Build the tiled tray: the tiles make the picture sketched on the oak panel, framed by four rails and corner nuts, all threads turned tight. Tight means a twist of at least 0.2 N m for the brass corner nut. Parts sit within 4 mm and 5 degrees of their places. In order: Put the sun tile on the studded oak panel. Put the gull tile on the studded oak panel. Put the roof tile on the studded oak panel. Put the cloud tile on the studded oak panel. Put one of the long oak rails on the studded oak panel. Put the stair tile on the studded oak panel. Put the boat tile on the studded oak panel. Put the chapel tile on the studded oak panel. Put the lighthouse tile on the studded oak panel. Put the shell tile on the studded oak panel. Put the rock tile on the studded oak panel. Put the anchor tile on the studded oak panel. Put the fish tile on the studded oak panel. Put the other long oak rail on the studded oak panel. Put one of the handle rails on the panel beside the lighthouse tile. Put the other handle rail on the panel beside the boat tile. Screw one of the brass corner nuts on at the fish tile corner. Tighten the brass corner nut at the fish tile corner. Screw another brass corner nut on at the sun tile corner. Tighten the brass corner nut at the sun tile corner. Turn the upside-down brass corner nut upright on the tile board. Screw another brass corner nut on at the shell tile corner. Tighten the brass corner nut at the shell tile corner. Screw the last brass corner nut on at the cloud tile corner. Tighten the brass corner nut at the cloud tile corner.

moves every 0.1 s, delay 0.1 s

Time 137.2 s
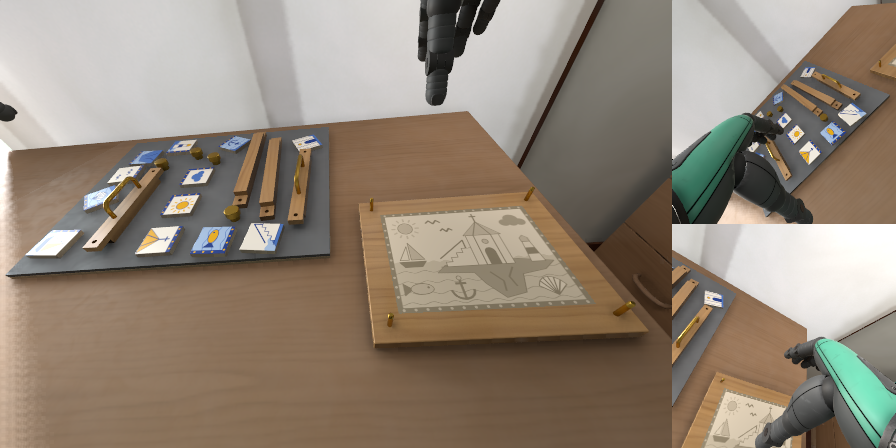C546 R522519320500600500520500598096t515488623i521606624m504606625r487607622l472604602e590496259 L425516293500600500480500402096t515512623i521394624m504394625r487393622l472396602e372528233 E512525

hold
R500496499 L500496499
R500487498501500500500e499494500 L499489498501500500500e500495506
R499477497e497486497 L499479497e499486506
R499469496e496480496 L500471497e500478506
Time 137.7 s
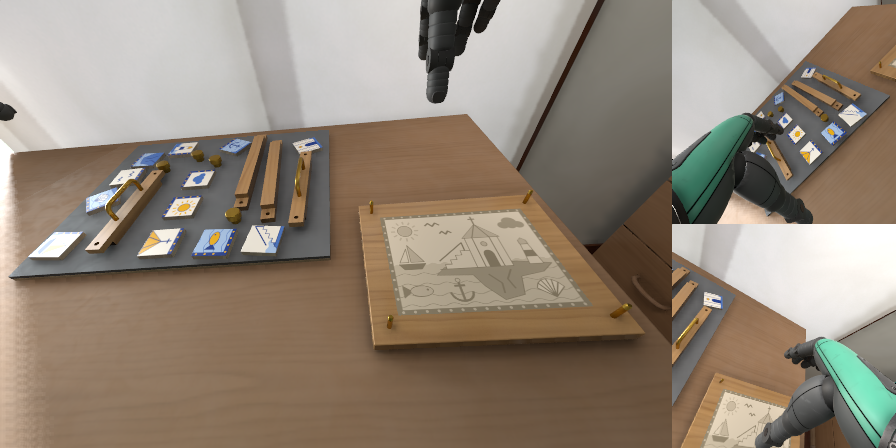C545 R522518321500600501520499598096t515488623i521606624m504606625r487607622l472604602e590497260 L425516294500600501480501402096t515512623i521394624m504394625r487393622l472396602e372530237 E512525

R500476497e496482497 L500477497500500500500e500479504
R500478500e497481496 L501477500e500479501
R500480502e497479495 L501479501e499477497
R500480501e497478494 L500479501e499476496
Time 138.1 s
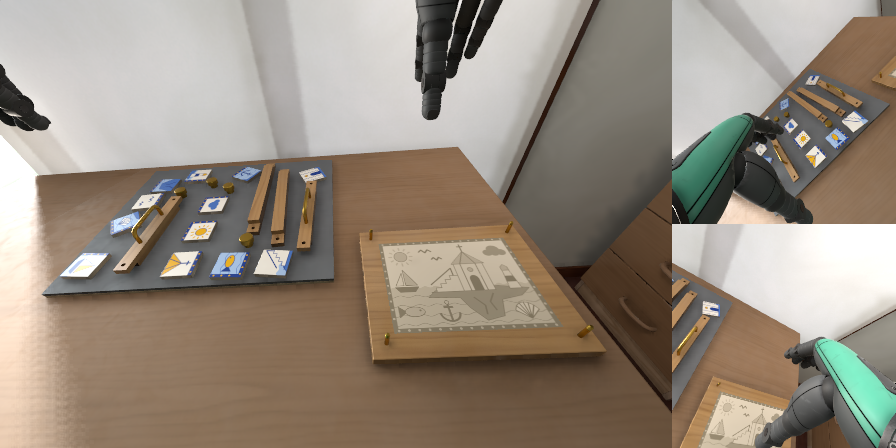C541 R524521327500600501520499598096t515488623i521606624m504606625r487607622l472604602e590502264 L427518300500600501480501402096t515512623i521394624m504394625r487393622l472396602e373533244 E512525

R500481500e497479494 L500480501e499477496
R500484501e498483496 L501484501499500500500e499480497
R501488502e498485496 L501487502e500482496
R501494503499500500500e500488497 L501493503e500488497
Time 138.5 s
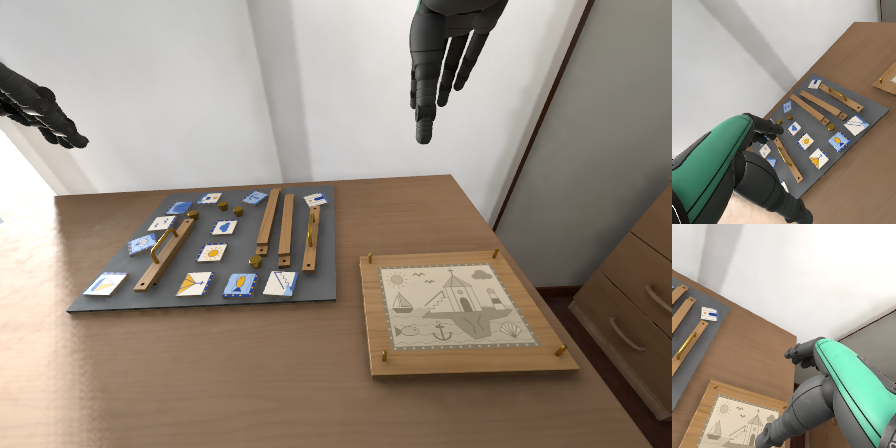C538 R525525332500600501521499598096t515488623i521606624m504606625r487607622l472604602e590505267 L428522306500600501480501402096t515512623i521394624m504394625r487393622l472396602e374536248 E512525

R501500502e500497500 Le500497499
R500501501e500501501 L501500501
hold
hold
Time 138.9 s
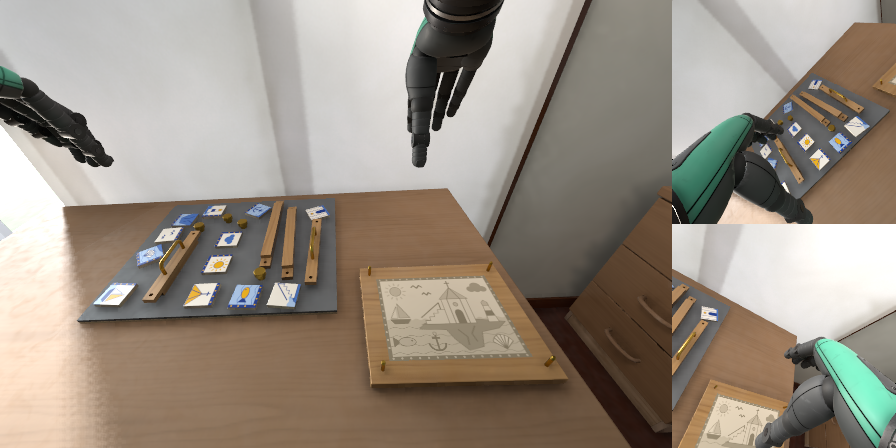C537 R526530335500600500521500598096t515488623i521606624m504606625r487607622l472604602e590508268 L429526308500600500480500402096t515512623i521394624m504394625r487393622l472396602e375539250 E512525

hold
B499502497
B497507491
B493515481
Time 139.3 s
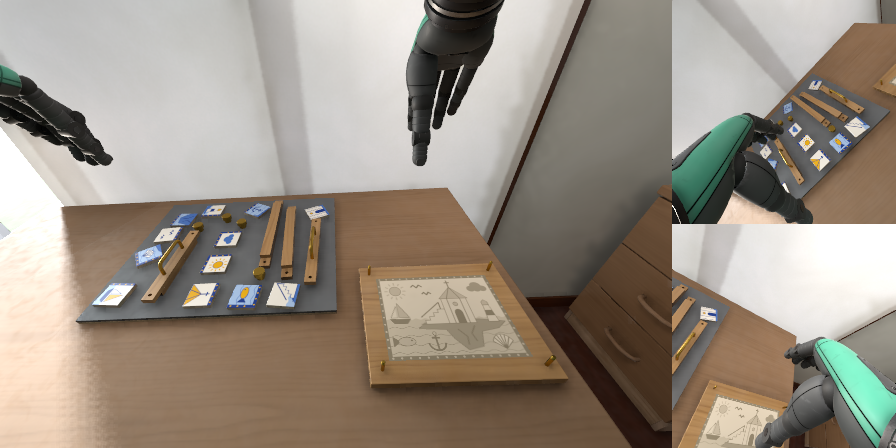C537 R526529334500600500521500598096t515488623i521606624m504606625r487607622l472604602e590508268 L428526308500600500480500402096t515512623i521394624m504394625r487393622l472396602e374539250 E512525

B490523471
B487531461
B485537454
B483542447
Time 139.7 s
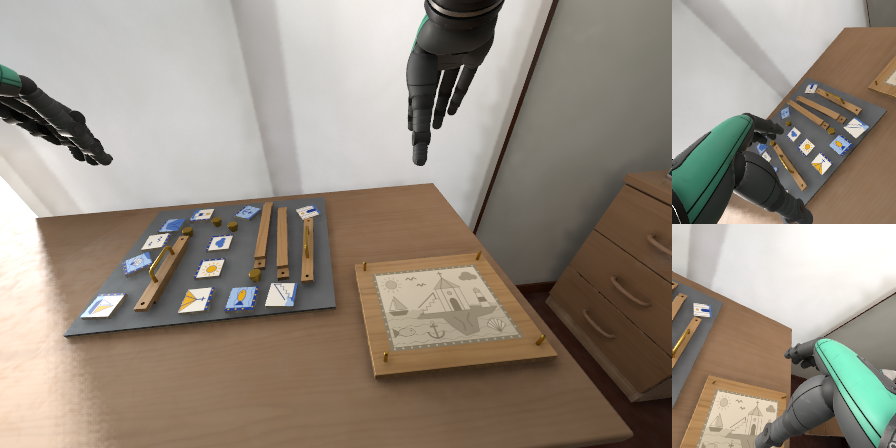C537 R526529334500600500521500598096t515488623i521606624m504606625r487607622l472604602e590508268 L429526308500600501480501402096t515512623i521394624m504394625r487393622l472396602e374539250 E512525

B483545443
B482548439
B481549438
B481548438
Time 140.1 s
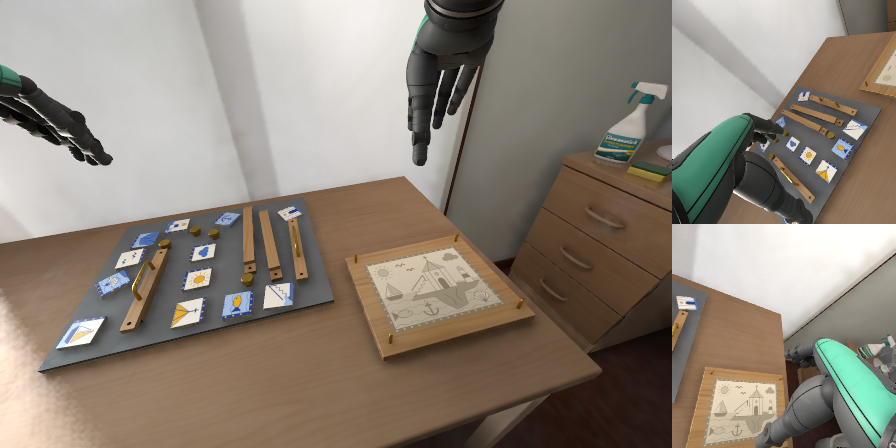C537 R526529334500600500521500598096t515488623i521606624m504606625r487607622l472604602e590508268 L429526308500600500480500402096t515512623i521394624m504394625r487393622l472396602e374538250 E512525

B482546441
B483543445
B484539451
B487533458
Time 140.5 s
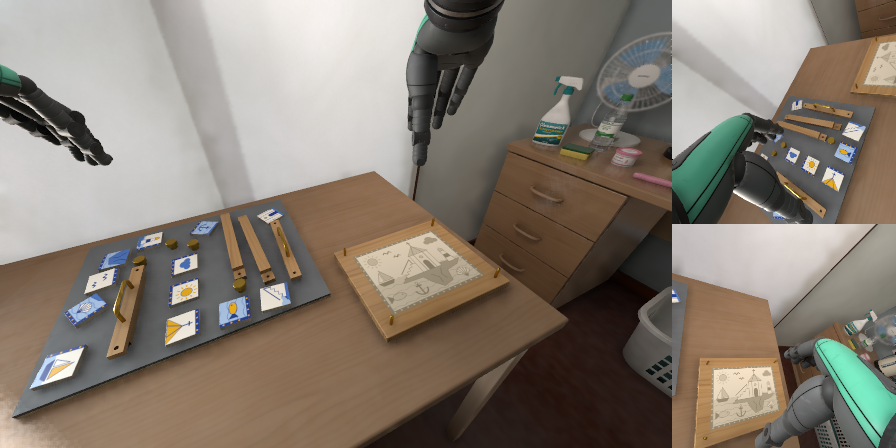C537 R526529334500600500521500598096t515488623i521606624m504606625r487607622l472604602e590508268 L429526308500600500480501402096t515512623i521394624m504394625r487393622l472396602e375539250 E512525

B489527466
B492519475
B495511485
hold
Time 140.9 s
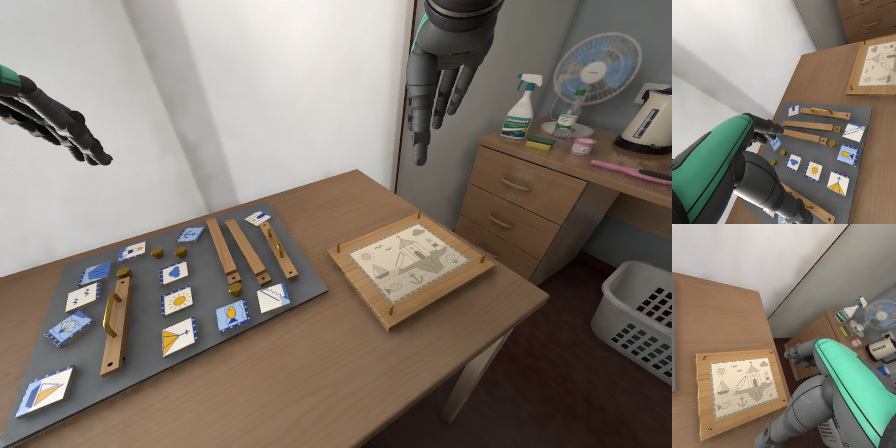C537 R526529334500600500521500598096t515488623i521606624m504606625r487607622l472604602e591508268 L429526308501600501480501402096t515512623i521394624m504394625r487393622l472396602e375539250 E512525

hold
hold
hold
hold
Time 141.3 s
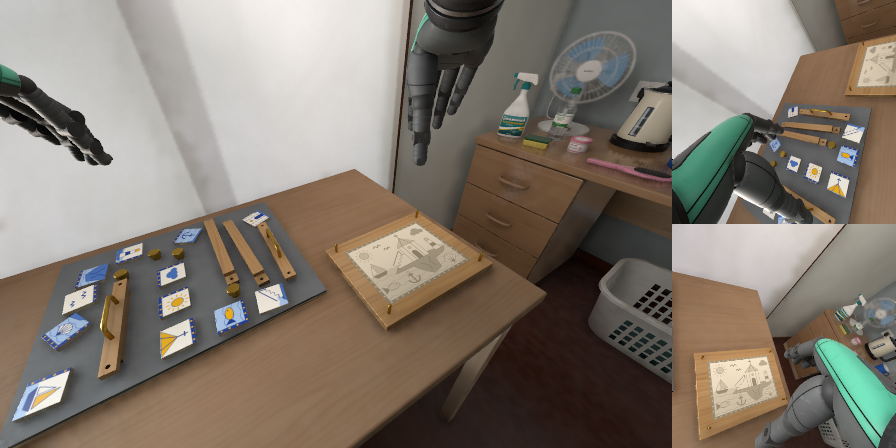C537 R526529334500600500521500598096t515488623i521606624m504606625r487607622l472604602e590508268 L429526308500600500480500402096t515512623i521394624m504394625r487393622l472396602e374538250 E512525

hold
hold
Li501500500m501500500r500516501l500505502
Li502500500r500544493l502529507
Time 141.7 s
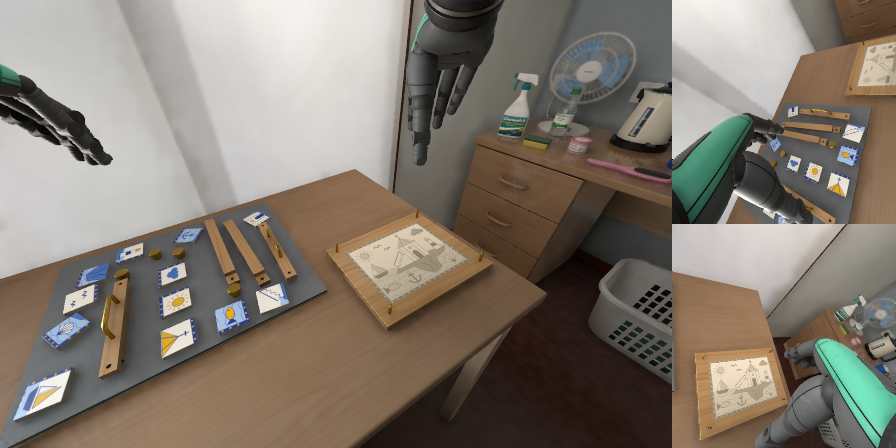C537 R526529334500600500521500598096t515488623i521606624m504606625r487607622l472604602e590508268 L429526308500600501480501402096t515512623i521394624m504394625r487397622l472397603e374539250 E512525

Li502500500m502500500r502562465l506558491
Lr503547448l507558463
Lr502519458l505532455
Lr501503481l501507470
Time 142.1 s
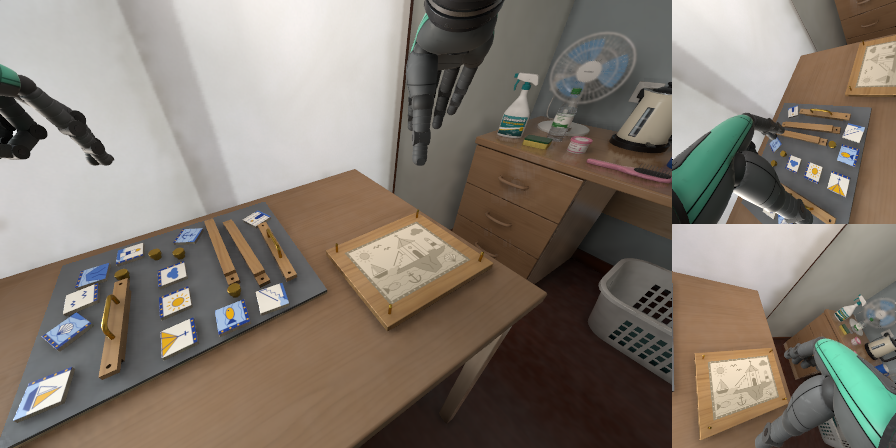C537 R526529334500600500521500598096t515488623i521606624m504606625r487607622l472604602e590508268 L429526308500600501480501402096t515512623i523394624m506394625r490460574l479462573e375539250 E512525

Lr500500497l500499487
Lr500500498 E501500
Lr500500498l500499497 E514501
Lr500500498 E540503
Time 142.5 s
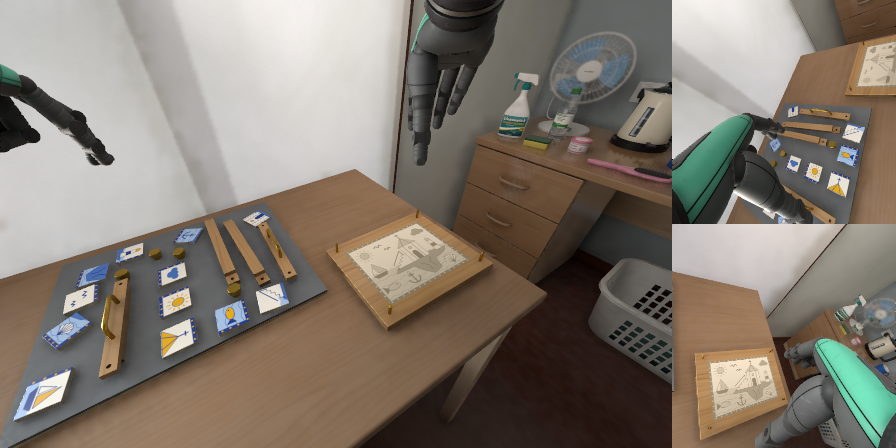C537 R526529334500600500522500598096t515488623i521606624m504606625r487607622l472604602e590508267 L429526309500600501479501402096t515512623i523394624m506394625r490460569l479461560e375539251 E513525

Lr500500498 E567506
Lr500500498 E579507
Lr500500498 E567506
hold
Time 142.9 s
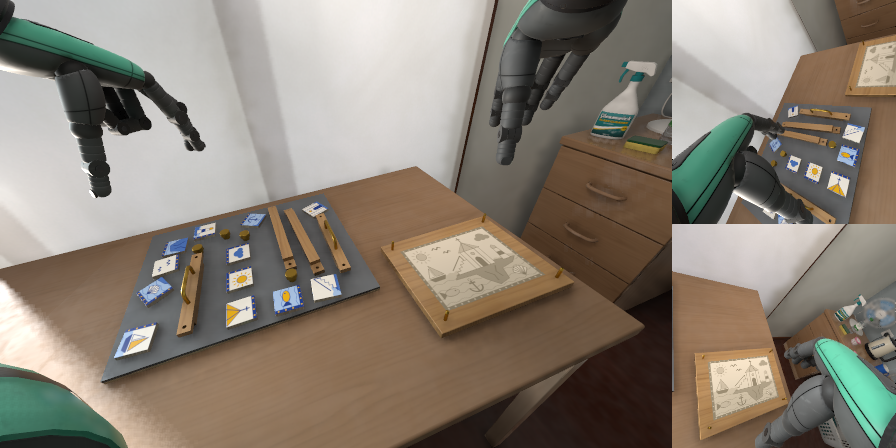C537 R554529324500600500547500588096t515488623i521606624m504606625r487607622l472604602e598508242 L454526325500600500453501411096t515512623i523394624m506394625r490460567l478461560e386539284 E529527

hold
hold
hold
hold
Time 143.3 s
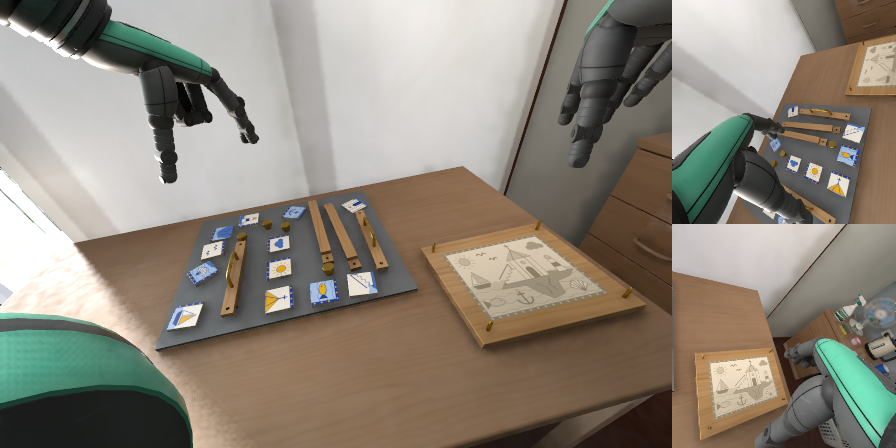C537 R560529320500600500553500585096t515488623i521606624m504606625r487607622l472604602e599508236 L460526328500600500448501415096t515512623i523394624m506394625r490460566l478461560e390539292 E533527

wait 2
R523500492500505500500 Lt500495501i500509501m500506500
R546500484500511500500 Lt500489501i500514501m500511500
R564500475500516500500 Lt500489501i501514500m500512500
R569499469500517500500 Lt500487500i501505500m500512500
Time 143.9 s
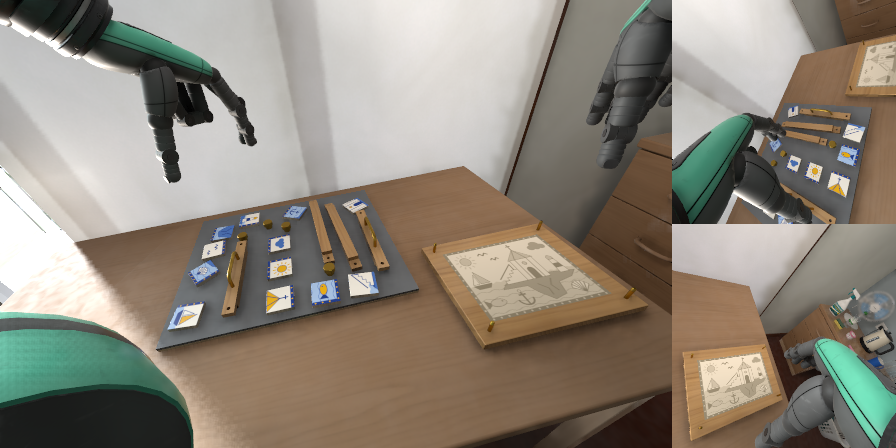C537 R572529316500600500561500579096t515488623i521606624m504606625r487607622l472604602e605510228 L460526328501600500448501415085t515504624i523406625m506402625r490460566l478461560e390539292 E533527

R572499461500519500500 Lt500495500i500504500m500505500
R572499455500520500500 Lt500495500i500503500m500505500
R571500447499521500500 Lt500496500i500504500m500502500
R569500441499521500500 Lt500488500i500506500m500506499r500500497l501500498
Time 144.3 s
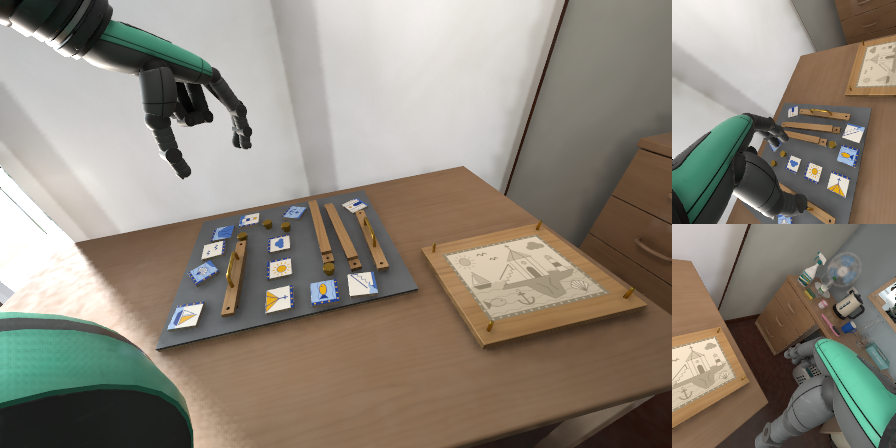C537 R601529300500600501580500560096t515488623i521606624m504606625r487607622l472604602e614514209 L460526328501600500448501415069t515496624i524412625m506411625r490460566l478461560e390539292 E533527

R564500436499522500500 Lt500497500i500502500m500502500r500500499l501500500
R559499432500522499500 Lt500502500i500499500r500500501
R551499430500522499500 Li500497500
R544499430499521500500 Lm500499500r500500501
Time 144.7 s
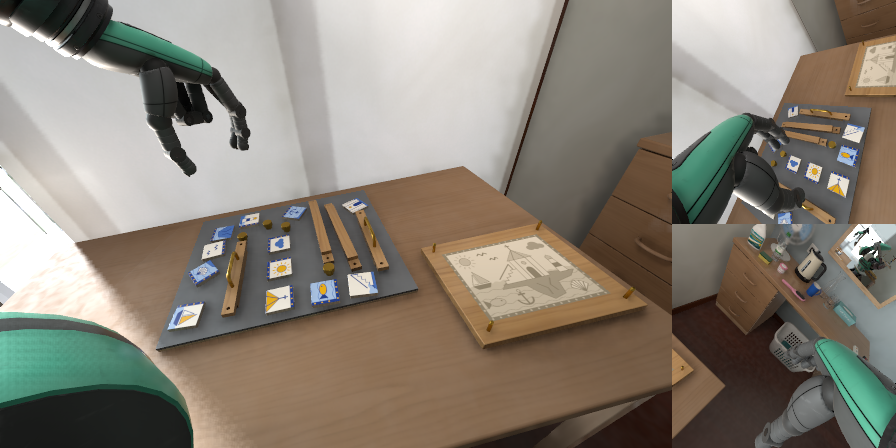C537 R627530274500600501594500533096t515488623i521606624m504606625r487607622l472604602e617521187 L460526328501600500448501415063t515492624i524414625m506413625r490460566l479461559e390539292 E533527

R535499432499519500500
R528499437499518500500e491510458
R518499453499513499500e491504469
R510498471499508500500e493500480
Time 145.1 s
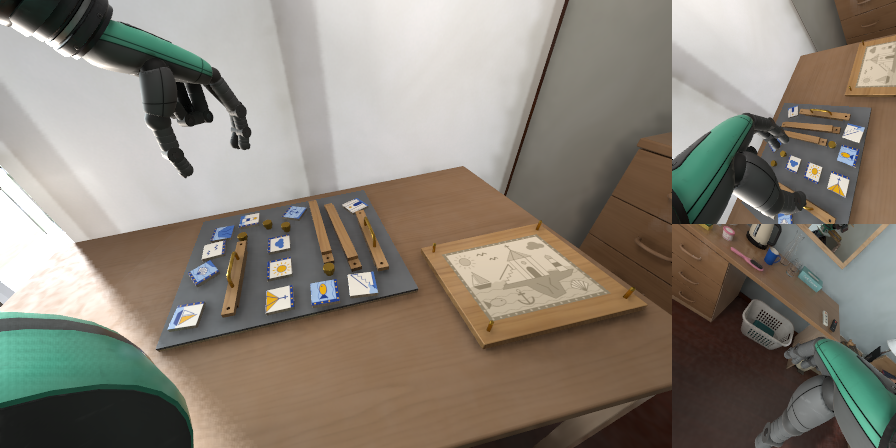C537 R641530247500600501600500507096t515488623i521606624m504606625r487607622l472604602e614525171 L460526328501600500448501415066t515493624i524413625m506413625r490460566l479461560e390539292 E533527

R505499481499505500500e495500488
R505499482499505500500e494498487
R505500481500505499500e494498486 Le499499500
R504498486500504499500e495499491
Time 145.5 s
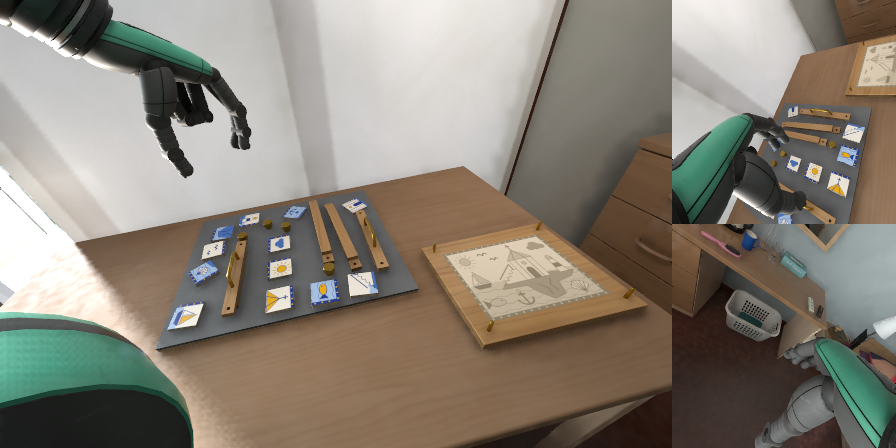C537 R644530239500600500600500499096t515488623i521606624m504606625r487607622l472604602e612525165 L460527328500600500448500415066t515493624i524413625m506413625r490460566l479461560e390539292 E533527

R502500493500502500500e498500497
Re500500501
hold
R499500500
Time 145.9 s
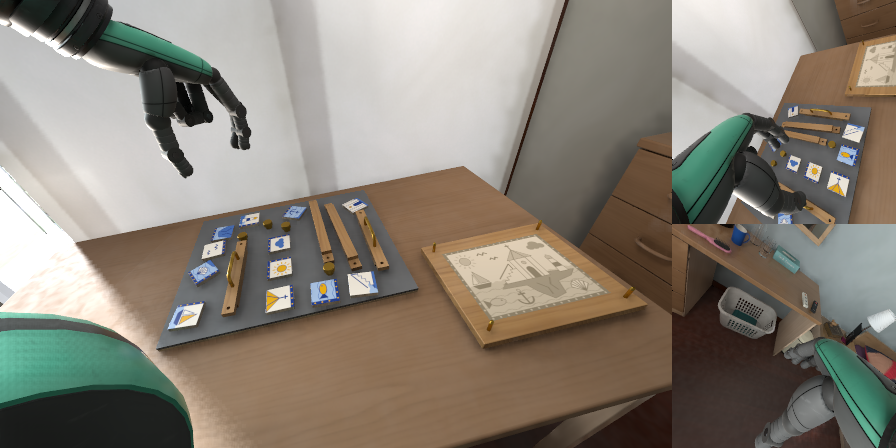C537 R644529236500600500600500497096t515488623i521606624m504606625r487607622l472604602e611525164 L460526328500600500448501415066t515493624i524413625m506413625r490460566l479461560e390539292 E533527

hold
hold
hold
L500501501500501500500
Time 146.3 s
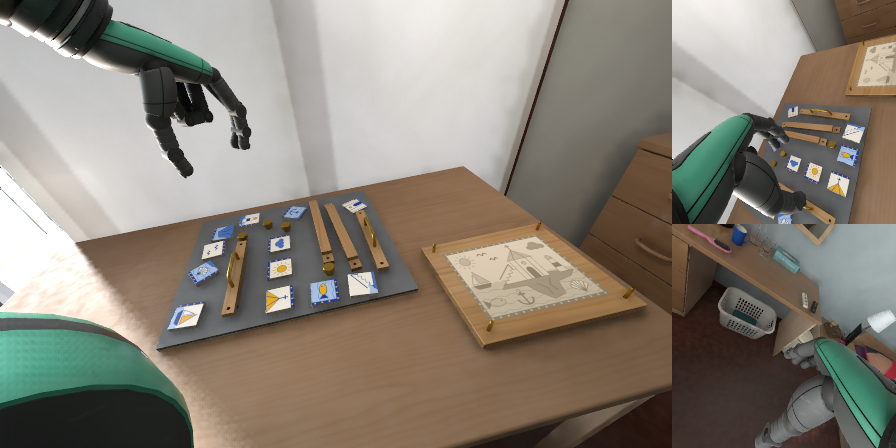C537 R644529236500600500600500497096t515488623i521606624m504606625r487607622l472604602e611525164 L460526328500600500448501415066t515493624i524413625m506413625r490460566l479461560e390539292 E533527

L500502501499503501500
L501504502498506502500
L501506504497509504500
L501509506497511504500
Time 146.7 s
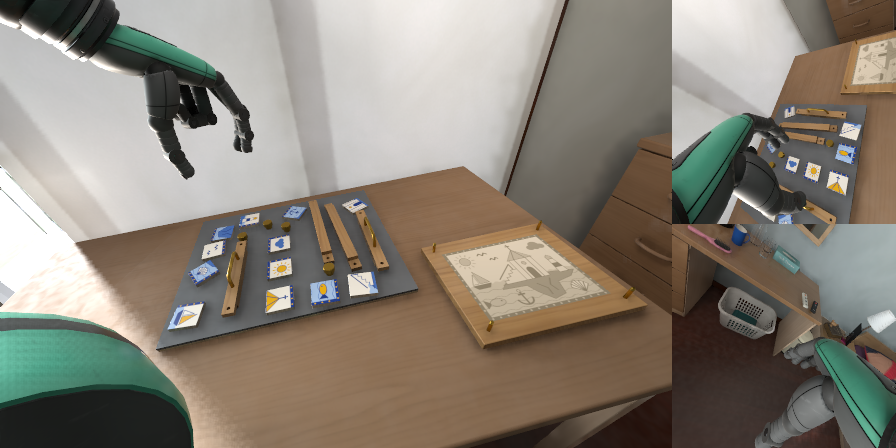C537 R644529236500600500600500497096t515488623i521606624m504606625r487607622l472604602e612525164 L460528329497600498441497419066t515493624i524413625m506413625r490460566l479461560e390538292 E533527

L501511507496514505500e503501503
L501513508496517505500e504502505
L502514510495519505500e505501506
L502517511495521504500e504501505
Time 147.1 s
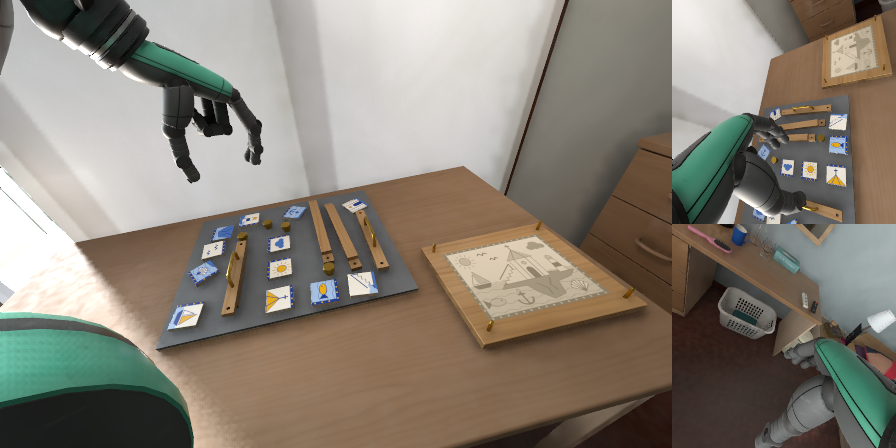C537 R644529236500600500600500497096t515488623i521606624m504606625r487607622l472604602e612525164 L461533332489599493425487435066t515493624i524413625m506413625r490460566l479461560e391539294 E533527

L502518512495523503500e503501504
L501521512495524503500e503502504
L500522514496525502500e504501505
L500523515497526500500e503502504
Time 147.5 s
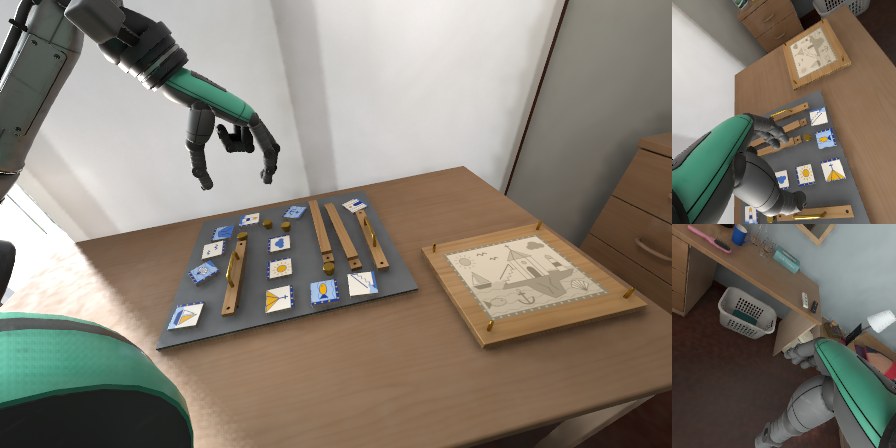C537 R644529236500600500600500497096t515488623i521606624m504606625r487607622l472604602e611525164 L461541337482598491409480464066t515493624i524413625m506413625r490460566l479461560e393539296 E533527

L500525515496526499500e504500505
L499525515497525498500e504500505
L499525515498523496500e504500505
L498529515498522495500e504502505
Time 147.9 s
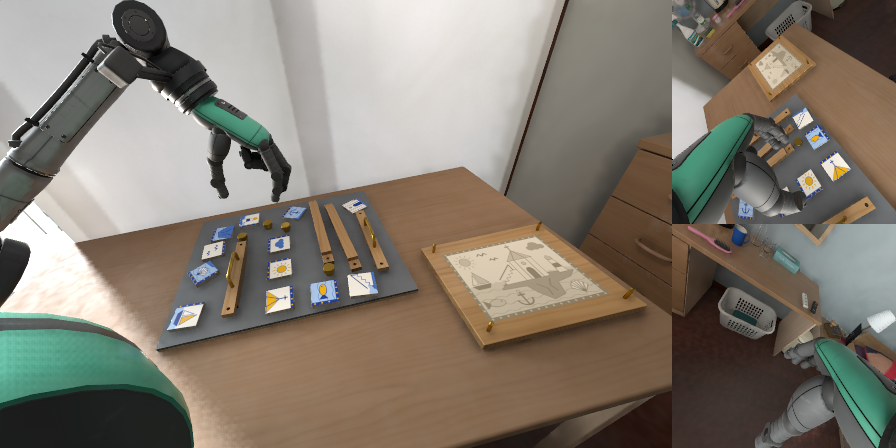C537 R644529236500600500600500497096t515488623i521606624m504606625r487607622l472604602e612525164 L460551343482598493402482498066t515493624i524413625m506413625r490460566l479461560e394539297 E533527

L497527515499521495500e503499504
L496526514500520494500e502500502
L495526512500518494500e502501502
L494525512500515494500e501499501
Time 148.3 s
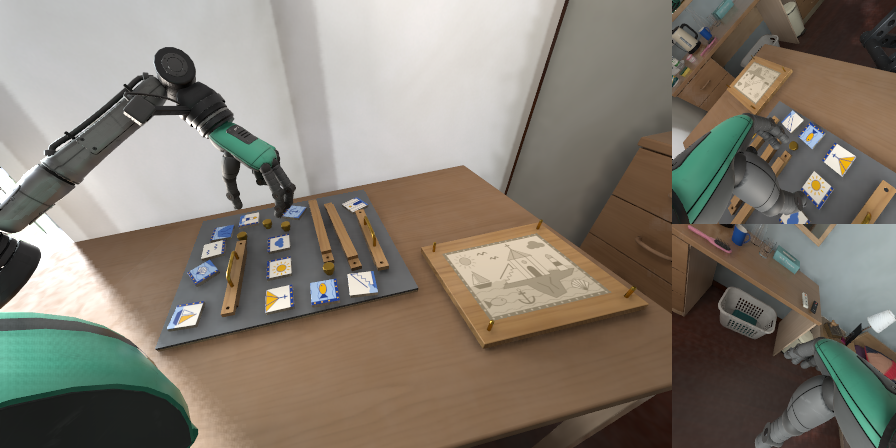C537 R644529236500600500600500497096t515488623i521606624m504606625r487607622l472604602e611525164 L459563349488599495404490526066t515493624i524413625m506413625r490460566l479461560e395539299 E533527

L494523511501513494500e501497502
L494520510502512494500e500499500
L494518508502510495500e501499502
L494516506501508496500e501500501
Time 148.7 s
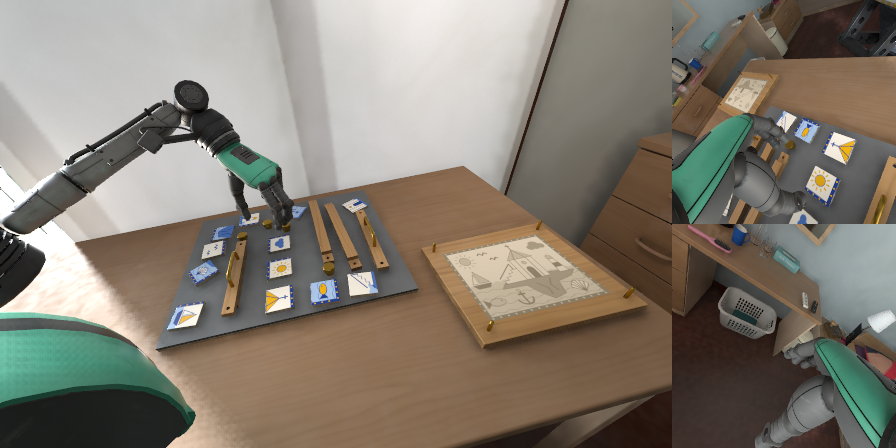C537 R644529236500600500600500497096t515488623i521606624m504606625r487607622l472604602e611525164 L456571353496600498409497542066t515493624i524413625m506413625r490460566l479461560e395539299 E533527

L495512505501506496500e500500500
L496509504501505497500
L498506503501503498500
L499503501
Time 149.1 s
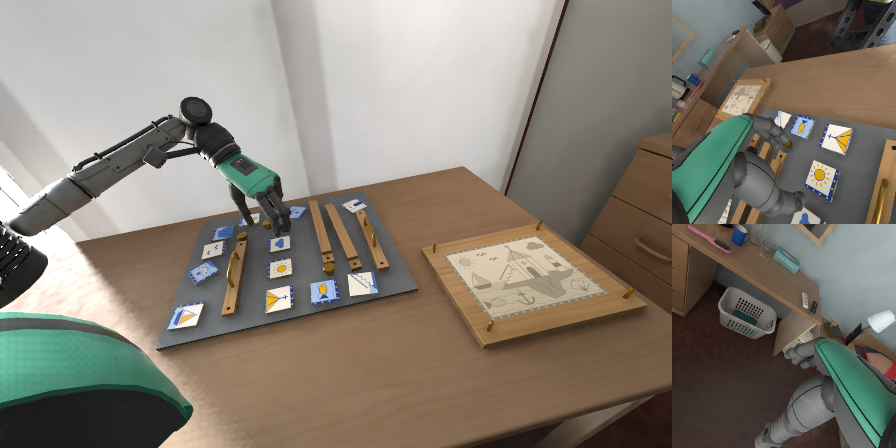C537 R644529236500600500600500497096t515488623i521606624m504606625r487607622l472604602e611525164 L455575355500600500412500548066t515493624i524413625m506413625r490460566l479461560e396539300 E533527

hold
hold
hold
L500504500500494500500
L500509500500487500500
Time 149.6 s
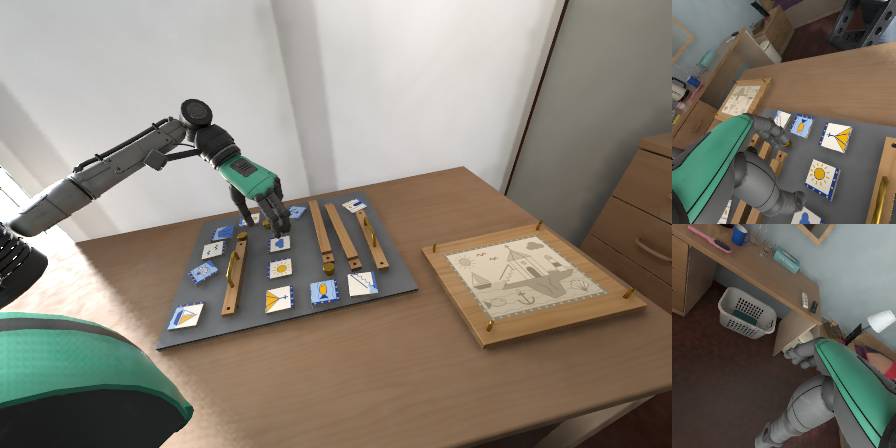C537 R644529236500600500600500497096t515488623i521606624m504606625r487607622l472604602e611525164 L455576355500600500412500548066t515493624i524413625m506413625r490460566l479461560e395538299 E533527

L499515500500477500500
L499519500501470500500e484468476
L499522500501465500500e485467473
L500522500501466500500
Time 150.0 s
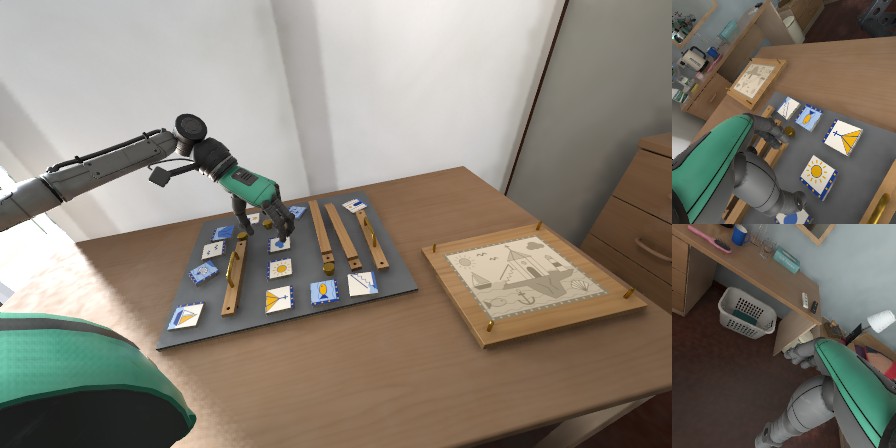C537 R644529236500600500600500497096t515488623i521606624m504606625r487607622l472604602e612525164 L455583355499600500401499516066t515493624i524413625m506413625r490460566l479461560e389527290 E533527

L500518500500473500500
L500512500500481500500
L500505500501490500500
L500502500
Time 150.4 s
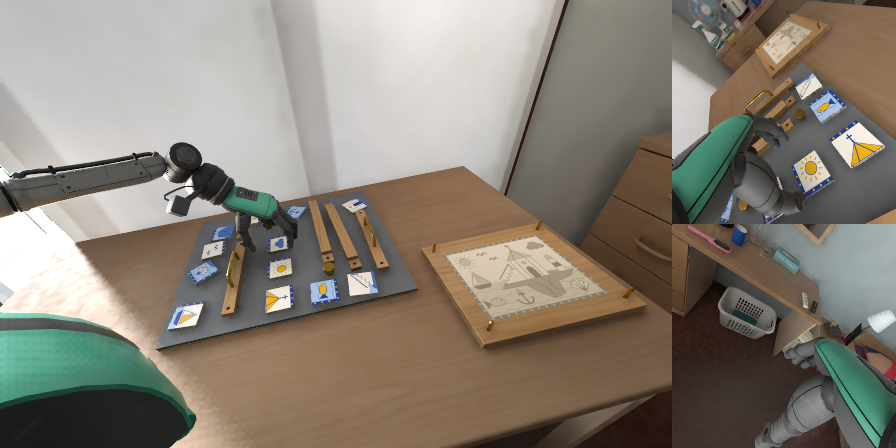C537 R644529236500600500600500497096t515488623i521606624m504606625r487607622l472604602e611525164 L455589355499600500402499482066t515494624i524413625m506413625r490460566l479461560e388521285 E533527

hold
hold
L500513499
L500526499499500500500
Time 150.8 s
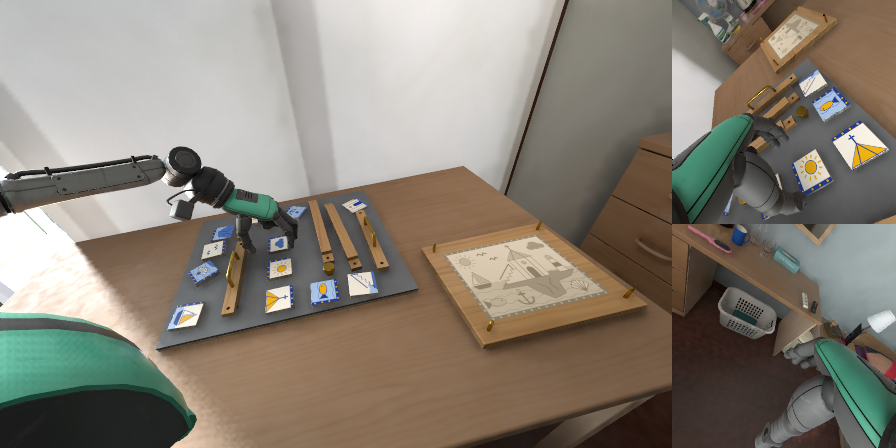C537 R644529236500600500600500497096t515488623i521606624m504606625r487607622l472604602e611525164 L455590355499600501402499481066t515494624i524413625m506413625r490460566l479461560e388521285 E533527

L500530499
L500524500
L500517500
L500512500
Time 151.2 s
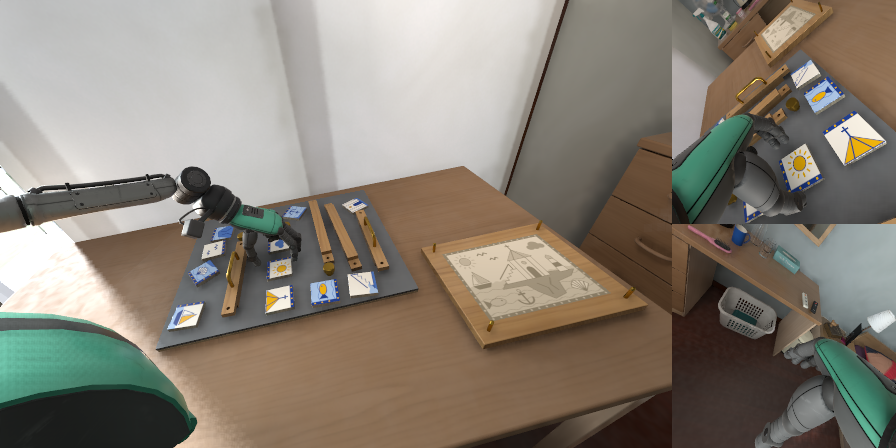C537 R644529236500600500600500497096t515488623i521606624m504606625r487607622l472604602e612525164 L455601355499600500402499481066t515494624i524413625m506413625r490460566l479461560e388525288 E533527

L500506499
hold
hold
hold
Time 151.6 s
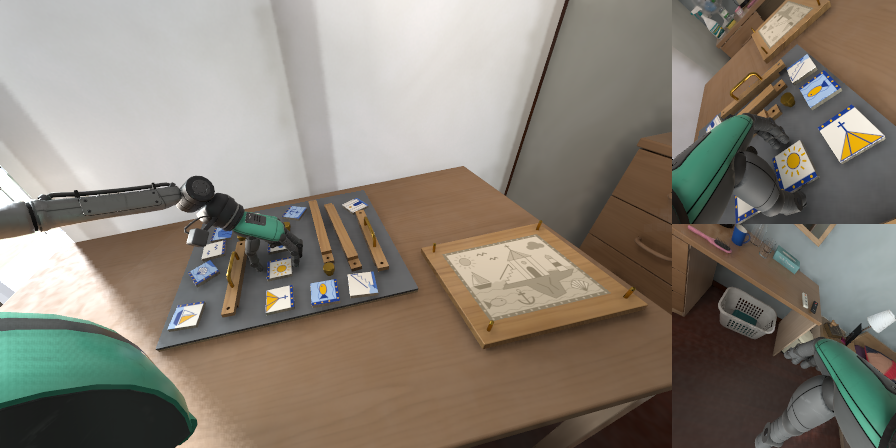C537 R644529236500600500600500497096t515488623i521606624m504606625r487607622l472604602e611525164 L455603355499600500402499481066t515494624i524413625m506413625r490460566l479461560e388525288 E533527

hold
L500500500
L500502500
L500504500
L500506500
L500506500
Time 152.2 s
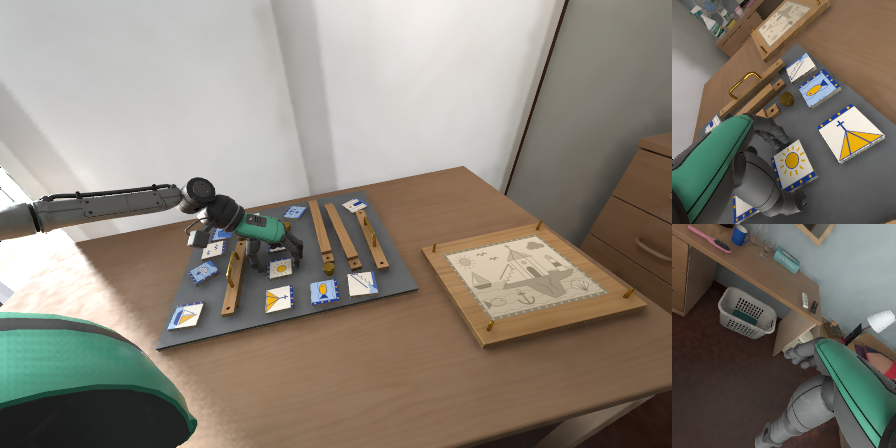C537 R644529236500600500600500497096t515488623i521606624m504606625r487607622l472604602e611525164 L455604355499600500402499481066t515494624i524413625m506413625r490460566l479461560e388526288 E533527

L500505500
L500505500
L500499500
hold
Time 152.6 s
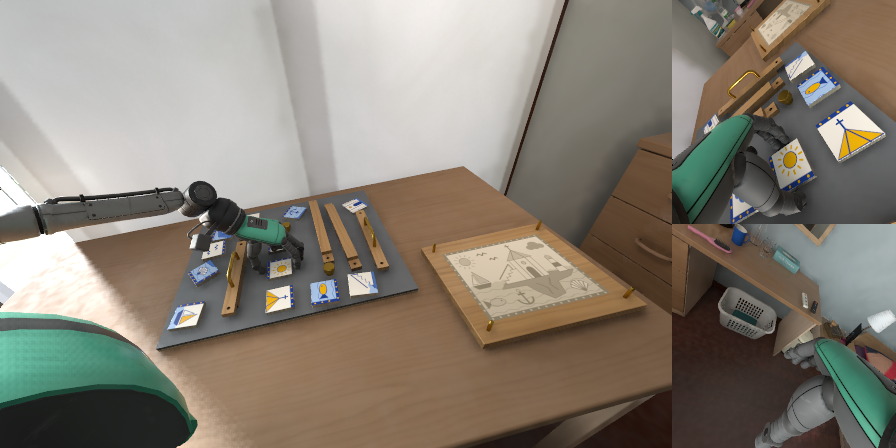C537 R644529236500600500600500497096t515488623i521606624m504606625r487607622l472604602e611525164 L455605355499600500402500481066t515494624i524413625m506413625r490460566l479461560e389526289 E533527

hold
hold
hold
hold
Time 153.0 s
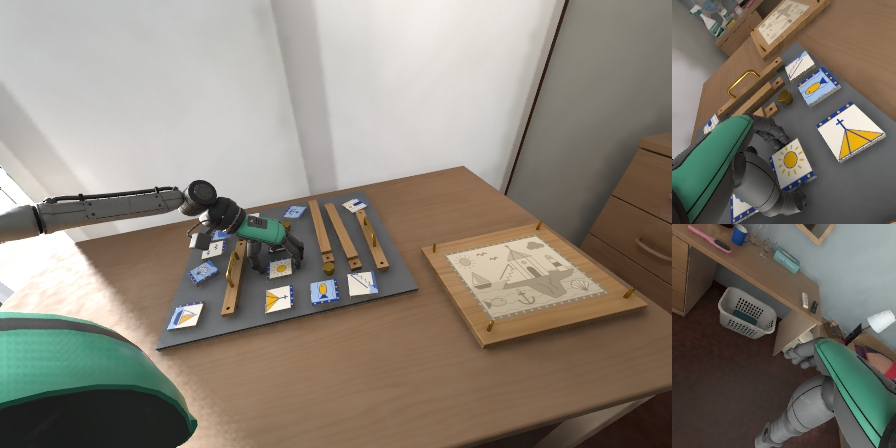C537 R644529236500600500600500497096t515488623i521606624m504606625r487607622l472604602e611525164 L455605355499600500402499481066t515494624i524413625m506413625r490460566l479461560e389526289 E533527

L500502500t500495500i500505500m500505500
L500504500t500489500i500511500m500511500
L499504499t500496500i500502500m500502500r500500499
L498504499500500500500t500491500i500504500m500504500r500500498l500500498
Lt501484498i499507499m500506499r500500497
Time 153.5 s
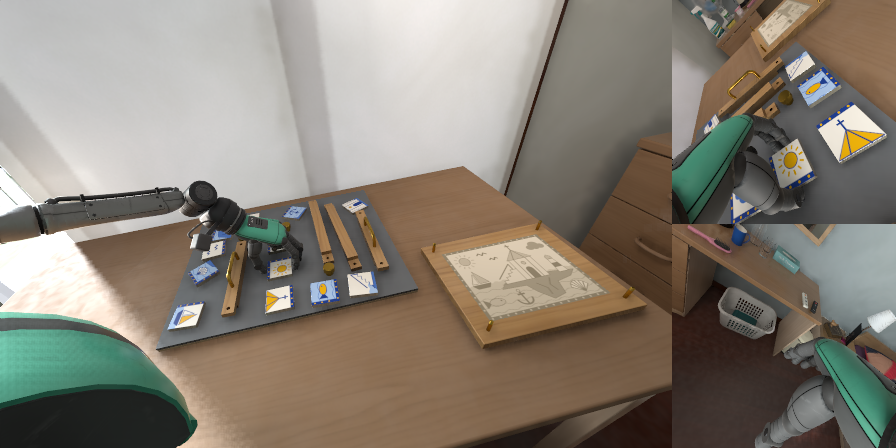C537 R644529236500600500600500497096t515488623i521606624m504606625r487607622l472604602e611525164 L455605355500600501402500480055t515488624i524418625m506418625r490460566l479461560e388526289 E533527

Lt501482498i499509500m500508499r500500497l500500497
L500501500t501482497i499509499m500508498r500500497
L500496500t501482497i499510499m500509498r500500497l501500498
L500485500r500500497l501499498
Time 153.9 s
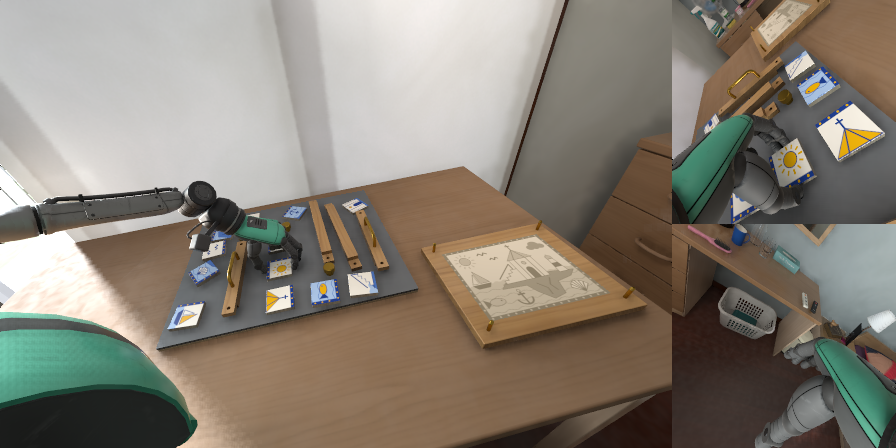C537 R644529236500600500600500497096t515488623i521606624m504606625r487607622l472604602e611525164 L455605355499600500402500481051t515485624i523419625m506419625r490460562l479460556e388526289 E533527

L500472499r500500497l501499498
L500460499l500500498
L500456499r500499497l500500498
L500469500
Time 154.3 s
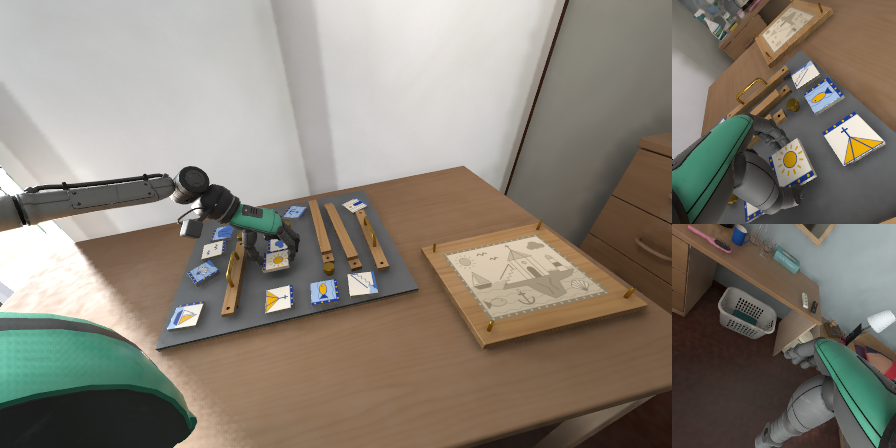C537 R644529236500600500600500497096t515488623i521606624m504606625r487607622l472604602e611525164 L455593355500600501402500480051t515485624i523420625m506419625r490460559l479460554e387521285 E533527

L500488500l500499498
hold
Li500509499r499499499
L502499500
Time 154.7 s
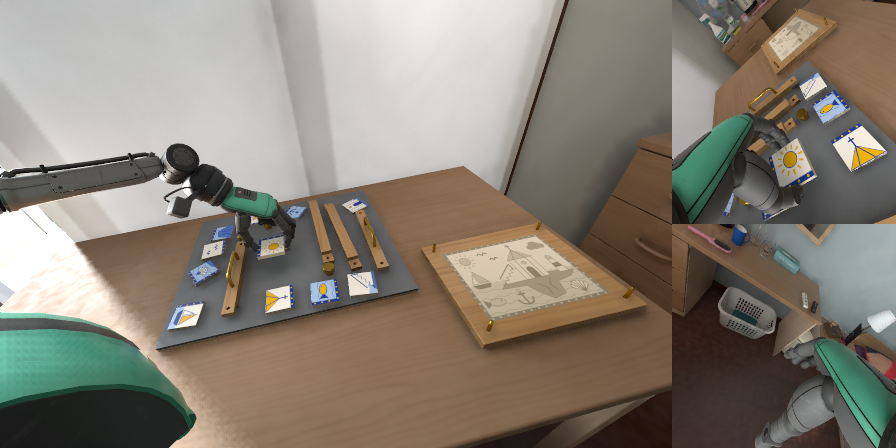C537 R644529236500600500600500497096t515488623i521606624m504606625r487607622l472604602e611525164 L455588355499600500402500480051t515485624i523420625m506419625r490459557l479459552e387521284 E533527

L511496499
L524494498r500499499l500499499
L540495498
L552498498
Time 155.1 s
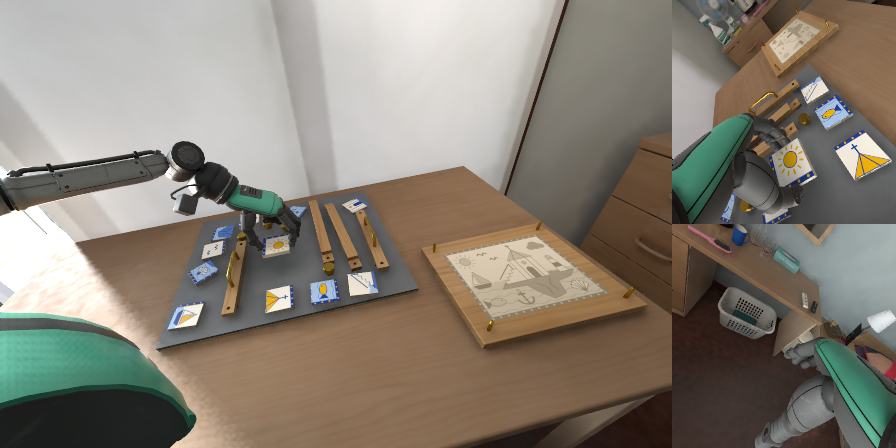C537 R644529236500600500600500497096t515488623i521606624m504606625r487607622l472604602e612525164 L461586355499600500402500481051t515485624i524420625m506419625r490458556l478458551e389524288 E533527

L562500497
L567500497500500500500
L569500496
L570499497
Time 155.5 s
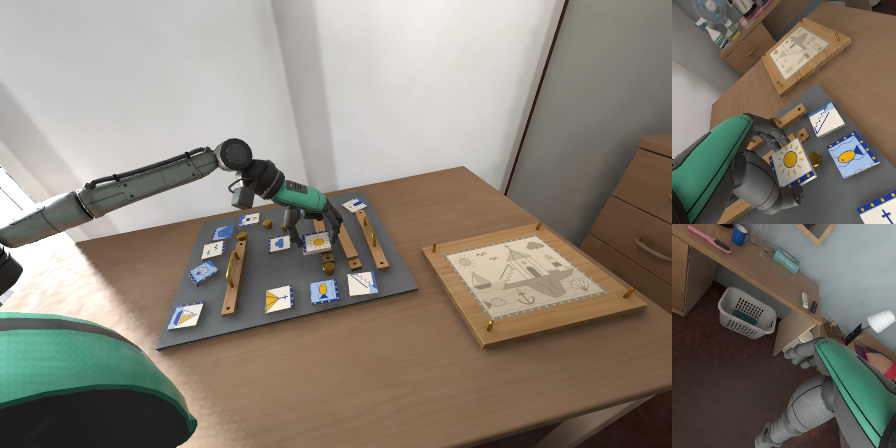C537 R644529236500600500600500497096t515488623i521606624m504606625r487607622l472604602e612525164 L486586353499600500402499481051t515485624i524420625m506419625r490458556l478458551e399546302 E533527

L570499496
L570500496e557529529
L570500496
L570500496
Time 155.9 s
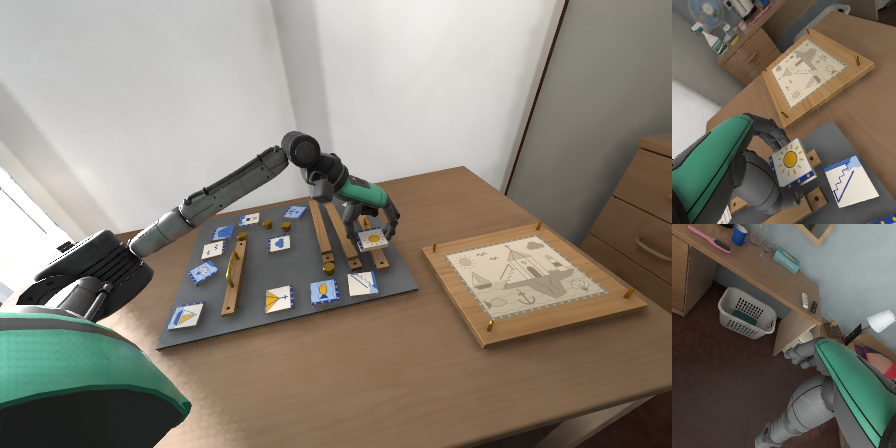C537 R644529236500600500600500497096t515488623i521606624m504606625r487607622l472604602e611525164 L514586352499600500402499481051t515485624i524420625m506419625r490458556l478458551e422560314 E533527

L570500496
L568502496
L561509496
L551518497
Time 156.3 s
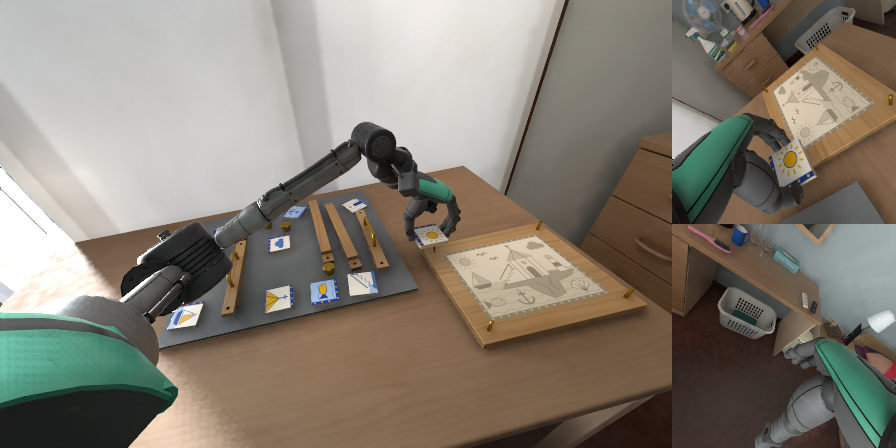C537 R644529236500600500600500497096t515488623i521606624m504606625r487607622l472604602e611525164 L542587351499600500402499481051t515485624i524420625m506419625r490458556l478458551e447563320 E533527

L532525498
L515525500
L503518501
L500507500500501500500
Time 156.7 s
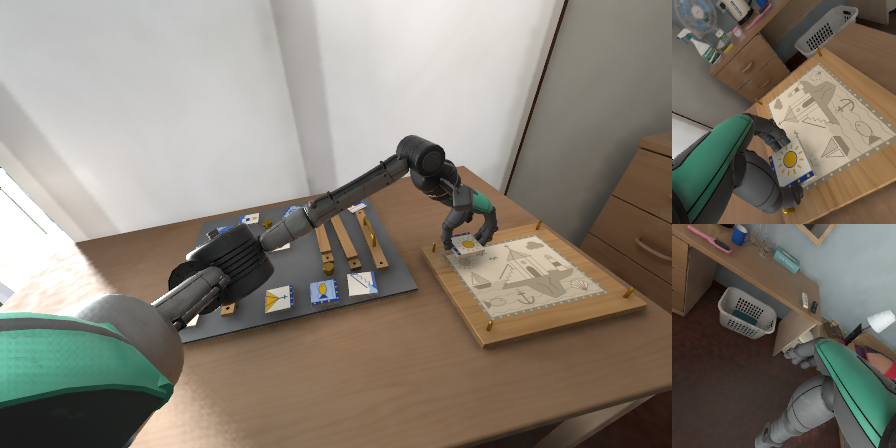C537 R644529236500600500600500497096t515488623i521606624m504606625r487607622l472604602e611525164 L554596351499600500402499481051t515485624i524420625m506419625r490458556l478458551e455566318 E533527

hold
L499500500500500500500
L499501500
L499506499
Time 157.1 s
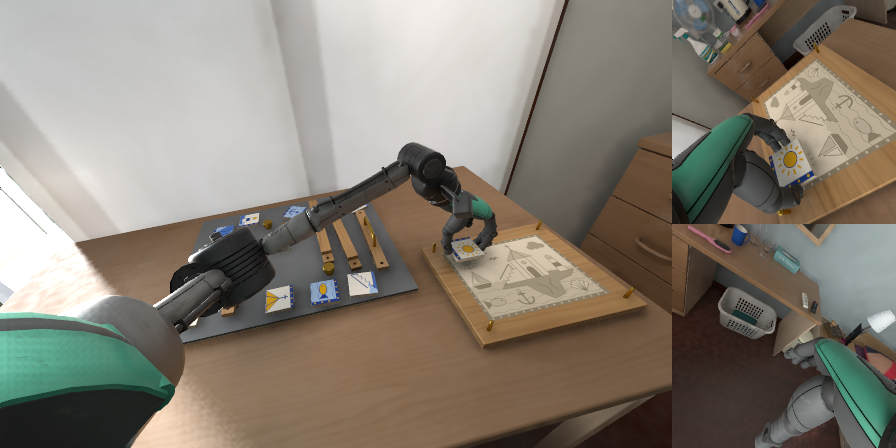C537 R644529236500600500600500497096t515488623i521606624m504606625r487607622l472604602e611525164 L554597351499600500402499481051t515485624i524420625m506419625r490458556l478458551e454566318 E533527

L500512498500500499500
L500515499
L500512500
L500508500
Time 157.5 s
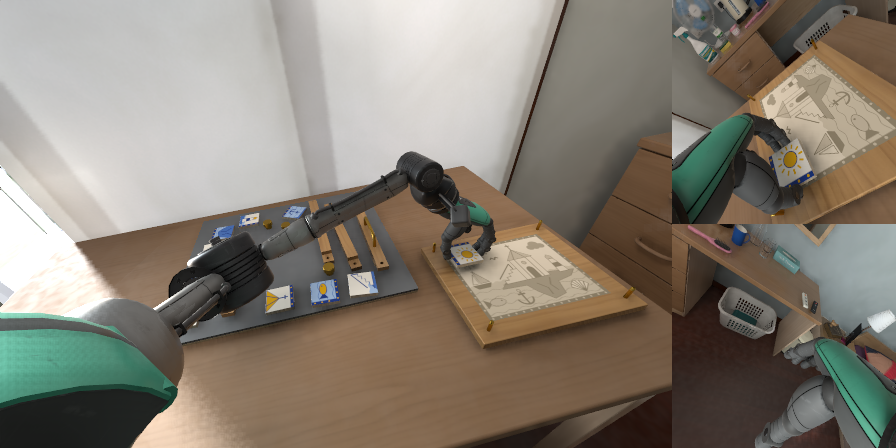C537 R644529236500600500600500497096t515488623i521606624m504606625r487607622l472604602e611525164 L554601350500600500402500481051t515485624i524420625m506419625r490458556l478458551e454568317 E533527

L500504499
hold
L500500500
hold
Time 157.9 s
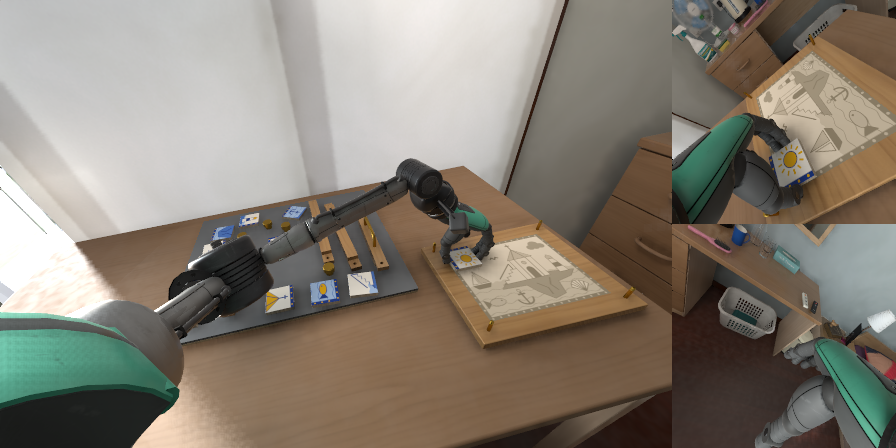C537 R644529236500600500600500497096t515488623i521606624m504606625r487607622l472604602e611525164 L554603350500600500402500481051t515485624i524420625m506419625r490458556l478458551e454569317 E533527

hold
Lt501487498i499507499m500507499r500499500
L500500499t500496500i500502500m500502500
Lt500501500i500499500m500499500r500501500
Lt500501500i500498500m500499500r500501500
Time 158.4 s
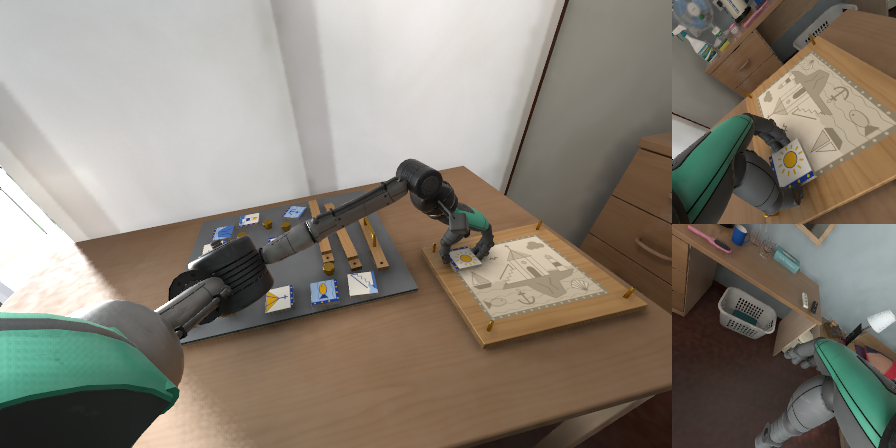C537 R644529236500600500600500497096t515488623i521606624m504606625r487607622l472604602e611525164 L554603350500600500402500481052t515487624i524419625m506419625r490457556l478458551e454569317 E533527

L499497500t500501500i500498500m500498500
L499492500t500502500i500498500m500498500
L500480500t500503500i500497500m500496500e500490505
L500470500t500504500m500498500r500500503l500502503
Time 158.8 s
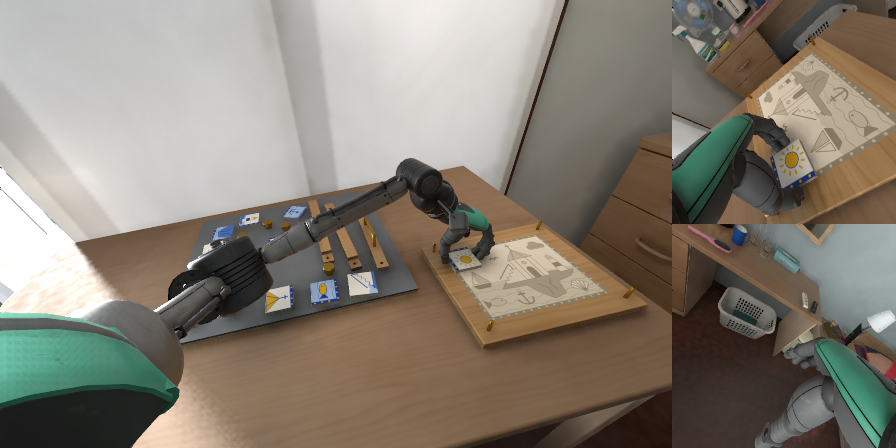C537 R644529236500600500600500497096t515488623i521606624m504606625r487607622l472604602e611525164 L554601350500600500402500481057t515489624i524417625m506417625r490458556l478458551e454567318 E533527

L499464500r500501503
L499465500r500501507l501502506
L500477500l500500504
Ll500500502
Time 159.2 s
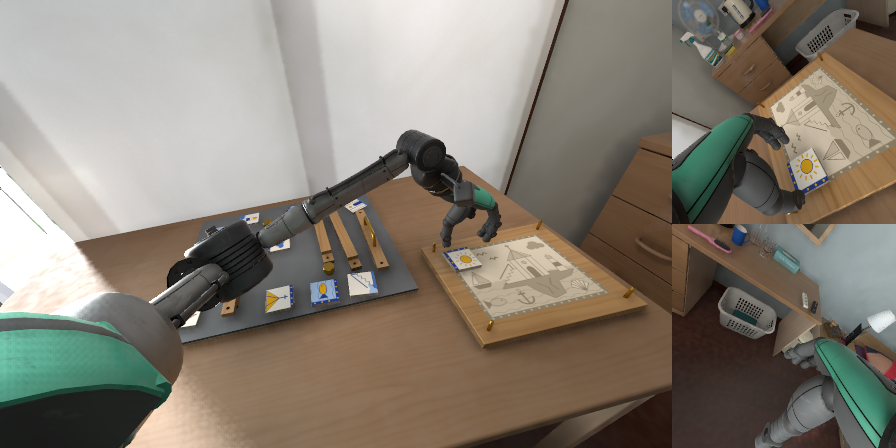C537 R644529236500600500600500497096t515488623i521606624m504606625r487607622l472604602e611525164 L554588350500600500402500481062t515492624i524415625m507415625r490459561l478460556e455562320 E533527

Lr500500502l500500502
L500500500r500500502
L498499500t500502500i500498500m500498500r500500502
L488497502l501500501
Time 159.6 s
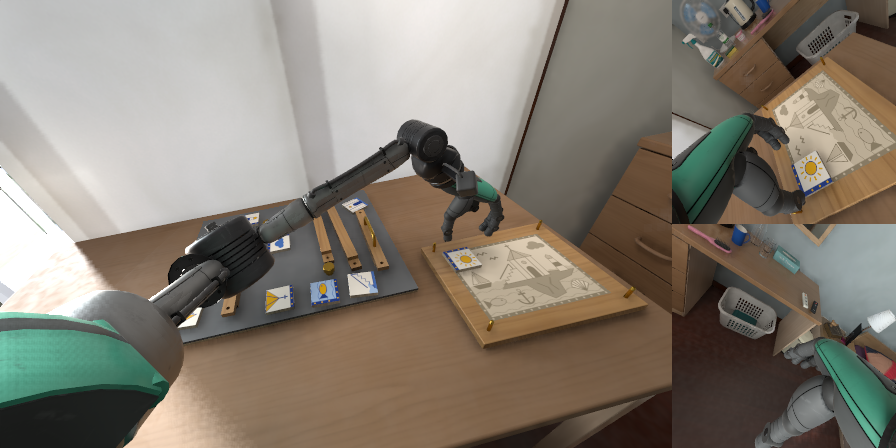C537 R644529236500600500600500497096t515488623i521606624m504606625r487607622l472604602e611525164 L554587350500600500402500481062t515492624i524415625m507415625r490459565l478460558e455562320 E533527

L475496504
L458497508500499500500
L446499510l500501501
L437500512500499500500
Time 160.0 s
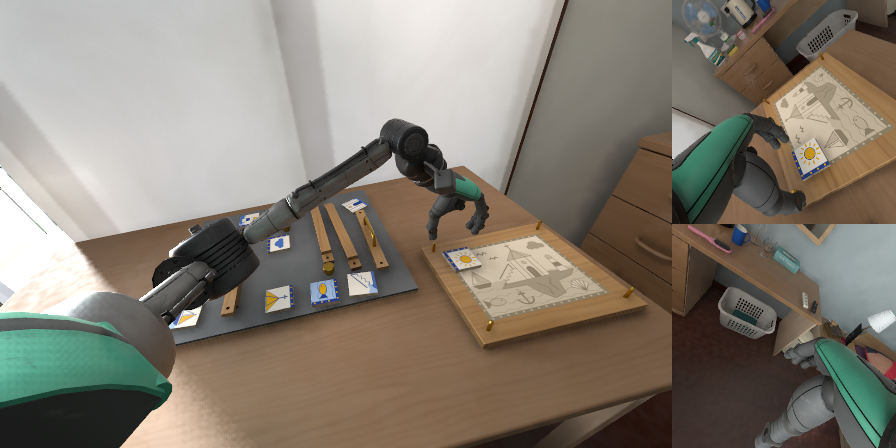C537 R644529236500600500600500497096t515488623i521606624m504606625r487607622l472604602e611525164 L542586352500600500402501480066t515494624i524413625m507413625r490459566l479460559e441563319 E533527

L433500512500499500500e442492489
L431500512e441487485
L430500512499499500500
L430500513499499500500
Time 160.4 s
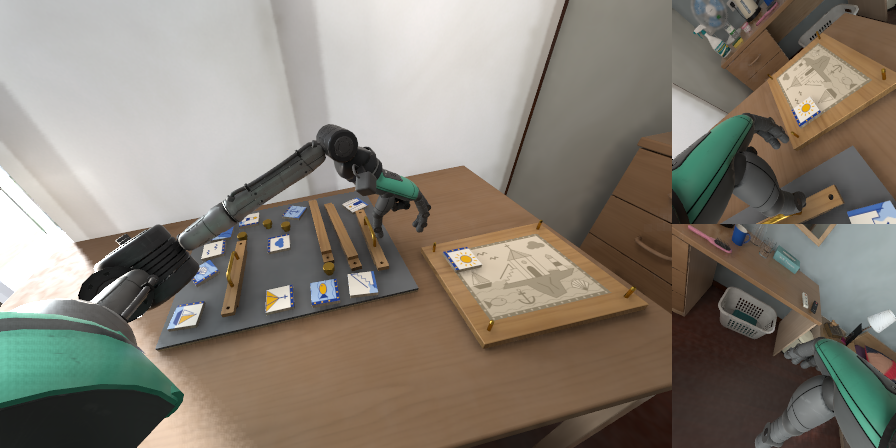C537 R644529236500600500600500497096t515488623i521606624m504606625r487607622l472604602e611525164 L515586357501600501402501479066t515494624i524413625m507413625r490459566l479461560e418558313 E533527

L430500513
L430500513500499501500
L430500512500498501500
L430499512499498500500
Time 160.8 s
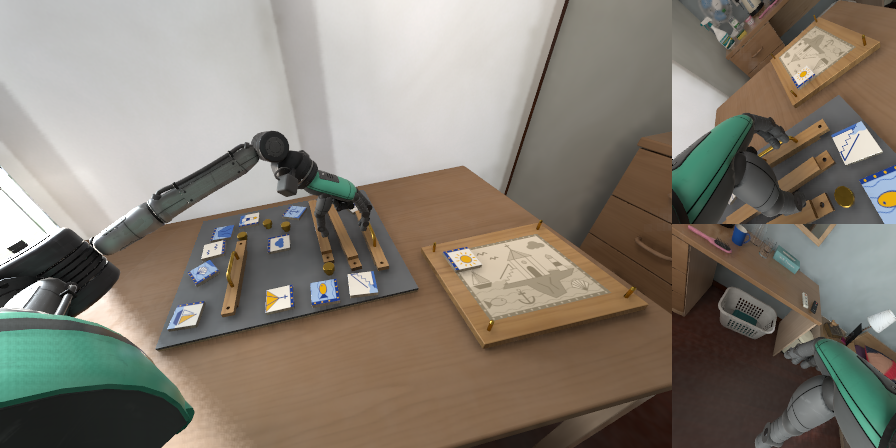C537 R644529236500600500600500497096t515488623i521606624m504606625r487607622l472604602e612525164 L487586362500600501403501478066t515494624i524413625m507413625r490459566l479461560e399546302 E533527

L431499512
L431499513500499500500
L431500512e487464479
L431500512500499500500e491475482
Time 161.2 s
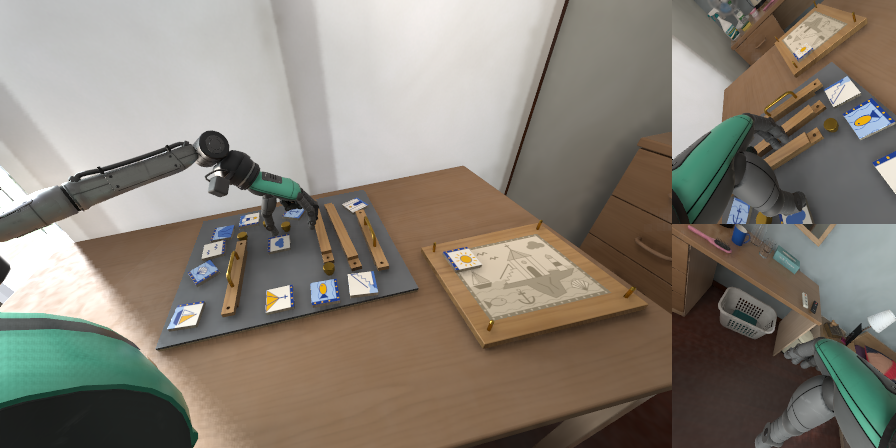C537 R644529236500600500600500497096t515488623i521606624m504606625r487607622l472604602e612525164 L459586367500600501403501476066t515494624i524413625m507413625r490459566l479461560e390528292 E533527

L431500512
L431501512499499500500
L432501512
L436501511500499501500
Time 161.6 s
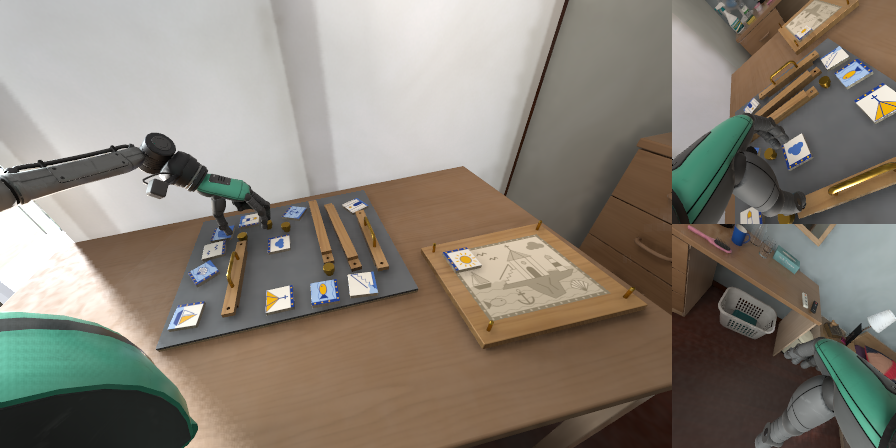C537 R644529236500600500600500497096t515488623i521606624m504606625r487607622l472604602e612525164 L431586371501600500403501474066t515494624i524413625m507413625r490459566l479461560e389524289 E533527

L444503509500499501500
L458508507
L473512505
L487510502
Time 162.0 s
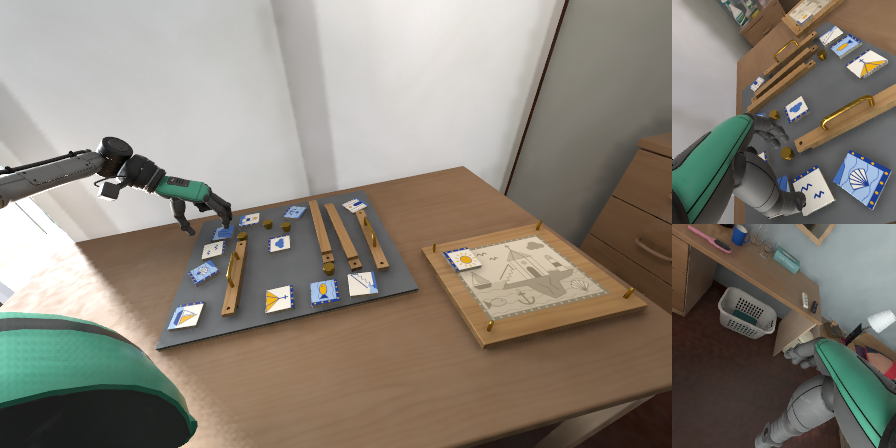C537 R644529236500600500600500497096t515488623i521606624m504606625r487607622l472604602e612525164 L410588375501600500404501473066t515494624i524413625m507413625r490459566l479461560e390528291 E533527

hold
hold
L500499500
hold
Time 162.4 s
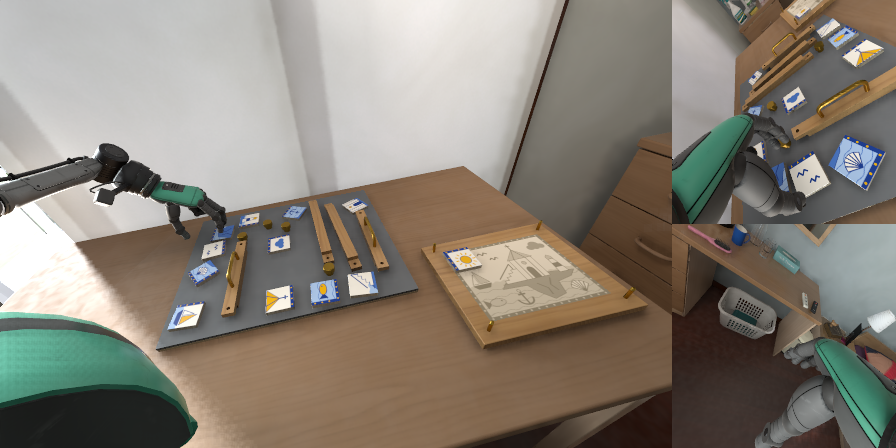C537 R644529236500600500600500497096t515488623i521606624m504606625r487607622l472604602e611525164 L408590375500600500404500473066t515494624i524413625m507413625r490459566l479461560e390529291 E533527

hold
L500515501500499501500
L500530502
L500535502
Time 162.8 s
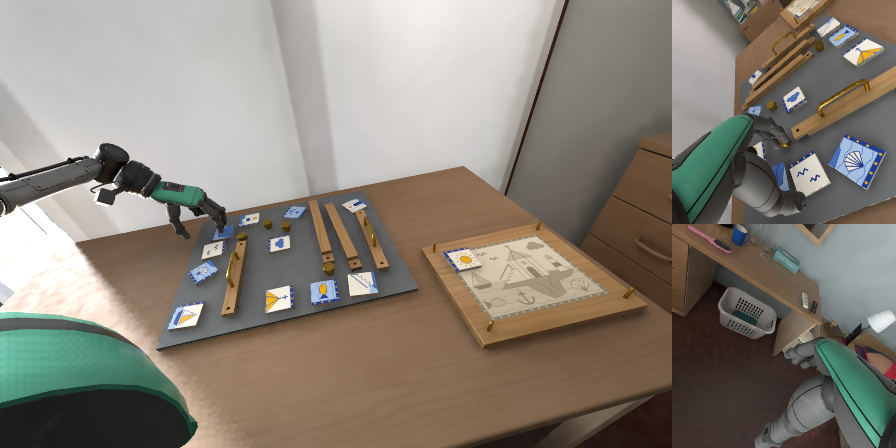C537 R644529236500600500600500497096t515488623i521606624m504606625r487607622l472604602e611525164 L407594376499600500404500472066t515494624i524413625m507413625r490459566l479461560e390530292 E533527

L500528501
L500520500
L500514499
L500507500
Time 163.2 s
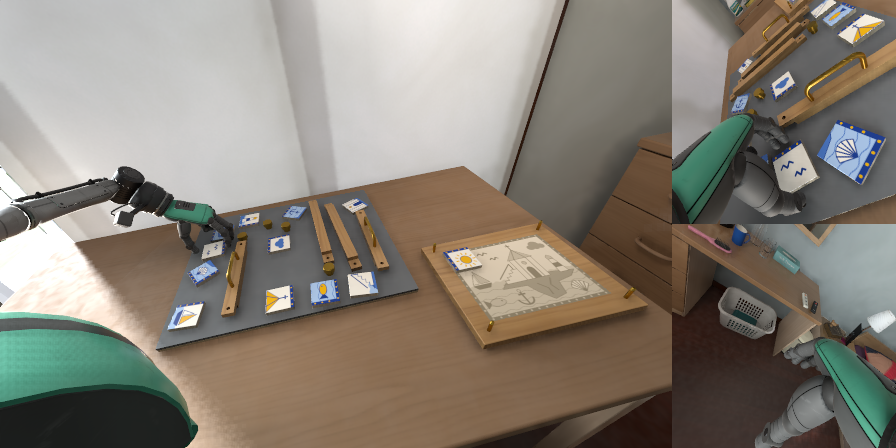C537 R644529236500600500600500497096t515488623i521606624m504606625r487607622l472604602e612525164 L407604376500600500404500472066t515494624i524413625m507413625r490459566l479461560e391534294 E533527

L500503500
hold
hold
L500503500t500494500i500506500m500506500
L500504500t500489500i500511500m500510500
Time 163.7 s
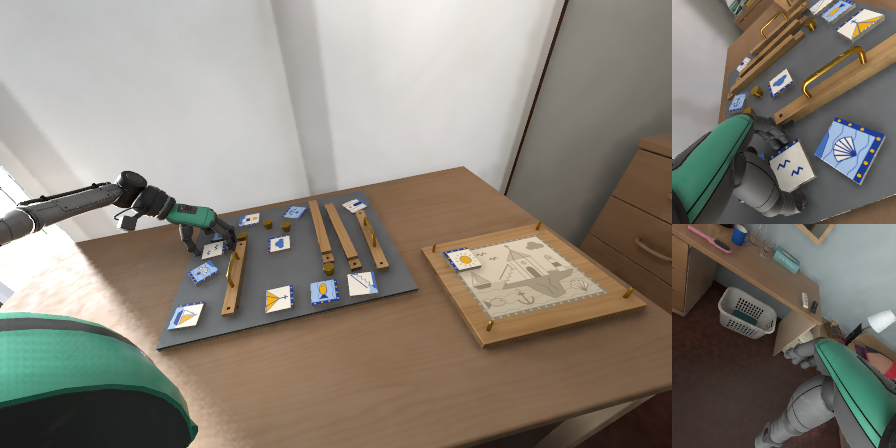C537 R644529236500600500600500497096t515488623i521606624m504606625r487607622l472604602e611525164 L407605376499600500404500472065t515494624i524414625m507414625r490459566l479461560e391534294 E533527

Lt501492500i499503500m500503500
Lt501485499i499505500m500504499r500500497l501499498
Lt502480498i499508500m499507499
Li499509499r500500497l501500497
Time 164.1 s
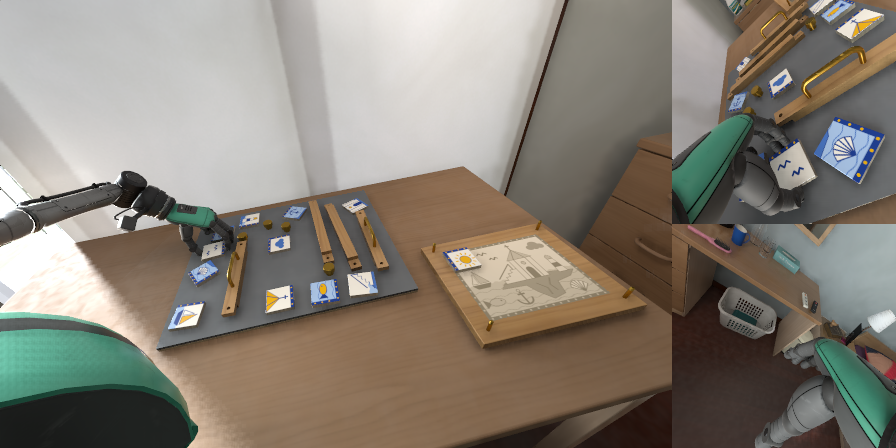C537 R644529236500600500600500497096t515488623i521606624m504606625r487607622l472604602e611525164 L407605376499600500404499472052t515486624i524419625m506419625r490459563l479461558e391534294 E533527

L500501500t501483498i499511499m500509499r500500497l500500497
L500496500m500509498
L500485500r500500497l500500498
L500472500500500500500t501482497r500500497l501499498
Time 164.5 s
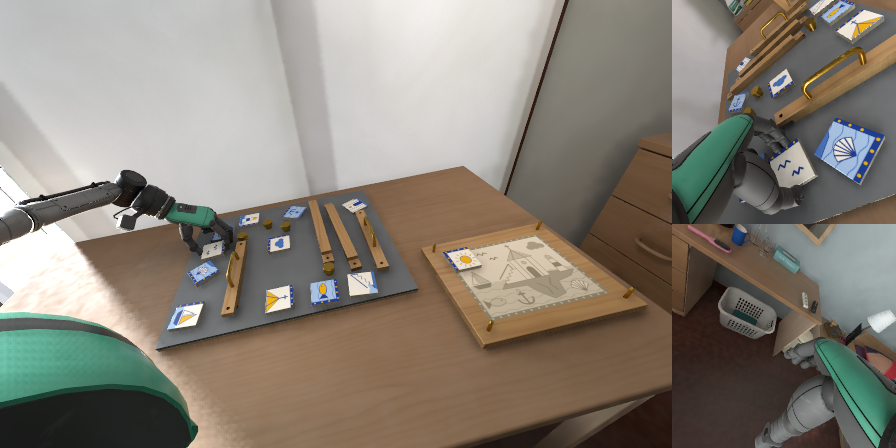C537 R644529236500600500600500497096t515488623i521606624m504606625r487607622l472604602e612525164 L408603376499600500404499472051t515486624i523420625m506420625r490460560l479461555e391533293 E533527

L500459499
L501456499r500499497l500499498
L500469500
L500488500
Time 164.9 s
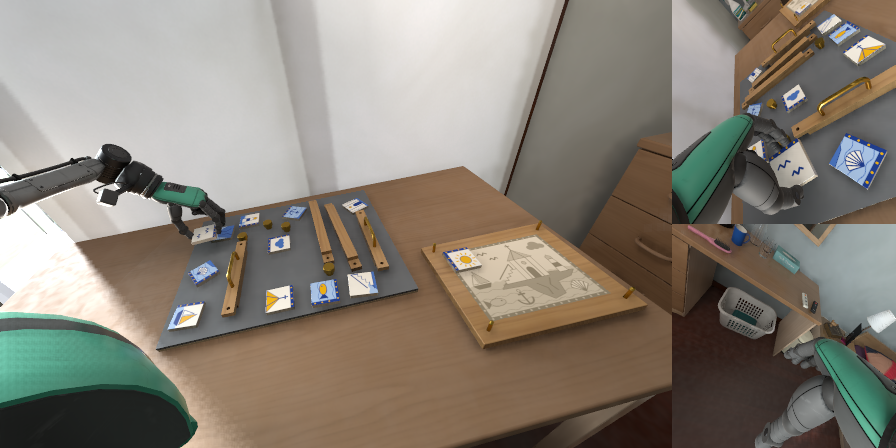C537 R644529236500600500600500497096t515488623i521606624m504606625r487607622l472604602e611525164 L408588376499600500404499472051t515486624i523420625m506420625r491459557l479459552e390529291 E533527

Lr499499499l500499499
hold
L502499500
L511496501500497500500
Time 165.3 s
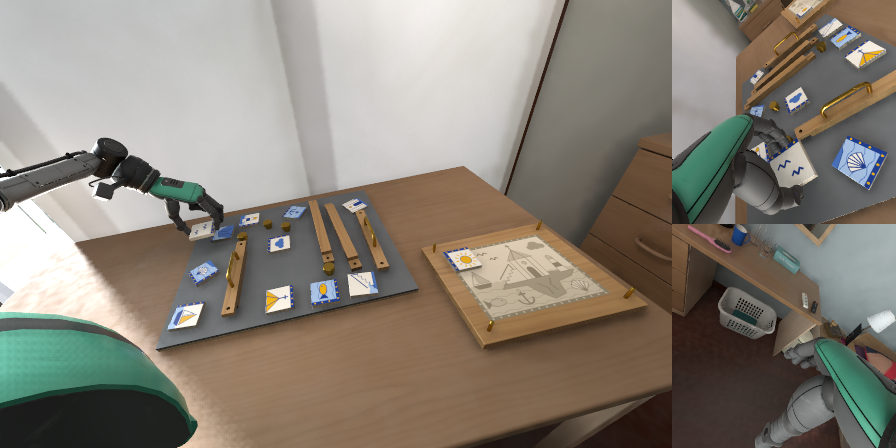C537 R644529236500600500600500497096t515488623i521606624m504606625r487607622l472604602e612525164 L408588376499600500404499472051t515486624i523420625m506420625r490458556l478458551e390528291 E533527

L523494502500494500500
L538494503500490500500
L551497504500488500500
L560499505500485500500
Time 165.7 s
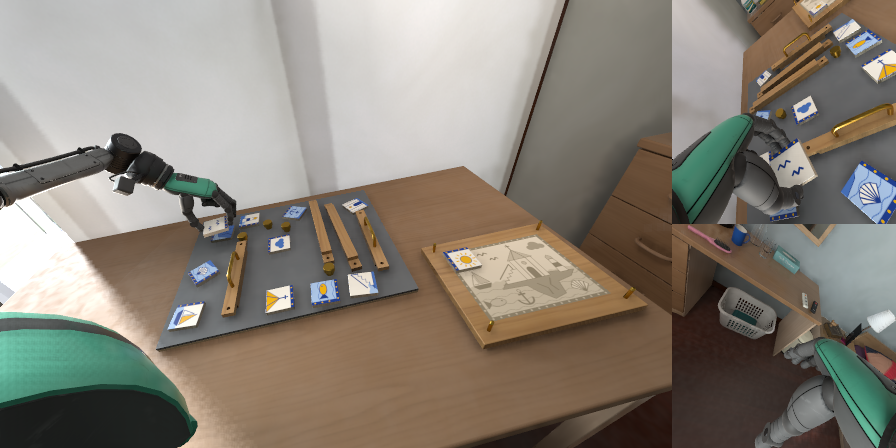C537 R644529236500600500600500497096t515488623i521606624m504606625r487607622l472604602e612525164 L422586377499600500408499461051t515486624i523420625m506420625r490458556l478458551e389526290 E533527

L565500505500483500500
L567500504500483500500
L567501502501483500500
L568501501501483500500t500482497r500499499l500500499
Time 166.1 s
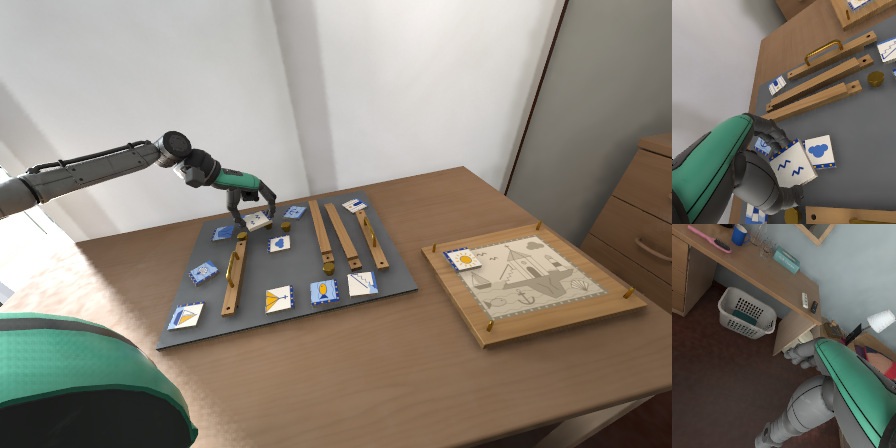C537 R644529236500600500600500497096t515488623i521606624m504606625r487607622l472604602e611525164 L448587379498600499419498441051t515486624i523420625m506420625r490458556l478458551e391529293 E533527

L568501500500482500500
L567500499500482500500
L566500497501482500500
L567499495501482500500
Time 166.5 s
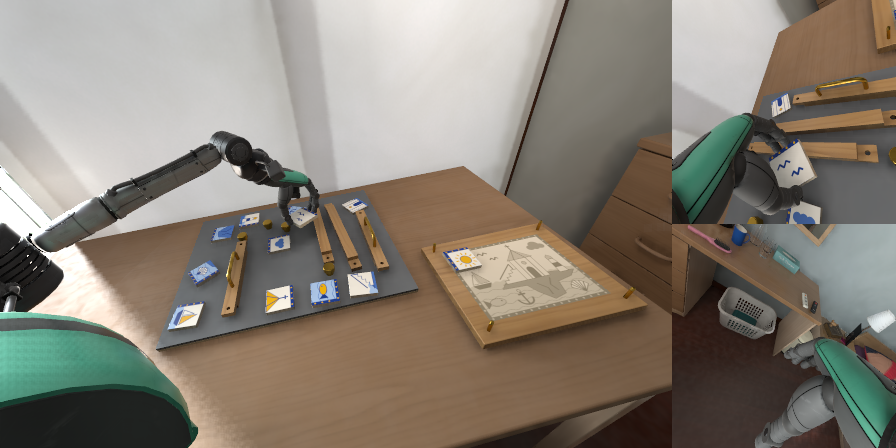C537 R644529236500600500600500497096t515488623i521606624m504606625r487607622l472604602e612525164 L476587378499600499436499423051t514486624i523420625m506420625r490457555l478458551e400549303 E533527

L567500492501482500500
L567499490501482500500
L566500488501482500500
L566500486501482500500
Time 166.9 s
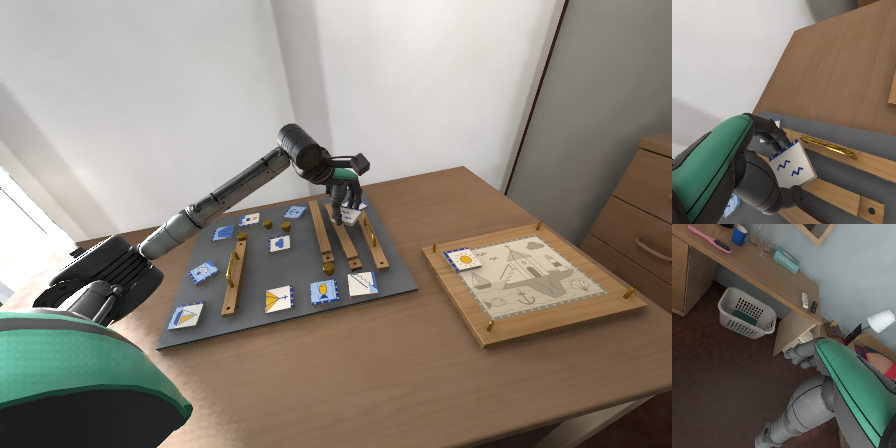C537 R644529236500600500600500497096t515488623i521606624m504606625r487607622l472604602e611525164 L503587375499600500457499410051t514486624i523420625m506420625r490457555l478458551e421562313 E533527

L566501484500482501500
L565500482500483501500
L565500480501483500500
L564500478501483500500
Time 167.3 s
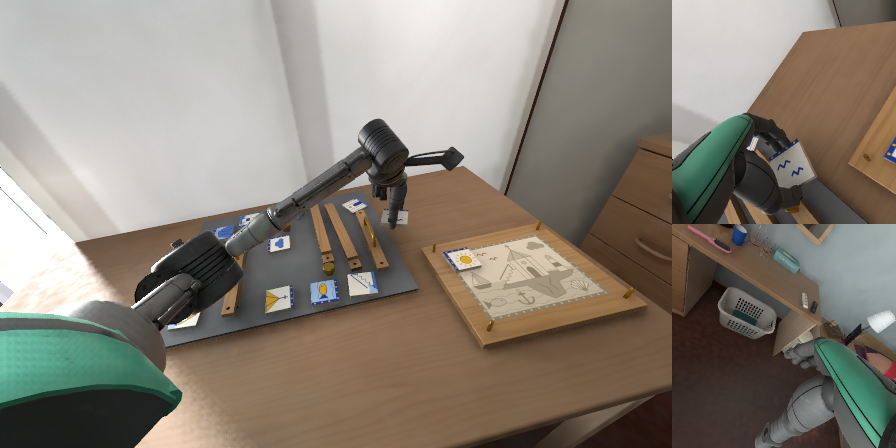C537 R644529236500600500600500497096t515488623i521606624m504606625r487607622l472604602e611525164 L529587368499600500481499402051t514486624i523420625m506420625r490457555l478458551e449567318 E533527

L563500476501483500500
L563500476500483500500
L562502476500484500500e568485485
L555509477501486500500
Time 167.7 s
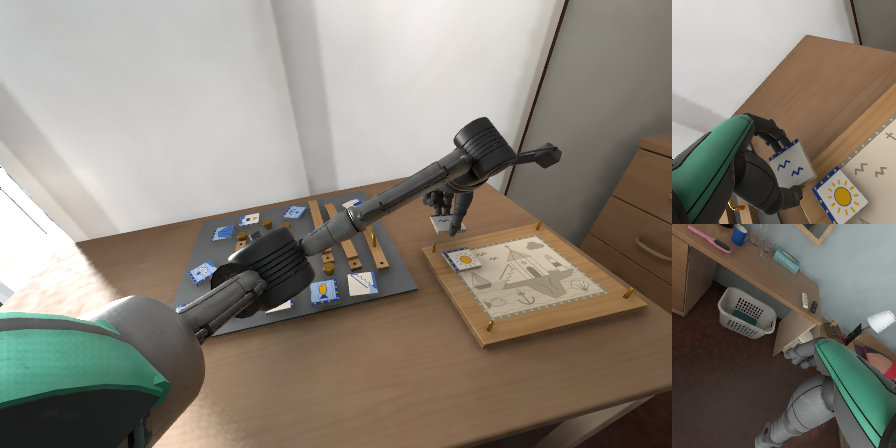C537 R644529236500600500600500497096t515488623i521606624m504606625r487607622l472604602e611525164 L555588359499600499505499400051t514486624i523420625m506420625r490457555l478458551e477564314 E533527

L545517481501488500500
L528524487500492500500
L513523494500496500500
L503516499
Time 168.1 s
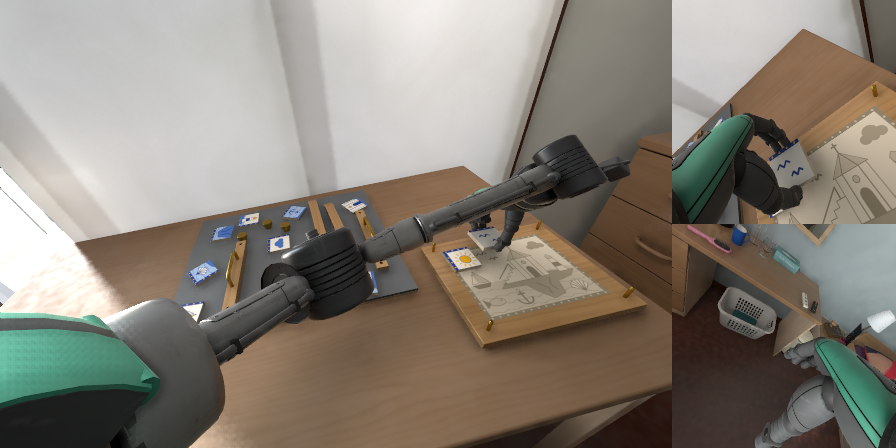C537 R644529236500600500600500497096t515488623i521606624m504606625r487607622l472604602e611525164 L568596354499600500517500401051t514486624i523420625m506420625r490457555l478458551e491562307 E533527

hold
hold
hold
L502504498501500499500
L503509497501500498500
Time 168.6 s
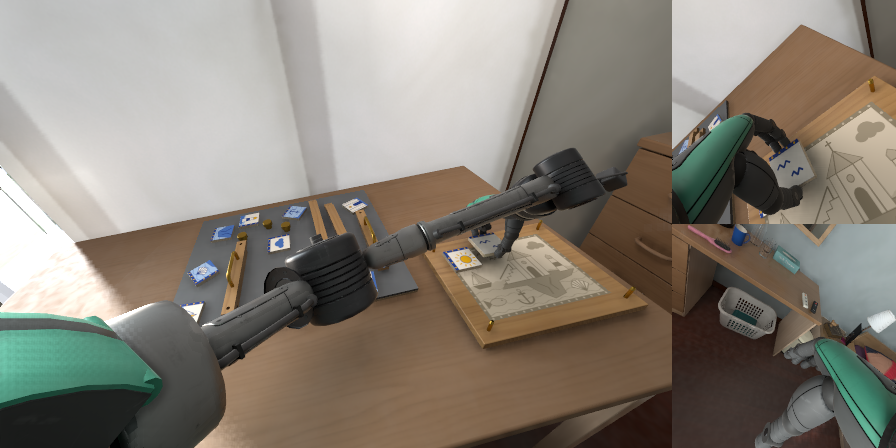C537 R644529236500600500600500497096t515488623i521606624m504606625r487607622l472604602e611525164 L568597354499600500517500401051t514486624i523420625m506420625r490457555l478458551e492563307 E533527

L502512497
L500510499t502482497
L498508500
L498504500
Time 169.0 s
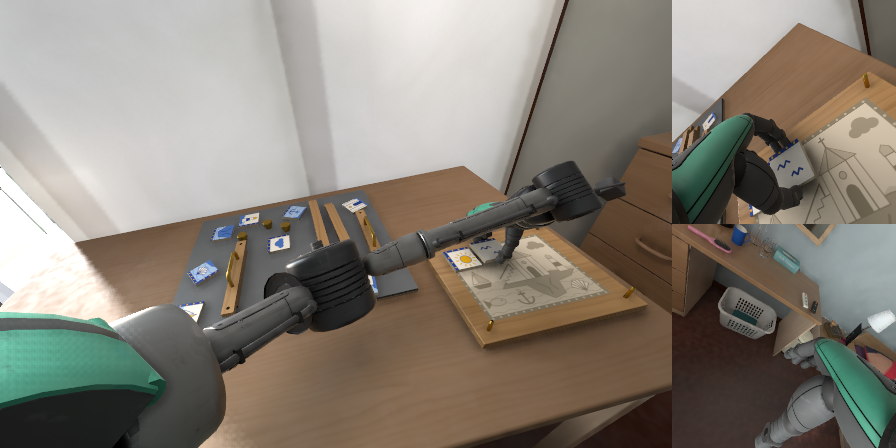C537 R644529236500600500600500497096t515488623i521606624m504606625r487607622l472604602e611525164 L569602353500600501517501401051t514486624i523420625m506420625r490457555l478458551e491565306 E533527

L498501500
hold
hold
hold
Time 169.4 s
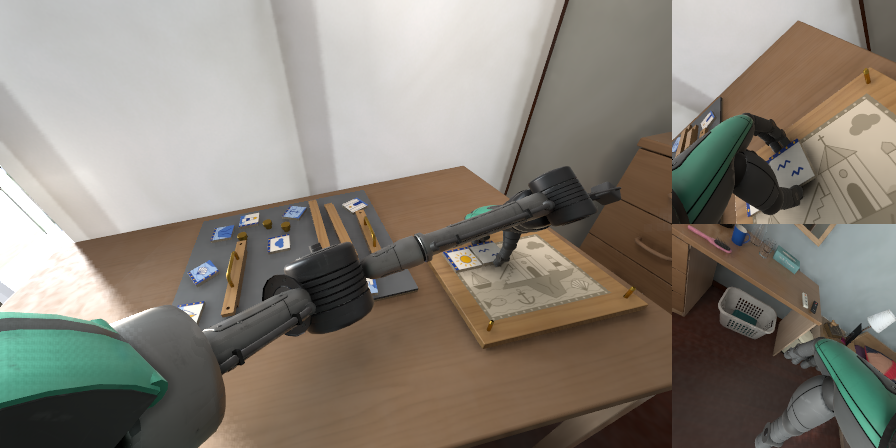C537 R644529236500600500600500497096t515488623i521606624m504606625r487607622l472604602e611525164 L569603353501600501517500401051t514486624i523420625m506420625r490457555l478458551e491565306 E533527

L500500500t501491499i500505499m500504499
L500501500t500499500i500501500m500501500
Lt500501500i500499500m500499500
Lt500501500i500498500m500498500
L499496499t500501500i500497500m500498500
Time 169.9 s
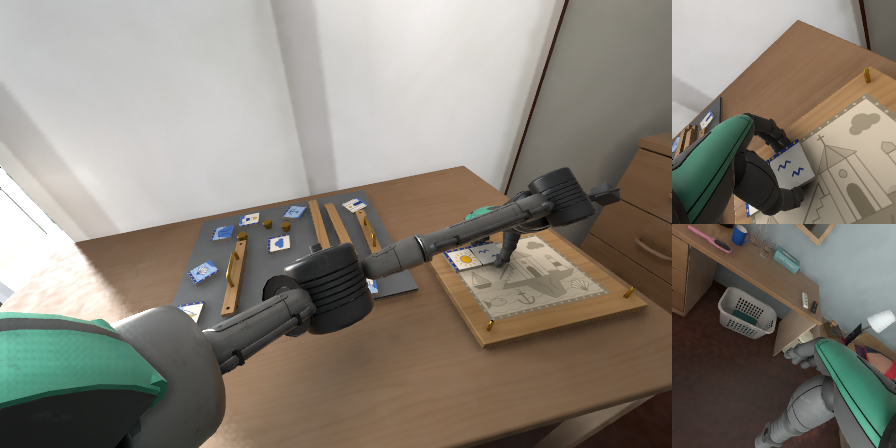C537 R644529236500600500600500497096t515488623i521606624m504606625r487607622l472604602e611525164 L569603353501600501517501401055t514489624i524419625m506419625r490457555l478458551e491566306 E533527

L499491499t500502500i500497500m500497500
L499481500t500504500i500497500m500497500r500500501
L500471500r500501502l500501501
L500464500t501502500r500502506l501502505
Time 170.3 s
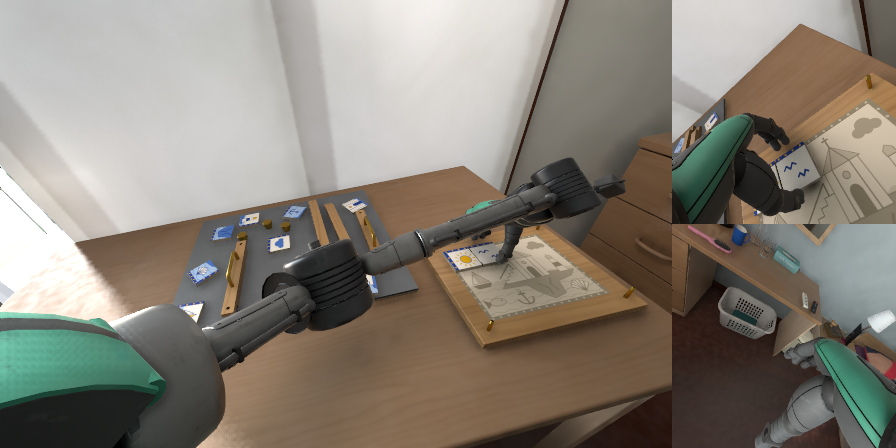C537 R644529236500600500600500497096t515488623i521606624m504606625r487607622l472604602e611525164 L568596353501600501517501401061t514492624i524415625m506416625r490458556l478459551e491563307 E533527

L500465499r500501504l501501504e503483505
L500477499r500501506l501501506
Lr500501505
Ll500501504
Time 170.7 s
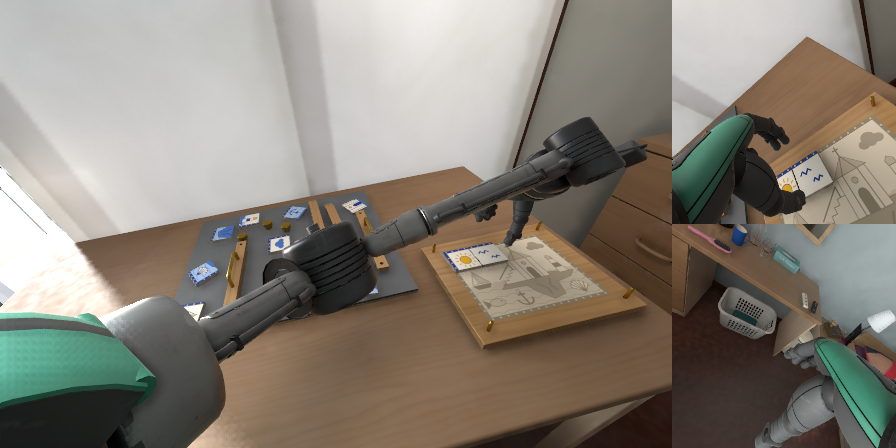C537 R644529236500600500600500497096t515488623i521606624m504606625r487607622l472604602e611525164 L569587353501600501517501401062t515492624i524415625m506415625r490460564l479461557e492559308 E533527

Lr500500502l500500502
L498499500t500502500i500498500m500497500r500500501
L489497498500504500500r500500501
L477496497500509500500i500498500
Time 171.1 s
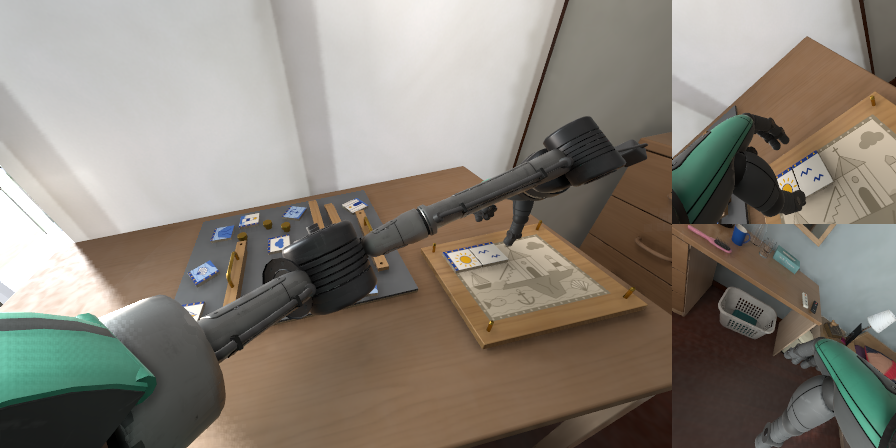C537 R644529236500600500600500497096t515488623i521606624m504606625r487607622l472604602e611525164 L567587353500600501515501401065t515493624i524414625m506413625r490460566l478461559e490560309 E533527

L461497495500515500500e448513523
L450499493500520500500e433512525
L441501491500524500500e422513519
L437501490499526500500
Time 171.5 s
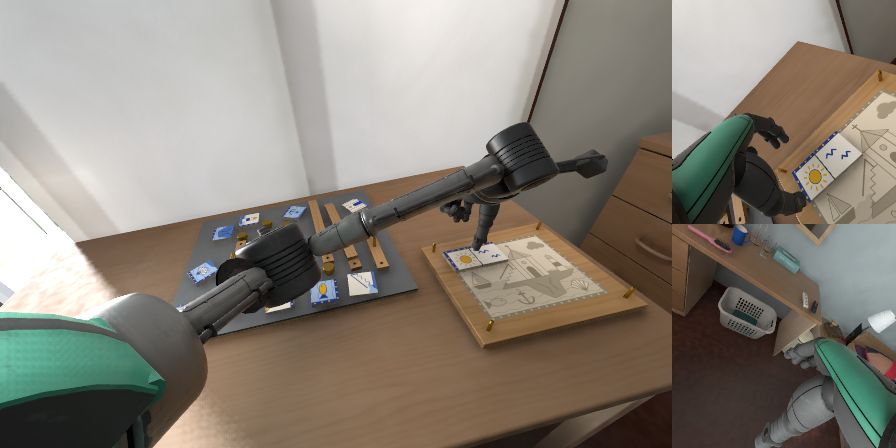C537 R644529236500600500600500497096t515488623i521606624m504606625r487607622l472604602e611525164 L549586350501600501489502401066t515494624i524413625m506412625r490460566l478461559e465565317 E533527

L435500490499526500500
L435500490499526501500
L435501490500526501500
L435501490500527500500e410476479
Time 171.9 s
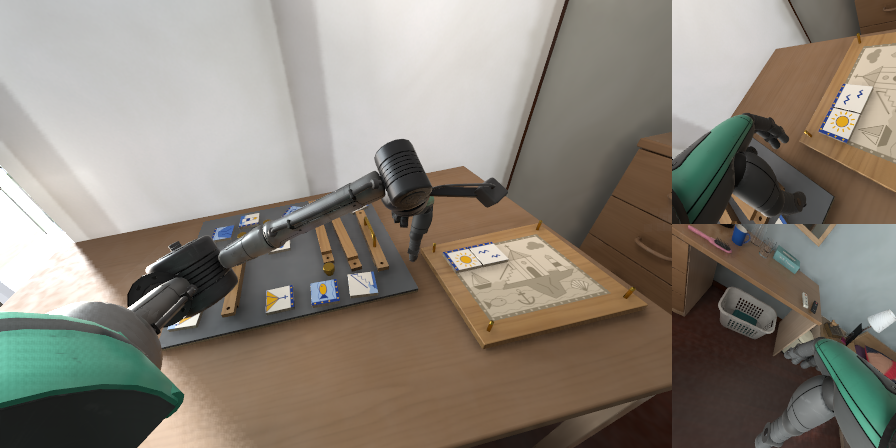C537 R644529236500600500600500497096t515488623i521606624m504606625r487607622l472604602e611525164 L523586345501600501455502411066t515494624i524413625m506412625r490460566l478461559e431566315 E533527

L436501490499526500500e411461471
L437500491499526500500e417443463
L440499491499525500500
L443499490500524500500
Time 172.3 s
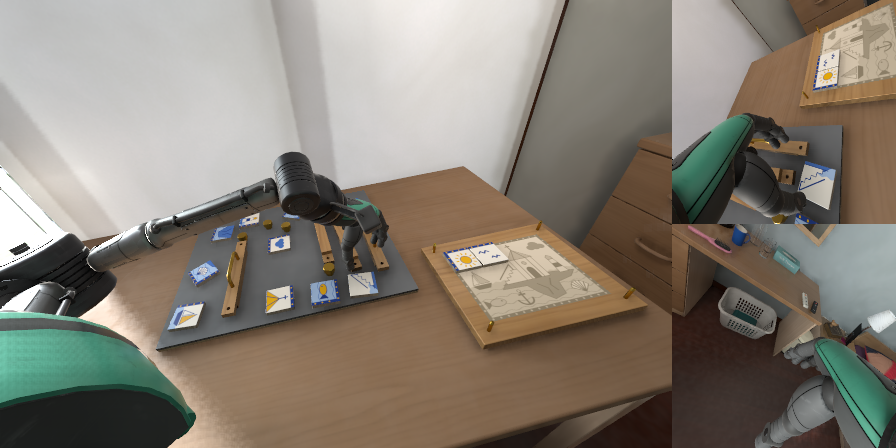C537 R644529236500600500600500497096t515488623i521606624m504606625r487607622l472604602e612525164 L498587341500600501426501433066t515494624i524413625m506412625r490460566l478461559e398545301 E533527

L445499490500523500500e464415450
L444499492499523500500e477434450
L443499494499522499500e483461453
L444501494500522499500e487481459
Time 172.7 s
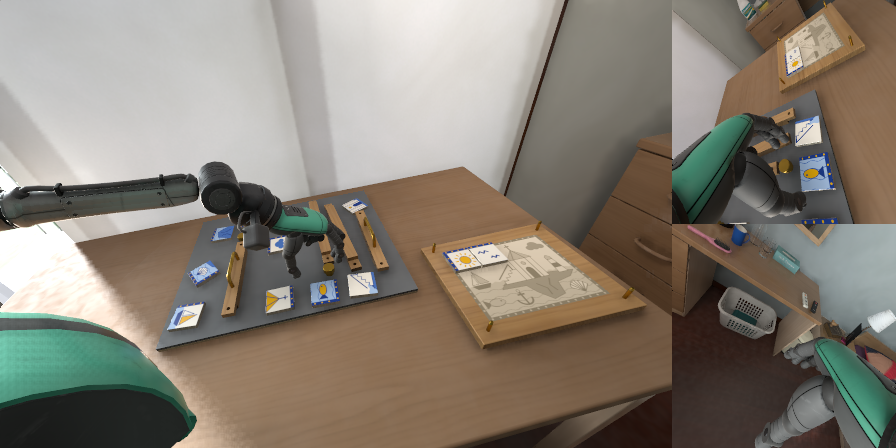C537 R644529236500600500600500497096t515488623i521606624m504606625r487607622l472604602e611525164 L475587336500600501408500460066t515494624i524413625m506412625r490460566l478461559e386518282 E533527

L451503495500520499500
L464508496500515499500
L478509498500509500500
L490507499
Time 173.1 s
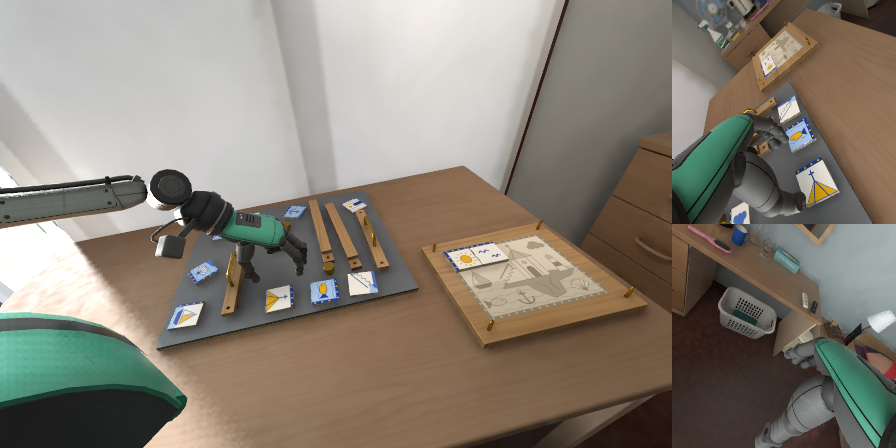C537 R644529236500600500600500497096t515488623i521606624m504606625r487607622l472604602e612525164 L460590334501600501402501480066t515494624i524413625m506412625r490460566l478461559e383516272 E533527

hold
L499500501499500500500
hold
hold
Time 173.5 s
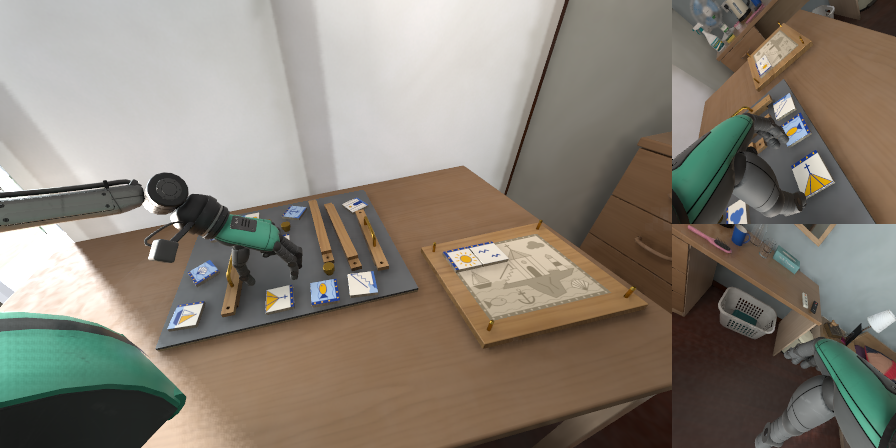C537 R644529236500600500600500497096t515488623i521606624m504606625r487607622l472604602e611525164 L459590334501600500402501481066t515494624i524413625m506412625r490460566l478461559e383517272 E533527

L500515498
L499529497500499501500
L499533498
L500527499
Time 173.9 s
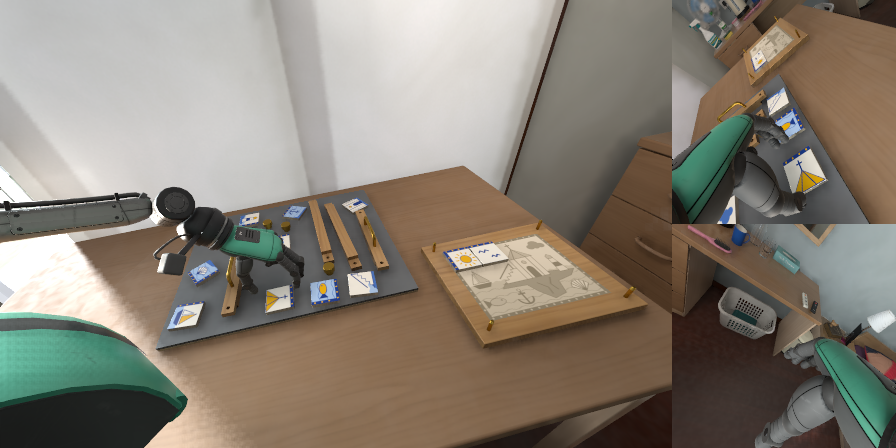C537 R644529236500600500600500497096t515488623i521606624m504606625r487607622l472604602e611525164 L459599333500600500402500481066t515494624i524413625m506412625r490460566l478461559e384518275 E533527

L500520500
L500514500500500500500
L500508500
hold
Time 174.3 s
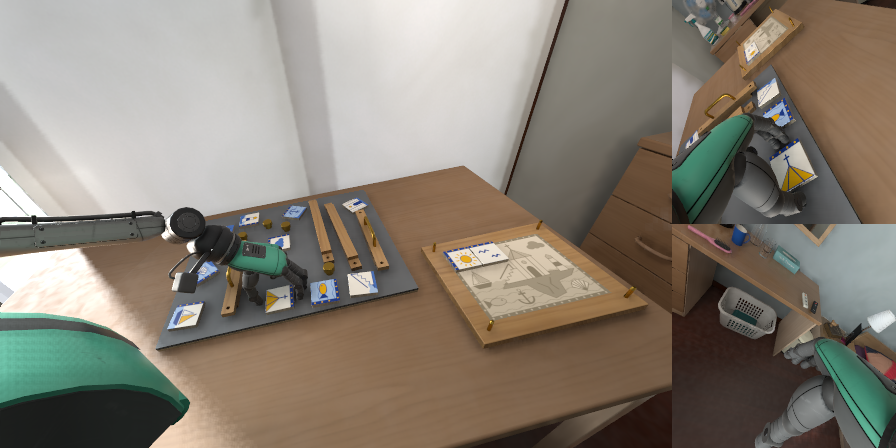C537 R644529236500600500600500497096t515488623i521606624m504606625r487607622l472604602e611525164 L459605334500600500402500480066t515494624i524413625m506413625r490460566l478461559e384520277 E533527

hold
Lt500499500m500500501
Lt500496500i500503500m500503500
L499503500t500490500i500509500m500508500
L499504500t500488500i500506500m500510500
Lt500494500i500506500m500505500
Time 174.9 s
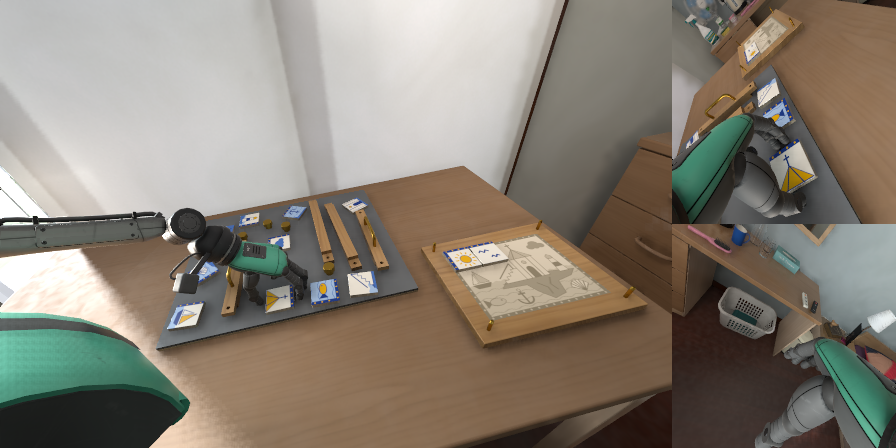C537 R644529236500600500600500497096t515488623i521606624m504606625r487607622l472604602e611525164 L459605334500600500402500480060t515492624i524416625m506418625r490460566l478461559e384520277 E533527

L500504499t500495500i500505500m500504500
Lt501500500m500499500
Lt500499500i500505500
L499501499i500505500
L499496499
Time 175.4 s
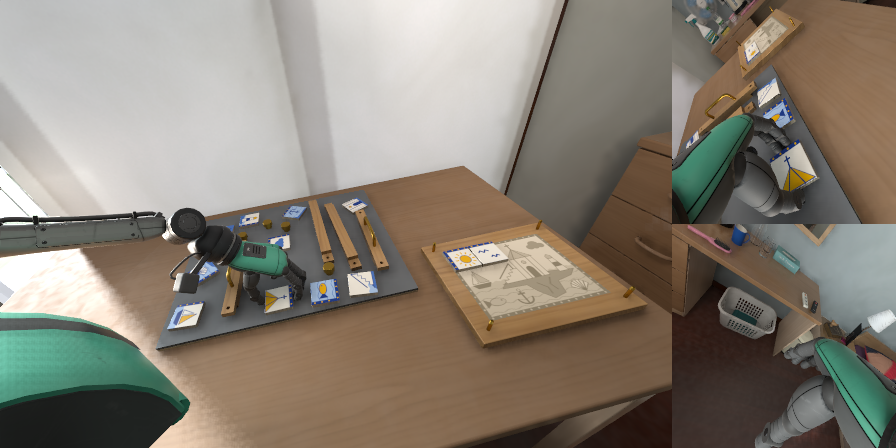C537 R644529236500600500600500497096t515488623i521606624m504606625r487607622l472604602e611525164 L459605334500600500402500480057t515491624i524418625m506420625r490460566l478461559e384520277 E533527

L499485500i500501500
L500471500t501492500i499502500m500503500r500500499
L500460499t501485499i499505499m500507499r500500497l501500497
L500457499t501481498i499508499m500509498
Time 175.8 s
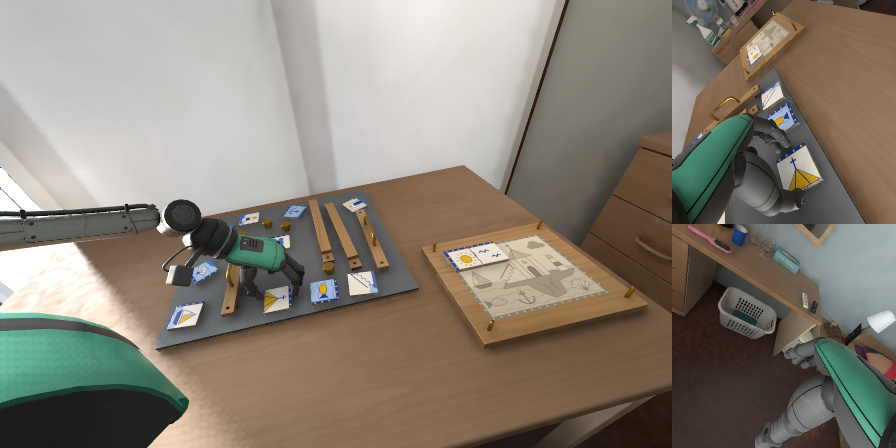C537 R644529236500600500600500497096t515488623i521606624m504606625r487607622l472604602e612525164 L459597333500600500402500480049t515486624i523422625m506422625r490460566l478461559e384517273 E533527

L500470500t500499500i500501500m500501500r500500501l500500501
Li501498501m500497501l500500502
hold
hold
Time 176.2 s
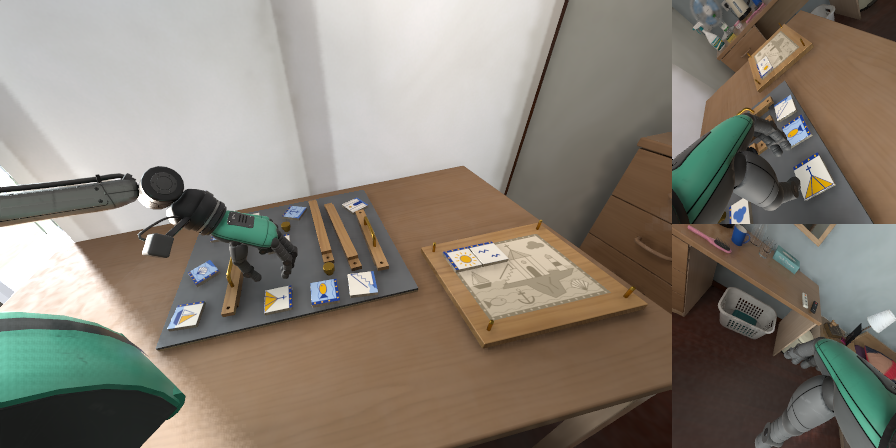C537 R644529236500600500600500497096t515488623i521606624m504606625r487607622l472604602e611525164 L459588333500600500402500481041t515480624i524425625m506424625r490460566l479461559e383516271 E533527

L499503499500501500500t500504500i500497500m500497500
L498506498t500509500i500492500m500492500
L498505499500501500500t500511500i500489500m500490500
hold
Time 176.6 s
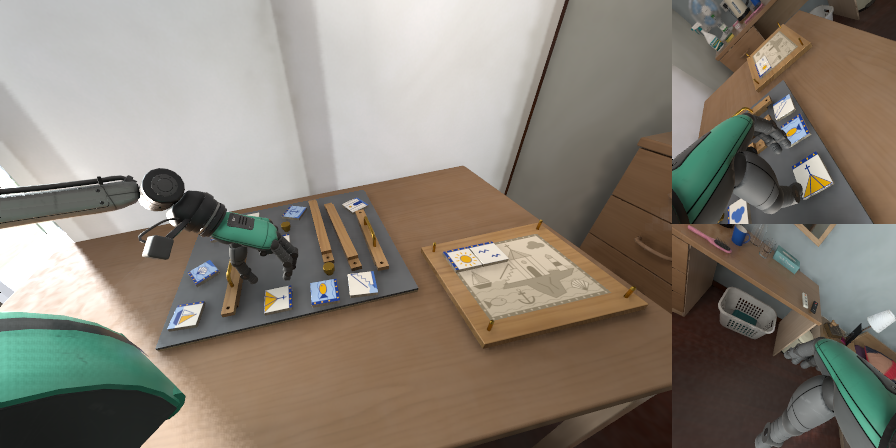C537 R644529236500600500600500497096t515488623i521606624m504606625r487607622l472604602e611525164 L458589333500600500402500481054t515487624i524419626m506418625r490460566l479461559e383516271 E533527

hold
hold
L500516499
L501532499
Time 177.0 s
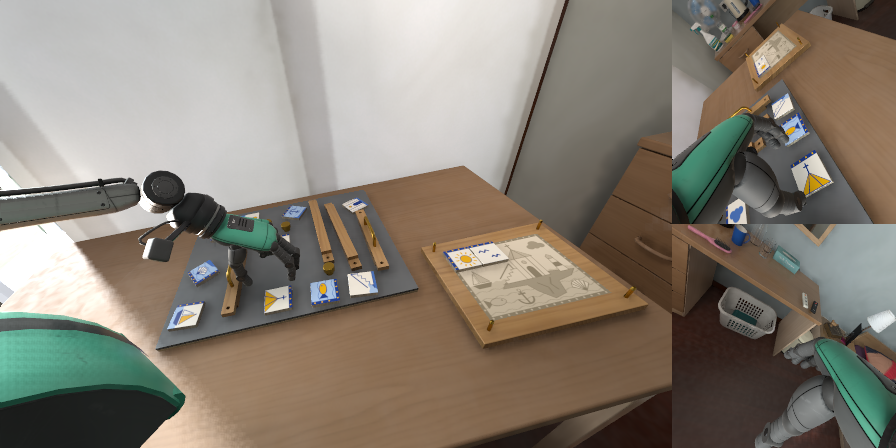C537 R644529236500600500600500497096t515488623i521606624m504606625r487607622l472604602e611525164 L458590333500600500402500482065t515493624i524413625m506413625r490460566l479461559e383516271 E533527

L500536500
L500528501
L499520500
L500514499
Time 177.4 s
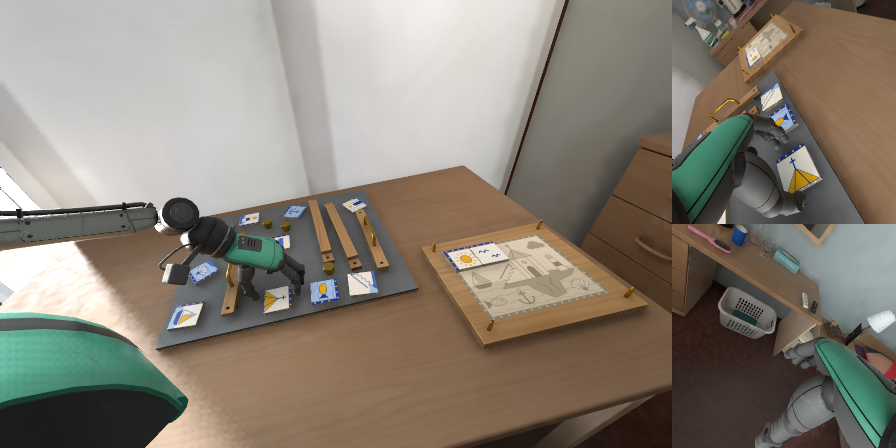C537 R644529236500600500600500497096t515488623i521606624m504606625r487607622l472604602e611525164 L458603333500600500402500482065t515493624i524413625m506413625r490460566l479461559e384519276 E533527

L500507500
L500503500
Lm500499501
hold
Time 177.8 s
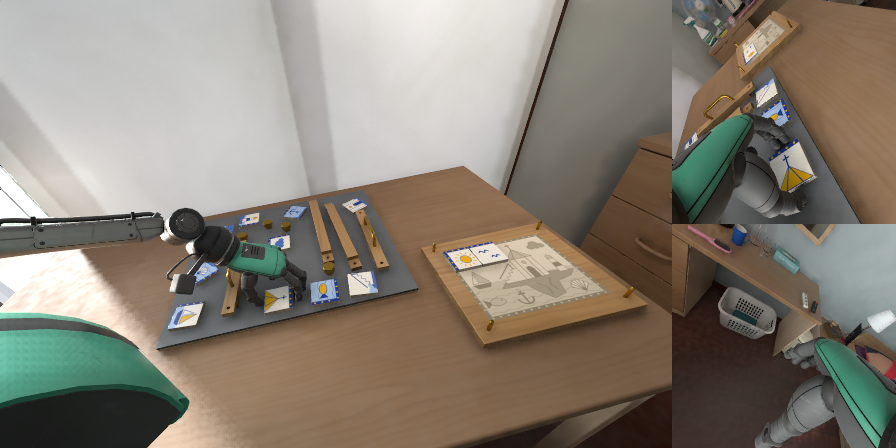C537 R644529236500600500600500497096t515488623i521606624m504606625r487607622l472604602e611525164 L459605333500600500402500482065t515494624i524413625m506413625r490460566l479461559e384520277 E533527

Lt500495501i500503500m500503501
L500503500t500493500i500508500m500508500
L500504500t500494500i500510500m500510500
Li500505500m500505500
Lt500495500i500505500m500504500
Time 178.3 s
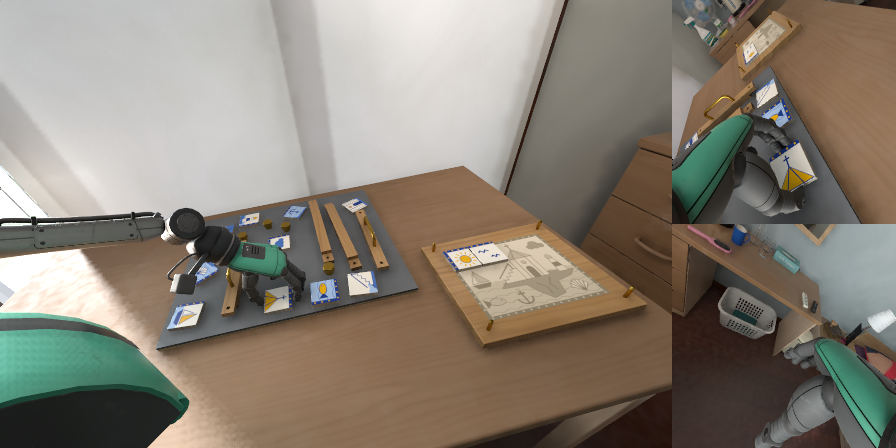C537 R644529236500600500600500497096t515488623i521606624m504606625r487607622l472604602e611525164 L459605333500600501402500482056t515491624i524418625m506421625r490460566l479461559e384520277 E533527

Lt500495500
hold
L498501499t500499500i499501500m499500500
L498496499t500492500i499504500m500503500r500500499
L499485500t501486499i499506499m500507498r500500497l500500498
L500472500t501482498i499508499m500510498l501500497
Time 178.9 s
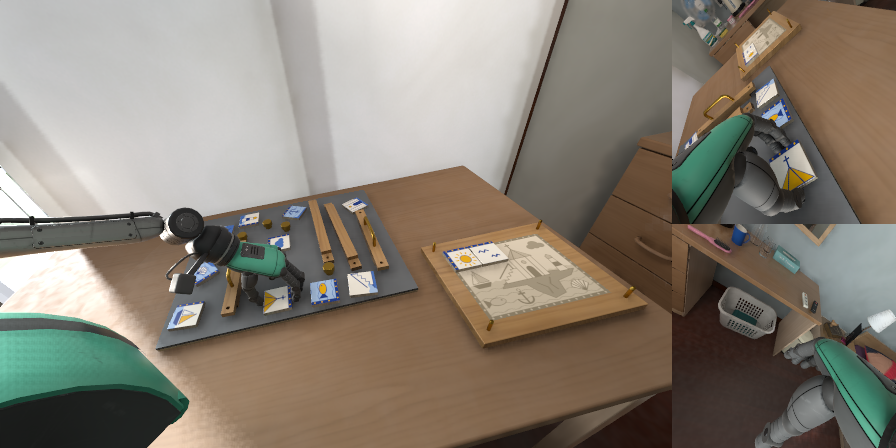C537 R644529236500600500600500497096t515488623i521606624m504606625r487607622l472604602e611525164 L458604333500600500402500482053t515489624i524420626m506421625r490460565l479461559e384519275 E533527

L500460499r500500497
L500456499t500482498i500509499m500511498r500500497l501499498
L500470500r500500497l500500498
L500488500r500500497l500500498
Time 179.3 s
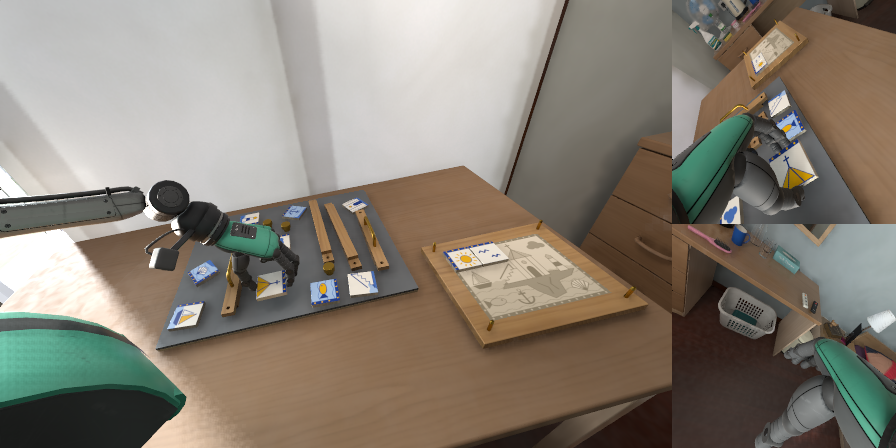C537 R644529236500600500600500497096t515488623i521606624m504606625r487607622l472604602e611525164 L458589333500600501402500482051t515488624i524422625m506422625r490460561l479460556e383516270 E533527

Li499508499r500500497l500500498
hold
Lr500499498l500499498 B500499500
B503494500
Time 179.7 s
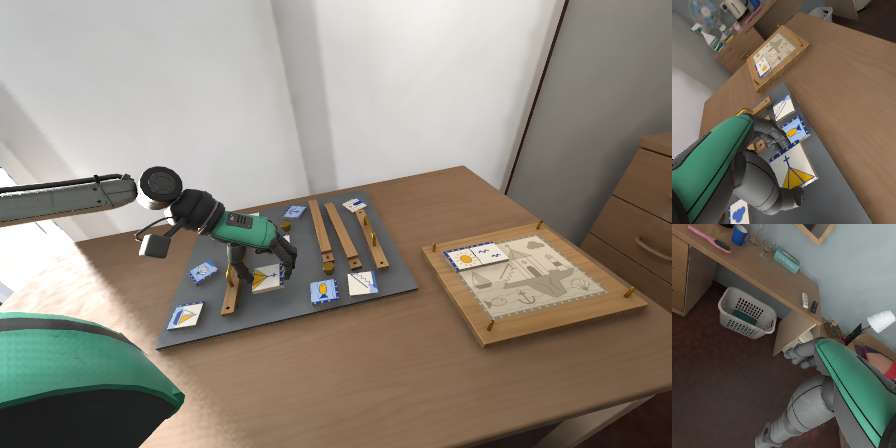C537 R644529236500600500600500497096t515488623i521606624m504606625r487607622l472604602e612525164 L458588333500600500402500482051t515488624i524422625m507422625r490460558l479460553e383516270 E533527

B509484500
Lt501481497r499499499l500499499 B516471501
B522459501
B526450501
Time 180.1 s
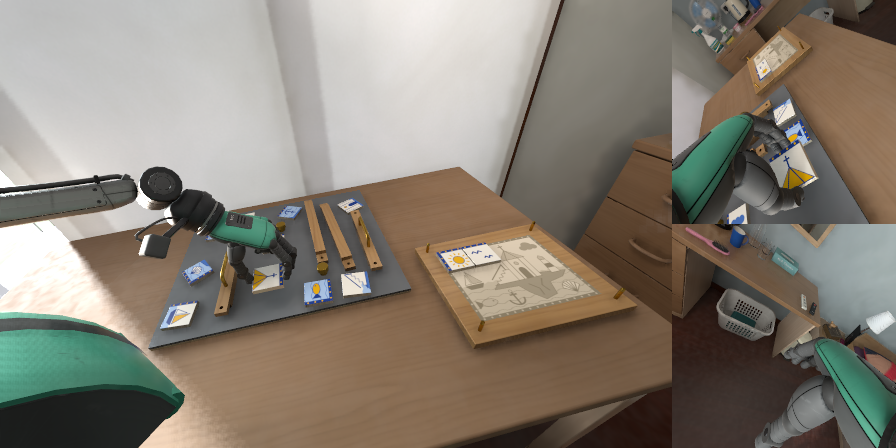C537 R644528236501600500600499497096t515488623i521606624m504606625r487607622l472604602e616525164 L459588333500600500402500482051t515488624i524422625m507422625r490459557l478459552e387516270 E533527

Lr500499499 B530445501
B531442502
B531442502
B530444501
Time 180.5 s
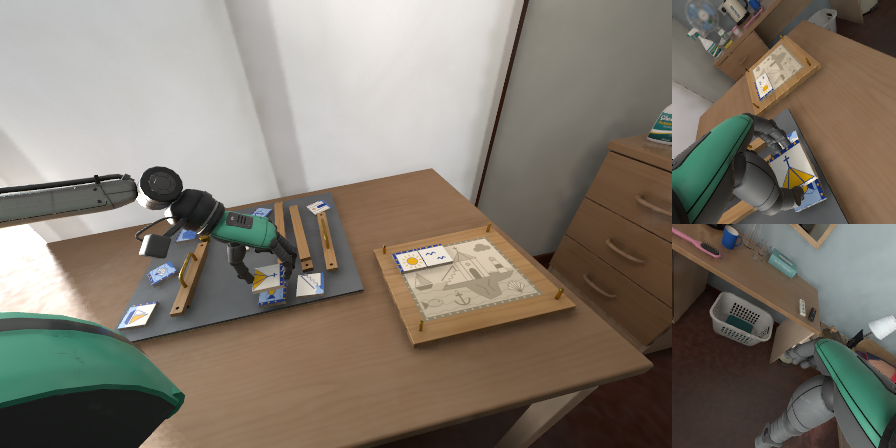C537 R644529236500600500600500497096t515488623i521606624m504606625r487607622l472604602e615525164 L459588333500600500402500482051t515488624i524422625m507422625r490458556l478458551e386516270 E533527

B527449501
B523457501
B517468501
B511480500
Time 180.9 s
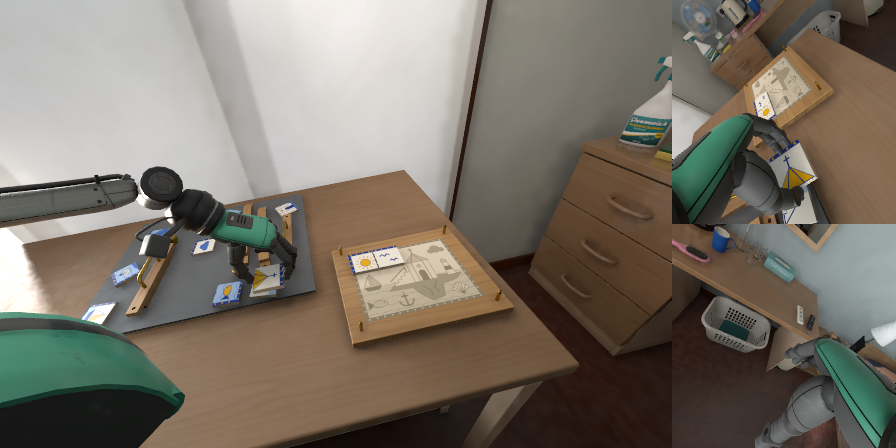C537 R644530236500600500600500497096t515488623i521606624m504606625r487607622l472604602e612525164 L458588333499600500402499482051t515488624i524422625m507422625r490458556l478458551e383516270 E533527

B505491500
hold
hold
hold
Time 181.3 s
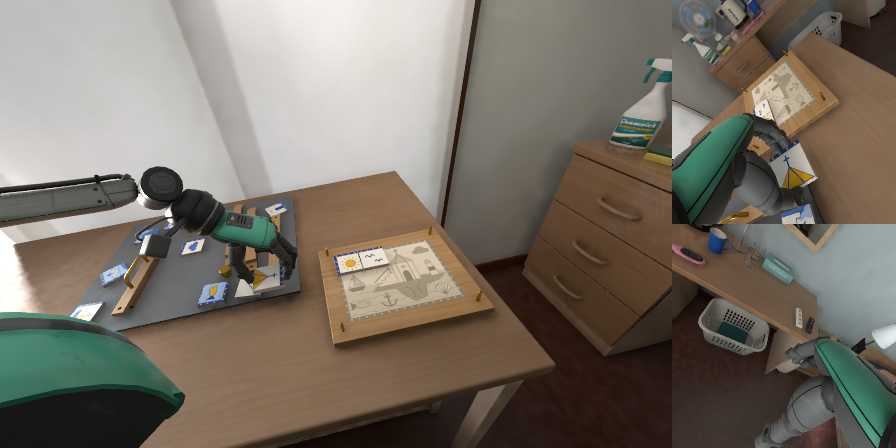C537 R644529236500600500600500497096t515488623i521606624m504606625r487607622l472604602e611525164 L459588333500600500402500482051t515488624i524422625m507422625r490458556l478458551e383516270 E533527

hold
L502499502
L502496511500496500500
L502494523500492500500
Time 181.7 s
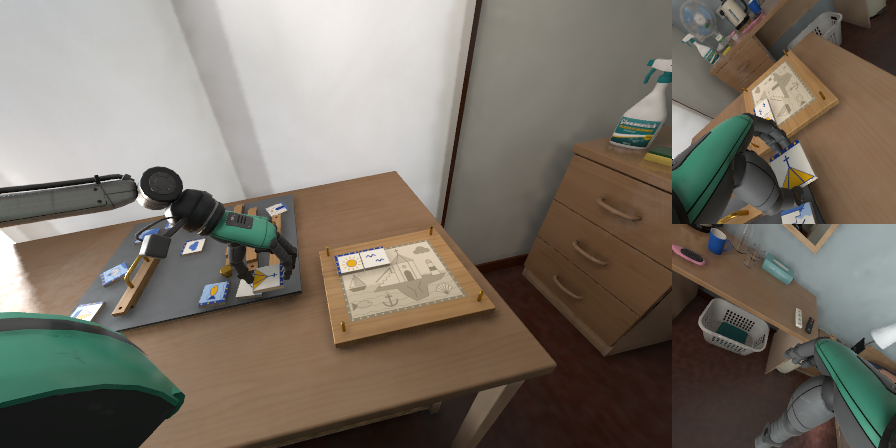C537 R644529236500600500600500497096t515488623i521606624m504606625r487607622l472604602e611525164 L459588334500600500402500481051t515488624i524422625m507422625r490458556l478458551e383516271 E533527

L505495538500488500500
L508497550500484500500t502482498r500499499
L511498559500480500500
L513499564500477500500
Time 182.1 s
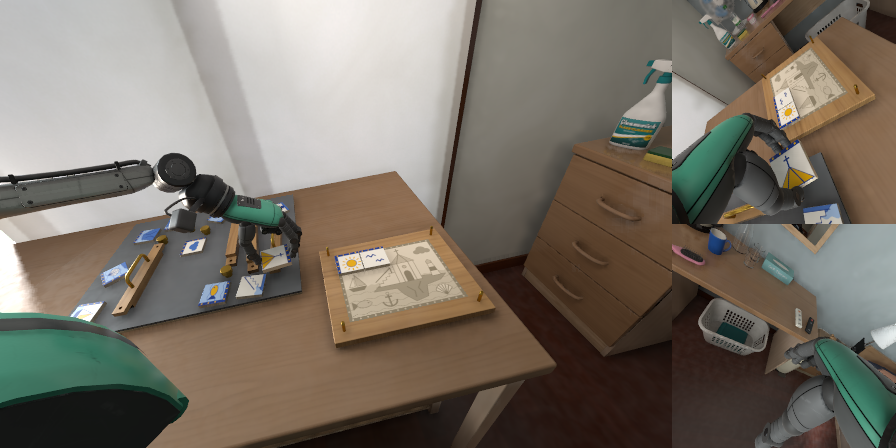C537 R644529236500600500600500497096t515488623i521606624m504606625r487607622l472604602e612525164 L461586350500600500407500464051t515488624i524422625m507422625r490457556l478458551e386522283 E533527

L518500564501473500500
L524500561501470501500
L534500552501467501500
L544500540501464501500
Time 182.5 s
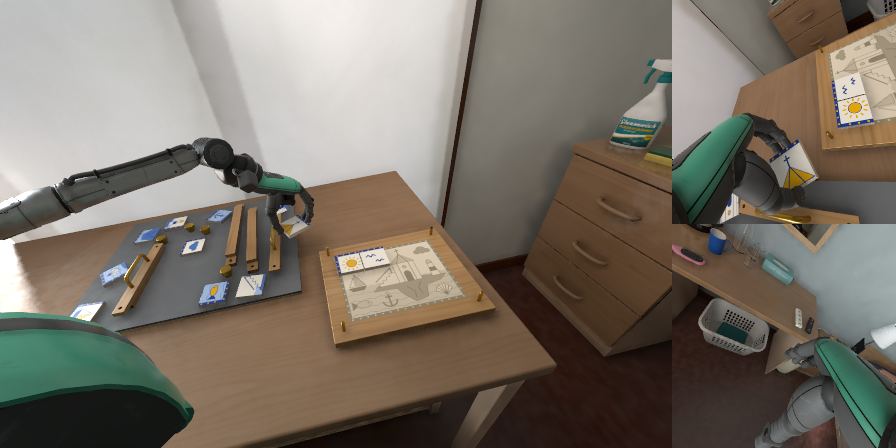C537 R644529236500600500600500497096t515488623i521606624m504606625r487607622l472604602e612525164 L469586375500600499427499432051t516488624i524422625m507422625r490457556l478458551e396541300 E533527

L555499519501463501500
L561498499502464501500e549529531
L563497481503467501500e550522526
L561498470502470501500e553519523
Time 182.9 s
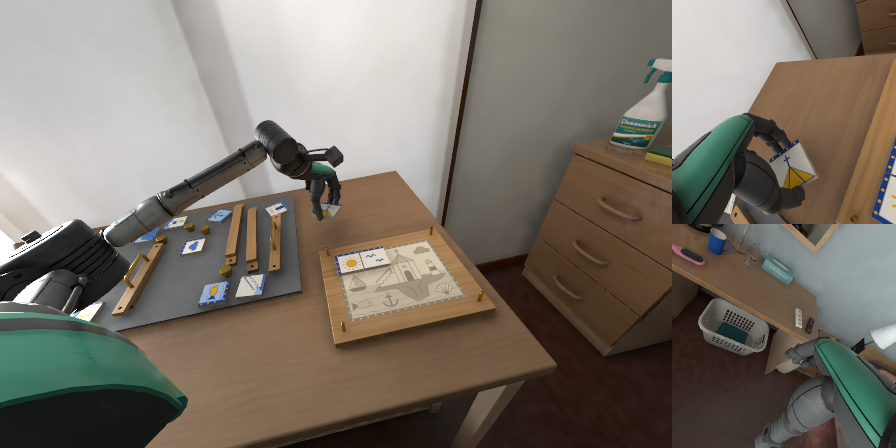C537 R644529236500600500600500497096t515488623i521606624m504606625r487607622l472604602e611524164 L490586381500600499468499405051t516488624i524422625m507422625r490457556l478458551e415554313 E533527

L558500463501474501500
L555503461501477501500
L550509462501480501500t500481497
L541516467500483500500
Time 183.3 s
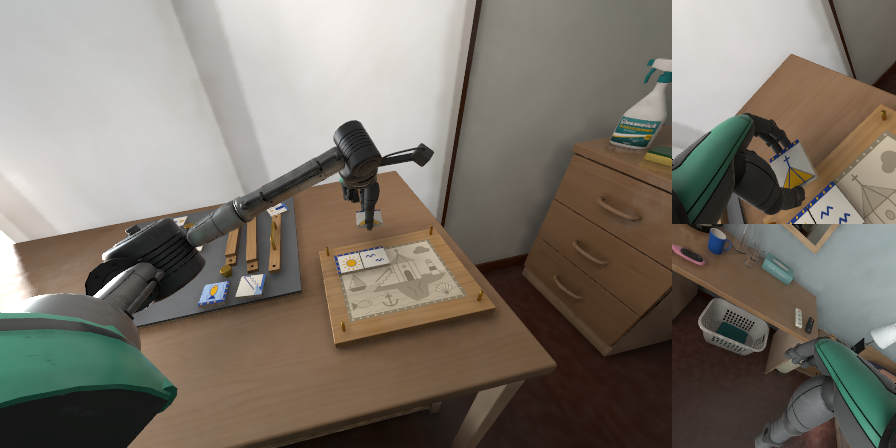C537 R644529236500600500600500497096t515488623i521606624m504606625r487607622l472604602e611524164 L514587367500600500504500400051t516488624i524422625m507422625r490457556l478458551e438561319 E533527

L527522477500489500500
L514522488500494500500
L504515495
L501505499
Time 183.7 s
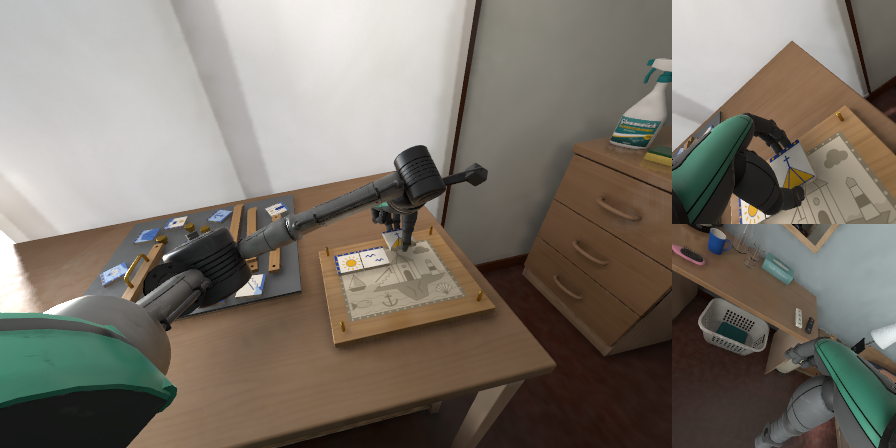C537 R644529236500600500600500497096t515488623i521606624m504606625r487607622l472604602e611525164 L524595359500600500518500402051t516488624i524422625m507422625r490457556l478458551e446566318 E533527

hold
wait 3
L499499500
hold
hold
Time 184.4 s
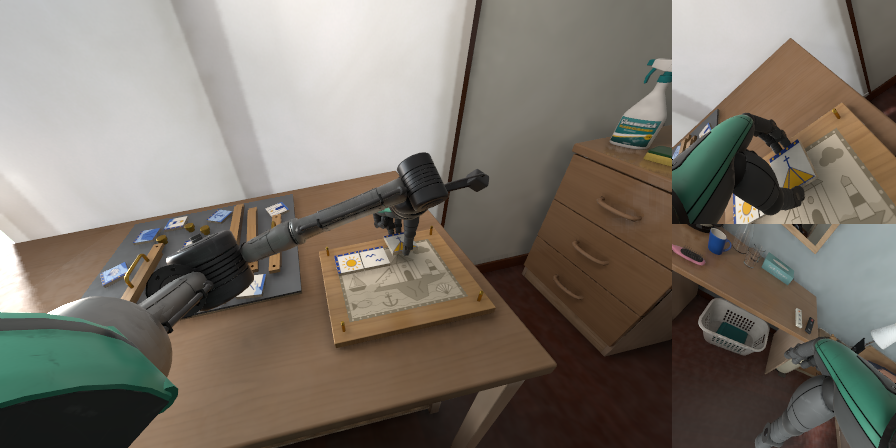C537 R644529236500600500600500497096t515488623i521606624m504606625r487607622l472604602e611525164 L524596359500600500518500402051t516488624i524422625m507422625r490457556l478458551e446566318 E533527

hold
L499507500500501500500
L499514500501502500500
L499516500e494502498
L500512500t499482498m499511497
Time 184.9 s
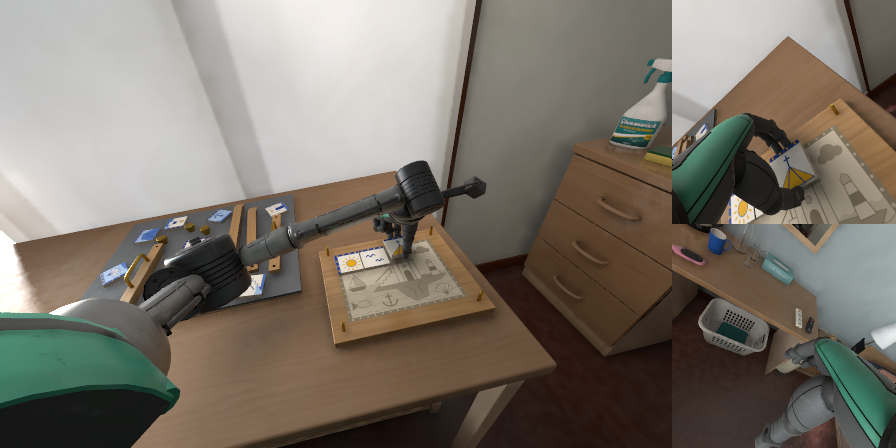C537 R644529236500600500600500497096t515488623i521606624m504606625r487607622l472604602e611525164 L523600359500600501516501401051t516488624i524422625m507422625r490457556l478458551e445567317 E533527

L498507500500500499500
L497504499
L497501499
hold
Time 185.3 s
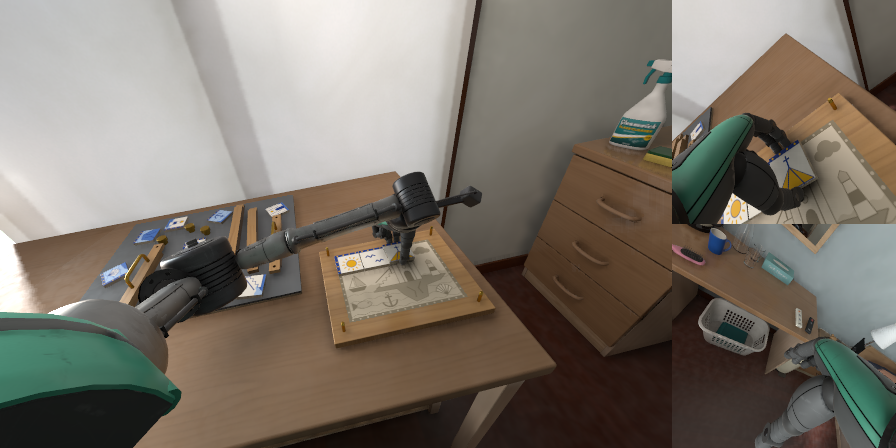C537 R644529236500600500600500497096t515488623i521606624m504606625r487607622l472604602e611525164 L523603359500600501516500401051t514488624i524422625m506422625r490457556l478458551e444568317 E533527

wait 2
L500500500t501490499i500503500m500505499
L500501500t501500500i500501500m500501500
Lt500501500i500499500m500499500
Lt500501500i500498500m500498500
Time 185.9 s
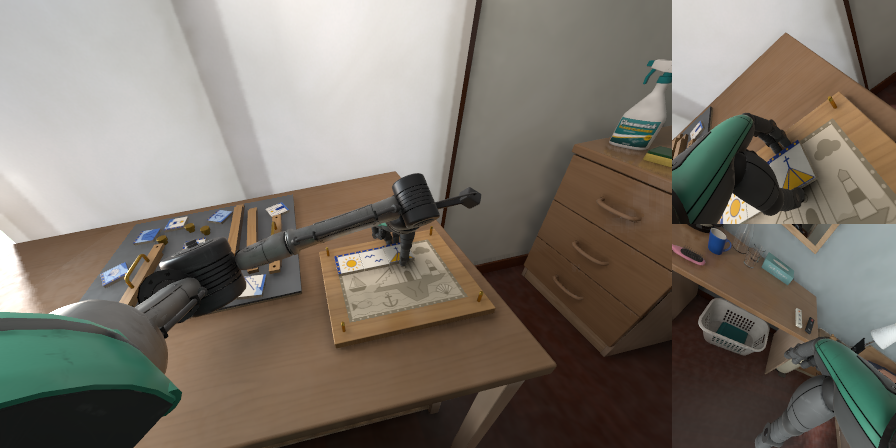C537 R644529236500600500600500497096t515488623i521606624m504606625r487607622l472604602e611525164 L523603359500600501516500401054t515490624i524421625m506422625r490457556l478458551e443568317 E533527

L500496500t499501500i500497500m500498500
L499491500t500502500i500497500m500497500
L499480499t500503500i500495500m500495500r500501504l500501502
L499471499t500501500m500495500r500501503l501502505
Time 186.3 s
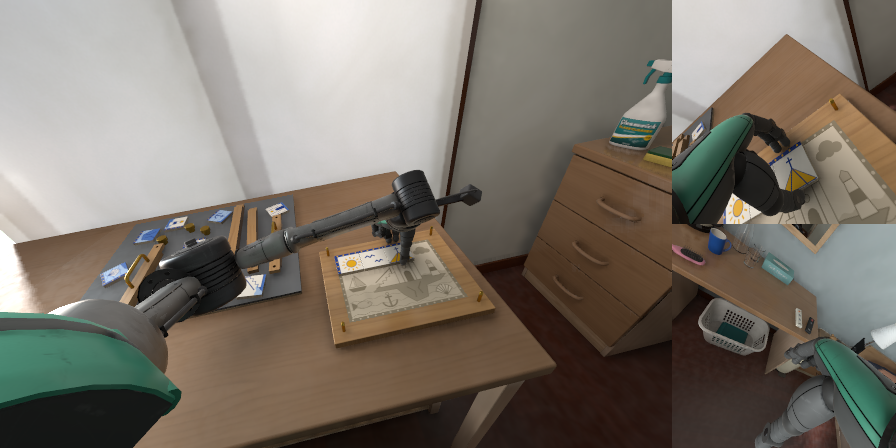C537 R644529236500600500600500497096t515488623i521606624m504606625r487607622l472604602e611525164 L522600359500600501516501401059t515492624i524417625m506418625r490458556l478459552e444567317 E533527

L500464500r500502507l500501504
L500465500r500501504
L500477499l500500502
Lr500500502
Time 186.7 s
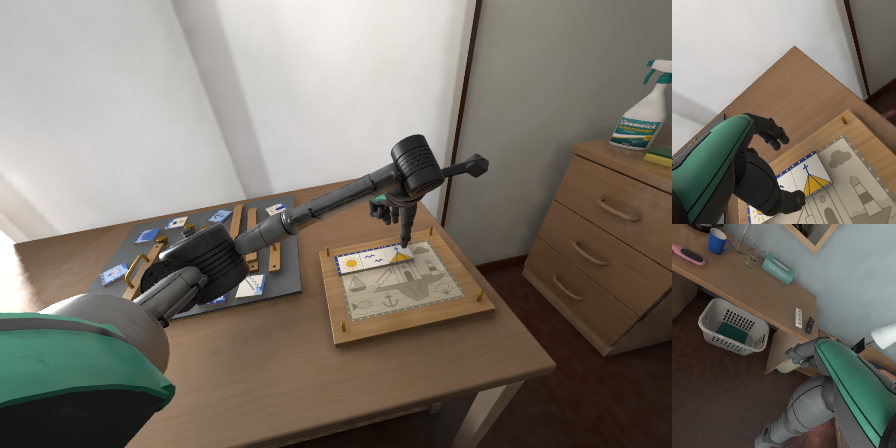C537 R644529236500600500600500497096t515488623i521606624m504606625r487607622l472604602e611525164 L522587359501600501516501401062t514492624i524415625m506415625r490459562l478460556e445563319 E533527

Lr500500502
Lr500500502l500500502
L499499502t501502500i500498500m500498500r500500502
L491498508500497500500
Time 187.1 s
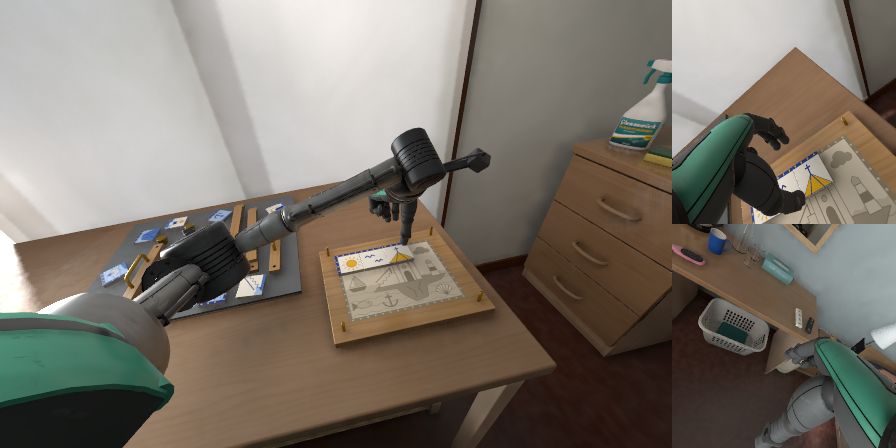C537 R644529236500600500600500497096t515488623i521606624m504606625r487607622l472604602e611525164 L522587359500600501516501401063t515492624i524414625m506414625r490459565l478460558e446563319 E533527

L481497516500493500500l501500501
L469497526500488500500e485493501
L460498533500484500500l501501501e482492501
L453499538500481500500e481492500
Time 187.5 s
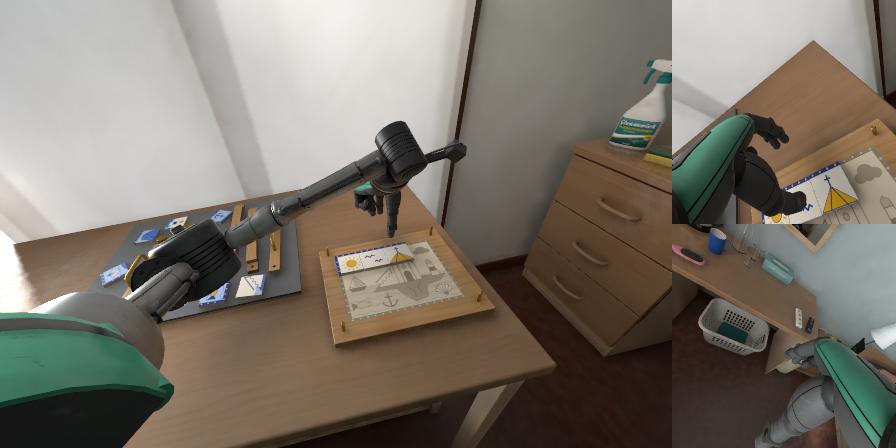C537 R644529236500600500600500497096t515488623i521606624m504606625r487607622l472604602e611525164 L511586368500600501531501405066t515494624i524413625m506413625r490459566l479460559e440561320 E533527

L448500539500480500500e482494499
L445499539500479500500e482493499
L443500537500479500500e484493499
L441500533500478500500e485493498
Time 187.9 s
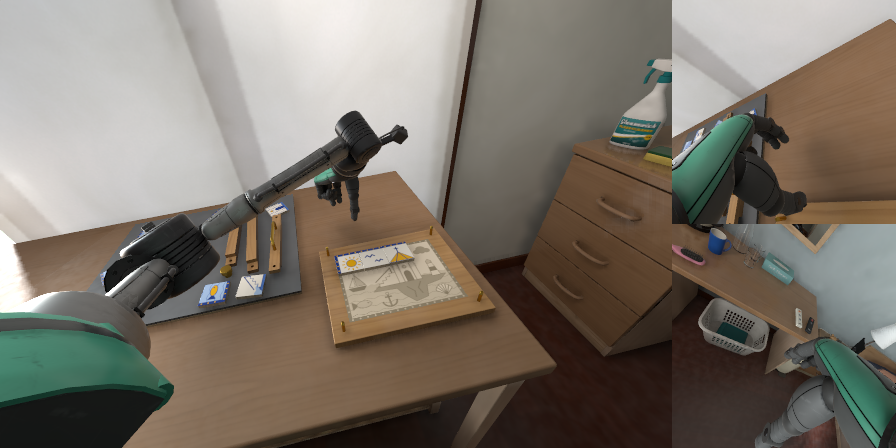C537 R644529236500600500600500497096t515488623i521606624m504606625r487607622l472604602e611525164 L489586384501600500557500418066t515494624i524413625m506413625r490459566l479461560e433558319 E533527

L439500529500477500500e485493498
L437500524500477500500e484493497
L436500519500477501500
L434499512500477501500
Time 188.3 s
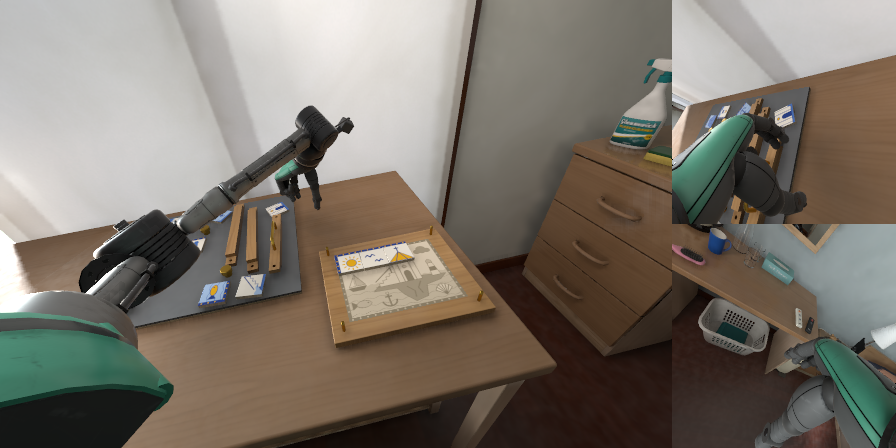C537 R644529236500600500600500497096t515488623i521606624m504606625r487607622l472604602e611525164 L464586394501600500580499440066t515494624i524413625m506413625r490459566l479461560e427555318 E533527

L433500506500477501500
L433500500501477500500
L434500495500478500500
L434500490500478500500
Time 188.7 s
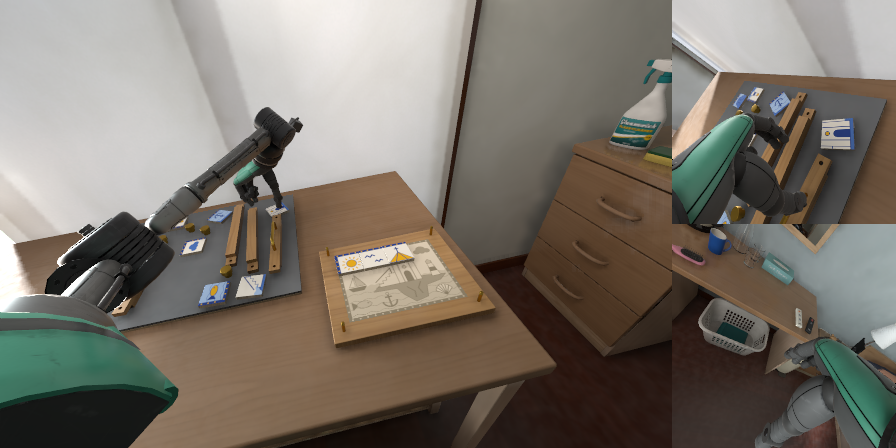C537 R644529236500600500600500497096t515488623i521606624m504606625r487607622l472604602e611525164 L436586395501600500595499468066t515494624i524413625m506413625r490459566l479461560e417554314 E533527

L434500486500478501500e472489486
L434500483500479501500e471487484
L436500481500480500500e472486483
L441501480499481500500
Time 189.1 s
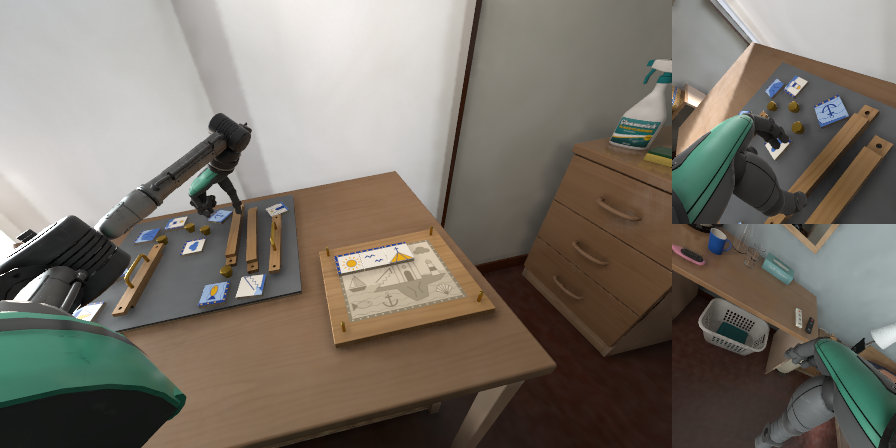C537 R644529236500600500600500497096t515488623i521606624m504606625r487607622l472604602e611525164 L410586388501600501600500497066t515494624i524413625m506413625r490459566l479461560e406549308 E533527

L447503481499483500500
L460507485500487500500
L474510490500492501500
L488508495500496501500
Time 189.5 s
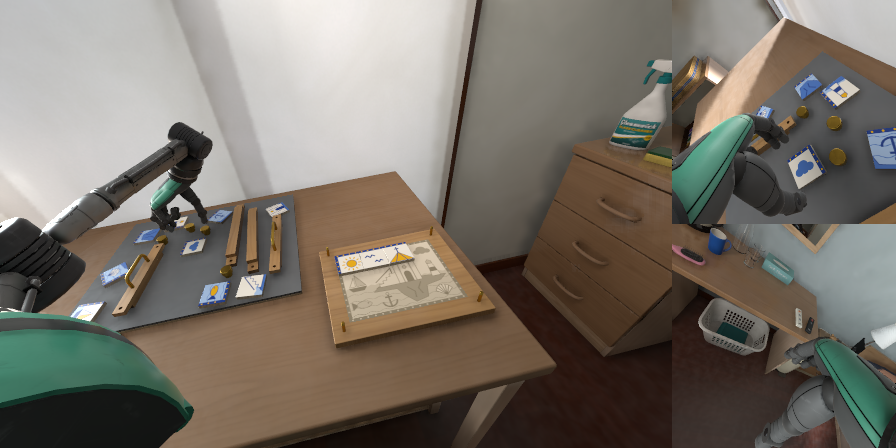C537 R644529236500600500600500497096t515488623i521606624m504606625r487607622l472604602e612525164 L393589382500600501599500516066t515494624i524413625m506413625r490459566l479461560e399545303 E533527

L496503499
hold
hold
hold
hold
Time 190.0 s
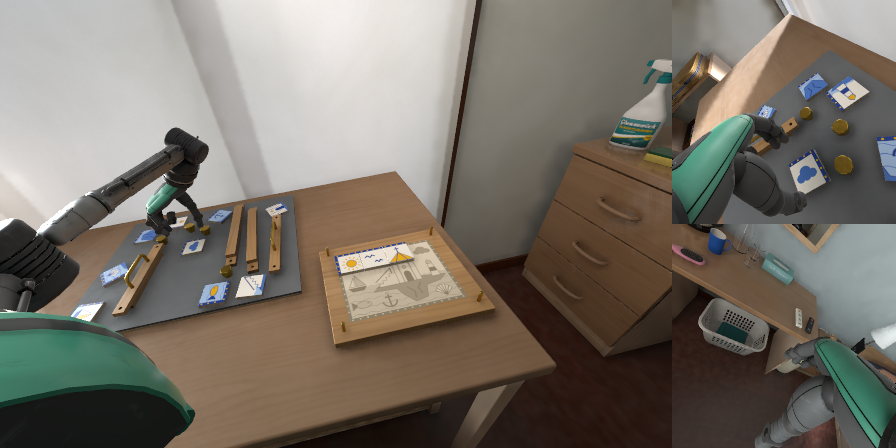C537 R644529236500600500600500497096t515488623i521606624m504606625r487607622l472604602e612525164 L392590382500600501598500518066t515494624i524413625m506413625r490459566l479461560e399545302 E533527

hold
L501500500
hold
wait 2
L498515499
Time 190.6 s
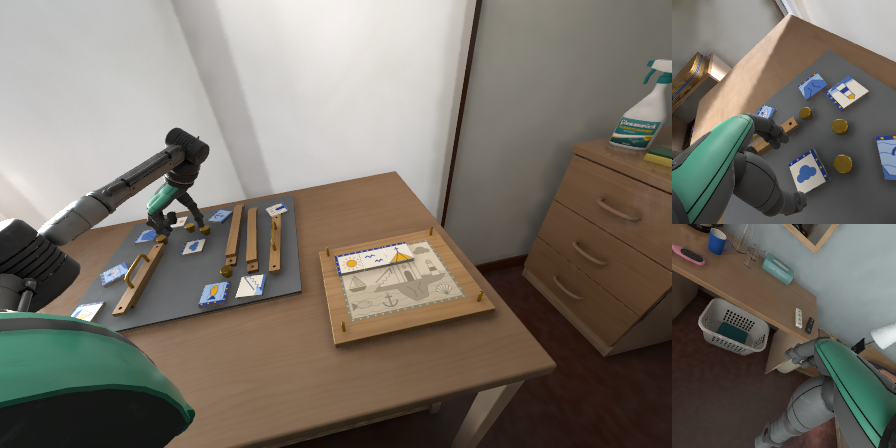C537 R644529236500600500600500497096t515488623i521606624m504606625r487607622l472604602e611525164 L392590382500600501598500518066t515494624i524413625m506413625r490459566l479461560e399545303 E533527

L497529498500500501500
L498534498
L499527500
L500520500
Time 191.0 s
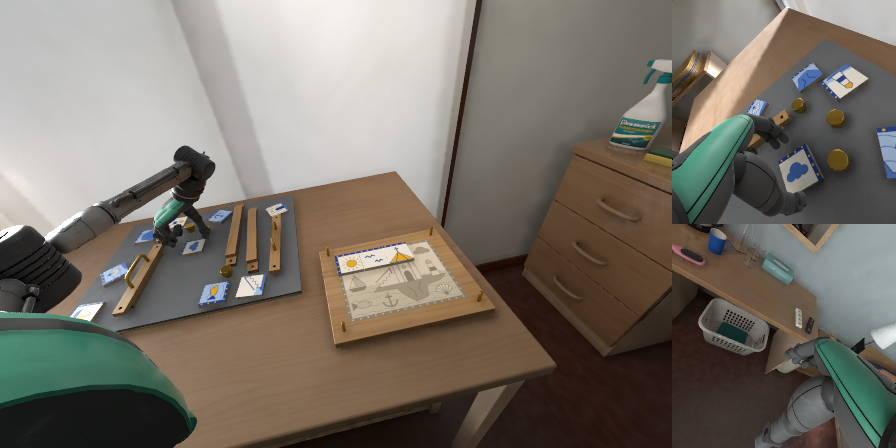C537 R644529236500600500600500497096t515488623i521606624m504606625r487607622l472604602e612525164 L391601381499600500598501517066t515494624i524413625m506413625r490459566l479461560e399548302 E533527

L499514500
L500508500
hold
hold
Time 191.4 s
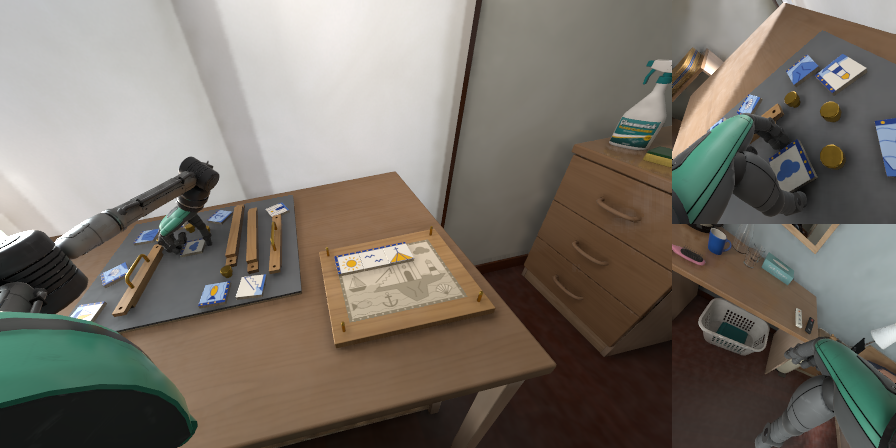C537 R644529236500600500600500497096t515488623i521606624m504606625r487607622l472604602e611525164 L391605382499600501598501518066t515494624i524413625m506413625r490459566l479461560e400549302 E533527

L500502500
Lt500497500i500503500m500503500
L501503500t500491500i500509500m500508500
Lt500497500i500501500m500501500
L501504500t500489500i500503500m500504500r500500499l500500498
Lt500483499i499507500m500507499r500500497
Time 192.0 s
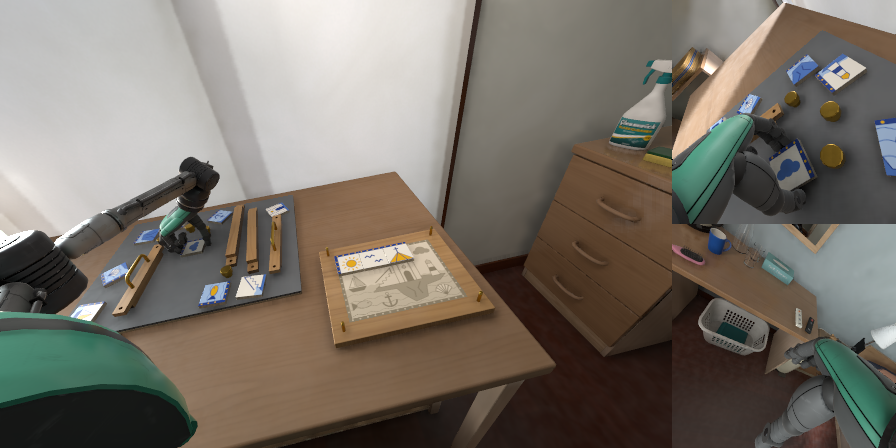C537 R644529236500600500600500497096t515488623i521606624m504606625r487607622l472604602e611525164 L391605382499600501598501518059t515491624i524417625m506417625r490459565l479461559e399549303 E533527

Lt501480498i499509499m500509499l501500497
L500503500t501482498i499509499m500509499r500500497
L500501500t501482498i500510499m500509499r500500497l501499497
L500496500
L500485500t501482497r500500497l500500498
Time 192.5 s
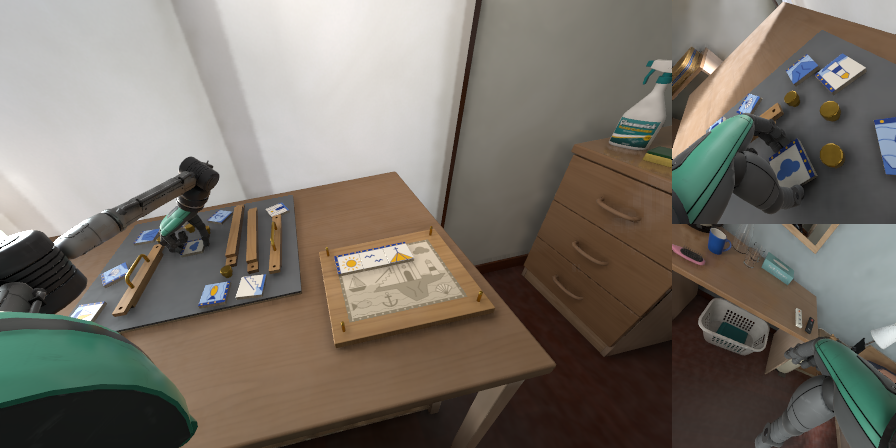C537 R644529236500600500600500497096t515488623i521606624m504606625r487607622l472604602e611525164 L391605381499600501598501518051t515486625i524420625m506420625r490459561l479460555e399549302 E533527

L500471500m500509498l500500498
L500459499r500499497l500500498
L500456499
L500470499i499509499l500499498
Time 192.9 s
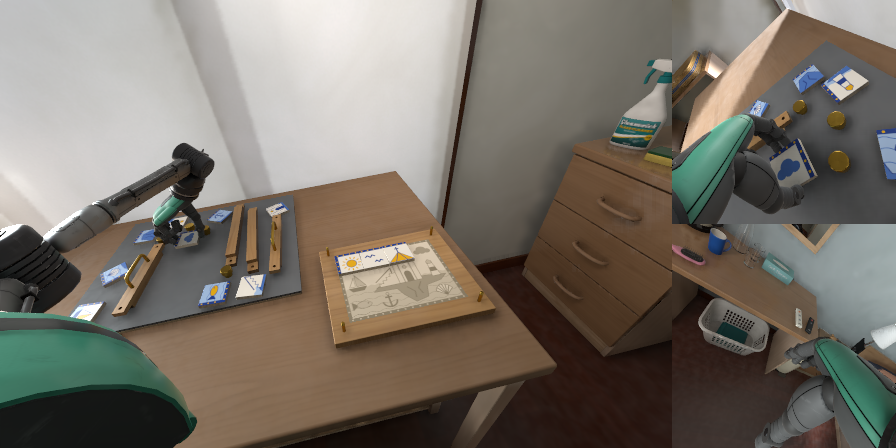C537 R644529236500600500600500497096t515488623i521606624m504606625r487607622l472604602e611525164 L391592381499600501598501518051t515486624i524420625m507420625r490459558l479460553e399545302 E533527

Lr499499498
L500499500
hold
L502499501r500499499l500499500
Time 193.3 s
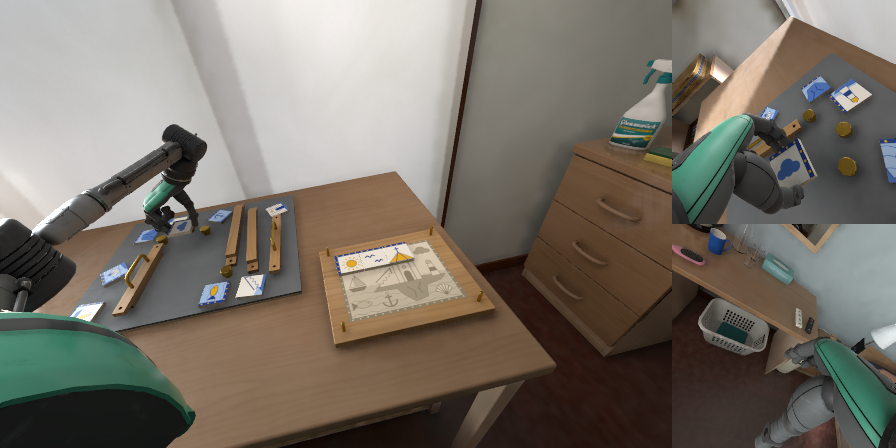C537 R644529236500600500600500497096t515488623i521606624m504606625r487607622l472604602e612525164 L391587381499600501598501518051t515486624i524420625m507420625r490458556l478459551e399545302 E533527

L510496506500503500500
L520494512500506500500
L534495521500510500500
L545497527500512500500e530512522
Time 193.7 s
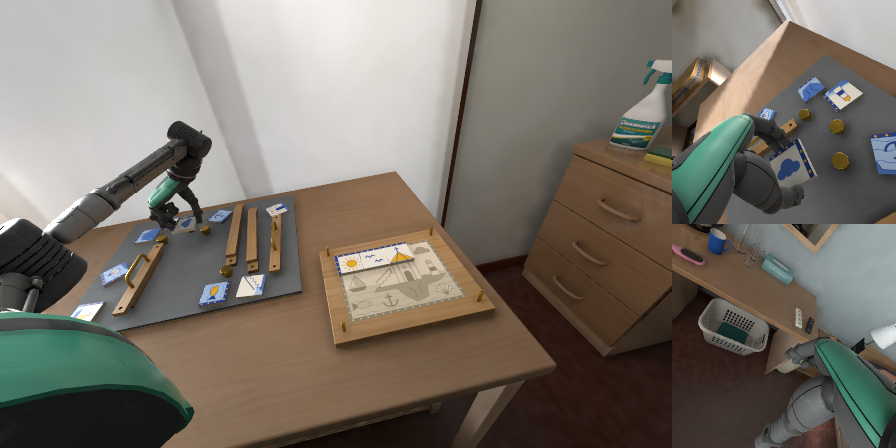C537 R644529236500600500600500497096t515488623i521606624m504606625r487607622l472604602e612525164 L397586385499600501599501512051t515486624i524420625m507420625r490457556l478458551e404548306 E533527

L555499532500515500500e537510525
L559499534500516500500
L562500532500518500500
L562499530501518500500
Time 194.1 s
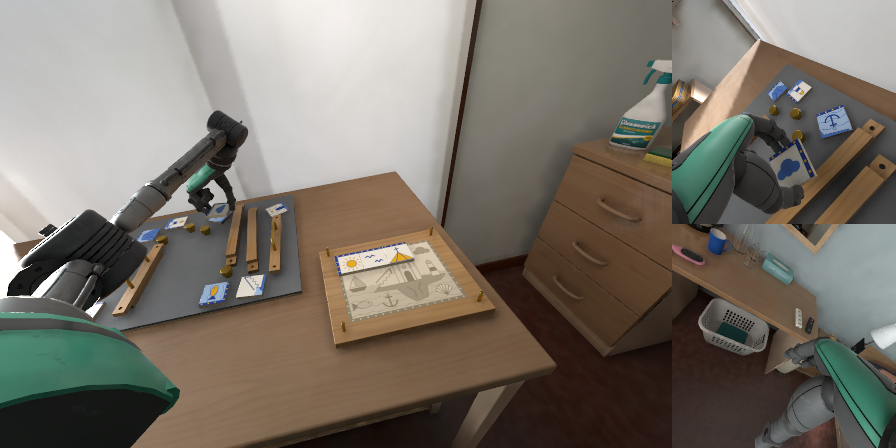C537 R644529236500600500600500497096t515488623i521606624m504606625r487607622l472604602e612525164 L418586398499600500600501492051t515486624i524420625m507420625r490457556l478458551e420551316 E533527

L563500527501518500500
L565500523501519500500
L567500518501520500500
L568500512501520500500
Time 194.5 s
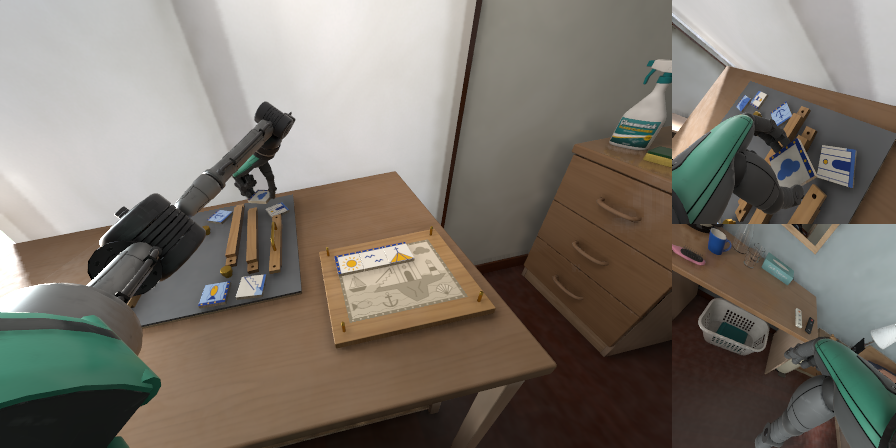C537 R644529236500600500600500497096t515488623i521606624m504606625r487607622l472604602e611525164 L445586408499600500594501466051t515486624i524420625m507420625r490457556l478458551e437551322 E533527

L568500505500520500500
L568500497500521500500e523501502
L567500489500521500500e514503499
L565500481500521500500
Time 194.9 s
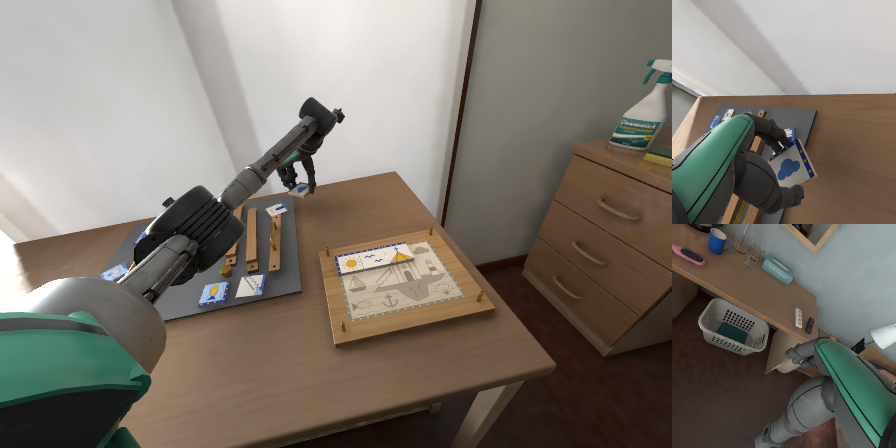C537 R644529236500600500600500497096t515488623i521606624m504606625r487607622l472604602e611525164 L472586410499600500580501440051t515486624i524420625m507420625r490457556l478458551e448551323 E533527

L563500473500521499500
L560500467500520499500
L556500461500519500500
L554500458500519500500
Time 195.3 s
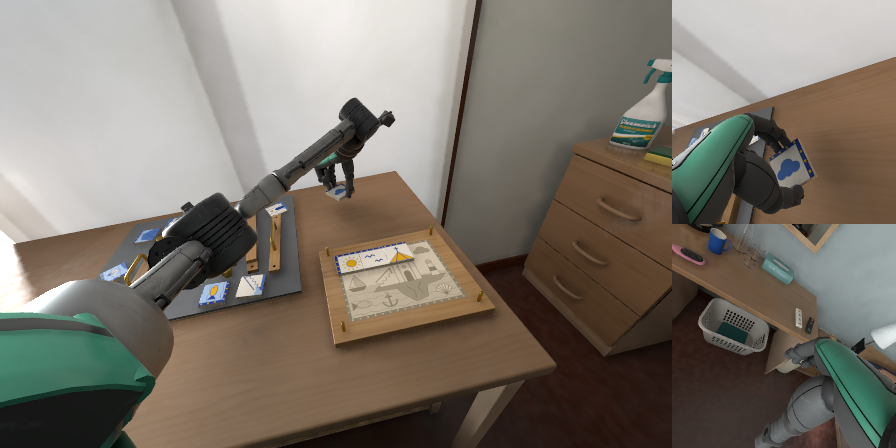C537 R644529236500600500600500497096t515488623i521606624m504606625r487607622l472604602e611525164 L498586398499600501560501420051t515486624i524420625m507420625r490457556l478458551e451556322 E533527

L551500455499518500500e506508497
L550500453499517500500e509507497
L548500451499517500500e511507497
L546503450499516500500e514509496
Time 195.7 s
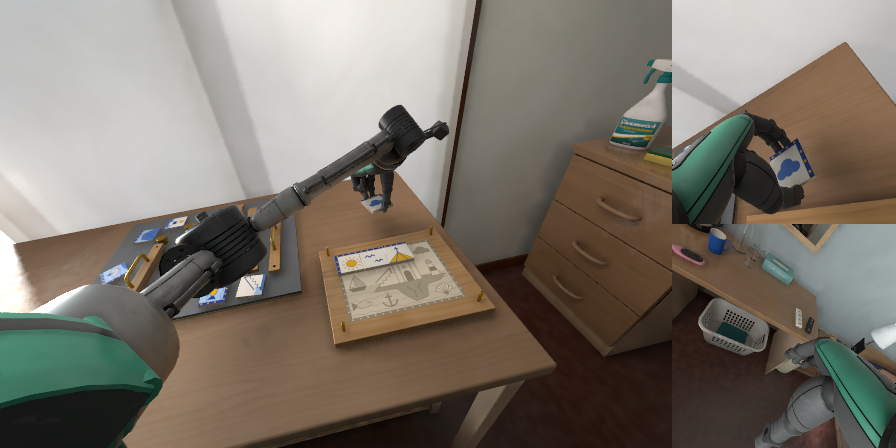C537 R644529236500600500600500497096t515488623i521606624m504606625r487607622l472604602e611525164 L519586380499600501538502407051t515486624i524420625m507420625r490457556l478458551e455560321 E533527

L541509455500515500500e513510495
L534517461500512500500e512512494
L522523475499508499500
L511524487499504499500
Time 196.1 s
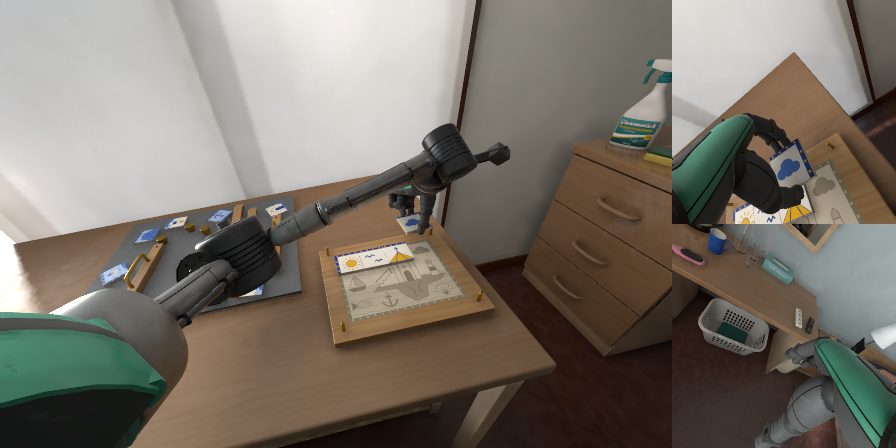C537 R644529236500600500600500497096t515488623i521606624m504606625r487607622l472604602e611525164 L535591362499600501519502402051t515486624i524420625m507420625r490457556l478458551e460564319 E533527

L503516497t502482497
hold
hold
hold
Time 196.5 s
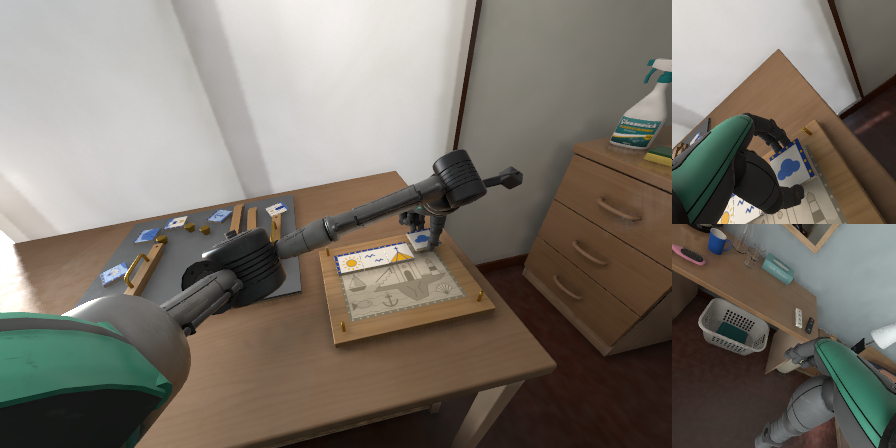C537 R644529236500600500600500497096t515488623i521606624m504606625r487607622l472604602e611525164 L537597361499600501517501401051t516486624i524420625m507420625r490457556l478458551e459566318 E533527

hold
hold
L499499500
L499499500
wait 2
L501506501
L501512501500501499500
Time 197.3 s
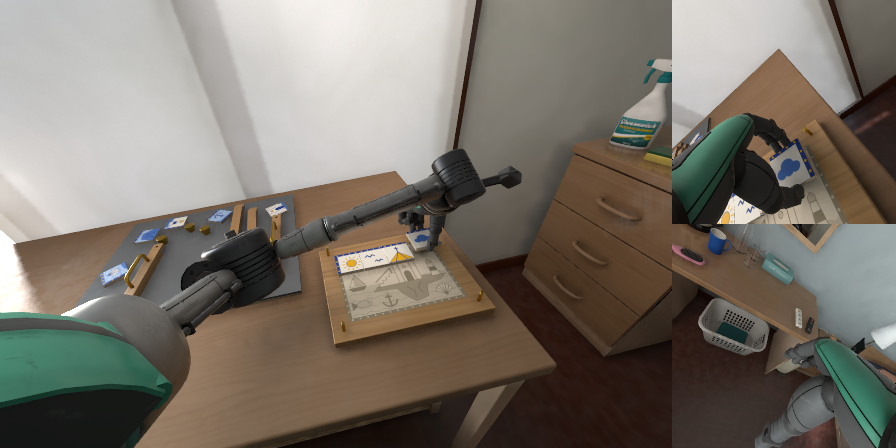C537 R644529236500600500600500497096t515488623i521606624m504606625r487607622l472604602e611525164 L537597361499600501517501401051t516486624i524420625m507420625r490457556l478458551e459566318 E533527

L501514500
L500511500
L499507500
L498504500
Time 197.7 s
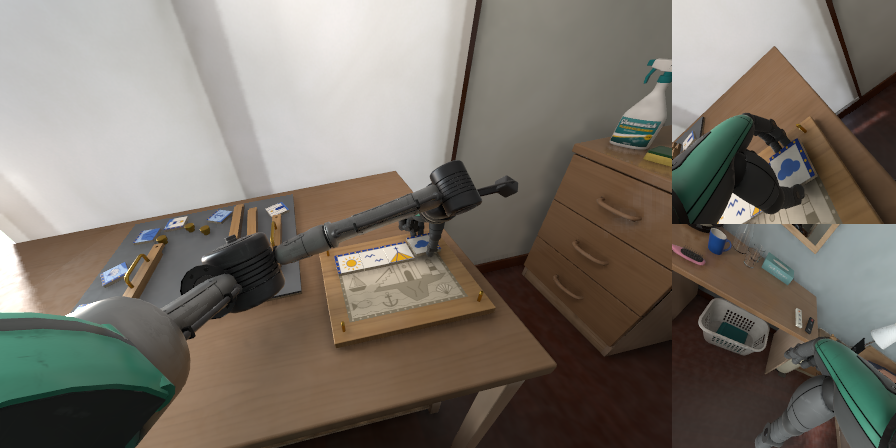C537 R644529236500600500600500497096t515488623i521606624m504606625r487607622l472604602e611525164 L537602361500600501516500401051t516486624i524420625m507420625r490457556l478458551e459568317 E533527

hold
L499500500
hold
hold
L500500499t500491499i500504500m500505499
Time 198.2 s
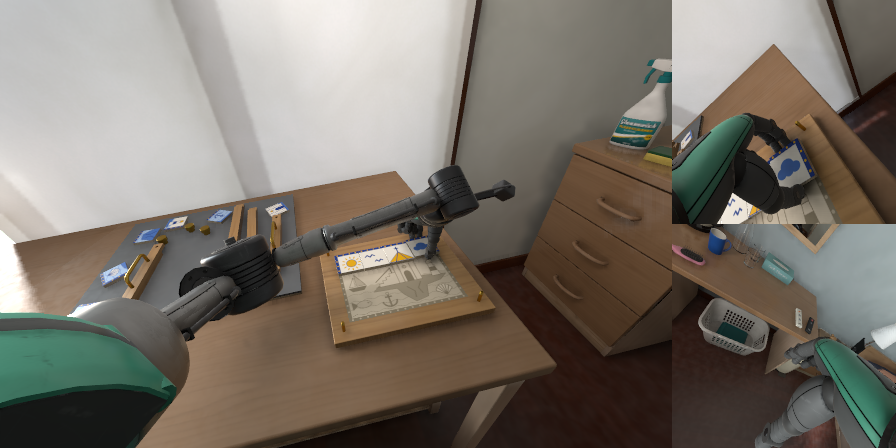C537 R644529236500600500600500497096t515488623i521606624m504606625r487607622l472604602e611525164 L536603361500600501516501401051t516486624i524420625m507420625r490457556l478458551e458568317 E533527

L500501499t499500500i500501500m500501500
Lt500501500i500499500m500499500
L499499500t500501500i500498500m500498500
L499496500t500501500i500497500m500497500
L500491500t500502500i500497500m500497500
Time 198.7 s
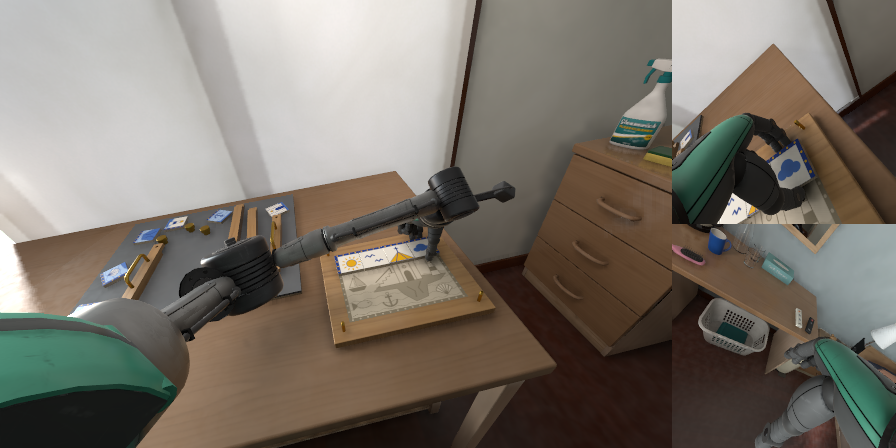C537 R644529236500600500600500497096t515488623i521606624m504606625r487607622l472604602e611525164 L536603361500600501516501401055t516488624i524418625m507418625r490457556l478458551e458568317 E533527

L500481500t500504500i500497500m500497500r500500503l501502502
L500471500r500501504l501503503
L500464499t499502500r500502507l500502505e503485506
L500465499e504484506
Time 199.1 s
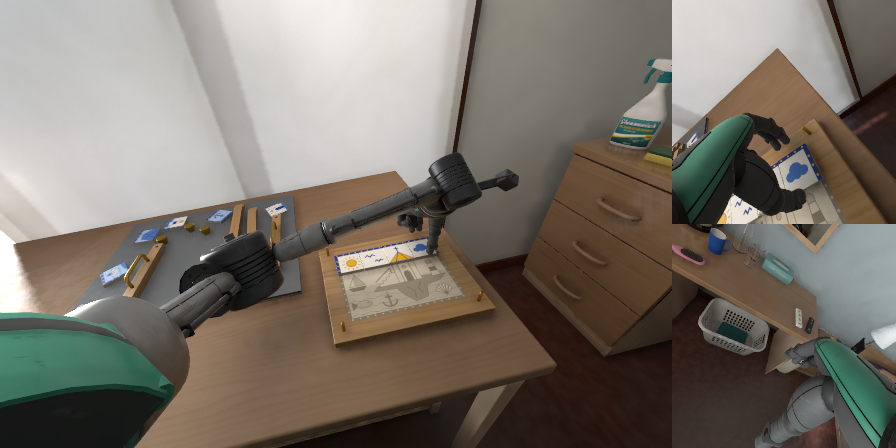C537 R644529236500600500600500497096t515488623i521606624m504606625r487607622l472604602e611525164 L536594361500600501516501401062t516492624i524415625m507415625r490458559l479461554e459565318 E533527

L499477500r500500504l500500502
Lr500500502l501500502
L500499500r500500502
Ll501500502
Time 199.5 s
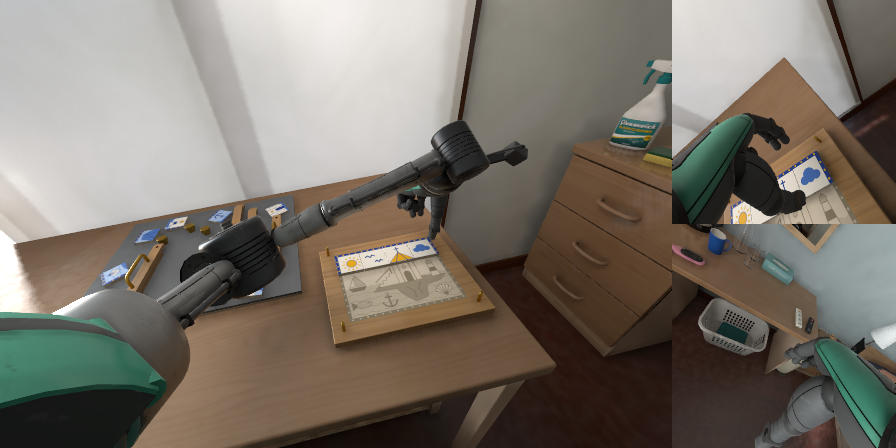C537 R644529236500600500600500497096t515488623i521606624m504606625r487607622l472604602e611525164 L536587361500600501516501401062t515492624i524415625m507415625r490459564l479461557e460562320 E533527

Lt500499500r500500502l500500502
Lr500501501
L494499501500502500500t500494500i499506500m500506500
L484497504500506500500t500489500i499511500m500511500
L470497508500512500500t500488500i500512500m500512500
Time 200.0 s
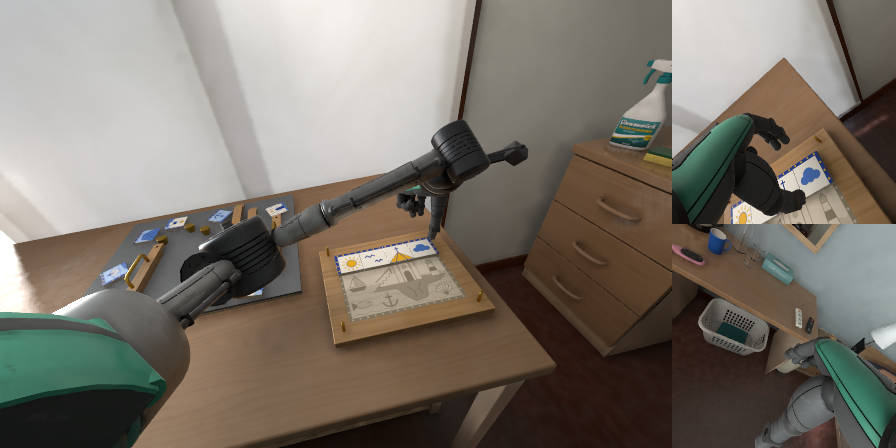C537 R644529236500600500600500497096t515488623i521606624m504606625r487607622l472604602e611525164 L535587361500600501514501401056t515489624i524418625m507418625r490460566l478461559e456562320 E533527

L458498511500517500500t500499500i500501500m500501500
L448499514500520500500t500494499i500503499m499503499r500500499l500500499
L442499516500523499500t500498500i500503500m500503500r500499500l501500500e427489490
L439500516499524499500t500496500m500504500
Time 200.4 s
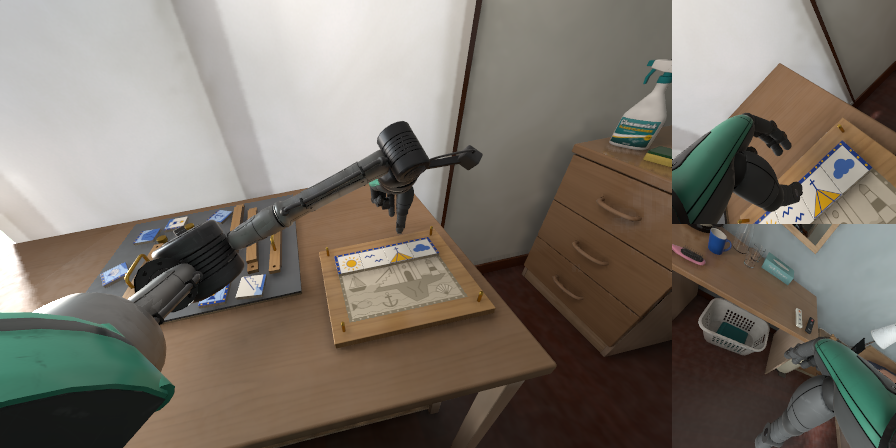C537 R644529236500600500600500497096t515488623i521606624m504606625r487607622l472604602e611525164 L517586366500600501490501401040t515481624i524426625m506426625r490460566l478461559e432561318 E533527

L438500516499525500500t500498500i500501500m500501500
L439499516500525500500t501490498i499504499m500504499r500500498l500499499
L439500516500525500500t500499500i500501500m500501500r500501500l500499500
L438500516500525500500t500495499i500504499m500503499r500500499l500500499
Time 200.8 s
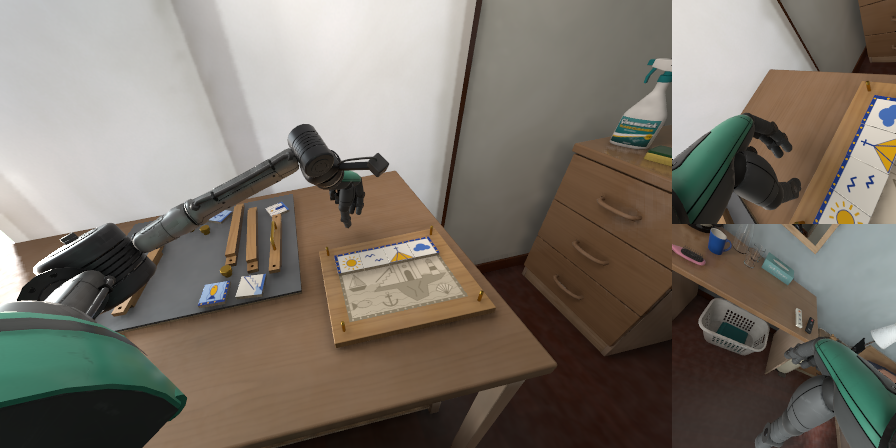C537 R644529236500600500600500497096t515488623i521606624m504606625r487607622l472604602e611524164 L493586372500600500456500410029t516474623i523430625m506430625r490459565l479461559e406551307 E533527

L439500516500525499500t499504501i501498501m500498501r500500501l500500501
L439499517500525499500
L439499516500525499500l500500501
L439499516500525500500
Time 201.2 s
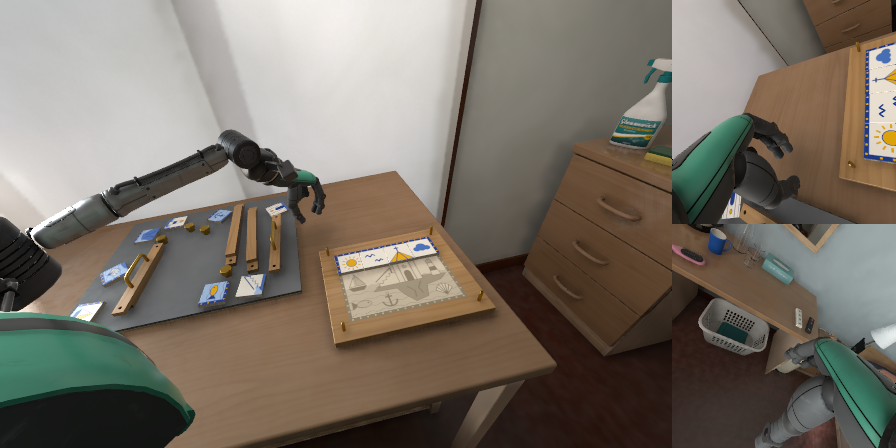C537 R644529236500600500600500497096t515488623i521606624m504606625r487607622l472604602e612525164 L468586379500600500428500430033t515477624i524429626m506429625r490460566l479461559e394538298 E533527

L440500516500525500500
L443501515500525500500
L447501514500523500500
L456502511500519500500
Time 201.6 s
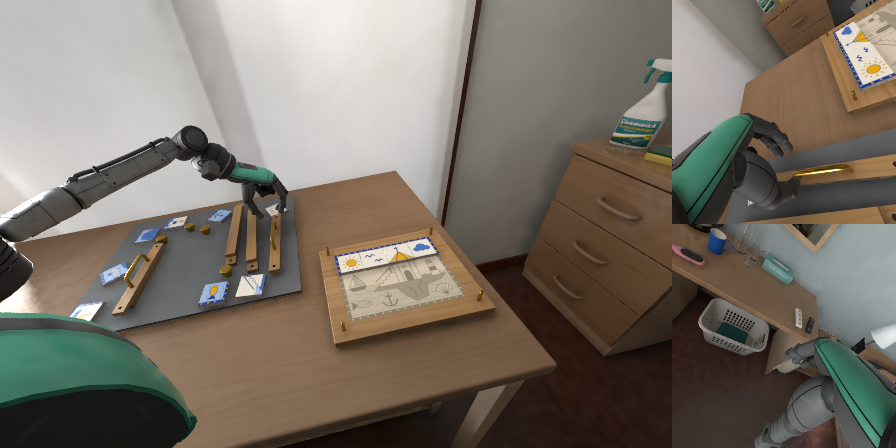C537 R644529236500600500600500497096t515488623i521606624m504606625r487607622l472604602e611525164 L443586385500600501409501458034t515477624i524429626m506429626r490460566l479461560e395540299 E533527

L467504507500515500500e513512513
L480505504500510500500
hold
L499501500500501501500
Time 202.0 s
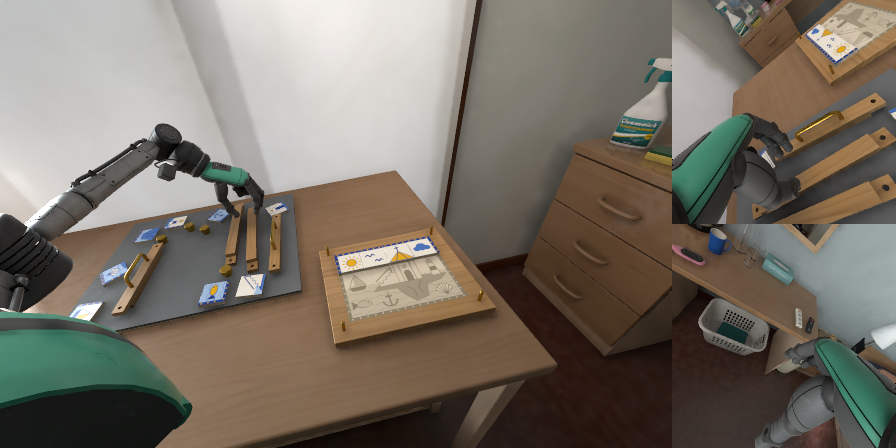C537 R644529236500600500600500497096t515488623i521606624m504606625r487607622l472604602e611524164 L431587388501600500403501475034t515477624i524429626m506429626r490460566l479461560e399544303 E533527

hold
hold
hold
L498514499500499501500
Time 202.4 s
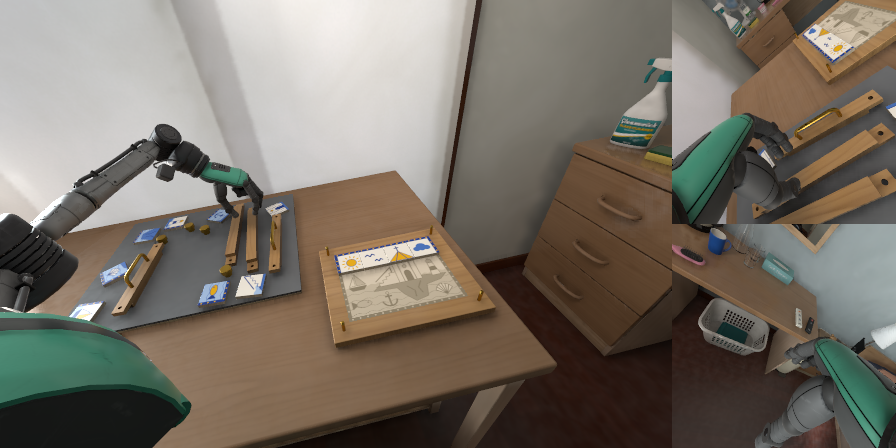C537 R644529236500600500600500497096t515488623i521606624m504606625r487607622l472604602e611524164 L431587388501600501403501475034t515477624i524429626m506429626r490460566l479461560e399543303 E533527

L497527499
L498532499500499501500
L500527500
L500520500
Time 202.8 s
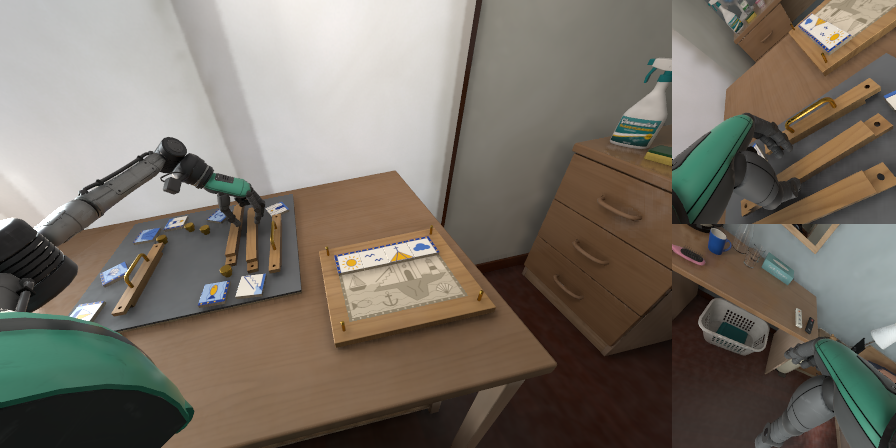C537 R644529236500600500600500497096t515488623i521606624m504606625r487607622l472604602e612524164 L430597387499600500403499474034t515477624i524429626m506429626r490460566l479461560e399545302 E533527

L500513499
L500507500
L500504500
hold
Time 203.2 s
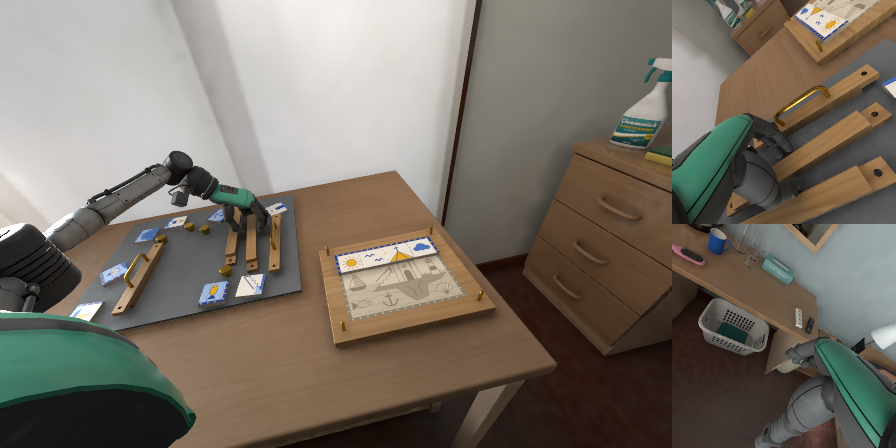C537 R644529236500600500600500497096t515488623i521606624m504606625r487607622l472604602e611524164 L430602388499600501403499474034t515477624i524429626m506429626r490460566l479461560e399547302 E533527

hold
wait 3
L500500499
hold
hold
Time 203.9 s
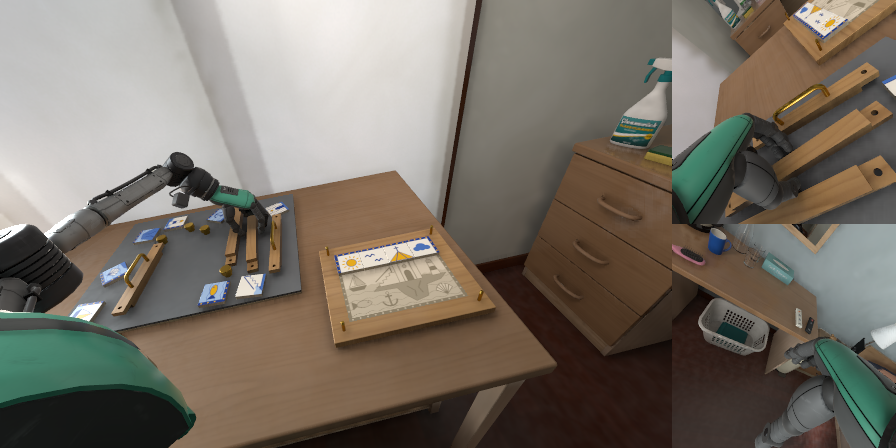C537 R644529236500600500600500497096t515488623i521606624m504606625r487607622l472604602e611524164 L430602387499600501403499474034t515477624i524429626m506429626r490460566l479461560e399547302 E533527

hold
L500499500t501492500i497503500m498504500
hold
Lt501492500i498503500m498504500
Li499504500m499504500
Lt500495500i500504500m499505500
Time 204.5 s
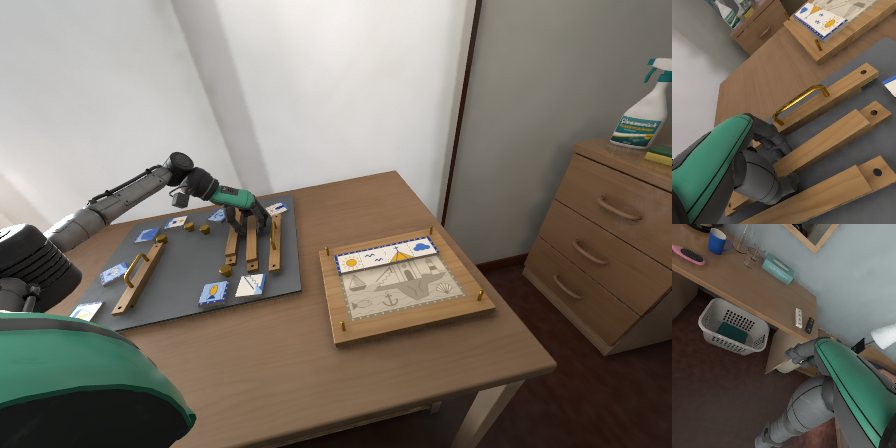C537 R644529236500600500600500497096t515488623i521606624m504606625r487607622l472604602e611524164 L430602387499600501403499474023t516470625i521432626m504432626r490460566l479461560e399546302 E533527

Lt501492499i500504500
Lt501489498i500505500m500505500
Lm501506499
Lt500490498i500506499m501507498
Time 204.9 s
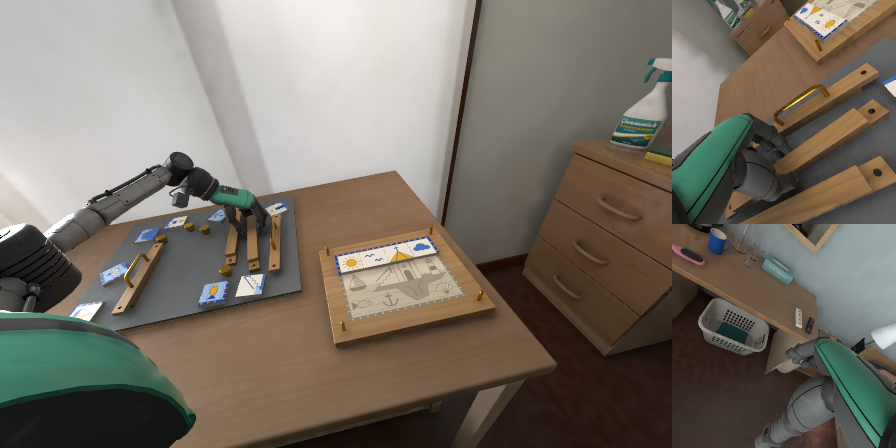C537 R644529236500600500600500497096t515488623i521606624m504606625r487607622l472604602e611524164 L430602387499600501403499474020t516469625i521433627m503434627r490460566l479461560e399546302 E533527

Lt499492498m501507497
Lt498493498m501507497
hold
hold
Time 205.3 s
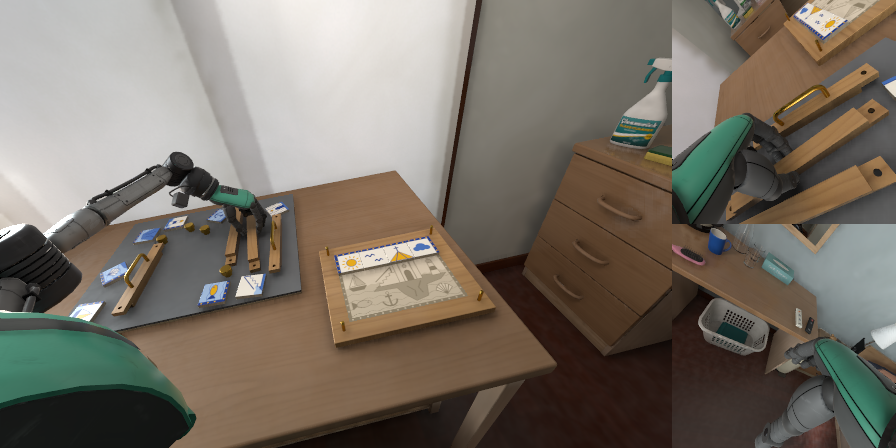C537 R644529236500600500600500497096t515488623i521606624m504606625r487607622l472604602e611524164 L430602387499600501403499474020t516470625i522435627m505436626r490460566l479461560e399546302 E533527

hold
L500501500
hold
hold
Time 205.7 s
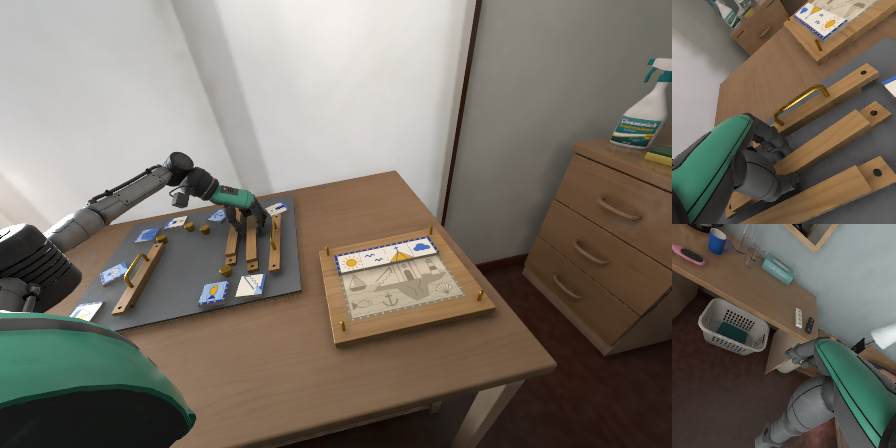C537 R644529236500600500600500497096t515488623i521606624m504606625r487607622l472604602e611524164 L430602387499600501403499474020t515470625i521435626m505436626r490460566l479461560e399547302 E533527

L500498500
L500495499
L500486500
L500477500
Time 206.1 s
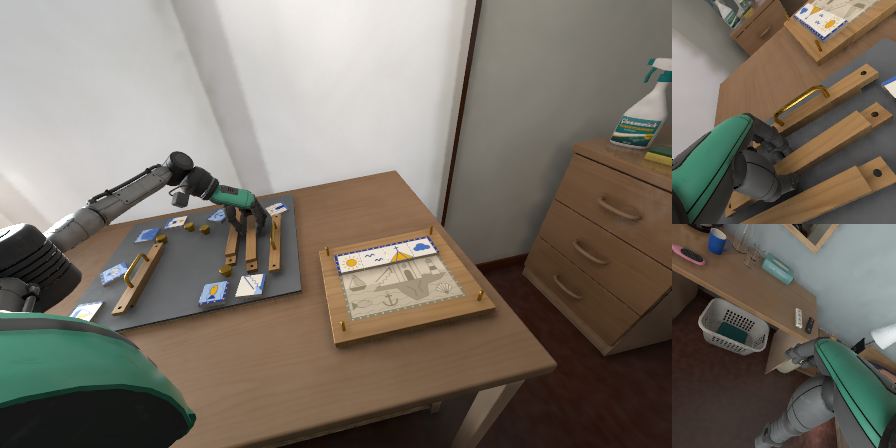C537 R644529236500600500600500497096t515488623i521606624m504606625r487607622l472604602e611524164 L430601387499600500403499474020t515471625i522435626m505436626r490460566l479461560e399546302 E533527

L500467500
L500464499
L500467499
L501475500
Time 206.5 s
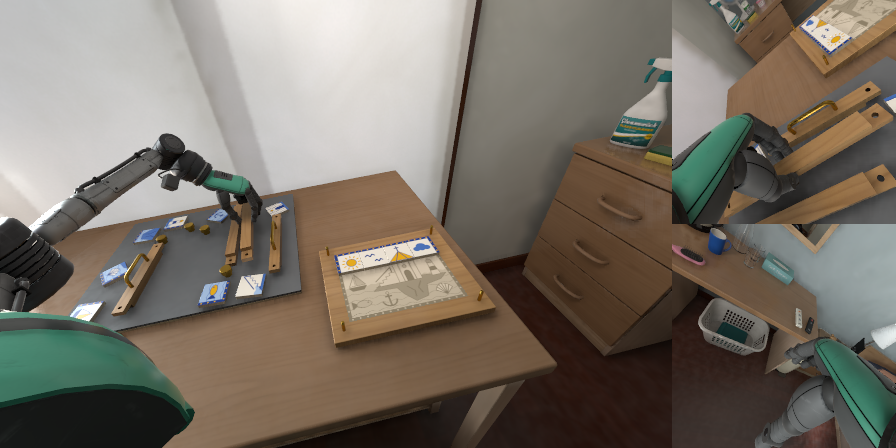C537 R644529236500600500600500497096t515488623i521606624m504606625r487607622l472604602e611524164 L430589387499600501403499474020t515471625i522435626m505436626r490460566l479461560e398543302 E533527

L500486500
L500494500
hold
hold
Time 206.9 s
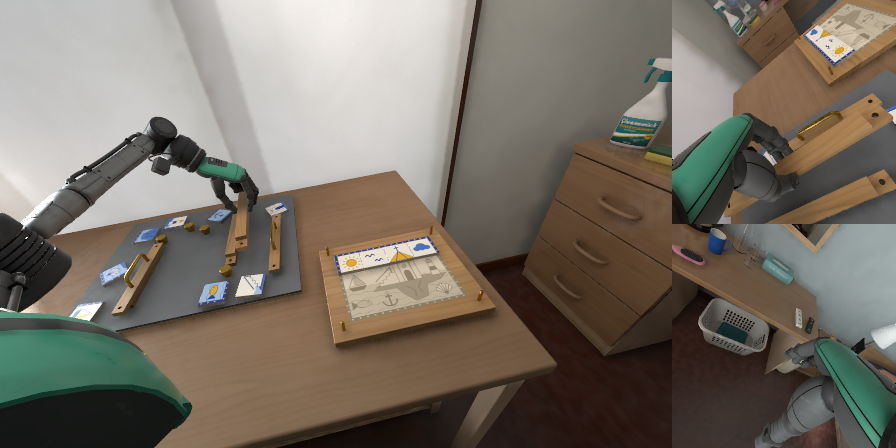C537 R644529236500600500600500497096t515488623i521606624m504606625r487607622l472604602e611524164 L430583387499600501403499474020t515471625i522435626m505436626r490460566l479461560e398542302 E533527

L512499497499494500500
L525498494499487501500
L540498490500480501500
L550499488501474500500
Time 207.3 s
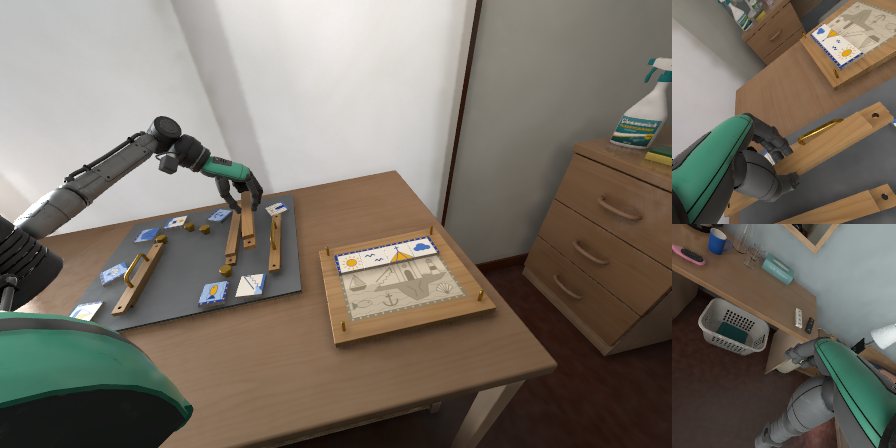C537 R644529236500600500600500497096t515488623i521606624m504606625r487607622l472604602e612524164 L437583386498600500407498463020t515471625i522436626m505436626r490460566l479461560e395539298 E533527

L559500485500470499500
L562500484500467499500
L564500484500467500500
L565500485501467500500
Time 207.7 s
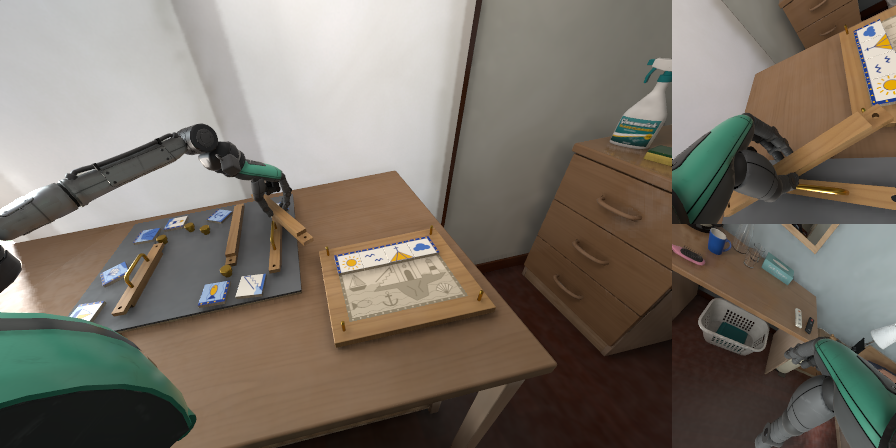C537 R644529236500600500600500497096t515488623i521606624m504606625r487607622l472604602e611524164 L460584380498600499430498428020t515471625i522436626m505436626r490460566l479461560e394538298 E533527

L566500485501466499500e530536527
L566499485501464499500e544539533
L566499485501464500500
L567500484501464500500
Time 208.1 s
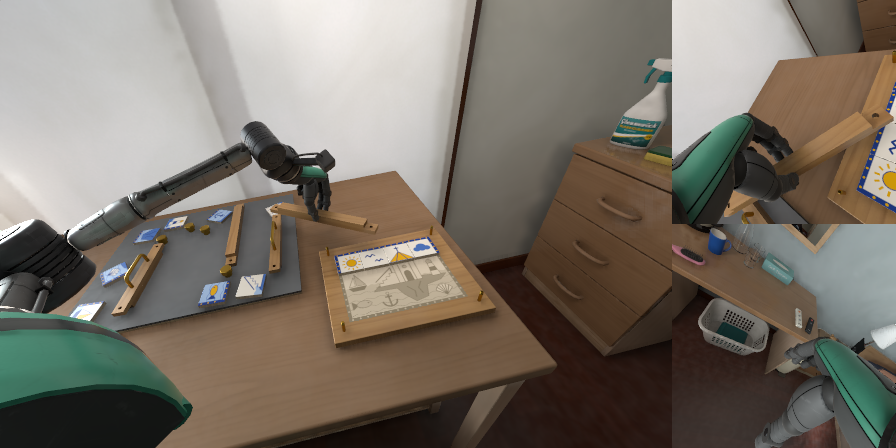C537 R644529236500600500600500497096t515488623i521606624m504606625r487607622l472604602e612525164 L487584374500600500471500404020t515471625i522436626m505436626r490460566l479461560e411553310 E533527

L562505485501467500500
L554513486501472500500
L536521490500481501500
L518524495500490501500
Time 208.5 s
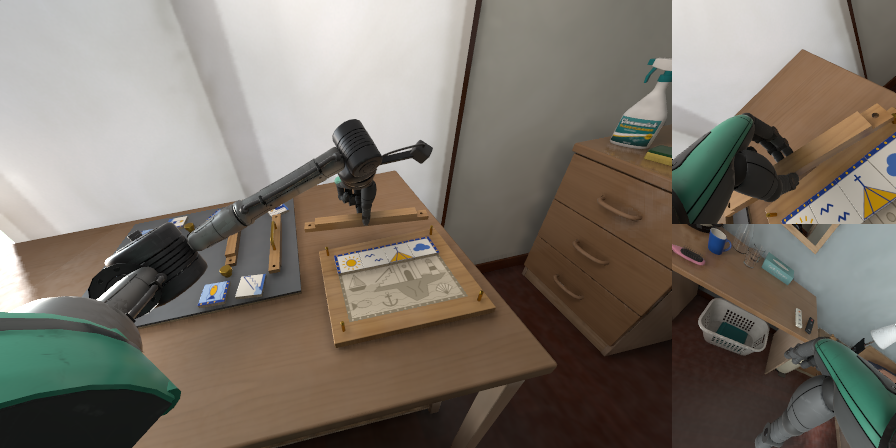C537 R644529236500600500600500497096t515488623i521606624m504606625r487607622l472604602e611524164 L511587368501600501513501401020t515471625i522436626m505436626r490460566l479461560e437563318 E533527

L505518499500496500500
hold
hold
hold
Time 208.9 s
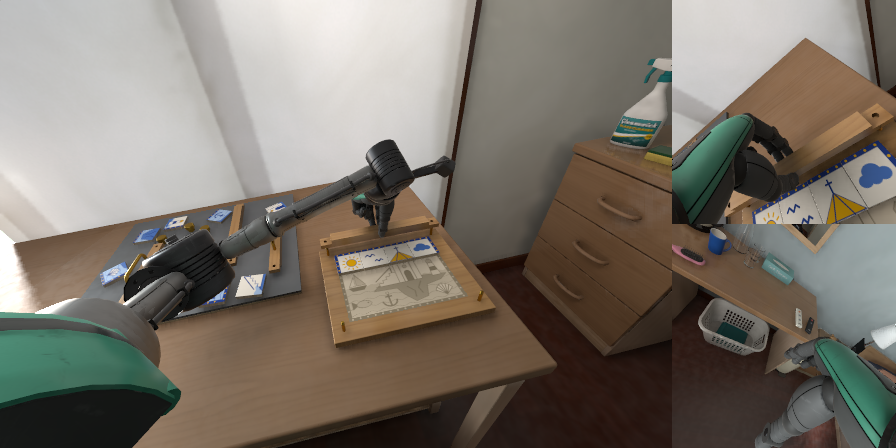C537 R644529236500600500600500497096t515488623i521606624m504606625r487607622l472604602e612524164 L514593368500600501519501402020t515471625i522436626m505436626r490460566l479461560e439565318 E533527

L500501499499500499500
L500502499
L500503499
L500503500
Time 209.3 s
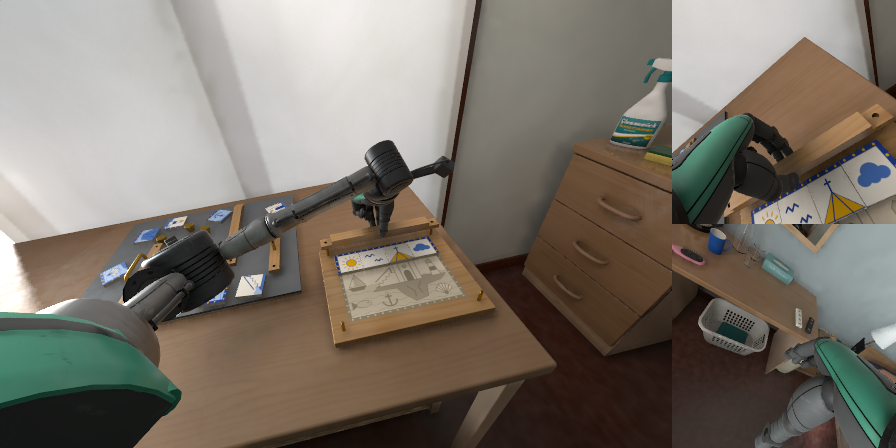C537 R644529236500600500600500497096t515488623i521606624m504606625r487607622l472604602e611524164 L514594368501600500519500402020t515471625i522436626m505436626r490460566l479461560e439566317 E533527

L500503500
L500502500
hold
hold
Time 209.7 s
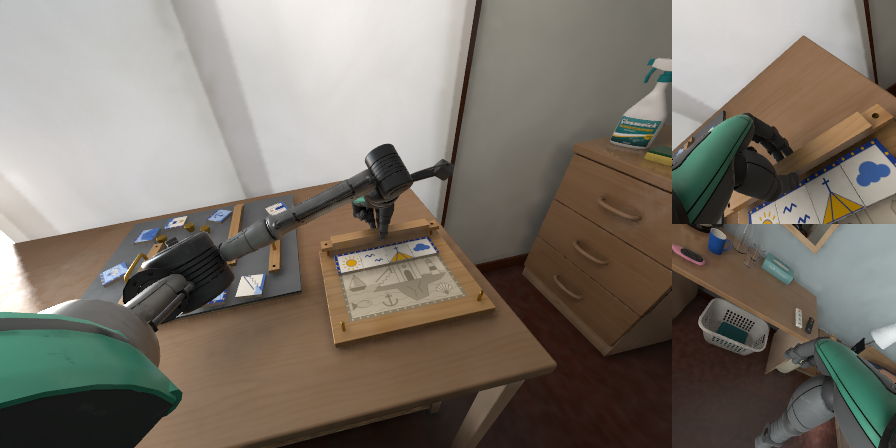C537 R644529236500600500600500497096t515488623i521606624m504606625r487607622l472604602e611524164 L514595368501600500518500402020t515471625i522436626m505436626r490460566l479461560e439566317 E533527

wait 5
L500499500500500499500
hold
L500501499
L500502499
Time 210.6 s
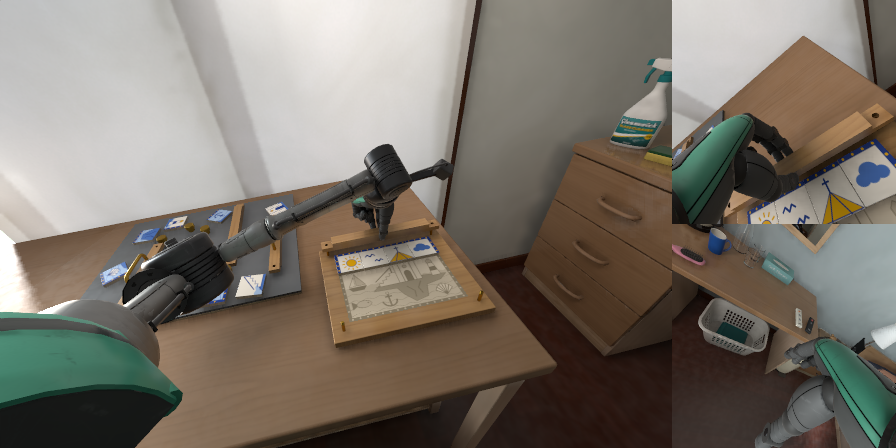C537 R644529236500600500600500497096t515488623i521606624m504606625r487607622l472604602e611524164 L514595368502600500518500402020t515471625i522436626m505436626r490460566l479461560e438566317 E533527

L500503500
L500502500
hold
hold
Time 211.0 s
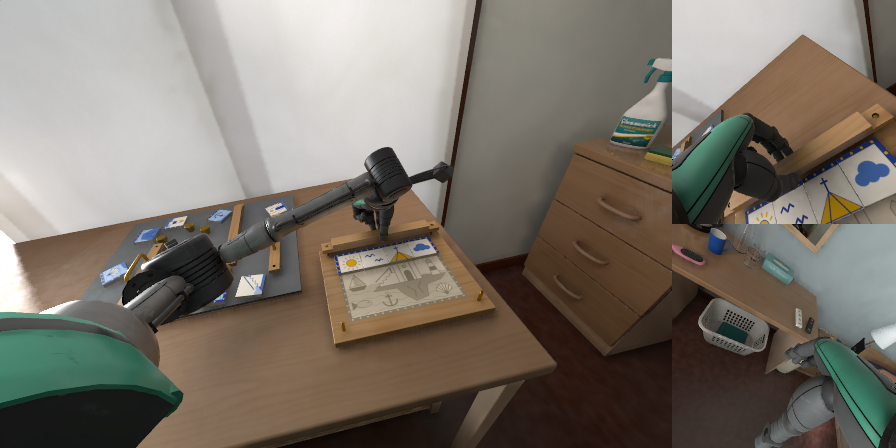C537 R644529236500600500600500497096t515488623i521606624m504606625r487607622l472604602e611524164 L514596367502600500518500402020t515471625i522436626m505436626r490460566l479461560e438566317 E533527

L500500500
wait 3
L499502500
L499506500
L499508500
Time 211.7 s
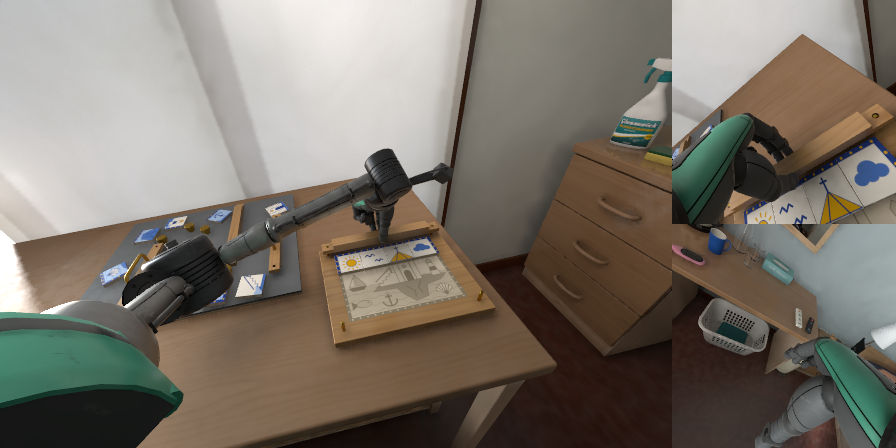C537 R644529236500600500600500497096t515488623i521606624m504606625r487607622l472604602e611524164 L514598368502600500518500402020t515471625i522436626m505436626r490460566l479461560e438567317 E533527

L500508500
L500505500
hold
hold
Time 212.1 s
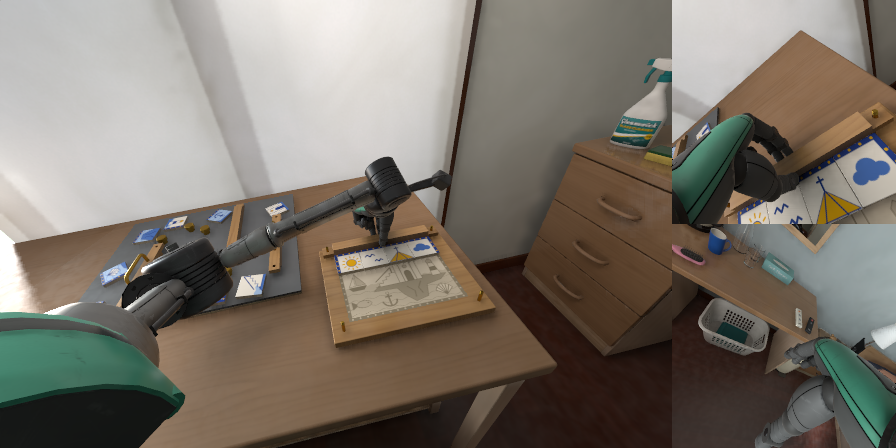C537 R644529236500600500600500497096t515488623i521606624m504606625r487607622l472604602e611524164 L514600368502600500518500402020t515471625i522436626m505436626r490460566l479461560e438568316 E533527

hold
L500501500t499498500i500502500m499501500
L500502500t499500500i500501500m500501500
Lt500501500i500499500m500499500
L500499500t500501500i500498500m500498500
L500497500t500502500i500497500m500497500
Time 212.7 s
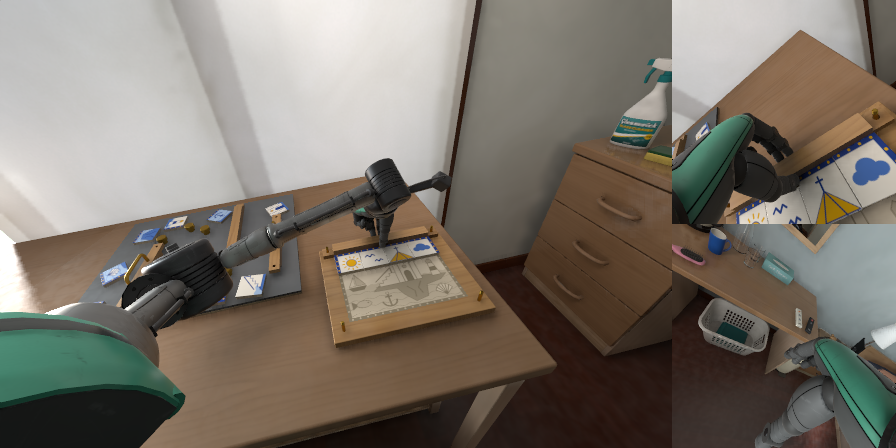C537 R644529236500600500600500497096t515488623i521606624m504606625r487607622l472604602e611524164 L514601368502600500518500402023t514473626i522435627m505434626r490460566l479461560e438568316 E533527

L499492500t500502500i500497500m500497500e499494502
L499482500t501507499i500493499m501493499
L499471500t501508499i501492499m501492499
L500465499t500506499m501495499
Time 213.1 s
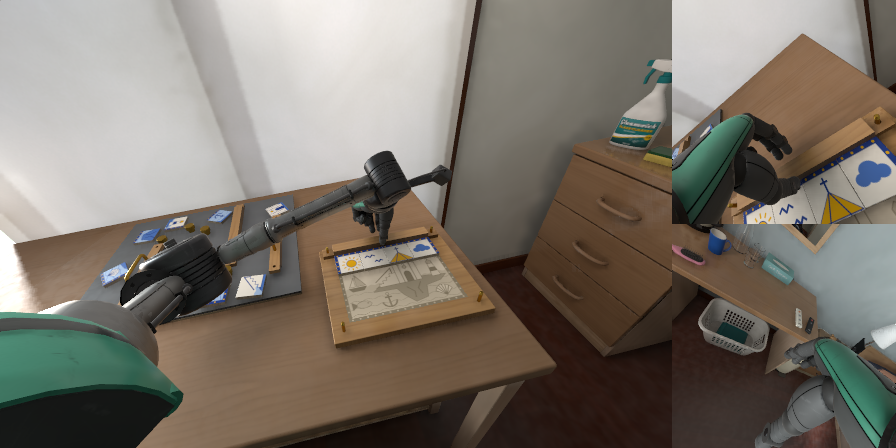C537 R644529236500600500600500497096t515488623i521606624m504606625r487607622l472604602e612525164 L514594368502600500519500402036t515479625i522428626m505427626r490460566l479461560e438566317 E533527

L501464499i502498500
L500477499m501500500
L500490500
hold
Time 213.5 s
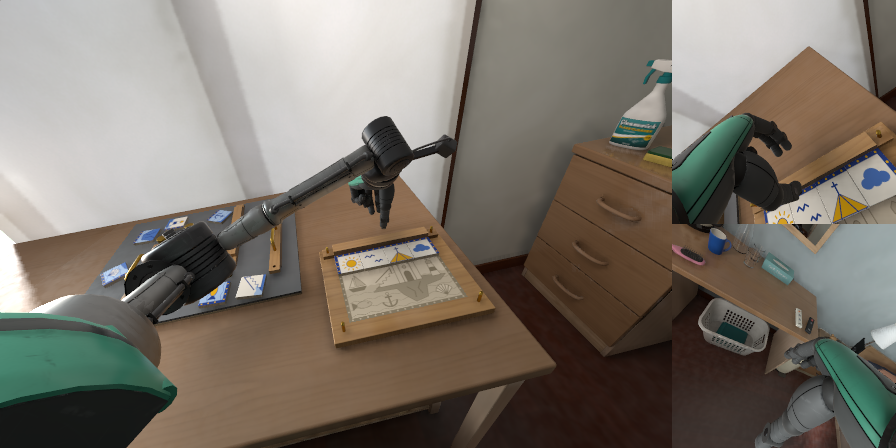C537 R644529236500600500600500497096t515488623i521606624m504606625r487607622l472604602e611525164 L514585368502600500518500402041t515481625i524426626m506426625r490460566l479461560e440563319 E533527

Lt500499500
hold
B498493500
B496481500
L501499498 B494468500
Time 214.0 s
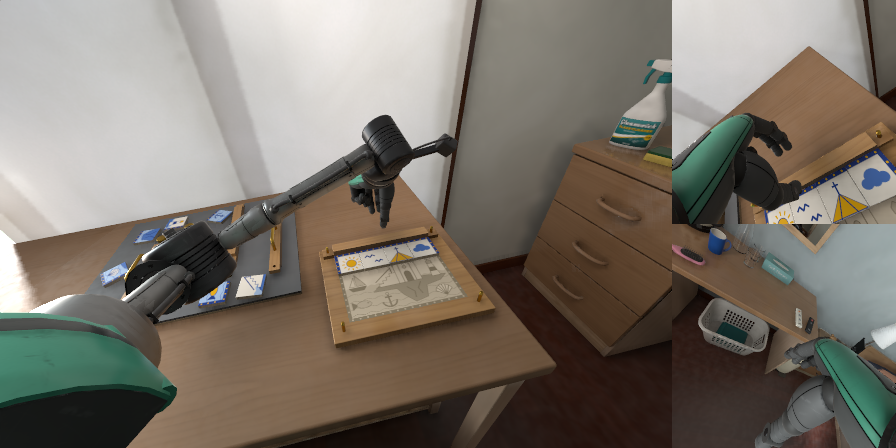C538 R644529236500600500600500497096t515488623i521606624m504606625r487607622l472604602e613524162 L514585367502600500519499402040t515481625i524426626m506426625r490460566l479461560e442562317 E533527

B493459500
B492456499
B492459500
B494468500
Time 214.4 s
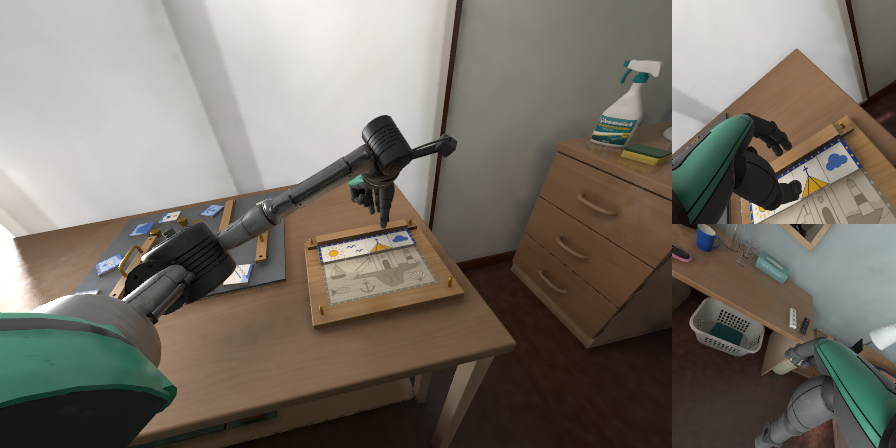C537 R644530236500600500600500497096t515488623i521606624m504606625r487607622l472604602e612525163 L514585368502600500518500402040t515481625i524426626m506426625r490460566l479461560e441563318 E533527

B496481500
hold
hold
hold
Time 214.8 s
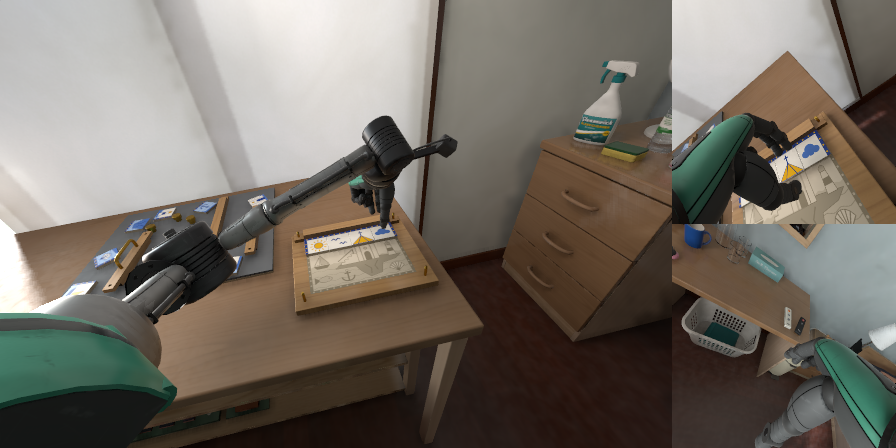C537 R644530236500600500600500497096t515488623i521606624m504606625r487607622l472604602e611525165 L514585368502600500518500402040t515481625i524426626m506426625r490460566l479461560e439563320 E533527

hold
hold
L489499498t500502500i500499500m500499500
L473500498500501500500t500507500i500493500m500493500
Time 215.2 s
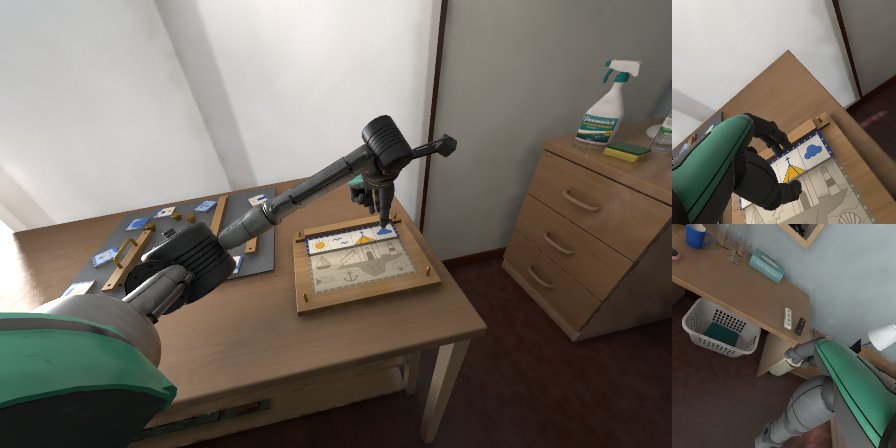C537 R644529236500600500600500497096t515488623i521606624m504606625r487607622l472604602e611525164 L514585368502600500518500402040t515481625i524426626m506426625r490460566l479461560e438563319 E533527

L456501498500502500500t500513500i500487500m500488500
L446501497500503500500m500489500
L437500495500503500500
L432500495500503500500e431468471
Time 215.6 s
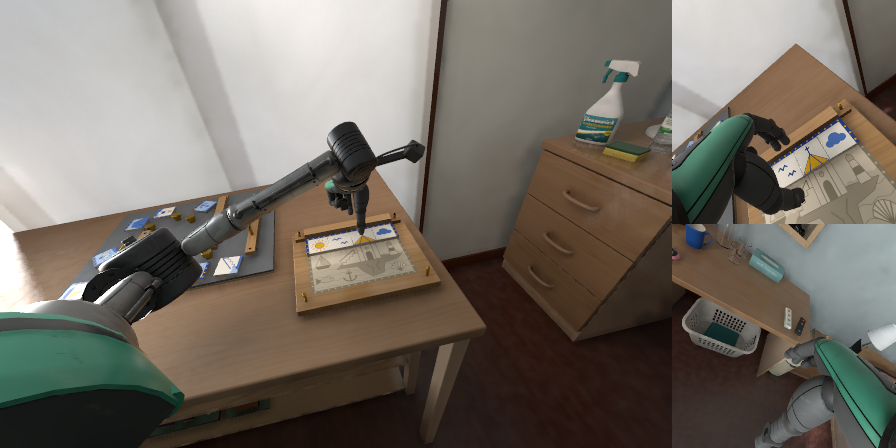C537 R644529236500600500600500497096t515488623i521606624m504606625r487607622l472604602e612525164 L496585366502600501515500401063t515492625i524414626m507414626r490460566l479461560e418559312 E533527

L430500495500503501500e431451464
L430500495500502501500
L431499495500502501500
L431499495500503501500e465413446
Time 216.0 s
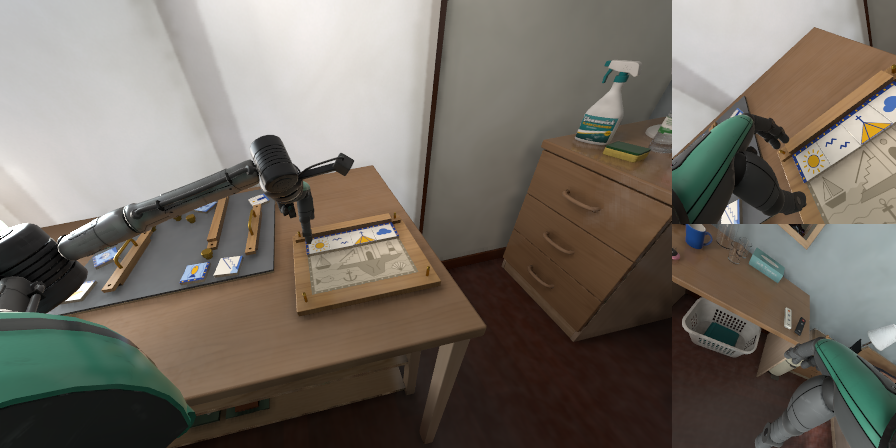C537 R644529236500600500600500497096t515488623i521606624m504606625r487607622l472604602e612525164 L468586364501600501511500401066t515494625i524413626m507413626r490460566l479461560e392534296 E533527

L430499495500503500500e480423444
L430499495500503500500
L434500496500503500500
L441501497501502500500
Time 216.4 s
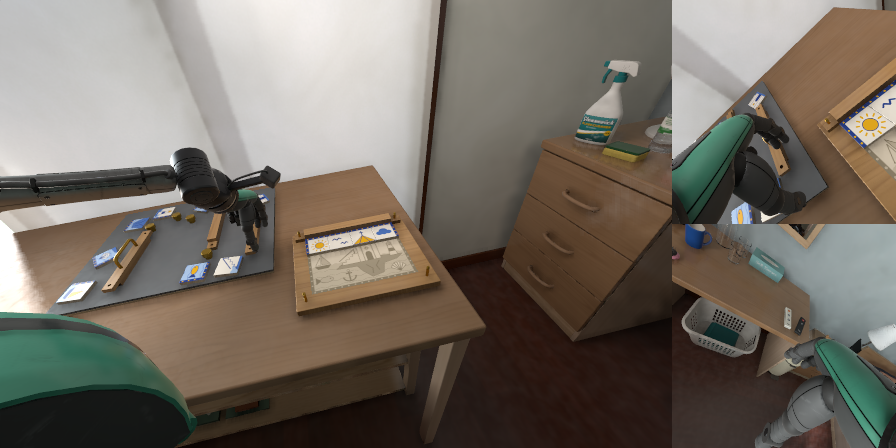C537 R644529236500600500600500497096t515488623i521606624m504606625r487607622l472604602e611525164 L440586361500600500507500400066t515494625i524413626m507413626r490460566l479461560e387509274 E533527

L456507497
L472511498500501501500
L487509500
hold
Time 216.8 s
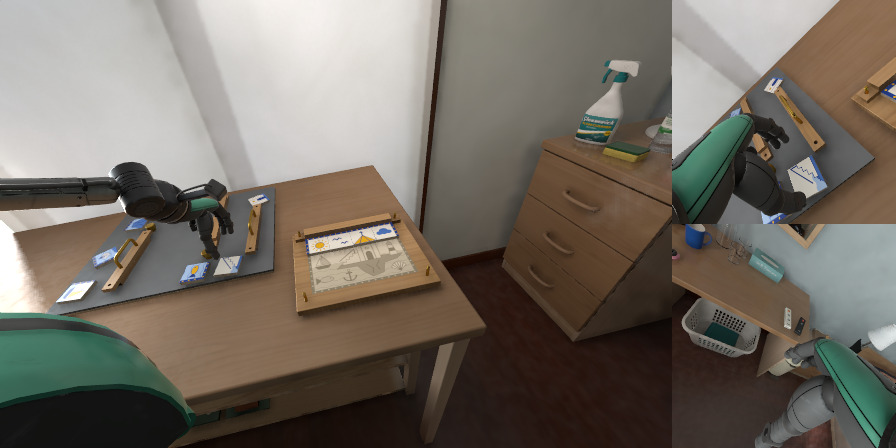C537 R644529236500600500600500497096t515488623i521606624m504606625r487607622l472604602e612525164 L424589360500600501505501400066t515494625i524413626m507413626r490460566l479461560e387504268 E533527

L500500500
hold
L500502499
L499516499
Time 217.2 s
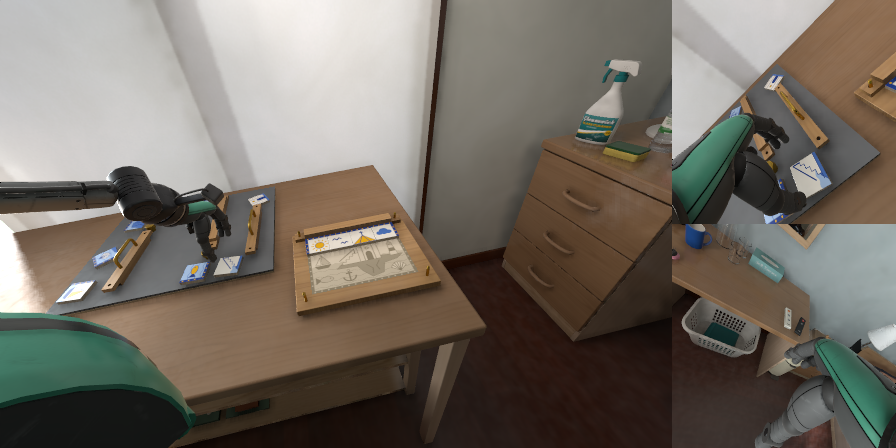C537 R644529236500600500600500497096t515488623i521606624m504606625r487607622l472604602e611525164 L424589360500600501505501400066t515494625i524413626m507413626r490460566l479461560e387505268 E533527

L499531499
L500534499
L500528500
L500520500500500500500
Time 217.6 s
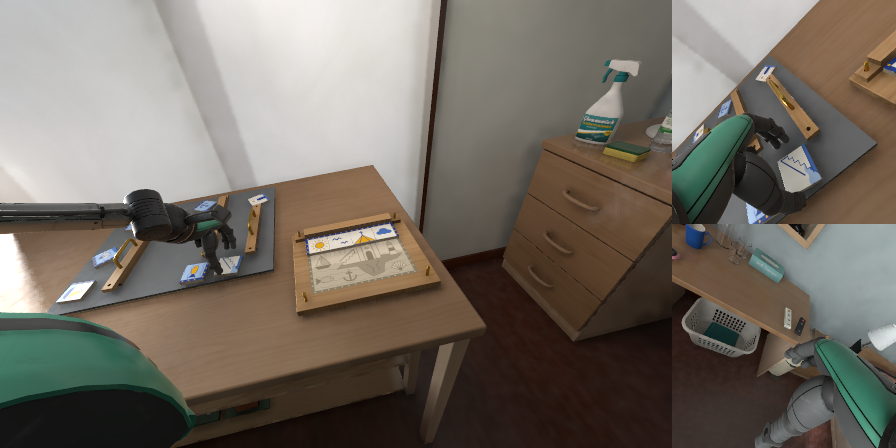C537 R644529236500600500600500497096t515488623i521606624m504606625r487607622l472604602e612525164 L423601360500600500505500400066t515494625i524413626m507413626r490460566l479461560e386509273 E533527

L500515500
L500508500
hold
hold
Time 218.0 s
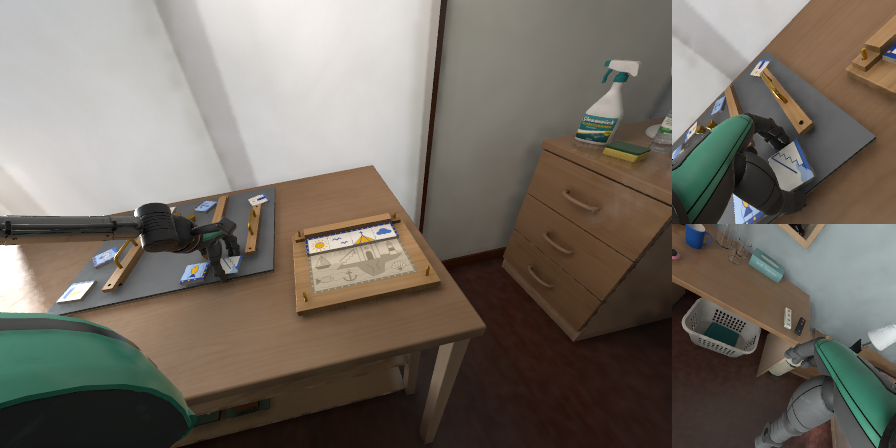C537 R644529236500600500600500497096t515488623i521606624m504606625r487607622l472604602e611525164 L423605360500600501505501400066t515494625i524413626m506413625r490460566l479461560e386511275 E533527

hold
L500503499t500495500i500504500m500505500
Lt500489500i500509500m500510500
Lt500494500i500506500m500507500
Lt500495500i500503500m500502500r500500499l500500499
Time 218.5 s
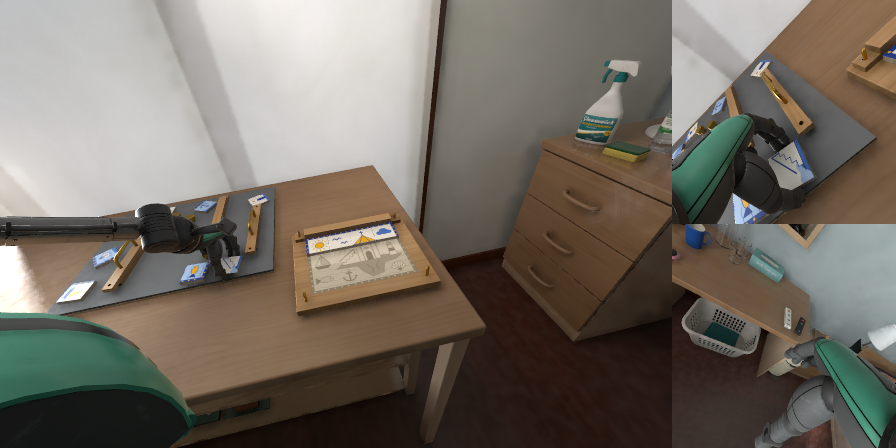C537 R644529236500600500600500497096t515488623i521606624m504606625r487607622l472604602e611525164 L424605360500600501505501400056t515489625i524416626m506419625r490460566l479461560e386511275 E533527

Lt501489499i499505500m500503499r500500497l500500497
Lt501484498i499507499m500505499l501500497
L499500499r500500497
L499495500r500500497l501499498
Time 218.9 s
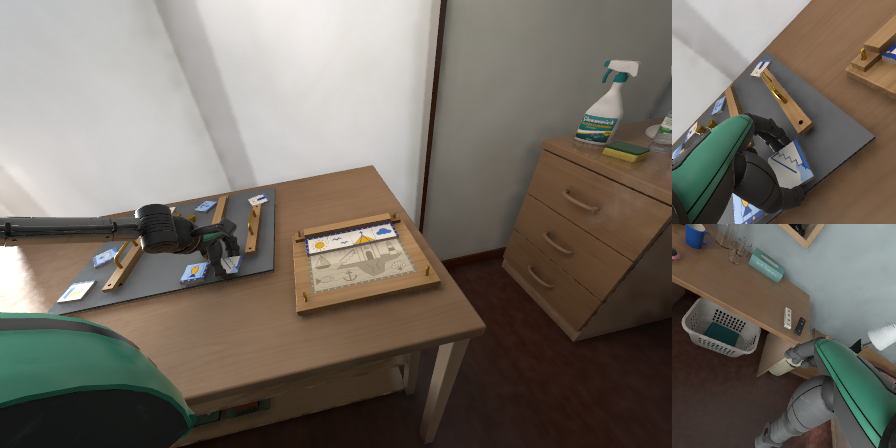C537 R644529236500600500600500497096t515488623i521606624m504606625r487607622l472604602e611525164 L424605360500600501505501400052t515487624i523419625m506420625r490460563l479461557e386511275 E533527

L499484501t501482497i500508499m500510498l500500498
L500472500i500509499m500511498r500500497l500500498
L500460499r500500497l500500498
L500456499
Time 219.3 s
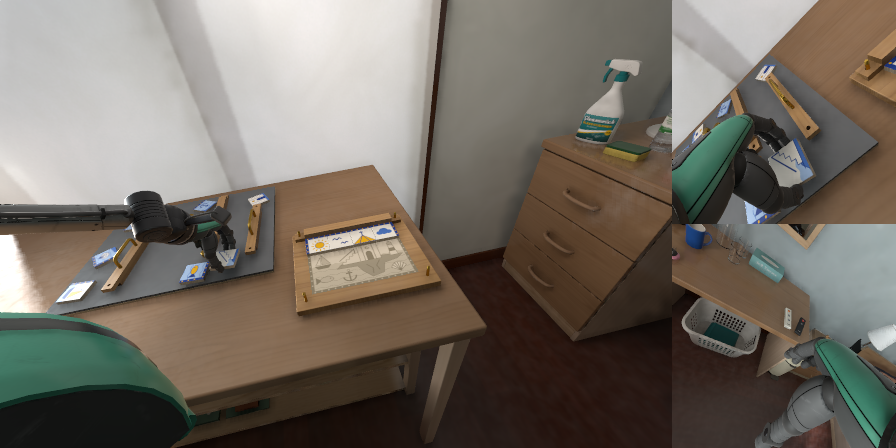C537 R644529236500600500600500497096t515488623i521606624m504606625r487607622l472604602e612525164 L423595360500600500505500400051t515486624i524420625m507420625r490460559l479460554e387506270 E533527

L500469499i499508500r500499498l500499498
hold
L501499500499501499500
L500500501t501482497r499499499l500499499
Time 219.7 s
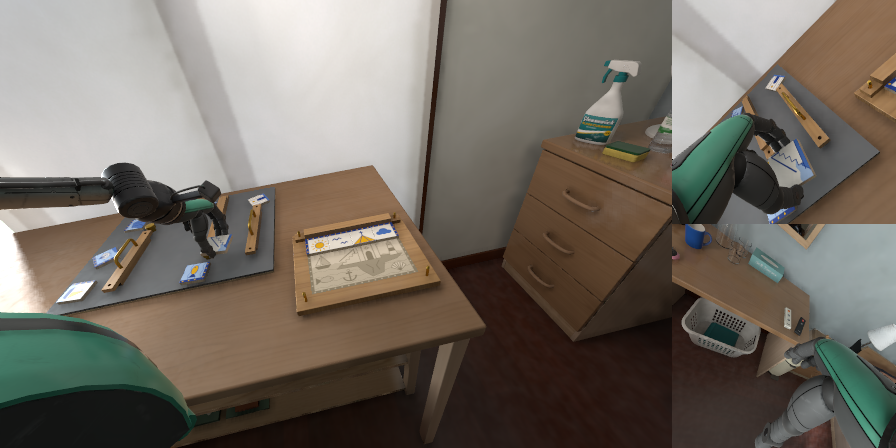C537 R644529236500600500600500497096t515488623i521606624m504606625r487607622l472604602e611525164 L423587359500600500504500400051t515486624i524420625m507420625r491459558l479459552e388503267 E533527

hold
hold
L509497499500505500500r500499499
L520494499500512500500
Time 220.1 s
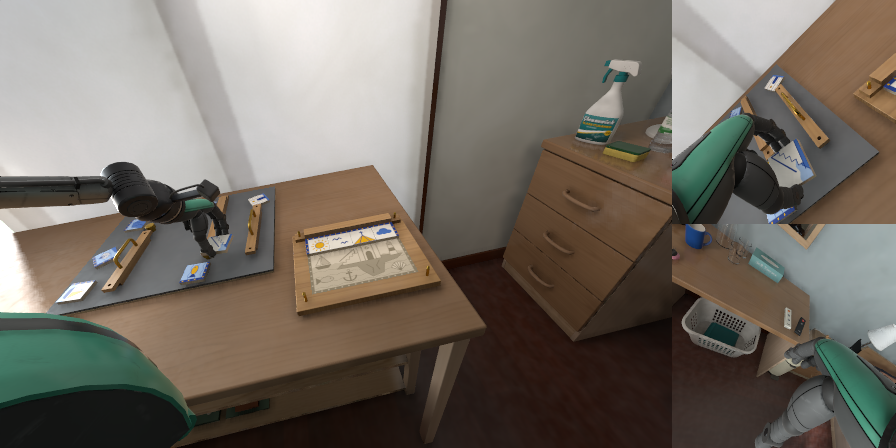C537 R644529236500600500600500497096t515488623i521606624m504606625r487607622l472604602e611525164 L424587359501600500502500400051t515486624i524420625m507420625r490458557l478458552e388503268 E533527

L534494499500520500500
L543497499500526500500
L551499498500530500500
L555500498500533500500
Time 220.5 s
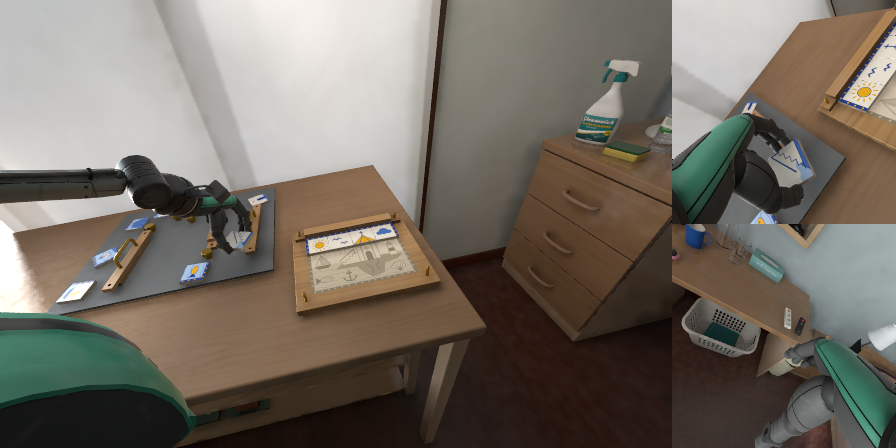C537 R644529236500600500600500497096t515488623i521606624m504606625r487607622l472604602e611525164 L441586359500600500469500405051t515486624i524420625m507420625r490458556l478458551e387506272 E533527

L557500498500534500500
L557499498501534499500
L556499498501534499500
L556499497500534499500
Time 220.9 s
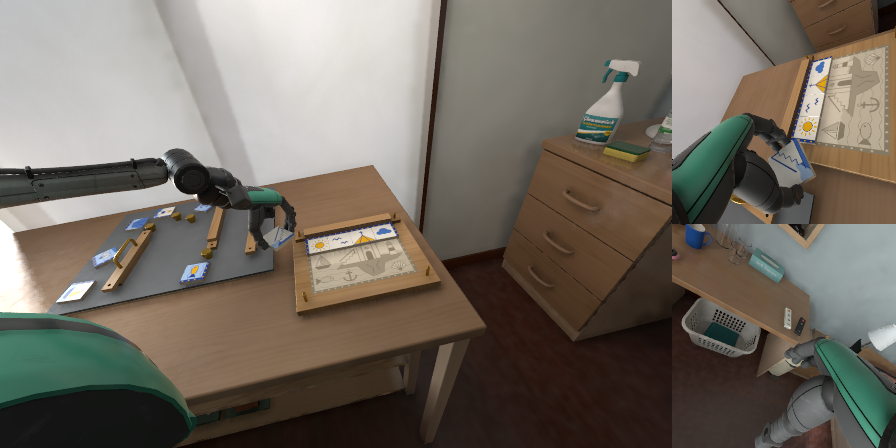C537 R644529236500600500600500497096t515488623i521606624m504606625r487607622l472604602e611525164 L464586358500600500429500430051t515486624i524420625m507420625r490458556l478458551e388519284 E533527

L557500497500534500500
L556502498500534500500
L550510498501531500500
L542518498500525499500
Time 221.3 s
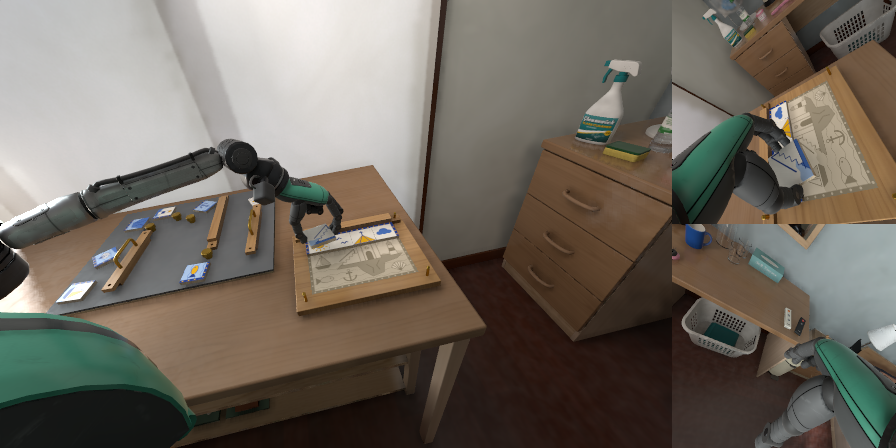C537 R644529236500600500600500497096t515488623i521606624m504606625r487607622l472604602e611525164 L486587358500600500405500469051t515486624i524420625m507420625r490458556l478458551e397543301 E533527

L527523498500516499500
L513522499t500482498i500508499r500499499e511513507
L503514499501502500500e502502501
hold
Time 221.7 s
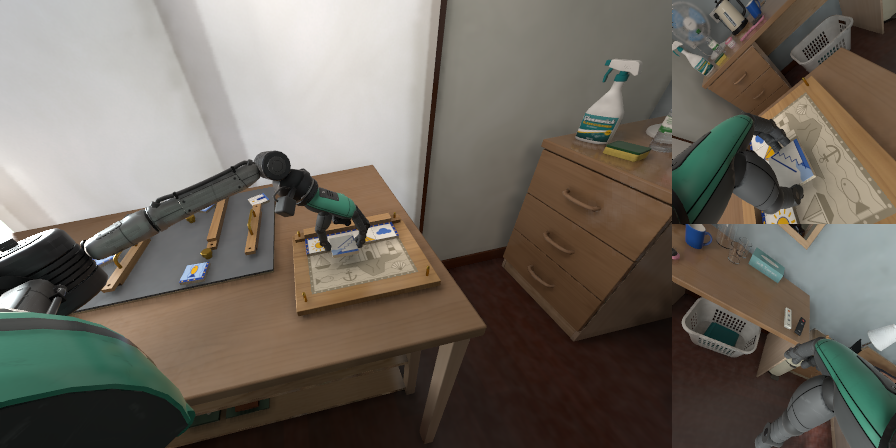C537 R644529236500600500600500497096t515488623i521606624m504606625r487607622l472604602e611525164 L493595357500600500401500484051t515486624i524420625m507420625r490457556l478458551e403551305 E533527

hold
L500500500
L500501500
L500508501500499500500
L499515501
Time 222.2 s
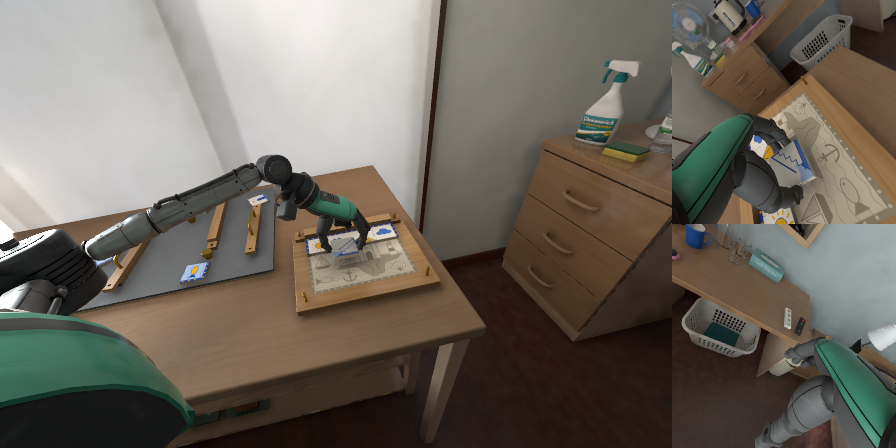C537 R644529236500600500600500497096t515488623i521606624m504606625r487607622l472604602e611525164 L493596357500600500401500484051t514486625i524420625m507420625r490457556l478458551e403551305 E533527

L499516501500499500500
L499512501
L499508502
L499504504
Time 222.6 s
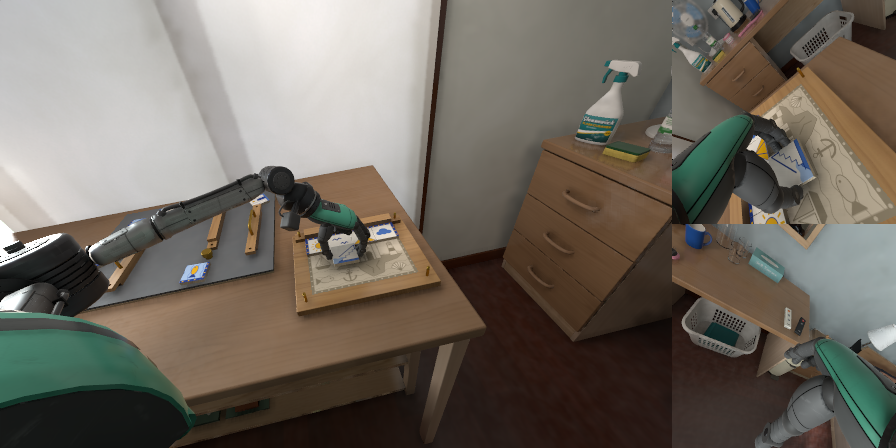C537 R644529236500600500600500497096t515488623i521606624m504606625r487607622l472604602e611525164 L493602358500600500402500483051t514486625i524420625m507420625r490457556l478458551e403553305 E533527

hold
hold
hold
L500500500t501486498i499505499m499508498
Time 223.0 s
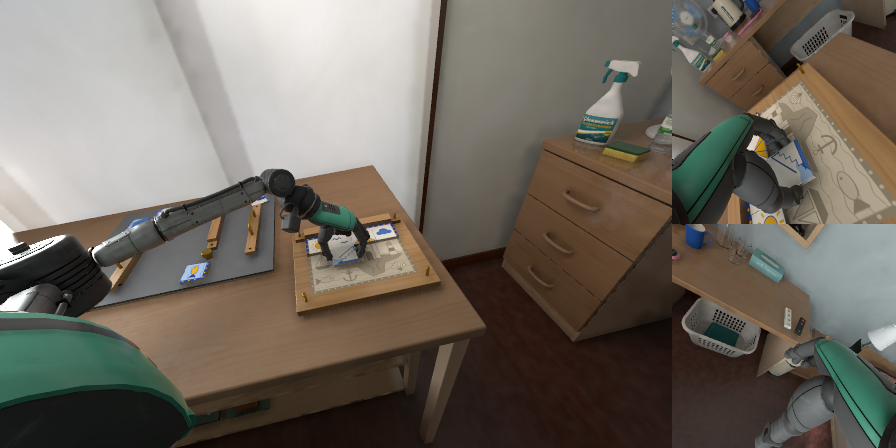C537 R644529236500600500600500497096t515488623i521606624m504606625r487607622l472604602e611525164 L493603359500600500401500483051t514486625i524420625m507420625r490457556l478458551e404553305 E533527

L500501500t500495500i500502500m500503500
Lt500501500i500499500m500499500
Lt500501500i500499500m500499500
L500497500t500501500i500498500m500498500
L500491500t500502500i500498500m500498500
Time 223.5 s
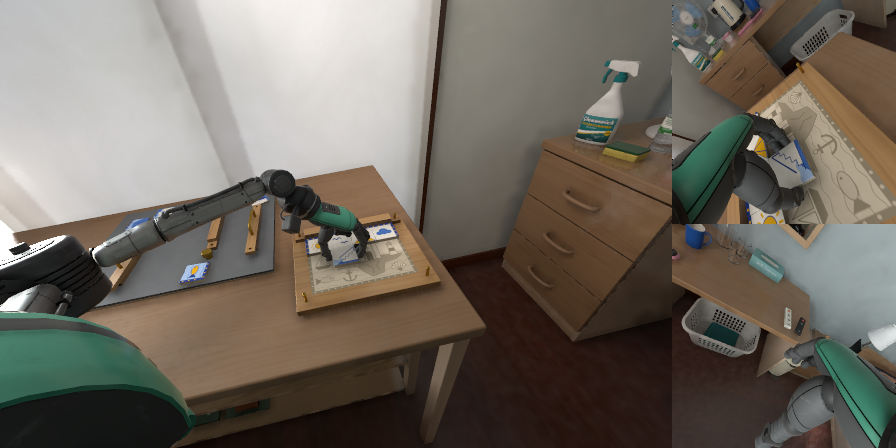C537 R644529236500600500600500497096t515488623i521606624m504606625r487607622l472604602e611525164 L493603359500600500402500483055t514488625i524418625m507419625r490457556l478458551e404553305 E533527

L500480500t500505500i500496500m500496500r500501501l500501501
L500470500t500504500i500497500m500497500r500501502l500502504
L500464499t500502500r500502506l500501503
L500466499r500501504l501502503
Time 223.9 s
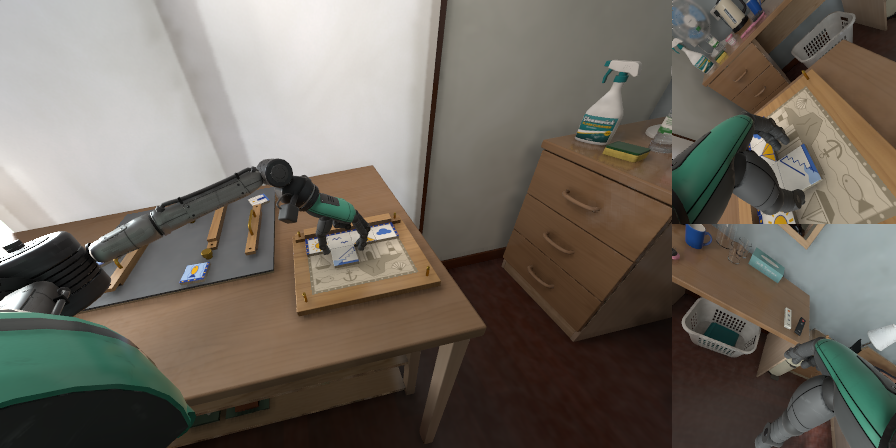C537 R644529236500600500600500497096t515488623i521606624m504606625r487607622l472604602e611525164 L493595359500600501402500483062t514492625i524415625m507415625r490458557l478460554e404551305 E533527

L500478499t501500500r500503504l501501504
L500491500r500502503
Lr500501503l500499503
Ll500500502
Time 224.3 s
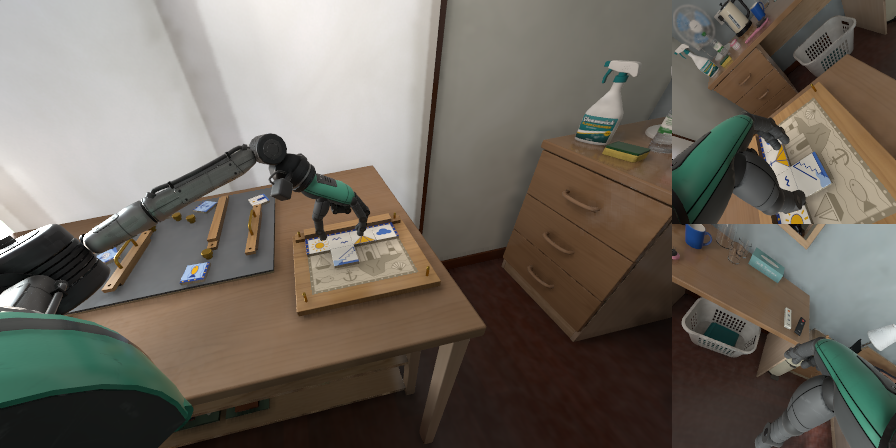C537 R644529236500600500600500497096t515488623i521606624m504606625r487607622l472604602e611525164 L493587359500600501402500483062t515492625i524415625m507415625r490461563l479461558e404550306 E533527

Lr500500502
Lr500499502
L493499499500496500500t500502500i500498500m500498500
L482497499500490500500
L466496498500482500500
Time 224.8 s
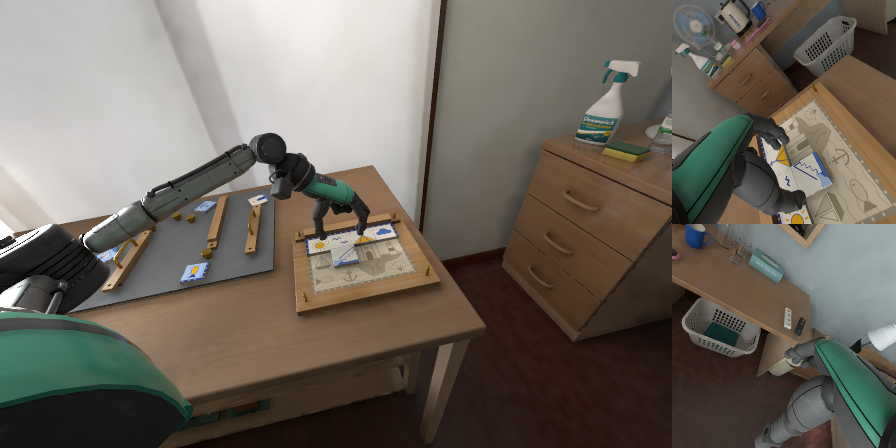C537 R644529236500600500600500497096t515488623i521606624m504606625r487607622l472604602e611525164 L491587359500600500402500479064t515493625i524414625m507414625r490460566l478461559e401547304 E533527

L453497497500474500500
L442499496500468500500e467431455
L436500496500465500500e476429450
L432499496500463500500e486436449
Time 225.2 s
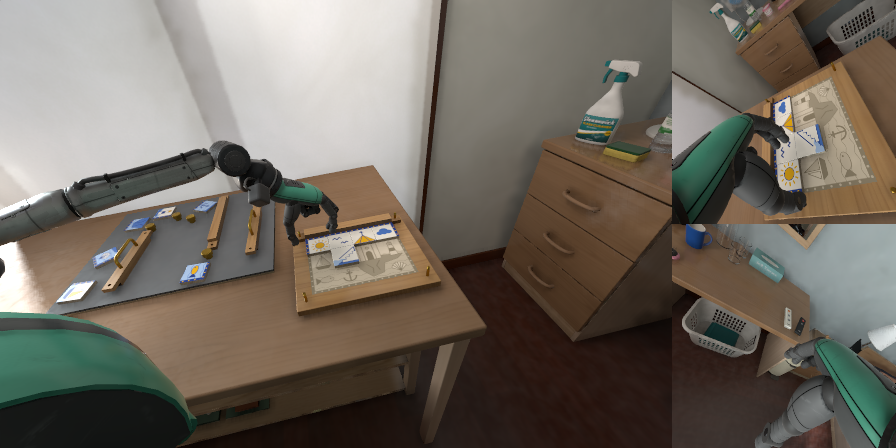C537 R644529236500600500600500497096t515488623i521606624m504606625r487607622l472604602e612525164 L472586357500600501417500445066t515494625i524413625m507413625r490460566l478461559e388522287 E533527

L431498496500462500500
L430500495500461501500
L430500496500461501500
L431499496500462500500
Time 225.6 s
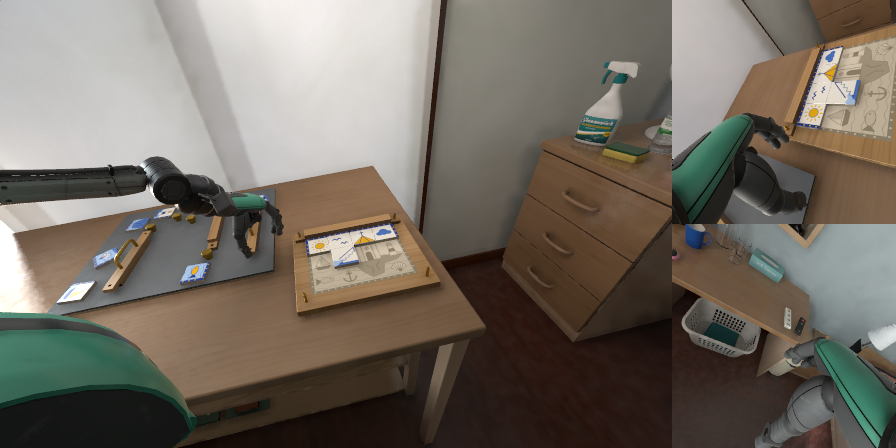C537 R644529236500600500600500497096t515488623i521606624m504606625r487607622l472604602e612525164 L444586356500600501457500410066t515494625i524413625m507413625r490460566l478461559e388502269 E533527

L432499496499462500500
L432500496499461500500
L431500496500461501500e501495483
L431500496500461501500
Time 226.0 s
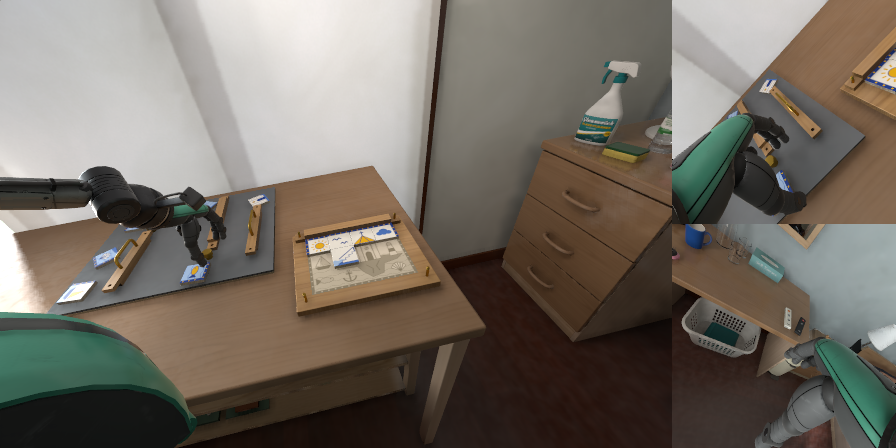C537 R644529236500600500600500497096t515488623i521606624m504606625r487607622l472604602e611525164 L416586353501600500509500400066t515494625i524413625m507413625r490460566l478461559e390496260 E533527

L431499496500462501500
L431499496500462501500
L431500496499461501500
L431501496499461500500
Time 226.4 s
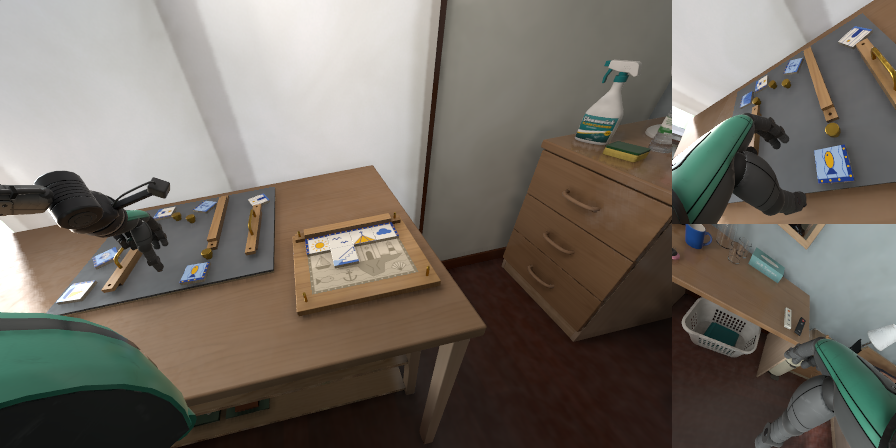C537 R644529236500600500600500497096t515488623i521606624m504606625r487607622l472604602e611525164 L388585351500600501558501419066t515494625i524413625m507413625r490460566l478461559e390495258 E533527

L432501496499461500500
L432500496500461501500
L432501496500461501500
L435501496499463500500
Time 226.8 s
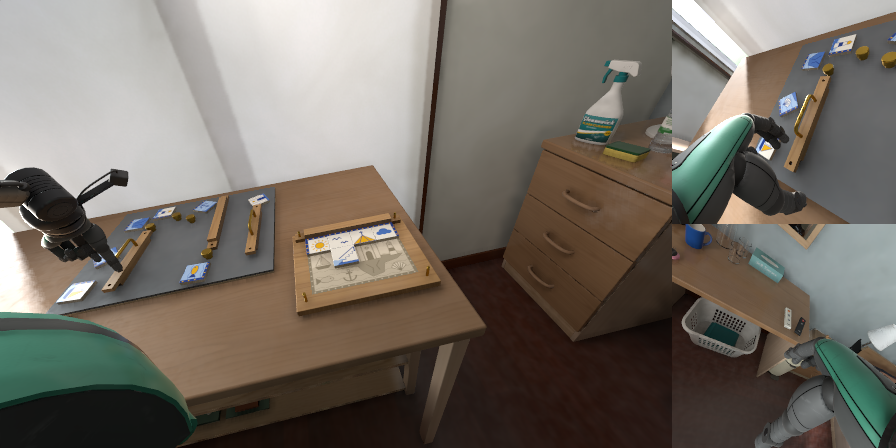C537 R644529236500600500600500497096t515488623i521606624m504606625r487607622l472604602e611525164 L360585349500600501592500461066t515494625i524413625m507413625r490460566l478461559e389498265 E533527

L440502497499466500500
L451506498499472500500
L466512498500480500500
L481512499500488500500
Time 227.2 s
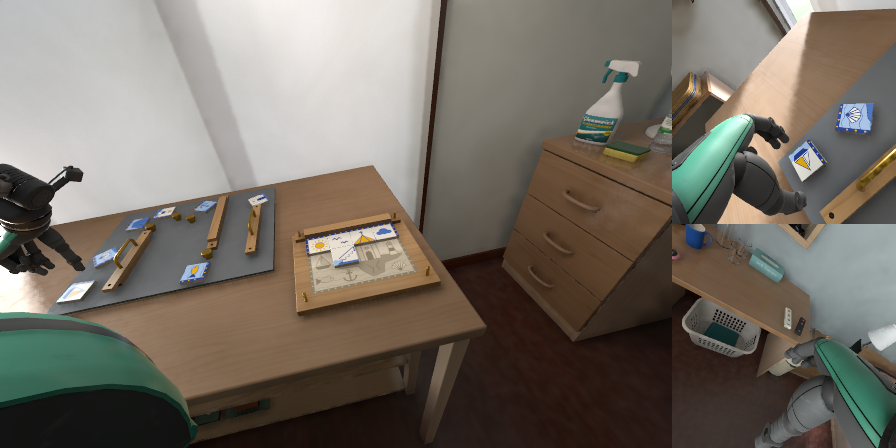C537 R644529236500600500600500497096t515488623i521606624m504606625r487607622l472604602e612525164 L337586348500600500600500504066t515494625i524413625m507413625r490460566l478461559e388507274 E533527

hold
L499502500
hold
hold
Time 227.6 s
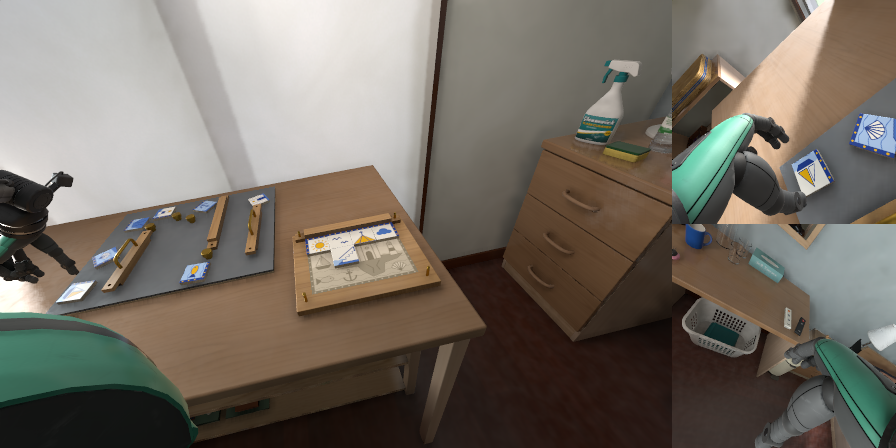C537 R644529236500600500600500497096t515488623i521606624m504606625r487607622l472604602e611525164 L334589348500600500599500511066t515494625i524413625m507413625r490460566l478461559e387509276 E533527

hold
hold
L500500501
hold
hold
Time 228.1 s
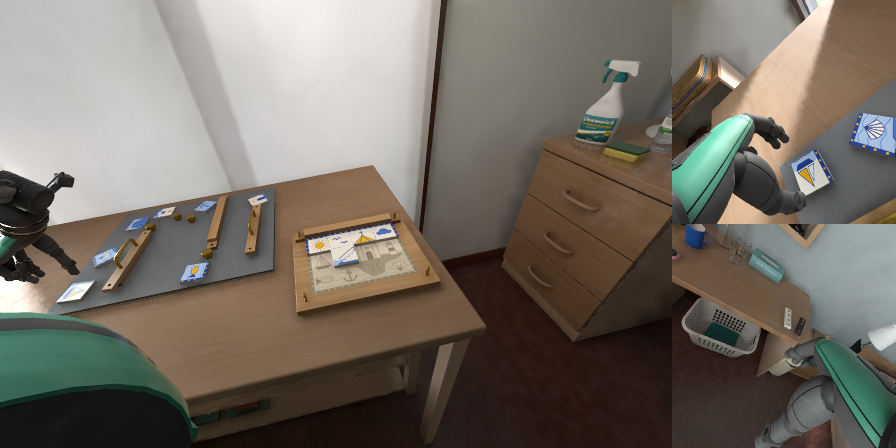C537 R644529236500600500600500497096t515488623i521606624m504606625r487607622l472604602e611525164 L334589348500600500599500510066t515494625i524413625m507413625r490460566l478461559e387509276 E533527

L500500500
hold
L500503500
L500516501
L500530502
L499534502500501501500
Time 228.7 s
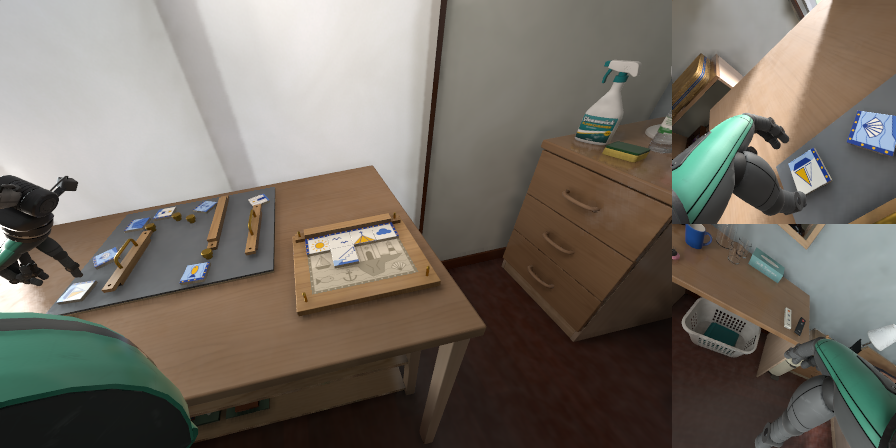C537 R644529236500600500600500497096t515488623i521606624m504606625r487607622l472604602e611525164 L334595348500600500599500511066t515494625i524413625m507413625r490460566l478461559e387512278 E533527

L499528501
L500520500
L500514500
L500508500
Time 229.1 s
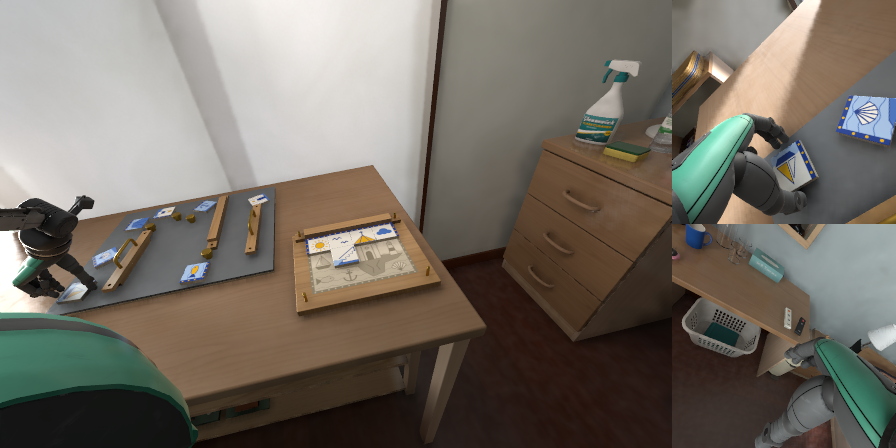C537 R644529236500600500600500497096t515488623i521606624m504606625r487607622l472604602e611525164 L334605349499600500600501510066t515494625i524413625m507413625r490460566l478461559e387516281 E533527

hold
Lt500499500m499499500
hold
Lt500498500i500503500m499503500
Lt500492500i500509500m500509500
L501504499t500489500i500506500m500511500
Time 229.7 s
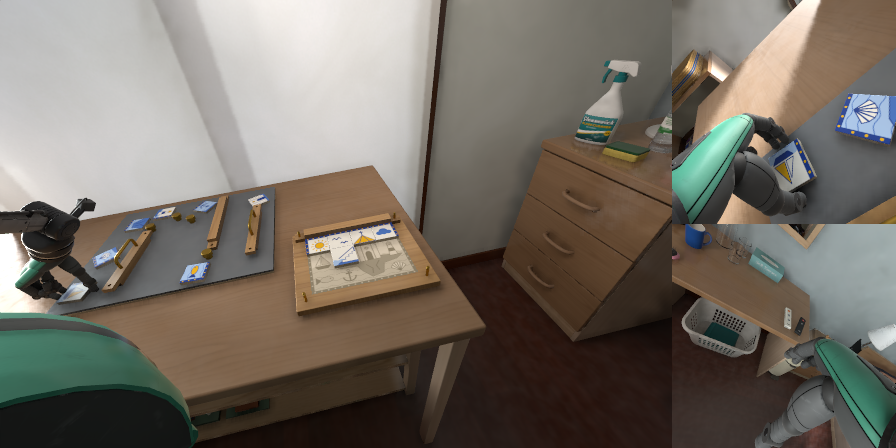C537 R644529236500600500600500497096t515488623i521606624m504606625r487607622l472604602e611525164 L333605349499600501600501510063t515494625i524416625m506416625r490460566l478461559e387516281 E533527

Lt500489500i500505500m500505500
Lt500495500i500501500
L499504500499500500500t500494500i499504500m500502500r500500499
Lt501488499i499507499m500506499r500500497l501499498
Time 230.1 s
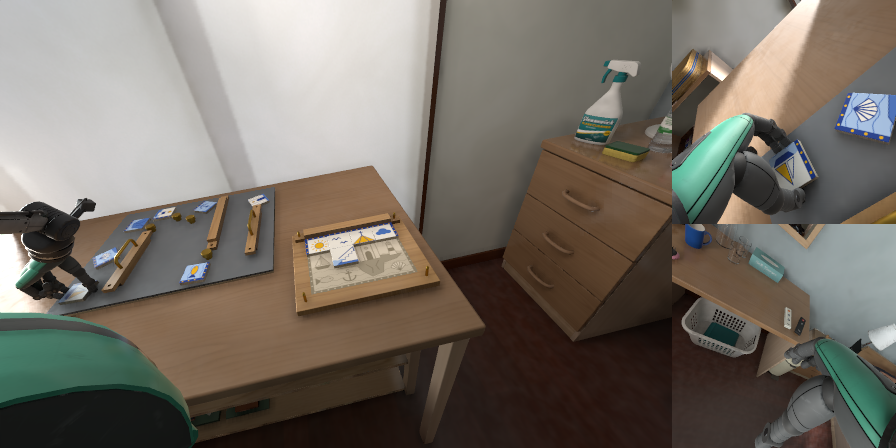C537 R644529236500600500600500497096t515488623i521606624m504606625r487607622l472604602e611525164 L334605349499600501600500510055t515491625i524421625m506421625r490460566l478461559e386516281 E533527

L499501500t501482498i499509499m500508498
L500496500i499507499r500500497l501499497
L500485500t501481497i499509499m500509498r500500497
L500472500t501482498r500500497l500500498
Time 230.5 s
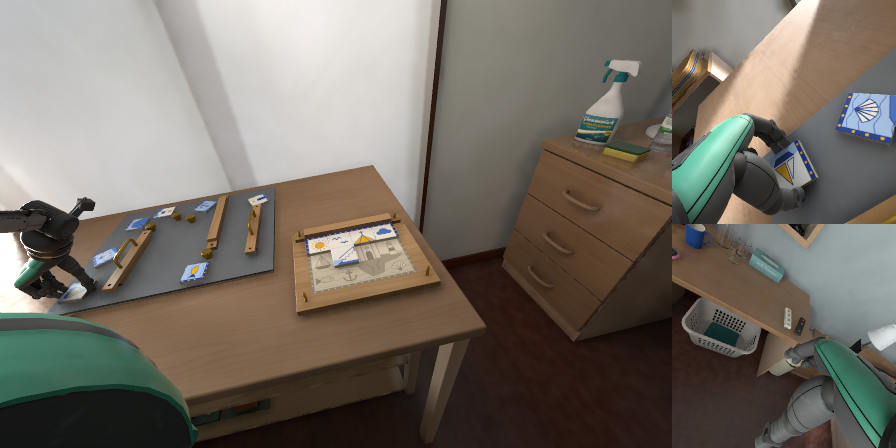C537 R644529236500600500600500497096t515488623i521606624m504606625r487607622l472604602e612525164 L334603348499600500600501510051t515489624i523422625m506423625r490460562l479460556e387515280 E533527

L500460499r500500497l500500498
L501456500r500500497l500500498
L501469500
Lr500499498l500499498
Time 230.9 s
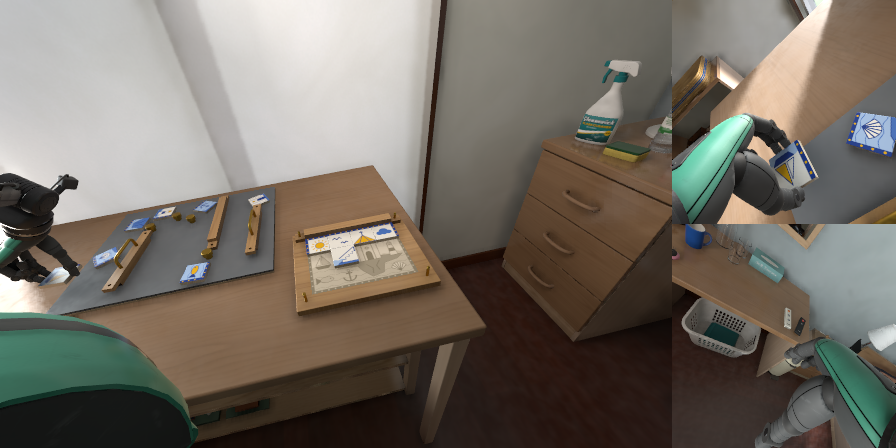C537 R644529236500600500600500497096t515488623i521606624m504606625r487607622l472604602e611525164 L334588349499600500600501510051t515489624i523422625m506423625r490460559l479460554e387509276 E533527

hold
L499500500
Lt500482498r499499498l500499498 B501501500
B505507500
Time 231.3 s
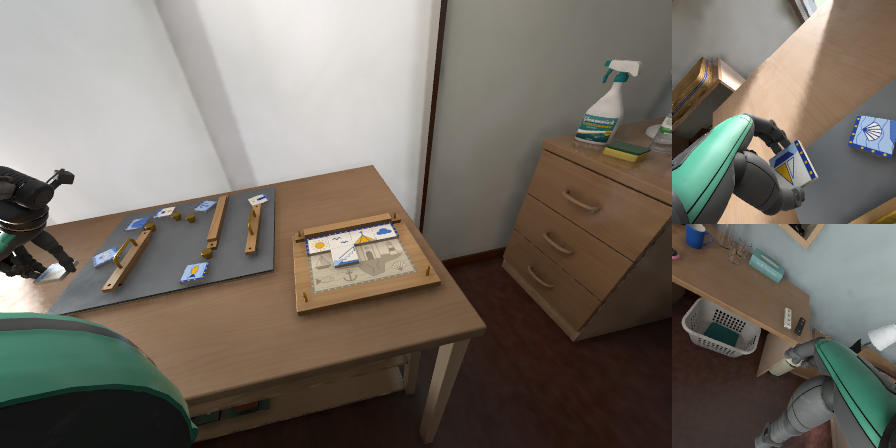C537 R644529236500600500600500497096t515488623i521606624m504606625r487607622l472604602e612525164 L334587349499600500600501510051t515489624i523422625m506423625r490459557l478459552e387508276 E533527

B512517500
L499502502r500498499 B521529500
B529540500
B534548500
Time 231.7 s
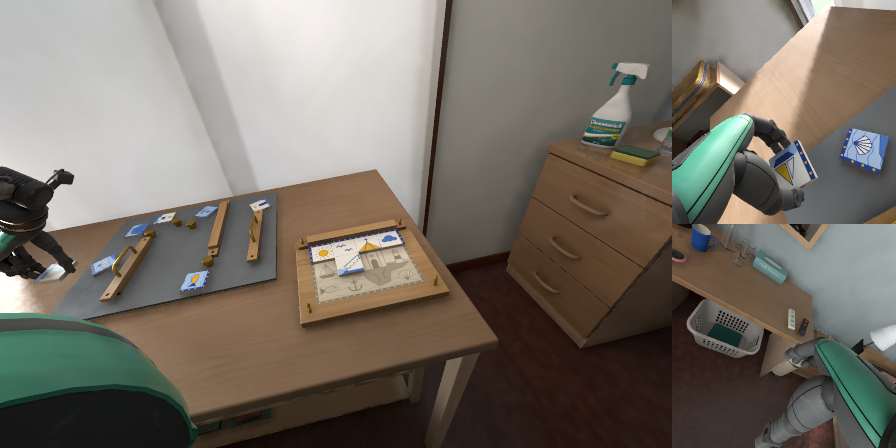C537 R644529236500600501600500497096t515488623i521606624m504606625r487607622l472604602e611525165 L334587349499600500600501510051t515489624i523422625m506423625r490457555l478458551e387509277 E533527

B537552500
B537551500
B535548500
B530541500
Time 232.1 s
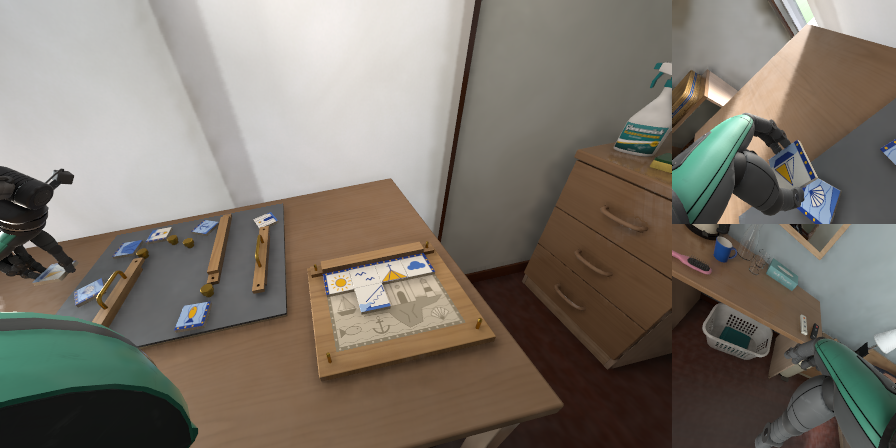C538 R644529236500600500600500497096t515488623i521606624m504606625r487607622l472604602e612524164 L334588348499600500600501510051t515489624i523422625m506423625r490457555l478458551e388508275 E533527

B523532500
B515520500
hold
L502496496501500500500
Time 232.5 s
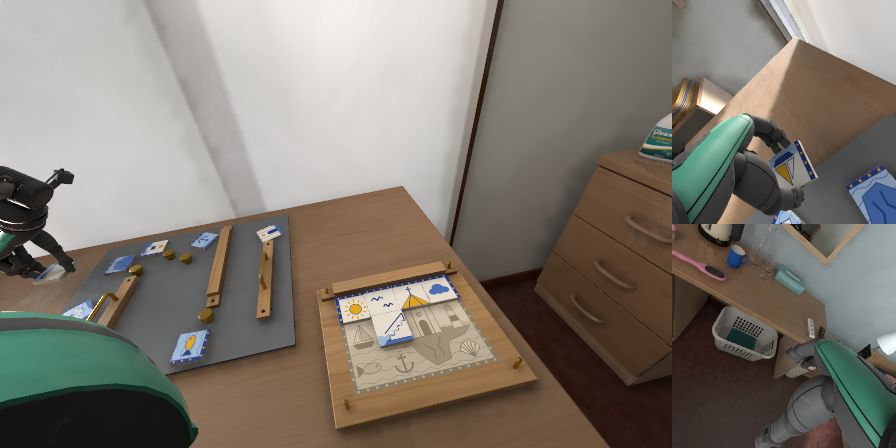C538 R644529236500600500600500497096t515488623i521606624m504606625r487607622l472604602e612524163 L334588348499600499600501510051t515489624i523422625m506423625r490457555l478458551e388508275 E533527

hold
hold
hold
hold
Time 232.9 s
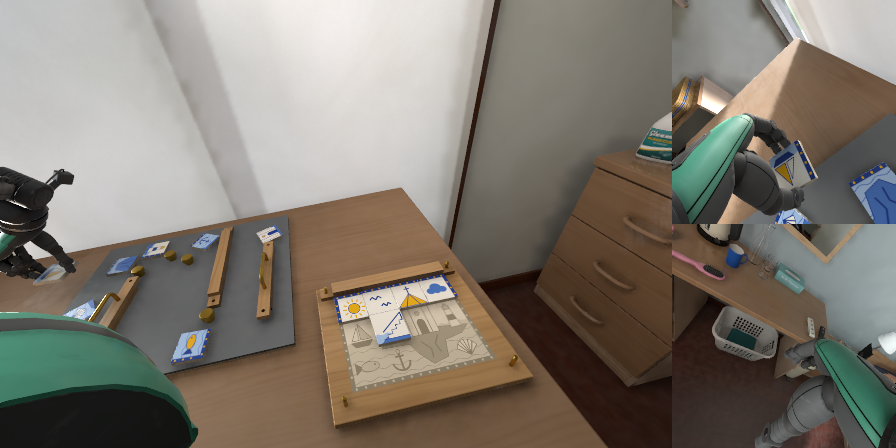C537 R644529236500600500600500497096t515488623i521606624m504606625r487607622l472604602e611525164 L334587349499600500600501510051t515489624i523422625m506423625r490457555l478458551e387508276 E533527

hold
L500498499
L500498499
hold
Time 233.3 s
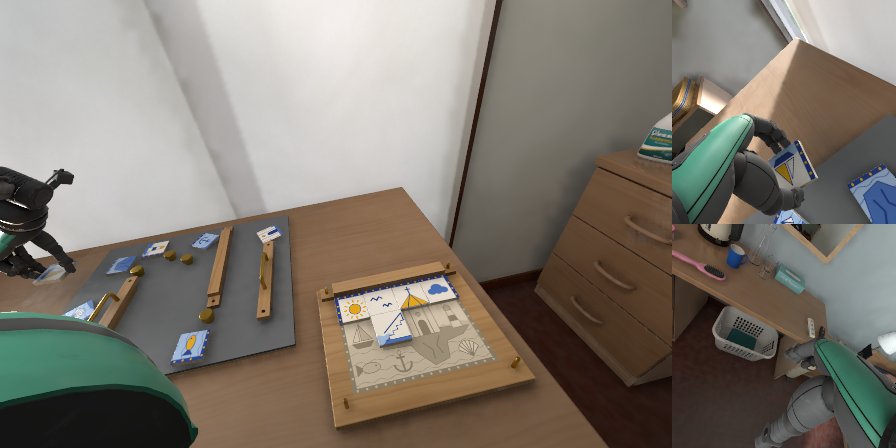C537 R644529236500600500600500497096t515488623i521606624m504606625r487607622l472604602e611525164 L334587349499600500600501510051t515489624i523422625m506423625r490457555l478458551e387509276 E533527

hold
L505498501500504500500
L515494502500511500500
L527493504500519500500
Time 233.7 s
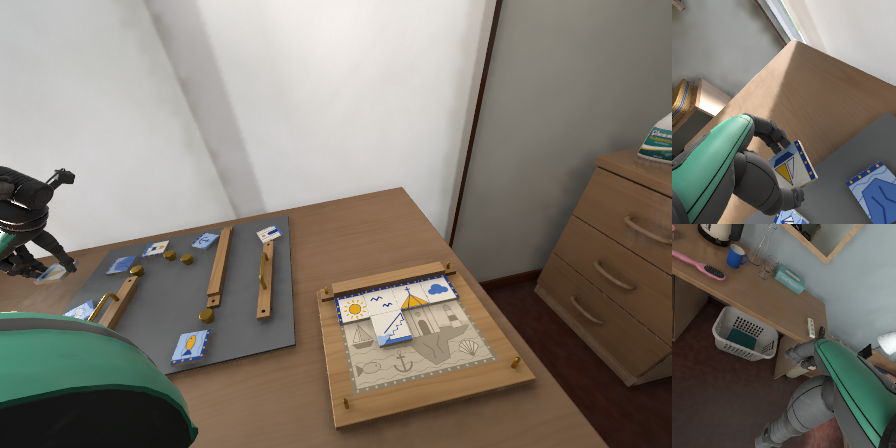C537 R644529236500600500600500497096t515488623i521606624m504606625r487607622l472604602e612525164 L336587349499600500600501503051t515489624i523422625m506423625r490457555l478458551e388507274 E533527

L537495506500527500500
L544498507500532500500
L549499507500536500500
L551499507500538500500
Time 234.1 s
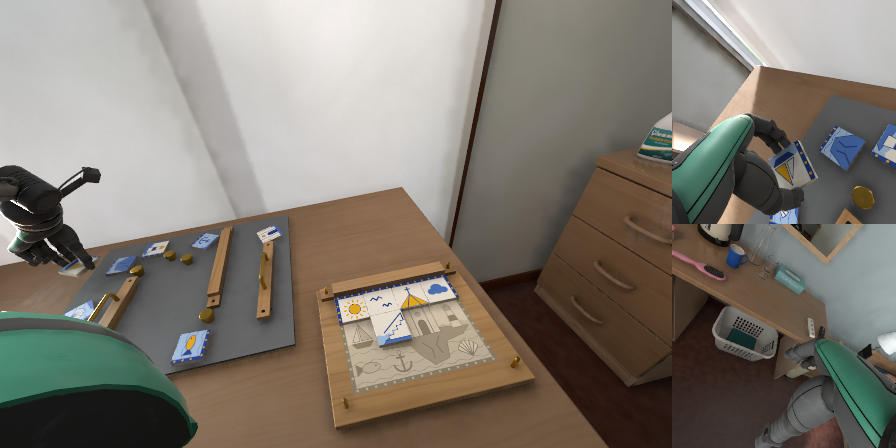C537 R644529236500600500600500497096t515488623i521606624m504606625r487607622l472604602e612525164 L353586352499600500592501462051t515489624i523422625m506423625r490457555l478458551e388500266 E533527

L552499506500539500500
L552500505500538499500
L551500505500538499500
L551500504500539499500
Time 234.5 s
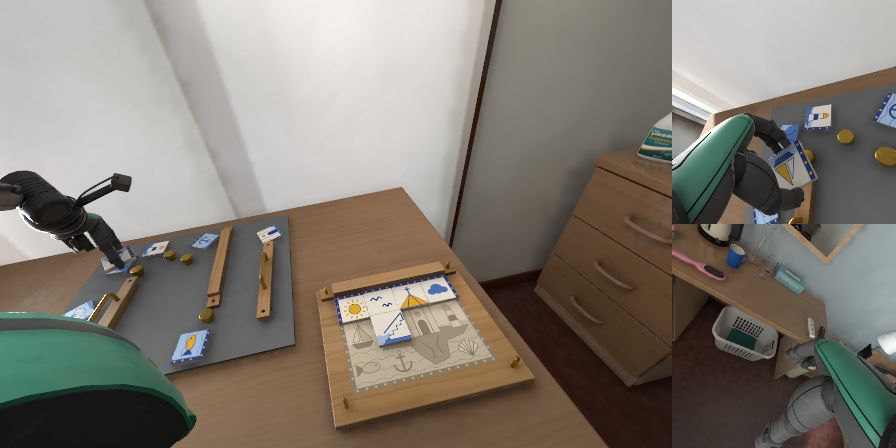C537 R644529236500600500600500497096t515488623i521606624m504606625r487607622l472604602e611525164 L375586354499600500560501420051t515489624i523422625m506423625r490457555l478458551e389498259 E533527

L551500502500539499500
L551500500500539499500
L550500499500539500500
L549500498500539500500
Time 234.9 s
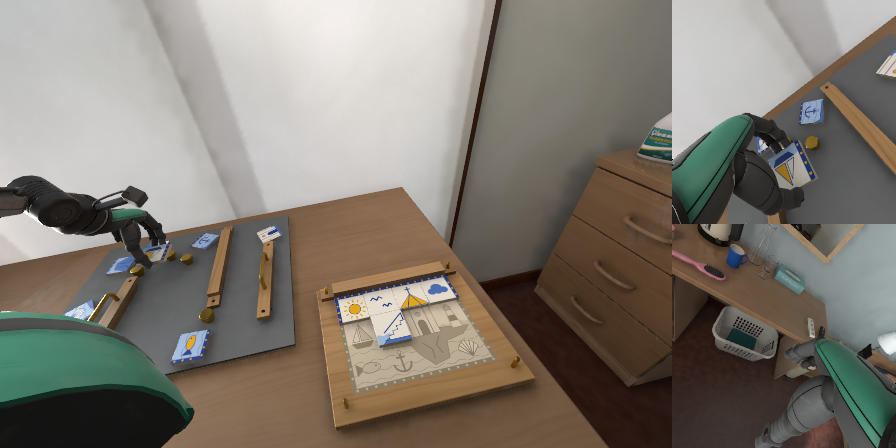C537 R644529236500600500600500497096t515488623i521606624m504606625r487607622l472604602e611525164 L395586354499600500509500400051t515489624i523422625m506423625r490457555l478458551e387500255 E533527

L549500496500539499500
L549500494500539499500t502482498i500509499
L549500492499539499500
L549500490499539499500
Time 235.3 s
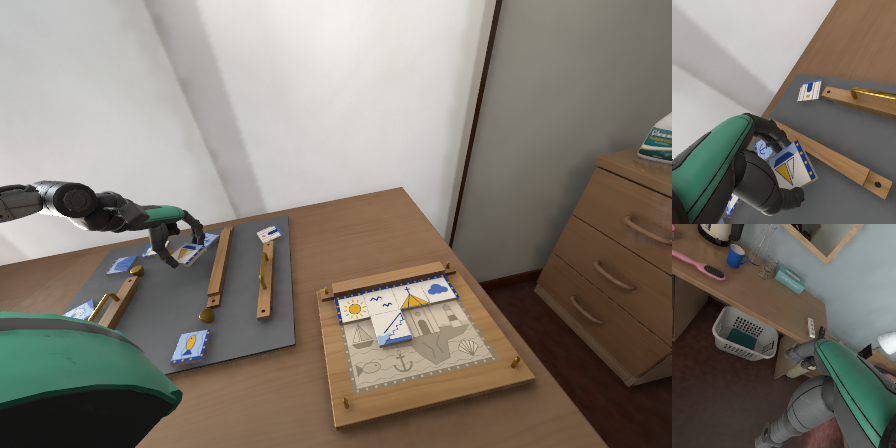C537 R644529236500600500600500497096t515488623i521606624m504606625r487607622l472604602e612525164 L415586352499600501457500410051t515489624i524423625m506423625r490457555l478458551e382511254 E533527

L548500488499539499500
L547500486500539499500
L546499484500539499500
L546499482499539500500
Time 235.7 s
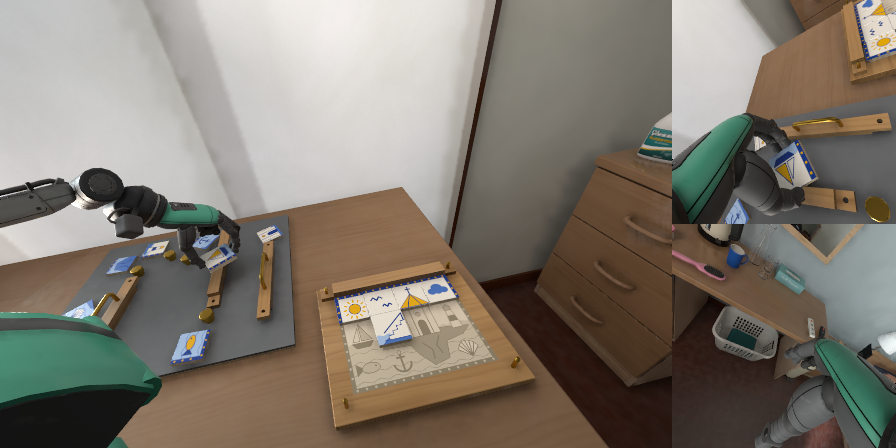C537 R644529236500600500600500497096t515488623i521606624m504606625r487607622l472604602e612525164 L434586347499600501416500445051t515489624i524423625m506423625r490457555l478458551e380521260 E533527

L545500480499539500500
L545500478499539500500
L544500476499538500500
L544499475499538500500
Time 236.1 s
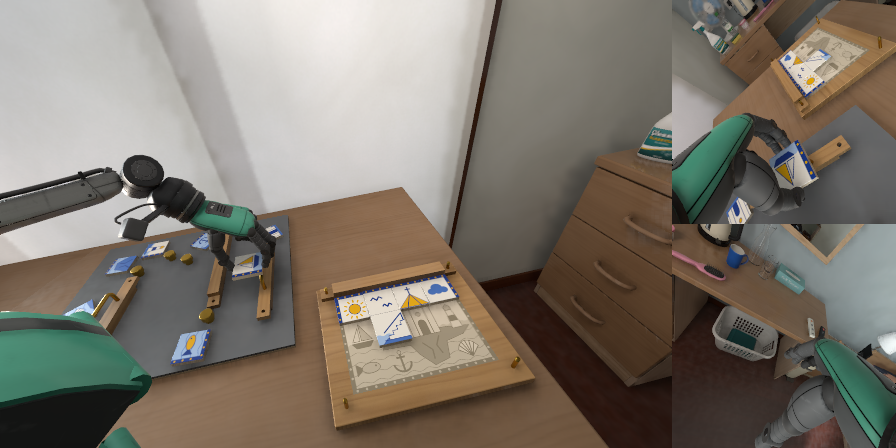C537 R644529236500600500600500497096t515488623i521606624m504606625r487607622l472604602e612525164 L452586338499600501400499497051t515489624i524423625m506423625r490457555l478458551e381527273 E533527

L543500473499538500500
L542500472500538499500
L542500470500538499500
L542500469499538500500
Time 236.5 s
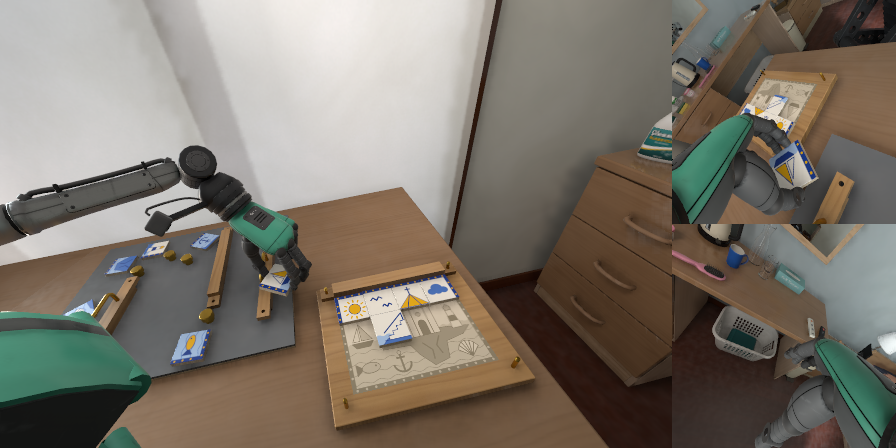C537 R644529236500600500600500497096t515488623i521606624m504606625r487607622l472604602e612525164 L469586327500600501413499549051t515489624i524423625m506423625r490457555l478458551e387532288 E533527

L542500468499538501500
L541500468500538500500
L541500467500538500500
L539505468499536500500e546516539
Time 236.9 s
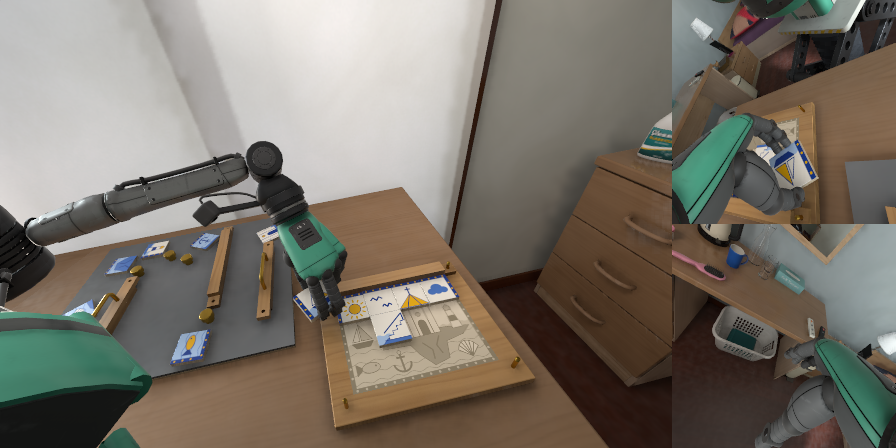C537 R644529236500600500600500497096t515488623i521606624m504606625r487607622l472604602e611525164 L486587314499600501451499587051t515489624i524423625m506423625r490457555l478458551e402540306 E533527

L536514470499533500500e546515533
L526521478500524500500
L515525487500514500500
L505519495
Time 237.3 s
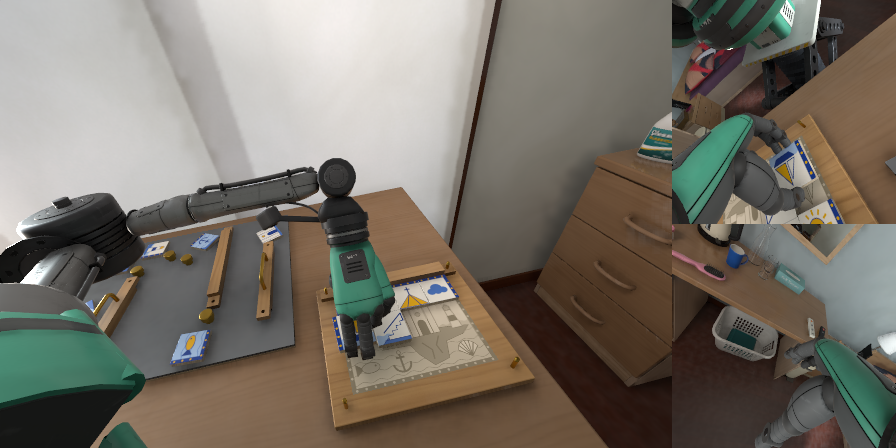C537 R644529236500600500600500497096t515488623i521606624m504606625r487607622l472604602e611525164 L497594305499600501484499599051t515489624i524423625m506423625r490457555l478458551e417546316 E533527

L501510498
L499502500500500499500
hold
L500499500500500500500
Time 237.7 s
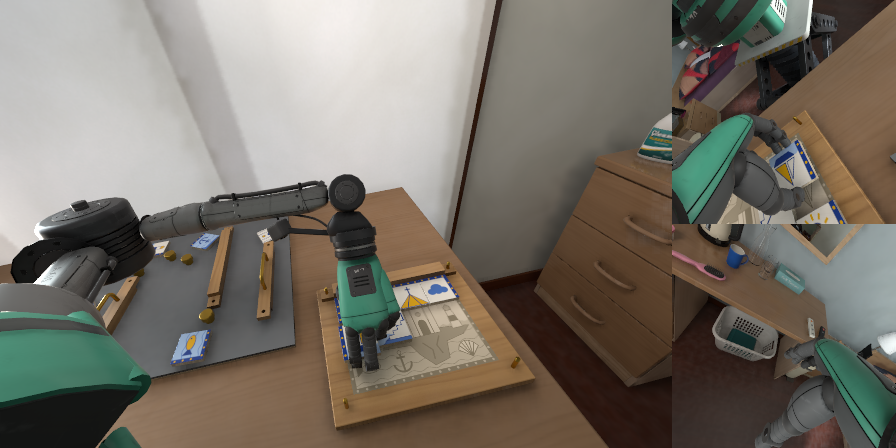C537 R644529236500600500600500497096t515488623i521606624m504606625r487607622l472604602e611525164 L498597304500600500486500599051t515489624i524423625m506423625r490457555l478458551e417547316 E533527

hold
hold
L500503500
L500510500500499500500
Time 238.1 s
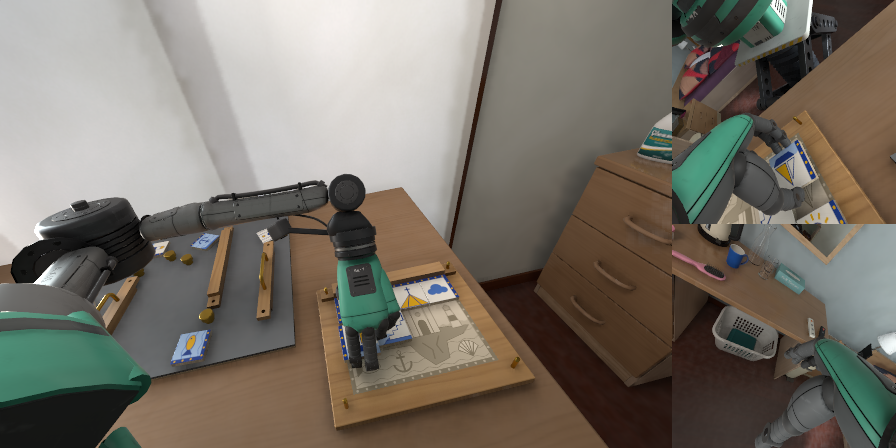C537 R644529236500600500600500497096t515488623i521606624m504606625r487607622l472604602e611525164 L498597304500600500485500599051t515489624i524423625m506423625r490457555l478458551e417547316 E533527

L500514500
L500513500
L501509500
L502505500
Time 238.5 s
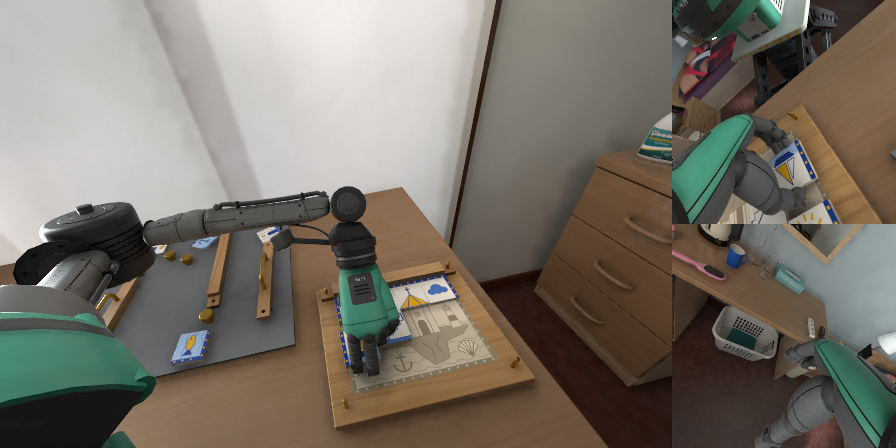C537 R644529236500600500600500497096t515488623i521606624m504606625r487607622l472604602e611525164 L498602304499600500485500599051t515489624i524423625m506423625r490457555l478458551e418549316 E533527

L502502500
hold
L501500500
hold
hold
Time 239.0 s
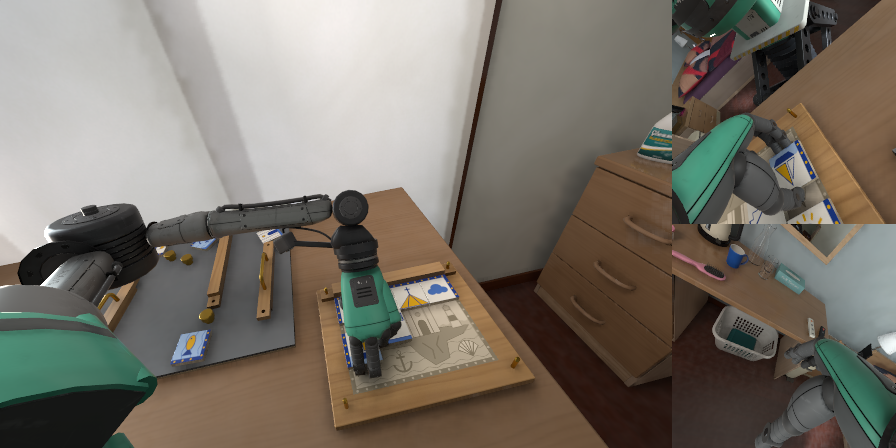C537 R644529236500600500600500497096t515488623i521606624m504606625r487607622l472604602e611525164 L499603304500600500485500599051t515489624i524423625m506423625r490457555l478458551e418549316 E533527

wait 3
L500499499
hold
hold
Lt501483498m499509498
L500500500t501492500i500504500m499504500
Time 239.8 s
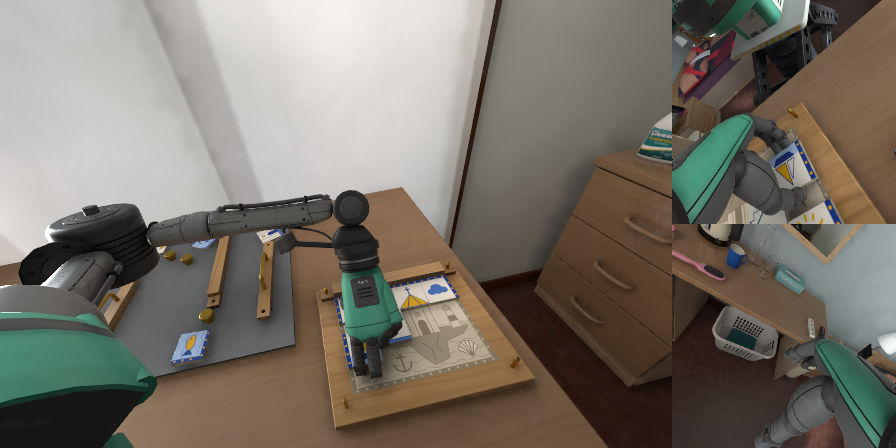C537 R644529236500600500600500497096t515488623i521606624m504606625r487607622l472604602e611525164 L499603304500600500485500599051t515489624i524423625m506423625r490457555l478458551e418549316 E533527

L500501500t500501500i500499500m501500500
Lm501499500
L500500500501500500500t500501500i500498500m500498500
L500497498508500501500t500501500i500498500m500498500
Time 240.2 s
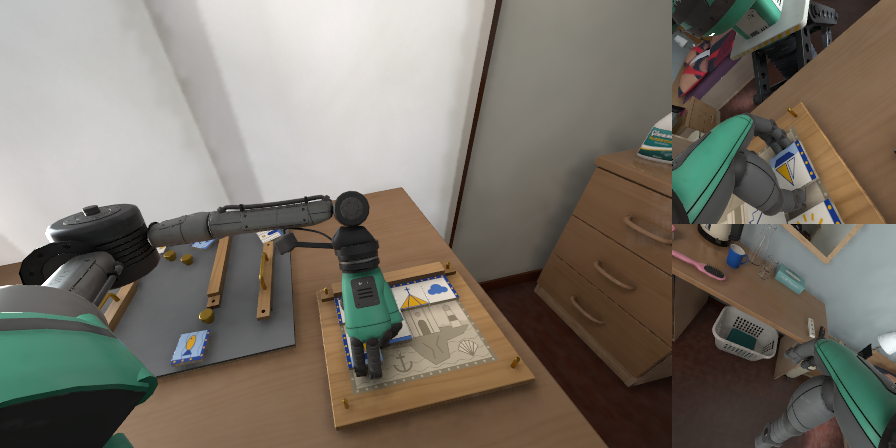C537 R644529236500600500600500497096t515488623i521606624m504606625r487607622l472604602e611525164 L499603304499600501485499599055t515491624i524421625m507421625r490457555l478458551e418549316 E533527

L500495498514500502500t500503500i500497500m500497500
L499495505512500502500i500495500m500495500r500501502l500501501
L497497513t500501500m500495500r500502506l501502505
L497499517t500499500i499497500r500502504l500502504
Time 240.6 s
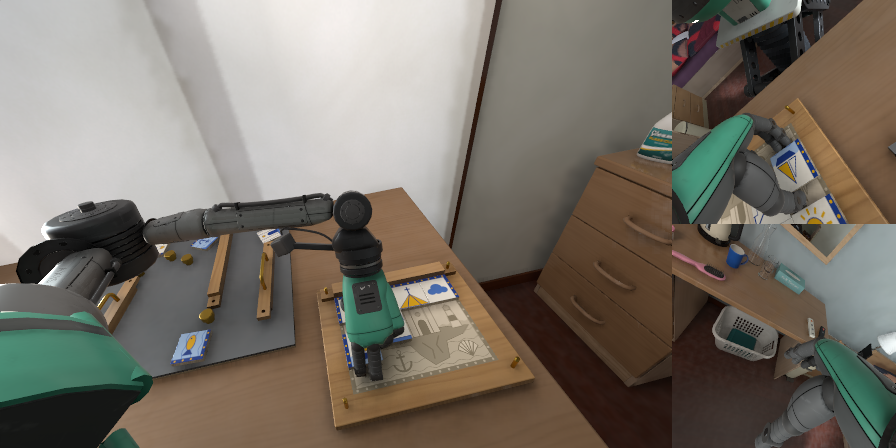C537 R644529236500600500600500497096t515488623i521606624m504606625r487607622l472604602e611525164 L498602307497599515485485598062t515493624i524416625m507416625r490458558l478459552e418548316 E533527

L497500515r500502506l501502504
L498500509r500501505l500501504
L499500504
Ll500499503
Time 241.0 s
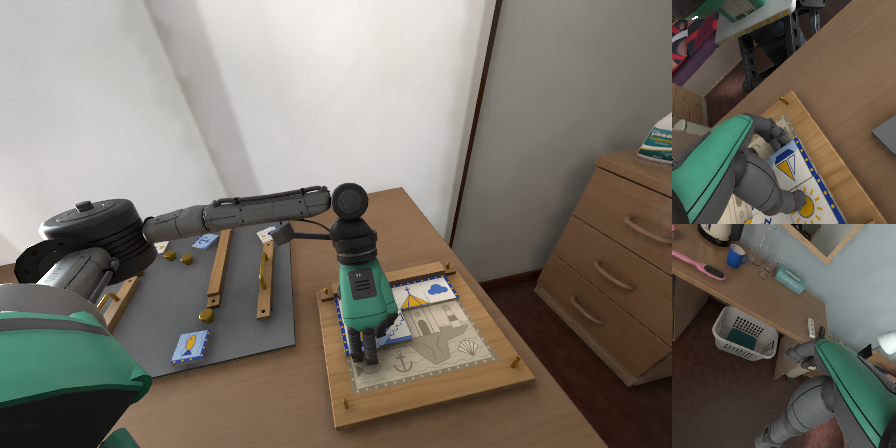C537 R644529236500600500600500497096t515488623i521606624m504606625r487607622l472604602e611525164 L498602311497599514485485598062t515492624i523415625m507415625r490460564l478461558e418548316 E533527

L500499500r500500502l501500502
L500496499
L501491498
L500479498e499491501
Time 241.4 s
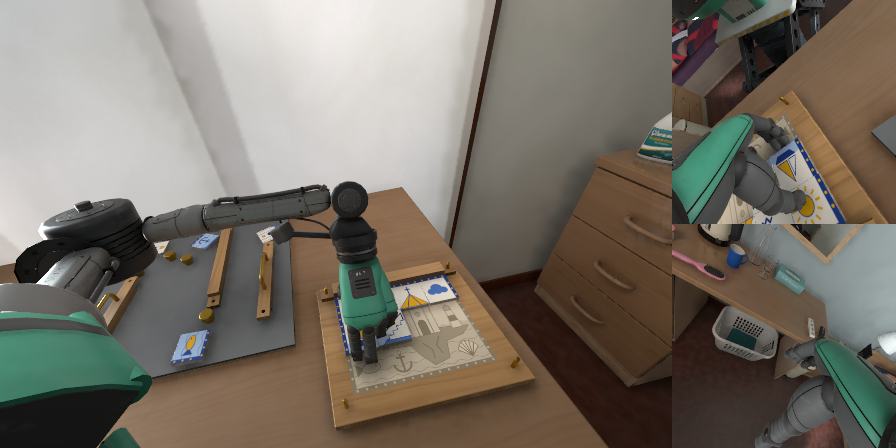C537 R644529236500600500600500497096t515488623i521606624m504606625r487607622l472604602e611525164 L498600311497599514485485598062t515492624i523415625m507415625r490460566l479461560e418547316 E533527

L500468498499500499500e498488501
L500466500492500498500e500491501
L500473501485500498500e502497502
L500484502488500499500
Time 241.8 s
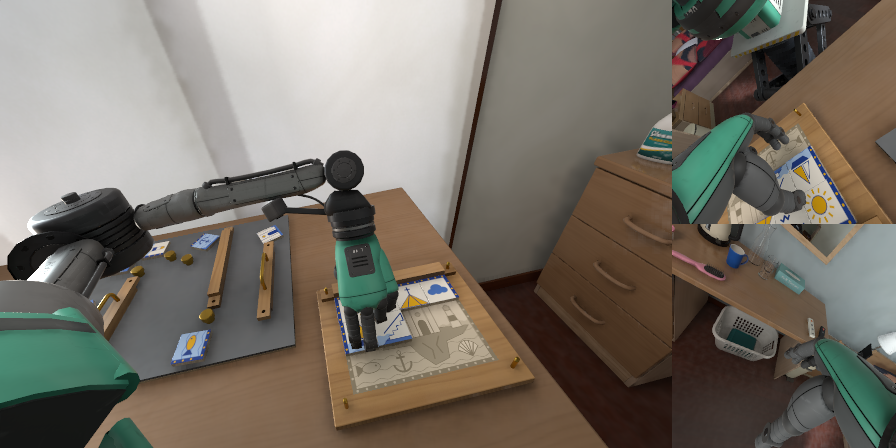C537 R644529236500600500600500497096t515488623i521606624m504606625r487607622l472604602e612525164 L498588310500600505484495599062t515492624i523415625m507415625r490460566l479461560e418544317 E533527

hold
L500499500499500500500
hold
L498500501500499500500t500502500i500498500m500498500
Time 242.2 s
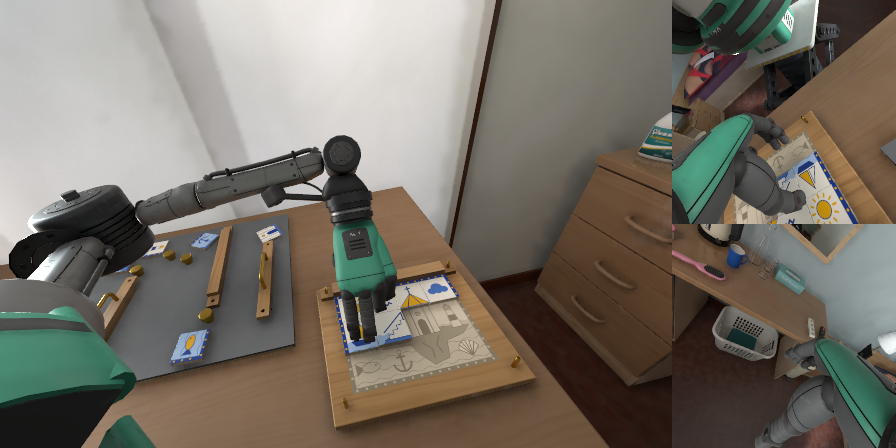C537 R644529236500600500600500497096t515488623i521606624m504606625r487607622l472604602e611524164 L498587310500600500484500599062t515492624i523415625m507415625r490460566l479461560e418543317 E533527

L493499509500493500500
L487498519500486500500
L478498530500477500500
L471499538500471500500
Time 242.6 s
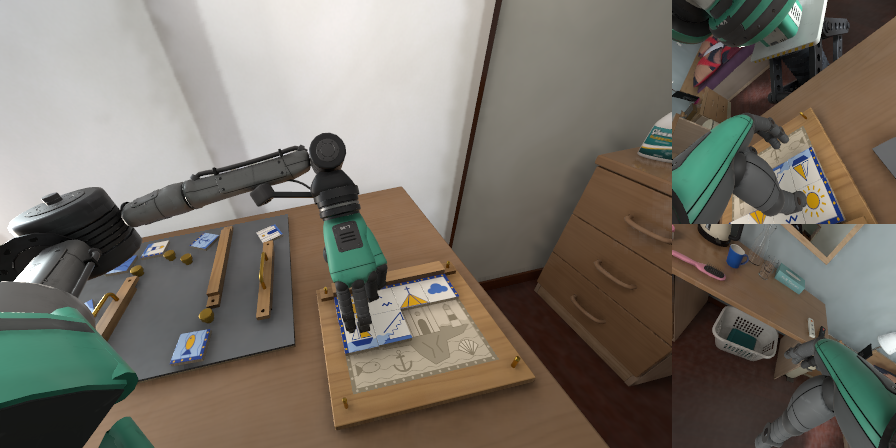C537 R644529236500600500600500497096t515488623i521606624m504606625r487607622l472604602e611524164 L493586317500600500467500594066t515494624i523413625m507413625r490460566l479461560e412542313 E533527

L466500545500466500500
L464500548500464500500
L463499550501462500500
L463499551501462500500
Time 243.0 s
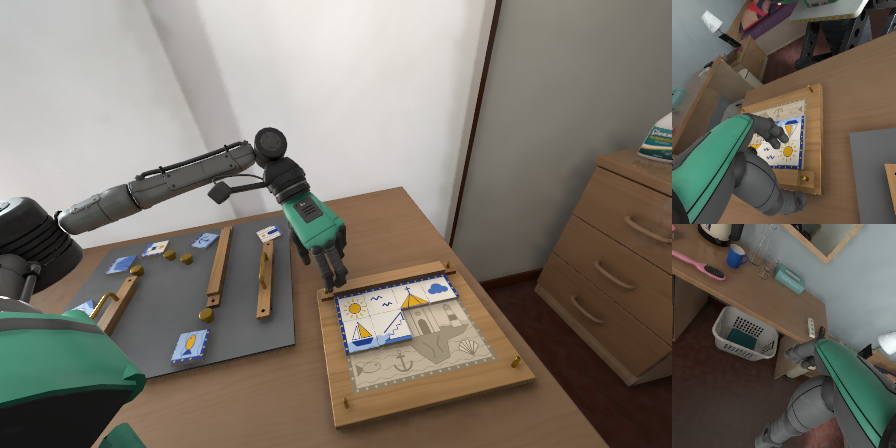C537 R644529236500600500600500497096t515488623i521606624m504606625r487607622l472604602e611524164 L479586336500600500426500567066t515494624i523413625m507413625r490460566l479461560e399539303 E533527

L463499550500462500500
L463500550500462500500
L464500550501462501500
L464500550501462501500
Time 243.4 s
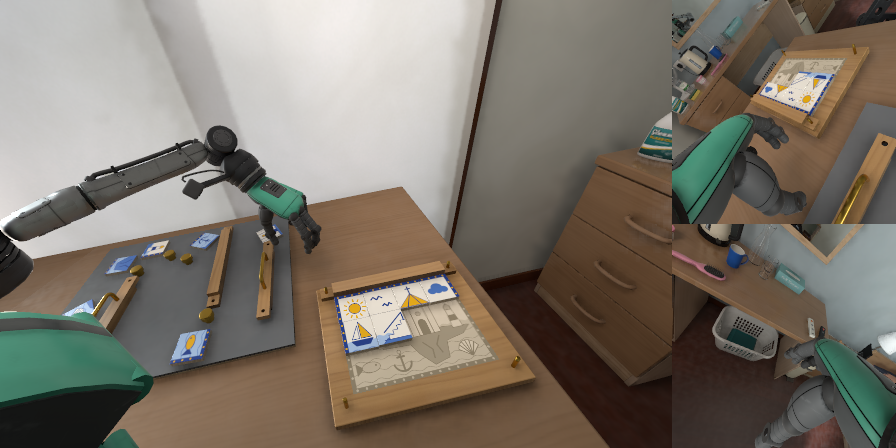C537 R644529236500600500600500497096t515488623i521606624m504606625r487607622l472604602e612524164 L463586356500600499402500519066t515494624i523413625m507413625r490460566l479461560e393536297 E533527

L464500550501462500500
L464500550501463500500
L466501547500465500500
L470503542500468501500
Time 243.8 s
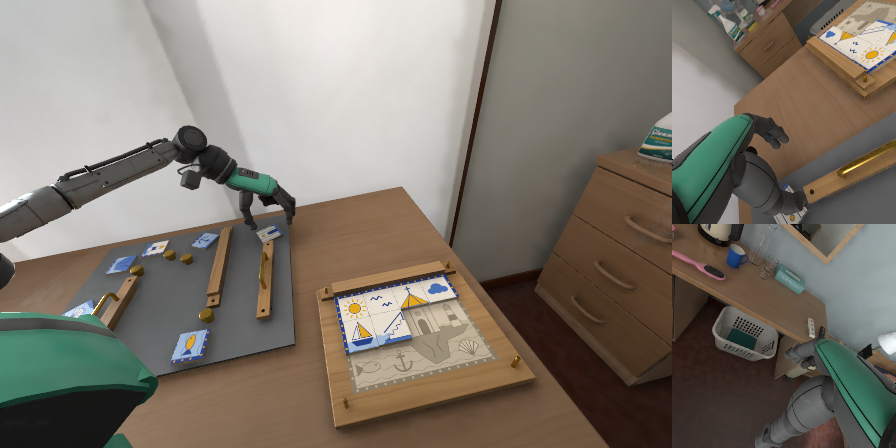C537 R644529236500600500600500497096t515488623i521606624m504606625r487607622l472604602e611525164 L448586376500600499405500468066t515494624i523413625m507413625r490460566l479461560e392535296 E533527

L478507532501476501500
L487511521501484501500
L494509510501492500500
hold
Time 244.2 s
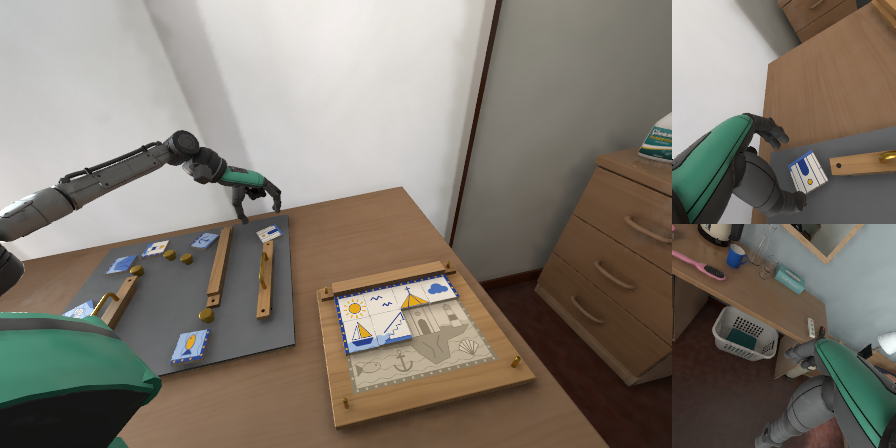C537 R644529236500600500600500497096t515488623i521606624m504606625r487607622l472604602e611524164 L441589386500600499417500445066t515494624i523413625m507413625r490460566l479461560e393536297 E533527

hold
hold
hold
L501500500
hold
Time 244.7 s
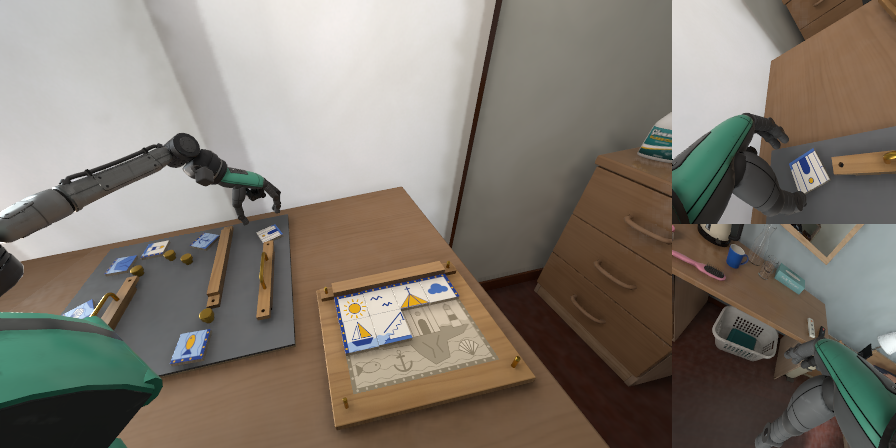C537 R644529236500600500600500497096t515488623i521606624m504606625r487607622l472604602e611524164 L441589386500600500417500444066t515494624i523413625m507413625r490460566l479461560e393536297 E533527

L501500500
hold
hold
hold
L501516501
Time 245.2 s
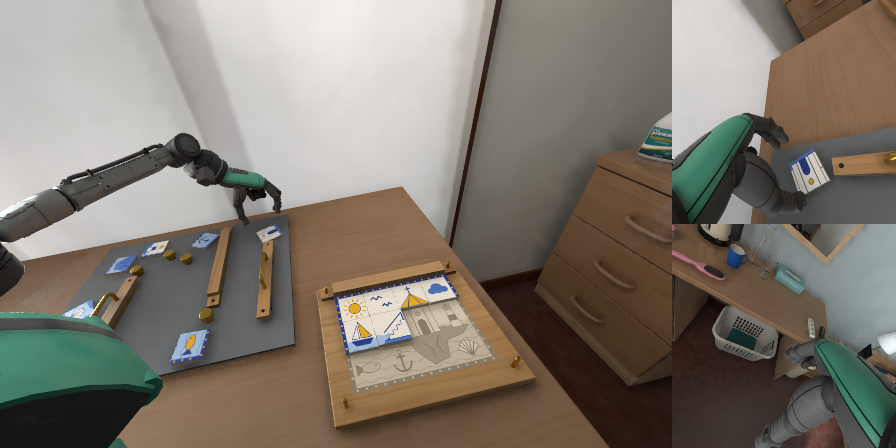C537 R644529236500600500600500497096t515488623i521606624m504606625r487607622l472604602e611524164 L442590386500600500417500445066t515494624i523413625m507413625r490460566l479461560e393536297 E533527

L502531502
L501535501
L501528501
L500520500
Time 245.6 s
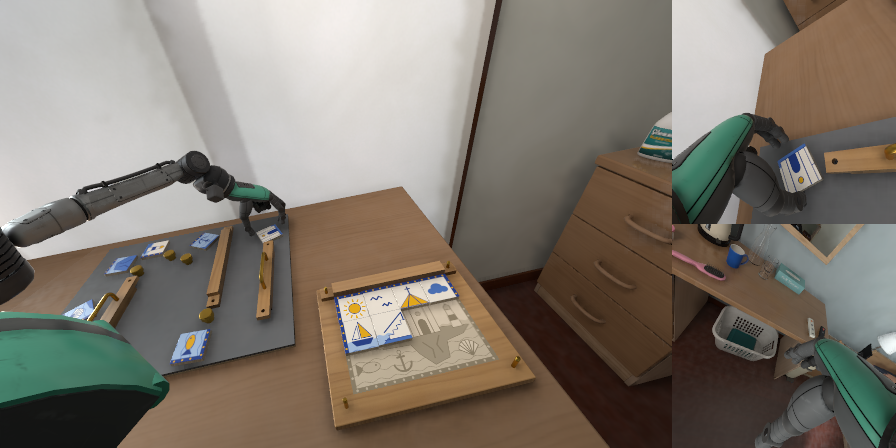C537 R644529236500600500600500497096t515488623i521606624m504606625r487607622l472604602e611524164 L442601387500600500417500445066t515494624i523413625m507413625r490460566l479461560e395538298 E533527

L500515500
L500507500
L500503499
hold
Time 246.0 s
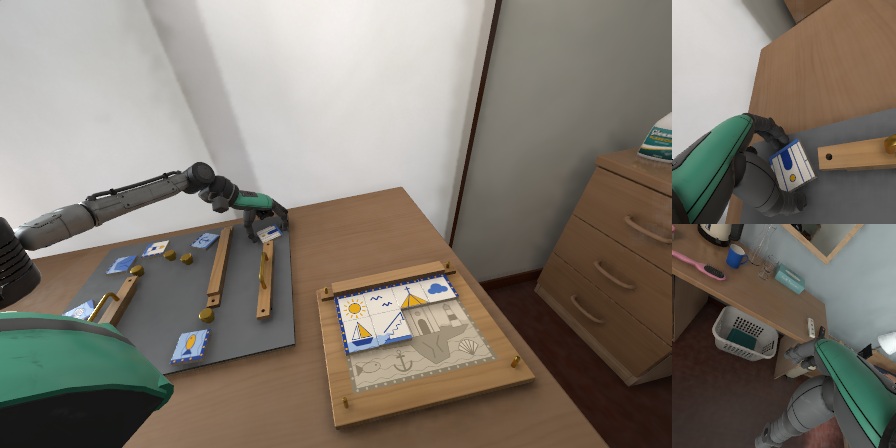C537 R644529236500600500600500497096t515488623i521606624m504606625r487607622l472604602e611525164 L442605387500600500417500444066t515494624i523413625m507413625r490460566l479461560e395539299 E533527

hold
L500503499t500494500i500506500m500506500
L500504499t500489500i500511500m500510500
Lt500493500i500503500m500503500r500500499l500500499
Lt501485499i500505500m500504499r500500497l500500498
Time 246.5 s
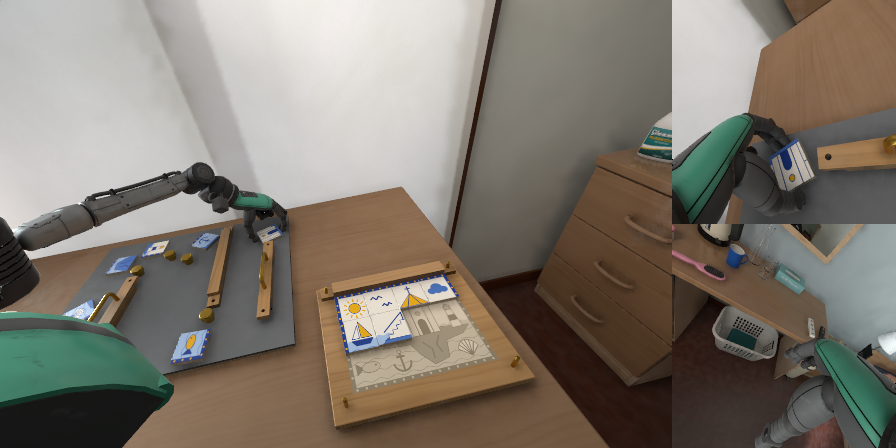C537 R644529236500600500600500497096t515488623i521606624m504606625r487607622l472604602e611525164 L442605387500600500417500444056t514490624i524418625m506420625r490460566l479461560e395539299 E533527

Lt502480498i499508500m500506499l501500497
Li499508499r500500497
L500501500t501483498i499510499m500510499r500500497l501499497
L500496500r500500497
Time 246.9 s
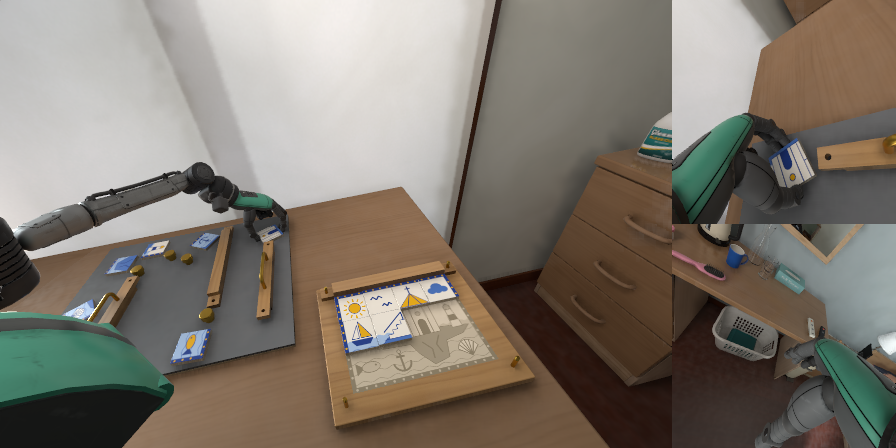C537 R644529236500600500600500497096t515488623i521606624m504606625r487607622l472604602e611525164 L442605387500600500417500444051t515486624i523419625m507420625r490460562l479461556e395539299 E533527

L500485500500501500500i500510499r500500497l500500498
L500472500t501482497i500509499r500500497l500500498
L500460500
L500456499m499509498r500499497l500499498
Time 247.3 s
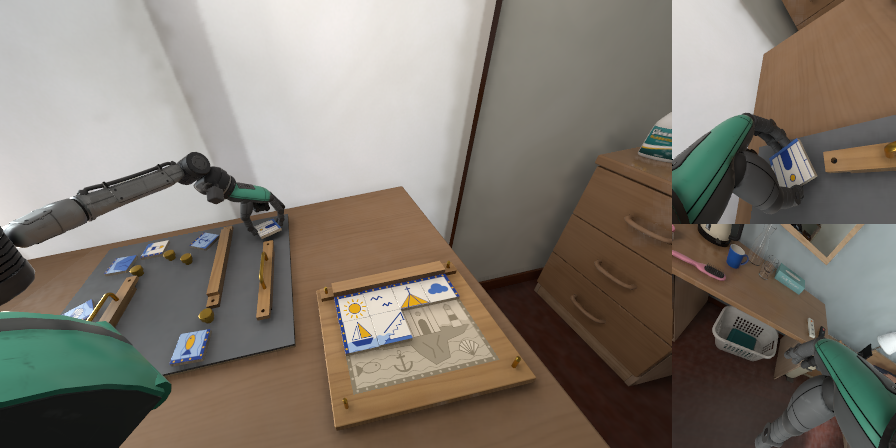C537 R644529236500600500600500497096t515488623i521606624m504606625r487607622l472604602e612524164 L442595387500600500416500445051t515486624i524420625m507420625r491460559l479460554e394537298 E533527

L500469499
hold
Lr499499499l500499499
hold
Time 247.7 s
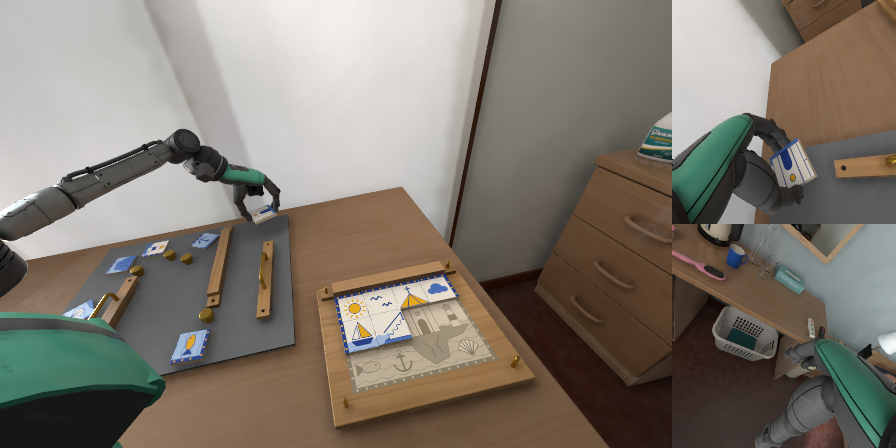C537 R644529236500600500600500497096t515488623i521606624m504606625r487607622l472604602e611524164 L442588387500600500416500445051t515486624i524420625m506420625r490459557l479459552e394536297 E533527

L501499499500501500500
L508496492500505500500r500498499l500499499
L518493484500512500500
L530494473500520500500
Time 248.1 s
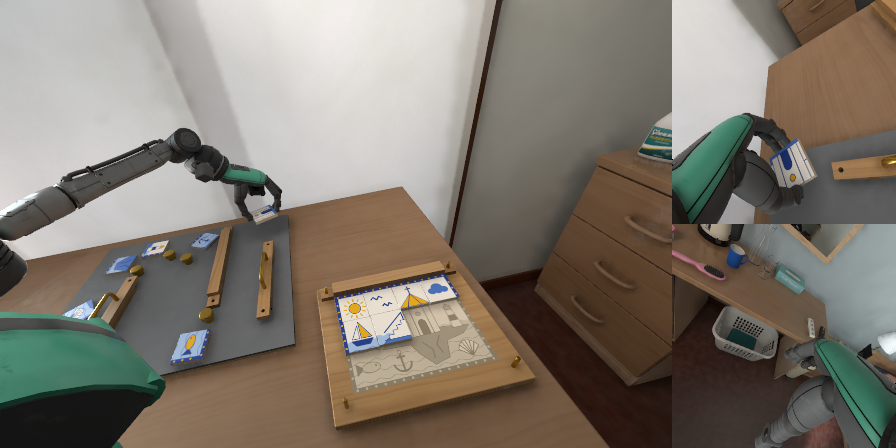C537 R644529236500600500600500497096t515488623i521606624m504606625r487607622l472604602e612524164 L445587384500600500412500452051t515486624i524420625m506420625r490457556l478458551e393536297 E533527

L539497465500526500500
L546499458500531500500
L550499455499534500500
L552500453499535500500
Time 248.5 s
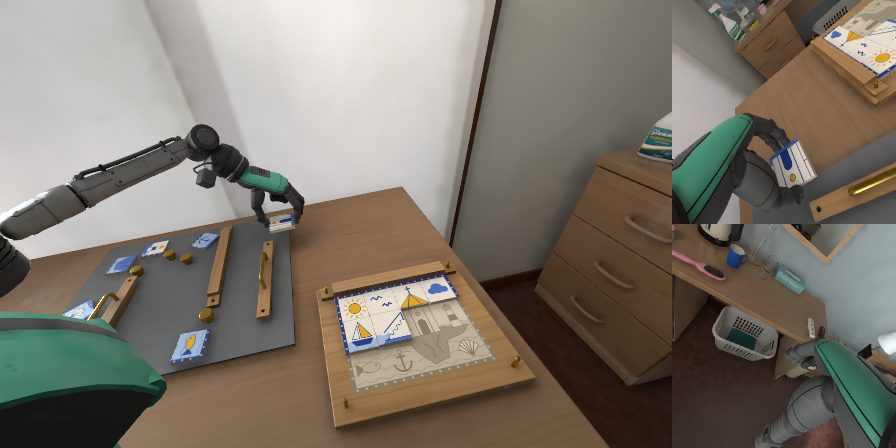C537 R644529236500600500600500497096t515488623i521606624m504606625r487607622l472604602e612524164 L463586368499600500400499491051t515486624i524420625m506420625r490457556l478458551e395537299 E533527

L552500453499535500500
L552500453500535500500
L552500453499535500500e524509522
L552500453499535500500e531510525
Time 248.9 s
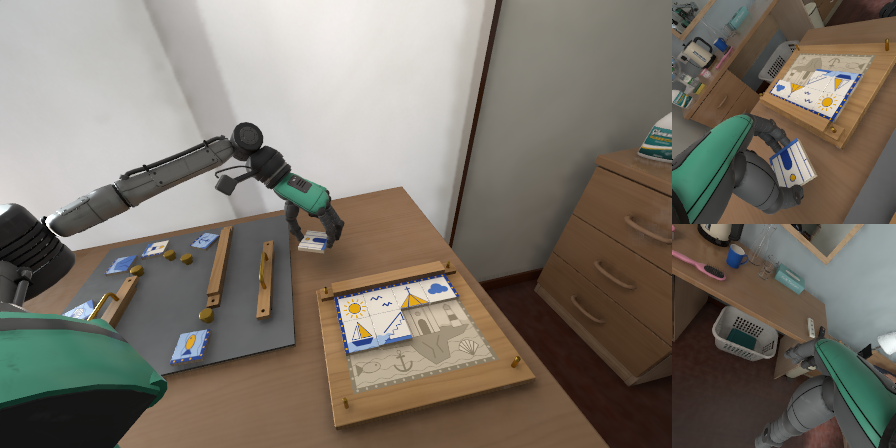C537 R644529236500600500600500497096t515488623i521606624m504606625r487607622l472604602e612524164 L484586349499600500408499539051t515486624i524420625m506420625r490457556l478458551e403541306 E533527

L552499453499535500500
L552500453499535499500
L552500453500534499500
L552500453500534500500e555511523
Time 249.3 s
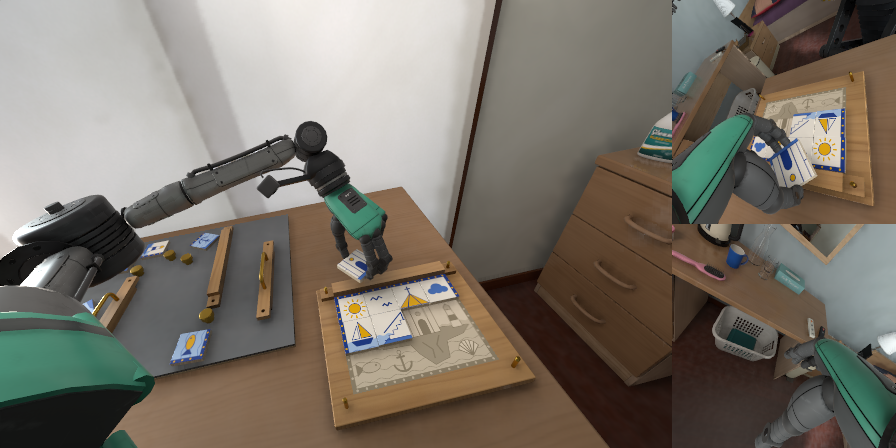C537 R644529236500600500600500497096t515488623i521606624m504606625r487607622l472604602e612524164 L506586330500600500437500578051t515486624i524420625m506420625r490457556l478458551e419547317 E533527

L551501454500534500500e560509520
L546508459499531500500t500483497e559509514
L538516465499525500500
L524522477500516499500
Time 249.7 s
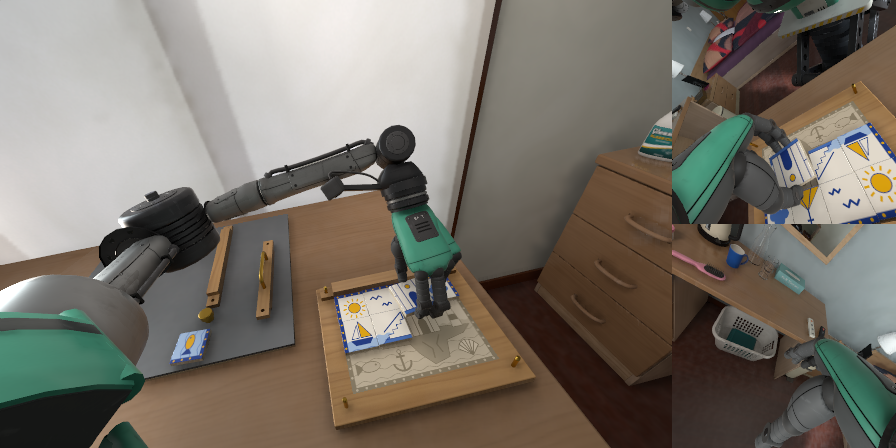C537 R644529236500600500600500497096t515488623i521606624m504606625r487607622l472604602e611524164 L524589313499600500476500597051t514486624i524420625m506420625r490457556l478458551e442551323 E533527

L511524488500508499500
L503516497
hold
hold
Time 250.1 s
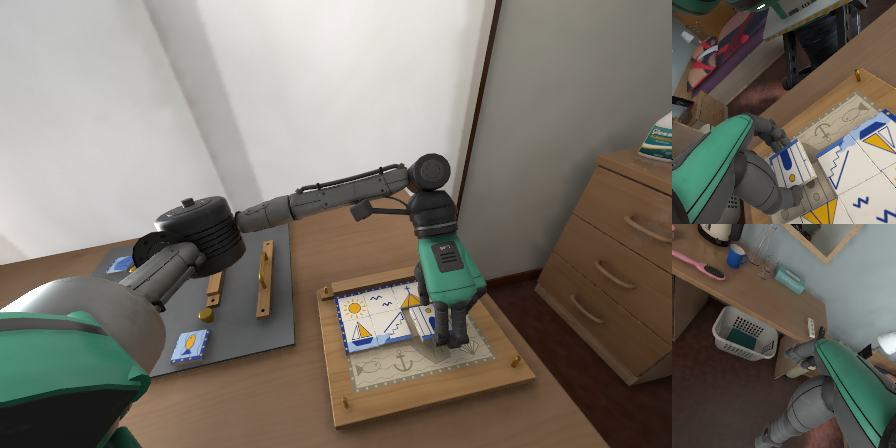C537 R644529236500600500600500497096t515488623i521606624m504606625r487607622l472604602e611524164 L527596310500600500483500599051t514486624i524420625m506420625r490457556l478458551e446554322 E533527

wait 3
L499499500
hold
L499499500
hold
hold
L499507499
L499514499500499500500
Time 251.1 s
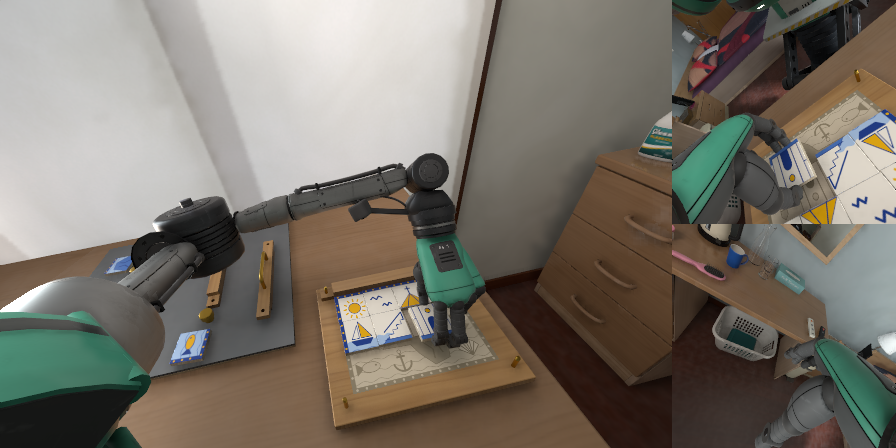C537 R644529236500600500600500497096t515488623i521606624m504606625r487607622l472604602e611524164 L527596310500600500483500598051t514486624i524420625m506420625r490457556l478458551e446554322 E533527

L499516499
L499512500
L498508499
L498504499
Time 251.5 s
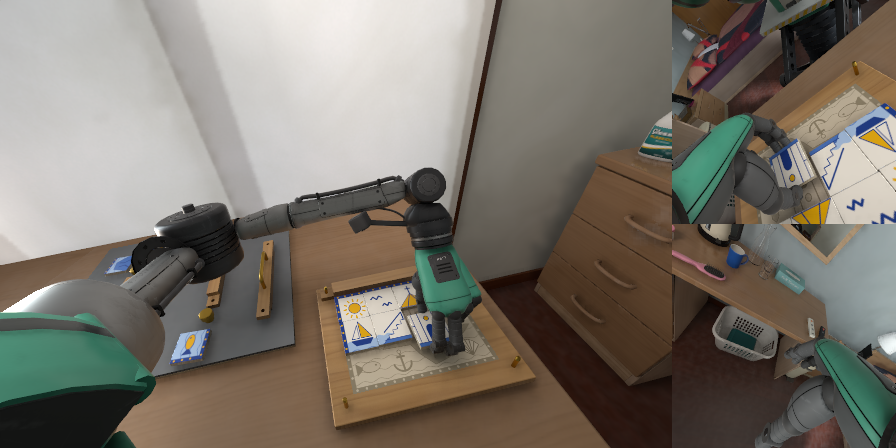C537 R644529236500600500600500497096t515488623i521606624m504606625r487607622l472604602e611524164 L527602310500600500482500598051t514486624i524420625m506420625r490457556l478458551e445556322 E533527

Lt502482497i499509499
L499500500
hold
hold
L500500500t501487498i499507499m500507498
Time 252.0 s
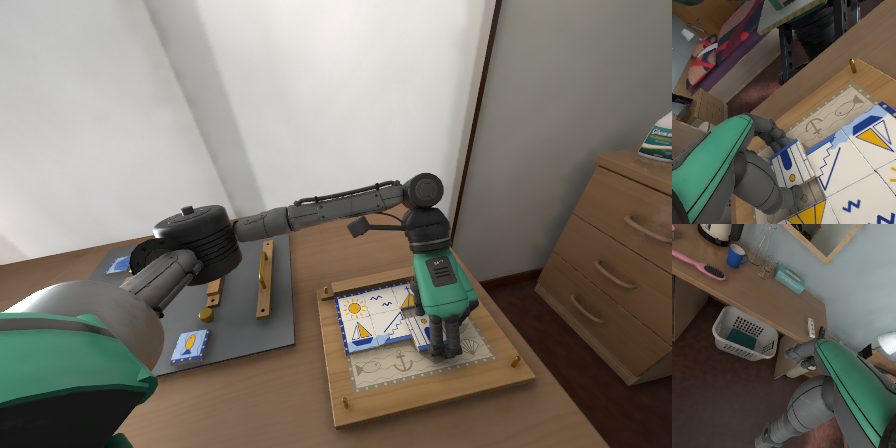C537 R644529236500600500600500497096t515488623i521606624m504606625r487607622l472604602e611524164 L526603310500600500482500598051t515486624i524420625m506420625r490457556l478458551e445557322 E533527

L500501500t500496500i500502500m500503500
Lt500501500i500499500m500499500
L500499499501500500500i500498500m500498500
L500497498508500502500t500501500i500498500m500498500
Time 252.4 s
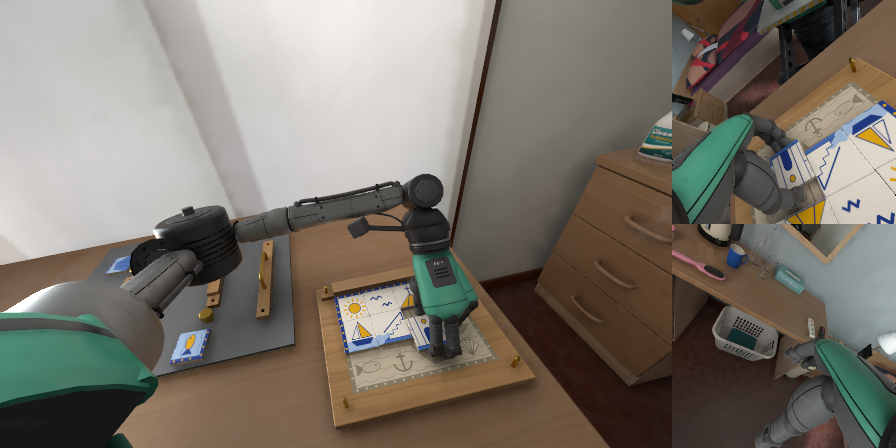C537 R644529236500600500600500497096t515488623i521606624m504606625r487607622l472604602e611524164 L526603310500600500482500598054t514488624i523419625m506419625r490457556l478458551e445557322 E533527

L500495498514500503500t500502500i500497500m500498500
L499495504512500502500t500504500i500496500m500496500
L497497512i500498500m500497500r500501502l500501501
L497499516501500500500i500499500r500502504l500502503e498494501
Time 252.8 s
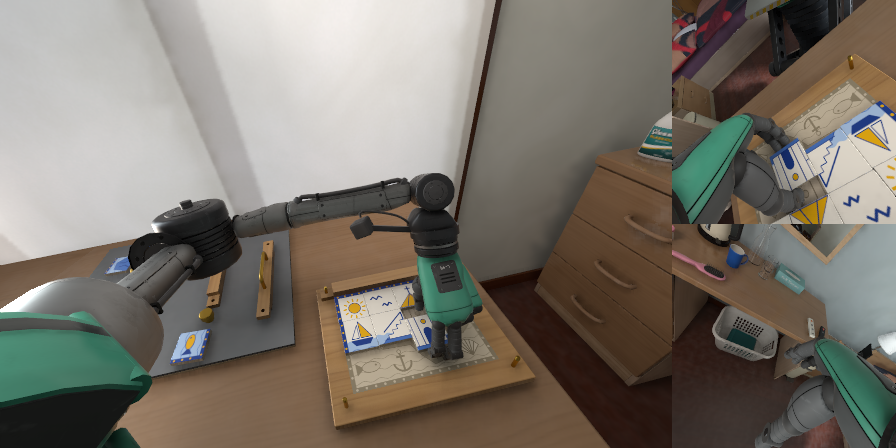C537 R644529236500600500600500497096t515488623i521606624m504606625r487607622l472604602e611524164 L526601312497599514482485597061t514491624i523415625m506415625r490457556l478458551e445554323 E533527

L497500514
L498500508
L499500503
hold
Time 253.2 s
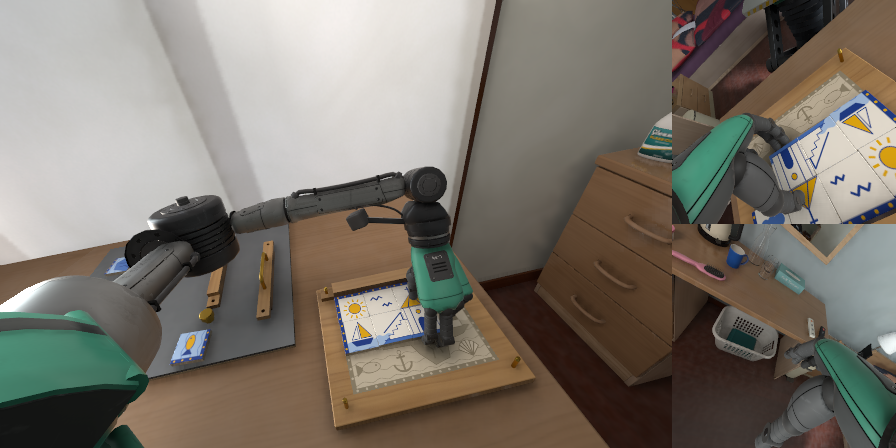C537 R644529236500600500600500497096t515488623i521606624m504606625r487607622l472604602e611525164 L525602316497599514482485597062t514492624i523415625m506415625r490459560l478460554e444553323 E533527

hold
L500497499
L500492498
L500479498r500500501l501500502
L500467499499500500500r500501503l501501502
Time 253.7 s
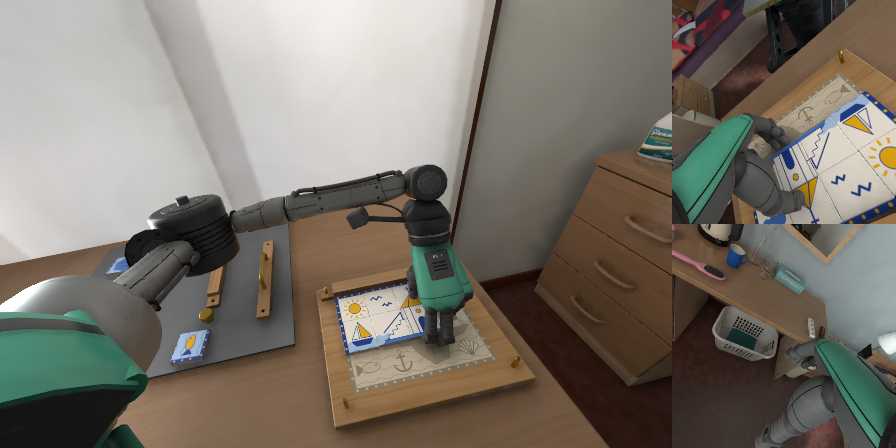C537 R644529236500600500600500497096t515488623i521606624m504606625r487607622l472604602e611525164 L525600316497599514482486597062t514492624i523415625m506415625r490459560l478460554e445552323 E533527

L500465501492500499500r500502503l501501503
L500473503486500498500t501500500r500501503l501501503
L500485503488500498500r500500502l500500502
Lr500500502l500500502
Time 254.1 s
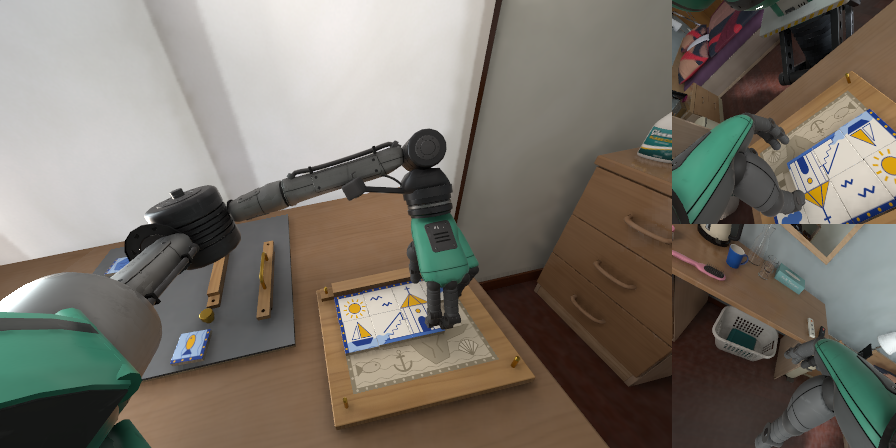C537 R644529236500600500600500497096t515488623i521606624m504606625r487607622l472604602e611525164 L525587316499600502482498598062t515492624i523415625m506415625r490460563l479461557e446550323 E533527

L500499500r500500502
hold
Ll500500501
B497503499
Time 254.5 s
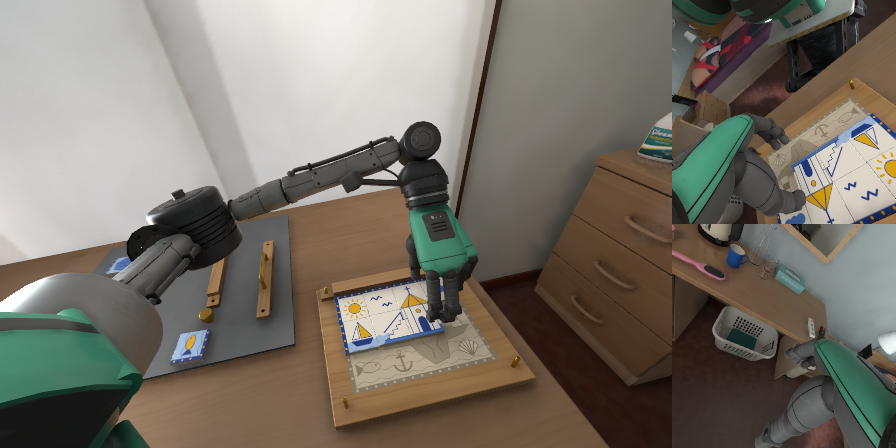C537 R644529236500600500600500497096t515488623i521606624m504606625r487607622l472604602e611525164 L525587316499600500482500598062t515492624i523415625m506415625r490460565l479461559e446550323 E533527

B492509497
B485515495
B479521494
B473527492
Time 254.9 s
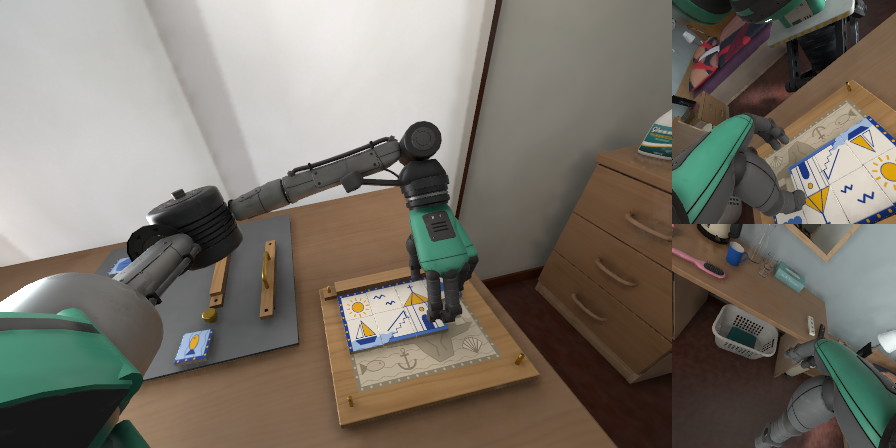C538 R644529236500600500600500497096t515488623i521606624m504606625r487607622l472604602e609524163 L525587316499600500482500598062t515492624i523415625m506415625r490460566l478461560e444550323 E533527

B468533490
L498500500 B464537488
B461540488
B459543487
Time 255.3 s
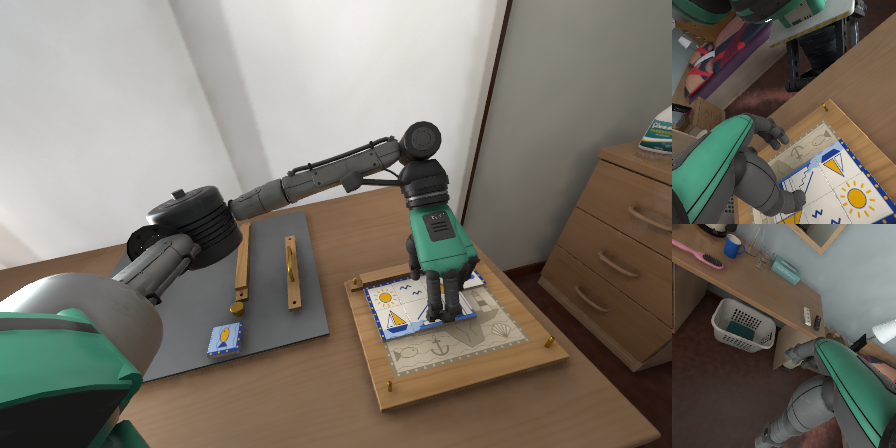C537 R644529236500600500600500497096t515488623i521606624m504606625r487607622l472604602e608524163 L525587316499600500482500598062t515492624i523415625m506415625r490460566l478461560e443550323 E533527

B457545486
B456545486
B456544486
B458543487
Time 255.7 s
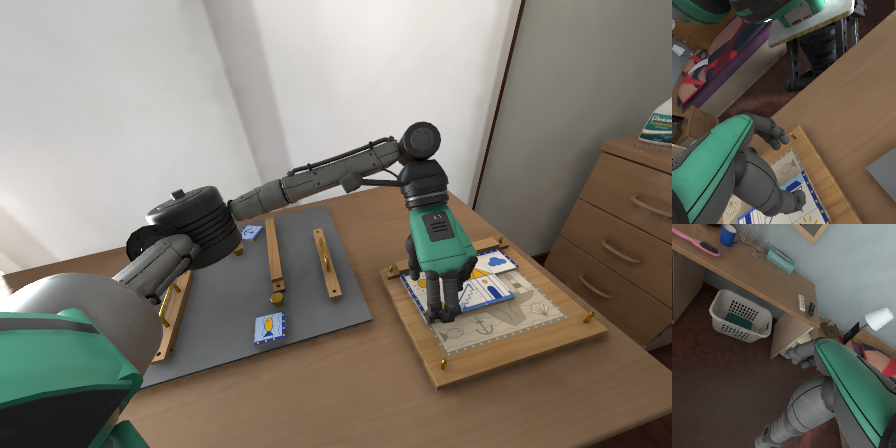C537 R644529236500600500600500497096t515488623i521606624m504606625r487607622l472604602e608525163 L525587316499600500482500598062t515492624i523415625m506415625r490460566l478461560e443550323 E533527

B460541487
B463538488
B467534489
B472529491
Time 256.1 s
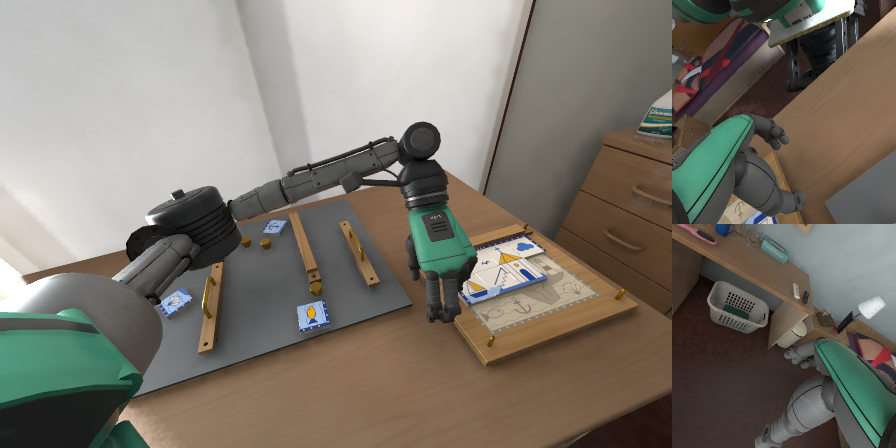C537 R644529236500600500600500497096t515488623i521606624m504606625r487607622l472604602e609525163 L525587316500600500482500598062t515492624i523415625m506415625r490460566l478461560e444550323 E533527

B477524493
B483518495
B489511497
B495504498
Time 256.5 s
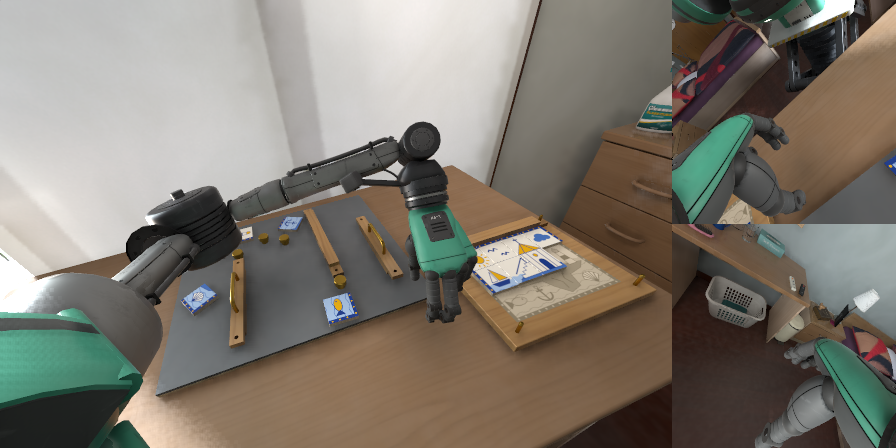C537 R644529236500600500600500497096t515488623i521606624m504606625r487607622l472604602e612525164 L525587316500600500482500598062t515492624i523415625m506415625r490460566l478461560e446550323 E533527

hold
hold
hold
hold
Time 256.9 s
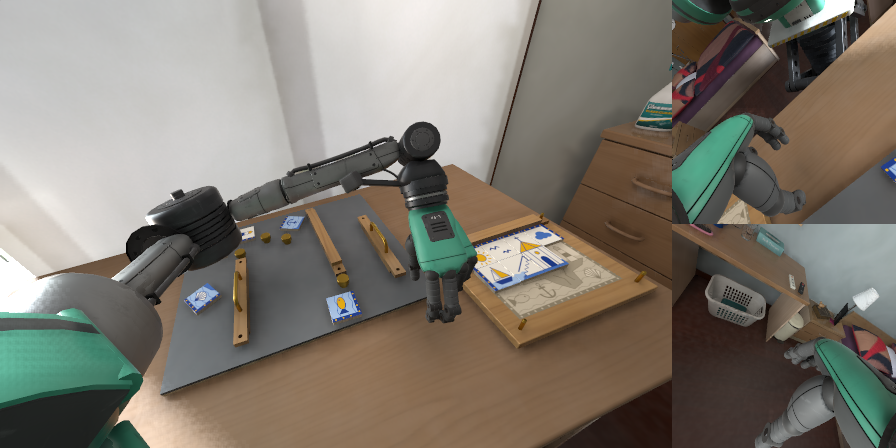C537 R644529236500600500600500497096t515488623i521606624m504606625r487607622l472604602e611524164 L525587316499600500482500598062t515492624i523415625m506415625r490460566l478461560e445550323 E533527

hold
hold
hold
L491498506500496500500t500502500i500498500m500498500
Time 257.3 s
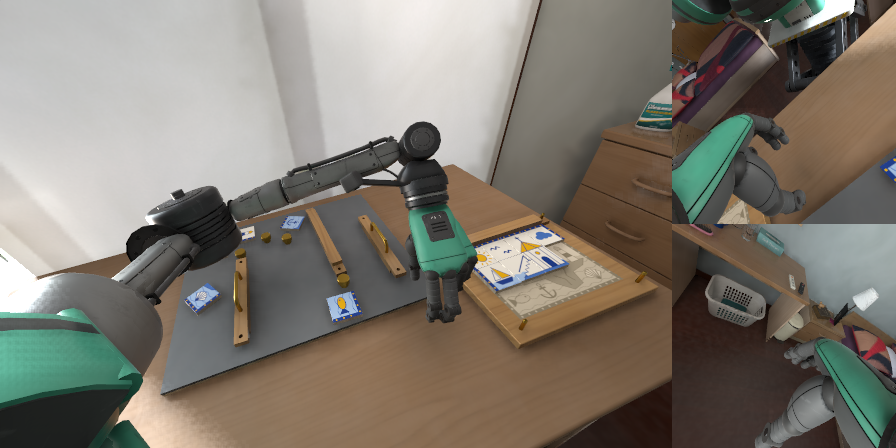C537 R644529236500600500600500497096t515488623i521606624m504606625r487607622l472604602e612524164 L525587316499600500482500598062t515492624i523415625m506415625r490460566l478461560e446550323 E533527

L480497514500490500500
L467497523500484500500
L459498529500481500500
L453499534500478500500
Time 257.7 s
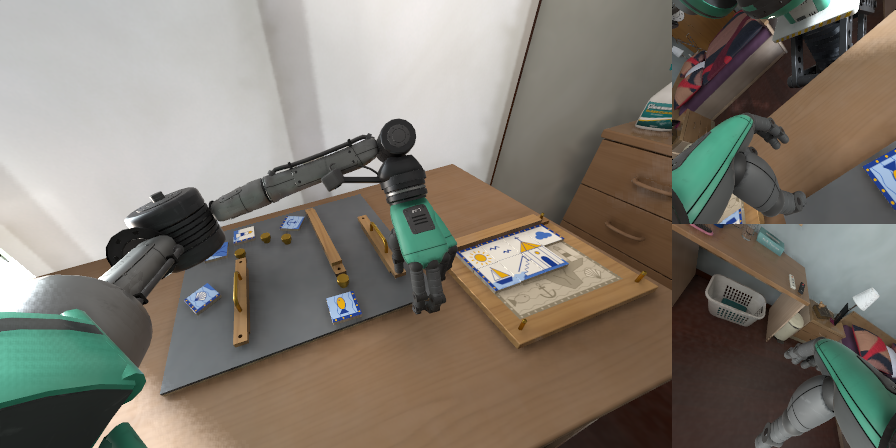C537 R644529236500600500600500497096t515488623i521606624m504606625r487607622l472604602e611525164 L516586322499600500467500594065t515494624i524413625m506413625r490460566l478461560e432550321 E533527

L449500536500475500500e447489482
L447500537500474500500e449486479
L447499538500474500500e456486478
L447500538500475500500
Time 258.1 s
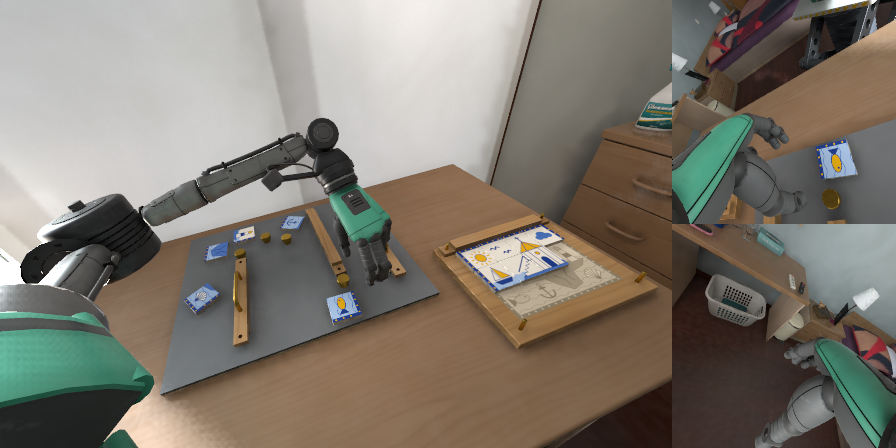C537 R644529236500600500600500497096t515488623i521606624m504606625r487607622l472604602e611525164 L495586337500600500437500577066t515494624i524413625m506413625r490460566l478461560e412545313 E533527

L447499538500475500500
L447500537500475500500
L448500537500474500500
L448500537500474501500
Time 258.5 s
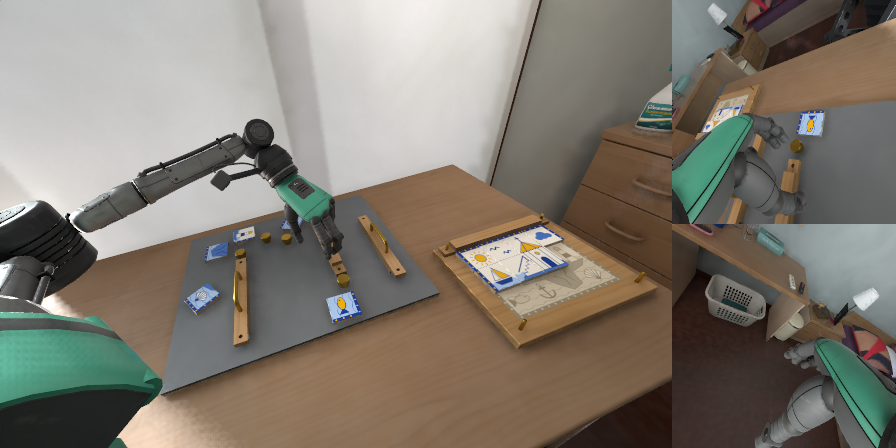C537 R644529236500600500600500497096t515488623i521606624m504606625r487607622l472604602e611525164 L474586352500600500413500550066t515494624i524413625m506413625r490460566l478461560e400541304 E533527

L448500537500475501500
L448499538501475500500
L447499538501475500500
L448500537501474500500
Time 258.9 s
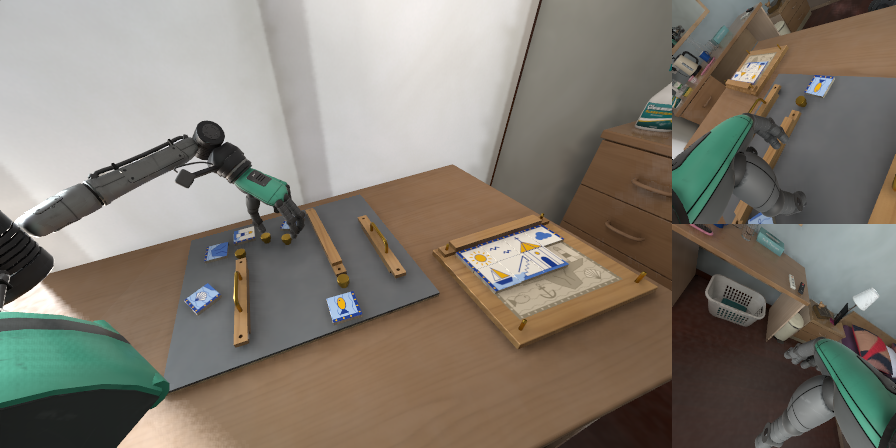C537 R644529236500600500600500497096t515488623i521606624m504606625r487607622l472604602e611525164 L452586368500600500401500516066t515494624i524413625m506413625r490460566l478461560e395538299 E533527

L449500536500475500500
L452501534500476501500
L457503531500479501500
L468508524501484501500
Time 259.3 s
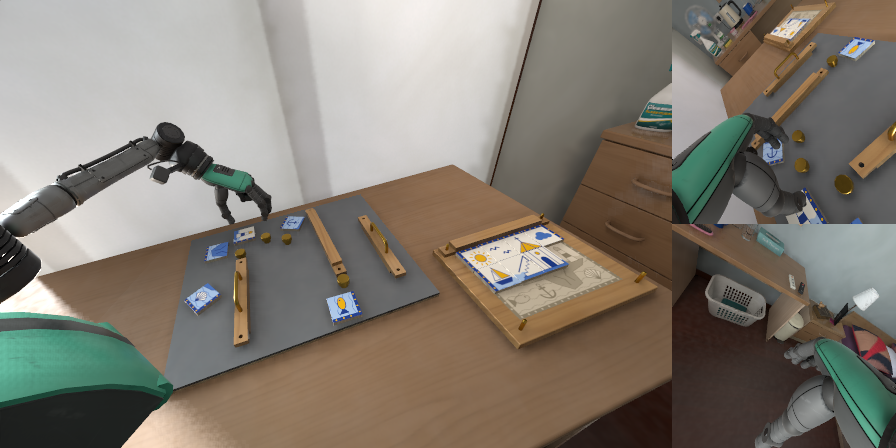C537 R644529236500600500600500497096t515488623i521606624m504606625r487607622l472604602e612525164 L432586382500600499402500481066t515494624i524413625m506413625r490460566l478461560e396538300 E533527

L480511515501490500500
L491509507
hold
L501500500500500501500
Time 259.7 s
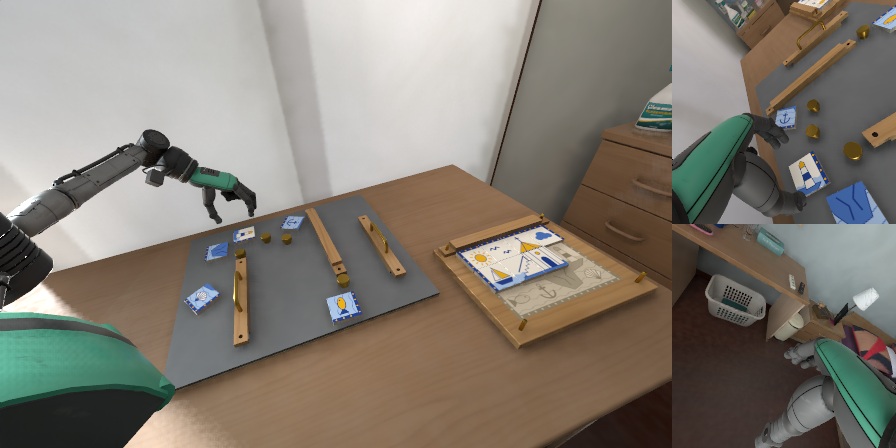C537 R644529236500600500600500497096t515488623i521606624m504606625r487607622l472604602e612525164 L424589387500600500405500469066t515494624i523413625m506413625r490460566l478461560e397539301 E533527

hold
hold
L501516502
L501532503
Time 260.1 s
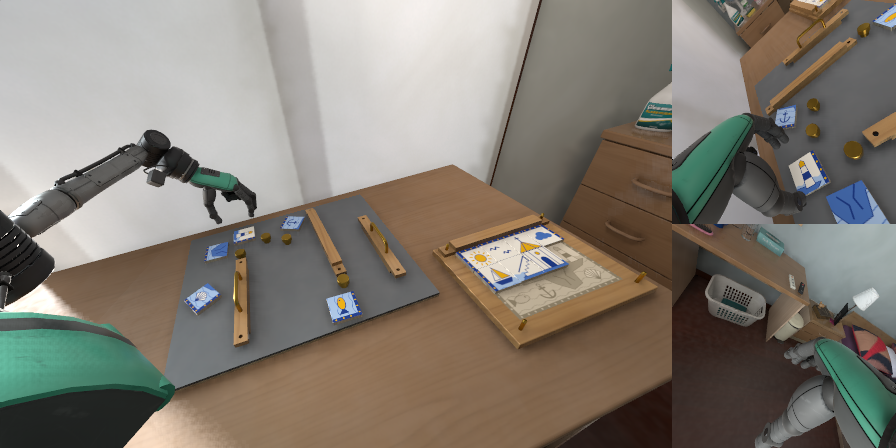C537 R644529236500600500600500497096t515488623i521606624m504606625r487607622l472604602e611525164 L424589387500600500405500469066t515494624i524413625m506413625r490460566l478461560e397539301 E533527

L501537502
L500528501
L500520500
L500514499
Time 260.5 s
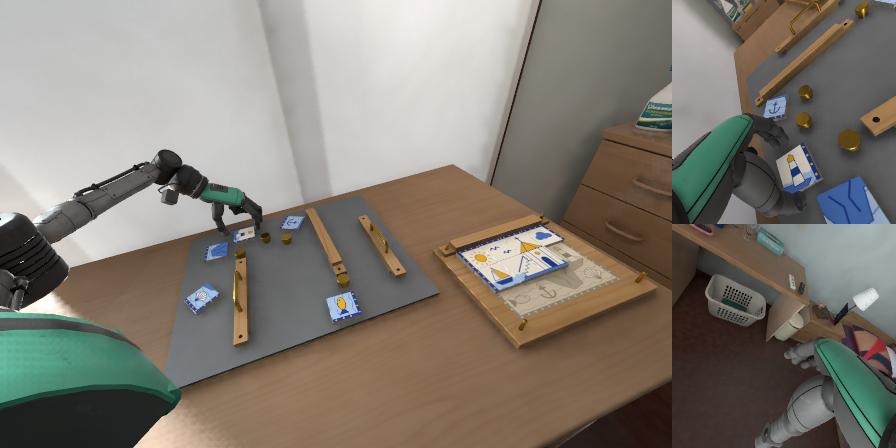C537 R644529236500600500600500497096t515488623i521606624m504606625r487607622l472604602e611525164 L424603388499600500405499469066t515494624i524413625m506413625r490460566l478461560e399543302 E533527

L500508500
hold
hold
L500502500
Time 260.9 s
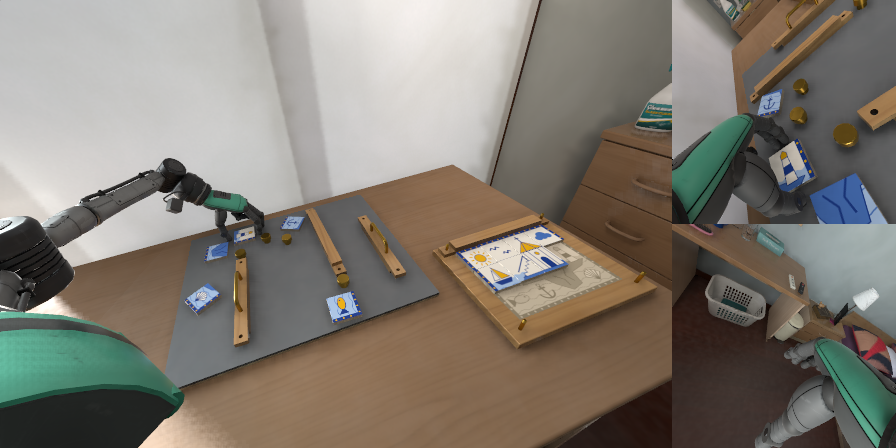C537 R644529236500600500600500497096t515488623i521606624m504606625r487607622l472604602e611525164 L424605388500600500405500469066t515494624i524413625m506413625r490460566l478461560e399543303 E533527

Lt500496500i500503500m500503500
L500503500t500494500i500509500m500508500
L500504500i500510500m500510500
Lt500494500i500505500m500505500
Lt500494500i500505500m500504500
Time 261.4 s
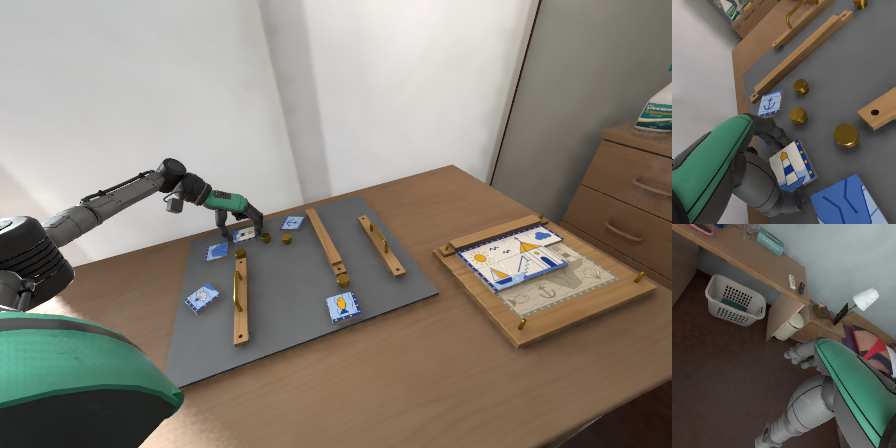C537 R644529236500600500600500497096t515488623i521606624m504606625r487607622l472604602e611525164 L424605389500600500405500469056t515491624i524419625m506421625r490460566l478461560e399544303 E533527

Li500505500
Lt500499500m500500501
L500501499t500495500i500502500m500502500
L499496499t500488500i499504500m500505499r500499498l501499498
L499485499t501481498i499506499m500508498r500500497
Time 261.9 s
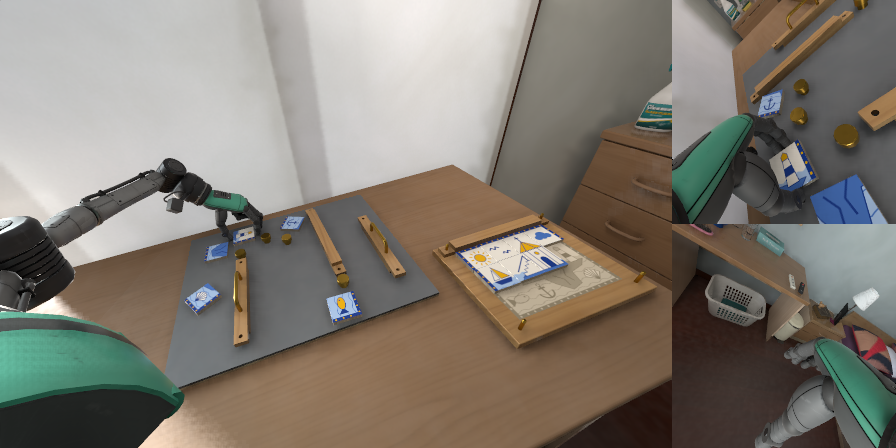C537 R644529236500600500600500497096t515488623i521606624m504606625r487607622l472604602e611525164 L424605388500600500405500469053t515490624i524421625m506422625r490460566l478461560e399543303 E533527

L500471500i499507499m500509498r500500497l501499497
L501459500t501482498i500509499m500511498r500500497
L501456499r500500497l500500498
L500470499r500500497l500500498
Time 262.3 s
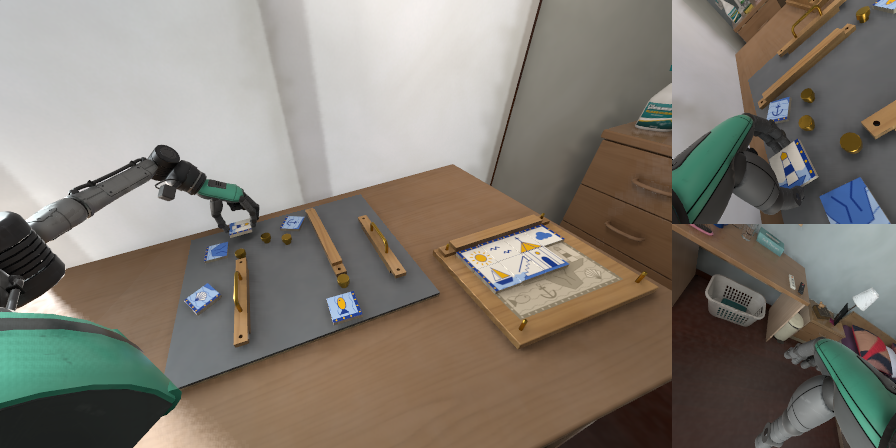C537 R644529236500600500600500497096t515488623i521606624m504606625r487607622l472604602e611525164 L424593388499600500405499469051t515488624i524421625m507422625r490460562l479460556e397540302 E533527

L499488500m499511497r500500497l500500498
hold
Lt500481497r500499497l500499498
hold
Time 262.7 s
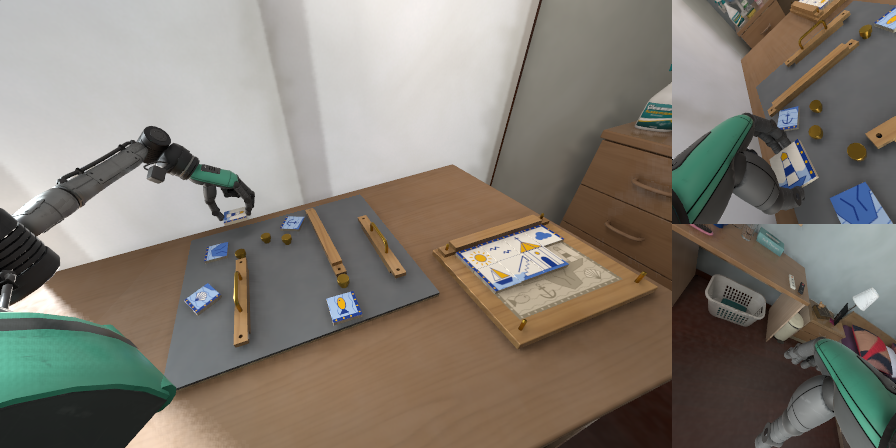C537 R644529236500600500600500497096t515488623i521606624m504606625r487607622l472604602e612525164 L424588388499600500405499469051t515488625i524422625m506422625r490460559l479460554e398539301 E533527

hold
Lr499499499l500499498 B502497500
B507487500
B513473501
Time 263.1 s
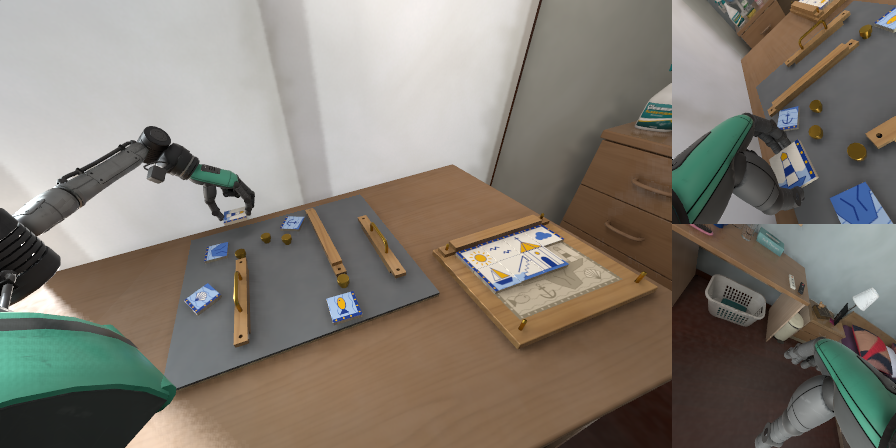C537 R644529236500600500600500497096t515488623i521606624m504606625r487607622l472604602e613525164 L425588388500600500405500469051t515488624i524422625m506422625r490459557l478458552e399540302 E533527

Lr500498499 B520459501
B525450501
B528445501
L501499500500500501500 B527446502
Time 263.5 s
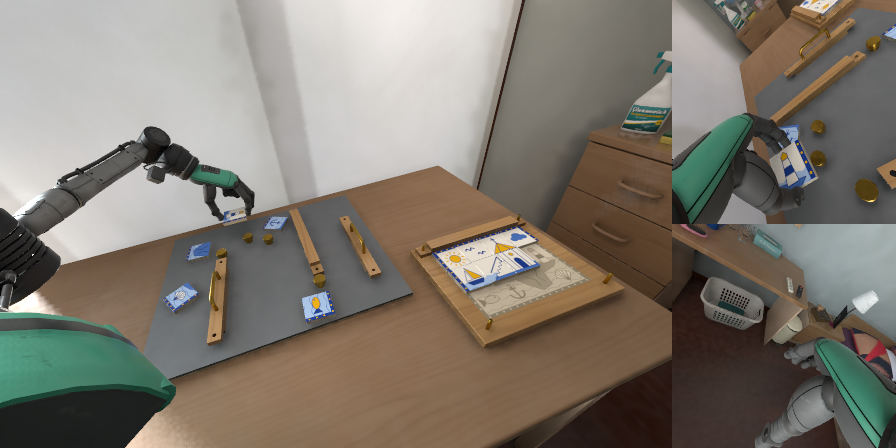C537 R644529236500600500600500497096t515488623i521606624m504606625r487607622l472604602e615525164 L424588388500600500405500469051t515488624i524422625m506422625r490457556l478458551e401540301 E533527

B525451502
B520461501
B514473500
B506487500
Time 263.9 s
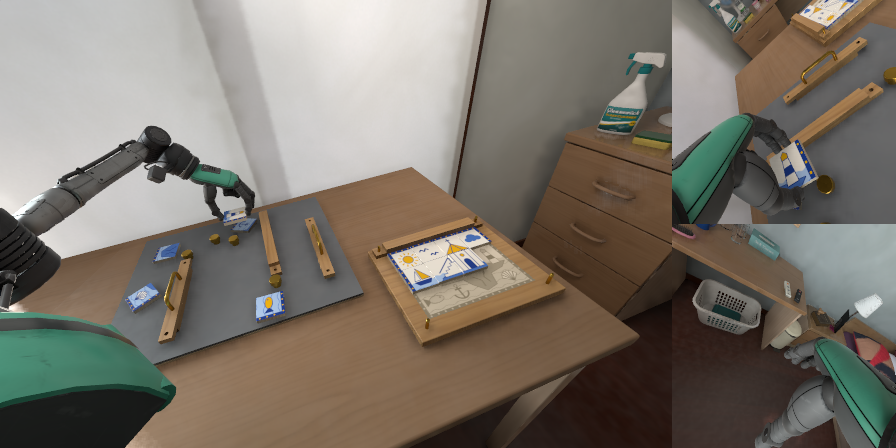C537 R644530236500600500600500497096t515488623i521606624m504606625r487607622l472604602e611525164 L424587388498600500405498469051t515488624i524422625m506422625r490457556l478458551e398539302 E533527

hold
L496501500
hold
hold
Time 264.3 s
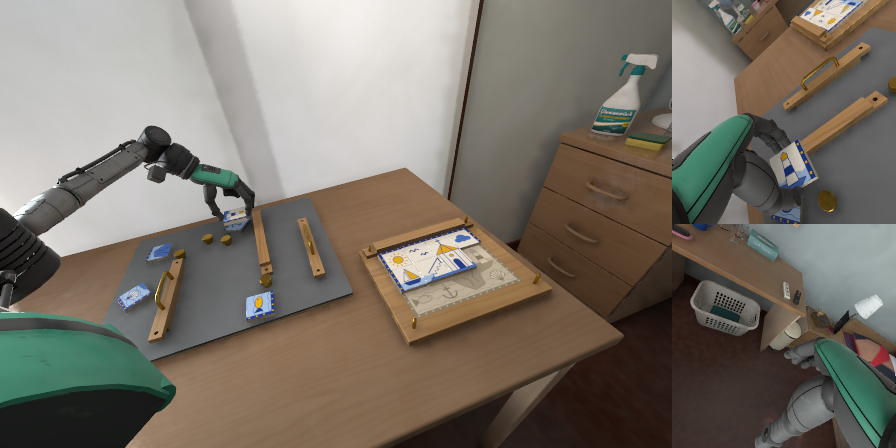C537 R644529236500600500600500497096t515488623i521606624m504606625r487607622l472604602e612525164 L425588388499600500405499469051t515488624i524422625m506422625r490457556l478458551e398540302 E533527

hold
hold
hold
hold
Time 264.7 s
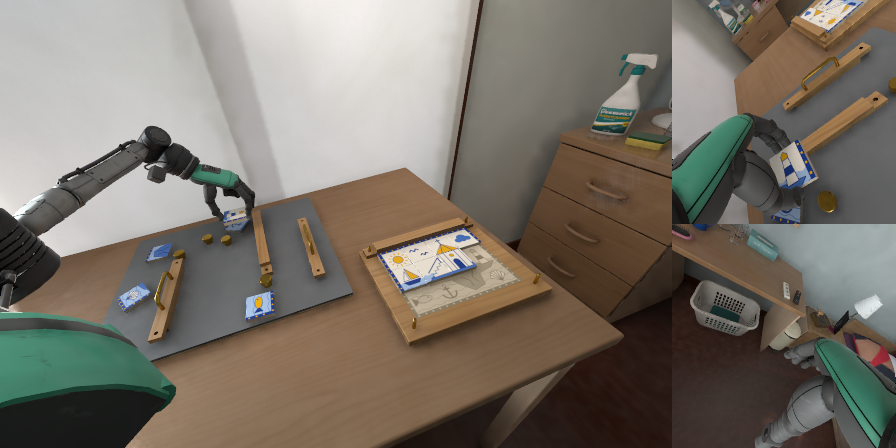C537 R644529236500600500600500497096t515488623i521606624m504606625r487607622l472604602e611525164 L424588388499600500405499469051t515488624i524422625m506422625r490457556l478458551e397539302 E533527

hold
hold
L511496499500497500500
L524493499500493500500
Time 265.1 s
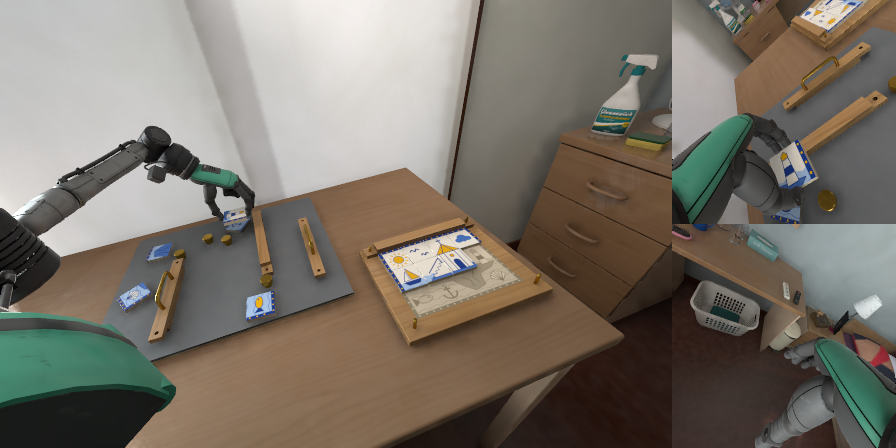C537 R644529236500600500600500497096t515488623i521606624m504606625r487607622l472604602e611525164 L425588388499600500405499469051t515488624i524422625m506422625r490457556l478458551e397539301 E533527

L539494499500489500500
L550496499500485500500
L560499497500482500500
L565500496500481500500
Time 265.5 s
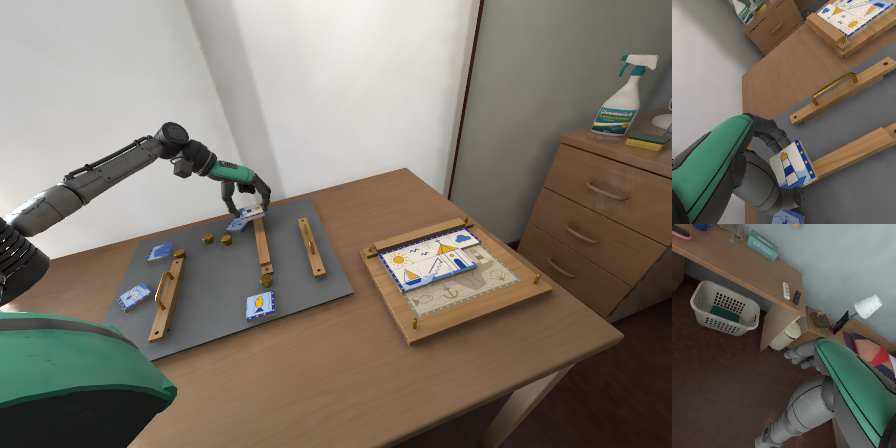C537 R644529236500600500600500497096t515488623i521606624m504606625r487607622l472604602e612525164 L441586388499600500412499453051t515488624i524422625m506422625r490457556l478458551e396538300 E533527

L567500495501480500500
L567499494501480500500
L566499492500480500500
L566500491500480499500
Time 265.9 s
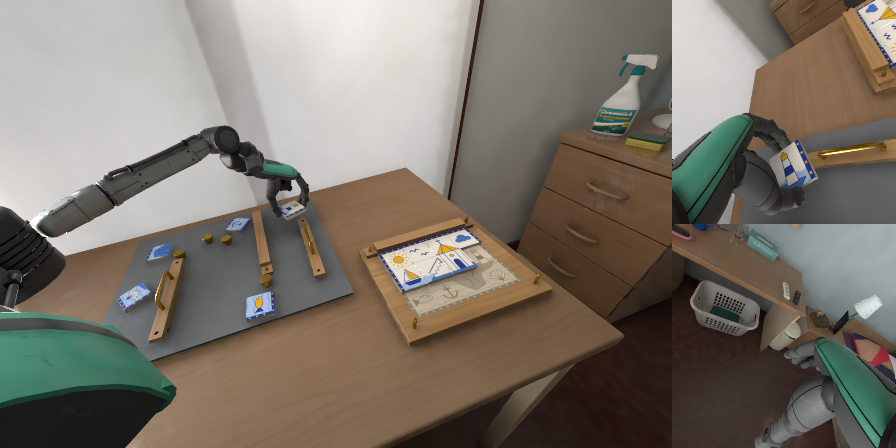C537 R644529236500600500600500497096t515488623i521606624m504606625r487607622l472604602e612525164 L468586386498600500427499431051t515488624i524422625m506422625r490457556l478458551e401542305 E533527

L566500489501479500500e529512522
L565500486501479500500
L565499483501479500500
L564500481500479500500
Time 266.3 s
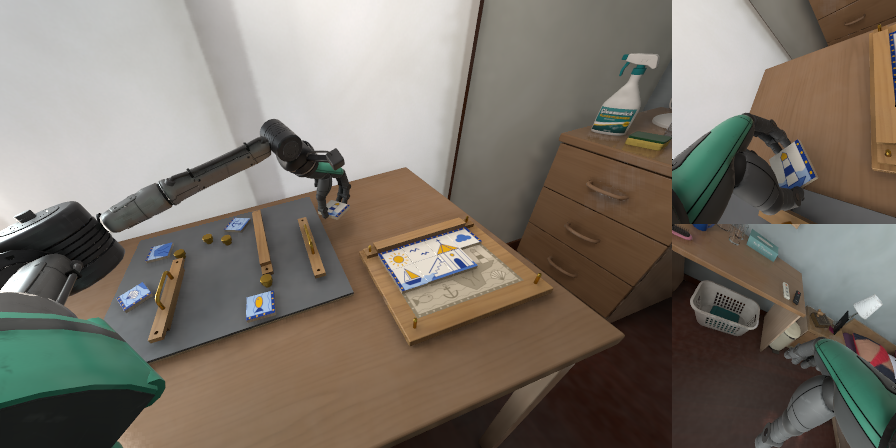C537 R644529236500600500600500497096t515488623i521606624m504606625r487607622l472604602e611524164 L495586381499600500450499414051t515488624i524422625m506422625r490457556l478458551e415547314 E533527

L563500478500479500500
L562500476501479500500
L561500474501480500500t502481497i499508499e562506513
L561500472500480500500e566503509
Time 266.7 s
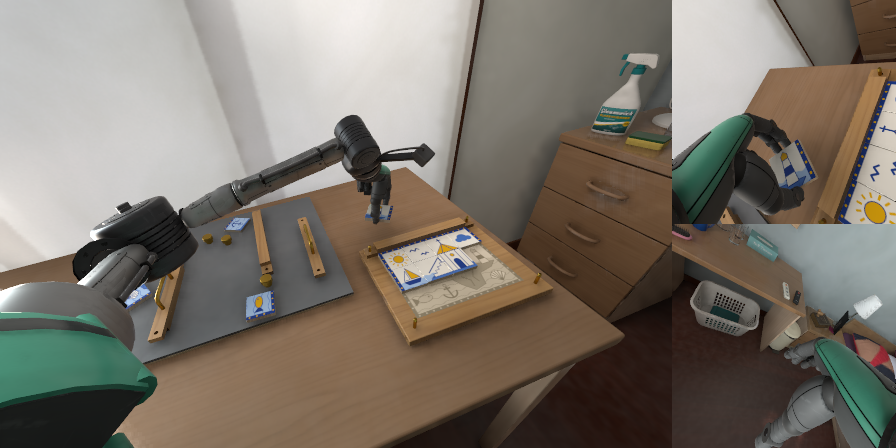C537 R644529236500600500600500497096t515488623i521606624m504606625r487607622l472604602e611524164 L521586372499600500477500403051t515488624i524422625m506422625r490457556l478458551e439552322 E533527

L560500470500480500500e569501503
L560501468500480500500e571501496
L559499467501481500500
L557502466501481500500
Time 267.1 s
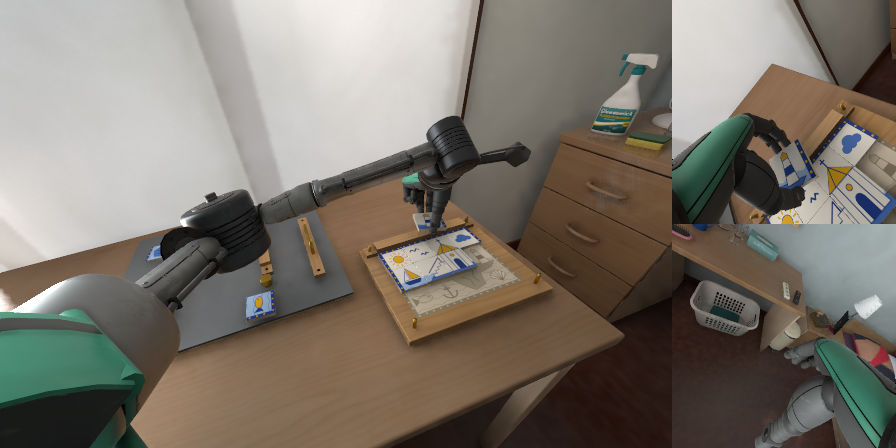C537 R644529236500600500600500497096t515488623i521606624m504606625r487607622l472604602e611524164 L545587361499600500505500400051t516488624i524422625m506423625r490457556l478458551e467552321 E533527

L551509468501483500500
L542517473500486500500
L526523483500491500500t500481497
L512524492
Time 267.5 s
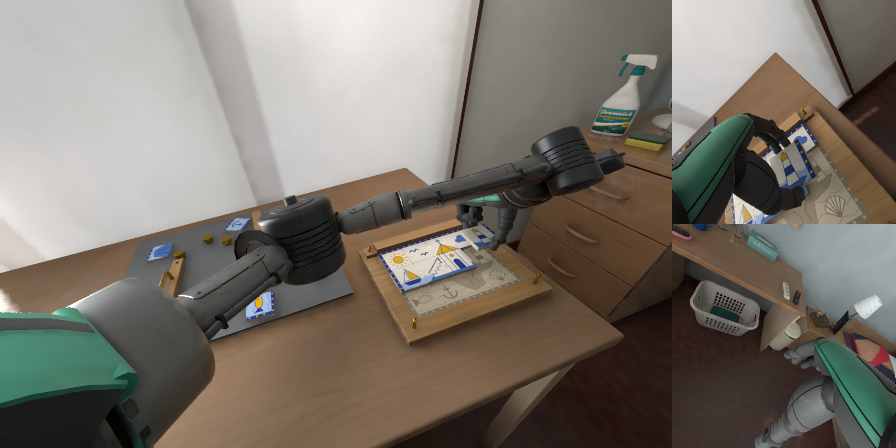C537 R644529236500600500600500497096t515488623i521606624m504606625r487607622l472604602e611525164 L565592349499600500527500404051t516488624i524422625m506423625r490457556l478458551e489553312 E533527

L503516498
hold
L500499500500500500500
hold
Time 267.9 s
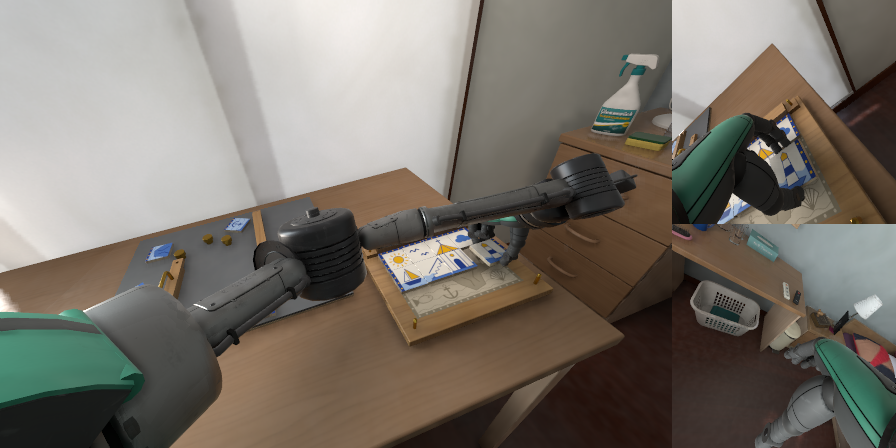C537 R644529236500600500600500497096t515488623i521606624m504606625r487607622l472604602e612525164 L567597348499600500528501404051t515488624i524422625m506423625r490457556l478458551e490555311 E533527

hold
L501505499500501499500
L501511498500501498500e496503501
L501514499
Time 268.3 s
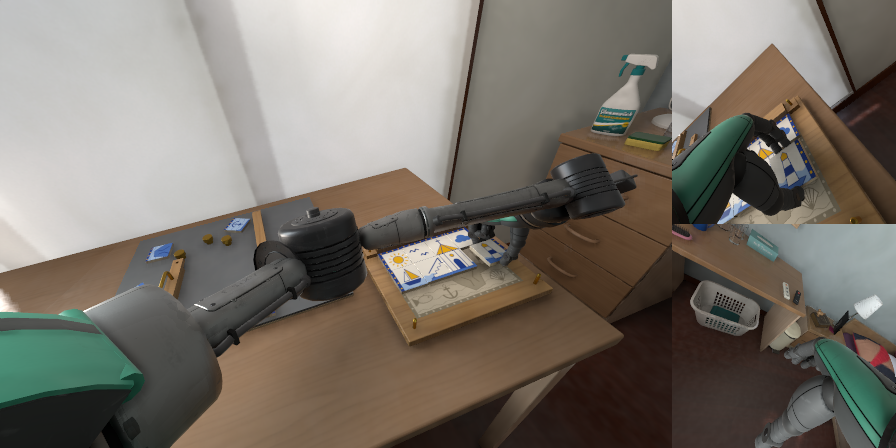C537 R644529236500600500600500497096t515488623i521606624m504606625r487607622l472604602e611525164 L567598348500600500528500404051t515488624i524422625m506423625r490457556l478458551e490556311 E533527

L500511500
L499508500
L498504499t499481497m500510497
hold
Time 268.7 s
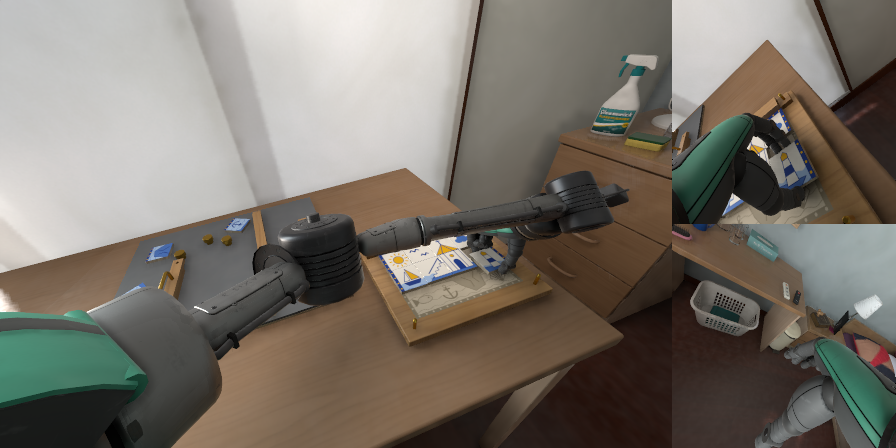C537 R644529236500600500600500497096t515488623i521606624m504606625r487607622l472604602e611525164 L567603348500600500528500404051t515488624i524422625m506423625r490457556l478458551e489557311 E533527

hold
hold
L499501500t501486499i499506500m500508499
Lt500495500i500502500m500503500
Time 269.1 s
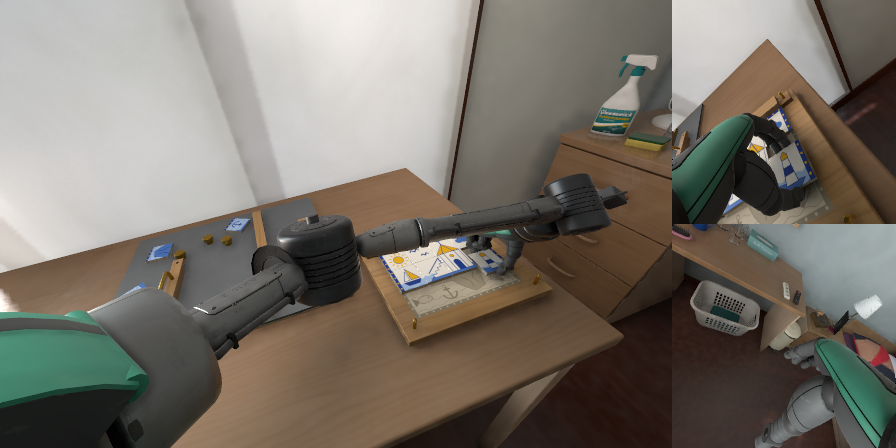C537 R644529236500600500600500497096t515488623i521606624m504606625r487607622l472604602e611525164 L567603348500600500528500404051t514488624i524422625m506422625r490457556l478458551e489558311 E533527

L499501500t500501500i500499500m500499500
L499499500501500500500t500501500i500499500
L500497499508500502500t500501500i500498500m500498500
L500494499514500504500t500502500i500497500m500498500
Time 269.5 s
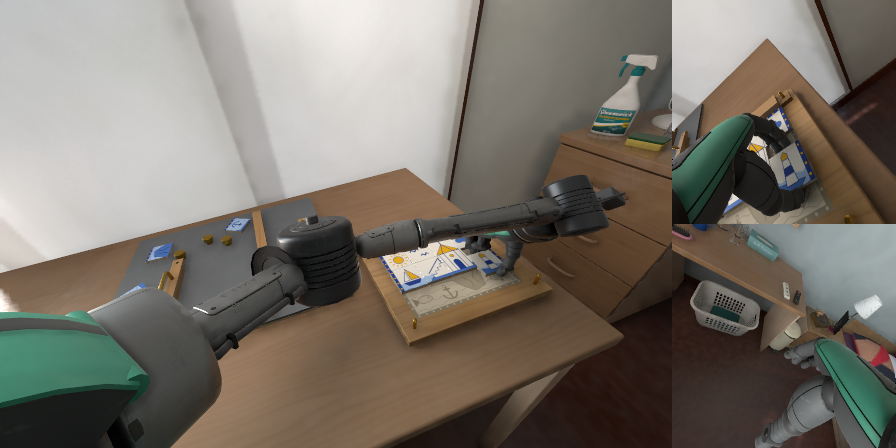C537 R644529236500600500600500497096t515488623i521606624m504606625r487607622l472604602e611525164 L566603348500600501528501404055t514490624i523420626m506421625r490457556l478458551e489558311 E533527

L499495504512500503500t500504500i500495500m500494500r500501501l500501501
L497498510t501502500m500495500r500501502
L495500514i500497500r500502506l501502505
L496500512t501499500r500501504l501501503
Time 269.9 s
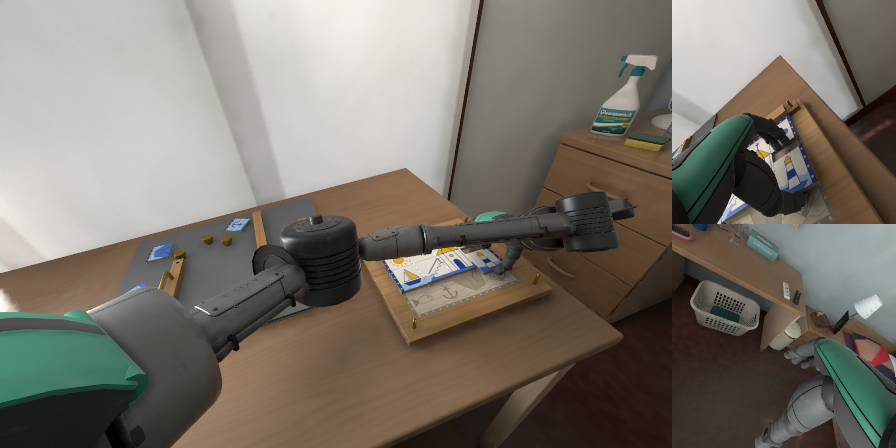C537 R644529236500600500600500497096t515488623i521606624m504606625r487607622l472604602e611525164 L566602351497599514528515405063t514493624i524416626m507415625r490458557l478459552e489557311 E533527

L497499508r500501507l501501506
L499499504r500501505
Lt500499500r500501503l500501504
L500499500r500500502
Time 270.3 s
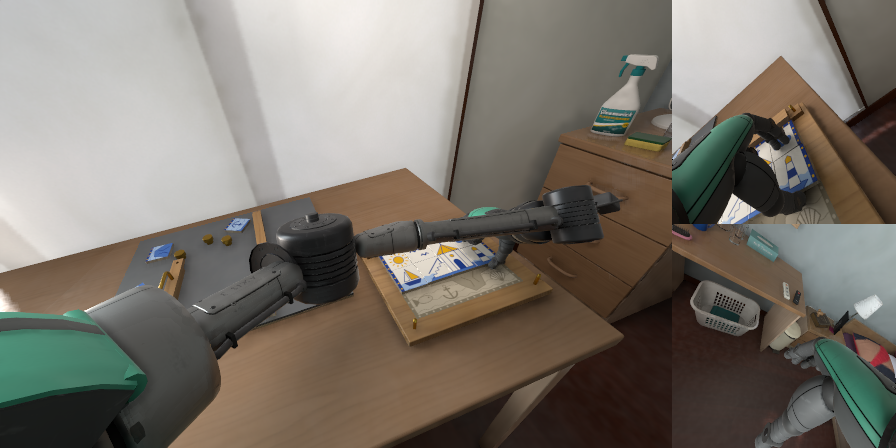C537 R644529236500600500600500497096t515488623i521606624m504606625r487607622l472604602e611525164 L565602354497599514528515405063t515493624i524415626m507415625r490460565l479461558e488557311 E533527

L500497498r500500501
L500492498
L500479498
L500467499499500500500
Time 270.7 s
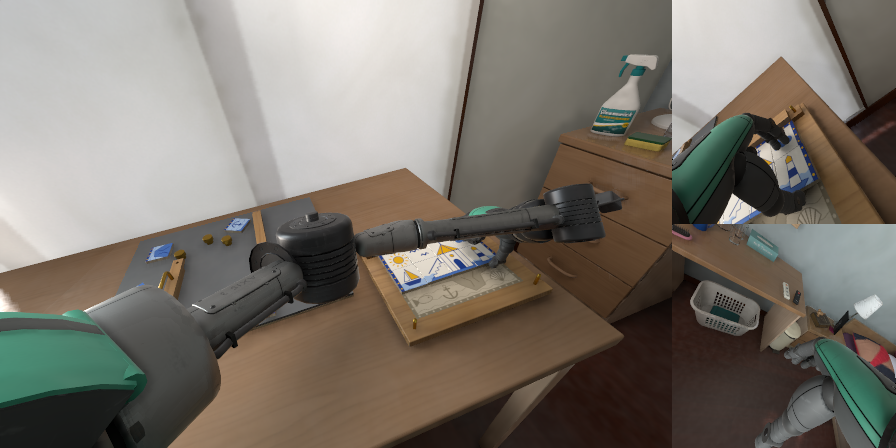C537 R644529236500600500600500497096t515488623i521606624m504606625r487607622l472604602e611525164 L565600353497599514528515405062t515492624i524415626m507415625r490460566l478461560e488556312 E533527

L500466501492501498500
L499472503486501496500e498484506
L498484503488500497500
hold
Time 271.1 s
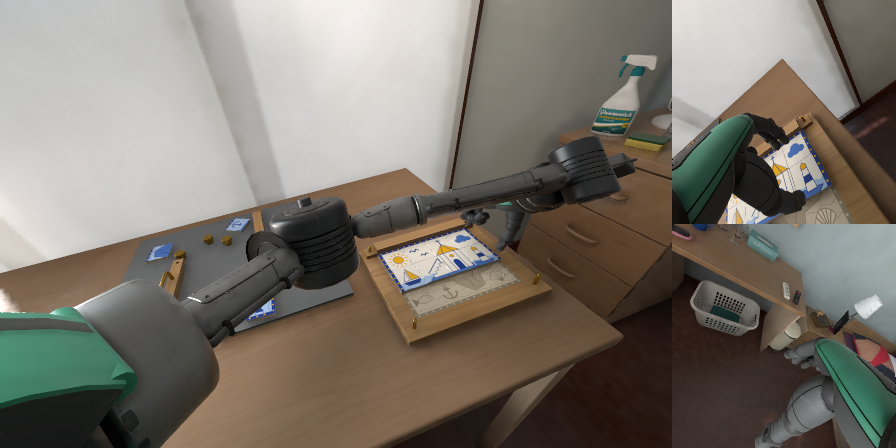C537 R644529236500600500600500497096t515488623i521606624m504606625r487607622l472604602e611525164 L565588353500600502527502404062t515492624i524415626m507415625r490460566l478461560e488550314 E533527

hold
hold
L488498502500502500500t500501500i500498500m500498500
L474496504500504500500
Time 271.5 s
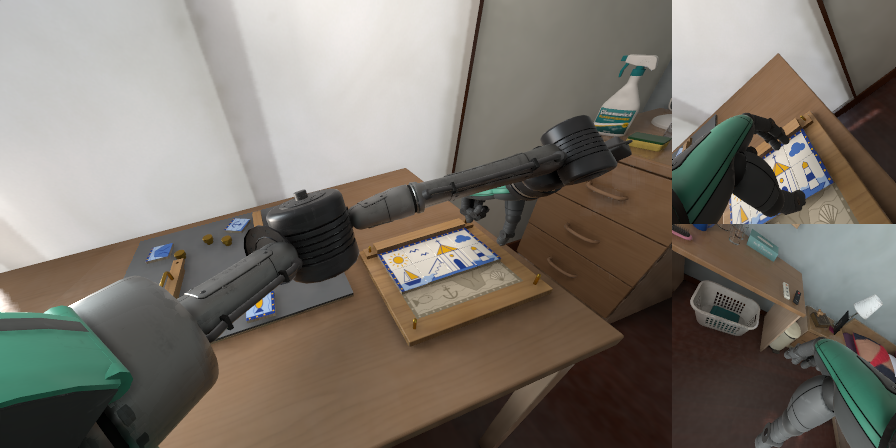C537 R644529236500600500600500497096t515488623i521606624m504606625r487607622l472604602e611525164 L564587353501600500527500404062t515492624i524415626m507415625r490460566l478461560e486550314 E533527

L457497507500506500500
L446499509500507500500t500501500
L437500510500509500500e430507517
L432500510500510500500e424503512
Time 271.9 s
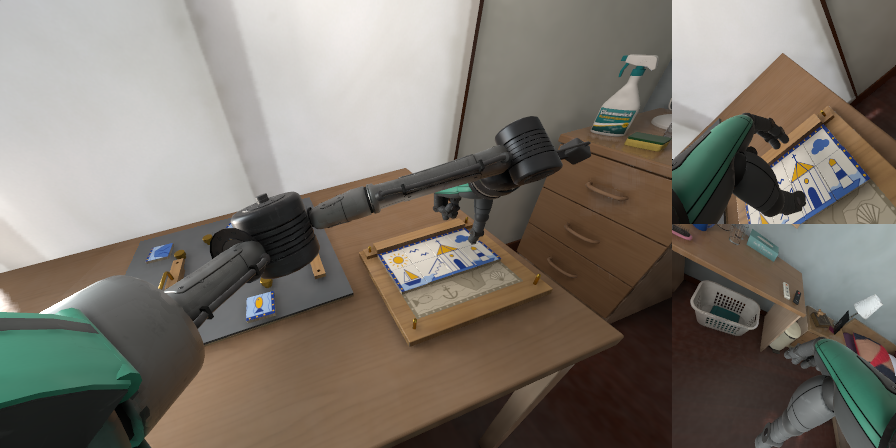C537 R644529236500600500600500497096t515488623i521606624m504606625r487607622l472604602e611525164 L546586356501600501519501402065t515493624i524413626m507413625r490460566l478461560e464554322 E533527

L430500509499510500500e422500504
L429500509499510500500e422497495
L429500508500510500500e422492487
L429500506500510501500e423487480
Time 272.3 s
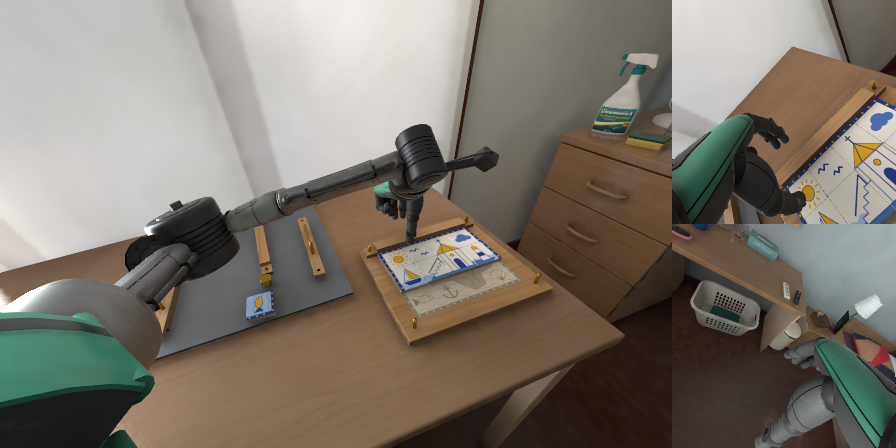C537 R644529236500600500600500497096t515488623i521606624m504606625r487607622l472604602e611525164 L518586359501600501504501400065t515493624i524413626m507413625r490460566l478461560e431553320 E533527

L429500505499510501500e426481472
L430500504499510500500
L429500502500510500500
L428500500500510500500
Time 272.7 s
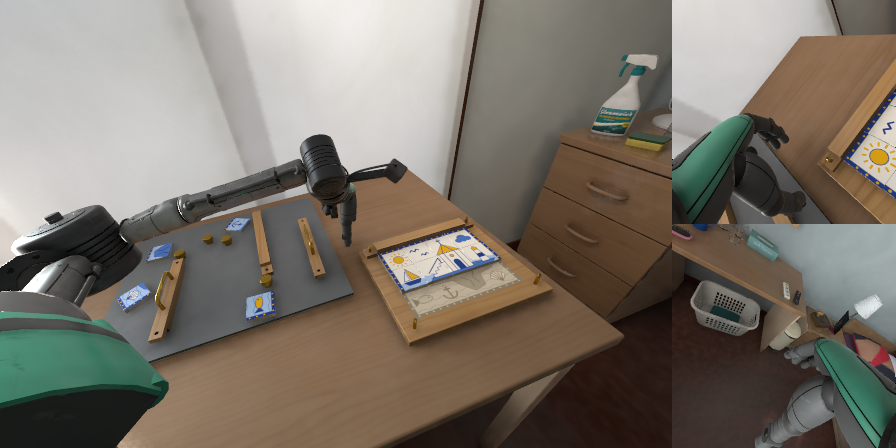C537 R644529236500600500600500497096t515488623i521606624m504606625r487607622l472604602e611525164 L490587361501600500490500401065t515493624i524413626m507413625r490460566l478461560e403544306 E533527

L428500499500510500500
L429500498500510500500
L429500496500510500500e470460440
L429499494500510500500
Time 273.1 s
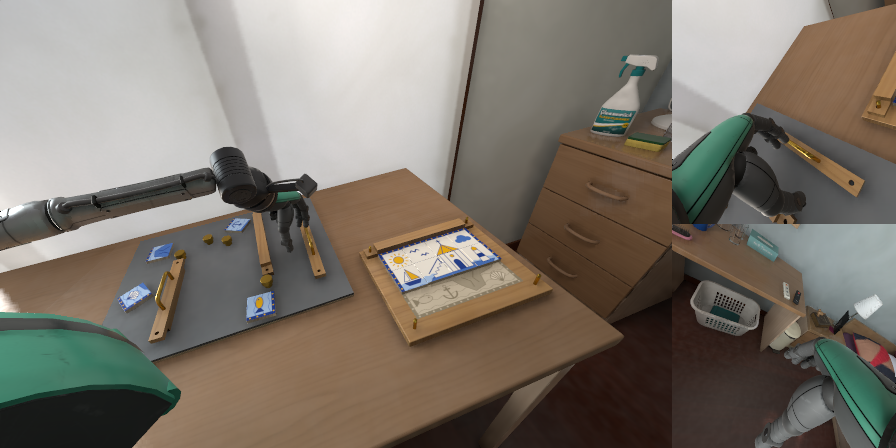C537 R644529236500600500600500497096t515488623i521606624m504606625r487607622l472604602e612525164 L461587360500600500475501403065t515493624i524413626m507413625r490460566l478461560e385526282 E533527

L429500492500510500500
L430500491500511500500
L430500489500511500500e494490455
L431499488500510500500e494504460
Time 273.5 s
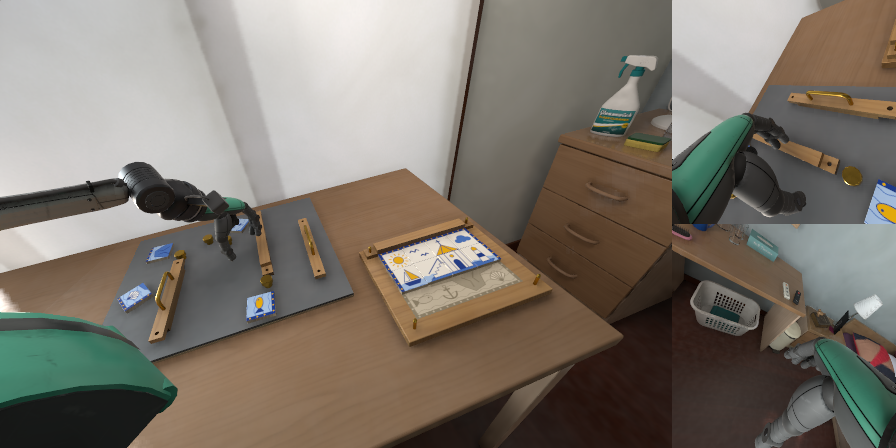C537 R644529236500600500600500497096t515488623i521606624m504606625r487607622l472604602e612525164 L433587356501600501462501408065t515493624i524413626m507413625r490460566l478461560e381516261 E533527

L431500486500510500500e494514465
L432500485500511500500e495519471
L432501484500512500500e496522477
L433501484499511501500e497522484
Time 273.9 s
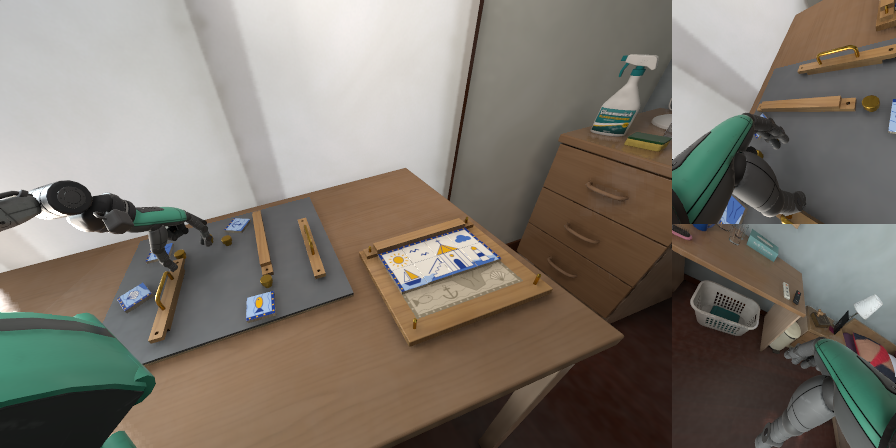C537 R644529236500600500600500497096t515488623i521606624m504606625r487607622l472604602e612525164 L405587350501600501449501414065t515493624i524413626m507413625r490460566l478461560e379523248 E533527

L437501485500510501500
L444503486500509501500
L458507489500507500500
L473511493500505500500
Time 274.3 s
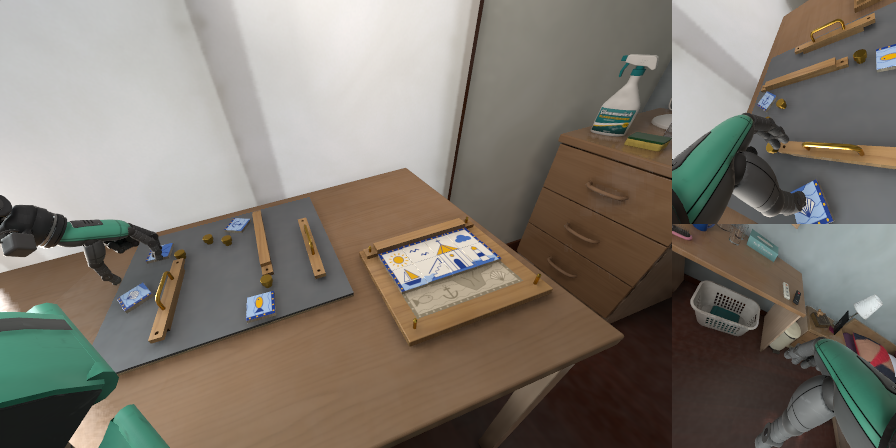C537 R644529236500600500600500497096t515488623i521606624m504606625r487607622l472604602e612525164 L380588344501600501439501421065t515493624i524413626m507413625r490460566l478461560e378530246 E533527

L487508497
hold
hold
hold
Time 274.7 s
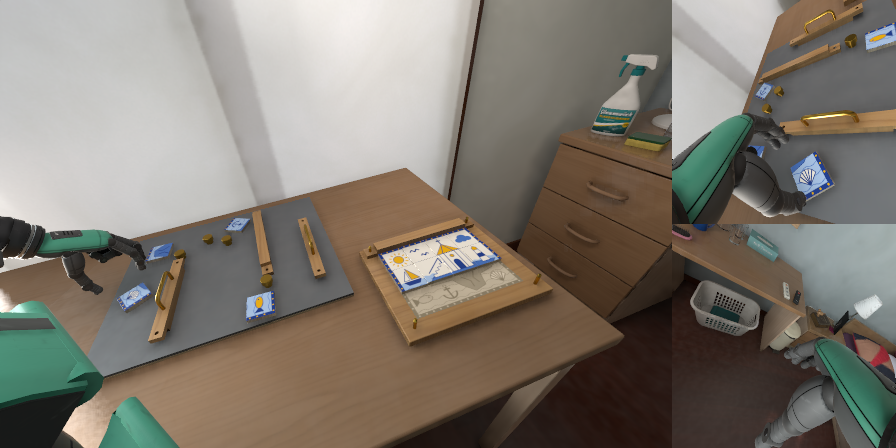C537 R644529236500600500600500497096t515488623i521606624m504606625r487607622l472604602e612525164 L375591343501600501436501423065t515493624i524413626m507413625r490460566l478461560e378532247 E533527

hold
L500514499499500501500
L499528497499499502500
L499532497
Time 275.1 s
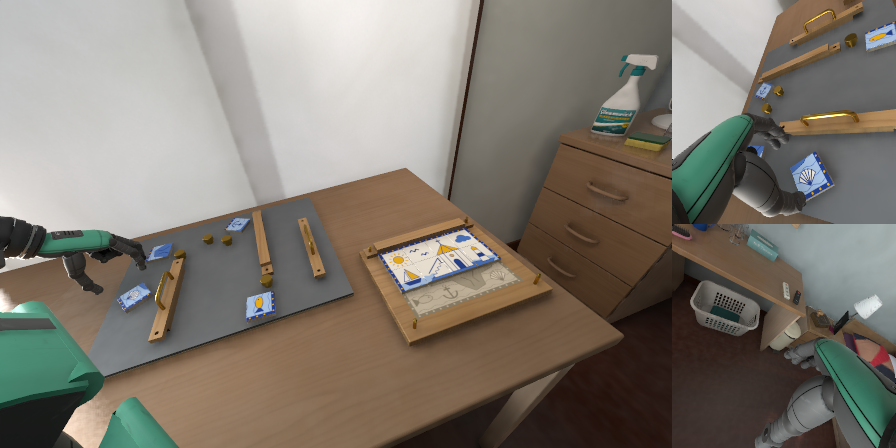C537 R644529236500600500600500497096t515488623i521606624m504606625r487607622l472604602e611525164 L375594342500600500436500423065t515493624i524413626m507413625r490460566l478461560e378533247 E533527

L499526498
L500520500
L500515500
L500508500
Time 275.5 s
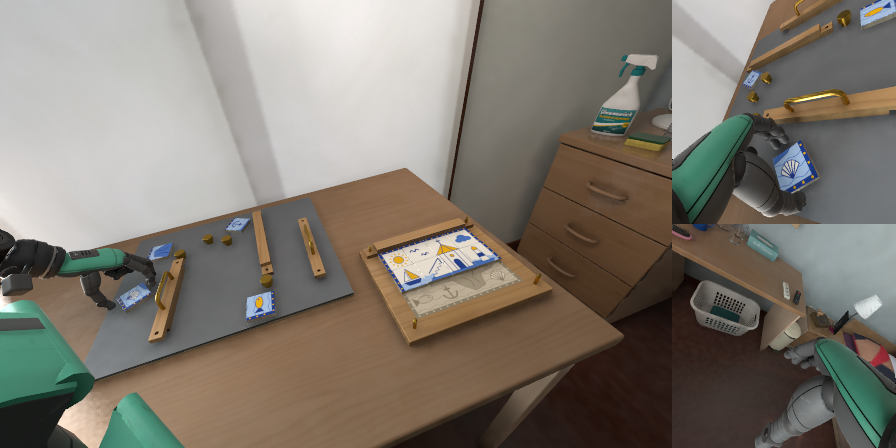C537 R644529236500600500600500497096t515488623i521606624m504606625r487607622l472604602e612525164 L375605342499600500437500422065t515493624i524413626m507413625r490460566l478461560e378535248 E533527

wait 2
Lm500499500
Lt500496500i500502500m500503500
L500503499t500494500i500508500m500508500
L500504499i500511500m500510500
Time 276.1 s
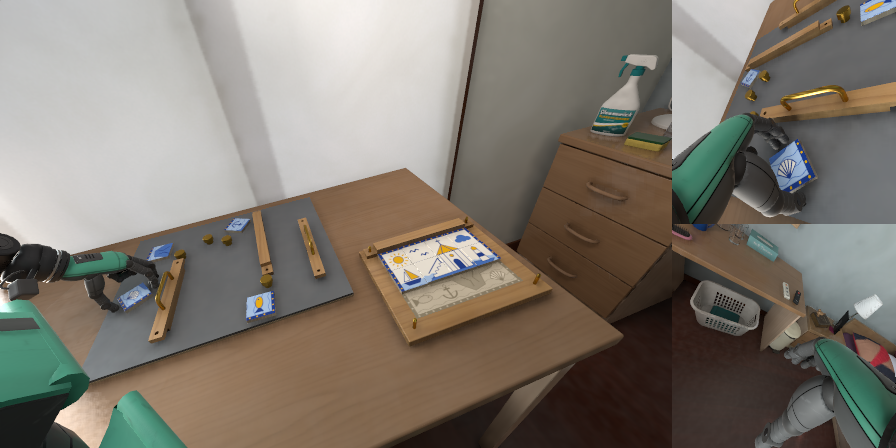C537 R644529236500600500600500497096t515488623i521606624m504606625r487607622l472604602e611525164 L375605342500600501437500422064t515493624i523413625m506414625r490460566l478461560e378536248 E533527

Lt500494500m500505500
Li500505500m500504500
Lt501500500i500505500m500499500
hold
L498501499
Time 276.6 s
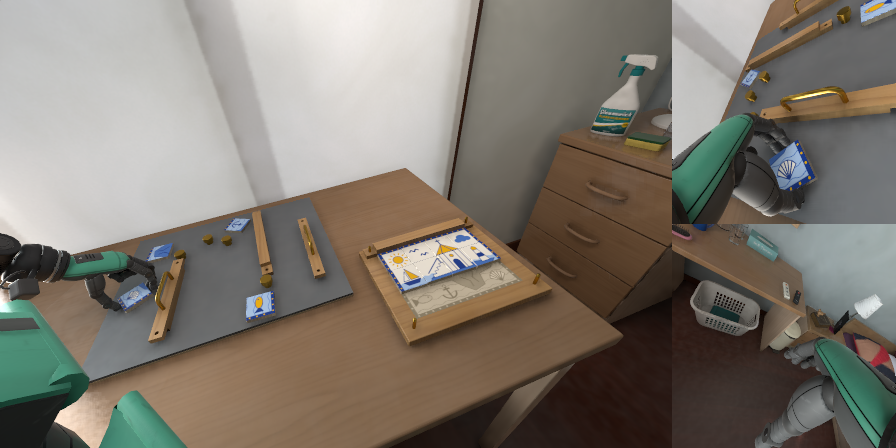C537 R644529236500600500600500497096t515488623i521606624m504606625r487607622l472604602e611525164 L375605342500600501437500422056t514491624i524418626m506420625r490460566l478461560e378536248 E533527

L498496499
L499485499i500505500
L500473499t500492500i500501500m500503500
L501461499t501485499i500504499m500507499r500500497l501499498
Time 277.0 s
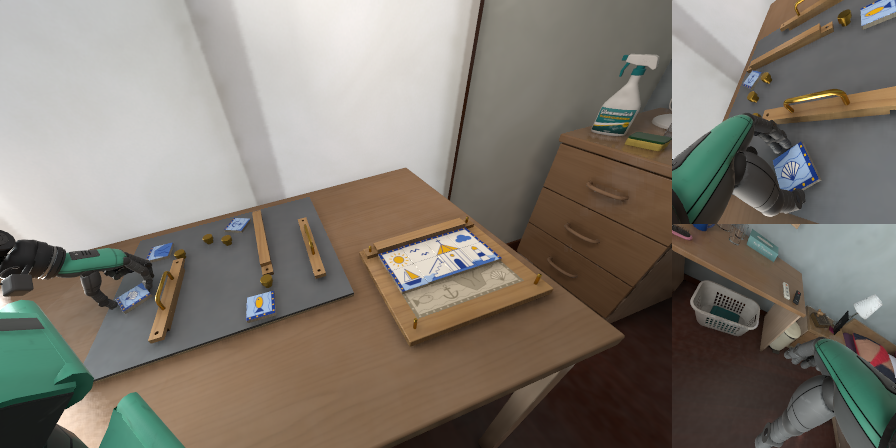C537 R644529236500600500600500497096t515488623i521606624m504606625r487607622l472604602e612525164 L375600341499600500437500422052t515489624i524423626m506421625r490460566l478461560e378534246 E533527

L501457500t501480498i499507499m500510498l501499497
L500470500t500499500i500501500m500501500r500500501l500500501
L500488500i500498500m500497501r500500502l500500502
hold
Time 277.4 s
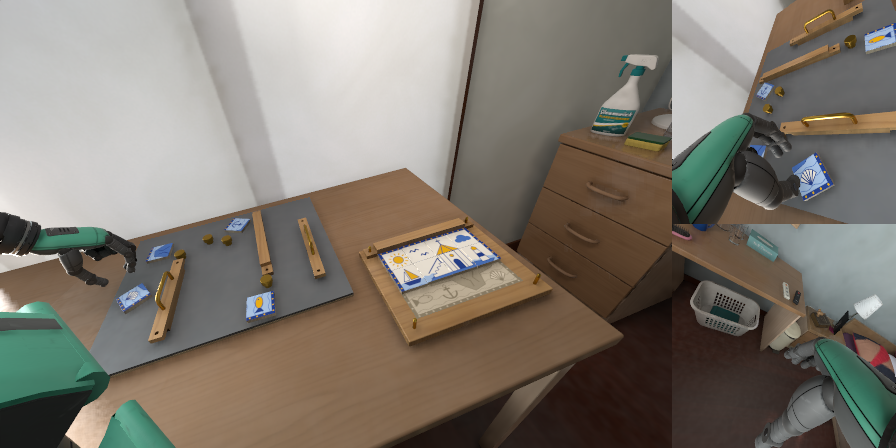C537 R644529236500600500600500497096t515488623i521606624m504606625r487607622l472604602e611525164 L375588342499600500437499422039t515479624i523425625m506425625r490460565l479461559e378530245 E533527

hold
hold
hold
L499503499t500506500i500494500m500494500
L498505499500501500500t500511500i500489500m500489500
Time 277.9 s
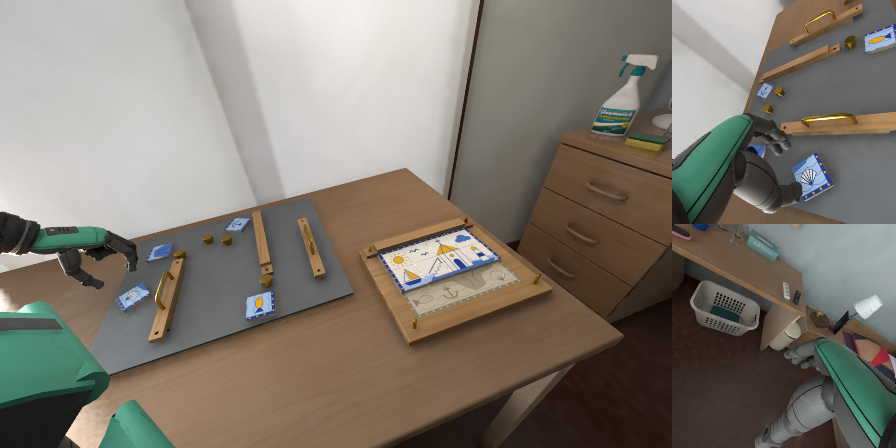C537 R644529236500600500600500497096t515488623i521606624m504606625r487607622l472604602e611525164 L375588341499600500437499422046t515484624i523423625m506423625r490460566l479461560e378530245 E533527

L498504499
hold
hold
hold
L499516499
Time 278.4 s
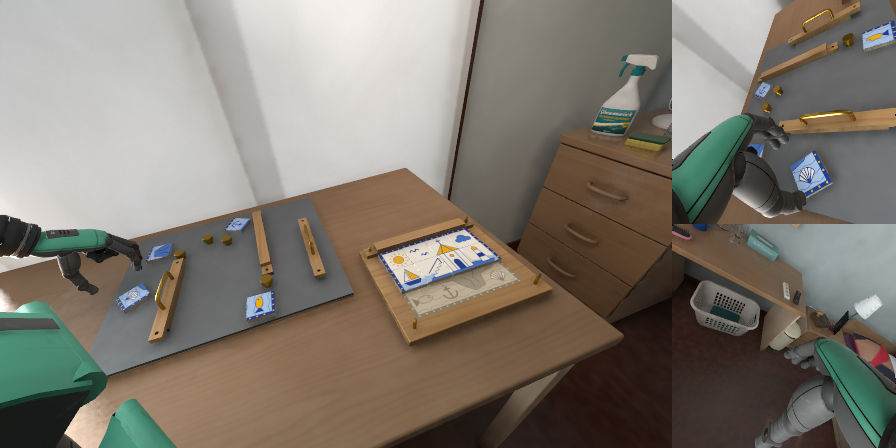C537 R644529236500600500600500497096t515488623i521606624m504606625r487607622l472604602e611525164 L374589341499600500436500423065t515493624i523413625m507413625r490460566l479461560e378531245 E533527

L499532499
L499536500
L500528501
L501520500500500500500
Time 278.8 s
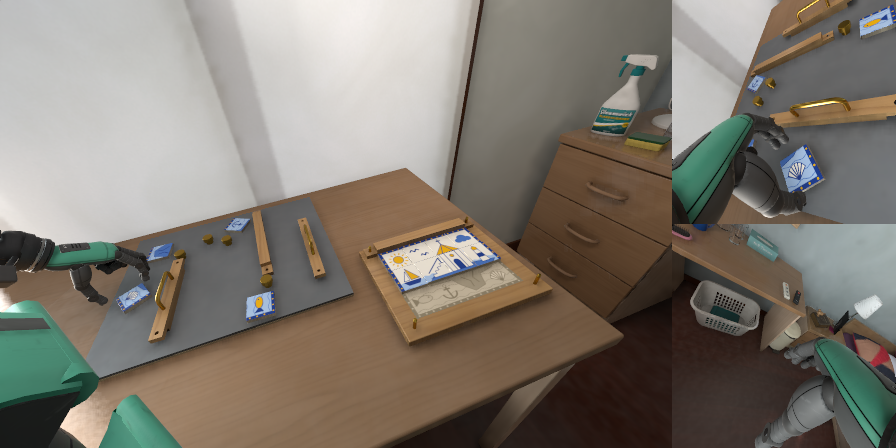C537 R644529236500600500600500497096t515488623i521606624m504606625r487607622l472604602e612525164 L374601341499600500436499423065t515493624i523413625m507413625r490460566l479461560e378535247 E533527

L501514500
L500508499
hold
Lm500499501
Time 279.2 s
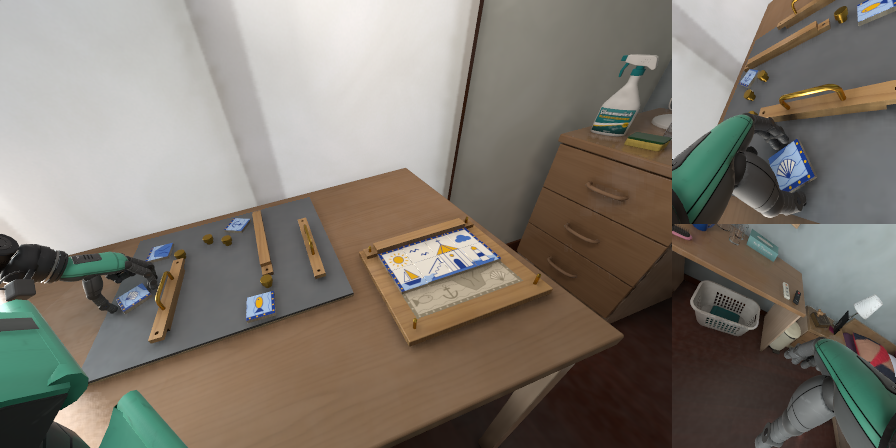C537 R644529236500600500600500497096t515488623i521606624m504606625r487607622l472604602e611525164 L374605341500600500436500423065t515493624i523413625m506413625r490460566l479461560e378536248 E533527

L499502500m500499501
Lt500495501i500504501m500502501
Lt500493500i500506500m500508500
Lt500494500m500510500
Li500505500m500505500
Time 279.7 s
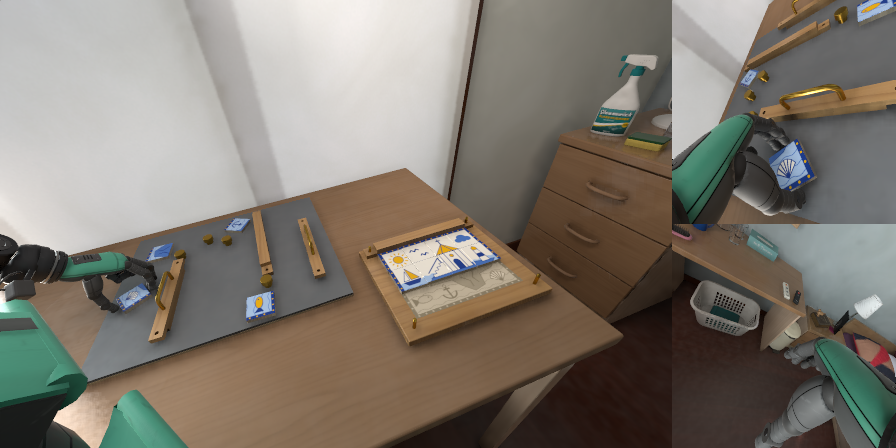C537 R644529236500600500600500497096t515488623i521606624m504606625r487607622l472604602e611525164 L374605341500600500436500423056t515490624i523418625m506419625r490460566l479461560e378536248 E533527

Lt500495500i500505500m500504500
Lt499500500i500505500m500499500
Lt500499500i500501500m499500500
Lt500492500i500502500m500503500r500500499l500500499
Lt501485499i500505500m500507499r500500497l500500497
Lt501481498i500507499m500509498
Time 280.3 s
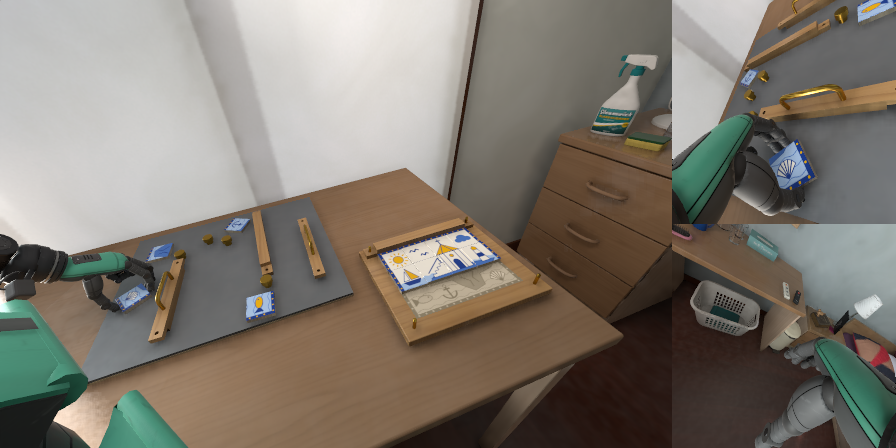C537 R644529236500600500600500497096t515488623i521606624m504606625r487607622l472604602e611525164 L374605341500600500436500423053t515489624i523420625m506420625r490460565l479461559e378536248 E533527

Li499508499r500500497l501499497
Lt501482497i499509499m500510498r500500497l501499498
Ll501499498
Lr500500497l500500498
hold
Lt501482498r500499497l500500498
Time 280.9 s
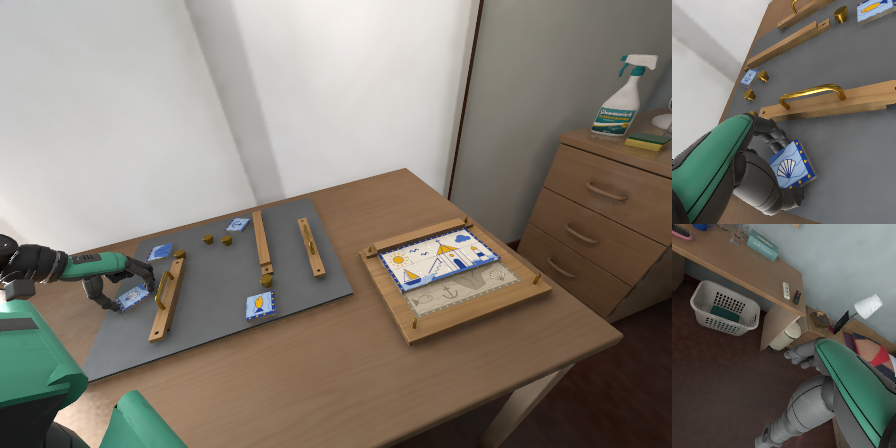C537 R644529236500600500600500497096t515488623i521606624m504606625r487607622l472604602e611525164 L374605341500600500436500423051t515487624i524421625m507421625r490460559l479460554e378536248 E533527

L500501499
L500499499l500499498
L499495499r499499498
L499486500
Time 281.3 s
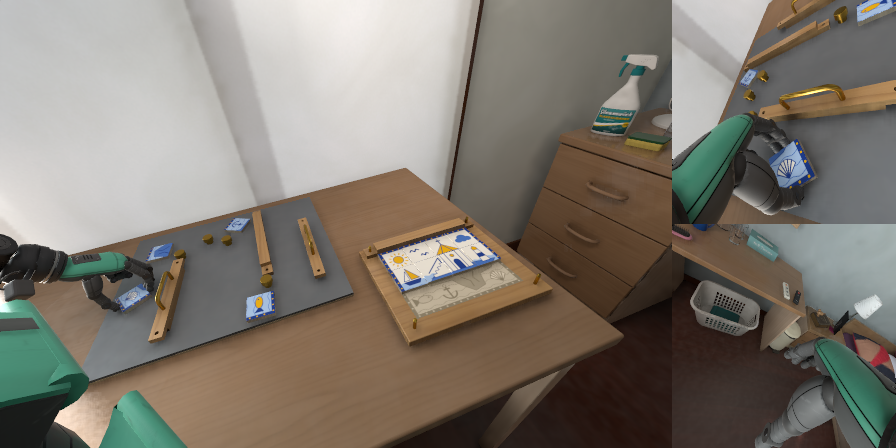C537 R644529236500600500600500497096t515488623i521606624m504606625r487607622l472604602e612525164 L374605341500600500436499423051t515487624i523421625m507421625r490459557l478459552e378535247 E533527

L500475500
L501462500r500498499
L501456500
L500468500
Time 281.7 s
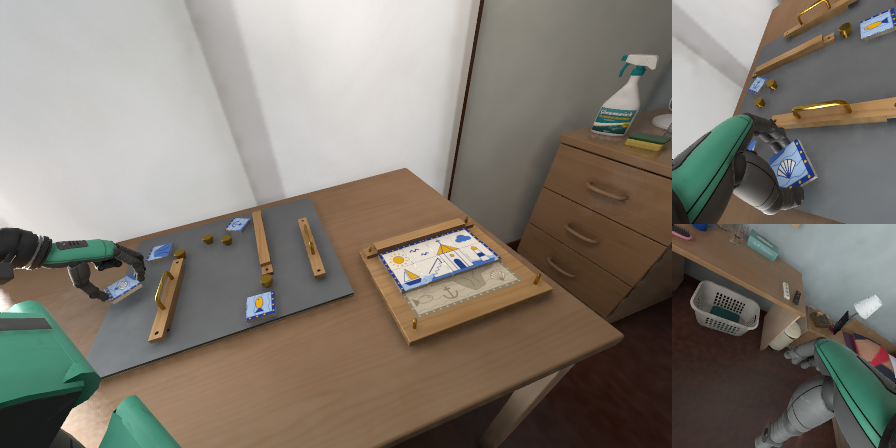C537 R644529236500600500600500497096t515488623i521606624m504606625r487607622l472604602e612525164 L374591341499600500436499423051t515487624i523421625m507421625r490457556l478459551e378531245 E533527

hold
hold
L500500500
L502499501
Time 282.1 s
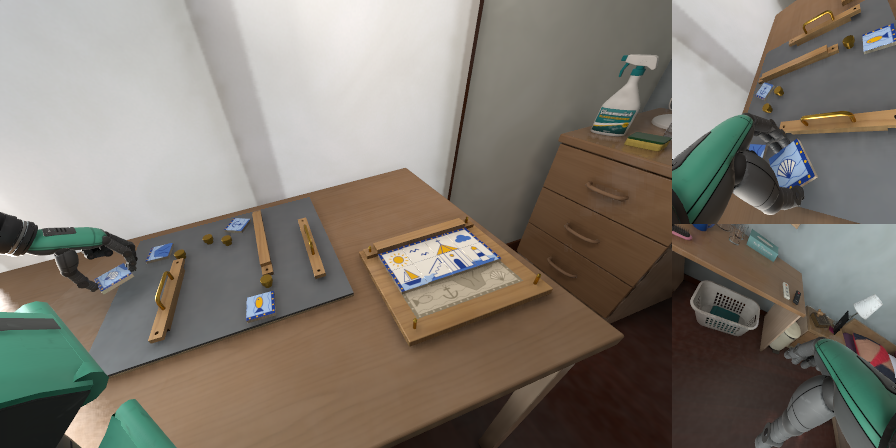C537 R644529236500600500600500497096t515488623i521606624m504606625r487607622l472604602e612525164 L374588341499600500436499423051t515487624i523421625m507421625r490457556l478459551e378531245 E533527

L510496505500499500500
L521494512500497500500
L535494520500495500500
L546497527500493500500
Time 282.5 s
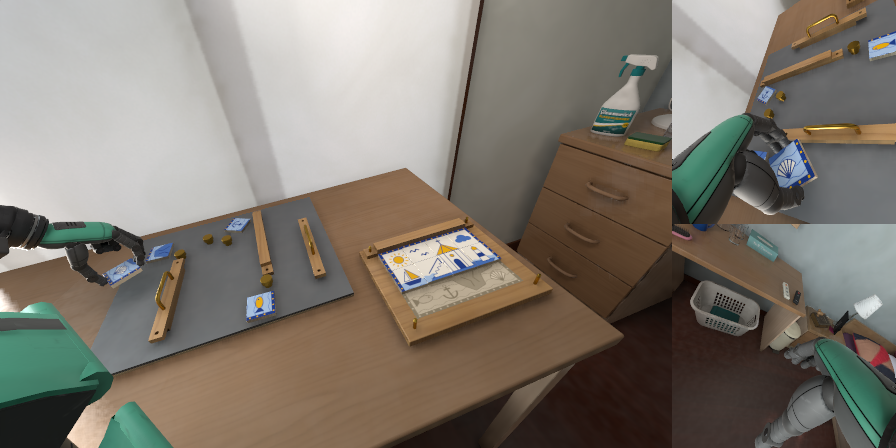C537 R644529236500600500600500497096t515488623i521606624m504606625r487607622l472604602e612525164 L382586346499600500439499420051t515487624i523421625m507421625r490457556l478459551e378529247 E533527

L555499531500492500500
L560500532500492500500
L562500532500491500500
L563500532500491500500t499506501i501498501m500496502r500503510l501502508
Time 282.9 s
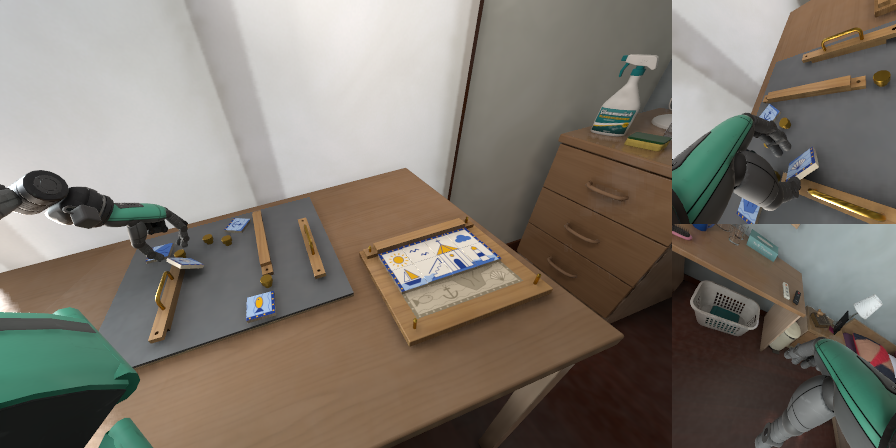C537 R644529236500600500600500497096t515488623i521606624m504606625r487607622l472604602e612525164 L405586359499600499449499414027t516471623i523428624m506430623r490457556l478459551e379524258 E533527

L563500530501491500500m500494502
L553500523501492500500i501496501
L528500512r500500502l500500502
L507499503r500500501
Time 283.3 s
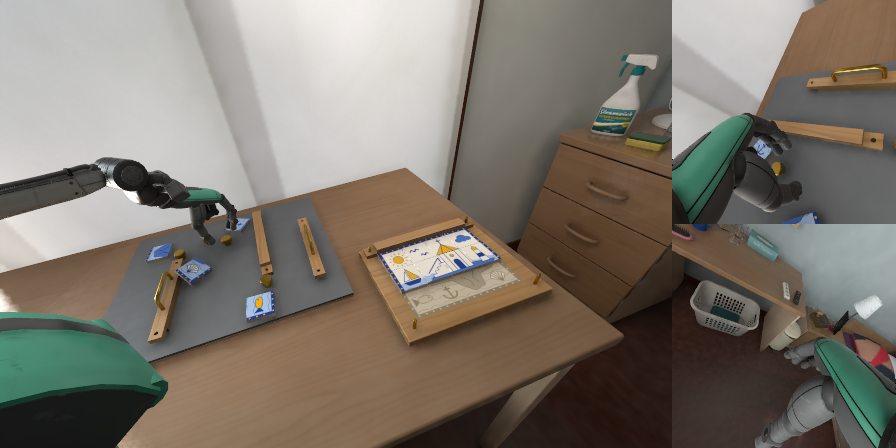C537 R644529236500600500600500497096t515488623i521606624m504606625r487607622l472604602e611525164 L425586368499600499457499410043t515482624i524424626m506424625r490460565l479461559e381522271 E533527

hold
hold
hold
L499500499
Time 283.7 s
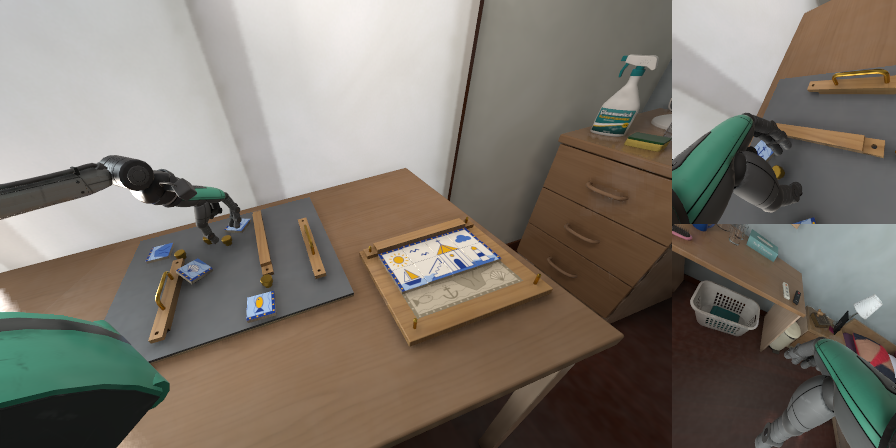C537 R644529236500600500600500497096t515488623i521606624m504606625r487607622l472604602e612525164 L425586368499600500457499410044t515483624i524424626m506424625r490460566l479461560e382522271 E533527

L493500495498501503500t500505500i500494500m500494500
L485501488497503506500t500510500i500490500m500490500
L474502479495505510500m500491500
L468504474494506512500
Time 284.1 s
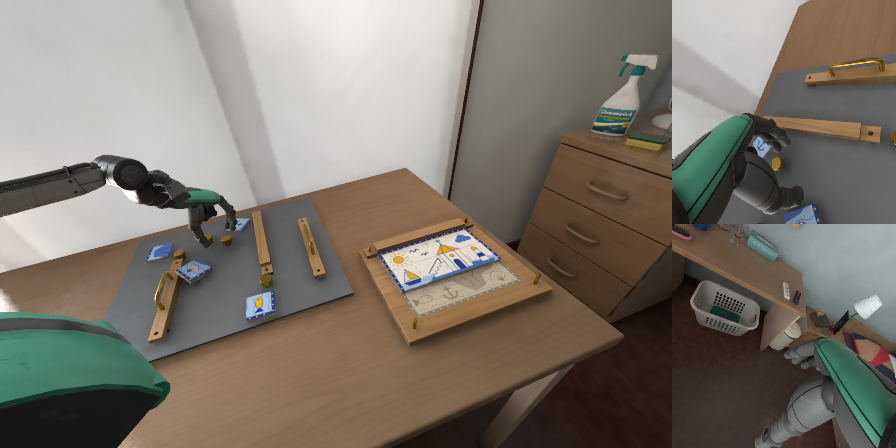C537 R644529236500600500600500497096t515488623i521606624m504606625r487607622l472604602e611525164 L420587363492600496454493411060t515491625i524415626m507415625r490460566l479461560e381520268 E533527

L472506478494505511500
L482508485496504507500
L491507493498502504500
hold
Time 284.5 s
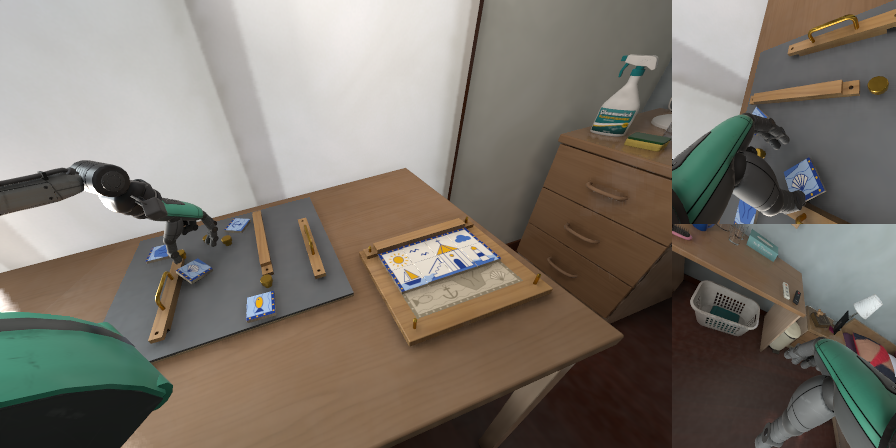C537 R644529236500600500600500497096t515488623i521606624m504606625r487607622l472604602e611525164 L411589356480598491451482415063t515492624i524414626m507414625r490460566l479461560e381518264 E533527

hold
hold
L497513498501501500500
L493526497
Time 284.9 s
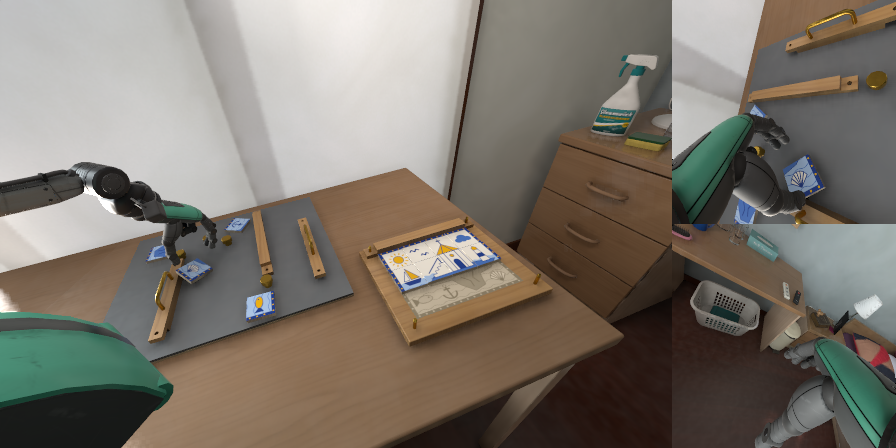C537 R644529236500600500600500497096t515488623i521606624m504606625r487607622l472604602e611525164 L410591356480598492451482415063t515492624i524414626m507414625r490460566l479461560e381518264 E533527

L492530496501501500500
L493525498
L495518499
L497511499
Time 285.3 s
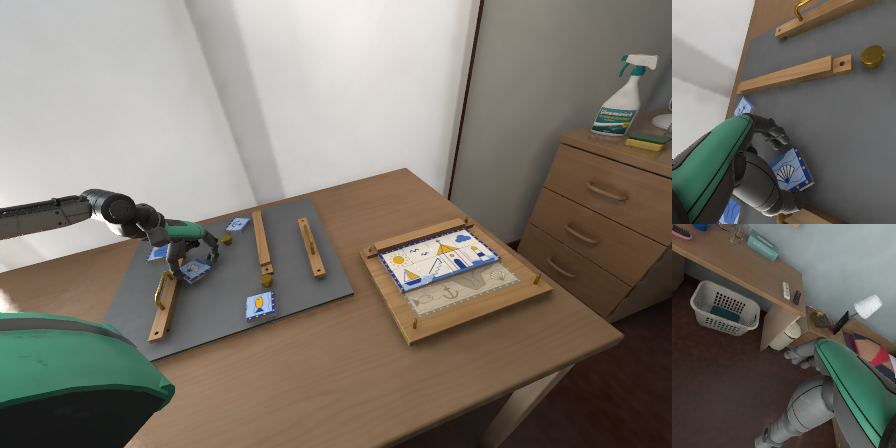C537 R644529236500600500600500497096t515488623i521606624m504606625r487607622l472604602e612525164 L407602355480598492450483415063t515492624i524414626m507414625r490460566l479461560e381519265 E533527

L499505499
L499502499
L499501500
hold
hold
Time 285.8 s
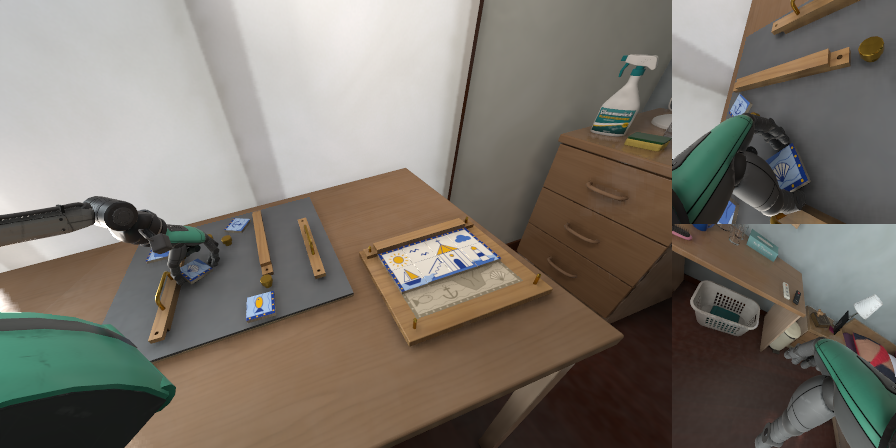C537 R644529236500600500600500497096t515488623i521606624m504606625r487607622l472604602e611525164 L407603355480598493450484415063t515492624i524414626m507414625r490460566l479461560e381519265 E533527

Lt500497500i500502500m500503500
Lt500494500i500508500m500505500
L499501499i500506500m500505500
Lt500495500i500505500m500505500
Lt500501500i499500500m500505500
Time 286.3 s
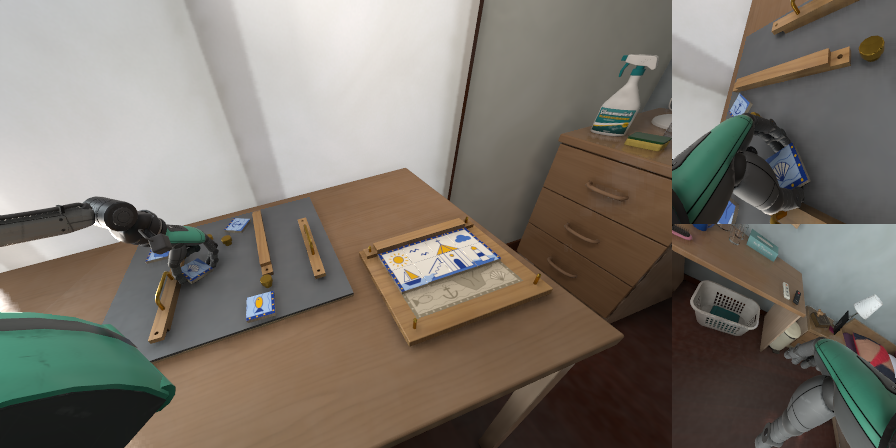C537 R644529236500600500600500497096t515488623i521606624m504606625r487607622l472604602e611525164 L407603355480598493450484415054t515488625i524419626m506419625r490460566l479461560e381519265 E533527

Lt501497500i500502500m500501500
L500500500t501490499i499505499m500503499r500500498l500500498
Lt501482498i500509499m500506498r500500497
Lt501482498m500508498l501500497
Lt501482497i499510499m500509498r500500497
Li499510499r500500497l501499498
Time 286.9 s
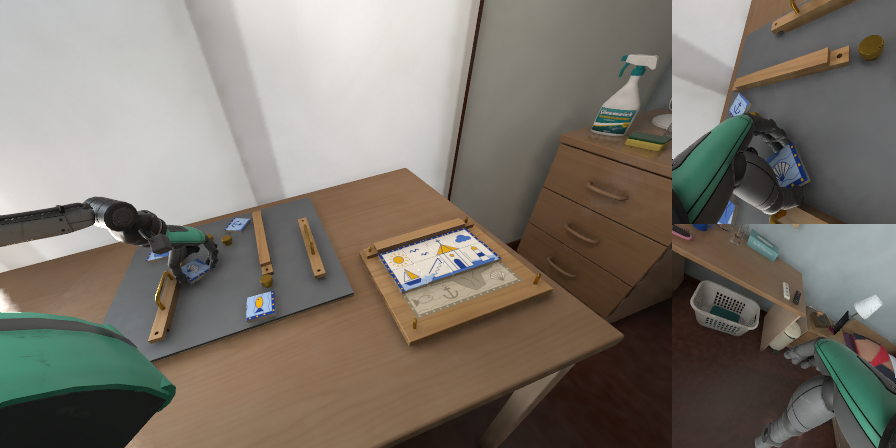C537 R644529236500600500600500497096t515488623i521606624m504606625r487607622l472604602e612525164 L407603355480598493450483415051t515486624i524420625m507420625r490460563l479461557e381519265 E533527

Ll501500498
Lr500500497l500500498
hold
L500499500r500499497l500500498
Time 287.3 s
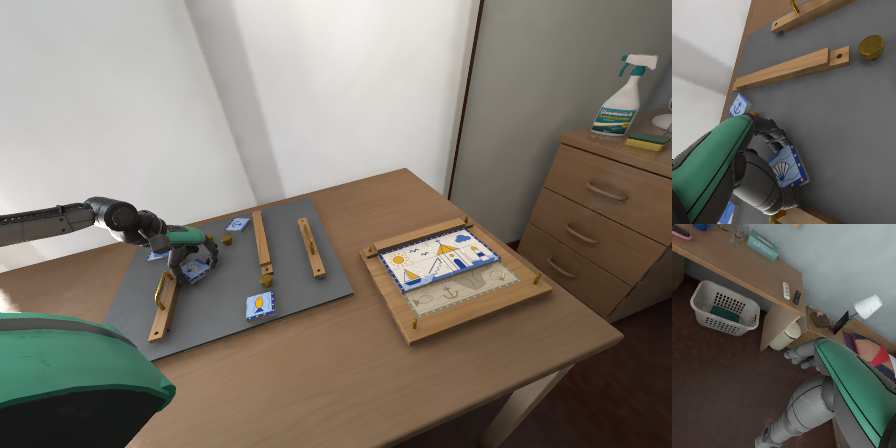C537 R644529236500600500600500497096t515488623i521606624m504606625r487607622l472604602e612525164 L407603355480598493450483415051t515486624i524420625m507420625r490460560l479460554e381519265 E533527

L501497500
L502493500l500499498
L503487501
L504480501500500499500r499499499
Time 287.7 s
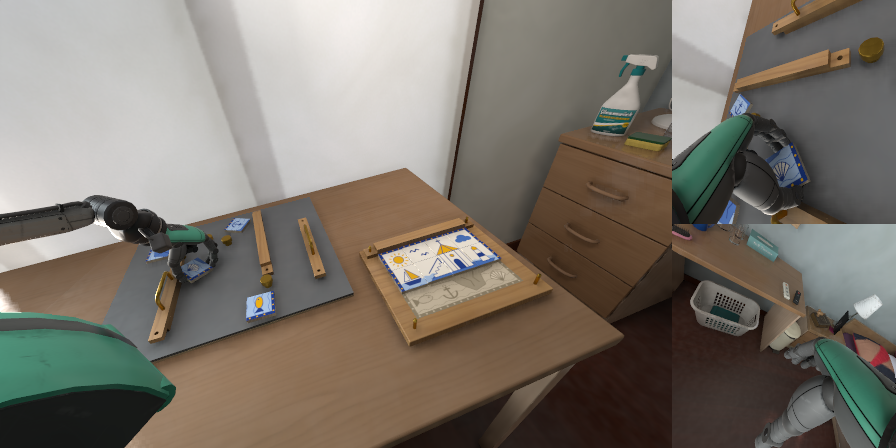C537 R644529236500600500600500497096t515488623i521606624m504606625r487607622l472604602e612525164 L407601355480598493450483415051t515486624i524420625m507420625r490459557l479460552e381518265 E533527

L504473501502500494500
L503468500504499489500r500499499l500499499e496506481
L500469500505499486500
L500475499505499486500
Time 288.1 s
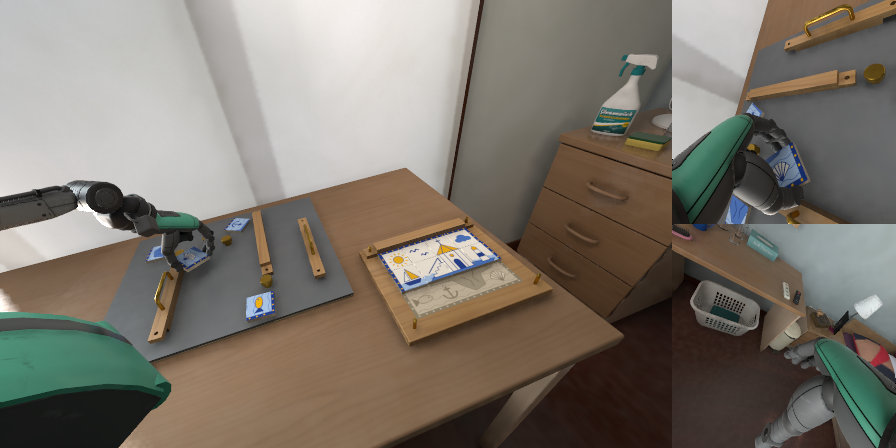C537 R644529236500600500600500497096t515488623i521606624m504606625r487607622l472604602e611525164 L409590355489599496449491414051t515486624i524420625m507420625r490458556l478459551e380520258 E533527

L500486500503500491500
L500494500501500496500
hold
hold
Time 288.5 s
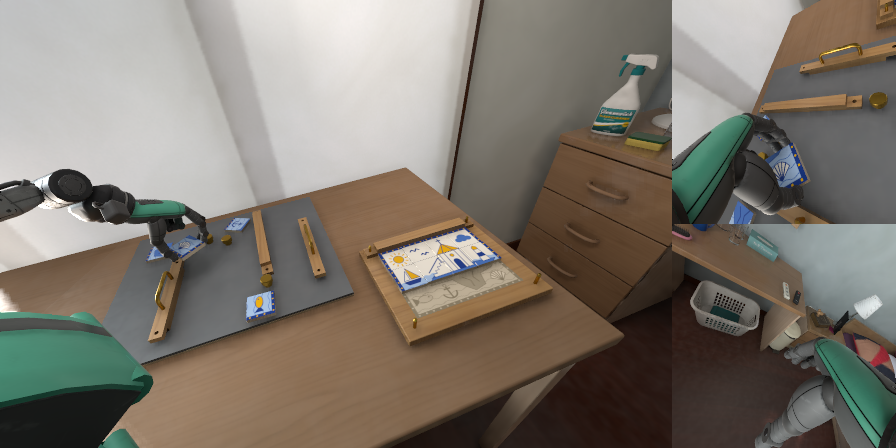C537 R644529236500600500600500497096t515488623i521606624m504606625r487607622l472604602e612525164 L410585355500600500449500414051t515486624i524420625m507420625r490458556l478458551e379521255 E533527

L510500506500498500500
L523500513500497500500
L538500521500495500500
L547500526500494501500
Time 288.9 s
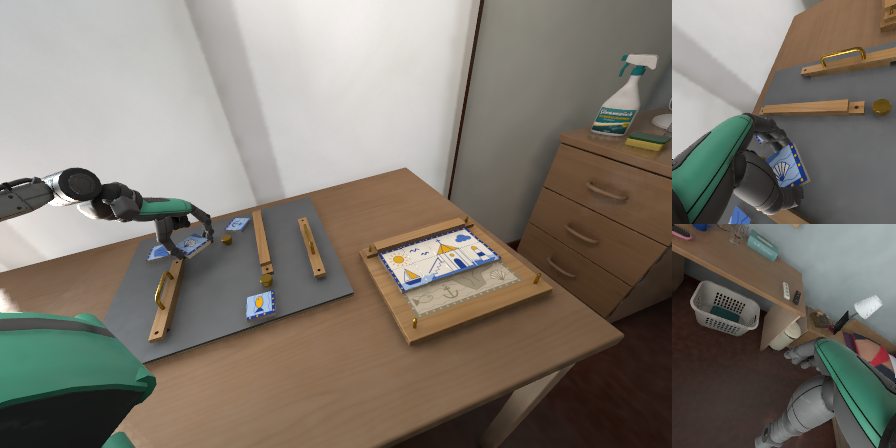C537 R644529236500600500600500497096t515488623i521606624m504606625r487607622l472604602e612525164 L415585359500600500452500412051t515486624i524421625m507420625r490458556l478458551e380520262 E533527

L556500530500492501500
L560500531500492500500
L562500531501491500500
L563500529501491500500
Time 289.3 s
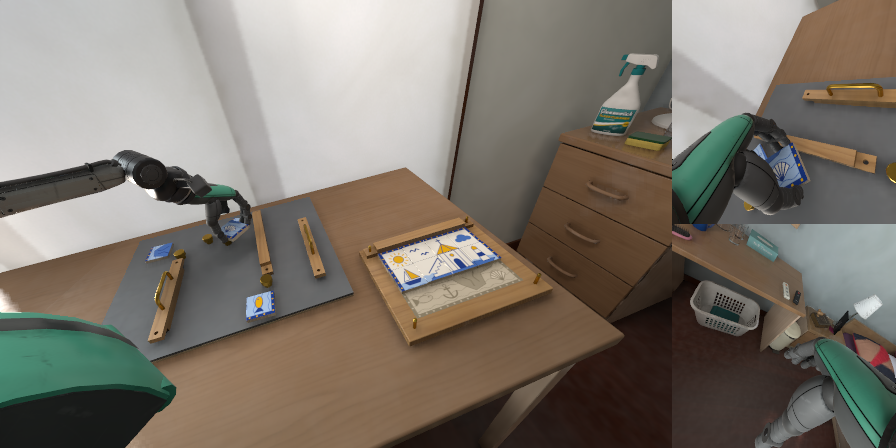C537 R644529236500600500600500497096t515488623i521606624m504606625r487607622l472604602e611525164 L438586371500600499461499408051t515486624i524421625m507420625r490458556l478458551e385525281 E533527

L565499526501490500500
L566499523501490500500
L567499519501490500500e541536548
L568500515500491500500
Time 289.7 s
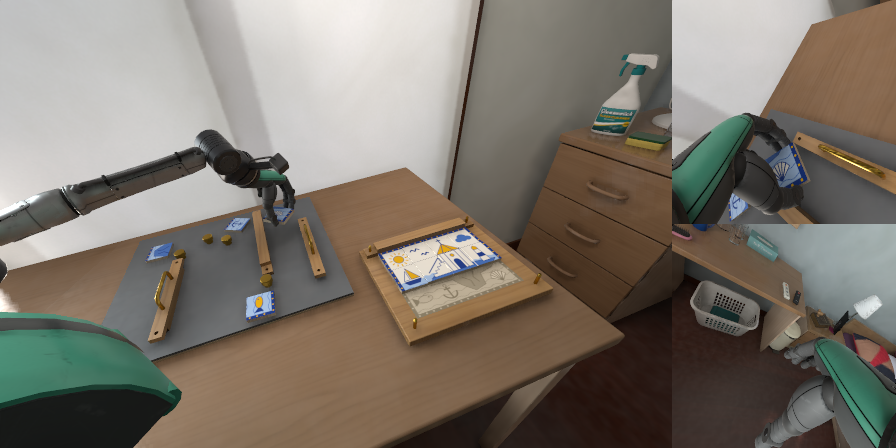C537 R644529236500600500600500497096t515488623i521606624m504606625r487607622l472604602e612524164 L464586382500600500473500404051t515486624i524421625m507420625r490458556l478458551e398540302 E533527

L570499509501491500500
L570500502501490500500
L570499495501489501500
L569499489500490501500e559511524
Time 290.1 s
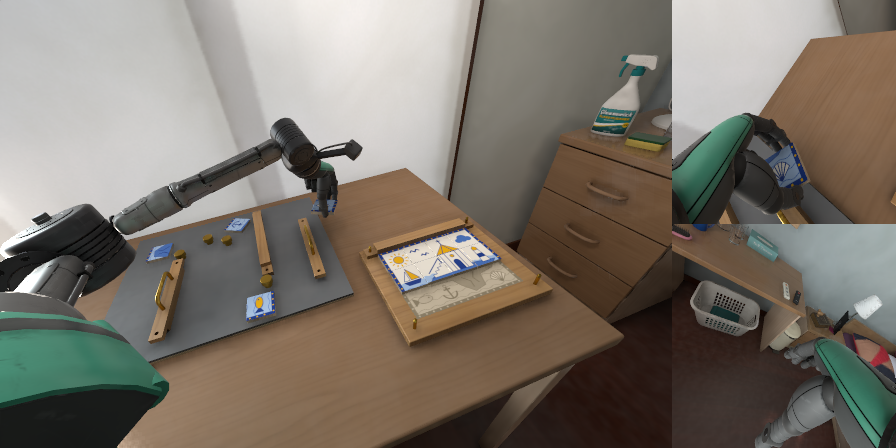C537 R644529236500600500600500497096t515488623i521606624m504606625r487607622l472604602e611525164 L492586385500600500487500401051t515486624i524421625m507420625r490458556l478458551e420550317 E533527

L568500482500490500500e558507519
L565499476501490500500e558505513
L563500470500490501500e558506508
L561499466500491500500e558503504
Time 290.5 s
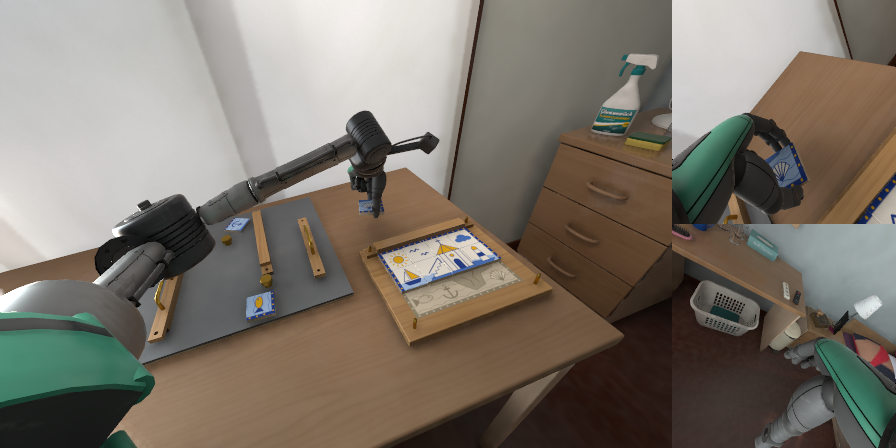C537 R644529236500600500600500497096t515488623i521606624m504606625r487607622l472604602e611525164 L519586378500600500502500400051t515486624i524421625m507420625r490458556l478458551e444553323 E533527

L558501461500491500500e556503499
L556499459501492500500e556501495
L554499456501492500500e557500490
L553500454500492500500e557500486
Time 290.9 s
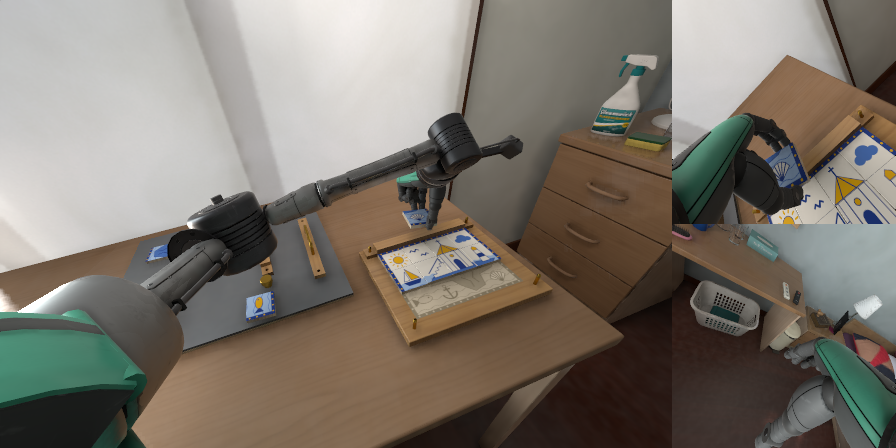C537 R644529236500600500600500497096t515488623i521606624m504606625r487607622l472604602e611525164 L543586362500600500514500401051t515486624i524421625m507420625r490458556l478458551e467553321 E533527

L552500452500492500500e556495482
L550502452500492500500e553484481
L544508457500493500500e546483480
L536516464500494500500e539494477
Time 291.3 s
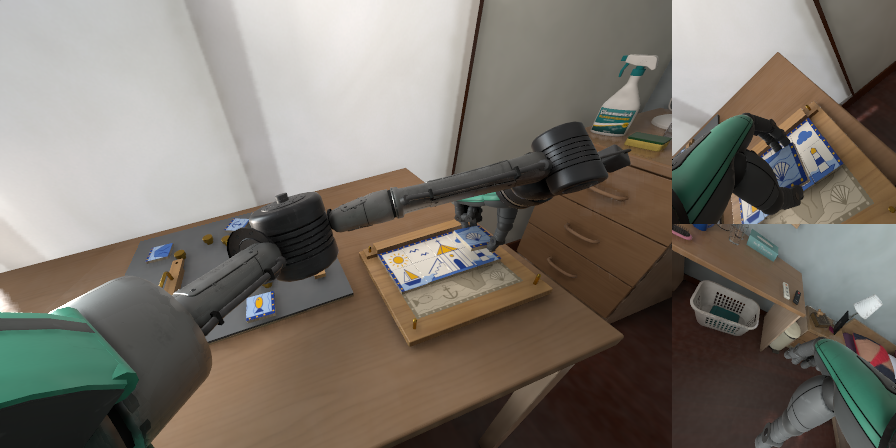C537 R644529236500600500600500497096t515488623i521606624m504606625r487607622l472604602e611525164 L564587343500600500525500403051t515486624i524421625m507420625r490458556l478458551e488549314 E533527

L523523476500496500500e526506481
L512523488e513509488
L503516497e503507496
hold
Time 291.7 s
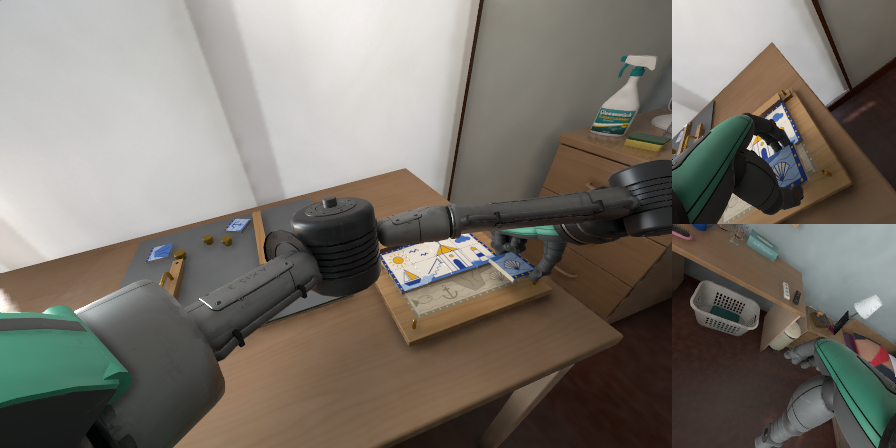C537 R644529236500600500600500497096t515488623i521606624m504606625r487607622l472604602e611525164 L573596335499600500530501405051t515486624i524421625m507420625r490458556l478458551e495551308 E533527

L499500500
hold
L499501500
L500507500
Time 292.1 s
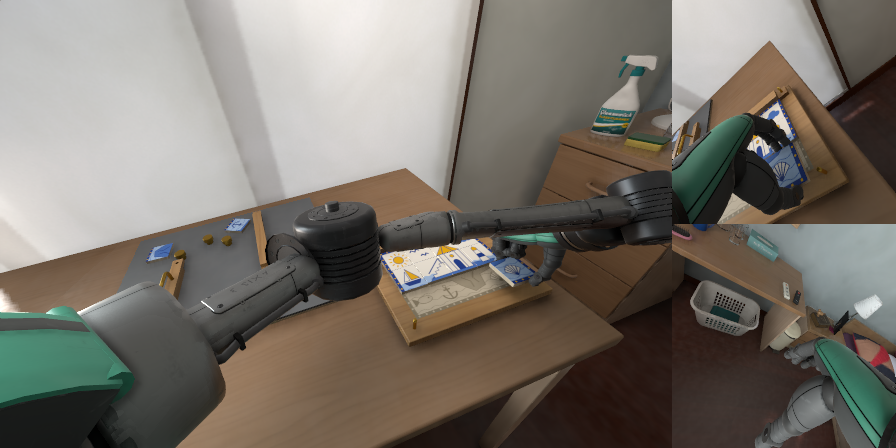C537 R644529236500600500600500497096t515488623i521606624m504606625r487607622l472604602e611525164 L573597335500600500530500405051t515486624i524421625m507420625r490458556l478458551e495552308 E533527

L500513499499500499500
L500515499
L500512500
L500508500
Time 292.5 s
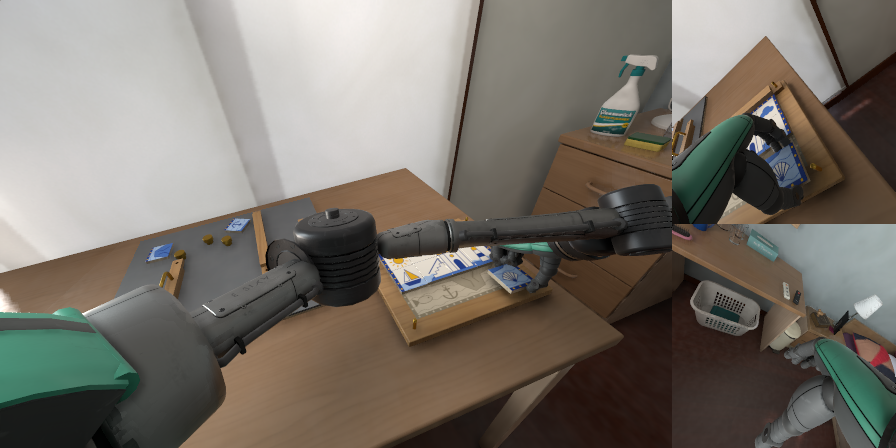C537 R644529236500600500600500497096t515488623i521606624m504606625r487607622l472604602e611525164 L573602335501600499530499405051t515486624i524421625m507420625r490458556l478458551e495554308 E533527

L500504499
L500501500
hold
hold
hold
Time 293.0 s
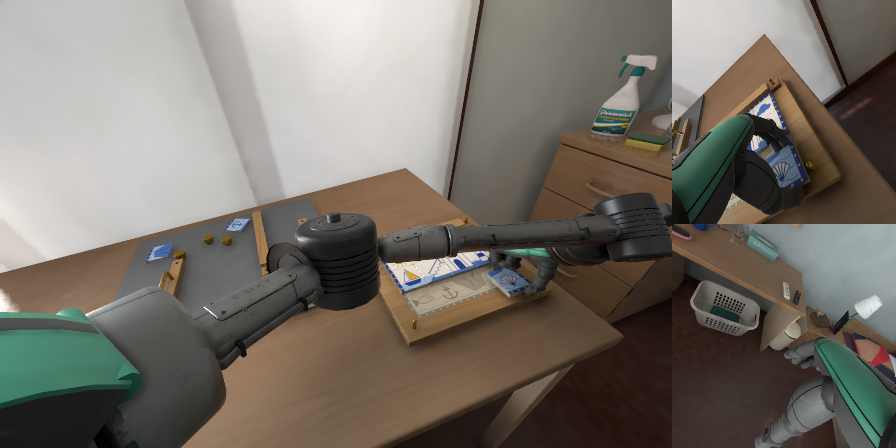C537 R644529236500600500600500497096t515488623i521606624m504606625r487607622l472604602e611525164 L573603335501600499530499405051t515486624i524421625m507420625r490458556l478458551e495555307 E533527

L500500499t500491499i500505499m499505499
L500501499t500499500i500501500m500501500
Lt500501500i500499500m500499500
L499499500502500500500t500501500i500498500m500498500
L495496498508500502500t500501500i500497500m500497500
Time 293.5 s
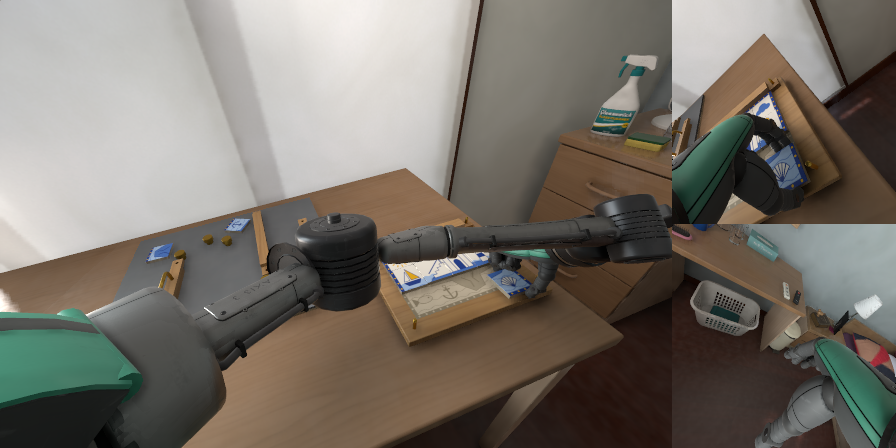C537 R644529236500600500600500497096t515488623i521606624m504606625r487607622l472604602e611525164 L573604335501600500530500405055t514489624i524419625m507419625r490458556l478458551e495555307 E533527

L492495497514500504500t500502500i500497500m500497500
L492496503511500504500t500504500i500497500m500497500
L493498511505500502500r500501502l500501501
L494499515
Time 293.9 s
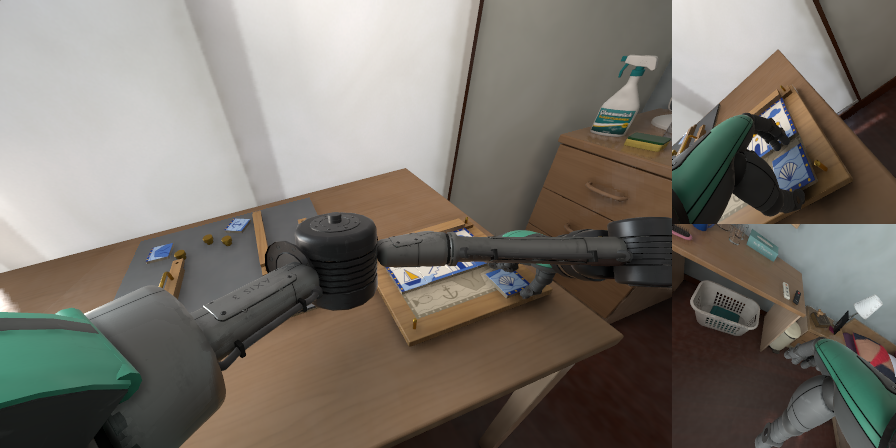C537 R644529236500600500600500497096t515488623i521606624m504606625r487607622l472604602e611525164 L570602337496599514529514405062t514492624i524416625m507416625r490458557l478459551e494555308 E533527

L496500513i500499500l500500501
L498500508r500500501l500500501
L499500504t501499500
hold
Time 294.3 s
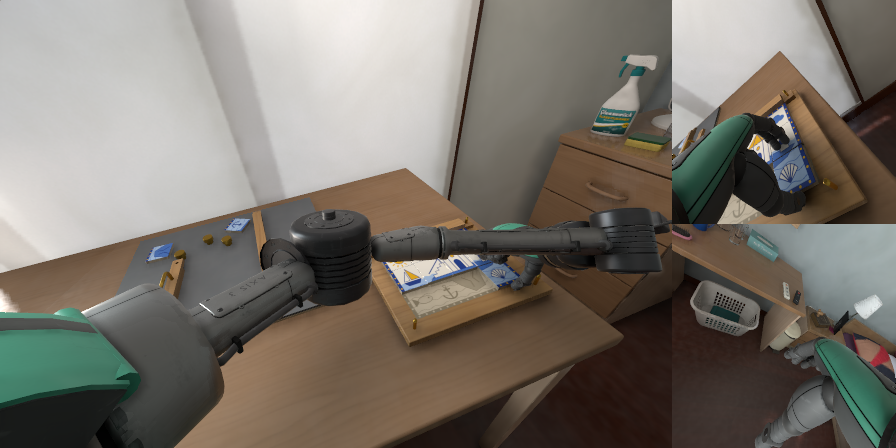C537 R644529236500600500600500497096t515488623i521606624m504606625r487607622l472604602e611525164 L569602340496599514529514405063t515493624i524415625m507415625r490459558l478459553e493555309 E533527

Lt500499500
L500497499
L500492498
L500478497e501488503
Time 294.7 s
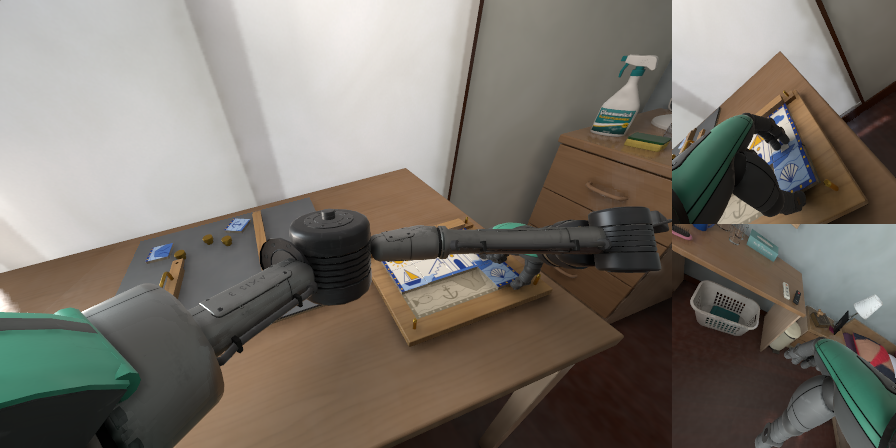C537 R644529236500600500600500497096t515488623i521606624m504606625r487607622l472604602e611525164 L569601340496599514529514405062t515492624i524415625m507415625r490459559l478459553e493554309 E533527

L500467498499500500500r500500502l501500502e500483505
L499465501492500498500m500499500r500501504l500500503e497483507
L499473502486500496500r500501504l501501505
L499484502488500496500r500501504
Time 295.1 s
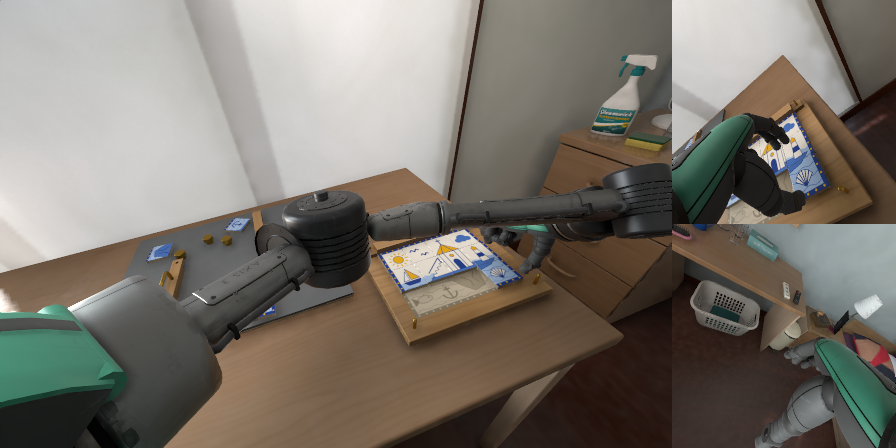C537 R644529236500600500600500497096t515488623i521606624m504606625r487607622l472604602e611525164 L569589340499600504530504405062t515492624i524415625m507415625r490460562l478460556e492548312 E533527

Lr500500503l501501503
L500499500
Lr500500502
L499499501t500501500i500498500m500498500l500500501
L491498508500497500500e493492506
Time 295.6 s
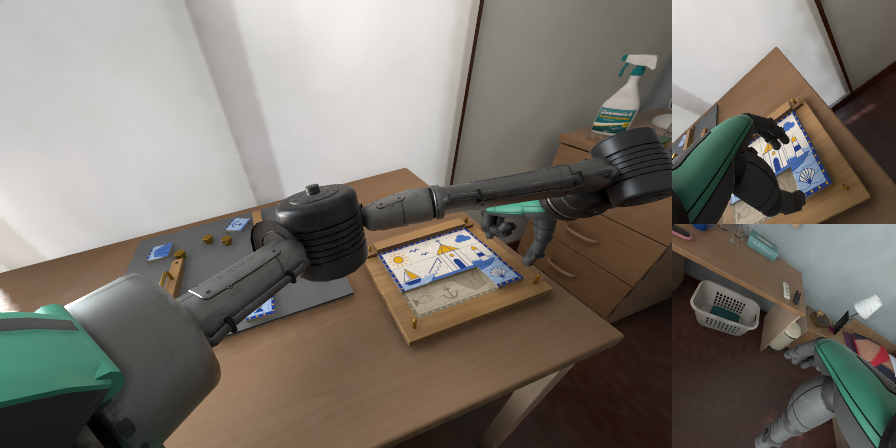C537 R644529236500600500600500497096t515488623i521606624m504606625r487607622l472604602e611525164 L569587340501600500530499404063t515492624i524415625m507415625r490460566l479461559e491548312 E533527

L481496517500495500500e485488511
L469496529500492500500e476485516
L460498537500490500500e470490517
L452499543500488500500e466496517
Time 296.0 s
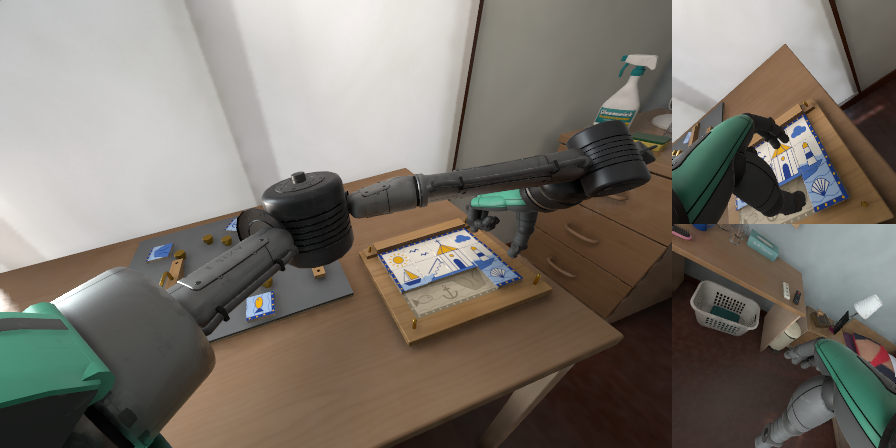C537 R644529236500600500600500497096t515488623i521606624m504606625r487607622l472604602e611525164 L560586348501600500537500407065t515493624i524413625m507413625r490460566l479461560e482543318 E533527

L449499545500487500500e465500514
L447500546500487500500e465500512
L446500545500487500500e467499510
L444500543500487500500e469499509
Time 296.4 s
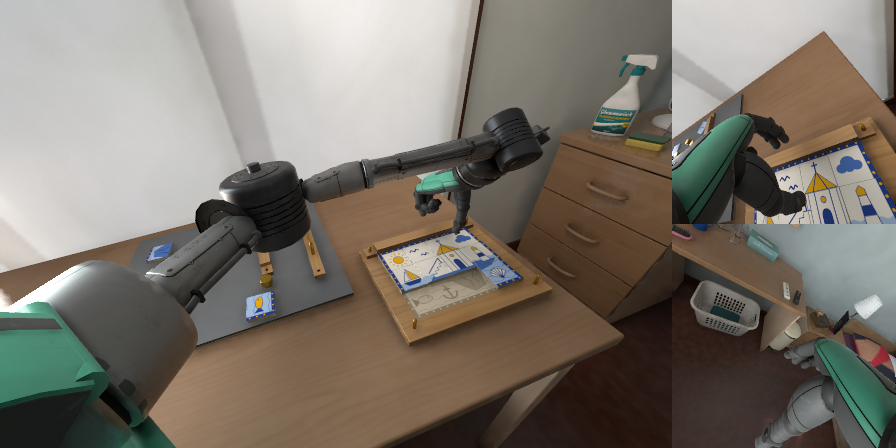C537 R644529236500600500600500497096t515488623i521606624m504606625r487607622l472604602e611525164 L539586366501600500553499415065t515493624i524413625m507413625r490460566l479461560e468543323 E533527

L443499541500486501500e469499506
L442500539500486501500e470499504
L440500537500486500500e471498503
L438500534500485500500e471498502
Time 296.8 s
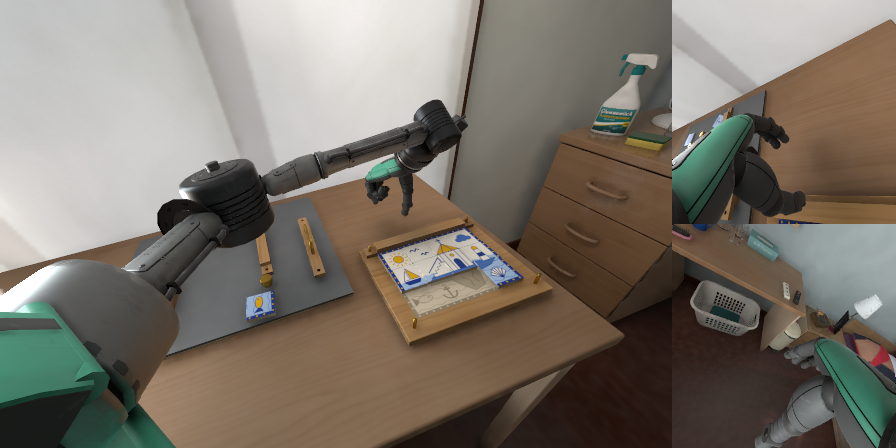C537 R644529236500600500600500497096t515488623i521606624m504606625r487607622l472604602e611524164 L516586382501600500569499427065t515493624i524413625m507413625r490460566l479461560e456542325 E533527

L437500531500485500500e472499501
L436500527500485500500e472499500
L434500524500485500500e471498498
L433500519501485500500
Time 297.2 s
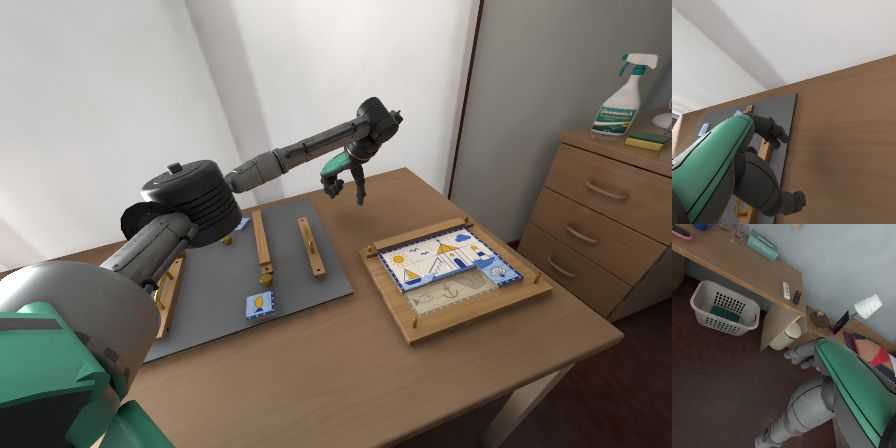C537 R644529236500600500600500497096t515488623i521606624m504606625r487607622l472604602e611524164 L490586394501600500582499443065t515493624i524413625m507413625r490460566l479461560e444541324 E533527

L431500514500485501500
L431500509500485501500
L430500505500485500500
L430500501500485500500
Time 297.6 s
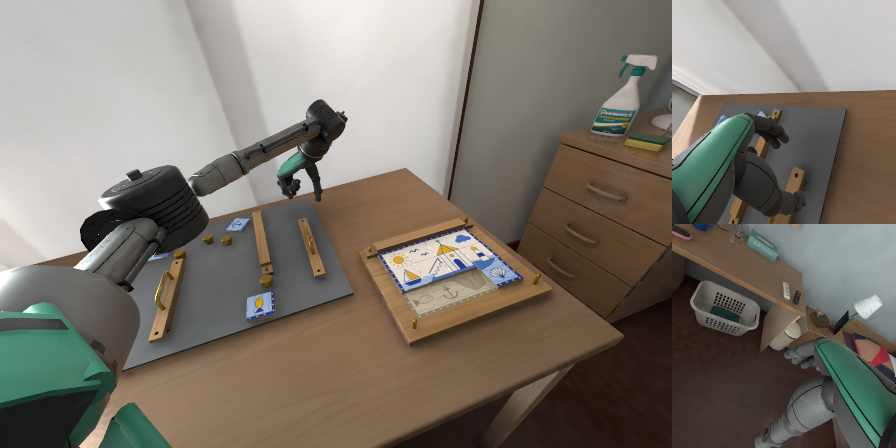C537 R644529236500600500600500497096t515488623i521606624m504606625r487607622l472604602e611525164 L462587400501600500592499462065t515493624i524413625m507413625r490460566l479461560e431542322 E533527

L430500497500485500500e466496488
L431500492500486501500e465495486
L431500489500486501500e465496483
L431500486500486500500e467497483
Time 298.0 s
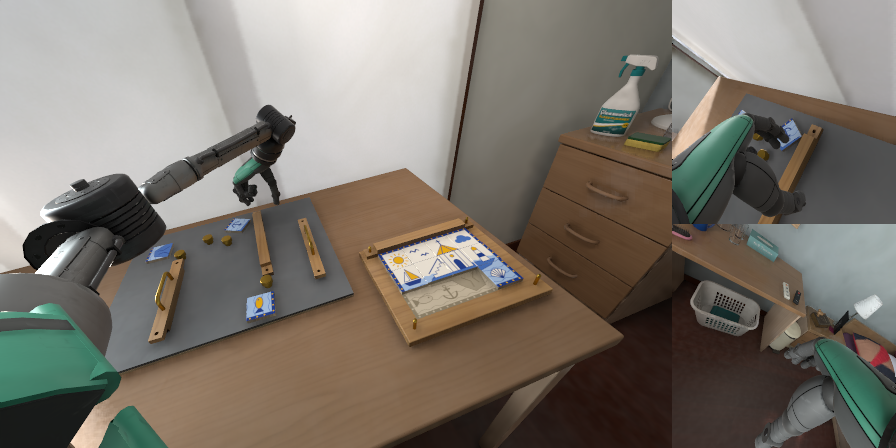C537 R644529236500600500600500497096t515488623i521606624m504606625r487607622l472604602e612525164 L433587398501600500598499481065t515493624i524413625m507413625r490460566l479461560e417540316 E533527

L431500484500486500500
L432500482500486500500
L433500480500486500500
L433500479500487500500
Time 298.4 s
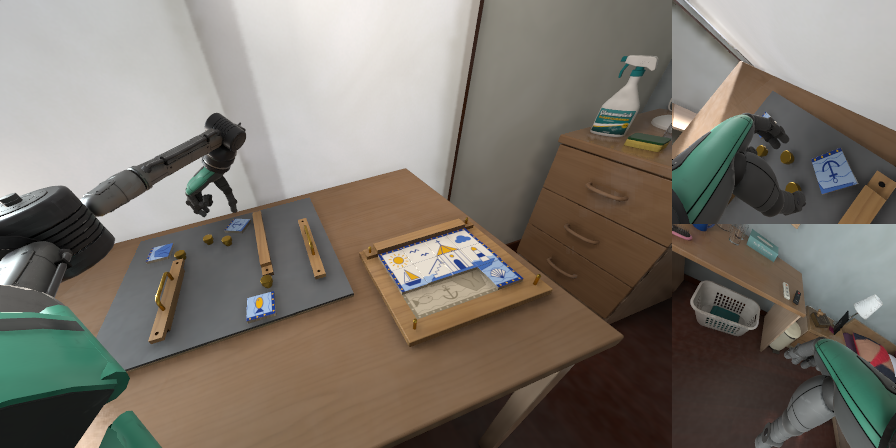C537 R644529236500600500600500497096t515488623i521606624m504606625r487607622l472604602e612525164 L405587391501600501600499501065t515493624i524413625m507413625r490460566l479461560e405539308 E533527

L434501477499487501500
L439501478499488500500
L446503480500489500500
L459507485500492500500
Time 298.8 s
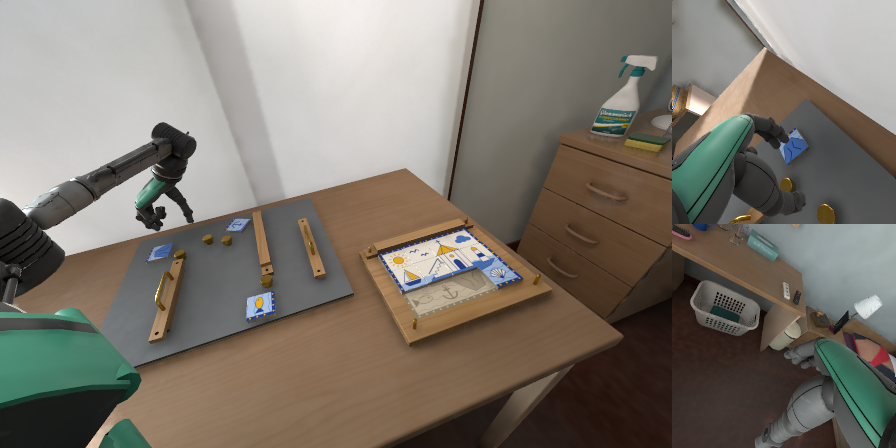C537 R644529236500600500600500497096t515488623i521606624m504606625r487607622l472604602e612525164 L379587382501600500598499519065t515493624i524413625m507413625r490460566l479461560e397537301 E533527

L473510490500495501500
L487508495
hold
L500500500
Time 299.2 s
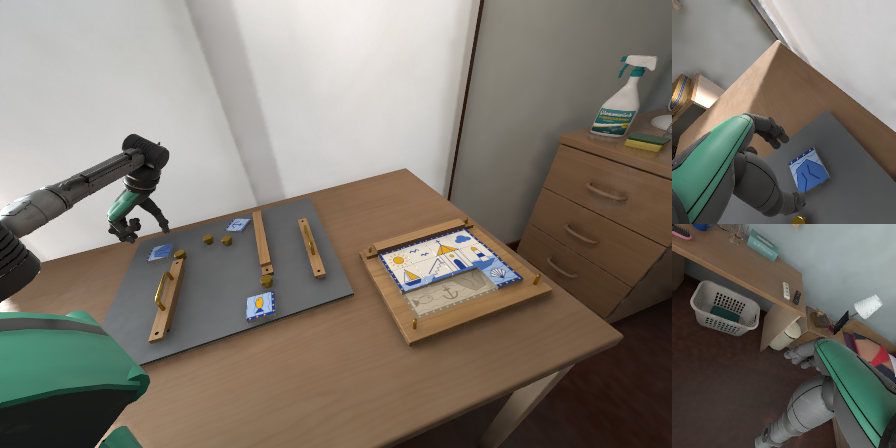C537 R644529236500600500600500497096t515488623i521606624m504606625r487607622l472604602e612525164 L370591378500600500597500525065t515493624i524413625m507413625r490460566l479461560e395537299 E533527

hold
L500502500
L499514500500499501500
L498526499
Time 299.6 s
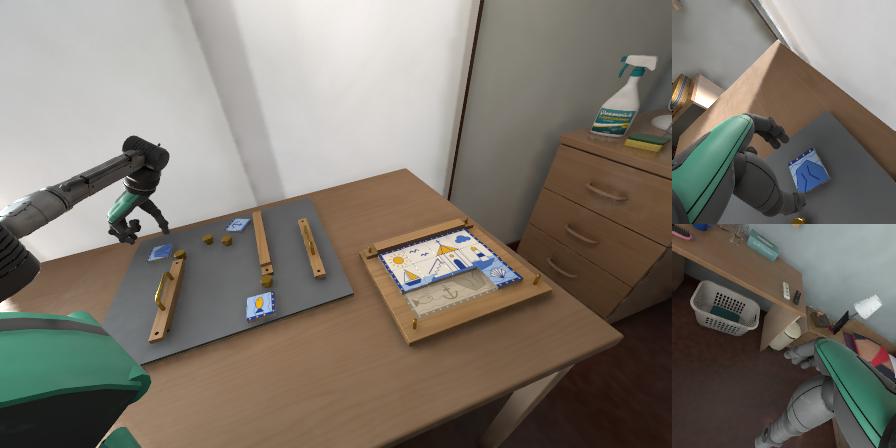C537 R644529236500600500600500497096t515488623i521606624m504606625r487607622l472604602e611525164 L369593378500600500597500525065t515493624i524413625m507413625r490460566l479461560e395538299 E533527

L498530499
L499527500
L500520500
L499514500
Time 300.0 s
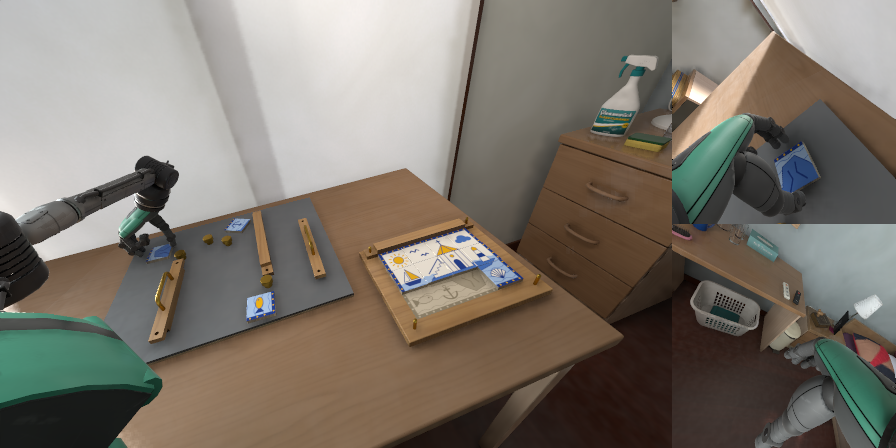C537 R644529236500600500600500497096t515488623i521606624m504606625r487607622l472604602e612525164 L369604378499600500597501526065t515493624i524413625m507413625r490460566l479461560e397540300 E533527

L500507500
L500503500
hold
hold
Lt500494500i500506500m499506500
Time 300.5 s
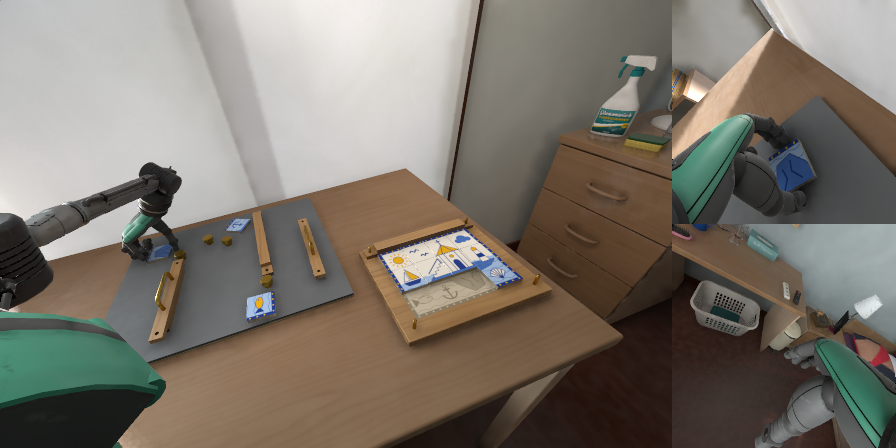C537 R644529236500600500600500497096t515488623i521606624m504606625r487607622l472604602e611525164 L369605378499600500597501526065t515493624i524413625m507413625r490460566l479461560e397540301 E533527

L501502500i500511500m499511500
Li500506500
Lt500495500i499505500m500505500
Lt500499500i499501500m500499500
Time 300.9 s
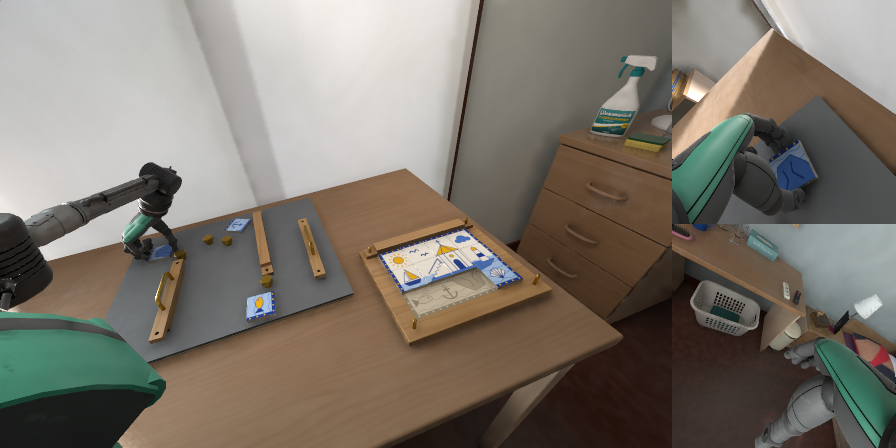C537 R644529236500600500600500497096t515488623i521606624m504606625r487607622l472604602e611525164 L369605378499600500597501526055t515490624i524419625m506421625r490460566l479461560e397540301 E533527

Lt501492500i499504500m500502500r500500499l500500499
L500502500t501485499i499507500m500506499r500500497l500500497
L500501500t501481498i499509499m500508498l501500497
L500499500t501483498m500508498r500500497
L500495500t501482498i499510499m500510498r500500497l501499498
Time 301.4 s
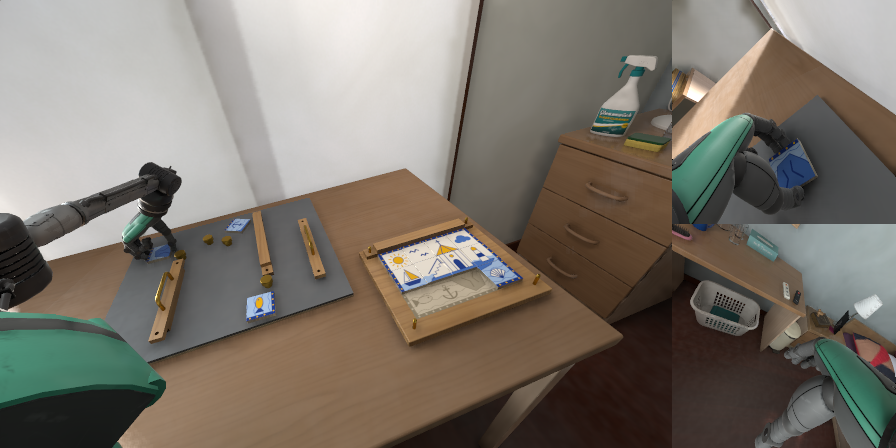C537 R644529236500600500600500497096t515488623i521606624m504606625r487607622l472604602e611525164 L369605378499600500597501526051t515487624i523421625m506421625r491460563l479461557e397540301 E533527

L500485500l500500498
L500474499r500500497l500500498
L501461499i500509499r500500497l500500498
L500456499
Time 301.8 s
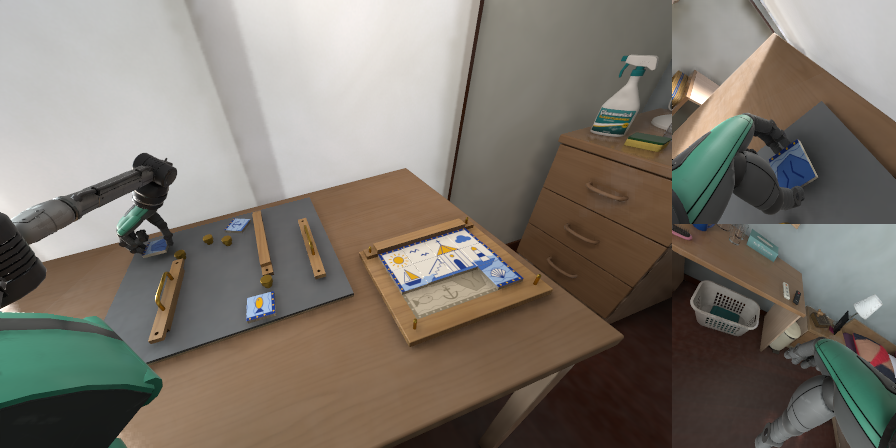C537 R644529236500600500600500497096t515488623i521606624m504606625r487607622l472604602e612525164 L369596378499600500597501526051t515488624i524422625m506422625r491460560l479460554e395538299 E533527

L500469500t500482497r499499498l500499498
L500487500
hold
Lt501482498r500499499l500499499
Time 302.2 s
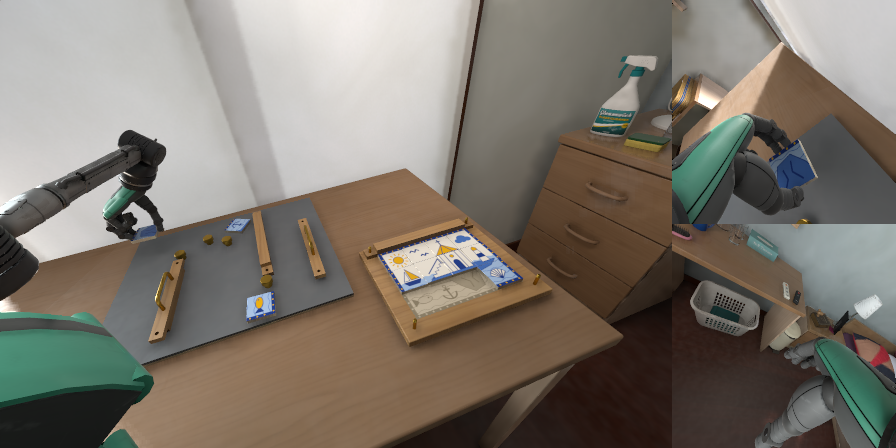C537 R644529236500600500600500497096t515488623i521606624m504606625r487607622l472604602e612525164 L369588378499600500597501526051t514488624i524422625m506422625r490459558l479459552e395537299 E533527

hold
L500500499
L505498498500504500500r500499499l500500499
L513495496500510500500
L525494493500518500500
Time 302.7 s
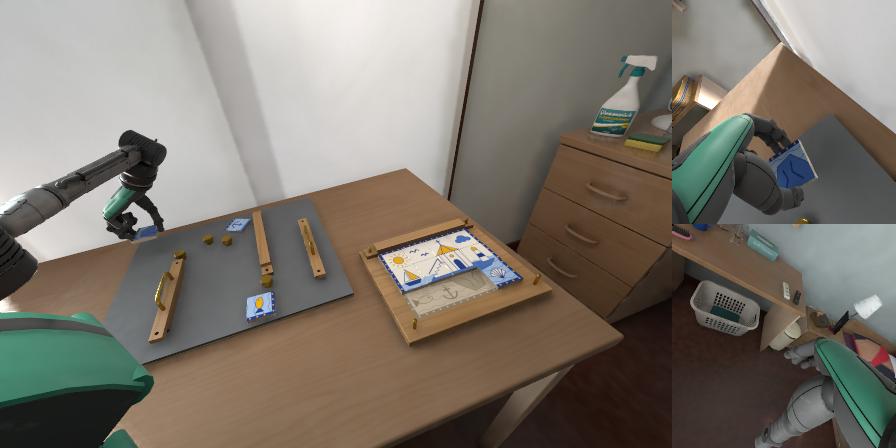C537 R644529236500600500600500497096t515488623i521606624m504606625r487607622l472604602e612525164 L370587378499600500597501522051t514488624i524422625m506422625r490458557l478458551e393536297 E533527

L536496490500526500500
L544498488500532500500e481492471
L549499486500536500500
L552500486500538500500
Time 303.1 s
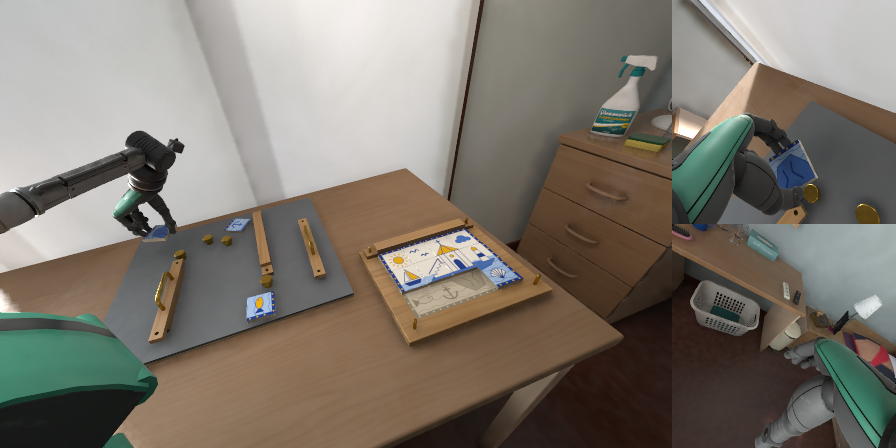C537 R644529236500600500600500497096t515488623i521606624m504606625r487607622l472604602e612525164 L385586374499600501599501485051t514488624i524422625m506422625r490458556l478458551e386532286 E533527

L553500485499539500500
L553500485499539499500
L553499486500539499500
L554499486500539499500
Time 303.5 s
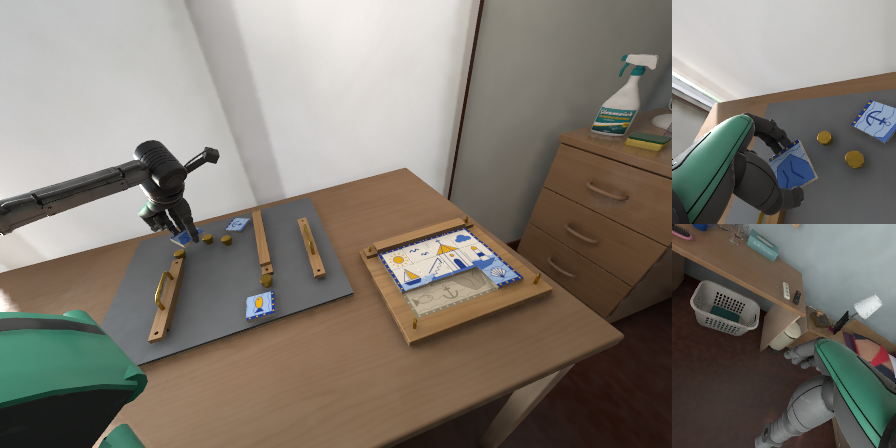C537 R644529236500600500600500497096t515488623i521606624m504606625r487607622l472604602e611525164 L407586367499600500577501436051t514488624i524422625m506422625r490458556l478458551e383529277 E533527

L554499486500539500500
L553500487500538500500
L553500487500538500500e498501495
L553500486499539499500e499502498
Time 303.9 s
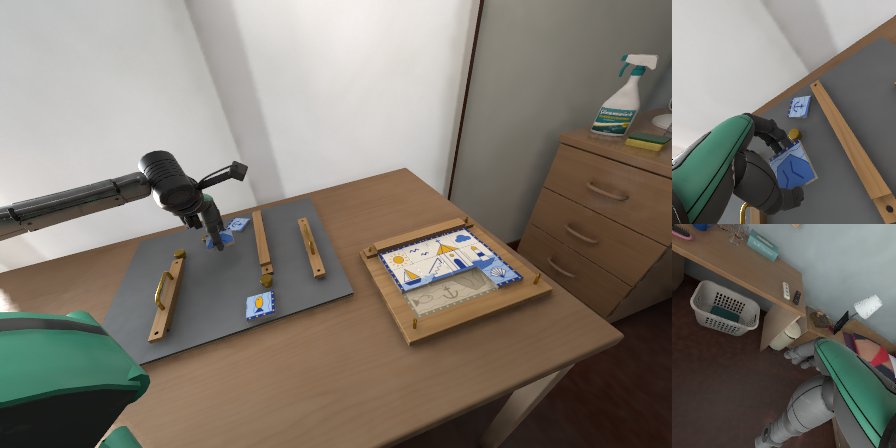C537 R644529236500600500600500497096t515488623i521606624m504606625r487607622l472604602e611525164 L429586362498600501533501406051t514488624i524422625m506422625r490458556l478458551e382528274 E533527

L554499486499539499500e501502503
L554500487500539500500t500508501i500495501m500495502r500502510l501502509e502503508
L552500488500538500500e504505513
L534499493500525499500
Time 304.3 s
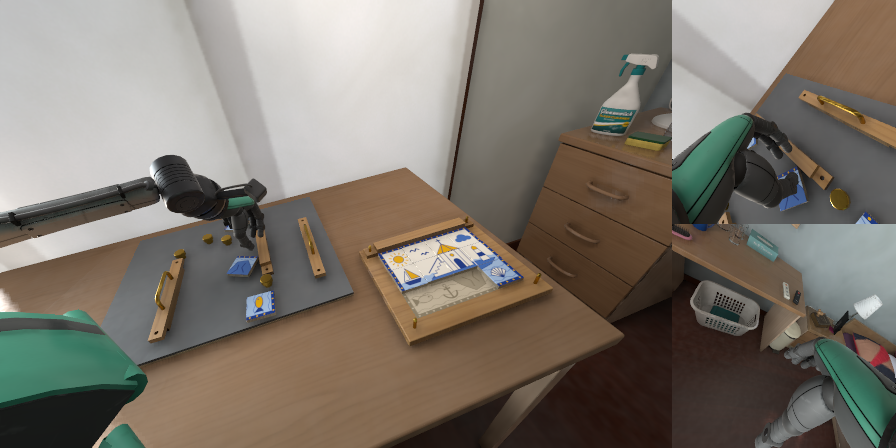C537 R644529236500600500600500497096t515488623i521606624m504606625r487607622l472604602e611524164 L451587356498600501479500402034t515476623i524427625m506427625r490460562l479460556e382529277 E533527

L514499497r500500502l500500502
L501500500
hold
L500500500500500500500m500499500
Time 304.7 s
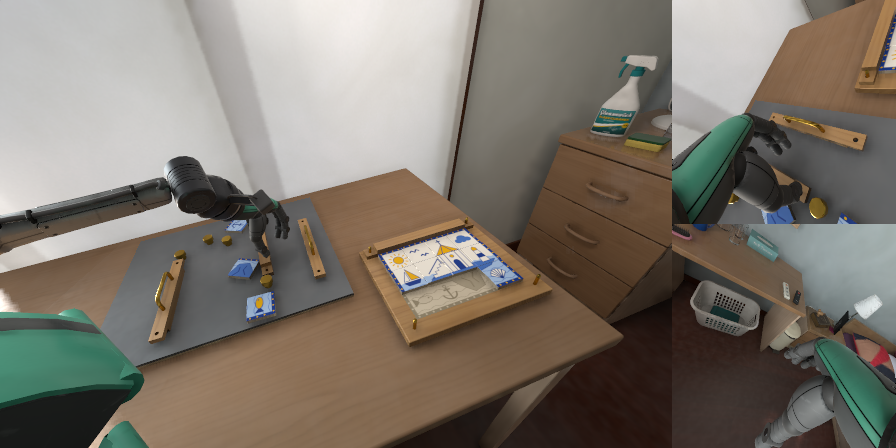C537 R644529236500600500600500497096t515488623i521606624m504606625r487607622l472604602e612525164 L457587354499600501465500407044t515483624i524424626m506424625r490460566l479461560e383530278 E533527

L492500501500499500500t500506500i500494500m500493500
L479502503500496500500t500510500i500490500m500490500
L459504506500493499500
L443506508499490499500
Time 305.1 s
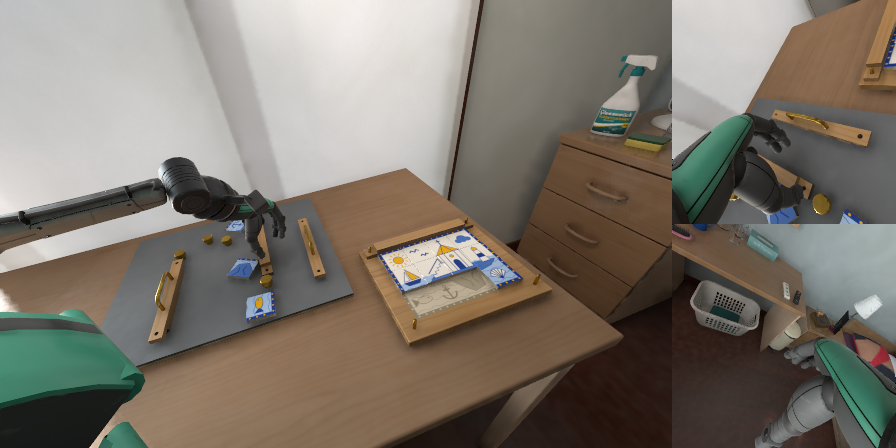C537 R644529236500600500600500497096t515488623i521606624m504606625r487607622l472604602e611525164 L452587355499600501468500405058t515490624i524416626m506416625r490460566l479461560e381528273 E533527

L444506507499490499500
L458504505500493499500e496496480
L477503503500496500500e498501490
hold
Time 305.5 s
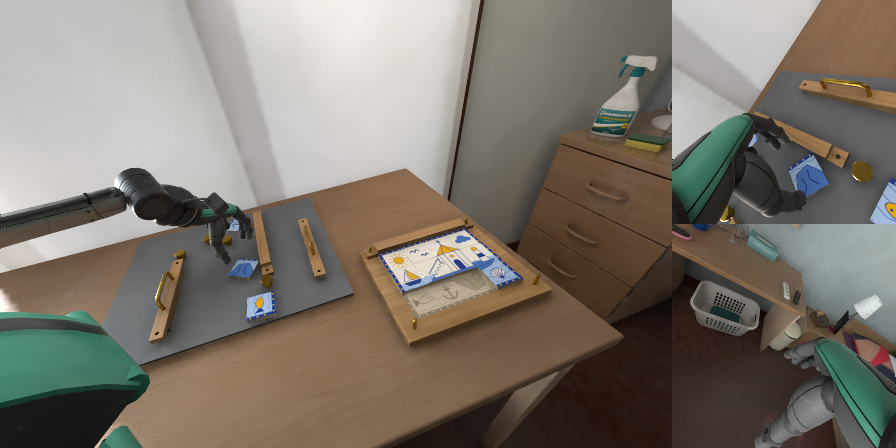C537 R644529236500600500600500497096t515488623i521606624m504606625r487607622l472604602e612525164 L432590358501600500479500402063t515492624i524414626m506414625r490460566l479461560e380526264 E533527

hold
hold
L500499500
hold
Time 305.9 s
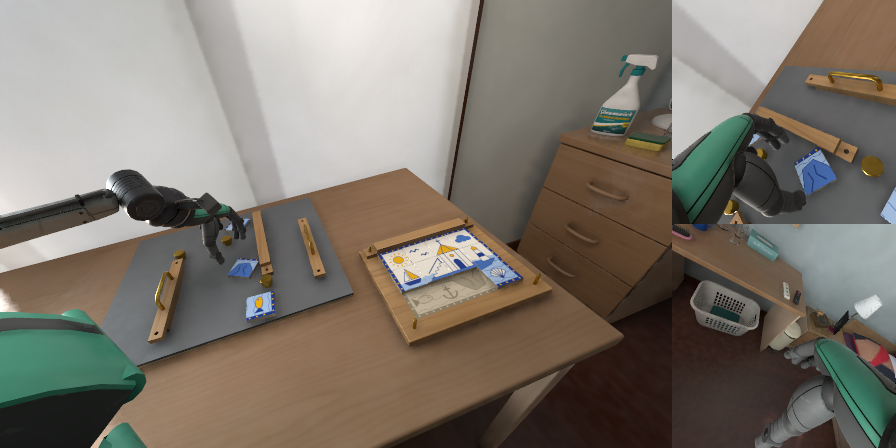C537 R644529236500600500600500497096t515488623i521606624m504606625r487607622l472604602e612525164 L431590358500600500480500402063t515493624i524414626m506414625r490460566l479461560e380526264 E533527

L500504500
L500519500502500500500
L500532500
L500533500
L499526500501500500500
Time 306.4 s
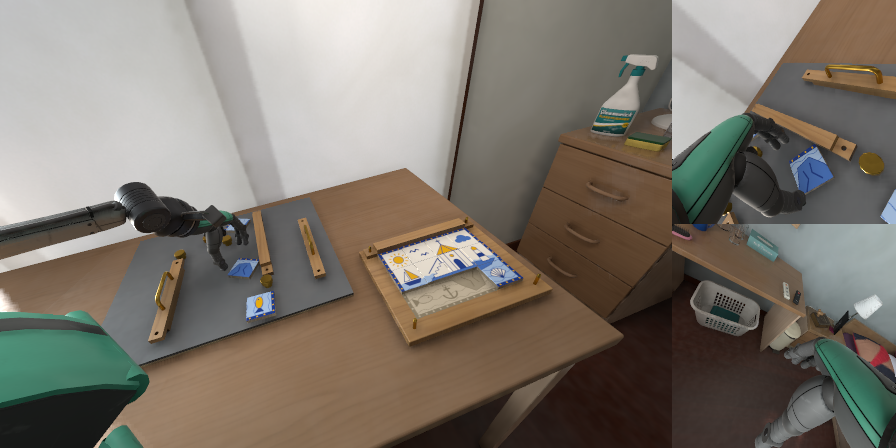C537 R644529236500600500600500497096t515488623i521606624m504606625r487607622l472604602e611525164 L431598358500600501480501402064t515493624i524414626m506414625r490460566l479461560e380526267 E533527

L500519500
L500514499
hold
hold
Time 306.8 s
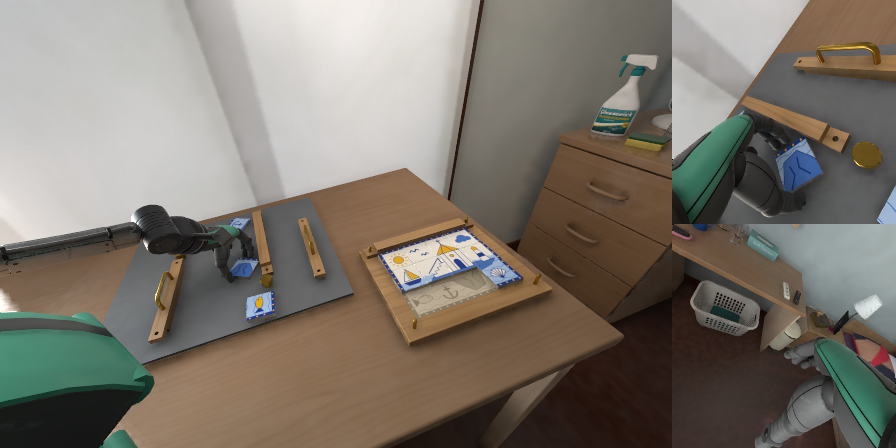C537 R644529236500600500600500497096t515488623i521606624m504606625r487607622l472604602e611525164 L431605358501600502479503402064t515493624i524414626m506414625r490460566l479461560e380527268 E533527

hold
L499503500499500500500
L499504500
hold
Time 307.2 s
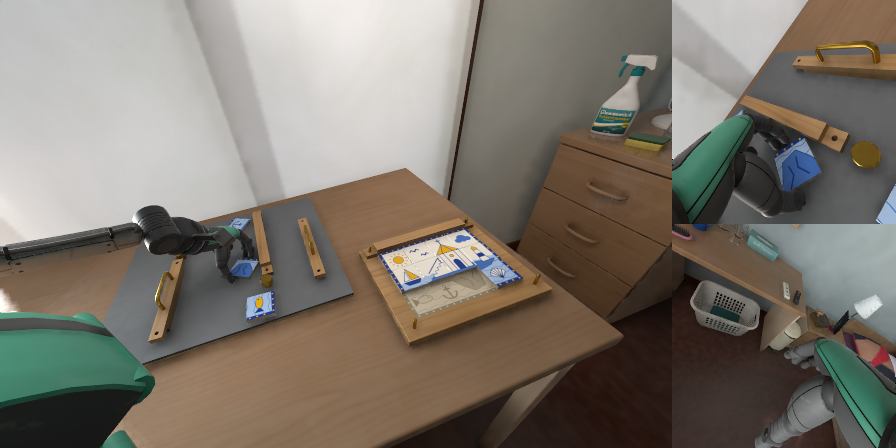C537 R644529236500600500600500497096t515488623i521606624m504606625r487607622l472604602e611525164 L431605358501600501479501402064t515493624i524414626m506414625r490460566l479461560e380527269 E533527

Lt500500501
hold
Lm500499500
L499504499500500500500t500497500i500502500m500503500
Lt500492500i500508500m500505500
L499503499499500500500t500491500i500510500
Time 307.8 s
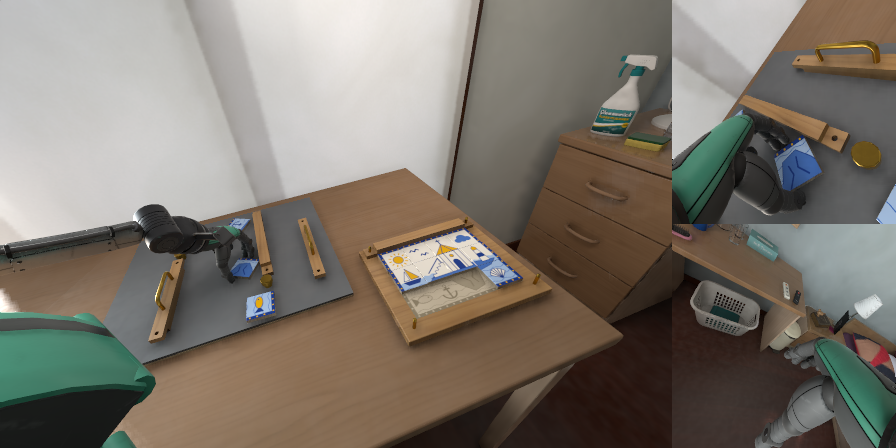C537 R644529236500600500600500497096t515488623i521606624m504606625r487607622l472604602e611525164 L431605358500600501479501402061t515492625i524417626m506416625r490460566l479461560e380527269 E533527

Lt500496500i500505500m500505500
L500504500t500501500i500504500m500505500
Li500500499m500505500
Lt500498500i500501500m500501500
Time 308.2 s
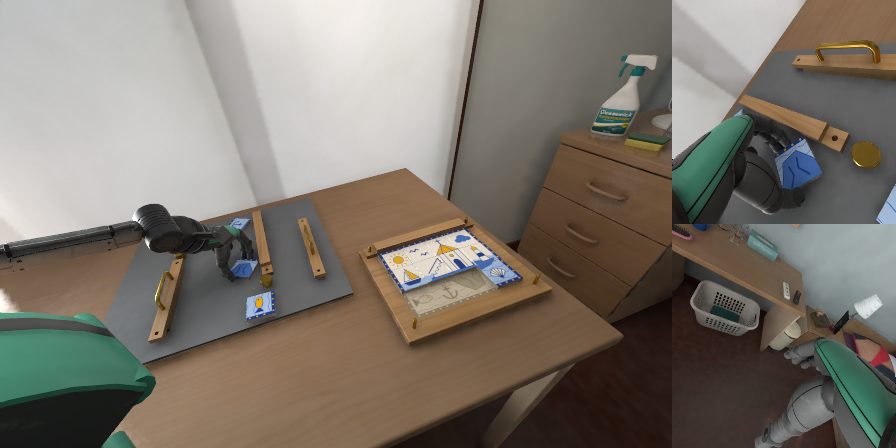C537 R644529236500600500600500497096t515488623i521606624m504606625r487607622l472604602e611525164 L431605358501600500480500402054t515489625i524420625m506420625r490460566l479461560e380527269 E533527

L499504499t501490499i500504499m500502499r500500498l500500498
Lt501484498i499508499m500505499r500500497
L499501500t502482498i499510499m500507499r500500497l501500497
L499495500t501481498i499510499m500508499r500500497
L500484500i499511499m500509499r500500497l501499498
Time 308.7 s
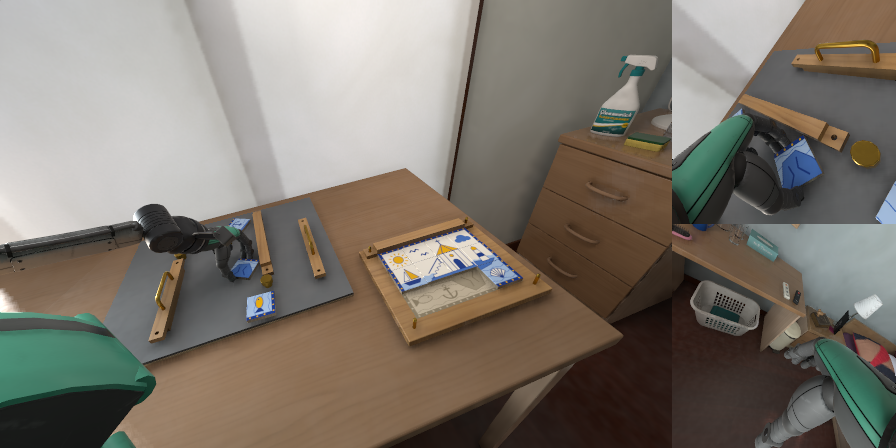C537 R644529236500600500600500497096t515488623i521606624m504606625r487607622l472604602e611525164 L431605358501600500480500402051t515487624i524421625m506421625r490460563l479461557e380526269 E533527

L500472500r500500497l500500498e498499491
L500460499r500500497l500500498e497499488
L500456499e498499489
L500470499t502481497i499510499m500508498r500499497l500499498
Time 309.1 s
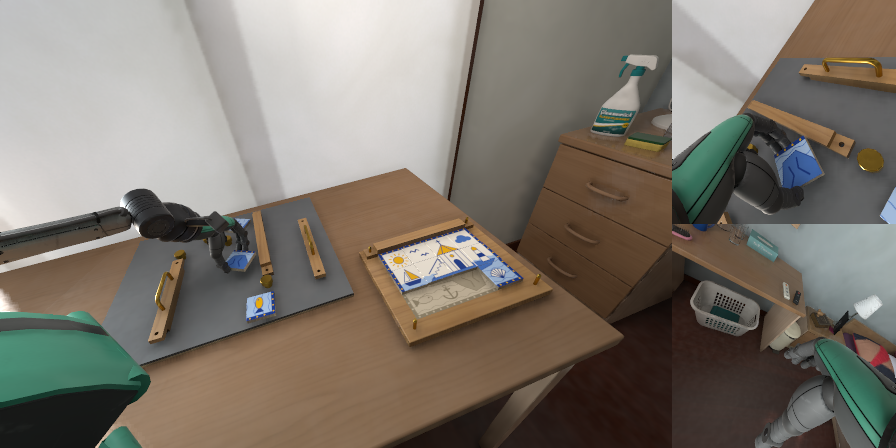C537 R644529236500600500600500497096t515488623i521606624m504606625r487607622l472604602e612525164 L431593358500600500480500402051t515487624i524422625m506421625r490460560l479460554e380526265 E533527

L500488500
hold
Lr499499499l500499498
hold
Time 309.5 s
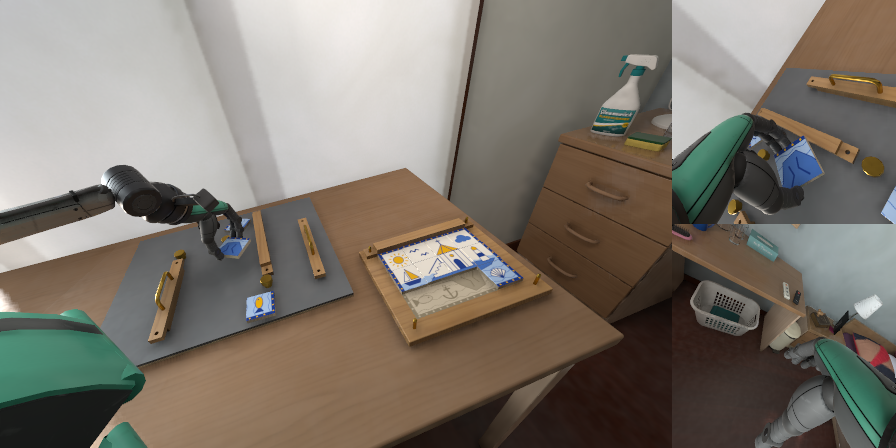C537 R644529236500600500600500497096t515488623i521606624m504606625r487607622l472604602e612525164 L431588358500600500480500402051t515487624i524421625m506421625r490459557l479459552e379526264 E533527

hold
L510497498500506500500r500498499
L523494495500513500500
L538494492500522500500
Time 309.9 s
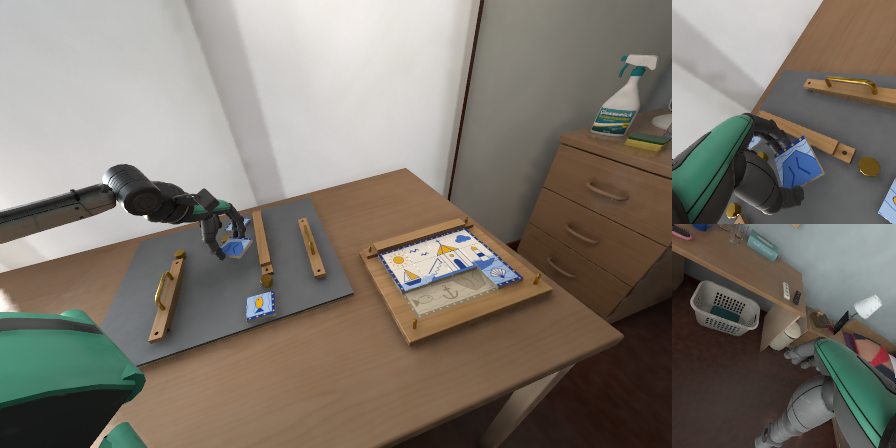C537 R644529236500600500600500497096t515488623i521606624m504606625r487607622l472604602e612525164 L435587357500600500472500404051t515487624i524421625m506421625r490457556l478458551e380526265 E533527

L547497489500528500500
L556499487500533500500
L561500486500536500500
L563500486500537499500
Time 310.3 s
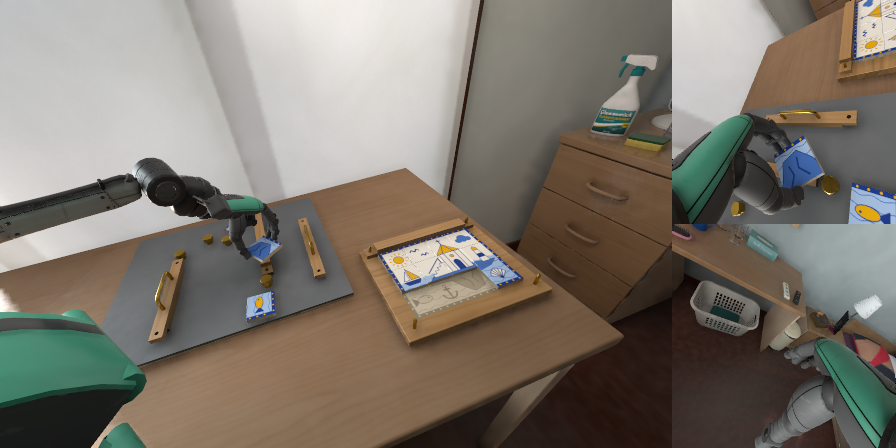C537 R644529236500600500600500497096t515488623i521606624m504606625r487607622l472604602e612525164 L456586352499600500434500425051t515487624i524421625m506421625r490457556l478458551e382528275 E533527

L563499486500537499500
L562499485500537499500
L563499485500537500500
L563499485500537500500
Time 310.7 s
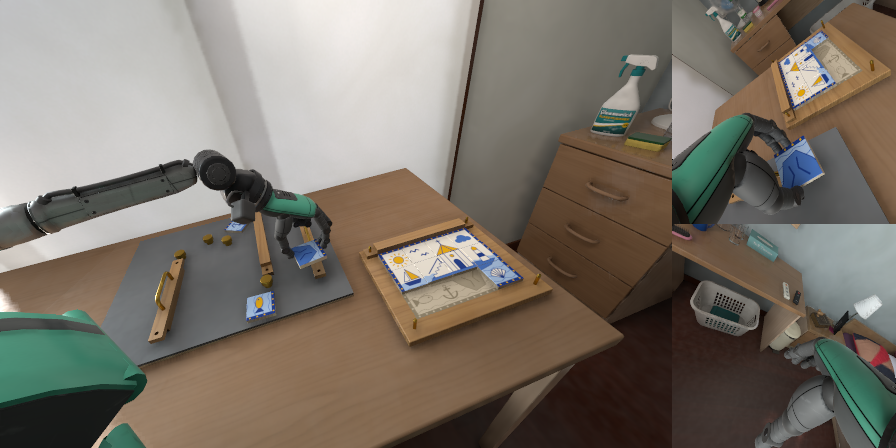C537 R644529236500600500600500497096t515488623i521606624m504606625r487607622l472604602e612525164 L482586346500600500405500468051t515487624i524421625m506421625r490457556l478458551e390534293 E533527

L563499485500537499500e541516548
L562499486500537499500e550513547
L562499486500537499500
L563500485500537500500
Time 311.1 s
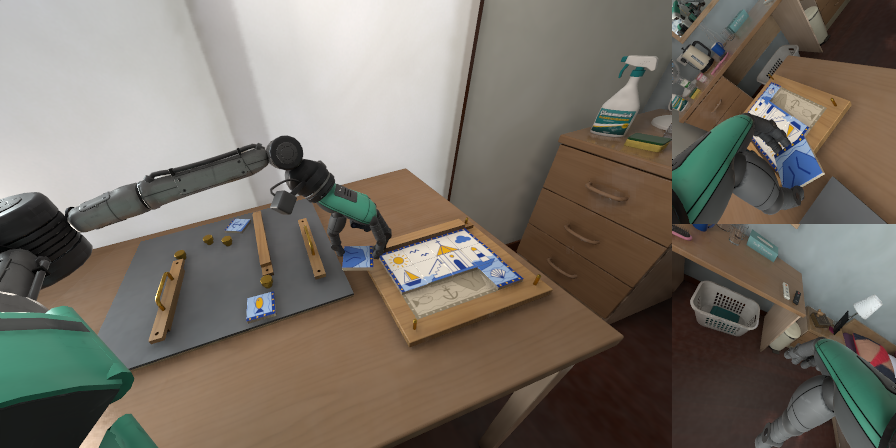C537 R644529236500600500600500497096t515488623i521606624m504606625r487607622l472604602e612525164 L507586341500600499402500520051t515487624i524421625m506421625r490457556l478458551e410541312 E533527

L563499484501537499500
L563499484501537499500
L563499485501536499500e582504519
L563499485500536500500e588499510
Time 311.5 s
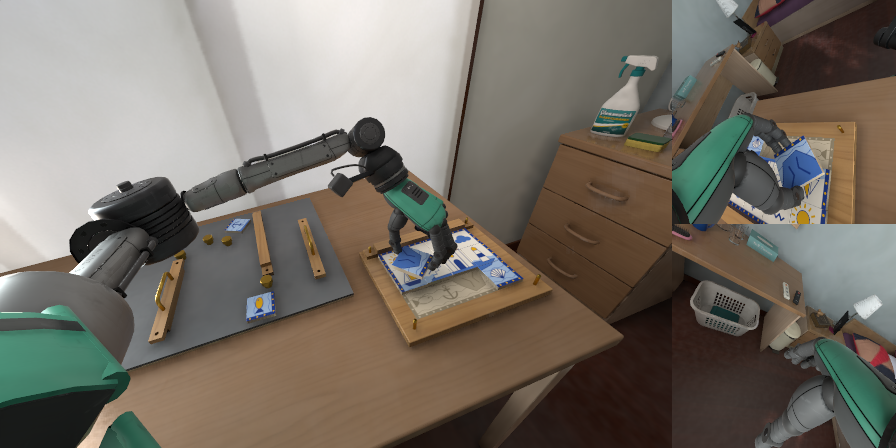C537 R644529236500600500600500497096t515488623i521606624m504606625r487607622l472604602e612525164 L533586335500600500425500566051t515487624i524421625m506421625r490457556l478458551e440545324 E533527

L562500484500536500500e591496499
L556509485500533499500e586499489
L547517488501528499500e576500482
L529524493501517500500
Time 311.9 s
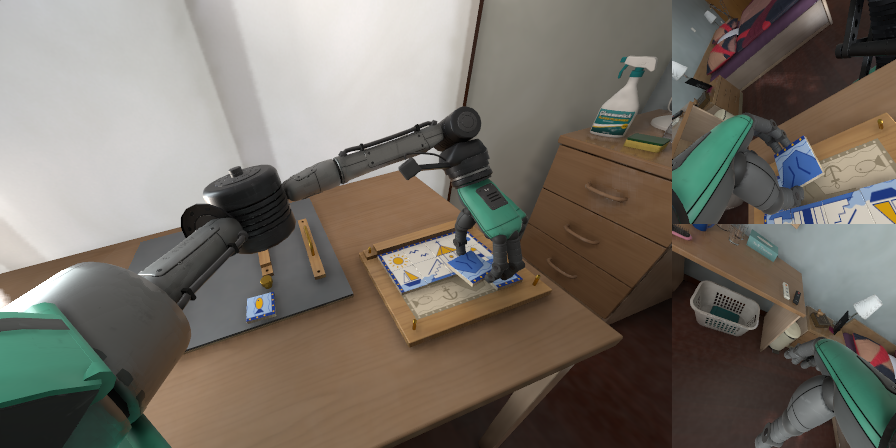C537 R644530236500600500600500497096t515488623i521606624m504606625r487607622l472604602e611525164 L555590330500600499463501593051t515487624i524421625m506421625r490457556l478458551e475544321 E533527

L514523497501508500500t500482498
L504515500
hold
hold
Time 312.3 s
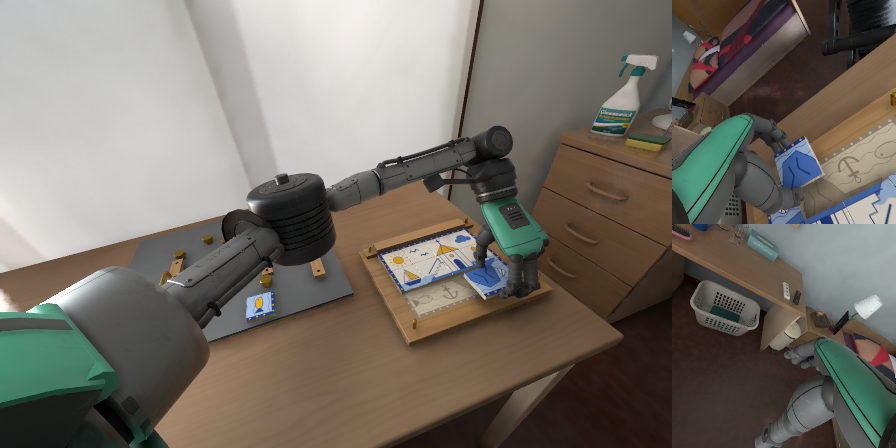C537 R644529236500600500600500497096t515488623i521606624m504606625r487607622l472604602e612525164 L559596329500600500470500595051t514488624i524422625m506421625r490457556l478458551e482546317 E533527

hold
L499508502
L498516503500499500500
L498518502t502481497
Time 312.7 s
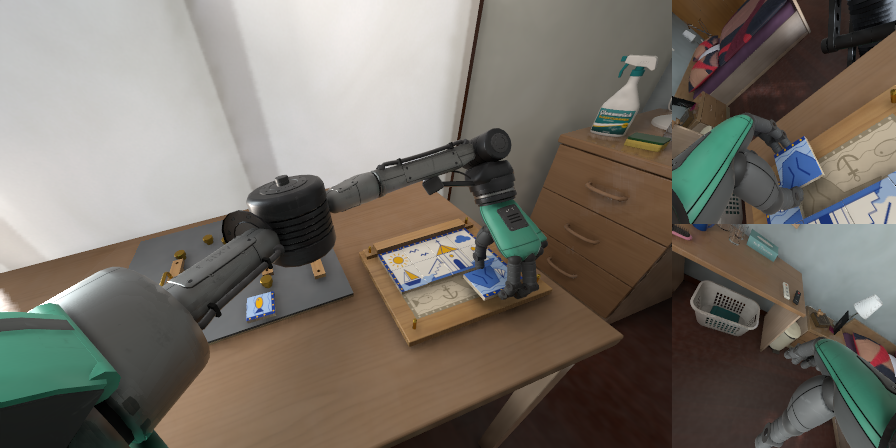C537 R644529236500600500600500497096t515488623i521606624m504606625r487607622l472604602e611525164 L559599330500600500469500595051t514488624i524422625m506421625r490457556l478458551e482548317 E533527

L499513501500499500500
L502508500
L503504500
L502502500
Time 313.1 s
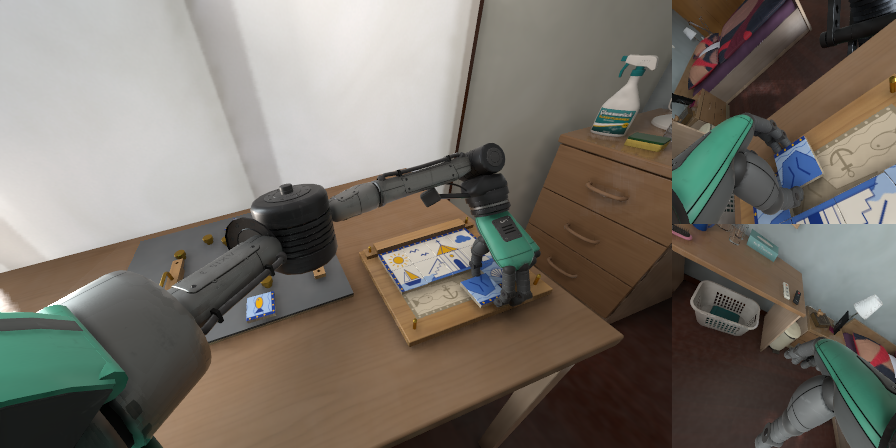C537 R644529236500600500600500497096t515488623i521606624m504606625r487607622l472604602e611525164 L559603330500600500468500595051t514487624i524422625m506421625r490457556l478458551e483549317 E533527

hold
hold
L500499500
Lt502486498i500507499m499506498
L500500500t501495500i500502500m500502500
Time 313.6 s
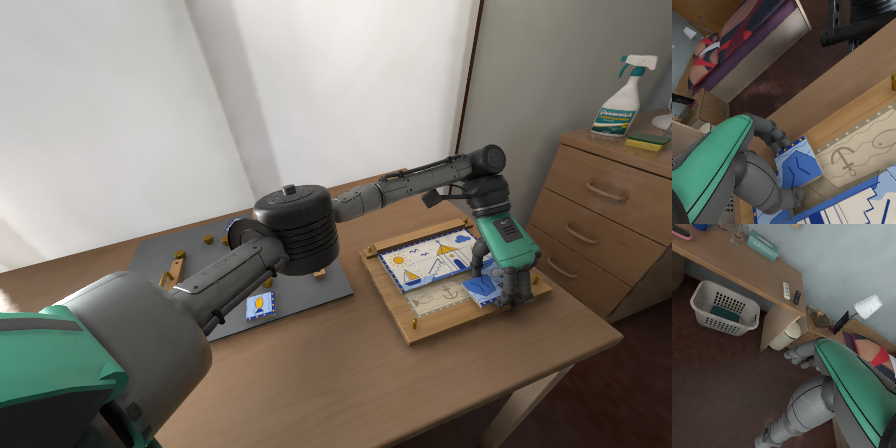C537 R644529236500600500600500497096t515488623i521606624m504606625r487607622l472604602e611525164 L559603330500600500468500595051t515488624i524422625m506421625r490457556l478458551e483549316 E533527

L500501500t500501500i500499500m500499500
Li500499500m500499500
L499499499501500501500t499501500i500498500m500498500
L496497497508500503500t500502500i500498500m500498500
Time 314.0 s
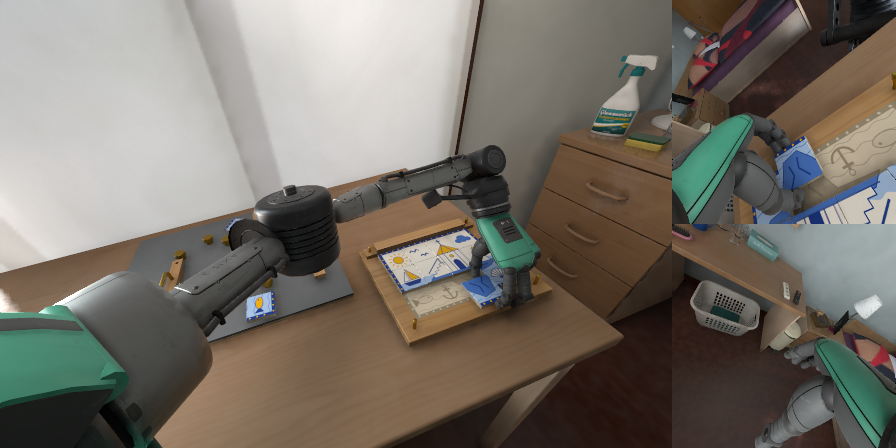C537 R644529236500600500600500497096t515488623i521606624m504606625r487607622l472604602e611525164 L559604330500600501468499595055t515490624i524420626m506419625r490457556l478458551e483549316 E533527

L492495496514500504500t500504500i500495500m500495500r500501501l500501501
L491495502511500503500t500503500r500501502l501502503
L493497511t500501500r500502506l501502505
L495500516r500501504
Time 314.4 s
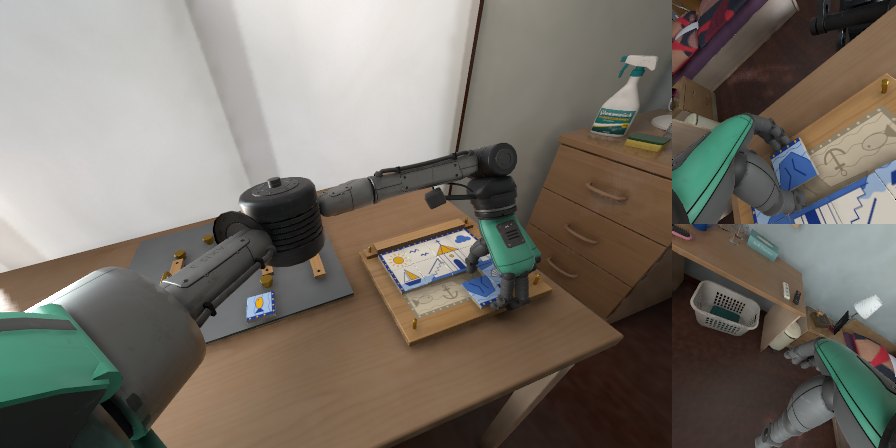C537 R644529236500600500600500497096t515488623i521606624m504606625r487607622l472604602e612525164 L557602332496599514468485594063t514493624i524415626m506415625r490459559l479460554e478547319 E533527

L496500514500500500500r500503504
L497500509r500502503l500500502
L498499504r500501503
Ll500500502
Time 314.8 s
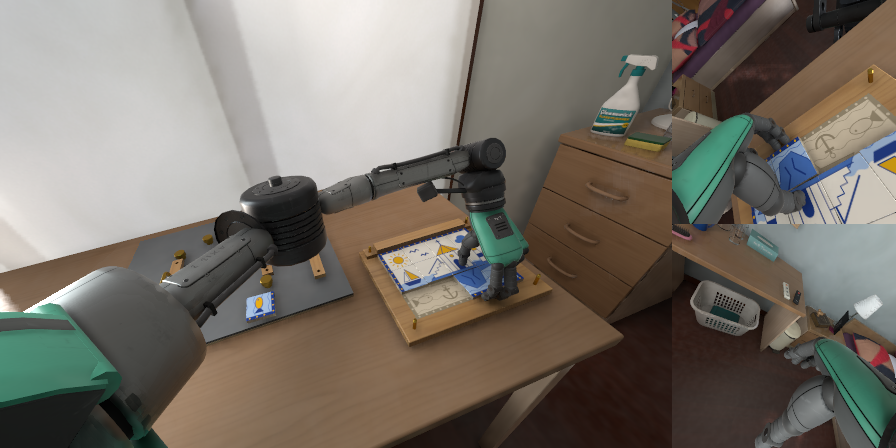C537 R644529236500600500600500497096t515488623i521606624m504606625r487607622l472604602e611525164 L555602336496599514468485594063t514492624i524415626m506414625r490461564l479461557e479547319 E533527

L500499500l500500502
L501497499r500499501
L501492498r500499501e500493501
L500479497r500499501e499487503
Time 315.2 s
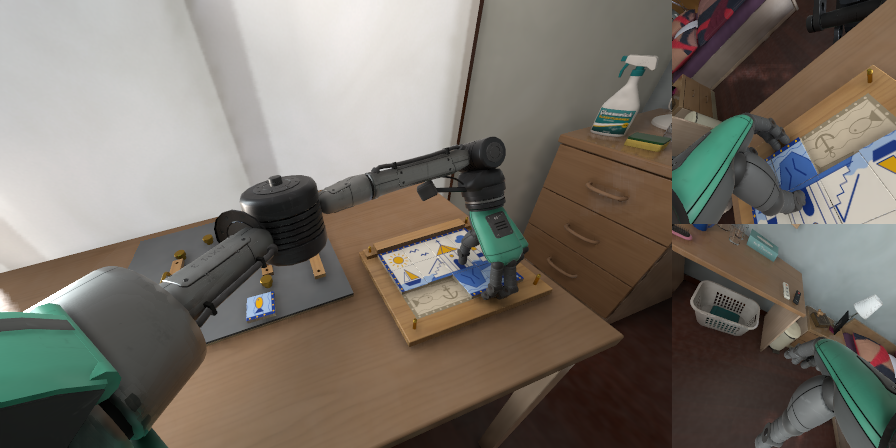C537 R644529236500600500600500497096t515488623i521606624m504606625r487607622l472604602e611525164 L555601335495599514468485594063t514492624i524415626m506415625r490460565l478461559e479546319 E533527

L500467499499500500500
L499466500492500498500
L499472501486500495500
L499485502489500496500
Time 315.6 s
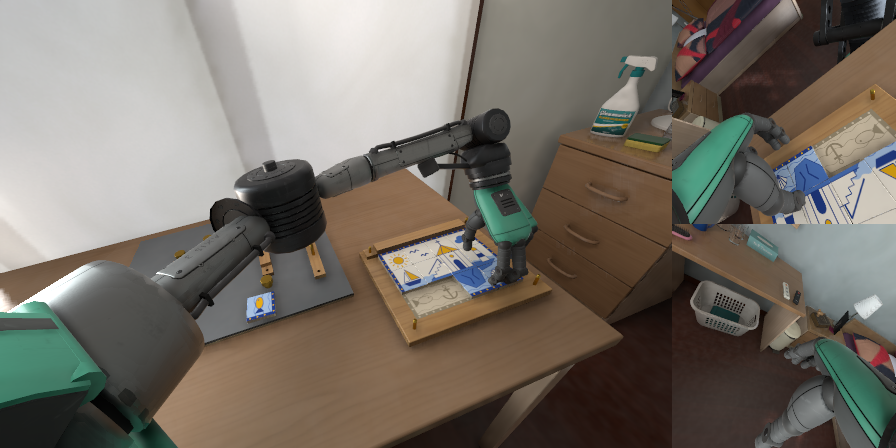C537 R644529236500600500600500497096t515488623i521606624m504606625r487607622l472604602e611525164 L555589335499600505468495595063t514492624i524415626m506415625r490460566l478461559e479542319 E533527

L500494501
L500499499499500500500
hold
L498500501500499500500t501501500i500498500m500498500
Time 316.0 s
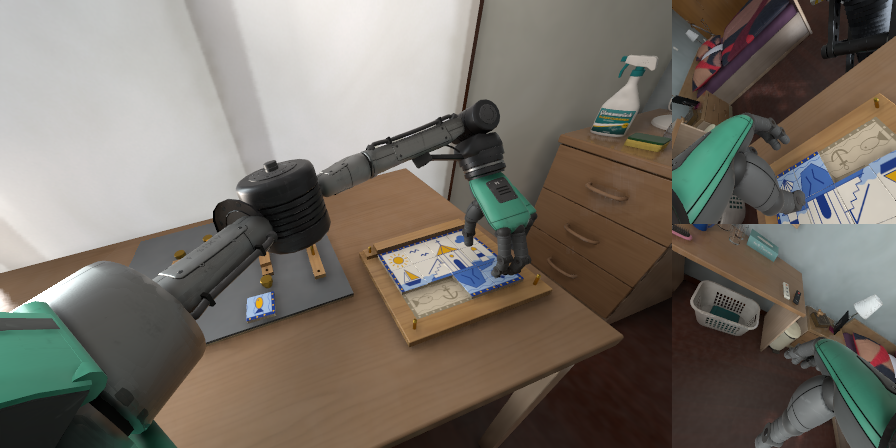C537 R644529236500600500600500497096t515488623i521606624m504606625r487607622l472604602e611525164 L555587335500600500468500595063t514492624i524415626m506415625r490460566l478461559e480542319 E533527

L492499504500493500500
L483497508500486500500
L473497513500478500500t500501500
L465498517500471500500e439502513
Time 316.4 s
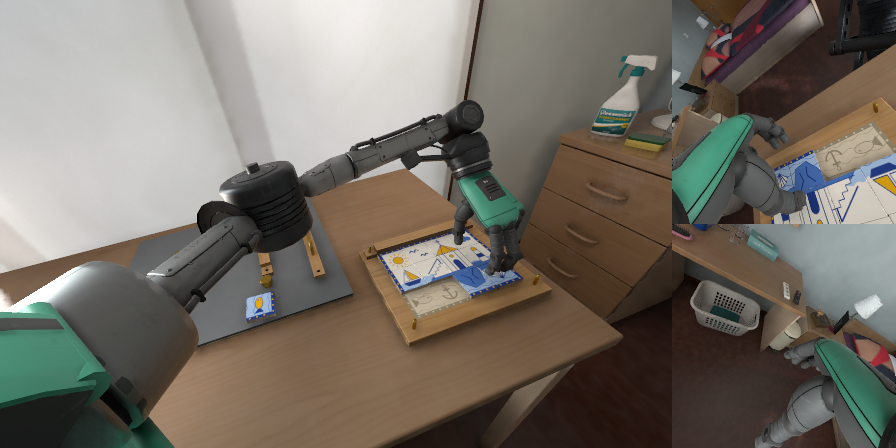C537 R644529236500600500600500497096t515488623i521606624m504606625r487607622l472604602e611525164 L549587338500600501452499588065t515493624i524413626m506413625r490460566l478461559e468544323 E533527

L459499520500465500500
L456499520500463500500
L455500521500462500500
L456499521500462500500
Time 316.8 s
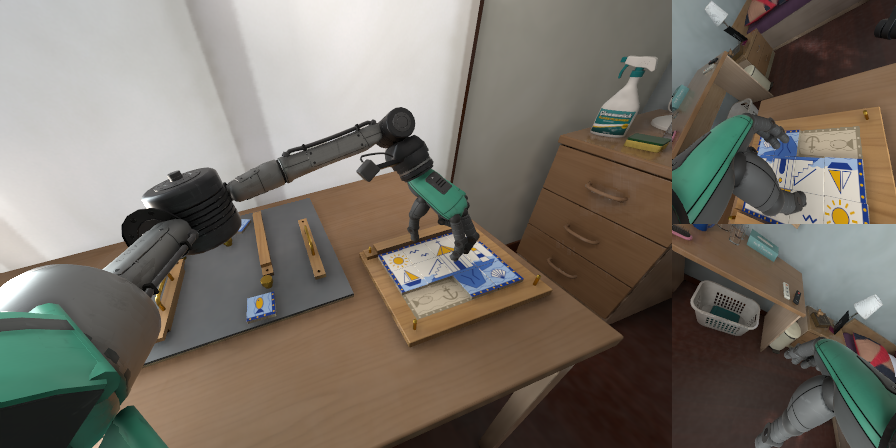C537 R644530236500600500600500497096t515488623i521606624m504606625r487607622l472604602e612525164 L532587346500600501415499553066t515493624i524413626m506413625r490460566l478461559e441544324 E533527

L455500521499462500500e440493486
L455499521500462500500
L455500521500462500500
L456500521500462500500
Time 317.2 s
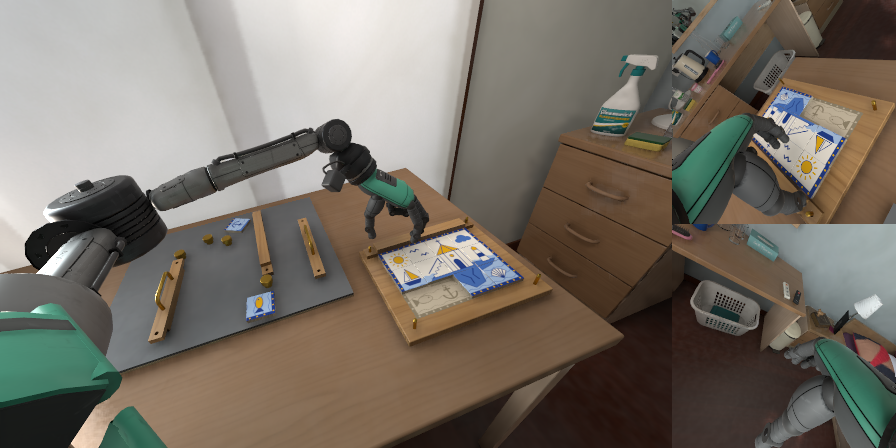C537 R644529236500600500600500497096t515488623i521606624m504606625r487607622l472604602e611525164 L514586354500600501400500502066t515493624i524413626m506413625r490460566l478461559e418541317 E533527

L455500521500461500500
L455499521500461500500
L455499521500461500500
L456500521500462500500
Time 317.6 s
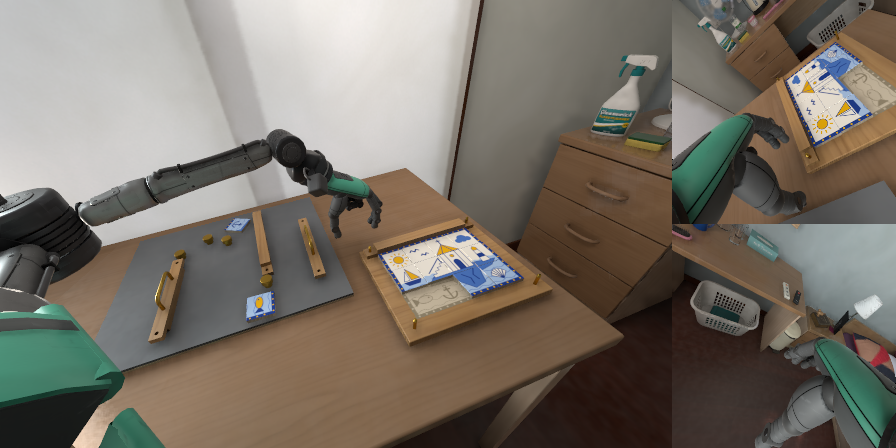C537 R644529236500600500600500497096t515488623i521606624m504606625r487607622l472604602e612525164 L496586363500600500413500450066t515493624i524413626m506413625r490460566l478461559e403538307 E533527

L456500521500462500500
L456499521500461500500
L455499521500461500500
L456500521500461500500
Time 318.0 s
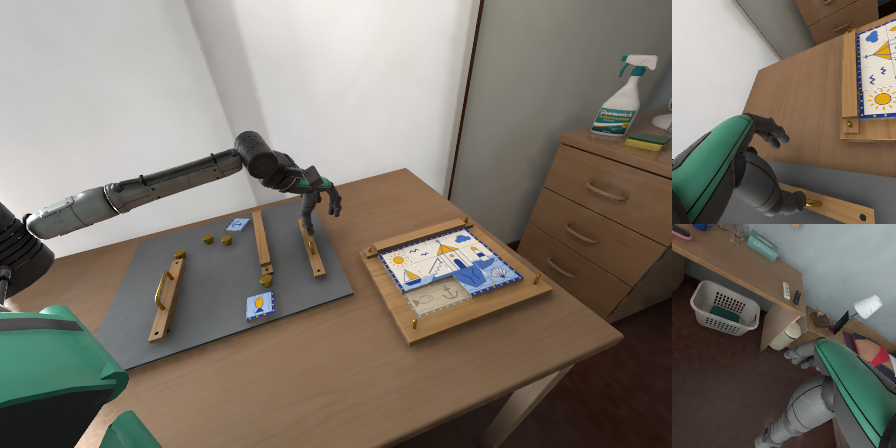C537 R644529236500600500600500497096t515488623i521606624m504606625r487607622l472604602e611525164 L478586371500600500451501413066t515493624i524413626m506413625r490460566l478461559e396537300 E533527

L456500521500462501500
L456500521500462501500
L455500521500461500500
L455500521500461500500
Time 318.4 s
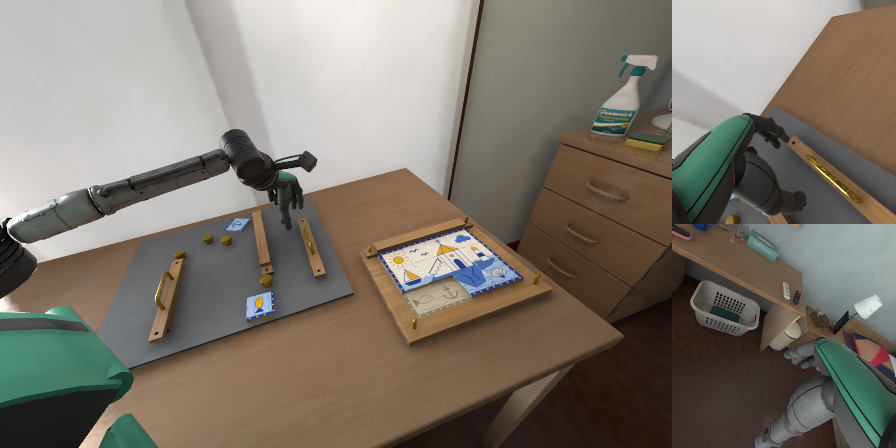C537 R644529236500600500600500497096t515488623i521606624m504606625r487607622l472604602e611525164 L460586380500600501503501400066t515493624i524413626m506413625r490460566l478461559e395536299 E533527

L456500521499461500500
L457500521499461501500
L457500520499462501500e512499514
L457500520500462501500e514500514
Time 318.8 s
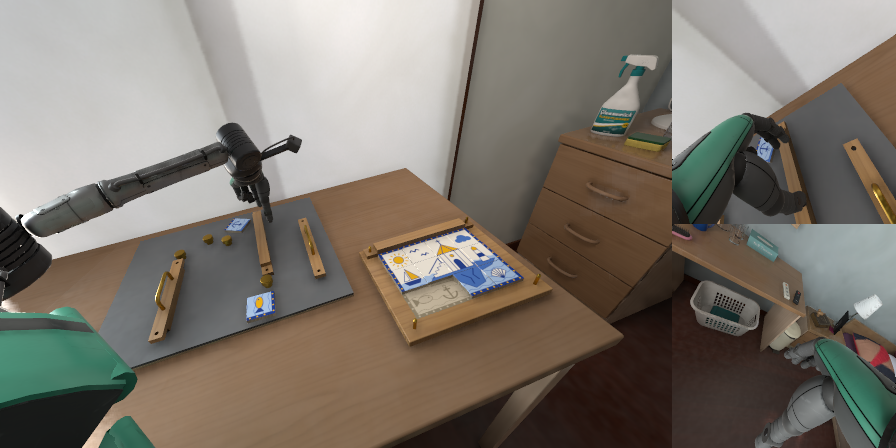C537 R644529236500600500600500497096t515488623i521606624m504606625r487607622l472604602e611525164 L441586388500600500554500416066t515493624i524413626m506413625r490460566l478461559e398537302 E533527

L456499521500461500500
L457502520499462500500
L460501519500464500500
L465504517500468501500
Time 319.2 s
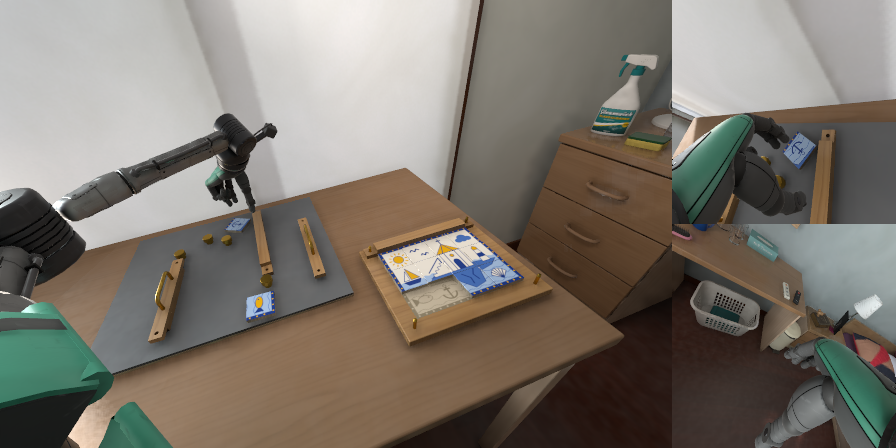C537 R644529236500600500600500497096t515488623i521606624m504606625r487607622l472604602e611525164 L424586396500600501589500455066t515493624i524413626m506413625r490460566l478461559e405538309 E533527

L473508513499475501500
L482511508499483500500
L491508504500491500500
L497503501
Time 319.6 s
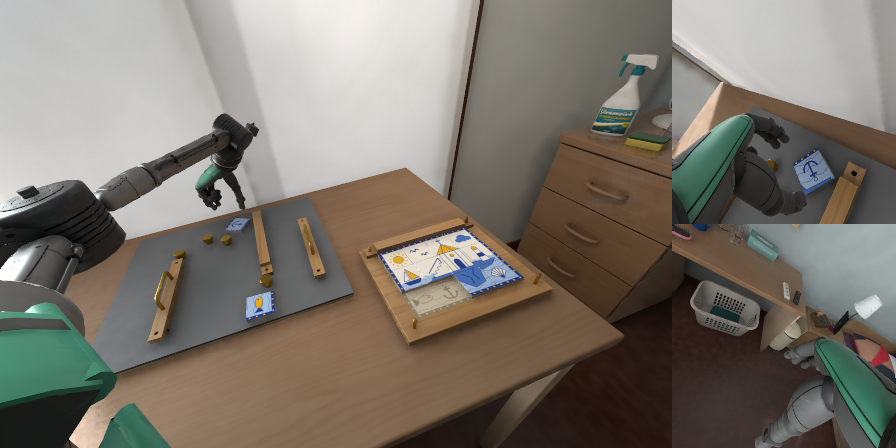C537 R644529236500600500600500497096t515488623i521606624m504606625r487607622l472604602e611525164 L415589400500600500598500480066t515493624i524413626m506413625r490460566l478461559e412539314 E533527

hold
hold
L500500500
hold
L500501500
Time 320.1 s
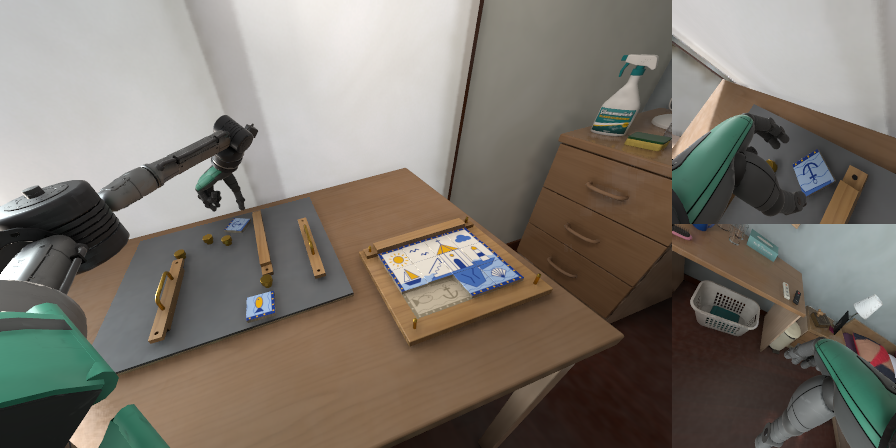C537 R644529236500600500600500497096t515488623i521606624m504606625r487607622l472604602e611525164 L415589400500600500598500480066t515493624i524413626m506413625r490460566l478461559e413540314 E533527

hold
hold
hold
L501516502500501500500
L502531504
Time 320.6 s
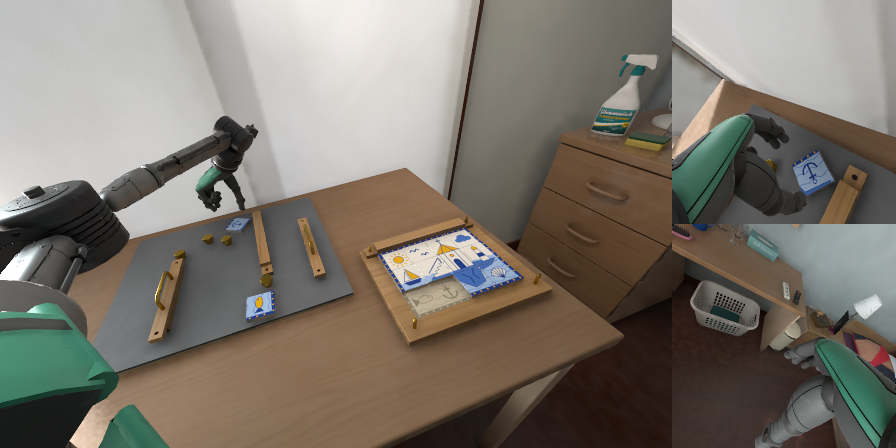C537 R644529236500600500600500497096t515488623i521606624m504606625r487607622l472604602e611525164 L415590400500600500598500480066t515493624i524413626m506413625r490460566l478461559e413540314 E533527

L501535503500501500500
L500527502
L500520500
L500515500501500500500
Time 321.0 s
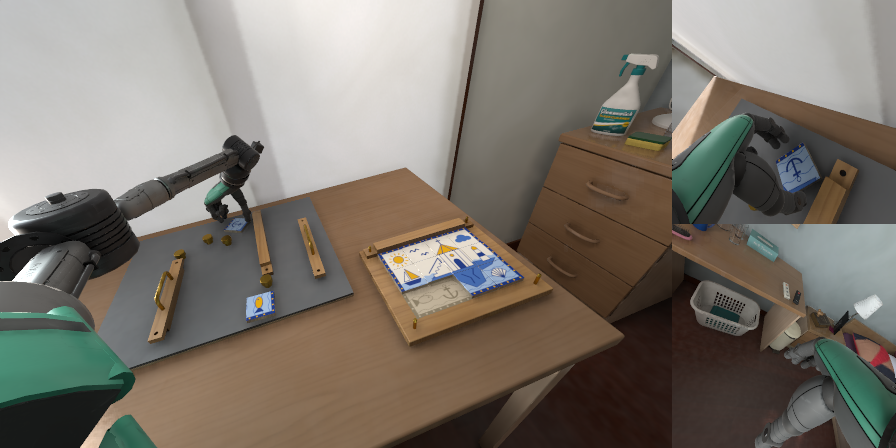C537 R644529236500600500600500497096t515488623i521606624m504606625r487607622l472604602e611525164 L415603401500600500598500479066t515493624i524413626m506413625r490460566l478461559e415544315 E533527

L500508500
hold
hold
hold
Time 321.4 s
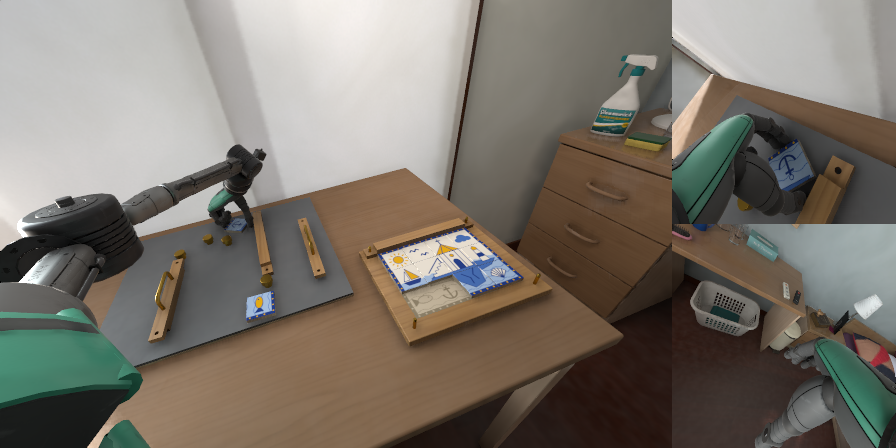C537 R644529236500600500600500497096t515488623i521606624m504606625r487607622l472604602e611525164 L415605402499600501598501479066t515493624i524413626m506413625r490460566l478461559e415545315 E533527

L500502500t500494500i500505500m500506500
Lt500489500i500511500m500511500
L500503499t500495500i499501500m500502500
Lt500488499i499505499m500504499r500500498l501500498
Lt501482498i499507499m500506499r500500497
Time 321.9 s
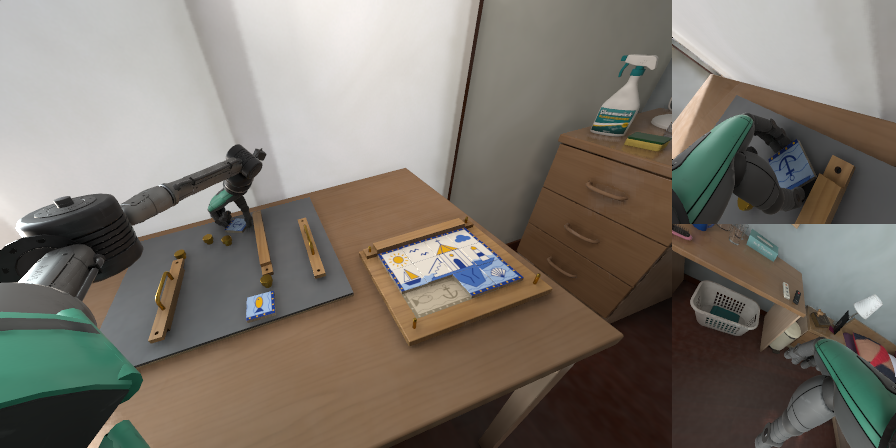C537 R644529236500600500600500497096t515488623i521606624m504606625r487607622l472604602e611525164 L415605402500600501598500479055t515488624i524417625m506418625r490460565l479461559e415545315 E533527

L499504500t501482498i499509500m500508499l501500497
Lt501482498i499509500m500509499r500500497
L499503500t501482498r500500497l501500498
L499500500t501481497r500500497l500500498
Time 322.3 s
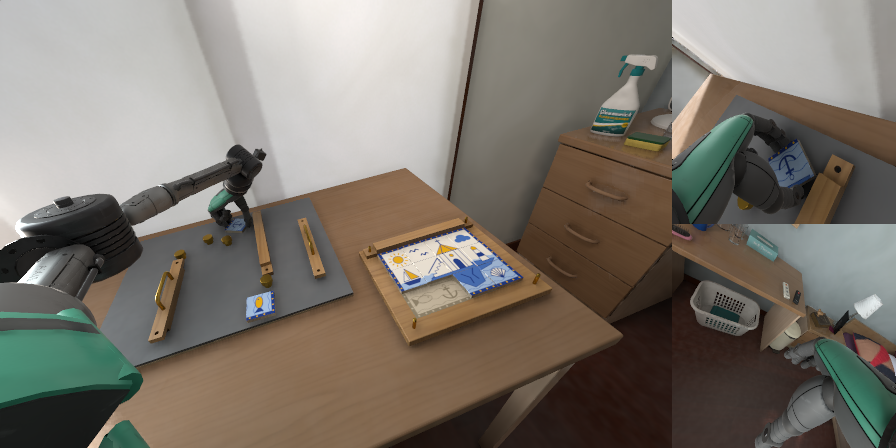C537 R644529236500600500600500497096t515488623i521606624m504606625r487607622l472604602e611525164 L415605402500600501598501479051t515486624i523420625m506420625r490460561l479461556e415545315 E533527

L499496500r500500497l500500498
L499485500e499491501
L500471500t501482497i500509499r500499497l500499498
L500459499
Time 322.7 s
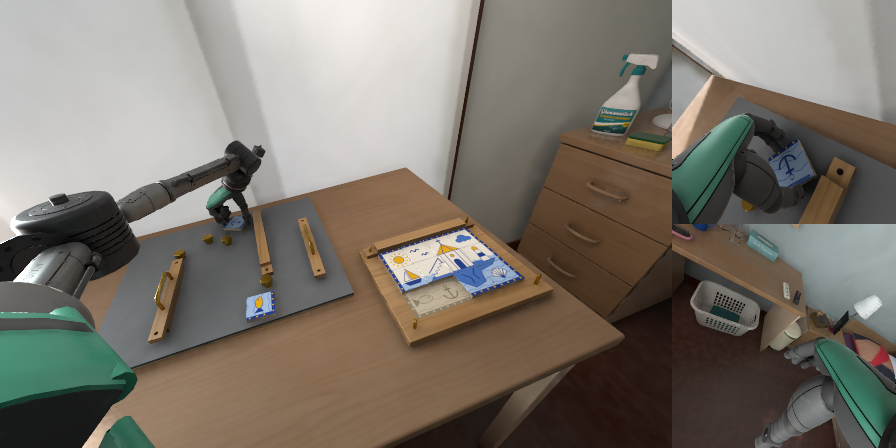C537 R644529236500600500600500497096t515488623i521606624m504606625r487607622l472604602e612525164 L415600401500600501598500479051t515486624i523419626m506420625r491460558l479460553e414542314 E533527

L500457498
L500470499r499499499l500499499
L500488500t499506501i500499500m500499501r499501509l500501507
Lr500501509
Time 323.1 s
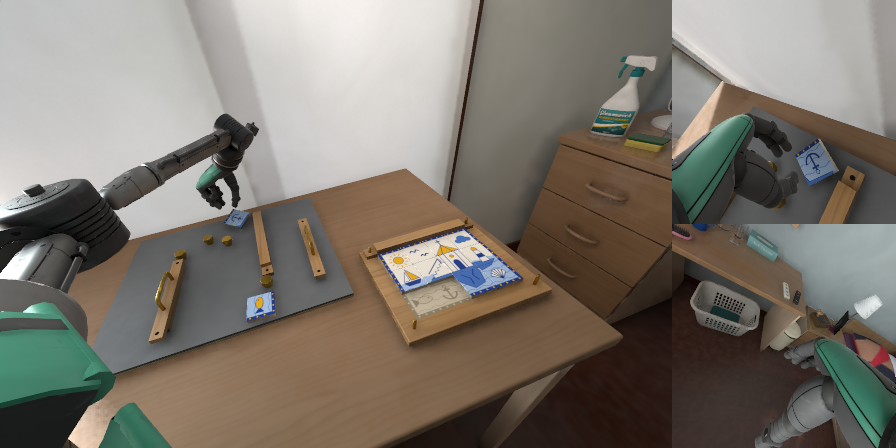C537 R644529236500600500600500497096t515488623i521606624m504606625r487607622l472604602e611525164 L415588401500600501598500479029t516471622i523427625m506427624r490459559l479460553e413539314 E533527

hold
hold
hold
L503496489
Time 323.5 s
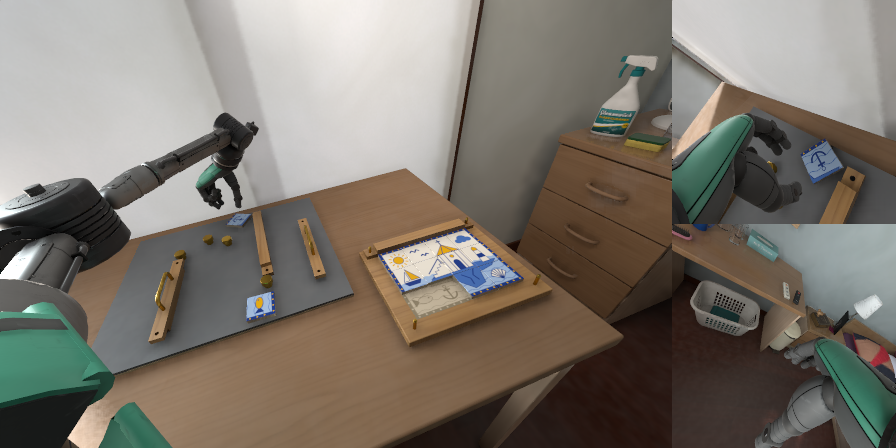C537 R644529236500600500600500497096t515488623i521606624m504606625r487607622l472604602e611525164 L415588401500600501598500479043t515482624i524424625m506424625r490460566l479461559e413539314 E533527

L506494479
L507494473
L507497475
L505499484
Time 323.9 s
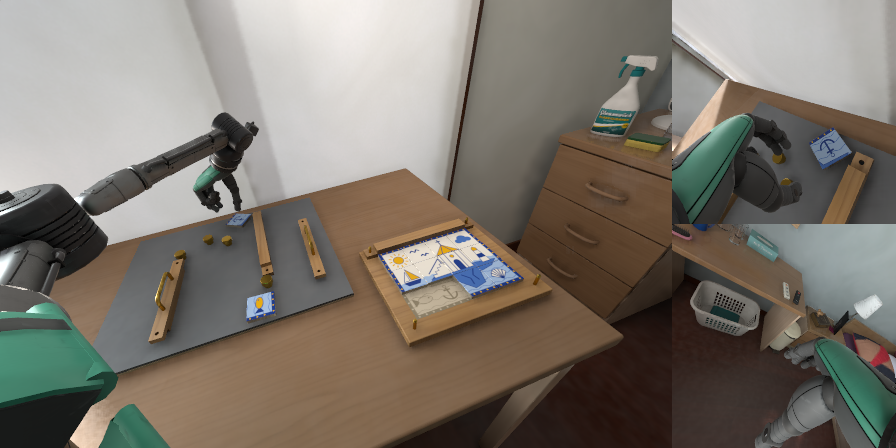C537 R644529236500600500600500497096t515488623i521606624m504606625r487607622l472604602e612525164 L418586392500600501598501479043t515482624i524424625m506424625r490460566l479461559e406538310 E533527

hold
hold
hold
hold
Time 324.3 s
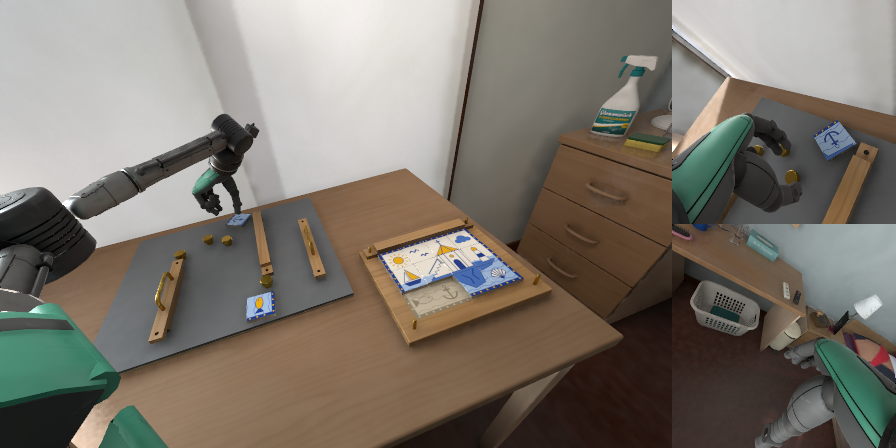C537 R644529236500600500600500497096t515488623i521606624m504606625r487607622l472604602e611525164 L419586391500600501598500479043t515482624i524424625m506424625r490460566l479461559e405538309 E533527

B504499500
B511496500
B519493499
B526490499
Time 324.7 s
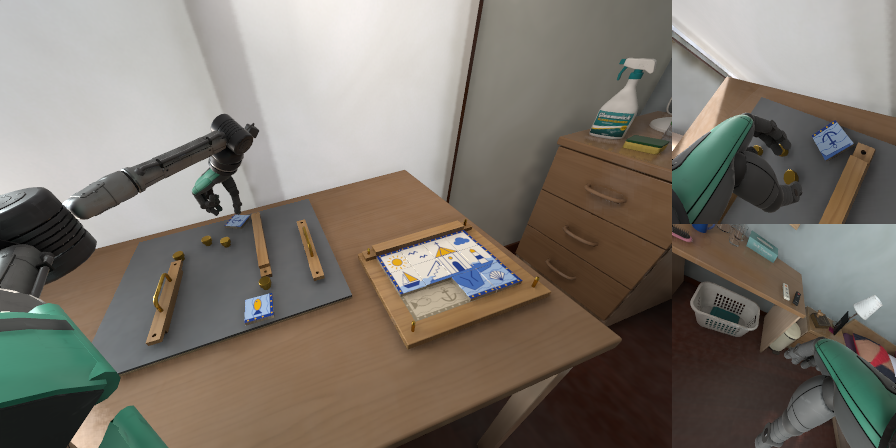C537 R644529236501600500600499497096t515488623i521606624m504606625r487607622l472604602e612525165 L419586391500600501598500479043t515482624i524424625m506424625r490460566l479461559e406538309 E533527

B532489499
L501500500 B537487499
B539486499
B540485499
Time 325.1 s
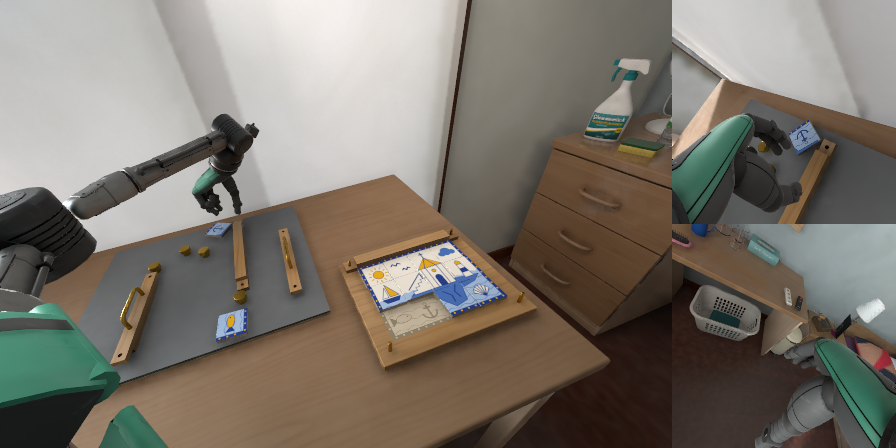C537 R644529236500600500600500497096t515488623i521606624m504606625r487607622l472604602e612525164 L419586391500600501598500479043t515482624i524424625m506424625r490460566l479461559e405538309 E533527

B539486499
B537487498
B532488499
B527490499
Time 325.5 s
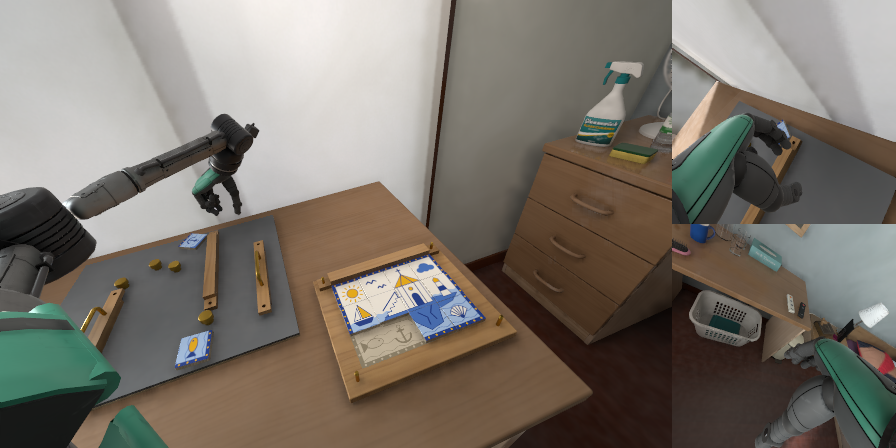C537 R644530236500600500600500497096t515488623i521606624m504606625r487607622l472604602e611525164 L419586391500600501598500479043t515482624i524424625m506424625r490460566l479461559e405538308 E533527

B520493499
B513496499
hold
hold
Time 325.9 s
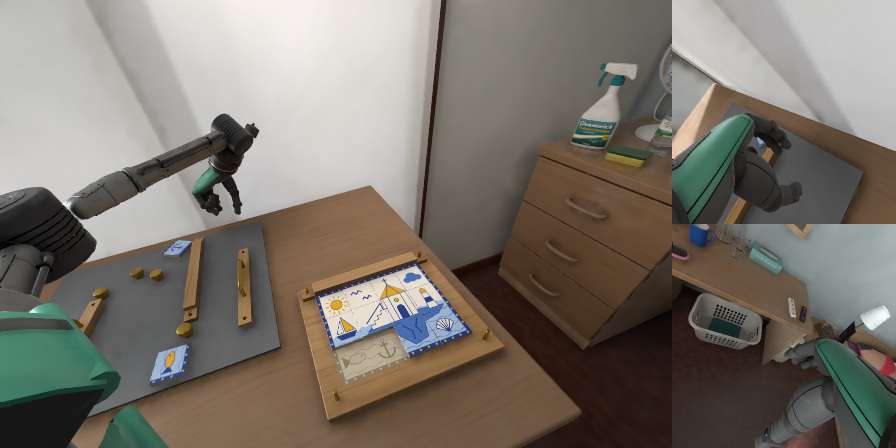C537 R644530236500600500600500497096t515488623i521606624m504606625r487607622l472604602e611525164 L419586391500600501598501479043t515482624i524424625m506424625r490460566l479461559e405538308 E533527

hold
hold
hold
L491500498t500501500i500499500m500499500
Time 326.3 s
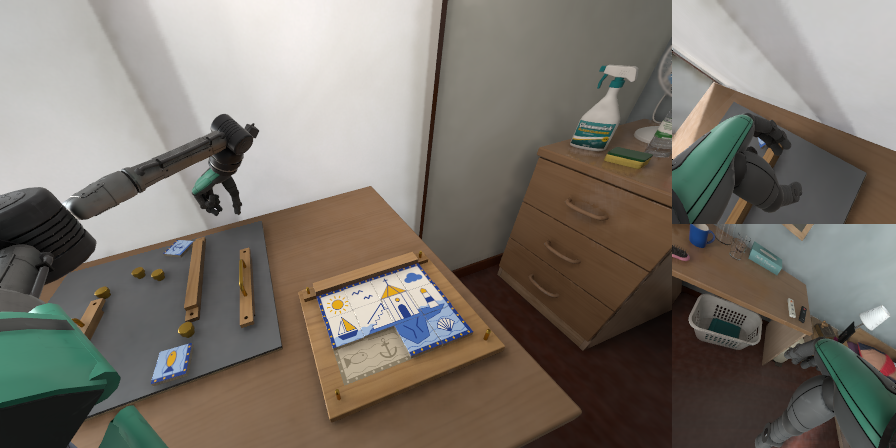C537 R644529236500600500600500497096t515488623i521606624m504606625r487607622l472604602e612525164 L419586391500600501598500479043t515482624i524424625m506424625r490460566l479461559e405538309 E533527

L478500494t500507500i500493500m500493500
L464499490t500510500i500490500m500490500
L456500487
L449500485
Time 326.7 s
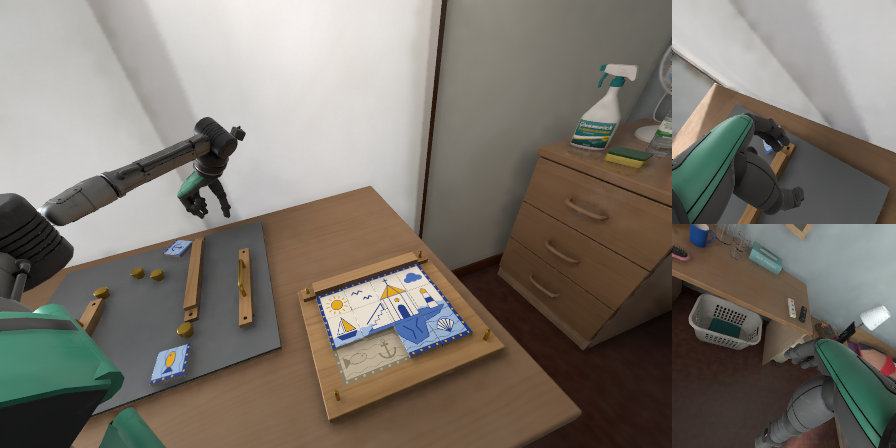C537 R644529236500600500600500497096t515488623i521606624m504606625r487607622l472604602e612525164 L407586387500600501598500479061t515491624i524415625m506415625r490460566l479461559e398537303 E533527

L446500485
L448501485
L453503487
L465507490
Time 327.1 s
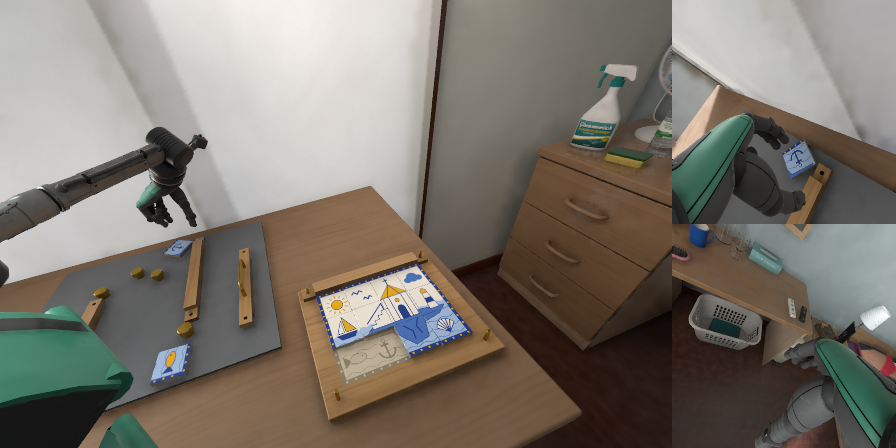C537 R644529236500600500600500497096t515488623i521606624m504606625r487607622l472604602e612525164 L386587381500600501598500479063t515492624i524414625m506414625r490460566l479461559e390535292 E533527

L478510494
L490508497
hold
hold
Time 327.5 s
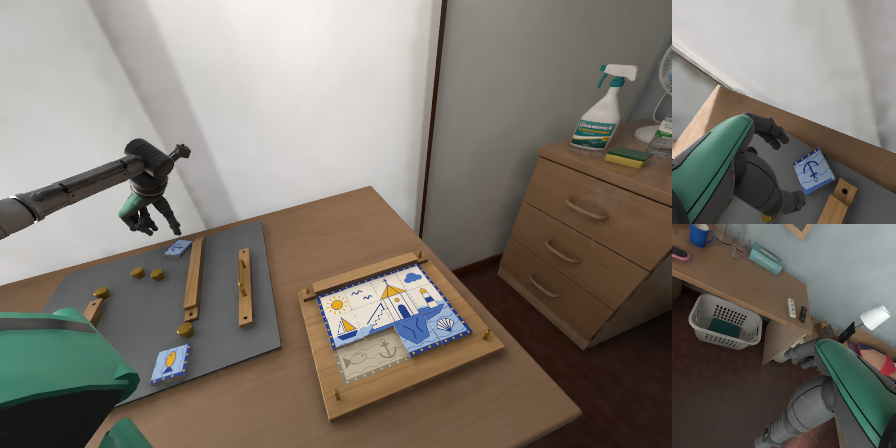C537 R644529236500600500600500497096t515488623i521606624m504606625r487607622l472604602e611525164 L380590379500600501598500479063t515492624i524414625m506414625r490460566l479461559e388534290 E533527

L500499500500501500500
hold
hold
L500516499
L499531498
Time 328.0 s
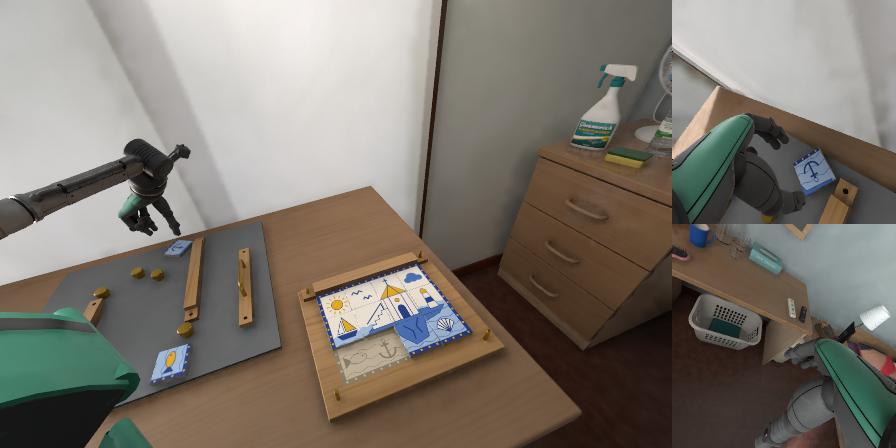C537 R644529236500600500600500497096t515488623i521606624m504606625r487607622l472604602e612525164 L380590380500600501598500478063t515492624i524414625m506414625r490460566l479461559e388534290 E533527

L499535498
L499528499
L500521500
L500515500
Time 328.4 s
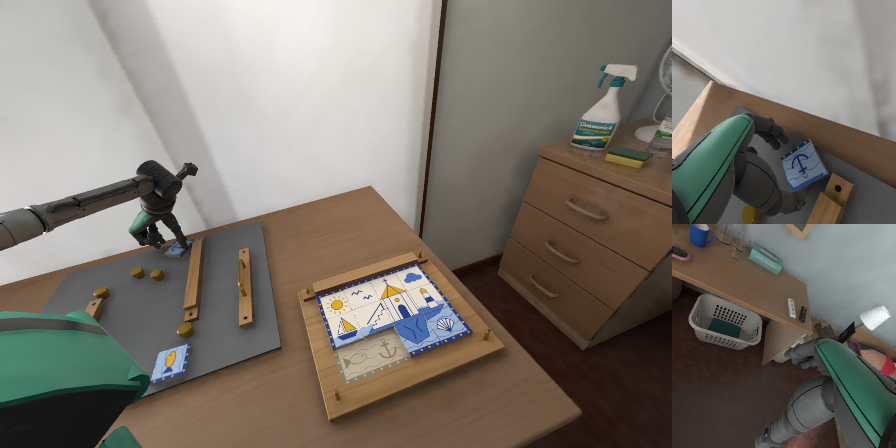C537 R644529236500600500600500497096t515488623i521606624m504606625r487607622l472604602e612525164 L379603379500600500598500478063t515492624i524414625m506414625r490460566l479461559e389535291 E533527

hold
L500502500
L500502500
hold
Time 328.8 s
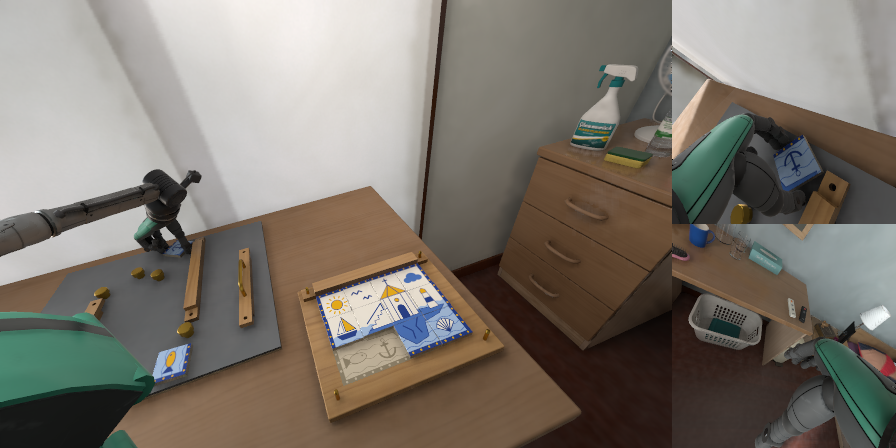C537 R644529236500600500600500497096t515488623i521606624m504606625r487607622l472604602e611525164 L379605379500600501598501478063t515492624i524414625m506414625r490460566l479461559e389536292 E533527

Lt501496500i500504500m500502500
L500502499t501494500i500506500m500505500
L500503499i500506500
Lt500494500i500505500
Li500505500m500505500
Lt500495500i500505500
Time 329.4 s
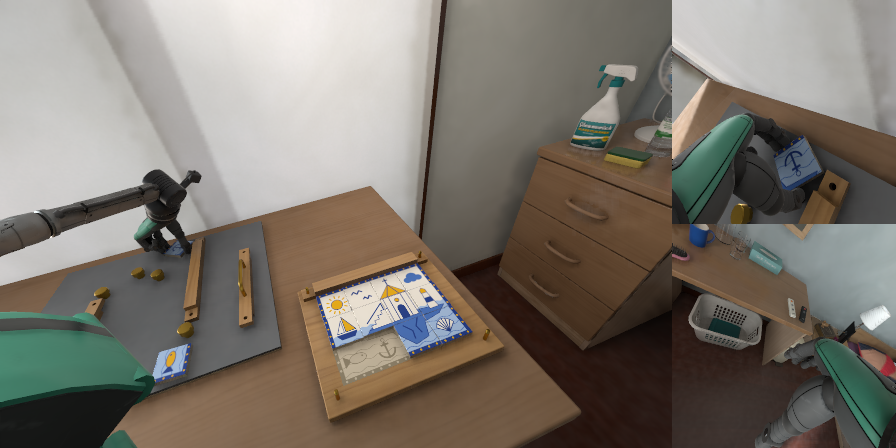C537 R644530236500600500600500497096t515488623i521606624m504606625r487607622l472604602e611525164 L380605379500600501598500478056t515489624i524419625m506418625r490460566l479461559e389535292 E533527

L500503500t500499500i500501500m500504500
Lt500496500i500501500m500500501
Lt500492500i499503500m500502500r500500498l500500499
Lt501488500i499505500m500503500r500500497l501500497
Lt501489499
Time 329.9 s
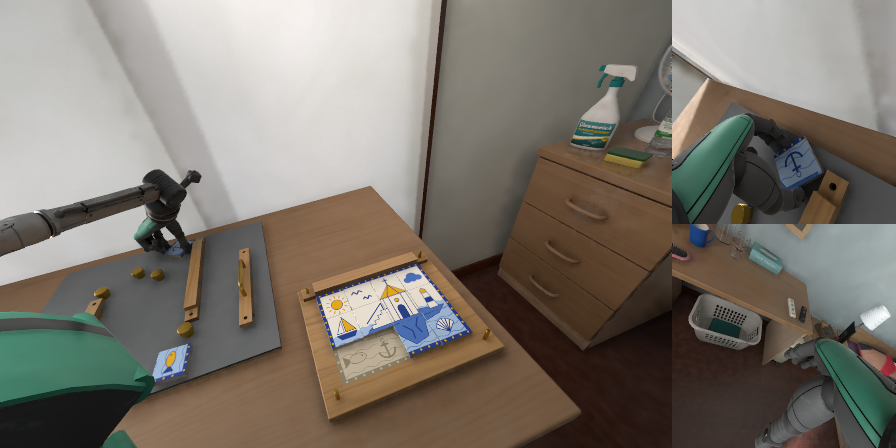C537 R644530236500600500600500497096t515488623i521606624m504606625r487607622l472604602e611525164 L380605379500600501598500478053t515488625i523420625m506420625r490460564l479461558e389535292 E533527

Lt501489499i500506499m500505499r500500497l501499497
Lr500500497
Ll500500498
L500500500t500489499r500500497l500500498
L500495500
L500484500r500499497l500499498
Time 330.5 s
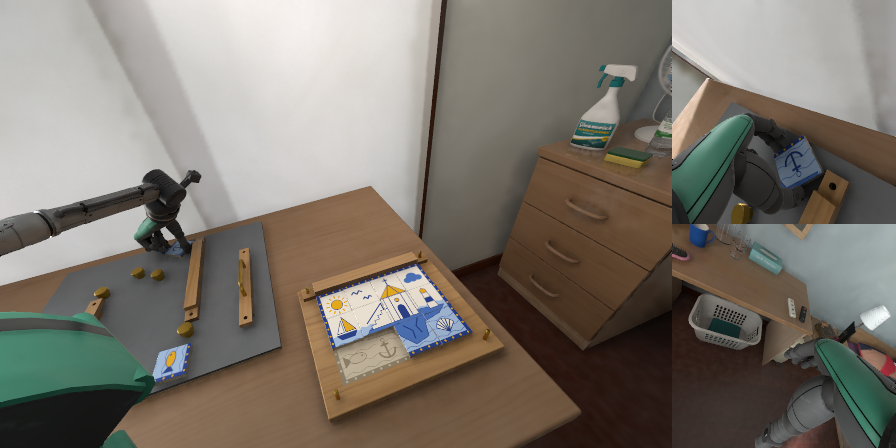C537 R644529236500600500600500497096t515488623i521606624m504606625r487607622l472604602e611525164 L380605379500600501598500478052t515487624i524421625m506421625r491460559l479460554e389535291 E533527

L499472499
L500461499
L500457499t501489499r499499499l500499499
L500470500
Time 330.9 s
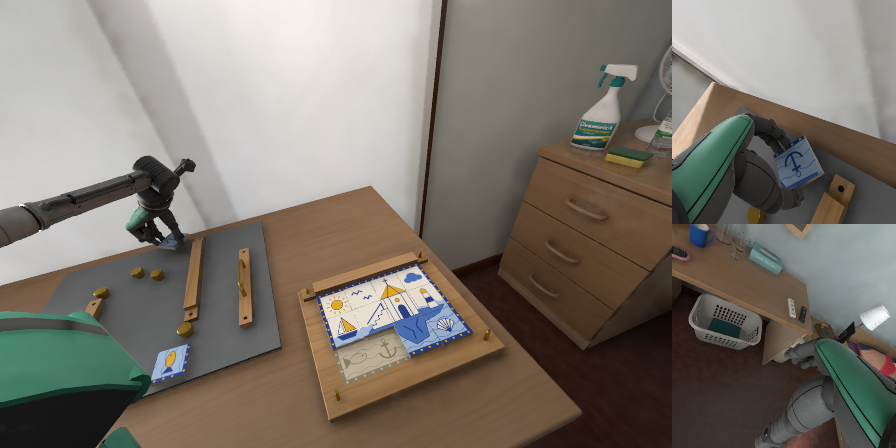C537 R644529236500600500600500497096t515488623i521606624m504606625r487607622l472604602e612525164 L380593379500600501598500478052t515487624i524421625m506421625r491459557l479459552e388534289 E533527

L500488500
Lr500499499l500500499
hold
L501499499500501500500
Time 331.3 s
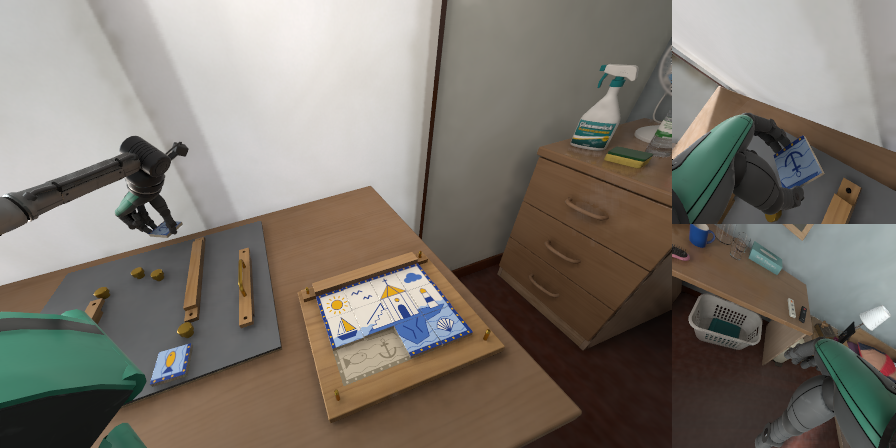C537 R644529236500600500600500497096t515488623i521606624m504606625r487607622l472604602e612525164 L380588379500600501598500478052t515487624i524421625m506421625r490458556l478458551e388533289 E533527

L508496495500507500500
L515494490500514500500e491499485
L524494485500522500500
L532496481500529500500
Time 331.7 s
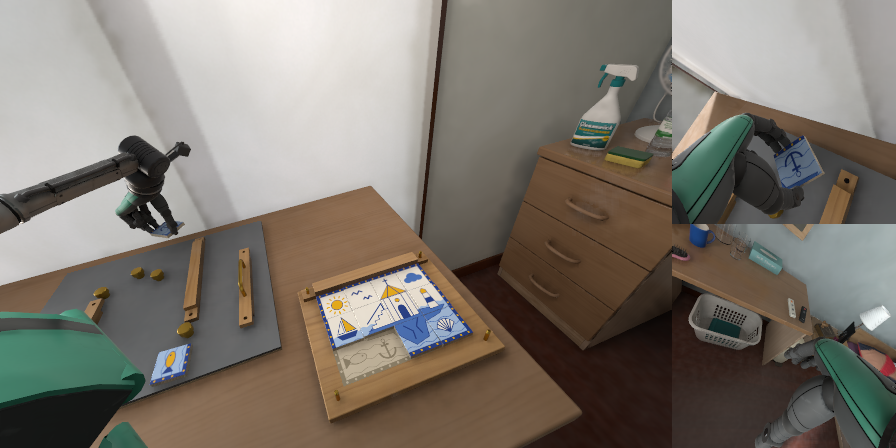C537 R644529236500600500600500497096t515488623i521606624m504606625r487607622l472604602e611525164 L384587376500600501594500465052t515487624i524421625m506421625r490458556l478458551e385533283 E533527

L538499477500535500500
L541500475500538500500
L542500474500539500500
L542500474499539500500e492497467
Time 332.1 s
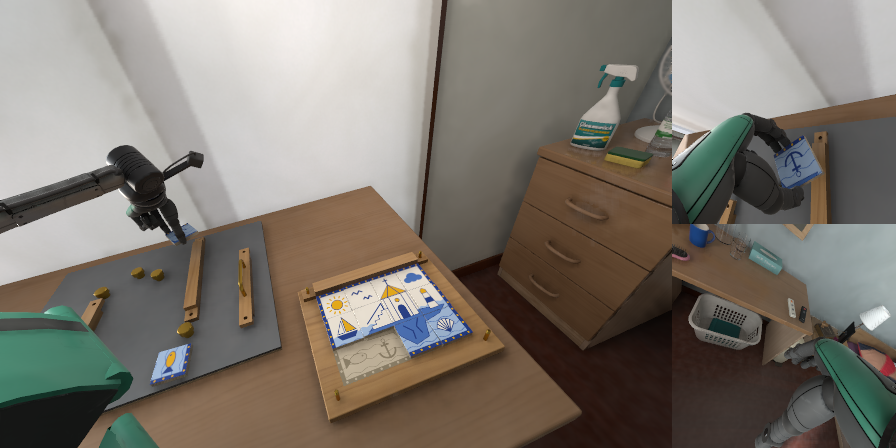C537 R644529236500600500600500497096t515488623i521606624m504606625r487607622l472604602e612525164 L400586367499600501566501425052t515487624i524421625m506421625r490458556l478458551e380529269 E533527

L542500474499539500500
L542500474499539499500
L542500474500539499500
L543500474500540499500e499499481
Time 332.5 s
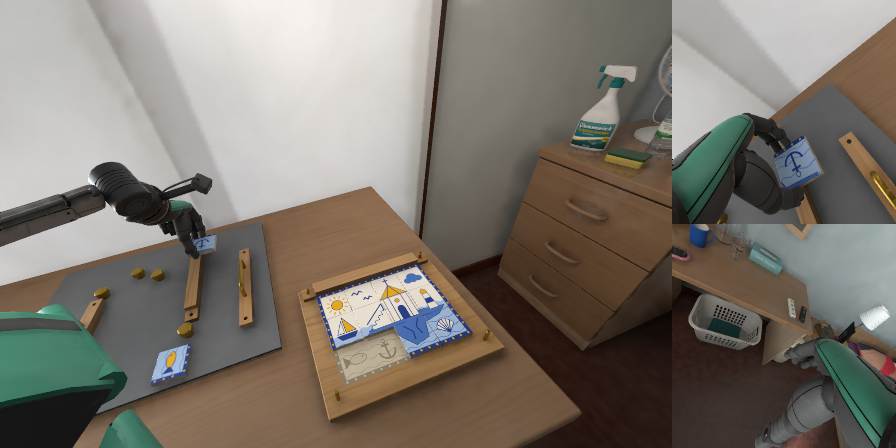C537 R644530236500600500600500497096t515488623i521606624m504606625r487607622l472604602e612525164 L417587357499600500518500402052t515487624i524421625m506421625r490458556l478458551e379528258 E533527

L543500474500540500500e499501485
L543500475499540500500e499501492
L542500475499539499500e500501498
L543500475499539499500e500504505
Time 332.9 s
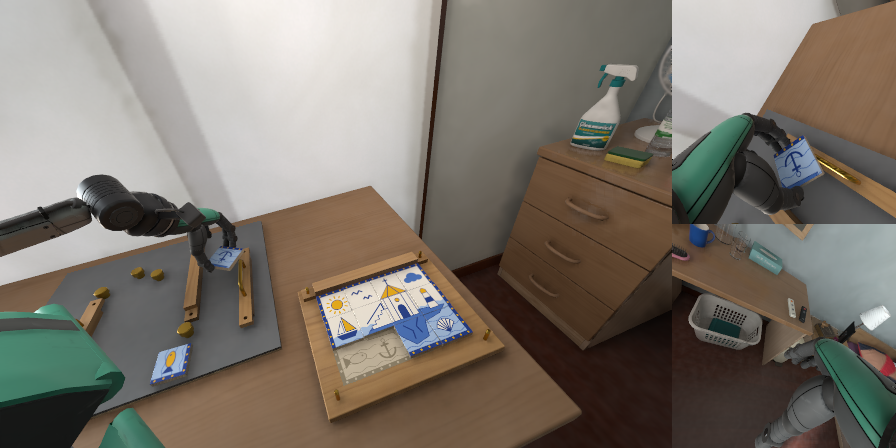C537 R644529236500600500600500497096t515488623i521606624m504606625r487607622l472604602e612525164 L434587346499600500464500407052t515487624i524421625m506421625r490458556l478458551e378528254 E533527

L543500475500539499500e500507510
L543499475500540499500e500508515
L543500474499540499500e501509521
L543500474499540500500
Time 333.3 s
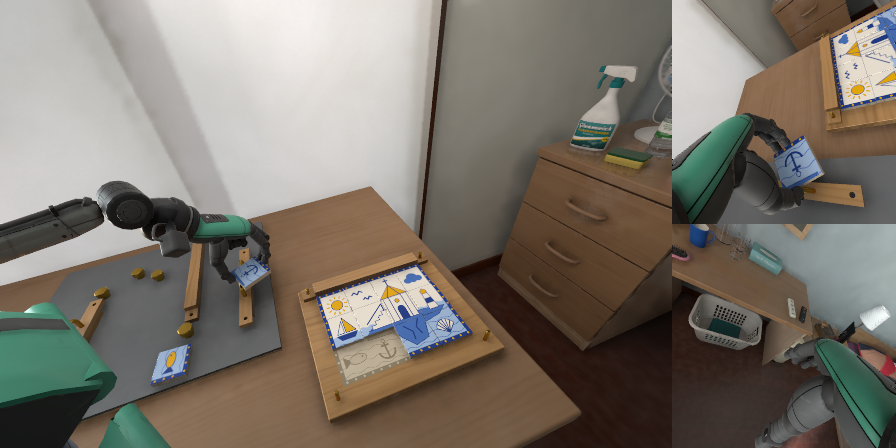C537 R644530236500600500600500497096t515488623i521606624m504606625r487607622l472604602e612525164 L452587336499600501421500439052t515487624i524421625m506421625r490458556l478458551e378531260 E533527

L544500475499540500500
L543499475499539500500
L543500475499539500500t502489499i499506500r500499500
L543500474499539500500
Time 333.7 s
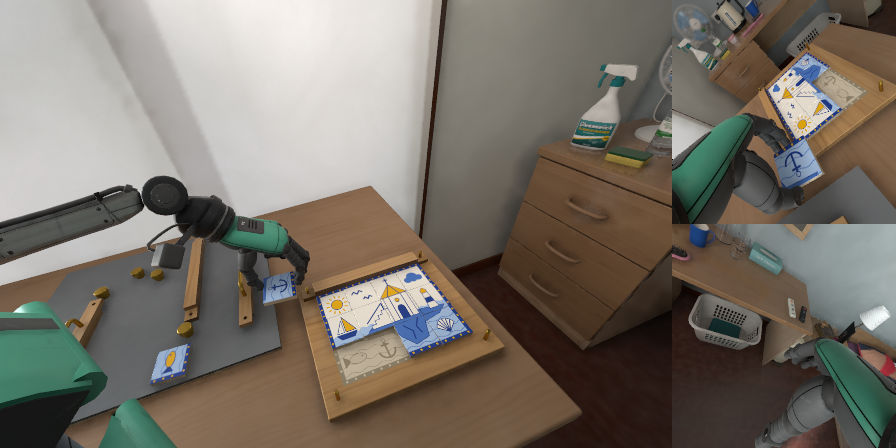C537 R644529236500600500600500497096t515488623i521606624m504606625r487607622l472604602e612525164 L469587325499600501401499490052t515487624i524421625m506421625r490458556l478458551e382533275 E533527

L543500474499539500500
L543500475499539499500
L543499475500539499500
L543500474500539500500
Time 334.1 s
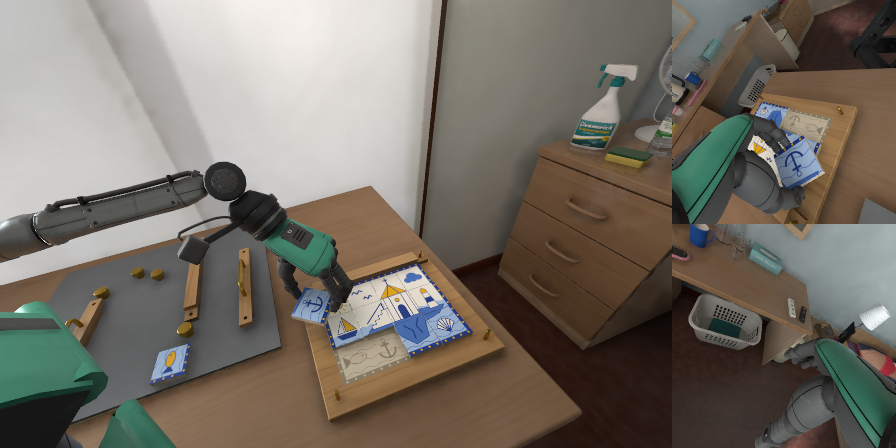C537 R644529236500600500600500497096t515488623i521606624m504606625r487607622l472604602e612525164 L487587315500600500410499544052t516487624i523421625m506421625r490457556l478458551e393536297 E533527

L543500474500538500500e550504550
L543501474499538500500
L540508476500535500500
L534517478500531500500
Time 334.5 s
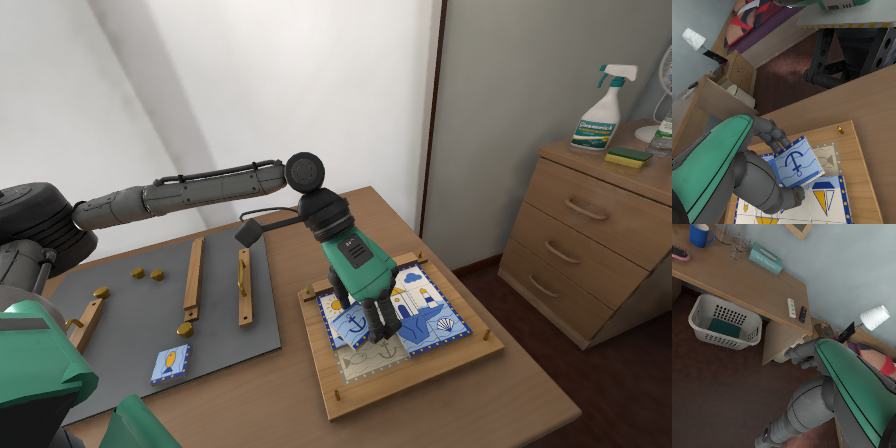C537 R644529236500600500600500497096t515488623i521606624m504606625r487607622l472604602e612525164 L504588305499600500446499584052t516487624i523421625m506421625r490457556l478458551e415538316 E533527

L522523486500521500500
L511523493500511499500
L503516498
Lt500489499
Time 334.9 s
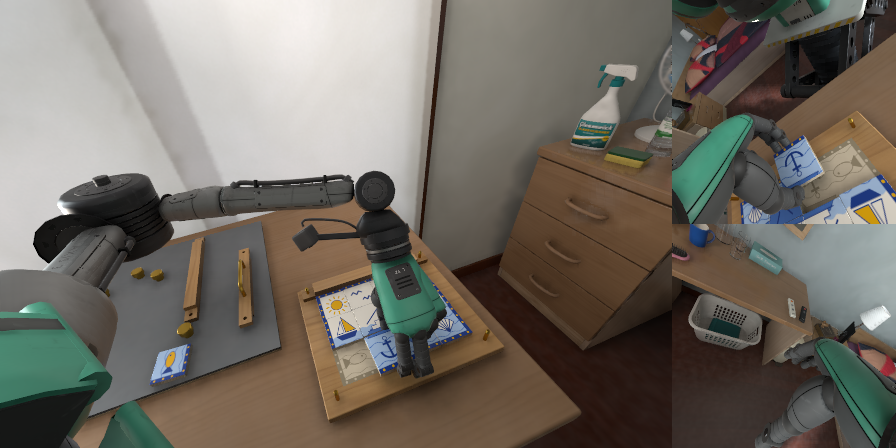C537 R644530236500600500600500497096t515488623i521606624m504606625r487607622l472604602e611525164 L512597300500600501469499595052t516487624i523421625m506421625r490457556l478458551e426542320 E533527

L500500500
hold
hold
hold
hold
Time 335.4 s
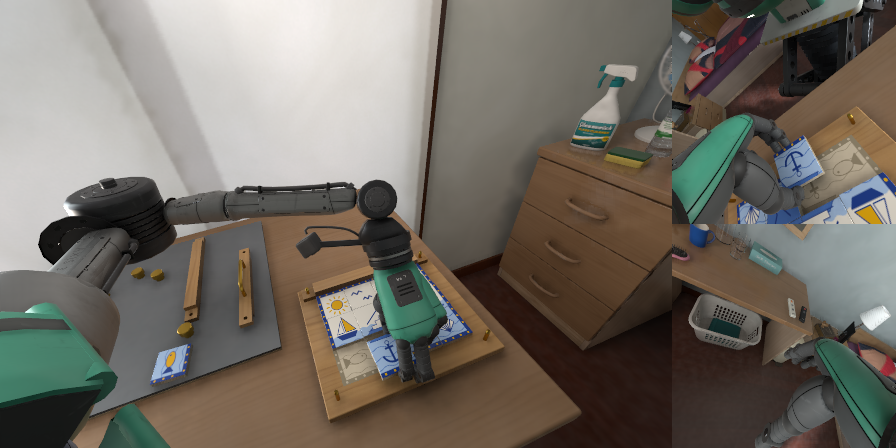C537 R644529236500600500600500497096t515488623i521606624m504606625r487607622l472604602e612525164 L512597300500600501469499595052t515487624i523421625m506421625r490457556l478458551e426542320 E533527

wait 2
L500505499499500501500e501498501
L500511499
L500514500499500500500
L500512500
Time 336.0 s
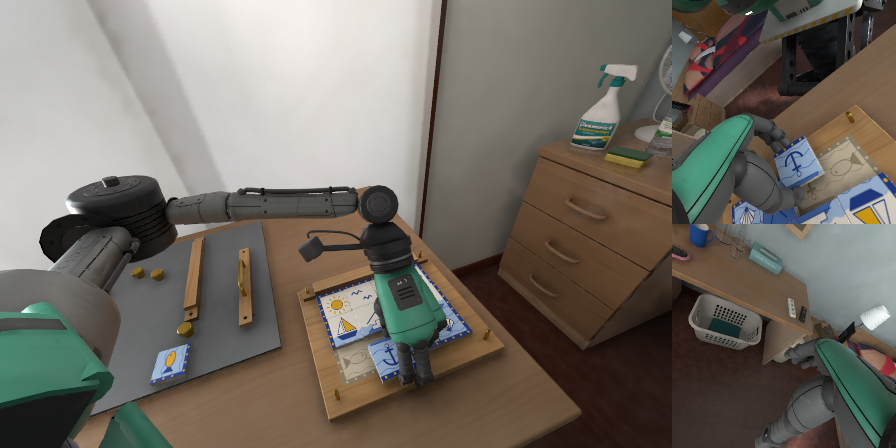C537 R644529236500600500600500497096t515488623i521606624m504606625r487607622l472604602e611525164 L512601300500600500469500595052t515487624i523421625m506421625r490457556l478458551e427543320 E533527

L501508500
L502504500t499489499i500506500
L502501500
L501500500
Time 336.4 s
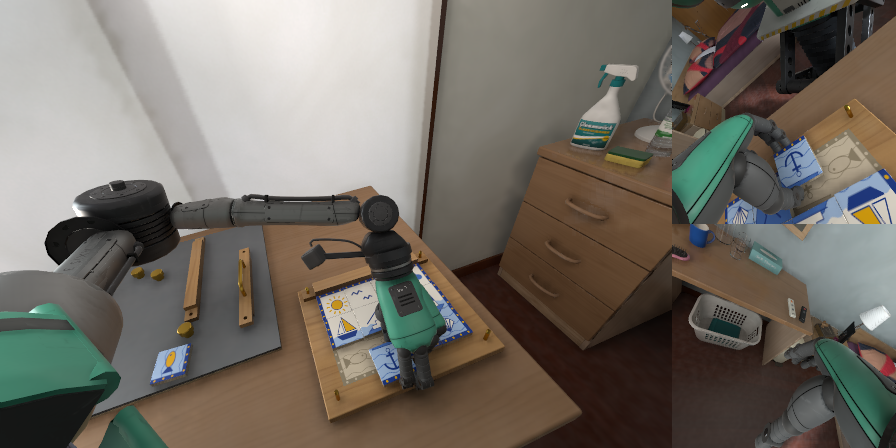C537 R644529236500600500600500497096t515488623i521606624m504606625r487607622l472604602e611525164 L513603300500600499469500595052t514487624i524421626m506420625r490457556l478458551e427544321 E533527

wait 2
L500500500t500495500i500503500m500503500
L500501500t501500500i499500500m500501500
Lt500501500i500499500m500499500
L499500499501500501500t500501500i500498500m500498500
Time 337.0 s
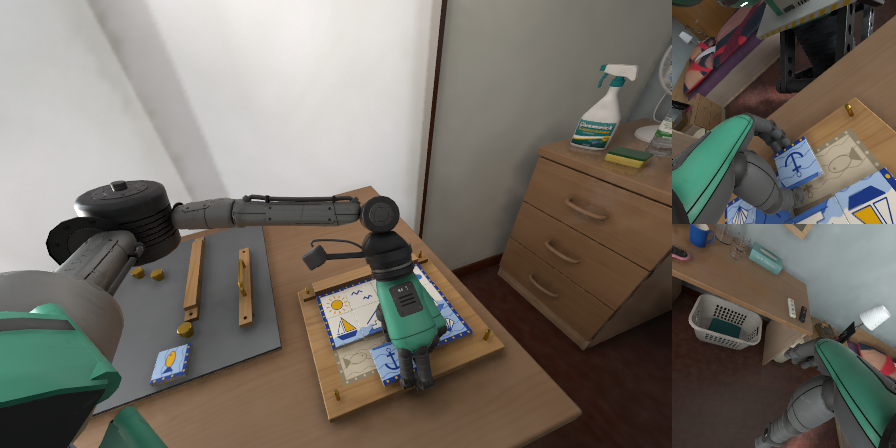C537 R644529236500600500600500497096t515488623i521606624m504606625r487607622l472604602e611525164 L513603300500600500469500595054t515489624i524420626m506420625r490457556l478458551e427544321 E533527

L496497497508500503500t500502500i500497500m500497500
L492495496514500504500t500503500i500497500m500497500
L492495502512500503500i500496500m500497500r500501502l500501501
L493498511r500500504l501502505
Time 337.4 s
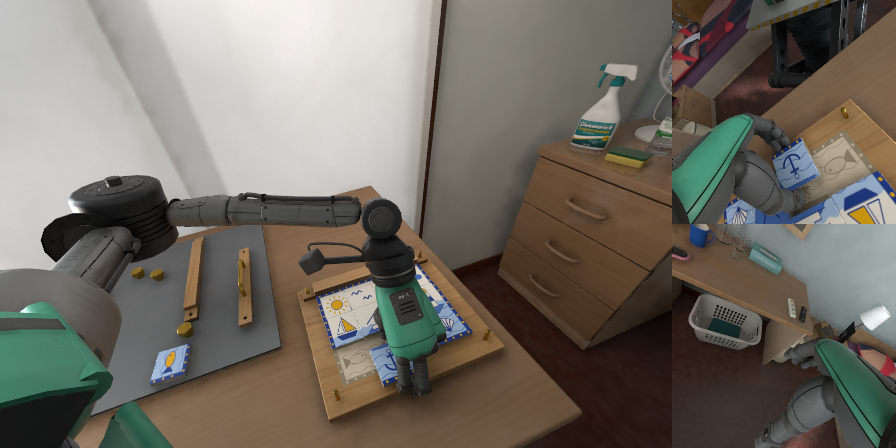C537 R644529236500600500600500497096t515488623i521606624m504606625r487607622l472604602e611525164 L510602300496599513469486594060t515491624i524416626m507416625r490457556l478459551e426541321 E533527

L494499515r500501504l500501504
L495500514
L497500509r500500502l500500502
Lr500500502
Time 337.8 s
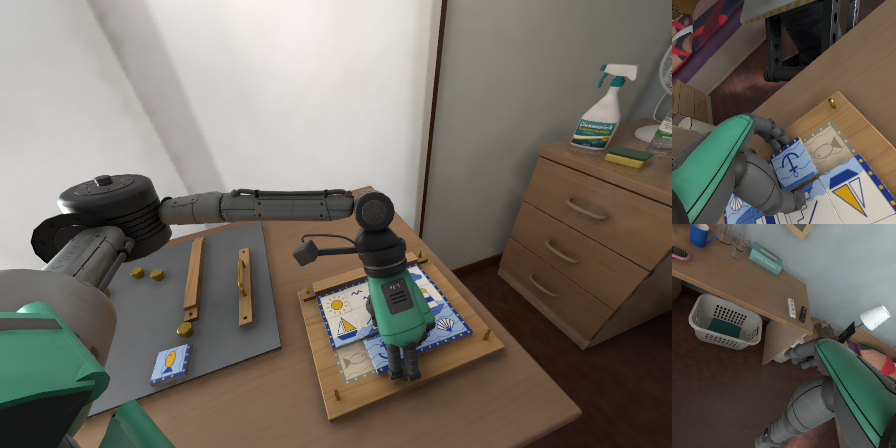C537 R644529236500600500600500497096t515488623i521606624m504606625r487607622l472604602e612525164 L508602305495599513469486594062t515492624i524414626m507415625r490458561l478460555e425541320 E533527

hold
L500499500r500501501l501500501
L500496499r500502503l500500502
L500491498l500500502
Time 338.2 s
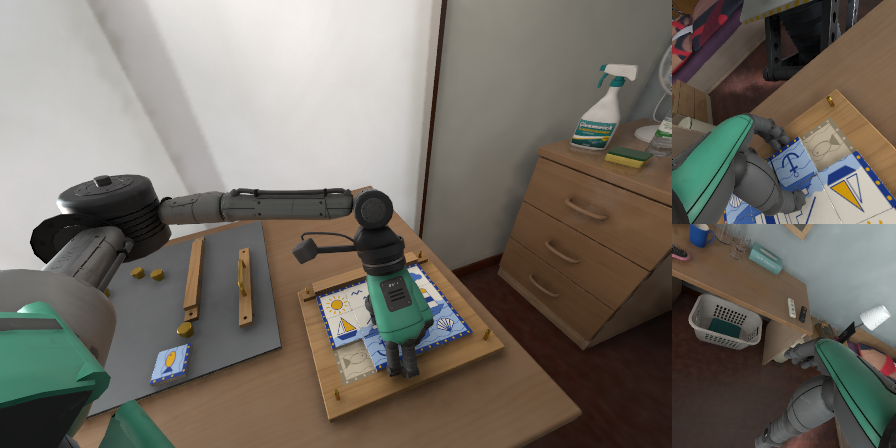C537 R644529236500600500600500497096t515488623i521606624m504606625r487607622l472604602e611525164 L508602305495599514469486594062t515492624i524414626m507415625r490459563l479460557e425541320 E533527

L500479498m500499500r500500502
L500468499499500500500r500500501l501500501e499488500
L500466501492500498500r500500501e497490499
L500472502486500496500e494496498
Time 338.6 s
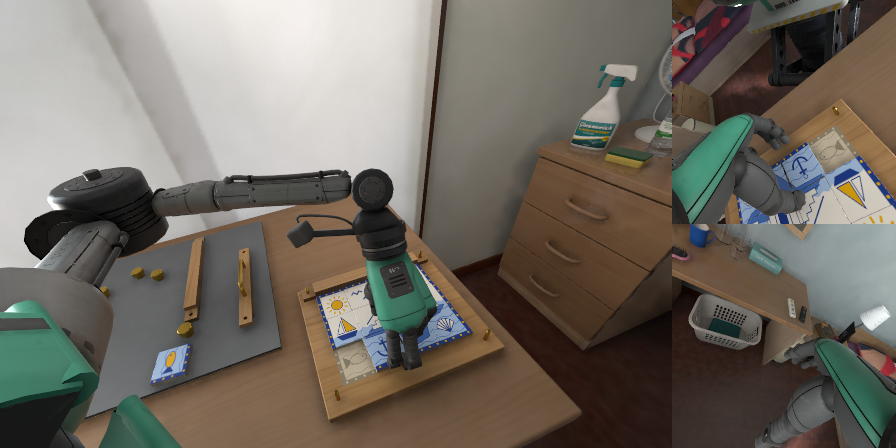C537 R644530236500600500600500497096t515488623i521606624m504606625r487607622l472604602e611525164 L509591305496599510469489595063t515492624i524414626m507414625r490460565l479460559e424538320 E533527

L500485502488500496500l500501501
L500494501
hold
hold
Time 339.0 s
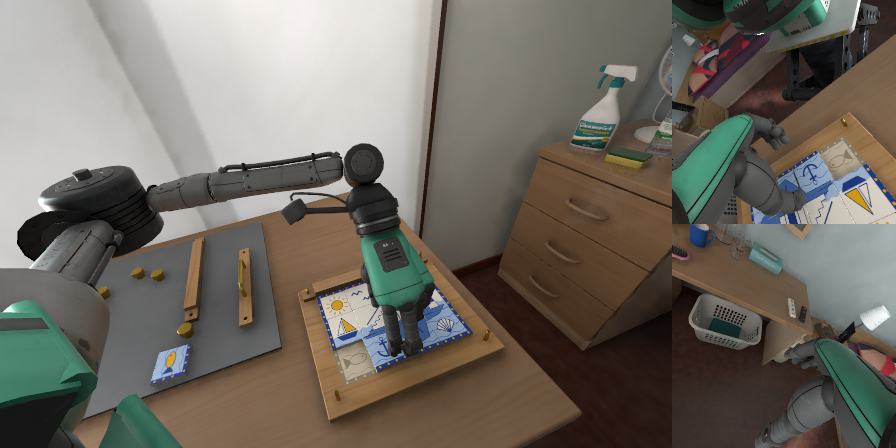C537 R644530236500600500600500497096t515488623i521606624m504606625r487607622l472604602e611525164 L509587305500600500469500595063t515492624i524414626m507414625r490460566l479461560e423538319 E533527

hold
hold
L500501500
hold
hold
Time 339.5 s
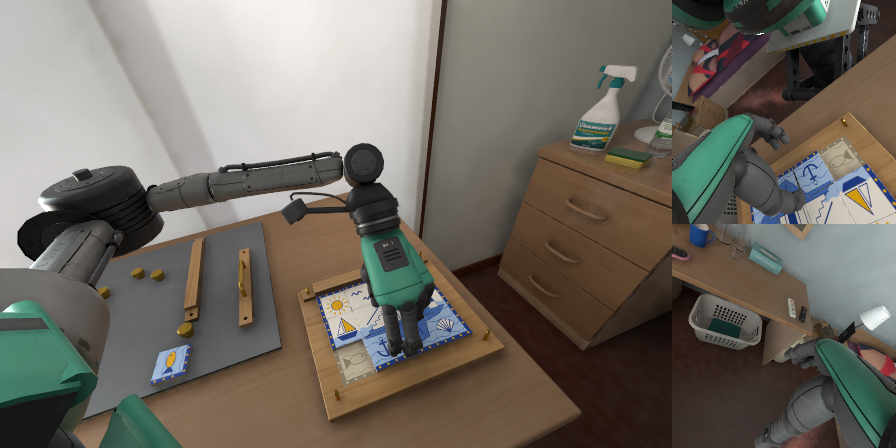C537 R644530236500600500600500497096t515488623i521606624m504606625r487607622l472604602e611525164 L509587305500600500469500595063t515492624i524414626m507414625r490460566l479461560e423538320 E533527

hold
B496501500
L499500500 B486505500
B472511500
B458516500
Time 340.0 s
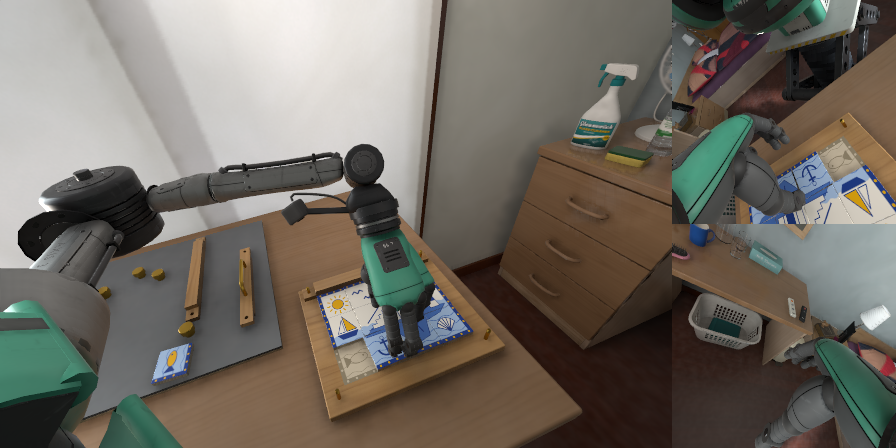C537 R644530236499600500600500497096t515488623i521606624m504606625r487607622l472604602e608525162 L508588305499600499469500595063t515492624i524414626m507414625r490460566l479461560e420538317 E533527

B448519500
B443521501
B444521501
B451518500
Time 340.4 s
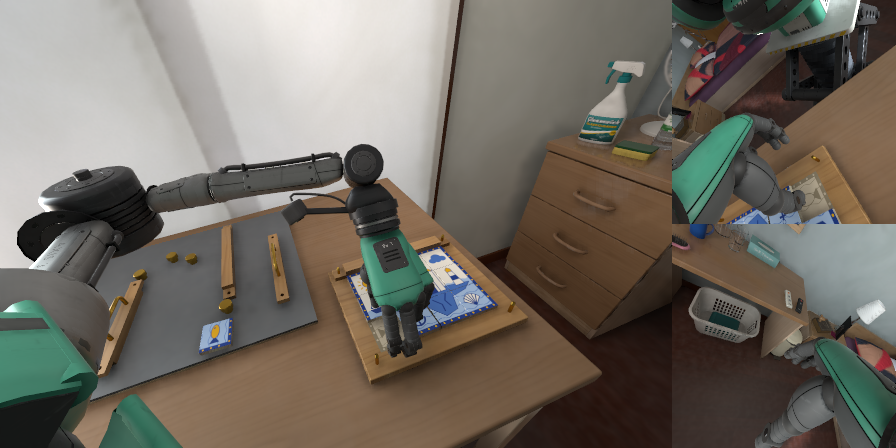C537 R644529236500600500600500497096t515488623i521606624m504606625r487607622l472604602e609525163 L509588305500600500469500595063t515492624i524414626m507414625r490460566l479461560e421538318 E533527

B461514500
B475509500
B489504500
L503501502
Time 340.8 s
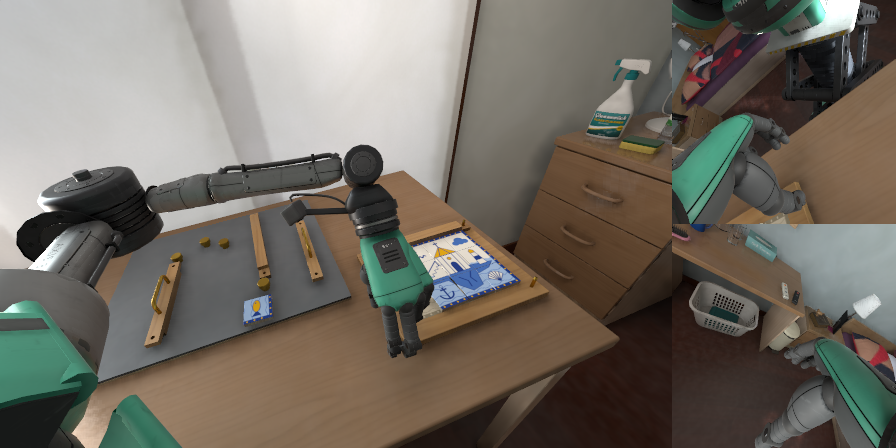C537 R644529236501600501600499497096t515488623i521606624m504606625r487607622l472604602e612525165 L509587305500600500469500595063t515492624i524414626m507414625r490460566l479461560e424539320 E533527

hold
hold
hold
hold
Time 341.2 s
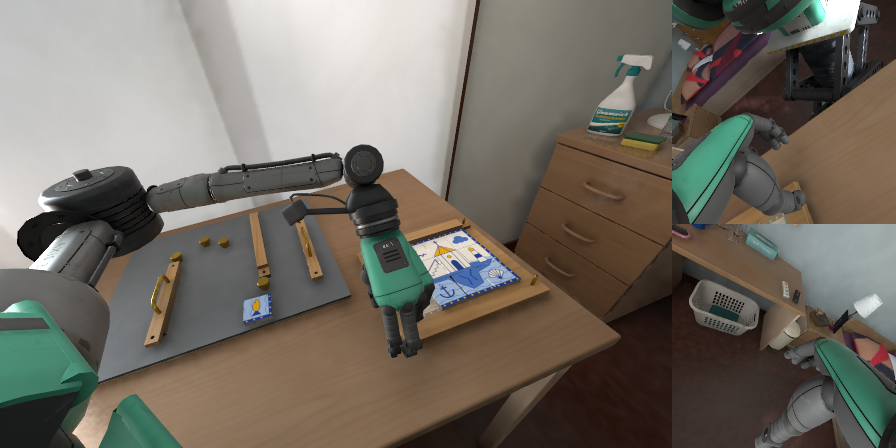C537 R644530236500600500600500497096t515488623i521606624m504606625r487607622l472604602e611525164 L508588305500600500469500595063t515492624i524414626m507414625r490460566l479461560e423538319 E533527

hold
hold
hold
hold
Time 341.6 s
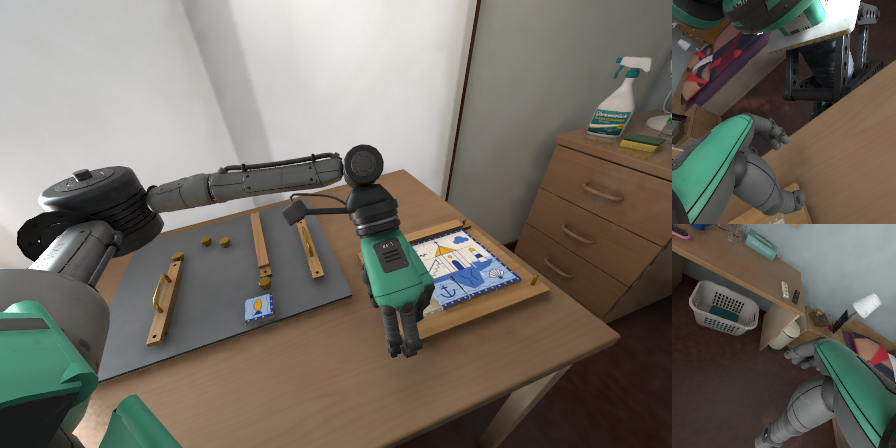C537 R644530236500600500600500497096t515488623i521606624m504606625r487607622l472604602e611525164 L509588305500600500469500595063t515492624i524414626m507414625r490460566l479461560e423538319 E533527

L498499500500499500500t500501500i500499499m500499500
L492498503500494500500t500502500i500498499m500498500
L483497507500488500500
L472497511500480500500i500499500
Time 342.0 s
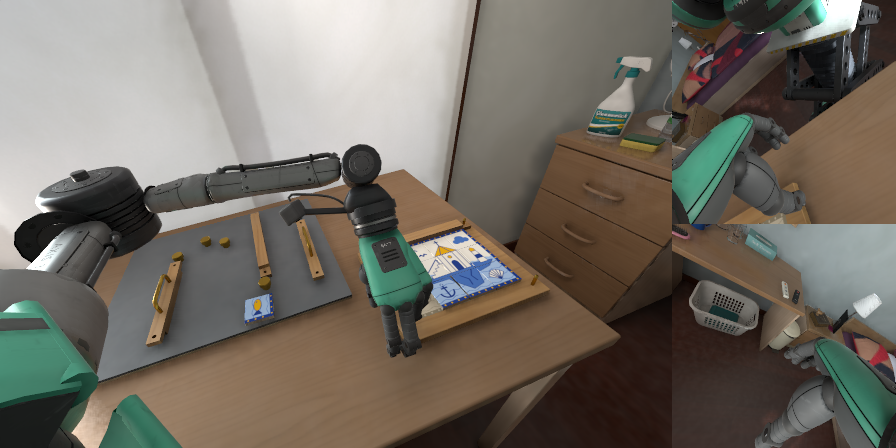C537 R644530236500600500600500497096t515488623i521606624m504606625r487607622l472604602e611525164 L507587306500600500464500593065t515493624i524413625m507413625r490460566l479461560e418538317 E533527

L464498514500475500500
L459499516500470500500
L456500518500468500500
L454500518500467500500
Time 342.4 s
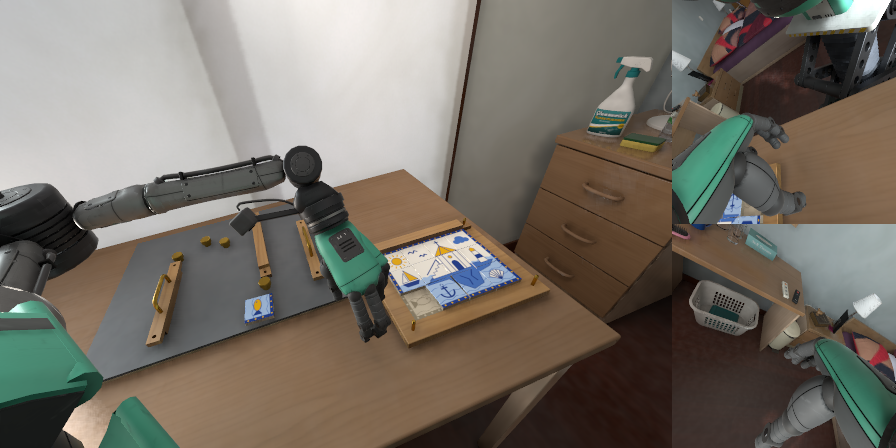C537 R644530236500600500600500497096t515488623i521606624m504606625r487607622l472604602e612525164 L492587311500600500433500574066t515494624i524413625m507413625r490460566l479461560e398537302 E533527

L454500518500467500500
L454500518500466500500
L454500519500466501500e473496446
L454500519500467501500e478498447
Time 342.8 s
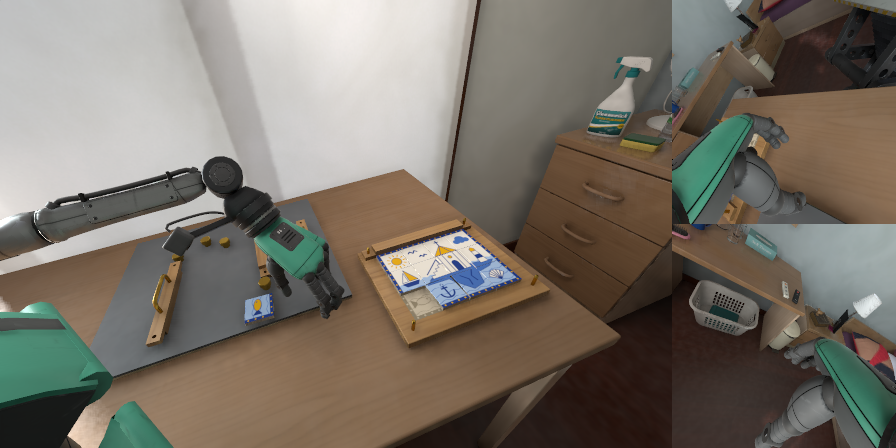C537 R644530236500600500600500497096t515488623i521606624m504606625r487607622l472604602e612525164 L474587319501600500406501535066t515494624i524413625m507413625r490460566l479461560e383534280 E533527

L455500518500468500500e484498450
L458500517500469500500e488495454
L462504514500472501500
L471507511500479501500
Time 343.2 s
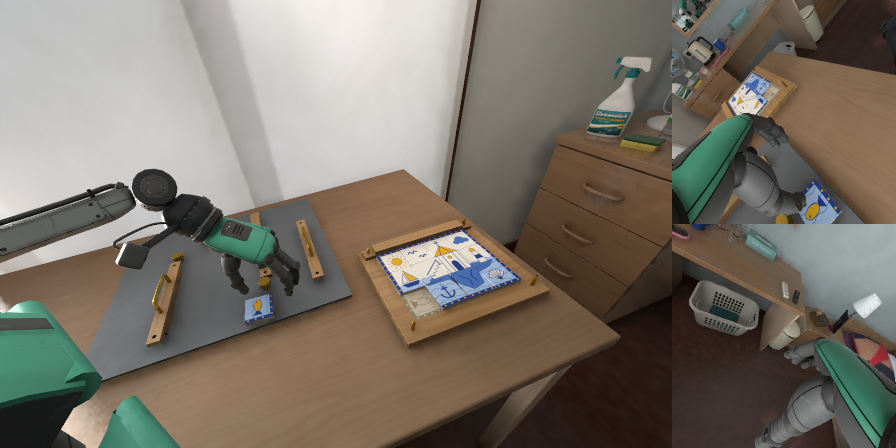C537 R644530236500600500600500497096t515488623i521606624m504606625r487607622l472604602e612525164 L456587326501600500400501491066t515494624i524413625m507413625r490460566l479461560e379532262 E533527

L481510508500486501500
L491508505
L497503502500498500500
L500500500501500500500
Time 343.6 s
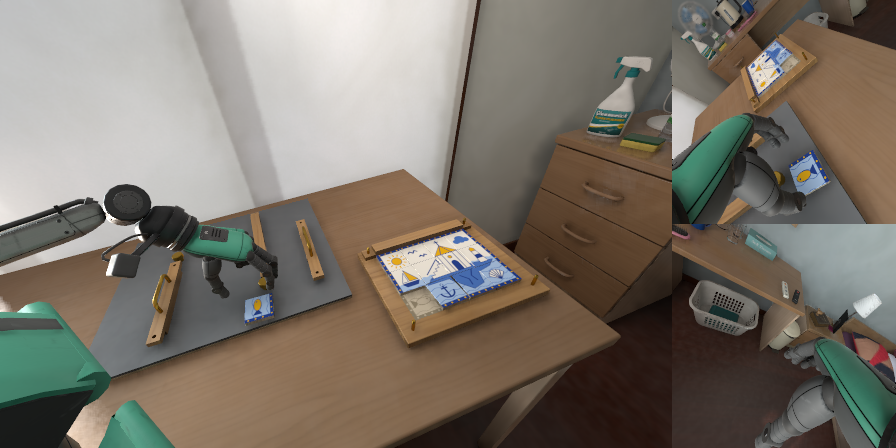C537 R644530236500600500600500497096t515488623i521606624m504606625r487607622l472604602e612525164 L449590329500600499403500474066t515494624i524413625m507413625r490460566l479461560e378531258 E533527

hold
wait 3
L500499500
L501499501
hold
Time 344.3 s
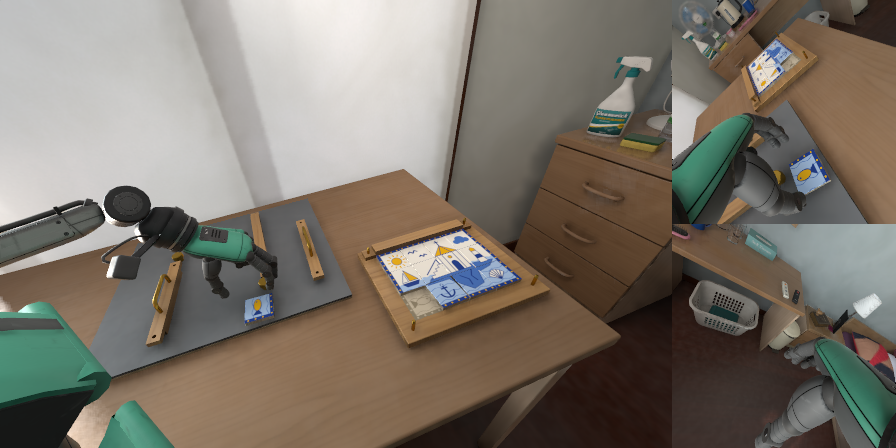C537 R644530236500600500600500497096t515488623i521606624m504606625r487607622l472604602e612525164 L449590329500600500403500474066t515494624i524413625m507413625r490460566l479461560e378531257 E533527

hold
hold
L500516500
L501532500
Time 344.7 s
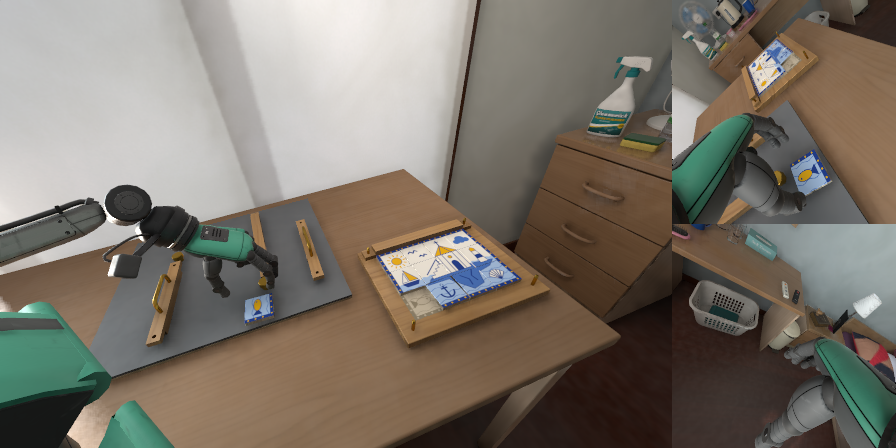C537 R644530236500600500600500497096t515488623i521606624m504606625r487607622l472604602e612525164 L449590329500600500404500474066t515494624i524413625m507413625r490460566l479461560e378531258 E533527

L501536500
L500528501
L500520500
L500515499
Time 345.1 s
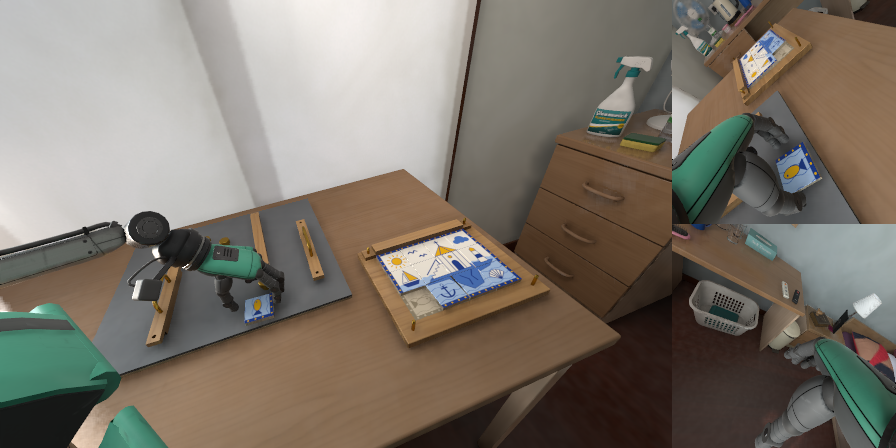C537 R644530236500600500600500497096t515488623i521606624m504606625r487607622l472604602e612525164 L449603329500600500403500474066t515494624i524413625m507413625r490460566l479461560e379531261 E533527

L500508499
L500503500
hold
Lt501499500
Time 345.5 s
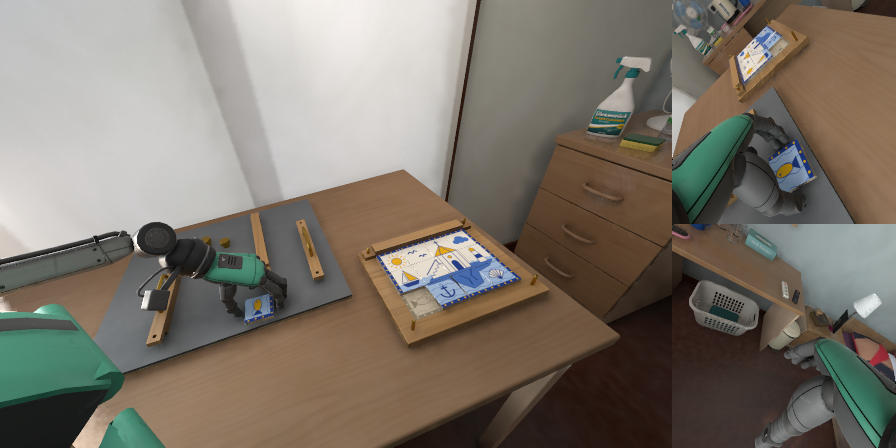C537 R644530236500600500600500497096t515488623i521606624m504606625r487607622l472604602e611525164 L450606329500600500403500474066t514494624i524413625m507413625r490460566l479461560e379531262 E533527

Lt501497500i500504500m500503501
Lt501491500i500509500m500508501
Lt501498500i500501500m500501500
Lt500494500i500502500m499504500r500500499l500500499
L498503500t500489499i500503500m499506499r500500497l501500497
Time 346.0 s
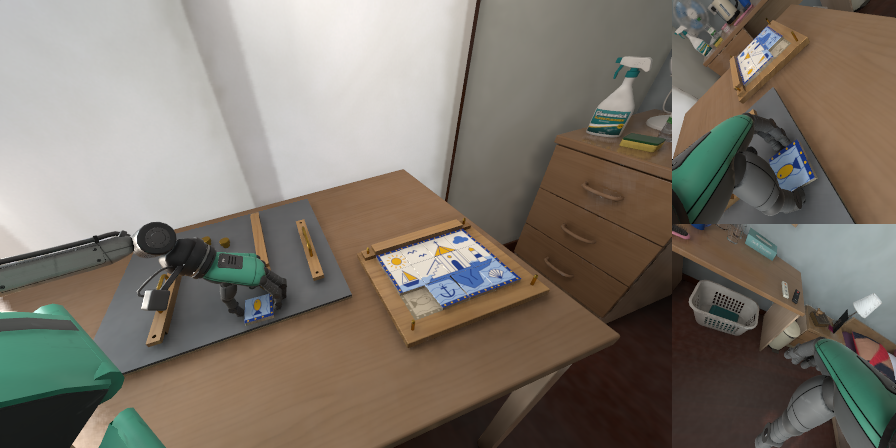C537 R644530236500600500600500497096t515488623i521606624m504606625r487607622l472604602e611525164 L450606329500600500403500474059t515491624i524417625m507415625r490460566l479461560e379531262 E533527

Li499505500
Lt501489500i499506500m500505500r500500497l501499497
L499499500t501491500i499508500m500506500r500500497l501500497
L499495500r500500497l500500498e500503498
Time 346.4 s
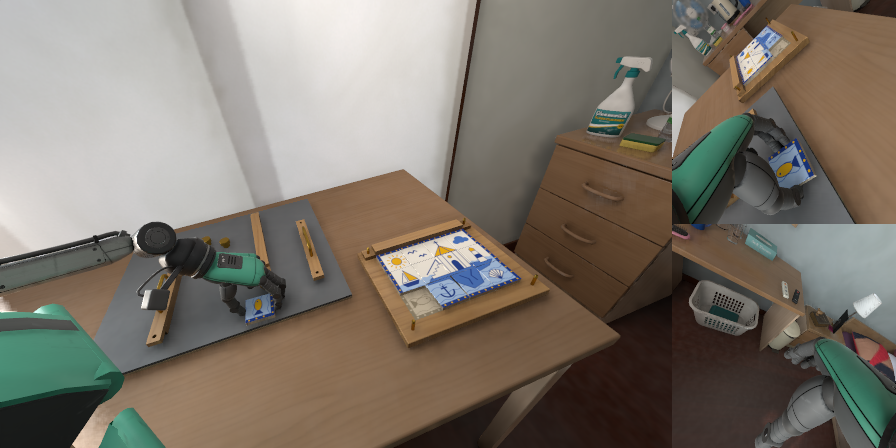C537 R644530236500600500600500497096t515488623i521606624m504606625r487607622l472604602e611525164 L449605329500600500403500474052t515486624i523419625m506419625r490460562l479461556e379531262 E533527

L499484500m500506499r500500497l500500498e499503493
L500472500t500490499r500500497l500500498
L500461500
L500457500r499499498l500499498
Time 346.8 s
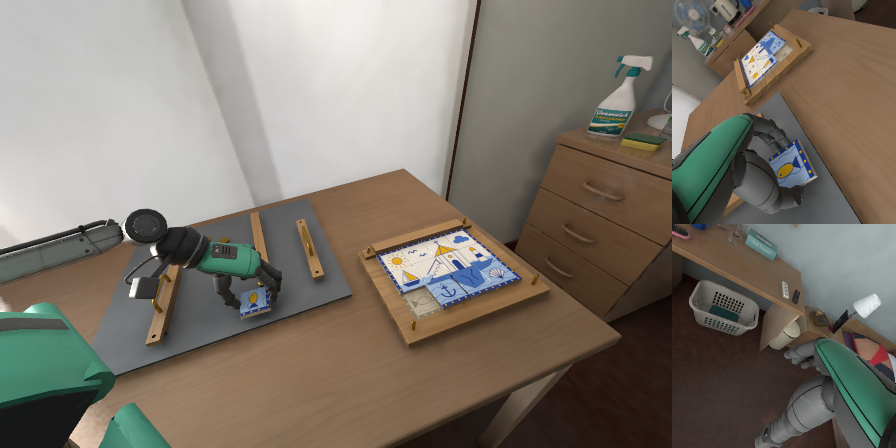C537 R644529236500600500600500497096t515488623i521606624m504606625r487607622l472604602e612525164 L449596329500600500403500474052t515487625i523420625m506420625r491460558l479461553e378531259 E533527

L500470500
L500488500
Lr500499499l500499499
L500500500
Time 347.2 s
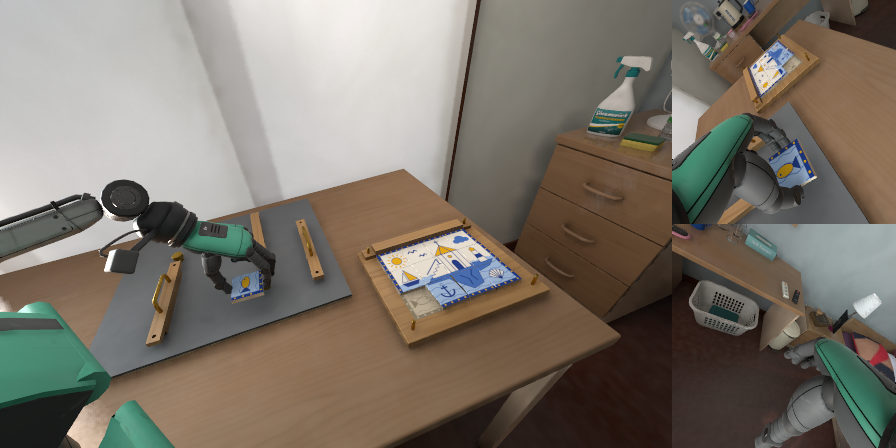C537 R644529236500600500600500497096t515488623i521606624m504606625r487607622l472604602e612525164 L449588329500600500404500474052t515487625i523420625m506420625r490459557l478460552e378531258 E533527

L502499499500501499500
L511496498500506499500r500498499l500499500
L522494497500512500500
L537495496500520501500
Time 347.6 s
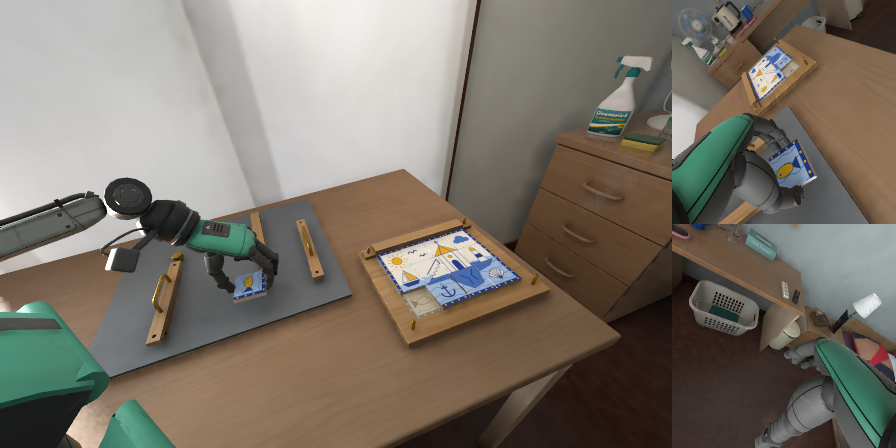C537 R644529236500600500600500497096t515488623i521606624m504606625r487607622l472604602e612525164 L454587328500600500402500482052t515487625i523420625m506420625r490457556l478458551e379532262 E533527

L549497495500527500500
L559499494500532500500
L563499493500535500500
L565499493500536500500
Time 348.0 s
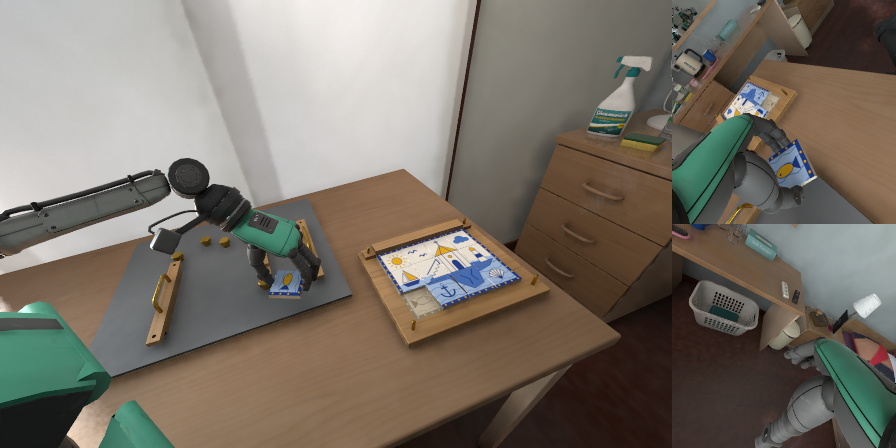C537 R644529236500600500600500497096t515488623i521606624m504606625r487607622l472604602e612525164 L476586326500600500403500524052t515487625i523420625m506420625r490457556l478458551e386534286 E533527

L565499492500536499500
L565499492500536499500e560507563
L566499491500536499500e568504556
L566499492500536500500e576503548
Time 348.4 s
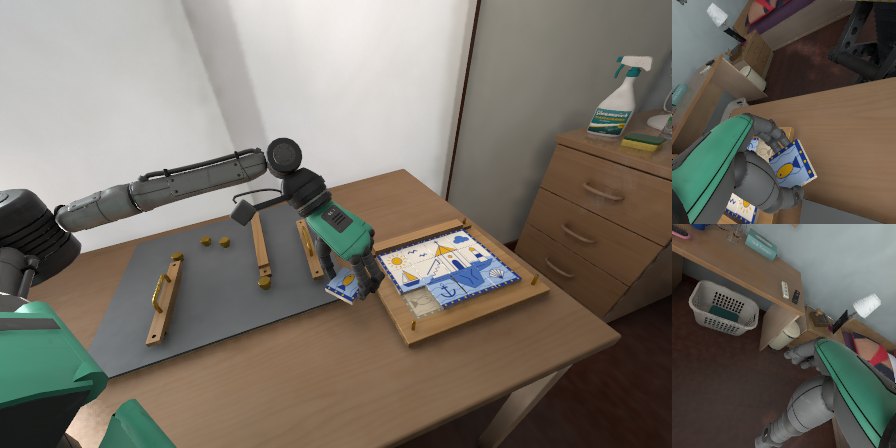C537 R644529236500600500600500497096t515488623i521606624m504606625r487607622l472604602e612525164 L502586324500600500427500568052t515487625i523420625m506420625r490457556l478458551e410537312 E533527

L564501491500535500500e581505538
L558509492500531499500e576507526
L548517493501526499500
L530523495501516499500
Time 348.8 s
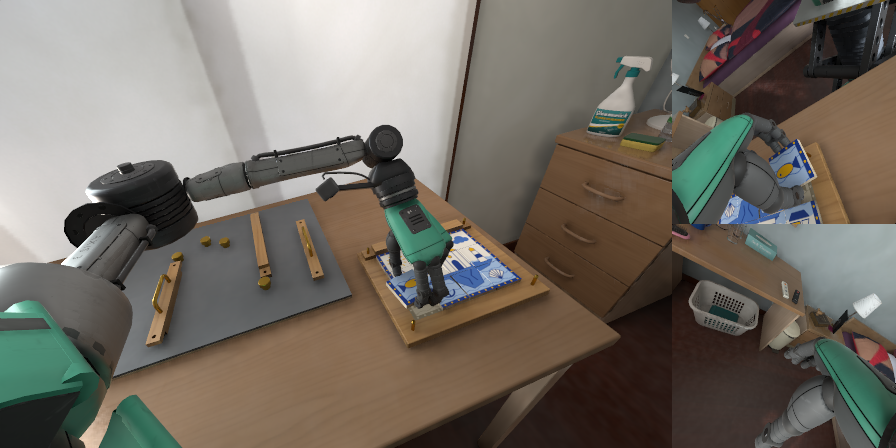C537 R644530236500600500600500497096t515488623i521606624m504606625r487607622l472604602e611525164 L525590321500600499463501593052t515487625i523420625m506420625r490457556l478458551e440540324 E533527

L513523497500508500500
L503515500
hold
L500499500501499499500
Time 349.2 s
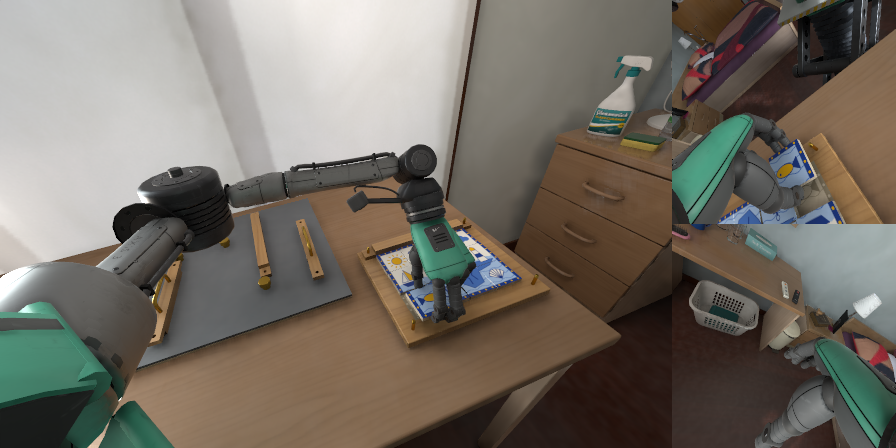C537 R644529236500600500600500497096t515488623i521606624m504606625r487607622l472604602e612525164 L529596320500600499470501595052t515487625i523420625m506420625r490457556l478458551e446543325 E533527

hold
hold
L499508500t499490499i501505500
L498516500
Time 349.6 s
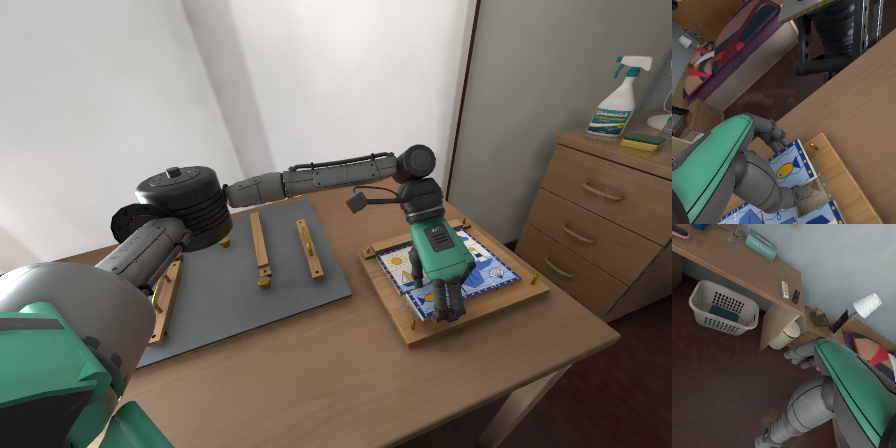C537 R644529236500600500600500497096t515488623i521606624m504606625r487607622l472604602e611525164 L529597320500600500470500595052t515487625i524420626m506420625r490457556l478458551e445543325 E533527

L498519499
L500513500
L502508501
L504504501
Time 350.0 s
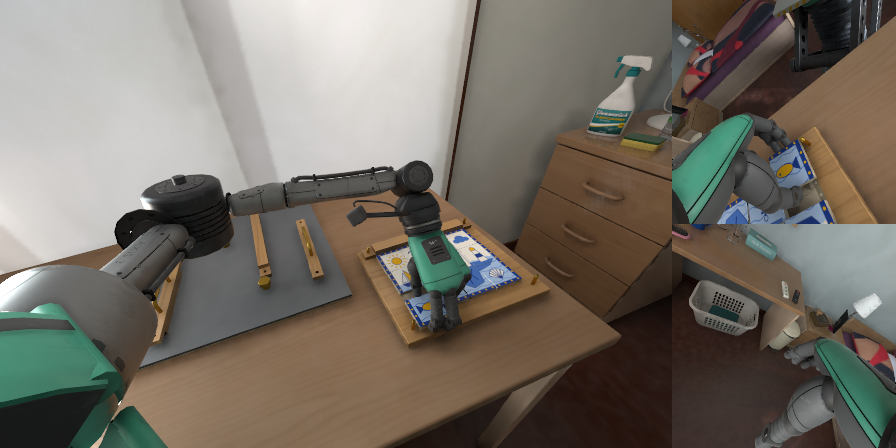C537 R644529236500600500600500497096t515488623i521606624m504606625r487607622l472604602e611525164 L529603320500600500470500595052t514487625i525420626m506420625r490457556l478458551e446546324 E533527

L504502500t501490499i499504499
L502500500
hold
hold
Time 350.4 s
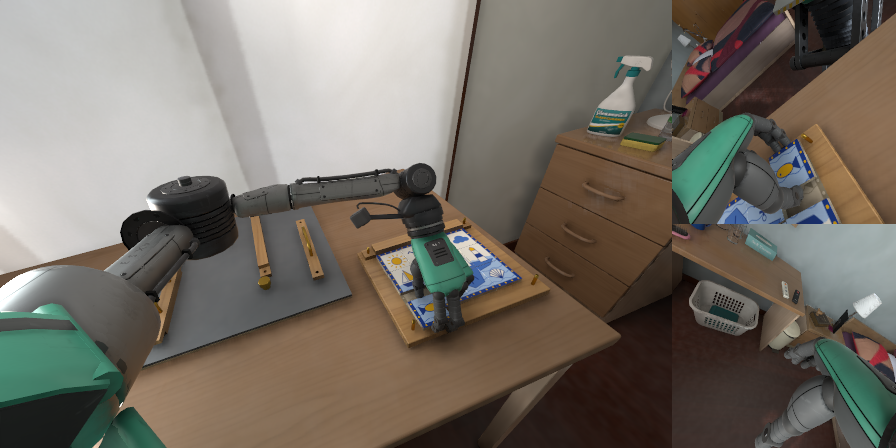C537 R644529236500600500600500497096t515488623i521606624m504606625r487607622l472604602e611525164 L530604321500600500470500595052t514487625i524420625m506420625r490457556l478458551e447546324 E533527

hold
L500500500t501492499i500504500m500504499e501496500
L500501500t500497500i500501500m500501500
Lt500501500i500499500m500499500
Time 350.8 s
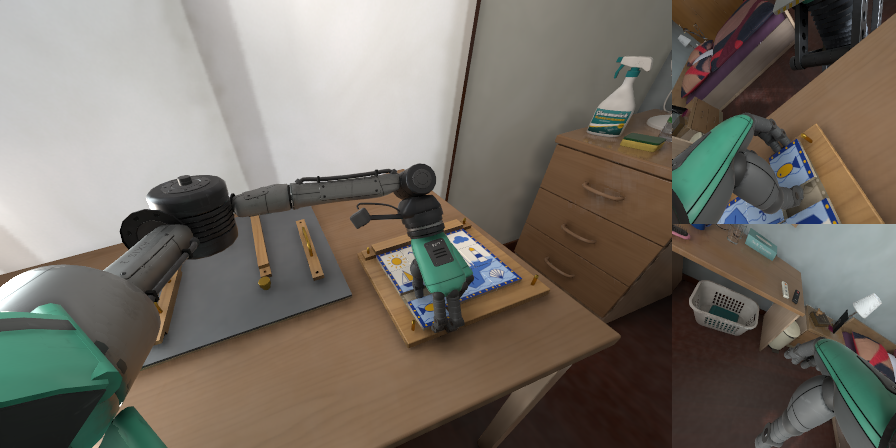C537 R644530236500600500600500497096t515488623i521606624m504606625r487607622l472604602e611525164 L530604321500600500470500595052t515487624i524419625m506420625r490457556l478458551e447546324 E533527

L500500499501500501500t500501500i500499500m500499500
L500497498508500503500t500502500i500498500m500498500
L500495498514500504500t500502500i500497500m500497500
L499495504512500503500t500504500i500497500m500497500
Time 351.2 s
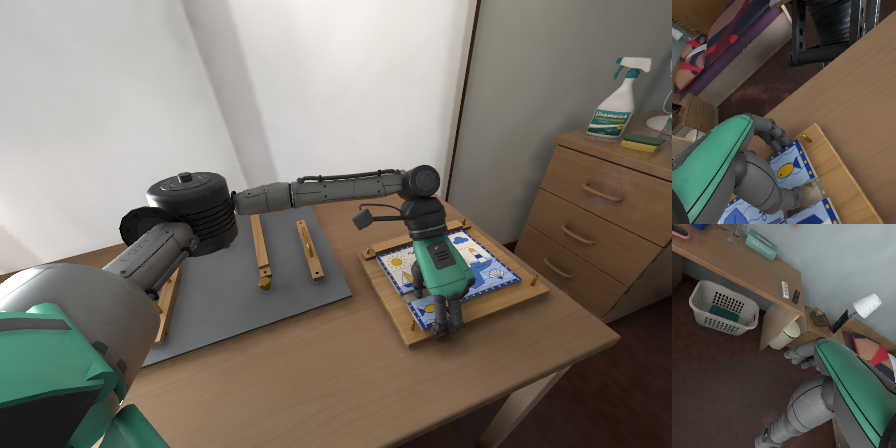C537 R644530236500600500600500497096t515488623i521606624m504606625r487607622l472604602e611525164 L530603321497599510470490595057t514489625i524417625m506417625r490457556l478458551e447544325 E533527

L496498512t500503500r500501502l500500503
L495499515m500499500r500502506l501502505
L495500514
L497500509
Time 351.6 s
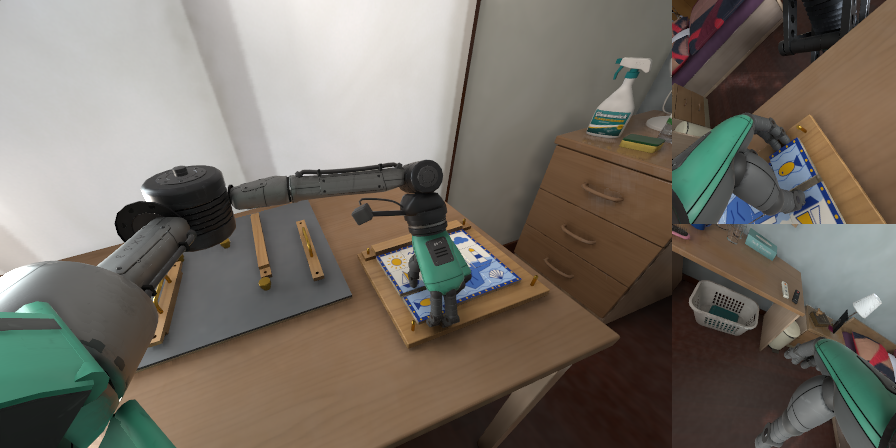C537 R644530236500600500600500497096t515488623i521606624m504606625r487607622l472604602e612525164 L528603326496599514470485594062t514492625i524415625m506415625r490459561l479460556e447543325 E533527

hold
hold
L500499500
L500496499
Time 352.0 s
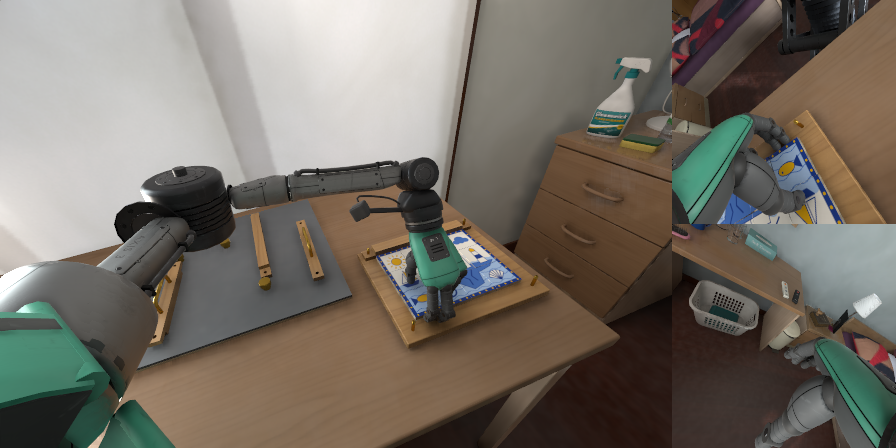C537 R644530236500600500600500497096t515488623i521606624m504606625r487607622l472604602e611525164 L528603327496599514470485594062t514492625i524415625m506415625r490459562l479460556e447543325 E533527

L500491498
L500479498r500500501l500500501
L500468499499500500500r500500502l500500502e499487501
L500465501492500498500e499490501
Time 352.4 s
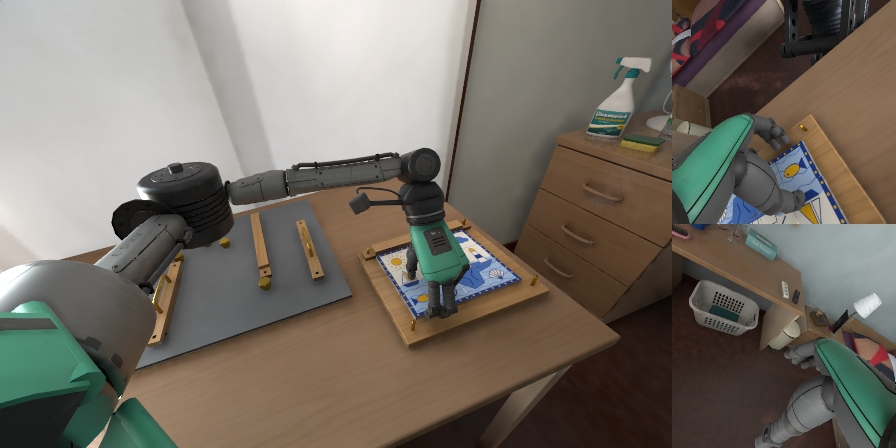C537 R644530236500600500600500497096t515488623i521606624m504606625r487607622l472604602e612525164 L528595326496599514470486594062t514492625i524415625m506415625r490459563l478460557e446540325 E533527

L499472502486500496500r500500502e499497500
L499484503488500496500r500500502l500500501
hold
Lr500501501
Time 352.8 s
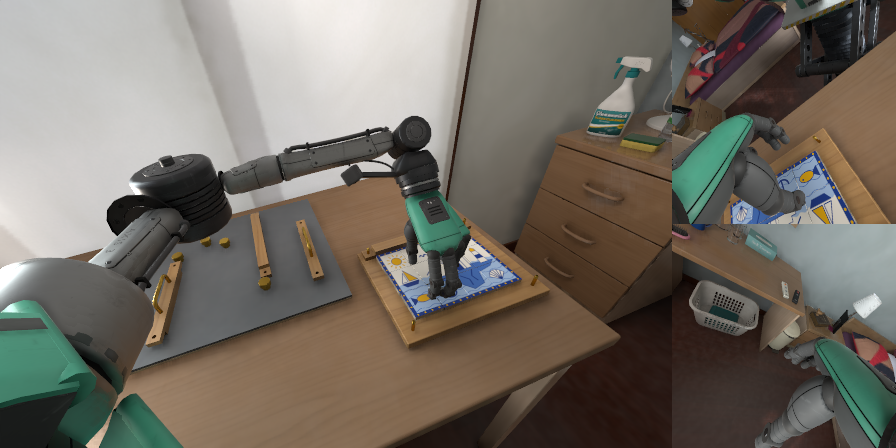C537 R644530236500600500600500497096t515488623i521606624m504606625r487607622l472604602e612525164 L528588327500600500470500595062t514492625i524415625m506415625r490459565l478460559e446539325 E533527

Lr500501501l501501501
L499500500500499501500t501498500i499503500m500503500
L490499506500495501500t501492500i499509500m500508500
L478497513500489500500t500499500i500501500m500501500
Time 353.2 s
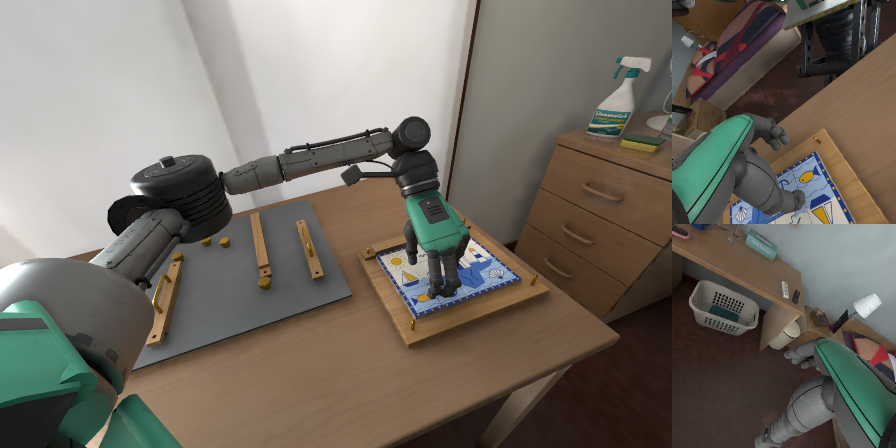C537 R644530236500600500600500497096t515488623i521606624m504606625r487607622l472604602e611525164 L526588327499600500467500594056t515490625i524419625m506418625r490460566l479461560e445539325 E533527

L463497522500482500500t500494500i500502500m500502500r500500499l500500499
L453498528500477500500t500499500i500502500m500502500r500499500l500499500
L445499533500473500500t500496500i500505500m500505500l500500501e443496483
L442500535500470500500t500496500i500505500m500505500r500500501l500500501e443494478
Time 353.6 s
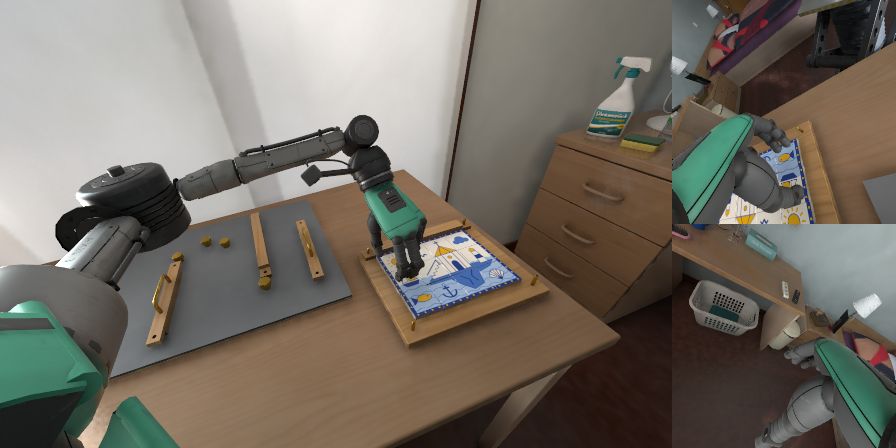C537 R644530236500600500600500497096t515488623i521606624m504606625r487607622l472604602e612525164 L509587338500600500441500580049t515486625i524422625m506422625r490459566l479461560e426539320 E533527

L440499537500469500500t500496500m500504500
L440499537500470500500t500499500i500501500m500501500
L440499537500470500500t500495499i500503499m500503499r500500498l500500498
L440500536500470500500t500499500i500501500m500501500r500500499l500500499
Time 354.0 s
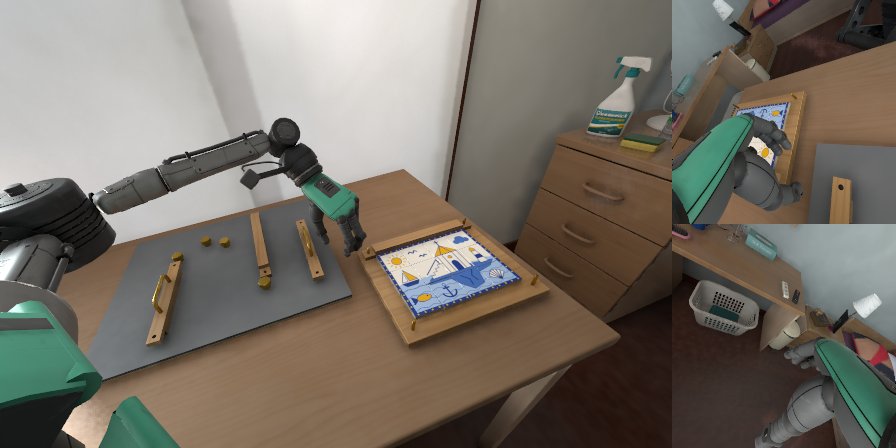C537 R644530236500600500600500497096t515488623i521606624m504606625r487607622l472604602e612525164 L485587352500600500412500548041t515482624i524426625m506425625r490460566l479461560e406538310 E533527

L440500536500469501500t500495500i500503500m500503500
L441500536500470501500t500501500i500499500m500499500r500500501l500500501
L441500537501470501500i500499500m500499500
L441500536501470500500t500502500
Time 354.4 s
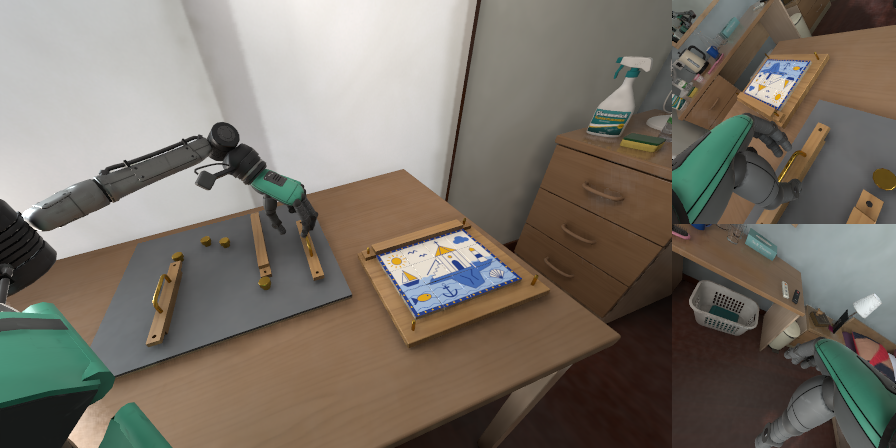C537 R644530236500600500600500497096t515488623i521606624m504606625r487607622l472604602e612525164 L460587367500600500400500507039t515480624i524426625m506426625r490460566l478461560e396537300 E533527

L444500534500472500500
L450500530500475500500
L462502523500480501500
L473504516501486501500
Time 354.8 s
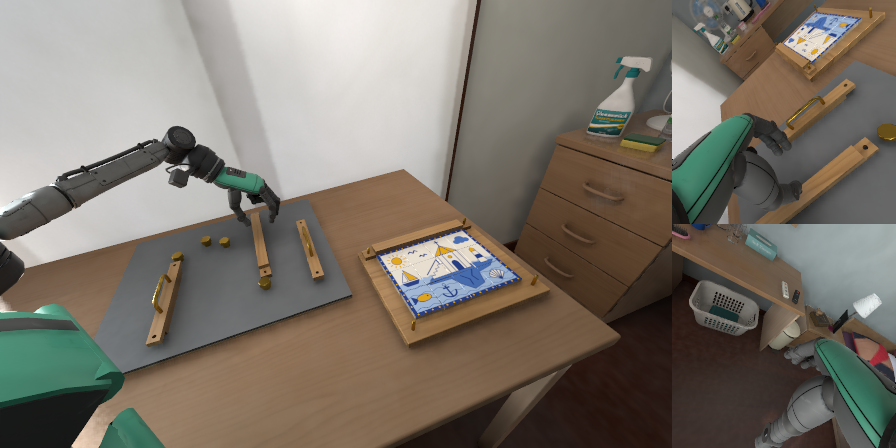C537 R644530236500600500600500497096t515488623i521606624m504606625r487607622l472604602e612525164 L440587379500600499404500471040t515481624i524426625m506426625r490460566l478461560e393536296 E533527

L486503509501493501500
hold
hold
L501500500500500500500
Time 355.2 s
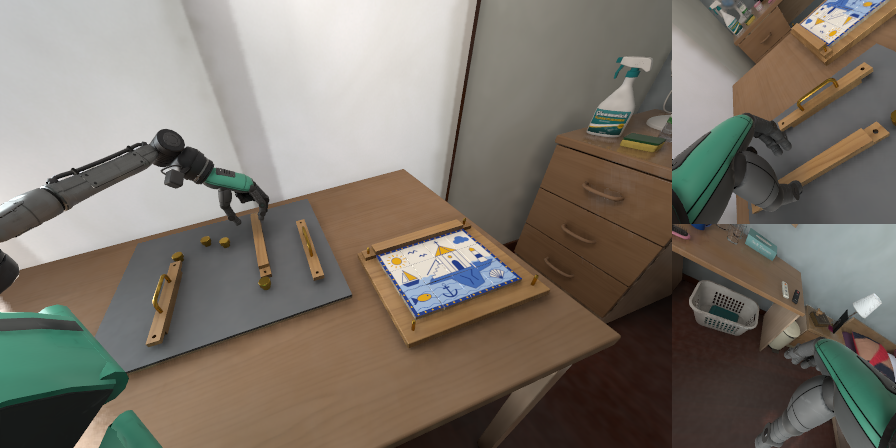C537 R644530236500600500600500497096t515488623i521606624m504606625r487607622l472604602e612525164 L436588382499600500406499465040t515481624i524426625m506426625r490460566l478461560e393536296 E533527

hold
L501502500
L502514501
L502527502
L501532502
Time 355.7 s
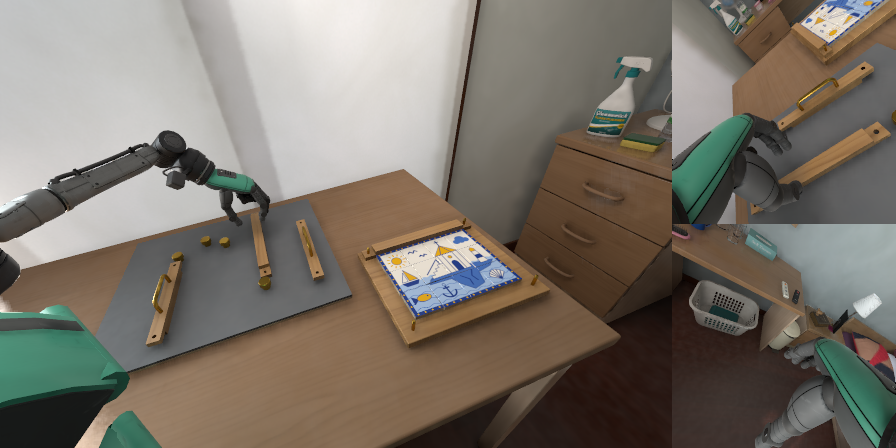C537 R644530236500600500600500497096t515488623i521606624m504606625r487607622l472604602e612525164 L436592382499600500406499465040t515481624i524426625m506426625r490460566l478461560e393537297 E533527

L500529501
L500520500
L500513499
L500507499
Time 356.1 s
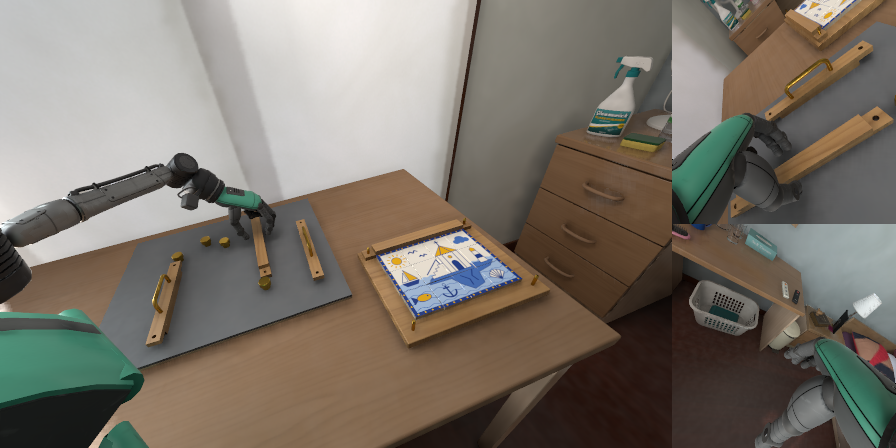C537 R644530236500600500600500497096t515488623i521606624m504606625r487607622l472604602e612525164 L436602382499600500406499465040t515481624i524426625m506426625r490460566l478461560e394538298 E533527

L500504500
hold
hold
L500499500
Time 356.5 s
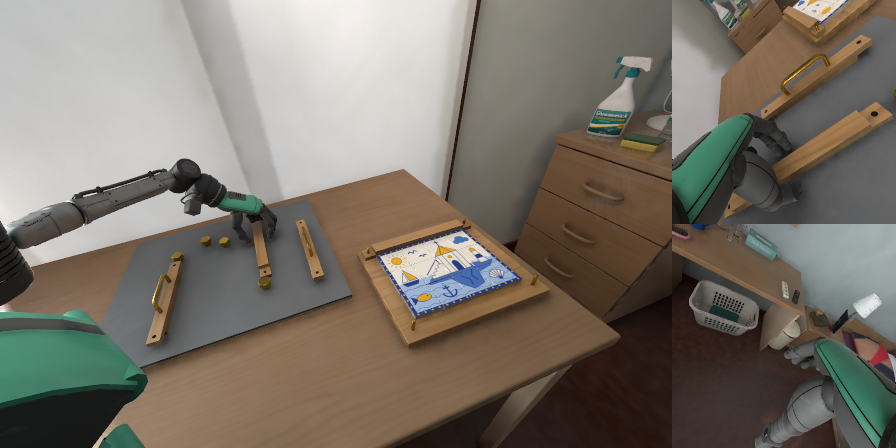C537 R644530236500600500600500497096t515488623i521606624m504606625r487607622l472604602e612525164 L436604382499600500406499465040t515481624i524426625m506426625r490460566l478461560e395538298 E533527

hold
Lt501491500i498503501m498504501
hold
Lt501491500
Lt501492500i499504500m499504500
Lt500493500i500504500m500505500
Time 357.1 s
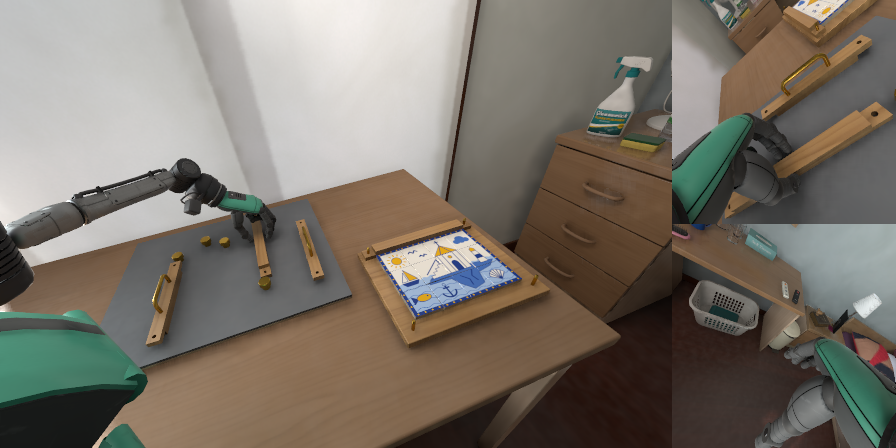C537 R644530236500600500600500497096t515488623i521606624m504606625r487607622l472604602e612525164 L436603382499600500406499465026t516471625i522429626m504430626r490460566l478461560e395538298 E533527

Lt501490499i500505500m500505500
Lt500489498i500505500m500505500
Li499506499m500506499
Lt499493498
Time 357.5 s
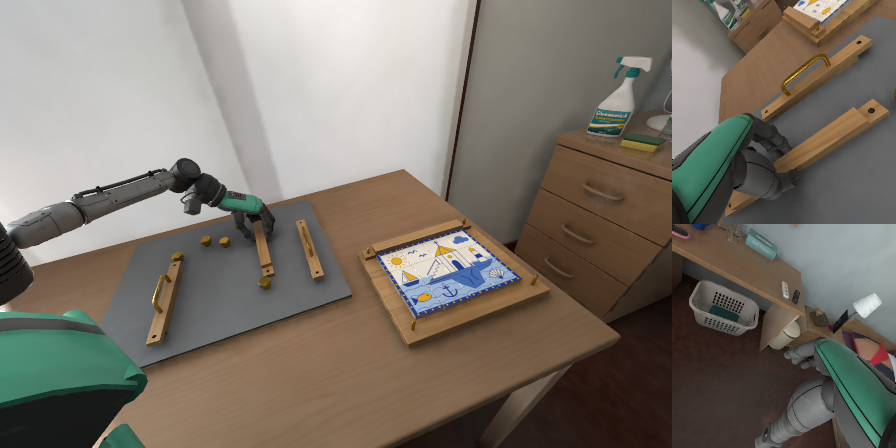C537 R644530236500600500600500497096t515488623i521606624m504606625r487607622l472604602e612525164 L436603382499600500406499465020t517467625i521432627m504432627r490460566l478461560e394538298 E533527

Lt498496499
Lt497498499
Lt497500499
Lt497501499
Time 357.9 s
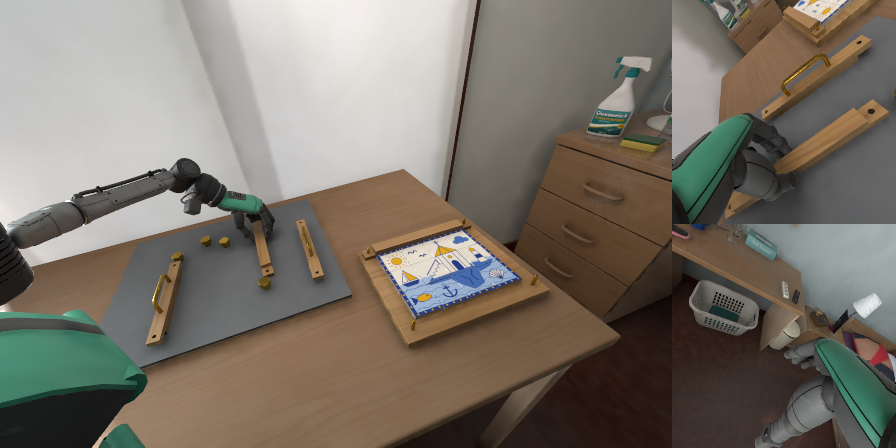C537 R644530236500600500600500497096t515488623i521606624m504606625r487607622l472604602e611525164 L436603382499600500406499465021t515470625i521434626m504435627r490460566l478461560e394538298 E533527

hold
L500497500
L500493500t501491498i500503499m500503499
L500485500t501488498i500503499m500504499
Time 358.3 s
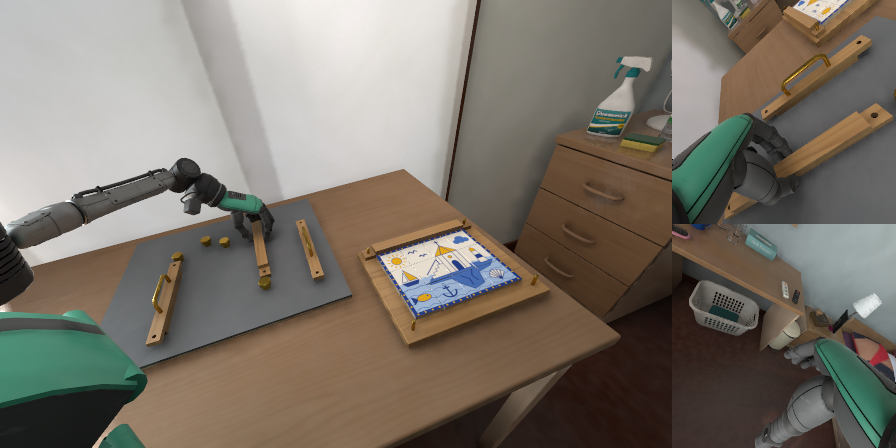C537 R644530236500600500600500497096t515488623i521606624m504606625r487607622l472604602e612525164 L436602382499600500406499465021t513472625i521436626m504436626r490460566l478461560e394538298 E533527

L500477499t502487498i500504499
L500469499t502487498
L500464499t502486497
L500467500
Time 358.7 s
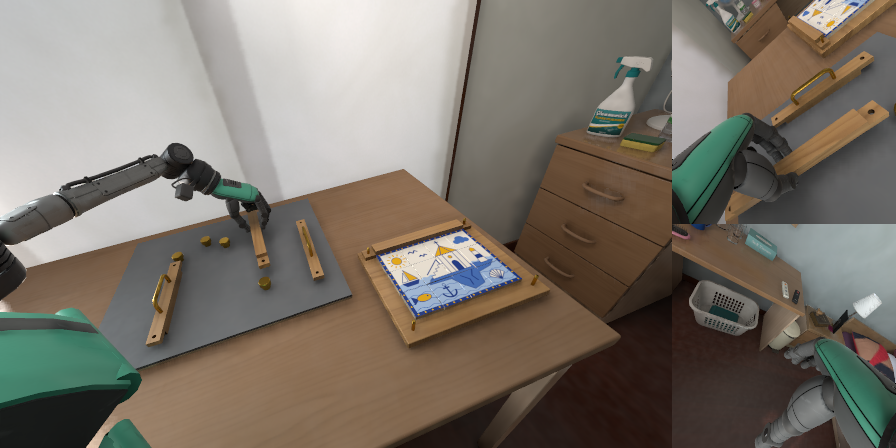C537 R644530236500600500600500497096t515488623i521606624m504606625r487607622l472604602e612525164 L437591382499600500406499465019t515469625i521435626m504435627r490460566l478461560e393536297 E533527

L500475500
L500486500
hold
hold
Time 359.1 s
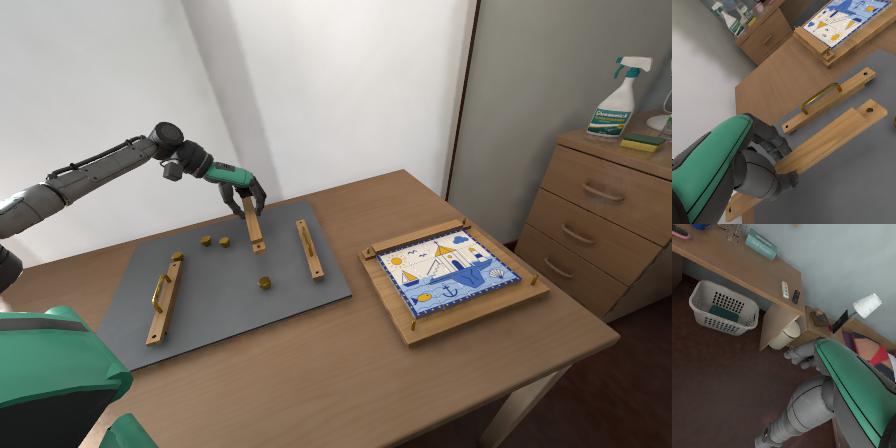C537 R644530236500600500600500497096t515488623i521606624m504606625r487607622l472604602e612525164 L436585382499600500406499465019t515469625i521434626m504435627r490460566l478461560e393536297 E533527

hold
L511498494500505500500
L523498488500510500500
L538498481500516500500
L547499475500519500500
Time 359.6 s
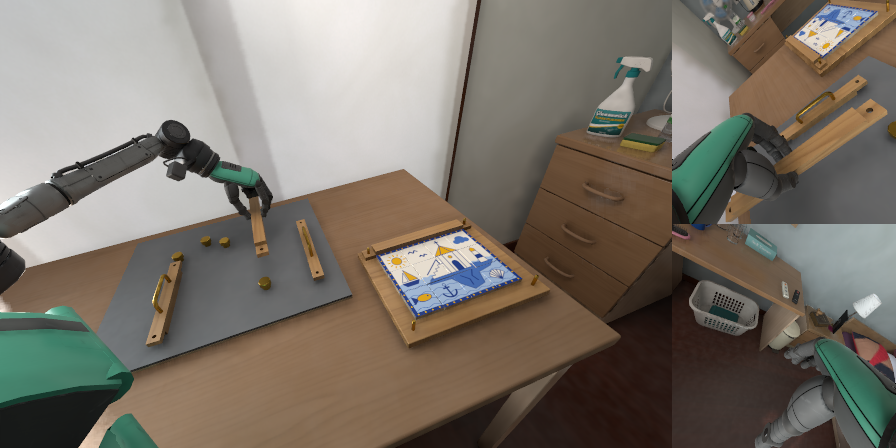C537 R644530236500600500600500497096t515488623i521606624m504606625r487607622l472604602e612525164 L445584378499600500403499477019t515469625i521434626m504435627r490460566l478461560e394536298 E533527

L556499471500523499500
L559500469500525499500
L561500468500525499500
L561500468500525500500e522503522
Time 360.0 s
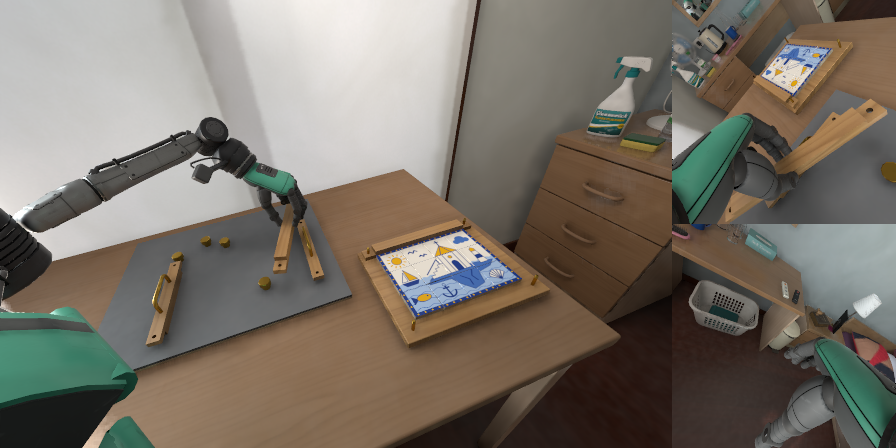C537 R644530236500600500600500497096t515488623i521606624m504606625r487607622l472604602e612525164 L468584366500600501401500510019t515469625i521434626m504435627r490460566l478461560e399538303 E533527

L562499468500526500500
L562498469500526499500
L561499468499525499500
L561500468499525499500
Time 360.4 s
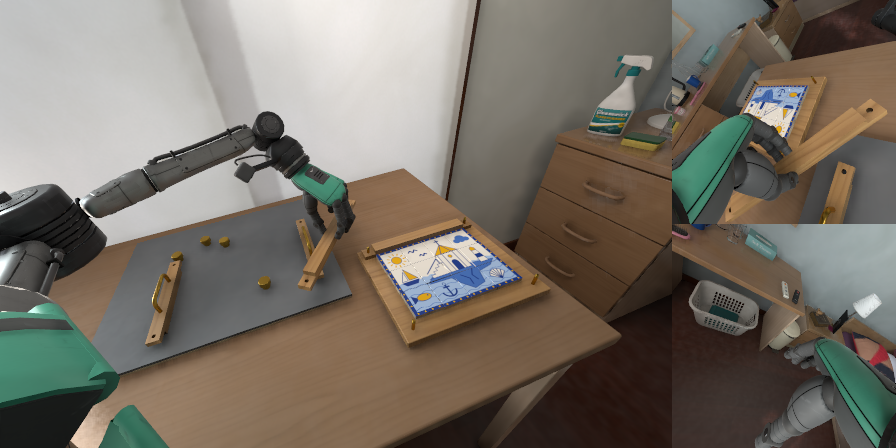C537 R644529236500600500600500497096t515488623i521606624m504606625r487607622l472604602e611525164 L493584353500600500411500545019t515469625i521434626m504435627r490460566l478461560e411539313 E533527

L561500468500525499500
L561500468500525499500e553504522
L561499468500526500500e558501519
L562499468500526500500e564501515
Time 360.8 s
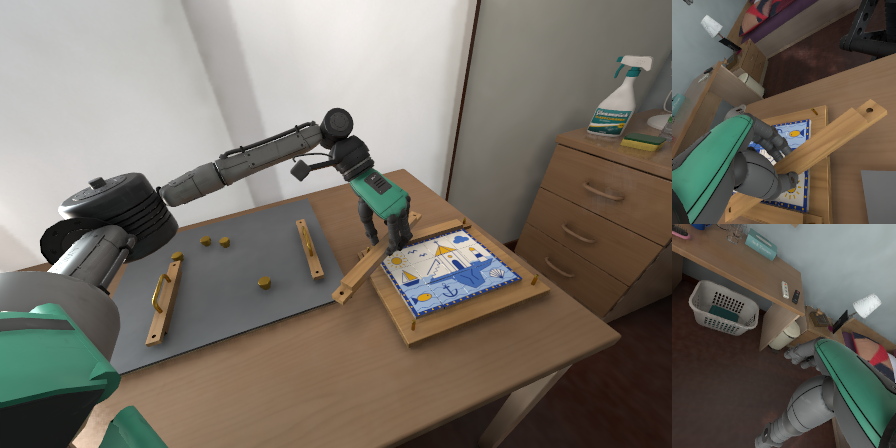C537 R644530236500600500600500497096t515488623i521606624m504606625r487607622l472604602e612525164 L519584341501600499433501574019t515469625i521434626m504435627r490460566l478461560e432542322 E533527

L562500468500525499500e568502510
L561501468499525499500e568501502
L555507471500523499500e566502496
L546514475500519500500e558505492
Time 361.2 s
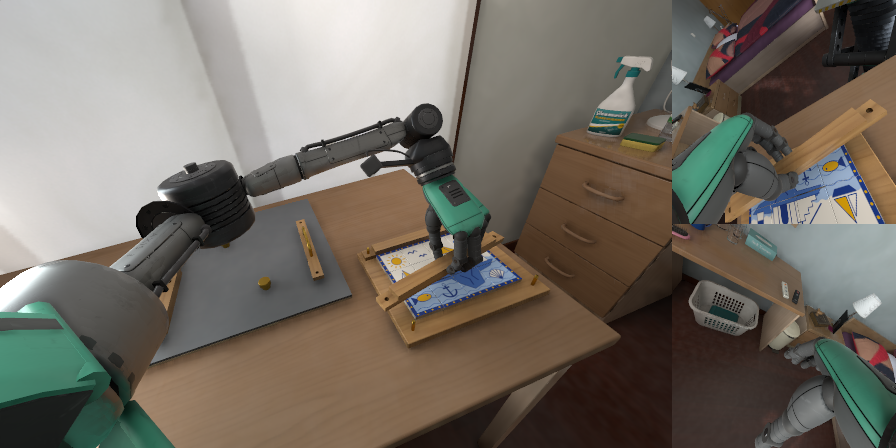C537 R644530236500600500600500497096t515488623i521606624m504606625r487607622l472604602e611525164 L543586328501600498462502593019t515469625i521434626m504435627r490460566l478461560e460542324 E533527

L530521484500512500500e537508491
L514523492500506499500e519509495
L504515498
hold
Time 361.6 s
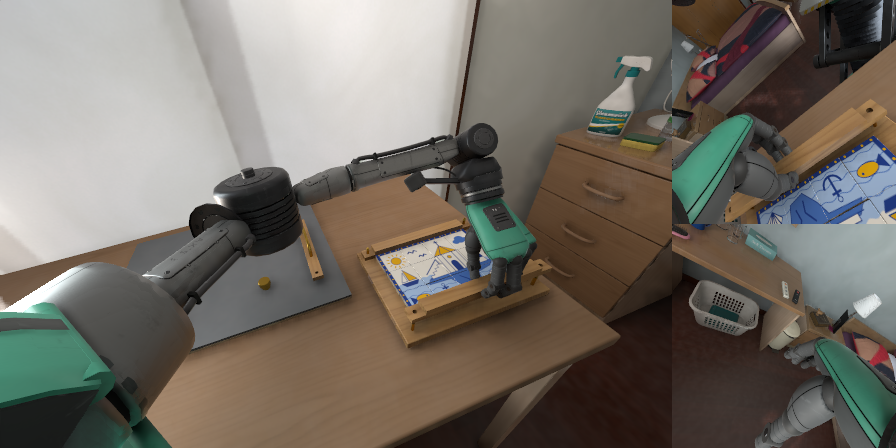C537 R644530236500600500600500497096t515488623i521606624m504606625r487607622l472604602e611525164 L551594324501600498473502596019t515469625i521434626m504435627r490460566l478461560e471545322 E533527

hold
hold
L499501499
L499503498
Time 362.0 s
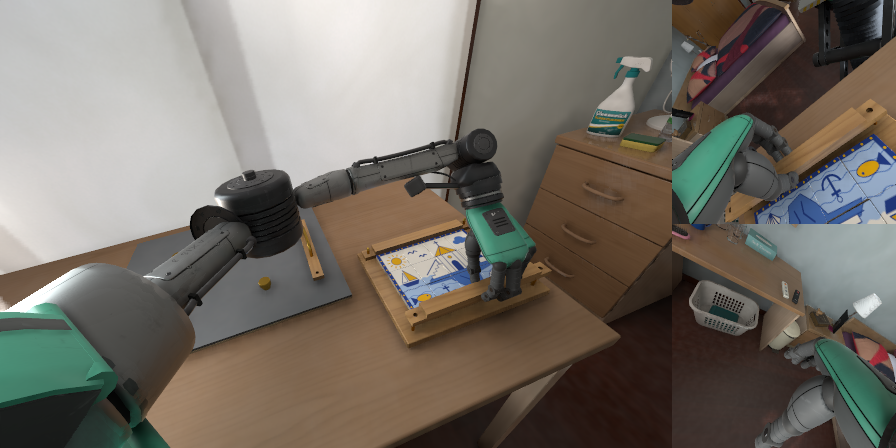C537 R644530236500600500600500497096t515488623i521606624m504606625r487607622l472604602e611525164 L551594324501600498473502596019t515469625i521434626m504435627r490460566l478461560e470546322 E533527

L499504498
L499504500
L499503500
L500503500
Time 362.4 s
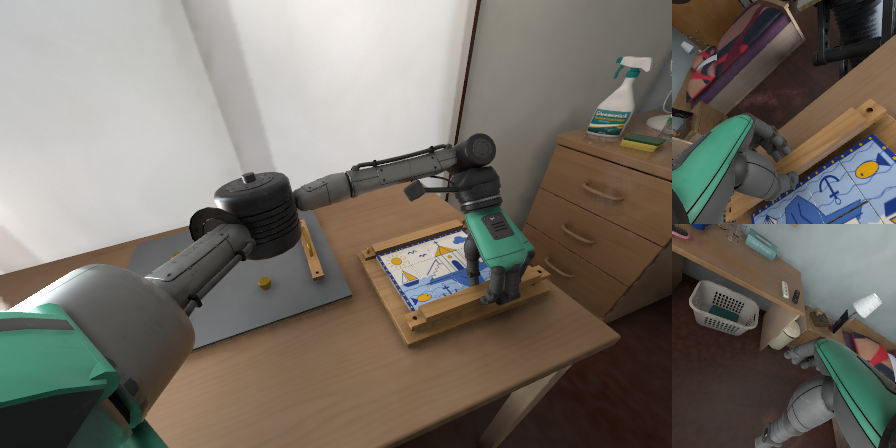C537 R644530236500600500600500497096t515488623i521606624m504606625r487607622l472604602e611525164 L551596323501600498473502596019t515469625i521434626m504435627r490460566l478461560e470547322 E533527

hold
hold
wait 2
L499500500500501501500
L499501500
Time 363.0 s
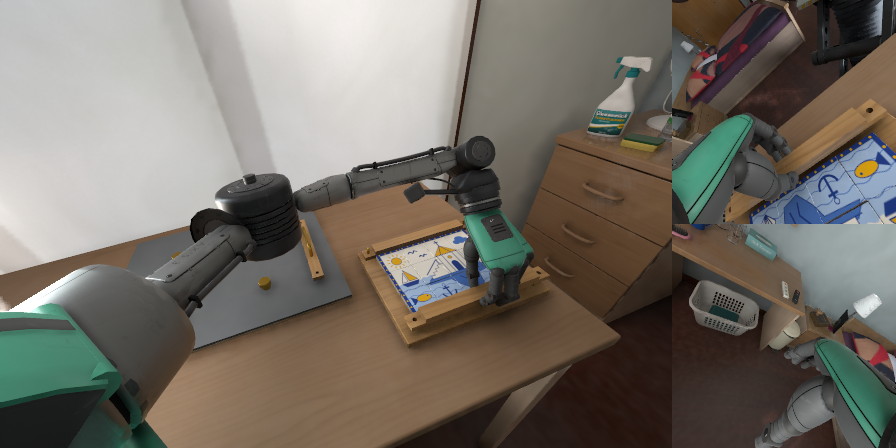C537 R644530236500600500600500497096t515488623i521606624m504606625r487607622l472604602e611525164 L551596323501600498473502596019t515469625i521434626m504435627r490460566l478461560e470547322 E533527

L500502500500500500500
L500502500
L499502500
hold
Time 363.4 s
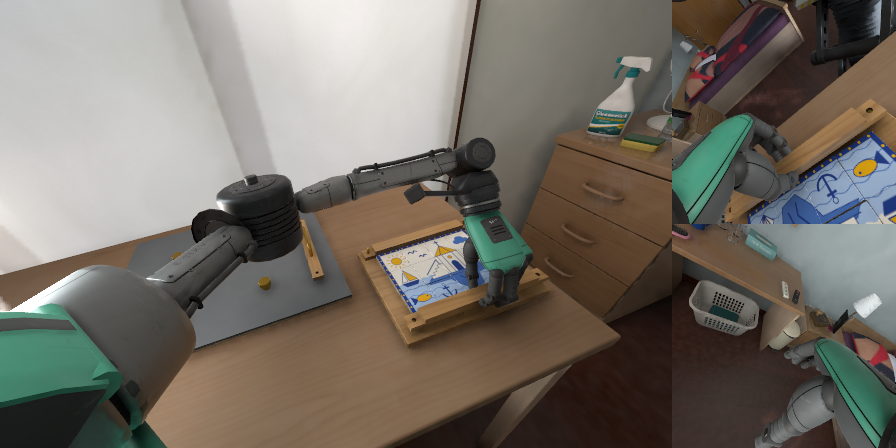C537 R644530236500600500600500497096t515488623i521606624m504606625r487607622l472604602e611525164 L551597324501600498473502596019t515469625i521434626m504435627r490460566l478461560e470547322 E533527

L500500499
hold
hold
L500503500
L500506499
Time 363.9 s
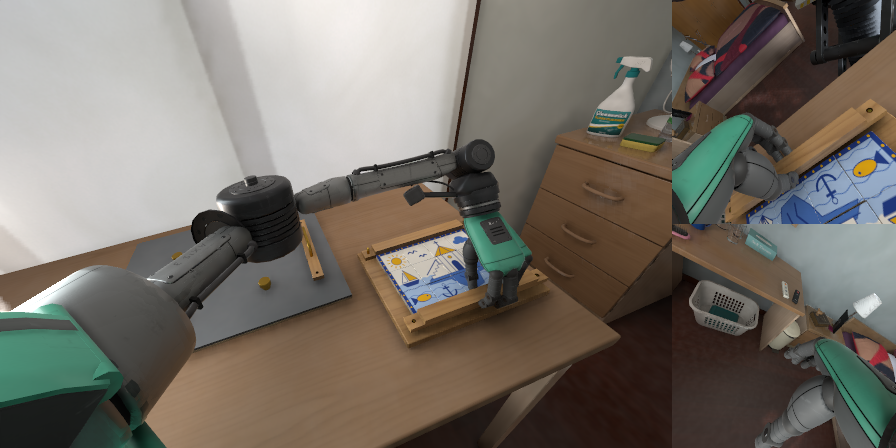C537 R644530236500600500600500497096t515488623i521606624m504606625r487607622l472604602e611525164 L551598323501600498473502596019t515469625i521434626m504435627r490460566l478461560e470548322 E533527

L500508499
L500508500
L500505500
hold
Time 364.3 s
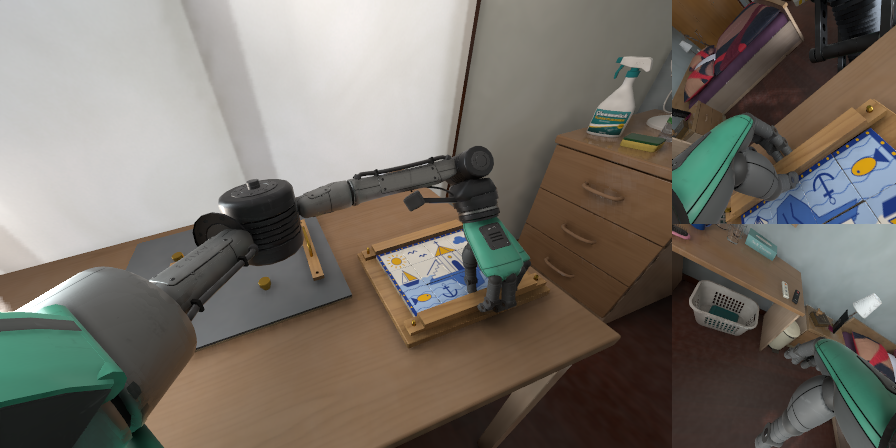C537 R644530236500600500600500497096t515488623i521606624m504606625r487607622l472604602e611525164 L551601323501600498473502596019t515469625i521434626m504435627r490460566l478461560e471549321 E533527

hold
L499501500t499498499i500504499m500504499
L499502500t500499500i500501500m500501500
Lt501500500i500499500m500499500
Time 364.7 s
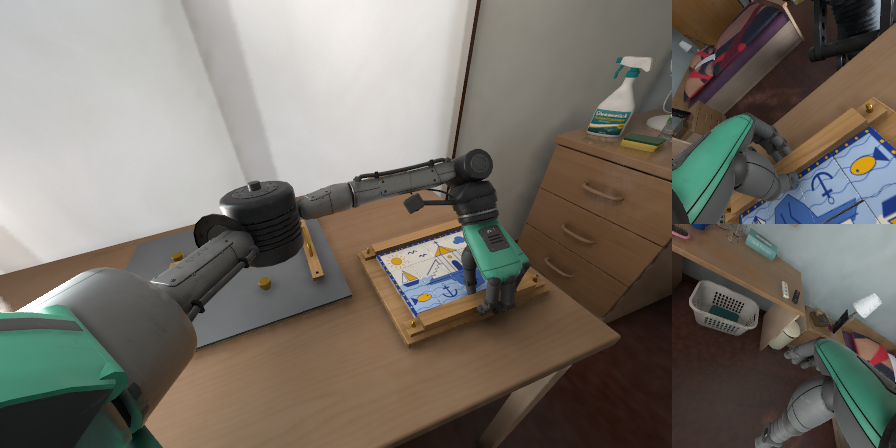C537 R644530236500600500600500497096t515488623i521606624m504606625r487607622l472604602e611525164 L551602323501600498473502596021t514471625i521434626m503435627r490460566l478461560e470549321 E533527

L500500500t501500500i500498500m500498500
L500498500t500501500i500498500m500498500
L500493500t500502500i500498500m500498500
L500482500t500507499i500495499m500495499
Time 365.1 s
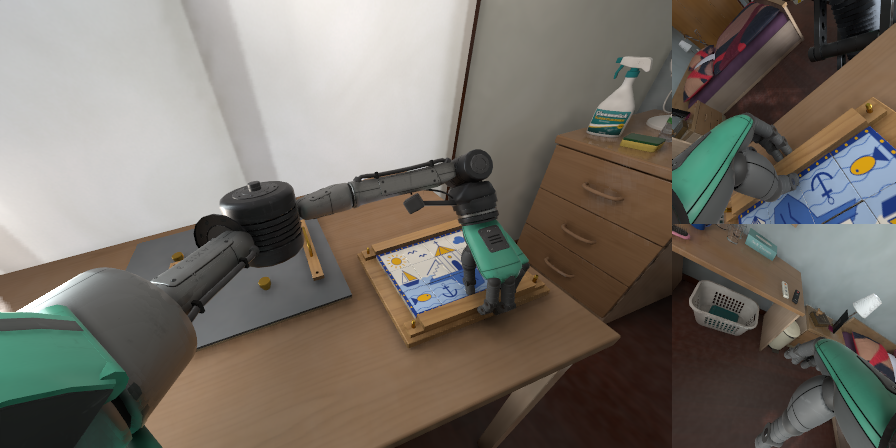C537 R644530236500600500600500497096t515488623i521606624m504606625r487607622l472604602e611525164 L551601323501600498473502596024t515472625i521432626m503433627r490460566l478461560e470549321 E533527

L500471499t500510499i501491499m501491498
L500464499i502493500m502494499e500482503
L500465500i502498500
L500477500t500501500m502500500
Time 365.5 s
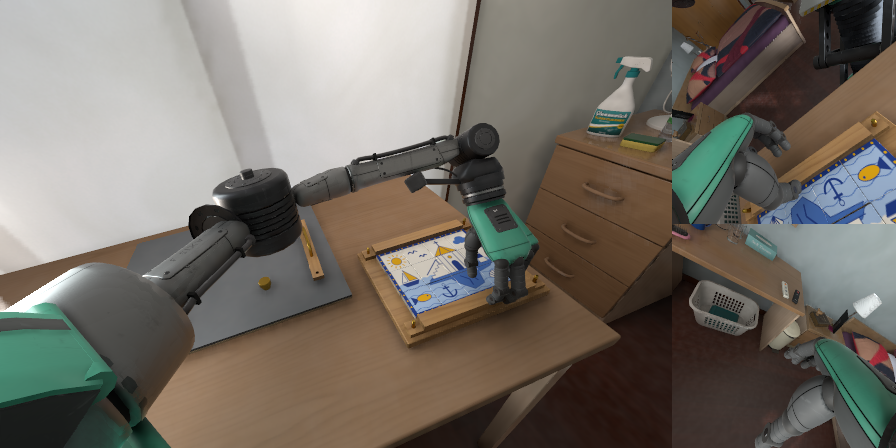C537 R644530236500600500600500497096t515488623i521606624m504606625r487607622l472604602e611525164 L551588323501600498473502596041t515481625i523424626m505425626r490460566l478461560e470543322 E533527

L500491500
Li501501500
hold
L498500500
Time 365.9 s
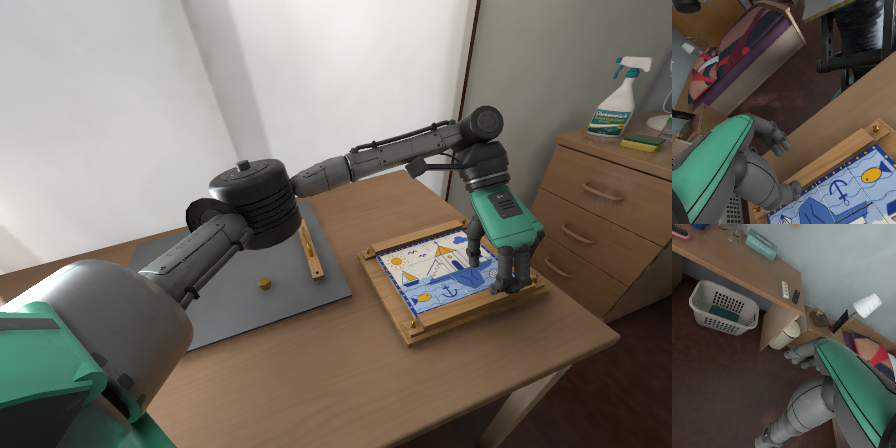C537 R644530236500600500600500497096t515488623i521606624m504606625r487607622l472604602e611525164 L551586323501600498473502596040t515481625i524426625m506425626r490460566l478461560e470542322 E533527

L488500501500497500500
L475500503500493500500
L459500505500488500500
L449499506500485500500e435501505
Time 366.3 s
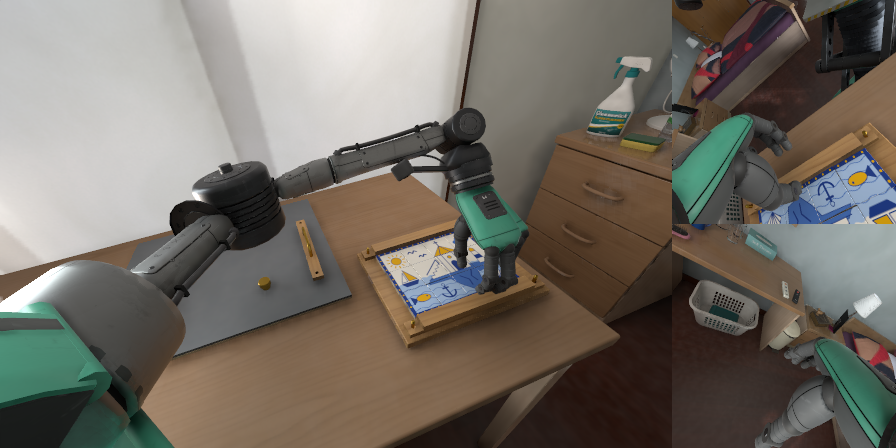C537 R644530236500600500600500497096t515488623i521606624m504606625r487607622l472604602e611525164 L542586324501600499465502594040t515481625i524426625m506425626r490460566l478461560e458543324 E533527

L440499506500482500500e426498499
L436500506500481501500e424496491
L433500506500480501500
L433500507500480501500
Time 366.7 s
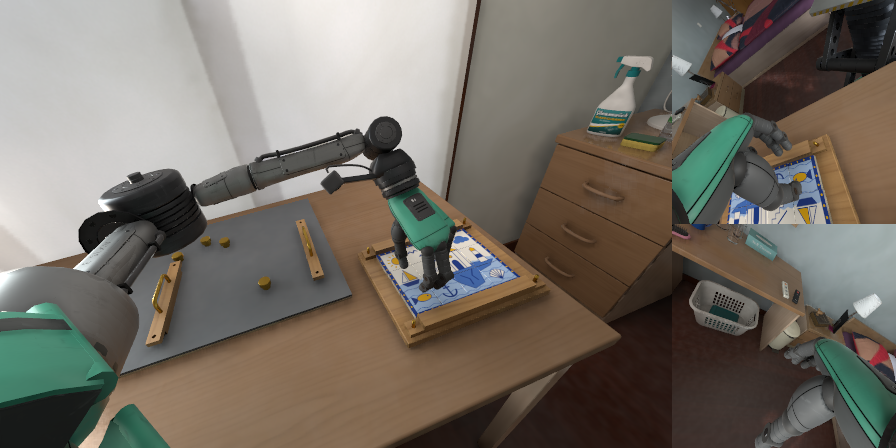C537 R644530236500600500600500497096t515488623i521606624m504606625r487607622l472604602e611525164 L517586326501600500442501581040t515481625i524426625m506425626r490460566l478461560e428542321 E533527

L433500507500480500500
L434500507499481500500
L434500507499481500500
L434500507500480501500
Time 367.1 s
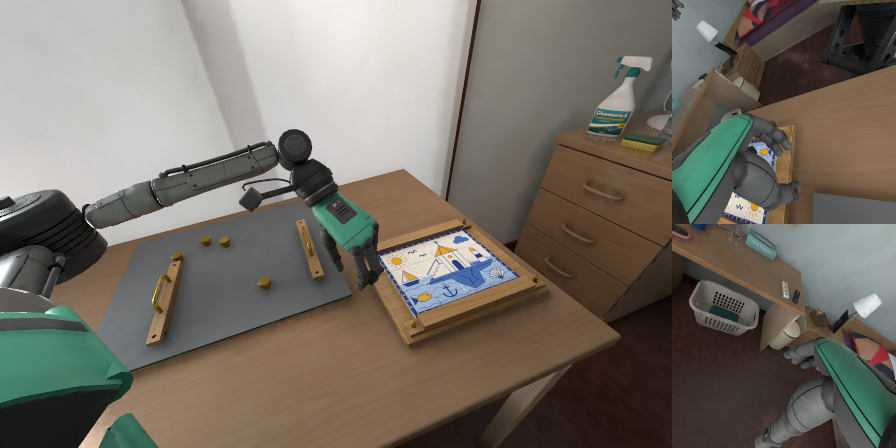C537 R644530236500600500600500497096t515488623i521606624m504606625r487607622l472604602e612525164 L490586329502600500422501562040t515481625i524426625m506425626r490460566l478461560e401539305 E533527

L433500507500480501500
L433500507500481501500
L433500507500481501500e470486448
L434500507499480501500e476489449
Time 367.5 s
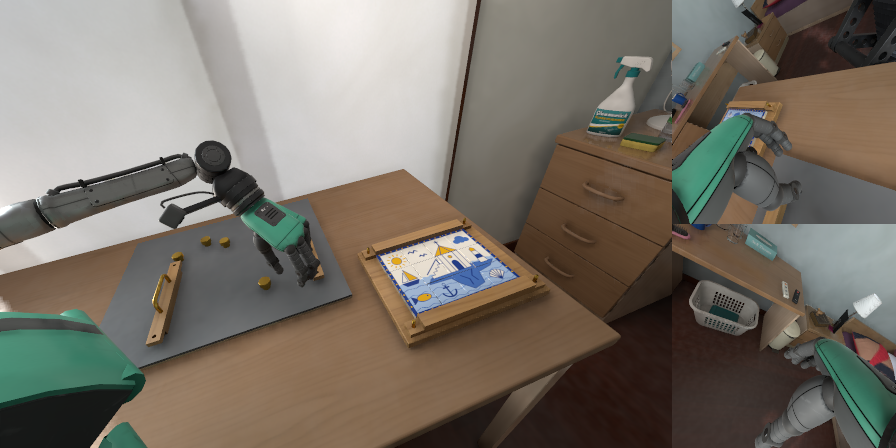C537 R644530236500600500600500497096t515488623i521606624m504606625r487607622l472604602e612525164 L463586332501600501408500538040t515481625i524426625m506425626r490460566l478461560e385532284 E533527

L434500507500480500500e482491452
L434500507500480501500
L434500507500481501500
L434500506499481501500
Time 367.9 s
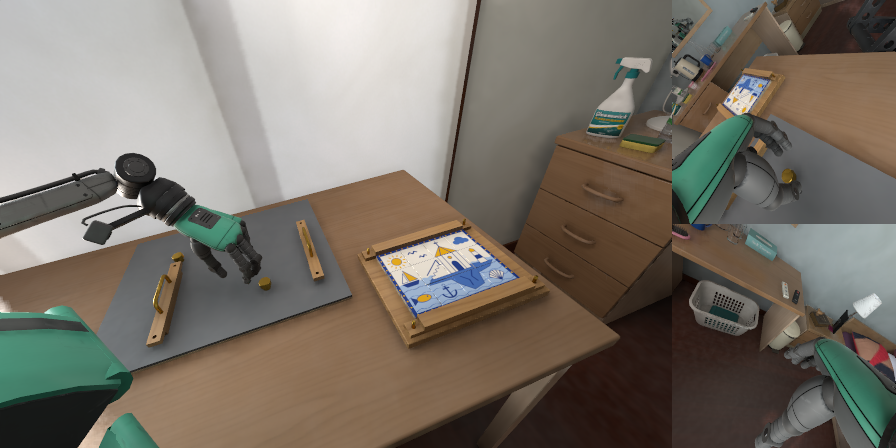C537 R644530236500600500600500497096t515488623i521606624m504606625r487607622l472604602e612525164 L436586334500600501401500511040t515481625i524426625m506425626r490460566l478461560e380528265 E533527

L434500507500480500500
L435500507500480501500
L439500506500482501500
L445501505500484501500
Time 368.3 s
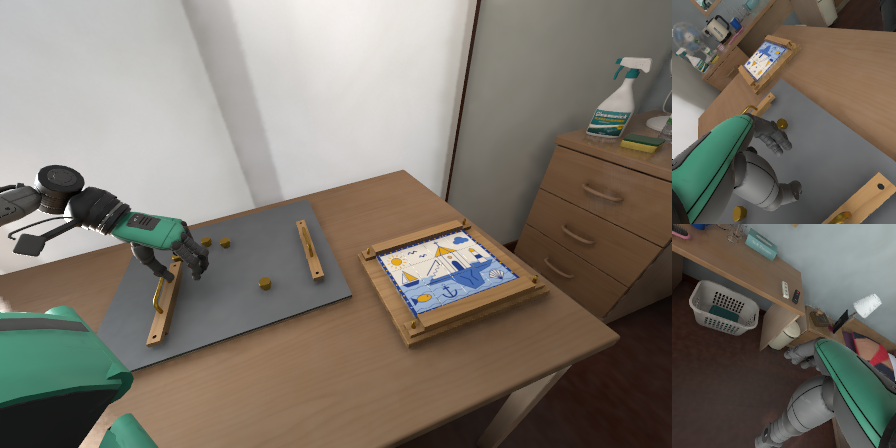C537 R644530236500600500600500497096t515488623i521606624m504606625r487607622l472604602e612525164 L410586337500600500401500484040t515481625i524426625m506425626r490460566l478461560e379527255 E533527

L457503504500487500500
L470504503500491501500
L485503502500496501500
L495501501
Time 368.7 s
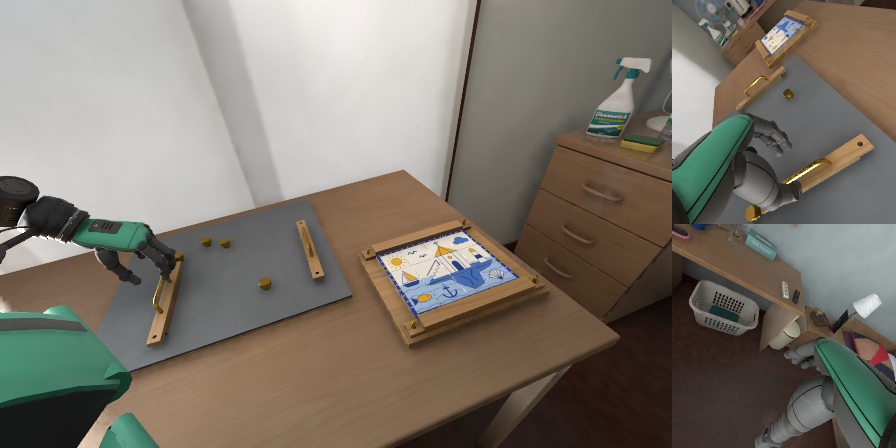C537 R644530236500600500600500497096t515488623i521606624m504606625r487607622l472604602e612525164 L396588338500600500405500470040t515481625i524426625m506425626r490460566l478461560e378527253 E533527

hold
hold
L501515501
L501530502
L501535501499500500500
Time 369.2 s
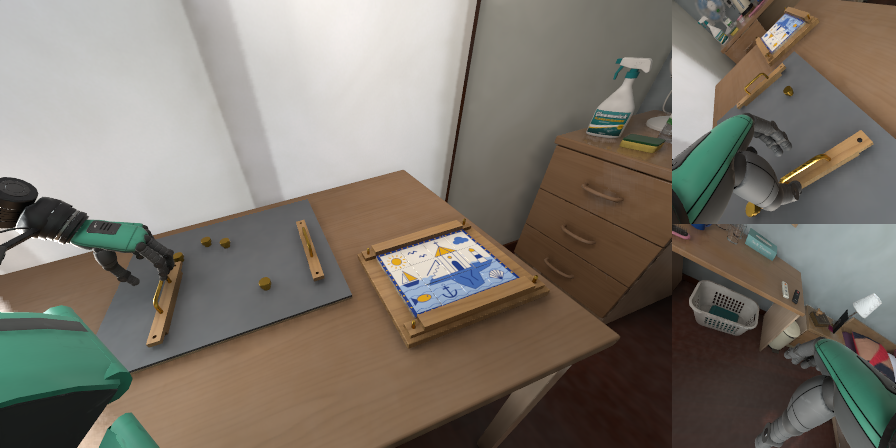C537 R644530236500600500600500497096t515488623i521606624m504606625r487607622l472604602e611525164 L396591338499600500404500470040t515481625i524426625m506425626r490460566l478461560e378528254 E533527

L500529501
L500520500
L500513500
L500507500
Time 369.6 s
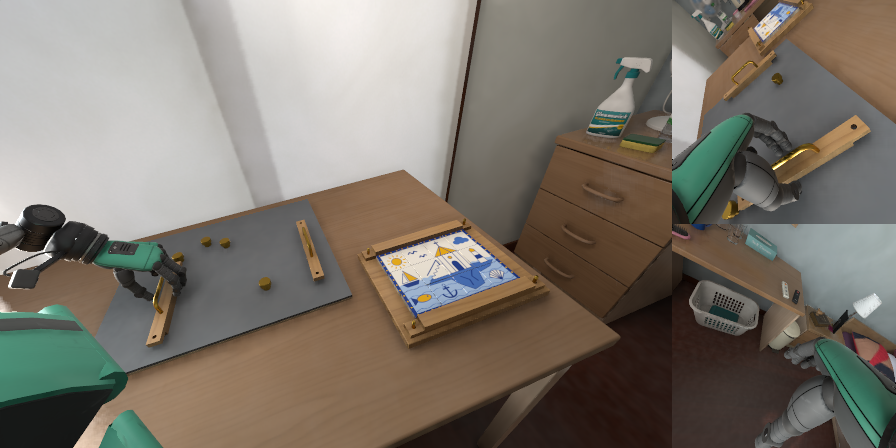C537 R644530236500600500600500497096t515488623i521606624m504606625r487607622l472604602e612525164 L397602338500600499404499471040t515481625i524426625m506425626r490460566l478461560e378530257 E533527

hold
L500501500
hold
hold
hold
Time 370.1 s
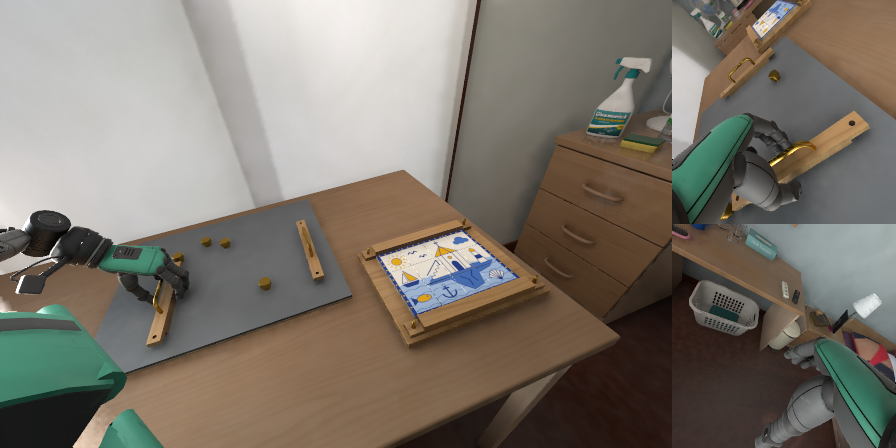C537 R644530236500600500600500497096t515488623i521606624m504606625r487607622l472604602e612525164 L397604338499600500404499471040t515481625i524426625m506425626r490460566l478461560e378530257 E533527

Lt501490500i498503500m498504501
hold
Lt501490500i498503501m498504501
Lt501493500i499503501m499505500
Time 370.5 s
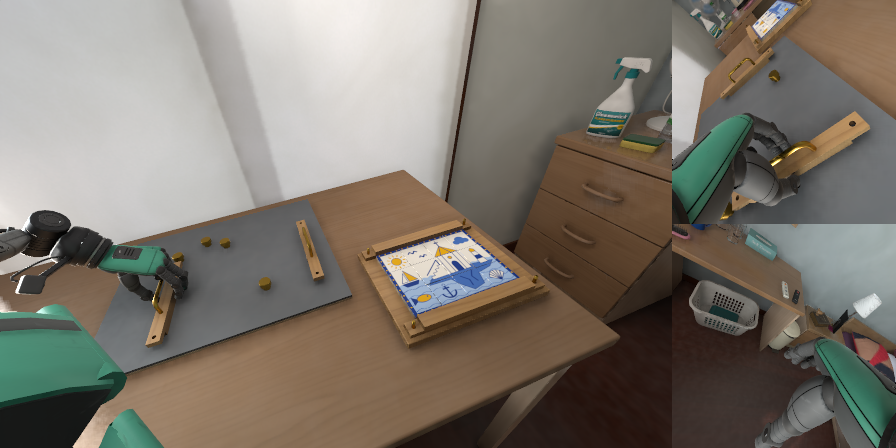C537 R644530236500600500600500497096t515488623i521606624m504606625r487607622l472604602e612525164 L397604338499600500404499471028t516472625i522429626m504429627r490460566l478461560e378530257 E533527

Lt501492499i499503500m499506499
Lt501489498i500505500m500506499
Li500505500m500506499
Li500505499m501506498
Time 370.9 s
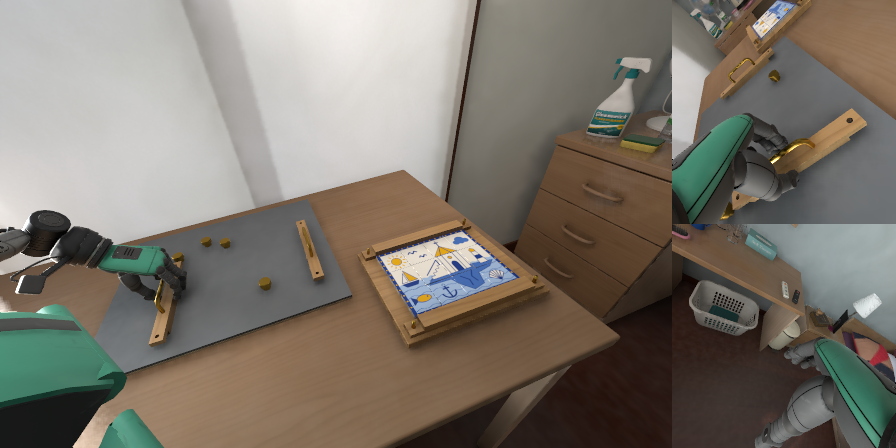C537 R644530236500600500600500497096t515488623i521606624m504606625r487607622l472604602e612525164 L397604338499600500404499471020t516468625i522432627m504433627r490460566l478461560e378530257 E533527

Lt500493498i499507498
Lt499495499
hold
hold
L500497500
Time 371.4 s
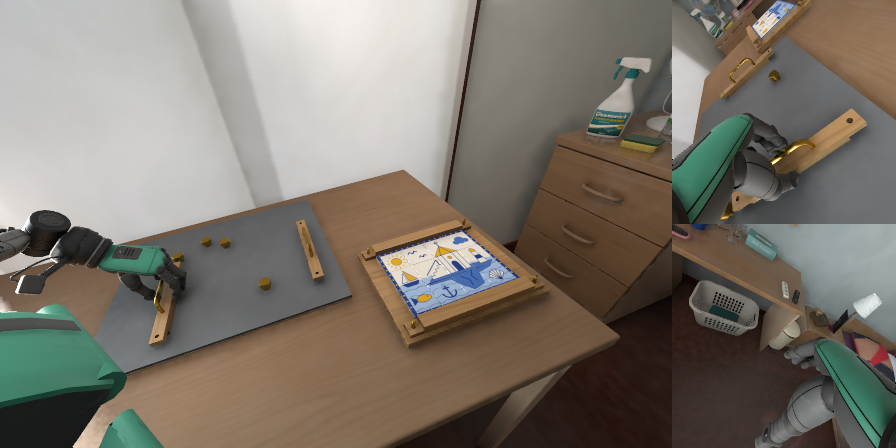C537 R644530236500600500600500497096t515488623i521606624m504606625r487607622l472604602e611525164 L397604338499600500404499471020t516469625i521434626m504434626r490460566l478461560e378530257 E533527

L500494499t499496499
L500486499t498497498
L500477500t498497498
L500468500t498496498
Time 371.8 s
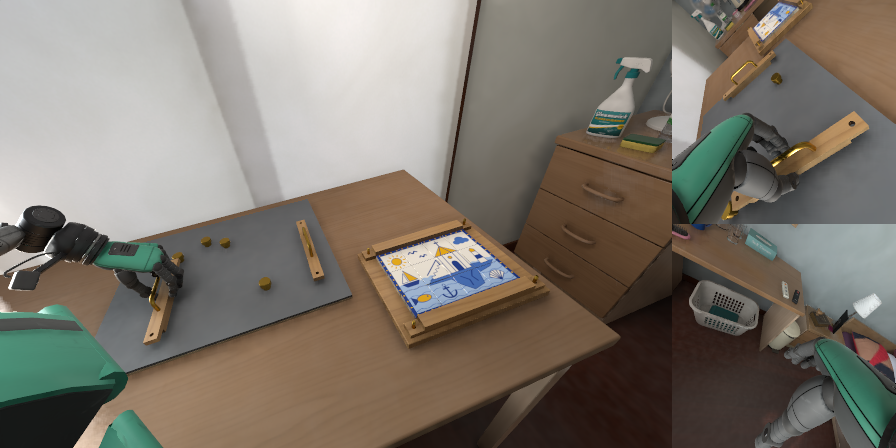C537 R644530236500600500600500497096t515488623i521606624m504606625r487607622l472604602e612525164 L397599338499600500404499470021t514472625i521436625m504436626r490460566l478461560e378529255 E533527

L500464499t499491498
L500467499t500487497
L501475500
L500486500
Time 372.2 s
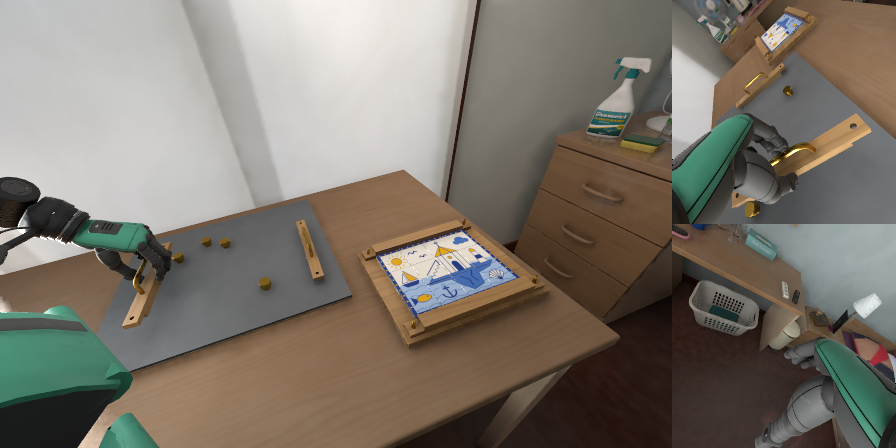C537 R644530236500600500600500497096t515488623i521606624m504606625r487607622l472604602e612525164 L397586338499600500404499471020t514470624i521435626m504435626r490460566l478461560e378526253 E533527

Lt500495499
Lt500493499
Lt501490499
L502500500t501488498
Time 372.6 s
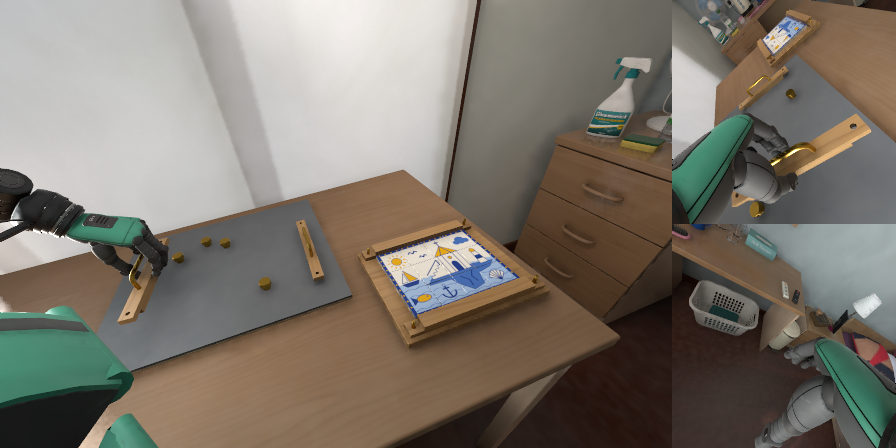C537 R644530236500600500600500497096t515488623i521606624m504606625r487607622l472604602e612525164 L397585338499600500404499470020t514470625i521435626m504435626r490460566l478461560e379526253 E533527

L512499501t502486497
L525498503t501488497
L540498504
L552499505500499500500
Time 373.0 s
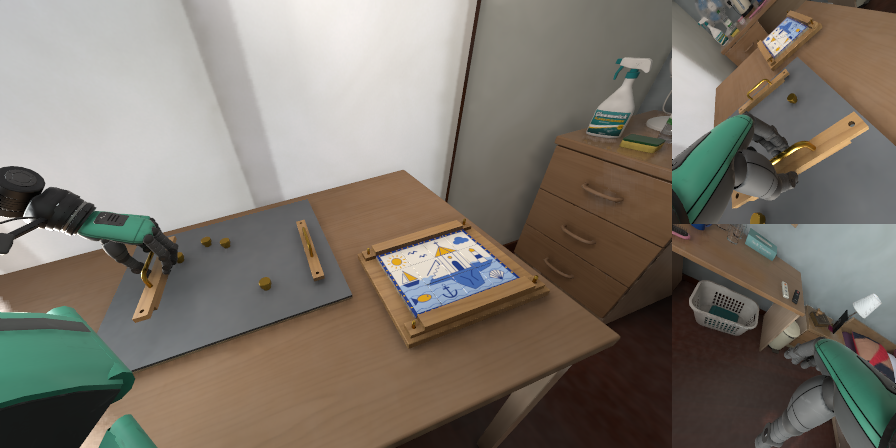C537 R644530236500600500600500497096t515488623i521606624m504606625r487607622l472604602e612525164 L406584339499600499404499470020t514469625i521434626m504434626r490460566l478461560e379526254 E533527

L561500506
L565500506501499500500
L567500506
L567499506
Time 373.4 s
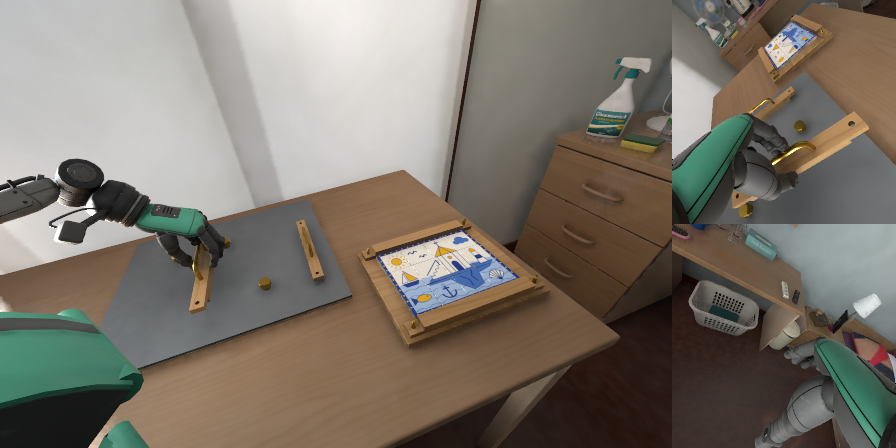C537 R644530236500600500600500497096t515488623i521606624m504606625r487607622l472604602e612525164 L431585342499600500405499469020t514469625i521434626m504434626r490460566l478461560e379525261 E533527

L567499507
L567500507500499500500
L568500507
L567500506501499500500
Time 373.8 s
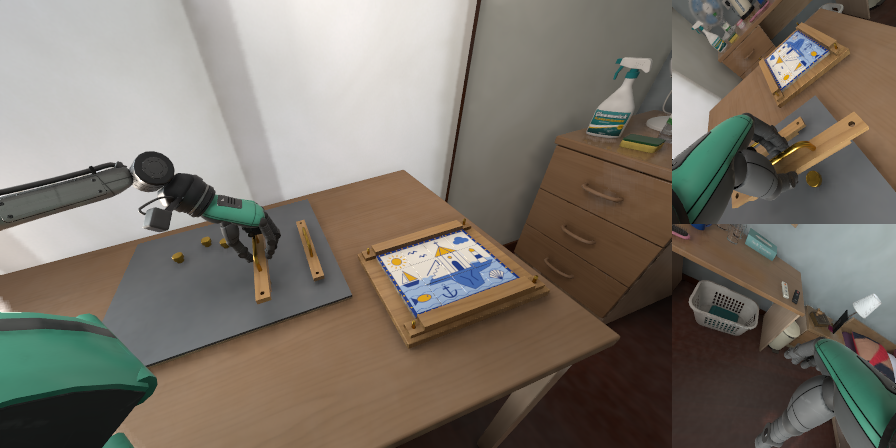C537 R644530236500600500600500497096t515488623i521606624m504606625r487607622l472604602e612525164 L459585345498600499405498469020t514469625i521434626m504434626r490460566l478461560e383527277 E533527

L567499506
L567499507501499499500
L567499507
L567500507
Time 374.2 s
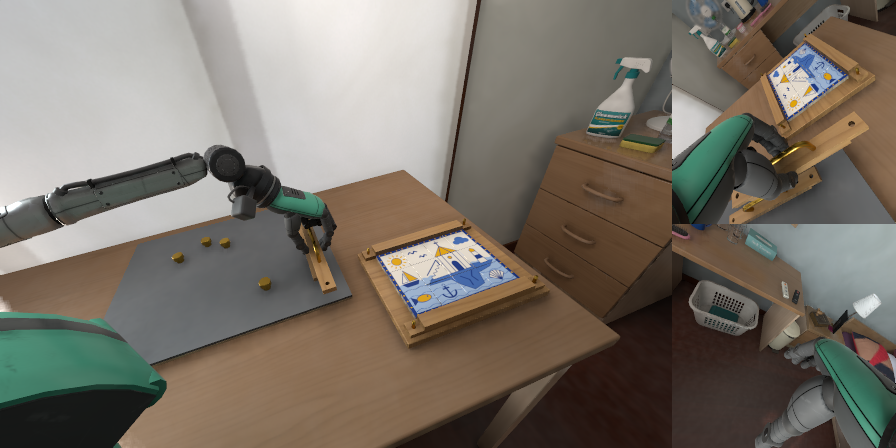C537 R644530236500600500600500497096t515488623i521606624m504606625r487607622l472604602e612525164 L486585348499600500405499468020t514469625i521434626m504434626r490460566l478461560e393536296 E533527

L567500507501499500500
L567500507e549520541
L567499506501499500500
L567499507501499500500
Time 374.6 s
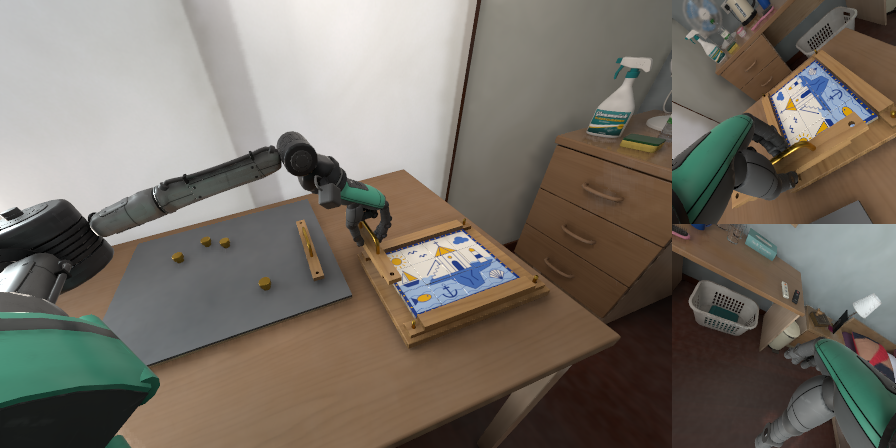C537 R644530236500600500600500497096t515488623i521606624m504606625r487607622l472604602e612525164 L513585350499600500405499467020t514469625i521434626m504434626r490460566l478461560e413544314 E533527

L567500507
L567500507501499500500
L566500506
L566500507e565499510
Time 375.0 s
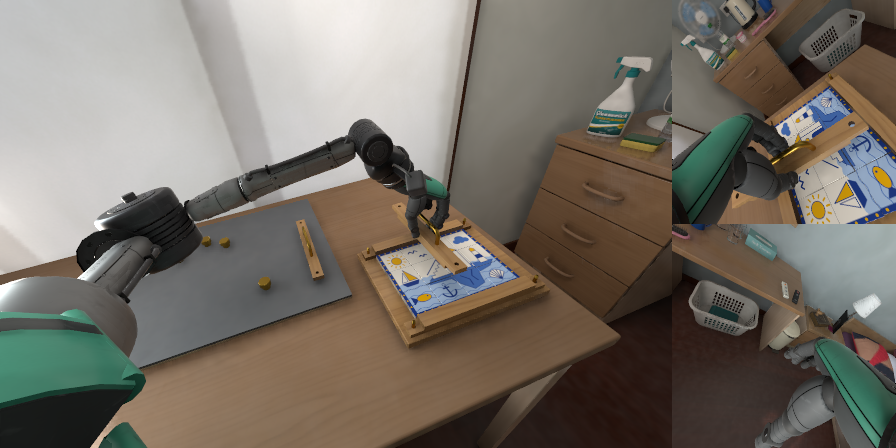C537 R644530236500600500600500497096t515488623i521606624m504606625r487607622l472604602e611525164 L541585353499600500406499466020t514469625i521434626m504434626r490460566l478461560e438549323 E533527

L566501507501499500500e566496505
L565502507e566496499
L556513506e558501493
L544522506
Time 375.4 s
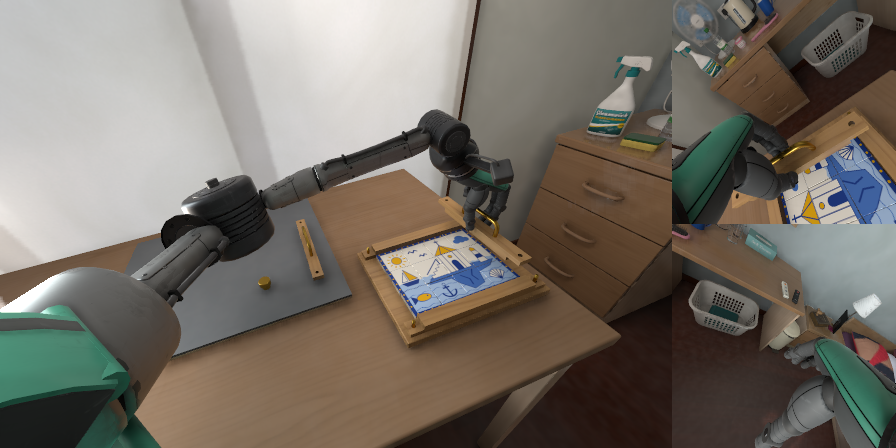C537 R644530236500600500600500497096t515488623i521606624m504606625r487607622l472604602e611525164 L567587356499600500406499466020t514469625i521434626m504434626r490460566l478461560e464548323 E533527

L525529504
L510527503
L501517503
hold
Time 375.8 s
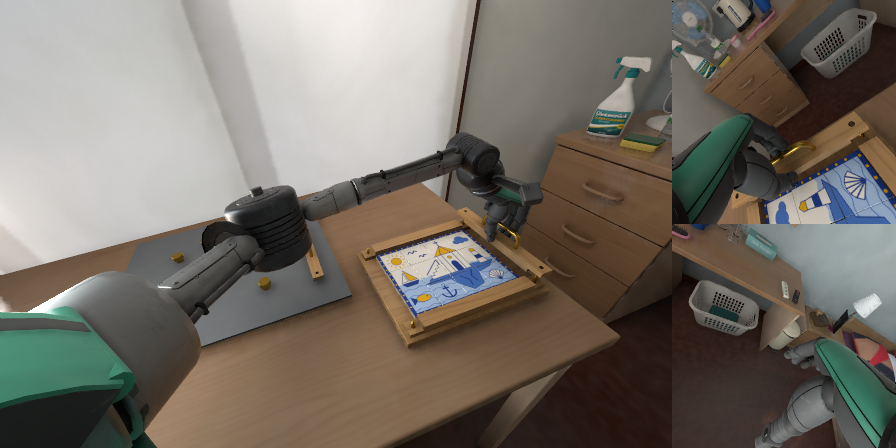C537 R644530236500600500600500497096t515488623i521606624m504606625r487607622l472604602e611525164 L574597357499600501406499466020t514469625i521434626m504434626r490460566l478461560e473551320 E533527

hold
L499499500
hold
hold
L499499500
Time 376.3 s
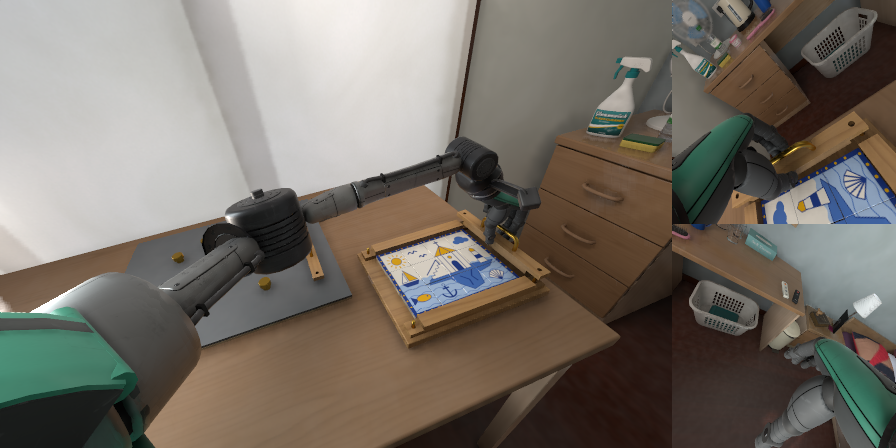C537 R644530236500600500600500497096t515488623i521606624m504606625r487607622l472604602e611525164 L574598357499600501406500466020t514469625i521434626m504434626r490460566l478461560e472552320 E533527

L499499500
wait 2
L499500498
L500500496500500499500
L500501497
L500502499
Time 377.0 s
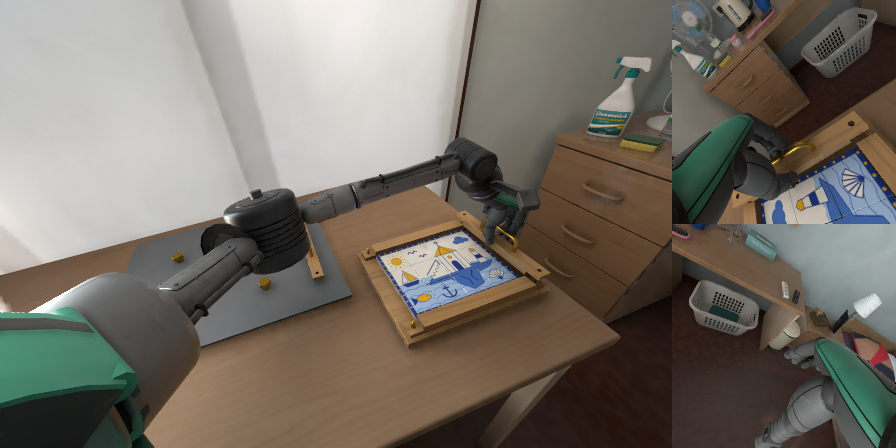C537 R644530236500600500600500497096t515488623i521606624m504606625r487607622l472604602e611525164 L574598356500600501406500466020t514469625i521434626m504434626r490460566l478461560e471552320 E533527

L499503500
L500503499
hold
hold
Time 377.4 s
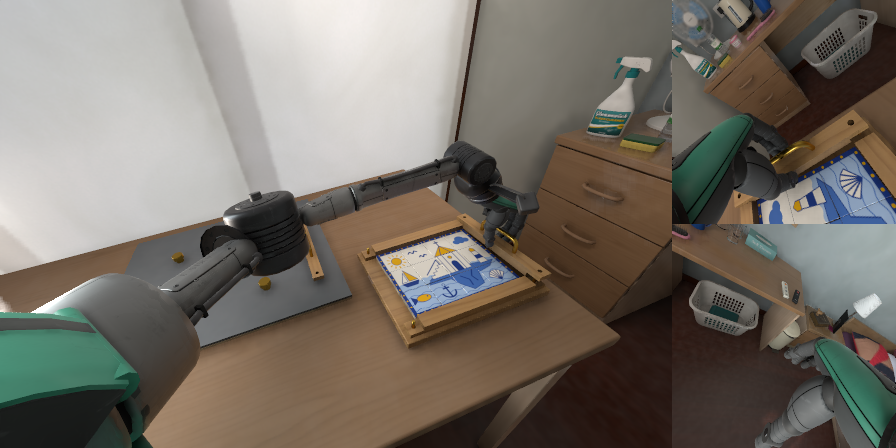C537 R644530236500600500600500497096t515488623i521606624m504606625r487607622l472604602e611525164 L574599356500600501406500466020t514469625i521434626m504434626r490460566l478461560e471553320 E533527

L499500500
hold
L499499500501500500500
L499499498504500501500
L499500497506501501500
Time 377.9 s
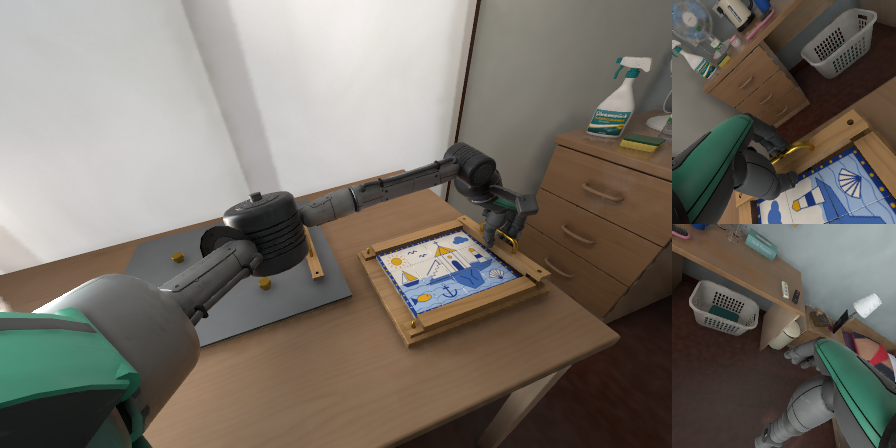C537 R644530236500600500600500497096t515488623i521606624m504606625r487607622l472604602e611525164 L573599356500600502406501466020t514469625i521434626m504434626r490460566l478461560e471553320 E533527

L501500498505501501500
L503499500
L502499499
L500499498
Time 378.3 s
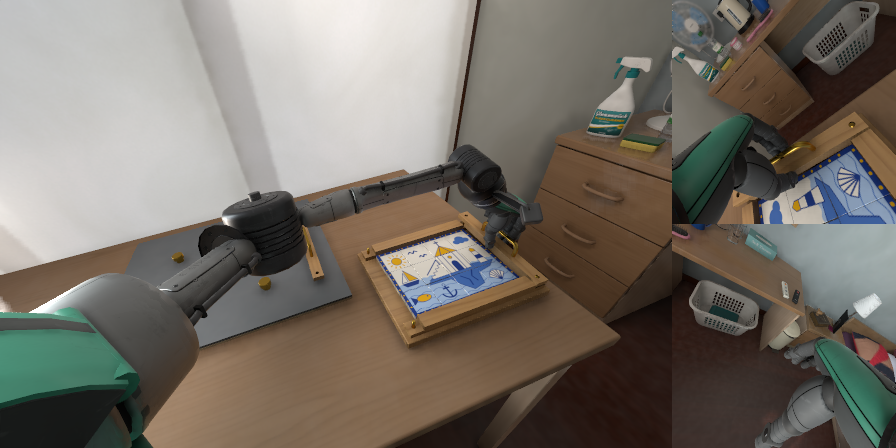C537 R644530236500600500600500497096t515488623i521606624m504606625r487607622l472604602e611525164 L574599356499600507406501467020t514469625i521434626m504434626r490460566l478461560e471553320 E533527

L498499500
L498499502
L499499501
L500500499
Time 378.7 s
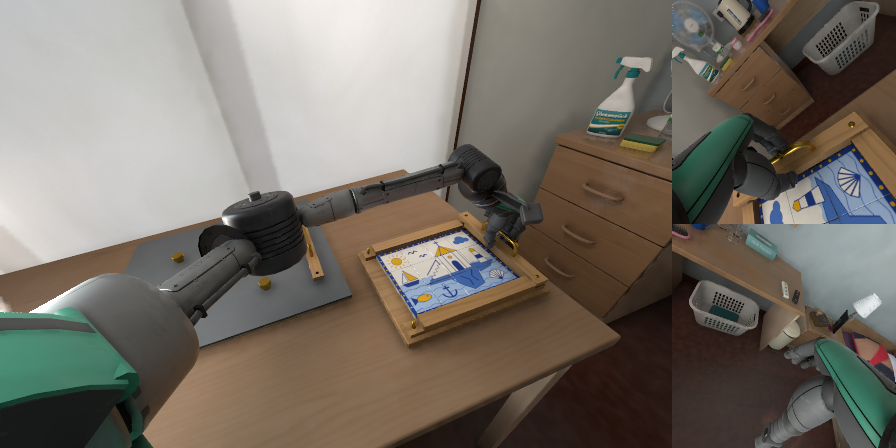C537 R644530236500600500600500497096t515488623i521606624m504606625r487607622l472604602e611525164 L573599356499600507406501467020t514469625i521434626m504434626r490460566l478461560e471553320 E533527

hold
hold
hold
L500498500500499497500
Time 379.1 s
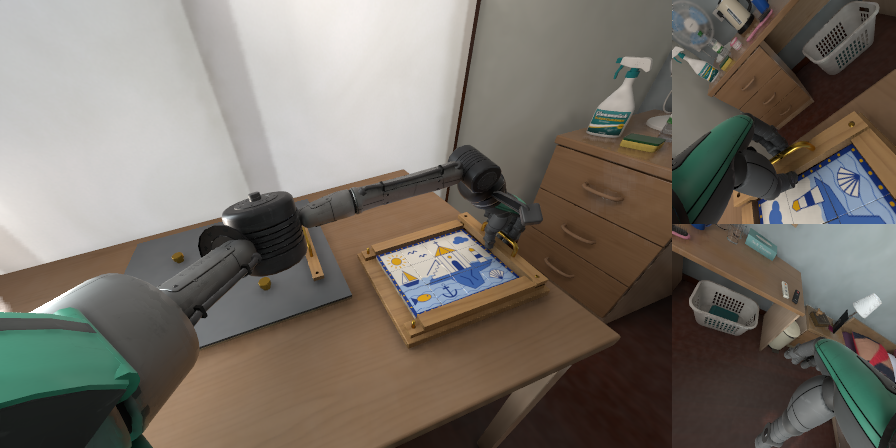C537 R644530236500600500600500497096t515488623i521606624m504606625r487607622l472604602e611525164 L573600355499600507406501467020t514469625i521434626m504434626r490460566l478461560e471553320 E533527

L499498500499499494500
L499499501
L499501500
L500503500
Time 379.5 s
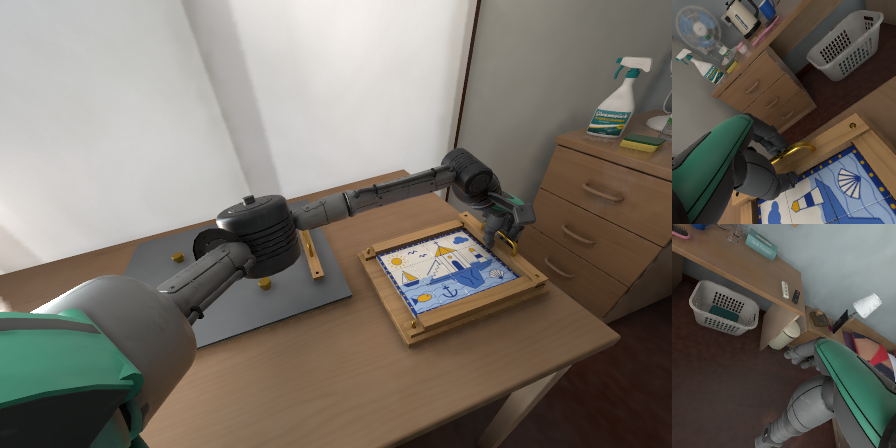C537 R644530236500600500600500497096t515488623i521606624m504606625r487607622l472604602e612525164 L574599356504600506406506466020t514469625i521434626m504434626r490460566l478461560e468554321 E533527

L500503500
hold
L500500500
hold
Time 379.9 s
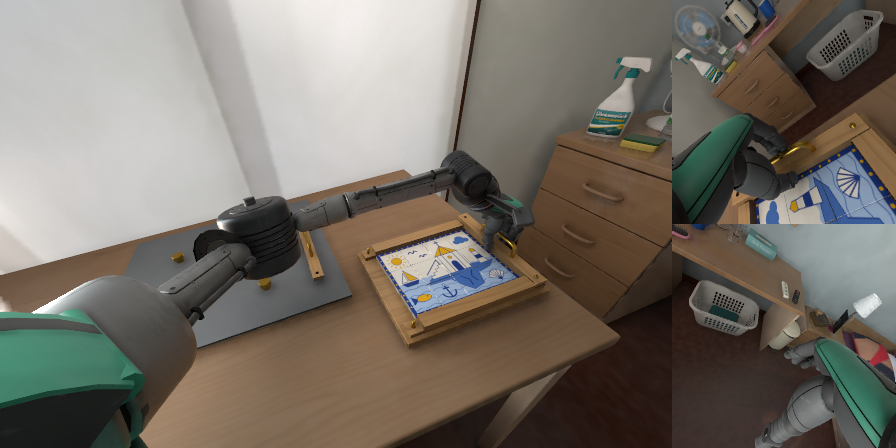C537 R644530236500600500600500497096t515488623i521606624m504606625r487607622l472604602e612525164 L573600356504600506406506466020t514469625i521434626m504434626r490460566l478461560e468554321 E533527

hold
hold
L499500499499500499500
L498500499498499498500
hold
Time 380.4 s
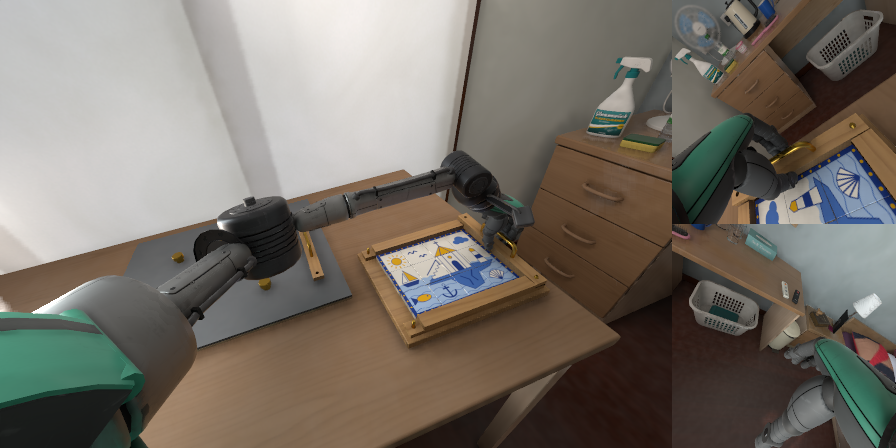C537 R644530236500600500600500497096t515488623i521606624m504606625r487607622l472604602e611525164 L573601355505600506406506466020t514469625i521434626m504434626r490460566l478461560e467555321 E533527

hold
L501498500
L501499500
hold
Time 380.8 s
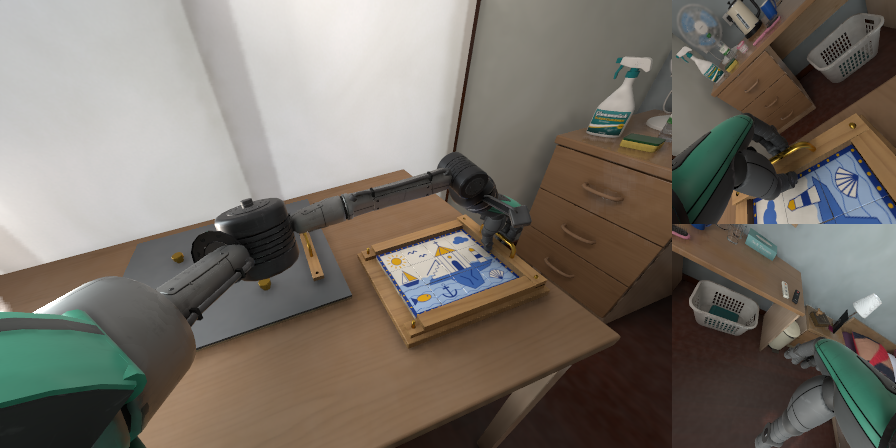C537 R644530236500600500600500497096t515488623i521606624m504606625r487607622l472604602e611525164 L573601356505600505407507465020t514469625i521434626m504433626r490460566l478461560e467555321 E533527

hold
L500500500499500501500
L500501500498500502500
L501501500498500502500
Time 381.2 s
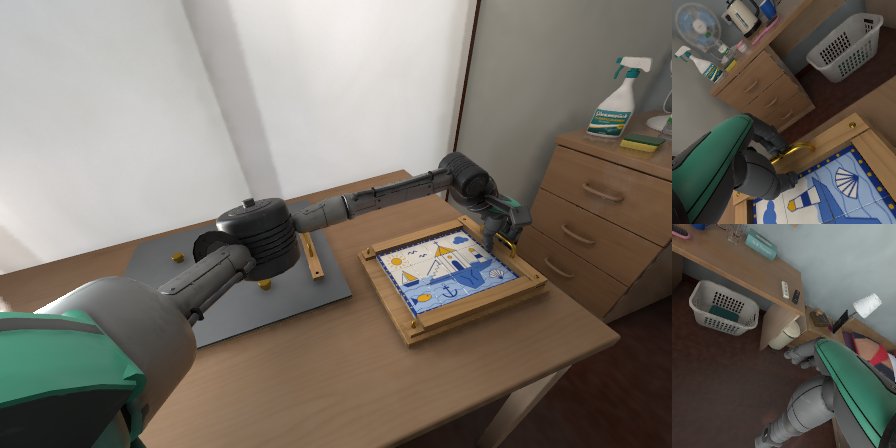C537 R644530236500600500600500497096t515488623i521606624m504606625r487607622l472604602e612525164 L573601355504600503406505465020t514469625i521434626m504433626r490460566l478461560e468555320 E533527

L500501500
L500501500
hold
hold
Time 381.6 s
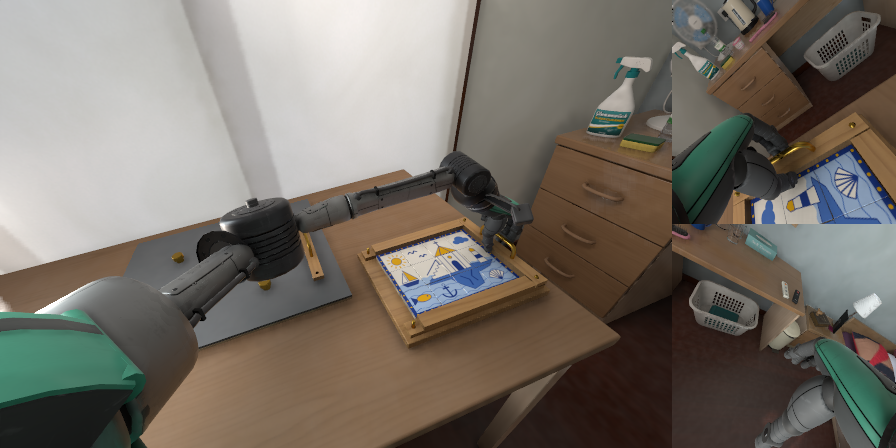C537 R644530236500600500600500497096t515488623i521606624m504606625r487607622l472604602e612525164 L573602356503600502406504465020t514469625i521434626m504433626r490460566l478461560e469555320 E533527

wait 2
Lt500499499i500504499m500504499
L500501500500499500500i500501500m500501500
Lt500501500i500499500m500499500
Li500498500m500498500
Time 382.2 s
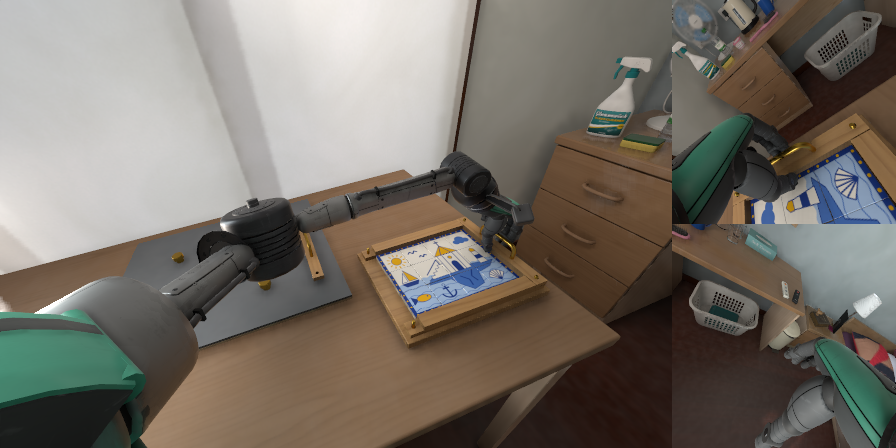C537 R644530236500600500600500497096t515488623i521606624m504606625r487607622l472604602e611525164 L573602356503600502407504464022t513470625i521434626m504433627r490460566l478461560e469555320 E533527

L499498500t500501500i500498500m500498500
L500493500t500503500i500497500m500498500
L500482500t501507500i500495500m500495500e499489504
L500471500t501511500i501491500m501491499
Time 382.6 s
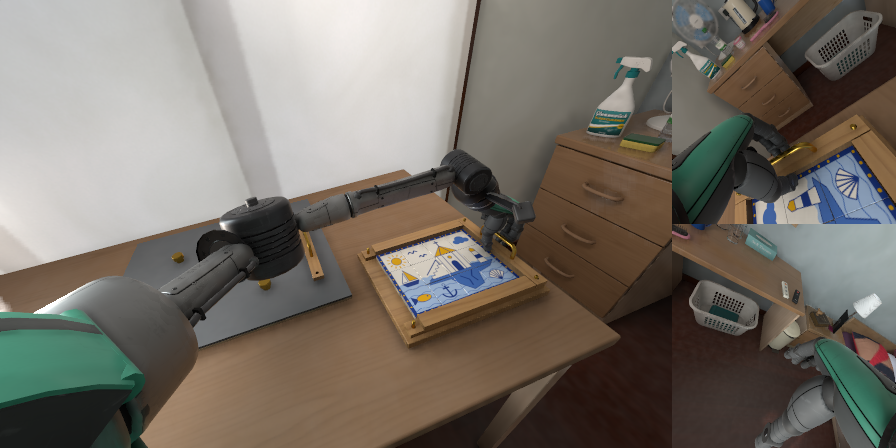C537 R644530236500600500600500497096t515488623i521606624m504606625r487607622l472604602e611525164 L573599355503600502407504464028t514473625i521430626m504430627r490460566l478461560e469553321 E533527

L499463500i502494500m501494499
L499463499t501505499i502498499m501499499
L499476499t501501499i502502499
Lm501502500
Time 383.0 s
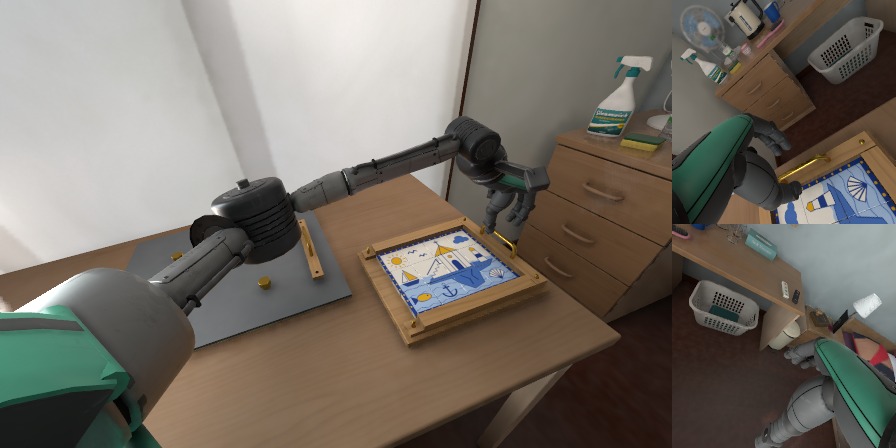C537 R644529236500600500600500497096t515488623i521606624m504606625r487607622l472604602e611525164 L573585355503600503407504464041t515481624i523425625m505425625r490460566l478461560e469547322 E533527

hold
hold
hold
L488500502
L474500504500501500500
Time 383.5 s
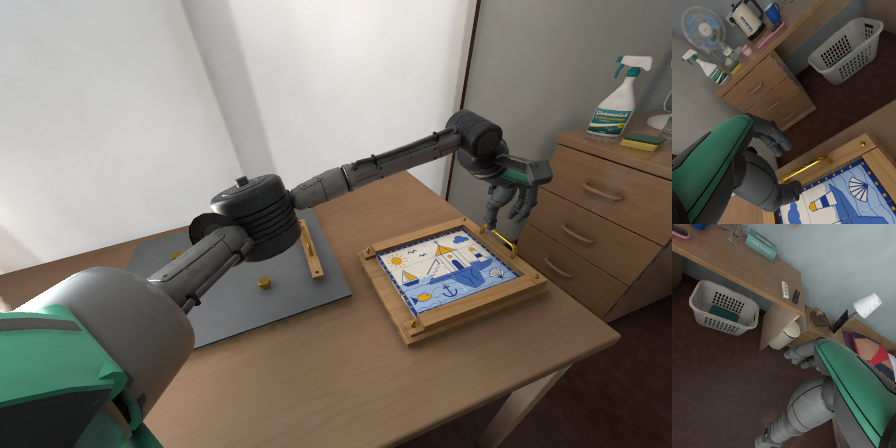C537 R644530236500600500600500497096t515488623i521606624m504606625r487607622l472604602e611525164 L572585356503600503407504464040t515481624i524426625m506426626r490460566l478461560e467548322 E533527

L458500507
L448500508
L440500510499501501500e445499502
L435501510e442497498
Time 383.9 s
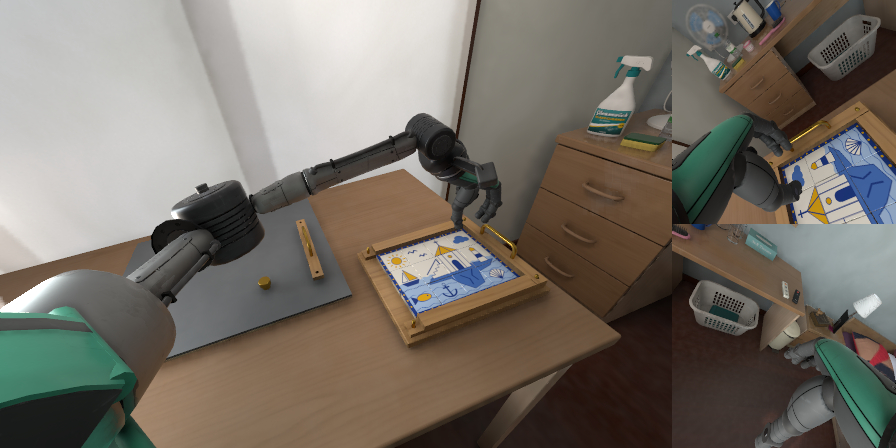C537 R644529236500600500600500497096t515488623i521606624m504606625r487607622l472604602e612525164 L552586358503600503406504465040t515481624i524426625m506426626r490460566l478461560e449549324 E533527

L433500511499502501500e442497493
L432501510e444497488
L432501511499502501500
L432501511
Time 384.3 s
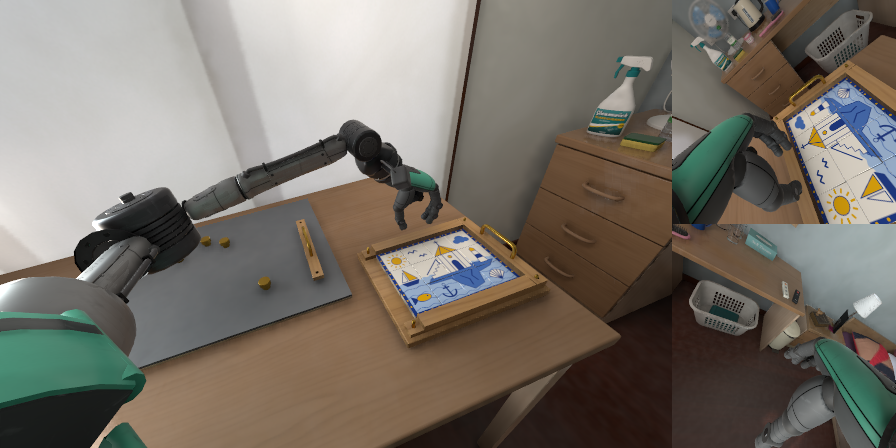C537 R644530236500600500600500497096t515488623i521606624m504606625r487607622l472604602e612525164 L525586363502600502406503467040t515481624i524426625m506426626r490460566l478461560e426548319 E533527

L432501511498501501500
L432500511498501501500
L432500510499502501500
L433500510
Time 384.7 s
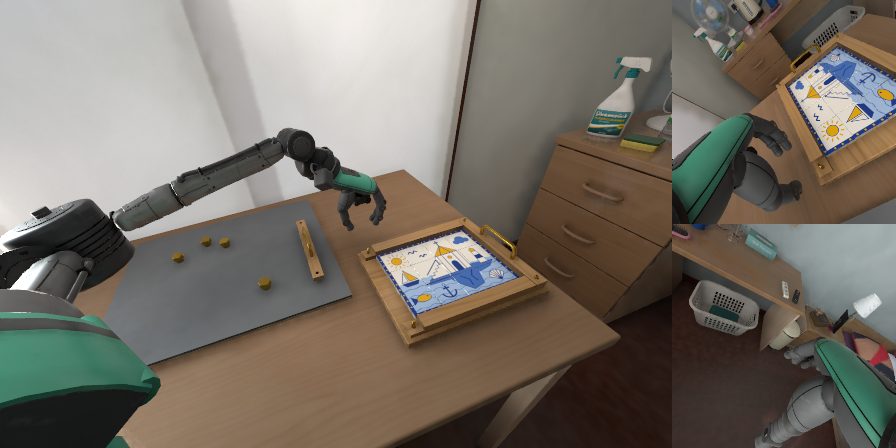C537 R644530236500600500600500497096t515488623i521606624m504606625r487607622l472604602e611525164 L498587367501600501405501469040t515481624i524426625m506426626r490460566l478461560e407544310 E533527

L437501509499501500500
L444502509499501501500
L457503507499501501500
L470504505
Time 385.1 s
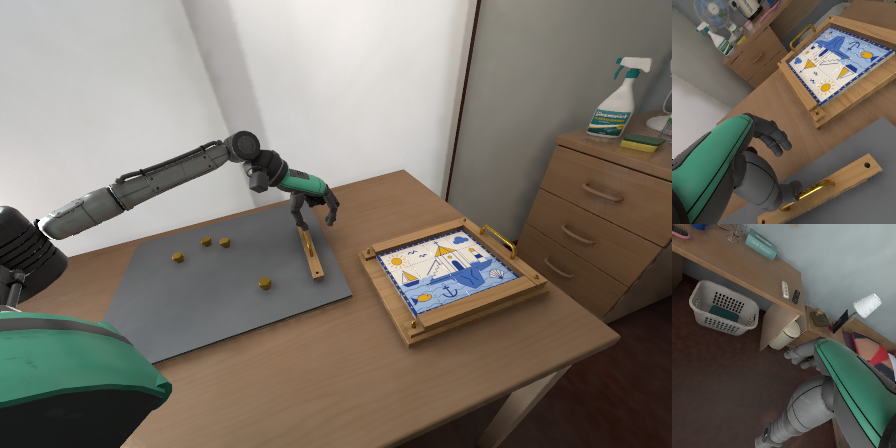C537 R644530236500600500600500497096t515488623i521606624m504606625r487607622l472604602e612525164 L475587370501600501405501470040t515481624i524426625m506426626r490460566l478461560e397539302 E533527

L484504502
L494501501
hold
hold
hold
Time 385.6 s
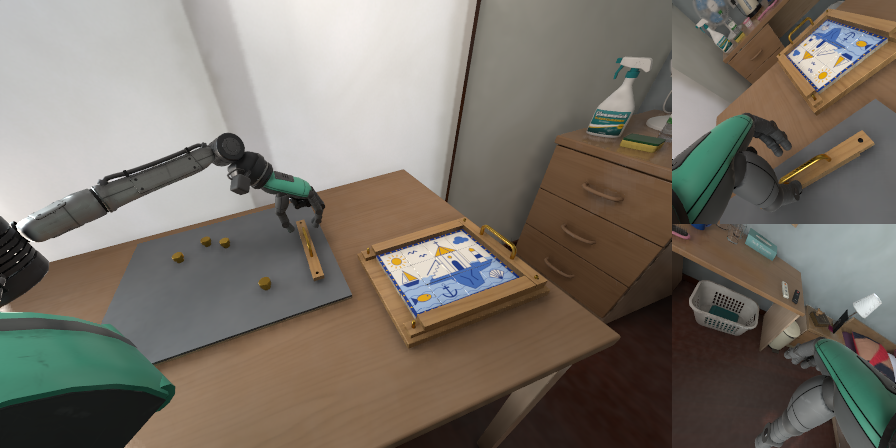C537 R644530236500600500600500497096t515488623i521606624m504606625r487607622l472604602e612525164 L471588371500600500405500470040t515481624i524426625m506426626r490460566l478461560e396539300 E533527

L500500500
L500508500
L500521500
L500530499
L500531500
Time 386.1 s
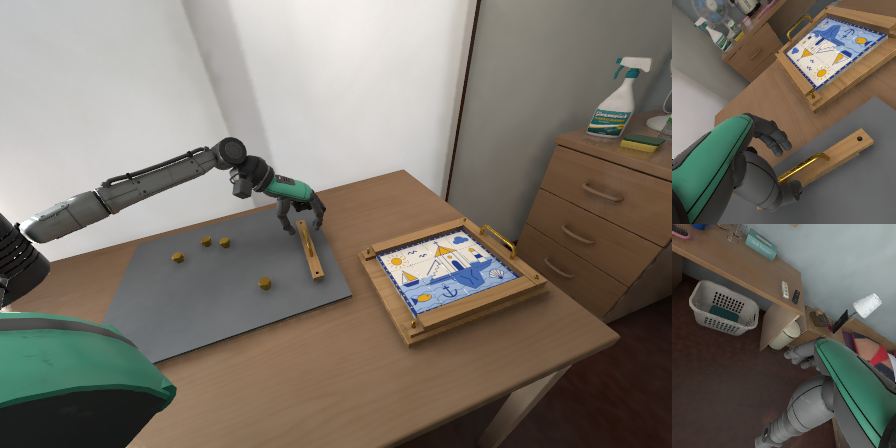C537 R644530236500600500600500497096t515488623i521606624m504606625r487607622l472604602e612525164 L471594371500600500405500470040t515481624i524426625m506426626r490460566l478461560e396540300 E533527

L500524500
L500517500
L500509500
L500505500
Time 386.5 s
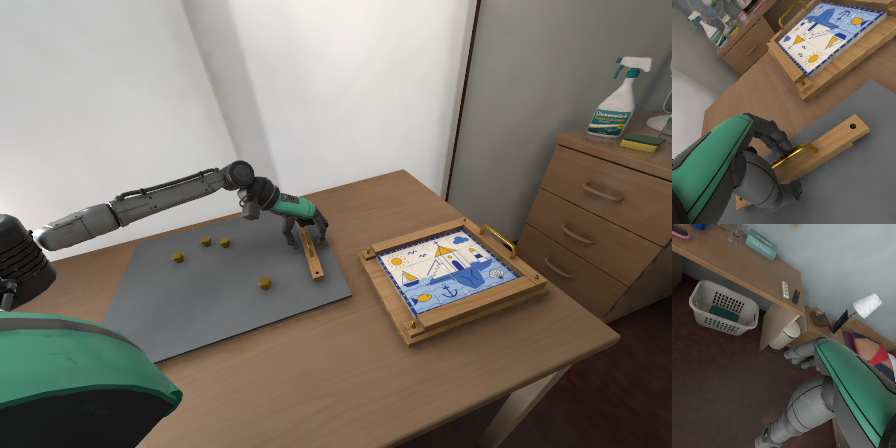C537 R644530236500600500600500497096t515488623i521606624m504606625r487607622l472604602e612525164 L471603371500600500405500470040t515481624i524426625m506426626r490460566l478461560e397541301 E533527

hold
hold
hold
Lt501493500i497503500m498505500
Lt501492501i498503501m498504501
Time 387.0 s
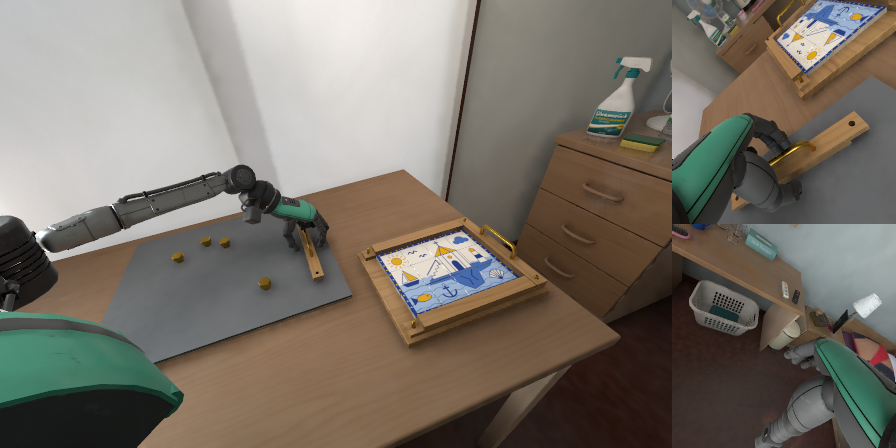C537 R644530236500600500600500497096t515488623i521606624m504606625r487607622l472604602e612525164 L471604371500600500405500470040t515481624i524426625m506426626r490460566l478461560e397541301 E533527

Lt501492501i499503501m498504501
Lt501491500i500503500m499504500
Li500503500m500505499
Lt500494499i499503500m500506499
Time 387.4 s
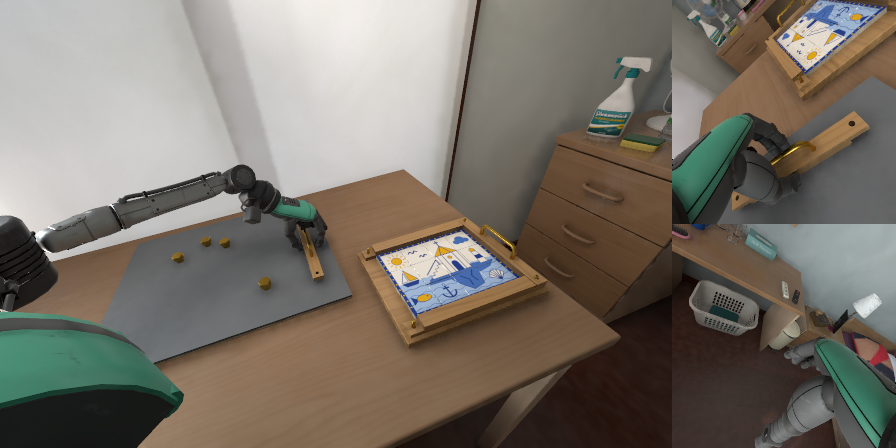C537 R644530236500600500600500497096t515488623i521606624m504606625r487607622l472604602e612525164 L471604371500600500405500470025t517471625i522430626m504432626r490460566l478461560e397541301 E533527

Lt500493498i499503500m500505499
Lt500492498i500504500
Lt499491498i500504500
Lt499490497
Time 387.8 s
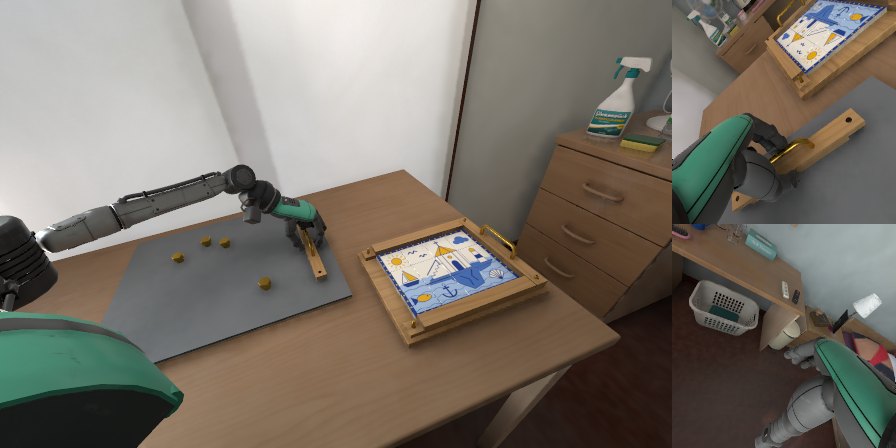C537 R644530236500600500600500497096t515488623i521606624m504606625r487607622l472604602e612525164 L471604371500600500405500470020t517468625i521432626m504434626r490460566l478461560e397541301 E533527

Li500504500
Lt498490497i500505499
Lt498490497i500505499m500505499
L500498500
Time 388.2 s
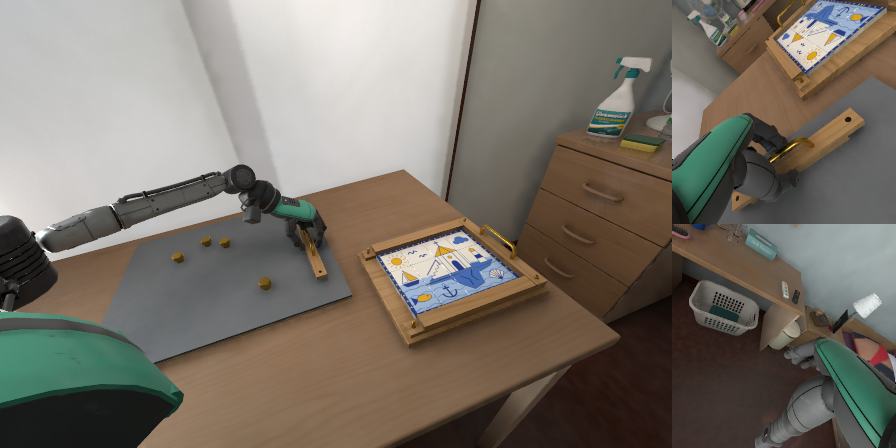C537 R644530236500600500600500497096t515488623i521606624m504606625r487607622l472604602e612525164 L471604371500600500405500470020t516467624i521433627m504433626r490460566l478461560e397541301 E533527

L500494499
L500485499
L500477500
L500468500
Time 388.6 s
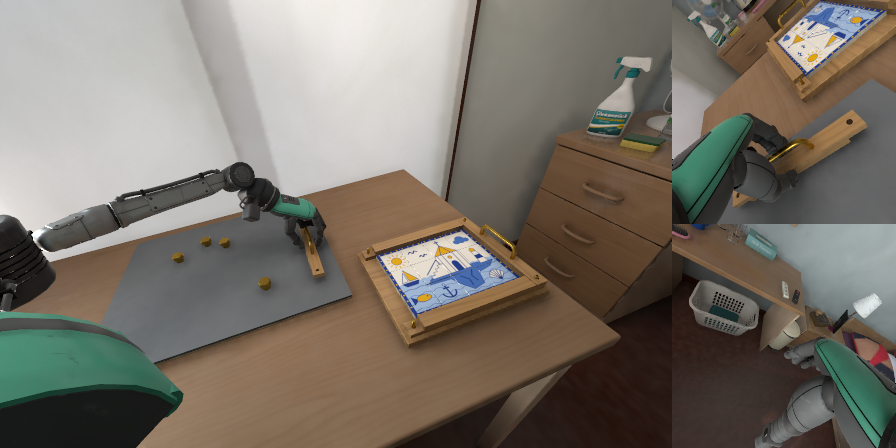C537 R644530236500600500600500497096t515488623i521606624m504606625r487607622l472604602e612525164 L471600370500600500405500470020t515467624i521433627m503433627r490460566l478461560e396540300 E533527

L500464500
L500467500
L500474500
L499486499
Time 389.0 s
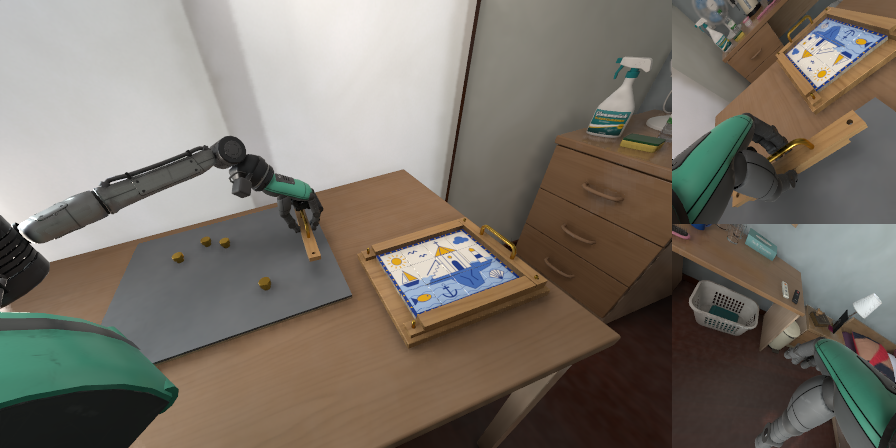C537 R644530236500600500600500497096t515488623i521606624m504606625r487607622l472604602e612525164 L471587370500600500405500470020t515467624i521433627m503433627r490460566l478461560e396539300 E533527

hold
L500499500
hold
L502499499
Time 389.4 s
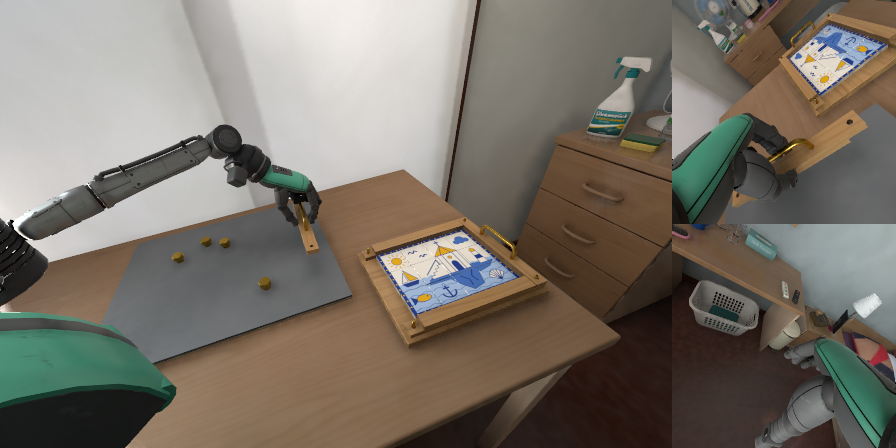C537 R644530236500600500600500497096t515488623i521606624m504606625r487607622l472604602e612525164 L471585370500600500405500470020t515467624i521433627m503433627r490460566l478461560e396538300 E533527

L509499492
L519498484
L531498475501499499500
L540499467
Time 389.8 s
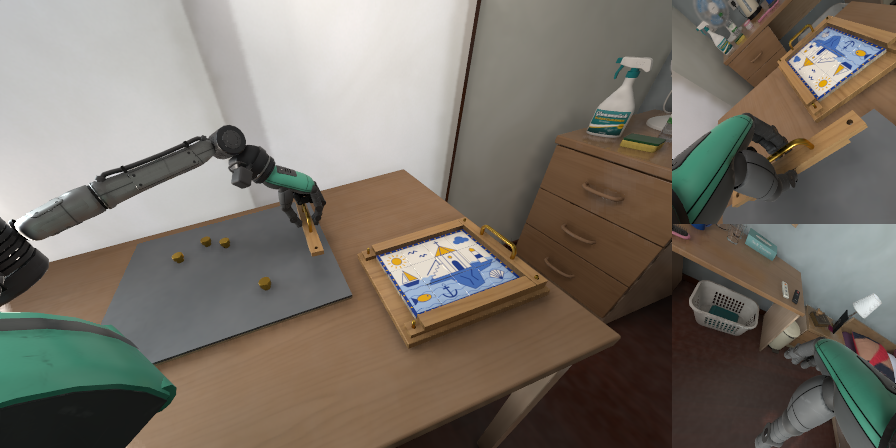C537 R644530236500600500600500497096t515488623i521606624m504606625r487607622l472604602e612525164 L476584366500600500405500470020t515467624i521433627m503433627r490460566l478461560e396538300 E533527

L547499461502499498500
L550499459e507503508
L552500458501499497500
L551502459501499497500
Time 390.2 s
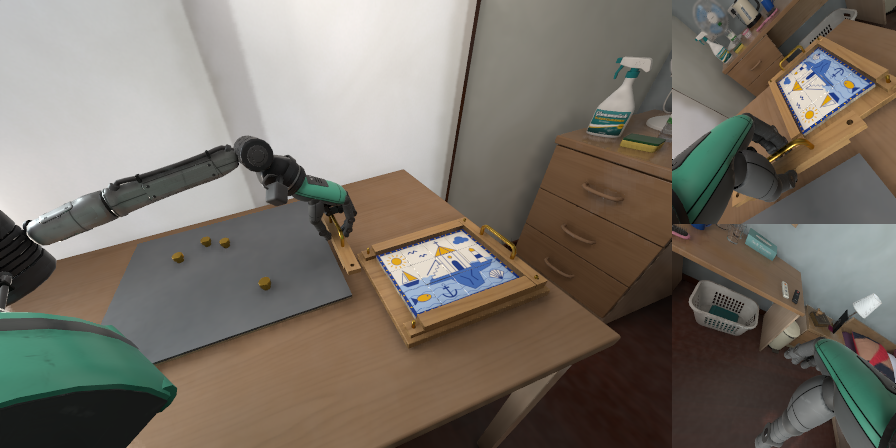C537 R644530236500600500600500497096t515488623i521606624m504606625r487607622l472604602e612525164 L495584351502600502405503469020t515467624i521433627m503432627r490460566l478461560e399540303 E533527

L545513463501499498500
L535522471501499499500
L521528482501499499500
L509526492
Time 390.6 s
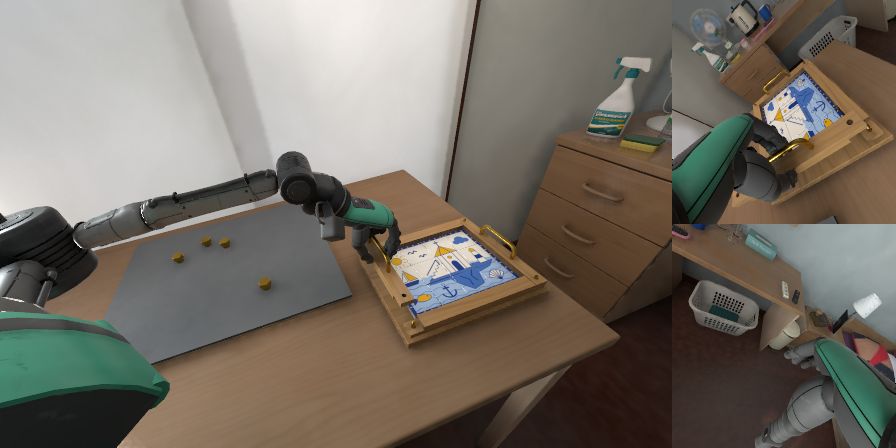C537 R644530236500600500600500497096t515488623i521606624m504606625r487607622l472604602e611525164 L512591337505600504405506468020t515467624i521433627m503432627r490460566l478461560e405546308 E533527

L502516498
hold
hold
hold
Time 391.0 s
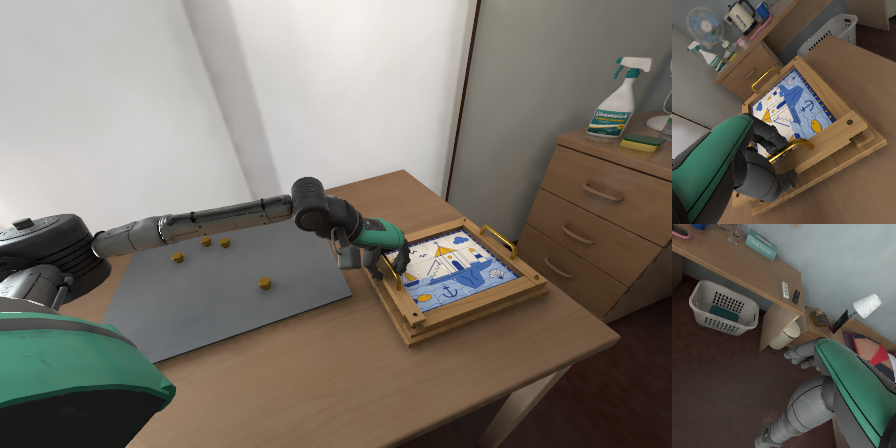C537 R644530236500600500600500497096t515488623i521606624m504606625r487607622l472604602e612525164 L513596336505600504406506468020t515467624i521433627m503432627r490460566l478461560e406547308 E533527

L499502499500501499500
L498504499
L499505499499500499500
L500503499
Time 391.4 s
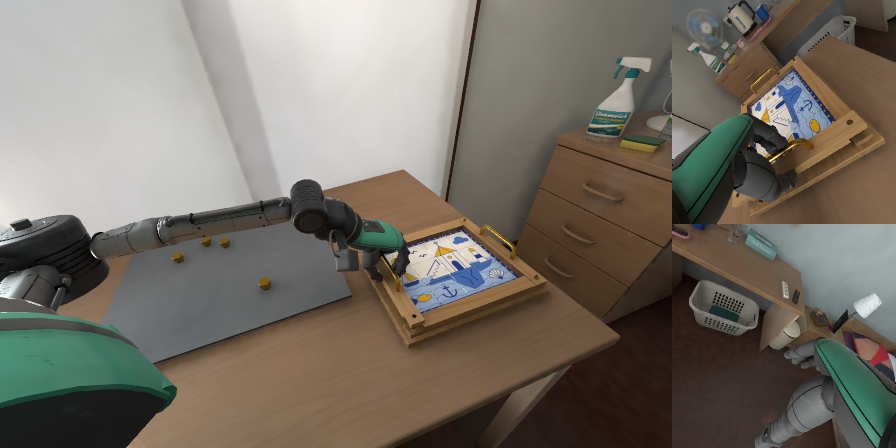C537 R644530236500600500600500497096t515488623i521606624m504606625r487607622l472604602e612525164 L513598336506600504405507468020t515467624i521433627m503432627r490460566l478461560e405547308 E533527

L500503499
L500502500
hold
L500500500
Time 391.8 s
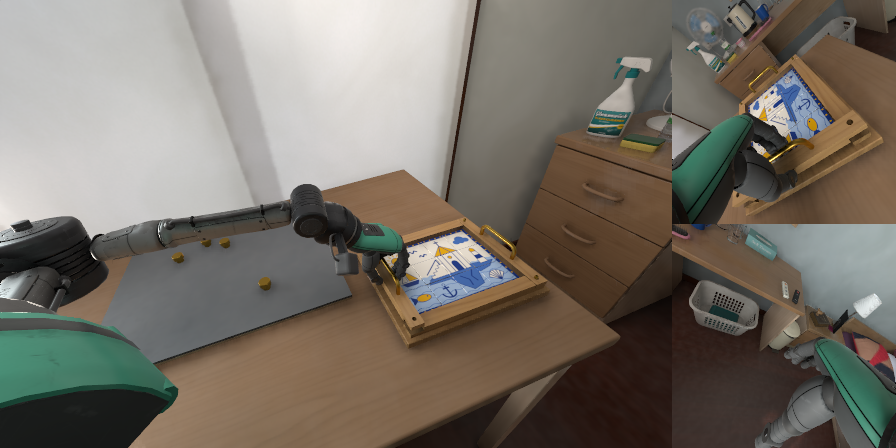C537 R644530236500600500600500497096t515488623i521606624m504606625r487607622l472604602e611525164 L513599336507600503406507468020t515467624i521433627m503432627r490460566l478461560e405547308 E533527

hold
hold
L500500500499500503500
L501500500499500506500
L501500500499500505500
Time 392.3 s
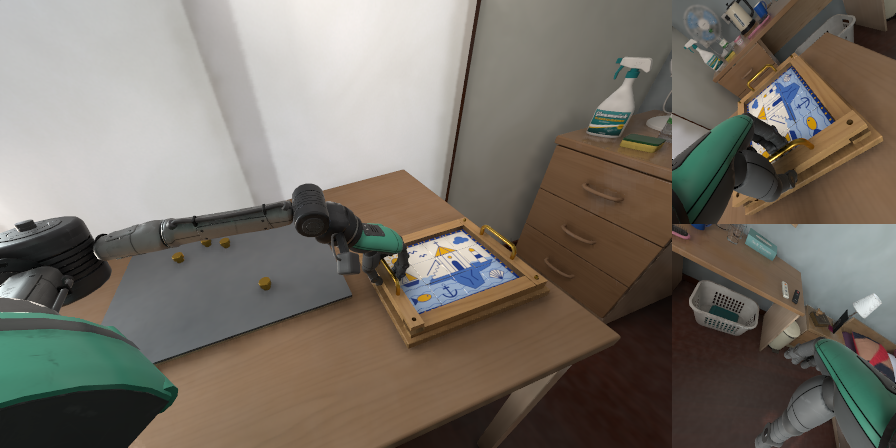C537 R644530236500600500600500497096t515488623i521606624m504606625r487607622l472604602e612525164 L513599336503600502405503468020t515467624i521433627m503432627r490460566l478461560e407548309 E533527

L501501500
L500502499
L500502499
hold
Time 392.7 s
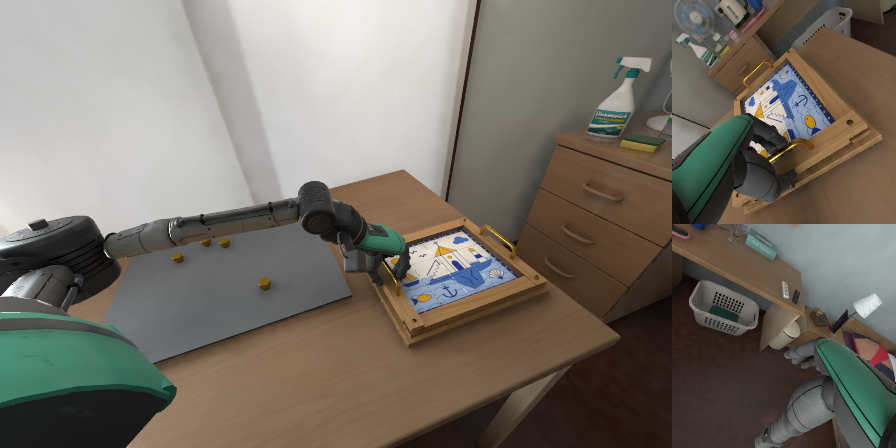C537 R644530236500600500600500497096t515488623i521606624m504606625r487607622l472604602e612525164 L513600336501600502405501468020t515467624i521433627m503432627r490460566l478461560e408549309 E533527

L500500500
L500500500
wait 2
L499501500500500499500
L498502500501500497500
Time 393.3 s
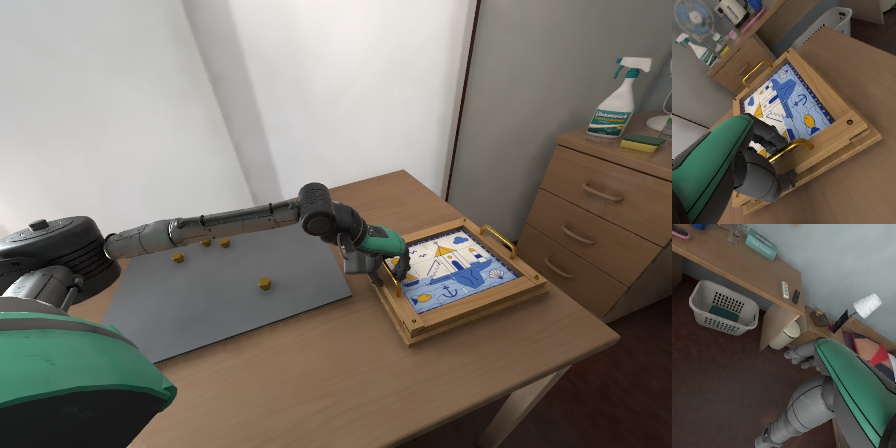C537 R644530236500600500600500497096t515488623i521606624m504606625r487607622l472604602e612525164 L513600336501600502405502468020t515467624i521433627m503432627r490460566l478461560e407549309 E533527

L498503500
L499502500
hold
hold
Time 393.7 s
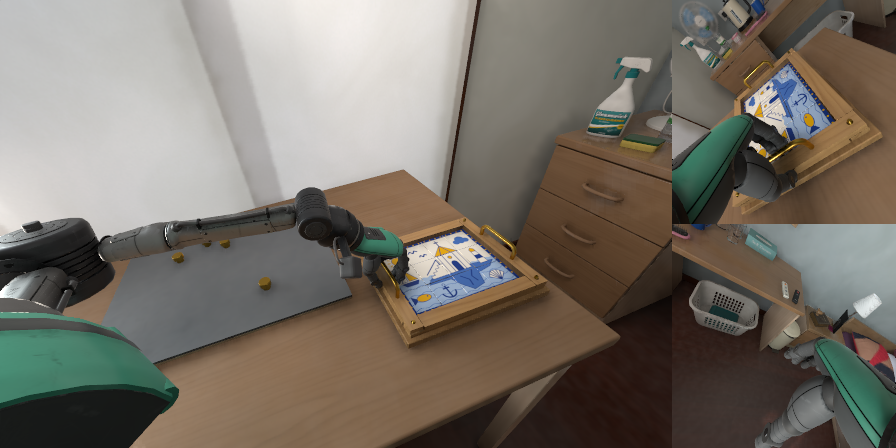C537 R644530236500600500600500497096t515488623i521606624m504606625r487607622l472604602e612525164 L513602336504600503405504468020t515467624i521433627m503432627r490460566l478461560e406549308 E533527

L500500499
hold
Lt499500500i500504499m500504499
Li500501500m500501500
L500501499t500500499i500499500m500499500
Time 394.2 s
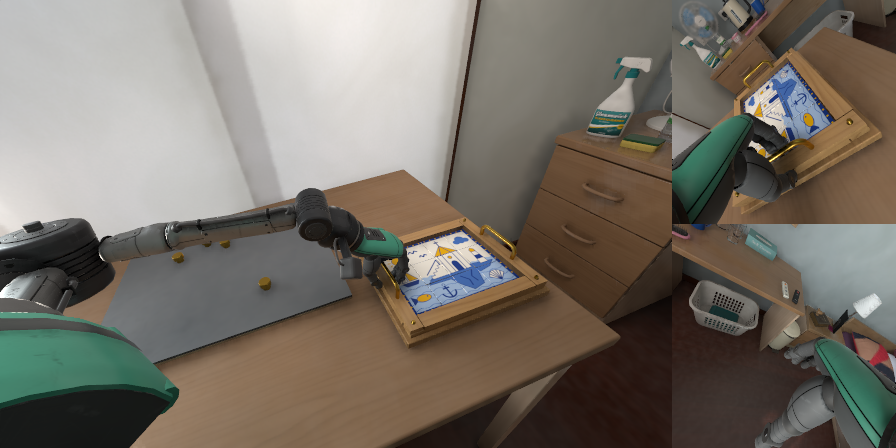C537 R644530236500600500600500497096t515488623i521606624m504606625r487607622l472604602e611525164 L513602336504600503405504468021t514468624i521433626m503433627r490460566l478461560e406549308 E533527

Lt500500499i500498500m500498500
L500500499t500501500i500498500m500497500
L500498500t500502500i500497500m500497500
L500493500t500506501i500495500m500494500
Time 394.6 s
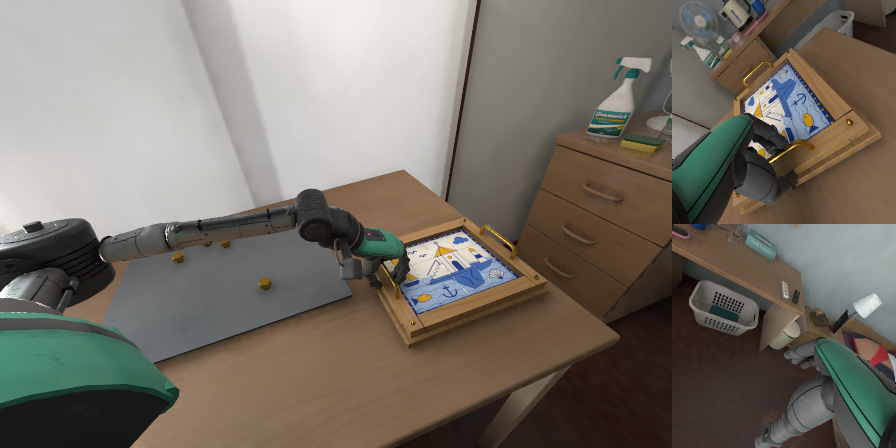C537 R644530236500600500600500497096t515488623i521606624m504606625r487607622l472604602e612525164 L513602336504600503405504468024t514470624i522431627m503431627r490460566l478461560e407549309 E533527

L500482500t501510500i501493499m502493499
L500471500t501509500i501496499m502496499e499488502
L500463500i502499499m502499499e499488502
L499464500m501501499
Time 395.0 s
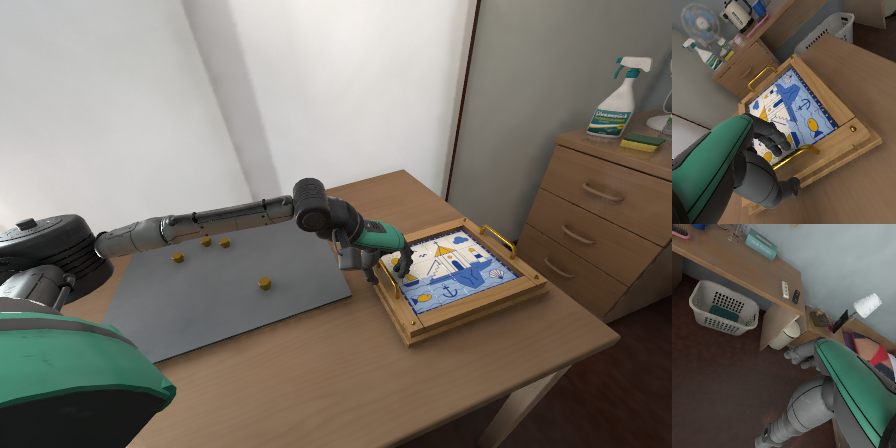C537 R644530236500600500600500497096t515488623i521606624m504606625r487607622l472604602e612525164 L513593336504600503405504468040t515479624i522425626m505424626r490460566l478461560e406545309 E533527

L500476500
L500490500m501501500
hold
hold
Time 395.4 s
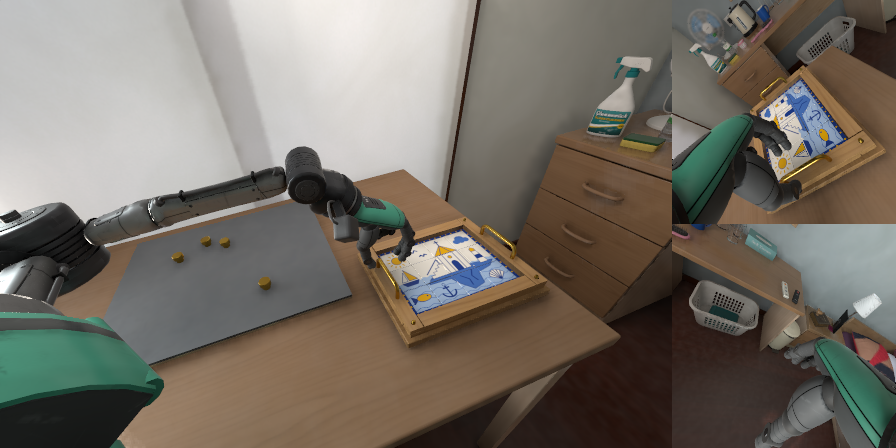C537 R644530236500600500600500497096t515488623i521606624m504606625r487607622l472604602e612525164 L513585336503600503405504468040t515480624i524425625m506426625r490460566l478461560e406544309 E533527

hold
hold
L488500503500497500500t500506500i500495500m500494500
L475500507500493500500t500508500i500492500m500492500
L459500511500488500500
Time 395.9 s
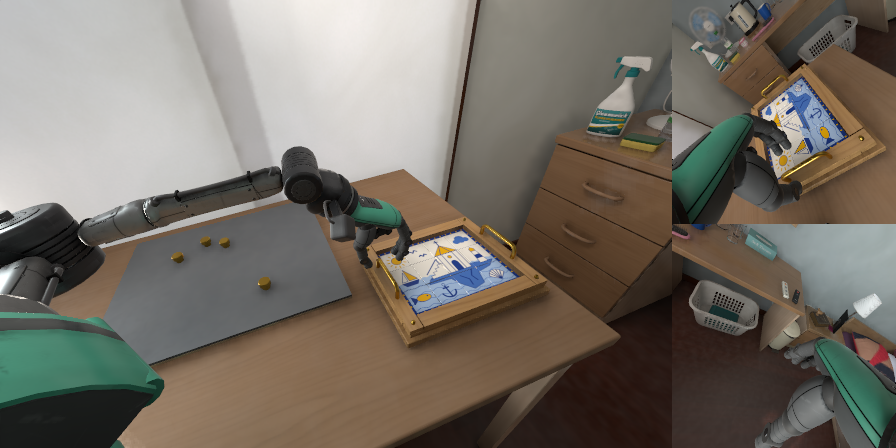C537 R644530236500600500600500497096t515488623i521606624m504606625r487607622l472604602e611525164 L508585337503600503407504464049t515485624i524421625m506421626r490460566l478461560e402542306 E533527

L449501514499485500500t500504500i500497500
L441501517499482501500
L437501518499481501500
L435501518499480501500
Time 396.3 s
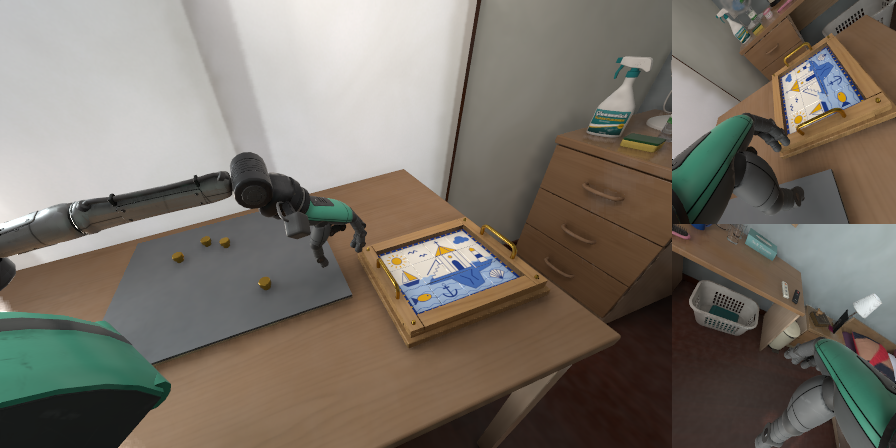C537 R644530236500600500600500497096t515488623i521606624m504606625r487607622l472604602e612525164 L486586343502600503418503443055t515488624i524418625m506418626r490460566l478461560e389532291 E533527

L434501518499480500500e479477456
L435500518499480500500e484481459
L435500519500480501500e488484463
L434501519499480501500e492486468
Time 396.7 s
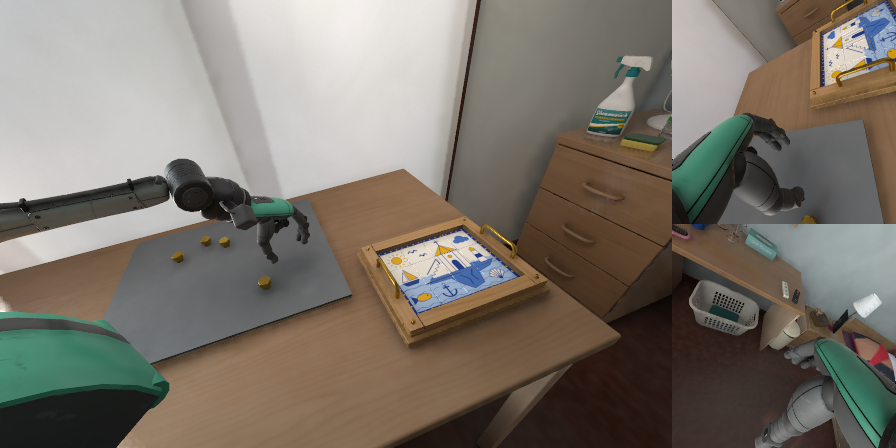C537 R644529236500600500600500497096t515488623i521606624m504606625r487607622l472604602e612525164 L459586351501600502437503422055t515488624i524418625m506418626r490460566l478461560e382523274 E533527

L434501519499480501500e494488473
L435501518499480500500e496490477
L435500518499480501500e498492482
L434501518499480501500e499495487
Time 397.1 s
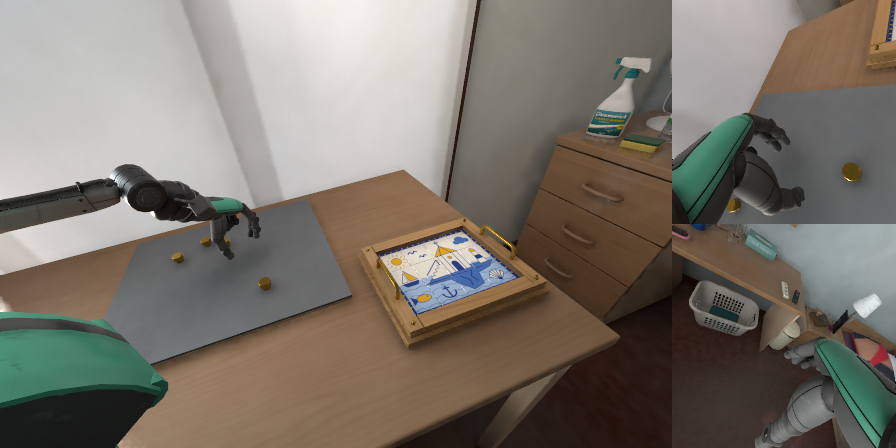C537 R644530236500600500600500497096t515488623i521606624m504606625r487607622l472604602e612525164 L433587358501600501462501408055t515488624i524418625m506418626r490460566l478461560e381520265 E533527

L435500519500481501500e499497491
L435500519500481500500
L435501518499480500500
L439501517499481500500
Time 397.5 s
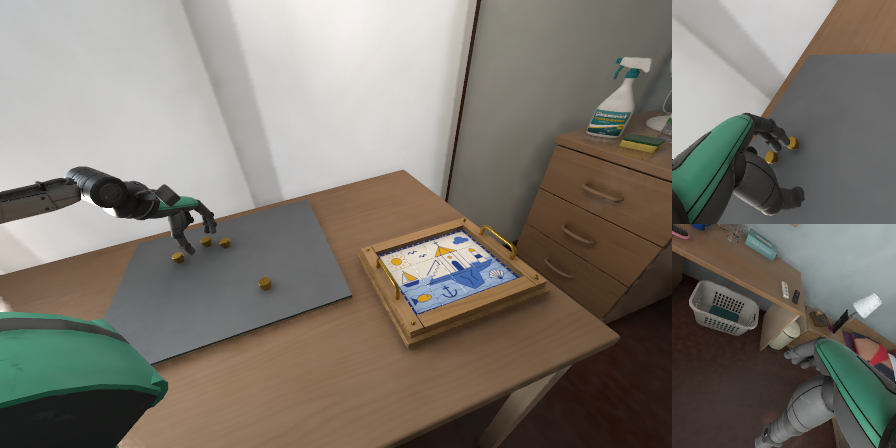C537 R644530236500600500600500497096t515488623i521606624m504606625r487607622l472604602e612525164 L406587365501600500488500401055t515488624i524418625m506418626r490460566l478461560e381519262 E533527

L446502515500483501500
L459504512500487501500
L471506508500491501500
L486505504
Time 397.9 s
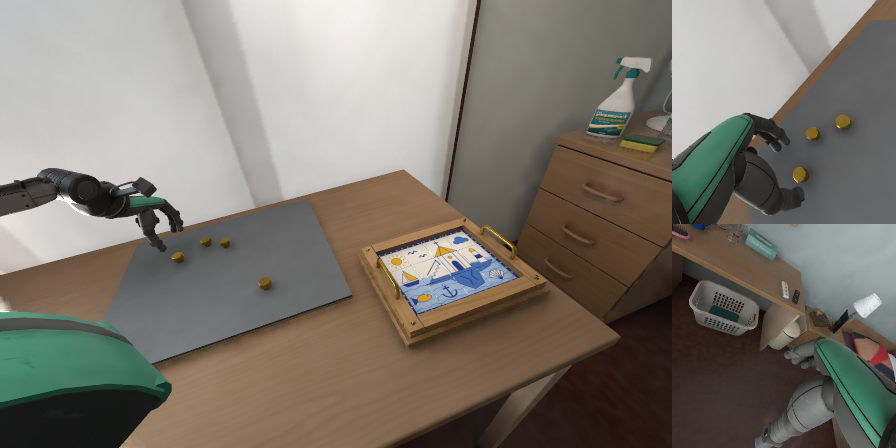C537 R644530236500600500600500497096t515488623i521606624m504606625r487607622l472604602e612525164 L388589370501600500508500400055t515488624i524418625m506418626r490460566l478461560e381519265 E533527

L495502501
hold
L500499500500500500500
hold
hold
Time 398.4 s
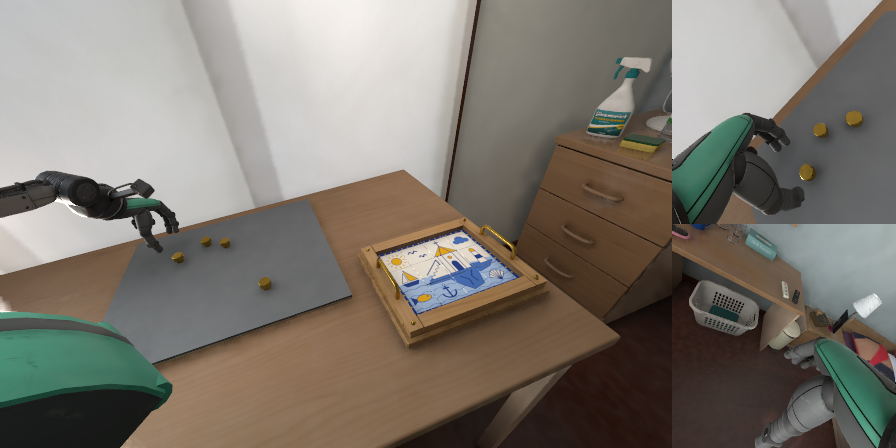C537 R644530236500600500600500497096t515488623i521606624m504606625r487607622l472604602e612525164 L386589371500600500509500400055t515488624i524418625m506418626r490460566l478461560e381520265 E533527

hold
hold
L501500500
hold
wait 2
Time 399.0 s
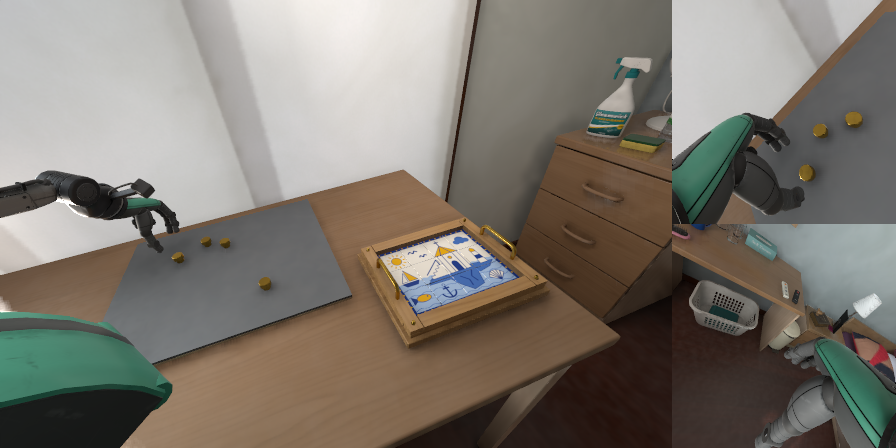C537 R644530236500600500600500497096t515488623i521606624m504606625r487607622l472604602e612525164 L387589371500600500509500400055t515488624i524418625m506418626r490460566l478461560e381520265 E533527

L500512499t500493500i500506500m500506500
L499525499t500488500i500511500m500512500
L499530499501500501500t500487500i500512500m500512500
L500526500t500489500i500512500m500513500
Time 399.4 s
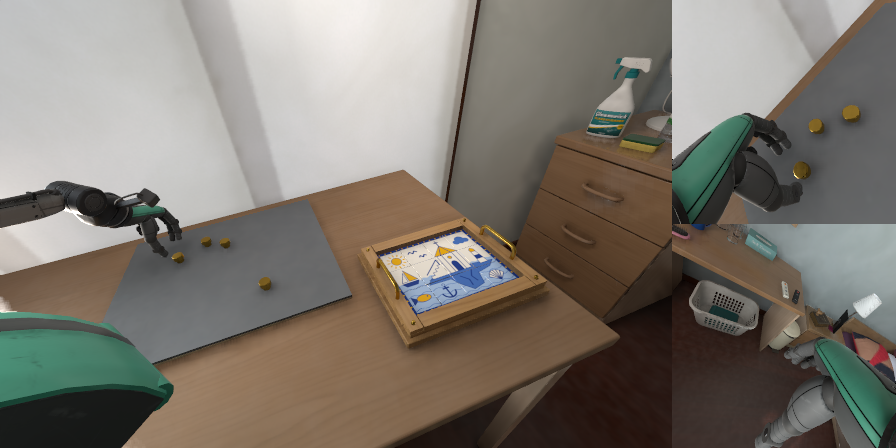C537 R644530236500600500600500497096t515488623i521606624m504606625r487607622l472604602e612525164 L386597370500600500509500400035t515478624i524428625m506428626r490460566l478461560e381520267 E533527

L501519500t500490500i500511500m500506500
L500514500t500495500i500506500m500506500e500506504
L500508500t500497500i500504500m500504500
L500505500t500498499i500502499m500502499
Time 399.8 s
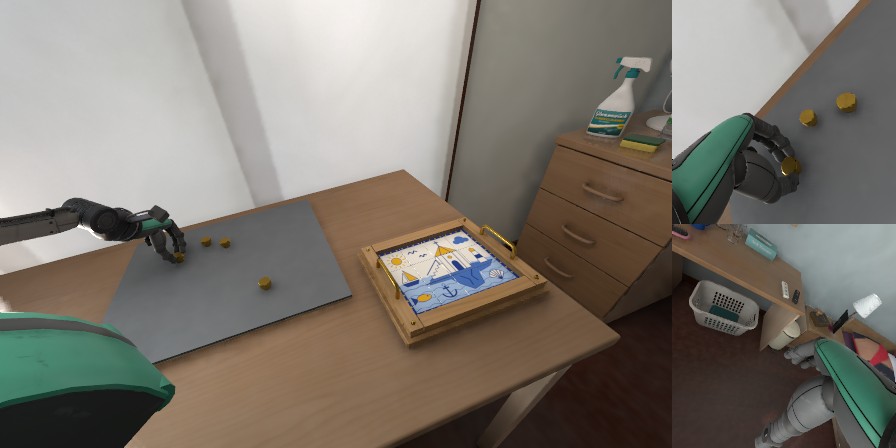C537 R644530236500600500600500497096t515488623i521606624m504606625r487607622l472604602e611525164 L386603370500600501509501400020t515471625i524436626m506436626r490460566l478461560e381522269 E533527

Lt501491497i499505498m500504498r500500498l501500498
Lt502484495i499508497m500506497r500500497
Lt502483495m499507497l501500497
Li498509498r500500497
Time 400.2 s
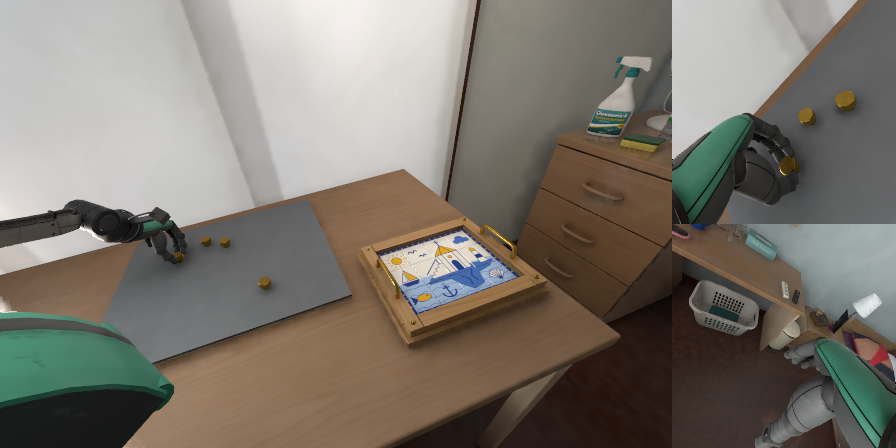C537 R644530236500600500600500497096t515488623i521606624m504606625r487607622l472604602e611525164 L386603370499600501509501400018t515470624i524438625m506437625r490460564l479461558e381522269 E533527

Lr500500497l501500497
hold
L499498500r500500497l500500498
L499494500l500500498
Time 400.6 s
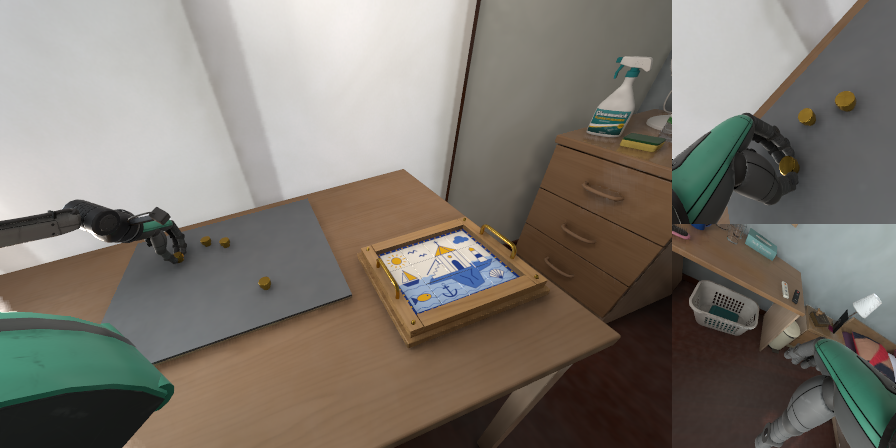C537 R644530236500600500600500497096t515488623i521606624m504606625r487607622l472604602e611525164 L386603370500600500509501400017t515470624i523438626m505437625r491460560l479461555e381522269 E533527

L500484500i499509497r499500497l500500498
L501473500
L500462500r500499498l500499498
L500457500
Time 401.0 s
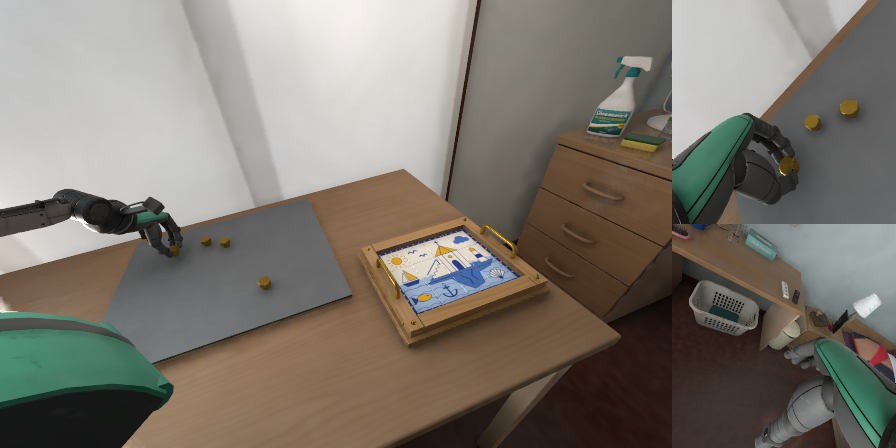C537 R644530236500600500600500497096t515488623i521606624m504606625r487607622l472604602e612525164 L386594370499600501509501400017t515470624i524438625m505437625r490460558l479460552e381520266 E533527

L500470499
L500488499t501484495r499499499l500499499
hold
hold
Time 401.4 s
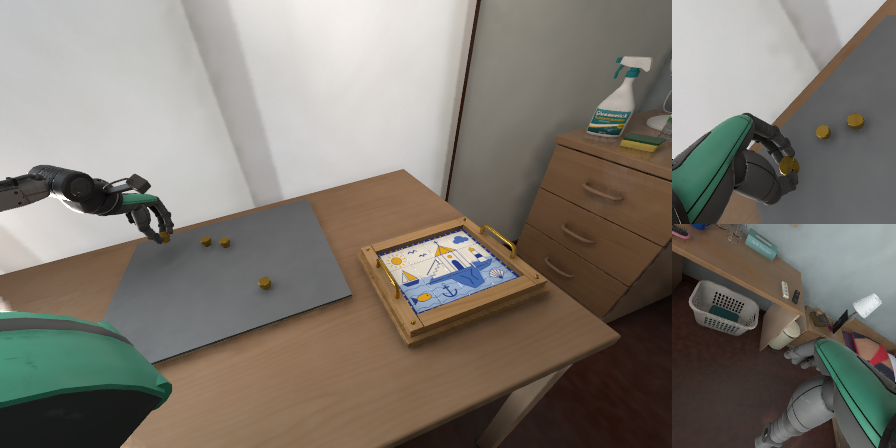C537 R644530236500600500600500497096t515488623i521606624m504606625r487607622l472604602e612525164 L386586370499600501509501400017t515470624i524438625m505437625r490459556l478459551e381519264 E533527

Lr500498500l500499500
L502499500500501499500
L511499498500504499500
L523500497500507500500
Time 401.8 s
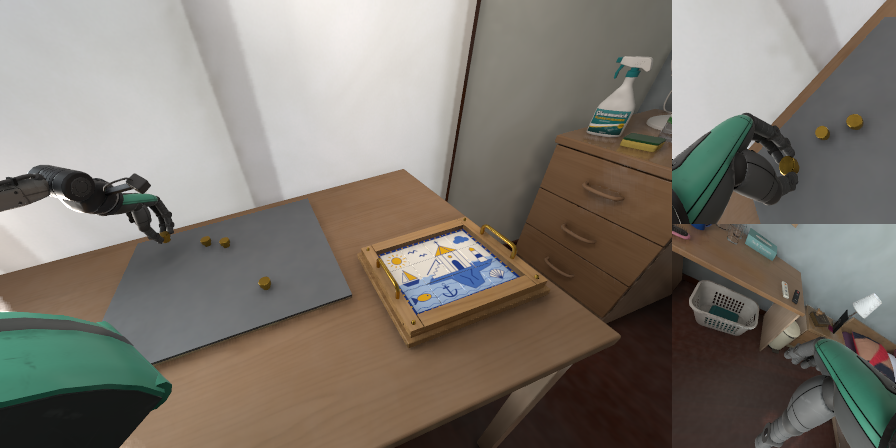C537 R644530236500600500600500497096t515488623i521606624m504606625r487607622l472604602e612525164 L388586370500600500507500400017t515470624i524438625m505437625r490457556l478458551e381519264 E533527

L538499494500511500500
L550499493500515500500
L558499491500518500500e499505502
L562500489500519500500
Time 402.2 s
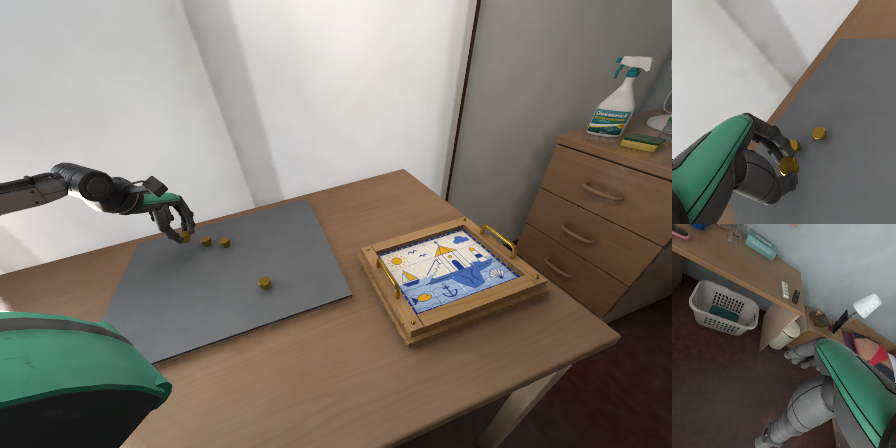C537 R644530236500600500600500497096t515488623i521606624m504606625r487607622l472604602e611525164 L407586367500600500487500401017t515470624i524438625m505437625r490457556l478458551e381519264 E533527

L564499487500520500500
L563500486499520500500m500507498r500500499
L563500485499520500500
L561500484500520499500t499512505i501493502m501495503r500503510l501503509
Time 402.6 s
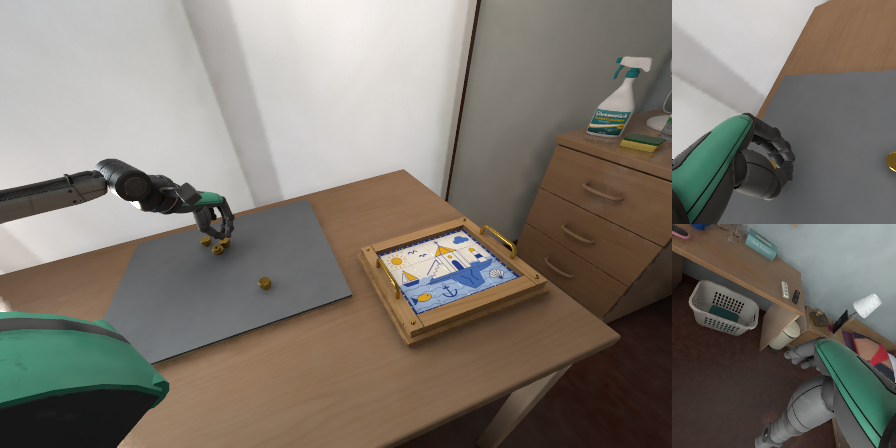C537 R644530236500600500600500497096t515488623i521606624m504606625r487607622l472604602e612525164 L432586362499600500460500408000t516456620i523445623m505445622r490457556l478458551e381521269 E533527

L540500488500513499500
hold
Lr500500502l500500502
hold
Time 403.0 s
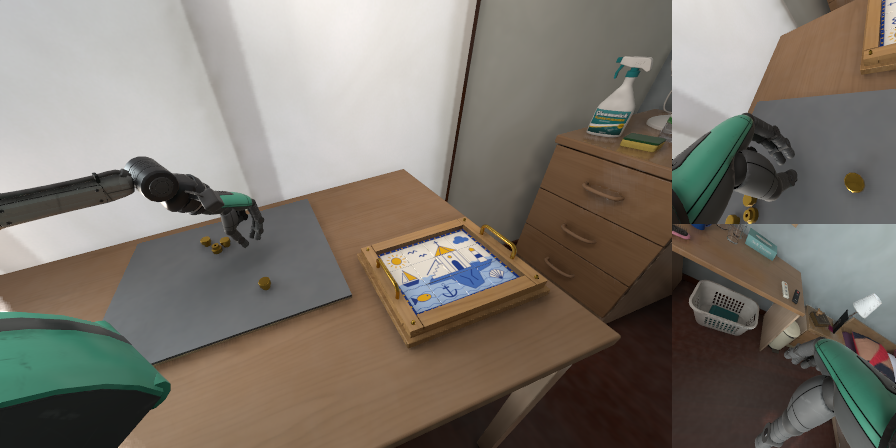C537 R644530236500600500600500497096t515488623i521606624m504606625r487607622l472604602e611525164 L443586359500600500450500413013t515467625i524439625m506439625r490460566l479461560e382522271 E533527

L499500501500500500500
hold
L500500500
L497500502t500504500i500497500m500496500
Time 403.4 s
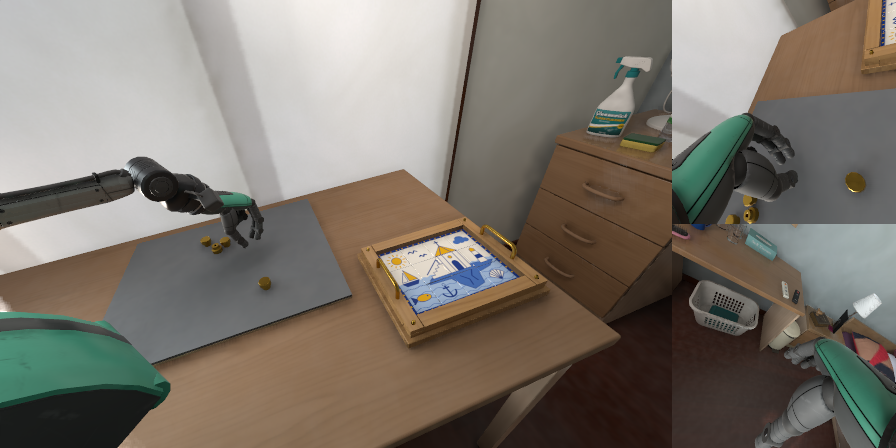C537 R644530236500600500600500497096t515488623i521606624m504606625r487607622l472604602e611525164 L443586359500600500450500414014t515468625i524439625m506439625r490460566l479461560e382522271 E533527

L487500507500498500500t500509500i500491500m500491500
L475500514500495500500t500514500i500486500m500486500
L461500522500493500500t500517499i500483500m500483500
L451500528500491500500
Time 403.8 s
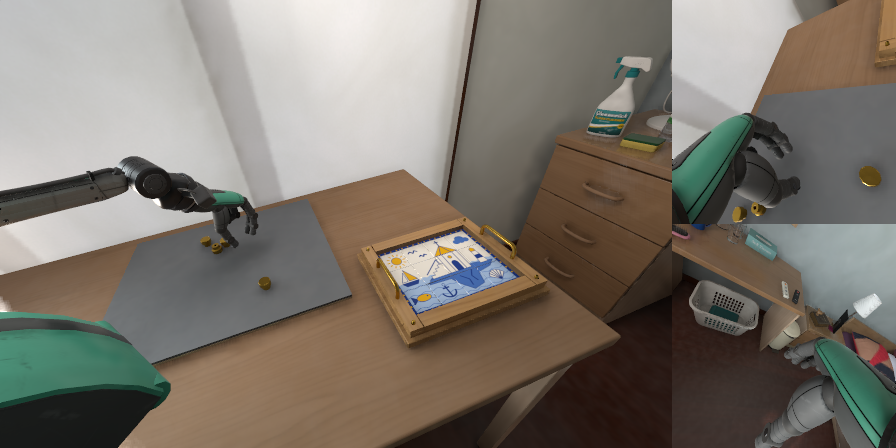C537 R644530236500600500600500497096t515488623i521606624m504606625r487607622l472604602e611525164 L433586365500600500455500411042t515481625i524424625m506425625r490460566l479461560e382522271 E533527

L444500532500490500500t500507500m500493500
L442500533500490500500
L445500532500490500500
L452502528500491500500
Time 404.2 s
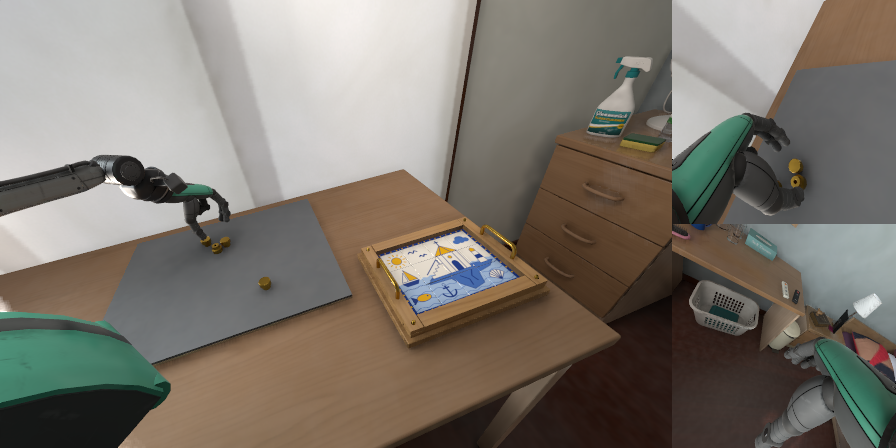C537 R644530236500600500600500497096t515488623i521606624m504606625r487607622l472604602e612525164 L411586378500600500468500405055t515488625i524418625m506418625r490460566l479461560e383524275 E533527

L464505521501493500500
L476506514501496500500
L488503507
L496501502
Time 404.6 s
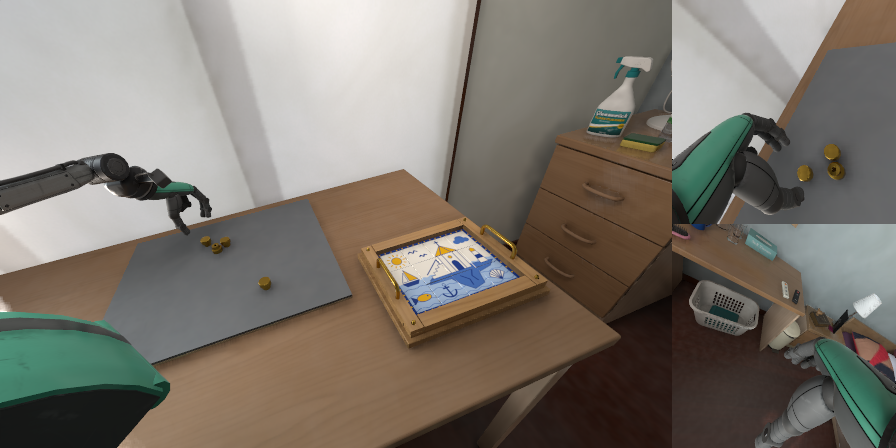C537 R644530236500600500600500497096t515488623i521606624m504606625r487607622l472604602e612525164 L400588384501600500474500403055t515488625i524418625m506418625r490460566l479461560e384527279 E533527

hold
hold
L500514500500499501500t500494500i500504500m500504500
L499527500t500488500i500510500m500510500
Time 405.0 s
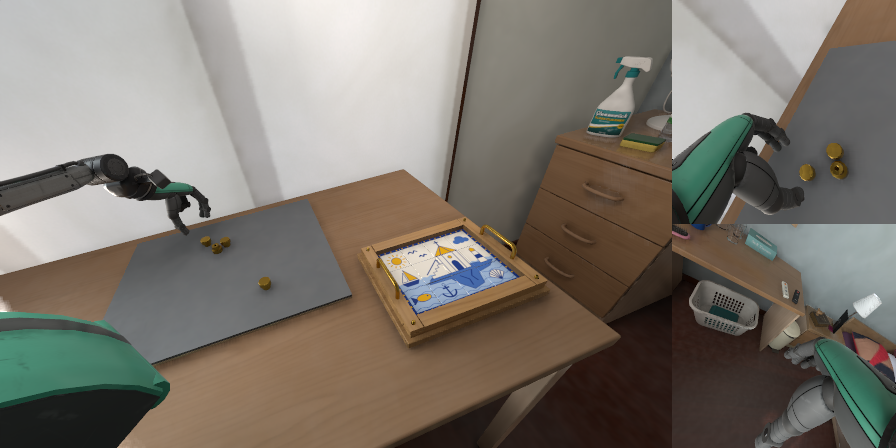C537 R644530236500600500600500497096t515488623i521606624m504606625r487607622l472604602e611525164 L399590384500600500474500403053t515487625i524419625m506419625r490460566l479461560e384527279 E533527

L499532500t500487500i500512500m500512500
L499526501t500488500i500511500m500512500
L501520500t500489500i500511500m500512500
L501514499t500498499i500501500m500502499
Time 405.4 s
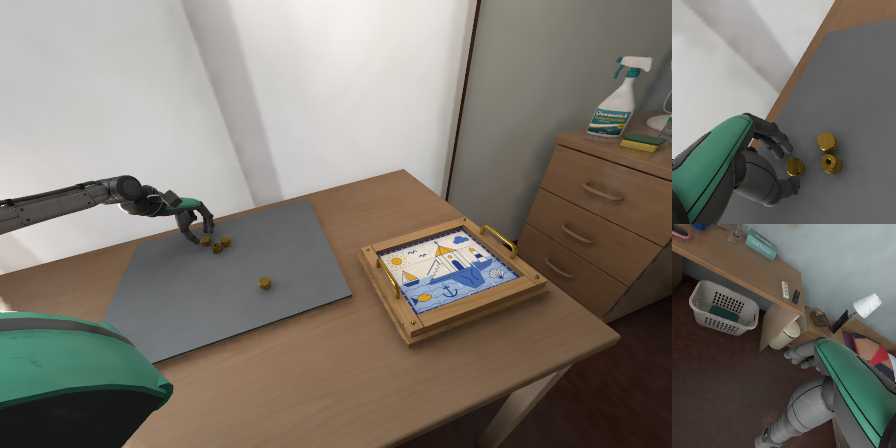C537 R644530236500600500600500497096t515488623i521606624m504606625r487607622l472604602e612525164 L399601384500600500475500403023t515472625i524433625m506434625r490460566l479461560e385528281 E533527

L500508499t501492497i499504499m500504498r500500498l500500498
L500505500t501498499i500501500m500502500r500499500l501500500
Lt501492498i500505499m500506499r500500499l500500499
Lt501486497i499507499m499508498r500500497l501500498
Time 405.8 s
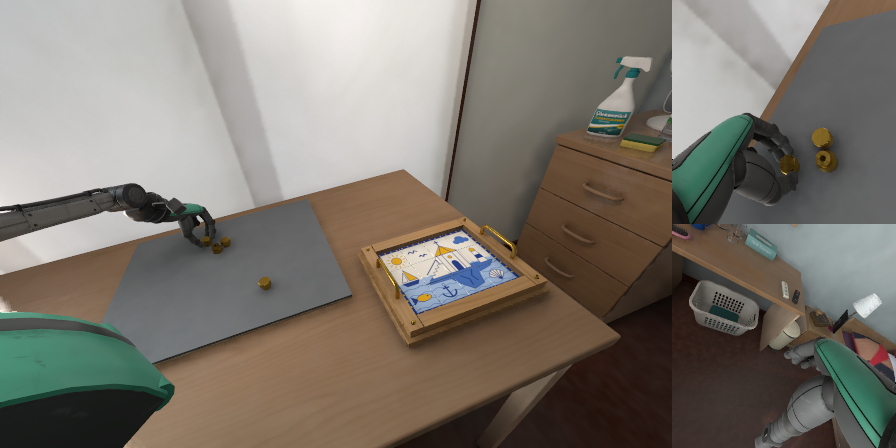C537 R644530236500600500600500497096t515488623i521606624m504606625r487607622l472604602e611525164 L399604384500600500475500403019t515470624i524435625m507436625r490460565l479461559e385529282 E533527

Lt501483495i499508498m499508497r500500497
Lr500500497l501499497
Lt501485495r500500497
L500500500l500500498
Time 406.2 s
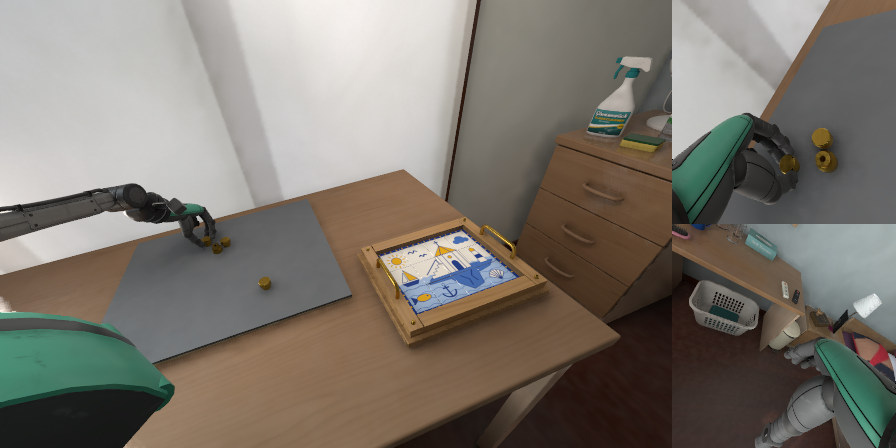C537 R644530236500600500600500497096t515488623i521606624m504606625r487607622l472604602e611525164 L399603384500600500475500403017t515468624i524436625m506437625r490460561l479460556e385529282 E533527

L500498500r500500497l500500498
L500494500
L500484500t501491497i499505498m500505498r500499497l500499498
L500473500l500499498
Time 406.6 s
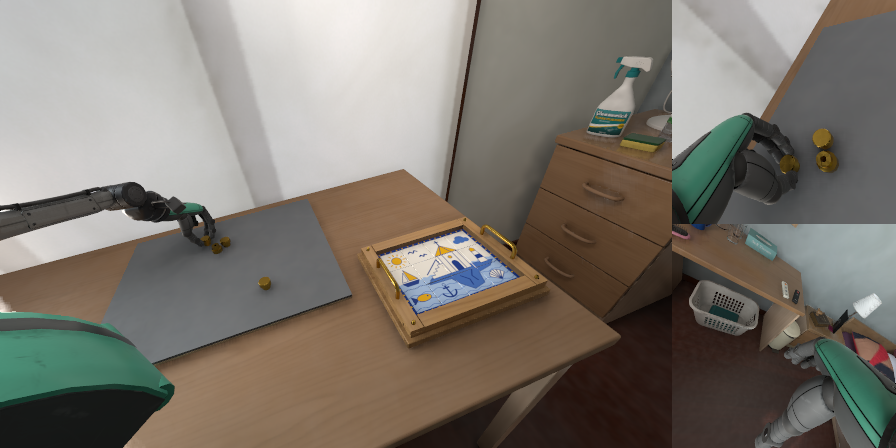C537 R644530236500600500600500497096t515488623i521606624m504606625r487607622l472604602e612525164 L399601384500600500475500403017t515469624i524436625m506437625r490460558l479460553e385528281 E533527

L500462499e497497493
L500457499t501489497i499506499m500506498r499499499l500499499e497497492
L500470500t501487497l500499499e498499495
L500487500t501486496i498508498m500507497r500499499
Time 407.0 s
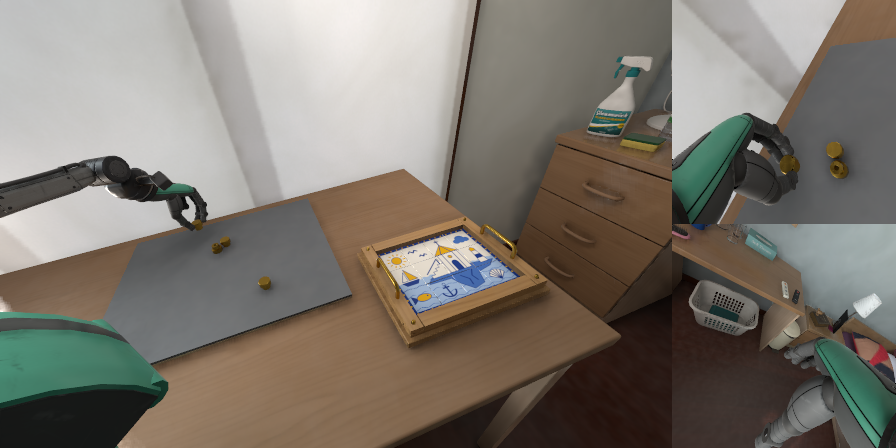C537 R644530236500600500600500497096t515488623i521606624m504606625r487607622l472604602e611525164 L399586384500600500475500403018t515469624i524436625m506437625r490459557l478459552e383527278 E533527

L500499500t501485496m500508497r500498499
hold
Lt501485495
hold
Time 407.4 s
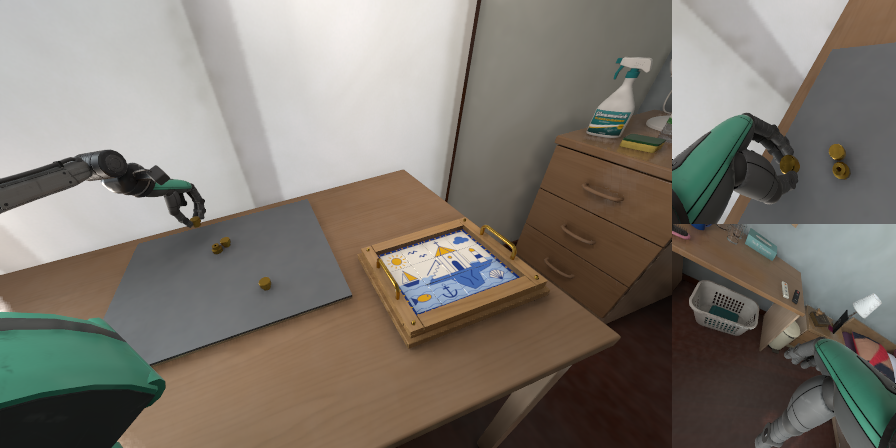C537 R644530236500600500600500497096t515488623i521606624m504606625r487607622l472604602e612525164 L399587384500600500475500403017t515469624i523436625m506437625r490457556l478458551e383527278 E533527

L505499497500502500500
L515500491500505500500
L528500484500508500500
L540500477500511500500
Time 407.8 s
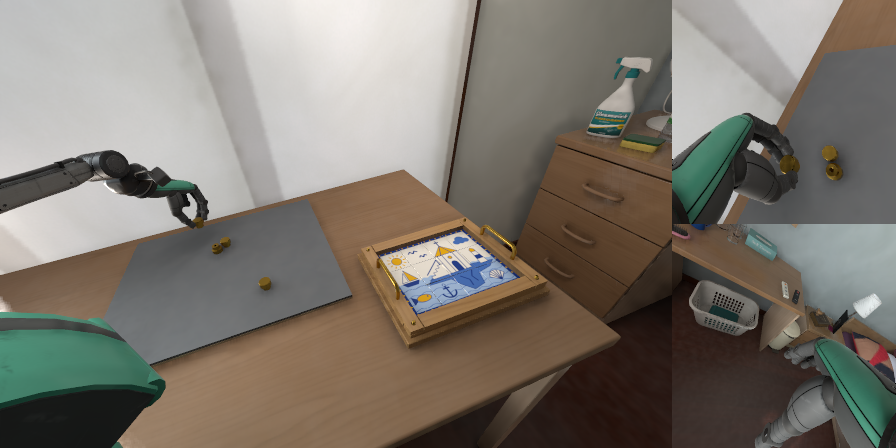C537 R644530236500600500600500497096t515488623i521606624m504606625r487607622l472604602e612525164 L405587381500600500469500405017t515468624i523436625m506437625r490457556l478458551e383526276 E533527

L549499471500514500500
L555499468500517500500
L557499467500517500500
L558500466499517500500
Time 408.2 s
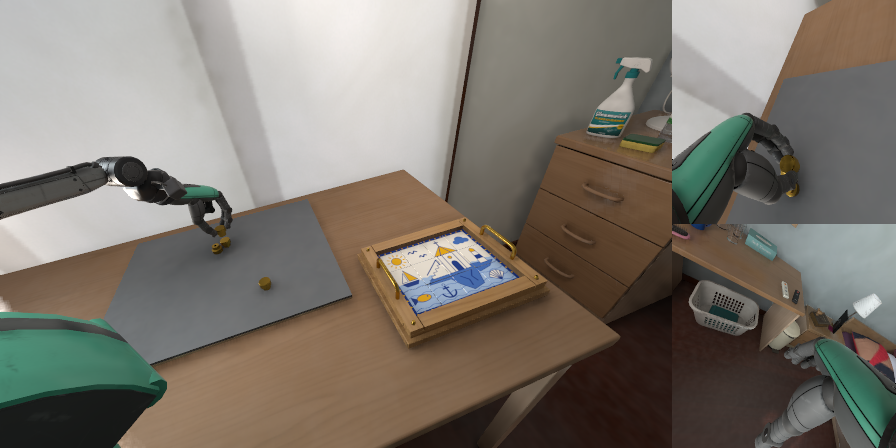C537 R644530236500600500600500497096t515488623i521606624m504606625r487607622l472604602e612525164 L426587369499600501449500414017t515468624i523436625m506437625r490457556l478458551e382524272 E533527

L559500466499518500500
L559500466499518499500e501505505
L559500466500518499500e501507507
L559499466500517499500
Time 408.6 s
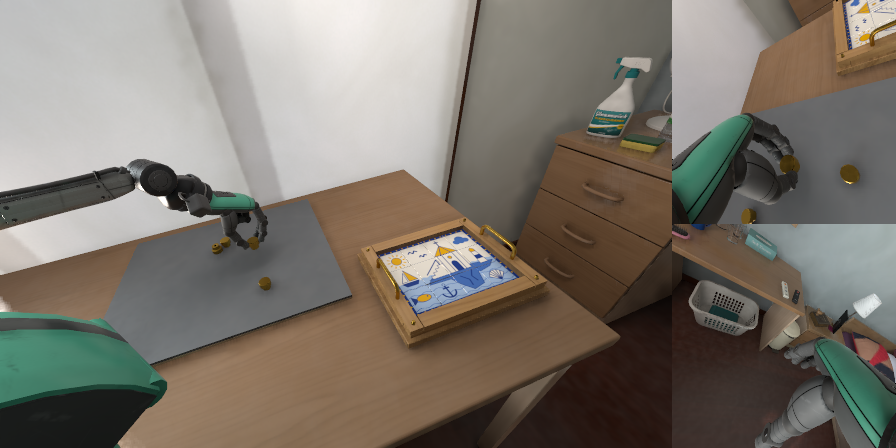C537 R644530236500600500600500497096t515488623i521606624m504606625r487607622l472604602e612525164 L450587355499600500430500429017t515468624i523436625m506437625r490457556l478458551e382524273 E533527

L558499466500517500500
L558500466499517500500
L558501466499517500500t500485496i499509498
L559500467500517499500
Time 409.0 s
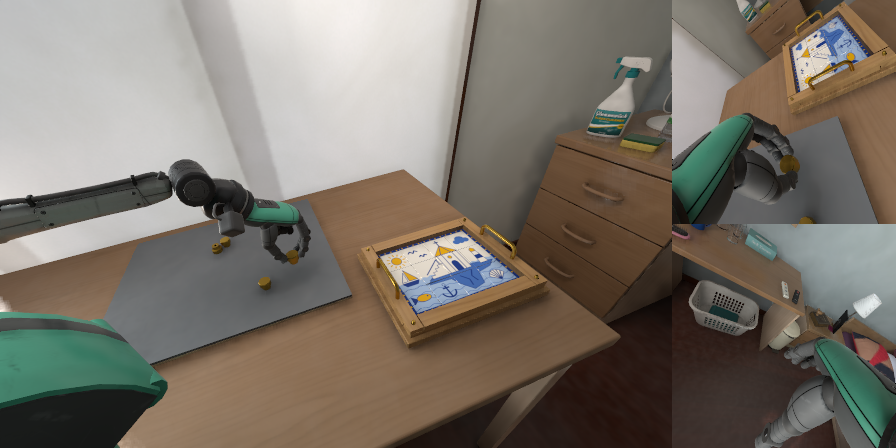C537 R644530236500600500600500497096t515488623i521606624m504606625r487607622l472604602e612525164 L474587341499600500415499448017t515468624i523436625m506437625r490457556l478458551e385528282 E533527

L559499467500517499500
L559499467500518500500
L558500466500518500500
L558500466500517500500
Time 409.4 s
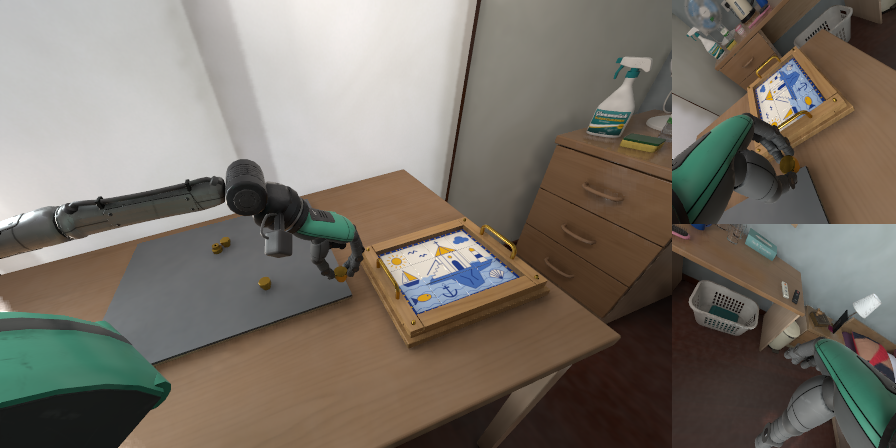C537 R644530236500600500600500497096t515488623i521606624m504606625r487607622l472604602e612525164 L498587328499600500404499470017t514469624i524436626m506437625r490457556l478458551e394537298 E533527

L556502467500516499500e541525539
L552504470500515499500
L540510477500512500500
L525516485500507500500
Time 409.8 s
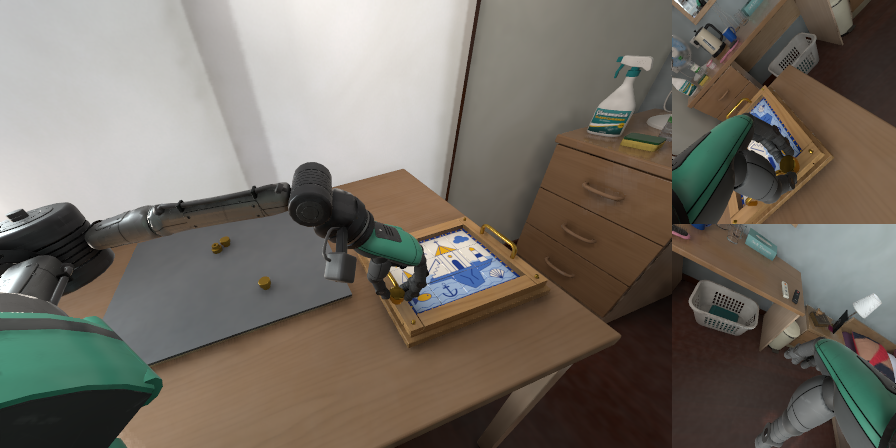C537 R644530236500600500600500497096t515488623i521606624m504606625r487607622l472604602e611525164 L518589316499600500400499491017t514469624i524436626m506437625r490457556l478458551e411546312 E533527

L512516492500504499500
L504509497t502486496i499507498
L500502500
hold
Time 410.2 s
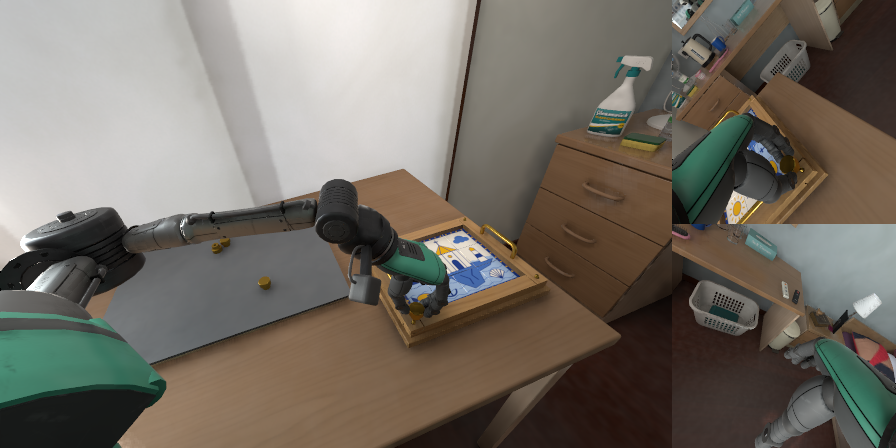C537 R644529236500600500600500497096t515488623i521606624m504606625r487607622l472604602e612525164 L522593314500600500400500494017t514469624i524436626m506437625r490457556l478458551e414549313 E533527

hold
hold
L499503498499500500500
L499506497
L499507497
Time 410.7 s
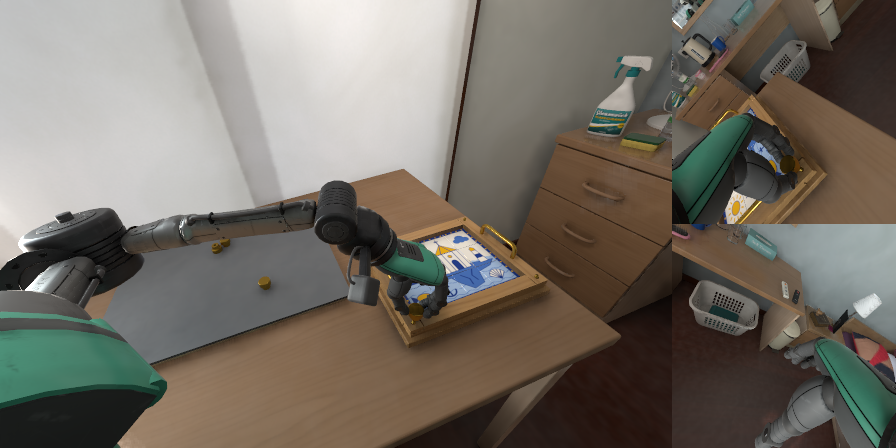C537 R644529236500600500600500497096t515488623i521606624m504606625r487607622l472604602e612525164 L521594313500600500400500494017t514469624i524436626m506437625r490457556l478458551e413549313 E533527

L500505499
L500504500
L500504500500502500500
L500504500500514500500
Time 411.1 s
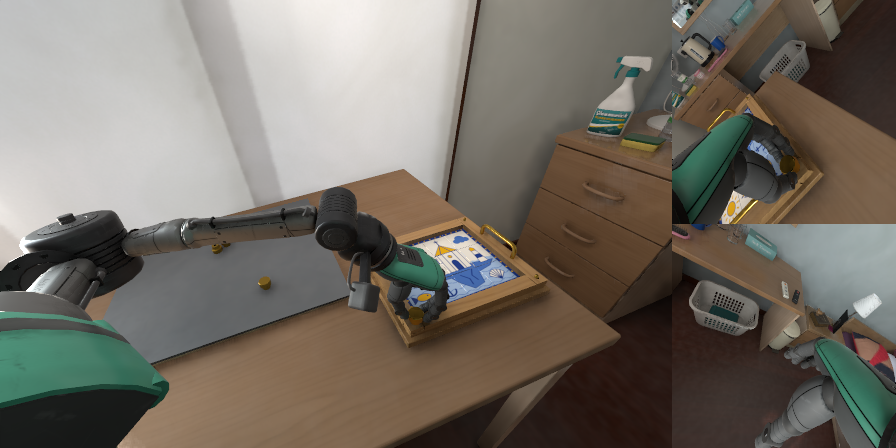C537 R644529236500600500600500497096t515488623i521606624m504606625r487607622l472604602e612525164 L522595313500600500400500495017t514469624i524436625m506437625r490457556l478458551e413550313 E533527

L500504499499528500500
L500503500499542500500
L500503500499552500500t502485495i499508497
L500503500500558500500
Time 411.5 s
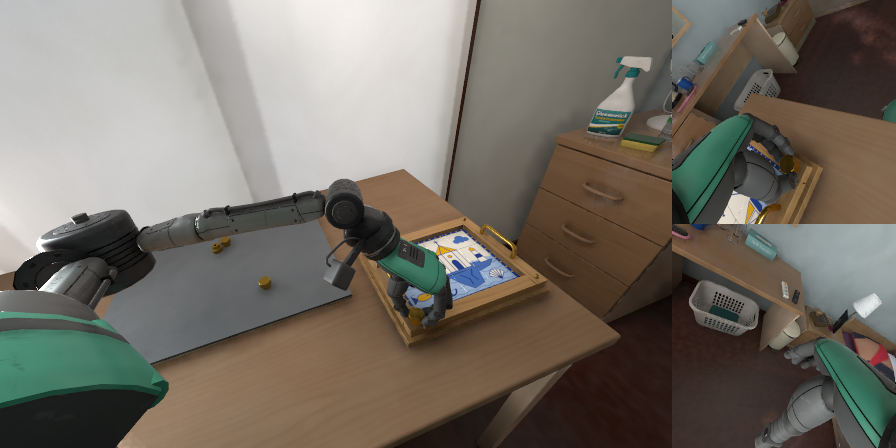C537 R644530236500600500600500497096t515488623i521606624m504606625r487607622l472604602e612525164 L522596313500600500411500545017t515469624i524436625m506437625r490457556l478458551e419552316 E533527

L500503499500560500500e546509515
L500502499499561500500
L500502499499560500500
L500502499499556500500
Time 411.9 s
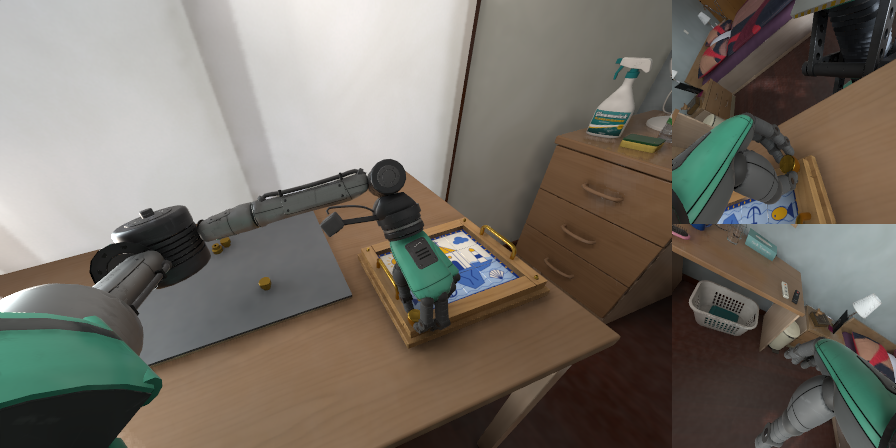C537 R644530236500600500600500497096t515488623i521606624m504606625r487607622l472604602e612525164 L522596313500600500472500596017t515469624i524436625m506437625r490457556l478458551e438555321 E533527

L500502499500550500500e544497505
L500500500500533500500
L500499500
L500499500
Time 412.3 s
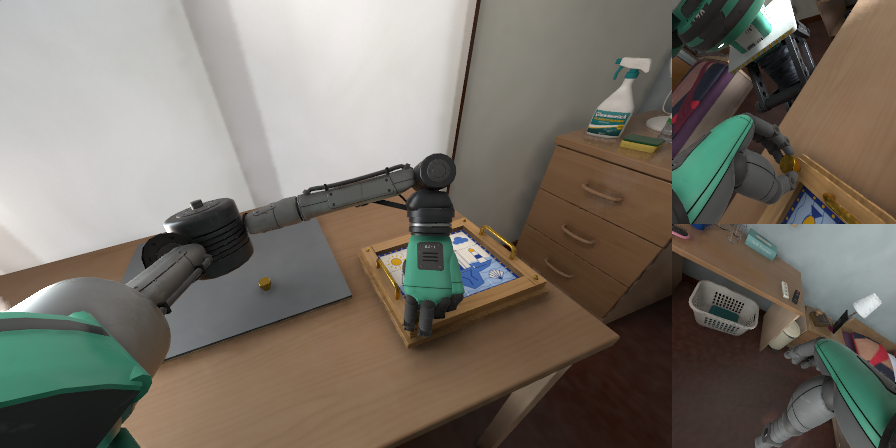C537 R644530236500600500600500497096t515488623i521606624m504606625r487607622l472604602e611525164 L522596313501600499520501598017t515469624i524436625m506437625r490457556l478458551e450555323 E533527

Lt500490498i498506499m501506498
L500499500
hold
Lt501488497i499506498
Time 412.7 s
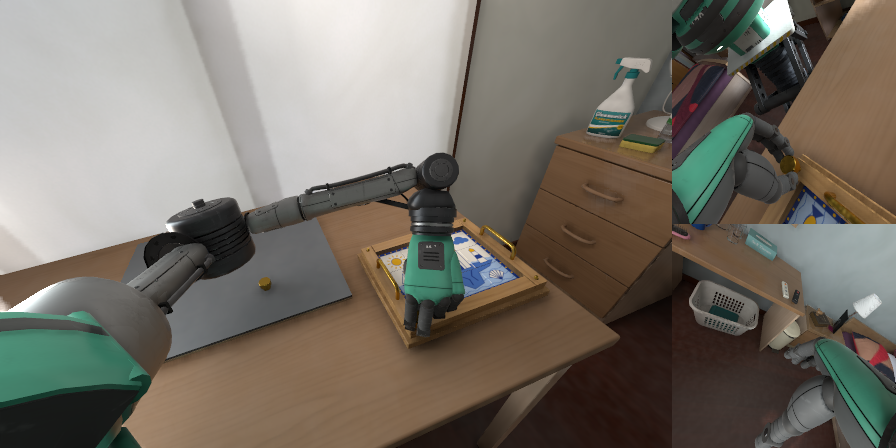C537 R644530236500600500600500497096t515488623i521606624m504606625r487607622l472604602e611525164 L522596313500600499520501598018t515470625i523436625m507437625r490457556l478458551e450555323 E533527

hold
L499499501501500501500
hold
hold
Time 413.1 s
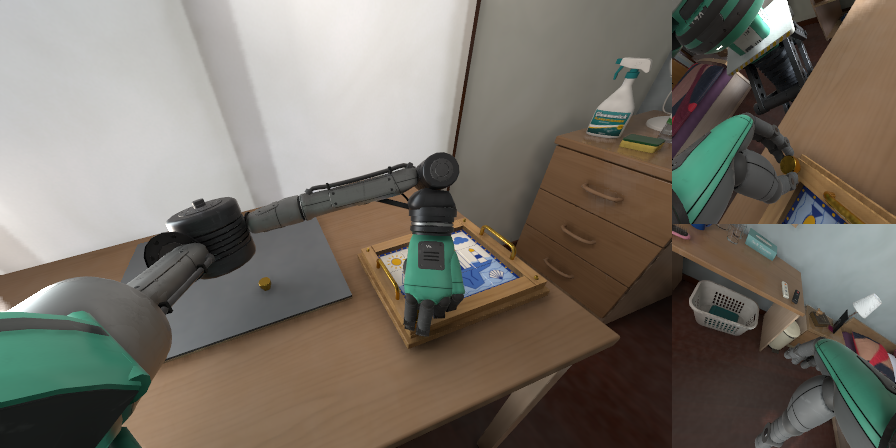C537 R644530236500600500600500497096t515488623i521606624m504606625r487607622l472604602e611525164 L521596313499600500520500598018t515470625i523436625m507437625r490457556l478458551e450554323 E533527

Lt501487496
hold
Lt501486495i499506498m499506497
L500498500i499507498m499507497
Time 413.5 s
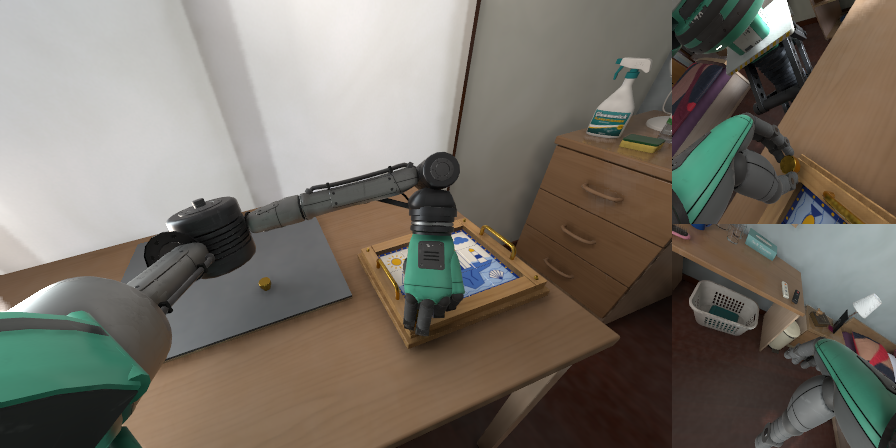C537 R644530236500600500600500497096t515488623i521606624m504606625r487607622l472604602e611525164 L521596313499600500520500598018t515469624i523436625m507437625r490457556l478458551e450554323 E533527

L500497500t501485496
L500495500t501485496
L500494500i499508498m500508497e500494502
L500494500e499493502
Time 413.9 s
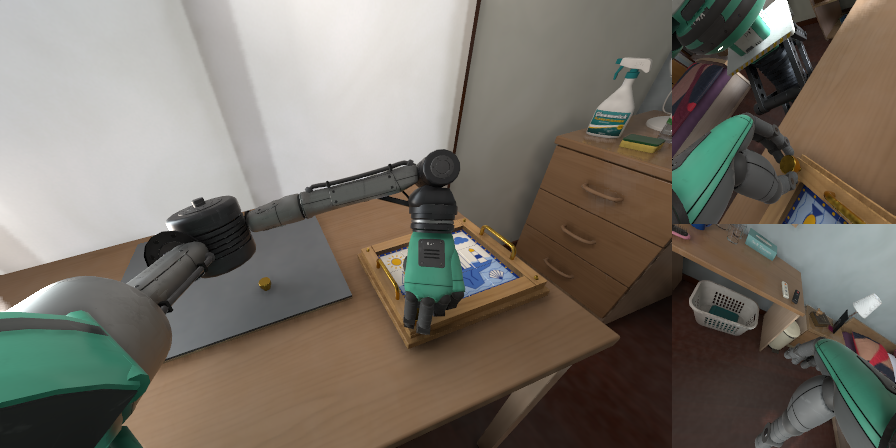C537 R644530236500600500600500497096t515488623i521606624m504606625r487607622l472604602e612525164 L522594313499600500520500598017t515469624i524436625m506437625r490457556l478458551e450553323 E533527

Lt501484495
hold
hold
L500504500
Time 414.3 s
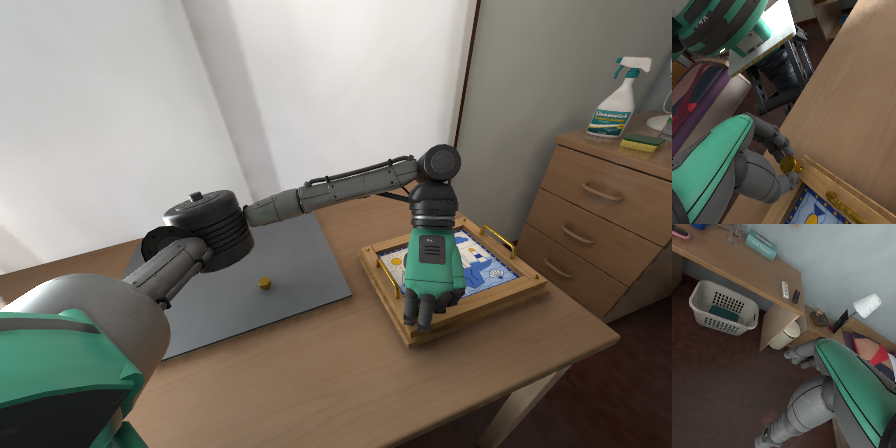C537 R644530236500600500600500497096t515488623i521606624m504606625r487607622l472604602e612525164 L521593313500600500520500598017t514469624i524436625m507437625r490457556l478458551e450552323 E533527

L500507500
L500508500
L500505500
L500504500
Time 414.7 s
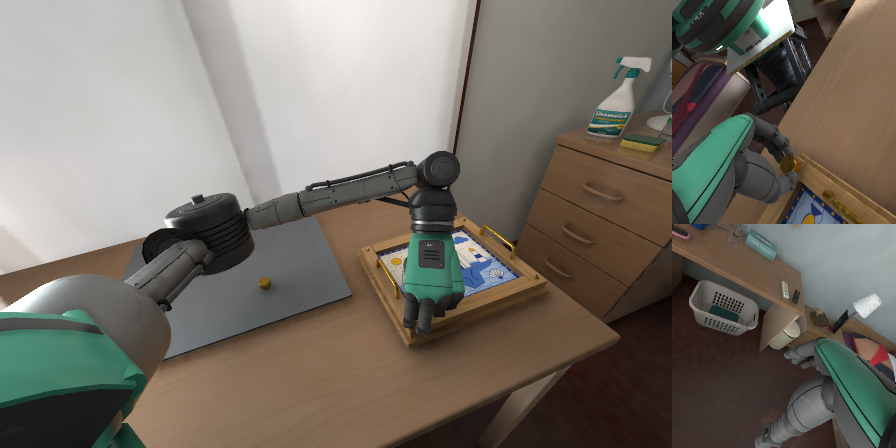C537 R644530236500600500600500497096t515488623i521606624m504606625r487607622l472604602e611525164 L522596313499600500520500598017t514469624i524436625m507437625r490457556l478458551e450553323 E533527

hold
L500501500
L500500500
hold
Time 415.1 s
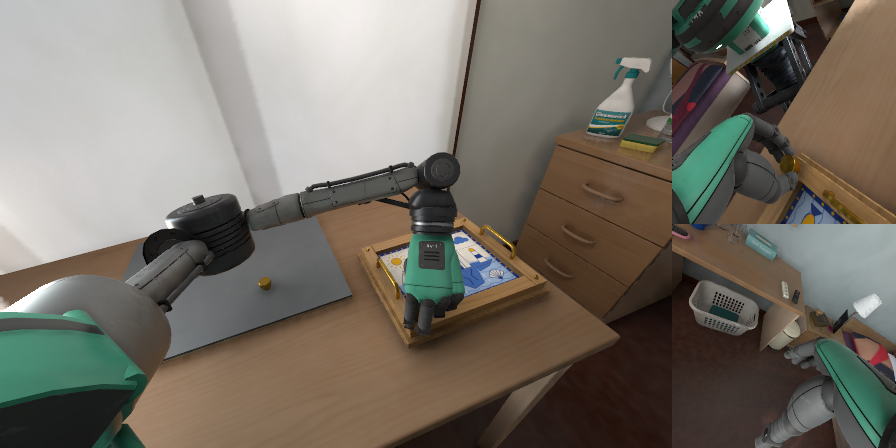C537 R644530236500600500600500497096t515488623i521606624m504606625r487607622l472604602e612525164 L522596314500600500520500598017t514469624i524436625m507437625r490457556l478458551e450553323 E533527

hold
L499500500t503484495
hold
hold
L500499500
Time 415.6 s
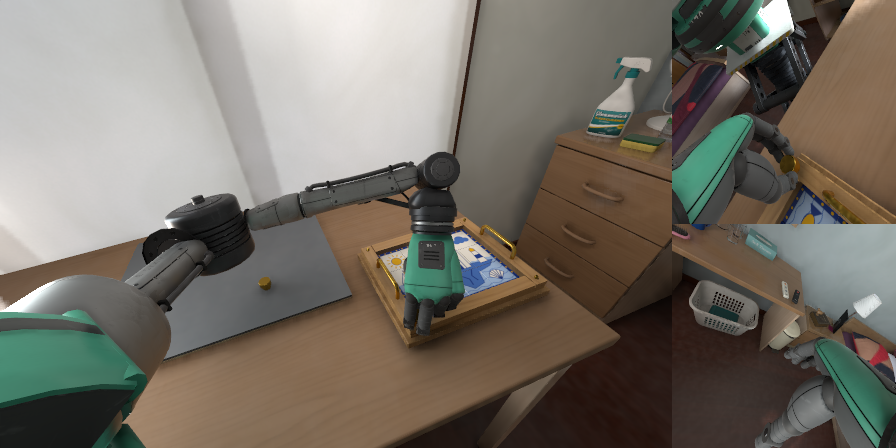C537 R644530236500600500600500497096t515488623i521606624m504606625r487607622l472604602e611525164 L522596313500600500520500598017t515469624i524436625m507437625r490457556l478458551e450553323 E533527

L500498499
hold
hold
hold
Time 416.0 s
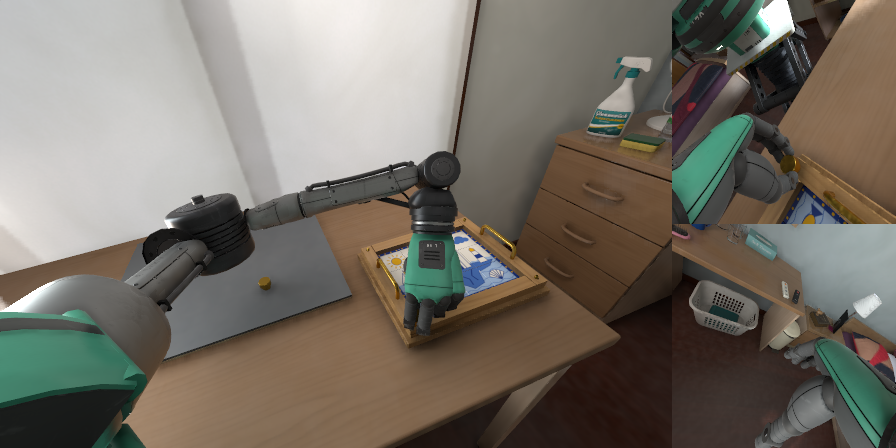C537 R644530236500600500600500497096t515488623i521606624m504606625r487607622l472604602e611525164 L522596313499600500520500598017t515469624i524436625m507437625r490457556l478458551e450553323 E533527

L500498500
L500497500
L500496500
L500495500
L500494500
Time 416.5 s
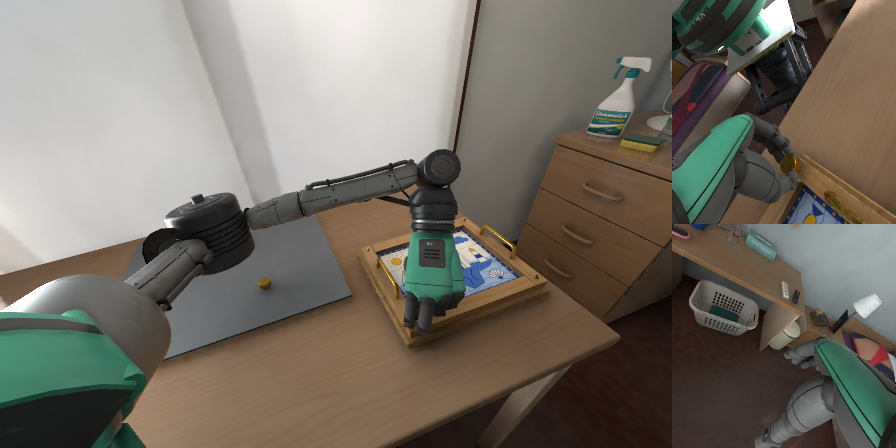C537 R644530236500600500600500497096t515488623i521606624m504606625r487607622l472604602e611525164 L522594313499600500520500598017t515469624i524436625m507437625r490457556l478458551e450553323 E533527

hold
hold
hold
L500503501
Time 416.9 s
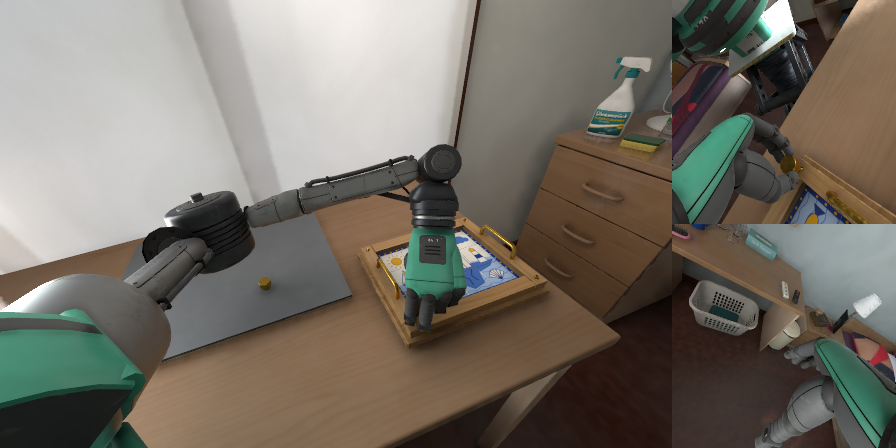C537 R644530236500600500600500497096t515488623i521606624m504606625r487607622l472604602e611525164 L522593313499600500520500598017t515469624i524436625m507437625r490457556l478458551e450552323 E533527

L500506502
L500507502
L500505501
L500504500
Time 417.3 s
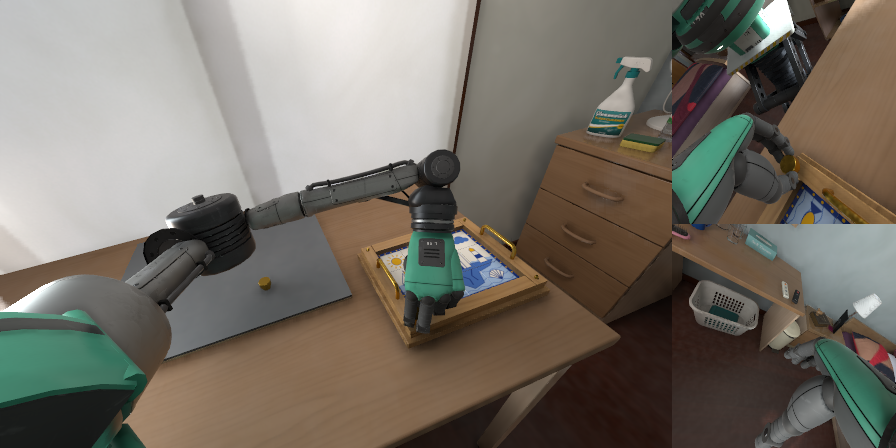C537 R644530236500600500600500497096t515488623i521606624m504606625r487607622l472604602e611525164 L522596314499600500520500598017t515469624i524436625m507437625r490457556l478458551e451553323 E533527

hold
L500499500t501485495i498510497
L500497500
hold
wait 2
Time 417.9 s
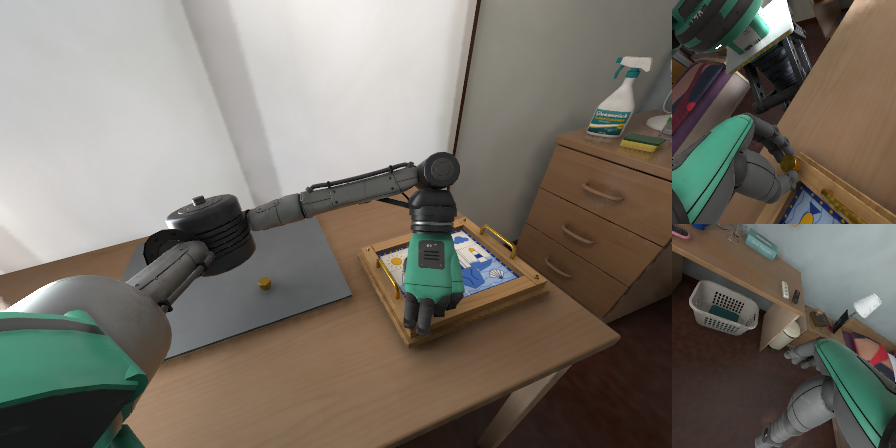C537 R644530236500600500600500497096t515488623i521606624m504606625r487607622l472604602e611525164 L522596314499600500520500598017t515468624i524436626m507437625r490457556l478458551e450553323 E533527

L500499500t500493498i499505499m500505498
L499502499500498500500t500499500i500499500m500499500
L498503499501486500500t500501500
L498502499503471500500t500501500i500498500m500498500e472498499
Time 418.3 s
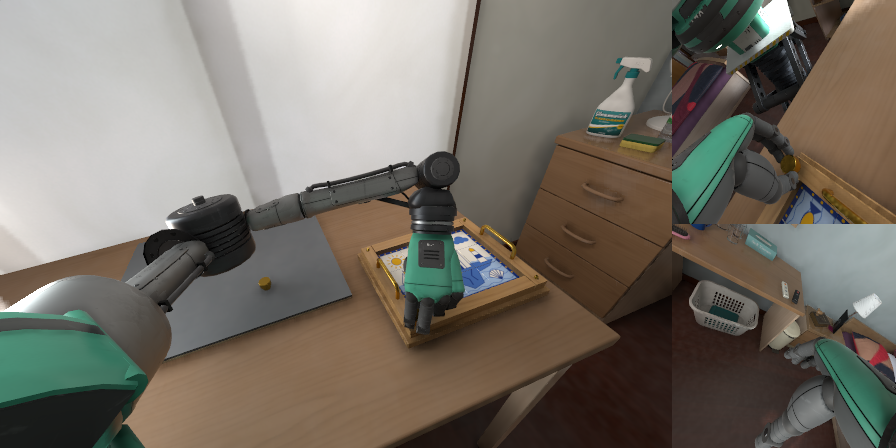C537 R644530236500600500600500497096t515488623i521606624m504606625r487607622l472604602e611525164 L522596314500600500517500599020t515470624i524435626m507436625r490457556l478458551e449554323 E533527

L499502499505455500500t500502500i500498500m500498500
L499501499506444501500t500502500i500497500m500497500
L500500499506439502500t500506500i500496500m500495500r500502504l500501501
L500500500506438503500t500505500r500501503l501502505e460490491
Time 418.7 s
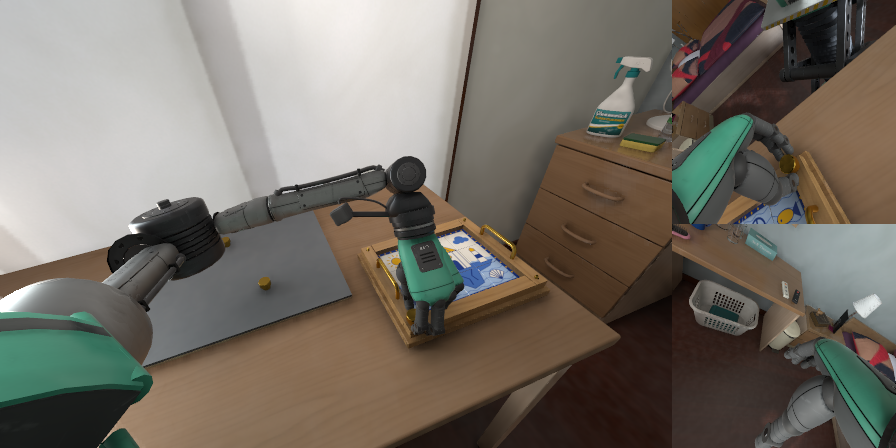C537 R644530236500600500600500497096t515488623i521606624m504606625r487607622l472604602e612525164 L521597314496600507454492588025t515472624i524432626m507433625r490457556l478458551e432552321 E533527

L501500500504437503500r500502507l500501504
L501500501502437502500r500500504l500501503
L500500500501439501500r500500504l500500502
L500500501501440500500r500500502
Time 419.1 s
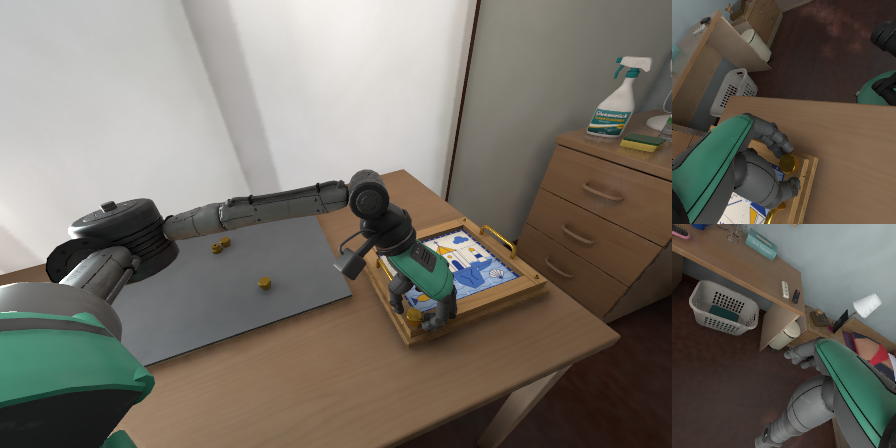C537 R644530236500600500600500497096t515488623i521606624m504606625r487607622l472604602e611525164 L521597314486599503403486522032t515477624i524429626m507430625r490459562l478460556e421549317 E533527

L500500501501440500500r500500502l501500502
L500500500500439500500e510502504
L500499500500438500500r500500502l500500502
L499499501501438500500r500501501
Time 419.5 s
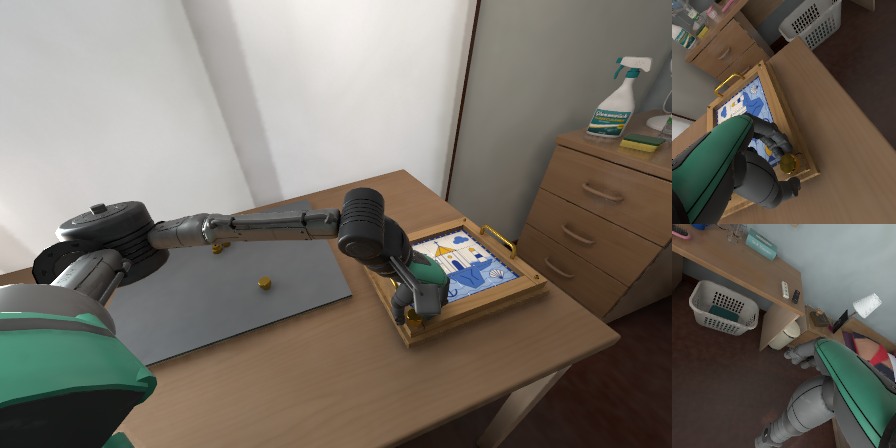C537 R644530236500600500600500497096t515488623i521606624m504606625r487607622l472604602e612525164 L521597314488599491419485443032t515477624i524429626m507430625r490459565l479460558e424550318 E533527

L499500500501442500500r500501501
L499500500501448500500e539511508
L499499500501466501500l501501501
hold
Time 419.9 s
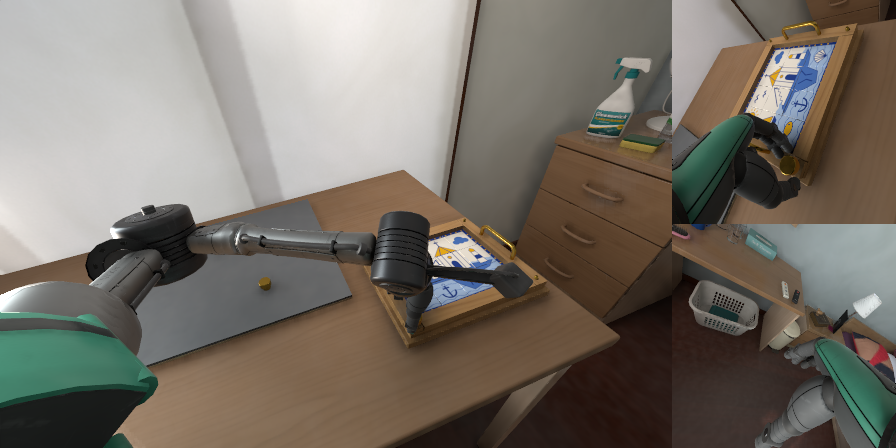C537 R644530236500600500600500497096t515488623i521606624m504606625r487607622l472604602e611525164 L521597314499599486482486403032t515477624i524429626m507430625r490460566l478460559e437554321 E533527

hold
hold
hold
hold
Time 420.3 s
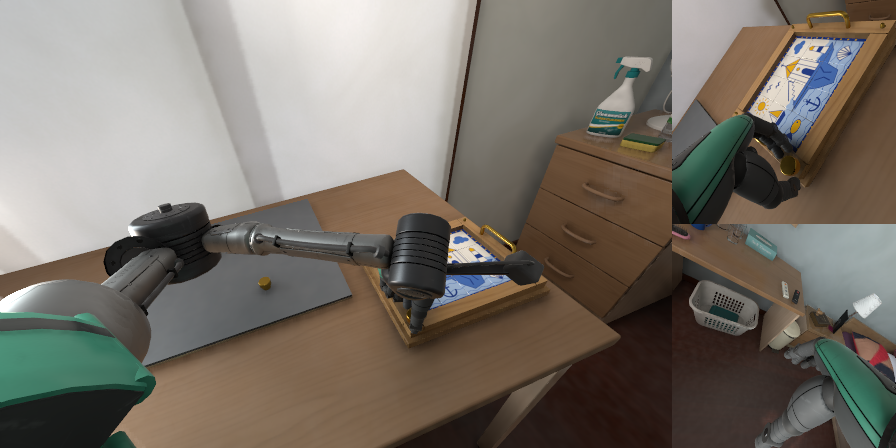C537 R644530236500600500600500497096t515488623i521606624m504606625r487607622l472604602e612525164 L521597314498599486487486402032t515477624i524429626m507430625r490460566l479461560e438554321 E533527

L501500499t500495500i500506500m500505500
L501500499499500499500
L501500499i500507500m500505500
L500500499500502500500t500496500i500505500m500505500
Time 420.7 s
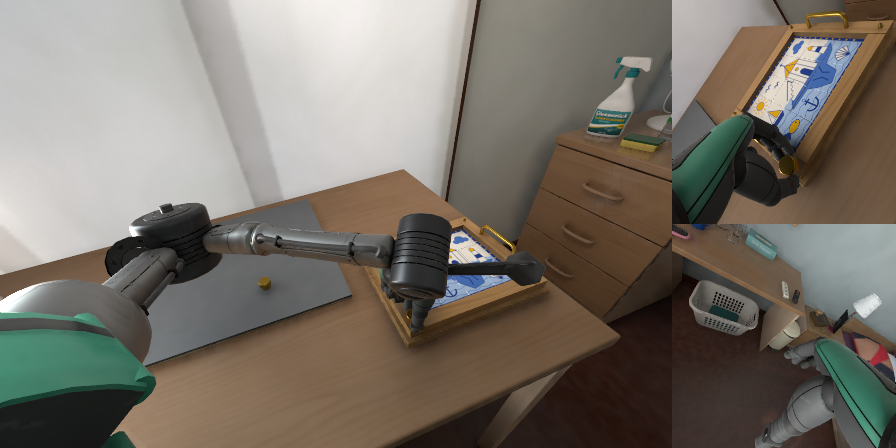C537 R644530236500600500600500497096t515488623i521606624m504606625r487607622l472604602e611525164 L521597313499599486487486402023t515472624i524435626m507434625r490460566l479461560e438555321 E533527

L501500499500513500500t500496500i500502500
L501500499500527500500t501494498i499505498m499503498
L500500499500542500500t502482494i498511496m499509496r500500497l500500498
L500500499500552500500t503477492i498513496m499511495l501500497
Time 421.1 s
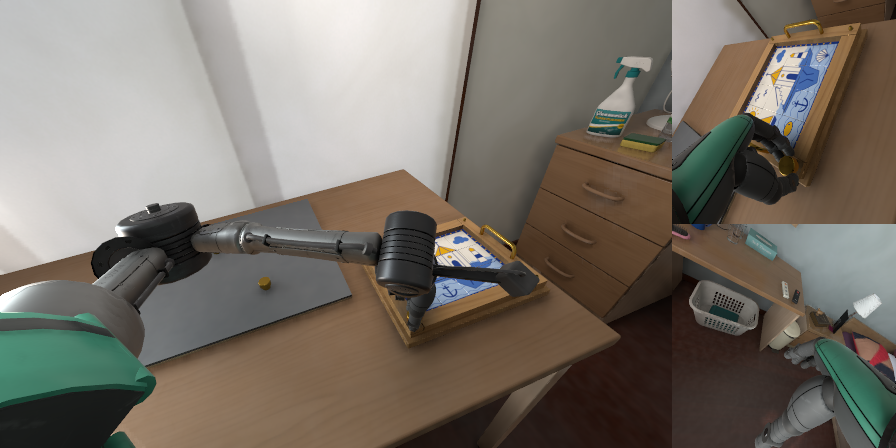C537 R644530236500600500600500497096t515488623i521606624m504606625r487607622l472604602e611525164 L522597313494599487455486412019t515470624i524437625m506436625r490460565l479461559e431553320 E533527

L500500500500557499500t503477491i498513495m500511495r500500497e466488490
L501500499499558499500t502478492r500500497l501499497
L501499499499558499500i498513496m500510496r500500497
L501499499499558499500r500500497l500500498
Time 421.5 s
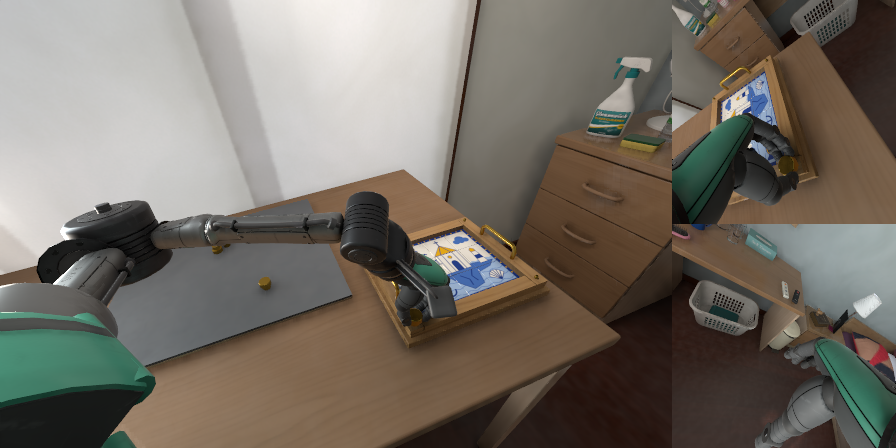C537 R644530236500600500600500497096t515488623i521606624m504606625r487607622l472604602e612525164 L522597313486599495405486471018t516470624i524437625m506437624r490460561l479460555e421549317 E533527

L500499499500558499500t501479492i498512496m500509496r500500497l500500498
L500499499500558499500t501480493m500508497l500500498e513500506
L500499499500558499500t500481494i498511497r500499497l500499498
L500499499500558499500t500482494i498510497m500507497l500499498
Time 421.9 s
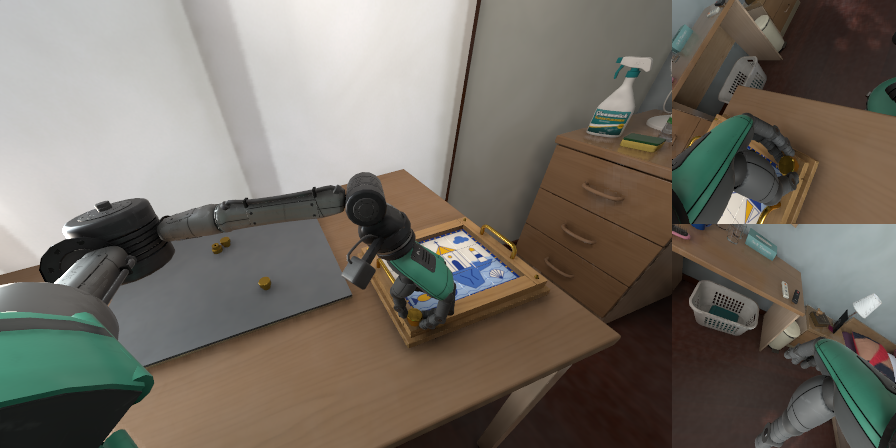C537 R644530236500600500600500497096t515488623i521606624m504606625r487607622l472604602e612525164 L521597313488599506413487548018t516470624i524437625m506437625r490460558l479460553e425549319 E533527

L500499499500558500500
L500499499500558500500t500483495r499499499l500499499e538503509
L500499499500558500500t499484495m500506498
L500499499501558500500i499509497r499499499l500499499
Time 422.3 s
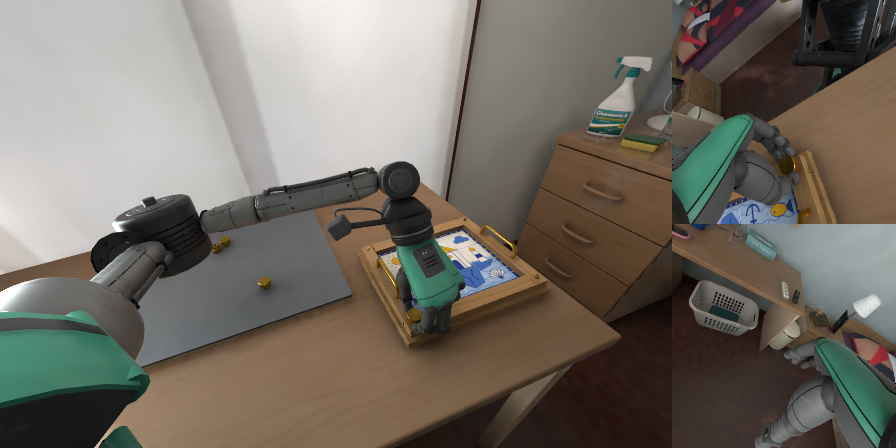C537 R644530236500600500600500497096t515488623i521606624m504606625r487607622l472604602e612525164 L521597313497599512474487596018t516470624i524437626m506437625r490459557l478459551e439551322 E533527

L500499499501554500500t499484495r500498499
L500499499501547500500t499485495m500505498e530496503
L501499499500529500500
L501499499501512501500
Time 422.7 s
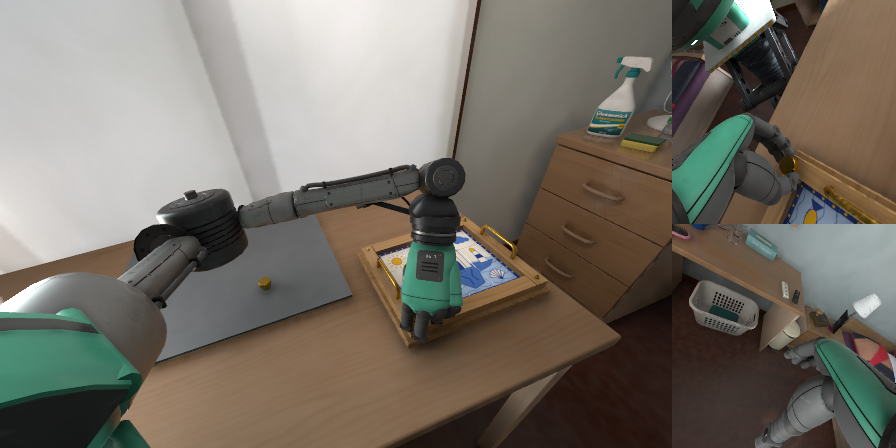C537 R644530236500600500600500497096t515488623i521606624m504606625r487607622l472604602e612525164 L521597313506599512535487593018t516470624i525437626m507437625r490457556l478458551e450551323 E533527

hold
Lt498484495i498510497m499506498
L500499499500500500500
hold
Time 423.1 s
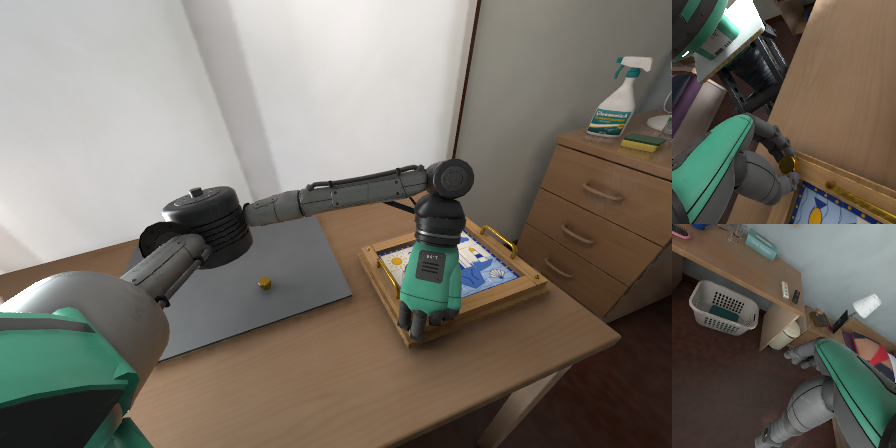C537 R644530236500600500600500497096t515488623i521606624m504606625r487607622l472604602e612525164 L521597313506599511537487592018t516470624i525437626m506438625r490457556l478458551e450551323 E533527

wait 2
L501499499t498485496i498508498m500505498
L502499499502498501500t499494498i499503499m500502499
L502499499502486501500t500501500i500499500m500499500
L502500500501471501500t500501500m500499500
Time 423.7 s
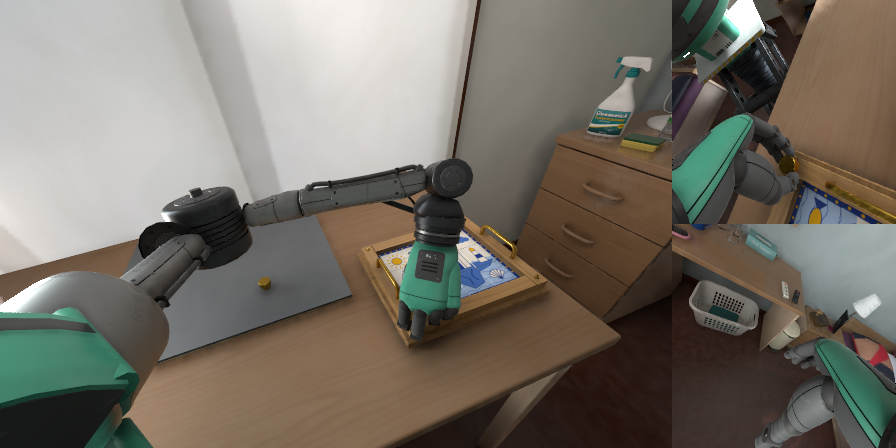C537 R644530236500600500600500497096t515488623i521606624m504606625r487607622l472604602e612525164 L522597313505599512535487593019t516471624i524436626m506437625r490457556l478458551e450551323 E533527

L500500500501454500500t500502500i500499500m500498500
L500500501501444500500t500502500i500499500m500497500e462499496
L499500501501439500500t500504500i500496500m500495500
L500500501501438500500t500505500i500494499m500495500r500501502l500501501
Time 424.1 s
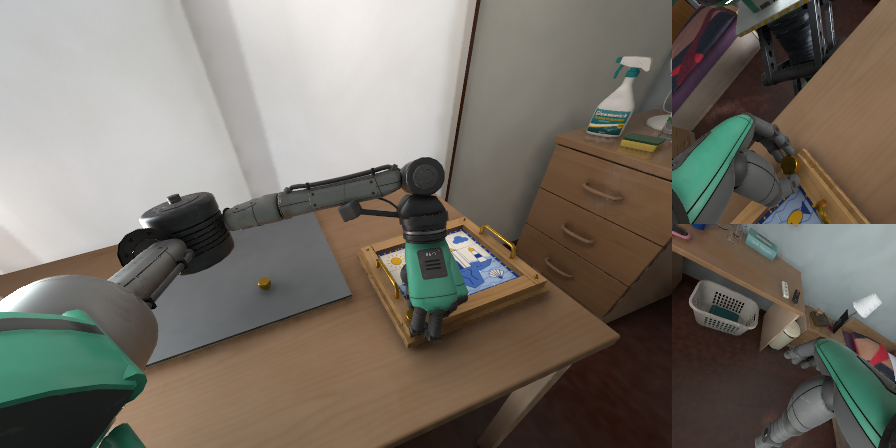C537 R644530236500600500600500497096t515488623i521606624m504606625r487607622l472604602e611525164 L522597313496599513471486595024t516474624i525434626m506435625r490457556l478458551e437551322 E533527

L500500501500438500500t500502500i499496499m500496500r500502506l500502505
L500500501500438500500r500502504l500501504e465492490
L500500501501439500500r500501506l501501506
L499500501501440500500r500501505
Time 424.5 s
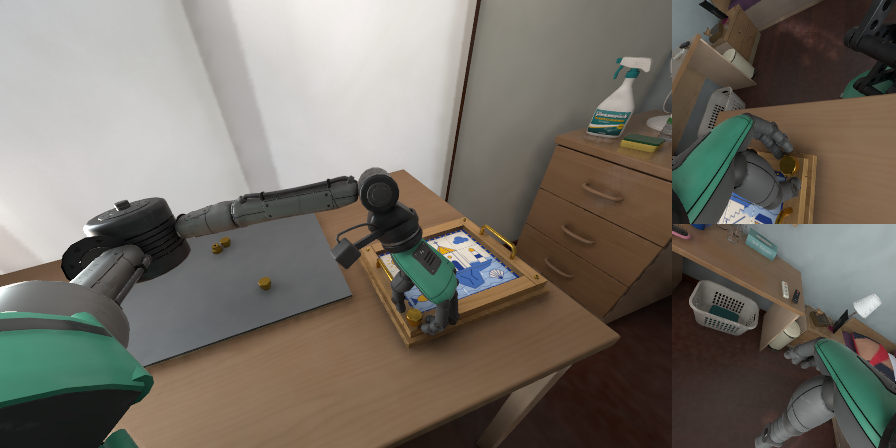C537 R644530236500600500600500497096t515488623i521606624m504606625r487607622l472604602e611525164 L522597314486599505409485539032t515477624i524430625m506430625r490459560l478460555e423549318 E533527

L499500501501441499500r500501505l501501504
L500500501501441499500r500500502
L500500500500440500500r500500501
L500500500500439500500e523506509
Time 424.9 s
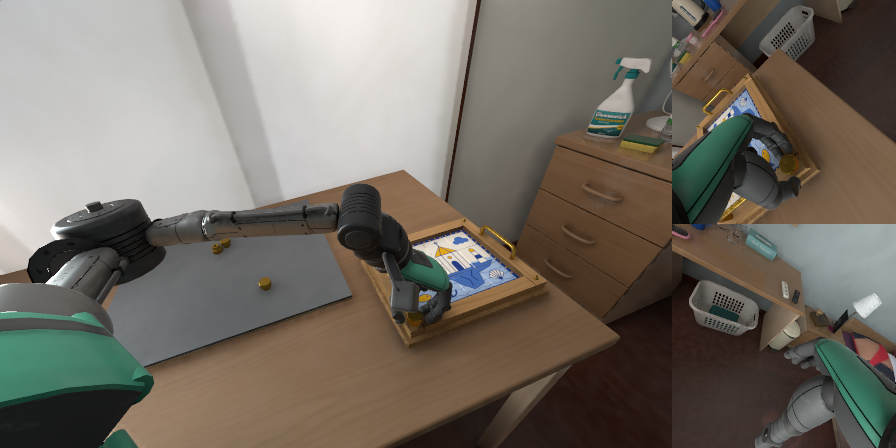C537 R644530236500600500600500497096t515488623i521606624m504606625r487607622l472604602e612525164 L522597314487599494409486460032t515476624i524430625m506430625r490460566l479461559e422550318 E533527

L499499501501442500500
L499499501501448501500
L499499500501465501500
L500500499501484501500
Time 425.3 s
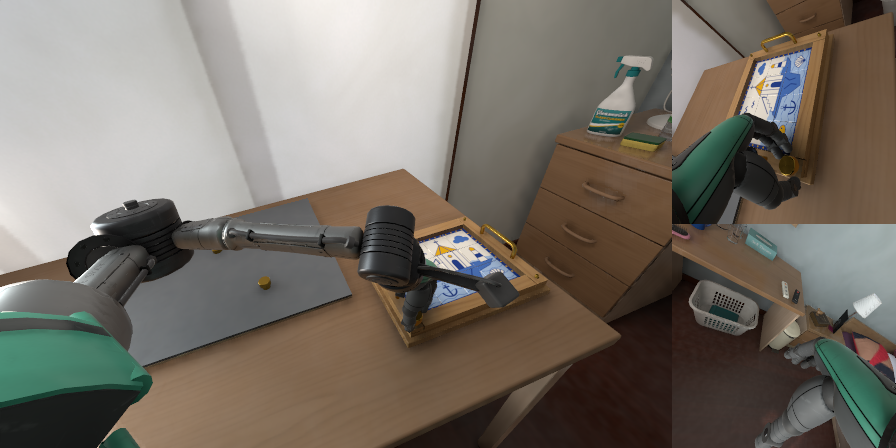C537 R644529236500600500600500497096t515488623i521606624m504606625r487607622l472604602e611525164 L521597313495599486462486409032t515476624i524430625m506430625r490460566l479461559e433552321 E533527

L499500499500496501500
hold
hold
hold
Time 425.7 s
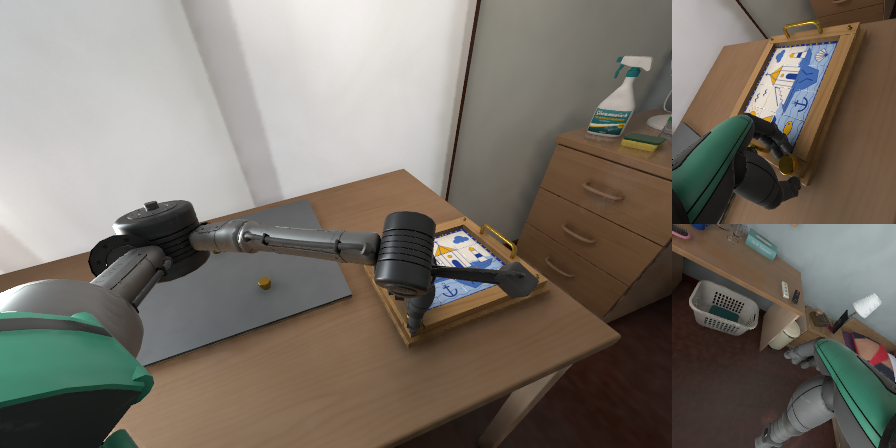C537 R644529236500600500600500497096t515488623i521606624m504606625r487607622l472604602e611525164 L521597313496599486469486406032t515476624i524430625m506430625r490460566l479461559e434553321 E533527

hold
Lt500497500i500503500m500504500
L500499500t500496500
L500499500500500499500i500504500m500504500
L501499500500502499500t499497500i500504500m500504500
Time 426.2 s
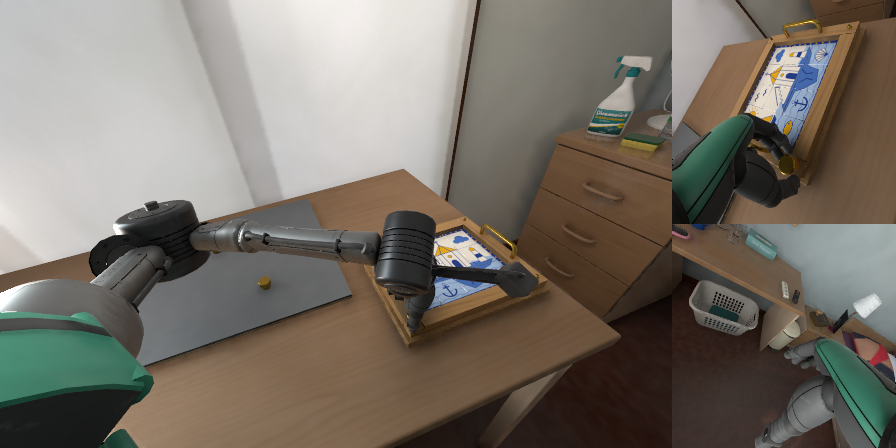C537 R644529236500600500600500497096t515488623i521606624m504606625r487607622l472604602e611525164 L521596313496599486469486406025t516473624i524433625m506434625r490460566l479461559e434553321 E533527

L500500500500513500500t499497500m500504500
L500500500500527500500t500497500i500504500
L500500499500542500500t500496499i500501500e472489493
L501500499499552500500t501483495i499507498m500507497r500500498l500499498
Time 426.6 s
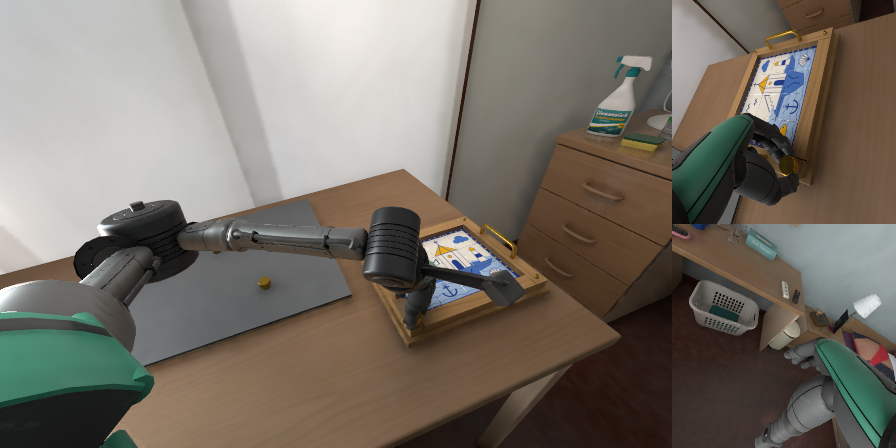C537 R644530236500600500600500497096t515488623i521606624m504606625r487607622l472604602e611525164 L521597313491599489440486422021t516472624i524436625m506436625r490460566l479461559e427551319 E533527

L501500499499557500500t503471488i498513495m500513494r500500497l501500497
L501499499499558499500t503468486i497516494m500515493l501500497
L501499499500558498500t503469487r500500497l501500498
L501499499500558499500t502471488i498515495r500500497l500500498
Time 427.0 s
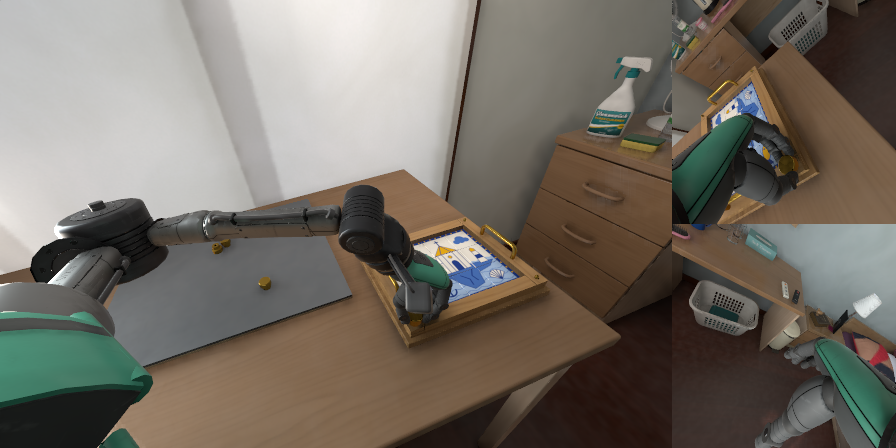C537 R644530236500600500600500497096t515488623i521606624m504606625r487607622l472604602e612525164 L521597313486599498402486489017t516469624i523436625m506438624r490460563l479461556e420548317 E533527

L501499498500558499500t502472489m499513495l500500498e513500506
L500499498500558499500t501475490i498513496m499512495r500500497l500500498
L500499498500558499500t501477492i498511497m500510496l500499498
L500499499500558500500t500479493i498509497m500509496r500499497l500499498
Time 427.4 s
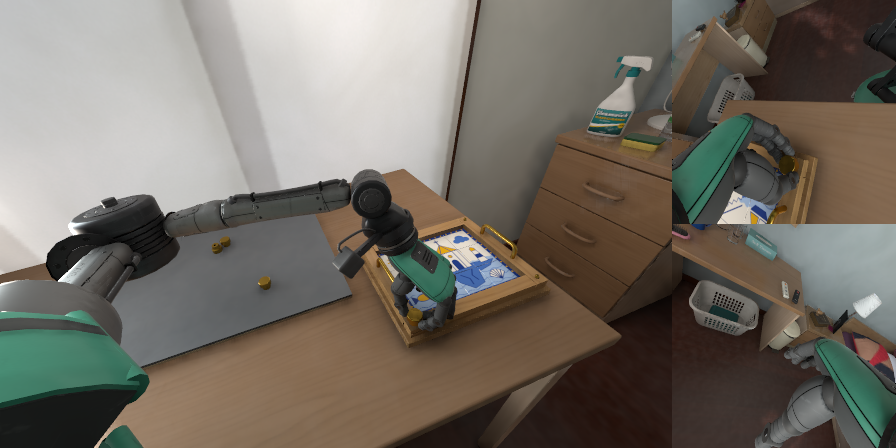C537 R644529236500600500600500497096t515488623i521606624m504606625r487607622l472604602e612525164 L521597313490599508423487562017t516469624i524437625m506438625r490460559l479460554e427549320 E533527

L500499499500558500500t500481494m500508497l500499498
L500499498500558500500t499483495i498508498m500507497e540501508
L500499499501558500500t499485495r499499499l500499499
L500499499501558501500i499507498m500506497l500499499
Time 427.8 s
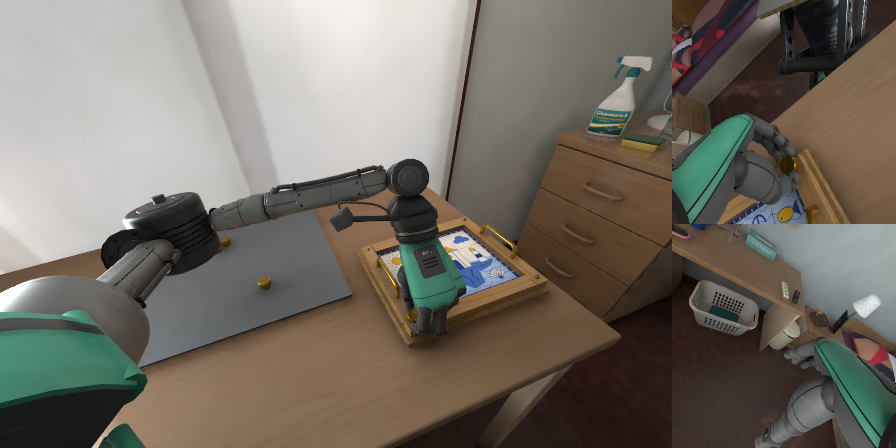C537 R644529236500600500600500497096t515488623i521606624m504606625r487607622l472604602e612525164 L522597313500599513491487599018t517470624i524436625m506438625r490459557l478459552e442551323 E533527

L500499499501554501500t498485495r500499499e535496503
L500499499501547501500t498484495i499508497r500499499e527486503
L500499499501529501500t498483494i498509497m500507497
L500498499501512501500t498481494i498510497r500499499
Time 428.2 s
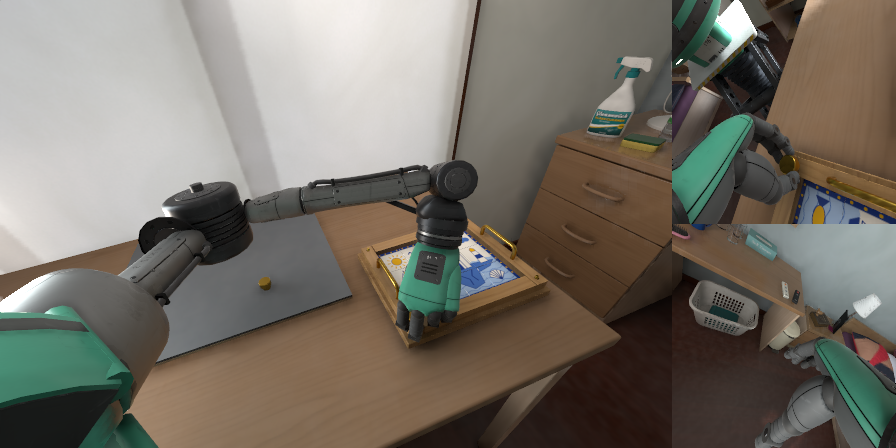C537 R644530236500600500600500497096t515488623i521606624m504606625r487607622l472604602e612525164 L522597313508599511550487585018t517470624i524436625m506438625r490458556l478458551e452548324 E533527

Lt498480493m500508497
Li498511497
L500499499500500500500
hold
hold
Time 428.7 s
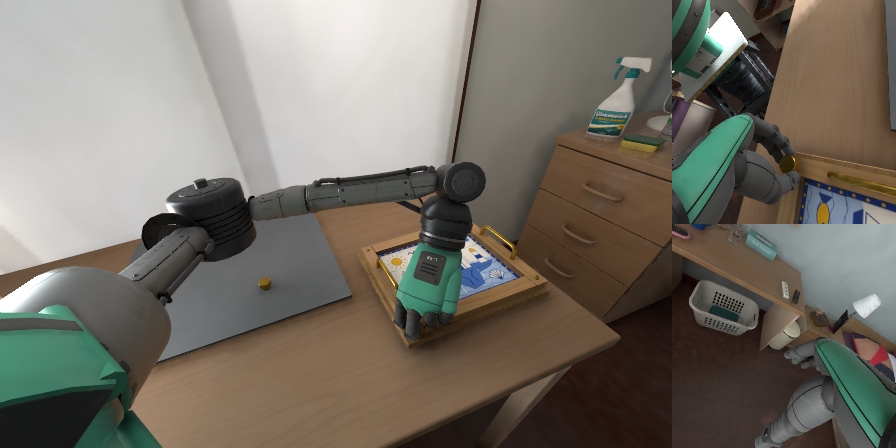C537 R644530236500600500600500497096t515488623i521606624m504606625r487607622l472604602e612525164 L522597313508599510552487585017t517469624i524436625m506438625r490457556l478458551e453548324 E533527

hold
Lt498483494i498509497m500507497
L501499499502498501500t499493498i499504499m500503499e501492501
L501499500502486501500t500501500i500499500m500499500e495489502
L501499500502471501500t500501500i500499500
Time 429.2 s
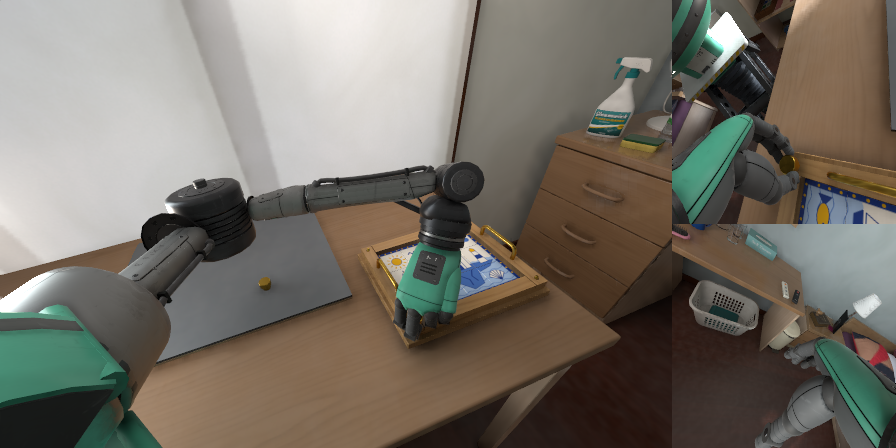C537 R644530236500600500600500497096t515488623i521606624m504606625r487607622l472604602e612525164 L522597313507599511550487586019t517470624i524436625m506437625r490457556l478458551e452545324 E533527

L500500500501454501500t500502500i500499500m500498500
L500500501501444500500t500502500i500498500m500498500
L499501501500439500500t500504500i500496500m500495500r500500501
L500500501500437500500t500504500i500496500m500495500r500503503l500501501
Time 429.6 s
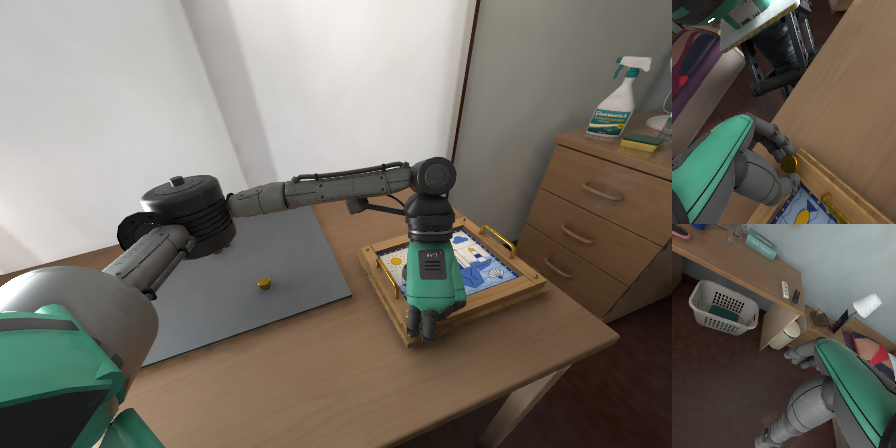C537 R644530236500600500600500497096t515488623i521606624m504606625r487607622l472604602e611525164 L522597313498599514487486598024t516473624i524433626m506435625r490457556l478458551e439547323 E533527

L500500501500437500500t499503500r500502506l501502505e459496491
L500500501501437500500m500498500r500501504l500501504
L499500501501438500500r500500506l500501503
L499501501501440500500l501502503
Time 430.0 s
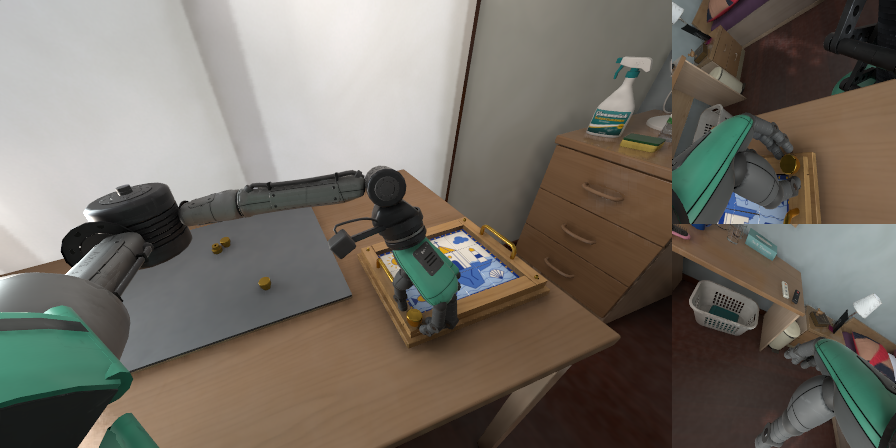C537 R644530236500600500600500497096t515488623i521606624m504606625r487607622l472604602e612525164 L522597314488599507416486553031t515476624i524430626m506430625r490459561l478460555e425545320 E533527

L499500501501442500500r500500504
L500500501500444499500l501501502e492493497
L500500501500444499500l500500501
L499499501501442500500
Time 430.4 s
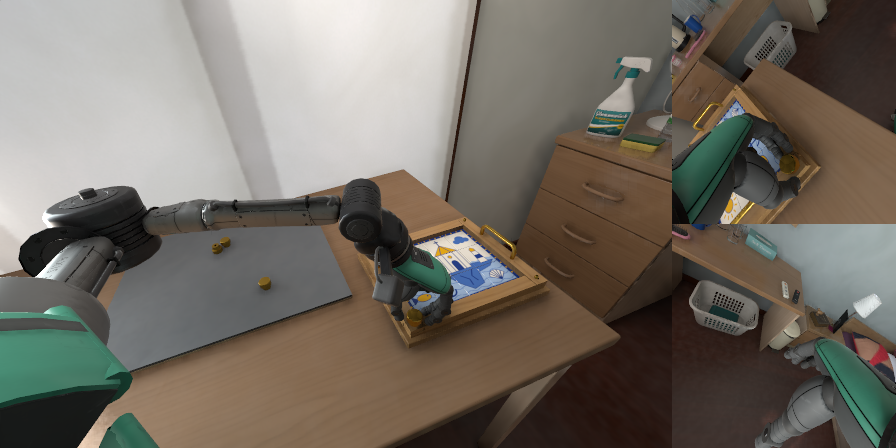C537 R644530236500600500600500497096t515488623i521606624m504606625r487607622l472604602e612525164 L521597314486599496404486477031t515476624i524429626m506430625r490460565l479462558e421543318 E533527

L499499500501440500500l500499501e523503509
L500499500501438500500
L500500500500440500500l500499501
L499500499500445501500e542508509
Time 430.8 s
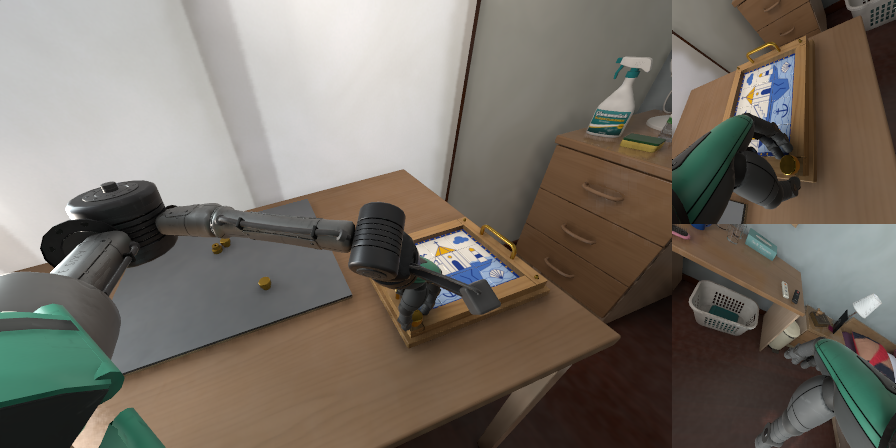C537 R644530236500600500600500497096t515488623i521606624m504606625r487607622l472604602e612525164 L521597314494599487453486413031t515476624i524429626m506430625r490460566l479461559e432545322 E533527

L499499499501459501500
L499499499501478501500
hold
hold
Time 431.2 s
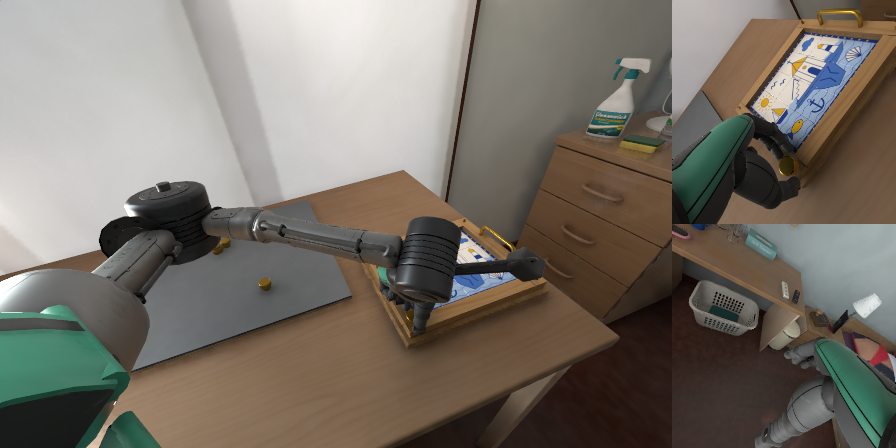C537 R644530236500600500600500497096t515488623i521606624m504606625r487607622l472604602e611525164 L521597314500599486498486401031t515476624i524429626m506430625r490460566l479461559e440547324 E533527

L500500500
Lt500496500i500506499m500504500
hold
L500499499t500496500i500505500m500504500
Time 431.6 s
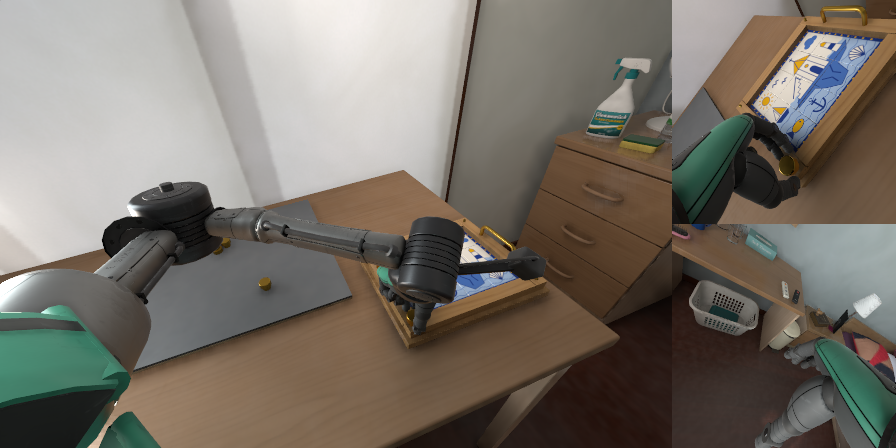C537 R644530236500600500600500497096t515488623i521606624m504606625r487607622l472604602e611525164 L521597314500599486498486401025t515474624i524434625m506433625r490460566l479461559e441547324 E533527

Lt500497500i499504500m500504500
L500499499500508500500t500497500m500504500
L500500500499521500500t500496500i499500500
L500500500499535500500t501488497i499506498m500505498r500500499l500500499
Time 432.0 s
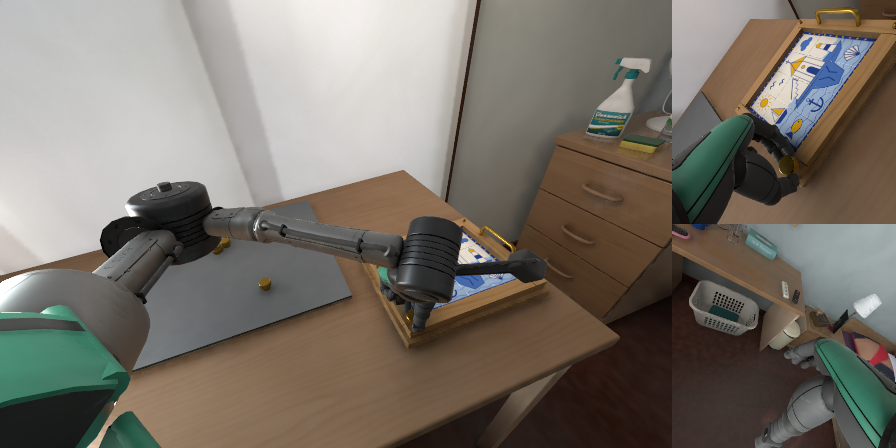C537 R644530236500600500600500497096t515488623i521606624m504606625r487607622l472604602e611525164 L521597313498599486485486402021t516471624i523436625m506436625r490460566l479461559e438547323 E533527

L500500500499548499500t502474491i498514496m500511495r500500497l500500497e463491492
L501500500500556499500t502472488i498515495m500512494l501500497
L501500500500558499500t502471488i498517494m500513494r500500497
L501500499500558500500t502473489i498515495m500512495r500500497l501499498
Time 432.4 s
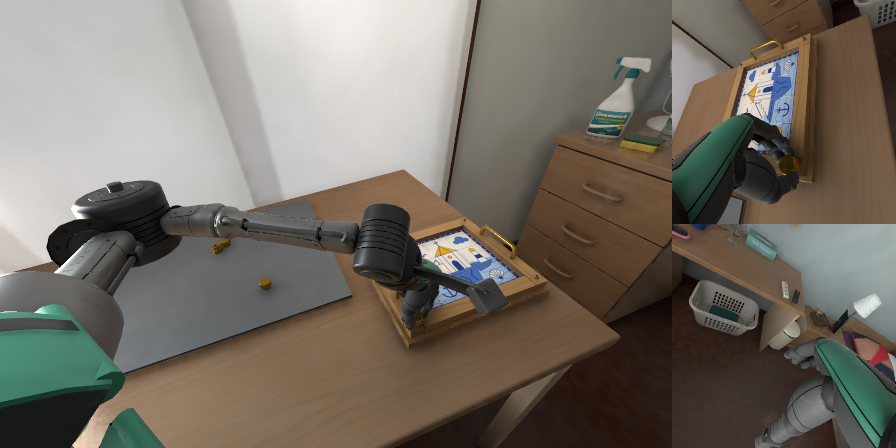C537 R644530236500600500600500497096t515488623i521606624m504606625r487607622l472604602e612525164 L522597313489599491424486436017t516469624i524437625m506438624r490460563l479461556e424544320 E533527

L500500499499559500500t501475491m500511496l500499498e484494494
L500500499499559500500t501477492i498513496m499510496r500500497l500500498
L500500499499559499500t501480493i498511497m499509497r500500497l500500498
L500500499499559499500t500482494i498510497m500508497l500499498
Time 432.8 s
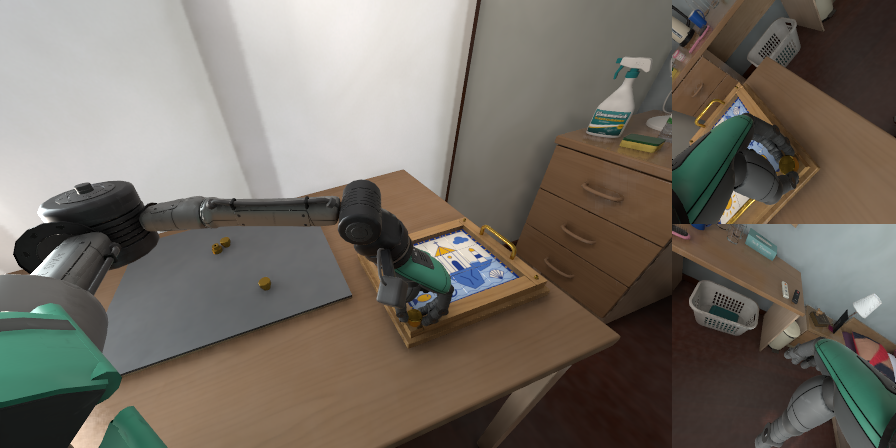C537 R644530236500600500600500497096t515488623i521606624m504606625r487607622l472604602e611525164 L521597313486599501402486512017t516470624i524437625m506438625r491460559l479460554e421543318 E533527

L500500499499559499500t500484495m500506498r499499498l500499498
L500500499500559500500t499486496i499509498e529504510
L500500499500559500500m500505498r500499498l500499499
L499499499500559500500t499486496r500499499l500499499
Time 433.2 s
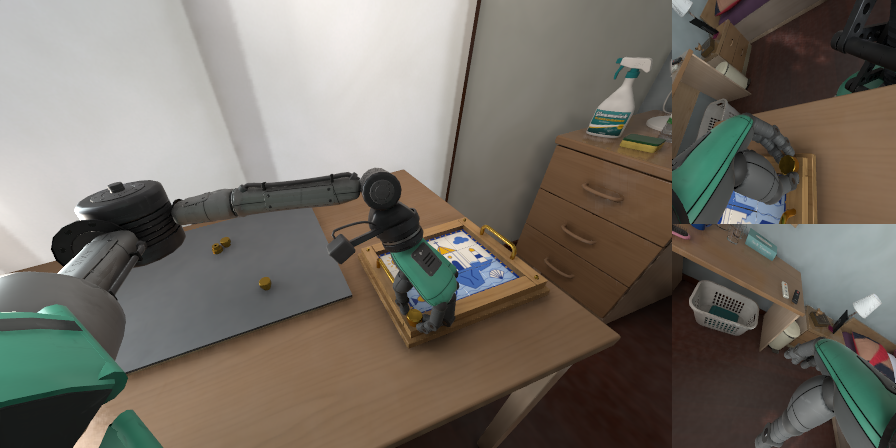C537 R644530236500600500600500497096t515488623i521606624m504606625r487607622l472604602e612525164 L522597313492599511441487580018t516470624i524437626m506438625r490459557l478459552e432545322 E533527

L499499499500559500500t499487496i498508497r500499499e540502508
L499500499500560501500r500499499
L499499499501560501500t499488497i499507498m500504499r500499499
L500499500500557501500t499487496i499508498m500505498e536497502
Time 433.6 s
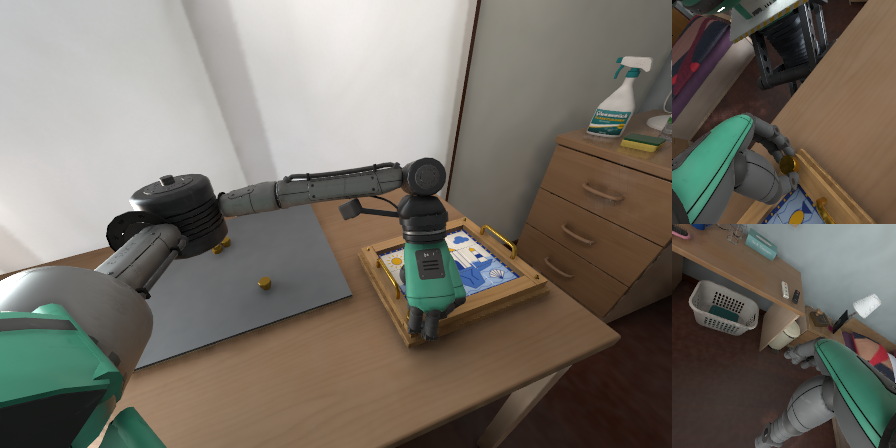C537 R644530236500600500600500497096t515488623i521606624m504606625r487607622l472604602e612525164 L521597313504599513518487597018t516470624i524437625m506437625r490458556l478458551e446545324 E533527

L500499500500552501500t499485495i499509497m500506497e530489501
L500499500501539501500e521485501
L500499499501520501500t499486496m500506498
Lt499484495i498510497m500507498
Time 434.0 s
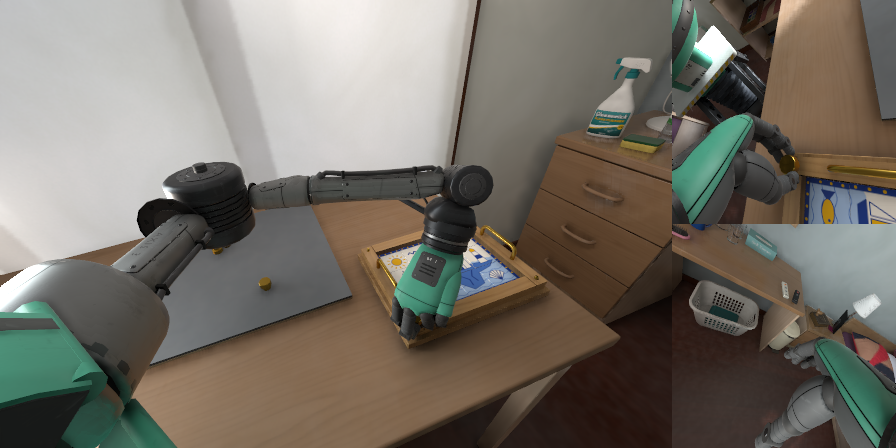C537 R644530236500600500600500497096t515488623i521606624m504606625r487607622l472604602e612525164 L521597313510599509565487575018t516470624i525437625m506437625r490457556l478458551e455542325 E533527

Lt500482494i497511497m500508497
L500499499501501500500
Lt499483495i498510497
Lm499507498
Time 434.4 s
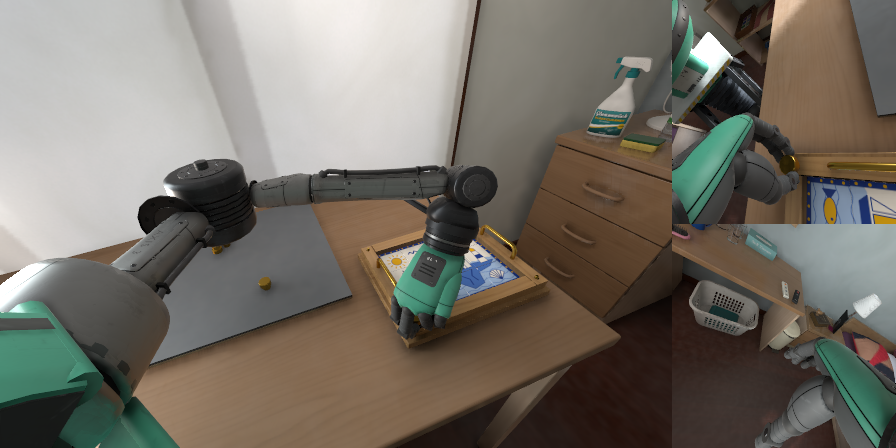C537 R644530236500600500600500497096t515488623i521606624m504606625r487607622l472604602e612525164 L521597313510599509566486574018t516470624i524437626m507438625r490457556l478458551e455541325 E533527

Lt500491498i499505499m500503499
L501499500501500501500t500500499i499500500m501500500
L501500500501492501500t500501500i500499500m500499500
L500500500501478501500t500502500i500499500m500499500
L500500500501461501500t500502500i500499500m500498500e481501500
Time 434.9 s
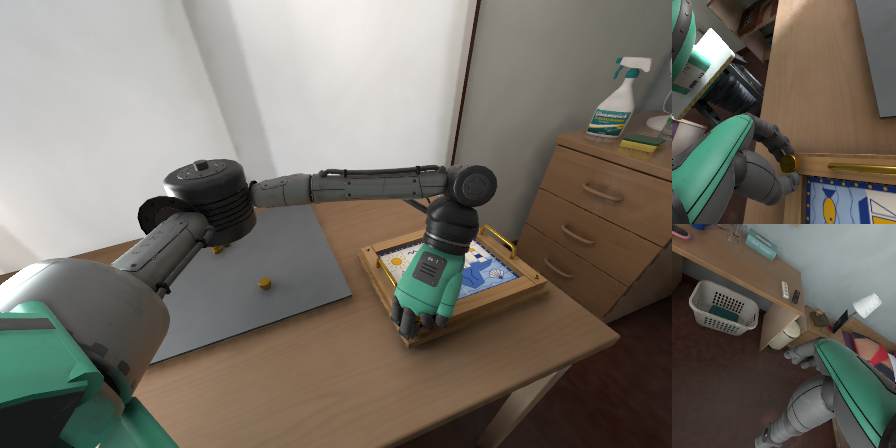C537 R644530236500600500600500497096t515488623i521606624m504606625r487607622l472604602e611525164 L522597313508599511556486582022t516472624i525434626m506436625r490457556l478458551e453542325 E533527

L500500501500448500500t500503500i499498500m500497500
L500500501500440500500t500504500i499494500m500495500r500500503l500501503e464500498
L500501500500438500500t499503500i499495499r500501504
L500500500500437500500t499502500i500497499m500497500r500502507l501502506
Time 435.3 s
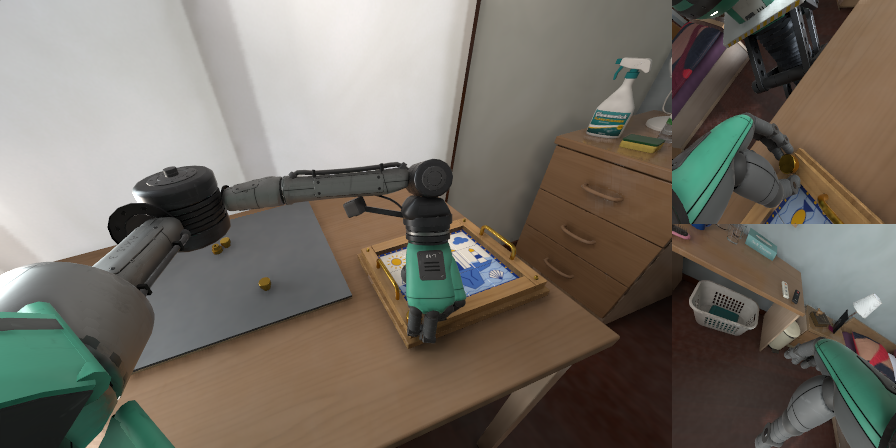C537 R644530236500600500600500497096t515488623i521606624m504606625r487607622l472604602e612525164 L522598314497599514482486597030t516475624i523429626m507431625r490458558l478459553e441542324 E533527

L500500501500437500500i500500499l500501503e457496491
L500499501501437500500i500501500r500500503l500500503
L500499501501439500500r500500502l500500502
L500500500501440500500r500500502
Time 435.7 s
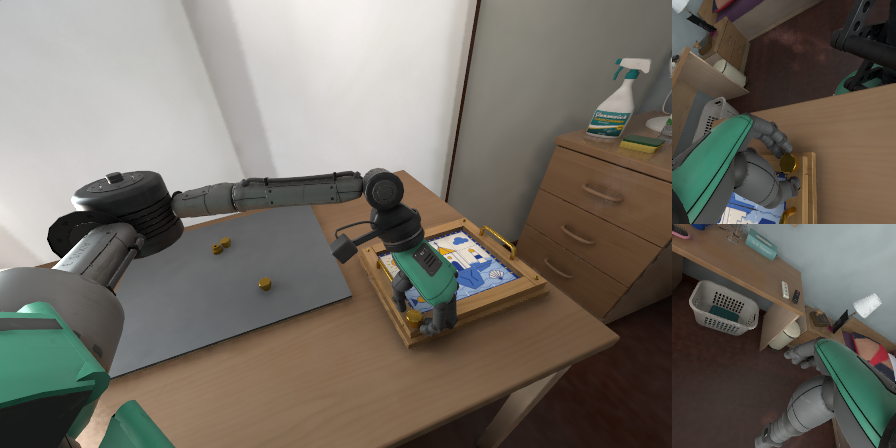C537 R644530236500600500600500497096t515488623i521606624m504606625r487607622l472604602e612525164 L522598314487599507414485549032t515476624i523429625m507430625r490459564l478460557e426541320 E533527

L499500501500443499500e480493492
L499500501501444499500r500500502l500500501
L499500501501444500500e498505499
L500500500500442500500
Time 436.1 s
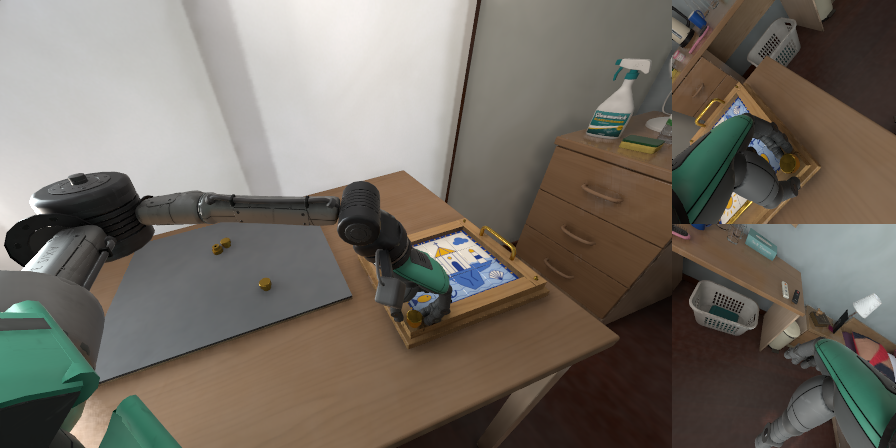C537 R644530236500600500600500497096t515488623i521606624m504606625r487607622l472604602e612525164 L521598314486599496405486473032t515476624i523430625m507430625r490459566l478460559e421540318 E533527

L500500500500440500500l501501501
L500499501501439500500
L499499500501441500500e538504512
L499499499501447501500e540501511
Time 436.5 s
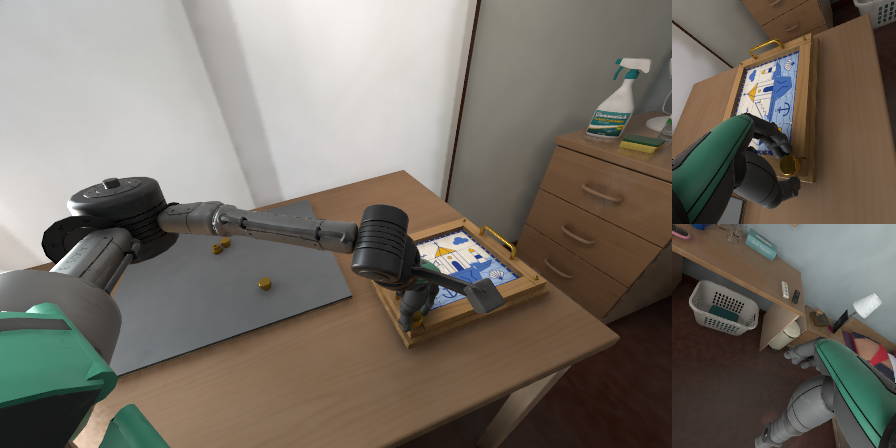C537 R644530236500600500600500497096t515488623i521606624m504606625r487607622l472604602e612525164 L521597314495599487455486412032t515476624i523430625m507430625r490459566l479461560e430543322 E533527

L499500500501466501500
L500500500
L499500499500497501500
hold
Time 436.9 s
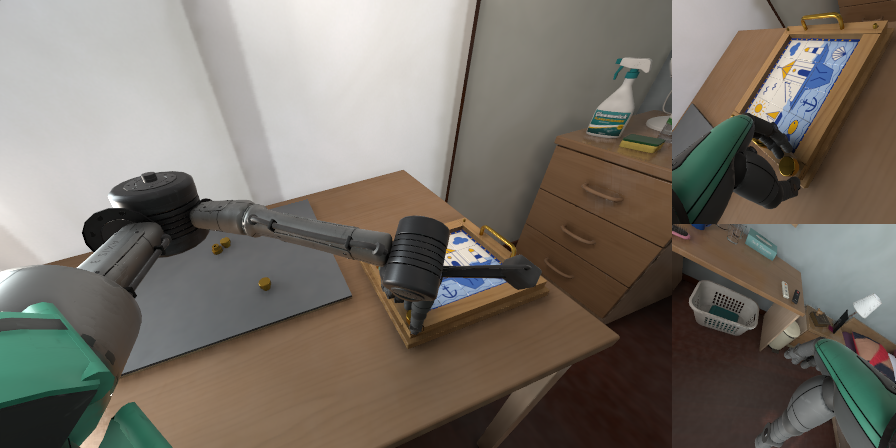C537 R644530236500600500600500497096t515488623i521606624m504606625r487607622l472604602e612525164 L521597314498599486484486402032t515476624i523430625m507430625r490459566l479461560e437543324 E533527

L500500500
Lt500498500i500501500m500503500
Lt500496500i500504500m500505500
Lt500496500m500505500
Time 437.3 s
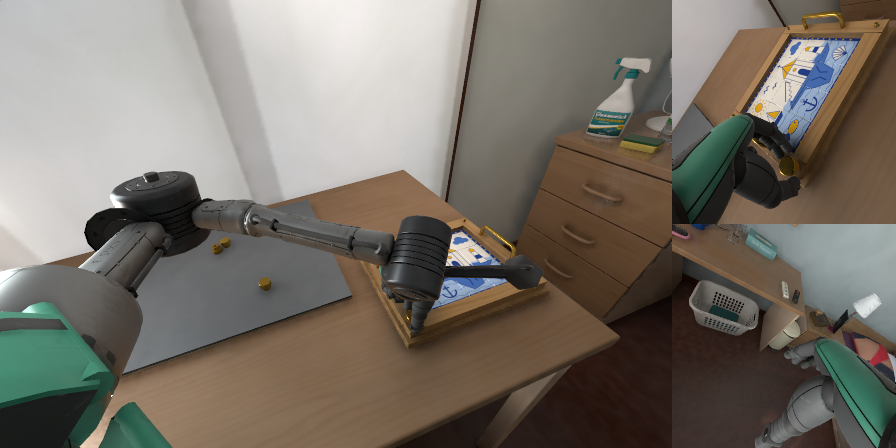C537 R644530236500600500600500497096t515488623i521606624m504606625r487607622l472604602e611525164 L521597314498599486484486402028t515475624i523431625m507432625r490459566l479461560e438543324 E533527

L500499499t500496500i500504500m500505500
L500499499500502500500t500496500i500504500m500504500
L500500499500513500500t500496500i500504500m500501500
L500500500499526500500t500495498i500502499m500504498r500500499
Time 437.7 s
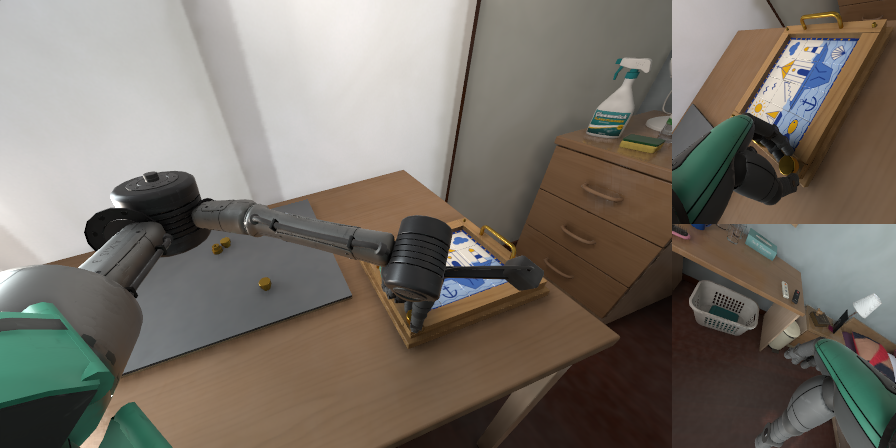C537 R644530236500600500600500497096t515488623i521606624m504606625r487607622l472604602e611525164 L521597313497599486478486404021t515472625i524435625m507436626r490459566l479461560e436543323 E533527

L500500500499541500500t501481493i499508497m499511495r500500497l500500498e469493493
L500500500499552499500t502476491i498510496m499513494l501500497
L500500499500558499500i498510497r500500497
L500499499500559499500t501473489i498512496m500514494r500500497l501500497
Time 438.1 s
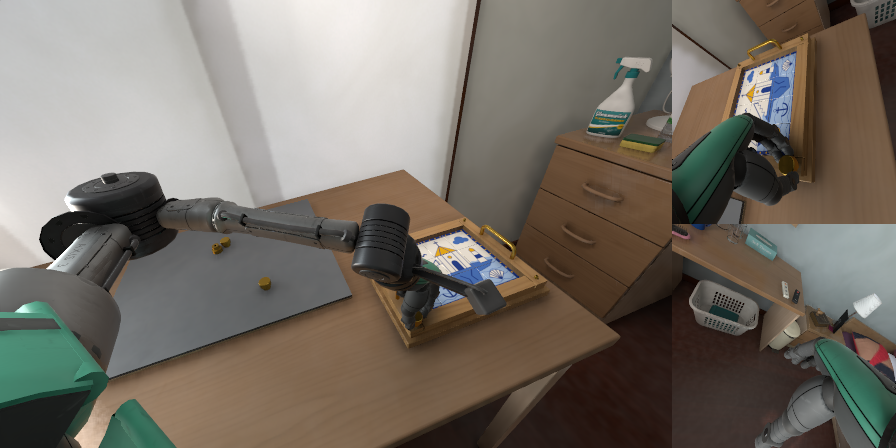C537 R644530236500600500600500497096t515488623i521606624m504606625r487607622l472604602e612525164 L521597313489599490423485438018t517469624i523436625m506437625r490459563l479461557e424541320 E533527

L500499499499559499500t501471487i499514495m500515493e486495494
L501499499499558499500t501472489m499515494r500500497l500500498
L501499499499557499500t500474490i498513496m499514494r500500497l500500498
L500499499500556499500t500475491i498511497m499513495l500500498
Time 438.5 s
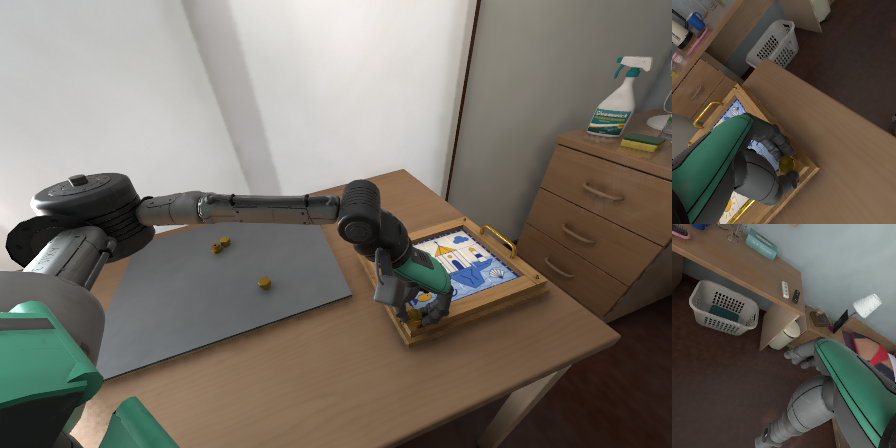C537 R644530236500600500600500497096t515488623i521606624m504606625r487607622l472604602e612525164 L521597313486599501402486513017t517469624i524437624m506437625r491460560l479461554e421540319 E533527

L500499499500557499500t500477491i498510497m500512495r499499497l500499498
L500499499500559500500t499479492i498509497m500511495e529504510
L500499499499560500500t499481493i498508497m500510495l500499499
L500499499500560500500t499482494m500510496r500499499l500499499
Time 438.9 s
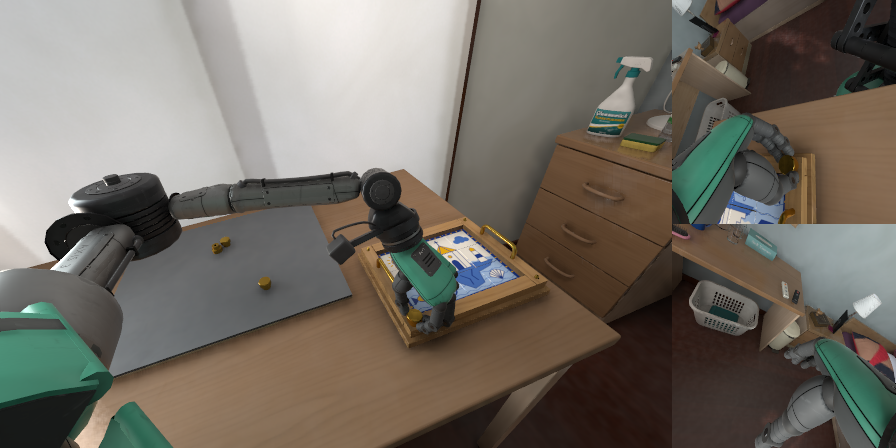C537 R644530236500600500600500497096t515488623i521606624m504606625r487607622l472604602e612525164 L521597313492599510441487580018t517469624i523436625m506437625r490459557l479460552e432542322 E533527

L500499499500560500500e540501508
L500499498500560500500t499480493r500499499l500499499
L500499499500559500500t499478492i499509497m499511495r500499499l500499499
L500499499500559500500t499477492i499510497e536497502
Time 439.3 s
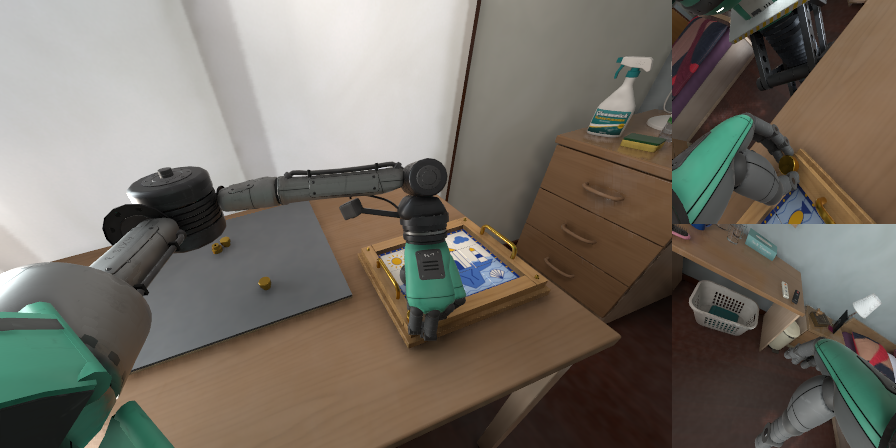C537 R644530236500600500600500497096t515488623i521606624m504606625r487607622l472604602e612525164 L521597313504599512518487598018t517470624i523436624m506437625r490458556l478459551e447543324 E533527

L500498499501556500500r500499499
L500498499501552500500t498477491m500511495e527481500
L500498499501536501500e518479500
L500498499501517501500
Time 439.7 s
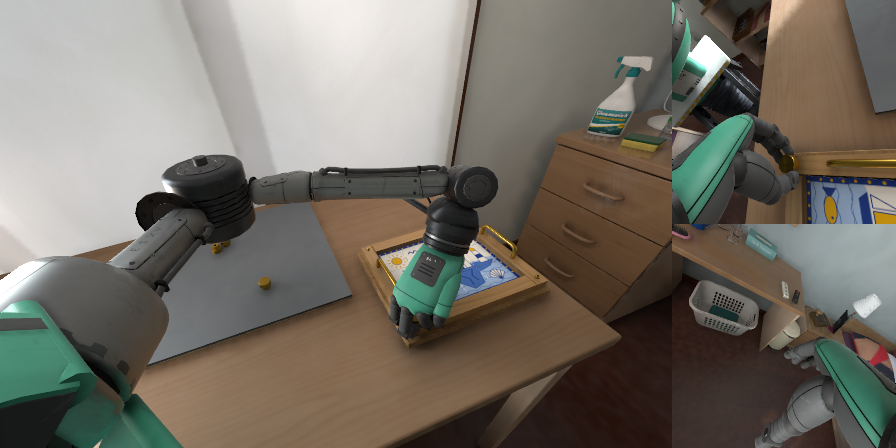C537 R644530236500600500600500497096t515488623i521606624m504606625r487607622l472604602e611525164 L521598313511599507576487564017t517469624i524436625m506437625r490457556l478458551e457537325 E533527

hold
hold
L500500500500500500500
hold
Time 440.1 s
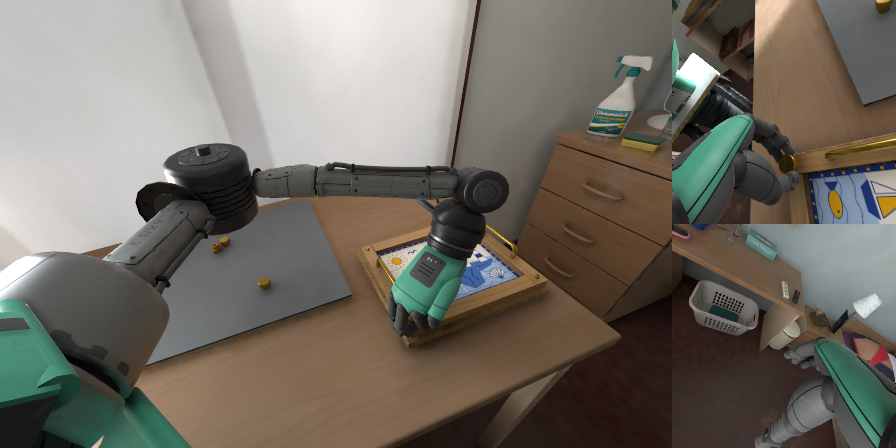C537 R644529236500600500600500497096t515488623i521606624m504606625r487607622l472604602e612525164 L521597313511599506578487561017t516469624i524436625m506437625r490457556l478458551e457537325 E533527

hold
Lt498478492
L500499499t498483495i499508498m500509497
L500499499502500500500t499494498i500503499m500503499
L500499499502498501500t500501500i500499500m500499500
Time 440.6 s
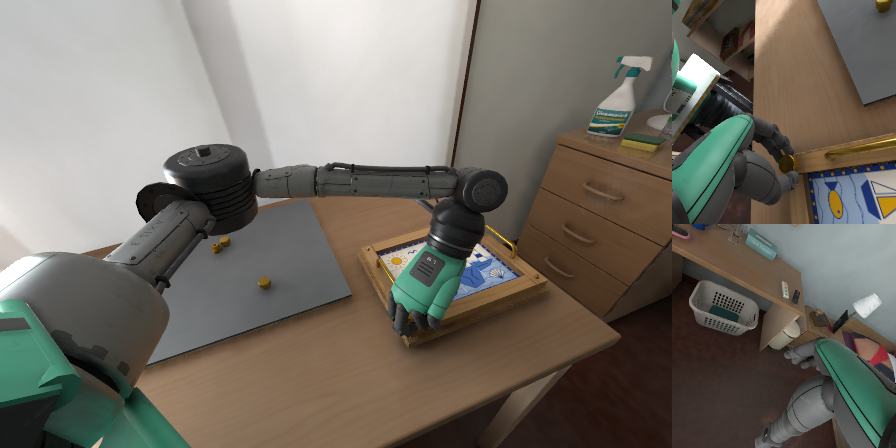C537 R644529236500600500600500497096t515488623i521606624m504606625r487607622l472604602e612525164 L521597313511599506578487561018t516470624i524436625m506437625r490457556l478458551e457537325 E533527

L500499499502487501500i500498500m500499500
L500500500501472501500t500501500i500498500m500498500
L500500500501457500500t500501500i500498500m500498500e480502501
L500500500501447500500t500504500i500496500m500496500
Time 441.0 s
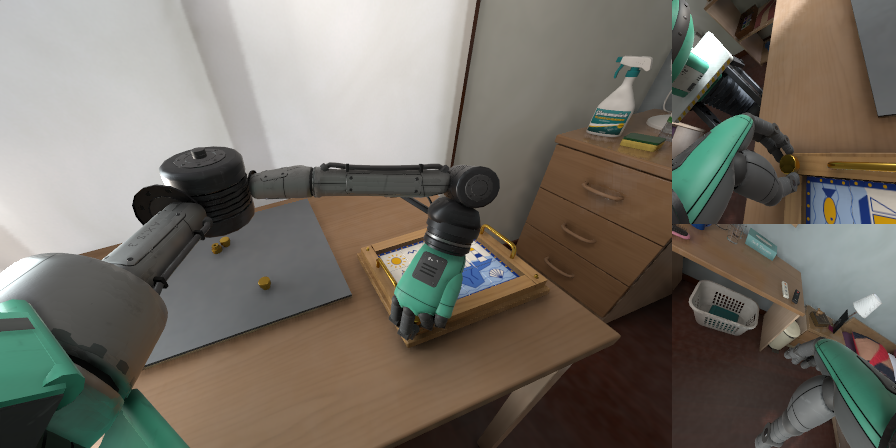C537 R644530236500600500600500497096t515488623i521606624m504606625r487607622l472604602e611525164 L521597313507599511553487584023t516472624i524433625m506435625r490457556l478458551e453538325 E533527

L500499501501443500500i500498500
L500500501500442500500t500503500m500497500r500501502l500501501e462500497
L500500501500441500500t499502500i499500500m500498500r500503503l501503503
L500500501501441500500i499499500r500502506l501502505
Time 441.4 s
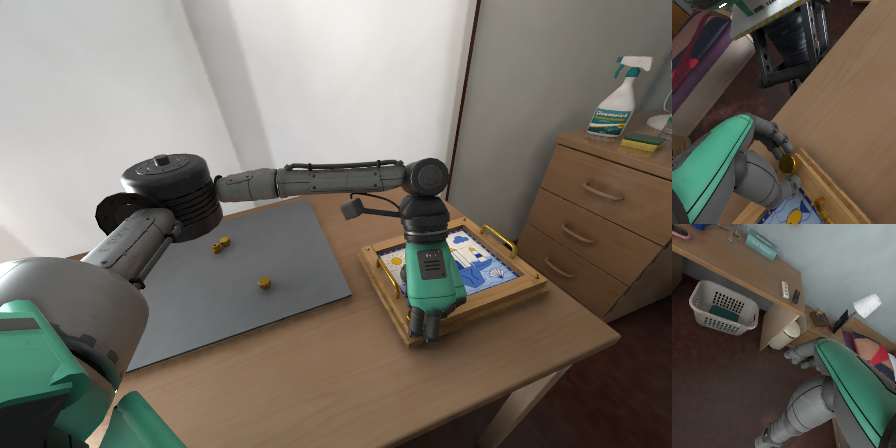C537 R644530236500600500600500497096t515488623i521606624m504606625r487607622l472604602e611525164 L521598314496599513476486596030t516476624i524431625m506431625r490458557l478460552e440538324 E533527

L500500500501441500500r500501504e461496492
L500500501501442499500l500500502
L500500501501443499500m500499500r500500502l500499503
L500499501501444499500e476492491
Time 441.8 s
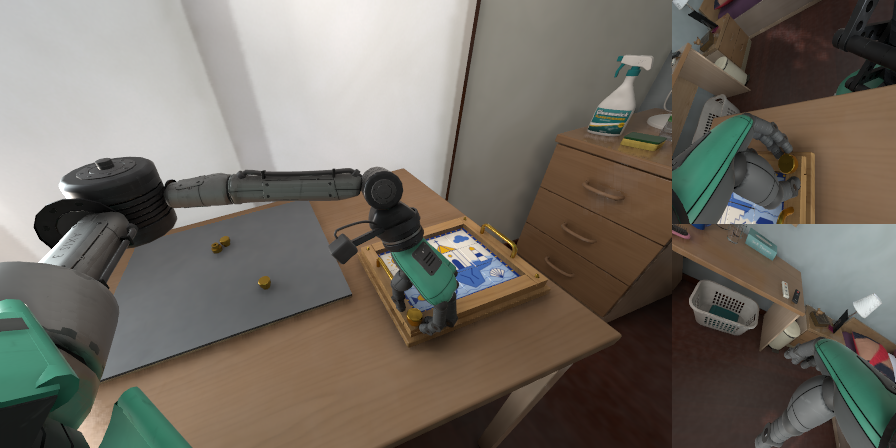C537 R644529236500600500600500497096t515488623i521606624m504606625r487607622l472604602e611525164 L521597314487599507414485548031t515476624i523430625m506430625r490459562l478461556e425536320 E533527

L500499501500445499500r500500502
L500500501500445499500r500500502l500500501
L500500500500445500500r500500502e498504499
L499500500500443500500r500500502l500501501
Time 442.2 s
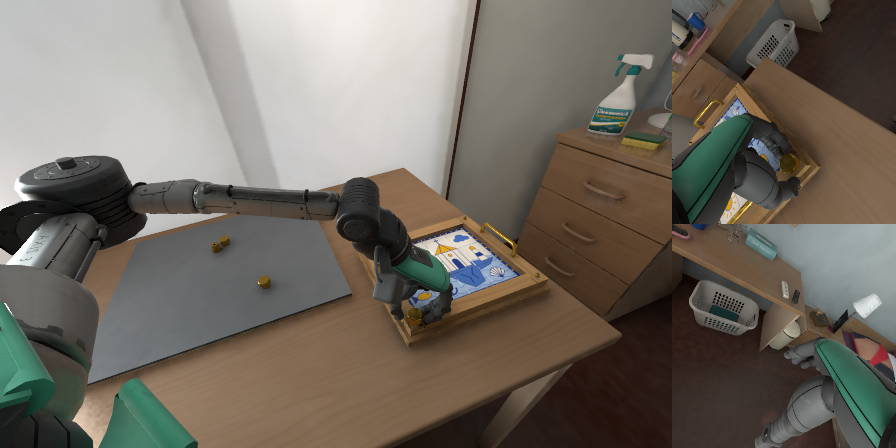C537 R644529236500600500600500497096t515488623i521606624m504606625r487607622l472604602e611525164 L521597313486599496404486475032t515476624i523430625m506429625r490460564l478460558e421535318 E533527

L499499501501441500500r500500502
L500499501501441500500
L500499501501444500500l501500501
L500500500500449501500e539503510
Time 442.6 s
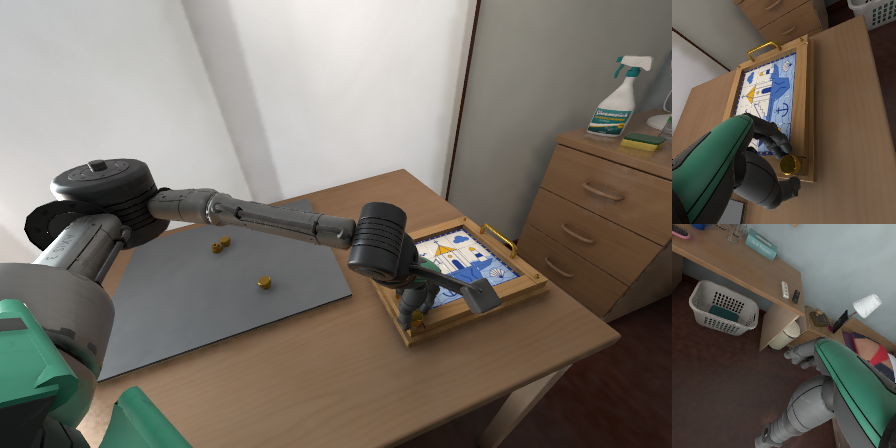C537 R644529236500600500600500497096t515488623i521606624m504606625r487607622l472604602e611525164 L521597313494599487451486414032t515476624i523430625m506429625r490460566l478461559e430537322 E533527

L499500500500465501500
L499500499501483501500
hold
hold
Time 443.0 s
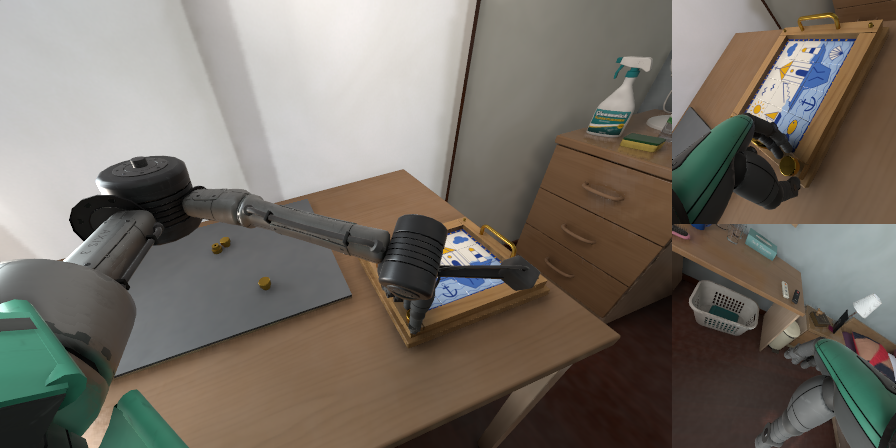C537 R644530236500600500600500497096t515488623i521606624m504606625r487607622l472604602e611525164 L521597314498599487481486403032t515476624i523430625m506429625r490460566l479461560e437538324 E533527

L500500500
hold
Lt500497500i500502500m500504500
L500499499t500496500i500508500m500505500
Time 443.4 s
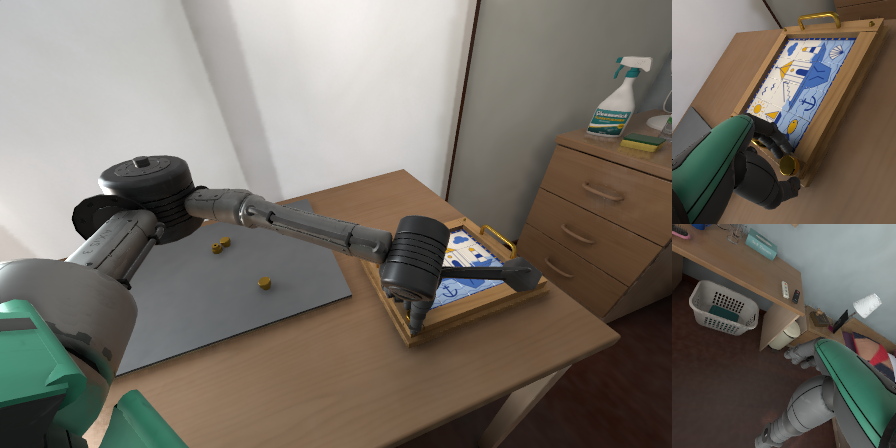C537 R644530236500600500600500497096t515488623i521606624m504606625r487607622l472604602e611525164 L521597314497599486481486403031t515476624i523430625m506430625r490460566l479461560e437538324 E533527

L500499499499500500500i500503500m500505500
L501499499t500497500i500504500m500505500
L501499499500504500500t500497500i500499500m500504500
L501499500500516500500
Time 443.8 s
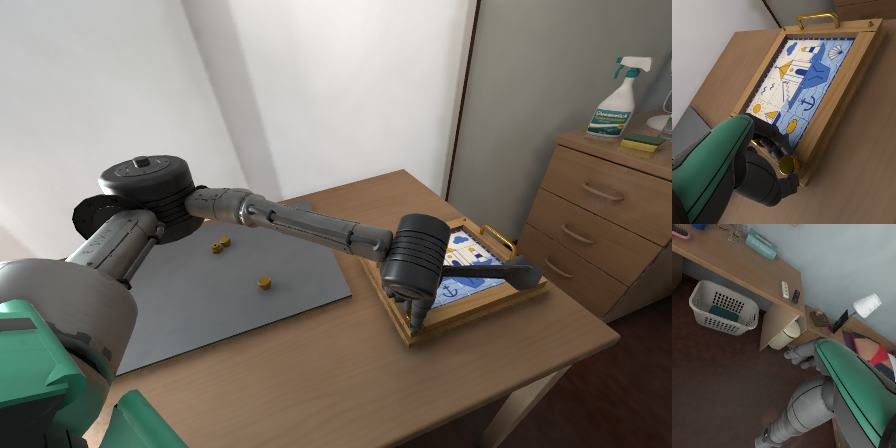C537 R644530236500600500600500497096t515488623i521606624m504606625r487607622l472604602e611525164 L522597313497599486480486403022t515472624i523435625m506436626r490460566l479461560e437538324 E533527

L500500500500531499500t500499500i500501500
L500500500499545499500t501484495i499508498m500509496r500500498l500500498e466496491
L500500499499554500500t503470488i498515495m500515493r500500497
L501500499500558500500t503467486i498516495m500516492l501500497
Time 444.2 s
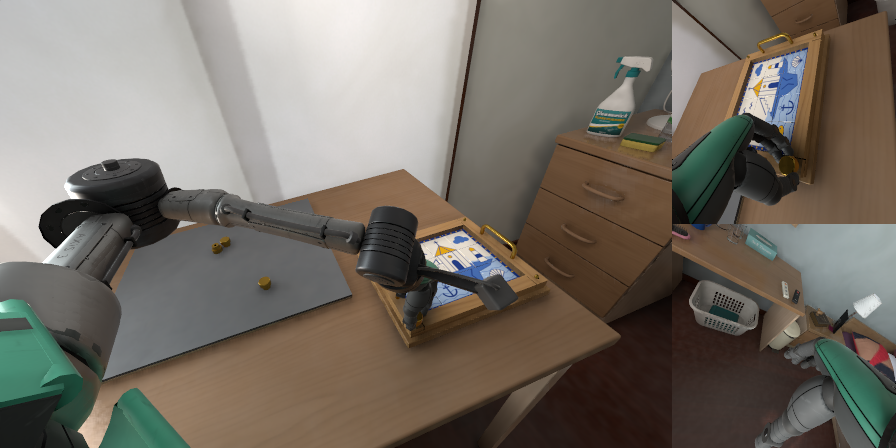C537 R644529236500600500600500497096t515488623i521606624m504606625r487607622l472604602e612525164 L521597313490599489431485429018t516470624i523436625m506437625r490460565l479461558e426537321 E533527

L501500499500559499500t502469487m499516493r500500497
L500499499499558499500t502470487i498514495r500500497l501500497e489497495
L500500499499557499500t501473489i498512496m499514494r500500497
L500500499500556499500t501476491i498511496m500512495r500500497l500500498
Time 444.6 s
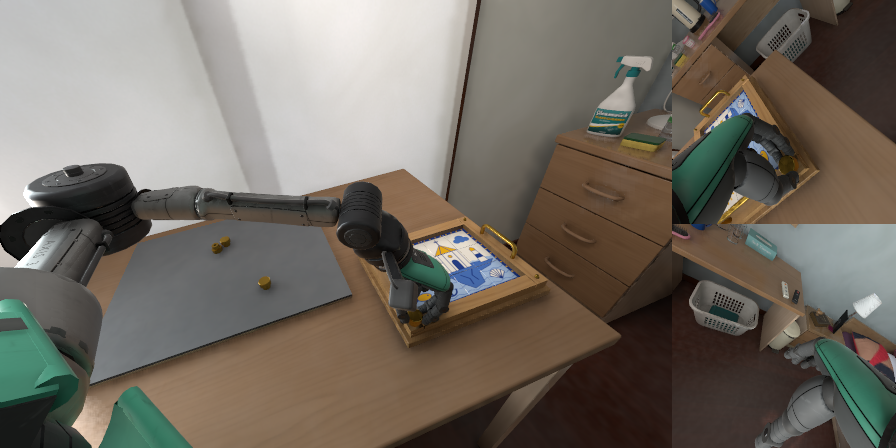C537 R644529236500600500600500497096t515488623i521606624m504606625r487607622l472604602e612525164 L521597313486599499401486501017t517469624i523437625m505438625r490460561l479461555e421536319 E533527

L500499498500556499500t500479493i499510497m501510496r500500497l500500498
L500499499500558500500t499481493i499509497m501509496l500500498
L500499499499559500500t499483494i499508497r499499497l500499498e533504511
L500499498499559500500t499484495i499507498m500509497
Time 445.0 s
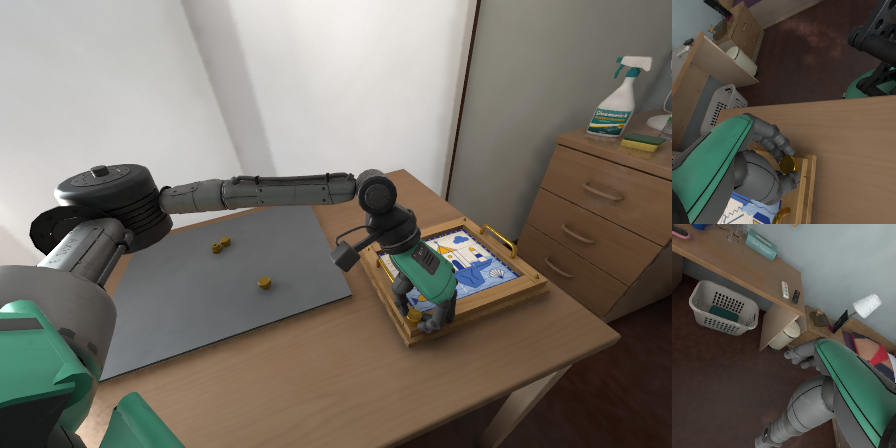C537 R644529236500600500600500497096t515488623i521606624m504606625r487607622l472604602e612525164 L521597313490599509431487571018t516470624i524437625m507437625r490460558l479460553e430539322 E533527

L500499498500559499500l500499499
L499499499500559499500t499481494i498508498m499509496r500499499l500499499e540502507
L499499499500559500500
L499499499501560500500e539497503
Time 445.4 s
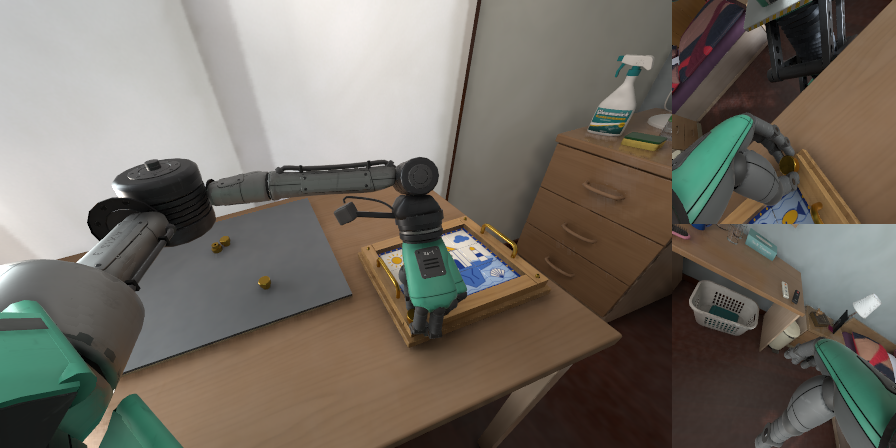C537 R644529236500600500600500497096t515488623i521606624m504606625r487607622l472604602e612525164 L521597313501599512504488599018t516470624i524437625m506438625r490459556l478459551e444539325 E533527

L500499499501559500500t499483494r500498499
L500499499501555500500
L500499499501547500500e523491499
L500499499501530500500
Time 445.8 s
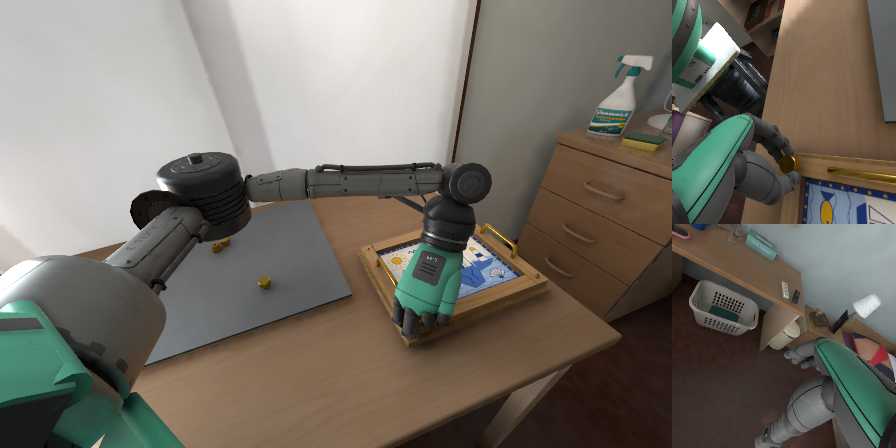C537 R644529236500600500600500497096t515488623i521606624m504606625r487607622l472604602e612525164 L521597313511599508571487570018t517470624i523436625m506438625r490457556l478459551e456538325 E533527

Lt497482494m500508497l500499500
L501499499
hold
L500500499500500500500
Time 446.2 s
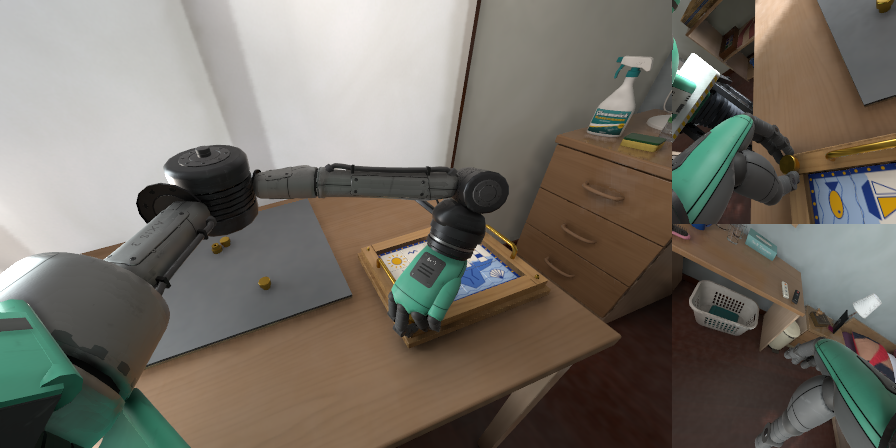C537 R644529236500600500600500497096t515488623i521606624m504606625r487607622l472604602e612525164 L521597313511599507578487562018t517470624i523436625m506438625r490457556l478458551e457537325 E533527

hold
hold
hold
L501499499502500500500t497485495i499508497m500507497
L501499499502498501500t499494498i500503499m500503499
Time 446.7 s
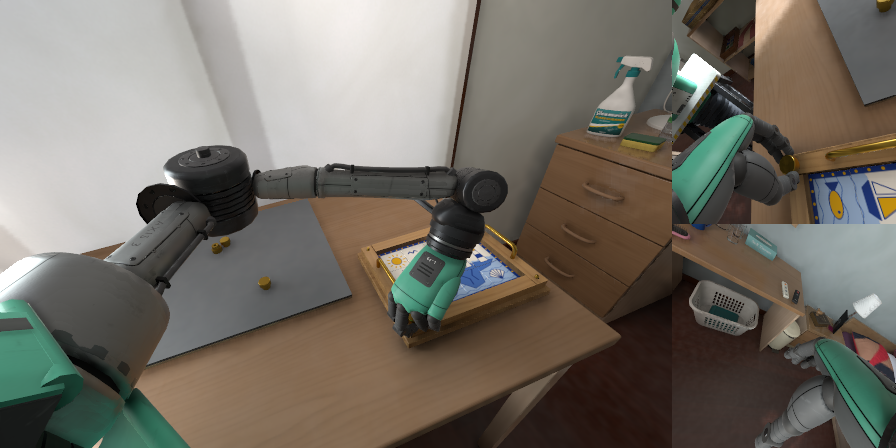C537 R644530236500600500600500497096t515488623i521606624m504606625r487607622l472604602e612525164 L521597313511599506578487562018t517470624i524436625m506438625r490457556l478458551e457537325 E533527

L501499500502487501500t500501500i500499500m500499500
L501500500502473500500t500501500
L501500500502458500500t500502500i499498500m500499500e481502501
L500500500501448500500t500502500i499499500m500498500
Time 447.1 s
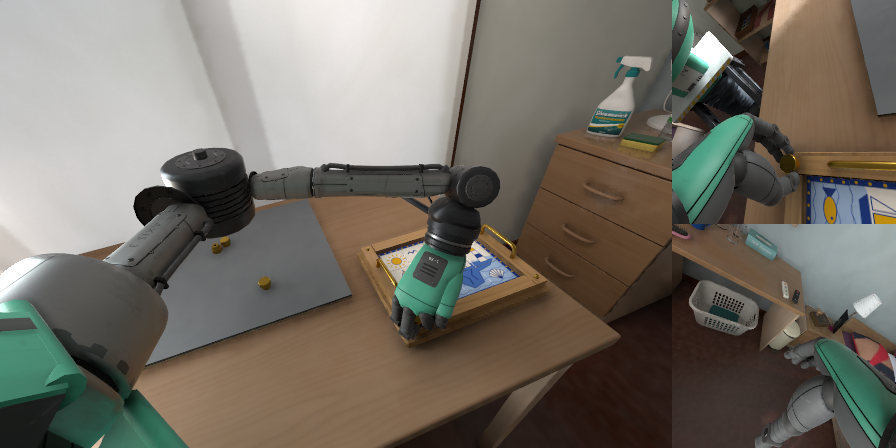C537 R644530236500600500600500497096t515488623i521606624m504606625r487607622l472604602e611525164 L522597313507599511553486584022t516472624i524434625m506436625r490457556l478458551e453538325 E533527

L500500501500443500500t500505500i500496500m500495500e467501499
L500500501500442500500i500496500m500494500r500501502l500500503
L500500501500442500500t499503501i500497500r500502506l501502505
L500500500501442500500r500502504l501503506e460497494
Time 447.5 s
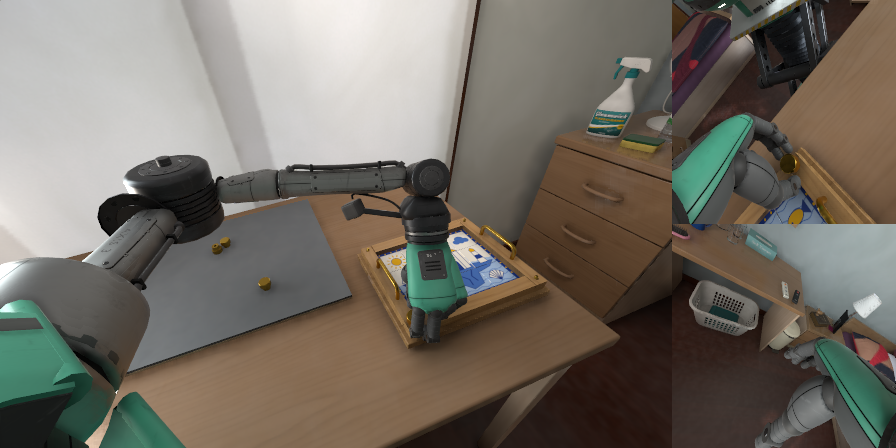C537 R644530236500600500600500497096t515488623i521606624m504606625r487607622l472604602e612525164 L522598314496599513477486596031t516476624i523429625m506430625r490458558l478459554e440539324 E533527

L500500501501442500500r500502506l500501503
L500500501501442500500r500501505l500500502
L499500501500442500500l500500502e468493490
L499500501501442499500
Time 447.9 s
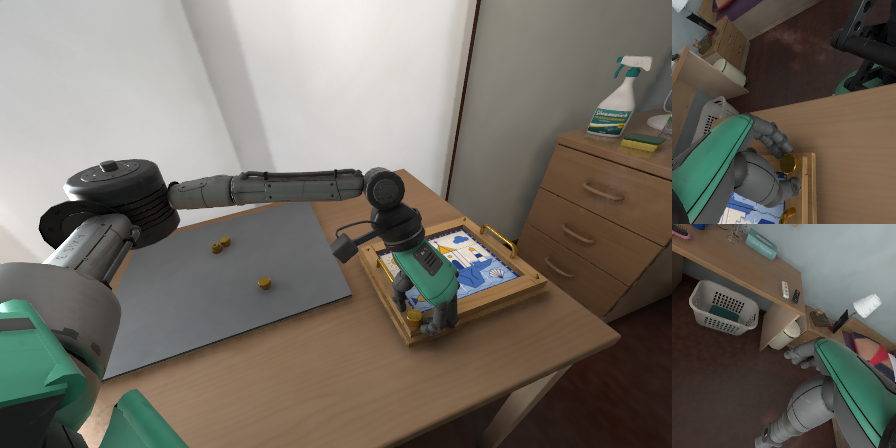C537 R644530236500600500600500497096t515488623i521606624m504606625r487607622l472604602e612525164 L521597314487599506414485549032t516477625i523429625m506430625r490460565l478460558e426537321 E533527

L499500501501443499500r500500501
L500500500501444500500
L500499501500445500500l501501501
L500500501500444500500e509496504
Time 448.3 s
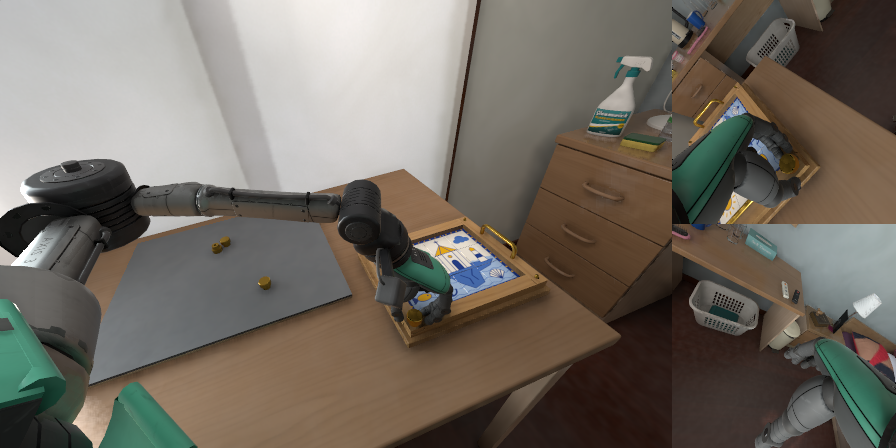C537 R644529236500600500600500497096t515488623i521606624m504606625r487607622l472604602e612525164 L521597314486599496404485474032t516477625i523429625m506430625r490460566l478461559e421535319 E533527

L500500500501443500500
L500499500501443500500
L500499500501446500500
L499500500501451500500
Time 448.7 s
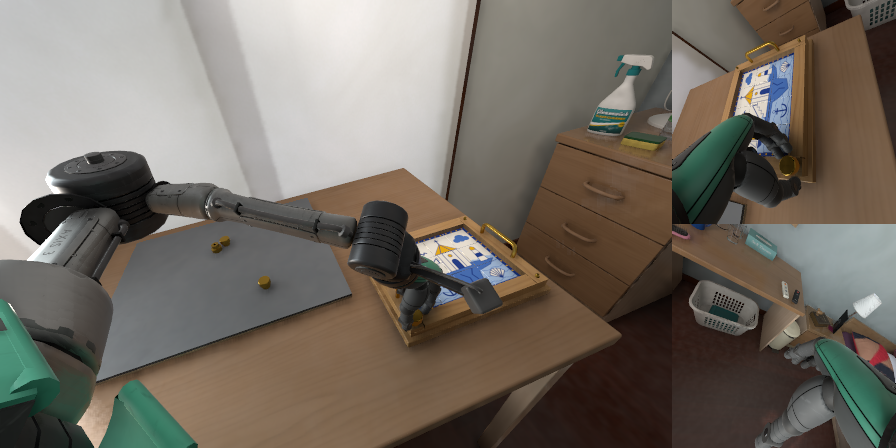C537 R644529236500600500600500497096t515488623i521606624m504606625r487607622l472604602e611525164 L521597313493599487450485415032t516477625i523429625m506430625r490460566l479461560e430535322 E533527

L499500500501467501500e526500506
L499500500500485501500
hold
hold
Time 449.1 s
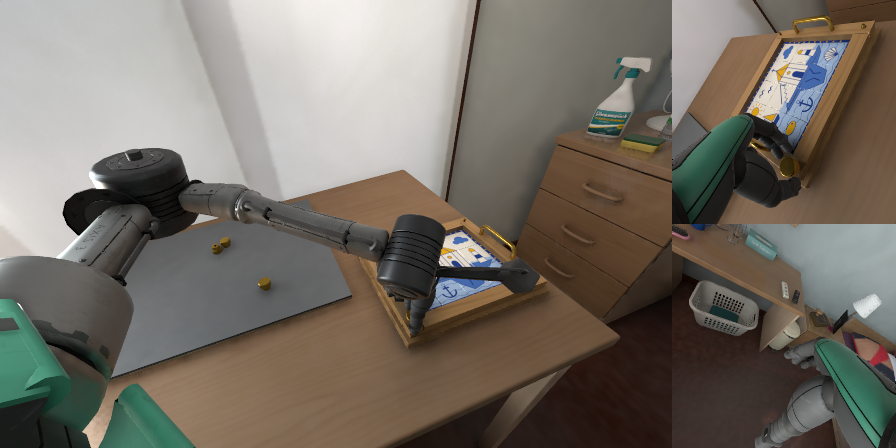C537 R644530236500600500600500497096t515488623i521606624m504606625r487607622l472604602e611525164 L521598314497599486477486404032t516477625i523429625m506430625r490460566l479461560e437536324 E533527

hold
hold
L500499499t499494500i500505500m500505500
hold
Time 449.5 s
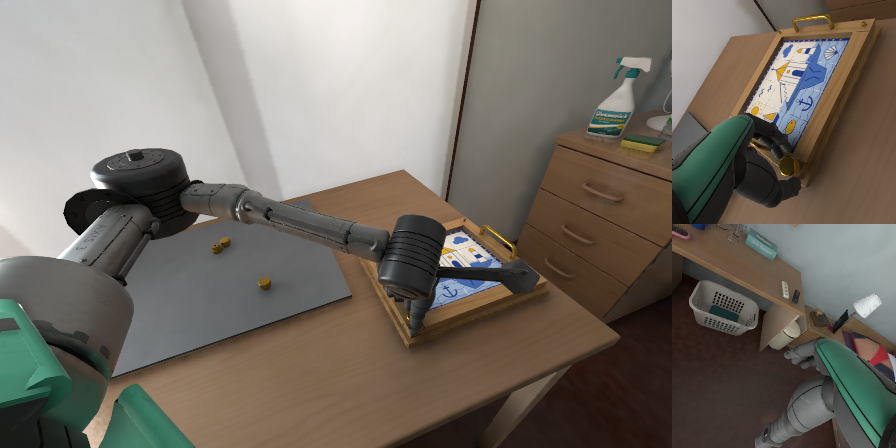C537 R644530236500600500600500497096t515488623i521606624m504606625r487607622l472604602e611525164 L521598314497599486477486404030t515475625i523430625m506431625r490460566l479461560e437535324 E533527

L500499499t500494500i500505500m500505500
L501499499500502500500t500498500i500505500m500505500
L501499499500513500500t501490497i500504499m500504498r500500499l500500499
L501500500500527499500t502479493i499509497m500508496r500500497l500500498
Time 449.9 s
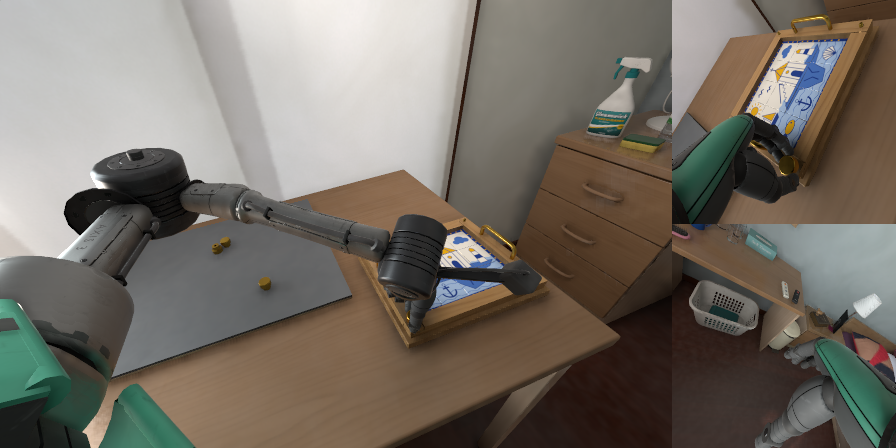C537 R644530236500600500600500497096t515488623i521606624m504606625r487607622l472604602e611525164 L522597313496599486471486405020t515471625i524436626m506436626r490460566l479461559e436535323 E533527

L500500500499542499500t503474490i498510496m500511495l501500497
L500499500499552500500t502477492i499509497m500509496r500500497e466497490
L501499500500556500500t502477492i499511497m500511496r500500497l501499497
L501500500500556499500r500500497
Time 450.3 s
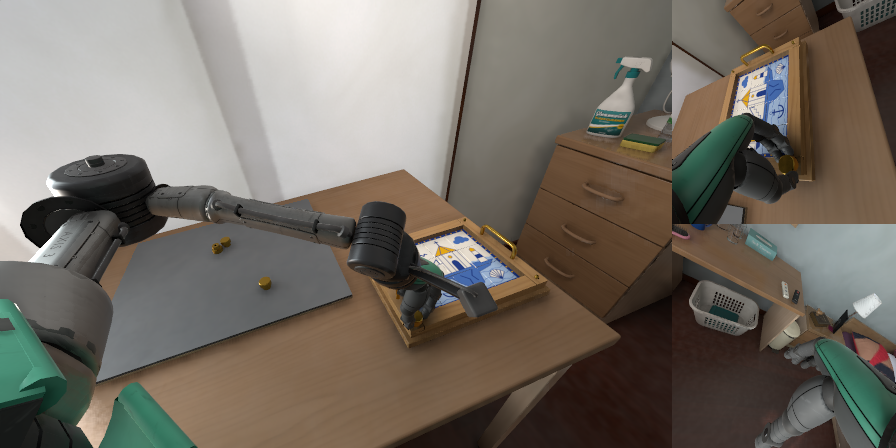C537 R644529236500600500600500497096t515488623i521606624m504606625r487607622l472604602e612525164 L521597313488599491419485444018t516469624i524436625m506437625r490460562l479461556e424534320 E533527

L501499499499555499500r500500497l500500498
L501499499499554499500t501479493i498509497m500508497r500500497l500500498e498498499
L501500499499554499500t500481494i498508497l500500498
L501499499500555499500t500482494m500507497r500499498l500499498
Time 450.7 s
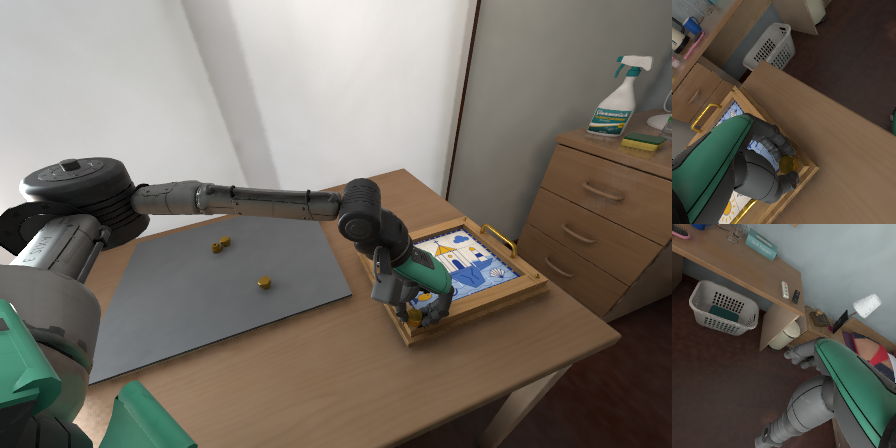C537 R644529236500600500600500497096t515488623i521606624m504606625r487607622l472604602e612525164 L521597313486599501402486515018t516469624i524436625m506437625r491460559l479460553e422535319 E533527

L501499498500556500500t500483495i499507498
L501499498500557500500m500506498r499499499l500499499
L500499498499558500500r499499499l500499499e534504510
L500499498499559499500
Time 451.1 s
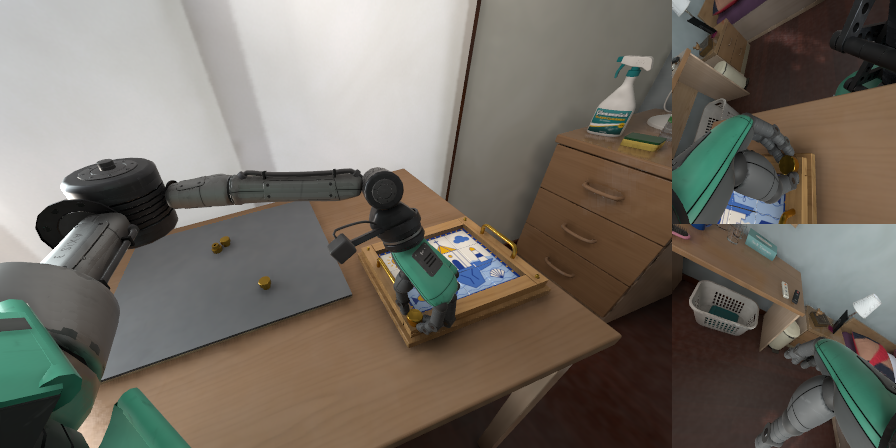C537 R644529236500600500600500497096t515488623i521606624m504606625r487607622l472604602e612525164 L521597313492599511441487580018t516470625i524436625m506437625r490459557l479459552e432537322 E533527

L500499498500559500500
L500499498500559500500t499484495r500498499l500499499e541501506
L500499498500559500500t499485495i499506498
L500499499500559500500m500505498e537496501
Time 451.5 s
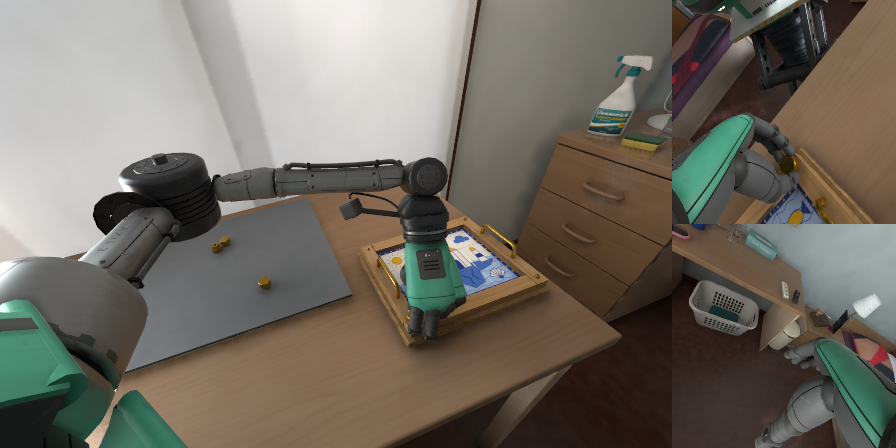C537 R644529236500600500600500497096t515488623i521606624m504606625r487607622l472604602e612525164 L521597313504599512517487598018t517470625i524436625m506437625r490457556l478458551e447538325 E533527

L500499499501556501500
L500499499501551501500t498485495i498507498
L500499499501537501500t498484495i498509498m500507497
L500499499500519501500t498482494i498510497m500508497
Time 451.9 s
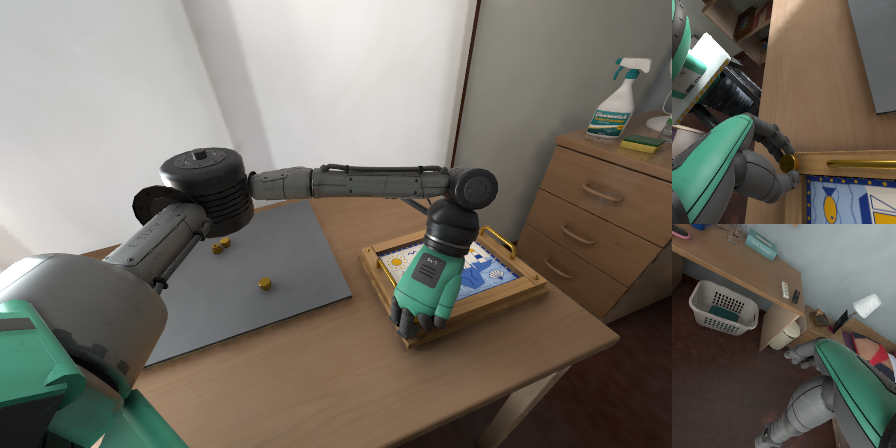C537 R644530236500600500600500497096t515488623i521606624m504606625r487607622l472604602e612525164 L522598313511599507575487565018t517469624i524435625m506437625r490457556l478458551e457538325 E533527

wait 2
Lt498484495m499507497
Lt499492498i499504499m500504499
L500499499502498501500t500501500i500499500m501500500
L500499499502486501500m500499500e496497501
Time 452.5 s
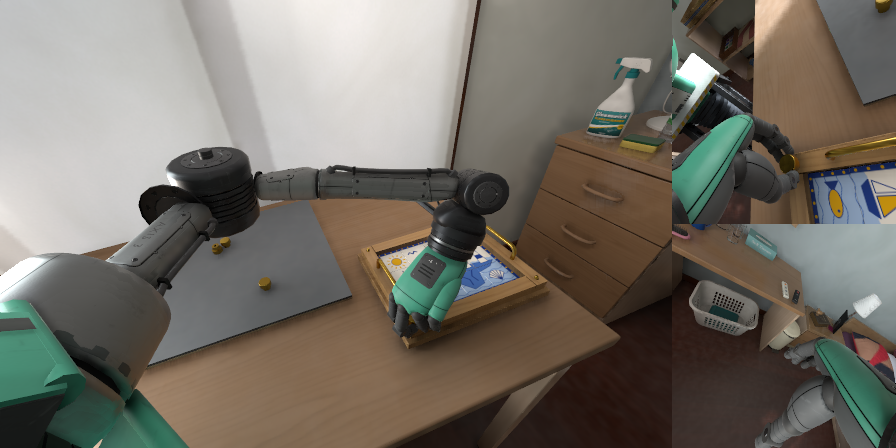C537 R644530236500600500600500497096t515488623i521606624m504606625r487607622l472604602e612525164 L522598313511599507578487561019t517469624i524435625m506436625r490457556l478458551e458538325 E533527

L500500500501473500500t500501500i500498500m500498500
L500500501501458500500t500501500i500498500m500498500
L500500501501449500500t500503500i500497500m500496500e474502500
L500500500500444500500t499505500i500496500m500495500r500501502l500501501
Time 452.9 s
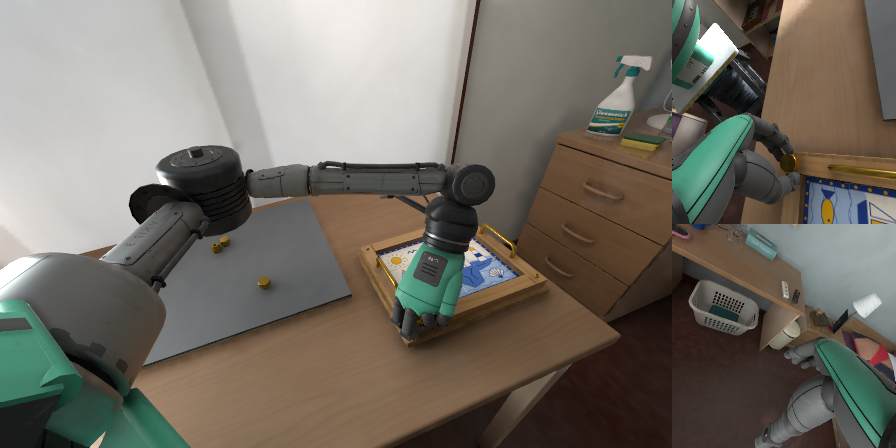C537 R644529236500600500600500497096t515488623i521606624m504606625r487607622l472604602e611525164 L522597313506599512545486588023t517471624i524432625m507434625r490457556l478458551e451538325 E533527

L500500500500443500500r500502506l501502505
L500500500500443500500t499503500i499499500r500501504l500502504e462499496
L500500501500443500500r500503504l501502506
L500500501501443500500t499501500r500502504
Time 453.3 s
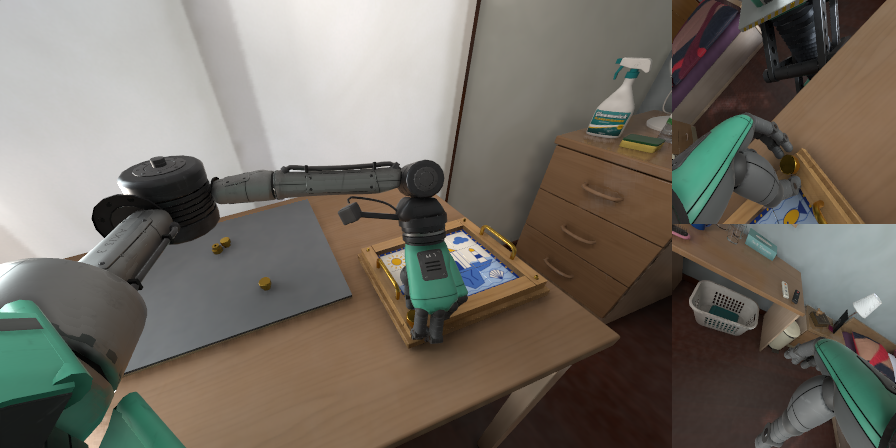C537 R644530236500600500600500497096t515488623i521606624m504606625r487607622l472604602e612525164 L522598313495599513468486594032t516476625i524429625m507429625r490459561l478460555e437538324 E533527

L500500501501443500500l501500504e465494491
L500500501501443500500l500500502
L499500501501444499500r500499502
L499500501501444499500
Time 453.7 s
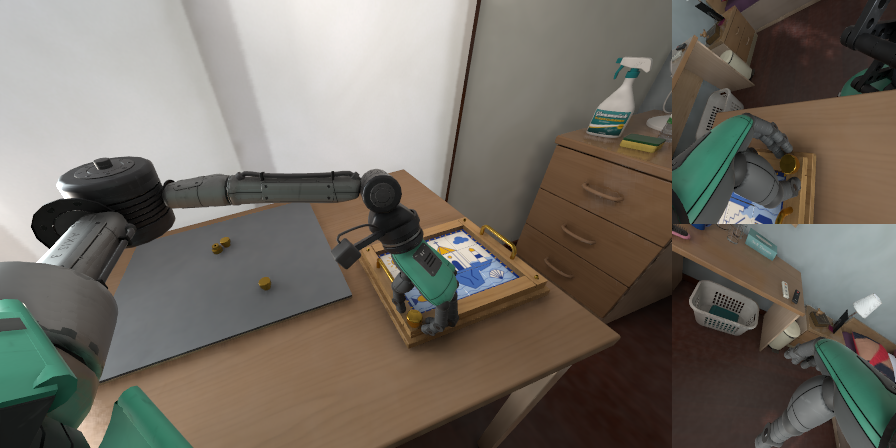C537 R644530236500600500600500497096t515488623i521606624m504606625r487607622l472604602e612525164 L522598314486599506411485543032t515477625i523429625m507429625r490461564l479461559e424536320 E533527

L500499501500445499500
L500499501500445500500e498495499
L500500500500445500500
L500499500501444500500
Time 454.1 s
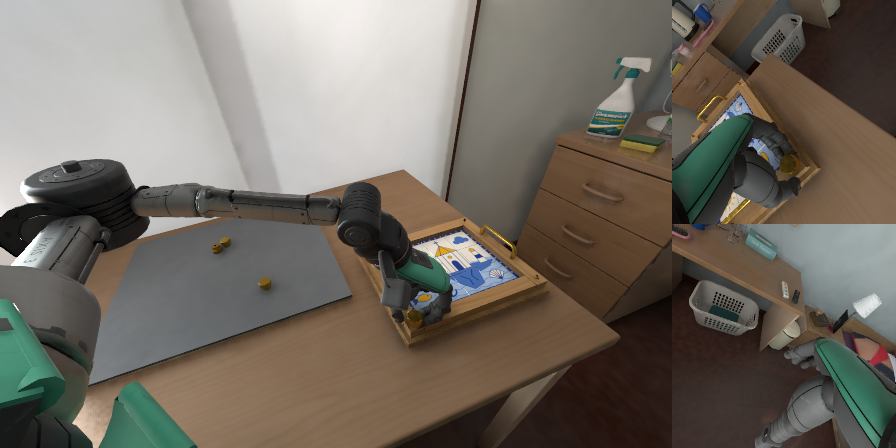C537 R644530236500600500600500497096t515488623i521606624m504606625r487607622l472604602e612525164 L521598314486599495406485469032t515477625i523429625m507429625r490460566l478461559e422534319 E533527

L500500500501444500500e526499510
L499500501501446500500
L499500501501451501500
L499499500501467501500
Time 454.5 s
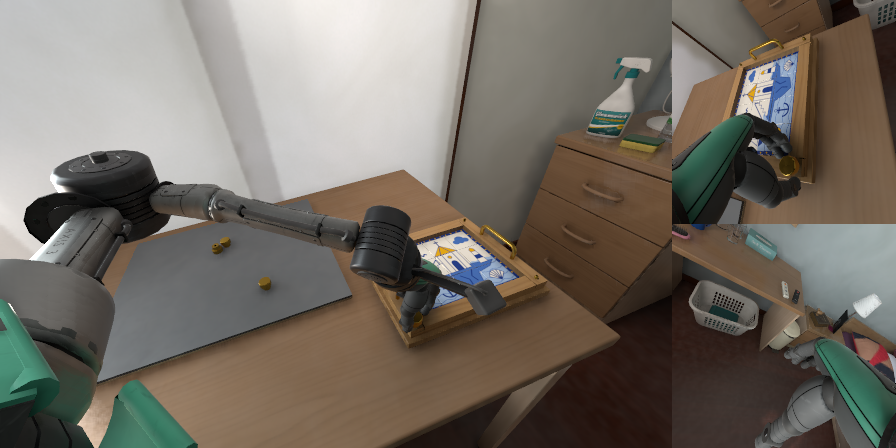C537 R644530236500600500600500497096t515488623i521606624m504606625r487607622l472604602e611525164 L521598313494599487453486413032t515477625i523429625m507429625r490460566l478461559e432535323 E533527

hold
hold
hold
L500500500
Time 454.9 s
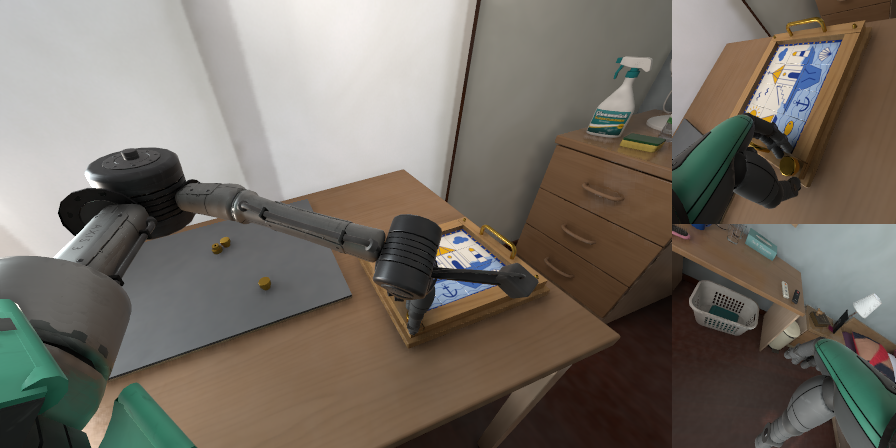C537 R644530236500600500600500497096t515488623i521606624m504606625r487607622l472604602e612525164 L521598313496599487472486405032t515477625i523429625m507429625r490460566l478461559e436535324 E533527

Lt500498500i500502500m500502500
Lt500495500i500505500m500505500
L500500499499500499500t500495500m500505500
Lt500495500i500505500m500506500
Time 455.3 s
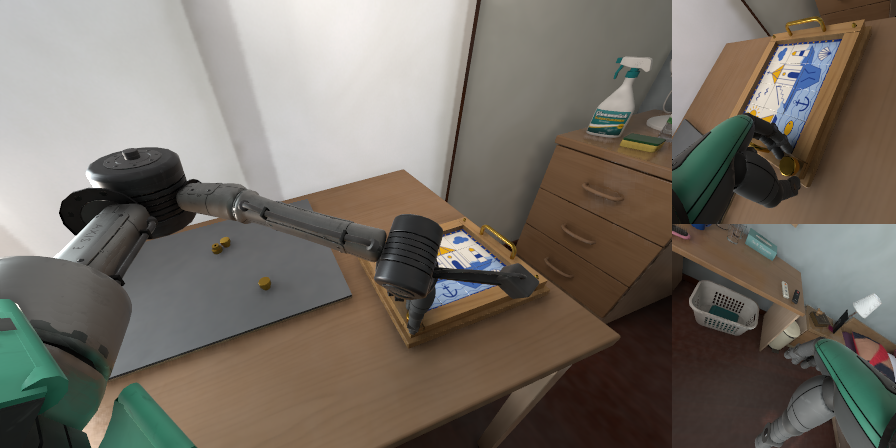C537 R644530236500600500600500497096t515488623i521606624m504606625r487607622l472604602e611525164 L521598313496599487471486405026t515474625i523433625m507433625r490460566l478461559e436535324 E533527

L500499499t500495500i500505500m500505500
L500499499500510500500t501488497i500505499m499505498r500500499
L500500499500524500500t502475491i499511496m499511494r500500497l501500498e483496496
L500500500500539500500t503471488i498513495m499514493
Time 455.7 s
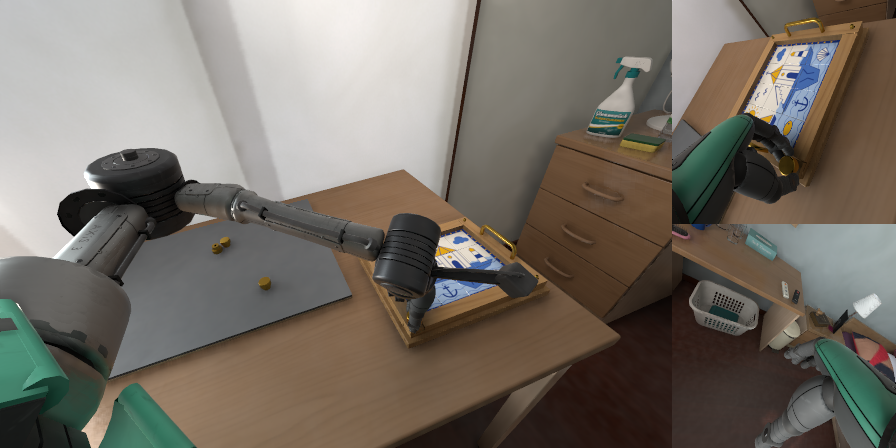C537 R644530236500600500600500497096t515488623i521606624m504606625r487607622l472604602e611525164 L521598313495599486463485408019t516470625i524436625m506436626r490460565l478461559e432535323 E533527

L500500500500550500500t501479492i498509496m500510495r500500497l501499497
L501500500500555500500t500484494i498507498m500508497r500500497e471499490
L501500500499556499500t500481493i499509497m500509496l501500498
L500499500499555499500t501478492i499510497m500511496r500500497l500500498
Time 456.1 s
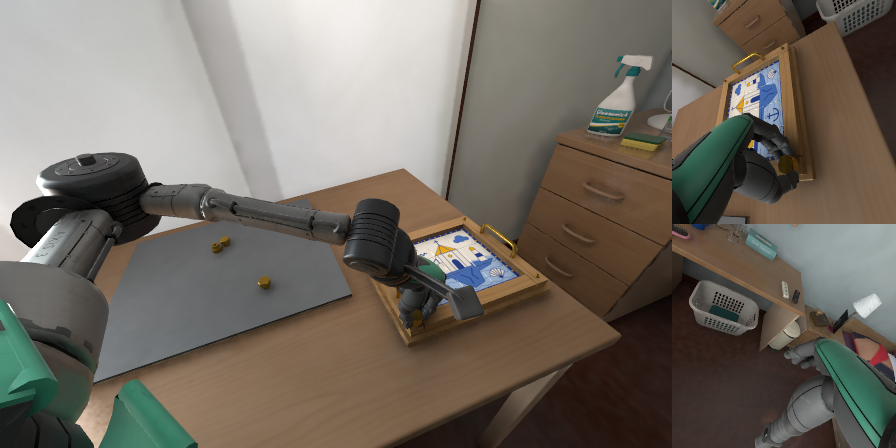C537 R644529236500600500600500497096t515488623i521606624m504606625r487607622l472604602e612525164 L521597313487599493413485452018t516469624i523436625m506436625r490460561l479460556e422534319 E533527

L500499499499554499500t501477491i499511496l500500498
L501499499499554499500r500499497l500500498
L501499499499555499500t500478492i498510497l500499498e515502506
L501499499499556499500
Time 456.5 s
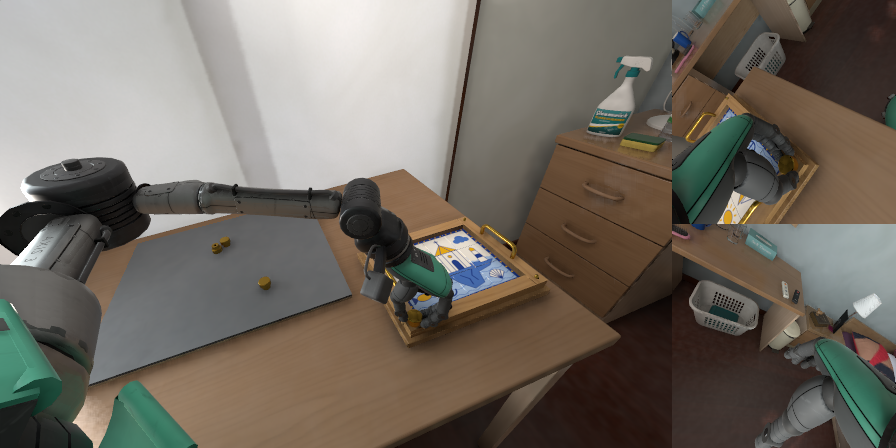C537 R644530236500600500600500497096t515488623i521606624m504606625r487607622l472604602e612525164 L521598313486599502404486525017t516469624i524437624m507437625r490459558l479460553e424535320 E533527

L501499498500557499500r499499498l500499498
L500499498500557499500e533505510
L500499498500558500500t499479492i498509497m499510496r500499499l500499499
L500499499500558500500
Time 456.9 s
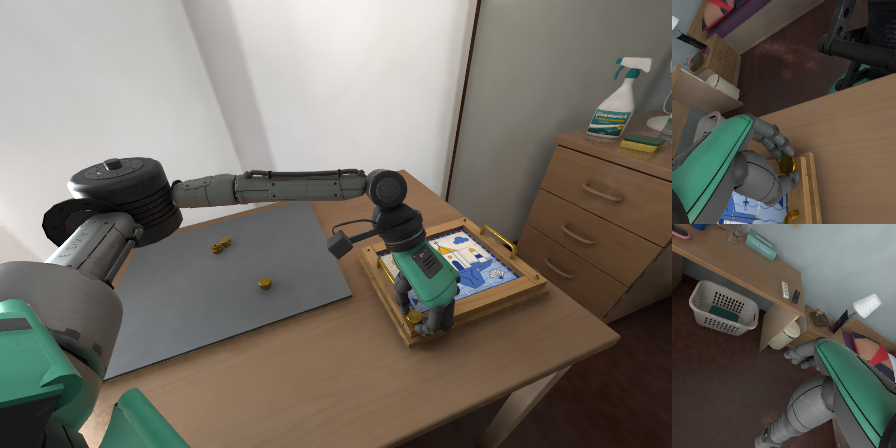C537 R644530236500600500600500497096t515488623i521606624m504606625r487607622l472604602e612525164 L521598313494599511450487585017t516469624i524437625m506437625r490459556l478459551e435537323 E533527

L500498499500558500500t499480493m500509496r500498499e541501506
L501498498500557500500
L501498498500557501500e537496501
L501498499500555500500
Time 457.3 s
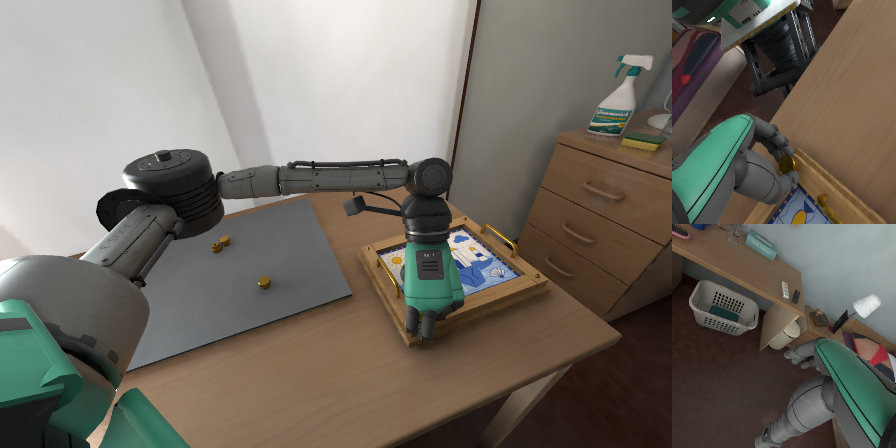C537 R644529236500600500600500497096t515488623i521606624m504606625r487607622l472604602e612524164 L521597313505599512526487596018t517469624i523436625m507437625r490457556l478458551e450537325 E533527

L500498499500551500500
L500499499501538501500e518496500
L500498498501520501500
L500498498t497480493
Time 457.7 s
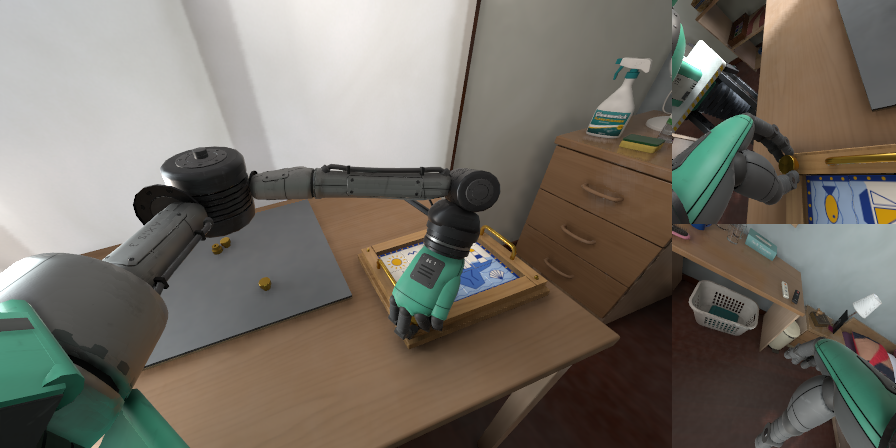C537 R644529236500600500600500497096t515488623i521606624m504606625r487607622l472604602e612525164 L521598313511599507576487563018t517469624i523436625m507436625r490457555l478458551e457536325 E533527

hold
hold
Lt499489497i499505499m500505498
L500499499501498501500t501500500i500499500m500501500
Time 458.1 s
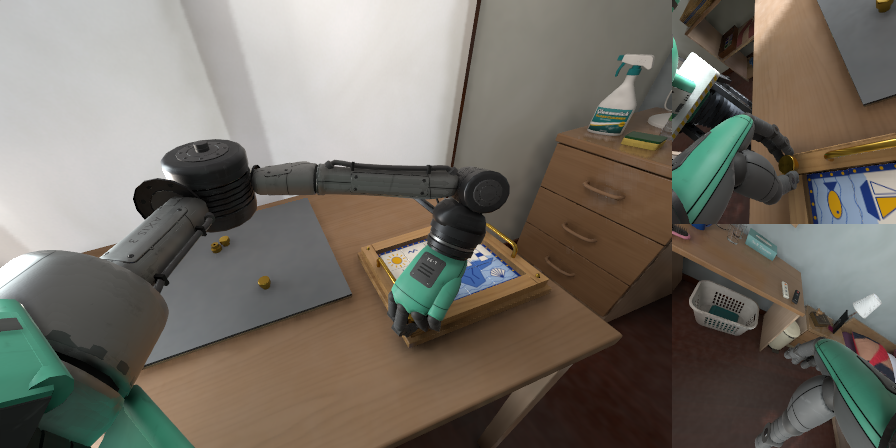C537 R644529236500600500600500497096t515488623i521606624m504606625r487607622l472604602e612525164 L521597313511599507578487562018t516469624i523436625m507436625r490457555l478458551e457536325 E533527

L500499499501486501500t500501500m500499500
L501499499501471500500t500501500i500498500m500498500
L501500500501455500500t500501500i500498500m500498500e479503500
L500500501500444500500t500502500i500497500m500497500
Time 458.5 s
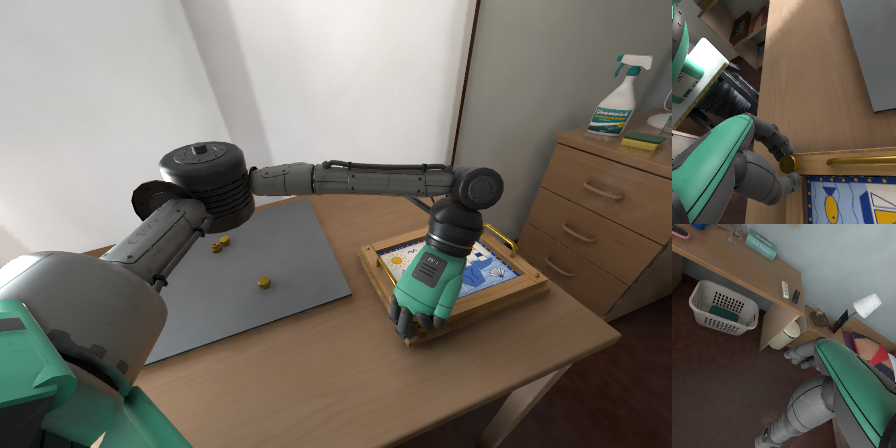C537 R644529236500600500600500497096t515488623i521606624m504606625r487607622l472604602e611525164 L521597313508599511559486580022t516472624i524434625m507434625r490457555l478458551e453537325 E533527

L500500501500439500500t500504500i500496500m500496500e464500499
L500501500500438500500t500503500i500498500
L501500501500438500500t500503500r500501502l500500502
L500499501500438500500t499502500r500502506l500501504e458496492
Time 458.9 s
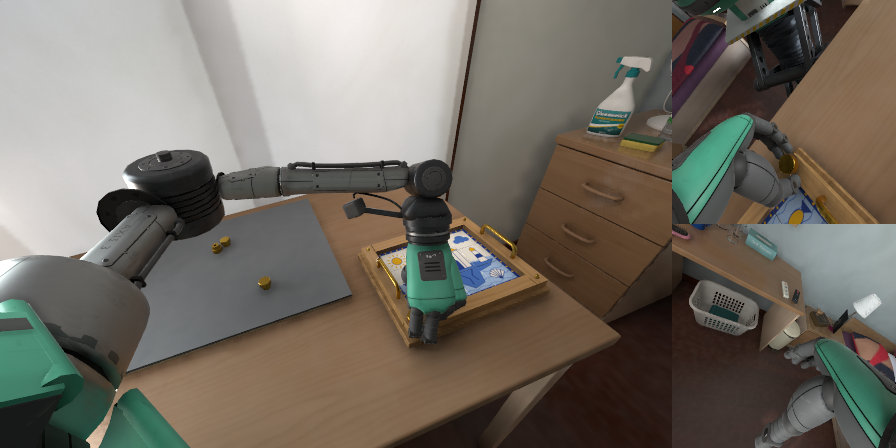C537 R644529236500600500600500497096t515488623i521606624m504606625r487607622l472604602e611525164 L522598313496599513480486597030t516475624i524430625m507430625r490457556l478458551e438538324 E533527

L499499501501438500500r500502504l501503504
L500499501501438500500r500501507l501502505
L500500500501441499500r500501505l500500503e471493490
L500500501501444499500r500501505l500500503
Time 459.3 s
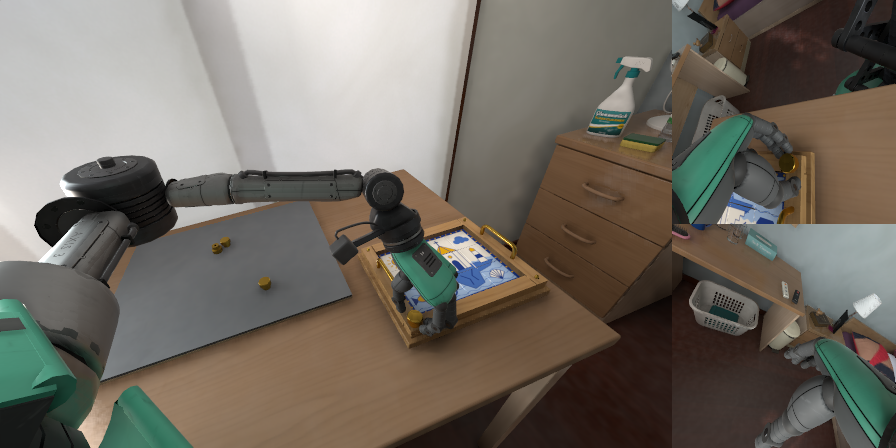C537 R644530236500600500600500497096t515488623i521606624m504606625r487607622l472604602e612525164 L522598314487599506413485547031t516476624i524430625m507430625r490459563l479461557e425535320 E533527

L500500501501446499500i500499500r500500502
L500500500500446500500r500500501
L500500500500445500500l501500501e502513501
L499499500500441500500
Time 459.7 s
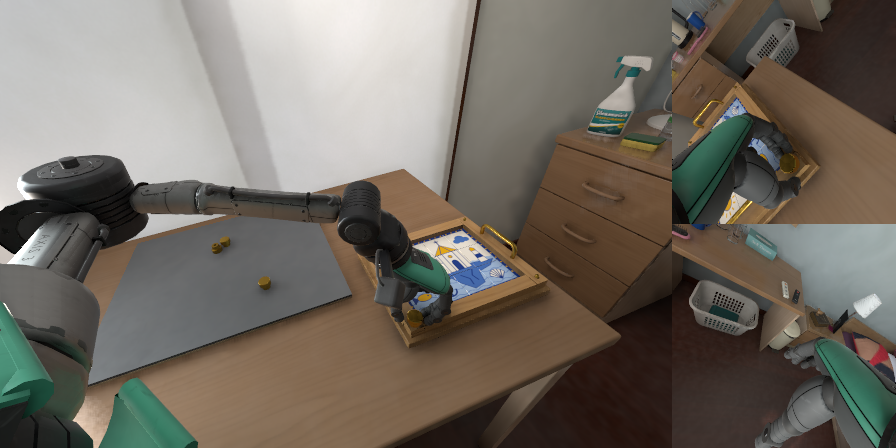C537 R644529236500600500600500497096t515488623i521606624m504606625r487607622l472604602e612525164 L521598313486599496404485475032t516476624i524429625m507430625r490460566l478461559e422535319 E533527

L499500501501440500500
L500499501501444500500
L500499500501457500500
L500499500501477501500
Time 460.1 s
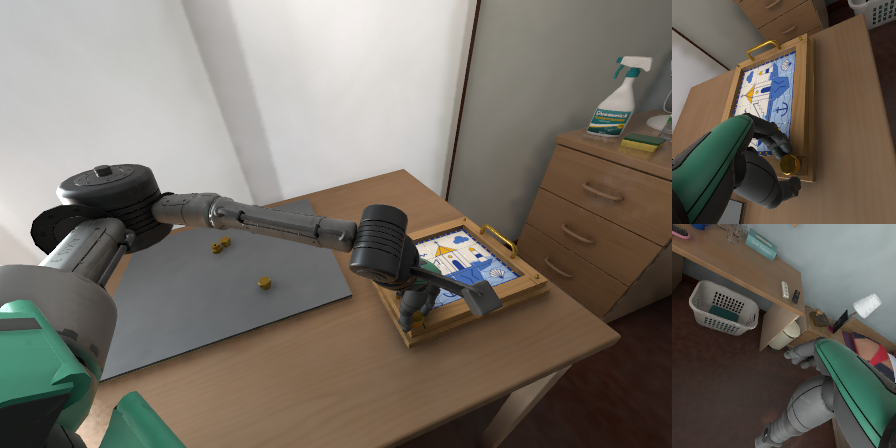C537 R644530236500600500600500497096t515488623i521606624m504606625r487607622l472604602e612525164 L521598313494599487450486415032t516476624i524429625m507430625r490460566l479461559e431539322 E533527

hold
L499500500500499501500
hold
hold
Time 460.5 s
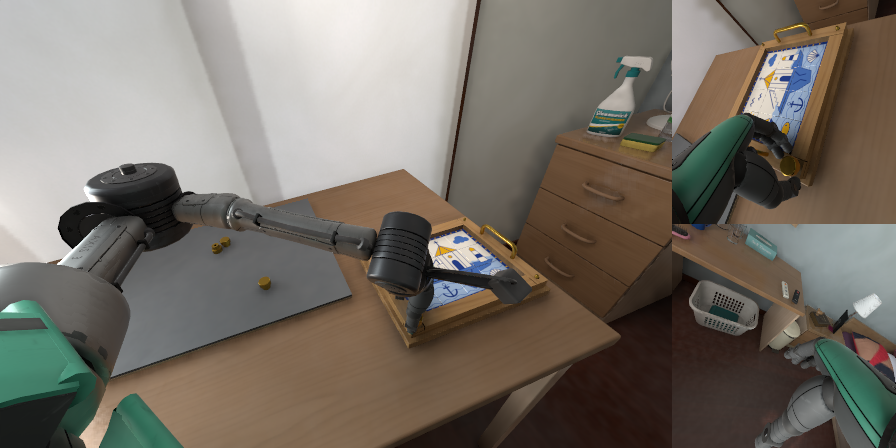C537 R644530236500600500600500497096t515488623i521606624m504606625r487607622l472604602e611525164 L521598313494599487461486409032t516476624i524429625m507430625r490460566l479461559e433539323 E533527

hold
L500500499t499498500i500501500m499502500
L501500499500500499500t499495500i500504500m499505500
Lm500505500
L500499499499502499500t500496500i500504500m500505500
L500499499499511500500t500496500i500504500m500504500
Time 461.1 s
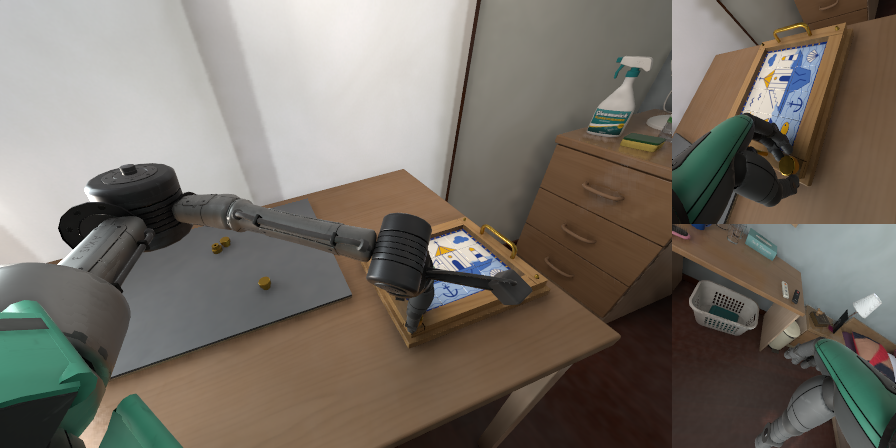C537 R644530236500600500600500497096t515488623i521606624m504606625r487607622l472604602e611525164 L522598313495599487461486409024t515473624i524433625m506435625r490460566l479461559e432540323 E533527

L501500499500522500500t500501500i500504500m500501500
L501500499500532500500t500499499i500499500m500501499e480495494
L500500499500534500500t501485496i499505499m500507497r500500498l500500499
L500499500500523499500t503474491i498511496m500513494r500500497l500500497
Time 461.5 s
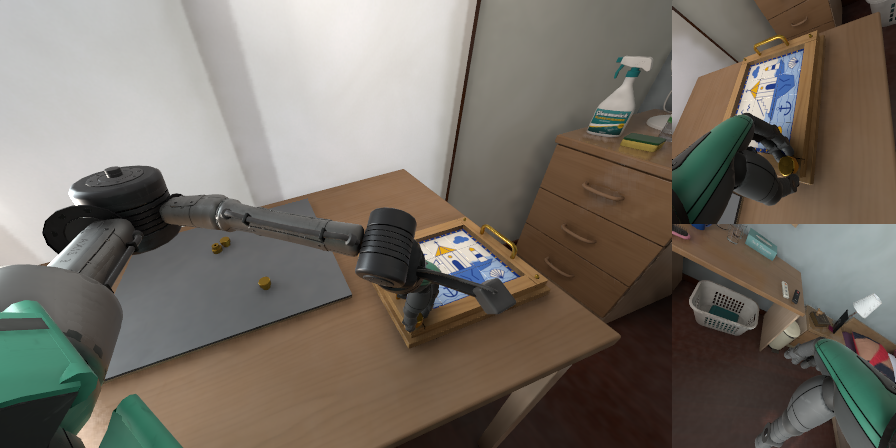C537 R644530236500600500600500497096t515488623i521606624m504606625r487607622l472604602e611525164 L522598313491599489433485427022t515472624i524435625m506436625r490460566l479461559e426538320 E533527

Lt503468487i498515495m499516493
Lt502473489i498513495m499514494r500500497l501500497
L500499500500500500500t501480493i499509497m500510496r500500497
Lt501479492m500511496r500500497l501499498
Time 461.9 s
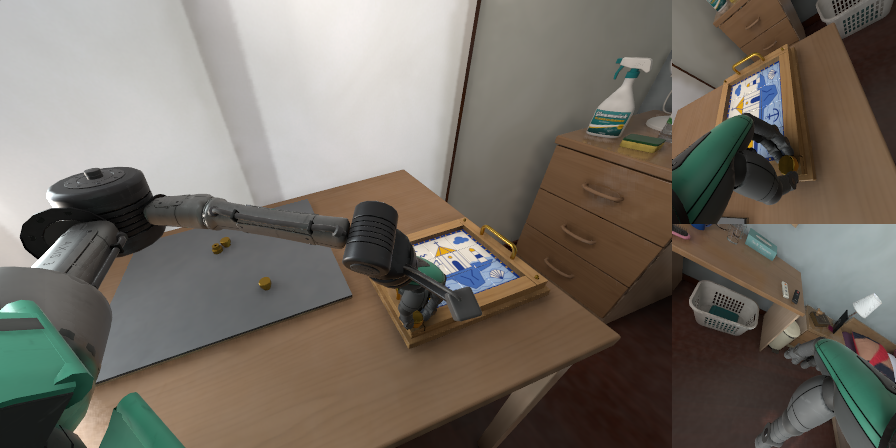C537 R644530236500600500600500497096t515488623i521606624m504606625r487607622l472604602e612525164 L522598313490599490424486437017t516469624i523437625m505437625r490460562l479461556e424539320 E533527

Lt501481493i499508497m500510496r500500497l500500498
L500499500500501500500l500500498
L501499500500507500500t501475491i498511497m500513495r500499497l500500498
L501499500500514500500t501474490m500513494l500499498
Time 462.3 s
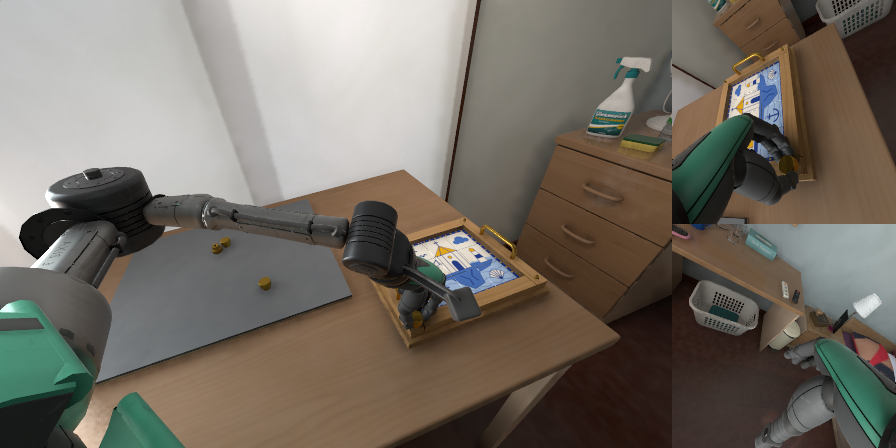C537 R644530236500600500600500497096t515488623i521606624m504606625r487607622l472604602e612525164 L522598313490599491423486438018t516469624i524437624m506437625r491460559l479460553e424539320 E533527

L500499500500521500500t502471489i498513496m500515494
L500500499500526500500t502472489i498512496r499499499l500499499
L501500499499529500500t501473490m499514494r499499499
L501500499499530500500l500499499
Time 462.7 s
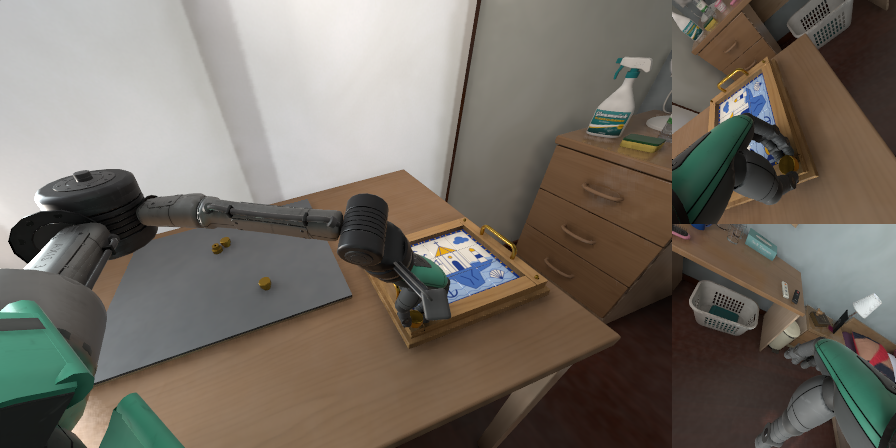C537 R644530236500600500600500497096t515488623i521606624m504606625r487607622l472604602e612525164 L522598313488599495408486464017t516469624i524437625m506437625r490459557l479459552e421539319 E533527

L500500499500530500500r500499499e499497500
L500500499500529500500
L500500499500529500500r500499499
L500499499500530500500t501471488i498513495m500514493
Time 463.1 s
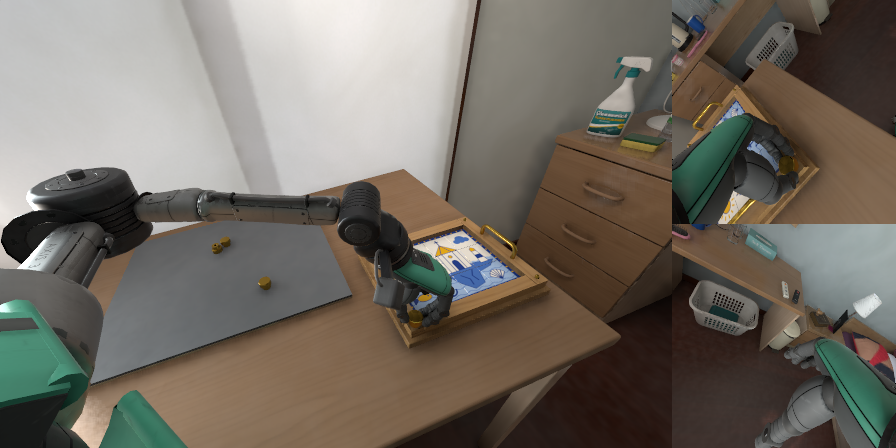C537 R644530236500600500600500497096t515488623i521606624m504606625r487607622l472604602e611525164 L522597313486599500401486504017t516470624i523437625m505438625r490458556l478458551e421538319 E533527

L500499499500530500500
L500499499500530500500t501472489i498512496m500514494
L500499499500529499500t501473489m500513494
L501499499500529499500e514500505
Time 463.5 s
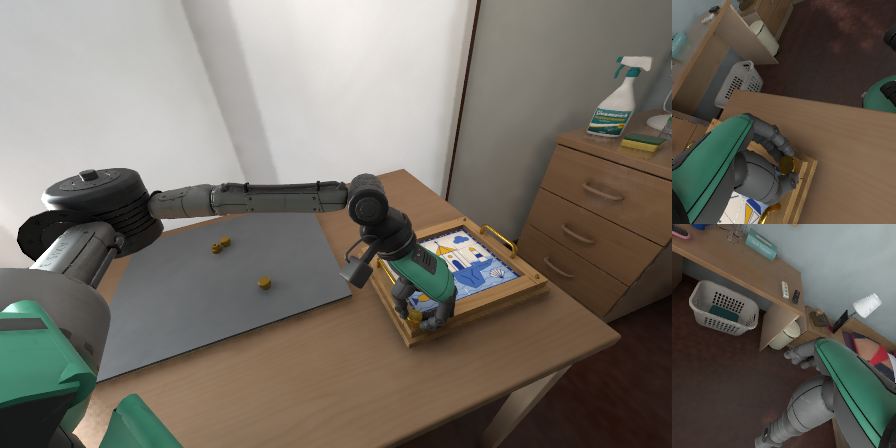C537 R644529236500600500600500497096t515488623i521606624m504606625r487607622l472604602e611525164 L522598313488599505411487544017t515470624i523437625m505438625r490457556l478458551e425539320 E533527

L501499499500530500500t501471488m500514494
L501499499500530500500t501467486i498514495m500516493
L501499499500530500500t502464483i498517494m500518491
L501499499500529500500t502462482
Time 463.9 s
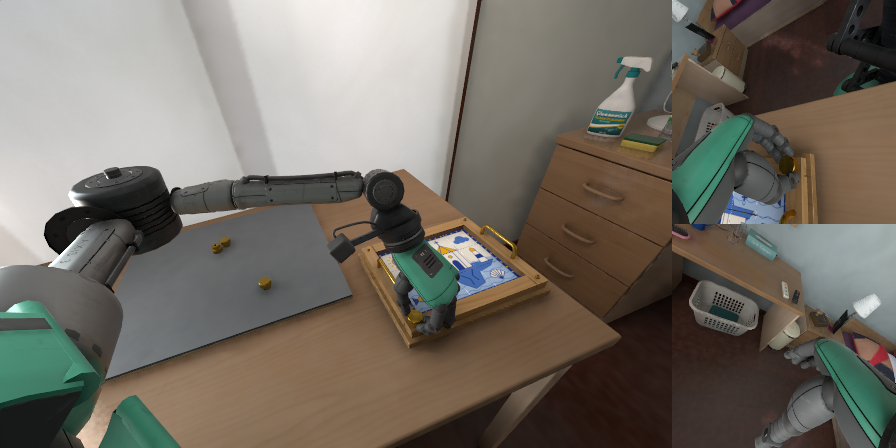C537 R644530236500600500600500497096t515488623i521606624m504606625r487607622l472604602e612525164 L522598313492599509436488576017t516469624i523437625m505438625r490457556l478458551e432540322 E533527

L500499499500529500500
L500499498501530500500e520499504
L501499498501530500500
L501499498501530500500
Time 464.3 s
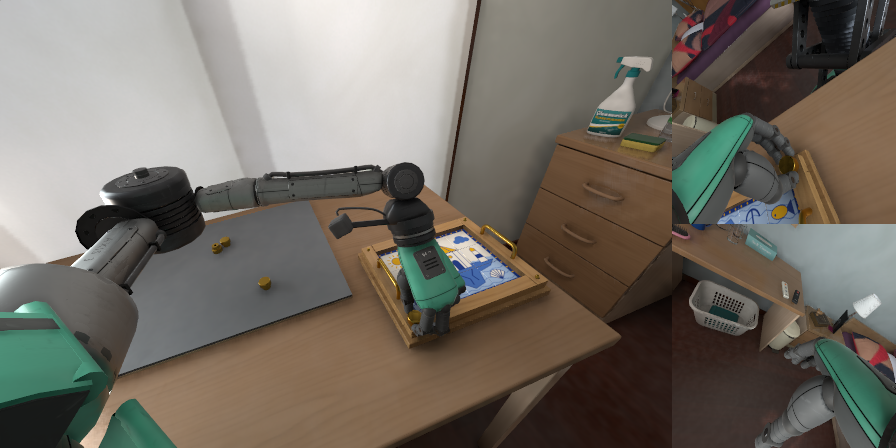C537 R644530236500600500600500497096t515488623i521606624m504606625r487607622l472604602e612525164 L522598313496599512471487595016t516469624i524438625m505439625r490457556l478458551e439541324 E533527

L501499498500530500500
L500499499500530500500e519498502
L500499499500529500500t499462481i497517493
L500499498501528500500
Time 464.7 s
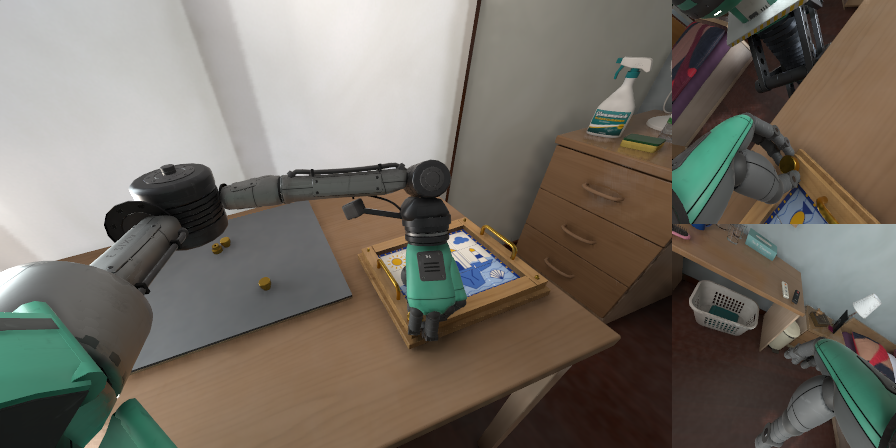C537 R644530236500600500600500497096t515488623i521606624m504606625r487607622l472604602e612525164 L522598313502599512511488599015t518469624i524437625m505440625r490457556l478458551e447541325 E533527

L500499498501522500500
L500499499500500500500t496463482i498518493
hold
hold
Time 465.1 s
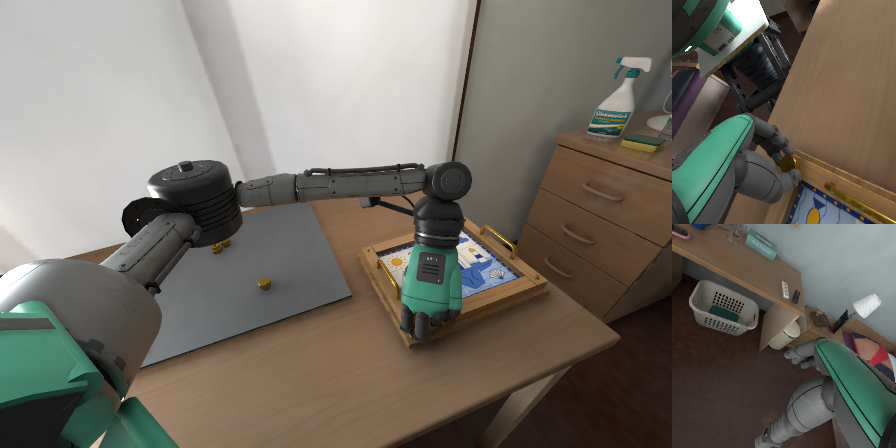C537 R644530236500600500600500497096t515488623i521606624m504606625r487607622l472604602e611525164 L522598313504599511526488596015t519469624i524437625m504440625r490457556l478458551e448542325 E533527

hold
Lt495463482
hold
L500499499501502501500
L499499499501504501500
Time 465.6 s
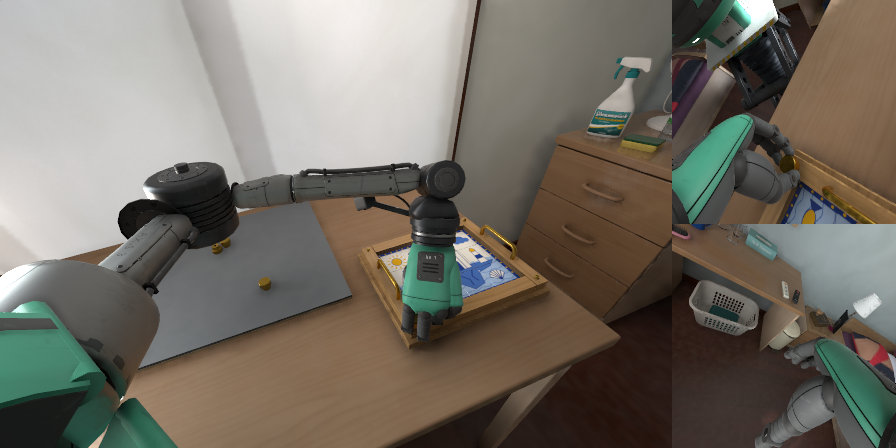C537 R644530236500600500600500497096t515488623i521606624m504606625r487607622l472604602e612525164 L522598313504599511526488596015t518469624i524437625m504440625r490457556l478458551e449542325 E533527

L499499499501506501500
L499499499501509501500t494463482
L499499499501510501500
L499499499501511501500
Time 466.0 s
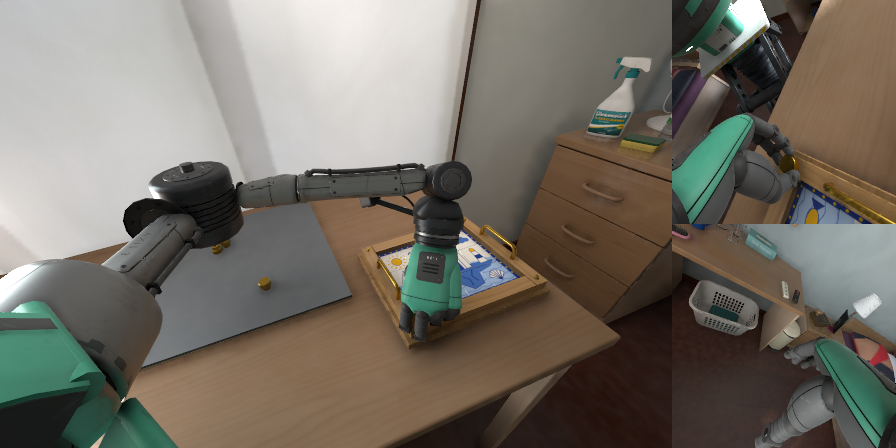C537 R644530236500600500600500497096t515488623i521606624m504606625r487607622l472604602e611525164 L521598313504599511536488593015t518469624i524437625m504440625r490457556l478458551e451542325 E533527

L499499499501509501500
L500499499501507500500
L499499499501505500500t493463481
L499499499501504500500
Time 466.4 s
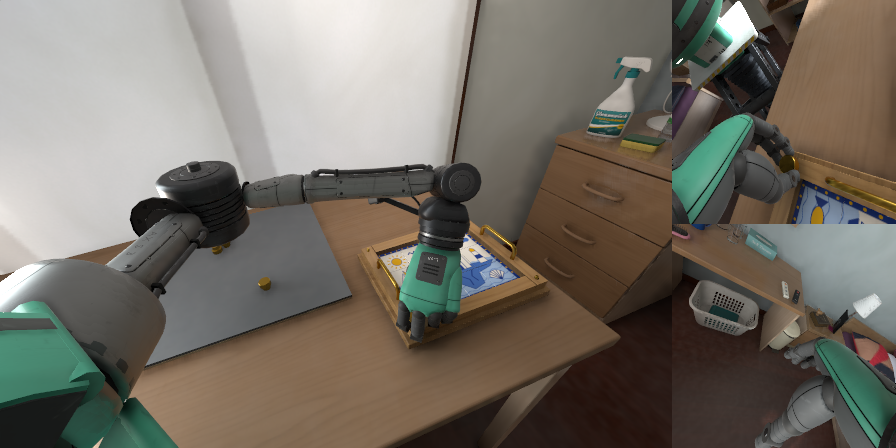C537 R644530236500600500600500497096t515488623i521606624m504606625r487607622l472604602e612525164 L522598313506599510545488589015t518469624i524437625m504440625r490457556l478458551e452542325 E533527

L499499499501504501500e503495500
L500499499501504501500
L500499499501504500500t492463481
L499499499501504500500
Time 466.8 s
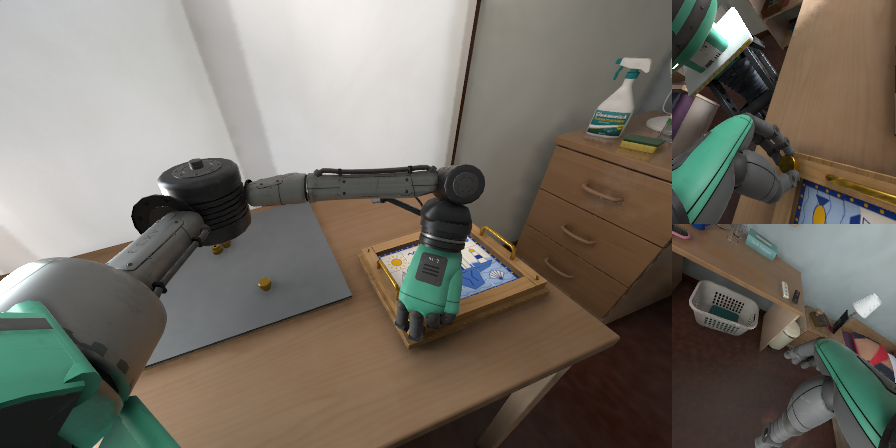C537 R644530236500600500600500497096t515488623i521606624m504606625r487607622l472604602e612525164 L522598313505599510549488587015t517469624i524437625m504440625r490457556l478458551e453541325 E533527

L499499499501504500500
L500499499501504500500
L500499499500500500500
hold
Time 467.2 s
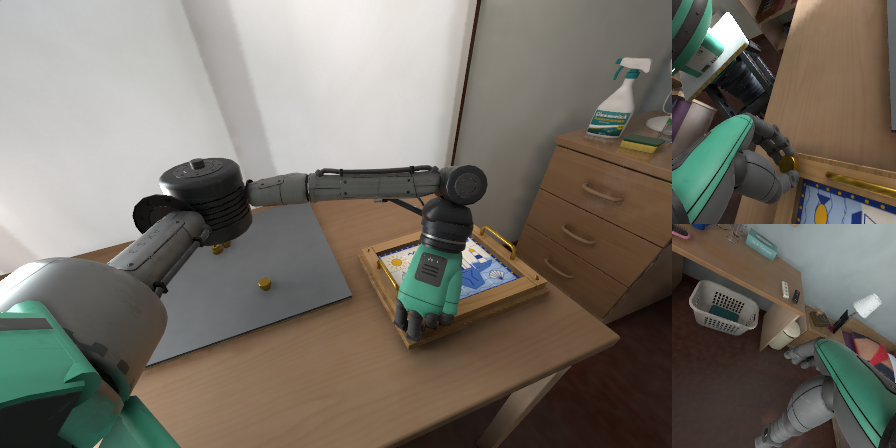C537 R644530236500600500600500497096t515488623i521606624m504606625r487607622l472604602e612525164 L522598313506599510551489585015t517469624i524437625m504439625r490457556l478458551e454541325 E533527

hold
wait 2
L500499499500500500500
hold
hold
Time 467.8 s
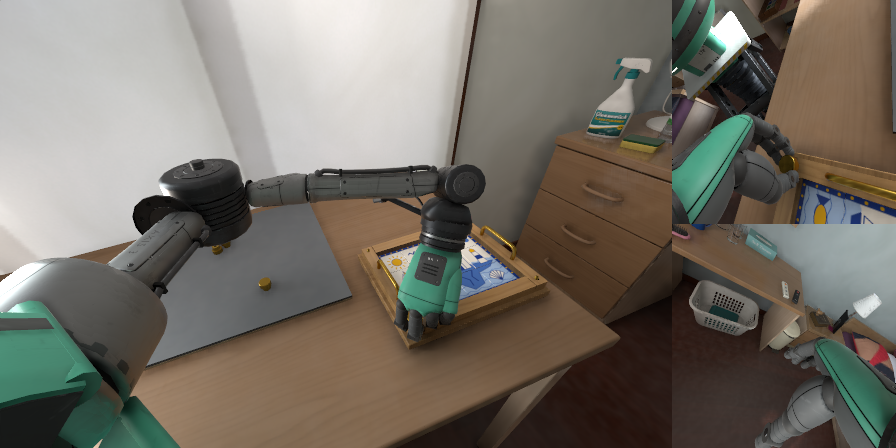C537 R644530236500600500600500497096t515488623i521606624m504606625r487607622l472604602e612525164 L522598313506599509550490586015t516468624i524437625m504439625r490457556l478458551e453541325 E533527

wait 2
Lt496481493i498509497m501509496
Lt500499500i500501500m500501500
Lt500501500i500499500m500499500
Lt499501500i500499500m500498500
Lt498501500i500498500m500498500
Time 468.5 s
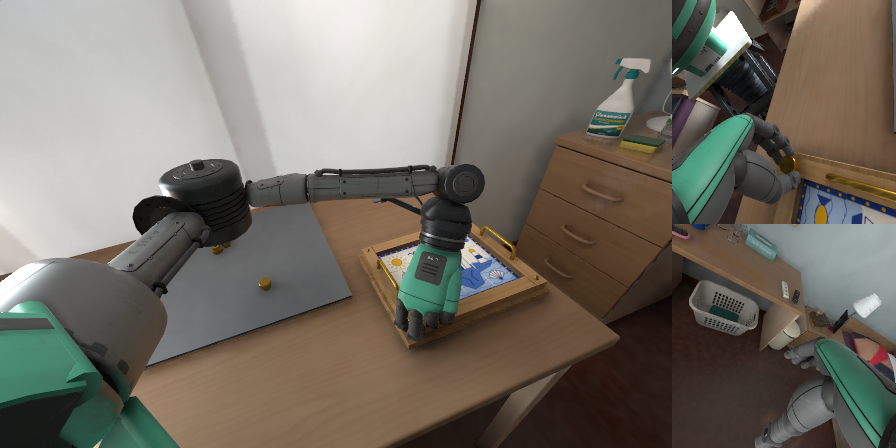C537 R644530236500600500600500497096t515488623i521606624m504606625r487607622l472604602e612525164 L522598313506599509550489586020t518471624i524435625m504438625r490457556l478458551e453541325 E533527

Lt499501500i500497500m500497500
Lt499508499i500491500m500492500r500500503l500501503
Lt498510499m501491500r500501503
Lt499507500i500495500m502493500r500502507l501502506
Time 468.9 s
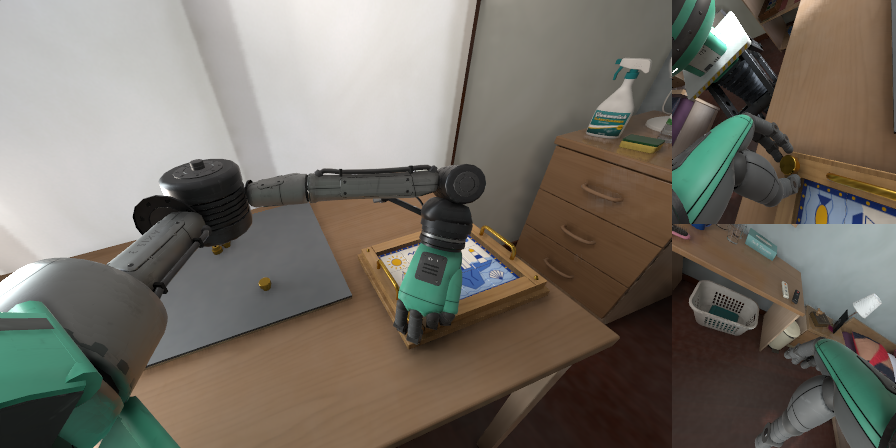C537 R644530236500600500600500497096t515488623i521606624m504606625r487607622l472604602e612525164 L522598313506599509550489586034t516478624i524427625m504430625r490458558l478459553e453541325 E533527

Lt499502500i500499500r500500504l500501504
L500498500r500501503l500500503
L500494500501500500500t500499500r500500502l500500502
L499487500r500500502
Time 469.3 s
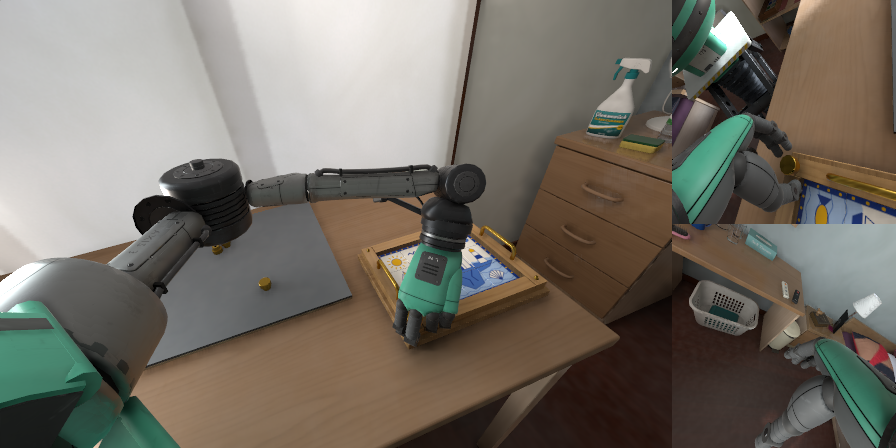C537 R644530236500600500600500497096t515488623i521606624m504606625r487607622l472604602e611525164 L522597313506599510550489586038t515480624i524426625m506427625r490459563l478460557e453541325 E533527

L499480499r500500502
L500475500497501502500r500500502l500500501
L501473501493500505500e510489500
L501480501491500506500r500501501e512489500
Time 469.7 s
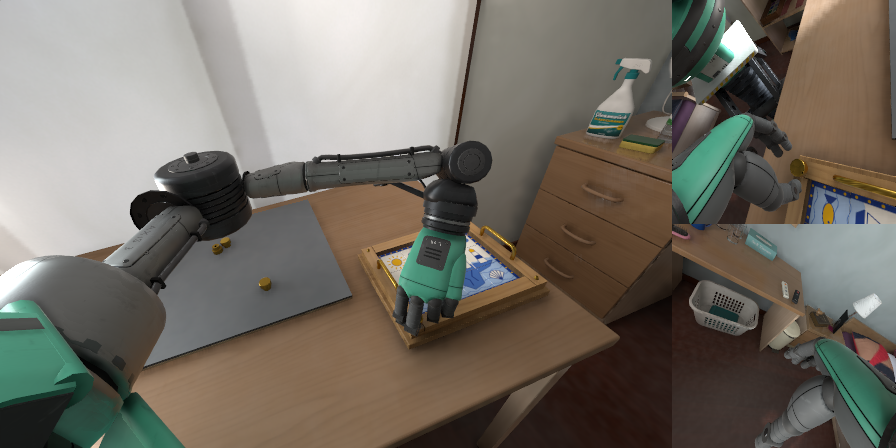C537 R644530236500600500600500497096t515488623i521606624m504606625r487607622l472604602e612525164 L522588313503600506551494586038t515480624i524426625m506427625r490459565l478460559e455538325 E533527

L501490501l501501501
hold
hold
hold
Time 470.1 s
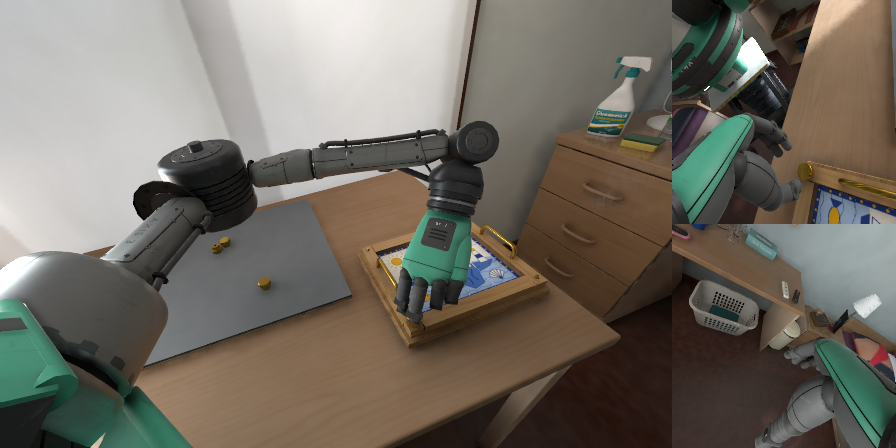C537 R644530236500600500600500497096t515488623i521606624m504606625r487607622l472604602e611525164 L522585313500600501551499586038t515480624i524426625m506427625r490460566l479461560e456535325 E533527

hold
hold
L499501500
hold
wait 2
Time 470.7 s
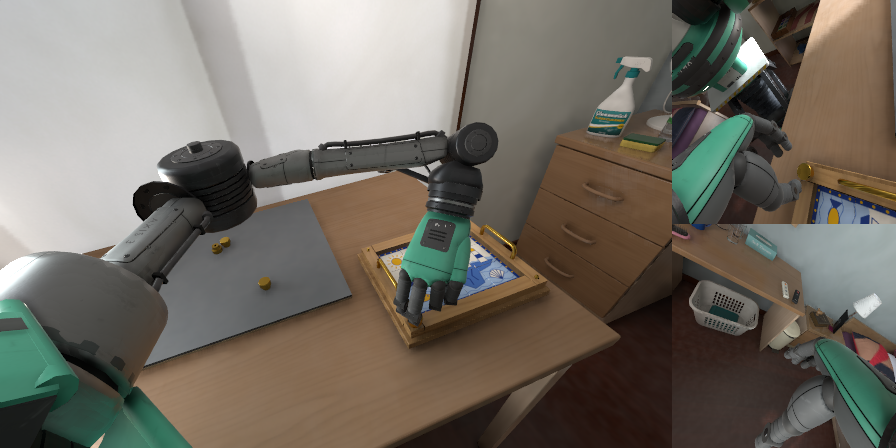C537 R644530236500600500600500497096t515488623i521606624m504606625r487607622l472604602e612525164 L521586313500600501551499586038t515480624i524426625m506427625r490460566l479461560e456536325 E533527

L494499503500493500500t500503500i500497500m500496500
L487499508500486500500t500509500i500491500m500491500
L479500514500477500500
L473500517500471500500
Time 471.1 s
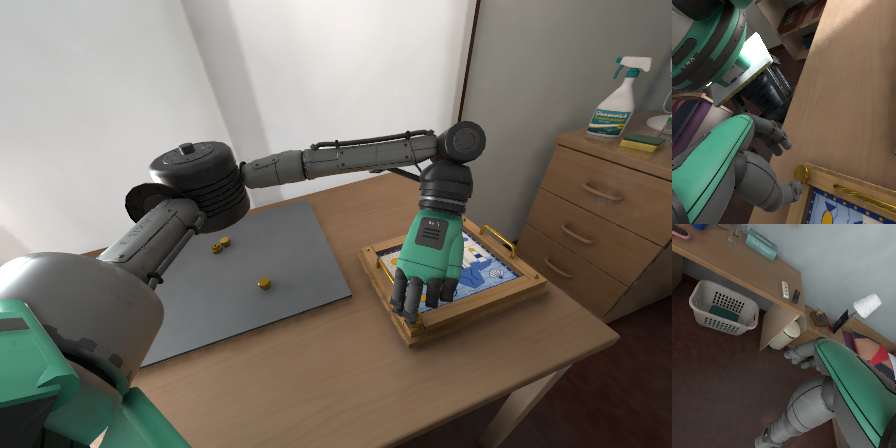C537 R644530236500600500600500497096t515488623i521606624m504606625r487607622l472604602e611525164 L518585315500600501540499592049t515485624i524421625m506421625r490460566l479461560e449536325 E533527

L469500520500466500500e449499494
L466500521500464499500e445497489
L465500521500463499500
L465500521500463500500
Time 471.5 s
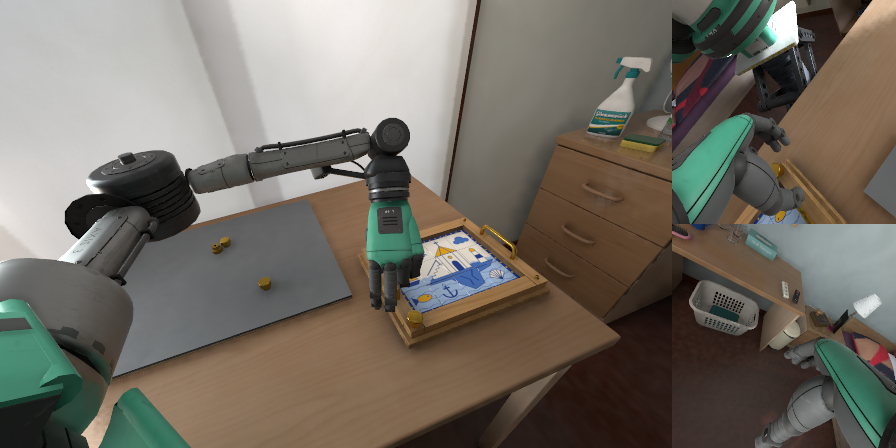C537 R644530236500600500600500497096t515488623i521606624m504606625r487607622l472604602e611525164 L506586323500600501492499600056t515489624i524418625m506418625r490460566l479461560e427536321 E533527

L466500522500463500500
L466500523500463500500
L465500522500463499500
L465500521500463500500
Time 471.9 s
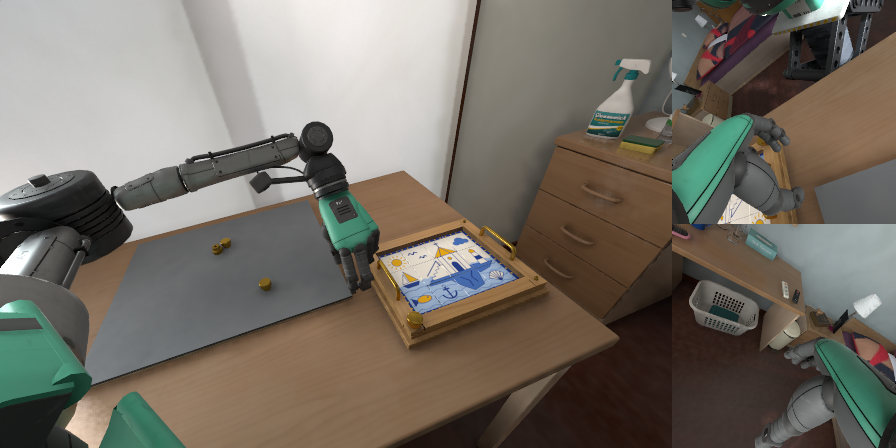C537 R644530236500600500600500497096t515488623i521606624m504606625r487607622l472604602e612525164 L492586332499600501443499582056t515489624i524418625m506418625r490460566l479461560e408537311 E533527

L466500521500462500500
L466500522500462500500
L466500522500463499500
L466500522501463500500
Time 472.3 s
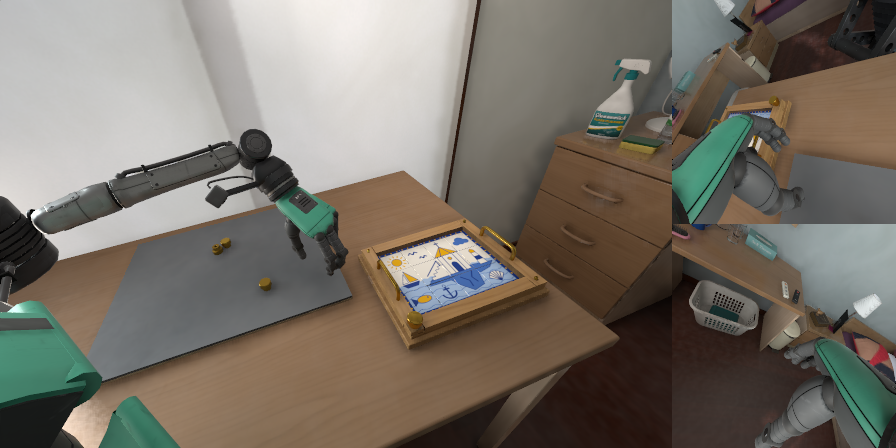C537 R644530236500600500600500497096t515488623i521606624m504606625r487607622l472604602e612525164 L478586341500600500409499542056t515489624i524417625m506418625r490460566l479461560e394536298 E533527

L465500521501463500500
L465500521500463500500e479500469
L466500521500463500500e483502471
L467500522500463500500
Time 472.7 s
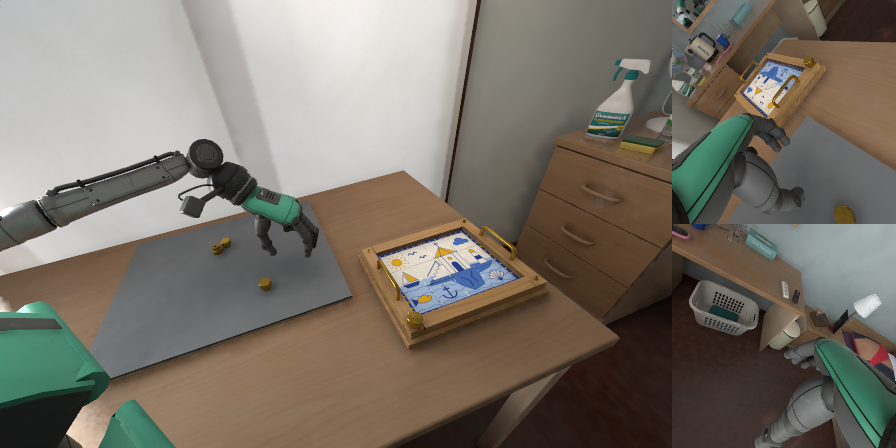C537 R644530236500600500600500497096t515488623i521606624m504606625r487607622l472604602e612525164 L463586350500600500400500490056t515489624i524417625m506418625r490460566l479461560e386535285 E533527

L466499522501462500500
L465501521500462500500
L466500521500462500500
L466500522500463500500
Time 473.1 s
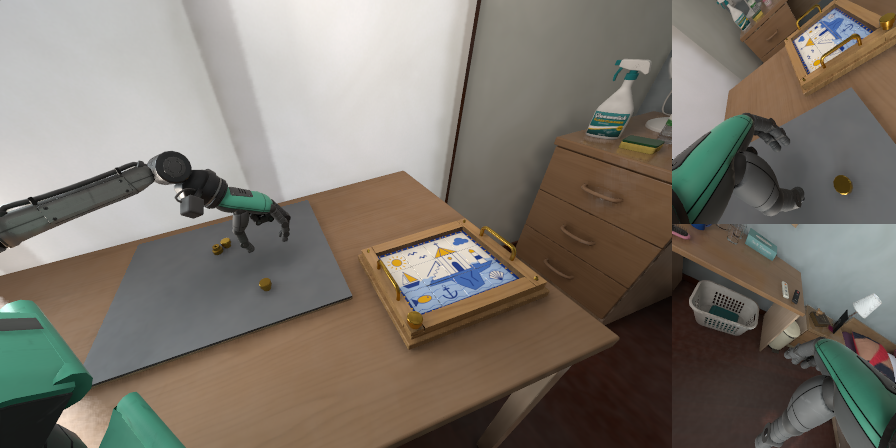C537 R644530236500600500600500497096t515488623i521606624m504606625r487607622l472604602e612525164 L450587359500600500419500441056t515489624i524417625m506418625r490460566l479461560e382534276 E533527

L466500522501462500500
L466500522501462500500
L466500522500462500500e499500498
L466500522500462501500
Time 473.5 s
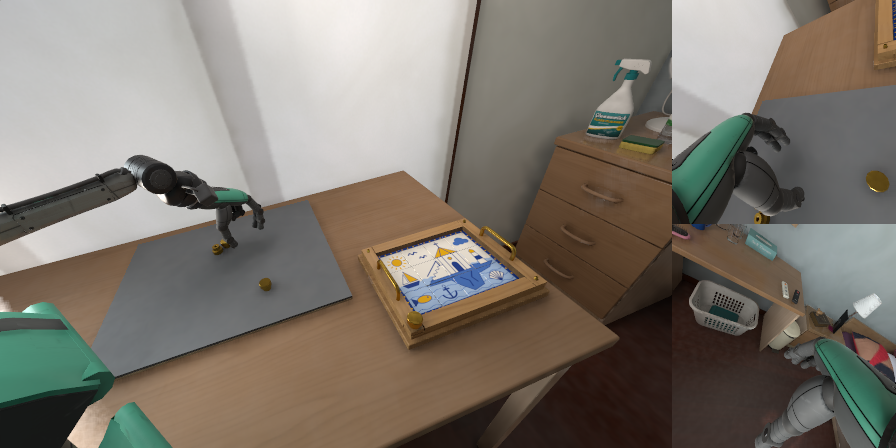C537 R644530236500600500600500497096t515488623i521606624m504606625r487607622l472604602e612525164 L436587367501600501460501409056t515489624i524417625m506418625r490460566l479461560e381532274 E533527

L466500522500462501500
L467500521500463501500
L469501520500465500500
L472502518500468500500
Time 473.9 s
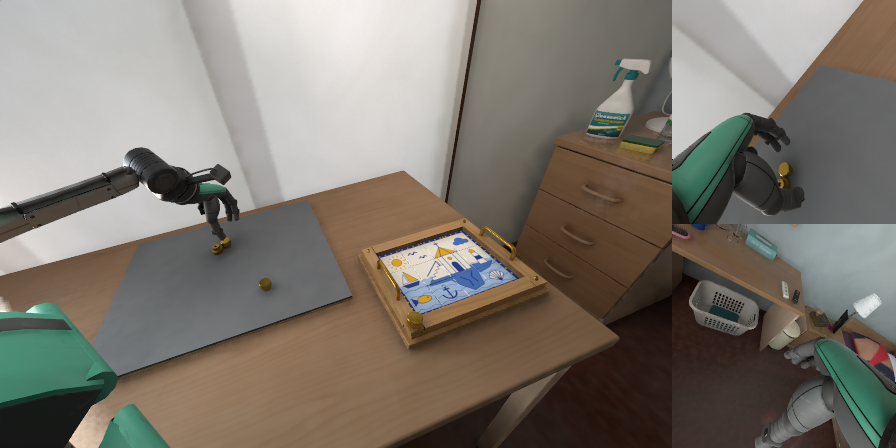C537 R644530236500600500600500497096t515488623i521606624m504606625r487607622l472604602e612525164 L422587376500600501511501401056t515489624i524417625m506418625r490460566l479461560e383533278 E533527

L478504515500474501500
L484506511500482501500
L492505505500490501500
L497502501
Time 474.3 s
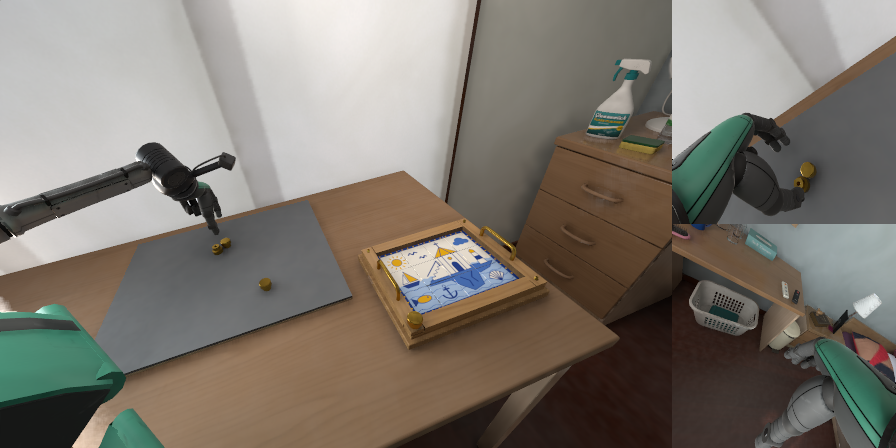C537 R644530236500600500600500497096t515488623i521606624m504606625r487607622l472604602e612525164 L413588382500600501542501409056t515489624i524417625m506418625r490460566l479461560e385533283 E533527

hold
hold
hold
hold
L501515501500501500500t500493500i500506500m500506500
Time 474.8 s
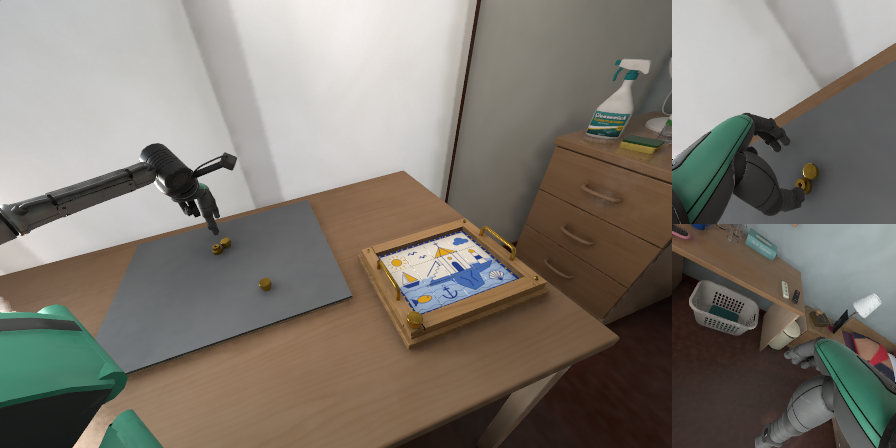C537 R644530236500600500600500497096t515488623i521606624m504606625r487607622l472604602e612525164 L413589382500600501543501410056t515489624i524417625m506418625r490460566l479461560e385533283 E533527

L502529503500502499500t500488500i500511500m500511500
L501534502t500488500i500512500m500512500
L500527501500500500500t500490500i500512500m500512500
L500520500t500491500i500511500m500511500
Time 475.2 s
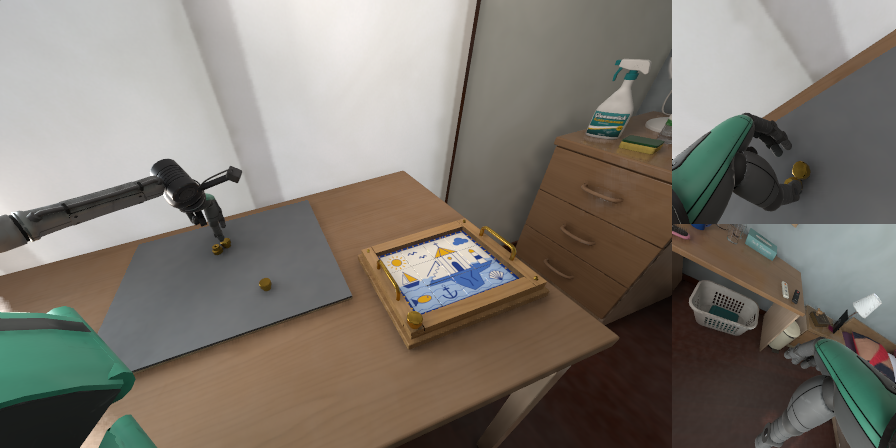C537 R644530236500600500600500497096t515488623i521606624m504606625r487607622l472604602e612525164 L414599382500600501542500409033t515477624i524429625m506429625r490460566l479461560e386534285 E533527

L500514500t500492500i500505500m500505500
L500508500t500497500i499504500m500504500
L500504500m500502499
L500502500t501493498i499505499m500505498r500499498l500499498
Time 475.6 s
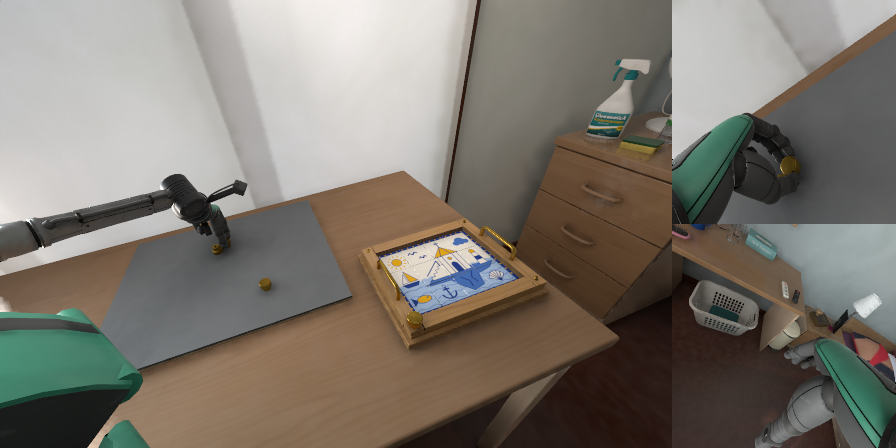C537 R644530236500600500600500497096t515488623i521606624m504606625r487607622l472604602e611525164 L414604383500600501542501409020t515472625i524436626m506437626r490460566l479461560e386534286 E533527

Lt501486496i499508498m500507497r500500497l501500497
Lt501484495i499508497r500500497l501500497
Lt501483495i499509497m500508497r500500497l501500497
Lr500500497
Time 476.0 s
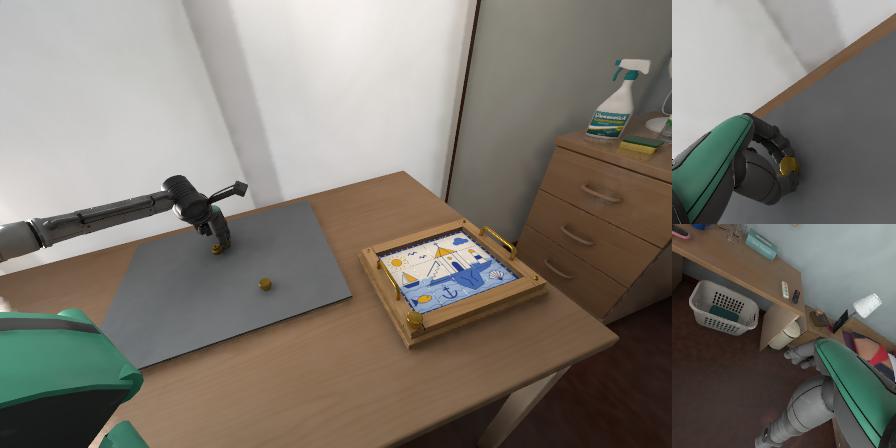C537 R644530236500600500600500497096t515488623i521606624m504606625r487607622l472604602e612525164 L414604382500600501542501409017t515471624i524438625m506438625r490460563l479461557e386534286 E533527

Lr500500497l500500498
L500498500r500500497l500500498
L500494500
L500484500r500499497l500499498
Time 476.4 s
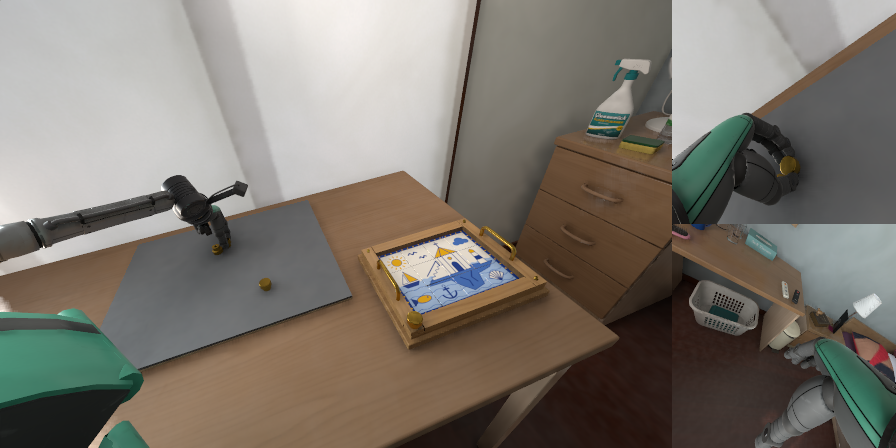C537 R644530236500600500600500497096t515488623i521606624m504606625r487607622l472604602e612525164 L414604382500600500542500409017t515471624i524438625m506439625r491460559l479461554e386534286 E533527

L500473500e497502495
L500461499
L500457499t502484495r499499499l500499499
L500470499
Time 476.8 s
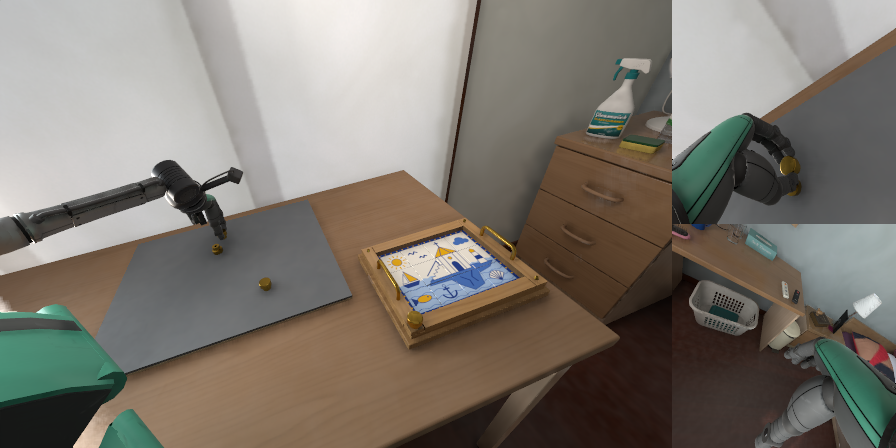C537 R644530236500600500600500497096t515488623i521606624m504606625r487607622l472604602e612525164 L414592382500600501542501409017t515471624i524438625m506439625r491459557l479460552e385534283 E533527

hold
L500499500r500498499l500499499
hold
L502499500
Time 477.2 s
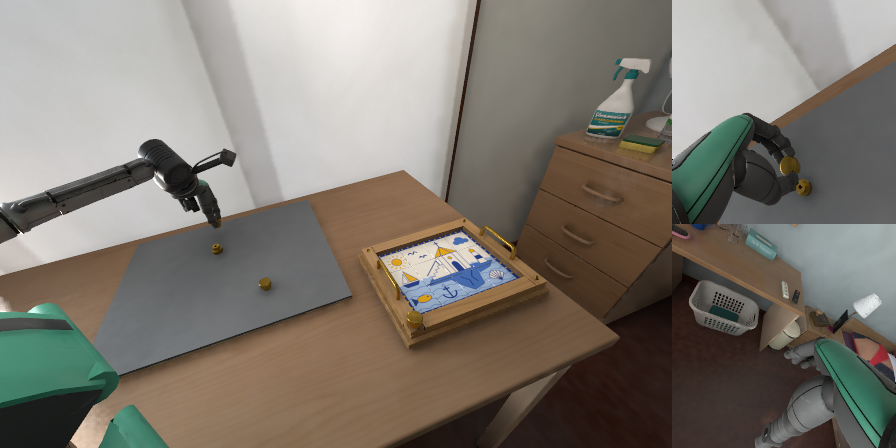C537 R644530236500600500600500497096t515488623i521606624m504606625r487607622l472604602e612525164 L414587382500600501542501409017t515470624i524438625m506439625r490458556l478458551e385534283 E533527

L511499497
L523499494
L537500491500501500500
L548500488
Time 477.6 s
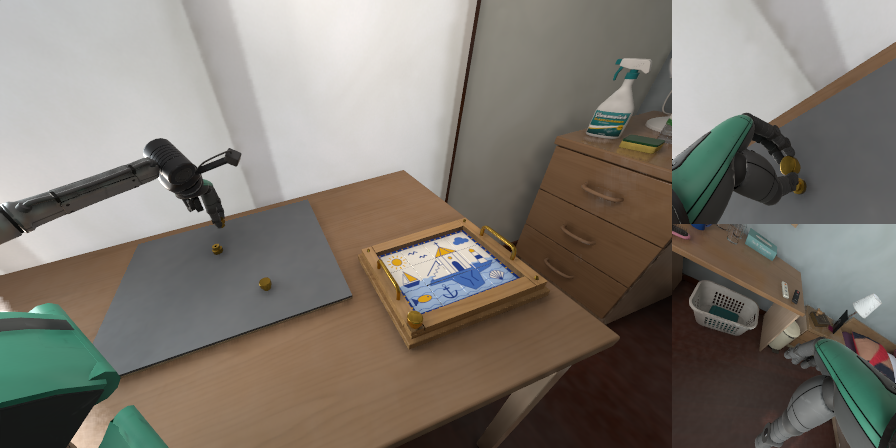C537 R644530236500600500600500497096t515488623i521606624m504606625r487607622l472604602e612525164 L420587381500600501542501409017t515470624i524438625m506439625r490457556l478458551e386534285 E533527

L557500486
L561499485
L563499484500501500500
L563500484
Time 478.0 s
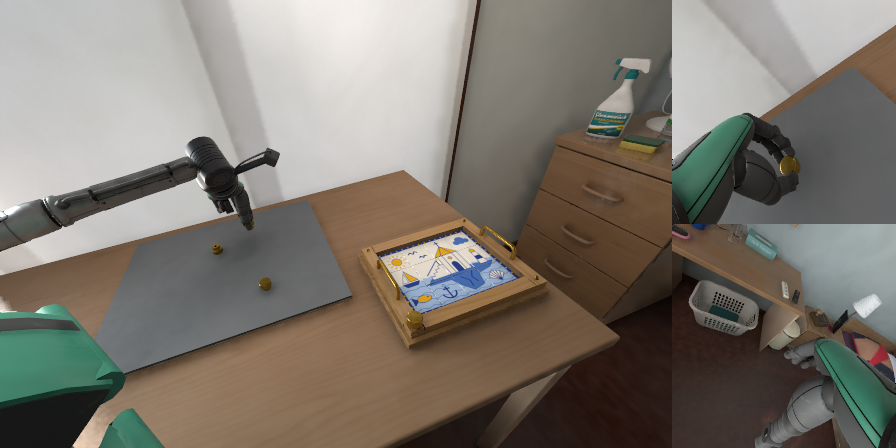C537 R644530236500600500600500497096t515488623i521606624m504606625r487607622l472604602e612525164 L443587375500600501541501409017t515470624i524438625m506439625r490457556l478458551e392535295 E533527

L563500484
L563500484
L563499484500501500500e536505533
L563499484e540503532
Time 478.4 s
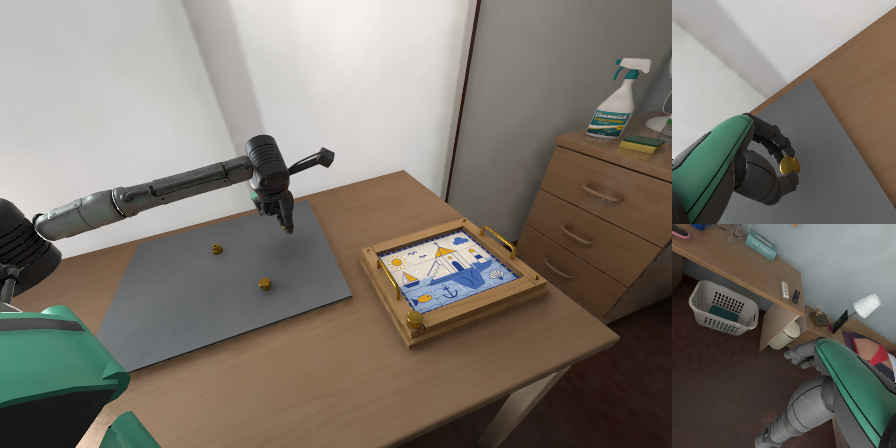C537 R644530236500600500600500497096t515488623i521606624m504606625r487607622l472604602e612525164 L469587369500600501541501409017t515470624i524438625m506439625r490457556l478458551e404539308 E533527

L562499484
L562501484499501500500
L558503485
L550507487
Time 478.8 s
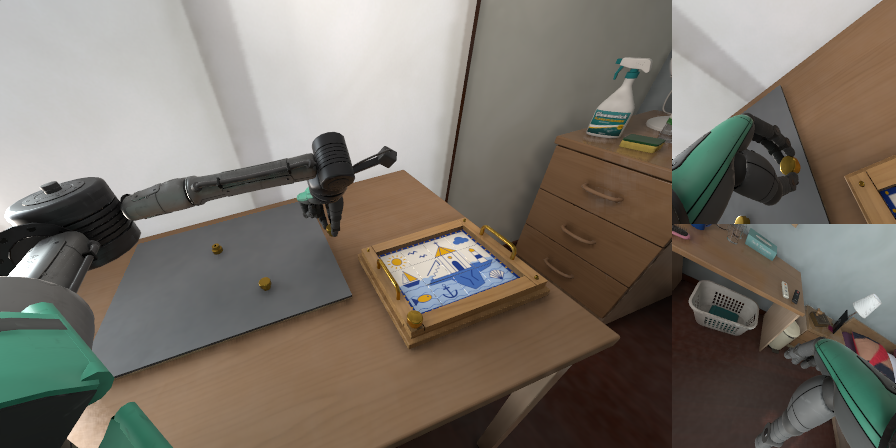C537 R644530236500600500600500497096t515488623i521606624m504606625r487607622l472604602e612525164 L494587363500600501539501408017t515470624i524438625m506439625r490457556l478458551e423541319 E533527

L534513491
L519517495e518503505
L507512498e505502501
Le501501500
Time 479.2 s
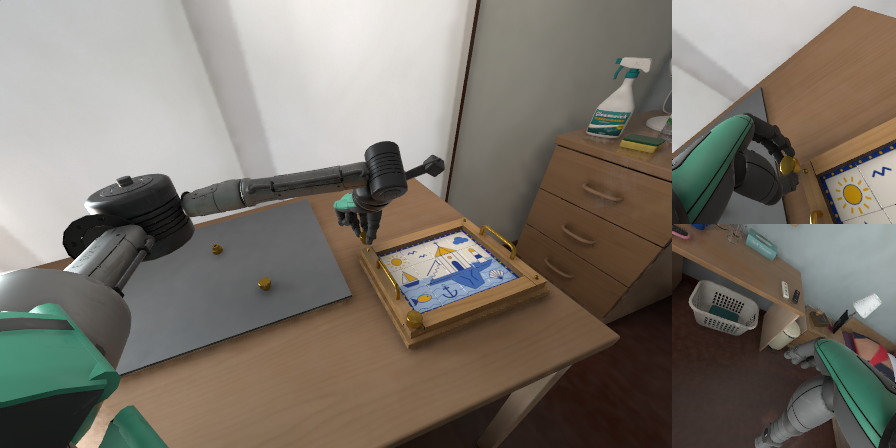C537 R644530236500600500600500497096t515488623i521606624m504606625r487607622l472604602e611525164 L506593359500600500539500408017t515470624i524438625m506439625r490457556l478458551e432543322 E533527

L500500500
hold
L500501500
L499505500
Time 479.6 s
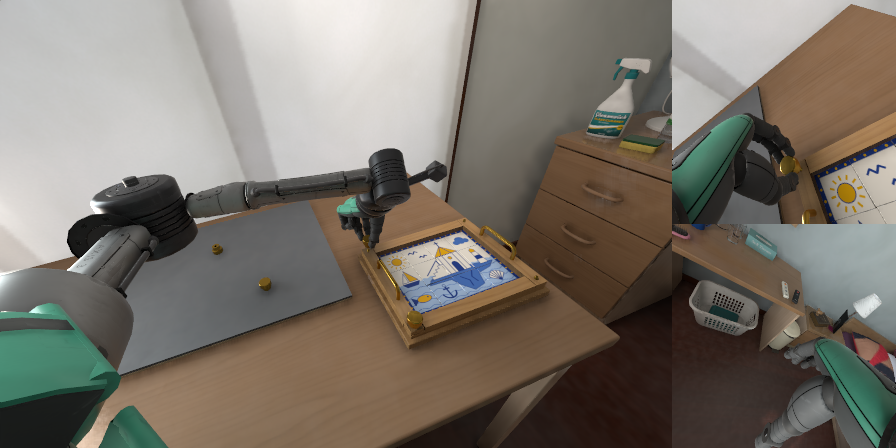C537 R644530236500600500600500497096t515488623i521606624m504606625r487607622l472604602e611525164 L507593359500600500539500408017t515470624i524438625m506439625r490457556l478458551e432543322 E533527

L499509501
L500508501
L500505500
L500503500
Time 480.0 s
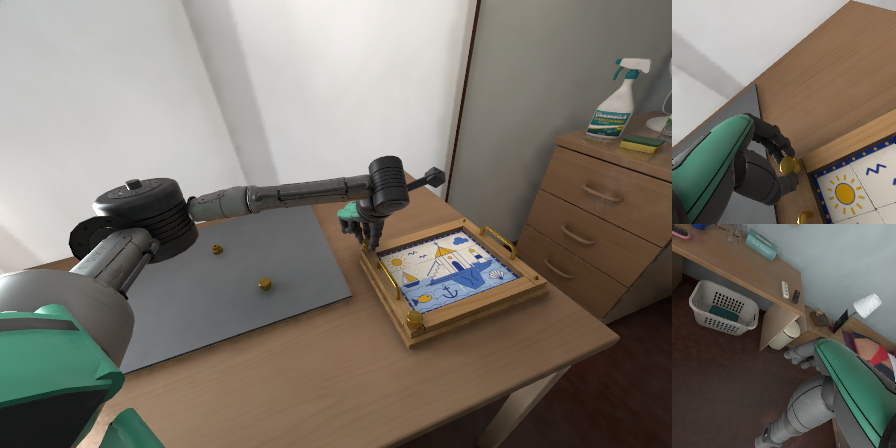C537 R644530236500600500600500497096t515488623i521606624m504606625r487607622l472604602e612525164 L507596360500600500539500408017t515470624i524438625m506439625r490457556l478458551e432545322 E533527

L500503500500503499500
L500502500500514499500
L500502500500528500500
L500502501500543500500e465492488
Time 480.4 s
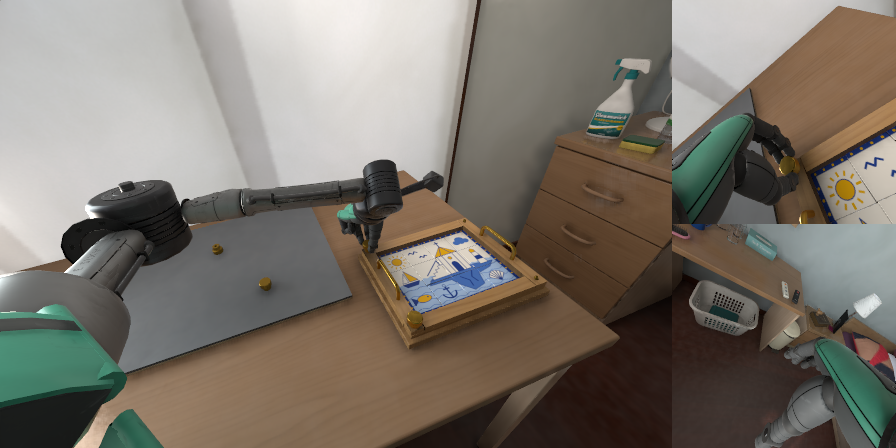C537 R644530236500600500600500497096t515488623i521606624m504606625r487607622l472604602e612525164 L507597360501600500522500402017t515471624i524438625m506439625r490457556l478458551e428544321 E533527

L500502501500553500500
L500502500500559500500t503483495m500507498
L500502500500559500500
L500502500500555500500
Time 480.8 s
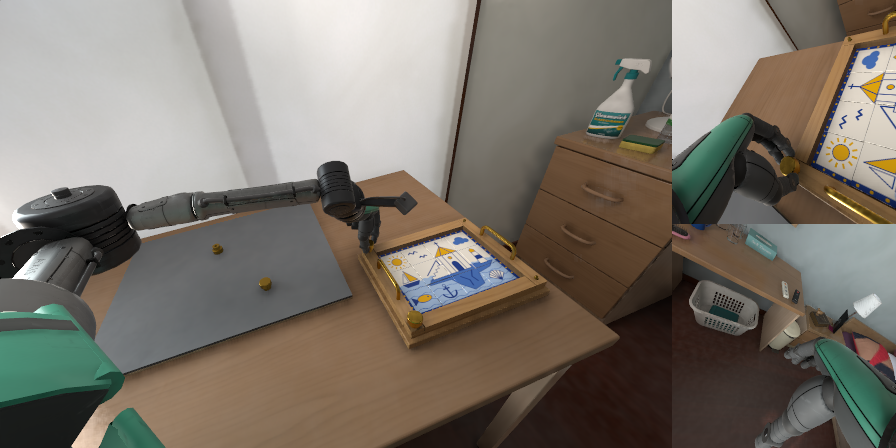C537 R644530236500600500600500497096t515488623i521606624m504606625r487607622l472604602e612525164 L507597360500600500448500415017t516471624i524439625m506439625r490457556l478458551e413541314 E533527

L500502500500550500500
L501502500500547499500
L501502500500546499500
L501501499500546499500e513503508
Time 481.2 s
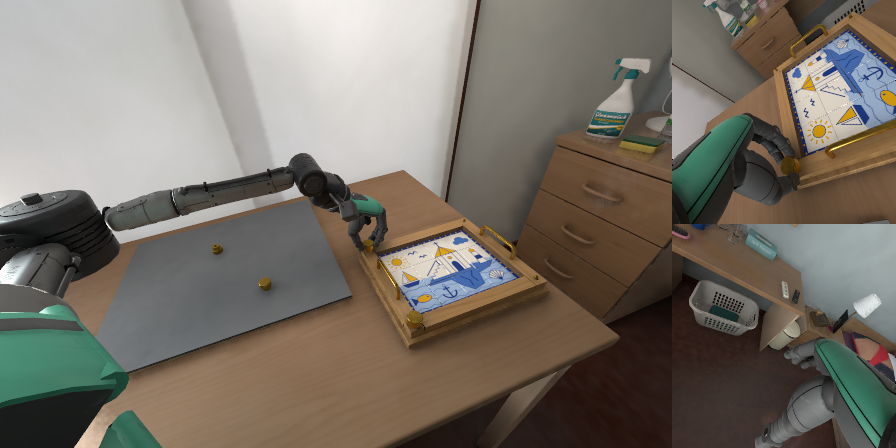C537 R644530236500600500600500497096t515488623i521606624m504606625r487607622l472604602e612525164 L507597360500600501406500465017t517471624i524439625m506440625r490457556l478458551e411542313 E533527

L501501499500550500500
L501501499499554500500
L501501499499557499500e542507519
L501501499500559499500t500483495m500506498
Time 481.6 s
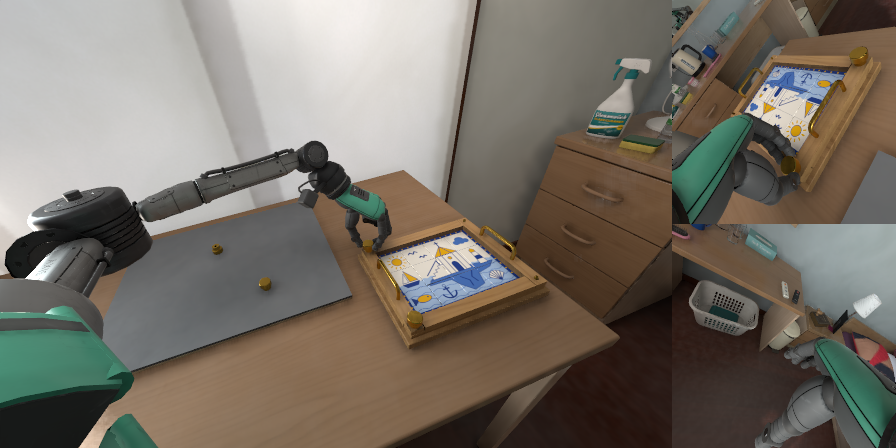C537 R644530236500600500600500497096t515488623i521606624m504606625r487607622l472604602e612525164 L507597360500600500406500535017t517471624i524438625m506440625r490457556l478458551e422544319 E533527

L501501498500557500500
L501501498500552500500
L501499499499536500500
L501497499500517500500
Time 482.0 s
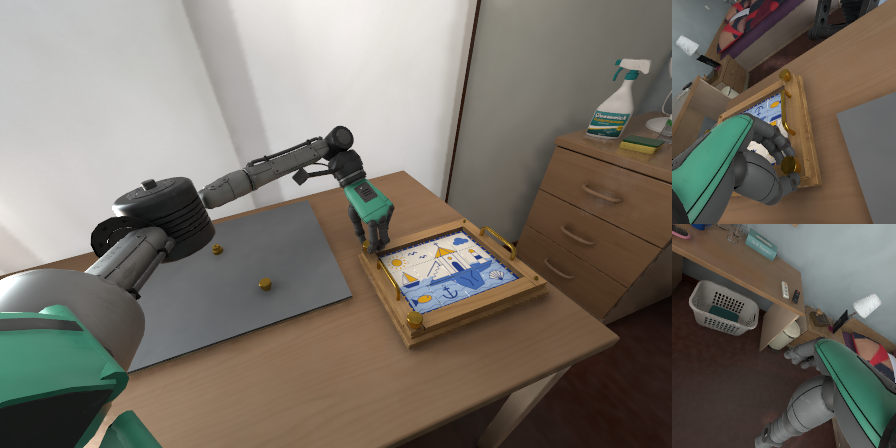C537 R644530236500600500600500497096t515488623i521606624m504606625r487607622l472604602e611525164 L507597360501600500450500586017t517471624i524438625m506440625r490457556l478458551e441545324 E533527

Lt499484495m499505498
L500497499
Lt498485495i498507498
Lt499484495m500504498
Lt499486496
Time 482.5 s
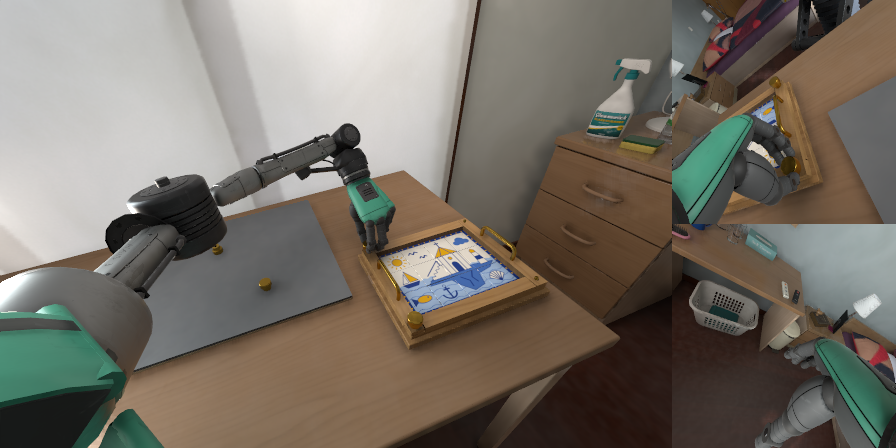C537 R644530236500600500600500497096t515488623i521606624m504606625r487607622l472604602e612525164 L507597360501600501453500588017t516471624i524438625m505440625r490457556l478458551e442545324 E533527

L501498500500500501500t499494498i500503499m500502499
L500500500t500501500i501500500m499500500
L500500500500491501500t500501500i500499500m500499500e491497499
L499501500502477502500t500502500i500498500m500498500
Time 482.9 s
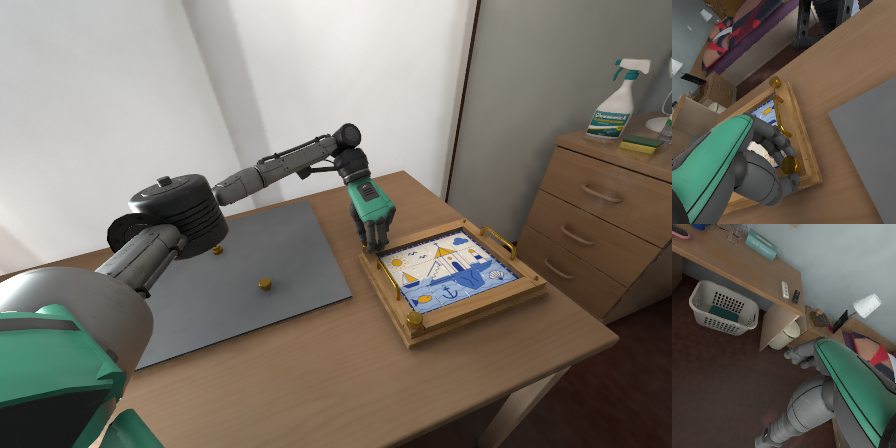C537 R644530236500600500600500497096t515488623i521606624m504606625r487607622l472604602e611525164 L507597360500600500450500586020t516473624i525437625m505439625r490457556l478458551e441545324 E533527

L499502501503462503500t500502500i500498500m500497500
L499502500504451504500t500504500i500496500m500496500
L499500500503444505500i500494500m500493500r500502504l500502504e455492486
L500499500503442505500t499502500i499495500m501494500r500501504l500501503
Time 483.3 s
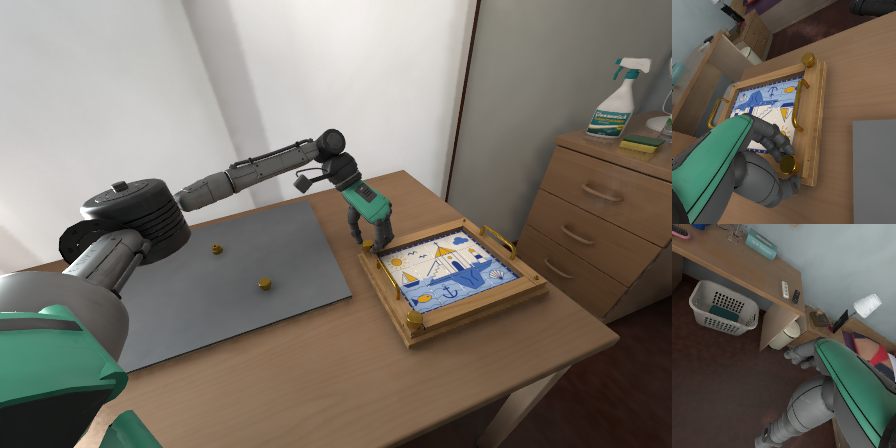C537 R644530236500600500600500497096t515488623i521606624m504606625r487607622l472604602e612525164 L507598360492600503409492540028t516476624i525432625m505434625r490458557l478459552e425543320 E533527

L501499500502442505500r500502507l501502506
L501501500501444504500l500500503
L500500501500445503500r500500503l500500503
L499500501500445501500r500500502l500500502
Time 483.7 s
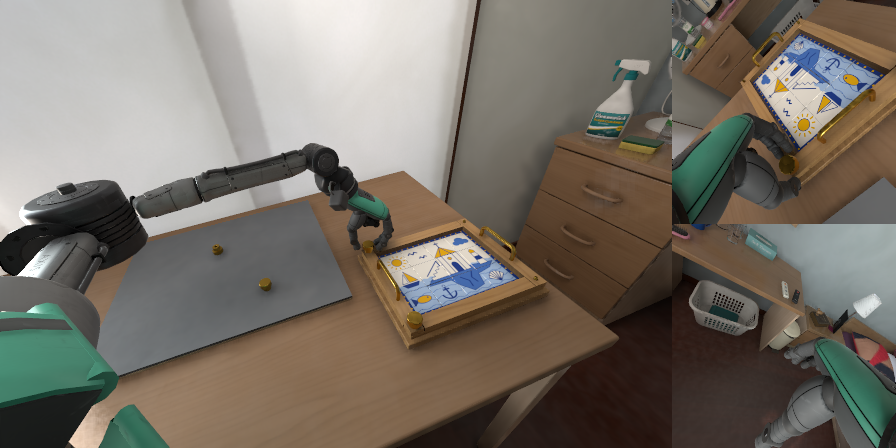C537 R644530236500600500600500497096t515488623i521606624m504606625r487607622l472604602e612525164 L507598360486599495408486464032t515477624i524429626m506430625r490459563l478460557e416541316 E533527

L499499501501444500500r500500502e499495500
L499500501501443500500
L500499501501442500500r500500502l501500501
L500500500500441500500e523500511
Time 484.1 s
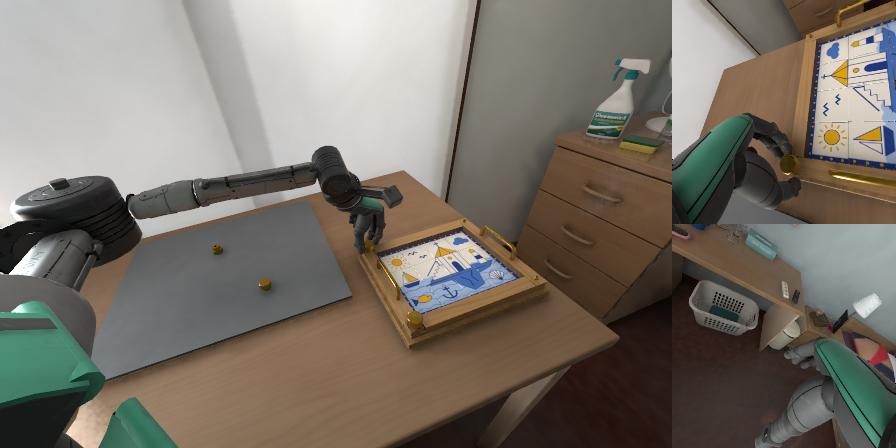C537 R644530236500600500600500497096t515488623i521606624m504606625r487607622l472604602e612525164 L507598360494599487460486409032t515477624i524429626m506430625r490459565l478460558e418540317 E533527

L499499500500441500500l500501501
L499499500501442500500l500501501
L499500499500445501500e536503512
L499500498500449501500
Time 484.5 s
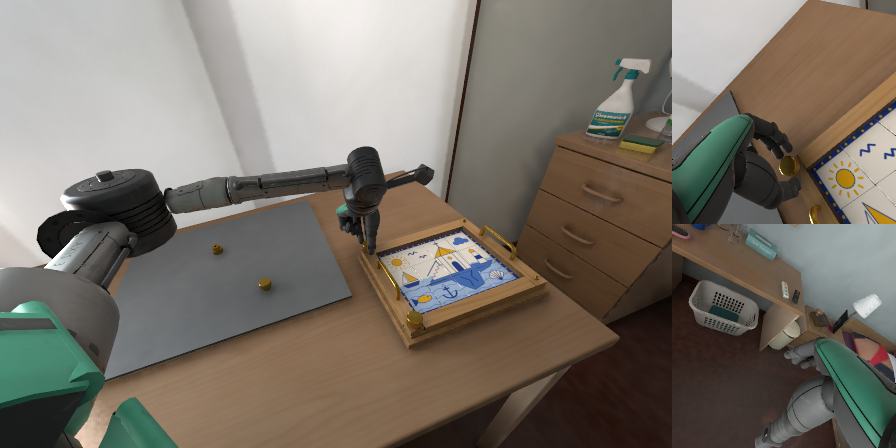C537 R644530236500600500600500497096t515488623i521606624m504606625r487607622l472604602e612525164 L507597360506599488537486408032t515477624i524429626m506430625r490459566l479461560e430540322 E533527

L500499499500461501500
L500500499500480501500
hold
L499500499
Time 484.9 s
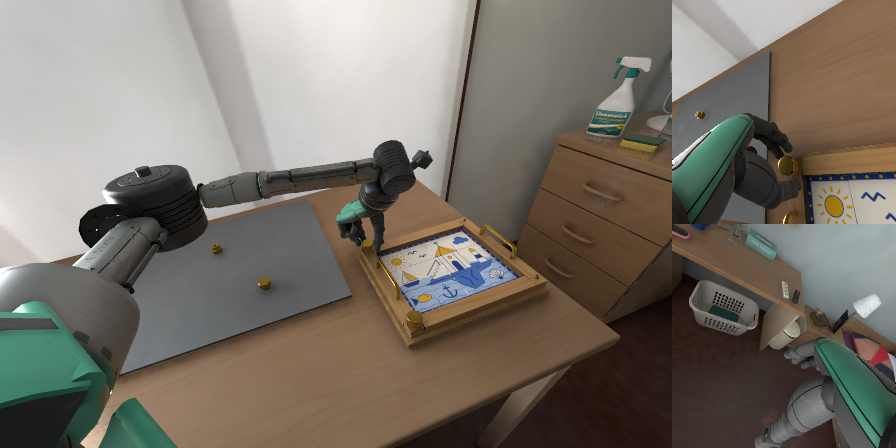C537 R644530236500600500600500497096t515488623i521606624m504606625r487607622l472604602e611525164 L507597360509599491566487426032t515477624i524429626m506430625r490459566l479461560e437541324 E533527

L499500499499500500500
hold
L500500500
Lt500495500i500506500m500505500
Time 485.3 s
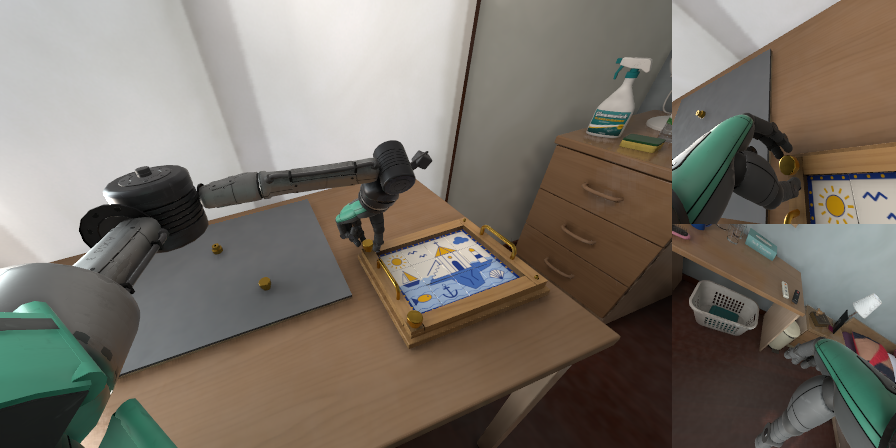C537 R644530236500600500600500497096t515488623i521606624m504606625r487607622l472604602e611525164 L506597360509599490567487427032t515477624i524429626m506430625r490459566l479461560e437541324 E533527

hold
Li500506500m500505500
L501499500t500496500i500504500m500504500
L501499500501507500500i500501500
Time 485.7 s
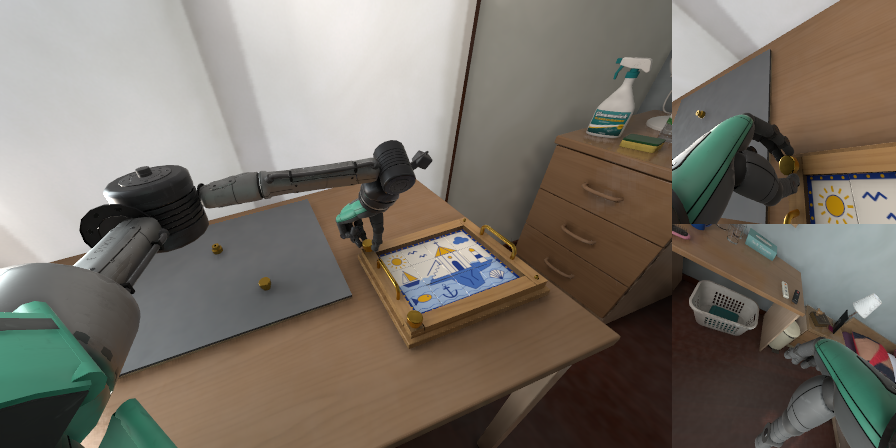C537 R644530236500600500600500497096t515488623i521606624m504606625r487607622l472604602e612525164 L507597360509599490567487427022t515472624i524435626m506435626r490459566l479461560e437541324 E533527

L501499500501521499500t500501500i500502500m500501500
L500500500500536499500t501488497i499508498m500507497r500500498l500500499e475494494
L500500500499549500500t502478493i498513496m500512495r500500497l501500497
L501500500500556500500t501481494i498511497m500510496
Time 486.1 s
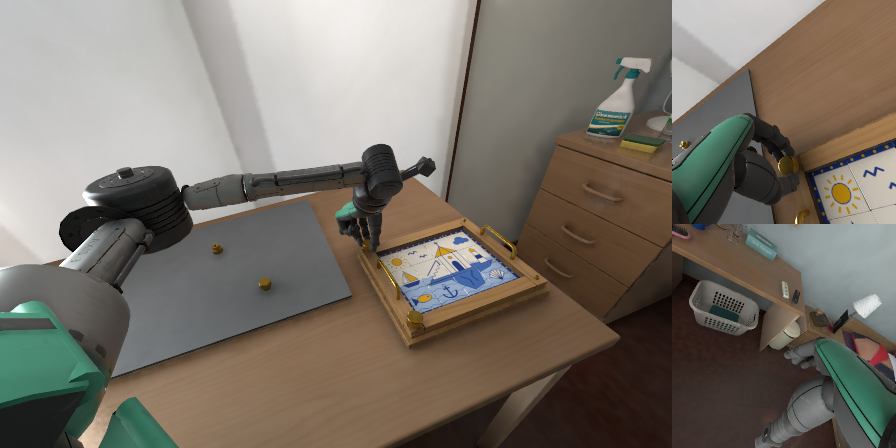C537 R644530236500600500600500497096t515488623i521606624m504606625r487607622l472604602e612525164 L507597360504599487528486405018t516470624i524437626m506437625r490459565l479461559e429540322 E533527

L501500500500559500500t501479493i498512496m500511496r500500497l501499497
L501500500500560500500r500500497l501500497
L501500500500560500500r500500497l501500498e476497489
L500500499499558499500t500482494i498510497m499509496r500500497l500500498
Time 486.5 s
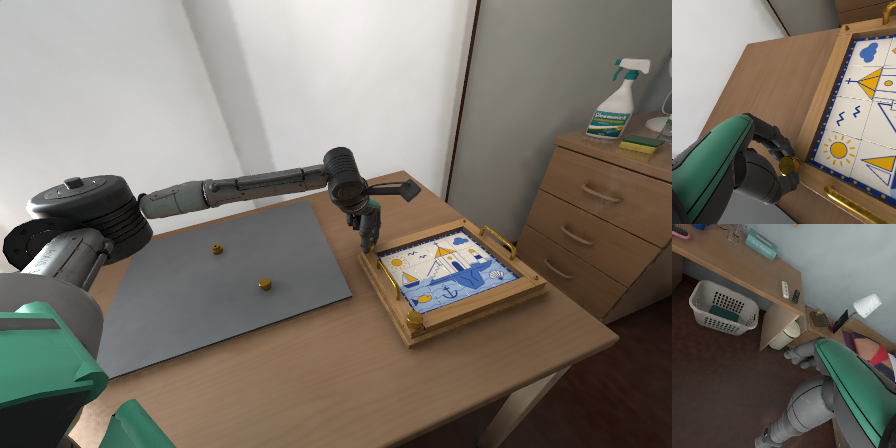C537 R644530236500600500600500497096t515488623i521606624m504606625r487607622l472604602e612525164 L507597360492599489449486415018t516470624i524438625m507438625r490460561l480461555e417539317 E533527

L500500499499556499500t500484495i499509497m499508497r500500497l500500498
L500500499500555499500t500486496i499508498m499507498l500500498
L500500499500554499500t499487497r500499497l500499498
L500500500500555500500i498507498m500506498e517503508
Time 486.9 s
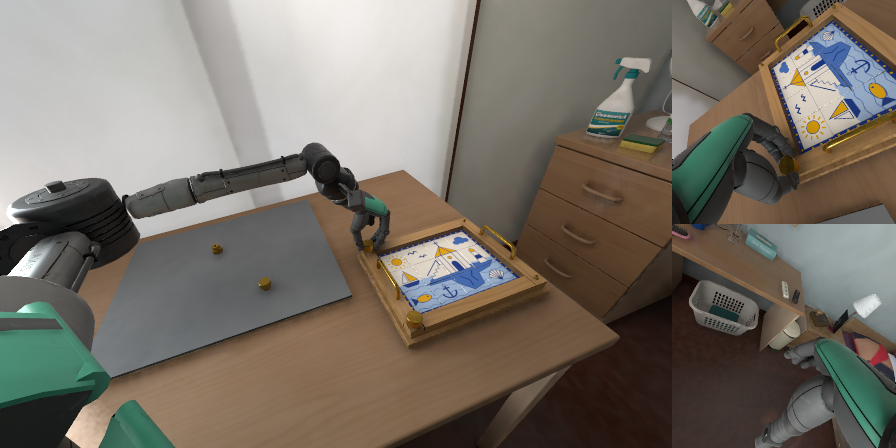C537 R644530236500600500600500497096t515488623i521606624m504606625r487607622l472604602e612525164 L507597360487599497404487475018t516471624i524438626m506437626r491460558l479460553e417540317 E533527

L500500500499557500500t499488497
L500500499499559500500t499490497i499506498m500505498r499499499l500499499
L500500499499559500500t498492497i499506498m500504498
L500500499500560500500t498493498i499505499m500503499r499498499l500499500e542502513
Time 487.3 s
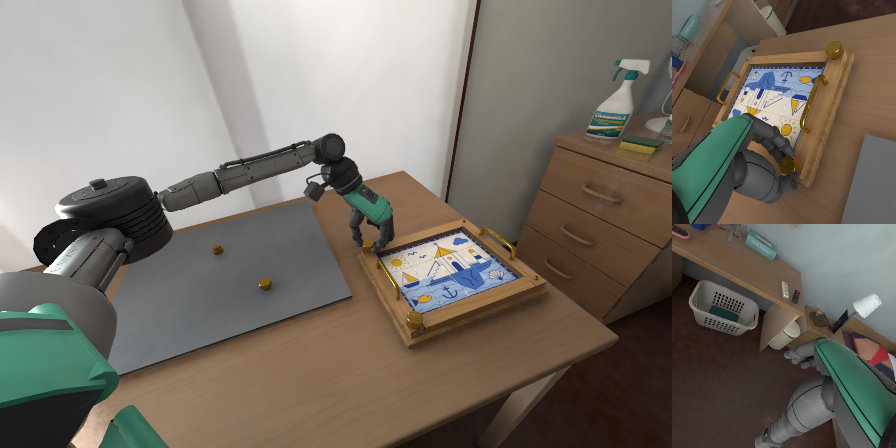C537 R644530236500600500600500497096t515488623i521606624m504606625r487607622l472604602e612525164 L507598360489599508415486551018t517471624i524437626m506438626r490458556l478459551e428543321 E533527

L500500499500560500500r500499500
L500499500500559501500t498489497i499507498m500505498
L500499500500555501500t498488497
L500499500500546501500e532495503
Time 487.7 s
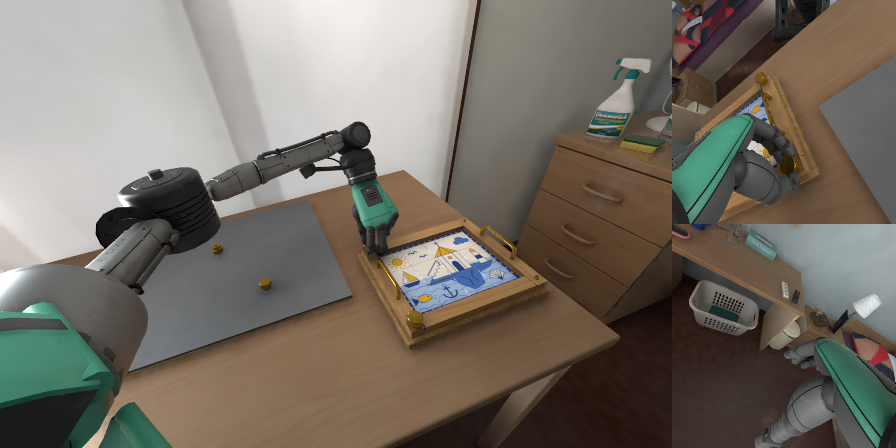C537 R644530236500600500600500497096t515488623i521606624m504606625r487607622l472604602e612525164 L507597360498599514479486597018t517471624i524437626m506437626r490457557l478458551e444543325 E533527

L501499500499528501500t497489497
L501499500r500499499
L501499500500502501500
hold
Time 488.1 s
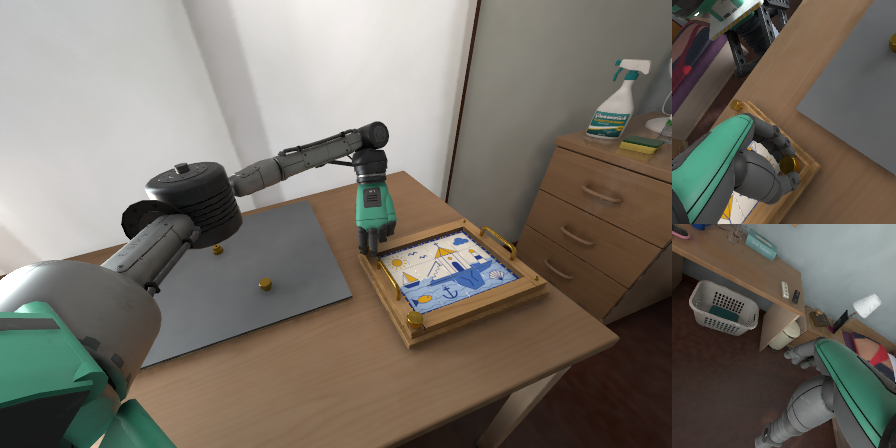C537 R644530236500600500600500497096t515488623i521606624m504606625r487607622l472604602e612525164 L507598360501599514503486599018t516470624i524437626m506437626r490457556l478458551e449542325 E533527

L500500500500500500500
hold
hold
hold
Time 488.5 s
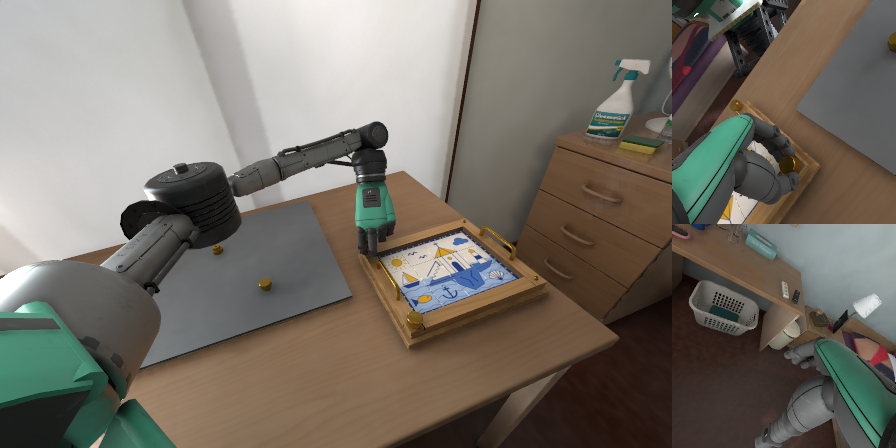C537 R644530236500600500600500497096t515488623i521606624m504606625r487607622l472604602e612525164 L507598360502599514503486599018t516470624i524437626m506437626r490457556l478458551e449542325 E533527

Lt498492498i499506498m500505498
L502499500500497502500t499497499i500502499m500502499
L502499500500485502500t500501500i500499500m500499500
L502500500500470501500t500501500i500499500m500499500
L501500501500454500500t500502500i499499500m500498500
L500500501500443500500t500502500i499498500m500497500e460501495
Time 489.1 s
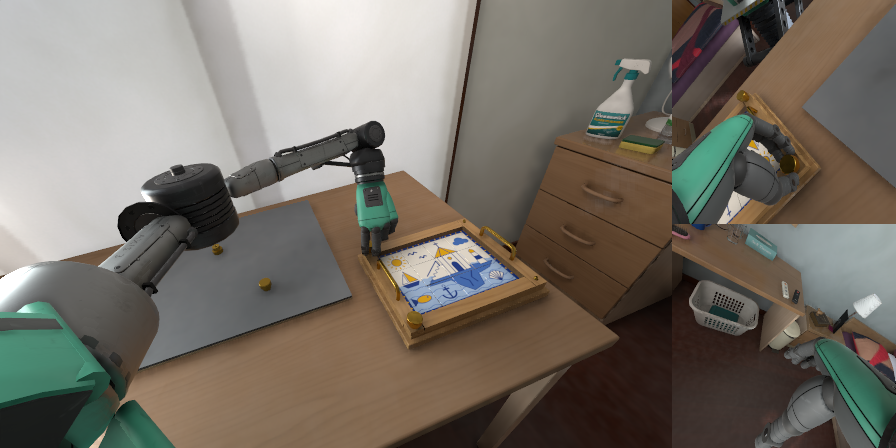C537 R644530236500600500600500497096t515488623i521606624m504606625r487607622l472604602e611525164 L507598360496599514476486596022t515472624i525435626m506436626r490457556l478458551e443543324 E533527

L499500501500437500500t500505500i499495500m500494500r500501501l500500501
L500499501500436500500t500504500i499494499r500502503
L500500501500437500500i500496499r500504504l501502505e456495486
L500499500501437499500i500499500r500502506l500501503
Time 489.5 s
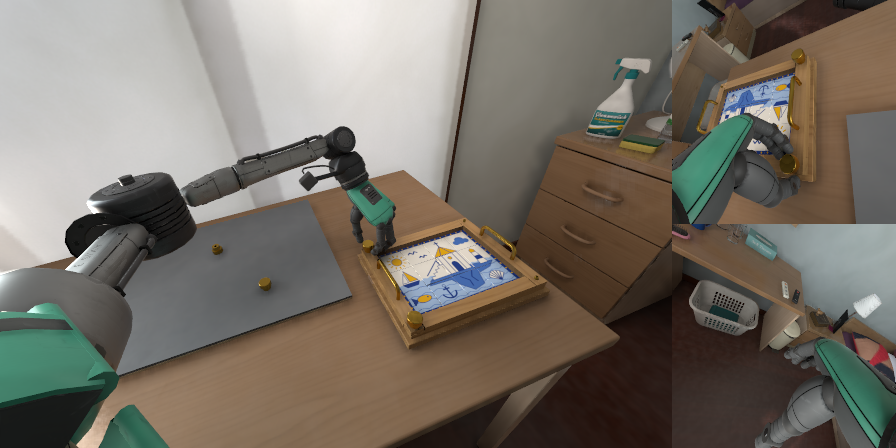C537 R644530236500600500600500497096t515488623i521606624m504606625r487607622l472604602e612525164 L507598360487599506412485544032t515476624i524429625m506430626r490458558l478459552e426542320 E533527

L499500500501440499500i500501500
L499500500501443499500l501502503
L499500501500444500500r500500502l501502503
L500500501500444500500r500500502l501501503
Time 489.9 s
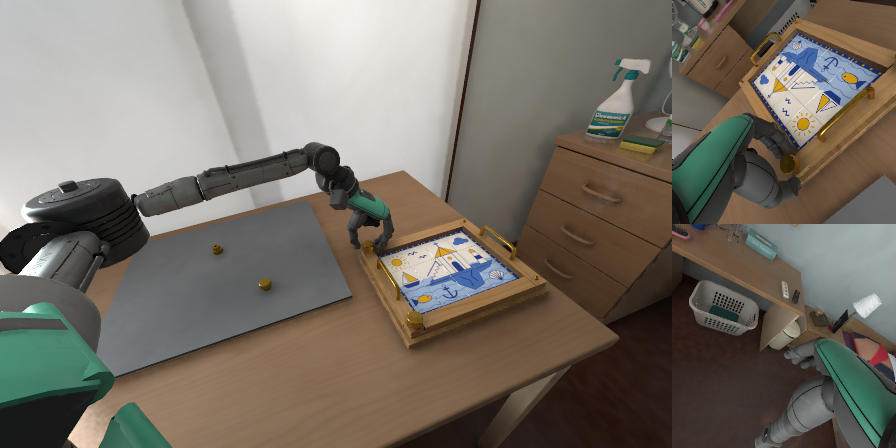C537 R644530236500600500600500497096t515488623i521606624m504606625r487607622l472604602e612525164 L507598360486599496407486465032t515477624i524429625m506429626r490460563l479461557e416540316 E533527

L500499501500444500500r500500502e501495501
L499499500501442499500r500500502
L499499500501440500500l500500501
L499500500500438500500
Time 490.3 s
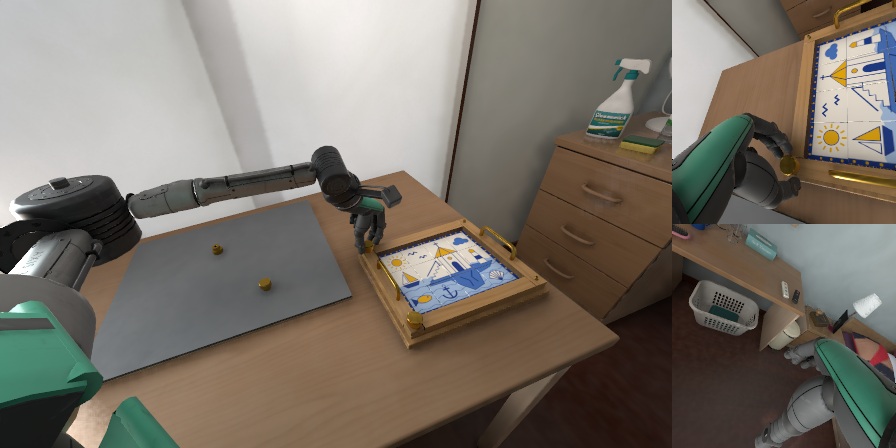C537 R644530236500600500600500497096t515488623i521606624m504606625r487607622l472604602e612525164 L507598360495599488460486410032t515477624i524429625m506429626r490460566l479461559e419539318 E533527

L499500500500438500500e535501514
L499500499500442501500
L499499499500454501500
L500500499500474501500
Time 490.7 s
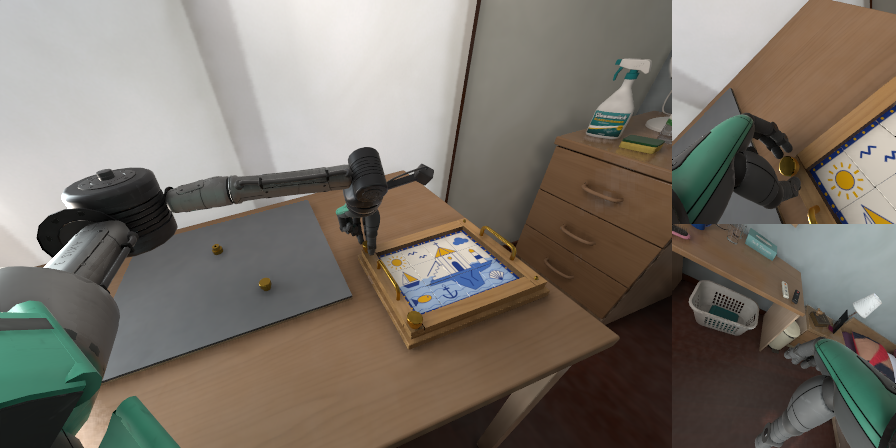C537 R644530236500600500600500497096t515488623i521606624m504606625r487607622l472604602e611525164 L507597360506599488538486409032t515477624i524429625m506429626r490460566l479461559e432540322 E533527

hold
hold
hold
L500500499t500496500i500504500m500505500
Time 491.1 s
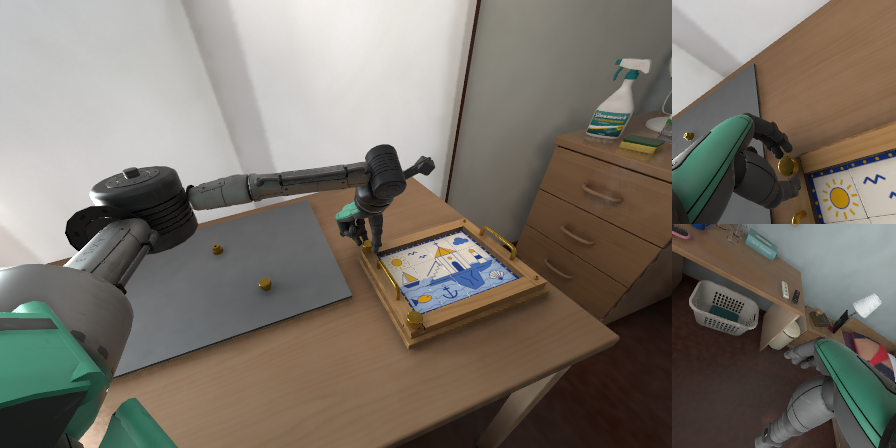C537 R644530236500600500600500497096t515488623i521606624m504606625r487607622l472604602e612525164 L507598360507599489551487415032t515477624i524429625m506429626r490460566l479461559e434541323 E533527

L500499499t500495500m500506500
Li500505500m500506500
L499499499500502500500t500496500i500505500m500505499
L500500499500514500500t500496500i500505500
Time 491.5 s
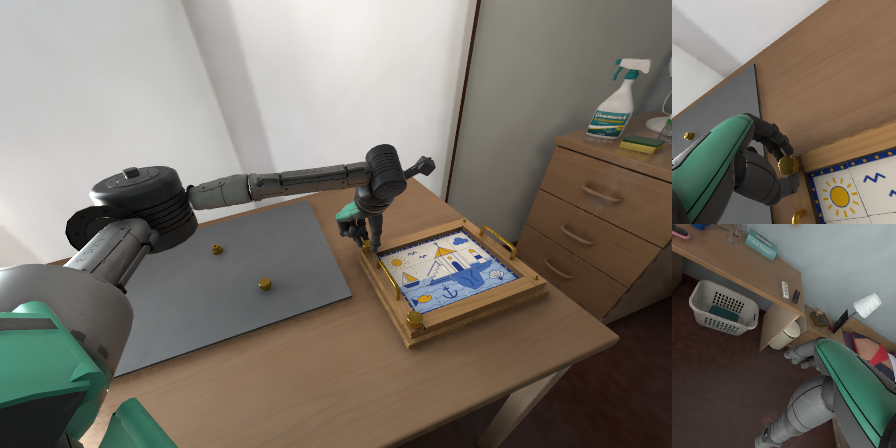C537 R644530236500600500600500497096t515488623i521606624m504606625r487607622l472604602e612525164 L507597360507599489550487415022t516472624i524435625m506435626r490460566l479461559e433541323 E533527

L500500500500528500500t500494498i500502499m500504498e481495495
L500500500499543500500t501480493i498509497m500510496r500500497l500499498
L501500500499553500500t503469487i498515494m500515493l501500497
L501500500500558499500t502472489i498514495r500500497l501499497
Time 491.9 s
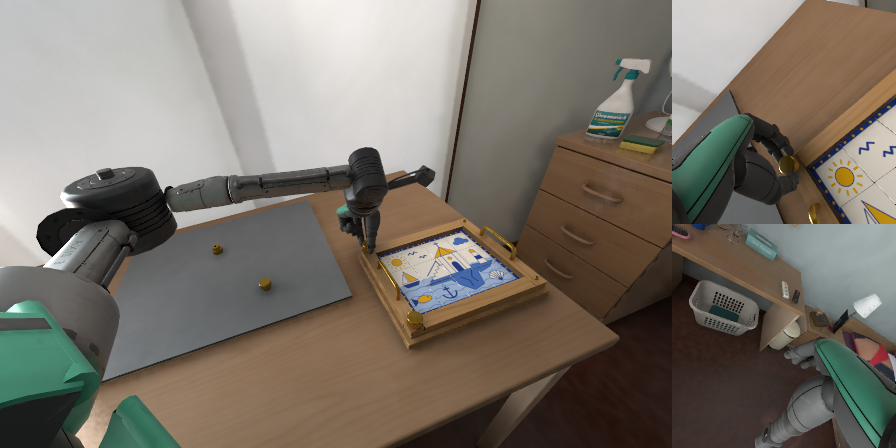C537 R644530236500600500600500497096t515488623i521606624m504606625r487607622l472604602e612525164 L507598360499599486500486401017t516469624i524436625m506437625r490460564l479461558e424539320 E533527

L501499500500559499500i498515495m499514494r500500497l501499497e471497487
L501499500500558499500t502473490i497513496m499513495r500500497
L501500499500557500500t501476491i498512496m499512495r500500497l500500498
L501500499500556500500t501477492m500511496r500500497l500500498
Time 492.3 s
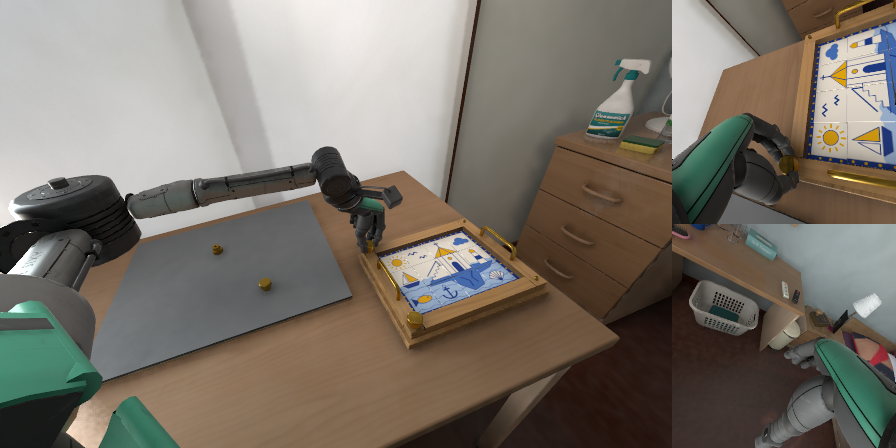C537 R644530236500600500600500497096t515488623i521606624m504606625r487607622l472604602e612525164 L507598360490599490428486432017t516469624i524436625m506438625r490460561l479460555e416539316 E533527

L501500499500555500500t501480493i498510497m500509496l500500498
L501500499499556500500t500482494i498509498m500508497r500499497l500499498
L500499498500558500500t500483494i498508498e521504510
L500499498500560499500t500484495l500499499
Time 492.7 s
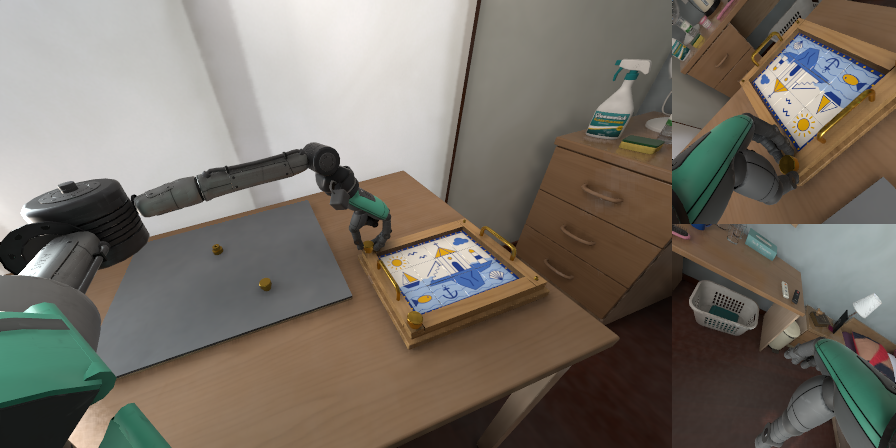C537 R644530236500600500600500497096t515488623i521606624m504606625r487607622l472604602e612525164 L507598360486599500401486502018t516470624i524436625m506438625r490459557l479459552e420541318 E533527

L500499498500560499500t500485495m500507497r499499499l500499499
L500499498500560499500e539503513
L500499498500560500500r500499499
L500499498501559500500t500483494r500498499
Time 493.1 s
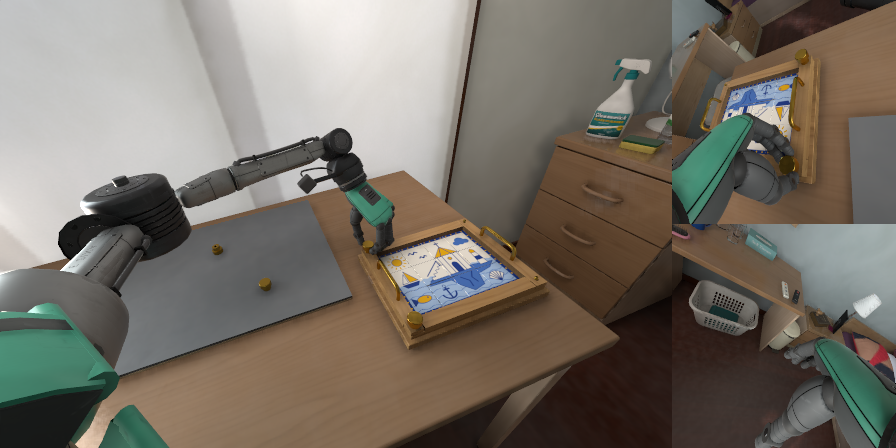C537 R644530236500600500600500497096t515488623i521606624m504606625r487607622l472604602e612525164 L507598360492599510435487575018t516470624i523436625m506438625r490458556l478458551e435542323 E533527

L500499498501559500500t500482494i499509497m500508497e541497506
L499499499501556501500t500481494
L499499499501552501500
L500499499500536501500
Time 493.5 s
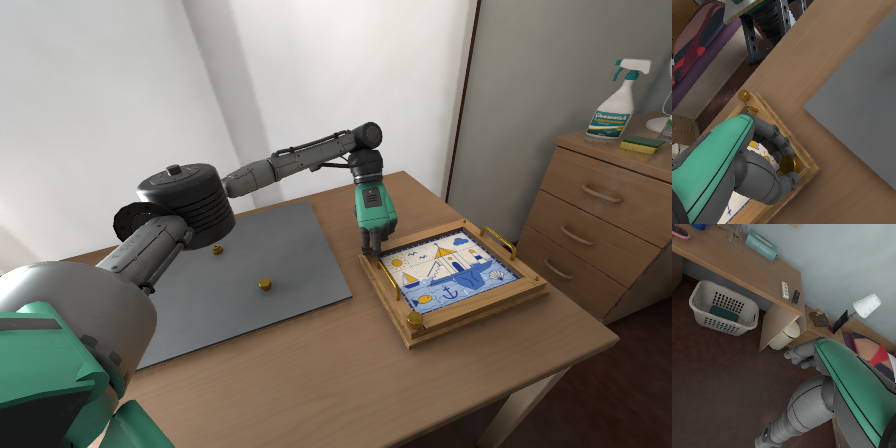C537 R644530237500600500600500497096t515488623i521606624m504606625r487607622l472604602e612525164 L507598360502599513506486599018t516470624i524437625m506438625r490457556l478458551e449542325 E533527

L500499499500517501500
hold
hold
Lt499483495i499507498m500506498
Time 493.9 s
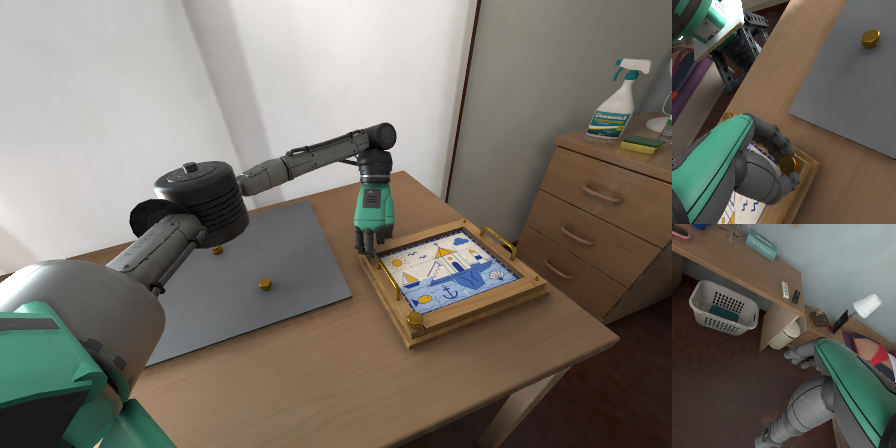C537 R644530236500600500600500497096t515488623i521606624m504606625r487607622l472604602e612525164 L507598360504599512521487597018t517470624i524437625m506439625r490457556l478458551e452542325 E533527

L500499500502497501500t499492498i499503499m500503499
L500499500502486501500t500501500i500499500m500499500
L500499501501472501500e487499500
L500500501501457500500t500501500i500498500m500499500
L500500501501447500500t501502500i500498500m500498500
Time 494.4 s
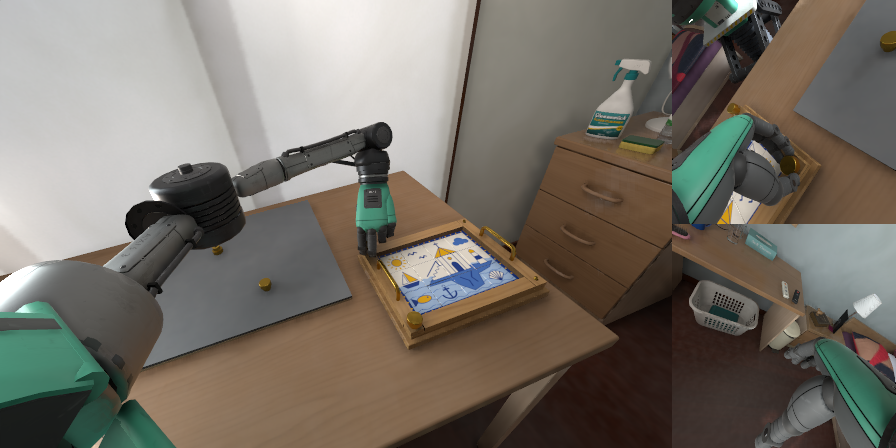C537 R644530236500600500600500497096t515488623i521606624m504606625r487607622l472604602e611525164 L507598360499599514495486599021t516472624i524435625m506437625r490457556l478458551e447542325 E533527

L500500501500442500500t501504500i500496500m500496500e460502495
L500500501500441500500t500505500i500496500m500493500r500502504l501502502
L500500501501441500500t499503500l500502505
L499500501501441499500m500497500r500502507l500501504
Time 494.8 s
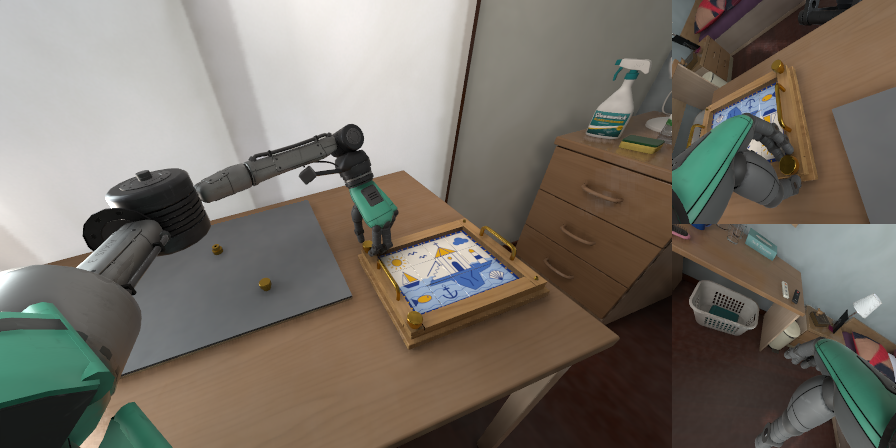C537 R644530236500600500600500497096t515488623i521606624m504606625r487607622l472604602e612525164 L507598360488599509426485566030t517477624i524431625m506431625r490458558l479460552e431542322 E533527

L499499502501441499500t499500500r500500504l500501502e462493487
L499500502501441499500r500500504l500500502
L500499501501443500500r500500502
L500500500501445500500r500500502
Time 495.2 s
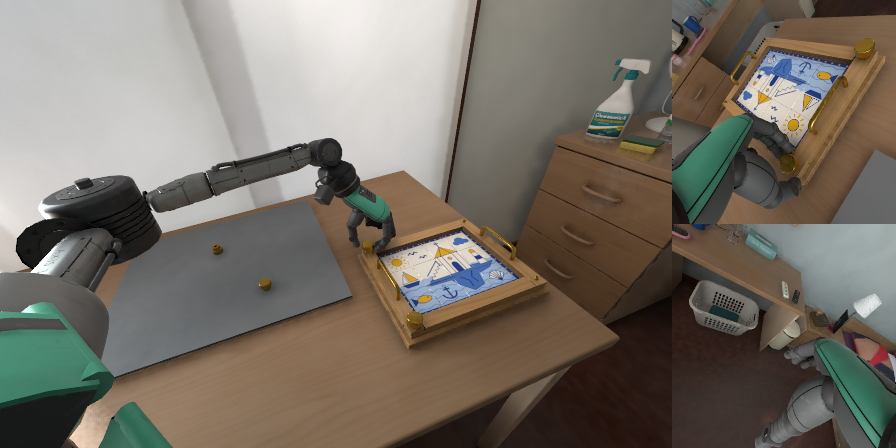C537 R644530236500600500600500497096t515488623i521606624m504606625r487607622l472604602e612525164 L506598360485599499402485490032t516477624i524430625m506429625r490459564l478461556e418540317 E533527

L500499501501445500500r500500502l501500502
L499500501501445499500i499499500e498495499
L499500501501443499500
L499499500501442500500l500500501
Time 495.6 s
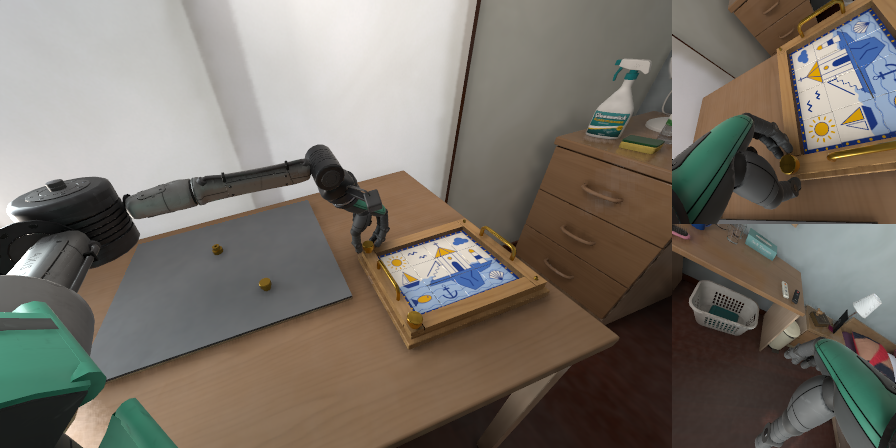C537 R644530237500600500600500497096t515488623i521606624m504606625r487607622l472604602e612525164 L506598360491599490435486425032t516477624i524430625m506429625r490459566l479460558e417539317 E533527

L499500499500441500500
L499499500500441500500e530501513
L500500499500444500500
L500499499500449501500
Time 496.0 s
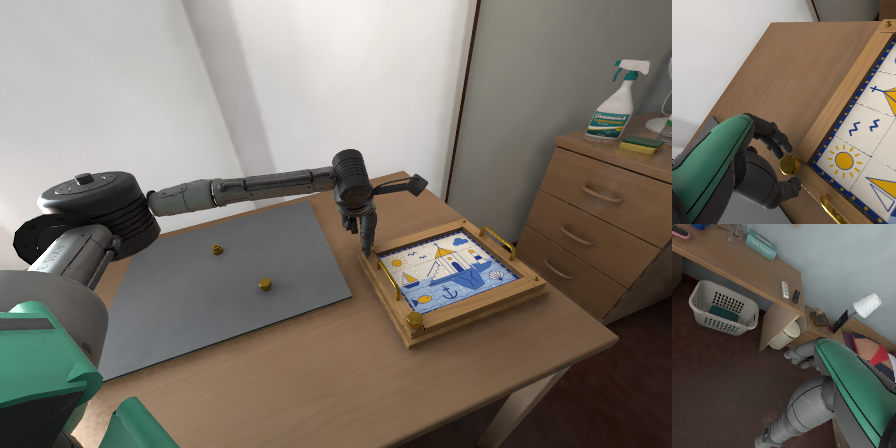C537 R644530236500600500600500497096t515488623i521606624m504606625r487607622l472604602e612525164 L506598360502599486510486401033t516477624i523429625m506429625r490459566l479460559e427539321 E533527

L500500498500464501500
hold
hold
hold
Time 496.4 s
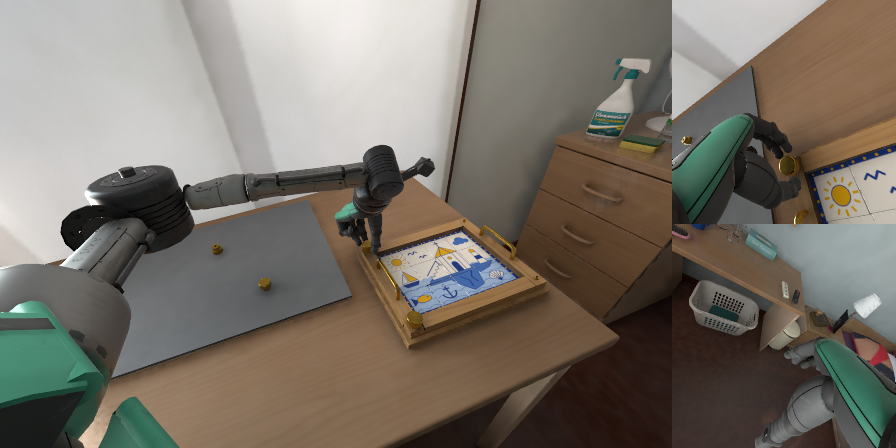C537 R644530236500600500600500497096t515488623i521606624m504606625r487607622l472604602e611525164 L506598360507599489549487414033t516477624i523429625m506429625r490459566l479460559e433540323 E533527

Lt499496500i500503500m500504500
L500499500t499495500i500504500m500505500
L500499500500499500500i500504500m500505500
L500499499500502500500t500496500i500504500m500505500
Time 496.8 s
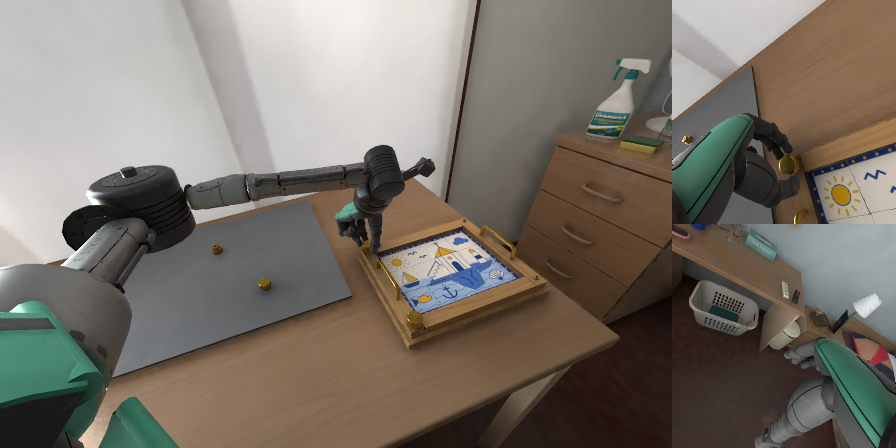C537 R644530236500600500600500497096t515488623i521606624m504606625r487607622l472604602e611525164 L507598360507599488549487414025t515473624i523433625m506433625r490459566l479460559e433540323 E533527

L500500499500514500500t500496500i500504500m500504500e491496498
L500500500500528500500t500496500i500504500m500501500
L501500500500542499500t501487496i500506498m500506497r500500499l500500499
L501500500499552499500t503474490i499512496m500512494r500500497l500500498
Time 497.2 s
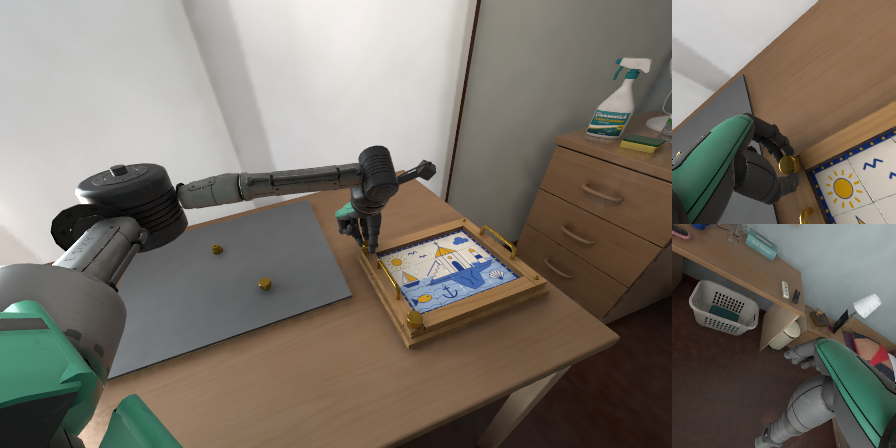C537 R644530236500600500600500497096t515488623i521606624m504606625r487607622l472604602e611525164 L507597360503599487525487404020t515471625i524435626m506436626r490459566l479460559e427539321 E533527

L501500500499558500500l501500497e469496487
L501500500500559500500t502479493i498510497m500511496r500500497
L501499500500558499500t502478492i498511497r500500497l501499498
L501500500500557499500t502477492m499512496r500500497l500499498
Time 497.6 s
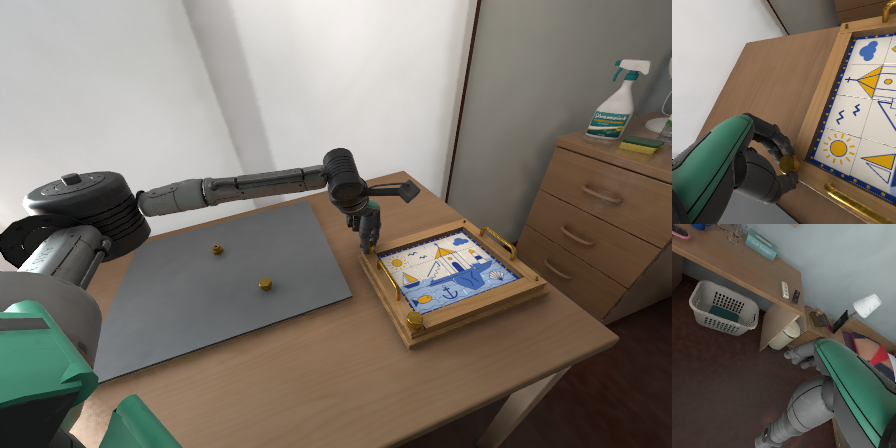C537 R645531237500600500600500497096t515488623i521606624m504606625r487607622l472604602e612525164 L507598360493599488449486415017t516469624i524436625m506437625r490459563l479460556e417539317 E533527

L501500499500555500500t501479493m499511496r500500497l500500498
L501500499500554500500t501481494i498509498m500509497r500500497l500500498
L501500499500556500500t501483495i498508498m500508497l500499498e512502506
L500499498500558499500t500485495i498507497m500507497r500499497l500499498
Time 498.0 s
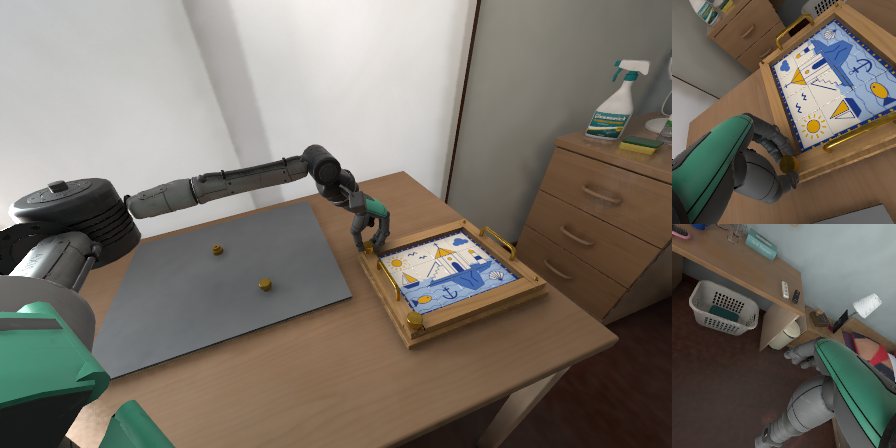C537 R644531237500600500600500497096t515488623i521606624m504606625r487607622l472604602e612525164 L507598360486599496405486474018t516470624i524436625m506438625r490459559l479460553e418540317 E533527

L500499498500559499500t500486496i499506498m500506498l500499498
L500500498500559500500t500487496
L500499498500560500500t500488496m501505498r499499499e540503513
L500499498500560500500t500486495i499507498m500507497
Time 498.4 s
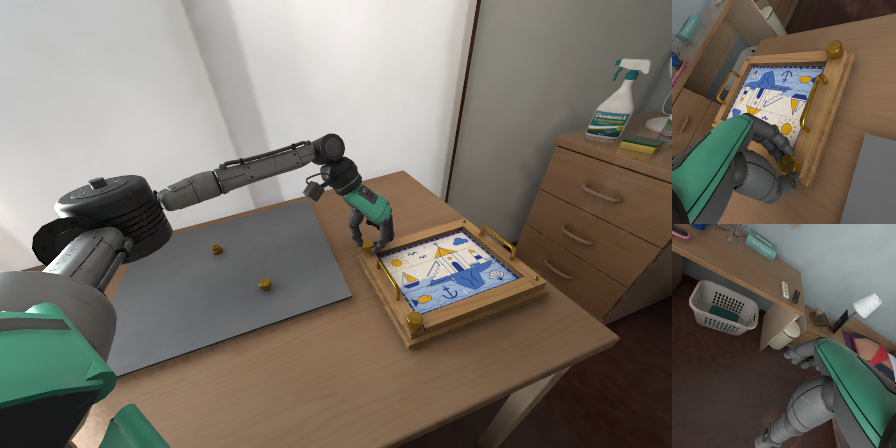C537 R644530236500600500600500497096t515488623i521606624m504606625r487607622l472604602e612525164 L507598360488599507415486551018t516470624i524436625m506437625r490458557l478458551e431542322 E533527

L500499498500559500500t500485495r499498499
L499499498500559500500t501483495i499508498e542497506
L499499499501556500500t501480494i498509498m500508497
L499499499501551500500t501479493
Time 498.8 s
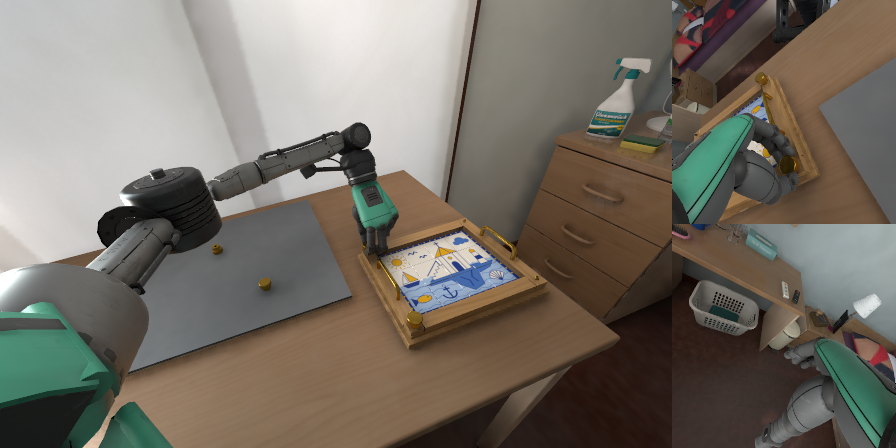C537 R644530236500600500600500497096t515488623i521606624m504606625r487607622l472604602e612525164 L507598360498599513480487597018t515470624i524437625m506438625r489457556l478458551e447542325 E533527

L500499499500535501500t501481494
L500499499500516501500t500482494i499508497m500507497
Lt500484495i499507498m500506498
hold
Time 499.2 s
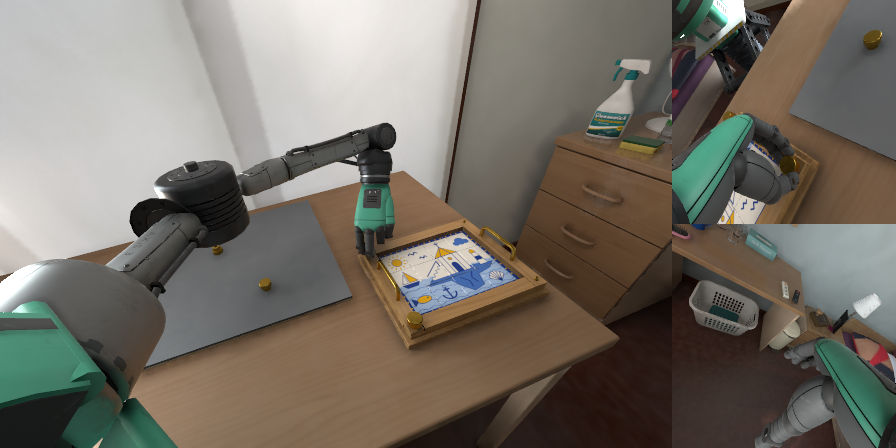C537 R644530236500600500600500497096t515488623i521606624m504606625r487607622l472604602e611525164 L507598360503599512520487597018t516470624i524437625m506438625r489457556l478458551e452542325 E533527

Lt499486496i499506498m500505498
Lt500494498i499503499m500502499
L500499500t500501500i500500499m500500499
L500499500502490501500i500499500m500499500
L500500501502477501500t500501500i500498500m500498500
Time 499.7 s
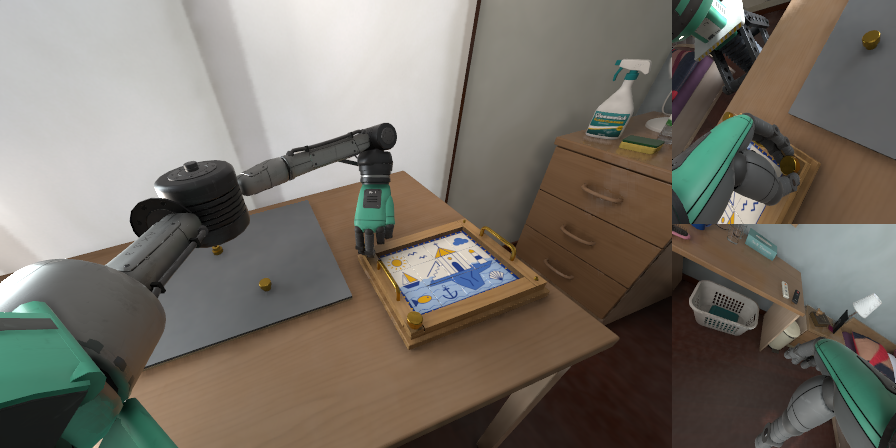C537 R644530237500600500600500497096t515488623i521606624m504606625r487607622l472604602e612525164 L507598360502599513516487598021t516472624i524435625m506437625r489457556l478458551e452542325 E533527

L500500501501461500500t500502500i500498500m500498500e479500500
L500501501500450500500t500504500i500496500m500496500
L499500501500444500500t500504500i500495500m500494500r500502504l501502502
L500500501501442500500t499503500i500497500r500501503l501502506e457501493
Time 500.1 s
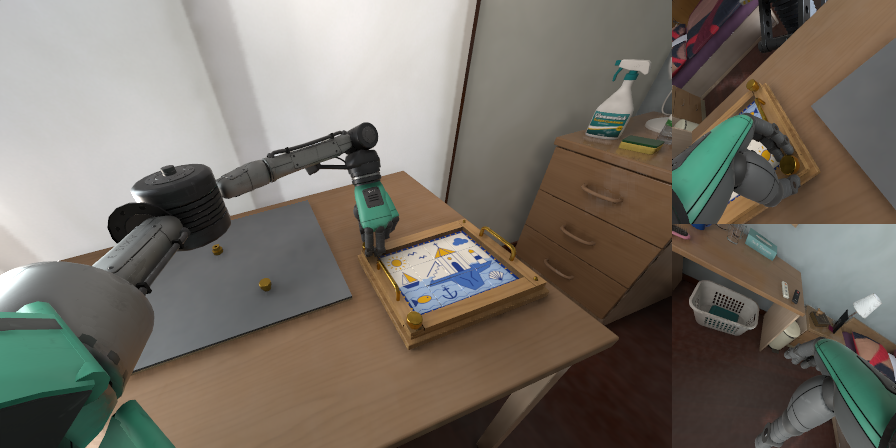C537 R644531237500600500600500497096t515488623i521606624m504606625r487607622l472604602e612525164 L507598360493599512455486588029t516476624i524431625m506433625r490457557l478459551e441543324 E533527

L500499501501441500500r500502507l500501504
L500499501501441499500r500501504l500501503
L499500501501441499500r500500503l500500502e460494487
L499500501501441499500r500500502
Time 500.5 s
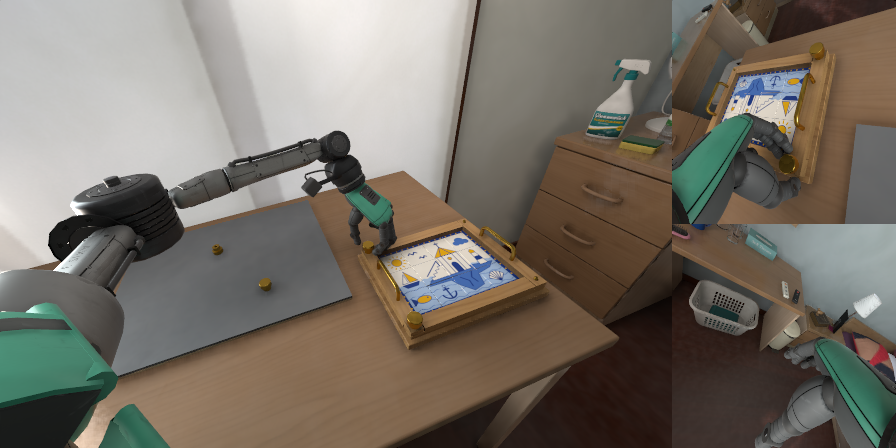C537 R644530236500600500600500497096t515488623i521606624m504606625r487607622l472604602e612525164 L506598360485599504405485528032t515477624i524430625m506430625r490459563l478461557e424541320 E533527

L500500501501442499500r500500502l501500502
L500500501501443499500r500500502
L500499501501444500500r500500502l500500502
L499499501500444500500l500500501
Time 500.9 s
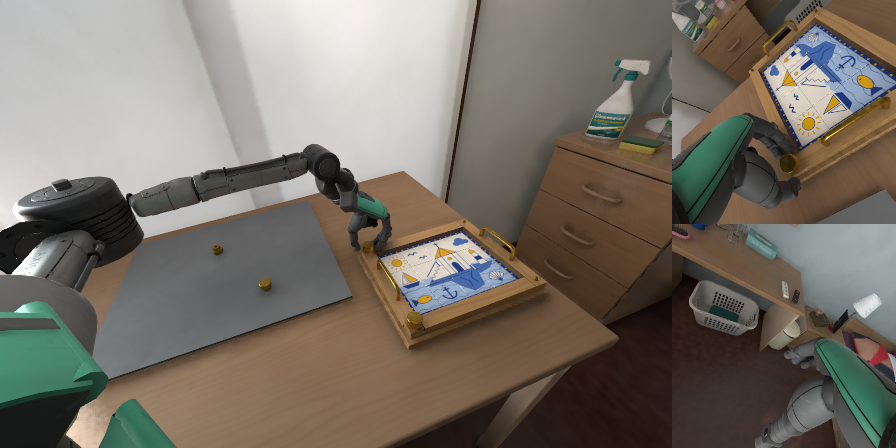C537 R644531237500600500600500497096t515488623i521606624m504606625r487607622l472604602e612525164 L506598360487599493414485451032t515477624i524430625m506430625r490459565l479461559e416539316 E533527

L499499501501444500500r500501501e505496503
L499500500501442500500
L500499500501441500500
L500499500501441500500e528500512
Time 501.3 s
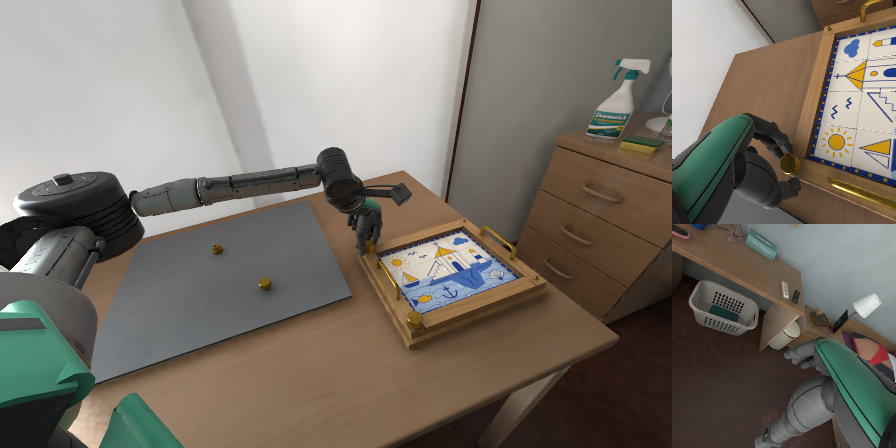C537 R644530236500600500600500497096t515488623i521606624m504606625r487607622l472604602e612525164 L506598360496599486475486404032t515477624i524430625m506430625r490460566l478461559e420539318 E533527

L499499500501444500500
L499500499500448500500
L499500498500461501500
L500500499499480501500
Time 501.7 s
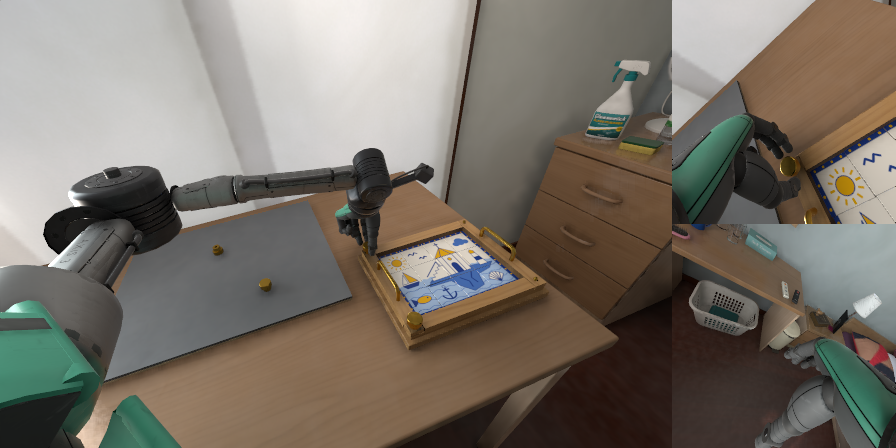C537 R644531237500600500600500497096t515488623i521606624m504606625r487607622l472604602e612525164 L507598360506599488542487410032t515477624i524430625m506430625r490460566l478461559e431540322 E533527

L500500500499494501500
hold
hold
L500500499t500495500i500504500m500505500
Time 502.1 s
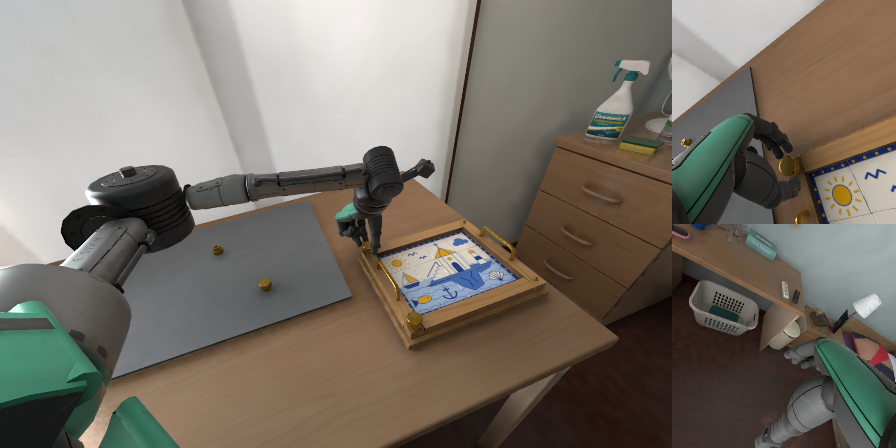C537 R645531237500600500600500497096t515488623i521606624m504606625r487607622l472604602e612525164 L507598360506599488547486413032t515477624i524430625m506430625r490460566l478461559e433540323 E533527

hold
L500500498t500495500i500504500m500505500
L500500498500502500500t500495500i500504500m500505500
L500500499500514499500t500496500i500504500e491495498
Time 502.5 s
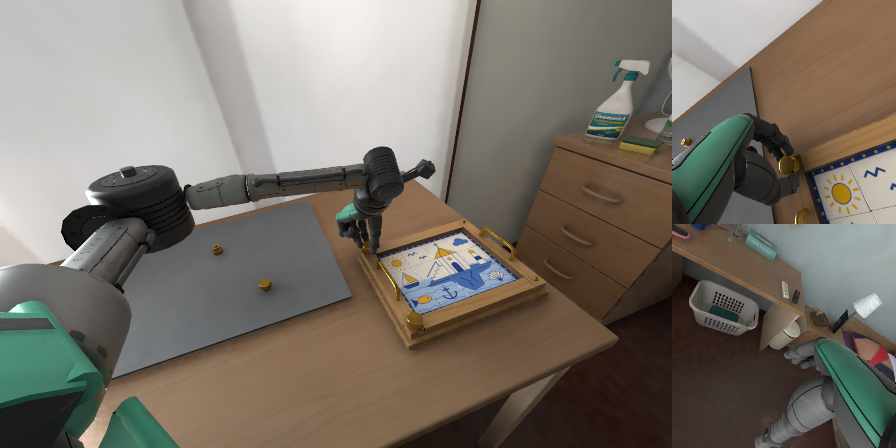C537 R644531237500600500600500497096t515488623i521606624m504606625r487607622l472604602e612525164 L507598360506599488546486412022t515471625i524434625m506435625r490460566l478461559e433540323 E533527

L501500500500528499500t501487496i499506498m500506497r500500499l501500499
L501500500500542500500t502474490i498512496m500511495r500500497l501500497
L501500500500552500500t503471488i498513495m500512494
L501499500500557499500t502475490i498512496m500511495r500500497l501500497
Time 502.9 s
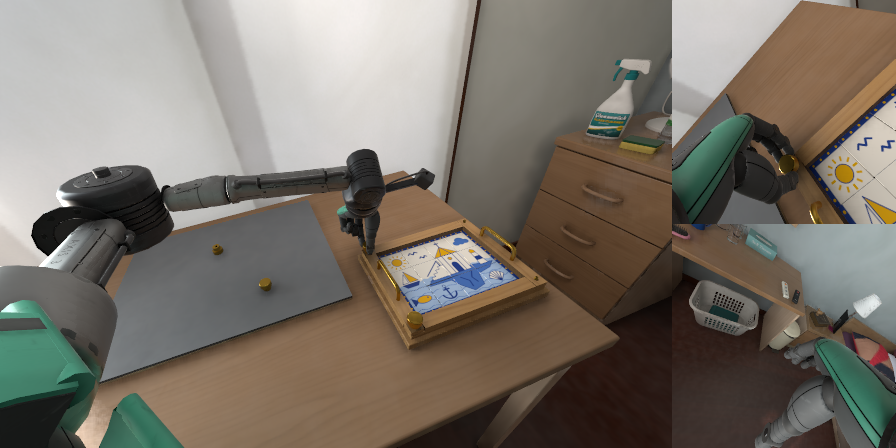C537 R644530236500600500600500497096t515488623i521606624m504606625r487607622l472604602e612525164 L507598360499599486495486401017t516469624i524436625m506437625r490460564l479461557e423539320 E533527

L501499500499558499500t502475490i498513496m500513495r500500497l501499498e476497489
L502499500500558500500t502476491m499512495l501499498
L502499499500557500500t502479492i498512497m499511496r500500497l500500498
L501499499500555499500t501480493i498510497m500510496l500500498
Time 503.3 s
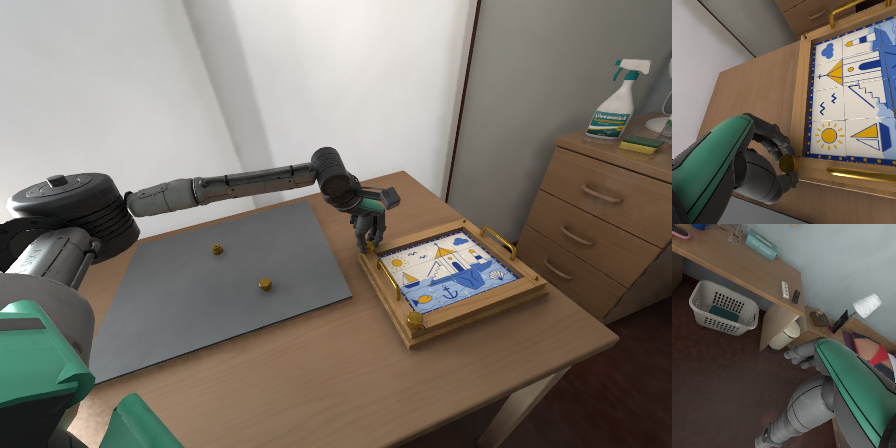C537 R644530236500600500600500497096t515488623i521606624m504606625r487607622l472604602e612525164 L507598360489599491426485435017t515469624i524436625m505437625r490460561l479460554e416538316 E533527

L501499499500554499500t501483494i498509497m501508497r500499497l500500498
L501499498500555499500t501484495i498508498l500499498
L501499498500558500500t501485495i498507498m500507497r500499498e523503511
L501499498500559500500r500499498l500499499
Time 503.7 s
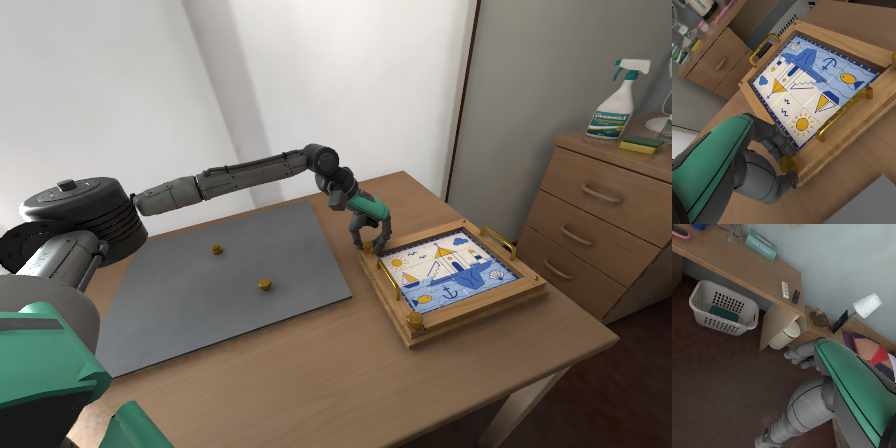C537 R644530236500600500600500497096t515488623i521606624m504606625r487607622l472604602e612525164 L507598360486599501401486504018t515470624i524436625m506437625r490459558l479459552e420540318 E533527

L500499497500559500500l500499499
L500499497500559499500t501483495i499508498r500499499
L500499498500559500500t501481494i499509497m500508497r500498499e542501511
L500499498500559500500
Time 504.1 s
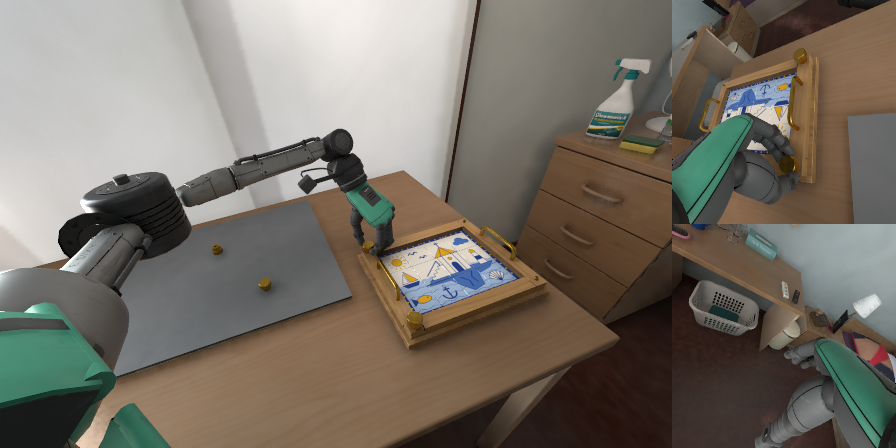C537 R644530236500600500600500497096t515488623i521606624m504606625r487607622l472604602e612525164 L507598360492599511436487575018t515470624i524436625m506438625r490458556l478458551e435542323 E533527

L499499498500559501500
L499499498500555501500i498508498e537496504
L499498498501550501500t501482494m500507497
L499498498501535501500
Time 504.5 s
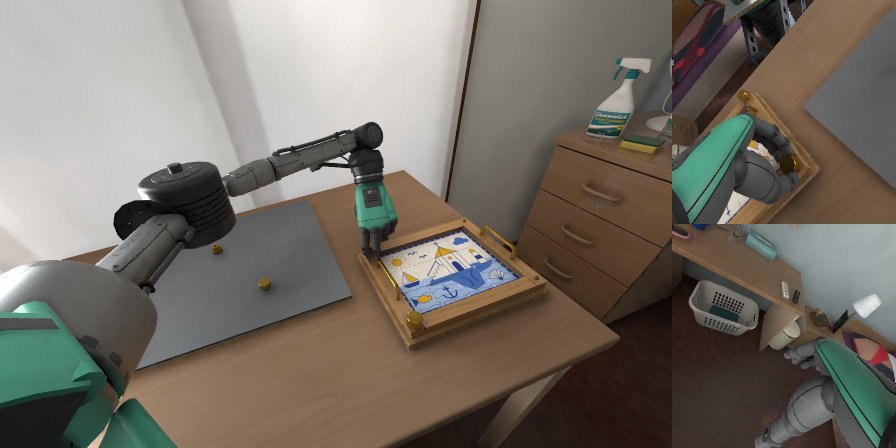C537 R644530236500600500600500497096t515488623i521606624m504606625r487607622l472604602e611525164 L507598360502599513506487599018t516470624i524436625m506438625r490457556l478458551e449541325 E533527

L500499499500517501500
L500499499t500483495i499508498m500506498
hold
Lt500485495i499507498m500505498
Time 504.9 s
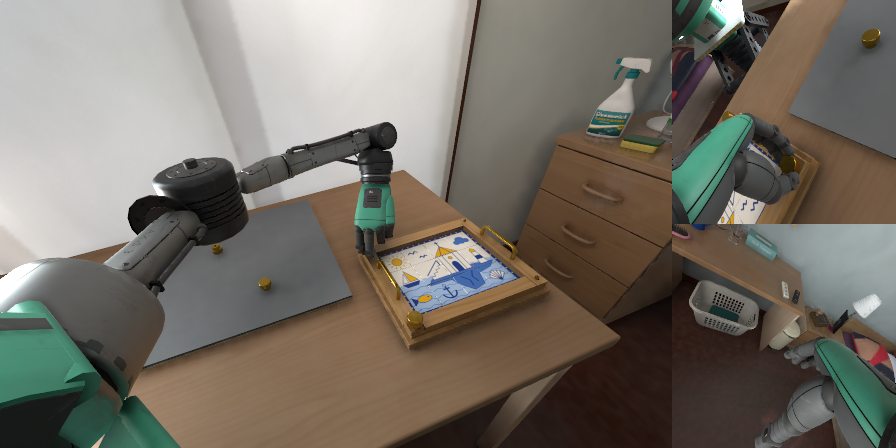C537 R644530236500600500600500497096t515488623i521606624m504606625r487607622l472604602e612525164 L507598360503599512521487597018t516470624i524437625m506438625r490457556l478458551e452541325 E533527

Lt500493498i499503499m500502499
Lt500500499i500499500m500499500
L499499500501490501500t500501500i500499500
L499499500502477501500t500501500i500498500m500498500
L499500501501462501500t500501500i500498500m500497500e478501498
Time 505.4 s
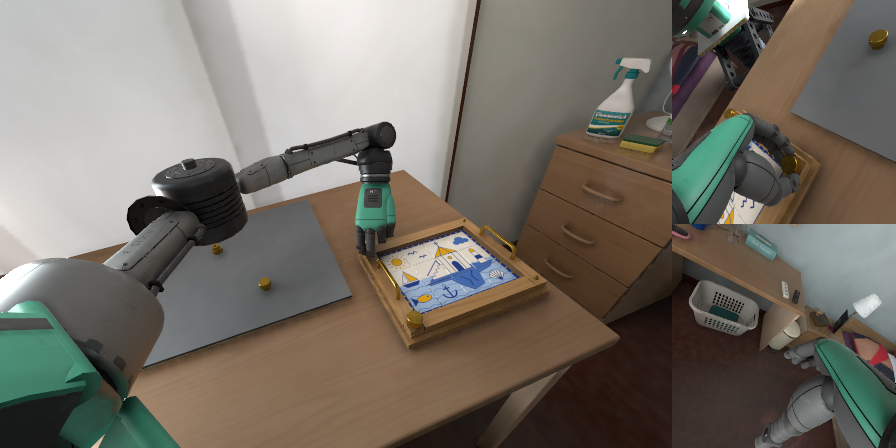C537 R644530236500600500600500497096t515488623i521606624m504606625r487607622l472604602e611525164 L507598360500599514507486599022t516473624i524435625m506437625r490457556l478458551e450541325 E533527

L500500501501450500500t500503500i500496500m500496500
L500500501501444500500t500505500i499496500m500494500r500502504l500502504
L499501501501442500500t499503500l500501503e458501494
L500500501500442500500r500502507l501502506
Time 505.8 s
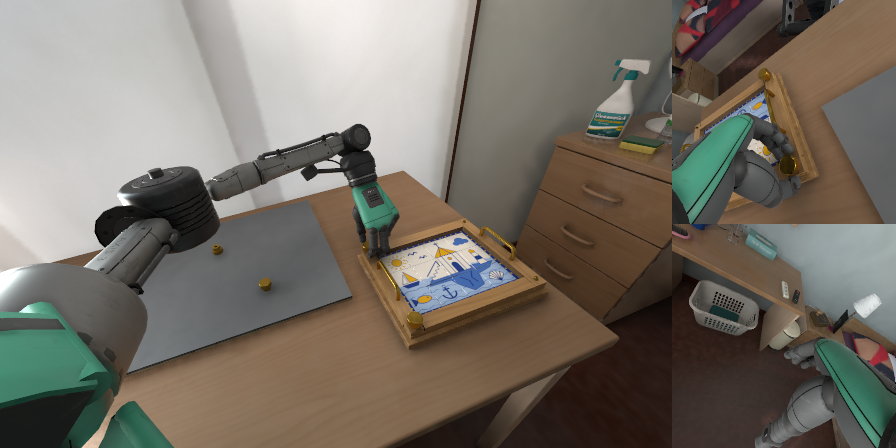C537 R644530236500600500600500497096t515488623i521606624m504606625r487607622l472604602e612525164 L507598360490599511439485578031t516477624i524431625m506431625r490459559l478460554e437542323 E533527

L500500501500442499500i500499500r500500504
L500499501501442499500r500500504l500500503e462494488
L499500502501442500500l500500502
L499500501501443500500r499500502l500500502
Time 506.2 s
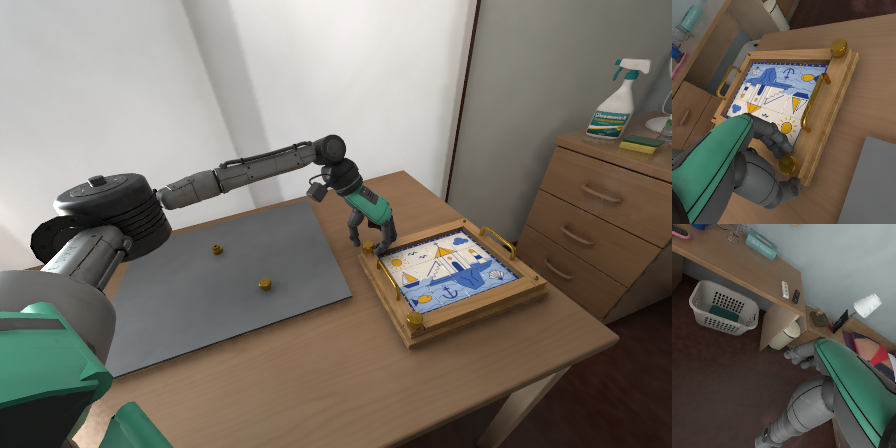C537 R644530236500600500600500497096t515488623i521606624m504606625r487607622l472604602e612525164 L507598360485599501402485509032t515477624i524430626m506430625r490459564l478461558e422540319 E533527

L499500501501444500500
L499499501501444499500r500501501
L499499501501444499500r500501501
L499500500501444500500e503495502
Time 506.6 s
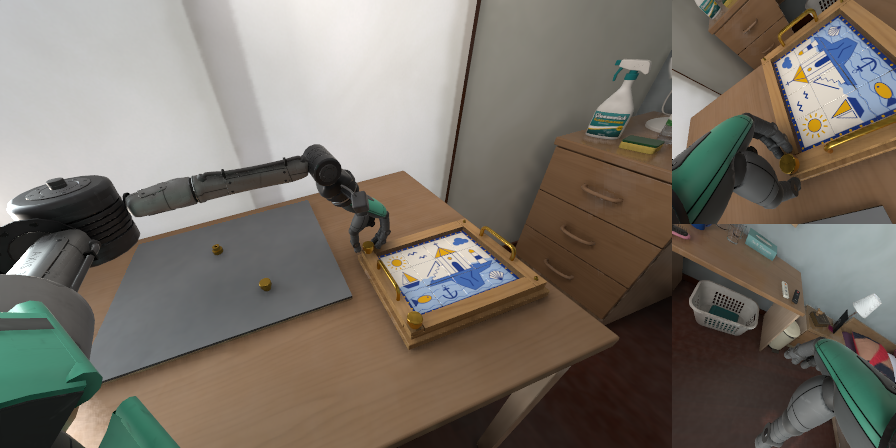C537 R644530236500600500600500497096t515488623i521606624m504606625r487607622l472604602e612525164 L506598360489599491423485438032t515477624i524430626m506430625r490460566l478461559e416539316 E533527

L500500500501443500500
L500499501501442500500
L499499500501442500500
L499500499500444501500e530500512
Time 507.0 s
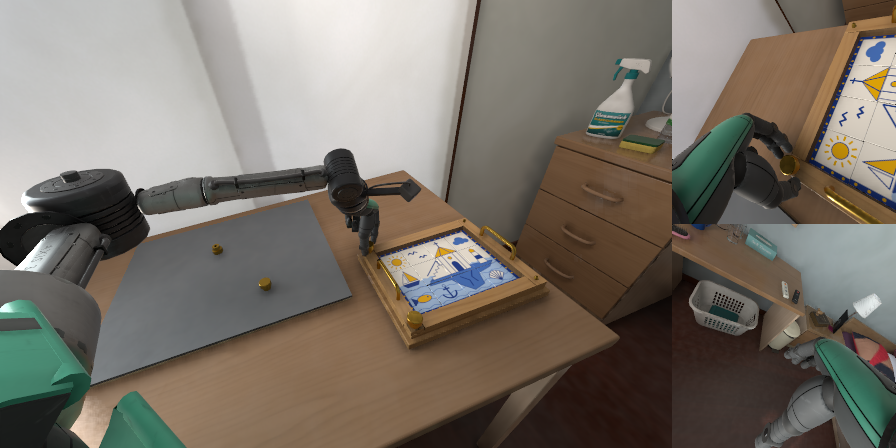C537 R644530236500600500600500497096t515488623i521606624m504606625r487607622l472604602e612525164 L506598360499599486491486401032t515477624i524430626m506430625r490460566l478461559e422538319 E533527

L499500499500449501500
L500499499500462501500
L500501499500480501500
hold
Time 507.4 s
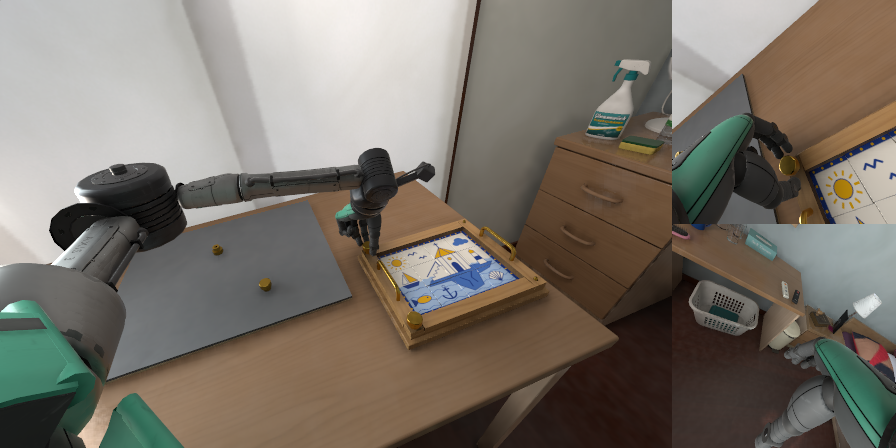C537 R644531237500600500600500497096t515488623i521606624m504606625r487607622l472604602e611525164 L507598360506599488542487410032t515477624i524430626m506430625r490460566l478461559e432539323 E533527

L499500500
hold
hold
L500499499t500497500i500503500m500502500
Lt500495500i500505500m500504500
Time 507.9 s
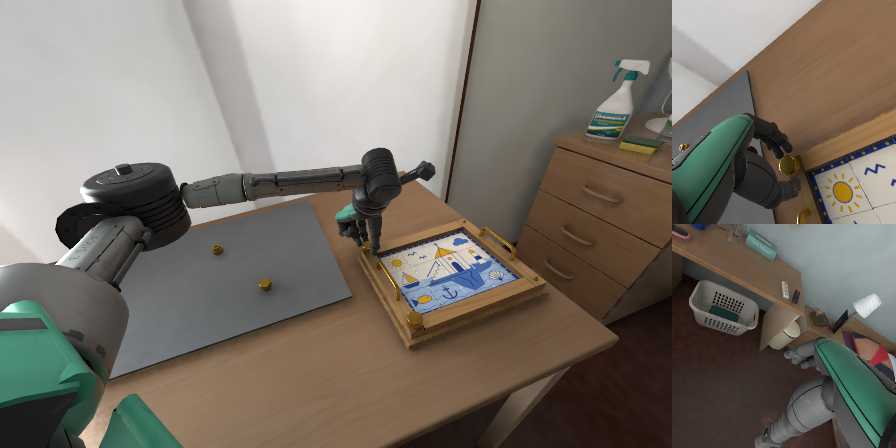C537 R644531237500600500600500497096t515488623i521606624m504606625r487607622l472604602e612525164 L506598360505599488543487411031t515476624i524430626m506430625r490460566l478461559e432539323 E533527

L501499499500500499500i500505500m500504500
L501499499500502499500t500496500i500506500m500504500
L501499500500513500500t500496500m500504500
L500500500500527500500t499500500i500502499m500500501
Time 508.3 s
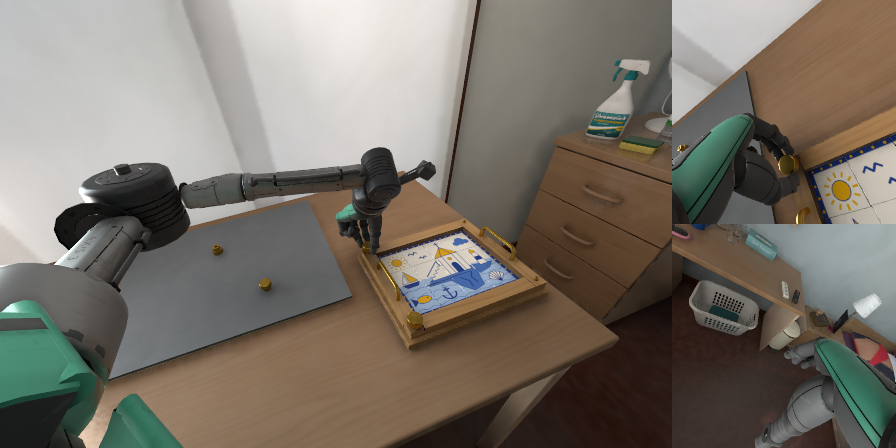C537 R644531237500600500600500497096t515488623i521606624m504606625r487607622l472604602e612525164 L507598360505599488537487408021t516471624i524435626m506435625r490460566l478461559e431539322 E533527

L500500500499542500500t500490497i499506498m500504498r500500499l501500499e472496491
L500500500499552500500t502480493i498510496m500508496r500500497l501500497
L501500500500557499500t502477492i498512496m499510495
L501500500500558499500t502476491i498513496m499511496r500500497l501500497
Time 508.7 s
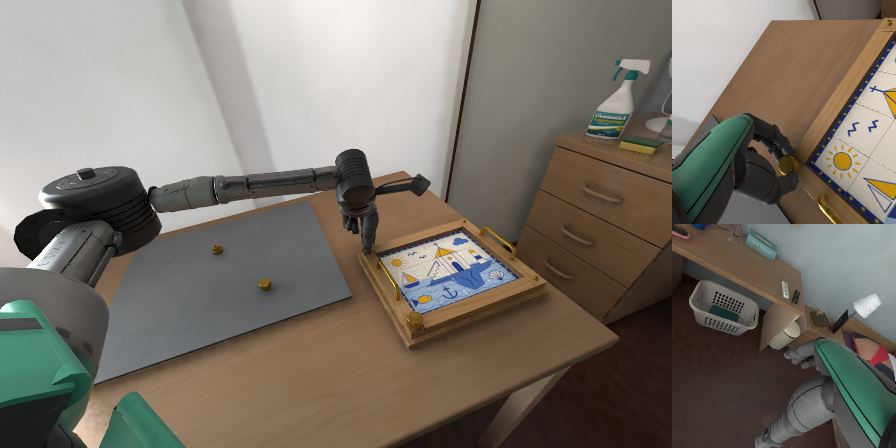C537 R644530236500600500600500497096t515488623i521606624m504606625r487607622l472604602e612525164 L507598360496599486472486405018t516469624i523436625m506436624r490460563l479461557e420538318 E533527

L501499500500557499500t502473489i498515495m499512495r500500497l501500498e484498492
L501499500499556499500l500500498
L501499499499555499500t502474489i498514495m500511495r500500497l500500498
L500499499500555499500t502476491i498513496m500510496l500500498
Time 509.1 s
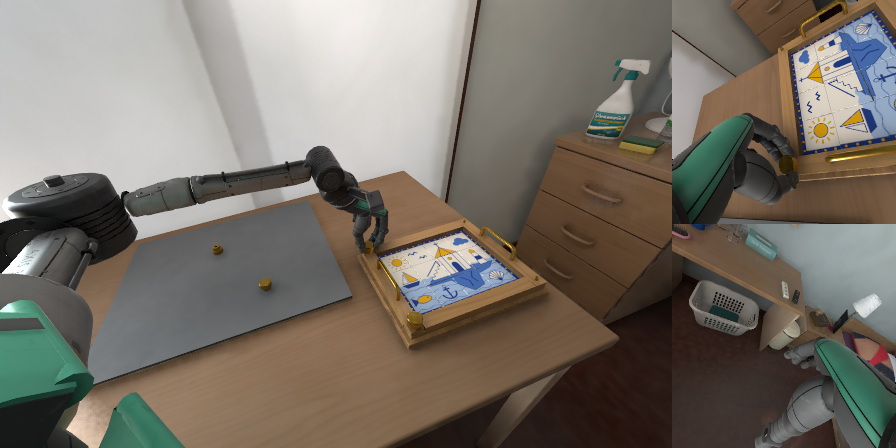C537 R644530236500600500600500497096t515488623i521606624m504606625r487607622l472604602e612525164 L507598360488599493413486453017t516469624i524437625m505437624r490460560l479461554e416538316 E533527

L501499499500556499500t501478491i498512496m500509496r500499497l500499498
L501499499500557499500t501479492i498511496l500499498e523504511
L501499499500558499500t501480493i499511497m500508497
L501499499500559500500t501480493i499510497r500499499l500499499
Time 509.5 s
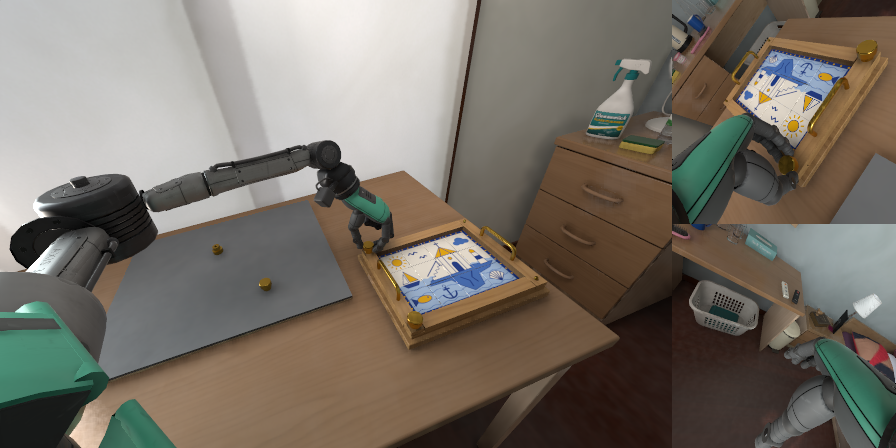C537 R644530236500600500600500497096t515488623i521606624m504606625r487607622l472604602e612525164 L507598360487599504405487528017t516469624i523437625m505437624r490459558l478460552e424540320 E533527

L501499498500559500500l500499499
L501499498500558500500t500481493m500507497r500499499l500499499e543501511
L500499498500558500500t500481494r500499499
L500499498500558500500
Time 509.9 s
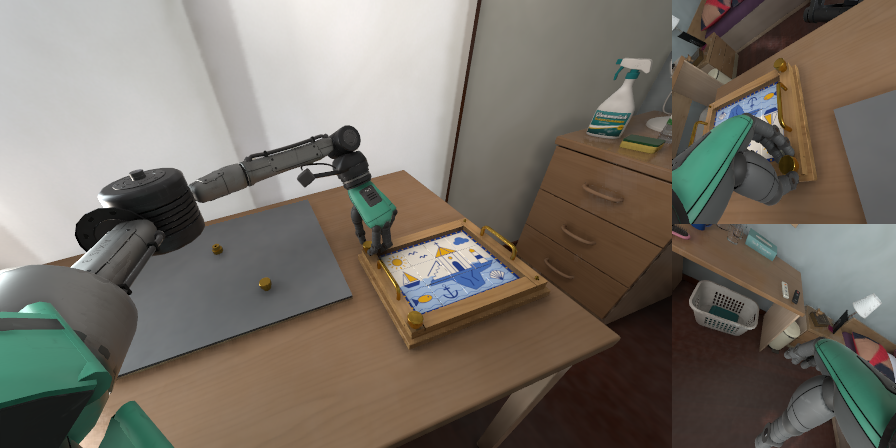C537 R644530236500600500600500497096t515488623i521606624m504606625r487607622l472604602e612525164 L507598360495599512454487588017t516469624i524437625m505437624r490458556l478458551e440541324 E533527

L500499498500555501500e537496503
L501499499501549501500t500480493r499499499
L501499499501533501500
L501499499500515501500
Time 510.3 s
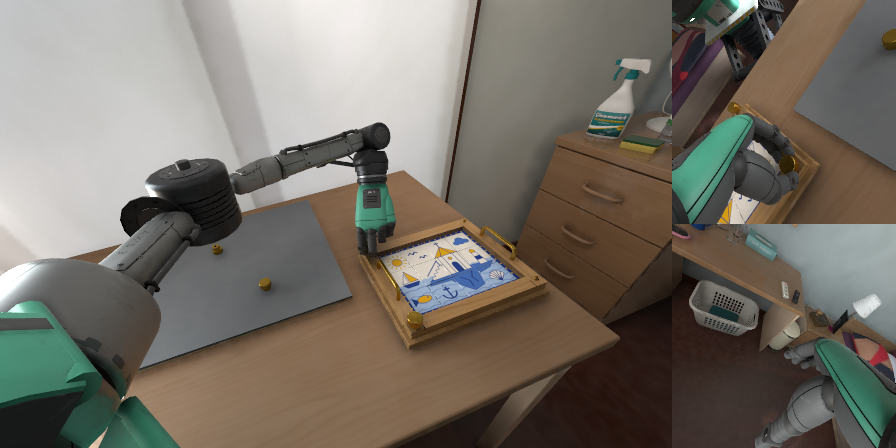C537 R644530236500600500600500497096t515488623i521606624m504606625r487607622l472604602e612525164 L507598360504599513517486598017t516470624i524437625m505438624r490457556l478458551e451541325 E533527

hold
Lt499479493
L500499499500500500500
hold
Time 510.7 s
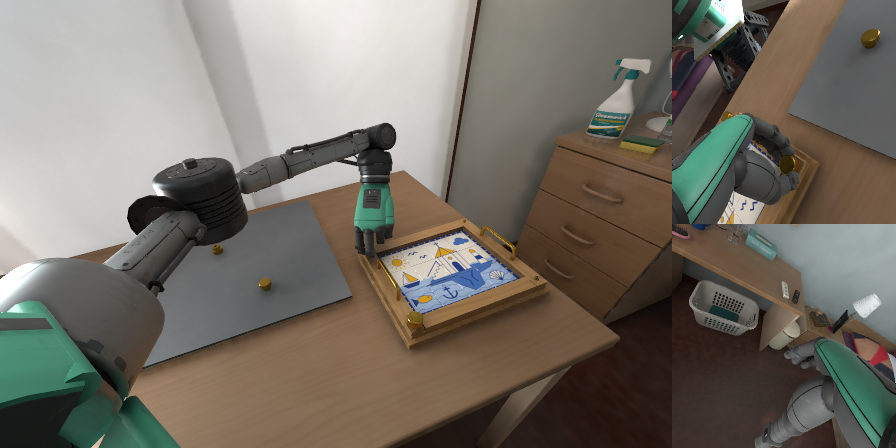C537 R644530236500600500600500497096t515488623i521606624m504606625r487607622l472604602e612525164 L507598360504599512520487597017t516470624i524437625m505438624r490457556l478458551e452541325 E533527

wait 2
Lt499480493
L501499499501500501500t499490497i499505499m500503499
L501499499502498502500t500501500i500499500m500499500
L501499499501487502500
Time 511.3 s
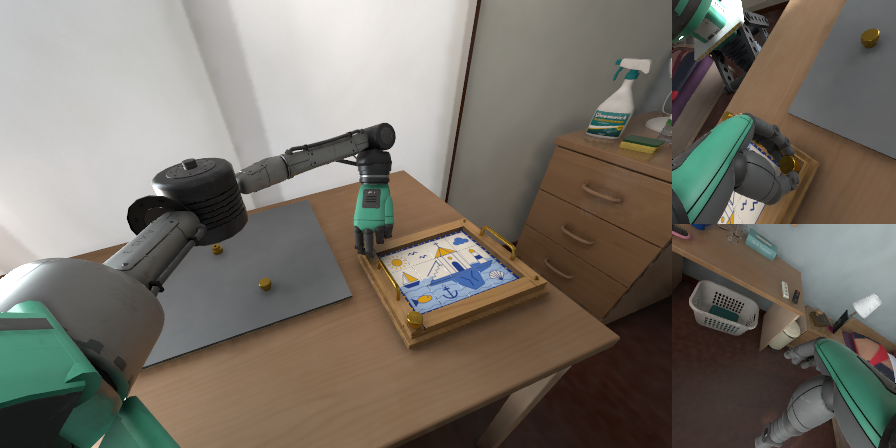C537 R644530236500600500600500497096t515488623i521606624m504606625r487607622l472604602e612525164 L507598360503599513520487597019t516471624i524436625m505437624r490457556l478458551e452541325 E533527

L501500500501473501500t500501500i500498500m500498500
L500500500501458501500t500501500i500498500m500498500
L500500501501449500500t500503500i500497500m500496500e467501498
L499500501500444500500t500505500i500496500m500496501r500501502l500501501
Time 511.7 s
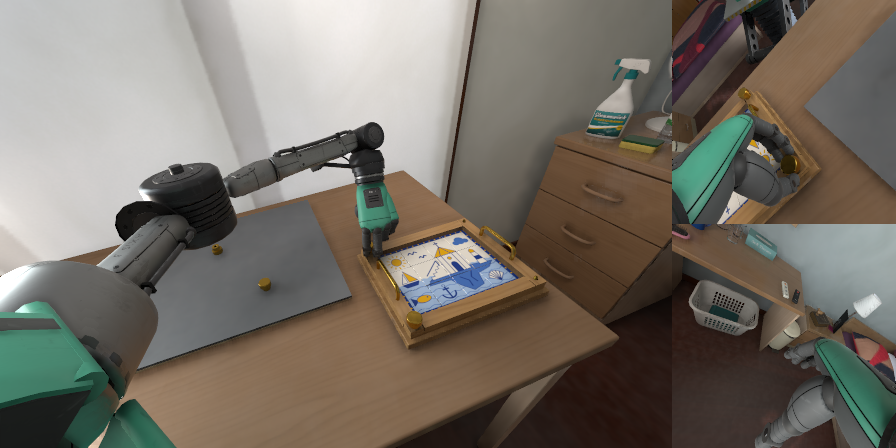C537 R644530236500600500600500497096t515488623i521606624m504606625r487607622l472604602e611525164 L507598360495599513469486594024t516473624i524433625m505434624r490457556l478458551e444542325 E533527

L499499501500443500500m501496501r500502506l501502505
L499500501500443500500r500501504l501501504
L500500501501443500500t499500500i499499500r500501507l501501503e459495488
L500500501501443500500m500499500l501502503
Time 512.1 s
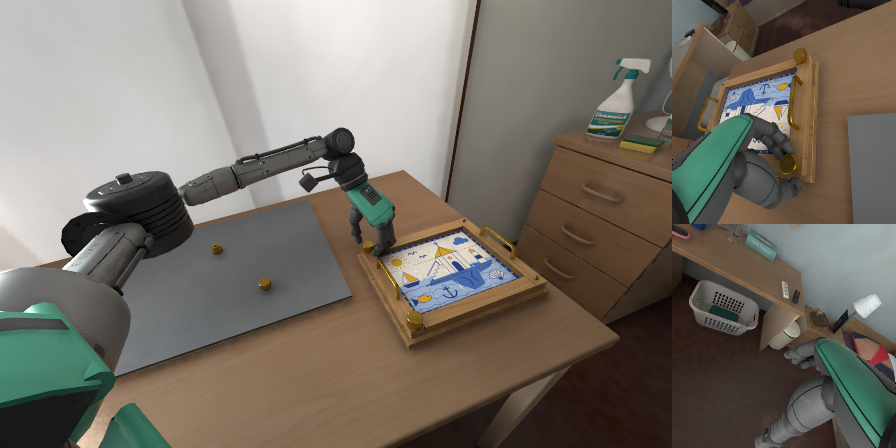C537 R644530236500600500600500497096t515488623i521606624m504606625r487607622l472604602e612525164 L507598360486599506411485544032t515477624i524430625m506431625r490459561l478460555e428542321 E533527

L499499501501443500500r500501505l501502503
L499500501501444500500
L499500501501445499500l500500501
L500500500501445499500l500499501e489493495
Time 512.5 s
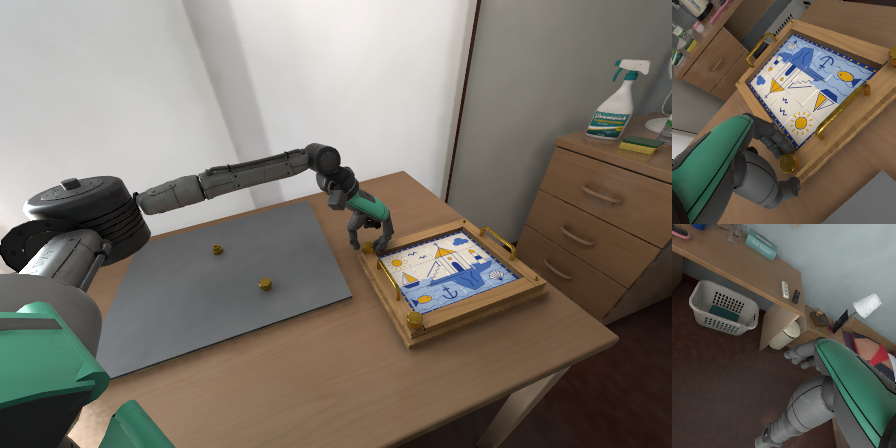C537 R644530237500600500600500497096t515488623i521606624m504606625r487607622l472604602e612525164 L507598360486599496406485469032t515476624i523430625m506430625r490460566l479462558e417540317 E533527

L499500500500445500500
L499499501500445500500l500499501
L499499501501444500500
L499500500501443500500e521499510
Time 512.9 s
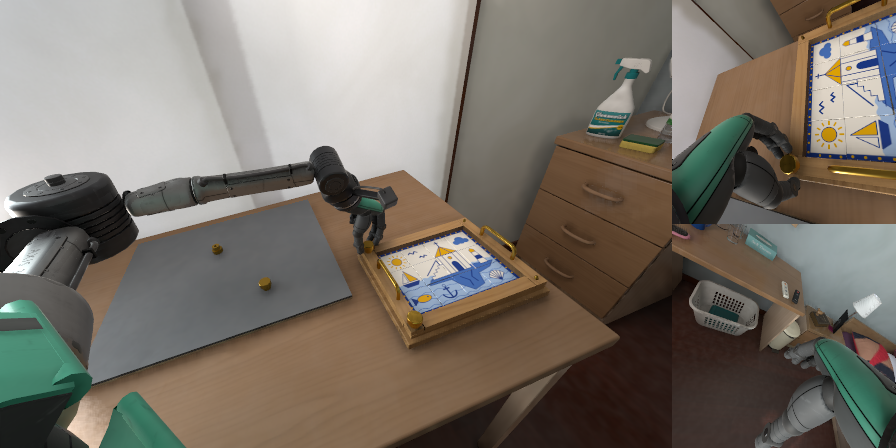C537 R644530236500600500600500497096t515488623i521606624m504606625r487607622l472604602e612525164 L506598360493599487454486412032t515476624i523430625m506430625r490460566l478461559e418538317 E533527

L500500500501443500500
L500499500500446501500
L500499499500451501500
L499500499500467501500e522500507
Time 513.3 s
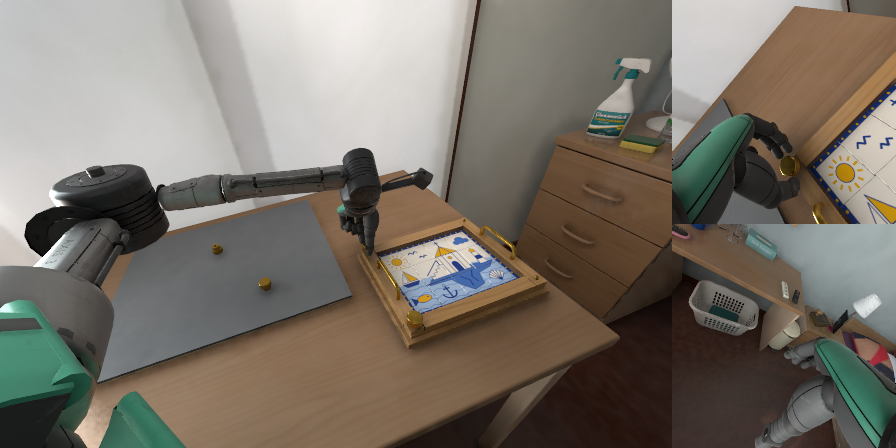C537 R644530236500600500600500497096t515488623i521606624m504606625r487607622l472604602e611525164 L507598360504599487526486404032t515476624i523430625m506430625r490460566l478461559e428538321 E533527

hold
hold
hold
L500500499t500499500i500502500m500501500
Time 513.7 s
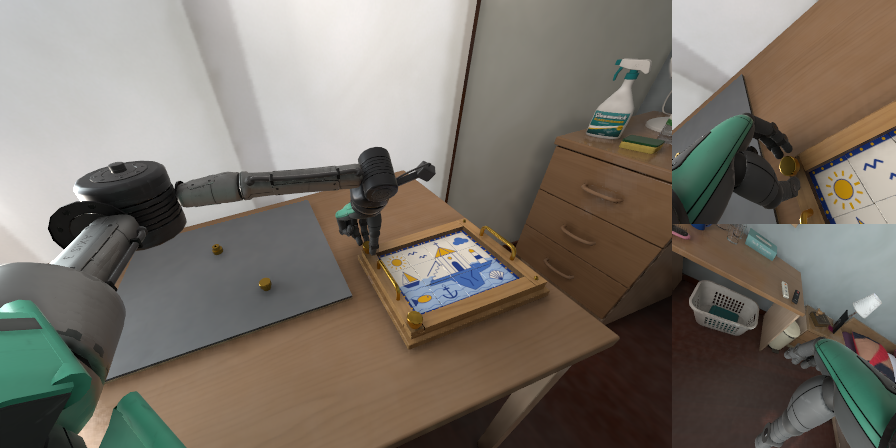C537 R644530236500600500600500497096t515488623i521606624m504606625r487607622l472604602e612525164 L507598360505599488537487408032t515476624i523430625m506430625r490460566l478461559e431538322 E533527

Lt500495500i500505500m500505500
L501500498i500505500
L500500499500502499500t500496500i500505500m500505500
L500500499500513499500t500496500i500505500m500504500
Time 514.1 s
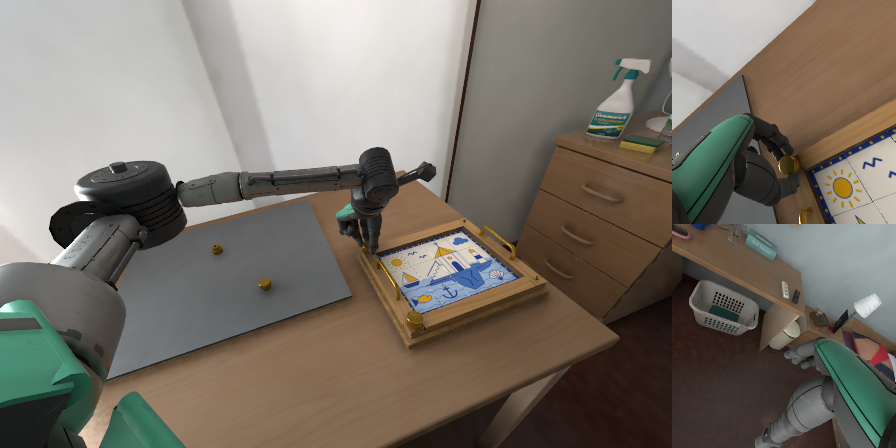C537 R644530236500600500600500497096t515488623i521606624m504606625r487607622l472604602e611525164 L507598360505599487536486408023t515472624i523434626m506434625r490460566l478461559e431538322 E533527

L500500500500526500500t500501500i500501500m501500500
L501500500499541500500t501487497i499507498m500505498r500499498l501500499
L501500500499551500500t503475491i498513495m499511495r500500497l501500497e471497489
L501500499500556499500t503471488i498515494m499514494
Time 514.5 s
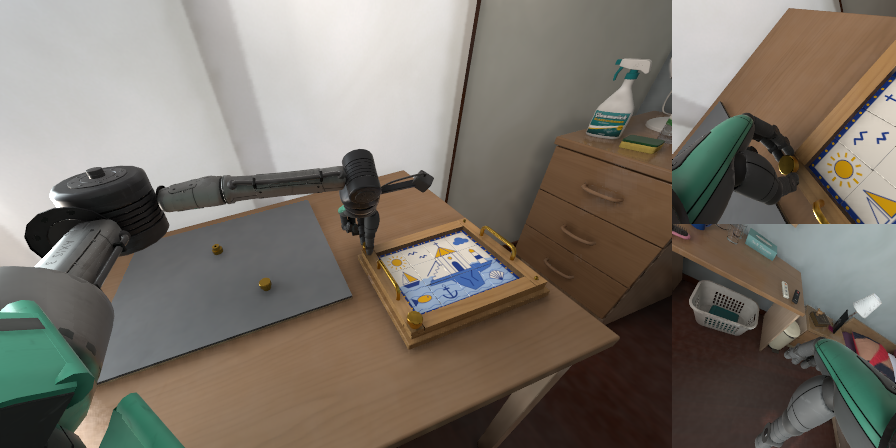C537 R644530236500600500600500497096t515488623i521606624m504606625r487607622l472604602e612525164 L507598360498599486487485402018t516470624i523436625m506436625r490460565l479461558e422538319 E533527

L501500499500557499500t502474490i498514495m499512495r500500497l501500497
L501499499499556499500i498515495m500513495r500500497
L501499499499555499500t501476491m500512495l500500498
L501499499500555499500t501477491i498514496r500500497l500500498e502500501
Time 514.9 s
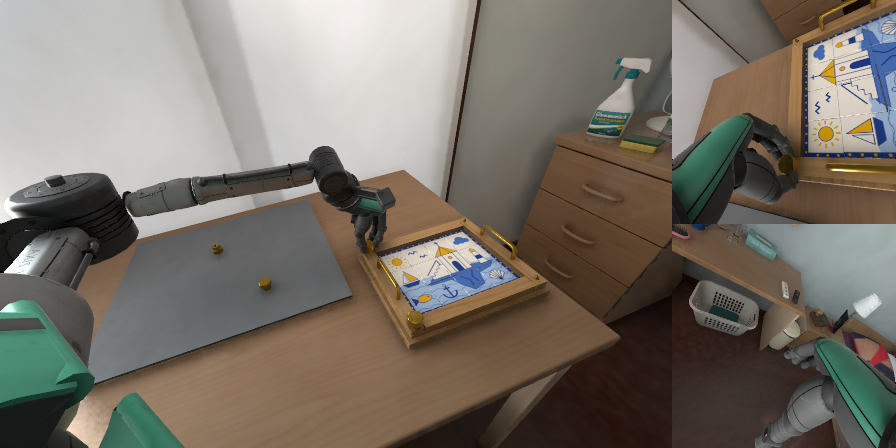C537 R644530236500600500600500497096t515488623i521606624m504606625r487607622l472604602e612525164 L507598359489599490422485440017t515469624i524437625m506437625r490460561l479461555e416538316 E533527

L501499499500555499500t501479493i498511497m500510496l500499498
L500499499500555499500t501481494m500509497r500499497l500499498
L500499498500556499500t501482494i499510497m500508497l500499498
L501499498500557499500t501483494i499509497r500499498
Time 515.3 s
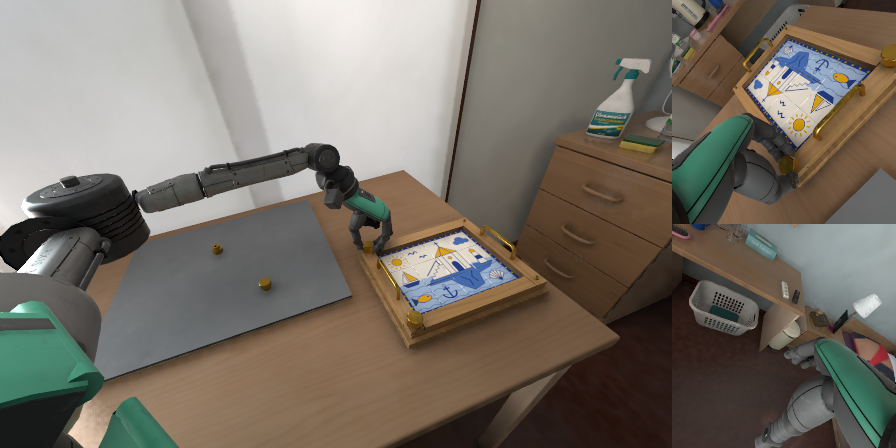C537 R644530236500600500600500497096t515488623i521606624m504606625r487607622l472604602e612525164 L507598360486599501402486511018t515470624i523437625m506437625r490460558l478460552e421540319 E533527

L501499498500558499500t501484495m500507497r500499498l500499499e535503512
L501499498500558499500t500485495l500499499
L500499498501558500500t501482494m500507497r500499499
L500499498501557500500r500498499
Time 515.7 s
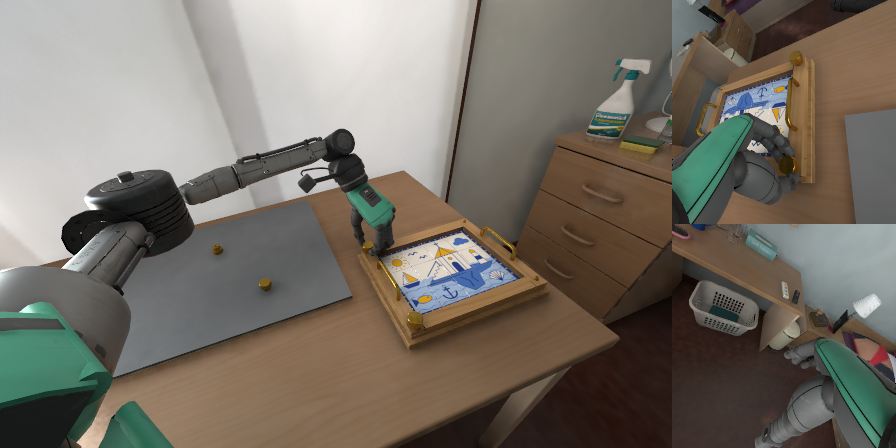C537 R644530236500600500600500497096t515488623i521606624m504606625r487607622l472604602e612525164 L507599360492599510439487578018t515470624i524437625m506437625r490459556l478459551e436542323 E533527

L500499498501557500500t501480493i499509497m500508497e540496506
L500499498500554500500t501479493
L500498498501548501500
L500499499501532501500
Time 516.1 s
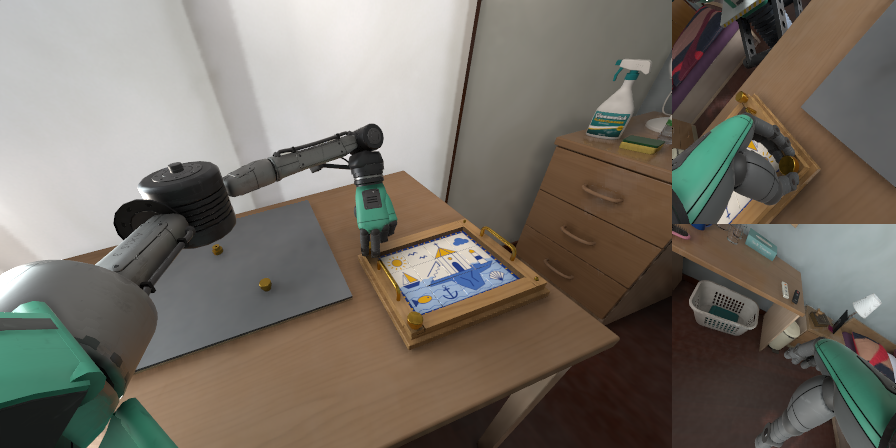C537 R644530237500600500600500497096t515488623i521606624m504606625r487607622l472604602e612525164 L507599360502599513507487599018t516470624i524438625m506438625r490457556l478458551e450541325 E533527

L501499499501515501500t500480493
hold
hold
L500499499500500500500
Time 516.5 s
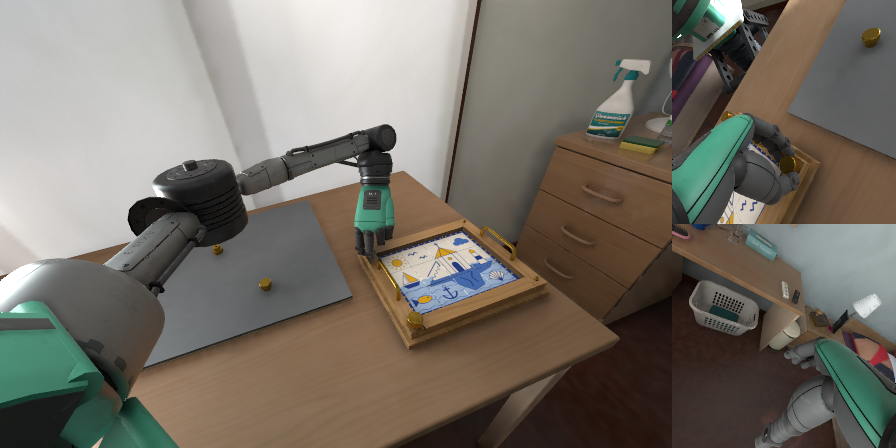C537 R644530237500600500600500497096t515488623i521606624m504606625r487607622l472604602e612525164 L507599360504599513520487597018t516470624i525437625m506438625r490457556l478458551e452541325 E533527

hold
Lt499481494m500506498
hold
Lt499482494i498508498
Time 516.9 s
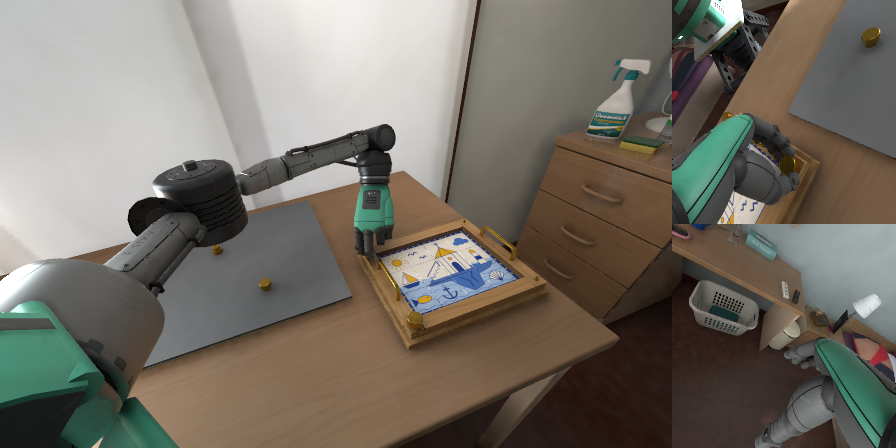C537 R644530236500600500600500497096t515488623i521606624m504606625r487607622l472604602e612525164 L507599360504599512520487597018t516470624i525437625m507438625r490457556l478458551e452541325 E533527

L501499499501500501500t499491498i499504499m500503499
L501499499501500502500t501500500i501500500m499500500
L500499499501491502500t500501500i500499500m500499500
L500500500501477501500t500501500i500498500m500498500
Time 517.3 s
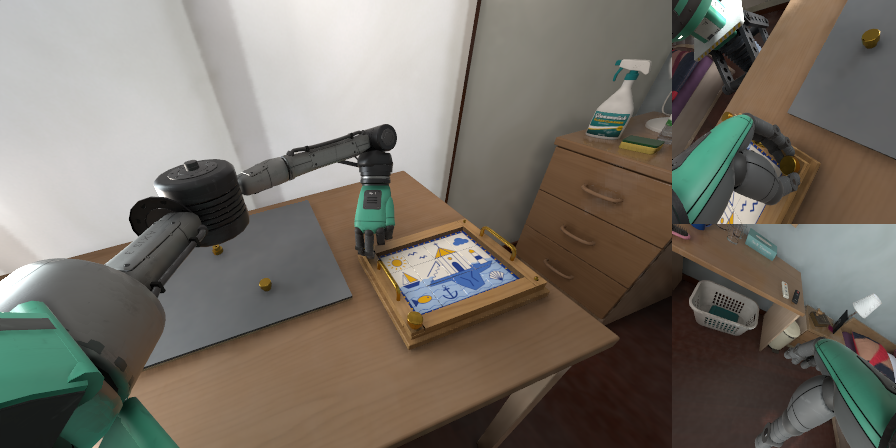C537 R644530237500600500600500497096t515488623i521606624m504606625r487607622l472604602e612525164 L507599360502599512517487598021t517473625i525436625m506437625r490457556l478458551e452541325 E533527

L500500501501460501500t499501500i499498500m500497500
L500500501501448501500t500502500i500497500m500496500e467502497
L499500501501441500500t499504500i500495500m500495500r500501502l500501501
L499499501501439500500i500496500m500496500r500502506l501502505
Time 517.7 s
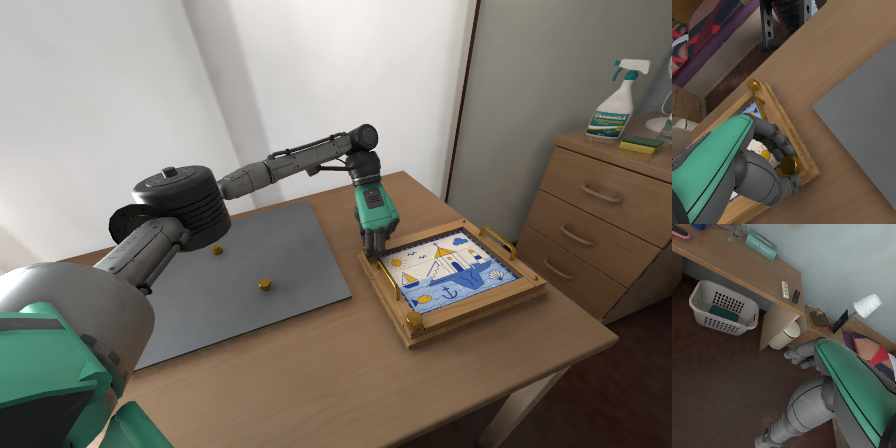C537 R644530237500600500600500497096t515488623i521606624m504606625r487607622l472604602e612525164 L507599360493599512454486587027t516475625i525433625m506433625r490457556l478459551e440543324 E533527

L500499501501438500500t499502500i499497500m500497500r500501505l500501504e454497490
L500500502501438500500r500501503l500501503
L499500502501438500500r500502503l500500502
L499500501501439500500r500502504
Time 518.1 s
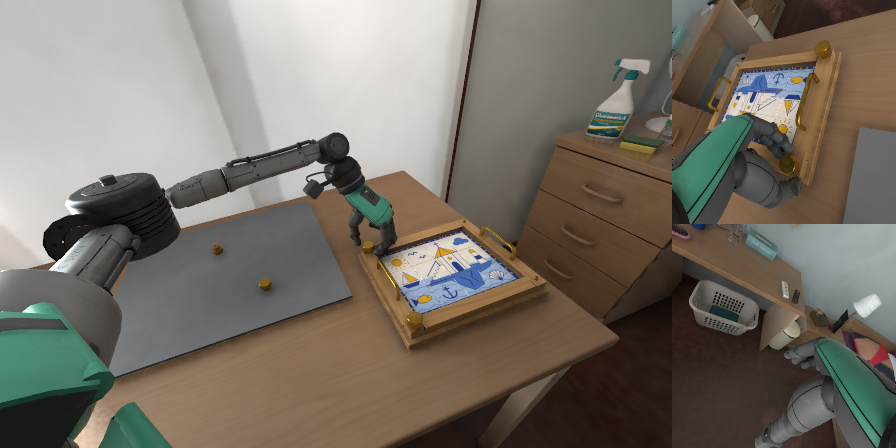C537 R644530236500600500600500497096t515488623i521606624m504606625r487607622l472604602e612525164 L507599360485599503404485522032t515477625i524430625m506430625r490460562l478460556e424541320 E533527

L499500501501442499500r500501503l501500502
L499500501501445499500r500500502e483492492
L499500500501445500500r500499501l500500502
L500499500501445500500r500499501l500500502
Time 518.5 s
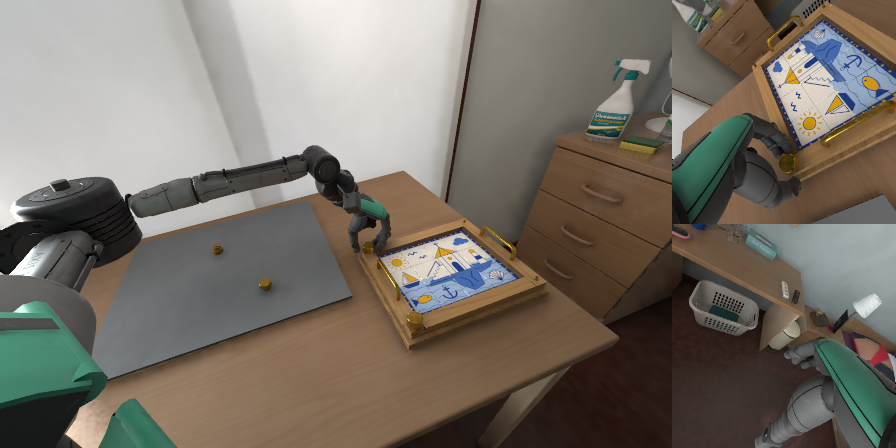C537 R644530237500600500600500497096t515488623i521606624m504606625r487607622l472604602e612525164 L506599360487599492417485447032t515477625i524430625m506430625r490460565l479460558e416539316 E533527

L500499500501444500500
L500499501501441500500
L499500500501440500500e524499511
L499500500500443500500
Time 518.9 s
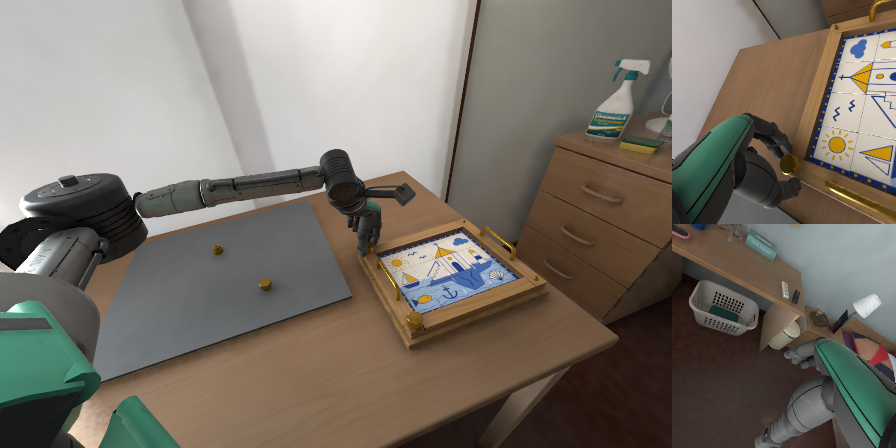C537 R644530237500600500600500497096t515488623i521606624m504606625r487607622l472604602e612525164 L507599360497599486480486403032t515477625i524430625m506430625r490460566l479460559e421539319 E533527

L499499499500450500500
L500500499500468501500
hold
hold
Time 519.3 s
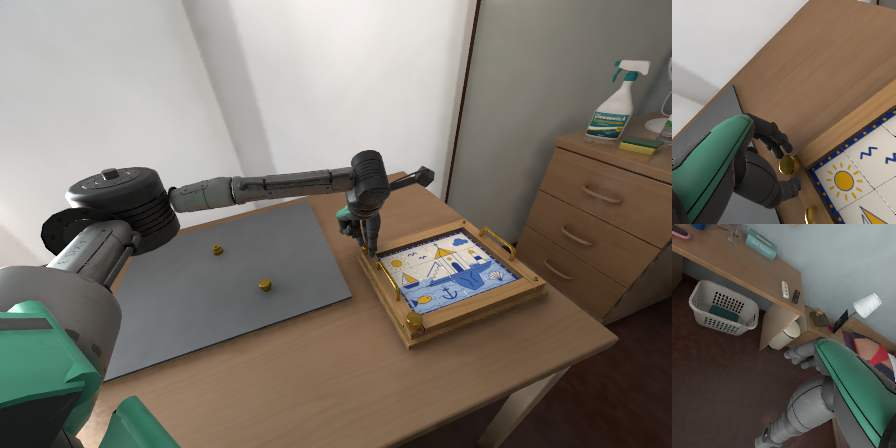C537 R644531237500600500600500497096t515488623i521606624m504606625r487607622l472604602e611525164 L507599360504599487527486405032t515477625i524430625m506430625r490460566l479460559e429540322 E533527

hold
L499500499500500500500t500494500i500505500m500504500
L500499499
Lt500494500i500505500m500504500
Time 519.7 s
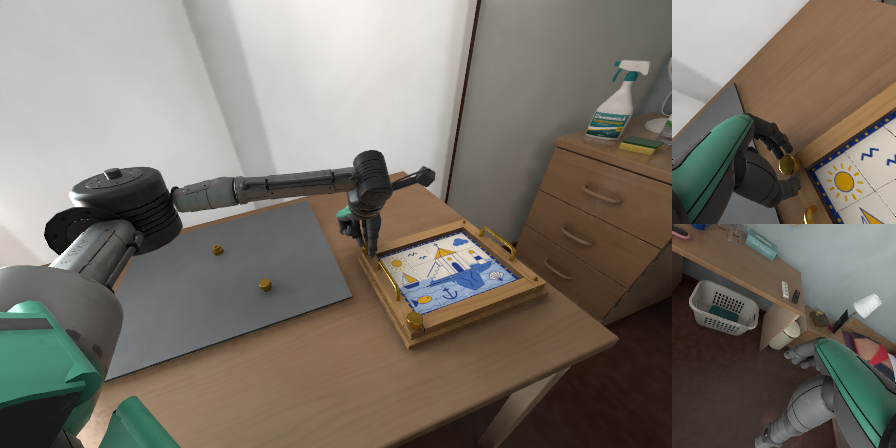C537 R645531237500600500600500497096t515488623i521606624m504606625r487607622l472604602e612525164 L507599360504599487527486405025t515473625i524433625m506433625r490460566l479460559e429540322 E533527

L501499500500502500500t500495500i500505500m500504500
L500500500500511500500i500501500m500504500
L500500500499522499500t501487496i499507498m500505498r500500499l500500499
L500500500499530499500t503474489i498513495m499510495r500500497l500500497e482496494
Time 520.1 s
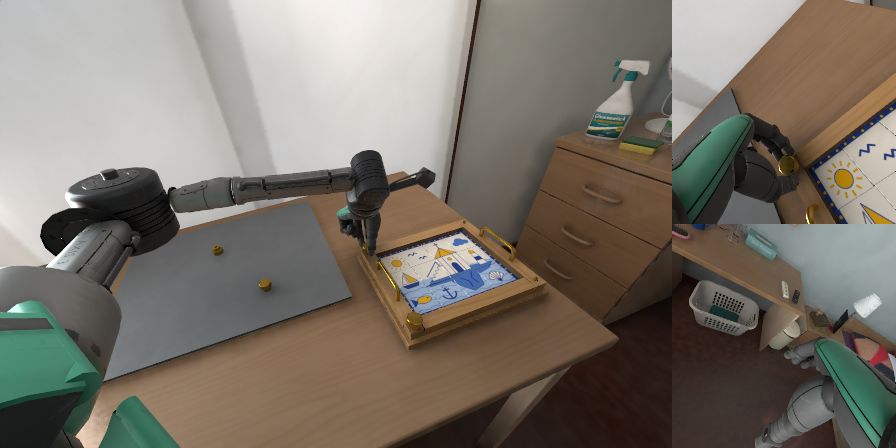C537 R645531237500600500600500497096t515488623i521606624m504606625r487607622l472604602e611525164 L507599360502599486513486402019t516470625i524435626m506436625r490460566l479460559e426540321 E533527

L500500500500532500500t502473489i498514495m499511495l501500497
L500499500500522500500t501475491r500500497
Li498513496r500500497l501499498
Lt501476491l500500498
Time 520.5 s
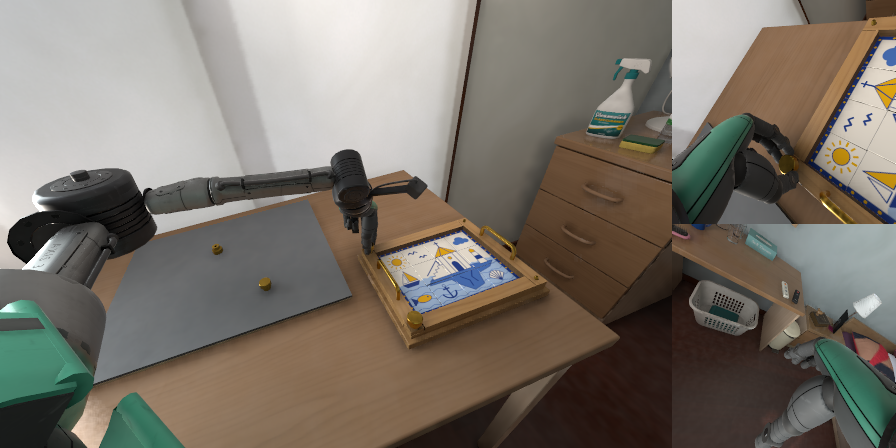C537 R644530236500600500600500497096t515488623i521606624m504606625r487607622l472604602e612525164 L507598359497599486482486403017t516469624i524436625m505437624r491460562l479460556e421538319 E533527

Lt501478492i498512496m501508497r500500497l500500498
Lt501479493i498511497m501507498r500500497l500500498
Lt500481493l500499498
Lt500481494i498510497r499499498l500499498
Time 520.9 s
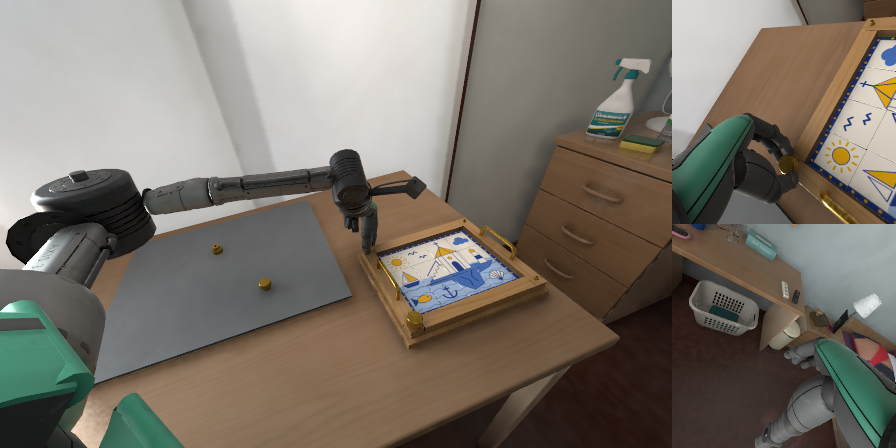C537 R644530236500600500600500497096t515488623i521606624m504606625r487607622l472604602e612525164 L507598360498599486483486403018t516469624i524436625m506437625r491460558l479459553e421538319 E533527

L500498500t500483494m500507497l500499498
Lt500484495m500506498r500499498
Li499509498r500499499l500499499
Lt499485495m500505498
Lr500498499
L500499500500504500500t501475491i498513496m500510496r500499500
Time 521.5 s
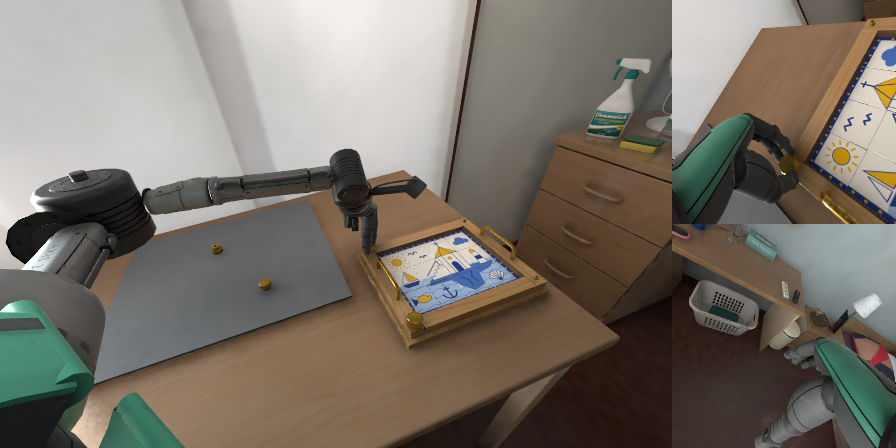C537 R644530236500600500600500497096t515488623i521606624m504606625r487607622l472604602e612525164 L507598359498599486483486403018t516469624i524436626m506436625r490458556l478458551e421538319 E533527

L500499500500511500500t503463482i496520492m499516492
L500498500500518500500t504462481m499517492
L500498500500524500500t504461481i496521492m499518492
L500498500500528499500r499499499
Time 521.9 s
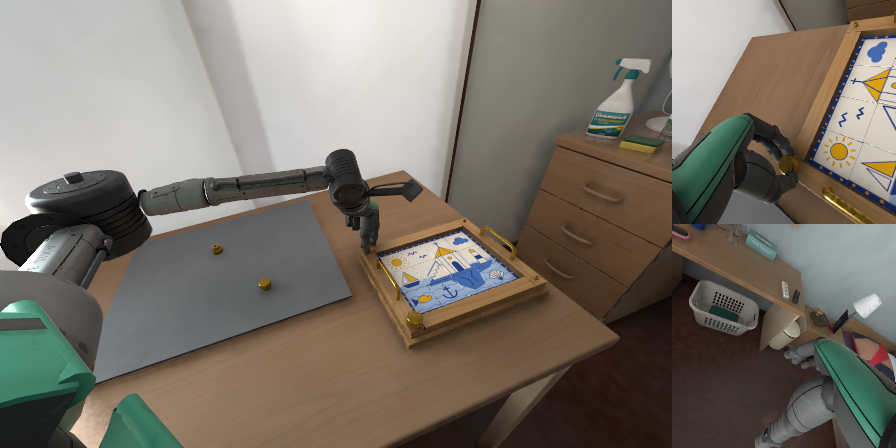C537 R644530236500600500600500497096t515488623i521606624m504606625r487607622l472604602e611525164 L507598359495599487466486407016t515468624i523437626m506437624r490458556l478458551e418539317 E533527

L500499500500530499500i497521491
L500499500500530500500
L500499500499529500500e496497498
L500499500499529500500
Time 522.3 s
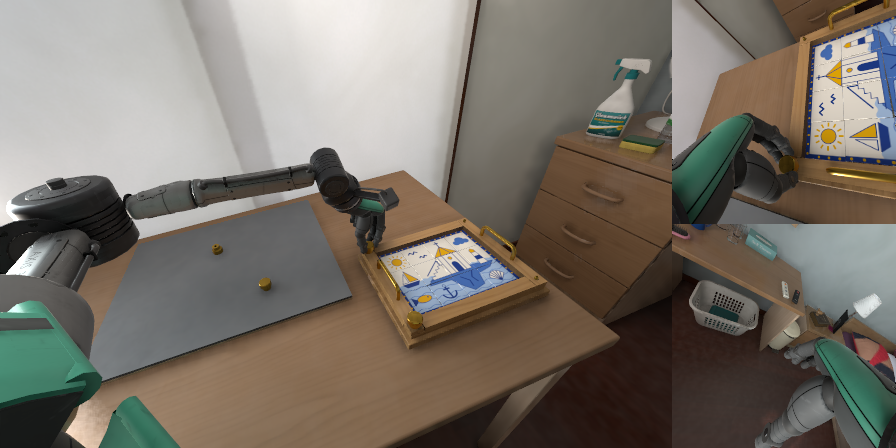C537 R644530236500600500600500497096t515488623i521606624m504606625r487607622l472604602e612525164 L507598360491599490431486429016t515469624i523437625m505438624r490457556l478458551e416539316 E533527

L501499500500529500500
L501499499500530500500
L500498499500530500500
L500498499500530499500
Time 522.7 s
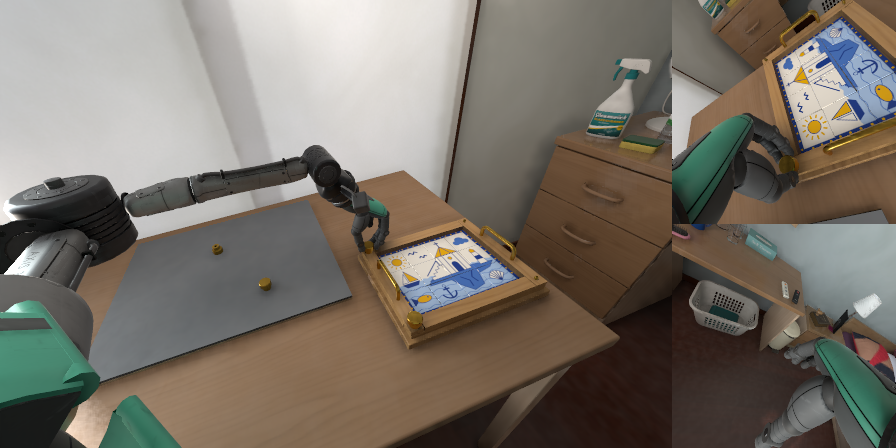C537 R644530236500600500600500497096t515488623i521606624m504606625r487607622l472604602e612525164 L507598360487599494409486462016t516469624i523437625m505438624r489457556l478458551e417539316 E533527

L501498499500530500500
L501498498500530500500
L501498498500530500500e515500507
L501498498500525500500
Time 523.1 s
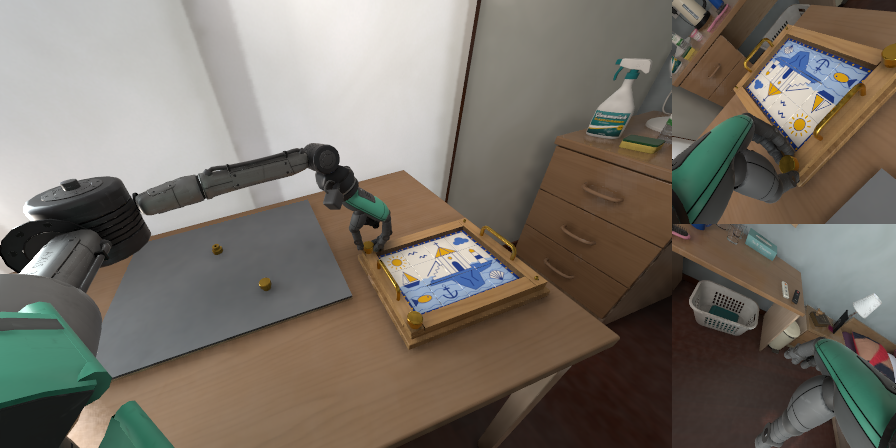C537 R644530236500600500600500497096t515488623i521606624m504606625r487607622l472604602e612525164 L507598360487599500401487501016t517469624i523437625m505438624r489457556l478458551e421540318 E533527

L500498498500518500500t500461480m500515493
L500498498500513500500
L500499499500500500500
hold
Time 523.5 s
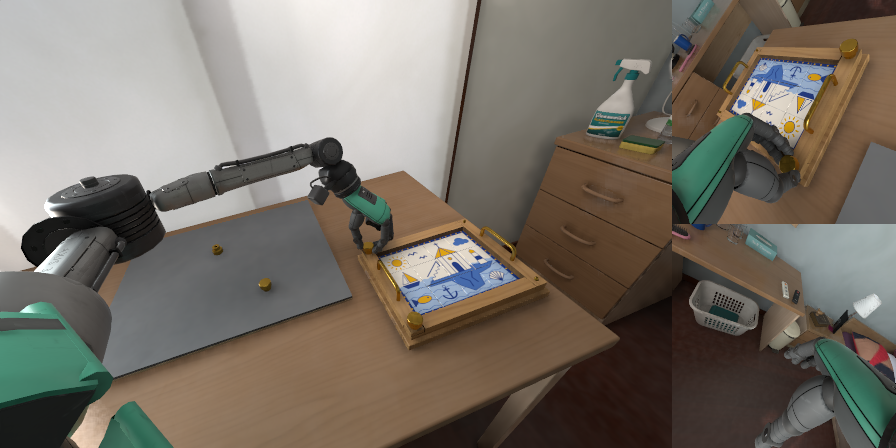C537 R644530237500600500600500497096t515488623i521606624m504606625r487607622l472604602e612525164 L507598360487599503404487524016t519469624i523436625m505439624r489457556l478458551e423541319 E533527

hold
Lt498461480
hold
hold
L500499499500502500500
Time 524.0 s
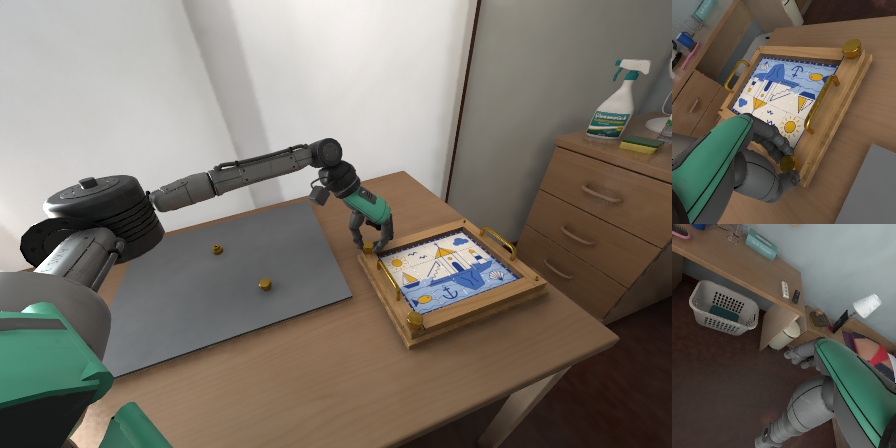C537 R644530237500600500600500497096t515488623i521606624m504606625r487607622l472604602e612525164 L507598360487599502403487520016t518469624i523437625m505439625r489457556l478458551e423541319 E533527

L500499499500504500500
L501499498500506500500
L501499498500509501500t497461481
L501499498500511501500
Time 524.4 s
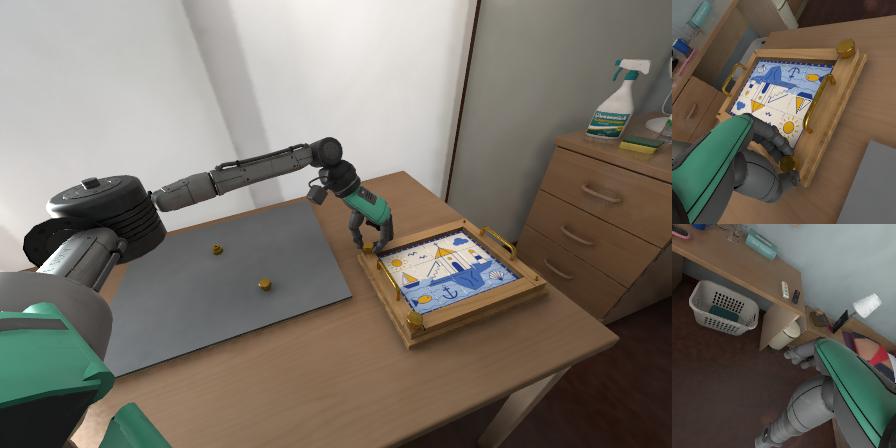C537 R644530236500600500600500497096t515488623i521606624m504606625r487607622l472604602e612525164 L507598360487599503405487527016t517469624i523436625m505439625r489457556l478458551e424541319 E533527

L500499498500511500500
L500499498500511500500
L500499498500511500500
L501499498500511501500
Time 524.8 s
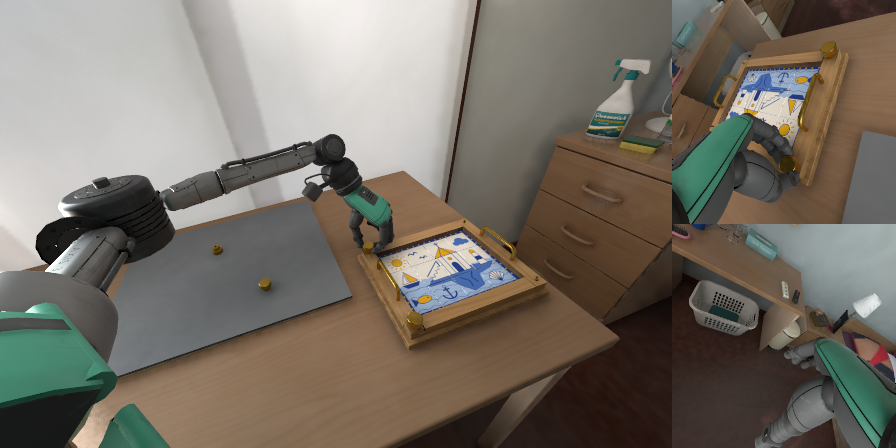C537 R644530236500600500600500497096t515488623i521606624m504606625r487607622l472604602e612525164 L507599360488599505410487541016t517469624i523436625m505439625r489457556l478458551e426542320 E533527

L501499498500511500500t496461480
L500499498500510500500
L500499498500507500500
L501499498500505501500
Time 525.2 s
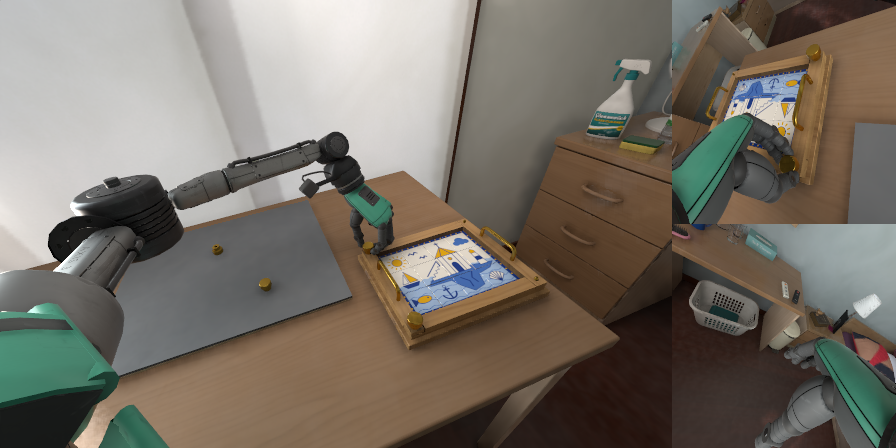C537 R644530237500600500600500497096t515488623i521606624m504606625r487607622l472604602e612525164 L507599360489599507415487551016t516469624i523436625m505439625r489457556l478458551e428542321 E533527

L501499498500504501500
L500499498500504501500
L500499498500504500500
L500499498500505500500
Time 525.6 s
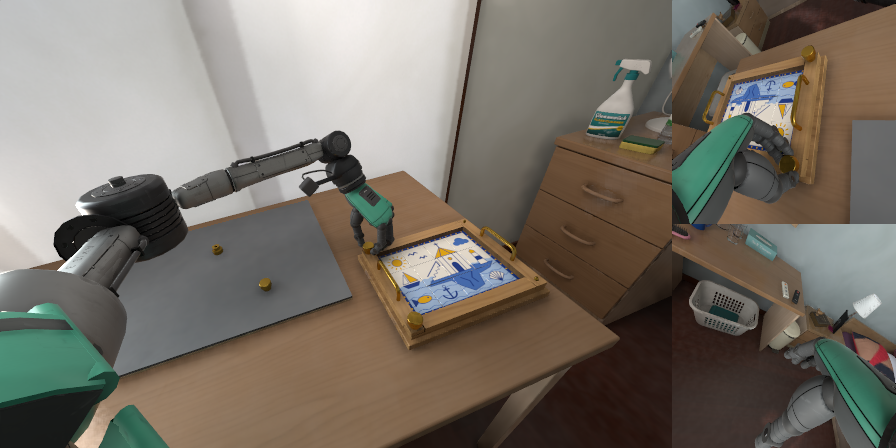C537 R644530237500600500600500497096t515488623i521606624m504606625r487607622l472604602e612525164 L507599360489599507417487555016t516469624i523436625m505439624r489457556l478458551e429543321 E533527

L500499498500505500500
L500499498500504501500t495461480
L500499498500504501500
L500499498500504501500
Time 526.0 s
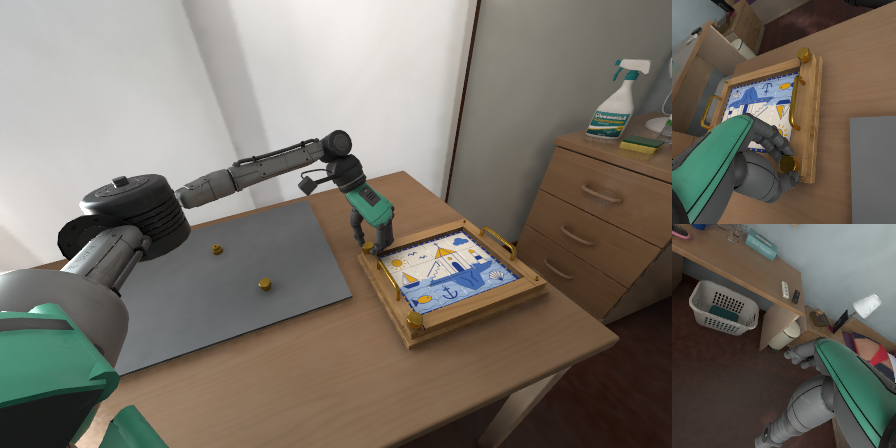C537 R644530236500600500600500497096t515488623i521606624m504606625r487607622l472604602e612525164 L507599360489599508420487559016t515469624i523436625m505439625r489457556l478458551e431543322 E533527

L500498498500505500500
L500498498500505500500
L500499498500505501500e504496501
L501499498500504501500
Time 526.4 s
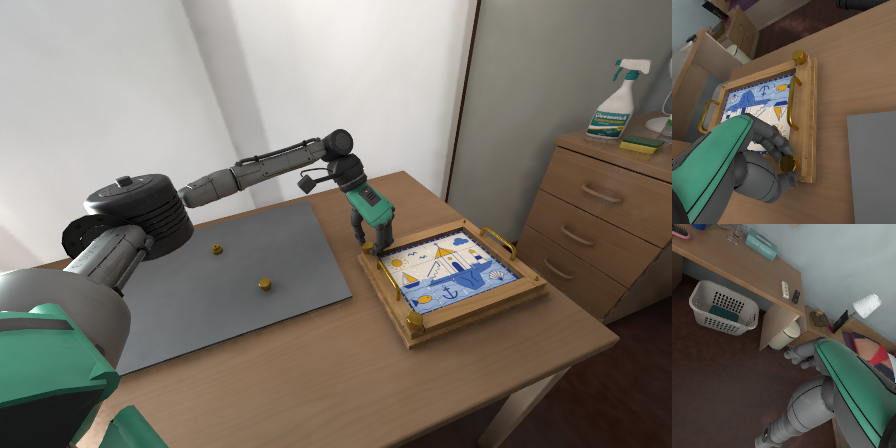C537 R644530237500600500600500497096t515488623i521606624m504606625r487607622l472604602e612525164 L507599360490599508423487563016t515469624i523436625m505439625r489457556l478458551e432543322 E533527

L500498498500504501500
L500499499500499500500
hold
hold
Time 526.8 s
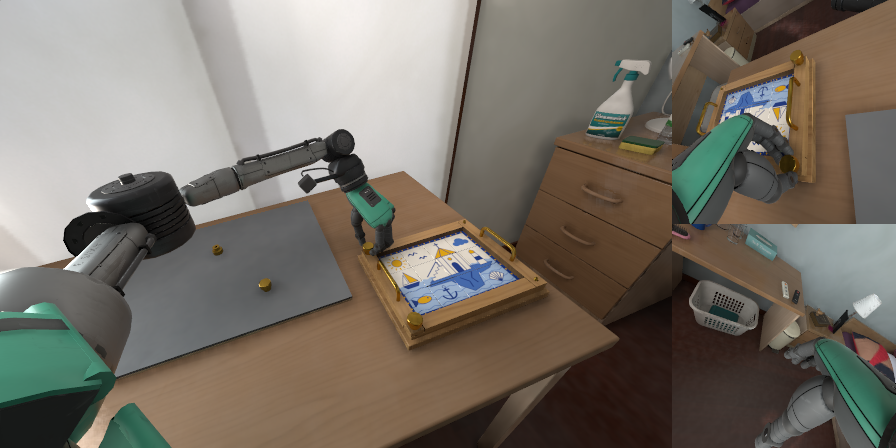C537 R645531237500600500600500497096t515488623i521606624m504606625r487607622l472604602e612525164 L507599360490599508423487563016t514468624i523436625m505439625r489457556l478458551e432542322 E533527

hold
hold
L500499498500504500500
L500499498500506500500
L499499498500508501500t506465483i498522491
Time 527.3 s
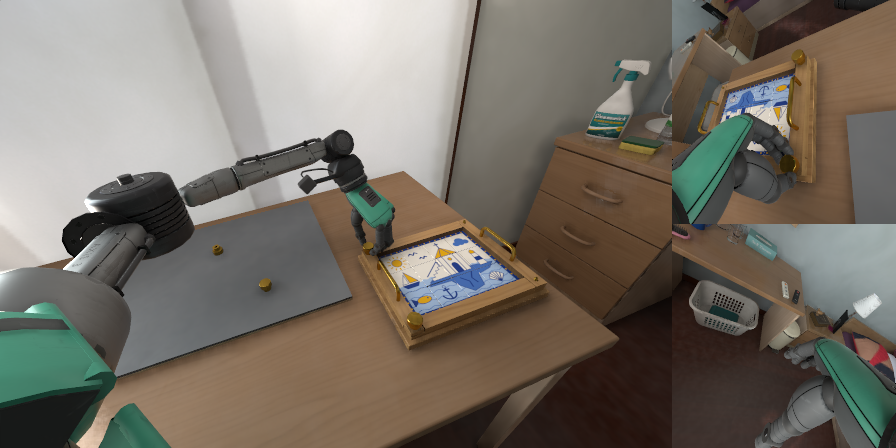C537 R645531237500600500600500497096t515488623i521606624m504606625r487607622l472604602e612525164 L507599360491599508425488565001t502456619i523438625m506443623r489457556l478458551e433542322 E533527

L497499501501507501500t515482491m499514493
L497500501500505501500t514485493i499508497
Lt513487495i499503500m499515493
L498501502t511491497i499501501m501514494
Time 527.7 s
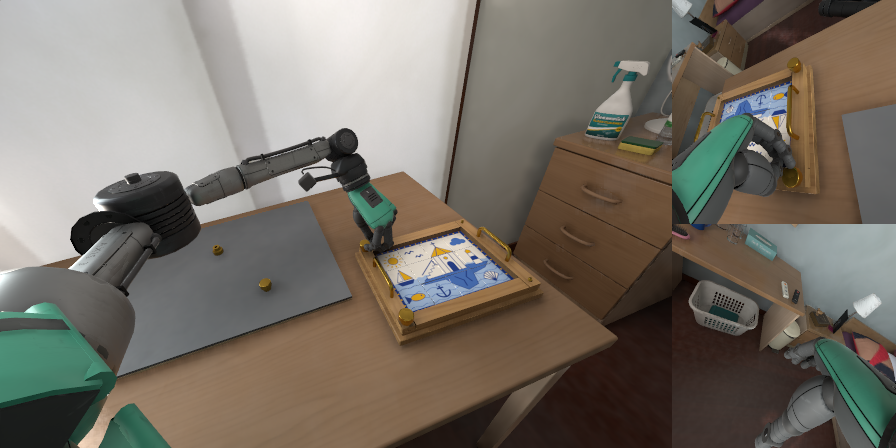C537 R645531237500600500600500497096t515488623i521606624m504606625r487607622l472604602e612525164 L507598360491599509431487571000t507445616i522454619m504440625r489457556l478458551e434543323 E533527

Lt510496499i500500501m501513494r500500501
L500500500500500500500t508499501i501498502m500511496l500501501
Lt507504503i501497503m499509497r500501501l501501501
Lt506508505i501494503m500506498r500501502l501501502
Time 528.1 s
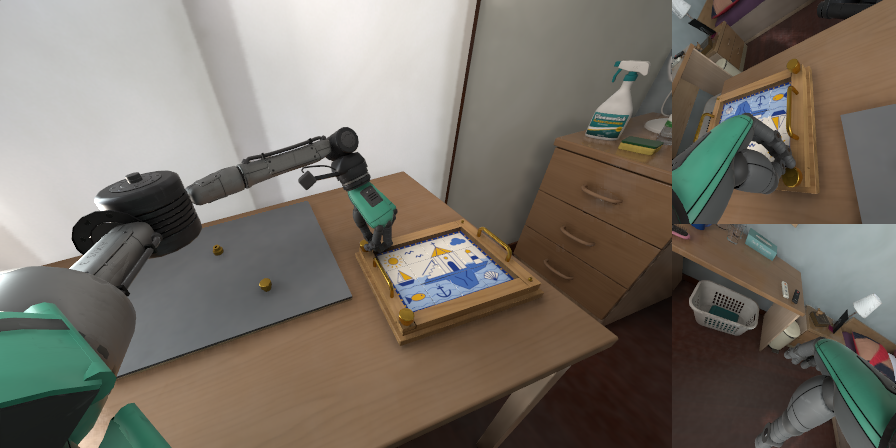C537 R645531237500600500600500497096t515488623i521606624m504606625r487607622l472604602e612525164 L507598359491599509431487571000t510447618i522453621m506441626r490457557l478459551e434542323 E533527

Lt505509504m500504498r500501503l501501503
Lt505507503i501497501m500505498r500501503
Lt504517505i502492503m500501500r500502508l501502507
L498498501t504522505i502486503m500495500
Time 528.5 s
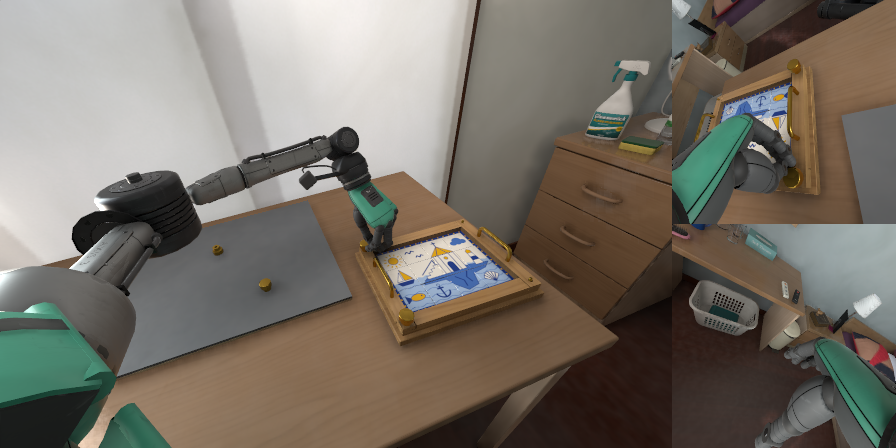C537 R644531237500600500600500497096t515488623i521606624m504606625r487607622l472604602e611525164 L507598359491599509431487571000t511449619i522451623m507441626r490459560l479460555e434542323 E533527

L498494501t504531506i501485502m499489500l500501504
L497488502t503538504i500483500m500486499r500500501
L497482502t502538503i500488500
L499477501t500513500
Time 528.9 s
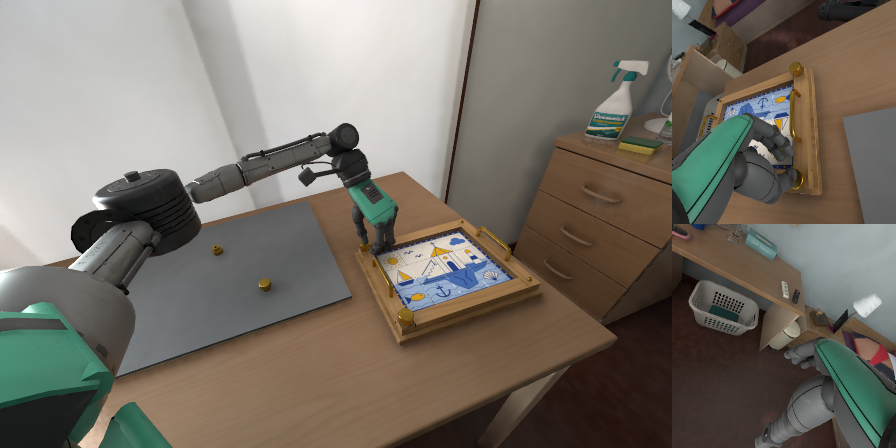C537 R645531237500600500600500497096t515488623i521606624m504606625r487607622l472604602e611525164 L507595360491599509431487571036t516481624i524431625m506429626r490460566l479462560e434541323 E533527

L500477499t499496501m500499500
L501484499t498490501
L501492499
L500498500
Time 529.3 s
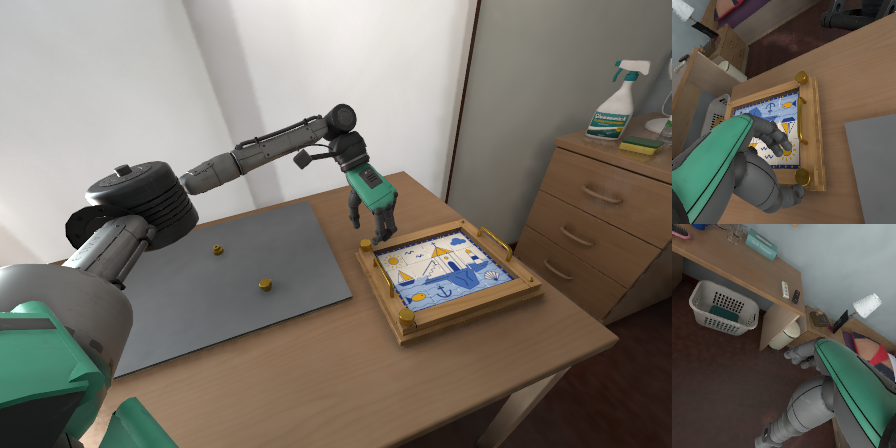C537 R644531237500600500600500497096t515488623i521606624m504606625r487607622l472604602e611525164 L507587359491599509431487571041t515482625i524427625m506427625r490460566l479462560e434539323 E533527

Lt500498500
hold
hold
hold
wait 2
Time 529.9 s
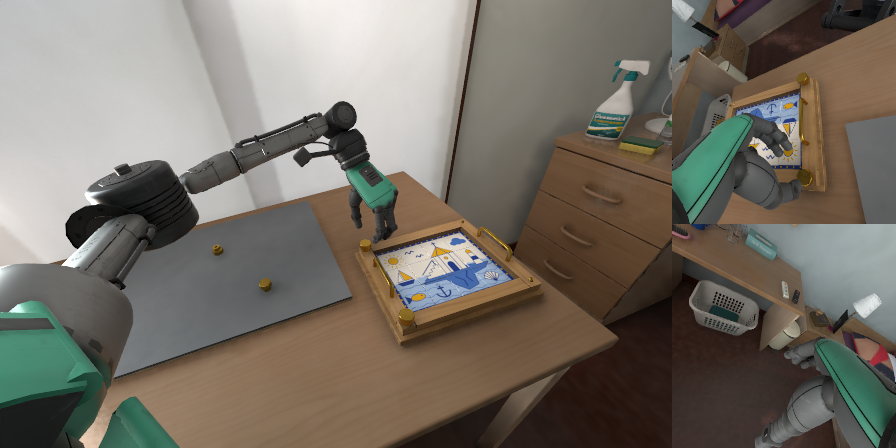C537 R645531237500600500600500497096t515488623i521606624m504606625r487607622l472604602e612525164 L507587359491599509431487571038t515480625i524427625m506427625r490460566l479462560e434539323 E533527

L500500500
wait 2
L498501503
L496501506
L495501507
L496500506
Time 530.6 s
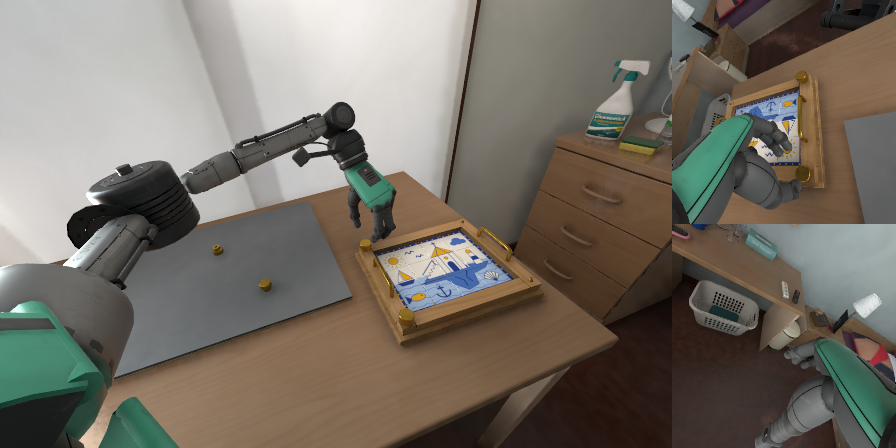C537 R645531237500600500600500497096t515488623i521606624m504606625r487607622l472604602e612525164 L506587361491599509431487571038t515480625i524427625m506427625r490460566l479462560e434539323 E533527

L498500504
hold
hold
hold
L499512500
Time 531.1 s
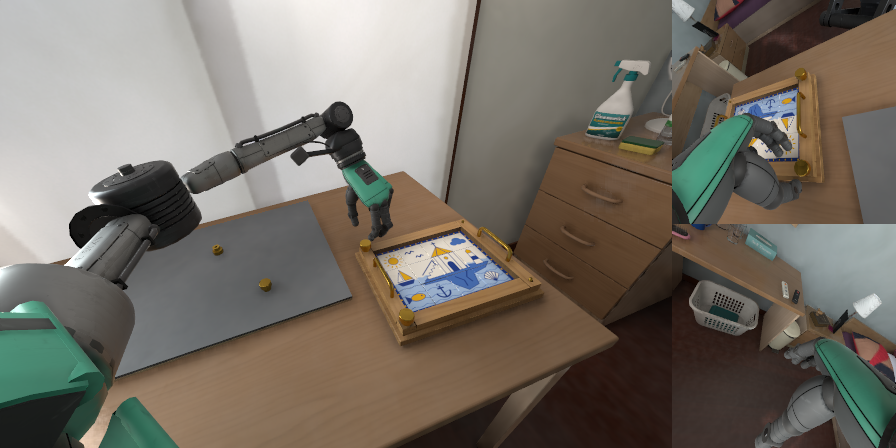C537 R645531237500600500600500497096t515488623i521606624m504606625r487607622l472604602e612525164 L505588362491599509431487571038t515480625i524427625m506427625r490460566l479462560e435539323 E533527

L499523500
L499527501e500506499
L500520501
L500513500
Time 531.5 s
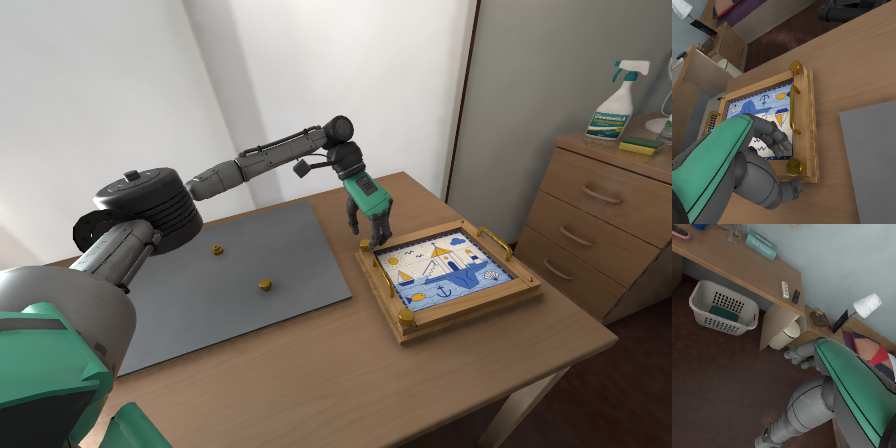C537 R645531237500600500600500497096t515488623i521606624m504606625r487607622l472604602e612525164 L505596363491599509431487571038t515480625i524427625m506427625r490460566l479462560e435542323 E533527

L500508499
L500504500
L500501500
hold
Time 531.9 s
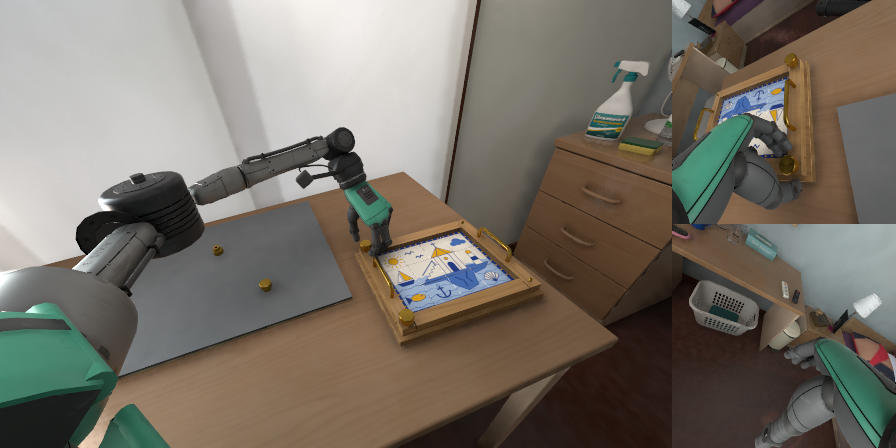C537 R645531237500600500600500497096t515488623i521606624m504606625r487607622l472604602e612525164 L505599363491599509431487571038t515480625i524427625m506427625r490460566l479462560e435543323 E533527

hold
hold
L500499500501485500500t500497500i500503500m500503500
L500500500501470501500t500495499i499502500m500502499
L499500500501458501500t501488497i499506499m500506498r500499498l501499498
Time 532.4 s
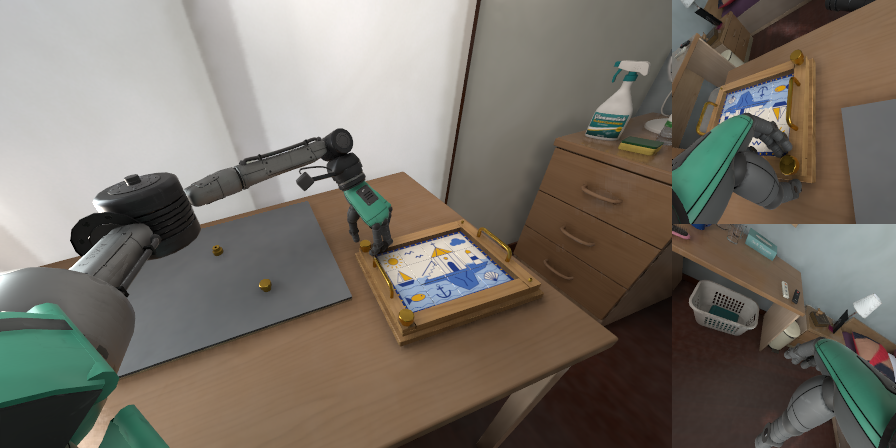C537 R645531237500600500600500497096t515488623i521606624m504606625r487607622l472604602e611525164 L505599363488599508418486556034t515477624i524429625m506429625r490460566l479462560e431543322 E533527

L500500500501456500500t500497500i500501500m500502500r500499500l500499500e471494491
L500499500500470500500t500494499i500503499m500503499r500500498l500499499
L500499500500488499500t499505501i500499500m500498501r500500501l500500501
hold
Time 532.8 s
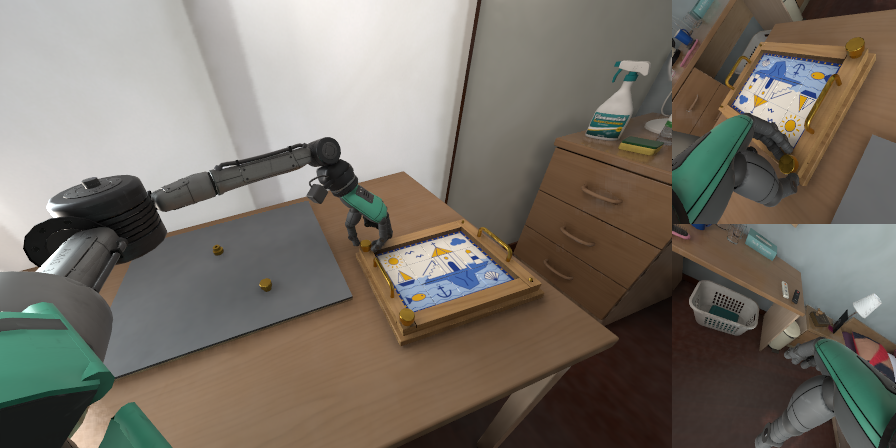C537 R645531237500600500600500497096t515488623i521606624m504606625r487607622l472604602e612525164 L505599362486599503403486518025t516472623i523432625m506432624r490460565l478461559e423541319 E533527

L500500500500500500500t499506501i500498501r500500501
Lt500503501
hold
L500500500t500496500i500503500m500503500
Lt500493500i500505500m500505500
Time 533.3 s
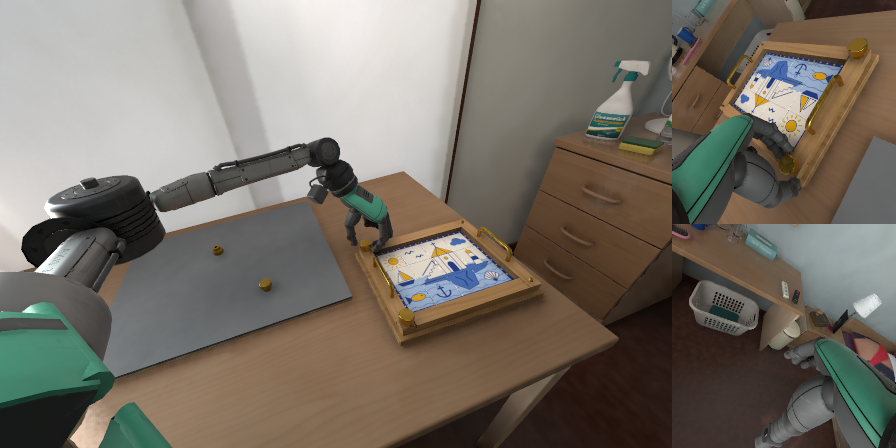C537 R645531237500600500600500497096t515488623i521606624m504606625r487607622l472604602e612525164 L505599362486599503403486518031t515476625i523430626m506430625r490459566l479461560e423541319 E533527

Li500505500
Lt500495500i500505500m500505500
L500499499t500495500i500506500m500505500
Lt500499500i500502500m500501500
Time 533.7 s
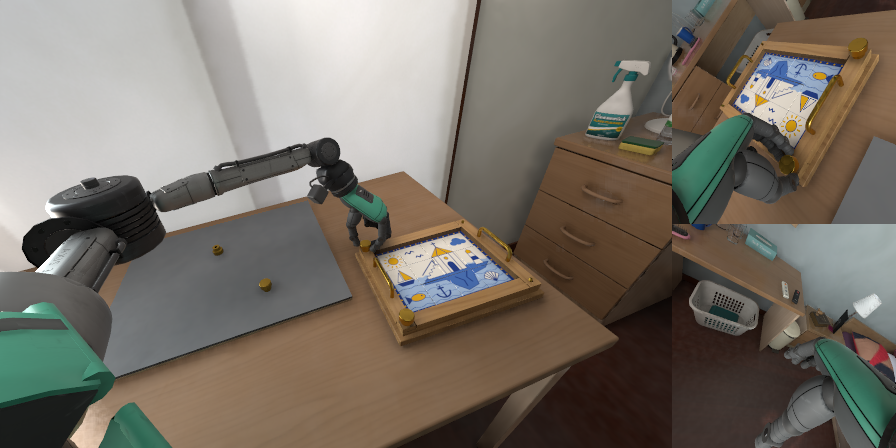C537 R645531237500600500600500497096t515488623i521606624m504606625r487607622l472604602e612525164 L505599362486599503403486518021t515471625i524435626m506436626r490459566l479461560e423541319 E533527

Lt502484495i499507497m500506497r500500499l500500499
Lt504469487i498514494m499513493r500500497l501500497
Lt505460480i497520492m499518491
Lt505462481r500500497l501499497
Lt505462481i497520493m499519492r500500497l501500498
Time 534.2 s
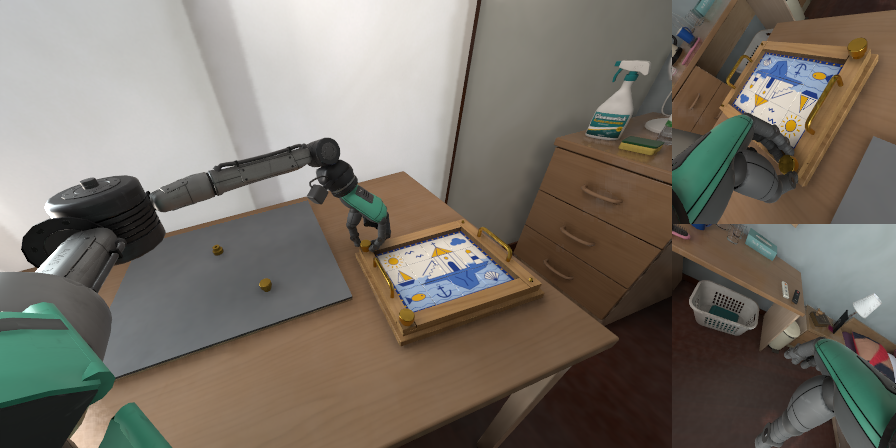C537 R645531237500600500600500497096t515488623i521606624m504606625r487607622l472604602e612525164 L505599362486599503403486518017t515468624i524436625m506437625r490460563l479461557e423541319 E533527

Ll500500498
L501499500500502500500r500500497l500500498
L501499499500505500500
L501499499500508500500i496520492m500517492r500499497l500499498
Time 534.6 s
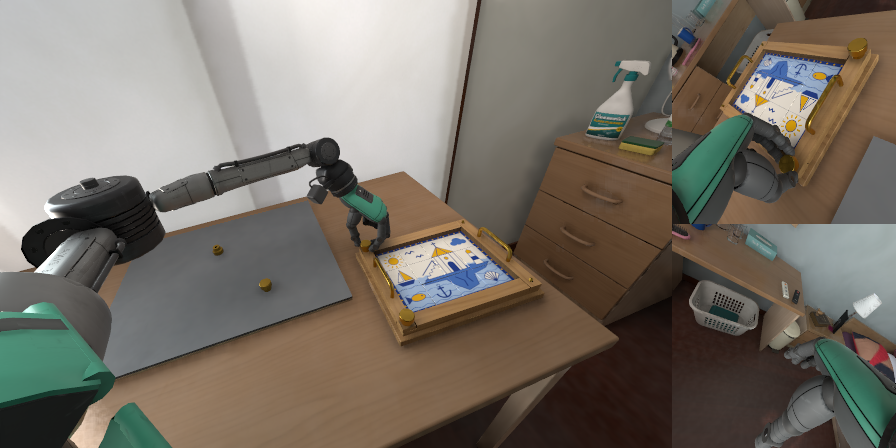C537 R645531237500600500600500497096t515488623i521606624m504606625r487607622l472604602e612525164 L505599363486599503403486519016t516468624i525437625m505438625r490460560l479460554e423541319 E533527

L501500499500510501500
L500499499500510501500
L500499498500510500500t502462480m500516492r500499498l500499498
L500500498500511500500
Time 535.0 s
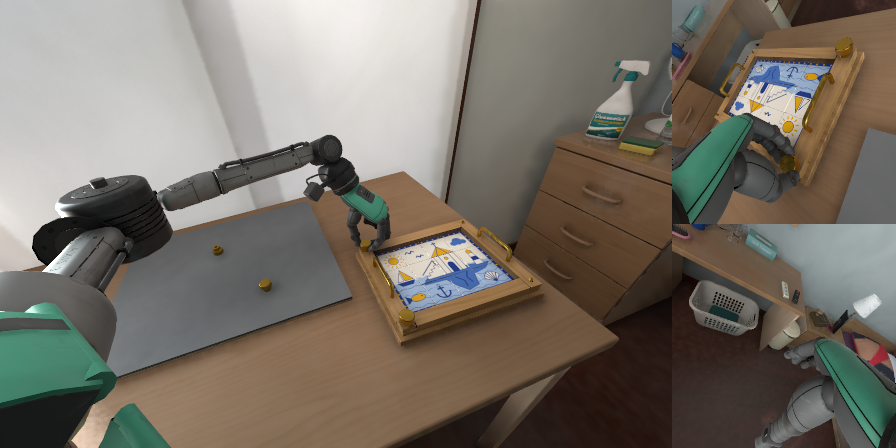C537 R645531237500600500600500497096t515488623i521606624m504606625r487607622l472604602e612525164 L505599363487599505406486531016t518468624i524436625m506439625r490459558l479459553e425542320 E533527

L500499498500511500500
L500499498500510501500r499499499
L500499498500509501500
Lt498462481m499514493
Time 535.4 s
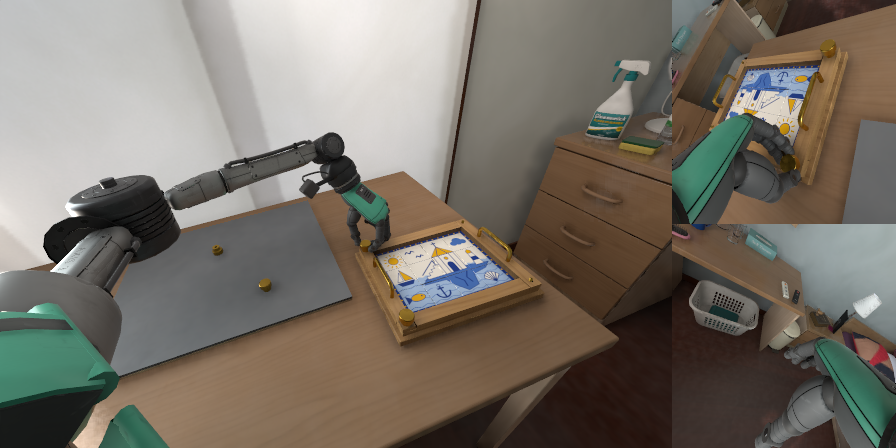C537 R645531237500600500600500497096t515488623i521606624m504606625r487607622l472604602e612525164 L505599363488599506411486543016t520468624i524436625m506439624r490458556l478458551e428542321 E533527

L500499497500503500500
hold
L500499498
hold
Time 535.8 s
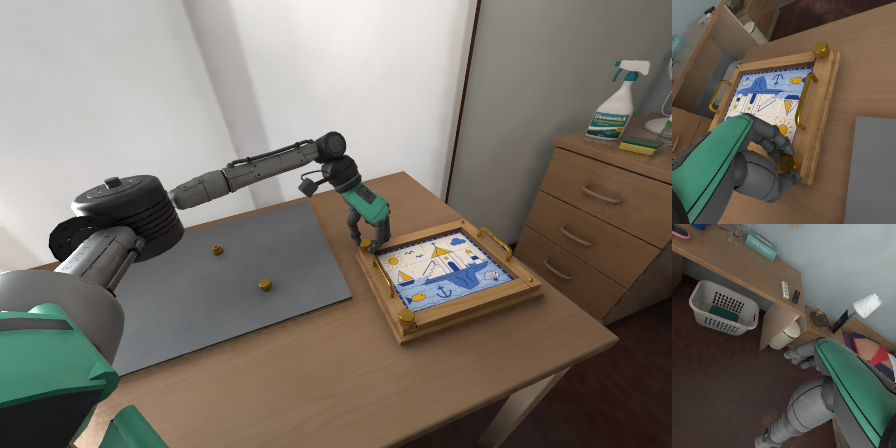C537 R645531237500600500600500497096t515488623i521606624m504606625r487607622l472604602e612525164 L505599363488599507413486547015t519468624i524436625m504440624r490458556l478458551e428542321 E533527

L500499498500503501500t497462481i496521492m501514493r500499500
L500499498500505501500
L500499499500508500500
L500499498500510500500
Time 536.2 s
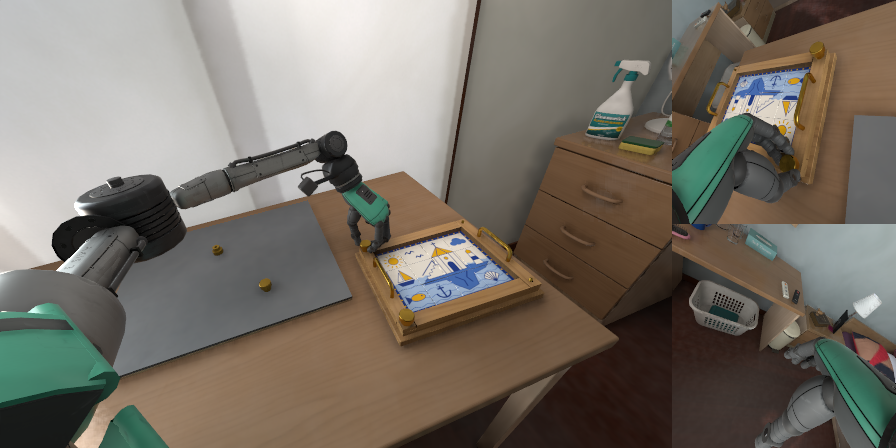C537 R645531237500600500600500497096t515488623i521606624m504606625r487607622l472604602e612525164 L505599363488599508415486551015t519468624i524436625m505440624r490457556l478458551e429543321 E533527

L500499498500511500500t495463481
L500499498500510501500
L500499498500508501500
L500499498500506501500t492463481i497522491
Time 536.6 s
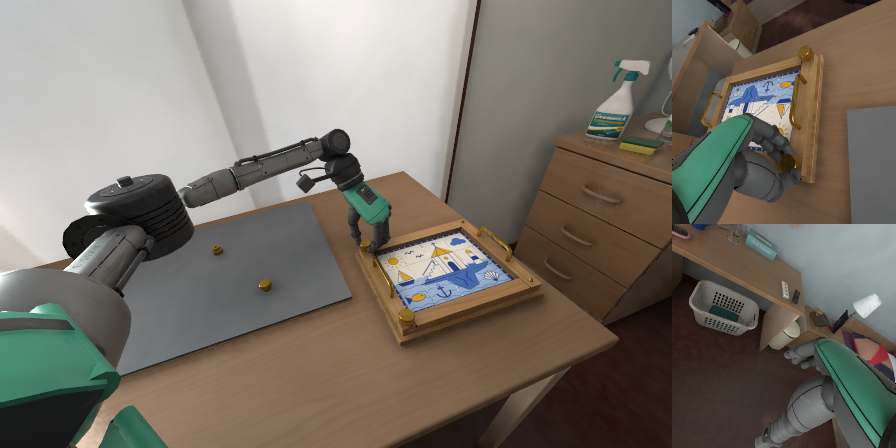C537 R645531237500600500600500497096t515488623i521606624m504606625r487607622l472604602e612525164 L505599363489599509422486561015t521468624i523436626m505440624r490457556l478458551e432543322 E533527

L500499499500499500500
hold
hold
Lt491463481
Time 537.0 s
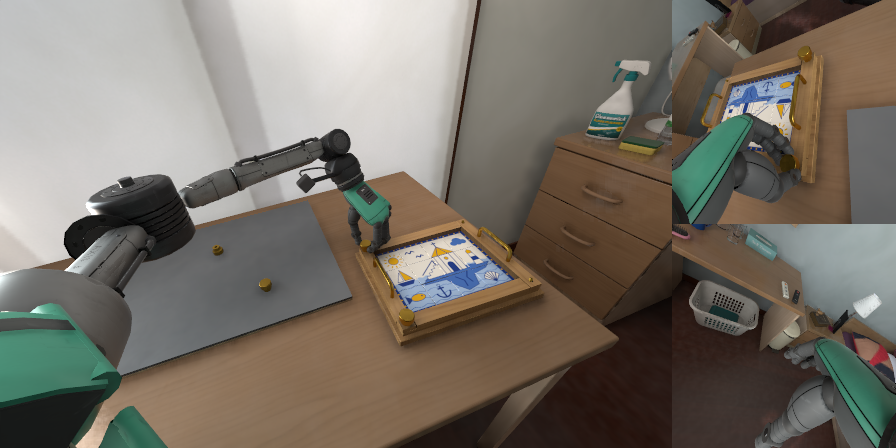C537 R645531237500600500600500497096t515488623i521606624m504606625r487607622l472604602e612525164 L506599363489599509421486560016t521469624i524436626m505440624r490457556l478458551e432543322 E533527

hold
Lt496471487i498517494m501510495
Lt496490497i499506499m501503499
Lt500501500i500499500m500499500
Lt499501500i499499500
Lt499501500i500498500m500498500
Lt499501500i500498500m500498500
Lt499505500i500495500m500494500r500501501l500501501
Lt497510499i500492499m501488500r500500503
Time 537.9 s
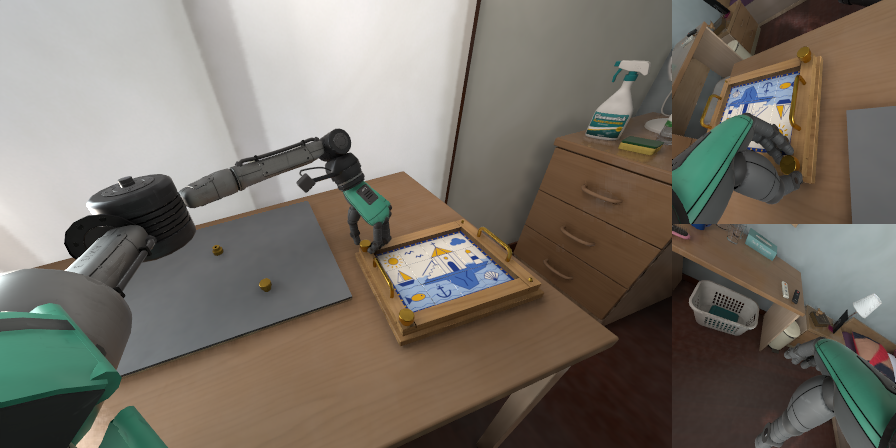C537 R645531237500600500600500497096t515488623i521606624m504606625r487607622l472604602e612525164 L506599363489599509421486560022t520472625i524433626m505437625r490457556l478458551e432543322 E533527

Lt496508500i500494500r500502506l501502505
Lt496504500i500497500m501494501r500501503l501501504
L500499500r500503504l501502504
L500496500m501501500r500502504l500500504
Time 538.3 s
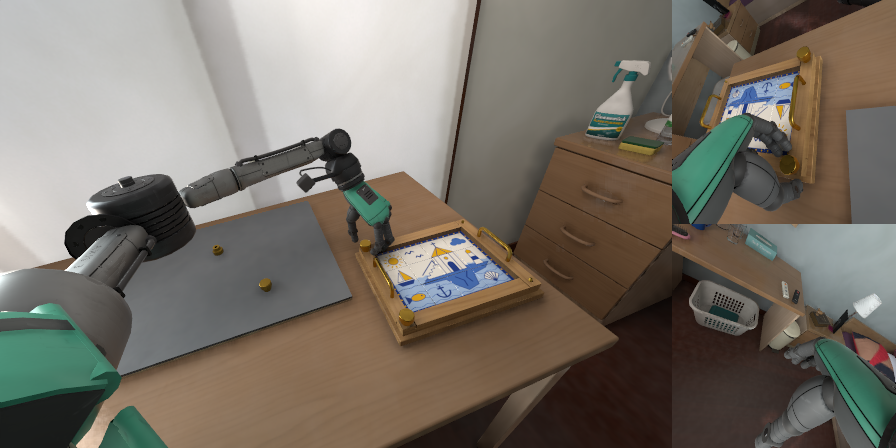C537 R645531237500600500600500497096t515488623i521606624m504606625r487607622l472604602e612525164 L506599363489599509422486560039t516480624i524426626m506426625r490459561l478461555e432543322 E533527

L500491500
L500483500l501500502
L499476500499500499500r500499501l501500501
L499473501495500494500r500499501
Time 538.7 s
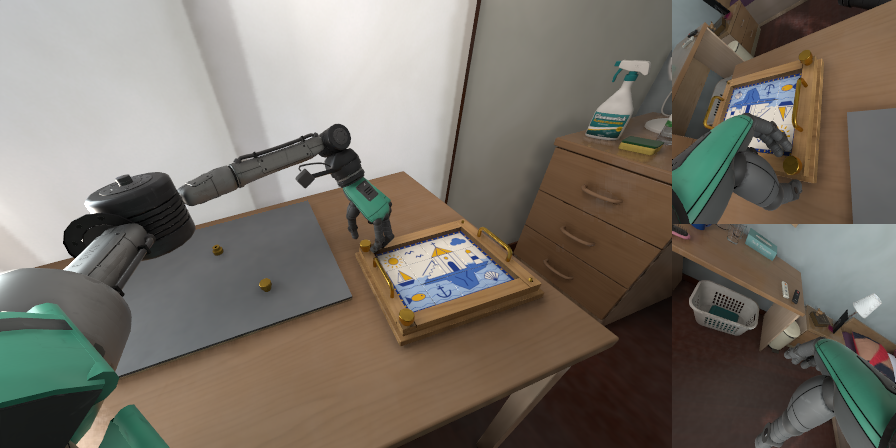C537 R645531237500600500600500497096t515488623i521606624m504606625r487607622l472604602e612525164 L506594363489599509421486560039t515480624i524426626m507427625r490461565l479461559e432541322 E533527

L498476501492500490500
L498485501493500491500
hold
L500499500
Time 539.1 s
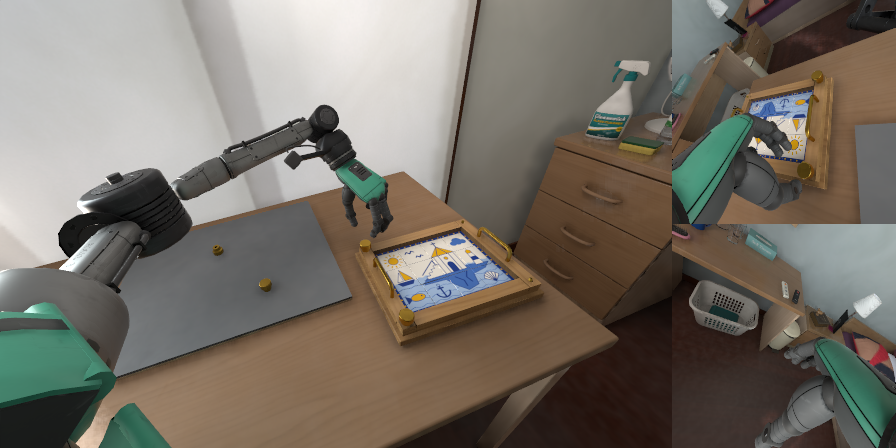C537 R645531237500600500600500497096t515488623i521606624m504606625r487607622l472604602e612525164 L505586363500600500421500561038t515480624i524426626m507427625r490460566l479461559e431541322 E533527

hold
L499500500500499500500t500502500i500499500m500498500
L490500502500493501500
L479500504499486502500
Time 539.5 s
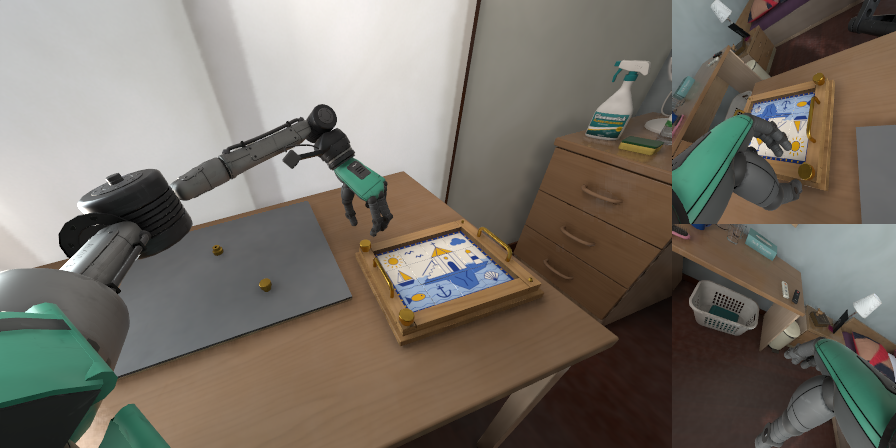C537 R645531237500600500600500497096t515488623i521606624m504606625r487607622l472604602e611525164 L505586363500600500420500560040t515481624i524426626m507426625r490460566l479461559e429541322 E533527

L466500505497477502500i500499500
L456500507496471501500e455494480
L449500508496465501500
L445500509495462501500
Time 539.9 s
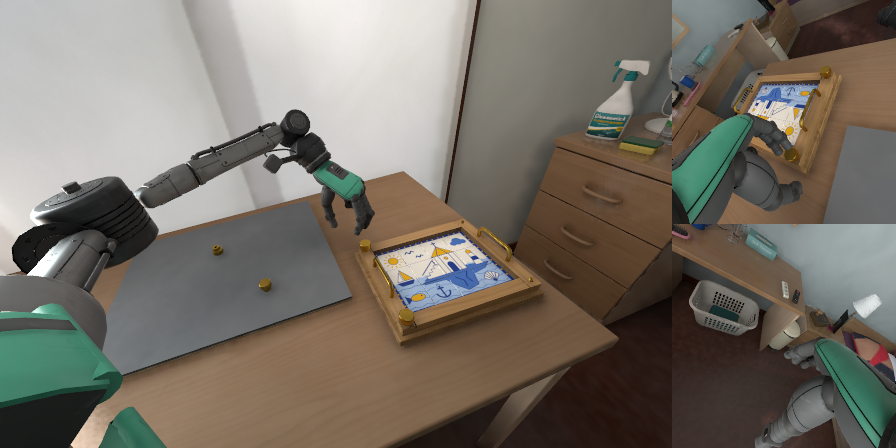C537 R645531237500600500600500497096t515488623i521606624m504606625r487607622l472604602e612525164 L491586365498600496405499530042t515482624i524425626m507425625r490460566l479461559e412540314 E533527

L443501509495461500500
L443501510495462500500
L443500509495462499500
L443500509495461498500
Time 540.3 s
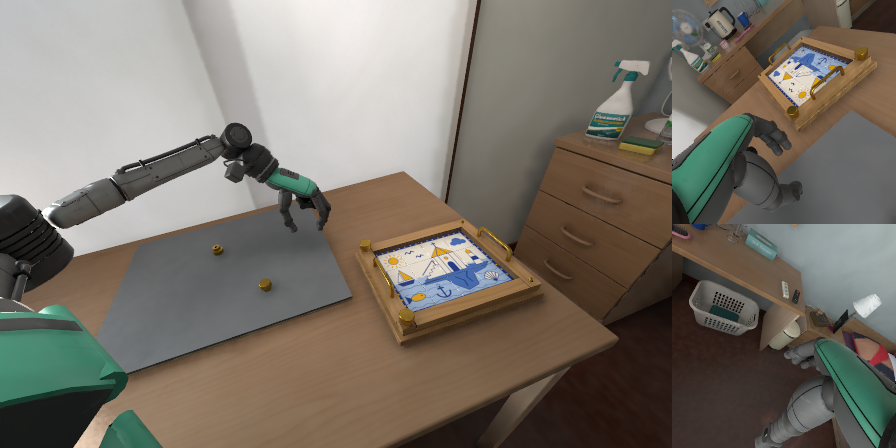C537 R645531237500600500600500497096t515488623i521606624m504606625r487607622l472604602e612525164 L468587368502599489403499476042t515482624i524425626m507425625r490460566l479461559e396537300 E533527

L442500509496461497500
L443501509496461497500
L443501508496461497500e480493464
L443501508496461496500
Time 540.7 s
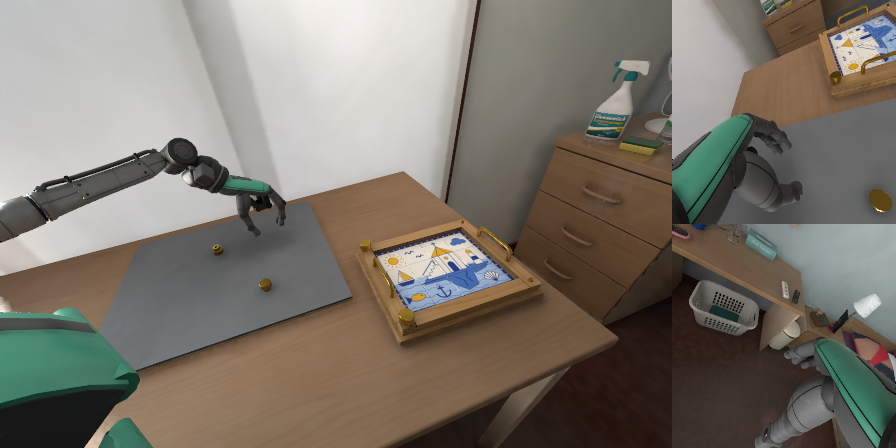C537 R645531237500600500600500497096t515488623i521606624m504606625r487607622l472604602e612525164 L445587372514598487430500428042t515482624i524425626m507425625r490460566l479461559e386533285 E533527

L443501508497462495500
L443501507498462496500
L446502507499464496500
L452504506500467496500
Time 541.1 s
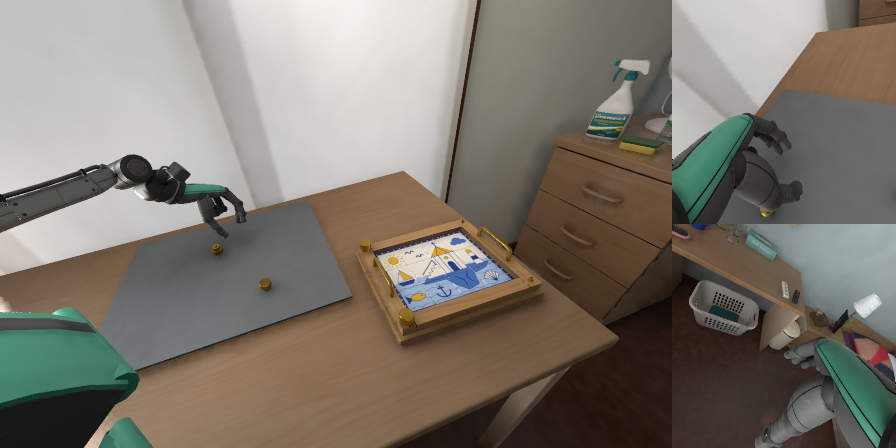C537 R644530237500600500600500497096t515488623i521606624m504606625r487607622l472604602e612525164 L422587375525597494477500403042t515482624i524425626m507425625r490460566l479461559e381529273 E533527

L464509504500475497500
L477513503500484498500
L489510502500492499500
hold
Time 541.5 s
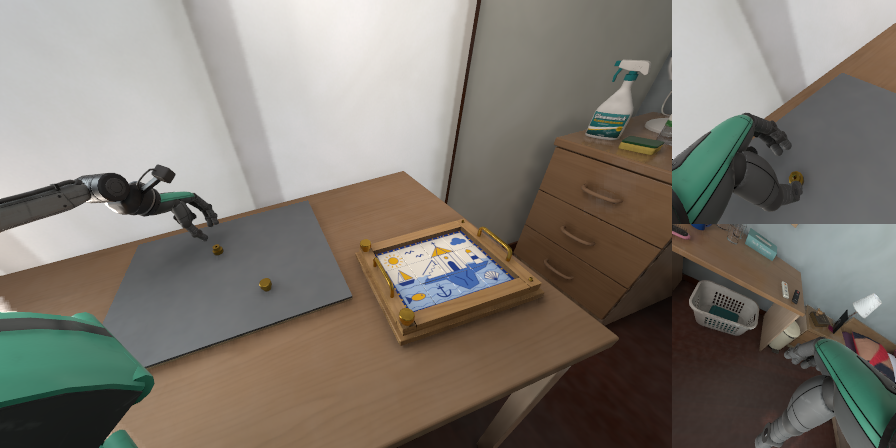C537 R644531237500600500600500497096t515488623i521606624m504606625r487607622l472604602e612525164 L409591377530595503508501400042t515482624i524425626m507425625r490460566l479461559e381527270 E533527

hold
hold
hold
L501516500500500502500
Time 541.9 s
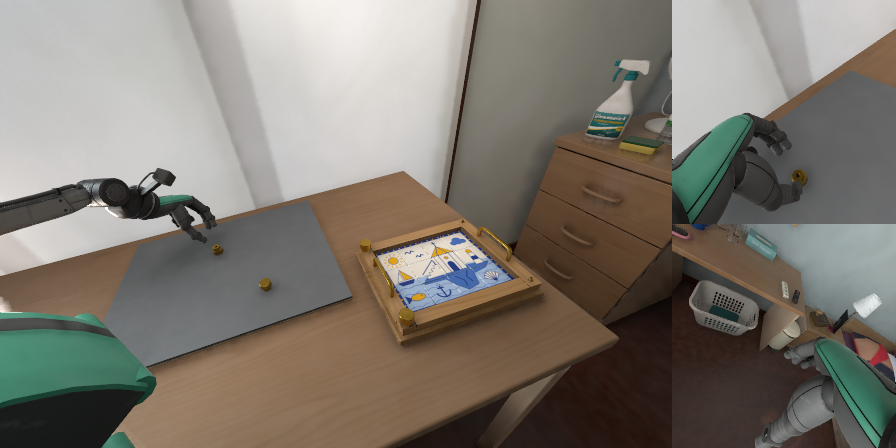C537 R644531237500600500600500497096t515488623i521606624m504606625r487607622l472604602e612525164 L409591377530595503509501400042t515482624i524425626m507425625r490460566l479461559e381526270 E533527

L502531499499500504500
L503536499499500504500
L501528500500500503500
L500518500
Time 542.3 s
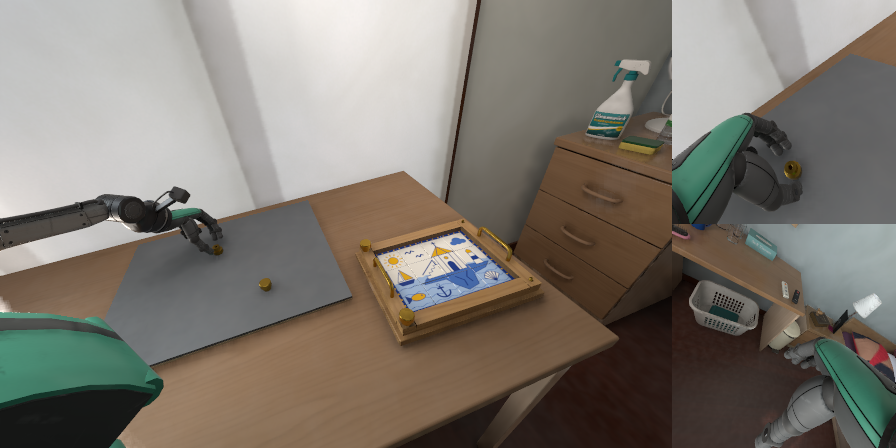C537 R644531237500600500600500497096t515488623i521606624m504606625r487607622l472604602e612525164 L409603377526597502509500400042t515482624i524425626m507425625r490460566l479461559e382527274 E533527

L500511500
hold
hold
hold
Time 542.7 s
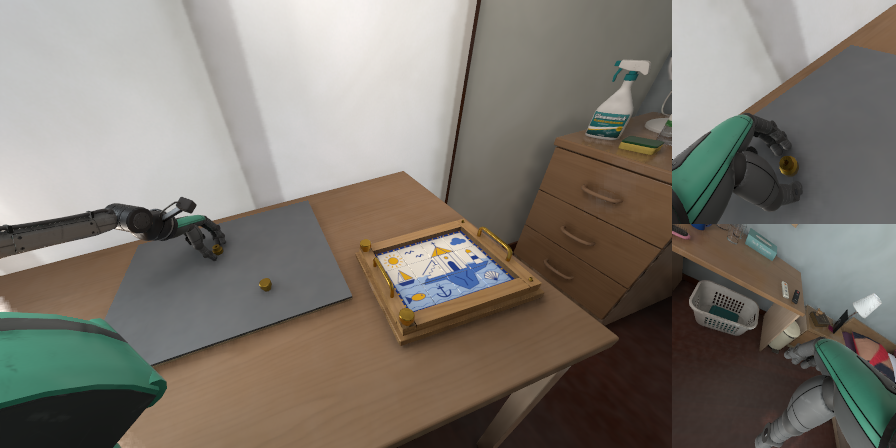C537 R644531237500600500600500497096t515488623i521606624m504606625r487607622l472604602e612525164 L409606377525597503509501400042t515482624i524425626m507425625r490460566l479461559e382527275 E533527

Lt500494500i500506500m500505501
Lt500488500i500512500m500510501
Lt500488500i500513500m500511500
Lt500490500i500506500m499511500
Lt500499500i500503500m499505500
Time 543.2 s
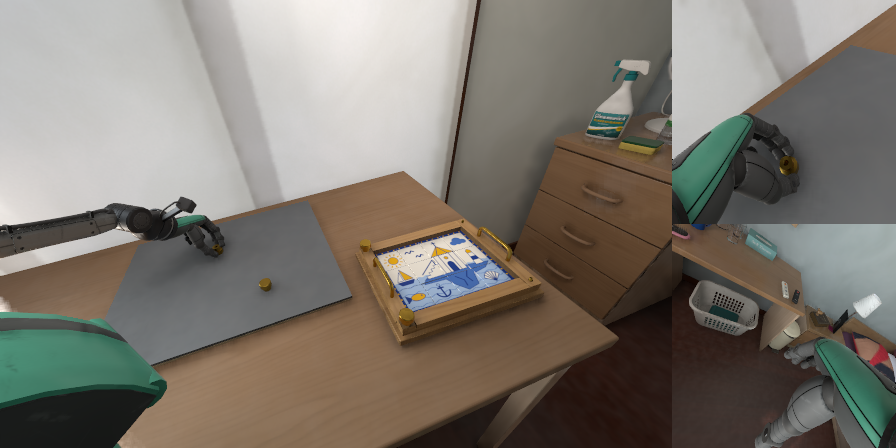C537 R644531237500600500600500497096t515488623i521606624m504606625r487607622l472604602e612525164 L409606377525597503509501400021t515471625i524436626m507435625r490460566l479461559e382527275 E533527

Lt500498499i500503499m500501500
Lt500494498i499505499m500502499r500500499l500500499
Lt501489497i499506498m500504498r500500497l500500497
L500500499
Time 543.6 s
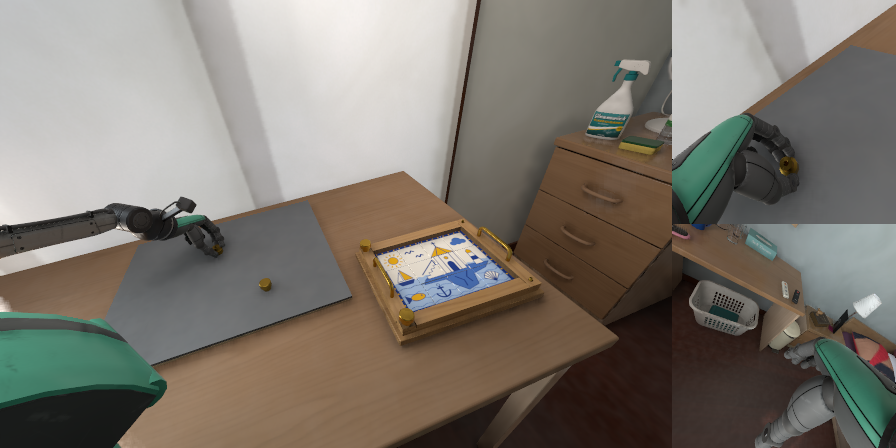C537 R644531237500600500600500497096t515488623i521606624m504606625r487607622l472604602e612525164 L409606377525597503509501400020t515471624i524437626m507436625r490460564l479461558e382527275 E533527

L500496499t501489497i499507498m500505498r500500497e499502498
L500492499499500503500r500500497l501499498e499501498
L502489500499500510500l501499498
L504490500498500519500t501493499i500502500m499504499r500500497l501499498
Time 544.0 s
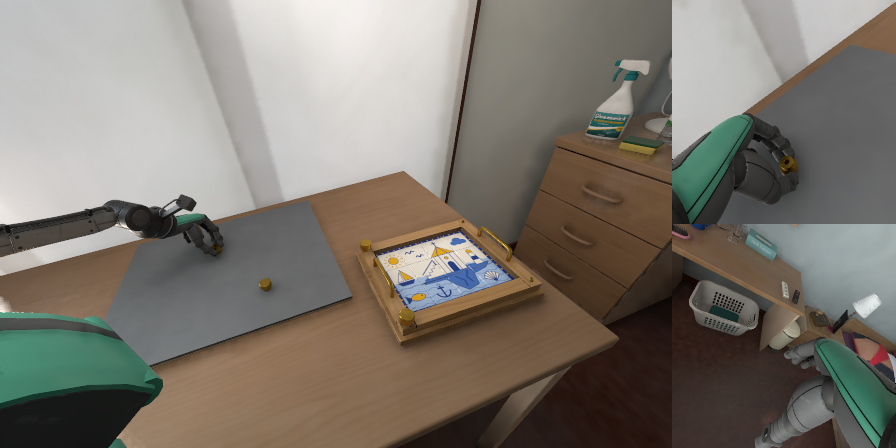C537 R645531237500600500600500497096t515488623i521606624m504606625r487607622l472604602e612525164 L409604376520598502509500400018t515470624i524439625m507436625r490460561l479460555e382527275 E533527

L506493501498500527500l500500498
L506496501497500533500t501492498i499503499m500505498r500499497l500500498
L507498501497500536500t501491498i499504499l500500498
L507500501497500538500t500490497i499505498l500499498
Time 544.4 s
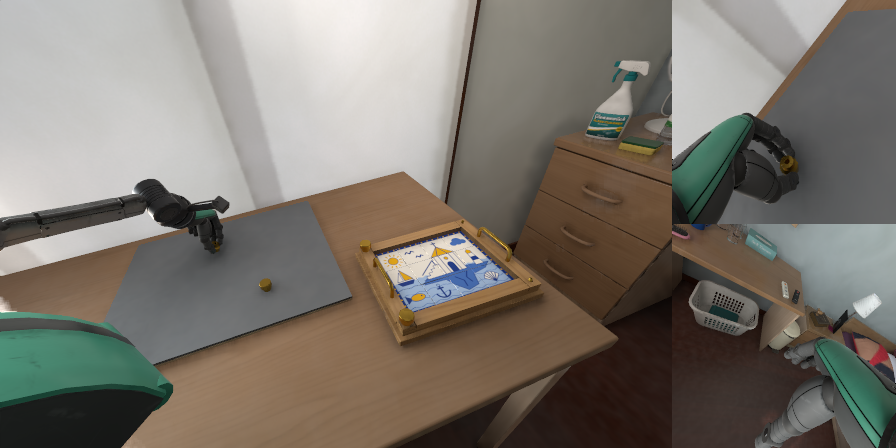C537 R645531237500600500600500497096t515488623i521606624m504606625r487607622l472604602e612525164 L410602377478597498509500400018t515470624i524439626m506436625r490459558l479460553e385528282 E533527

L507501501497500538500r500499499
L506503501497500536500l500499499
L506504500497500533500i499504499r500499499
L505504499498500528500
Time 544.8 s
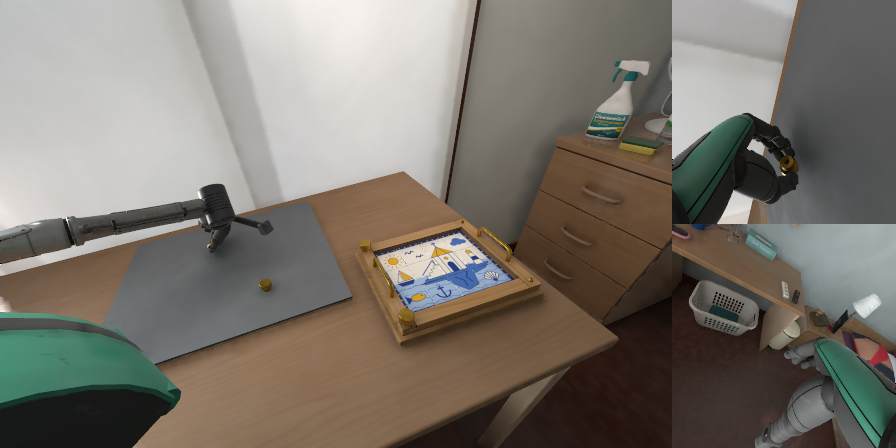C537 R645531237500600500600500497096t515488623i521606624m504606625r487607622l472604602e612525164 L411602377434575494509500400018t515470624i524439625m507435625r490458557l478459551e392537295 E533527

L504504499498500522500
L502503499498500514500m499506498r499499499
L501501500499500507500
hold
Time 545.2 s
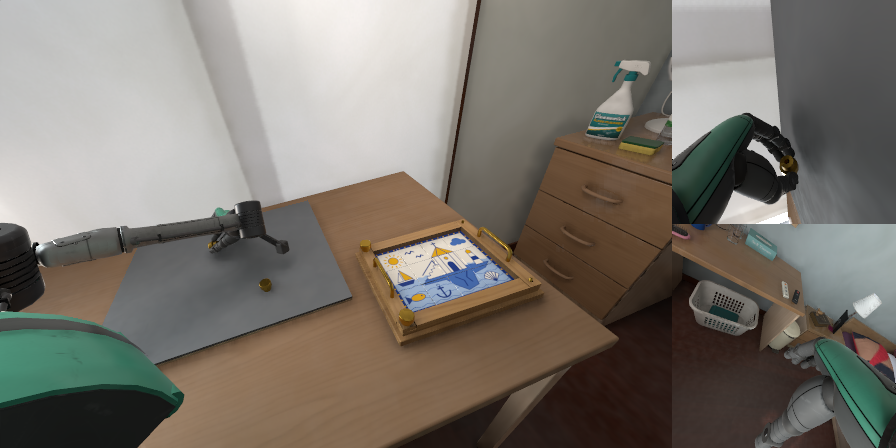C537 R645531237500600500600500497096t515488623i521606624m504606625r487607622l472604602e612525164 L411602377419559493509500400018t515470624i524439625m506435625r490457556l478459551e396542300 E533527

hold
hold
L500504500
L500507500500501499500
L500507500
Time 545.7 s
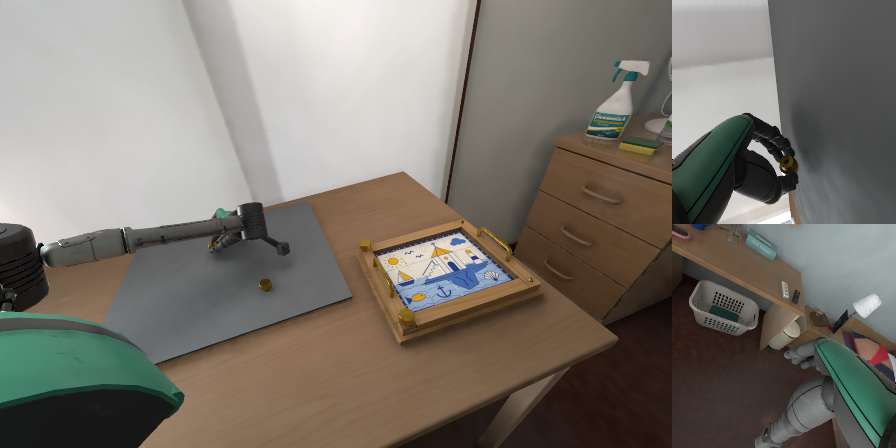C537 R645531237500600500600500497096t515488623i521606624m504606625r487607622l472604602e612525164 L411604377419559493508500400018t515470624i524439625m506436625r490457556l478458551e396543300 E533527

L499504500
hold
L500501500
hold
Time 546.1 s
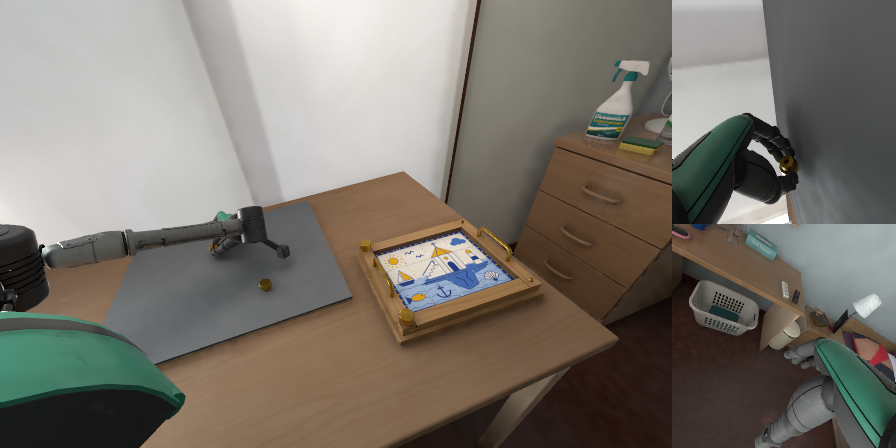C537 R645531237500600500600500497096t515488623i521606624m504606625r487607622l472604602e612525164 L411605377419559494508500400018t515470624i524439625m506436625r490457556l478458551e396543300 E533527

hold
Lt500493498i499503499m500505498
Lt500498500i500501500m500502500
Lt500501500i500499500m500499500
Lt500501500
Lt500501500i500498500m500498500
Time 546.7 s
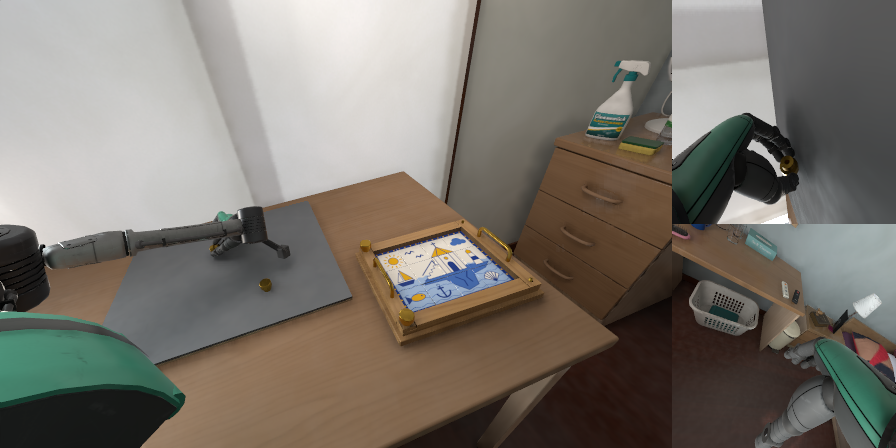C537 R645531237500600500600500497096t515488623i521606624m504606625r487607622l472604602e612525164 L411605377419559494508500400020t515472624i524437626m506435626r490457556l478458551e396543300 E533527

Lt500502500i500497500m500497500
Lt500505500i500493500m500494500r500501501l500501501
Lt500510500i500489500m500491500r501503503l501502503
Lt500508500r500502506l501502505
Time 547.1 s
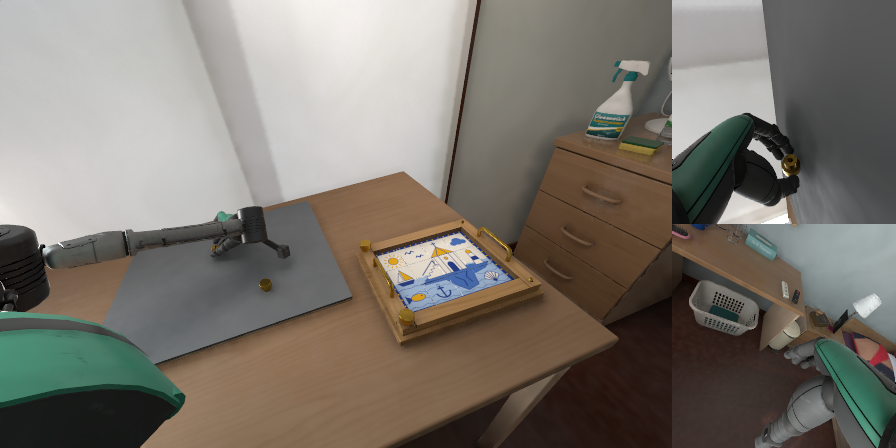C537 R645531237500600500600500497096t515488623i521606624m504606625r487607622l472604602e612525164 L411605377419559494508500400032t515477625i524430626m506428626r490459557l478460552e396543300 E533527

hold
Lr500500503
Lr500500502l500500502
Lr500500502
Lr500500502l500500502
Lr500500502
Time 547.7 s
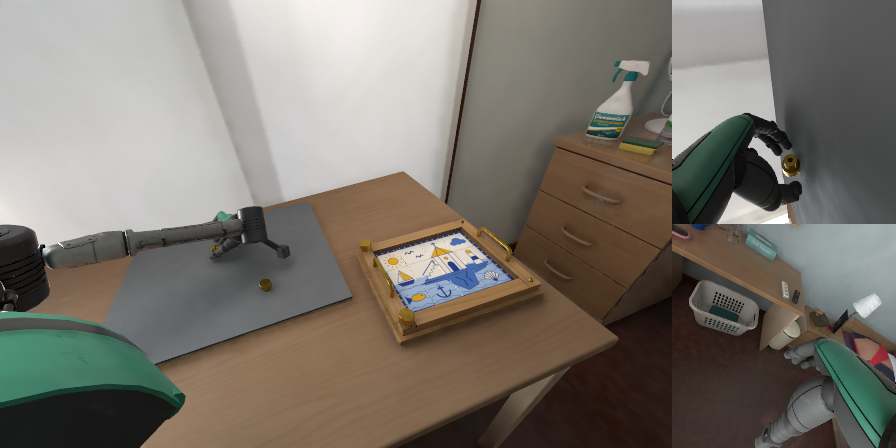C537 R645531237500600500600500497096t515488623i521606624m504606625r487607622l472604602e612525164 L411605377419559494508500400042t515482624i524425626m506424626r490460564l478461558e396543300 E533527

Lr500500502l501500502
L500498500r500500502
L500495500
L500490500500500499500
L499484499500500493500
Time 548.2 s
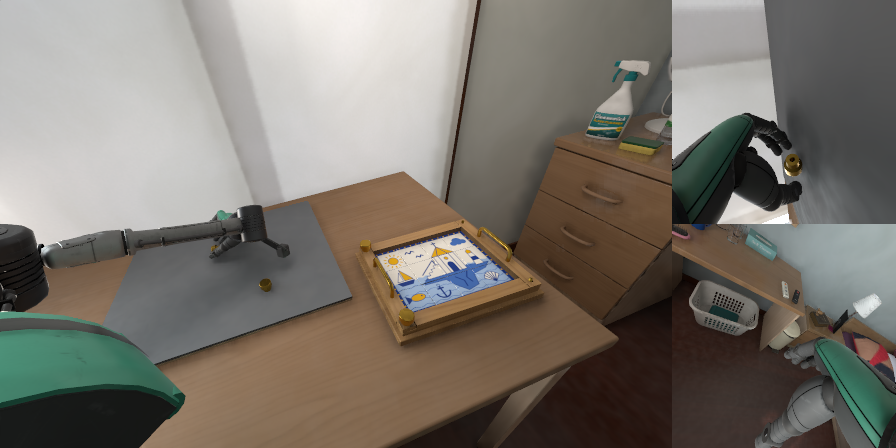C537 R645531237500600500600500497096t515488623i521606624m504606625r487607622l472604602e612525164 L411604377420559494508500400042t515482624i524425626m506424626r490460566l479461560e396542300 E533527

L497478500501500486500
L496477500502500476500
L495480499502500467500
L494484499503500460500e478474462
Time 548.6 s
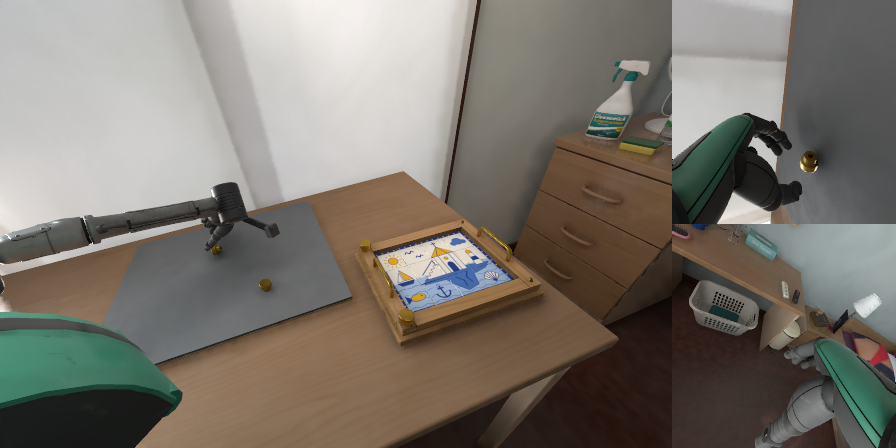C537 R645531237500600500600500497096t515488623i521606624m504606625r487607622l472604602e612525164 L411596377441581495508500400042t515482624i524425626m506424626r490460566l479461560e389533291 E533527

L493488499503500457500e480478459
L492493499503500455500e483485460
L492497499503500455500e487492465
L492499500504500456500e490501472
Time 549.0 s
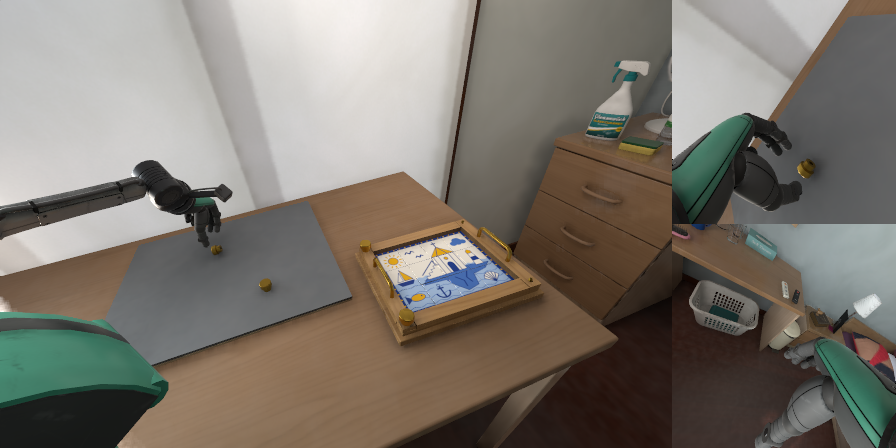C537 R645531237500600500600500497096t515488623i521606624m504606625r487607622l472604602e612525164 L410594377497600499507499400042t515482624i524425626m506424626r490460566l479461560e382527276 E533527

L492501500504500458500e492515479
L493501501503500462500e494523485
L495502501503500467500e496527490
L497501501502500478500e499517497
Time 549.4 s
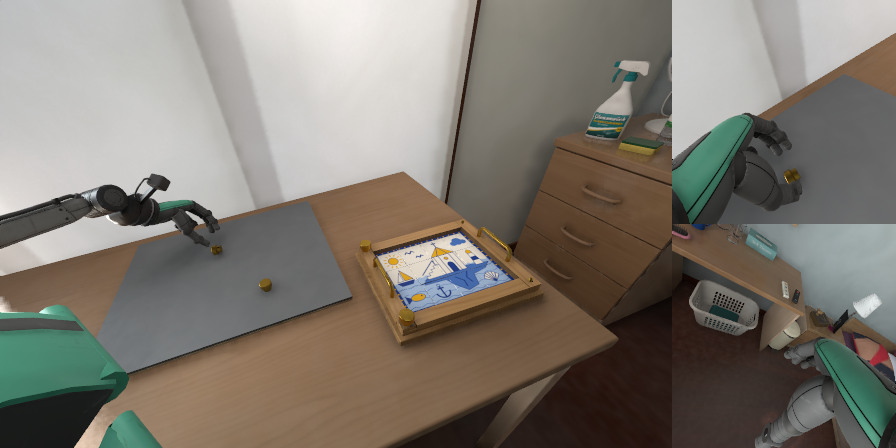C537 R645531237500600500600500497096t515488623i521606624m504606625r487607622l472604602e612525164 L410594377548588504508500400042t515482624i524425626m506424626r490460566l479461560e380534269 E533527

L499500500501500490500
hold
Lm501500500
L500501499500499500500
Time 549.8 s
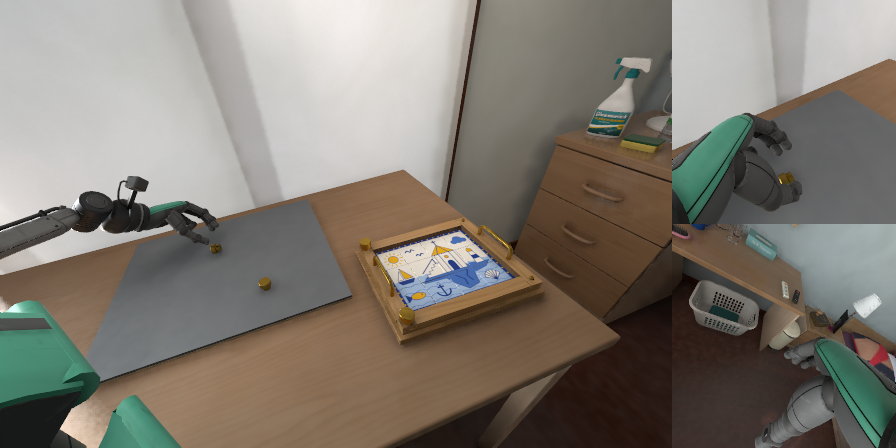C537 R644530236500600500600500497096t515488623i521606624m504606625r487607622l472604602e611525164 L409593377556583505508500400042t515482624i524425626m506424626r490460566l479461560e380535268 E533527

L497510498500492499500
L494521496500484499500
L495526496500485499500
L499524498
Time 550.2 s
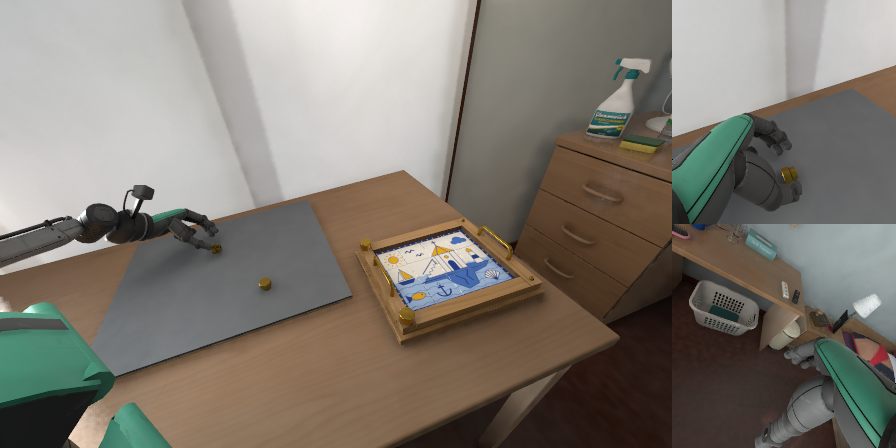C537 R644530236500600500600500497096t515488623i521606624m504606625r487607622l472604602e612525164 L408599376555582513523500403042t515482624i524425626m507424626r490460566l479461560e379533267 E533527

L500518500
L500512501
L499506500
hold
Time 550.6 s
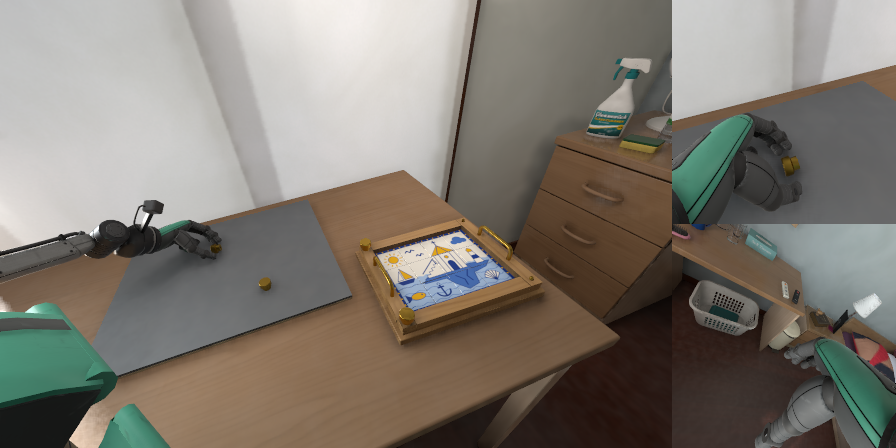C537 R644530236500600500600500497096t515488623i521606624m504606625r487607622l472604602e612525164 L408605376555582514524500403042t515482624i524425626m507425625r490460566l479461560e380534268 E533527

L500501499m499500500
hold
Lt500498500i500502500m499502500
Lt500492500i500508500m500508500
Lt500488500i500513500m500512500
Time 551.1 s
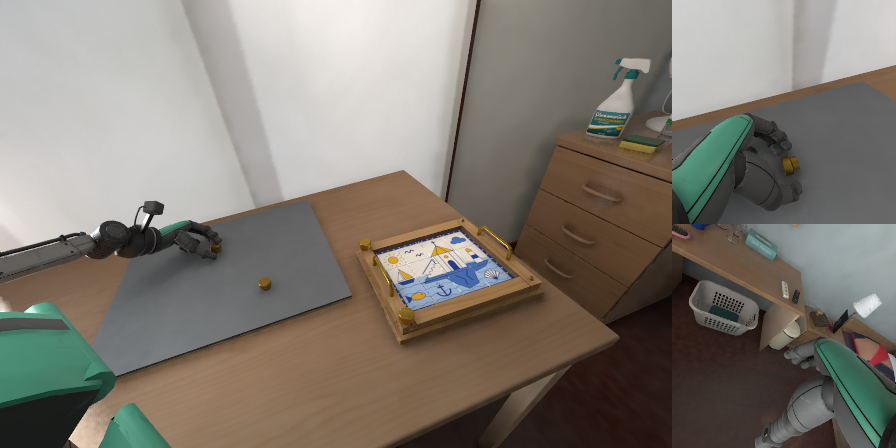C537 R644530236500600500600500497096t515488623i521606624m504606625r487607622l472604602e611525164 L408605376555582514524501403037t515479625i524428626m507426625r490460566l479461560e380534268 E533527

Lt500488500i500512500m500513500
Lt500496500i500507500m499506500
Lt500501500i500502500m499501500
Lt501496499i499503499m499502499r500500499
Lt501490497i499504498m500504498r500500497l500500498
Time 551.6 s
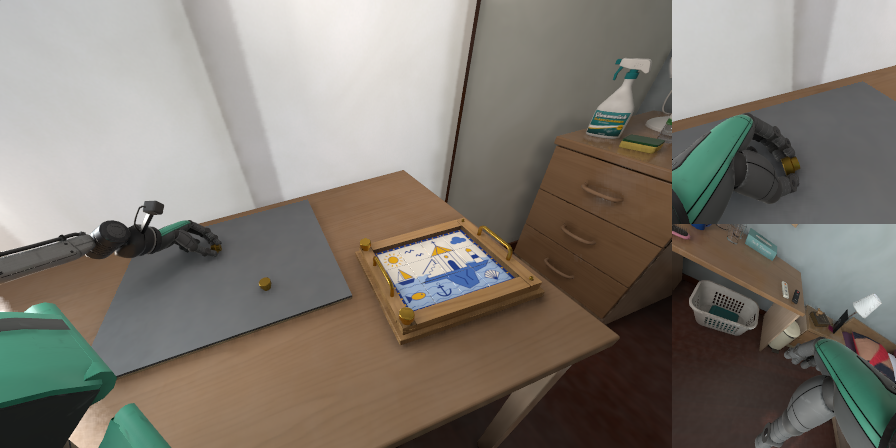C537 R644530236500600500600500497096t515488623i521606624m504606625r487607622l472604602e611525164 L408605376555582515524501403021t515473625i524438626m506435626r490460566l479461560e380534268 E533527

Lt501489497i499504498m500505498
L500498499t501489497i499506498m500506498r500500497l501500497
L500494499r500500497
L500490500498499506500t500492498i499505499m500505499r500500497l501499497
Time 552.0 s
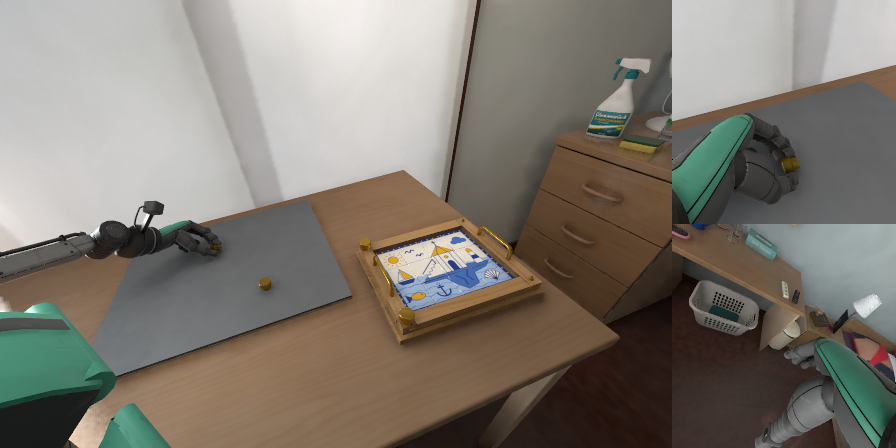C537 R644530236500600500600500497096t515488623i521606624m504606625r487607622l472604602e612525164 L408605376555582514524500403018t515470624i524438625m507435625r490460563l479461557e380534268 E533527

L501489500496499513500t500493498m500504499r500500497
L505491500494500521500r500500497l500500498e506469513
L507493501493501527500t501491498r500499497l500500498e507477516
L507494503493500532500t501490497m499505498l500500498
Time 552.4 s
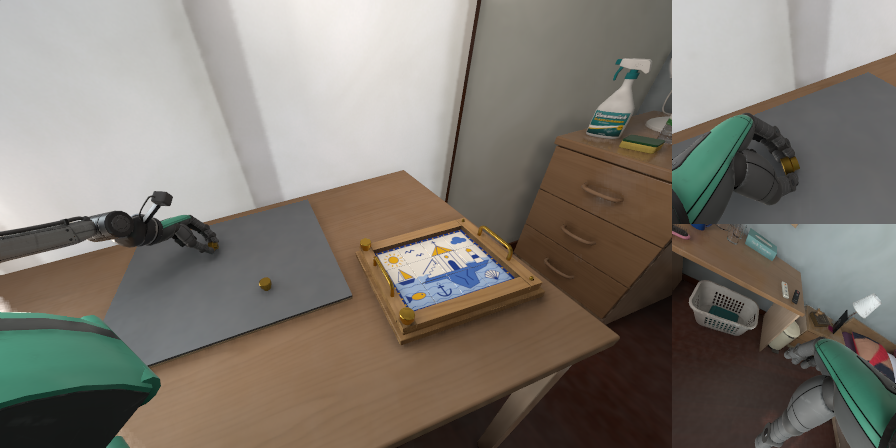C537 R644531237500600500600500497096t515488623i521606624m504606625r487607622l472604602e611525164 L408602376537593509524499403019t515471624i524439625m507436625r490460559l479460554e382524272 E533527

L506497502492500536500t501489497l500499498
L506498503491500540500i499505498r499499499
L507499503490499541500l500499499
L507500502490499541500r500499499l500499499
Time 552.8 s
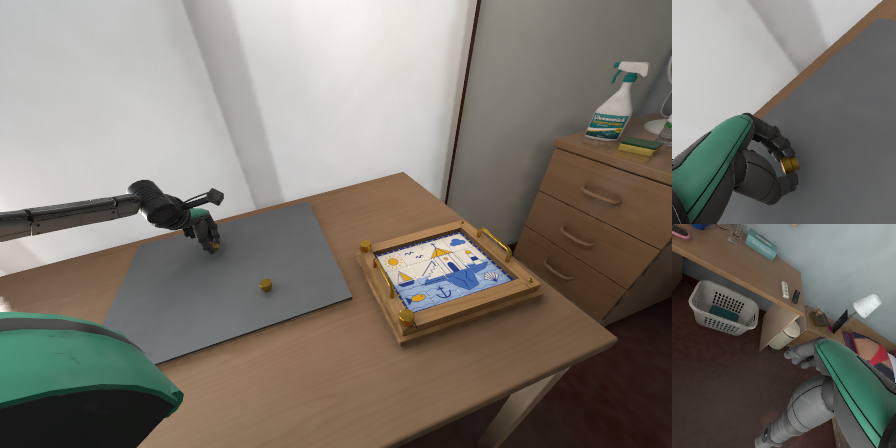C537 R645531237500600500600500497096t515488623i521606624m504606625r487607622l472604602e612525164 L409602376487599496524500403018t515470624i523439625m506436625r490459557l479459552e386527284 E533527

L507502501491500538500
L506504501491500534500
L504505501493500527500r500499499
L503505500495500520500
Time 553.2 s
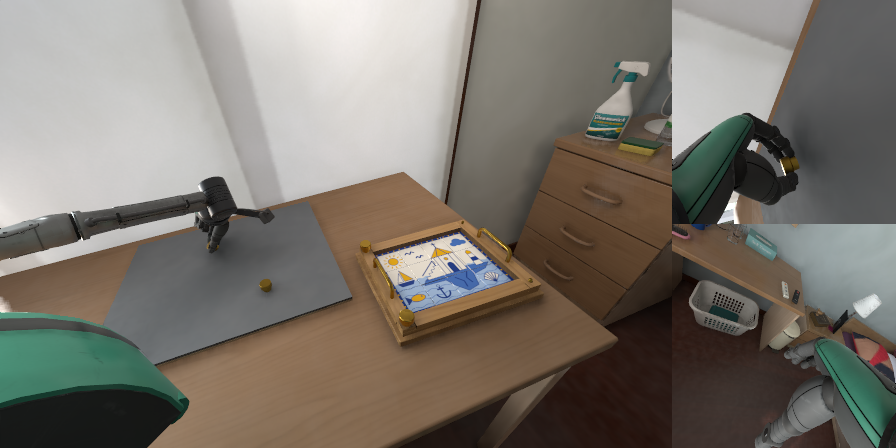C537 R645531237500600500600500497096t515488623i521606624m504606625r487607622l472604602e612525164 L410602377441580485525500403018t515470624i523439625m506436625r490458556l478458551e394539297 E533527

hold
hold
hold
L500500499499500500500
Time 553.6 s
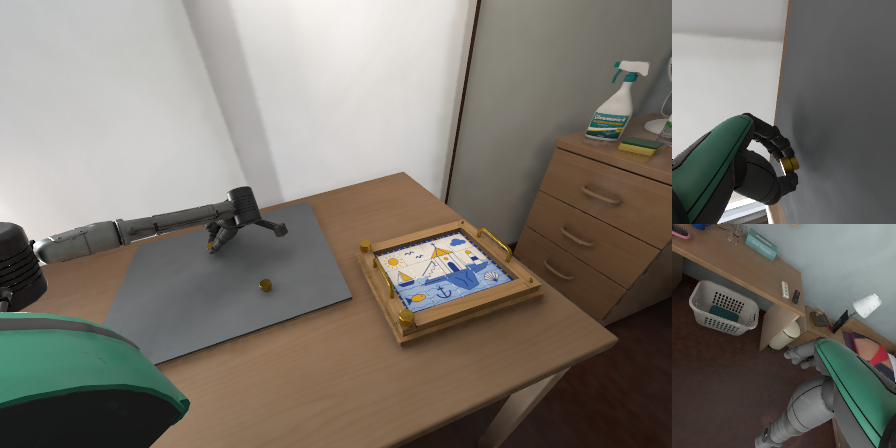C537 R645531237500600500600500497096t515488623i521606624m504606625r487607622l472604602e612525164 L410603377432571483525501403018t515470624i523439625m506436625r490457556l478458551e396542300 E533527

hold
hold
L501503501500501502500
L502507502500502504500
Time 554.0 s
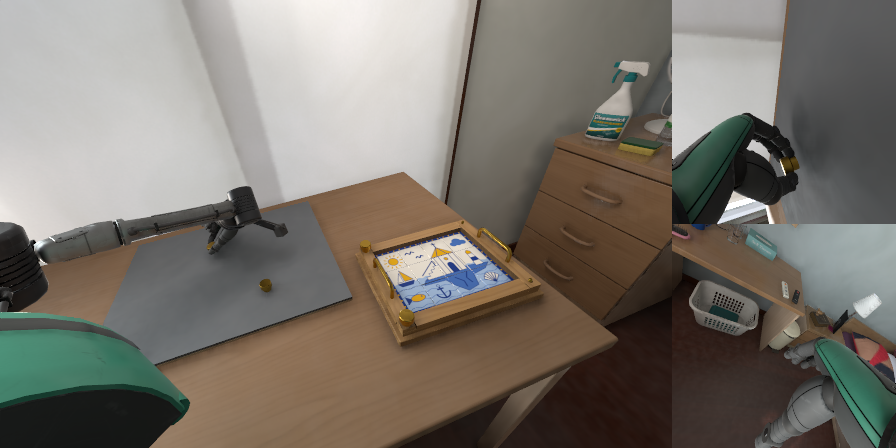C537 R645531237500600500600500497096t515488623i521606624m504606625r487607622l472604602e612525164 L410603377431570483524500403018t515470624i523439625m506436625r490457556l478458551e396542300 E533527

L502508502499501504500
L500506501499500503500t500490498
hold
L500501499
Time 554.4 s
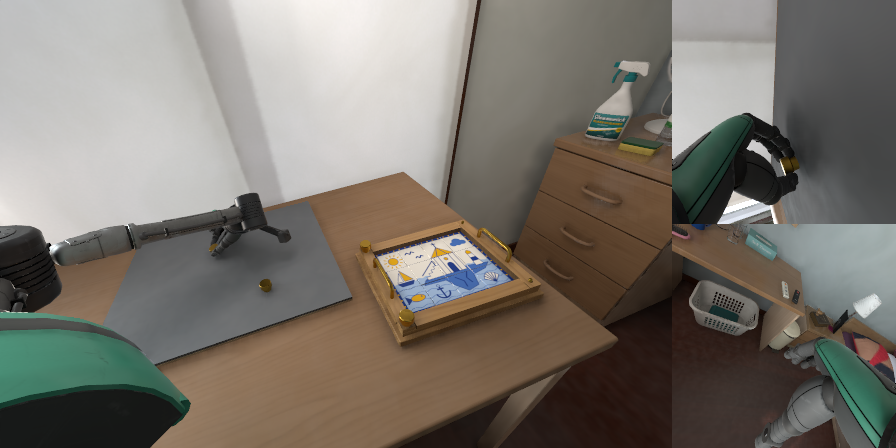C537 R645531237500600500600500497096t515488623i521606624m504606625r487607622l472604602e612525164 L410606377428567482524500403018t514471624i523439625m506436625r490457556l478458551e398544301 E533527

hold
hold
Lt500492498i500504499m500504498
L500499500t500497500i500501500m500501500
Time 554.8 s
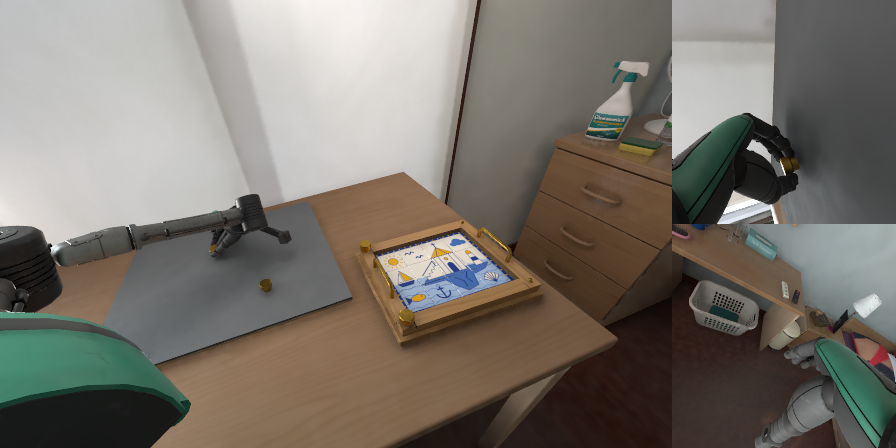C537 R645531237500600500600500497096t515488623i521606624m504606625r487607622l472604602e612525164 L410606377428567483524500403018t514471624i524439625m506436625r490457556l478458551e398544301 E533527

Lt500501500i500499500m500499500
Lt500501500i500498500m500499500
Lt500502500i500498500m500498500
Lt500502500i500498500m500498500
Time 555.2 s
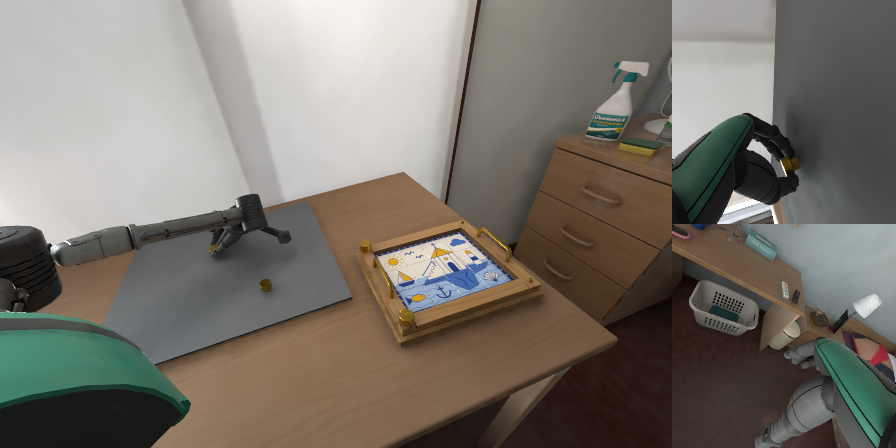C537 R645531237500600500600500497096t515488623i521606624m504606625r487607622l472604602e612525164 L410605377428567483524500403022t514472625i524436625m506434625r490457556l478458551e398544301 E533527

Lt500505500i500494500m500494500r500501501l500501501
Lt500509500i500489500m500491500r500503503
Lm500493500r500502506l501502505
Lt501505500l501501504
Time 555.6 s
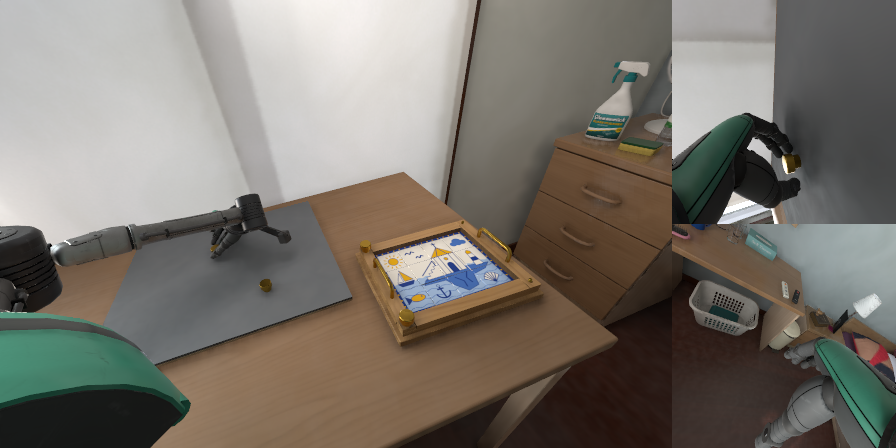C537 R645531237500600500600500497096t515488623i521606624m504606625r487607622l472604602e612525164 L410605377428567483524500403039t514480625i524427625m506426625r490460559l478460553e398544301 E533527

Lr500500503
Lr500500502l500500504
Lr500500502
Lr500500502l500501503
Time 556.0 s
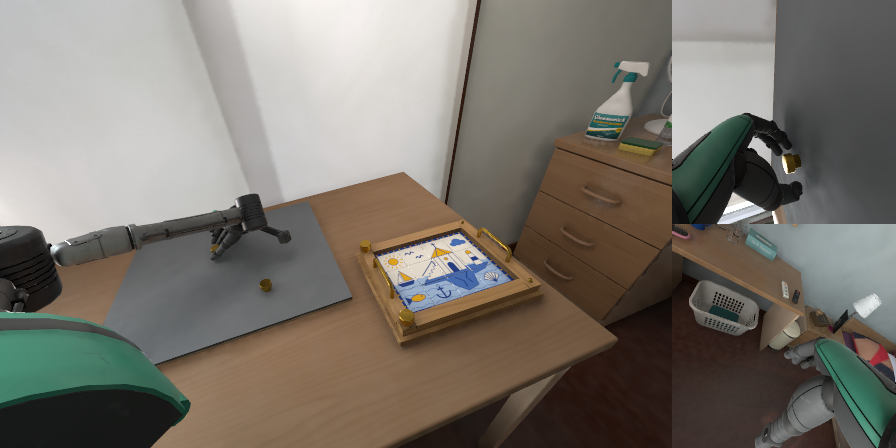C537 R645531237500600500600500497096t515488623i521606624m504606625r487607622l472604602e612525164 L410605377428567483524500403042t515482625i524425625m506425625r490460563l479461558e398544301 E533527

Lr500500502l500500501
Lr500500502l500500501
L500499500
L500495500
L500489500500501499500
L499482500502501493500
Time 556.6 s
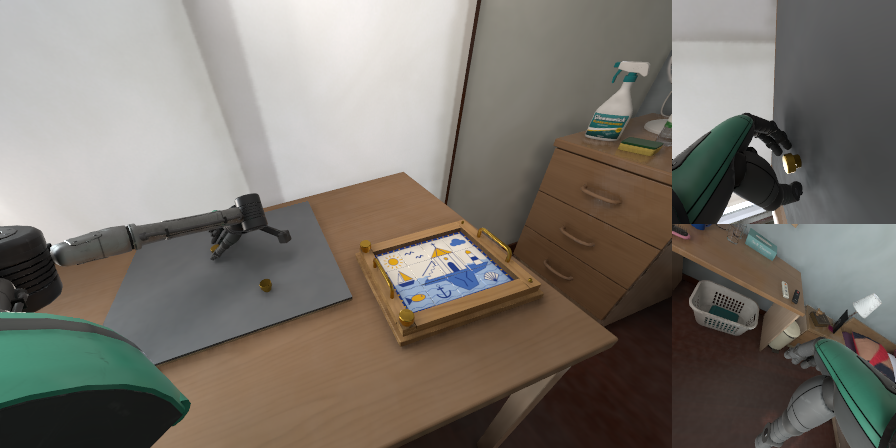C537 R645531237500600500600500497096t515488623i521606624m504606625r487607622l472604602e612525164 L410604377428567483523500403042t515482625i524425625m506425625r490460566l478461560e397544301 E533527

L497476499503502486500
L495473499505504476500
L494474498506506468500
L493478498506506463500e476462455
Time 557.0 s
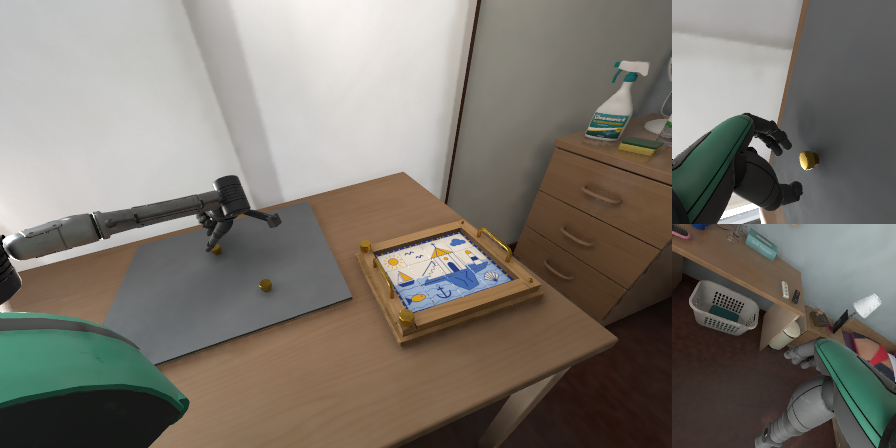C537 R645531237500600500600500497096t515488623i521606624m504606625r487607622l472604602e612525164 L410596377445583489519500402042t515482625i524425625m506425625r490460566l478461560e389531291 E533527

L493483498506507462500e481472456
L494489499505506465500
L495492501504505472500
L497496501502503483500
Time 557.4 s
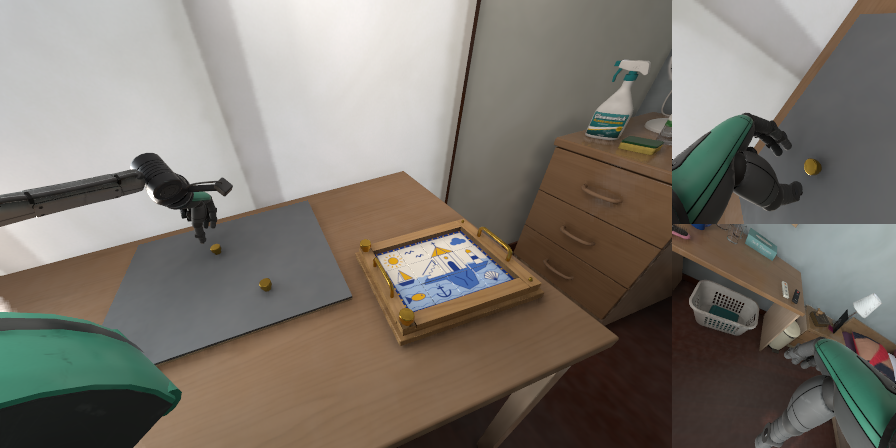C537 R645531237500600500600500497096t515488623i521606624m504606625r487607622l472604602e612525164 L409590377490599499510500401042t515482625i524425625m506425625r490460566l478461560e383522276 E533527

hold
hold
hold
L499514500
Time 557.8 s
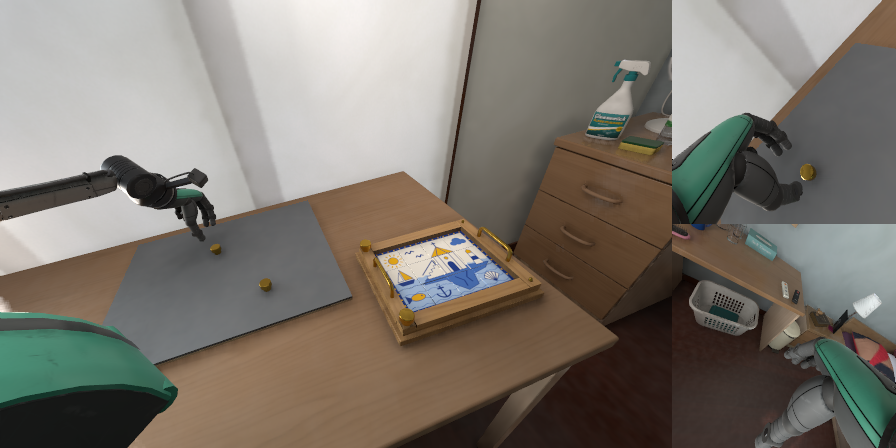C537 R645531237500600500600500497096t515488623i521606624m504606625r487607622l472604602e612525164 L409589377500600500508500400042t515482625i524425625m506425625r490460566l478461560e383522275 E533527

L499528501
L499533501
L500527501
L500520500
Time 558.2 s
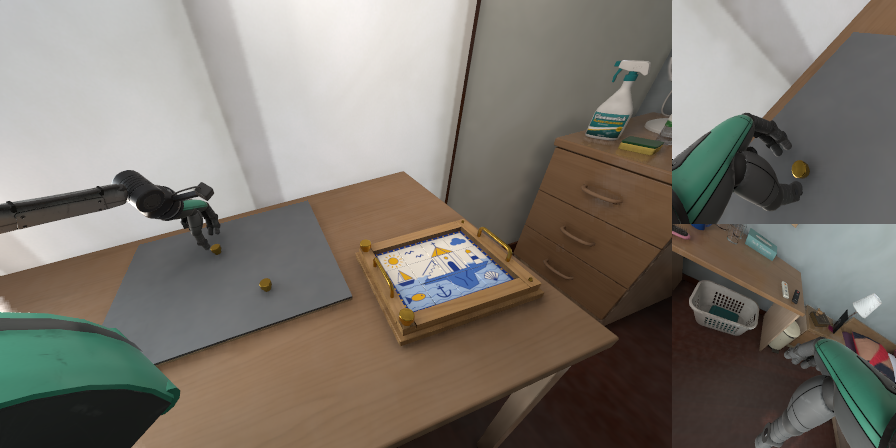C537 R645531237500600500600500497096t515488623i521606624m504606625r487607622l472604602e612525164 L409599377500600500508500400042t515482625i524425625m506425625r490460566l478461560e384524277 E533527

L501514499
L500507499
hold
hold
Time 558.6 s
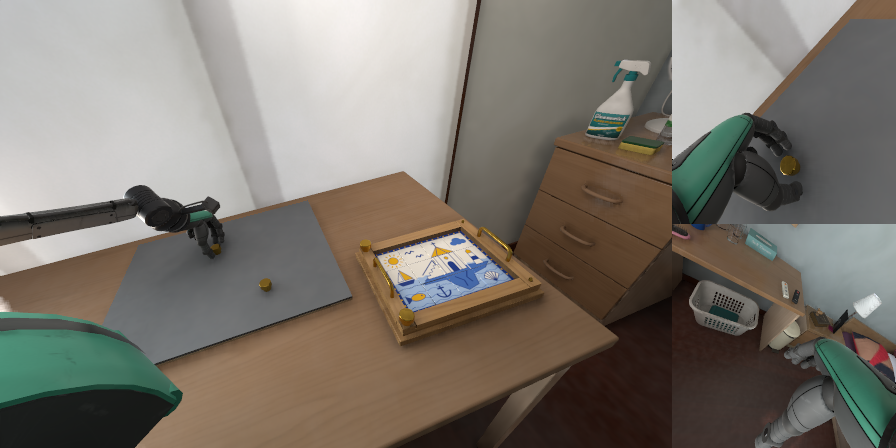C537 R645531237500600500600500497096t515488623i521606624m504606625r487607622l472604602e612525164 L409604377500600500508500400042t515482625i524425625m506425625r490460566l478461560e384524279 E533527

hold
L500500500t500493500i500506500m500506500
L500501500t500488500i500511500m500512500
Lt500487500i500512500m500512500
Lt500496499i500502500m500502499
Lt500491497i499504499m500503498r500500498l501500498
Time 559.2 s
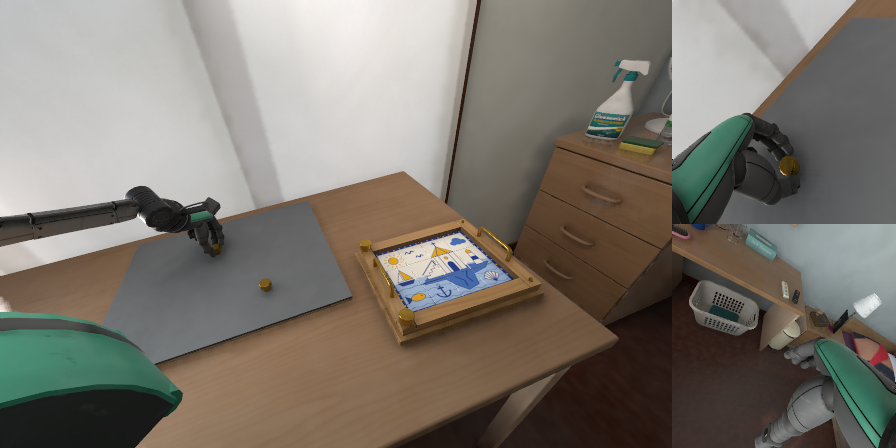C537 R645531237500600500600500497096t515488623i521606624m504606625r487607622l472604602e612525164 L409605377500600500508500400021t515471625i524435626m506436626r490460566l478461560e384525279 E533527

Lt501485495i499507498m500506497r500500497
Lt501484495i499509497m500508497l501500497
Lr500500497
L500497500m500507498r500500497l501500497
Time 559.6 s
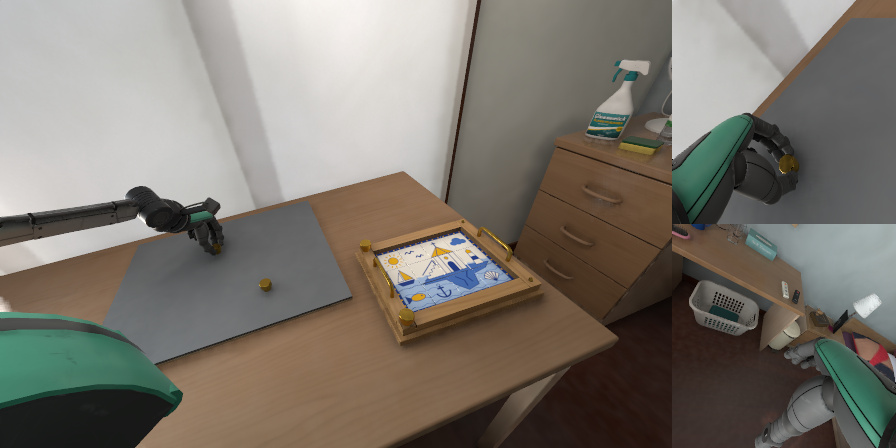C537 R645531237500600500600500497096t515488623i521606624m504606625r487607622l472604602e612525164 L409605377500600500508500400018t515469624i524436625m506436624r490460563l479461557e384525279 E533527

L500493499
L500484499r500500497l500500498
L500473500t502485496l500500498
L500462500
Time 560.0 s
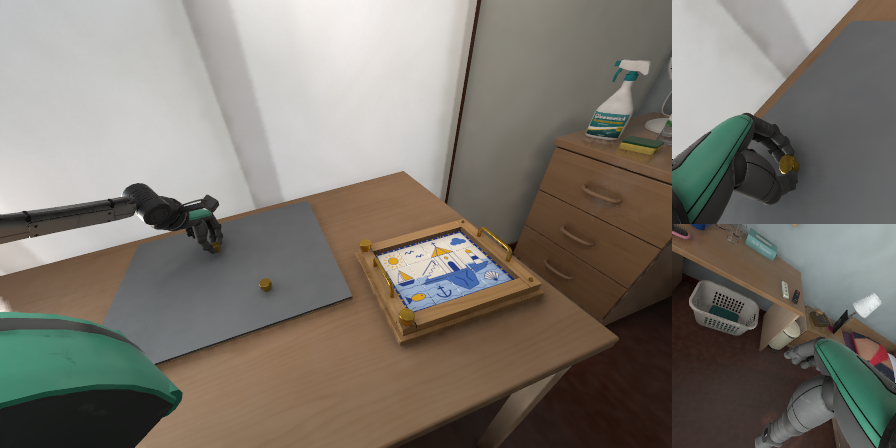C537 R645531237500600500600500497096t515488623i521606624m504606625r487607622l472604602e612525164 L409600377500600500508500400018t515469624i524436625m506436625r491460559l479461554e384523277 E533527

L500458500r499499498l500499498
L500470499
hold
hold
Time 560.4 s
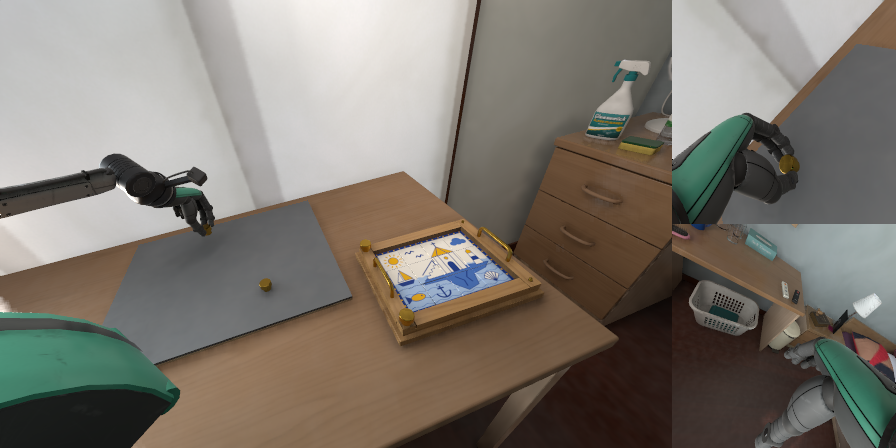C537 R645531237500600500600500497096t515488623i521606624m504606625r487607622l472604602e612525164 L409587377500600500508500400017t515469624i524436625m506436625r490459557l479460552e383521274 E533527

Lr500498499l500499499
hold
hold
L500499500 B502498500
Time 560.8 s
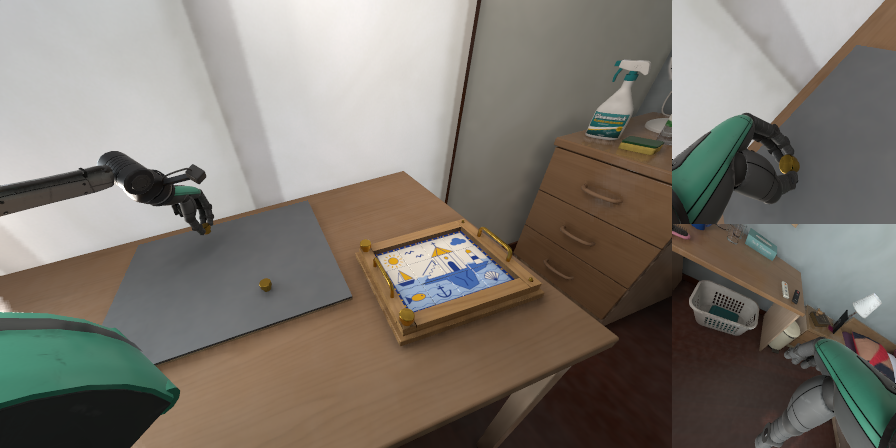C537 R645531237500600500600500497096t515488623i521606624m504606625r487607622l472604602e612525164 L409587377500600500508500400017t515469624i524436625m506436625r490458556l478459551e383521274 E533527

B507494500
B515487500
B523480500
B531473500
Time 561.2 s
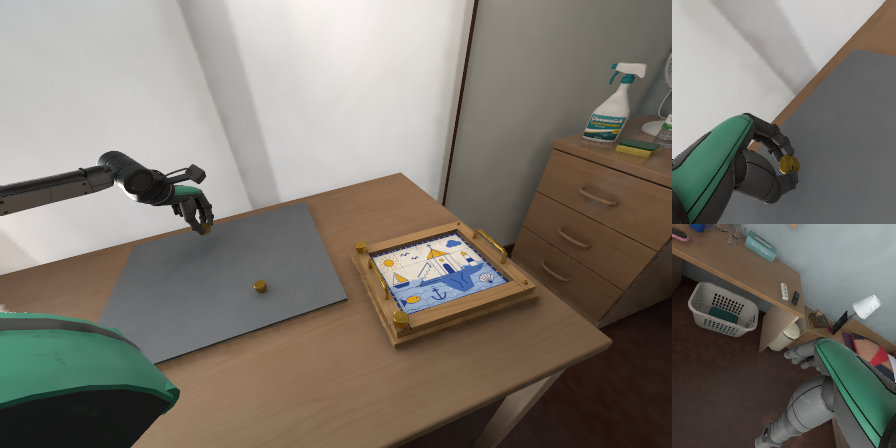C537 R645530237501600500600499497096t515488623i521606624m504606625r487607622l472604602e613525164 L409588377500600500509500400017t515469624i524436625m506436625r490458556l478459551e384521275 E533527

B536469500
B540465500
B542464501
B543463501
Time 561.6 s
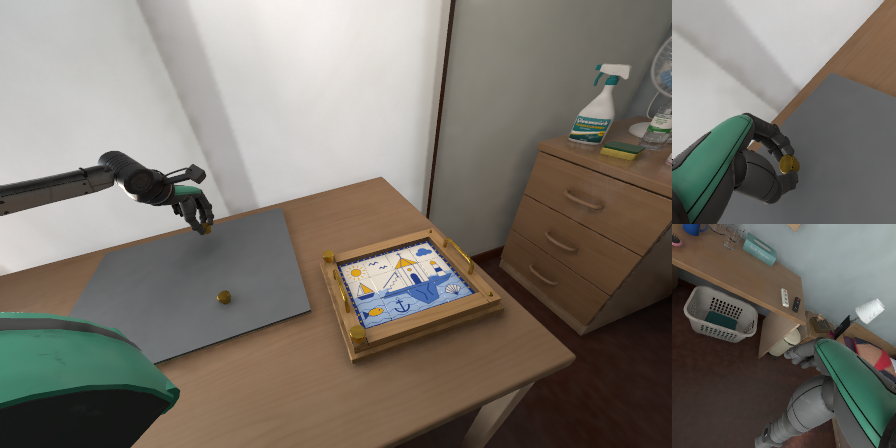C537 R645531237500600500600500497096t515488623i521606624m504606625r487607622l472604602e612525164 L409587377500600500508500400017t515469624i524436625m506436625r490458556l478459551e383521274 E533527

B541464500
B538466500
B534471500
B528476500
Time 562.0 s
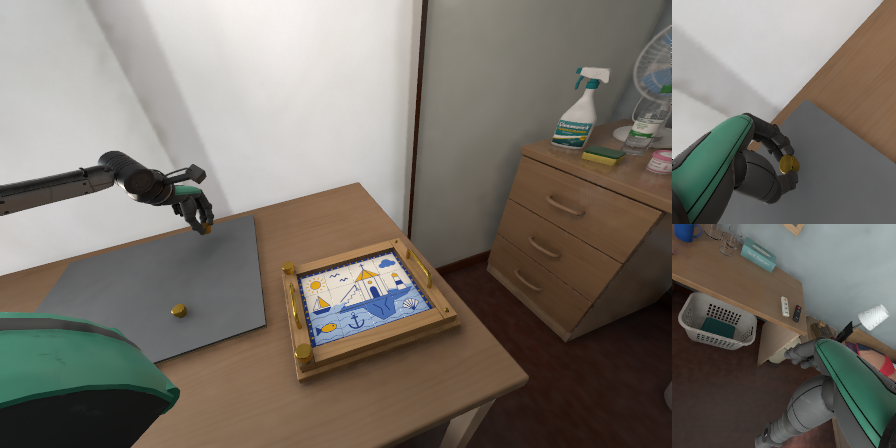C537 R644531237500600500600500497096t515488623i521606624m504606625r487607622l472604602e611525164 L409587377499600500508500400017t515469624i524436625m506436625r490458556l478459551e382521274 E533527

B521482500
B513489500
L497500499500500499500
L497500499
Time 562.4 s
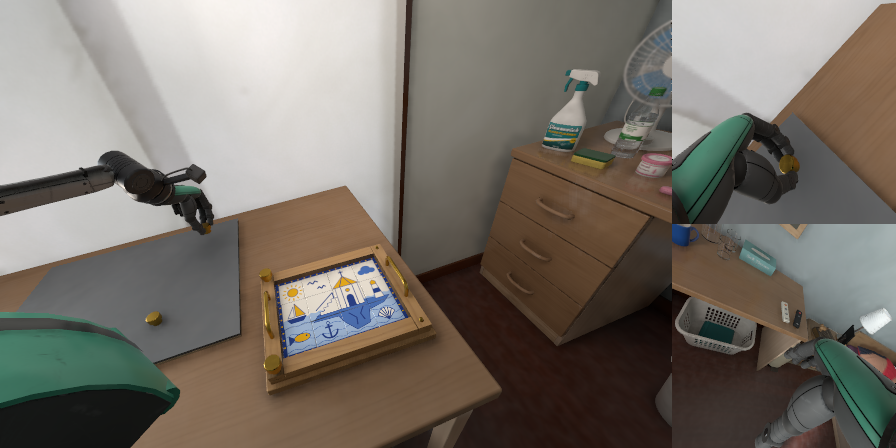C537 R644531237500600500600500497096t515488623i521606624m504606625r487607622l472604602e611525164 L409587377500600500508500400017t515469624i524436625m506436625r490458556l478459551e382521274 E533527

hold
hold
Lt502486495m500508496r500499499
hold
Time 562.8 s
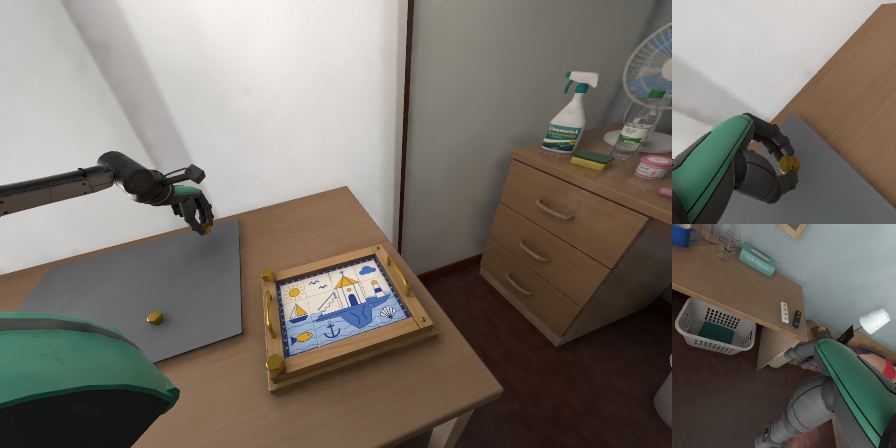C537 R645531237500600500600500497096t515488623i521606624m504606625r487607622l472604602e612525164 L409587377500600500508500400017t515469624i524436625m506437625r490457556l478459551e383521274 E533527

hold
hold
L512500497500503500500t502485496m499506498
L526499494500506500500
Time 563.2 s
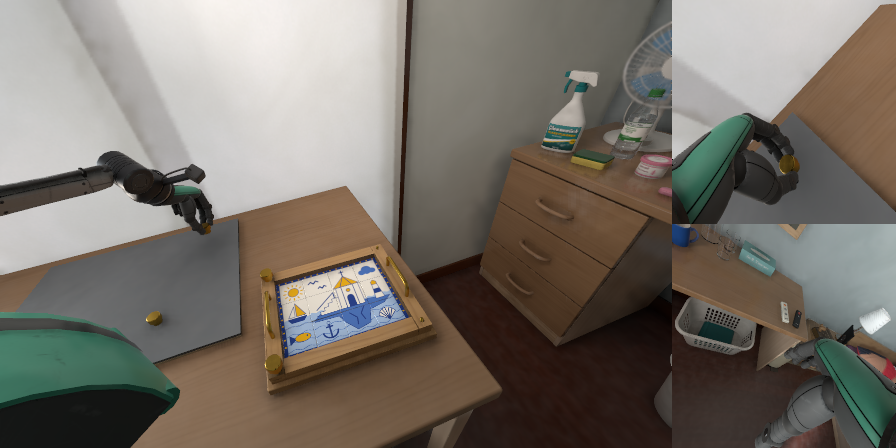C537 R645531237500600500600500497096t515488623i521606624m504606625r487607622l472604602e612525164 L410587377500600500507500400017t516469624i524436625m506437624r490457556l478459551e383521274 E533527

L543499491500510500500
L553499489500512500500
L563500485500515500500
L567500483500516500500
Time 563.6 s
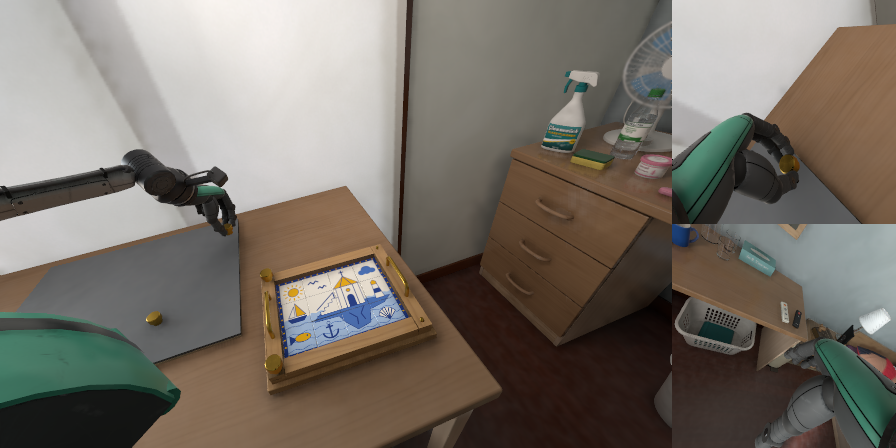C537 R645531237500600500600500497096t515488623i521606624m504606625r487607622l472604602e612525164 L431587372500600500491500400017t516469624i524436625m505437624r490457556l478459551e384522277 E533527

L568499480500516500500
L568499478500516500500
L567499475500517500500t500485495i498507498
L566500473500517500500
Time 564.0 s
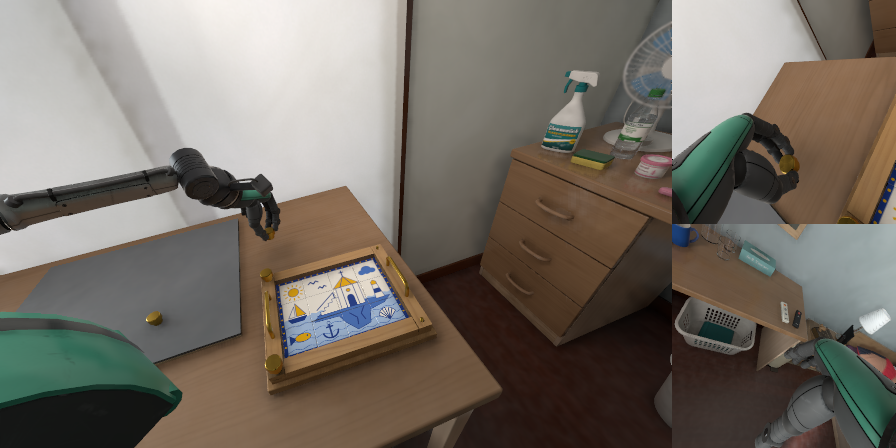C537 R645531237500600500600500497096t515488623i521606624m504606625r487607622l472604602e612525164 L458587364500600500468500405017t516469624i524436625m505437624r490457556l478459551e387527285 E533527

L564500470500517499500
L562500467500517499500
L560499463500517500500
L559499460500516500500
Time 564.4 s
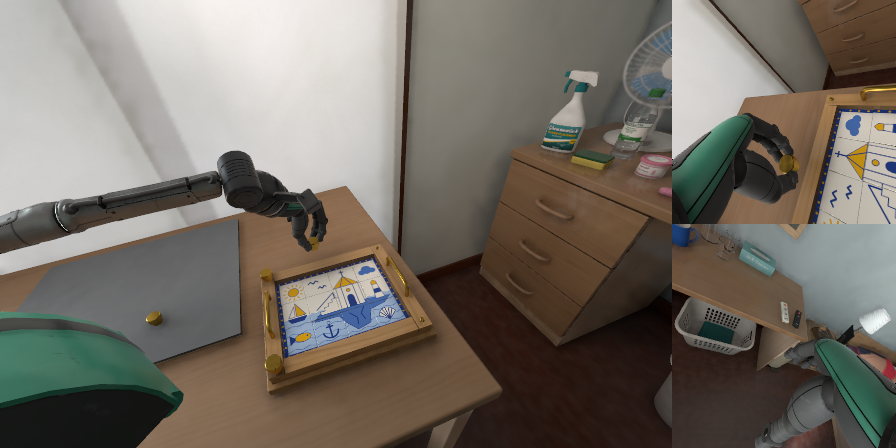C537 R645531237500600500600500497096t515488623i521606624m504606625r487607622l472604602e612525164 L484587351500600500447500415017t515469624i523435625m505437624r490457556l478459551e393535296 E533527

L558499457500516500500
L556500456500517500500e530523529
L554500454499517499500
L552500453500516499500
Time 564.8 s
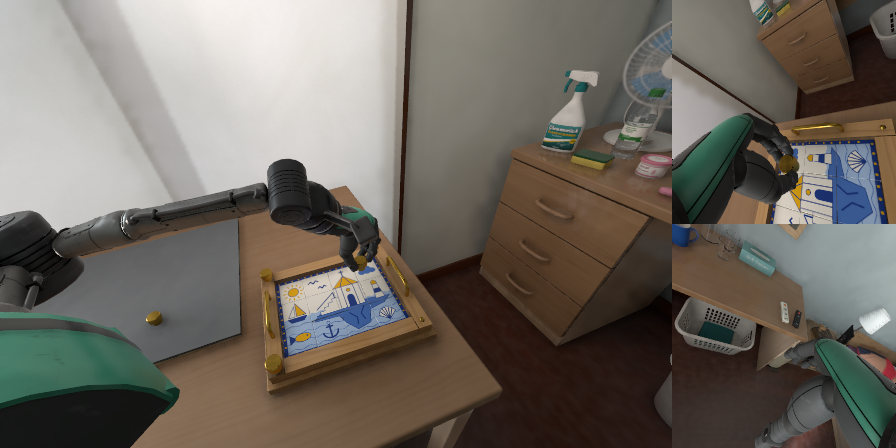C537 R644530236500600500600500497096t515488623i521606624m504606625r487607622l472604602e612525164 L507587333500600500429500430017t515469624i523435625m505437624r490457556l478459551e404545308 E533527

L548503454500515500500
L541507459500513500500
L528513472500509500500
L516518484499505499500
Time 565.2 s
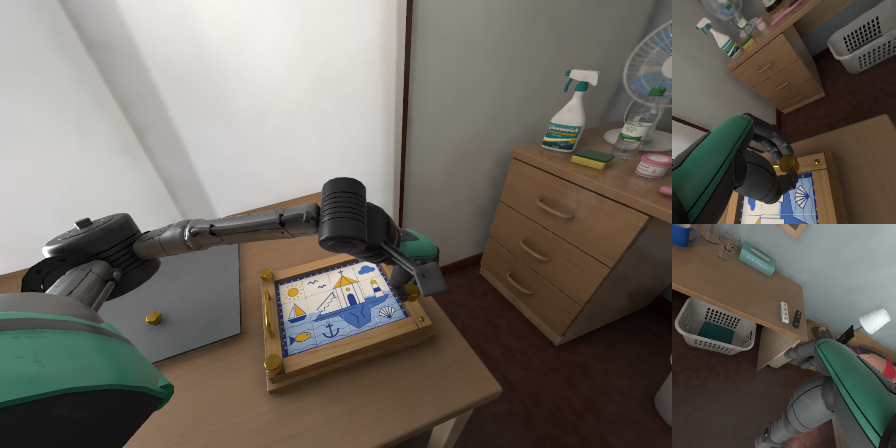C537 R644530236500600500600500497096t515488623i521606624m504606625r487607622l472604602e611525164 L523590317500600501417500444017t515469624i523435625m505437624r490457556l478459551e419554315 E533527

L506513493
L501506497500501500500
L500500500
hold
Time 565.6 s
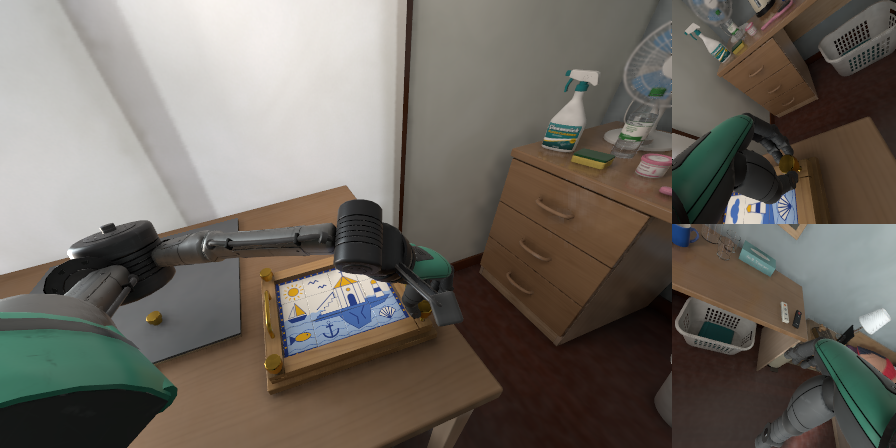C537 R644530236500600500600500497096t515488623i521606624m504606625r487607622l472604602e612525164 L525594315500600500416500446017t515469624i523435625m505437624r490457556l478459551e421556316 E533527

hold
Lt500486495
hold
L500499501
hold
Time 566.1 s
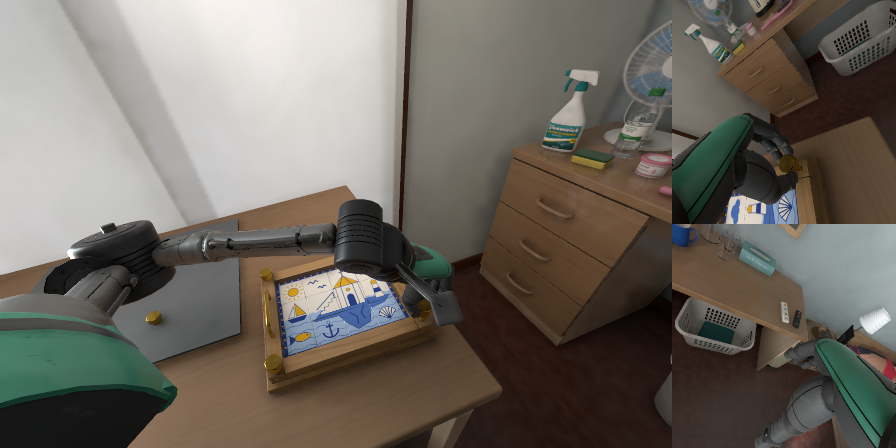C537 R644530236500600500600500497096t515488623i521606624m504606625r487607622l472604602e612525164 L525594315500600500416500446017t515469624i523436625m505437624r490457556l478459551e421556315 E533527

hold
hold
L500504499
L499508499499500499500
L499508499
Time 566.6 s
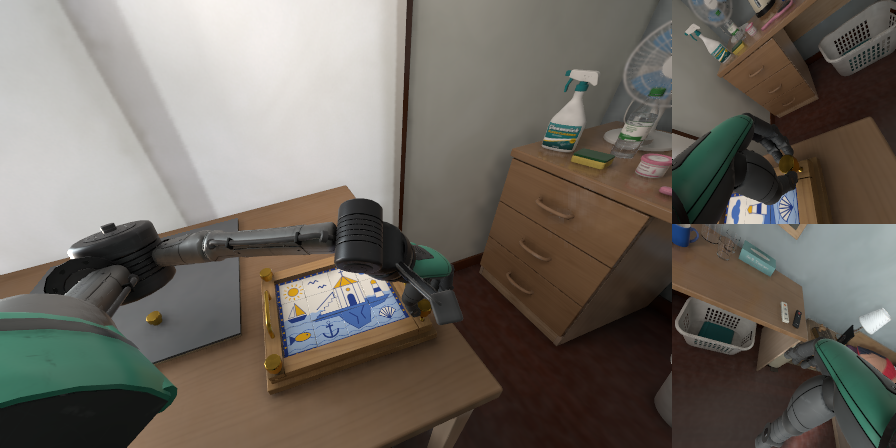C537 R644530236500600500600500497096t515488623i521606624m504606625r487607622l472604602e612525164 L525595315500600500416500446017t515469624i523436625m505437624r490457556l478459551e421557315 E533527

L499506500
L500504500
L500503500500502500500
L500501500500512500500
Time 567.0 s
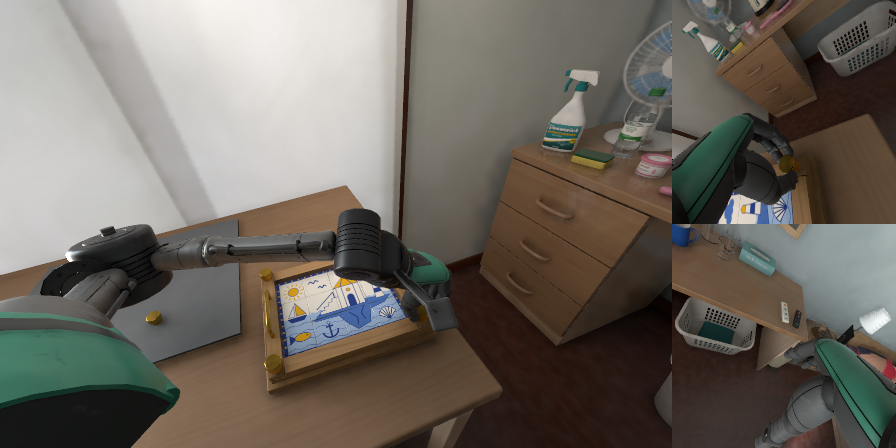C537 R644530236500600500600500497096t515488623i521606624m504606625r487607622l472604602e612525164 L525597315501600499416500446018t515469624i523436625m505437624r490457556l478459551e420557315 E533527

L500500500500525500500
L500500500500538500500e491489498
L501500500500547500500
L501500500500552500500
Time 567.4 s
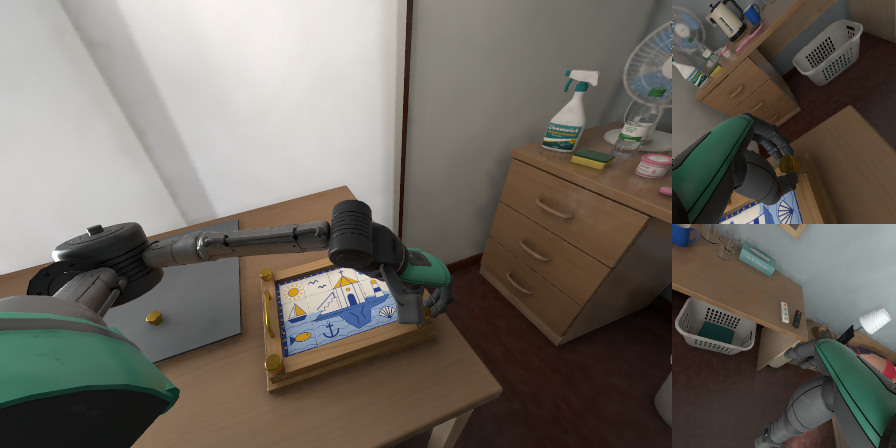C537 R644531237500600500600500497096t515488623i521606624m504606625r487607622l472604602e612525164 L525597315500600499402500482018t515469624i523436625m505437624r490457556l478459551e417554314 E533527

L501500500500553499500
L501500499500553499500
L501499499500554499500
L501499499500554500500
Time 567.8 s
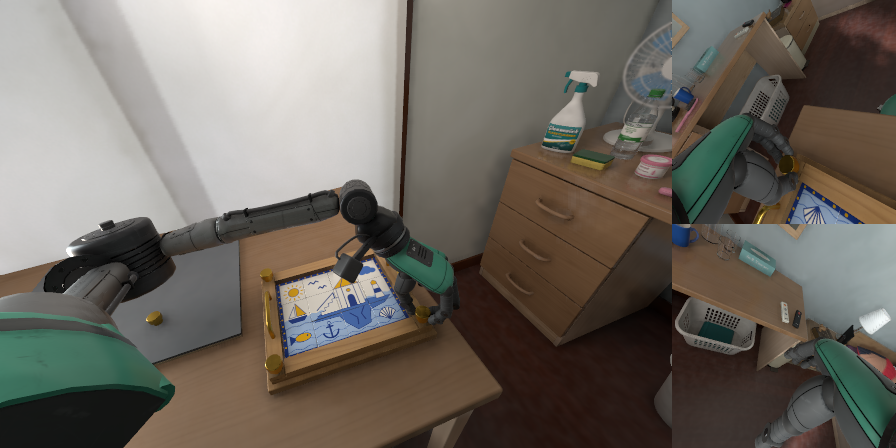C537 R645531237500600500600500497096t515488623i521606624m504606625r487607622l472604602e612525164 L525598316501600500414501552018t515470624i523436625m505438624r490457556l478459551e426557318 E533527

L502499498500554500500t499484496i500506499e547503512
L502499498500553500500
L501499498500553500500
L501499498501549501500
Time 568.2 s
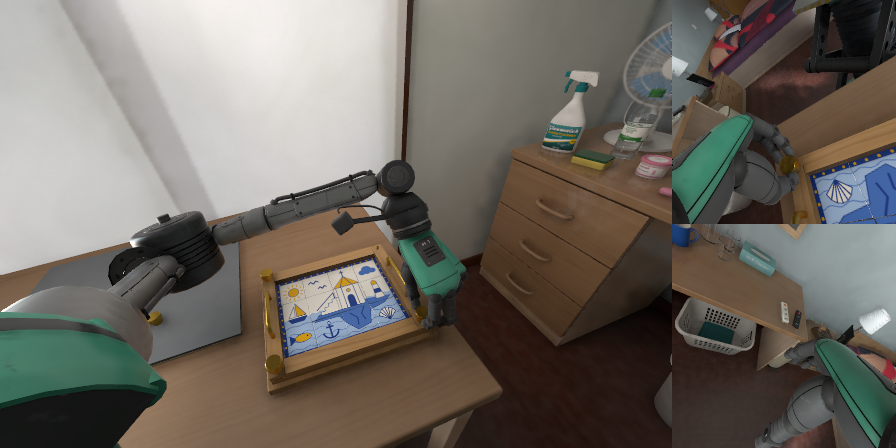C537 R645531237500600500600500497096t515488623i521606624m504606625r487607622l472604602e612525164 L526598316502600499471501596017t515470624i524437625m505438624r490457556l478459551e445558321 E533527

L501499497501543501500e538491504
L501497497501527501500
L501496498500512501500e510488503
L501496498
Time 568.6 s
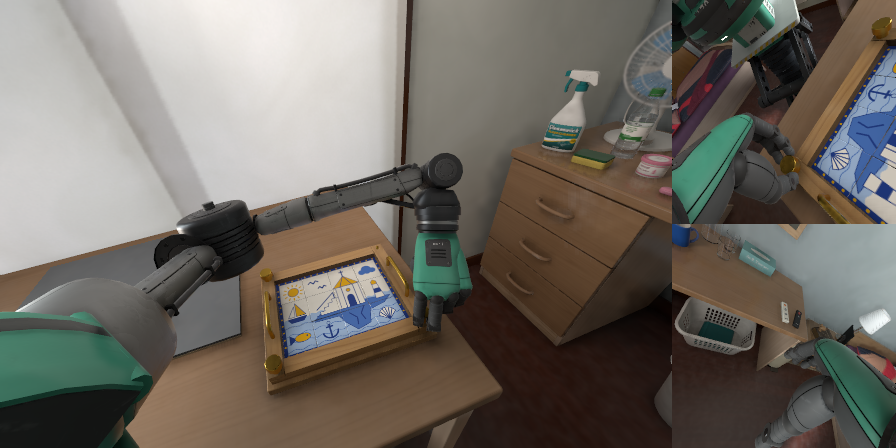C537 R644531236500600500600500497096t515488623i521606624m504606625r487607622l472604602e611525164 L525597315501600499520501598017t515470624i524437625m505439624r490457556l478459551e454554323 E533527

hold
L500497497501500500500
hold
hold
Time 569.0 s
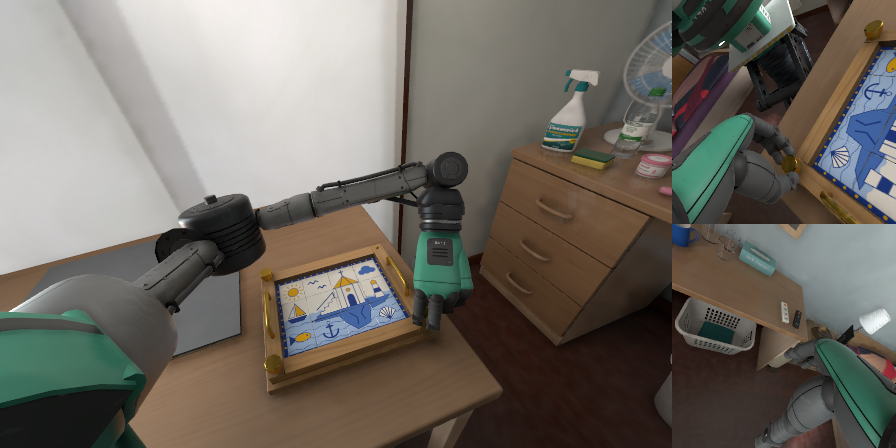C537 R644530236500600500600500497096t515488623i521606624m504606625r487607622l472604602e612525164 L526597315501600499520501598017t515470625i524436625m505439624r490457556l478459551e454553323 E533527

L500499498t499488496i499504499m501502499
L499500499501498501500t500496499i500501500m500501500
L499501499502487501500t500501500i500499500m500499500
L499502499503473501500t500501500i500499500
L499502500505459501500t500501500i500498500m500498500
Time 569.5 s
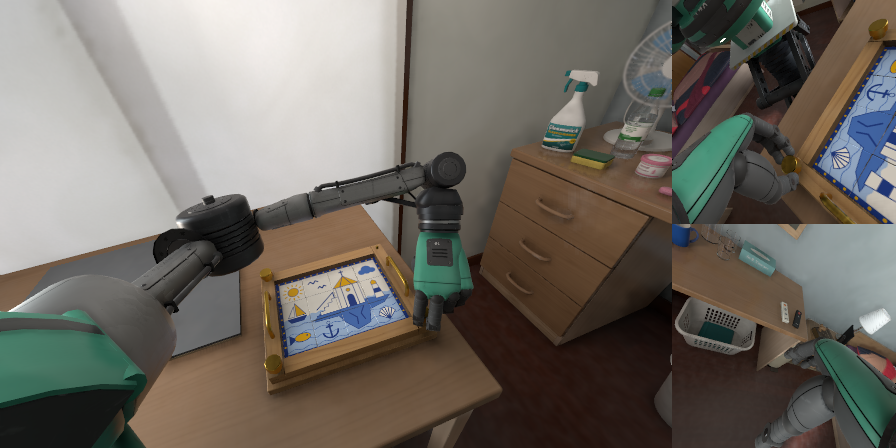C537 R644531237500600500600500497096t515488623i521606624m504606625r487607622l472604602e611525164 L526597316501600501509499600020t515472625i524436626m506438624r490457556l478459551e450554323 E533527

L499501500506449502500t501502500i500497500m500497500e457498497
L499500500506444502500t501506500i500494500m500494501r500501501l500501501
L499500499505443503500t500505500i500496500m500494501r500501502l501502503
L500500499504443504500t500503500r500502506l501502505
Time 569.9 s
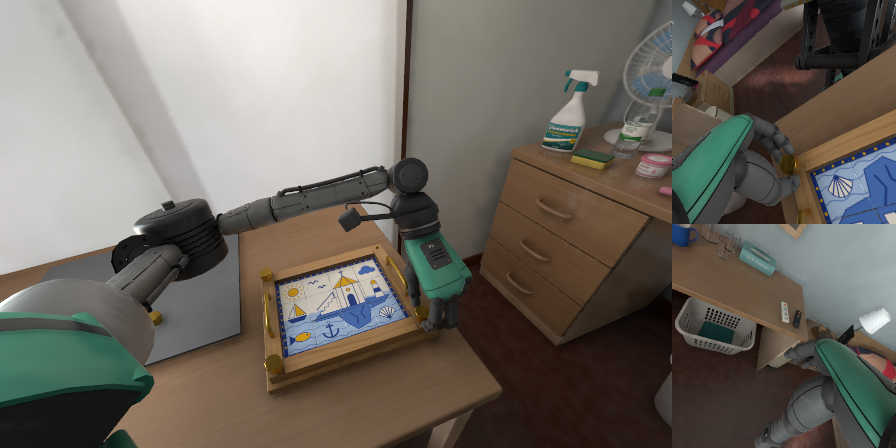C537 R644530237500600500600500497096t515488623i521606624m504606625r487607622l472604602e612525164 L526598316495600507443491582028t515476625i524431626m506434624r490458556l478459552e434553321 E533527

L501499500504443504500i499500500r500501504l500501503
L500500501502444502500r500503504l500500502e478489495
L500500501501443500500m501499501r500502503l500500502
L499500501500443500500t500499500r500501503
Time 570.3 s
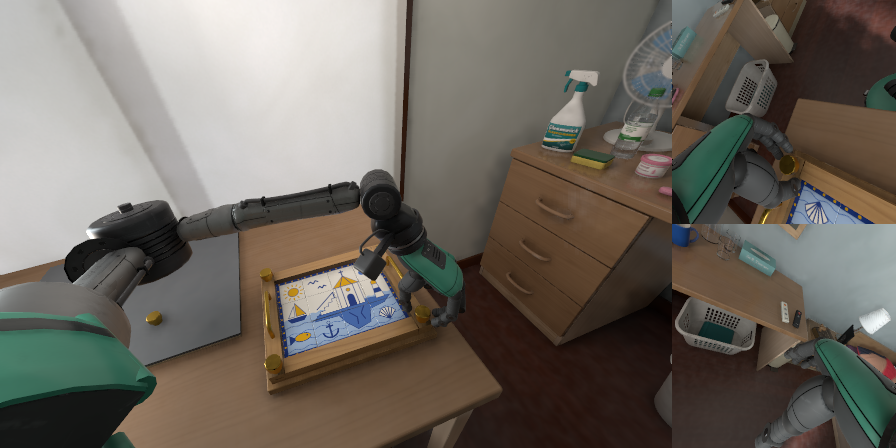C537 R644531237500600500600500497096t515488623i521606624m504606625r487607622l472604602e611525164 L525598316486599502402485517032t515477625i524430626m506431625r490460562l478461556e425549319 E533527

L500499500500443500500
L500499501501443500500r500500502l501500502
L500500501501443500500r500500502
L499500500501443500500l500500502
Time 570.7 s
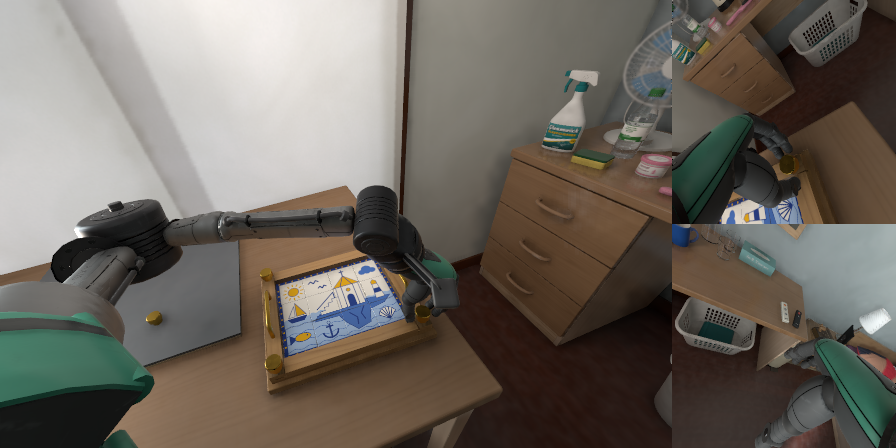C537 R644530237500600500600500497096t515488623i521606624m504606625r487607622l472604602e612525164 L525597316488599492420486442032t515477625i523430626m507430626r490461565l479461558e428551320 E533527

L499500500500444500500r500499501l500500501
L499499500500447500500e537510505
L499500499500454501500e535504505
L499500499501472501500
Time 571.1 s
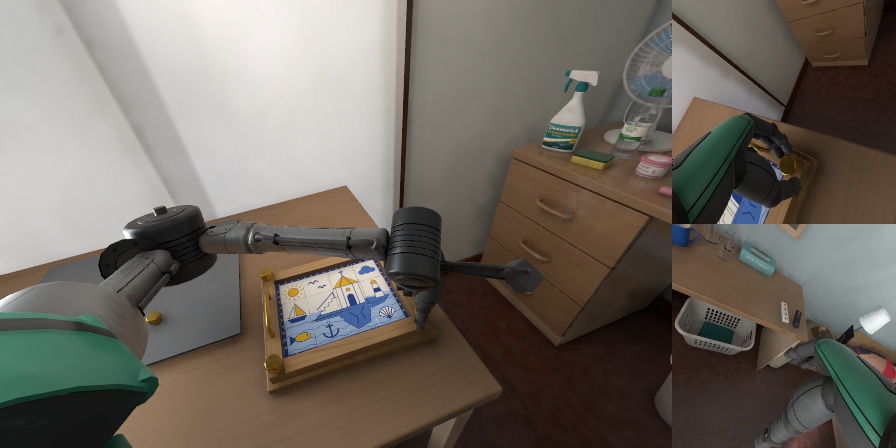C537 R644531237500600500600500497096t515488623i521606624m504606625r487607622l472604602e612525164 L525597316499599486481486403032t515477625i523430626m507430626r490460566l479461559e441555322 E533527

L499500499500489502500
L499499500500498501500
hold
L500500500
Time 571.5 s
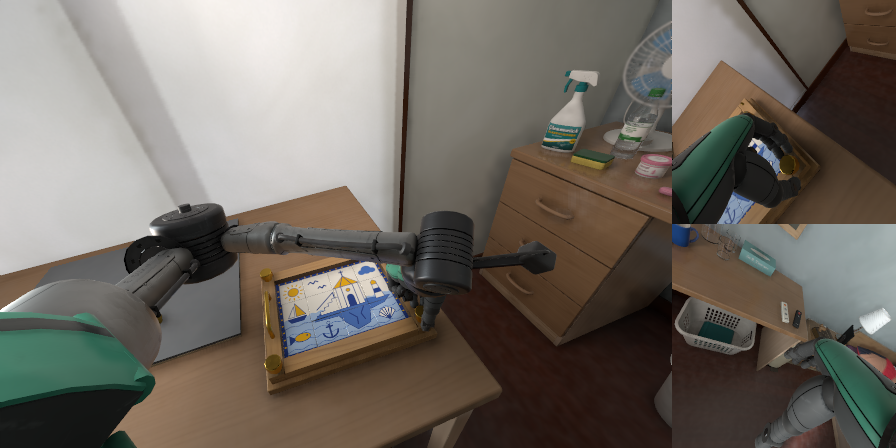C537 R644531237500600500600500497096t515488623i521606624m504606625r487607622l472604602e612525164 L525597316500599486498486401032t515477625i523430626m507430626r490460566l479461559e444555322 E533527

hold
hold
L500500499
hold
hold
L500500500
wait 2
Lt500494500i500505500m500506500
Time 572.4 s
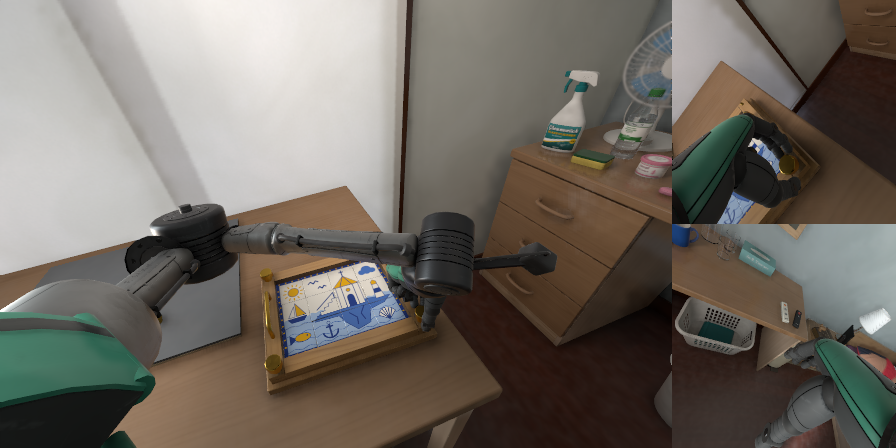C537 R644531237500600500600500497096t515488623i521606624m504606625r487607622l472604602e612525164 L525598316500599486497486401032t515477625i523430626m507430626r490460566l479461559e444556322 E533527

hold
L501499500500500499500t500494500i500506500m500506500
L501499500500502499500t500496499i500502499m500503499
L501500500500513500500t501486496i499507498m499507497r500500498l500500498
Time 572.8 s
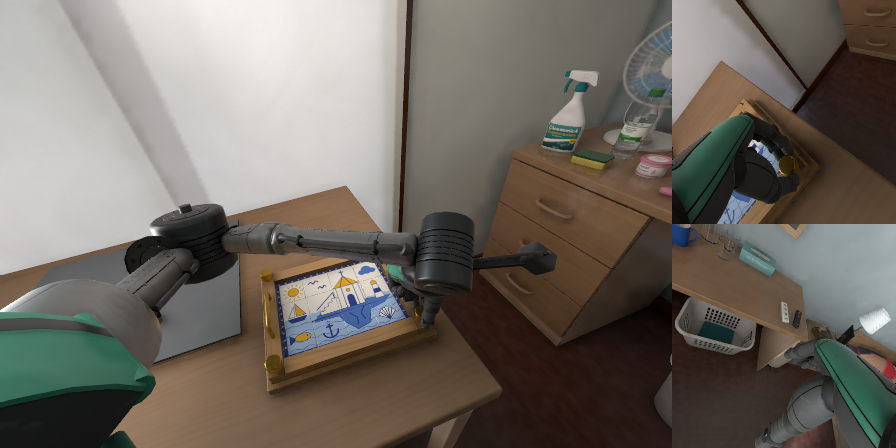C537 R644531237500600500600500497096t515488623i521606624m504606625r487607622l472604602e612525164 L526598316500599486496486401021t515471625i524435626m507435626r490460566l479461559e444556322 E533527

L500500500500528500500t503476491i499511496m499512494r500500497
L501500500500543500500t502476491l501500497e466487498
L501499500500553500500t502476491i499511497m500513495r500500497
L501499500500559500500i498511497m500512495r500500497l501499497
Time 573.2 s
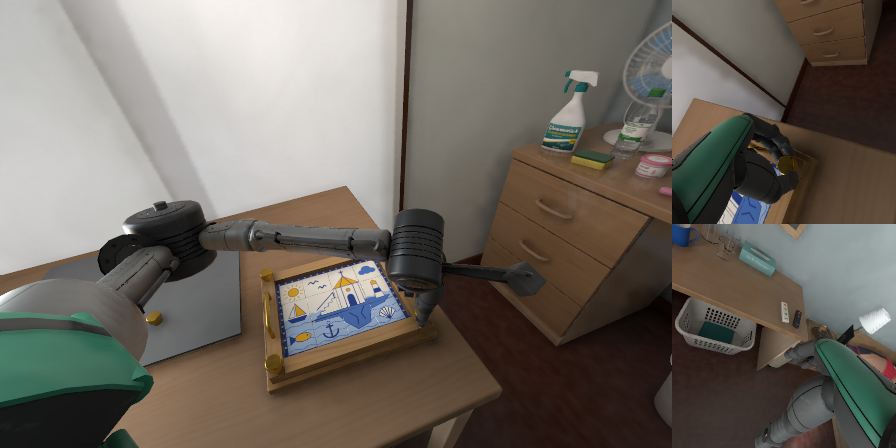C537 R645531237500600500600500497096t515488623i521606624m504606625r487607622l472604602e612525164 L526598315492599488447486417017t516469624i524437625m506436625r491460563l479461557e433552321 E533527

L501500500499560499500
L501500500499560499500t501478492i498510497m500511496r500500497l500500498
L501499500499560499500t501480493i499508497m500510496l500500498
L501499500500560499500t501481494i499507498m500509497r499500497l500500498e502496501
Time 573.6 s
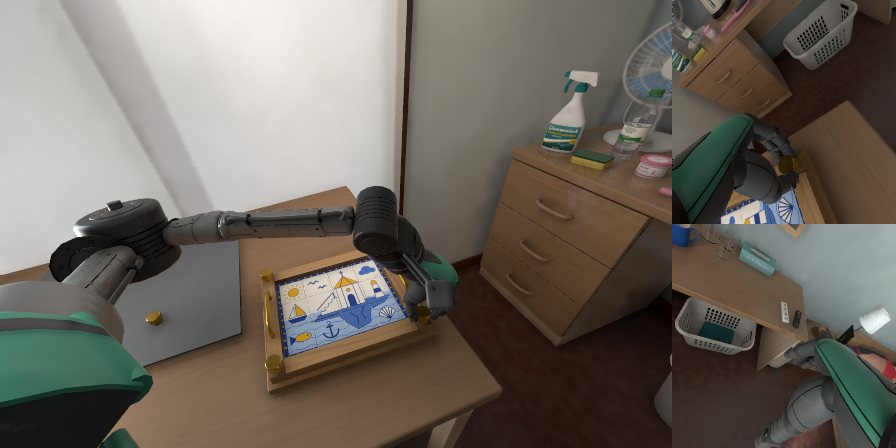C537 R645531237500600500600500497096t515488623i521606624m504606625r487607622l472604602e612525164 L526598316486599497402486484018t516469624i524437625m507437625r491460559l479460554e425549319 E533527

L501499499500559499500t500483494m499508497r499499498l500499498
L501499499500559499500t499484495i498506498
L501499499499560500500m500507497r500499499l500499499
L501499499499561500500t499485495m500507497r500499499l500499499
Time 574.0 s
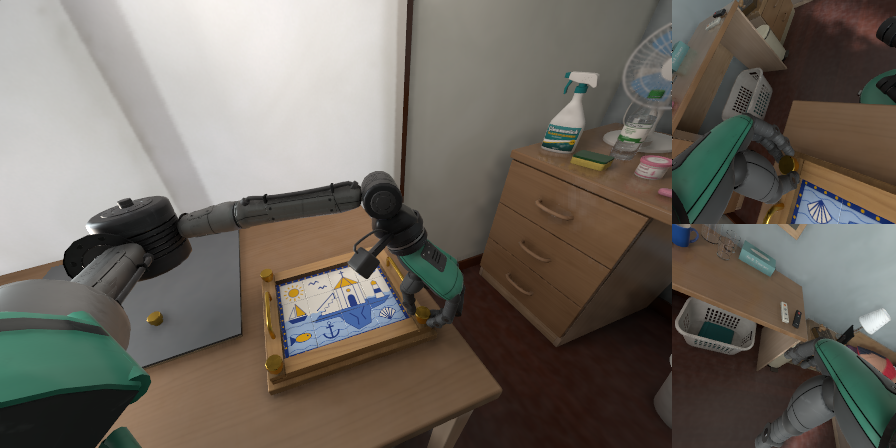C537 R645531237500600500600500497096t515488623i521606624m504606625r487607622l472604602e612525164 L526598316490599509422486561018t517470624i523436625m506437625r490459557l479459552e431551321 E533527

L501499499499560500500t498484495i499507498e539502508
L500499499500560500500t498483494r500498499
L500499499500559500500t498482494i499508498m500508497
L501499499500556501500
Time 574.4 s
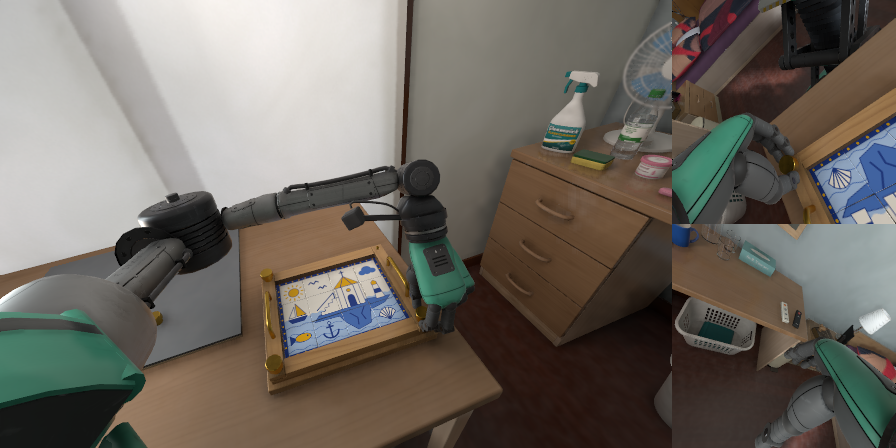C537 R645531237500600500600500497096t515488623i521606624m504606625r487607622l472604602e612525164 L526598316500599514492486599018t517469624i524436625m506437625r490458556l478458551e446551323 E533527

L501499499500548501500t498481493i499509497m500509496e532495502
L501498499500530501500
L501498499500513501500t497482494
hold
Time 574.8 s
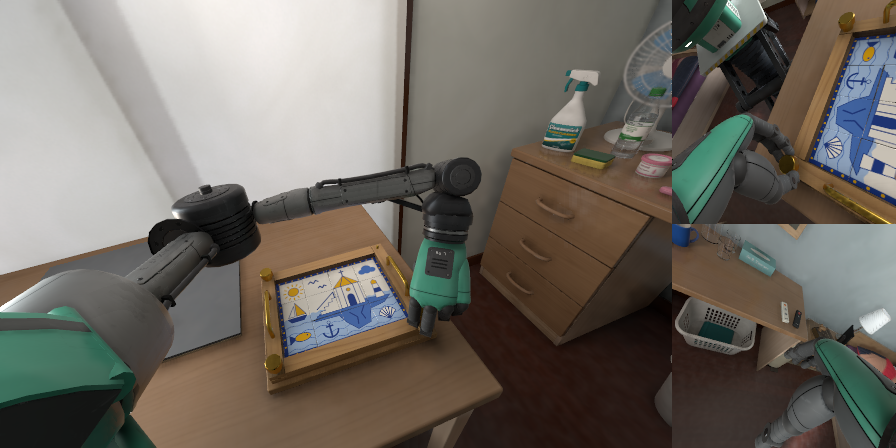C537 R644530236500600500600500497096t515488623i521606624m504606625r487607622l472604602e612525164 L525598316506599512537487592018t517469624i524436625m506436625r490457556l478458551e454550324 E533527

hold
L500499499500500500500
hold
hold
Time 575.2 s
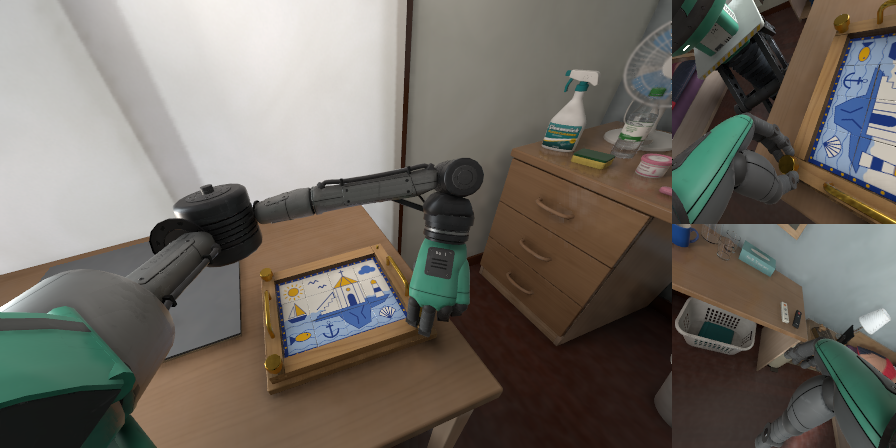C537 R644530236500600500600500497096t515488623i521606624m504606625r487607622l472604602e612525164 L525598316506599512537487592018t516469624i524437625m506436625r490457556l478458551e454550324 E533527

hold
L501499499t498484495i498507498m500508497
L502499499501497501500t499493498i499503499m500504499
L502499499501486501500t500501500i500499500m500499500
L502499499501473501500t500501500
L501500499500458500500t500502500i500499500m500499500
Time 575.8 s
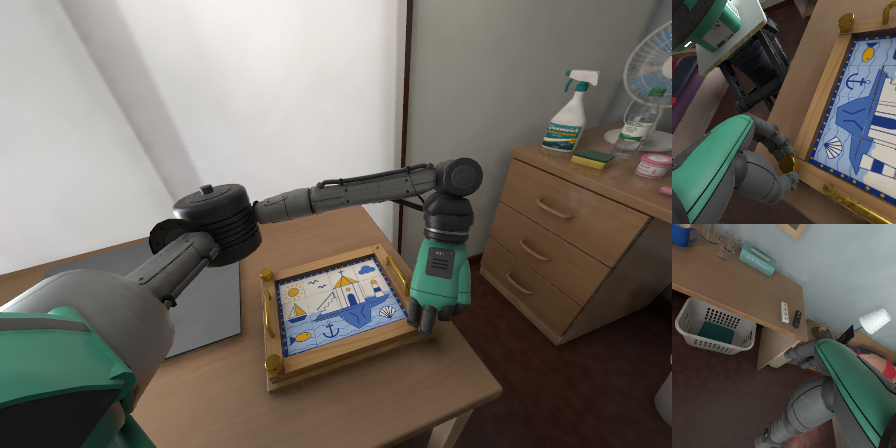C537 R644530236500600500600500497096t515488623i521606624m504606625r487607622l472604602e612525164 L526598316504599513526486596021t516471624i524435625m507435626r490457556l478458551e452550324 E533527

L501500500500449500500t500502500i500499500m500498500e467501499
L500500501500444500500t500504500i500496500m500495500
L500499501500443500500t500505500i500495500r500502503l501502503
L500500500500443500500t500503500r500502506l500502505
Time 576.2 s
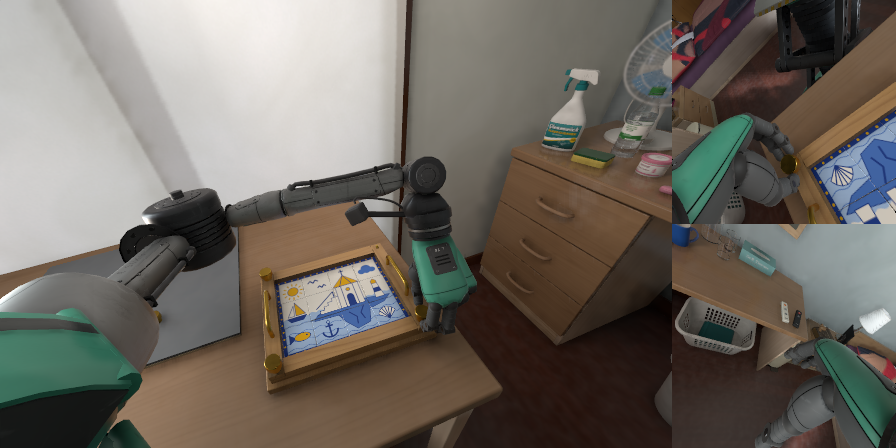C537 R644530236500600500600500497096t515488623i521606624m504606625r487607622l472604602e612525164 L526597316494599513458486590027t516474624i524432625m507432626r490457556l478459551e438550322 E533527

L499500500500443500500i499499500r500501504l500501504e465494492
L499500501500443500500r500500502l500500502
L500499501500443499500t499501500r500500502l500500502
L500501500500444500500
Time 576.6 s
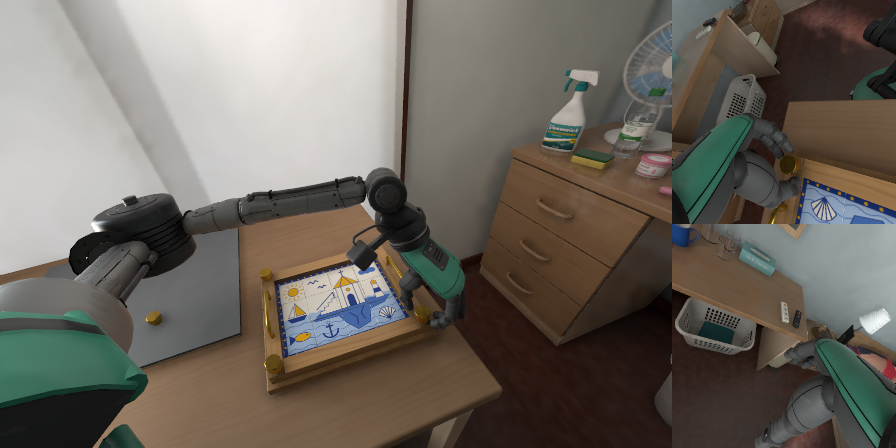C537 R644530237500600500600500497096t515488623i521606624m504606625r487607622l472604602e612525164 L526598316486599505407486533031t516476624i524430625m507430626r490459561l478460556e426549320 E533527

L500500501500444500500r500500502
L499500501500443500500r500500502l501500502
L499499500501443500500r500500502e511501504
L500499500501443500500r500500502
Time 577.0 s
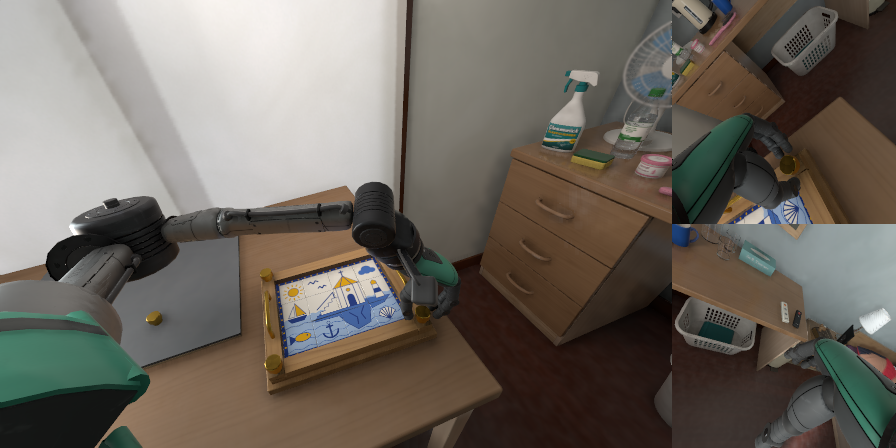C537 R644531237500600500600500497096t515488623i521606624m504606625r487607622l472604602e612525164 L525598316487599493411486457032t515477624i524430625m507430626r490459564l478461558e426549319 E533527

L500499501501443500500l500500501
L500500501500447500500
L499500500500454500500e533508506
L499500500500471501500r500501501
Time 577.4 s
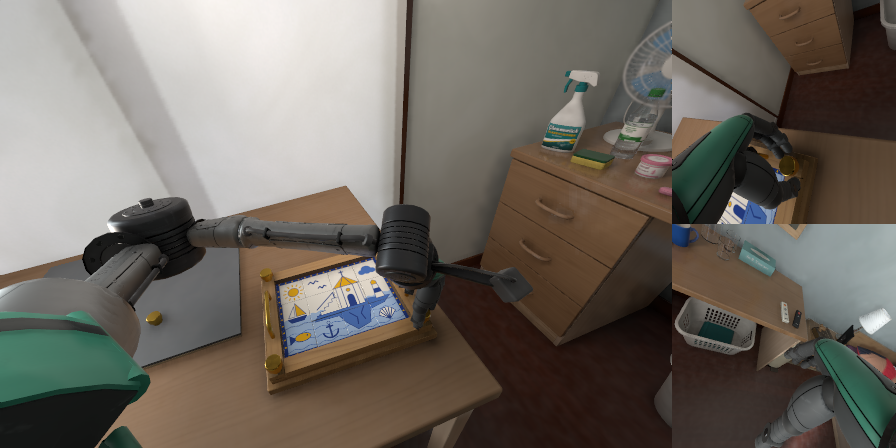C537 R644531237500600500600500497096t515488623i521606624m504606625r487607622l472604602e612525164 L526598316496599487464486408032t515477624i524430625m507430626r490459565l479461559e437553322 E533527

hold
hold
hold
hold
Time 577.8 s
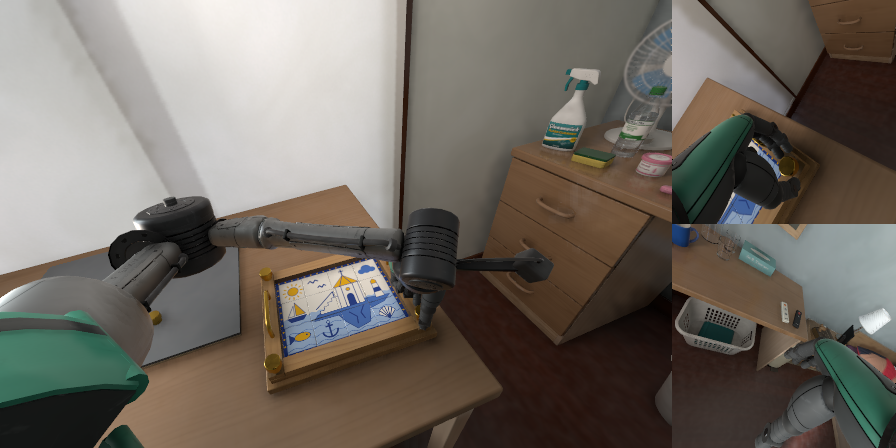C537 R644530236500600500600500497096t515488623i521606624m504606625r487607622l472604602e612525164 L525597316498599486481486403032t515477624i524430625m507430626r490460566l479461559e440552322 E533527

hold
L500499499t500495500i500504500m500506500
hold
Li500504500m500506500
L500500499500502499500t500496500i500504500m500501499
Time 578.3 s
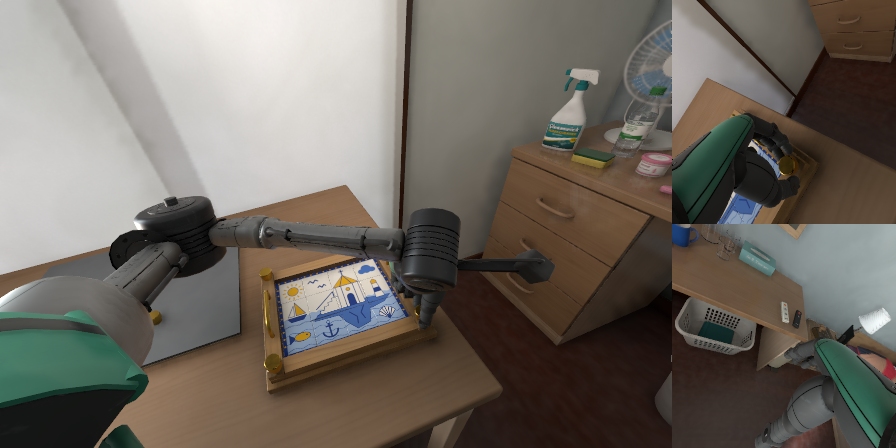C537 R644530236500600500600500497096t515488623i521606624m504606625r487607622l472604602e612525164 L525597315497599486481486403024t515473624i524433625m507434626r490460566l479461559e440552322 E533527

L500500499500514499500t500496500i500504500m500501499
L500500499500528500500t501500500i500499500m500502499
L500500500500543500500t501487496i499505498m499510497r500499498l500500499
L501500500500553500500t502475490i498512496m499515494r500500497l501500497e467489493
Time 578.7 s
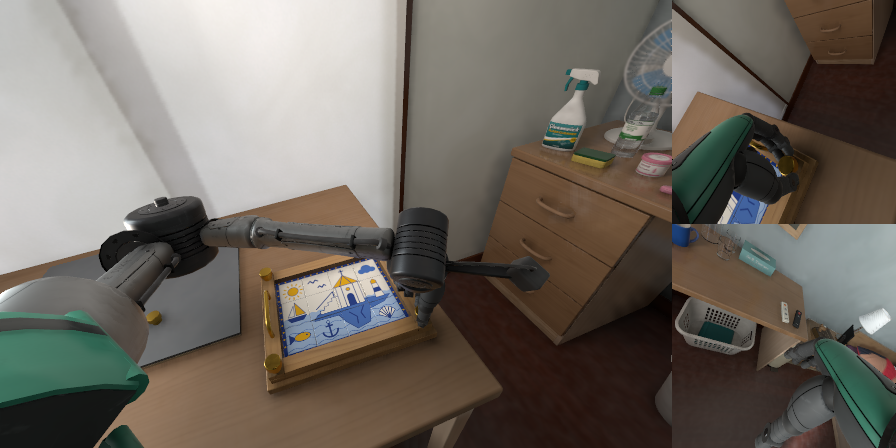C537 R644530236500600500600500497096t515488623i521606624m504606625r487607622l472604602e611525164 L525597315494599487457486411021t516471624i524435625m507435625r490460566l479461559e433551321 E533527

L501499499500559500500t503468486i498516495m499517493r500500497
L501499499500560499500t502470487i498514495m499515493r500500497l501499497
L501499499499560499500r500500497
L500499499499560499500t501473489i498513496m500514494r500500497l500500498
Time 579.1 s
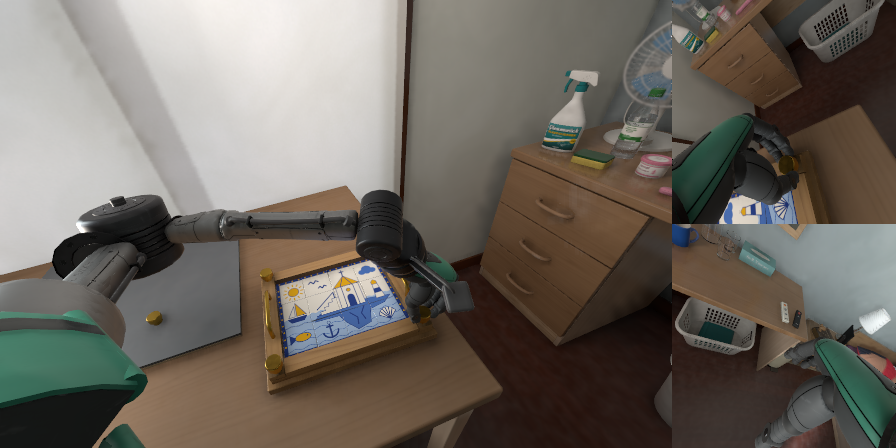C537 R644530237500600500600500497096t515488623i521606624m504606625r487607622l472604602e612525164 L526598315487599495406486470017t517469624i523437625m505438625r490460562l479460556e424548319 E533527

L501499499500560499500t500475490i499511496m501513495r500500497l500500498
L501499499500560499500t499477492i499510497m501512496l500500498e519501507
L501499499500560500500t498479492i499509497m500510496r500499497l500499498
L500499499500561500500t498481494i499507498l500499498
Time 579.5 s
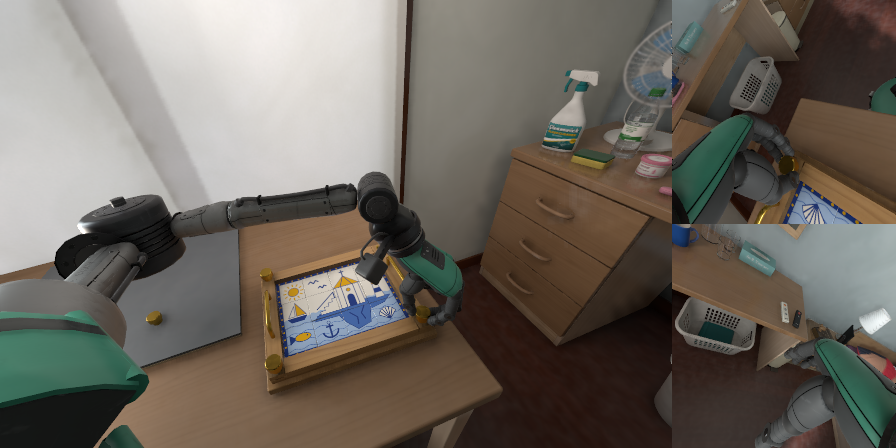C537 R644530236500600500600500497096t515488623i521606624m504606625r487607622l472604602e612525164 L526598315489599507414487549017t517470624i524437625m506438625r491460559l479460553e431549321 E533527

L500499499500561500500t497483494m500508496
L500499498500561500500t497484495i498506498m501508497r499499499l500499499e541501506
L500499499501560500500t497485495m501507497l500499499
L500499499501560501500t497483494m500508497r499499499
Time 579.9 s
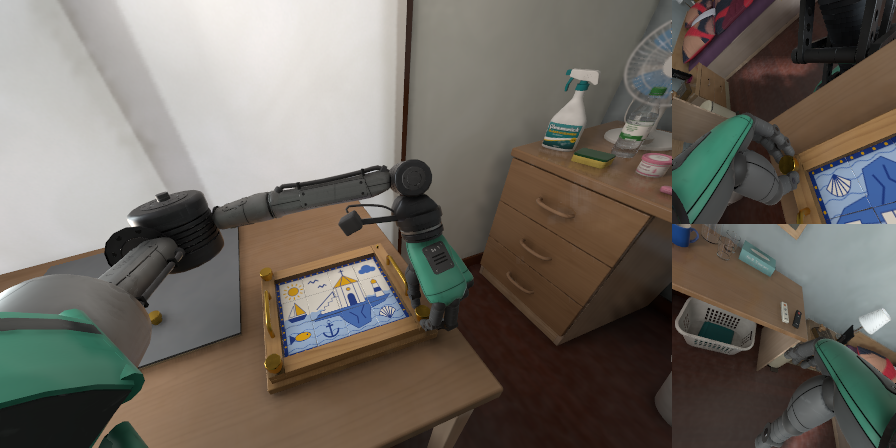C537 R644530236500600500600500497096t515488623i521606624m504606625r487607622l472604602e612525164 L525598315499599513479487597018t517470624i524437625m506437625r490459557l478458551e445550323 E533527

L500499499501556501500t497482494i499507498r500499499e537495502
L501498499501548501500t497480493i499509497m499510496r500498499e530485502
L501498499501530501500t497479493
L501498499501513501500
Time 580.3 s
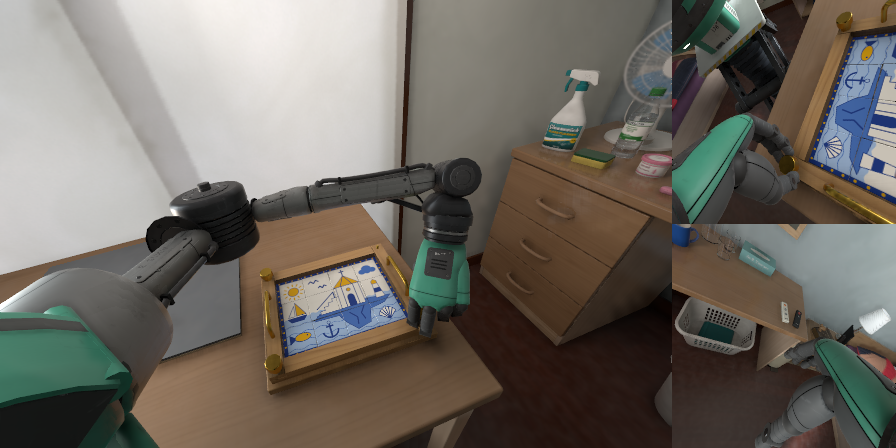C537 R644530236500600500600500497096t515488623i521606624m504606625r487607622l472604602e612525164 L525598315508599511547486587017t517469624i524436625m506437625r490457556l478458551e456547324 E533527

Lt496480493
Lt496481493
L500500499500500500500
hold
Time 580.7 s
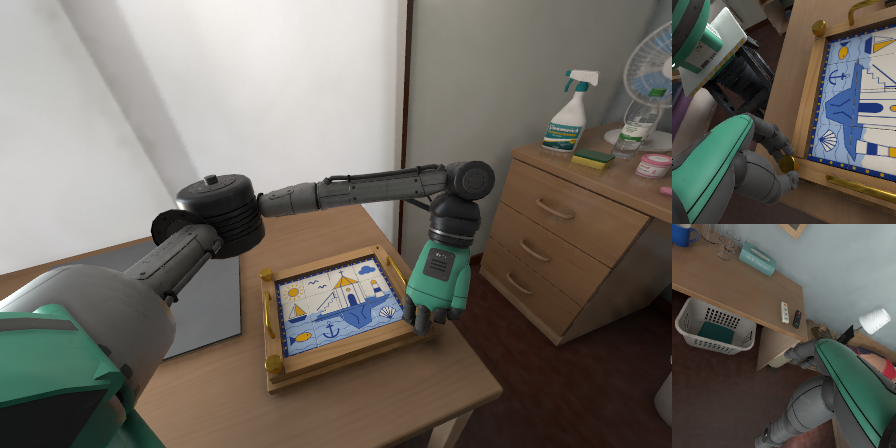C537 R644530237500600500600500497096t515488623i521606624m504606625r487607622l472604602e612525164 L526598316508599511552486584017t516469624i524436625m506437625r490457556l478458551e456547324 E533527

L501499499
L501499499
Lt497484495i498508498m500509497
Lt498493498i499503499m500504499
L501499498502500502500t500501500i500499500m500499500e503493501
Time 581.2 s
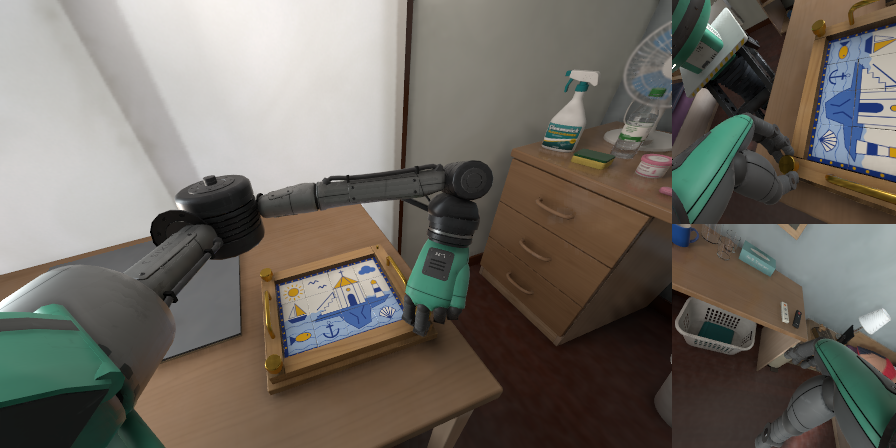C537 R644530237500600500600500497096t515488623i521606624m504606625r487607622l472604602e612525164 L525598316509599510552487585018t516470624i524436625m506437626r490457556l478458551e456547324 E533527

L501499499502490502500t500501500e499489502
L501499499501476501500t500501500i500499500m500498500
L500500500501461500500t500501500i500498500m500497500
L500500500500451500500t500504500i500496500m500495500
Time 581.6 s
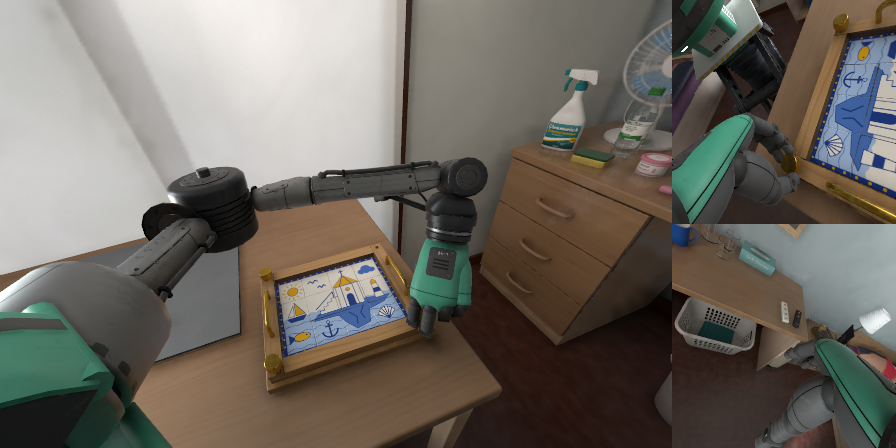C537 R644530236500600500600500497096t515488623i521606624m504606625r487607622l472604602e611525164 L526598315504599514525486596023t516472624i524434625m506435626r490457556l478458551e452545325 E533527

L500500501500446500500t500505500i500495500m500495500r500501502l500500503
L500500501500444500500t499504500i500497500r500502506l501502505
L500500501500444500500r500502504l501503506e462498495
L500500501500444500500r500502506l500501503
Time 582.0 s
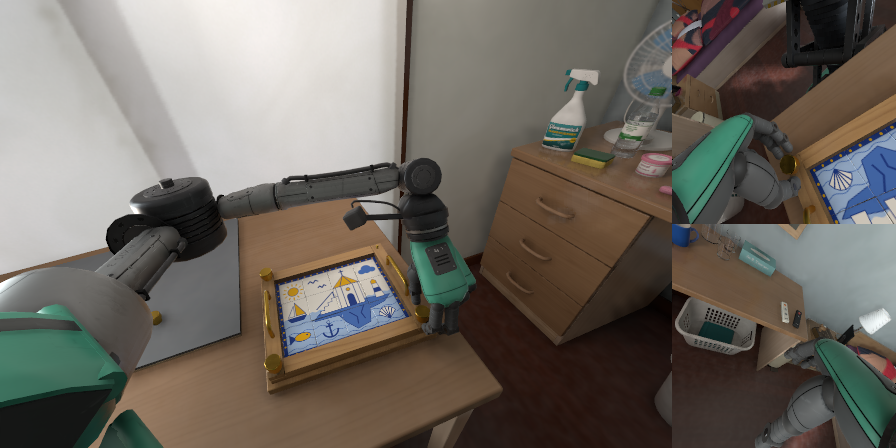C537 R644530236500600500600500497096t515488623i521606624m504606625r487607622l472604602e612525164 L526598316493599512451486586032t515477624i524429625m506430626r490459561l479460556e438546323 E533527

L500500501500444500500r500501505l500500502
L499501500500443500500l500500502
L499500501501443500500e475492493
L499499501501444500500r500500501
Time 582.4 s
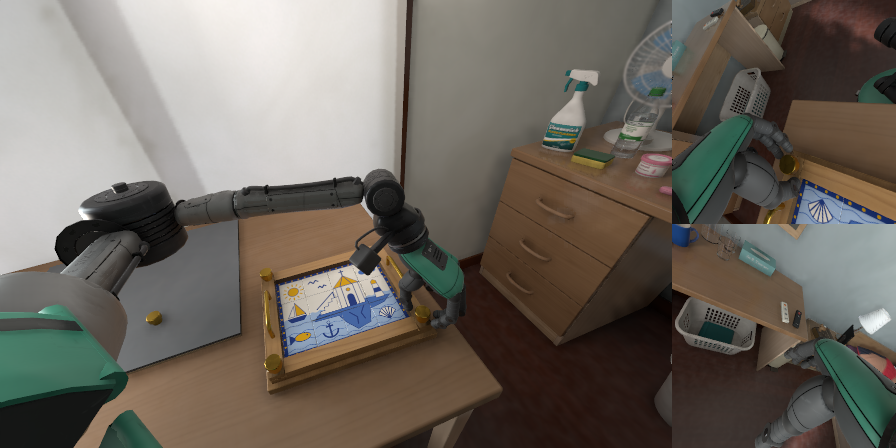C537 R644530236500600500600500497096t515488623i521606624m504606625r487607622l472604602e612525164 L525598316486599504404485526032t515477624i524430625m506430626r490460565l478460558e426544320 E533527

L500499501500444499500l500500501
L500500500500443499500
L500500501500443500500
L500499501501444500500l501501501e520502507
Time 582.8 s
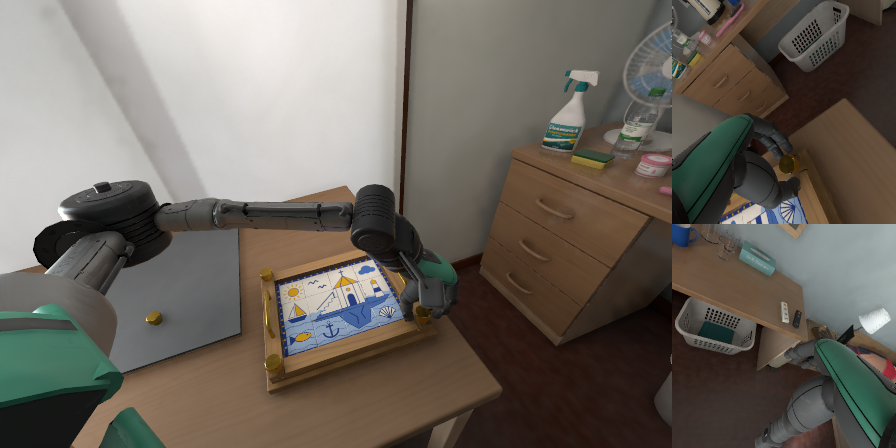C537 R644530237500600500600500497096t515488623i521606624m504606625r487607622l472604602e612525164 L525598316488599493414486451032t515477624i524430625m506430626r490460566l478460559e426544320 E533527

L500499501501447500500
L499499500501452500500
L499500500500468500500
L500500500500485501500
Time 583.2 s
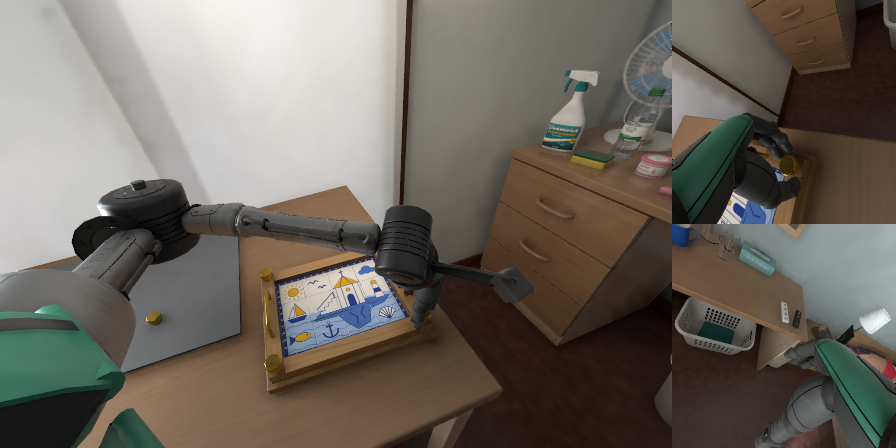C537 R644531237500600500600500497096t515488623i521606624m504606625r487607622l472604602e611525164 L525598316495599487459487410032t515477624i524430625m506430626r490460566l479461560e435546323 E533527

hold
hold
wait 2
Lt500496500i499503500m501505499
L499499499500500499500t500495500i499509500
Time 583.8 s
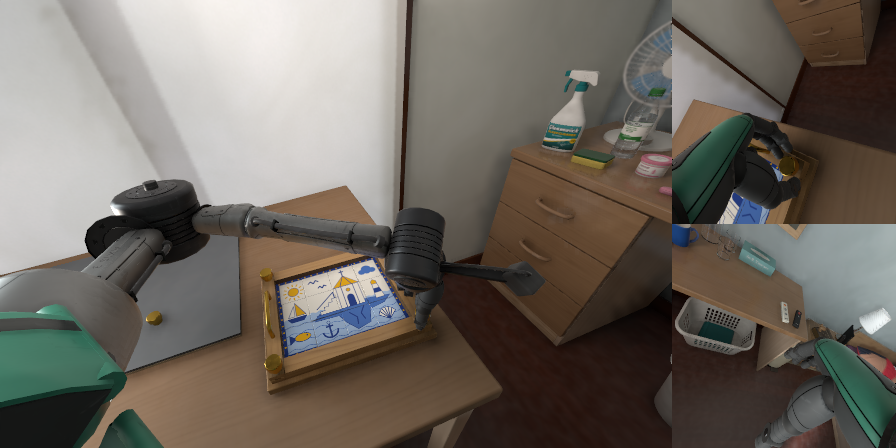C537 R644530237500600500600500497096t515488623i521606624m504606625r487607622l472604602e612525164 L526598316495599487463486408032t515477624i524430625m506430626r490460566l479461560e436546323 E533527

Li500504500m500505500
L499500499500502500500t500496500i500504500m500504500
L500500499500514500500t500496500i500499500m500504500
L500500499500528500500t500501500m500501500e481493496
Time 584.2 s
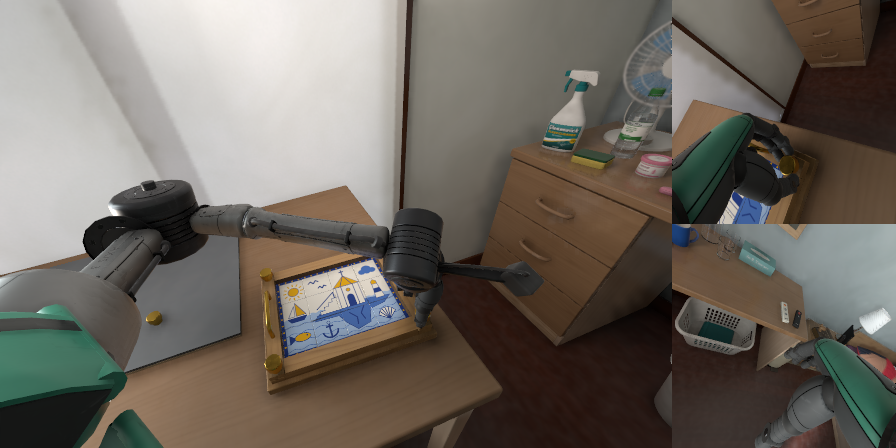C537 R644530237500600500600500497096t515488623i521606624m504606625r487607622l472604602e612525164 L525598315495599487460486409021t515472624i524435625m506436625r490460566l479461560e435546323 E533527

L500500499499543500500t501487496i499507498m500506497r500500499l500500498
L501500499499553500500t502476491i498512496m499511495r500500497
L501500498500558500500t502476491i498512496m499512494l501500497
L501499498500558499500t502473489i498514495m499513494r500500497
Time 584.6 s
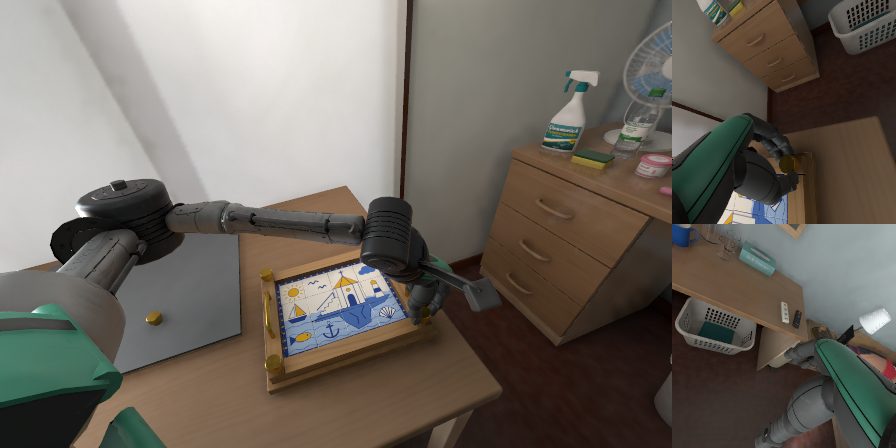C537 R644530237500600500600500497096t515488623i521606624m504606625r487607622l472604602e612525164 L525598315488599492415486449018t516469624i523436625m506437625r490460564l479461558e425543320 E533527

L501499498500557499500t503471488i498515495m500514494r500500497l501499497e497497499
L500499498500557499500t503472488r500500497
L500499498500558500500t503473489i498514496r500500497l500500498
L500499498500559500500t502474490i499513496m500512495r500500497l500500498
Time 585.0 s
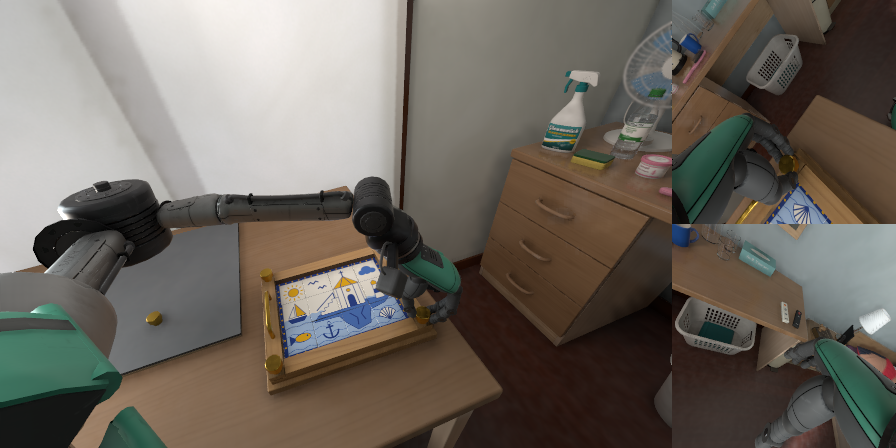C537 R645531237500600500600500497096t515488623i521606624m504606625r487607622l472604602e612525164 L525598316487599503404487525017t515469624i523436625m506437624r490460561l479460555e427544321 E533527

L500499497499560500500t502476491i499512496l500500498
L500499497499560500500t501478492i499511497m500510496r500499498l500499498e535504508
L499499497500560500500t501480493i498509497m500509496
L499499498501560500500t501481494i498508498m500508497r500499499l500499499
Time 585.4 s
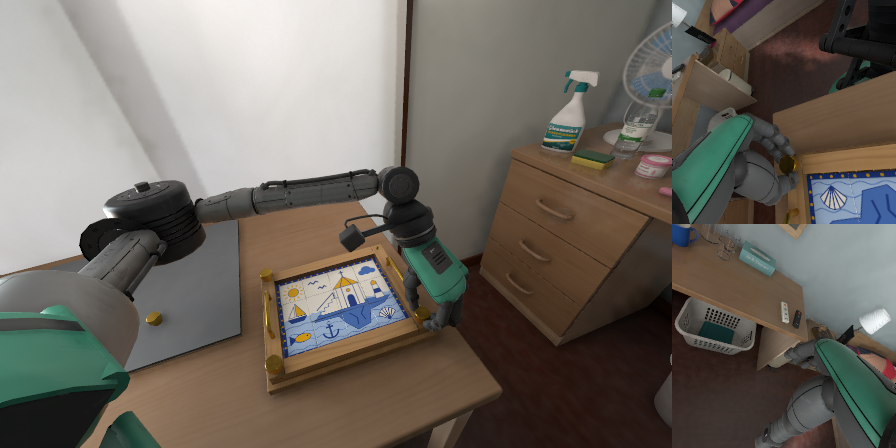C537 R645531237500600500600500497096t515488623i521606624m504606625r487607622l472604602e612525164 L526598315494599511453487587017t515470624i524437625m506438625r490460558l479460552e440546324 E533527

L499499498500560500500t501483494i498507498m500507497r499499499l500499499e540498504
L499499498500560500500
L499499498501556500500t499483495m500506498r499499499l500499499
L499499499501551501500t499481493i499509497m500507497r500499499e527487499
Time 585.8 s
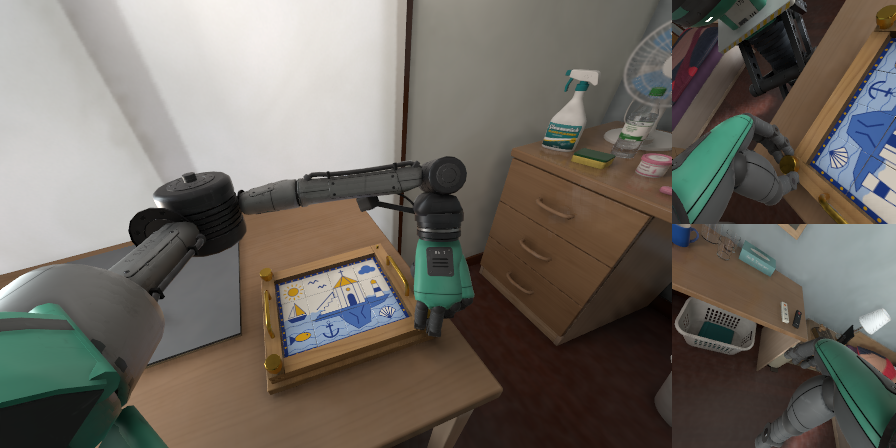C537 R644530236500600500600500497096t515488623i521606624m504606625r487607622l472604602e612525164 L525598315506599512533487594018t517470624i523436625m506438624r490459557l478459551e454545324 E533527

L499499499501534501500
L500498499501515501500e509488500
hold
Lt498479493r500499500
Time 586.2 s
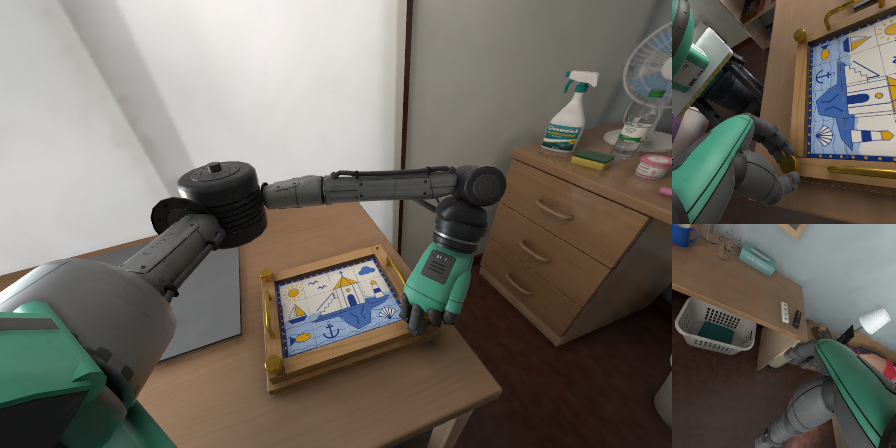C537 R644531237500600500600500497096t515488623i521606624m504606625r487607622l472604602e612525164 L526598315510599509566487574018t517470624i524436625m507438624r490458556l478458551e459541325 E533527

Lt498482494i499508497
L500499499t499493498i499504499m500503499
Lt500501500i500499500m500499500r500501500
L499499500502489501500t500501500
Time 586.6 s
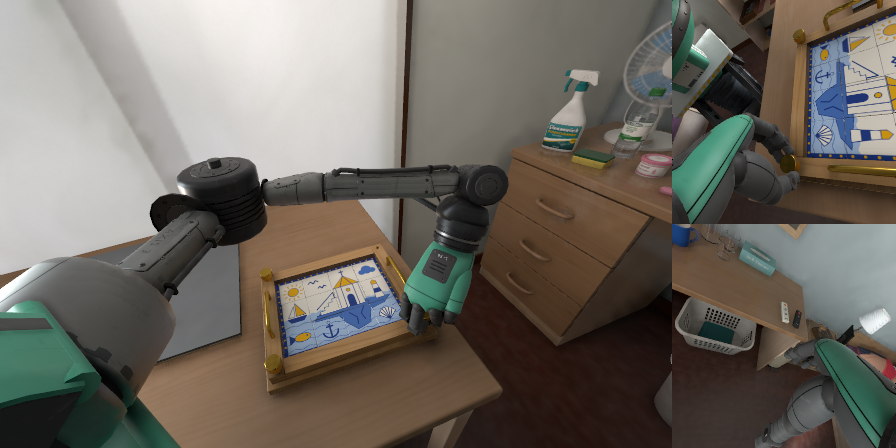C537 R644530237500600500600500497096t515488623i521606624m504606625r487607622l472604602e612525164 L526598315510599509566487574019t517471624i524435625m507437625r490457556l478458551e459541325 E533527

L500500500502473501500t500502500i500498500m500498500
L500500501501456500500t500502500i500498500m500498500
L500500501500445500500t500504500i500496500m500496500e468502501
L499500501500439500500i500497500m500496500
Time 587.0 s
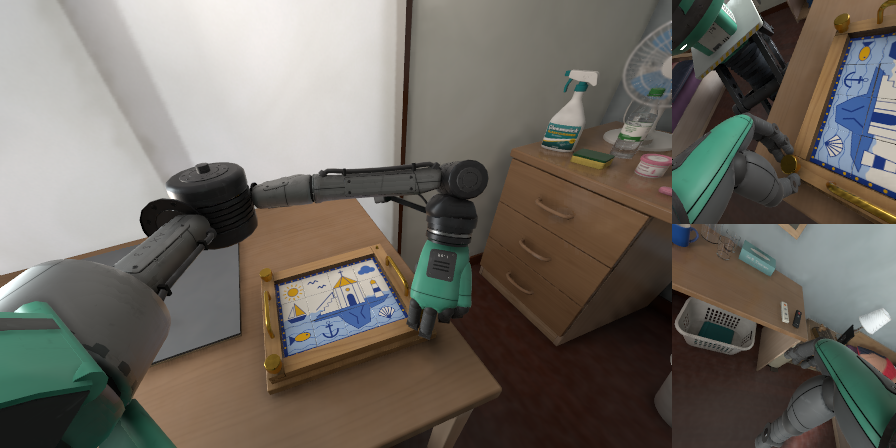C537 R644531237500600500600500497096t515488623i521606624m504606625r487607622l472604602e611525164 L526598315502599513519486597025t517474624i524432625m507435625r490458556l478458551e451542325 E533527

L500500501501438500500m500496500r500502503l500501501
L500500501501437500500t499501500r500501506l501502505e457497495
L500500501501437499500m500498500r500501505l500502504
L500500501501438499500r500500503l500500504
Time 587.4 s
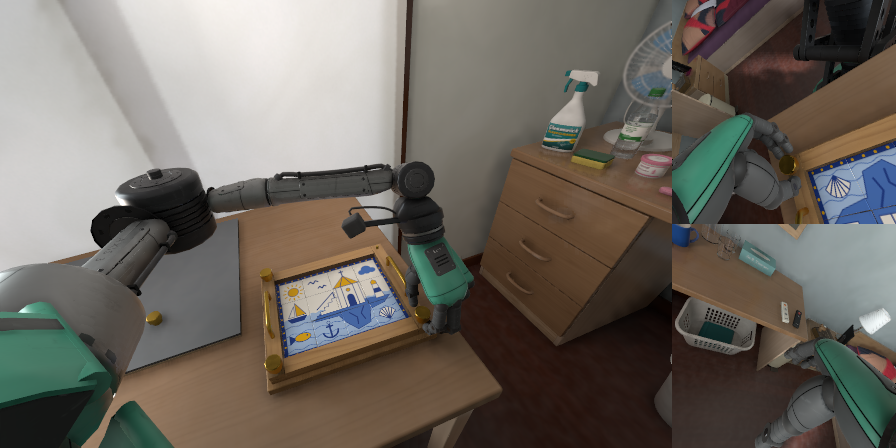C537 R645531237500600500600500497096t515488623i521606624m504606625r487607622l472604602e612525164 L526598316490599511438485577030t516476624i524431625m507431625r490460561l478460555e436542323 E533527

L499500501500439499500i500499500r500500502l500501504e468492492
L500499501500441499500r500500502l501501504
L500500501501444499500r500500502
L500500501501445500500r500500502
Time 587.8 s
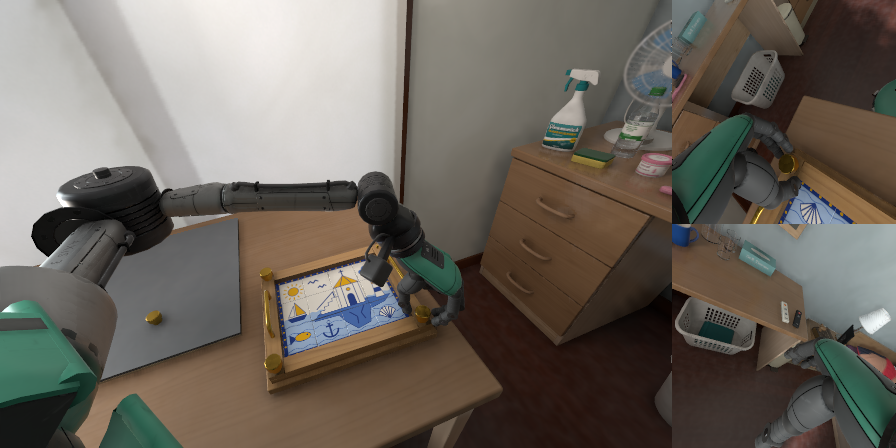C537 R644530236500600500600500497096t515488623i521606624m504606625r487607622l472604602e612525164 L525598316486599501401486507031t516476624i524430625m507430625r490460564l479461559e425539320 E533527

L499499501500444500500r500500502
L499499501500442499500
L500500500501440499500
L500500500501438500500
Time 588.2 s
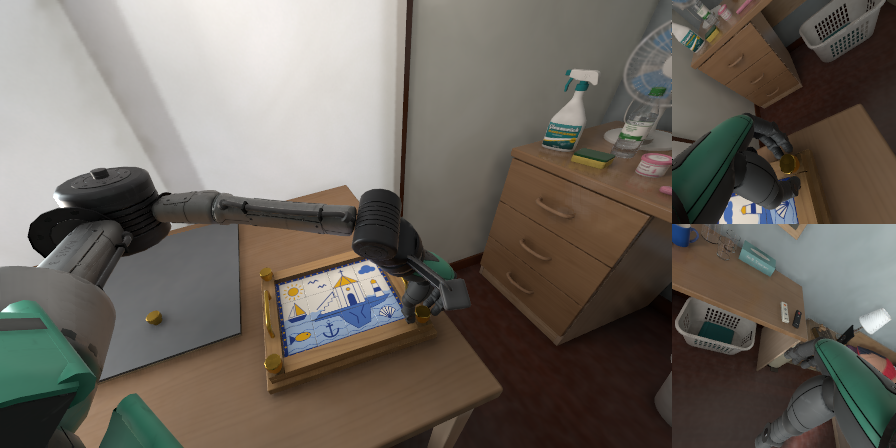C537 R644530236500600500600500497096t515488623i521606624m504606625r487607622l472604602e612525164 L525598315490599490426486434031t516476624i524430625m507430625r490460566l479461559e428540321 E533527

L499499500500437500500
L499499500500438500500e546507507
L499500499500442501500
L499500499500453502500e539496503
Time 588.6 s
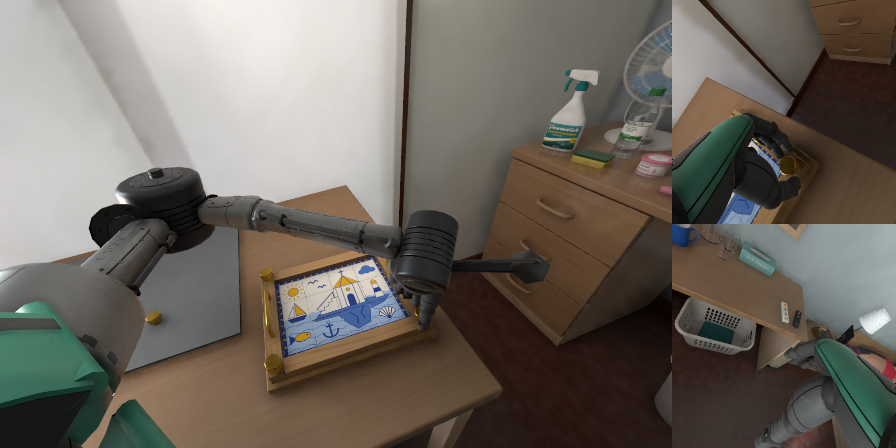C537 R644530237500600500600500497096t515488623i521606624m504606625r487607622l472604602e612525164 L525598316502599486501486401031t516476624i524430625m507430625r490460566l479461559e444543325 E533527

L499500499500473502500
L499499500501490501500
hold
hold
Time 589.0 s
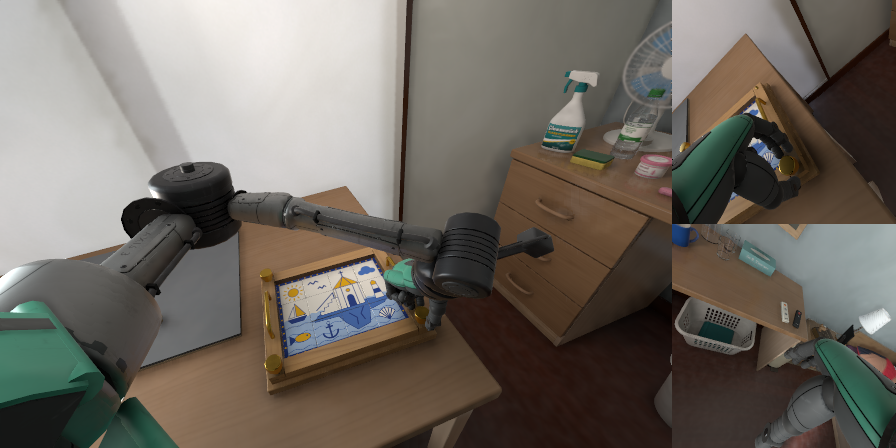C537 R645531237500600500600500497096t515488623i521606624m504606625r487607622l472604602e612525164 L525598316504599487525486404031t516476624i524430625m507430625r490460566l479461559e450542325 E533527

hold
Le501495501
Lt499496500i499504500m500504500
L501499499e502491501
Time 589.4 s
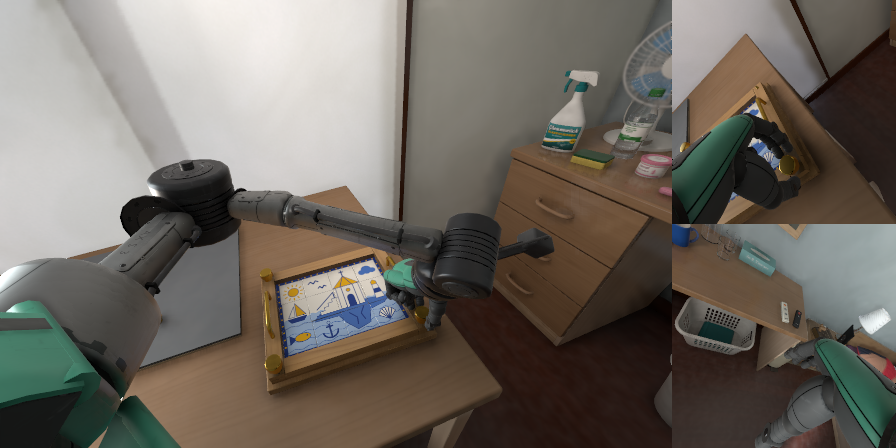C537 R644530236500600500600500497096t515488623i521606624m504606625r487607622l472604602e612525164 L525598316504599487524486404030t515475624i524430625m507431625r490460566l479461559e450540325 E533527

L501499499500502500500i500504500m500504500e500490500
L500499500500513500500t500497500i500504500m500504500e492491500
L500500500499528500500t500497500i500504500m500504500
L500501500499543500500i500504500m500499500
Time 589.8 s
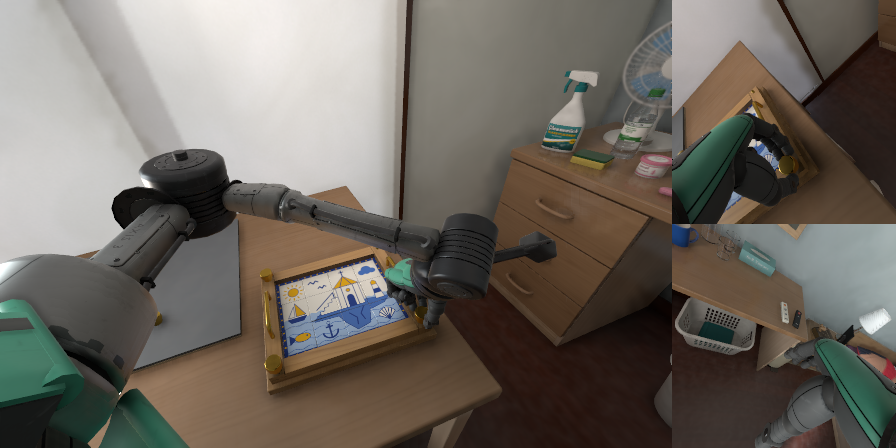C537 R644530236500600500600500497096t515488623i521606624m504606625r487607622l472604602e611525164 L525598316501599486506486401021t515471624i524435625m507435625r490460566l479461559e447537325 E533527

L501500500499553500500t500496499m500502499
L500500500500558500500t502481494i499509497m499510496r500500498l500499498
L500499500500559499500t503468487i497515494m499516493r500500497l501500497
L500500500500559499500t503468486i497516494m499516493l501500497e466498490
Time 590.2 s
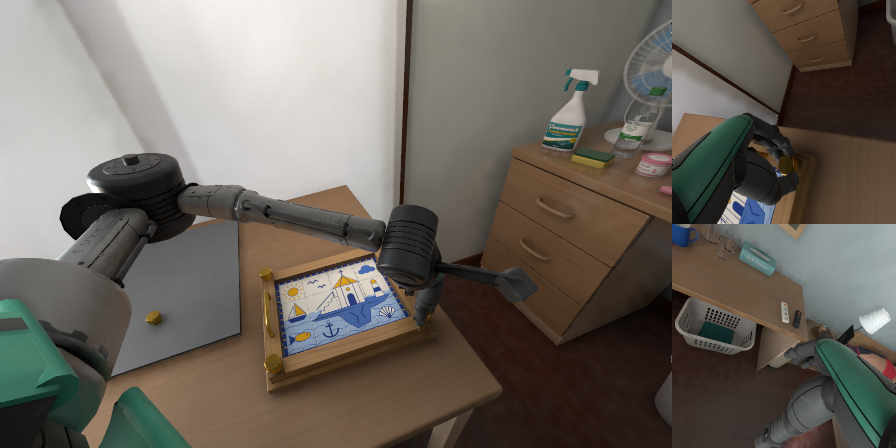C537 R644530236500600500600500497096t515488623i521606624m504606625r487607622l472604602e612525164 L525598315491599489436485425018t516469624i524437625m506437624r490460564l479461558e431537322 E533527

L500500500499559499500t502469487r500500497l501500498
L500499500499557499500t502471488m500514495r500500497l500500498
L500499500499555499500t501474490i498514495m500513495l500500498
L500499500500554500500t500476491i499513496m500512496r500500497l500500498
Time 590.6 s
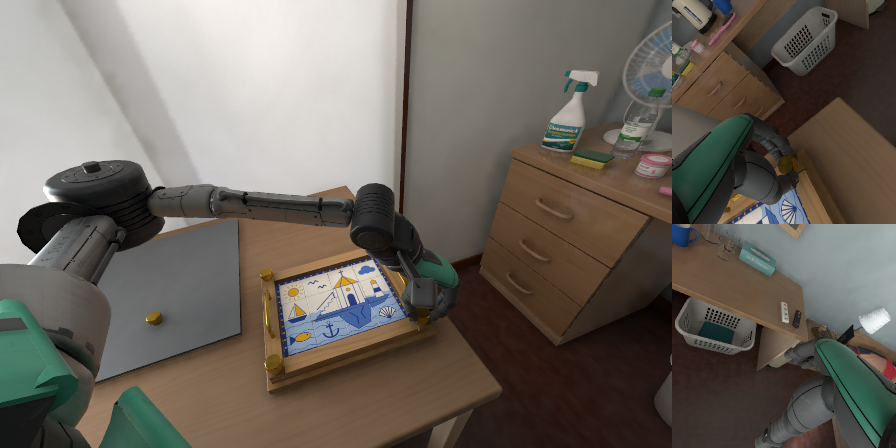C537 R644530237500600500600500497096t515488623i521606624m504606625r487607622l472604602e612525164 L525598315486599499401486494017t516469624i523437625m506437625r490460560l479461555e425537320 E533527

L500499499500554500500t500479492i499511496m499510496l500499498e514502505
L500499499499555500500t499481493i498510497r500499497l500499498
L500499499499557500500t499483494i498509497m500509496l500499498
L500499499499559500500t499484495m500508497e534506508
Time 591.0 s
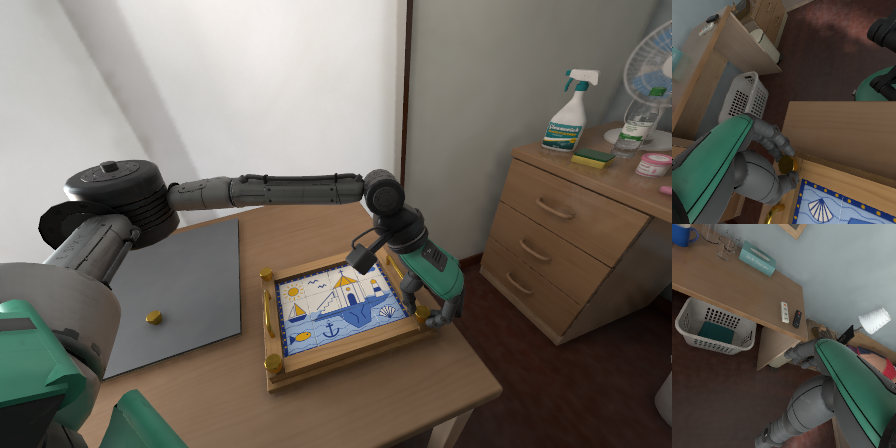C537 R644530236500600500600500497096t515488623i521606624m504606625r487607622l472604602e612525164 L525598315490599509424486564018t516469624i524437625m506437625r491459557l479460552e432539323 E533527

L500499499499560500500r499499499l500499499
L500499499499560500500t499482494
L500499499499559500500e541501504
L501499499500559501500t499481493m500509496r500498499e541492502
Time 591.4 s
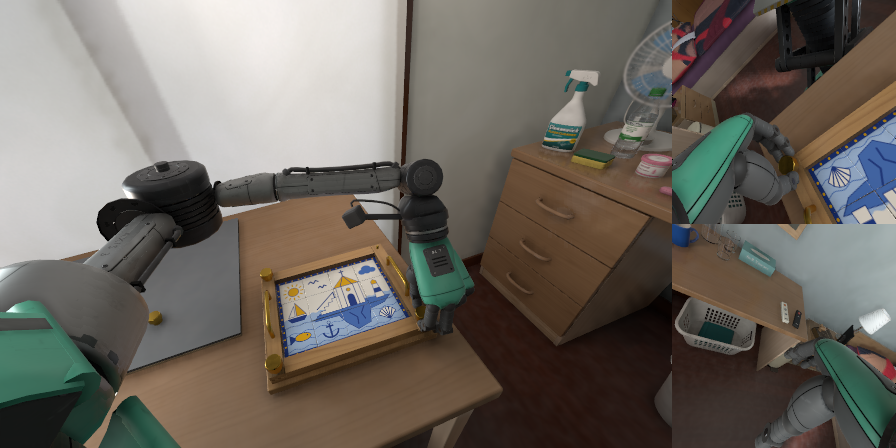C537 R644530236500600500600500497096t515488623i521606624m504606625r487607622l472604602e612525164 L525598316501599513496487599018t516470624i524437625m506437625r490459557l478459551e447540325 E533527

L501499499500559501500t499480493i498510497m500510496
L500498499500557501500t498479493e533493498
L500498499500552500500i498511497
L501498499500538501500
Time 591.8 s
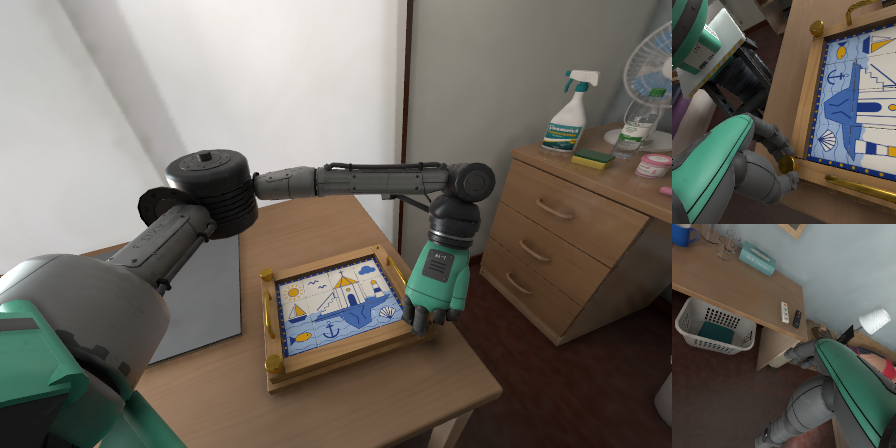C537 R645531237500600500600500497096t515488623i521606624m504606625r487607622l472604602e612525164 L525599316511599509567486573018t516469624i524437625m506437625r490457556l478459551e459538325 E533527

L501499498500519501500
Lt498481493
hold
L500499499500500500500t498483494i499509497m500509497
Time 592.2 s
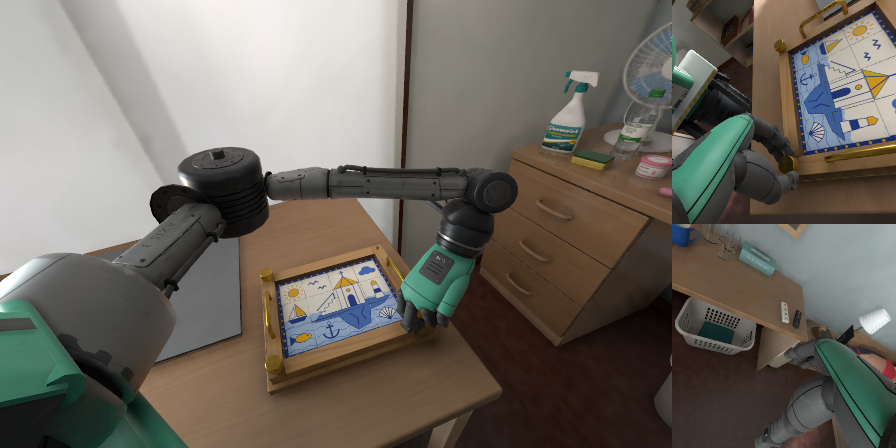C537 R645531237500600500600500497096t515488623i521606624m504606625r487607622l472604602e612525164 L525599316511599507578486561018t516469624i524437625m506437625r490457556l478459551e461538324 E533527

hold
hold
hold
hold
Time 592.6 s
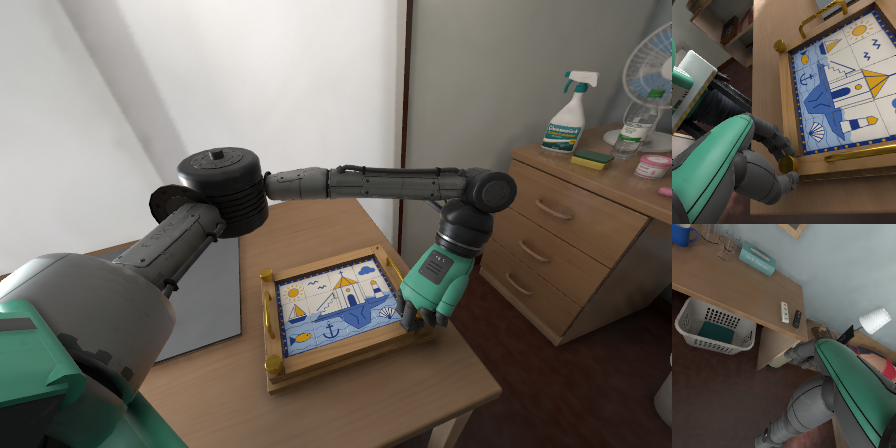C537 R645531237500600500600500497096t515488623i521606624m504606625r487607622l472604602e612525164 L525599316512599507578486561018t515470624i525437625m507436625r490457556l478459551e461538325 E533527

L500500500
hold
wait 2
L501499499t499488497i499505499m499506498
L501499498501497500500t500497500i500501500m500502500
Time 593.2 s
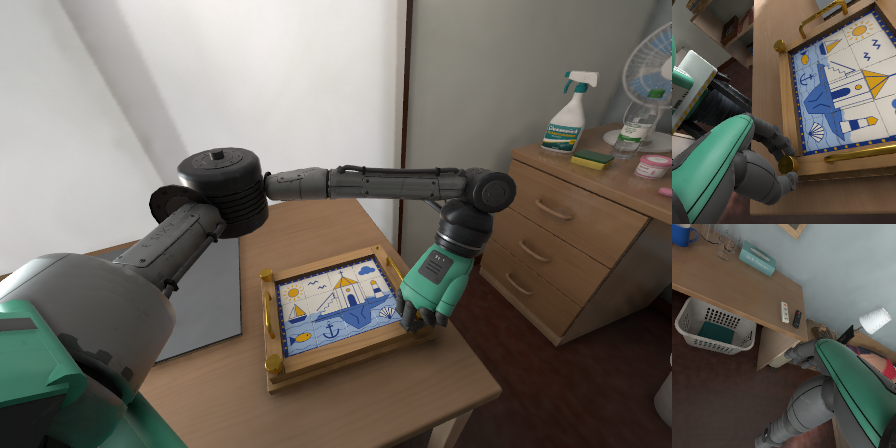C537 R645531237500600500600500497096t515488623i521606624m504606625r487607622l472604602e612525164 L525599316511599507578487561018t515470624i525437625m507436625r490457556l478459551e461538325 E533527

L501499498501486500500t500501500i500499500m500499500
L501499498501472500500t500501500i500499500m500499500
L501500499500457500500t500502499i500498499m500498499e483503502
L501500500500448500500i500498500m500497500
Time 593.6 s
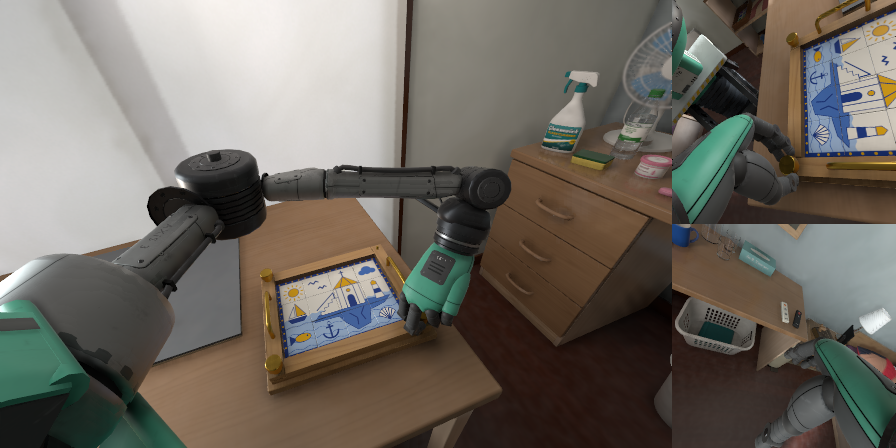C537 R645531237500600500600500497096t515488623i521606624m504606625r487607622l472604602e612525164 L525598316509599511560486579022t515472624i525435626m507435625r490457556l478459551e457539325 E533527

L501500501500443500500t500505500i499495500m500495500r500501502l500501502
L500500501500442500500t500504500i499495500r500503503l500501504e464500499
L500500500500441500500i499497500r500502506l500501503
L500499500500441500500t500501500r500501503l501501505
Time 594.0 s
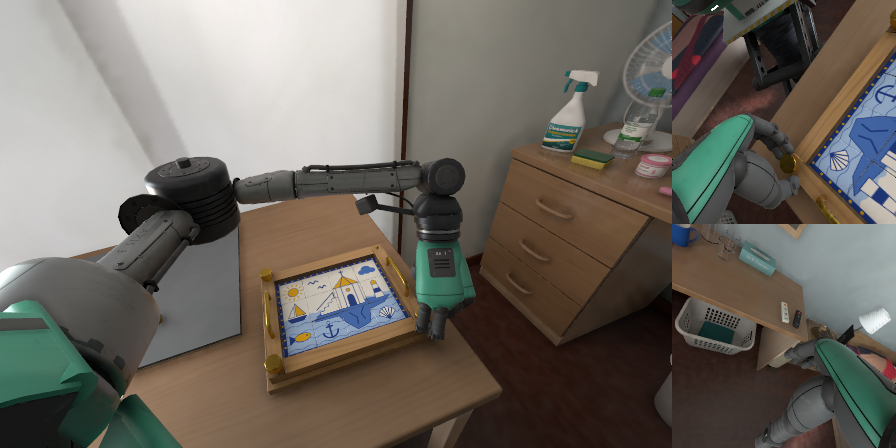C537 R645531237500600500600500497096t515488623i521606624m504606625r487607622l472604602e612525164 L526599316497599514486486598031t515476624i524430625m507430625r490459558l478460554e444539325 E533527

L500500500500442499500r500500502e461496494
L500500501500442499500r500500502l501501504
L500500501501443499500l500500502
L500499501501444500500r500500502
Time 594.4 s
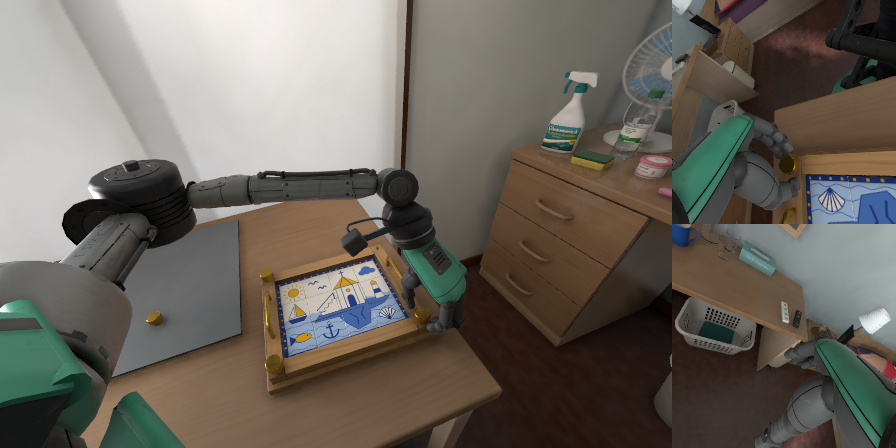C537 R645531237500600500600500497096t515488623i521606624m504606625r487607622l472604602e612525164 L525599316488599508419486556032t515477624i524430625m507430625r490460562l479461558e430538322 E533527

L500499501500445500500r500500502l500500501e482491494
L500500501500446499500r500500502
L499500501500445499500r500500502e497503499
L499500500500443500500
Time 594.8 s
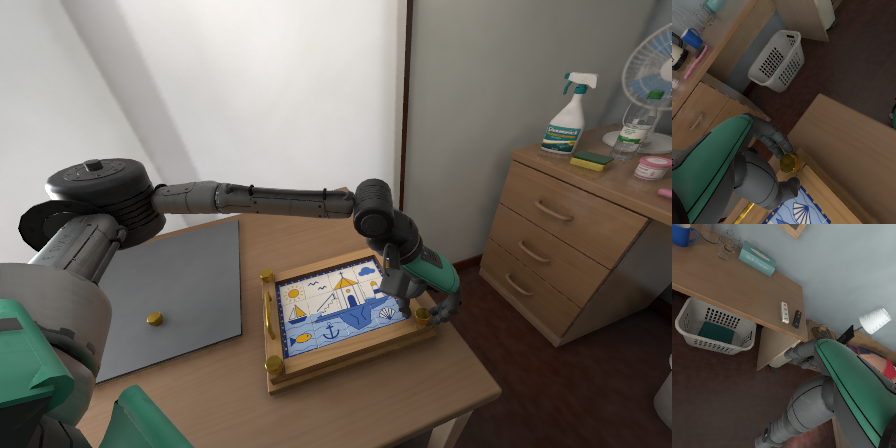C537 R645531237500600500600500497096t515488623i521606624m504606625r487607622l472604602e612526164 L526599316486599498402486485032t515477624i524430625m507430625r490460565l478461560e425536321 E533527

L500500501500441500500
L501498501501441500500
L499499500501441501500
L499499499501441501500e541500509
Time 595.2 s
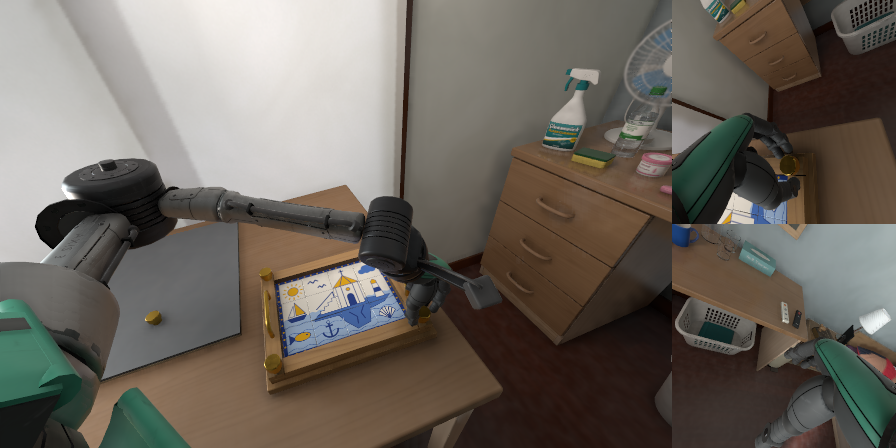C537 R644530236500600500600500497096t515488623i521606624m504606625r487607622l472604602e612525164 L525598316493599488443486419032t515477624i524430625m507430625r490460566l478461560e434538323 E533527

L499500500501444501500e542498507
L499500500501449501500
L499500499500465501500
L499499499500483501500
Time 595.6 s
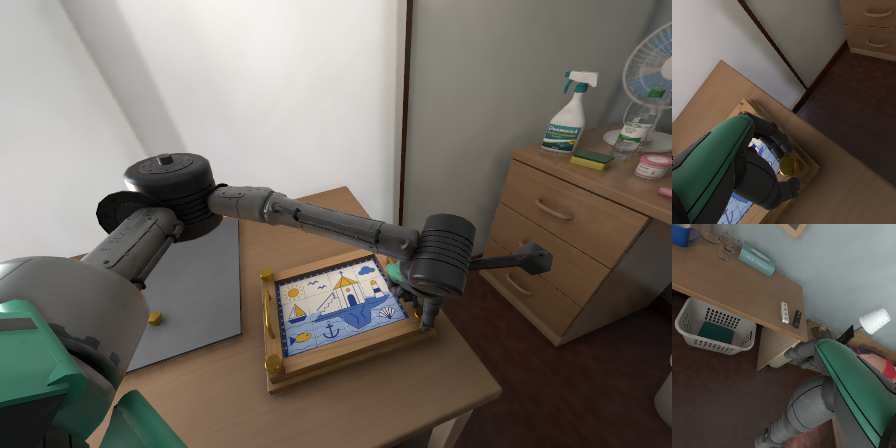C537 R645531237500600500600500497096t515488623i521606624m504606625r487607622l472604602e611525164 L525598316503599486513486402032t515477624i524430625m507430625r490460566l478461560e448539325 E533527

hold
hold
hold
hold
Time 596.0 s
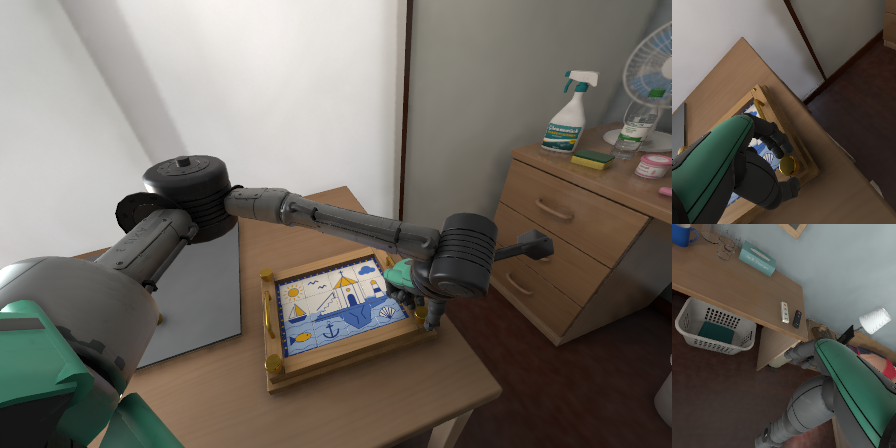C537 R644531237500600500600500497096t515488623i521606624m504606625r487607622l472604602e612525164 L525598316503599487521486403032t515477624i524430625m507430625r490460566l478461560e449539325 E533527

Lt500497500i500504500m500504500
L500500499t500496500i500505500m500505500
Li500505500m500505500
L501500499500502500500t500497501i500505500m500505500
L501500500500514500500t500497501
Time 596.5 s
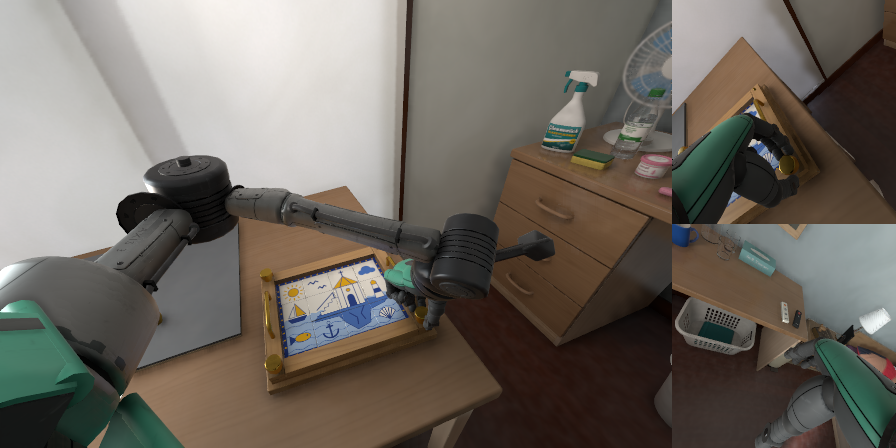C537 R644531237500600500600500497096t515488623i521606624m504606625r487607622l472604602e612525164 L525598316503599486521486403024t515473624i524434625m507435625r490460566l478461560e449540325 E533527

L501500500500528500500t500496500i499500500m499500500e480493499
L501500500499543500500t501496499i499503499m500503499
L500500500499552500500t501487496i499507498m500507497r500500498l500500498
L500500500499557499500t501484495i499510497m500510496r500500497l501500497e459495492
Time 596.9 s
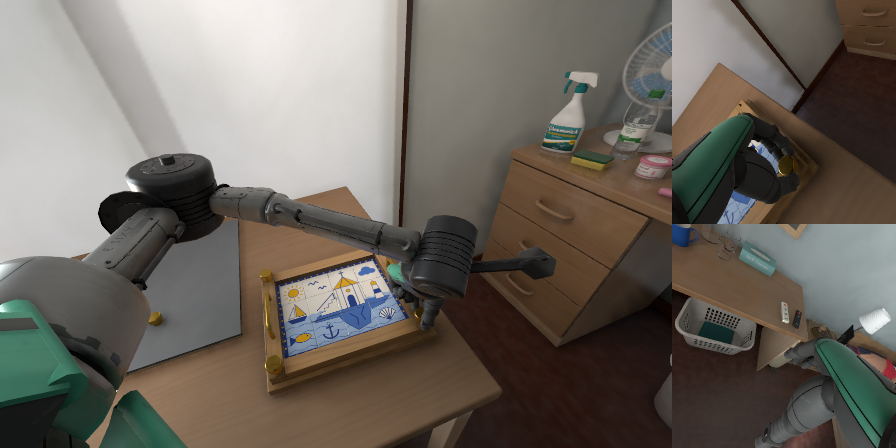C537 R645531237500600500600500497096t515488623i521606624m504606625r487607622l472604602e612525164 L526599316496599486477485404020t516471625i523436626m506436626r490460566l478461560e439538324 E533527

L500500500500559499500t500483494i499510497
L500500499500558499500t500482494i498510497m499510496r500500497l501499497
L500499499499557499500t500481494r500500497
L500499500499555499500t499481494i498510497l500500498
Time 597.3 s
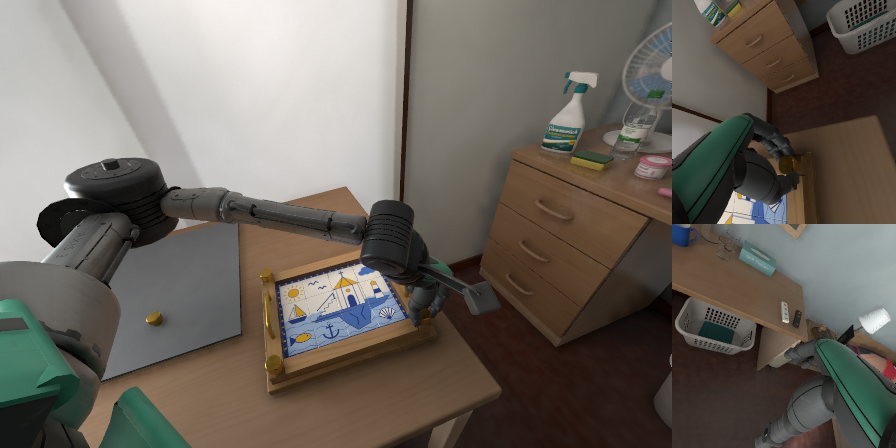C537 R645531237500600500600500497096t515488623i521606624m504606625r487607622l472604602e612525164 L526599315488599493415486450018t516470624i524437625m506437625r490460562l479460556e426537321 E533527

L500500500499554499500r500500497l500500498e497498499
L500500500500554500500t499482494l500500498
L500499500500555500500i499510497r500499497l500499498
L500499499499556500500
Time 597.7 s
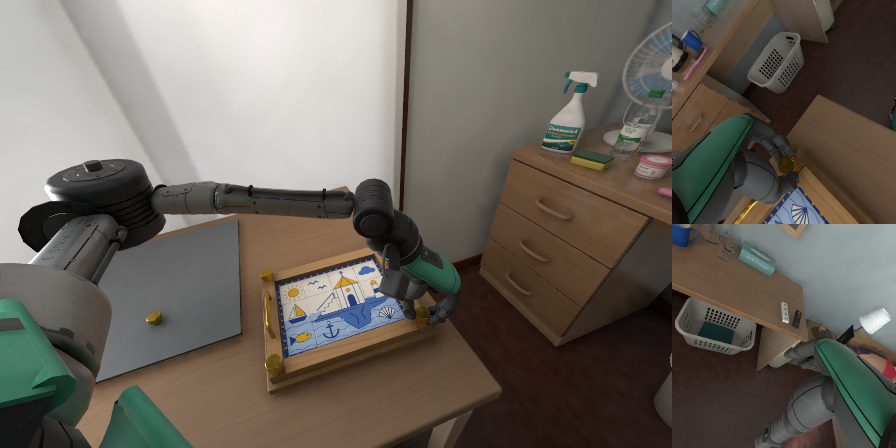C537 R645531237500600500600500497096t515488623i521606624m504606625r487607622l472604602e612525164 L526599316486599503404486522018t516470624i523437625m506437625r490460559l479460553e427537321 E533527

L500499499499558499500t498483494l500499498
L500499499499559499500i499509497r499499499e534505508
L500499499499559500500m500508496l500499499
L500499499499559500500m500508497r499499499
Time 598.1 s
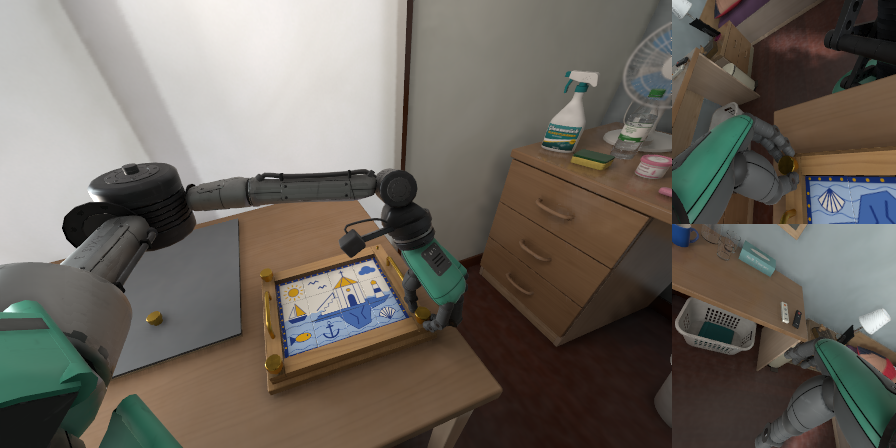C537 R645531237500600500600500497096t515488623i521606624m504606625r487607622l472604602e612525164 L525599315494599512449487585018t516470624i524437625m506437625r490459557l478459551e439539324 E533527

L500499499500559500500t498483494r500498499e540501503
L500498499500559500500t498482494m500509497
L500498499500559501500e538495500
L501499499500556501500
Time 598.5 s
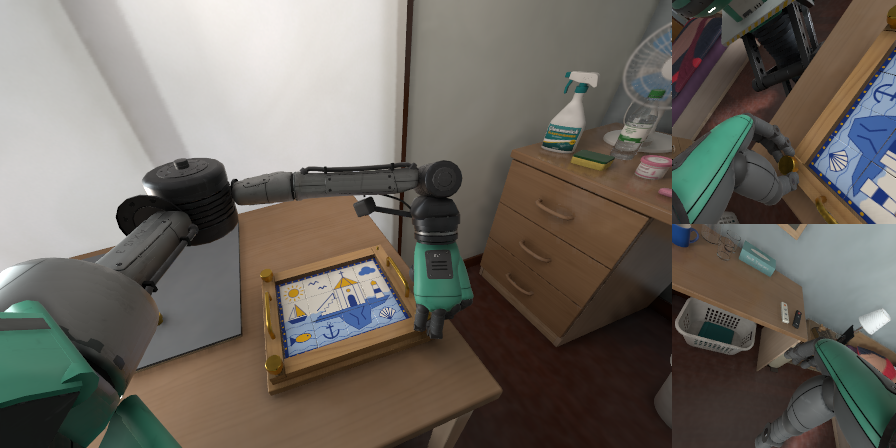C537 R645531237500600500600500497096t515488623i521606624m504606625r487607622l472604602e612525164 L525599316505599513527486595018t516470624i524437625m506437625r490457556l478458551e454540325 E533527

L501498499501552501500
L501498499500537500500
L501498499500518500500t497483494
hold
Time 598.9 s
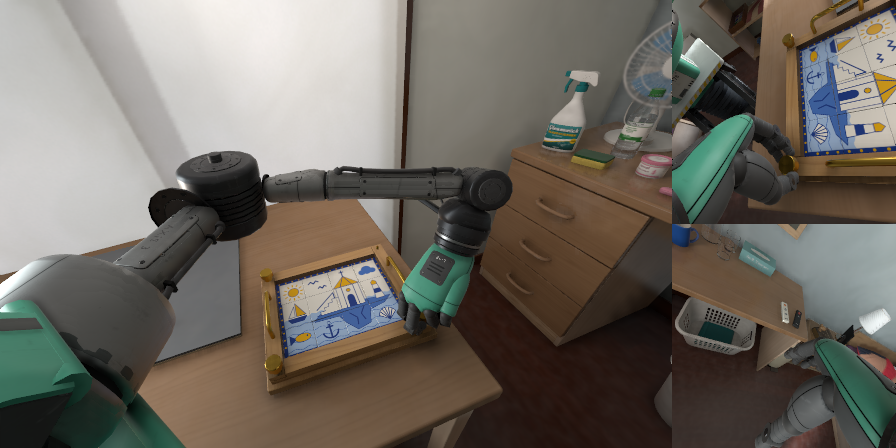C537 R644531237500600500600500497096t515488623i521606624m504606625r487607622l472604602e612525164 L525599316512599507577486562018t516470624i525437625m506437625r490457556l478458551e461539324 E533527

hold
L500499499
hold
hold
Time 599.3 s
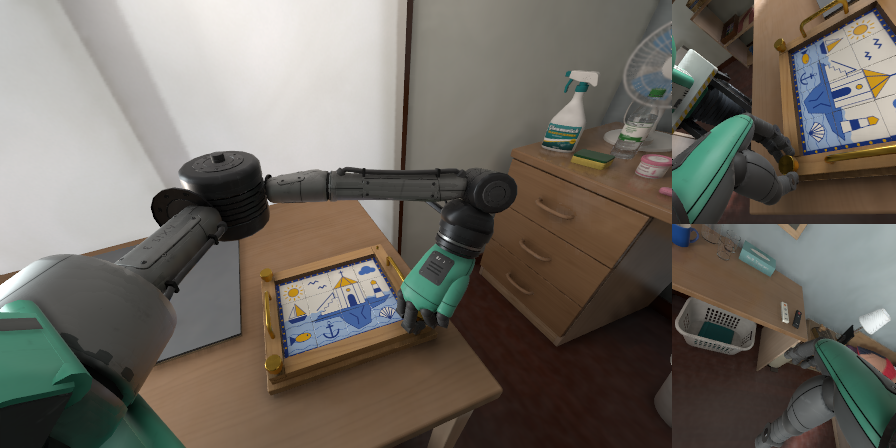C537 R645531237500600500600500497096t515488623i521606624m504606625r487607622l472604602e612525164 L525599316512599507578486561018t515470624i524437625m506437625r490457556l478458551e461539325 E533527

L501499499
Lt498487496i498507498m500507497
Lt499495499i499503499m500503499
L502499498501499501500t500501500i500499500m500499500e503493500
L502499498501488501500t500501500m500499500e500489500
L502499499501474501500t500502500i500498500m500498500
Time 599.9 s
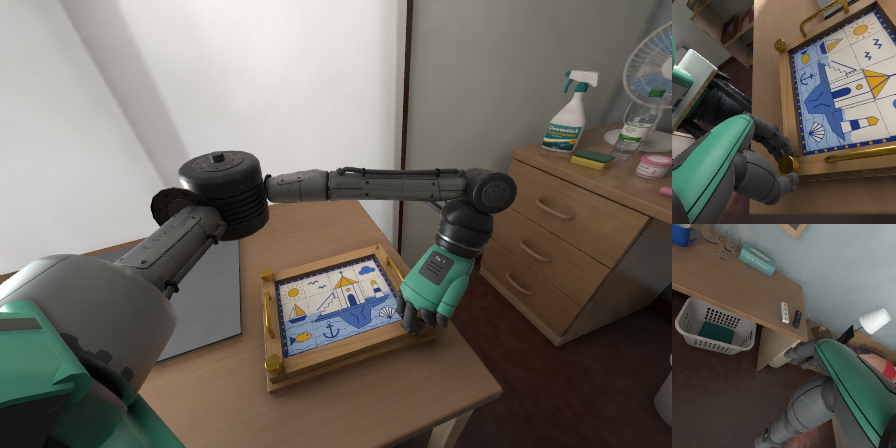C537 R644530237500600500600500497096t515488623i521606624m504606625r487607622l472604602e612525164 L526599315511599508577486562021t515471624i525435625m506436625r490457556l478458551e461537325 E533527

L501499500500459500500t500502500i500499500m500498500
L500500500500449500500t500505500i500496500m500495500r500501501l500500501
L500500500500444500500t500504500i499496500r500502503l501502503
L500499500500443500500r500503505l500501503e464502500
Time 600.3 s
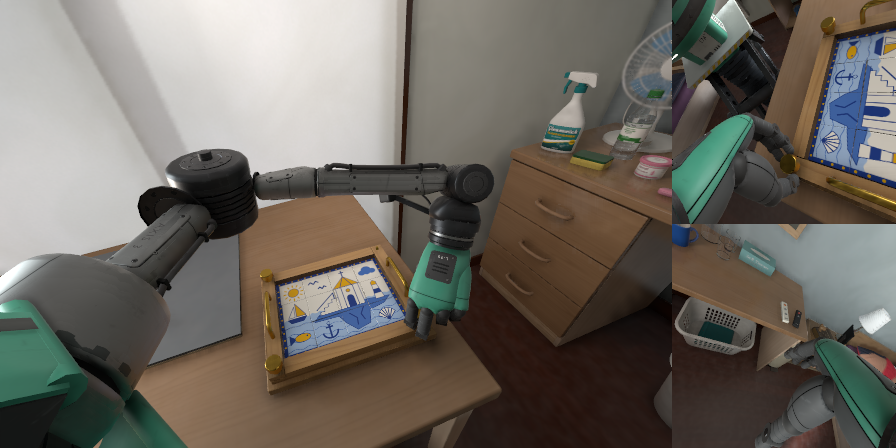C537 R645531237500600500600500497096t515488623i521606624m504606625r487607622l472604602e612525164 L526599316503599513529486595028t515475624i525432625m506432625r490457556l478458552e452539325 E533527

L500500500500442499500r500502506l501502505
L500499501500442499500l500500503
L500500501500442500500l500500503e463496495
L500499501500443500500r500500502l500500502
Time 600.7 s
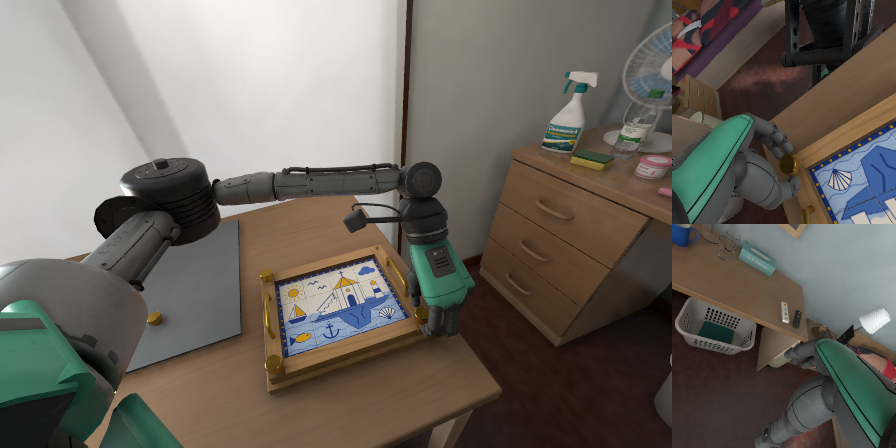C537 R645531237500600500600500497096t515488623i521606624m504606625r487607622l472604602e612525164 L526599316493599512451486586031t515476624i524430625m506430625r490460563l478460557e437539324 E533527

L500500501501443500500r500500502
L500500501501443500500r500500502e473491492
L500500501500444499500r500500502l501500501
L500499501500446499500
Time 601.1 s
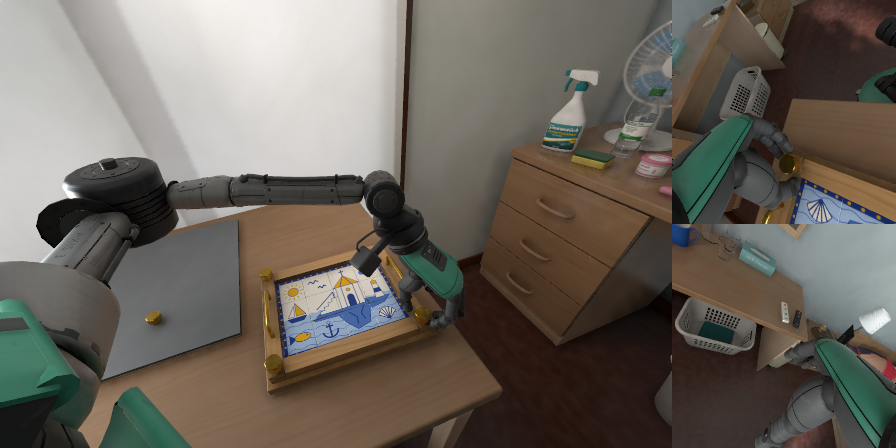C537 R645531237500600500600500497096t515488623i521606624m504606625r487607622l472604602e612525164 L525599316486599503404485525031t515476624i524430625m506430625r490460565l478460558e426535321 E533527

L499500500500447500500e498492499
L500499501501447500500l500501501
L500500501501446500500
L500500500501444500500e524498508
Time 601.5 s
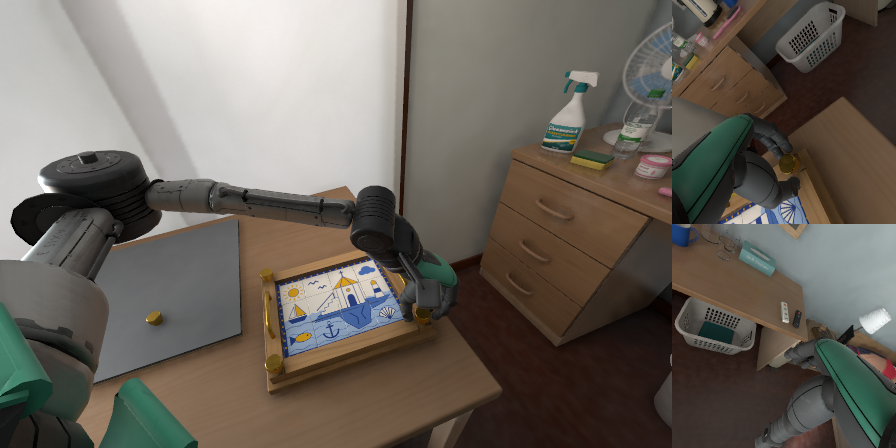C537 R645531237500600500600500497096t515488623i521606624m504606625r487607622l472604602e612525164 L525599316488599493412486454031t515476624i524430625m506430625r490460566l479461560e427534321 E533527

L499500500500442500500
L499499501500441500500
L499499500500444501500e542502507
L499500499501449501500
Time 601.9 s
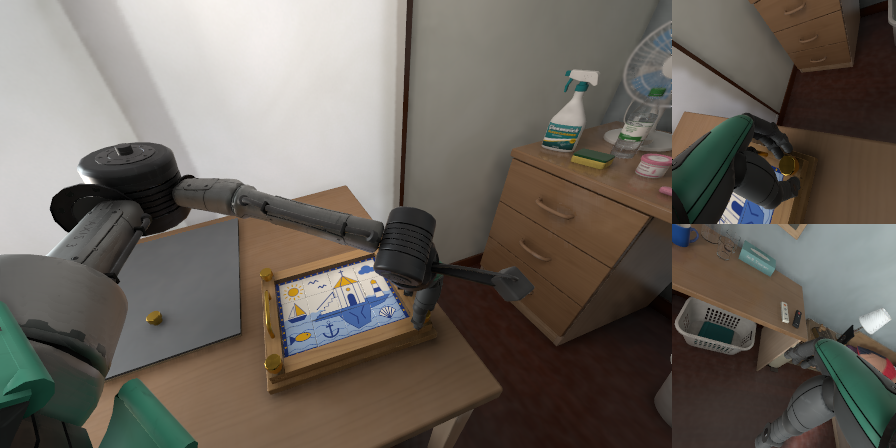C537 R644530236500600500600500497096t515488623i521606624m504606625r487607622l472604602e612525164 L525598316497599486472486405031t515476624i524430625m506430625r490460566l479461560e441534324 E533527

L499500499501462501500
L500500499500480501500
hold
hold
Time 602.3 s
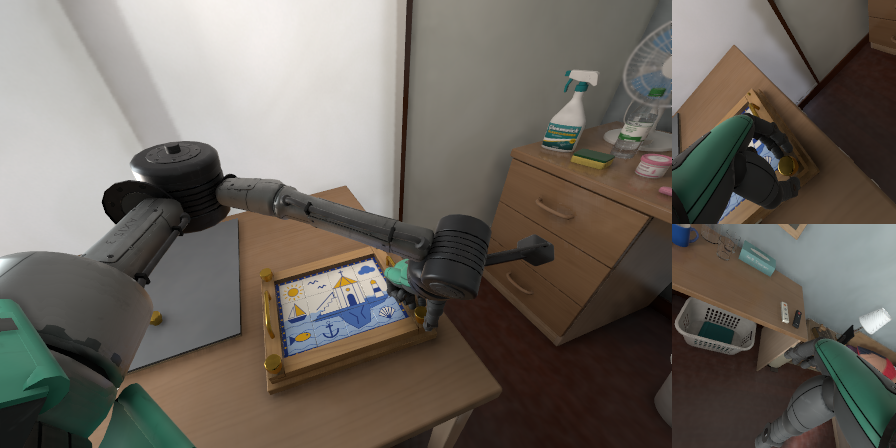C537 R644531237500600500600500497096t515488623i521606624m504606625r487607622l472604602e611525164 L525598316503599486515486402031t515476624i524430625m506430625r490460566l479461560e449535325 E533527

L499500500
Lt500496500i500505500m500505500
hold
L499499499t500496500i500505500m500505500
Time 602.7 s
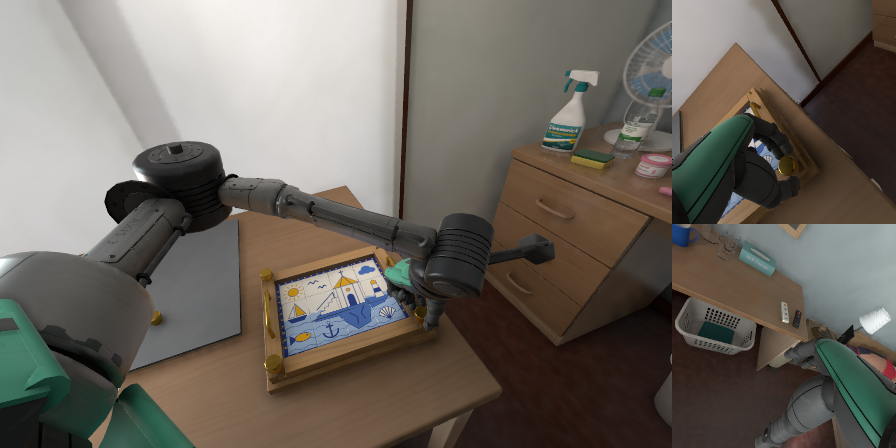C537 R644531237500600500600500497096t515488623i521606624m504606625r487607622l472604602e611525164 L525598316502599486515486402025t515474624i524433626m506434626r490460566l479461560e449535325 E533527

Lt500497500i500505500m500504500
L500499499500507500500t500497500
L500500500500520500500t500496500i500501499m500501499e486495499
L500500500500535500500t500494498i499505498m500504498r500500499l500500499
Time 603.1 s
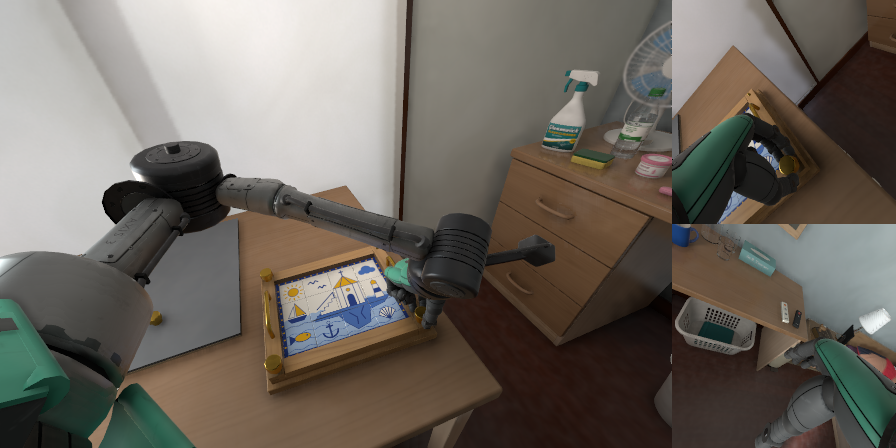C537 R644531237500600500600500497096t515488623i521606624m504606625r487607622l472604602e611525164 L525598316500599486503486401021t515471624i524435626m506436626r490460566l479461560e446534325 E533527

L500500500499547500500t502481494i498511497m500510496r500500497l501499498
L500500500499555500500t503470488i497517495m500515494l501500497e460497493
L500500500499558499500t502472489i498515495r500500497l501499497
L500500499500558499500t501474490m499513495r500500497
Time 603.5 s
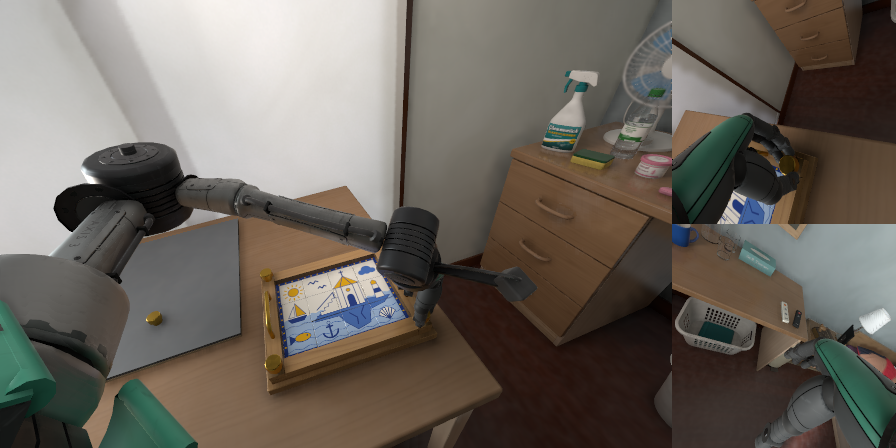C537 R644531237500600500600500497096t515488623i521606624m504606625r487607622l472604602e612525164 L525598316491599488437485423017t516470624i524437625m507438625r490460563l479461557e432533323 E533527

L500500499500556499500t501477492i498513496m499511496r500500497l501500498e476499492
L500500499499555500500t500481493i498511496m499510496r500500497l500500498
L500500499499554500500t500483495i498510497m500508497r500500497l500500498
L499500499499553500500t499487496i498508498m500507498l500500498
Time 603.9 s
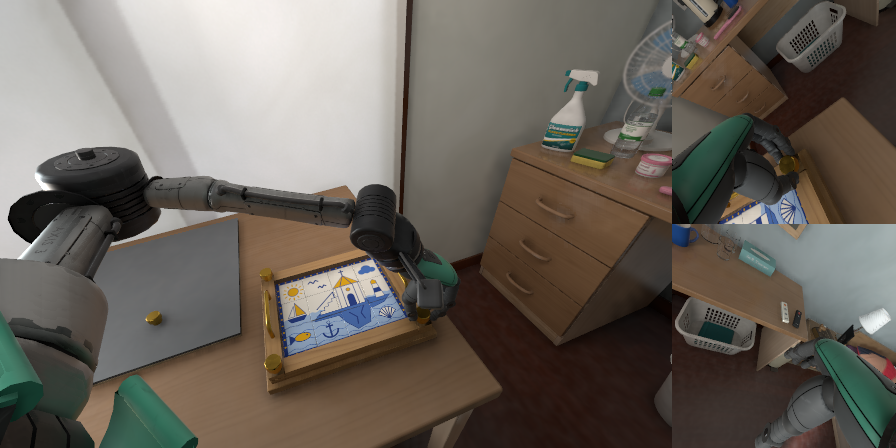C537 R644530236500600500600500497096t515488623i521606624m504606625r487607622l472604602e611525164 L525598315486599498402486489017t516470624i525437625m506438625r490460560l479460554e425533321 E533527

L499500498499554499500t499488496m500506498r500499498l500499498
L499500498499555500500t499489497i498507498m500506498r500499498l500499498e518506506
L499500499499557500500
L499500499499558500500r499499499l500499499
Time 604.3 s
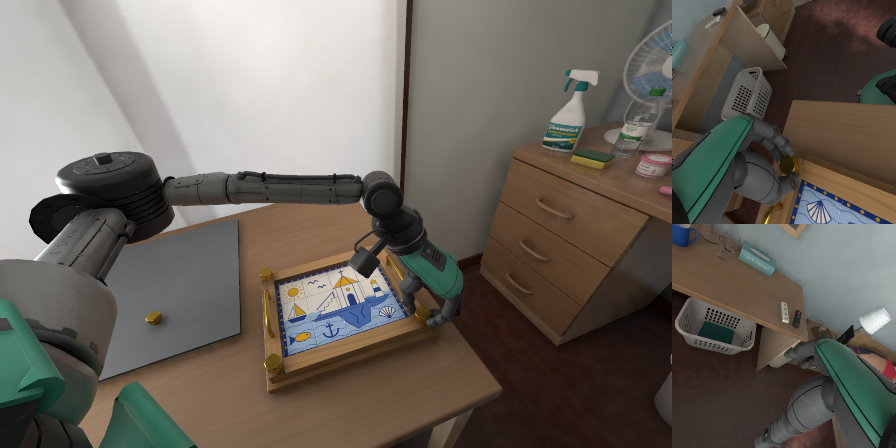C537 R644530236500600500600500497096t515488623i521606624m504606625r487607622l472604602e611525164 L525598315489599508421486560018t515470624i524437626m506438626r490459557l479459552e431535323 E533527

L499500499499558500500t499488497l500499499e535505507
L499500499499558500500r500499499
L499500499500558500500
L499500499500558500500e538500502
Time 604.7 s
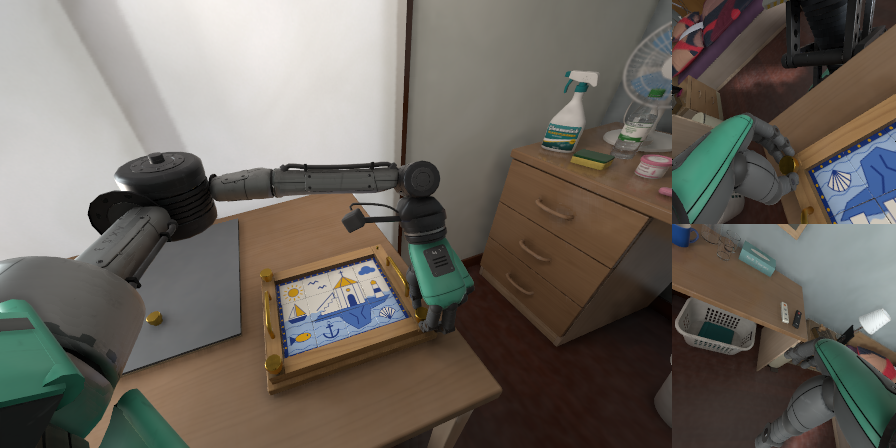C537 R645531237500600500600500497096t515488623i521606624m504606625r487607622l472604602e612525164 L525599316499599513488487598018t515471624i524437625m506438625r490458556l478458551e446538325 E533527

L499499500500558500500r499498499
L499499500500557500500e533495499
L499500500501553500500
L500499500501545500500
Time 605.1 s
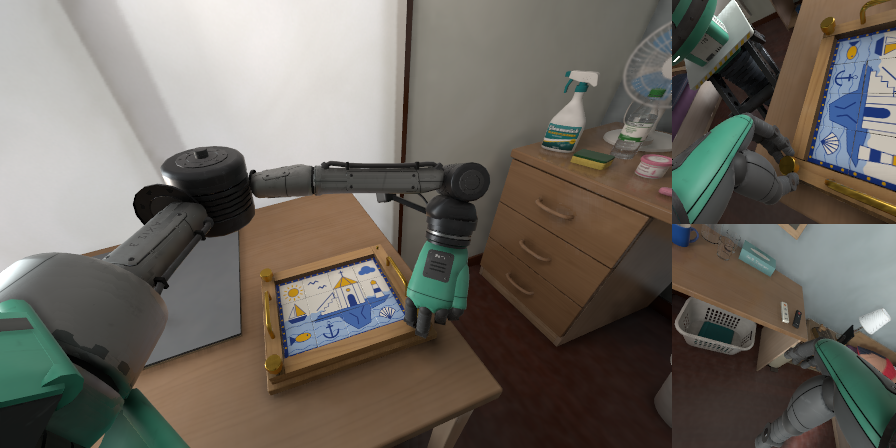C537 R644531237500600500600500497096t515488623i521606624m504606625r487607622l472604602e612525164 L525599315509599510561487578018t515471624i524437625m506438626r490457556l478458551e458537325 E533527

L500499499501527500500t499489497i499506498m501505498
hold
hold
L501499500500500500500t499489497m500504498
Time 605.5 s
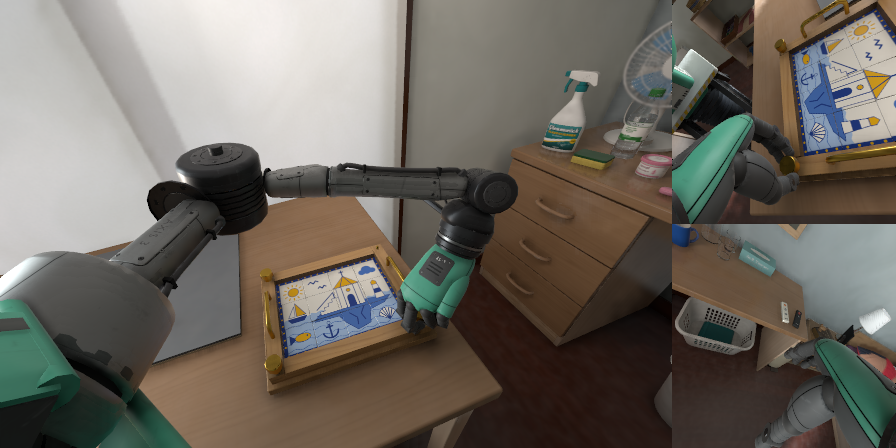C537 R644531237500600500600500497096t515488623i521606624m504606625r487607622l472604602e612525164 L525599315511599508578486561019t515471624i524437625m507438626r490457556l478458551e461537325 E533527

Lt499495498i500503499m500502499
L500500500501498501500t500501500i500501500m500501500
L500500500501485501500i500499500m500499500e496498500
L500500500501470500500t500502500i499498500
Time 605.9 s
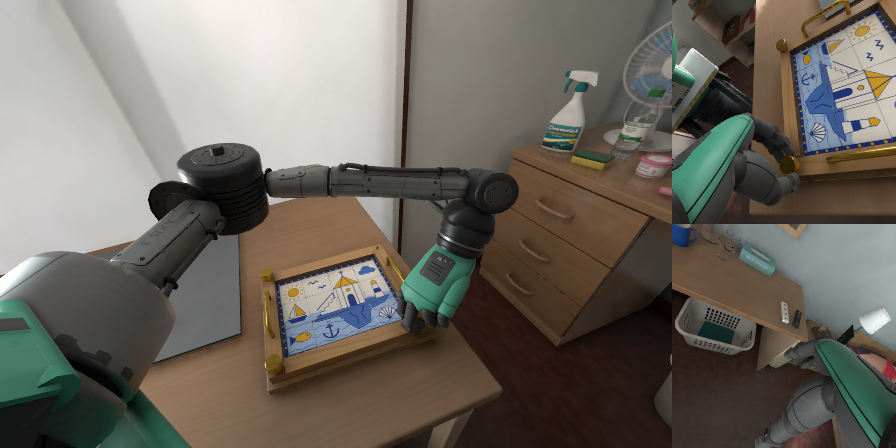C537 R645531237500600500600500497096t515488623i521606624m504606625r487607622l472604602e612525164 L525599315510599509574487567021t515473624i524436626m507437626r490457556l478458551e461537325 E533527

L501500501501455499500t500502500i499498500m500498500
L501501500500445500500t500503500i500497500m500497500e472504502
L501500500500439500500t500504500i500495500m500493500r500501502l500501501
L500499501500438500500t500503500r500502506l501502505e461499500
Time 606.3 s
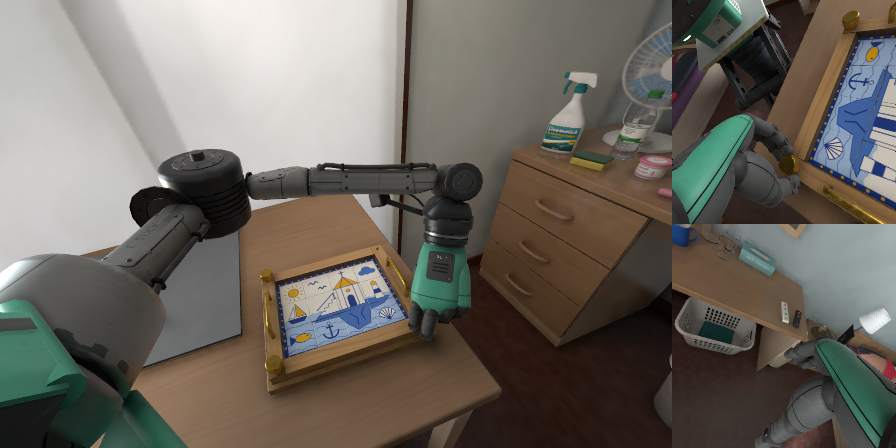C537 R645531237500600500600500497096t515488623i521606624m504606625r487607622l472604602e612525164 L526599316501599514511486598028t515475624i524432626m507432626r490457556l478459551e451538325 E533527

L500500500500438499500i500498500m500497500r500502504l500501504
L500500501500438499500r501503504l501502504e458495495
L500500501500438500500r501502504l501502503
L500499501501438500500l501501503
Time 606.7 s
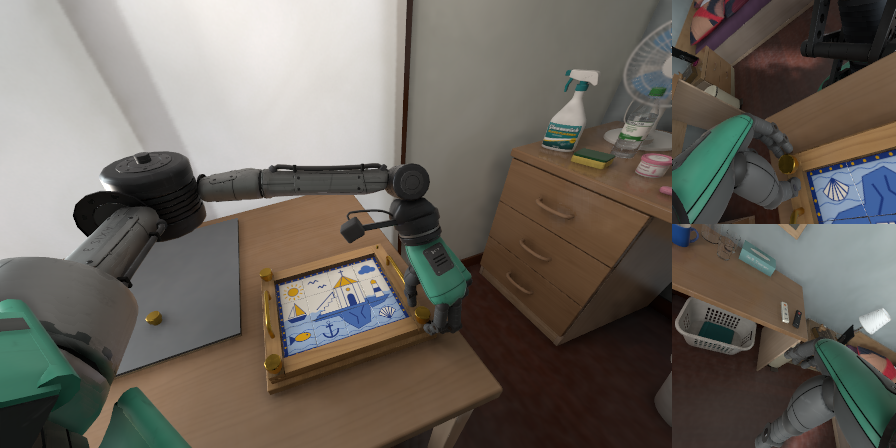C537 R644530236500600500600500497096t515488623i521606624m504606625r487607622l472604602e612525164 L525599316489599510432486572033t515477624i524430626m507429626r490461562l479461556e435536323 E533527

L500500500501441499500r500500502
L500499500501444499500r499500502e478490493
L499500501500446499500r499499501l500500501
L500499501500447500500r500499501
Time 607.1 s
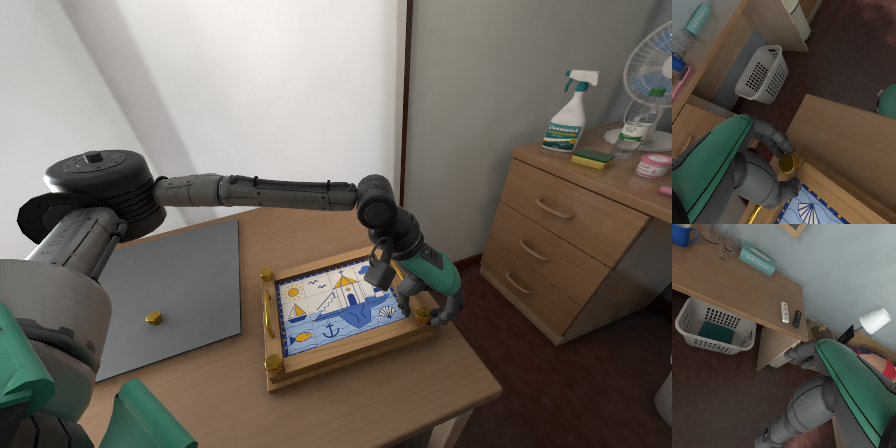C537 R644530236500600500600500497096t515488623i521606624m504606625r487607622l472604602e612525164 L525599316485599500401485502033t515477624i524430626m507429626r490461565l479461558e426533321 E533527

L500500500500447500500r500499501l500500501
L500500500501444500500
L499500501501441500500
L499499501501439500500
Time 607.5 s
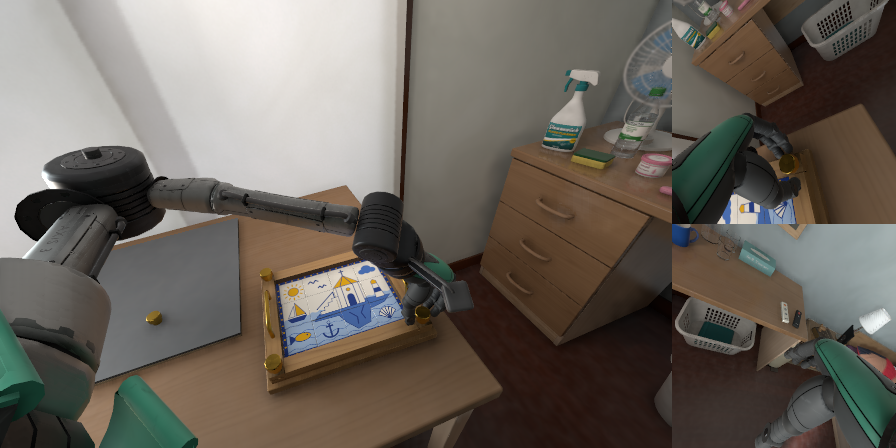C537 R644530236500600500600500497096t515488623i521606624m504606625r487607622l472604602e612525164 L525599316490599490427485433033t515477624i524430626m507429626r490460566l478461559e429533322 E533527

L499499500501440500500
L500500499501444500500e543502507
L500500500501453501500
L499499500500472501500
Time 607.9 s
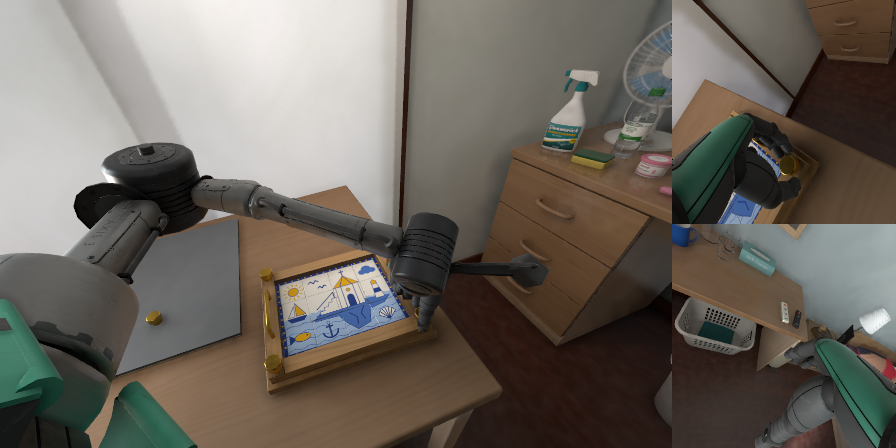C537 R645531237500600500600500497096t515488623i521606624m504606625r487607622l472604602e611525164 L525599316500599486494486401033t515477624i524430626m507429626r490460566l478461559e444534325 E533527

hold
hold
hold
L500500499
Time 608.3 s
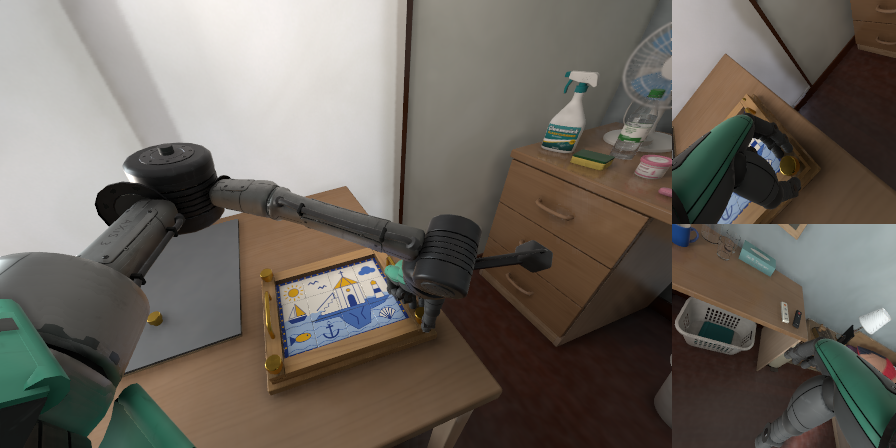C537 R645531237500600500600500497096t515488623i521606624m504606625r487607622l472604602e612525164 L525599316501599486503486401033t515477624i524430626m507429626r490460566l478461559e446535325 E533527

Lt500499500i500502500m500502500
Lt500495500i500506500m500506500
hold
L501499499t500495500i500506500m500506500
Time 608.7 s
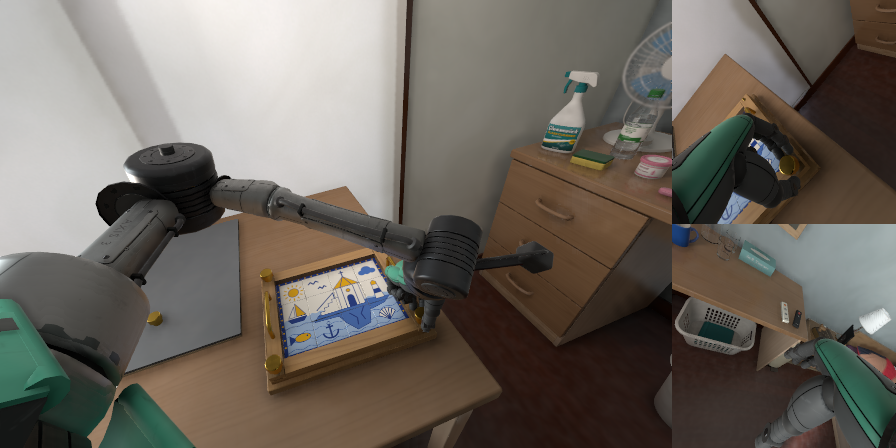C537 R645531237500600500600500497096t515488623i521606624m504606625r487607622l472604602e612525164 L525599316501599486503486401024t515473624i524434626m507434626r490460566l478461559e446535325 E533527

Lt500496500i500502500m500504500
L501500499500509500500t500496500m500502499
L500500499500522500500t500492498i499506498m499506497r500500499
L500500499499536500500t502481493i498512496m499511495r500500497l501499498e473496497
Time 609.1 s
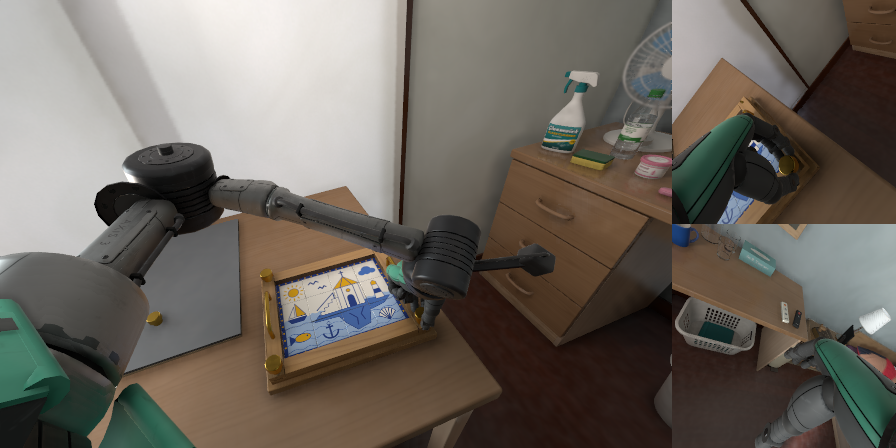C537 R645531237500600500600500497096t515488623i521606624m504606625r487607622l472604602e611525164 L525599316498599486490486402020t515471625i524436626m506436626r490460566l478461559e444535325 E533527

L501500500499546500500t502476491i498514495m499513494
L501500500499550500500t501480493i498513496m500511496r500500497l501499497
L500499500500547499500t501479493m500511496r500500497e469498492
L500499500500533499500t501480493l500500498
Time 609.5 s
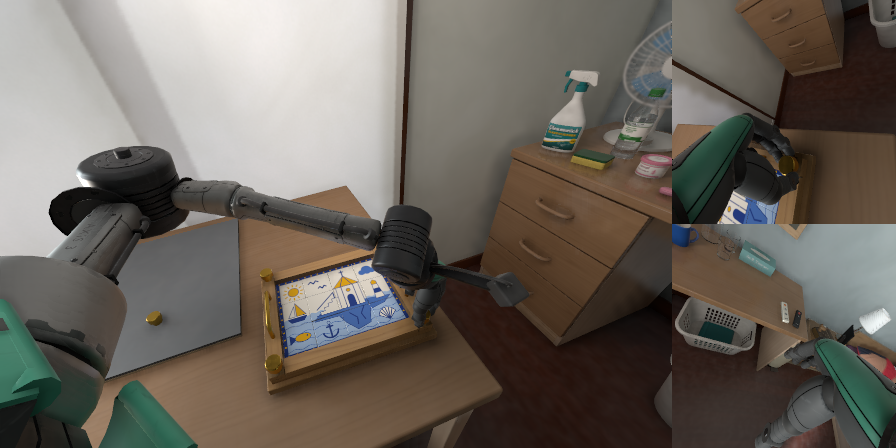C537 R644531237500600500600500497096t515488623i521606624m504606625r487607622l472604602e612525164 L526599315490599489433485428018t516470624i524437625m506437625r490460562l479460556e431534322 E533527

Lt501481494i498511497m500510497r500500497l500500498
Lt500482494i498510497m500509497l500500498
L500500500500500500500t500484495m500508497r500499497l500499498
Li499509497l500499498
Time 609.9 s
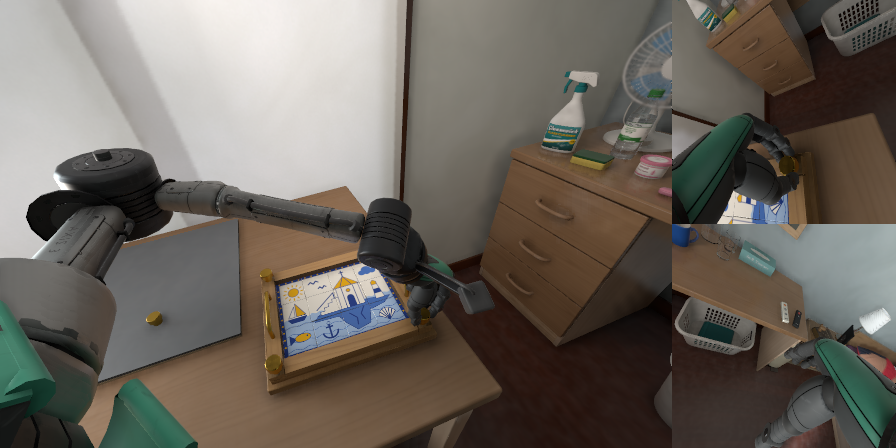C537 R645531237500600500600500497096t515488623i521606624m504606625r487607622l472604602e612525164 L526599316489599491424486437018t516471624i524437626m506438626r490460559l479460554e429534322 E533527

L500500499500505500500t501473490i498515495m499513494
L500499499500512500500t503462482i497520492m499518491r500499499l500499498
L500499499499519500500r500499499
L500499499499525500500t504461481i496521492m499519491
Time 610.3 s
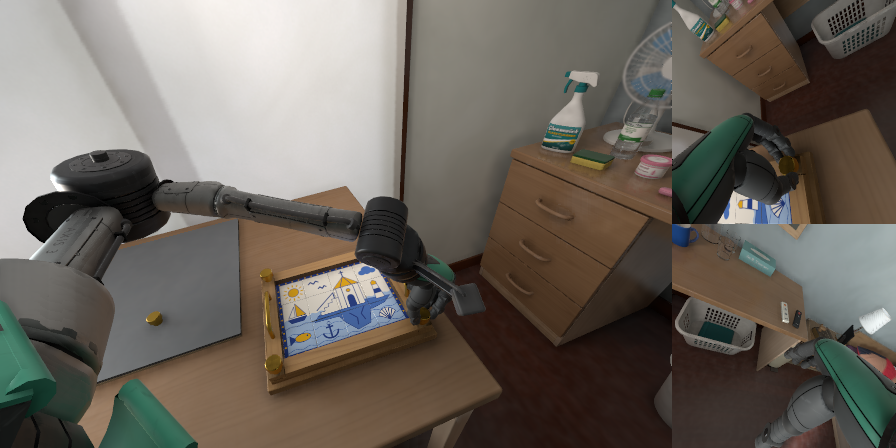C537 R645531237500600500600500497096t515488623i521606624m504606625r487607622l472604602e612525164 L526599315488599492415486449017t515470624i525438625m506438625r490458557l478458551e427534321 E533527

L500499499499528500500r499499499
L500499499500529500500
L500499499500530500500e498498499
L500499499500530500500
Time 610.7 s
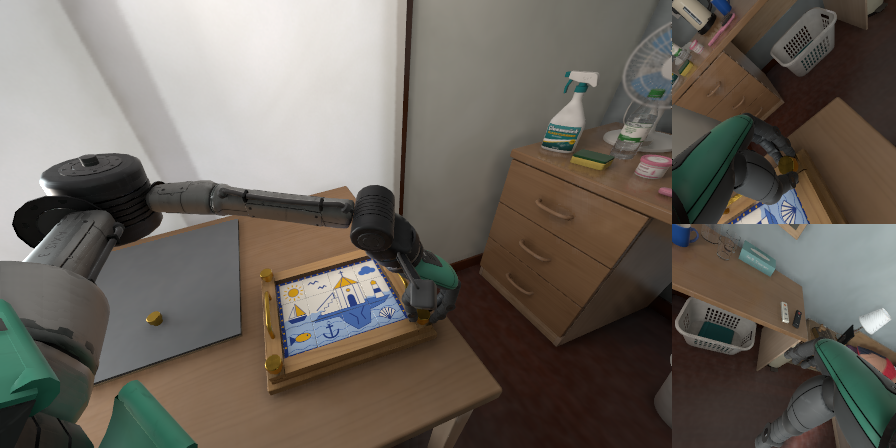C537 R645531237500600500600500497096t515488623i521606624m504606625r487607622l472604602e612525164 L526599315486599497402486486016t515469624i524438626m505438625r490458556l478458551e425534321 E533527

L500499499500530500500
L500499499500529500500
L500499499500530500500
L500499499500530500500
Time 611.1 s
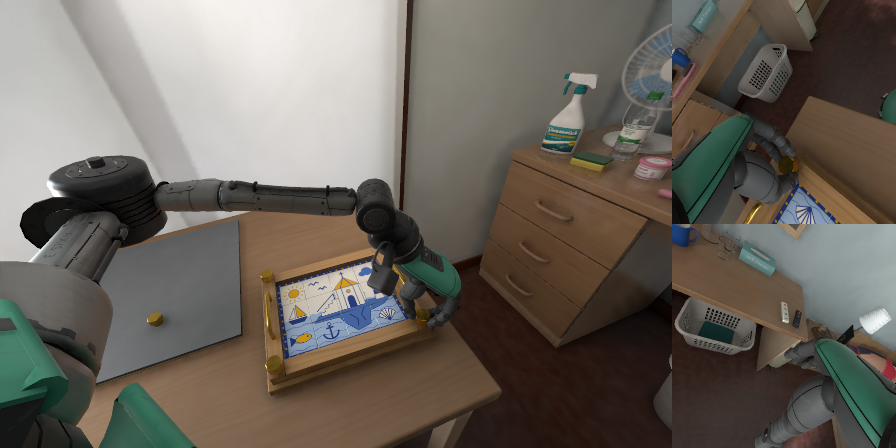C537 R645531237500600500600500497096t515488623i521606624m504606625r487607622l472604602e612526164 L526599315487599503405486527016t515470624i524439626m504438625r490457556l478458551e427536321 E533527

L500499499500530500500e511501504
L500499499500529500500
L500499499500529500500
L500499499500530500500
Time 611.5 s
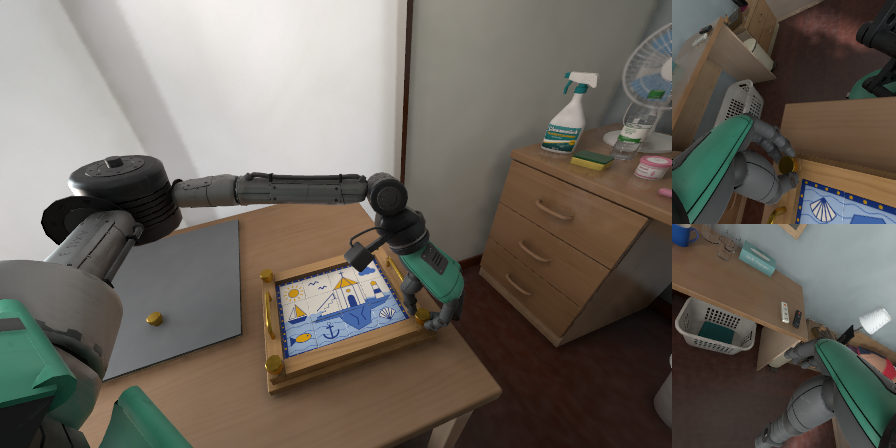C537 R645531237500600500600500497096t515488623i521606624m504606625r487607622l472604602e612525164 L526599315489599508423487562016t516470624i524439626m504439625r490457556l478458551e432537323 E533527

L500499499500530500500
L500499499500530500500e518501504
L500499498500529500500t502461481i496521491r500499499
L500499498501529500500
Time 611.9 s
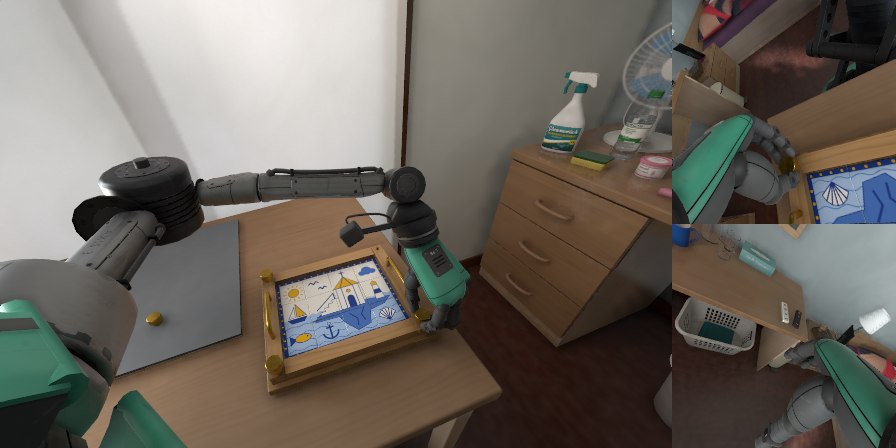C537 R645531237500600500600500497096t515488623i521606624m504606625r487607622l472604602e612525164 L525599315494599511454488588016t517470624i524438626m504440625r490457556l478458551e439538324 E533527

L500499498501530500500
L500499499500530500500e521499502
L500499499500530500500t500461481m501516492
L500499499501529500500
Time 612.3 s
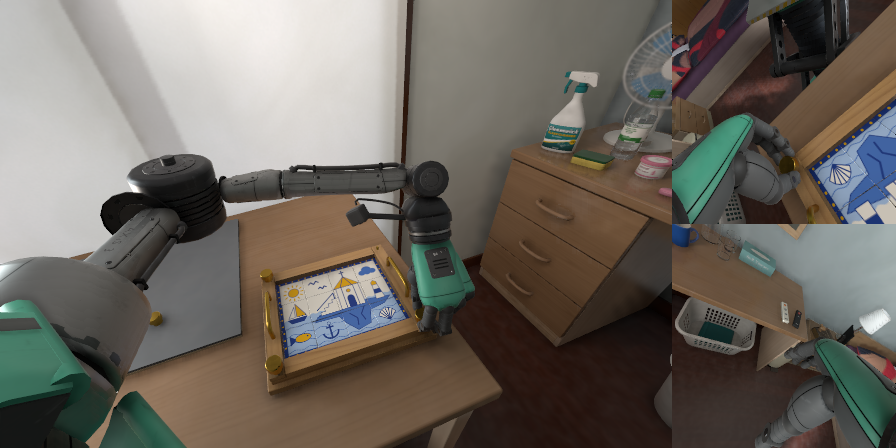C537 R645531237500600500600500497096t515488623i521606624m504606625r487607622l472604602e612525164 L525599315499599512493488599016t518470624i523438626m505440625r490457556l478458551e447538325 E533527

L500499499501524500500
L500499500500499500500t497461480
hold
hold
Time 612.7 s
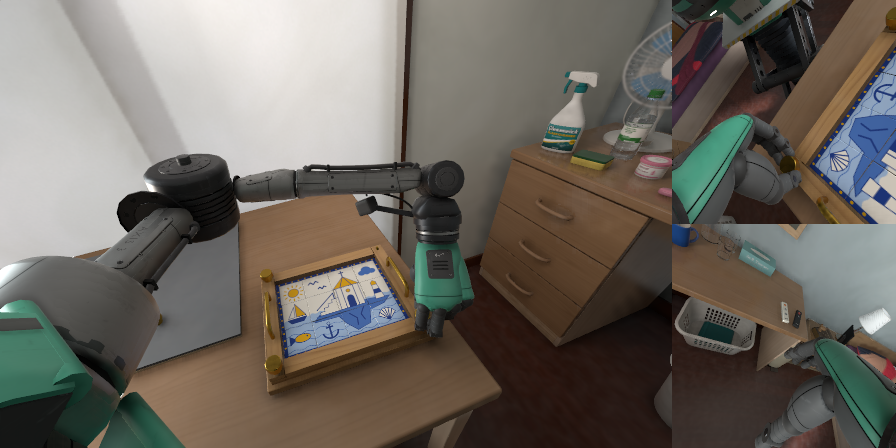C537 R645531237500600500600500497096t515488623i521606624m504606625r487607622l472604602e612525164 L525599315501599512502488599016t518470624i523438626m506440625r490457556l478458551e449539325 E533527

L500500499t497462481
hold
hold
L500499500500502500500
L500499500500504501500t496462481m500516492
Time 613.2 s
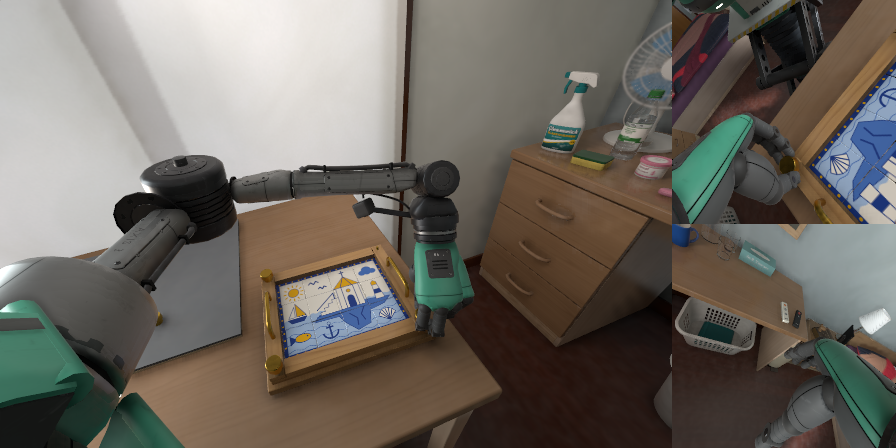C537 R645531237500600500600500497096t515488623i521606624m504606625r487607622l472604602e612525164 L525599315501599512502488599016t518470624i523438626m506440625r490457556l478458551e449539325 E533527

L500499500501507501500
L500499500501509501500
L500499500501510500500
L500499500500511500500e507496500
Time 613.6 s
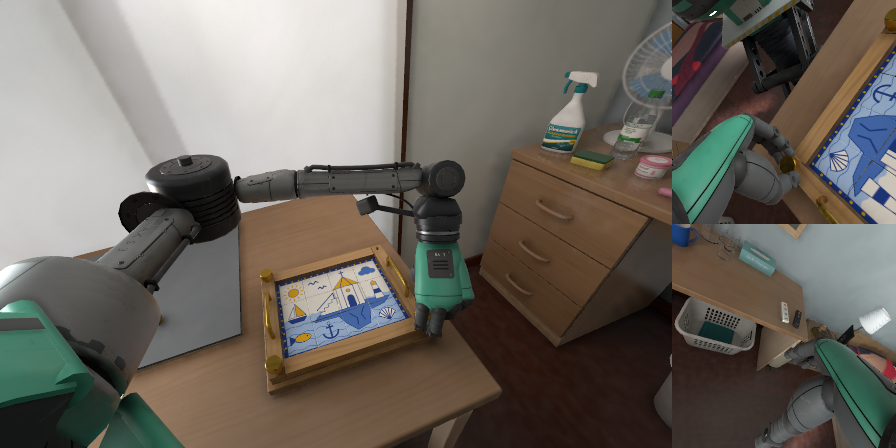C537 R645531237500600500600500497096t515488623i521606624m504606625r487607622l472604602e612525164 L525599316501599512512488599016t518470624i523438626m506440625r490457556l478458551e451539325 E533527

L500499500500509500500t494462481m499516492
L500499500500506500500
L500499500501504500500
L500499500501504500500
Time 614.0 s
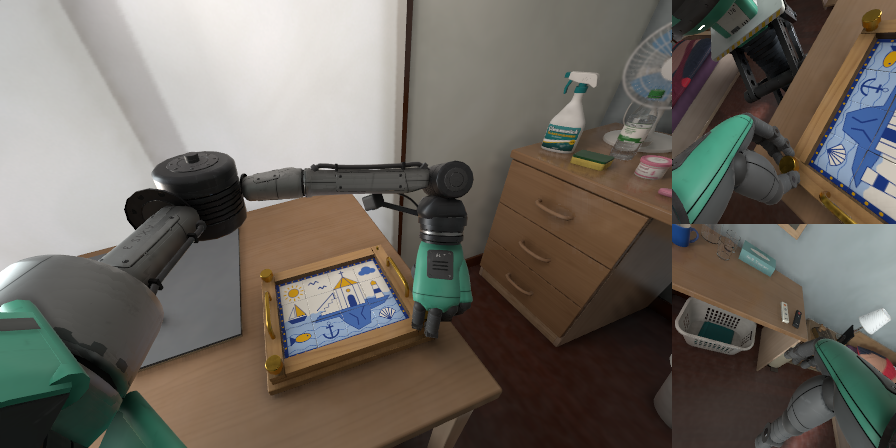C537 R645531237500600500600500497096t515488623i521606624m504606625r487607622l472604602e612525164 L525599316503599511522488597016t517469624i523438626m505440625r490457556l478458551e453539325 E533527

L500499500500505500500
L500499500500505500500
L500499500500504500500
L501499500501504500500t493462481
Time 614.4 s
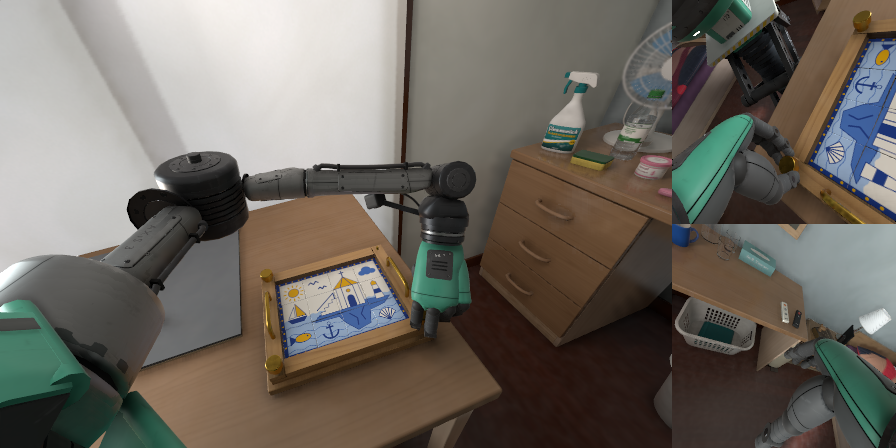C537 R645531237500600500600500497096t515488623i521606624m504606625r487607622l472604602e612525164 L525599316503599511527488596016t517469624i523438626m505440625r490457556l478458551e453539325 E533527

L501499500501504500500
L500499500501504500500
L500499500500504500500
L500499500500504500500
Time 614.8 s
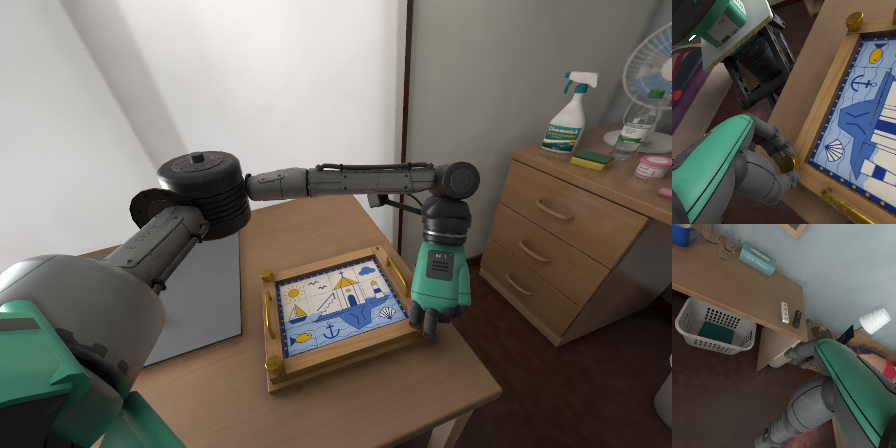C537 R645531237500600500600500497096t515488623i521606624m504606625r487607622l472604602e612525164 L525599316504599512531488594016t516469624i523438626m504440625r490457556l478458551e454539325 E533527

L500499500500504500500
L500500500500500500500
hold
hold
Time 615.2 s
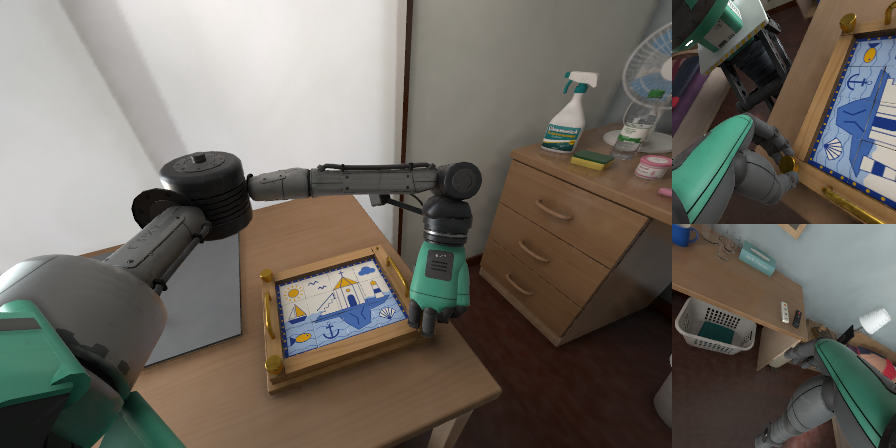C537 R645531237500600500600500497096t515488623i521606624m504606625r487607622l472604602e612525164 L525599316504599511532489594016t516469624i523438626m504439625r490457556l478458551e454539325 E533527

Lt493462481m501517492
hold
Lt496469486i498518493m501514493
Lt501488497i499507498m500505498
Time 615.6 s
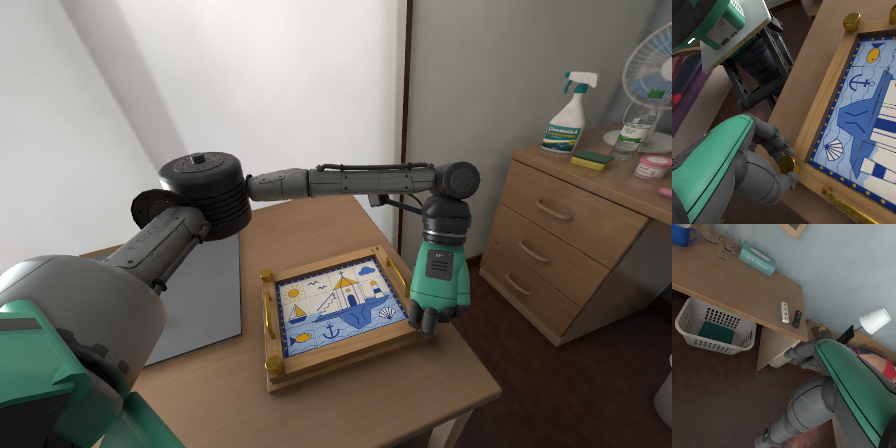C537 R645531237500600500600500497096t515488623i521606624m504606625r487607622l472604602e612525164 L526599315504599510532489594009t503463621i524438626m506441625r490457556l478458551e454539325 E533527

Lt509517507i500494502m499494502
Lt506519507i501487504m499495502
L499500502t506519506i501490502m499495501
Lt507518505i500495500m499496500
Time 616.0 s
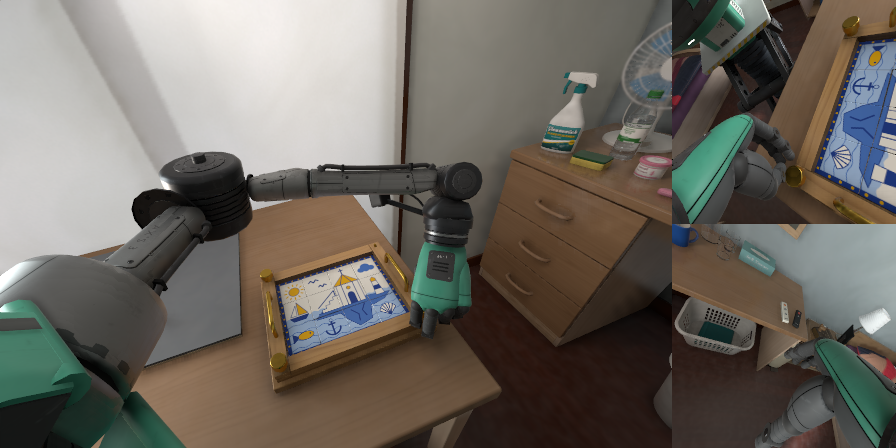C537 R645531237500600500600500497096t515488623i521606624m504606625r487607622l472604602e611525164 L526599315504599511533488594005t507458620i523438626m506439625r490457556l478458551e455539326 E533527

Lt509515503i500494500m499494500r500501501l500500501
Lt510519502i500491500m500490500r500502503l501502503
Lt510519502r501503504l501503504
Lt509517501m501494500r500501506l500501503
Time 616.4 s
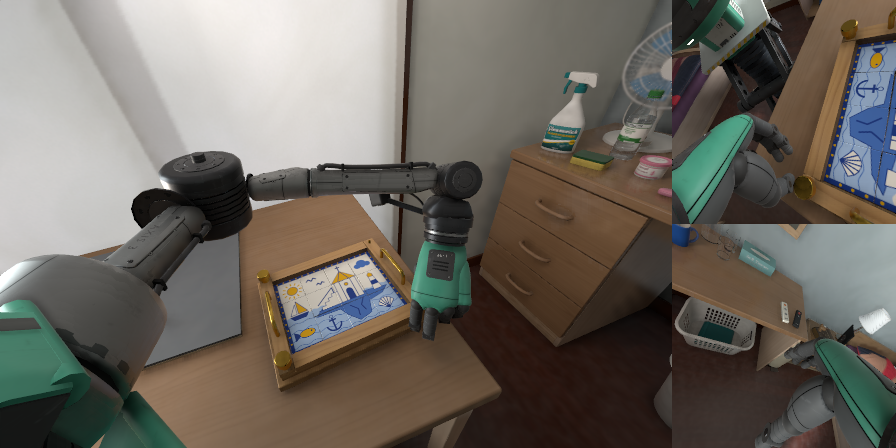C537 R645531237500600500600500497096t515488623i521606624m504606625r487607622l472604602e612525164 L526599316504599511533488594030t513475623i523429626m505430626r490458558l478460553e454539325 E533527

Lr500501504l500500502
Li501500500l500499503
Lr500500502
L499497501t503505501r500500502
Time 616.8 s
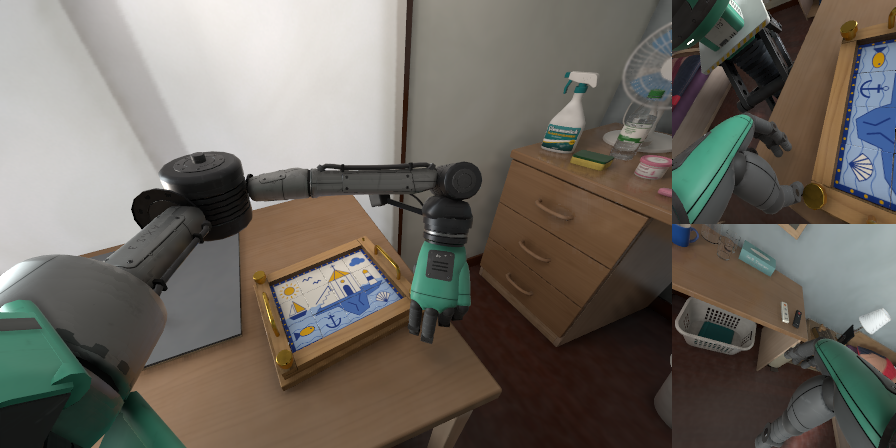C537 R645531237500600500600500497096t515488623i521606624m504606625r487607622l472604602e611525164 L525599316504599511533488594042t517483624i524427626m506426626r490460563l478460557e454539325 E533527

L499492501t502504501r500500502l500500502
L499483501t502503501r500500502
L499477501t502501501
L499473501495499502500t500497500l501501501
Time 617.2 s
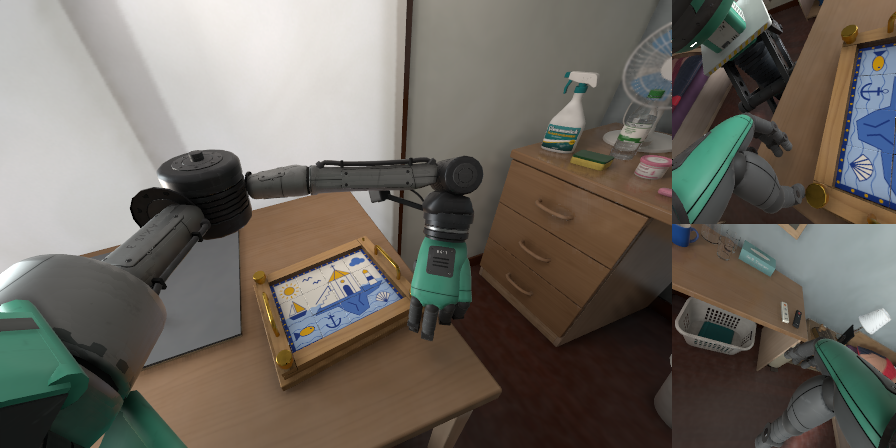C537 R645531237500600500600500497096t515488623i521606624m504606625r487607622l472604602e612525164 L525595316504599511533488594045t518487625i524427626m506426626r490460565l478460559e454537325 E533527

L500475501489500504500t497494500
L501483501490500504500t497494500
Lt498496500
hold
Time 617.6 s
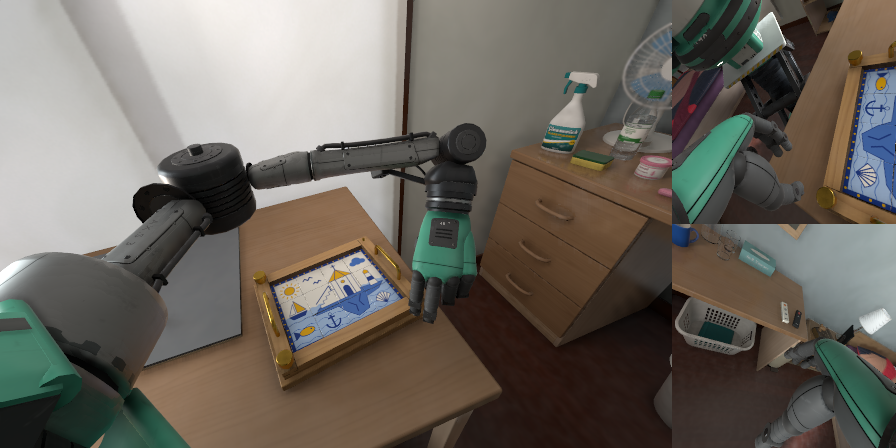C537 R645531237500600500600500497096t515488623i521606624m504606625r487607622l472604602e611525164 L525586316500600500533500595040t516481625i524427626m506426626r490460566l479461560e457536325 E533527

hold
hold
hold
L488500501500495500500t499504500i500496500m500496500e484497501
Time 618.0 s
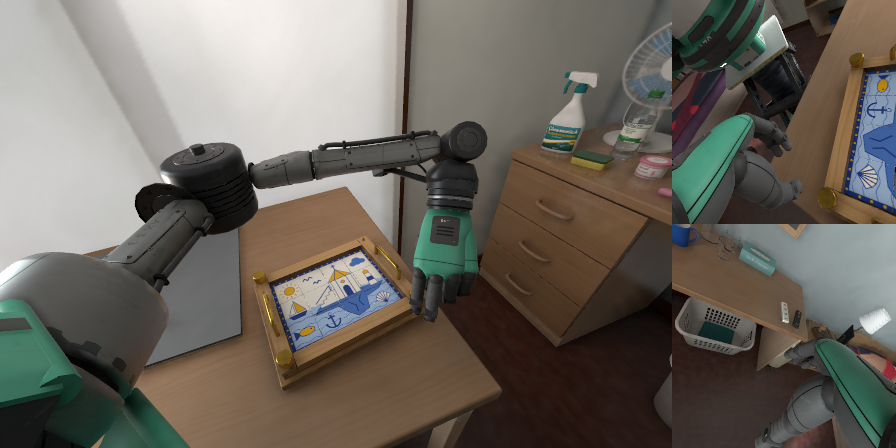C537 R645531237500600500600500497096t515488623i521606624m504606625r487607622l472604602e612525164 L525586316500600500533500595039t516480625i524427626m506426626r490460566l479461560e457536325 E533527

L474500502500490500500t499508500i500491500m500491500e467497501
L458500505500484500500e447499498
L448501506500479500500e435500492
L439501506500475500500e425501484
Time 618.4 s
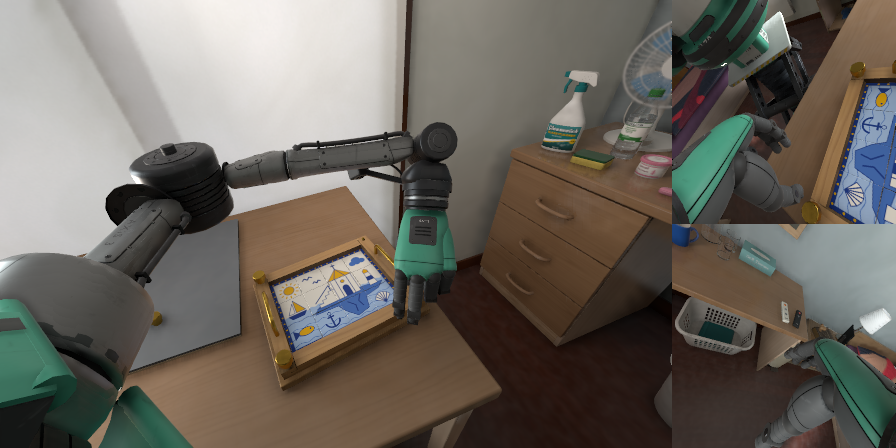C537 R645531237500600500600500497096t515488623i521606624m504606625r487607622l472604602e611525164 L513587317500600501517499599054t515487625i524419626m506418626r490460566l479461560e438535324 E533527

L434501506500474500500e421501474
L432500506500473500500e422501464
L432500507499473500500e427500455
L432501506499473500500
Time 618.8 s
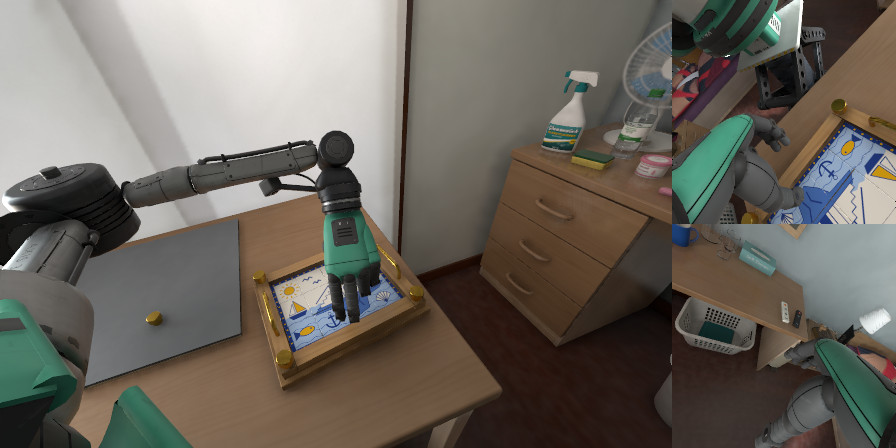C537 R645531237500600500600500497096t515488623i521606624m504606625r487607622l472604602e612525164 L487587319500600501480499598055t515488625i524418626m506417626r490460566l479461560e407536310 E533527

L432501506499473500500
L432501507500473501500
L432500507500473501500
L433500507500473501500
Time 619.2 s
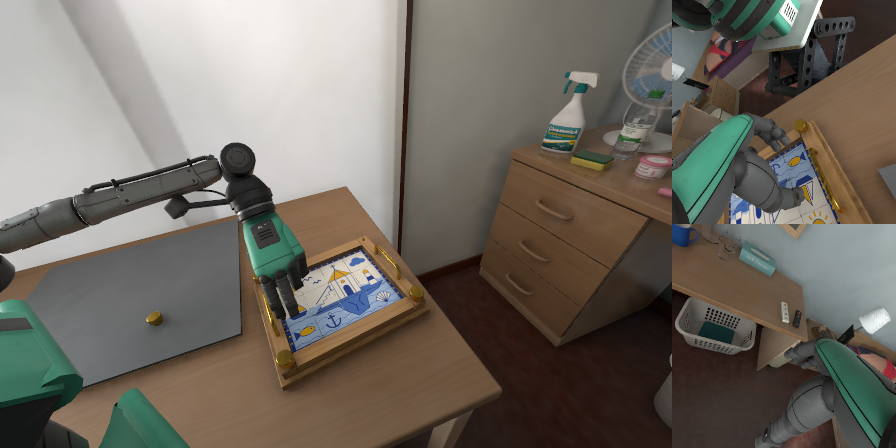C537 R645531237500600500600500497096t515488623i521606624m504606625r487607622l472604602e612525164 L460587322500600501445500583055t515488625i524418626m506417626r490460566l479461560e387536286 E533527

L433500506500473500500e476502442
L432501506500473500500
L432501506500473500500
L432501506499473501500
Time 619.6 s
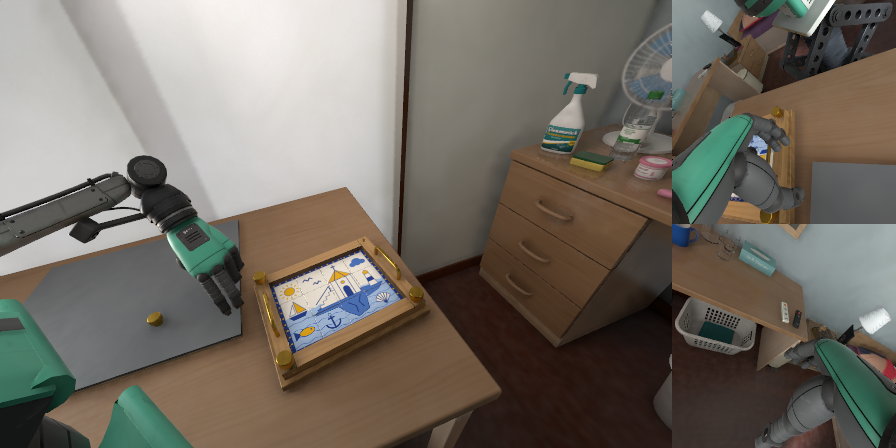C537 R645531237500600500600500497096t515488623i521606624m504606625r487607622l472604602e612526164 L432588324501600501417500556055t515488625i524418626m506417626r490460566l479461560e379537265 E533527

L434500507500473501500
L438501506500475500500e498502473
L445502505500478500500e499503481
L457504504500483501500e500502489
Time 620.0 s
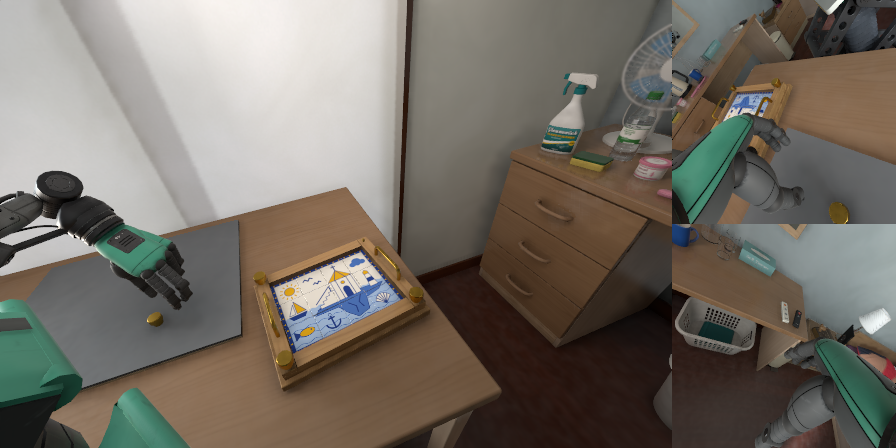C537 R645531237500600500600500497096t515488623i521606624m504606625r487607622l472604602e612526164 L406588326501600500403501523055t515488625i524418626m506417626r490460566l479461560e378537253 E533527

L470506504500488501500
L485505502500494501500
hold
L500500500
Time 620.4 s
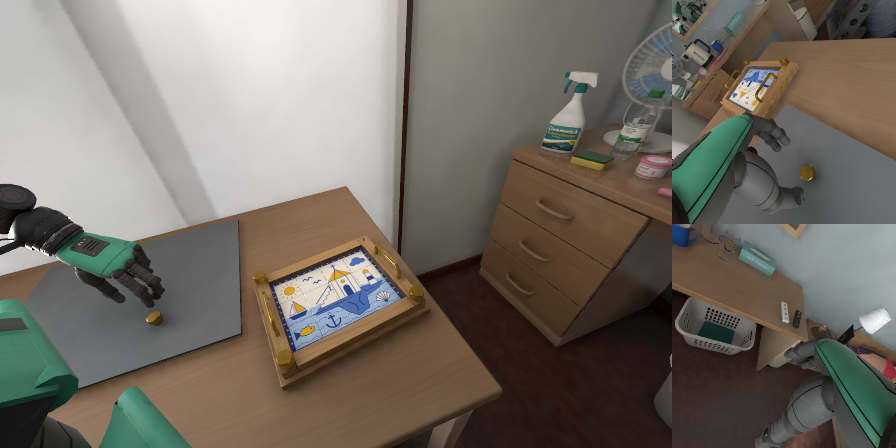C537 R645531237500600500600500497096t515488623i521606624m504606625r487607622l472604602e612525164 L395590327500600500400500508055t515488625i524418626m506417626r490460566l479461560e378536251 E533527

hold
L500502500500500500500t500498500i500502500m500503500
L501514501t500493500i500508500m500509500
L502526501t500488500i500512500m500512500
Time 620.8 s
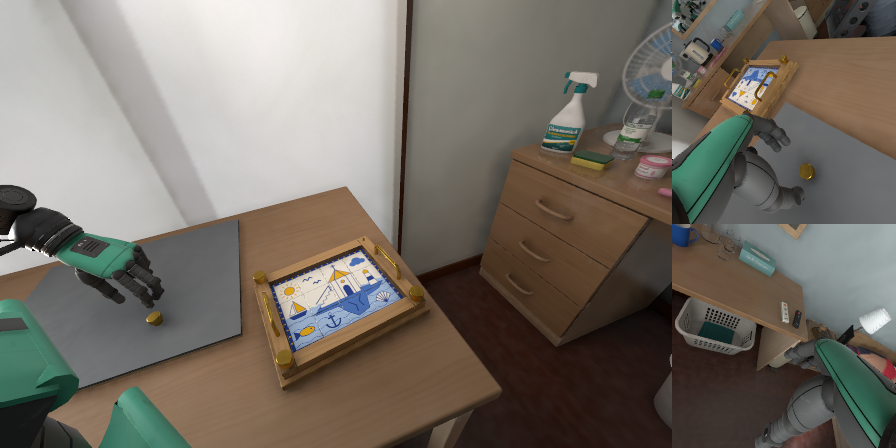C537 R645531237500600500600500497096t515488623i521606624m504606625r487607622l472604602e612525164 L395592327500600500400500508050t515486625i524421626m506421626r490460566l479461560e378537252 E533527

L501530501t500489500i500513500m500512500
L500526501t500488500i500513500m500513500
L500520500i500507500m500506500
L500514500500500501500t500494499i499506499m500506499
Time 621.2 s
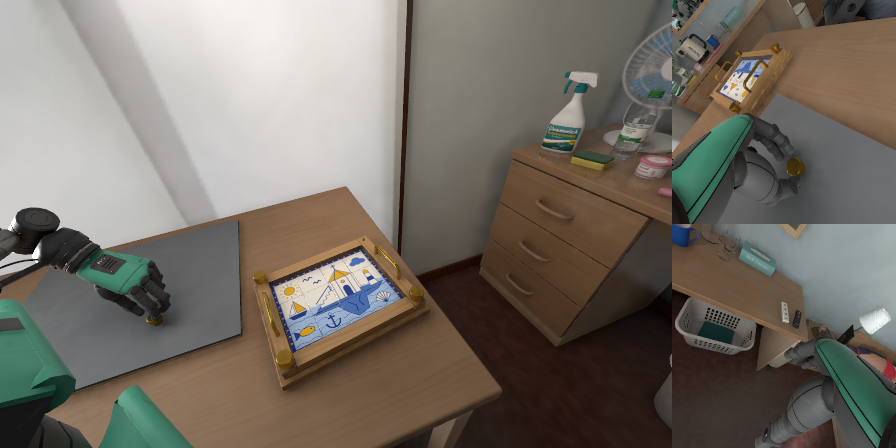C537 R645531237500600500600500497096t515488623i521606624m504606625r487607622l472604602e612525164 L396603327500600500400500508021t515472625i524436626m506436626r490460566l479461560e378538253 E533527

L500508500m500502499
L500505500t501492497i499505498m500504498r500500499l500500499
Lt501490497i499505499m500504499r500500497l500500497
Lt502489497i499505499m500504499
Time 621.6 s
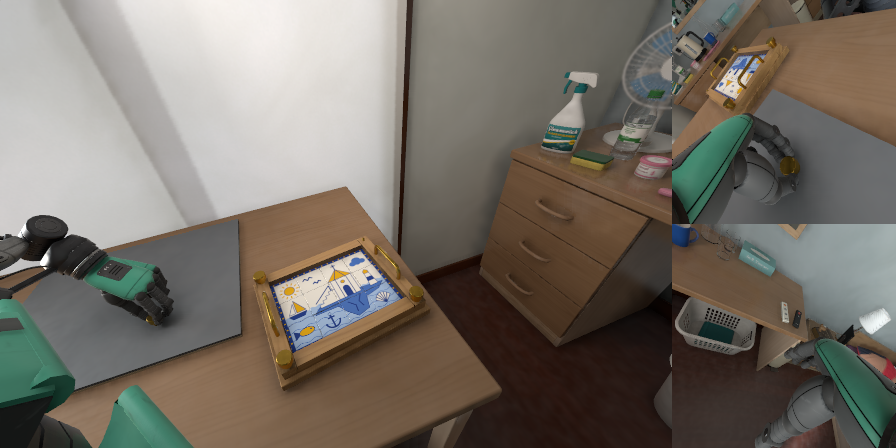C537 R645531237500600500600500497096t515488623i521606624m504606625r487607622l472604602e612525164 L396605328499600500400499508018t515471624i524438625m506438625r490460565l479461558e378538254 E533527

Lt502488497i499506499m500504499r500500497l501500497
Lt502487497i499507498m500505498r500500497l501499498
Lt501486496l501499498
Lt502485496i499508498m500506498r500500497l500500498
L500499500t502484496l500500498
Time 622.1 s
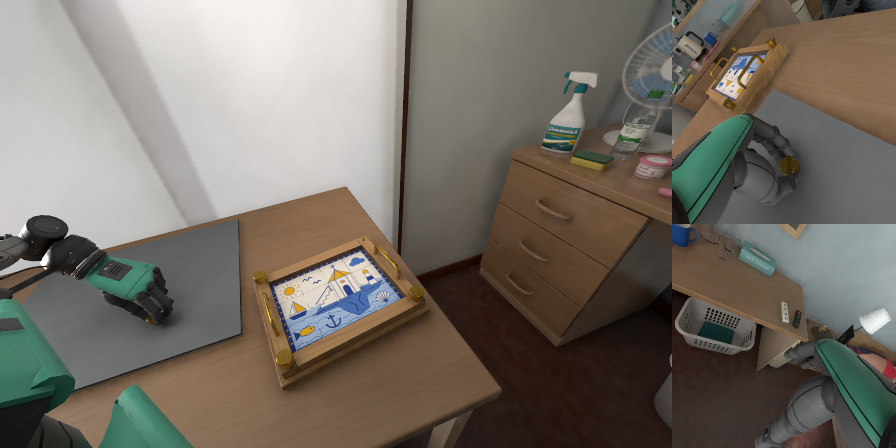C537 R645531237500600500600500497096t515488623i521606624m504606625r487607622l472604602e612525164 L396605328499600500400499508017t515470624i524438625m506438625r490460561l479460555e378538254 E533527

L500495500t502483495r500499497l500500498
L500485499
L500473499t502485495m500507497l500499498
L500461499t501487496m500506497r500499498
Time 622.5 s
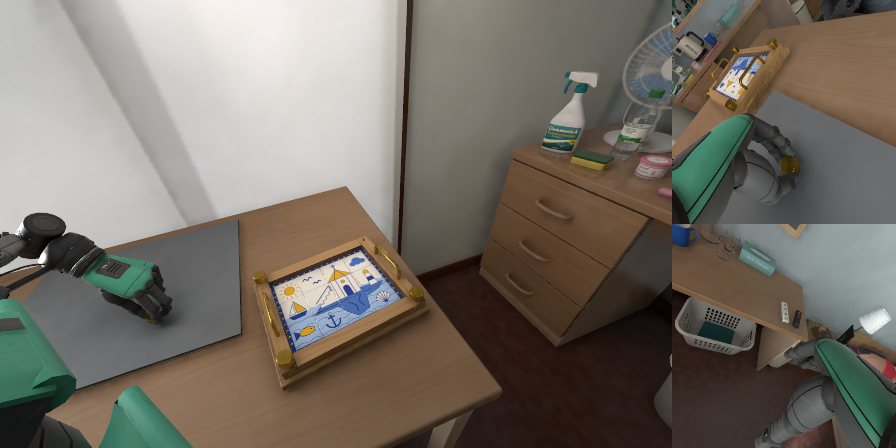C537 R645531237500600500600500497096t515488623i521606624m504606625r487607622l472604602e612525164 L396601327499600500400499508017t515470624i524437626m506438625r490459558l479460553e378537252 E533527

L500458500t501488496
L500471500t501488497m500505498r499499499l500499499
L500488500i499507497r499498499
Lt502486496i499508497m500506498
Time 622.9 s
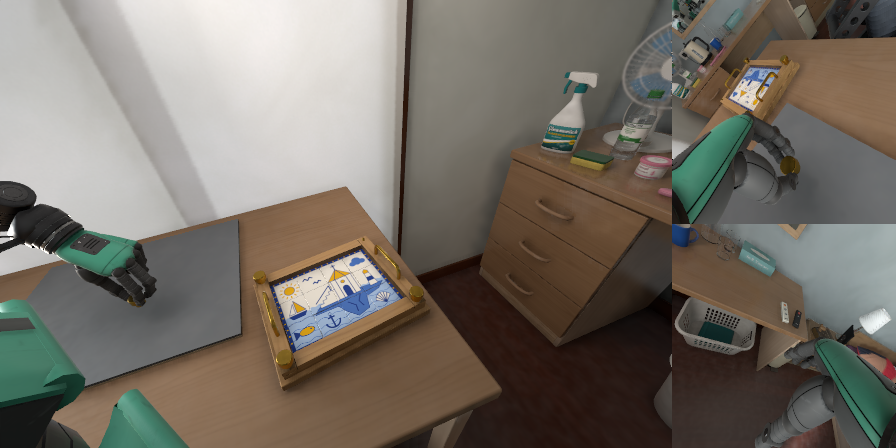C537 R645531237500600500600500497096t515488623i521606624m504606625r487607622l472604602e612525164 L396588327499600500400499508018t515470624i524438626m506438625r490458556l478459551e378535252 E533527

Lt502485496
L502500501500499500500t502484495
L512500504500493500500m499507497
L524500509500486500500e500504495
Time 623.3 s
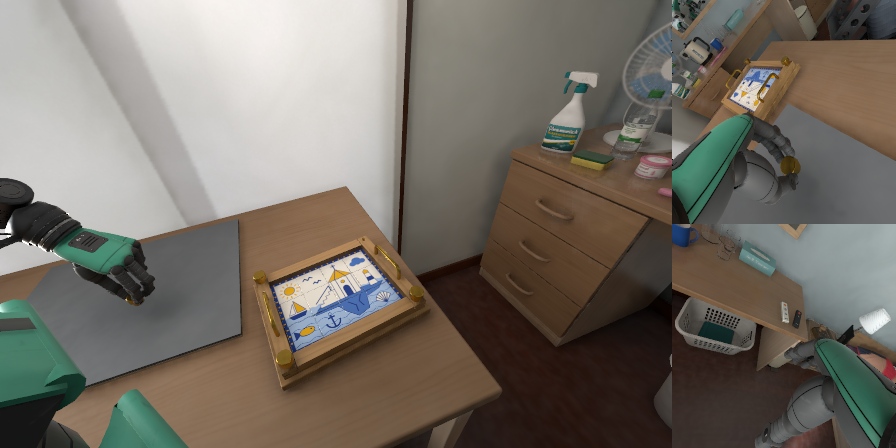C537 R645531237500600500600500497096t515488623i521606624m504606625r487607622l472604602e612525164 L396588328499600500400499507017t515470624i525438625m507438625r490457556l478458551e378535251 E533527

L538500515500477500500
L549500520500471500500i498509497
L558500523500466500500t502484495
L562500525501463500500
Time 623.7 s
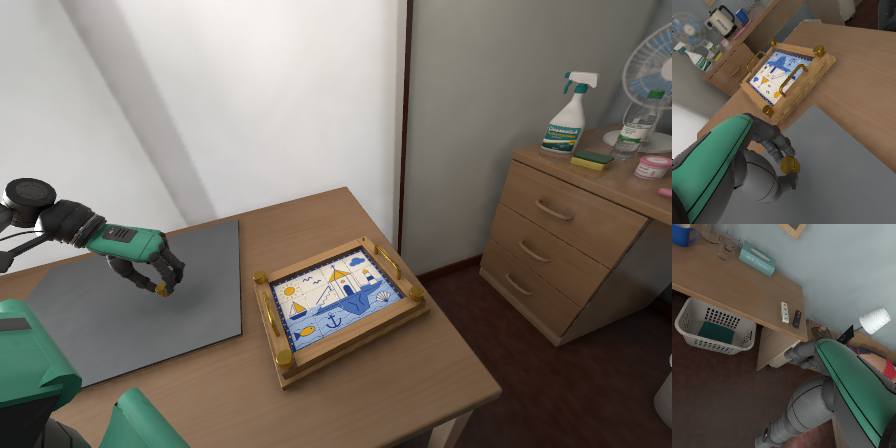C537 R645531237500600500600500497096t515488623i521606624m504606625r487607622l472604602e612525164 L413588334499600499404498474017t515470624i524438625m506438625r490457556l478458551e378534250 E533527

L560499524501464500500
L557499523501466500500
L554499522501468500500
L553500521502469500500
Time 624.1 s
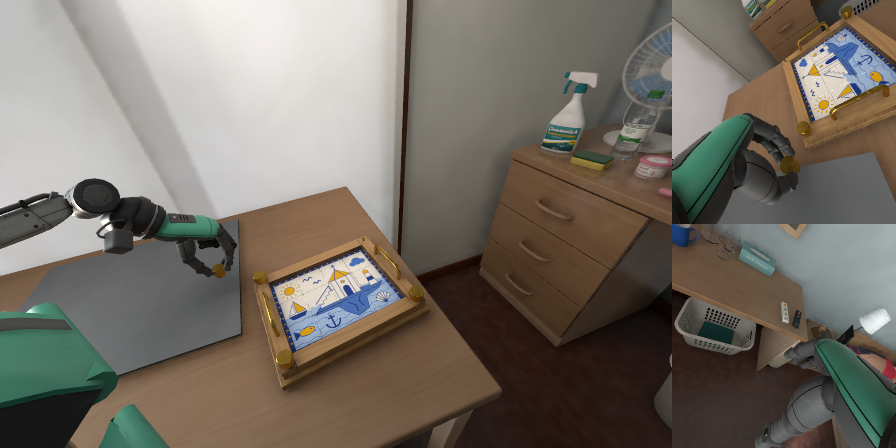C537 R645531237500600500600500497096t515488623i521606624m504606625r487607622l472604602e612525164 L436588344498600498427498431017t515470624i524438625m506438625r490457556l478458551e379527259 E533527

L552500520502469500500
L555500522502468499500
L558499524502466499500
L562499526502463500500
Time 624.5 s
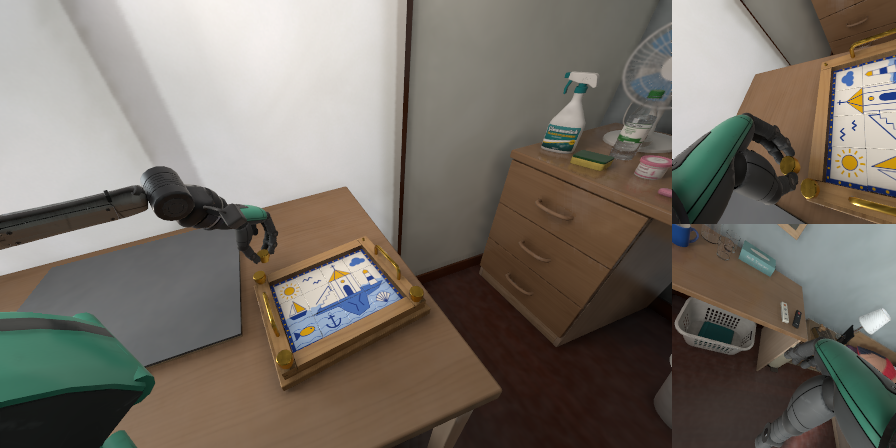C537 R645531237500600500600500497096t515488623i521606624m504606625r487607622l472604602e612525164 L458589353499600499463499407017t515470624i524438625m506438625r490457556l478458551e384529282 E533527

L564499527501461501500
L566499527501461500500
L566499526501461500500e585531568
L563501524501463501500e589522553
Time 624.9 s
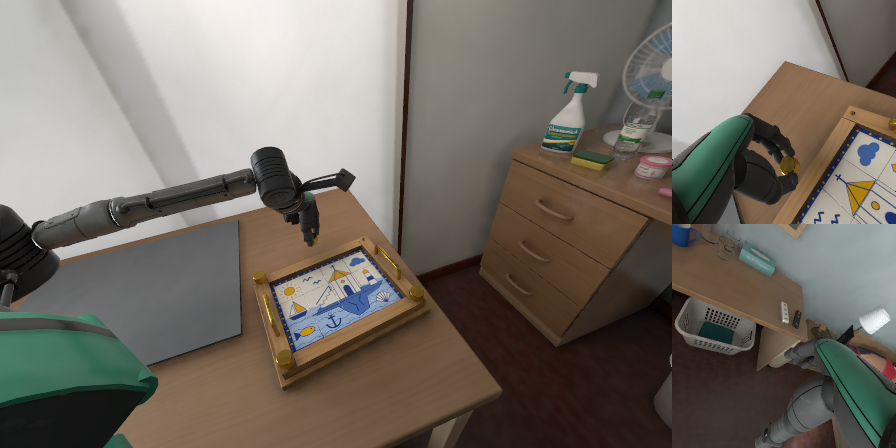C537 R645531237500600500600500497096t515488623i521606624m504606625r487607622l472604602e612525164 L483589363501600499514499401017t515470624i524438625m506438625r490457556l478458551e410544312 E533527

L557504521501467502500
L541512514501476501500
L524518508501485501500
L509514504
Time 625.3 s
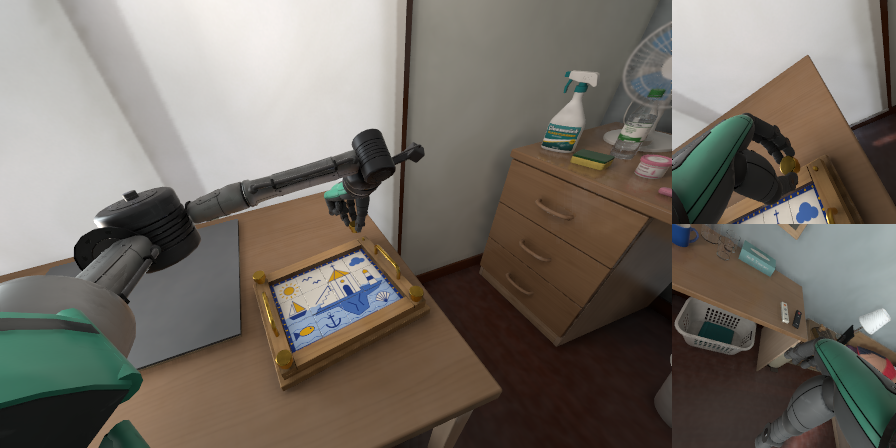C537 R644531237500600500600500497096t515488623i521606624m504606625r487607622l472604602e611525164 L503592371500600500552500415017t515470624i524438625m506438625r490457556l478458551e436549322 E533527

L503506501
hold
L500500499
hold
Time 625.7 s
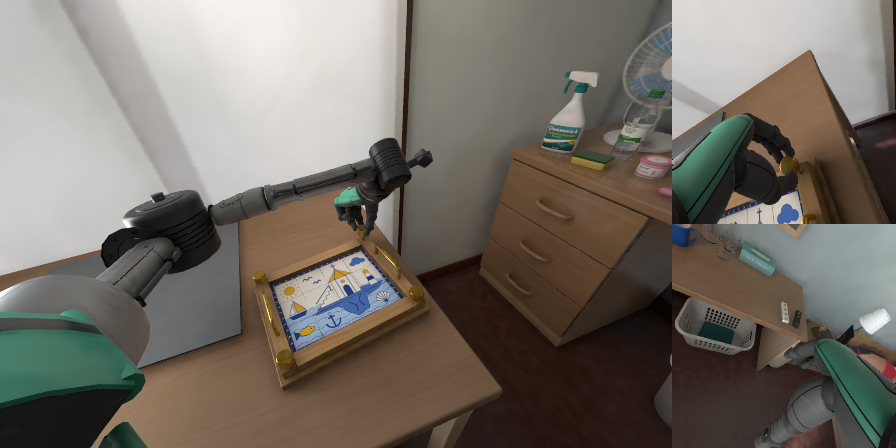C537 R645531237500600500600500497096t515488623i521606624m504606625r487607622l472604602e612525164 L505595372499600500555500416017t515470624i524438625m506438625r490457556l478458551e438550323 E533527

L500503499500500499500
L501506498
L501506498501501499500
L501504499
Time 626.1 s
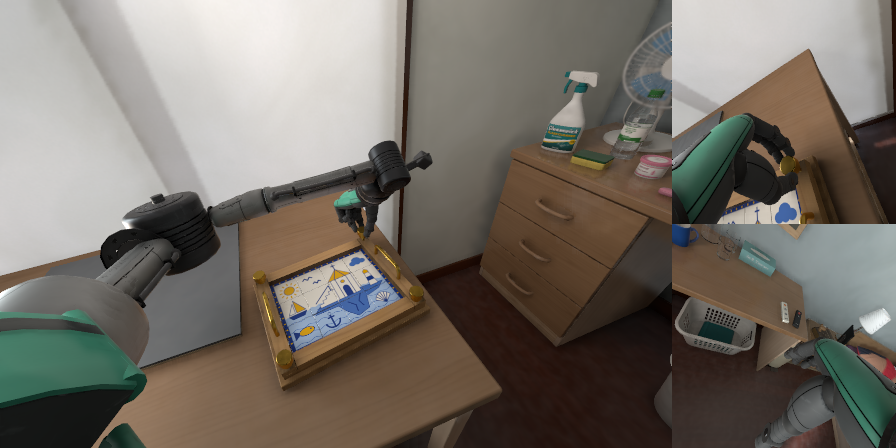C537 R645531237500600500600500497096t515488623i521606624m504606625r487607622l472604602e612525164 L505596371500600500555500416017t515470624i524438625m506438625r490457556l478458551e438551322 E533527

L500504500500500500500
L500504500499501500500
L500502500500511500500
L500502500500525500500
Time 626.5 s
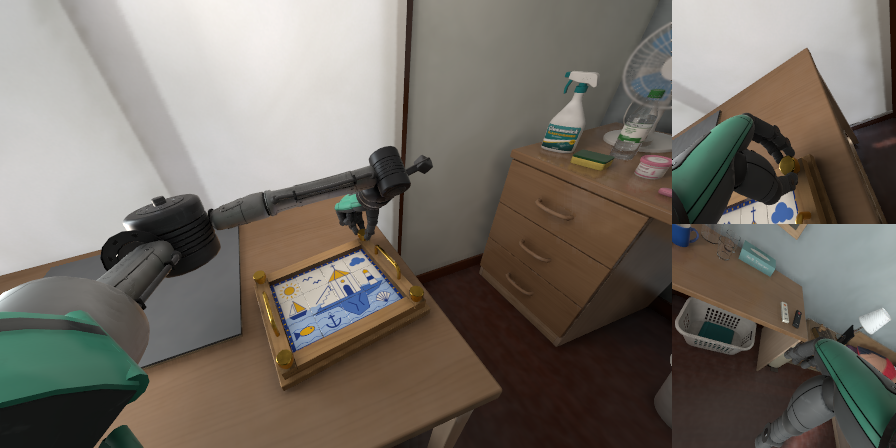C537 R645531237500600500600500497096t515488623i521606624m504606625r487607622l472604602e612525164 L505597372500600500553500415017t514470624i524438625m506438625r490457556l478458551e437551322 E533527

L500502501500540500500e464492492
L500502501500552500500
L500502501500558500500
L500502501500560500500
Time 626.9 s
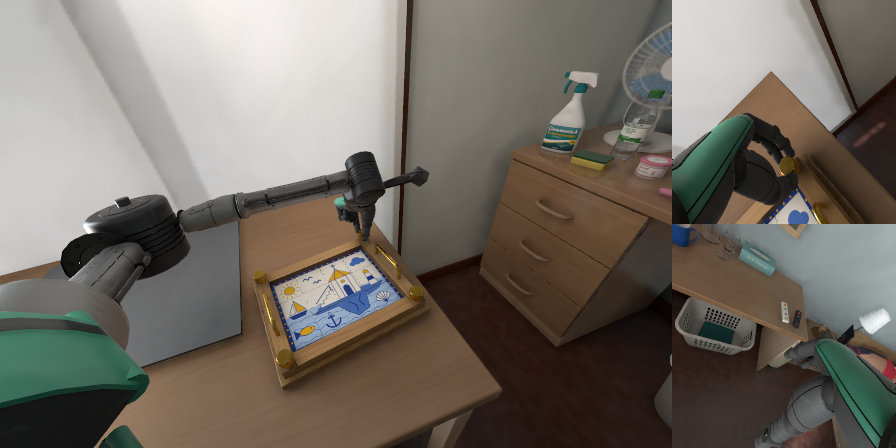C537 R645531237500600500600500497096t515488623i521606624m504606625r487607622l472604602e612525164 L505598372500600500497500400017t514470624i524438625m505439624r490457556l478458551e421548318 E533527

L501502501500557500500
L501502501500553499500e482493491
L501502500500550499500
L501502500500549499500
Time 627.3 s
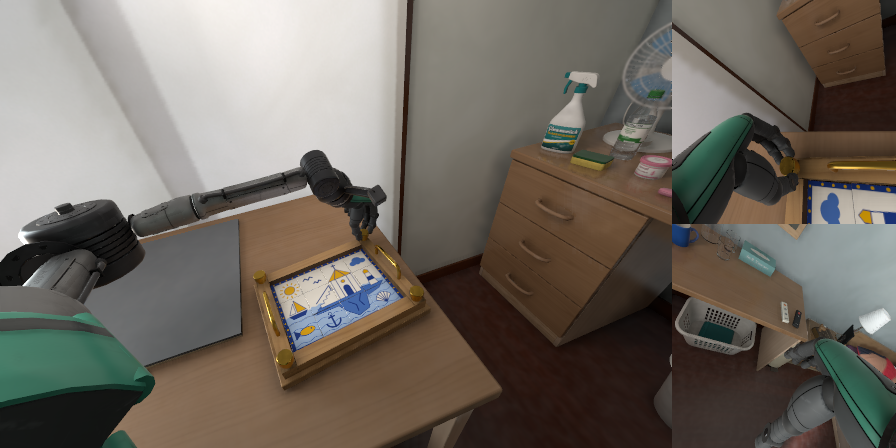C537 R645531237500600500600500497096t515488623i521606624m504606625r487607622l472604602e612525164 L505598372500600500429500430017t515471624i524439625m505439624r490457556l478458551e414546314 E533527

L501502500500549499500
L501501500500550499500
L502501500500553499500m501505498
L502501500500556499500e543507517
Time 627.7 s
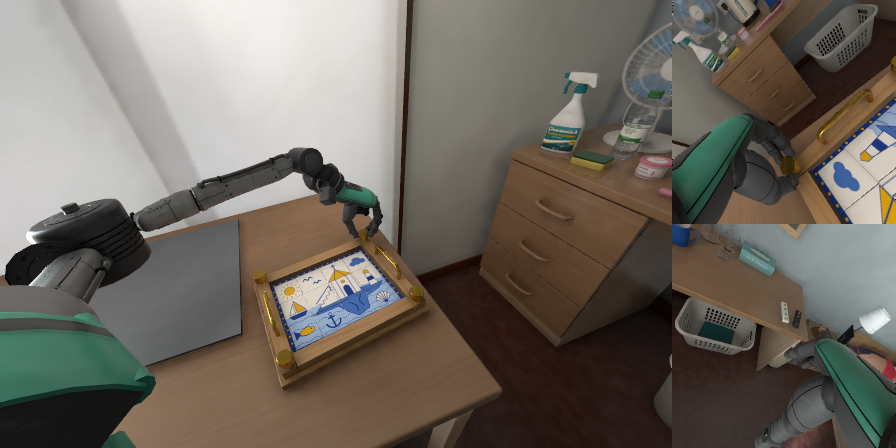C537 R645531237500600500600500497096t515488623i521606624m504606625r487607622l472604602e612525164 L505598372500600501401500490017t515471624i524439625m505439624r490457556l478458551e421549318 E533527

L502501499500558499500
L502501499500556499500
L502501498500552500500
L502499498500537500500
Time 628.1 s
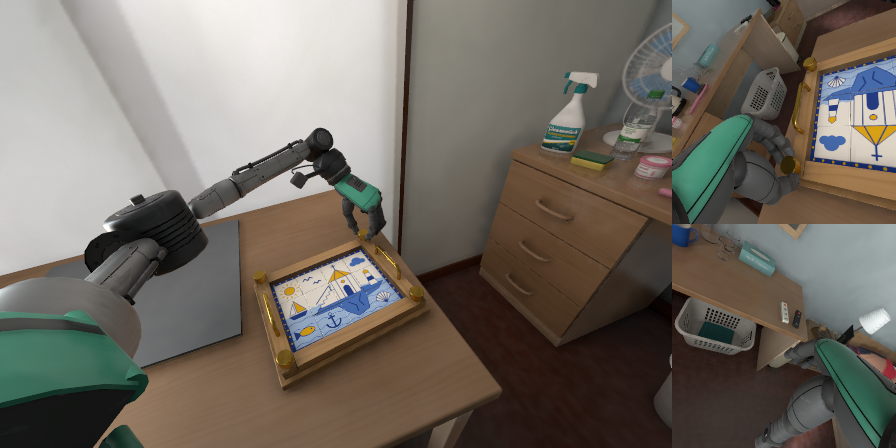C537 R645531237500600500600500497096t515488623i521606624m504606625r487607622l472604602e612525164 L505598372501600501421500562017t516471624i524438625m507439624r490457556l478458551e443549324 E533527

L502497498
L502497499500505500500
hold
hold
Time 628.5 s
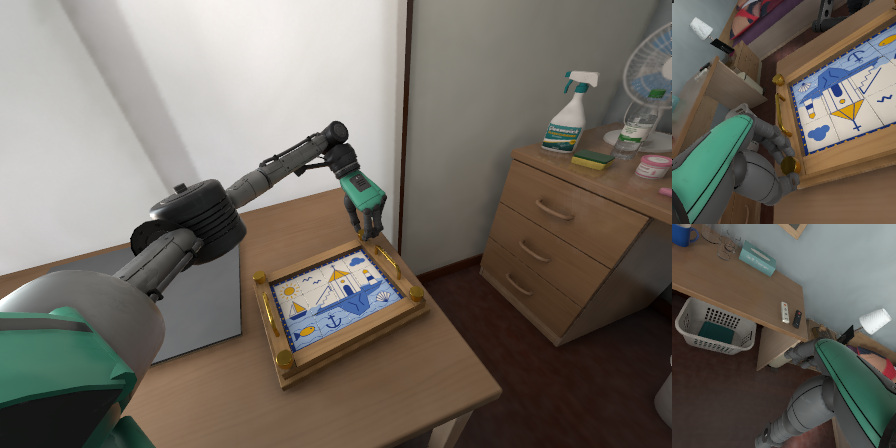C537 R645531237500600500600500497096t515488623i521606624m504606625r487607622l472604602e612525164 L505598371500600501438500579017t516471624i524438625m507439625r490457556l478458551e449548324 E533527

hold
L501497499500500500500
L501496499500499500500t499483495m499504498
hold
L501496499
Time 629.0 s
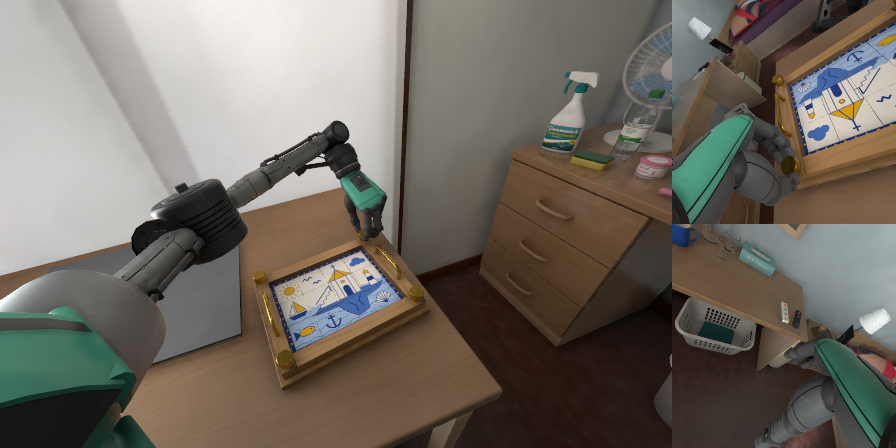C537 R645531237500600500600500497096t515488623i521606624m504606625r487607622l472604602e612525164 L505598371500600501438499578017t516471624i524438625m506439625r490457556l478458551e448548324 E533527

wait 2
L501498500t500491498i499504499m500502499
L501500500500498500500t500501500i500501500m500501500
L501501500501486501500i500499500m500499500e483500499
L500502500502472503500t500501500i500498500m500498500
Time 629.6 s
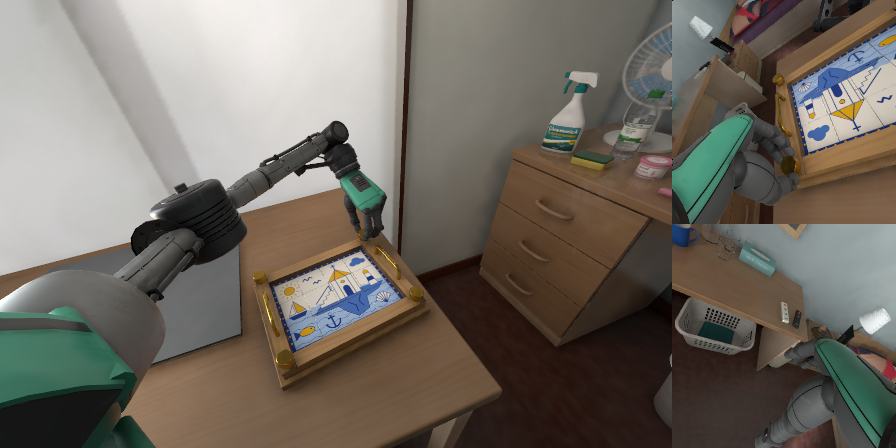C537 R645531237500600500600500497096t515488623i521606624m504606625r487607622l472604602e612525164 L505598372499600501435499576019t515473624i524438625m506439625r490457556l478458551e446548324 E533527

L499502500503457504500t500501500i500498500m500497500
L499501500503447505500t500502500i500497500m500497500
L500499500502442505500t500505500i500494500m500494500r500502504l500501503e454493489
L501499500501442506500t500503500i499494500r500501503
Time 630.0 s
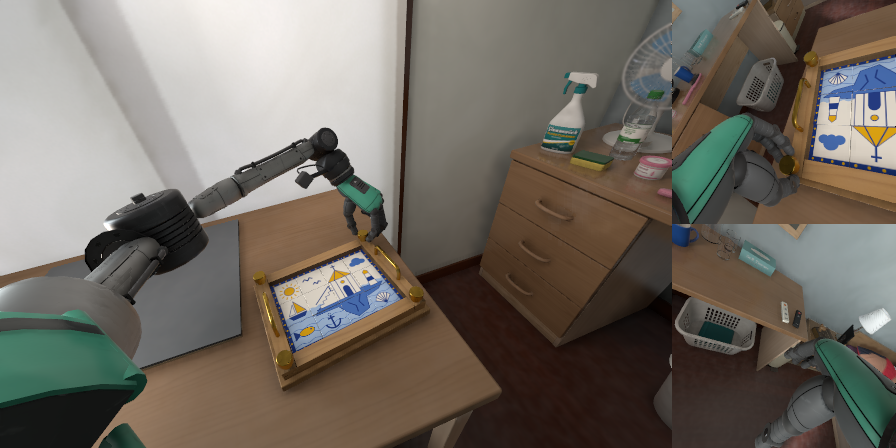C537 R645531237500600500600500497096t515488623i521606624m504606625r487607622l472604602e612525164 L505599372492600502403491524025t515474624i525434625m506435625r490457556l478458551e427548320 E533527

L501499501500443504500i499496500m500496501r500502507l501502506
L501499501500443503500r500500504l501501503
L499500501500443501500r500500504l500500503
L499499501501443500500m501499500r500500502l500500502
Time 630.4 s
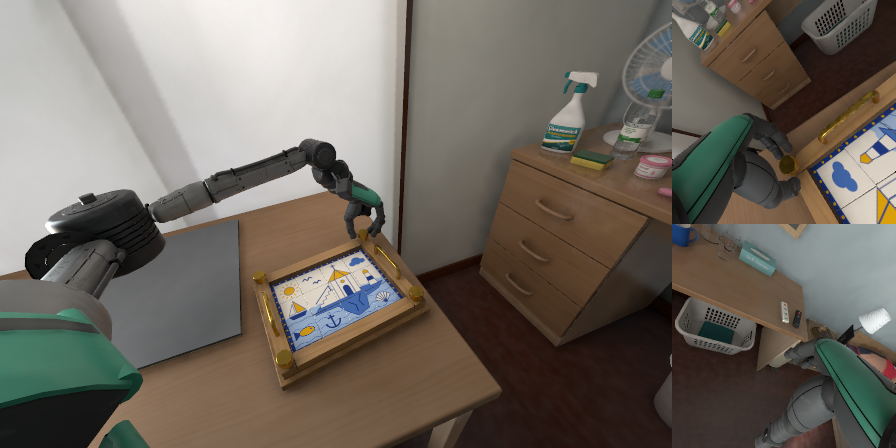C537 R645531237500600500600500497096t515488623i521606624m504606625r487607622l472604602e612525164 L505598372488599493416486448032t515477624i524429625m506430626r490459562l478460556e420545317 E533527

L499499501501442500500r500500502
L500499500500441500500r500500502e515499507
L500500500500440500500l501500501
L499500500500440500500r500501501
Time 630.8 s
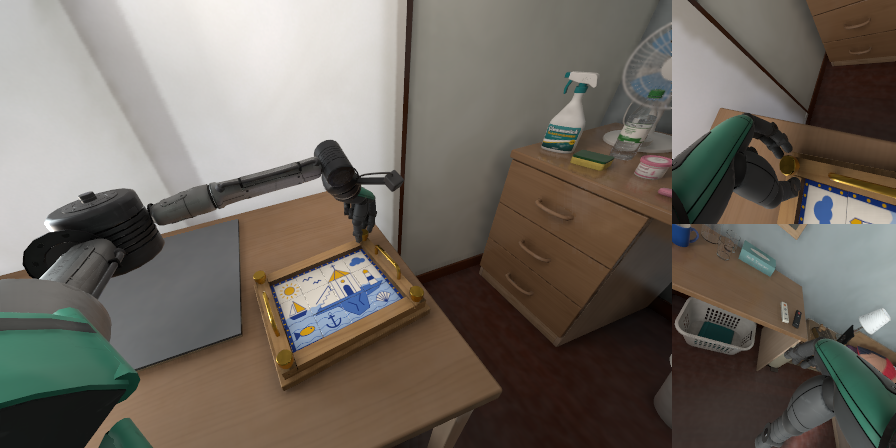C537 R645531237500600500600500497096t515488623i521606624m504606625r487607622l472604602e612525164 L505598371497599486479486403032t515477624i524429625m507429625r490459565l478460558e424545320 E533527

L499500499500443501500r500501501
L499500499500448501500l500501501e534503509
L500499499500464501500
hold
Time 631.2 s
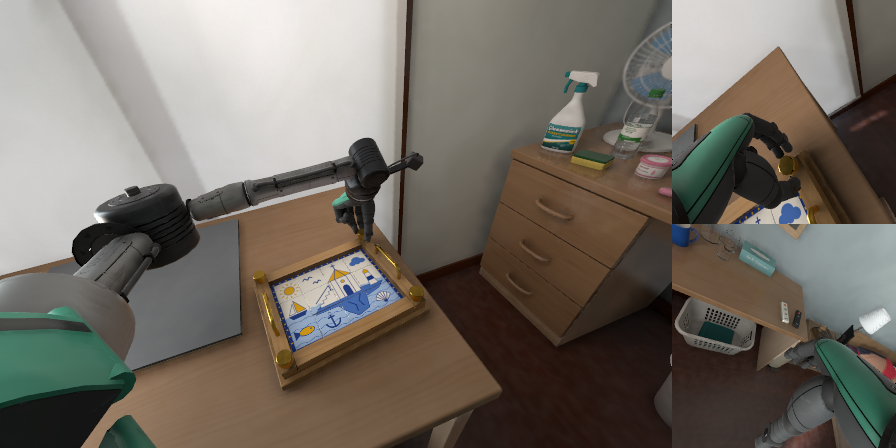C537 R645531237500600500600500497096t515488623i521606624m504606625r487607622l472604602e612525164 L505598372508599489551487415033t515477624i524429625m507429625r490460566l479461559e436546323 E533527

L499500499499496501500
hold
Lt500499500i500501500m500502500
Lt500495500i500505500m500505500
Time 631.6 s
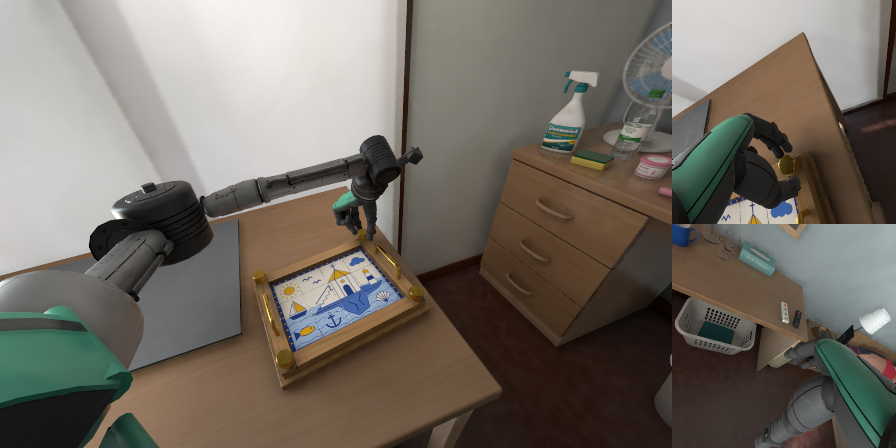C537 R645531237500600500600500497096t515488623i521606624m504606625r487607622l472604602e612525164 L505598372508599489557487419032t515477624i524429625m507429625r490460566l478461560e437546323 E533527

Lt500495500m500505500
L500500499t500495500i500505500m500506500
Lt500496500i500505500m500505500
L500499499500510499500t500498499i500502499m500502499
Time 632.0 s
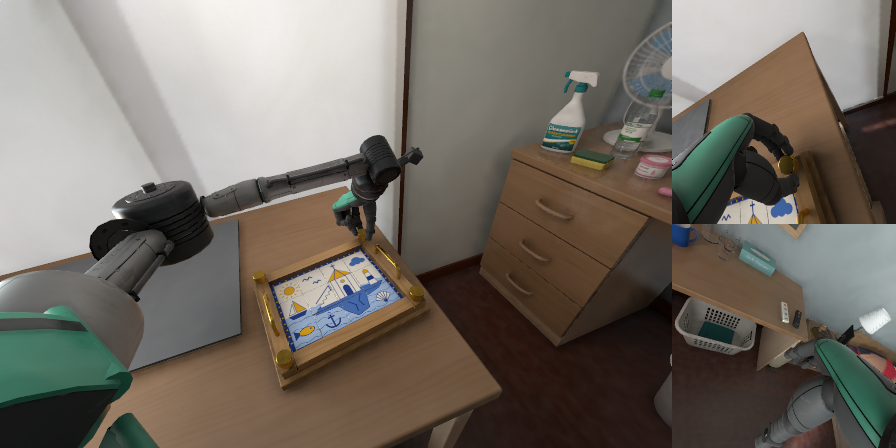C537 R645531237500600500600500497096t515488623i521606624m504606625r487607622l472604602e612525164 L505598371508599489557487419022t515472624i524434626m507435626r490460566l478461560e437546323 E533527

L500500500500523499500t501485495i499507497m499508496r500500498l501499498
L501500500500539500500t502474490i498513496m499513494r500500497
L501499500500550500500t502477492i498511497m499511495l501499497e469494491
L501499500500556499500t501480493m500510496r500500497
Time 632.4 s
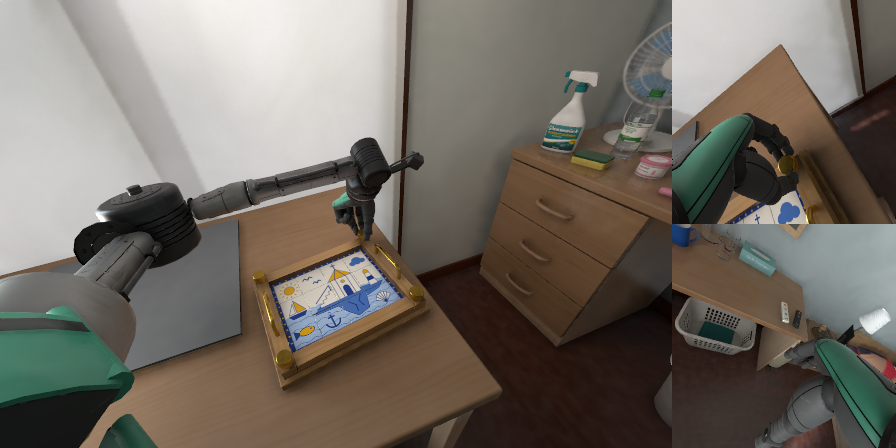C537 R645531237500600500600500497096t515488623i521606624m504606625r487607622l472604602e612525164 L505598371503599487522486403018t516469624i524436625m506436625r490460564l479460558e428545321 E533527

L501499500500558499500t502478492m500511496r500500497l501500498
L501500500500559500500t502476491i499512496m500512495r500500497l500500498
L501500500500559500500t502475490r500500497l500500498
L501500499500558500500t502476491l500500498e495498498
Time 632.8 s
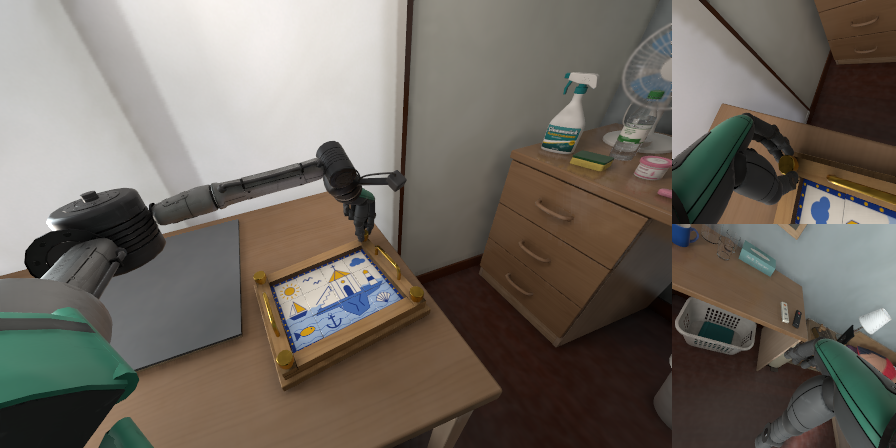C537 R645531237500600500600500497096t515488623i521606624m504606625r487607622l472604602e612525164 L505598371492599488445486417018t516469624i524437625m506437625r490460561l479460555e420545318 E533527

L501499499500557499500t501477491i498510496m499511495r500499497l500499498
L501499499500557499500t501478492i498510497m499510496l500499498
L501499499500558499500t501479492i498509497r500499498l500499498
L501499498500559500500m500509496r500499498
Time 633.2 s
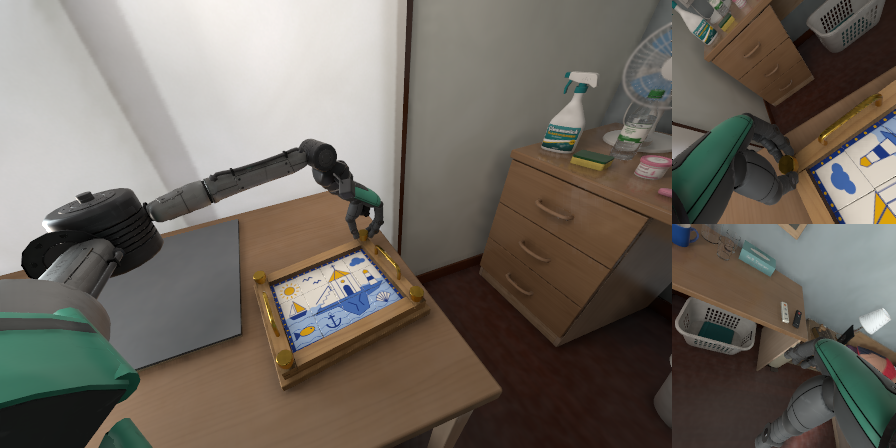C537 R645531237500600500600500497096t515488623i521606624m504606625r487607622l472604602e612525164 L505598371487599497403486481017t516469624i524437625m506437625r490459558l478459552e424546319 E533527

L501499498500559500500l500499499
L501499498500559500500r500499499e545499512
L501499498500560500500
L501499498500557500500
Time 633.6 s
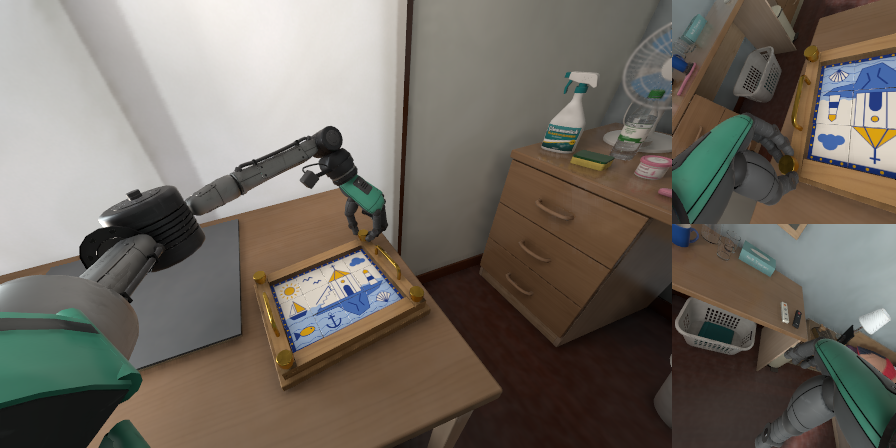C537 R645531237500600500600500497096t515488623i521606624m504606625r487607622l472604602e612525164 L505599372490599508419487557018t516469624i523436625m506437625r490458556l478458551e440547324 E533527

L501499498500552501500
L501498498500537501500t500478492i499510497m500509496r499499500
L501498498500519501500
hold
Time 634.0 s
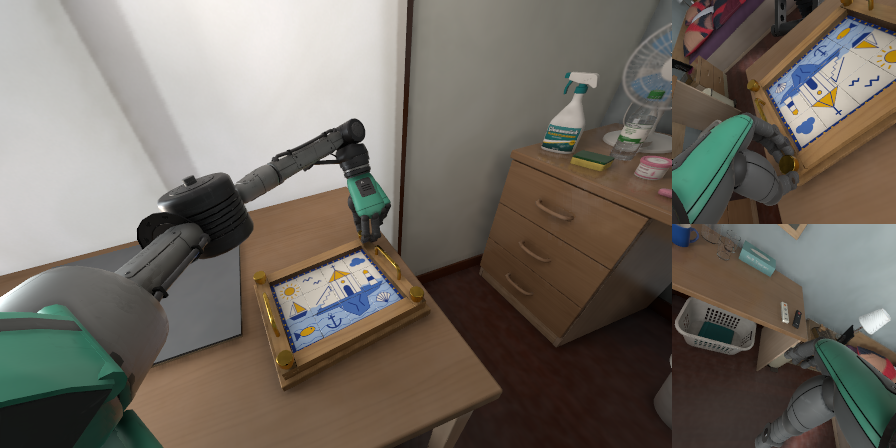C537 R645531237500600500600500497096t515488623i521606624m504606625r487607622l472604602e612525164 L505599372497599513467487594017t517469624i524436625m506437624r490458556l478458551e453546325 E533527

hold
L500499499500500500500
hold
Lt498478492i498510497m500508497
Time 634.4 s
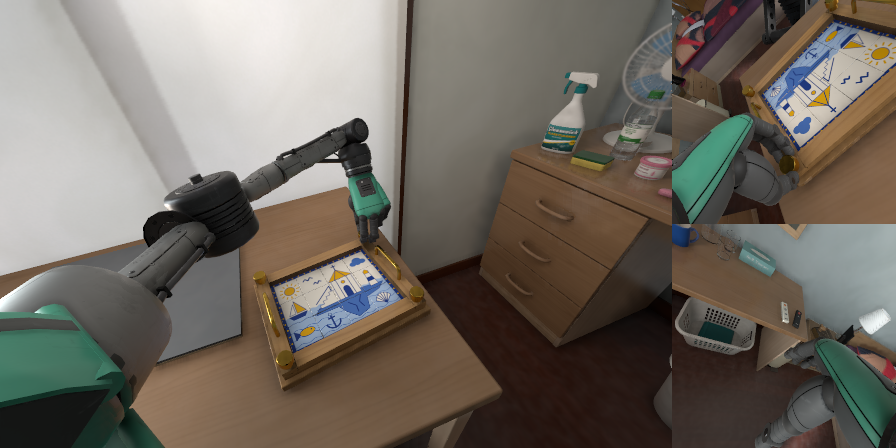C537 R645531237500600500600500497096t515488623i521606624m504606625r487607622l472604602e612525164 L505599372498599513469487594017t516469624i524437625m506437624r490457556l478458551e454546325 E533527

hold
hold
L501499499500500502500t499488496i499506498m500505498
L501499499501498503500t500499500i500501500m500501500
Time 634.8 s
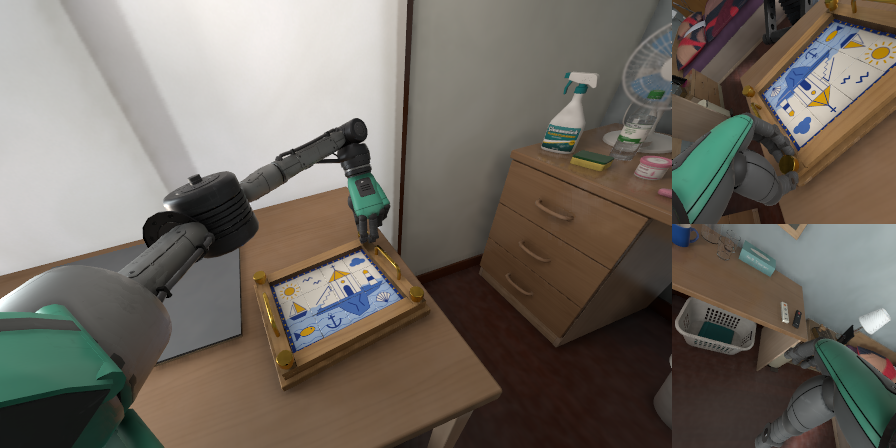C537 R645531237500600500600500497096t515488623i521606624m504606625r487607622l472604602e612525164 L505599372498599513469487594018t516469624i524437625m506437625r490457556l478458551e454546325 E533527

L501499499501487503500t501501500i500499500m500499500
L501499500501473502500t500501500i500498500m500498500
L500500501500457501500t500501500i500498500m500498500
L499500501500447500500t500501500i500497500m500497500e453505495
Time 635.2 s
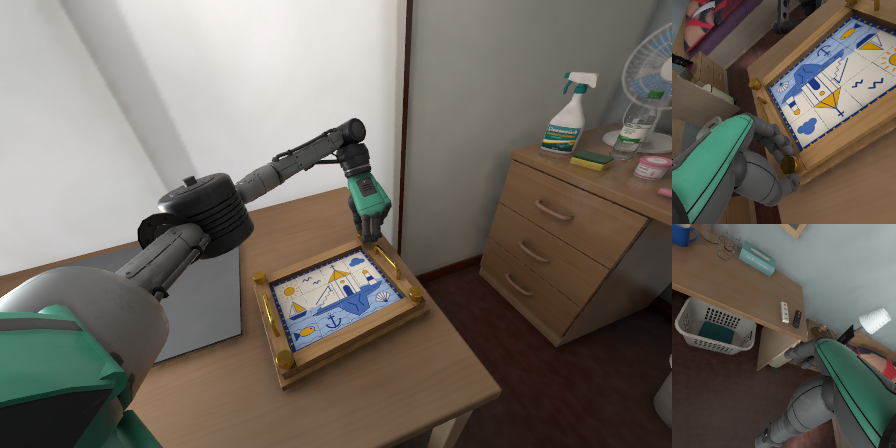C537 R645531237500600500600500497096t515488623i521606624m504606625r487607622l472604602e611525164 L505598372492599512447485583022t516472624i524435625m506436625r490457556l478458551e446547324 E533527

L498500500500443500500t500503500i500496500m500496500
L499500500500442500500i500498500r500500501l500500501
L499500501501442500500t500503500i500499500r500501502l501502502
L499500501501442500500i499499500m500498500r501503504l500501502
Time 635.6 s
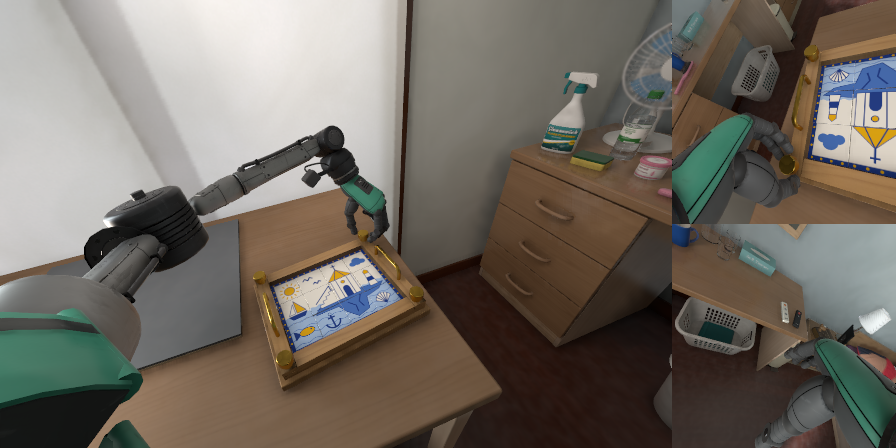C537 R645531237500600500600500497096t515488623i521606624m504606625r487607622l472604602e612525164 L505598372486599503403485521029t516475624i525431625m507431625r490457557l478458552e428548321 E533527

L499500501501443500500t500501500r500502506l501502505e471491490
L499500500500443500500t499501500r500501504l500500504
L499499500501443499500l500500502
L500500500501442499500r500500502l500500502
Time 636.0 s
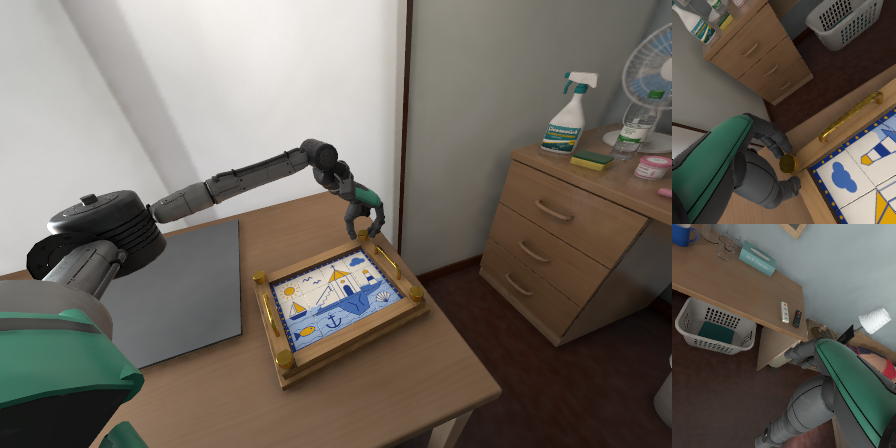C537 R645531237500600500600500497096t515488623i521606624m504606625r487607622l472604602e612525164 L505598372487599492418485445031t515476624i524430625m507430625r490460562l478460556e419545317 E533527

L499499501501441500500
L500499501500441500500r500500502
L499499500500441500500r500500502l501500501e525501510
L499500500500442500500i500499500r500500502l501500501
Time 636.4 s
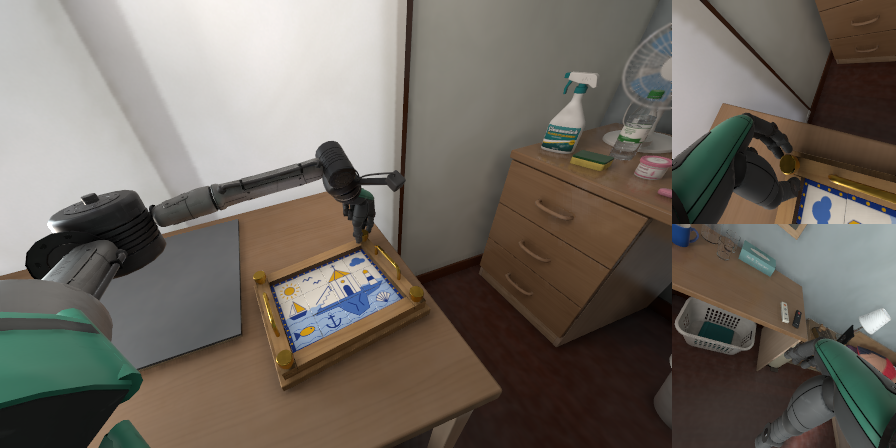C537 R645531237500600500600500497096t515488623i521606624m504606625r487607622l472604602e612525164 L505598372498599486483486402032t515477624i524430625m507430625r490460564l478460558e425546320 E533527

L499499500500446501500
L500500499500452501500l500501501
L500500498500468501500
hold
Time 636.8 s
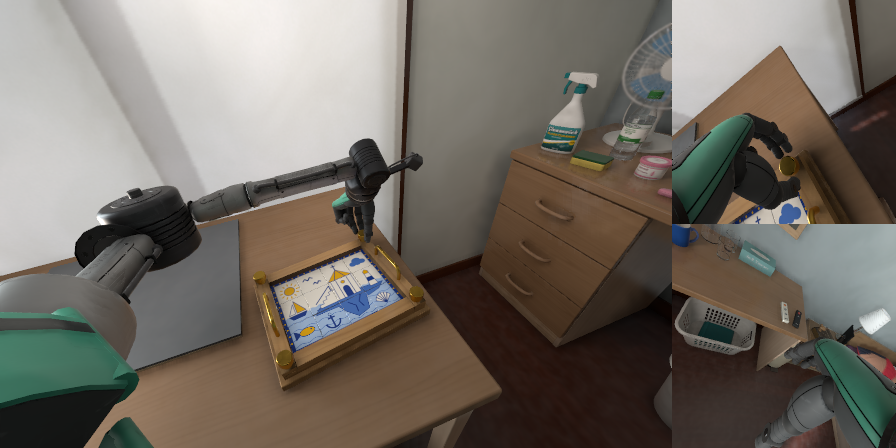C537 R645531237500600500600500497096t515488623i521606624m504606625r487607622l472604602e612525164 L505598372507599489551487415032t515477624i524429625m507430625r490460566l479461559e436548323 E533527

hold
hold
hold
Lt500498500i500501500m500502500
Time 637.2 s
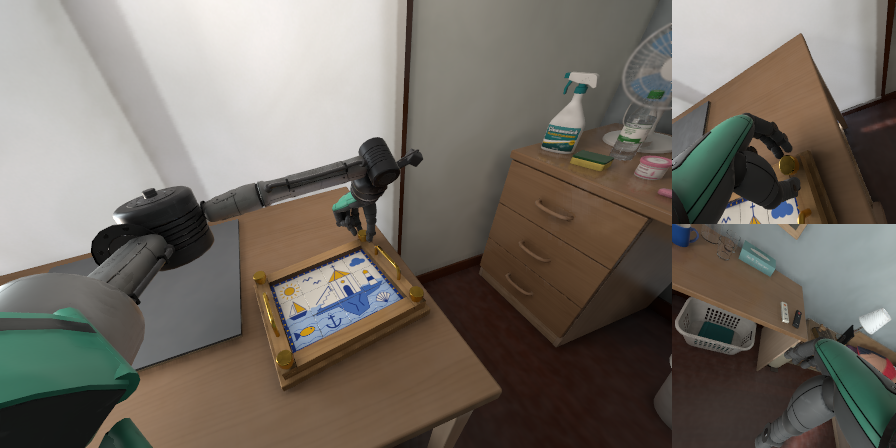C537 R645531237500600500600500497096t515488623i521606624m504606625r487607622l472604602e612525164 L505598372507599489555487418032t515477624i524429625m507430625r490460566l478461560e437548323 E533527

Lt500496500i500507500m500504500
L500499499t500496500i500509500m500504500
L501499499500502500500t500496500i500504500m500504500
L501499500500513499500t500497500i500499500m500504500
L501500500500527499500t500497500i500499500m500504500e480495496
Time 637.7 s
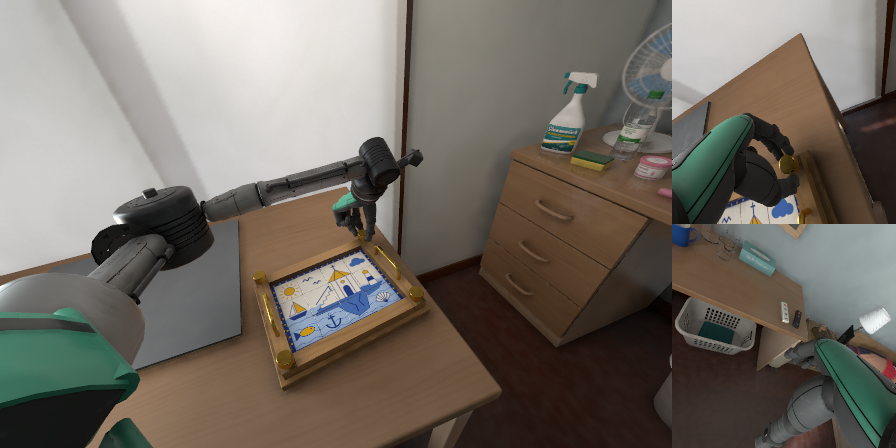C537 R645531237500600500600500497096t515488623i521606624m504606625r487607622l472604602e612525164 L505598371507599489553487416023t515472624i524435626m506434625r490460566l478461560e435548323 E533527

L500500500500542500500t500499500i500501500m499500500
L501500500500552500500t501487496i499508498m500506497r500500499l501500499
L501500500499557500500t502474490i498514495m499512494r500500497l501500497
L501500500499559499500t503468486i498517494m499516493e475494491
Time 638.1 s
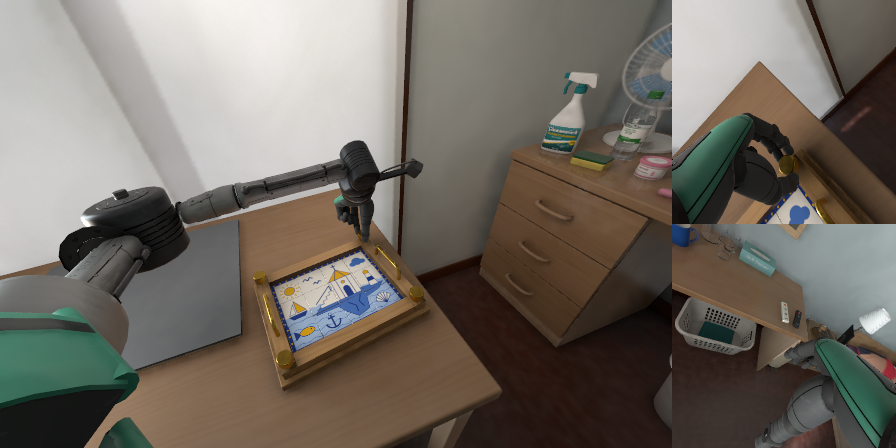C537 R645531237500600500600500497096t515488623i521606624m504606625r487607622l472604602e612525164 L505598371499599486496486401019t516470624i524436625m506436625r490460566l479461559e424546319 E533527

L501499500500559499500r500500497l501500497
L501499500500558499500r500500497l501499497
L501499500500557499500t502471488i497514496m501513495
L501499500500557499500t502474490i497512496m501511495r500500497l500500498
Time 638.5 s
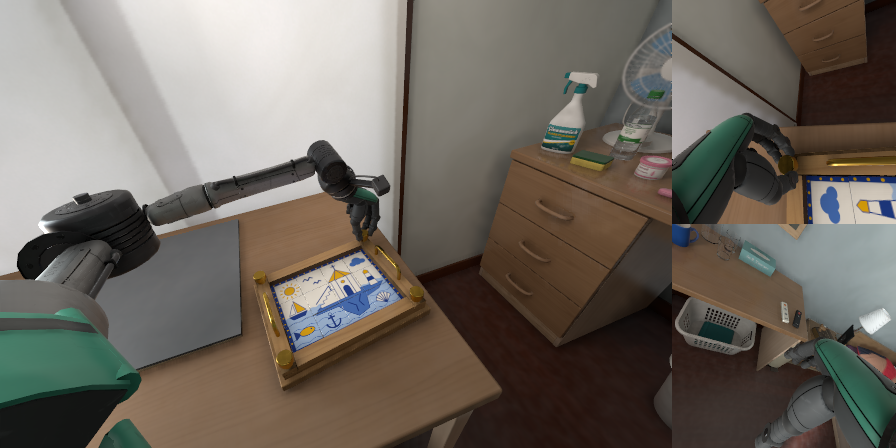C537 R645531237500600500600500497096t515488623i521606624m504606625r487607622l472604602e612525164 L505598371489599490425486435016t516469624i525438625m505438624r490460561l479460555e420545318 E533527

L501499499500557499500t501477491i497511496m501510496r500499497l500500498
L501499499500558500500t500480493i498509497m500508497l500500498
L501499499500559500500t500482494i499508497m500507497r500499498l500499498e535502512
L501499499500559500500t499484495i499507498r500499498
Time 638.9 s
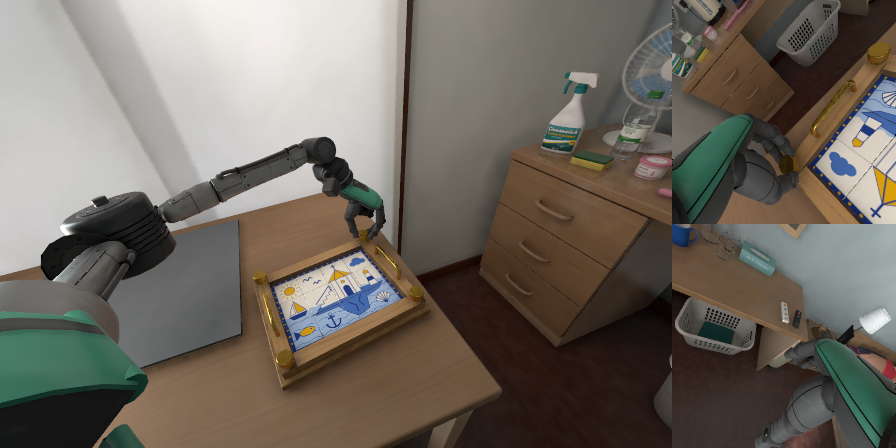C537 R645531237500600500600500497096t515488623i521606624m504606625r487607622l472604602e612525164 L505598372486599501401486508017t516469624i524437625m505437625r490459558l479460553e429548321 E533527

L501499498500559500500t499485495m501506498l500499499
L501499498500558500500t499484495r500499499l500499499
L501499498500555500500t499482494i498509497m500507497r499499499
L501499498500549501500t499481493m500508496
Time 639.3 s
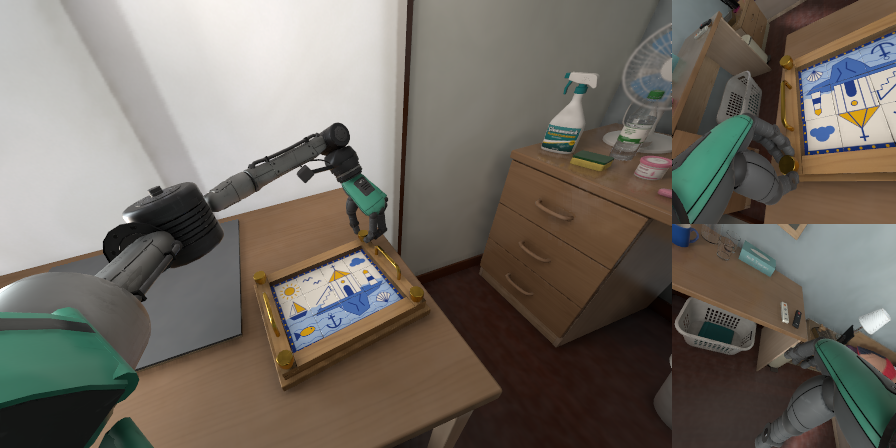C537 R645531237500600500600500497096t515488623i521606624m504606625r487607622l472604602e612525164 L505599372492599511437487576018t516470624i524437625m506437625r490458557l478459551e447547324 E533527

L501499498500532501500r500499499
Lt499479493i498510497m500508497
Lt499478492m500509497
hold
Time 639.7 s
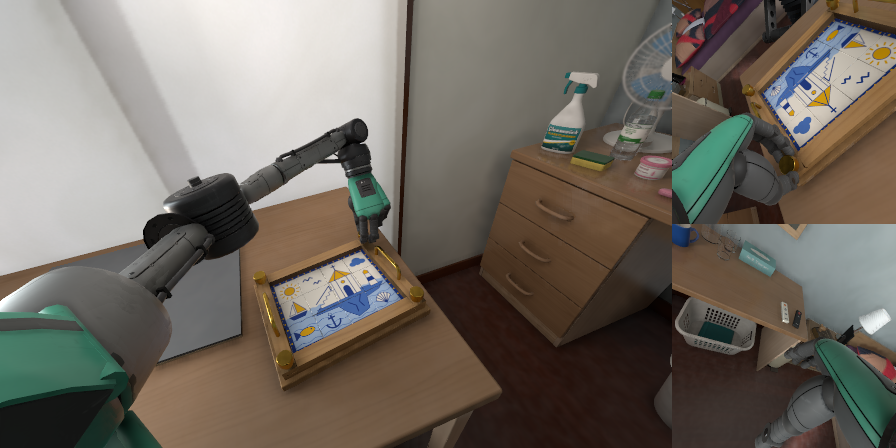C537 R645531237500600500600500497096t515488623i521606624m504606625r487607622l472604602e612525164 L505599372497599513469486594017t516469624i524437625m506437624r490457556l478459551e453546325 E533527

L500499500500500500500
Lt498478492
hold
L501500499
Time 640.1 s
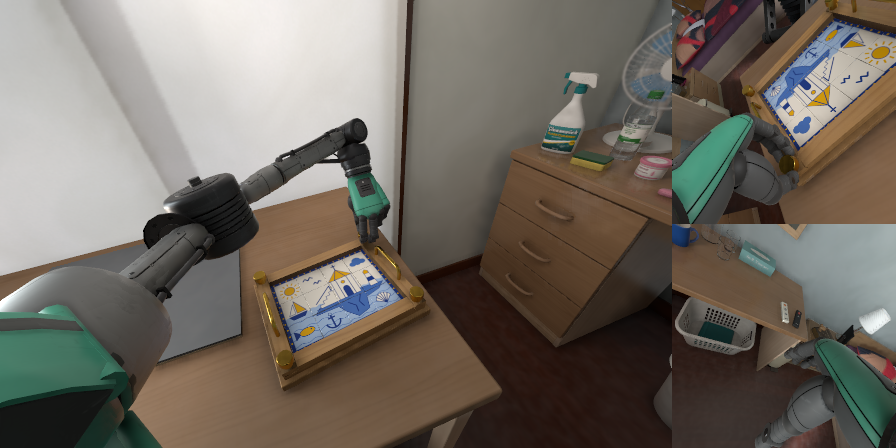C537 R645531237500600500600500497096t515488623i521606624m504606625r487607622l472604602e612525164 L505599372498599513469487594017t516469624i524437625m506437625r490457556l478459551e453546325 E533527

Lt498481493i498510497m500509496
L501499499500500502500t499491498i499504499m500504499
L502499499t501500500i500499500m500499500
L502499499500491502500t500501500
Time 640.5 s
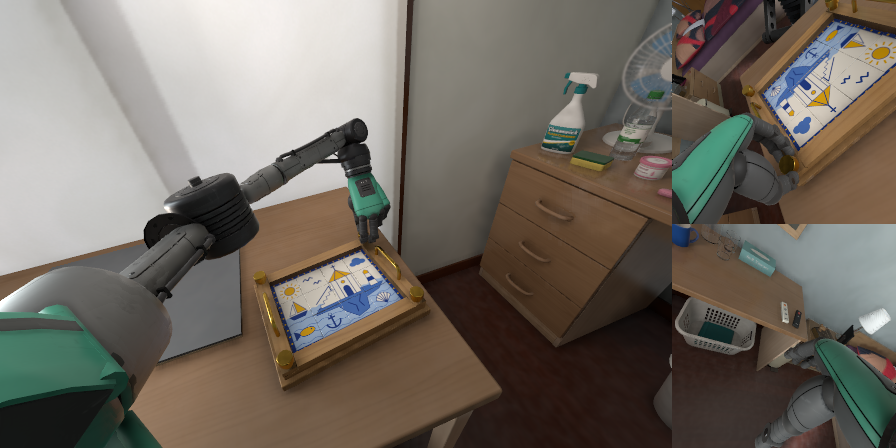C537 R645531237500600500600500497096t515488623i521606624m504606625r487607622l472604602e612525164 L505599372497599513469487594019t517470624i524436625m506437625r490457556l478459551e454546325 E533527

L501500500500477502500t499501500i500498500m500498500
L499500500500462502500t499501500i500498500m500497500
L499500501500451501500t500503500i500496500m500496500
L499500501500444500500t500505500i500496500m500495500r500500503l500500503e451504493
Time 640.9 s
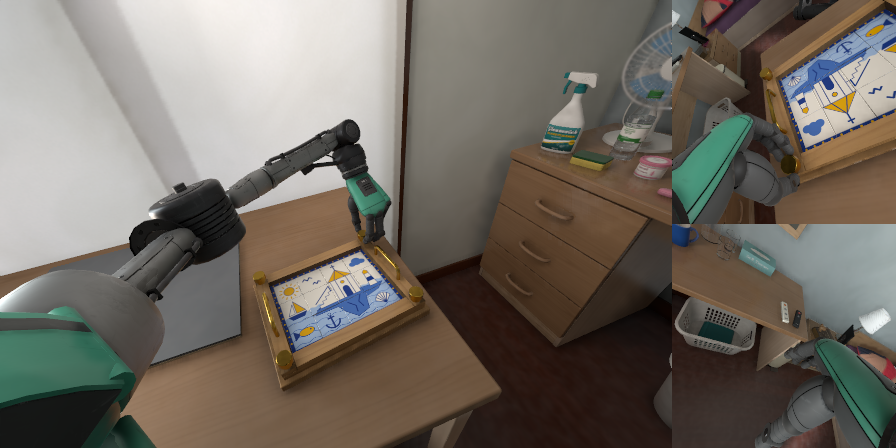C537 R645531237500600500600500497096t515488623i521606624m504606625r487607622l472604602e611525164 L505599372489599510430485570025t516473624i524433625m506433625r490457556l478459551e443549324 E533527

L499500501500442500500t499504500r500501504l500501503
L499500500500442500500t499502500i499499500r500502507l501502506
L499500500500442500500r500501504l500501504
L499500500501441500500r499500503l500500503
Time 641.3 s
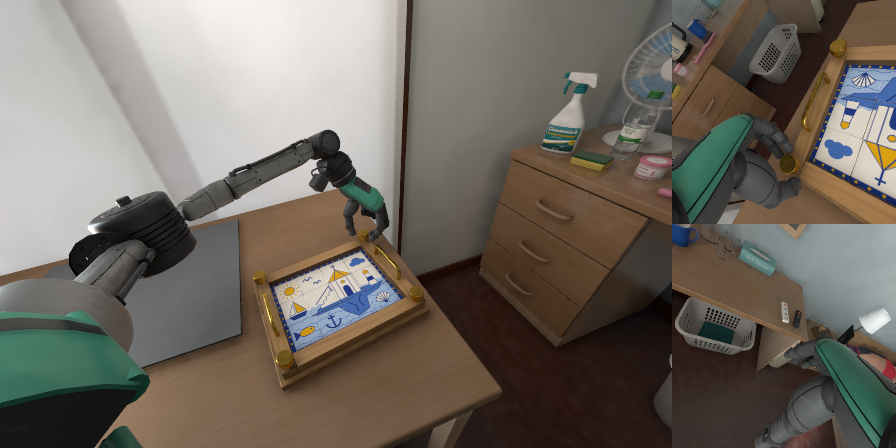C537 R645531237500600500600500497096t515488623i521606624m504606625r487607622l472604602e612525164 L505599372485599500401485497032t515477624i524430625m506430625r490459562l479460556e426549320 E533527

L499500501501442500500r500500502l500500502e477492492
L500500500501442500500r500500502
L500499501500442500500r500500502
L500500500500442499500r500500502l500500501
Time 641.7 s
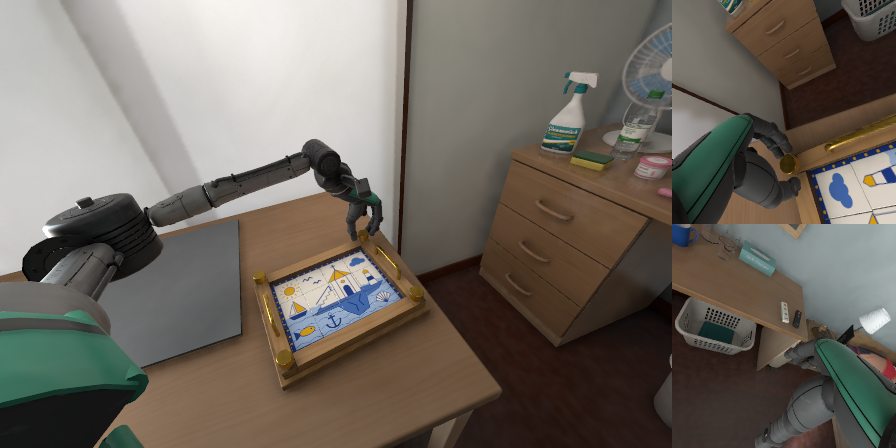C537 R645531237500600500600500497096t515488623i521606624m504606625r487607622l472604602e612525164 L505599372490599490434485427032t515477624i523430625m506430625r490459565l478460558e420546317 E533527

L499499500501441500500r500501501
L499500500501441500500r500501501e522502509
L499500500500442500500
L499500500500445501500
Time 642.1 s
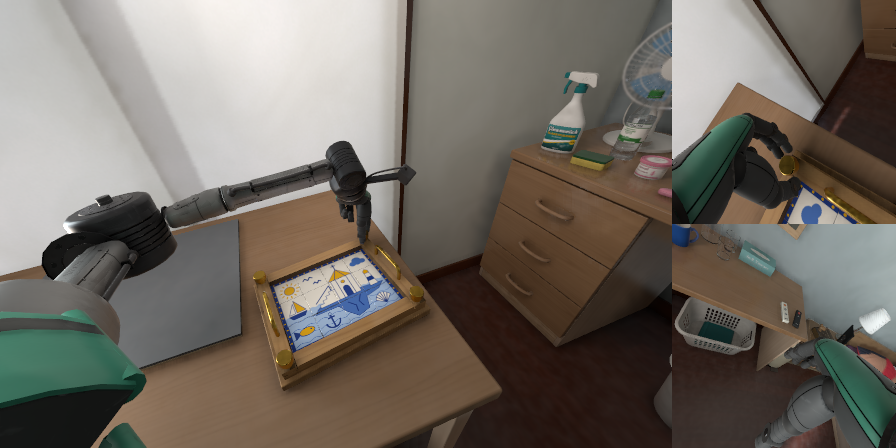C537 R645531237500600500600500497096t515488623i521606624m504606625r487607622l472604602e612525164 L505598372502599487507487401032t515477624i523430625m506430625r490460566l478460559e427547320 E533527

L499500499500450501500
L499500498500465501500
L499500498499483501500
hold
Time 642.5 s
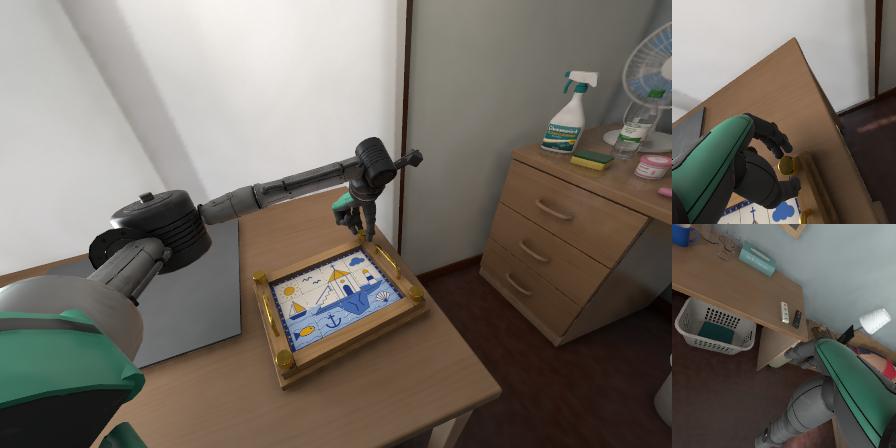C537 R645531237500600500600500497096t515488623i521606624m504606625r487607622l472604602e611525164 L505598372508599489554487417032t515477624i523430625m506430625r490460566l478460559e436550322 E533527

hold
L500500500
hold
Lt500496500i500504500m500504500
Lt500495500i500505500m500505500
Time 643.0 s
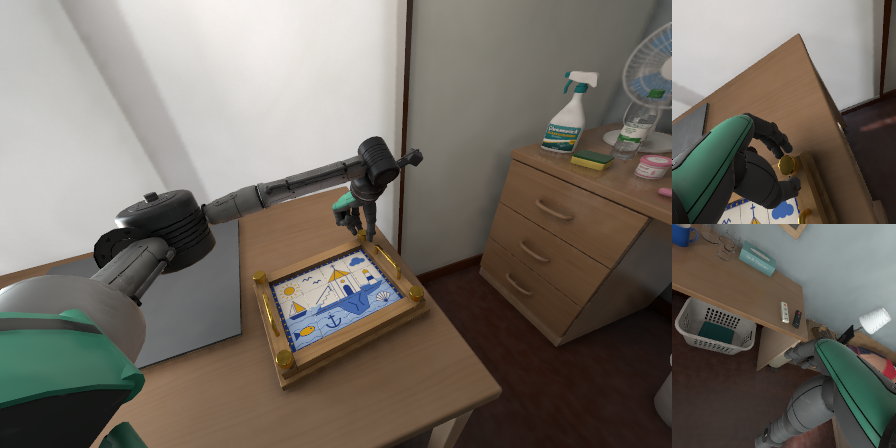C537 R645531237500600500600500497096t515488623i521606624m504606625r487607622l472604602e612525164 L505598372507599489554487417030t515476624i523431625m506431625r490460566l478460559e436550322 E533527

L500499499m500505500
L501499499t500496500i500505500m500505500
L501499500500504499500t500496500
L501500500500516499500t500492498i499504499m500504498r500500499e488495498
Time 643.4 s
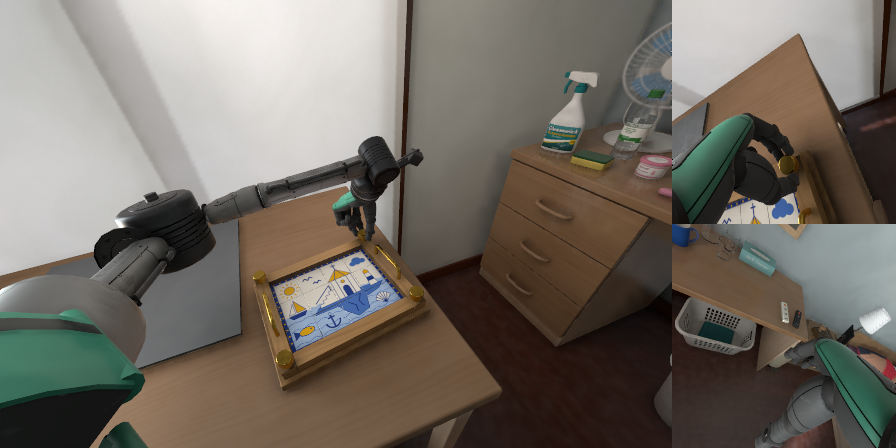C537 R645531237500600500600500497096t515488623i521606624m504606625r487607622l472604602e612525164 L505598372507599488553486416021t515471625i524435626m506435626r490460566l478460559e436550322 E533527

L501500500500531500500t502478492i498510496m499510495r500500497l501500498
L501500500500545500500t503469487i498514494m499514493
L501500500500553500500t502474489i499513495m500513494r500500497l501499497
L501499501500557499500t502474490i498514496m500514495r500500497
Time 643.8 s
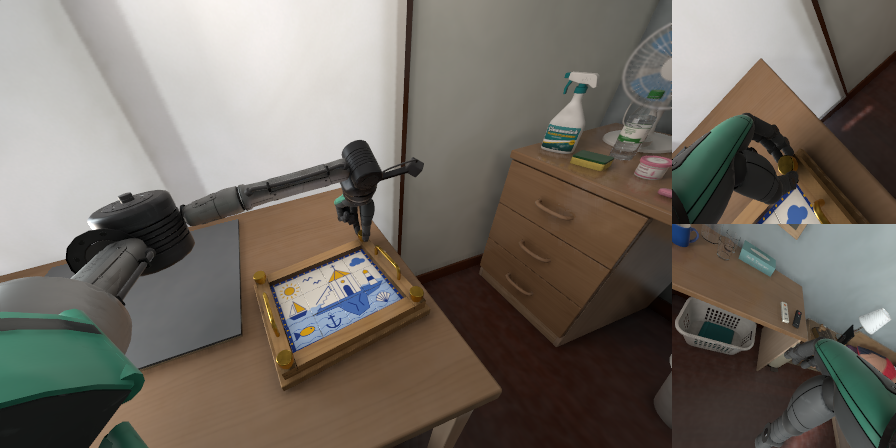C537 R645531237500600500600500497096t515488623i521606624m504606625r487607622l472604602e612525164 L505599371499599486500486401017t516469624i524437625m506437624r490460563l479460557e426548320 E533527

L501499501500558499500m500513495r500500497l500500498e476494491
L501499500500558499500t502475490i498512496r500500497l500500498
L501500500500558499500t501476491i499511496m500511495r500500497l500500498
L501500500500558499500t501480493i499509497m500509496l500499498
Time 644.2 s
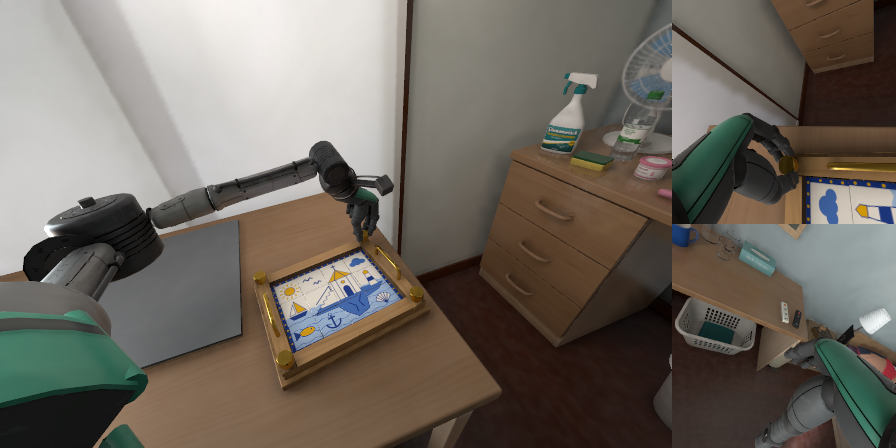C537 R645531237500600500600500497096t515488623i521606624m504606625r487607622l472604602e612526164 L505599372490599490428486432017t516470624i524437625m506437625r490460560l479460554e420547317 E533527

L501499499500558500500t500482494i499508498m500508497r500499498l500499498
L501499499500558500500t500483494i499507498m499507497r500499498l500499498
L501499499500558499500t500483495l500499498e528503511
L501499499500559499500t500484495m500507498r500499499
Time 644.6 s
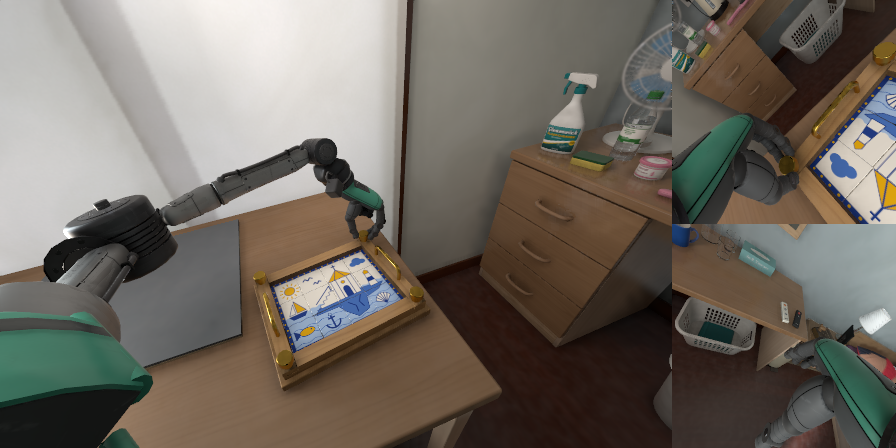C537 R645531237500600500600500497096t515488623i521606624m504606625r487607622l472604602e612525164 L505599372486599501401486504018t516470624i524437625m506437625r490459557l478458552e426549320 E533527

L501499499500559500500t500482494
L501499499500559500500i498508497r499499499
L501499498500557501500
L501499498500553501500e548490505
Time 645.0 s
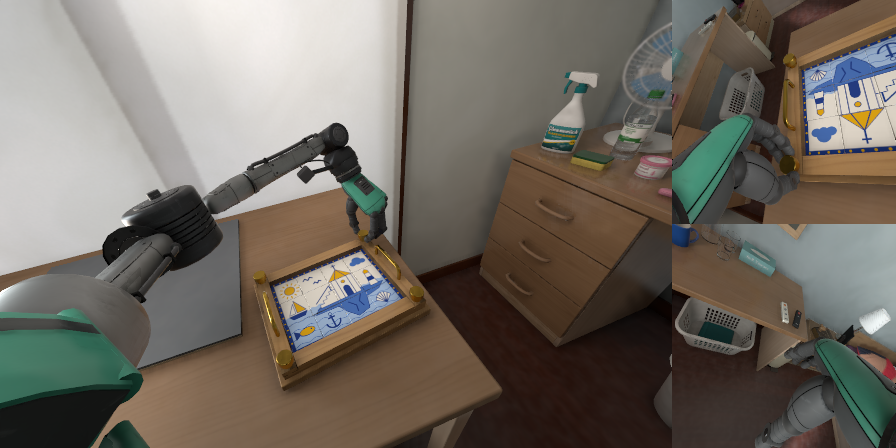C537 R645531237500600500600500497096t515488623i521606624m504606625r487607622l472604602e612525164 L505599372492599511434486574018t517470624i524436625m506438625r490458556l478458551e444548324 E533527

L501499498500544501500t498481494i498510497m499507497r500498499
L501499499500526501500t498480493
L501499499m500508497r500499500
L501499499500502501500
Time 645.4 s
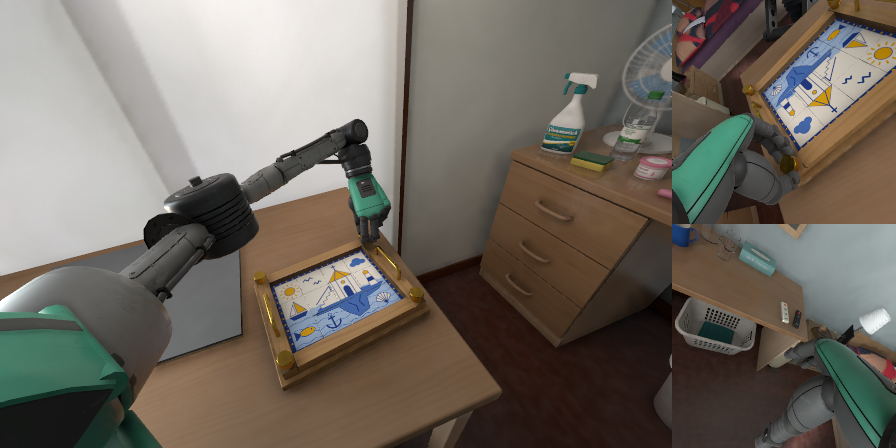C537 R645531237500600500600500497096t515488623i521606624m504606625r487607622l472604602e612525164 L505599372497599513469486594018t517470624i524436625m506438625r490457556l478458551e454546325 E533527

Lt498480493
L500500500500500500500
hold
hold
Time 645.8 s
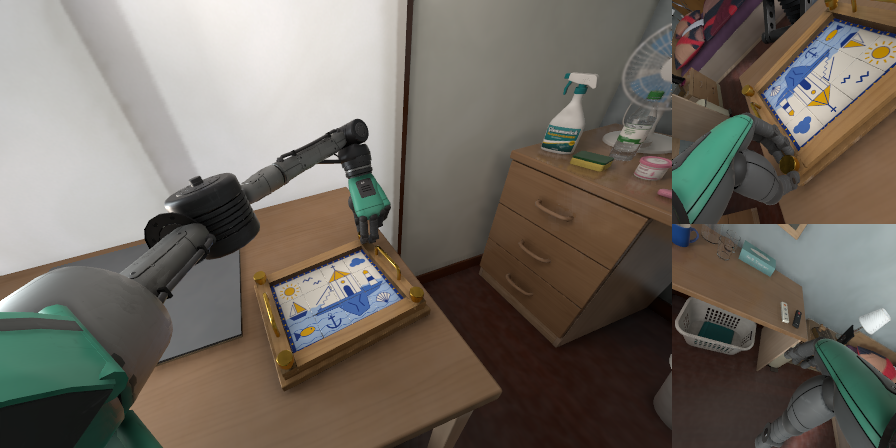C537 R645531237500600500600500497096t515488623i521606624m504606625r487607622l472604602e612526164 L505599372498599513469487594018t517470624i524436625m506438625r490457556l478458551e454546325 E533527

hold
L501499500500500502500t497485496i499508498m500506498
L501499499500498503500t499495498i500503499m500502499
L501499500500487502500t500501500i500499500m500499500
L501500500500473502500t500501500m500499500
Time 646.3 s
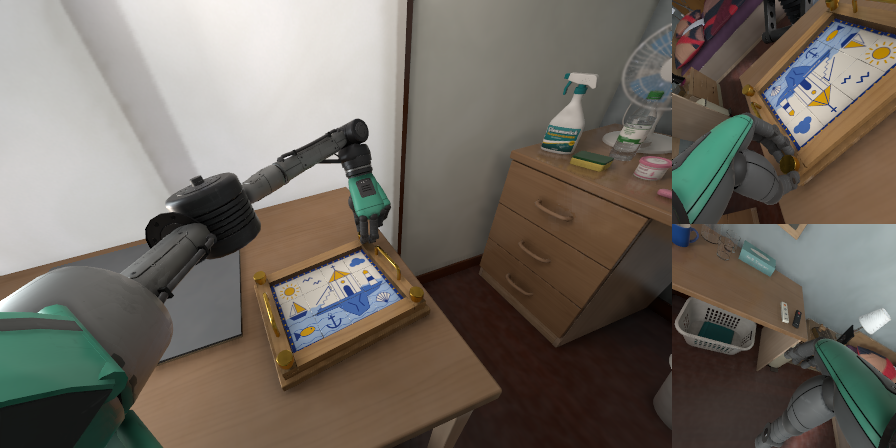C537 R645531237500600500600500497096t515488623i521606624m504606625r487607622l472604602e612526164 L505599372496599513467486593019t517471624i524436625m507437625r490457556l478458551e453546325 E533527

L500500501500458501500t500501500i499498500m500498500
L499500501500449501500t500502500i500498500m500498500e455506495
L499500501500444500500t500504500i500495500m500494500r500501501l500501501
L499500500500442500500t499504500r500500503
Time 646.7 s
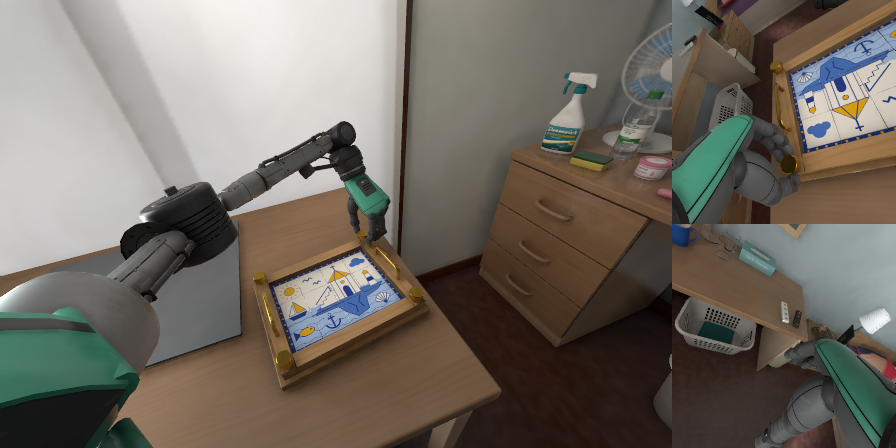C537 R645531237500600500600500497096t515488623i521606624m504606625r487607622l472604602e612525164 L505599372488599508420485558024t517473624i524433625m507435625r490457556l478458551e437549323 E533527

L499499500501442500500i500498500r500501504l501502505
L499500500501442500500t499501500r500503504l501501503e463493489
L499500501500442500500m500499500r500502506l501501506
L499500501500442499500r500500504
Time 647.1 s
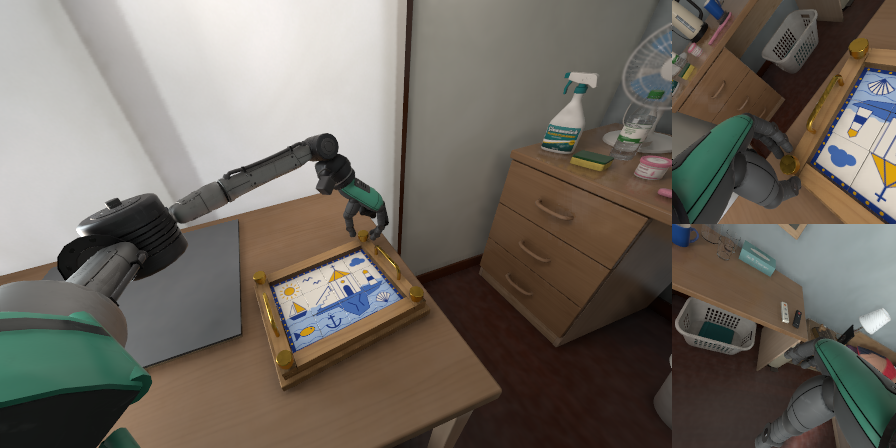C537 R645531237500600500600500497096t515488623i521606624m504606625r487607622l472604602e612525164 L505599372485599498403485482031t516476624i524430625m507430625r490460561l478460555e423547319 E533527

L499500500500443500500t499500500r500499503l500501504
L499500500501443500500r500500502
L500499501501442500500
L500500501501441500500e516501507
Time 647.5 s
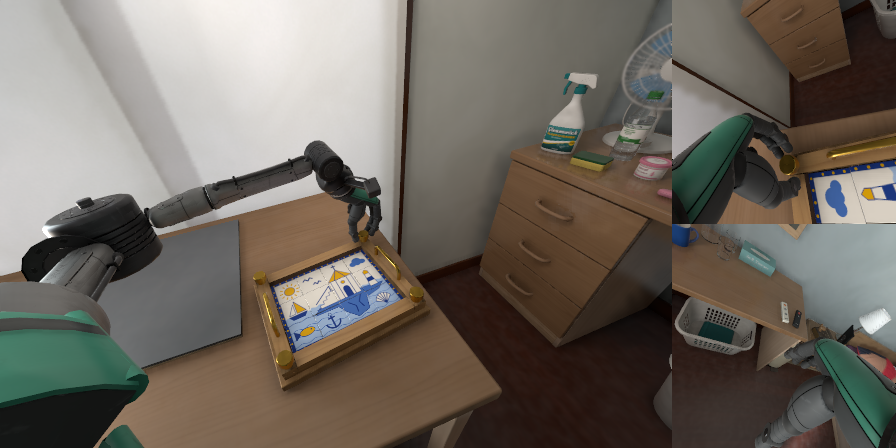C537 R645531237500600500600500497096t515488623i521606624m504606625r487607622l472604602e612526164 L505599372492599489445486418032t515477624i524430625m507429625r490459565l478461559e421547318 E533527

L499500500500442500500r500500501
L499499500500443500500
L499500499500446501500
L499500498500453501500e532503508
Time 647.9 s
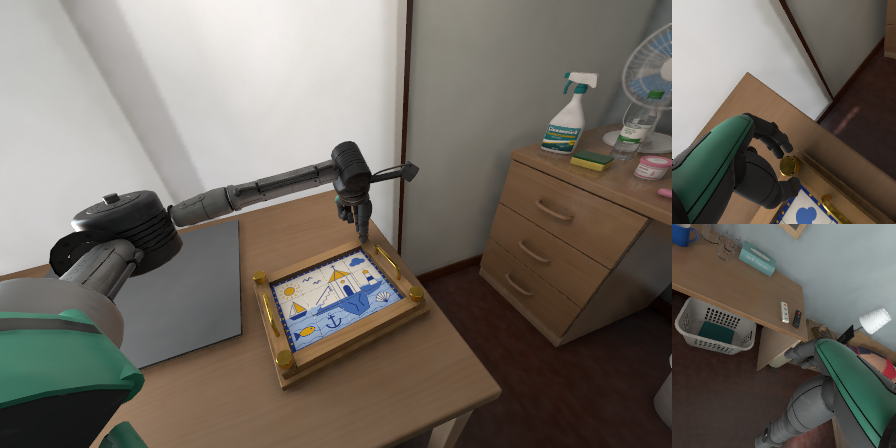C537 R645531237500600500600500497096t515488623i521606624m504606625r487607622l472604602e612525164 L505599372504599487520486403032t515477624i524430625m507429625r490460566l478461560e431548321 E533527

L499500498499471501500
L499499499499488501500
hold
hold
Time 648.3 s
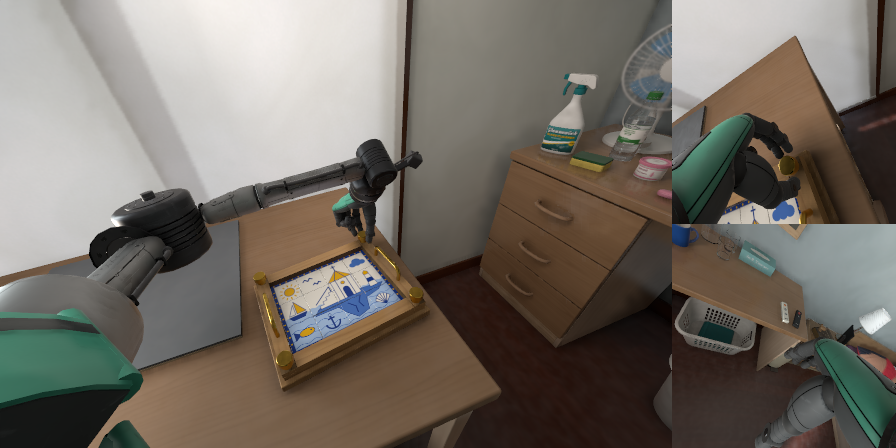C537 R645532237500600500600500497096t515488623i521606624m504606625r487607622l472604602e612526164 L505599372507599489552486416032t515477624i524430625m507429625r490460566l478461560e436549323 E533527

hold
hold
L501500500t500495500i500505500m500505500
hold
L501499499i500505500m500505500
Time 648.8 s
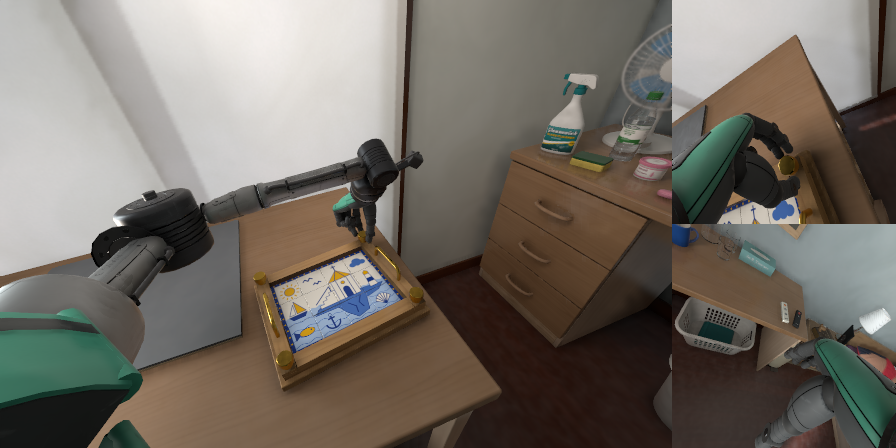C537 R645531237500600500600500497096t515488623i521606624m504606625r487607622l472604602e612526164 L505599372507599488552486416025t515473624i524434625m507433625r490460566l478461560e436549323 E533527

L500499499501502499500t500496500i500505500m500505500
L500499499500513499500t500496500m500501500
L500500500500527500500t500494499i499503499m500504499
L501500500500542500500t502480493i498509496m499510495r500500497l501499498
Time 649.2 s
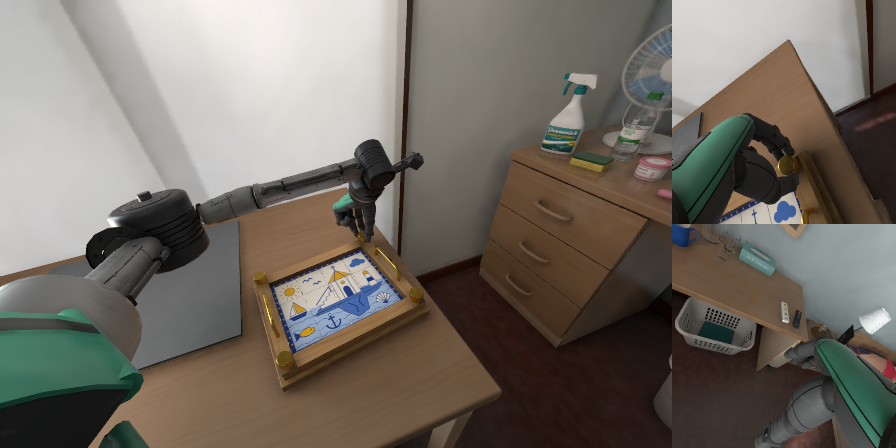C537 R645531237500600500600500497096t515488623i521606624m504606625r487607622l472604602e612526164 L505599372505599487536486408020t515471625i524436626m507435626r490460566l478461560e433549322 E533527

L501500500500552500500t503471488i497515494m499515493
L501500500500557499500t502475490i498512496m499512495r500500497l501499497e470493491
L501499500500557499500i498513496m500513495r500500497
L501499500500557499500m500512495r500500497l500500498
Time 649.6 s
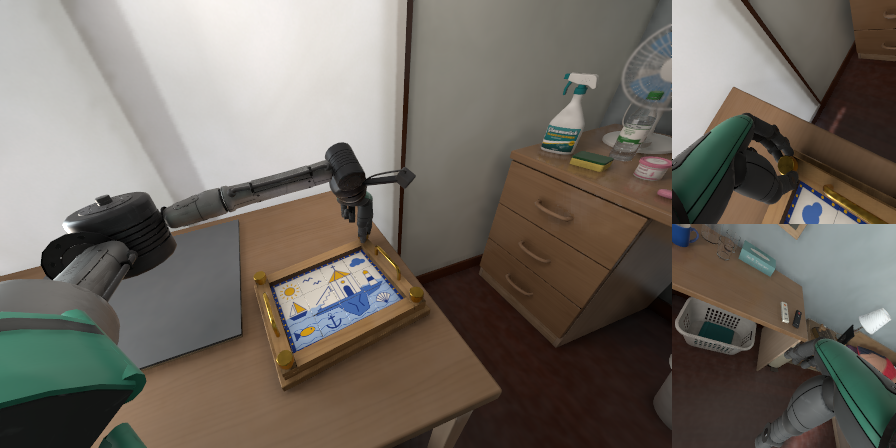C537 R645531237500600500600500497096t515488623i521606624m504606625r487607622l472604602e612525164 L505599371495599487463486408017t516469624i523437625m506436625r490459563l479460556e422546318 E533527

L501500500500558500500t501477491r500500497l500500498
L501500500500558500500t501477492i499511497m500511496r500500497l500500498
L501499500500558500500t500479492i499510497m500510496l500499498
L501499500500558499500t500480493i499509497m499509497r500499497l500499498
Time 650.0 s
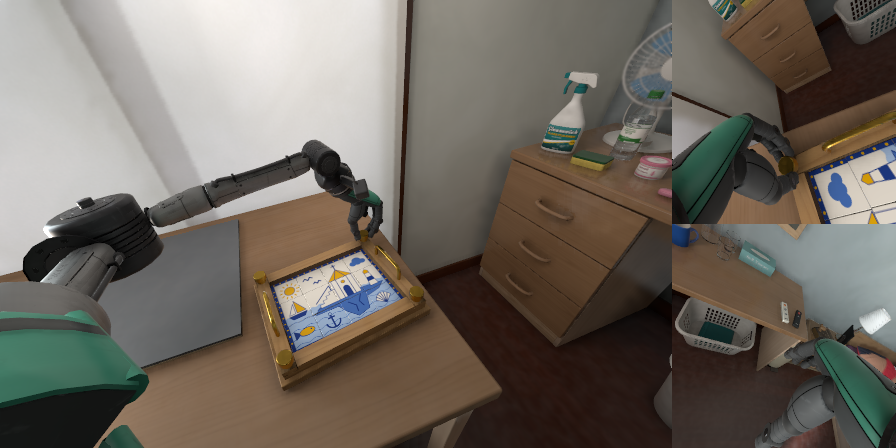C537 R645531237500600500600500497096t515488623i521606624m504606625r487607622l472604602e612525164 L505599372487599495408486462017t516470624i524438625m507437625r490460559l479460554e421547318 E533527

L501499500500558499500t500481494i498508498m499508497l500499498e527503510
L501499499500558500500t499483495l500499498
L501499499500558500500i499507498m500506498r500499499
L501500499500558500500t498484495
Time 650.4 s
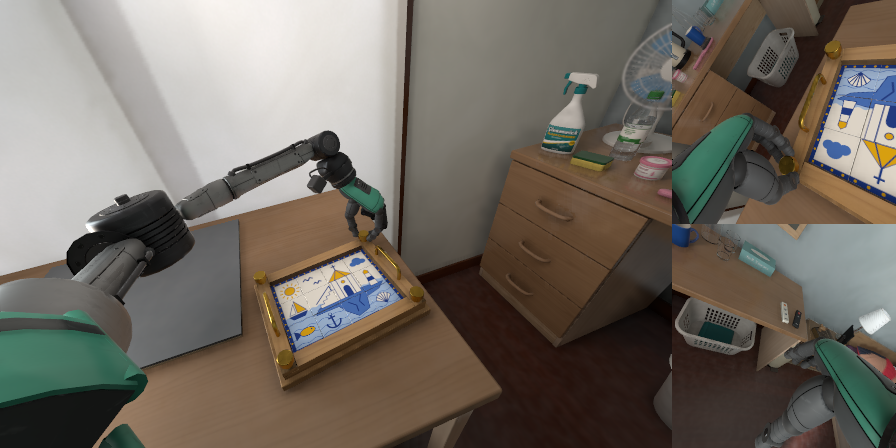C537 R645531237500600500600500497096t515488623i521606624m504606625r487607622l472604602e612525164 L505599372488599506409486540018t516470624i524438625m506437625r490459557l478458551e434549322 E533527

L501499499500558500500t498485495i499506498m500505498r499499499
L501499499500554501500t497486496r499499499e550491506
L501499499500547501500
L502499499500529501500t497485495i499507498
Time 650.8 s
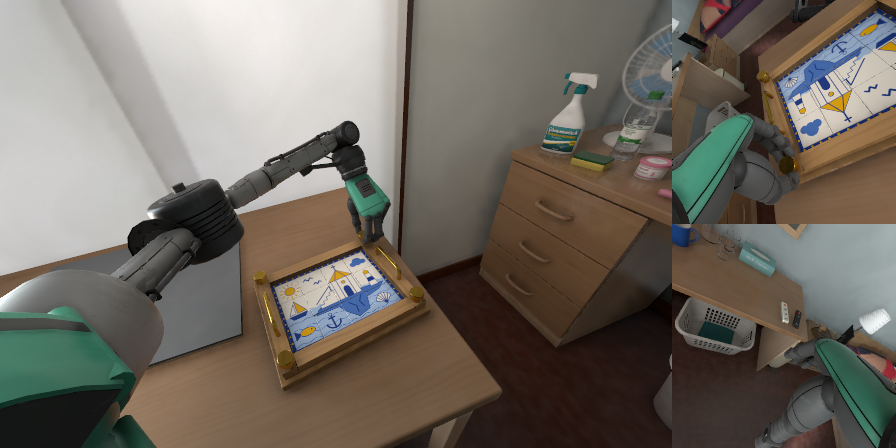C537 R645531237500600500600500497096t515488623i521606624m504606625r487607622l472604602e612526164 L505599372496599513459486590018t516470624i524437625m506437625r490457556l478458551e451547325 E533527

L502499499500512501500t497484495m500506498
hold
hold
L500500500500500500500
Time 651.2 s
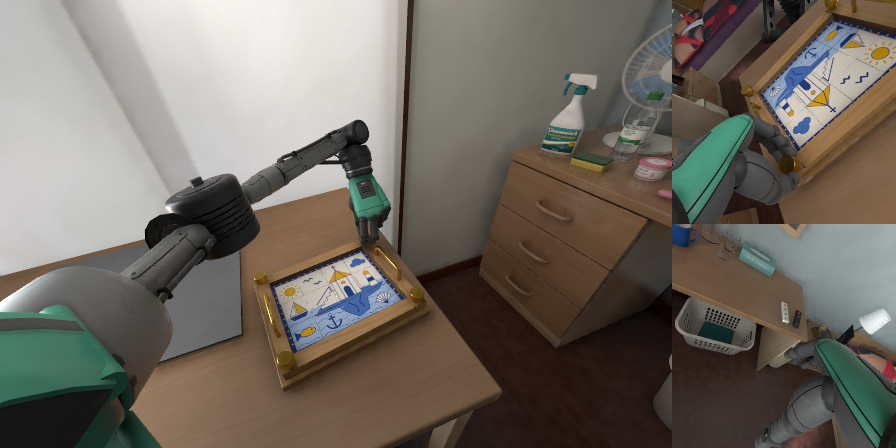C537 R645531237500600500600500497096t515488623i521606624m504606625r487607622l472604602e612526164 L505599372497599513469486594018t516470624i525437625m506437625r490457556l478458551e454546325 E533527

hold
hold
hold
L502499500500500502500t497487496i498506498m500505498
L503499500500498502500t499495498i499503499m500502499
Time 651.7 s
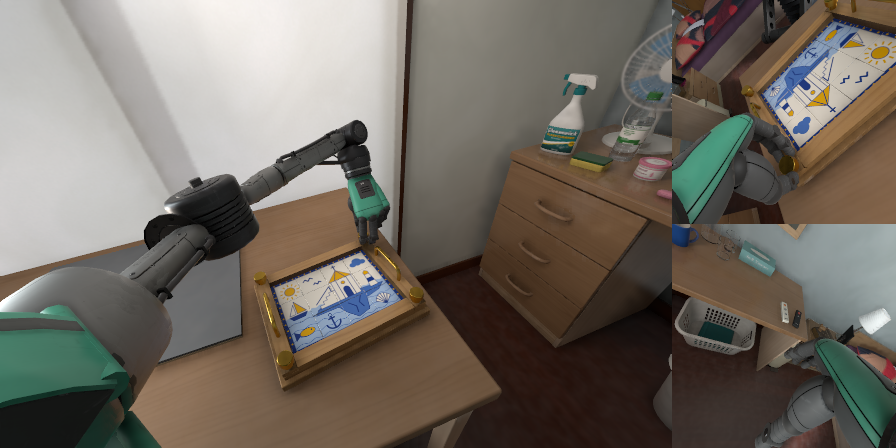C537 R645531237500600500600500497096t515488623i521606624m504606625r487607622l472604602e612526164 L505599372498599513469487594018t516470624i525437625m506437625r490457556l478458551e454547325 E533527

L503500500500487502500t500501500i500499500m500499500
L502500500500473501500t500501500
L501500501500459501500t500501500i500499500m500498500
L500500501500449501500t500502500i500498500m500497500e456506496
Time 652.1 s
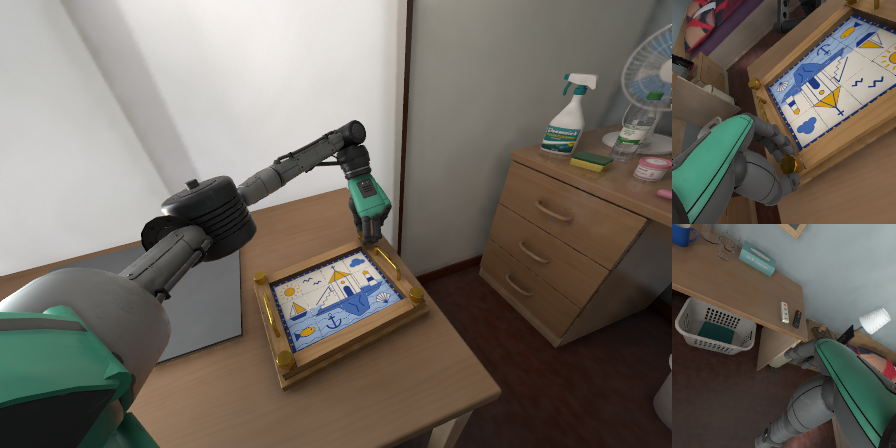C537 R645532237500600500600500497096t515488623i521606624m504606625r487607622l472604602e612526164 L505599372493599512447486584022t516472624i525435626m506436625r490457556l478458551e447548324 E533527

L499499501500444501500t500504500i500495500m500495500r500500501
L498500500500443500500t500505500i500495500m500495500r500502503l500500503
L499499501501443500500t499503500i499497500r500502506l501502505
L499500501501442500500r500501504l501503504e463494489
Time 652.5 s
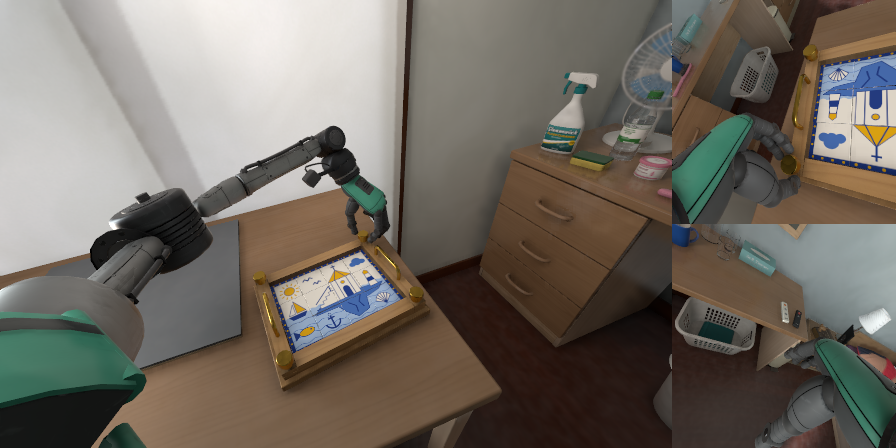C537 R645531237500600500600500497096t515488623i521606624m504606625r487607622l472604602e612525164 L505599372486599503404485523031t516476624i525430626m506430625r490459558l478458553e429549321 E533527

L500500501500443500500l501502504
L499500500500443499500r500500502l501501503
L499500500500443500500l500500502
L499500500501442500500r500500502l500500502
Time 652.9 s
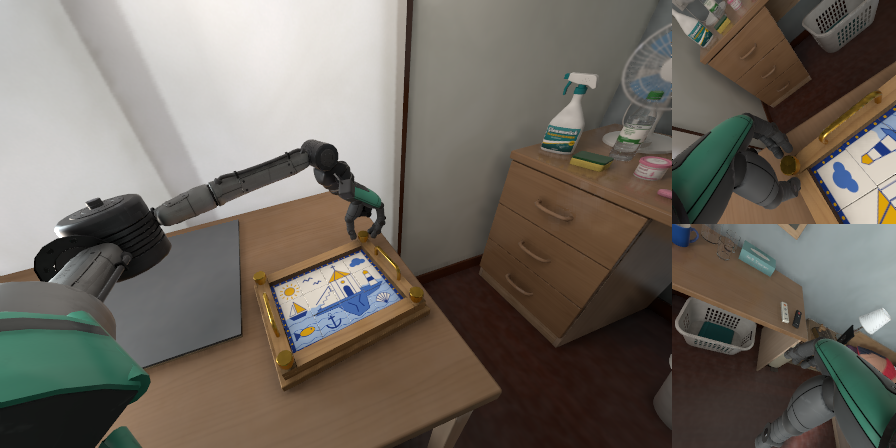C537 R645531237500600500600500497096t515488623i521606624m504606625r487607622l472604602e612526164 L505599372488599493416486447032t515477624i524430626m506429625r490459562l479461558e420547317 E533527

L500500500501442500500r500500502
L499500500501443500500r500500502e515500506
L499500500500443500500r500500502
L499499500500443500500
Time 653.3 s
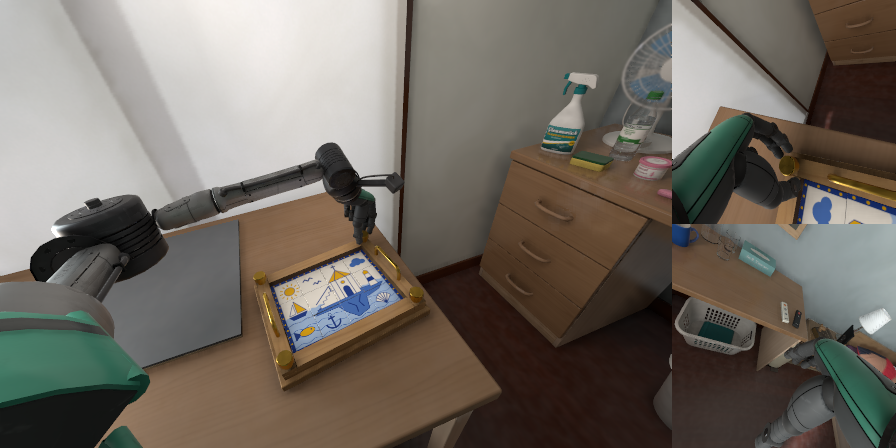C537 R645532237500600500600500497096t515488623i521606624m504606625r487607622l472604602e612526164 L505599372497599487479486403032t515477624i524430626m506429625r490459565l478461559e424547319 E533527

L499500500500446501500
L499500499500454501500e531504509
L500500499500471501500
hold
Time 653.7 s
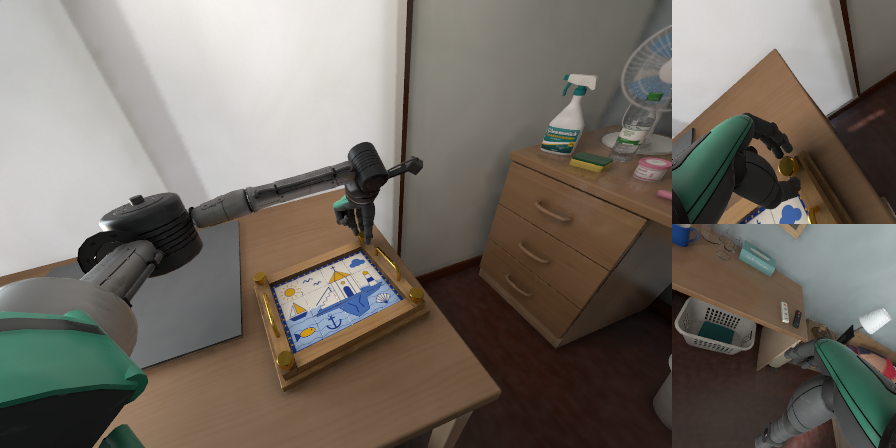C537 R645532237500600500600500497096t515488623i521606624m504606625r487607622l472604602e612526164 L505599372507599489545487412032t515477624i524430626m506429625r490459566l478461559e435549322 E533527

hold
hold
hold
hold
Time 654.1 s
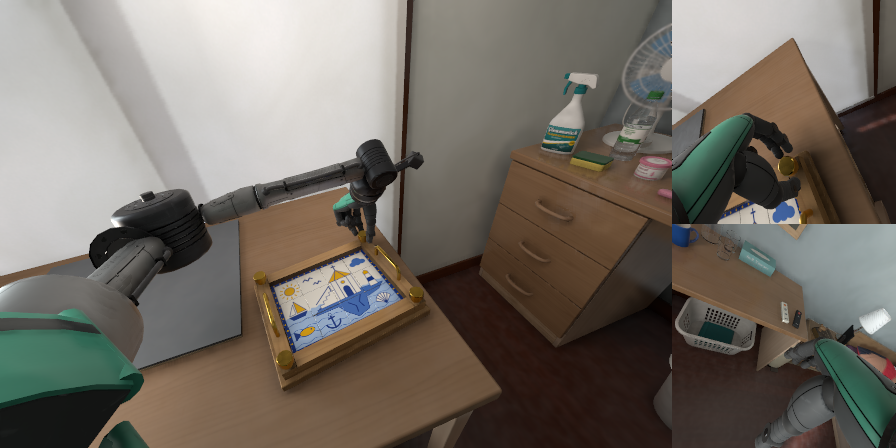C537 R645531237500600500600500497096t515488623i521606624m504606625r487607622l472604602e612526164 L505599372507599489549487414032t515477624i524430626m506429625r490459566l478461559e436549322 E533527

L500500499t500495500i500506500m500505500
hold
L499499498t500495500i500506500m500505500
L500499499500502500500t500496500i500504500m500505500
L500499499500513500500t500496500i500501500
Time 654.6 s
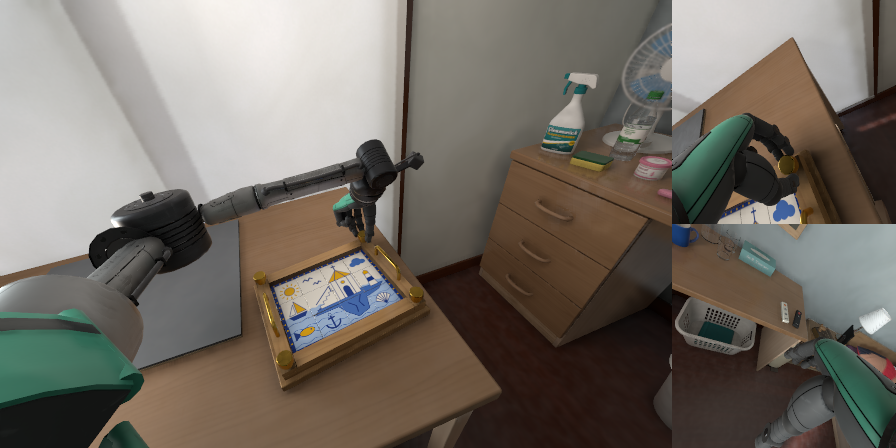C537 R645531237500600500600500497096t515488623i521606624m504606625r487607622l472604602e612526164 L505599372506599489548487413022t515471624i524435626m506435626r490459566l478461559e435549322 E533527

L501500500499527500500t500495499i499505499m500503499
L501500500499541499500t501484495i498510497m500507497r500500498l500500498
L501500500499551499500t501483494i498512496m500508496r500500497l501500497e470493491
L501500500500556499500t501487496i499509497m500506497
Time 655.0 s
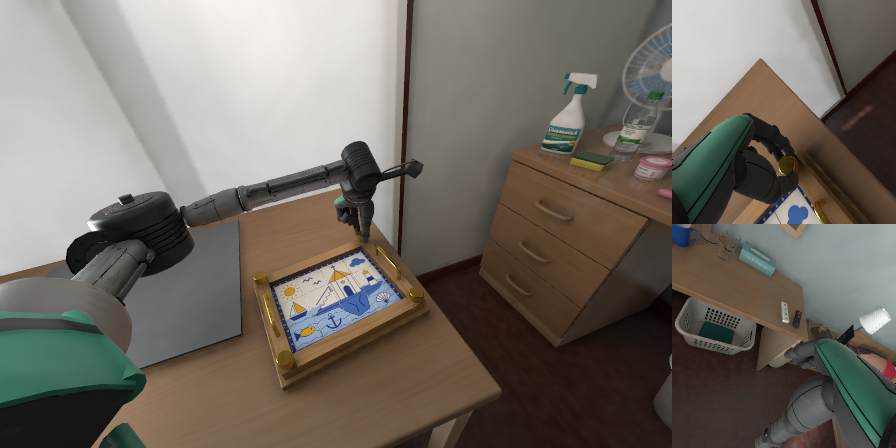C537 R645531237500600500600500497096t515488623i521606624m504606625r487607622l472604602e612526164 L505599372500599486499486401018t515469624i524436626m506436625r490459564l479461558e426548320 E533527

L501500500500557499500t501486495i499509497m500506497r500500497l501499497
L501500499500557499500t502483495i499510497m500507497r500500497
L501499499500557500500t502481494i498511497m500508497l500500498
L501499499500557500500t502479493m500509497r500499497l500500498
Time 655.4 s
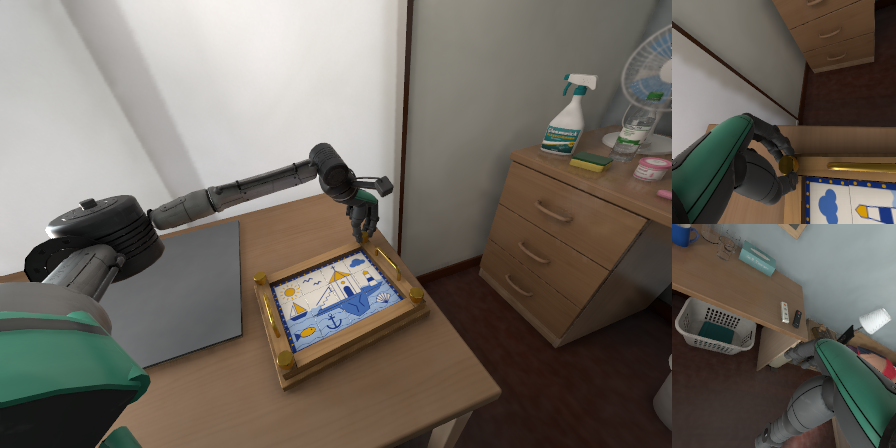C537 R645532237500600500600500497096t515488623i521606624m504606625r487607622l472604602e612526164 L505599372490599490429486431018t515470624i524437625m506437624r490459561l479460555e420547317 E533527

L501499499500558499500t502480493i498511496l500499498
L501499498500558499500m499508497r500499497l500499498e518502507
L501499498500558499500t502481494i498510497l500499498
L501499498500557499500
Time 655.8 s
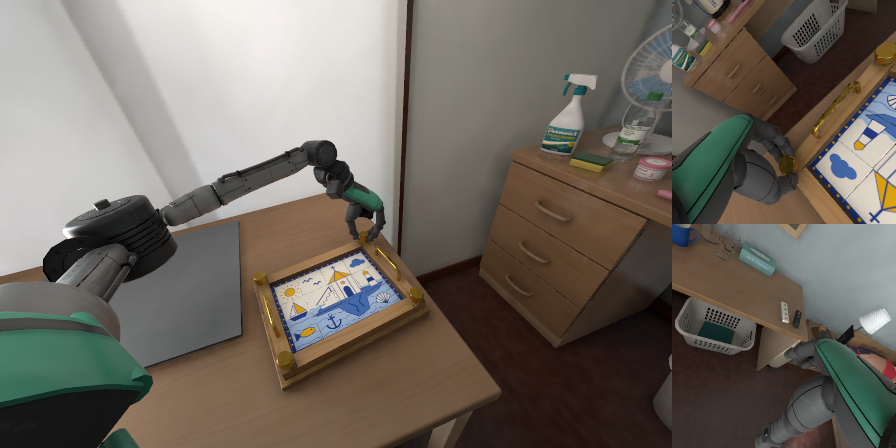C537 R645532237500600500600500497096t515488623i521606624m504606625r487607622l472604602e612526164 L505600372486599500401486503018t515470624i524437625m506437625r490458557l478459552e427549320 E533527

L501499498500557499500t502482494m500507497r500499498l500499499
L501499498501558500500t501483494i498509497m501506497
L501499498501557500500r500499499
L500499498500553500500t500484495m500505498e546491506
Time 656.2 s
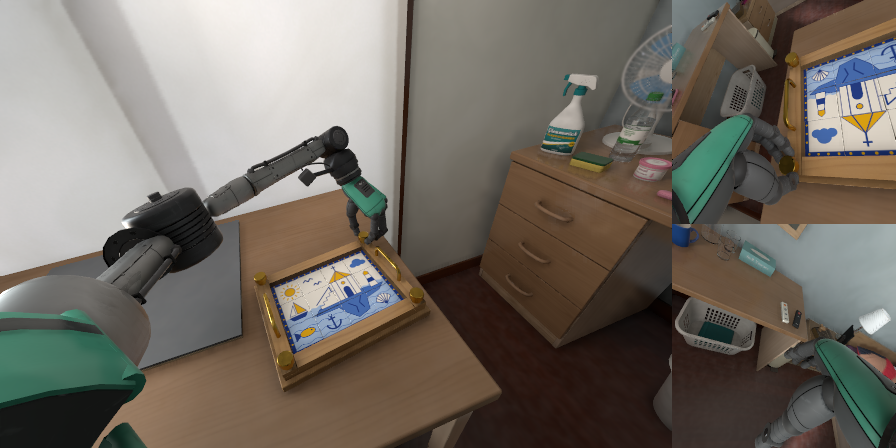C537 R645532237500600500600500497096t515488623i521606624m504606625r487607622l472604602e612526164 L505600372491599510432487572018t516470624i524437625m506438624r490458556l478458551e444549324 E533527

L500499498500546501500t500483494
L501498499500529501500t500481494
L501498499500512501500
hold
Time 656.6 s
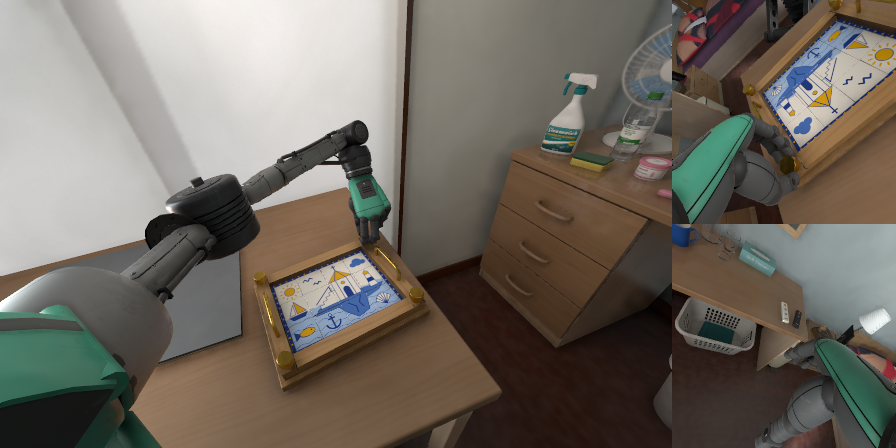C537 R645531237500600500600500497096t515488623i521606624m504606625r487607622l472604602e612526164 L505599372497599512469487594018t516470624i523437625m506438624r490457556l478458551e454546324 E533527

L501499499501501501500
hold
hold
L500499500500500500500
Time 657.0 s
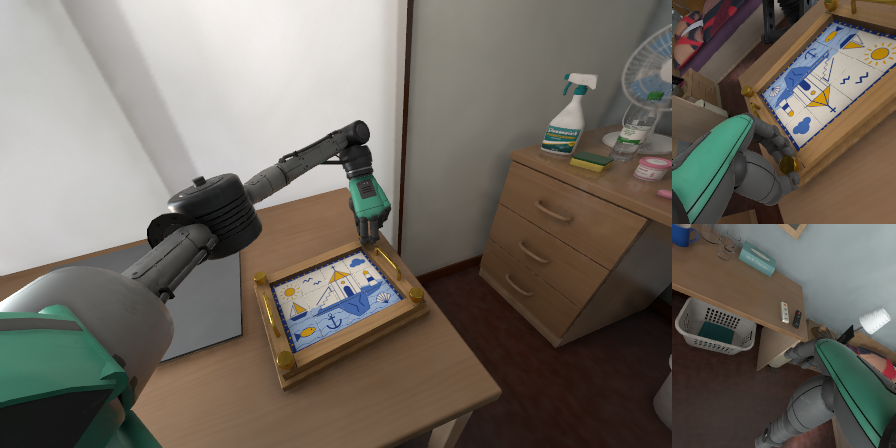C537 R645531237500600500600500497096t515488623i521606624m504606625r487607622l472604602e612526164 L505599372496599513469487594018t516470624i523437625m506438624r490457556l478458551e455546325 E533527

hold
Lt498481494i499510497
hold
L501499499t498484495i499508497
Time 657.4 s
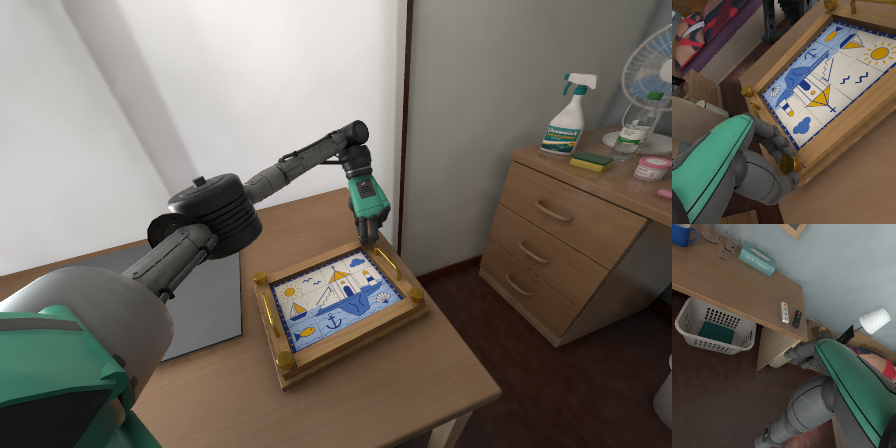C537 R645531237500600500600500497096t515488623i521606624m504606625r487607622l472604602e612526164 L505599372497599512469487594018t515470624i524437625m506437624r490457556l478458551e455546324 E533527

Lt500494498i499503499m500502499
L501499499501499502500t501500500i499499500m500499500
L501499499501489502500t501501500i499499500
L501499500501476501500t501501500i500498500m500498500
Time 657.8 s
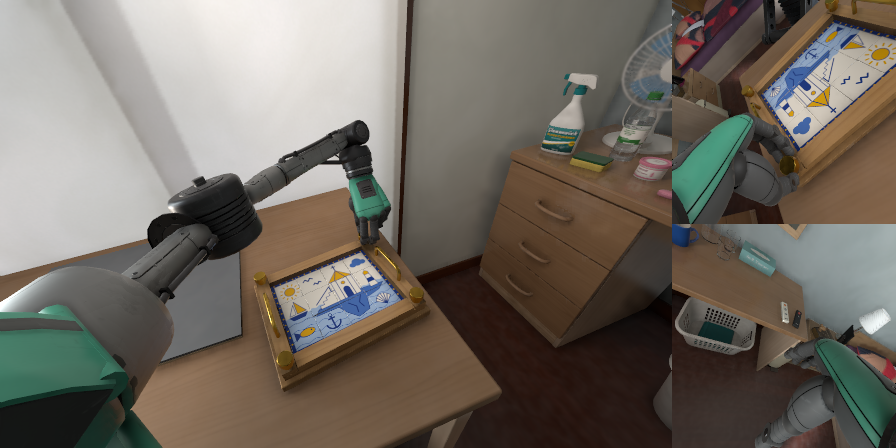C537 R645532237500600500600500497096t515488623i521606624m504606625r487607622l472604602e612526164 L505599372495599513465486593021t516473624i524436625m506437624r490457556l478458551e454547325 E533527

L499500501500461501500t500501500i500497500m500497500
L499500502500451501500t500503500i500495500m500495500
L499500501500445500500t499504500i500495500r500502503l500500503e451504493
L499500501501444500500t499503500i500497500m500497501r500502506l500501504
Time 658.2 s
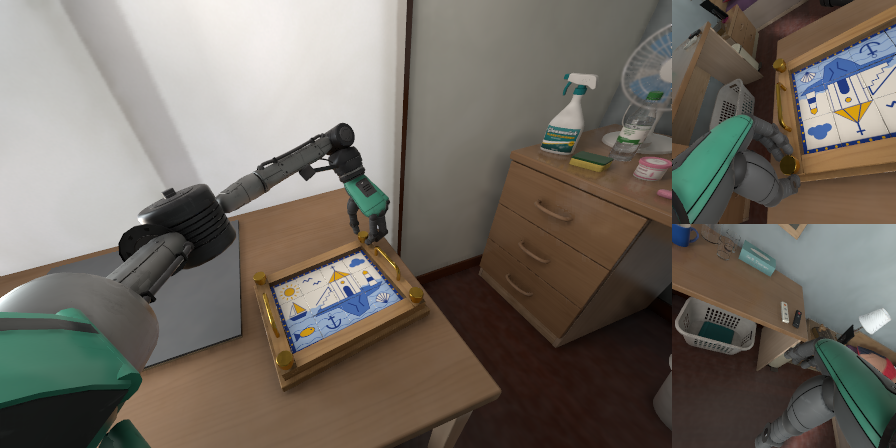C537 R645532237500600500600500497096t515488623i521606624m504606625r487607622l472604602e612526164 L505599372487599507417486554029t516475624i524431625m506432624r490458557l478458552e439549323 E533527

L499500501501443500500m500498501r500501504l501503504
L499500501501443500500r500500503l501502504
L499500501501443500500r500500502l500500503
L499500501501444500500l500500503e477492492
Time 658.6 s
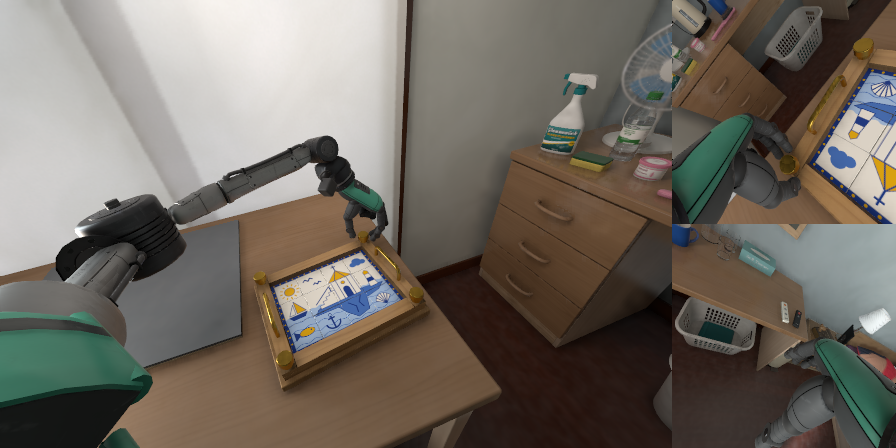C537 R645531237500600500600500497096t515488623i521606624m504606625r487607622l472604602e612526164 L505599372485599497403485479032t515477624i524430625m506430625r490459562l478461557e423548319 E533527

L499500500500444500500r500500502
L499499500500444499500r500500502
L500500500500443499500r500500502l501500501
L499500501501443500500r500500502
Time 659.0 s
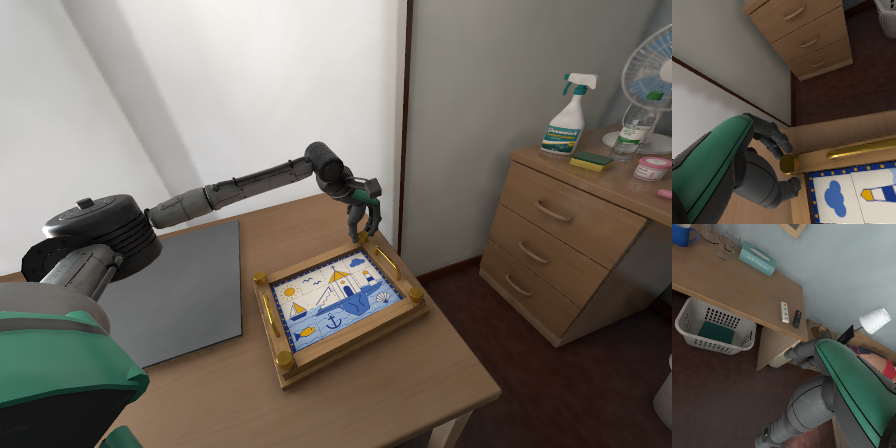C537 R645531237500600500600500497096t515488623i521606624m504606625r487607622l472604602e612526164 L505599372492599488446486417032t515477624i524430625m506430625r490459564l479461559e420547318 E533527

L499500500501443501500e520502508
L499500500500443501500
L500499499500447500500
L500500499500452501500
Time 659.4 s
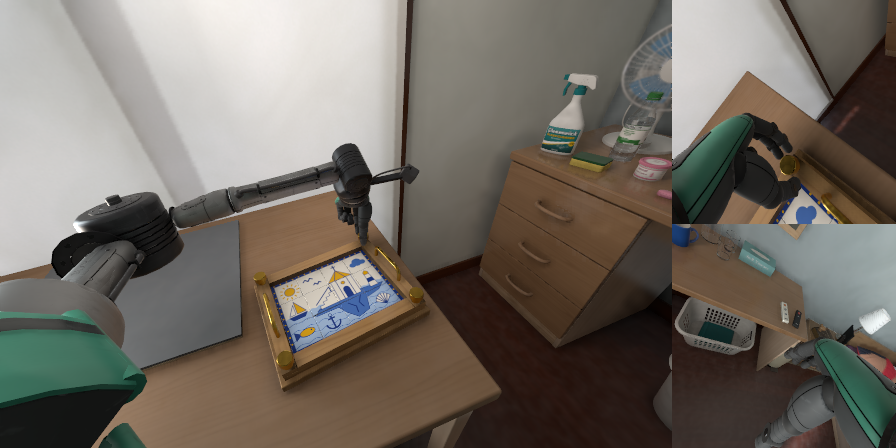C537 R645532237500600500600500497096t515488623i521606624m504606625r487607622l472604602e612526164 L505599372503599487519486403032t515477624i524430625m506430625r490459566l479461560e429549321 E533527

L499500499500468501500
L499500499500485501500
hold
hold
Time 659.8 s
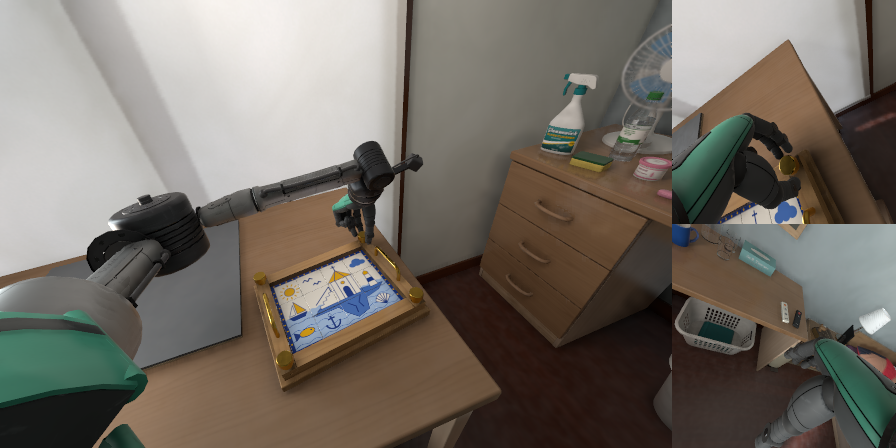C537 R645532237500600500600500497096t515488623i521606624m504606625r487607622l472604602e612526164 L505599372506599489546487412032t515477624i524430625m506430625r490459566l479461560e435550322 E533527

hold
hold
L501500500t500496500i500504500m501505500
L501499500t500495500i500505500
L501499499i500505500m500505500
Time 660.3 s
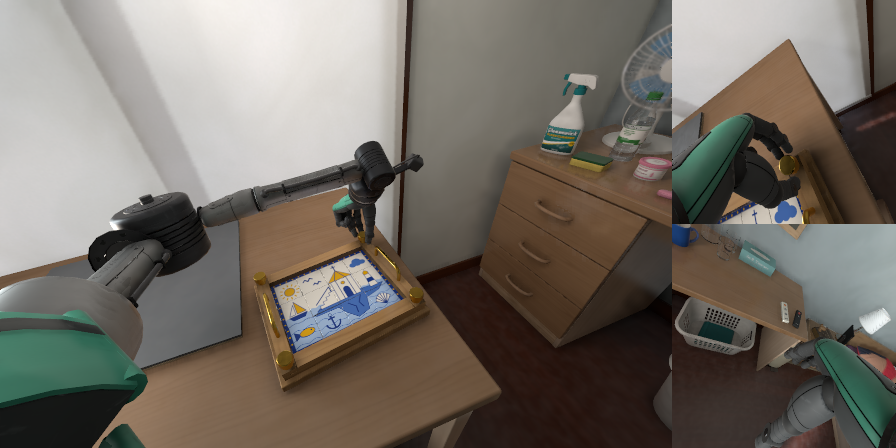C537 R645532237500600500600500497096t515488623i521606624m504606625r487607622l472604602e612526164 L505599372506599488546487412026t515474624i524433625m507434625r490459566l479461560e435550322 E533527

L501499499500502499500t500496500i500505500m500504500e498496500
L501500500500513499500t500496500i500504500m500501500e490495499
L501500500500527500500t500495499i500503499m500504499
L501500500499541500500t501481494i499509497m499510496r500500498l500500498
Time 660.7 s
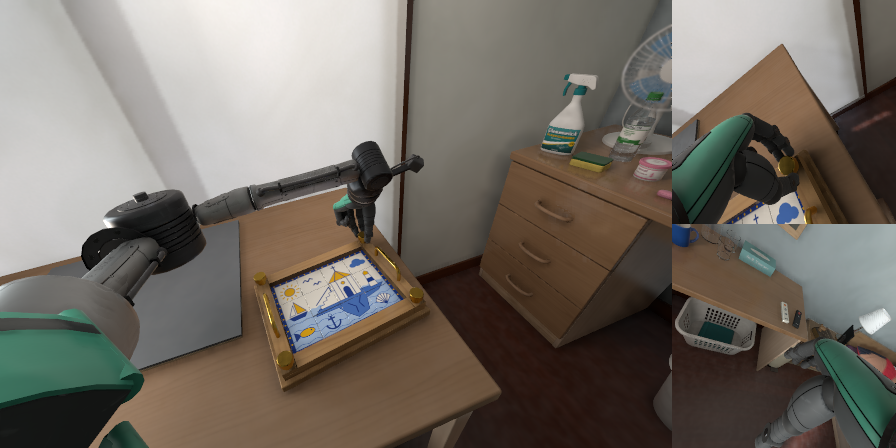C537 R645531237500600500600500497096t515488623i521606624m504606625r487607622l472604602e612526164 L505599372504599487530487405020t516471625i524436626m506435626r490459566l479461560e431548322 E533527

L501500500499551500500t503471488i498514495m499516493r500500497
L500500500500555499500t501479493i498510497m500512495l501500497
L500499500500556499500t501482494i498508498m500509496r500500497e477494491
L501499500499556499500t500481493i498508497m500510496r500500497l501500498
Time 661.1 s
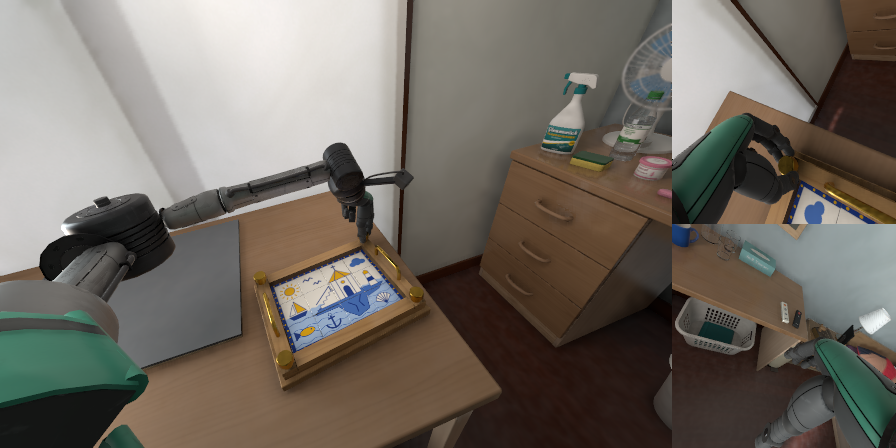C537 R645531237500600500600500497096t515488623i521606624m504606625r487607622l472604602e612526164 L505599372494599487459486410017t516470624i524437625m506437625r490460562l479461557e421547318 E533527

L501500500499557499500l500500498
L501500499500557499500t499483494m500509496r500500497l500500498
L501499499500557499500i499507498m500508496l500500498
L501499499500556499500r500499497l500500498
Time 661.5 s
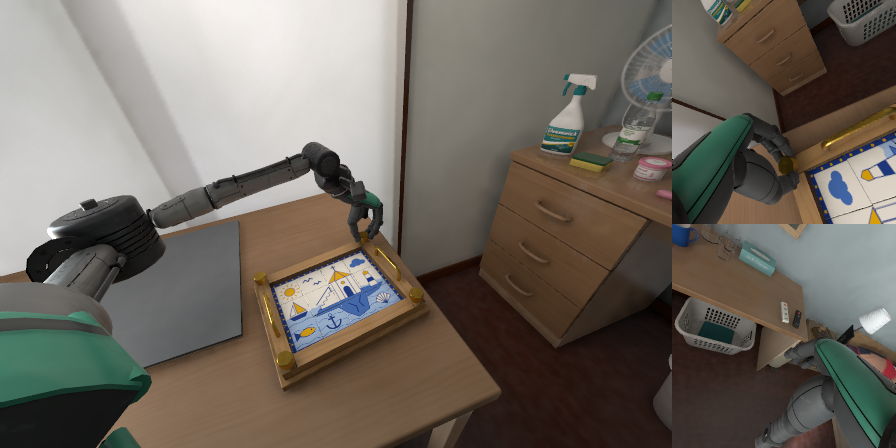C537 R645532237500600500600500497096t515488623i521606624m504606625r487607622l472604602e612526164 L505600372486599495407486466018t516470624i523437625m506437625r491460559l479461554e422548318 E533527

L501499499500557499500t499482494i499508498l500499498e527503510
L501499499500557499500t499481493r499499498
L501499499500557500500t499480493m500509496r499499499l500499499
L501499499500557500500r499499499l500499499
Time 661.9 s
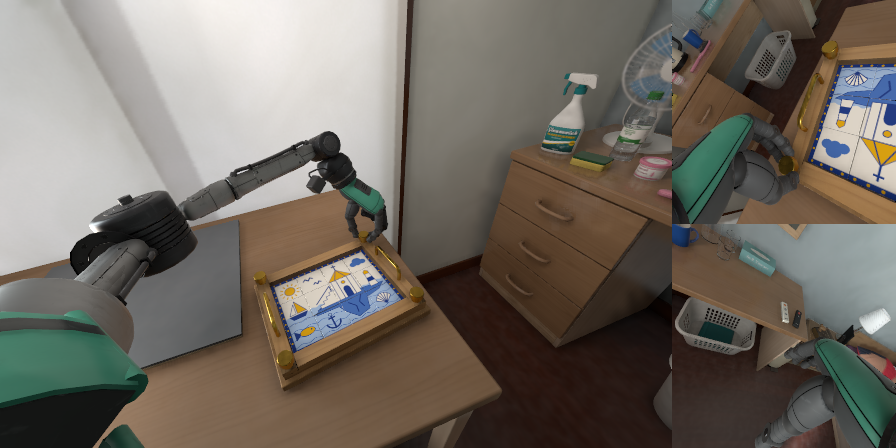C537 R645531237500600500600500497096t515488623i521606624m504606625r487607622l472604602e612526164 L505599372488599506410486541018t517470624i524437625m506437625r490459557l479459552e434549322 E533527

L501499499500556500500r500499499
L501498499500553500500
L501498499500546500500e541489503
L502498499500529501500t498481493r500499500
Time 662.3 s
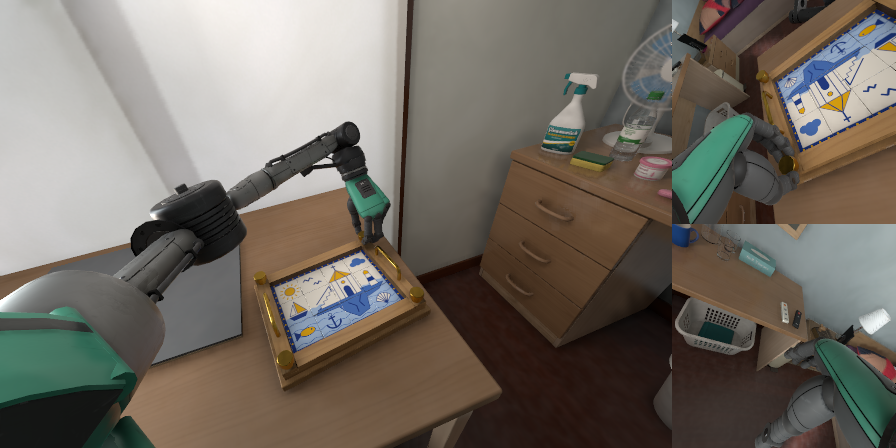C537 R645531237500600500600500497096t515488623i521606624m504606625r487607622l472604602e612526164 L505599372495599512460487591017t517470624i524437625m506437625r490458556l478459551e452547324 E533527

hold
hold
hold
L500500500500500500500
Lt497482494m500508497
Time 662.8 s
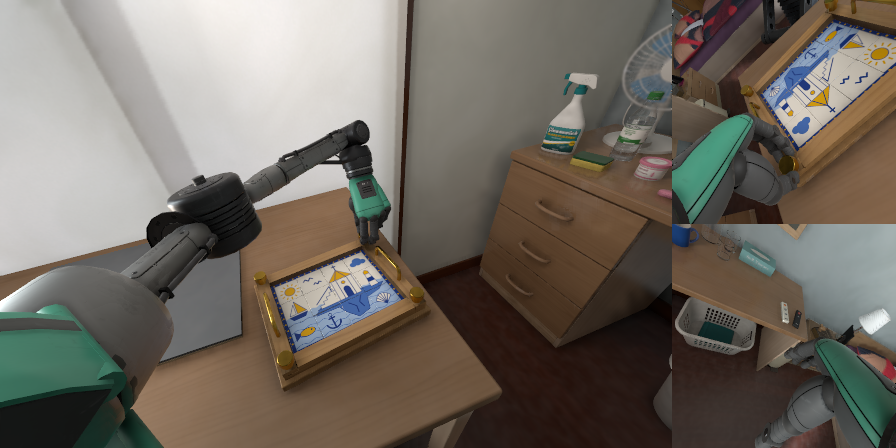C537 R645531237500600500600500497096t515488623i521606624m504606625r487607622l472604602e612526164 L505599372496599513469487594017t517470624i524437625m506437625r490457556l478459551e455546325 E533527

hold
hold
L502499499t498489496i499505498m500505498
L503499499500498502500t500498500i500501500m500501500
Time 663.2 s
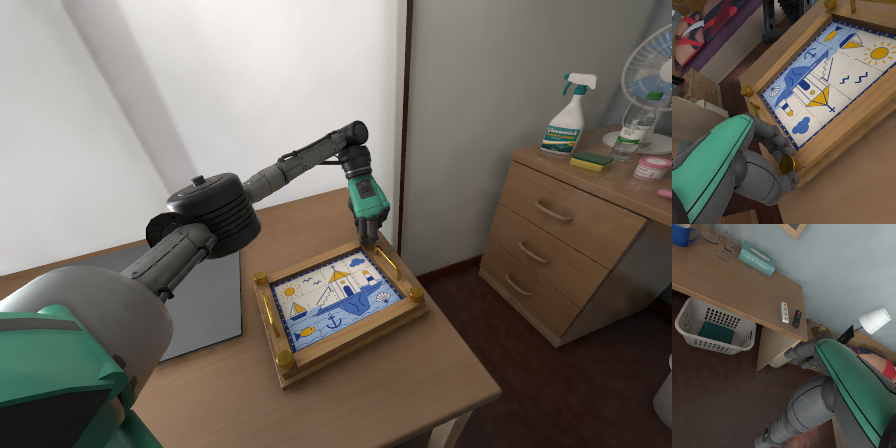C537 R645531237500600500600500497096t515488623i521606624m504606625r487607622l472604602e612526164 L505600372497599513469487594018t516470624i524437625m506437625r490457556l478459551e454546325 E533527

L503499500500486502500t500501500i500499500m500499500
L502499501501470501500t500501500i500498500m500498500
L500500501501454501500t500501500i500498500m500497500
L499500501500444501500t500501500i500498500m500497500e450505494
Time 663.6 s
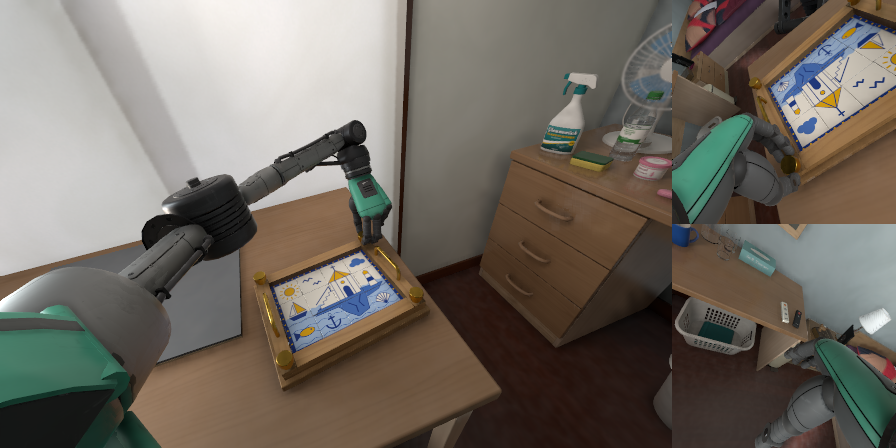C537 R645532237500600500600500497096t515488623i521606624m504606625r487607622l472604602e611526164 L505599372492599512445486582022t517473624i524435625m506435625r490457556l478459551e446548324 E533527

L499500501500438500500t500504500i500495500m500496500r500501502l500501502
L499499501501437500500t499504500m500496500r500503504l501503503
L499500500501438500500r500502506l500502505
L500500501501439500500t499501500r500501503
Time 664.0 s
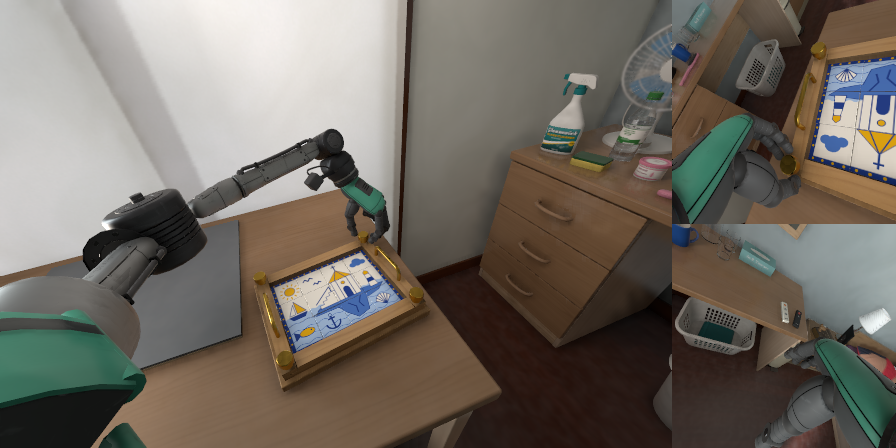C537 R645531237500600500600500497096t515488623i521606624m504606625r487607622l472604602e612526164 L505599372485599502402485513031t516476624i524430625m506431625r490459559l479461554e427549320 E533527

L499500501500441500500r500500502l501500503e474491491
L499499501500442500500r500500502l501500502
L499500500501442500500
L500500500501441500500r500500502l500500502
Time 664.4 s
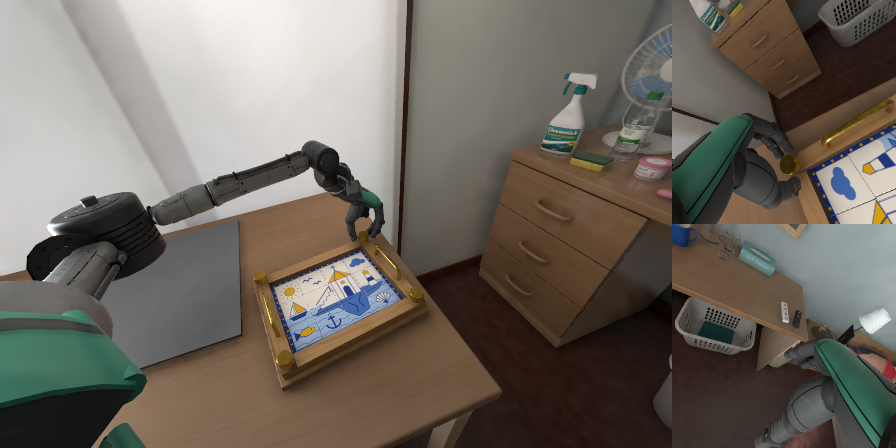C537 R645531237500600500600500497096t515488623i521606624m504606625r487607622l472604602e612526164 L505599372488599491423485437032t516477624i524429625m506430625r490460563l479461558e420546318 E533527

L499500501501439500500r500500502
L499500500500437500500r500500502
L499500499500440501500r500500502e529503510
L499500499500445501500
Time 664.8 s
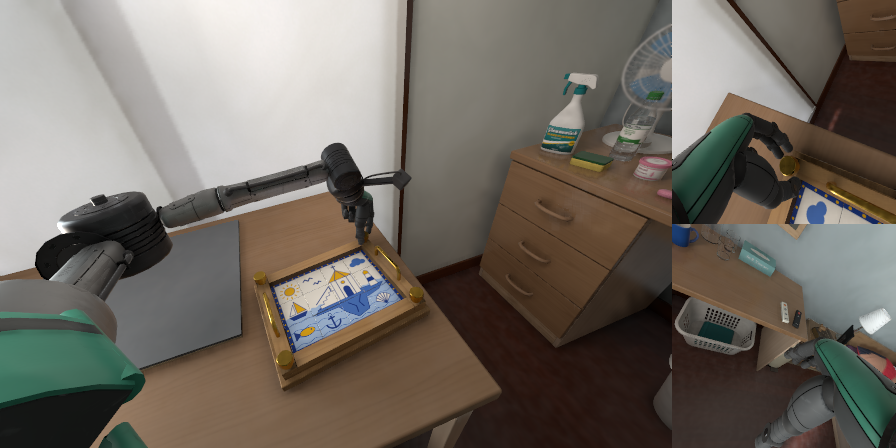C537 R645531237500600500600500497096t515488623i521606624m504606625r487607622l472604602e612525164 L505599372500599486496486401032t516477624i524429625m506430625r490460565l479461559e427547320 E533527

L499499500501460501500
L500500499500480501500
hold
hold
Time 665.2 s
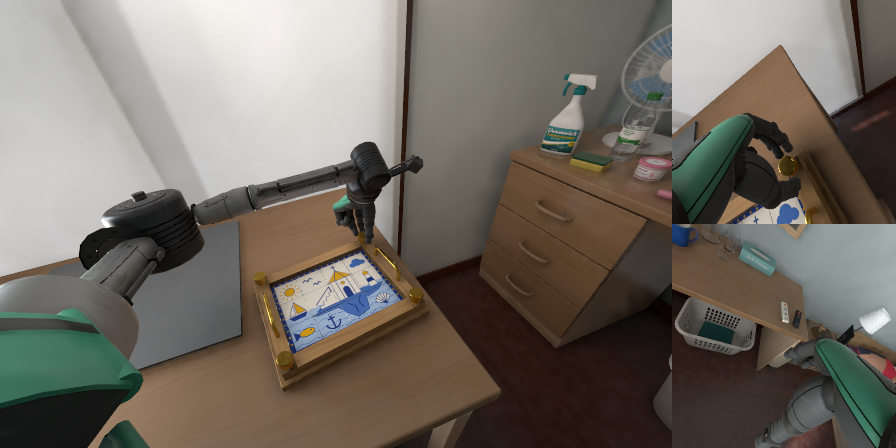C537 R645532237500600500600500497096t515488623i521606624m504606625r487607622l472604602e611526164 L505600372506599488540486410032t516477624i524429625m506430625r490460566l479461559e434549322 E533527

hold
hold
L500500500500500500500t499497500i499503500m500503500
L500499499t499495500i499505500m500505500
Li500505500
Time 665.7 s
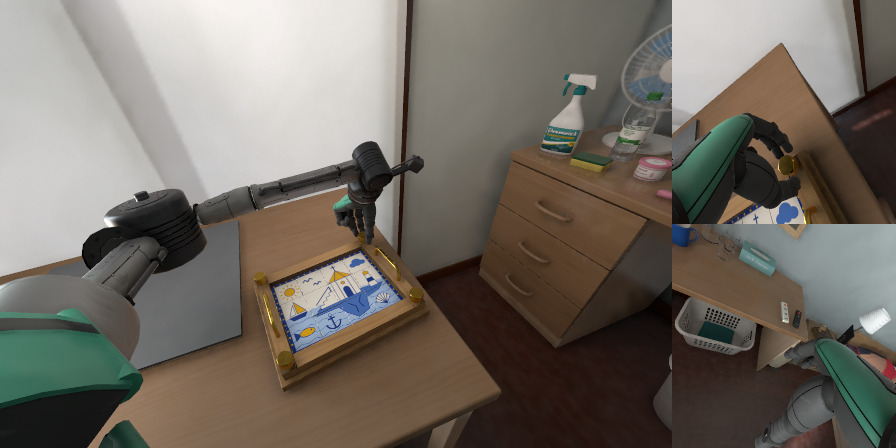C537 R645532237500600500600500497096t515488623i521606624m504606625r487607622l472604602e612526164 L505600372505599487540486410027t515474624i524432625m506432625r490460566l479461559e434549322 E533527

L500499499500502500500t500496500i500505500m500505500
L500500500500514499500t500496500i500505500m500504500
L500500500500530499500t501500500i500501500m500501500
L500500500500546500500t501488496i499506498m500506497r500500498l500499499e473493493
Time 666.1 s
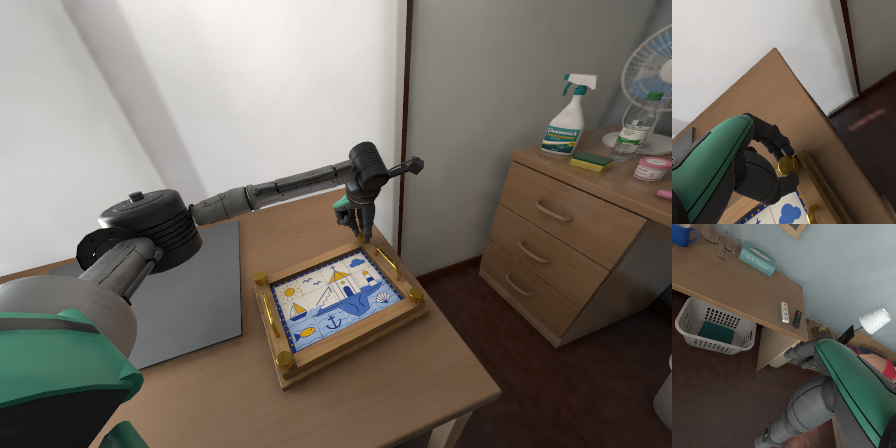C537 R645532237500600500600500497096t515488623i521606624m504606625r487607622l472604602e612526164 L505599372503599486522486403021t515472625i524436626m506435626r490460566l479461559e430548321 E533527

L501500500500556500500t502476491i498511496m499511495r500500497l501500497
L501500500500559499500t502472489i498514495m499512494l501500497
L501499500500559499500r500500497l501500497
L501499500500558499500i498514495m500512495r500500497
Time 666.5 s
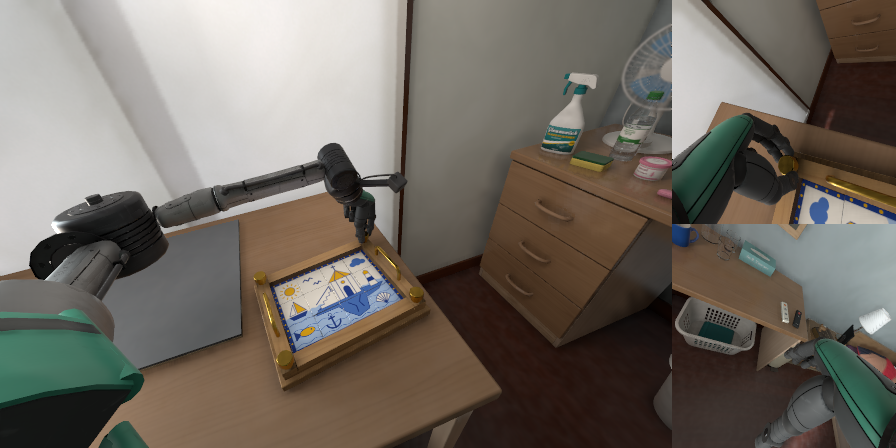C537 R645531237500600500600500497096t515488623i521606624m504606625r487607622l472604602e612526164 L505599371492599488447486417017t516469624i524437625m505437624r490460563l479461556e420546318 E533527

L501499500500558499500t501474490l500500498
L501499499500557499500t501475491i498513496m500511496r500500497l500500498
L501499499500557500500t501476491i498512496m500510496l500499498e518502507
L501499499500558500500t500478492i498511497r500499497l500499498
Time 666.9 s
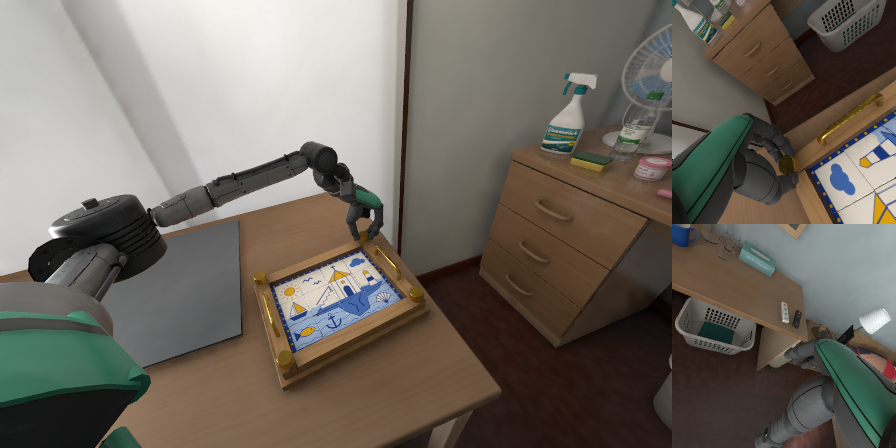C537 R645531237500600500600500497096t515488623i521606624m504606625r487607622l472604602e612526164 L505599372486599497403486480017t516469624i524437625m505437625r491460559l479460554e423547319 E533527

L501499499500561500500t500479493i498510497m501509497l500499498
L501499499499562499500t499481493m501508497r499499498
L501499499499563500500t499482494i498509497m500507497l500499499
L501499498500560500500t499483494r499499499e552494509
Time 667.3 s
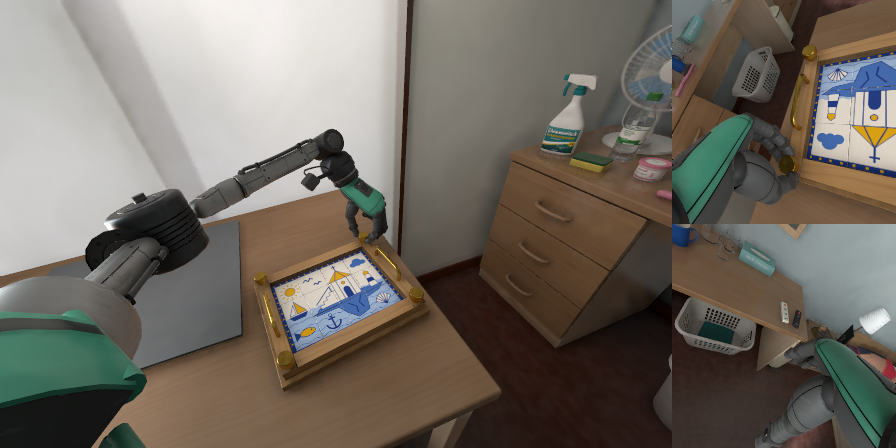C537 R645532237500600500600500497096t515488623i521606624m504606625r487607622l472604602e612526164 L505600372489599509421486559017t516469624i524437625m506437625r490459557l479459552e439549323 E533527

L501499498500556500500t499484495l500499499
L501499498500542500500t499483494r500498499
L502499498499522501500t499481494m500508497
L502498499t498480493i499510497
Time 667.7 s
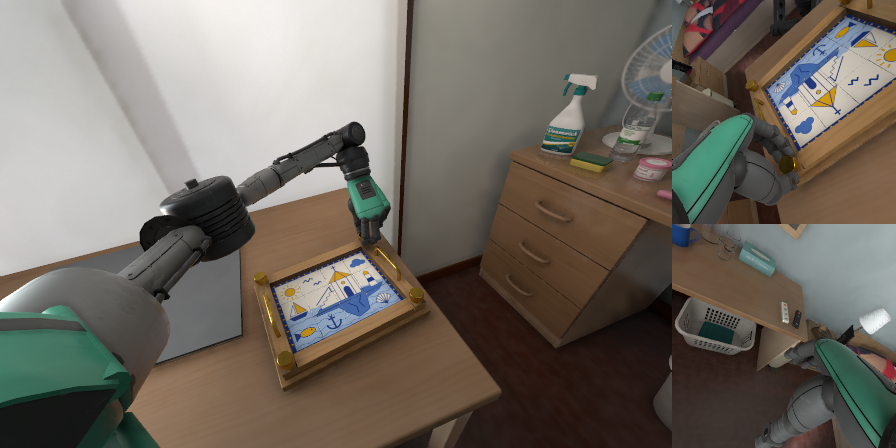C537 R645532237500600500600500497096t515488623i521606624m504606625r487607622l472604602e612526164 L505600372496599513466487593018t516470624i524437625m506437625r490457556l478458551e453547325 E533527

Lt498479493
hold
L500499499500500500500
hold
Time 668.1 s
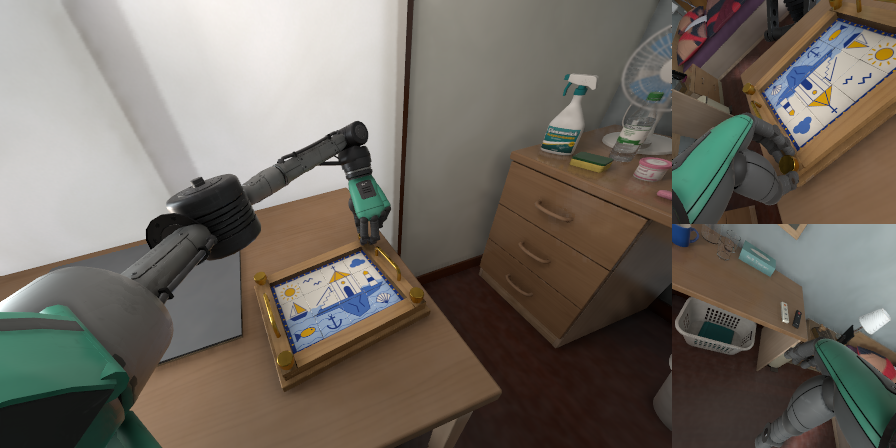C537 R645532237500600500600500497096t515488623i521606624m504606625r487607622l472604602e612526164 L505600372496599513466487593017t516469624i525437625m506437625r490457556l478458551e454547325 E533527

hold
hold
L502499499500500501500t499488496i498506498m500505498
L502499499500500502500t500498500i500501500m500501500
Lt500501500i500499500m500499500
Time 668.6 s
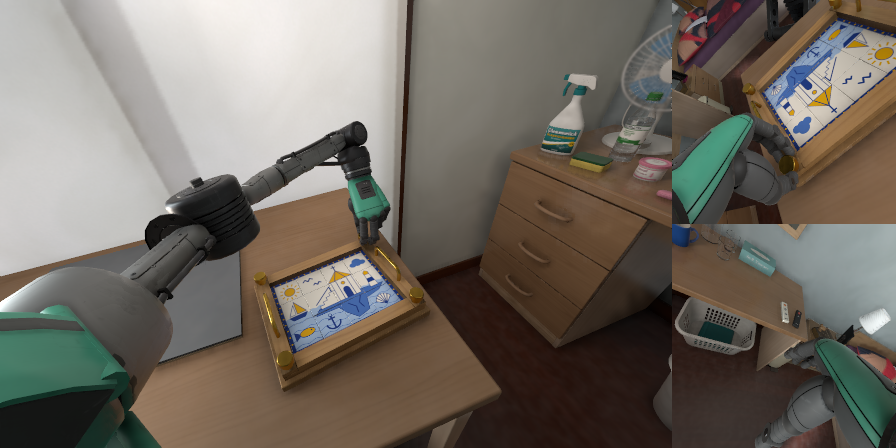C537 R645532237500600500600500497096t515488623i521606624m504606625r487607622l472604602e612526164 L505600372496599513467487593019t516470624i524436625m506437625r490457556l478458551e454547325 E533527

L501499500500497501500t500501500i500499500m500498500
L501500500500486501500t499501500i500498500m500498500
L500500500500471501500t500502500i500498500m500497500
L499500500500456501500t499505500i500495500m500495500r500502502l500501502
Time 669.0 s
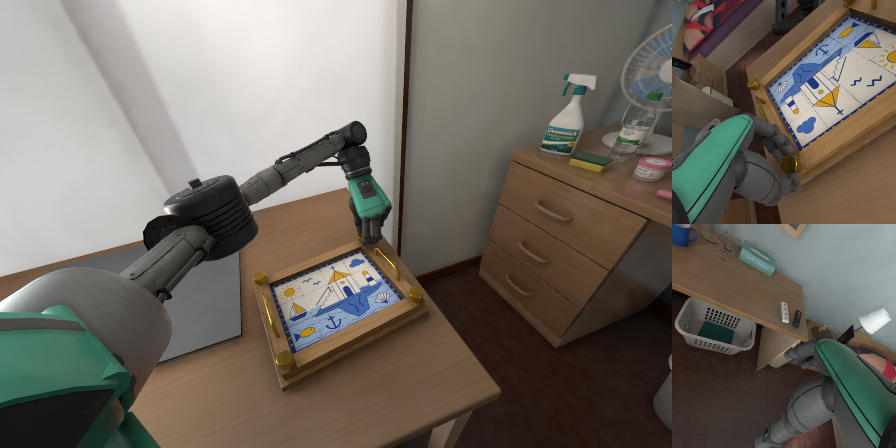C537 R645532237500600500600500497096t515488623i521606624m504606625r487607622l472604602e611526164 L505600372492599512449486585024t515473624i525434625m506434625r490457556l478458551e450548324 E533527

L499500501501446500500t500505500i499496500r500503504l500501503e451505495
L499500501501441500500t500503500r500502506l501503504
L499499501500439500500l501501505
L499499501500439500500r500500503
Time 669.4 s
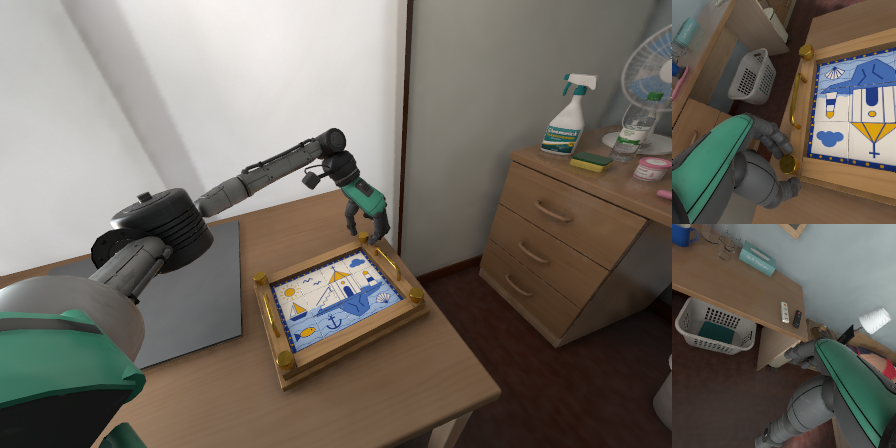C537 R645532237500600500600500497096t515488623i521606624m504606625r487607622l472604602e612526164 L505600372485599504404485524032t515477624i524430625m506430625r490460562l479461555e431549321 E533527

L500500501501439500500r500500502l500500503
L500500500501440500500r500500502e474492491
L499500500501442499500r500500502l500500502
L499499501500442499500r500500502
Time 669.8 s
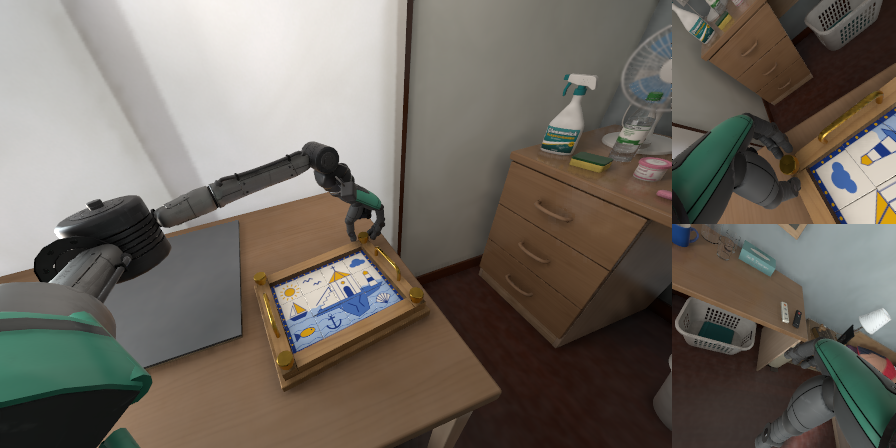C537 R645532237500600500600500497096t515488623i521606624m504606625r487607622l472604602e612526164 L505600372487599493418485445032t515477624i524430625m506430625r490460564l478461558e420547318 E533527

L499500500500442500500r500500502
L500500500500441500500
L499500500501440501500e521501509
L499500500501443501500
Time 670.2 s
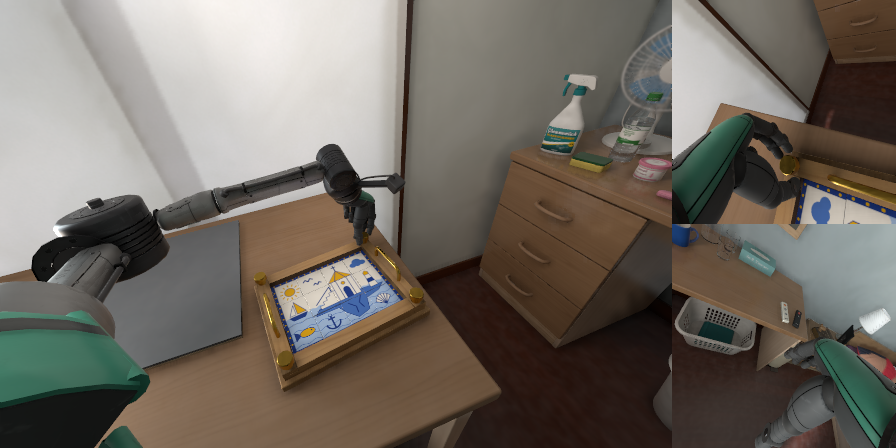C537 R645532237500600500600500497096t515488623i521606624m504606625r487607622l472604602e612526164 L505600372498599486483486402032t515477624i524430625m506430625r490460566l478461559e424547319 E533527

L499499500500449501500
L499500499500466500500
L499500499500484501500
hold
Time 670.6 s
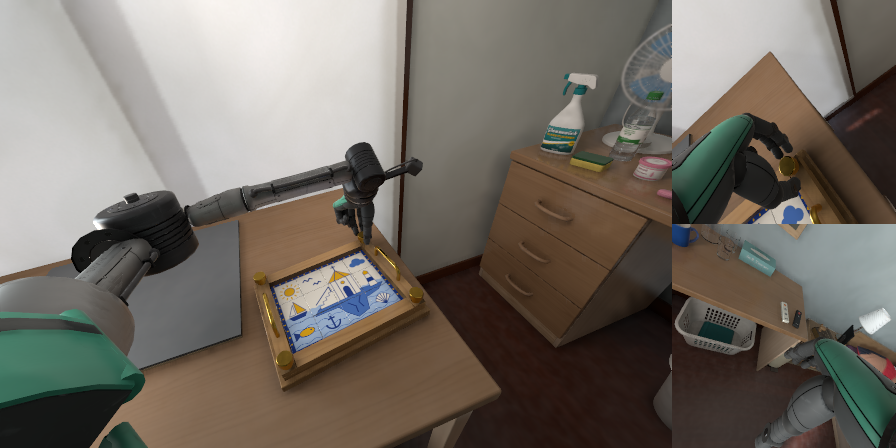C537 R645532237500600500600500497096t515488623i521606624m504606625r487607622l472604602e611526164 L505600372505599488532487406032t515477624i524430625m506430625r490460566l478461559e431549321 E533527

hold
hold
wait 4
Lt500496500i500505500m501504500
L500499499500500499500t500495500m501505500
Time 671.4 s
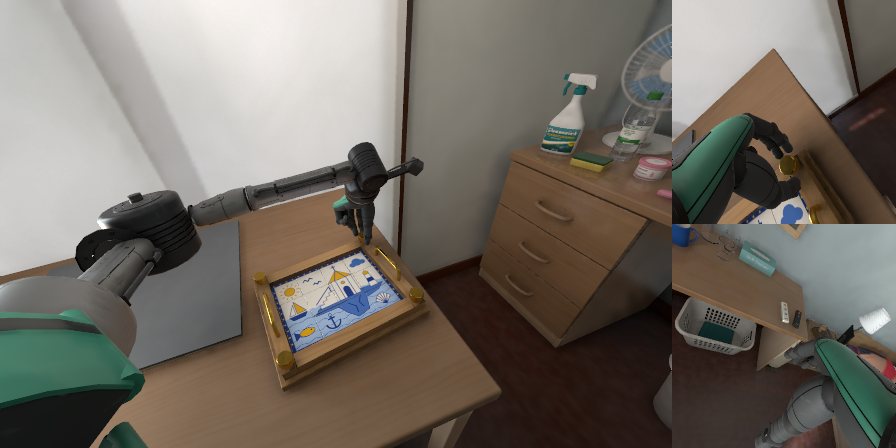C537 R645532237500600500600500497096t515488623i521606624m504606625r487607622l472604602e612526164 L505600372504599487532487406032t515477624i524430625m506430625r490460566l478461559e432549322 E533527

Lt500495500i500505500
L500499499t500496500i500506500m500505500
Lt500496500i500501500m500505500
Lt499500500i500502500m499500500
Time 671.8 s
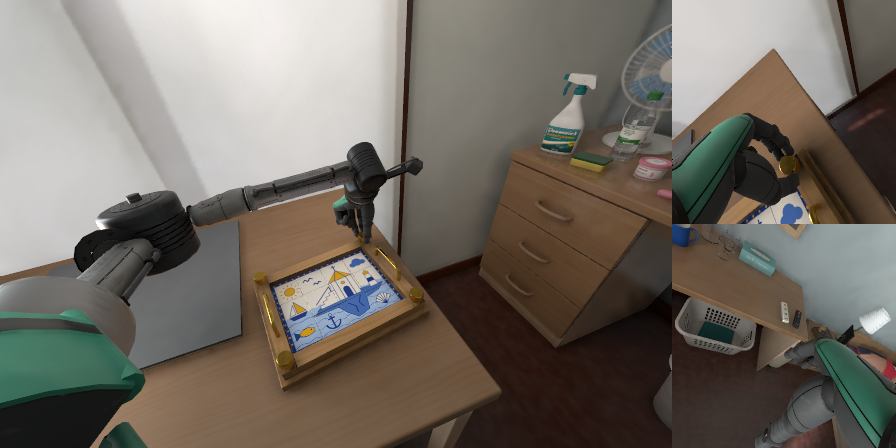C537 R645532237500600500600500497096t515488623i521606624m504606625r487607622l472604602e612526164 L505599372505599487532486406021t515471625i524435626m507436626r490460566l478461559e432549321 E533527

Lt501486496i498509497m499506497r500500499l501500499
Lt502474490i498515495m499512494r500500497l501500497
Lt503473489i498516494m500513494
Lt503473490i497517495m500513495r500500497
L500500500500501500500t503474490r500500497l500500498
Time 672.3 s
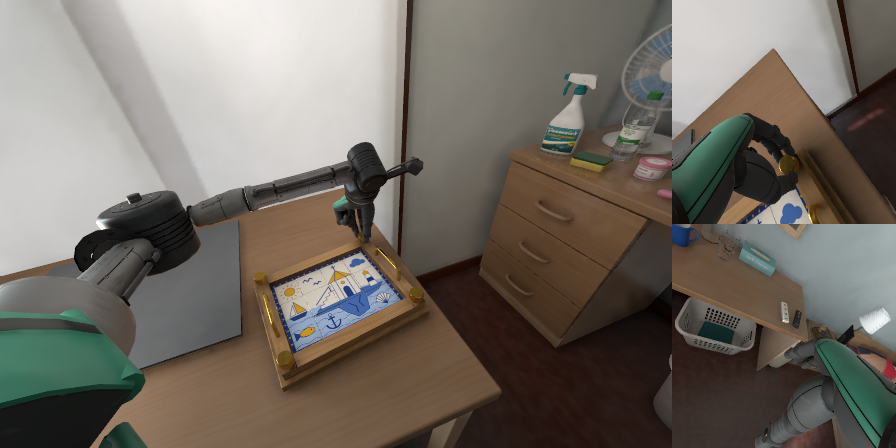C537 R645531237500600500600500497096t515488623i521606624m504606625r487607622l472604602e612526164 L505599372505599487532487406017t515469624i525437626m506437624r490460563l479460557e432549322 E533527

L500500500500507500500l500500498
L500500500500514500500i498516494m499512495r500500497l500499498
L500500500500521500500
L501500500500526500500r500499497l500499498
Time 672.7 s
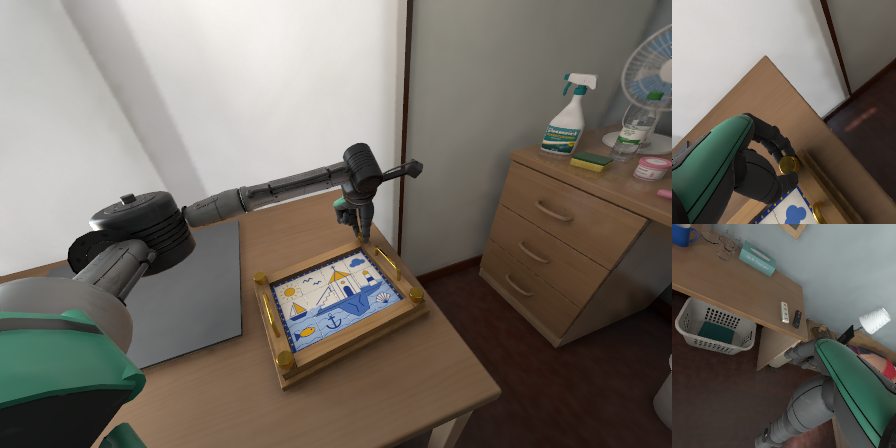C537 R645532237500600500600500497096t515488623i521606624m504606625r487607622l472604602e612526164 L505599372502599487516487402017t515469624i525437626m506438625r490460560l479460554e429548321 E533527

L501500500499529500500e484495495
L501500500499529499500
L500500500500529499500t503472489r500499498l500499498
L500500500500529499500t504470487i496516494m500513494
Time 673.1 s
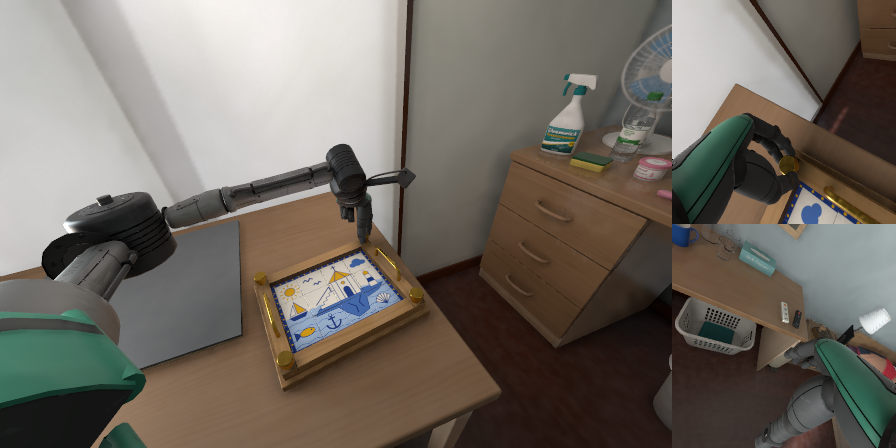C537 R645532237500600500600500497096t515488623i521606624m504606625r487607622l472604602e612526164 L505599372497599487476487404016t515469624i525438625m506438625r490459557l478459552e423547319 E533527

L500500500500529500500
L500500500500529500500t504469486i496517493r499499499
L501500499500529500500
L501500499500529500500
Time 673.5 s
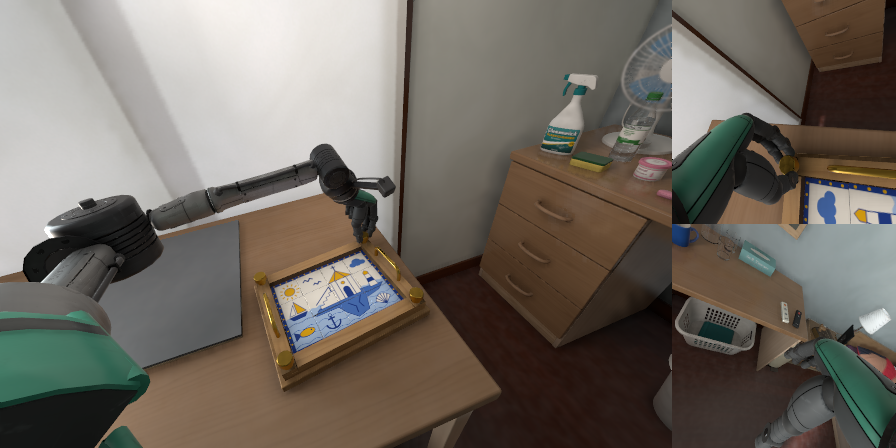C537 R645532237500600500600500497096t515488623i521606624m504606625r487607622l472604602e612526164 L505599372492599489440487421016t515469624i524437625m506438625r490458556l478458551e420547317 E533527

L501500500500530500500e499497500
L501500499500530500500
L500500499500530500500t503467486i497519493m500514494r500499500
L501500499500529500500
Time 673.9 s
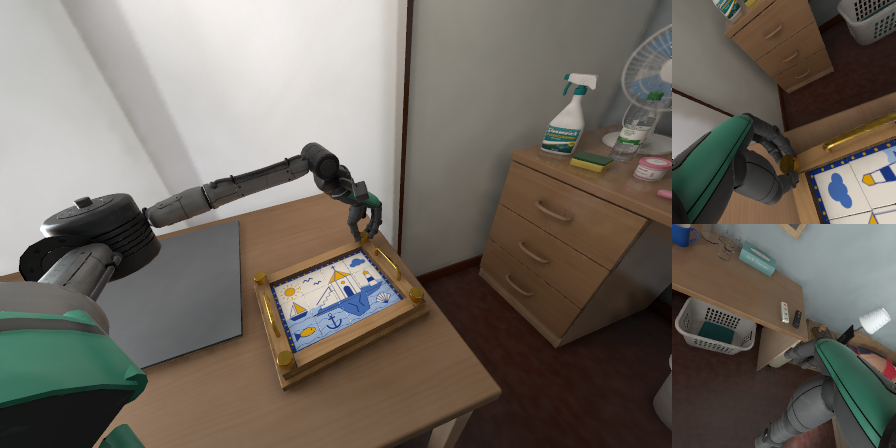C537 R645532237500600500600500497096t515488623i521606624m504606625r487607622l472604602e612526164 L505599372489599494413487452016t516469624i524437625m506438625r490458556l478458551e420547317 E533527

L501500499500530500500t503466484i496520492m500515493
L501500498500530500500t503463482i496521491m499516492
L501500498500530500500
L501500498500528500500
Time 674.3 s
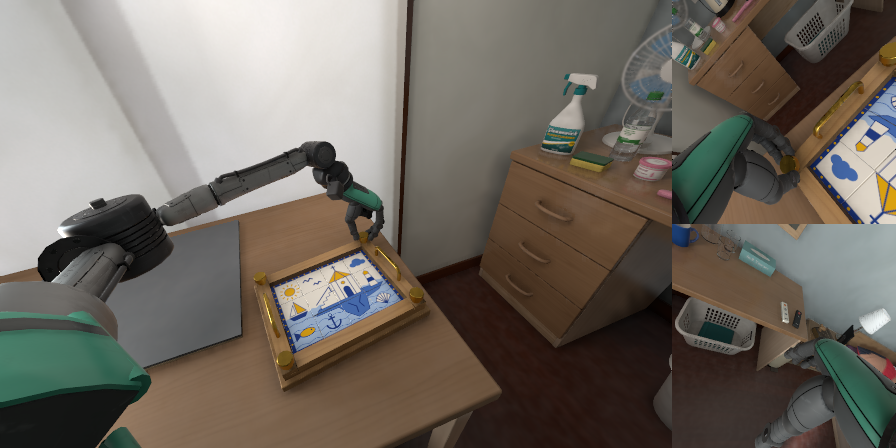C537 R645531237500600500600500497096t515488623i521606624m504606625r487607622l472604602e612526164 L505599372487599499401487490015t518469624i526438625m504440624r490457556l478458551e424548319 E533527

L500499500500496500500t501463482
hold
hold
hold
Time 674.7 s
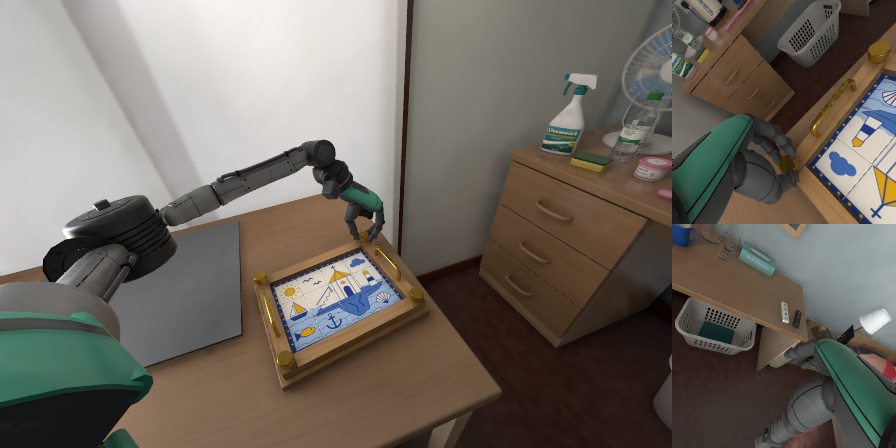C537 R645531237500600500600500497096t515488623i521606624m504606625r487607622l472604602e612526164 L505599372487599498402487487014t517469624i527440625m504439624r490457556l478458551e424548319 E533527

hold
L501499500500503500500
L501499500501505500500
L501499500501508500500t501463482
L501499500500510500500
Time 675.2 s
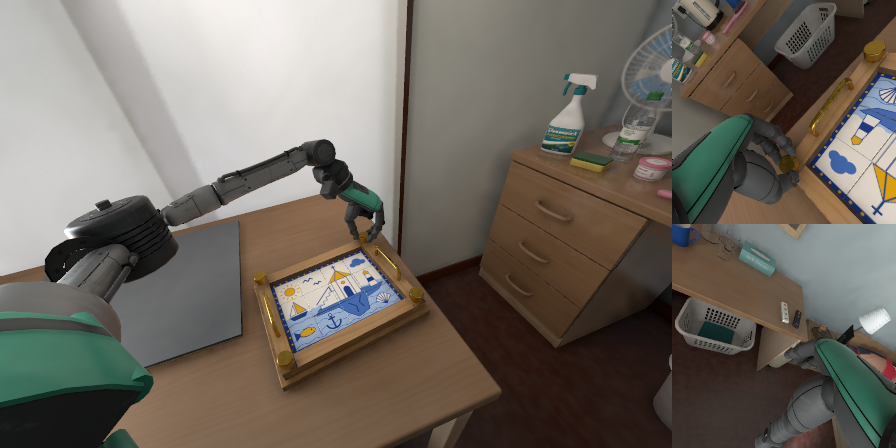C537 R645531237500600500600500497096t515488623i521606624m504606625r487607622l472604602e612526164 L505599372487599500401487493014t517469624i527439625m504440624r490457556l478458551e424549319 E533527

L501499500500511500500
L501499500500510500500
L501499499500508501500
L501499500500506501500
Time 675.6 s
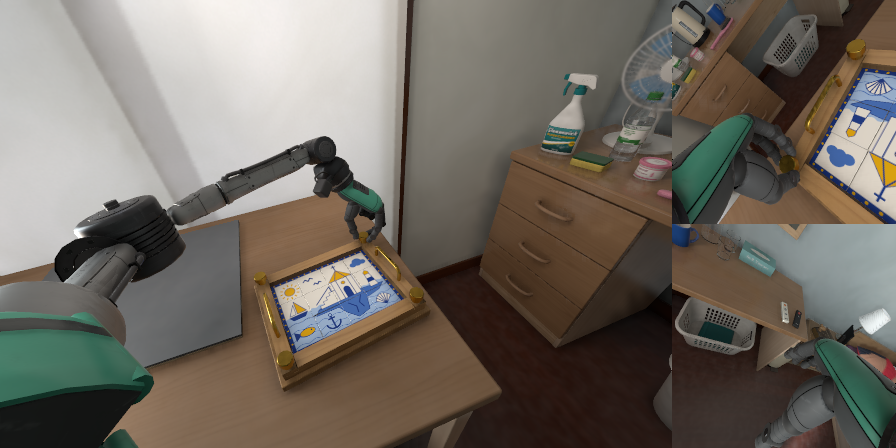C537 R645531237500600500600500497096t515488623i521606624m504606625r487607622l472604602e612526164 L505599372487599501401487506014t518469624i526439625m504440624r490457556l478458551e427549320 E533527

L501499500500505500500t498463481i494520491
L501499499500504500500
L501499499501504500500
L501499500501504500500
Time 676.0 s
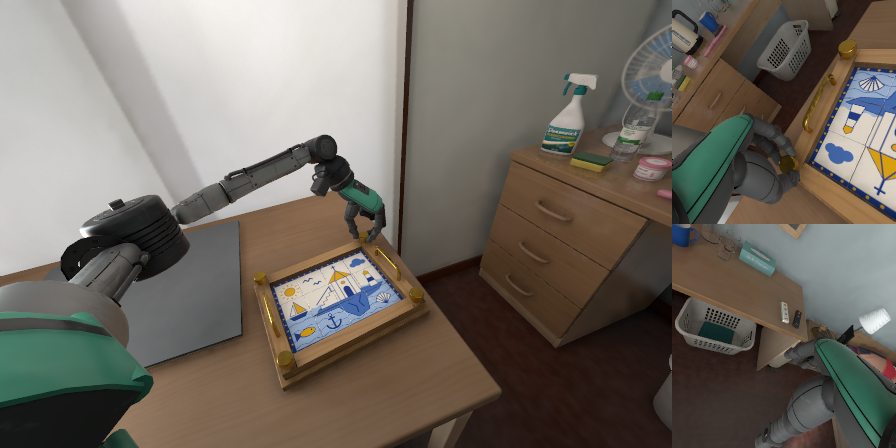C537 R645531237500600500600500497096t515488623i521606624m504606625r487607622l472604602e612526164 L505599372487599502401487511014t518469624i525439625m504440624r490457556l478458551e428549320 E533527

L501499500500504500500
L501499500500504500500t497464482i495521491m502515492
L501499500500504501500
L501499499500504501500
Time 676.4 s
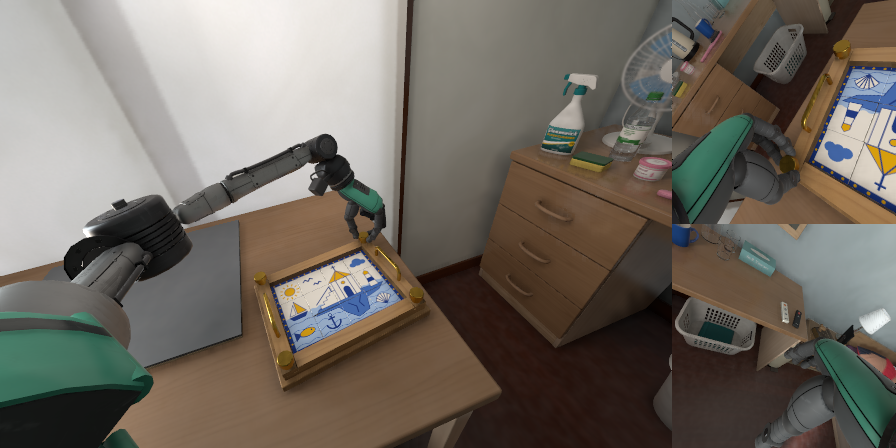C537 R645531237500600500600500497096t515488623i521606624m504606625r487607622l472604602e612526164 L505599372488599502402487515015t518469624i526439625m506440624r490457556l478458551e428550320 E533527

L501499499500504500500t496463482m500513494
L500499499500505500500
L500499499500507500500
L501499499500510501500
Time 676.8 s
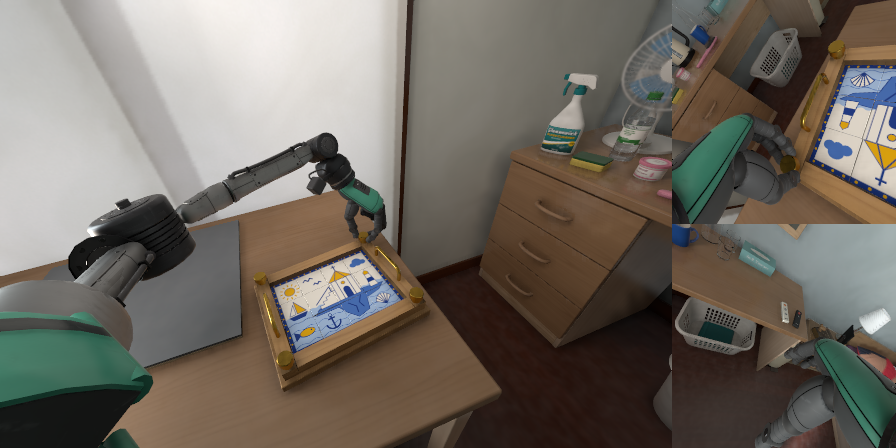C537 R645531237500600500600500497096t515488623i521606624m504606625r487607622l472604602e612526164 L505599372488599503403488521015t518469624i526439625m506439624r490457556l478458551e430550321 E533527

L501499499500511501500
L500499498500511500500
L500499499500509500500
L500499499500506501500
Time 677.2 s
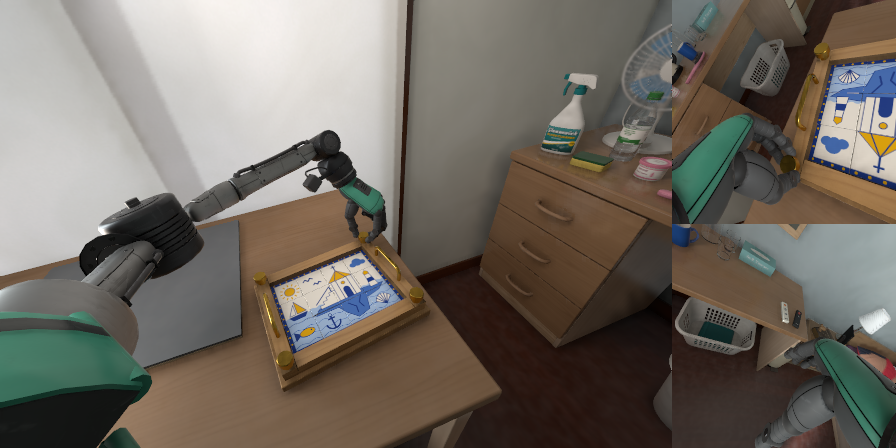C537 R645531237500600500600500497096t515488623i521606624m504606625r487607622l472604602e612526164 L505599372489599504407488534015t518469624i526439625m506440624r490457556l478458551e432550321 E533527

L500499499500504501500t495463481
L500499499500504500500
L500499499500505500500e503496501
L500499498500505500500
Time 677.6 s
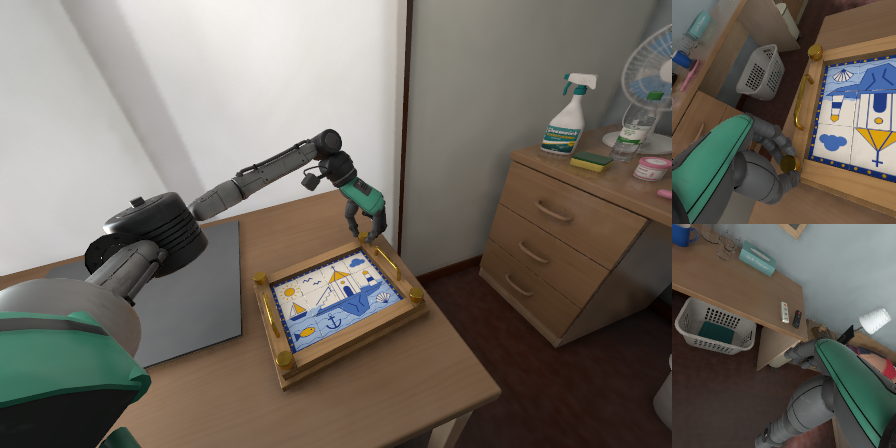C537 R645532237500600500600500497096t515488623i521606624m504606625r487607622l472604602e612526164 L505599372489599505408488538015t518469624i526439625m506440624r490457556l478458551e434550322 E533527

L500499499500505501500
L500499499500504501500
L500499499500504501500
L500499499500504500500
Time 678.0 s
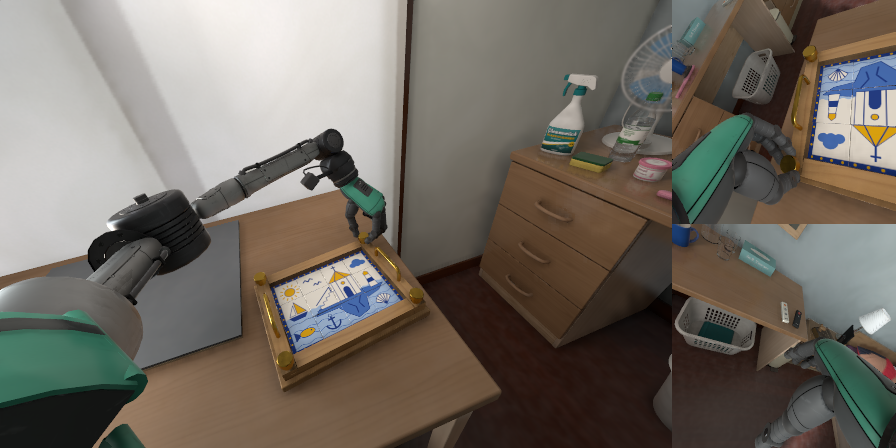C537 R645532237500600500600500497096t515488623i521606624m504606625r487607622l472604602e612526164 L505600372488599506410487542015t518469624i526439625m506440624r490457556l478458551e435549322 E533527

L500499500500499500500
Lt494463481i494522491
hold
hold
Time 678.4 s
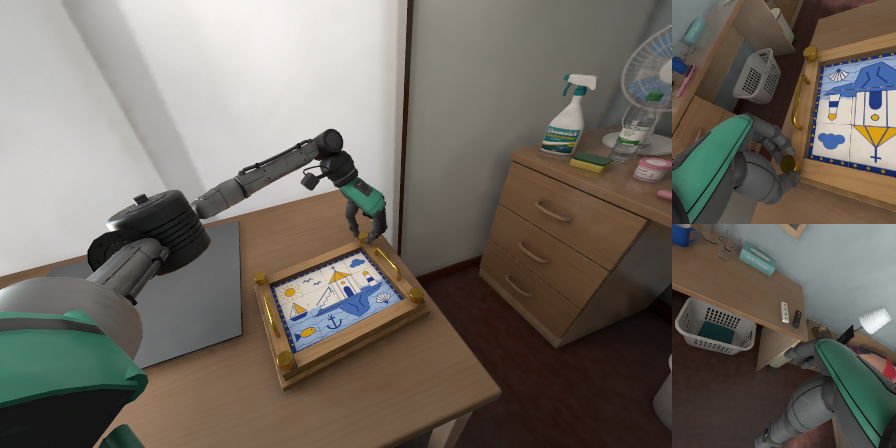C537 R645532237500600500600500497096t515488623i521606624m504606625r487607622l472604602e612526164 L505600372489599505410487541016t517469624i524438625m506439624r490457556l478458551e435549322 E533527

hold
L500500500500504500500
L500500500500506500500
L500500500500509500500
L500500500500510501500
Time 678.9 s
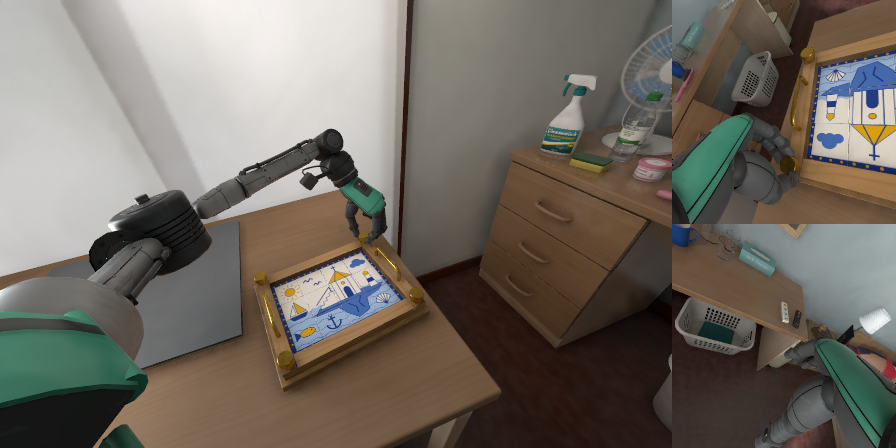C537 R645532237500600500600500497096t515488623i521606624m504606625r487607622l472604602e612526164 L505600372489599506412488545016t517469624i523438625m506439624r490457556l478458551e436550323 E533527

L500500500500509501500
L500500500500498500500t494463482i497522491
hold
hold
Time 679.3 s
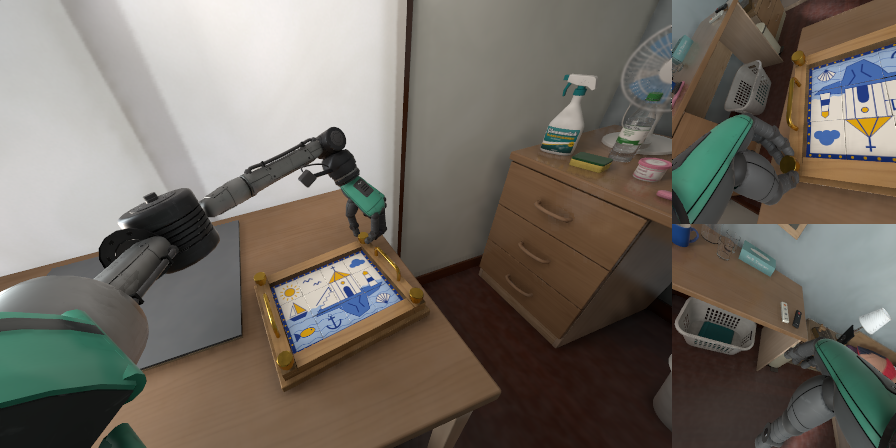C537 R645532237500600500600500497096t515488623i521606624m504606625r487607622l472604602e612526164 L505600372490599506413488549016t516469624i523438625m506439624r490457556l478458551e436550323 E533527

hold
hold
L500500500500487500500t497475490i498515495m500509496
L500500501500475500500t498494498i499503499m500502499
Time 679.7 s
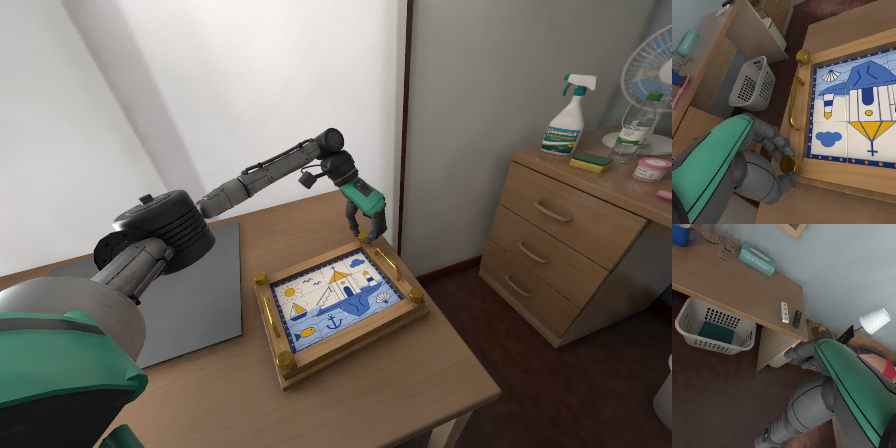C537 R645532237500600500600500497096t515488623i521606624m504606625r487607622l472604602e612526164 L505600372489599505410488543016t515469624i524438625m506439625r490457556l478458551e435550322 E533527

L500500501500479500500t500501500i500499500m500499500
Lt502501500i499498500
Lt502501500i499498500m500499500
Lt501501500i500498500m500498500
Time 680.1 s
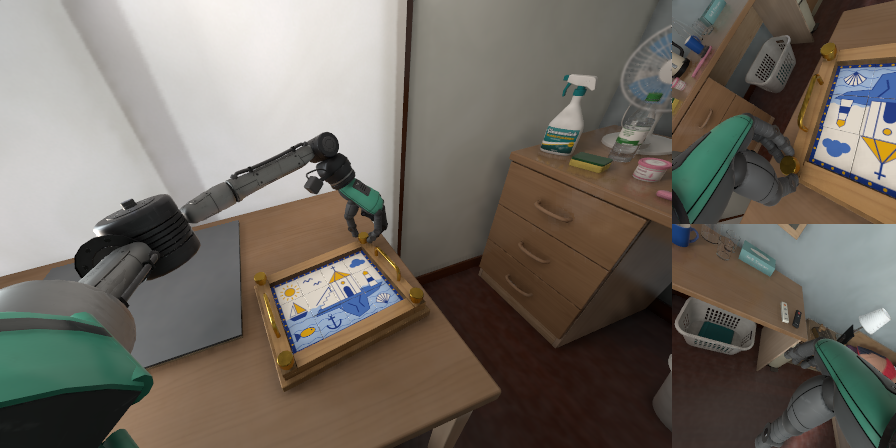C537 R645532237500600500600500497096t515488623i521606624m504606625r487607622l472604602e612526164 L505600372489599503404488526021t515472624i524435626m506437625r490457556l478458551e431550321 E533527

L499496499t501506500i500493500m500493500r500501502l500501501
L499491499t500510500i500490499m500490500r500500504l500500503
L500482500t500507500i500493500m500493500r500501504l500501503
L500476500500500499500i500497500r500502506l501502506
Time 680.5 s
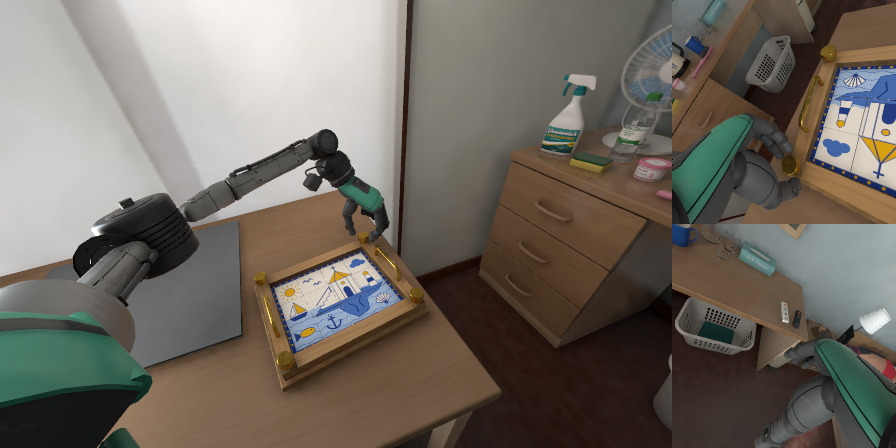C537 R645532237500600500600500497096t515488623i521606624m504606625r487607622l472604602e612526164 L505596372489599503404488526038t515480624i524426625m506428625r490458559l478459554e430549321 E533527

L499474500499500494500t499500500r500502505
L498477500497500489500t500499500i500501500r500501504l500500503
L498486501497500491500r500500502l500500502
Lr500500502
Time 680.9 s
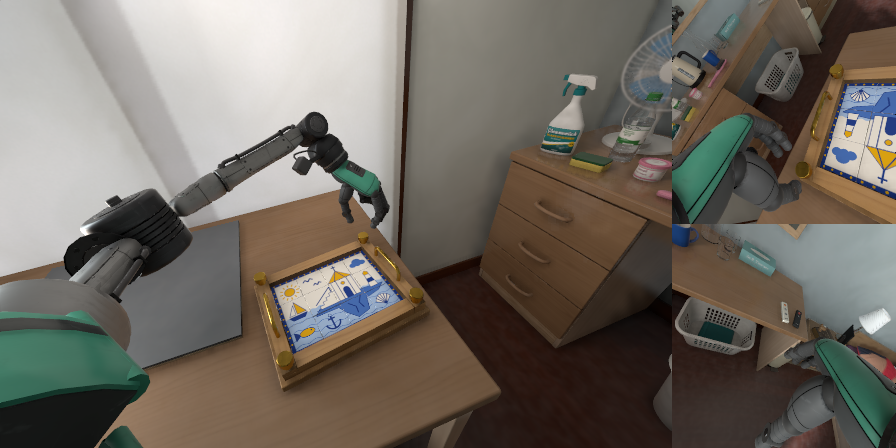C537 R645532237500600500600500497096t515488623i521606624m504606625r487607622l472604602e612526164 L505587372499600501403499526038t515480624i524427625m506427625r490460565l478460558e428548321 E533527

L500499500
hold
L499497498
L495487490e489492497
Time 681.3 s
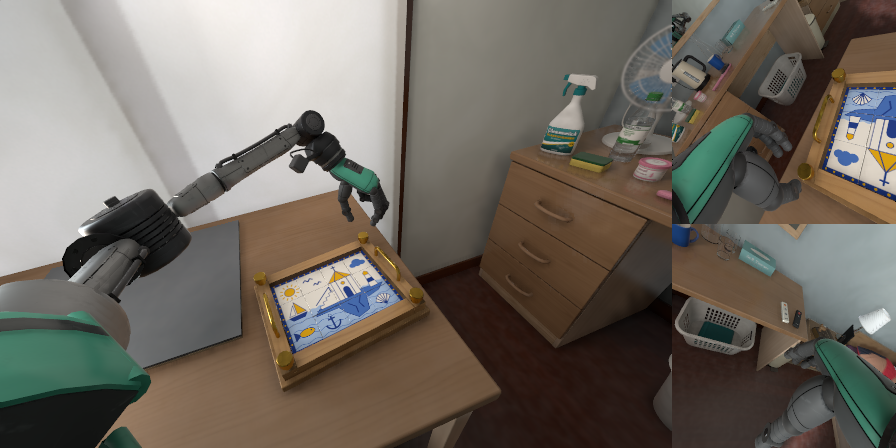C537 R645532237500600500600500497096t515488623i521606624m504606625r487607622l472604602e612526164 L505587372499600500403499526038t515480624i524427625m506427625r490460566l478461559e428548321 E533527

L491475480
L486470469
L482472461
L481476459
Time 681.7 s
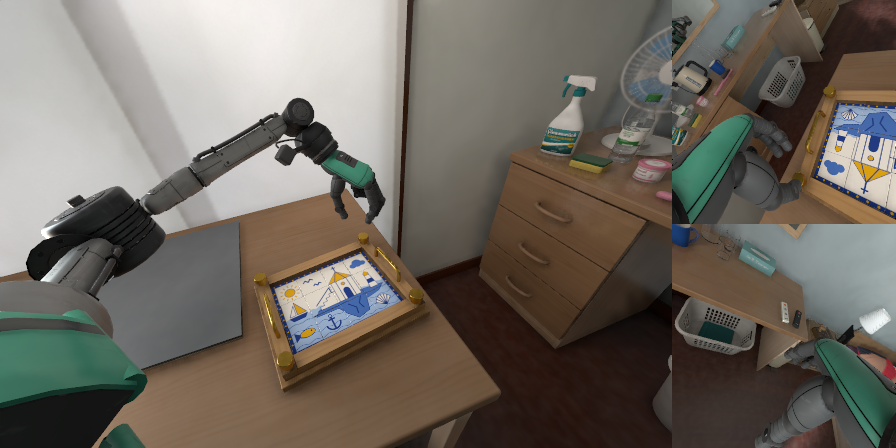C537 R645532237500600500600500497096t515488623i521606624m504606625r487607622l472604602e612526164 L500577361499600501403499526038t515480624i524427625m506427625r490460566l478461559e417544316 E533527

L482479461
L486485469
L490491479
L495496489
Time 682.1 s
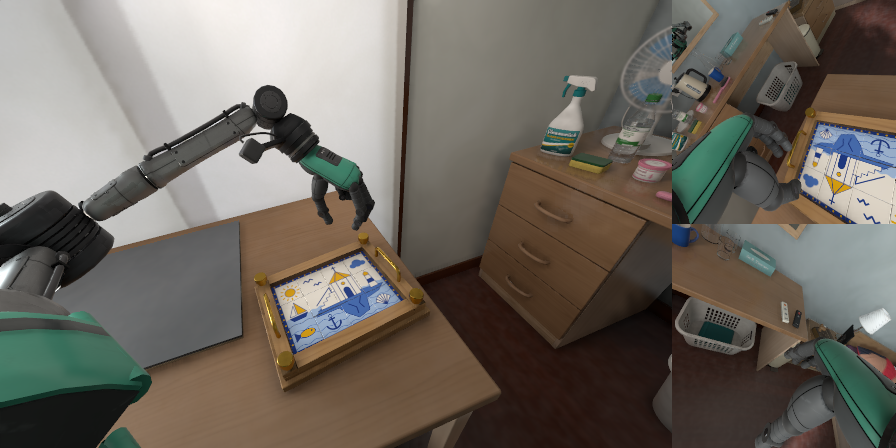C537 R645532237500600500600500497096t515488623i521606624m504606625r487607622l472604602e612526164 L495571348500600501403499526038t515480624i524427625m506427625r490460566l478461559e407541310 E533527

hold
hold
hold
hold
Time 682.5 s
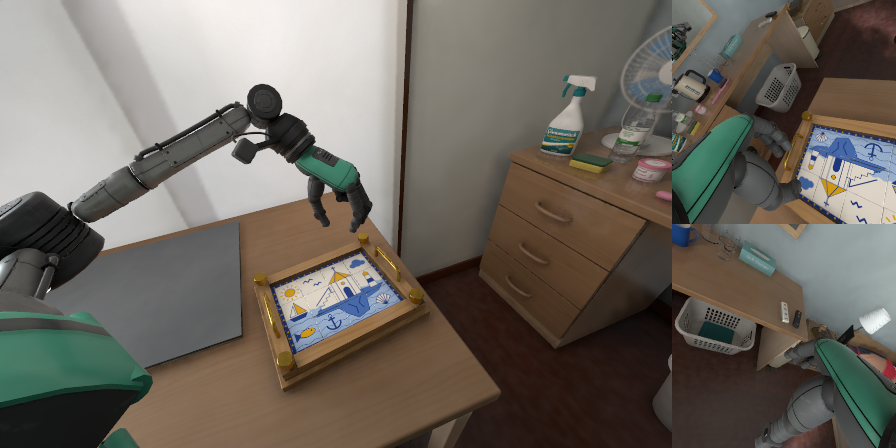C537 R645532237500600500600500497096t515488623i521606624m504606625r487607622l472604602e612526164 L494570347500600500403499526038t515480624i524427625m506427625r490460566l478461559e406541310 E533527

hold
hold
hold
hold
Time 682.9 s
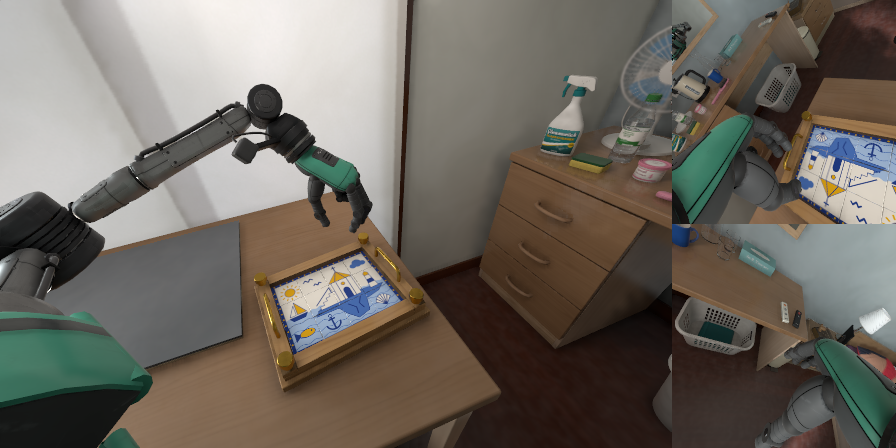C537 R645532237500600500600500497096t515488623i521606624m504606625r487607622l472604602e612526164 L494570347499600500403499526038t515480624i524427625m506427625r490460566l478461559e406541310 E533527

hold
hold
hold
hold
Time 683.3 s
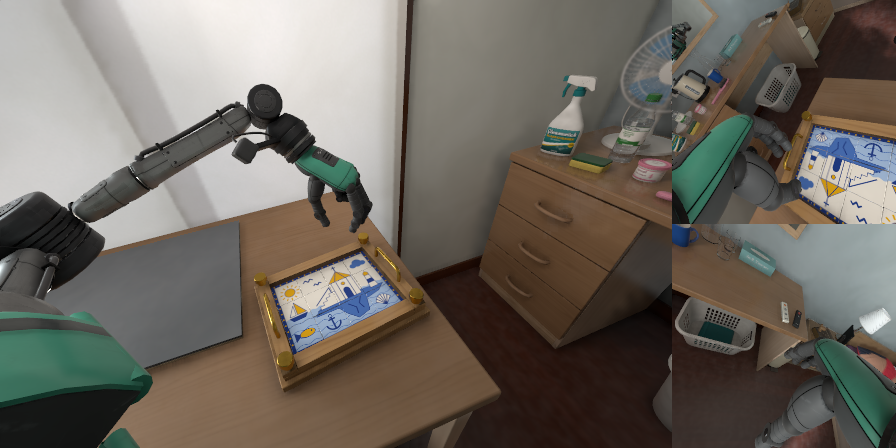C537 R645532237500600500600500497096t515488623i521606624m504606625r487607622l472604602e612526164 L494570347499600500403499526038t515480624i524427625m506427625r490460566l478461559e406541310 E533527

done
